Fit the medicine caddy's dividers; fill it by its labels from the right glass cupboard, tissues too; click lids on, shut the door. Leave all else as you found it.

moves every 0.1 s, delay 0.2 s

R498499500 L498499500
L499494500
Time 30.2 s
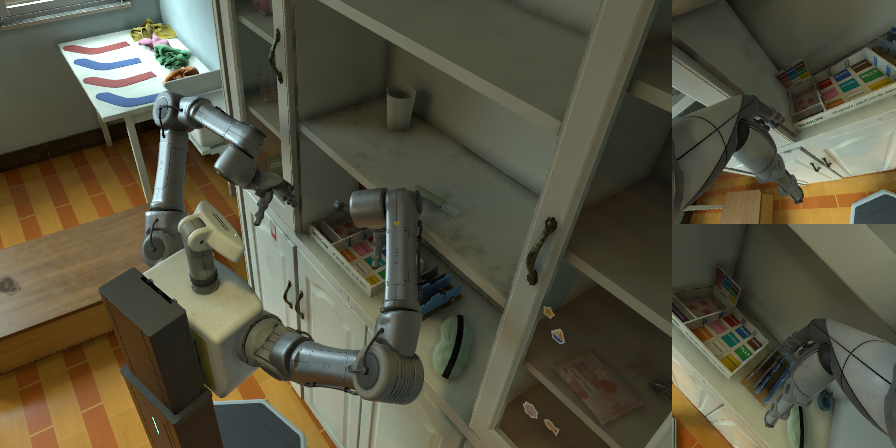C541 R534736496500600500566500575104t509490633i525612635m507613635r489613631e526722398 L461750547500600500434500425103t509510633i525388635m506387635r489387631e391702596

L500485501501501499500
L497474503504503497500
L491464504507504495500
L484458504509505492500
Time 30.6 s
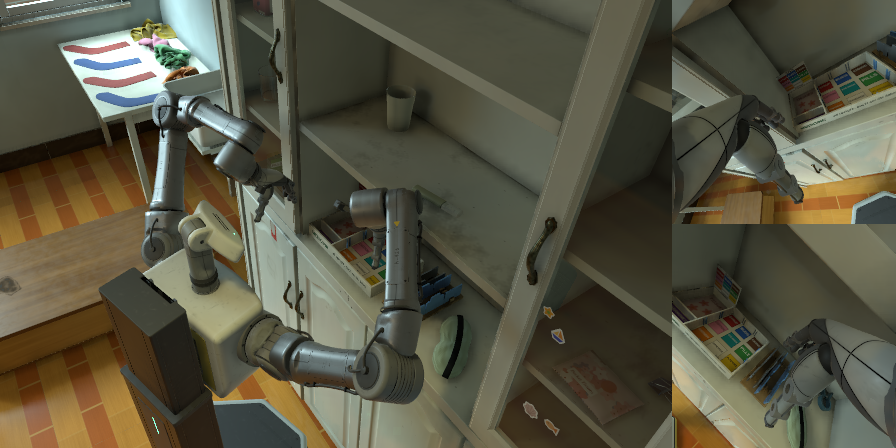C541 R535736496500600500566500575104t509490633i525612635m507613635r489613631e525722398 L462744548502600502432503426103t509510633i525388635m506387635r489387631e389701595

L477457504510506489500e463497494
L473458505511507488500e458501495
L472459504512507487500e461504497
L473459504512506487500e463506498
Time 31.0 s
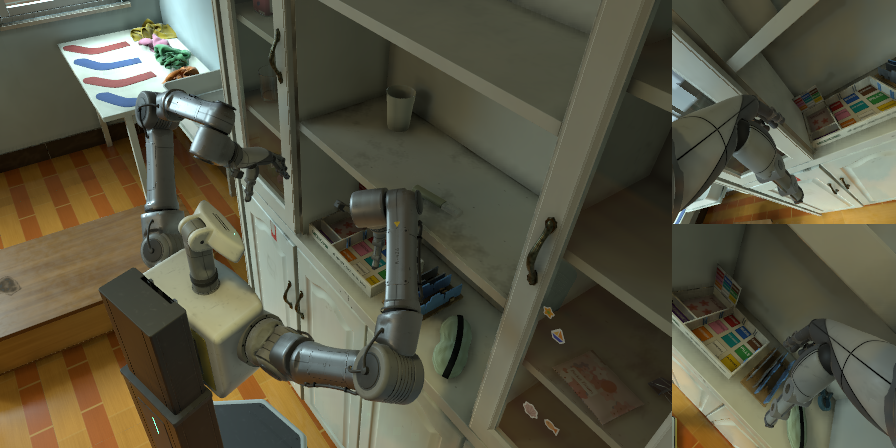C541 R534736496500600500566500575104t509490633i525612635m507613635r489613631e525722398 L454725551518597516428524435103t509510633i525388635m506387635r489387631e374700593

L474460504511506487500e464509498
L473460504511506486500e465512499
L473459504511506486500e467513499
L472459503510506486500
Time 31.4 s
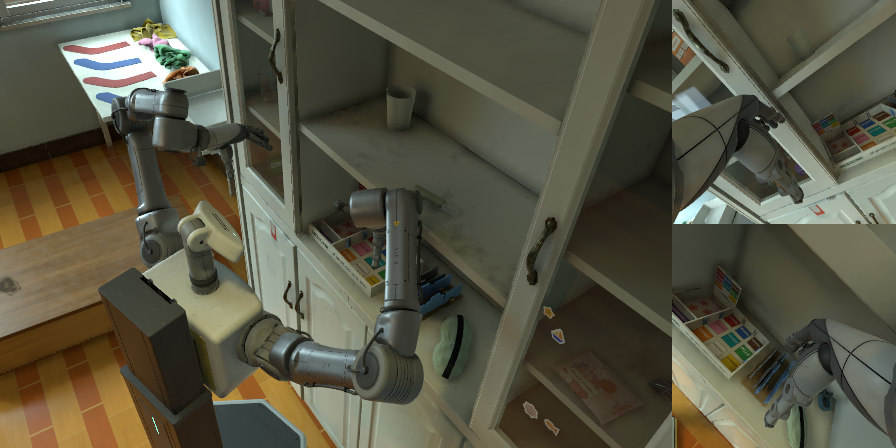C541 R534736496500600500566500575104t509490633i525612635m507613635r489613631e525722398 L444707553540587529430549448103t509510633i525388635m506387635r489387631e358703593

L472460503510506486500
L472461504510505486500
L472461504510505485500
L474464504509505486500
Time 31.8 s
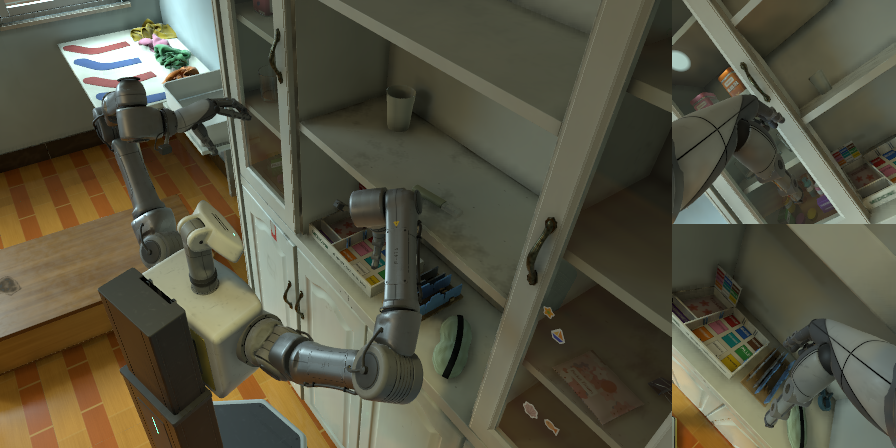C541 R534736496500600500566500575104t509490633i525612635m507613635r489613631e525722398 L432689556560572536439570463103t509510633i525388635m506387635r489387631e345710593

L476468503508505487500
L480474503506504489500e481515498
L485481502504503492500
L491489500502502495500
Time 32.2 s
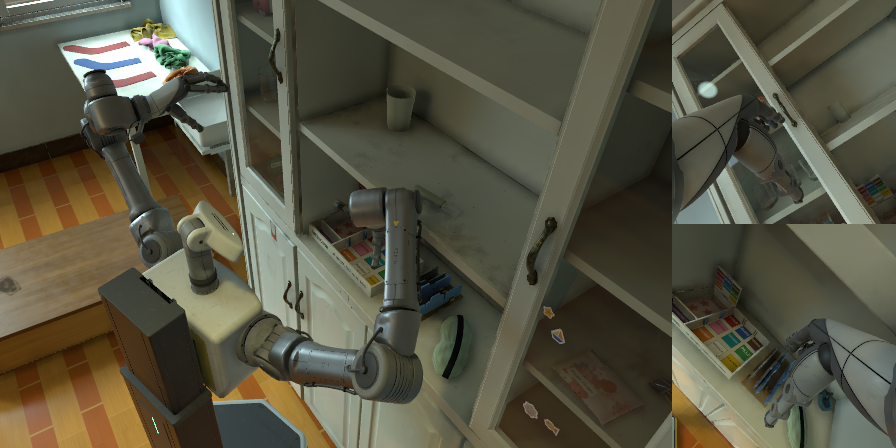C541 R534736496500600500566500575104t509490633i525612635m507613635r489613631e525722398 L423674558575554539452584475103t509510633i525388635m506387635r489387631e336717593

L497495500
hold
hold
hold
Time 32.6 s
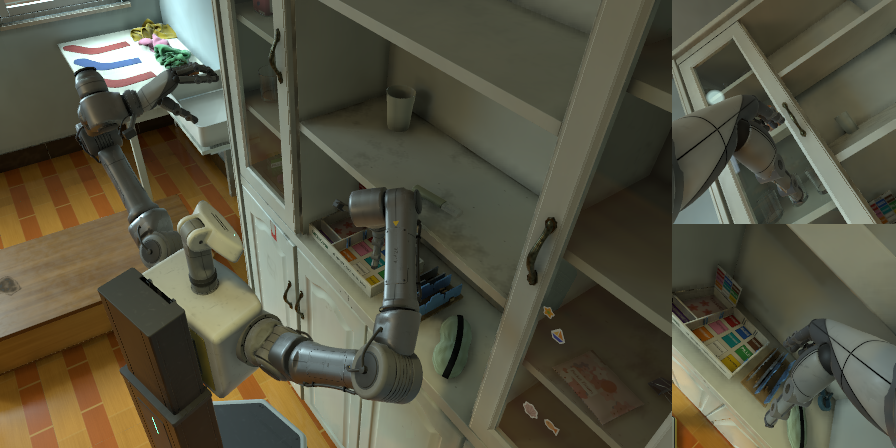C541 R534736496500600500566500575104t509490633i525612635m507613635r489613631e525722398 L421671559578550538455586478103t509510633i525388635m506387635r489387631e334719593

hold
hold
L498499498
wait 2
R499500498
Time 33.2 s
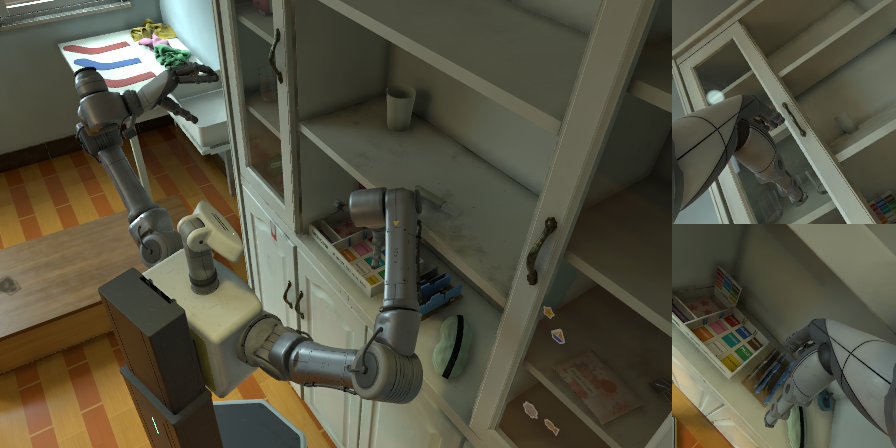C541 R534736496500600500566500575104t509490633i525612635m507613635r489613631e525722398 L421670558578550538455586478103t509510633i525388635m506387635r489387631e334719593

R500501494502499501500 L499500499
R500502489504498502500
R500503484506498503500
R500504480508497505500
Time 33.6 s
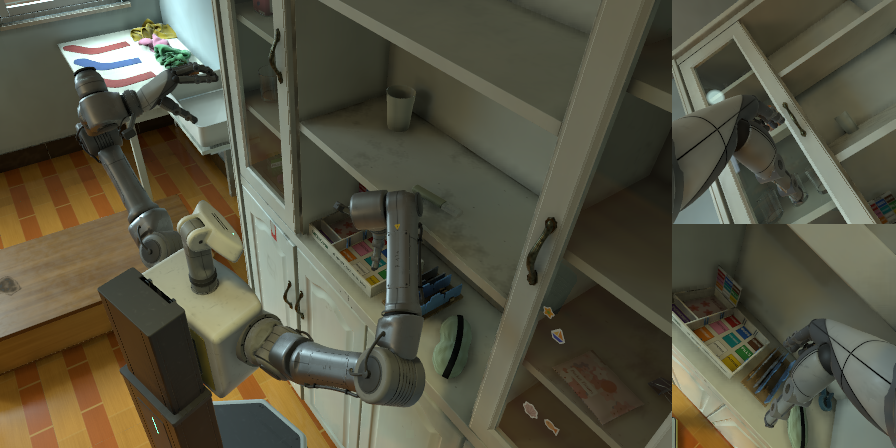C541 R534736494498600503565499576104t509490633i525612635m507613635r489613631e529727397 L421671558578550538455586478103t509510633i525388635m506387635r489387631e334719593

R496503477510495507500
R493500477511494509500
R488496481510494511500
R482492485509494511500
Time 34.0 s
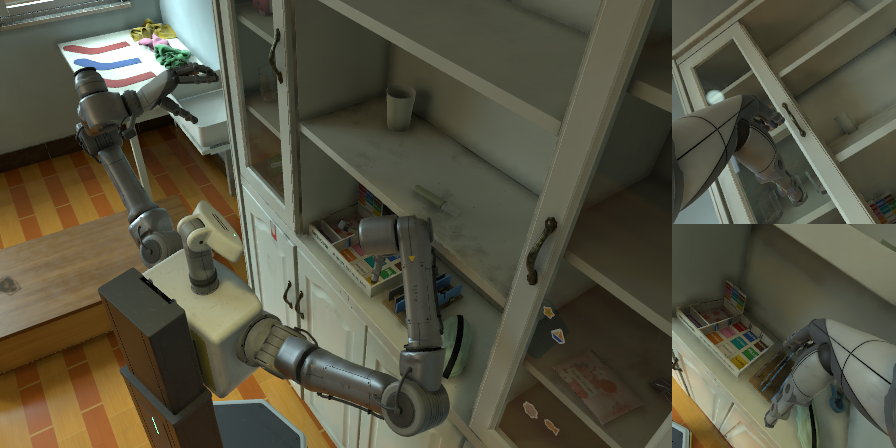C541 R532738485488598518560492579104t509490633i525612635m507613635r489613631e545750398 L421671558578550538455586478103t509510633i525388635m506387635r489387631e334719593

R473485488508495511500
R467480491506496512500
R463475496503497511500
R461471500501498510500
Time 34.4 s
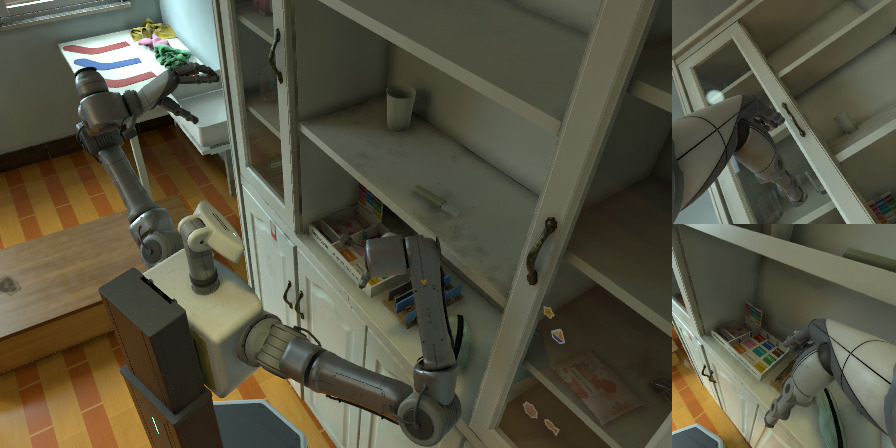C541 R521732481471591529556491582104t509490633i525612635m507613635r489613631e549757400 L421671558578550538455586478103t509510633i525388635m506387635r489387631e334719593

R464470504500499508500
R470473507499500505500
R478478507498500503500
R485484506499500502500
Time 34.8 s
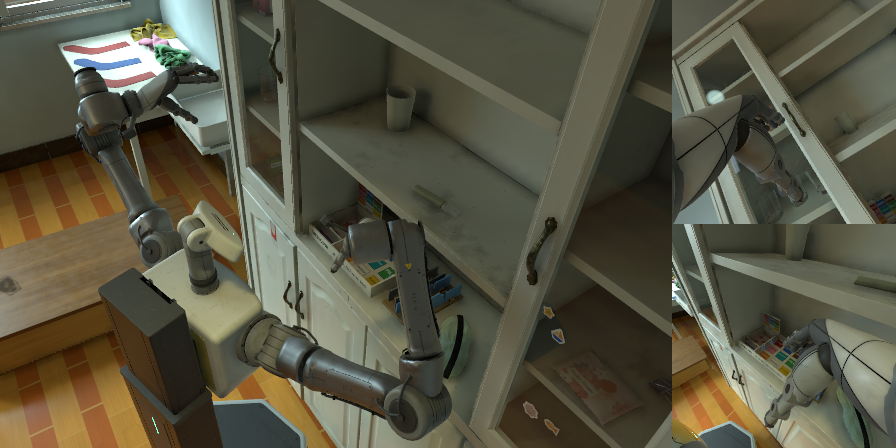C541 R506720483460587529555497583104t509490633i525612635m507613635r489613631e539742395 L421671558578550538455586478103t509510633i525388635m506387635r489387631e334719593

R492491503500500502500
hold
hold
hold
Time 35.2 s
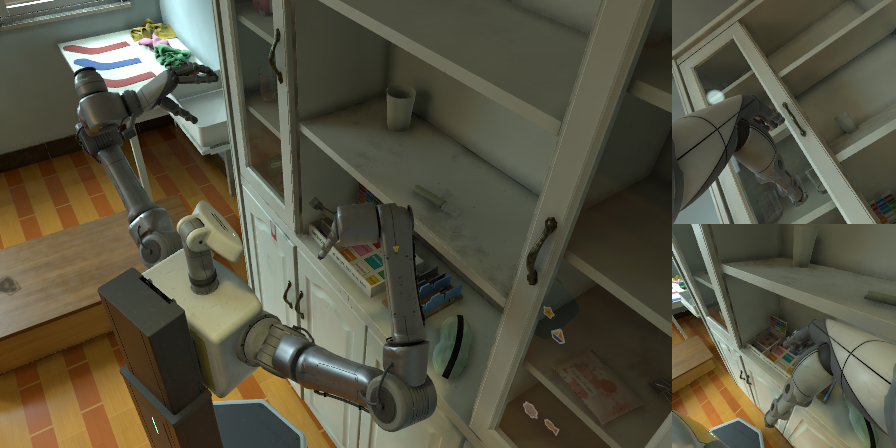C541 R502715485458587528555500583104t509490633i525612635m507613635r489613631e533735394 L421671558578550538455586478103t509510633i525388635m506387635r489387631e334719593

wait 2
R498499499
R498499498
R498499498
hold
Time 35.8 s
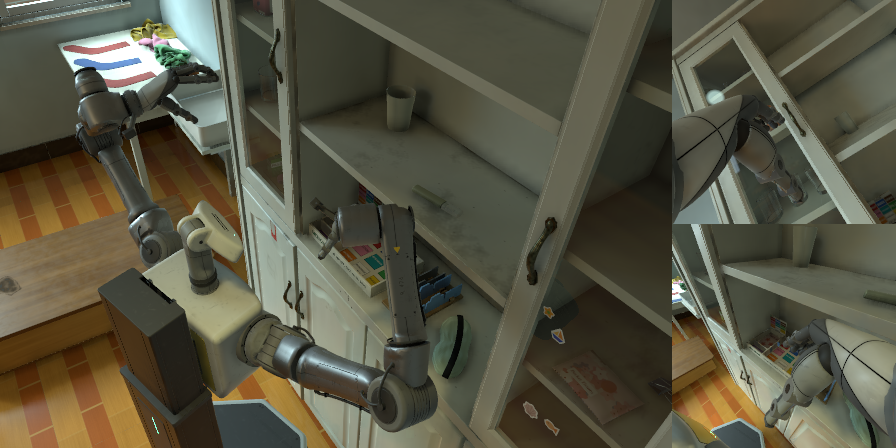C541 R502715484458587528555500583104t509490633i525612635m507613635r489613631e533735394 L421671558578550538455586478103t509510633i525388635m506387635r489387631e334719593

hold
B499499496
B495496485
B489492469
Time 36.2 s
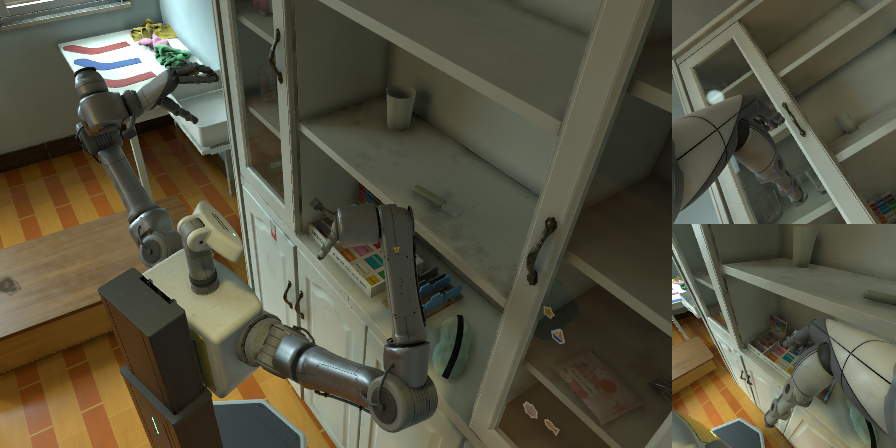C541 R502715484458587528555500583104t509490633i525612635m507613635r489613631e533735393 L421671558578550538455586478103t509510633i525388635m506387635r489387631e335719593

B484489454
B481487442
B478485435
B477484433
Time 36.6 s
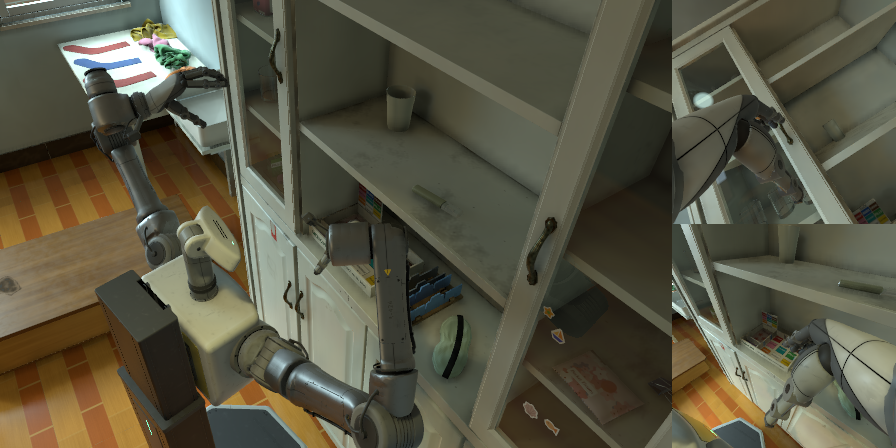C541 R501715464462587533566500575104t509490633i525612635m507613635r489613631e520735371 L430671549582550527453587484103t509510633i525388635m506387635r489387631e349719595

B478485436
B481487442
B484489452
B489492466
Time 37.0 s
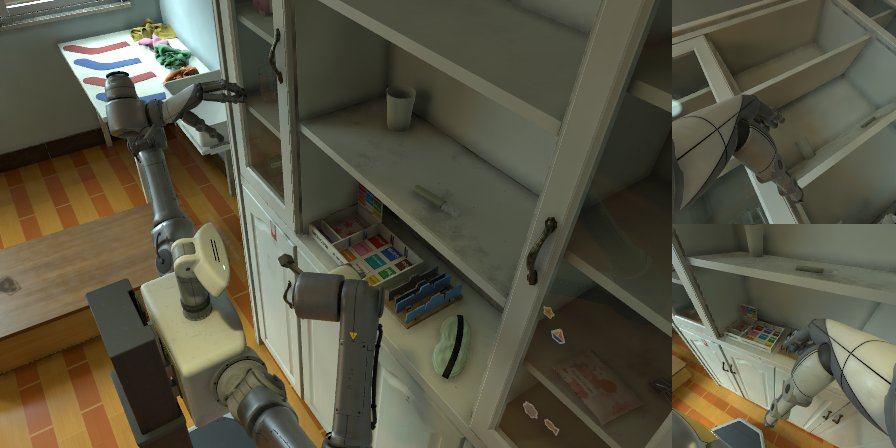C541 R495715436470586540579499561104t509490633i525612635m507613635r489613631e496735341 L442670532586550511450586494103t509510633i525388635m506387635r489387631e372719593

B494496482
hold
hold
hold
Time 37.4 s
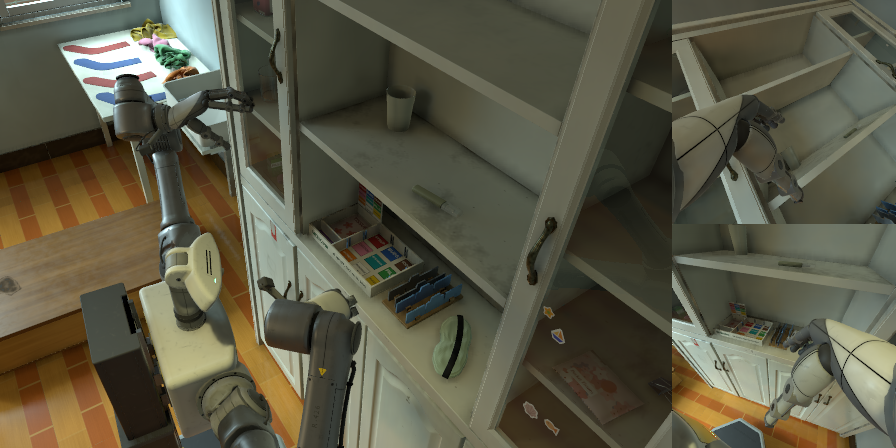C541 R492715427472586542583499556104t509490633i525612635m507613635r489613631e486735332 L445670526586550506450586497103t509510633i525388635m506387635r489387631e379719592

hold
hold
hold
hold
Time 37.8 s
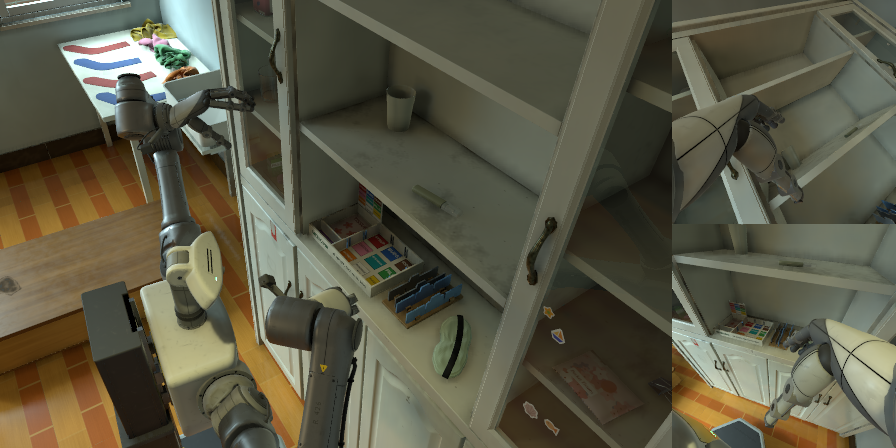C541 R492715427472587542583500556104t509490633i525612635m507613635r489613631e486735332 L446671527586550505450586497103t509510633i525388635m506387635r489387631e379719592

hold
hold
Ri498500500m499491500r500498500
Ri496500500m499468493r499474500
Ri493500500m499443471r499442481
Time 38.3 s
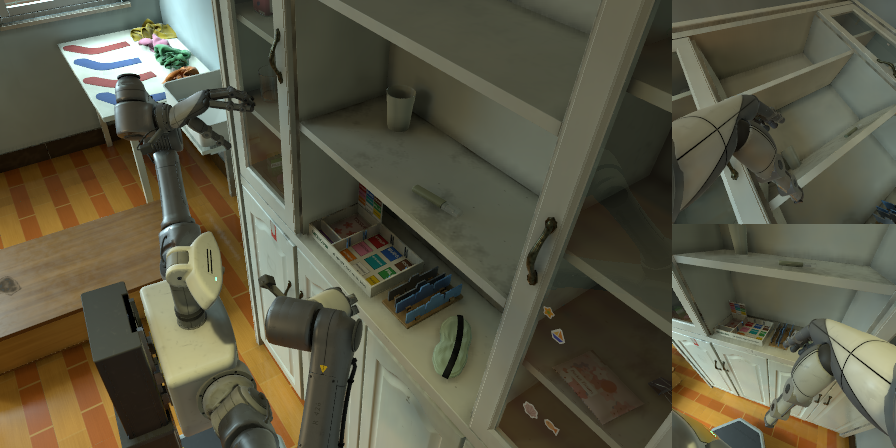C541 R492715427472587542583500556104t509490633i525612635m507613635r489613631e486735332 L446671527586550505450586497103t509510633i525388635m506387635r489387631e379719592

Ri493500499m500448453r500436454
Rm502468454r501459445
Rr502486462
Rr501498485
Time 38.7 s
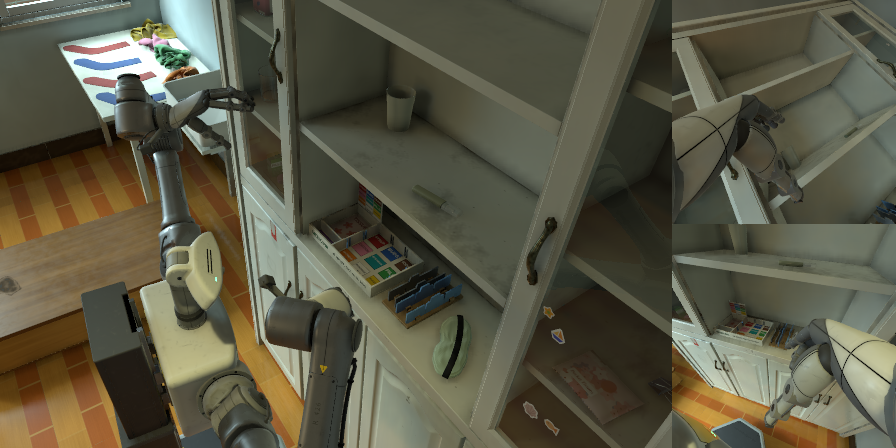C541 R492715427472587542583500556075t509490633i517610635m506552599r488548601e486735332 L446671527586550505450586497103t509510633i525388635m506387635r489387631e379719592

Ri500504499m500499497r501500493
R499499500501500501500t501504501i500501500
R500499500504502506500t501507501i500497500m500500499
R501499500508504513500t502510500i500492500
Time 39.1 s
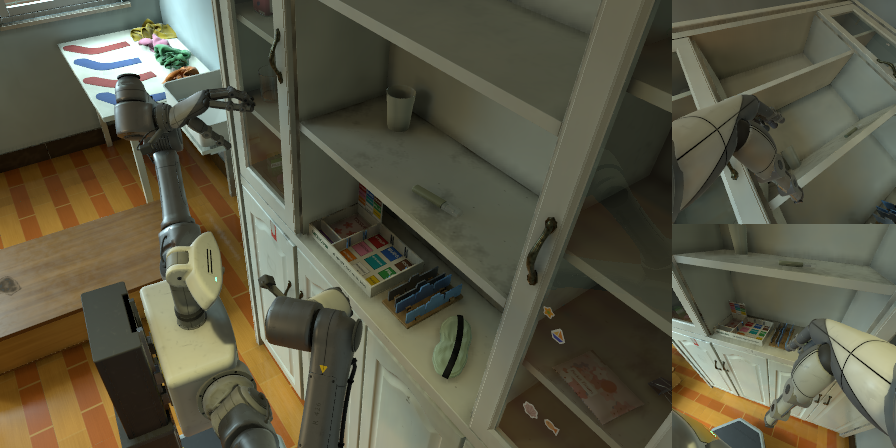C541 R492715427472586542583500556072t509490633i516609635m507547581r489543573e486735332 L446671527586550505450586497103t509510633i525388635m506387635r489387631e379719592

R504498502512506520500t502510500i500490500
R506497504514506527500t502510500i500490500
R506496506514506532500t502510500i500490500
R506494507514505534500t502511500i500489500
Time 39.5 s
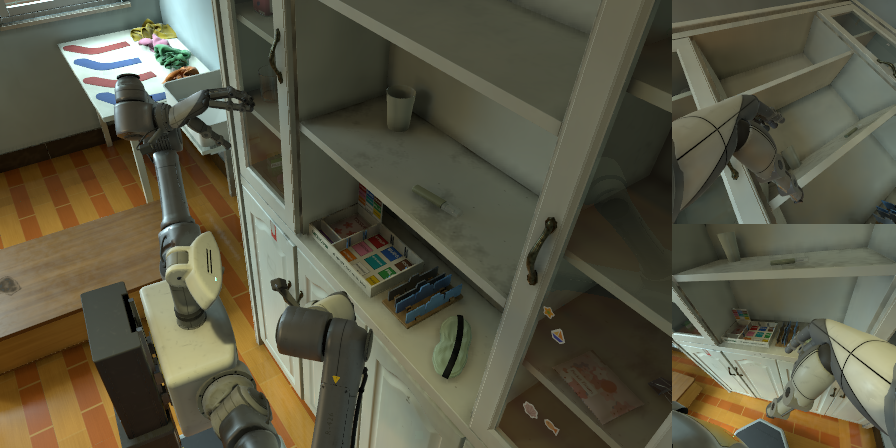C541 R493714429457571556585512551056t511502634i516600635m507547581r490544572e494744331 L445671527586550505450586497103t509510633i525388635m506387635r489387631e379719592

R506492507514504535500t502511500i500489500
R506491508512503536500t502511500i500489500
R507490508510501537500t500501500i500499500
R507490507509500537500t500510499i501489499m500500498r500500498
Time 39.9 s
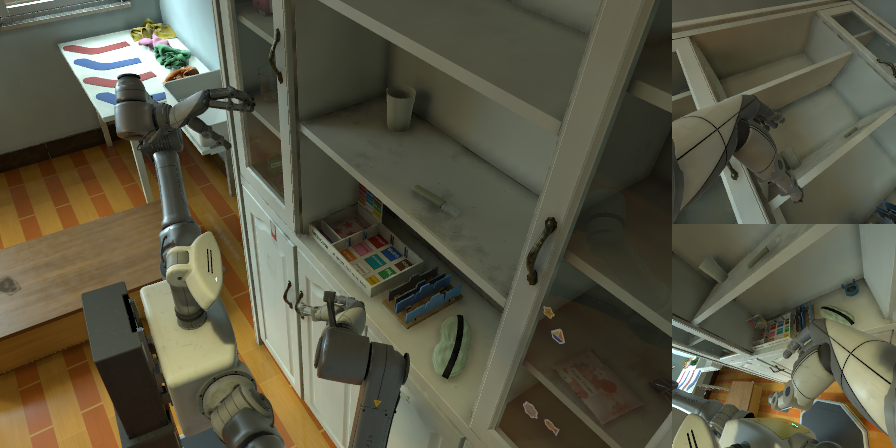C541 R495710433435527571574543551036t513514634i516586636m507547581r490544572e502756332 L446671527586550505450586497103t509510633i525388635m506387635r489387631e379719592

R507489507507499537500t500497500i500498500m500500499r499500500
R507489507505497537500t500501500i500496500e504515499
R506488507503496538500t500501500m500500501r500500501e501509499
R505488507502495538500t501513499i501487498m500500499r500500499e501507500
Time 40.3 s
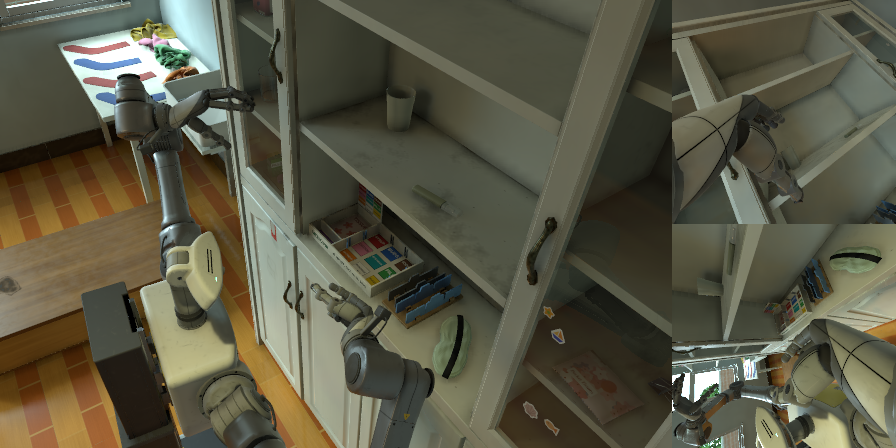C541 R499703436433479571541570559027t513519634i517579635m507547579r489544571e505764332 L446671527586550505450586497103t509510633i525388635m506387635r489387631e379719592

R505488509500493537500t500501500i499500500m500500501r501500500
R505488510498491537500t500499500i500501500
R504487510497490536500t499496501i499507501r500500501
R505486511496490536500
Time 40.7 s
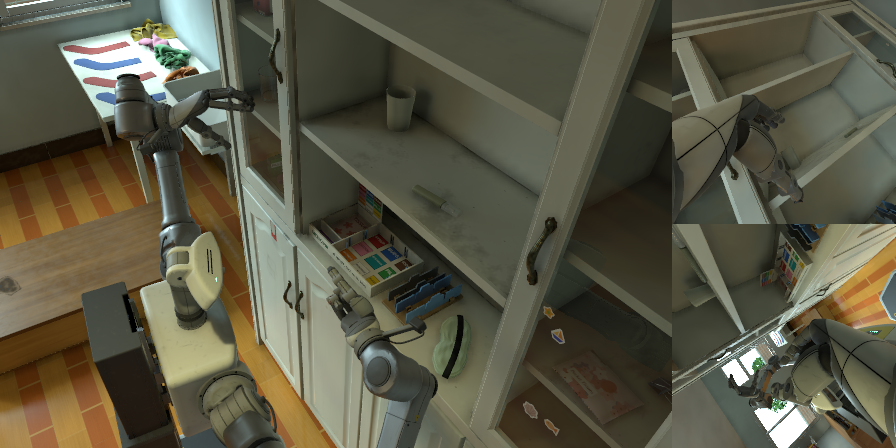C541 R503696439450443565491578562020t514524634i517575635m507547580r489544571e506765332 L446671527586550506450586497103t509510633i525388635m506387635r489387631e379719592

R506485511496489536500e502492503
R507484512496489536500
R510484514495489536500
R511482516495489535500
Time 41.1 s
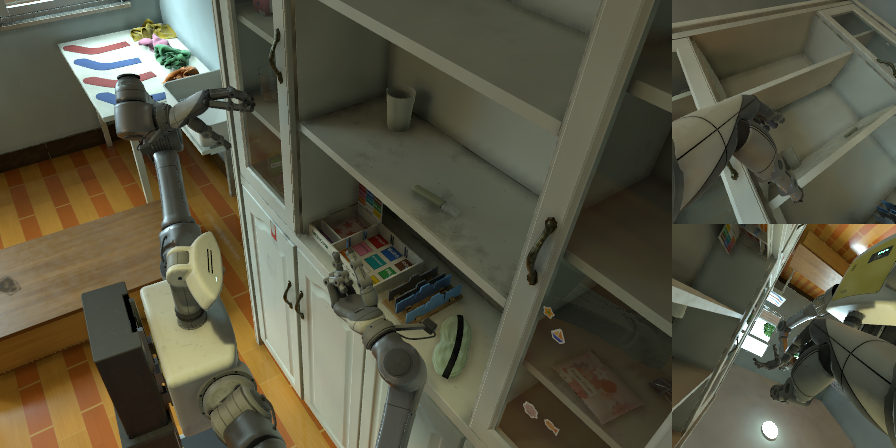C541 R508689444477425562441561553025t514522634i516579636m507547580r489544572e507761333 L446671527586550506450586497103t509510633i525388635m506387635r489387631e379719592

R511481518495489535500
R510481522493489535500
R507482528491488534500
R501483534489488533500
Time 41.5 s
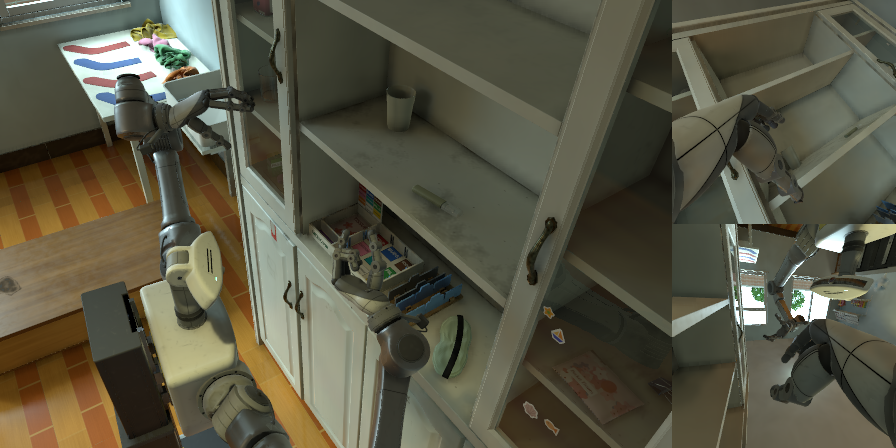C541 R515682452508426567410523536025t514522634i516579636m507547580r489544572e514760339 L446671527586550506450586497103t509510633i525388635m506387635r489387631e379719592

R493487542486487531500
R485491547483487528500
R478496547481489523500
R473501546481491518500
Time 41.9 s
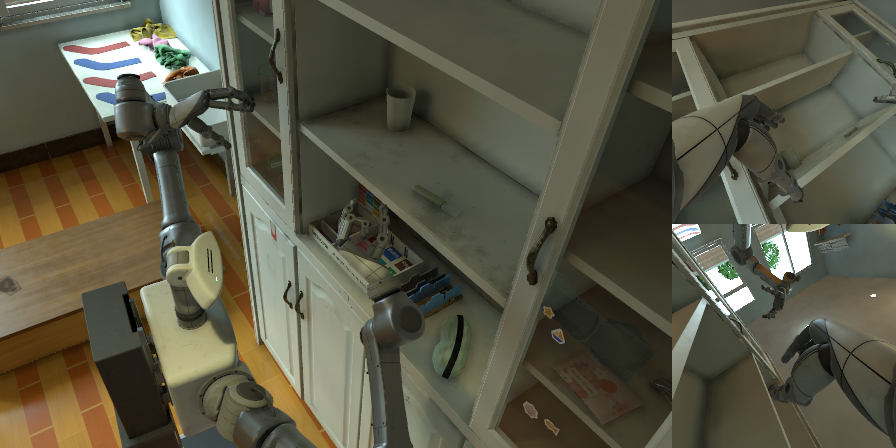C541 R517677469526449582404479517025t514522634i516579636m507547580r489544572e529758356 L446671527586550506450586497103t509510633i525388635m506387635r489387631e379719592

R471506544480493515500
R470510542480494513500e516483545
R470515539480496511500e512483544
R471520539479498510500
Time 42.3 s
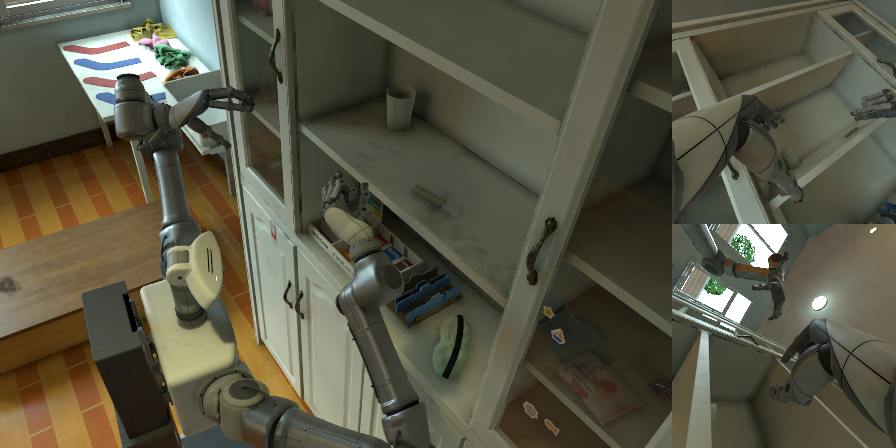C541 R507681491524483595411457515025t514522634i516579636m507547580r489544572e539752376 L446671527586550506450586497103t509510633i525388635m506387635r489387631e379719592

R474524536478500509500
R477529534478502508500
R482534531478505507500
R489538529478507506500
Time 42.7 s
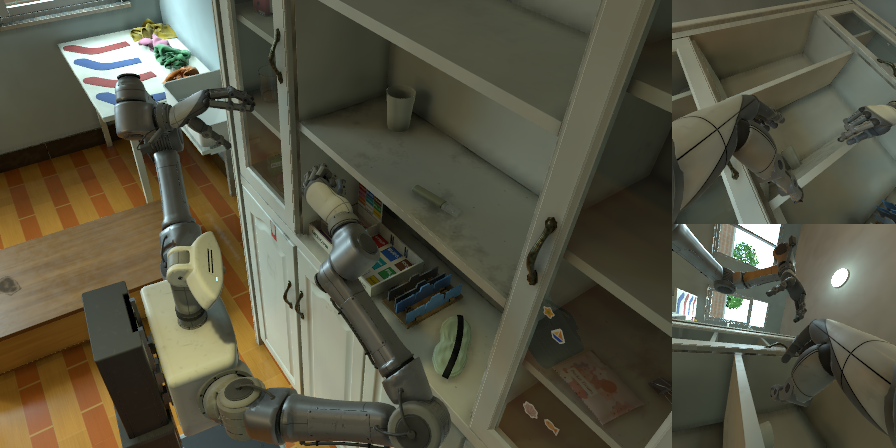C541 R498691507522514597418449526025t514522634i516579636m507547580r489544572e542745388 L446671527586550506450586496103t509510633i525388635m506387635r489387631e379719592

R496541527479509506500
R501543523480511505500
R508544519480513504500
R514544516481516504500
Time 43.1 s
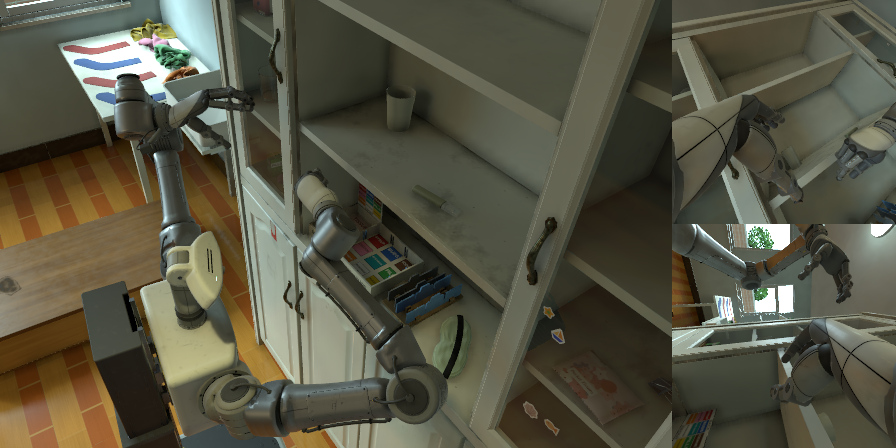C541 R494710520527547584428452550025t514522634i516579636m507547580r489544572e541737400 L445671527586550506450586497103t509510633i525388635m506387635r489387631e379719592

R519543513483518504500
R524542510485519503500
R529541506486521502500
R534538503488523501500
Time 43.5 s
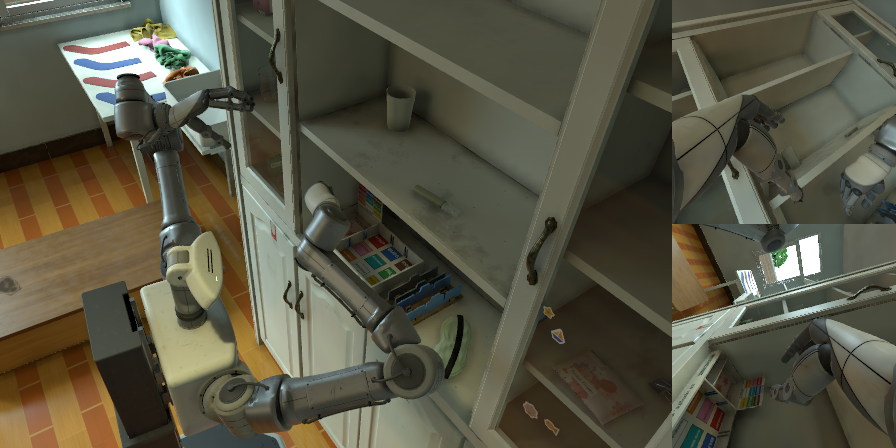C541 R502734527540573555450467580025t514522634i516579636m507547580r489544572e540733410 L445671527586550506450586496103t509510633i525388635m506387635r489387631e379719592

R537535500490524500500e498496511
R540532498491526499500e497494511
R542528495492528498500e498497513
R544526492494529498500e499500514
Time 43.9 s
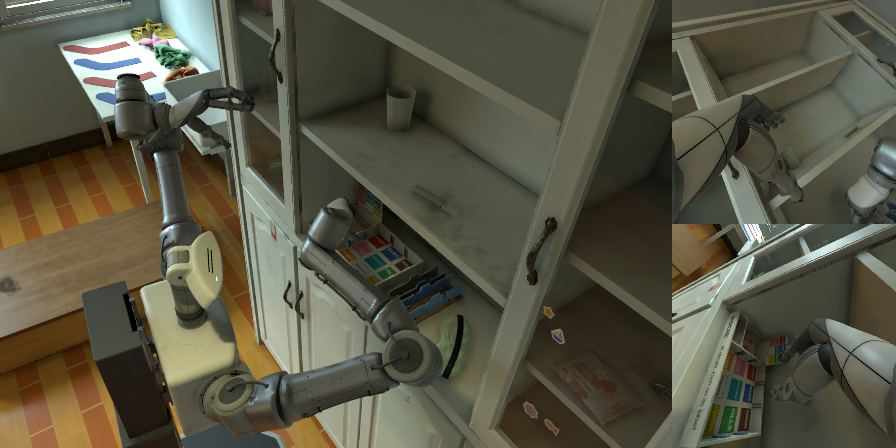C541 R517752527551582525482482597025t514522634i516579636m507547580r489544572e539731415 L445671527586550505450586496103t509510633i525388635m506387635r489387631e379719592

R547522490495530498500
R548519488496531497500
R548517485497533497500
R548516483497534498500
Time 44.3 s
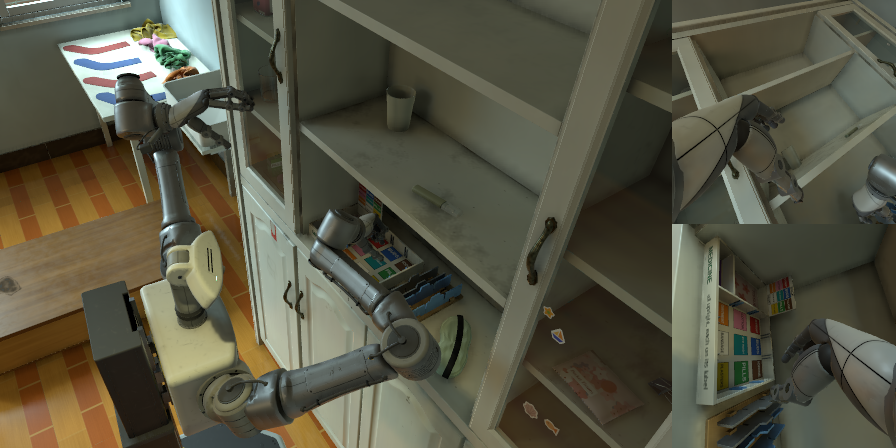C541 R538764522555583492526492596025t514522634i516579636m507547580r489544572e539732421 L445671527586550505450586496103t509510633i525388635m506387635r489387631e379719592

R544514483497533500500
R538511483497531501500e497501517
R527508486497524501500e496498514
R517504489498517501500e496496510
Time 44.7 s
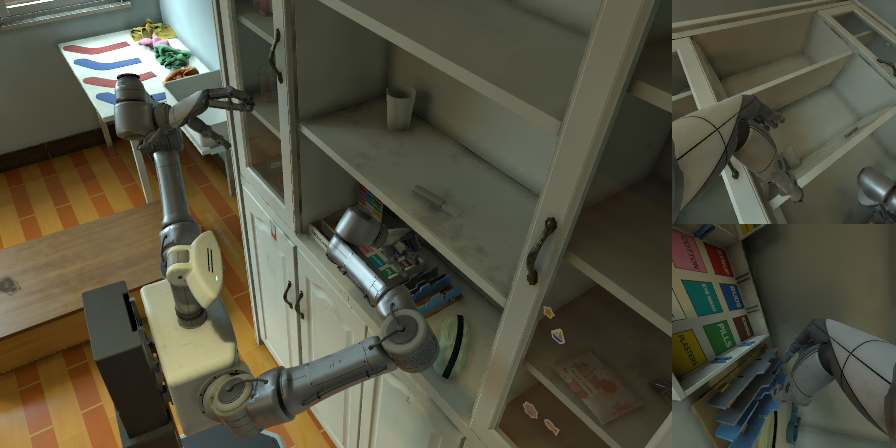C541 R556772513543582463569497572025t514522634i516579636m507547580r489544572e539733427 L445671527586550505450586496103t509510633i525388635m506387635r489387631e379719592

R508501494e497496505
R502498497500502500500
R500498498
hold
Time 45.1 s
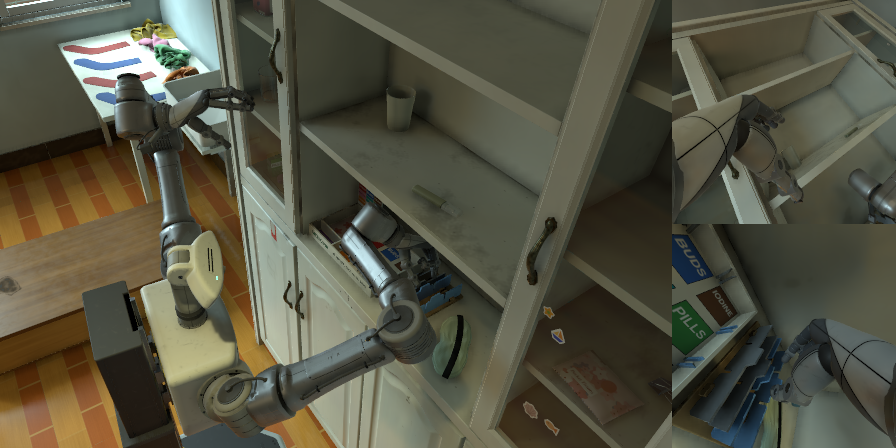C541 R562774509532582453582500557025t514522634i516579636m507547580r489544572e538731430 L445671527586550505450586496103t509510633i525388635m506387635r489387631e379719592

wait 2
R501499498
hold
R501499498
hold
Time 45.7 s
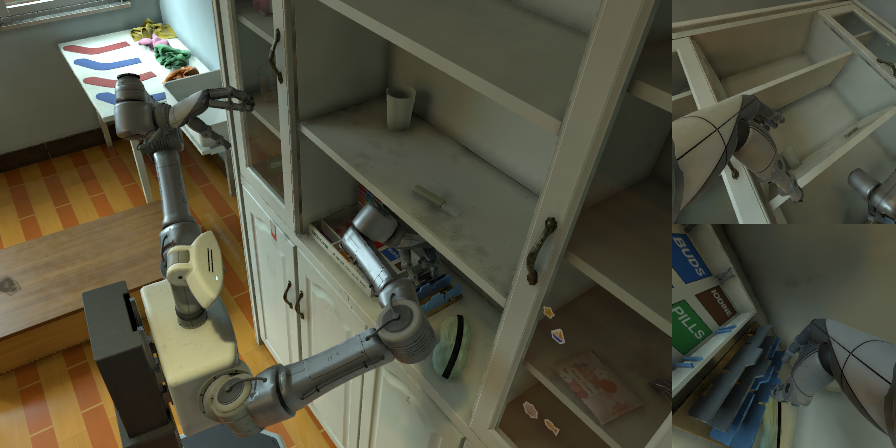C541 R563774509532582453583500556025t514522634i516579636m507547580r489544572e538732430 L445671527586550505450586496103t509510633i525388635m506387635r489387631e379719592

hold
hold
R499503498
R499508498
R499510498
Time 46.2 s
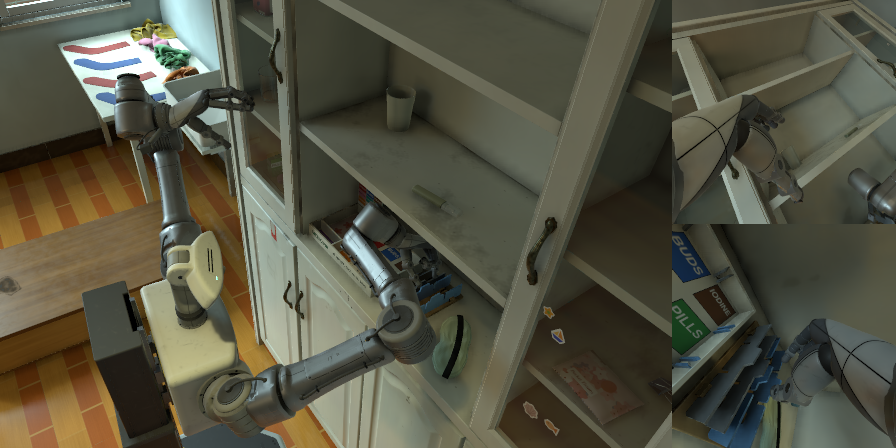C541 R563774509532582453583500556025t514522634i516579636m507547580r489544572e538732429 L445671527586550505450586496103t509510633i525388635m506387635r489387631e379719592

R499509498
R499508498
R499507499
hold
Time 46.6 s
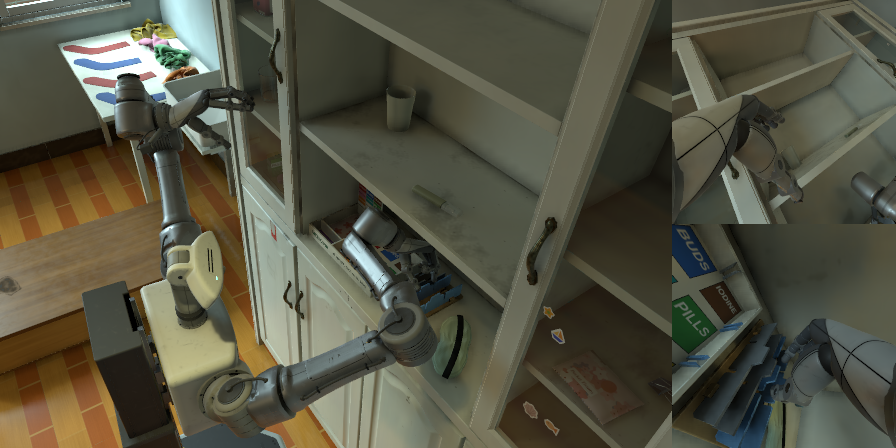C541 R563778509532582453583500556025t514522634i516579636m507547580r489544572e539734429 L445671527586550505450586496103t509510633i525388635m506387635r489387631e379719592

hold
hold
Rt501506500i500495500
Rt501507500i500494500
Rt501507500i500494500
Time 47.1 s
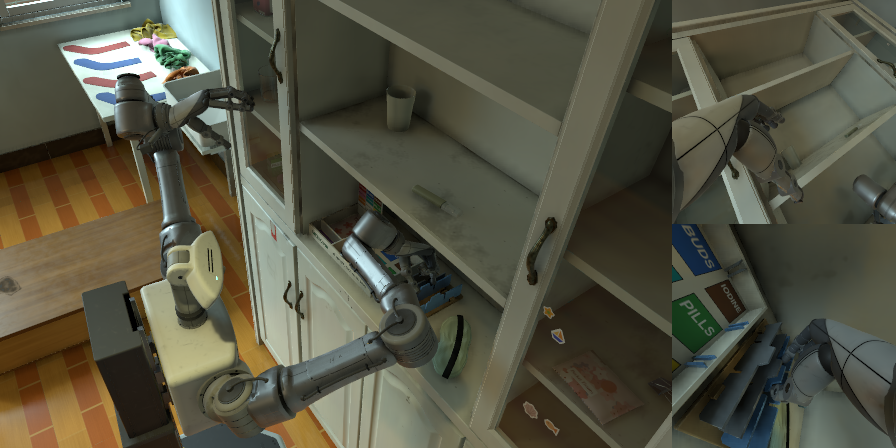C541 R563780509532582453583500556025t514522634i516579636m507547580r489544572e539735430 L445671527586550505450586496103t509510633i525388635m506387635r489387631e379719592

Rt500502500
Rt501505499i501494499m500500499r500500499
Rt501510497i502489497m500500497r500500497
Rt501514496i502485496m500500496
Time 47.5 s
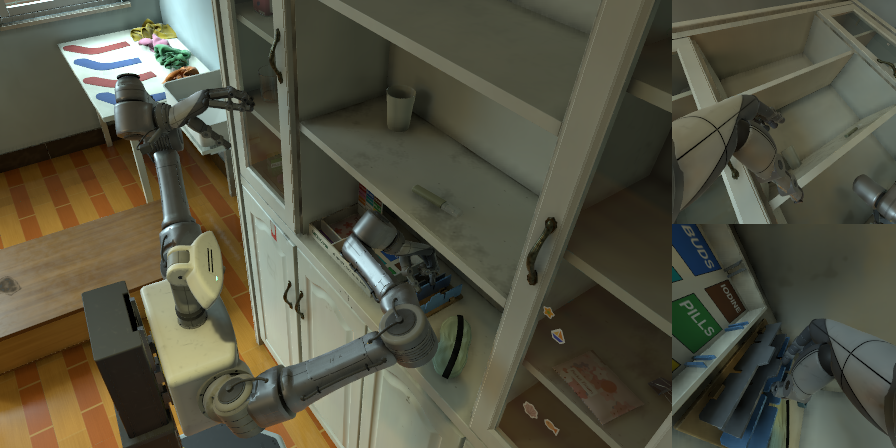C541 R563780509532582453583500556019t515527635i516576636m507547580r489544572e539735430 L445671527586550505450586497103t509510633i525388635m506387635r489387631e379719592

Rt501514496r500500497
R499497498t501513497m500500497r500500497
R500490498t500511498m500500497r500500497
R499482496500499500500t500511498m500500497r500500497
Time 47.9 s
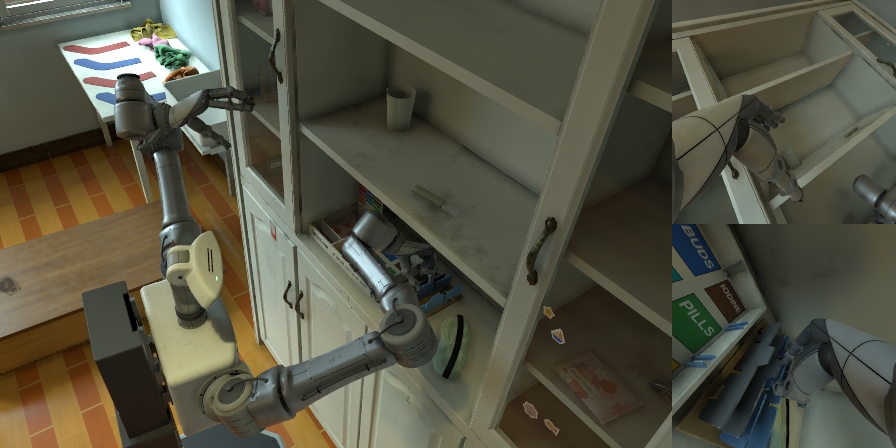C541 R563779509532582453583500556013t515530633i517572635m507547576r489544568e539734430 L445671527586550505450586497103t509510633i525388635m506387635r489387631e379719592

R498476492500496499500t500507499i501493499m500500497r500501497
R496475489500492499500t500503499i500496499m500500497r500501497
R494478490500489500500t500503499m500500497
R492483493501487500500t500504499m500501498r500501499e499492480
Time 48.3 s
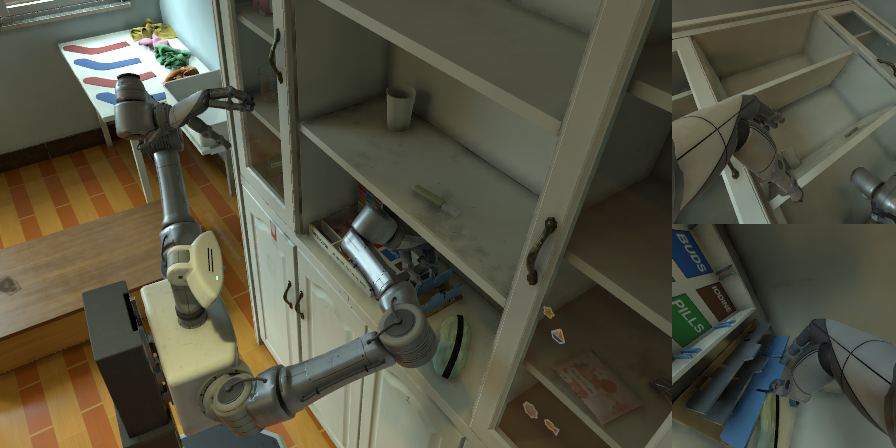C541 R562771506536581455579500562013t515530634i517572635m507547572r489545564e538731425 L445671527586550505450586496103t509510633i525388635m506387635r489387631e379719592

R491487496501486500500t500505499
R490491498500485500500
R491494500500486500500
R491496501500487500500
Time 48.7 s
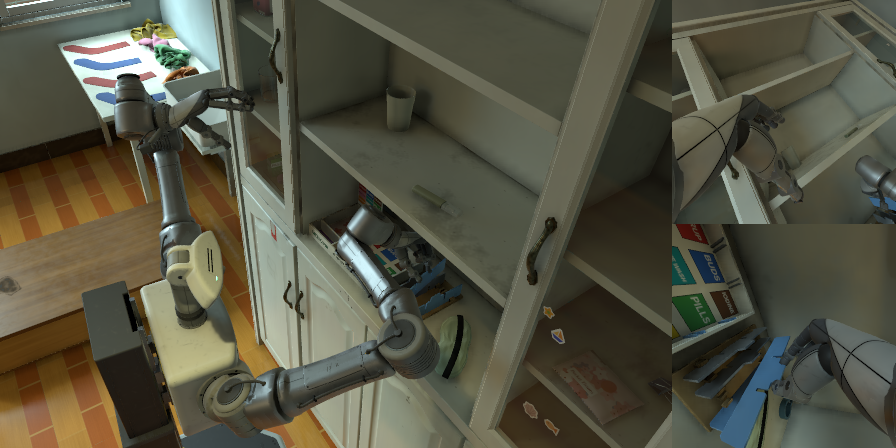C541 R559765505545582464564499577015t515529634i516572635m507548570r489545563e538728417 L445671527586550505450587497103t509510633i525388635m506387635r489387631e379719592

R490496502500486500500
R490497504500485500500
R490498506500485501500
R490499508500484501500
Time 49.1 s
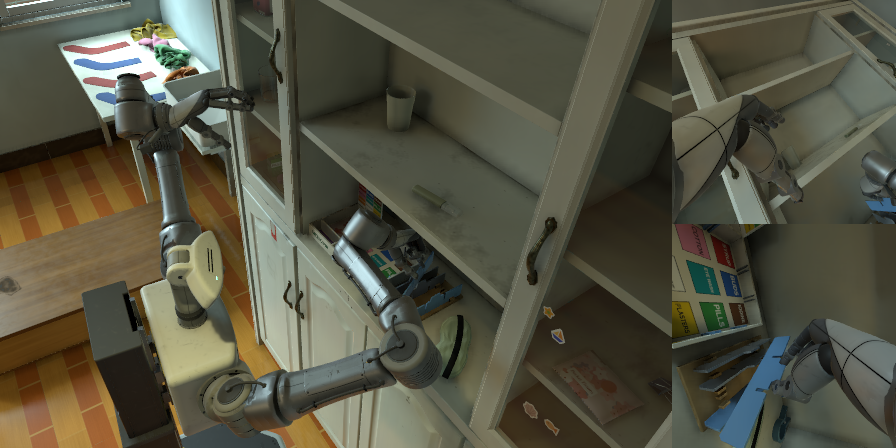C541 R555763508552581474546499589015t515529634i516572635m507548570r489545563e539730412 L445671527586550505450586497103t509510633i525388635m506387635r489387631e379719592

R490500509500484500500t500505499m500500501
R489500512501484500500t500506499i501495499
R488500514501483501500t500505499i501496499e502505499
R488501517500483501500t500505499
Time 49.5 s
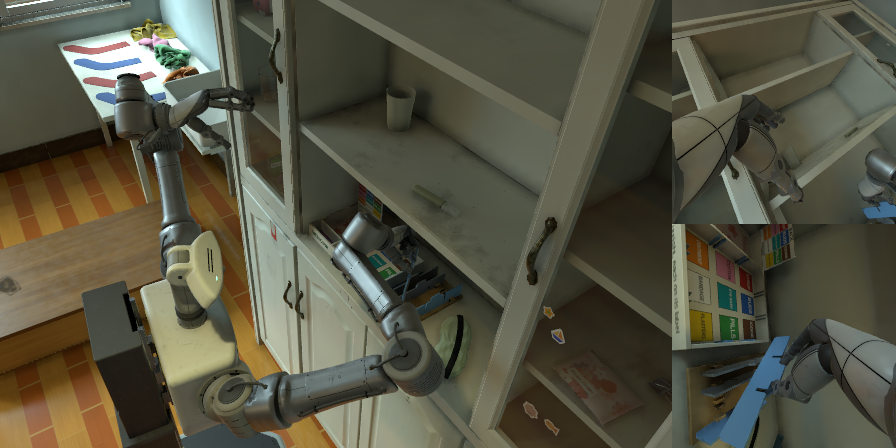C541 R551763512556581485526500597015t515529634i516572635m507548571r489545563e539731410 L445671527586550505450586497103t509510633i525388635m506387635r489387631e379719592

R489502520500482500500t500506499i501494499m500500499
R489503522500481500500t500508498i501493498m500500498r500501499
R489502523500481501500t500509498i501491498r500501498
R489503524500482501500t500510498i501490498m500500498
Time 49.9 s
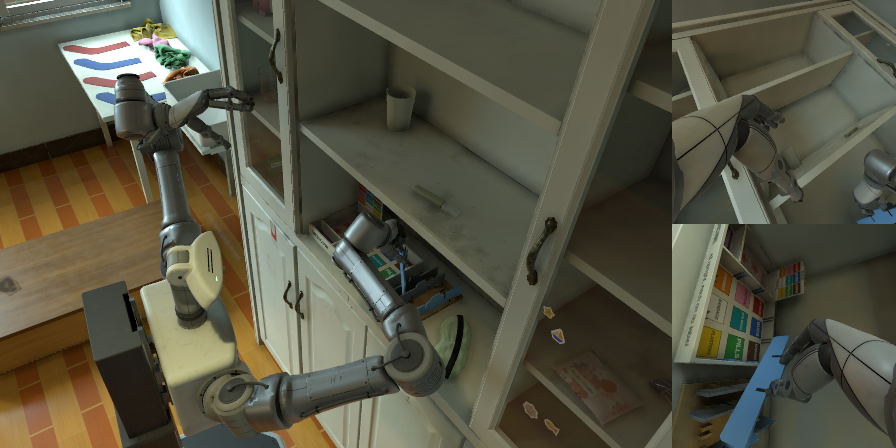C541 R546765523558581502496501600014t515530634i517572635m507548570r489546563e541735412 L445671527586550505450586496103t509510633i525388635m506387635r489387631e379719592

R489504525501482500500t500511497i501489498
R489503524501483500500t500511497r500500499
R491503522501484500500t500513497i501488497
R492504521500485500500t500512497e501507515
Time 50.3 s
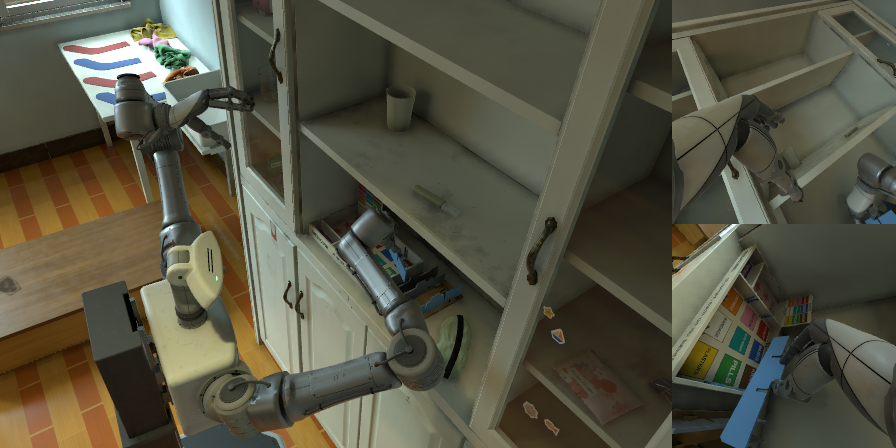C541 R542766536555582518469501595013t515530634i517572635m507548568r489546561e542739419 L445671527586550505450586496103t509510633i525388635m506387635r489387631e379719592

R492505520500485500500t500512497e500506515
R493504516501487500500t500512497e501508513
R495504511501491500500t500512497e501507510
R497502506501494501500t500512497
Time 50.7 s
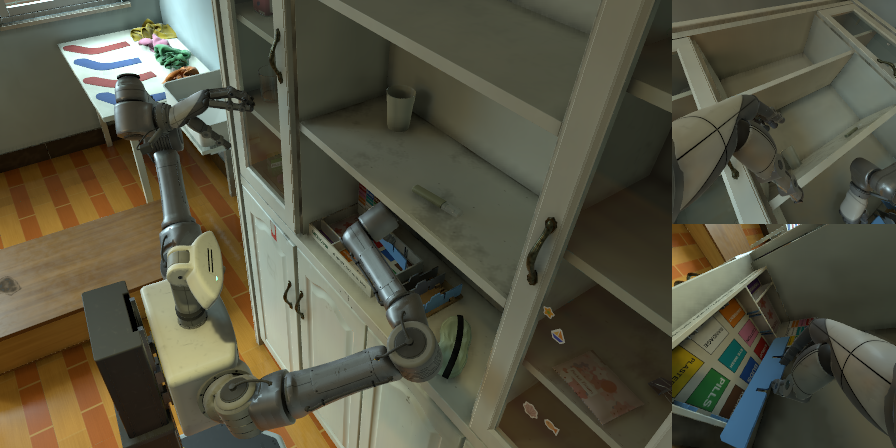C541 R538769545550582529449501586013t515530634i516571635m507548568r489546560e543742425 L445671528586550505450586496103t509510633i525388635m506387635r489387631e379719592

Rt500510498i502490498m500501499
Rt499506499i501493499
R499499498t499505499i501495499m500500501r500500501
Rt499505499m500499503r500499502
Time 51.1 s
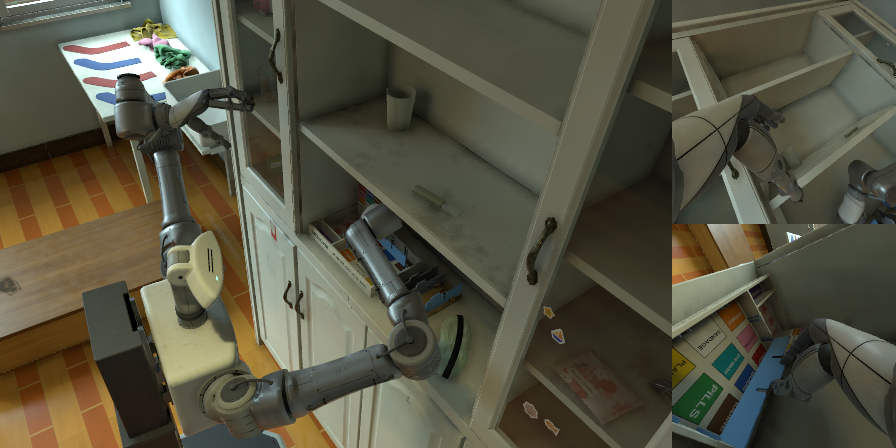C541 R538770547547582532444500583014t515530634i517572636m507549567r489546560e543743426 L445671527586550505450586497103t509510633i525388635m506387635r489387631e379719592

Rt500506499
Rt500506499r500499502
R500500498t499506499m500500501
R500501497501499500500t499506499
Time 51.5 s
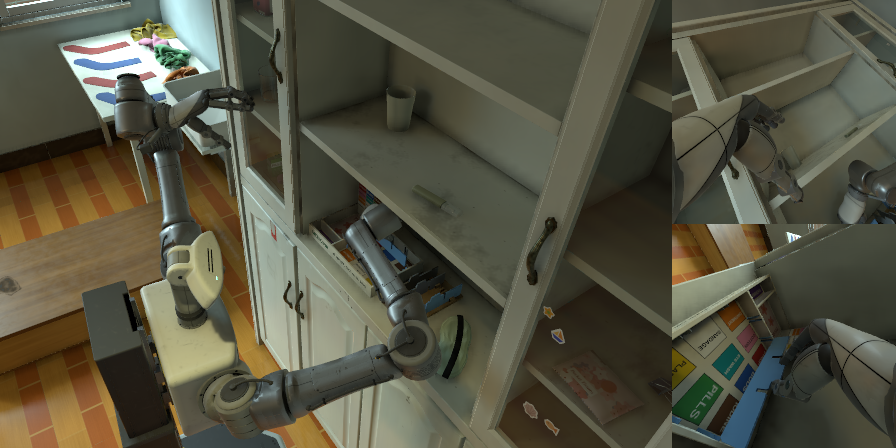C541 R538770547547582532444500583014t515530634i517572635m507548570r489545562e543743426 L445671527586550505450586497103t509510633i525388635m506387635r489387631e379719592

R500501497501498500500t499506499
R500502498t499506499
R499503499t499506499
R499505499t499506499
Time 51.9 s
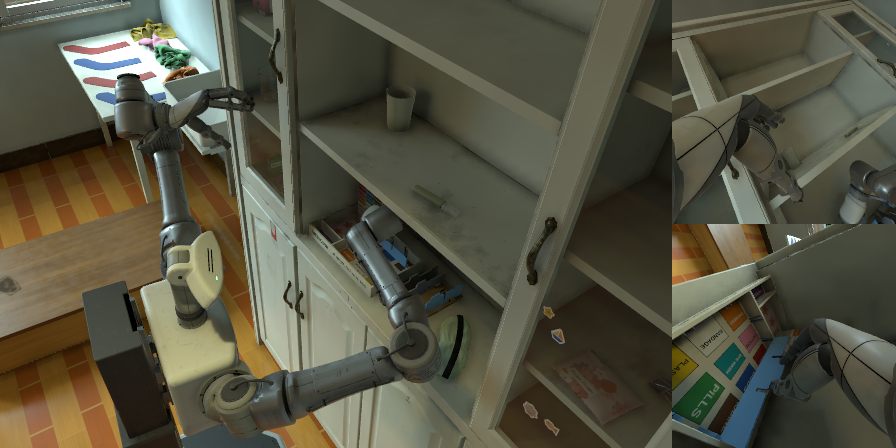C541 R538771547547582534443499582014t515530634i517572635m507548571r489545563e544744426 L445671527586550505450586497103t509510633i525388635m506387635r489387631e379719592

R499505498t499506498
R499505498t499506498
R499504498t499506498
R499504499t499505499
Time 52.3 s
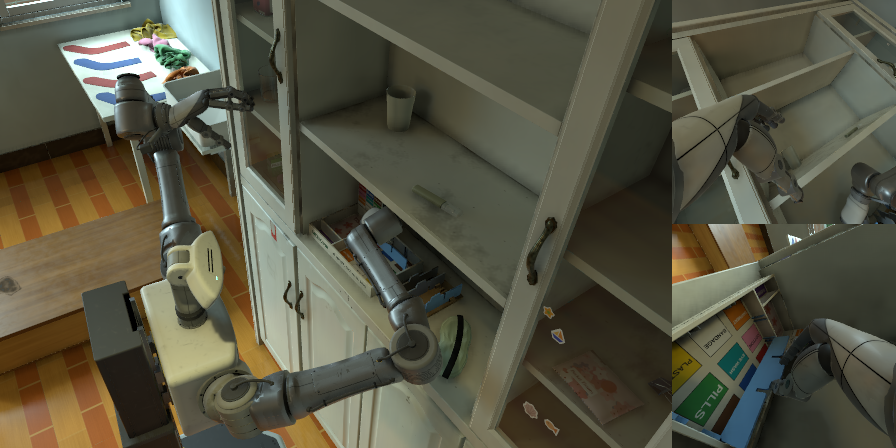C541 R538773547547582534443499582014t515530634i517572636m507548571r489545563e544745425 L445671527586550505450586496103t509510633i525388635m506387635r489387631e379719592

R500504499t499505499
R500505499t499505499
R499505498t499506499
R499504498t499506499
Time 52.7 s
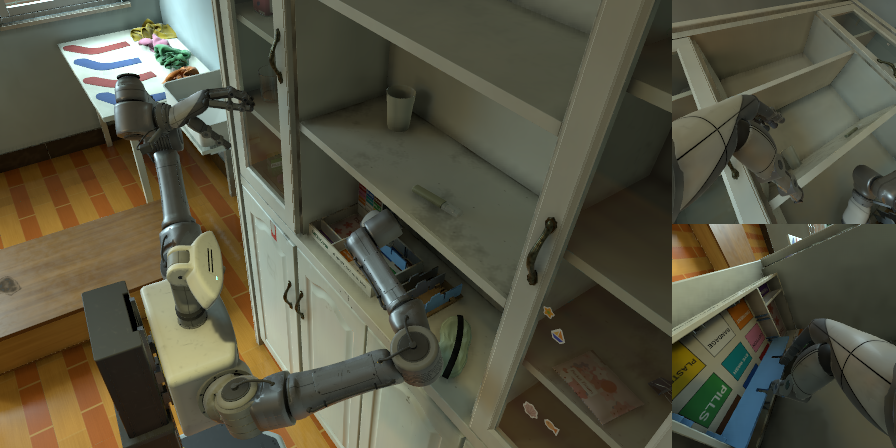C541 R538776547547582534443499582014t515529634i517572635m507548571r489545563e545747426 L445671527586550505450586497103t509510633i525388635m506387635r489387631e379719592

R500504499t499506499
R500505499t499506499
R500505498t499506499
R499505498t499506499
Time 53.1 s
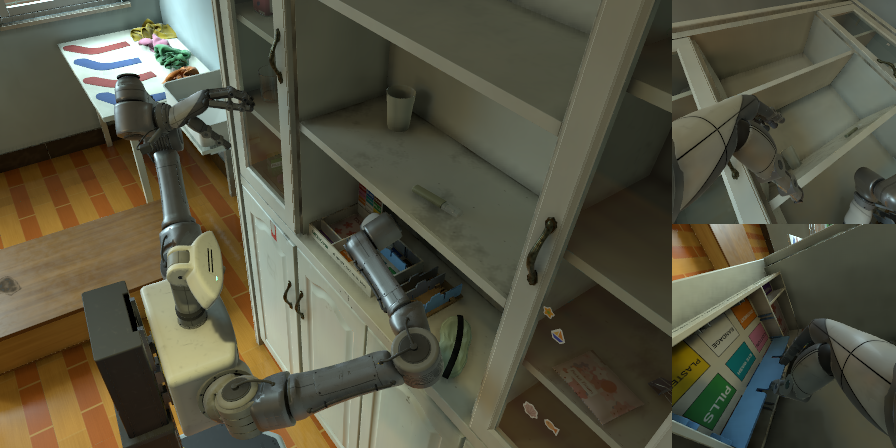C541 R538778547547582534443499582014t515530634i517572635m507548571r489545563e545748425 L445671527586550505450586497103t509510633i525388635m506387635r489387631e379719592

R499504498t499506499
R499503499t499506499
Rt499506498
Rt499506498
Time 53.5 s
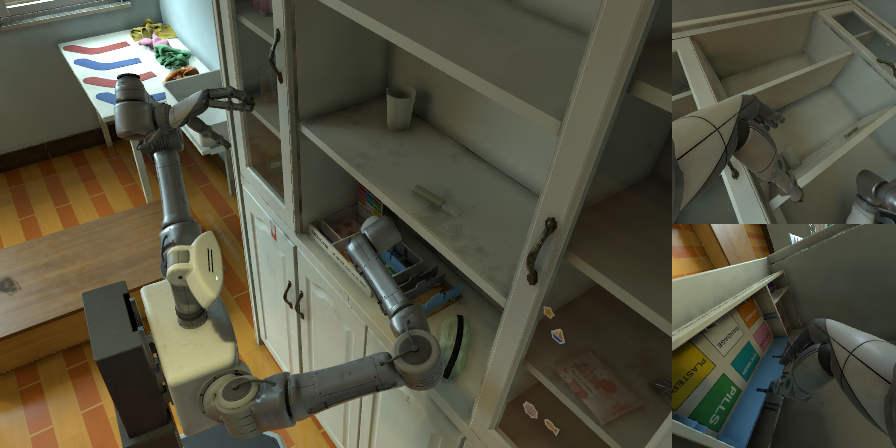C541 R538780547547582534443499582014t515530635i517572635m507548571r489545563e545750425 L445671527586550505450586497103t509510633i525388635m506387635r489387631e379719592

Rt499506498
Rt499506499
Rt499504499i500496499
Rt500501500i500499500
R500500498t500499500i500501500
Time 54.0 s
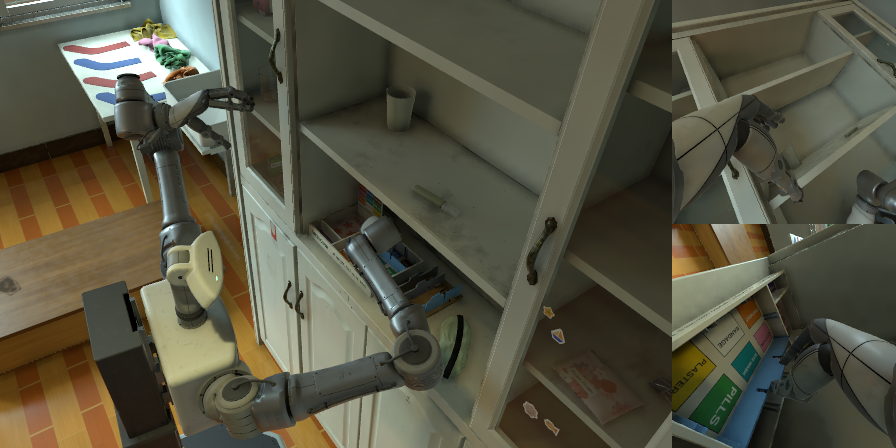C541 R538780547547582534443499582015t515529634i516572635m507548571r489545563e545750425 L445671527586550505450586496103t509510633i525388635m506387635r489387631e379719592

hold
Rt500499500i500501500
Rt500499500i500501500
Rt499497500i500503500
Rt499494500i500507500m500500502r500499502
Ri500508500m500499506r500499505
Ri500507500m500500506r500499506
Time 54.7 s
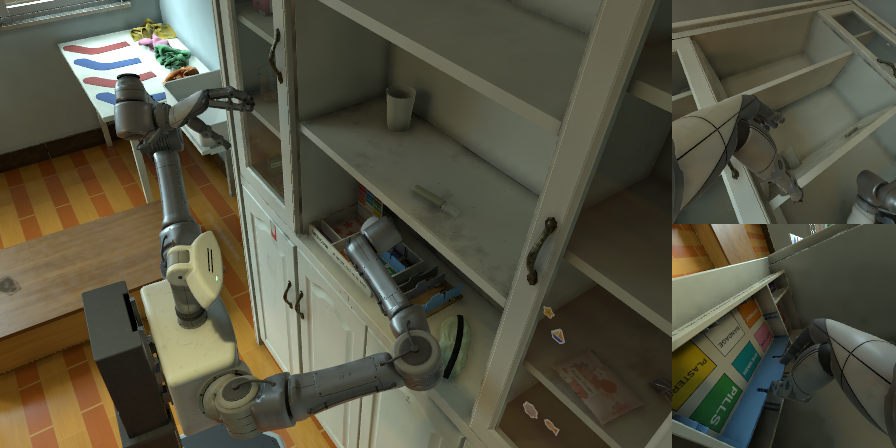C541 R538780547547582534443499582018t515527634i516575635m507548571r489545563e546750425 L445671527586550505450586497103t509510633i525388635m506387635r489387631e379719592

R499499499m500500506r500499505
Rt500499500i500499500m500500504r500499504
R499497499i500497500
R500490498
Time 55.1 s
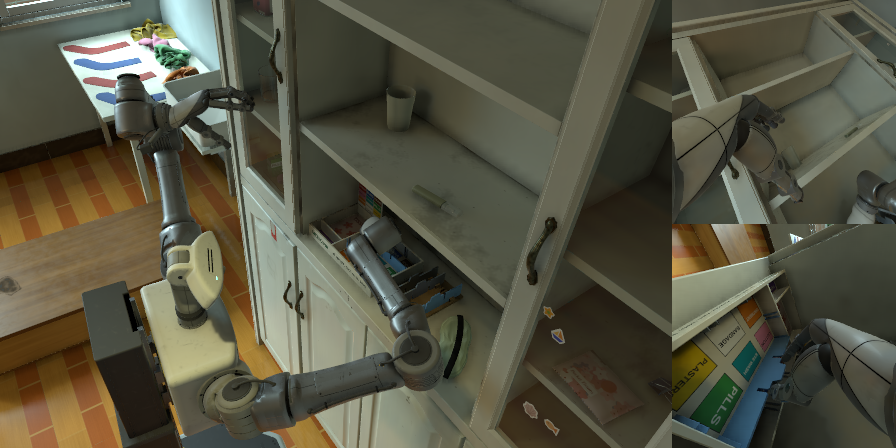C541 R538780547547582534443499582026t514522634i516583635m507547578r489544569e545750425 L445671527586550505450586496103t509510633i525388635m506387635r489387631e379719592

R500483497500501499500
R502481494500505499500
R504484492500509500500
R507487488500513500500
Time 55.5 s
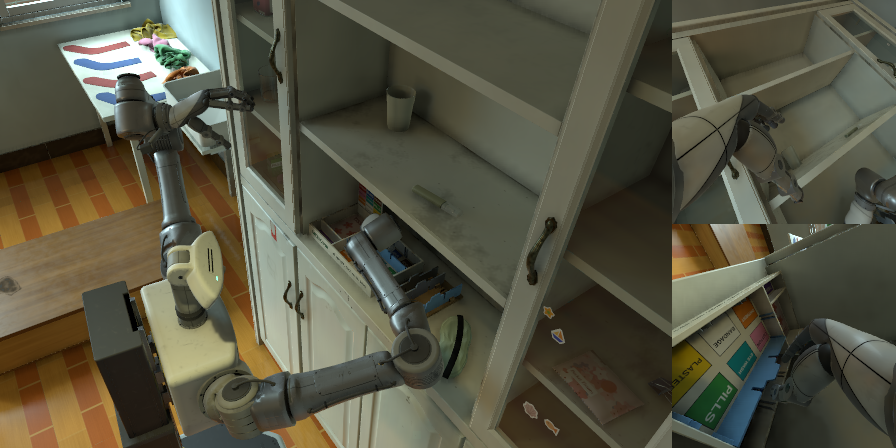C541 R538776547548581533444500583025t514522634i516580635m507547580r489543571e545746425 L445671527586550505450586496103t509510633i525388635m506387635r489387631e379719592

R510490485499515500500e497488493
R511493483499517500500e497488493
R511495483499518500500e497490495
R512498483499518500500
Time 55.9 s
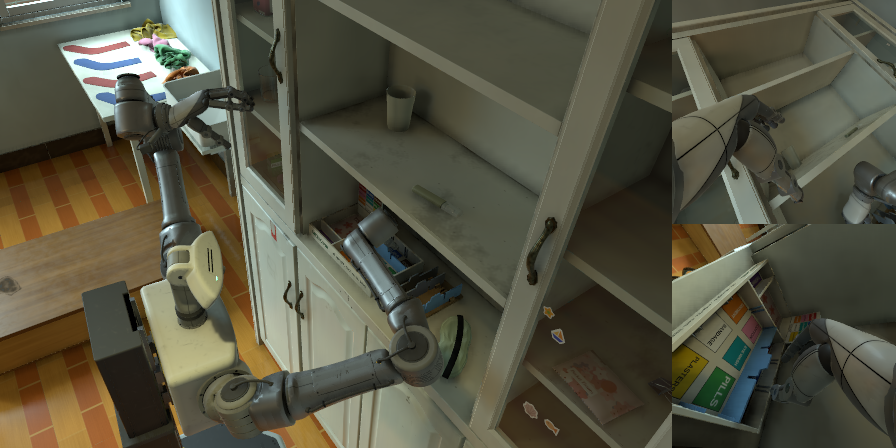C541 R542771541553582522462500592025t514522634i516580635m507547580r489543571e543741422 L445671527586550505450586497103t509510633i525388635m506387635r489387631e379719592

R513498483499518500500
R512498482500518500500
R512499482500518500500
R512499482499518500500
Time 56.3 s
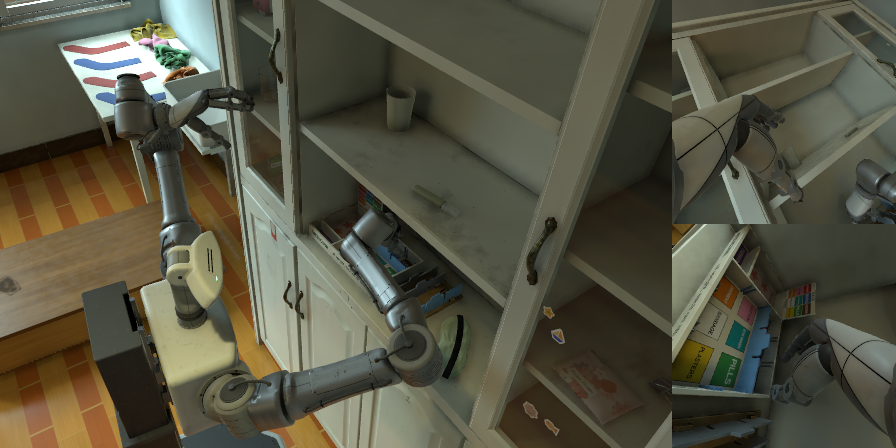C541 R547770534556582508485501599025t514522634i516580635m507547580r489543571e542739420 L445671527586550505450586496103t509510633i525388635m506387635r489387631e379719592

R512499483499517500500
R512499483500518499500
R513500482500518499500
R513500482499518500500
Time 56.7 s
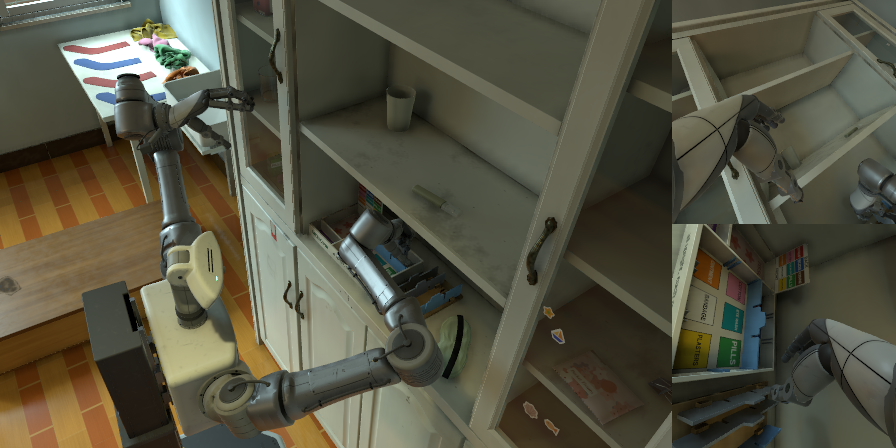C541 R553770525556583490516501599025t514522634i516580635m507547580r489543571e541736419 L445671527586550505450586497103t509510633i525388635m506387635r489387631e379719592

R512499482499518500500e496492502
R512499482500518499500e496492501
R512499482500518499500
R512501482500518500500
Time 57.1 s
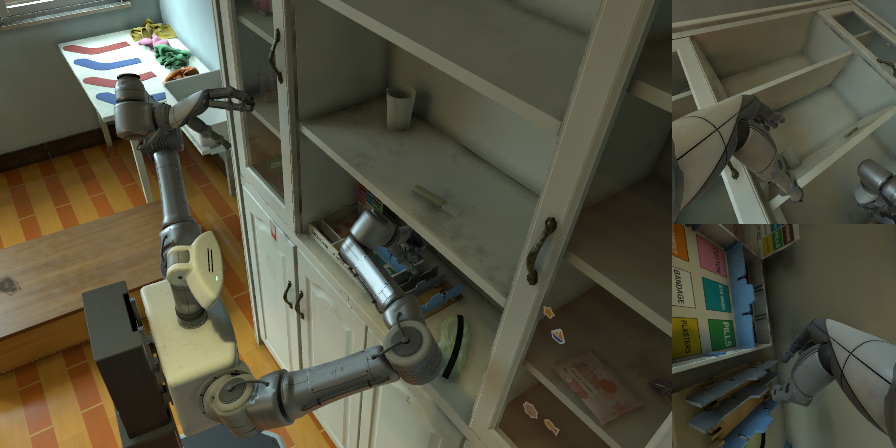C541 R558770517551582475542501591025t514522634i516580635m507547580r489543571e540733419 L445671527586550505450586496103t509510633i525388635m506387635r489387631e379719592

R512501482500517500500
R513502481500517499500
R513502481500518499500
R511503483500516499500
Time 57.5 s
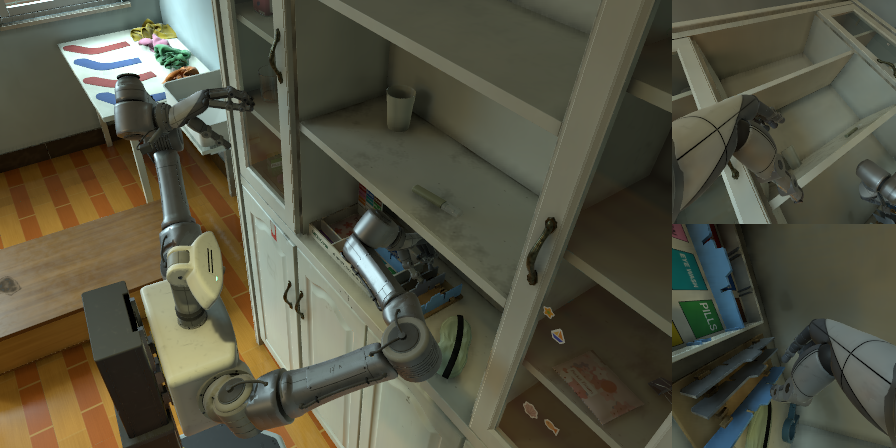C541 R563771509543582463565501576025t514522634i516580635m507547580r489543571e540733420 L445671527586550505450586496103t509510633i525388635m506387635r489387631e379719592

R509504485500514499500
R507505487499511499500
R505504491499507499500
R502501495500504500500
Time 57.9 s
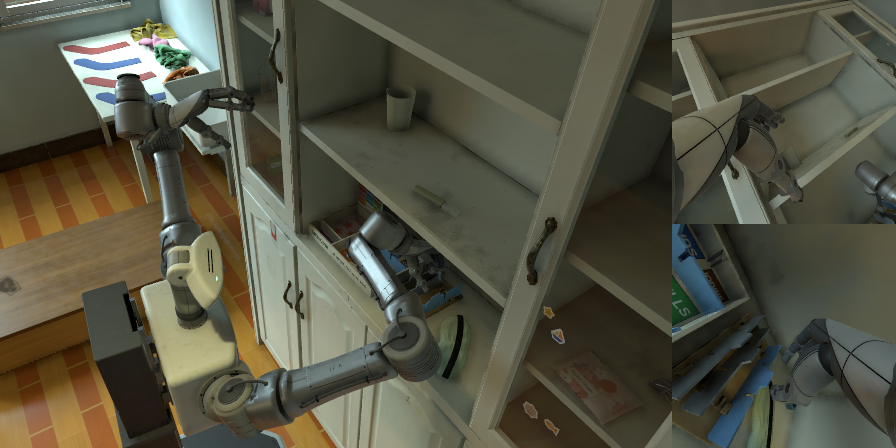C541 R568773501534582454581500559025t514522634i516580635m507547580r489543571e540733420 L445671527586550505450586497103t509510633i525388635m506387635r489387631e379719592

R500500497
hold
hold
R499503499500499500500
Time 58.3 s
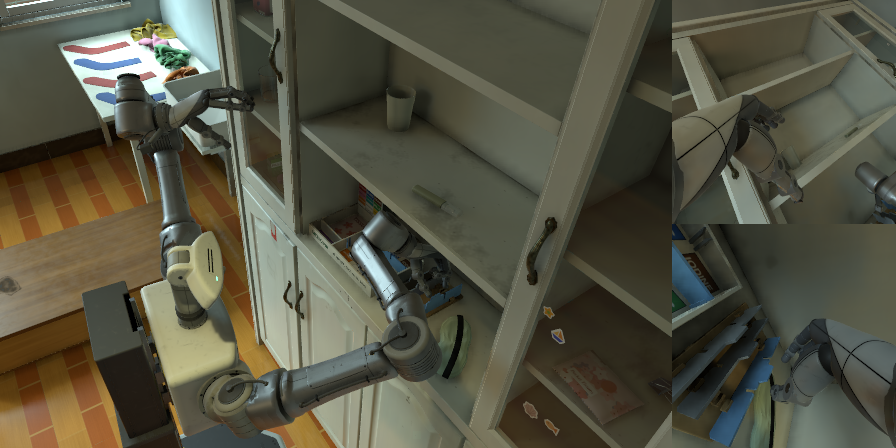C541 R569774500531582452584500555025t514522634i516580635m507547580r489543571e540734421 L445671527586550505450586497103t509510633i525388635m506387635r489387631e379719592

R499507498
R499509498
R500510498e501502501
R500509499
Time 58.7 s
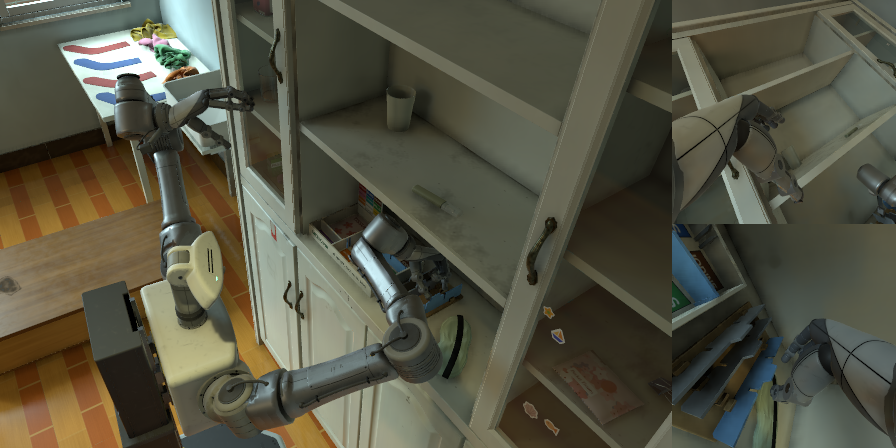C541 R568777500532582452583500556025t514522634i516580635m507547580r489543571e541735420 L445671527586550505450586497103t509510633i525388635m506387635r489387631e379719592

R499506499
R499503498500499500500
hold
hold
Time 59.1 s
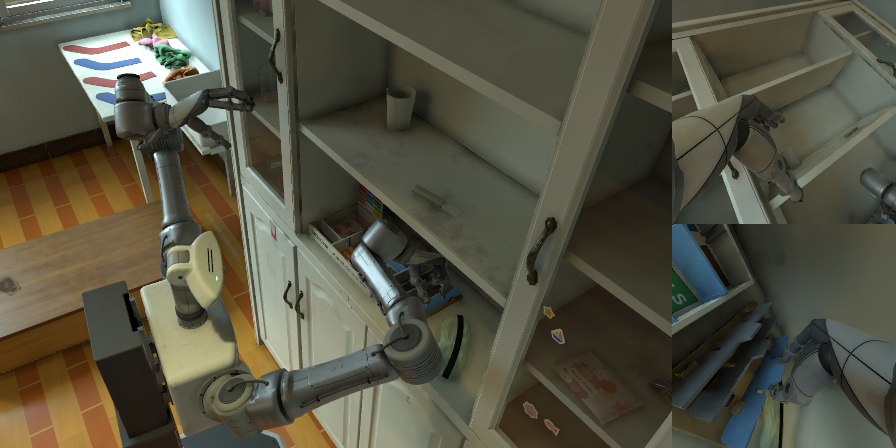C541 R568780500532582452583500556025t514522634i516580635m507547580r489543571e541736420 L445671527586550505450586496103t509510633i525388635m506387635r489387631e379719592

hold
Rt500502500i500498500
Rt501505500i500495500
Ri500495500
Rt501505500i500495500
Rt501504500i500495500
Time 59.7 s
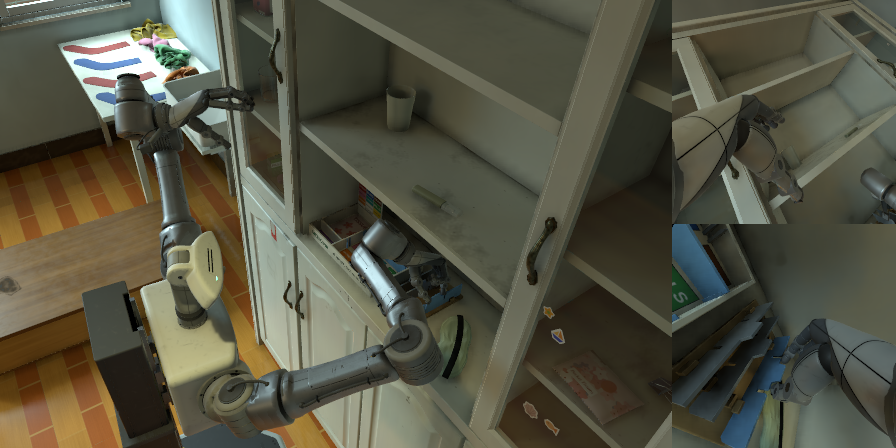C541 R568780500532582452583500556020t514526634i516576635m507547580r489543571e541736420 L445671527586550505450586496103t509510633i525388635m506387635r489387631e379719592

Rt501504500i500495500
Rt501504500i500495500
Rt500502499i500497499
Rt500507498i501492498m499500499r500501498
Rt501512497i502488497m500500496r500500497
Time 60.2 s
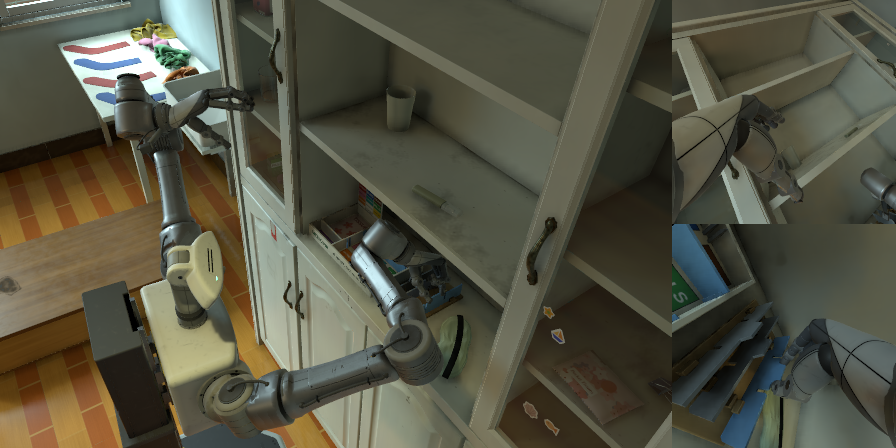C541 R568780500532582452583500556015t515529634i516572636m507547580r489543571e541736420 L445671527586550505450586497103t509510633i525388635m506387635r489387631e379719592

R500498499t501513497i502488497r500500497
R500493499t501514497i502488497r500500497
R499487499t501514497m500500497r500500497
R497481499500497500500t501513497m500500497r500500497
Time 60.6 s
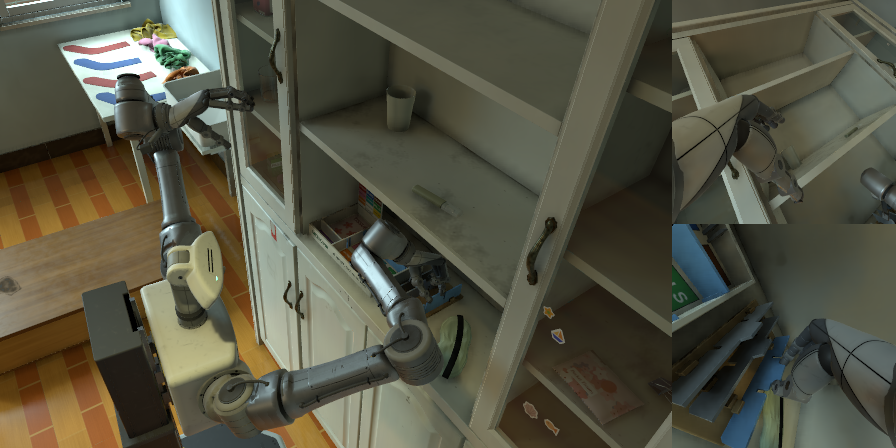C541 R569779500532582452583500556013t515529634i517571635m507547576r489543568e541735420 L445671527586550505450586497103t509510633i525388635m506387635r489387631e379719592

R494477499500493499500t501513497i501487496m500500497r500500497
R490478501500490499500t501513497m500500497r500501497
R488482503501487500500t501513497m500500497r500501497
R486486505501485500500t501513497m500500497r500501497
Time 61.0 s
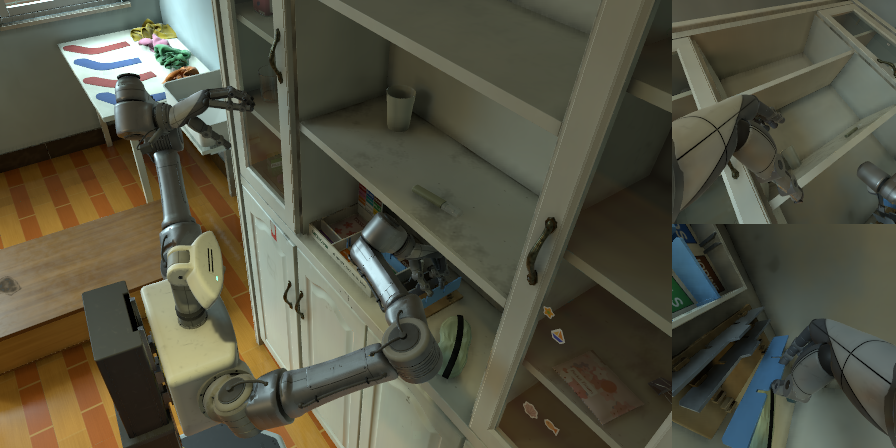C541 R567771500536581455579500562013t515530634i517571635m507547573r489543565e539732418 L445671527586550505450586496103t509510633i525388635m506387635r489387631e379719592

R484488505500484500500t501513497m500500497r500501498
R484490506500484500500t501513497m500501498
R485493506500485500500t501513497m500501498r500502499
R486495506500486500500t501513497i502488497
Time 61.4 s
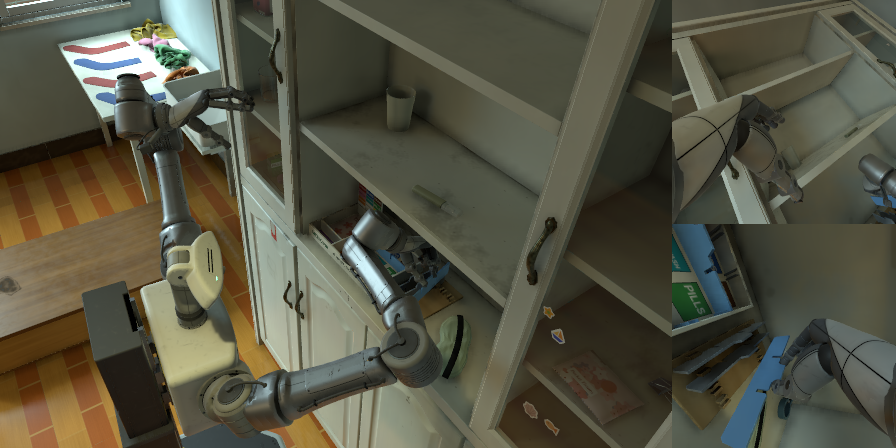C541 R561765503546581464562499578013t515529634i516570635m507547569r489545561e539730414 L445671527586550505450586497103t509510633i525388635m506387635r489387631e379719592

R486496507500487500500t501514497e500499494
R486496508500486501500t501514497
R484496508500485501500t501513497
R483498509501484500500t501513496
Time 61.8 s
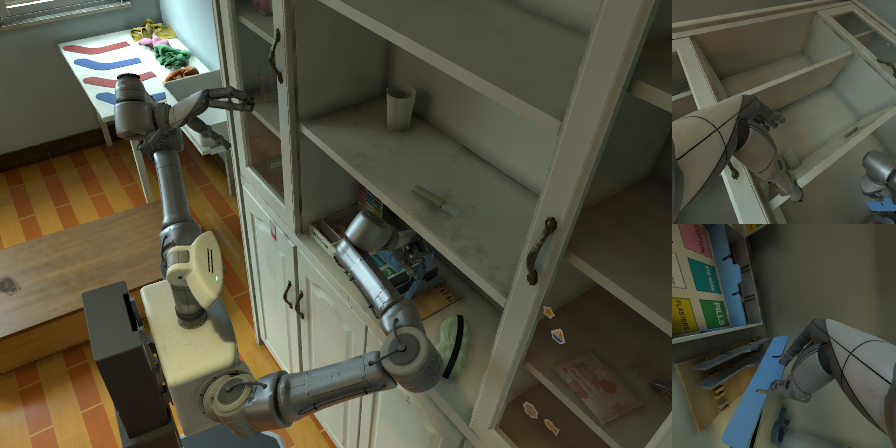C541 R556764507552581473547499589014t515529634i517571635m507548568r489547560e539730412 L445671527586550505450586497103t509510633i525388635m506387635r489387631e379719592

R483499511501483500500t501513496
R482500512500483501500t501513496
R481499514500482501500t501513497
R481501515500482500500t501512497
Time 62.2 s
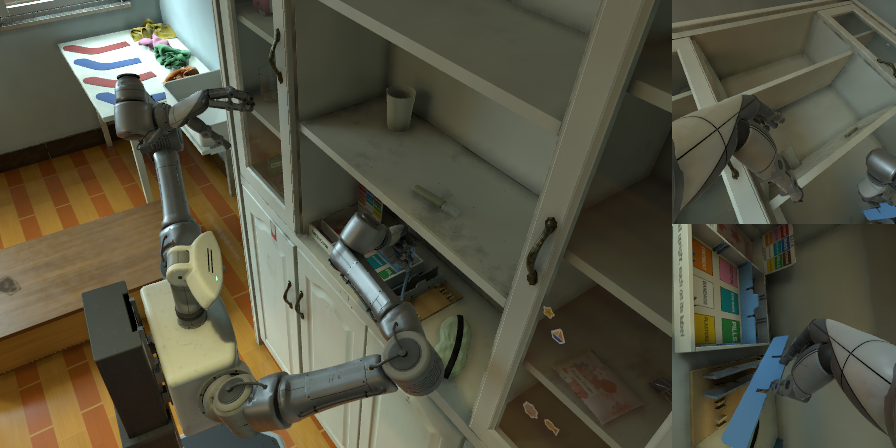C541 R549763514557581488520500598013t515530634i517571636m507548568r489547560e540732410 L445671527586550505450586497103t509510633i525388635m506387635r489387631e379719592

R482502514500483500500t501512497
R483502514500484501500t501513497e502504503
R483502514501484501500t501513497
R482503515501483500500t501513497
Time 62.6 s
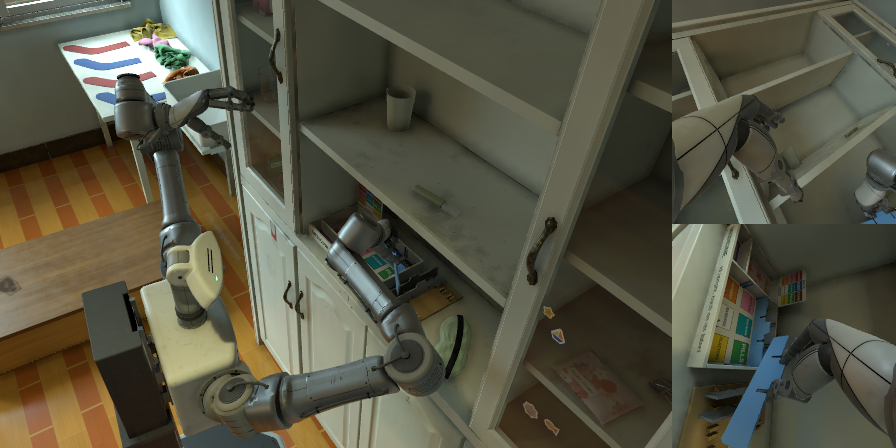C541 R541764522558581503494501600014t515530634i517571636m507548568r489547560e541734412 L445671527586550505450586496103t509510633i525388635m506387635r489387631e379719592

R482505516500483500500t501513497
R483506517500483501500t501513497
R482506517500482501500t501513497
R483506515500484500500t501513497
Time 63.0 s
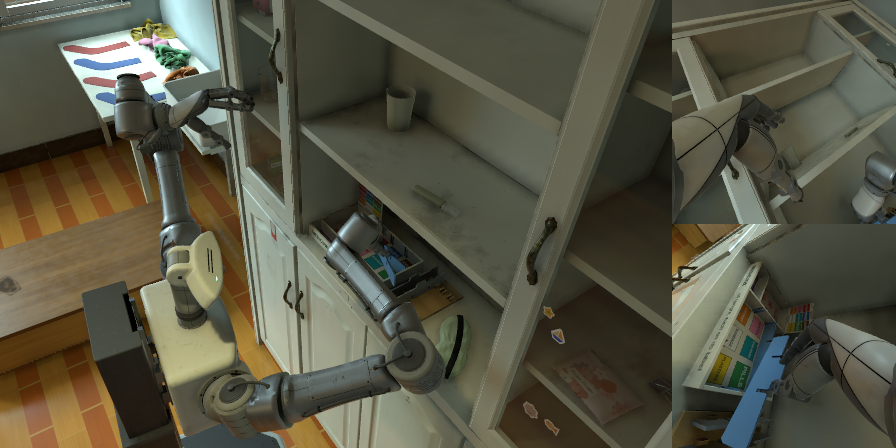C541 R533766530555582517469501595014t515530634i517571636m507548568r489547560e542737416 L445671527586550505450586497103t509510633i525388635m506387635r489387631e379719592

R486505512501486500500t501513497
R490504509501489500500t501513497
R493503505501492500500t501513497
R496502502t501513497
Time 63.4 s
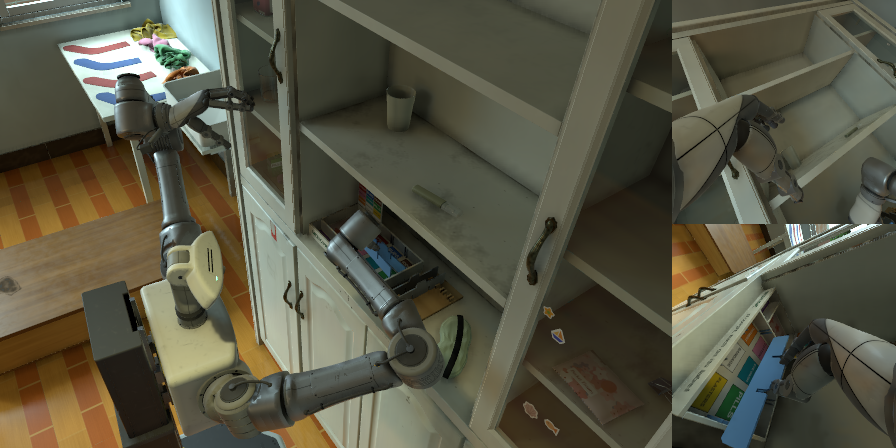C541 R527769538549582530448500585014t515530634i517571636m507548568r489547560e543741420 L445671527586550505450586496103t509510633i525388635m506387635r489387631e379719592

R498500500500499501500t501513497
Rt501513497
Rt501513497
R500499498t501513497
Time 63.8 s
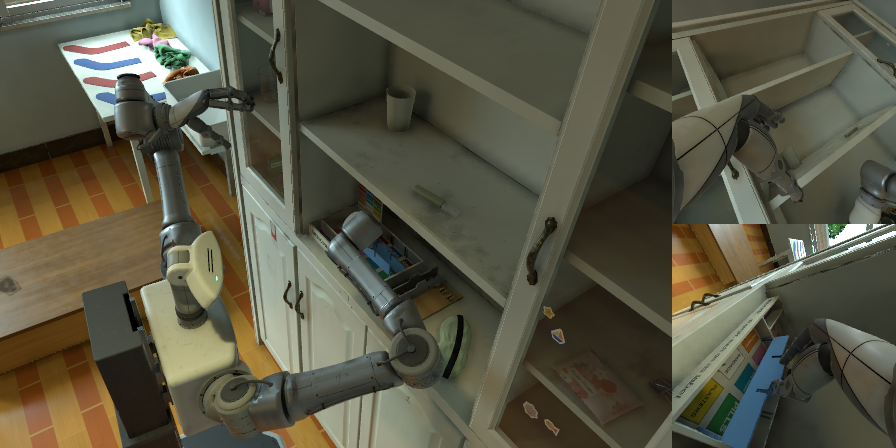C541 R525770539547582532443500582014t515530634i517571636m507548568r489547560e543742421 L445671527586550505450586497103t509510633i525388635m506387635r489387631e379719592

R500500498t501513497
R500501498501501500500t501513497
R499501498t501513497
R499502498500501501500t501513497
R499503498t501513497
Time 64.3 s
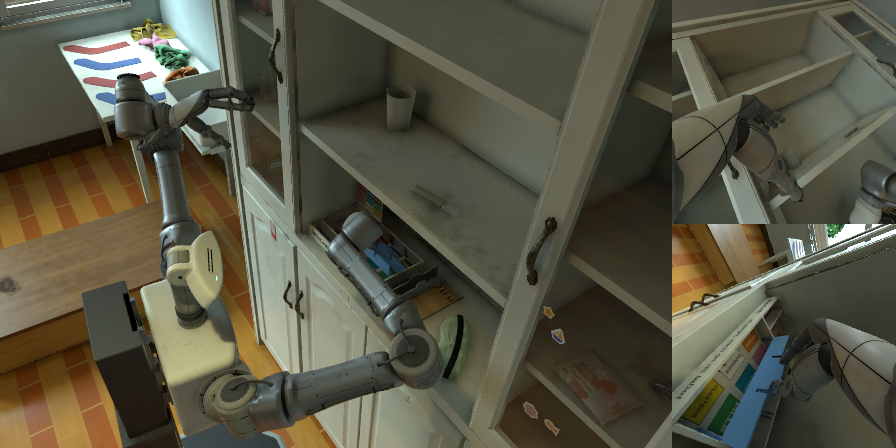C541 R525770539548582533444499583014t515530634i517571636m507548568r489547560e544742420 L445671527586550505450586497103t509510633i525388635m506387635r489387631e379719592

R500504499
R500505499
R499505498
R499505498
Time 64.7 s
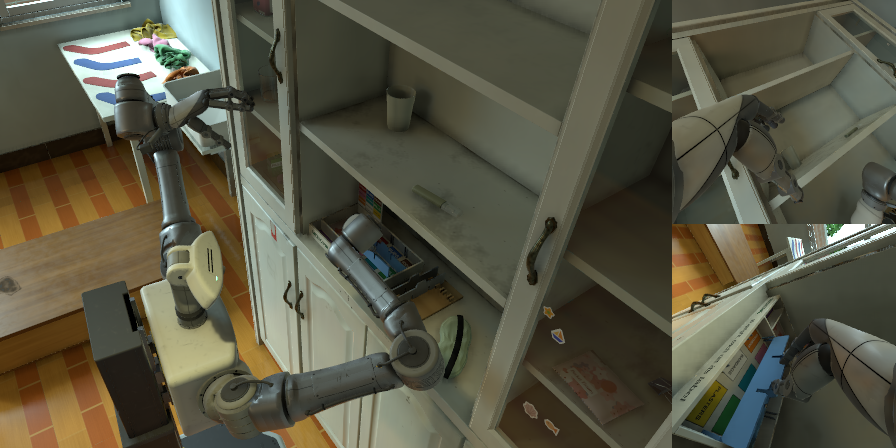C541 R525772539547582532445499583014t515530634i517571636m507548568r489547560e544743421 L445671527586550505450586496103t509510633i525388635m506387635r489387631e379719592

R500505499
R500505499
R500504498
R499504498
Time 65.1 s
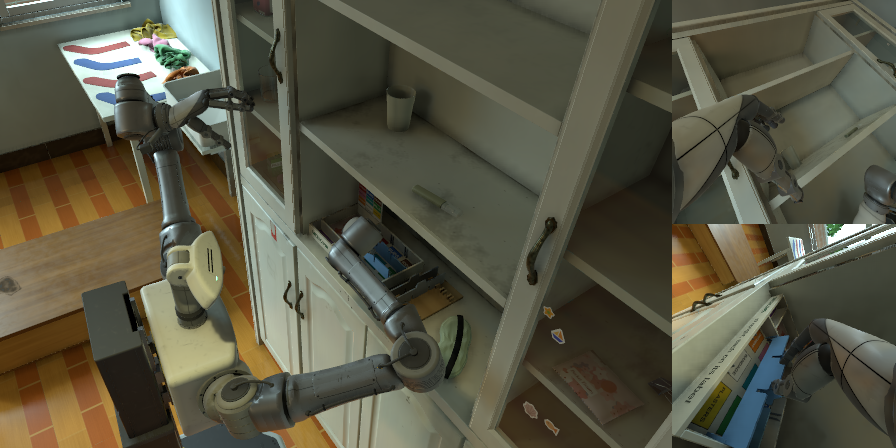C541 R525775539547582532445499583014t515530634i517571636m507548568r489547560e545745421 L445671527586550505450586496103t509510633i525388635m506387635r489387631e379719592

R499504498
R500505499e500501500
R500505499
R499504499
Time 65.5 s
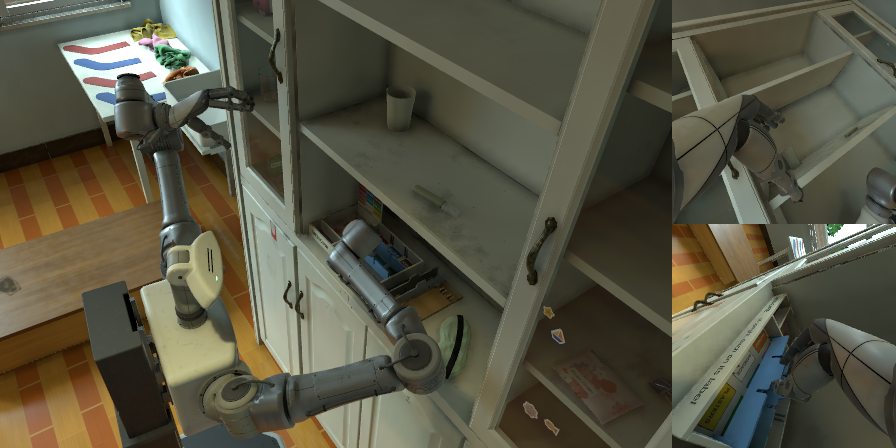C541 R525777539547582532445499583013t515530634i517571636m507548568r489547560e545746421 L445671527586550505450586497103t509510633i525388635m506387635r489387631e379719592

R499504498
R499504498
R500504498
hold
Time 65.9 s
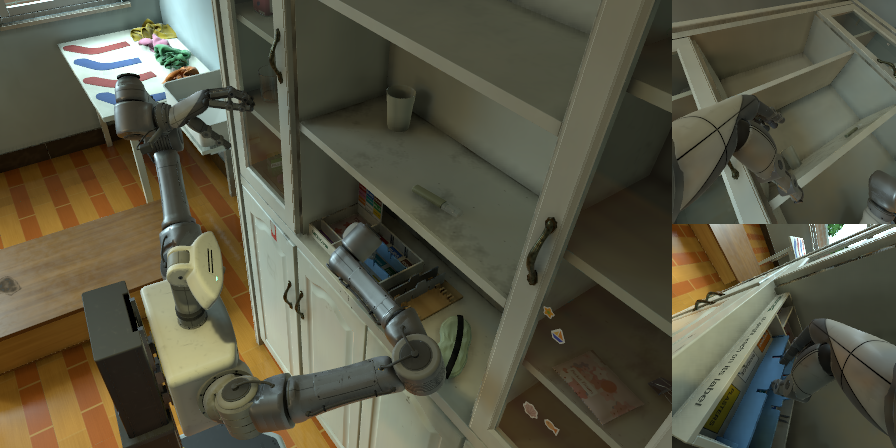C541 R525780539547582532445499583014t515530634i517571636m507548568r489547560e545747420 L445671527586550505450586496103t509510633i525388635m506387635r489387631e379719592

hold
R499499499
hold
Rt501510498i501490498
Rt500503499i500497499
Rt500499500i500501500
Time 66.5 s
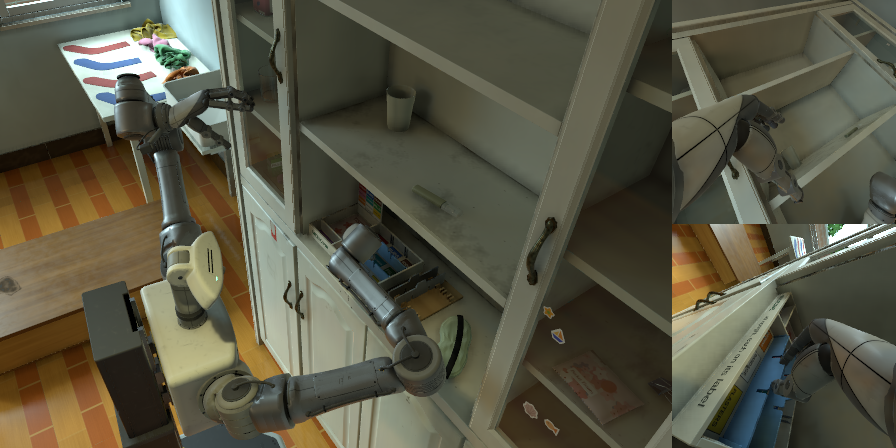C541 R525780539547582532445499583014t515530634i517571636m507548568r489547560e545748421 L445671527586550505450586497103t509510633i525388635m506387635r489387631e379719592

hold
Ri500501500
Rt500499500i500501500
Rt499497500i500503500
Rt499493500i500506500m500499504r500499503
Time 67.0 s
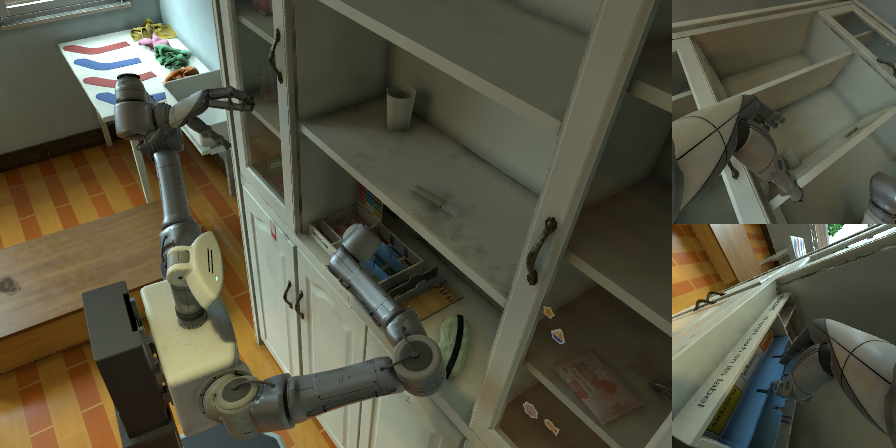C541 R525780539547582532445499583017t515528634i517573636m507548568r489547560e545748421 L445671527586550505450586496103t509510633i525388635m506387635r489387631e379719592

Rt499494500i500506500m500498507r500499506
Rm499499509
Rt500499500m499500507r500499506
Rm500501505r500498505
R500498498m500500503r500498504
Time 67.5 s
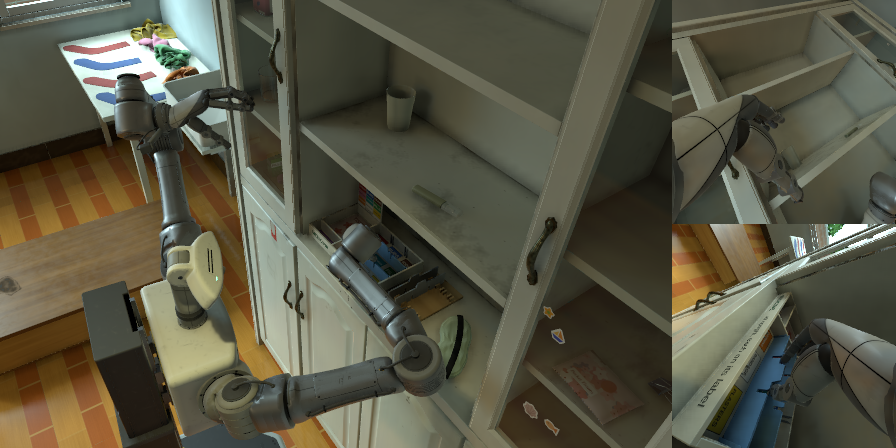C541 R525780539547582532445499583025t514522634i517579636m507546575r489546566e545748421 L445671527586550505450586496103t509510633i525388635m506387635r489387631e379719592

R500490498500501499500m500500502
R500482498500502499500r500500501
R502481498500506500500m500500501r500500501
R506483496500510500500
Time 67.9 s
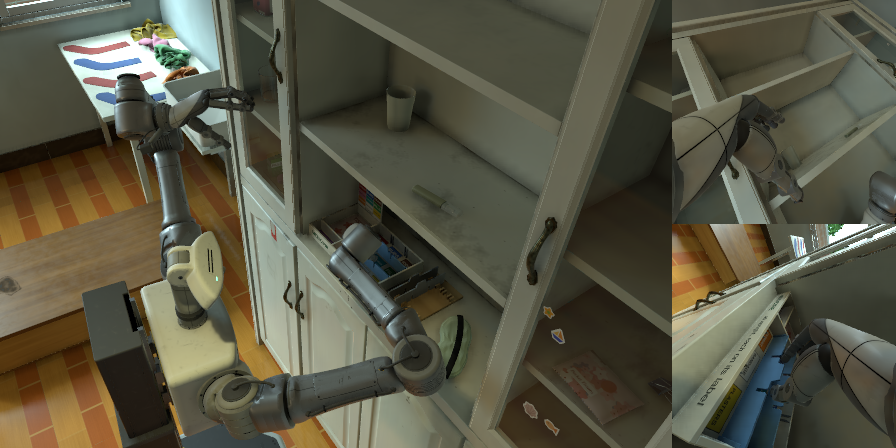C541 R525778539548582531446500584025t514522634i517580636m507547579r489543571e545745421 L445671527586550505450586497103t509510633i525388635m506387635r489387631e379719592

R509487495500514500500
R511491494500517500500
R512495493499518500500
R513497493499518499500
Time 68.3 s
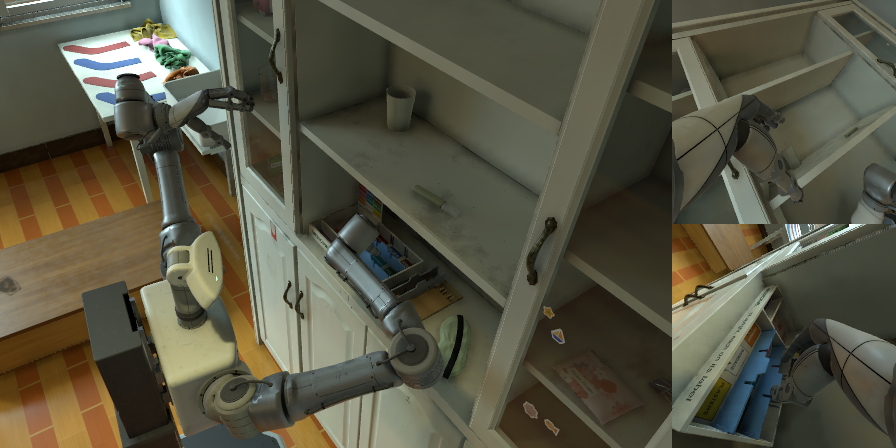C541 R528772537552582524458500591025t514522634i517580636m507547580r489543571e543741421 L445671527586550505450586497103t509510633i525388635m506387635r489387631e379719592

R513497493500519499500
R513498493500519500500
R513499492499519500500
R513499492499519500500e495491509
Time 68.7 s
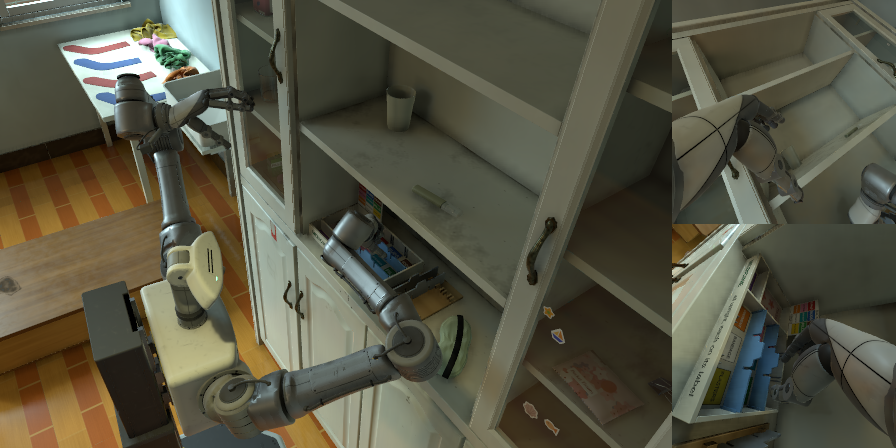C541 R535770534556582506488500599025t514522634i517580636m507547580r489543571e541737424 L445671527586550505450586496103t509510633i525388635m506387635r489387631e379719592

R513499493500519499500e494490509
R513499493500519499500
R514499492500519500500
R514498492500519500500
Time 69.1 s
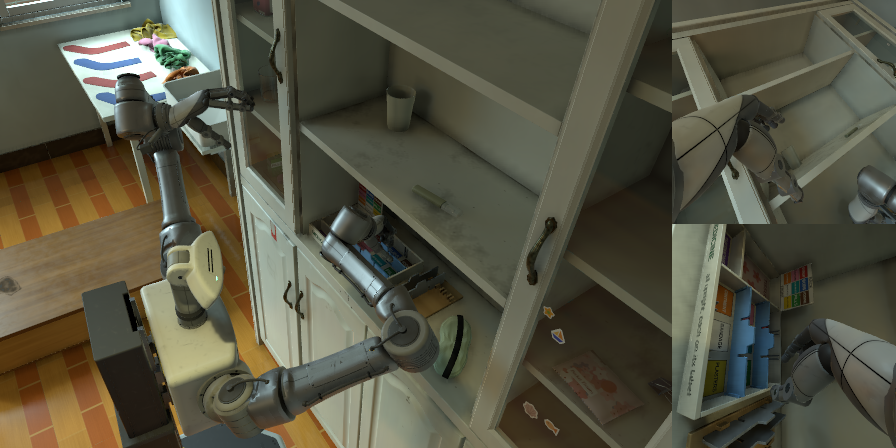C541 R541770530556582489517501598025t514522634i517580636m507547580r489543571e539733428 L445671527586550505450586496103t509510633i525388635m506387635r489387631e379719592

R513499491500518499500
R513499491500518499500
R513500492500519499500
R514501492500519499500
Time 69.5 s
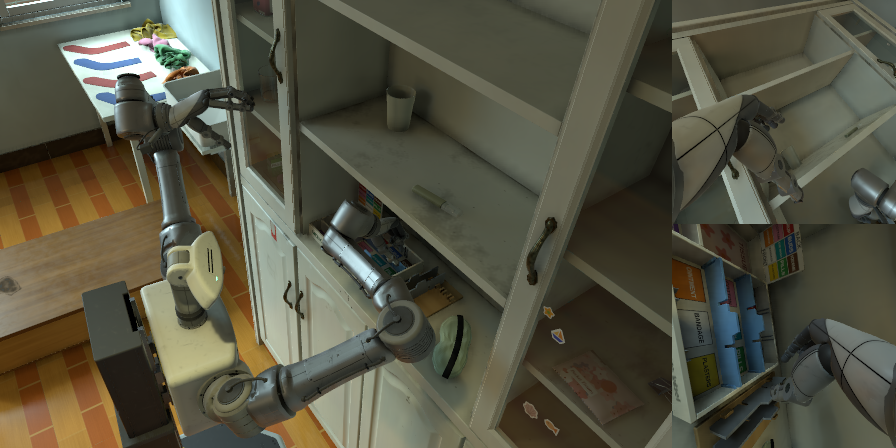C541 R547770526550582474544501590025t514522634i517580636m507547580r489543571e537732432 L445671527586550505450586496103t509510633i525388635m506387635r489387631e379719592

R513501491500519499500
R512502490500519499500
R511503489500517499500e495496509
R509504490500515499500e494492507
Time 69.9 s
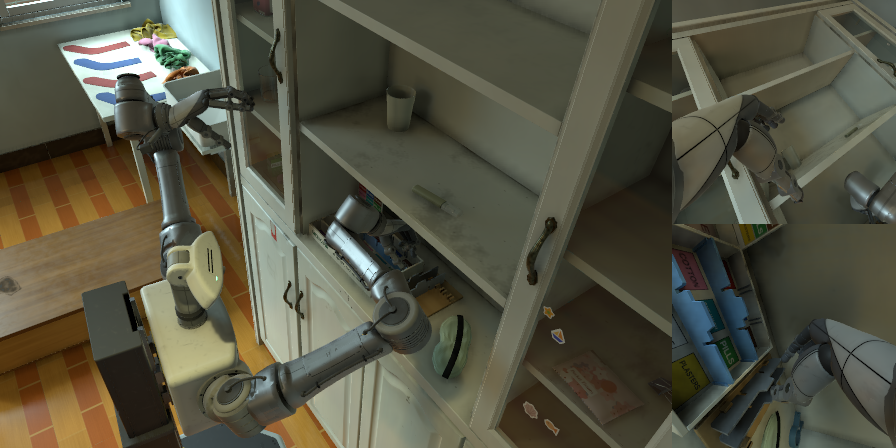C541 R553771522541582461568500573025t514522634i517580636m507547580r489543571e536731437 L445671527586550505450586496103t509510633i525388635m506387635r489387631e379719592

R506504492500511499500e494491506
R504504494500508500500e495493504
R502502496500504500500
hold
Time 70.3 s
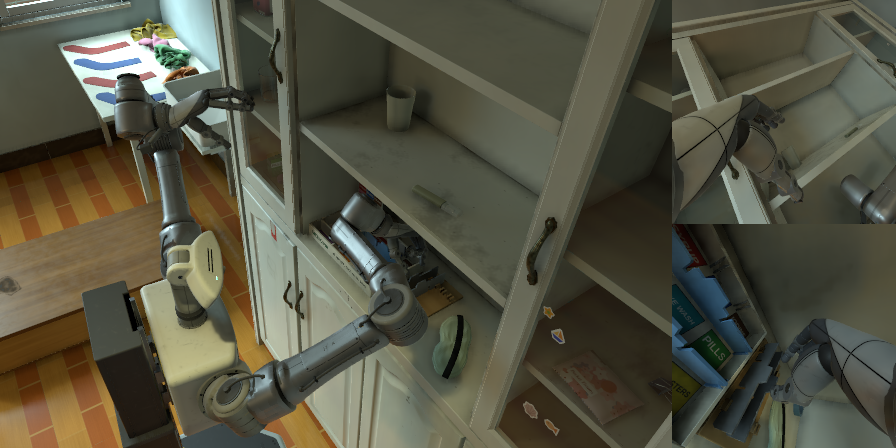C541 R556773518533582453582500558025t514522634i517580636m507547580r489543571e533727439 L445671527586550505450586496103t509510633i525388635m506387635r489387631e379719592

hold
hold
R500504498
R500508498
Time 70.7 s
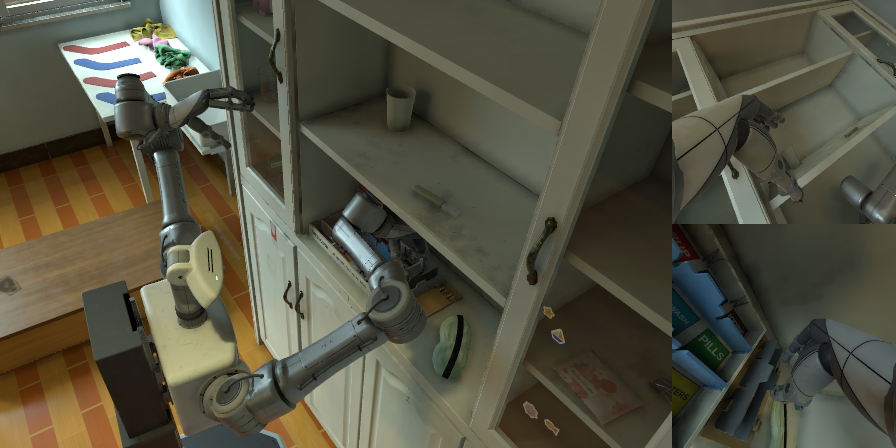C541 R556774518532582453583500556025t514522634i517580636m507547580r489543571e533727439 L445671527586550505450586497103t509510633i525388635m506387635r489387631e379719592

R500510498
R499510498
R499508498
R500506498
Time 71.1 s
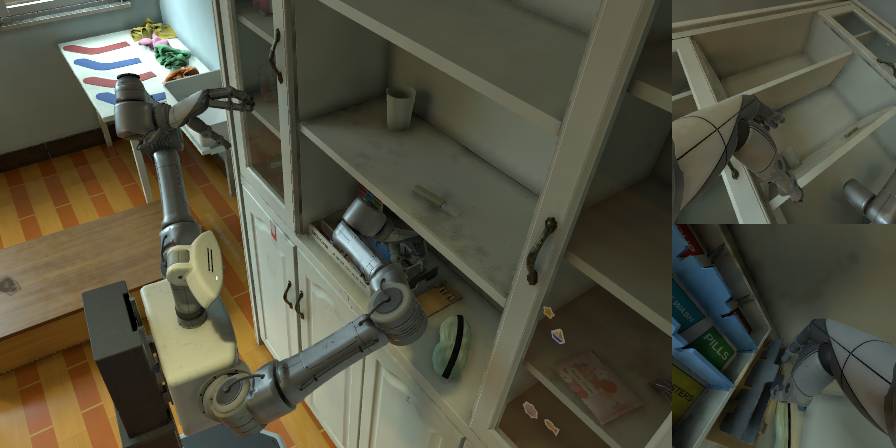C541 R556778518532582453583500556025t514522634i517580636m507547580r489543571e534729439 L445671527586550505450586497103t509510633i525388635m506387635r489387631e379719592

hold
hold
R499499499
hold
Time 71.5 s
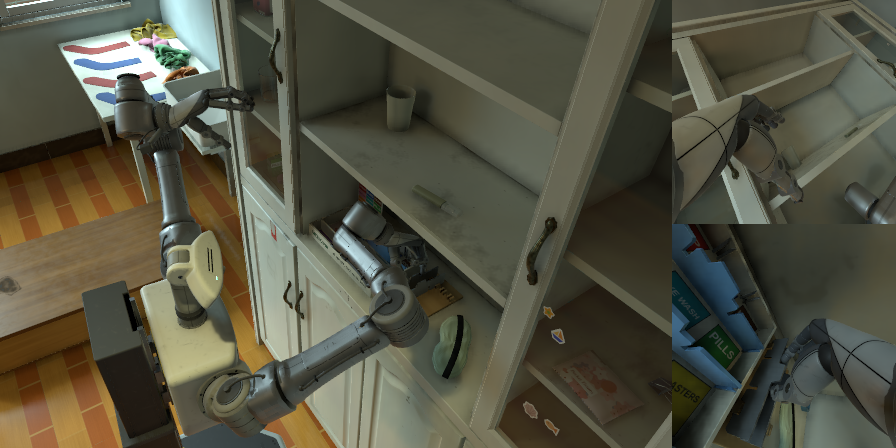C541 R556780518532582453583500556025t514522634i517580636m507547580r489543571e535730439 L445671527586550505450586497103t509510633i525388635m506387635r489387631e379719592

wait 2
Rt501504500i500496500
Rt501505500i500494500
Rt501505500
Rt501505500i500494500
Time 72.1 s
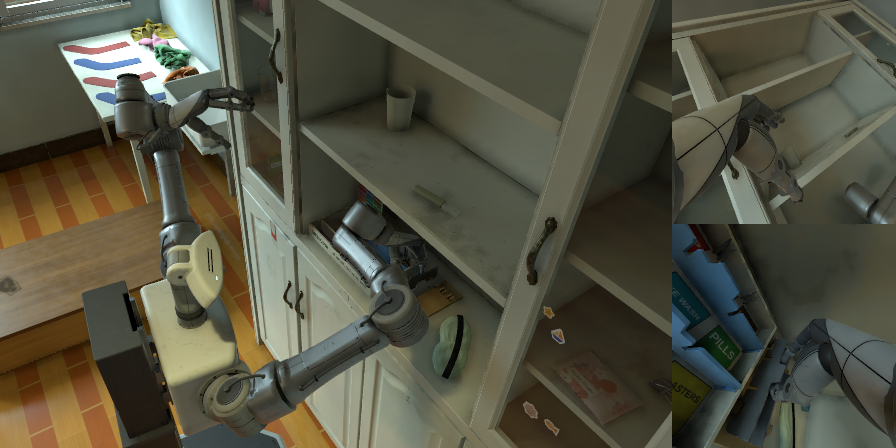C541 R556780518532582453583500556021t514524634i517577636m507547580r489543571e535730439 L445671527586550505450586496103t509510633i525388635m506387635r489387631e379719592

Rt501504500i500494500
Rt501504500i500494500
Rt500501499i500498499
Rt500506499i500494498m500500499r500500499
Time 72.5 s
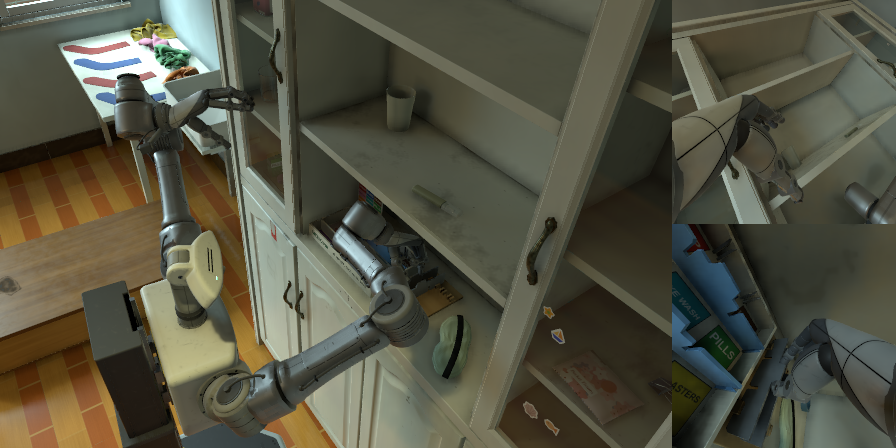C541 R556780518532582453583500556015t515528634i517572636m507547580r489543571e535730439 L445671527586550505450586497103t509510633i525388635m506387635r489387631e379719592

Rt501511497i501489496m500500497r500500497
Rt501514497i501487497
R500496498t501513497m500500496r500500497
R499489498t501513497i502488497m500500497r500500497
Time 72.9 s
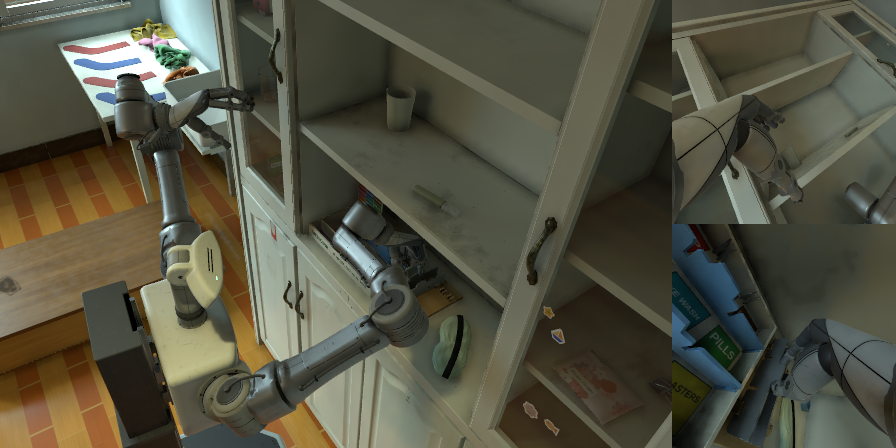C541 R556780518532582453583500556013t515529634i516570635m507547578r489544569e535730439 L445671527586550505450586496103t509510633i525388635m506387635r489387631e379719592

R497483501t501513497m500500497r500500497
R493479506t501513497m500500497r500500497
R485478514t501513497m500500497r500501497e482481515
R478479522t501513497m500500497r500501497e474475524
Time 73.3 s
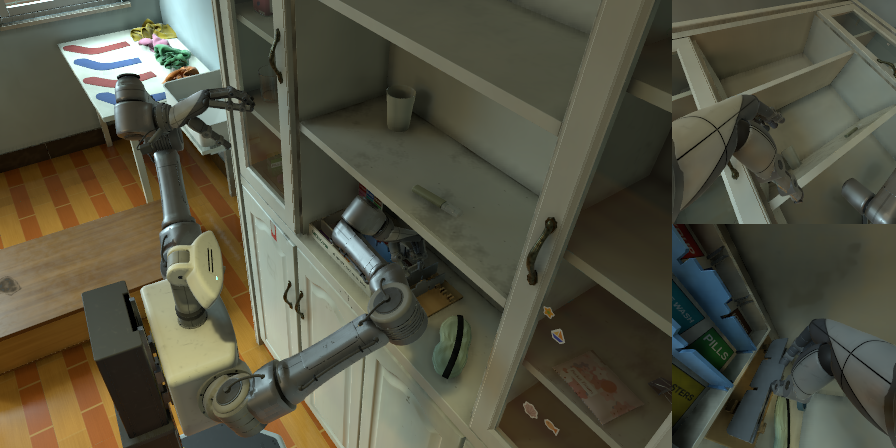C541 R555774519532582453583500556013t515529634i517570635m507547574r489544565e533728440 L445671527586550505450586497103t509510633i525388635m506387635r489387631e379719592

R471481529t501513497m500500497r500501497e474483531
R467486533t500513497m500500497r500501497e473491536
R467490535500500499500t500513497m500501497e466488537
R467492535t500513497r500501499e465490537
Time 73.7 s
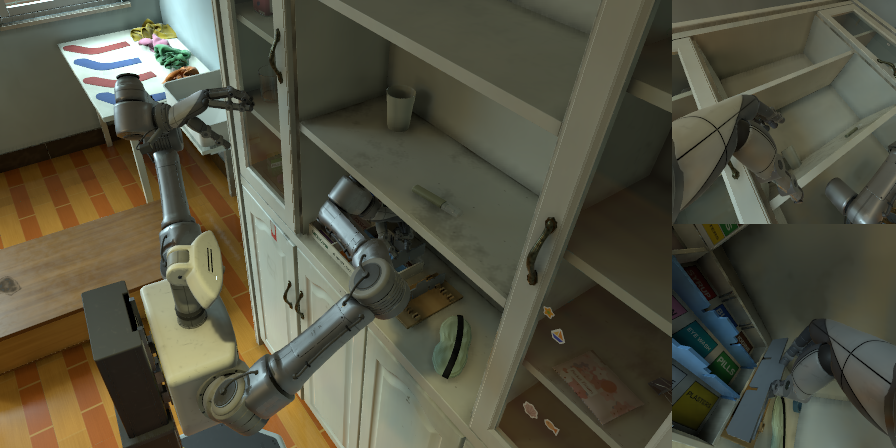C541 R544766532532582452583500556013t515529634i517570635m507547570r489545562e522720453 L445671528586550505450586496103t509510633i525388635m506387635r489387631e379719592

R468496532t500513497r500501499e471499534
R472501528t500513497m500501499e477506530
R479506521t500513497e483508524
R487511513501499501500t500513497e491509516
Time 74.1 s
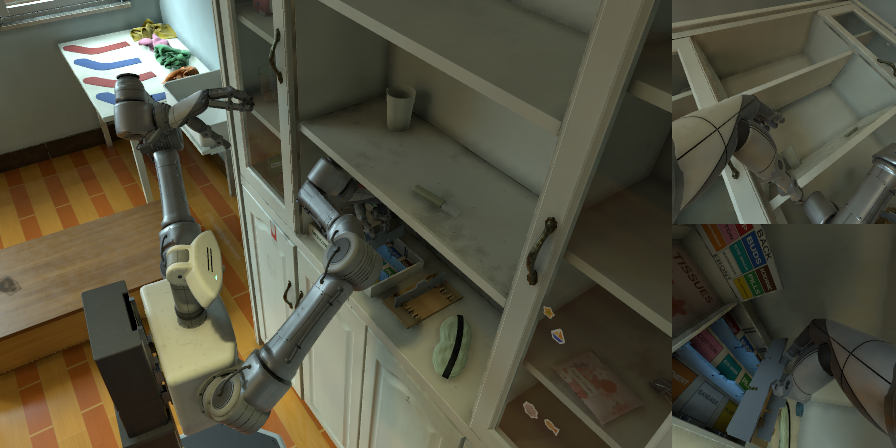C541 R531765547533581452583499555014t515529634i517570635m507548568r489546560e509718468 L445671528586550505450586496103t509510633i525388635m506387635r489387631e379718592

R493510506t500513497
R497504501t500513497
Rt500514497
Rt500514497
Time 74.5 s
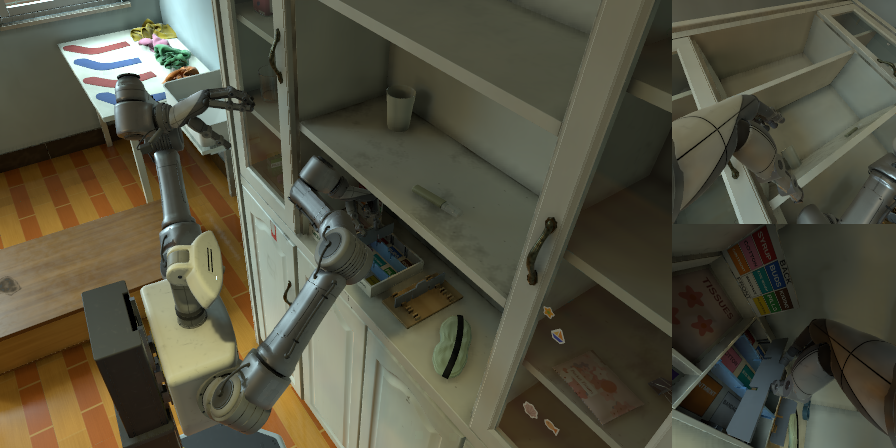C541 R527769552532582453583500556014t515529634i517570635m507549568r489546560e506720472 L445671527586550505450586496103t509510633i525388635m506387635r489387631e379718592

Rt500513497
R500499498501501500500t500513496
R501500498t500513496
R501502498501501500500t500513496
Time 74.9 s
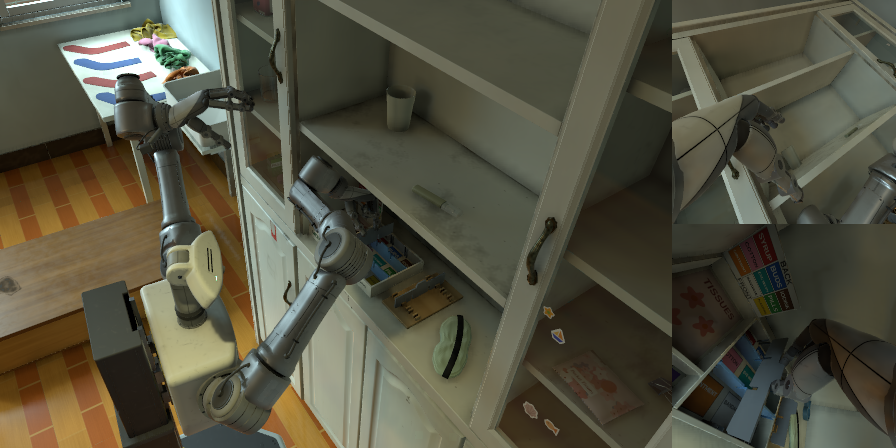C541 R527769552532582453583500556014t515529634i517570635m507549568r489546560e506720472 L445671527586550505450586497103t509510633i525388635m506387635r489387631e379719592

R500503498501501500500t500513497
R500503498501501500500t500513497
R500504498t500513497
R499504498t500513497
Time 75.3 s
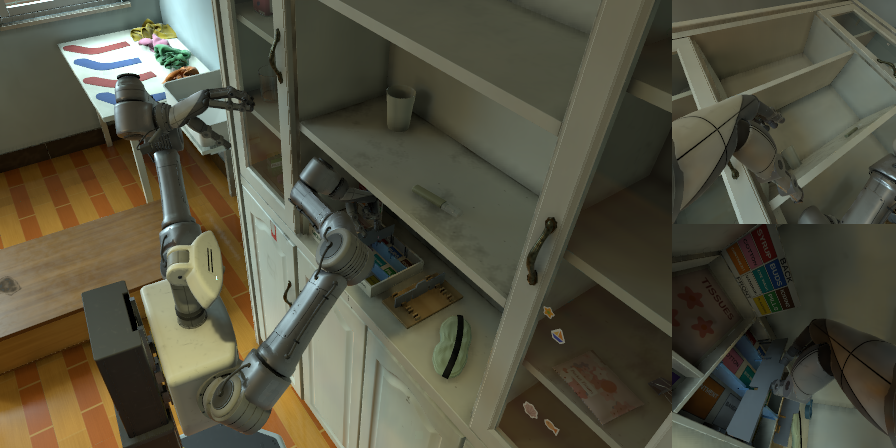C541 R528770551531583454584499554014t515529634i517570635m507549568r489546560e507721472 L445671527586550505450586497103t509510633i525388635m506387635r489387631e379719592

R499504498t500513497
R499504499t500513497
R500504499t500513497
R500505498t500513497
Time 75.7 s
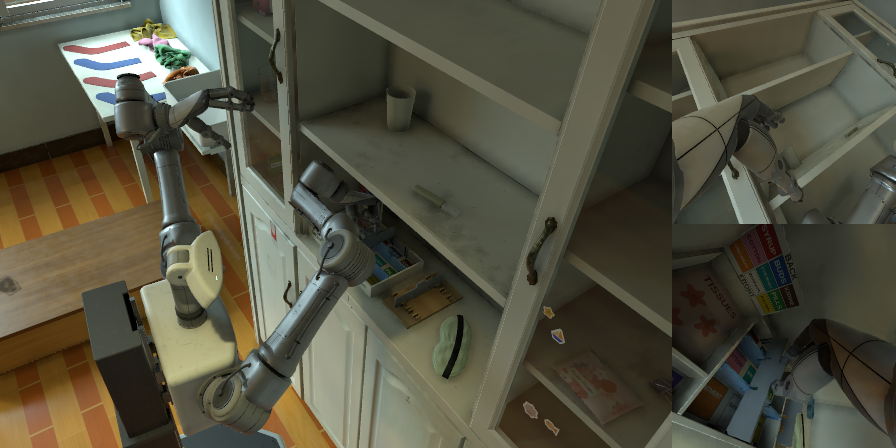C541 R528772551531583454584499554014t515529634i517570635m507549568r489546560e508722473 L445671527586550505450586497103t509510633i525388635m506387635r489387631e379719592

R500505498t500513497
R500505499t500514497
R499504499t500514497
R499504498t500514497
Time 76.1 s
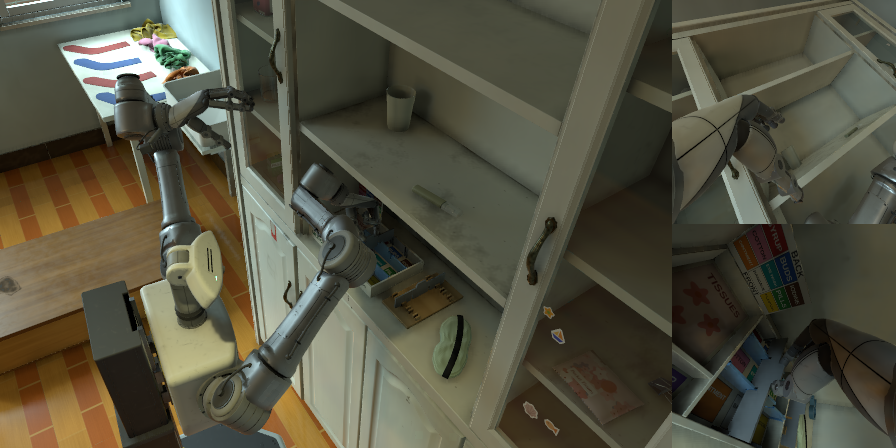C541 R528775551531583454584499554014t515529634i517570635m507549568r489546560e509723473 L445671527586550505450586497103t509510633i525388635m506387635r489387631e379719592

R500504498t500514497
R500504499t500513497
R499505499t500513497
R500505498t500514496
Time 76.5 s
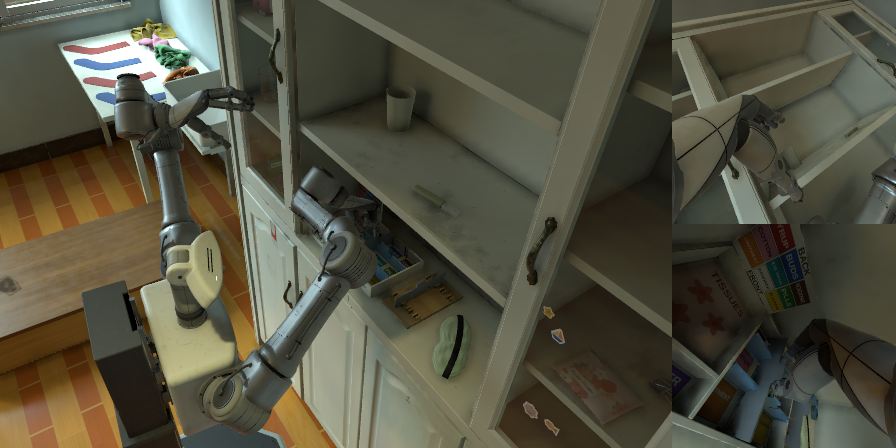C541 R528777551531583454584499554014t515529634i517570635m507549568r489546560e509724473 L445671527586550505450586496103t509510633i525388635m506387635r489387631e379719592

R500504498t500514496
R500503498t500514496
R499504499t500513497
R499503499t500513497
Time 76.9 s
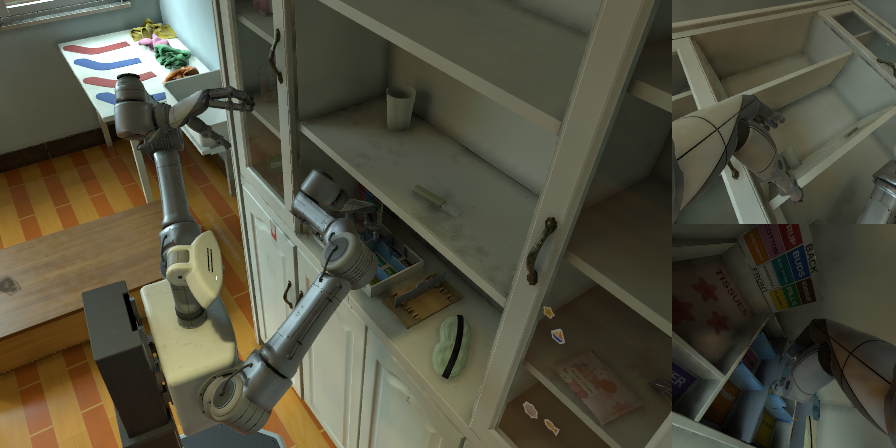C541 R528780551531583454584499554014t515529634i517570635m507549568r489546560e510725473 L445671527586550505450586497103t509510633i525388635m506387635r489387631e379719592

Rt500513497
Rt500514497
Rt500514497
Rt500513497
Rt500507498i501494498
Rt500500499i500499500
Rt500499500i500501500
hold
Rt500499500i500501500
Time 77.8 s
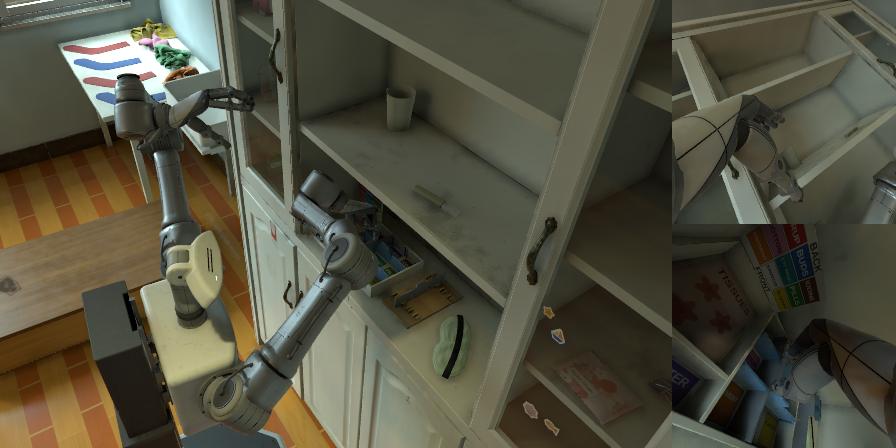C541 R527780551531583454584499554016t515528634i517571635m507549568r489546560e510725474 L445671527586550505450586497103t509510633i525388635m506387635r489387631e379719592

Ri500501500
Rt499495500i500505500m500500501r500500501
Rt499494500i500507500m500499506r500498505
Rt499496500r500499506
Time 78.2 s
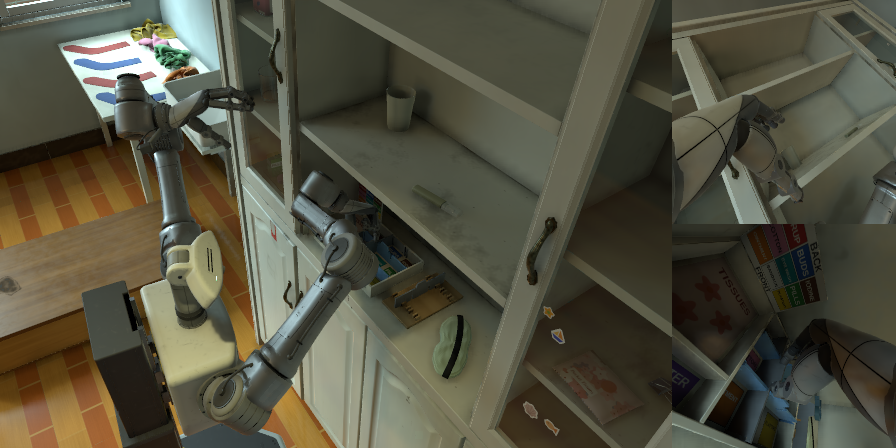C541 R527781551531583454584499554019t515526634i517573635m507549568r489546560e510725474 L445671527586550505450586496103t509510633i525388635m506387635r489387631e379719592

Rm500500506r500499506
Rt499497500i499504500m500500506r500499506
Ri499505500m500499506r500499505
R501495498
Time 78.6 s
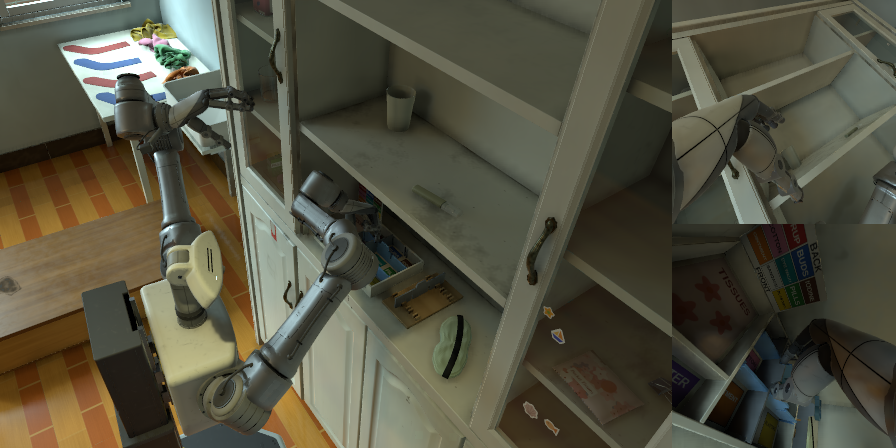C541 R527780551531583454584499554024t514523634i517577635m507548575r489544567e510725474 L445671527586550505450586496103t509510633i525388635m506387635r489387631e379719592

R501487498
R503482494t500501500i500499500m500500501r500500501
R508481489
R515485481e509490482
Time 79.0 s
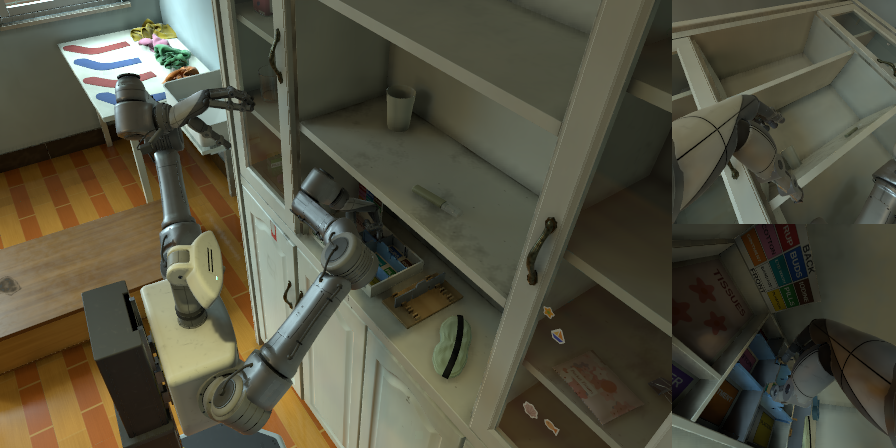C541 R528776551531583454584499554027t514521634i516581635m507547580r489544571e510724472 L445671528586550505450586496103t509510633i525388635m506387635r489387631e379719592

R524490471e517490474
R530494465e523493468
R534498461499499500500e525497464
R534500459e524499462
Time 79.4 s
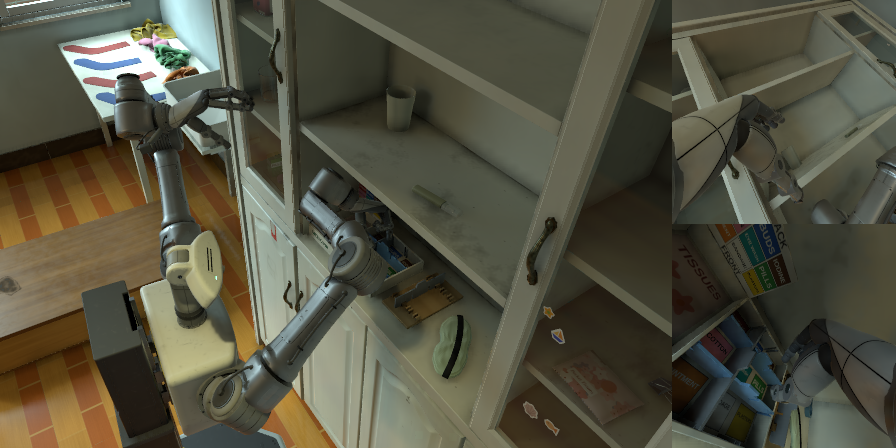C541 R538772539532583454584498554025t514522634i516580635m507547580r489544571e517719460 L445671527586550505450587497103t509510633i525388635m506387635r489387631e379718592

R534501459499500500500e522500462
R532502461
R528502465499500500500
R523502471
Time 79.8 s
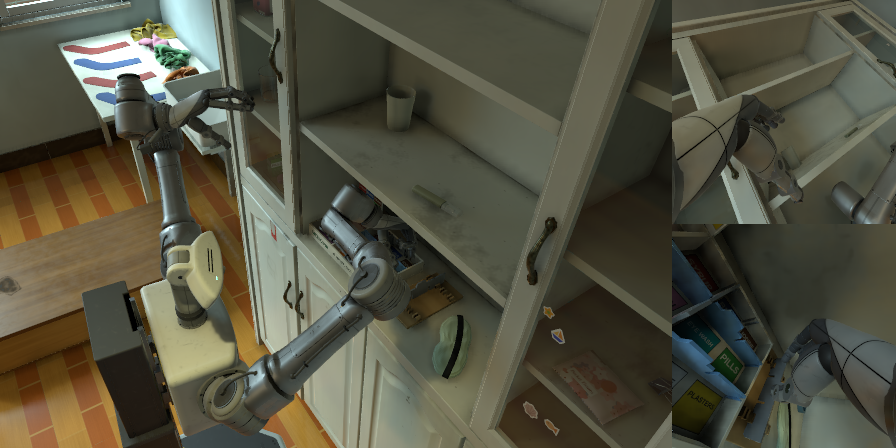C541 R551772524532582453583499555025t514522634i516580635m507547580r489544571e524719447 L445671527586550505450587497103t509510633i525388635m506387635r489387631e379719592

R517502478
R510502486
hold
R500499498
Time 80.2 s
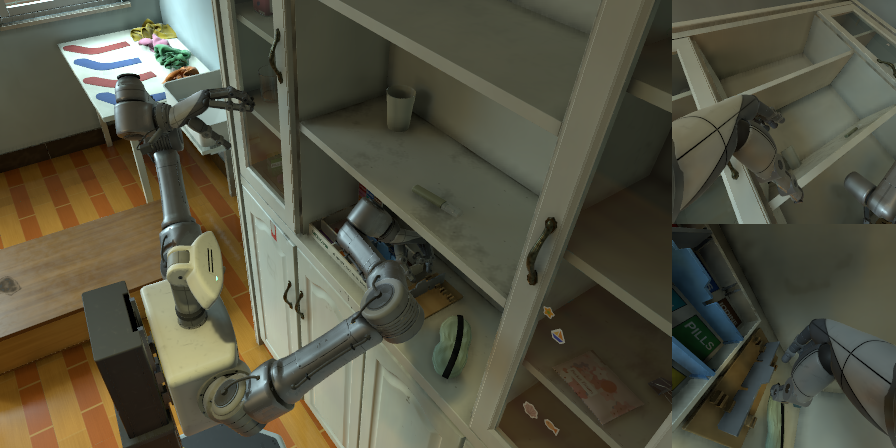C541 R560774512532582453583500555025t514522634i516580635m507547580r489544571e531720433 L445671527586550505450586497103t509510633i525388635m506387635r489387631e379719592

hold
hold
R500503498
R499507498
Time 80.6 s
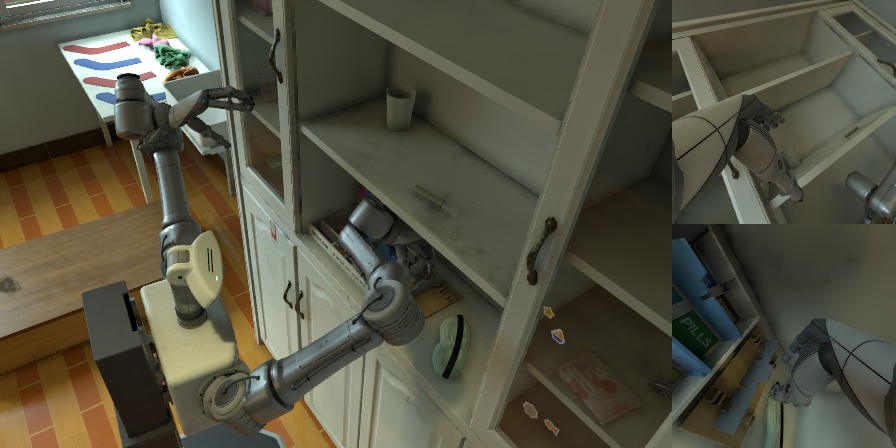C541 R560774512532582452583500555025t514522634i516580635m507547580r489544571e531720433 L445671527586550505450586496103t509510633i525388635m506387635r489387631e379719592

R499510498
R499510498
R500508498e501502502
R500506499
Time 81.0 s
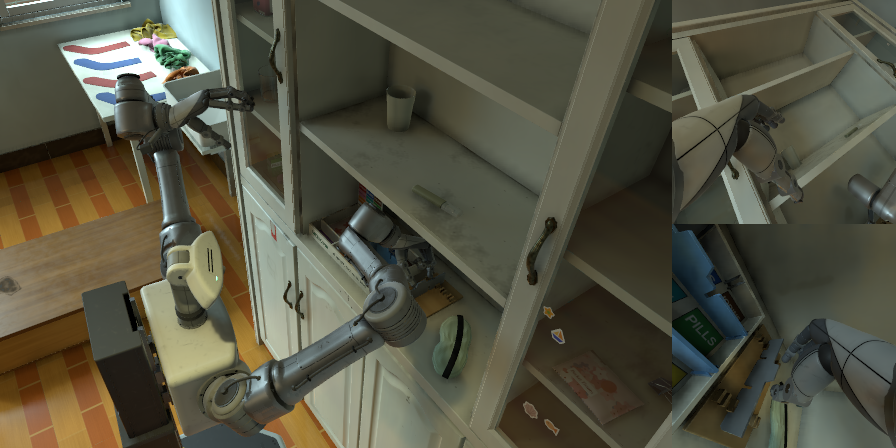C541 R560777512532582452583500555025t514522634i516580635m507547580r489544571e531722433 L445671527586550505450586497103t509510633i525388635m506387635r489387631e379719592

hold
hold
hold
Rt500503500i500497500
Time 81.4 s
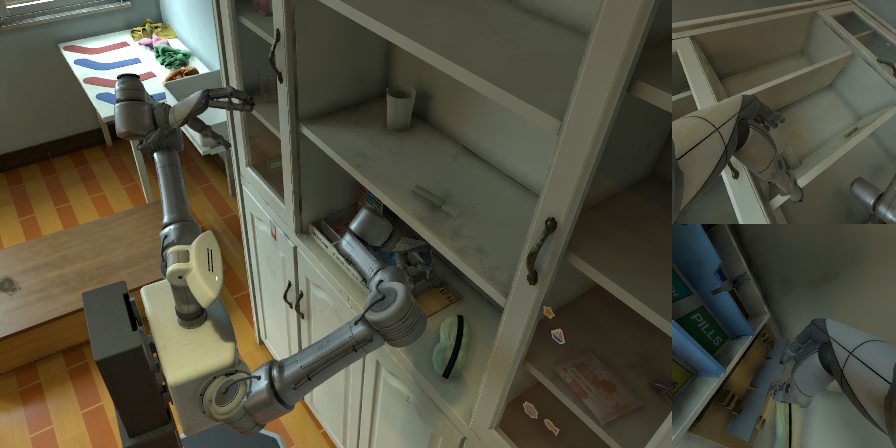C541 R560780512532582452583500555025t514522634i516580635m507547580r489544571e532722433 L445671527586550505450586496103t509510633i525388635m506387635r489387631e379719592

Rt501504500i500496500
Ri500496500
Rt501504500i500496500
Ri500496500
Rt501503500i500496500
Rt501503500i500495500
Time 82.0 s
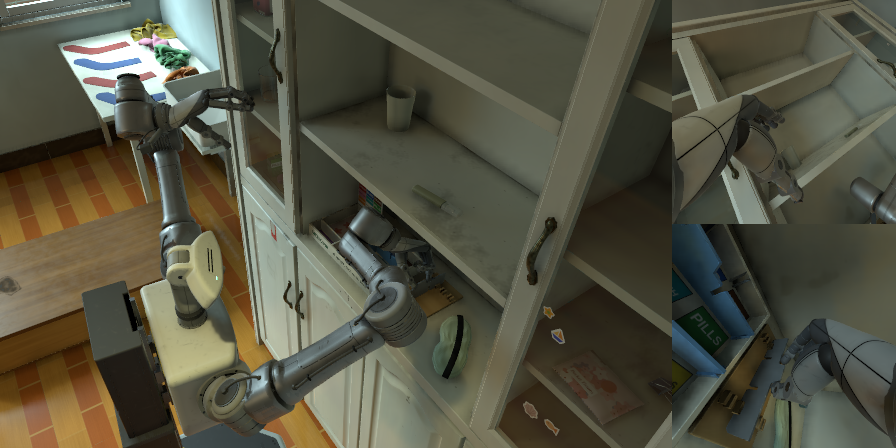C541 R560780512532582452583500555018t515527634i516575635m507547580r489544571e532722433 L445671527586550505450586497103t509510633i525388635m506387635r489387631e379719592

Rt501503500i500495500
Rt500499500i500499500
Rt500504499i501495499m500500499r500500499
R499500498t501510497i502491497m500500497r500500497
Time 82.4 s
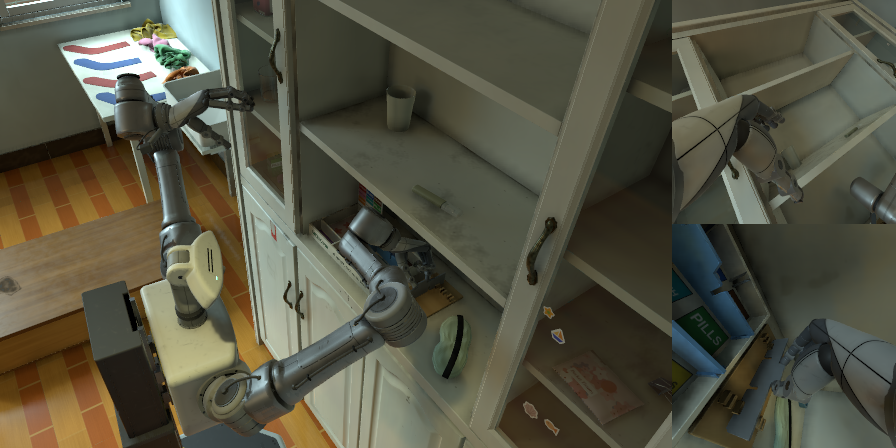C541 R560780512532582452583500555015t515528634i516572636m507547580r489544571e532722433 L445671527586550505450586497103t509510633i525388635m506387635r489387631e379719592

Rt501513497i502488497m500500496
R500496498t501512497r500500497
R500490499t501512497i501488497m500500497r500500497
R497484502t501512498m500500497r500500497
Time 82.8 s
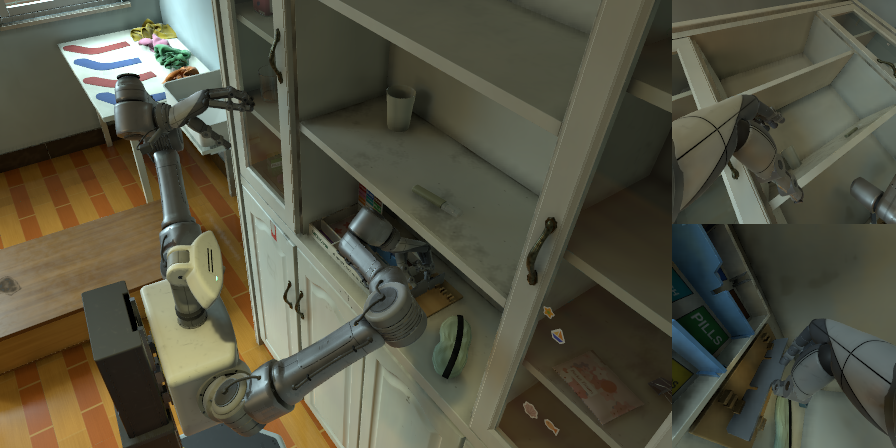C541 R560779512532582452583500555013t515530634i517571635m507547576r489544568e532722433 L445671527586550505450586497103t509510633i525388635m506387635r489387631e379719592

R492481506t501512498m500500497r500500497
R484480513t501512497m500500497r500501497
R476482523t501512497m500500497r500501497
R471485529t501512497m500500497r500501497e482492531
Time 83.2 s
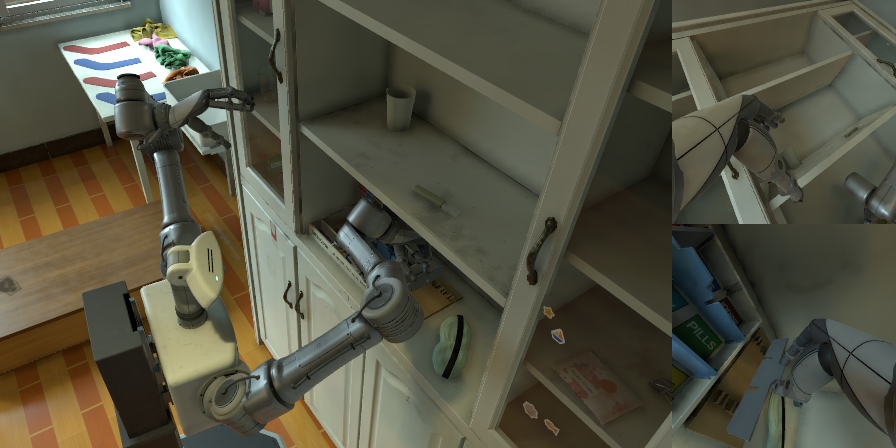C541 R557772515532582453583500555013t515530634i516571635m507547573r489544564e529719436 L445671527586550505450586497103t509510633i525388635m506387635r489387631e379719592

R469489530t501512497m500500497r500501497e480493532
R470493528t501512497m500501497e481497532
R472497527t501512497r500501499e482501531
R475500524t501512497m500501499e483502528
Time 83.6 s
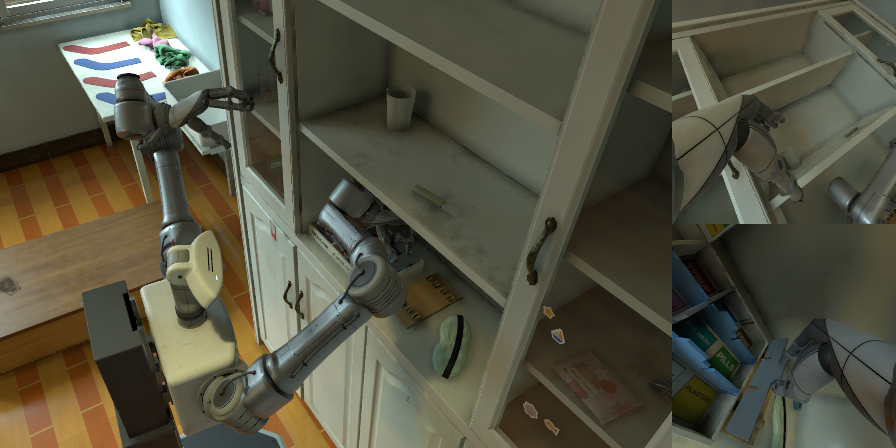C541 R546767527532582452583500555013t515530634i516571635m507547569r489545561e523716446 L445671528586550505450586496103t509510633i525388635m506387635r489387631e379719592

R481502518t501512497
R488502510t501512497
R495501503t501512497
Rt501512497
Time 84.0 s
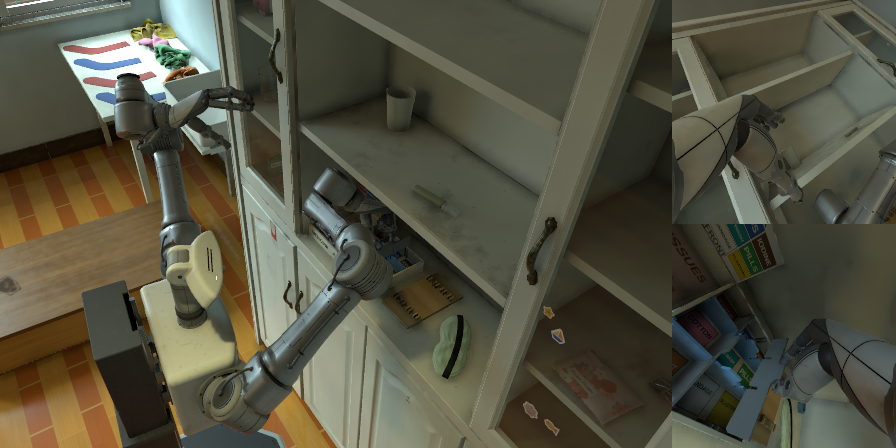C541 R536768538532582452583500555014t515530634i516571635m507548568r489546561e515717459 L445671528586550505450586496103t509510633i525388635m506387635r489387631e379719592

Rt501512497
Rt501512497
Rt501512497
R500501498500500501500t501512497
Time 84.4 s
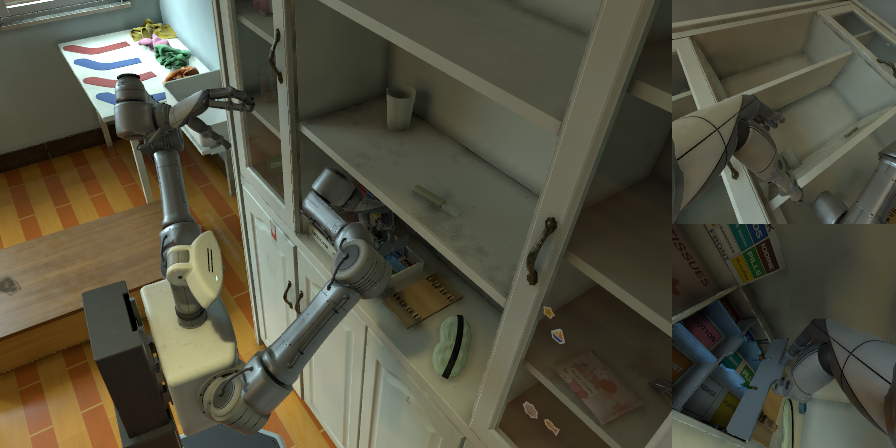C541 R536768538532582452583500555014t515530634i516571635m507548568r489546561e515717460 L445671527586550505450586497103t509510633i525388635m506387635r489387631e379719592

R500502498t501512497
R500502498t501512497
R500503498t501512497
R499504498t501512497
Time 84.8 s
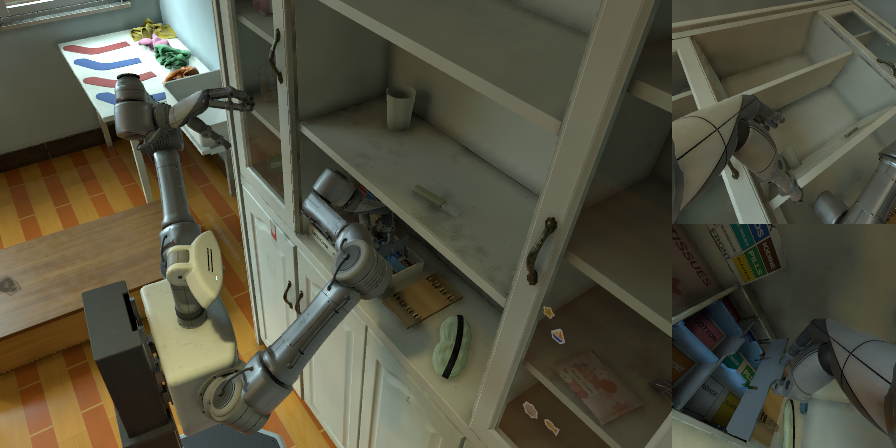C541 R536769538531582452583500555014t515530634i516571635m507548568r489546561e516717459 L445671527586550505450586496103t509510633i525388635m506387635r489387631e379719592

R499505498t501512497
R500505498t501512497
R500504498t501512497
R499504499t501512497
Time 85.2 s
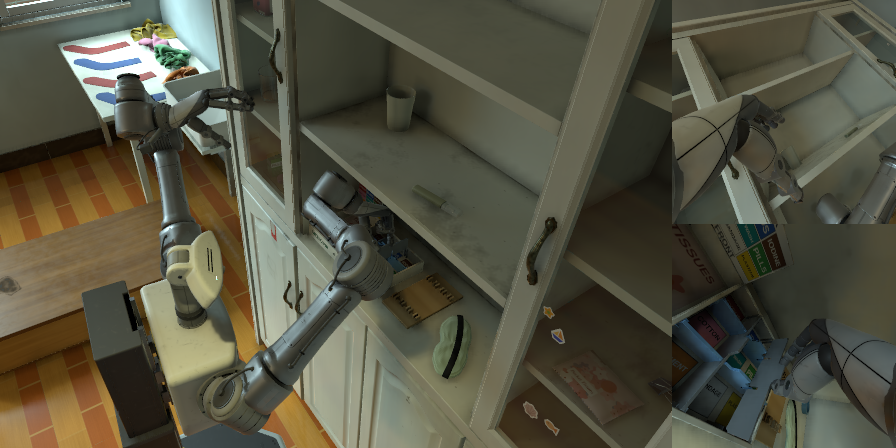C541 R536772538531582452583501555014t515530634i516571635m507548568r489546561e517719460 L445671527586550505450586497103t509510633i525388635m506387635r489387631e379719592

R499504499t501512497
R500504498t501512497
R500505498t501512497
R499505498t501512497
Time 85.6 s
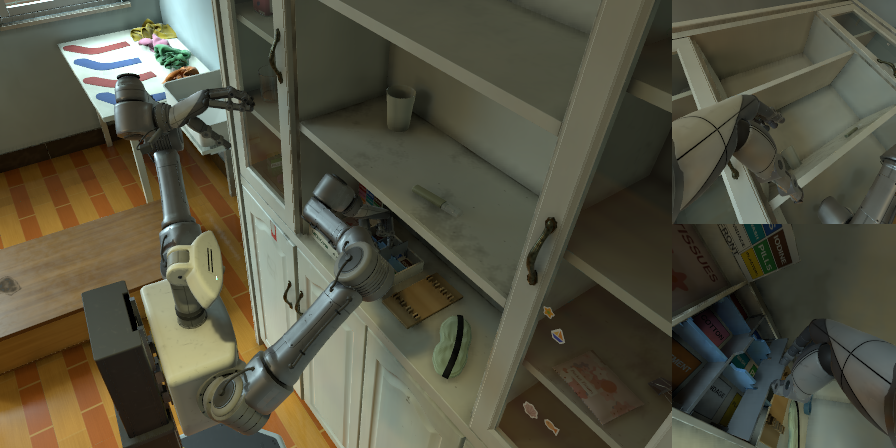C541 R536774538531582452583500555014t515530634i516571635m507548568r489546561e517719460 L445671527586550505450586496103t509510633i525388635m506387635r489387631e379719592

R499505499t501512497
R499504499t501512497
R499504498t501512497
R500504498t501512497
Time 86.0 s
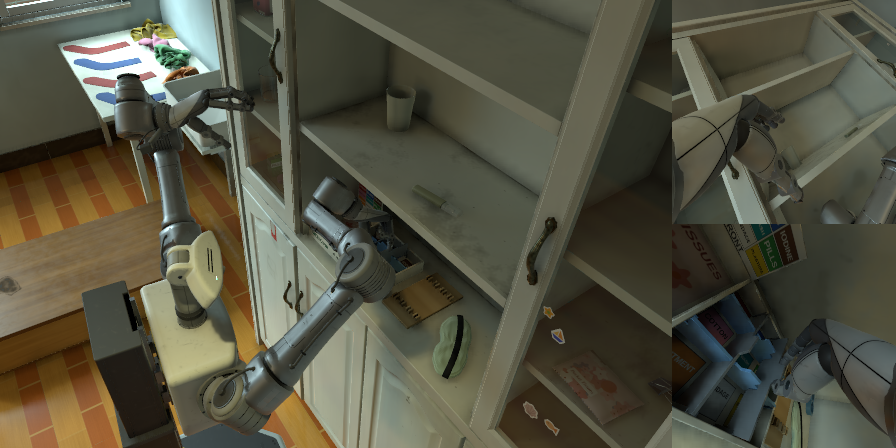C541 R536776538531582452583500555014t515530634i516571635m507548568r489546561e518721460 L445671527586550505450586497103t509510633i525388635m506387635r489387631e379719592

R500504498t501512497
R499505499t501512497
R499504499t501512497
R500503499t501512497
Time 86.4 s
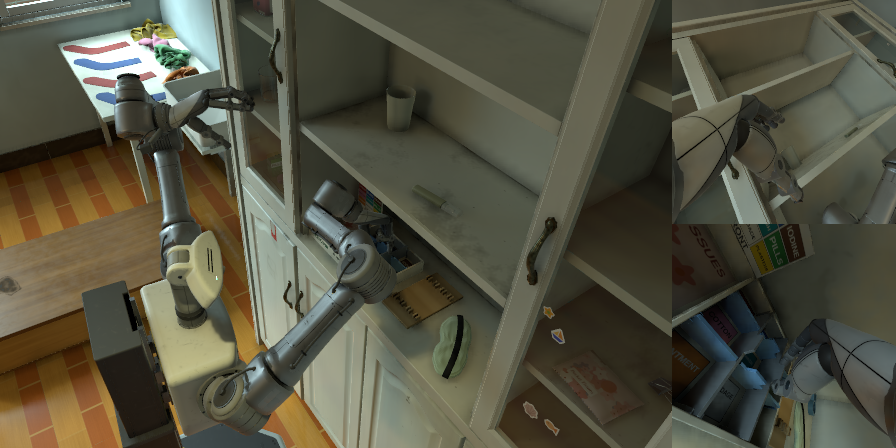C541 R536779538531582452583501555014t515530634i516571635m507548568r489546561e519722461 L445671527586550505450586497103t509510633i525388635m506387635r489387631e379719592

R500502498t501512497
Rt501512497
Rt501512497
Rt501512497
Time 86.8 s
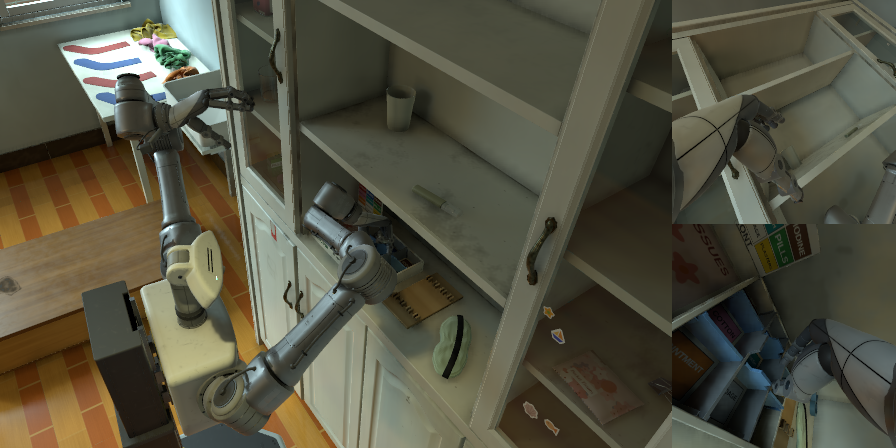C541 R536780538531582452583500555014t515530634i516571635m507548568r489546561e519722461 L445671527586550505450586496103t509510633i525388635m506387635r489387631e379719592

Rt501512497
Rt500506499i501494499
Rt500501500i500499500
Rt500499500i500501500
hold
Rt500499500i500501500
Rt500499500i500501500
Rt499495500i500505500m500500501
Ri500505500m500499506r500498505
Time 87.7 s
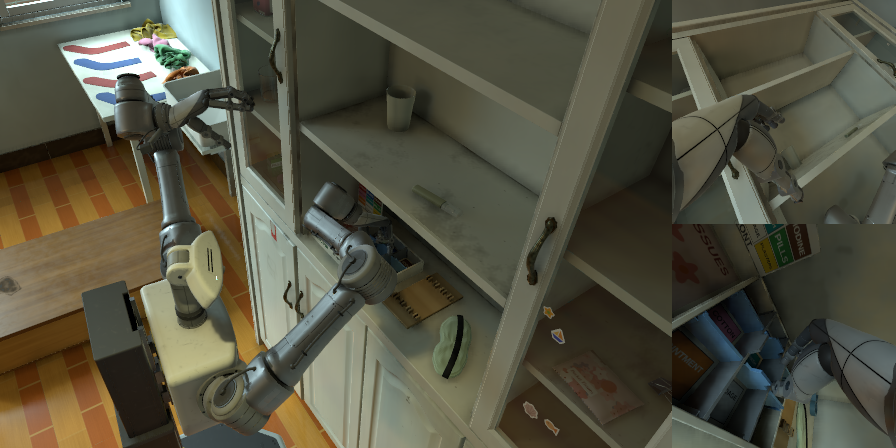C541 R536780538531582452583500555017t515528634i516573636m507548568r489546561e519722461 L445671527586550505450586496103t509510633i525388635m506387635r489387631e379719592

Rr500497507
Ri500502500m499500506r500498508
Rm499500506r500499506
Rm500500506
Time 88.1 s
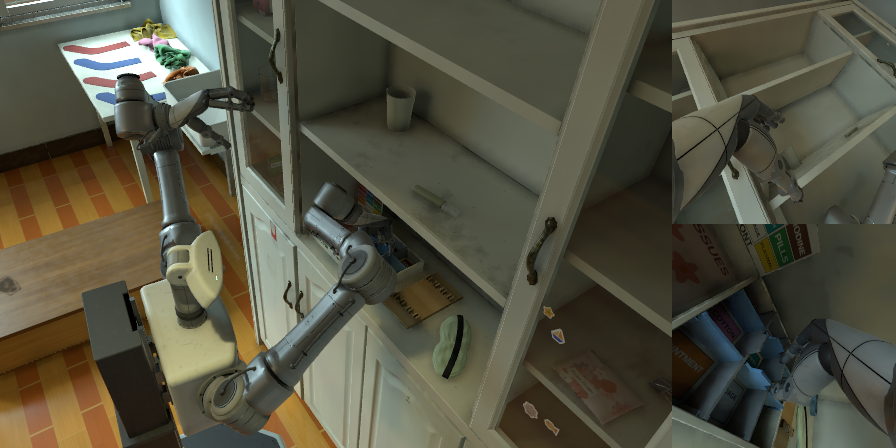C541 R536780538531582452583501555023t514523634i516578636m507547573r489544566e519722461 L445671527586550505450586497103t509510633i525388635m506387635r489387631e379719592

R499494499m500500502r500500502
R499485499m500500502
R499479497501501500500
R499477493502501500500m500500502e496488493
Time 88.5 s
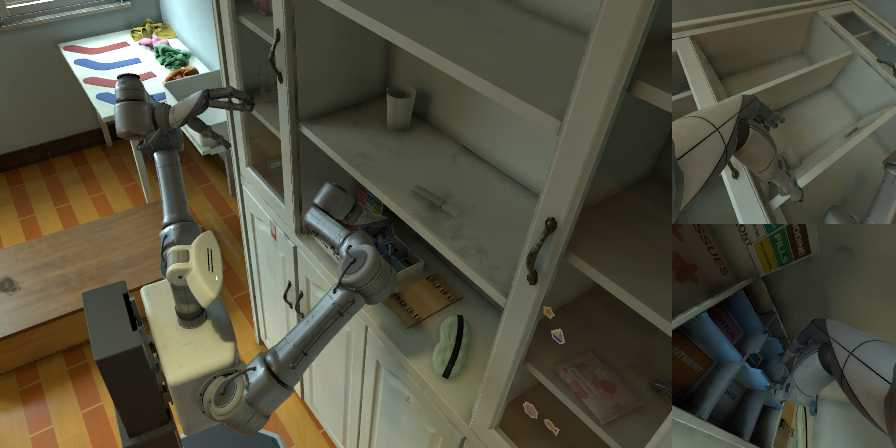C541 R536779538531582452583501555024t514523634i516579636m507547578r489543571e518721460 L445671527586550505450586496103t509510633i525388635m506387635r489387631e379719592

R497480485505502500500
R495483474508505500500
R495484464511507501500
R496483457514509501500
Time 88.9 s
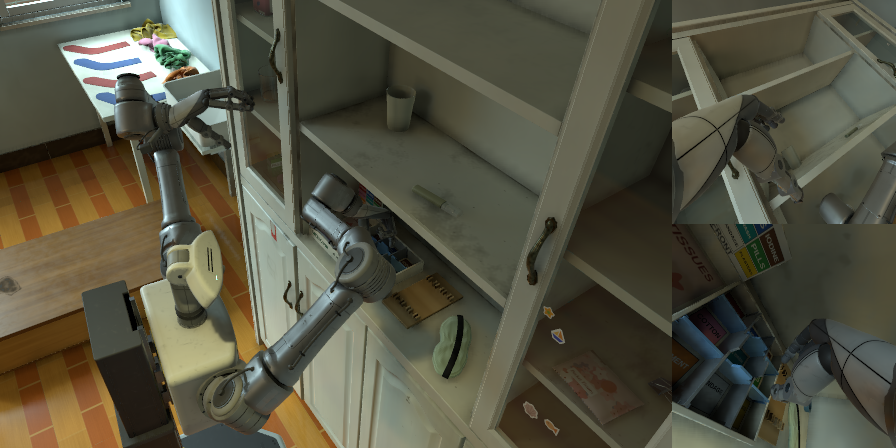C541 R535770534530585456585497553024t514523634i516579636m507547580r489543571e519715453 L445671528586550505450587496103t509510633i525388635m506387635r489387631e379719592

R498480453515510502500
R500476454515511503500e507487448
R501473455515511503500
R502471455515511502500
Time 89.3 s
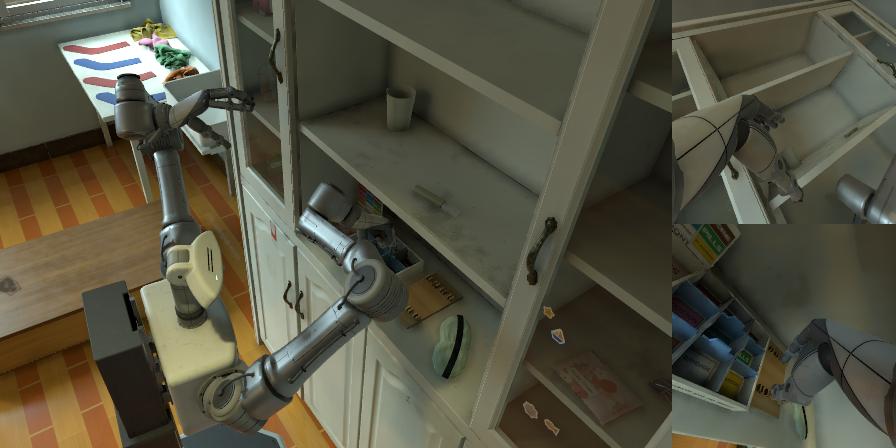C541 R534762516524593472591488540024t514523634i516579636m507547580r489543571e523710431 L445671527586550505450587497103t509510633i525388635m506387635r489387631e379719592

R503470455516511502500
R504469456516511502500
R505467456515510501500
R505466456515510500500e490499448
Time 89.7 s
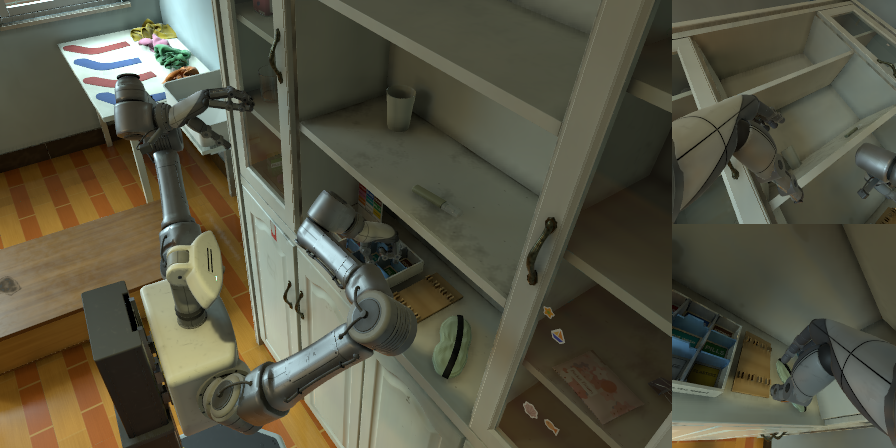C541 R534750498519598493596483521024t514523634i516579636m507547580r489543571e523707406 L445671527586550505450587497103t509510633i525388635m506387635r489387631e379719592

R505466457516511500500
R506464458516511499500
R507463458515510498500
R508462459515509497500
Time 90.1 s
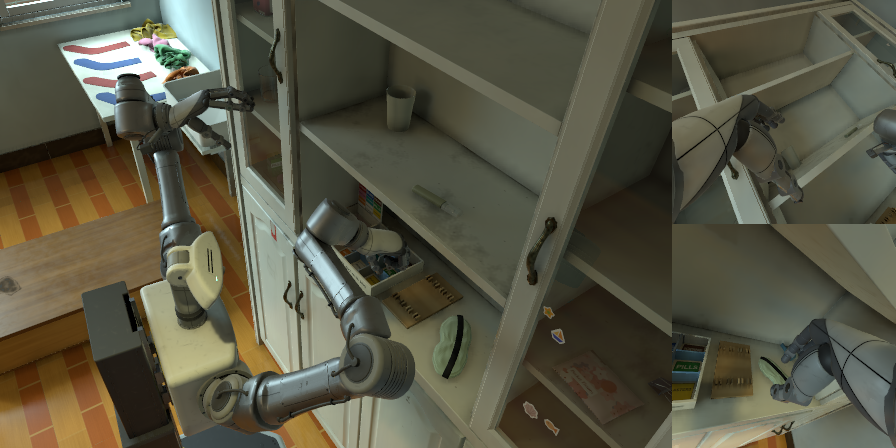C541 R536736480520597514598479501024t514523634i516579636m507547580r489543571e517708384 L445671527586550505450587497103t509510633i525388635m506387635r489387631e379719592

R508462460515510497500
R509461461515510496500
R509460462515509495500e486508470
R510460463514508495500e487508473
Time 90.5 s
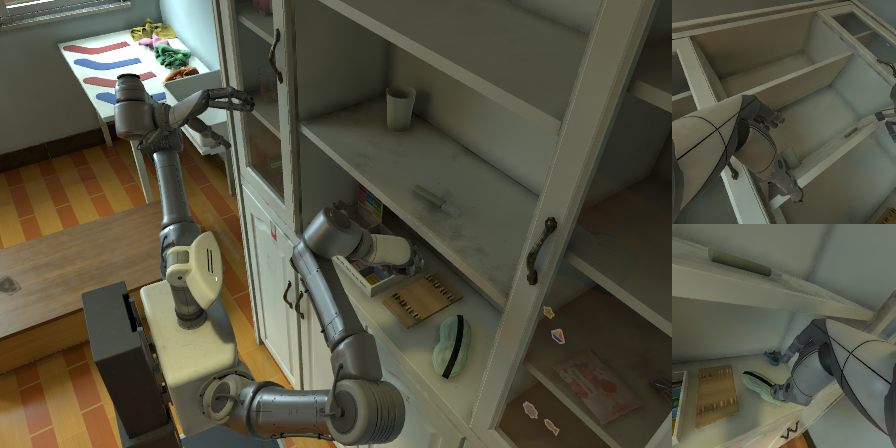C541 R540719463528590533596477482024t514523634i516579636m507547580r489543571e512712367 L445671527586550505450586497103t509510633i525388635m506387635r489387631e379719592

R510460464514508494500e490508478
R511460465514508493500e491509481
R512460465514508493500
R512460465514508492500
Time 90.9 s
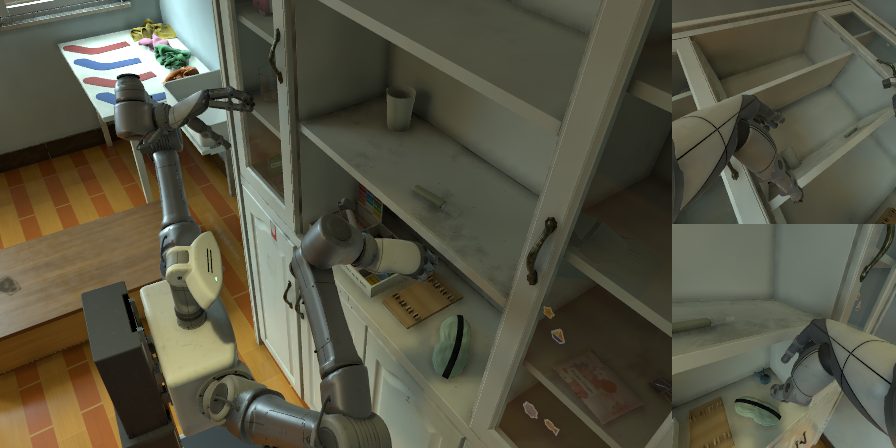C541 R544701448540578547590475465024t514523634i516579636m507547580r489543571e506716357 L445671527586550505450586497103t509510633i525388635m506387635r489387631e379719592

R512461465514507491500
R512462465514507491500
R512462464514507490500
R513463464513506489500
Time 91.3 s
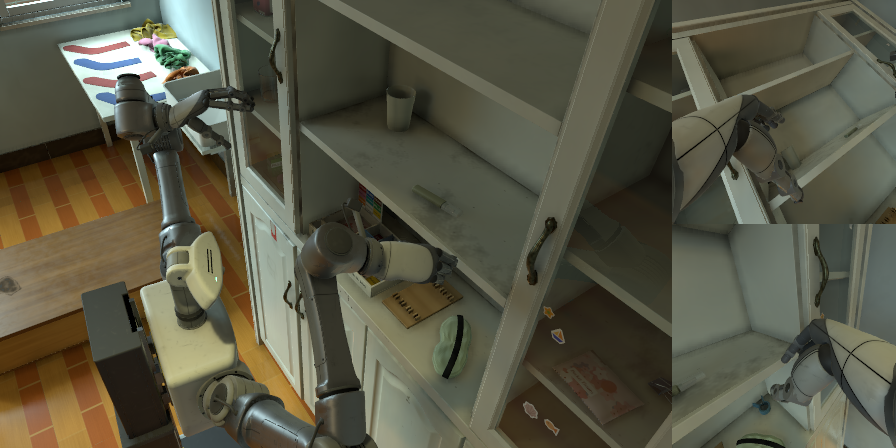C541 R550683433554562557582473450024t514523634i516579636m507547580r489543571e503720351 L445671527586550505450586497103t509510633i525388635m506387635r489387631e379719592

R514465464513505488500
R515467463514504487500e493513485
R517472462514503486500e491517481
R519479461513502485500
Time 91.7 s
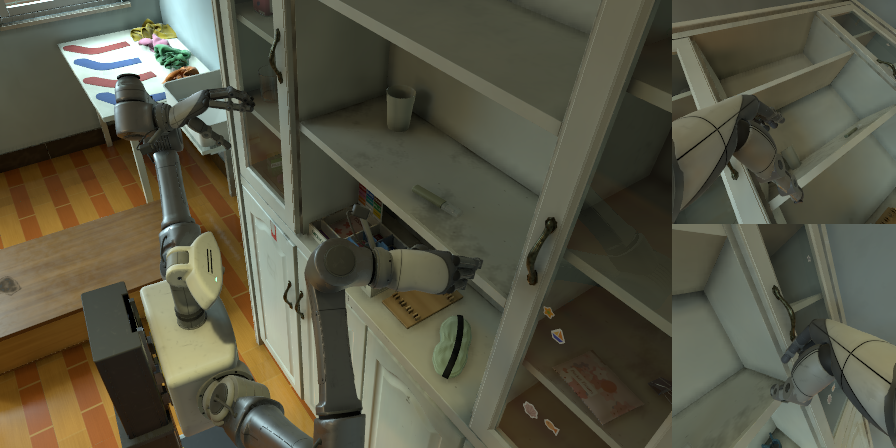C541 R557666417568540562573472438024t514523634i516579636m507547580r489543571e501725345 L445671527586550505450586497103t509510633i525388635m506387635r489387631e379719592

R520488464511500485500
R520496468510498486500
R516501474508497488500
R510504481506497491500
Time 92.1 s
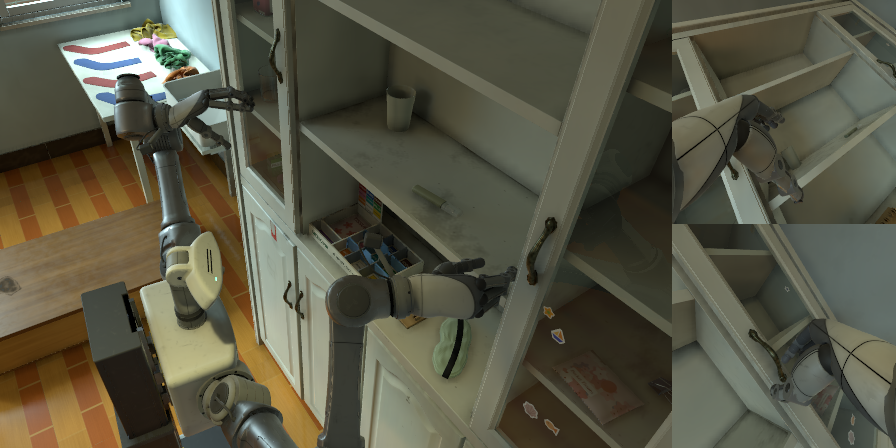C541 R566657400574513566566468432024t514523634i516579636m507547580r489543571e496735336 L446671527586550505450586497103t509510633i525388635m506387635r489387631e379719592

R505504489504498494500
hold
hold
R499499502
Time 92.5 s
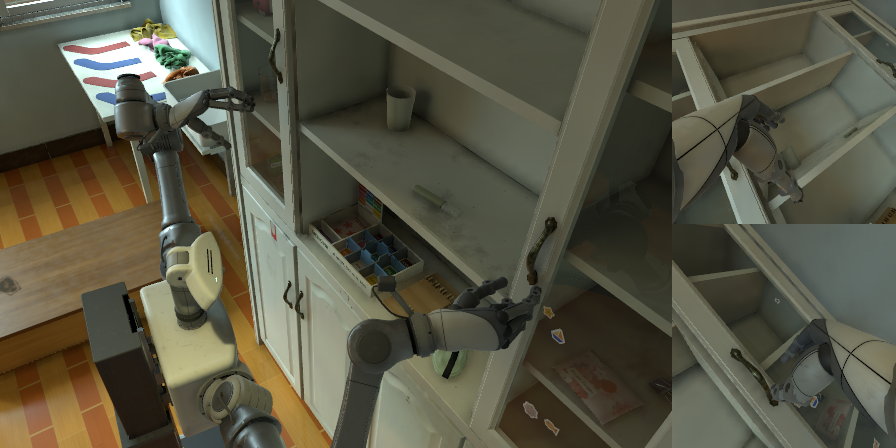C541 R570658392573500569564466432024t514523634i516579636m507547580r489543571e492741331 L446671527586550505450586497103t509510633i525388635m506387635r489387631e379719592

hold
hold
hold
R497499501
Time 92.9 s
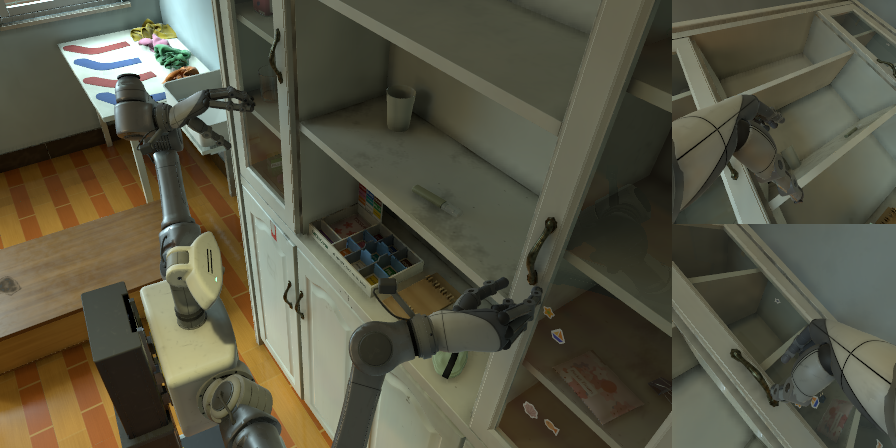C541 R570658393573500569564466432024t514523634i516579636m507547580r489543571e492741331 L446671527586550505450586497103t509510633i525388635m506387635r489387631e379719592

hold
hold
hold
R501494506t500502500i500498500
R505489512
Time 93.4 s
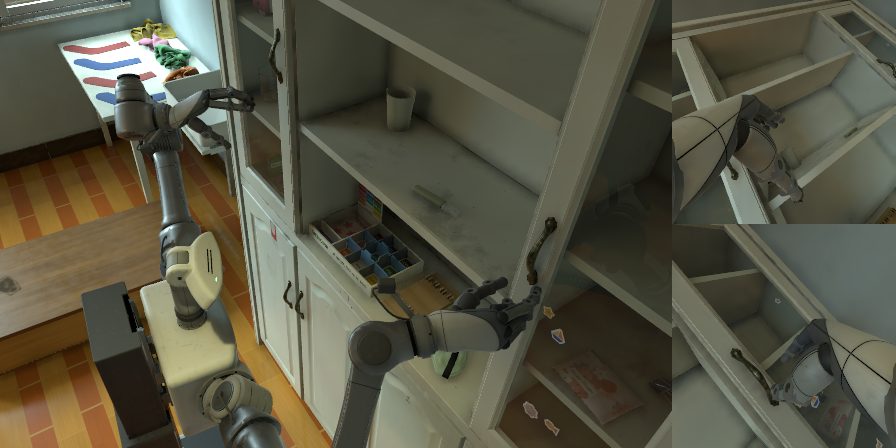C541 R570658393573500569565466432024t514523634i516579636m507547580r489543571e492741331 L446671527586550505450586497103t509510633i525388635m506387635r489387631e379719592

R507487516t500506499i500494499m500500499r500500499
R508488517500499500500t500501500i500498500m499500500r500500501
R508491515t500502500i500498500m499500500
R508495512t500505499i500494499m500500499r500500499
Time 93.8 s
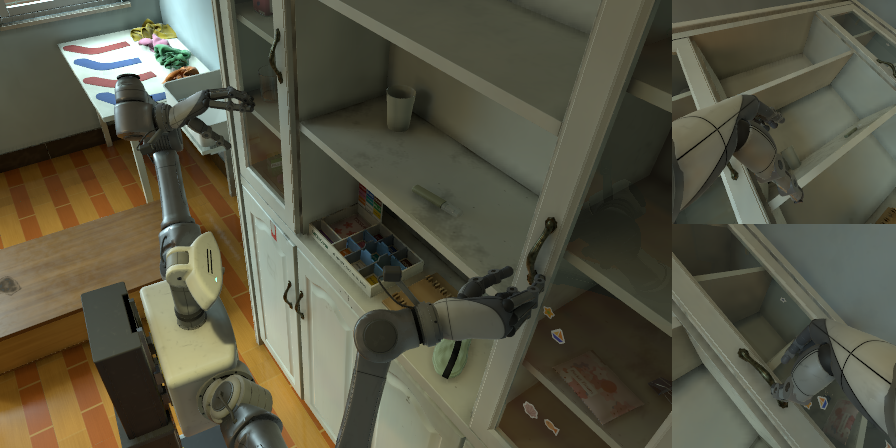C541 R573654398572500569565466432019t515526634i516575635m507547580r489543571e497736336 L446671527586550506450586497103t509510633i525388635m506387635r489387631e379719592

R507498509t499500500i500499500m500500501r500501500
R506499507t500499500r500501500
R503499504m500500501r500500501
hold
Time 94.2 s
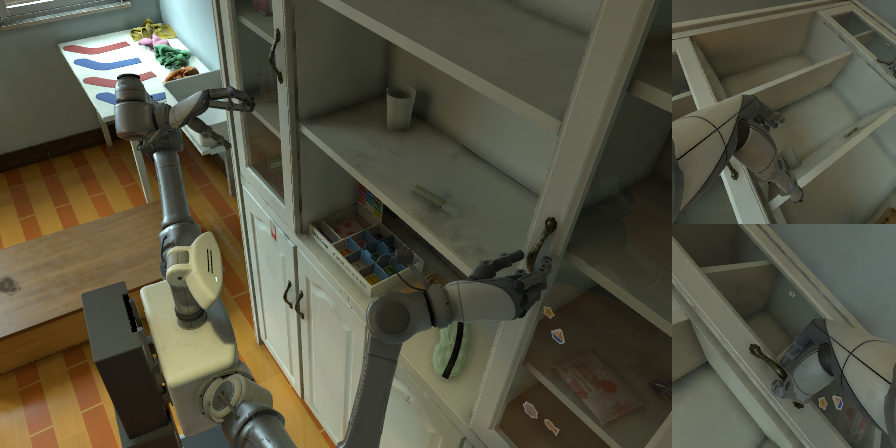C541 R577653403572500570565466432014t515529634i517572635m507547579r489543570e500734339 L446671527586550506450586497103t509510633i525388635m506387635r489387631e379719592

R498499500
hold
Rt500501500i499499500
Rt501505500i500495500
hold
Ri500495500
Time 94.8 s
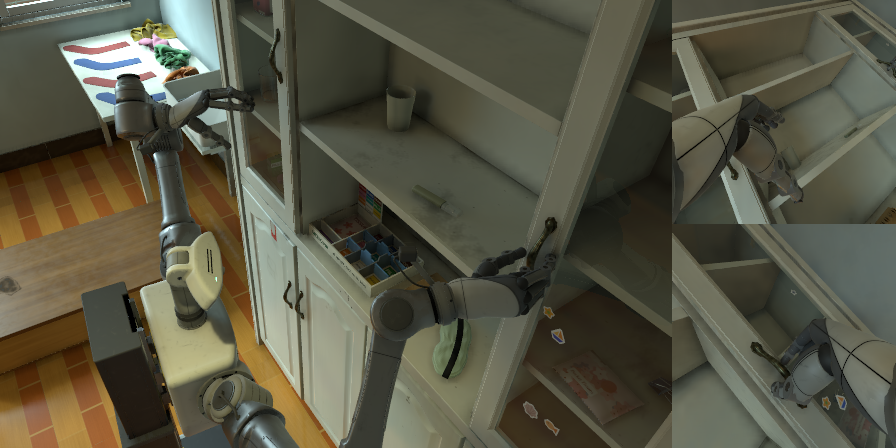C541 R578653404572500569565466432018t515527634i516574635m507547580r489544571e501734340 L446671527586550505450586497103t509510633i525388635m506387635r489387631e379719592

Rt500503500i500495500
Rt500503500i500495500
Ri500494500
Rt500503500i500494500
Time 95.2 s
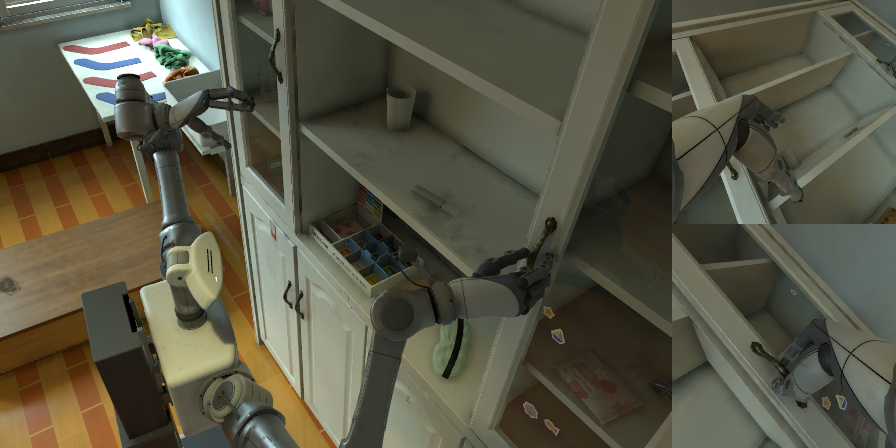C541 R578653404572500569565466432009t515532634i517568636m507547580r489544571e501734340 L446671527586550505450586497103t509510633i525388635m506387635r489387631e379719592

Rt501503500i501494500
Rt501504500i501494500
Ri501494500
Rt500503501
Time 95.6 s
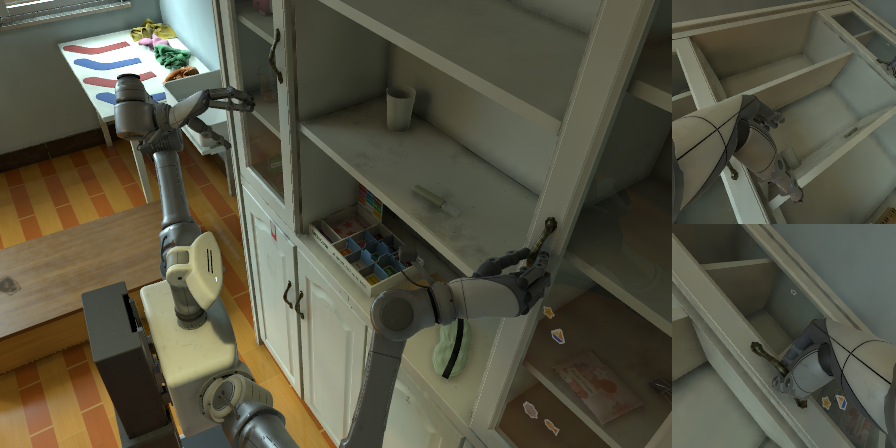C541 R578653404572500569565466432002t516535634i517561636m507547580r489544571e501734340 L446671527586550505450586497103t509510633i525388635m506387635r489387631e379719592

Rt501503500i500499499
Rt501504500
Rt501507498i502489497
Rt502520492i504475490m500500497r500500497
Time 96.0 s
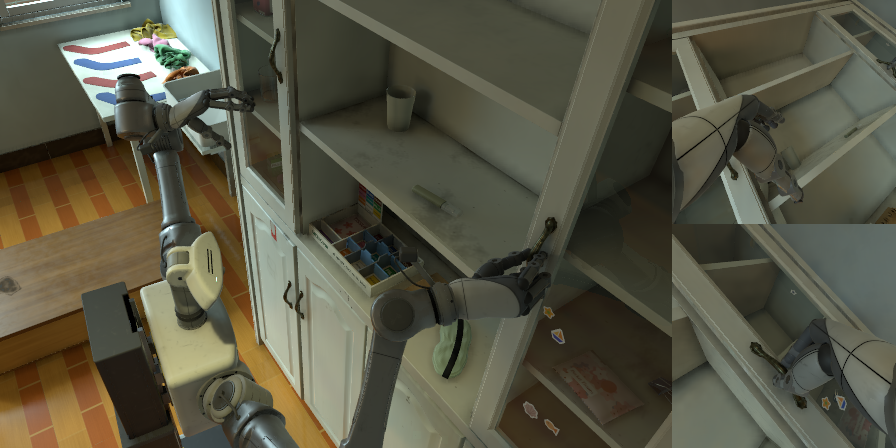C541 R578653404572500569565466432000t516538635i518559636m507547580r489544571e501734340 L446671527586550505450586497103t509510633i525388635m506387635r489387631e379719592

Rt503525489i506468486
Rt503528487i506466482m500500496r500500497
Rt503531485i506464480m500500497r500500497
R495499499t504533483i508462478m500500497r500500497
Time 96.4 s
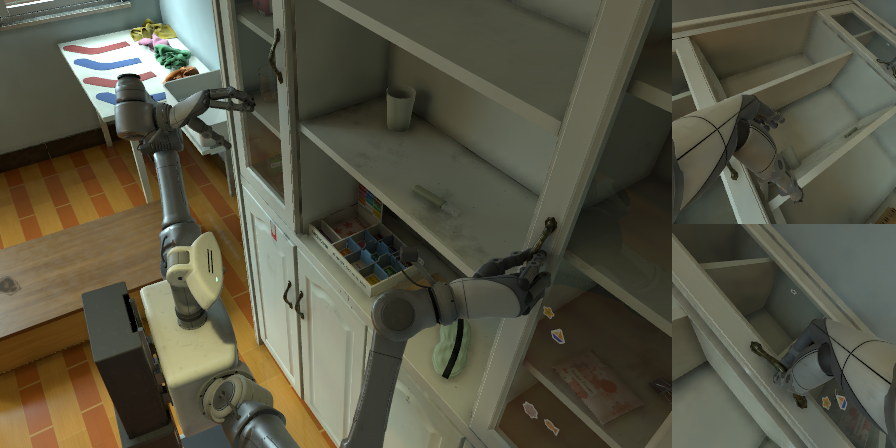C541 R578653404572500569565466432000t517541634i518557636m507547577r489544569e501734340 L446671527586550505450586497103t509510633i525388635m506387635r489387631e379719592

R493499497t504533483m500500497r500500497
R491499496t504533483m500500497r500500497
R490499494501500499500t503532483m500500497r500501497
R488499491t503532484m500500497r500501497
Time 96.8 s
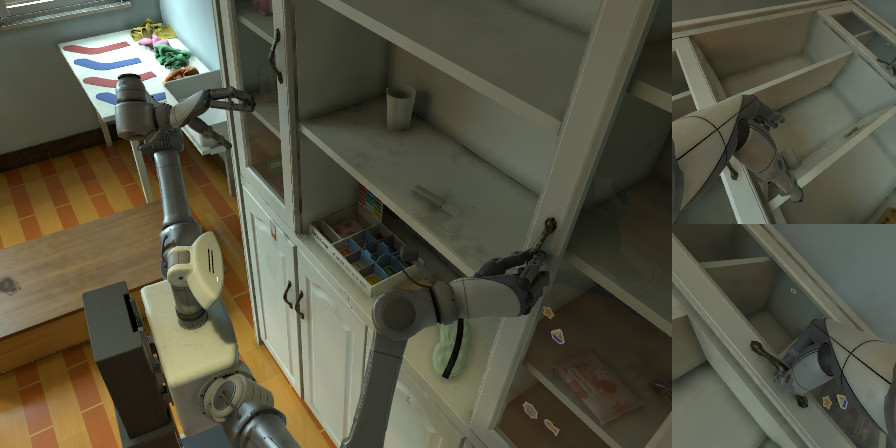C541 R578653405572500570566467432000t517543633i518556636m507547574r489544565e501734339 L446671527586550505450586497103t509510633i525388635m506387635r489387631e379719592

R486499490501499499500t503532484m500500497r500501497
R486499489502498499500t503532484m500501497r500501498
R486499489502498499500t503532484
R484499486503497499500t504532484m500501498r500502499
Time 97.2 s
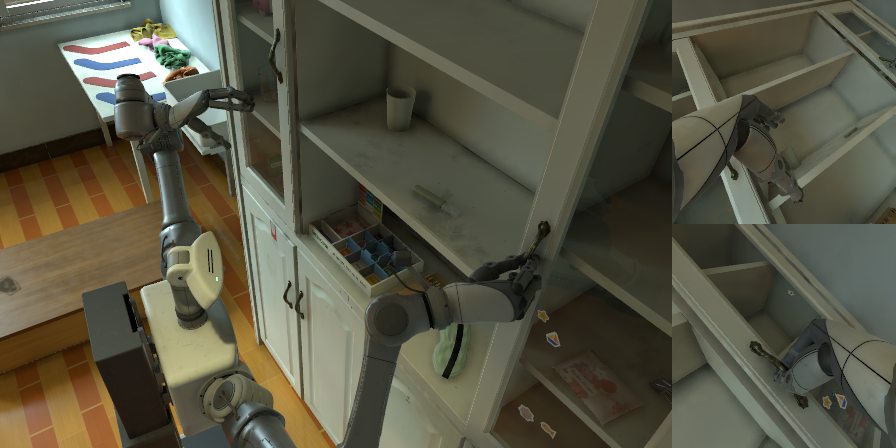C541 R574653401571498570566468432000t517543633i518555635m507547570r489545562e498736337 L445670527586550505450587497103t509510633i525388635m506387635r489387631e379719592

R481499482504497499500t503532484
R478499478504497498500t503532484
R477499474504496498500t503532484
R477499472505496499500t503532484
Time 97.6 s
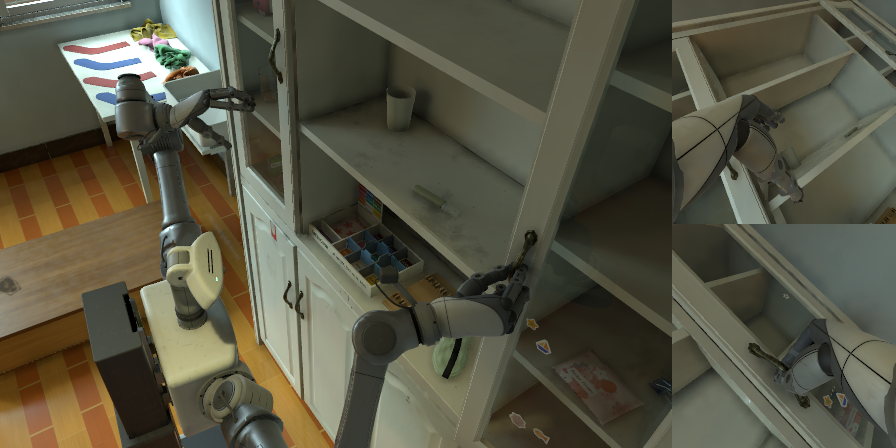C541 R568653395568493573569471433000t517543633i518554635m507548568r489547560e493740332 L446671527586550505450586497103t509510633i525388635m506387635r489387631e379719592

R478499470506496499500t503532483
R479499468506496499500t503532484e486518488
R480499466506496499500t503532484
R482499465506496499500t503531484
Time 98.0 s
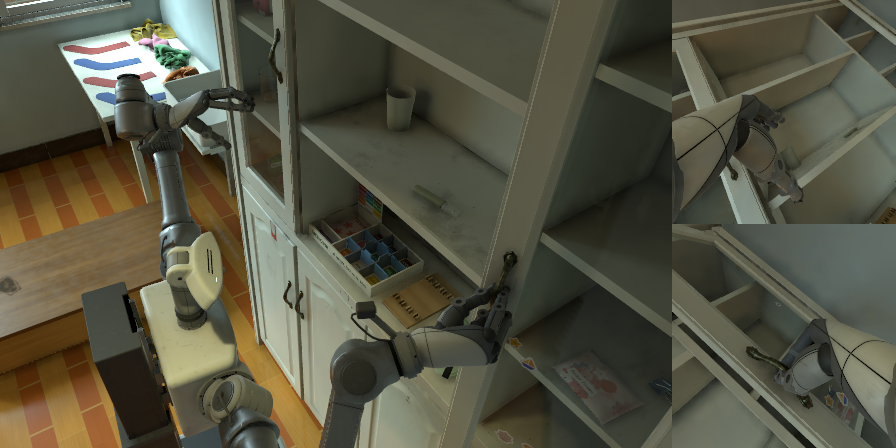C541 R559653382563486577573475436000t517543633i518554635m507548568r489547560e485747326 L446671527586550505450586497103t509510633i525388635m506387635r489387631e379719592

R484499464506496499500t503531484
R486499464506496499500t503531484
R488499464506497499500t503530485
R490499463506497499500t503530485
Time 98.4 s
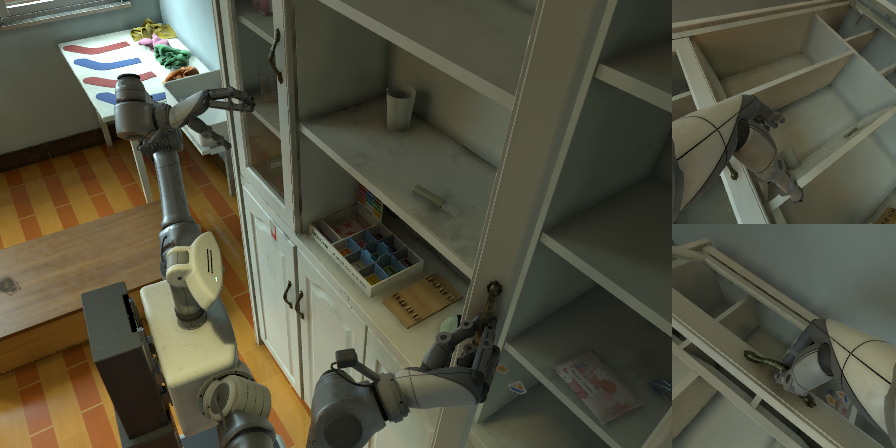C541 R551653367557478579577480439000t518544632i518555635m507548568r489547560e480754323 L446671527586550505450586497103t509510633i525388635m506387635r489387631e379719592

R491499462507497500500t502530485
R493499462507497500500t502530485e498509498
R495499463507497499500t502529485
R497499463507498499500t502529485
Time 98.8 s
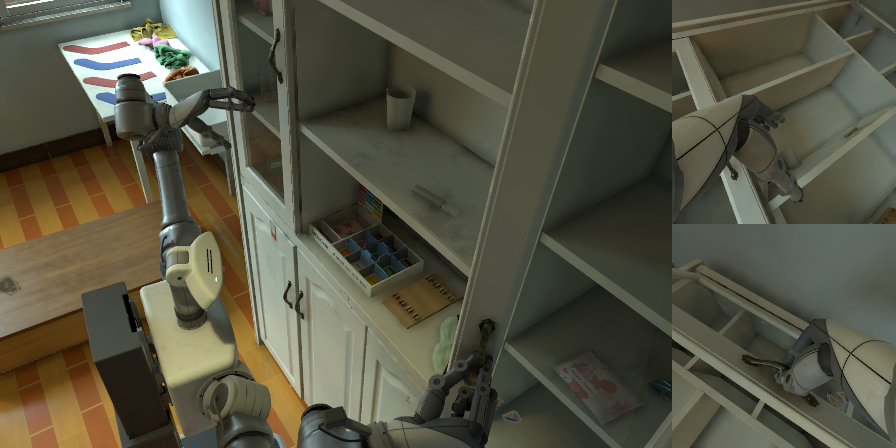C541 R547653351552471580581486443000t518544632i518555636m507548568r489547560e477758321 L446671527586550505450586497103t509510633i525388635m506387635r489387631e379719592

R499499462506498500500t502529486
R501499463506497500500t502528486i508463478
R502499463507497500500t502528486
R504499463507498500500t502528486
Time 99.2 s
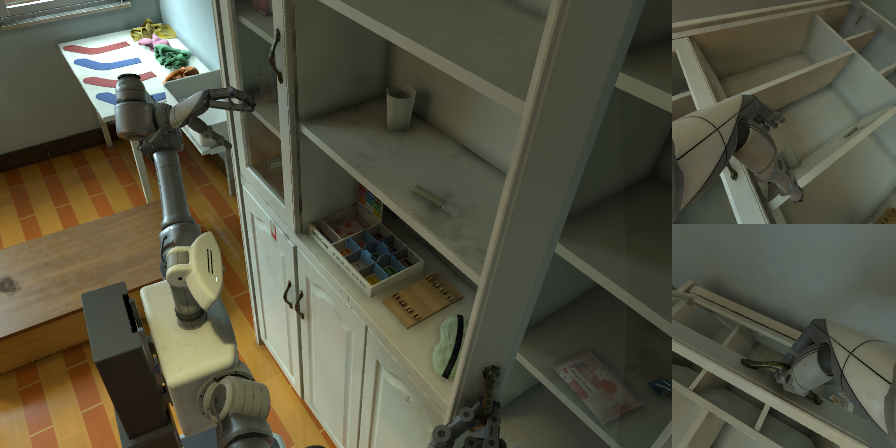C541 R547653337548464580583490445000t518545632i518555635m507548568r489547560e477760321 L446671527586550505450586497103t509510633i525388635m506387635r489387631e379719592

R505499463507498500500t502528486
R506499467506498501500t502528486
R505499471505498501500t502528486e510490505
R504499476504499500500t504530484
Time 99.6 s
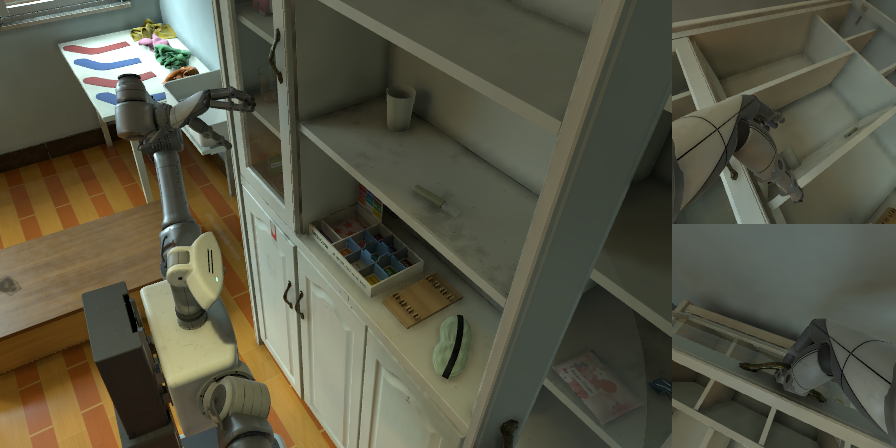C541 R550653319543456578586496450000t518545632i518554635m507548568r489547560e480756322 L446671527586550505450586497103t509510633i525388635m506387635r489387631e379719592

R503499480504499500500t503530485i508463478
R501500484t504530484
R500500489502500500500t503530485
R498499493t503530485
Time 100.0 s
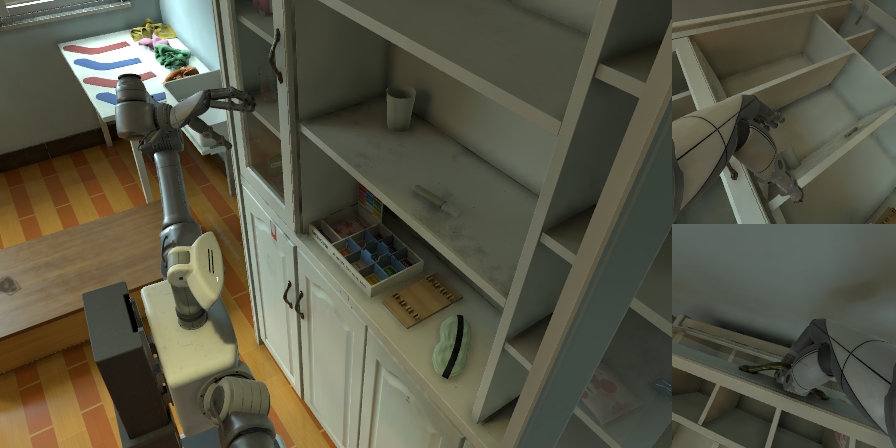C541 R554653309541452577588499453000t518545632i518555635m507548568r489547560e483752324 L446671527586550505450586497103t509510633i525388635m506387635r489387631e379719592

Rt503530485
R495499498501501500500t503530484
Rt503530484
Rt503530484
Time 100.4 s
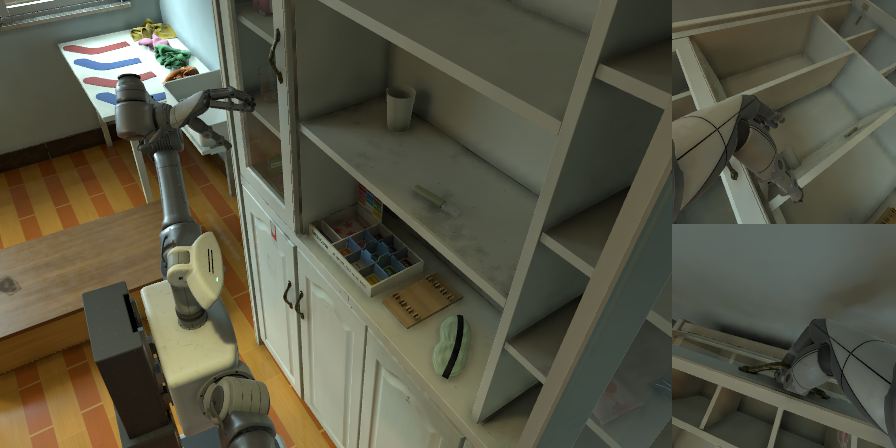C541 R555653307541451577588499453000t518545632i518555635m507548568r489547560e483751324 L446671527586550505450586497103t509510633i525388635m506387635r489387631e379719592

R495499498t502523489i506470485
R496499497t501508497i502489496
R497500496t500499500i500500499
R497500496i500500499
R498501495
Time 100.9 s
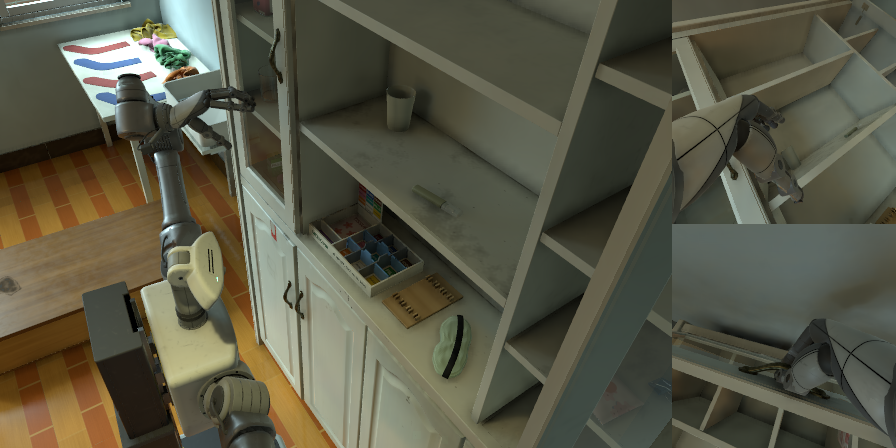C541 R555653307541450576588499453000t518544632i518557636m507548568r489547560e483751324 L446671527586550505450586497103t509510633i525388635m506387635r489387631e379719592

R499501495t500499500i500499500
R499502494t500498500i500500499
R496506488t499492500i500505499m500499503r500499503
R494509481t498486501i499511498m500499505r500497506
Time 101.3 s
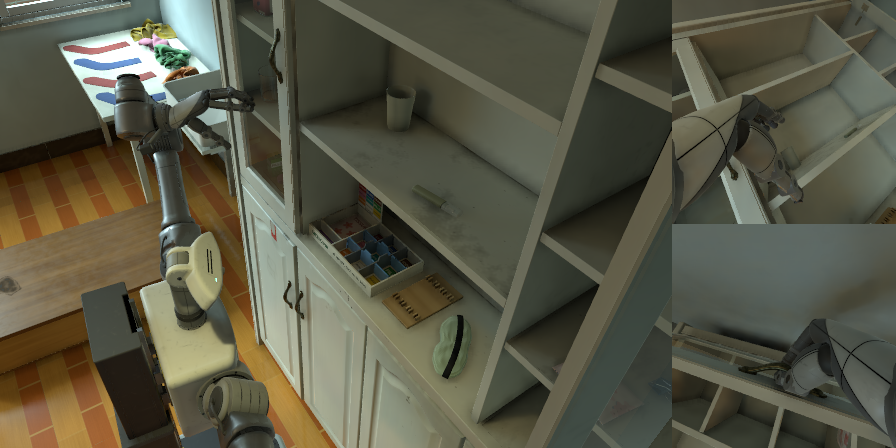C541 R555653304541450576588499452000t517542633i517561636m507548568r489547560e483751324 L446671527586550505450586497103t509510633i525388635m506387635r489387631e379719592

R493505481499500500500t497482501i499514498m500497506r500497507
R492498486498500500500i499514500m500500507r500498507
R486490491496500500500t498489501i499511501r500499505
R479484496493499500500t499491500i500509501m500501505
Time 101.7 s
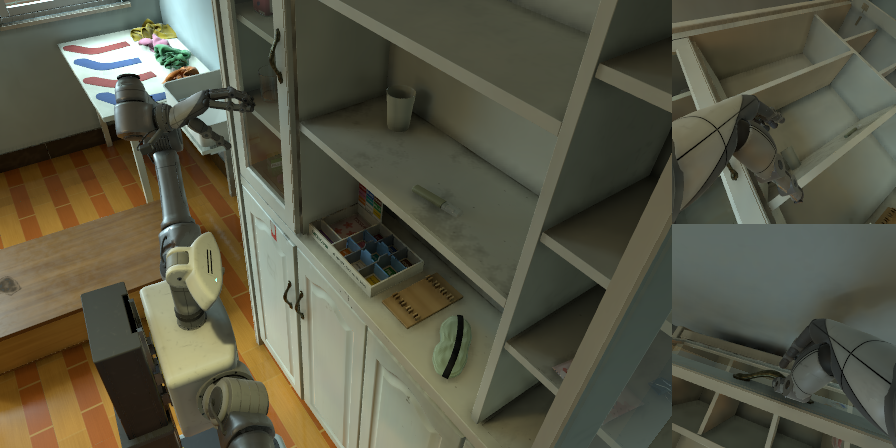C541 R553657296541451577588499452016t515527634i516573634m507546573r489544567e484747326 L446670526586550506450586497103t509510633i525388635m506387635r489387631e379719592

R470479504491499498500t498490500i500509500r500500502
R463475512489500496500t498489500i500510500e500462517
R459474518487501494500t498489500i500510500m500500502e499469515
R460473525486501493500t498489499i500511500
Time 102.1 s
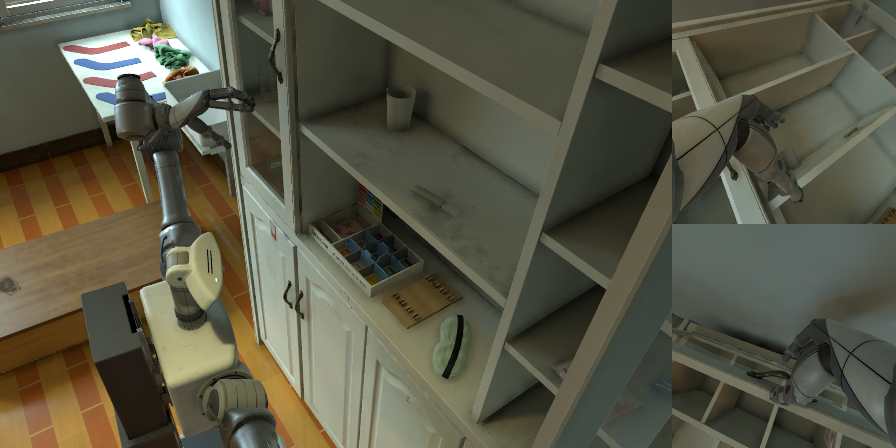C541 R543650296539459582588492454035t513515634i516585635m507547579r489543571e487731333 L446671527586550506450586497103t509510633i525388635m506387635r489387631e379719592

R465471531485502492500t498489499i500511500
R470470535484502491500t498488500i500511500
R478470538484502491500t498489500i500511500
R485470540484502490500t498491499i500510499
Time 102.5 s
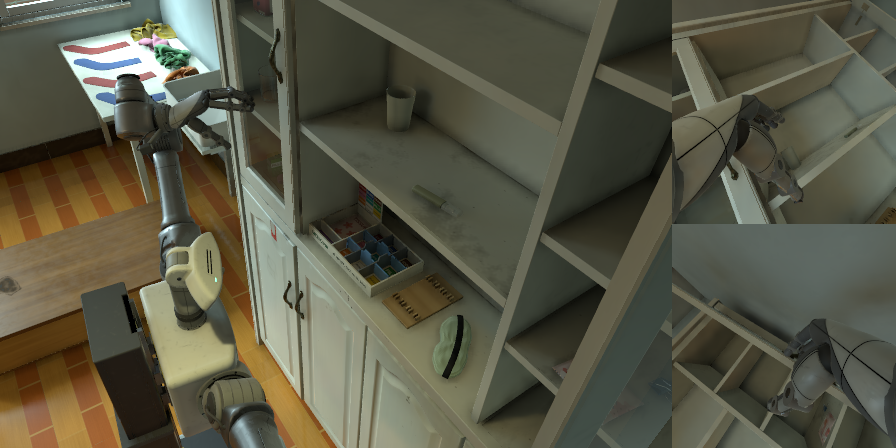C541 R527639308538474589585474455055t511501634i516599635m507547580r489543571e486722338 L446670527586550506450586497103t509510633i525388635m506387635r489387631e379719592

R493472541484502491500i500508499
R500476541484502491500
R506481542484502492500
R511486542484503493500
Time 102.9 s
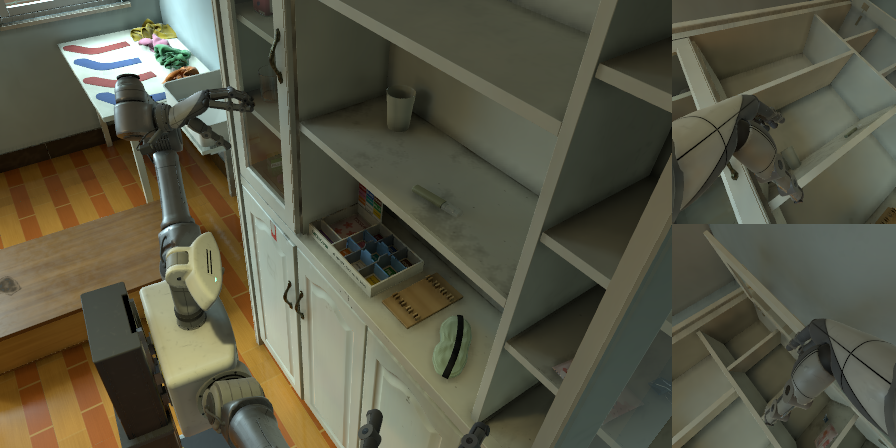C541 R523628325539491592579452462073t509490633i516612634m507547580r489543571e487714344 L445671527586550506450586497103t509510633i525388635m506387635r489387631e379719592

R517494541485503495500e513503506
R522503539485504497500
R527513535486504499500
R530519534486504501500
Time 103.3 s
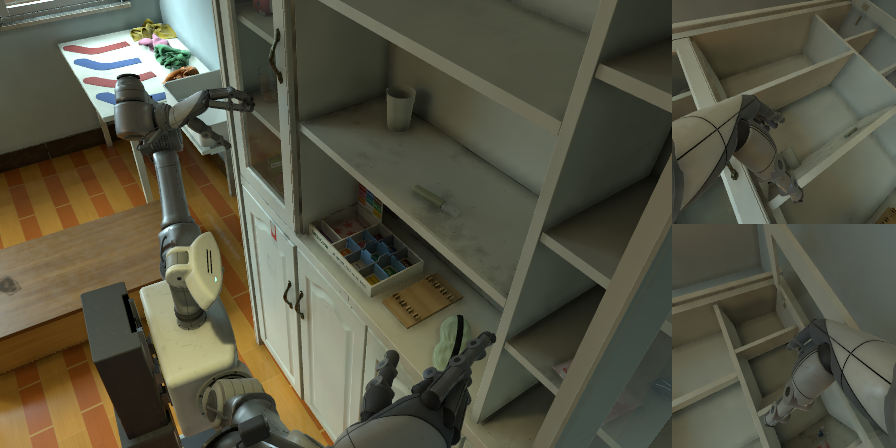C541 R530624344543510589573438472072t509490633i516611635m507547580r489543571e492714347 L445671527586550506450586497103t509510633i525388635m506387635r489387631e379719592

R531524531487504502500
R531528528487503503500
R531531524488503504500
R531533522488503504500
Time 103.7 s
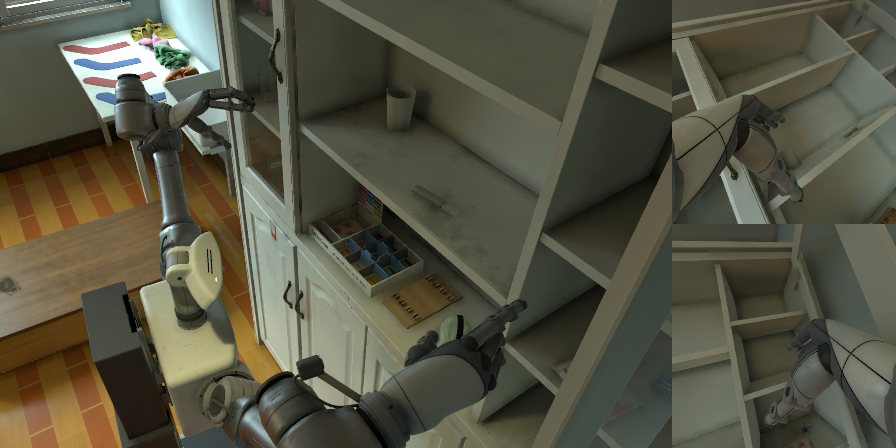C541 R545635358549530582573434481072t509490633i516611635m507547580r489543571e499722345 L446671527586550505450586497103t509510633i525388635m506387635r489387631e379719592

R530534520488503504500
R530535518487503505500e499514491
R531536516487503505500
R530537514487503505500
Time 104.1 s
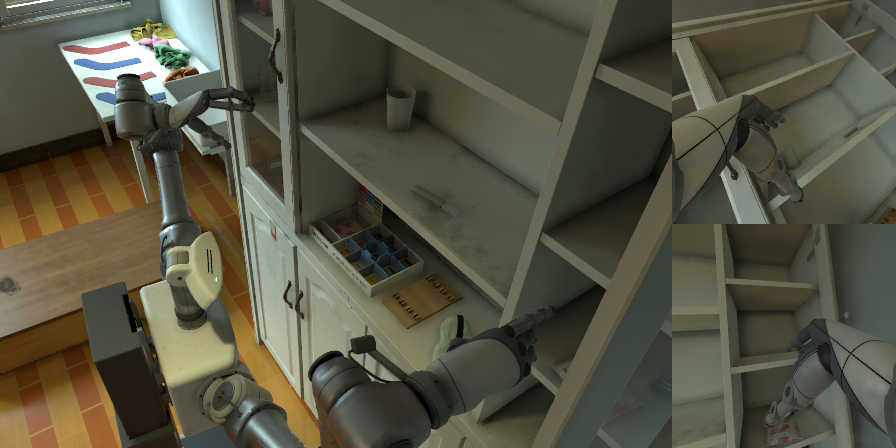C541 R558648366550545574576436488072t509490633i516611635m507547580r489543571e501729342 L446671527586550505450586497103t509510633i525388635m506387635r489387631e379719592

R529539513486503505500
R529540511485503505500
R528540509484502504500
R527540507484502504500
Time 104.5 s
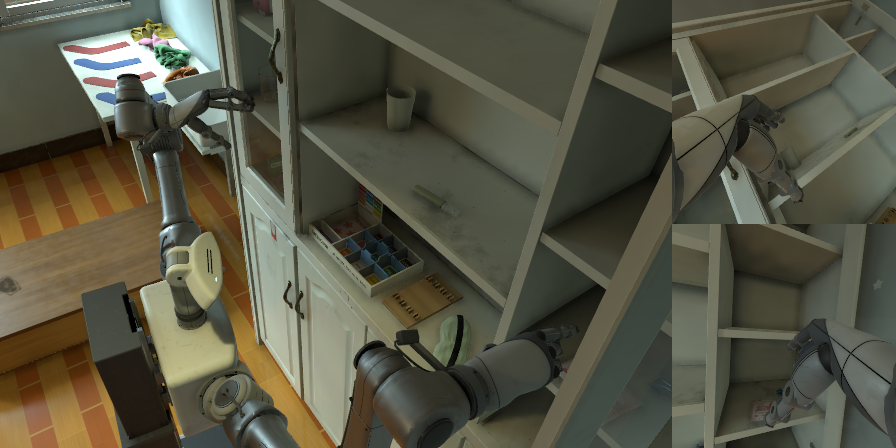C541 R574668372548565558581442498072t509490633i516611635m507547580r489543571e501734339 L446671527586550505450586497103t509510633i525388635m506387635r489387631e379719592

R524537505485502503500
R521532504487501502500
R516524503490501502500
R511517502493501501500
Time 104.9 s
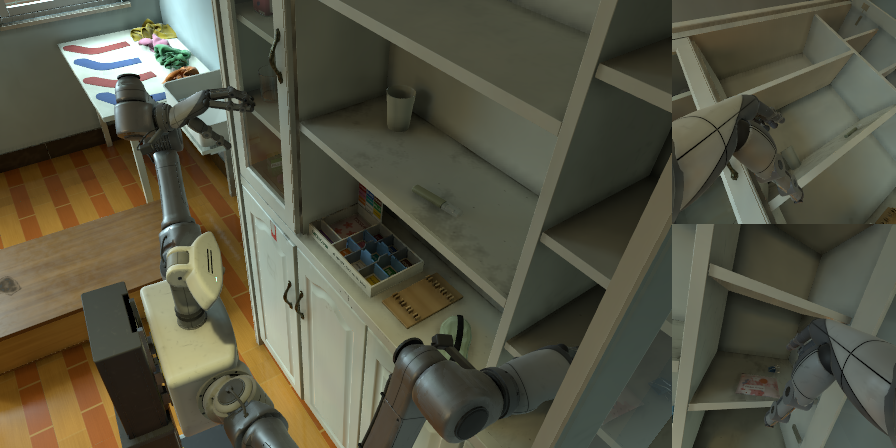C541 R586686374545579540585447509072t509490633i516611635m507547580r489543571e502737338 L446671527586550505450586497103t509510633i525388635m506387635r489387631e379719592

R504508501496500500500
hold
R498498500
hold
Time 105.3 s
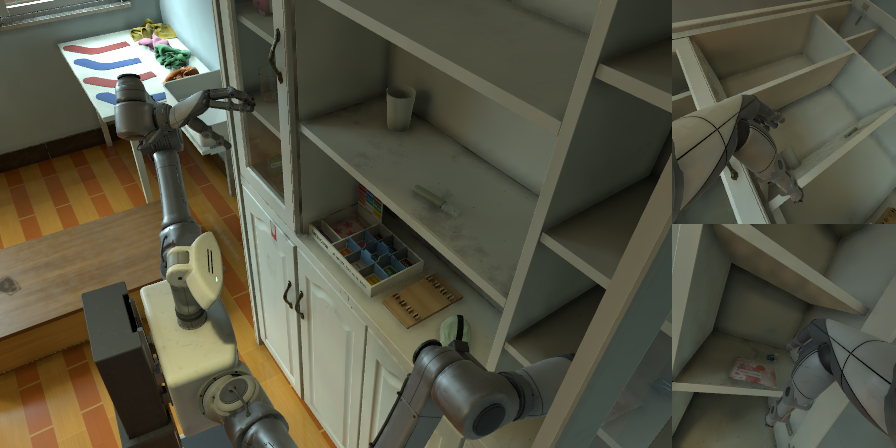C541 R591693374544584533585450513072t509490633i516611635m507547580r489543571e502738338 L446671527586550505450586497103t509510633i525388635m506387635r489387631e379719592

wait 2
R498499501
hold
R498498501
hold
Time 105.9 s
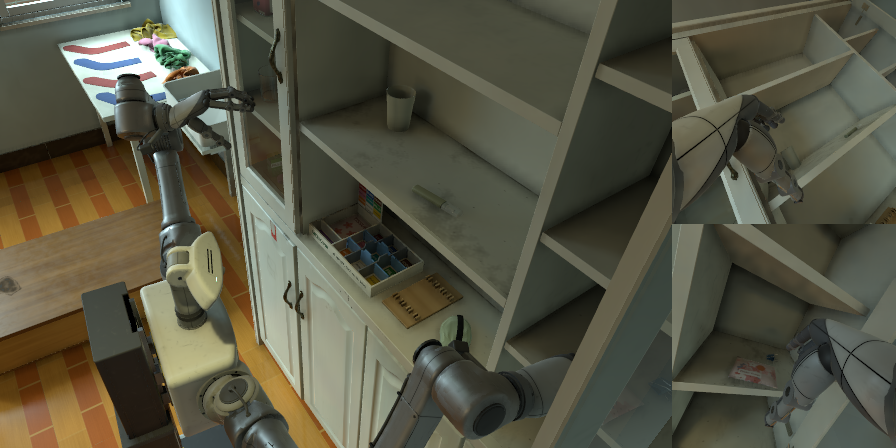C541 R591693374544584533585450513072t509490633i516611635m507547580r489543571e502738338 L446671527586550505450586497103t509510633i525388635m506387635r489387631e379719592

hold
hold
R506500505499498502500t501507501i500497501
R515502510497496504500t501510501i500493501
R522511516495493504500t502512501i500490501
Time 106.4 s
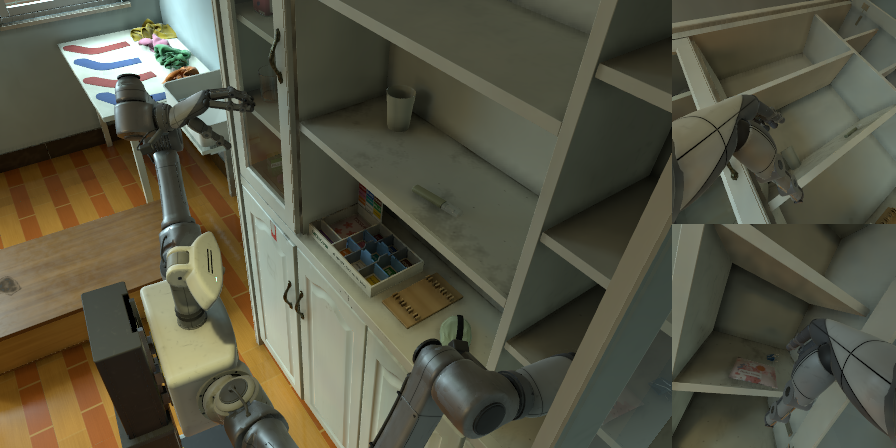C541 R591693374544584533586450513072t509490633i516611635m507547580r489543571e504737340 L446671527586550506450586497103t509510633i525388635m506387635r489387631e379719592

R524519519494491504500t502511500i500490500e515496516
R522525517494491503500t501504500i500492499
R518526515494491502500t501504500i500498500
R513523512495493501500i500497500
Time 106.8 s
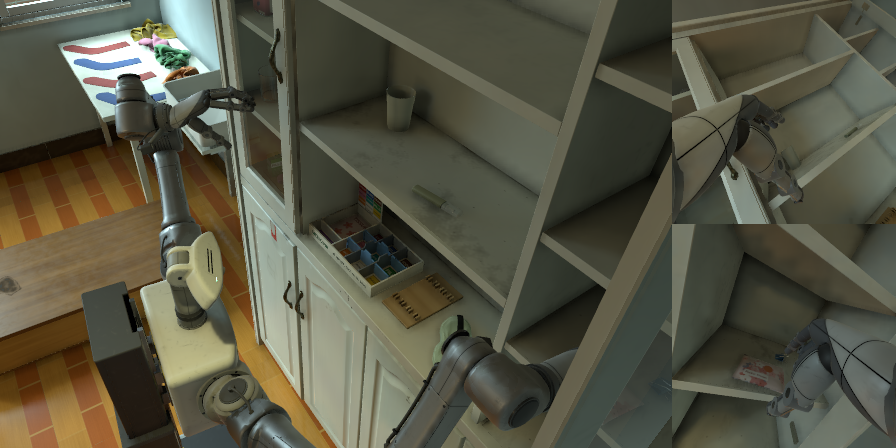C541 R601700381534589531586458527052t511504634i516599636m507547580r489543571e511736346 L446671527586550505450586497103t509510633i525388635m506387635r489387631e379719592

R509516509497495500500t500508500i500495500m500500499r500500499
R503507505499497500500t500501500i500501500m500501500r499500500
Rt500501500i500501500r500500501
R498498500t500498500i500501500r500500501
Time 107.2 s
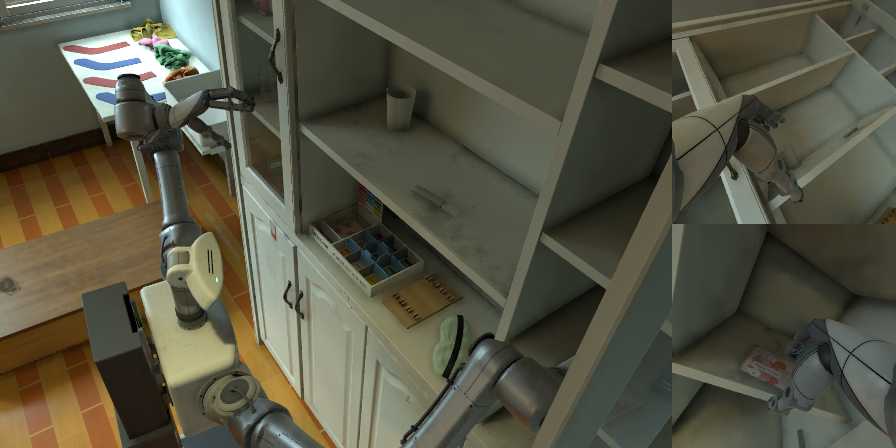C541 R607709385530591528584461537047t511507634i516594636m507547580r489543571e513737348 L446671527586550505450586497103t509510633i525388635m506387635r489387631e379719592

Rt500499500
R499501501500500499500m500499500
R501511502502500495500
R503521502504501492500
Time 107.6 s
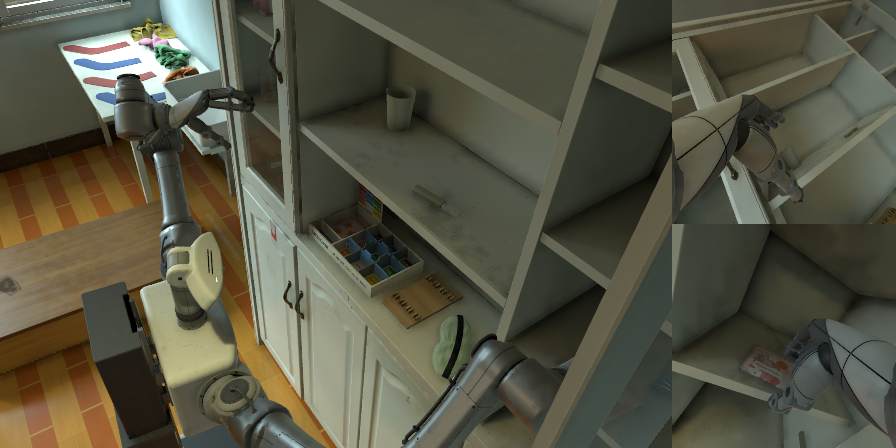C541 R607709385529591529584461538047t512508634i516595636m507548580r489543572e513738347 L446671527586550505450586497103t509510633i525388635m506387635r489387631e379719592

R502523502503500494500
R501520502
R501514503
R500509502501500499500
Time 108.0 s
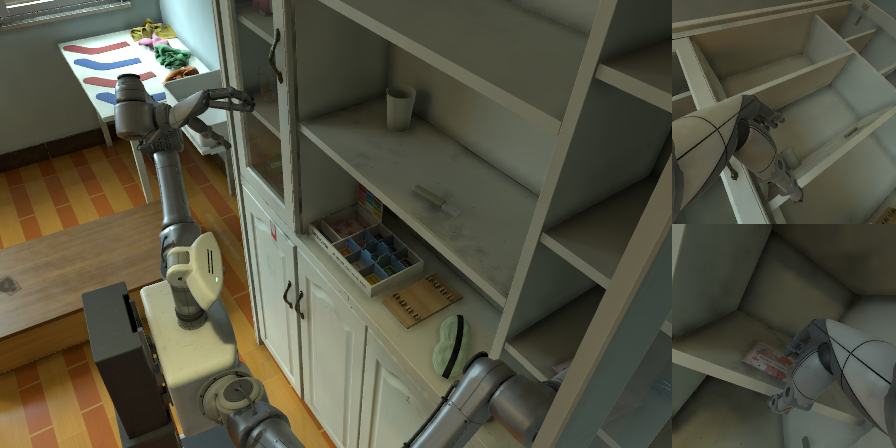C541 R609718386537588531580453537047t512508634i516595636m507547580r489543572e506742339 L445670526586550505450586497103t509510633i525388635m506387635r489387631e379719592

R498506500502500496500
R496506498504500492500
R493507495505500489500
R490507493506500488500
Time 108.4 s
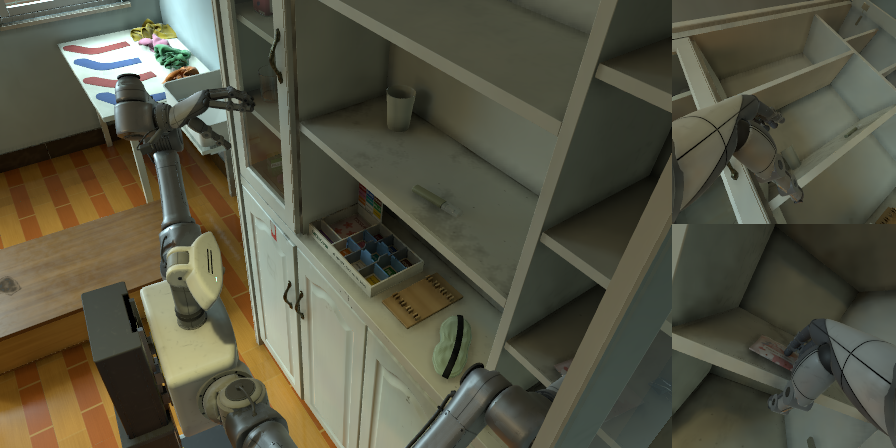C541 R609721387541585534578448535048t512508634i516597635m507547580r489543572e501743335 L445671527586550505450586497103t509510633i525388635m506387635r489387631e379719592

R489506493506500488500i501495500
R488506493506500489500i501494500
R488505493506500489500i501493500
R489505493505500490500i500493500
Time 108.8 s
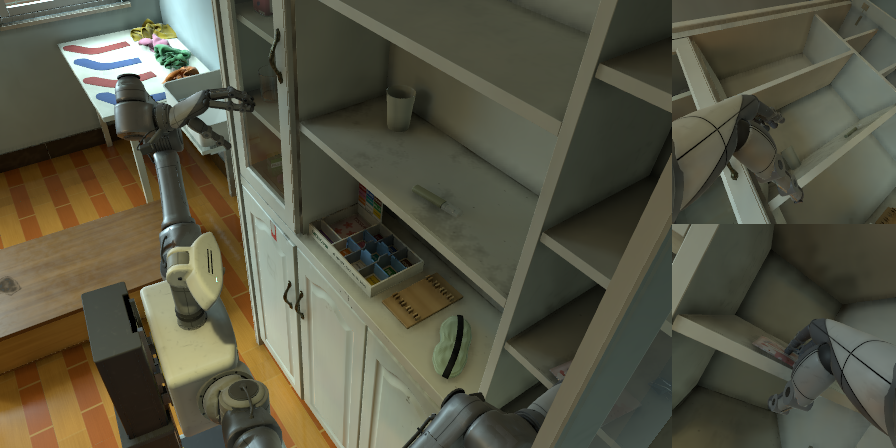C541 R606724385556573540567432530049t512508634i516598635m507547580r489543572e486743328 L445671527586550505450586497103t509510633i525388635m506387635r489387631e379719592

R489503493
R489501492501499499500i500493501
R491500494i500493501
R493500496500500499500
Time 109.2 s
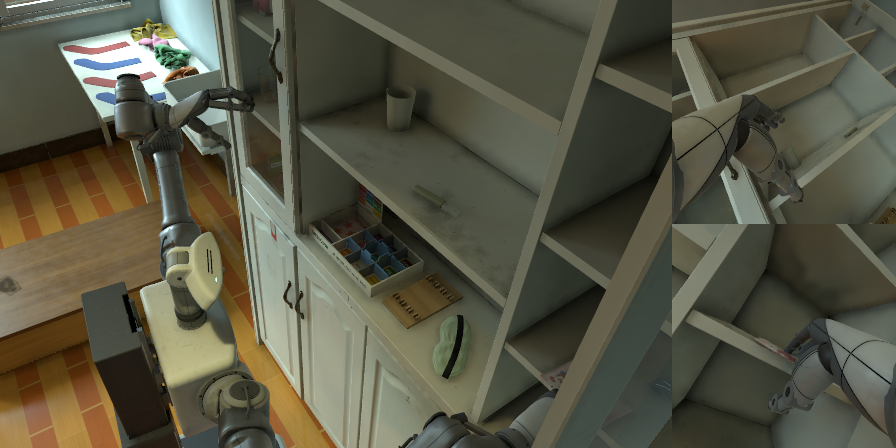C541 R602725382564564544558423526048t512507634i517597635m507547580r489543572e477742326 L445671527586550505450586497103t509510633i525388635m506387635r489387631e379719592

R497498499502500496500i500493500
R499495500503500493500
R500491500502500495500i500494500
R500488501501500498500i500498500
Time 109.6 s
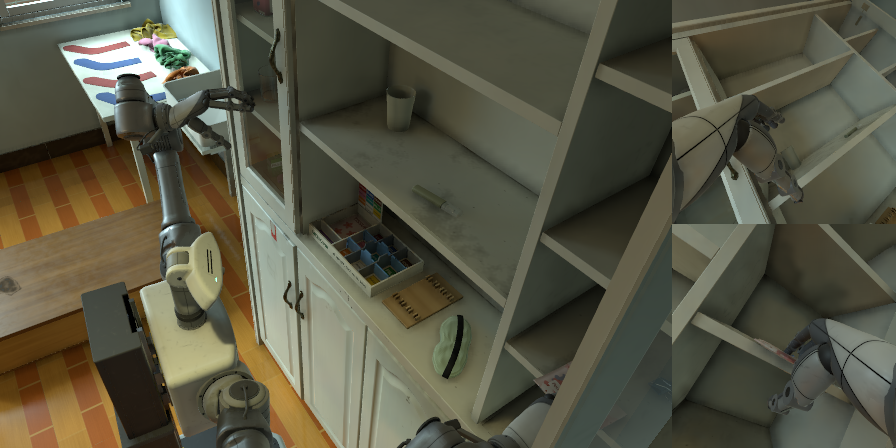C541 R600724380566560545555420525046t512507634i516593635m507547580r489543572e474742325 L446671527586550505450586497103t509510633i525388635m506387635r489387631e379719592

R499490501i500504500
Ri500506500
hold
hold
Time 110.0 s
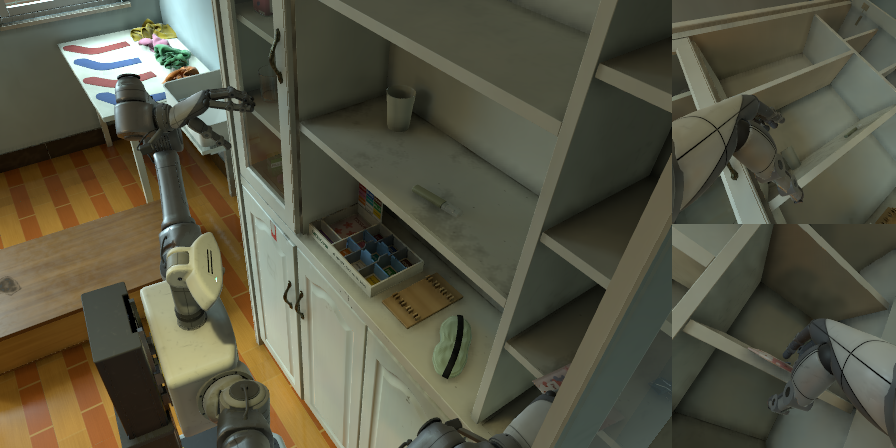C541 R601721381568557546552418524045t511507634i516591635m507547580r489543572e475742325 L446671527586550505450586497103t509510633i525388635m506387635r489387631e379719592

R500497501i500498500
R501495502t501503500i500495500
R501494502
R500494502t501503500i500495500
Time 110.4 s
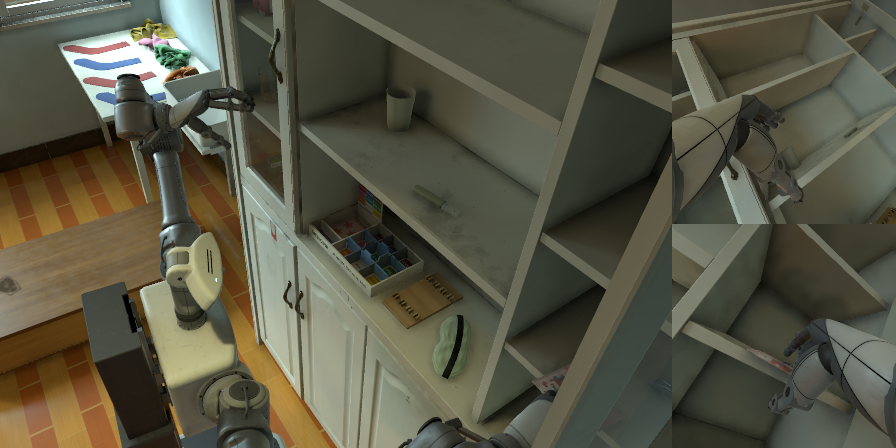C541 R601720381568557546552418524046t511507634i517593635m507547580r489543572e476742325 L446671527586550506450586497103t509510633i525388635m506387635r489387631e379719592

R500495502t501503500i500495500
R500496501t501503500i500495500
Ri500495500
Rt501503500i500495500
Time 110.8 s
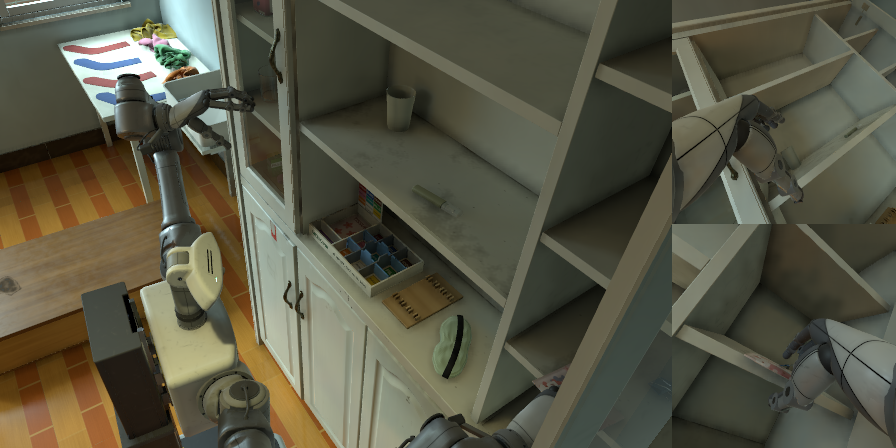C541 R602718381568557546552418524039t512511634i517587635m507547580r489543572e478742326 L446671527586550506450586497103t509510633i525388635m506387635r489387631e379719592

Ri500495500
Rt501503500i500495500
Ri500495500
Rt501503500i500495500
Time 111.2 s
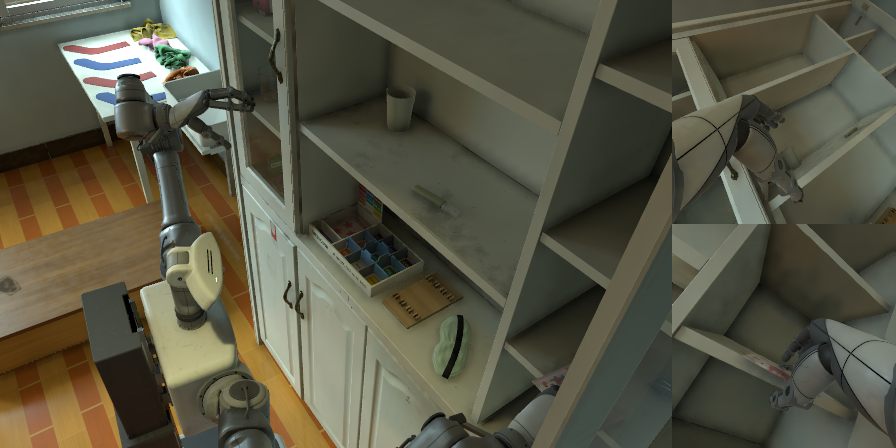C541 R602718381568557546552418524033t513514634i517581636m507547580r489543572e478742326 L446671527586550506450586497103t509510633i525388635m506387635r489387631e379719592

Rt501504500i500495500
Rt501504500i500495500
Rt501504500i500495500
Rt501504500i500495500
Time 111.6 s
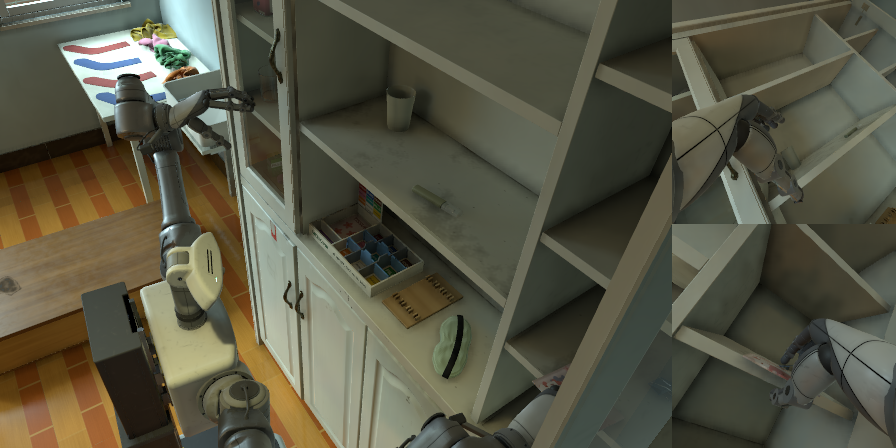C541 R602718381568557546552418524027t513518634i517575636m507547580r489543572e478742326 L446671527586550505450586497103t509510633i525388635m506387635r489387631e379719592

Rt501504500i500495500
Rt501504501i500495500
Rt501504501i500494500
Rt501504500i500494500
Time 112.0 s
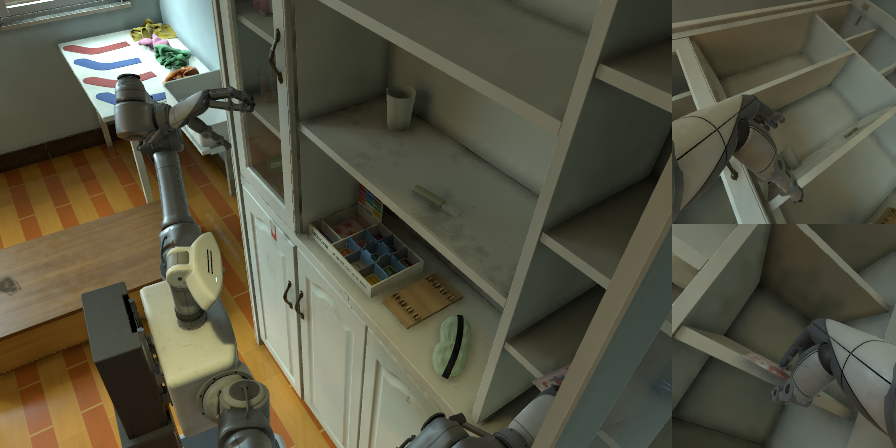C541 R602718381568557546552418524019t514523634i517569636m507547580r489543572e478742326 L446671527586550505450586497103t509510633i525388635m506387635r489387631e379719592

Rt501506500i500494500
Rt501506500i500494500
Rt501505500i501493500
Rt501506500i501492499
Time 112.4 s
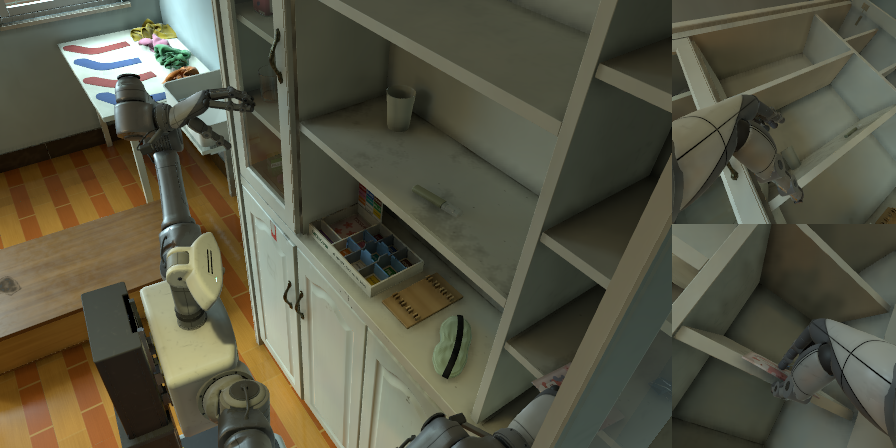C541 R602718381568557546552418524011t515528634i517563636m507547580r489543572e478742326 L446671527586550505450586497103t509510633i525388635m506387635r489387631e379719592

Rt501506500i501491498
Rt501506500
Rt501506500i501495499
Rt501507500
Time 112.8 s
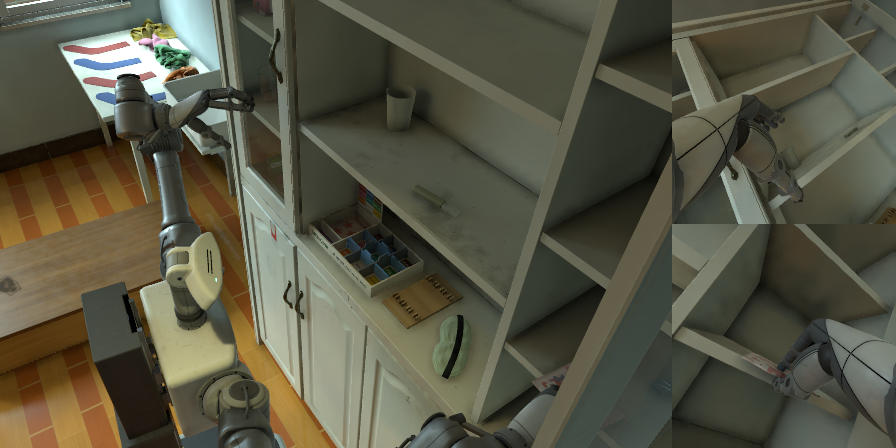C541 R602718381568557546552418524003t516534635i517560637m507547580r489543572e478742326 L446671527586550505450586497103t509510633i525388635m506387635r489387631e379719592

Rt501507500
Rt501508499
Rt501509499
Rt501505498i501493498
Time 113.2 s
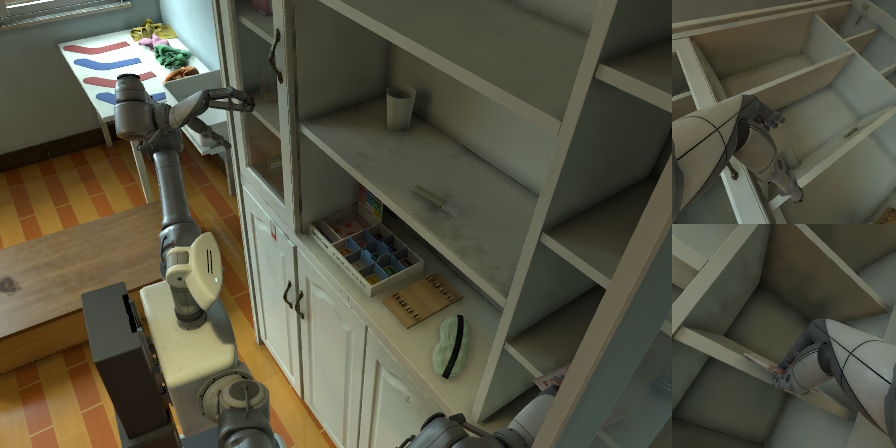C541 R602718381568557546552418524000t516538636i517560637m507547580r489543572e478742326 L446671527586550505450586497103t509510633i525388635m506387635r489387631e379719592

Rt501509497i502488496m500500499r500500498
R498499500t502514495i503482494m500500496r500500497
R494498497t502516495i503480493r500500497
R488497493t502516495m500500496r500500497
R480496488t502515495m500500497r500500497
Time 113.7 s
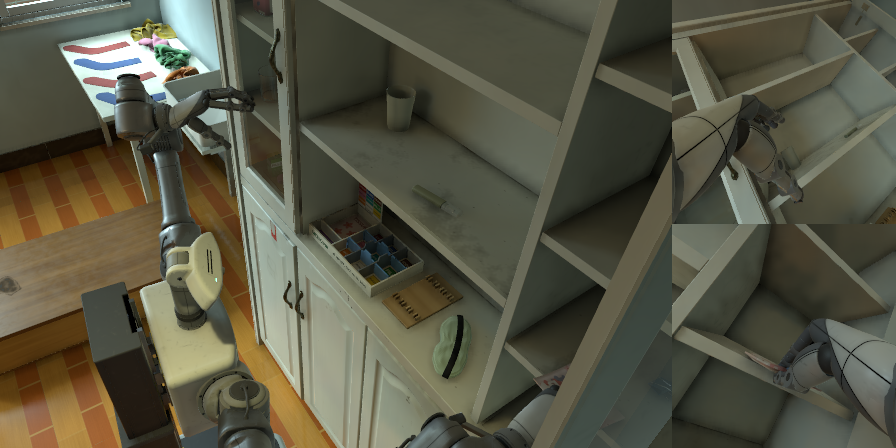C541 R602718381568557546552418524000t517542635i518560637m507547578r489543570e477742325 L446671527586550505450586497103t509510633i525388635m506387635r489387631e379719592

R475494484t501515495m500500497r500500497
R473494483t501515495m500500497r500500497
R476495485t502515495m500500497r500501497
R485497491t502515495m500500497r500501497
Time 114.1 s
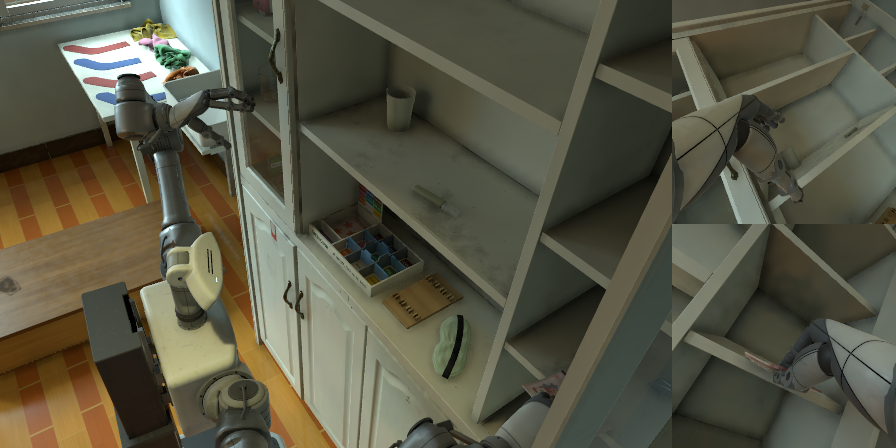C541 R593716375569556546552418523000t517542635i518558636m507547574r489543566e468744323 L445671527586550505450586497103t509510633i525388635m506387635r489387631e379719592

Rt502515495m500500497r500501497
Rt502515495m500500497r500501497
Rt502515495m500501498
Rt502515495m500501498r500501499
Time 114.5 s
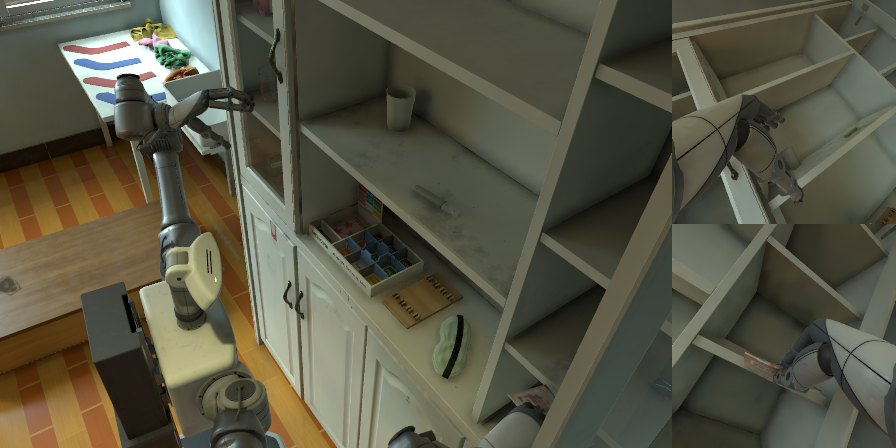C541 R588716372568557546552418524000t517542635i518558636m507547570r489545562e465745322 L446671527586550506450586497103t509510633i525388635m506387635r489387631e379719592

R498497500t502515495m500502499r500502499
R499492501499498502500t502515495m500501499
R500486502498496505500t502515495
R501477505498493508500t502515495
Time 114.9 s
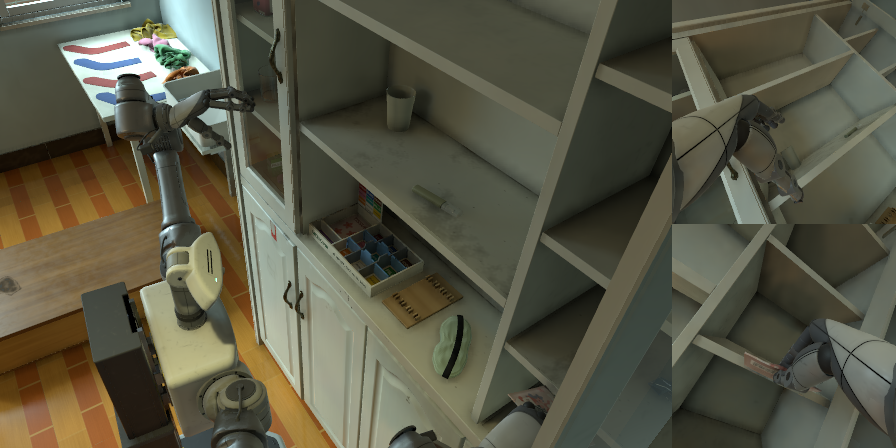C541 R588716372568557546552418524000t517542635i518558636m507548568r489546561e465745322 L446671527586550505450586497103t509510633i525388635m506387635r489387631e379719592

R501471510496491510500t502515495
R500468516495489511500t502515495
R497468521494488512500t502515495
R493472526493488512500t502515495
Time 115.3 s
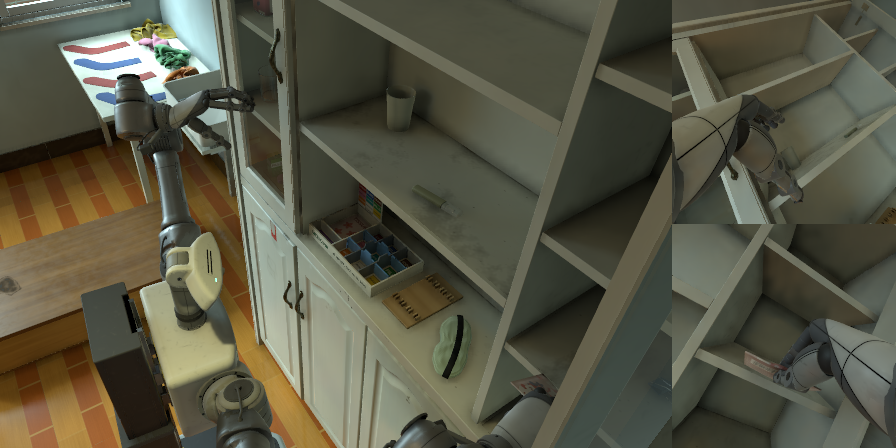C541 R589706375554567551559427534000t517542635i518558636m507549568r489547560e484744327 L446671527586550506450586497103t509510633i525388635m506387635r489387631e379719592

R488477531493488511500t502515495
R479482535493488509500t502515495e530484526
R472487538493488508500t502515495
R466493538494488507500t502515495
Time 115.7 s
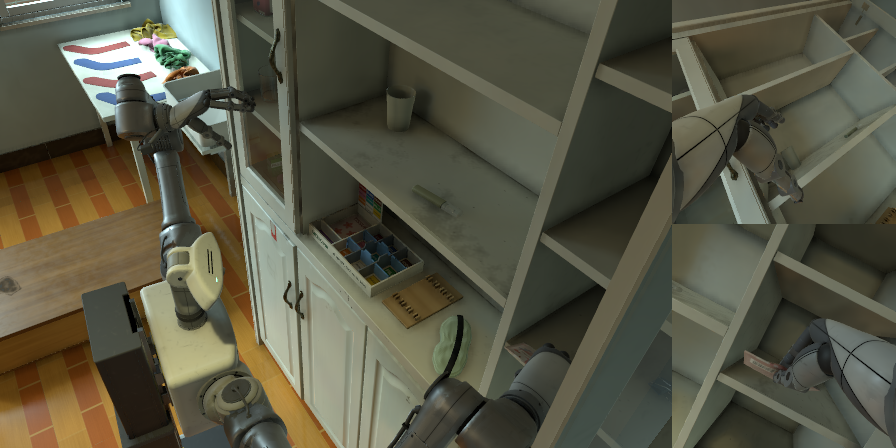C541 R585695388531580552563442552000t517542635i518558636m507549568r489547560e503738339 L446671527586550506450586497103t509510633i525388635m506387635r489387631e379719592

R463499539495488506500t502515495
R463504538495489505500t502515495
R463508538496489504500t502515495
R464511539497489502500t502515495
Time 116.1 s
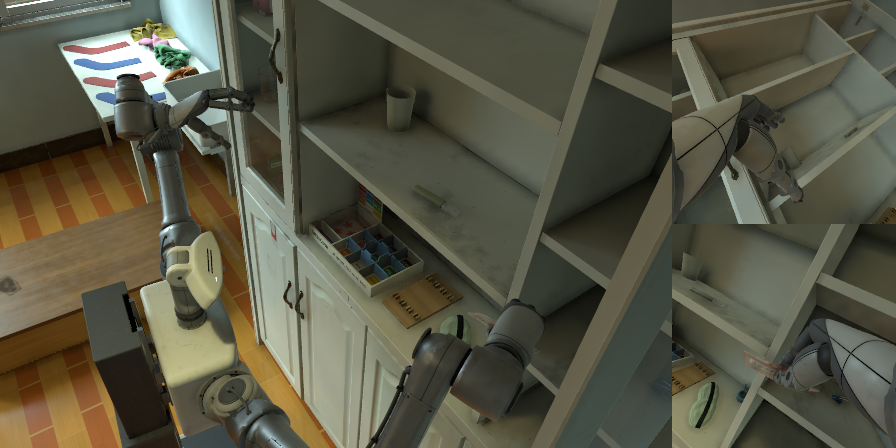C541 R570694405514586549557453567000t517542635i518558636m507549568r489547560e507735343 L445671527586550506450586497103t509510633i525388635m506387635r489387631e379719592

R465514539498489502500t502515495
R467517539498489502500t502515495e498501498
R470520540499489501500t502515495
R473522541500489500500t502515495
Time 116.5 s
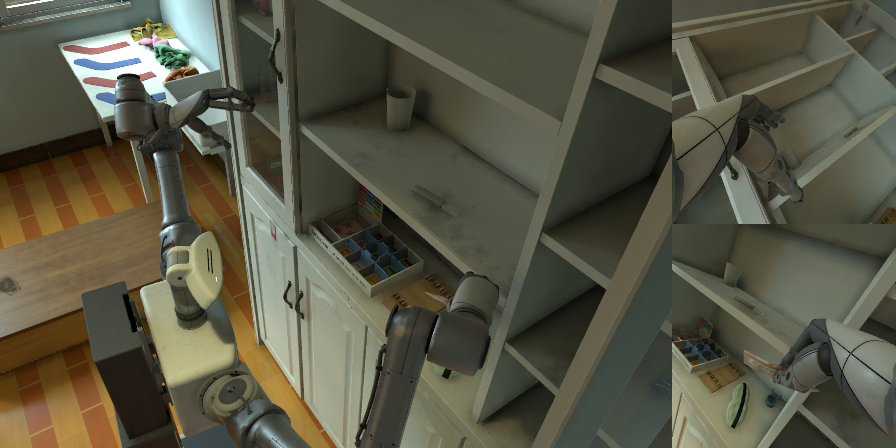C541 R555699422503589545547459578000t517542635i518558636m507549568r489547560e507735343 L446671527586550506450586497103t509510633i525388635m506387635r489387631e379719592

R475524542501489500500t502515495
R477526542502489500500t502515495
R479527542502490500500t502515495
R480528542502490500500t502515495
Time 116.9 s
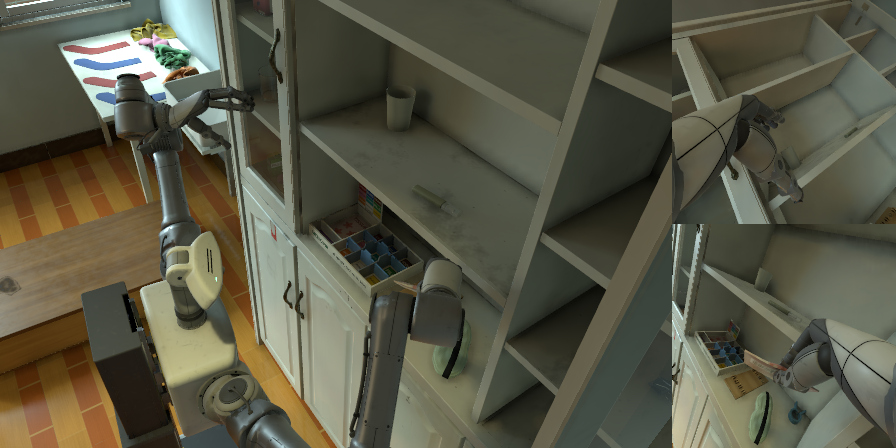C541 R544709441496590544534459585000t517542635i518558636m507549568r489547560e509737344 L446671527586550506450586497103t509510633i525388635m506387635r489387631e379719592

R481529542503489500500t502515495e510502508
R483529542504489500500t502515495
R484529542504490500500t502515495
R485530543503490500500t502515495
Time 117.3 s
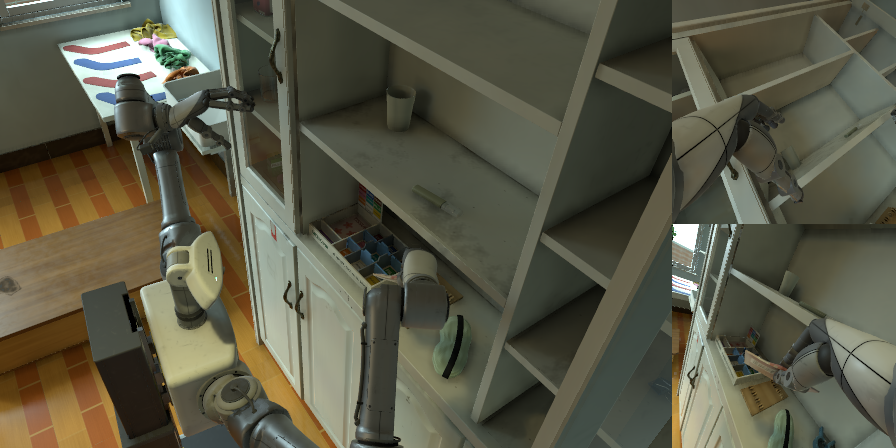C541 R536722459490589545520457588000t517542635i518557636m507549568r489547560e514738348 L446671527586550506450586497103t509510633i525388635m506387635r489387631e379719592

R486530543503490500500t502515495
R487529544504490500500t502515495e524506526
R487527544504489500500t502515495e525507530
R487526545503490501500t502515495e527509535
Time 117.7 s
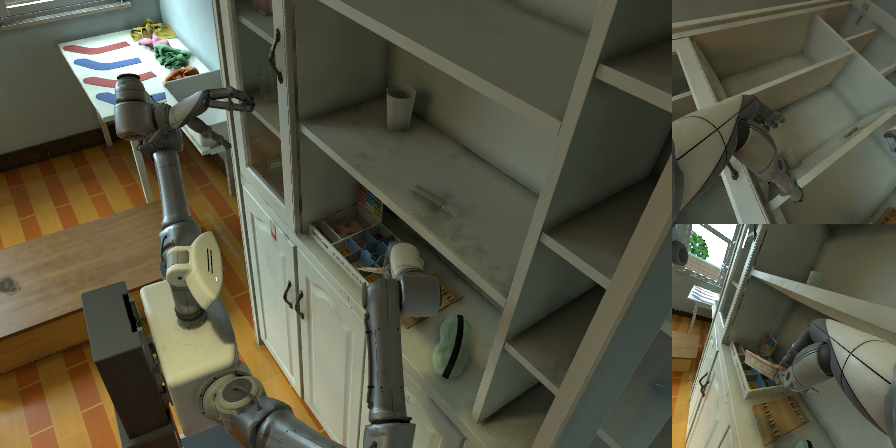C541 R531735479483587546506454589000t517542635i518557636m507549568r489547560e524740357 L446671527586550506450586497103t509510633i525388635m506387635r489387631e379719592

R488525547503490501500t502515495e527510540
R489523548503490500500t502515495
R490520549502490500500t502515495
R491517549502491500500t502515495
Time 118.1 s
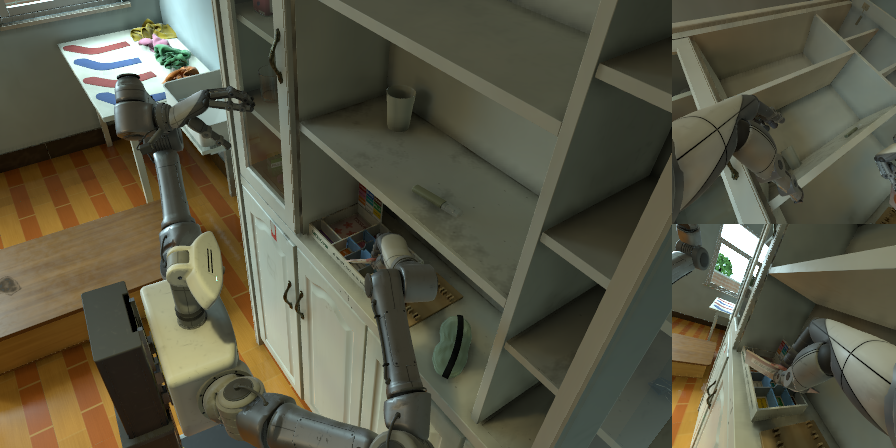C541 R526746499475585546492451587000t517542635i518557636m507549568r489547560e536744375 L445671527586550506450586497103t509510633i525388635m506387635r489387631e379719592

R491516550502491499500t502515495e518511554
R491514551502491499500t502515495e514510557
R491512552501492499500t502515495
R492511552501492499500t502515495
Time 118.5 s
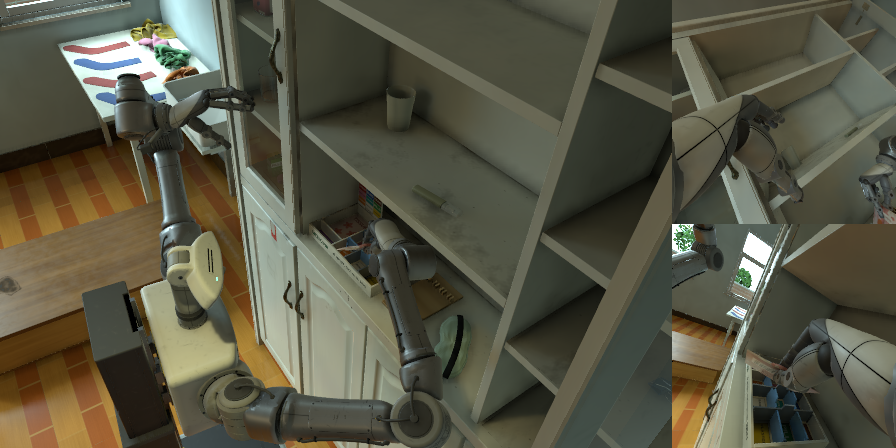C541 R522753521469585543479450584000t517542635i518557636m507549568r489547560e545749399 L446671527586550506450586497103t509510633i525388635m506387635r489387631e379719592

R492510552501492499500t502515495
R492510552500492499500t502515495e496512563
R492509551500493498500t502515495e491509561
R491509551501493498500t502515495e486509561
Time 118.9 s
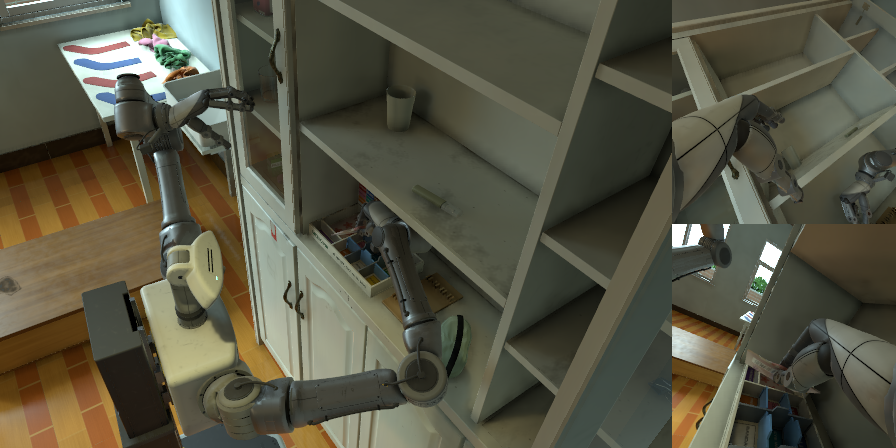C541 R519758542465585539468450580000t517542635i518557636m507549568r489547560e547753419 L445671527586550506450586496103t509510633i525388635m506387635r489387631e379719592

R491510550501493498500t502515495e481508560
R492510546501494498500t502515495e478507556
R493509540501495498500t502515495e476505549
R495507530501496498500t502515495
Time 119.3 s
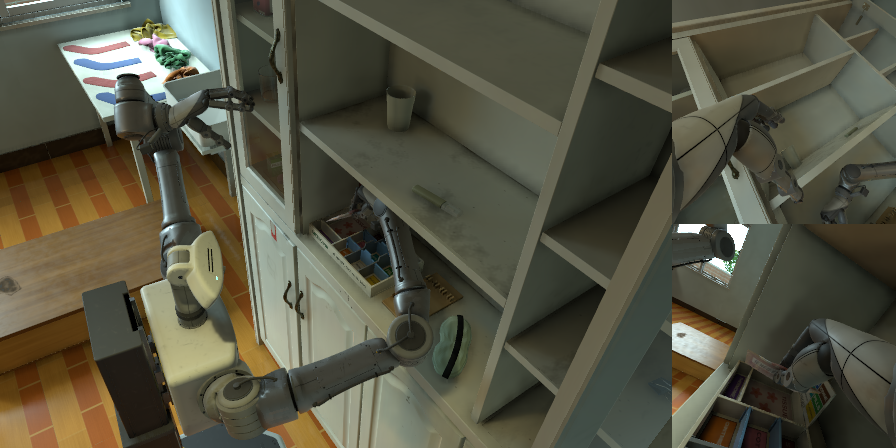C541 R515763567462586533456451576000t517542635i518557636m507549568r489547560e539757452 L445671528586550506450586496103t509510633i525388635m506387635r489387631e379719592

R497505520501498499500t502515495
R498502509501499499500t502515495
Rt502515495
Rt502515495
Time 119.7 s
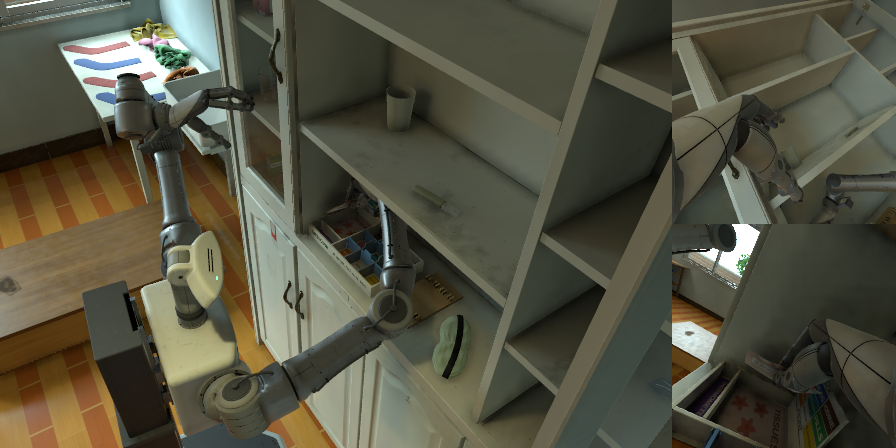C541 R513766580461587531451452573000t517542635i518557636m507549568r489547560e533759465 L445671528586550505450586496103t509510633i525388635m506387635r489387631e379719592

Rt502515495
R500499499t502515495
Rt502515495
R500500498t502515495
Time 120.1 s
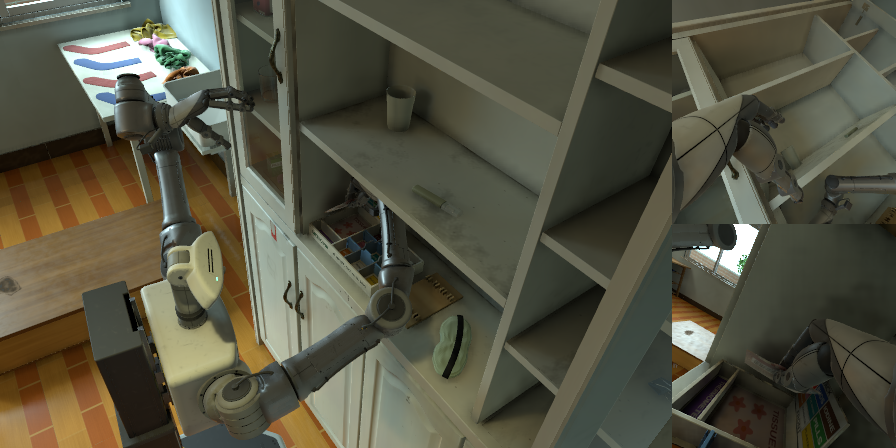C541 R514766580462587532451452573000t517542635i518557636m507549568r489547560e533759465 L445671527586550505450586497103t509510633i525388635m506387635r489387631e379719592

R501503498501501500500t502515495
R501507498t502515495
R500510497t502515495
R500512498t502515495
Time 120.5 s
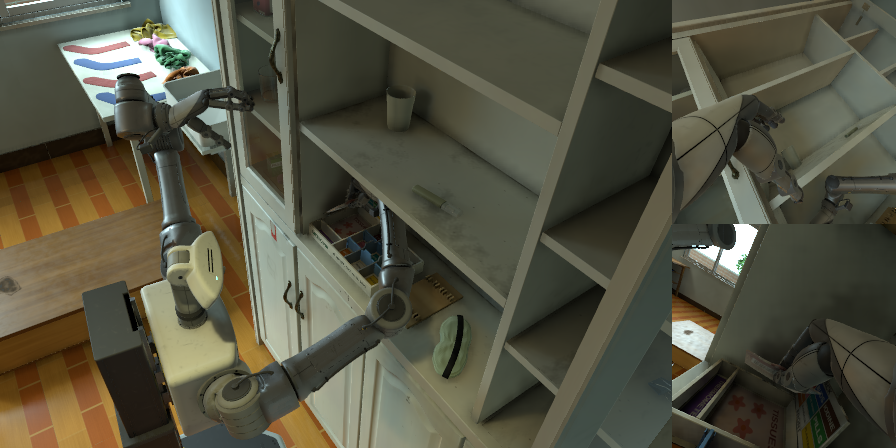C541 R514768580462587533452451573000t517542635i518557636m507549568r489547560e533760464 L445671527586550505450586496103t509510633i525388635m506387635r489387631e379719592

R500513498t502515495
R499513499t502515495
R499513499t502515495
R499513499t502515495e501506502
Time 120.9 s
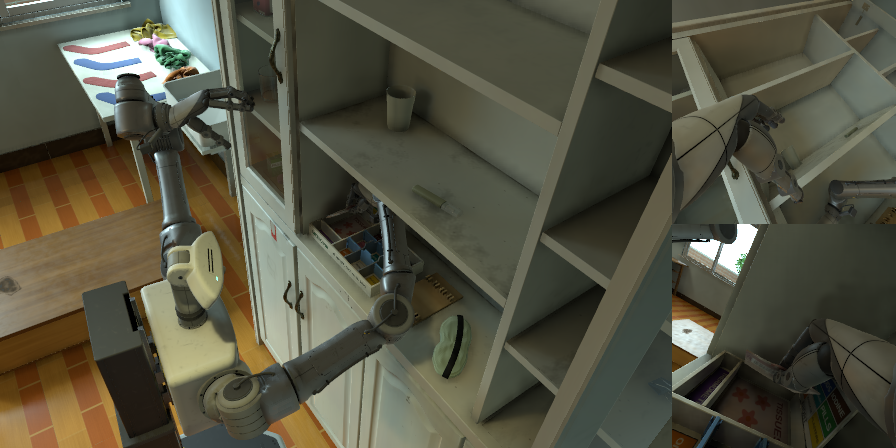C541 R514773580462587533452451573000t517542635i518557636m507549568r489547560e535764463 L445671527586550505450586496103t509510633i525388635m506387635r489387631e379719592

R498511499t502515495e500504500
R499509498t502515495
R501508497t502515495
R502506496t502515495
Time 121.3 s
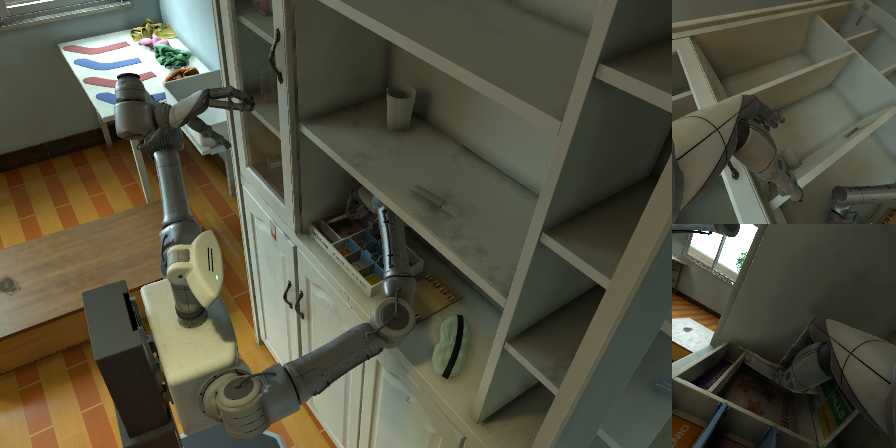C541 R514779580462586533452451573000t517542635i518557636m507549568r489547560e535767462 L445671527586550505450586497103t509510633i525388635m506387635r489387631e379719592

R502506495t502515495
R501504495t502515495
R501503495t502515495
Rt502515495
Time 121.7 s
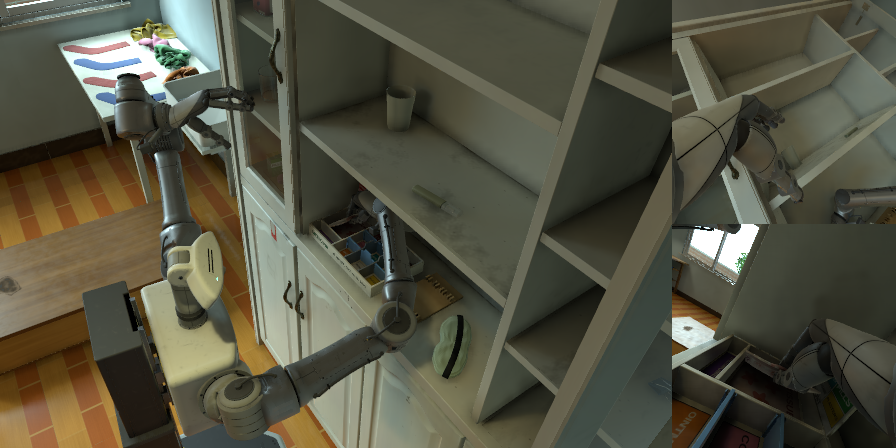C541 R515782579462586533452451573000t517542635i518557636m507549568r489547560e536769461 L445671527586550505450586497103t509510633i525388635m506387635r489387631e379719592

R500500498t502515495
Rt502515495
Rt502515495
Rt502515495
Rt502515495
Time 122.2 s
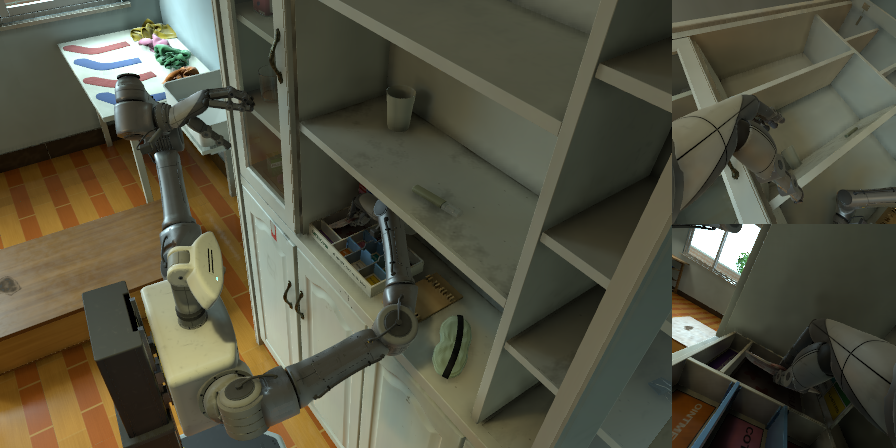C541 R515783578462586533452451573000t517542635i518557636m507549568r489547560e537769460 L445671527586550505450586496103t509510633i525388635m506387635r489387631e379719592

R499499498t502515495
R500499497t502515495
R500499496t502515495
R500499497t502515495
Rt502515495
Rt502515495
Rt502515495
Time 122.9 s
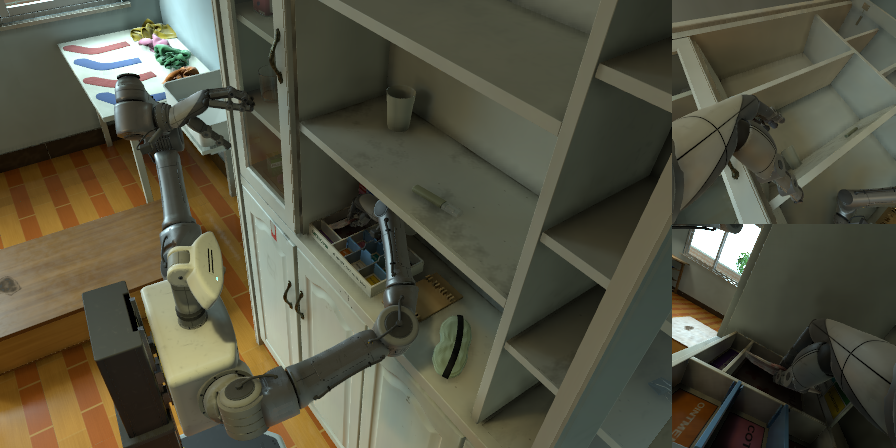C541 R515783578462586533452451573000t517542635i518557636m507549568r489547560e537769460 L445671527586550505450586497103t509510633i525388635m506387635r489387631e379719592

R499498499t501509496i502490496m500500502r500499502
R498497500499499500500t499495499i500506500m500499506r500498505
R498496499t497484500i498519500m500497509r500496508
Rt497481500i498522500m500499509r500499506
R500495497i498517499m500498505r500499506
R501493496m500500502r500500504
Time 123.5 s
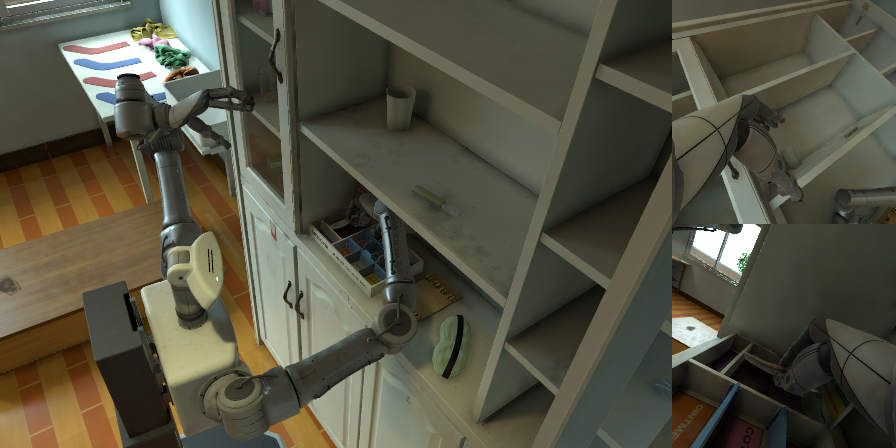C541 R515783578461587531451452573001t516537634i518562636m507547573r489545565e536769461 L445671527586550505450586496103t509510633i525388635m506387635r489387631e379719592

R502492495t500498500m500501502
R503491493m500501502
R504489492i500499500
R505487491t500501500
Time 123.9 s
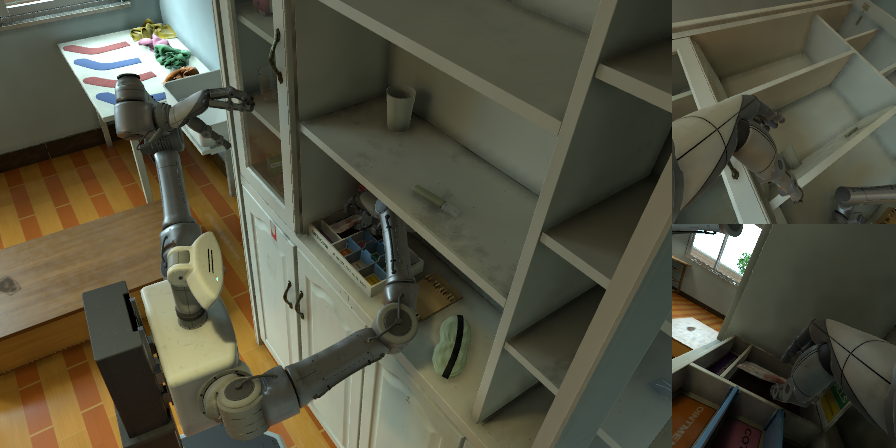C541 R516780577462587531451452573025t514522634i516579635m507547579r489544571e537767460 L445671527586550505450586497103t509510633i525388635m506387635r489387631e379719592

R506485489
R507483487e503491493
R509481486e503489493
R509481485e503491493
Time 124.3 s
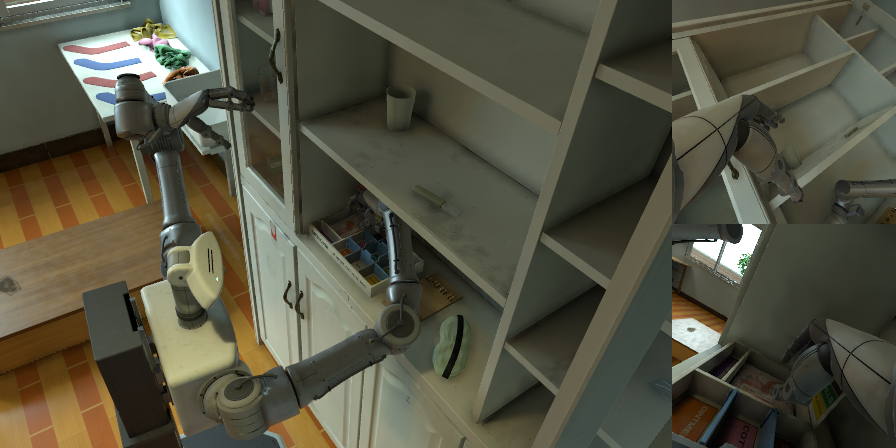C541 R518775573462587532451452573024t514523634i516579635m507547580r489544571e538764457 L445671527586550505450586496103t509510633i525388635m506387635r489387631e379719592

R506487489e501495494
R502494495
hold
hold
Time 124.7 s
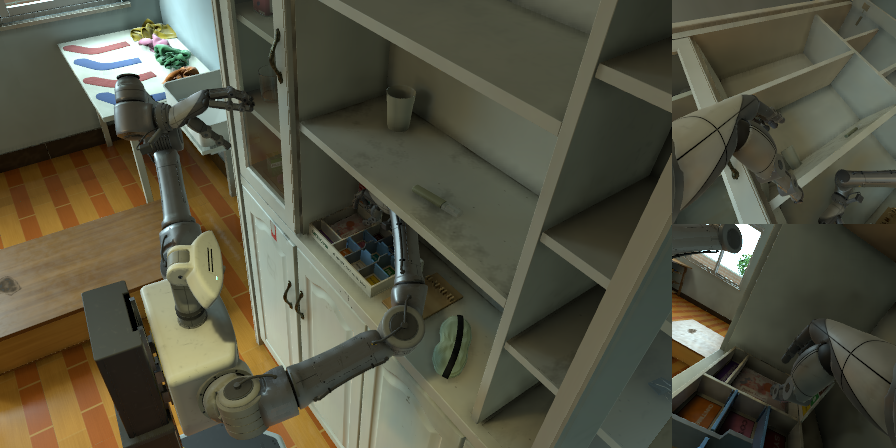C541 R522768568462587532451452573024t514523634i516579635m507547580r489544571e539761454 L445671527586550505450586497103t509510633i525388635m506387635r489387631e379719592

R498496490501502501500
R497491479501505502500
R496486466501508503500
R495483458500510505500e517492449
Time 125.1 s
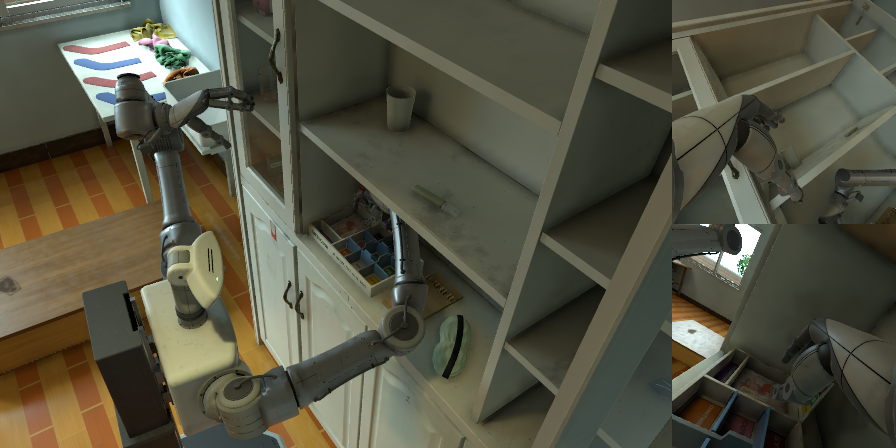C541 R521767566462586533453451574023t514523634i516579635m507547580r489544571e542761448 L445671528586550505450586496103t509510633i525388635m506387635r489387631e379719592

R494481452500510506500e513484441
R493479449501511506500e508480437
R494477449501511505500
R494475449501511505500
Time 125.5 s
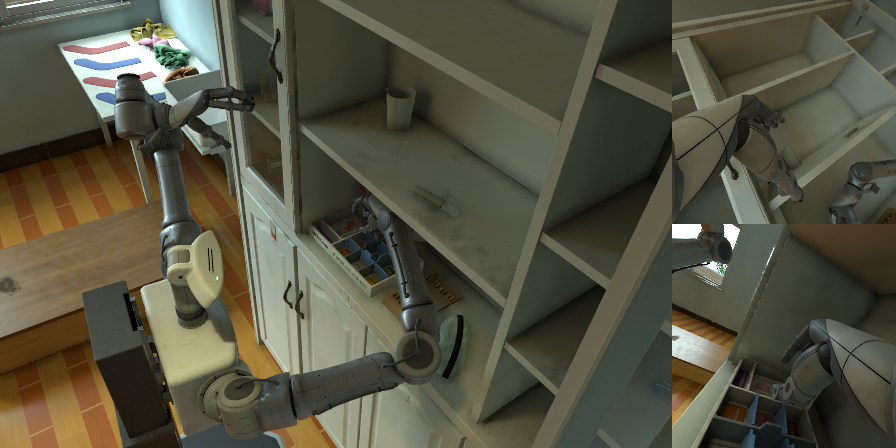C541 R518760548461583540468448579023t514523634i516579635m507547580r489544571e547754421 L445671527586550505450587497103t509510633i525388635m506387635r489387631e379719592

R495474450501511505500
R495473450500511505500e486475442
R495471452500511505500e481474444
R495468453501511504500e477477447
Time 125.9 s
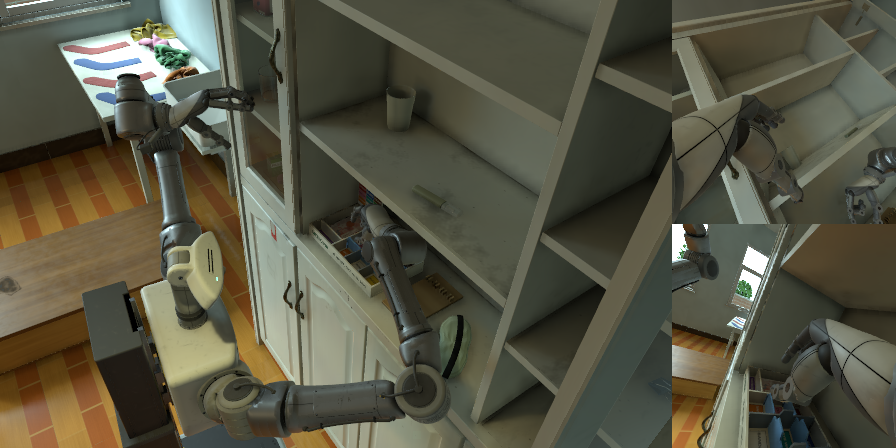C541 R516749527463579548487444582023t514523634i516579635m507547580r489544571e542743394 L445671527586550505450587497103t509510633i525388635m506387635r489387631e379719592

R496467455500510503500e474480451
R496466457500510503500
R496464458500510503500
R497462459499510503500
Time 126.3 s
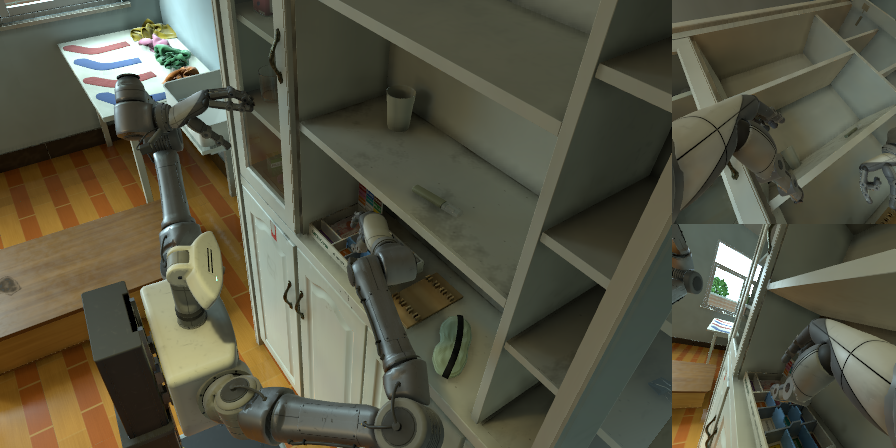C541 R514737509467577554502443582023t514523634i516579635m507547580r489544571e533735376 L445671527586550505450587497103t509510633i525388635m506387635r489387631e379719592

R497460461499510502500
R496459463499510502500
R496459464499510502500e476492477
R497459464499510502500
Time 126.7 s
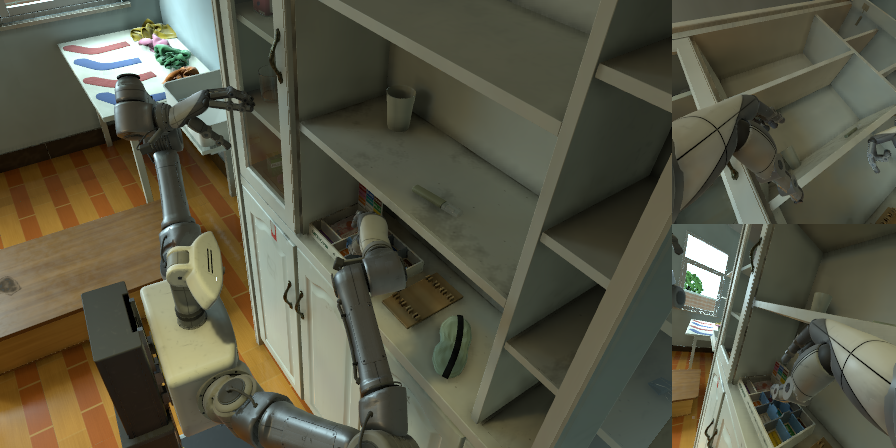C541 R512718489474576560520444580023t514523634i516579635m507547580r489544571e518730357 L445671527586550505450586497103t509510633i525388635m506387635r489387631e379719592

R496457464499510502500
R496457465499510502500
R496458465499510501500
R496458465499510501500
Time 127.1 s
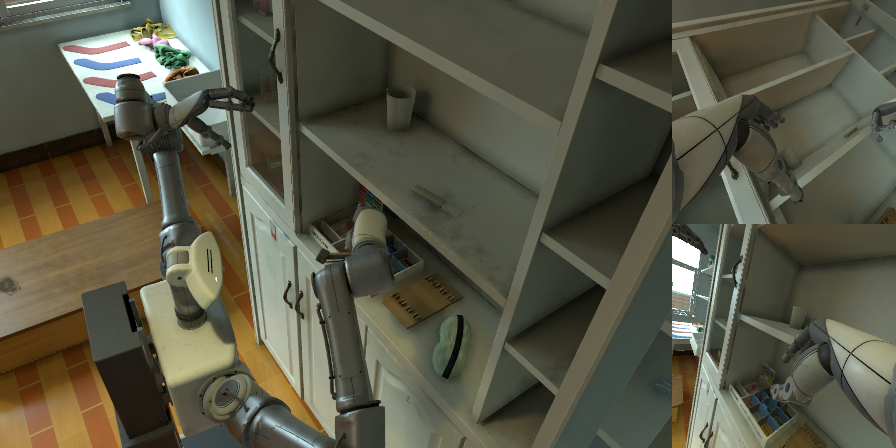C541 R511700474481576563534445576023t514523634i516579635m507547580r489544571e509727350 L445671527586550505450586497103t509510633i525388635m506387635r489387631e379719592

R496458464499510502500
R495458464500510502500e489488499
R495459464500510501500
R494460463500510501500
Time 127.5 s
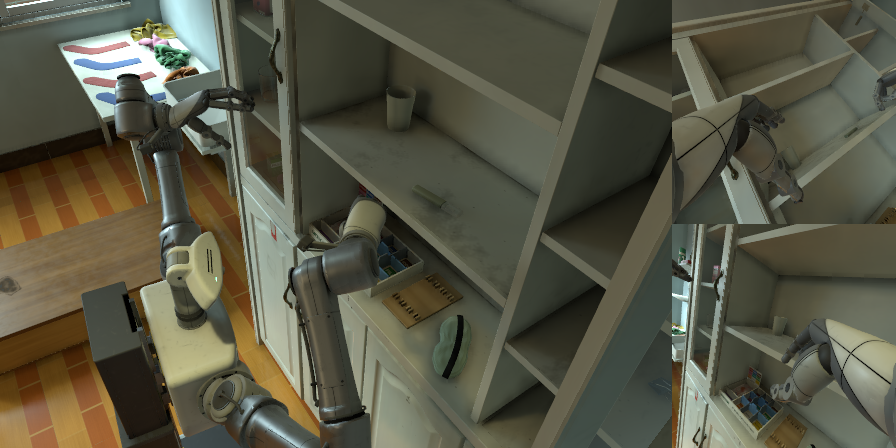C541 R510682458488576564547447570023t514523634i516579635m507547580r489544571e505723349 L446671527586550505450586497103t509510633i525388635m506387635r489387631e379719592

R494460462499510502500
R494461463499510502500
R494465466500509501500
R494469470500508501500
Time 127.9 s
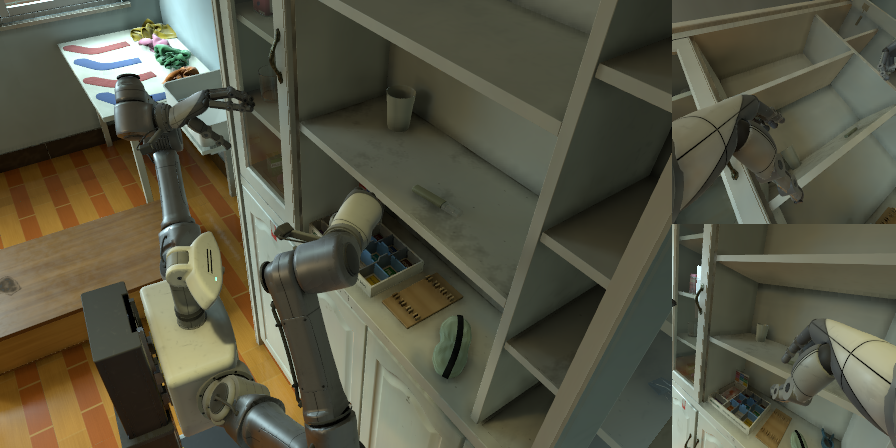C541 R507664441496575566559449562023t514523634i516579635m507547580r489544571e502717352 L446671527586550505450586497103t509510633i525388635m506387635r489387631e379719592

R496475476500506501500
R497483485500505500500
R498491493e494493502
hold
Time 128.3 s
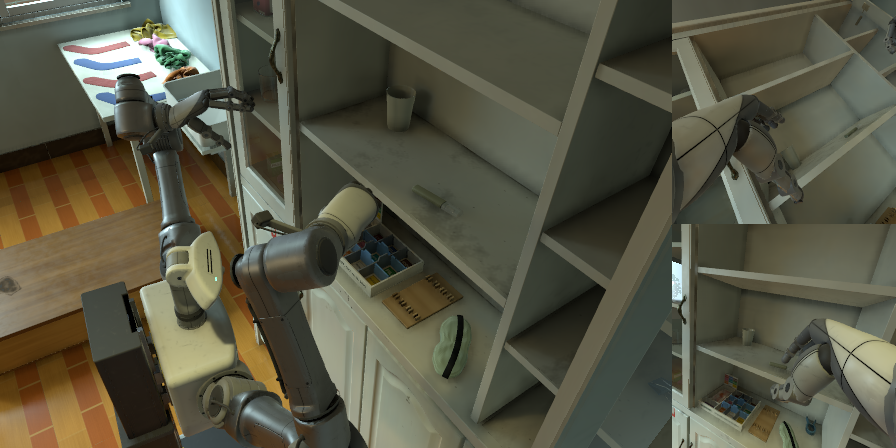C541 R506652429501575566567450555023t514523634i516579635m507547580r489544571e499711355 L445671527586550506450586497103t509510633i525388635m506387635r489387631e379719592

hold
hold
hold
hold
R498499501
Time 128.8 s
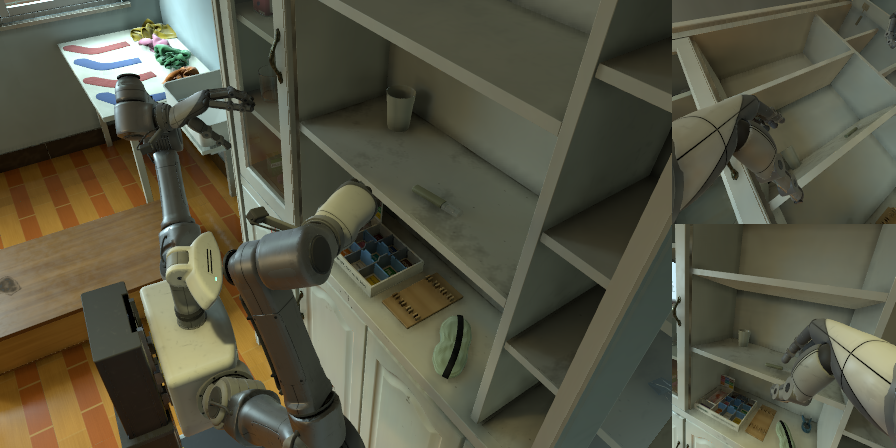C541 R506651428502575566567450554023t514523634i516579635m507547580r489544571e498710355 L446671527586550505450586497103t509510633i525388635m506387635r489387631e379719592

hold
R498500500
hold
hold
hold
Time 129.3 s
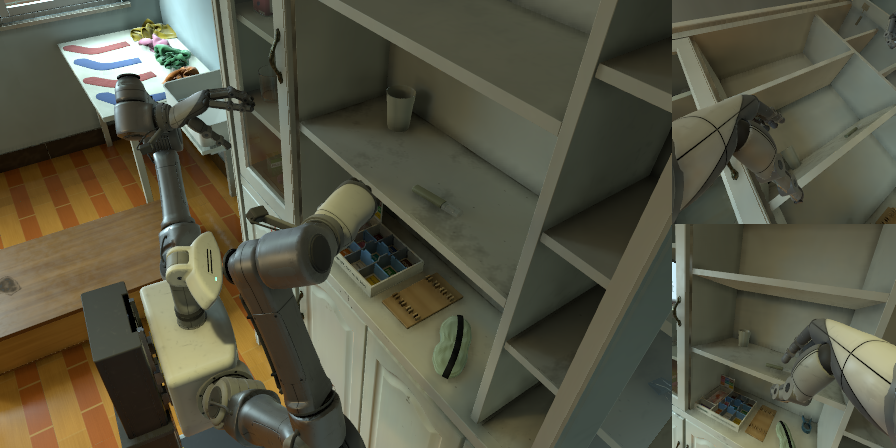C541 R505651429502575566567450554023t514523634i516579635m507547580r489544571e498710355 L445671527586550505450586497103t509510633i525388635m506387635r489387631e379719592

B499493506
B498482518
B498469531
B498458541
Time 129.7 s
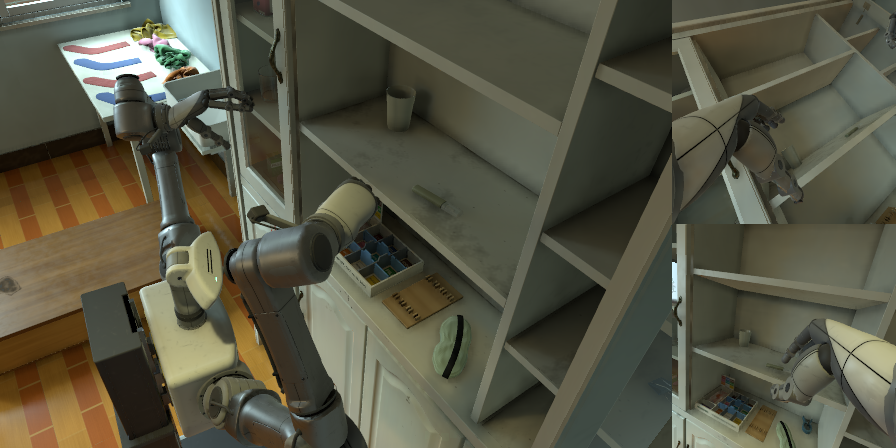C541 R506651430501575566566450556023t514523634i516579635m507547580r489544571e501710354 L444671526586550507450587495103t509510633i525388635m506387635r489387631e377719588

B497448549
B497442555
B497439559
B497438560
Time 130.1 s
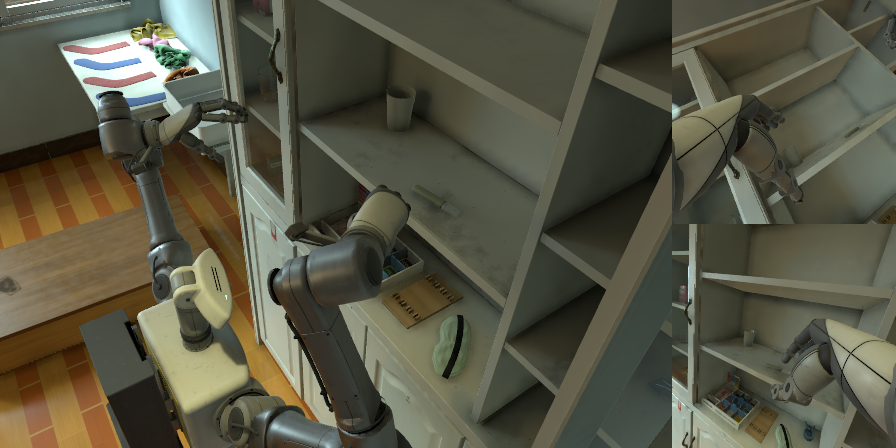C541 R519651422491575566557450565023t514523634i516579635m507547580r489544571e524710349 L443671509584550520451586488103t509510633i525388635m506387635r489387631e367719563

B497439559
B497445554
B497453546
B498462536
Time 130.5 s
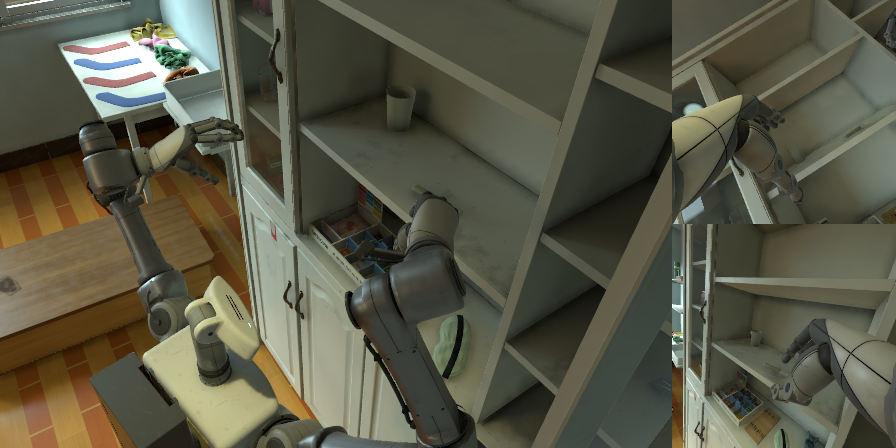C541 R535651418480575563545450574023t514523634i516579635m507547580r489544571e552710347 L445670490579550535454586480103t509510633i525388635m506387635r489387631e359719530

B498474526
B499487514
hold
hold
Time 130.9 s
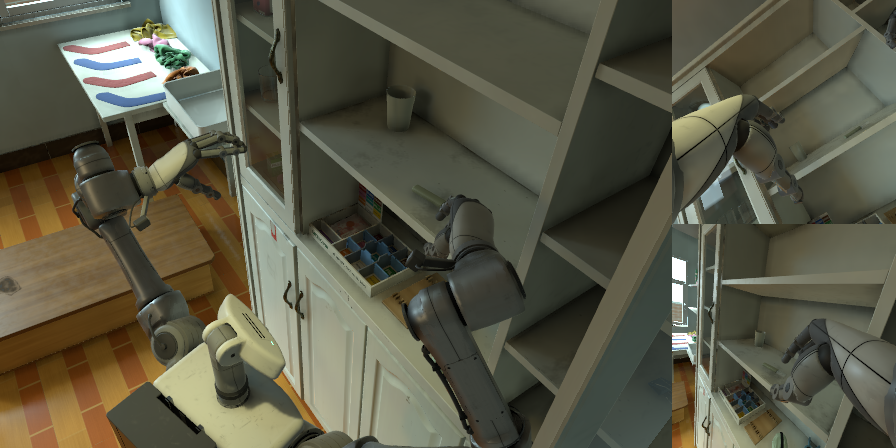C541 R542651418474575561539450577023t514523634i516579635m507547580r489544571e565710349 L447670482576550541456586476103t509510633i525388635m506387635r489387631e358719514

hold
hold
hold
hold
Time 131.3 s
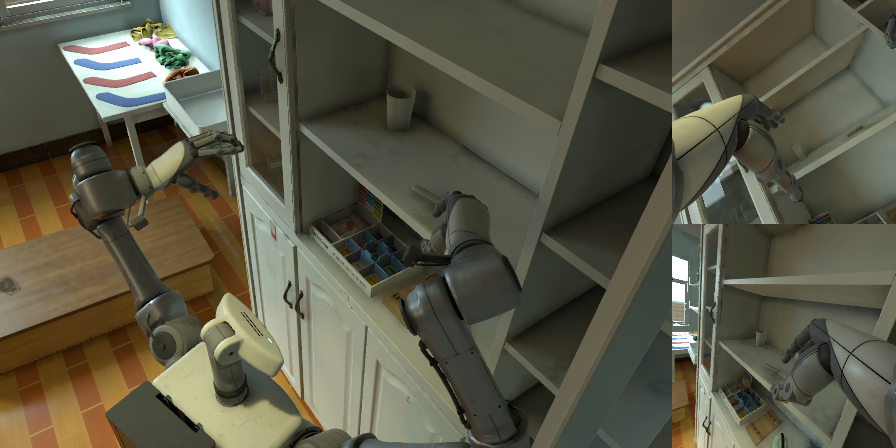C541 R541651419475575561538450577023t514523634i516579635m507547580r489544571e565710348 L445671483576550541456586476103t509510633i525388635m506387635r489387631e358719514

hold
hold
hold
hold
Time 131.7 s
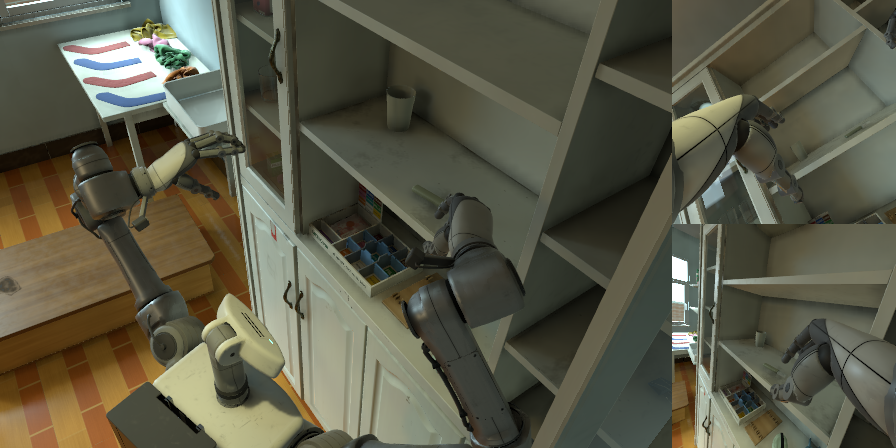C541 R541651418475575561539450577023t514523634i516579635m507547580r489544571e565710348 L446671483576550541456586476103t509510633i525388635m506387635r489387631e358719514

Li499500500m500502500
Li497500500m499521498r499511501
Li494500500m498547484r499545493
Li493500500m500559458r500564468
Lm501543453r501555443
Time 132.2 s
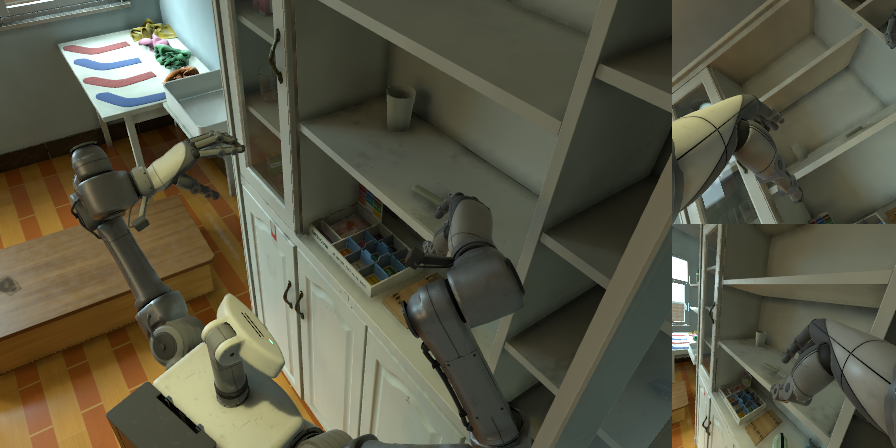C541 R541651418475575561539450577023t514523634i516579635m507547580r489544571e565710348 L446671483576550541456586476095t509510633i522388635m505410632r488402632e358719514

Li497500500m502519466r502526449
hold
Lm500501493r500500492
Lt500498501i499503501m500500495r500500497
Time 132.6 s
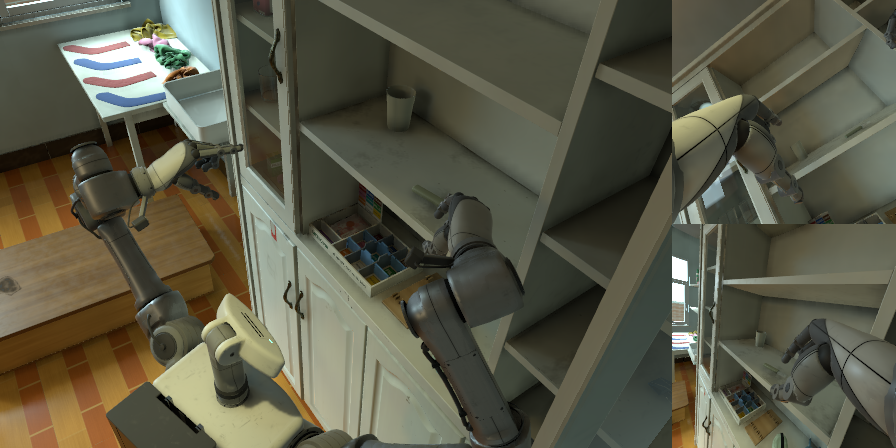C541 R541651418475575561539450577023t514523634i516579635m507547580r489544571e565710348 L446671483576550541456586476073t509510633i517388634m506453586r489456574e358719514

L500498500497501498500t501494501i500507501m500500496
L501496503491503495500t501491501i500510501
L503493506484506492500t501490500i500510500
L505490508477509489500i500510500
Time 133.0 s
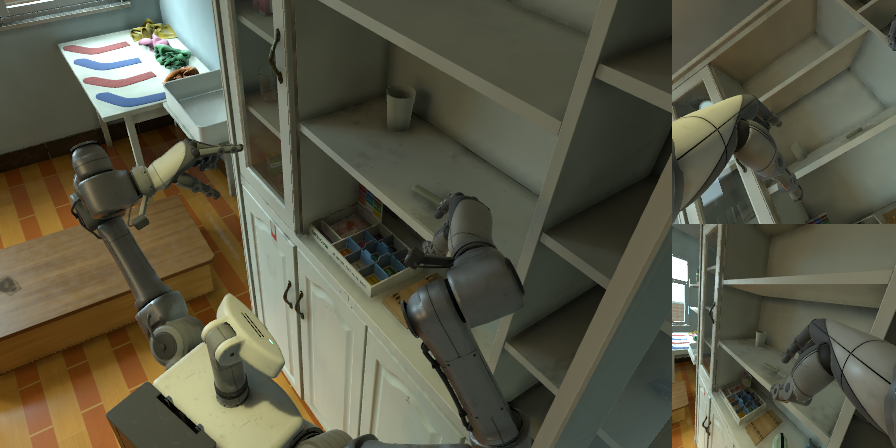C541 R541651418475575561539450577023t514523634i516579635m507547580r489544571e565710348 L446670483579550536458586471065t509506634i516395636m506453581r489456571e358720515

L506488510472510486500i500510500
L506487511470511485500t500498499i500511500
L507486512469511485500t501495500i500511500
L507486512468511485500t501491500i500511500
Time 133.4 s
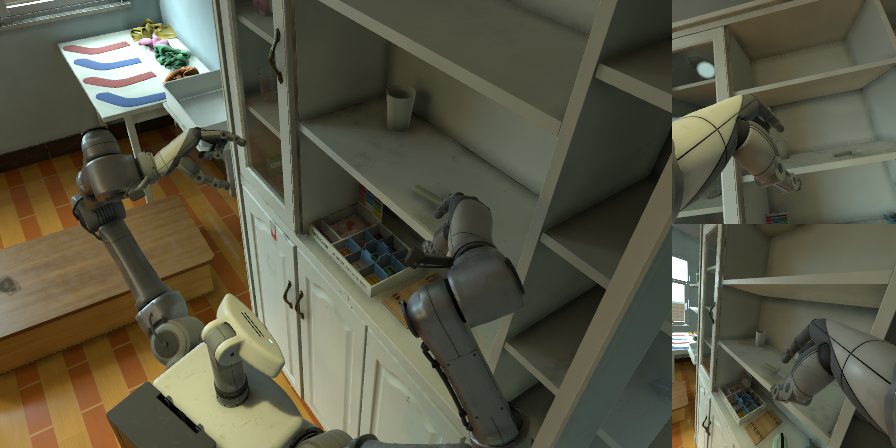C541 R541651418475575561539450577023t514523634i516579635m507547580r489544571e565710348 L450665486590543504467575444051t511498634i516408636m507453580r489456571e356724517

L507487512468512485500t502490500i500511500e493510501
L506487512468512486500t502490500i500510500e493510500
L505487511468512487500t502490500i500506500
L506488512467513487500t502491500i500504500
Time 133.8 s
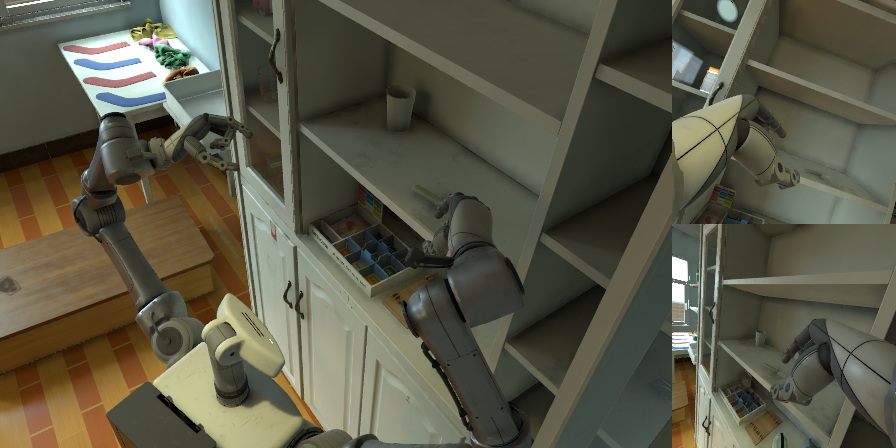C541 R541651418475575561539450577023t514523634i516579635m507547580r489544571e565710348 L454658491594518472467547418034t512487634i516421636m507453580r489456571e354728518

L506489512468514487500t501492500
L505490512468514488500t502492500
L505490512468514489500t500493499i501511498m500500499r500500499
L505490512468515489500t500501500i500501500m500499500r501500500
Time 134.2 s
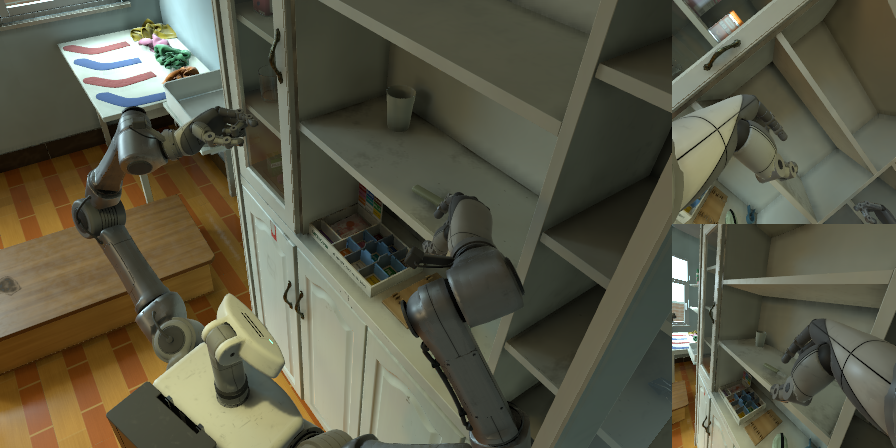C541 R541651419475575561539450577023t514523634i516579635m507547580r489544571e565710349 L456652496586482453454510412022t514477634i517425636m507453580r489456571e354732520

L504490512468516489500t500499500m500500501
L503491512468516489500m500500501
L503491512469517489500
L502491512469517489500r499500500e500503502
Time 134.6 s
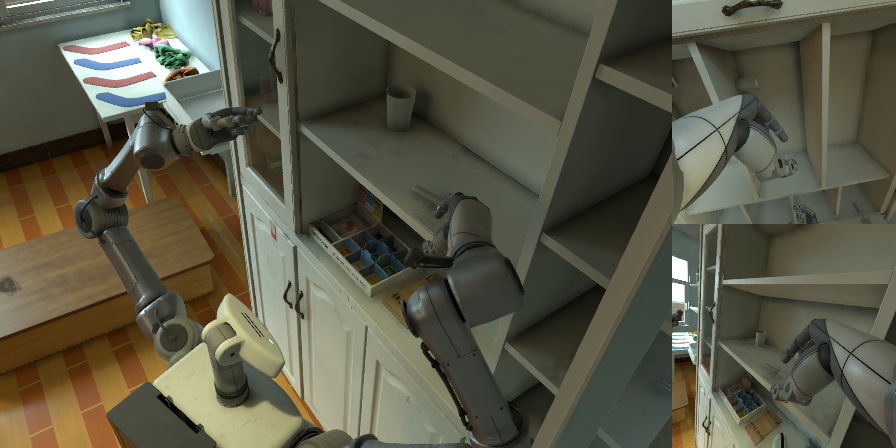C541 R541651418475575561539450577023t514523634i516579635m507547580r489544571e565710348 L458646502569445452433478429019t514475634i517426636m507453581r490457571e354734522

L501491513469517490500e500502502
L499491513470518490500e501503503
L499492513470518489500e503504505
L498492513470518489500e504503505
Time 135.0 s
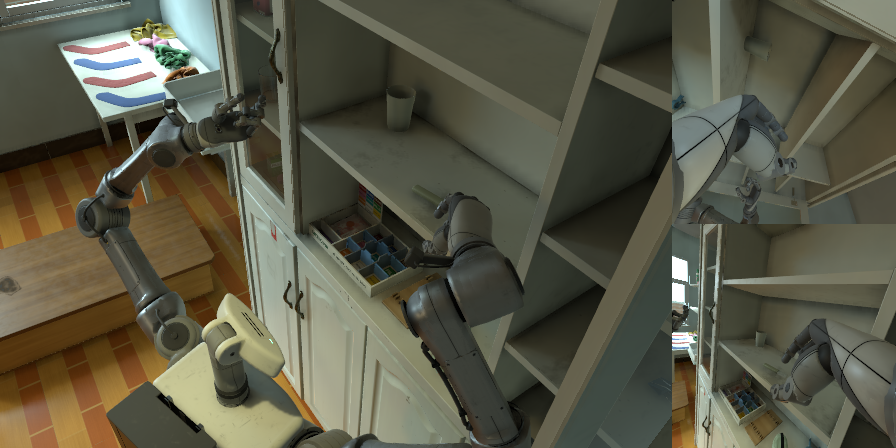C541 R541651418475575561539450577023t514523634i516579635m507547580r489544571e565710348 L458641509548418470414463465018t515474634i517426636m507453581r489457571e355735523

L498492512470519489500
L497492512470519489500
L496493512471519489500
L495493513471519488500
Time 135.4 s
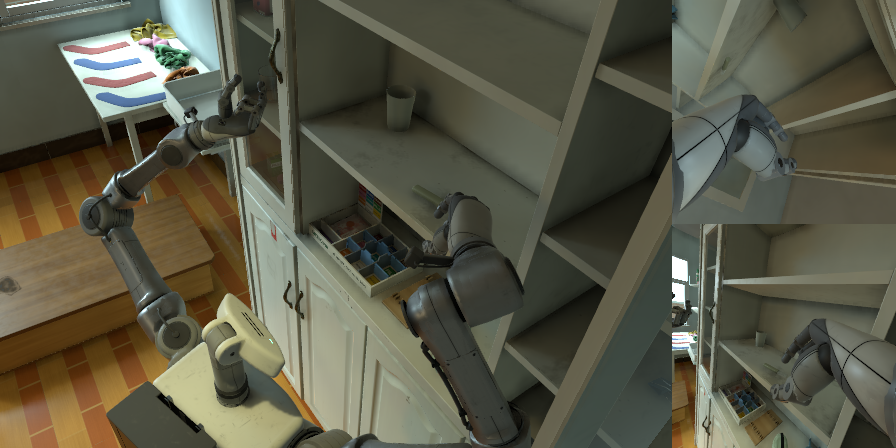C541 R541651418475575561539450577023t514523634i516579635m507547580r489544571e565710348 L457637516530405502405470508018t515474634i517426636m507453581r489457571e356736525

L496494514471519488500
L496495513471519488500
L495496514471519487500
L494497514472519487500
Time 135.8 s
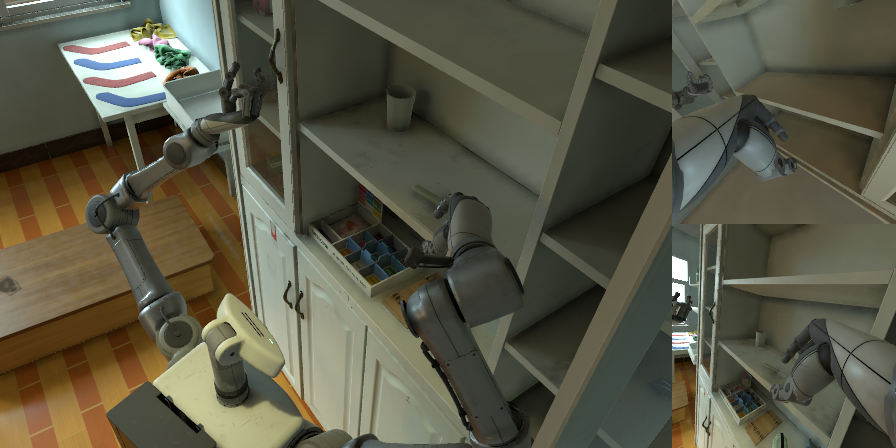C541 R541651418475575561539450577023t514523634i516579635m507547580r489544571e565710348 L455635525520410538410498544018t515474634i517426636m507453581r489457571e359737527

L494498515472519487500e507500505
L494498516472519486500e507499504
L494499515472518485500
L494500516472518485500
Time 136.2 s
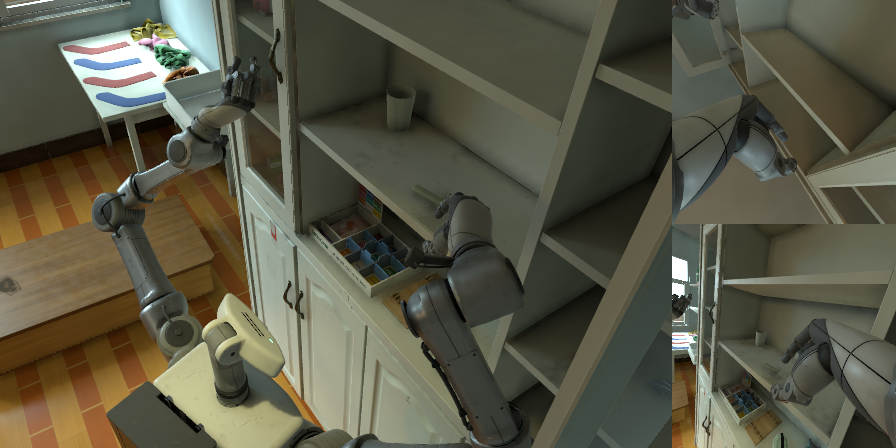C541 R541651418475575561539450577023t514523634i516579635m507547580r489544571e565710348 L453635533521430568429537560018t515474634i517426636m507453581r489457571e362737529

L493500516473519484500
L492501516473518483500
L492502517473518482500
L492502516473517481500e509500506
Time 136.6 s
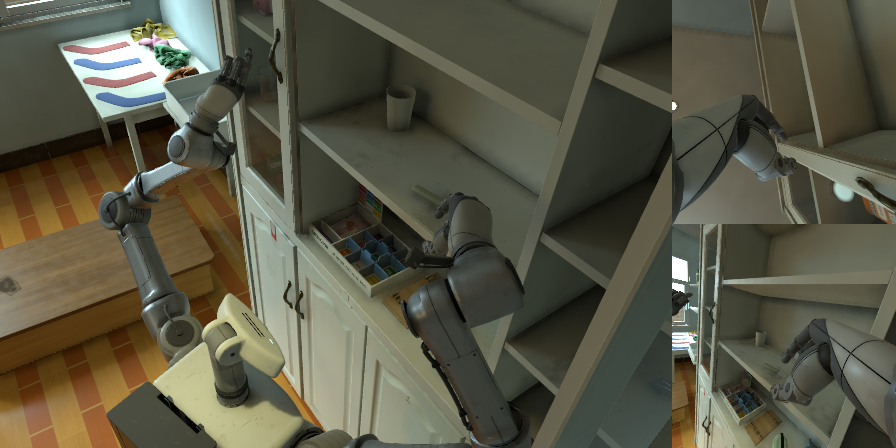C541 R541651418475575561539450577023t514523634i516579635m507547580r489544571e565710348 L451637542531458585459575552018t515474634i517426636m507453581r489457571e366738532

L492503516474517481500
L491504515474517480500
L491505517474516479500
L492506517474515479500
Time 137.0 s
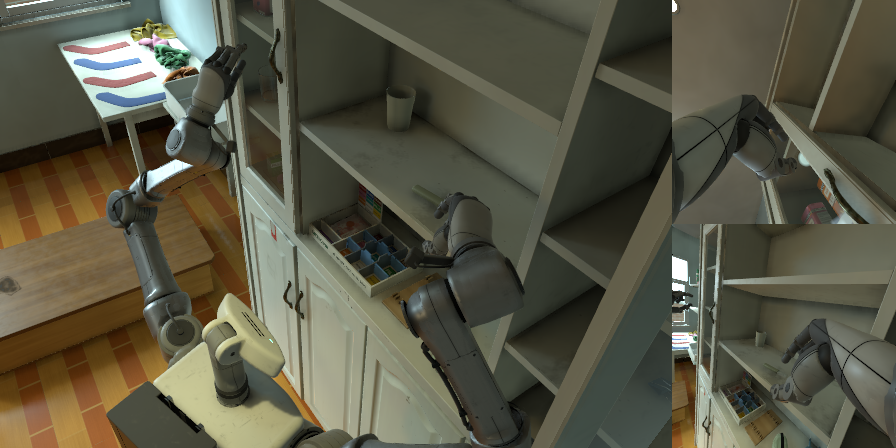C541 R541651418475575561539450577023t514523634i516579635m507547580r489544571e565710348 L448639550547484587495598521018t515474634i517426636m507453581r489457571e370739535

L492507517474514479500e511501506
L493508516474514478500e511501506
L494509516474513478500e513502507
L495511517473512479500
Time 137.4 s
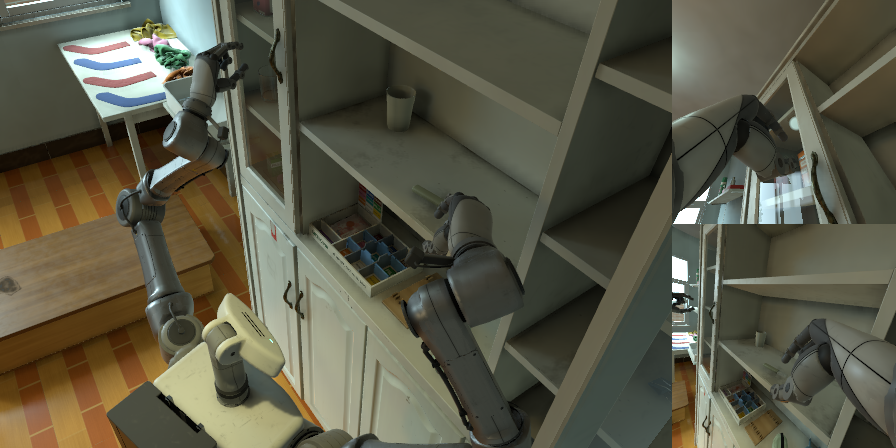C541 R541651418475575561539450577023t514523634i516579635m507547580r489544571e565710348 L446644558564500577526594478018t515474634i517426636m507453581r489457571e374740537

L496512517473512478500
L498512516473512478500
L500513515472511478500e517501507
L502515514472510479500
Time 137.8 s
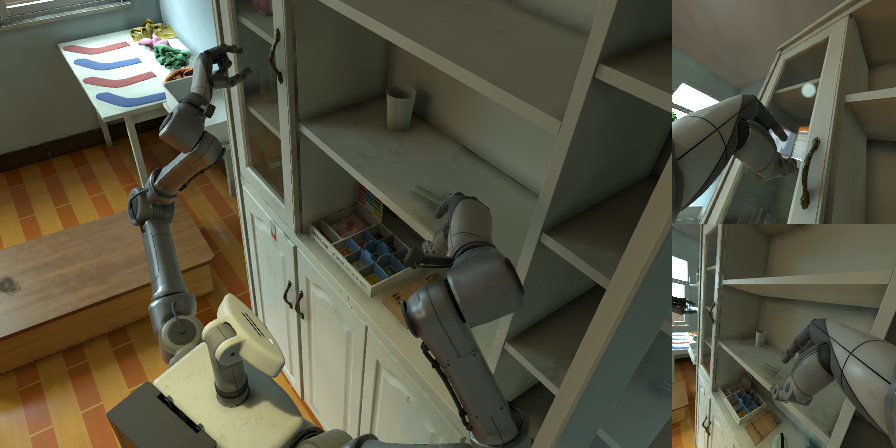C541 R541651418475575561539450577023t514523634i516579635m507547580r489544571e565710348 L446650565579506561543564437018t515474634i517426636m507453581r489457571e381742541

L504515512474510480500
L505514511475509482500
L505511509479507486500
L504508506485505490500
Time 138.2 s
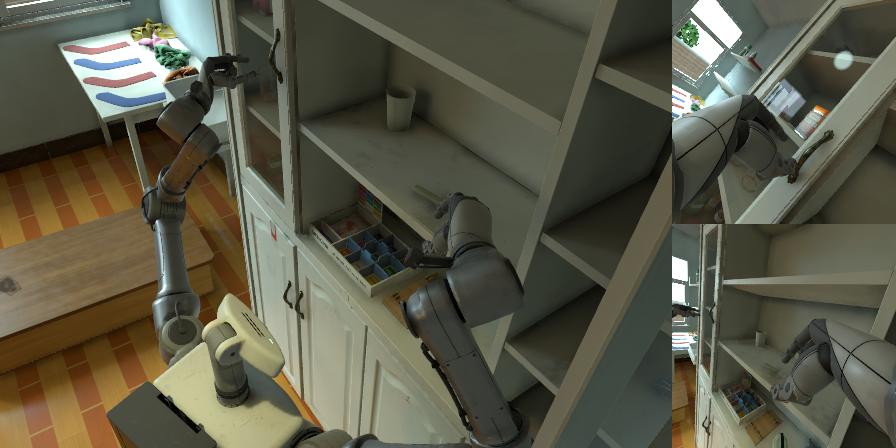C541 R541651418475575561539450577023t514523634i516579635m507547580r489544571e565710348 L448656571589502545544519412018t515474634i517426636m507453581r489457571e389743544

L503504502491503494500
L501501500
L499499499
L498499499500499500500
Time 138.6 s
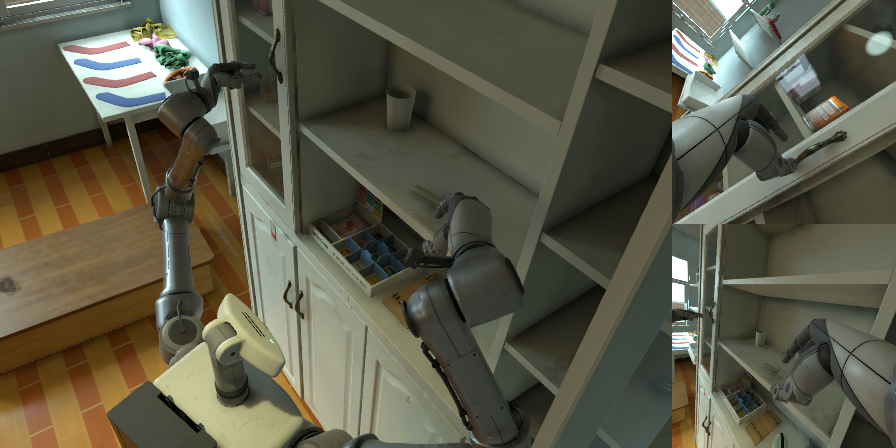C541 R541651418475575561539450577023t514523634i516579635m507547580r489544571e565710348 L450659572592500540540500408018t515474634i517426636m507453581r489457571e393744545

hold
hold
L503496500
L509491502
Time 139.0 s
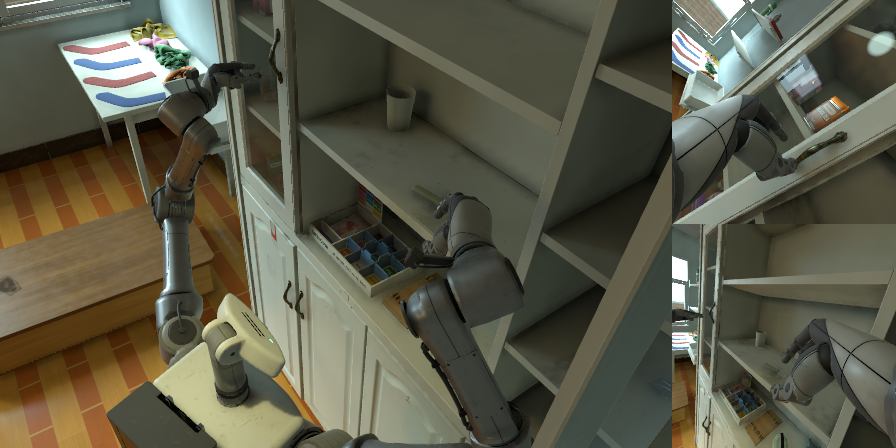C541 R541651418475575561539450577023t514523634i516579635m507547580r489544571e565710348 L450659573591500541541500409018t515474634i517426636m507453581r489457571e393743545

L514488504
L516486504e513489498
L516489504
L514493505
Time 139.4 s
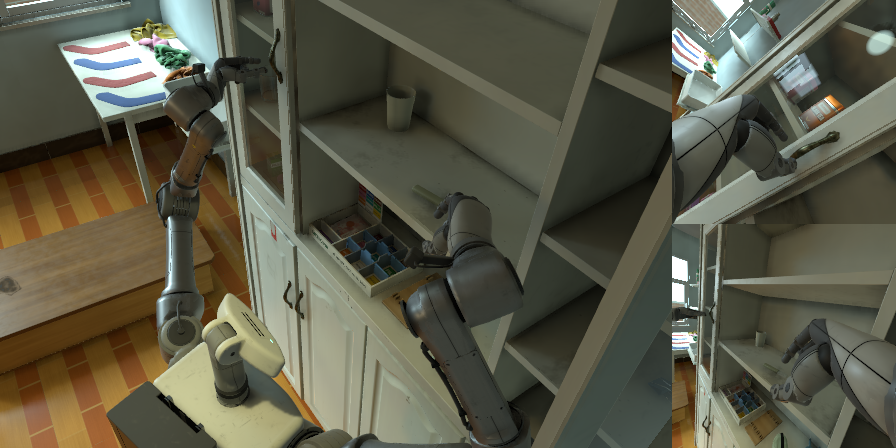C541 R541651418475575561539450577023t514523634i516579635m507547580r489544571e565710348 L456654575591500540540500409018t515474634i517426636m507453581r489457571e398739544

L512497505
L509499504
L506499502
L502499500
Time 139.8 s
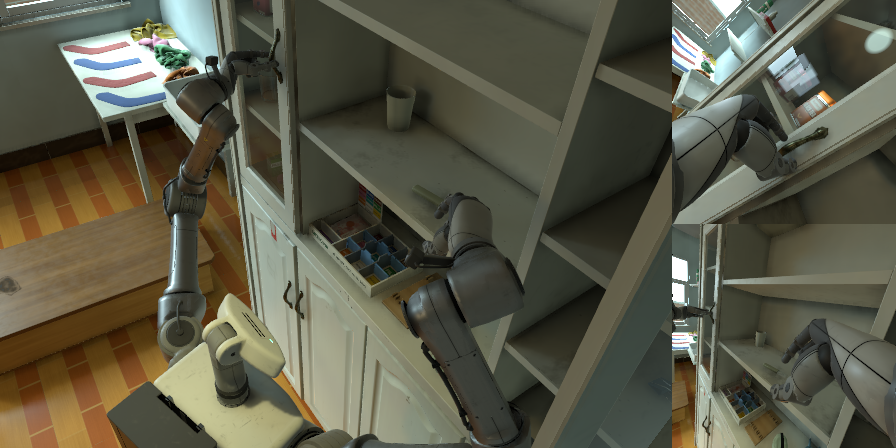C541 R541651418475575561539450577023t514523634i516579635m507547580r489544571e565710348 L462653577591500541541500409018t515474634i517426636m507453581r489457571e402738544

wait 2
Li500501500
Lt501497500i500504500
Lt501496500i500505500
Li500506500
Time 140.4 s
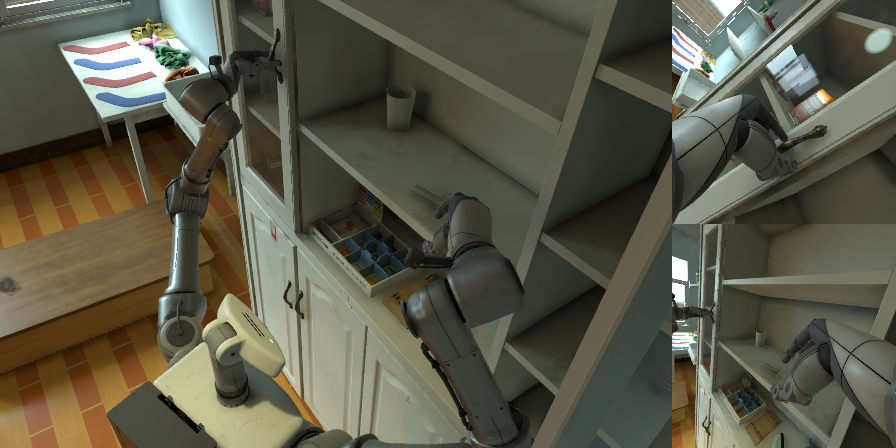C541 R541651418475575561539450577023t514523634i516579635m507547580r489544571e565710348 L462653577591500541541500409018t515474634i517427636m507453581r489457571e403738544

Lt501497501i500506500
Lt500497501i500506500
Lt500496500i500506500
Lt501494500i501506500
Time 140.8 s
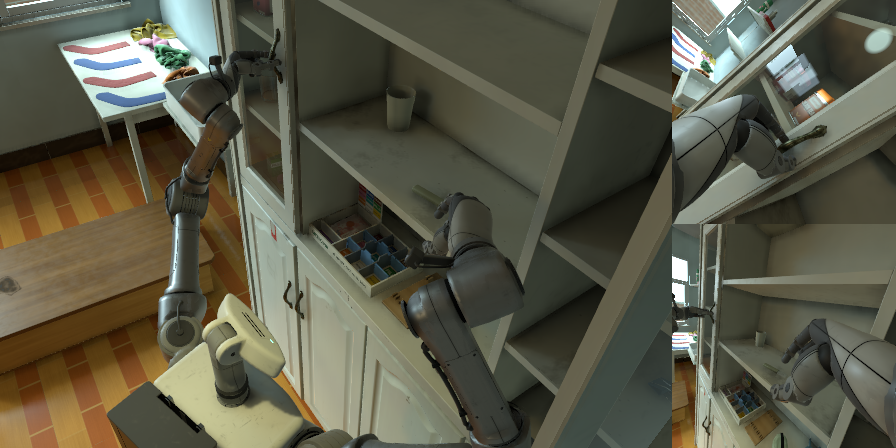C541 R541651418475575561539450577023t514523634i516579635m507547580r489544571e565710348 L462653577591500541541500409010t515469634i517433636m507453581r489457571e403738544

Lt501494500i501506500
Lt501495500i501506500
Lt501495500i501506500
Lt501495500i500502499
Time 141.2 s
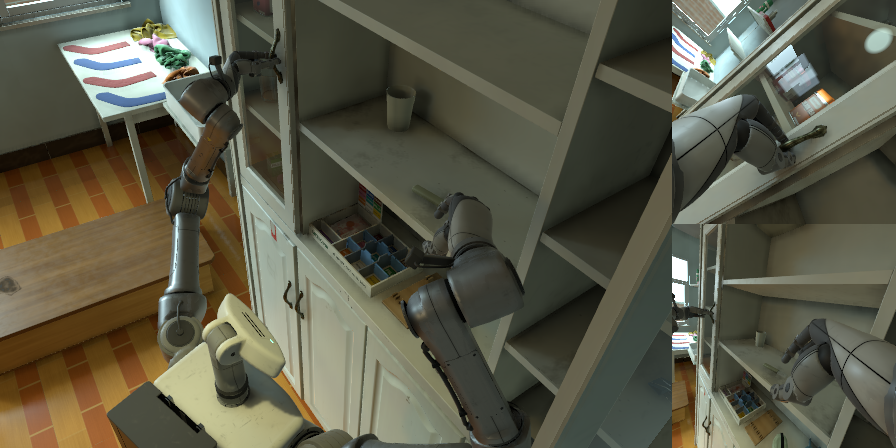C541 R541651418475575561539450577023t514523634i516579635m507547580r489544571e565710348 L462653577591500541541500409001t516463635i518440636m507453581r489457571e403738544

Lt501497500
Lt501485495i502517494m500500498r500500499
Lt503473488i506531486m500500496r500500497
Lt504465481i508540478
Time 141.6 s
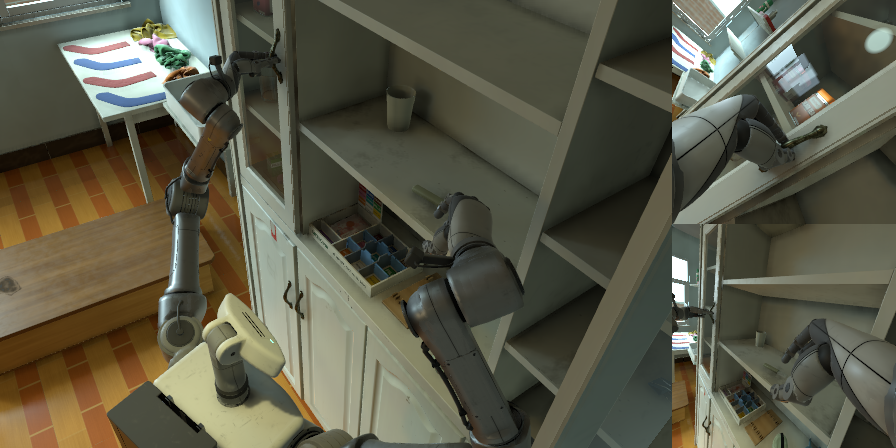C541 R541651418475575561539450577023t514523634i516579635m507547580r489544571e565710348 L463653577591500541541500409000t517460635i517441636m507453581r489457571e403738544

Lt504466482m500500497r500500497
L496499497t504465482m500500497r500500497
L493499495501501499500t504467483m500500497r500500497
L491499495t504467483m500500497r500500497
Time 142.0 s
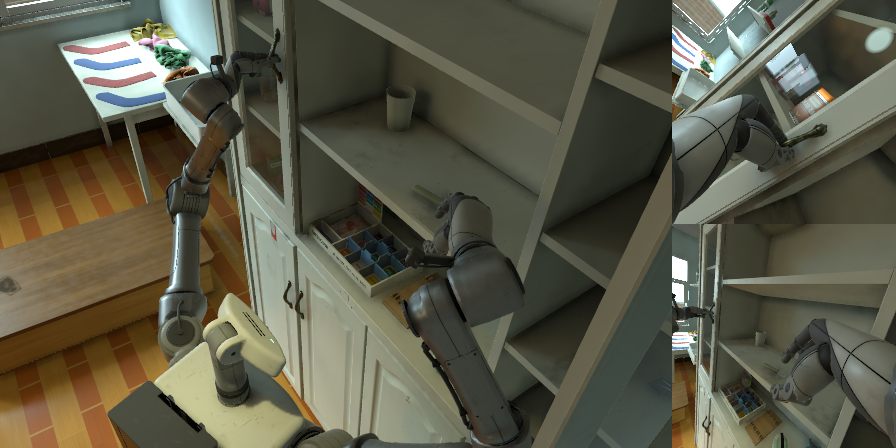C541 R542651419475575561539450577023t514523634i516579635m507547580r489544571e565710348 L463653578591500540540500409000t517457633i518445635m507453576r489457568e403738544

L489499494501501498500t504467483m500500497r500499497
L486499492t504467482m500500497r500499497
L483499490501501498500t504467483m500500497r500499497
L481499489501501497500t504467483m500500497
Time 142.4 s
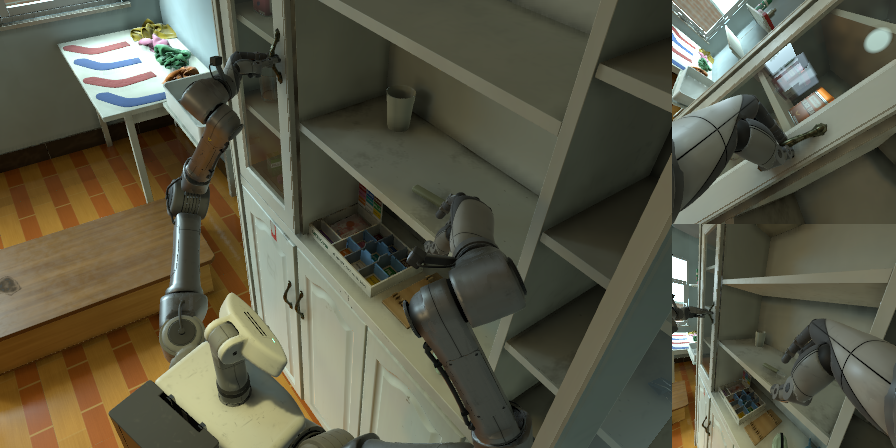C541 R542651419474575561539450577023t514523634i516579635m507547580r489544571e565710348 L463653577592499539539500408000t517457633i518445636m507453572r489456564e402739544

L482499491502502497500t504467483m500499497r500499498
L481499491502502496500t504467483
L478500489502503495500t503466482r500498499e481509500
L472500488502503495500t503466482m500499499e479512500
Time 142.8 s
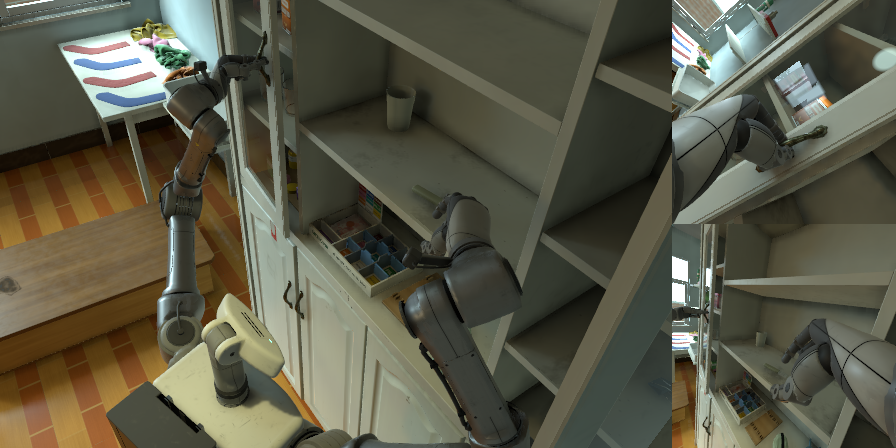C541 R541651418475575561538450577023t514523634i516579635m507547580r489544571e565710348 L454653573593494537537500407000t517457633i518446635m507452569r489455561e397742545

L467499487503503495500t503466482
L464500488503504494500t503466482
L463500489503505493500t503467483
L461500491502504493500t503467483
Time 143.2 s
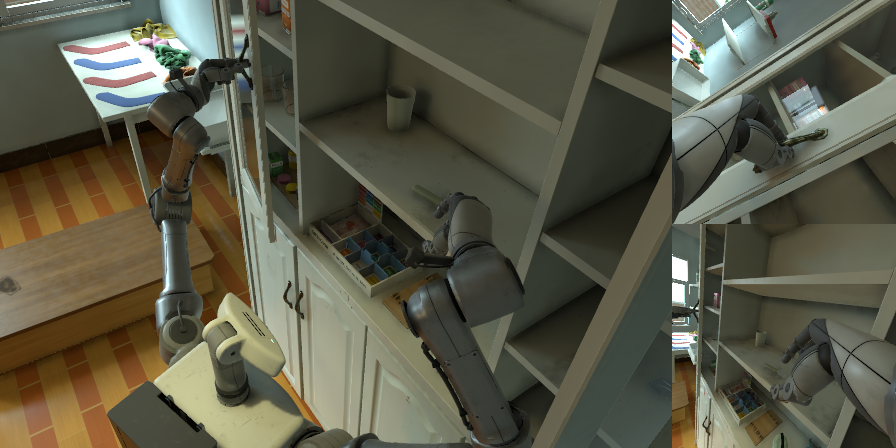C541 R541651418475575561539450577023t514523634i516579635m507547580r489544571e565710348 L442653569593485532533500405000t517457633i518446635m507451568r489453560e388748545

L460500493502504493500t503467483
L459500495502504492500t503467483
L458500496502503492500t503467483
L459500499502503492500t503467483
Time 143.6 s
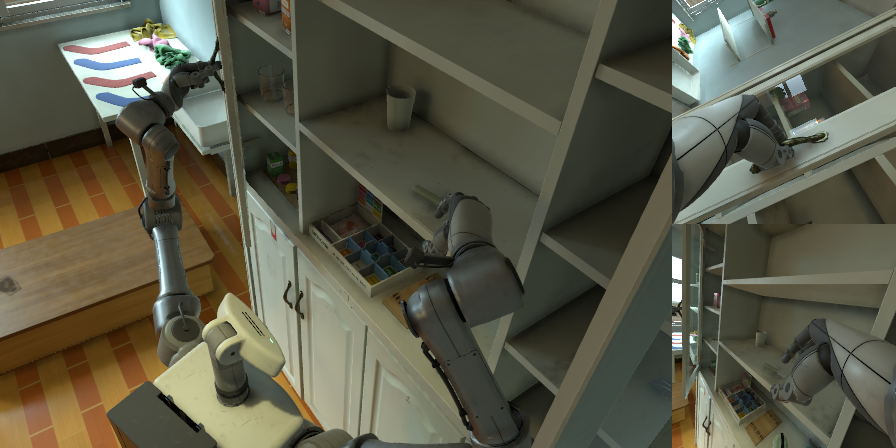C541 R541651418475575561539450577023t514523634i516579635m507547580r489544571e565710348 L425653566593474524525500403000t517456633i518445635m507451567r489453560e382755545

L459500501502503492500t503468483
L460500503502503492500t503468484
L460500505502503492500t503469484i508538478
L460500507502503492500t503469484
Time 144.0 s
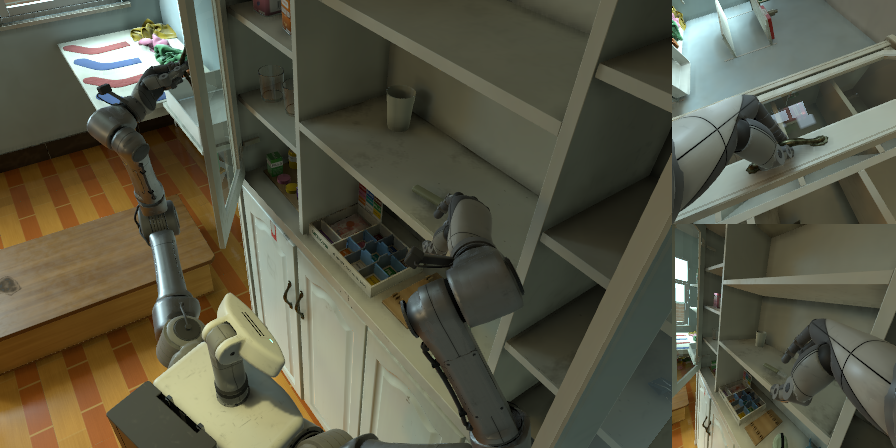C541 R541651418475575561539450577023t514523634i516579635m507547580r489544571e565710348 L407653567591463517519500402000t518456633i518444636m507451567r489453560e380760545

L460500509501503491500t503469485
L461500511501503491500t502470485
L463500512501503492500t502470485
L463500514501503492500t502470485
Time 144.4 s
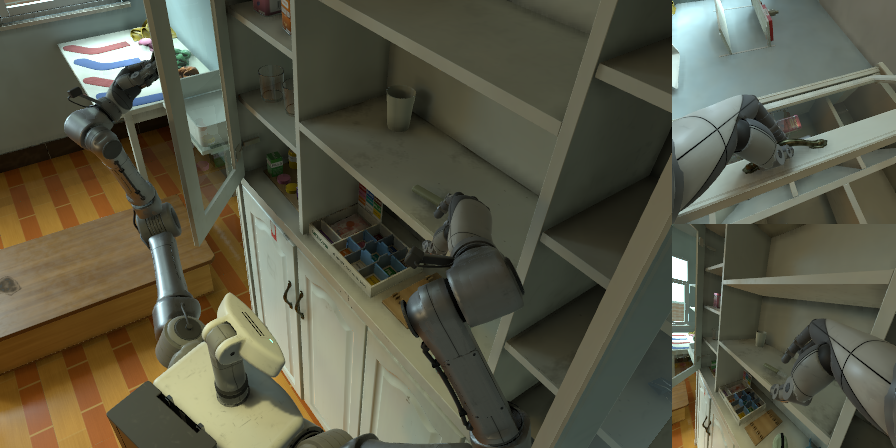C541 R541651419475575561539450577023t514523634i516579635m507547580r489544571e565710348 L390653571587451510512500401000t518455633i518444636m507451567r489453560e379762546

L463500516501503492500t502470485i508539477
L463500518500503492500t502471485
L465500519500503491500t502471485
L468500519500503492500t502471485
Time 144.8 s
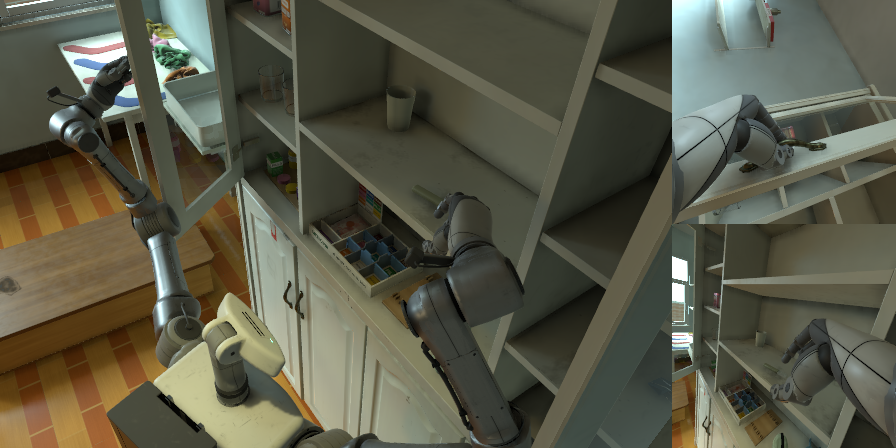C541 R541651419475575561539450577023t514523634i516579635m507547580r489544571e565710348 L374653579581442504506501400000t518455632i518444636m507451567r489453560e377760545

L471500517500503493500t502471485
L475500514500502494500t502471485
L479500512500501494500t502471485
L483500508500501495500t502471485
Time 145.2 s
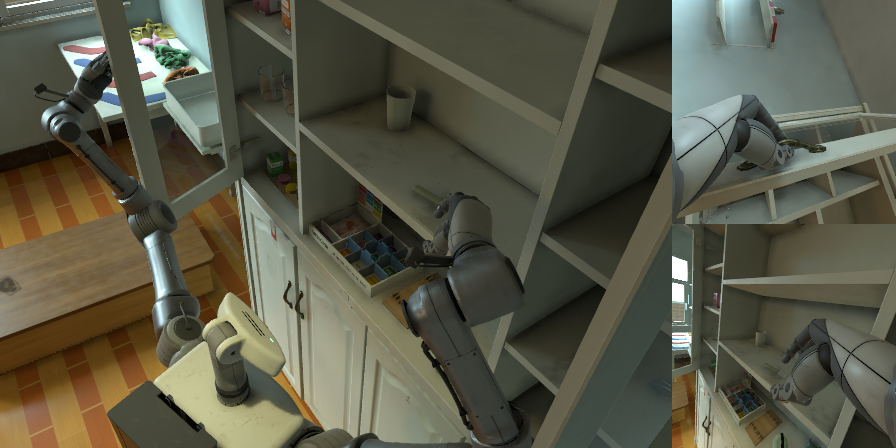C541 R541651419475575561539450577023t514523634i516579635m507547580r489544571e565710348 L363653588575434500500500400000t518455632i518445635m507451567r489453560e376758544

L486499505t502471485i508538477
L490499502499500498500t502471485
Lt501471485
Lt501471485
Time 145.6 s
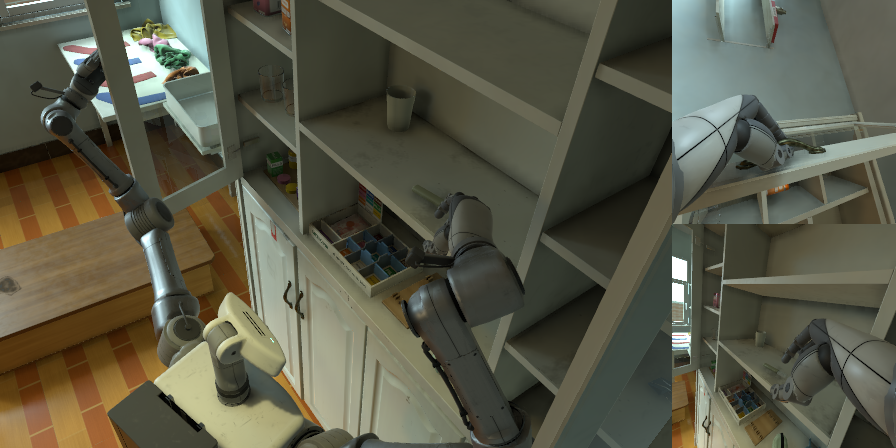C541 R542651419475575561539450577023t514523634i516579635m507547580r489544571e565710348 L357653594571430498497500400000t518455632i518445635m507451567r489453560e374755542

Lt501471486
Lt501472486i508537478
L495500496t500486495i503519492
L495500497t500500499i500501500
L495500498t500501500i499500500
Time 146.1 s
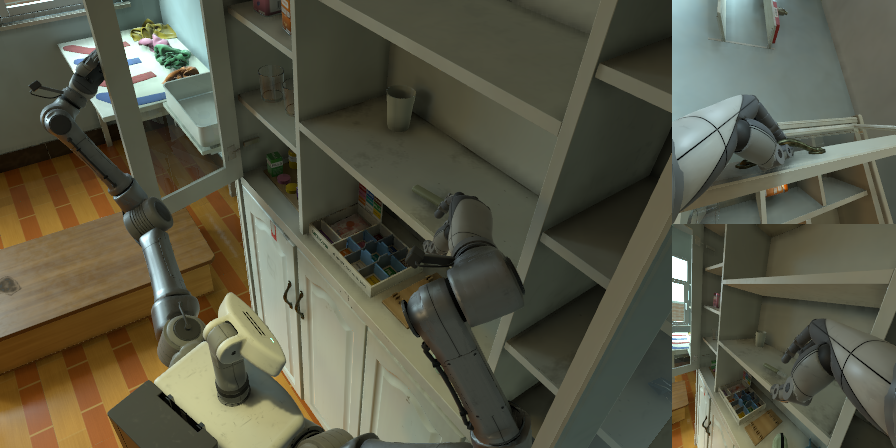C541 R542651419475575561539450577023t514523634i516579635m507547580r489544571e565710348 L356653594571429498497500400000t518455633i518445636m507451567r489453560e374755542

L494501499i499501499
L495502500t500500499i500502499
L495503501t500500499i500502498
L491507501t499503499i499495499m500500501r500501501
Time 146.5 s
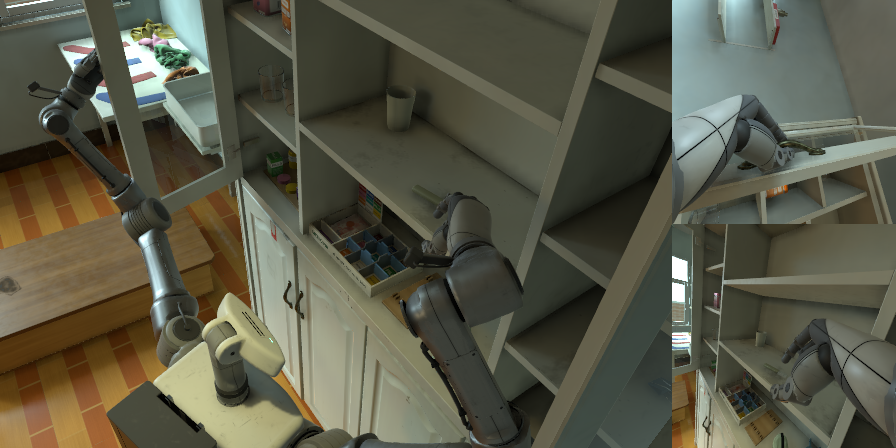C541 R541651419475575561538450577023t514523634i516579635m507547580r489544571e565710348 L354654595570429498497500400000t517459633i518440637m507451567r489453560e373755542

L485513502t499507500i498486499m500501506r500502505
L483515501t498512500i498481496m500502508r500501506
L485513499501499501500t498515501i499480497m500501505r500501506
L487511490502499503500t498513501i500489500m500502505r500501506
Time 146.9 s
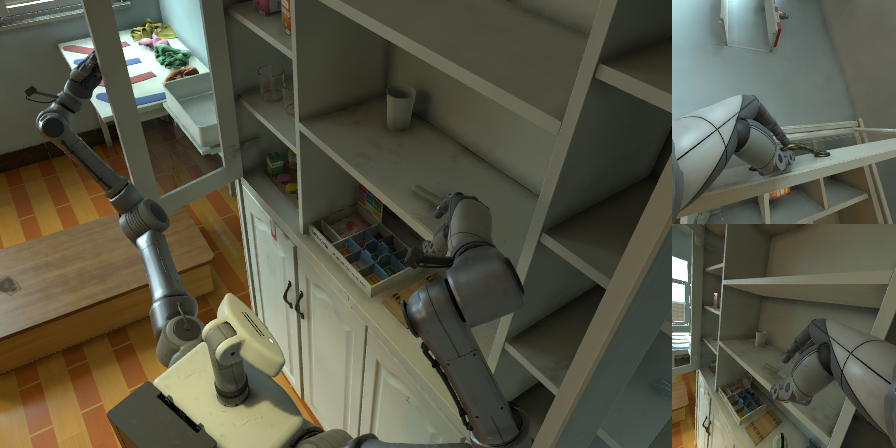C541 R541651418475575561538450577023t514523634i516579635m507547580r489544571e565710348 L349659597570429498497500400009t516467633i516430635m507452573r489455564e371756541

L487511478502499505500t498511501i500494502m500501504
L489511466503498508500t498510500i500496502m500500505r500501503
L493511456504497510500t499508500i501495501
L501512453505497512500t499504500i500496500
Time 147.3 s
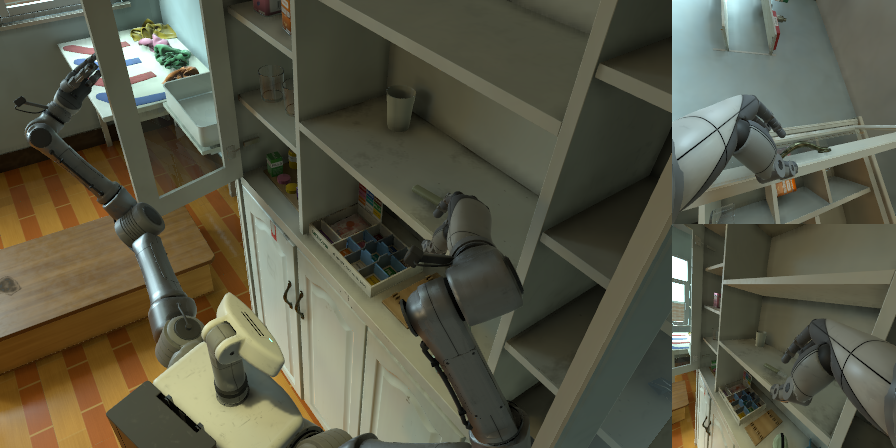C541 R541651419475575561538450578023t514523634i516579635m507547580r489544571e565710348 L343665589575434498500503400030t513482634i516417635m507454578r489456570e367759540

L510512454506497514500t500501500i500498500r500500501
L521512458506497515500t500499500
L530514462506497517500e500516502
L536515468506497518500e492525498
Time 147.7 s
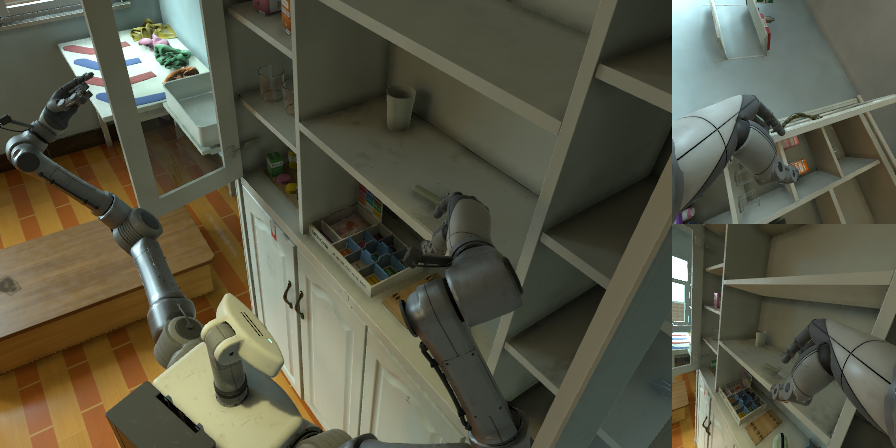C541 R541651419475575561538450577023t514523634i516579635m507547580r489544571e565710348 L345671572585447498504510401036t513486634i516413636m507453580r489456571e366763540

L540516474506497518500e486527495
L543517481505498518500e487527494
L545518487505498519500e492521496
Re500500500 L545520494504498519500e492518495
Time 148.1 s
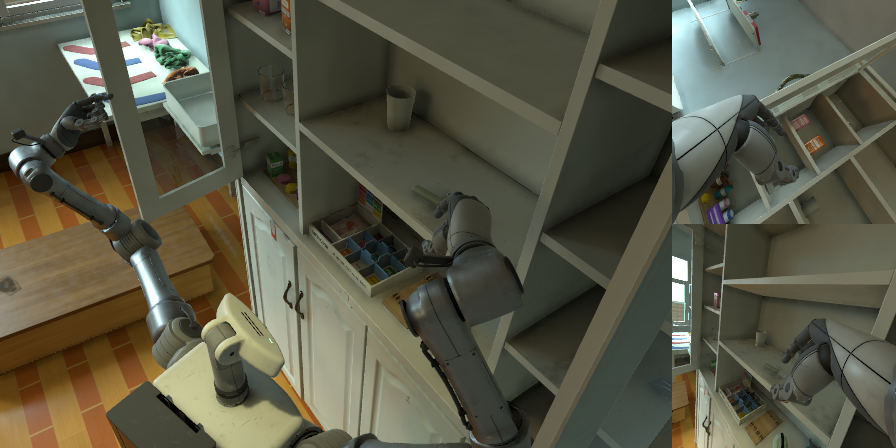C541 R541651419475575561538450578023t514523634i516579635m507547580r489544571e565710348 L363680558596473500506520402036t513485634i516413636m507453580r489456572e362776539

L544521501503498519500e491516494
L541522506502498519500e493513495
L539523511501498519500e496508497
L537524515501498519500e499506499
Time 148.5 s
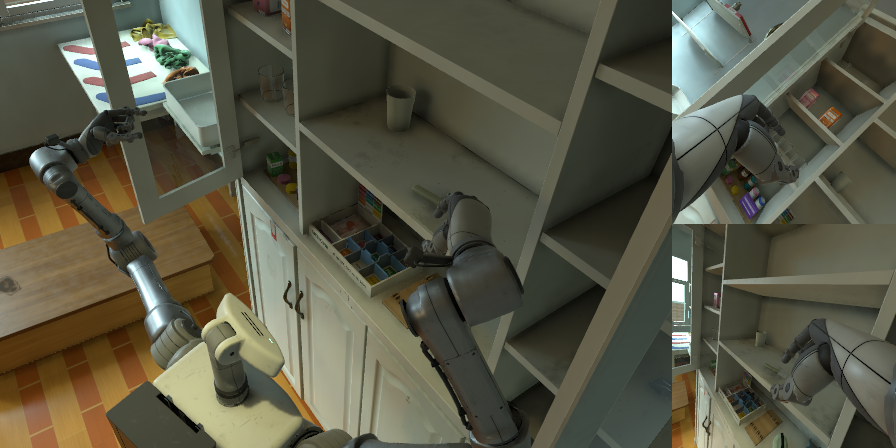C541 R541651419475575561539450577023t514523634i516579635m507547580r489544571e565710348 L382691558600500504503527404036t513485634i516413636m507453580r489456572e359783537

L534525518500499519500
L532525521500499518500
L530524522500498518500
L528524522500499518500
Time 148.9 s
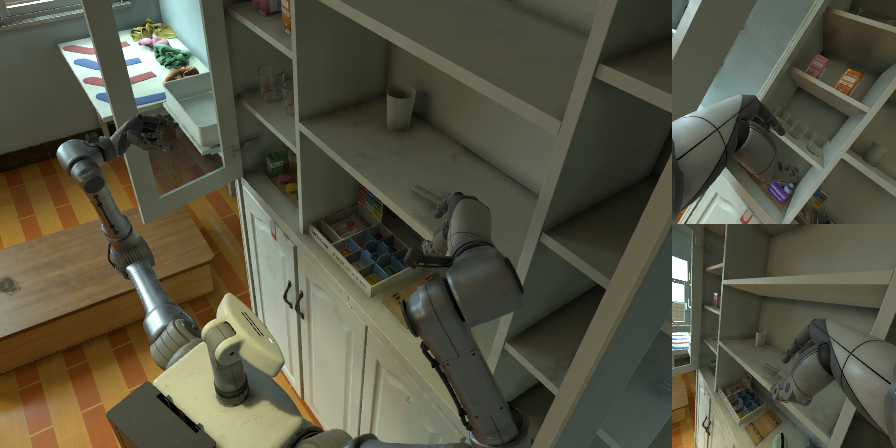C541 R541651419475575561539450577023t514523634i516579635m507547580r489544571e565710348 L398703566596528506498528404036t513485634i516413636m507453580r489456572e358785537

L526524522499499518500
L524525524499499518500
L522524524500499518500
L521523524500500518500
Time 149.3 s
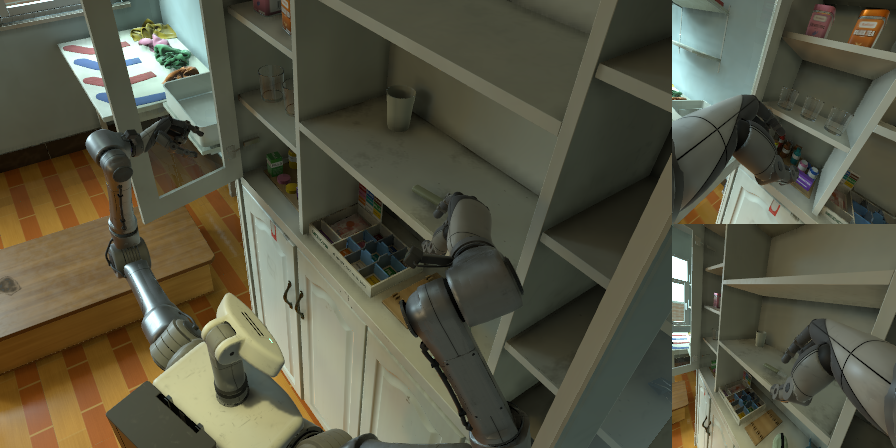C541 R541651419475575561539450577023t514523634i516579635m507547580r489544571e565710348 L409716577584554507491526404036t513485634i516413636m507453580r489456572e356783535

L521523524500500518500
L520523523500500518500
L518522524500500518500
L516521524500501518500
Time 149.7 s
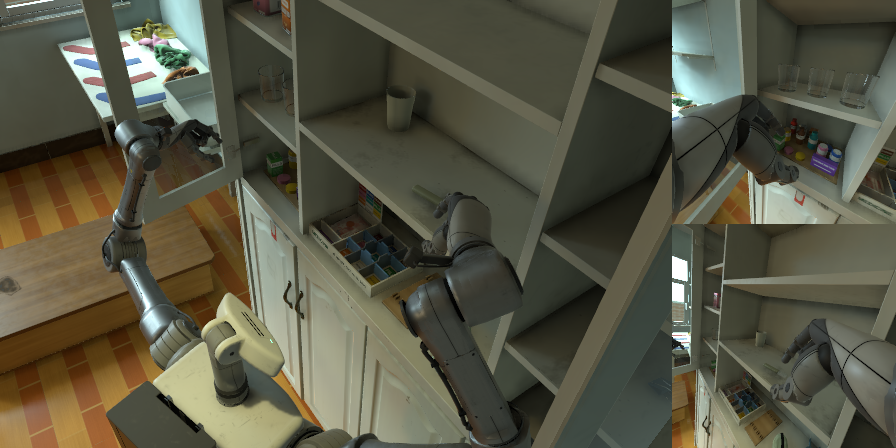C541 R541651419475575561539450577023t514523634i516579635m507547580r489544571e565710348 L418728588566575506484523404036t513485634i516413636m507453580r489456572e354777534

L515520525501501518500e507479503
L515519525501502518500
L514519525502502517500
L513517526502502517500
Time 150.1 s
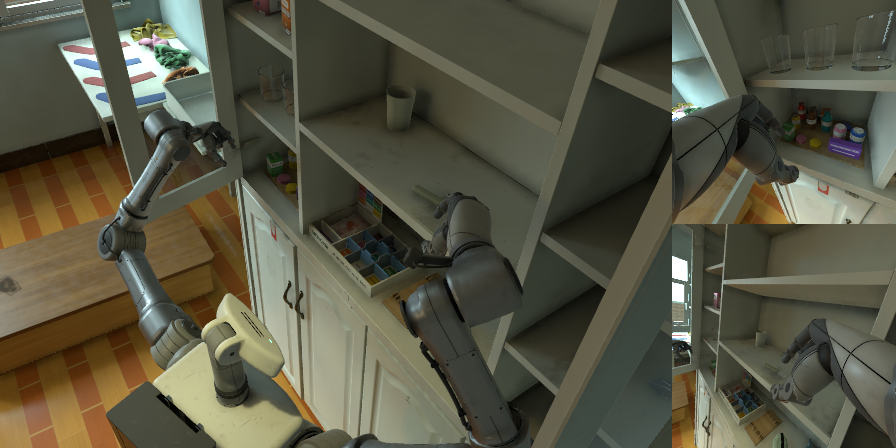C541 R541651418475575561539450577023t514523634i516579635m507547580r489544571e565710348 L425738599542590505475517405036t513485634i516413636m507453580r489456572e357767535

L513516526502502518500
L512513524502502517500
L511511521502502515500
L509508517502502512500
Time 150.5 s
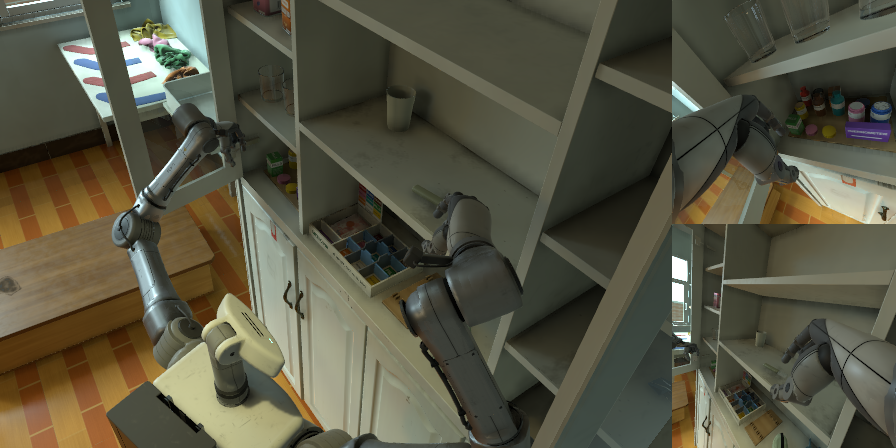C541 R541651419475575561539450577023t514523634i516579635m507547580r489544571e565710348 L429747611517598506468511406036t513485634i516413636m507453580r489456572e368763541

L508504512502502509500
L505501506501501505500
L501500501501500502500
L500499499
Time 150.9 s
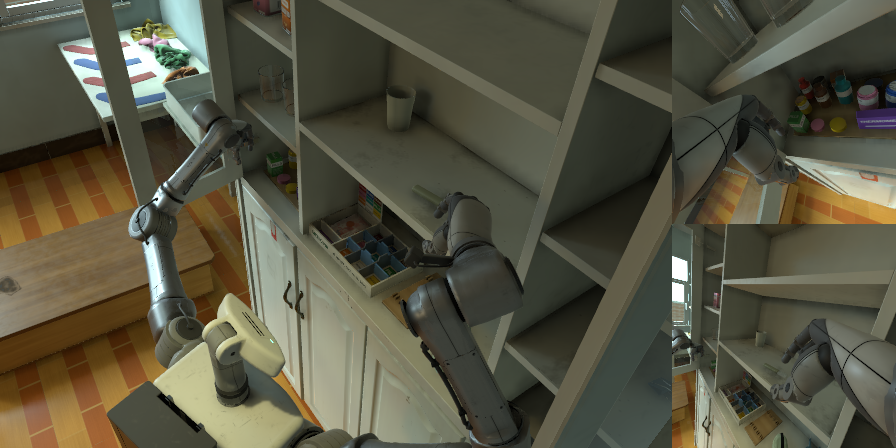C541 R541651419475575561539450577023t514523634i516579635m507547580r489544571e565710348 L432750617504600507464508407036t513485634i516413636m507453580r489456572e376762545

hold
hold
hold
hold
hold
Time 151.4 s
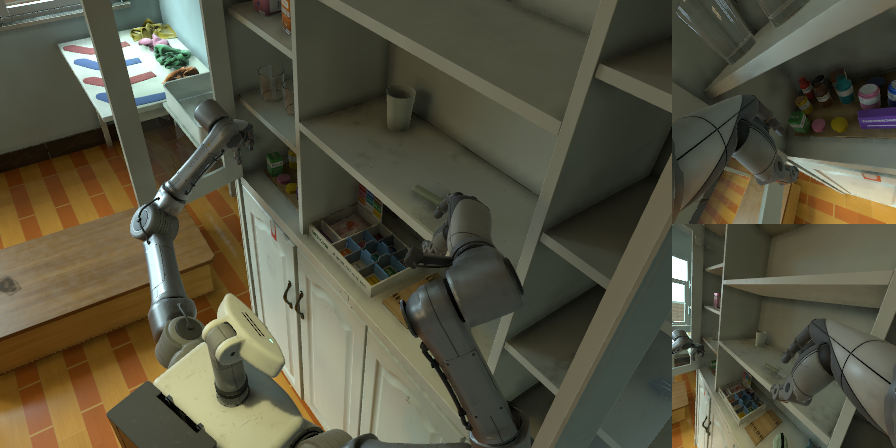C541 R541651419475575561539450577023t514523634i516579635m507547580r489544571e565710348 L432750617503600508464509407036t513485634i516413636m507453580r489456572e376762545

L501498498
hold
L500499499
hold
Li500502500
L502502499501503502500t500496500i500505500
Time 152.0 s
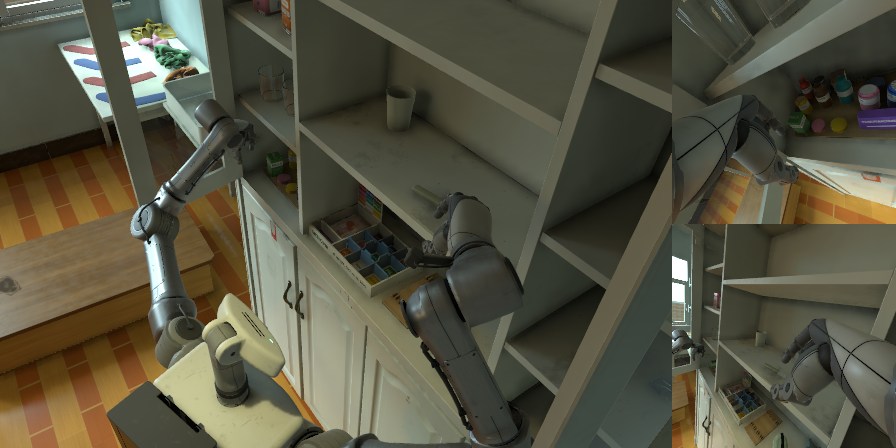C541 R541651419475575561539450577023t514523634i516579635m507547580r489544571e565710348 L432750617503600508464509407036t513485634i516413636m507453580r489456572e376762545

L505505499502505504500t501493500i500505500
L509508499503508506500t501491500i500506500
L512510500505510508500t500497500i500506500
L514511501506512509500t500498500
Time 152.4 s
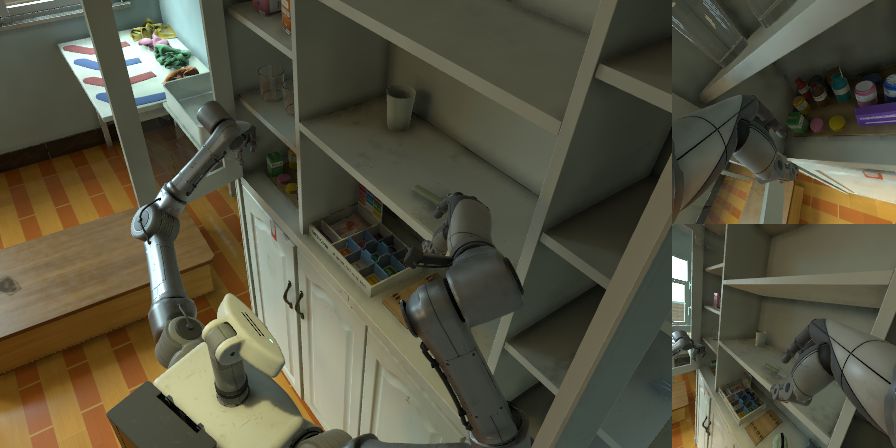C541 R541651418475575561539450577023t514523634i516579635m507547580r489544571e565710348 L434752617498599511457509410027t514479634i516418636m507453580r489456572e377763545

L515511501506513509500
L516510500507514509500t501492498i501509498m500500499r500500498
L517509500507514509500t500499500i500501500m500500501r500501500
L518509501508513509500t500499500i500499500m500500501
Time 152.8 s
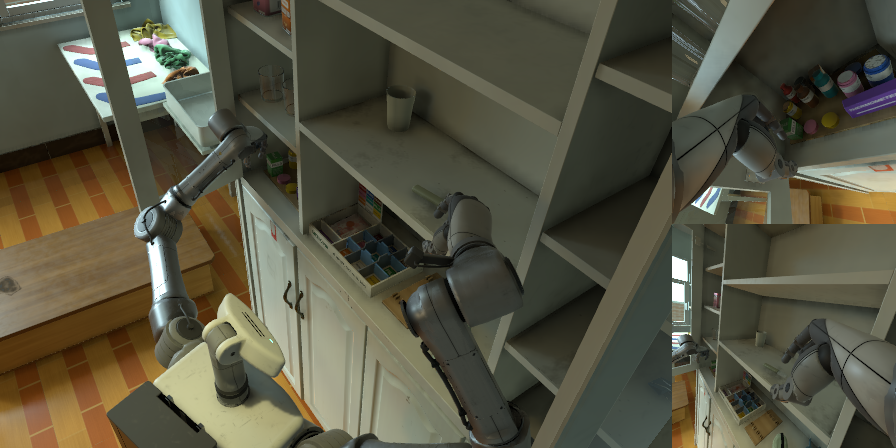C541 R541651419475575561539450577023t514523634i516579635m507547580r489544571e565710348 L441757619488597522439510422022t514477634i516424635m507453580r489456571e378766546

L518509501508513509500r500500501
L518508501508514508500
L518506501509514507500
L518506501509513507500
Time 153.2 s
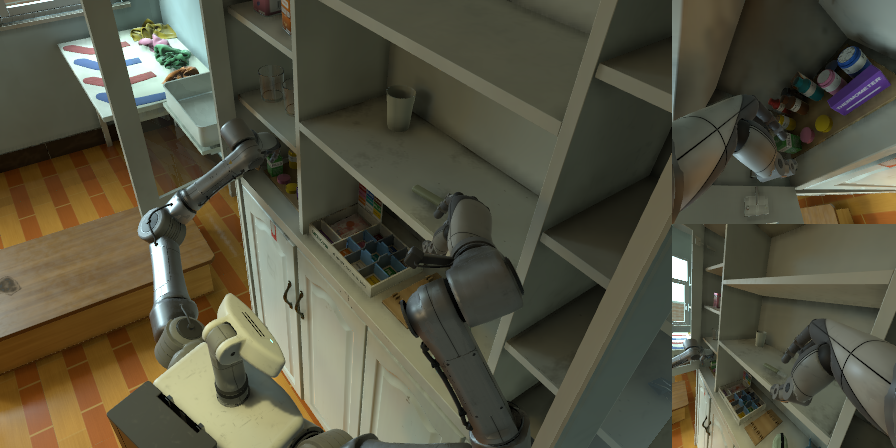C541 R541651419475575561539450577023t514523634i516579635m507547580r489544571e565710348 L449761620481591537423509437021t514476634i516423635m507453581r489457571e380768547

L518506501509513507500
L519505501510514507500
L519505502510514506500
L519504502510514505500
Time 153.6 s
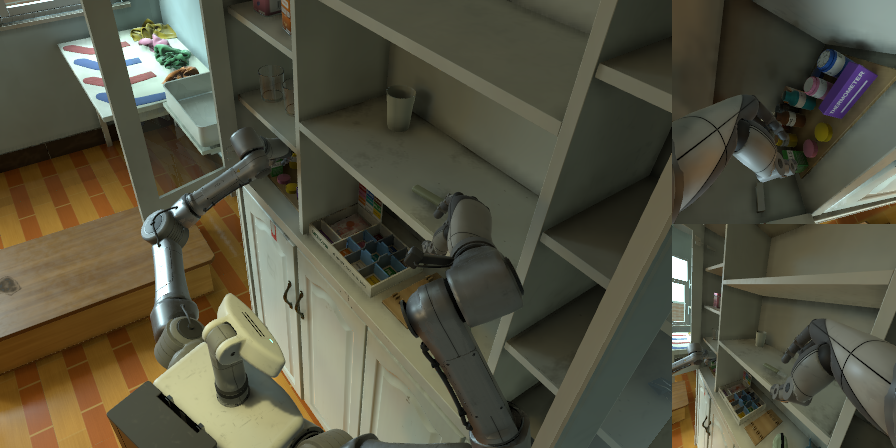C541 R541651418475575561539450577023t514523634i516579635m507547580r489544571e565710348 L457763621481582554411508456021t514476634i516423635m507453581r489457571e382771548

L519504502510514505500
L519504502510513505500
L519503502511513504500
L519503502511514503500
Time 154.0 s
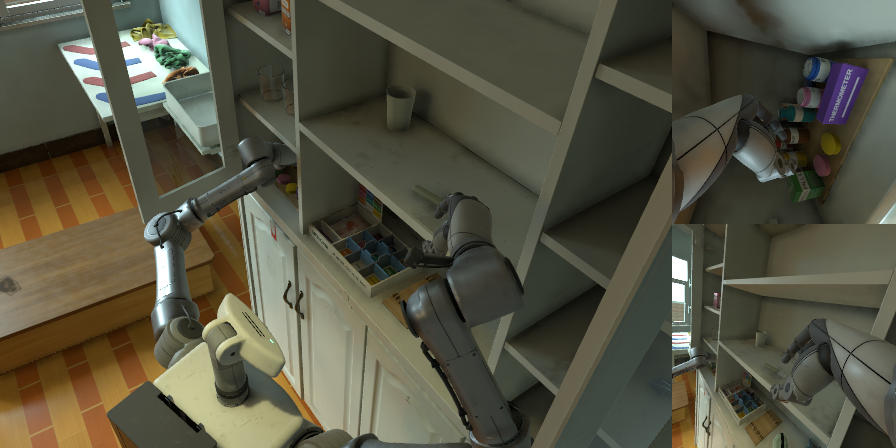C541 R541651418475575561539450577023t514523634i516579635m507547580r489544571e565710348 L466765623487571569403506476021t514476634i516423635m507453581r489457571e383774548

L519503503511514503500
L519503503511514502500
L519503503512514501500
L518503503512514501500
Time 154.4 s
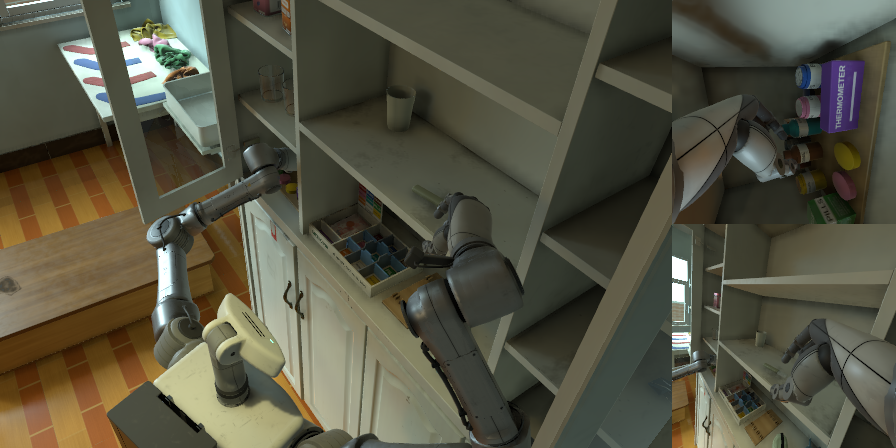C541 R541651418475575561539450577023t514523634i516579635m507547580r489544571e565710348 L475766625500558581400503498021t514476634i516423635m507453581r489457571e384778549

L516504503511514501500
L514503503510513500500
L513502502509511499500
L510502502507508499500
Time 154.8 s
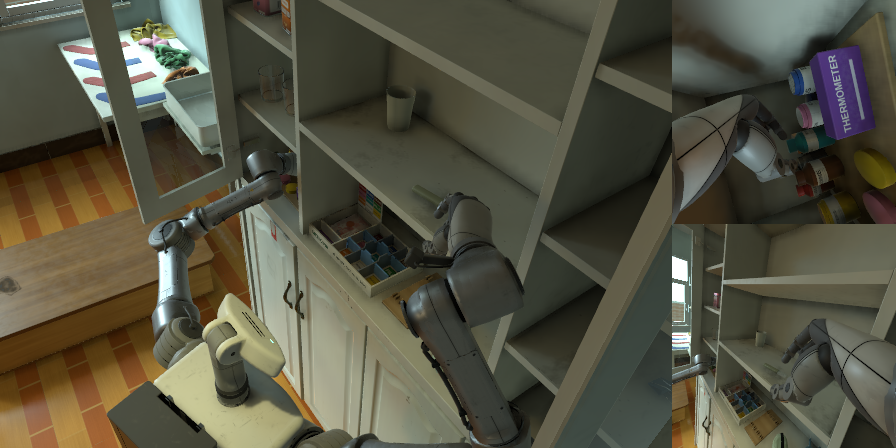C541 R541651418475575561539450577023t514523634i516579635m507547580r489544571e565710348 L484768627518544588402501519021t514476634i516423635m507453581r489457572e384781548

L507501501504505500500
L503500500502503500500
hold
hold
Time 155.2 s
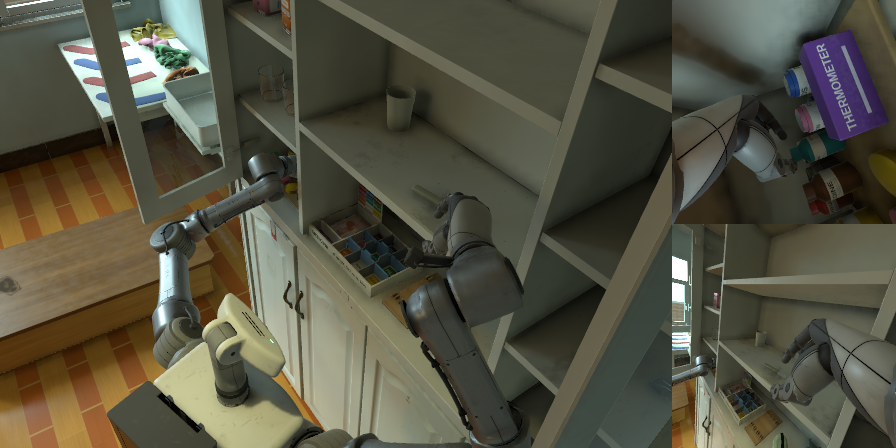C541 R541651418475575561539450577023t514523634i516579635m507547580r489544571e565710348 L488768628526538589404500528021t514476634i516423635m507453581r489457572e384783549

hold
hold
L500499500
L500499502
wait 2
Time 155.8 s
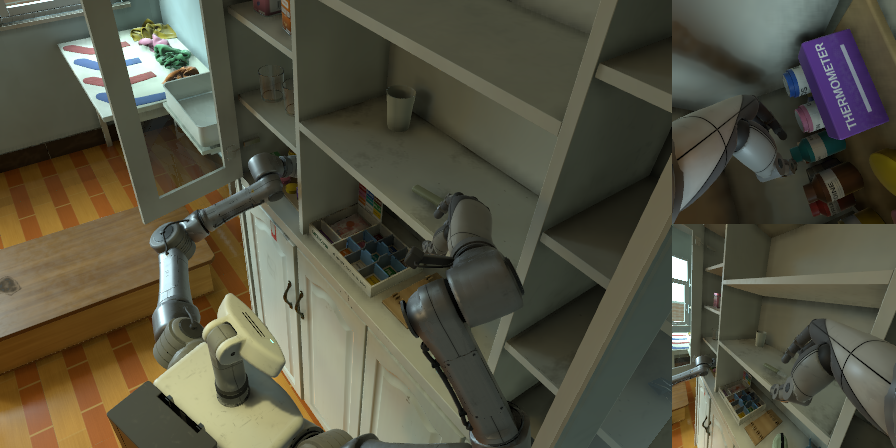C541 R541651418475575561539450577023t514523634i516579635m507547580r489544571e565710348 L488768628526538589404500528021t514476634i516423635m507453581r489457572e385783549

hold
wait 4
L500500504
L502502509
L503504511
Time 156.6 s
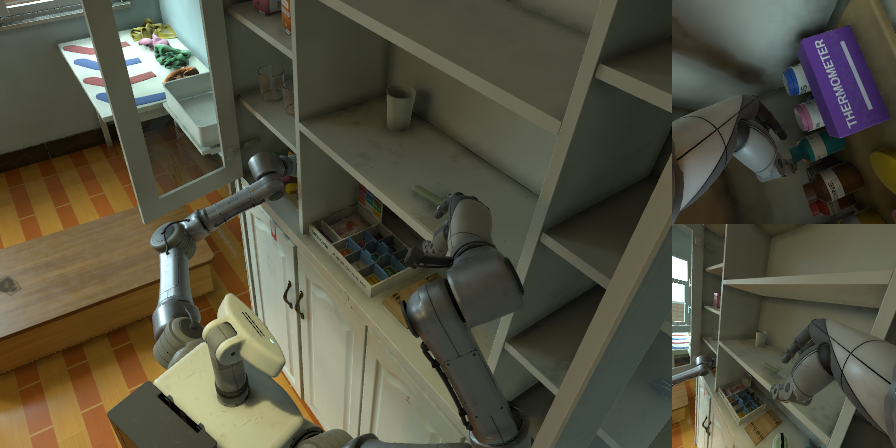C541 R541651418475575561539450577023t514523634i516579635m507547580r489544571e565710348 L488768629526538589404500528021t514476634i516423635m507453581r489457571e385783549

L503505512
L503504512
L502503510
L501502504
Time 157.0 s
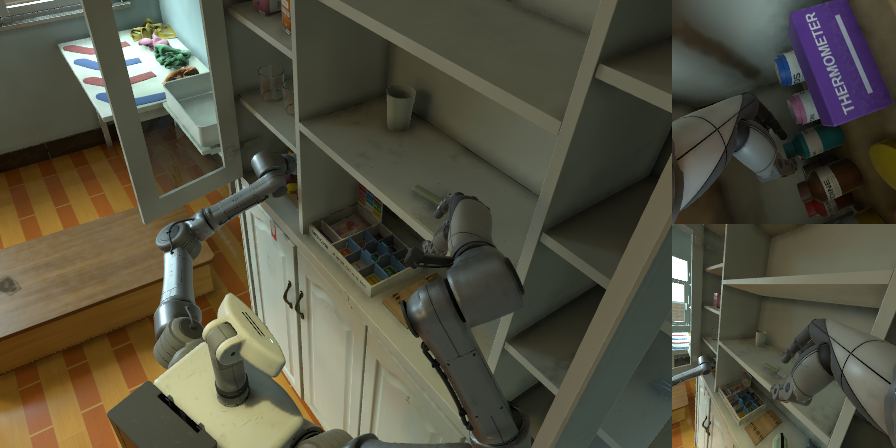C541 R541651419475575561539450577023t514523634i516579635m507547580r489544571e565710348 L490771635526538589404500528021t514476634i516423635m507453581r489457572e389783550

L500500500
hold
hold
Lt501498500i500502500
Lt501495500i500505500
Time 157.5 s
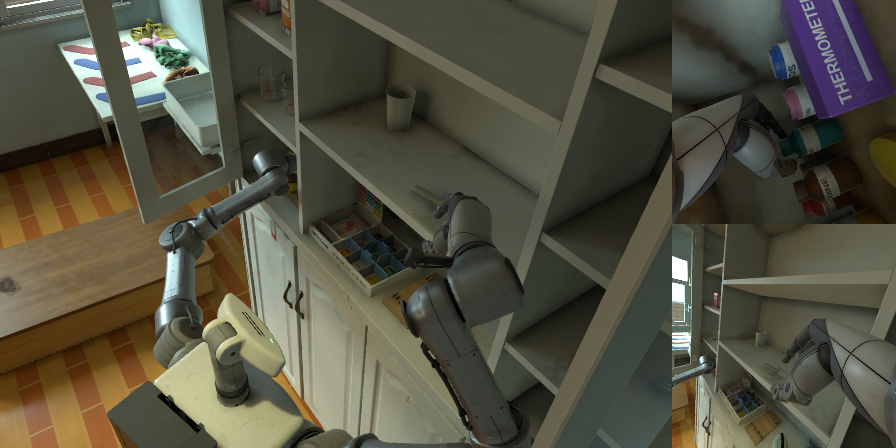C541 R541651418475575561539450577023t514523634i516579635m507547580r489544571e565710348 L490772637526538589404500528021t514475634i517423635m507453581r489457571e390784550

hold
Lt501496500i500505500
Lt501497500i500505500
Lt501497500i500505500
Lt501497500i500503500
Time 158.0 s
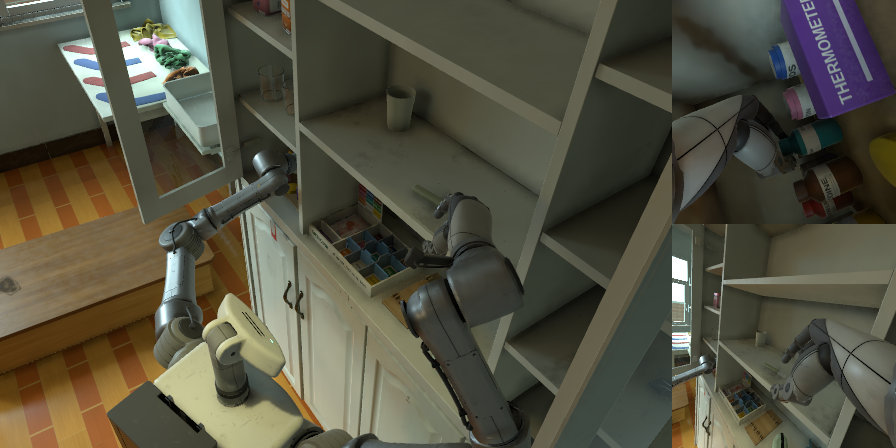C541 R541651418475575561539450577023t514523634i516579635m507547580r489544571e565710348 L490772637526538589404500528013t515470634i517429636m507453581r489457572e390784550

Lt500498500i500504499
Lt500494498i501508497m500500498r500500498
Lt501489497i502513496m500500496r500500497
Lt501488496r500500497
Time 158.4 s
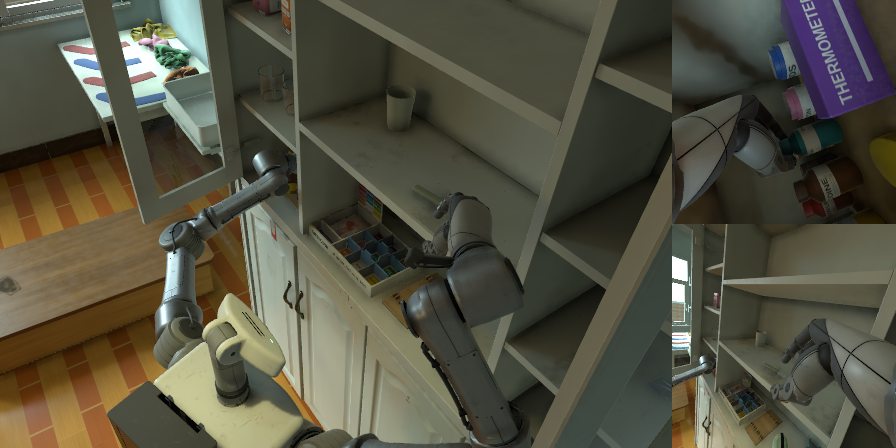C541 R541651418475575561539450577023t514523634i516579635m507547580r489544571e565710348 L490772637526538589404500528011t515470634i516431636m507453580r489456571e390784550

L500495499t501487497m500500497r500500497
L500492499t500488497m500500497r500500497
L499493499t500489497i501512497m500500497r500500497
Lt500489497m500500497r500499497
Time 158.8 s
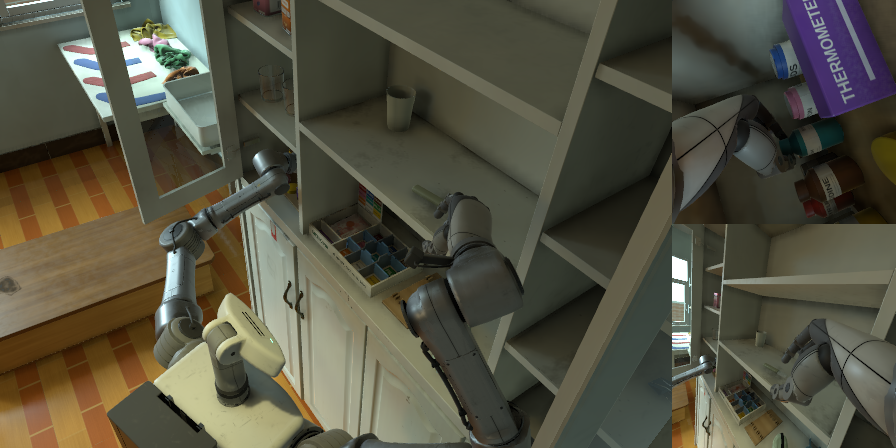C541 R541651419475575561539450577023t514523634i516579635m507547580r489544571e565710348 L490770637526538589404500528010t515468634i517432635m507453576r489456567e391783550

L499497498t500489497m500500497r500499497
Lt501488497m500500497r500499497
L499497499t501488497m500500497r500499497
L494492497t501488497m500500497
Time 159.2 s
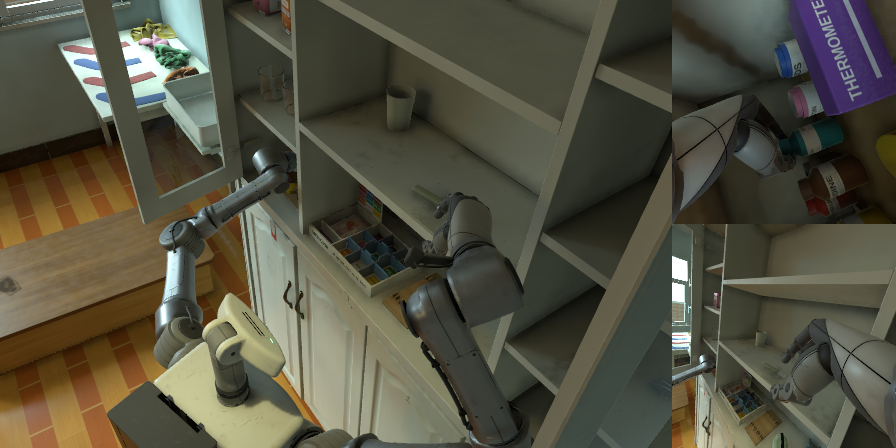C541 R541651418475575561539450577023t514523634i516579635m507547580r489544571e565710348 L490770637526538589404500528010t515469634i516432635m507453572r489455563e391782550

L486485493501501499500t501488497m500500497r500499498
L477478485501502499500t501488497m500499498r500499499
L470475478501502499500t500488497m500499498r500499499
L467475470501503499500t500488497e460482485
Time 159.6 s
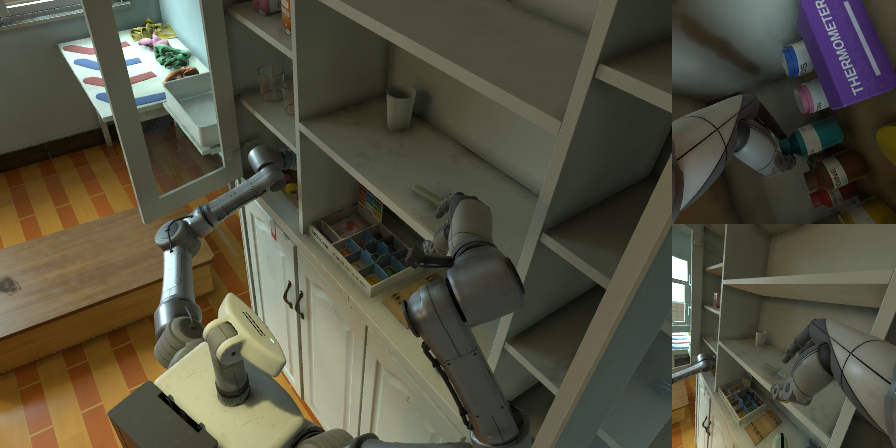C541 R541651419475575561539450577023t514523634i516579635m507547580r489544571e565710348 L484764634527536589404500529010t515469634i516432635m507452569r489454561e385780549

L467476465500503500500t500488497e457480481
L469477460499504501500t500488497
L472477457499504501500t500488497
L477477454499505500500t500488497
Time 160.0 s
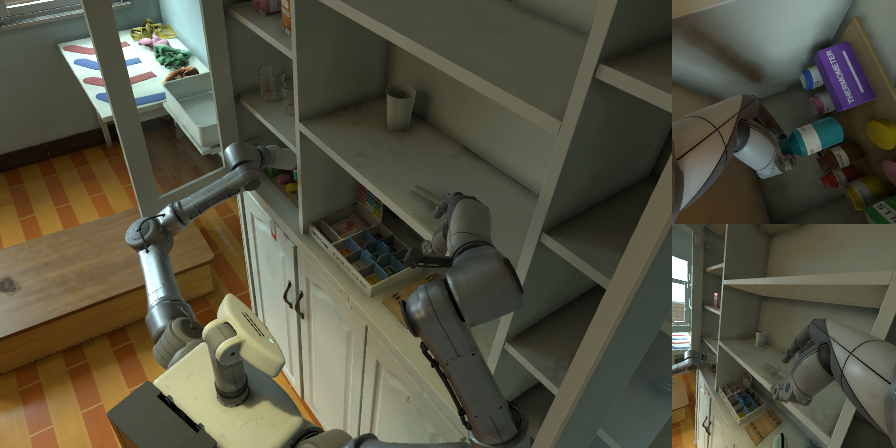C541 R541651419475575561538450577023t514523634i516579635m507547580r489544571e565710348 L470754620531535588406501533010t515469634i516432635m507452567r489454560e366771541

L482477452499505500500t500488497
L488477450499505501500t500488497
L493478448499506501500t500488497
L500479448499507500500t500488497
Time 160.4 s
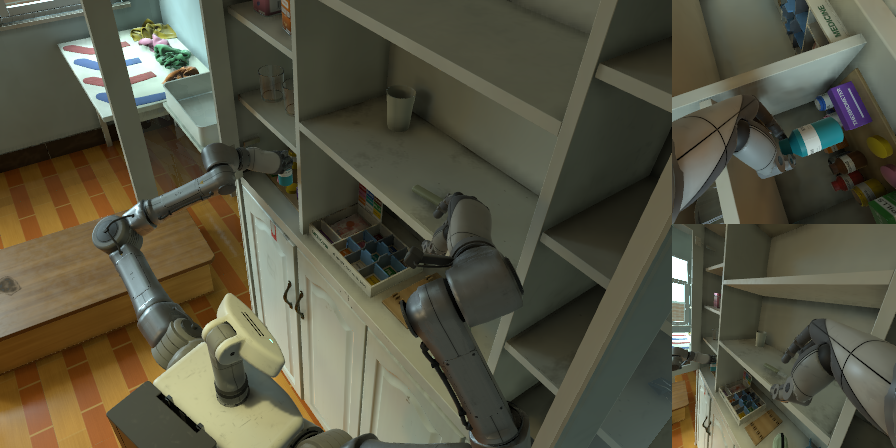C541 R541651419475575561538450577023t514523634i516579635m507547580r489544571e565710348 L462745602536536586408500539010t515469634i516432635m507452567r489454560e354763532

L506481448499508500500t500488497
L513484449499508501500t500488497
L520487451499508500500t500488497
L528491455499508500500t500488497
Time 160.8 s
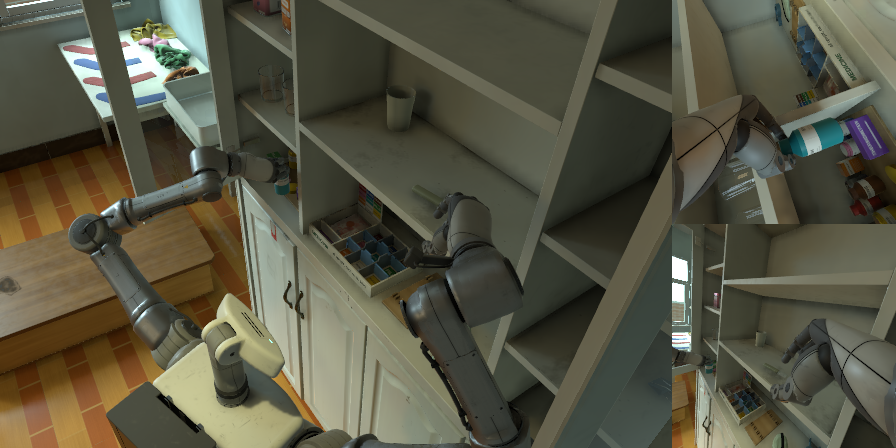C541 R541651418475575561539450577023t514523634i516579635m507547580r489544571e565710348 L464736577545537581413499549010t515469634i516432635m507452567r489454560e346750521

L534497460500508500500t500488497
L541503466500508499500t500488497
L545507472500507499500t500488497
L547511478500507499500t500488497
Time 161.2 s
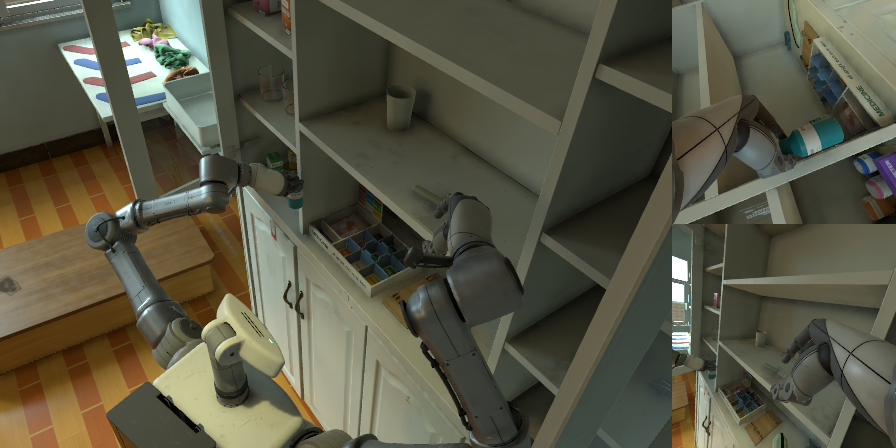C541 R541651419475575561539450577023t514523634i516579635m507547580r489544571e565710348 L479735559554537576419500558010t515469634i516432635m507452567r489454560e357758533

L549515482500507499500t500488497
L549519486500506499500t500488497
L548520489500505499500t500488497
L548521491501505499500t500488497
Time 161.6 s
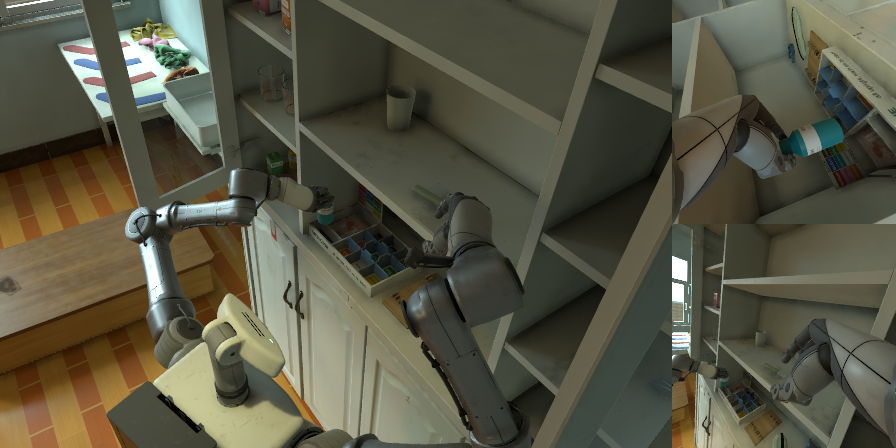C541 R541651418475575561539450577023t514523634i516579635m507547580r489544571e565710348 L500742551561537570425501566010t515469634i516432635m507452567r489454560e378766546

L547521491501505499500t500488497
L542521491500504499500t500488497
L536519491500503500500t499488497
L527514491t499488497
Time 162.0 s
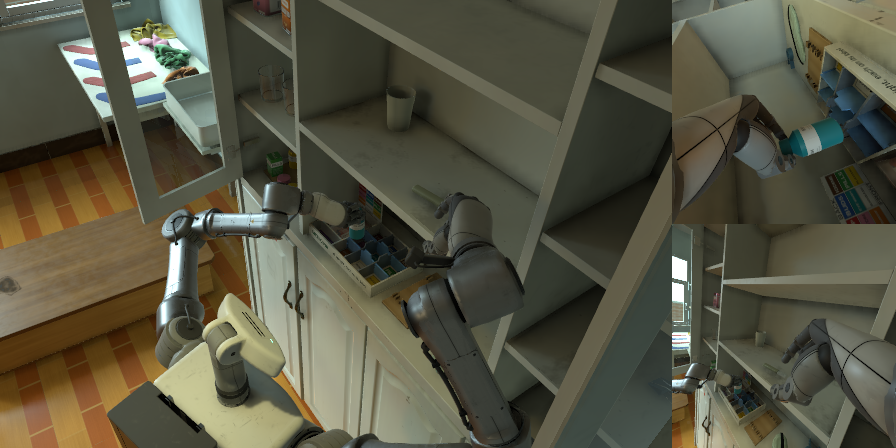C541 R542651418475575561539450577023t514523634i516579635m507547580r489544571e565710348 L521752546566536566429501570010t515469634i516432635m507452567r489454560e399775552

L518509492500501500500t499488497
L508504495500501499500t499488497
L501500498t499488497
Lt499488497
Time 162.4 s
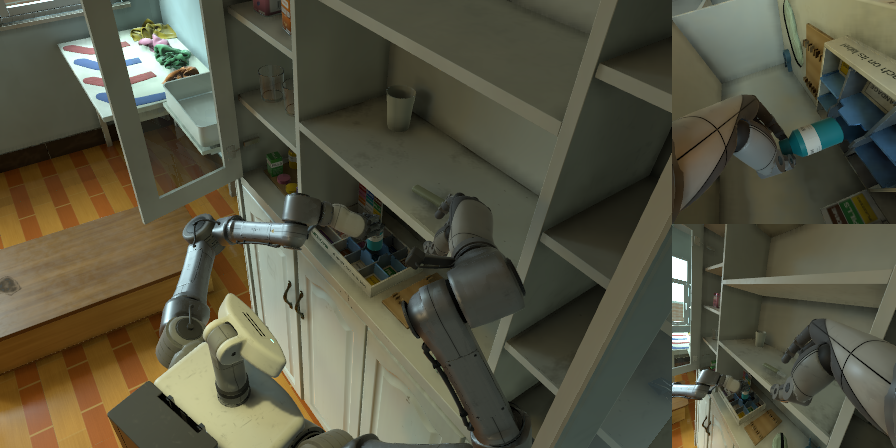C541 R542651418475575561539450577023t514523634i516579635m507547580r489544571e565710348 L531756543567536565430501572010t515469634i516432635m507452567r489454560e408779552

Lt499488497
Lt499488497
Lt499488497
L498499500t499488497
Lt499488497
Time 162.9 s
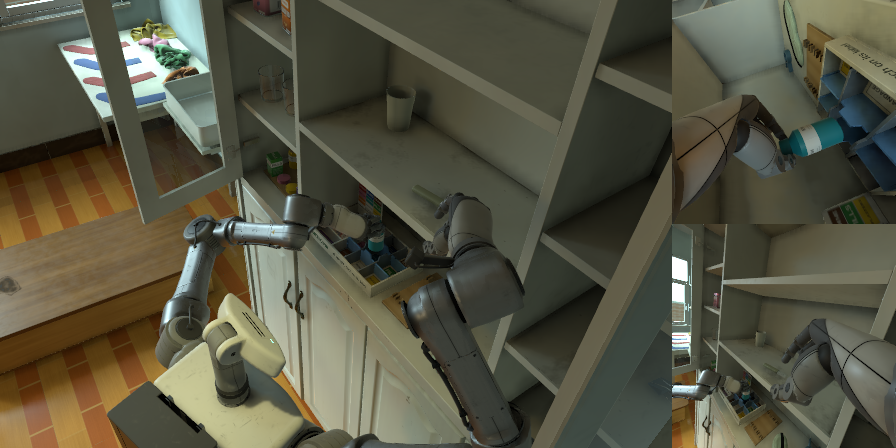C541 R541651418475575561539450577023t514523634i516579635m507547580r489544571e565710348 L531757543567536564431501572010t515469634i516432635m507452567r489454560e408779552

L498499500t499488497
L499499500t499488497
Lt499488497
Lt499488497
L499501499t499488497
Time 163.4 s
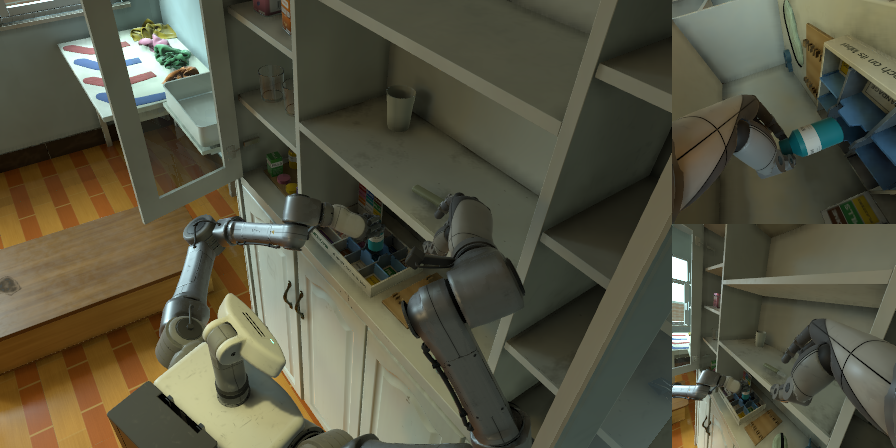C541 R541651418475575561539450577023t514523634i516579635m507547580r489544571e565710348 L531757543567536564431501572010t515469634i516432635m507452567r489454560e408779552

L500504499t499488497
L500509499t499488497
L499515499t499488497
L499519500t499488497
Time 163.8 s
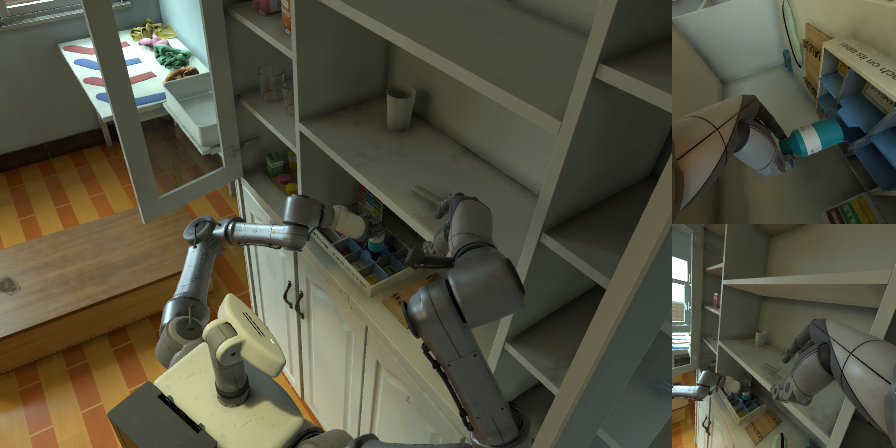C541 R541651418475575561539450577023t514523634i516579635m507547580r489544571e565710348 L531758543567536564431501572010t515469634i516432635m507452567r489454560e408781552

L499519500t499488497
L499518499t499488497
L499516499t499488497
L499512499t499488497
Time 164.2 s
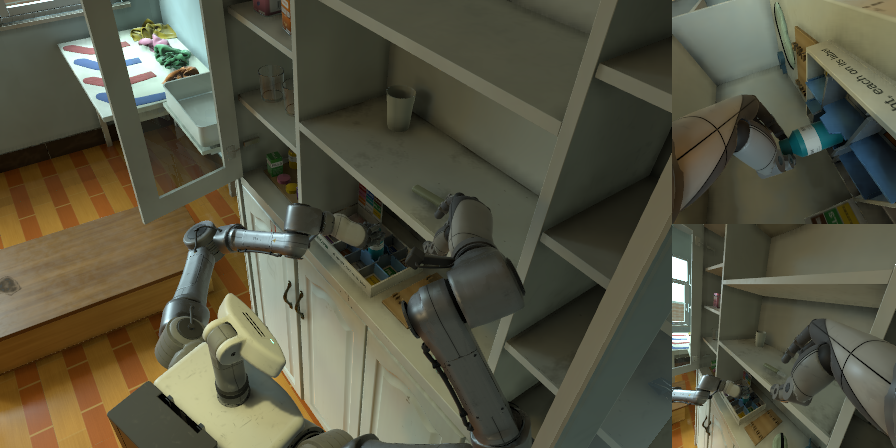C541 R541651418475575561539450577023t514523634i516579635m507547580r489544571e565710348 L531766543567536564431501572010t515469634i516432635m507452567r489454560e407787552

L499508499t498488497
L499504499t498488497
Lt498488497
L499500500t498488497
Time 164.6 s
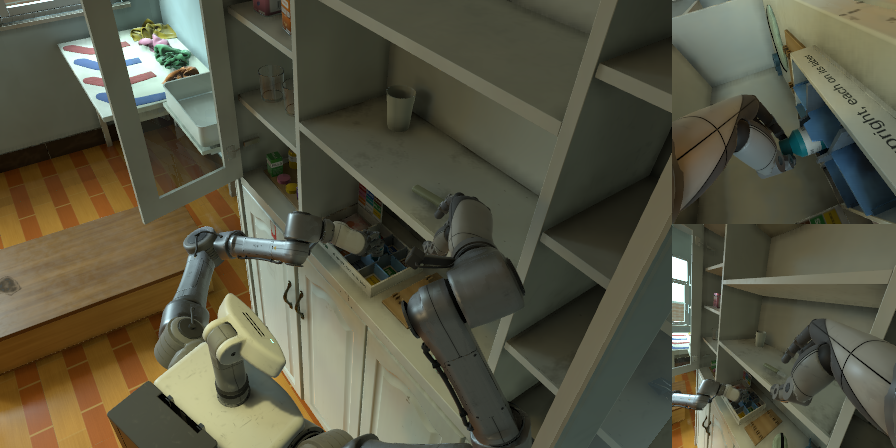C541 R541651418475575561539450577023t514523634i516579635m507547580r489544571e565710348 L531772543567536564431501572010t515469634i516432635m507452567r489454560e406790551

Lt498488497
Lt498488497
Lt499494498i501506498
Lt500499500i500501500
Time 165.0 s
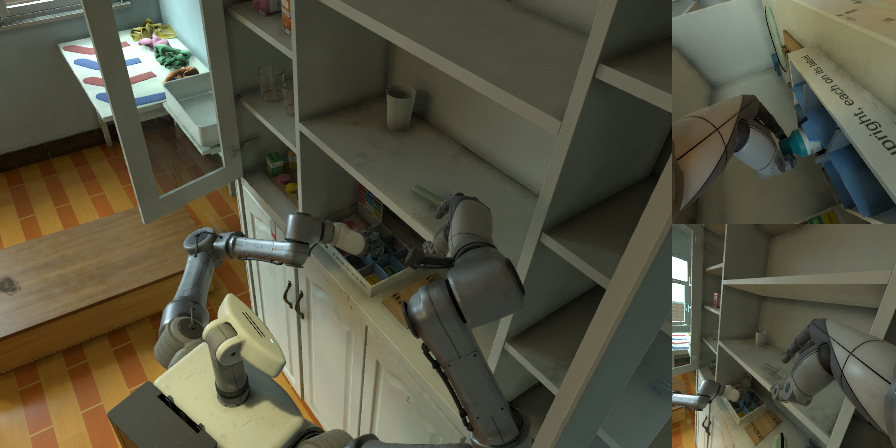C541 R541651418475575561539450577023t514523634i516579635m507547580r489544571e565710348 L531772543567536564431501572010t515469634i516432635m507452567r489454560e406790551

Lt500501500i500499500
hold
Lt500501500i500499500
Lt500501500
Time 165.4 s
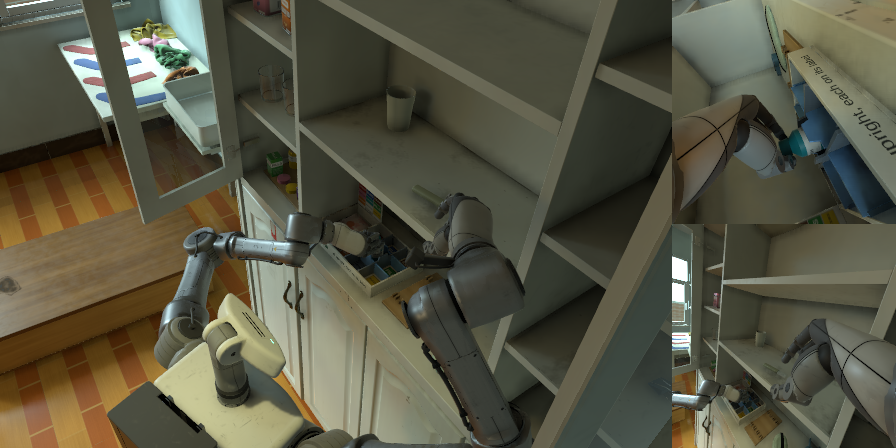C541 R541651418475575561539450577023t514523634i516579635m507547580r489544571e565710348 L531772543567536564431501572013t515470634i516430636m507452567r489454560e406790551

Lt499505500i500495500m500500501r500500501
Lt499508500i500490500m500500502r500502505
Lt498511500i500488500m500502508r500503507
Lt498510500i500489500m500502508r500503507
Lm500502508r500501506
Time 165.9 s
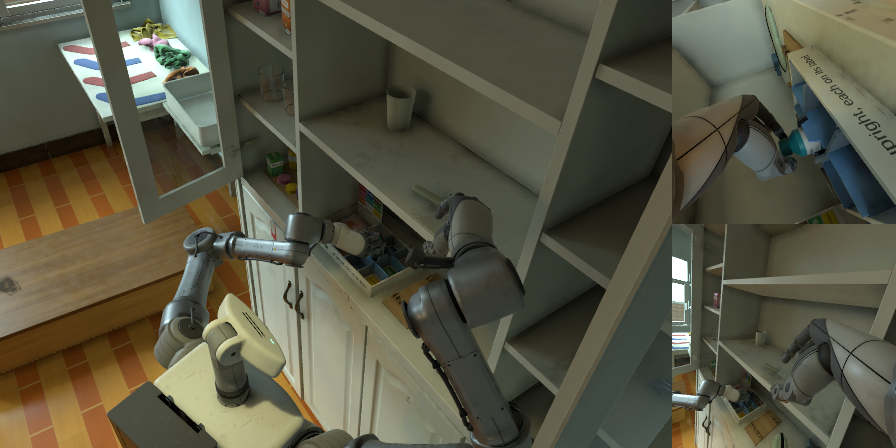C541 R541651418475575561539450577023t514523634i516579635m507547580r489544571e565710348 L531772543567536564431501572022t514476634i516423636m507452569r489455563e406790551

Lm499500506
Lt500501500
Lr500500501
L495497496m500499501
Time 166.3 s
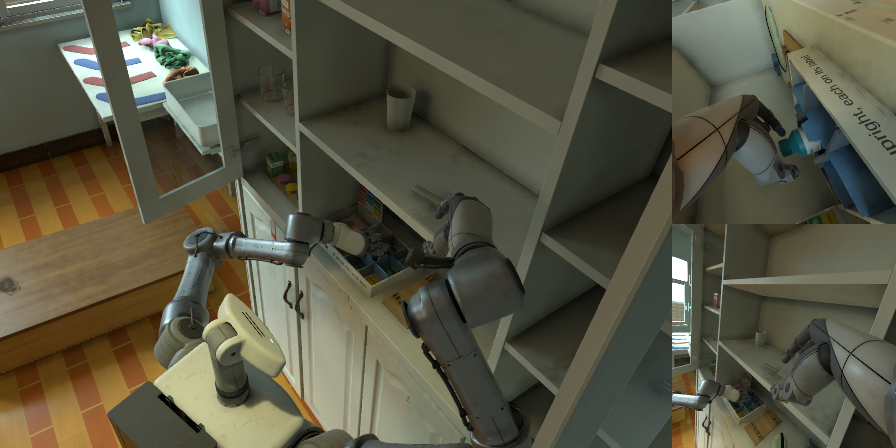C541 R541651418475575561539450577023t514523634i516579635m507547580r489544571e565710348 L531772543567536564431501572033t513484634i516414636m507454579r489457570e406790551

L489494490
L485492487
L484490487
L483489493499500501500
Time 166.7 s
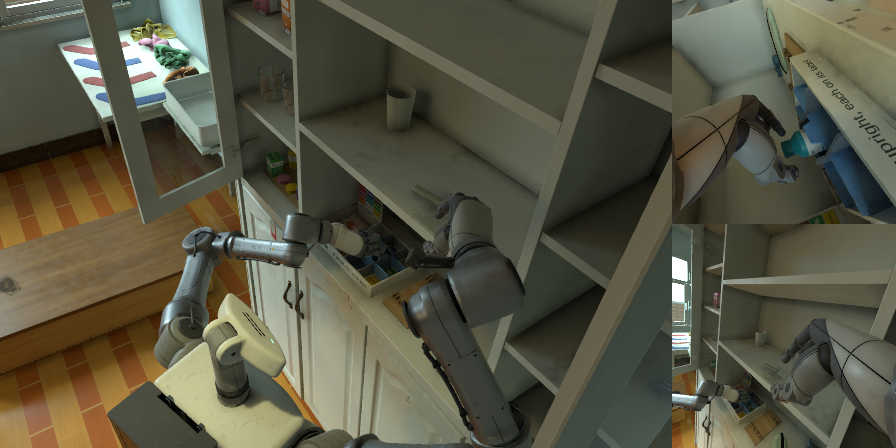C541 R542651418475575561539450577023t514523634i516579635m507547580r489544571e565710348 L528771541567536565431501572034t513484634i516414636m506453580r489457571e404789551

L481488504497498503500
L475488514496495505500
L467488522495493507500
L459488524493491508500
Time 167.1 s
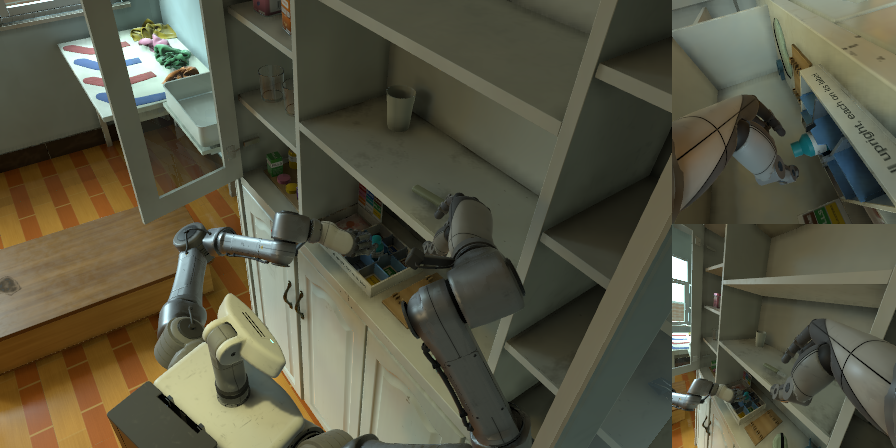C541 R541651418475575561539450577023t514523634i516579635m507547580r489544571e565710348 L520766540565539565429501570034t513484634i516414636m507453580r489457571e396782551

L454489523493489507500
L452490521493487507500
L451492518493486507500
L451492517493486507500
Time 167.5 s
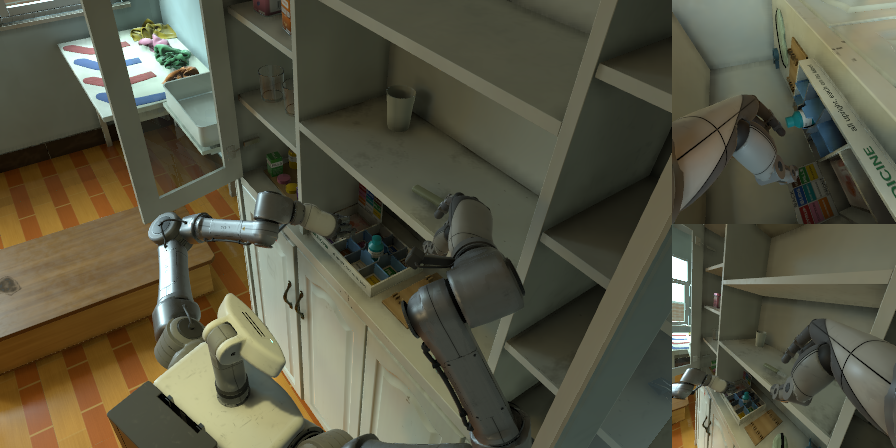C541 R541651418475575561539450577023t514523634i516579635m507547580r489544571e565710348 L502762551550552569420499559034t513484634i516414636m507453580r489457571e378770546

L451492517493486506500
L452493519493485506500
L453494523492483505500
L457495528492483504500
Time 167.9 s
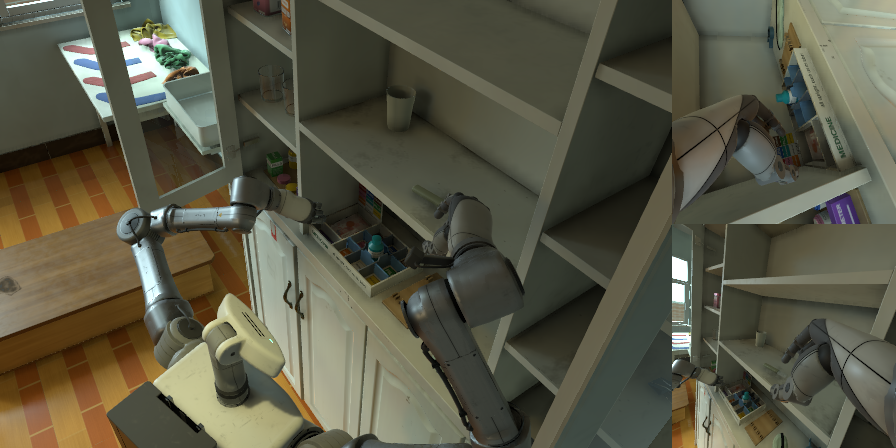C541 R541651418475575561539450577023t514523634i516579635m507547580r489544571e565710348 L480760560530563572409496542034t513484634i516414636m507453580r489457571e362760537

L462497533492483503500
L469498539492483501500
L476500546492483500500
L483502551493483499500
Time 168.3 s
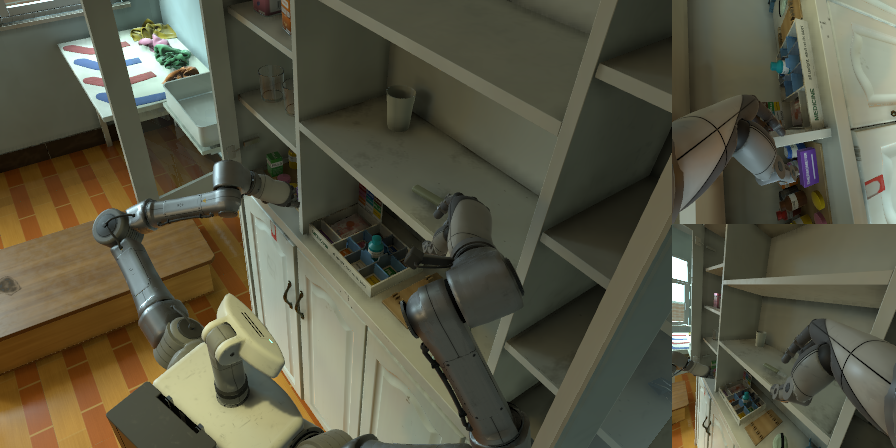C541 R541651418475575561539450577023t514523634i516579635m507547580r489544571e565710348 L461758574508573568402495518034t513484634i516414636m507453580r489457571e356755532

L488503553494483498500
L492505554495484497500
L495505554497486496500
L496506554498487495500
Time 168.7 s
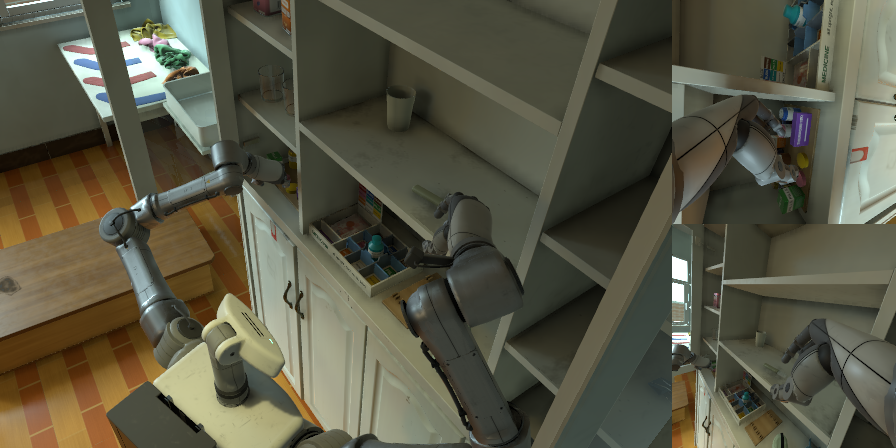C541 R541651419475575561539450577023t514523634i516579635m507547580r489544571e565710348 L454760596495581559400498494034t513484634i516414636m507453580r489457571e363760538

L497508554499487495500
L497510553500487495500
L497510553501488494500
L497510550502489494500e526508512
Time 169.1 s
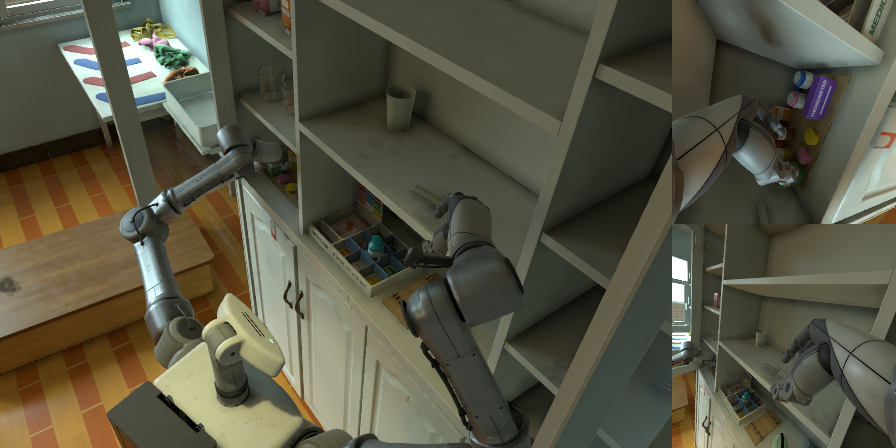C541 R541651418475575561539450577023t514523634i516579635m507547580r489544571e565710348 L452763617490584553403503476034t513484634i516414636m507453580r489457571e371763543

L498510546503490495500e525507510
L499508537504492496500
L499507527503495497500
L500503517502497498500
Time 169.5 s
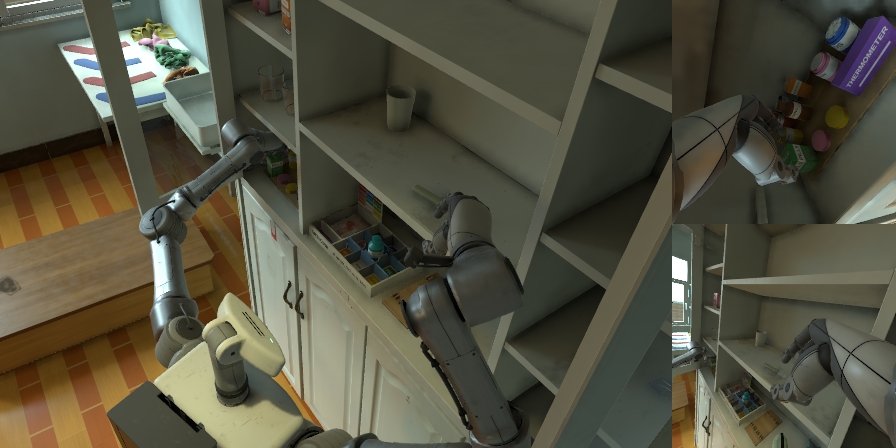C541 R541651419475575561539450577023t514523634i516579635m507547580r489544571e565710348 L451768639489586550409511460034t513484634i516414636m507453580r489457571e382767547

hold
hold
hold
L500499499501500500500
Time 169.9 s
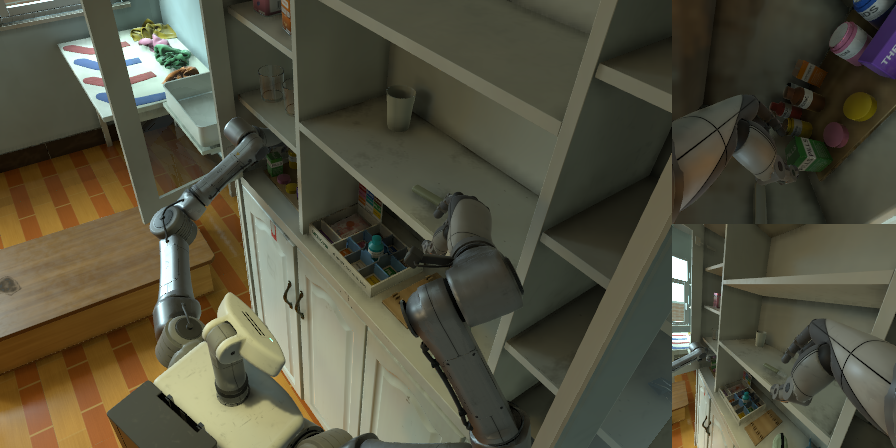C541 R541651419475575561539450577023t514523634i516579635m507547580r489544571e565710348 L451770648489585551412515455034t513484634i516414636m507453580r489457571e387768549

L500502501
L500506503
L499510505
L499512506501500500500
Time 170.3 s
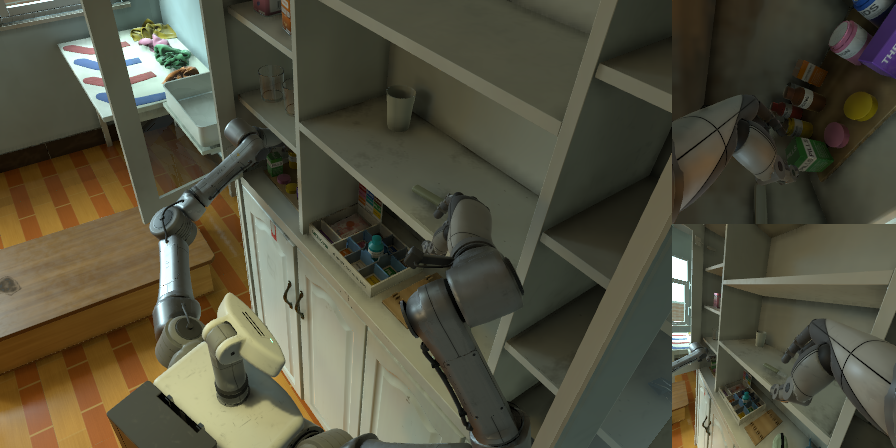C541 R541651418475575561539450577023t514523634i516579635m507547580r489544571e565710348 L451771648489585552412515456034t513484634i516414636m507453580r489457571e387769549

L499512506
L498511505
L498507503
hold
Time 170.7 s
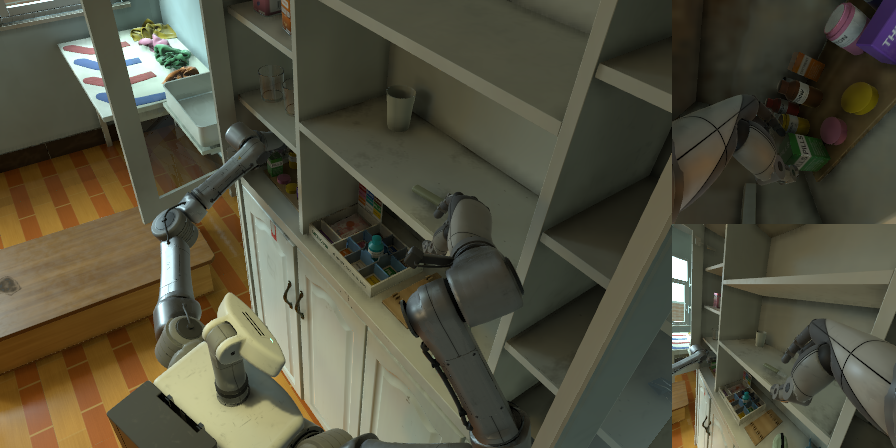C541 R541651419475575561539450577023t514523634i516579635m507547580r489544571e565710348 L450776651489584552412516456034t513484634i516414636m507453580r489457571e388771549

L500499499
hold
L500498499500499500500
hold
hold
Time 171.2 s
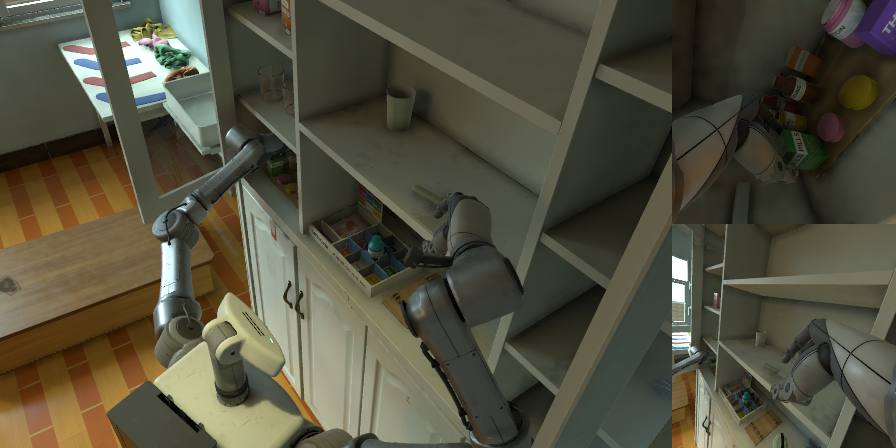C541 R541651418475575561539450577023t514523634i516579635m507547580r489544571e565710348 L450778652489584553412516456034t513484634i516414636m507453580r489457571e388772550

Lt500497500i500504500
Lt501496500i500505500
Li500505500
Lt501497500i500506500
Lt501497500i500506500
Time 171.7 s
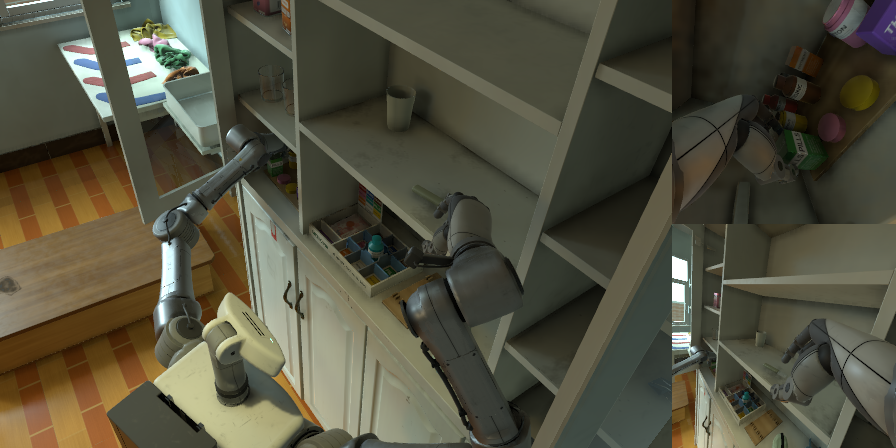C541 R541651418475575561539450577023t514523634i516579635m507547580r489544571e565710348 L450778652488584552412516455031t513482634i516417636m507453580r489457571e388772550

Li500506500
Lt501496500i500506500
Lt500498500i500504499
Lt501493499i501508498m500500498r500500499
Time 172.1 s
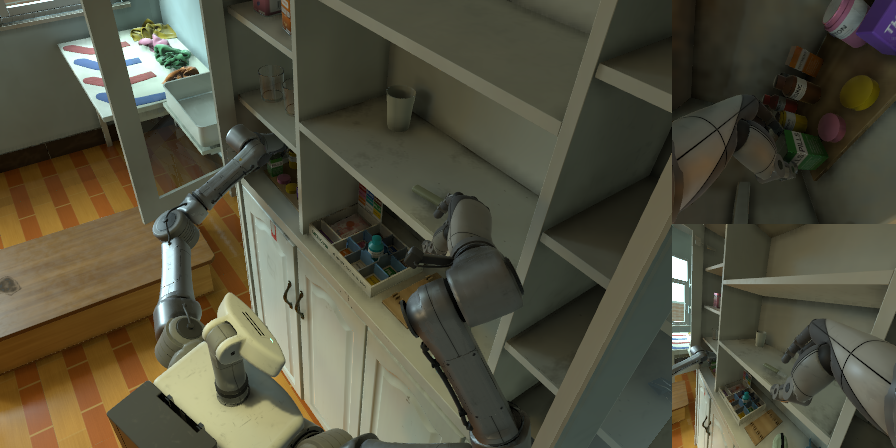C541 R541651418475575561539450577023t514523634i516579635m507547580r489544571e565710348 L450778652488584552412516455025t514479634i516423636m507453580r489457571e388772550

Lt501488498i502512497m500500496r500500497
L500497498t501486497i501512497
L500493498t501486497i501513497m500500497r500500497
L499492499t501486498m500500497r500500497
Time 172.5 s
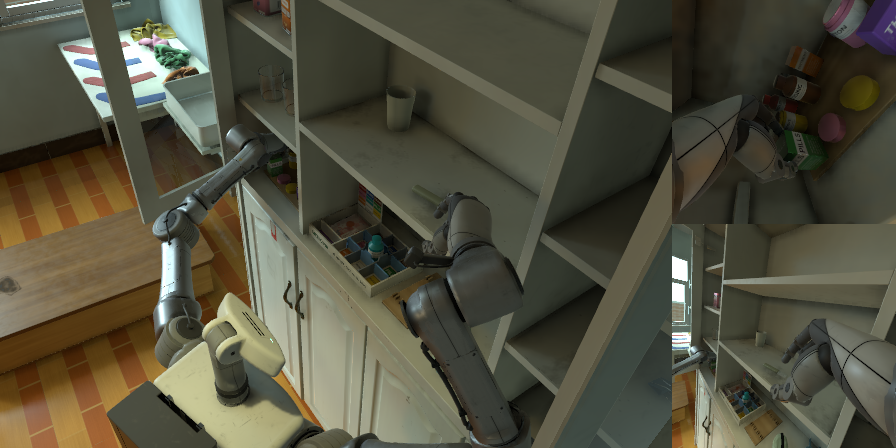C541 R541651418475575561539450577023t514523634i516579635m507547580r489544571e565710348 L450778652488584552412516455023t514479634i517425635m507453578r489457570e388772550

Lt501487498m500500497r500500497
Lt501487498m500500497r500499497
Lt501487497m500500497r500499497
L500499498t501487497m500500497r500499497
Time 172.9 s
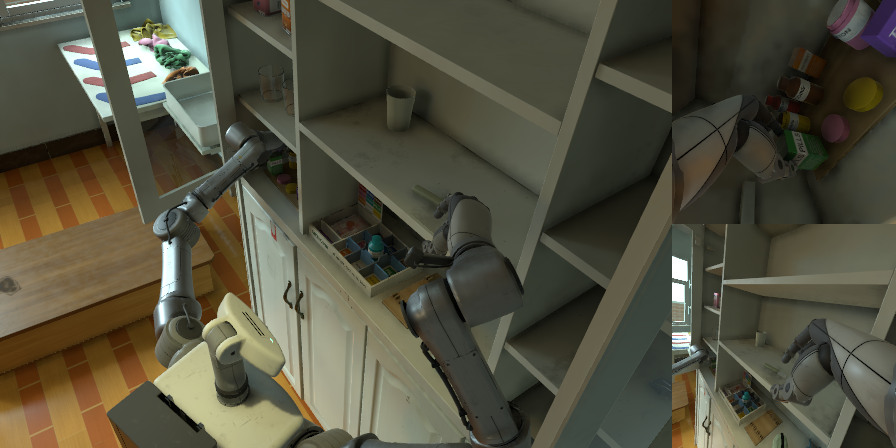C541 R541651418475575561539450577023t514523634i516579635m507547580r489544571e565710348 L450776652488584552412516455022t514478634i516425635m507453573r489456565e389771550

Lt501487497m500500497r500499497
Lt501487498m500500497
Lt501487498m500499497r500499498
Lt501487498r500498499
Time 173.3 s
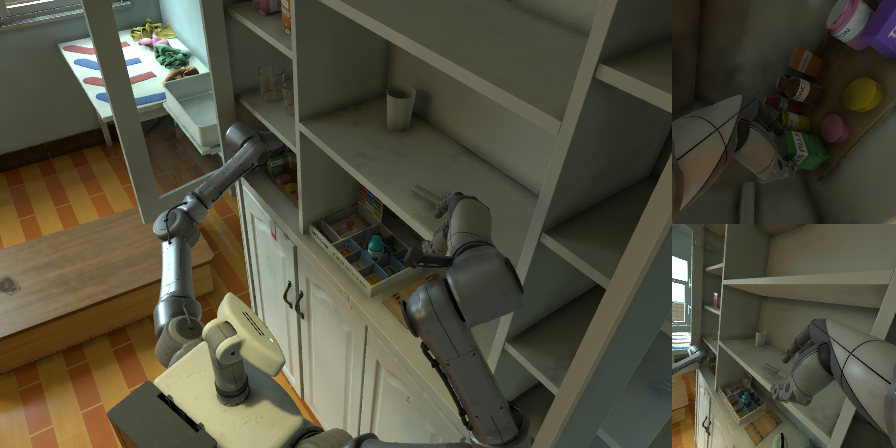C541 R541651418475575561539450577023t514523634i516579635m507547580r489544571e565710348 L450776652488584552412516455022t514478634i516425635m507453570r489455561e389771550

L500498498t501487498m500499499
L501498498t501487498
Lt501487497
Lt501487497
Lt501487497
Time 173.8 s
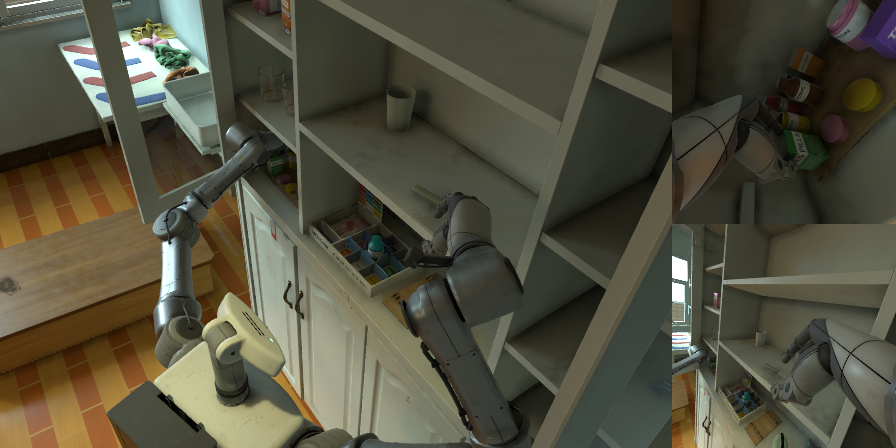C541 R541651419475575561539450577023t514523634i516579635m507547580r489544571e565710348 L450776652488584552412516455023t514478634i516425635m507452568r489453560e389771550

L499497498t501487498
L497491494t500487498
L495484488t500487498
L496480477501499501500t500487498
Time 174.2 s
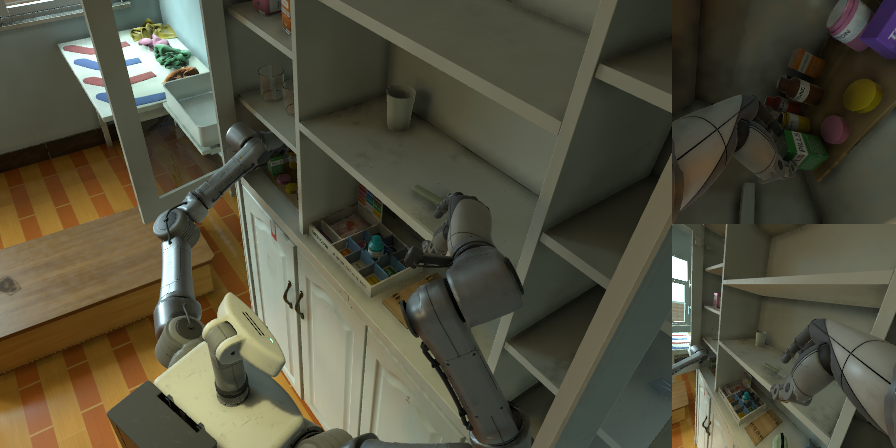C541 R541651419475575561539450577023t514523634i516579635m507547580r489544571e565710348 L450775652488584552412516455023t514478634i516425635m507452568r489453560e388770549

L498479466t500487497
L501480457t500487497
L503483450499500500500t500487497
L505486446t500487498e475490488
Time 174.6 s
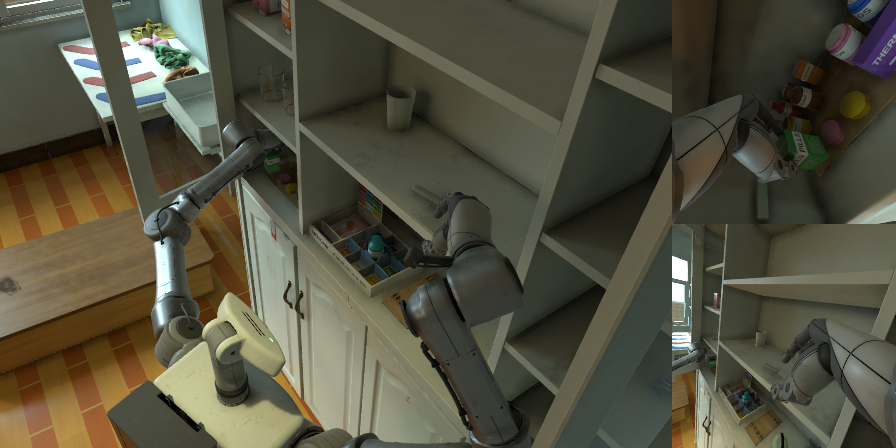C541 R541651418475575561538450577023t514523634i516579635m507547580r489544571e565710348 L449767641487583554412516454023t514478634i516425635m507452568r489453560e378768546

L505488445t500487498e476488487
L505489445498500500500t500487498
L505489446t500486497
L507489446t500486497
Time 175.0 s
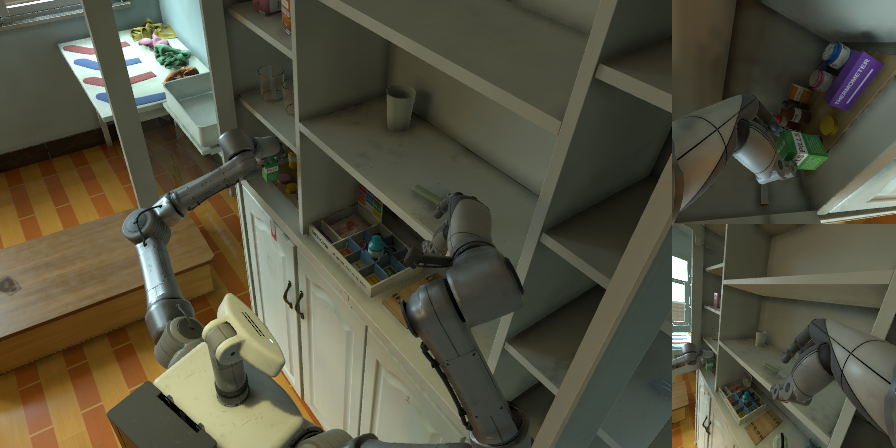C541 R541651418475575561538450577023t514523634i516579635m507547580r489544571e565710348 L450761618487583554413516454023t514478634i516425635m507452568r489453560e367763541

L508489445t500487497
L511490446t500487498
L514490447t500487498
L518491448t500487498
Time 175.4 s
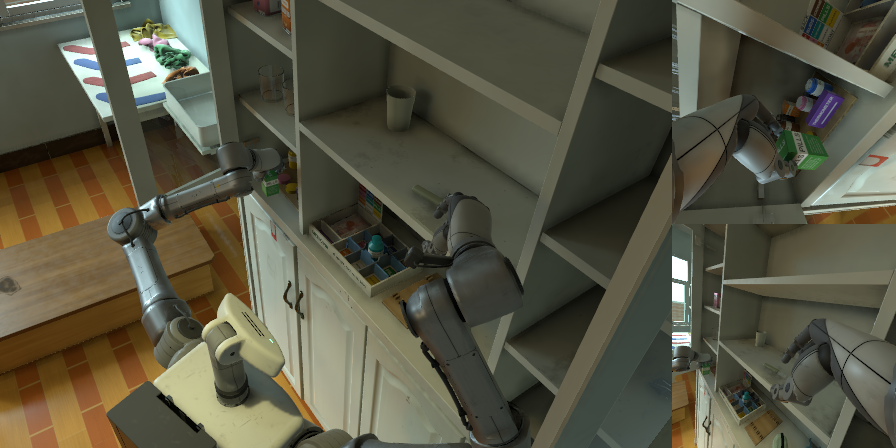C541 R541651418475575561539450577023t514523634i516579635m507547580r489544571e565710348 L453757594487584553413515454023t514478634i516425635m507452568r489453560e362759537

L522492450t500487497
L528493453t500486497
L533494455t500486497
L538496459t500487498
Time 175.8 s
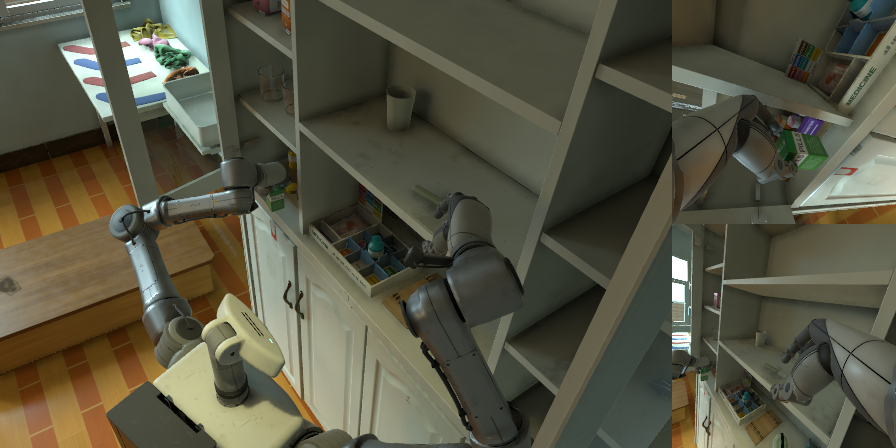C541 R541651418475575561539450577023t514523634i516579635m507547580r489544571e565710348 L461754572487584553413515454023t514478634i516425635m507452568r489453560e370757541

L542498463t500487498e549487515
L545499467t500487498e547479509
L545499469t500487497e545474504
L546501472t500487497e543472500
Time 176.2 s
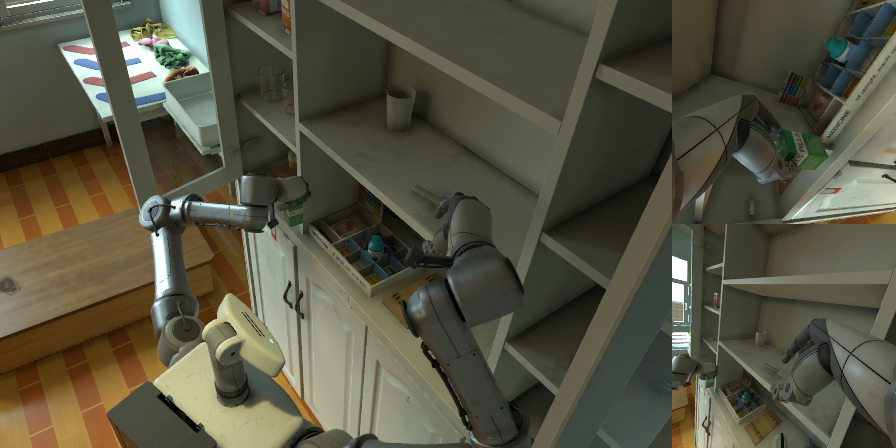C541 R541651419475575561539450577023t514523634i516579635m507547580r489544571e565710348 L478753555487584552413515454023t514478634i516425635m507452568r489453560e391751547

L547503474t500487497e544472496
L548504476500500499500t500487498e546476494
L548505477500499499500t500487498e547476491
L548506477500499499500t500487498e549481490
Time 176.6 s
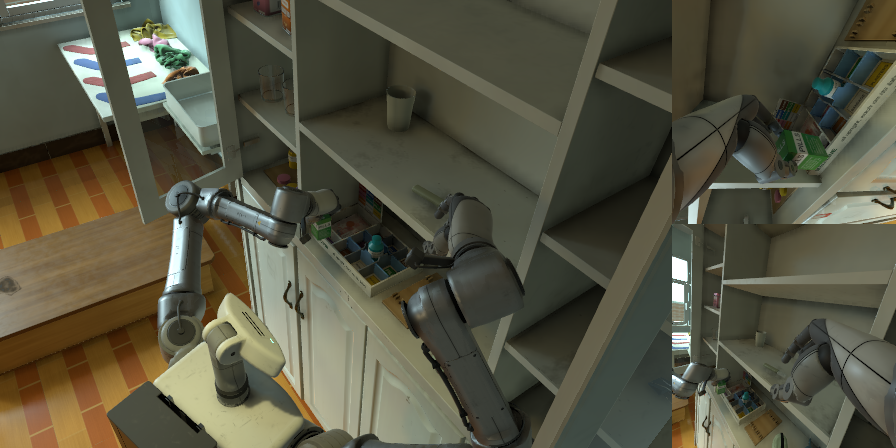C541 R541651418475575561539450577023t514523634i516579635m507547580r489544571e565710348 L498754543486584552413514453023t514478634i516425635m507452568r489453560e411739545

L548507476500499499500t500486497e548481487
L548509478500498499500t500487497e550487485
L548509482500497499500t499487497e551497486
L545510490500497499500t499487498e548504487
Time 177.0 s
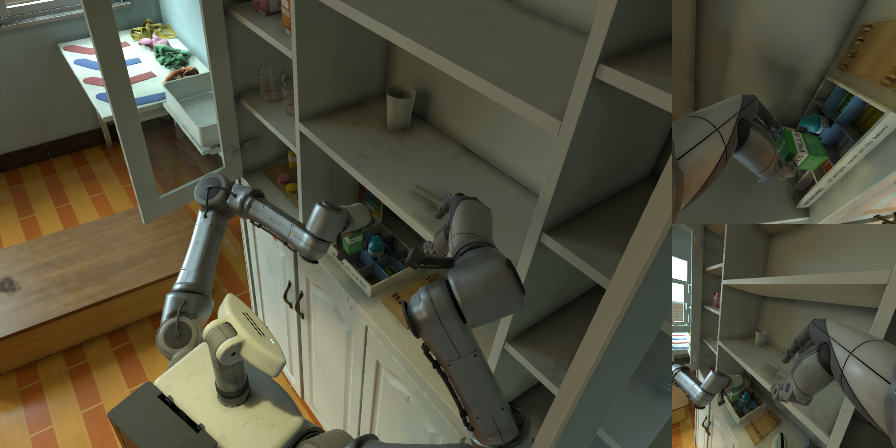C541 R542651418475575561539450577023t514523634i516579635m507547580r489544571e565710348 L520757532484584552414514451023t514478634i516425635m507452568r489453560e433730538

L539510497500497499500t499487498e539507489
L529508504500497499500t499487498e528507492
L519505508500498499500t499486497
L508503506500499499500t499486497
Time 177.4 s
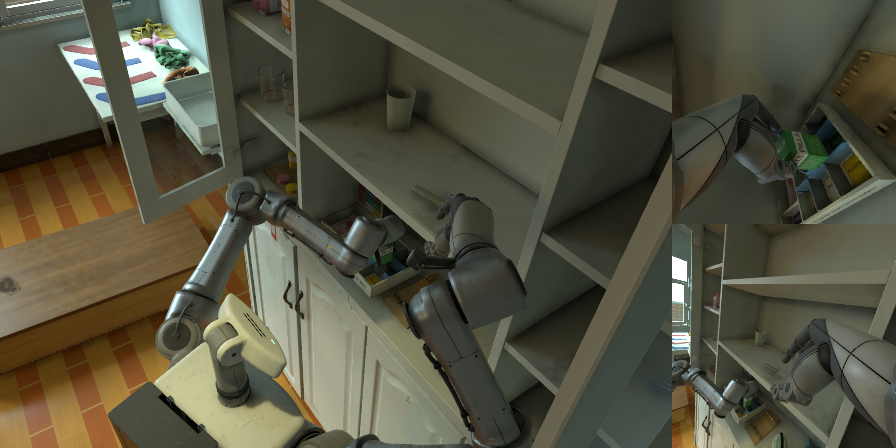C541 R542651418475575561539450577023t514523634i516579635m507547580r489544571e565710348 L538761528481584551417514446023t514478634i516425635m507452568r489453560e451732532

Lt499486497
L498499501t499487497
Lt499487497
Lt499487497
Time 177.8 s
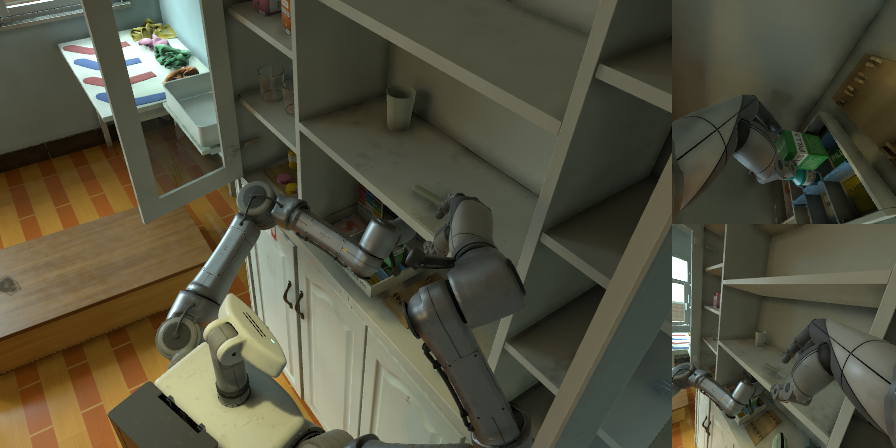C541 R542651418475575561539450577023t514523634i516579635m507547580r489544571e565710348 L542763530481584551418515444023t514478634i516425635m507452568r489453560e453733532

Lt499487498
L498499501t499487498
Lt499487498
L498500501t499486497
L498500500t499486497
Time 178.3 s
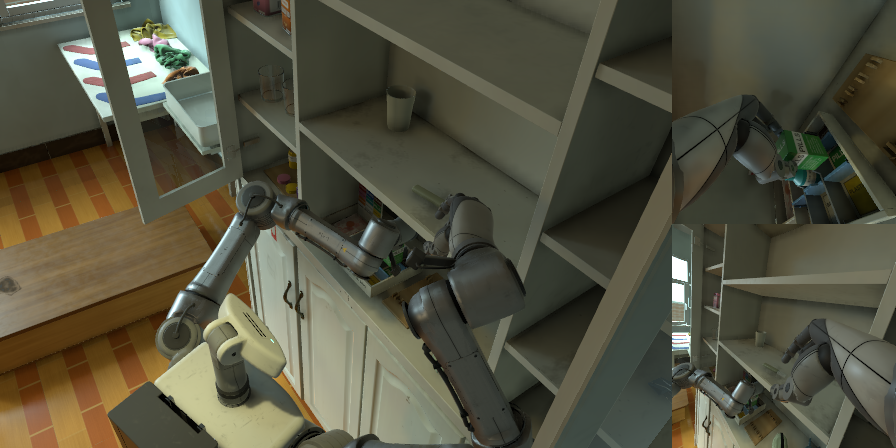C541 R542651418475575561539450577023t514523634i516579635m507547580r489544571e565710348 L542763530481584551418515445023t514478634i516425635m507452568r489453560e452733532

Lt499486497
Lt499487497
L498501500t499487497
L497505499499500500500t499487497
L497510499t499487498
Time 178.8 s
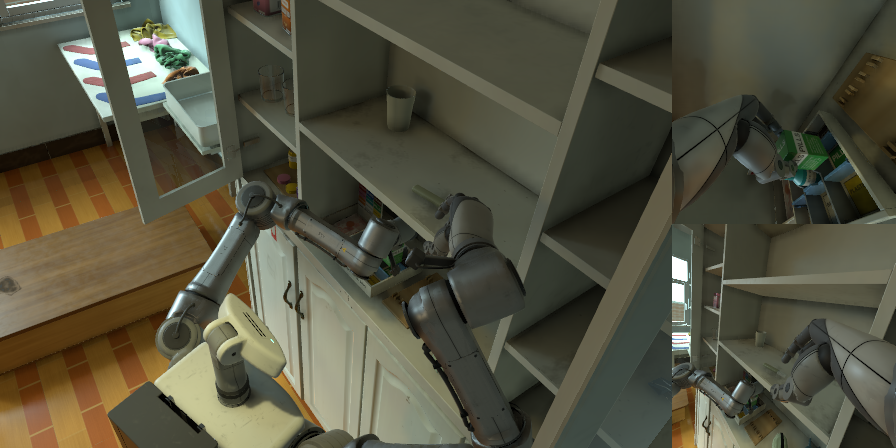C541 R542651418475575561539450577023t514523634i516579635m507547580r489544571e565710348 L542763530481584551418515445023t514478634i516425635m507452568r489453560e452733532

L498514500t499487498
L499518500t499487498
L499519499t499486497
L498517500t499486497
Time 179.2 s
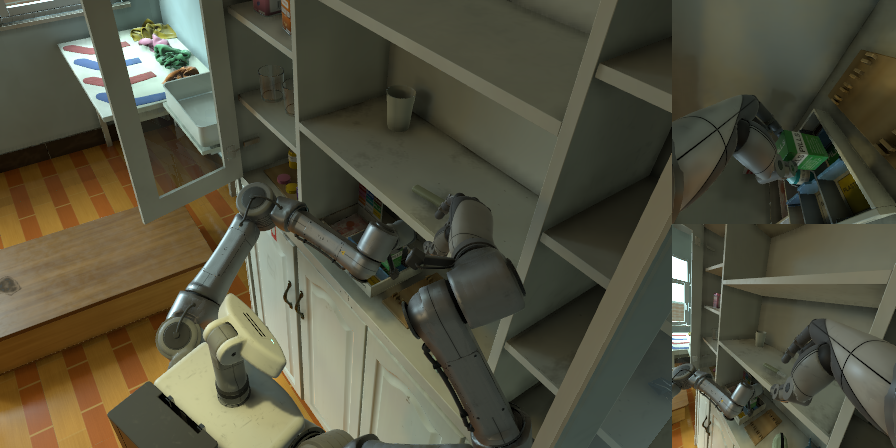C541 R542651418475575561539450577023t514523634i516579635m507547580r489544571e565710348 L542767530481584550418514444023t514478634i516425635m507452568r489453560e452735534

L498514500t499486497
L498511500t498487497
L498508500t498487497
L499505499t498487497
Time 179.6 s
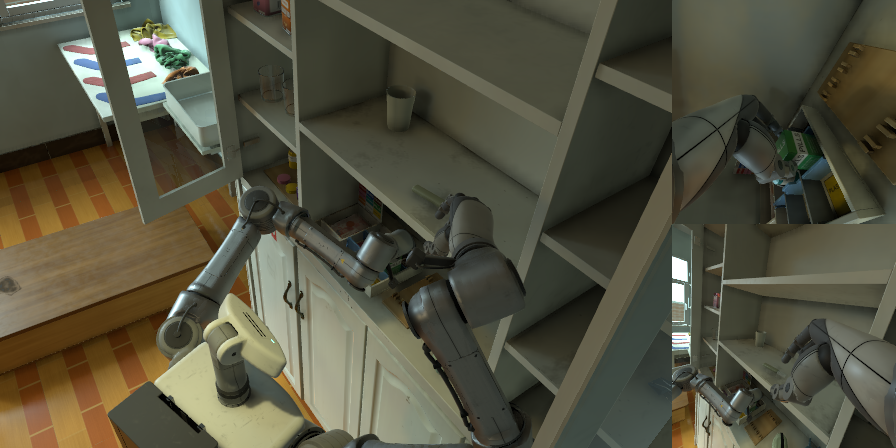C541 R542651418475575561539450577023t514523634i516579635m507547580r489544571e565710348 L542776530481584550418514445023t514478634i516425635m507452568r489453560e453740535

L499501499t498487497
Lt498487498
Lt498487498
Lt498486498
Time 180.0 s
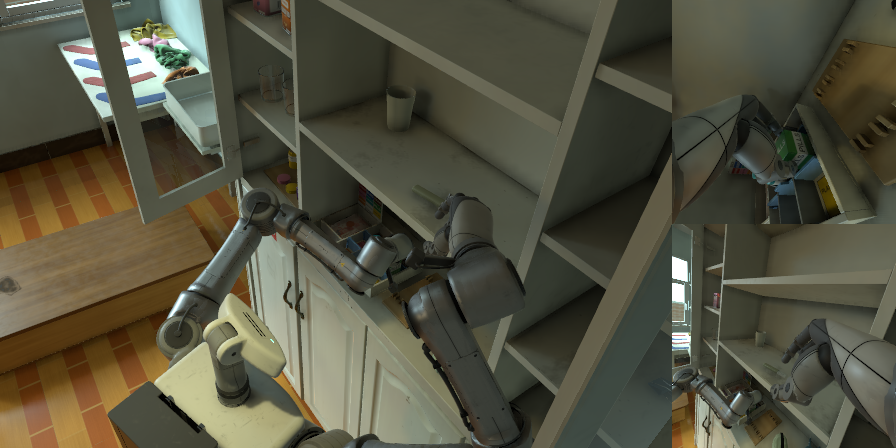C541 R542651418475575561539450577023t514523634i516579635m507547580r489544571e565710348 L542778530481584550418514445023t514478634i516425635m507452568r489453560e453741536

Lt499493499i501506499
Lt500500499i500499500
hold
Lt500501500
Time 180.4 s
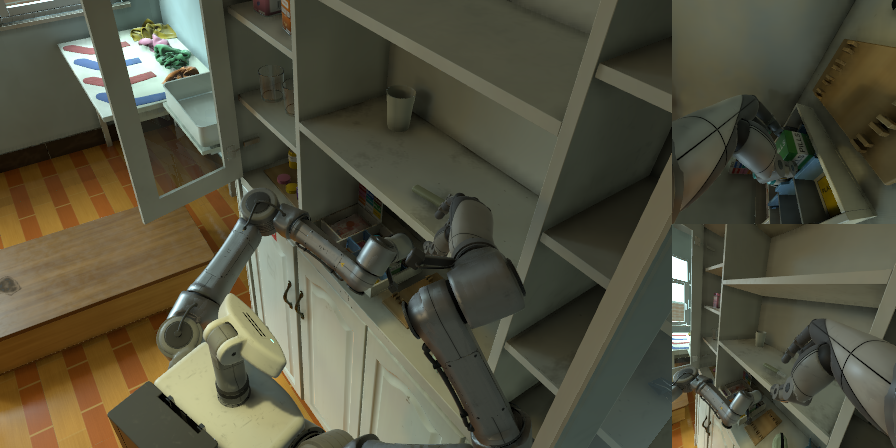C541 R542651418475575561539450577023t514523634i516579635m507547580r489544571e565710348 L542778530481584550418514445024t514479634i516425635m507452568r489453560e453741536

Li500499500
Lt500501500
Lt499504500i500495500m500500501
Lt499505500i500493500m500501506r500502505
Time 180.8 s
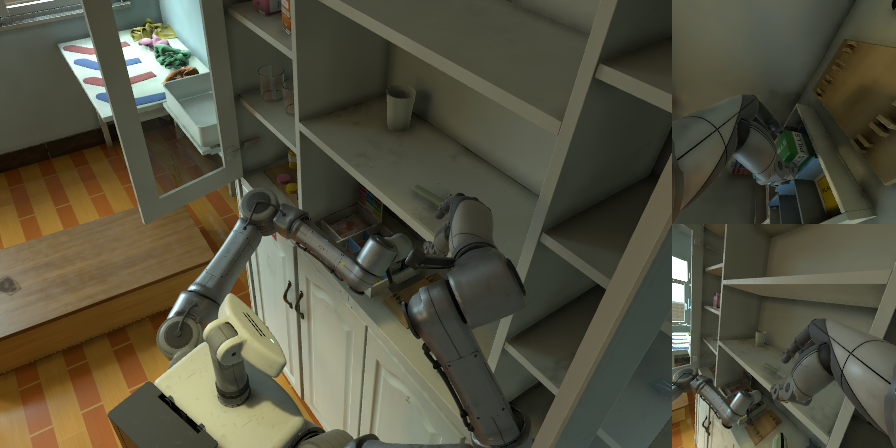C541 R542651418475575561539450577023t514523634i516579635m507547580r489544571e565710348 L542778530481584550418514445027t514480634i516423635m507452568r489453560e453741536

Lt499504500m500502508r500501505
Lt500501500m500502508r500501506
Lt500499500m500500506r500501506
Lm500499504
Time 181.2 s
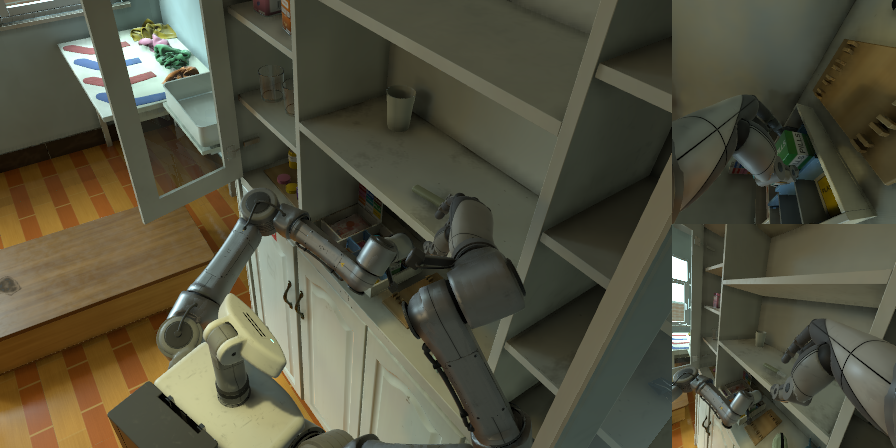C541 R542651418475575561539450577023t514523634i516579635m507547580r489544571e565710348 L542778530481584550418514445033t513485634i516416635m507454575r489454565e453741536

L499495498m500499503r500502504
L501488493
L502483490e506488492
L502481489
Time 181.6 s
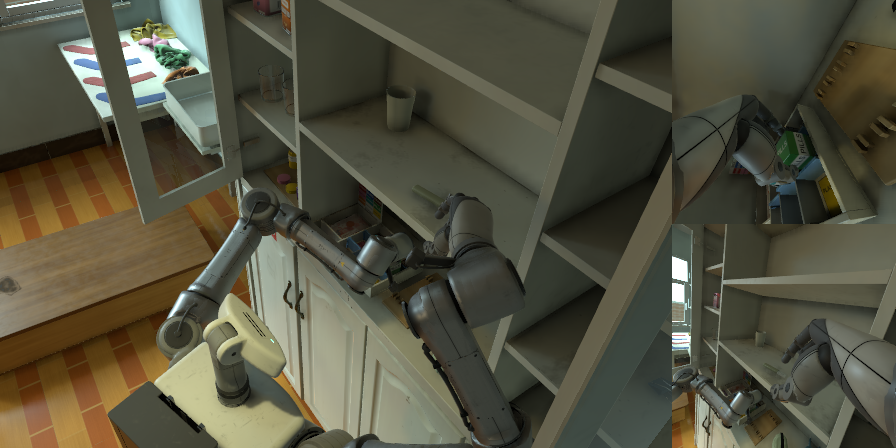C541 R542651418475575561539450577023t514523634i516579635m507547580r489544571e565710348 L542775529481584550418514445033t513484634i516416635m507453580r489457571e454740535

L495482491
L484485497499502499500
L471488504498504499500
L460490510497504500500
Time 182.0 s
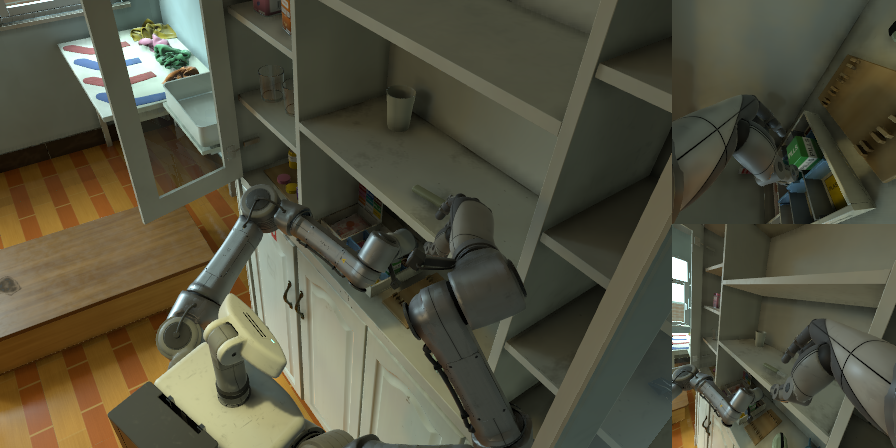C541 R542651418474575561539450577023t514523634i516579635m507547580r489544571e565710348 L540768525482585550417515446033t513484634i516416635m507453580r489457571e452735534

L452491514497504500500
L449494516497504500500e444501515
L448496519498504501500e440502512
L447496521498504501500e438505509
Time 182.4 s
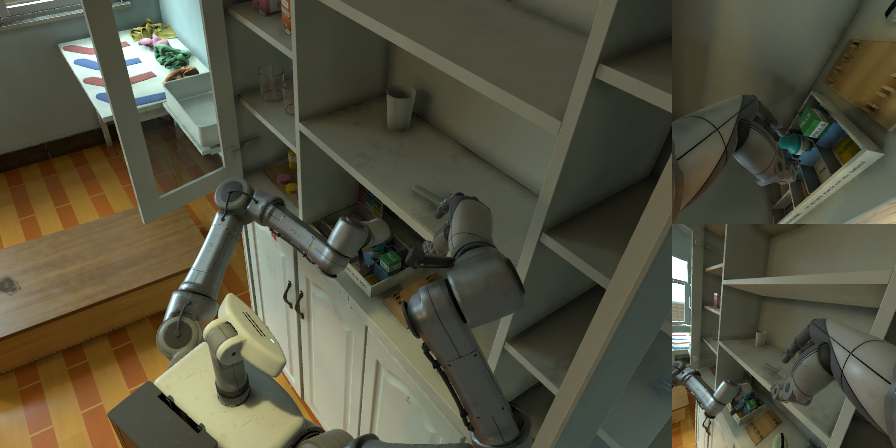C541 R541651418474575561539450577023t514523634i516579635m507547580r489544571e565710348 L522765531486587548414513451033t513484634i516416635m507453580r489457571e431735541

L448497523497504501500e437508506
L448499524497504501500e437509501
L449499525498504501500e438509495
L450500526498503501500e438509490
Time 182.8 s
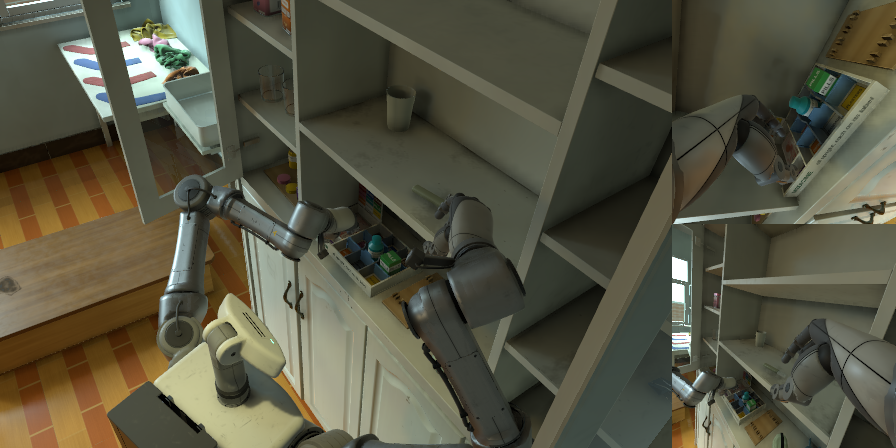C541 R541651418475575561539450577023t514523634i516579635m507547580r489544571e565710348 L500764542488588546411511457033t513484634i516416635m507453580r489457571e403738544

L452500527498503501500
L452500529499504501500
L454502530499504501500
L455502532499504501500
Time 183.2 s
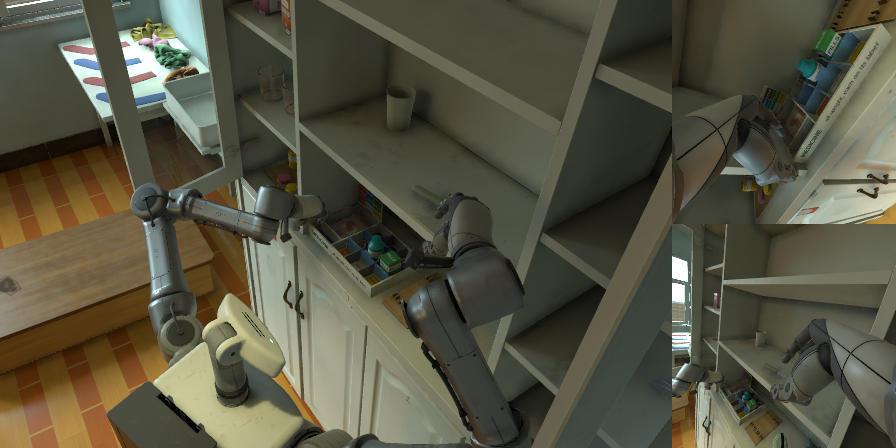C541 R541651418475575561539450577023t514523634i516579635m507547580r489544571e565710348 L479765554490589545408509462033t513484634i516416635m507453580r489457571e376742539

L458503535499504501500
L462504538499504501500
L470505539500504501500
L480505538501504501500
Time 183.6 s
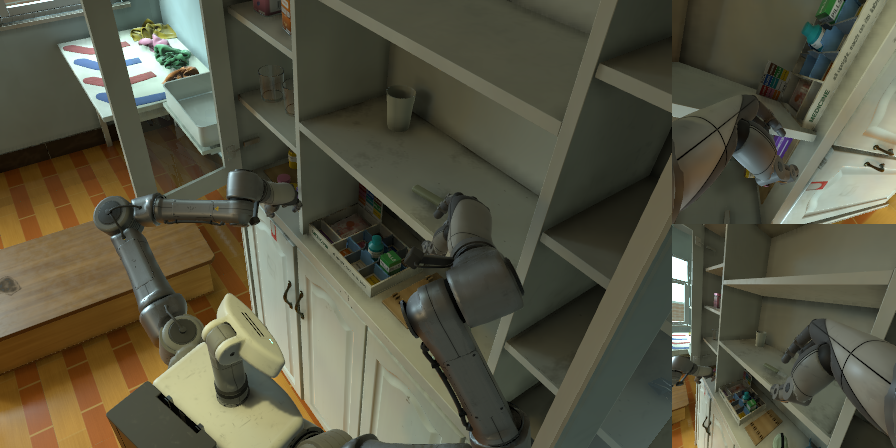C541 R541651418475575561539450577023t514523634i516579635m507547580r489544571e565710348 L461766570491589544406507468033t513484634i516416635m507453580r489457571e357745529

L493506538501504502500
L504507538502504502500e514502512
L517509536502503502500
L529508535503503503500
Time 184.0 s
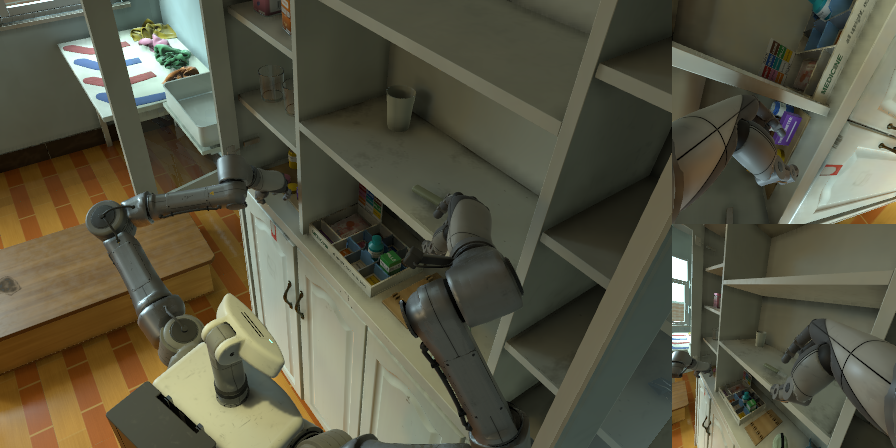C541 R541651418475575561539450577023t514523634i516579635m507547580r489544571e565710348 L457770588492589545404505474033t513484634i516416635m507453580r489457571e357746530

L536509531503503503500
L539507524503503502500
L535504515503502502500
L528502508503501502500
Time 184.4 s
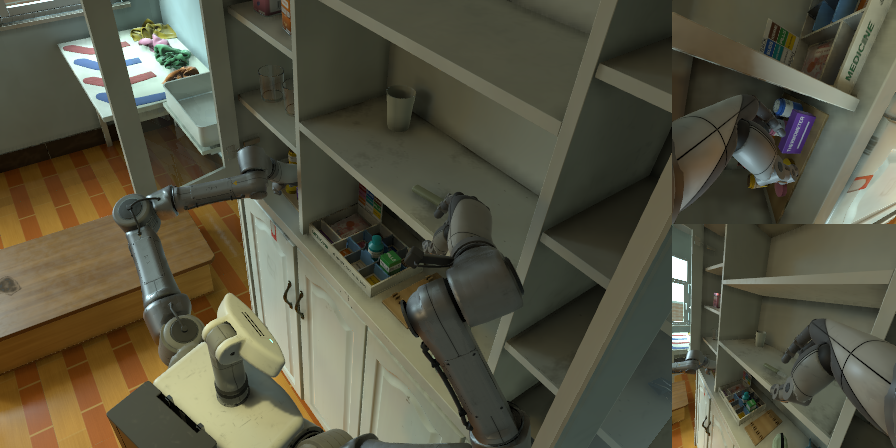C541 R541651419475575561539450577023t514523634i516579635m507547580r489544571e565710348 L471774602491587548402501479033t513484634i516416635m507453580r489457571e373750540

L518500503
L508500500
hold
hold
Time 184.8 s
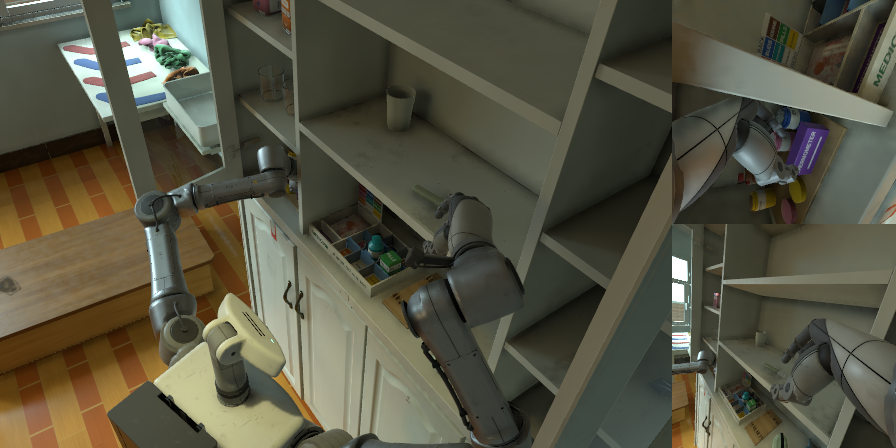C541 R541651418475575561539450577023t514523634i516579635m507547580r489544571e565710348 L480774605489586550402500479033t513484634i516416635m507453580r489457571e381751544

hold
hold
L500499498
hold
L500498498
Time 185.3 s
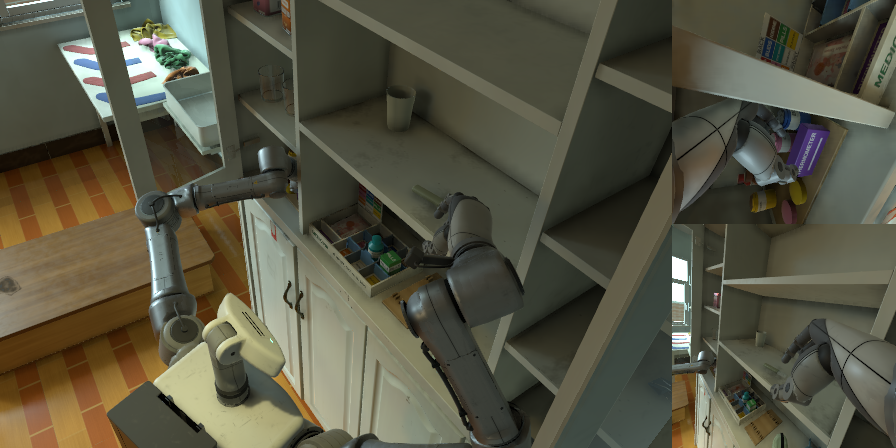C541 R541651418475575561539450577023t514523634i516579635m507547580r489544571e565710348 L480775604490586550402500480033t513484634i516416635m507453580r489457571e381751544

hold
hold
hold
L499504500t500498500i500504500
L499508502t501496500i500505500
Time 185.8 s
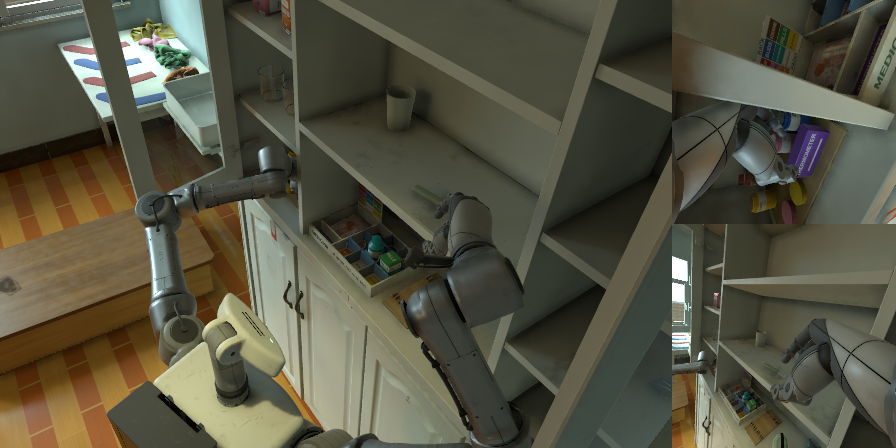C541 R541651418475575561539450577023t514523634i516579635m507547580r489544571e565710348 L480774604490586550402500479033t513484634i516416635m507453580r489457571e381751544

L498511503i500505500
L498511503t501496500i500504500
L498510503
L499509502t501497501
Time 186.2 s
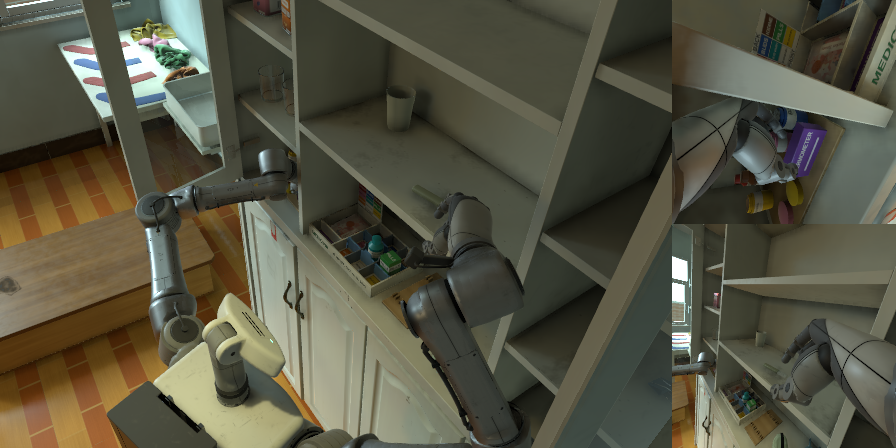C541 R541651418475575561539450577023t514523634i516579635m507547580r489544571e565710348 L480778605490586550402500479027t514480634i516420635m507453580r489457571e381753544

L499505501t500499500i500502499
Lt500495500i500507499m500500499r500500499
Lt500499500i499500500m500500501r500500501
Lt500497500i500502500m500501500r500499500
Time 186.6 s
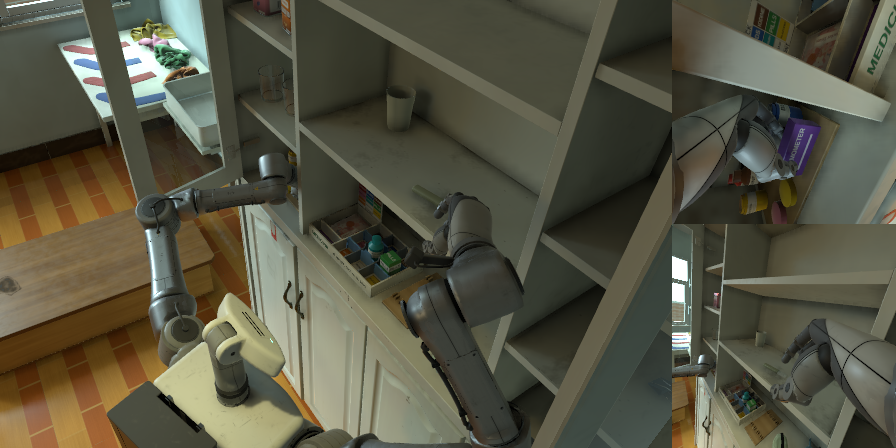C541 R541651418475575561539450577023t514523634i516579635m507547580r489544571e565710348 L480782606490586550402500479023t514478634i516422635m507453580r489457571e380754545

Lt500500501i500499500m500500501r500500501
Lt501496500i500504500
Lt501495500
Lt501494500
Lt501495500i500504500
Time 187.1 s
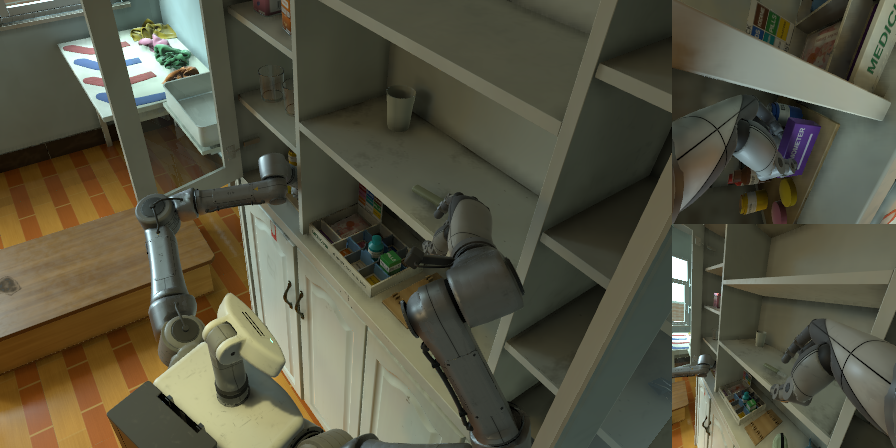C541 R541651418475575561539450577023t514523634i516579635m507547580r489544571e565710348 L480782606490586550402500479018t515474634i516426635m507453580r489457572e380754545

Lt501496500i500504500
Lt501495500i500504500
Lt500496499r500500499
Lt500492498i501507498m500500497r500500497
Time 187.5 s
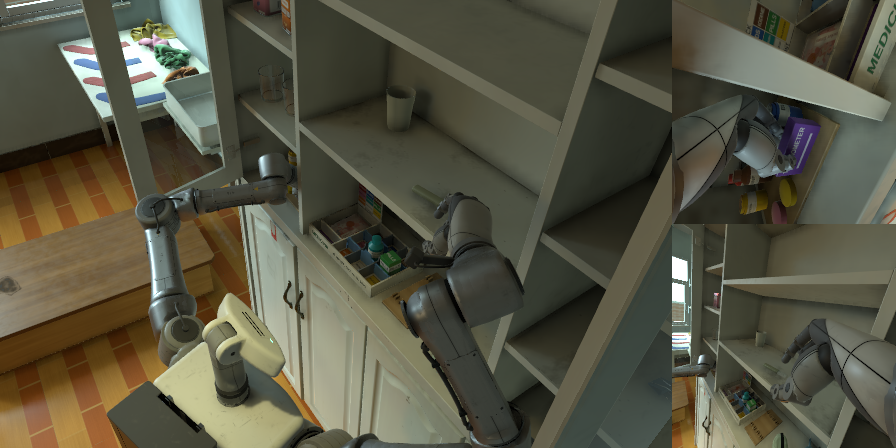C541 R541651418475575561539450577023t514523634i516579635m507547580r489544571e565710348 L480782606490586550402500479012t515469635i516429635m507453580r489457572e380754545

Lt501488496i502512496
Lt501488496i502512496m500500496r500500497
L500495499t501486496i502512496m500500497r500500497
L500492499t501486496i501511497m500500497r500500497e504494500
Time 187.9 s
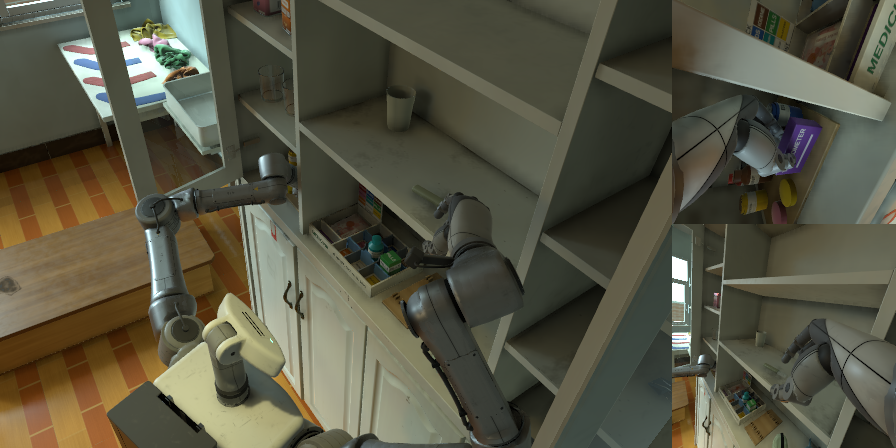C541 R541651418475575561539450577023t514523634i516579635m507547580r489544571e565710348 L480782606490586550402500479009t516467634i517431635m507453578r489457569e380754545

L499493498t501486496m500500497r500500497
L499496498t501486496m500500497r500499497
Lt501487497i502512497m500500497r500499497
Lt501487497m500500497r500499497
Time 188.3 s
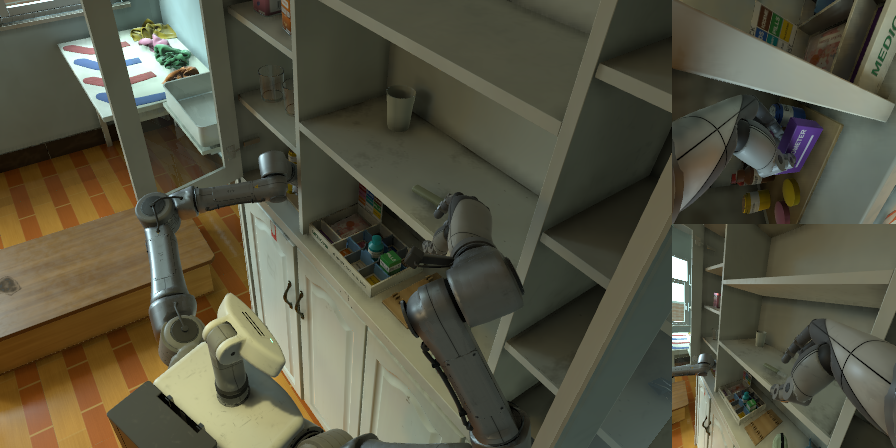C541 R541651418475575561539450577023t514523634i516579635m507547580r489544571e565710348 L480780606490586550402500479009t516467634i516431635m507453574r489457565e380752544

L498499499t501487497m500500497r500499497
L491498498t501487497m500500497
L483498495501500501500t501487496m500499497r500499498
L473497490501499501500t501487496r500498499
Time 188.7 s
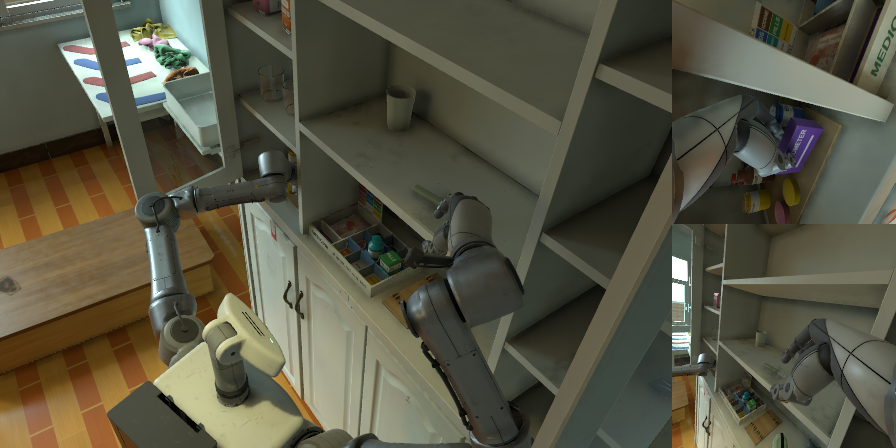C541 R541651418475575561539450577023t514523634i516579635m507547580r489544571e565710348 L479780606490586550402500479009t516467634i517431635m507453571r489455562e380752544

L466496484500498500500t501487496
L464494476500497500500t501487496
L467492469500497501500t501487496
L475491464499496501500t501487496
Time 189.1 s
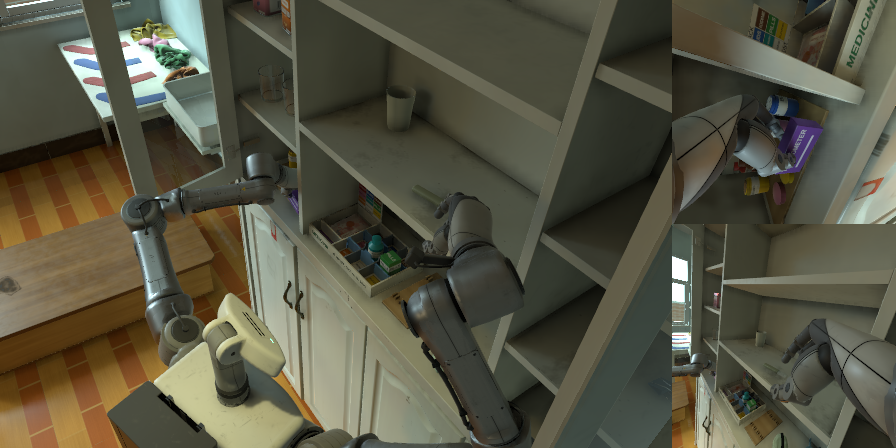C541 R541651418475575561538450577023t514523634i516579635m507547580r489544571e565710348 L467779602488585551403500477009t516467634i517431635m507452568r489453560e366750537

L484492461499496500500t501487497
L494491460499497500500t501487497
L503491459499497501500t501487497
L514490459499496501500t501487496
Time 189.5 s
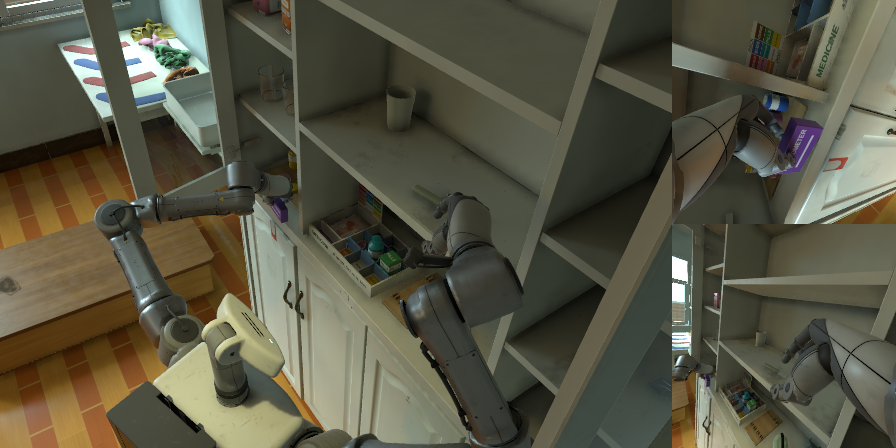C541 R541651418475575561539450577023t514523634i516579635m507547580r489544571e565710348 L457775586486585551404500473009t516467634i517431635m507452568r489453560e356748530

L523490459500497500500t501487496e519493511
L531491462500497500500t501487496
L537491466t501487496
L541493473499498500500t501487496
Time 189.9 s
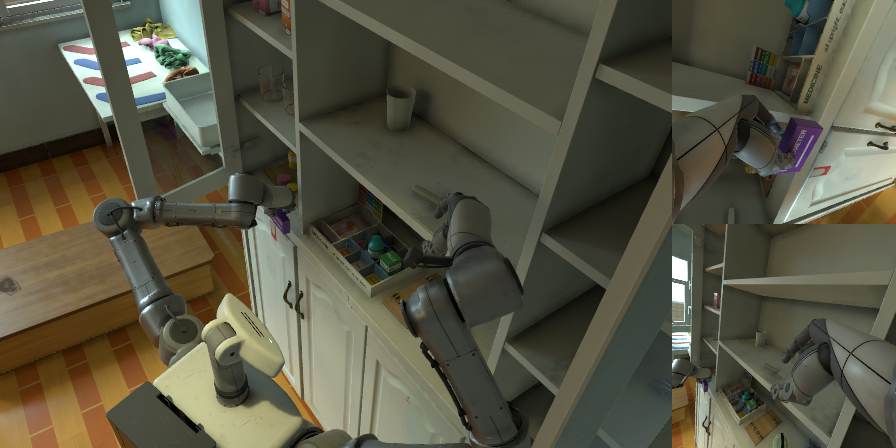C541 R541651419475575561539450577023t514523634i516579635m507547580r489544571e565710348 L463772569483585550405500468009t516467634i517431635m507452568r489453560e364745534

L542495480500498500500t501487496
L539497490500498500500t501487496
L534499499t501487497
L528501509t501487497
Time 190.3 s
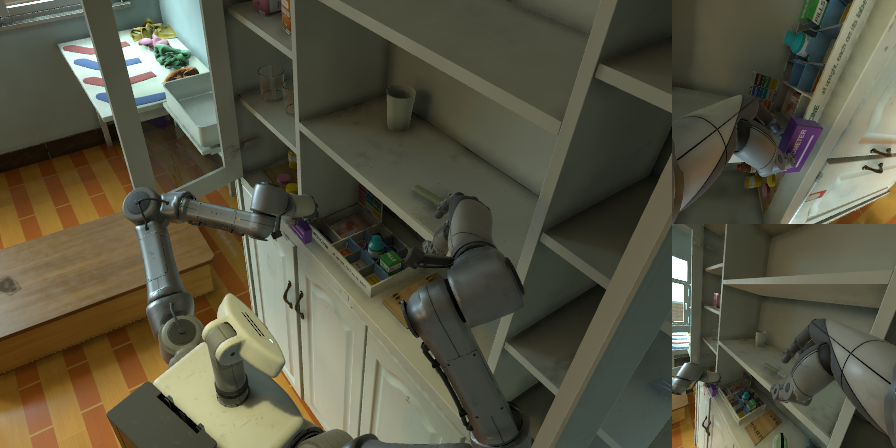C541 R541651418475575561539450577023t514523634i516579635m507547580r489544571e565710348 L481769558481585549406499465009t516467634i517431635m507452568r489453560e384744543

L523503516t501487497e523503507
L516504518t501487496e515502504
L509503515t501487496
L503501508t501487496
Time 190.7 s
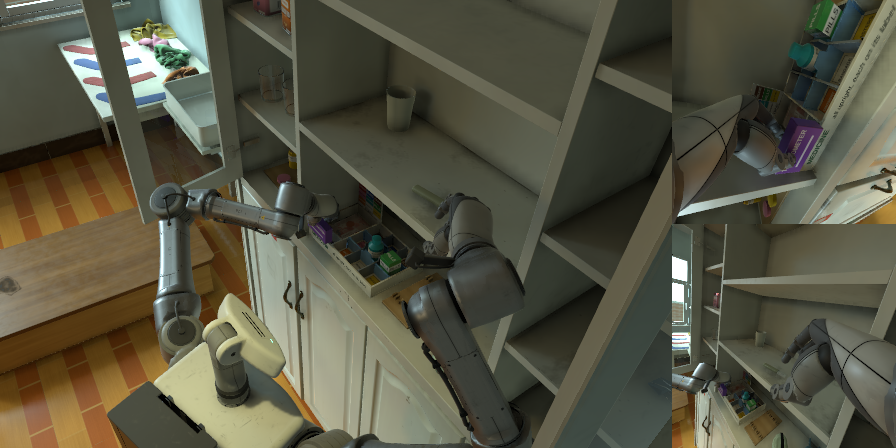C541 R541651418475575561539450577023t514523634i516579635m507547580r489544571e565710348 L493770562480585548407499464009t516467634i517431635m507452568r489453560e395745546

L500499503t501487496
Lt501487496
Lt501487496
Lt501487496
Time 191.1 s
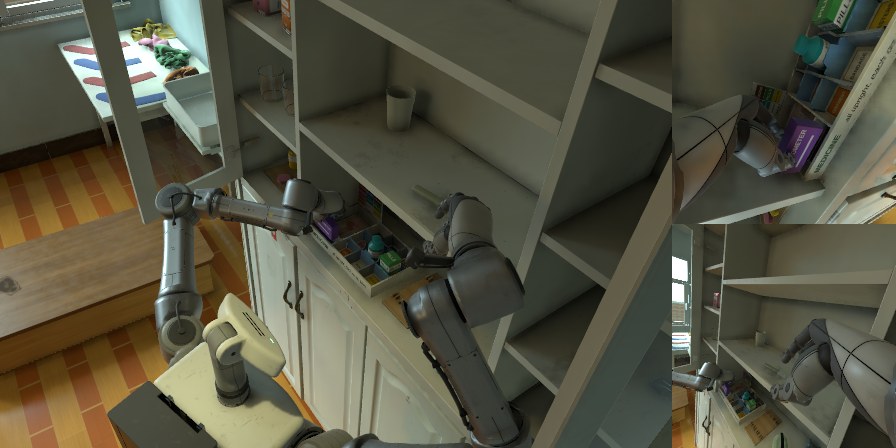C541 R541651418475575561539450577023t514523634i516579635m507547580r489544571e565710348 L495771566481585549407499464009t516467634i517431635m507452568r489453560e396745546

Lt501487496
L498499499t501487497
Lt501487497
Lt501487497
Lt501487496
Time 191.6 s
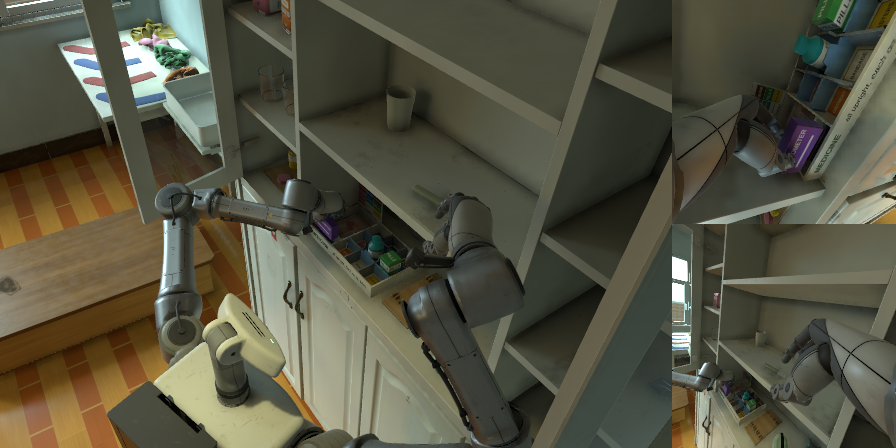C541 R541651418475575561539450577023t514523634i516579635m507547580r489544571e565710348 L495771566481585549407499464009t516467634i517431635m507452568r489453560e395745546

Lt501487496
Lt501487496
L499501500500499500500t501487496
L499505500500497500500t501487496
L499511500500497500500t501487496
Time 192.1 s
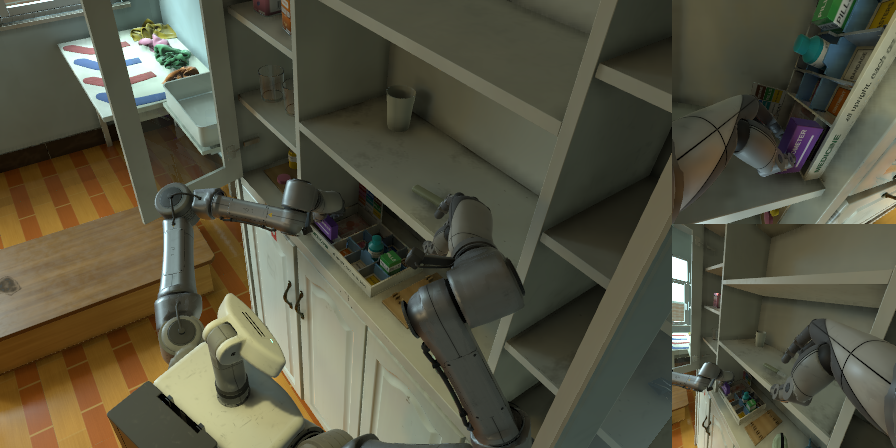C541 R541651418475575561539450577023t514523634i516579635m507547580r489544571e565710348 L495771566481585549407499464009t516467634i517431635m507452568r489453560e396745546

L499516499t501487496
L499517499t501487496
L499515500t501487497
L499511499t501487497
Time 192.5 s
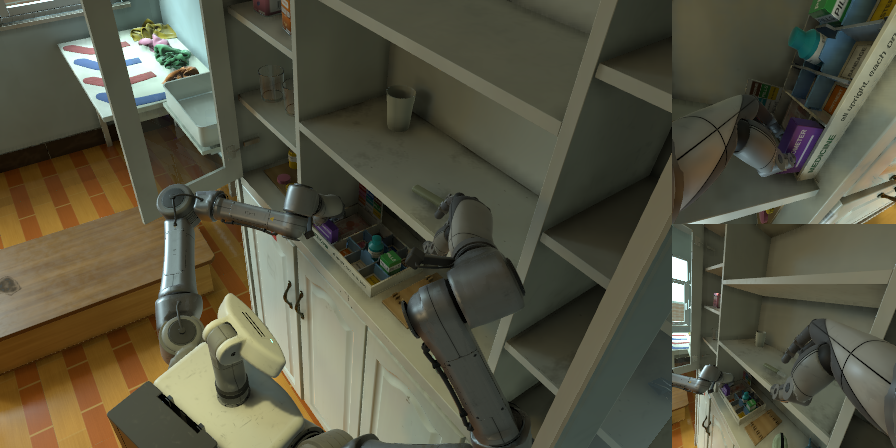C541 R541651418475575561539450577023t514523634i516579635m507547580r489544571e565710348 L495777566479585548408499461009t516467634i517431635m507452568r489453560e396748547

L499508499t501487497
L499504499t501487496
L499502500500499500500t501487496
L499502500t501487496
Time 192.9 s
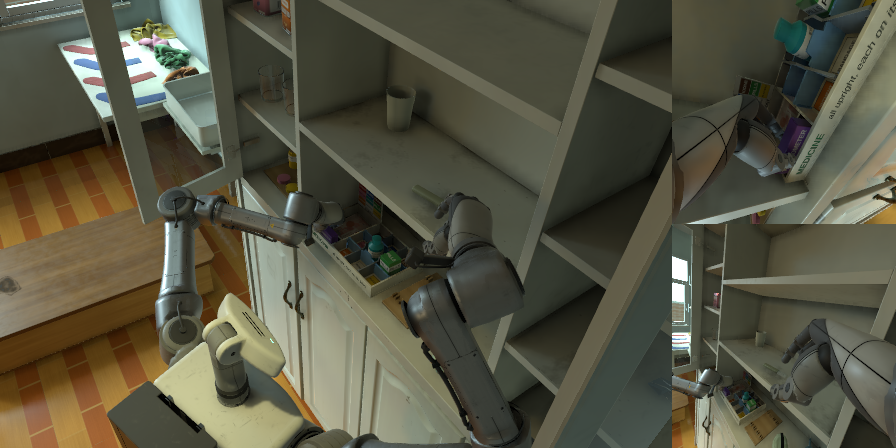C541 R541651418475575561539450577023t514523634i516579635m507547580r489544571e565710348 L495781566479585548408500461009t516467635i517431635m507452568r489453560e396750547

Lt501487496
Lt501487496
L499499500500500500500t501486496
Lt501487496
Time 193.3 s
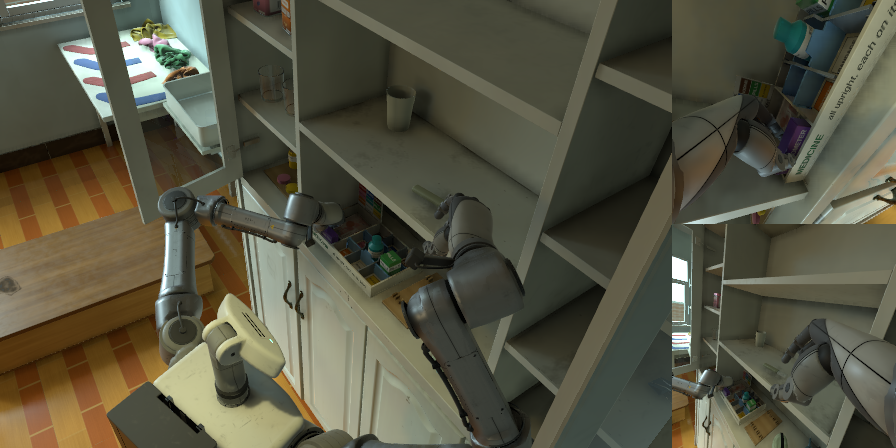C541 R541651418475575561539450577023t514523634i516579635m507547580r489544571e565710348 L495781566479585548408500461009t516467634i516431635m507452568r489453560e396750548

Lt501487496
Lt501487496
Lt501487497
Lt501487497
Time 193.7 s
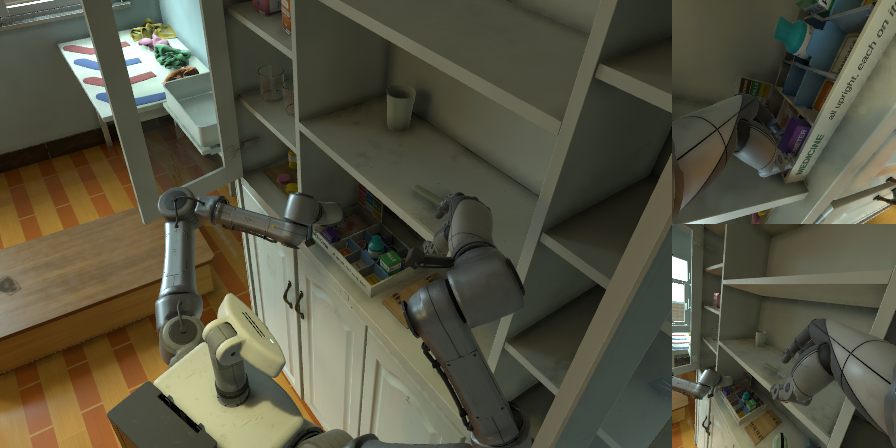C541 R541651418475575561539450577023t514523634i516579635m507547580r489544571e565710348 L495781566479585548408500461009t516467634i517431635m507452568r489453560e396750547

Lt501487497
Lt501487496
Lt501490497i501508498
Lt500497499i500502499
Lt500501500i500499500
hold
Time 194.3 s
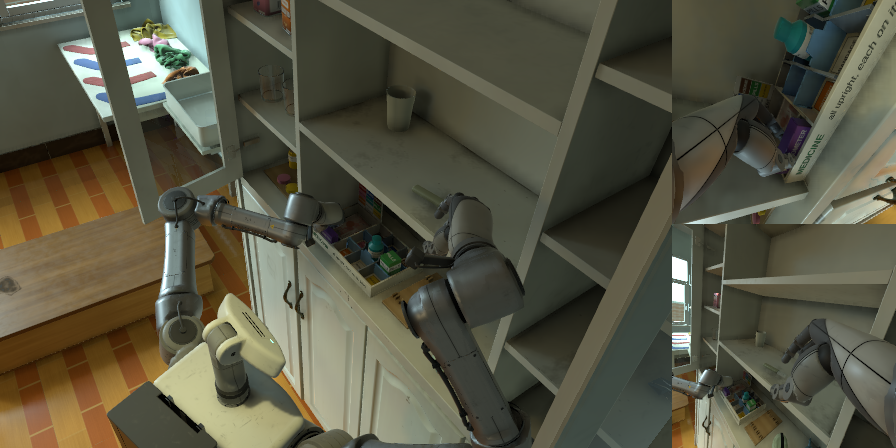C541 R541651418475575561539450577023t514523634i516579635m507547580r489544571e565710348 L495781566479585548408500461010t516467634i517431635m507452568r489453560e396750547

Lt500501500i500499500
Lt500501500
Lt499503500i500496500
Lt499507500i500492500m500501504r500502504
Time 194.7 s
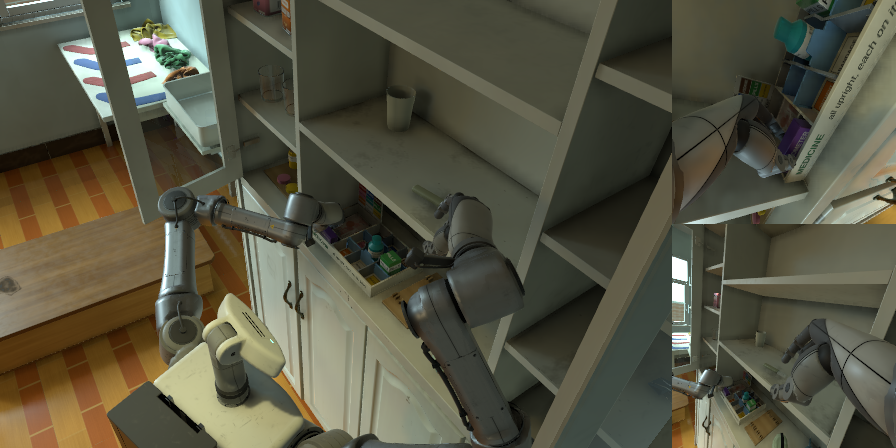C541 R541651418475575561539450577023t514523634i516579635m507547580r489544571e565710348 L495781566479585548408500461012t515469634i517429635m507452568r489453560e396750547

Lt498510500i500487500m500501506r500501505
Lt498511500i500485500m500500506r500501506
Lt499509499i500490500m500500507r500501506
Li500497500m499500506r500501505
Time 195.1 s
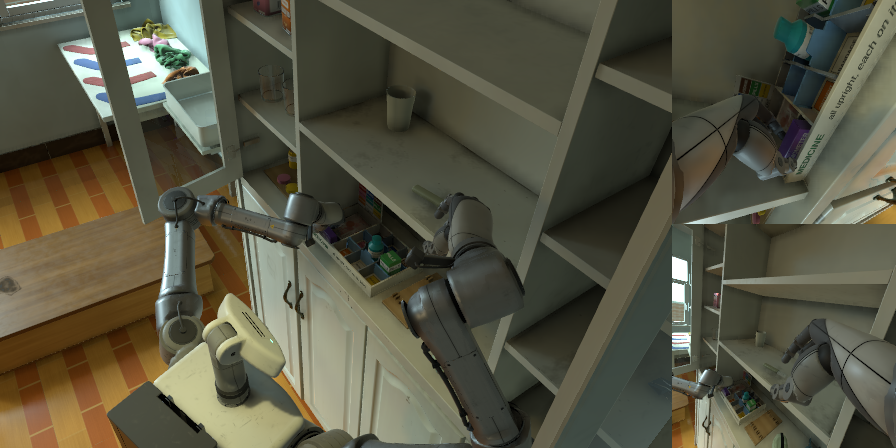C541 R541651418475575561539450577023t514523634i516579635m507547580r489544571e565710348 L495781566479585548408500461024t514477634i516419635m507453572r489454564e396750547

Lm499501505r500502504
Lt500501500
L500498498
L501492495r500500501
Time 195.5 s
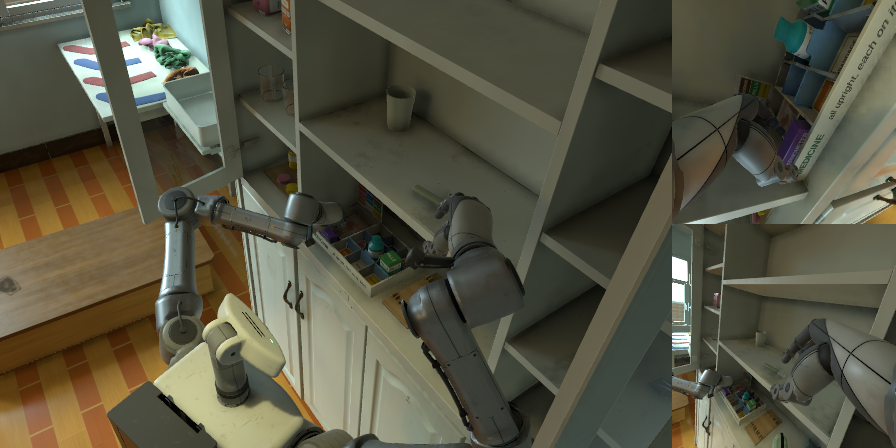C541 R541651418475575561539450577023t514523634i516579635m507547580r489544571e565710348 L495781566479585548408500461034t513484633i516413635m506453579r489456570e396750547

L502486491
L503482488
L501481486499499499500
L492485487498497497500
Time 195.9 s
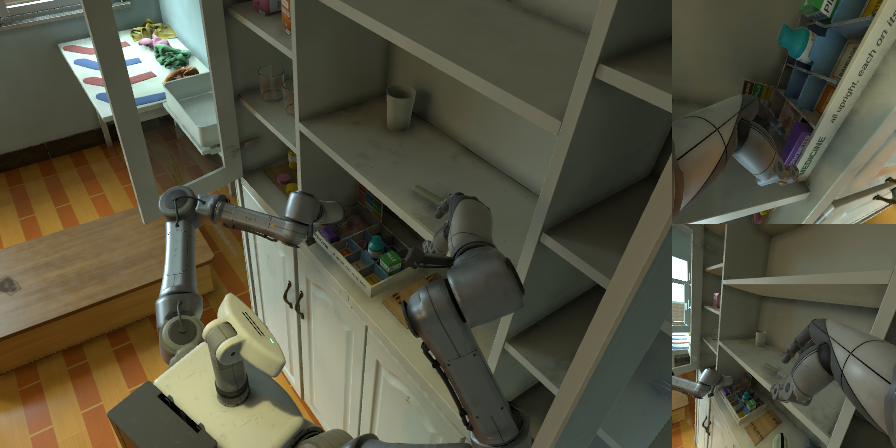C541 R541651418475575561539450577023t514523634i516579635m507547580r489544571e565710348 L496777563479585548408500461034t513484634i516413635m506453580r489457571e398748547

L482492489496496495500
L472497493494493493500
L465500497492491492500
L462502499490490491500
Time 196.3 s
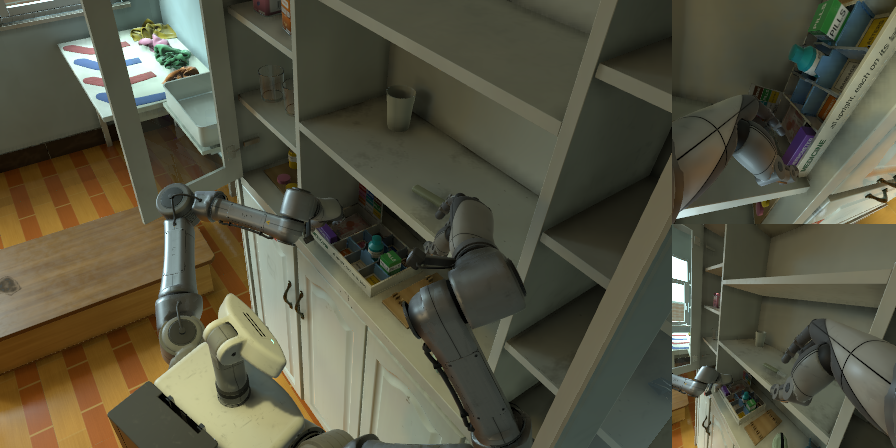C541 R542651418474575561539450577023t514523634i516579635m507547580r489544571e565710348 L492773558482588544410503456034t513484634i516413635m506453580r489456571e391746545

L462503501489489490500
L464503504489489490500
L466503507490489490500
L470502510490490489500
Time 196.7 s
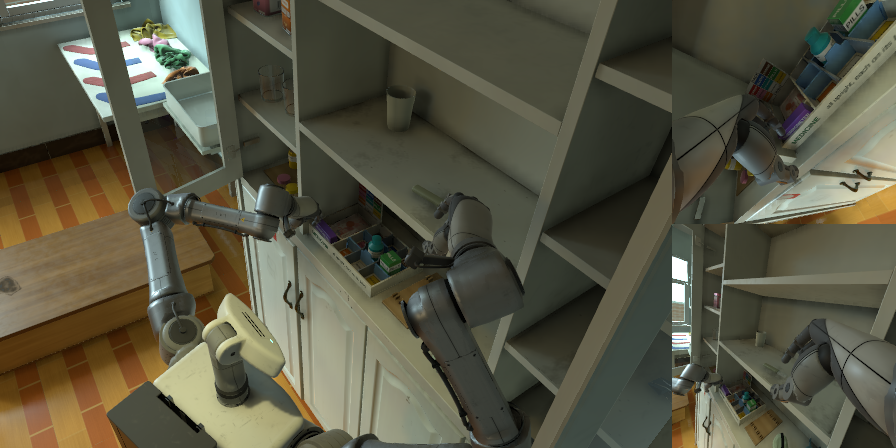C541 R541651418475575561539450577023t514523634i516579635m507547580r489544571e565710348 L476774558489596527419508442034t513484634i516414635m506453580r489456571e372747539

L474502514490490489500
L479501519490490488500
L484501524490490488500
L490500530490491488500
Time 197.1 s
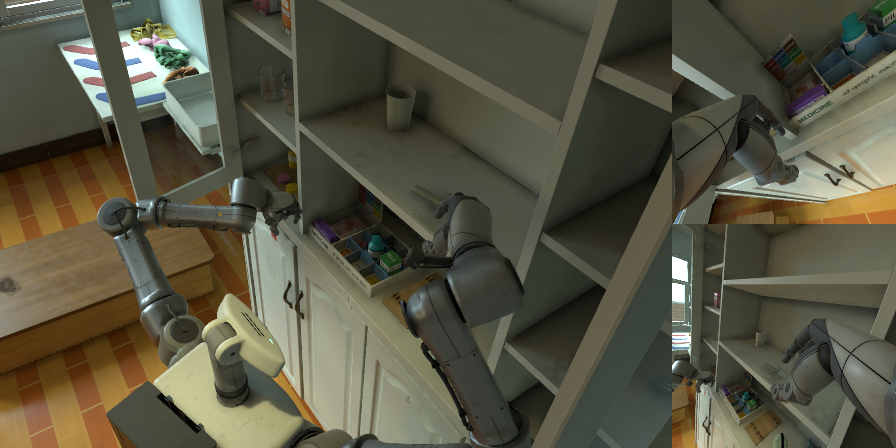C541 R541651418475575561539450577023t514523634i516579635m507547580r489544571e565710348 L464776563502599511431510429034t513484634i516414635m506453580r489456571e357747530

L496500536490491487500
L501500540491492487500
L504499543491492487500e510503509
L508498546491492487500
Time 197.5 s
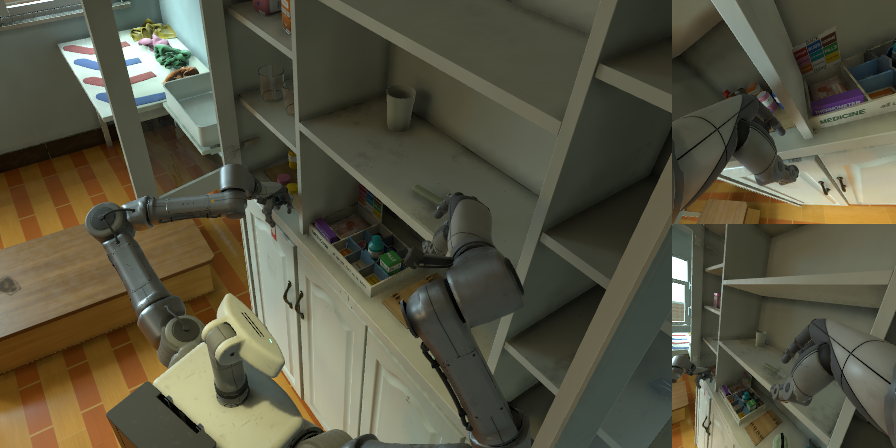C541 R541651418475575561539450577023t514523634i516579635m507547580r489544571e565710348 L462776577520598496443509418034t513484634i516414635m506453580r489456571e355749529

L511498547492492486500
L513500548493492486500
L513500548493492486500
L515500546493492485500
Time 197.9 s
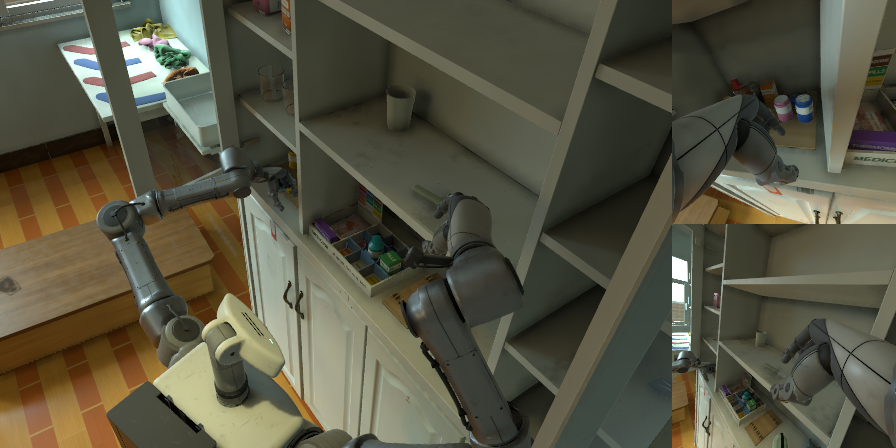C541 R541651418475575561539450577023t514523634i516579635m507547580r489544571e565710348 L467775597540590485454506411034t513484634i516414635m506453580r489456571e363752536

L516500543494492485500
L518498535494492487500
L520497526495493490500e526506513
L520495516496495493500
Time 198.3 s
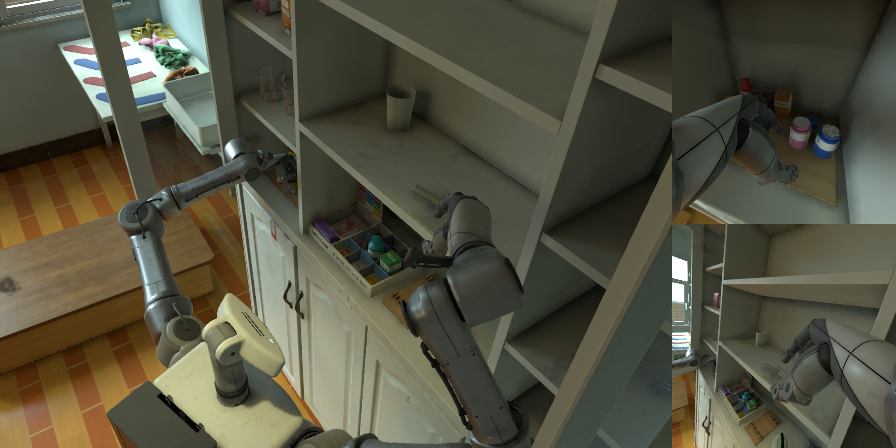C541 R541651419475575561539450577023t514523634i516579635m507547580r489544571e565710348 L475775617560577481466503406034t513484634i516414635m506453580r489456571e374758543

L518494507497497495500
L511496502
hold
hold
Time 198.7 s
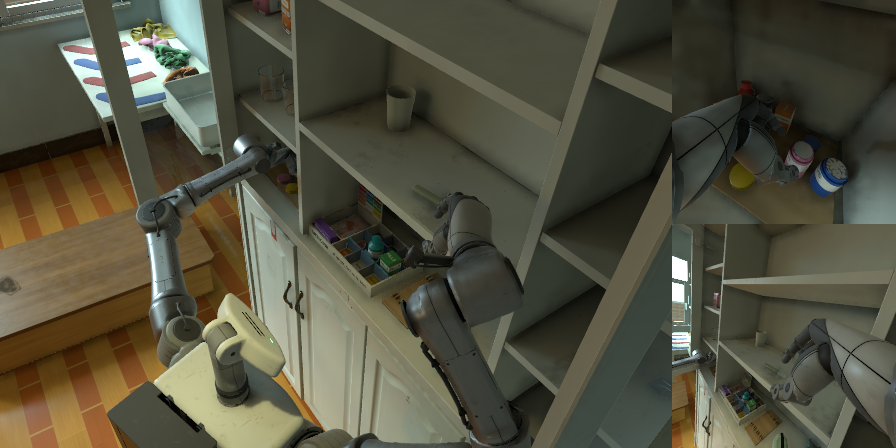C541 R541651418475575561539450577023t514523634i516579635m507547580r489544571e565710348 L483774623569570479472499404034t513484634i516414635m506453580r489456571e381759546

hold
hold
hold
hold
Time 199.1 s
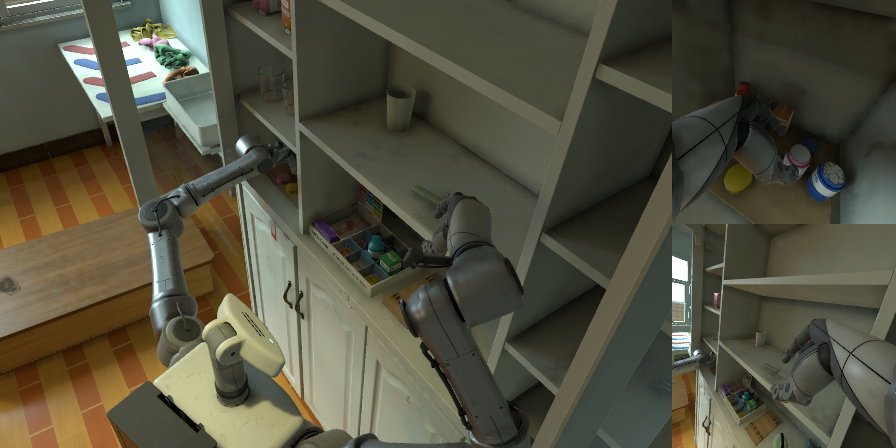C541 R541651418475575561539450577023t514523634i516579635m507547580r489544571e565710348 L483773624569570480472500404034t513484634i516414635m506453580r489456571e381759546

L501498498
hold
hold
L500500498
L503503497
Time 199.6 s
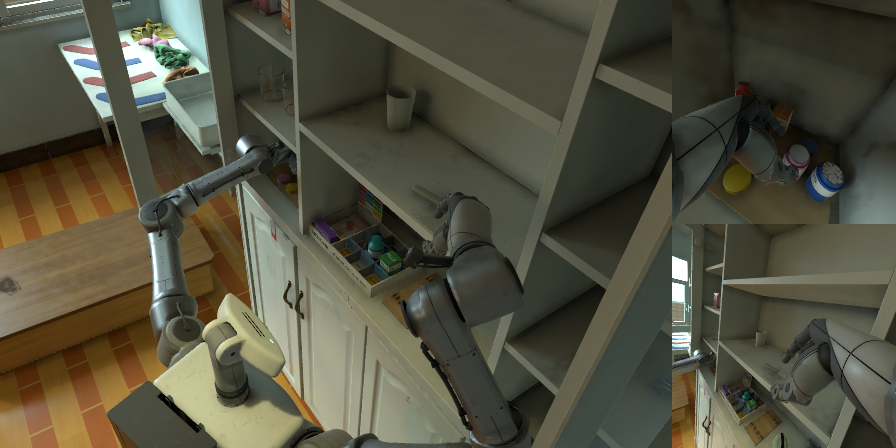C541 R541651418475575561539450577023t514523634i516579635m507547580r489544571e565710348 L484773623569570480472500404034t513484634i516414635m506453580r489456571e381759546

L505506496500500499500
L508509495
L509510494
L508509494
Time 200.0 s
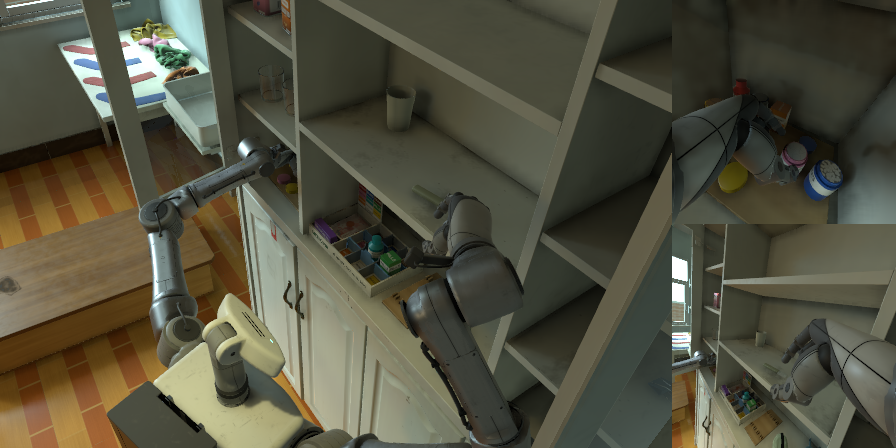C541 R541651418475575561539450577023t514523634i516579635m507547580r489544571e565710348 L485775622569569480472500404034t513484634i516414635m506453580r489456571e381759546

L506507495
L504503496
L501500498
hold
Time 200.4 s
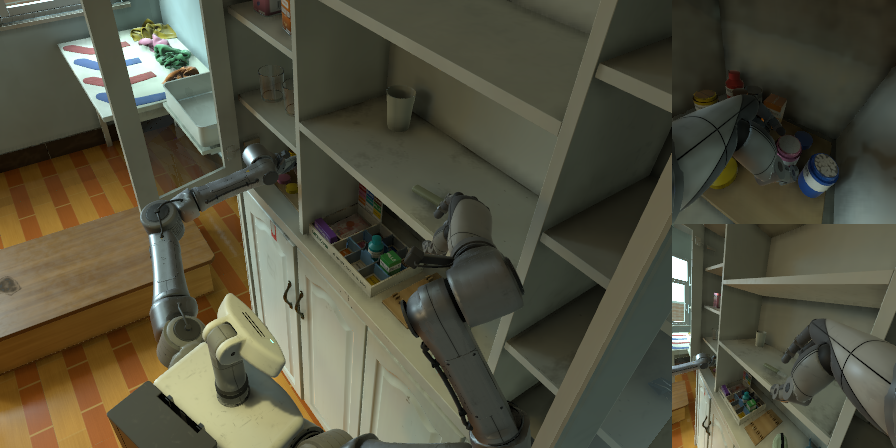C541 R541651418475575561539450577023t514523634i516579635m507547580r489544571e565710348 L489780620569569480472500404034t513484634i516414635m506453580r489456571e382761546

hold
hold
hold
L499499499
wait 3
Lt500498500i500503500
Lt501497500i500505500
hold
Lt501497500i500504500
Li500504500
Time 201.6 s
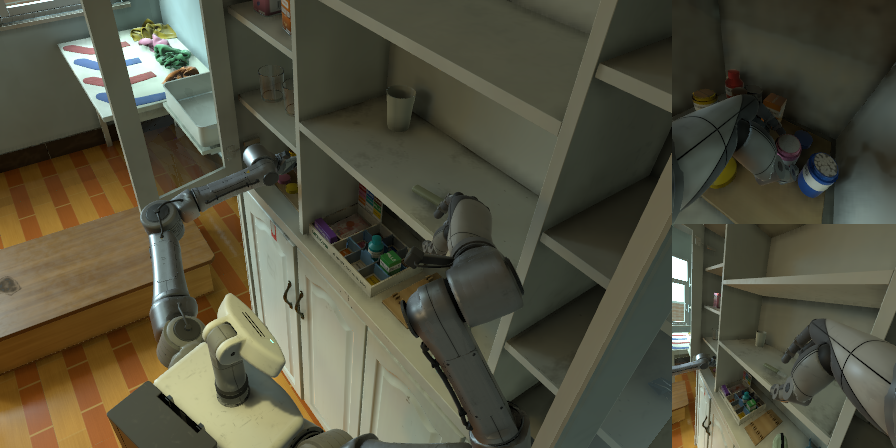C541 R541651418475575561539450577023t514523634i516579635m507547580r489544571e565710348 L489780620569569480472500404031t513482634i516417635m506453580r489456571e381761546

Lt501498500i500504500
Lt501497500i500504500
Lt501497500i500504500
Lt501497500i500504500
Lt500498500i500503500
Lt500493499i500507499m500499498r500500497
Lt501488498i501512497m501500496
L499497499t501488498r500500497
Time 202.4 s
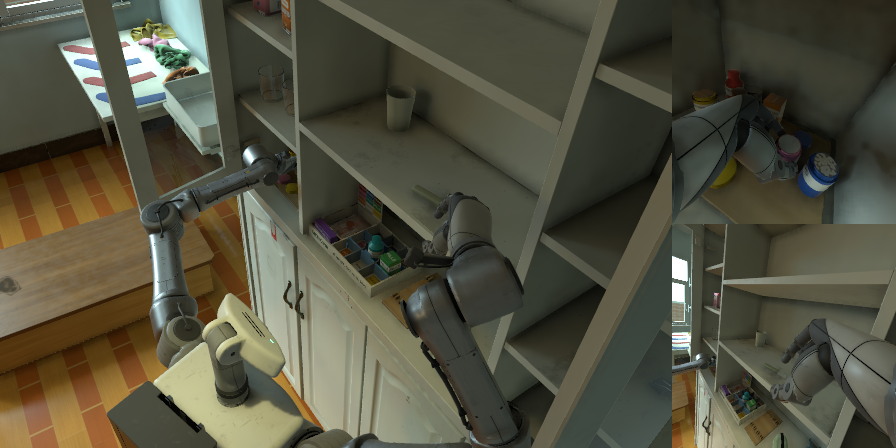C541 R541651418475575561539450577023t514523634i516579635m507547580r489544571e565710348 L489780620569569480472500404024t514479634i517422636m506453579r489456571e381761546

L499493499t501487498i501513497m500500497r500500497
L500492499t501486498m500500497r500500497
L500495499t501486498m500500497r500500497
Lt501486498m500500497r500499497
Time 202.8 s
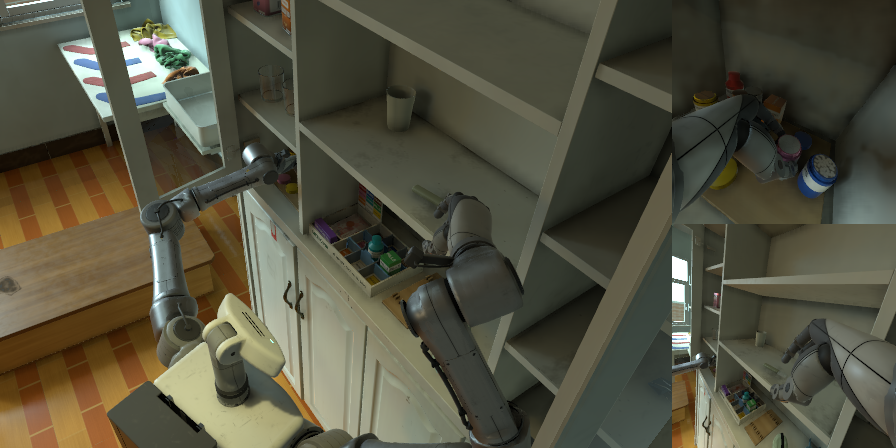C541 R541651418475575561539450577023t514523634i516579635m507547580r489544571e565710348 L489778621569569480472500404023t514478634i516424635m507453575r489456567e382761546

Lt501487498m500500497r500499497
Lt501487498m500500497r500499497
L496497496500501500500t501487498m500500497r500499497
L489494492501502499500t500487498m500499498
L481491485501502499500t500486498m500499498r500499498
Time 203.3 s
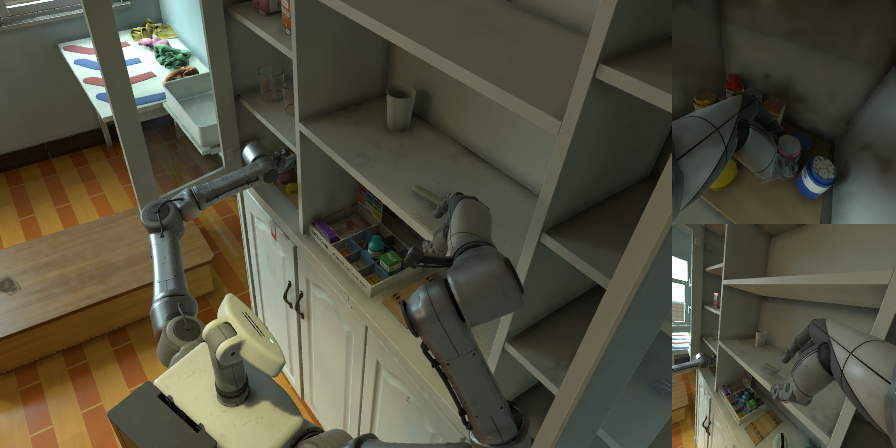C541 R541651419475575561539450577023t514523634i516579635m507547580r489544571e565710348 L489778620569569480472500404023t514478634i516424635m507453570r489455563e381760546

L475487475500502499500t500486497m500499499r500499499
L473483466500502500500t500486497m500499499
L473481459500502500500t500487497
L475481455t500487498e465483474
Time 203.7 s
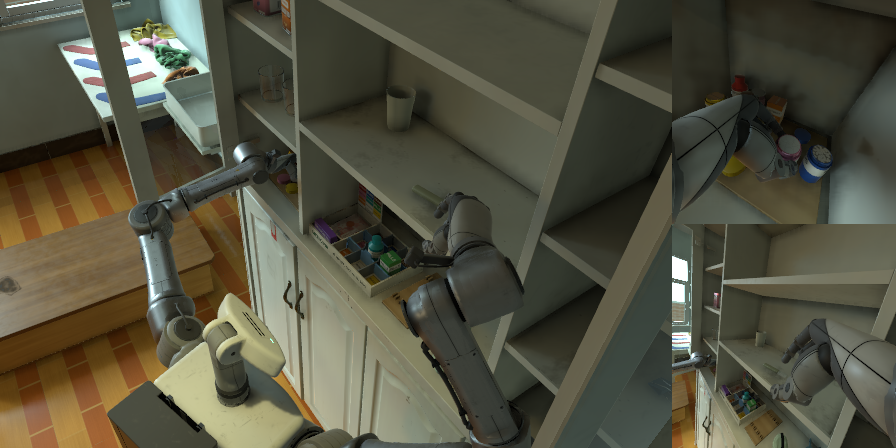C541 R541651419475575561538450577023t514523634i516579635m507547580r489544571e565710348 L480773613570568479469501405023t514478634i516424635m507452568r489454560e368757540

L478481453t500487498e467483472
L482481452499502501500t500487498e472484473
L485482451t500486497i502512498
L490482450t500486497
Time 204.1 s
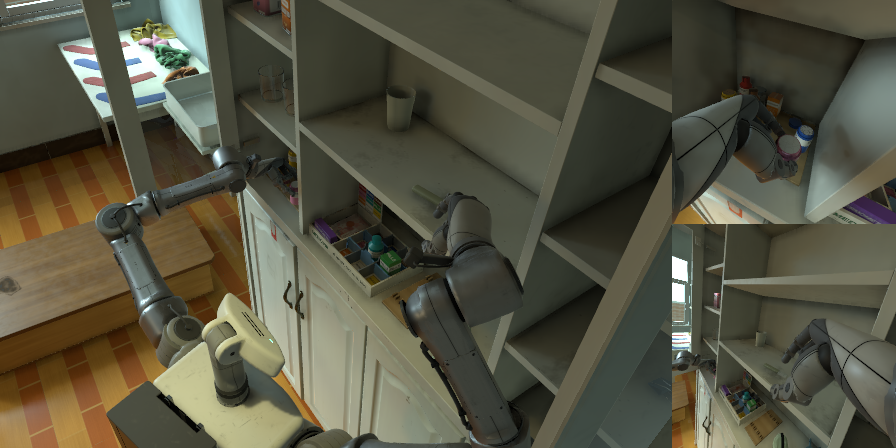C541 R541651418475575561539450577023t514523634i516579635m507547580r489544571e565710348 L469765594569569478468502405024t514478634i516424635m507451568r489454560e353750528

L496482449499502501500t500487497
L504484451t499488497
L511488456t499488498
L521491462500502500500t499488498
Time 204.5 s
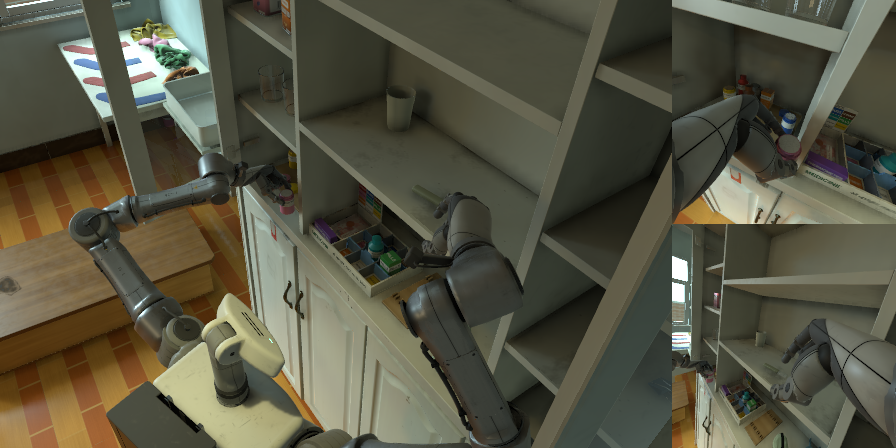C541 R541651418475575561538450577023t514523634i516579635m507547580r489544571e565710348 L465758572568569477467501406023t514477634i517423635m507451568r489454560e345745519

L530494468500503500500t499487498
L539498473500503500500t499487497
L546500479500503500500t499487497
L550503485500503500500t499487497e542508537
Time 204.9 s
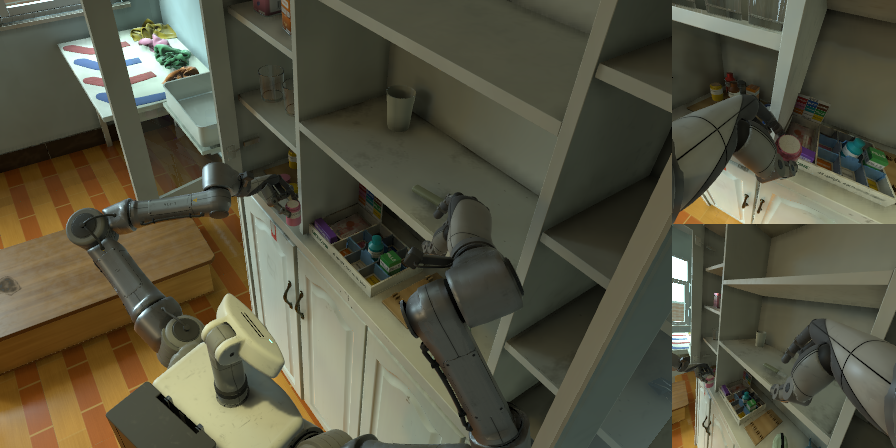C541 R541651418475575561539450577023t514523634i516579635m507547580r489544571e565710348 L475755557567570475465501406024t514478634i517424635m507451568r489454560e351746525

L552506491500503499500t499487498e546508535
L552507497500503499500t499487498e548510532
L551509502500502499500t499487498
L547511508500502499500t499487497
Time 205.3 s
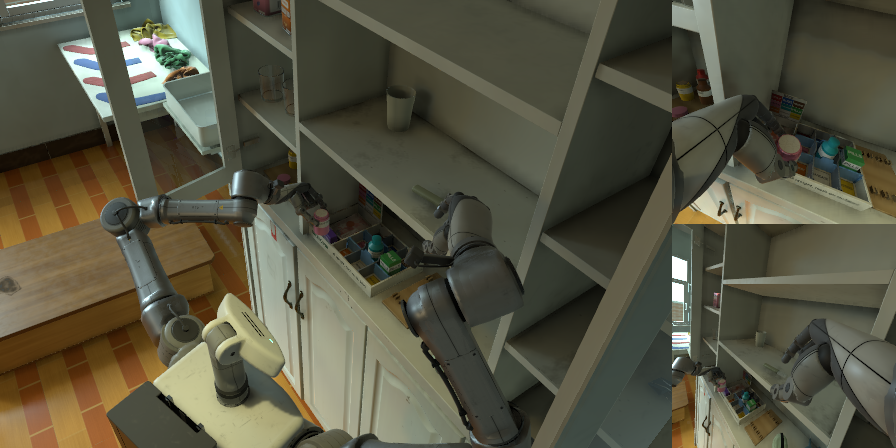C541 R541651419475575561539450577023t514523634i516579635m507547580r489544571e565710348 L498757551566570472460501408024t514478634i517424635m507451568r489454560e371750539

L540512513500503499500t499487497
L530511516t499487497
L519508516501501498500t499487498
L509505511t499487498
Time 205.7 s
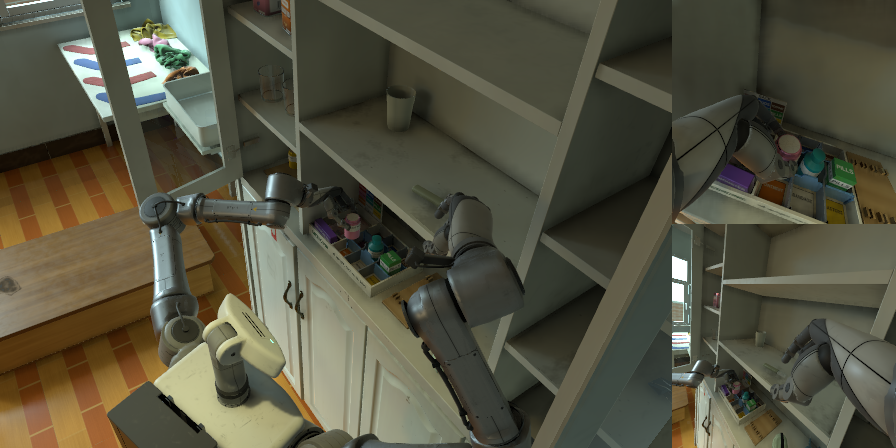C541 R542651418475575561539450577023t514523634i516579635m507547580r489544571e565710348 L517762554565569469456500410024t514478634i517423635m507451568r489454560e389755547

L502502505500500499500t499487498
Lt499487497
Lt499487497
Lt499487497
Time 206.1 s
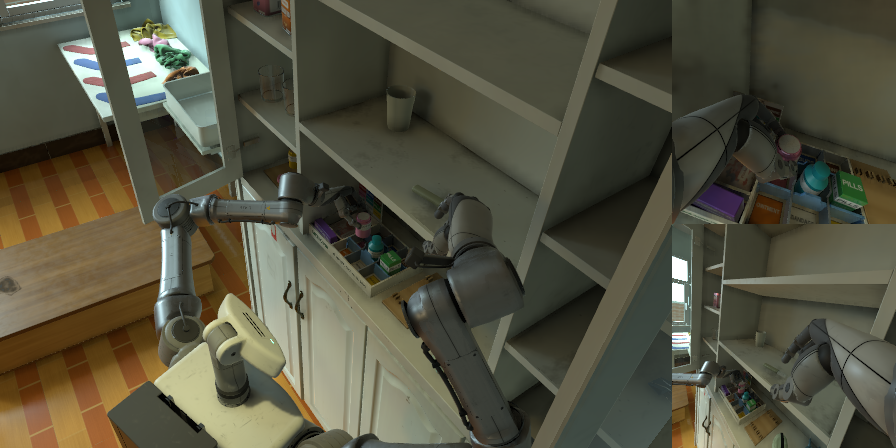C541 R541651418475575561539450577023t514523634i516579635m507547580r489544571e565710348 L522765558566569468456501410024t514478634i517423635m507451568r489454560e391757548

L498501500t499487498
L498505500t499487498
L499510500t499487498
L499515500501500500500t499487497
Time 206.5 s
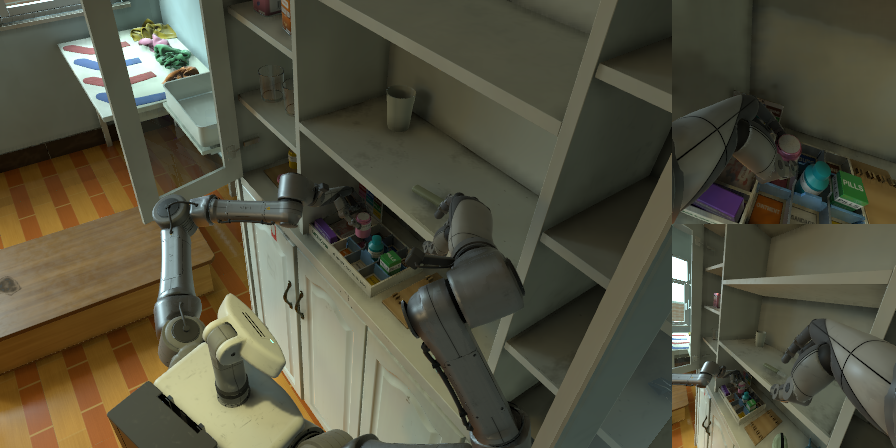C541 R541651418475575561539450577023t514523634i516579635m507547580r489544571e565710348 L522766558566569469456501410024t514478634i517423635m507451568r489454560e391758548

L499518500t499487497
L499519499t499487497
L499518499t499487498e498508501
L499515499t498487498e498504500
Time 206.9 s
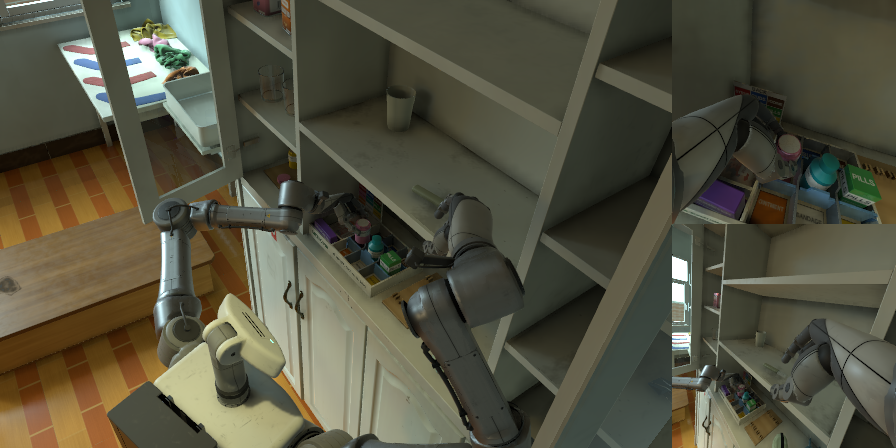C541 R541651418475575561539450577023t514523634i516579635m507547580r489544571e565710348 L522774559566569469456502410024t514478634i517423635m507451568r489454560e390762549

L499512499t498487498e499507501
L499508499t498487497e500506501
L499504500t498487497
Lt498487497
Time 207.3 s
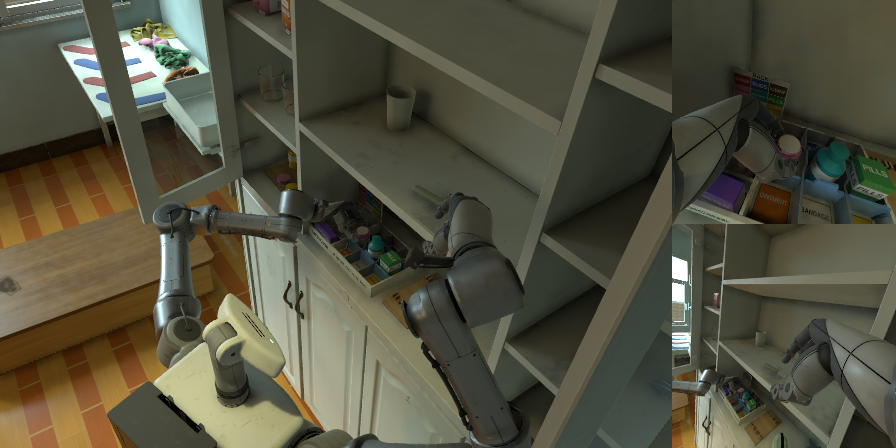C541 R541651418475575561539450577023t514523634i516579635m507547580r489544571e565710348 L522779558566569469456502410024t514478634i517423635m507451568r489454560e389764549

Lt498487497
L499499499t498487498
Lt498487498
Lt499494499i501507499
Lt500500499i500500501
Lt500501500i500499500
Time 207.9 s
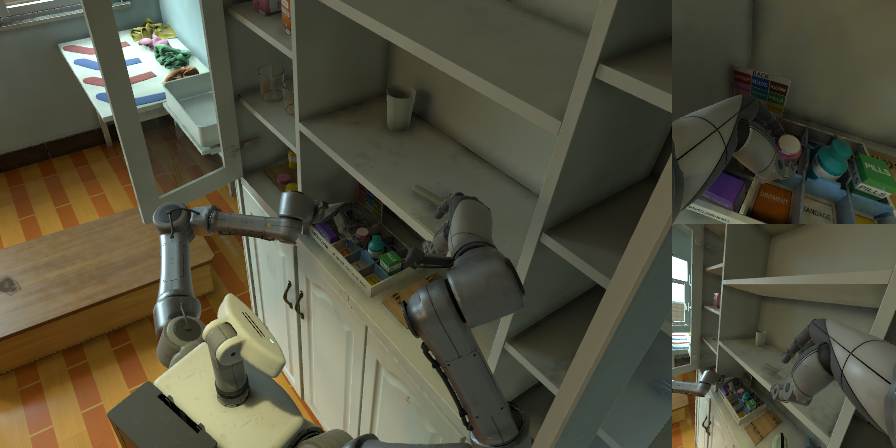C541 R541651418475575561539450577023t514523634i516579635m507547580r489544571e565710348 L521780559566569469456502410024t514478634i517423635m507451568r489454560e389764549

hold
Lt500501500i500499499
hold
Lt499504500i500495500m500500501
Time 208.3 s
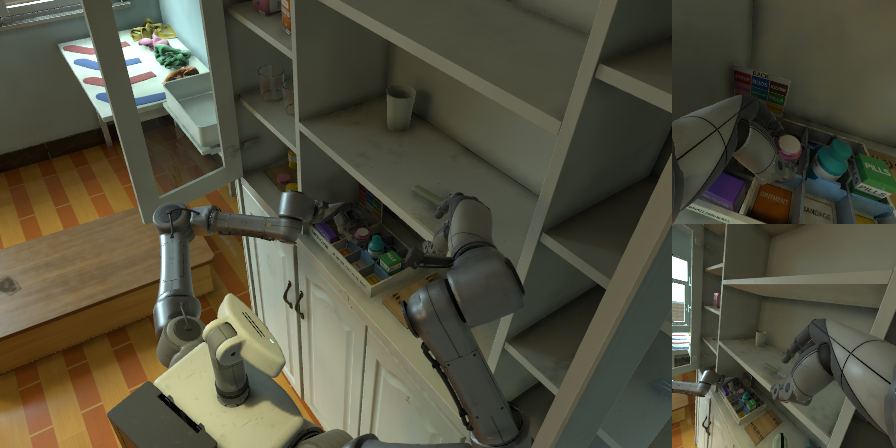C541 R541651418475575561539450577023t514523634i516579635m507547580r489544571e565710348 L521780559566569469456502410027t514480634i517422636m507451568r489454560e389764549

Lt499506500i500493500m500501506r500502505
Lt499504500m500502508r500501506
Lm500502508r500501506
Lm500500506r500501506
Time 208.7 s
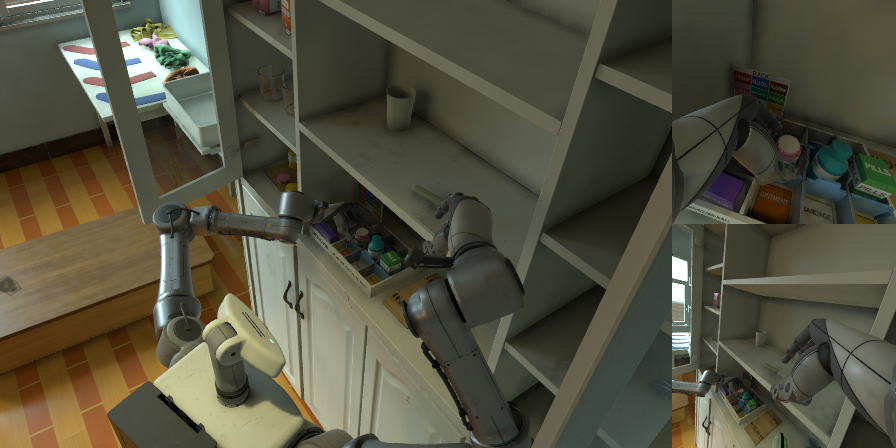C541 R541651418475575561539450577023t514523634i516579635m507547580r489544571e565710348 L521780559566569469456502410033t513484634i517416635m507452571r489455563e389764549

Lm500500504r500501505
L496496501m500499503r500501504
L490490503
L484484504
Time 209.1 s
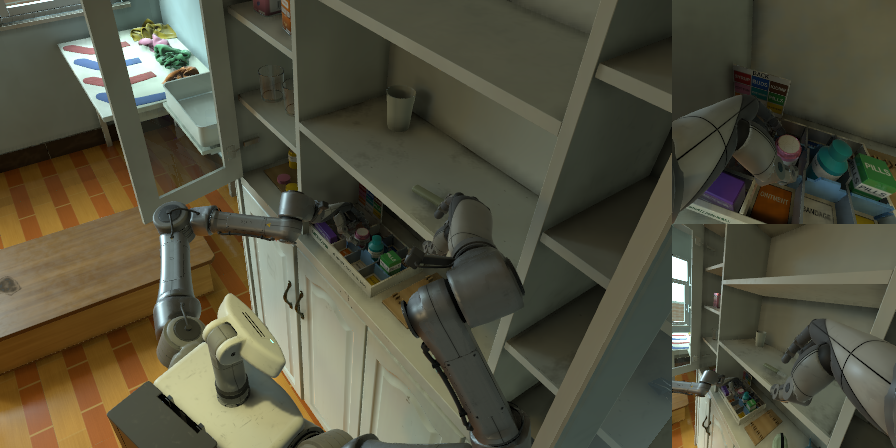C541 R541651418475575561539450577023t514523634i516579635m507547580r489544571e565710348 L521780559566569469456502410034t513485634i517414635m507453579r489456570e388764549

L481482503
L479483497500499501500
L476487488500498502500
L470490481500497503500
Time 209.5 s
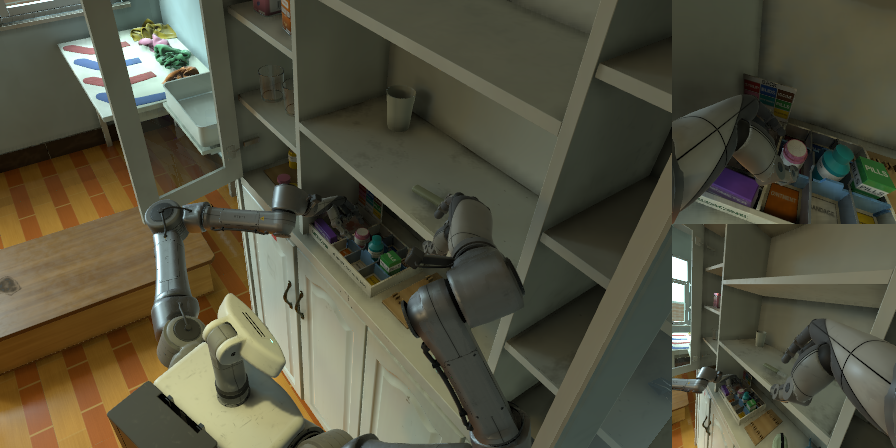C541 R541651418475575561539450577023t514523634i516579635m507547580r489544571e565710348 L515773560566569469456502410035t513485634i517414635m507453580r489457571e382759546

L462492477499497505500
L456494479499496506500
L453496486499495506500
L451498497499495506500
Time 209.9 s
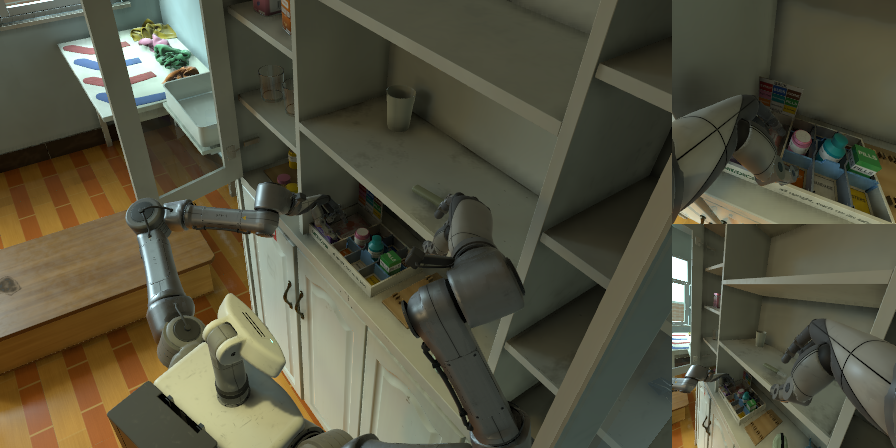C541 R541651418474575561539450577023t514523634i516579635m507547580r489544571e565710348 L500770553563572473461499408035t513485634i517414635m507453580r489457571e368753539

L449500508499494506500
L452501518499494506500
L457502526500494505500
L467502532501495503500
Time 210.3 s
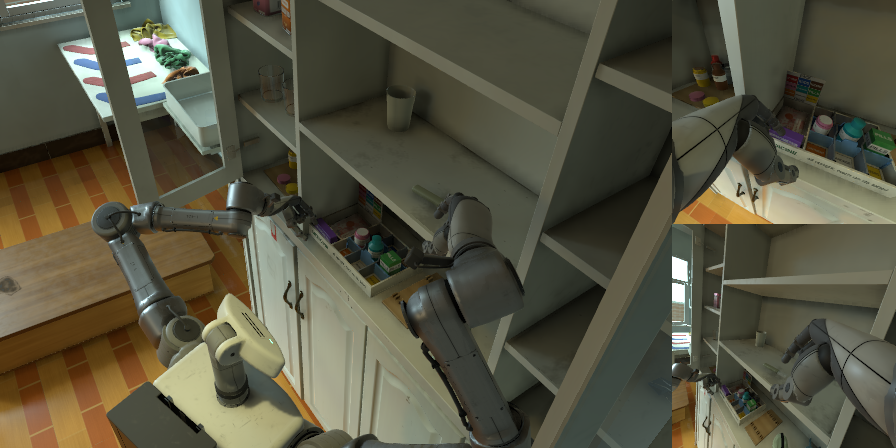C541 R541651418475575561539450577023t514523634i516579635m507547580r489544571e565710348 L478770554560577478470496405035t513485634i517414635m507453580r489457571e352748526

L477502536501496502500
L487502540501497500500
L498503544501498498500
L509503547501499497500e517508520
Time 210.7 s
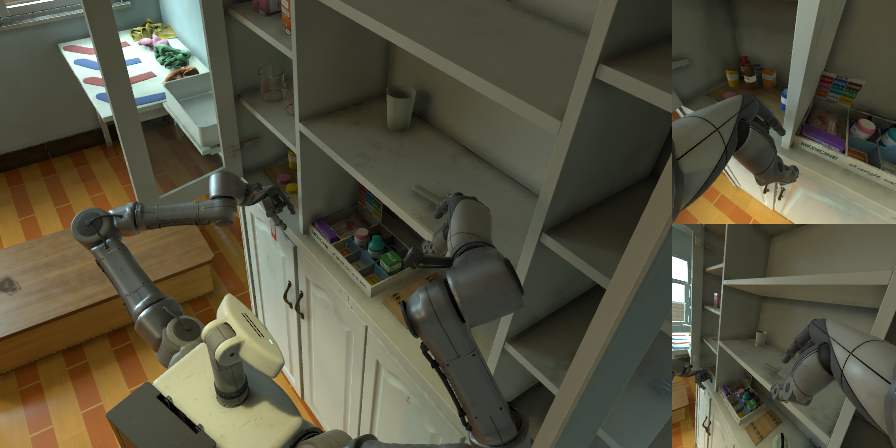C541 R541651418475575561539450577023t514523634i516579635m507547580r489544571e565710348 L466771570558579482476496403035t513485634i517414635m507453580r489457571e348748523

L517503548501500496500
L524502546502501495500
L530503544502501494500
L532501540501501494500
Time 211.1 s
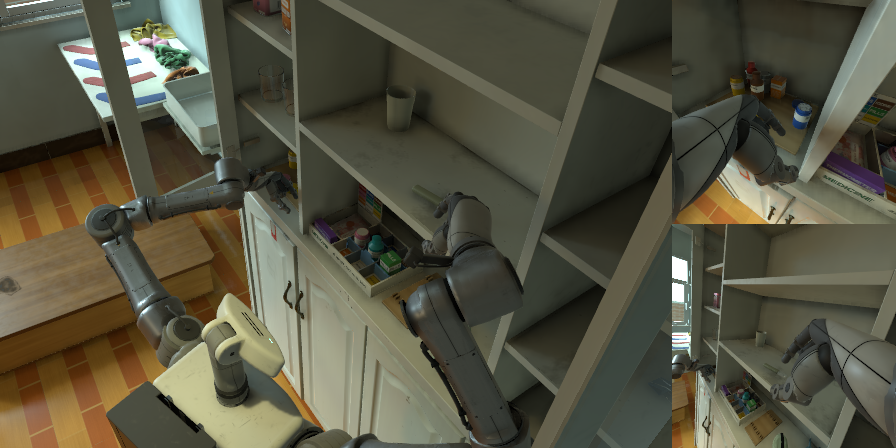C541 R541651419475575561539450577023t514523634i516579635m507547580r489544571e565710348 L471772591562576482476497403035t513485634i517414635m507453580r489457571e358752533

L532500533501502494500
L529499525501502495500e533509519
L524499516
L516498508501500498500
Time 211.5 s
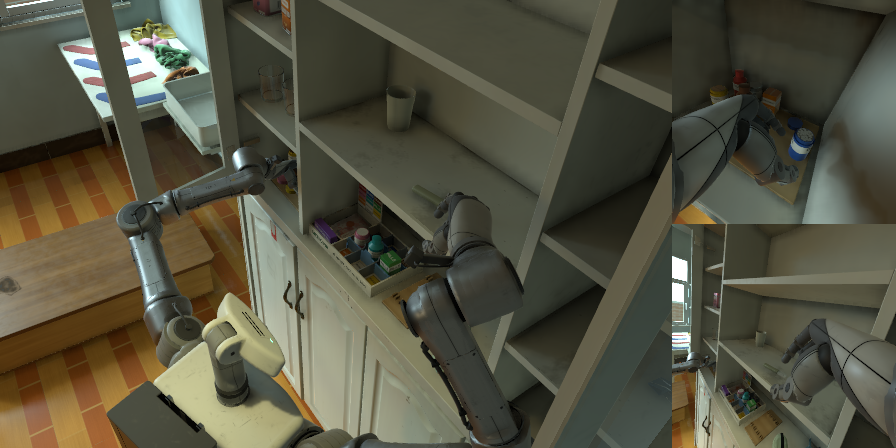C541 R541651419475575561539450577023t514523634i516579635m507547580r489544571e565710348 L484773605567572480473499404035t513485634i517414635m507453580r489457571e370757541

L507498502
hold
hold
hold
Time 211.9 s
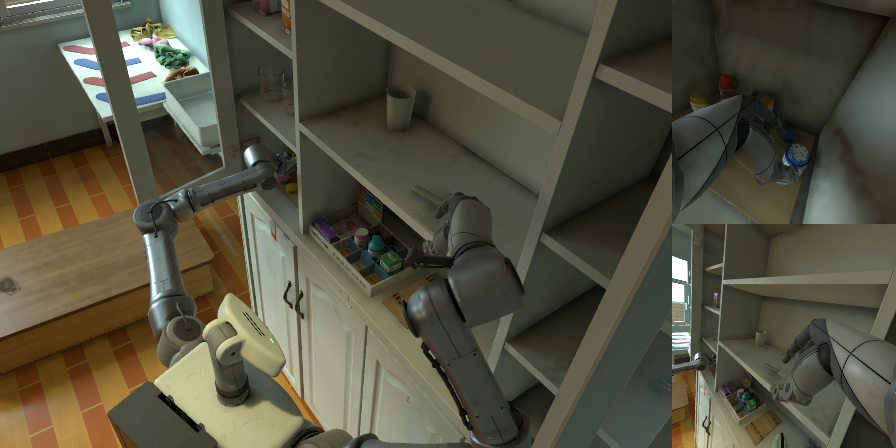C541 R541651418475575561539450577023t514523634i516579635m507547580r489544571e565710348 L491773610569570479471500404035t513485634i517414635m507453580r489457571e378759545

L503503498
L507506496
L509509495
L509510495500499500500
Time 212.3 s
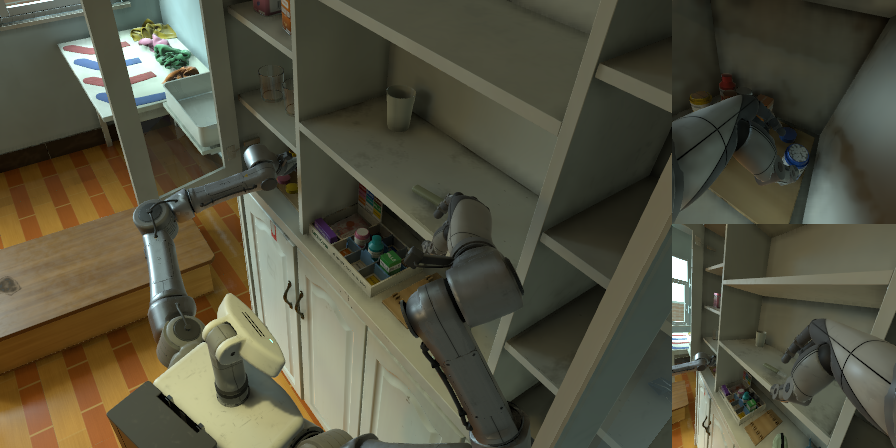C541 R541651418475575561539450577023t514523634i516579635m507547580r489544571e565710348 L492774610569570480472500404035t513485634i517414635m507453580r489457571e378760545

L509509495
L507507495
L504504497500500499500
L501501498
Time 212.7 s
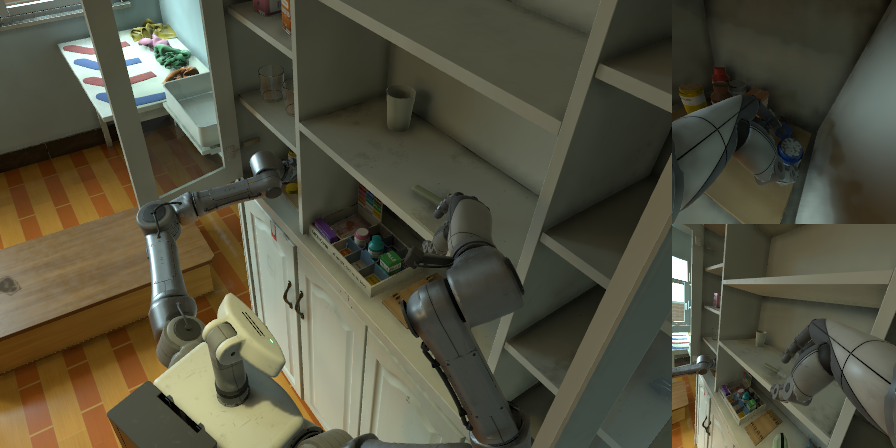C541 R541651418475575561539450577023t514523634i516579635m507547580r489544571e565710348 L496779608569570480472500404035t513485634i517414635m507453580r489457571e380762546

hold
hold
Lt500499500i500502500
Lt501496500i500505500
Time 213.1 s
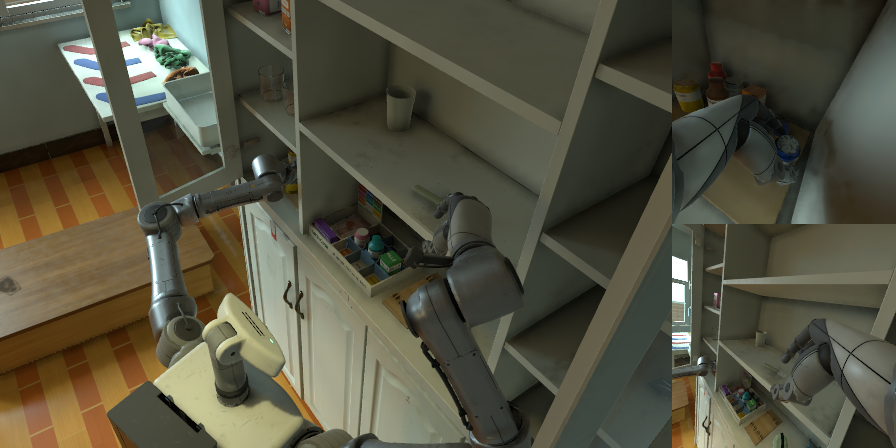C541 R541651418475575561539450577023t514523634i516579635m507547580r489544571e565710348 L497780608570569480472500404035t513485634i517414635m507453580r489457571e380762546

hold
Li500505500
Lt501497500i500505500
hold
Lt501497500i500505500
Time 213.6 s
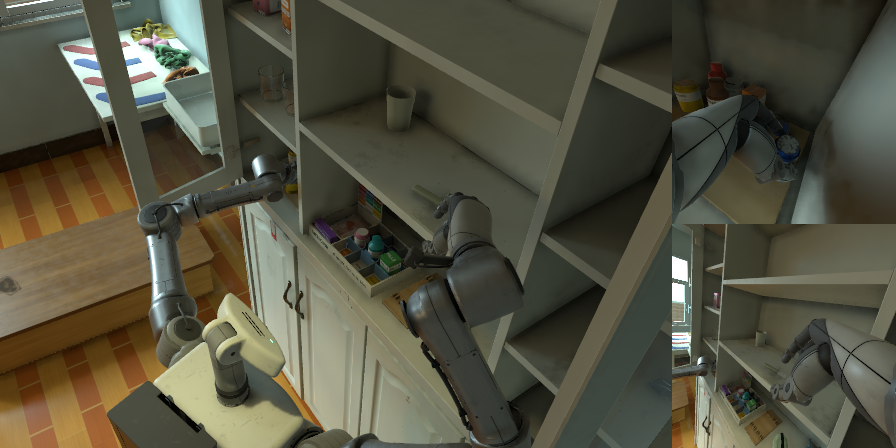C541 R541651418475575561539450577023t514523634i516579635m507547580r489544571e565710348 L497780608570569480472500404028t513481634i517421635m507453580r489457571e380762546

Lt500501500i500505500
Lt500497500i500504499
Lt501491499i501508498m500500497r500500497
L499498499t501485498i501510497
L499495499t501486498i501510498m500500496r500500497
L500492499t501486498i501512498m500500497r500500497
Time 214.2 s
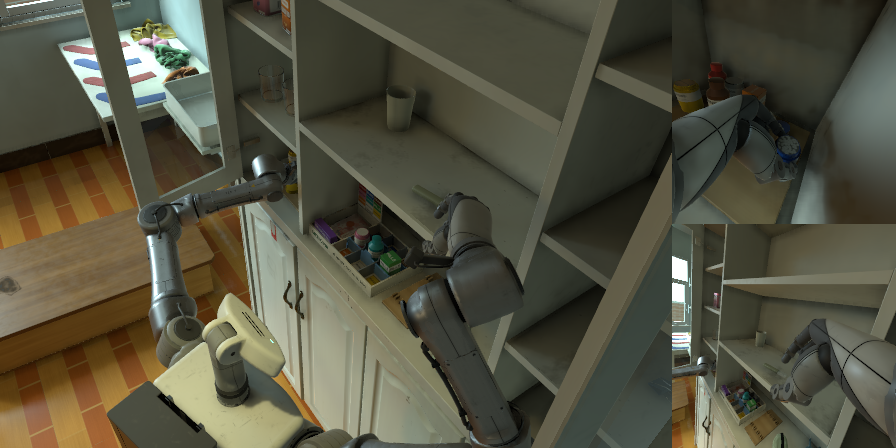C541 R541651418475575561539450577023t514523634i516579635m507547580r489544571e565710348 L497780608570569480472500404025t514480634i517424635m507453578r489456570e379762546

L500493499t501487498m500500497r500500497
Lt500487498m500500497r500500497
Lt501487498m500500497r500499497
Lt501487497m500500497r500499497
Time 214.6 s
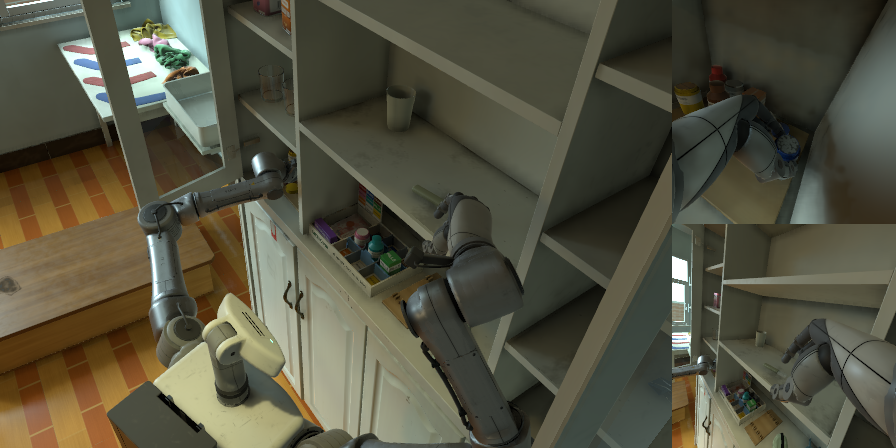C541 R541651418475575561539450577023t514523634i516579635m507547580r489544571e565710348 L497777608570569480472500404024t514478634i516424635m507452574r489456566e380761546

L498499499t501487497m500500497r500499497
L491499500502500502500t500487497m500500497r500499497
L483499501503501504500t500488498m500500497
L473498498503501503500t500488498m500499498r500499499
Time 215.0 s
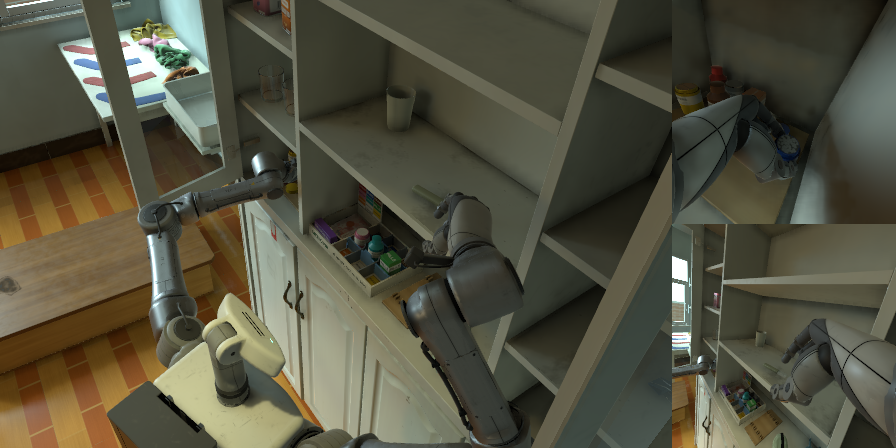C541 R541651418475575561539450577023t514523634i516579635m507547580r489544571e565710348 L496778608569569480472500404024t514478634i516424635m507452571r489455562e379761545

L467498495t500488498m500499498r500499499
L470499494t500487498
L478500495t500487498
L489499497t500487498
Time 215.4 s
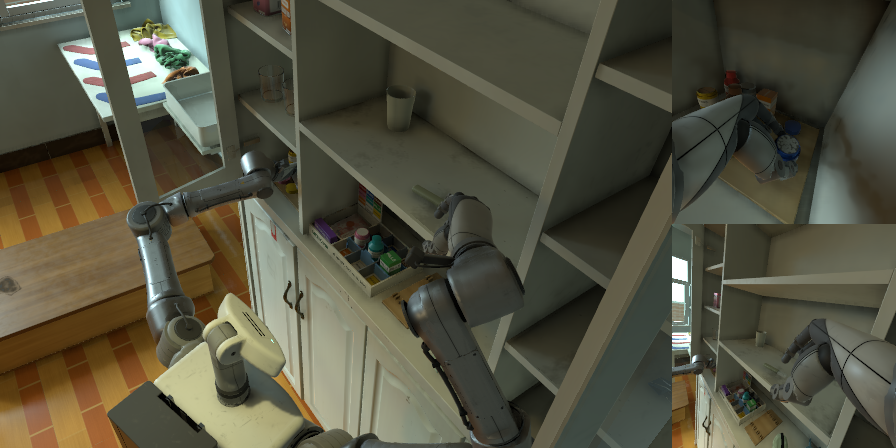C541 R541651418475575561538450577023t514523634i516579635m507547580r489544571e565710348 L484777608567572483472503404024t514478634i516424635m507451568r489454560e369759541

Lt500487498
L500499499t500487498
Lt500487498
Lt500487498
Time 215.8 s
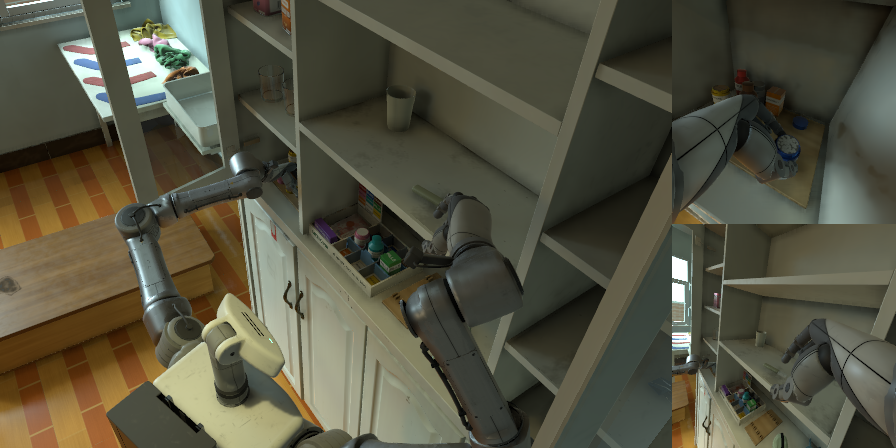C541 R541651419475575561539450577023t514523634i516579635m507547580r489544571e565710348 L480778607567572482472503404024t514478634i516424635m507451567r489454560e367758540

L500501499t500487498
L500503499t500487498
L500505499501499500500t500487497
L499504499t500487497
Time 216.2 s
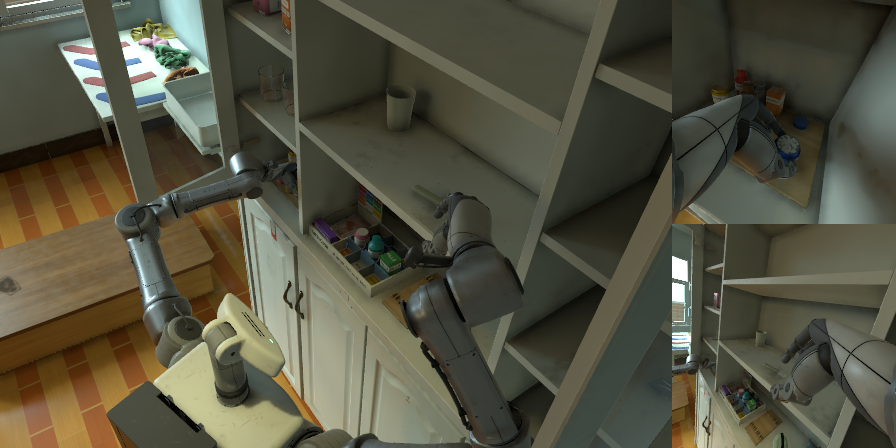C541 R541651418475575561539450577023t514523634i516579635m507547580r489544571e565710348 L480778607567572482472503404024t514478634i516424635m507451567r489454560e367759540

L499502498t500487497
Lt500488498
Lt500488498
Lt500488498
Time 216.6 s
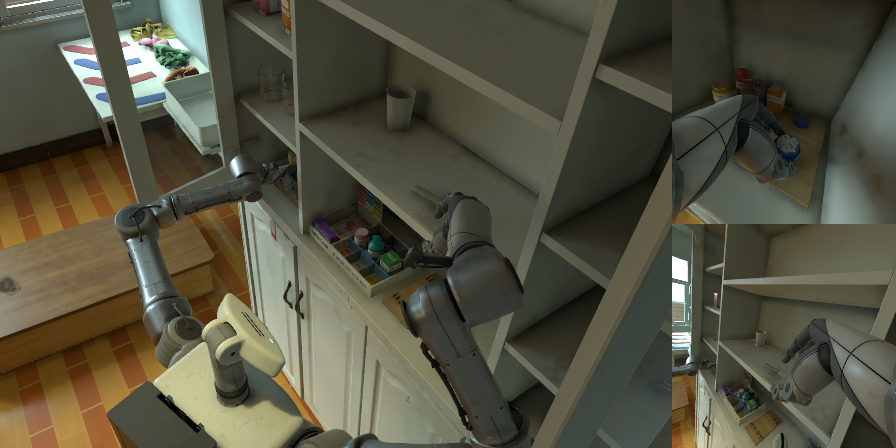C541 R541651418475575561539450577023t514523634i516579635m507547580r489544571e565710348 L480780607567572484472504404024t514478634i516424636m507451567r489454560e366759540

Lt499491499i501510498
Lt500497500i501503500
Lt500501500i500499500
hold
Lt500501500i500499500
Lt500501500
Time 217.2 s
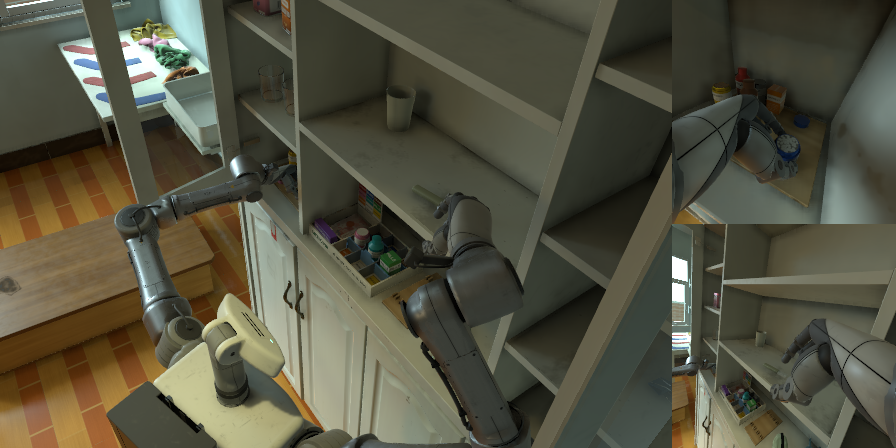C541 R541651418475575561539450577023t514523634i516579635m507547580r489544571e565710348 L480780607567573483472504404026t514480634i516422636m507451567r489454560e366759540

Lt500503500i500497500
Lt499506500i500492500m500501504r500501503
Lm500502507r500502506
Lt500503500m500501509r500503507
Lm500501508r500502507
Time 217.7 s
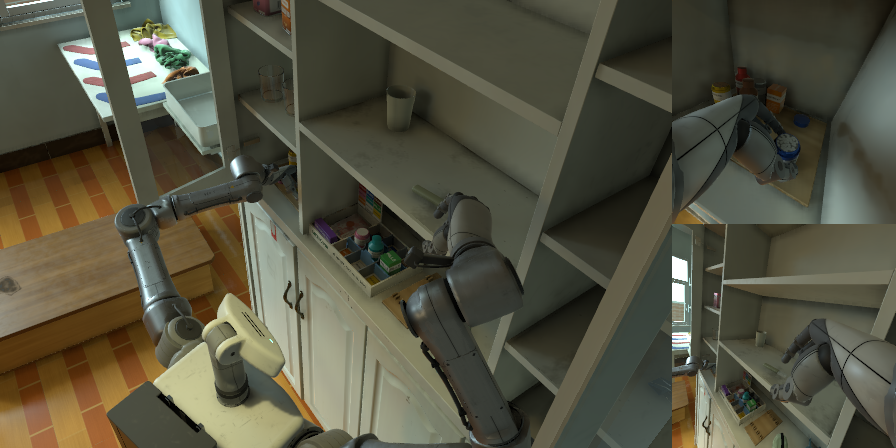C541 R541651418475575561539450577023t514523634i516579635m507547580r489544571e565710348 L480780607567573483472504404033t513484634i517417636m507452569r489454562e366759540

Lt500499500m500500506r500501505
L498498499r500500504
L491496501
L483493503
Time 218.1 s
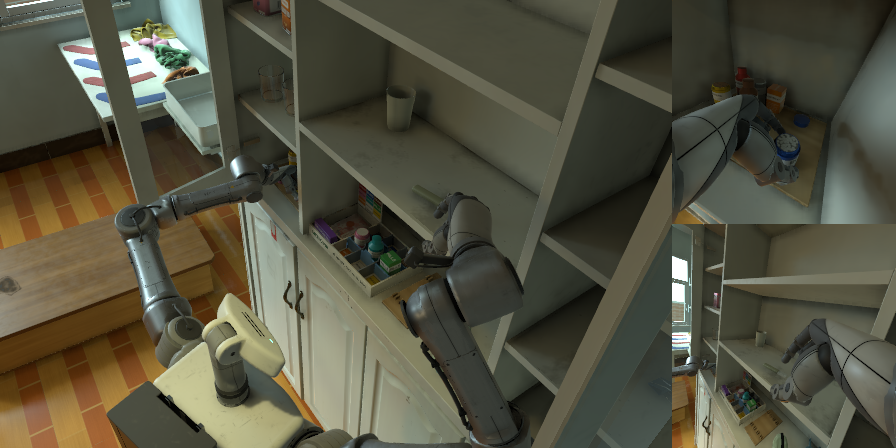C541 R541651418475575561539450577023t514523634i516579635m507547580r489544571e565710348 L480780607567573483472504404035t513485634i517414636m507454579r489457570e366759539

L476489504500501500500e492490493
L474488505501503501500
L480488504502506503500
L489491501502510505500
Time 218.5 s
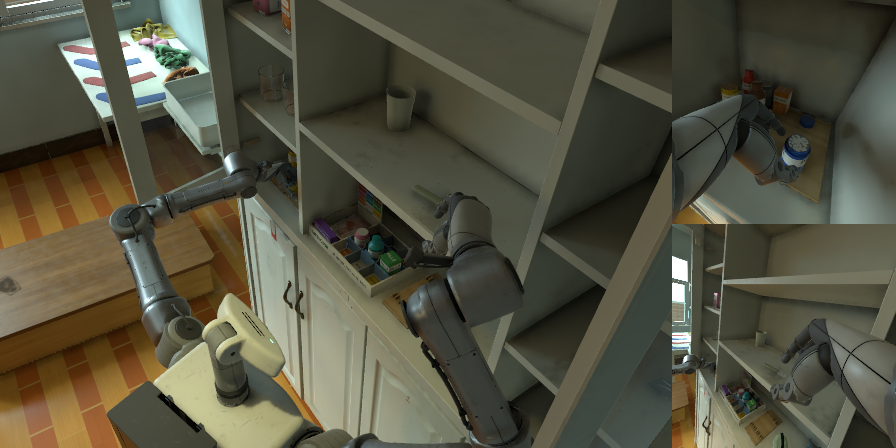C541 R541651419475575561539450577023t514523634i516579635m507547580r489544571e565710348 L472777609566573483471504404034t513484634i517414636m507453580r489457571e362756536

L495491499504513506500
L499491498506515507500
L500492497507516507500
L501493496507516507500
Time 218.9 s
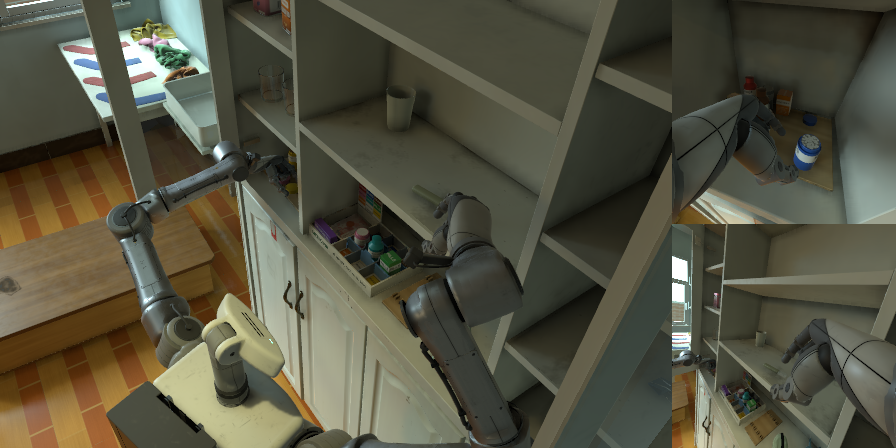C541 R541651419475575561539450577023t514523634i516579635m507547580r489544571e565710348 L467774610558578477456506410034t513484634i517414636m507453580r489457571e365756538

L501494496508516507500
L502495496509516507500
L502495497509515506500
L502496496509515506500
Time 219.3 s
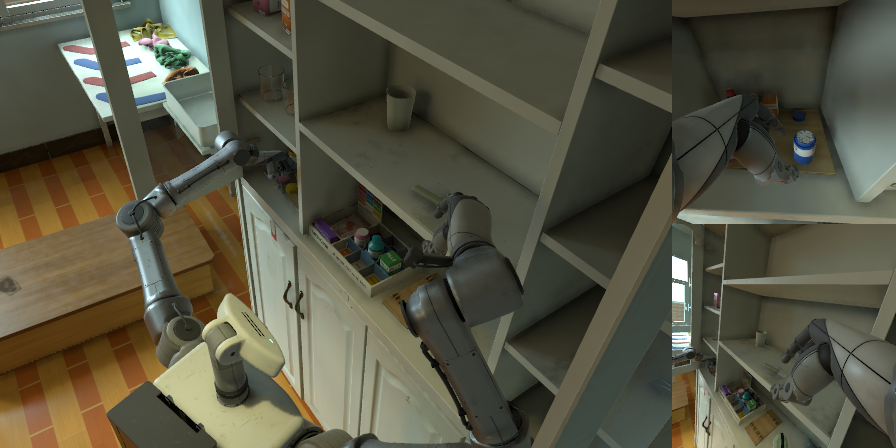C541 R541651419475575561539450577023t514523634i516579635m507547580r489544571e565710348 L467772609543586474435510425034t513484634i517414636m507453580r489457571e371756541

L501496496510515506500
L502496495511515505500
L501497495511514504500
L502498495510514504500
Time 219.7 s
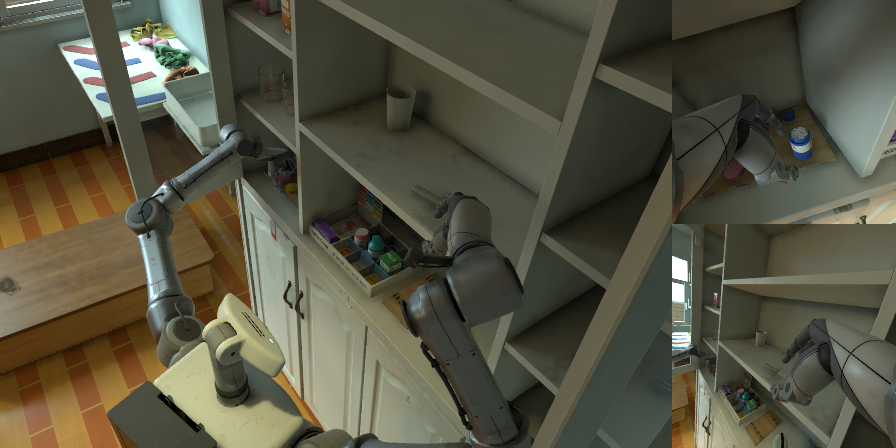C541 R541651419475575561539450577023t514523634i516579635m507547580r489544571e565710348 L467771608531592478420513441034t513484634i517414636m507453580r489457571e375756543

L502498495511515504500
L502498495511515504500
L503498495512514503500
L503498494512514502500e503499501
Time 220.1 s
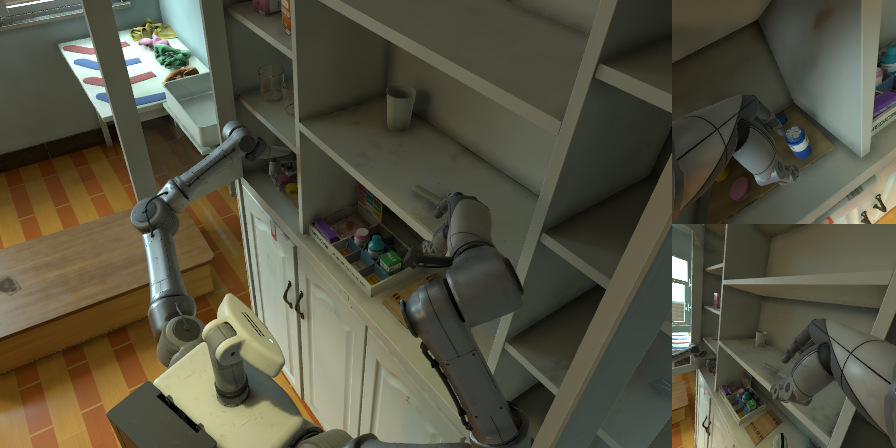C541 R541651418475575561539450577023t514523634i516579635m507547580r489544571e565710348 L467770606521597490407517466034t513484634i517414636m507453580r489457571e379757545

L503498494512514502500e503499501
L503498494512514502500e503500501
L504499494512514502500
L504499495513514502500
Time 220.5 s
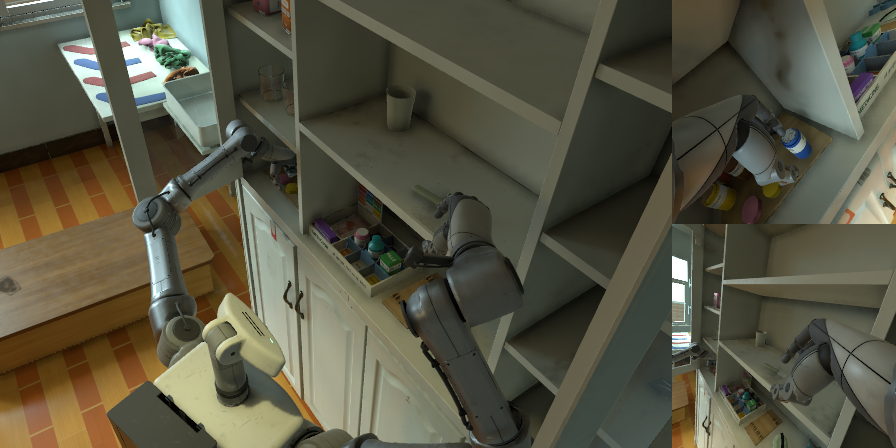C541 R541651418475575561539450577023t514523634i516579635m507547580r489544571e565710348 L469770605517598504402518490034t513484634i517414636m507453580r489457571e379756545

L503499495513513501500
L503499495512513500500
L503500495513513500500
L503500495513513500500
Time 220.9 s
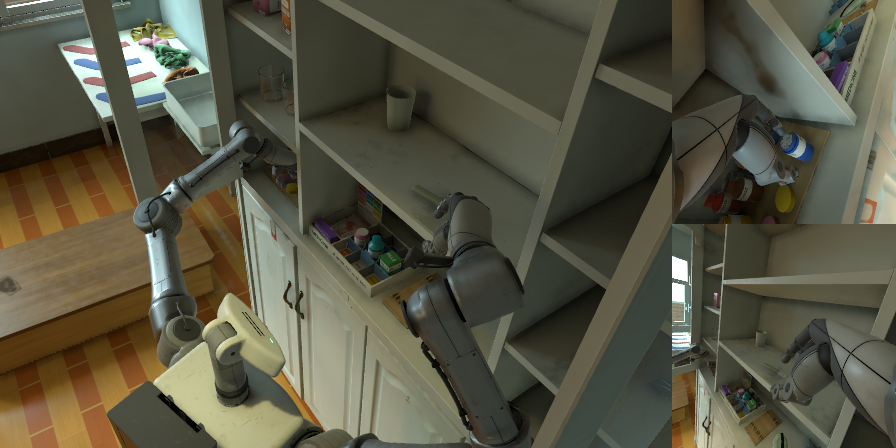C541 R541651419475575561539450577023t514523634i516579635m507547580r489544571e565710348 L470770604518596520402515514034t513484634i517414636m507453580r489457571e379757545

L503499496513513500500
L504500497513513500500
L504501496514513499500
L504501496514513499500
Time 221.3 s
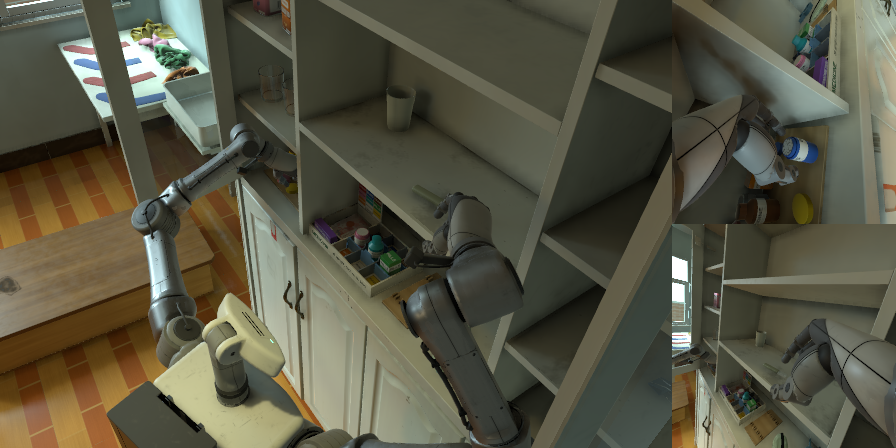C541 R541651418475575561539450577023t514523634i516579635m507547580r489544571e565710348 L472770603524591535407511536034t513484634i517414636m507453580r489457571e378759545

L504503496512511499500
L504504495511510498500
L503506495509507499500e494503498
L502505496506505499500e497500499
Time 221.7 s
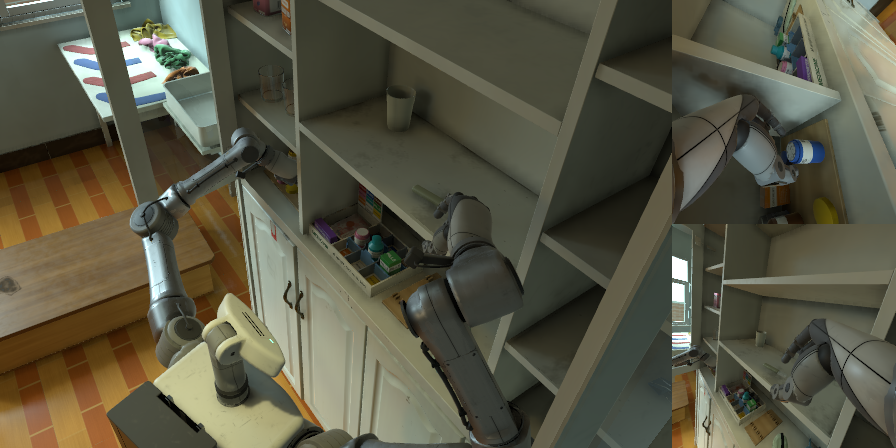C541 R541651418475575561539450577023t514523634i516579635m507547580r489544571e565710348 L475771602533582547416503554034t513484634i517414636m507453580r489457571e375761544

L501502497
L501500498501501500500
hold
hold
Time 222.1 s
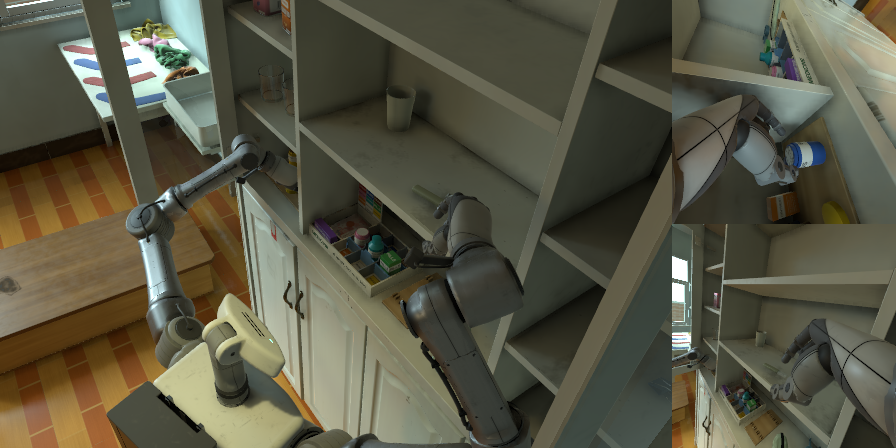C541 R541651418475575561539450577023t514523634i516579635m507547580r489544571e565710348 L476773601537578551419500559034t513484634i517414636m507453580r489457571e374761543

L501503502
L503507505
L505511508
L506511509500499500500
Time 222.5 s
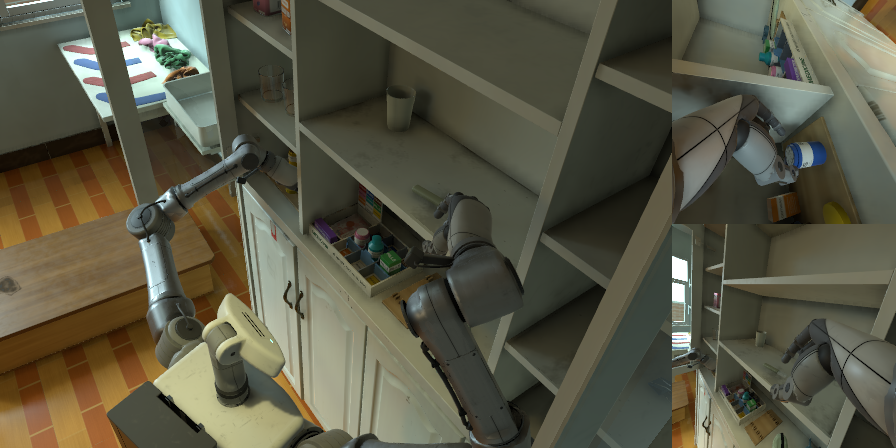C541 R541651418475575561539450577023t514523634i516579635m507547580r489544571e565710348 L477774602537578551420500559034t513484634i517414636m507453580r489457571e375762544

L506510507
L504508505
L501504502
L500501500
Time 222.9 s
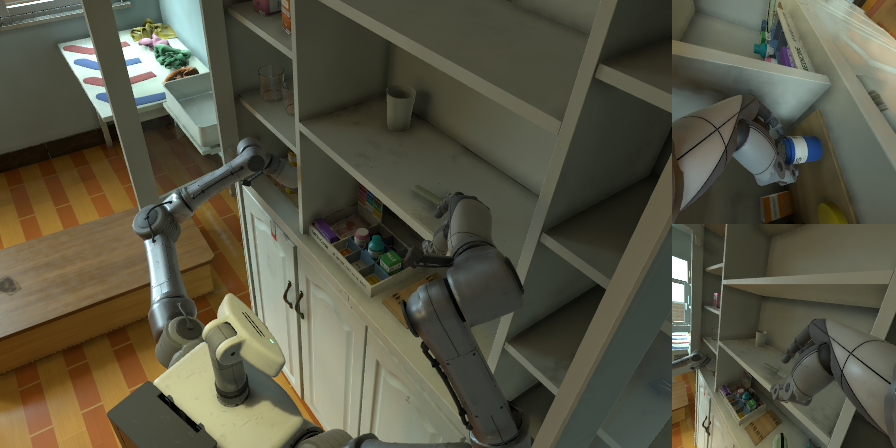C541 R541651419475575561539450577023t514523634i516579635m507547580r489544571e565710348 L479779606537578551419500559034t513484634i517414636m507453580r489457571e378765546

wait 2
Li500502499
Lt501497500i500505499
Li500505500
Lt501497500i500505500
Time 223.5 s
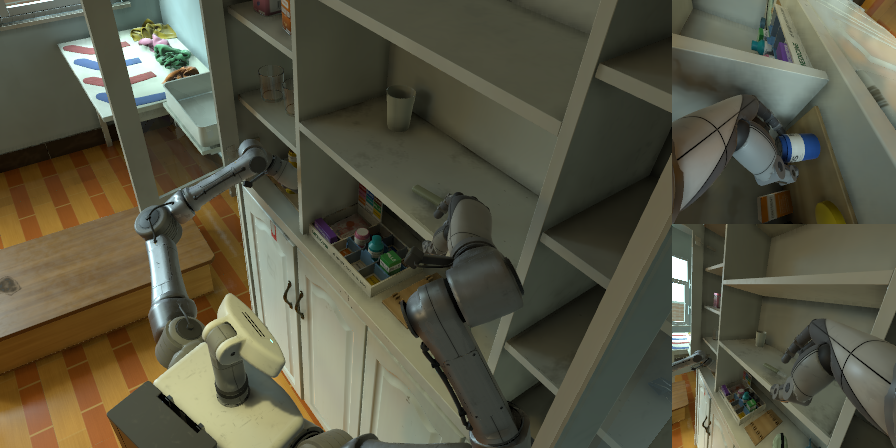C541 R541651418475575561539450577023t514523634i516579635m507547580r489544571e565710348 L480780606537578551419500559034t513484634i517415635m507453580r489457571e378765546

Lt501497500i500504500
Li500505500
Lt501497500
Lt501497500i500504500
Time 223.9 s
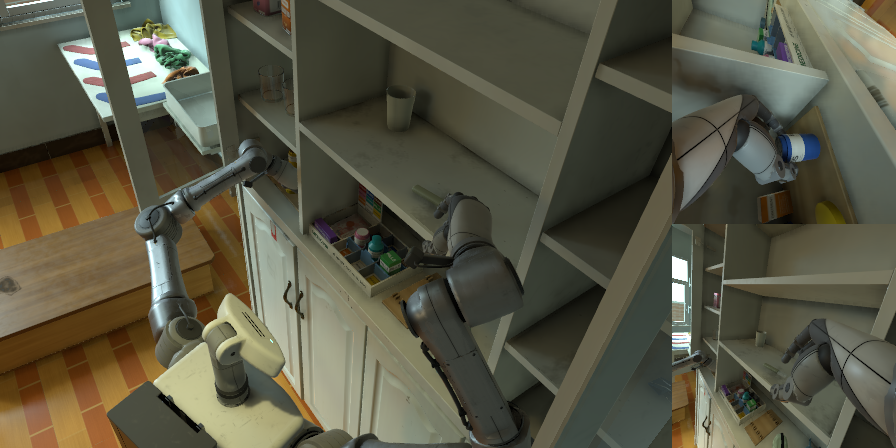C541 R541651418475575561539450577023t514523634i516579635m507547580r489544571e565710348 L480780606537578551419500559027t513481634i517421635m507453580r489457571e378765546

Lt500499500i500501500
Lt500494499i500506499m500500499r500500499
Lt501489499i501511498m500500496r500500497
Lt500487498i501512497
L500498499t501486498i502513497m500500496r500500497
L500495499t501486498i502513497m500500497r500500497
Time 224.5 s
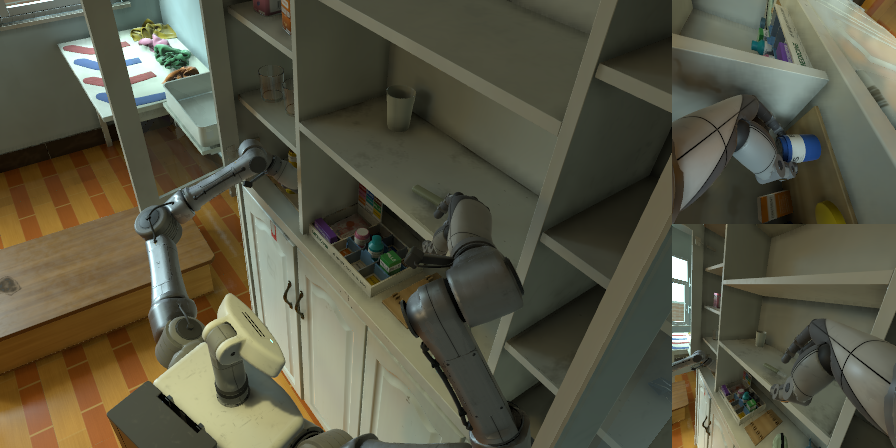C541 R541651418475575561539450577023t514523634i516579635m507547580r489544571e565710348 L480780606537578551419500559024t514479634i516424635m507453577r489457569e378765546

L499492499t501486498m500500497r500500497
L499493498t501486497m500500497r500500497
Lt501487497i501513497m500500497r500499497
L500498499t501487497m500500497r500499497
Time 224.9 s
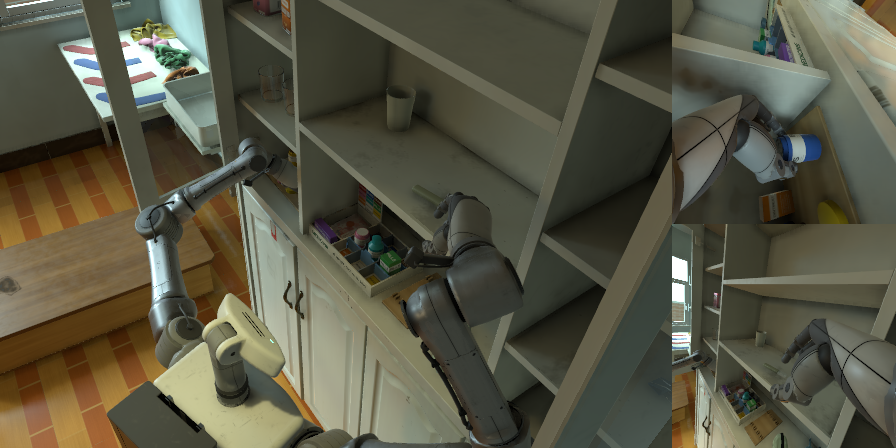C541 R541651419475575561539450577023t514523634i516579635m507547580r489544571e565710348 L479778606537578551419500559023t514478634i517424635m507453573r489457566e379764546

Lt501487498m500500497r500499497
L498499499t501487498m500499497
L491499498500500499500t501487498r500499498
L482498496t501486498m500499499
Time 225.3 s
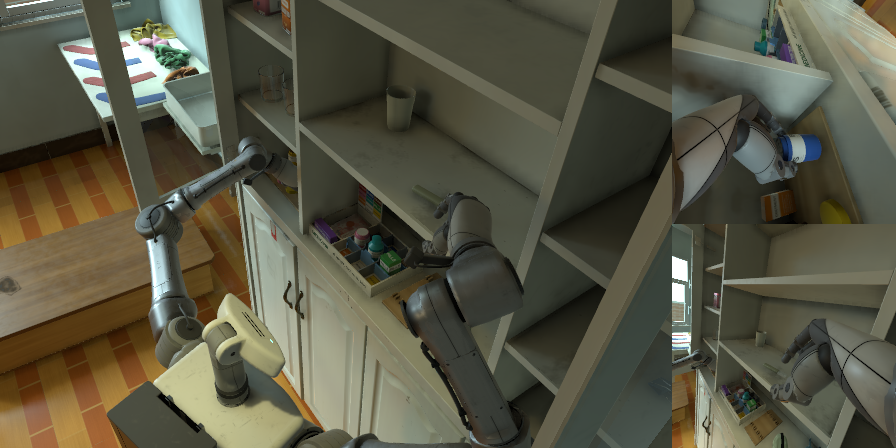C541 R541651418475575561539450577023t514523634i516579635m507547580r489544571e565710348 L480778606537578551419500559023t514478634i517424635m507453570r489456562e378764546

L475495489500501499500t500486498m500499499r500498499
L472493482500501499500t500486498
L474489471500501499500t500486497
L478485462t500486497e468481477
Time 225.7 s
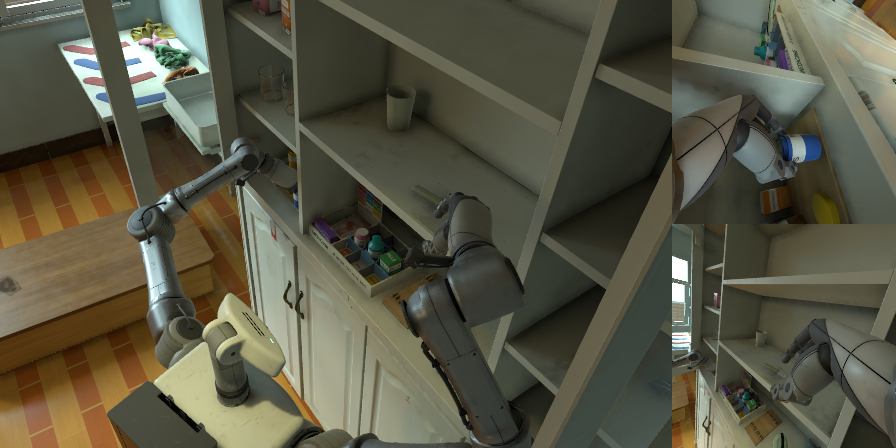C541 R541651419475575561539450577023t514523634i516579635m507547580r489544571e565710348 L473777604538577551419501559024t514478634i517424635m507452568r489454561e372764543

L485482455t500486497
L493480451t500487498
L503481452t500487498
L512482455t500487498
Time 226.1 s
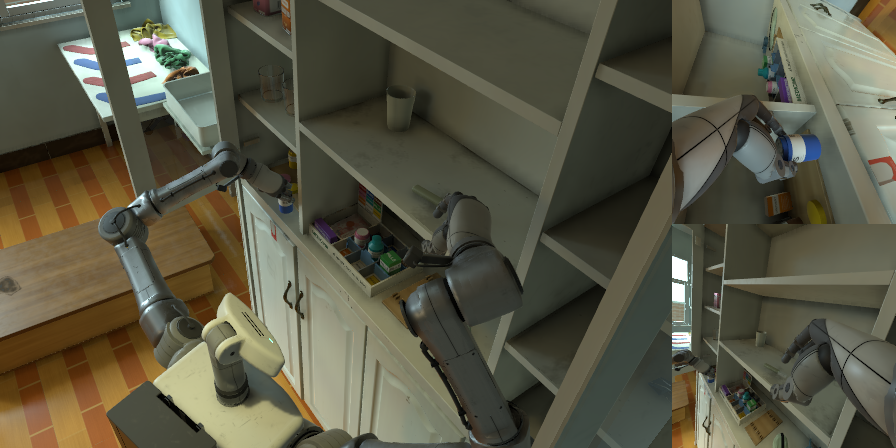C541 R541651418475575561539450577023t514523634i516579635m507547580r489544571e565710348 L463770587539576551420501560024t514478634i517424635m507451567r489453560e355754531

L521484460499501500500t500486497
L528485465499502500500t500486497
L536487471500503500500t500486497
L543490476t500487498
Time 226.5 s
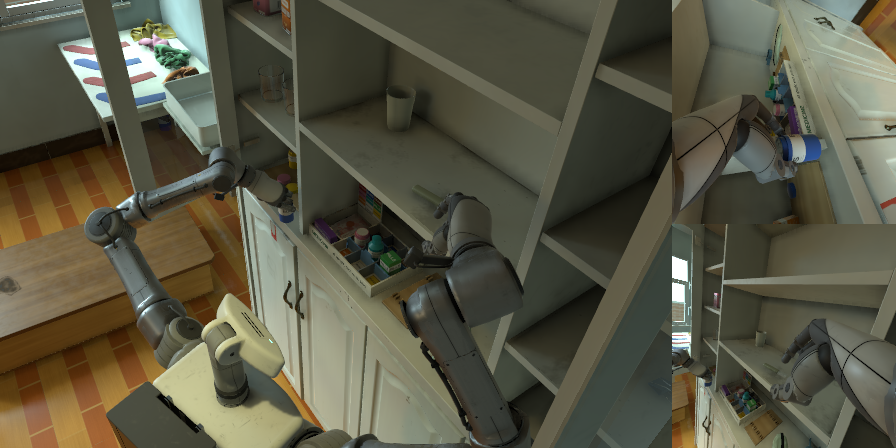C541 R541651418475575561539450577023t514523634i516579635m507547580r489544571e565710348 L469763568539577551420501560024t514478634i517424635m507451567r489453560e356752531

L547493483500502499500t500487498e540505526
L550494487500503498500t500487498
L551496491501503498500t500486498
L551498494501503498500t500486498
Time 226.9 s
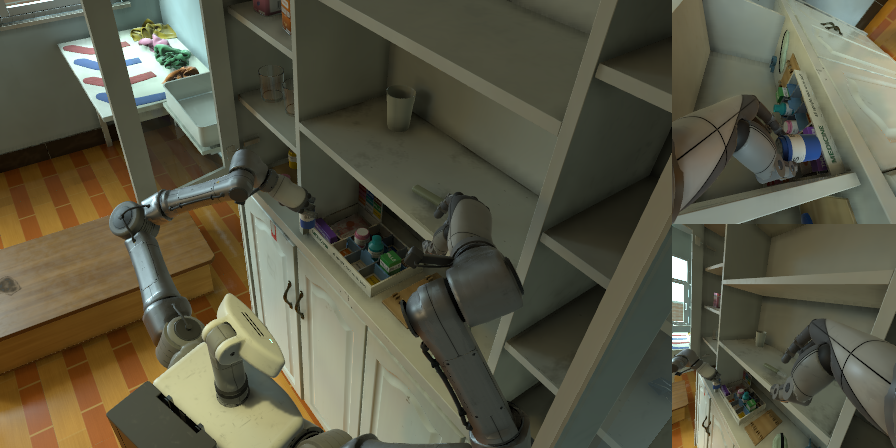C541 R541651419475575561539450577023t514523634i516579635m507547580r489544571e565710348 L485760560540577549422501562024t514478634i517424635m507451567r489453560e368754539

L551499496t500486497
L551500498501502498500t500486497
L550501499501503498500t500486497
L549503500501503498500t500487498e548504507
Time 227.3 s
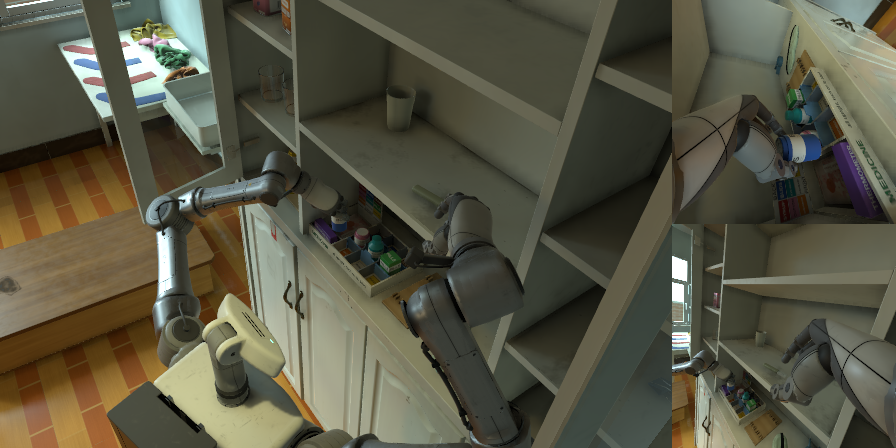C541 R541651418475575561539450577023t514523634i516579635m507547580r489544571e565710348 L511759556544576548424502565024t514478634i517424635m507451567r489453560e396757549

L546504500501503499500t500487498e545503504
L543505499500503499500t500487498e540501501
L536506498500503499500t500486497e535504500
L528507496500503500500t500486497e529505499
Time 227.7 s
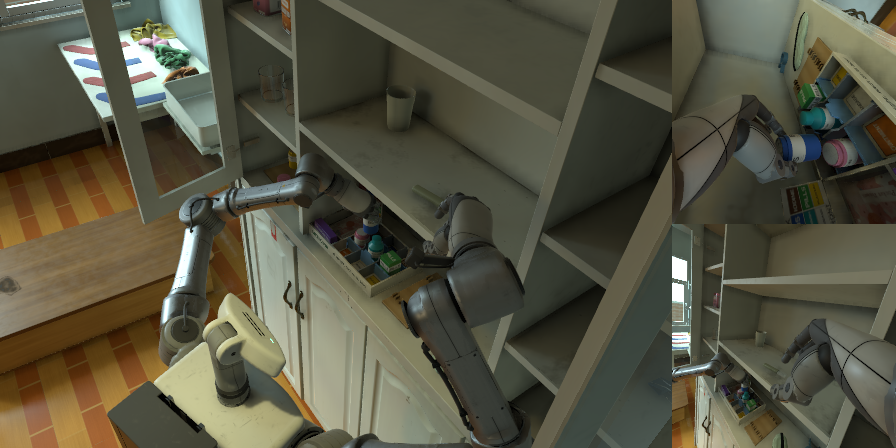C541 R542651418475575561539450577023t514523634i516579635m507547580r489544571e565710348 L533760555546576546428503569024t514478634i517424635m507451567r489453560e416758550

L516508493500502501500t500486497
L507507491500502501500t500487498
L501504494t500487498
L499501498t500487498
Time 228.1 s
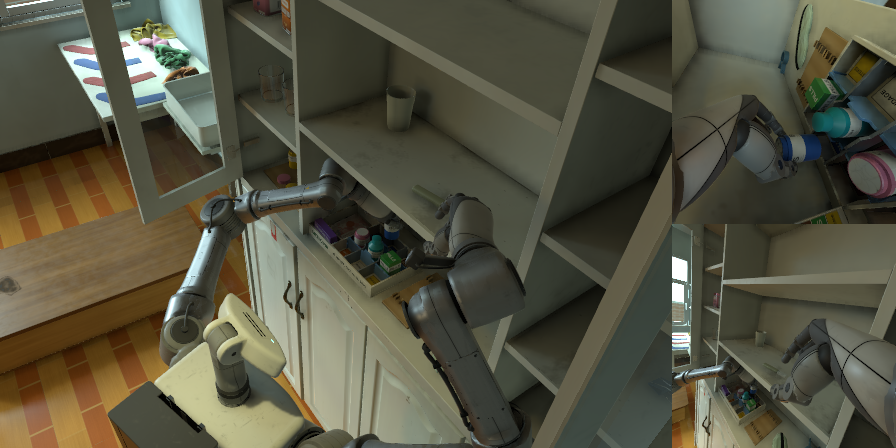C541 R542651418475575561539450577023t514523634i516579635m507547580r489544571e565710348 L544764552547577544430502572024t514478634i517424635m507451567r489453560e425759550

Lt500486498
Lt500486498
Lt500486497
Lt500486497
L498499500t500486497
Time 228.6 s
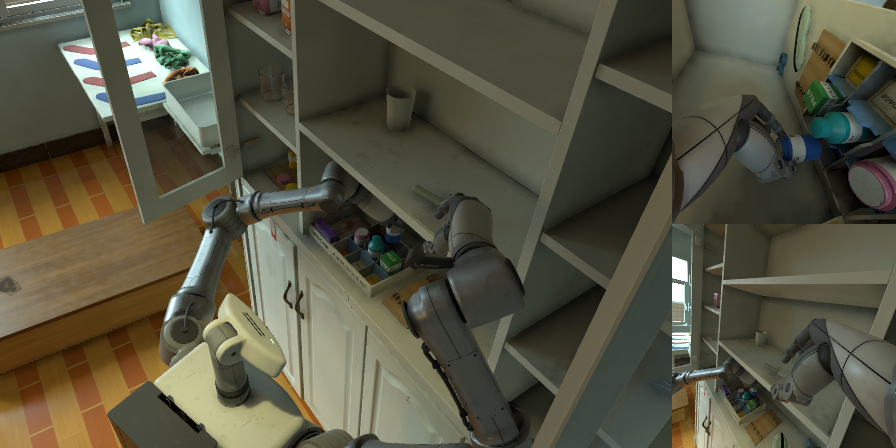C541 R542651418475575561539450577023t514523634i516579635m507547580r489544571e565710348 L544765551547577543431502572024t514478634i517424635m507451567r489453560e425759550

L497499500t500487497
Lt500487498
Lt500487498
Lt500486498
Lt500486498
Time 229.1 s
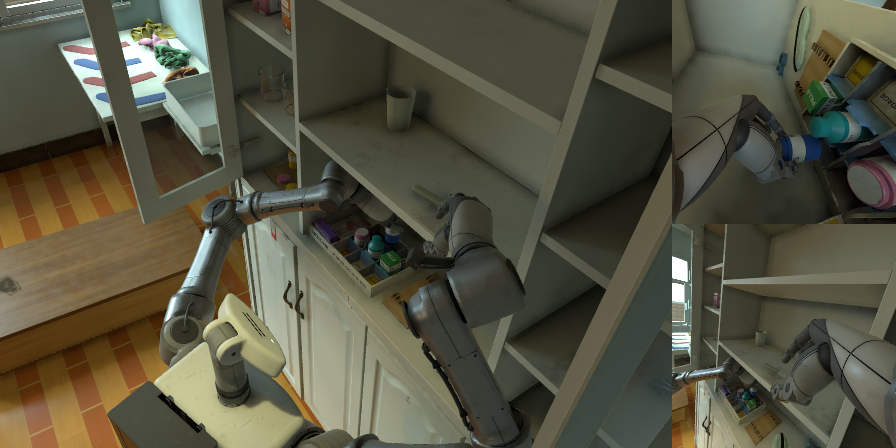C541 R542651418475575561539450577023t514523634i516579635m507547580r489544571e565710348 L544765551547577543431502572024t514478634i517424635m507451567r489453560e424759550

L499501500t500486497
L499505500t500486497
L499510499500500501500t500486497
L499515499t500487497
L499518499t500487498
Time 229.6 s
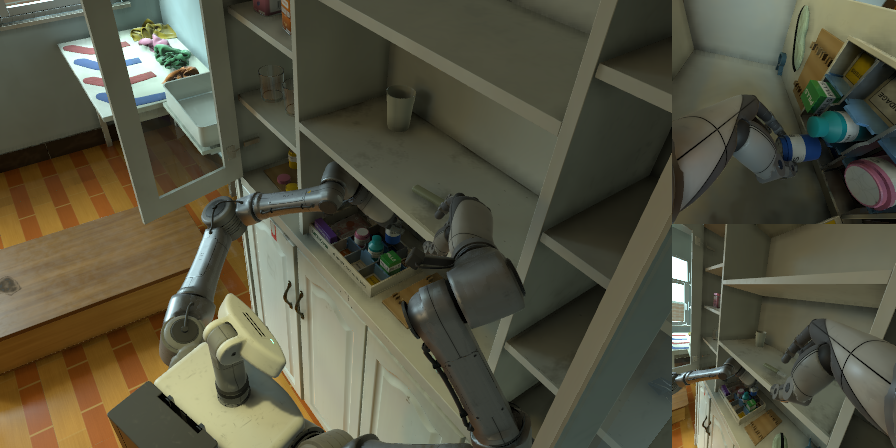C541 R541651418475575561539450577023t514523634i516579635m507547580r489544571e565710348 L544767551547577543431501572024t514478634i517424635m507451567r489453560e424761550

L498519500t499486498
L498518500t499486498
L498515500t499486497
L499512500t499486497
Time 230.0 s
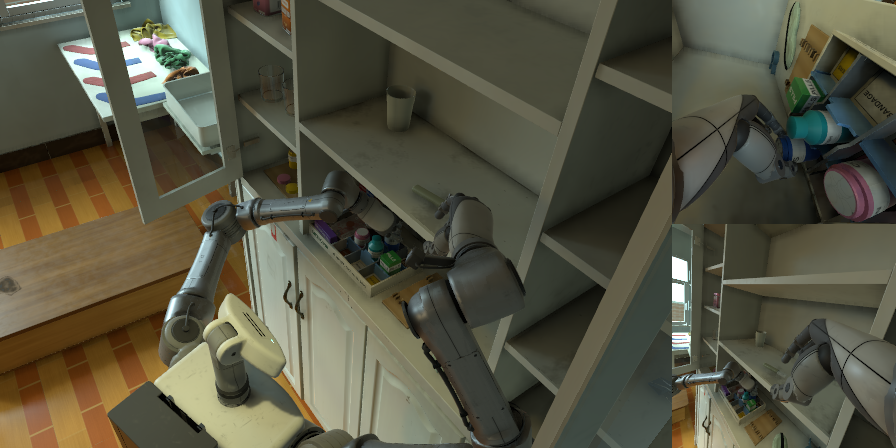C541 R542651418475575561539450577023t514523634i516579635m507547580r489544571e565710348 L544776551547577543431501572024t514478634i517424635m507451567r489453560e423765551

L499508499t499486497
L499504499t499486497
Lt499486497
Lt499486498
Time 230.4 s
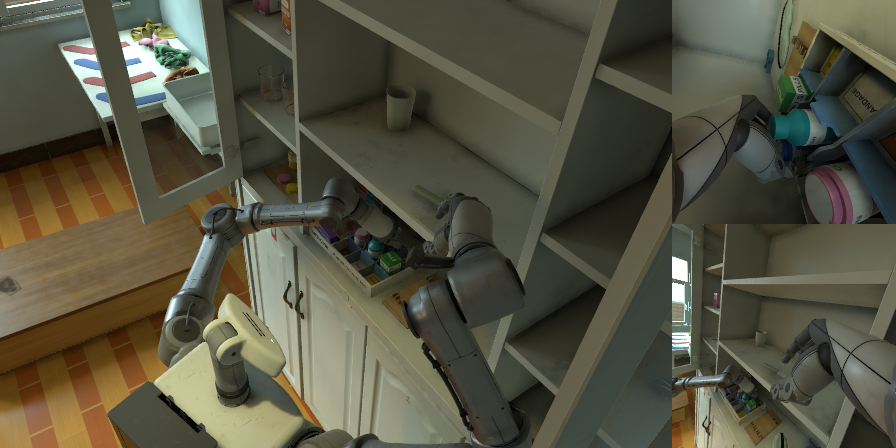C541 R542651418475575561539450577023t514523634i516579635m507547580r489544571e565710348 L544780552547577543431501572024t514478634i517424635m507451567r489453560e422768551

Lt499487498
Lt499487498
Lt500493499i501506499
Lt500499500i500499500
Lt500501500
hold
Lt500501500i500500499
Lt500501500i500499500
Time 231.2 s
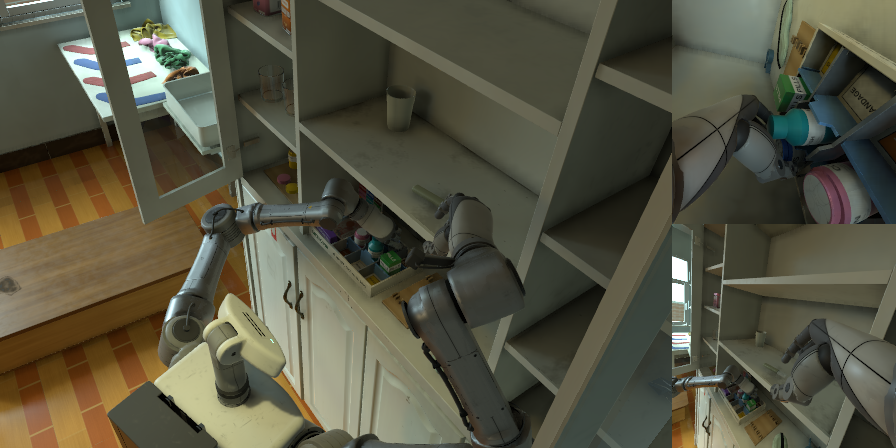C541 R542651418475575561539450577023t514523634i516579635m507547580r489544571e565710348 L544780552547577543431501572026t514480634i517422635m507451567r489453560e422768551

Lt499505499i500495500m500500501
Lt499505500i500493501m500501506r500502505
Lt500503500r500503507
Lm500500506r500503507
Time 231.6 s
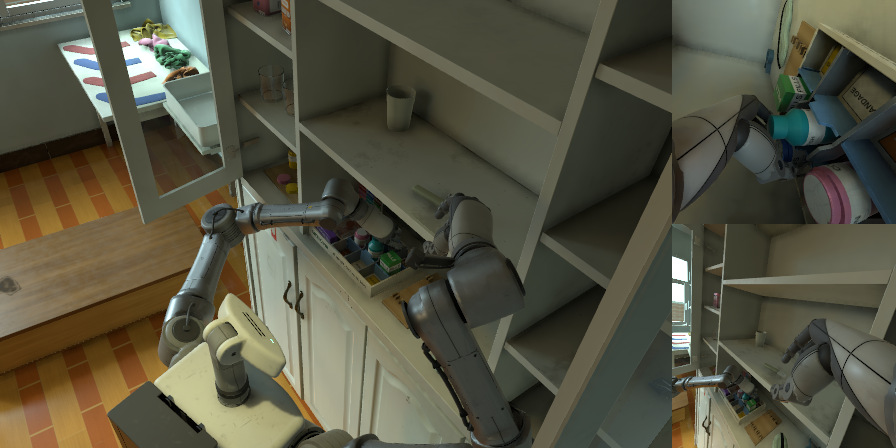C541 R541651418475575561539450577023t514523634i516579635m507547580r489544571e565710348 L544780552547577543431501572031t513483634i517419635m507451568r489453560e422768551

L497497497t500499500m500500506r500501506
L493491494m500500506r500500504
L490483492m500501505
L487477489e492486499
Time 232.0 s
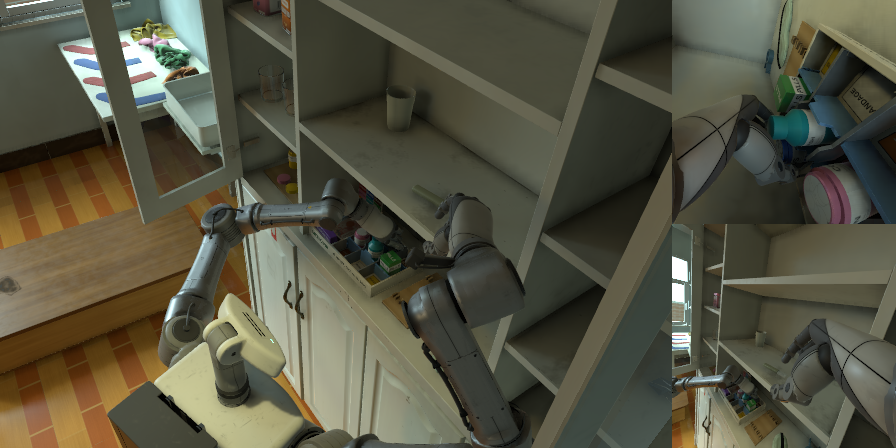C541 R542651418475575561539450577023t514523634i516579635m507547580r489544571e565710348 L543779551547577543431501572034t513484634i517415636m507452576r489457569e421767551

L484474491500500499500r500500501e489486499
L480472497499499498500e485488499
L472472503499499498500e476488498
L462474507500499498500e469491498
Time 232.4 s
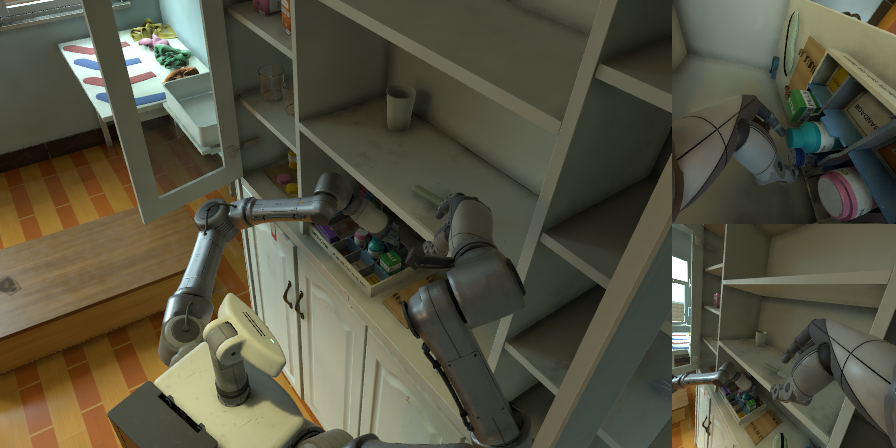C541 R541651418475575561539450577023t514523634i516579635m507547580r489544571e565710348 L537769547547577544431502572033t513484634i517415636m507453580r489456571e416761551

L454479508500498498500e460493496
L450484509500497499500
L448488509501497500500
L448491509502497501500
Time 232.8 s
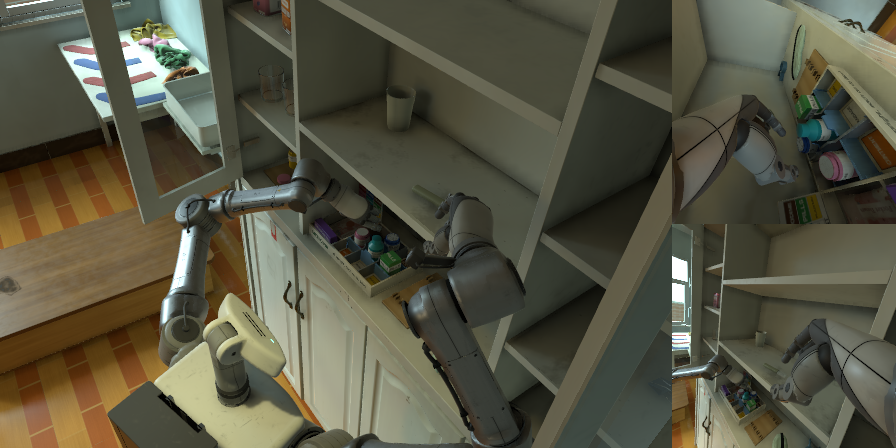C541 R541651418475575561539450577023t514523634i516579635m507547580r489544571e565710348 L520759551549575545429504570033t513484634i517415636m507453580r489456571e398757550

L448493509502497502500
L448495510502496502500
L448496512502496502500
L449496514503495502500e458491477
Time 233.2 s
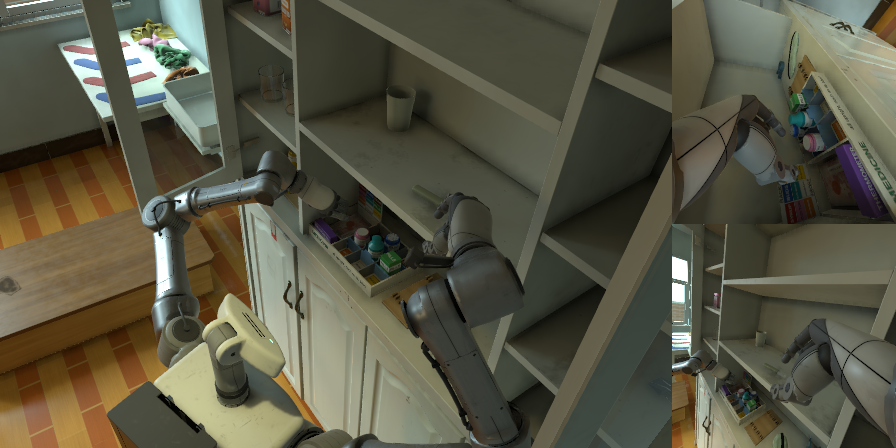C541 R541651418475575561539450577023t514523634i516579635m507547580r489544571e565710348 L498755556546574549425502567033t513484634i517415636m507453580r489456571e377755544

L450497518503494502500e460488474
L452499521503494502500
L457500525504493502500
L464500531505492502500
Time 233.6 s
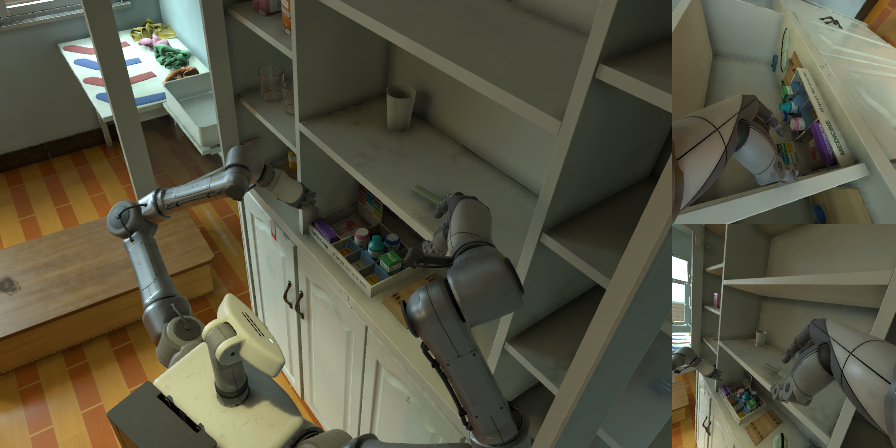C541 R541651418475575561539450577023t514523634i516579635m507547580r489544571e565710348 L476754564540572556420497561033t513484634i517415636m507453580r489456571e359751533

L472501537506491501500
L480504542507490500500
L488505546507490499500
L496506549507490499500
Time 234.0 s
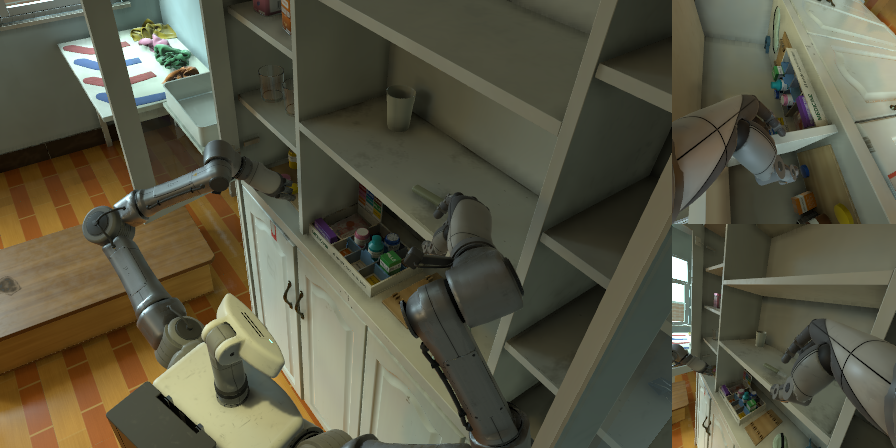C541 R541651418475575561539450577023t514523634i516579635m507547580r489544571e565710348 L461755579532568566414492550033t513484634i517415636m507453580r489456571e352750527

L504508550508490498500
L510508550509490497500
L514509548509491497500
L518511547509491496500e526516521
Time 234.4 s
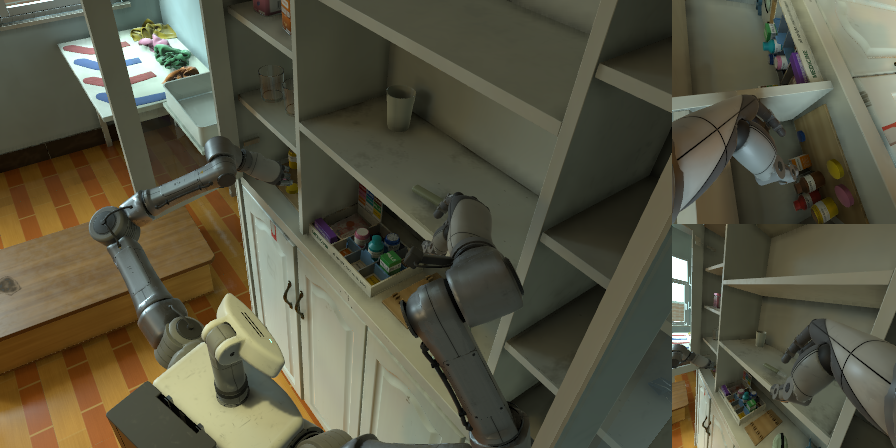C541 R541651419475575561539450577023t514523634i516579635m507547580r489544571e565710348 L461758602524560576407490536033t513484634i517415636m507453580r489456571e358756534

L521512546509492495500e527519520
L523512544509492494500
L523514541509492494500
L522513537509493494500
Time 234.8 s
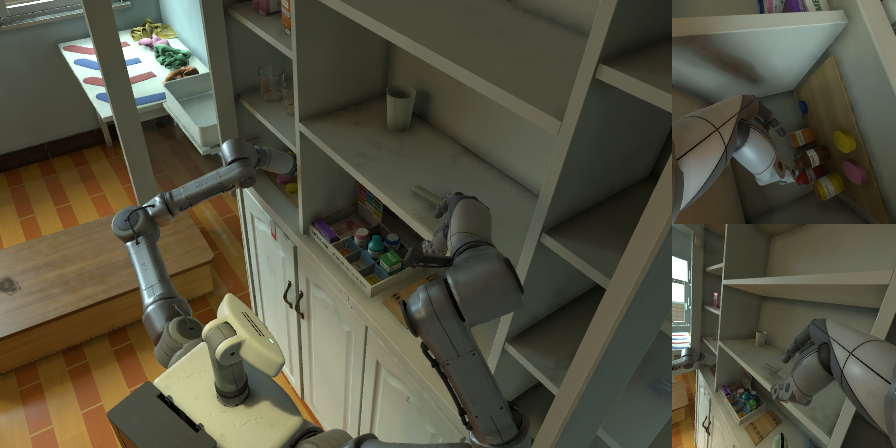C541 R541651418475575561539450577023t514523634i516579635m507547580r489544571e565710348 L468762623517550585403493523033t513484634i517415636m507453580r489456571e370764542

L519510529507494495500
L515507521506495496500
L509504512504497498500
L505501504502499499500
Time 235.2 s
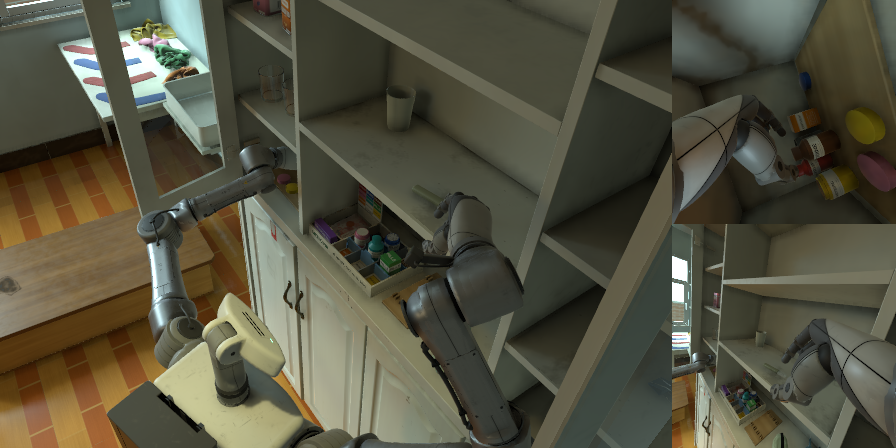C541 R541651419475575561539450577023t514523634i516579635m507547580r489544571e565710348 L477768639511540591401499513033t513484634i517415636m507453580r489456571e381773548

hold
hold
hold
hold
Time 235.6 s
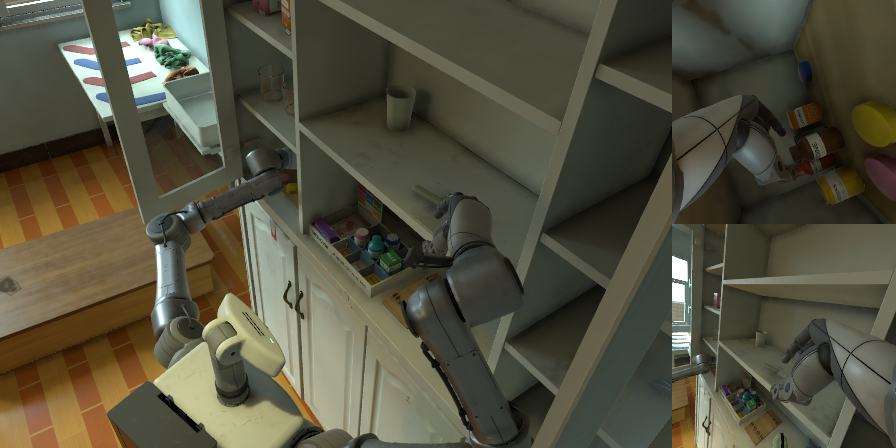C541 R541651418475575561539450577023t514523634i516579635m507547580r489544571e565710348 L478768641510538592401500511033t513484634i517415636m507453580r489456571e383774548

hold
L501499498
hold
hold
hold
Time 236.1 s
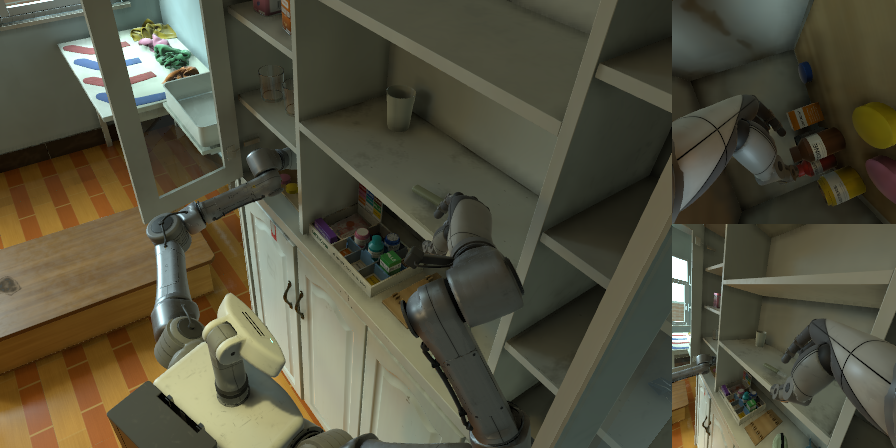C541 R541651418475575561539450577023t514523634i516579635m507547580r489544571e565710348 L479768641510538592401500511033t513484634i517415636m507453580r489456571e383774548

L500501504t500497500i499504500
L501503509t501496500i500505500
L502504513501499500500i500506500
L501504514501499500500t501496500i500505500
L501504512
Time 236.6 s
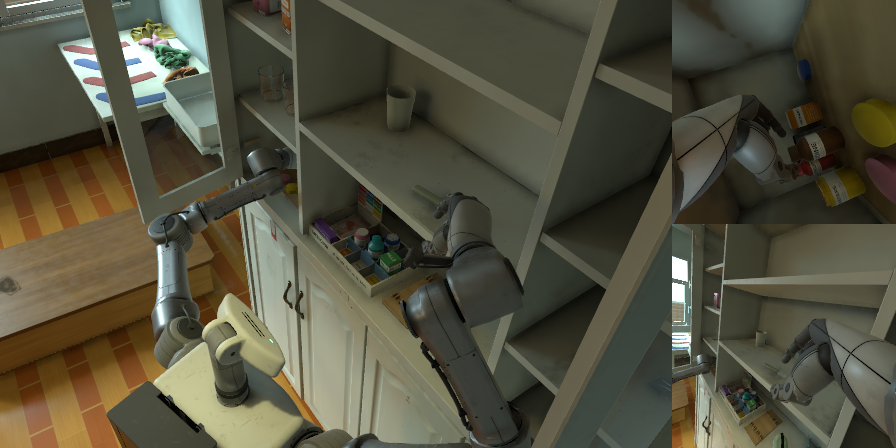C541 R541651418475575561539450577023t514523634i516579635m507547580r489544571e565710348 L480770644510538592401500511029t513481634i516419636m507453580r489456571e386775549

L501503510t501497500
L500501505t499500500i500502499
L500499501t500496500i500506499m500500499r500500499
Lt500498500i500500499m499500500r501500500
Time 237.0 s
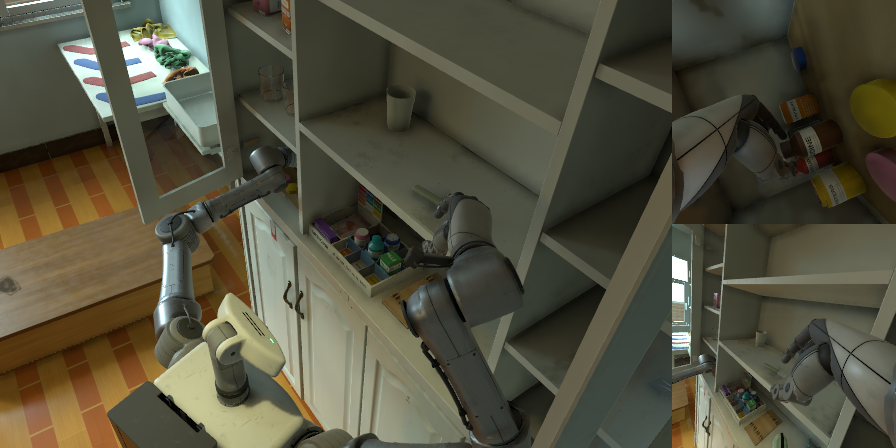C541 R541651418475575561539450577023t514523634i516579635m507547580r489544571e565710348 L480772650510537592401500510023t514478634i516423636m507453580r489456571e389776550

Li500498500r501500500
Lt500499500i500500501r500500501
Lt501496500i500503501
hold
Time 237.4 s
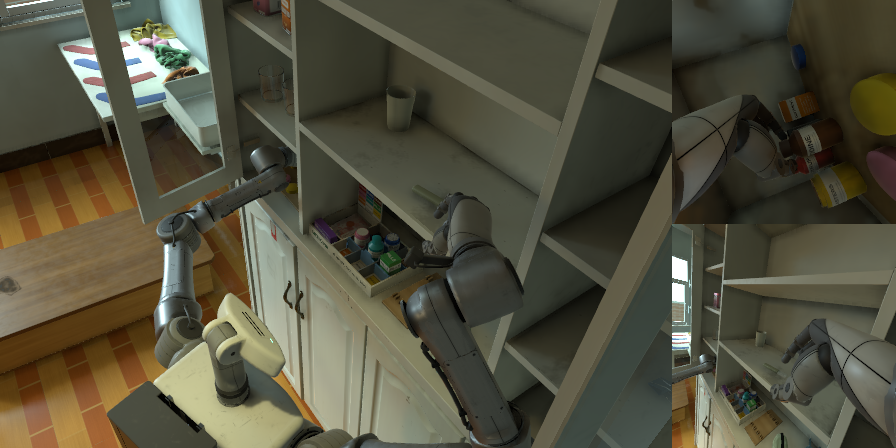C541 R541651418475575561539450577023t514523634i516579635m507547580r489544571e565710348 L480772650510537592401500510021t514476634i517423635m506453580r490456571e390776550

Lt501495500i500506500
Lt501496500i500507499
Lt501496500
Lt501496500i500506500
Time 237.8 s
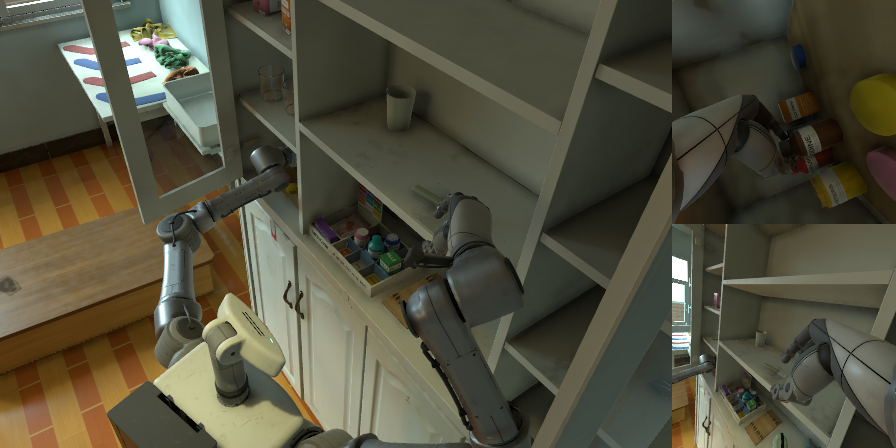C541 R541651418475575561539450577023t514523634i516579635m507547580r489544571e565710348 L480772650510537592401500510014t515471634i517428636m506453580r489456572e390776550

Lt500497499i500504499r500500499
Lt500493498i501509498m500500498r500500497
Lt501488497i502513496m501500496
L499498499t501487497i502512496r500500497
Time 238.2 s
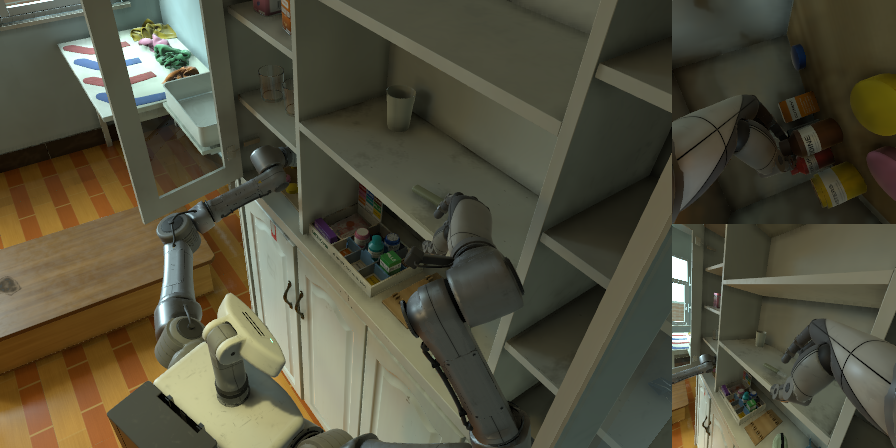C541 R541651418475575561539450577023t514523634i516579635m507547580r489544571e565710348 L480772650510537592401500510011t515470634i517431636m506453580r489456571e390776550

L499495499t501486496i502512496m500500497r500500497
L500492498t501486496m500500497r500500497
L500493498t501486497m500500497r500500497
Lt501487497m500500497r500500497
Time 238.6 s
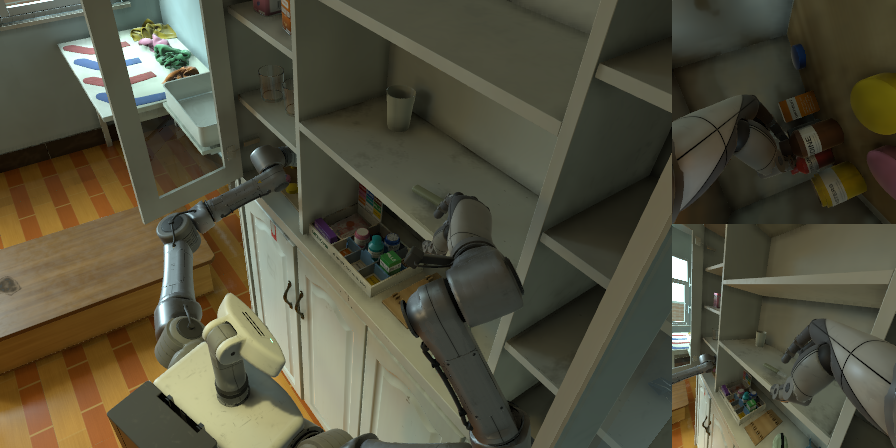C541 R541651419475575561539450577023t514523634i516579635m507547580r489544571e565710348 L480771650510537592401500510010t515469634i517433635m507453576r489456567e390775550

L499498499t501487497m500500497r500499497
Lt501487496m500500497r500499497
Lt501487496m500500497r500499497
Lt501487496m500499497r500499498
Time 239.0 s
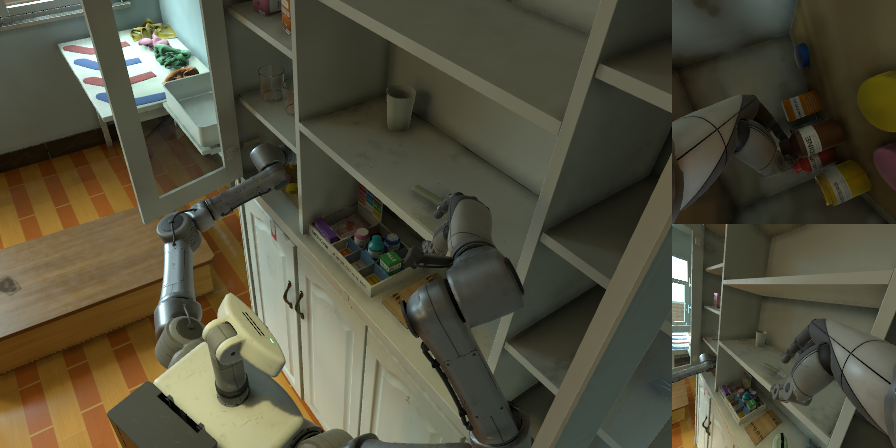C541 R541651418475575561539450577023t514523634i516579635m507547580r489544571e565710348 L480770650510537592401500510010t515469634i517433635m507453572r489456564e390774550

L498497494t501487497r500499498
L494494486501500499500t501487497m500499498r500498499
L489489477t501487497m500499499
L484483468501500499500t501487497
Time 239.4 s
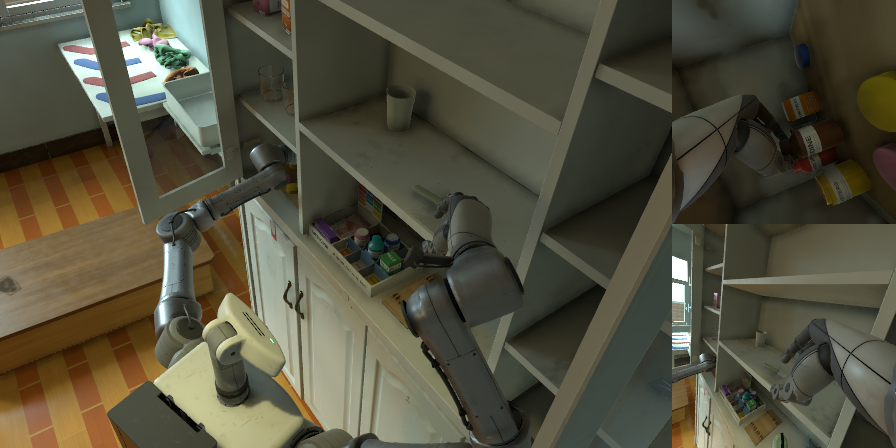C541 R541651419475575561539450577023t514523634i516579635m507547580r489544571e565710348 L480769648510537592401500510010t515469634i517433635m507452568r489454561e387775549

L482481460t501487497
L481478455501501499500t501487497
L482477453500501500500t501487497
L483476452t501487496
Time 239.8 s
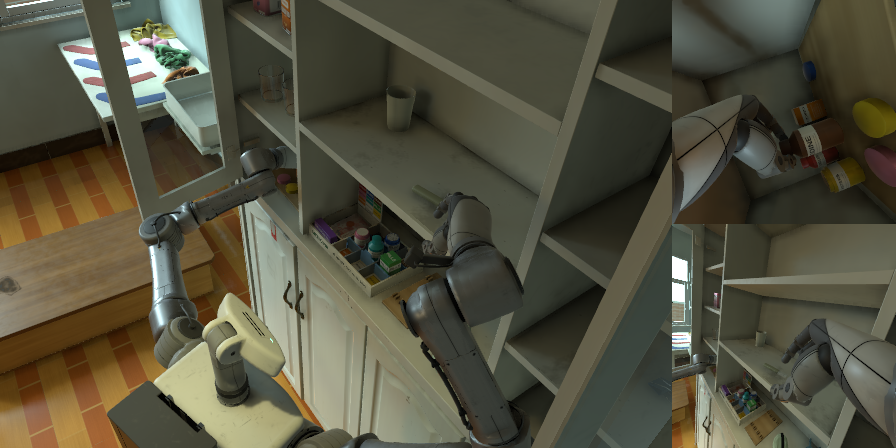C541 R541651418475575561538450577023t514523634i516579635m507547580r489544571e565710348 L473762634510535593401501511011t515469634i517433635m507451568r489453560e372771544

L485476451499501500500t501487496
L486476451499502500500t501487496
L487476451499502500500t501487497
L489475451500502500500t501487497
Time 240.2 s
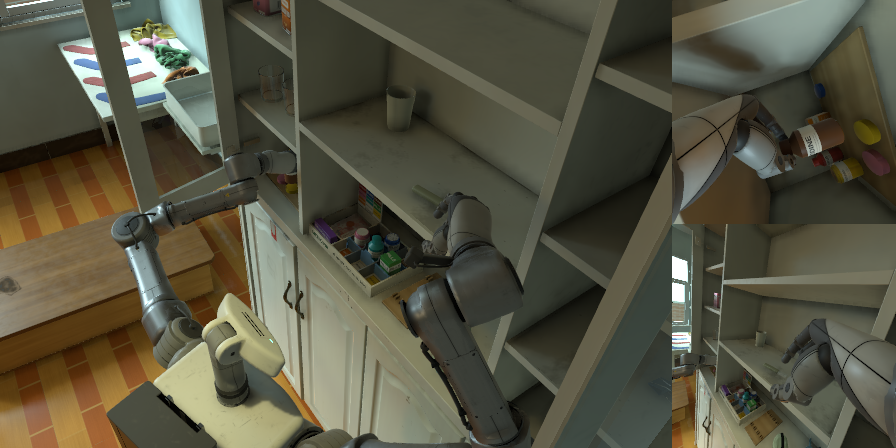C541 R541651418475575561539450577023t514523634i516579635m507547580r489544571e565710348 L466754616511535593401501512011t515469634i517433635m507451568r489453560e362765538

L493475450500503501500t501487497
L497475450499504501500t501487497
L502476450499504500500t501487497
L508477450499504500500t501487497
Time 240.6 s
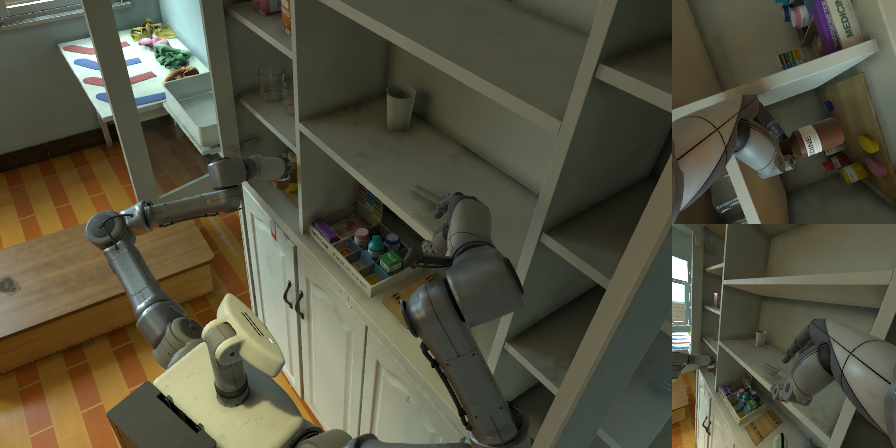C541 R541651418475575561538450577023t514523634i516579635m507547580r489544571e565710348 L461742592515535592401501516011t515469634i517433635m507451568r489453560e350753527

L516480453499505500500t501487497e509496507
L524484458499506500500t501487496
L533487464500507500500t501487496
L541491469500507500500t501487496
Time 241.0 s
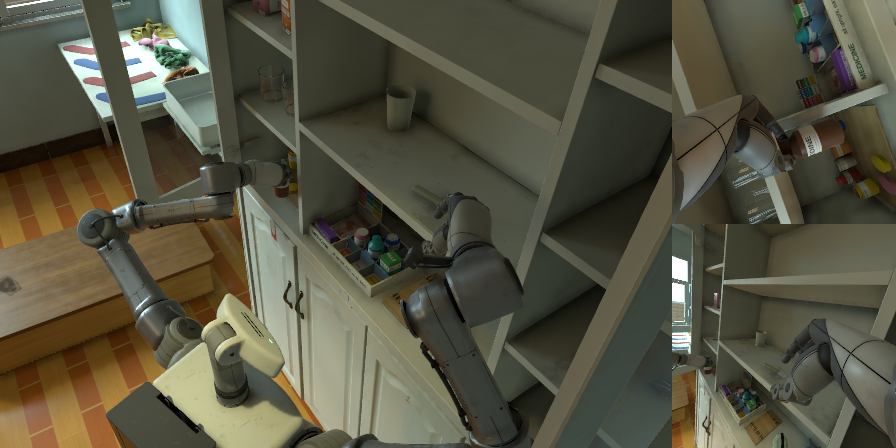C541 R541651418475575561539450577023t514523634i516579635m507547580r489544571e565710348 L466734571521536591403501522011t515469634i517433635m507451568r489453560e354750529

L546495474500507500500t501487497
L548498478500507500500t501487497
L549500482500506499500t501487497
L550503485500506499500t501487497
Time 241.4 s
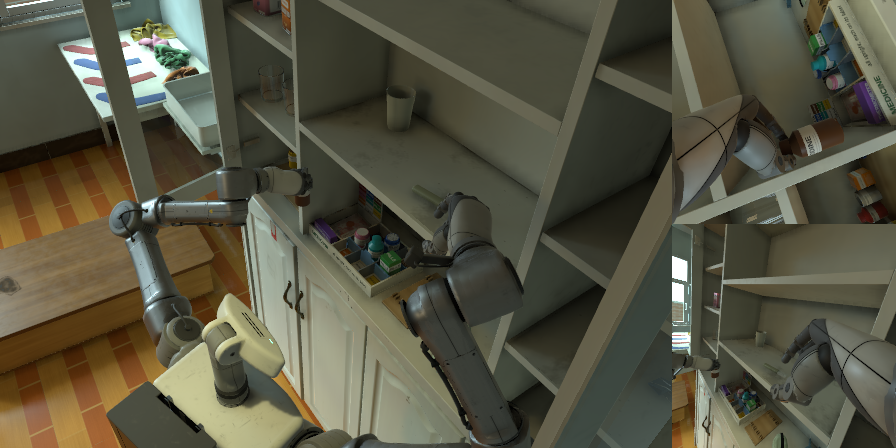C541 R541651419475575561539450577023t514523634i516579635m507547580r489544571e565710348 L485731559530536588405501532011t515469634i517433635m507451568r489453560e375754542

L551506487501507499500t501487497
L551508489501507499500t501487497
L550510489500506499500t501487497
L549513490500506500500t501487496
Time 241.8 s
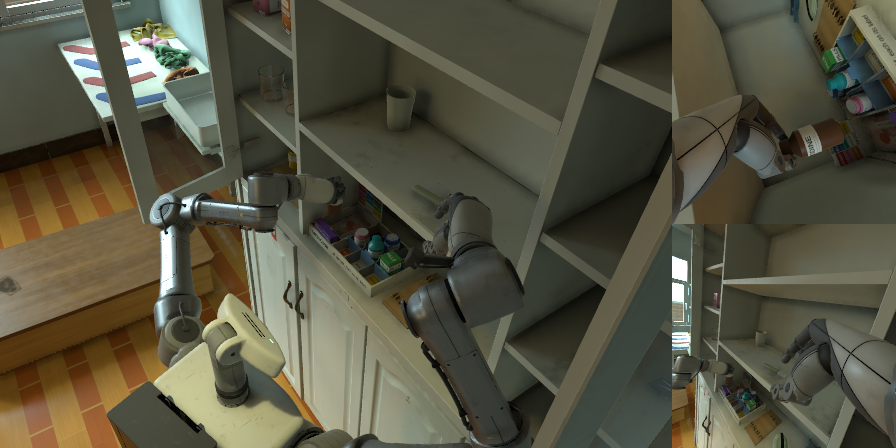C541 R541651418475575561539450577023t514523634i516579635m507547580r489544571e565710348 L508733552539536585409501541011t515469634i517433635m507451568r489453560e399757549

L548515490501506500500t501487496
L547517489501506499500t501487496
L545521488500506499500t501487497
L542525489500506499500t501487497
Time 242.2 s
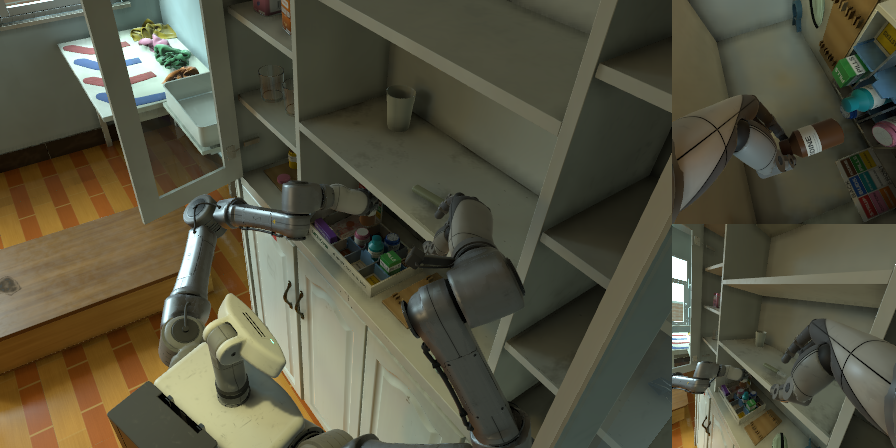C541 R542651418475575561539450577023t514523634i516579635m507547580r489544571e565710348 L530739547546536581413501549011t515469634i517433635m507451568r489453560e419761551

L536528488501506499500t501487497
L528530488501505500500t501487497
L519527489500504500500t501487497
L511522490500503499500t501487497
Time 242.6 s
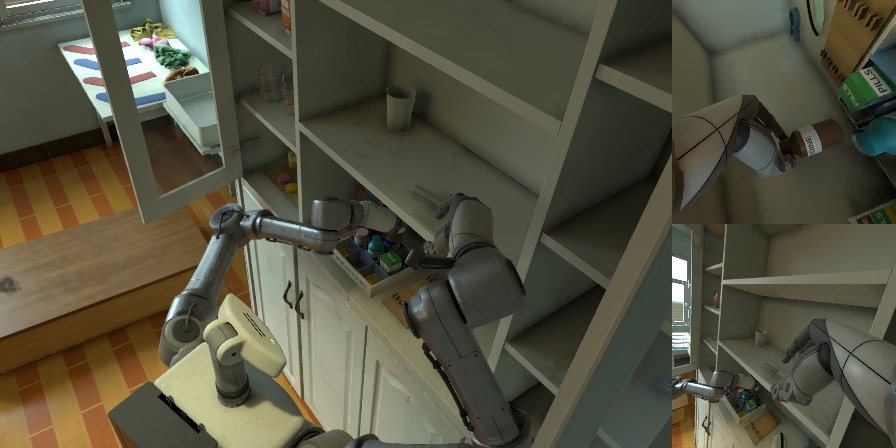C541 R542651418475575561539450577023t514523634i516579635m507547580r489544571e565710348 L549751541552535578417501556011t515469634i517433635m507451568r489453560e432770550

L504514494500502499500t501487497
L500506498t501487496
L498501499500501500500t501487496
L498499499t501487496
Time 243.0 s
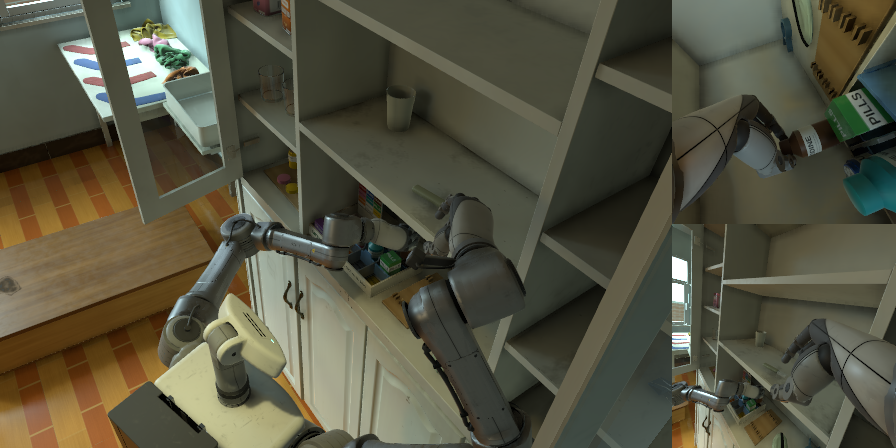C541 R542651418475575561539450577023t514523634i516579635m507547580r489544571e565710348 L554760537555535576419501559011t515469634i517433635m507451568r489453560e435776549

Lt501487497
Lt501487497
Lt501487497
L497499501t501487497
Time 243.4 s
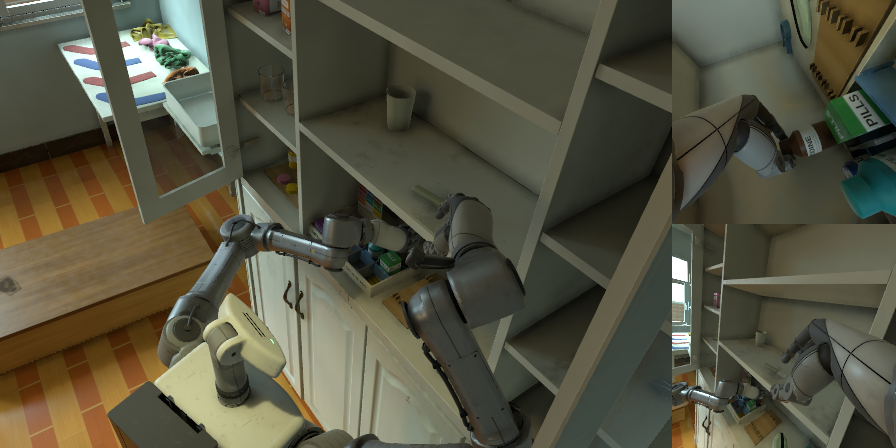C541 R542651418475575561539450577023t514523634i516579635m507547580r489544571e565710348 L554760537556535575419501559011t515469634i517433635m507451568r489453560e435776549

Lt501487497
Lt501487497
Lt501486497
Lt501486496
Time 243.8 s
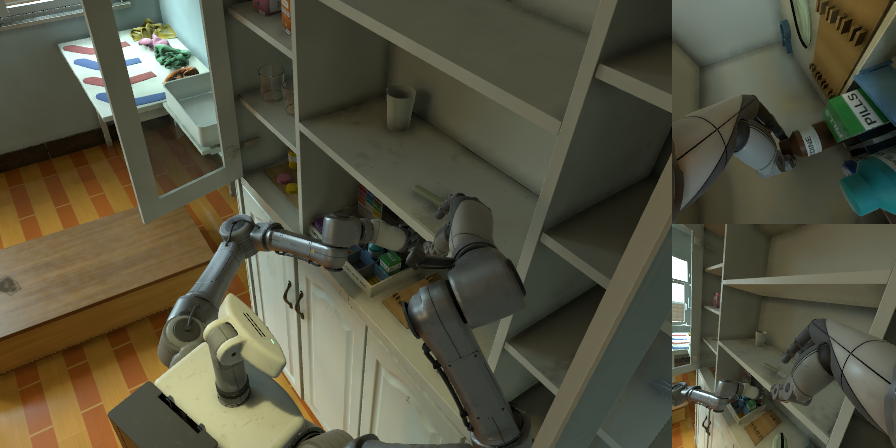C541 R542651418475575561539450577023t514523634i516579635m507547580r489544571e565710348 L553760537556535575419501559011t515469634i517433635m507451568r489453560e434776550

Lt501486496
L498503500t501487496e498501501
L497508500e497504502
L497514500t501487497
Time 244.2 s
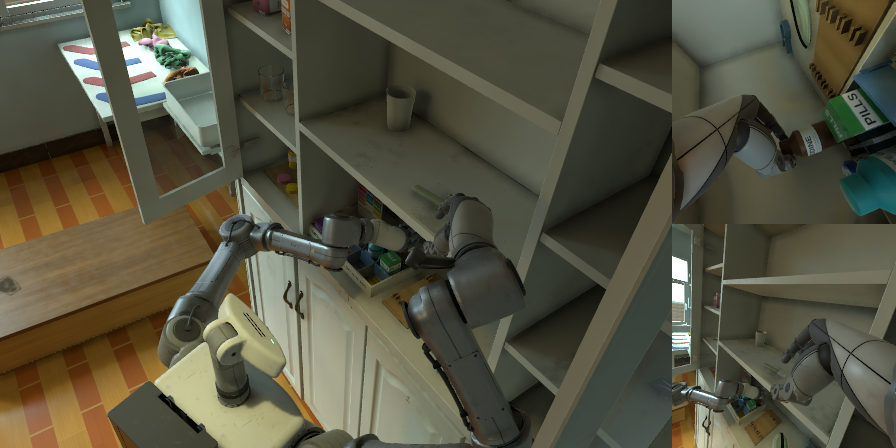C541 R542651418475575561539450577023t514523634i516579635m507547580r489544571e565710348 L553760537556535575419501559010t515469634i517432635m507451568r489453560e434776550

L498518500t501487497
L499518500t501487497
L499515500t501487496
L498511499t501487496
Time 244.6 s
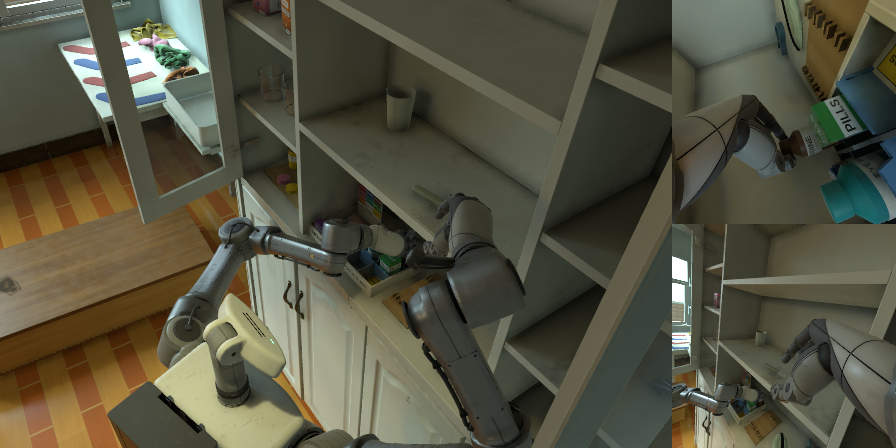C541 R542651418475575561539450577023t514523634i516579635m507547580r489544571e565710348 L553767538556535575419501559011t515469634i517432635m507451568r489453560e433781550

L498507499t501487496
L498503499t501487497
Lt501487497
hold
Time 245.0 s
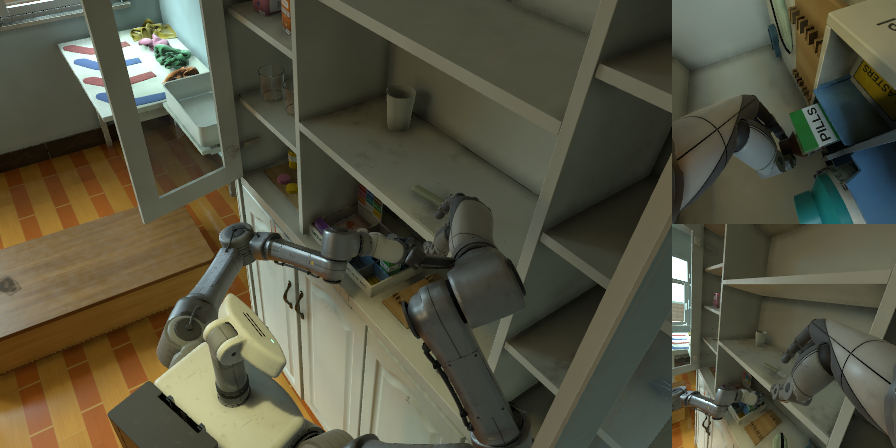C541 R542651418475575561539450577023t514523634i516579635m507547580r489544571e565710348 L553772538556535575419501559011t515469634i517432635m507451568r489453560e432784550

L499499500t501487497
Lt501490498i501509498
Lt500497499i500503499
Lt500501500i500499500
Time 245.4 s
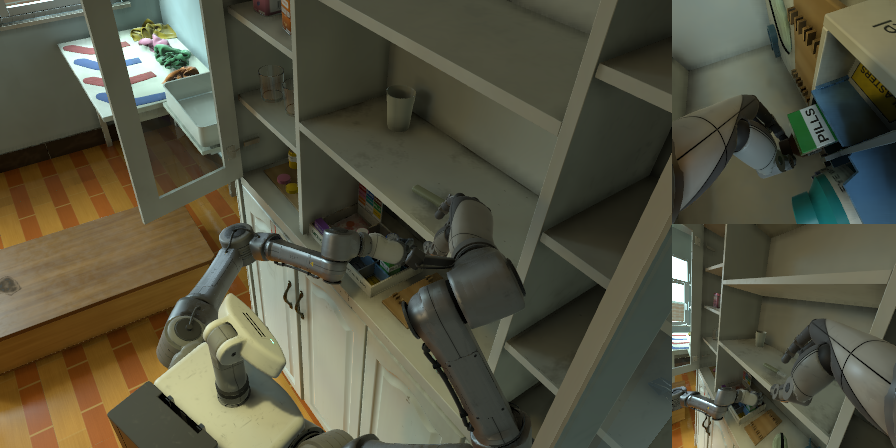C541 R542651418475575561539450577023t514523634i516579635m507547580r489544571e565710348 L553772538556535575419501559011t515469634i517432635m507451568r489453560e432784550

hold
Li500499500
Lt500501500
Lt499503500i500497500
Lt499507500i500492500m500501504r500501503
Lt499509500i500489500m500502507r500501505
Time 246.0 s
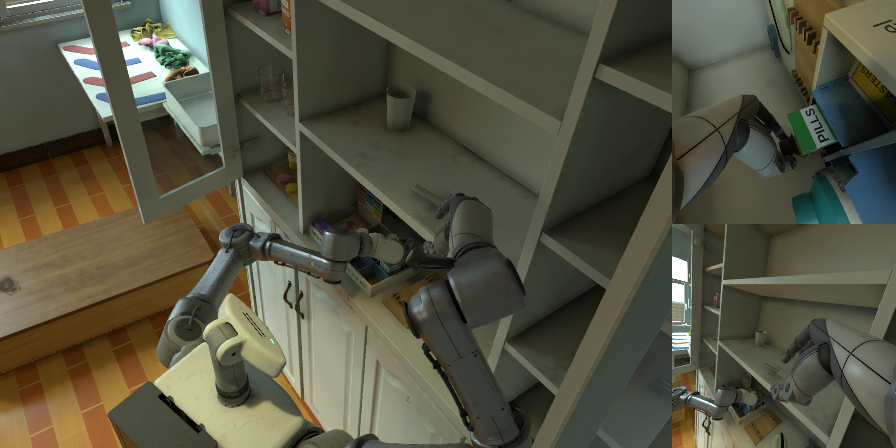C541 R542651418475575561539450577023t514523634i516579635m507547580r489544571e565710348 L553772538556535575419501559014t515471634i517430636m507451568r489453560e432784550

Lt498510500i499488500m500502508r500501506
Lt499508500i500491500m500501508r500501506
Lr500501505
Lm499499504r500502504
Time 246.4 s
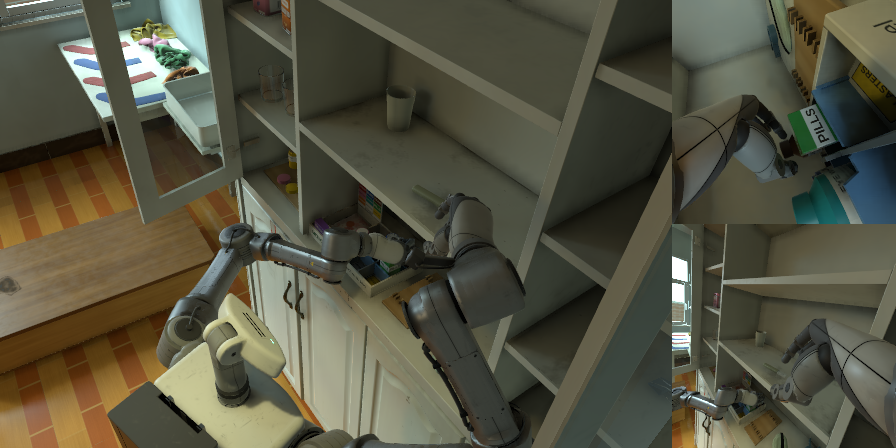C541 R542651418475575561539450577023t514523634i516579635m507547580r489544571e565710348 L553772537556535575419501559029t513481634i516418636m507453575r489454566e432784550

Li500499500
L498499499m500500501r500501502
L493496493
L488493486
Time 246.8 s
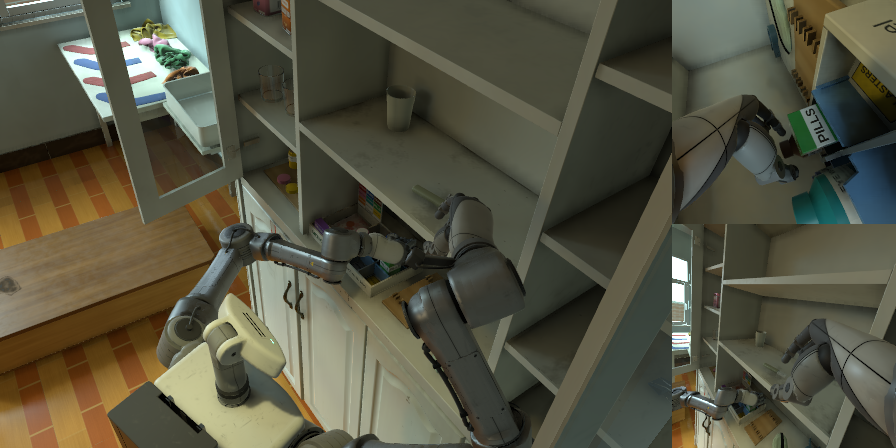C541 R542651418475575561539450577023t514523634i516579635m507547580r489544571e565710348 L553772537556535575419501559034t513484634i517414636m506453580r489456571e432784550

L485490483
L483487484
L480485493499500501500
L476483504497500501500
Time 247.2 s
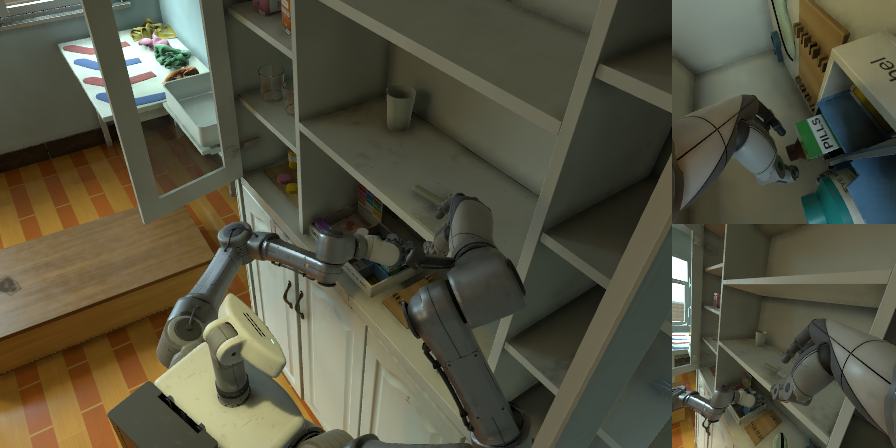C541 R542651418475575561539450577023t514523634i516579635m507547580r489544571e565710348 L548769532556535575419501559034t513485634i517414636m507453580r489457572e431781550

L468483515496500502500
L461483523495500503500
L456485526495500502500
L453488525495499502500
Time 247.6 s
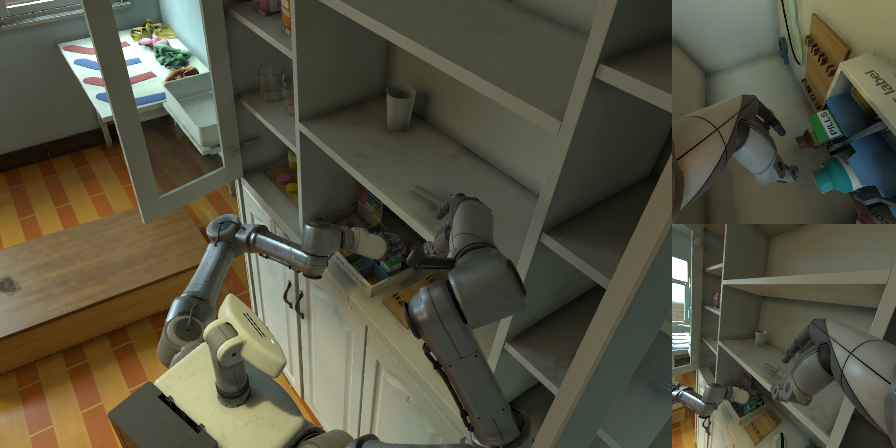C541 R542651418474575561539450577023t514523634i516579635m507547580r489544571e565710348 L539763534555538574419502559034t513485634i517414636m507453580r489457572e422776552

L451491522496499502500
L450493520496499502500
L450495519496498502500
L450496519496497502500
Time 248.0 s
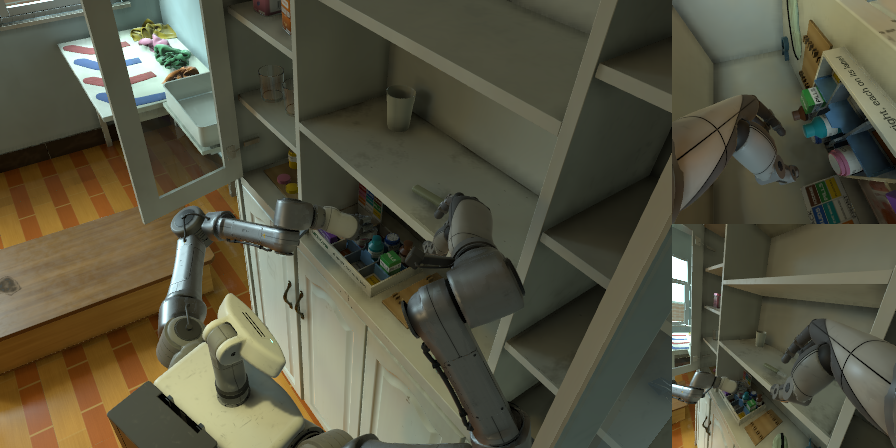C541 R541651418474575561539450577023t514523634i516579635m507547580r489544571e565710348 L516758546553546571419503559034t513485634i517414636m507453580r489457572e391768550

L450497519496497502500
L450498518497497502500
L450500518497496502500
L451501519497495502500
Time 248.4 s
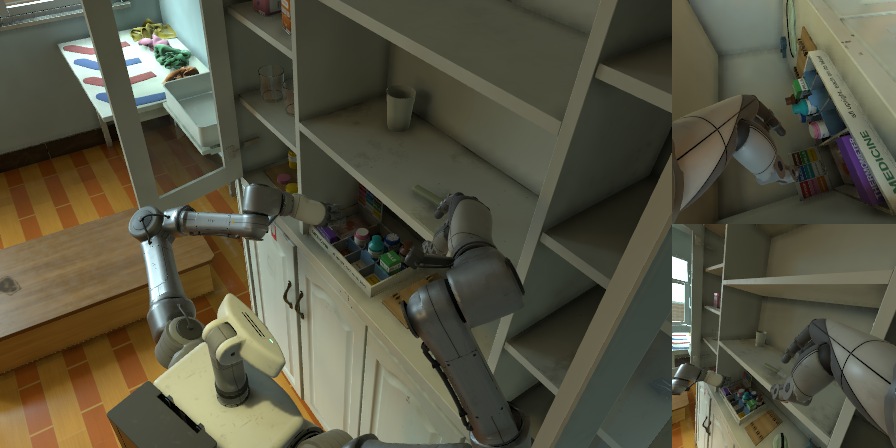C541 R541651418474575561539450577023t514523634i516579635m507547580r489544571e565710348 L494757555550551570417504555034t513485634i517414636m507453580r489457572e365761539

L453501522498493502500
L455503524498492502500
L458505529498491502500
L463505534498490503500
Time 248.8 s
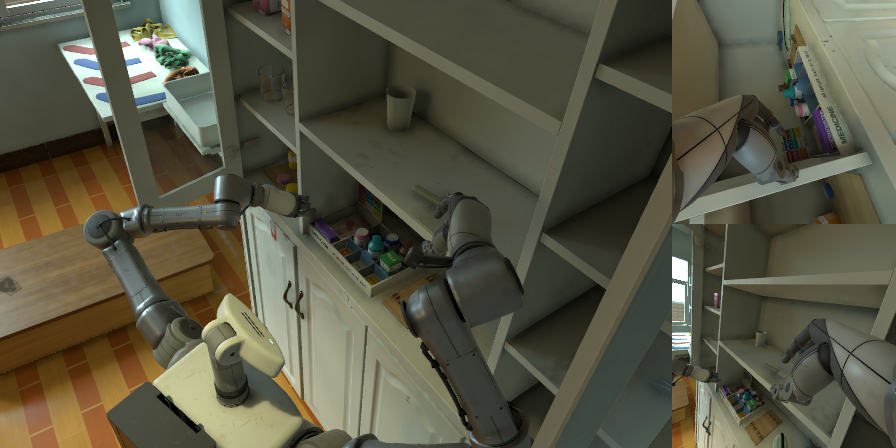C541 R541651418475575561538450577023t514523634i516579635m507547580r489544571e565710348 L473758565542555572412504548034t513485634i517414636m507453580r489457572e346750522

L472507539498489503500
L481508544499489502500
L490509548499490501500
L496508550499490501500e518525530
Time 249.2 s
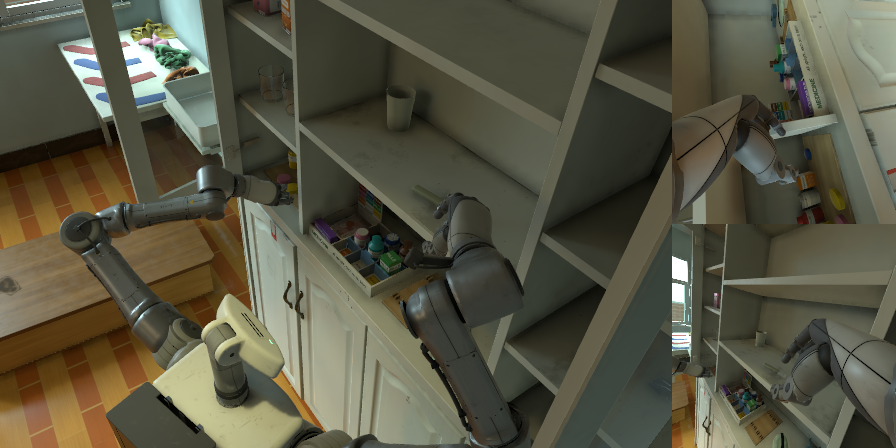C541 R541651418475575561539450577023t514523634i516579635m507547580r489544571e565710348 L459761582530558576406502535034t513485634i517414636m507453580r489457572e344747518

L502508551500490501500e524527533
L506507551500491501500
L509507551500492501500
L510507550501492501500
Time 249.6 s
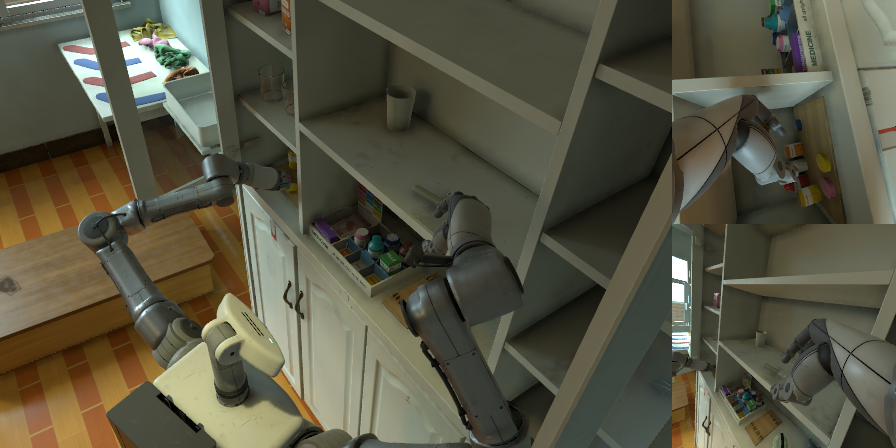C541 R541651419475575561539450577023t514523634i516579635m507547580r489544571e565710348 L457765605518560578402502521034t513485634i517414636m507453580r489457572e354758531

L511508550501492501500
L511508551501491500500
L511508550501491500500
L510508549501492500500
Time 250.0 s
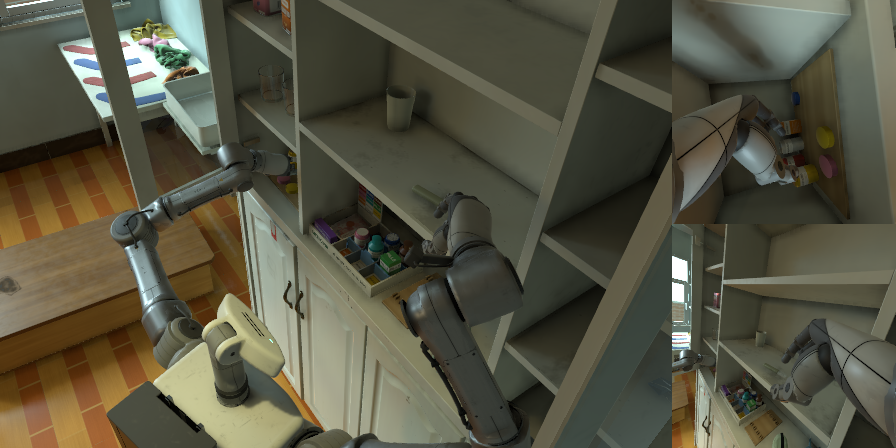C541 R541651419475575561539450577023t514523634i516579635m507547580r489544571e565710348 L461769628508561579400501510034t513485634i517414636m507453580r489457572e370767543

L509507545502492501500
L509506539502493501500
L508504530502495501500
L507502520502496500500
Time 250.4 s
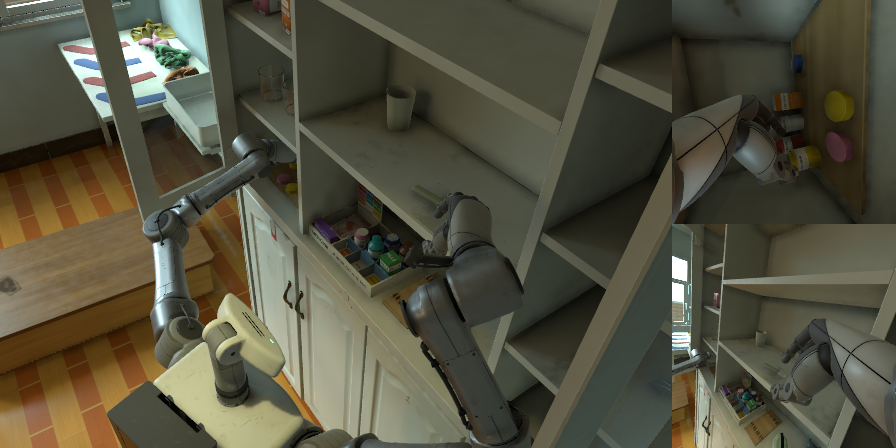C541 R541651419475575561539450577023t514523634i516579635m507547580r489544571e565710348 L464773647500561579400501499034t513485634i517414636m507453580r489457572e384771548

L505500509
hold
L501498499
hold
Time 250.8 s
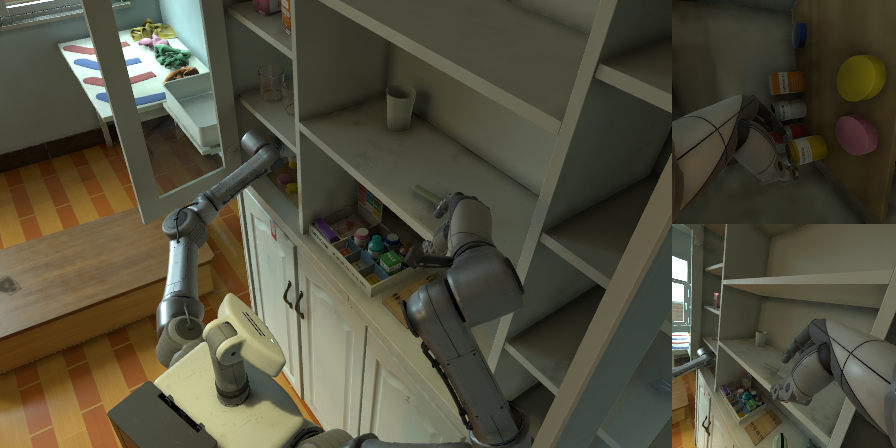C541 R541651419475575561539450577023t514523634i516579635m507547580r489544571e565710348 L467775657495560580400500494034t513485634i517414636m507453580r489457572e395771551

hold
L500501502
L500505505
L500507508
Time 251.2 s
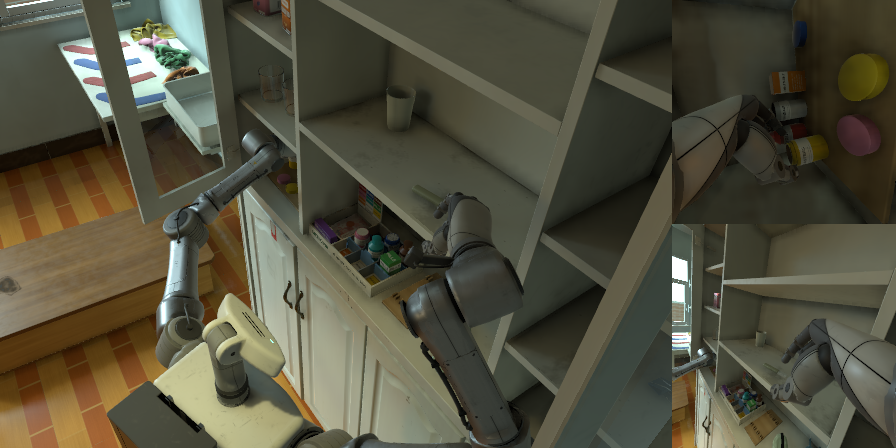C541 R541651418475575561539450577023t514523634i516579635m507547580r489544571e565710348 L467775657495560580400500494034t513485634i517414636m507453580r489457572e396772551

L499508509
L499507508
L499505506500500501500
L500502502
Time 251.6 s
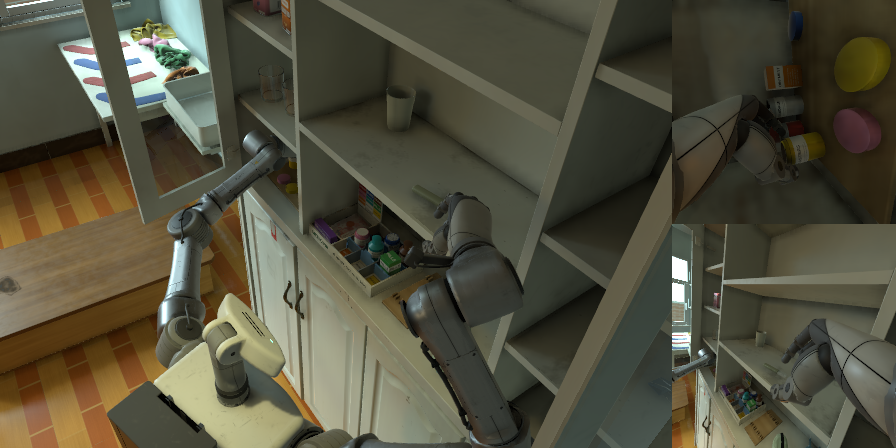C541 R541651419475575561539450577023t514523634i516579635m507547580r489544571e565710348 L467779661495560580400500494034t513485634i517414636m507453580r489457572e399773552

hold
L499499499
L499499499
hold
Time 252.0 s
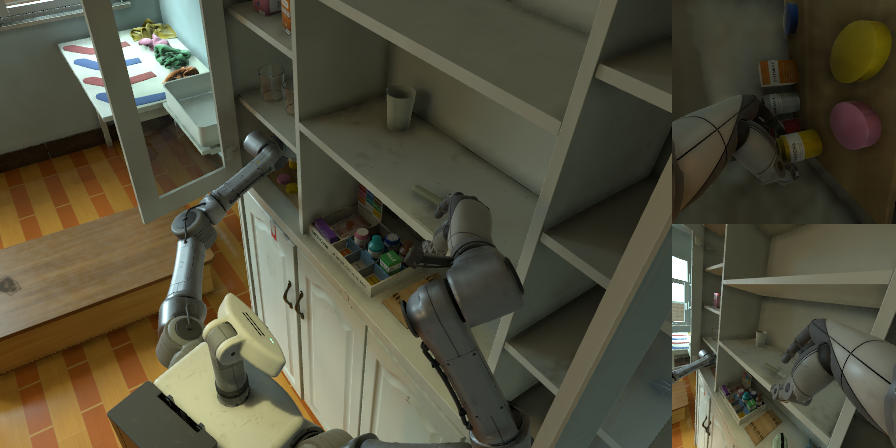C541 R541651418475575561539450577023t514523634i516579635m507547580r489544571e565710348 L467780663495560580400499494034t513485634i517414636m507453580r489457572e401773552

hold
L500499498
L501499498
hold
hold
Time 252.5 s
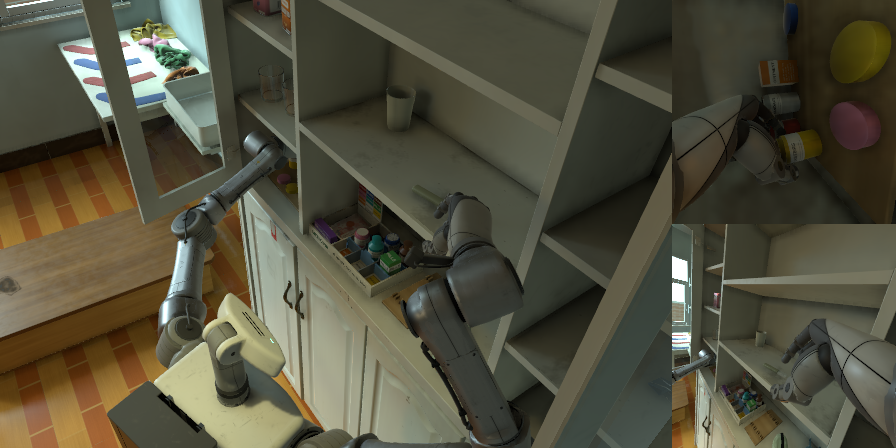C541 R541651418475575561539450577023t514523634i516579635m507547580r489544571e565710348 L467780662495560580400499494034t513485634i517414636m507453580r489457572e401773552

hold
Lt500497500i499503500
Lt501496500i500505500
Lt501496500i500505500
Lt501497500i500505500
Lt501497500i500505500
Lt501497500i500505500
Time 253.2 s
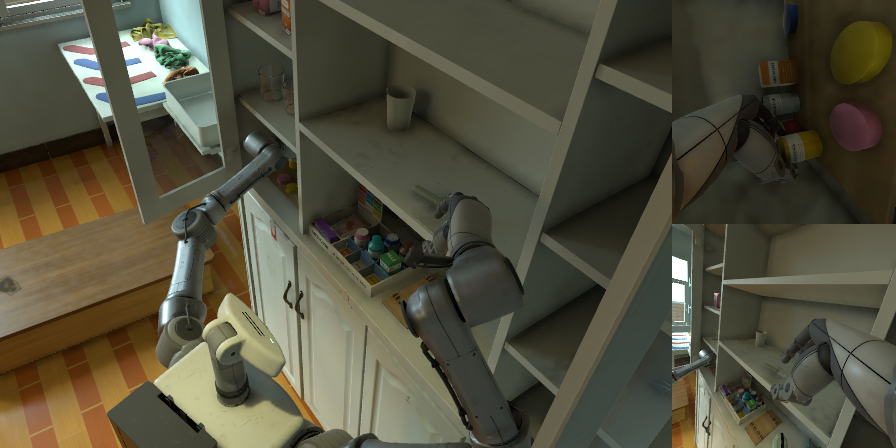C541 R541651418475575561539450577023t514523634i516579635m507547580r489544571e565710348 L467780662495560580400499494028t513481634i516419636m507453580r489457572e401773552

Lt501496500i500505500
Lt500498499i500503499
Lt501493499i501507499m500500499r500500498
Lt501488498i502512497m500500496r500500497
L500496498t501487498i502513497r500500497
L500493498t501486498i501513497m500500496r500500497
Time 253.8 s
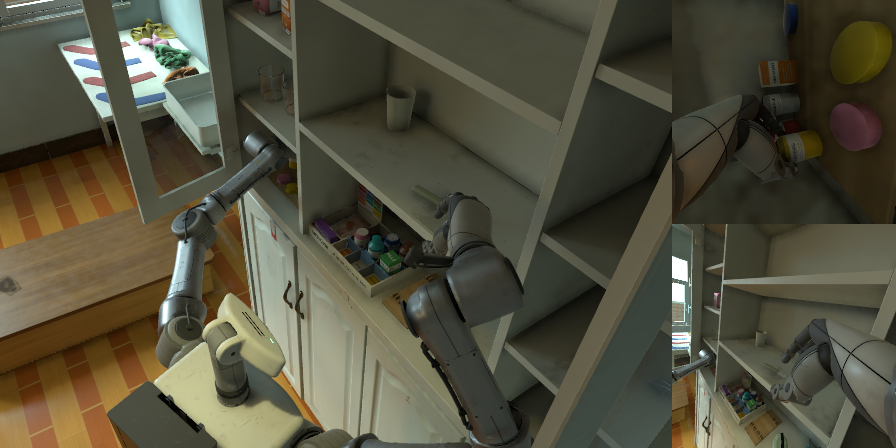C541 R541651418475575561539450577023t514523634i516579635m507547580r489544571e565710348 L467780662495560580400499494024t514479634i517423635m507453579r489456571e401773552

L499492498t501486498m500500497r500500497
Lt501486498m500500497r500500497
Lt501486497m500500497r500500497
Lt501486497m500500497r500499497
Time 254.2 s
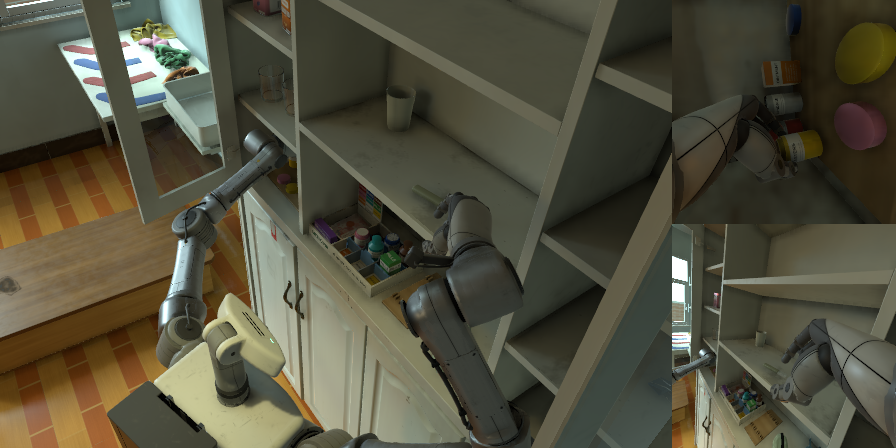C541 R541651418475575561539450577023t514523634i516579635m507547580r489544571e565710348 L467778662495560580400499494023t514478634i517424635m507453574r489456567e401772552

Lt501486497m500500497r500499497
L499497494500501499500t501487498m500500497r500499497
L497494486501503499500t501487498m500499497e482497497
L494490476501506500500t501487498r500499498e472496495
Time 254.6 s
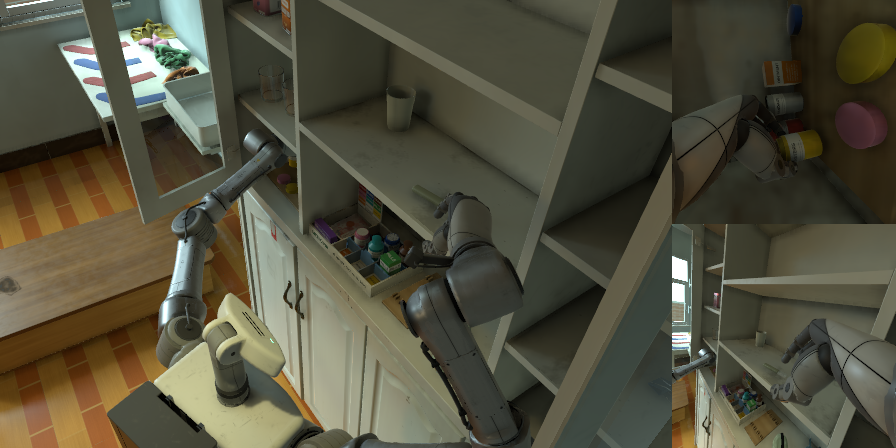C541 R541651419475575561539450577023t514523634i516579635m507547580r489544571e565710348 L467778662495560580400500494023t514478634i516424635m507453571r489456563e400772552

L491485466501509500500t501486498
L491482458501511499500t501486498m500499499r500498499
L491481454500512500500t501486497
L491480451499512500500t501487497
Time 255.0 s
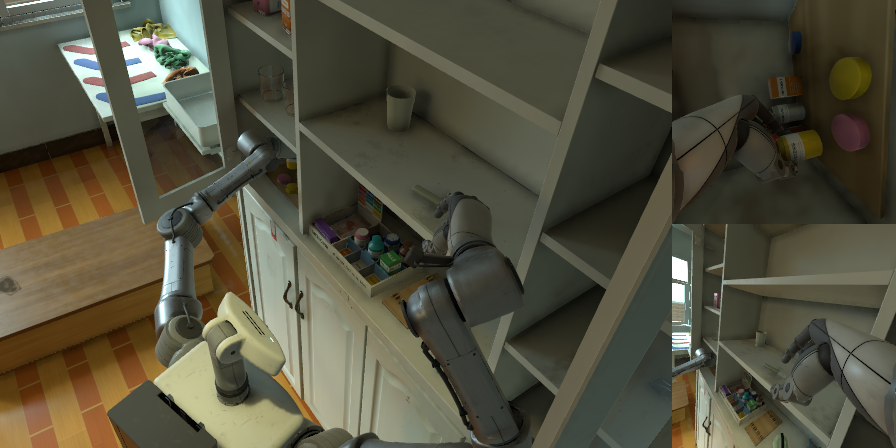C541 R541651418475575561539450577023t514523634i516579635m507547580r489544571e565710348 L465773651503558581400500504024t514478634i516424635m507452568r489454561e384770548

L492481450499512500500t501487497
L492481449499511500500t501487498
L493482449499511500500t501487498
L494484449499511500500t501487498
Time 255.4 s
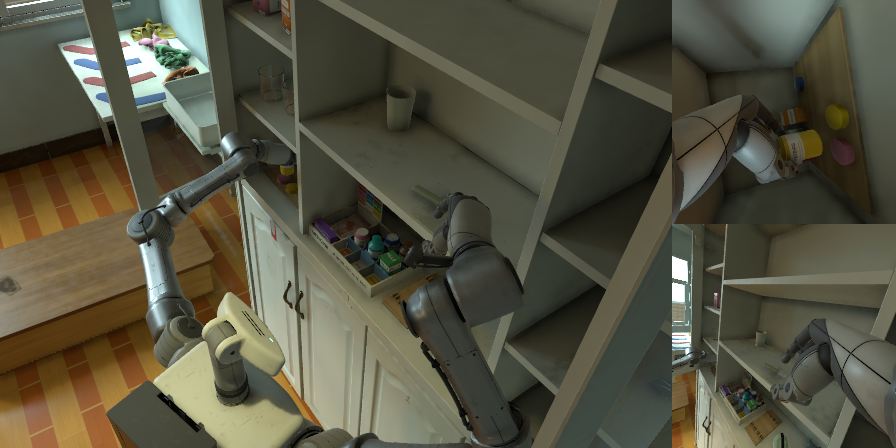C541 R541651418475575561539450577023t514523634i516579635m507547580r489544571e565710348 L461765630517558580402500521024t514478634i516424635m507451568r489453560e367765541

L495485448499510501500t501486498
L498485448499510501500t501486498
L501487447498511500500t501486498
L503489448499511500500t501487497
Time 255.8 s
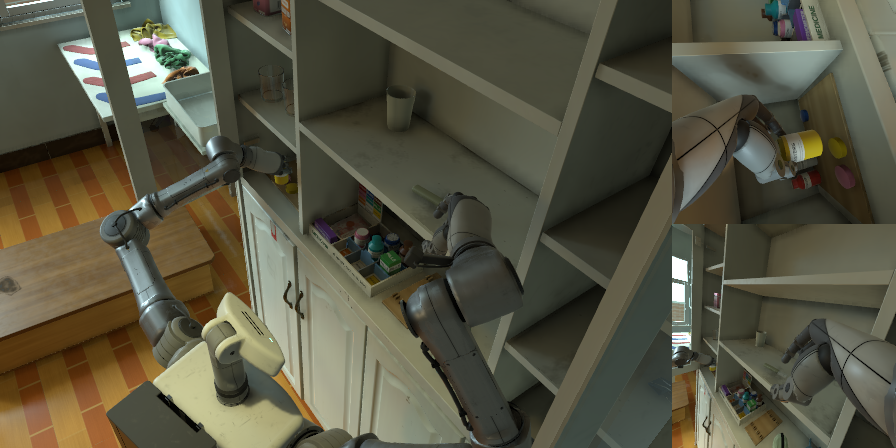C541 R541651419475575561538450577023t514523634i516579635m507547580r489544571e565710348 L459758608528558576406500535024t514478634i516424635m507451568r489453560e355758532

L506490448499511501500t500487497
L511492448499511501500t500487497
L517494450499511500500t500487498
L522497453499511500500t500487498e502497500
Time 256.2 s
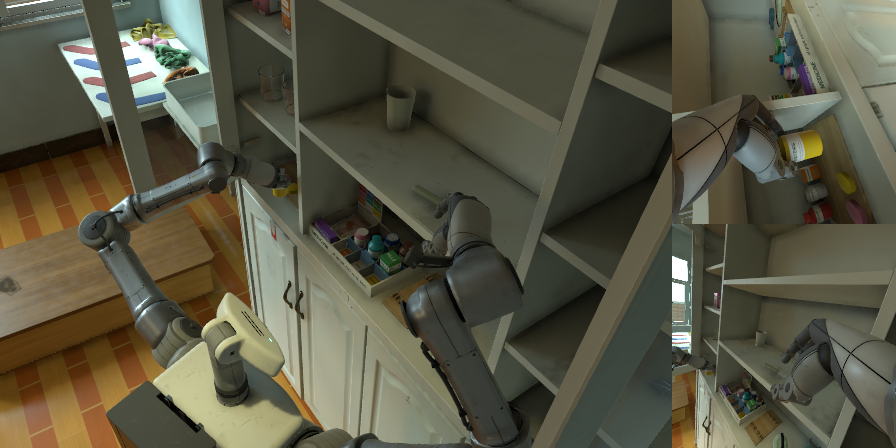C541 R541651418475575561538450577023t514523634i516579635m507547580r489544571e565710348 L461754585539559571413499549024t514478634i516424635m507451568r489453560e348751524

L527500455499512500500t500487498
L531501457500511499500t500486498
L534503460500511499500t500486498
L536505462500511499500t500486498
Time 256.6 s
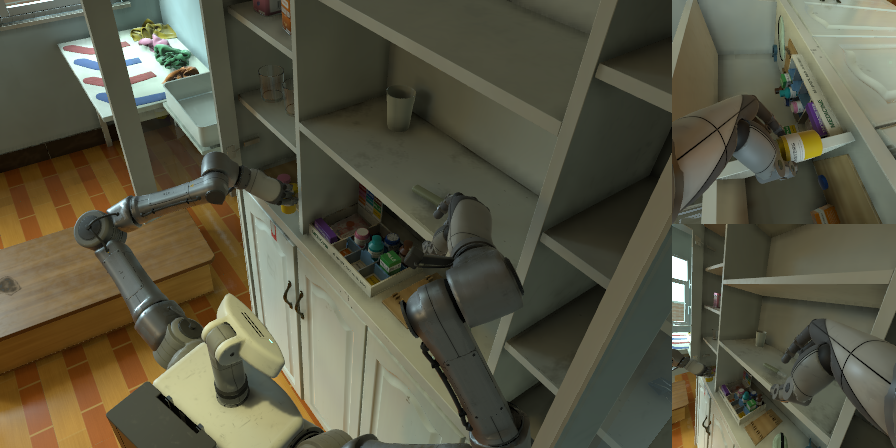C541 R541651418475575561539450577023t514523634i516579635m507547580r489544571e565710348 L471754564550559563422499563024t514478634i516424635m507451568r489453560e351752527

L537506464499510499500t500486497
L539507466500510500500t500486497
L540508468500510500500t500487497
L540508469500510499500t500487497e541513524
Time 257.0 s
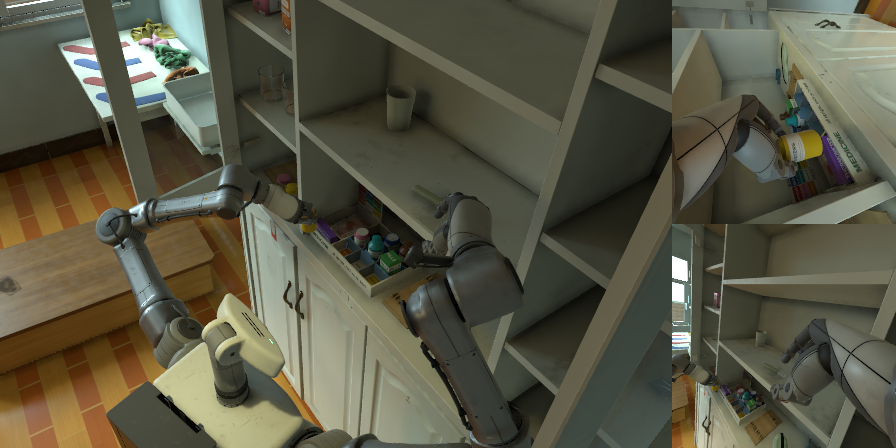C541 R541651418475575561539450577023t514523634i516579635m507547580r489544571e565710348 L487756548559559555432500573024t514478634i516424635m507451568r489453560e364759538

L541509470500510499500t500487498e543510521
L541509471500510499500t500487498
L541510472500510499500t500487498
L539511475500510499500t500486498
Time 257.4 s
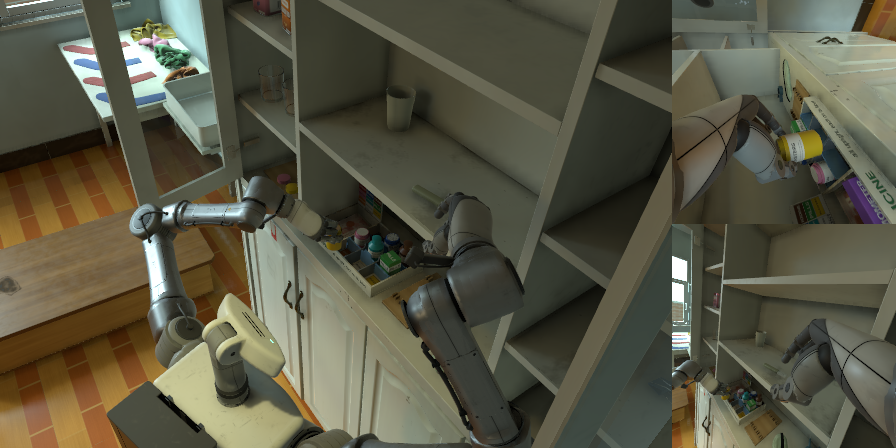C541 R541651418475575561539450577023t514523634i516579635m507547580r489544571e565710348 L506761534567559546444500583024t514478634i516424635m507451568r489453560e384764547

L536512479500509500500t500486498
L529511485500507500500t500486497
L521509490500506499500t500486497
L512505494t500487497
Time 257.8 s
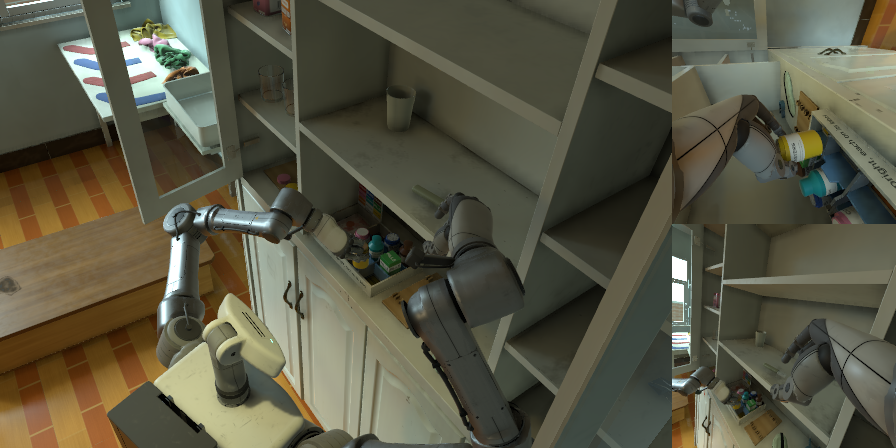C541 R542651418475575561539450577023t514523634i516579635m507547580r489544571e565710348 L523766523572559536456500590024t514478634i516424635m507451568r489453560e402769552

L504502497t500487498
Lt500487498
Lt500487498
Lt500486497
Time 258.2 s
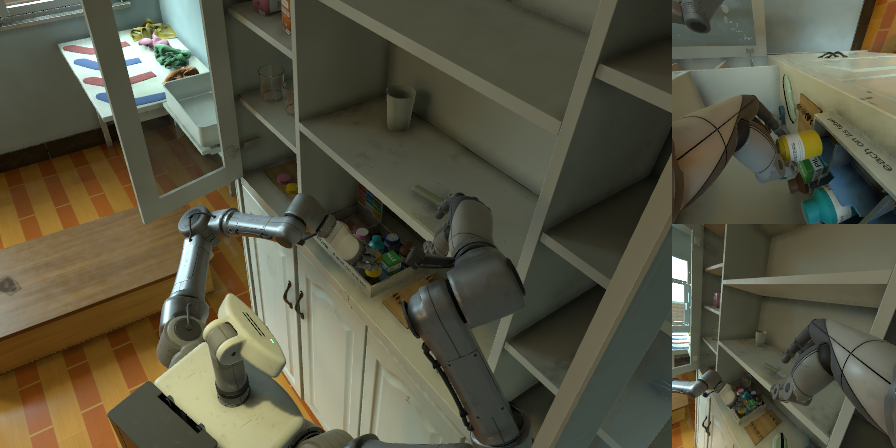C541 R541651418475575561539450577023t514523634i516579635m507547580r489544571e565710348 L528768521574559533459500591024t514478634i516424635m507451568r489453560e406770552

Lt500486497
Lt500486497
L498499501t500487498
Lt500487498
L498499500t500487498
Lt500486497
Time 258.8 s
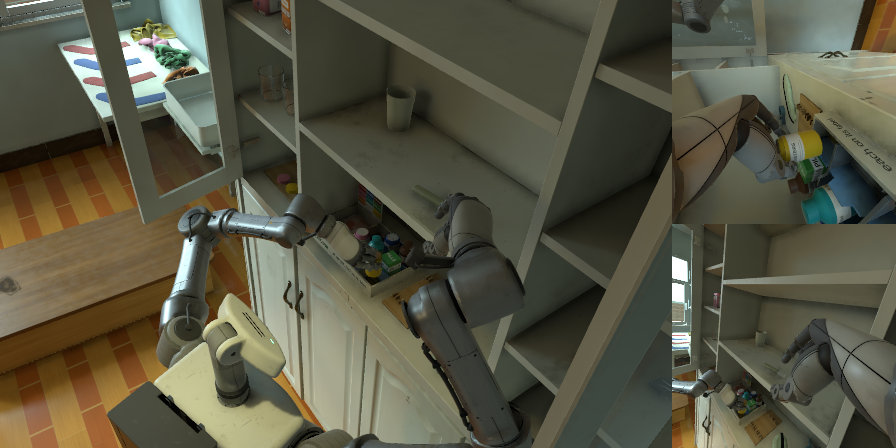C541 R541651418475575561539450577023t514523634i516579635m507547580r489544571e565710348 L528768521574559533459500591024t514478634i516424635m507451568r489453560e406770552

Lt500486497
Lt500486497
L499504499500501500500t500487498
L499509499499501500500t500487498
L499514499t500487498
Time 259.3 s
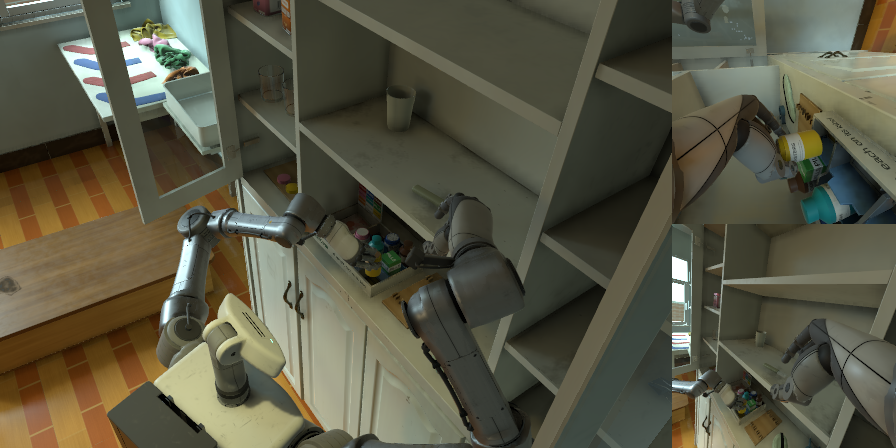C541 R541651418475575561539450577023t514523634i516579635m507547580r489544571e565710348 L528769521574559533460500592024t514478634i516424635m507451568r489453560e405771552

L498518499t500486498
L498518499t500486497
L499516500t500486497
L499511500t500487497
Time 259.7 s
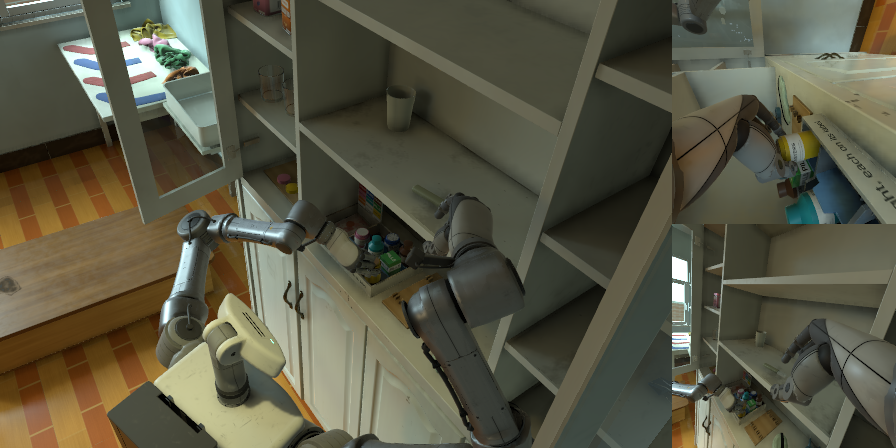C541 R541651418475575561539450577023t514523634i516579635m507547580r489544571e565710348 L527776521574559532460501592024t514478634i516424635m507451568r489453560e404776552

L499507499t500487498
L499503499t500487498
Lt500487498
Lt500486497
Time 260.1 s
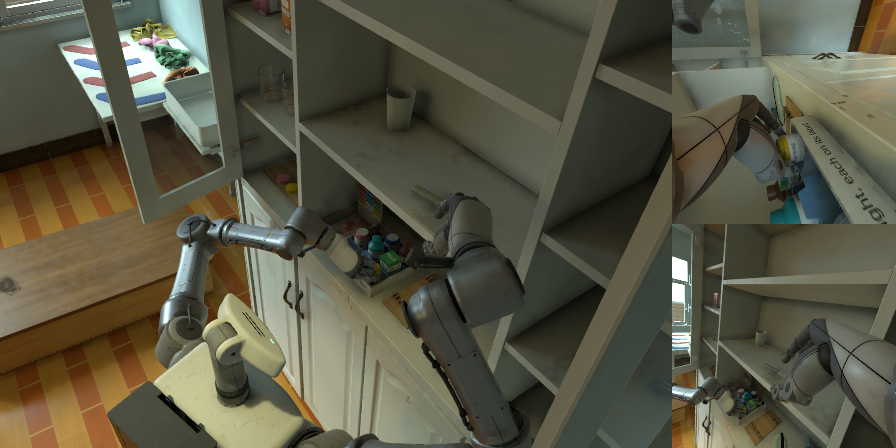C541 R541651418475575561539450577023t514523634i516579635m507547580r489544571e565710348 L528780521574559532460501592024t514478634i516424635m507451568r489453560e403778552

Lt500486497
Lt499490498i501510498
Lt500497500i501503500
Lt500501500i500499500
hold
Lt500501500i500499500
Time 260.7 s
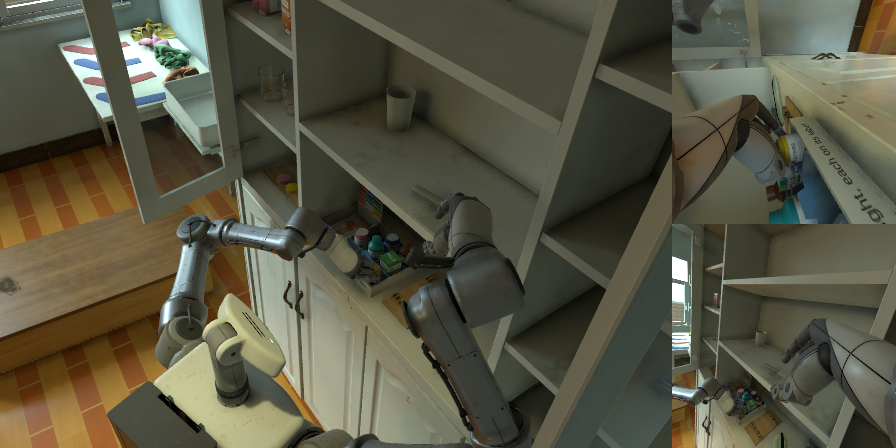C541 R541651418475575561539450577023t514523634i516579635m507547580r489544571e565710348 L528780521574559532460501592025t514479634i517423635m507451568r489453560e404778552

Lt500501500
Lt500503500i500497500
Lt499506500i500493500m500501504r500501503
Lt499506500i500491500m500501506r500501505
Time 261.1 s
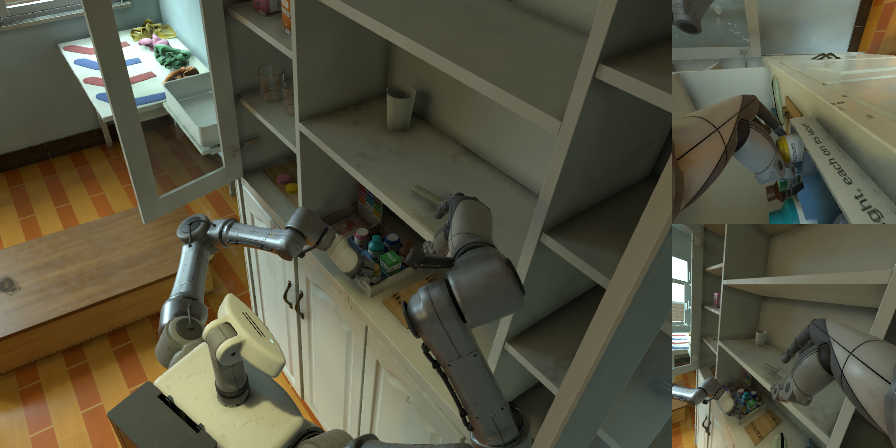C541 R541651418475575561539450577023t514523634i516579635m507547580r489544571e565710348 L528780521574559532460501592028t513481634i517422636m507451568r489453560e403778552

Lm500500507r500501506
Lt500501500m500500507r500501506
Lm500500506r500501505
L498499499m500501505r500502504
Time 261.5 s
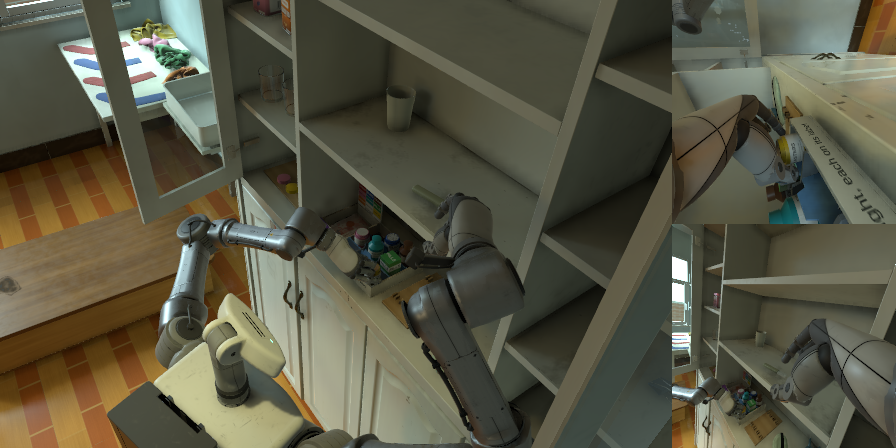C541 R541651418475575561539450577023t514523634i516579635m507547580r489544571e565710348 L528780521574559532460501592037t513486634i516413636m507452574r489454566e403778552

L491497496
L484494492r500501502
L480491491e482492498
L478491492e480491497
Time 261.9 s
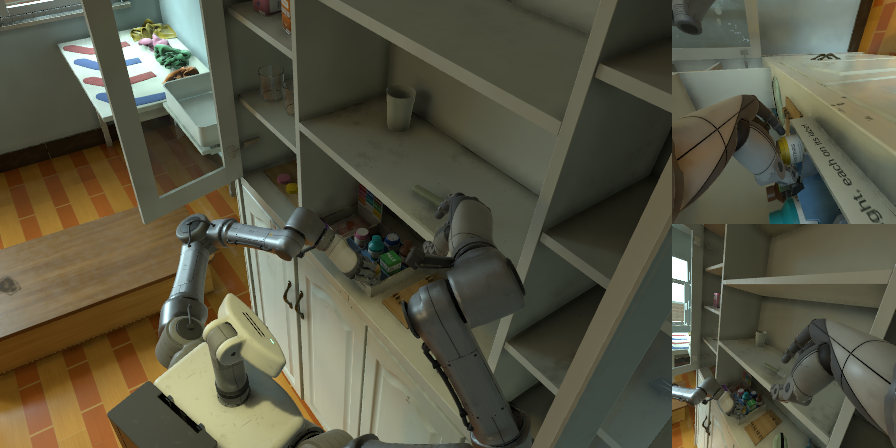C541 R542651418475575561539450577023t514523634i516579635m507547580r489544571e565710348 L525780520574559532460501592037t513486634i516412636m507453580r489456571e400777552

L479491501499500500500e478492496
L481491512498499501500e478491495
L476493521497496501500
L469493527496494501500
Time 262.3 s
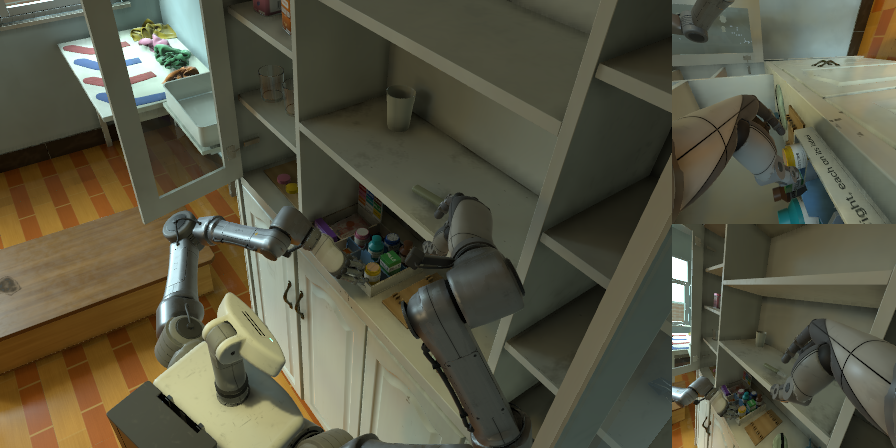C541 R541651418475575561539450577023t514523634i516579635m507547580r489544571e565710348 L516776519574559532460502592037t513486634i516412636m507453580r489457572e391773550

L464494531496492500500
L461496533496490500500
L460498533496489500500
L460498533497488500500e457483474
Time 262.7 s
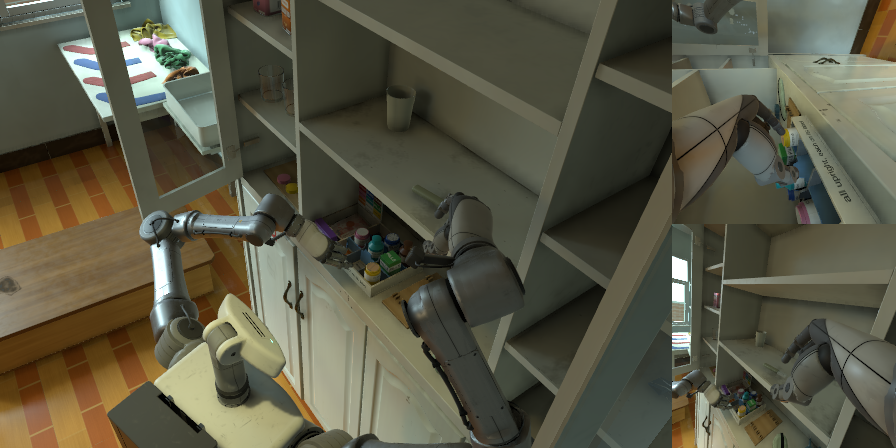C541 R541651418475575561539450577023t514523634i516579635m507547580r489544571e565710348 L503774532571561535451507587037t513486634i516412636m507453580r489457572e372769544

L461498533497488500500e459478471
L461498533497488499500e464479470
L461498533497488499500e469477469
L461498534497487500500
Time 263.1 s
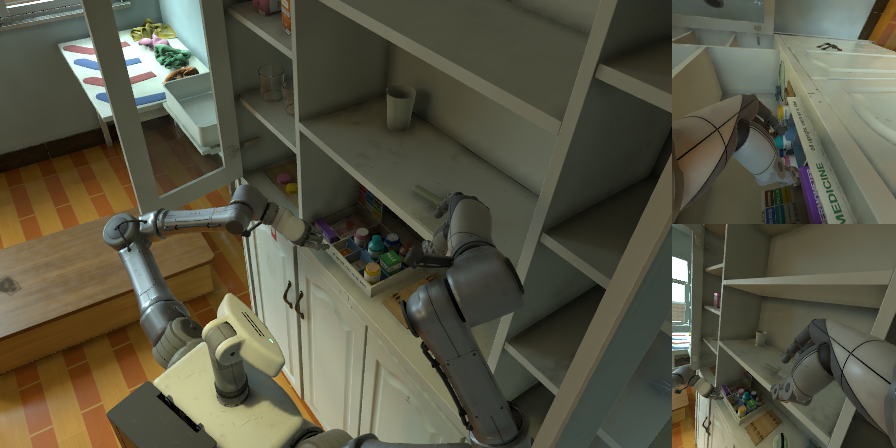C541 R541651418475575561539450577023t514523634i516579635m507547580r489544571e565710348 L486773548564563544436512576037t513486634i516412636m507453580r489457572e353761532

L464497535497486499500
L466497537497486499500
L469497541497486499500
L474498544496486498500
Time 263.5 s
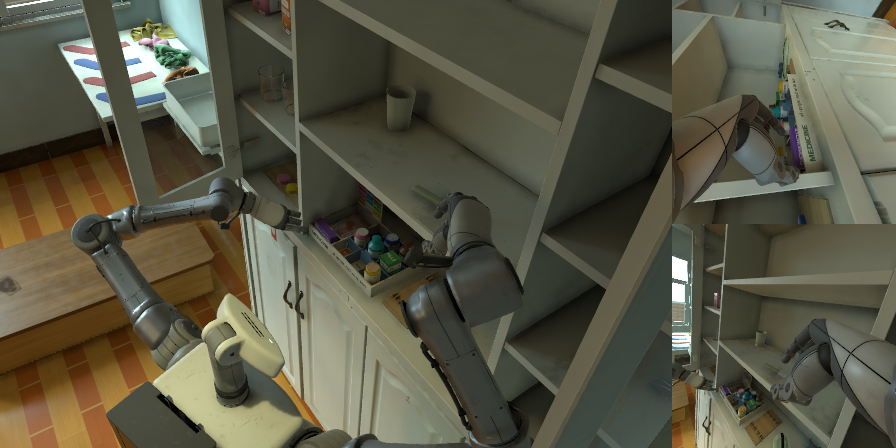C541 R541651418475575561538450577023t514523634i516579635m507547580r489544571e565710348 L469772565556564552423517561037t513486634i516412636m507453580r489457572e344749519

L482498547496486498500
L489498549496485498500
L498498550496485497500
L505498550497486496500
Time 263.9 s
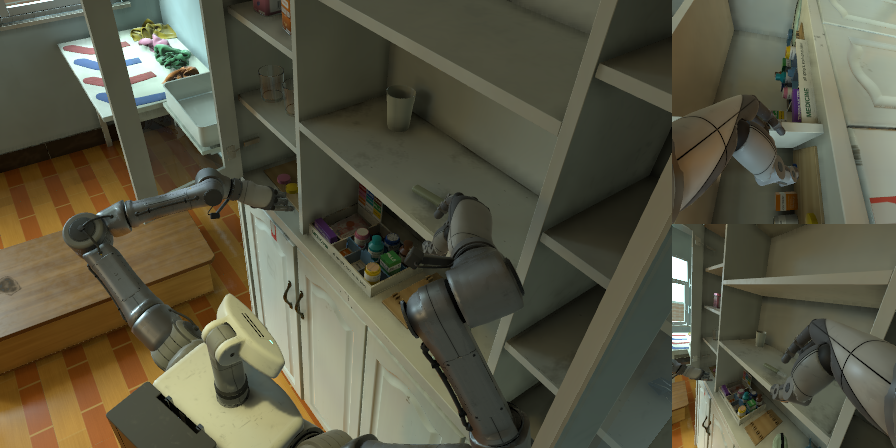C541 R541651418475575561539450577023t514523634i516579635m507547580r489544571e565710348 L460772585546567559412522543037t513486634i516412636m507453580r489457572e345752521

L512498550498486496500e527529532
L516497549498486496500
L520497548498487496500
L523498547498487496500
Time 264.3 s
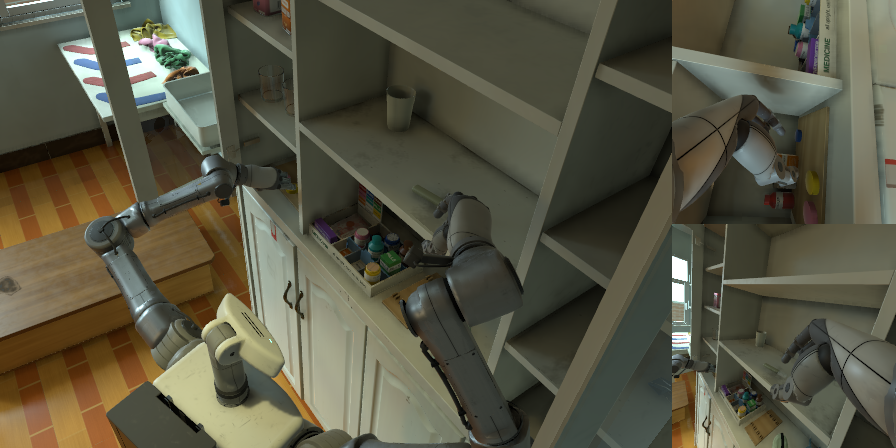C541 R541651419475575561539450577023t514523634i516579635m507547580r489544571e565710349 L462772608537569563407529522037t513486634i516412636m507453580r489457572e356765534

L526498546499487496500
L527497545500487497500
L528497544500487497500
L530498543500486498500
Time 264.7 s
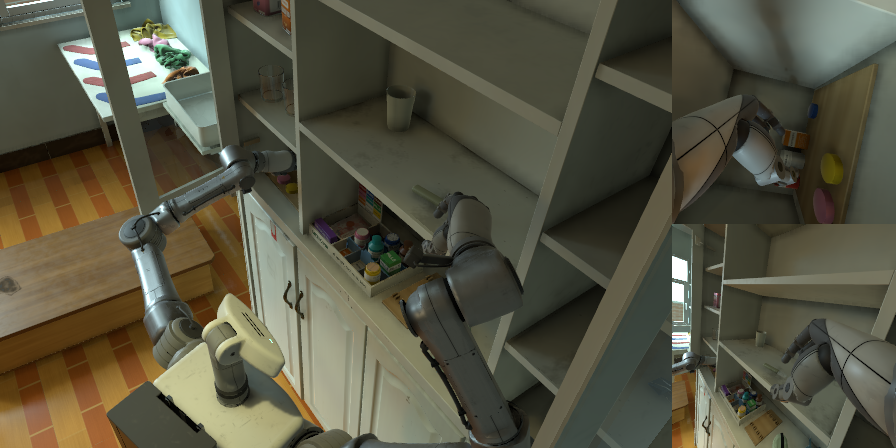C541 R541651419475575561539450577023t514523634i516579635m507547580r489544571e565710348 L472771630528570566406535503037t513486634i516412636m507453580r489457572e375773545

L530499538500487500500
L529499531499489501500
L525499522498492502500
L519498513499494503500
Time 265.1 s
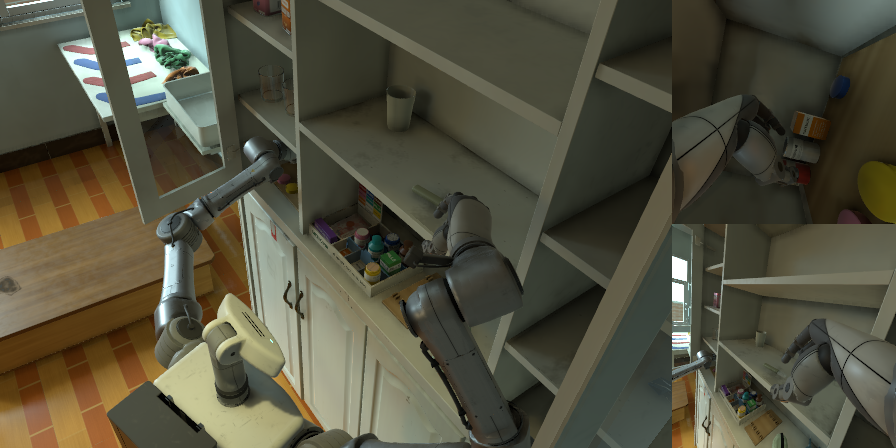C541 R541651419475575561539450577023t514523634i516579635m507547580r489544571e565710348 L483772648517572568408536485037t513486634i516412636m507453580r489457572e399775552

L512497505
hold
hold
L501499498500500500500
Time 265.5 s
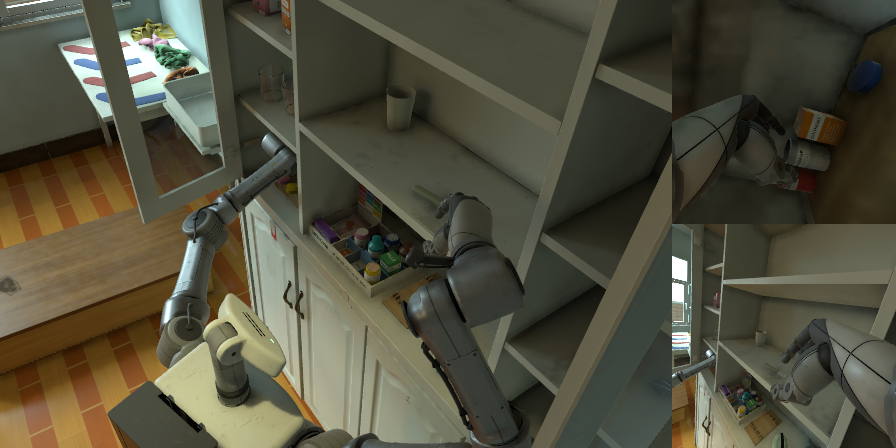C541 R541651418475575561539450577023t514523634i516579635m507547580r489544571e565710348 L489772654510574567408533478037t513486634i516412636m507453580r489457572e409773552

hold
L501499499
L500502502
L500506505
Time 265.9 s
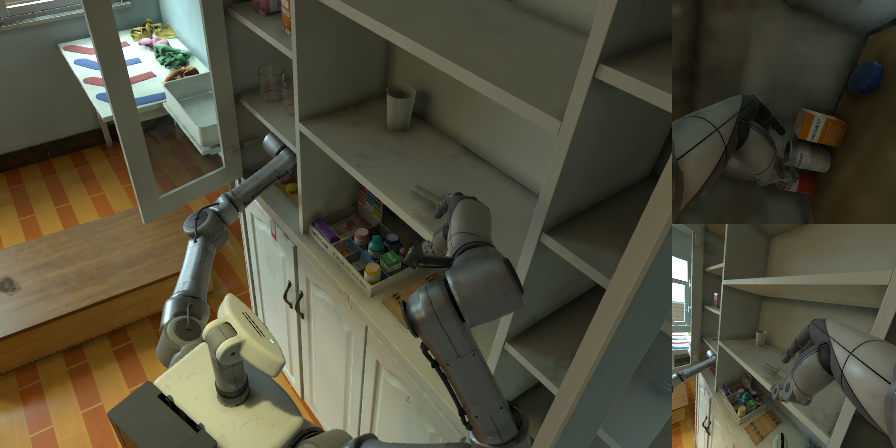C541 R541651418475575561539450577023t514523634i516579635m507547580r489544571e565710348 L490772653510574567408533478037t513486634i516412636m507453580r489457572e409773552

L501509508
L502510509
L501509508
L501508506
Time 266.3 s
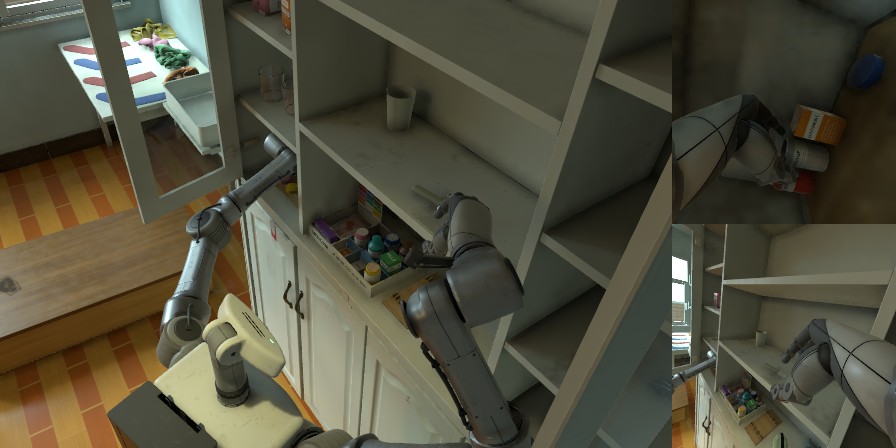C541 R541651418475575561539450577023t514523634i516579635m507547580r489544571e565710348 L490776657510574567408533478037t513486634i516412636m507453580r489457572e413773552

L499504503
hold
hold
hold
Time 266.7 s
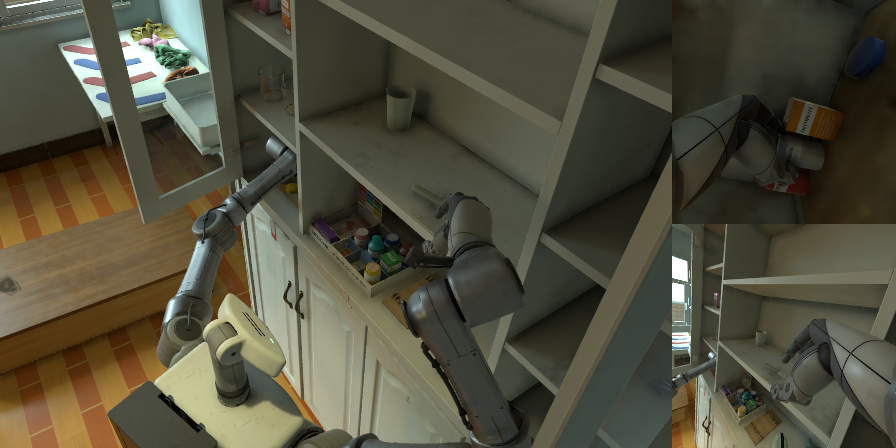C541 R541651418475575561539450577023t514523634i516579635m507547580r489544571e565710348 L491779659510574567408533478037t513486634i516412636m507453580r489457572e415774552

hold
hold
L500499498
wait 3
Lt500499500i500503500
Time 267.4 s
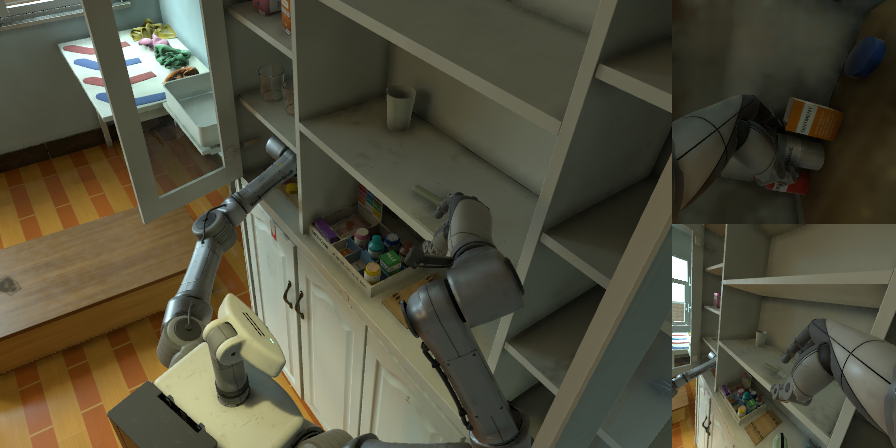C541 R541651418475575561539450577023t514523634i516579635m507547580r489544571e565710348 L491779659510574567408533478036t513486634i516413636m507453580r489457572e415774552

Lt501497500i500505500
hold
Li500505500
Lt501498500i500505500
Li500505500
Lt501497500i500505500
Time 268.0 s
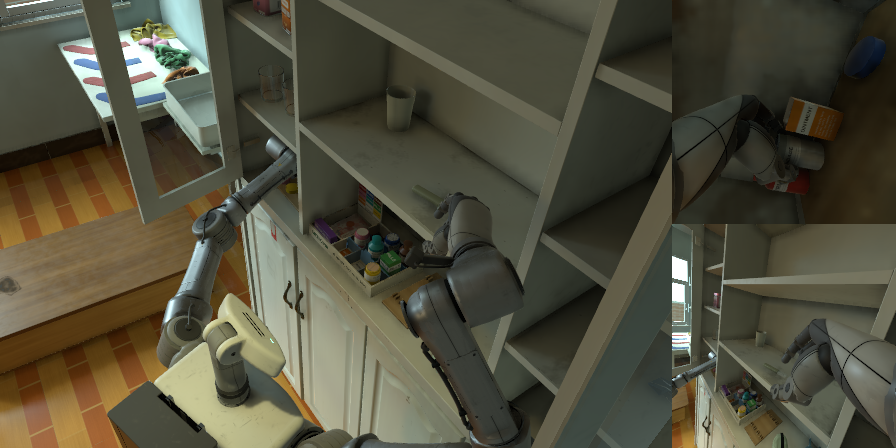C541 R541651418475575561539450577023t514523634i516579635m507547580r489544571e565710348 L491779659510574567408533478030t513483634i517419636m507453580r489457572e415774552

Lt501496500i500505500
Li500505500
Li500503499
Lt500493499i500508498m500500498r500500498
Lt501487498i502512497m500500496r500500497
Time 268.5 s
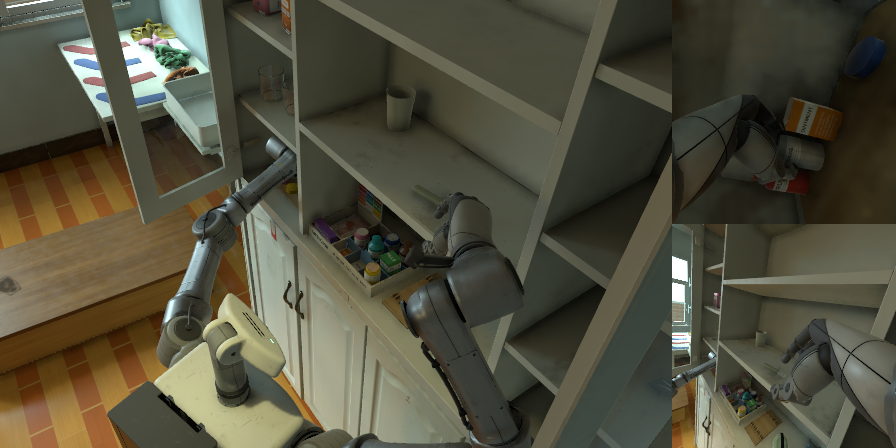C541 R541651418475575561539450577023t514523634i516579635m507547580r489544571e565710348 L491779659510574567408533478027t513481634i516423636m507453580r489457572e415774552

L500497499t501487498r500500497
L500493499t501486498i502513498m500500497r500500497
L500492498t501486498i501513497m500500497r500500497
L499495498t501486498m500500497r500500497
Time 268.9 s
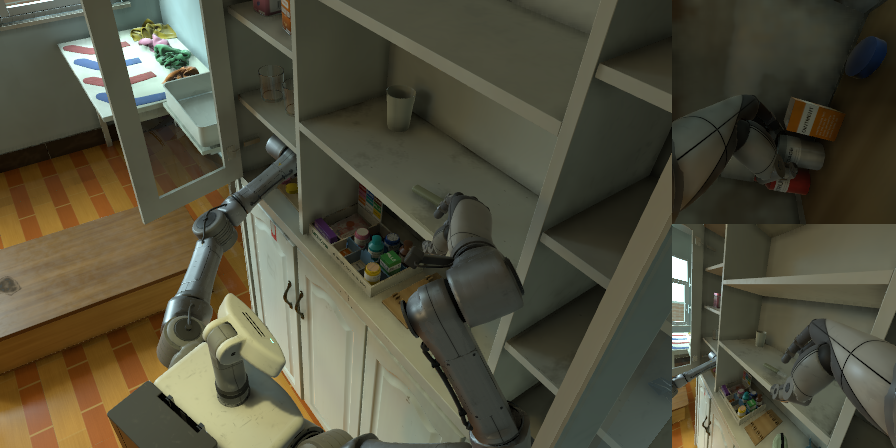C541 R541651419475575561539450577023t514523634i516579635m507547580r489544571e565710348 L491778659510574567408533478025t514480634i517425635m507453576r489456568e416773552

Lt501486498m500500497r500500497
Lt501486498m500500497r500499497
Lt501486498m500500497r500499497
L495498496t501486498m500500497r500499497
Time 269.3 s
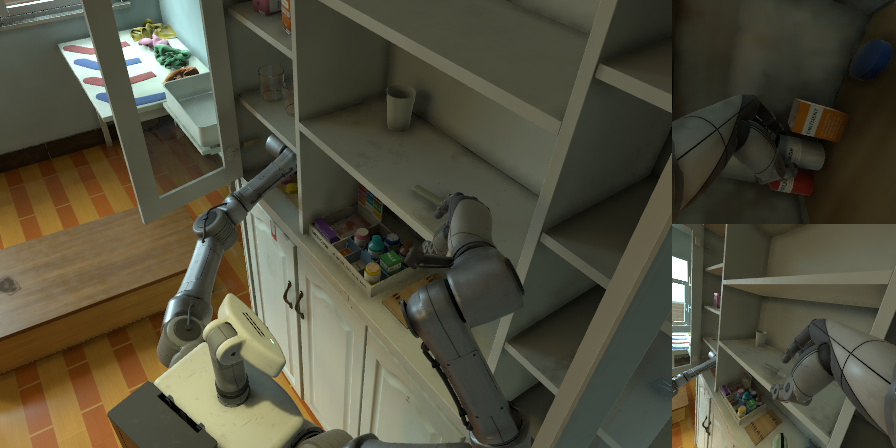C541 R541651418475575561539450577023t514523634i516579635m507547580r489544571e565710348 L491777659510574567408533478025t513480634i517425635m507453573r489456565e416773552

L488497492t501486498m500499497e481501499
L478496486501501500500t501486498r500499498
L471494477501502501500t501486498m500499498
L469492467500502501500t501486498m500499499r500498499
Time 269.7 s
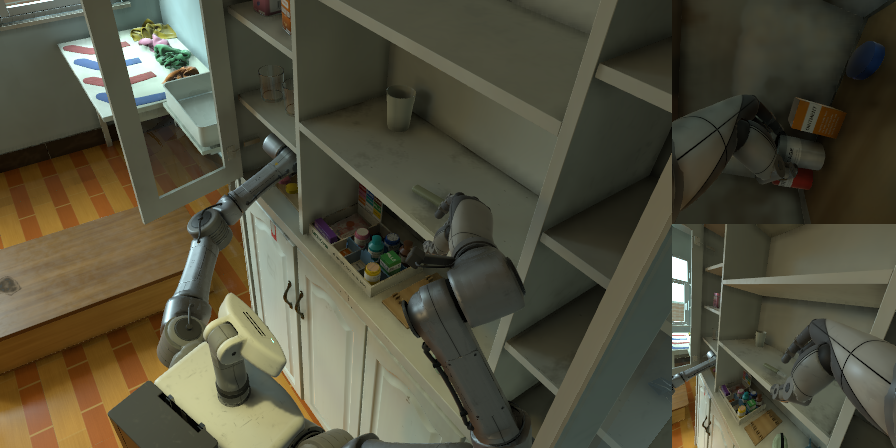C541 R541651418474575561539450577023t514523634i516579635m507547580r489544571e565710348 L486776656510573568408533478025t513481634i517425635m507452569r489455561e407773552

L472488459500503500500t501486498
L475486455499503500500t501486498i501511498
L478483453499503500500t501486498
L480481453t501486498
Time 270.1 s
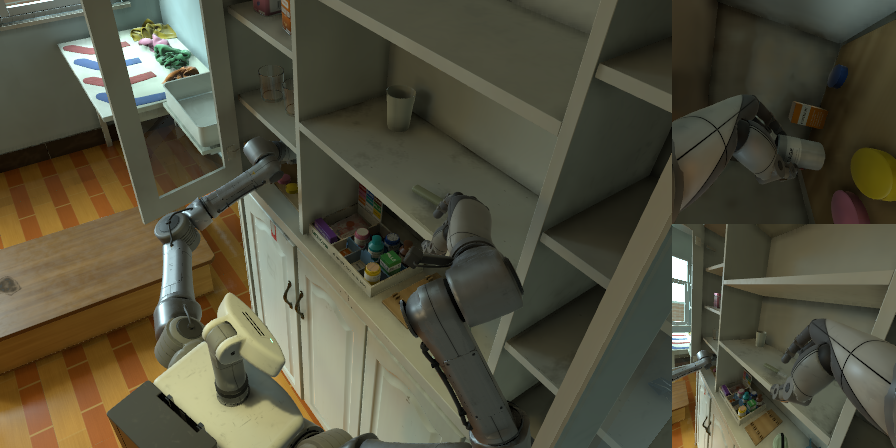C541 R541651418475575561538450577023t514523634i516579635m507547580r489544571e565710348 L474771640512572568407532482026t513481634i517425635m507451568r489453560e383774548

L481479453498502501500t501486497
L483478453498502501500t501487498i502513497e467478481
L484477453499502501500t501487498
L486476452499503500500t500487498
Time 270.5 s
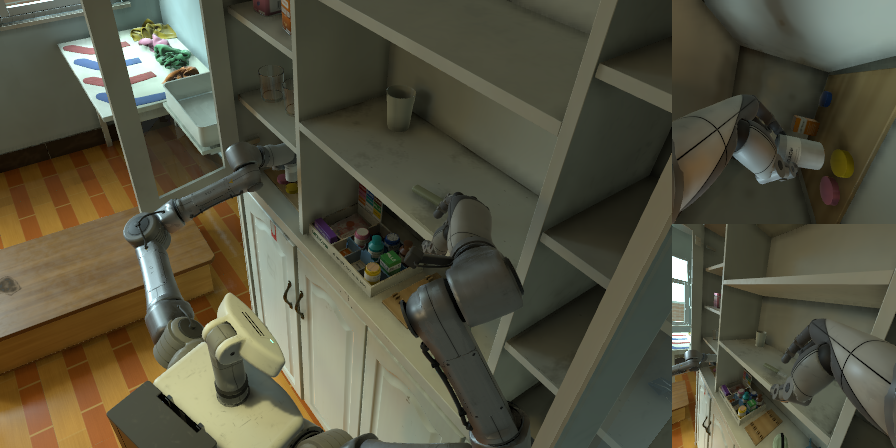C541 R541651419475575561538450577023t514523634i516579635m507547580r489544571e565710348 L465763620513573567406531484025t514480634i517424636m507451568r489453560e366767541

L487476452t501487498
L490477452499502500500t501486498i501512497
L493476451499503501500t501486498
L497477450499504501500t501486497
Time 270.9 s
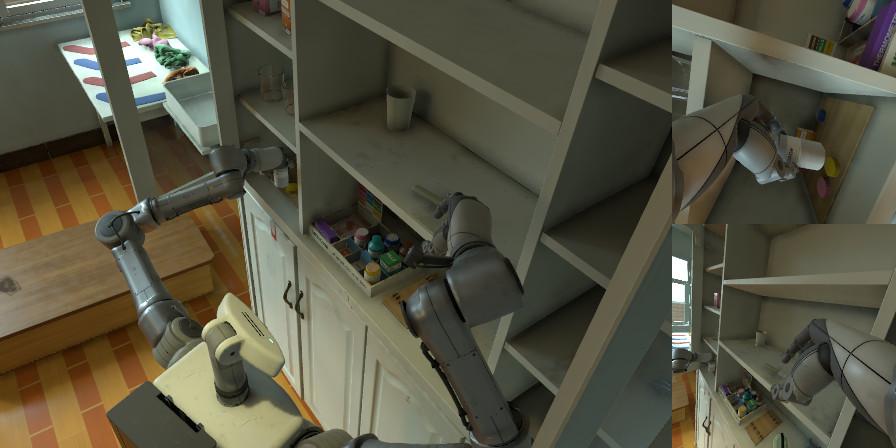C541 R541651418475575561538450577023t514523634i516579635m507547580r489544571e565710348 L459753600515573567406531487026t514480634i517425635m507451568r489453560e354757531

L501478450499504500500t501486497
L508480452499504500500t501486498
L516484454499505500500t501487498
L525489457499506500500t501487498
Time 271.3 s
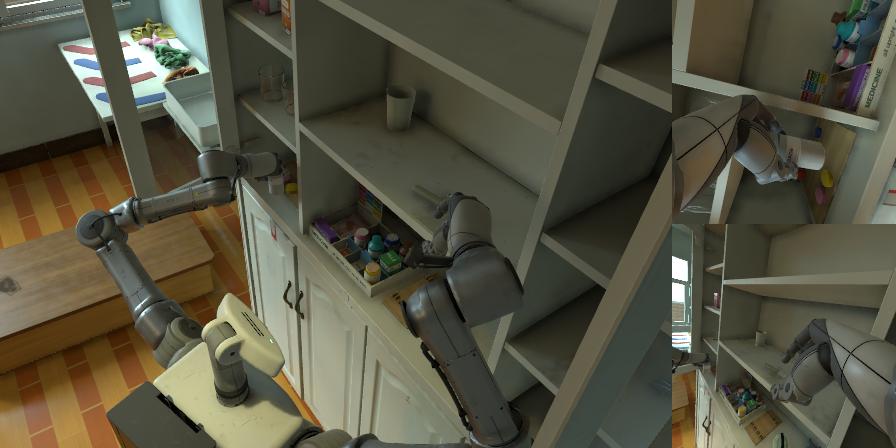C541 R541651418475575561539450577023t514523634i516579635m507547580r489544571e565710348 L460744579518573566405530492025t514480634i517425635m507451568r489453560e349750525

L533493461499506500500t501486498
L539498465499506499500t501486498
L543503469500506499500t501486498e542509530
L544507473500505500500t501486498
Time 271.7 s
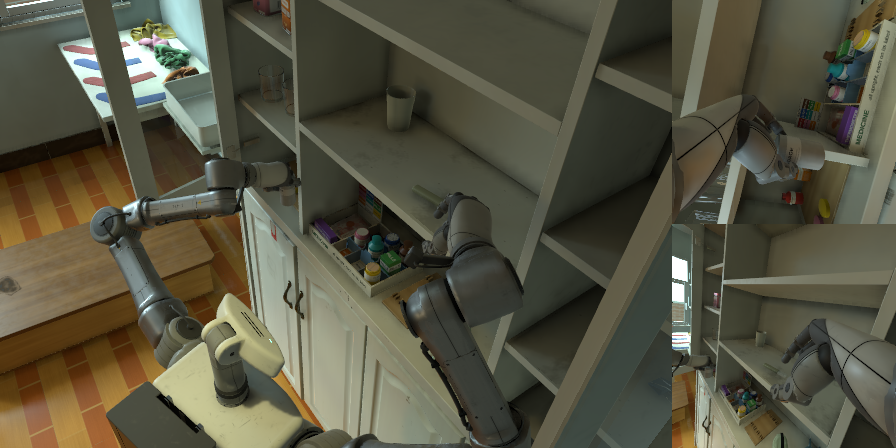C541 R541651418475575561539450577023t514523634i516579635m507547580r489544571e565710348 L471742563523573564405531499026t514480634i517425635m507451568r489453560e356752531

L545510475500505500500t501486498
L545514477500505499500t501486498
L544517479500504499500t501486498
L543520480500503500500t501486498
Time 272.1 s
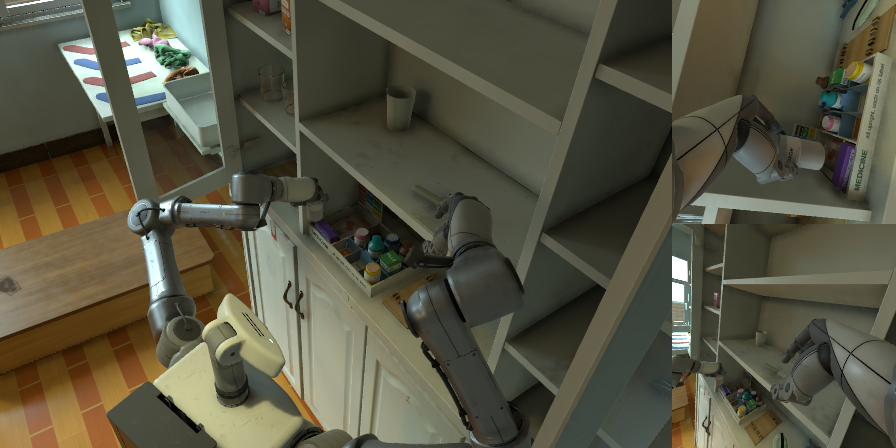C541 R541651418475575561539450577023t514523634i516579635m507547580r489544571e565710348 L493747550528574562405531507026t514480634i517425635m507451568r489453560e381758546

L542522479500502500500t501486498
L538523479500502499500t501486498
L532522480t501486498
L524519482t501486498
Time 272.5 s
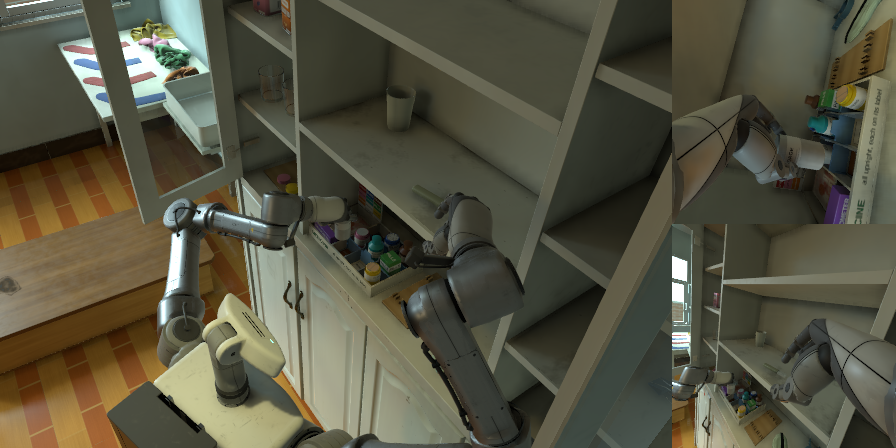C541 R542651418475575561539450577023t514523634i516579635m507547580r489544571e565710348 L512756541530574560405531510026t514480634i517425635m507451568r489453560e402764551

L516514485501501500500t501486498
L508508490t501486497
L502503495t501486497
Lt501486498
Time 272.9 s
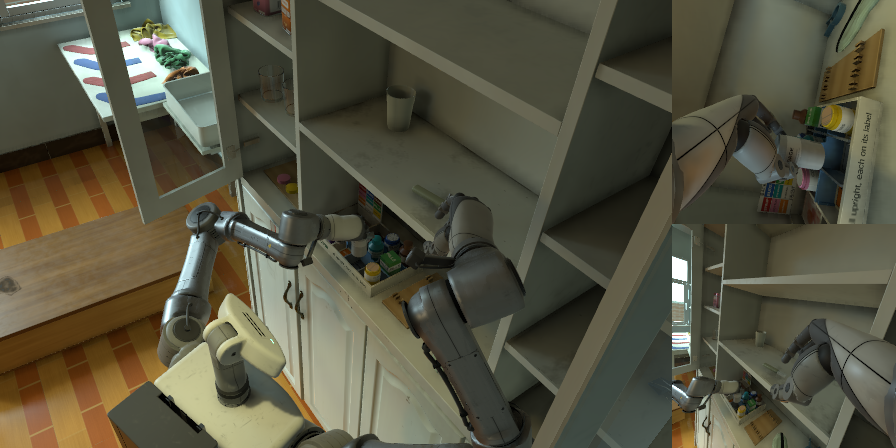C541 R542651418475575561539450577023t514523634i516579635m507547580r489544571e565710348 L520763534531573561405531511026t514480634i517425635m507451568r489453560e413767552

Lt501486498
Lt501486498
Lt501486498
Lt501486498
L498499500t501486498
L498499501t501486498
Lt501486498
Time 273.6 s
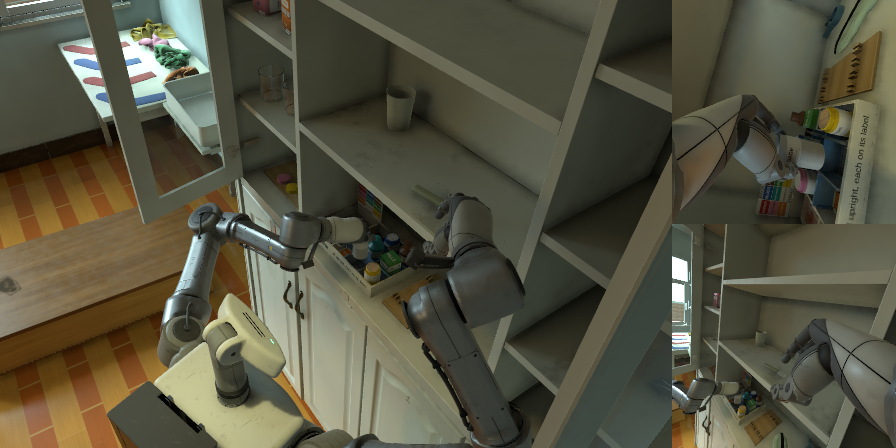C541 R542651418475575561539450577023t514523634i516579635m507547580r489544571e565710348 L520763534531573561406531511026t514480634i517425635m507451568r489453560e413768552

Lt501486498
Lt501486498
L498500499t501486498
L498503499499500500500t501486497
L498506500497500501500t501486497
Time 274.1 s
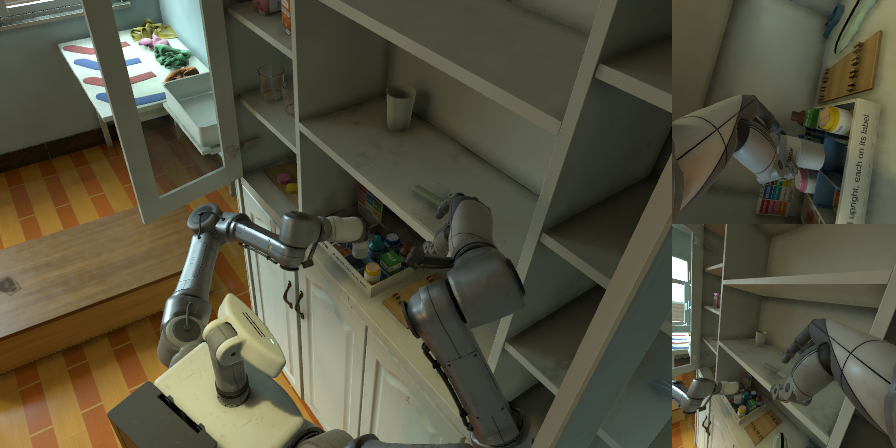C541 R542651418475575561539450577023t514523634i516579635m507547580r489544571e565710348 L520764534531573561406531511026t514480634i517425635m507451568r489453560e413768552

L499512500t501486498
L499516500t501486498
L499519500t501486498
L498519499500500500500t501486498
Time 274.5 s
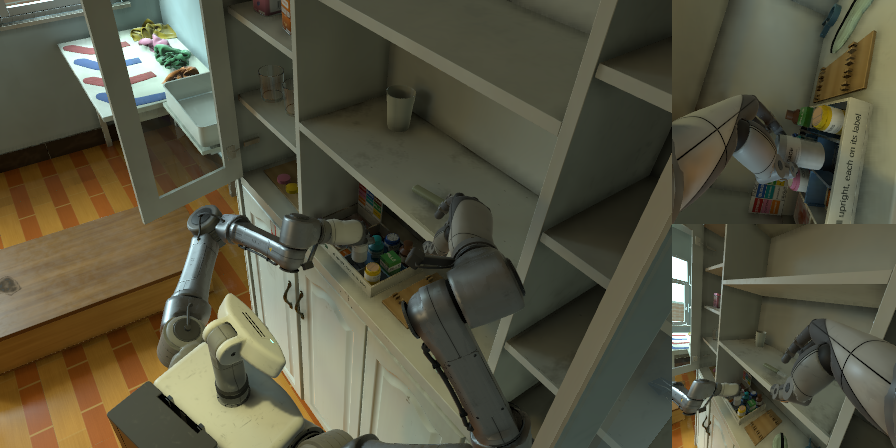C541 R541651418475575561539450577023t514523634i516579635m507547580r489544571e565710348 L520769535530575559405530510026t514480634i517425635m507451568r489453560e412771552

L498518499t501486498
L499515500t501486498
L499511500t501486498
L499506499t501486498
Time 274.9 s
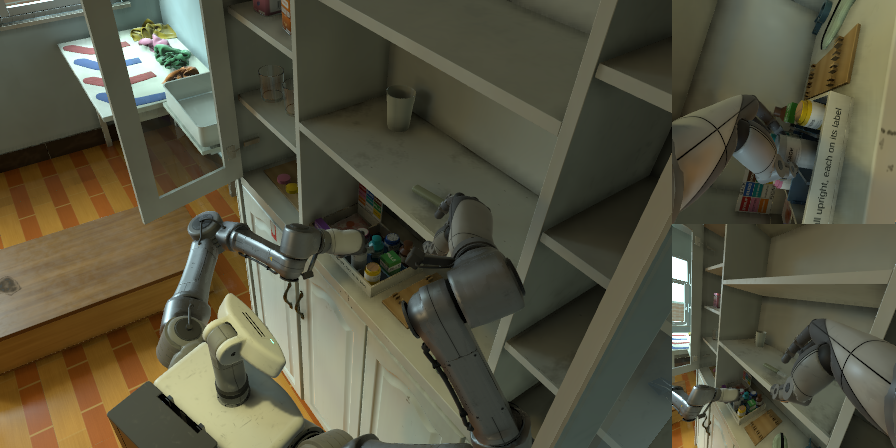C541 R541651418475575561539450577023t514523634i516579635m507547580r489544571e565710348 L520777535530575559405530510026t514480634i517425635m507451568r489453560e411777552

L499503499t501486498
Lt501486498
Lt501486498
Lt501486497
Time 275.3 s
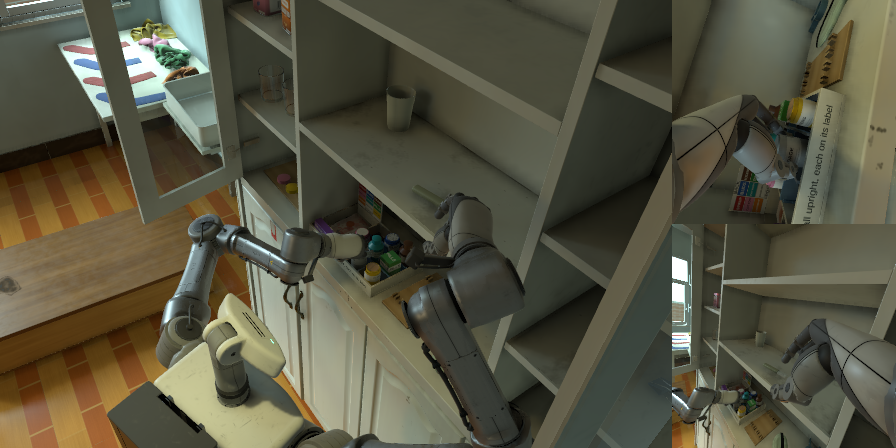C541 R541651418475575561539450577023t514523634i516579635m507547580r489544571e565710348 L520779535530575559405530510026t514480634i517425635m507451568r489453560e411778552

Lt501490498i501509498
Lt500496500i500503500
Lt500501500i500499500
hold
Lt500501500i500499500
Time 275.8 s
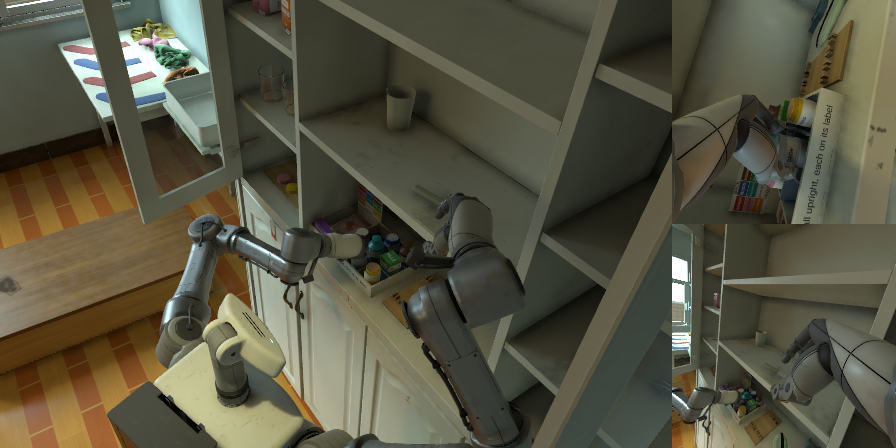C541 R541651418475575561539450577023t514523634i516579635m507547580r489544571e565710348 L520779535530575559405530510027t513481634i517424636m507451568r489453560e411778552

hold
Lt499503500i500497500
Lt499505500i500492500m500501504r500501503
Li500492500m500502507r500501505
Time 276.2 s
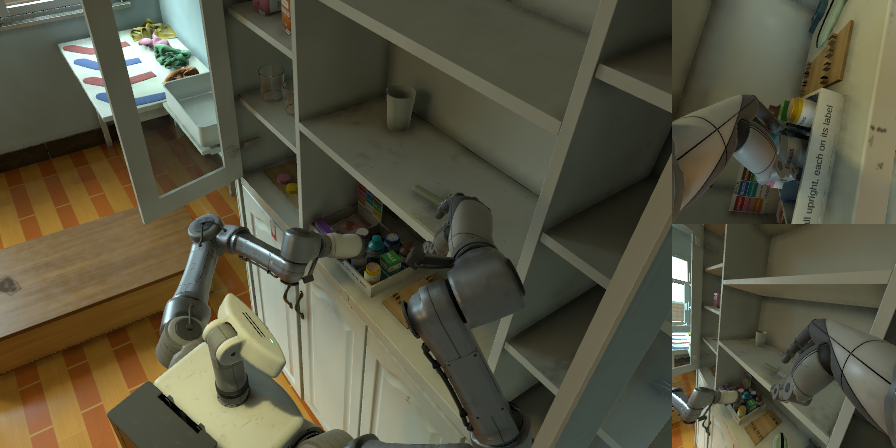C541 R541651418475575561539450577023t514523634i516579635m507547580r489544571e565710348 L520779535530575559405530510029t513483634i517422636m507451568r489453560e411778552

Lt500501500i500494500m500502508r500501506
Lm500501508r500501506
Lr500501505
L498498498m499499504r500502504
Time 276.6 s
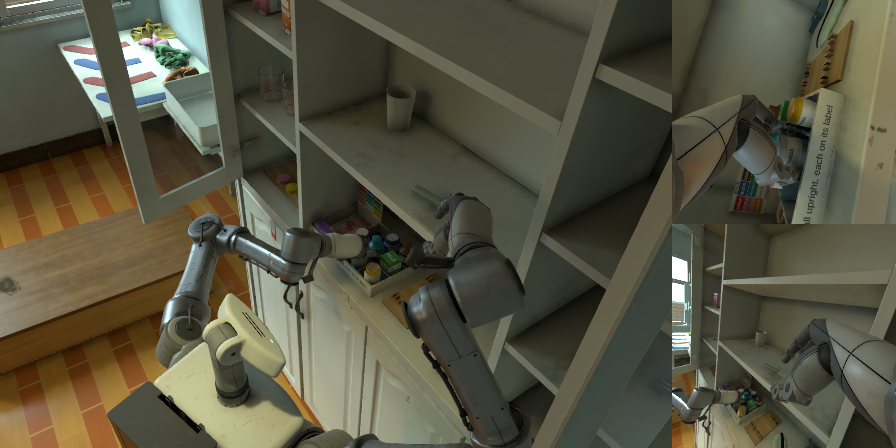C541 R541651418475575561539450577023t514523634i516579635m507547580r489544571e565710348 L520779535530575559405530510036t513486634i517414636m507454576r489455567e411778552

L496493494e499491499
L494487490r500501502e500486500
L493483488e502486500
L494481490499500501500
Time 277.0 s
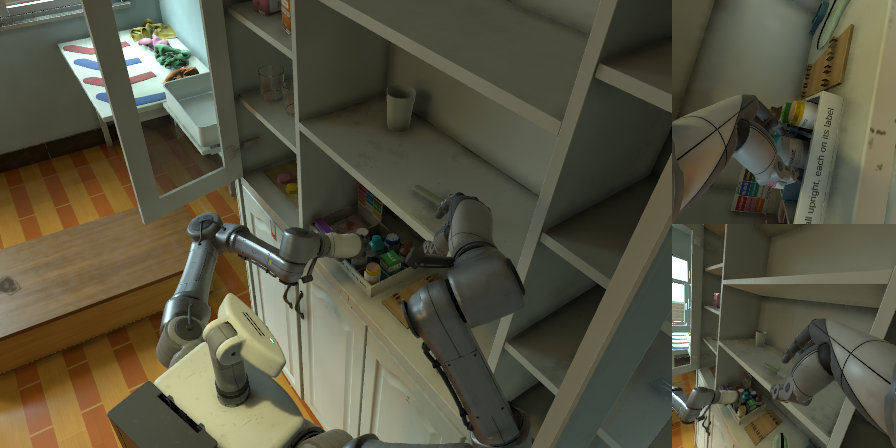C541 R541651418475575561539450577023t514523634i516579635m507547580r489544571e565710348 L518776532530575559405530510036t513486634i517414636m506453580r489457571e411775552

L497479498497499503500
L498477508495498504500
L493480513493497503500
L485485515491495502500
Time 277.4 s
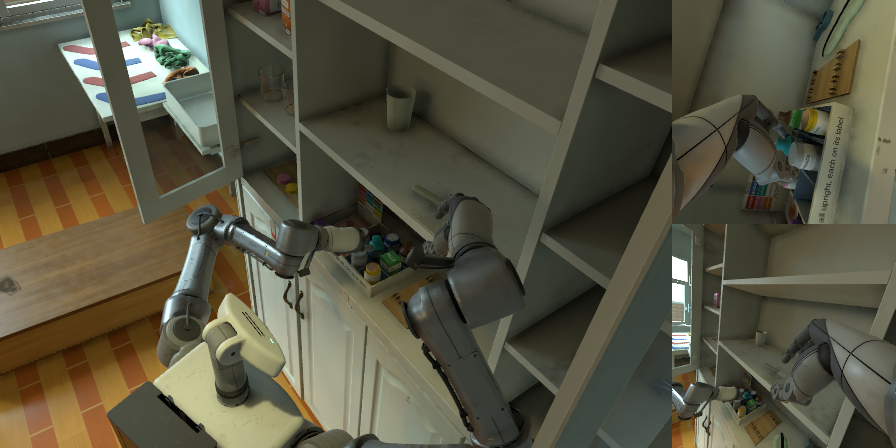C541 R542651418475575561539450577023t514523634i516579635m507547580r489544571e565710348 L517768532526579556404527507036t513486634i517414636m506453580r489457571e412767552

L475490518489491500500
L468494521488488499500
L464496522487487499500
L462497521487487498500
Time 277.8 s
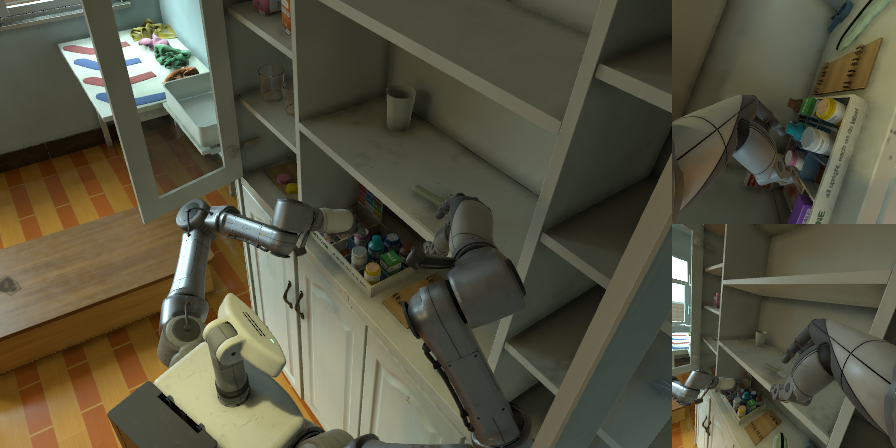C541 R541651418475575561539450577023t514523634i516579635m507547580r489544571e565710348 L508764539519587545404526491036t513485634i517414636m506453580r489457571e402763551

L460498519488487497500
L460498518488487496500
L460499517489486495500
L459500517489486495500
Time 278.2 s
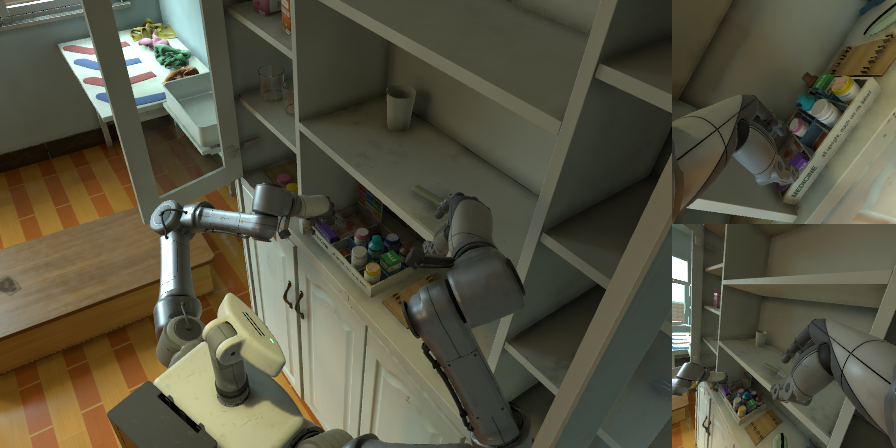C541 R541651418475575561539450577023t514523634i516579635m507547580r489544571e565710348 L491763548515594531409526468036t513485634i517414636m506453580r489457572e384763547

L460500516489486494500
L462500517490486494500
L465501519491486493500
L469501522491486492500
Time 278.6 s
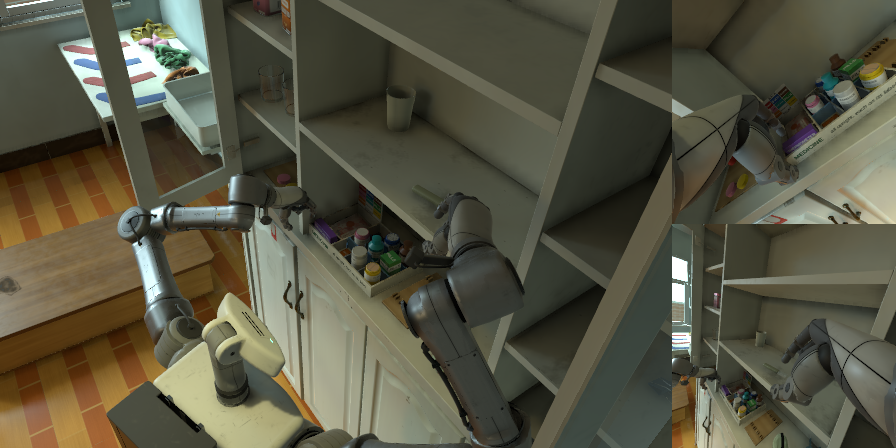C541 R541651418475575561538450577023t514523634i516579635m507547580r489544571e565710348 L474764556519597518421526445036t513485634i517414636m506453580r489457572e364761539

L474501526491486492500
L480501530492486492500e482491483
L486502534492486491500e491496491
L491502537493486490500
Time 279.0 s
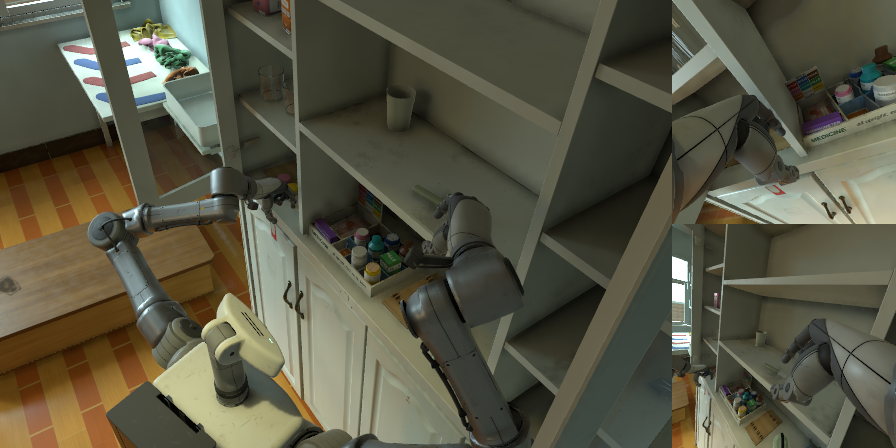C541 R541651418475575561539450577023t514523634i516579635m507547580r489544571e565710348 L463764567528596510437525426036t513485634i517414636m506453580r489457572e352756529

L495502540494486490500
L497502542494486489500
L500502543495486488500
L502502544496486488500
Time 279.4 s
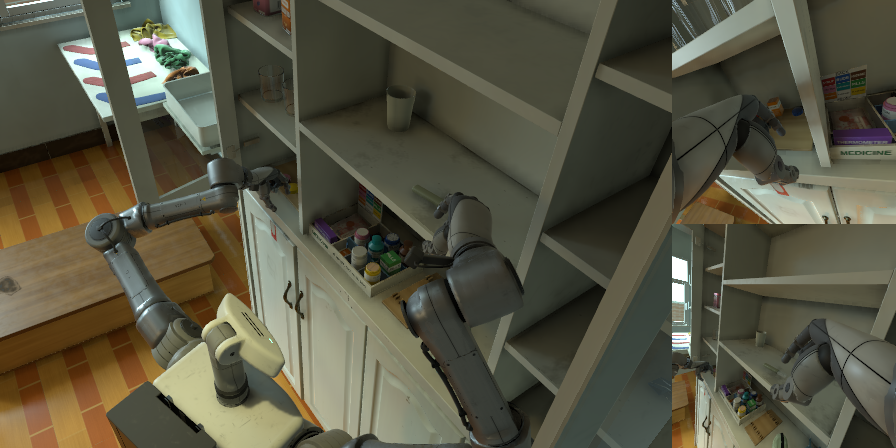C541 R541651419475575561539450577023t514523634i516579635m507547580r489544571e565710348 L461765585541591505458524412036t513485634i517414636m506453580r489457572e352760531

L504502545496486488500
L505502545497486488500
L505502544498486488500
L506502544499486487500
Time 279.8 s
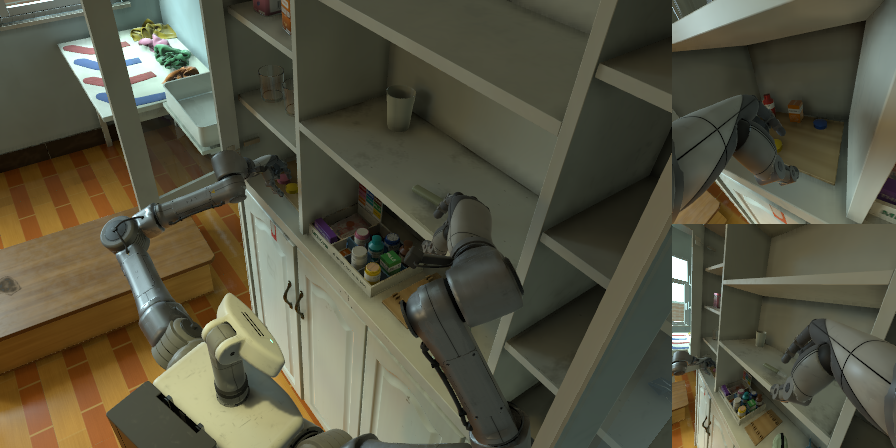C541 R541651419475575561539450577023t514523634i516579635m507547580r489544571e565710348 L464766605555583508481522404036t513485634i517414636m506453580r489457572e360769537

L507502544500486487500
L507502544500486487500
L507502543501486487500
L508502543502486487500
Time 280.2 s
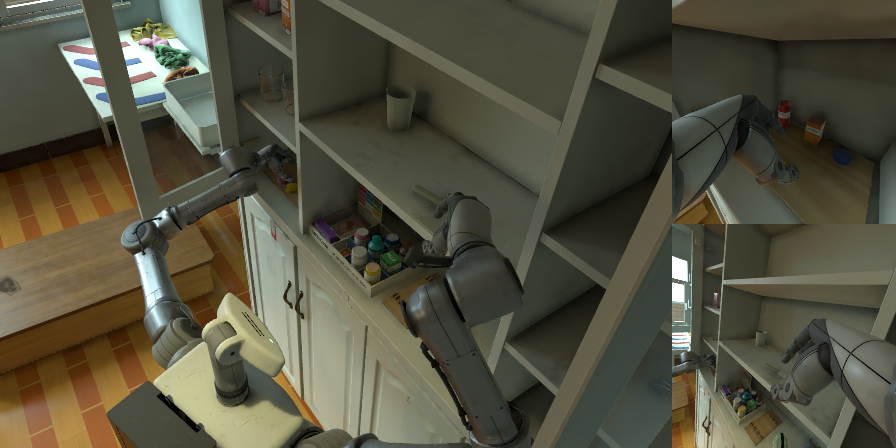C541 R541651419475575561539450577023t514523634i516579635m507547580r489544571e565710348 L467767626567572518505520402036t513485634i517414636m506453580r489457572e370778544

L508502543503486487500e534518513
L509501542504486487500
L509500541505486487500
L509501541505486488500
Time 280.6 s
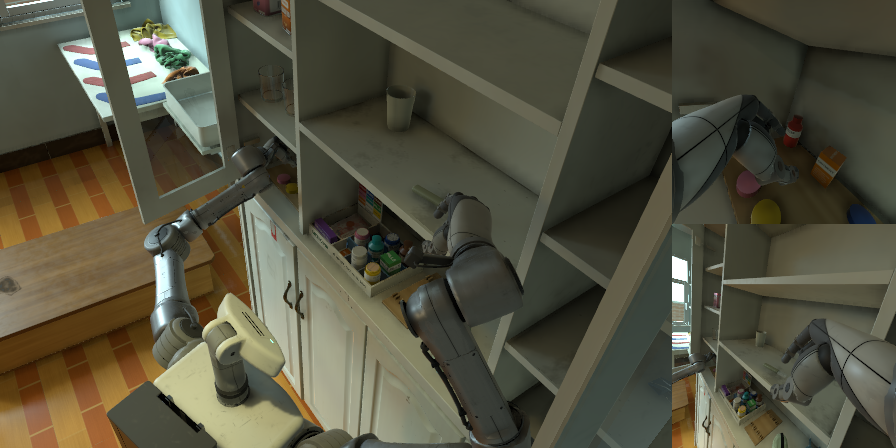C541 R541651419475575561539450577023t514523634i516579635m507547580r489544571e565710348 L470768646575557534529518406036t513485634i517414636m506453580r489457572e384786548

L509501538505486489500
L509500533506488490500
L508499524505491493500
L506499516504493495500
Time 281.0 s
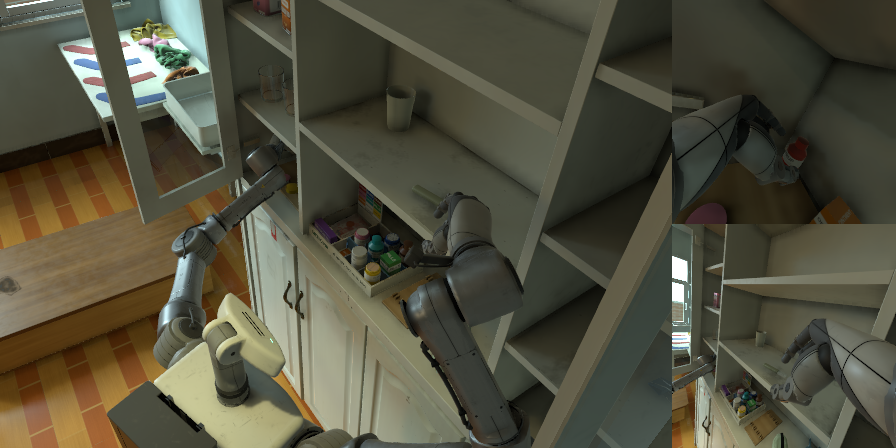C541 R541651419475575561539450577023t514523634i516579635m507547580r489544571e565710348 L474768664575542551549517414036t513485634i517414636m506453580r489457572e403791551

L504498507503496497500
L502498501
hold
hold
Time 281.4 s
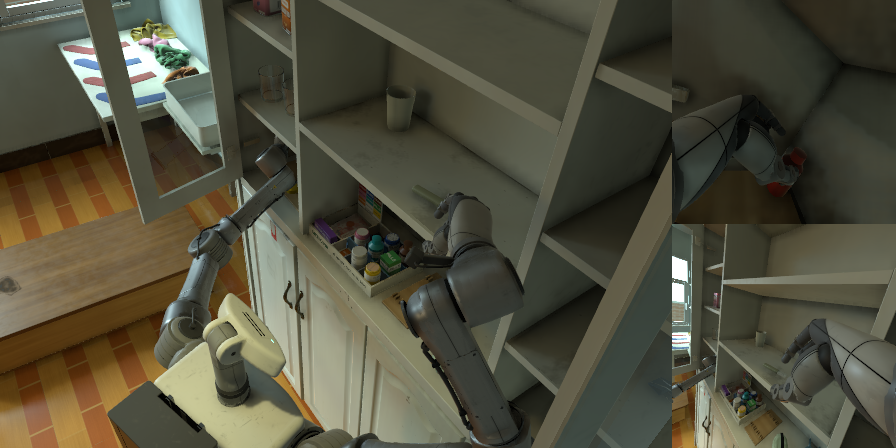C541 R541651418475575561539450577023t514523634i516579635m507547580r489544571e565710348 L476768669574537557554517418036t513485634i517414636m506453580r489457572e410792551

hold
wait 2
L500498498
hold
hold
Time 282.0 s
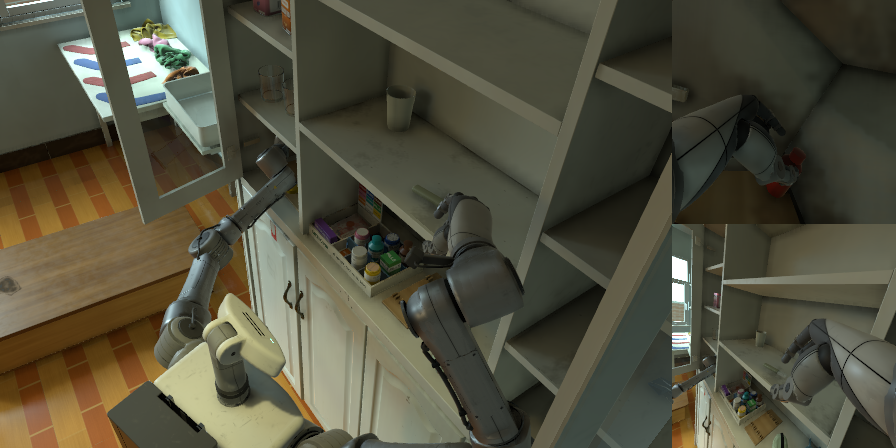C541 R541651418475575561539450577023t514523634i516579635m507547580r489544571e565710348 L476768669574537557554518418036t513485634i517414636m506453580r489457572e410792551

hold
L504501501t500498500i499503500
L508503504t501494500i500505500
L510504507t502491500i500505500
L511504507t500497500i500505500
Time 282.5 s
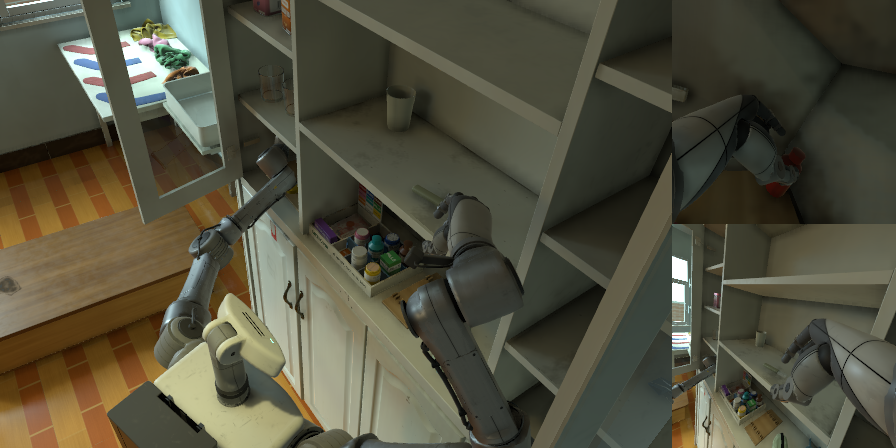C541 R541651418475575561539450577023t514523634i516579635m507547580r489544571e565710348 L477769669574537557554518418034t513485634i516415636m506453580r489457572e413792551

L510504507500499499500t501497500i500505500
L508503505t500501500i500501500
L504502502t500495499i500505499m500500499r500500499
Lt500499500i500501500m501500500r499500500
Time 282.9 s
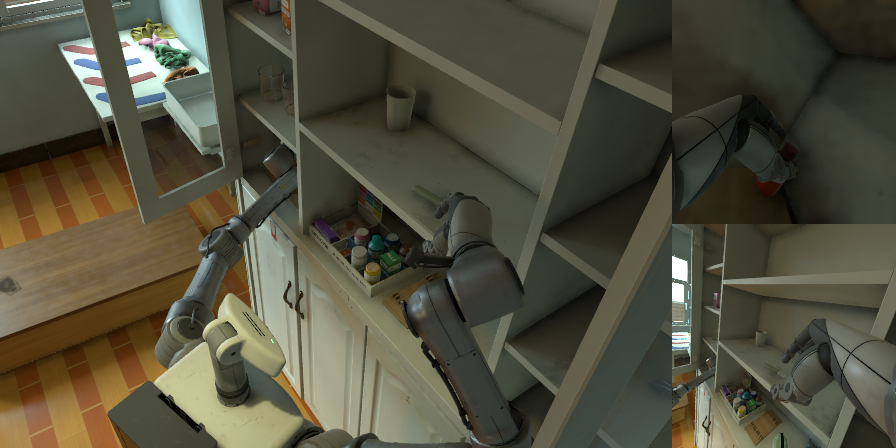C541 R541651418475575561539450577023t514523634i516579635m507547580r489544571e565710348 L482771673574537557555517418026t514479634i517421636m506453580r489457572e420790551

Lt500499500r499500500
Lt500495499i500505499m500500499r500500499
Lt500499500i499500500m500500501r501500500
hold
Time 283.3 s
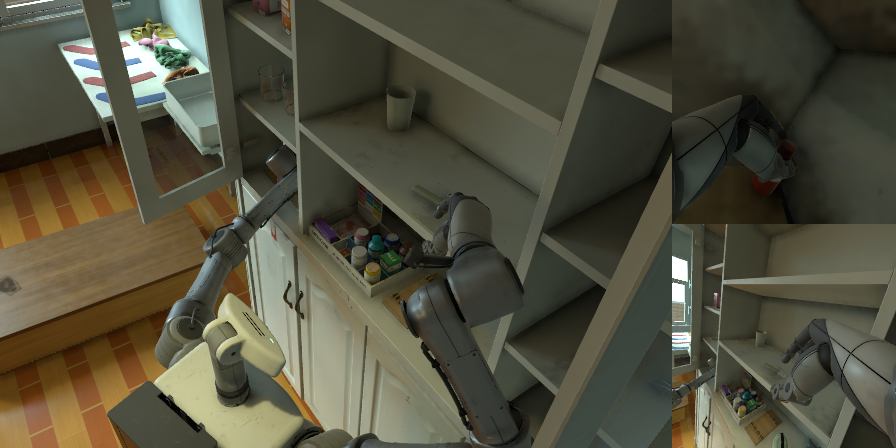C541 R541651418475575561539450577023t514523634i516579635m507547580r489544571e565710348 L483771673573537557555517418022t514476634i517423635m507453580r489457571e421790551

Lt500499501i500501501m500500501r500500501
Lt500496500i500505500
hold
Lt501495500i500506500
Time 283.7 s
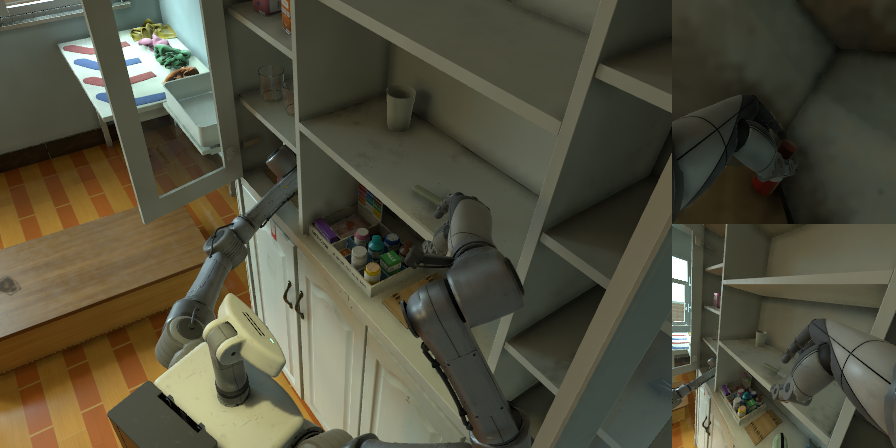C541 R541651418475575561539450577023t514523634i516579635m507547580r489544571e565710348 L483771674573537557555517418019t515474634i516425636m507453580r489457571e421790551

Lt501496500i500505500
Li500505500
Lt500499500i500502500
Lt500494498i501507498m500500499r500500499
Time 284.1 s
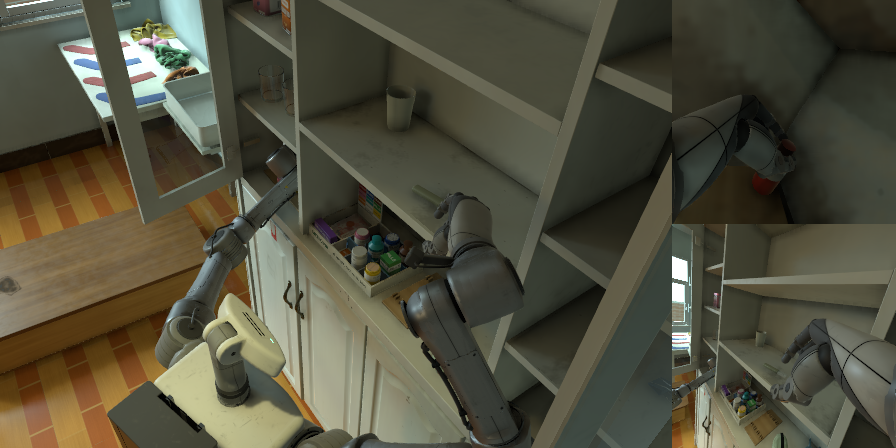C541 R541651418475575561539450577023t514523634i516579635m507547580r489544571e565710348 L483771674573537557555517418013t515471634i516430636m507453580r489457572e421790551

Lt501489497i502511496m500500496r500500497
Lt501487497i502513496
L499496499t501487497m500500496r500500497
L499493499t501487497m500500497r500500497
L500492499t501487497m500500497r500500497
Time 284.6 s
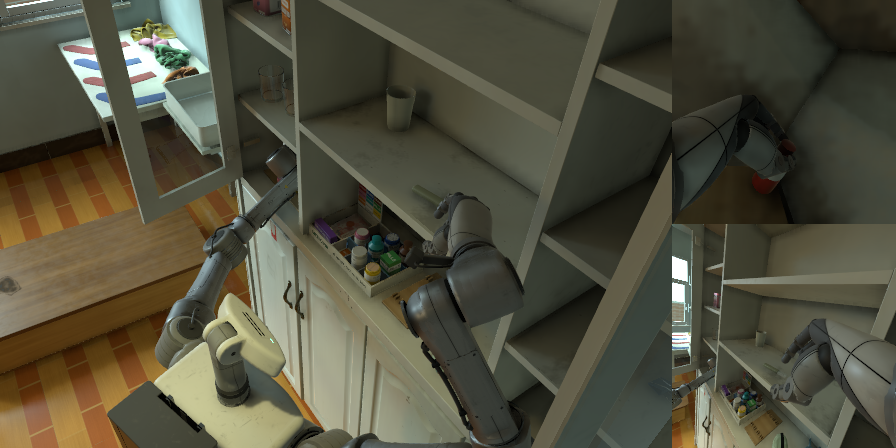C541 R541651418475575561539450577023t514523634i516579635m507547580r489544571e565710348 L483771674573537557555517418011t515470634i517432635m507453577r489456569e421790551

Lt501487497m500500497r500500497
L499497498t501487497m500500497r500499497
Lt501487497m500500497r500499497
Lt501488497m500500497r500499497
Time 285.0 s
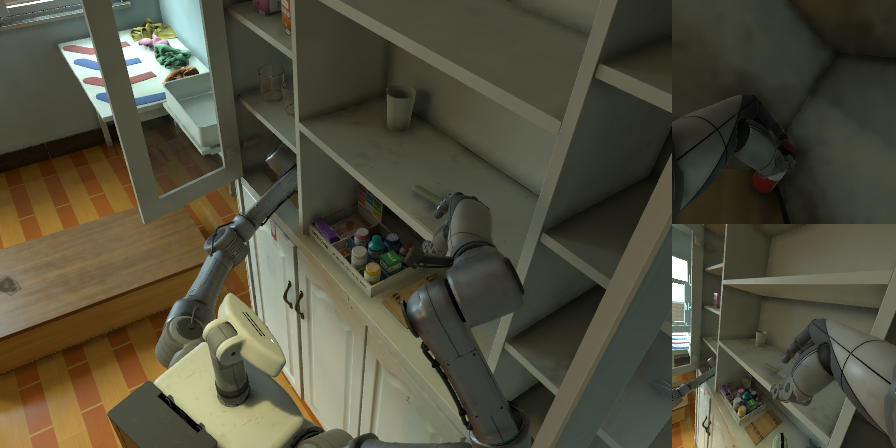C541 R541651418475575561539450577023t514523634i516579635m507547580r489544571e565710348 L483770674573537557555517418011t515469634i517432635m507453573r489456565e422789551

Lt501488497m500500497r500499497
L499498497t501488497m500499497
L497497490499501500500t501487497r500499498e489502501
L494496481497501500500t501487497r500499499e476506499
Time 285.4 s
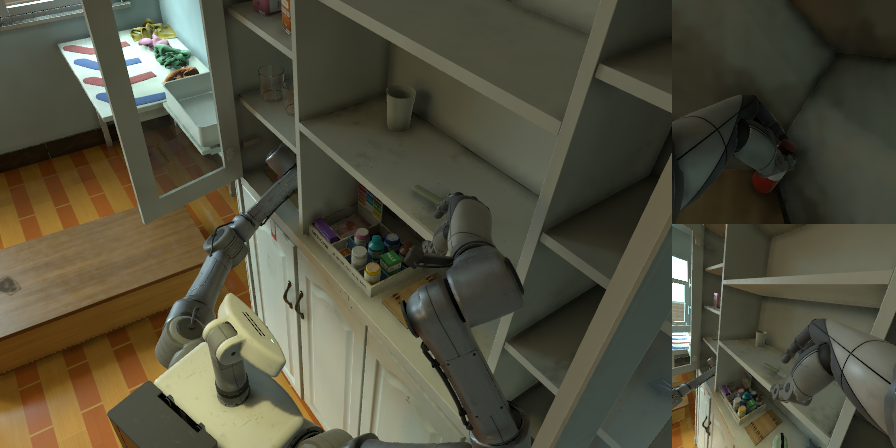C541 R541651418475575561539450577023t514523634i516579635m507547580r489544571e565710348 L483769674573537557555517418011t515469634i517432635m507453569r489455561e421789551

L491496469496502500500t501487497
L489495460497503500500t501488497
L487492453498504499500t501488497
L487490450499505499500t501488497e455509493
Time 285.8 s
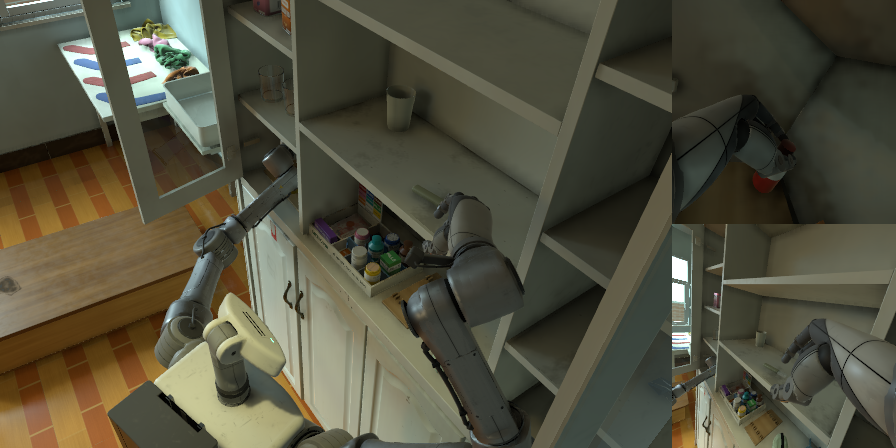C541 R541651418475575561539450577023t514523634i516579635m507547580r489544571e565710348 L480768664574539554554514417011t515469634i517432635m507452568r489454560e406794551

L488487449499506500500t501487497
L488484449499506500500t501487497
L489480450500505500500t501487497
L489478451500505501500t501487496e469490492
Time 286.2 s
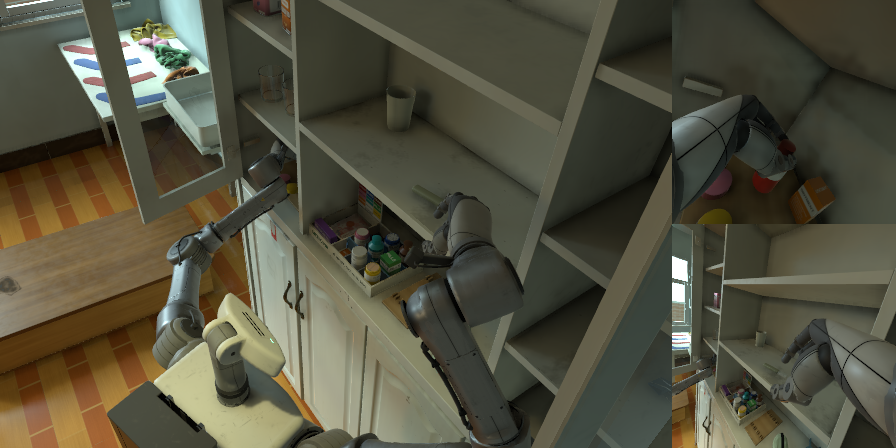C541 R541651418475575561538450577023t514523634i516579635m507547580r489544571e565710348 L474764642578539549549512413011t515469634i517432635m507452568r489454560e388797548

L489476451499505501500t501487496e470485492
L490474451499506500500t501487496e473485492
L491473453500506500500t501488497e476485492
L491472454500505500500t501488497
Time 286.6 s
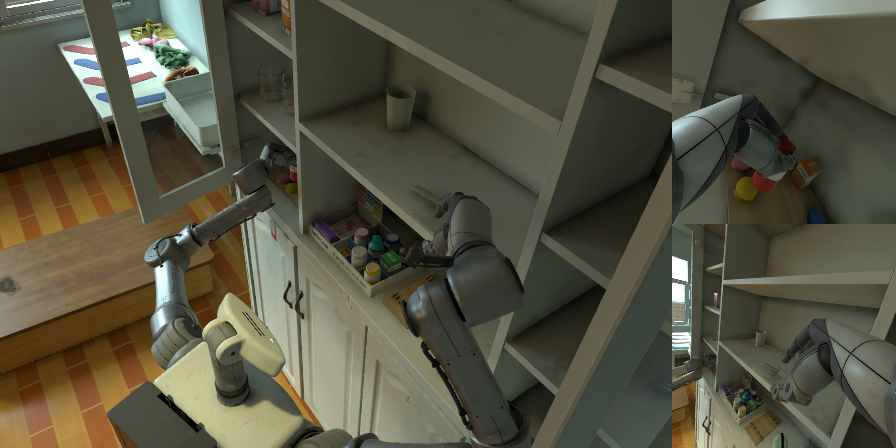C541 R541651418475575561539450577023t514523634i516579635m507547580r489544571e565710348 L469755621581539544543513411011t515469634i517431635m507452568r489454560e374793544

L493471453499505500500t501488497
L495471453499506500500t501488497
L496470453500507501500t501488497
L498471453500507501500t501488497e490477496
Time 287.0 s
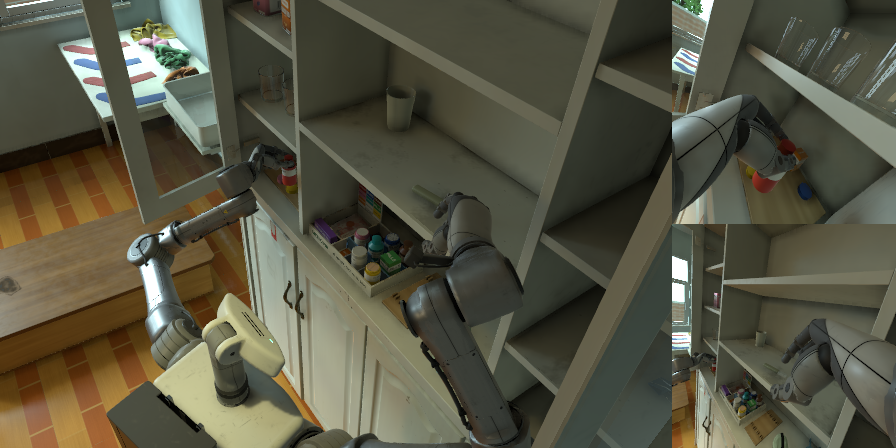C541 R541651419475575561539450577023t514523634i516579635m507547580r489544571e565710348 L465744601584539538536512408011t515469634i517431635m507452568r489454560e367786542

L502471452499507500500t501488497e494476497
L506473453499508500500t501487497
L512476455500509500500t501487497
L518481458500509500500t501487497
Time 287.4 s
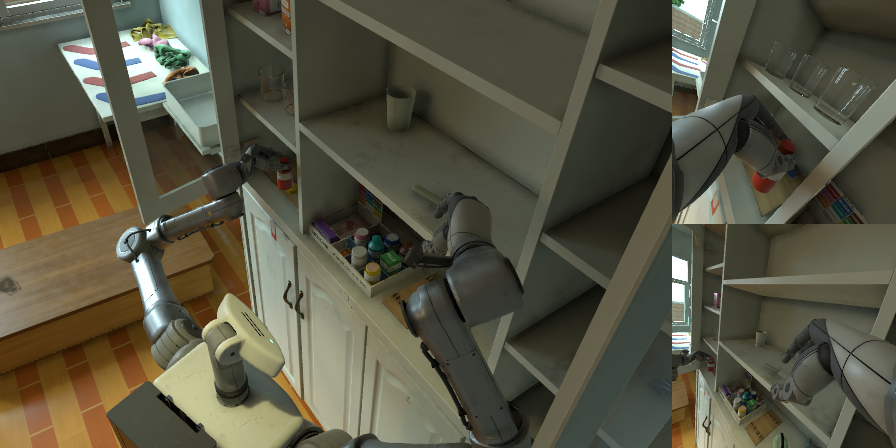C541 R541651418475575561539450577023t514523634i516579635m507547580r489544571e565710348 L465732580587540530527512405011t515469634i517431635m507452568r489454560e364776540

L525487463500510500500t501487497
L531493470500510500500t501487497
L537499478500509500500t501487496
L542505484500509500500t501487496
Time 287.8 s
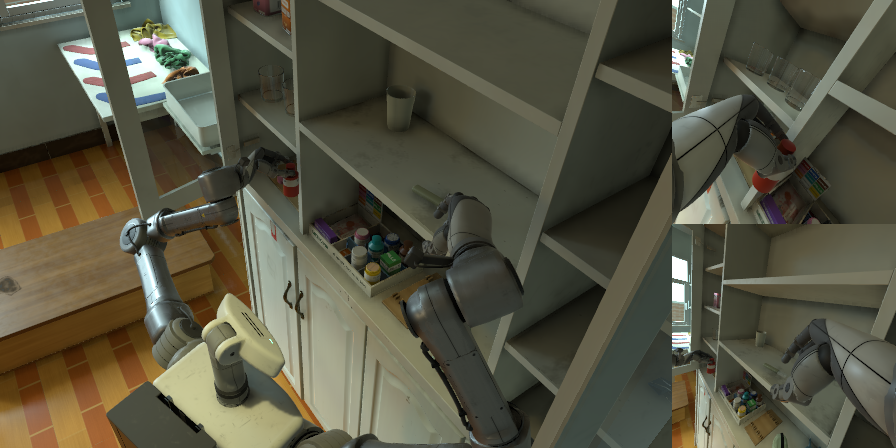C541 R541651418475575561539450577023t514523634i516579635m507547580r489544571e565710348 L474726563590540518514512402011t515469634i517431635m507452568r489454560e372771544

L545511492500508500500t501487496
L547517499500507499500t501488497
L547520505500506499500t501488497
L546522509500505499500t501488497
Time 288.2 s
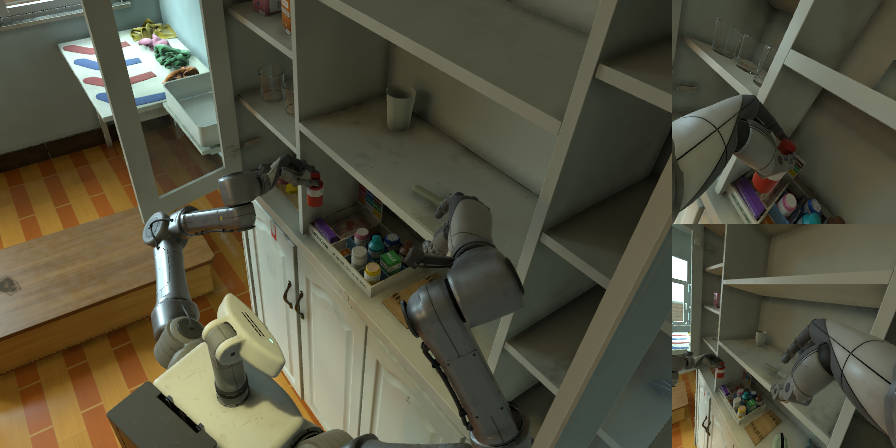C541 R541651418475575561539450577023t514523634i516579635m507547580r489544571e565710348 L493729557591540507502512401011t515469634i517431635m507452568r489454560e388775550

L544524512500505499500t501487497e531521505
L542526514501504499500t501487497e529521503
L540528515501503499500t501487497e530524501
L538529515500502499500t501487497e528524500
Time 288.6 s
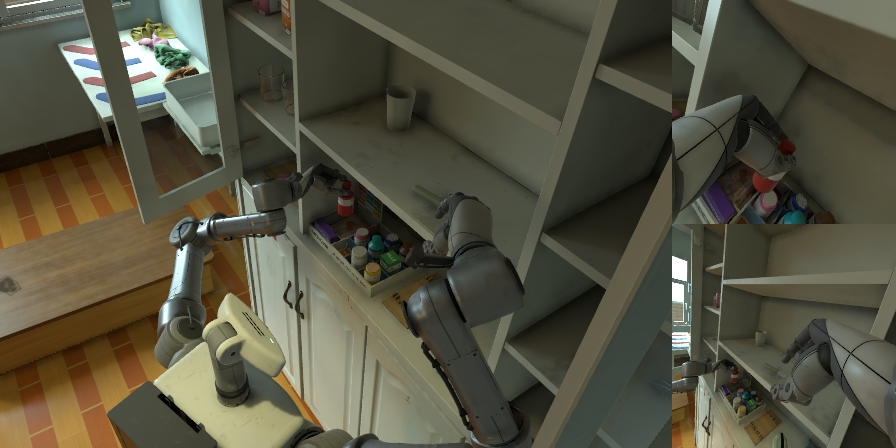C541 R541651418475575561539450577023t514523634i516579635m507547580r489544571e565710348 L514740560592540500494512401011t515469634i517431635m507452568r489454560e403783552

L533529513500502499500t501487496e522521499
L527529509500502499500t501487496
L517524504t501487496
L508518501500501500500t501488497
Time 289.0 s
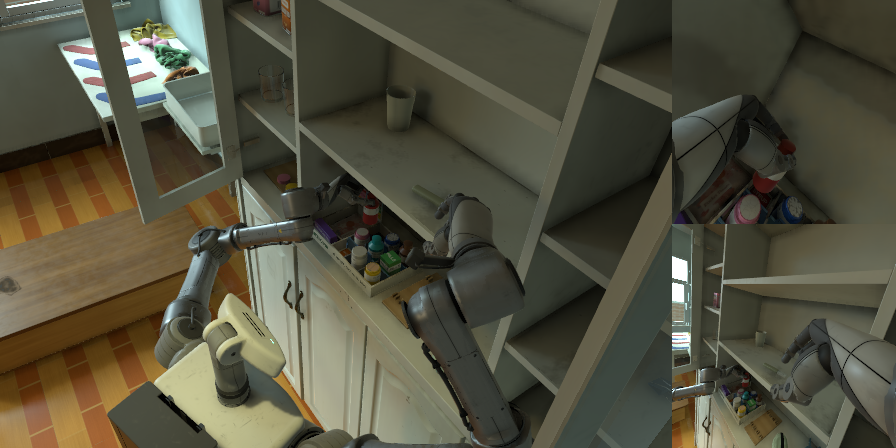C541 R542651418475575561539450577023t514523634i516579635m507547580r489544571e564710349 L531753566592540496490512401011t515469634i517431635m507452568r489454560e413792551

L503509499t501488497
Lt501488497
Lt501487497
Lt501487497
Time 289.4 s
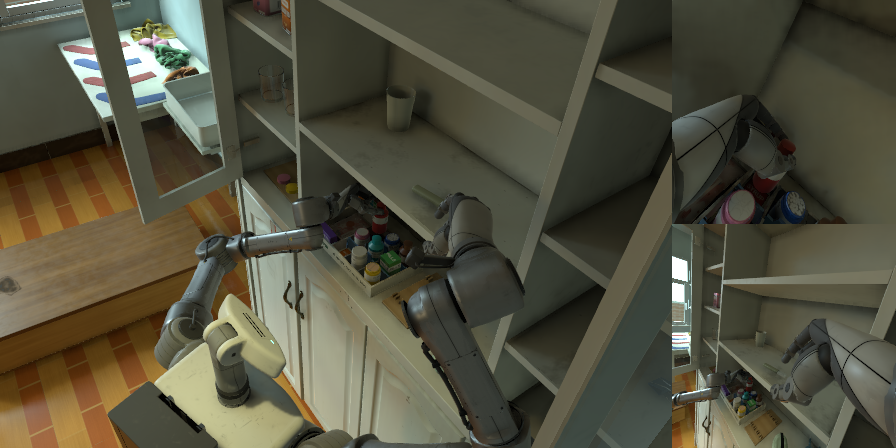C541 R541651418475575561539450577023t514523634i516579635m507547580r489544571e565710349 L535760566592540494489512401011t515469634i517431635m507452568r489454560e414796551

Lt501487497
Lt501487497
L498499500t501487496
Lt501487496
L498499500t501487496
Lt501488497
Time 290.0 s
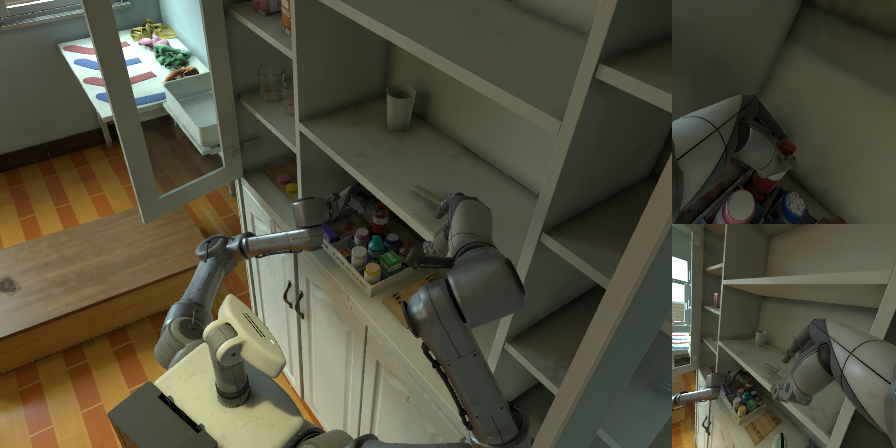C541 R541651418475575561539450577023t514523634i516579635m507547580r489544571e565710349 L535760566592540495489512401011t515469634i517431635m507452568r489454560e414796551

Lt501488497
Lt501487497
L499501499t501487497
L499505498t501487497
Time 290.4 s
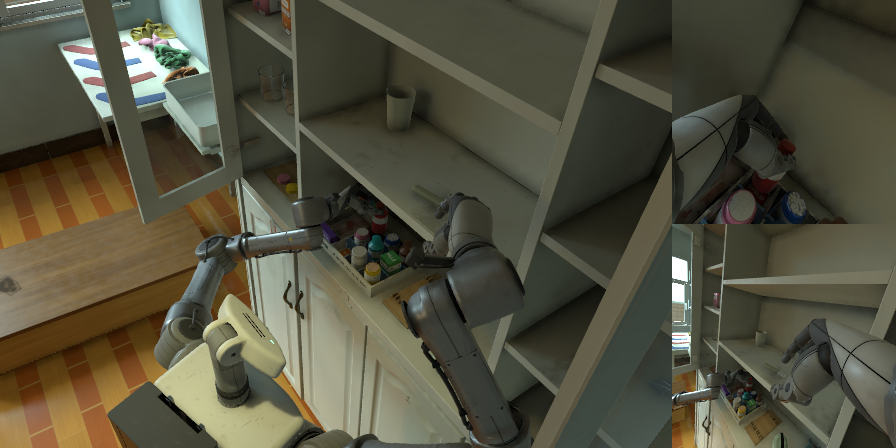C541 R541651418475575561539450577023t514523634i516579635m507547580r489544571e565710349 L535760566592540495489512401011t515469634i517431635m507452568r489454560e414796551

L499511498t501487497
L499516499t501487496
L499518500t501487496
L499517500t501487496
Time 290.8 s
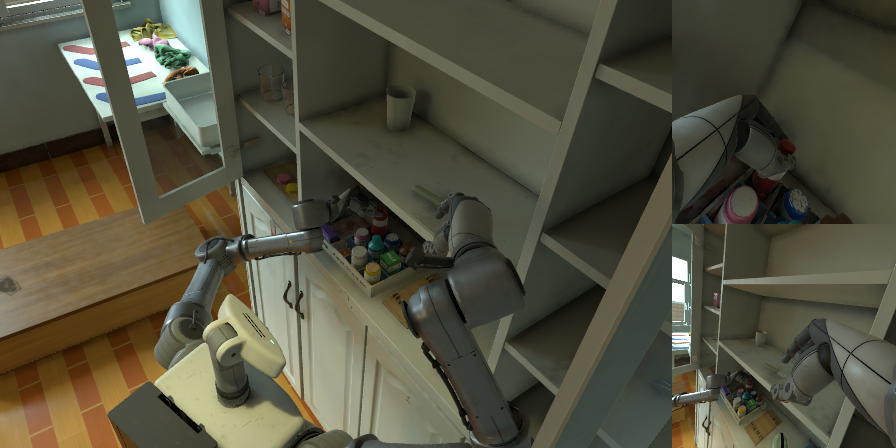C541 R541651418475575561539450577023t514523634i516579635m507547580r489544571e565710349 L535764566592540495489512401011t515469634i517431635m507452568r489454560e413800550

L498514499t501487497e496509497
L498509499t501487497e496505498
L499505499t501487497
Lt501487497
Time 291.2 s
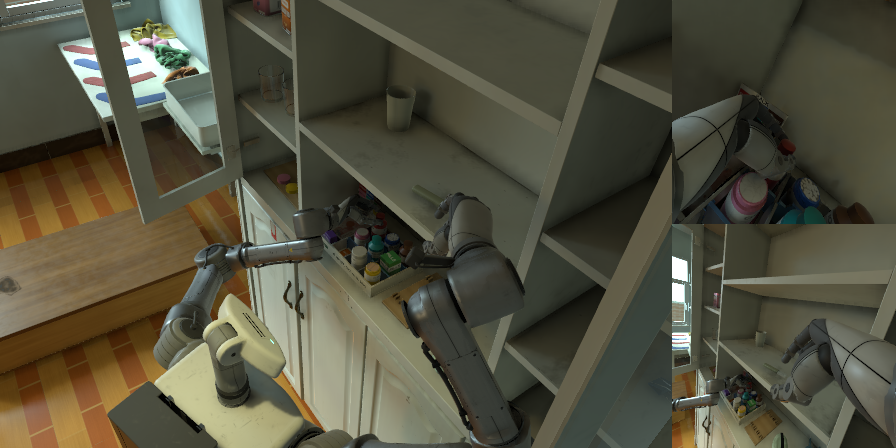C541 R541651418475575561539450577023t514523634i516579635m507547580r489544571e565710348 L534771566592539495489512401011t515469634i517431635m507452568r489454560e412804549

L499499500t501487496
Lt501487496
Lt501487496
Lt501494499i501506499
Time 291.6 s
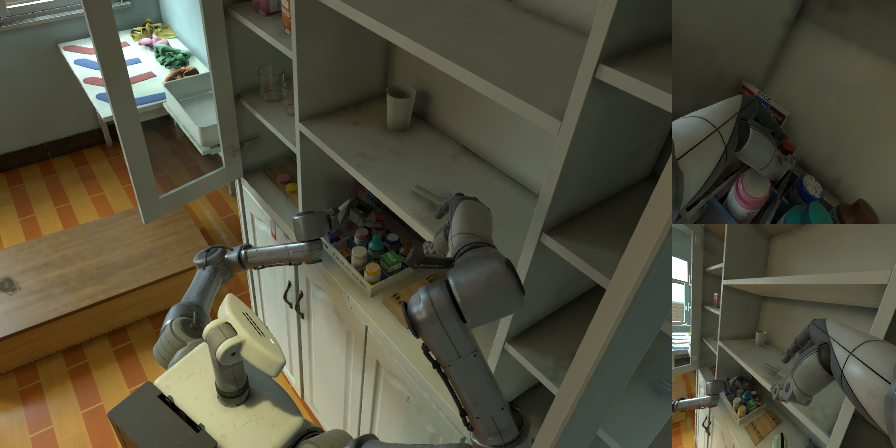C541 R541651418475575561539450577023t514523634i516579635m507547580r489544571e565710348 L535772566592540495489512401011t515469634i517431635m507452568r489454560e412805549

Lt500500501i500501500
Lt500501500i500499500
hold
Lt500500499i500499499
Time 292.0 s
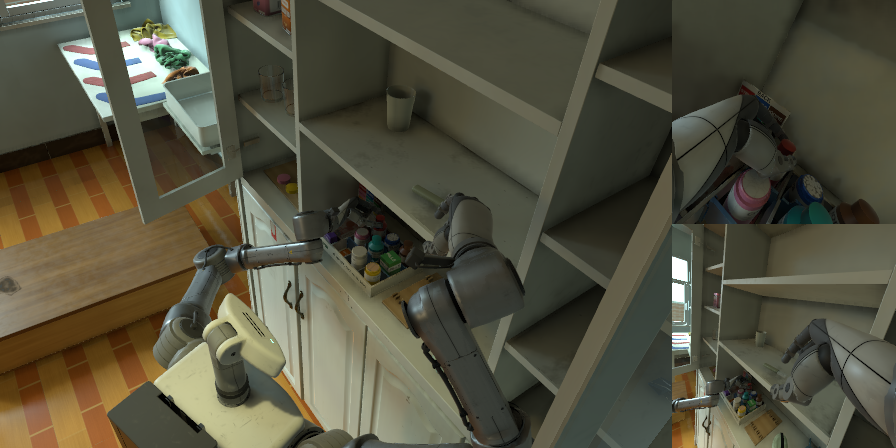C541 R541651418475575561539450577023t514523634i516579635m507547580r489544571e565710348 L534772566592540495489512401013t515471635i517430636m507452568r489454560e412805549

Lt500501500i500499500
Lt499505500i500495500m500500501
Lt499509500i500491500m500501506r500502505
Lt499510500i500489500m500502508r500501506
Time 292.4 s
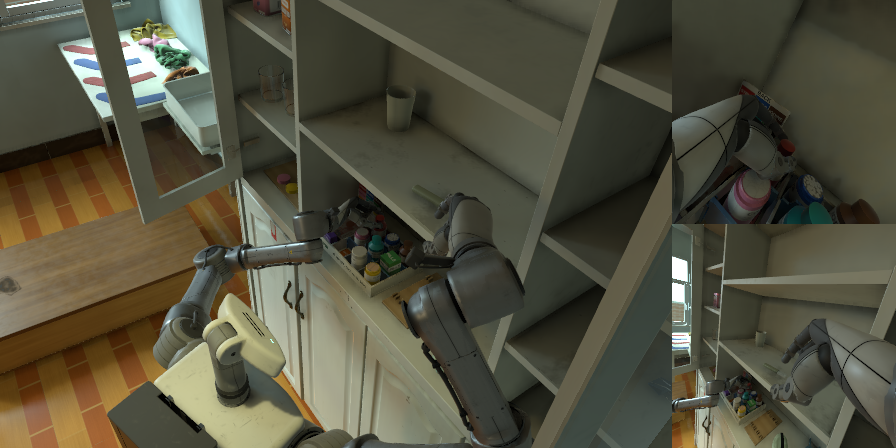C541 R541651418475575561539450577023t514523634i516579635m507547580r489544571e565710348 L535772566592540495489512401016t515472634i517428635m507452568r489454560e412805549

Lt499510500i500488500m500502508r500501506
Lt499507500i500491500m499500506r500501506
Lm499499504r500501505
Lm500499503r500501504
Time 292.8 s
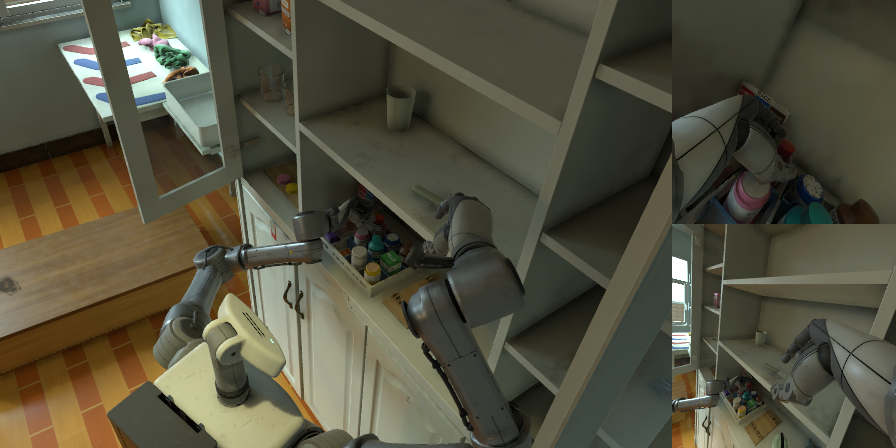C541 R541651418475575561539450577023t514523634i516579635m507547580r489544571e565710348 L535772566592540495489512401033t513484634i517415635m507454577r489456567e412805549

Lt500501500m500500502
Li500497500
hold
L495498500i499497501
L488496500
L479492500i499497500
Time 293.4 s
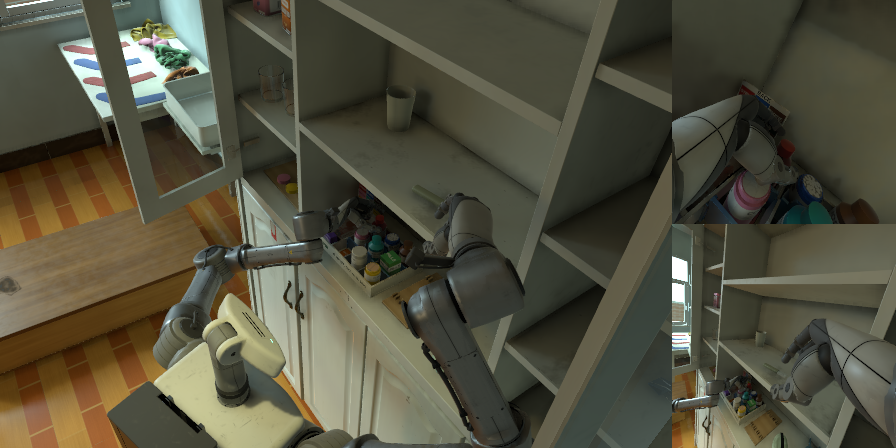C541 R541651418475575561539450577023t514523634i516579635m507547580r489544571e565710348 L534772566592540494489512401036t513486634i517414635m507453580r489457571e411805549

L471488499i500500499
L468484495499500501500
L468479488498500503500i501501500e473477502
L466474483497500505500e472467502
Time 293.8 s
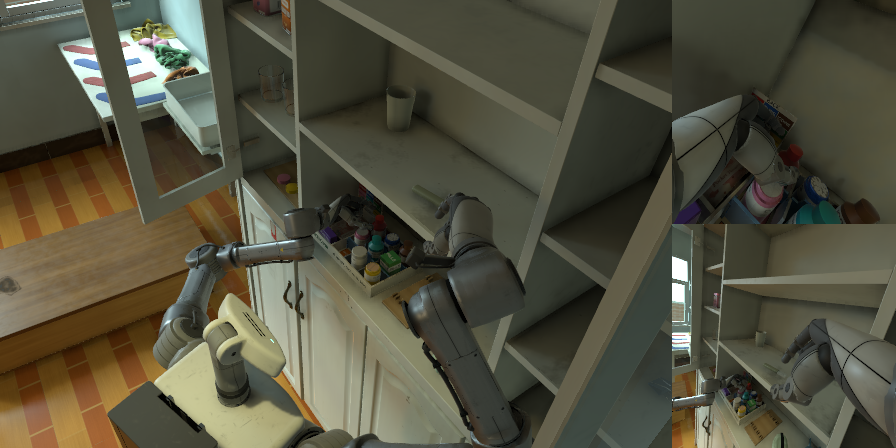C541 R541651418474575561539450577023t514523634i516579635m507547580r489544571e565710348 L525768566592540495489512401037t513486634i516411635m507453580r489457571e401801549

L463469480496501506500e473462501
L461468479495501507500e469460498
L458469481495500507500
L455471485496500506500
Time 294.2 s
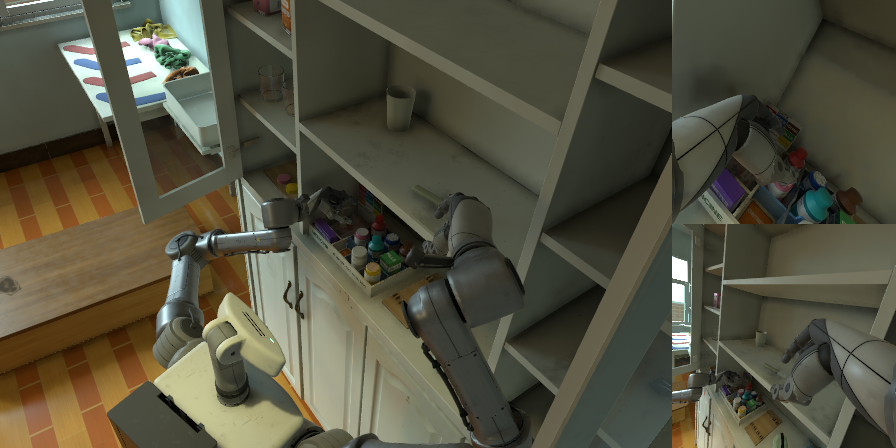C541 R541651418475575561539450577023t514523634i516579635m507547580r489544571e565710348 L509757559589546492488506401037t513486634i517412635m507453580r489457571e388786549

L452475489497500505500
L450479496497499504500
L450485504497498503500
L454491511498497502500
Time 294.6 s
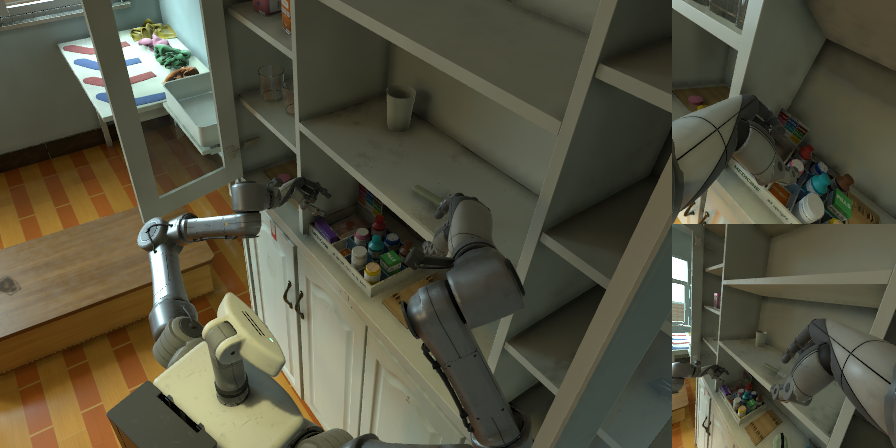C541 R541651418474575561539450577023t514523634i516579635m507547580r489544571e565710348 L489746554585552490489500401037t513486634i517412635m507453580r489457571e370773543

L461497517500496501500
L470502524501496500500
L478506531501496499500
L486509538502495498500
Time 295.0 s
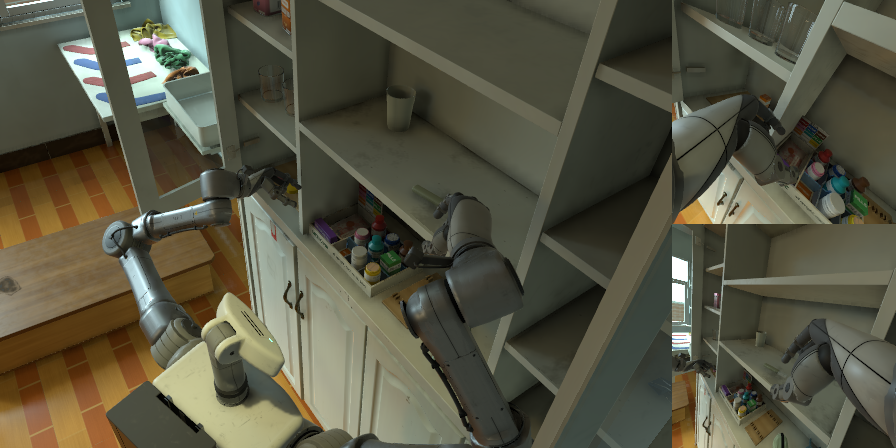C541 R541651418475575561538450577023t514523634i516579635m507547580r489544571e565710348 L471743560584553494494498400037t513486634i517412635m507453580r489457571e354771534

L494513545502494497500
L501516548503494497500
L506517549504494497500
L510517548504494497500
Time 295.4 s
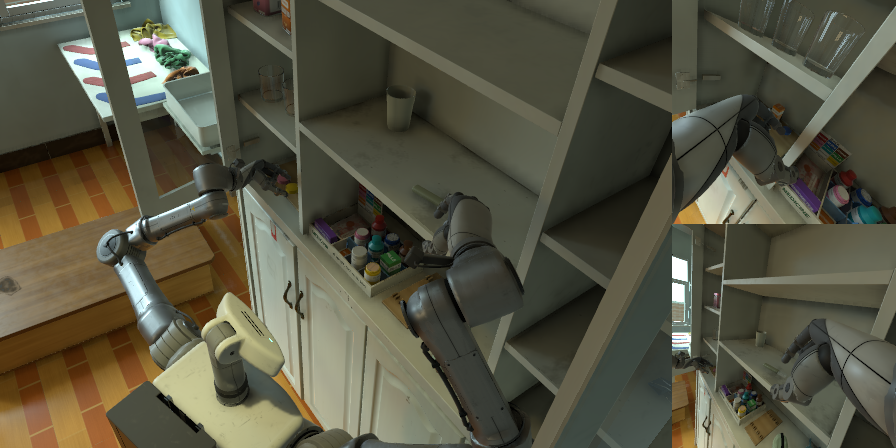C541 R541651418475575561539450577023t514523634i516579635m507547580r489544571e565710348 L466748579586551501501500400037t513486634i517412635m507453580r489457571e355779535

L513518547504494497500
L515518547504494497500
L516517547504494496500
L517517546504494496500
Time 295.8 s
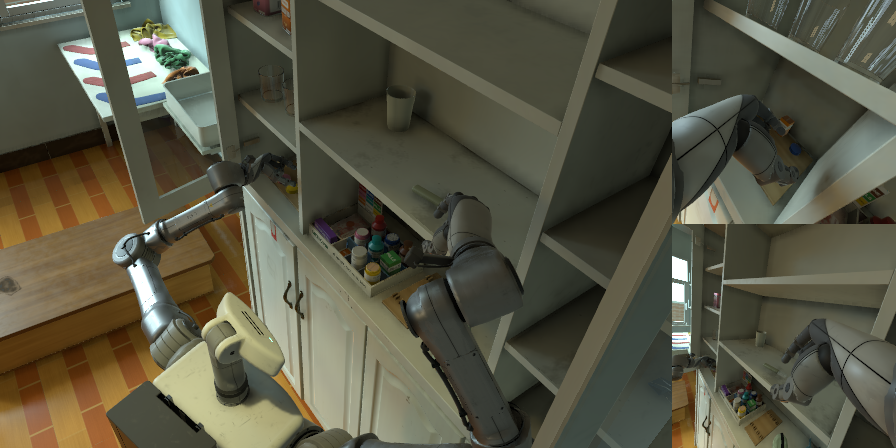C541 R541651419475575561539450577023t514523634i516579635m507547580r489544571e565710348 L471756601588547510508505400037t513486634i517412635m507453580r489457571e365788540

L518518546504494497500
L518518546505494497500
L518519545505493497500
L519519542504493498500e539515509
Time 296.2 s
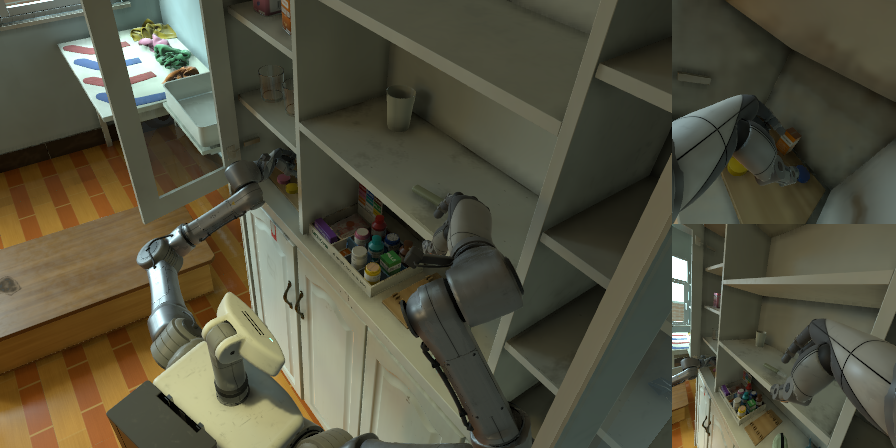C541 R541651419475575561539450577023t514523634i516579635m507547580r489544571e565710348 L478764622589542519516509402037t513486634i517412635m507453580r489457571e380797545

L520517536504494498500e538511508
L518514528504495498500
L515510519503496499500
L511506510
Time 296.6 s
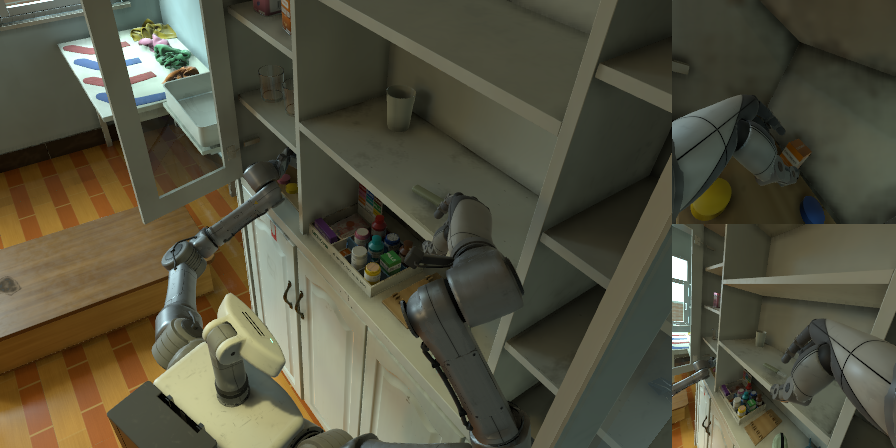C541 R541651419475575561539450577023t514523634i516579635m507547580r489544571e565710348 L486772640588539528524514404037t513486634i517412635m507453580r489457571e395802548

L506501503501499499500
hold
hold
hold
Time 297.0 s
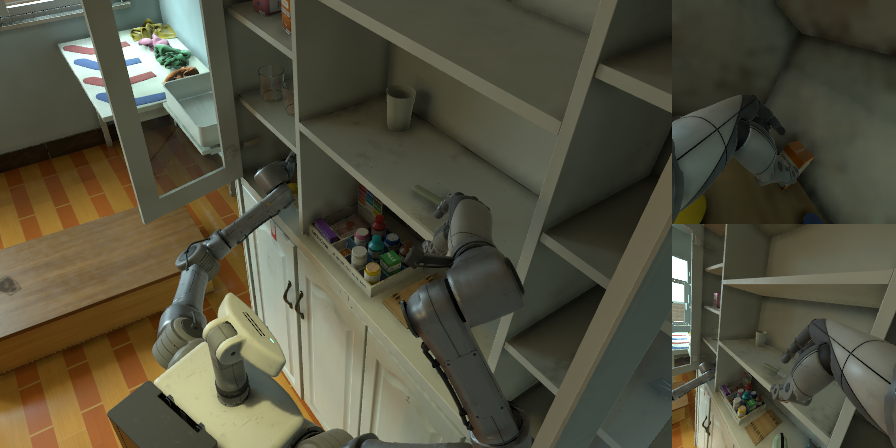C541 R541651418475575561539450577023t514523634i516579635m507547580r489544571e565710348 L490775645588537531527515405037t513486634i517412635m507453580r489457571e399804548

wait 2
L500498499
hold
L500498498
hold
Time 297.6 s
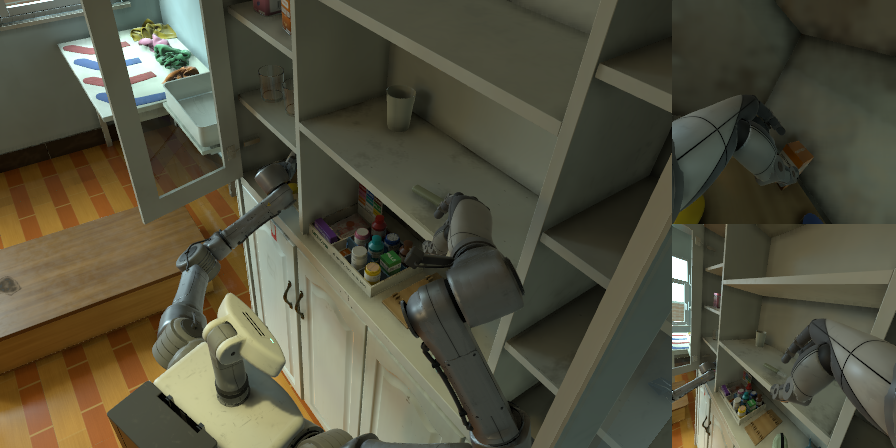C541 R541651418475575561539450577023t514523634i516579635m507547580r489544571e565710348 L490775645587537531527515405037t513486634i517412635m507453580r489457571e400804548

L500499499
hold
L504501501
L509503503500499500500
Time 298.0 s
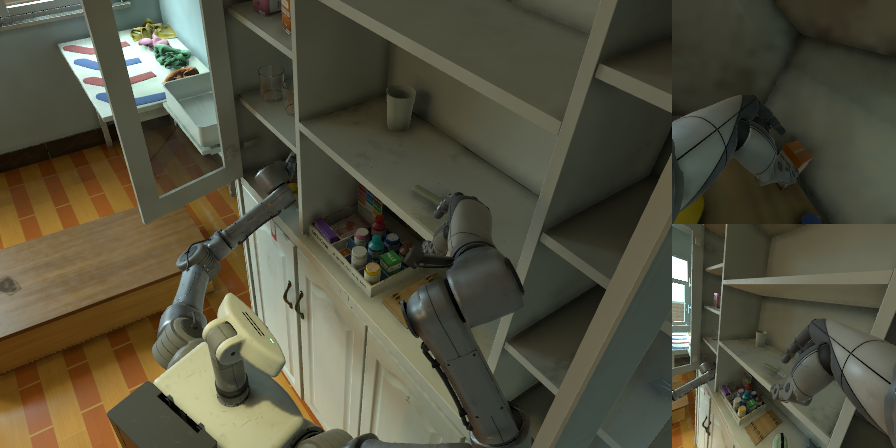C541 R541651418475575561539450577023t514523634i516579635m507547580r489544571e565710348 L491775645587537531527515405037t513486634i517412635m507453580r489457571e400804548

L512504504
L513504504501499500500
L513504504
L511504503500499500500
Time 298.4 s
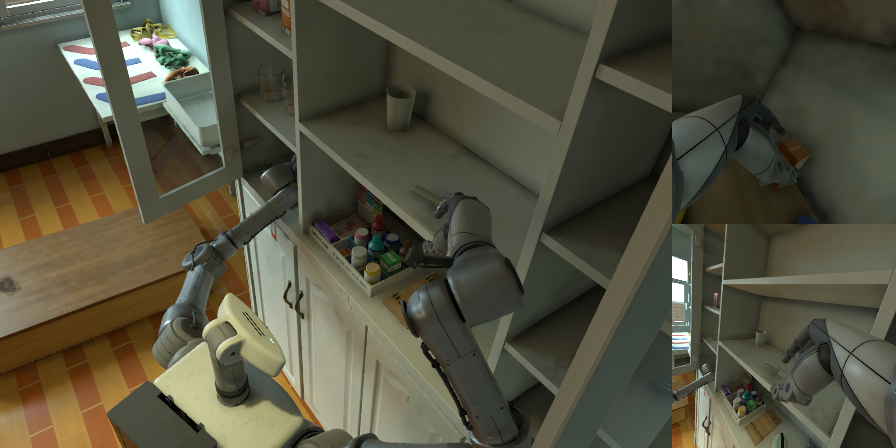C541 R541651418475575561539450577023t514523634i516579635m507547580r489544571e565710348 L495777647587537532528516405037t513486634i517412635m507453580r489457571e406804548

L506502501
hold
hold
hold
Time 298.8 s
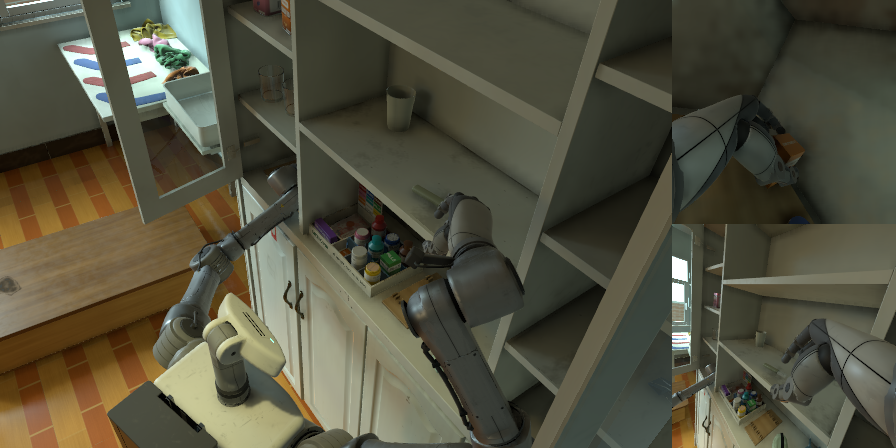C541 R541651418475575561539450577023t514523634i516579635m507547580r489544571e565710348 L499778648587537533529516406037t513486634i517412635m507453580r489457571e409805548

hold
hold
L498499500
hold
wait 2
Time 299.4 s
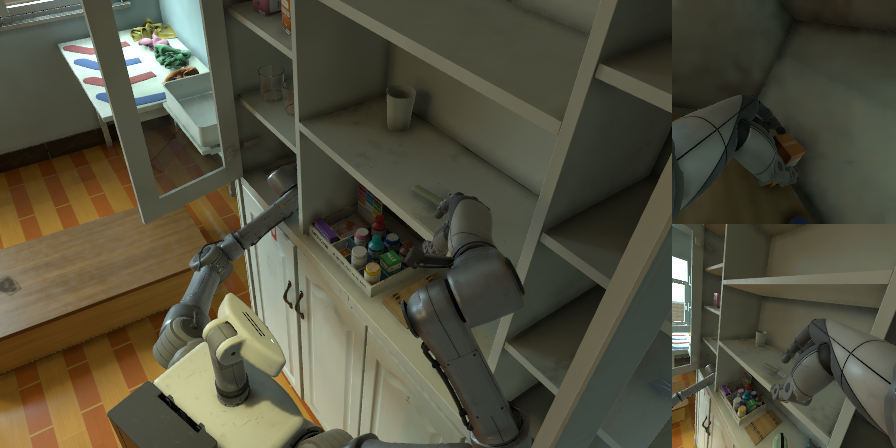C541 R541651418475575561539450577023t514523634i516579635m507547580r489544571e565710348 L498778648587537533529516406037t513486634i517412635m507453580r489457571e409805548

Lt500499500i499503500
Lt500498500i499505500
Li500505500
Lt500498500i500505500
Lt500498500i500505500
Lt500498500i500505500
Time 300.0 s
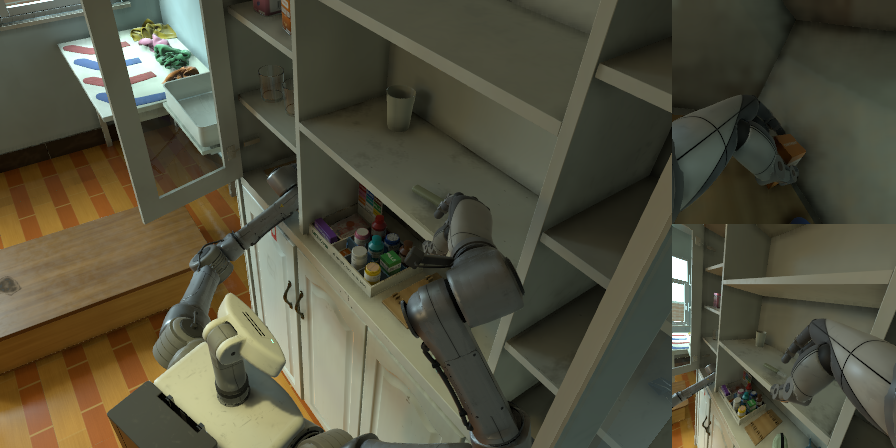C541 R541651418475575561539450577023t514523634i516579635m507547580r489544571e565710348 L498778648587537533529516406033t513484634i516417635m507453580r489457571e409805548

Lt500497500i500505500
Lt501496500i500505500
Li500505500
Li500503499
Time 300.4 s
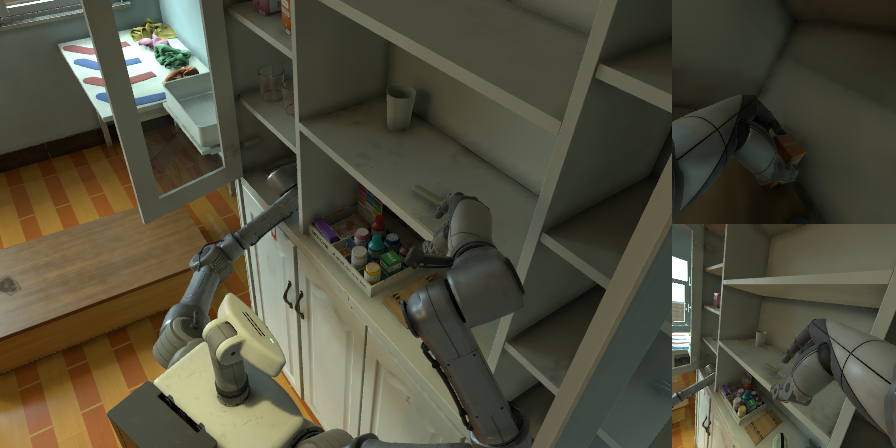C541 R541651418475575561539450577023t514523634i516579635m507547580r489544571e565710348 L498778648587537533529516406029t513483634i516421636m507453580r489457571e409805548

Lt500493499i501508498m500500498r500500498
Lt501488498i502512497m500500496r500500497
L499497499t500487498r500500497
L499493499t500487498i501512498m500500497r500500497
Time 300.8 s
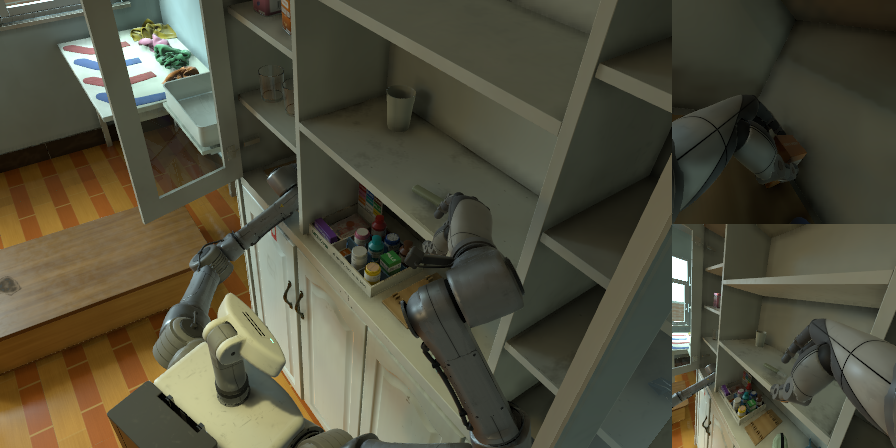C541 R541651418475575561539450577023t514523634i516579635m507547580r489544571e565710348 L498778648587537533529516406026t513481634i516423635m507453579r489457570e409805548

L499492498t501487498i501512498m500500497r500500497
Lt501487498m500500497r500500497
L500498499t500487498i501512497m500500497r500499497
Lt500488498m500500497r500499497
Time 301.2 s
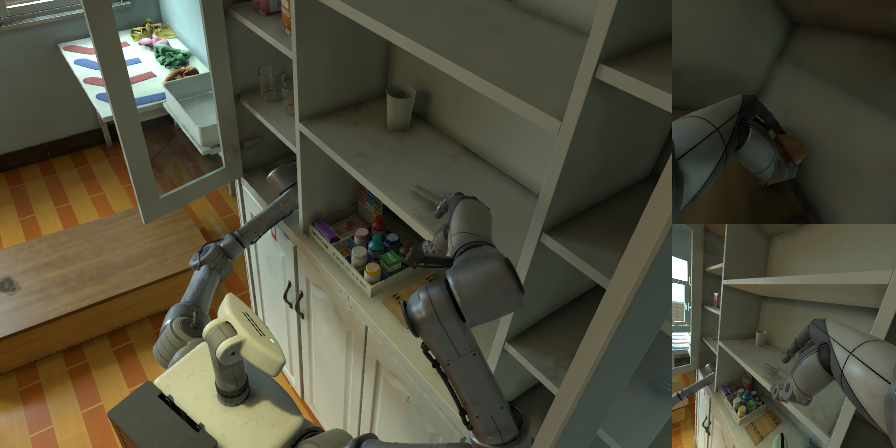C541 R541651418475575561539450577023t514523634i516579635m507547580r489544571e565710348 L498776648587537533529516406024t514479634i517425635m507453575r489456566e409804549

Lt500488498m500500497r500499497
Lt500487498m500500497r500499497
L498498498t500487498m500499497
L493495494499500499500t500487498r500499498
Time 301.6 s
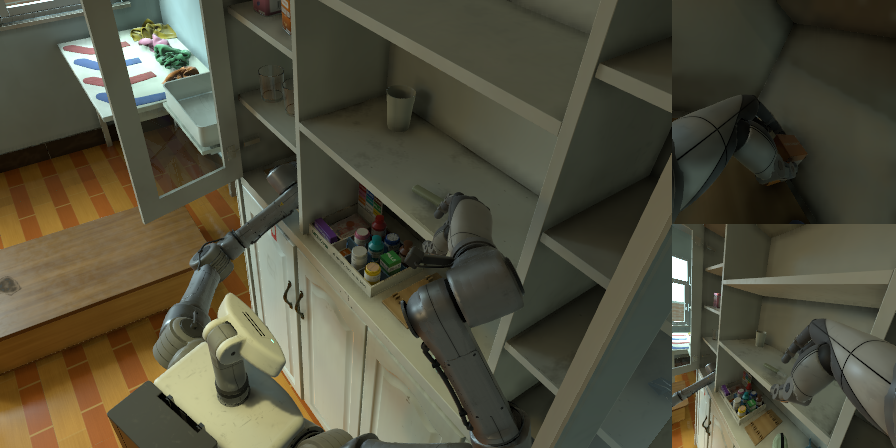C541 R541651418475575561539450577023t514523634i516579635m507547580r489544571e565710348 L498776648587537533529516406024t514480634i516425635m507453571r489455562e410804549

L486491488498501498500t500487498r500499499e482497500
L479486478497501498500t500487498m500499499
L475482470497501498500t500487498
L474479464498501499500t500487498
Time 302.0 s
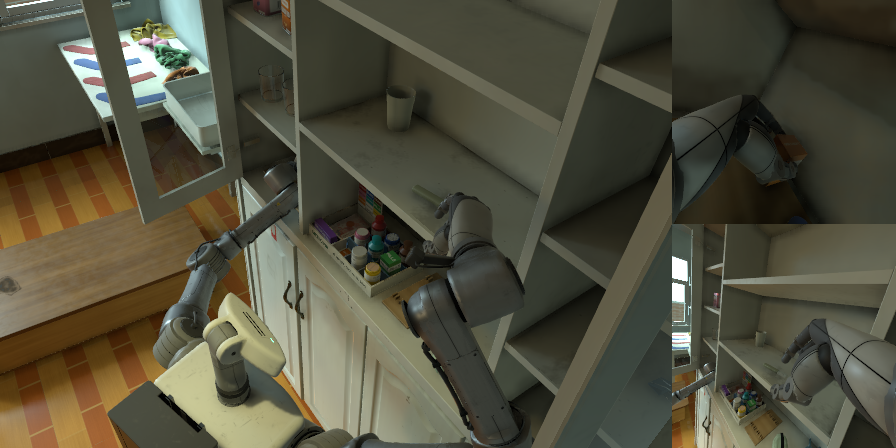C541 R541651419475575561539450577023t514523634i516579635m507547580r489544571e565710348 L494774645588536532529513405024t514480634i516425635m507452568r489454560e402804548

L474477460t500487498
L476475458t500487498e465493493
L477474457t500487498e468488494
L478472457499500500500t500487498e472487494
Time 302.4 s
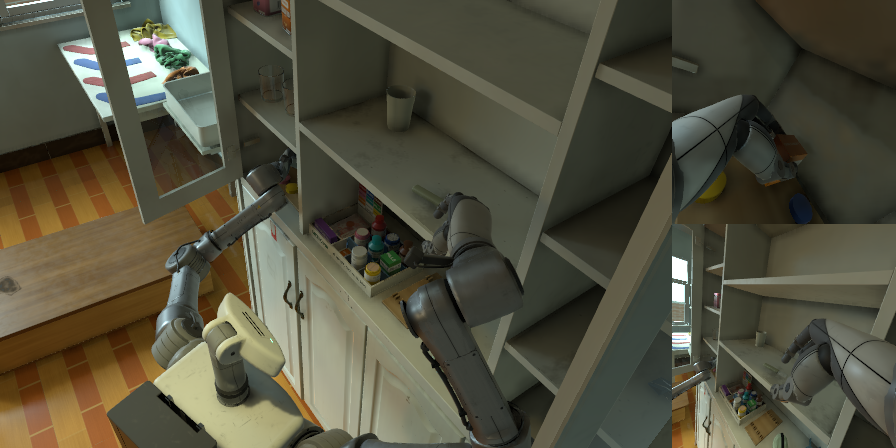C541 R541651418475575561539450577023t514523634i516579635m507547580r489544571e565710348 L483765629588536531529511405025t514480634i516425635m507451568r489454560e386803546

L480471457t500487498e474485494
L481469458t500487498
L482469458t500487498
L483467458500500501500t500487498
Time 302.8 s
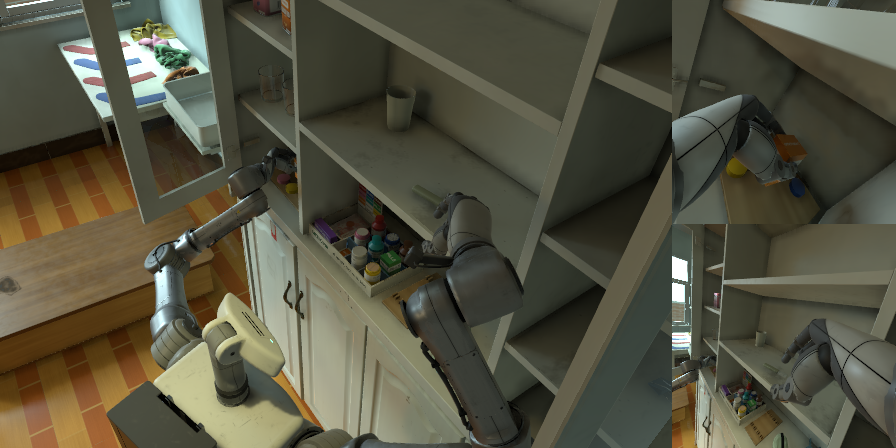C541 R541651418475575561539450577023t514523634i516579635m507547580r489544571e565710348 L473753611588536531530510405025t514480634i516425635m507451568r489454560e374797543

L485467457t500487498
L488466457499500501500t500487498
L490466457499499501500t500487498e493469499
L494467458t500487498e496468500
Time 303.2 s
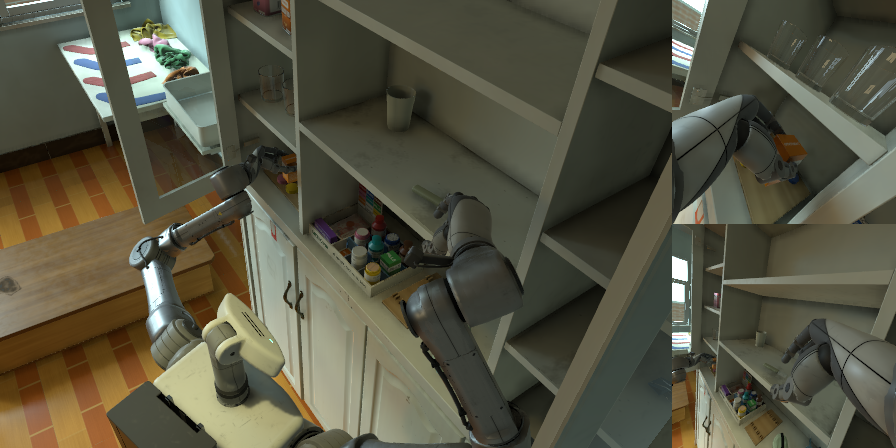C541 R541651418475575561539450577023t514523634i516579635m507547580r489544571e565710348 L466740593588536532530510405025t514480634i516425635m507451568r489454560e368787542

L498468458t500487498
L505471460500500500500t500487498
L513474463t500487498
L522478467500500500500t500487498
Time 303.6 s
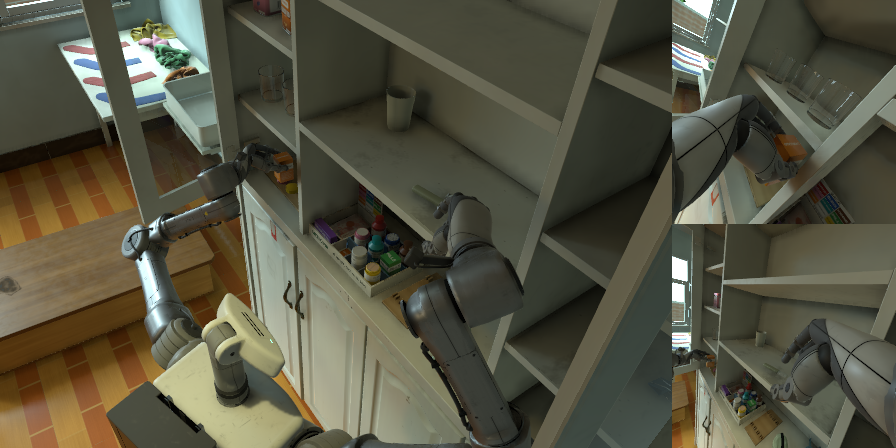C541 R541651418475575561539450577023t514523634i516579635m507547580r489544571e565710348 L464726575587536533532510406025t514480634i516425635m507451568r489454560e369774543

L529484471t500487498
L536491476500500500500t500487498
L542498481t500487498
L546506487t500487498
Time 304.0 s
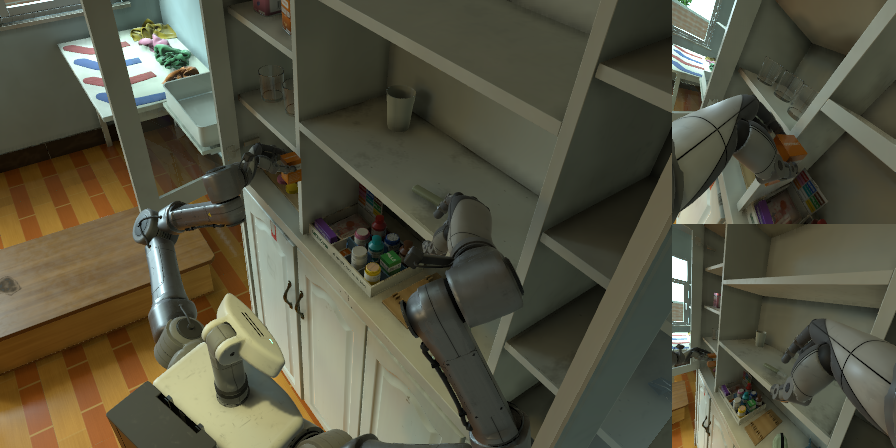C541 R541651418475575561539450577023t514523634i516579635m507547580r489544571e565710348 L474718561587536534532510406025t514480634i516425635m507451568r489454560e384763547

L548514493500499499500t500487498
L546521499500498499500t500487498e541507507
L543528502500498500500t500487498e535512505
L536535504t500487498e527518503
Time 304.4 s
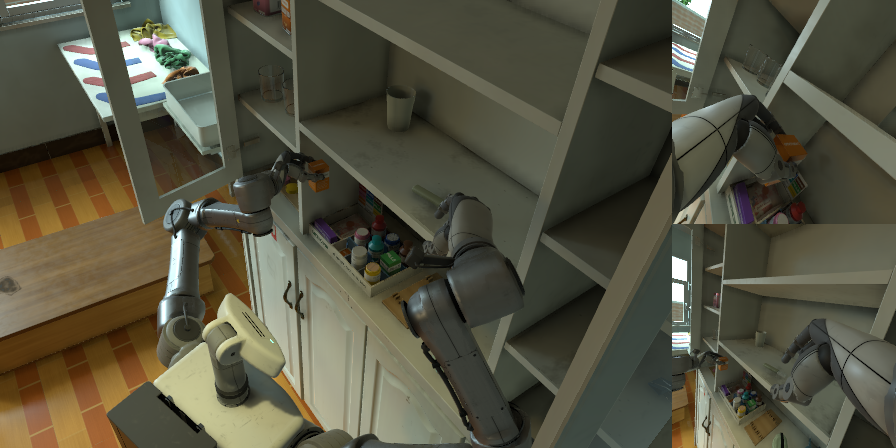C541 R541651418475575561539450577023t514523634i516579635m507547580r489544571e565710348 L492721557586536535534509406025t514480634i516425635m507451568r489454560e400762551

L530540505500498500500t500487498e521523503
L521543503500498500500t500487498e515525501
L513545499500498500500t500487498e507526501
L505544492t500487498
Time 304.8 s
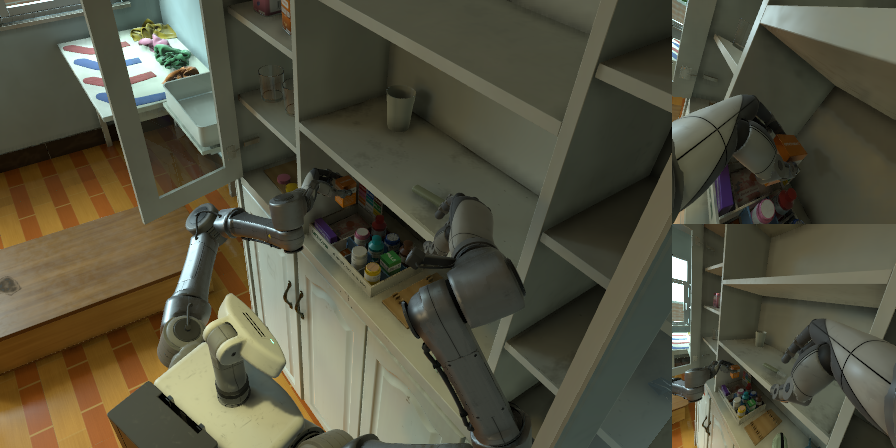C541 R541651418475575561539450577023t514523634i516579635m507547580r489544571e565710348 L510739558585537538537510408025t514480634i516425635m507451568r489454560e414772552

L498541486t499487498
L493535484t499487498
L490528485t499487498e494518499
L490521486500500500500t499487498e494511499
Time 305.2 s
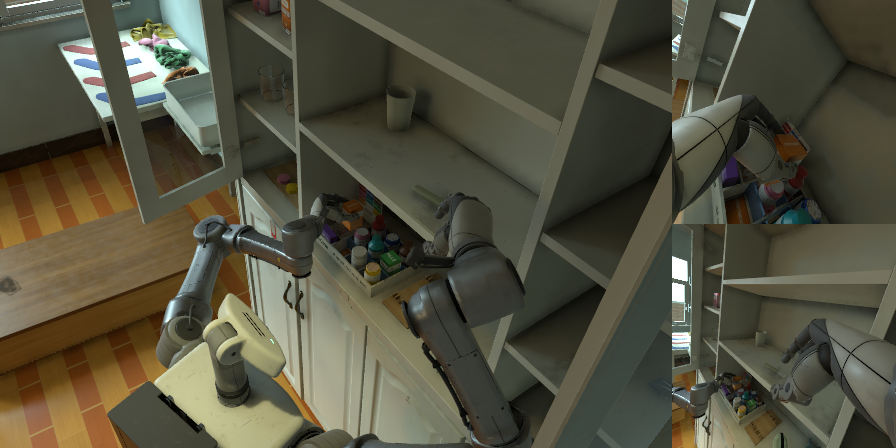C541 R541651418475575561539450577023t514523634i516579635m507547580r489544571e565710348 L513756555585537539538510408025t514480634i516425635m507451568r489454560e415781552

L491515488t499487498
L495507493500500500500t499487498
L498502498t499487498
Lt499487498
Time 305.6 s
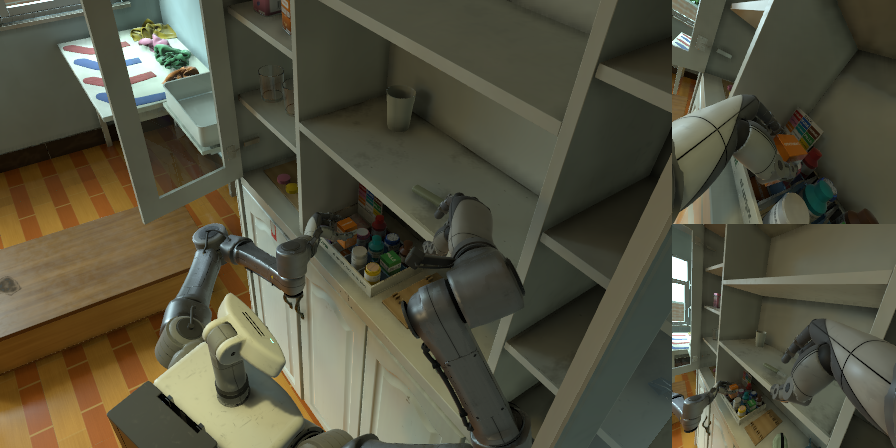C541 R541651418475575561539450577023t514523634i516579635m507547580r489544571e565710348 L508766549585536539538510408025t514480634i516425635m507451568r489454560e413788552

Lt499487498
L499499499t499487498
L499503499500499500500t499487498
L499508500499499501500t499487498
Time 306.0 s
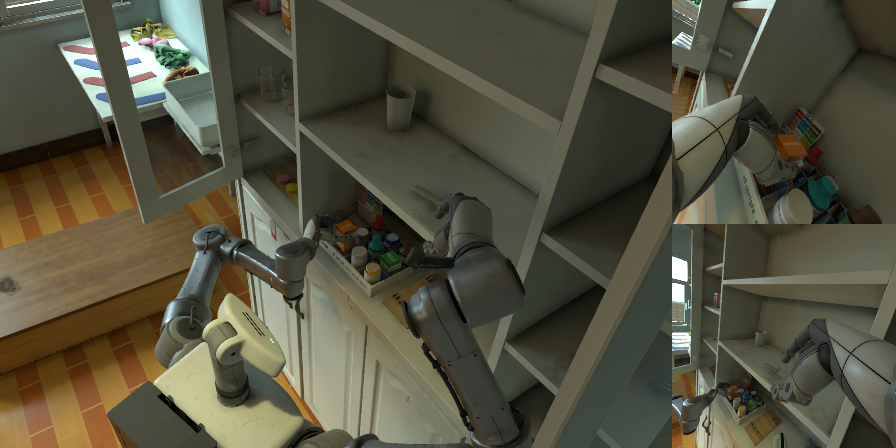C541 R541651418475575561539450577023t514523634i516579635m507547580r489544571e565710348 L508767549585536539538510408025t514480634i516425635m507451568r489454560e413788552

L499514500t499487498
L499518500t499487498
L499518500t499487498e498519497
L499516499t499487498e501524496
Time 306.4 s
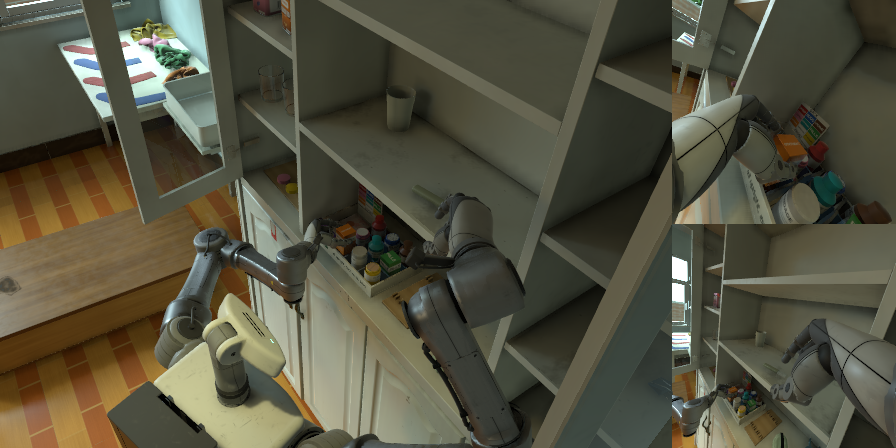C541 R542651418475575561539450577023t514523634i516579635m507547580r489544571e565710348 L508773549584537539539509408025t514480634i516425635m507451568r489454560e412792551

L499512499t499487498e502522496
L499507500t499487498e503516496
L499503500t499487498
Lt499487498
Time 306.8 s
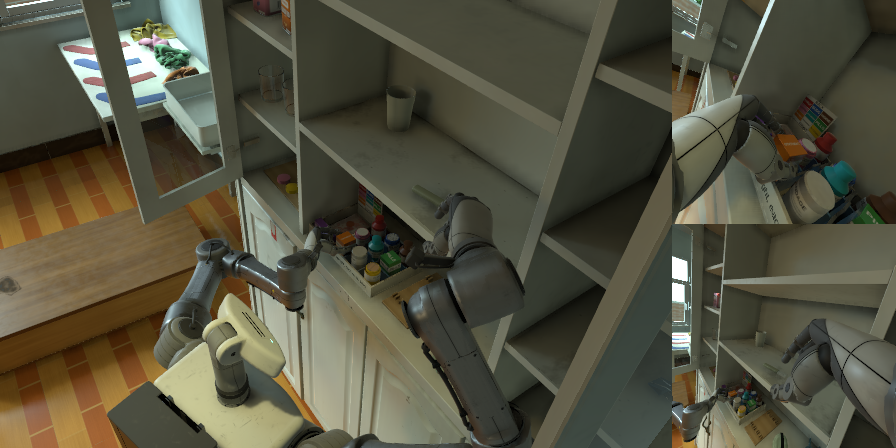C541 R541651418475575561539450577023t514523634i516579635m507547580r489544571e565710348 L509778549584537539539509408025t514480634i516425635m507451568r489454560e413800550

Lt499487498
Lt499487498
Lt499490498i501509498
Lt500497500i501503500
Lt500501500i500499500
hold
Lt500501500i500499500
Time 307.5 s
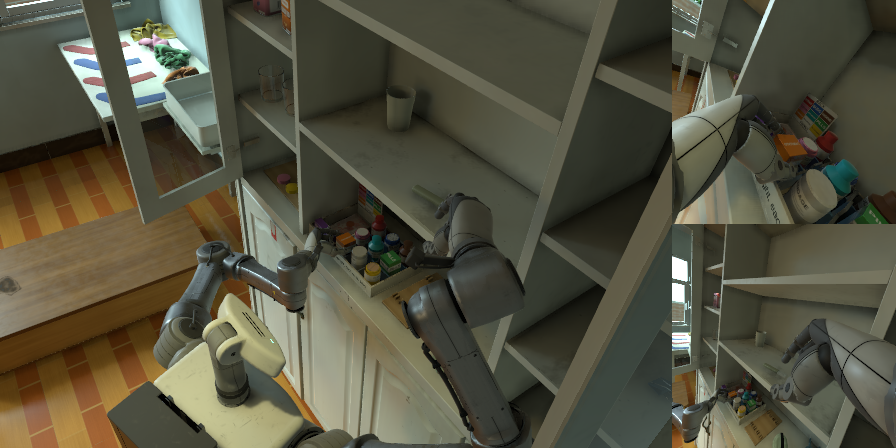C541 R541651418475575561539450577023t514523634i516579635m507547580r489544571e565710348 L509779549584537539539509408026t513480634i517424635m507451568r489454560e413801549

hold
Lt500503500i500497500
Lt499506500i500492500m500501504r500501503
Lt499505500i500491500m500501506r500502506
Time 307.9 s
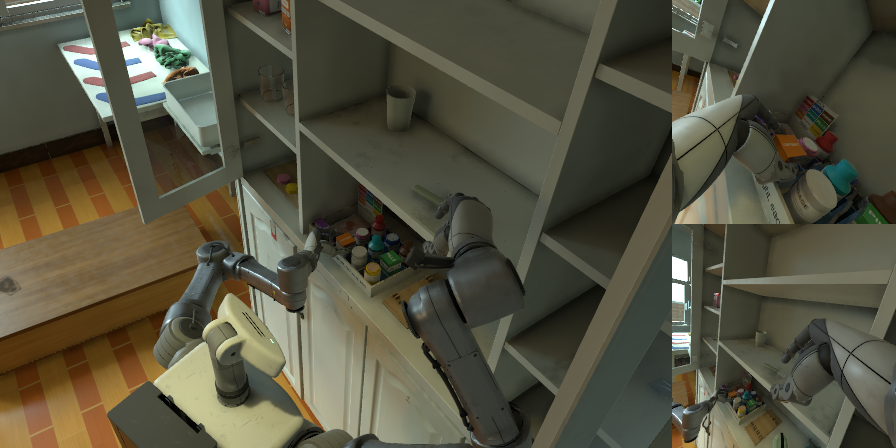C541 R541651418475575561539450577023t514523634i516579635m507547580r489544571e565710348 L509779549584537539539509408028t513482634i517423635m507451568r489454560e413801549

Lt500502500m500500506r500503507
Lt500499500m500500507r500502507
Lm500500506r500500505
L499498499m500501505
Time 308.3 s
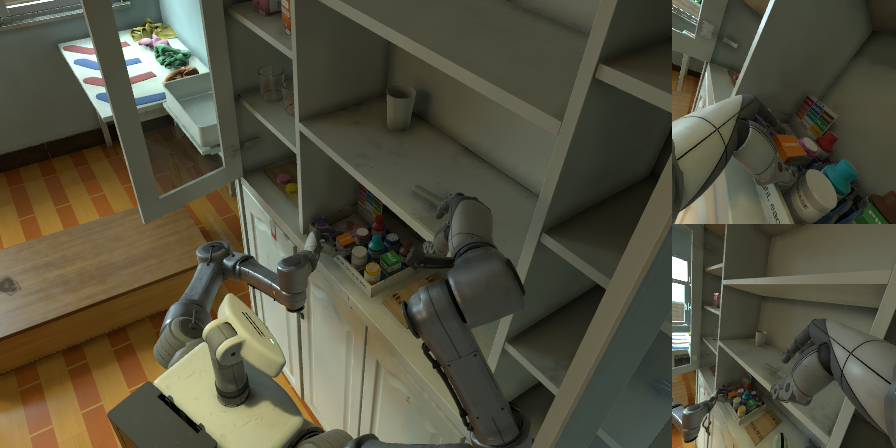C541 R541651418475575561539450577023t514523634i516579635m507547580r489544571e565710348 L509779549584537539539509408037t513486634i516414635m507452574r489457567e413801549

L499491499r500500502
L499484500
L501481502m500500501
L504480505499500501500
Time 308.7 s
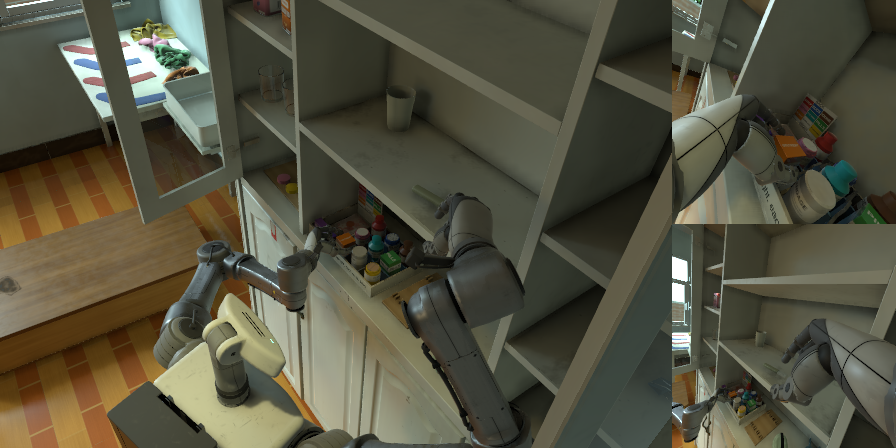C541 R541651418475575561539450577023t514523634i516579635m507547580r489544571e565710348 L509776549584537540539510408035t513485634i516414635m507453579r489457571e414799550

L509478512498500502500e509482503
L513477517496500503500e511479503
L510475517494501504500e508479503
L503474514493502505500
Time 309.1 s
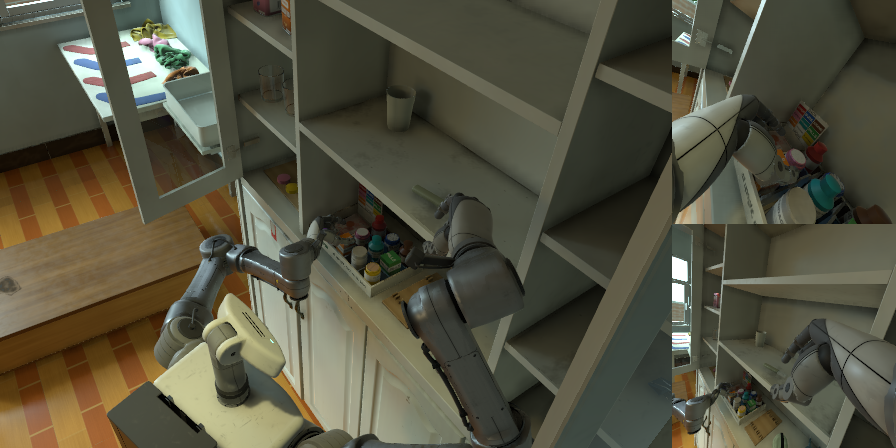C541 R541651418475575561539450577023t514523634i516579635m507547580r489544571e565710348 L512767553583540539539508408035t513485634i516414635m507453580r489457571e418792551

L492474509493503505500
L483476503493505505500e483472503
L471478498492507507500e461461501
L460480496491509508500e444453496
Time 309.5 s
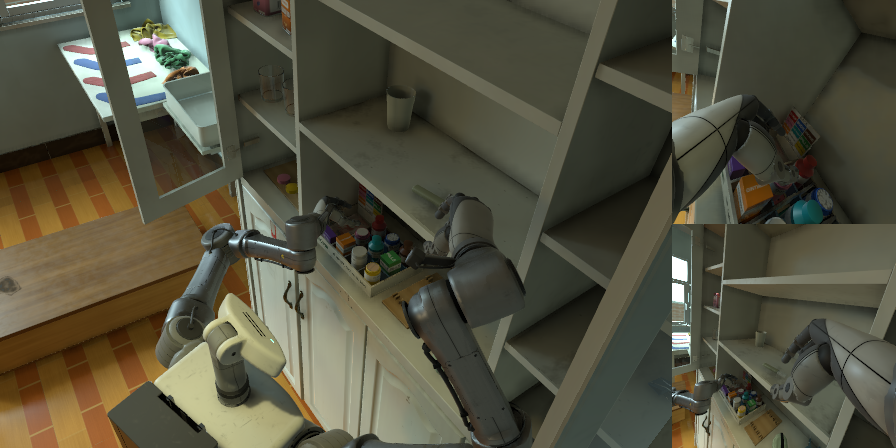C541 R542651418475575561539450577023t514523634i516579635m507547580r489544571e565710349 L512757558581551530535501406035t513485634i516414635m507453580r489457571e416782552

L452485495492510509500e432461491
L448491495493511509500e434477486
L447497499495512510500e436490482
L449503504496513510500e437494477
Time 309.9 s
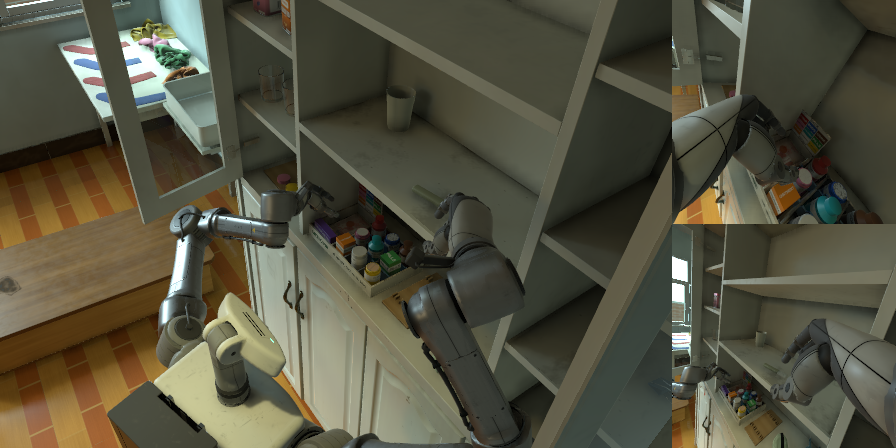C541 R541651418475575561539450577023t514523634i516579635m507547580r489544571e565710348 L495751556577563513522494403035t513485634i516414635m507453580r489457571e390766549

L455508509498513509500
L463510513500512507500e457506479
L472513520501510506500e471511485
L481517527501509505500e480511489
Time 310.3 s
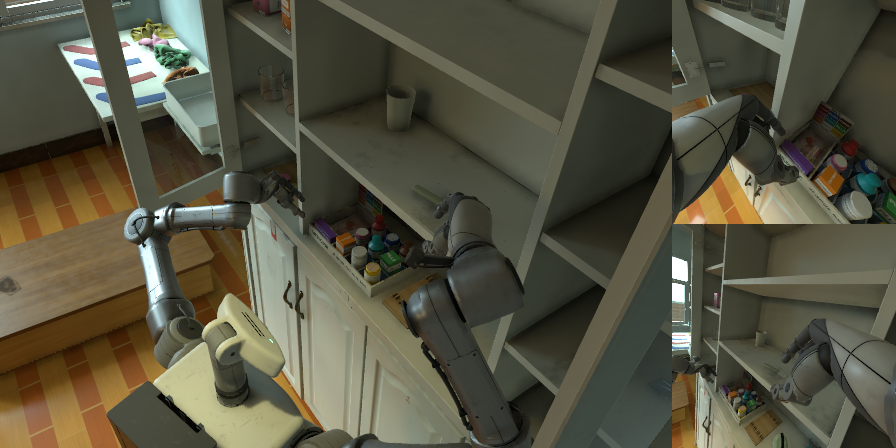C541 R541651418475575561538450577023t514523634i516579635m507547580r489544571e565710348 L474753558568573497504492400035t513485634i516414635m507453580r489457571e365766540

L489521534502509504500e490515495
L495523541503509503500
L502523545503509502500
L508523545503508501500
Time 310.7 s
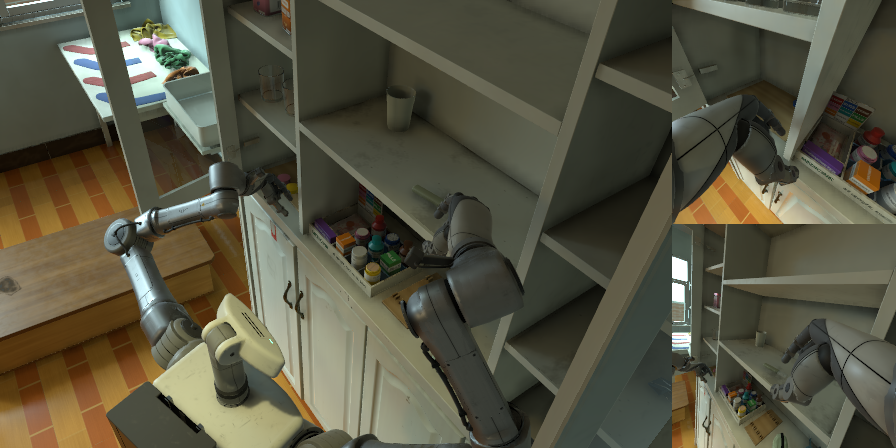C541 R541651418475575561539450577023t514523634i516579635m507547580r489544571e565710348 L467762571562578489490494401035t513485634i516414635m507453580r489457571e359772537

L514522545504507500500
L517521545504506500500
L520519544504505500500
L524517543504505501500
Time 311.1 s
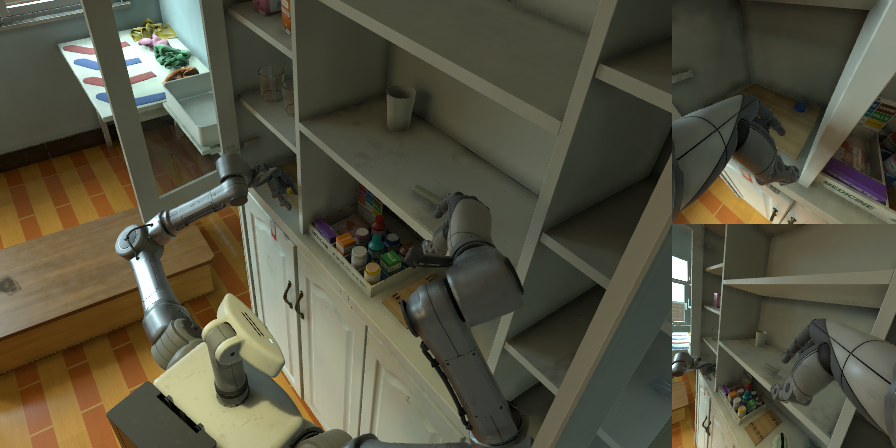C541 R541651419475575561539450577023t514523634i516579635m507547580r489544571e565710348 L471772592559579484477498403035t513485634i516414635m507453580r489457571e368781543

L528514542503506501500
L531512540503506501500
L535509538503506502500
L538506535503505503500
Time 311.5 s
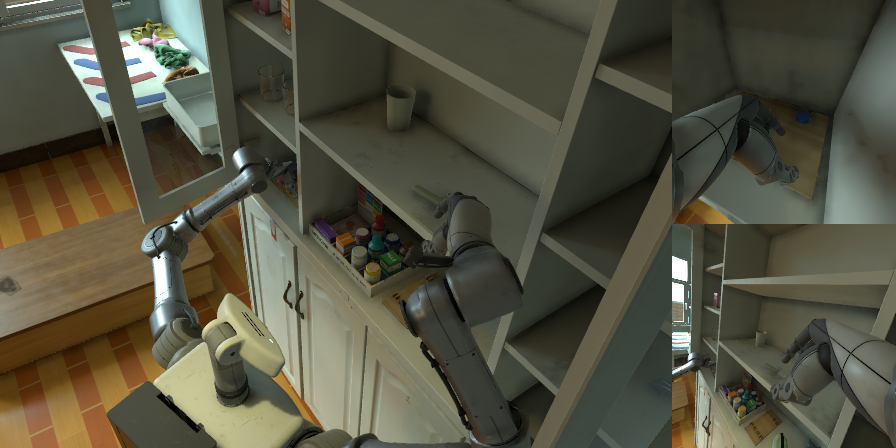C541 R541651419475575561539450577023t514523634i516579635m507547580r489544571e565710348 L482780611556580481467501406035t513485634i516414635m507453580r489457571e387785549

L538504529503505504500
L536503523502504504500
L530501515501503504500
L522499508501502504500
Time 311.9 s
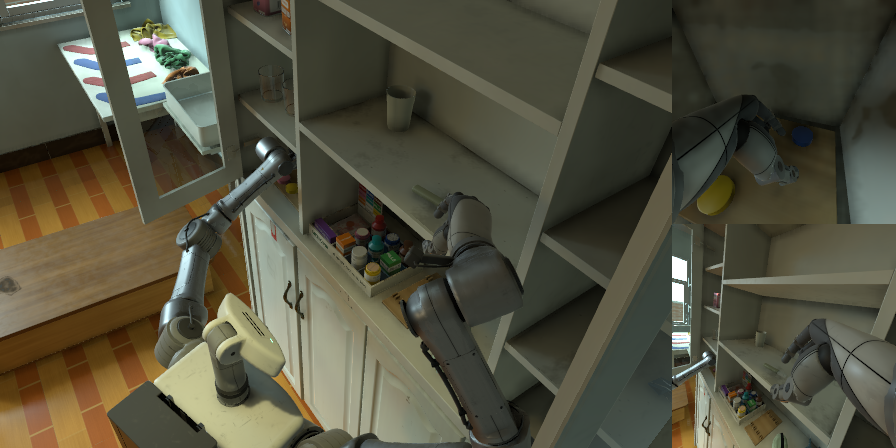C541 R541651419475575561539450577023t514523634i516579635m507547580r489544571e565710348 L497784625551583478458501409035t513485634i516414635m507453580r489457571e412780552

L512498502
hold
hold
L500498499501500501500
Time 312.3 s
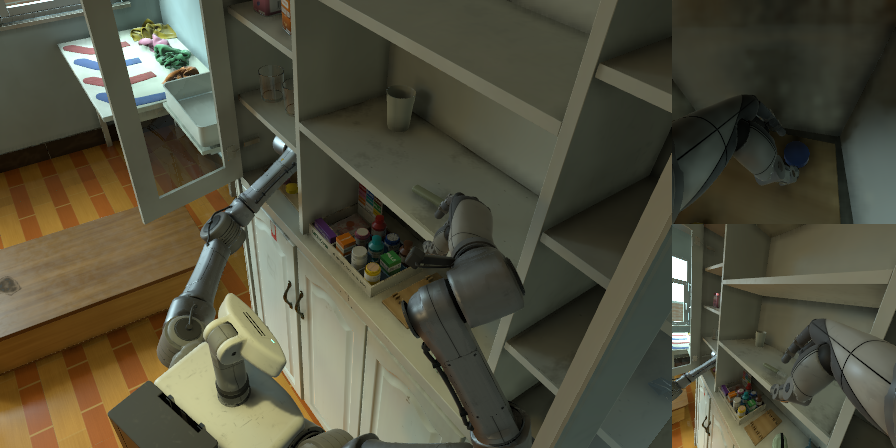C541 R542651418475575561539450577023t514523634i516579635m507547580r489544571e565710348 L505784629547585476456500410035t513485634i516414635m507453580r489457571e421776552

hold
hold
hold
hold
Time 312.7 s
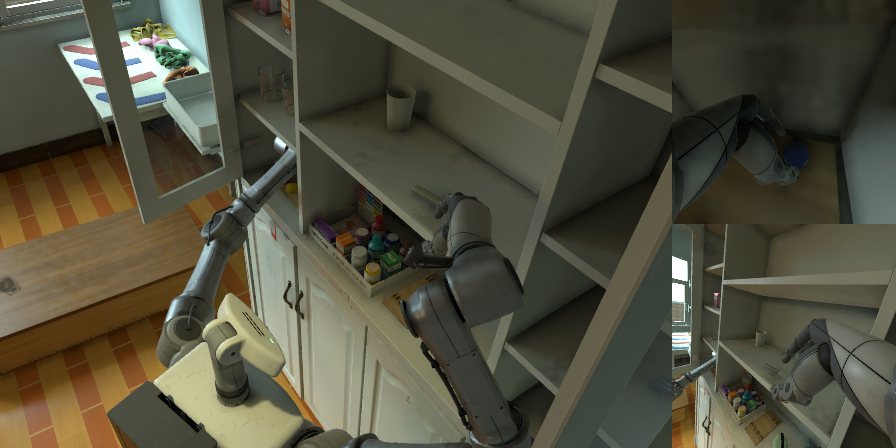C541 R541651418475575561539450577023t514523634i516579635m507547580r489544571e565710348 L505784629546586477456500410035t513485634i516414635m507453580r489457571e422776552

L500502498
L502506496
L504509495500500499500
L505510496
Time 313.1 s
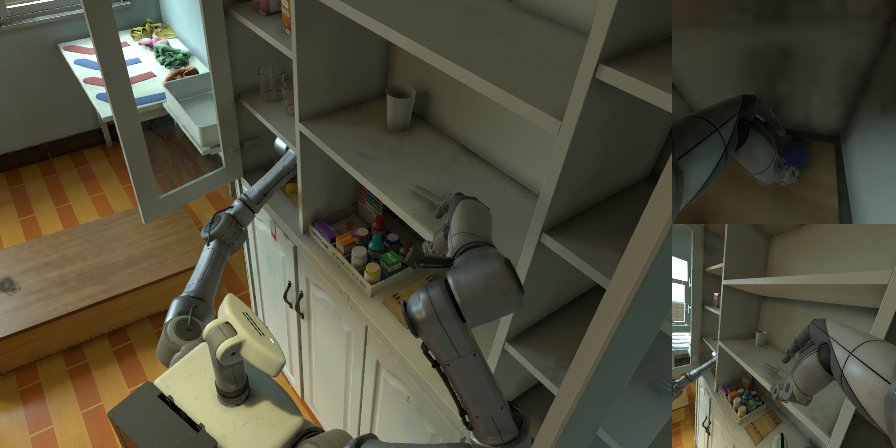C541 R541651418475575561539450577023t514523634i516579635m507547580r489544571e565710348 L506786628546586477456500410035t513485634i516414635m507453580r489457571e421777552

L505509496
L504507496
hold
L500503498
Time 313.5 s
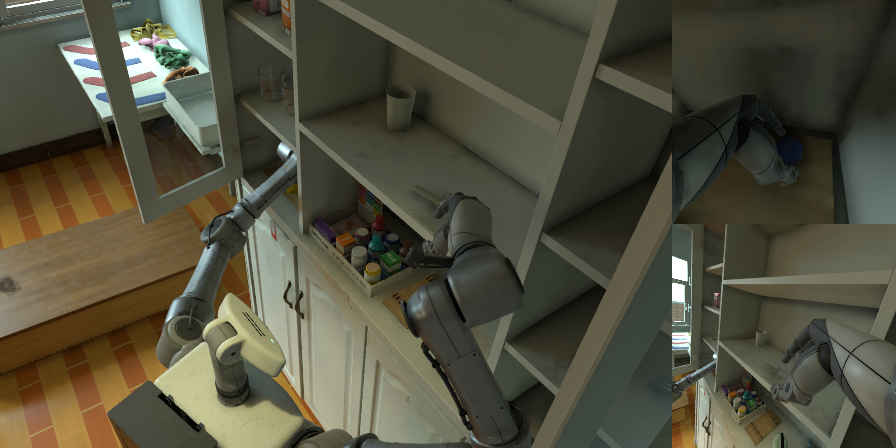C541 R541651418475575561539450577023t514523634i516579635m507547580r489544571e565710348 L508789627547586477456500410035t513485634i516414635m507453580r489457571e420780552

hold
hold
L501501499
L500500499
L500500499t500501500
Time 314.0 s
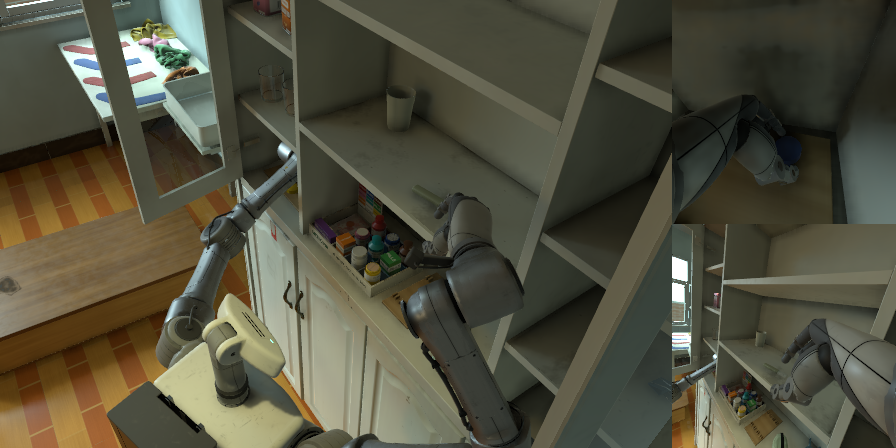C541 R541651418475575561539450577023t514523634i516579635m507547580r489544571e565710348 L508789627546586477456500410035t513484634i516414635m507453580r489457571e421780552

hold
Lt500501500
hold
Lt500501500i500502500
Lt501497500i500505500
hold
Li500505500
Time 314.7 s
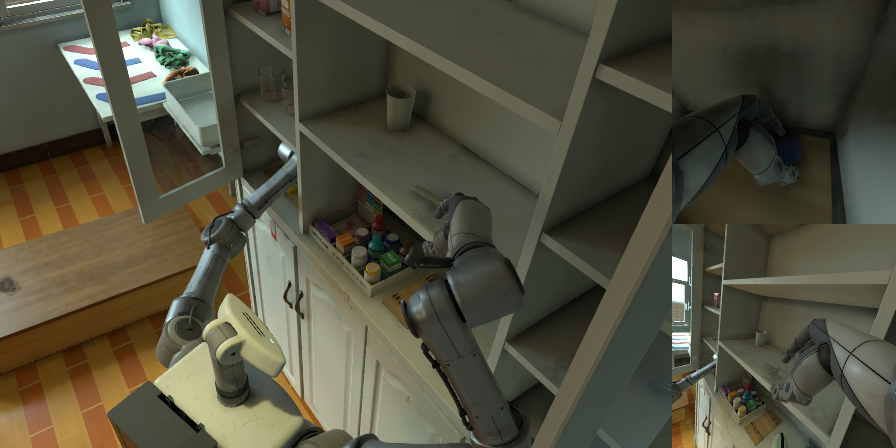C541 R541651418475575561539450577023t514523634i516579635m507547580r489544571e565710348 L508789627546586477456500410035t513485634i516414635m507453580r489457571e421780552

Lt501497500i500505500
Lt501497500i500505500
Lt501497500i500505500
Lt501496500i500505500
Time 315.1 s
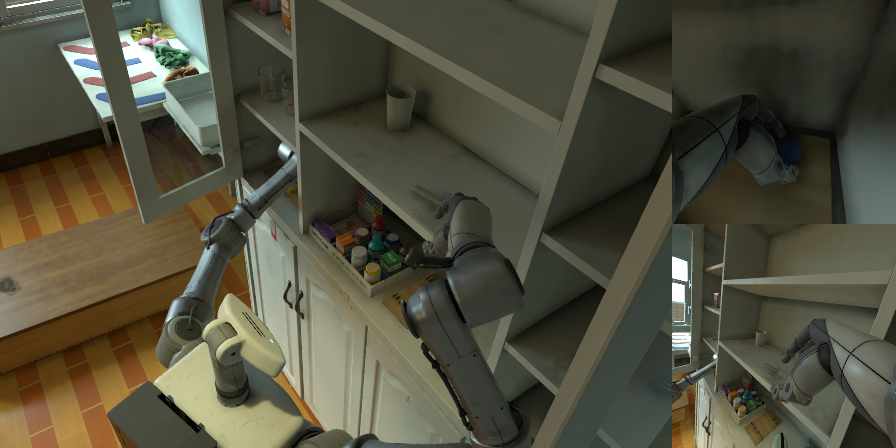C541 R541651418475575561539450577023t514523634i516579635m507547580r489544571e565710348 L508789627546586477456500410030t513483634i517421635m507453580r489457571e421780552

Lt501496500i500505500
Lt500499500i500501500
Lt500494500i500505499m500500499r500500499
Lt501488498i501510497m500500496r500500497
Lt501486498i501513497
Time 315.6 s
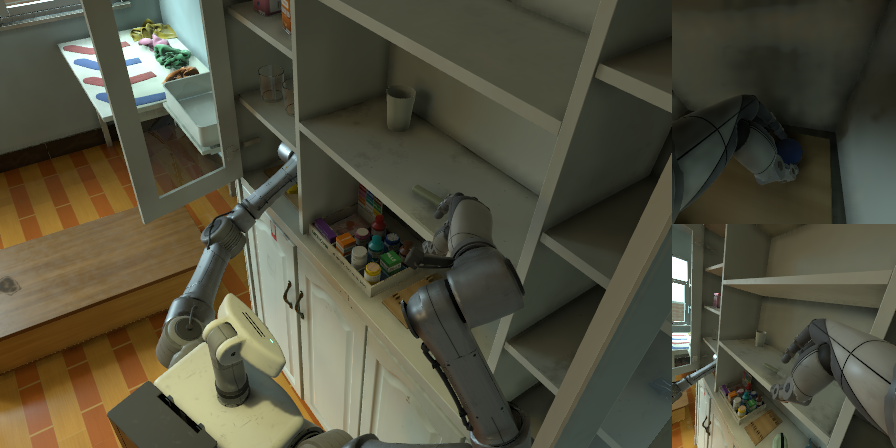C541 R541651418475575561539450577023t514523634i516579635m507547580r489544571e565710348 L508789627546586477456500410028t513483634i517424636m507453580r489457571e421780552

L499496500t501486498m500500496r500500497
L499493500t501486498i501513497m500500497r500500497
L500493499t501488499i501511498m500500497r500500497
Lt500492499i501507499m500500497r500500497
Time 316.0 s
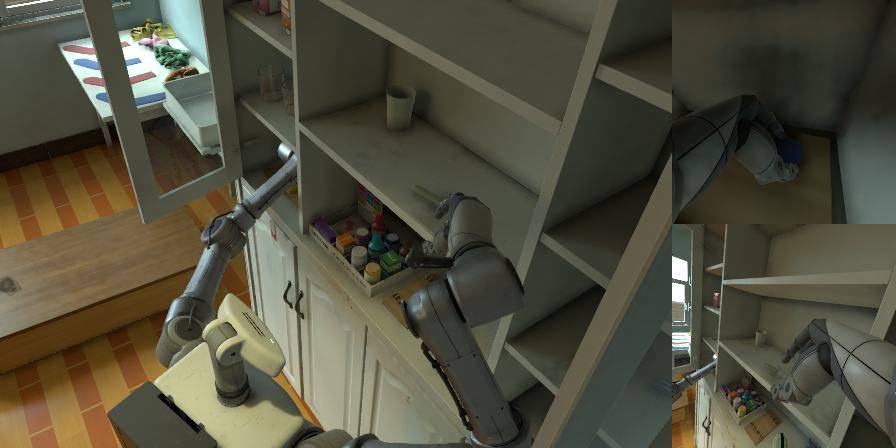C541 R541651418475575561539450577023t514523634i516579635m507547580r489544571e565710348 L508789627546586477456500410025t513481634i516426635m507453576r489457568e421779552

Lt500493499i501506499m500500497r500499497
Lt500494499m500500497
L498499498t500493499m500499498r500499499
L491498493500499500500t500493500r500499499
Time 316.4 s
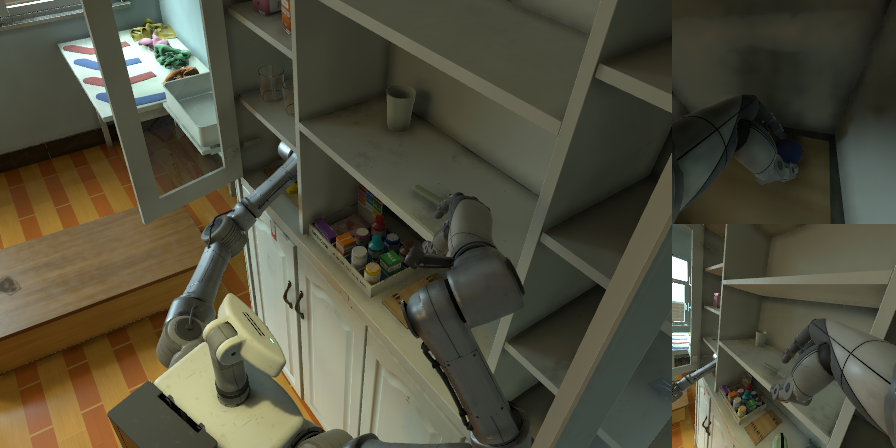C541 R541651418475575561539450577023t514523634i516579635m507547580r489544571e565710348 L508788627546586477456500410026t513481634i516425636m507453572r489456564e421779552

L483497488500498500500t500493500r500499500e476507501
L473496483500498500500t500492499m500500501e464508500
L465495479499498500500t500491498i501508498m500501500r500499500e457507498
L460493474499497500500t500489498i501510498m500500499r500499498
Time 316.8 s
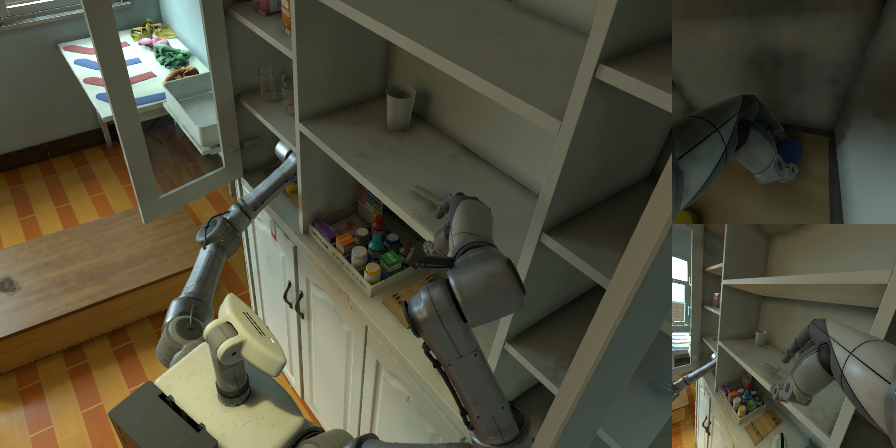C541 R541651418475575561539450577023t514523634i516579635m507547580r489544571e565710348 L503787624547586479458501409027t513482635i516425636m507452570r489455563e410782552

L459490469499496499500t500489498i501511497m500499498
L460488465499496500500t500487498i501512497m500499498
L463487463499497500500t500486498i502513497r500499499
L467486460499497500500t500486498m500500499
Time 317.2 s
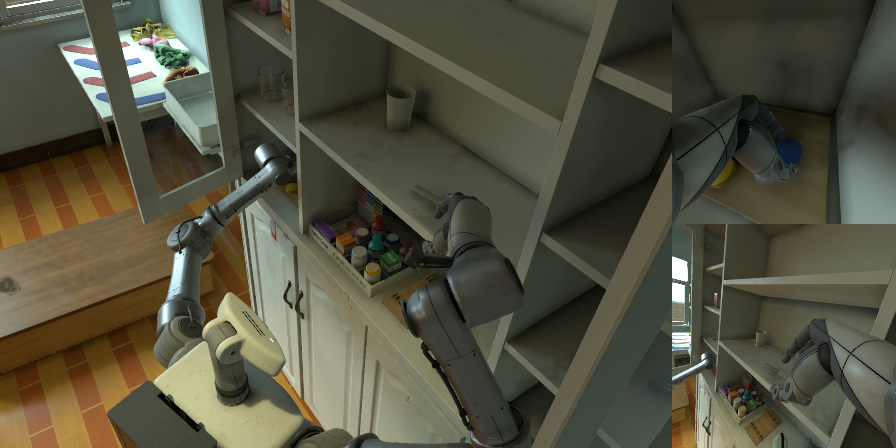C541 R541651418475575561539450577023t514523634i516579635m507547580r489544571e565710348 L486784612549585482463501407026t513481634i516425635m507452569r489454561e387784549

L470485458499496501500t500486498
L474483455499496501500t500486498m500500499
L478483453499496500500t500486498
L483483452499496500500t500486498e471480483
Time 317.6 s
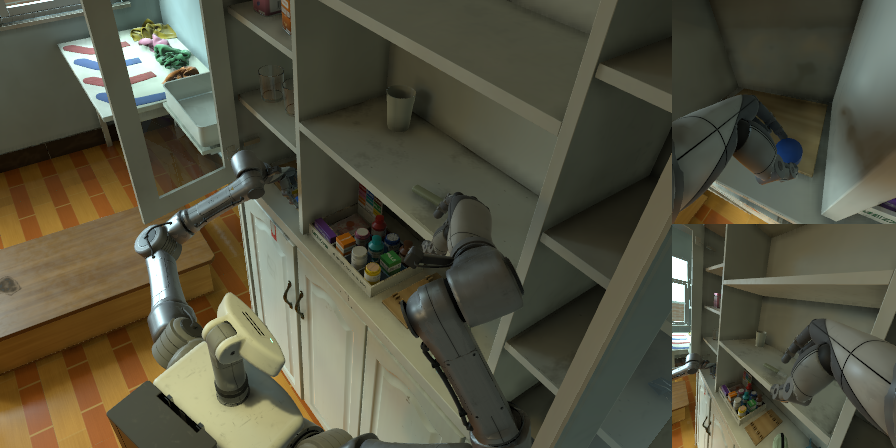C541 R541651418475575561538450577023t514523634i516579635m507547580r489544571e565710348 L472778596549586485470501405026t513481634i517426635m507451568r489453561e368780543

L488483451498496501500t500486498
L496483453498496501500t500486498
L505483456499496500500t500486498
L514485462499496500500t500486498
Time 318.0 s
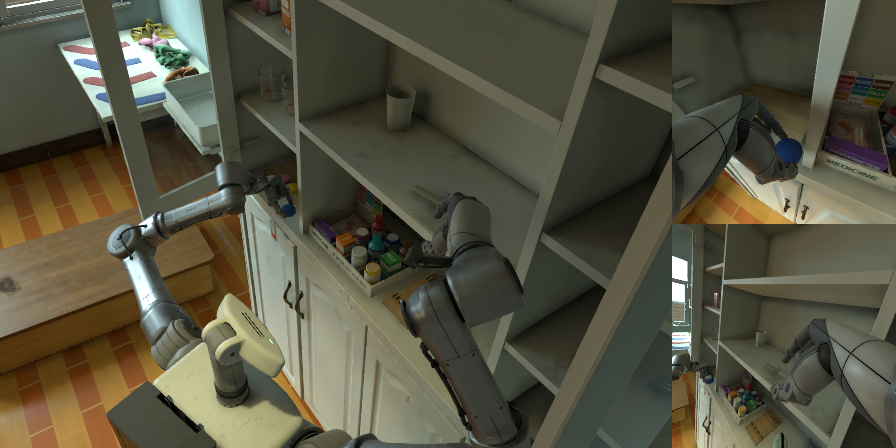C541 R541651418475575561538450577023t514523634i516579635m507547580r489544571e565710349 L465771575550586488476500403026t513481634i517426635m507452568r489453561e358772536

L523487467499496500500t500486498
L534489472499497500500t500486498
L542491476500497500500t500486498
L547492481500497500500t500486498
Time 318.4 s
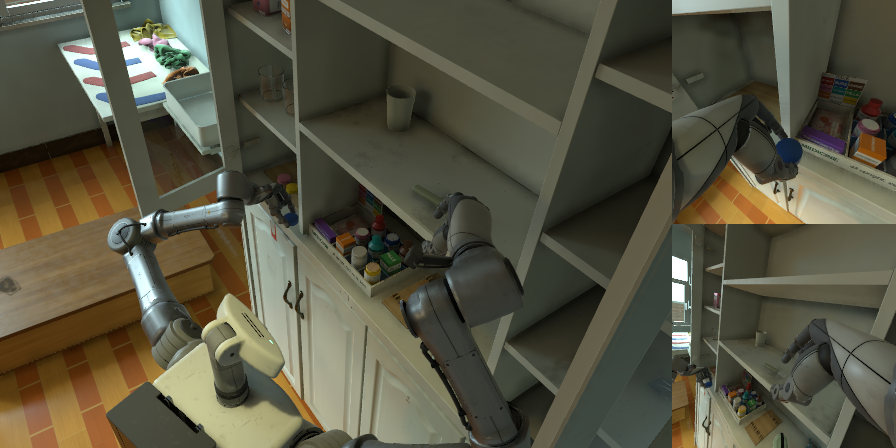C541 R541651418475575561539450577023t514523634i516579635m507547580r489544571e565710349 L473765559551585491483500401026t513481634i517426635m507452568r489453561e368769542

L549493485500497500500t500486498
L551494490500496499500t500486498e559489514
L551496493500496499500t500486498e551486509
L550496496501496499500t500486498e551490506
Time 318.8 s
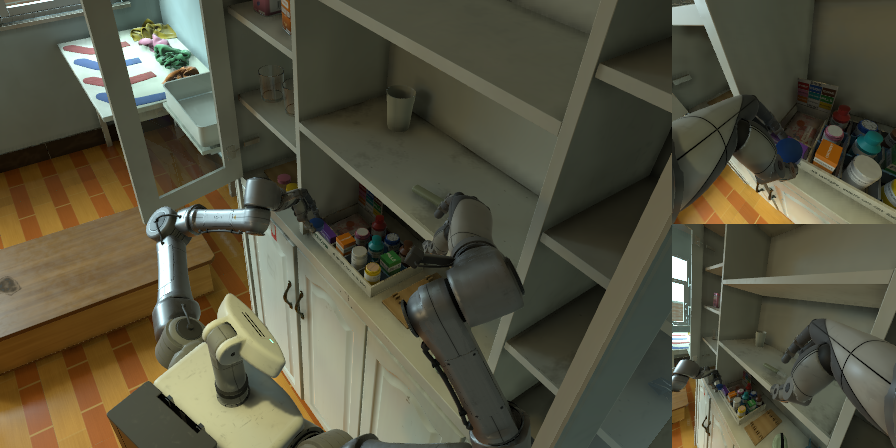C541 R541651419475575561539450577023t514523634i516579635m507547580r489544571e565710349 L494762552551586494488500401026t513481634i517425635m507452568r489453561e395766550

L551497499501496498500t500486498
L551498502501496498500t500486498
L550499505501496498500t500486498
L548502506501495498500t500486498
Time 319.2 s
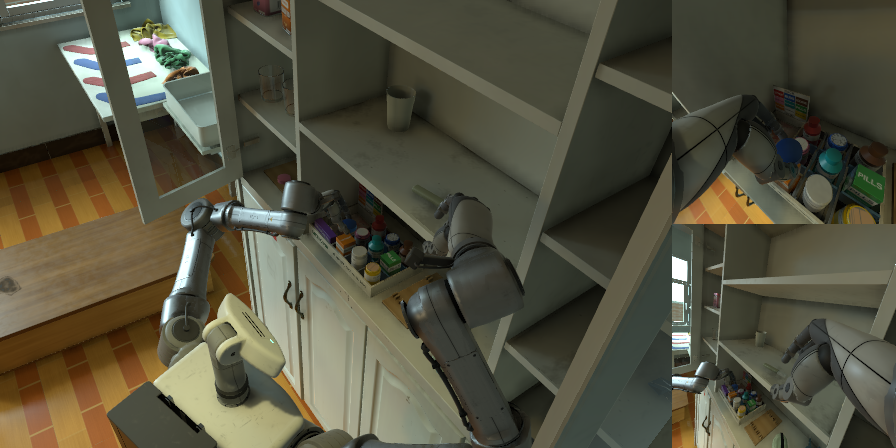C541 R541651418475575561539450577023t514523634i516579635m507547580r489544571e565710348 L517761550552585497494500400026t513481634i517425635m507452568r489453561e418763551

L544506506501495499500t500486498
L534510506500495499500t500486498
L524515506499495499500t500486498
L513517504499497500500t500486498e514507497
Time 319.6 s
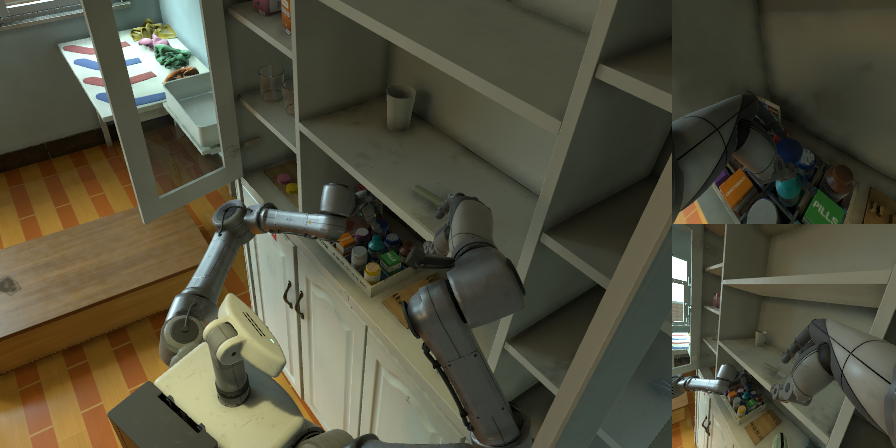C541 R542651418475575561539450577023t514523634i516579635m507547580r489544571e565710348 L538763552552585501501501400026t513481634i517425635m507452568r489453561e437763548

L505516502500498501500t500488498i501511498r500500499e506506499
L501510501t499492499i500507499e502505500
L499503500t499494499i500506499m500500501r500501501
Lt499494499m500500502r500501502
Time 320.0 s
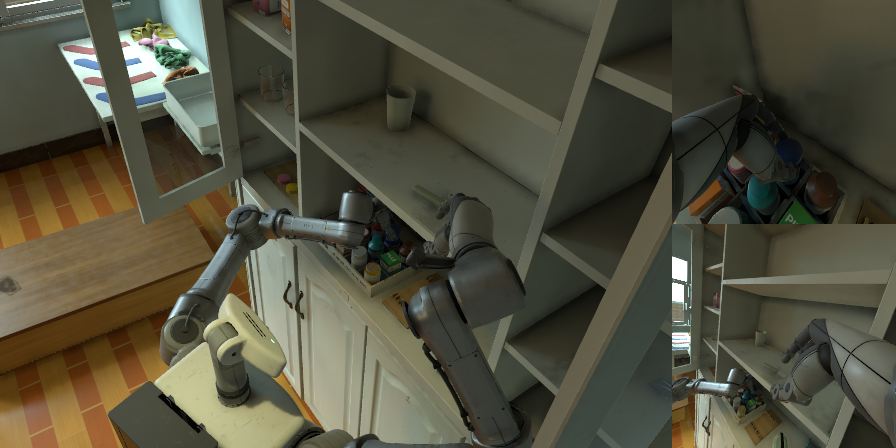C541 R542651418475575561539450577023t514523634i516579635m507547580r489544571e565710348 L543770553551586503506500400026t513481634i517425635m507452568r489453560e441765547

Lt499494499m500501503
Lt499493499r500501502
Lt499493499
Lt499493499m500500501
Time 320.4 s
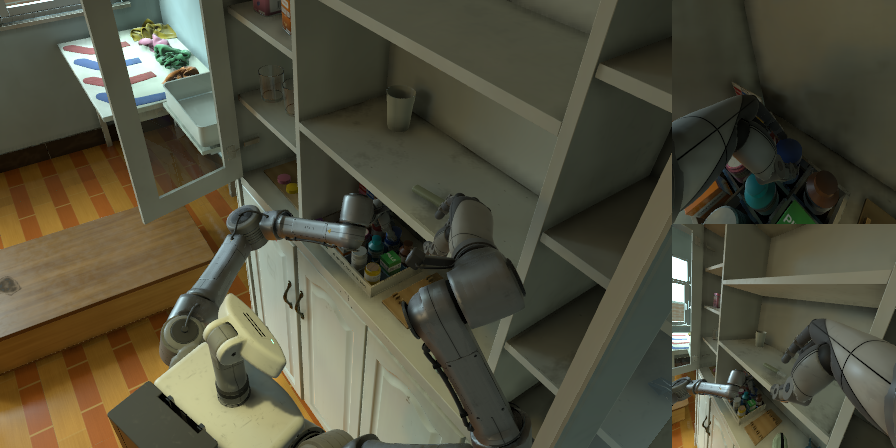C541 R542651418475575561539450577023t514523634i516579635m507547580r489544571e565710348 L544770553552586503506500400026t513481634i516425636m507452570r489454562e441765547

L498500500t499493499
Lt499493499
L498499500t499493499
Lt499494499
Lt498494499
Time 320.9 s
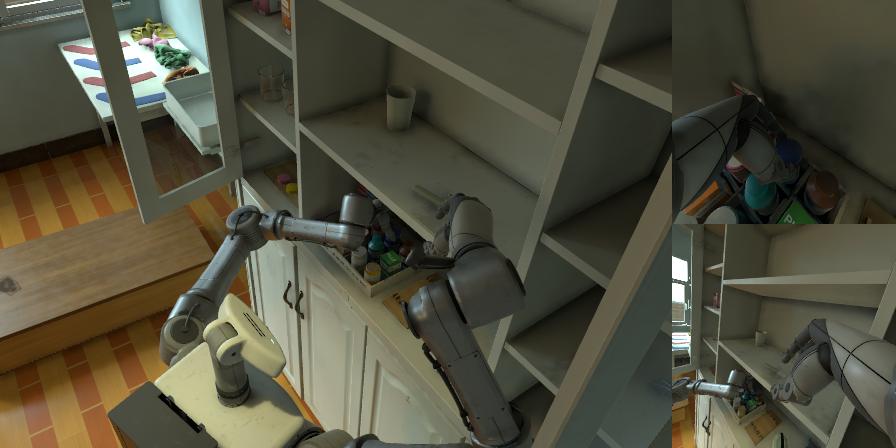C541 R542651418475575561539450577023t514523634i516579635m507547580r489544571e565710348 L543770553552586503506500400026t513481634i516425636m507452571r489455563e441765547

L498500500t498493499
L498502499500499500500t498493499
L498504499t498493499
L498504499t498493499
L498504500500500499500t498493499
L498505500t498493499
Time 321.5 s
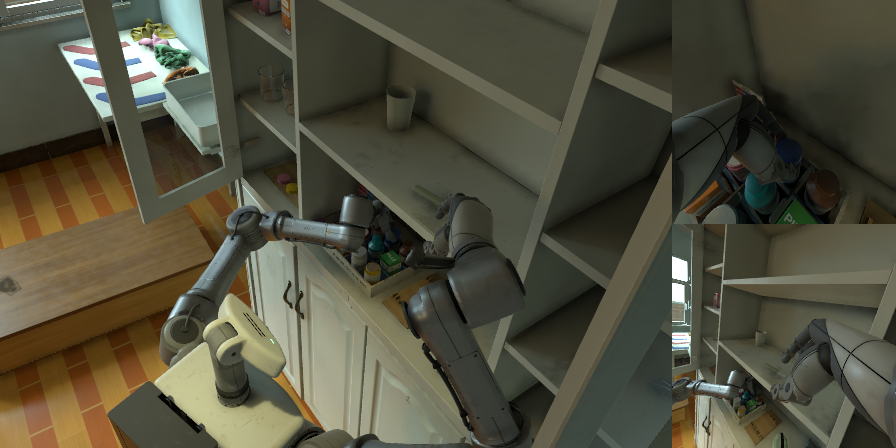C541 R542651418475575561539450577023t514523634i516579635m507547580r489544571e565710348 L543772553551586504507500400026t513481634i516425636m507452571r489455563e441766547

L498505499t498493499
L498504499t498493499
Lt498493499
L499500500t498493499
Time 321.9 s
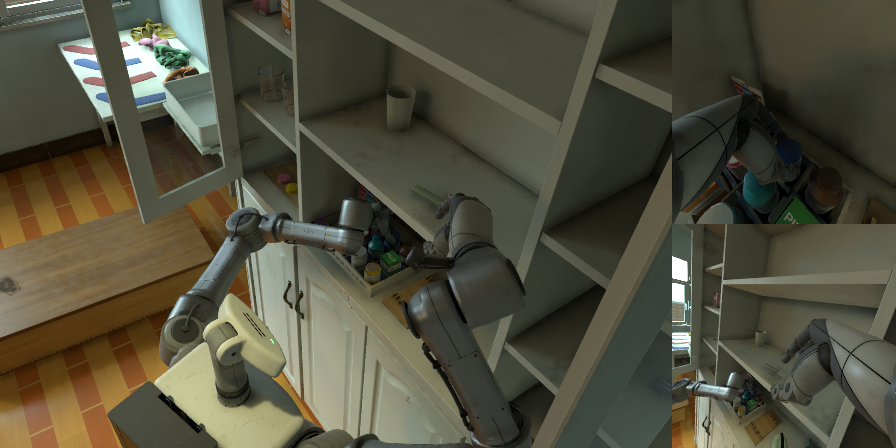C541 R542651418475575561539450577023t514523634i516579635m507547580r489544571e565710348 L543774553552585504507500400026t513481634i516425636m507452571r489455563e440768547

Lt498493499
Lt498493499
Lt498493499
Lt499497500i501503500
Lt500499500i500500501
Lt500501500i500499500
hold
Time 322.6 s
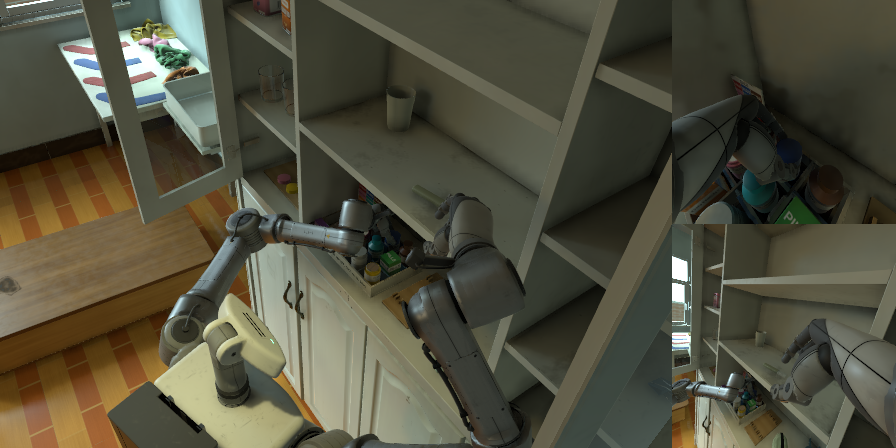C541 R542651418475575561539450577023t514523634i516579635m507547580r489544571e565710348 L543775553552585504507500400027t513482634i516424636m507452571r489455563e440768548

Lt500501500i500499499
Lt500501500i500499500
Lt499505500i500495500
Lt499504500i500496500
Lt500502500i500495500m500500503r500501502
Lt500499500i500496500m500501505r500501505
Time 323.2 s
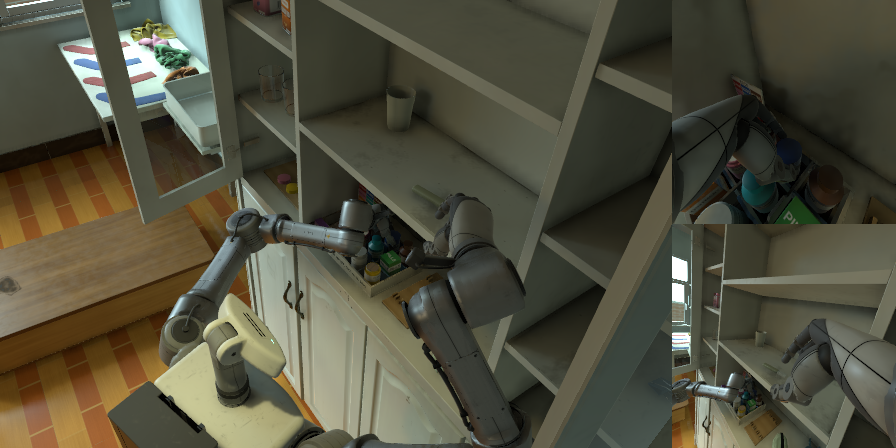C541 R542651418475575561539450577023t514523634i516579635m507547580r489544571e565710348 L543775553552585504507500400032t513485634i516421636m507452571r489455563e440768548

L498497499t500498500m500500506r500501506
L498493499t501497500m500500503r500501505
L499490498m500500503
L499490498t500498500m500500502
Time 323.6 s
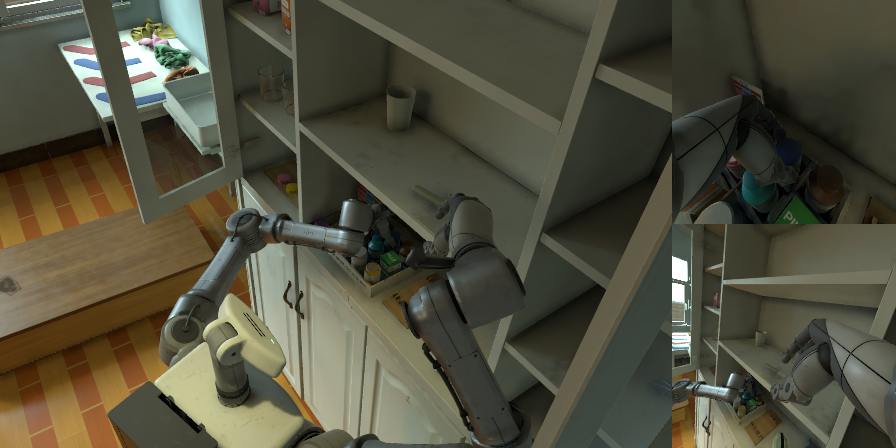C541 R542651418475575561539450577023t514523634i516579635m507547580r489544571e565710348 L543774553552585504507500400034t513485634i516416636m507453577r489456568e440768547

L499492498m500500502r500500501
Lm500500502r500500501
hold
L498499500r500500501
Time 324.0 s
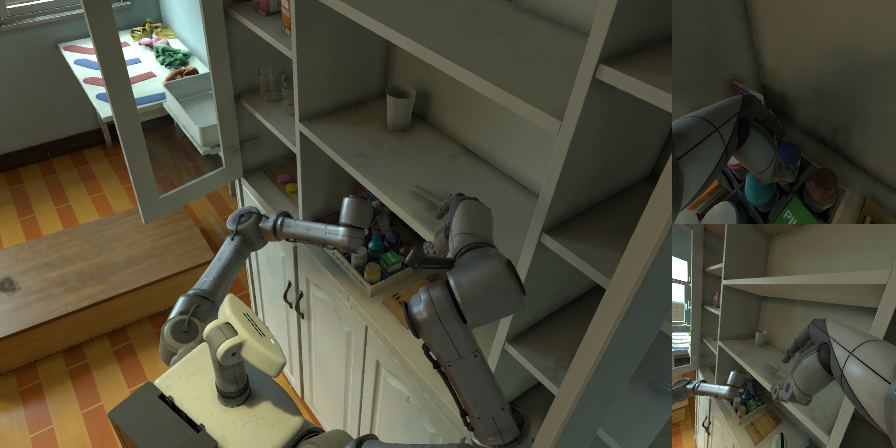C541 R542651418475575561539450577023t514523634i516579635m507547580r489544571e565710348 L543771552552585504507500400032t513483634i516416636m507453579r489457570e441766547

hold
Lt500497500i500504500
Lt501494500i500508500
Lt501491500i500510500
Lt502490500i500511500
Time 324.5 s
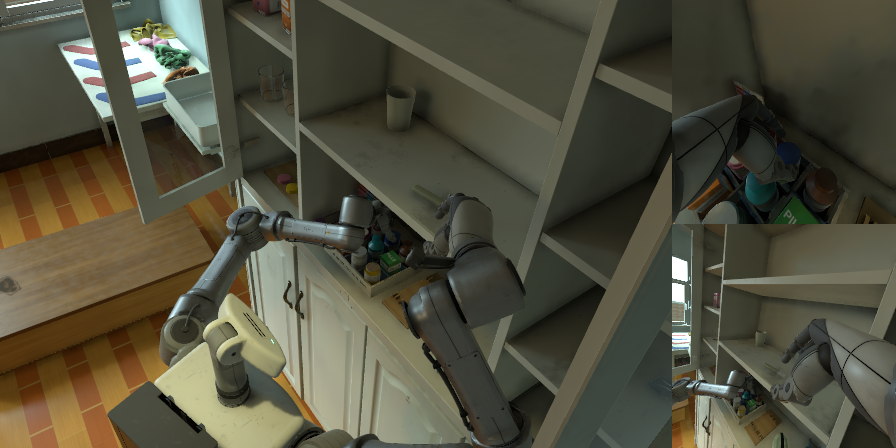C541 R542651418475575561539450577023t514523634i516579635m507547580r489544571e565710348 L543771552552585504507500400028t513481634i516419636m507453580r489457571e441766547

Lt502490500i500506499
Lt501491500i500506499
Lt500501500
Lt500498499i501508499m500500498r500500498
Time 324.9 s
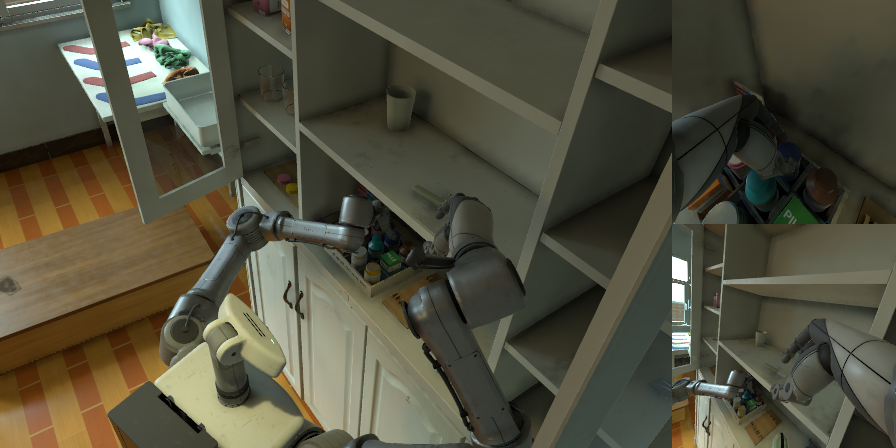C541 R542651418475575561539450577023t514523634i516579635m507547580r489544571e565710348 L543771552552585504507500400011t515469634i517429635m507453580r489457571e441766547

Lt500499500i500500501m499500500r500499500
Lt501496501i500501501r500500501
Lt500497501m500500501r500500501
Lt500498499i500504499
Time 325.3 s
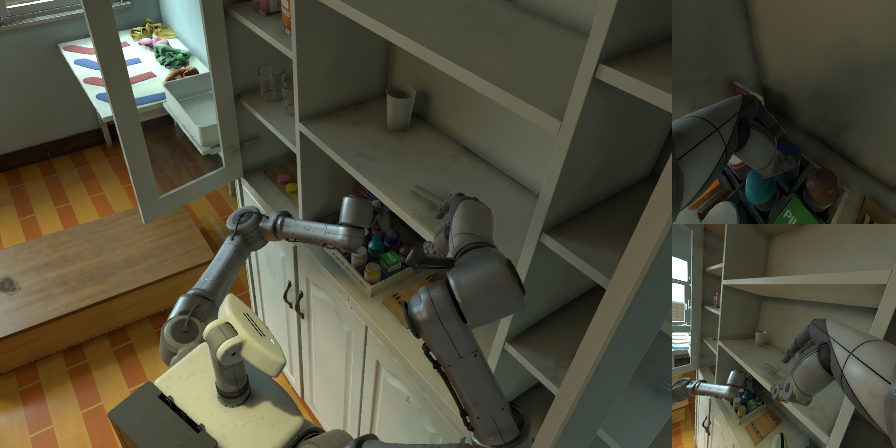C541 R542651418475575561539450577023t514523634i516579635m507547580r489544571e565710348 L543771552552585504507500400008t516468634i517432636m506453580r489456571e441766547

L498501500t500499500i500501500
L498503500
L499505500
L499506500
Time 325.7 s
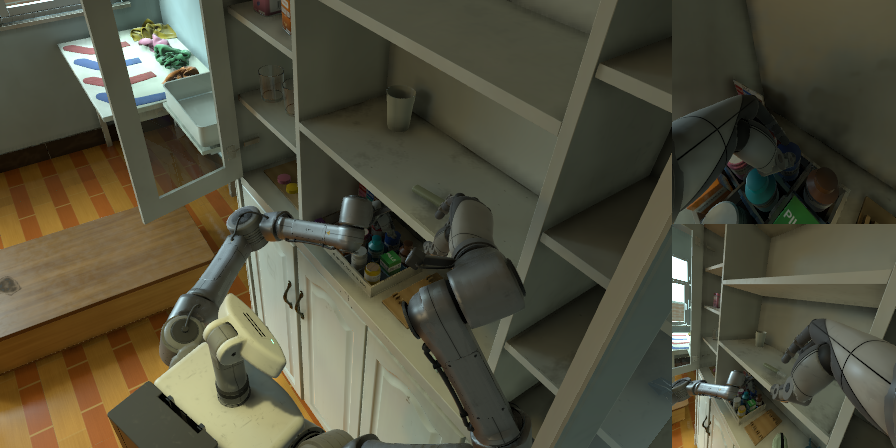C541 R542651418475575561539450577023t514523634i516579635m507547580r489544571e565710348 L543771552552585504507500400006t516466634i517434636m507453580r489457571e441766547

L499510500
L499512501
L500514501499500501500t500501500
L500515502i499501499
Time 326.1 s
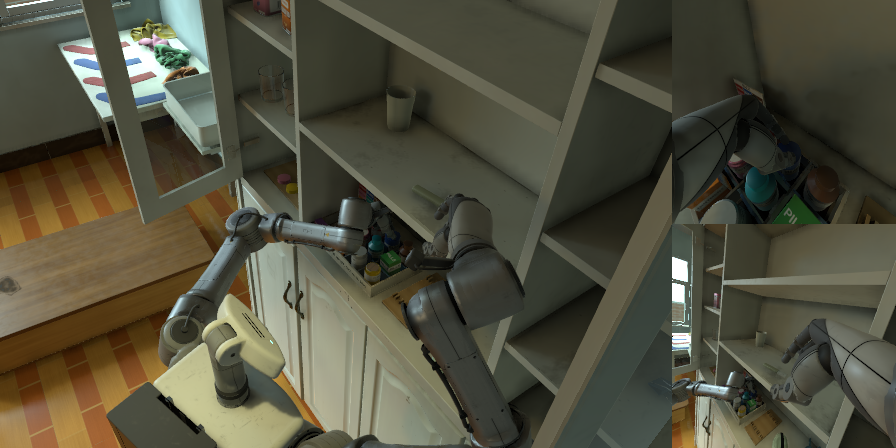C541 R541651418475575561539450577023t514523634i516579635m507547580r489544571e565710348 L543772552553585504507500400005t516464634i517433636m507453580r489457571e440767547

L500515502i499501499
hold
Lt500503501
Lt500499500i500504499
Lt500494499i501508498m500500498r500500498
L500511502t500497499i501506498
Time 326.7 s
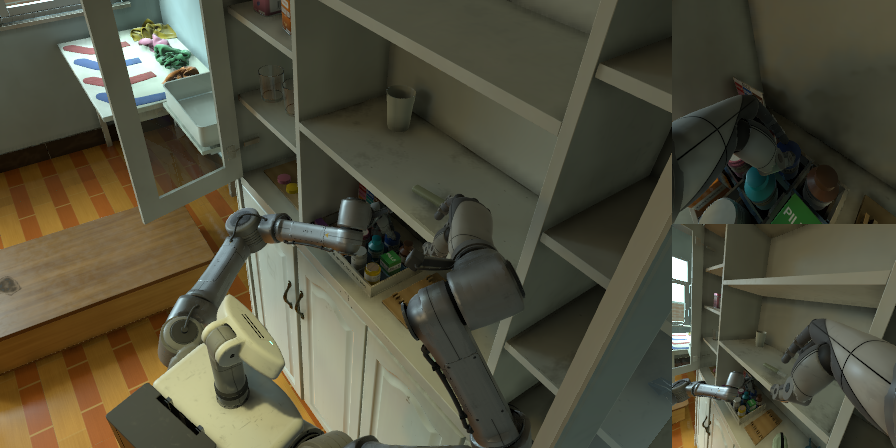C541 R541651418475575561539450577023t514523634i516579635m507547580r489544571e565710348 L543772552554584503507500400005t516464634i517432635m507453580r489457571e440768547

L500503502t498507500i499494500m500500499r500500499e502496499
L500499503t497519501i499479502m500500501r500500501
L499499502t496522501i498476502m500500502
L500495499t496522501i499481501
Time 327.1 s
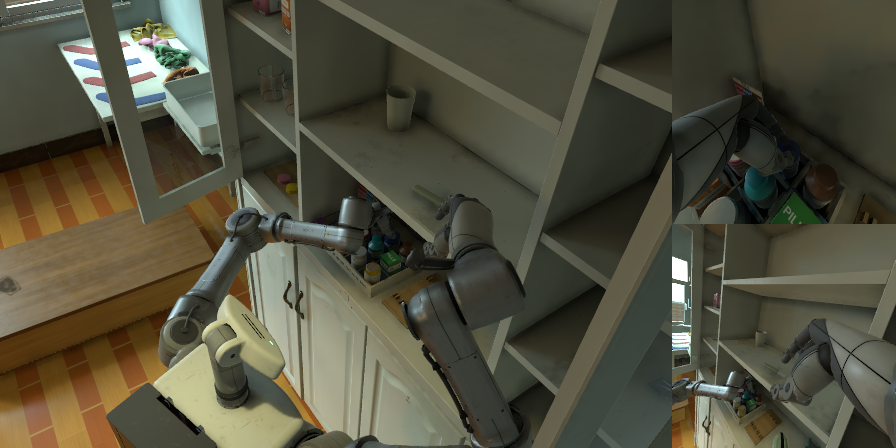C541 R542651418475575561539450577023t514523634i516579635m507547580r489544571e565710349 L543772552552585503507499400005t516465633i517434634m507453578r489456570e441767547

L502489498t498516500i500492500r500500501
L500483498501500499500t499505500i500498500
L492482498501501498500t500499500i500501500
L480482497501503497500t501496500
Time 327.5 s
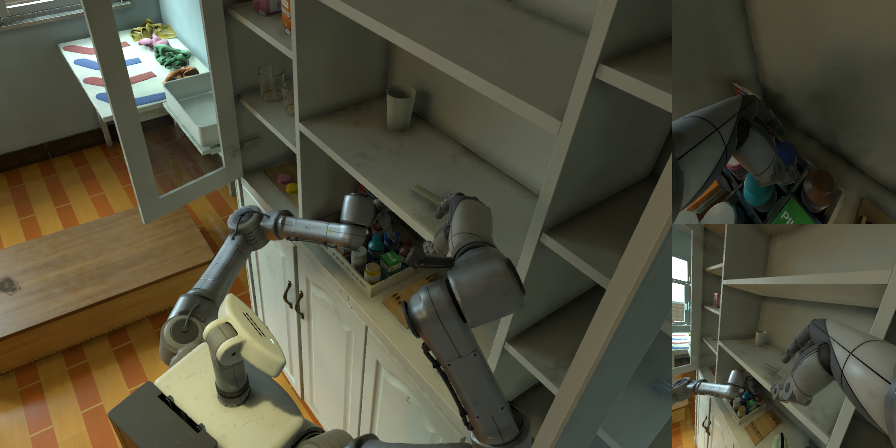C541 R542651418475575561539450577023t514523634i516579635m507547580r489544571e565710348 L544768552552585503507500400040t512489634i516412636m507453580r489457571e442764546

L467485495500504497500
L457488495499504497500e456492508
L450492495499504498500e443488507
L446495495499504499500e443493504
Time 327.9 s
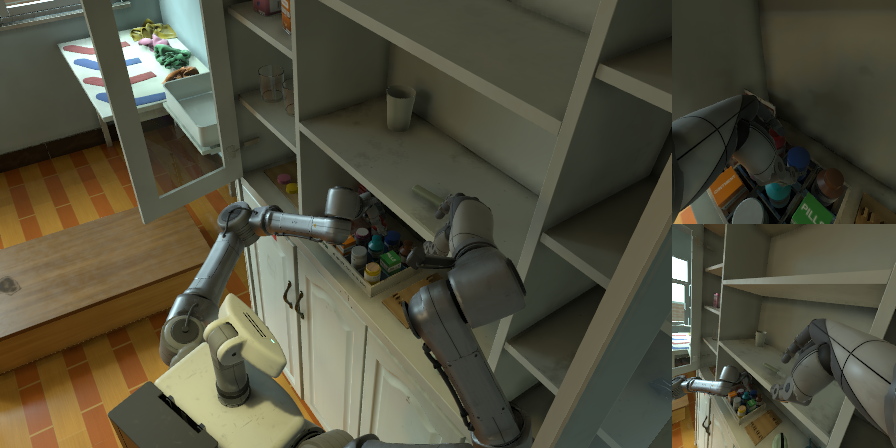C541 R542651418474575561539450577023t514523634i516579635m507547580r489544571e565710348 L532761551556583501502500400036t513486634i516413636m507453580r489456572e429762550

L446498496498504500500e445499501
L446500497498504501500
L446501498498503502500
L446502501498502503500
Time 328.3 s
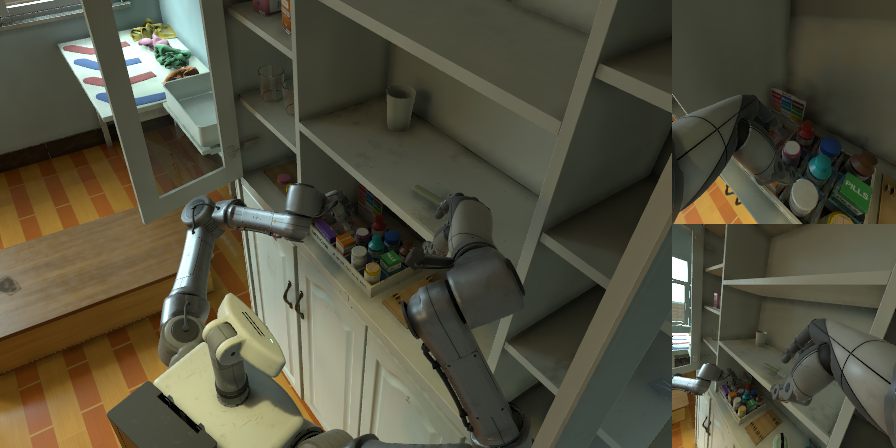C541 R541651418474575561539450577023t514523634i516579635m507547580r489544571e565710348 L509760549557582497496499400036t513485634i516413636m507453580r489456572e404760551

L447504504498502503500
L448505508499502504500
L450506514499502504500
L455507521499502504500e452500477
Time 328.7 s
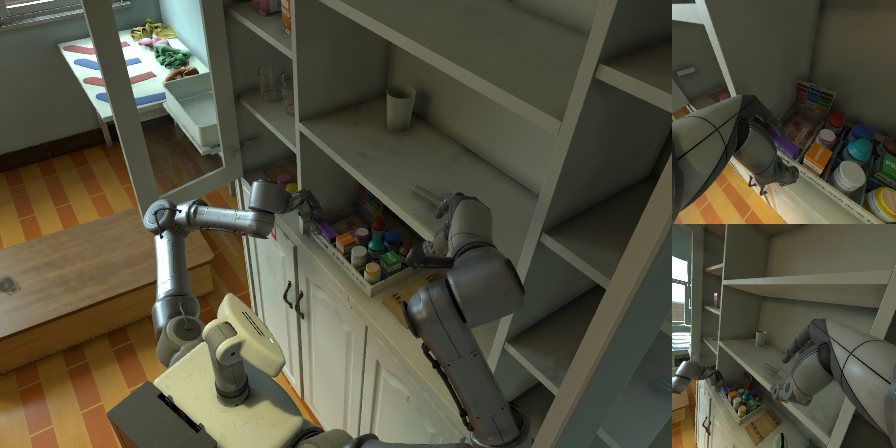C541 R541651418474575561539450577023t514523634i516579635m507547580r489544571e565710348 L486762552554584494494497400036t513485634i516414636m507453580r489456572e379760545

L461507529499502504500
L468508536500501504500
L474508541501500504500
L479509545501500503500
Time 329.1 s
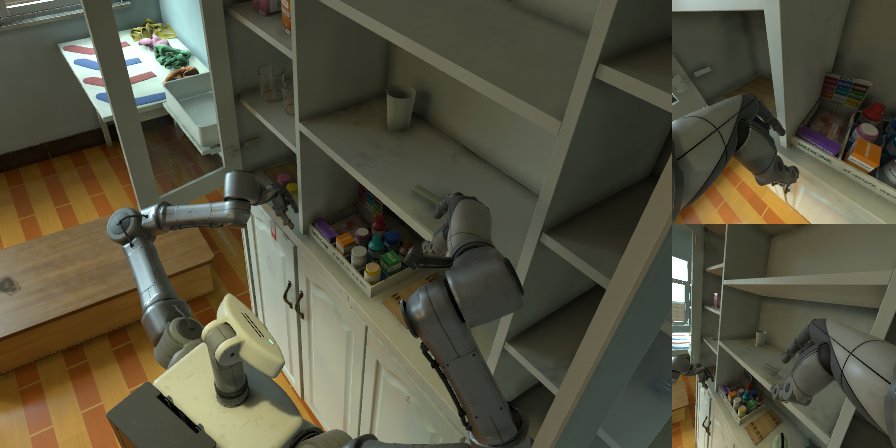C541 R541651418475575561539450577023t514523634i516579635m507547580r489544571e565710348 L470765562550586491491495401036t513485634i516414636m507453580r489456572e363760538

L484509548501500503500
L488509549502500503500
L491510550502500503500
L492509550
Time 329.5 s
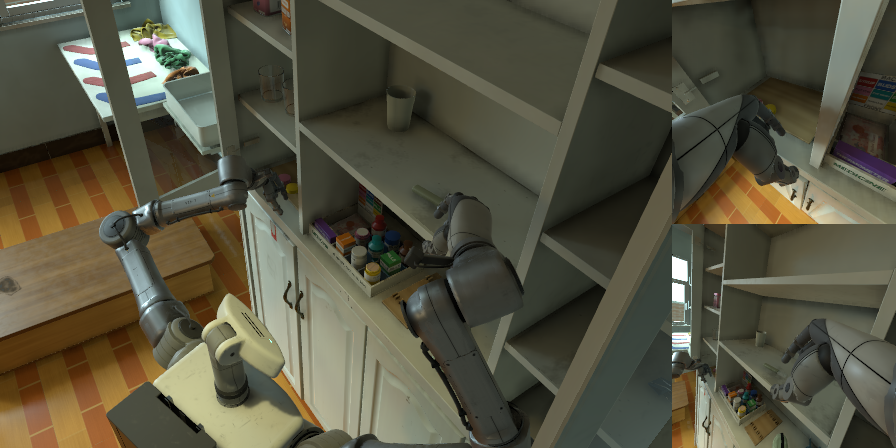C541 R541651418475575561539450577023t514523634i516579635m507547580r489544571e565710348 L462770586545589492490496401036t513485634i516414636m507453580r489456572e360762536

L493509550502499502500
L493510549502500502500
L494510549502500502500
L494510549503499502500
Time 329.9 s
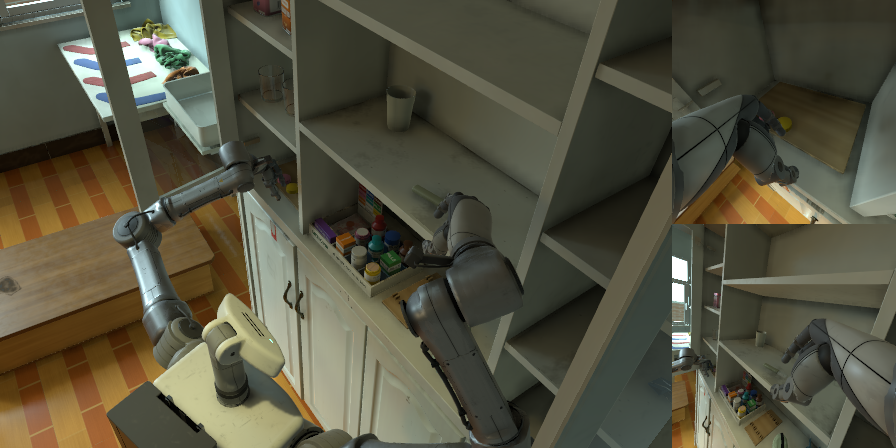C541 R541651419475575561539450577023t514523634i516579635m507547580r489544571e565710348 L458775608542591492490496401036t513485634i516414636m507453580r489456572e367767541

L493512549503499502500
L494511546502500502500
L495511541502500502500
L497509533
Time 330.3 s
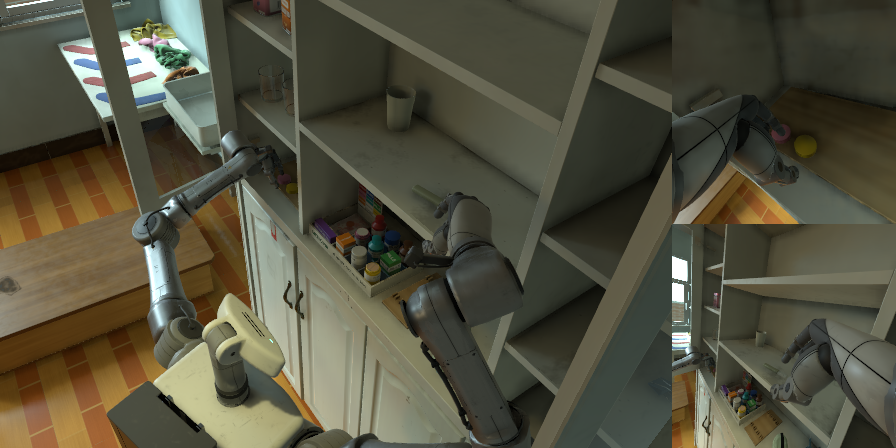C541 R541651419475575561539450577023t514523634i516579635m507547580r489544571e565710348 L455780630539592494489498401036t513485634i516414636m507453580r489456572e379771547

L499507524502499501500
L500504514
L501501505
hold
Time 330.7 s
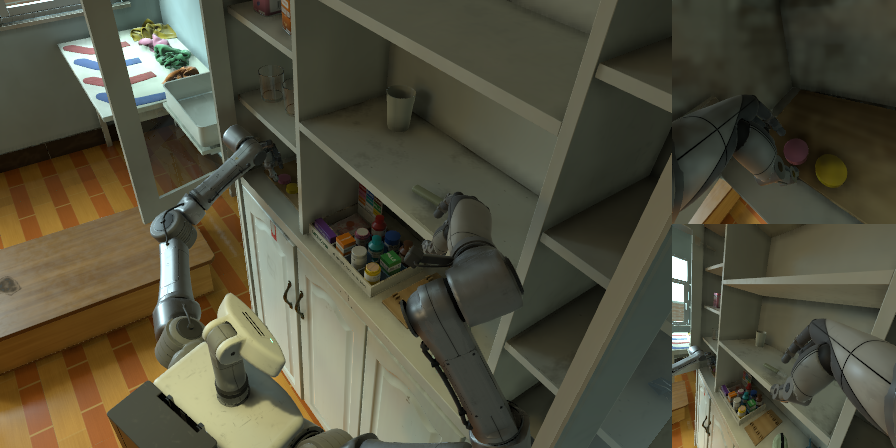C541 R541651419475575561539450577023t514523634i516579635m507547580r489544571e565710348 L454784642538592495489499401036t513485634i516414636m507453580r489456572e388772549

hold
hold
hold
hold
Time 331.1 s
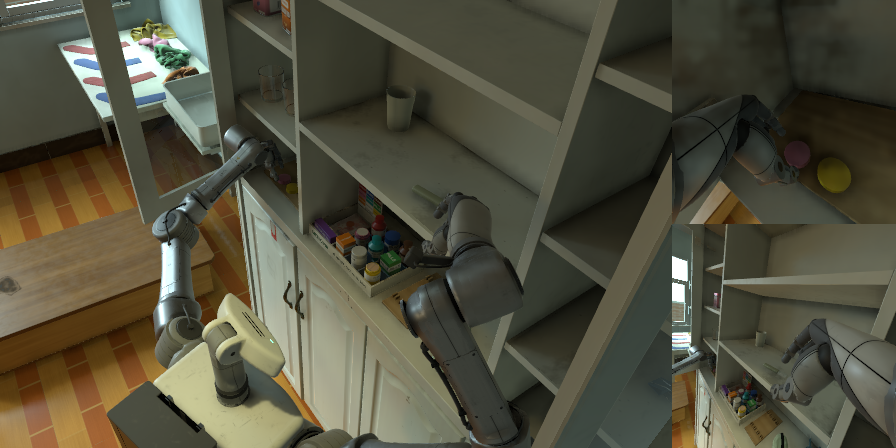C541 R541651418475575561539450577023t514523634i516579635m507547580r489544571e565710348 L454784642538593496490500401036t513485634i516414636m507453580r489456572e388772549

L502498497
hold
hold
hold
L502505499
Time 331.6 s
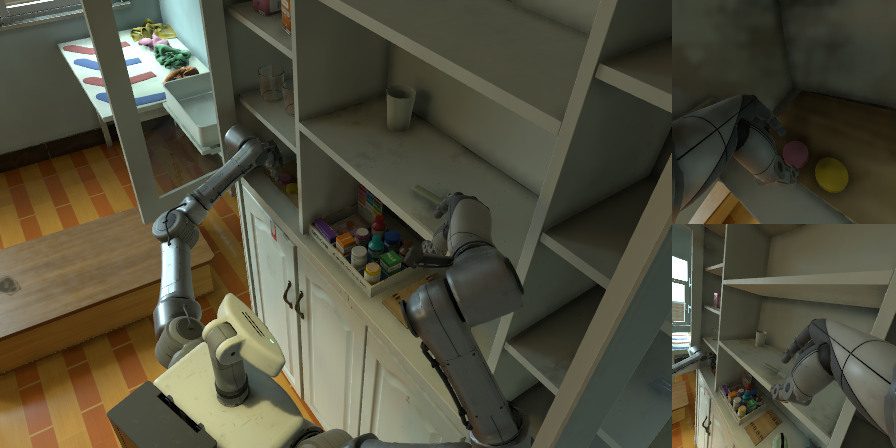C541 R541651418475575561539450577023t514523634i516579635m507547580r489544571e565710348 L455784642538593496490500401036t513485634i516414636m507453580r489456572e388772549

L505510498500501500500e500502500
L507513498e500503500
L506512498e501507500
L504507498501500501500
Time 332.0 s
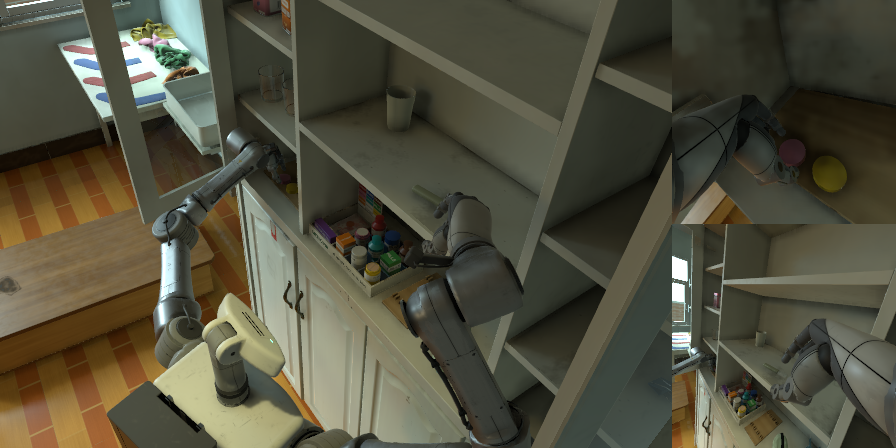C541 R541651419475575561539450577023t514523634i516579635m507547580r489544571e565710348 L457788642538593495489500401036t513485634i516414636m507453580r489456572e388773549

hold
L500501499500500500500
hold
Lt500501501i500502500
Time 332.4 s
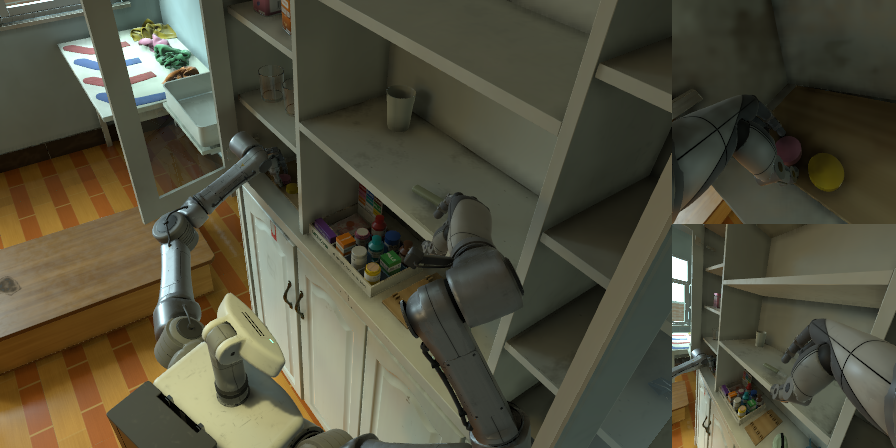C541 R541651418475575561539450577023t514523634i516579635m507547580r489544571e565710348 L458789642537593496489500401035t513485634i516414636m507453580r489456572e388774550

Lt500498501i500505500
Lt500498500i500505500
Li500506500
L500501499t500497500i500506500
Li500506500
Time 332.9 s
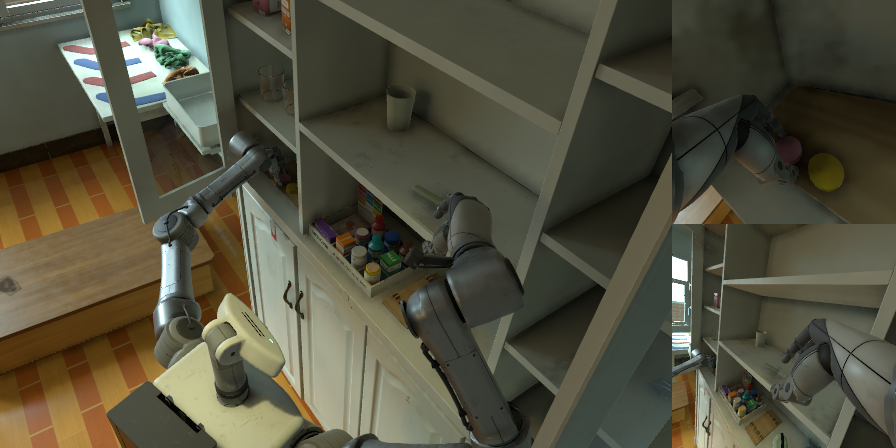C541 R541651418475575561539450577023t514523634i516579635m507547580r489544571e565710348 L458789642537593496489500401033t513485634i516418636m507453580r489456572e388774550

Lt501496500i500506500
Lt501495500i500506500
Li500507500
Lt500497500i500504499
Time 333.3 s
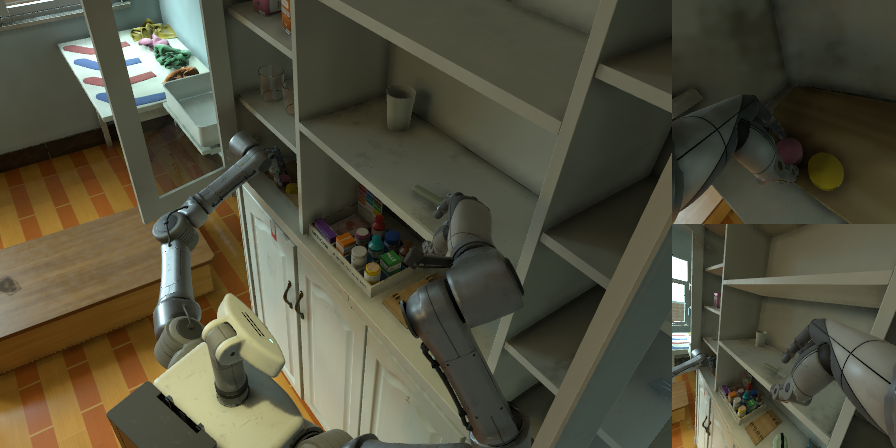C541 R541651418475575561539450577023t514523634i516579635m507547580r489544571e565710348 L458789641537593496489500401029t513484634i516424636m507453580r489456572e388774550

Lt501491499i501508498m500500498r500500498
Lt501486498i502512496m500500496r500500497
L500500499t501484498r500500497
L500497499t501484498i501513497m500500497r500500497
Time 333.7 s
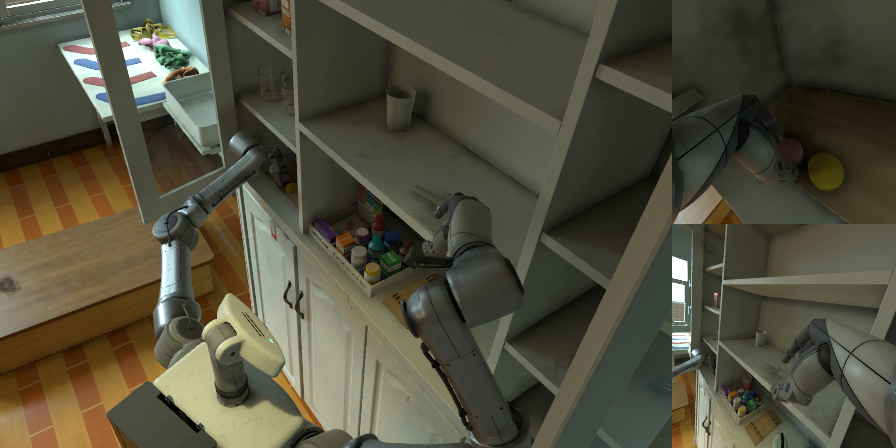C541 R541651418475575561539450577023t514523634i516579635m507547580r489544571e565710348 L458789641537593496489500401027t513484634i516427635m507453578r489456570e388774550

L500493499t501484498m500500497r500500497
Lt501486498i501511498m500500497r500500497
Lt500491499i501508498m500500497r500500497
L499498499t500493499i501507498m500500497r500499497
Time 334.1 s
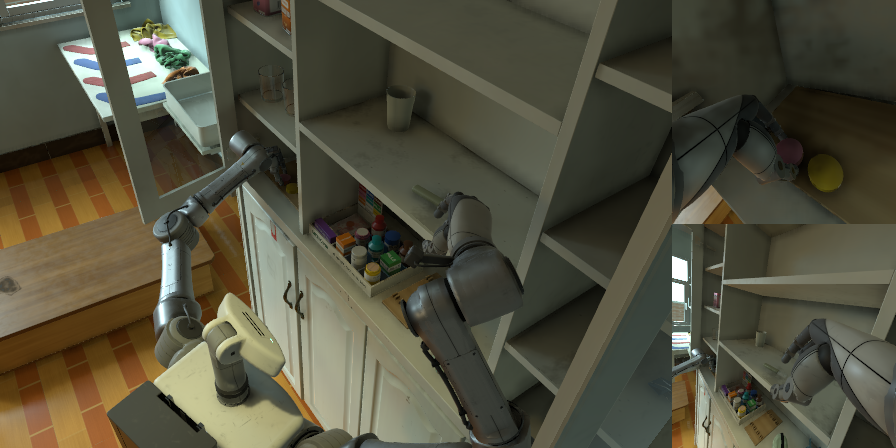C541 R541651419475575561539450577023t514523634i516579635m507547580r489544571e565710348 L458788642537593496489500401026t513482634i516427636m507453574r489456566e388773550

Lt500493499m500500497
L499498498t500493499m500499498
L496493494t500492499i501507499r500499499
L492487489500499500500
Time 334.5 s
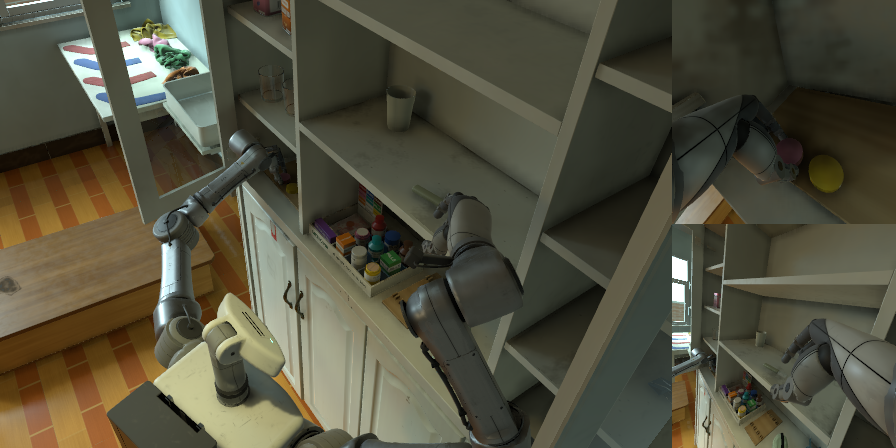C541 R541651419475575561539450577023t514523634i516579635m507547580r489544571e565710348 L458788641537593496489500401027t513483634i516427635m507453571r489455563e388773550

L492483479500498500500
L496482469499498500500
L501484459499498500500t500492499i501508498r500500501
L505485451499498500500t500490499i501509498r499500500
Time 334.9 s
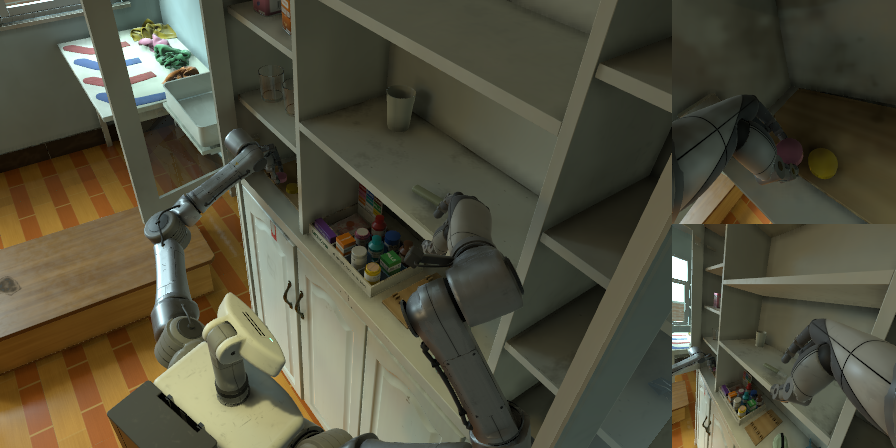C541 R541651418475575561538450577023t514523634i516579635m507547580r489544571e565710348 L455782633537593497491500400027t513483634i516426636m507452571r489455563e380771547

L508487448499498500500t500489499i502511498m500500499r500499499
L510489447499498500500t500488498i502512497m500500498r500499498
L510490447t500486498i502513497r500499498
L510490446499499500500t500485498i502514496e487487491
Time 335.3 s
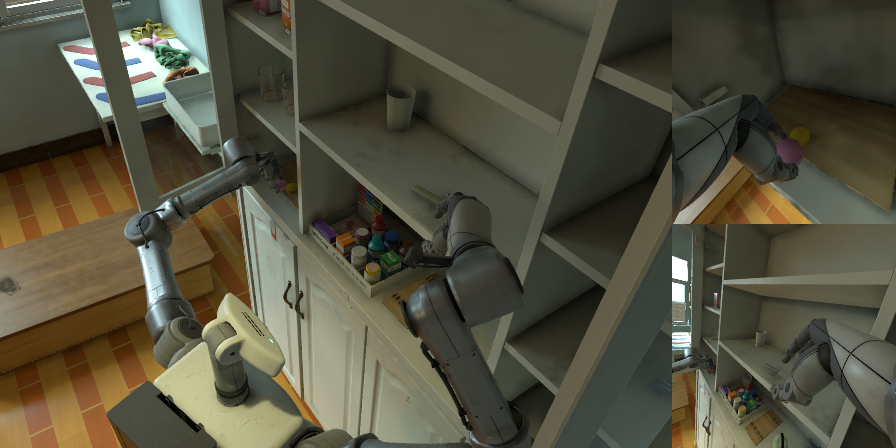C541 R541651418475575561538450577023t514523634i516579635m507547580r489544571e565710348 L457776612537593499495500400027t513482634i516427636m507452570r489454562e369768542

L510491446499499500500t500485498m500499499
L511491447499499500500t500485498
L513491448499499500500t500485498
L516491448498499500500t500485498
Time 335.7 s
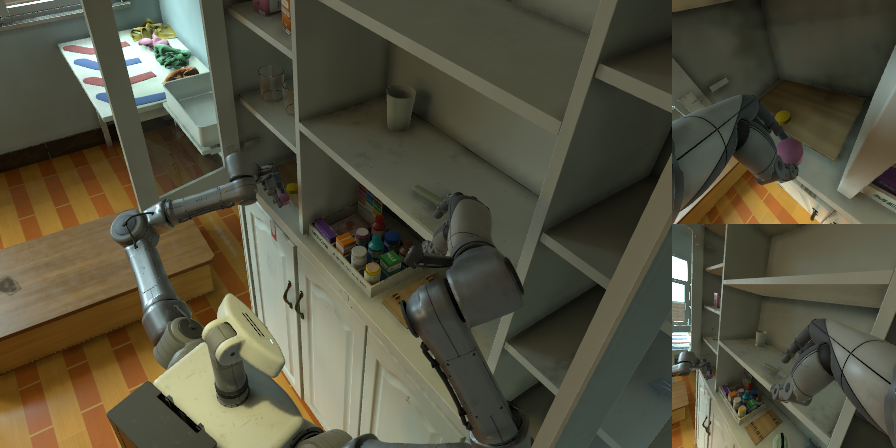C541 R541651418475575561538450577023t514523634i516579635m507547580r489544571e565710349 L461772589537593500498501400027t513482634i517427635m507451568r489453561e363763539

L519491449498499500500t500485498
L522491451499499500500t500485498r500500499
L527491456t500485498
L532491463499499500500t500485498e541495518
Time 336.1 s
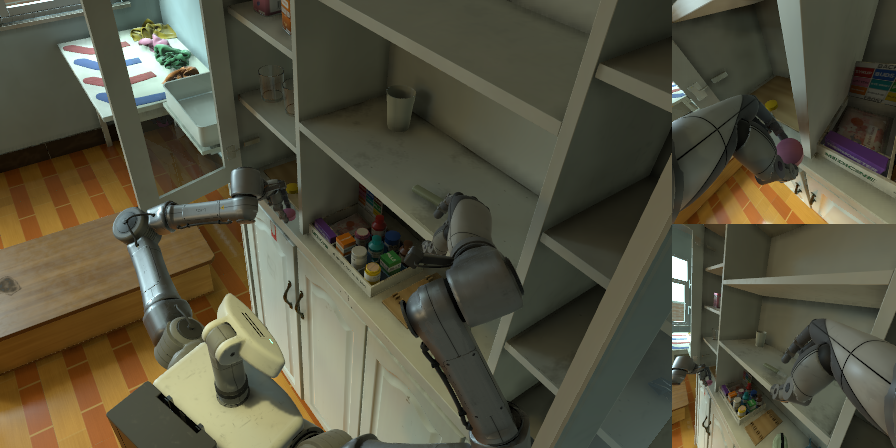C541 R541651418475575561539450577023t514523634i516579635m507547580r489544571e565710349 L469769567538593500500500400027t513483634i517427635m507451568r489453561e369761541

L538493474t500485498e543484514
L542494483t500485498e542479510
L546495492500499500500t500485498e544479508
L550496500500499500500t500485498e549485508
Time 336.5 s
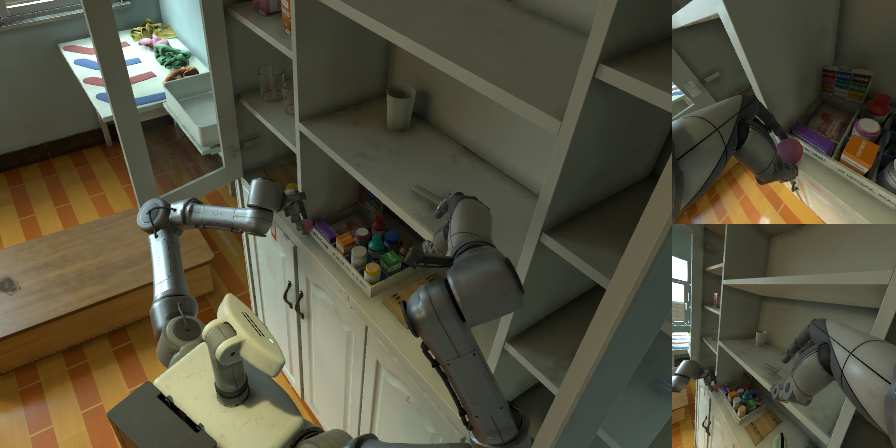C541 R541651418475575561539450577023t514523634i516579635m507547580r489544571e565710348 L485766555537593500502499400027t513483634i517427635m507451568r489453560e386756547

L552498507500499500500t500485498e552494508
L551502510t500485498e551501506
L546506510500498499500t500485498e545505504
L539508509t500485498
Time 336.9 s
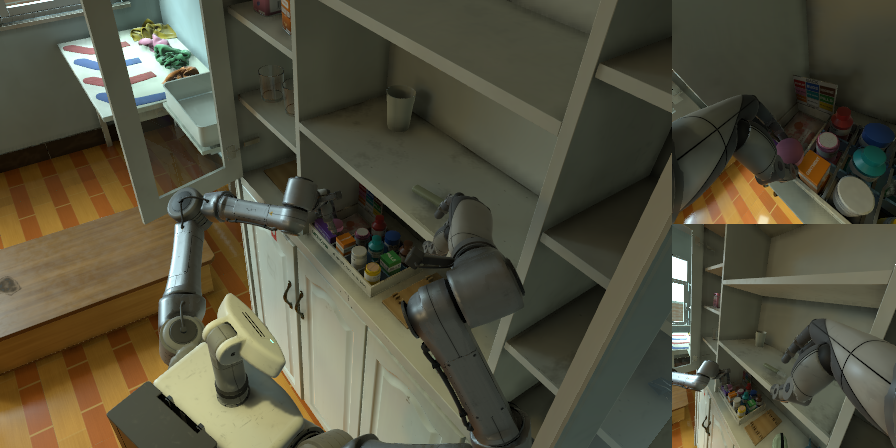C541 R542651418475575561539450577023t514523634i516579635m507547580r489544571e565710348 L507766556536593500503499400027t513483634i517427635m507451568r489453560e408751549

L529508506501498499500t500485498
L519507503t500485498
L509504501t500487498i501511497
Lt500491499i500507499
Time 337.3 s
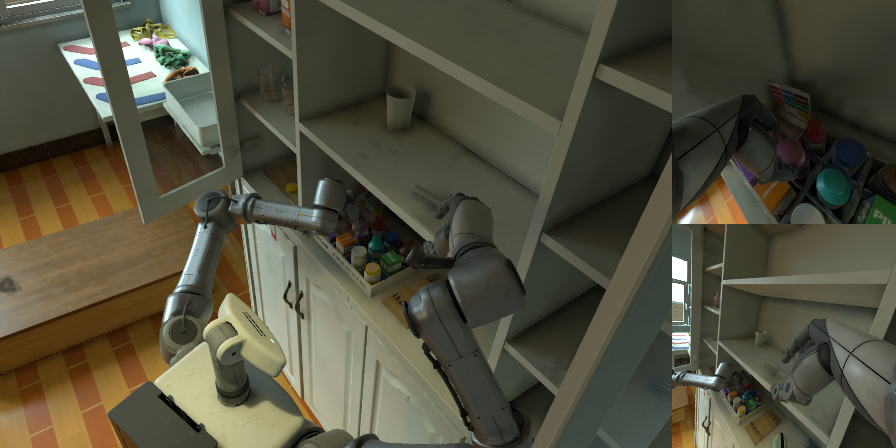C541 R542651418475575561539450577023t514523634i516579635m507547580r489544571e565710348 L521770559536593501506499400027t513483634i517427635m507451568r489453560e422753549

Lt500492499i500506499m500501501r500500502
L498499500500499499500t500492499m500501502r500501502
Lt500493499r500501503
L499500499t500493499m500500502
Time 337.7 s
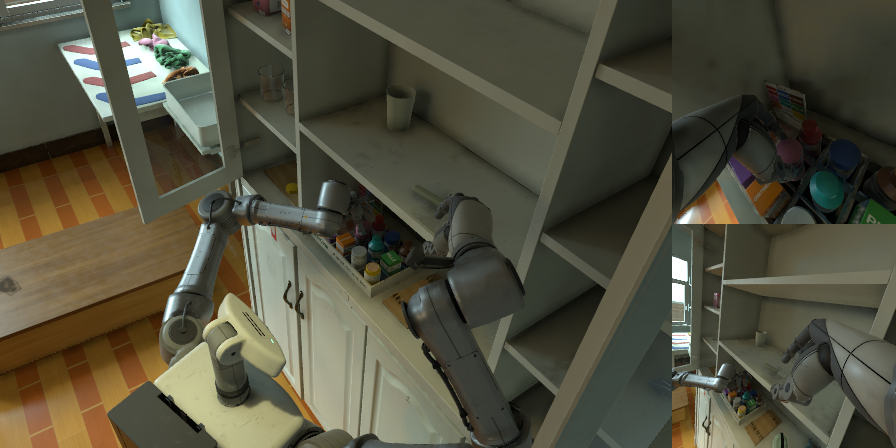C541 R541651418475575561539450577023t514523634i516579635m507547580r489544571e565710348 L522770559537593502506499400027t513482634i516426636m507451568r489454561e423754549

Lt500493499
L498501500500501500500t500493499
L497503500t500493499
L497505500t499493499
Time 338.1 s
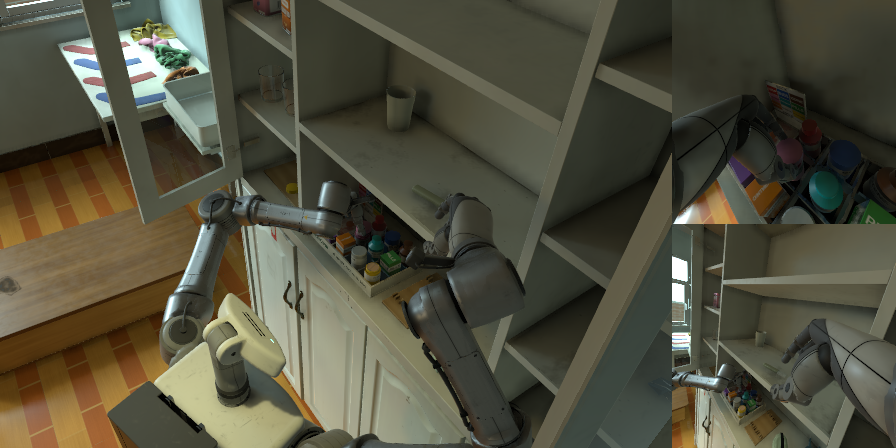C541 R542651418475575561539450577023t514523634i516579635m507547580r489544571e565710348 L522770559537593502507499400027t513482634i516426636m507452571r489454563e422754549

L497506499t499493499
L498506499t499493499
L498505500t499493499
L498504500t499493499
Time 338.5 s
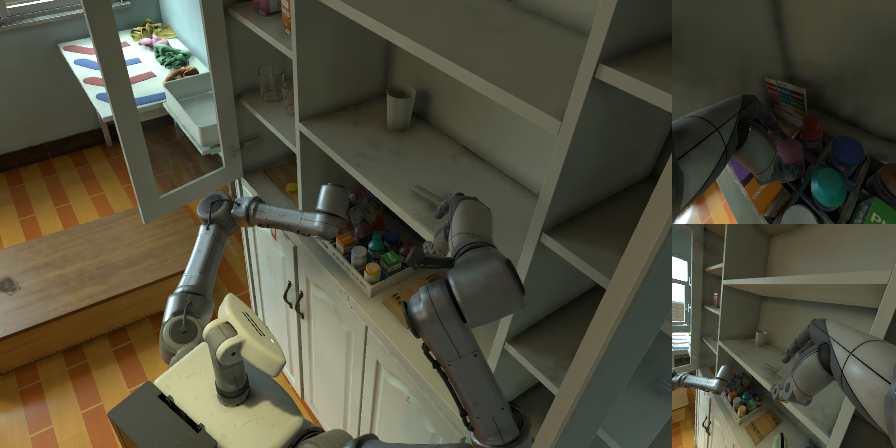C541 R541651418475575561539450577023t514523634i516579635m507547580r489544571e565710348 L521773559537593502506499400027t513483634i516426636m507452571r489454563e421756550

L499504500t499492499i501508498
L499503500t499490499i501509498
Lt499492499i501508498m500500499r500500499
Lt499492500i501507499
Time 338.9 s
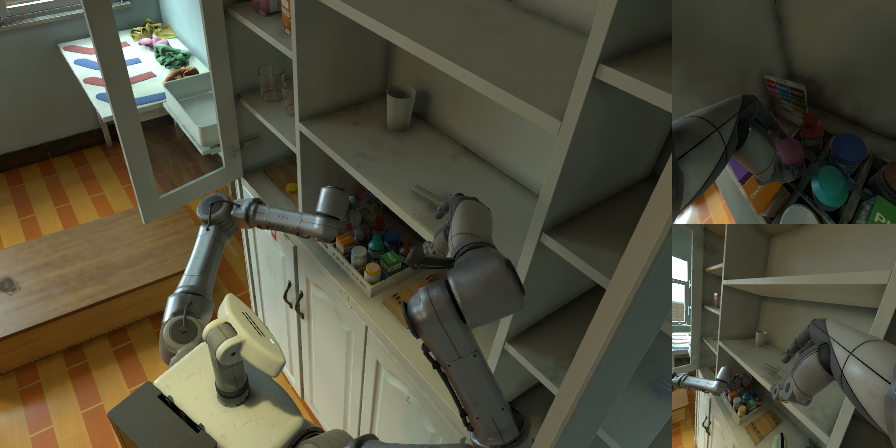C541 R541651418475575561539450577023t514523634i516579635m507547580r489544571e565710348 L521775559537593502506499400027t513483634i516427635m507452571r489454563e421756550

Lt499492500m499500500
Lt499492500m500500501r500500501
Lt499493499
L498500500t499493499
Lt499493499
L498500500t499493499
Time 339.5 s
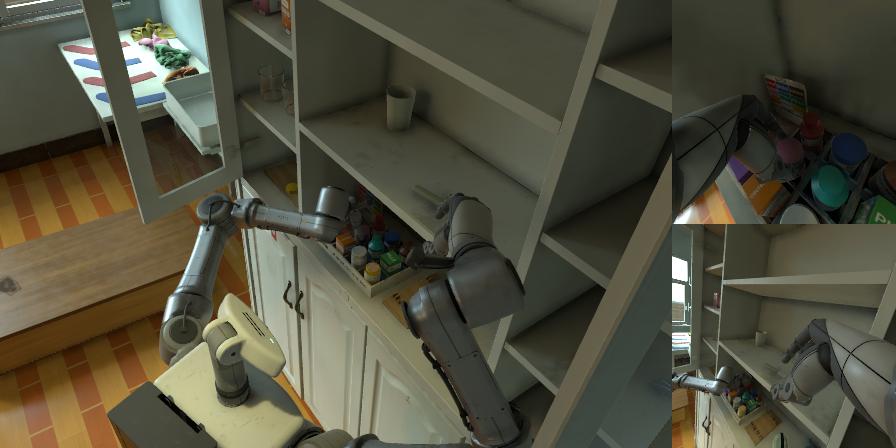C541 R541651418475575561539450577023t514523634i516579635m507547580r489544571e565710348 L521775559537593502506499400027t513482634i516426636m507452571r489454563e421757550

Lt499493499
Lt498493499
Lt498493499
Lt499496499i500504499
L499500500t500499500i500500501
Lt500501500i500499500
hold
Lt500501500i500499499
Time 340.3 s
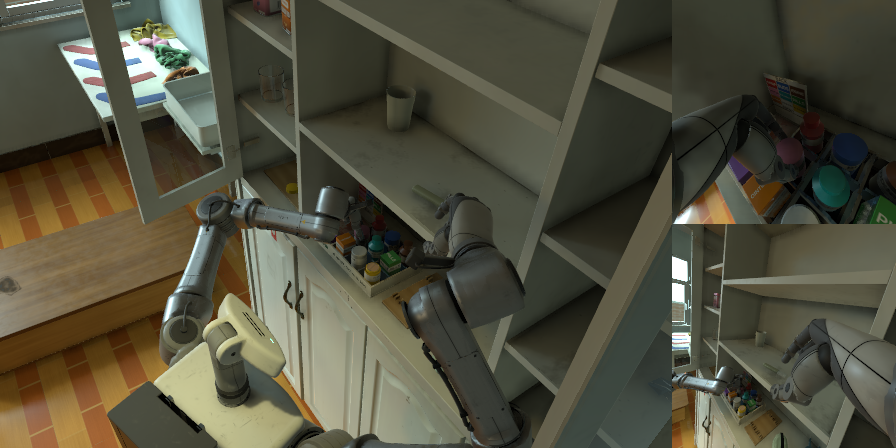C541 R542651418475575561539450577023t514523634i516579635m507547580r489544571e565710348 L521775559537593502506499400028t513483634i516425636m507452571r489454563e421757550

Lt500501500
Lt499505500i500495500
Li500492500m500501504r500501504
Lt499502500i500492500m500501506r500501505
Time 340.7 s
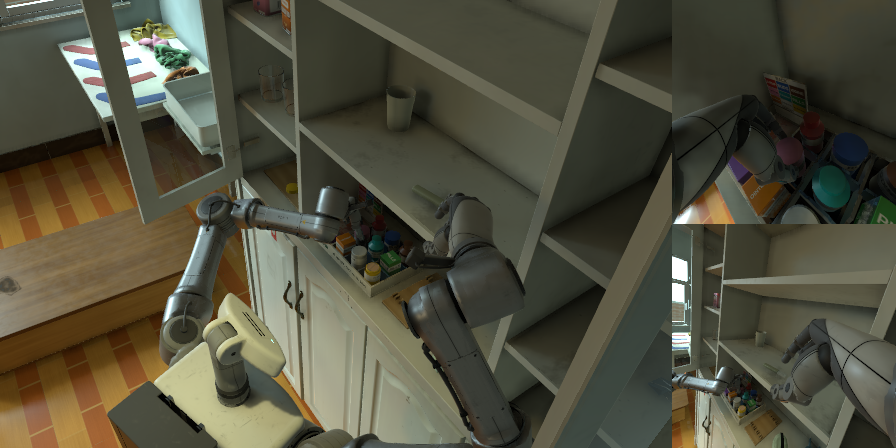C541 R542651418475575561539450577023t514523634i516579635m507547580r489544571e565710348 L521775559537593502506499400031t513485634i516423636m507452571r489454563e421757550

Lt500499500m499500506r500501506
L499497499t500497500m499500505r500501504
L499493498t500497500m500500504r500501503
L500490497t500497500
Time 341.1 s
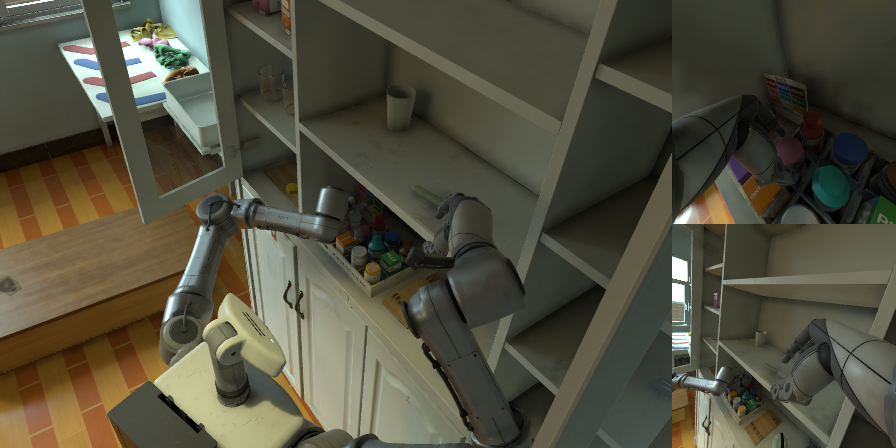C541 R541651418475575561539450577023t514523634i516579635m507547580r489544571e565710348 L521775559537593502506499400036t512487634i516415636m507453577r489456570e421757550

L500489497t500497500
L500491498i500501500
L499495499
hold
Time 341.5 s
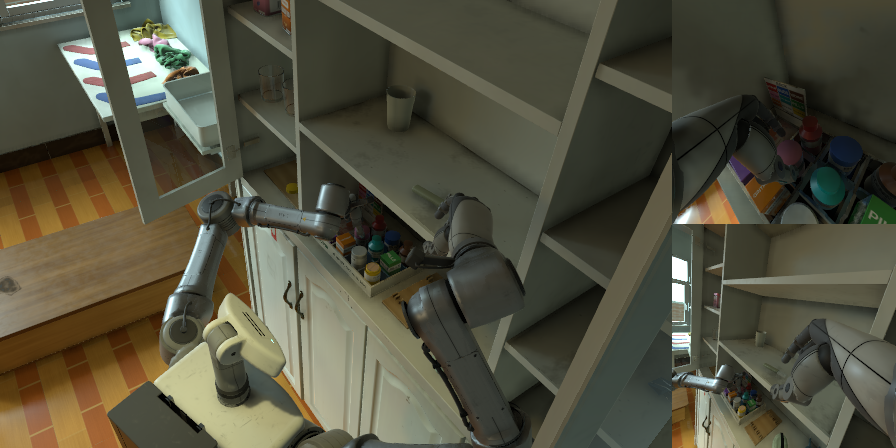C541 R541651418475575561539450577023t514523634i516579635m507547580r489544571e565710348 L522771558537593502506499400033t513484634i516415636m507453580r489457571e422755549

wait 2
Lt500498500i500504500
Lt501495500i500508500
Lt501491500i500511500
Lt502489500i501511500
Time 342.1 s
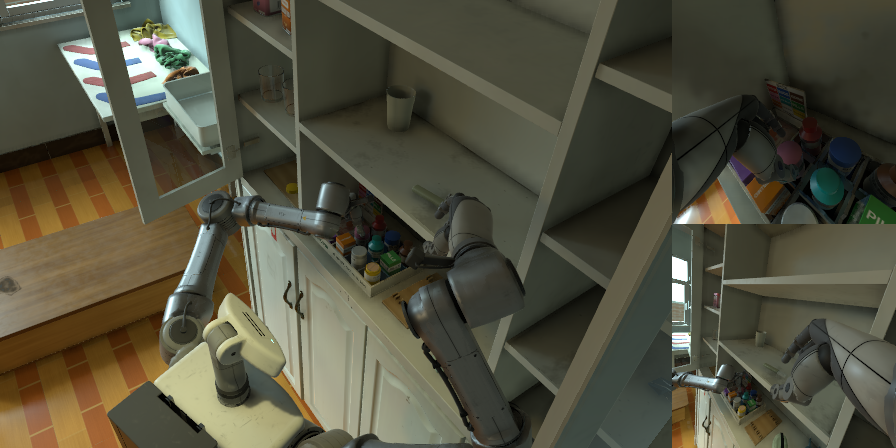C541 R542651418475575561539450577023t514523634i516579635m507547580r489544571e565710348 L522771558537593502506499400030t513482634i516418636m507453580r489457571e422754549

Lt501490500i500507500
Lt501490500i500507500
Lt500499499i500505499
Lt500495498i501510497m500500498r500500498
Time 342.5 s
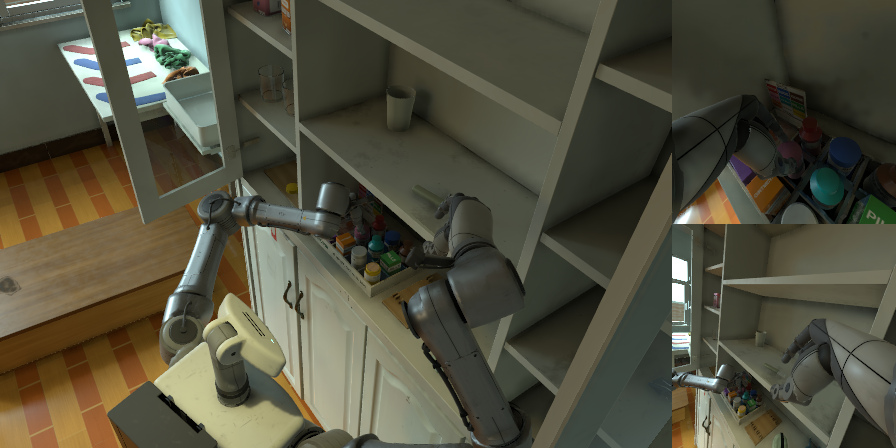C541 R542651418475575561539450577023t514523634i516579635m507547580r489544571e565710348 L522771558537593502506499400013t515471634i516429636m507453580r489457571e422754549

Lt500499500i500501500m499500500r500500501
Lr500500501
Lt500499501
Li500502499
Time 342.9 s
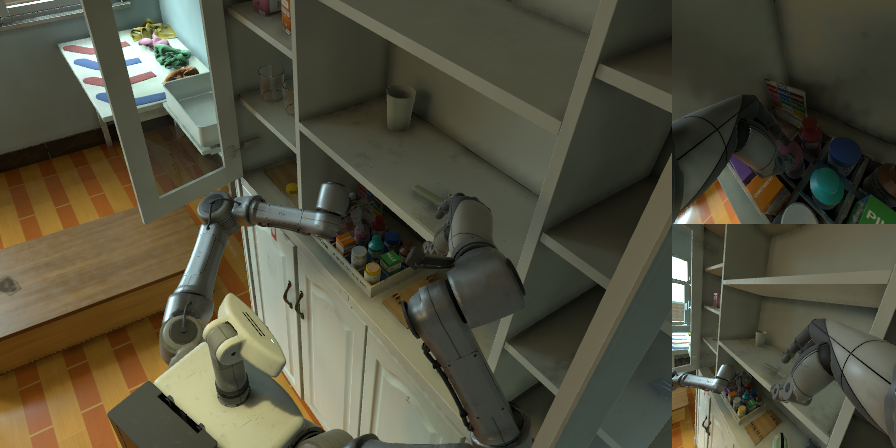C541 R542651418475575561539450577023t514523634i516579635m507547580r489544571e565710348 L522771558537593502506499400005t516467633i517437634m507453579r489457570e422754549

L499501499i500499500
L499503499i500499500
L499505500
L498507500
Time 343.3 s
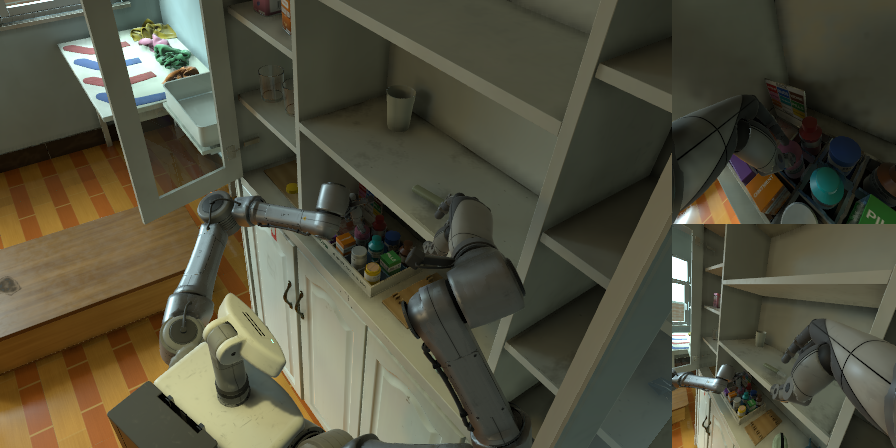C541 R541651418475575561539450577023t514523634i516579635m507547580r489544571e565710348 L522771558537593502506499400005t516466634i517435635m506453580r489457572e422755549

L498510500
L499513501
L499514501t500501501
L499515501
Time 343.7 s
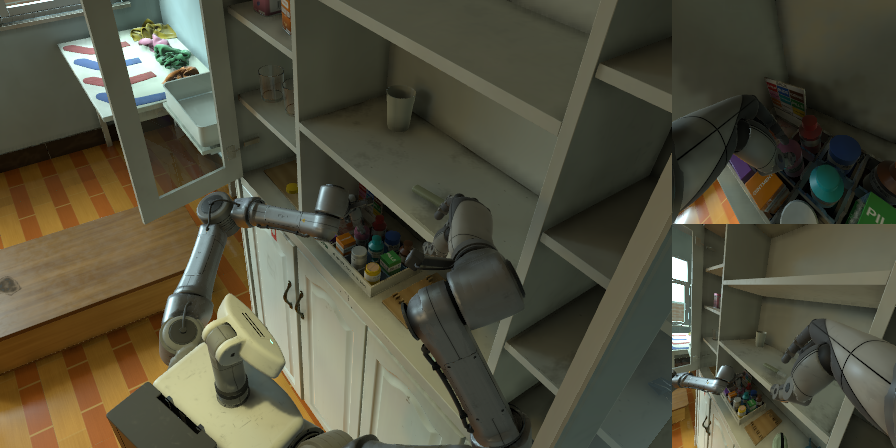C541 R541651417475575561539450577023t514523634i516579635m507547580r489544571e565710348 L521772558538592502506500400005t516465634i517433635m506453580r489457572e422756550

L500516502t500499500i500503499r500500499
Lt500495499i500508498m500500498r500500497
Lt500492498i501510497m501500496
Lt500491498i501511497r500500497
Lt499504502i499494502m500500502r500500502
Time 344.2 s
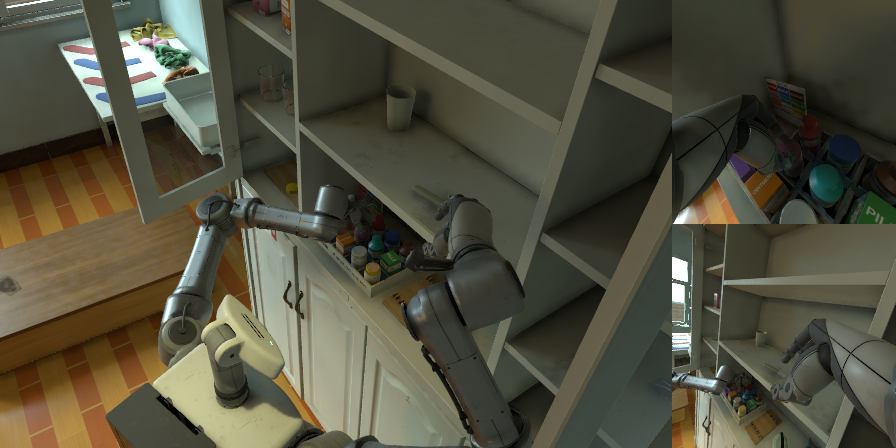C541 R541651417475575561539450577023t514523634i516579635m507547580r489544571e565710348 L521772557538592502506499400002t516463633i517436635m506453579r489457570e422756550

L499511505t498511502i498487503m500500502
L499504505t497517502i498484502m500500502e500496499
L500501504501500501500t497521501i499482501m500500501
L499501501t496525501i499478501
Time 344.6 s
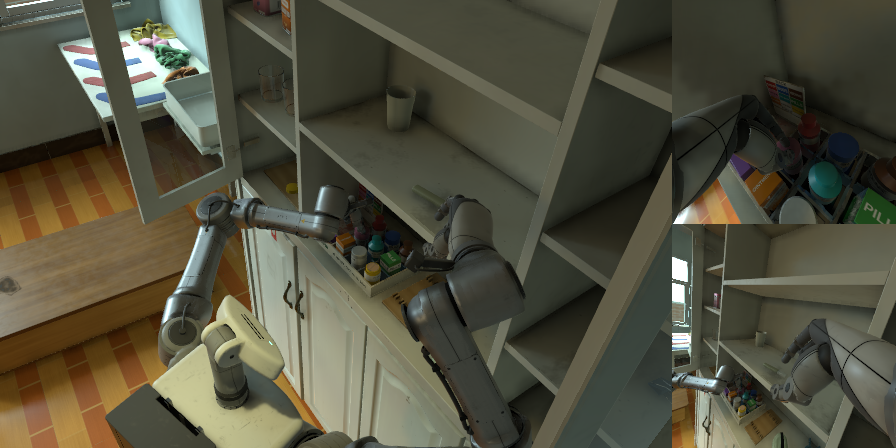C541 R541651418475575561539450577023t514523634i516579635m507547580r489544571e565710349 L521772557538593501506499400002t516463633i517437634m507453579r489457571e422755549

L496497498t496527499i500477500
L493490498t497521498i500490500
L487485497t499504499i500498500
L480487495500501500500t501493501
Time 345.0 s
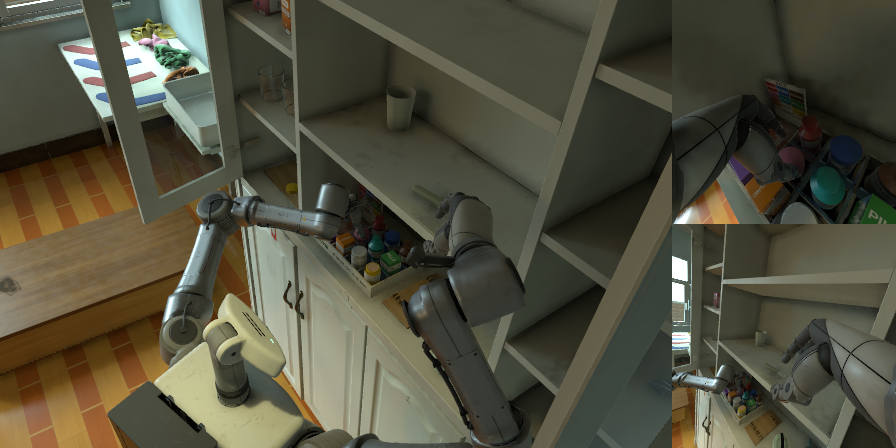C541 R542651418475575561539450577023t514523634i516579635m507547580r489544571e565710348 L521771558537593502506499400042t512491634i516412635m507453580r489457571e421754549

L471491492501503499500t502489501i500502500e470490498
L461495489501503500500e457487496
L453498487500504501500e452491494
L450501487500504501500e448496492
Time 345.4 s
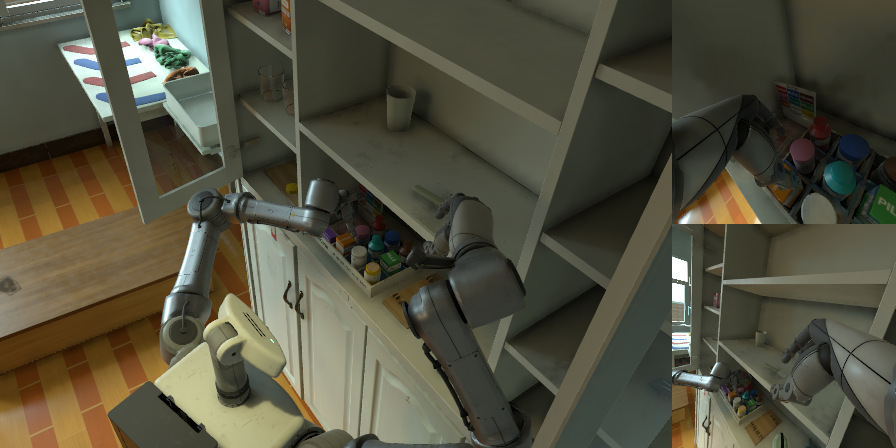C541 R542651418474575561539450577023t514523634i516579635m507547580r489544571e565710348 L511766556538593502503501400038t512487634i516413635m507453580r489457571e408749548

L448504492500504502500
L449505497500505503500
L452507505500505503500
L456507514500506503500
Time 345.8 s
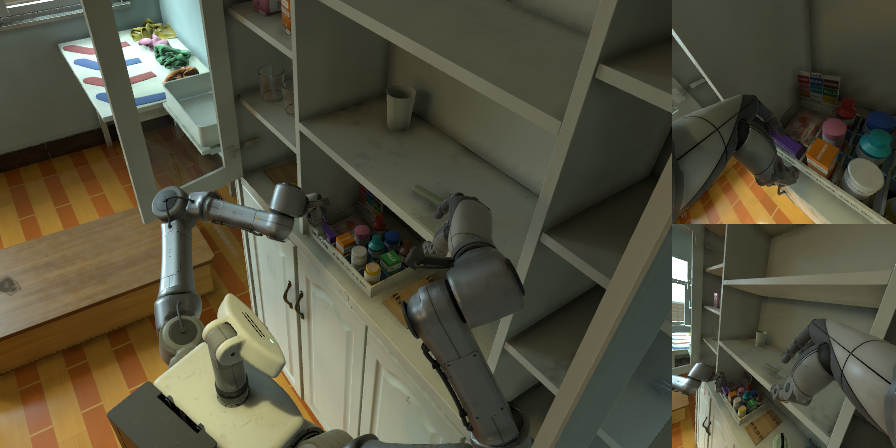C541 R541651418474575561539450577023t514523634i516579635m507547580r489544571e565710348 L490767552536593501497502400036t513486634i516413635m507453580r489457571e384748544

L460507524500506503500
L464507533501506504500
L469507540501507504500
L474507544501507503500
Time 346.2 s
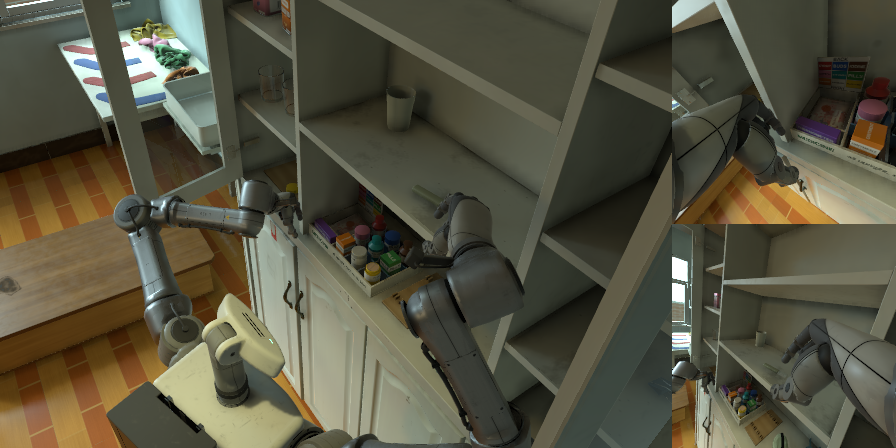C541 R541651418475575561539450577023t514523634i516579635m507547580r489544571e565710348 L471771560532595498488502401036t513486634i516413635m507453580r489457571e364750536

L478507546501506503500
L482507548502506503500
L486506550502505502500
L489506551501505502500
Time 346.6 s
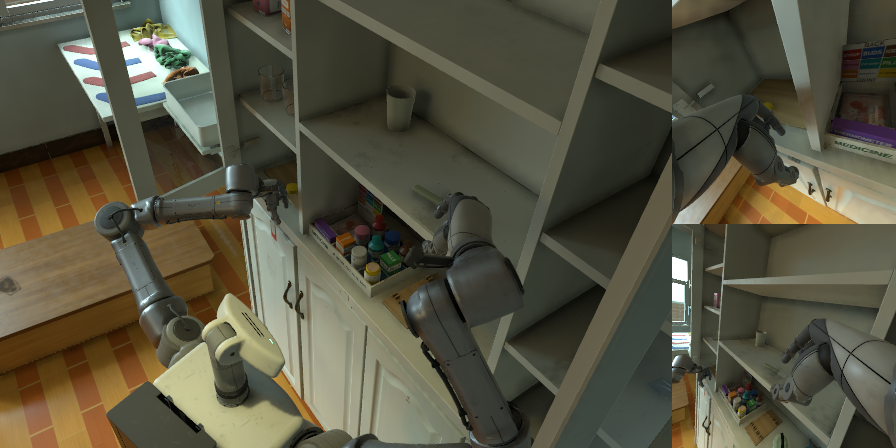C541 R541651418475575561539450577023t514523634i516579635m507547580r489544571e565710348 L460774580527596496478502403036t513486634i516413635m507453580r489457571e358752532

L492506551501505502500
L495506551501505502500
L497508551501505502500
L499510550501506502500
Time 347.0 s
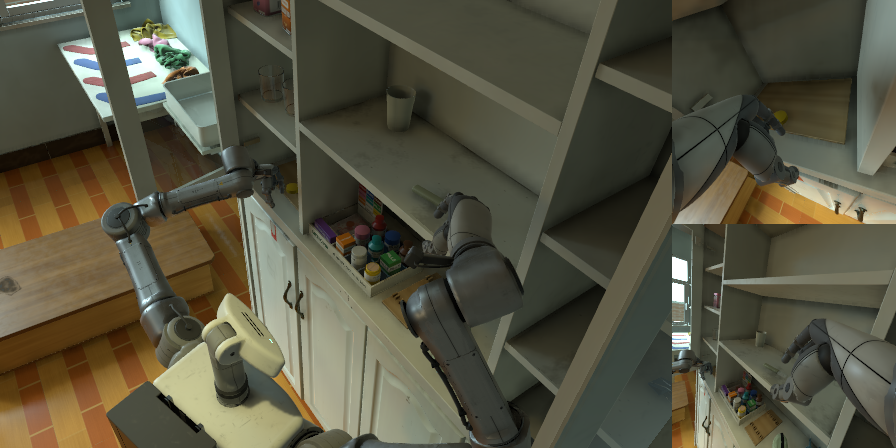C541 R541651419475575561539450577023t514523634i516579635m507547580r489544571e565710348 L456777603523597495469502405036t513486634i516413635m507453580r489457571e365756538

L502511547501506502500
L505513540501505502500
L507515529501504502500
L508515518501504502500
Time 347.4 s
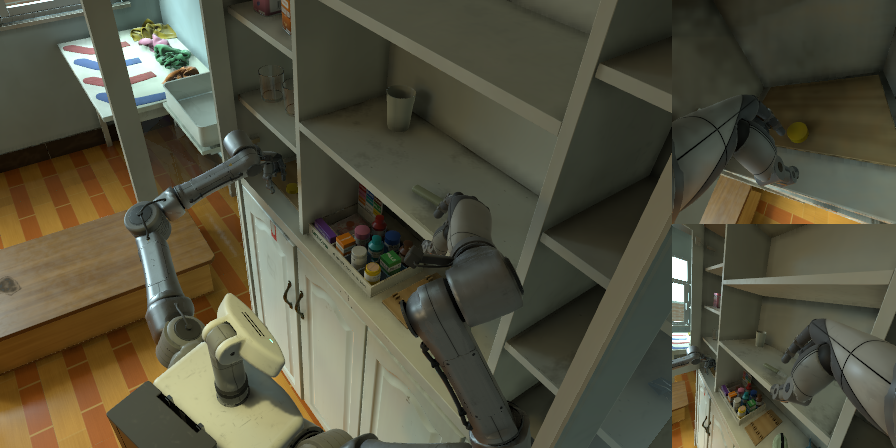C541 R541651419475575561539450577023t514523634i516579635m507547580r489544571e565710348 L456782625520598492460501408036t513486634i516413635m507453580r489456571e378761545

L507511508
hold
L501500499500500500500
hold
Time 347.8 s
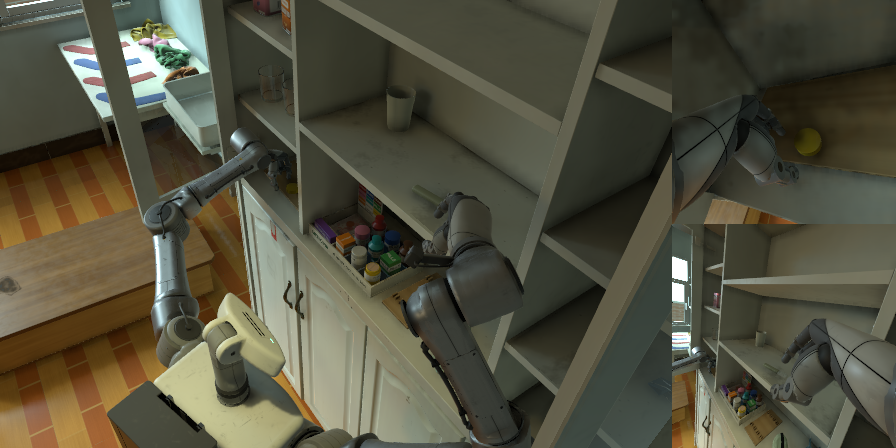C541 R541651419475575561539450577023t514523634i516579635m507547580r489544571e565710348 L459788632517598491456500410036t513486634i516413635m507453580r489456571e384763548

hold
L505500497
L510501495e503498500
L512501493
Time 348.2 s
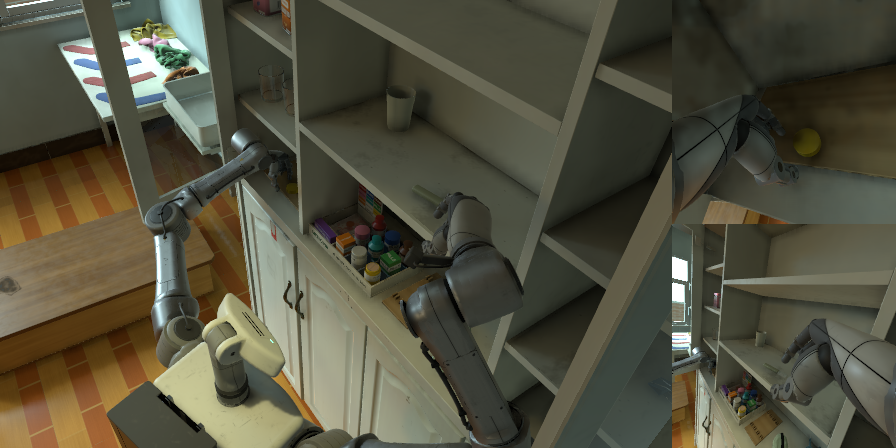C541 R541651418475575561539450577023t514523634i516579635m507547580r489544571e565710348 L459788632517598491456500410036t513486634i516413635m507453580r489457571e385763548

L513501492
L512502493
L510502494
L506501496
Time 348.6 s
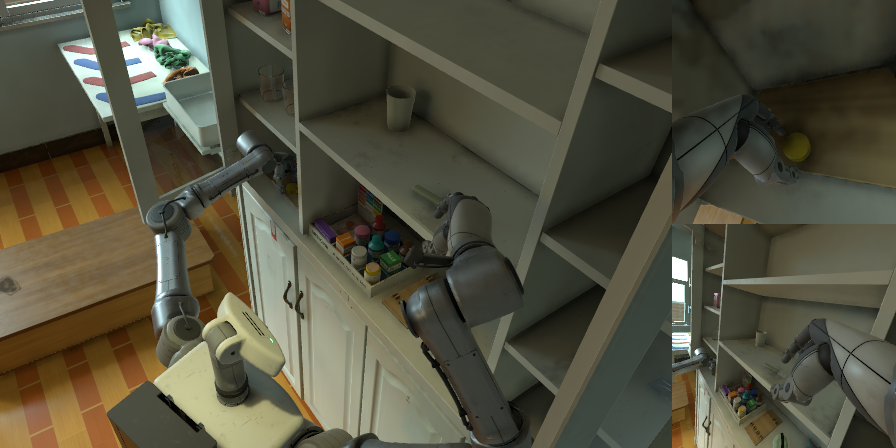C541 R541651418475575561539450577023t514523634i516579635m507547580r489544571e565710348 L464789629517598491456500410036t513486634i516413635m507453580r489456571e386763548

hold
Lt500502500i500502500
Lt500496500i500507500m500500499r500500499
Lt500491499i501511499m500500496r500500497
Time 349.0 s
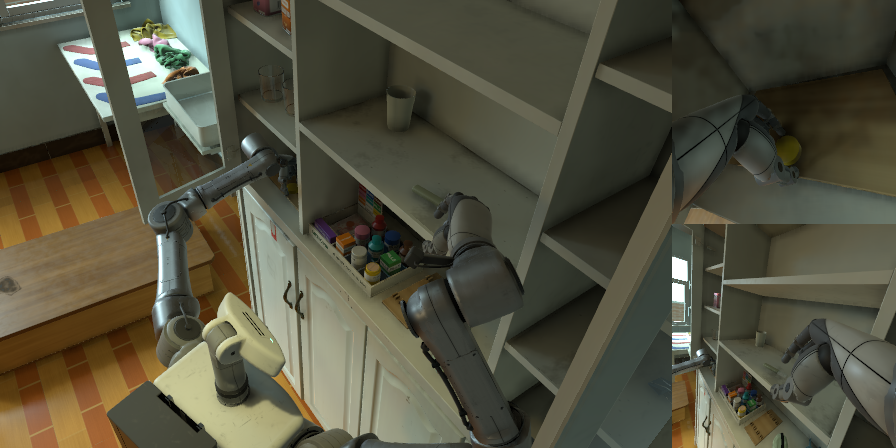C541 R541651418475575561539450577023t514523634i516579635m507547580r489544571e565710348 L467790628517598491456500410036t513486634i516413635m507453580r489457571e386763548

Lt501488499i501512499
L500499499t500490499i500505499m500500497r500500497
Lt499505501i499490501m500500504r500500503
Lt499507501i499488501m500500504
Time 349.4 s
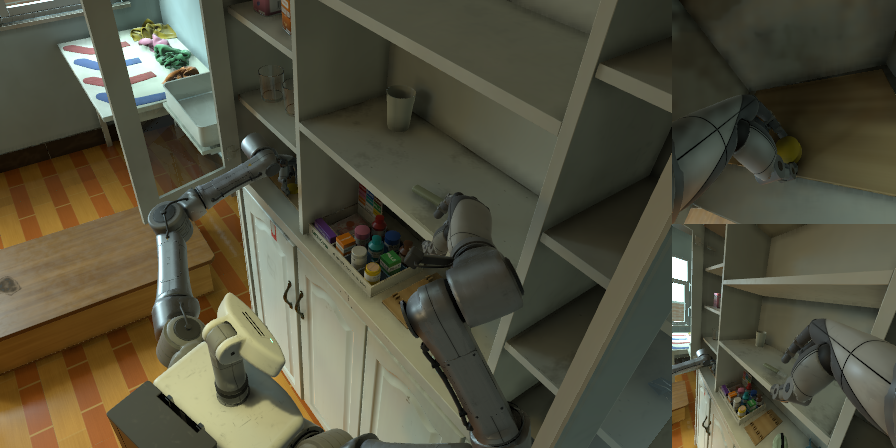C541 R541651418475575561539450577023t514523634i516579635m507547580r489544571e565710348 L467790628517598491456500410025t514479633i517422635m507453576r489456568e386763548

Lt498508501i499489501
Lt499507500i500497500
Li500502500
Lt501494500i500503500
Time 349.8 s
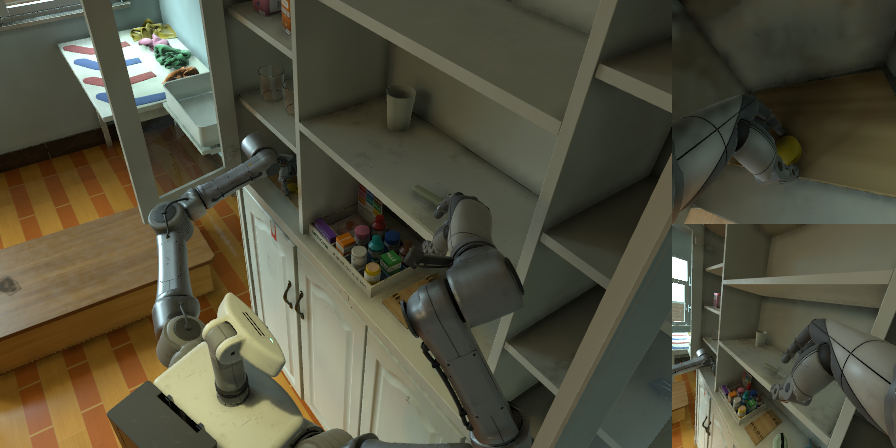C541 R541651418475575561539450577023t514523634i516579635m507547580r489544571e565710348 L467790628517598491456500410038t512487634i516411636m507453580r489456572e387763548

Lt501495500i500505500
Li500505500
L500499499i500505500
Li500506500
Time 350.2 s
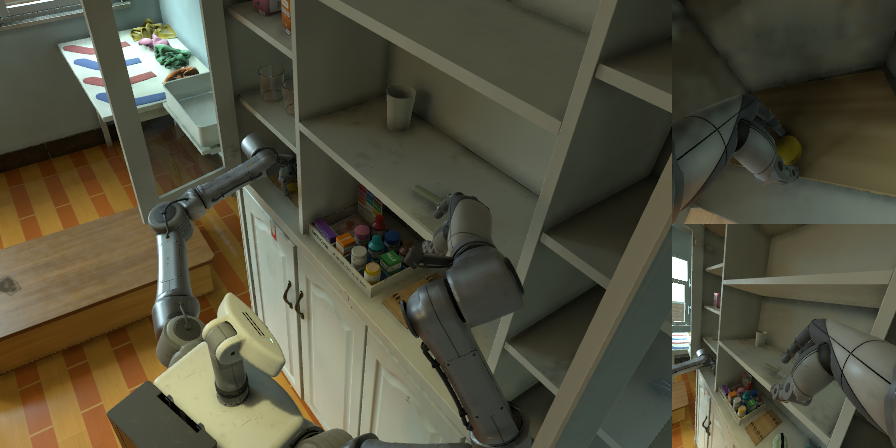C541 R541651418475575561539450577023t514523634i516579635m507547580r489544571e565710348 L467790628517598491456500410034t513484634i516415636m507453580r489456572e386763548

Lt500498500i500506500
Lt500497500i500506500
Lt500496500i500506500
Lt501496500i500506500
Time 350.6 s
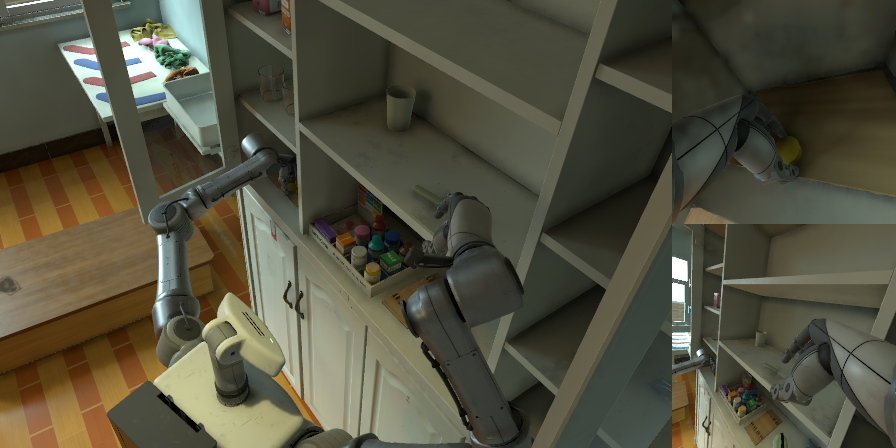C541 R541651418475575561539450577023t514523634i516579635m507547580r489544571e565710348 L467790628517598491456500410029t513483634i516422636m507453580r489456572e387763548

Lt501495500i500507500
Li501506499r500500499
Lt500491498i501510497m500500497r500500497
Lt501486498i502514496
Lt501486498m500500496r500500497
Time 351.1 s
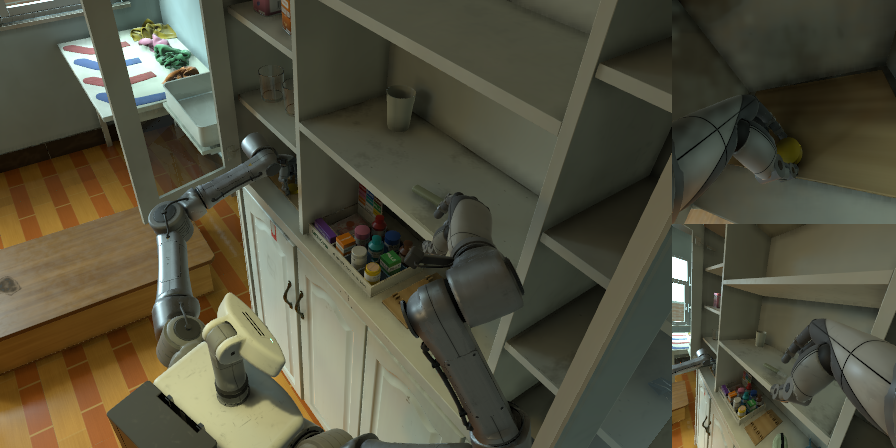C541 R541651418475575561539450577023t514523634i516579635m507547580r489544571e565710348 L467790628517598491456500410026t513482634i516425636m507453580r489456571e387763548

L500497499t501485498i502513497m500500497r500500497
L500493499t501485498m500500497r500500497
L499492498t501487498i501511498m500500497r500500497
L499495498t500491499i500507499m500500497r500499497
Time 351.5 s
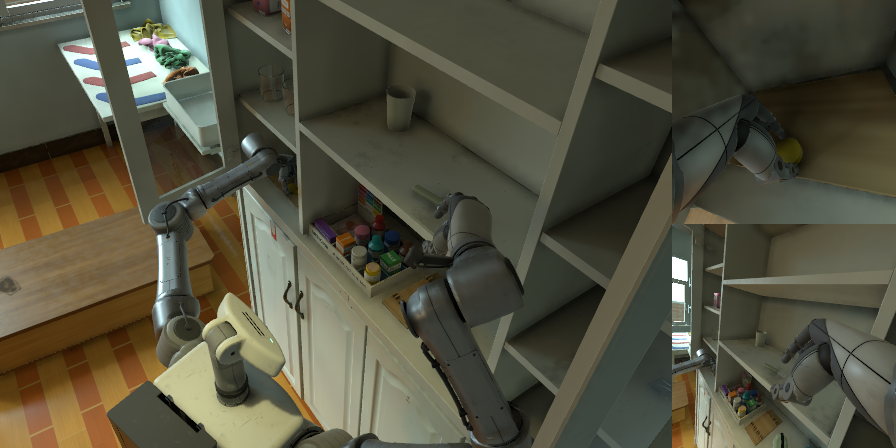C541 R541651418475575561539450577023t514523634i516579635m507547580r489544571e565710348 L467789628517598491456500410025t513481634i517426635m507453575r489456567e387763548

Lt500493499i500506499m500500497r500499497
Lm500500497
Lt500493499r500499499
L499498494501501500500t500493499
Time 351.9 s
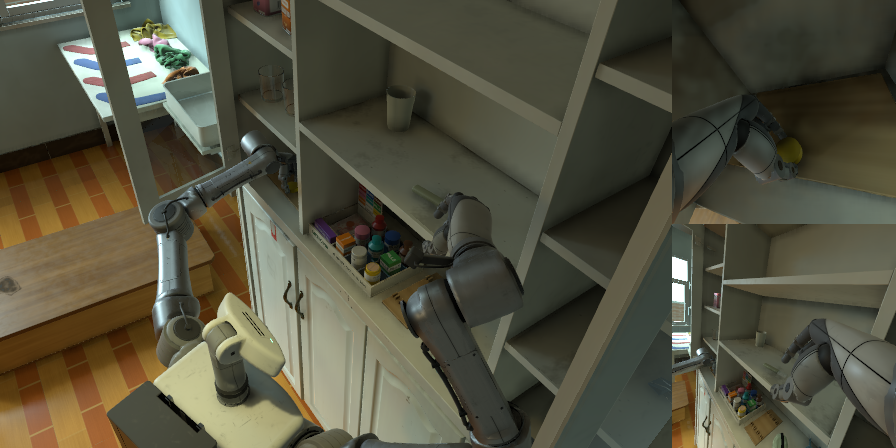C541 R541651418475575561539450577023t514523634i516579635m507547580r489544571e565710348 L467788628517598491456500410026t513481634i516425636m507453572r489455563e387763548

L497497485500503500500
L493495474500505500500
L489492463500508500500t500492499i501508498m500500501
L487491455499510500500t500492499
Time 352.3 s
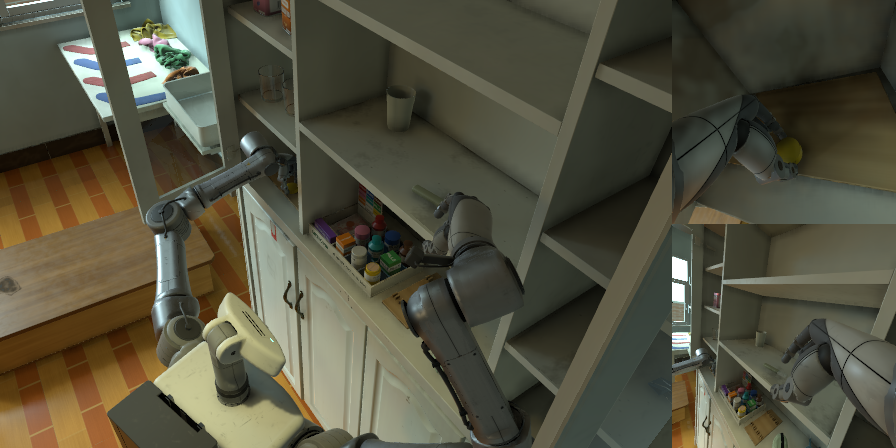C541 R541651419475575561539450577023t514523634i516579635m507547580r489544571e565710348 L466787624517598491453500412026t513481634i516425636m507453570r489455563e381762546

L487490449499510499500t500491499i501509498
L489490446499511499500t500489499i501510498m500499499r500499499
L491489446499512500500t501488498i502512497m500499498r500499498
L495489445499513500500t501487498i502513497
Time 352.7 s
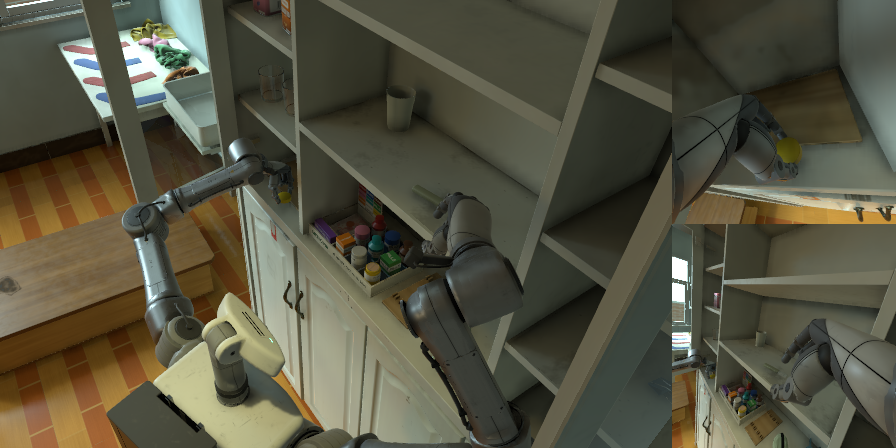C541 R541651418475575561538450577023t514523634i516579635m507547580r489544571e565710348 L460784604516598490441501419026t513481634i516425635m507453571r489455563e365758539

L499490445498513500500t501486498i502514497m500500498
L505490446498514500500t501486498r500500499
L512490446499515500500t501486498e495489492
L519491448499516501500t501486498
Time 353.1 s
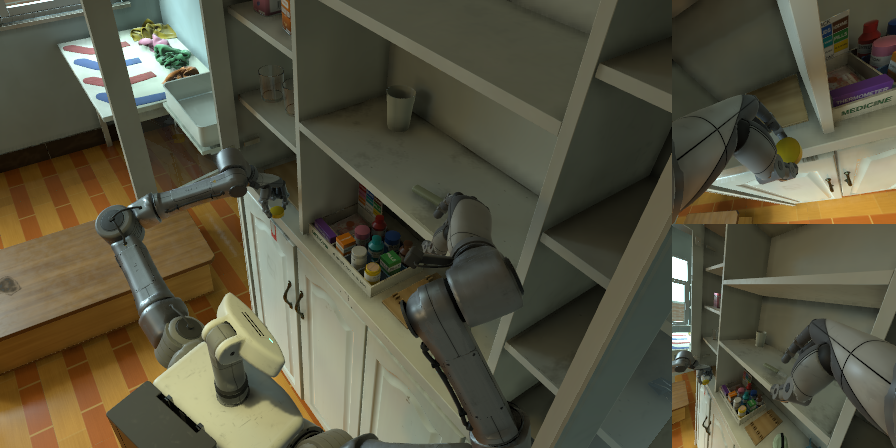C541 R541651418475575561538450577023t514523634i516579635m507547580r489544571e565710348 L458780581514598487427501431026t513481634i516426635m507452569r489454561e355753531

L525491450499516501500t501486498
L531491453499516500500t501486498
L535492456499517500500t501486498
L538492459499517500500t501486498
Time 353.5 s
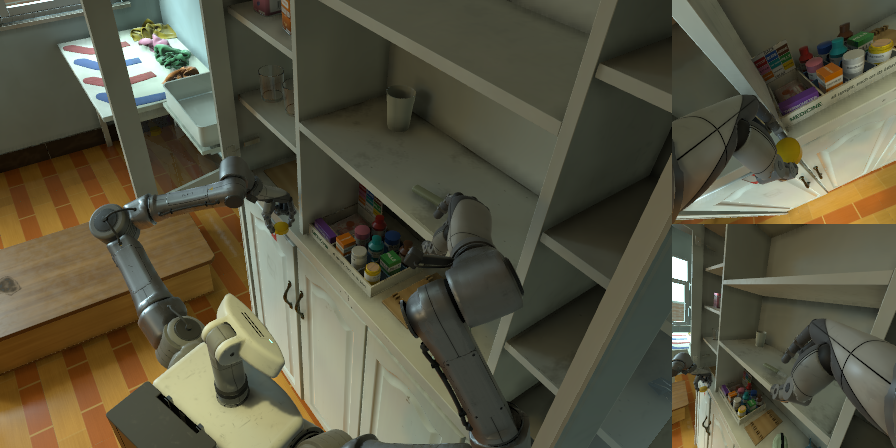C541 R541651418475575561539450577023t514523634i516579635m507547580r489544571e565710348 L466776559509598484414500450026t513481634i516426635m507452568r489454560e359751533

L540492461499516500500t501486498
L542492464499516499500t501486498e543504523
L544492467499516499500t500488498i501512497e548501521
L546493470499516499500t501486498i502513497
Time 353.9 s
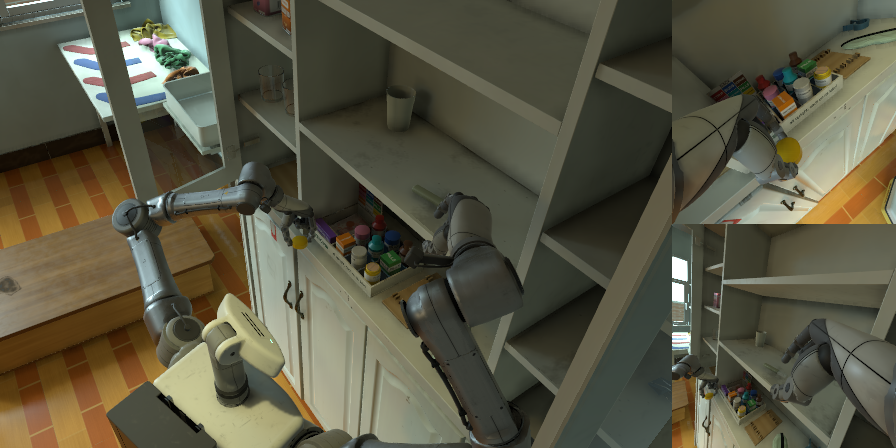C541 R541651419475575561539450577023t514523634i516579635m507547580r489544571e565710348 L483773541504598482404499472026t513481634i516426635m507452568r489454560e375753542

L547493472500516499500t501485498i502514497
L548493475500516498500t500485498
L549493479499516498500t501486498
L548496483499516498500t501486498
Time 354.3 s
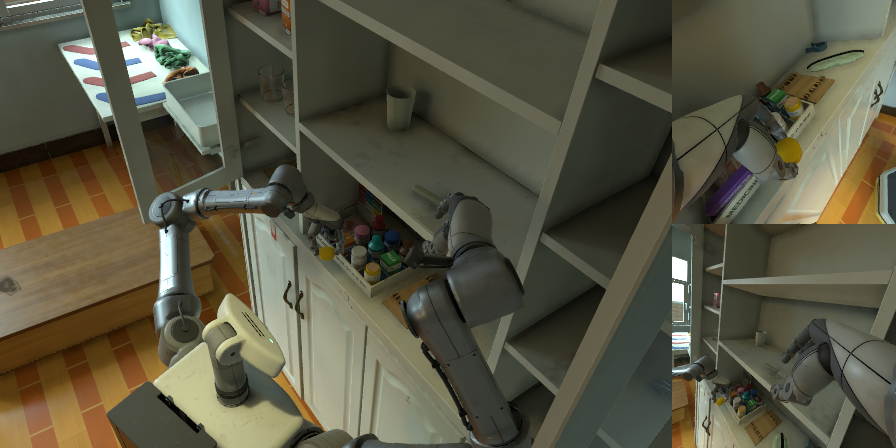C541 R541651418475575561539450577023t514523634i516579635m507547580r489544571e565710348 L503770528500598481400499497025t513481634i516426636m507452568r489454560e400754549

L546499488500515499500t501486498
L537501494501513500500t501486498
L526503499501510500500t501486498
L514504502501506500500t500486498
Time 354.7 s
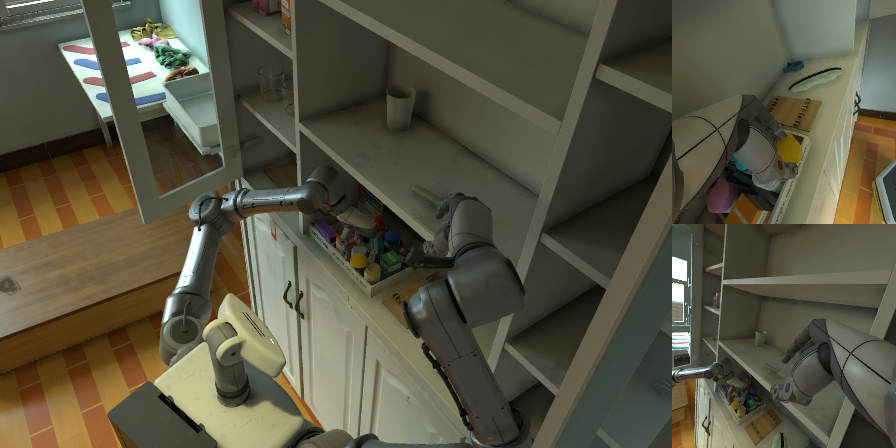C541 R542651418475575561539450577023t514523634i516579635m507547580r489544571e565710348 L524769521496598480402500521025t513481634i516426636m507452568r489454560e424756549

Lt500486498
L499499501t500488498i501512497
L498499500500499499500t500492499i501508499
Lt500493499i501506499m500500501r500500501
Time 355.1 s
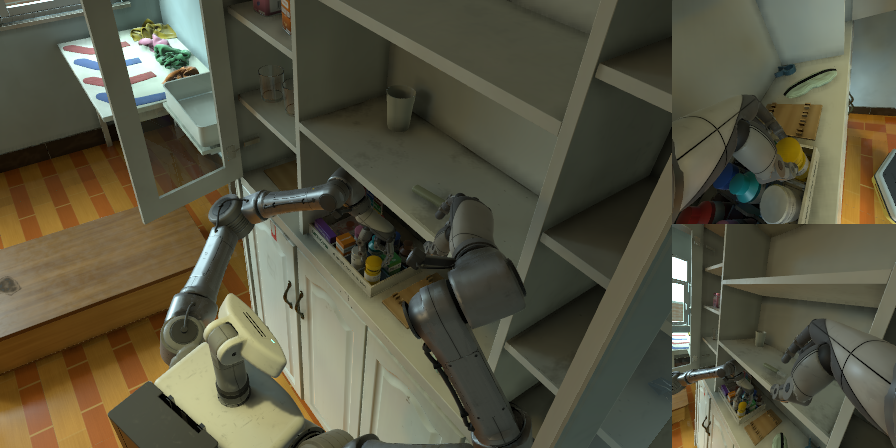C541 R542651418475575561539450577023t514523634i516579635m507547580r489544571e565710348 L530771521494598482404499529025t513481634i516426636m507452568r489454560e430757549

Lt500493499m500500502r500501502
Lt500493499i501507498
Lt500493499m500500502r500501502
L498499500t500493499
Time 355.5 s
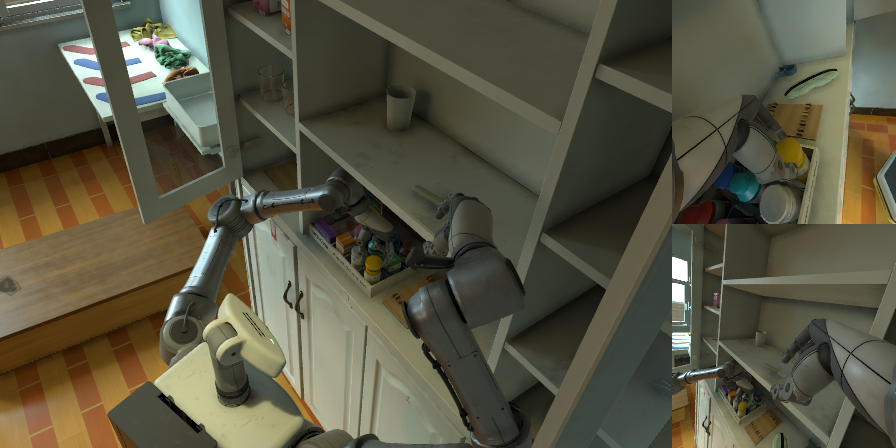C541 R542651418475575561539450577023t514523634i516579635m507547580r489544571e565710348 L530771521494598482404500528026t513481634i516425636m507452569r489454562e429757549

Lt500493499
L498499500t500493499
Lt500493499
Lt500493499
Lt500493499
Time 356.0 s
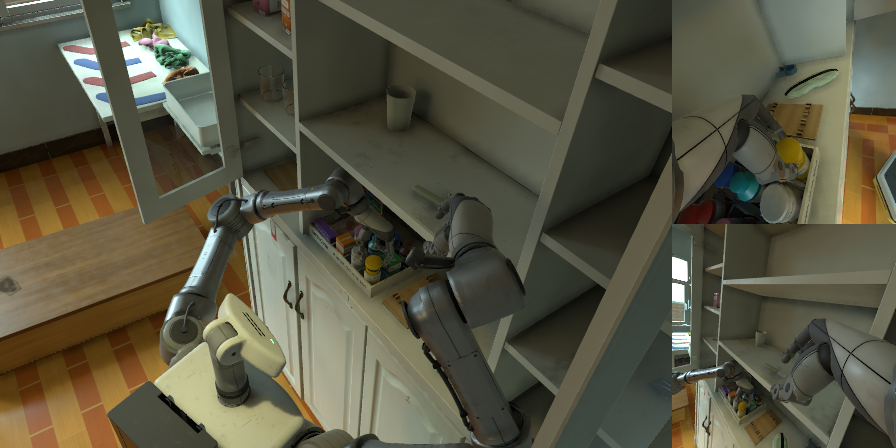C541 R542651418475575561539450577023t514523634i516579635m507547580r489544571e565710348 L529771521494598482404500528026t513481634i516425635m507452571r489455563e429757549

L498500500t500493499e500499500
L498502500t500493499e499499500
L498504500t500493499
L498504500500500501500t500493499
L498505500t500493499
L498505500t500493499
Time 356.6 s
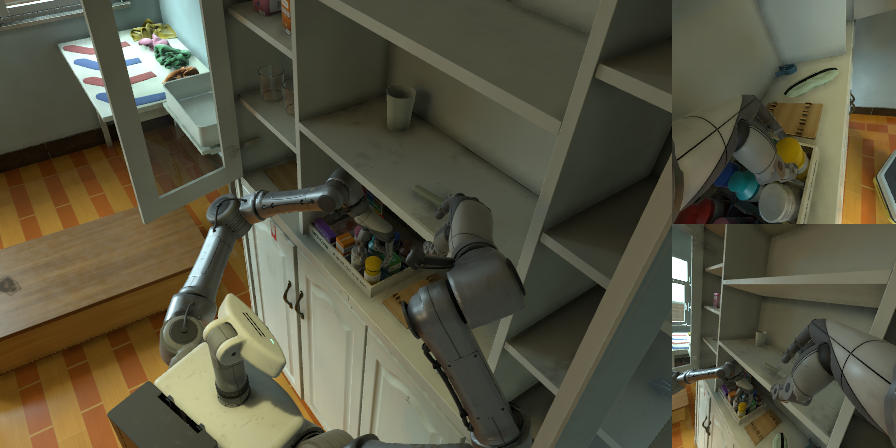C541 R542651418475575561539450577023t514523634i516579635m507547580r489544571e565710348 L529772522494598482404500528026t513481634i516425635m507452571r489455563e428757549

L498504500t500493499
L499503499t500493499
Lt500493499
L498501500t500491499i501508499
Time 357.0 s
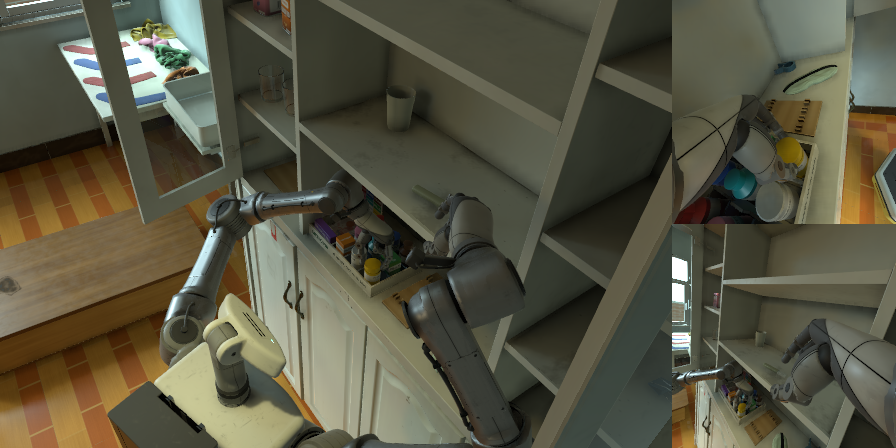C541 R542651418475575561539450577023t514523634i516579635m507547580r489544571e565710348 L529774522494598482404499528026t513481634i516425635m507452571r489455563e428758549

Lt500492499i500506499
Lt500492499
Lt500495499i500505499
Lt500498500i501502500
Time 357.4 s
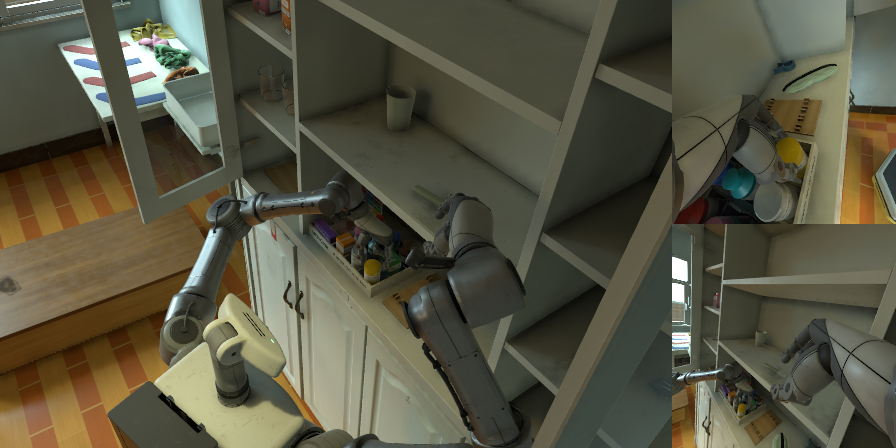C541 R542651418475575561539450577023t514523634i516579635m507547580r489544571e565710348 L529775522493598482404499528026t513481634i516425636m507452571r489455563e428758549

Lt500501500i501500500
Li501499500
Lt500501500i500499500
Lt500501500i500499500
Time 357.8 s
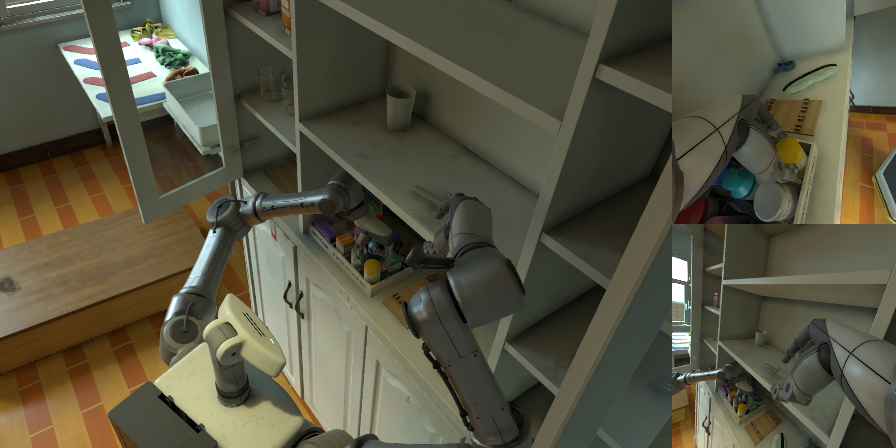C541 R542651418475575561539450577023t514523634i516579635m507547580r489544571e565710348 L529775522493598482404499528028t513482634i517424636m507452571r489455563e428758549

Lt500503500i500497500
Lt500504500i500494500m500501503r500501502
Lt500502500i500493500m500501506r500501505
Lm500500506r500501506
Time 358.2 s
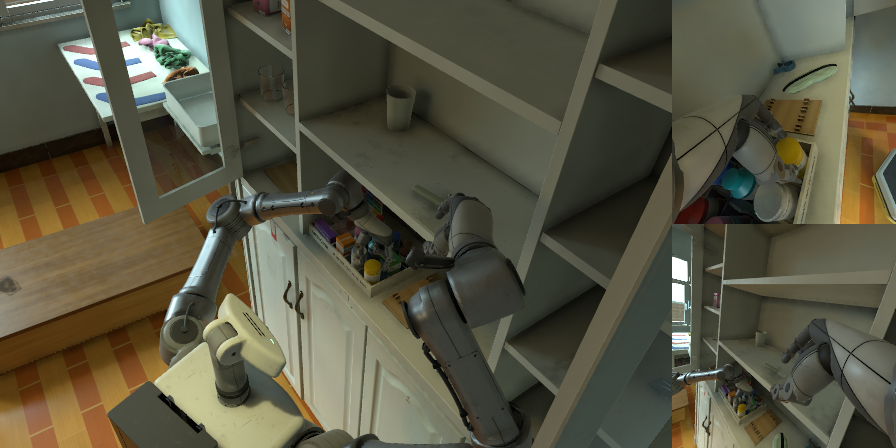C541 R542651418475575561539450577023t514523634i516579635m507547580r489544571e565710348 L529775522493598482404499528031t513484634i517422636m507452571r489455563e428758549

Lt500498500m500500506r500501505
L498495500t501497500r500500504
L497491500r500500502
L497489501
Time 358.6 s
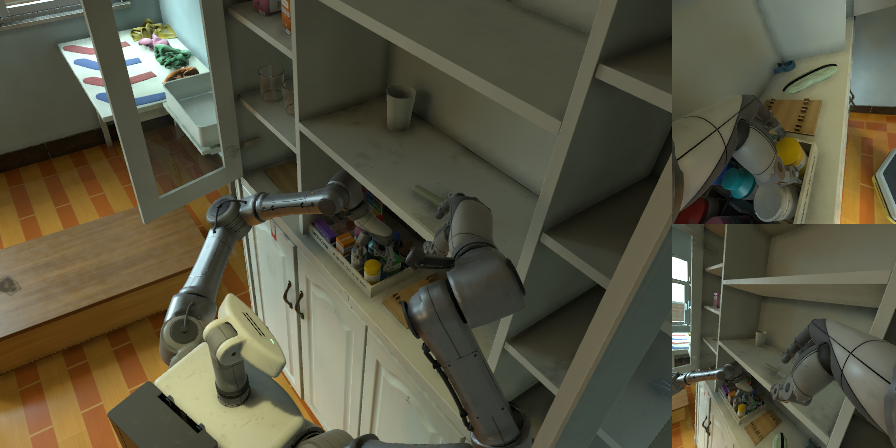C541 R542651418475575561539450577023t514523634i516579635m507547580r489544571e565710348 L529774522493598482404499528034t513485634i517416636m507453578r489457569e428758549

L497490501
L498493500
Lm500500501
hold
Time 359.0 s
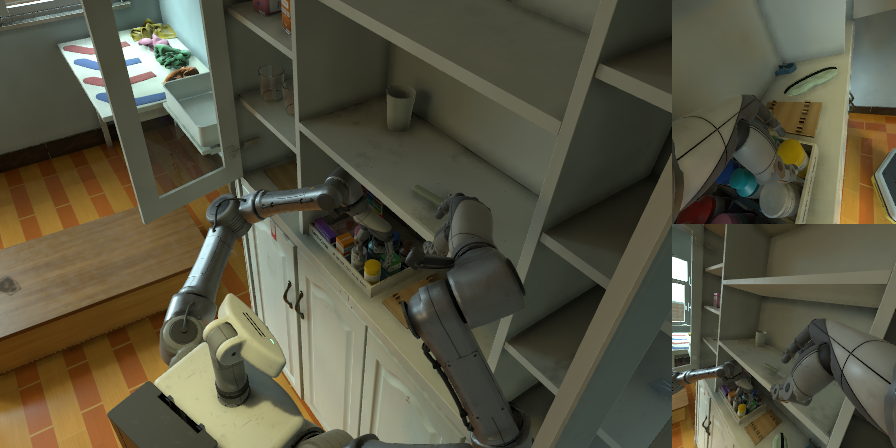C541 R542651418475575561539450577023t514523634i516579635m507547580r489544571e565710348 L528771522493598482404499528032t513483634i517416636m507453579r489456571e428756549

hold
Lt500498500i499504499
Lt501495500i500508499
Lt501491501i500510500
Lt501490500i500511500
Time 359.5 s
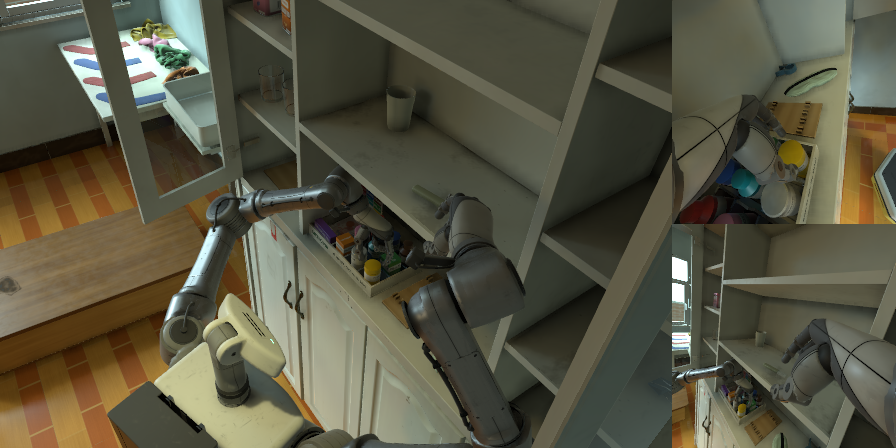C541 R542651418475575561539450577023t514523634i516579635m507547580r489544571e565710348 L528770522493598482404499528030t513482634i516418635m507453580r489456571e428756549

Lt501490500i500511500
Lt502491500i500505500
Lt500497500i500504500
Lt500497500i500502500
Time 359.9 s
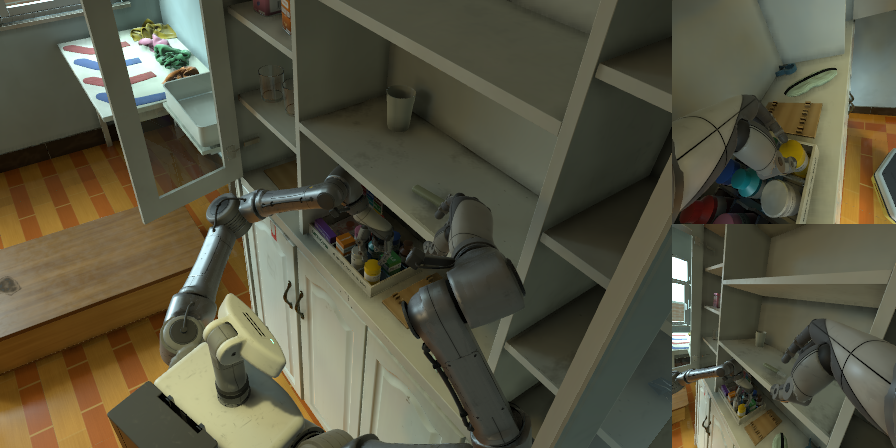C541 R542651418475575561539450577023t514523634i516579635m507547580r489544571e565710348 L528770522493598482404499528011t515469634i516431635m507453580r489456571e428756549

Li500503499
Lt500494498i501507498m500500498r500500499
Lt500498500i500500501m499500500r500500501
Lt500497499i500501500m499500500r501500500
Lt500494499i501505499m500500498r500500498
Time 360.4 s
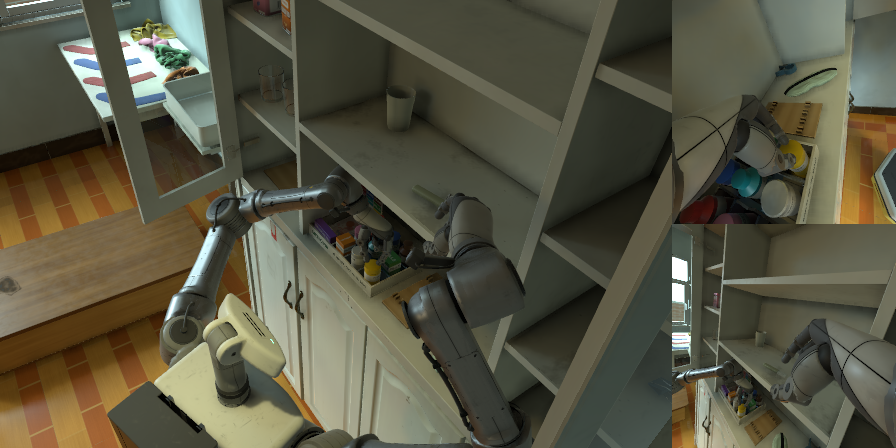C541 R542651418475575561539450577023t514523634i516579635m507547580r489544571e565710348 L528770522493598482404499528004t516465633i517436634m507453579r489456570e428756549

Lt500501500i500499500m500500501r500501500
L498501500m500500501r500500501
L498503500t499504501
L499505500
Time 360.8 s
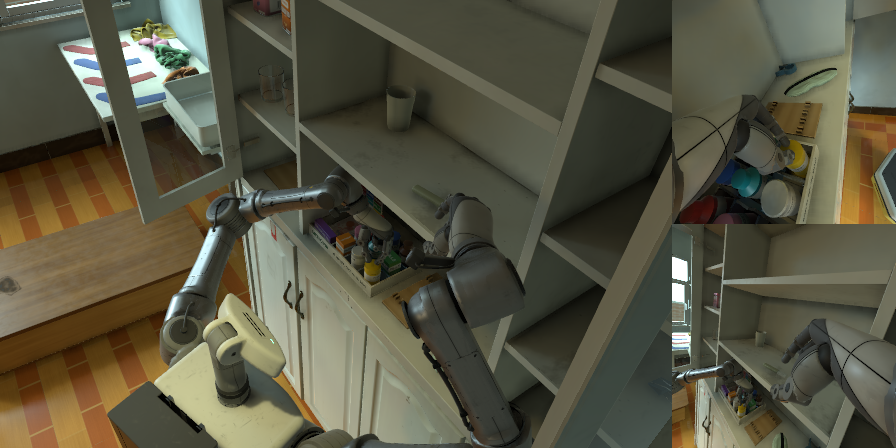C541 R542651418475575561539450577023t514523634i516579635m507547580r489544571e565710348 L528771522493598482404499528003t516464633i517436635m507453580r489457571e428756549

L499506499
L499508499
L499511500i499498501
L499513500t500500501
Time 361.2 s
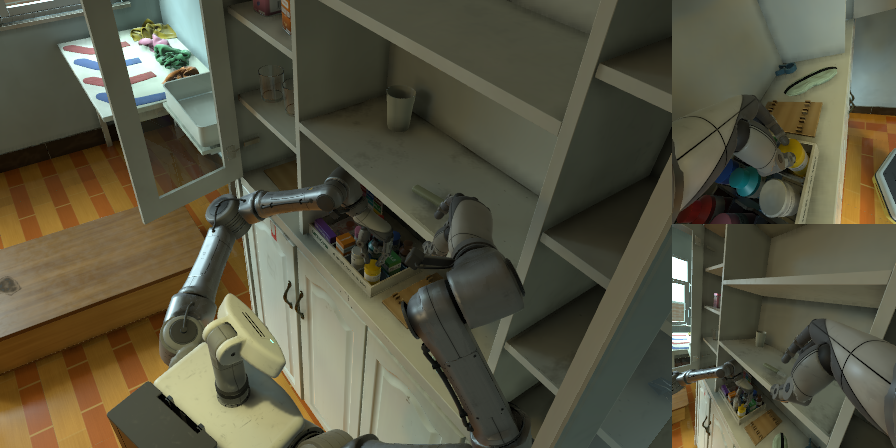C541 R541651418475575561539450577023t514523634i516579635m507547580r489544571e565710348 L528772522494598482404499528005t516465634i517435635m507453581r489456571e428757549

L499514500i499497501
hold
L499515500
Li499497500
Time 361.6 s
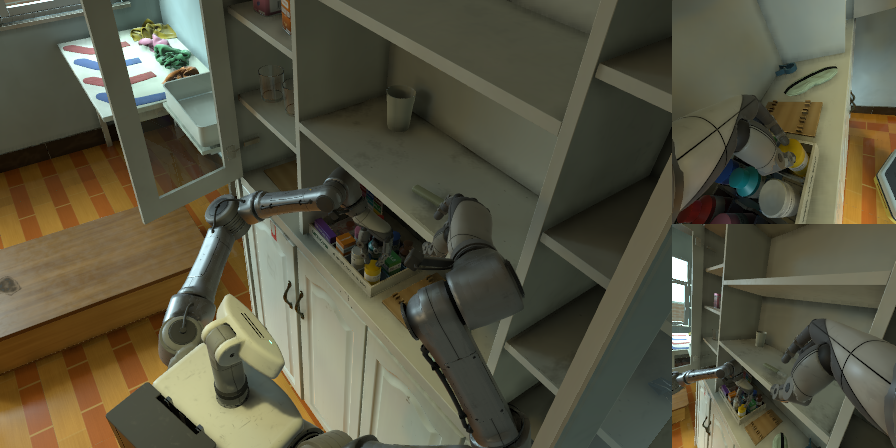C541 R541651418475575561539450577023t514523634i516579635m507547580r489544571e565710348 L528772522494598482404499528005t516465634i517434635m507453581r489456571e428757549

hold
Lt500501501
L499511500t499505501i499493501
L499504500t498510501i498489501
L500500499t498516500i499484500
L499500499t497521500i499479500
L498496500t498516499i500479499
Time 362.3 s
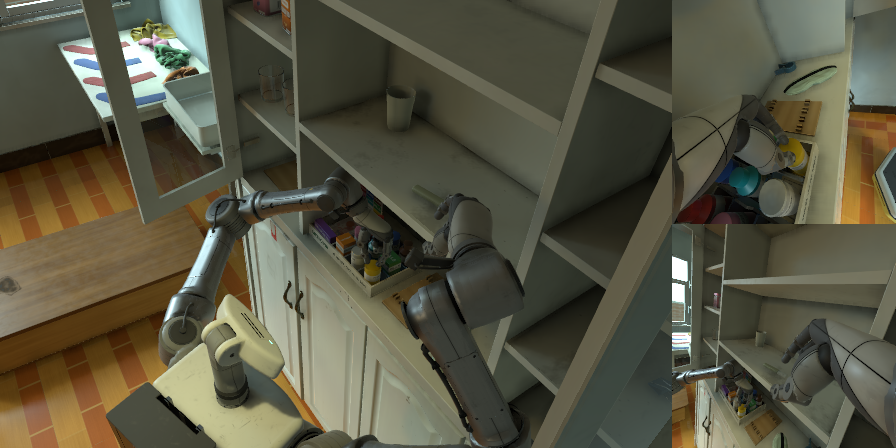C541 R542651418475575561539450577023t514523634i516579635m507547580r489544571e565710349 L528772522493598482404498528008t516467634i516431635m507453581r489456571e429757549

L498488501i500481498
L497486501499499498500t499506500i501492500
L495493500498496496500t499507500
L490497500498492494500t498509500i500499501
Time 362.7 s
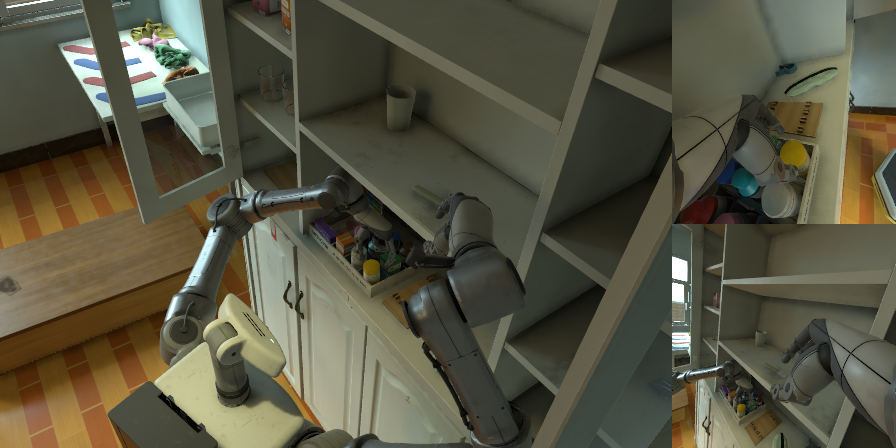C541 R541651418475575561539450577023t514523634i516579635m507547580r489544571e565710348 L528769523494598481404499528041t513486634i516404634m507453581r489456572e428756549

L486494500498488492500t499508500i500498501e469500503
L482490500498486491500
L479485500498484491500
L476480501498483491500
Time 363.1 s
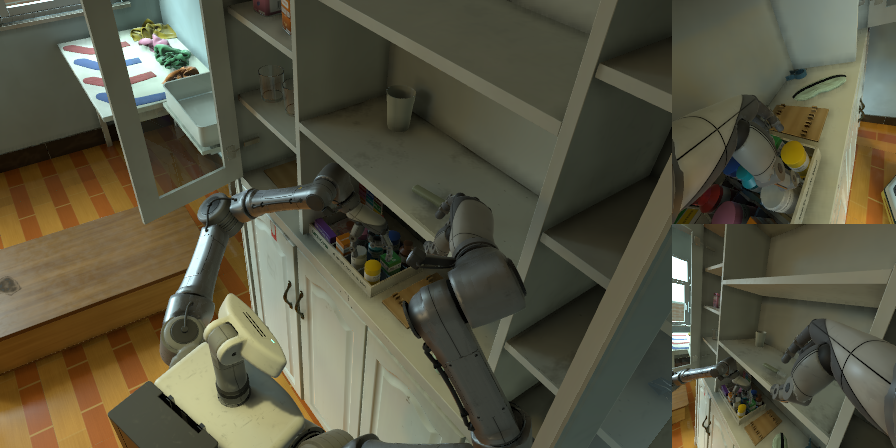C541 R542651418474575561539450577023t514523634i516579635m507547580r489544571e565710348 L525766523506597478401509514051t511495634i516402635m506453581r489456572e415756550

L474476502497483491500
L471473503497483492500
L469469503498483493500
L467468502499483493500
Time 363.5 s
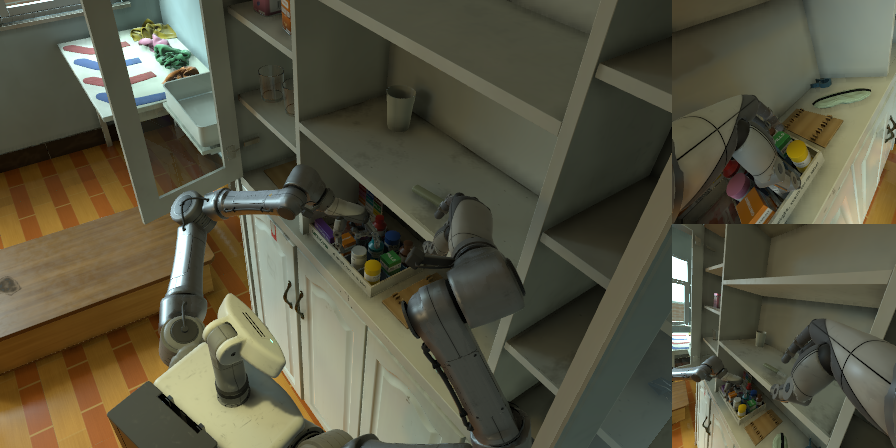C541 R541651418474575561539450577023t514523634i516579635m507547580r489544571e565710348 L515757524525594479403523488053t511497634i516402636m506453581r489456572e397753548

L466467501499483493500
L465467500498483494500
L463467500499483494500
L461468500499482494500
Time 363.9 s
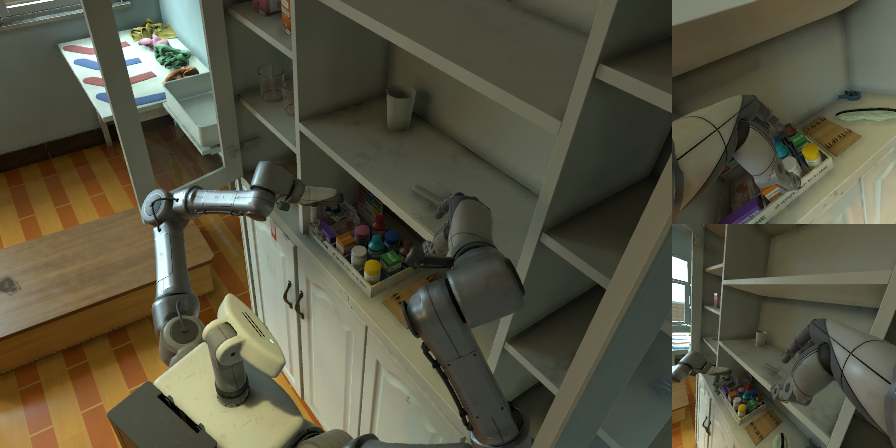C541 R541651418475575561539450577023t514523634i516579635m507547580r489544571e565710348 L502743526540590485413532462053t511497634i516402636m506453581r489456572e381747543

L459468499499482494500
L458467499499483494500
L456467499499483495500
L455467499500483495500
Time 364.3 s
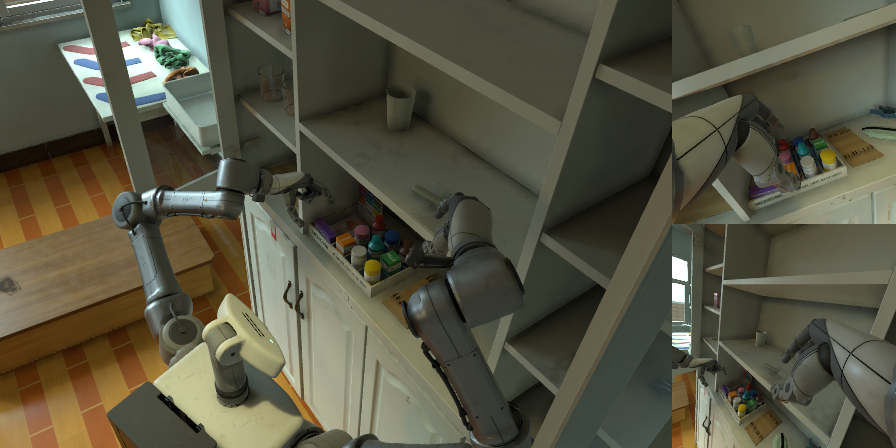C541 R541651418475575561539450577023t514523634i516579635m507547580r489544571e565710348 L485728527551586496430539440053t511497634i516402636m506453581r489456572e365741533

L455468500500484495500
L454469501499485495500
L454468501499486494500
L454469502499487494500
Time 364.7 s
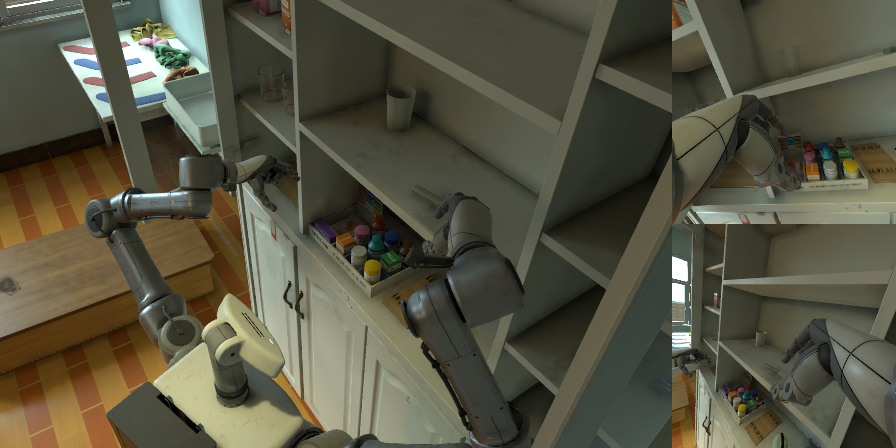C541 R541651418475575561539450577023t514523634i516579635m507547580r489544571e565710348 L465714528558581509451544424053t511497634i516402636m506453581r489456572e353739523

L454469504499488494500
L454469505499489494500
L454469506500490494500
L455470509500491493500
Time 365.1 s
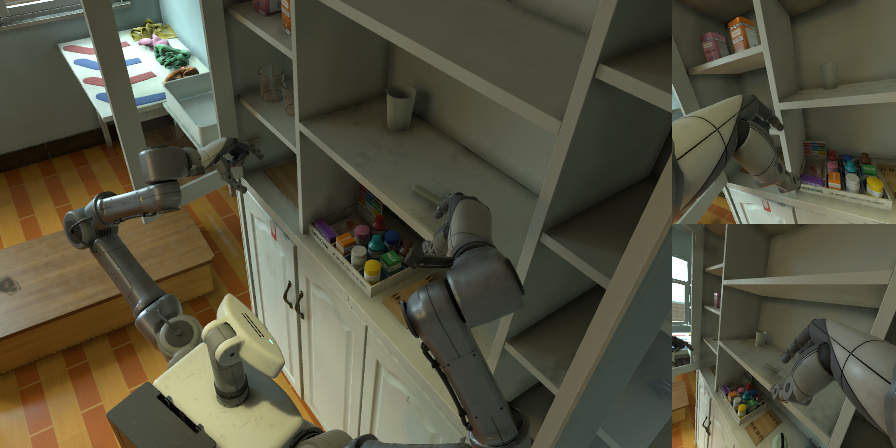C541 R541651418475575561539450577023t514523634i516579635m507547580r489544571e565710349 L445700530564575519472546416053t511497634i516402636m506453581r489456572e345739515

L455470511500492493500
L455470512500493492500
L455471513500494491500
L455472515500495491500
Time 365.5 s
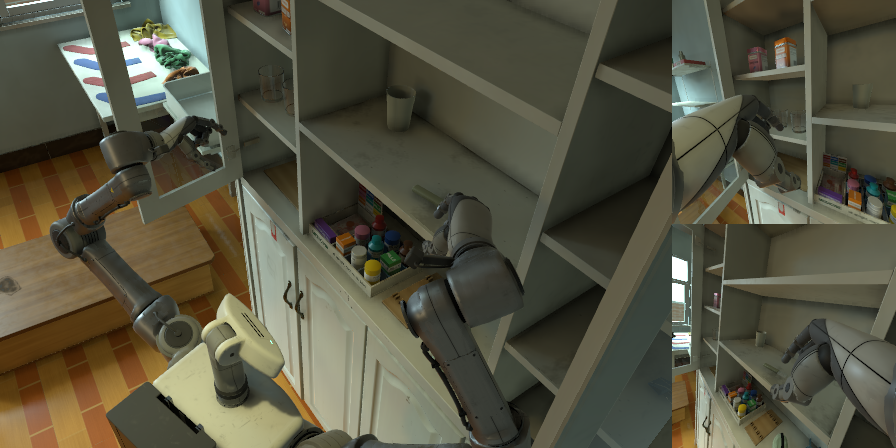C541 R541651418475575561539450577023t514523634i516579635m507547580r489544571e565710349 L426687536569567527488547413053t511497634i516402636m506453581r489456572e340740509

L455473517501495491500
L455474518501496490500
L454476518502497489500e493505493
L453479517502498489500e492506491
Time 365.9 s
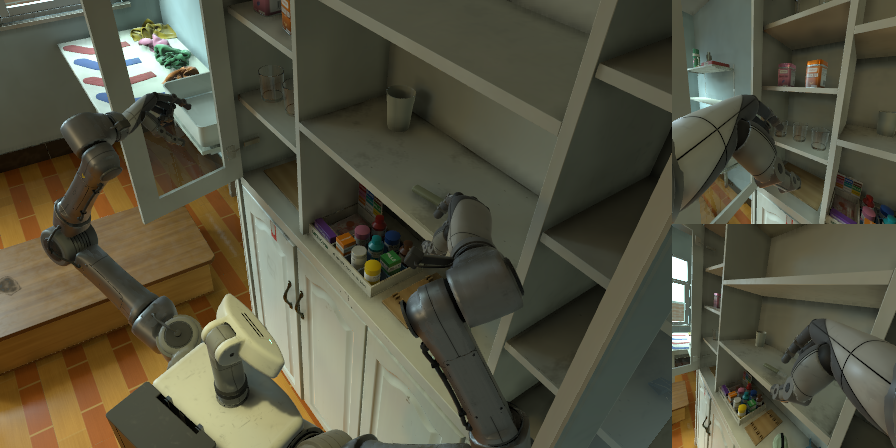C541 R541651418475575561539450577023t514523634i516579635m507547580r489544571e565710349 L406674544575557532501548412053t511497634i516402636m506453581r489456572e336741505

L451481516502499488500e490507487
L450484517503499488500e490507487
L449486516504499488500
L449490516504500487500
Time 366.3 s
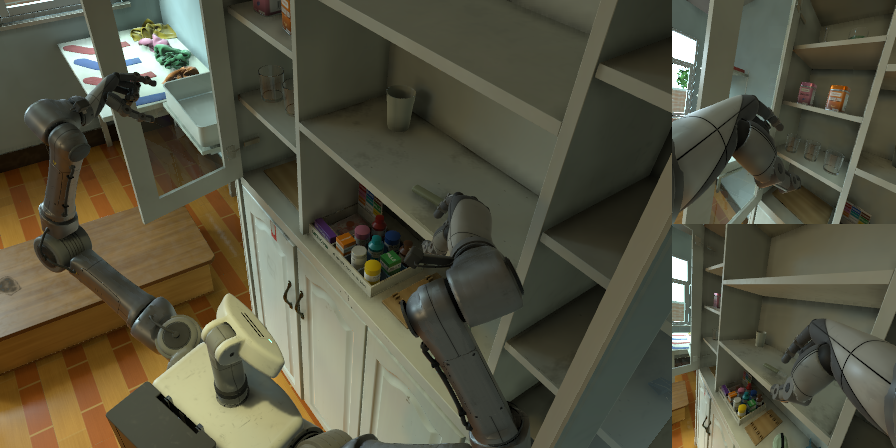C541 R541651419475575561539450577023t514523634i516579635m507547580r489544571e565710348 L386665552584543534511548413053t511497634i516402636m506453581r489456572e332744501

L448493516504500487500
L448496518504501487500
L449500521505501487500
L453503522505501487500
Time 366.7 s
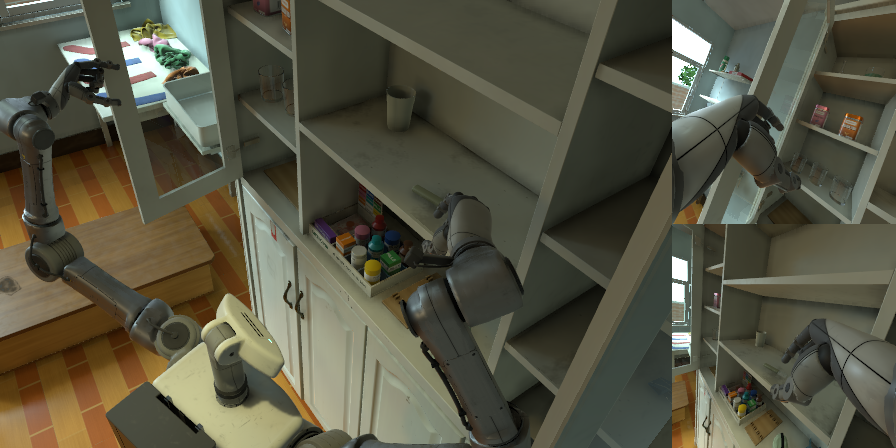C541 R541651419475575561539450577023t514523634i516579635m507547580r489544571e565710348 L363660561591524535520549415053t511497634i516402636m506453581r489456572e329747497

L460505523504502488500
L470505522503501491500
L480503518502500494500
L489501510501500496500
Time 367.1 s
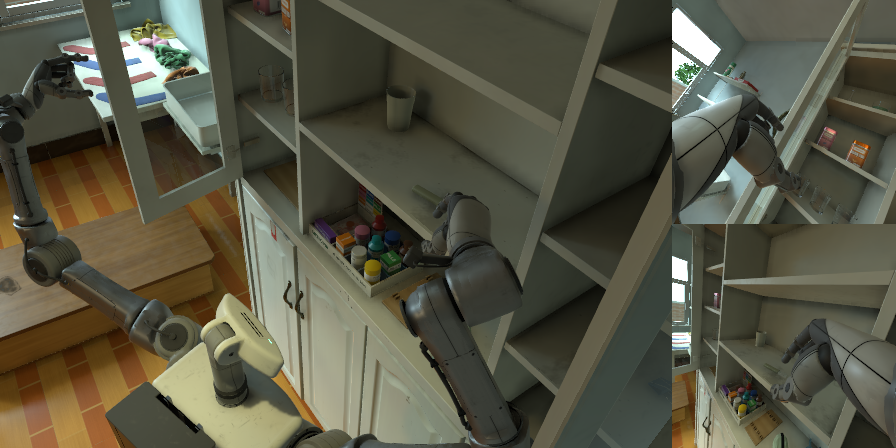C541 R541651419475575561538450577023t514523634i516579635m507547580r489544571e565710348 L344662572595505532526550417053t511497634i516402636m506453581r489456572e329749497

L496500503
hold
hold
hold
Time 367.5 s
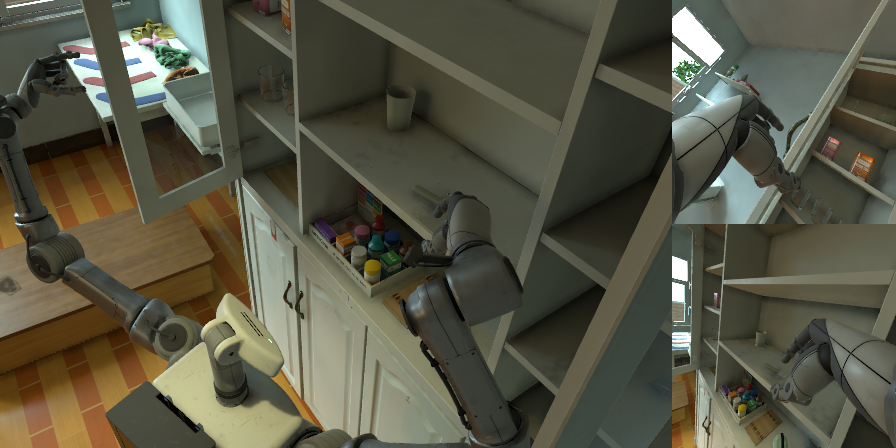C541 R541651419475575561539450577023t514523634i516579635m507547580r489544571e565710348 L340663577595500532528550418053t511497634i516402636m506453581r489456572e330748499

hold
hold
L502498496
hold
hold
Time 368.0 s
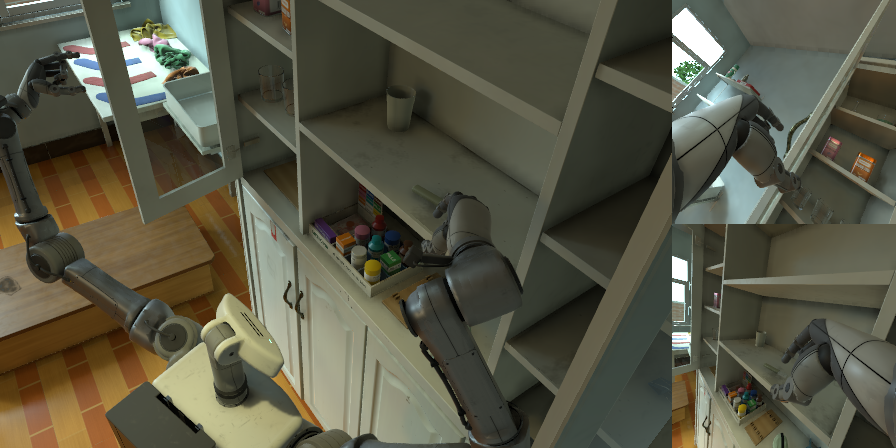C541 R541651419475575561539450577023t514523634i516579635m507547580r489544571e565710348 L340662577595500532528550418053t511497634i516402636m506453581r489456572e329748498

hold
L508498502
L516498506
L519498509
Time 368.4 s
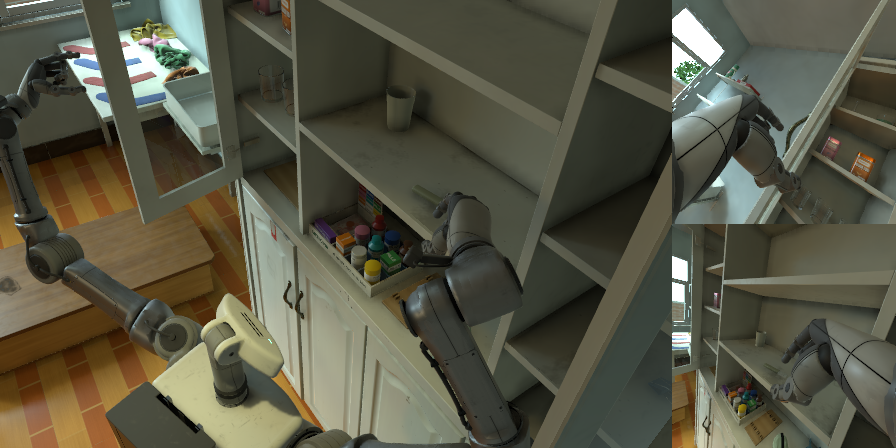C541 R541651419475575561538450577023t514523634i516579635m507547580r489544571e565710348 L342662577595500532528550418053t511497634i516402636m506453581r489456572e329748498

L519498510
L517499509
L515499507
L512499501
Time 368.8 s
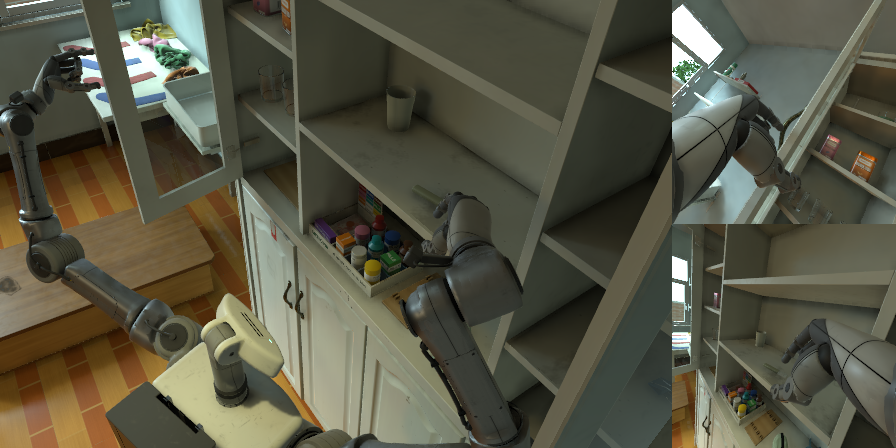C541 R541651419475575561539450577023t514523634i516579635m507547580r489544571e565710348 L349662581595500532528550418053t511497634i516402636m506453581r489456572e329748499

L510499496
L507499493501501501500
L506498491
L508498489500502501500
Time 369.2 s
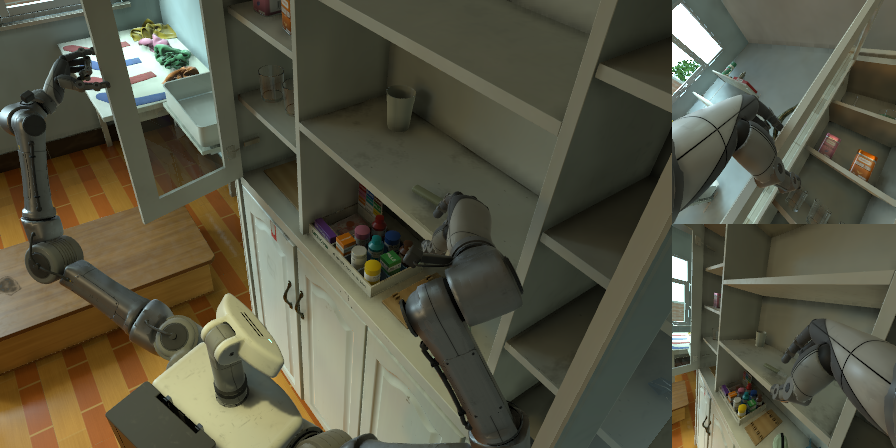C541 R541651419475575561539450577023t514523634i516579635m507547580r489544571e565710348 L354662582595500532527550418053t511497634i516401636m506453581r489456572e329749498

L512498486500502502500
L515498483501503503500e498505497
L519499480501504503500e497506497
L524499477501504504500i500501500
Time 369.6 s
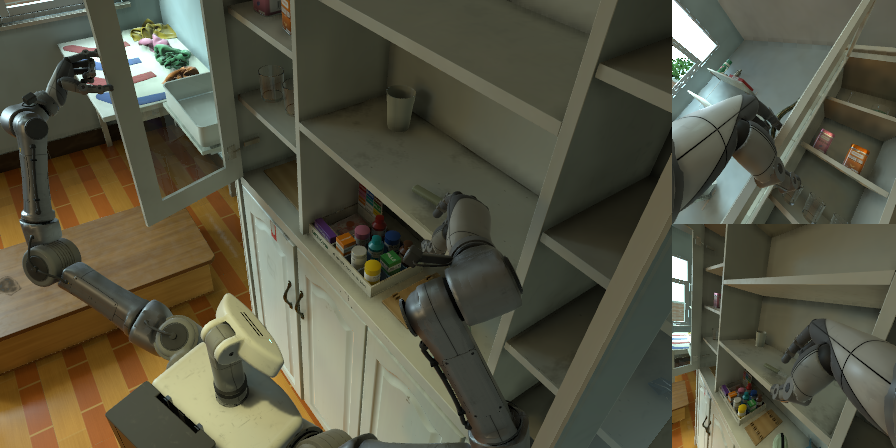C541 R541651419475575561539450577023t514523634i516579635m507547580r489544571e565710348 L359662577596503529524551417053t511497634i516401635m506453581r489456572e328750496

L528498476502504505500
L532498475502505505500
L536499475502506505500
L538499478502506505500i500502500
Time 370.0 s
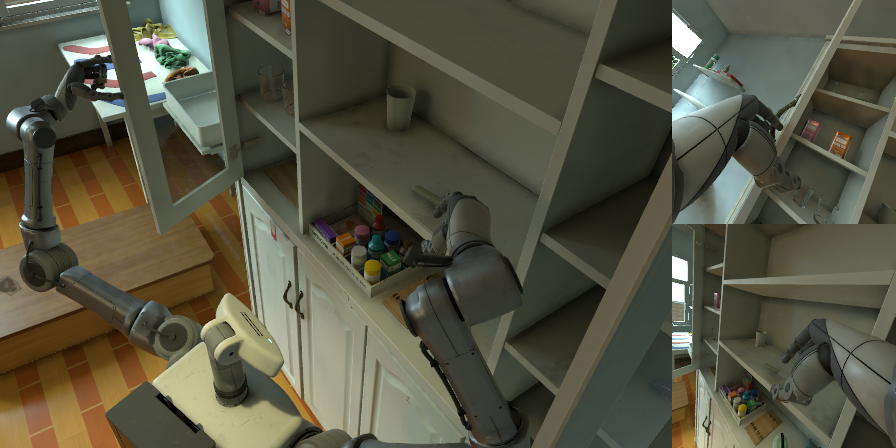C541 R541651419475575561539450577023t514523634i516579635m507547580r489544571e565710348 L370662567597508524516554417053t511497634i516401635m506453581r489456572e326752493

L539499480502506505500
L540499483503506505500i500501500
L541499485503506505500i501500500
L542499488503505505500
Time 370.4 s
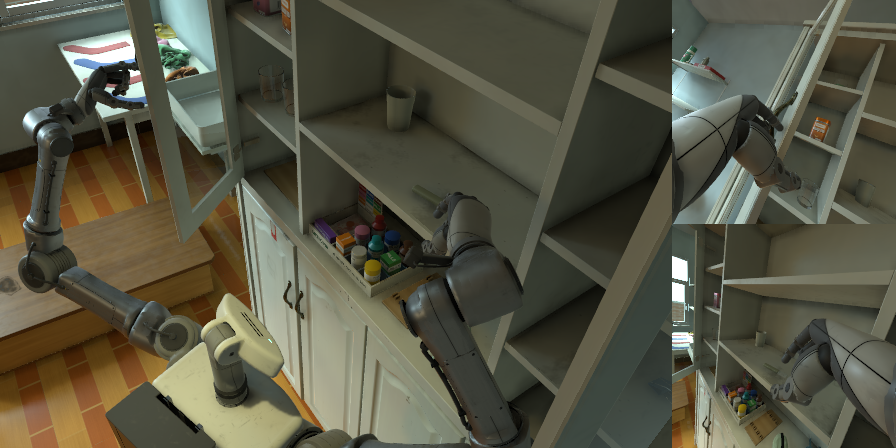C541 R541651419475575561539450577023t514523634i516579635m507547580r489544571e565710348 L387663558598515516504558419053t511497634i516402635m506453581r489456572e326751494

L542499491503505504500
L543499493503506504500
L543499496503505504500
L543499499503505504500i499500500
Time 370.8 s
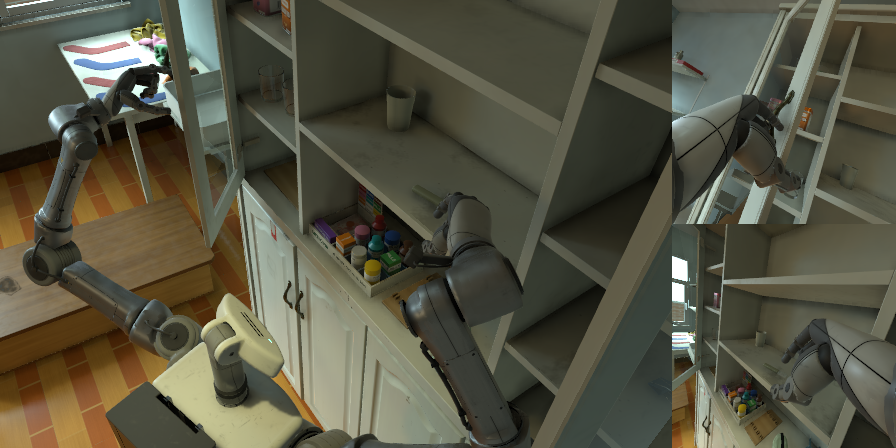C541 R541651419475575561539450577023t514523634i516579635m507547580r489544571e565710348 L406663553597521509494561421053t511497634i517401635m506453581r489456572e329748498

L544499501503505504500
L544499504503505504500
L543500507503505503500i500498500
L539500510503504502500
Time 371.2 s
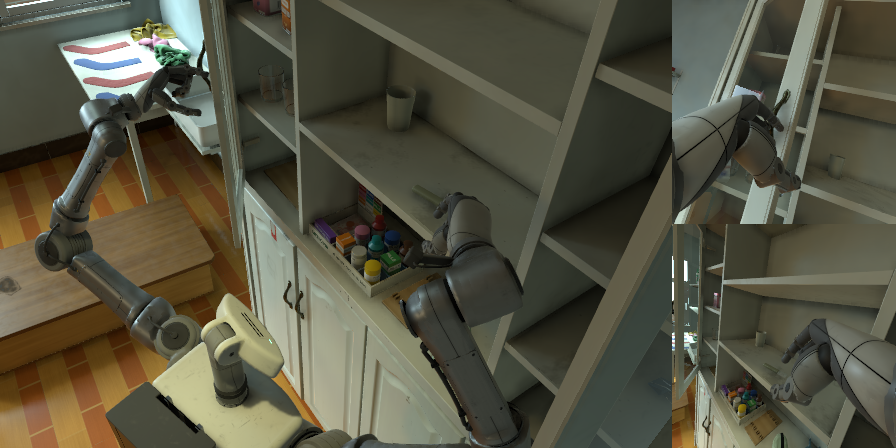C541 R541651418475575561539450577023t514523634i516579635m507547580r489544571e565710348 L426663553596527503484564425052t511497634i516403636m506453581r489456572e336743506

L535500511503504502500i499496500
L531499511503504502500
L529499511503503502500
L526499511503503502500i499498499
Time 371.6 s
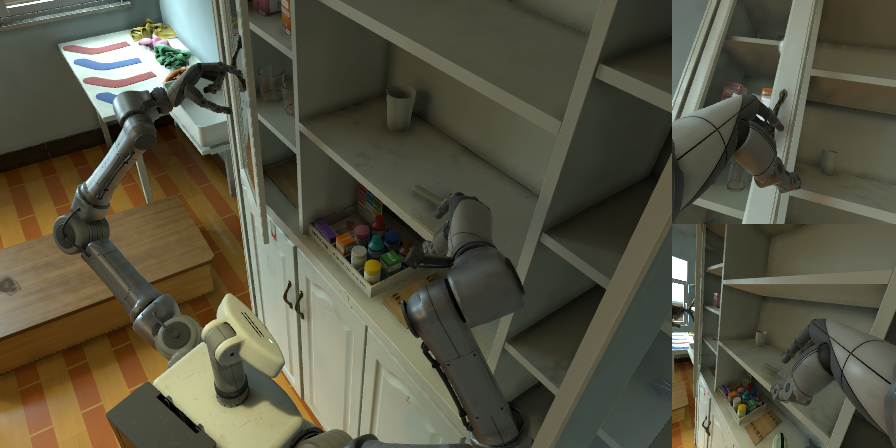C541 R541651418475575561539450577023t514523634i516579635m507547580r489544571e565710348 L442664558595531498477567430053t511497634i516402636m506453581r489456572e345739515

L523499511502502501500
L520499510502502501500e515494511
L517499510502502501500e514494509
L515498508502502501500i501501500
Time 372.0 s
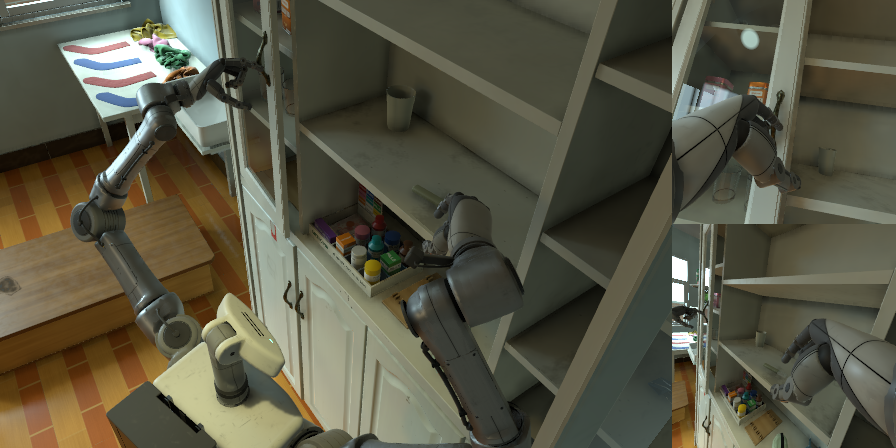C541 R541651419475575561539450577023t514523634i516579635m507547580r489544571e565710348 L453664563594534495472569433054t511497634i515400635m506453581r489456572e353736522

L513499507
L511500505501501500500
L508499504
L506499504501500500500i499499500
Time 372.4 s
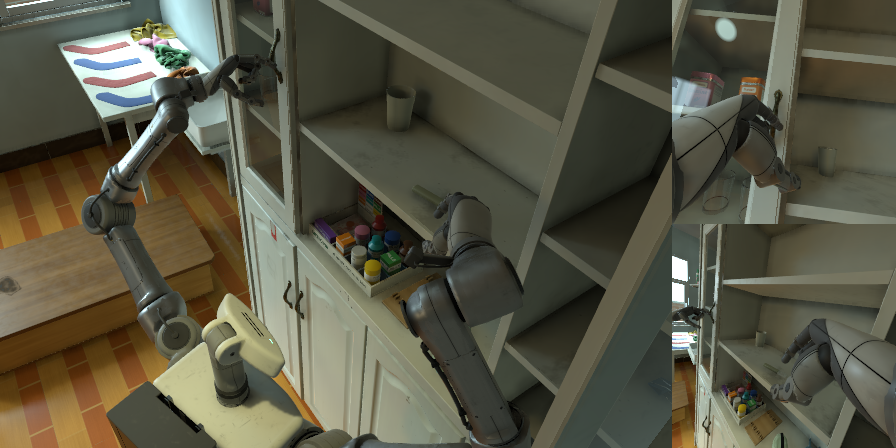C541 R541651418475575561539450577023t514523634i516579635m507547580r489544571e565710348 L459664566594535494470570435053t511497634i517402635m506453581r489456572e358735525

L507501505501501501500i499496500
L508501505
L508502506i498492499
L507502506i497490499
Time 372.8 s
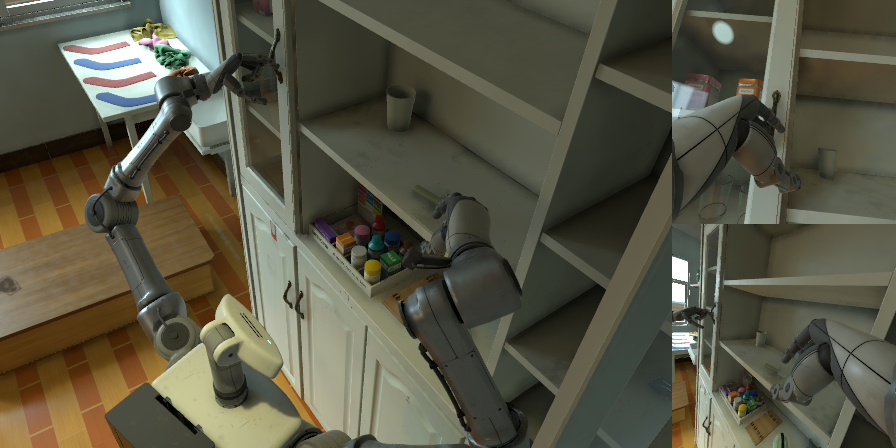C541 R541651418475575561538450577023t514523634i516579635m507547580r489544571e565710349 L461663567594534494470572437050t511497634i518408636m506453581r489456572e360734527

L504502506i497489498
Li496488498
Li496487497
Li495486497
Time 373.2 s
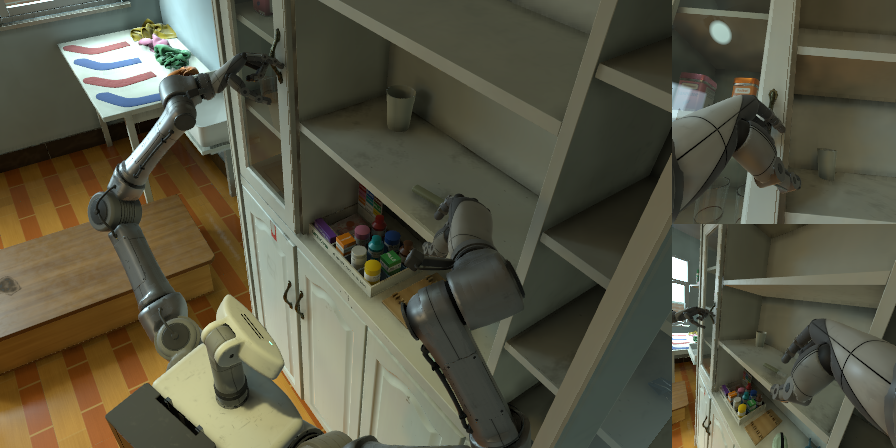C541 R541651418475575561539450577023t514523634i516579635m507547580r489544571e565710348 L463663567594535494469572438050t511497634i518407637m506453581r489456572e361734527

Li495485497
L500502506i495485496
L496500502498501501500i495484496
L492497498499502502500
L488494495500502502500i496485496
L485492492501502501500
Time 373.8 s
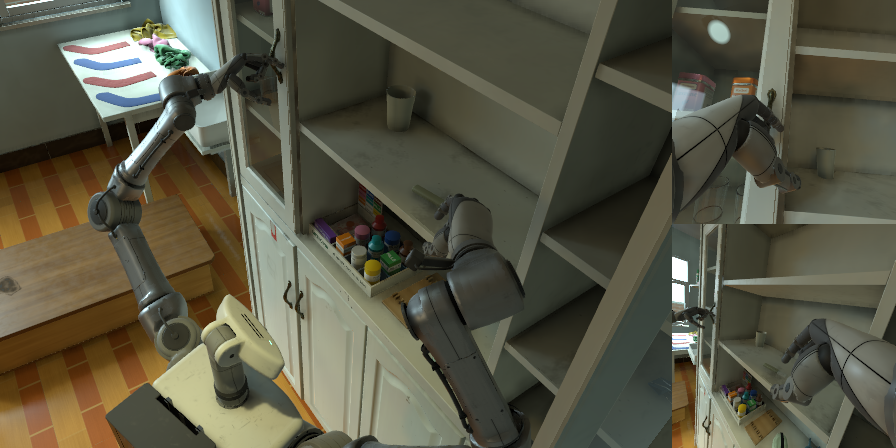C541 R542651418475575561539450577023t514523634i516579635m507547580r489544571e565710348 L462663566593536493467572439053t511497634i515401635m506453581r489456572e361734527

L482490489501502501500
L481489485502503502500i499498499
L477485478504504503500i503508503
L471482472506505504500i504511503
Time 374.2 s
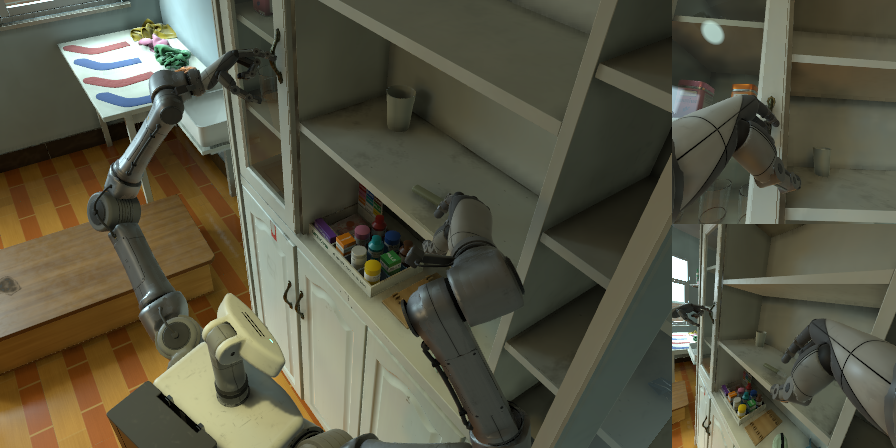C541 R541651419475575561538450577023t514523634i516579635m507547580r489544571e565710349 L456659562592539491464573442059t511497634i512390632m506453581r489456572e360733526

L465480467508506504500i503510503e496492492
L461480466509506503500
L459481465509506502500
L459484465509505502500
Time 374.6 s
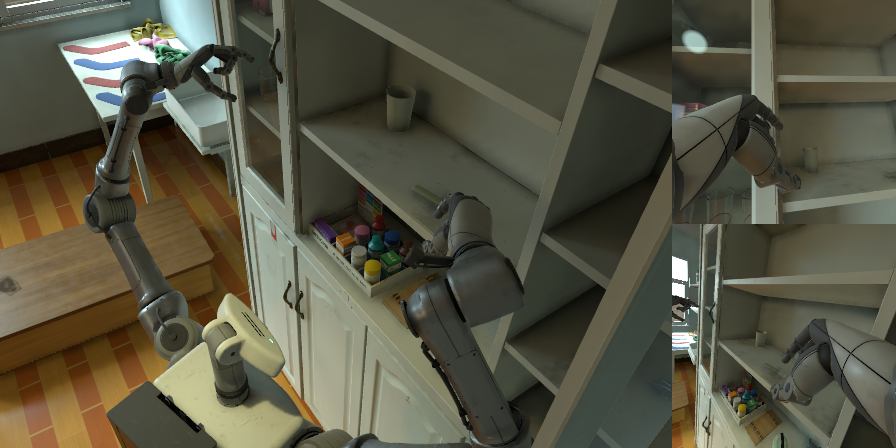C541 R541651418475575561539450577023t514523634i516579635m507547580r489544571e565710348 L441652550589544488456577454053t511497634i516401635m506453581r489456572e358731523

L458488464509505501500
L458493464509504500500
L462500466509503498500
L467506470507502497500
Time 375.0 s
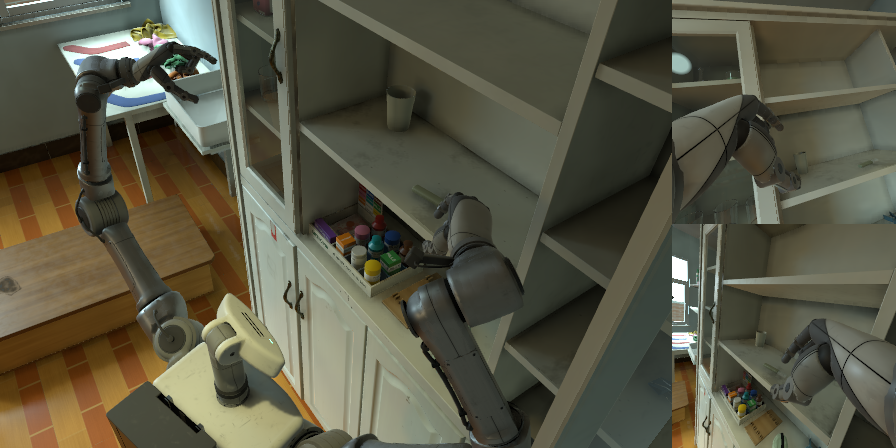C541 R541651418475575561539450577023t514523634i516579635m507547580r489544571e565710348 L422647535588546489453582468053t511497634i516401636m506453581r489456572e354730519

L475509477505501498500
L483509484504500498500
L492505492
L498502497
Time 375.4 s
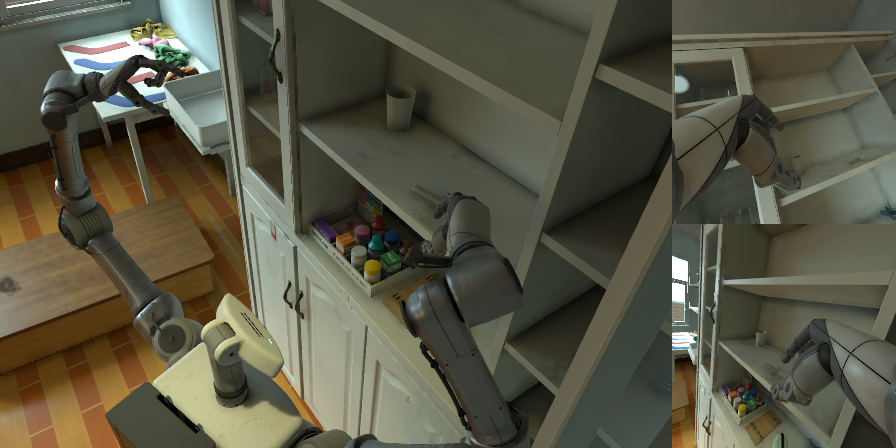C541 R541651418475575561538450577023t514523634i516579635m507547580r489544571e565710348 L410650525590543492456587476053t511497634i516401636m506453581r489456572e344737513

hold
hold
hold
hold
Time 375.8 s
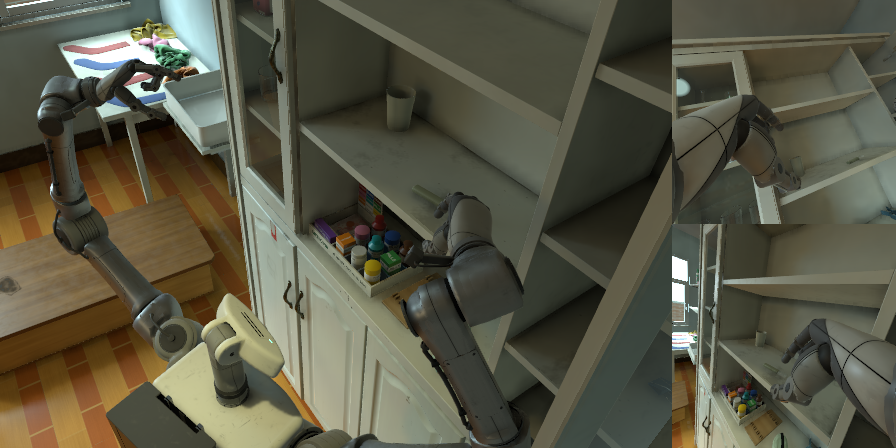C541 R541651419475575561539450577023t514523634i516579635m507547580r489544571e565710348 L410651525590543492456587476053t511497634i516401636m506453581r489456572e343737512

L499499498
L499499498
L499499498
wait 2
B500503497
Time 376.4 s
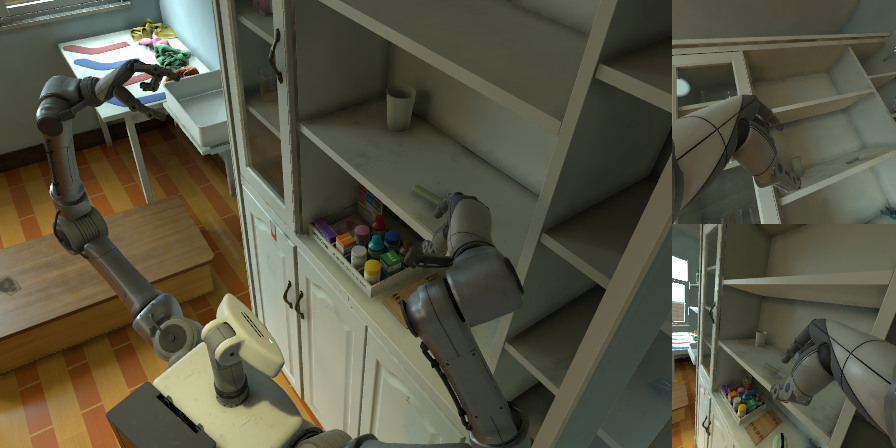C541 R541651419475575561539450577023t514523634i516579635m507547580r489544571e565710348 L410651525590543492456587476053t511497634i516401636m506453581r489456572e343737512

B502512488
B504524476
B506536465
B507546455
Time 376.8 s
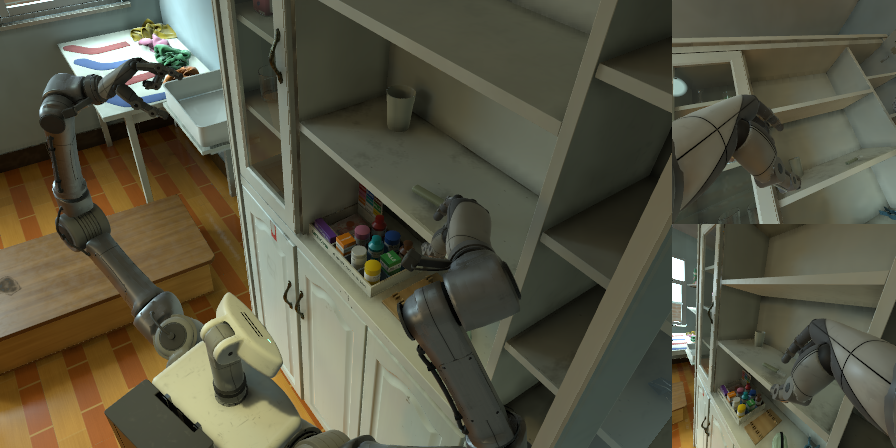C541 R540651417477575562542450576023t514523634i516579635m507547580r489544571e559710348 L412650528589544489455587478053t511497634i516401636m506453581r489456572e344737520

B509554447
B511560441
B512561439
B511560440
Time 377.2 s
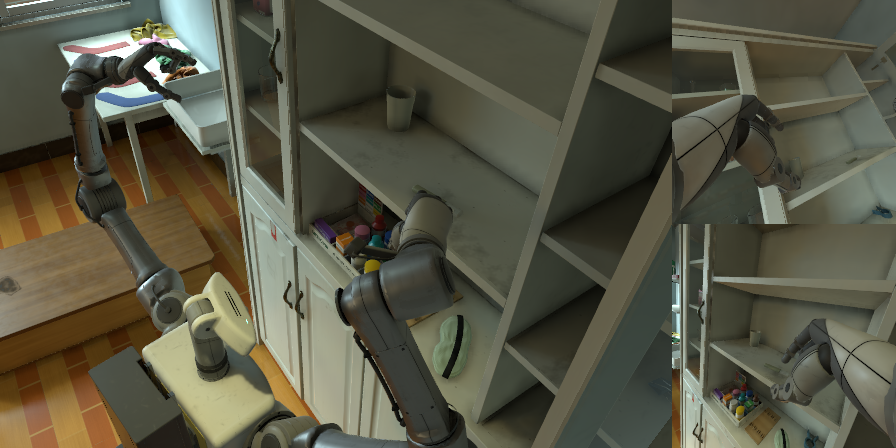C541 R525651421487575565553450568023t514523634i516579635m507547580r489544571e535710348 L416651551587543475452587485053t511497634i516401636m506453581r489456572e349737552

B510557444
B509551450
B507542458
B505531468
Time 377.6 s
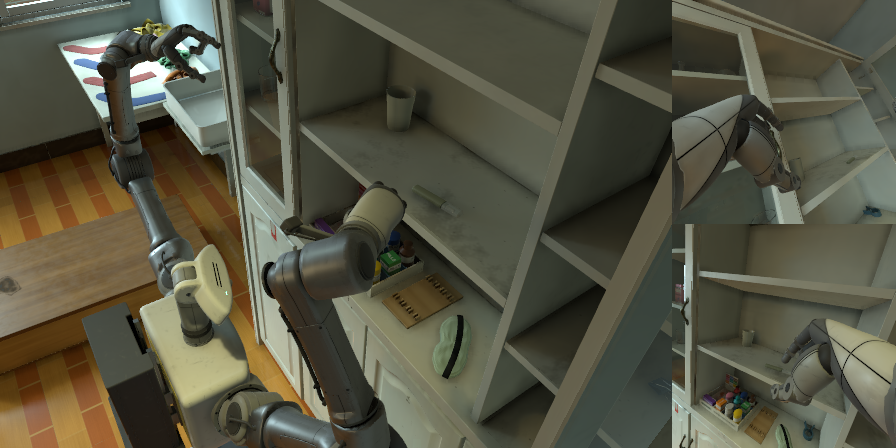C541 R511651428498575566564450559023t514523634i516579635m507547580r489544571e509710353 L426651574581543460451587493053t511497634i516401636m506453581r489456572e360737585

B503519480
hold
hold
hold
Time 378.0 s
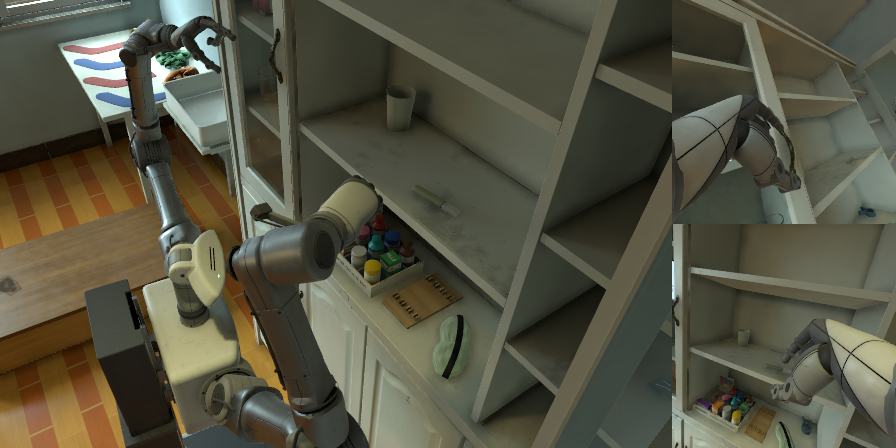C541 R507651430503575566568450554023t514523634i516579635m507547580r489544571e499711355 L432651582578543455450587497053t511497634i516401636m506453581r489456572e367737598

hold
hold
hold
hold
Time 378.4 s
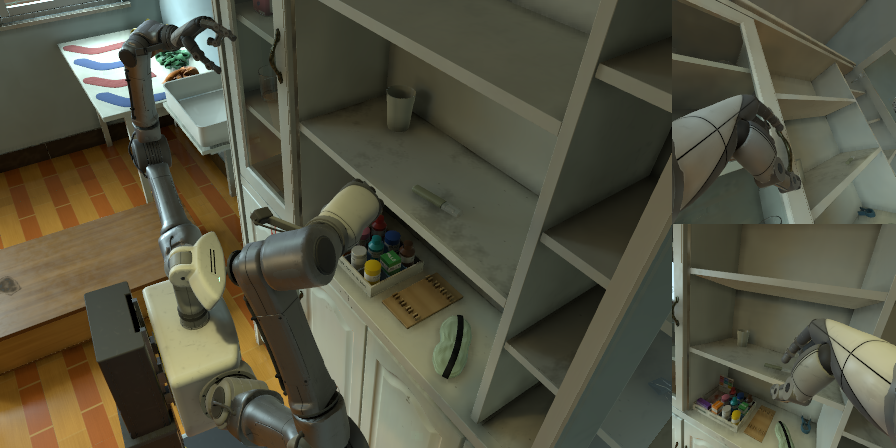C541 R507651429503575566567450554023t514523634i516579635m507547580r489544571e499710355 L432651581578543455450587497053t511497634i516401636m506453581r489456572e366737597

hold
hold
hold
R502498491502502501500t499497500i500503500
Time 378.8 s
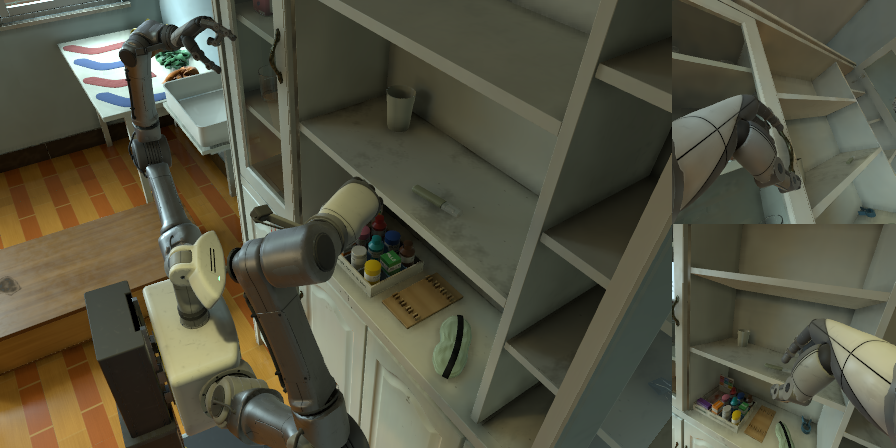C541 R507651429503575566567450554023t514523634i516579635m507547580r489544571e499710356 L432651581578543455450587497053t511497634i516401636m506453581r489456572e366737597

R506496481503505502500t499494500i500506501
R509493469505508503500t498491500i500509501
R512492461507511503500t498489500i500510500
R514492455509513503500t498489500i500511500
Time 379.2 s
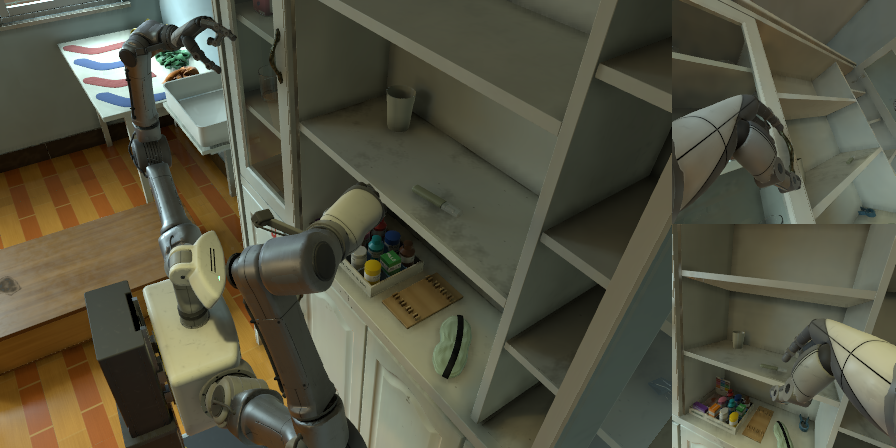C541 R510649422505572569572449547031t513518634i516584636m507547580r489544571e498712353 L432651581578543455450587497053t511497634i516401636m506453581r489456572e366737597

R515491451510514503500t498489500i500511500
R515491449510514503500i500508500e492508487
R515492450510514502500e491506487
R514492450510515502500
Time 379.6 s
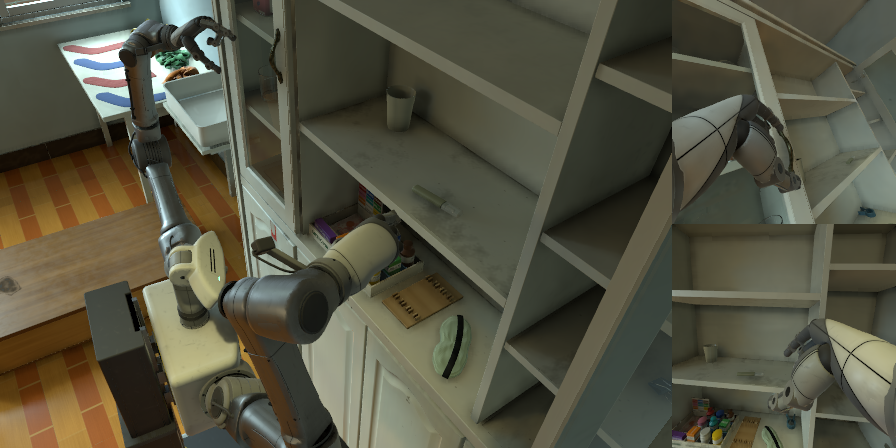C541 R516645402517562577582448524051t511505634i516597636m507547580r489544571e495715348 L432651581578543455450587497053t511497634i516401636m506453581r489456572e366737597

R513492450510515501500
R513492450510515500500
R512492450510515500500
R510493449510515499500
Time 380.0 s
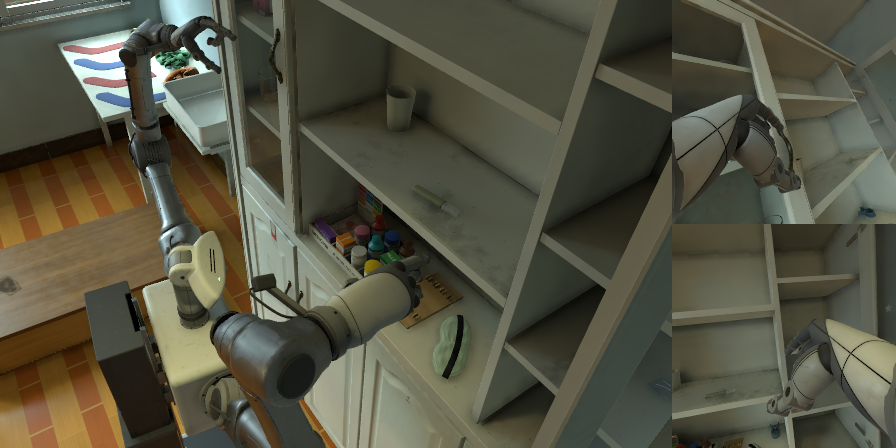C541 R523641380533549580585448497053t511503634i516599636m507547580r489544571e493718344 L432651581578543455450587497053t511497634i516401636m506453581r489456572e366737597

R509494449509515499500
R507496449509515499500
R505498449509515498500
R504500449509515497500e501507496
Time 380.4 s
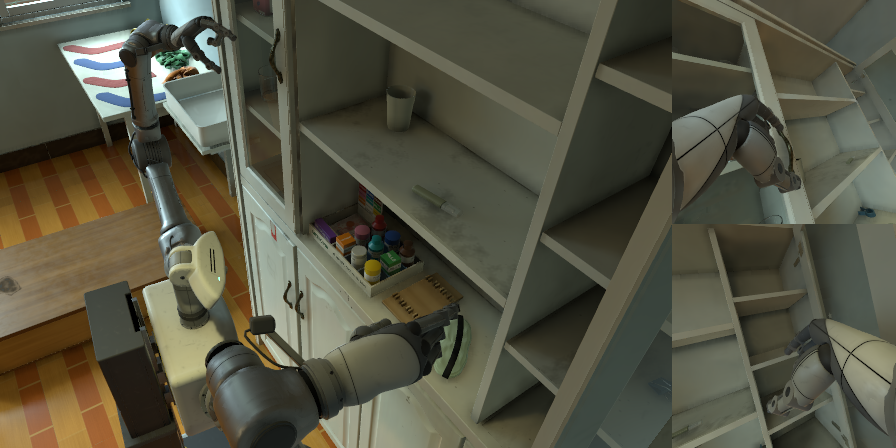C541 R527638357551537578581449472053t511503634i516599636m507547580r489544571e491719342 L432651581578543455450587497053t511497634i516401636m506453581r489456572e366737597

R503503448509515497500
R503506449508514497500
R502509449508513496500e501514491
R502513449507511495500
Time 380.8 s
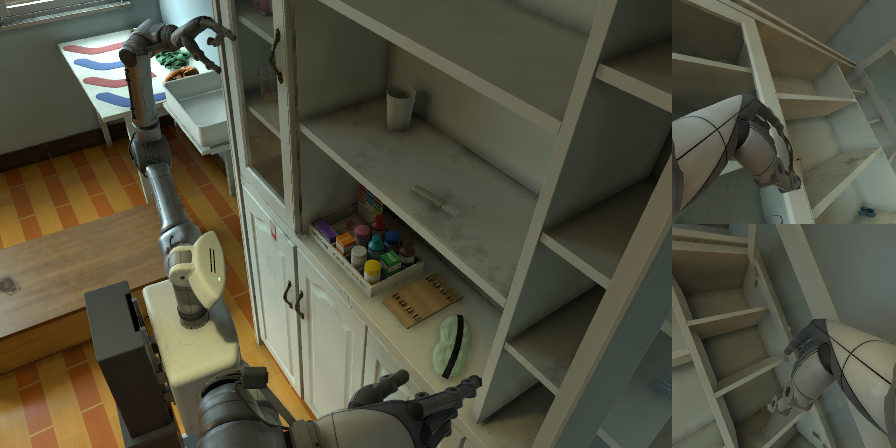C541 R530639334568525569571451449053t511503634i516599636m507547580r489544571e491723340 L432651581578543455450587497053t511497634i516401636m506453581r489456572e366737597

R503517451506510495500
R505523455506508494500
R506527461506507493500
R507530469505505493500
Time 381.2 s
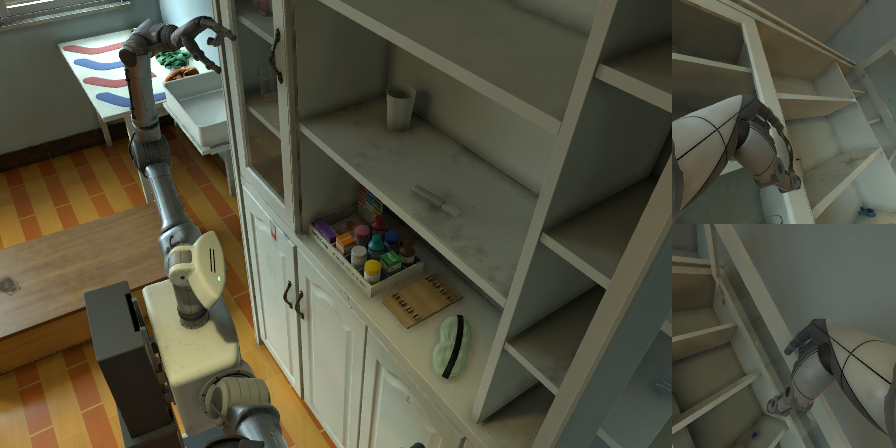C541 R531647313578513561559452435053t511503634i516599636m507547580r489544571e490734333 L432651581578543455450587497053t511497634i516401636m506453581r489456572e366737597

R508531478503504493500e478551475
R507527488502502494500
R506520495502500496500
R503510499501500498500
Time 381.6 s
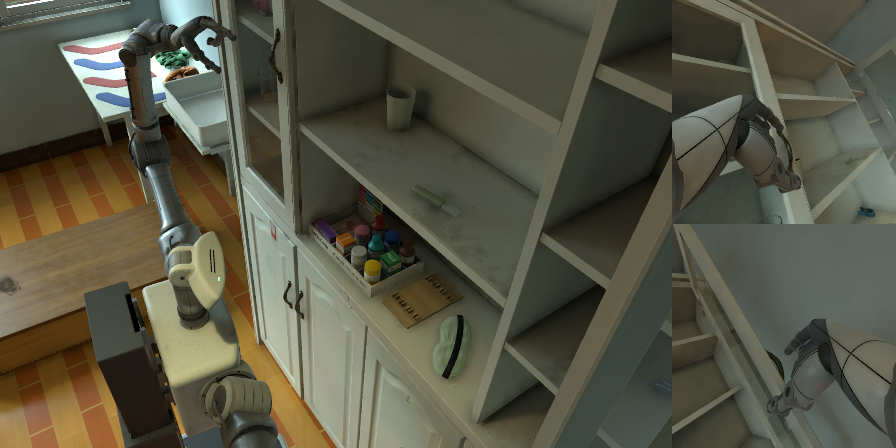C541 R535659302583502556549450429053t511503634i516599636m507547580r489544571e481755323 L432651580578543455450587497053t511497634i516401636m506453581r489456572e366737597

hold
R498499501
hold
R500500501
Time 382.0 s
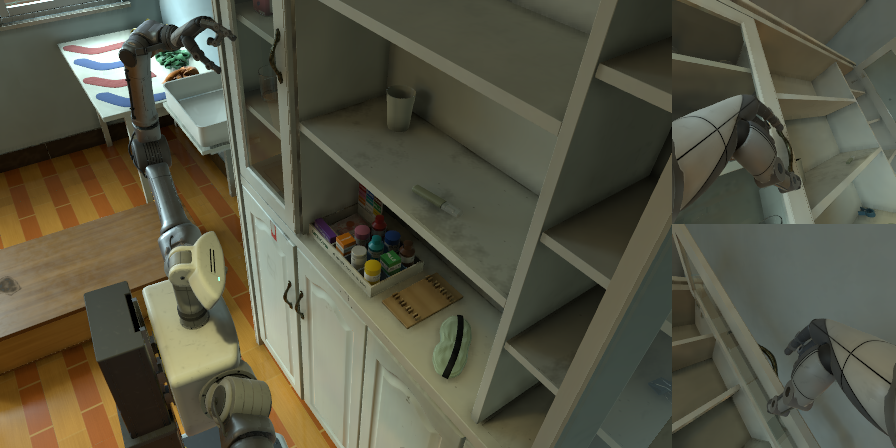C541 R536662302583500556548450428053t511503634i516599636m507547580r489544571e479759321 L432651580578543455450587497053t511497634i516401636m506453581r489456572e366737597

R505500506
R510499512
R514499514
R515499514
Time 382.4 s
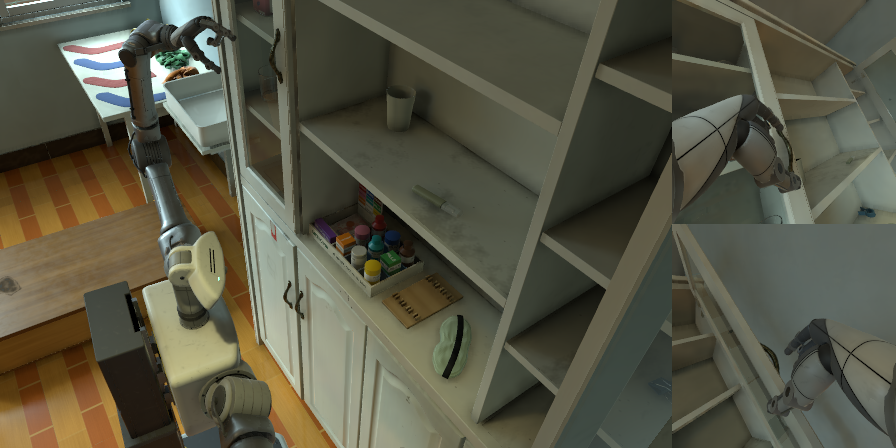C541 R539662304583500556548450428053t511503634i516599636m507547580r489544571e478760321 L432651580578543455450587497053t511497634i516401636m506453581r489456572e366737597

R515499513
R512499511
R506499509
R504500512
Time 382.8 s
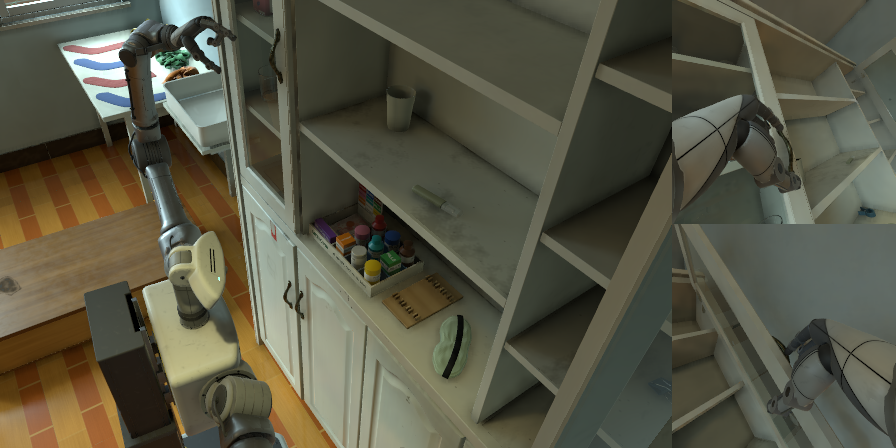C541 R544662309583500555548450428053t511503634i516599636m507547580r489544571e478761321 L432651580578543455450587497053t511497634i516401636m506453581r489456572e366737597

R502500513499499501500
R502499514498498502500i502498500
R500499516497497503500
R499499519496496503500
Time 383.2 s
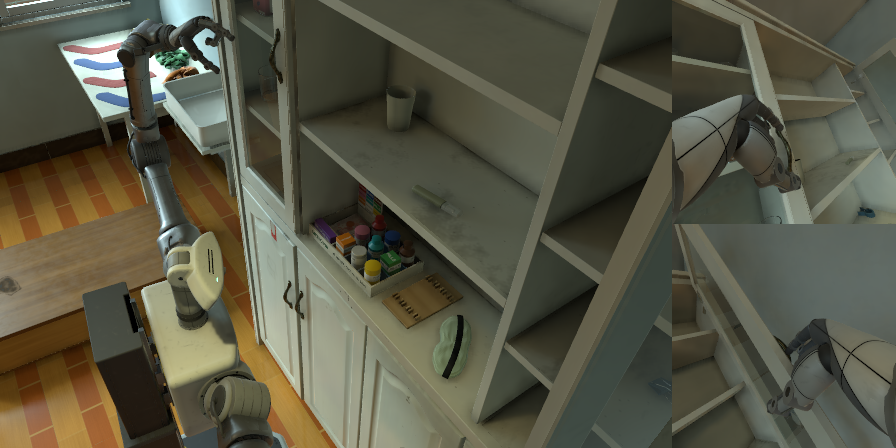C541 R543662312584499555547450427054t511503634i515600635m507547580r489544571e477762321 L431651580578543455450587497053t511497634i516401636m506453581r489456572e366737597

R498499524496496503500i502498501
R496499529495496504500
R496500534494495504500e505494502
R496500538493494504500i501502500e508494503
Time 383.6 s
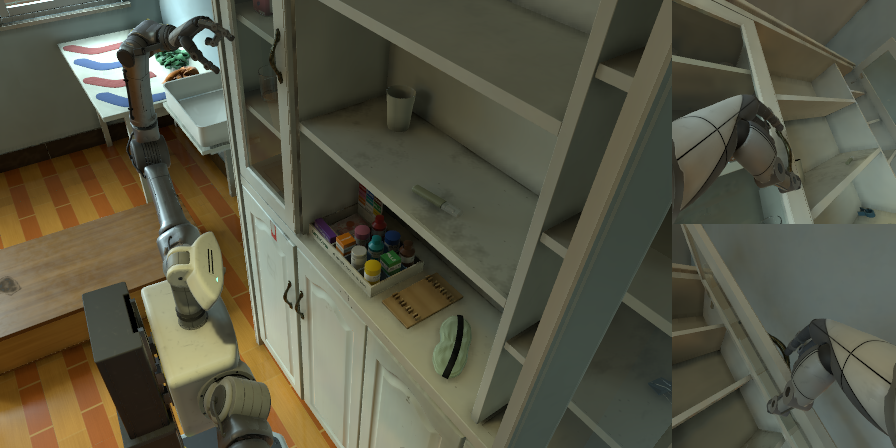C541 R540662320582504557550448431052t511503634i517596636m507547580r489544571e477761321 L431651580578543455450587497053t511497634i516401636m506453581r489456572e366737597

R497500541492494505500i500504500
R499500542492494505500i499506500
R501501543492495505500i498508499
R502502542492495505500i498510499
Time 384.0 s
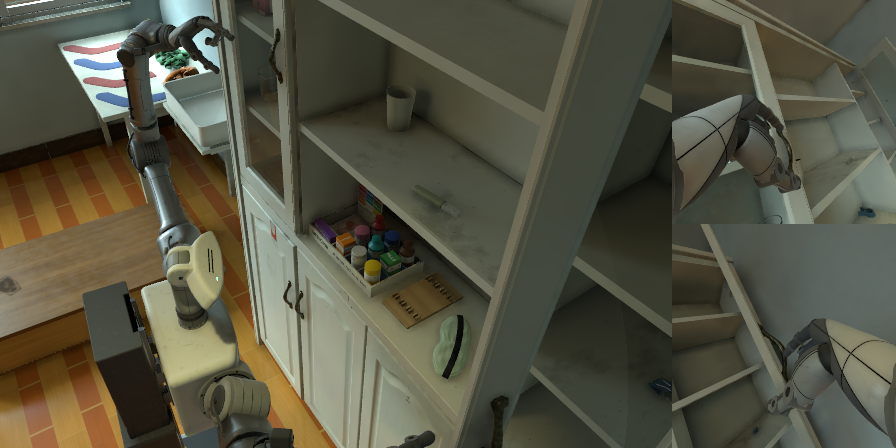C541 R536662336578513561557444439049t511503634i518592636m507547580r489544571e479759322 L431651580578543455450587497053t511497634i516401636m506453581r489456572e366737597

R505502542492495504500i497511499
R507501541493495504500i497512499
R509502540493495504500i497512498
R512502540493496503500i497513498
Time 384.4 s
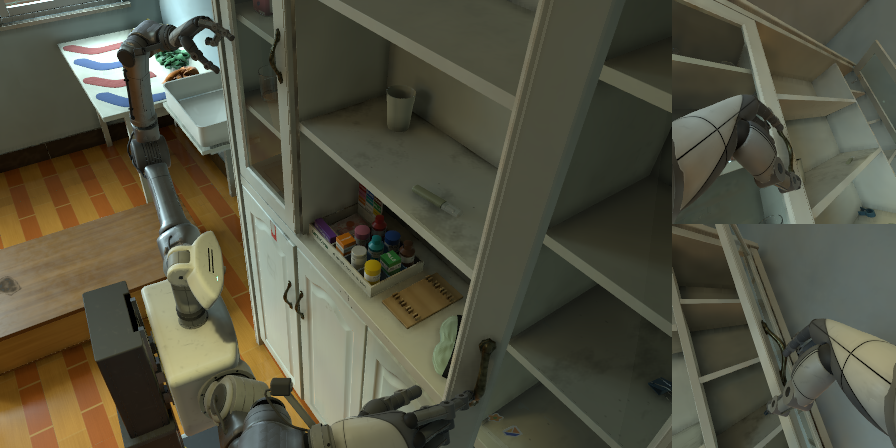C541 R535662354574523563562441449050t511503634i518593636m507547580r489544571e481754323 L431651581578543455450587497053t511497634i516401636m506453581r489456572e366737597

R514502539493496503500i497513498
R515501539492496503500i497513498
R516500538493496502500i498507498
R515500536493496501500i501495501
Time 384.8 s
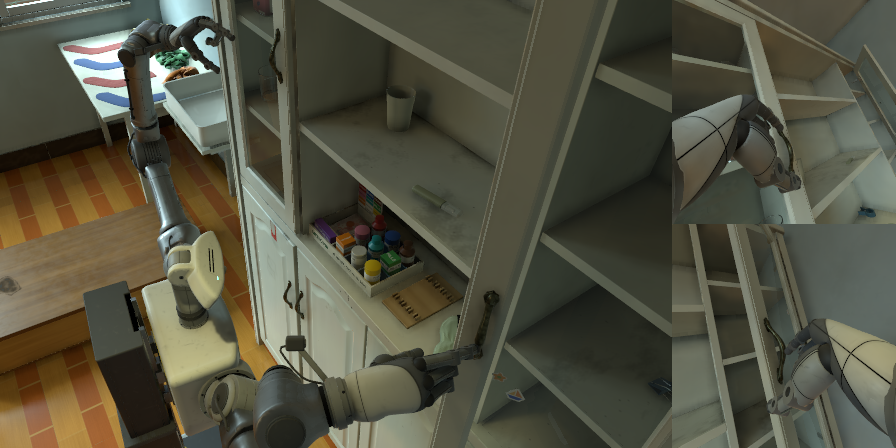C541 R539663369570531564566438457056t511503634i515604635m507547580r489544571e483750324 L431651581578543455450587497053t511497634i516401636m506453581r489456572e366737597

R515499535493497500500i502492501
R516499534494497500500
R518499532494497500500i502493501
R519499529494497499500
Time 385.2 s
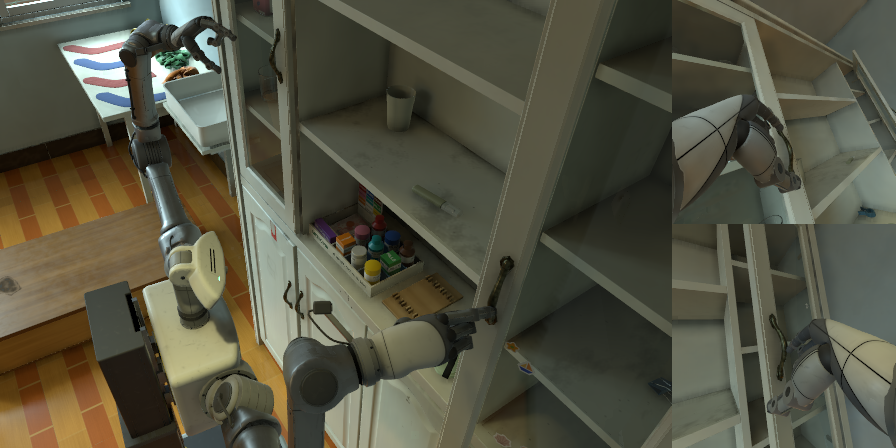C541 R548663387566540563569435469054t511503634i515601635m507547580r489544571e489742329 L432651580578543455450587497053t511497634i516401636m506453581r489456572e366737597

R518499525495497499500i500499500
R517500521496498499500
R517500517496499499500i500501500
R517499516496499499500
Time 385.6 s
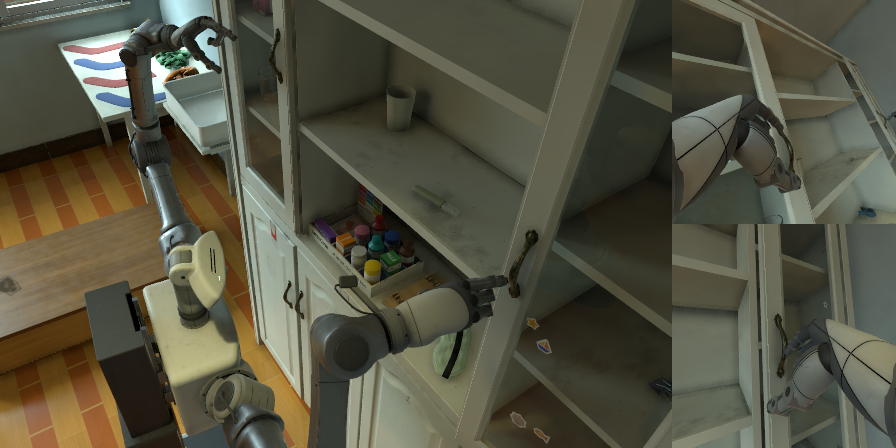C541 R557663398564545562570433477053t511503634i516598635m507547580r489544571e494738333 L432651581578543455450587497053t511497634i516401636m506453581r489456572e366737597

R515499514497498499500
R513500512497498499500e504494505
R511500509498499499500e502494504
R509499508498500499500
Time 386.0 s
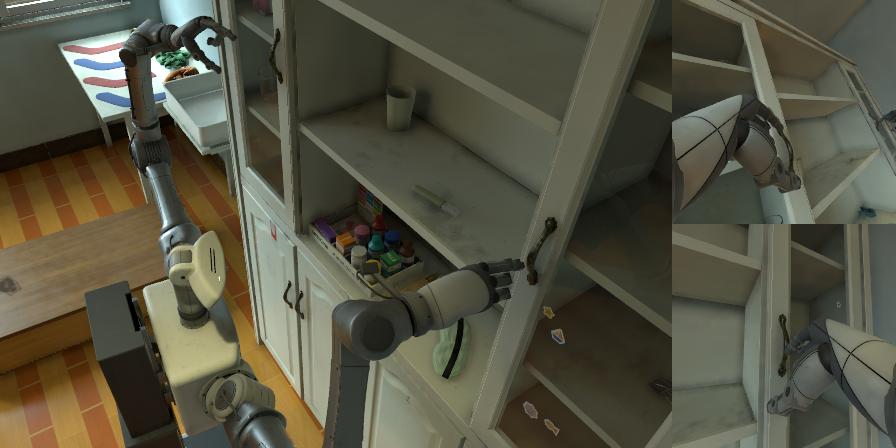C541 R565664405563549561570431483053t511503634i516598635m507547580r489544571e498734337 L432651581578543455450587497053t511497634i516401636m506453581r489456572e366737597

R510500507i500505500
R511500506499499500500i499507499
R508500503499499500500i499506499
R507501501i498508499
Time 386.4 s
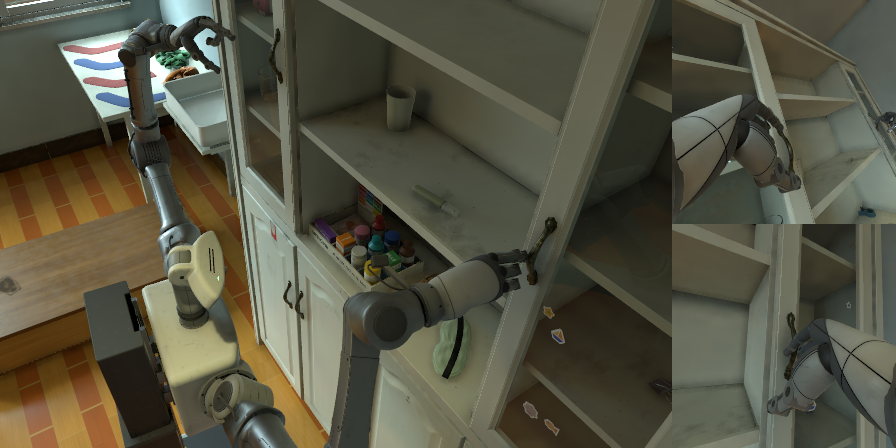C541 R568663409563549560569429485051t511503634i517594636m507547580r489544571e499733339 L432651581578543455450587497053t511497634i516401636m506453581r489456572e366737597

R506501499i498508499
R507502500500500501500i498510499
R508502501i498511498
R508503501i498513498
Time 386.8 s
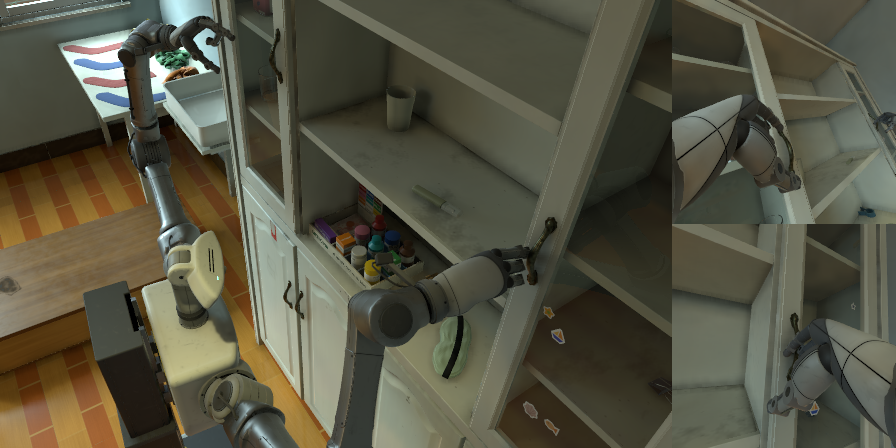C541 R569663409563549560569429486050t511503634i517593636m507547580r489544571e500732339 L431651581578543455450587497053t511497634i516401636m506453581r489456572e366737597

R508503501i498515498
Ri498516497
Ri499518497
Ri499519497
R507504500i499520497
R499505497i499521496
R489506494i499522496
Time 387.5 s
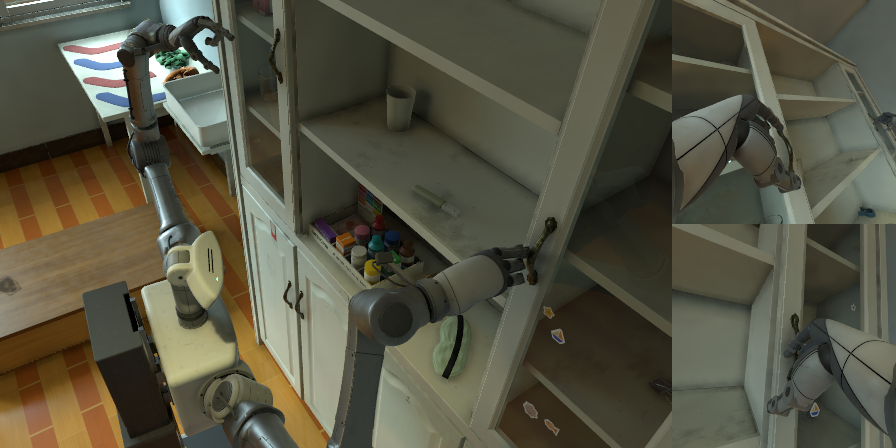C541 R569662410564549560568428486050t511503634i516592636m507547580r489544571e500732339 L431651581578543455451587497053t511497634i516401636m506453581r489456572e366737597

R478505490i499518496
R468504485i498509497
R462503484i499497501
R462504486i500488503
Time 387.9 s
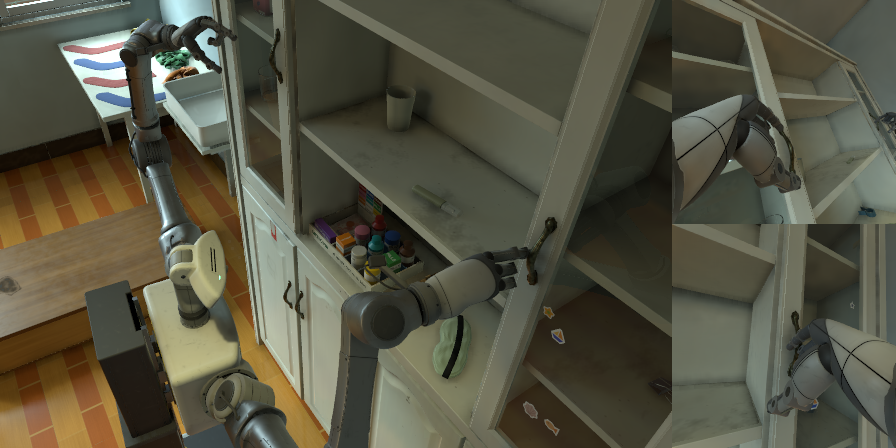C541 R564665408563550560569429486061t511503634i516614632m507547580r489544571e497735336 L433651581578543455450587497053t511497634i516401636m506453581r489456572e366737597

R464504488i501486503
R467505489i501489502
R471504490
R476503491
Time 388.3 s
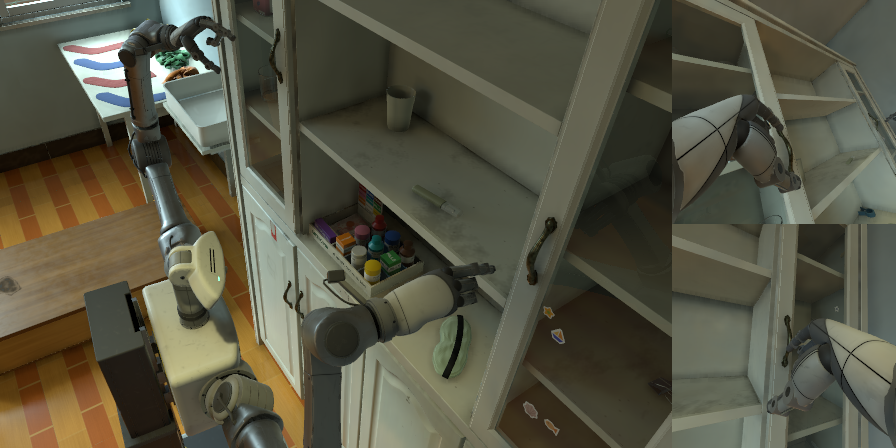C541 R547667403563549560569429486055t511503634i516602635m507547580r489544571e492739332 L432651581578543455450587497053t511497634i516401636m506453581r489456572e366737597

R486501494
R495500498
hold
hold
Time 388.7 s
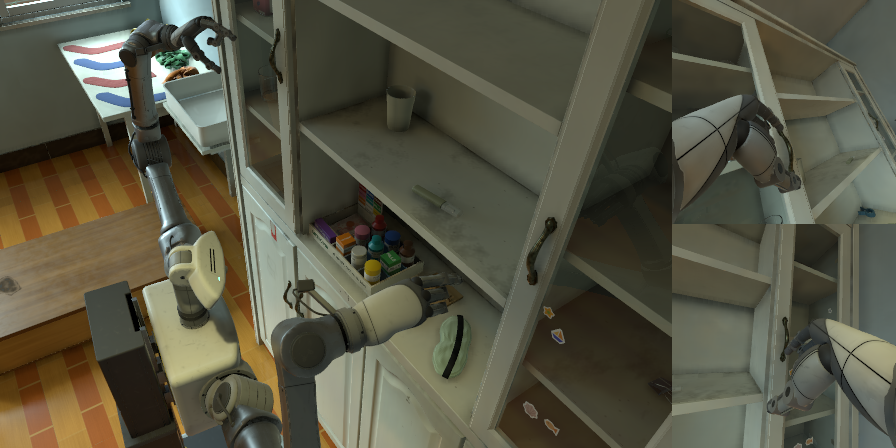C541 R539668400563550560569429486053t511503634i516599635m507547580r489544571e491740330 L432651581578543455450587497053t511497634i516401636m506453581r489456572e366737597

hold
hold
hold
hold
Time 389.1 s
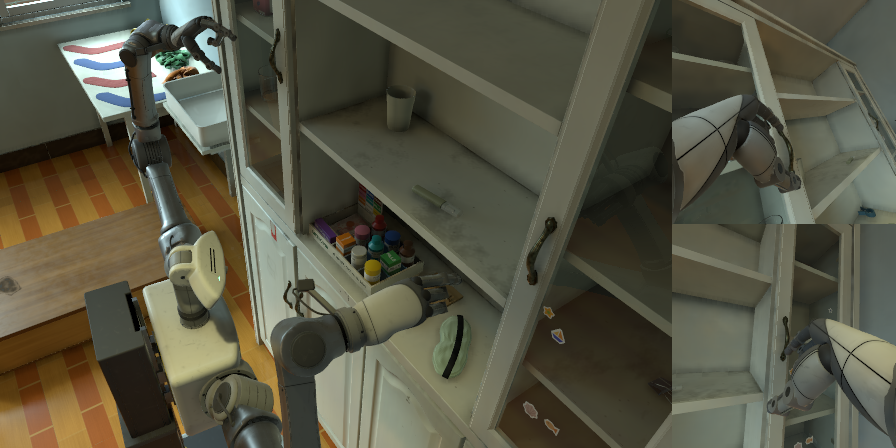C541 R539668400563550560570430486053t511503634i516599635m507547580r489544571e491740331 L432651581578543455450587497053t511497634i516401636m506453581r489456572e366737597

hold
hold
hold
hold
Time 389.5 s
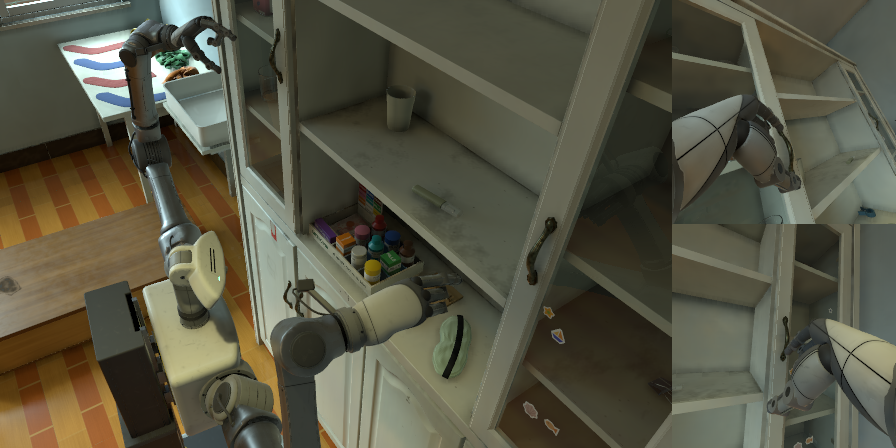C541 R539668400563550560570430486053t511503634i516599635m507547580r489544571e491740331 L432651581578543455450587497053t511497634i516401636m506453581r489456572e366737597

hold
hold
hold
hold
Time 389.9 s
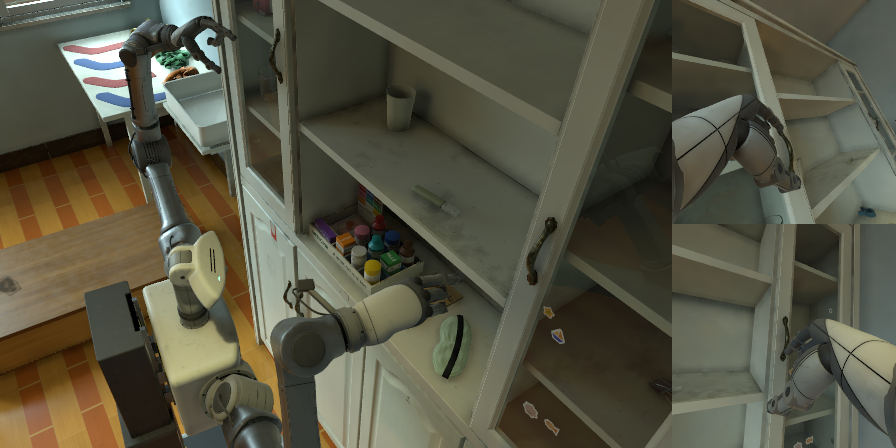C541 R539668400563550560570430486053t511503634i516599635m507547580r489544571e491740331 L432651581578543455450587497053t511497634i516401636m506453581r489456572e366737597

done
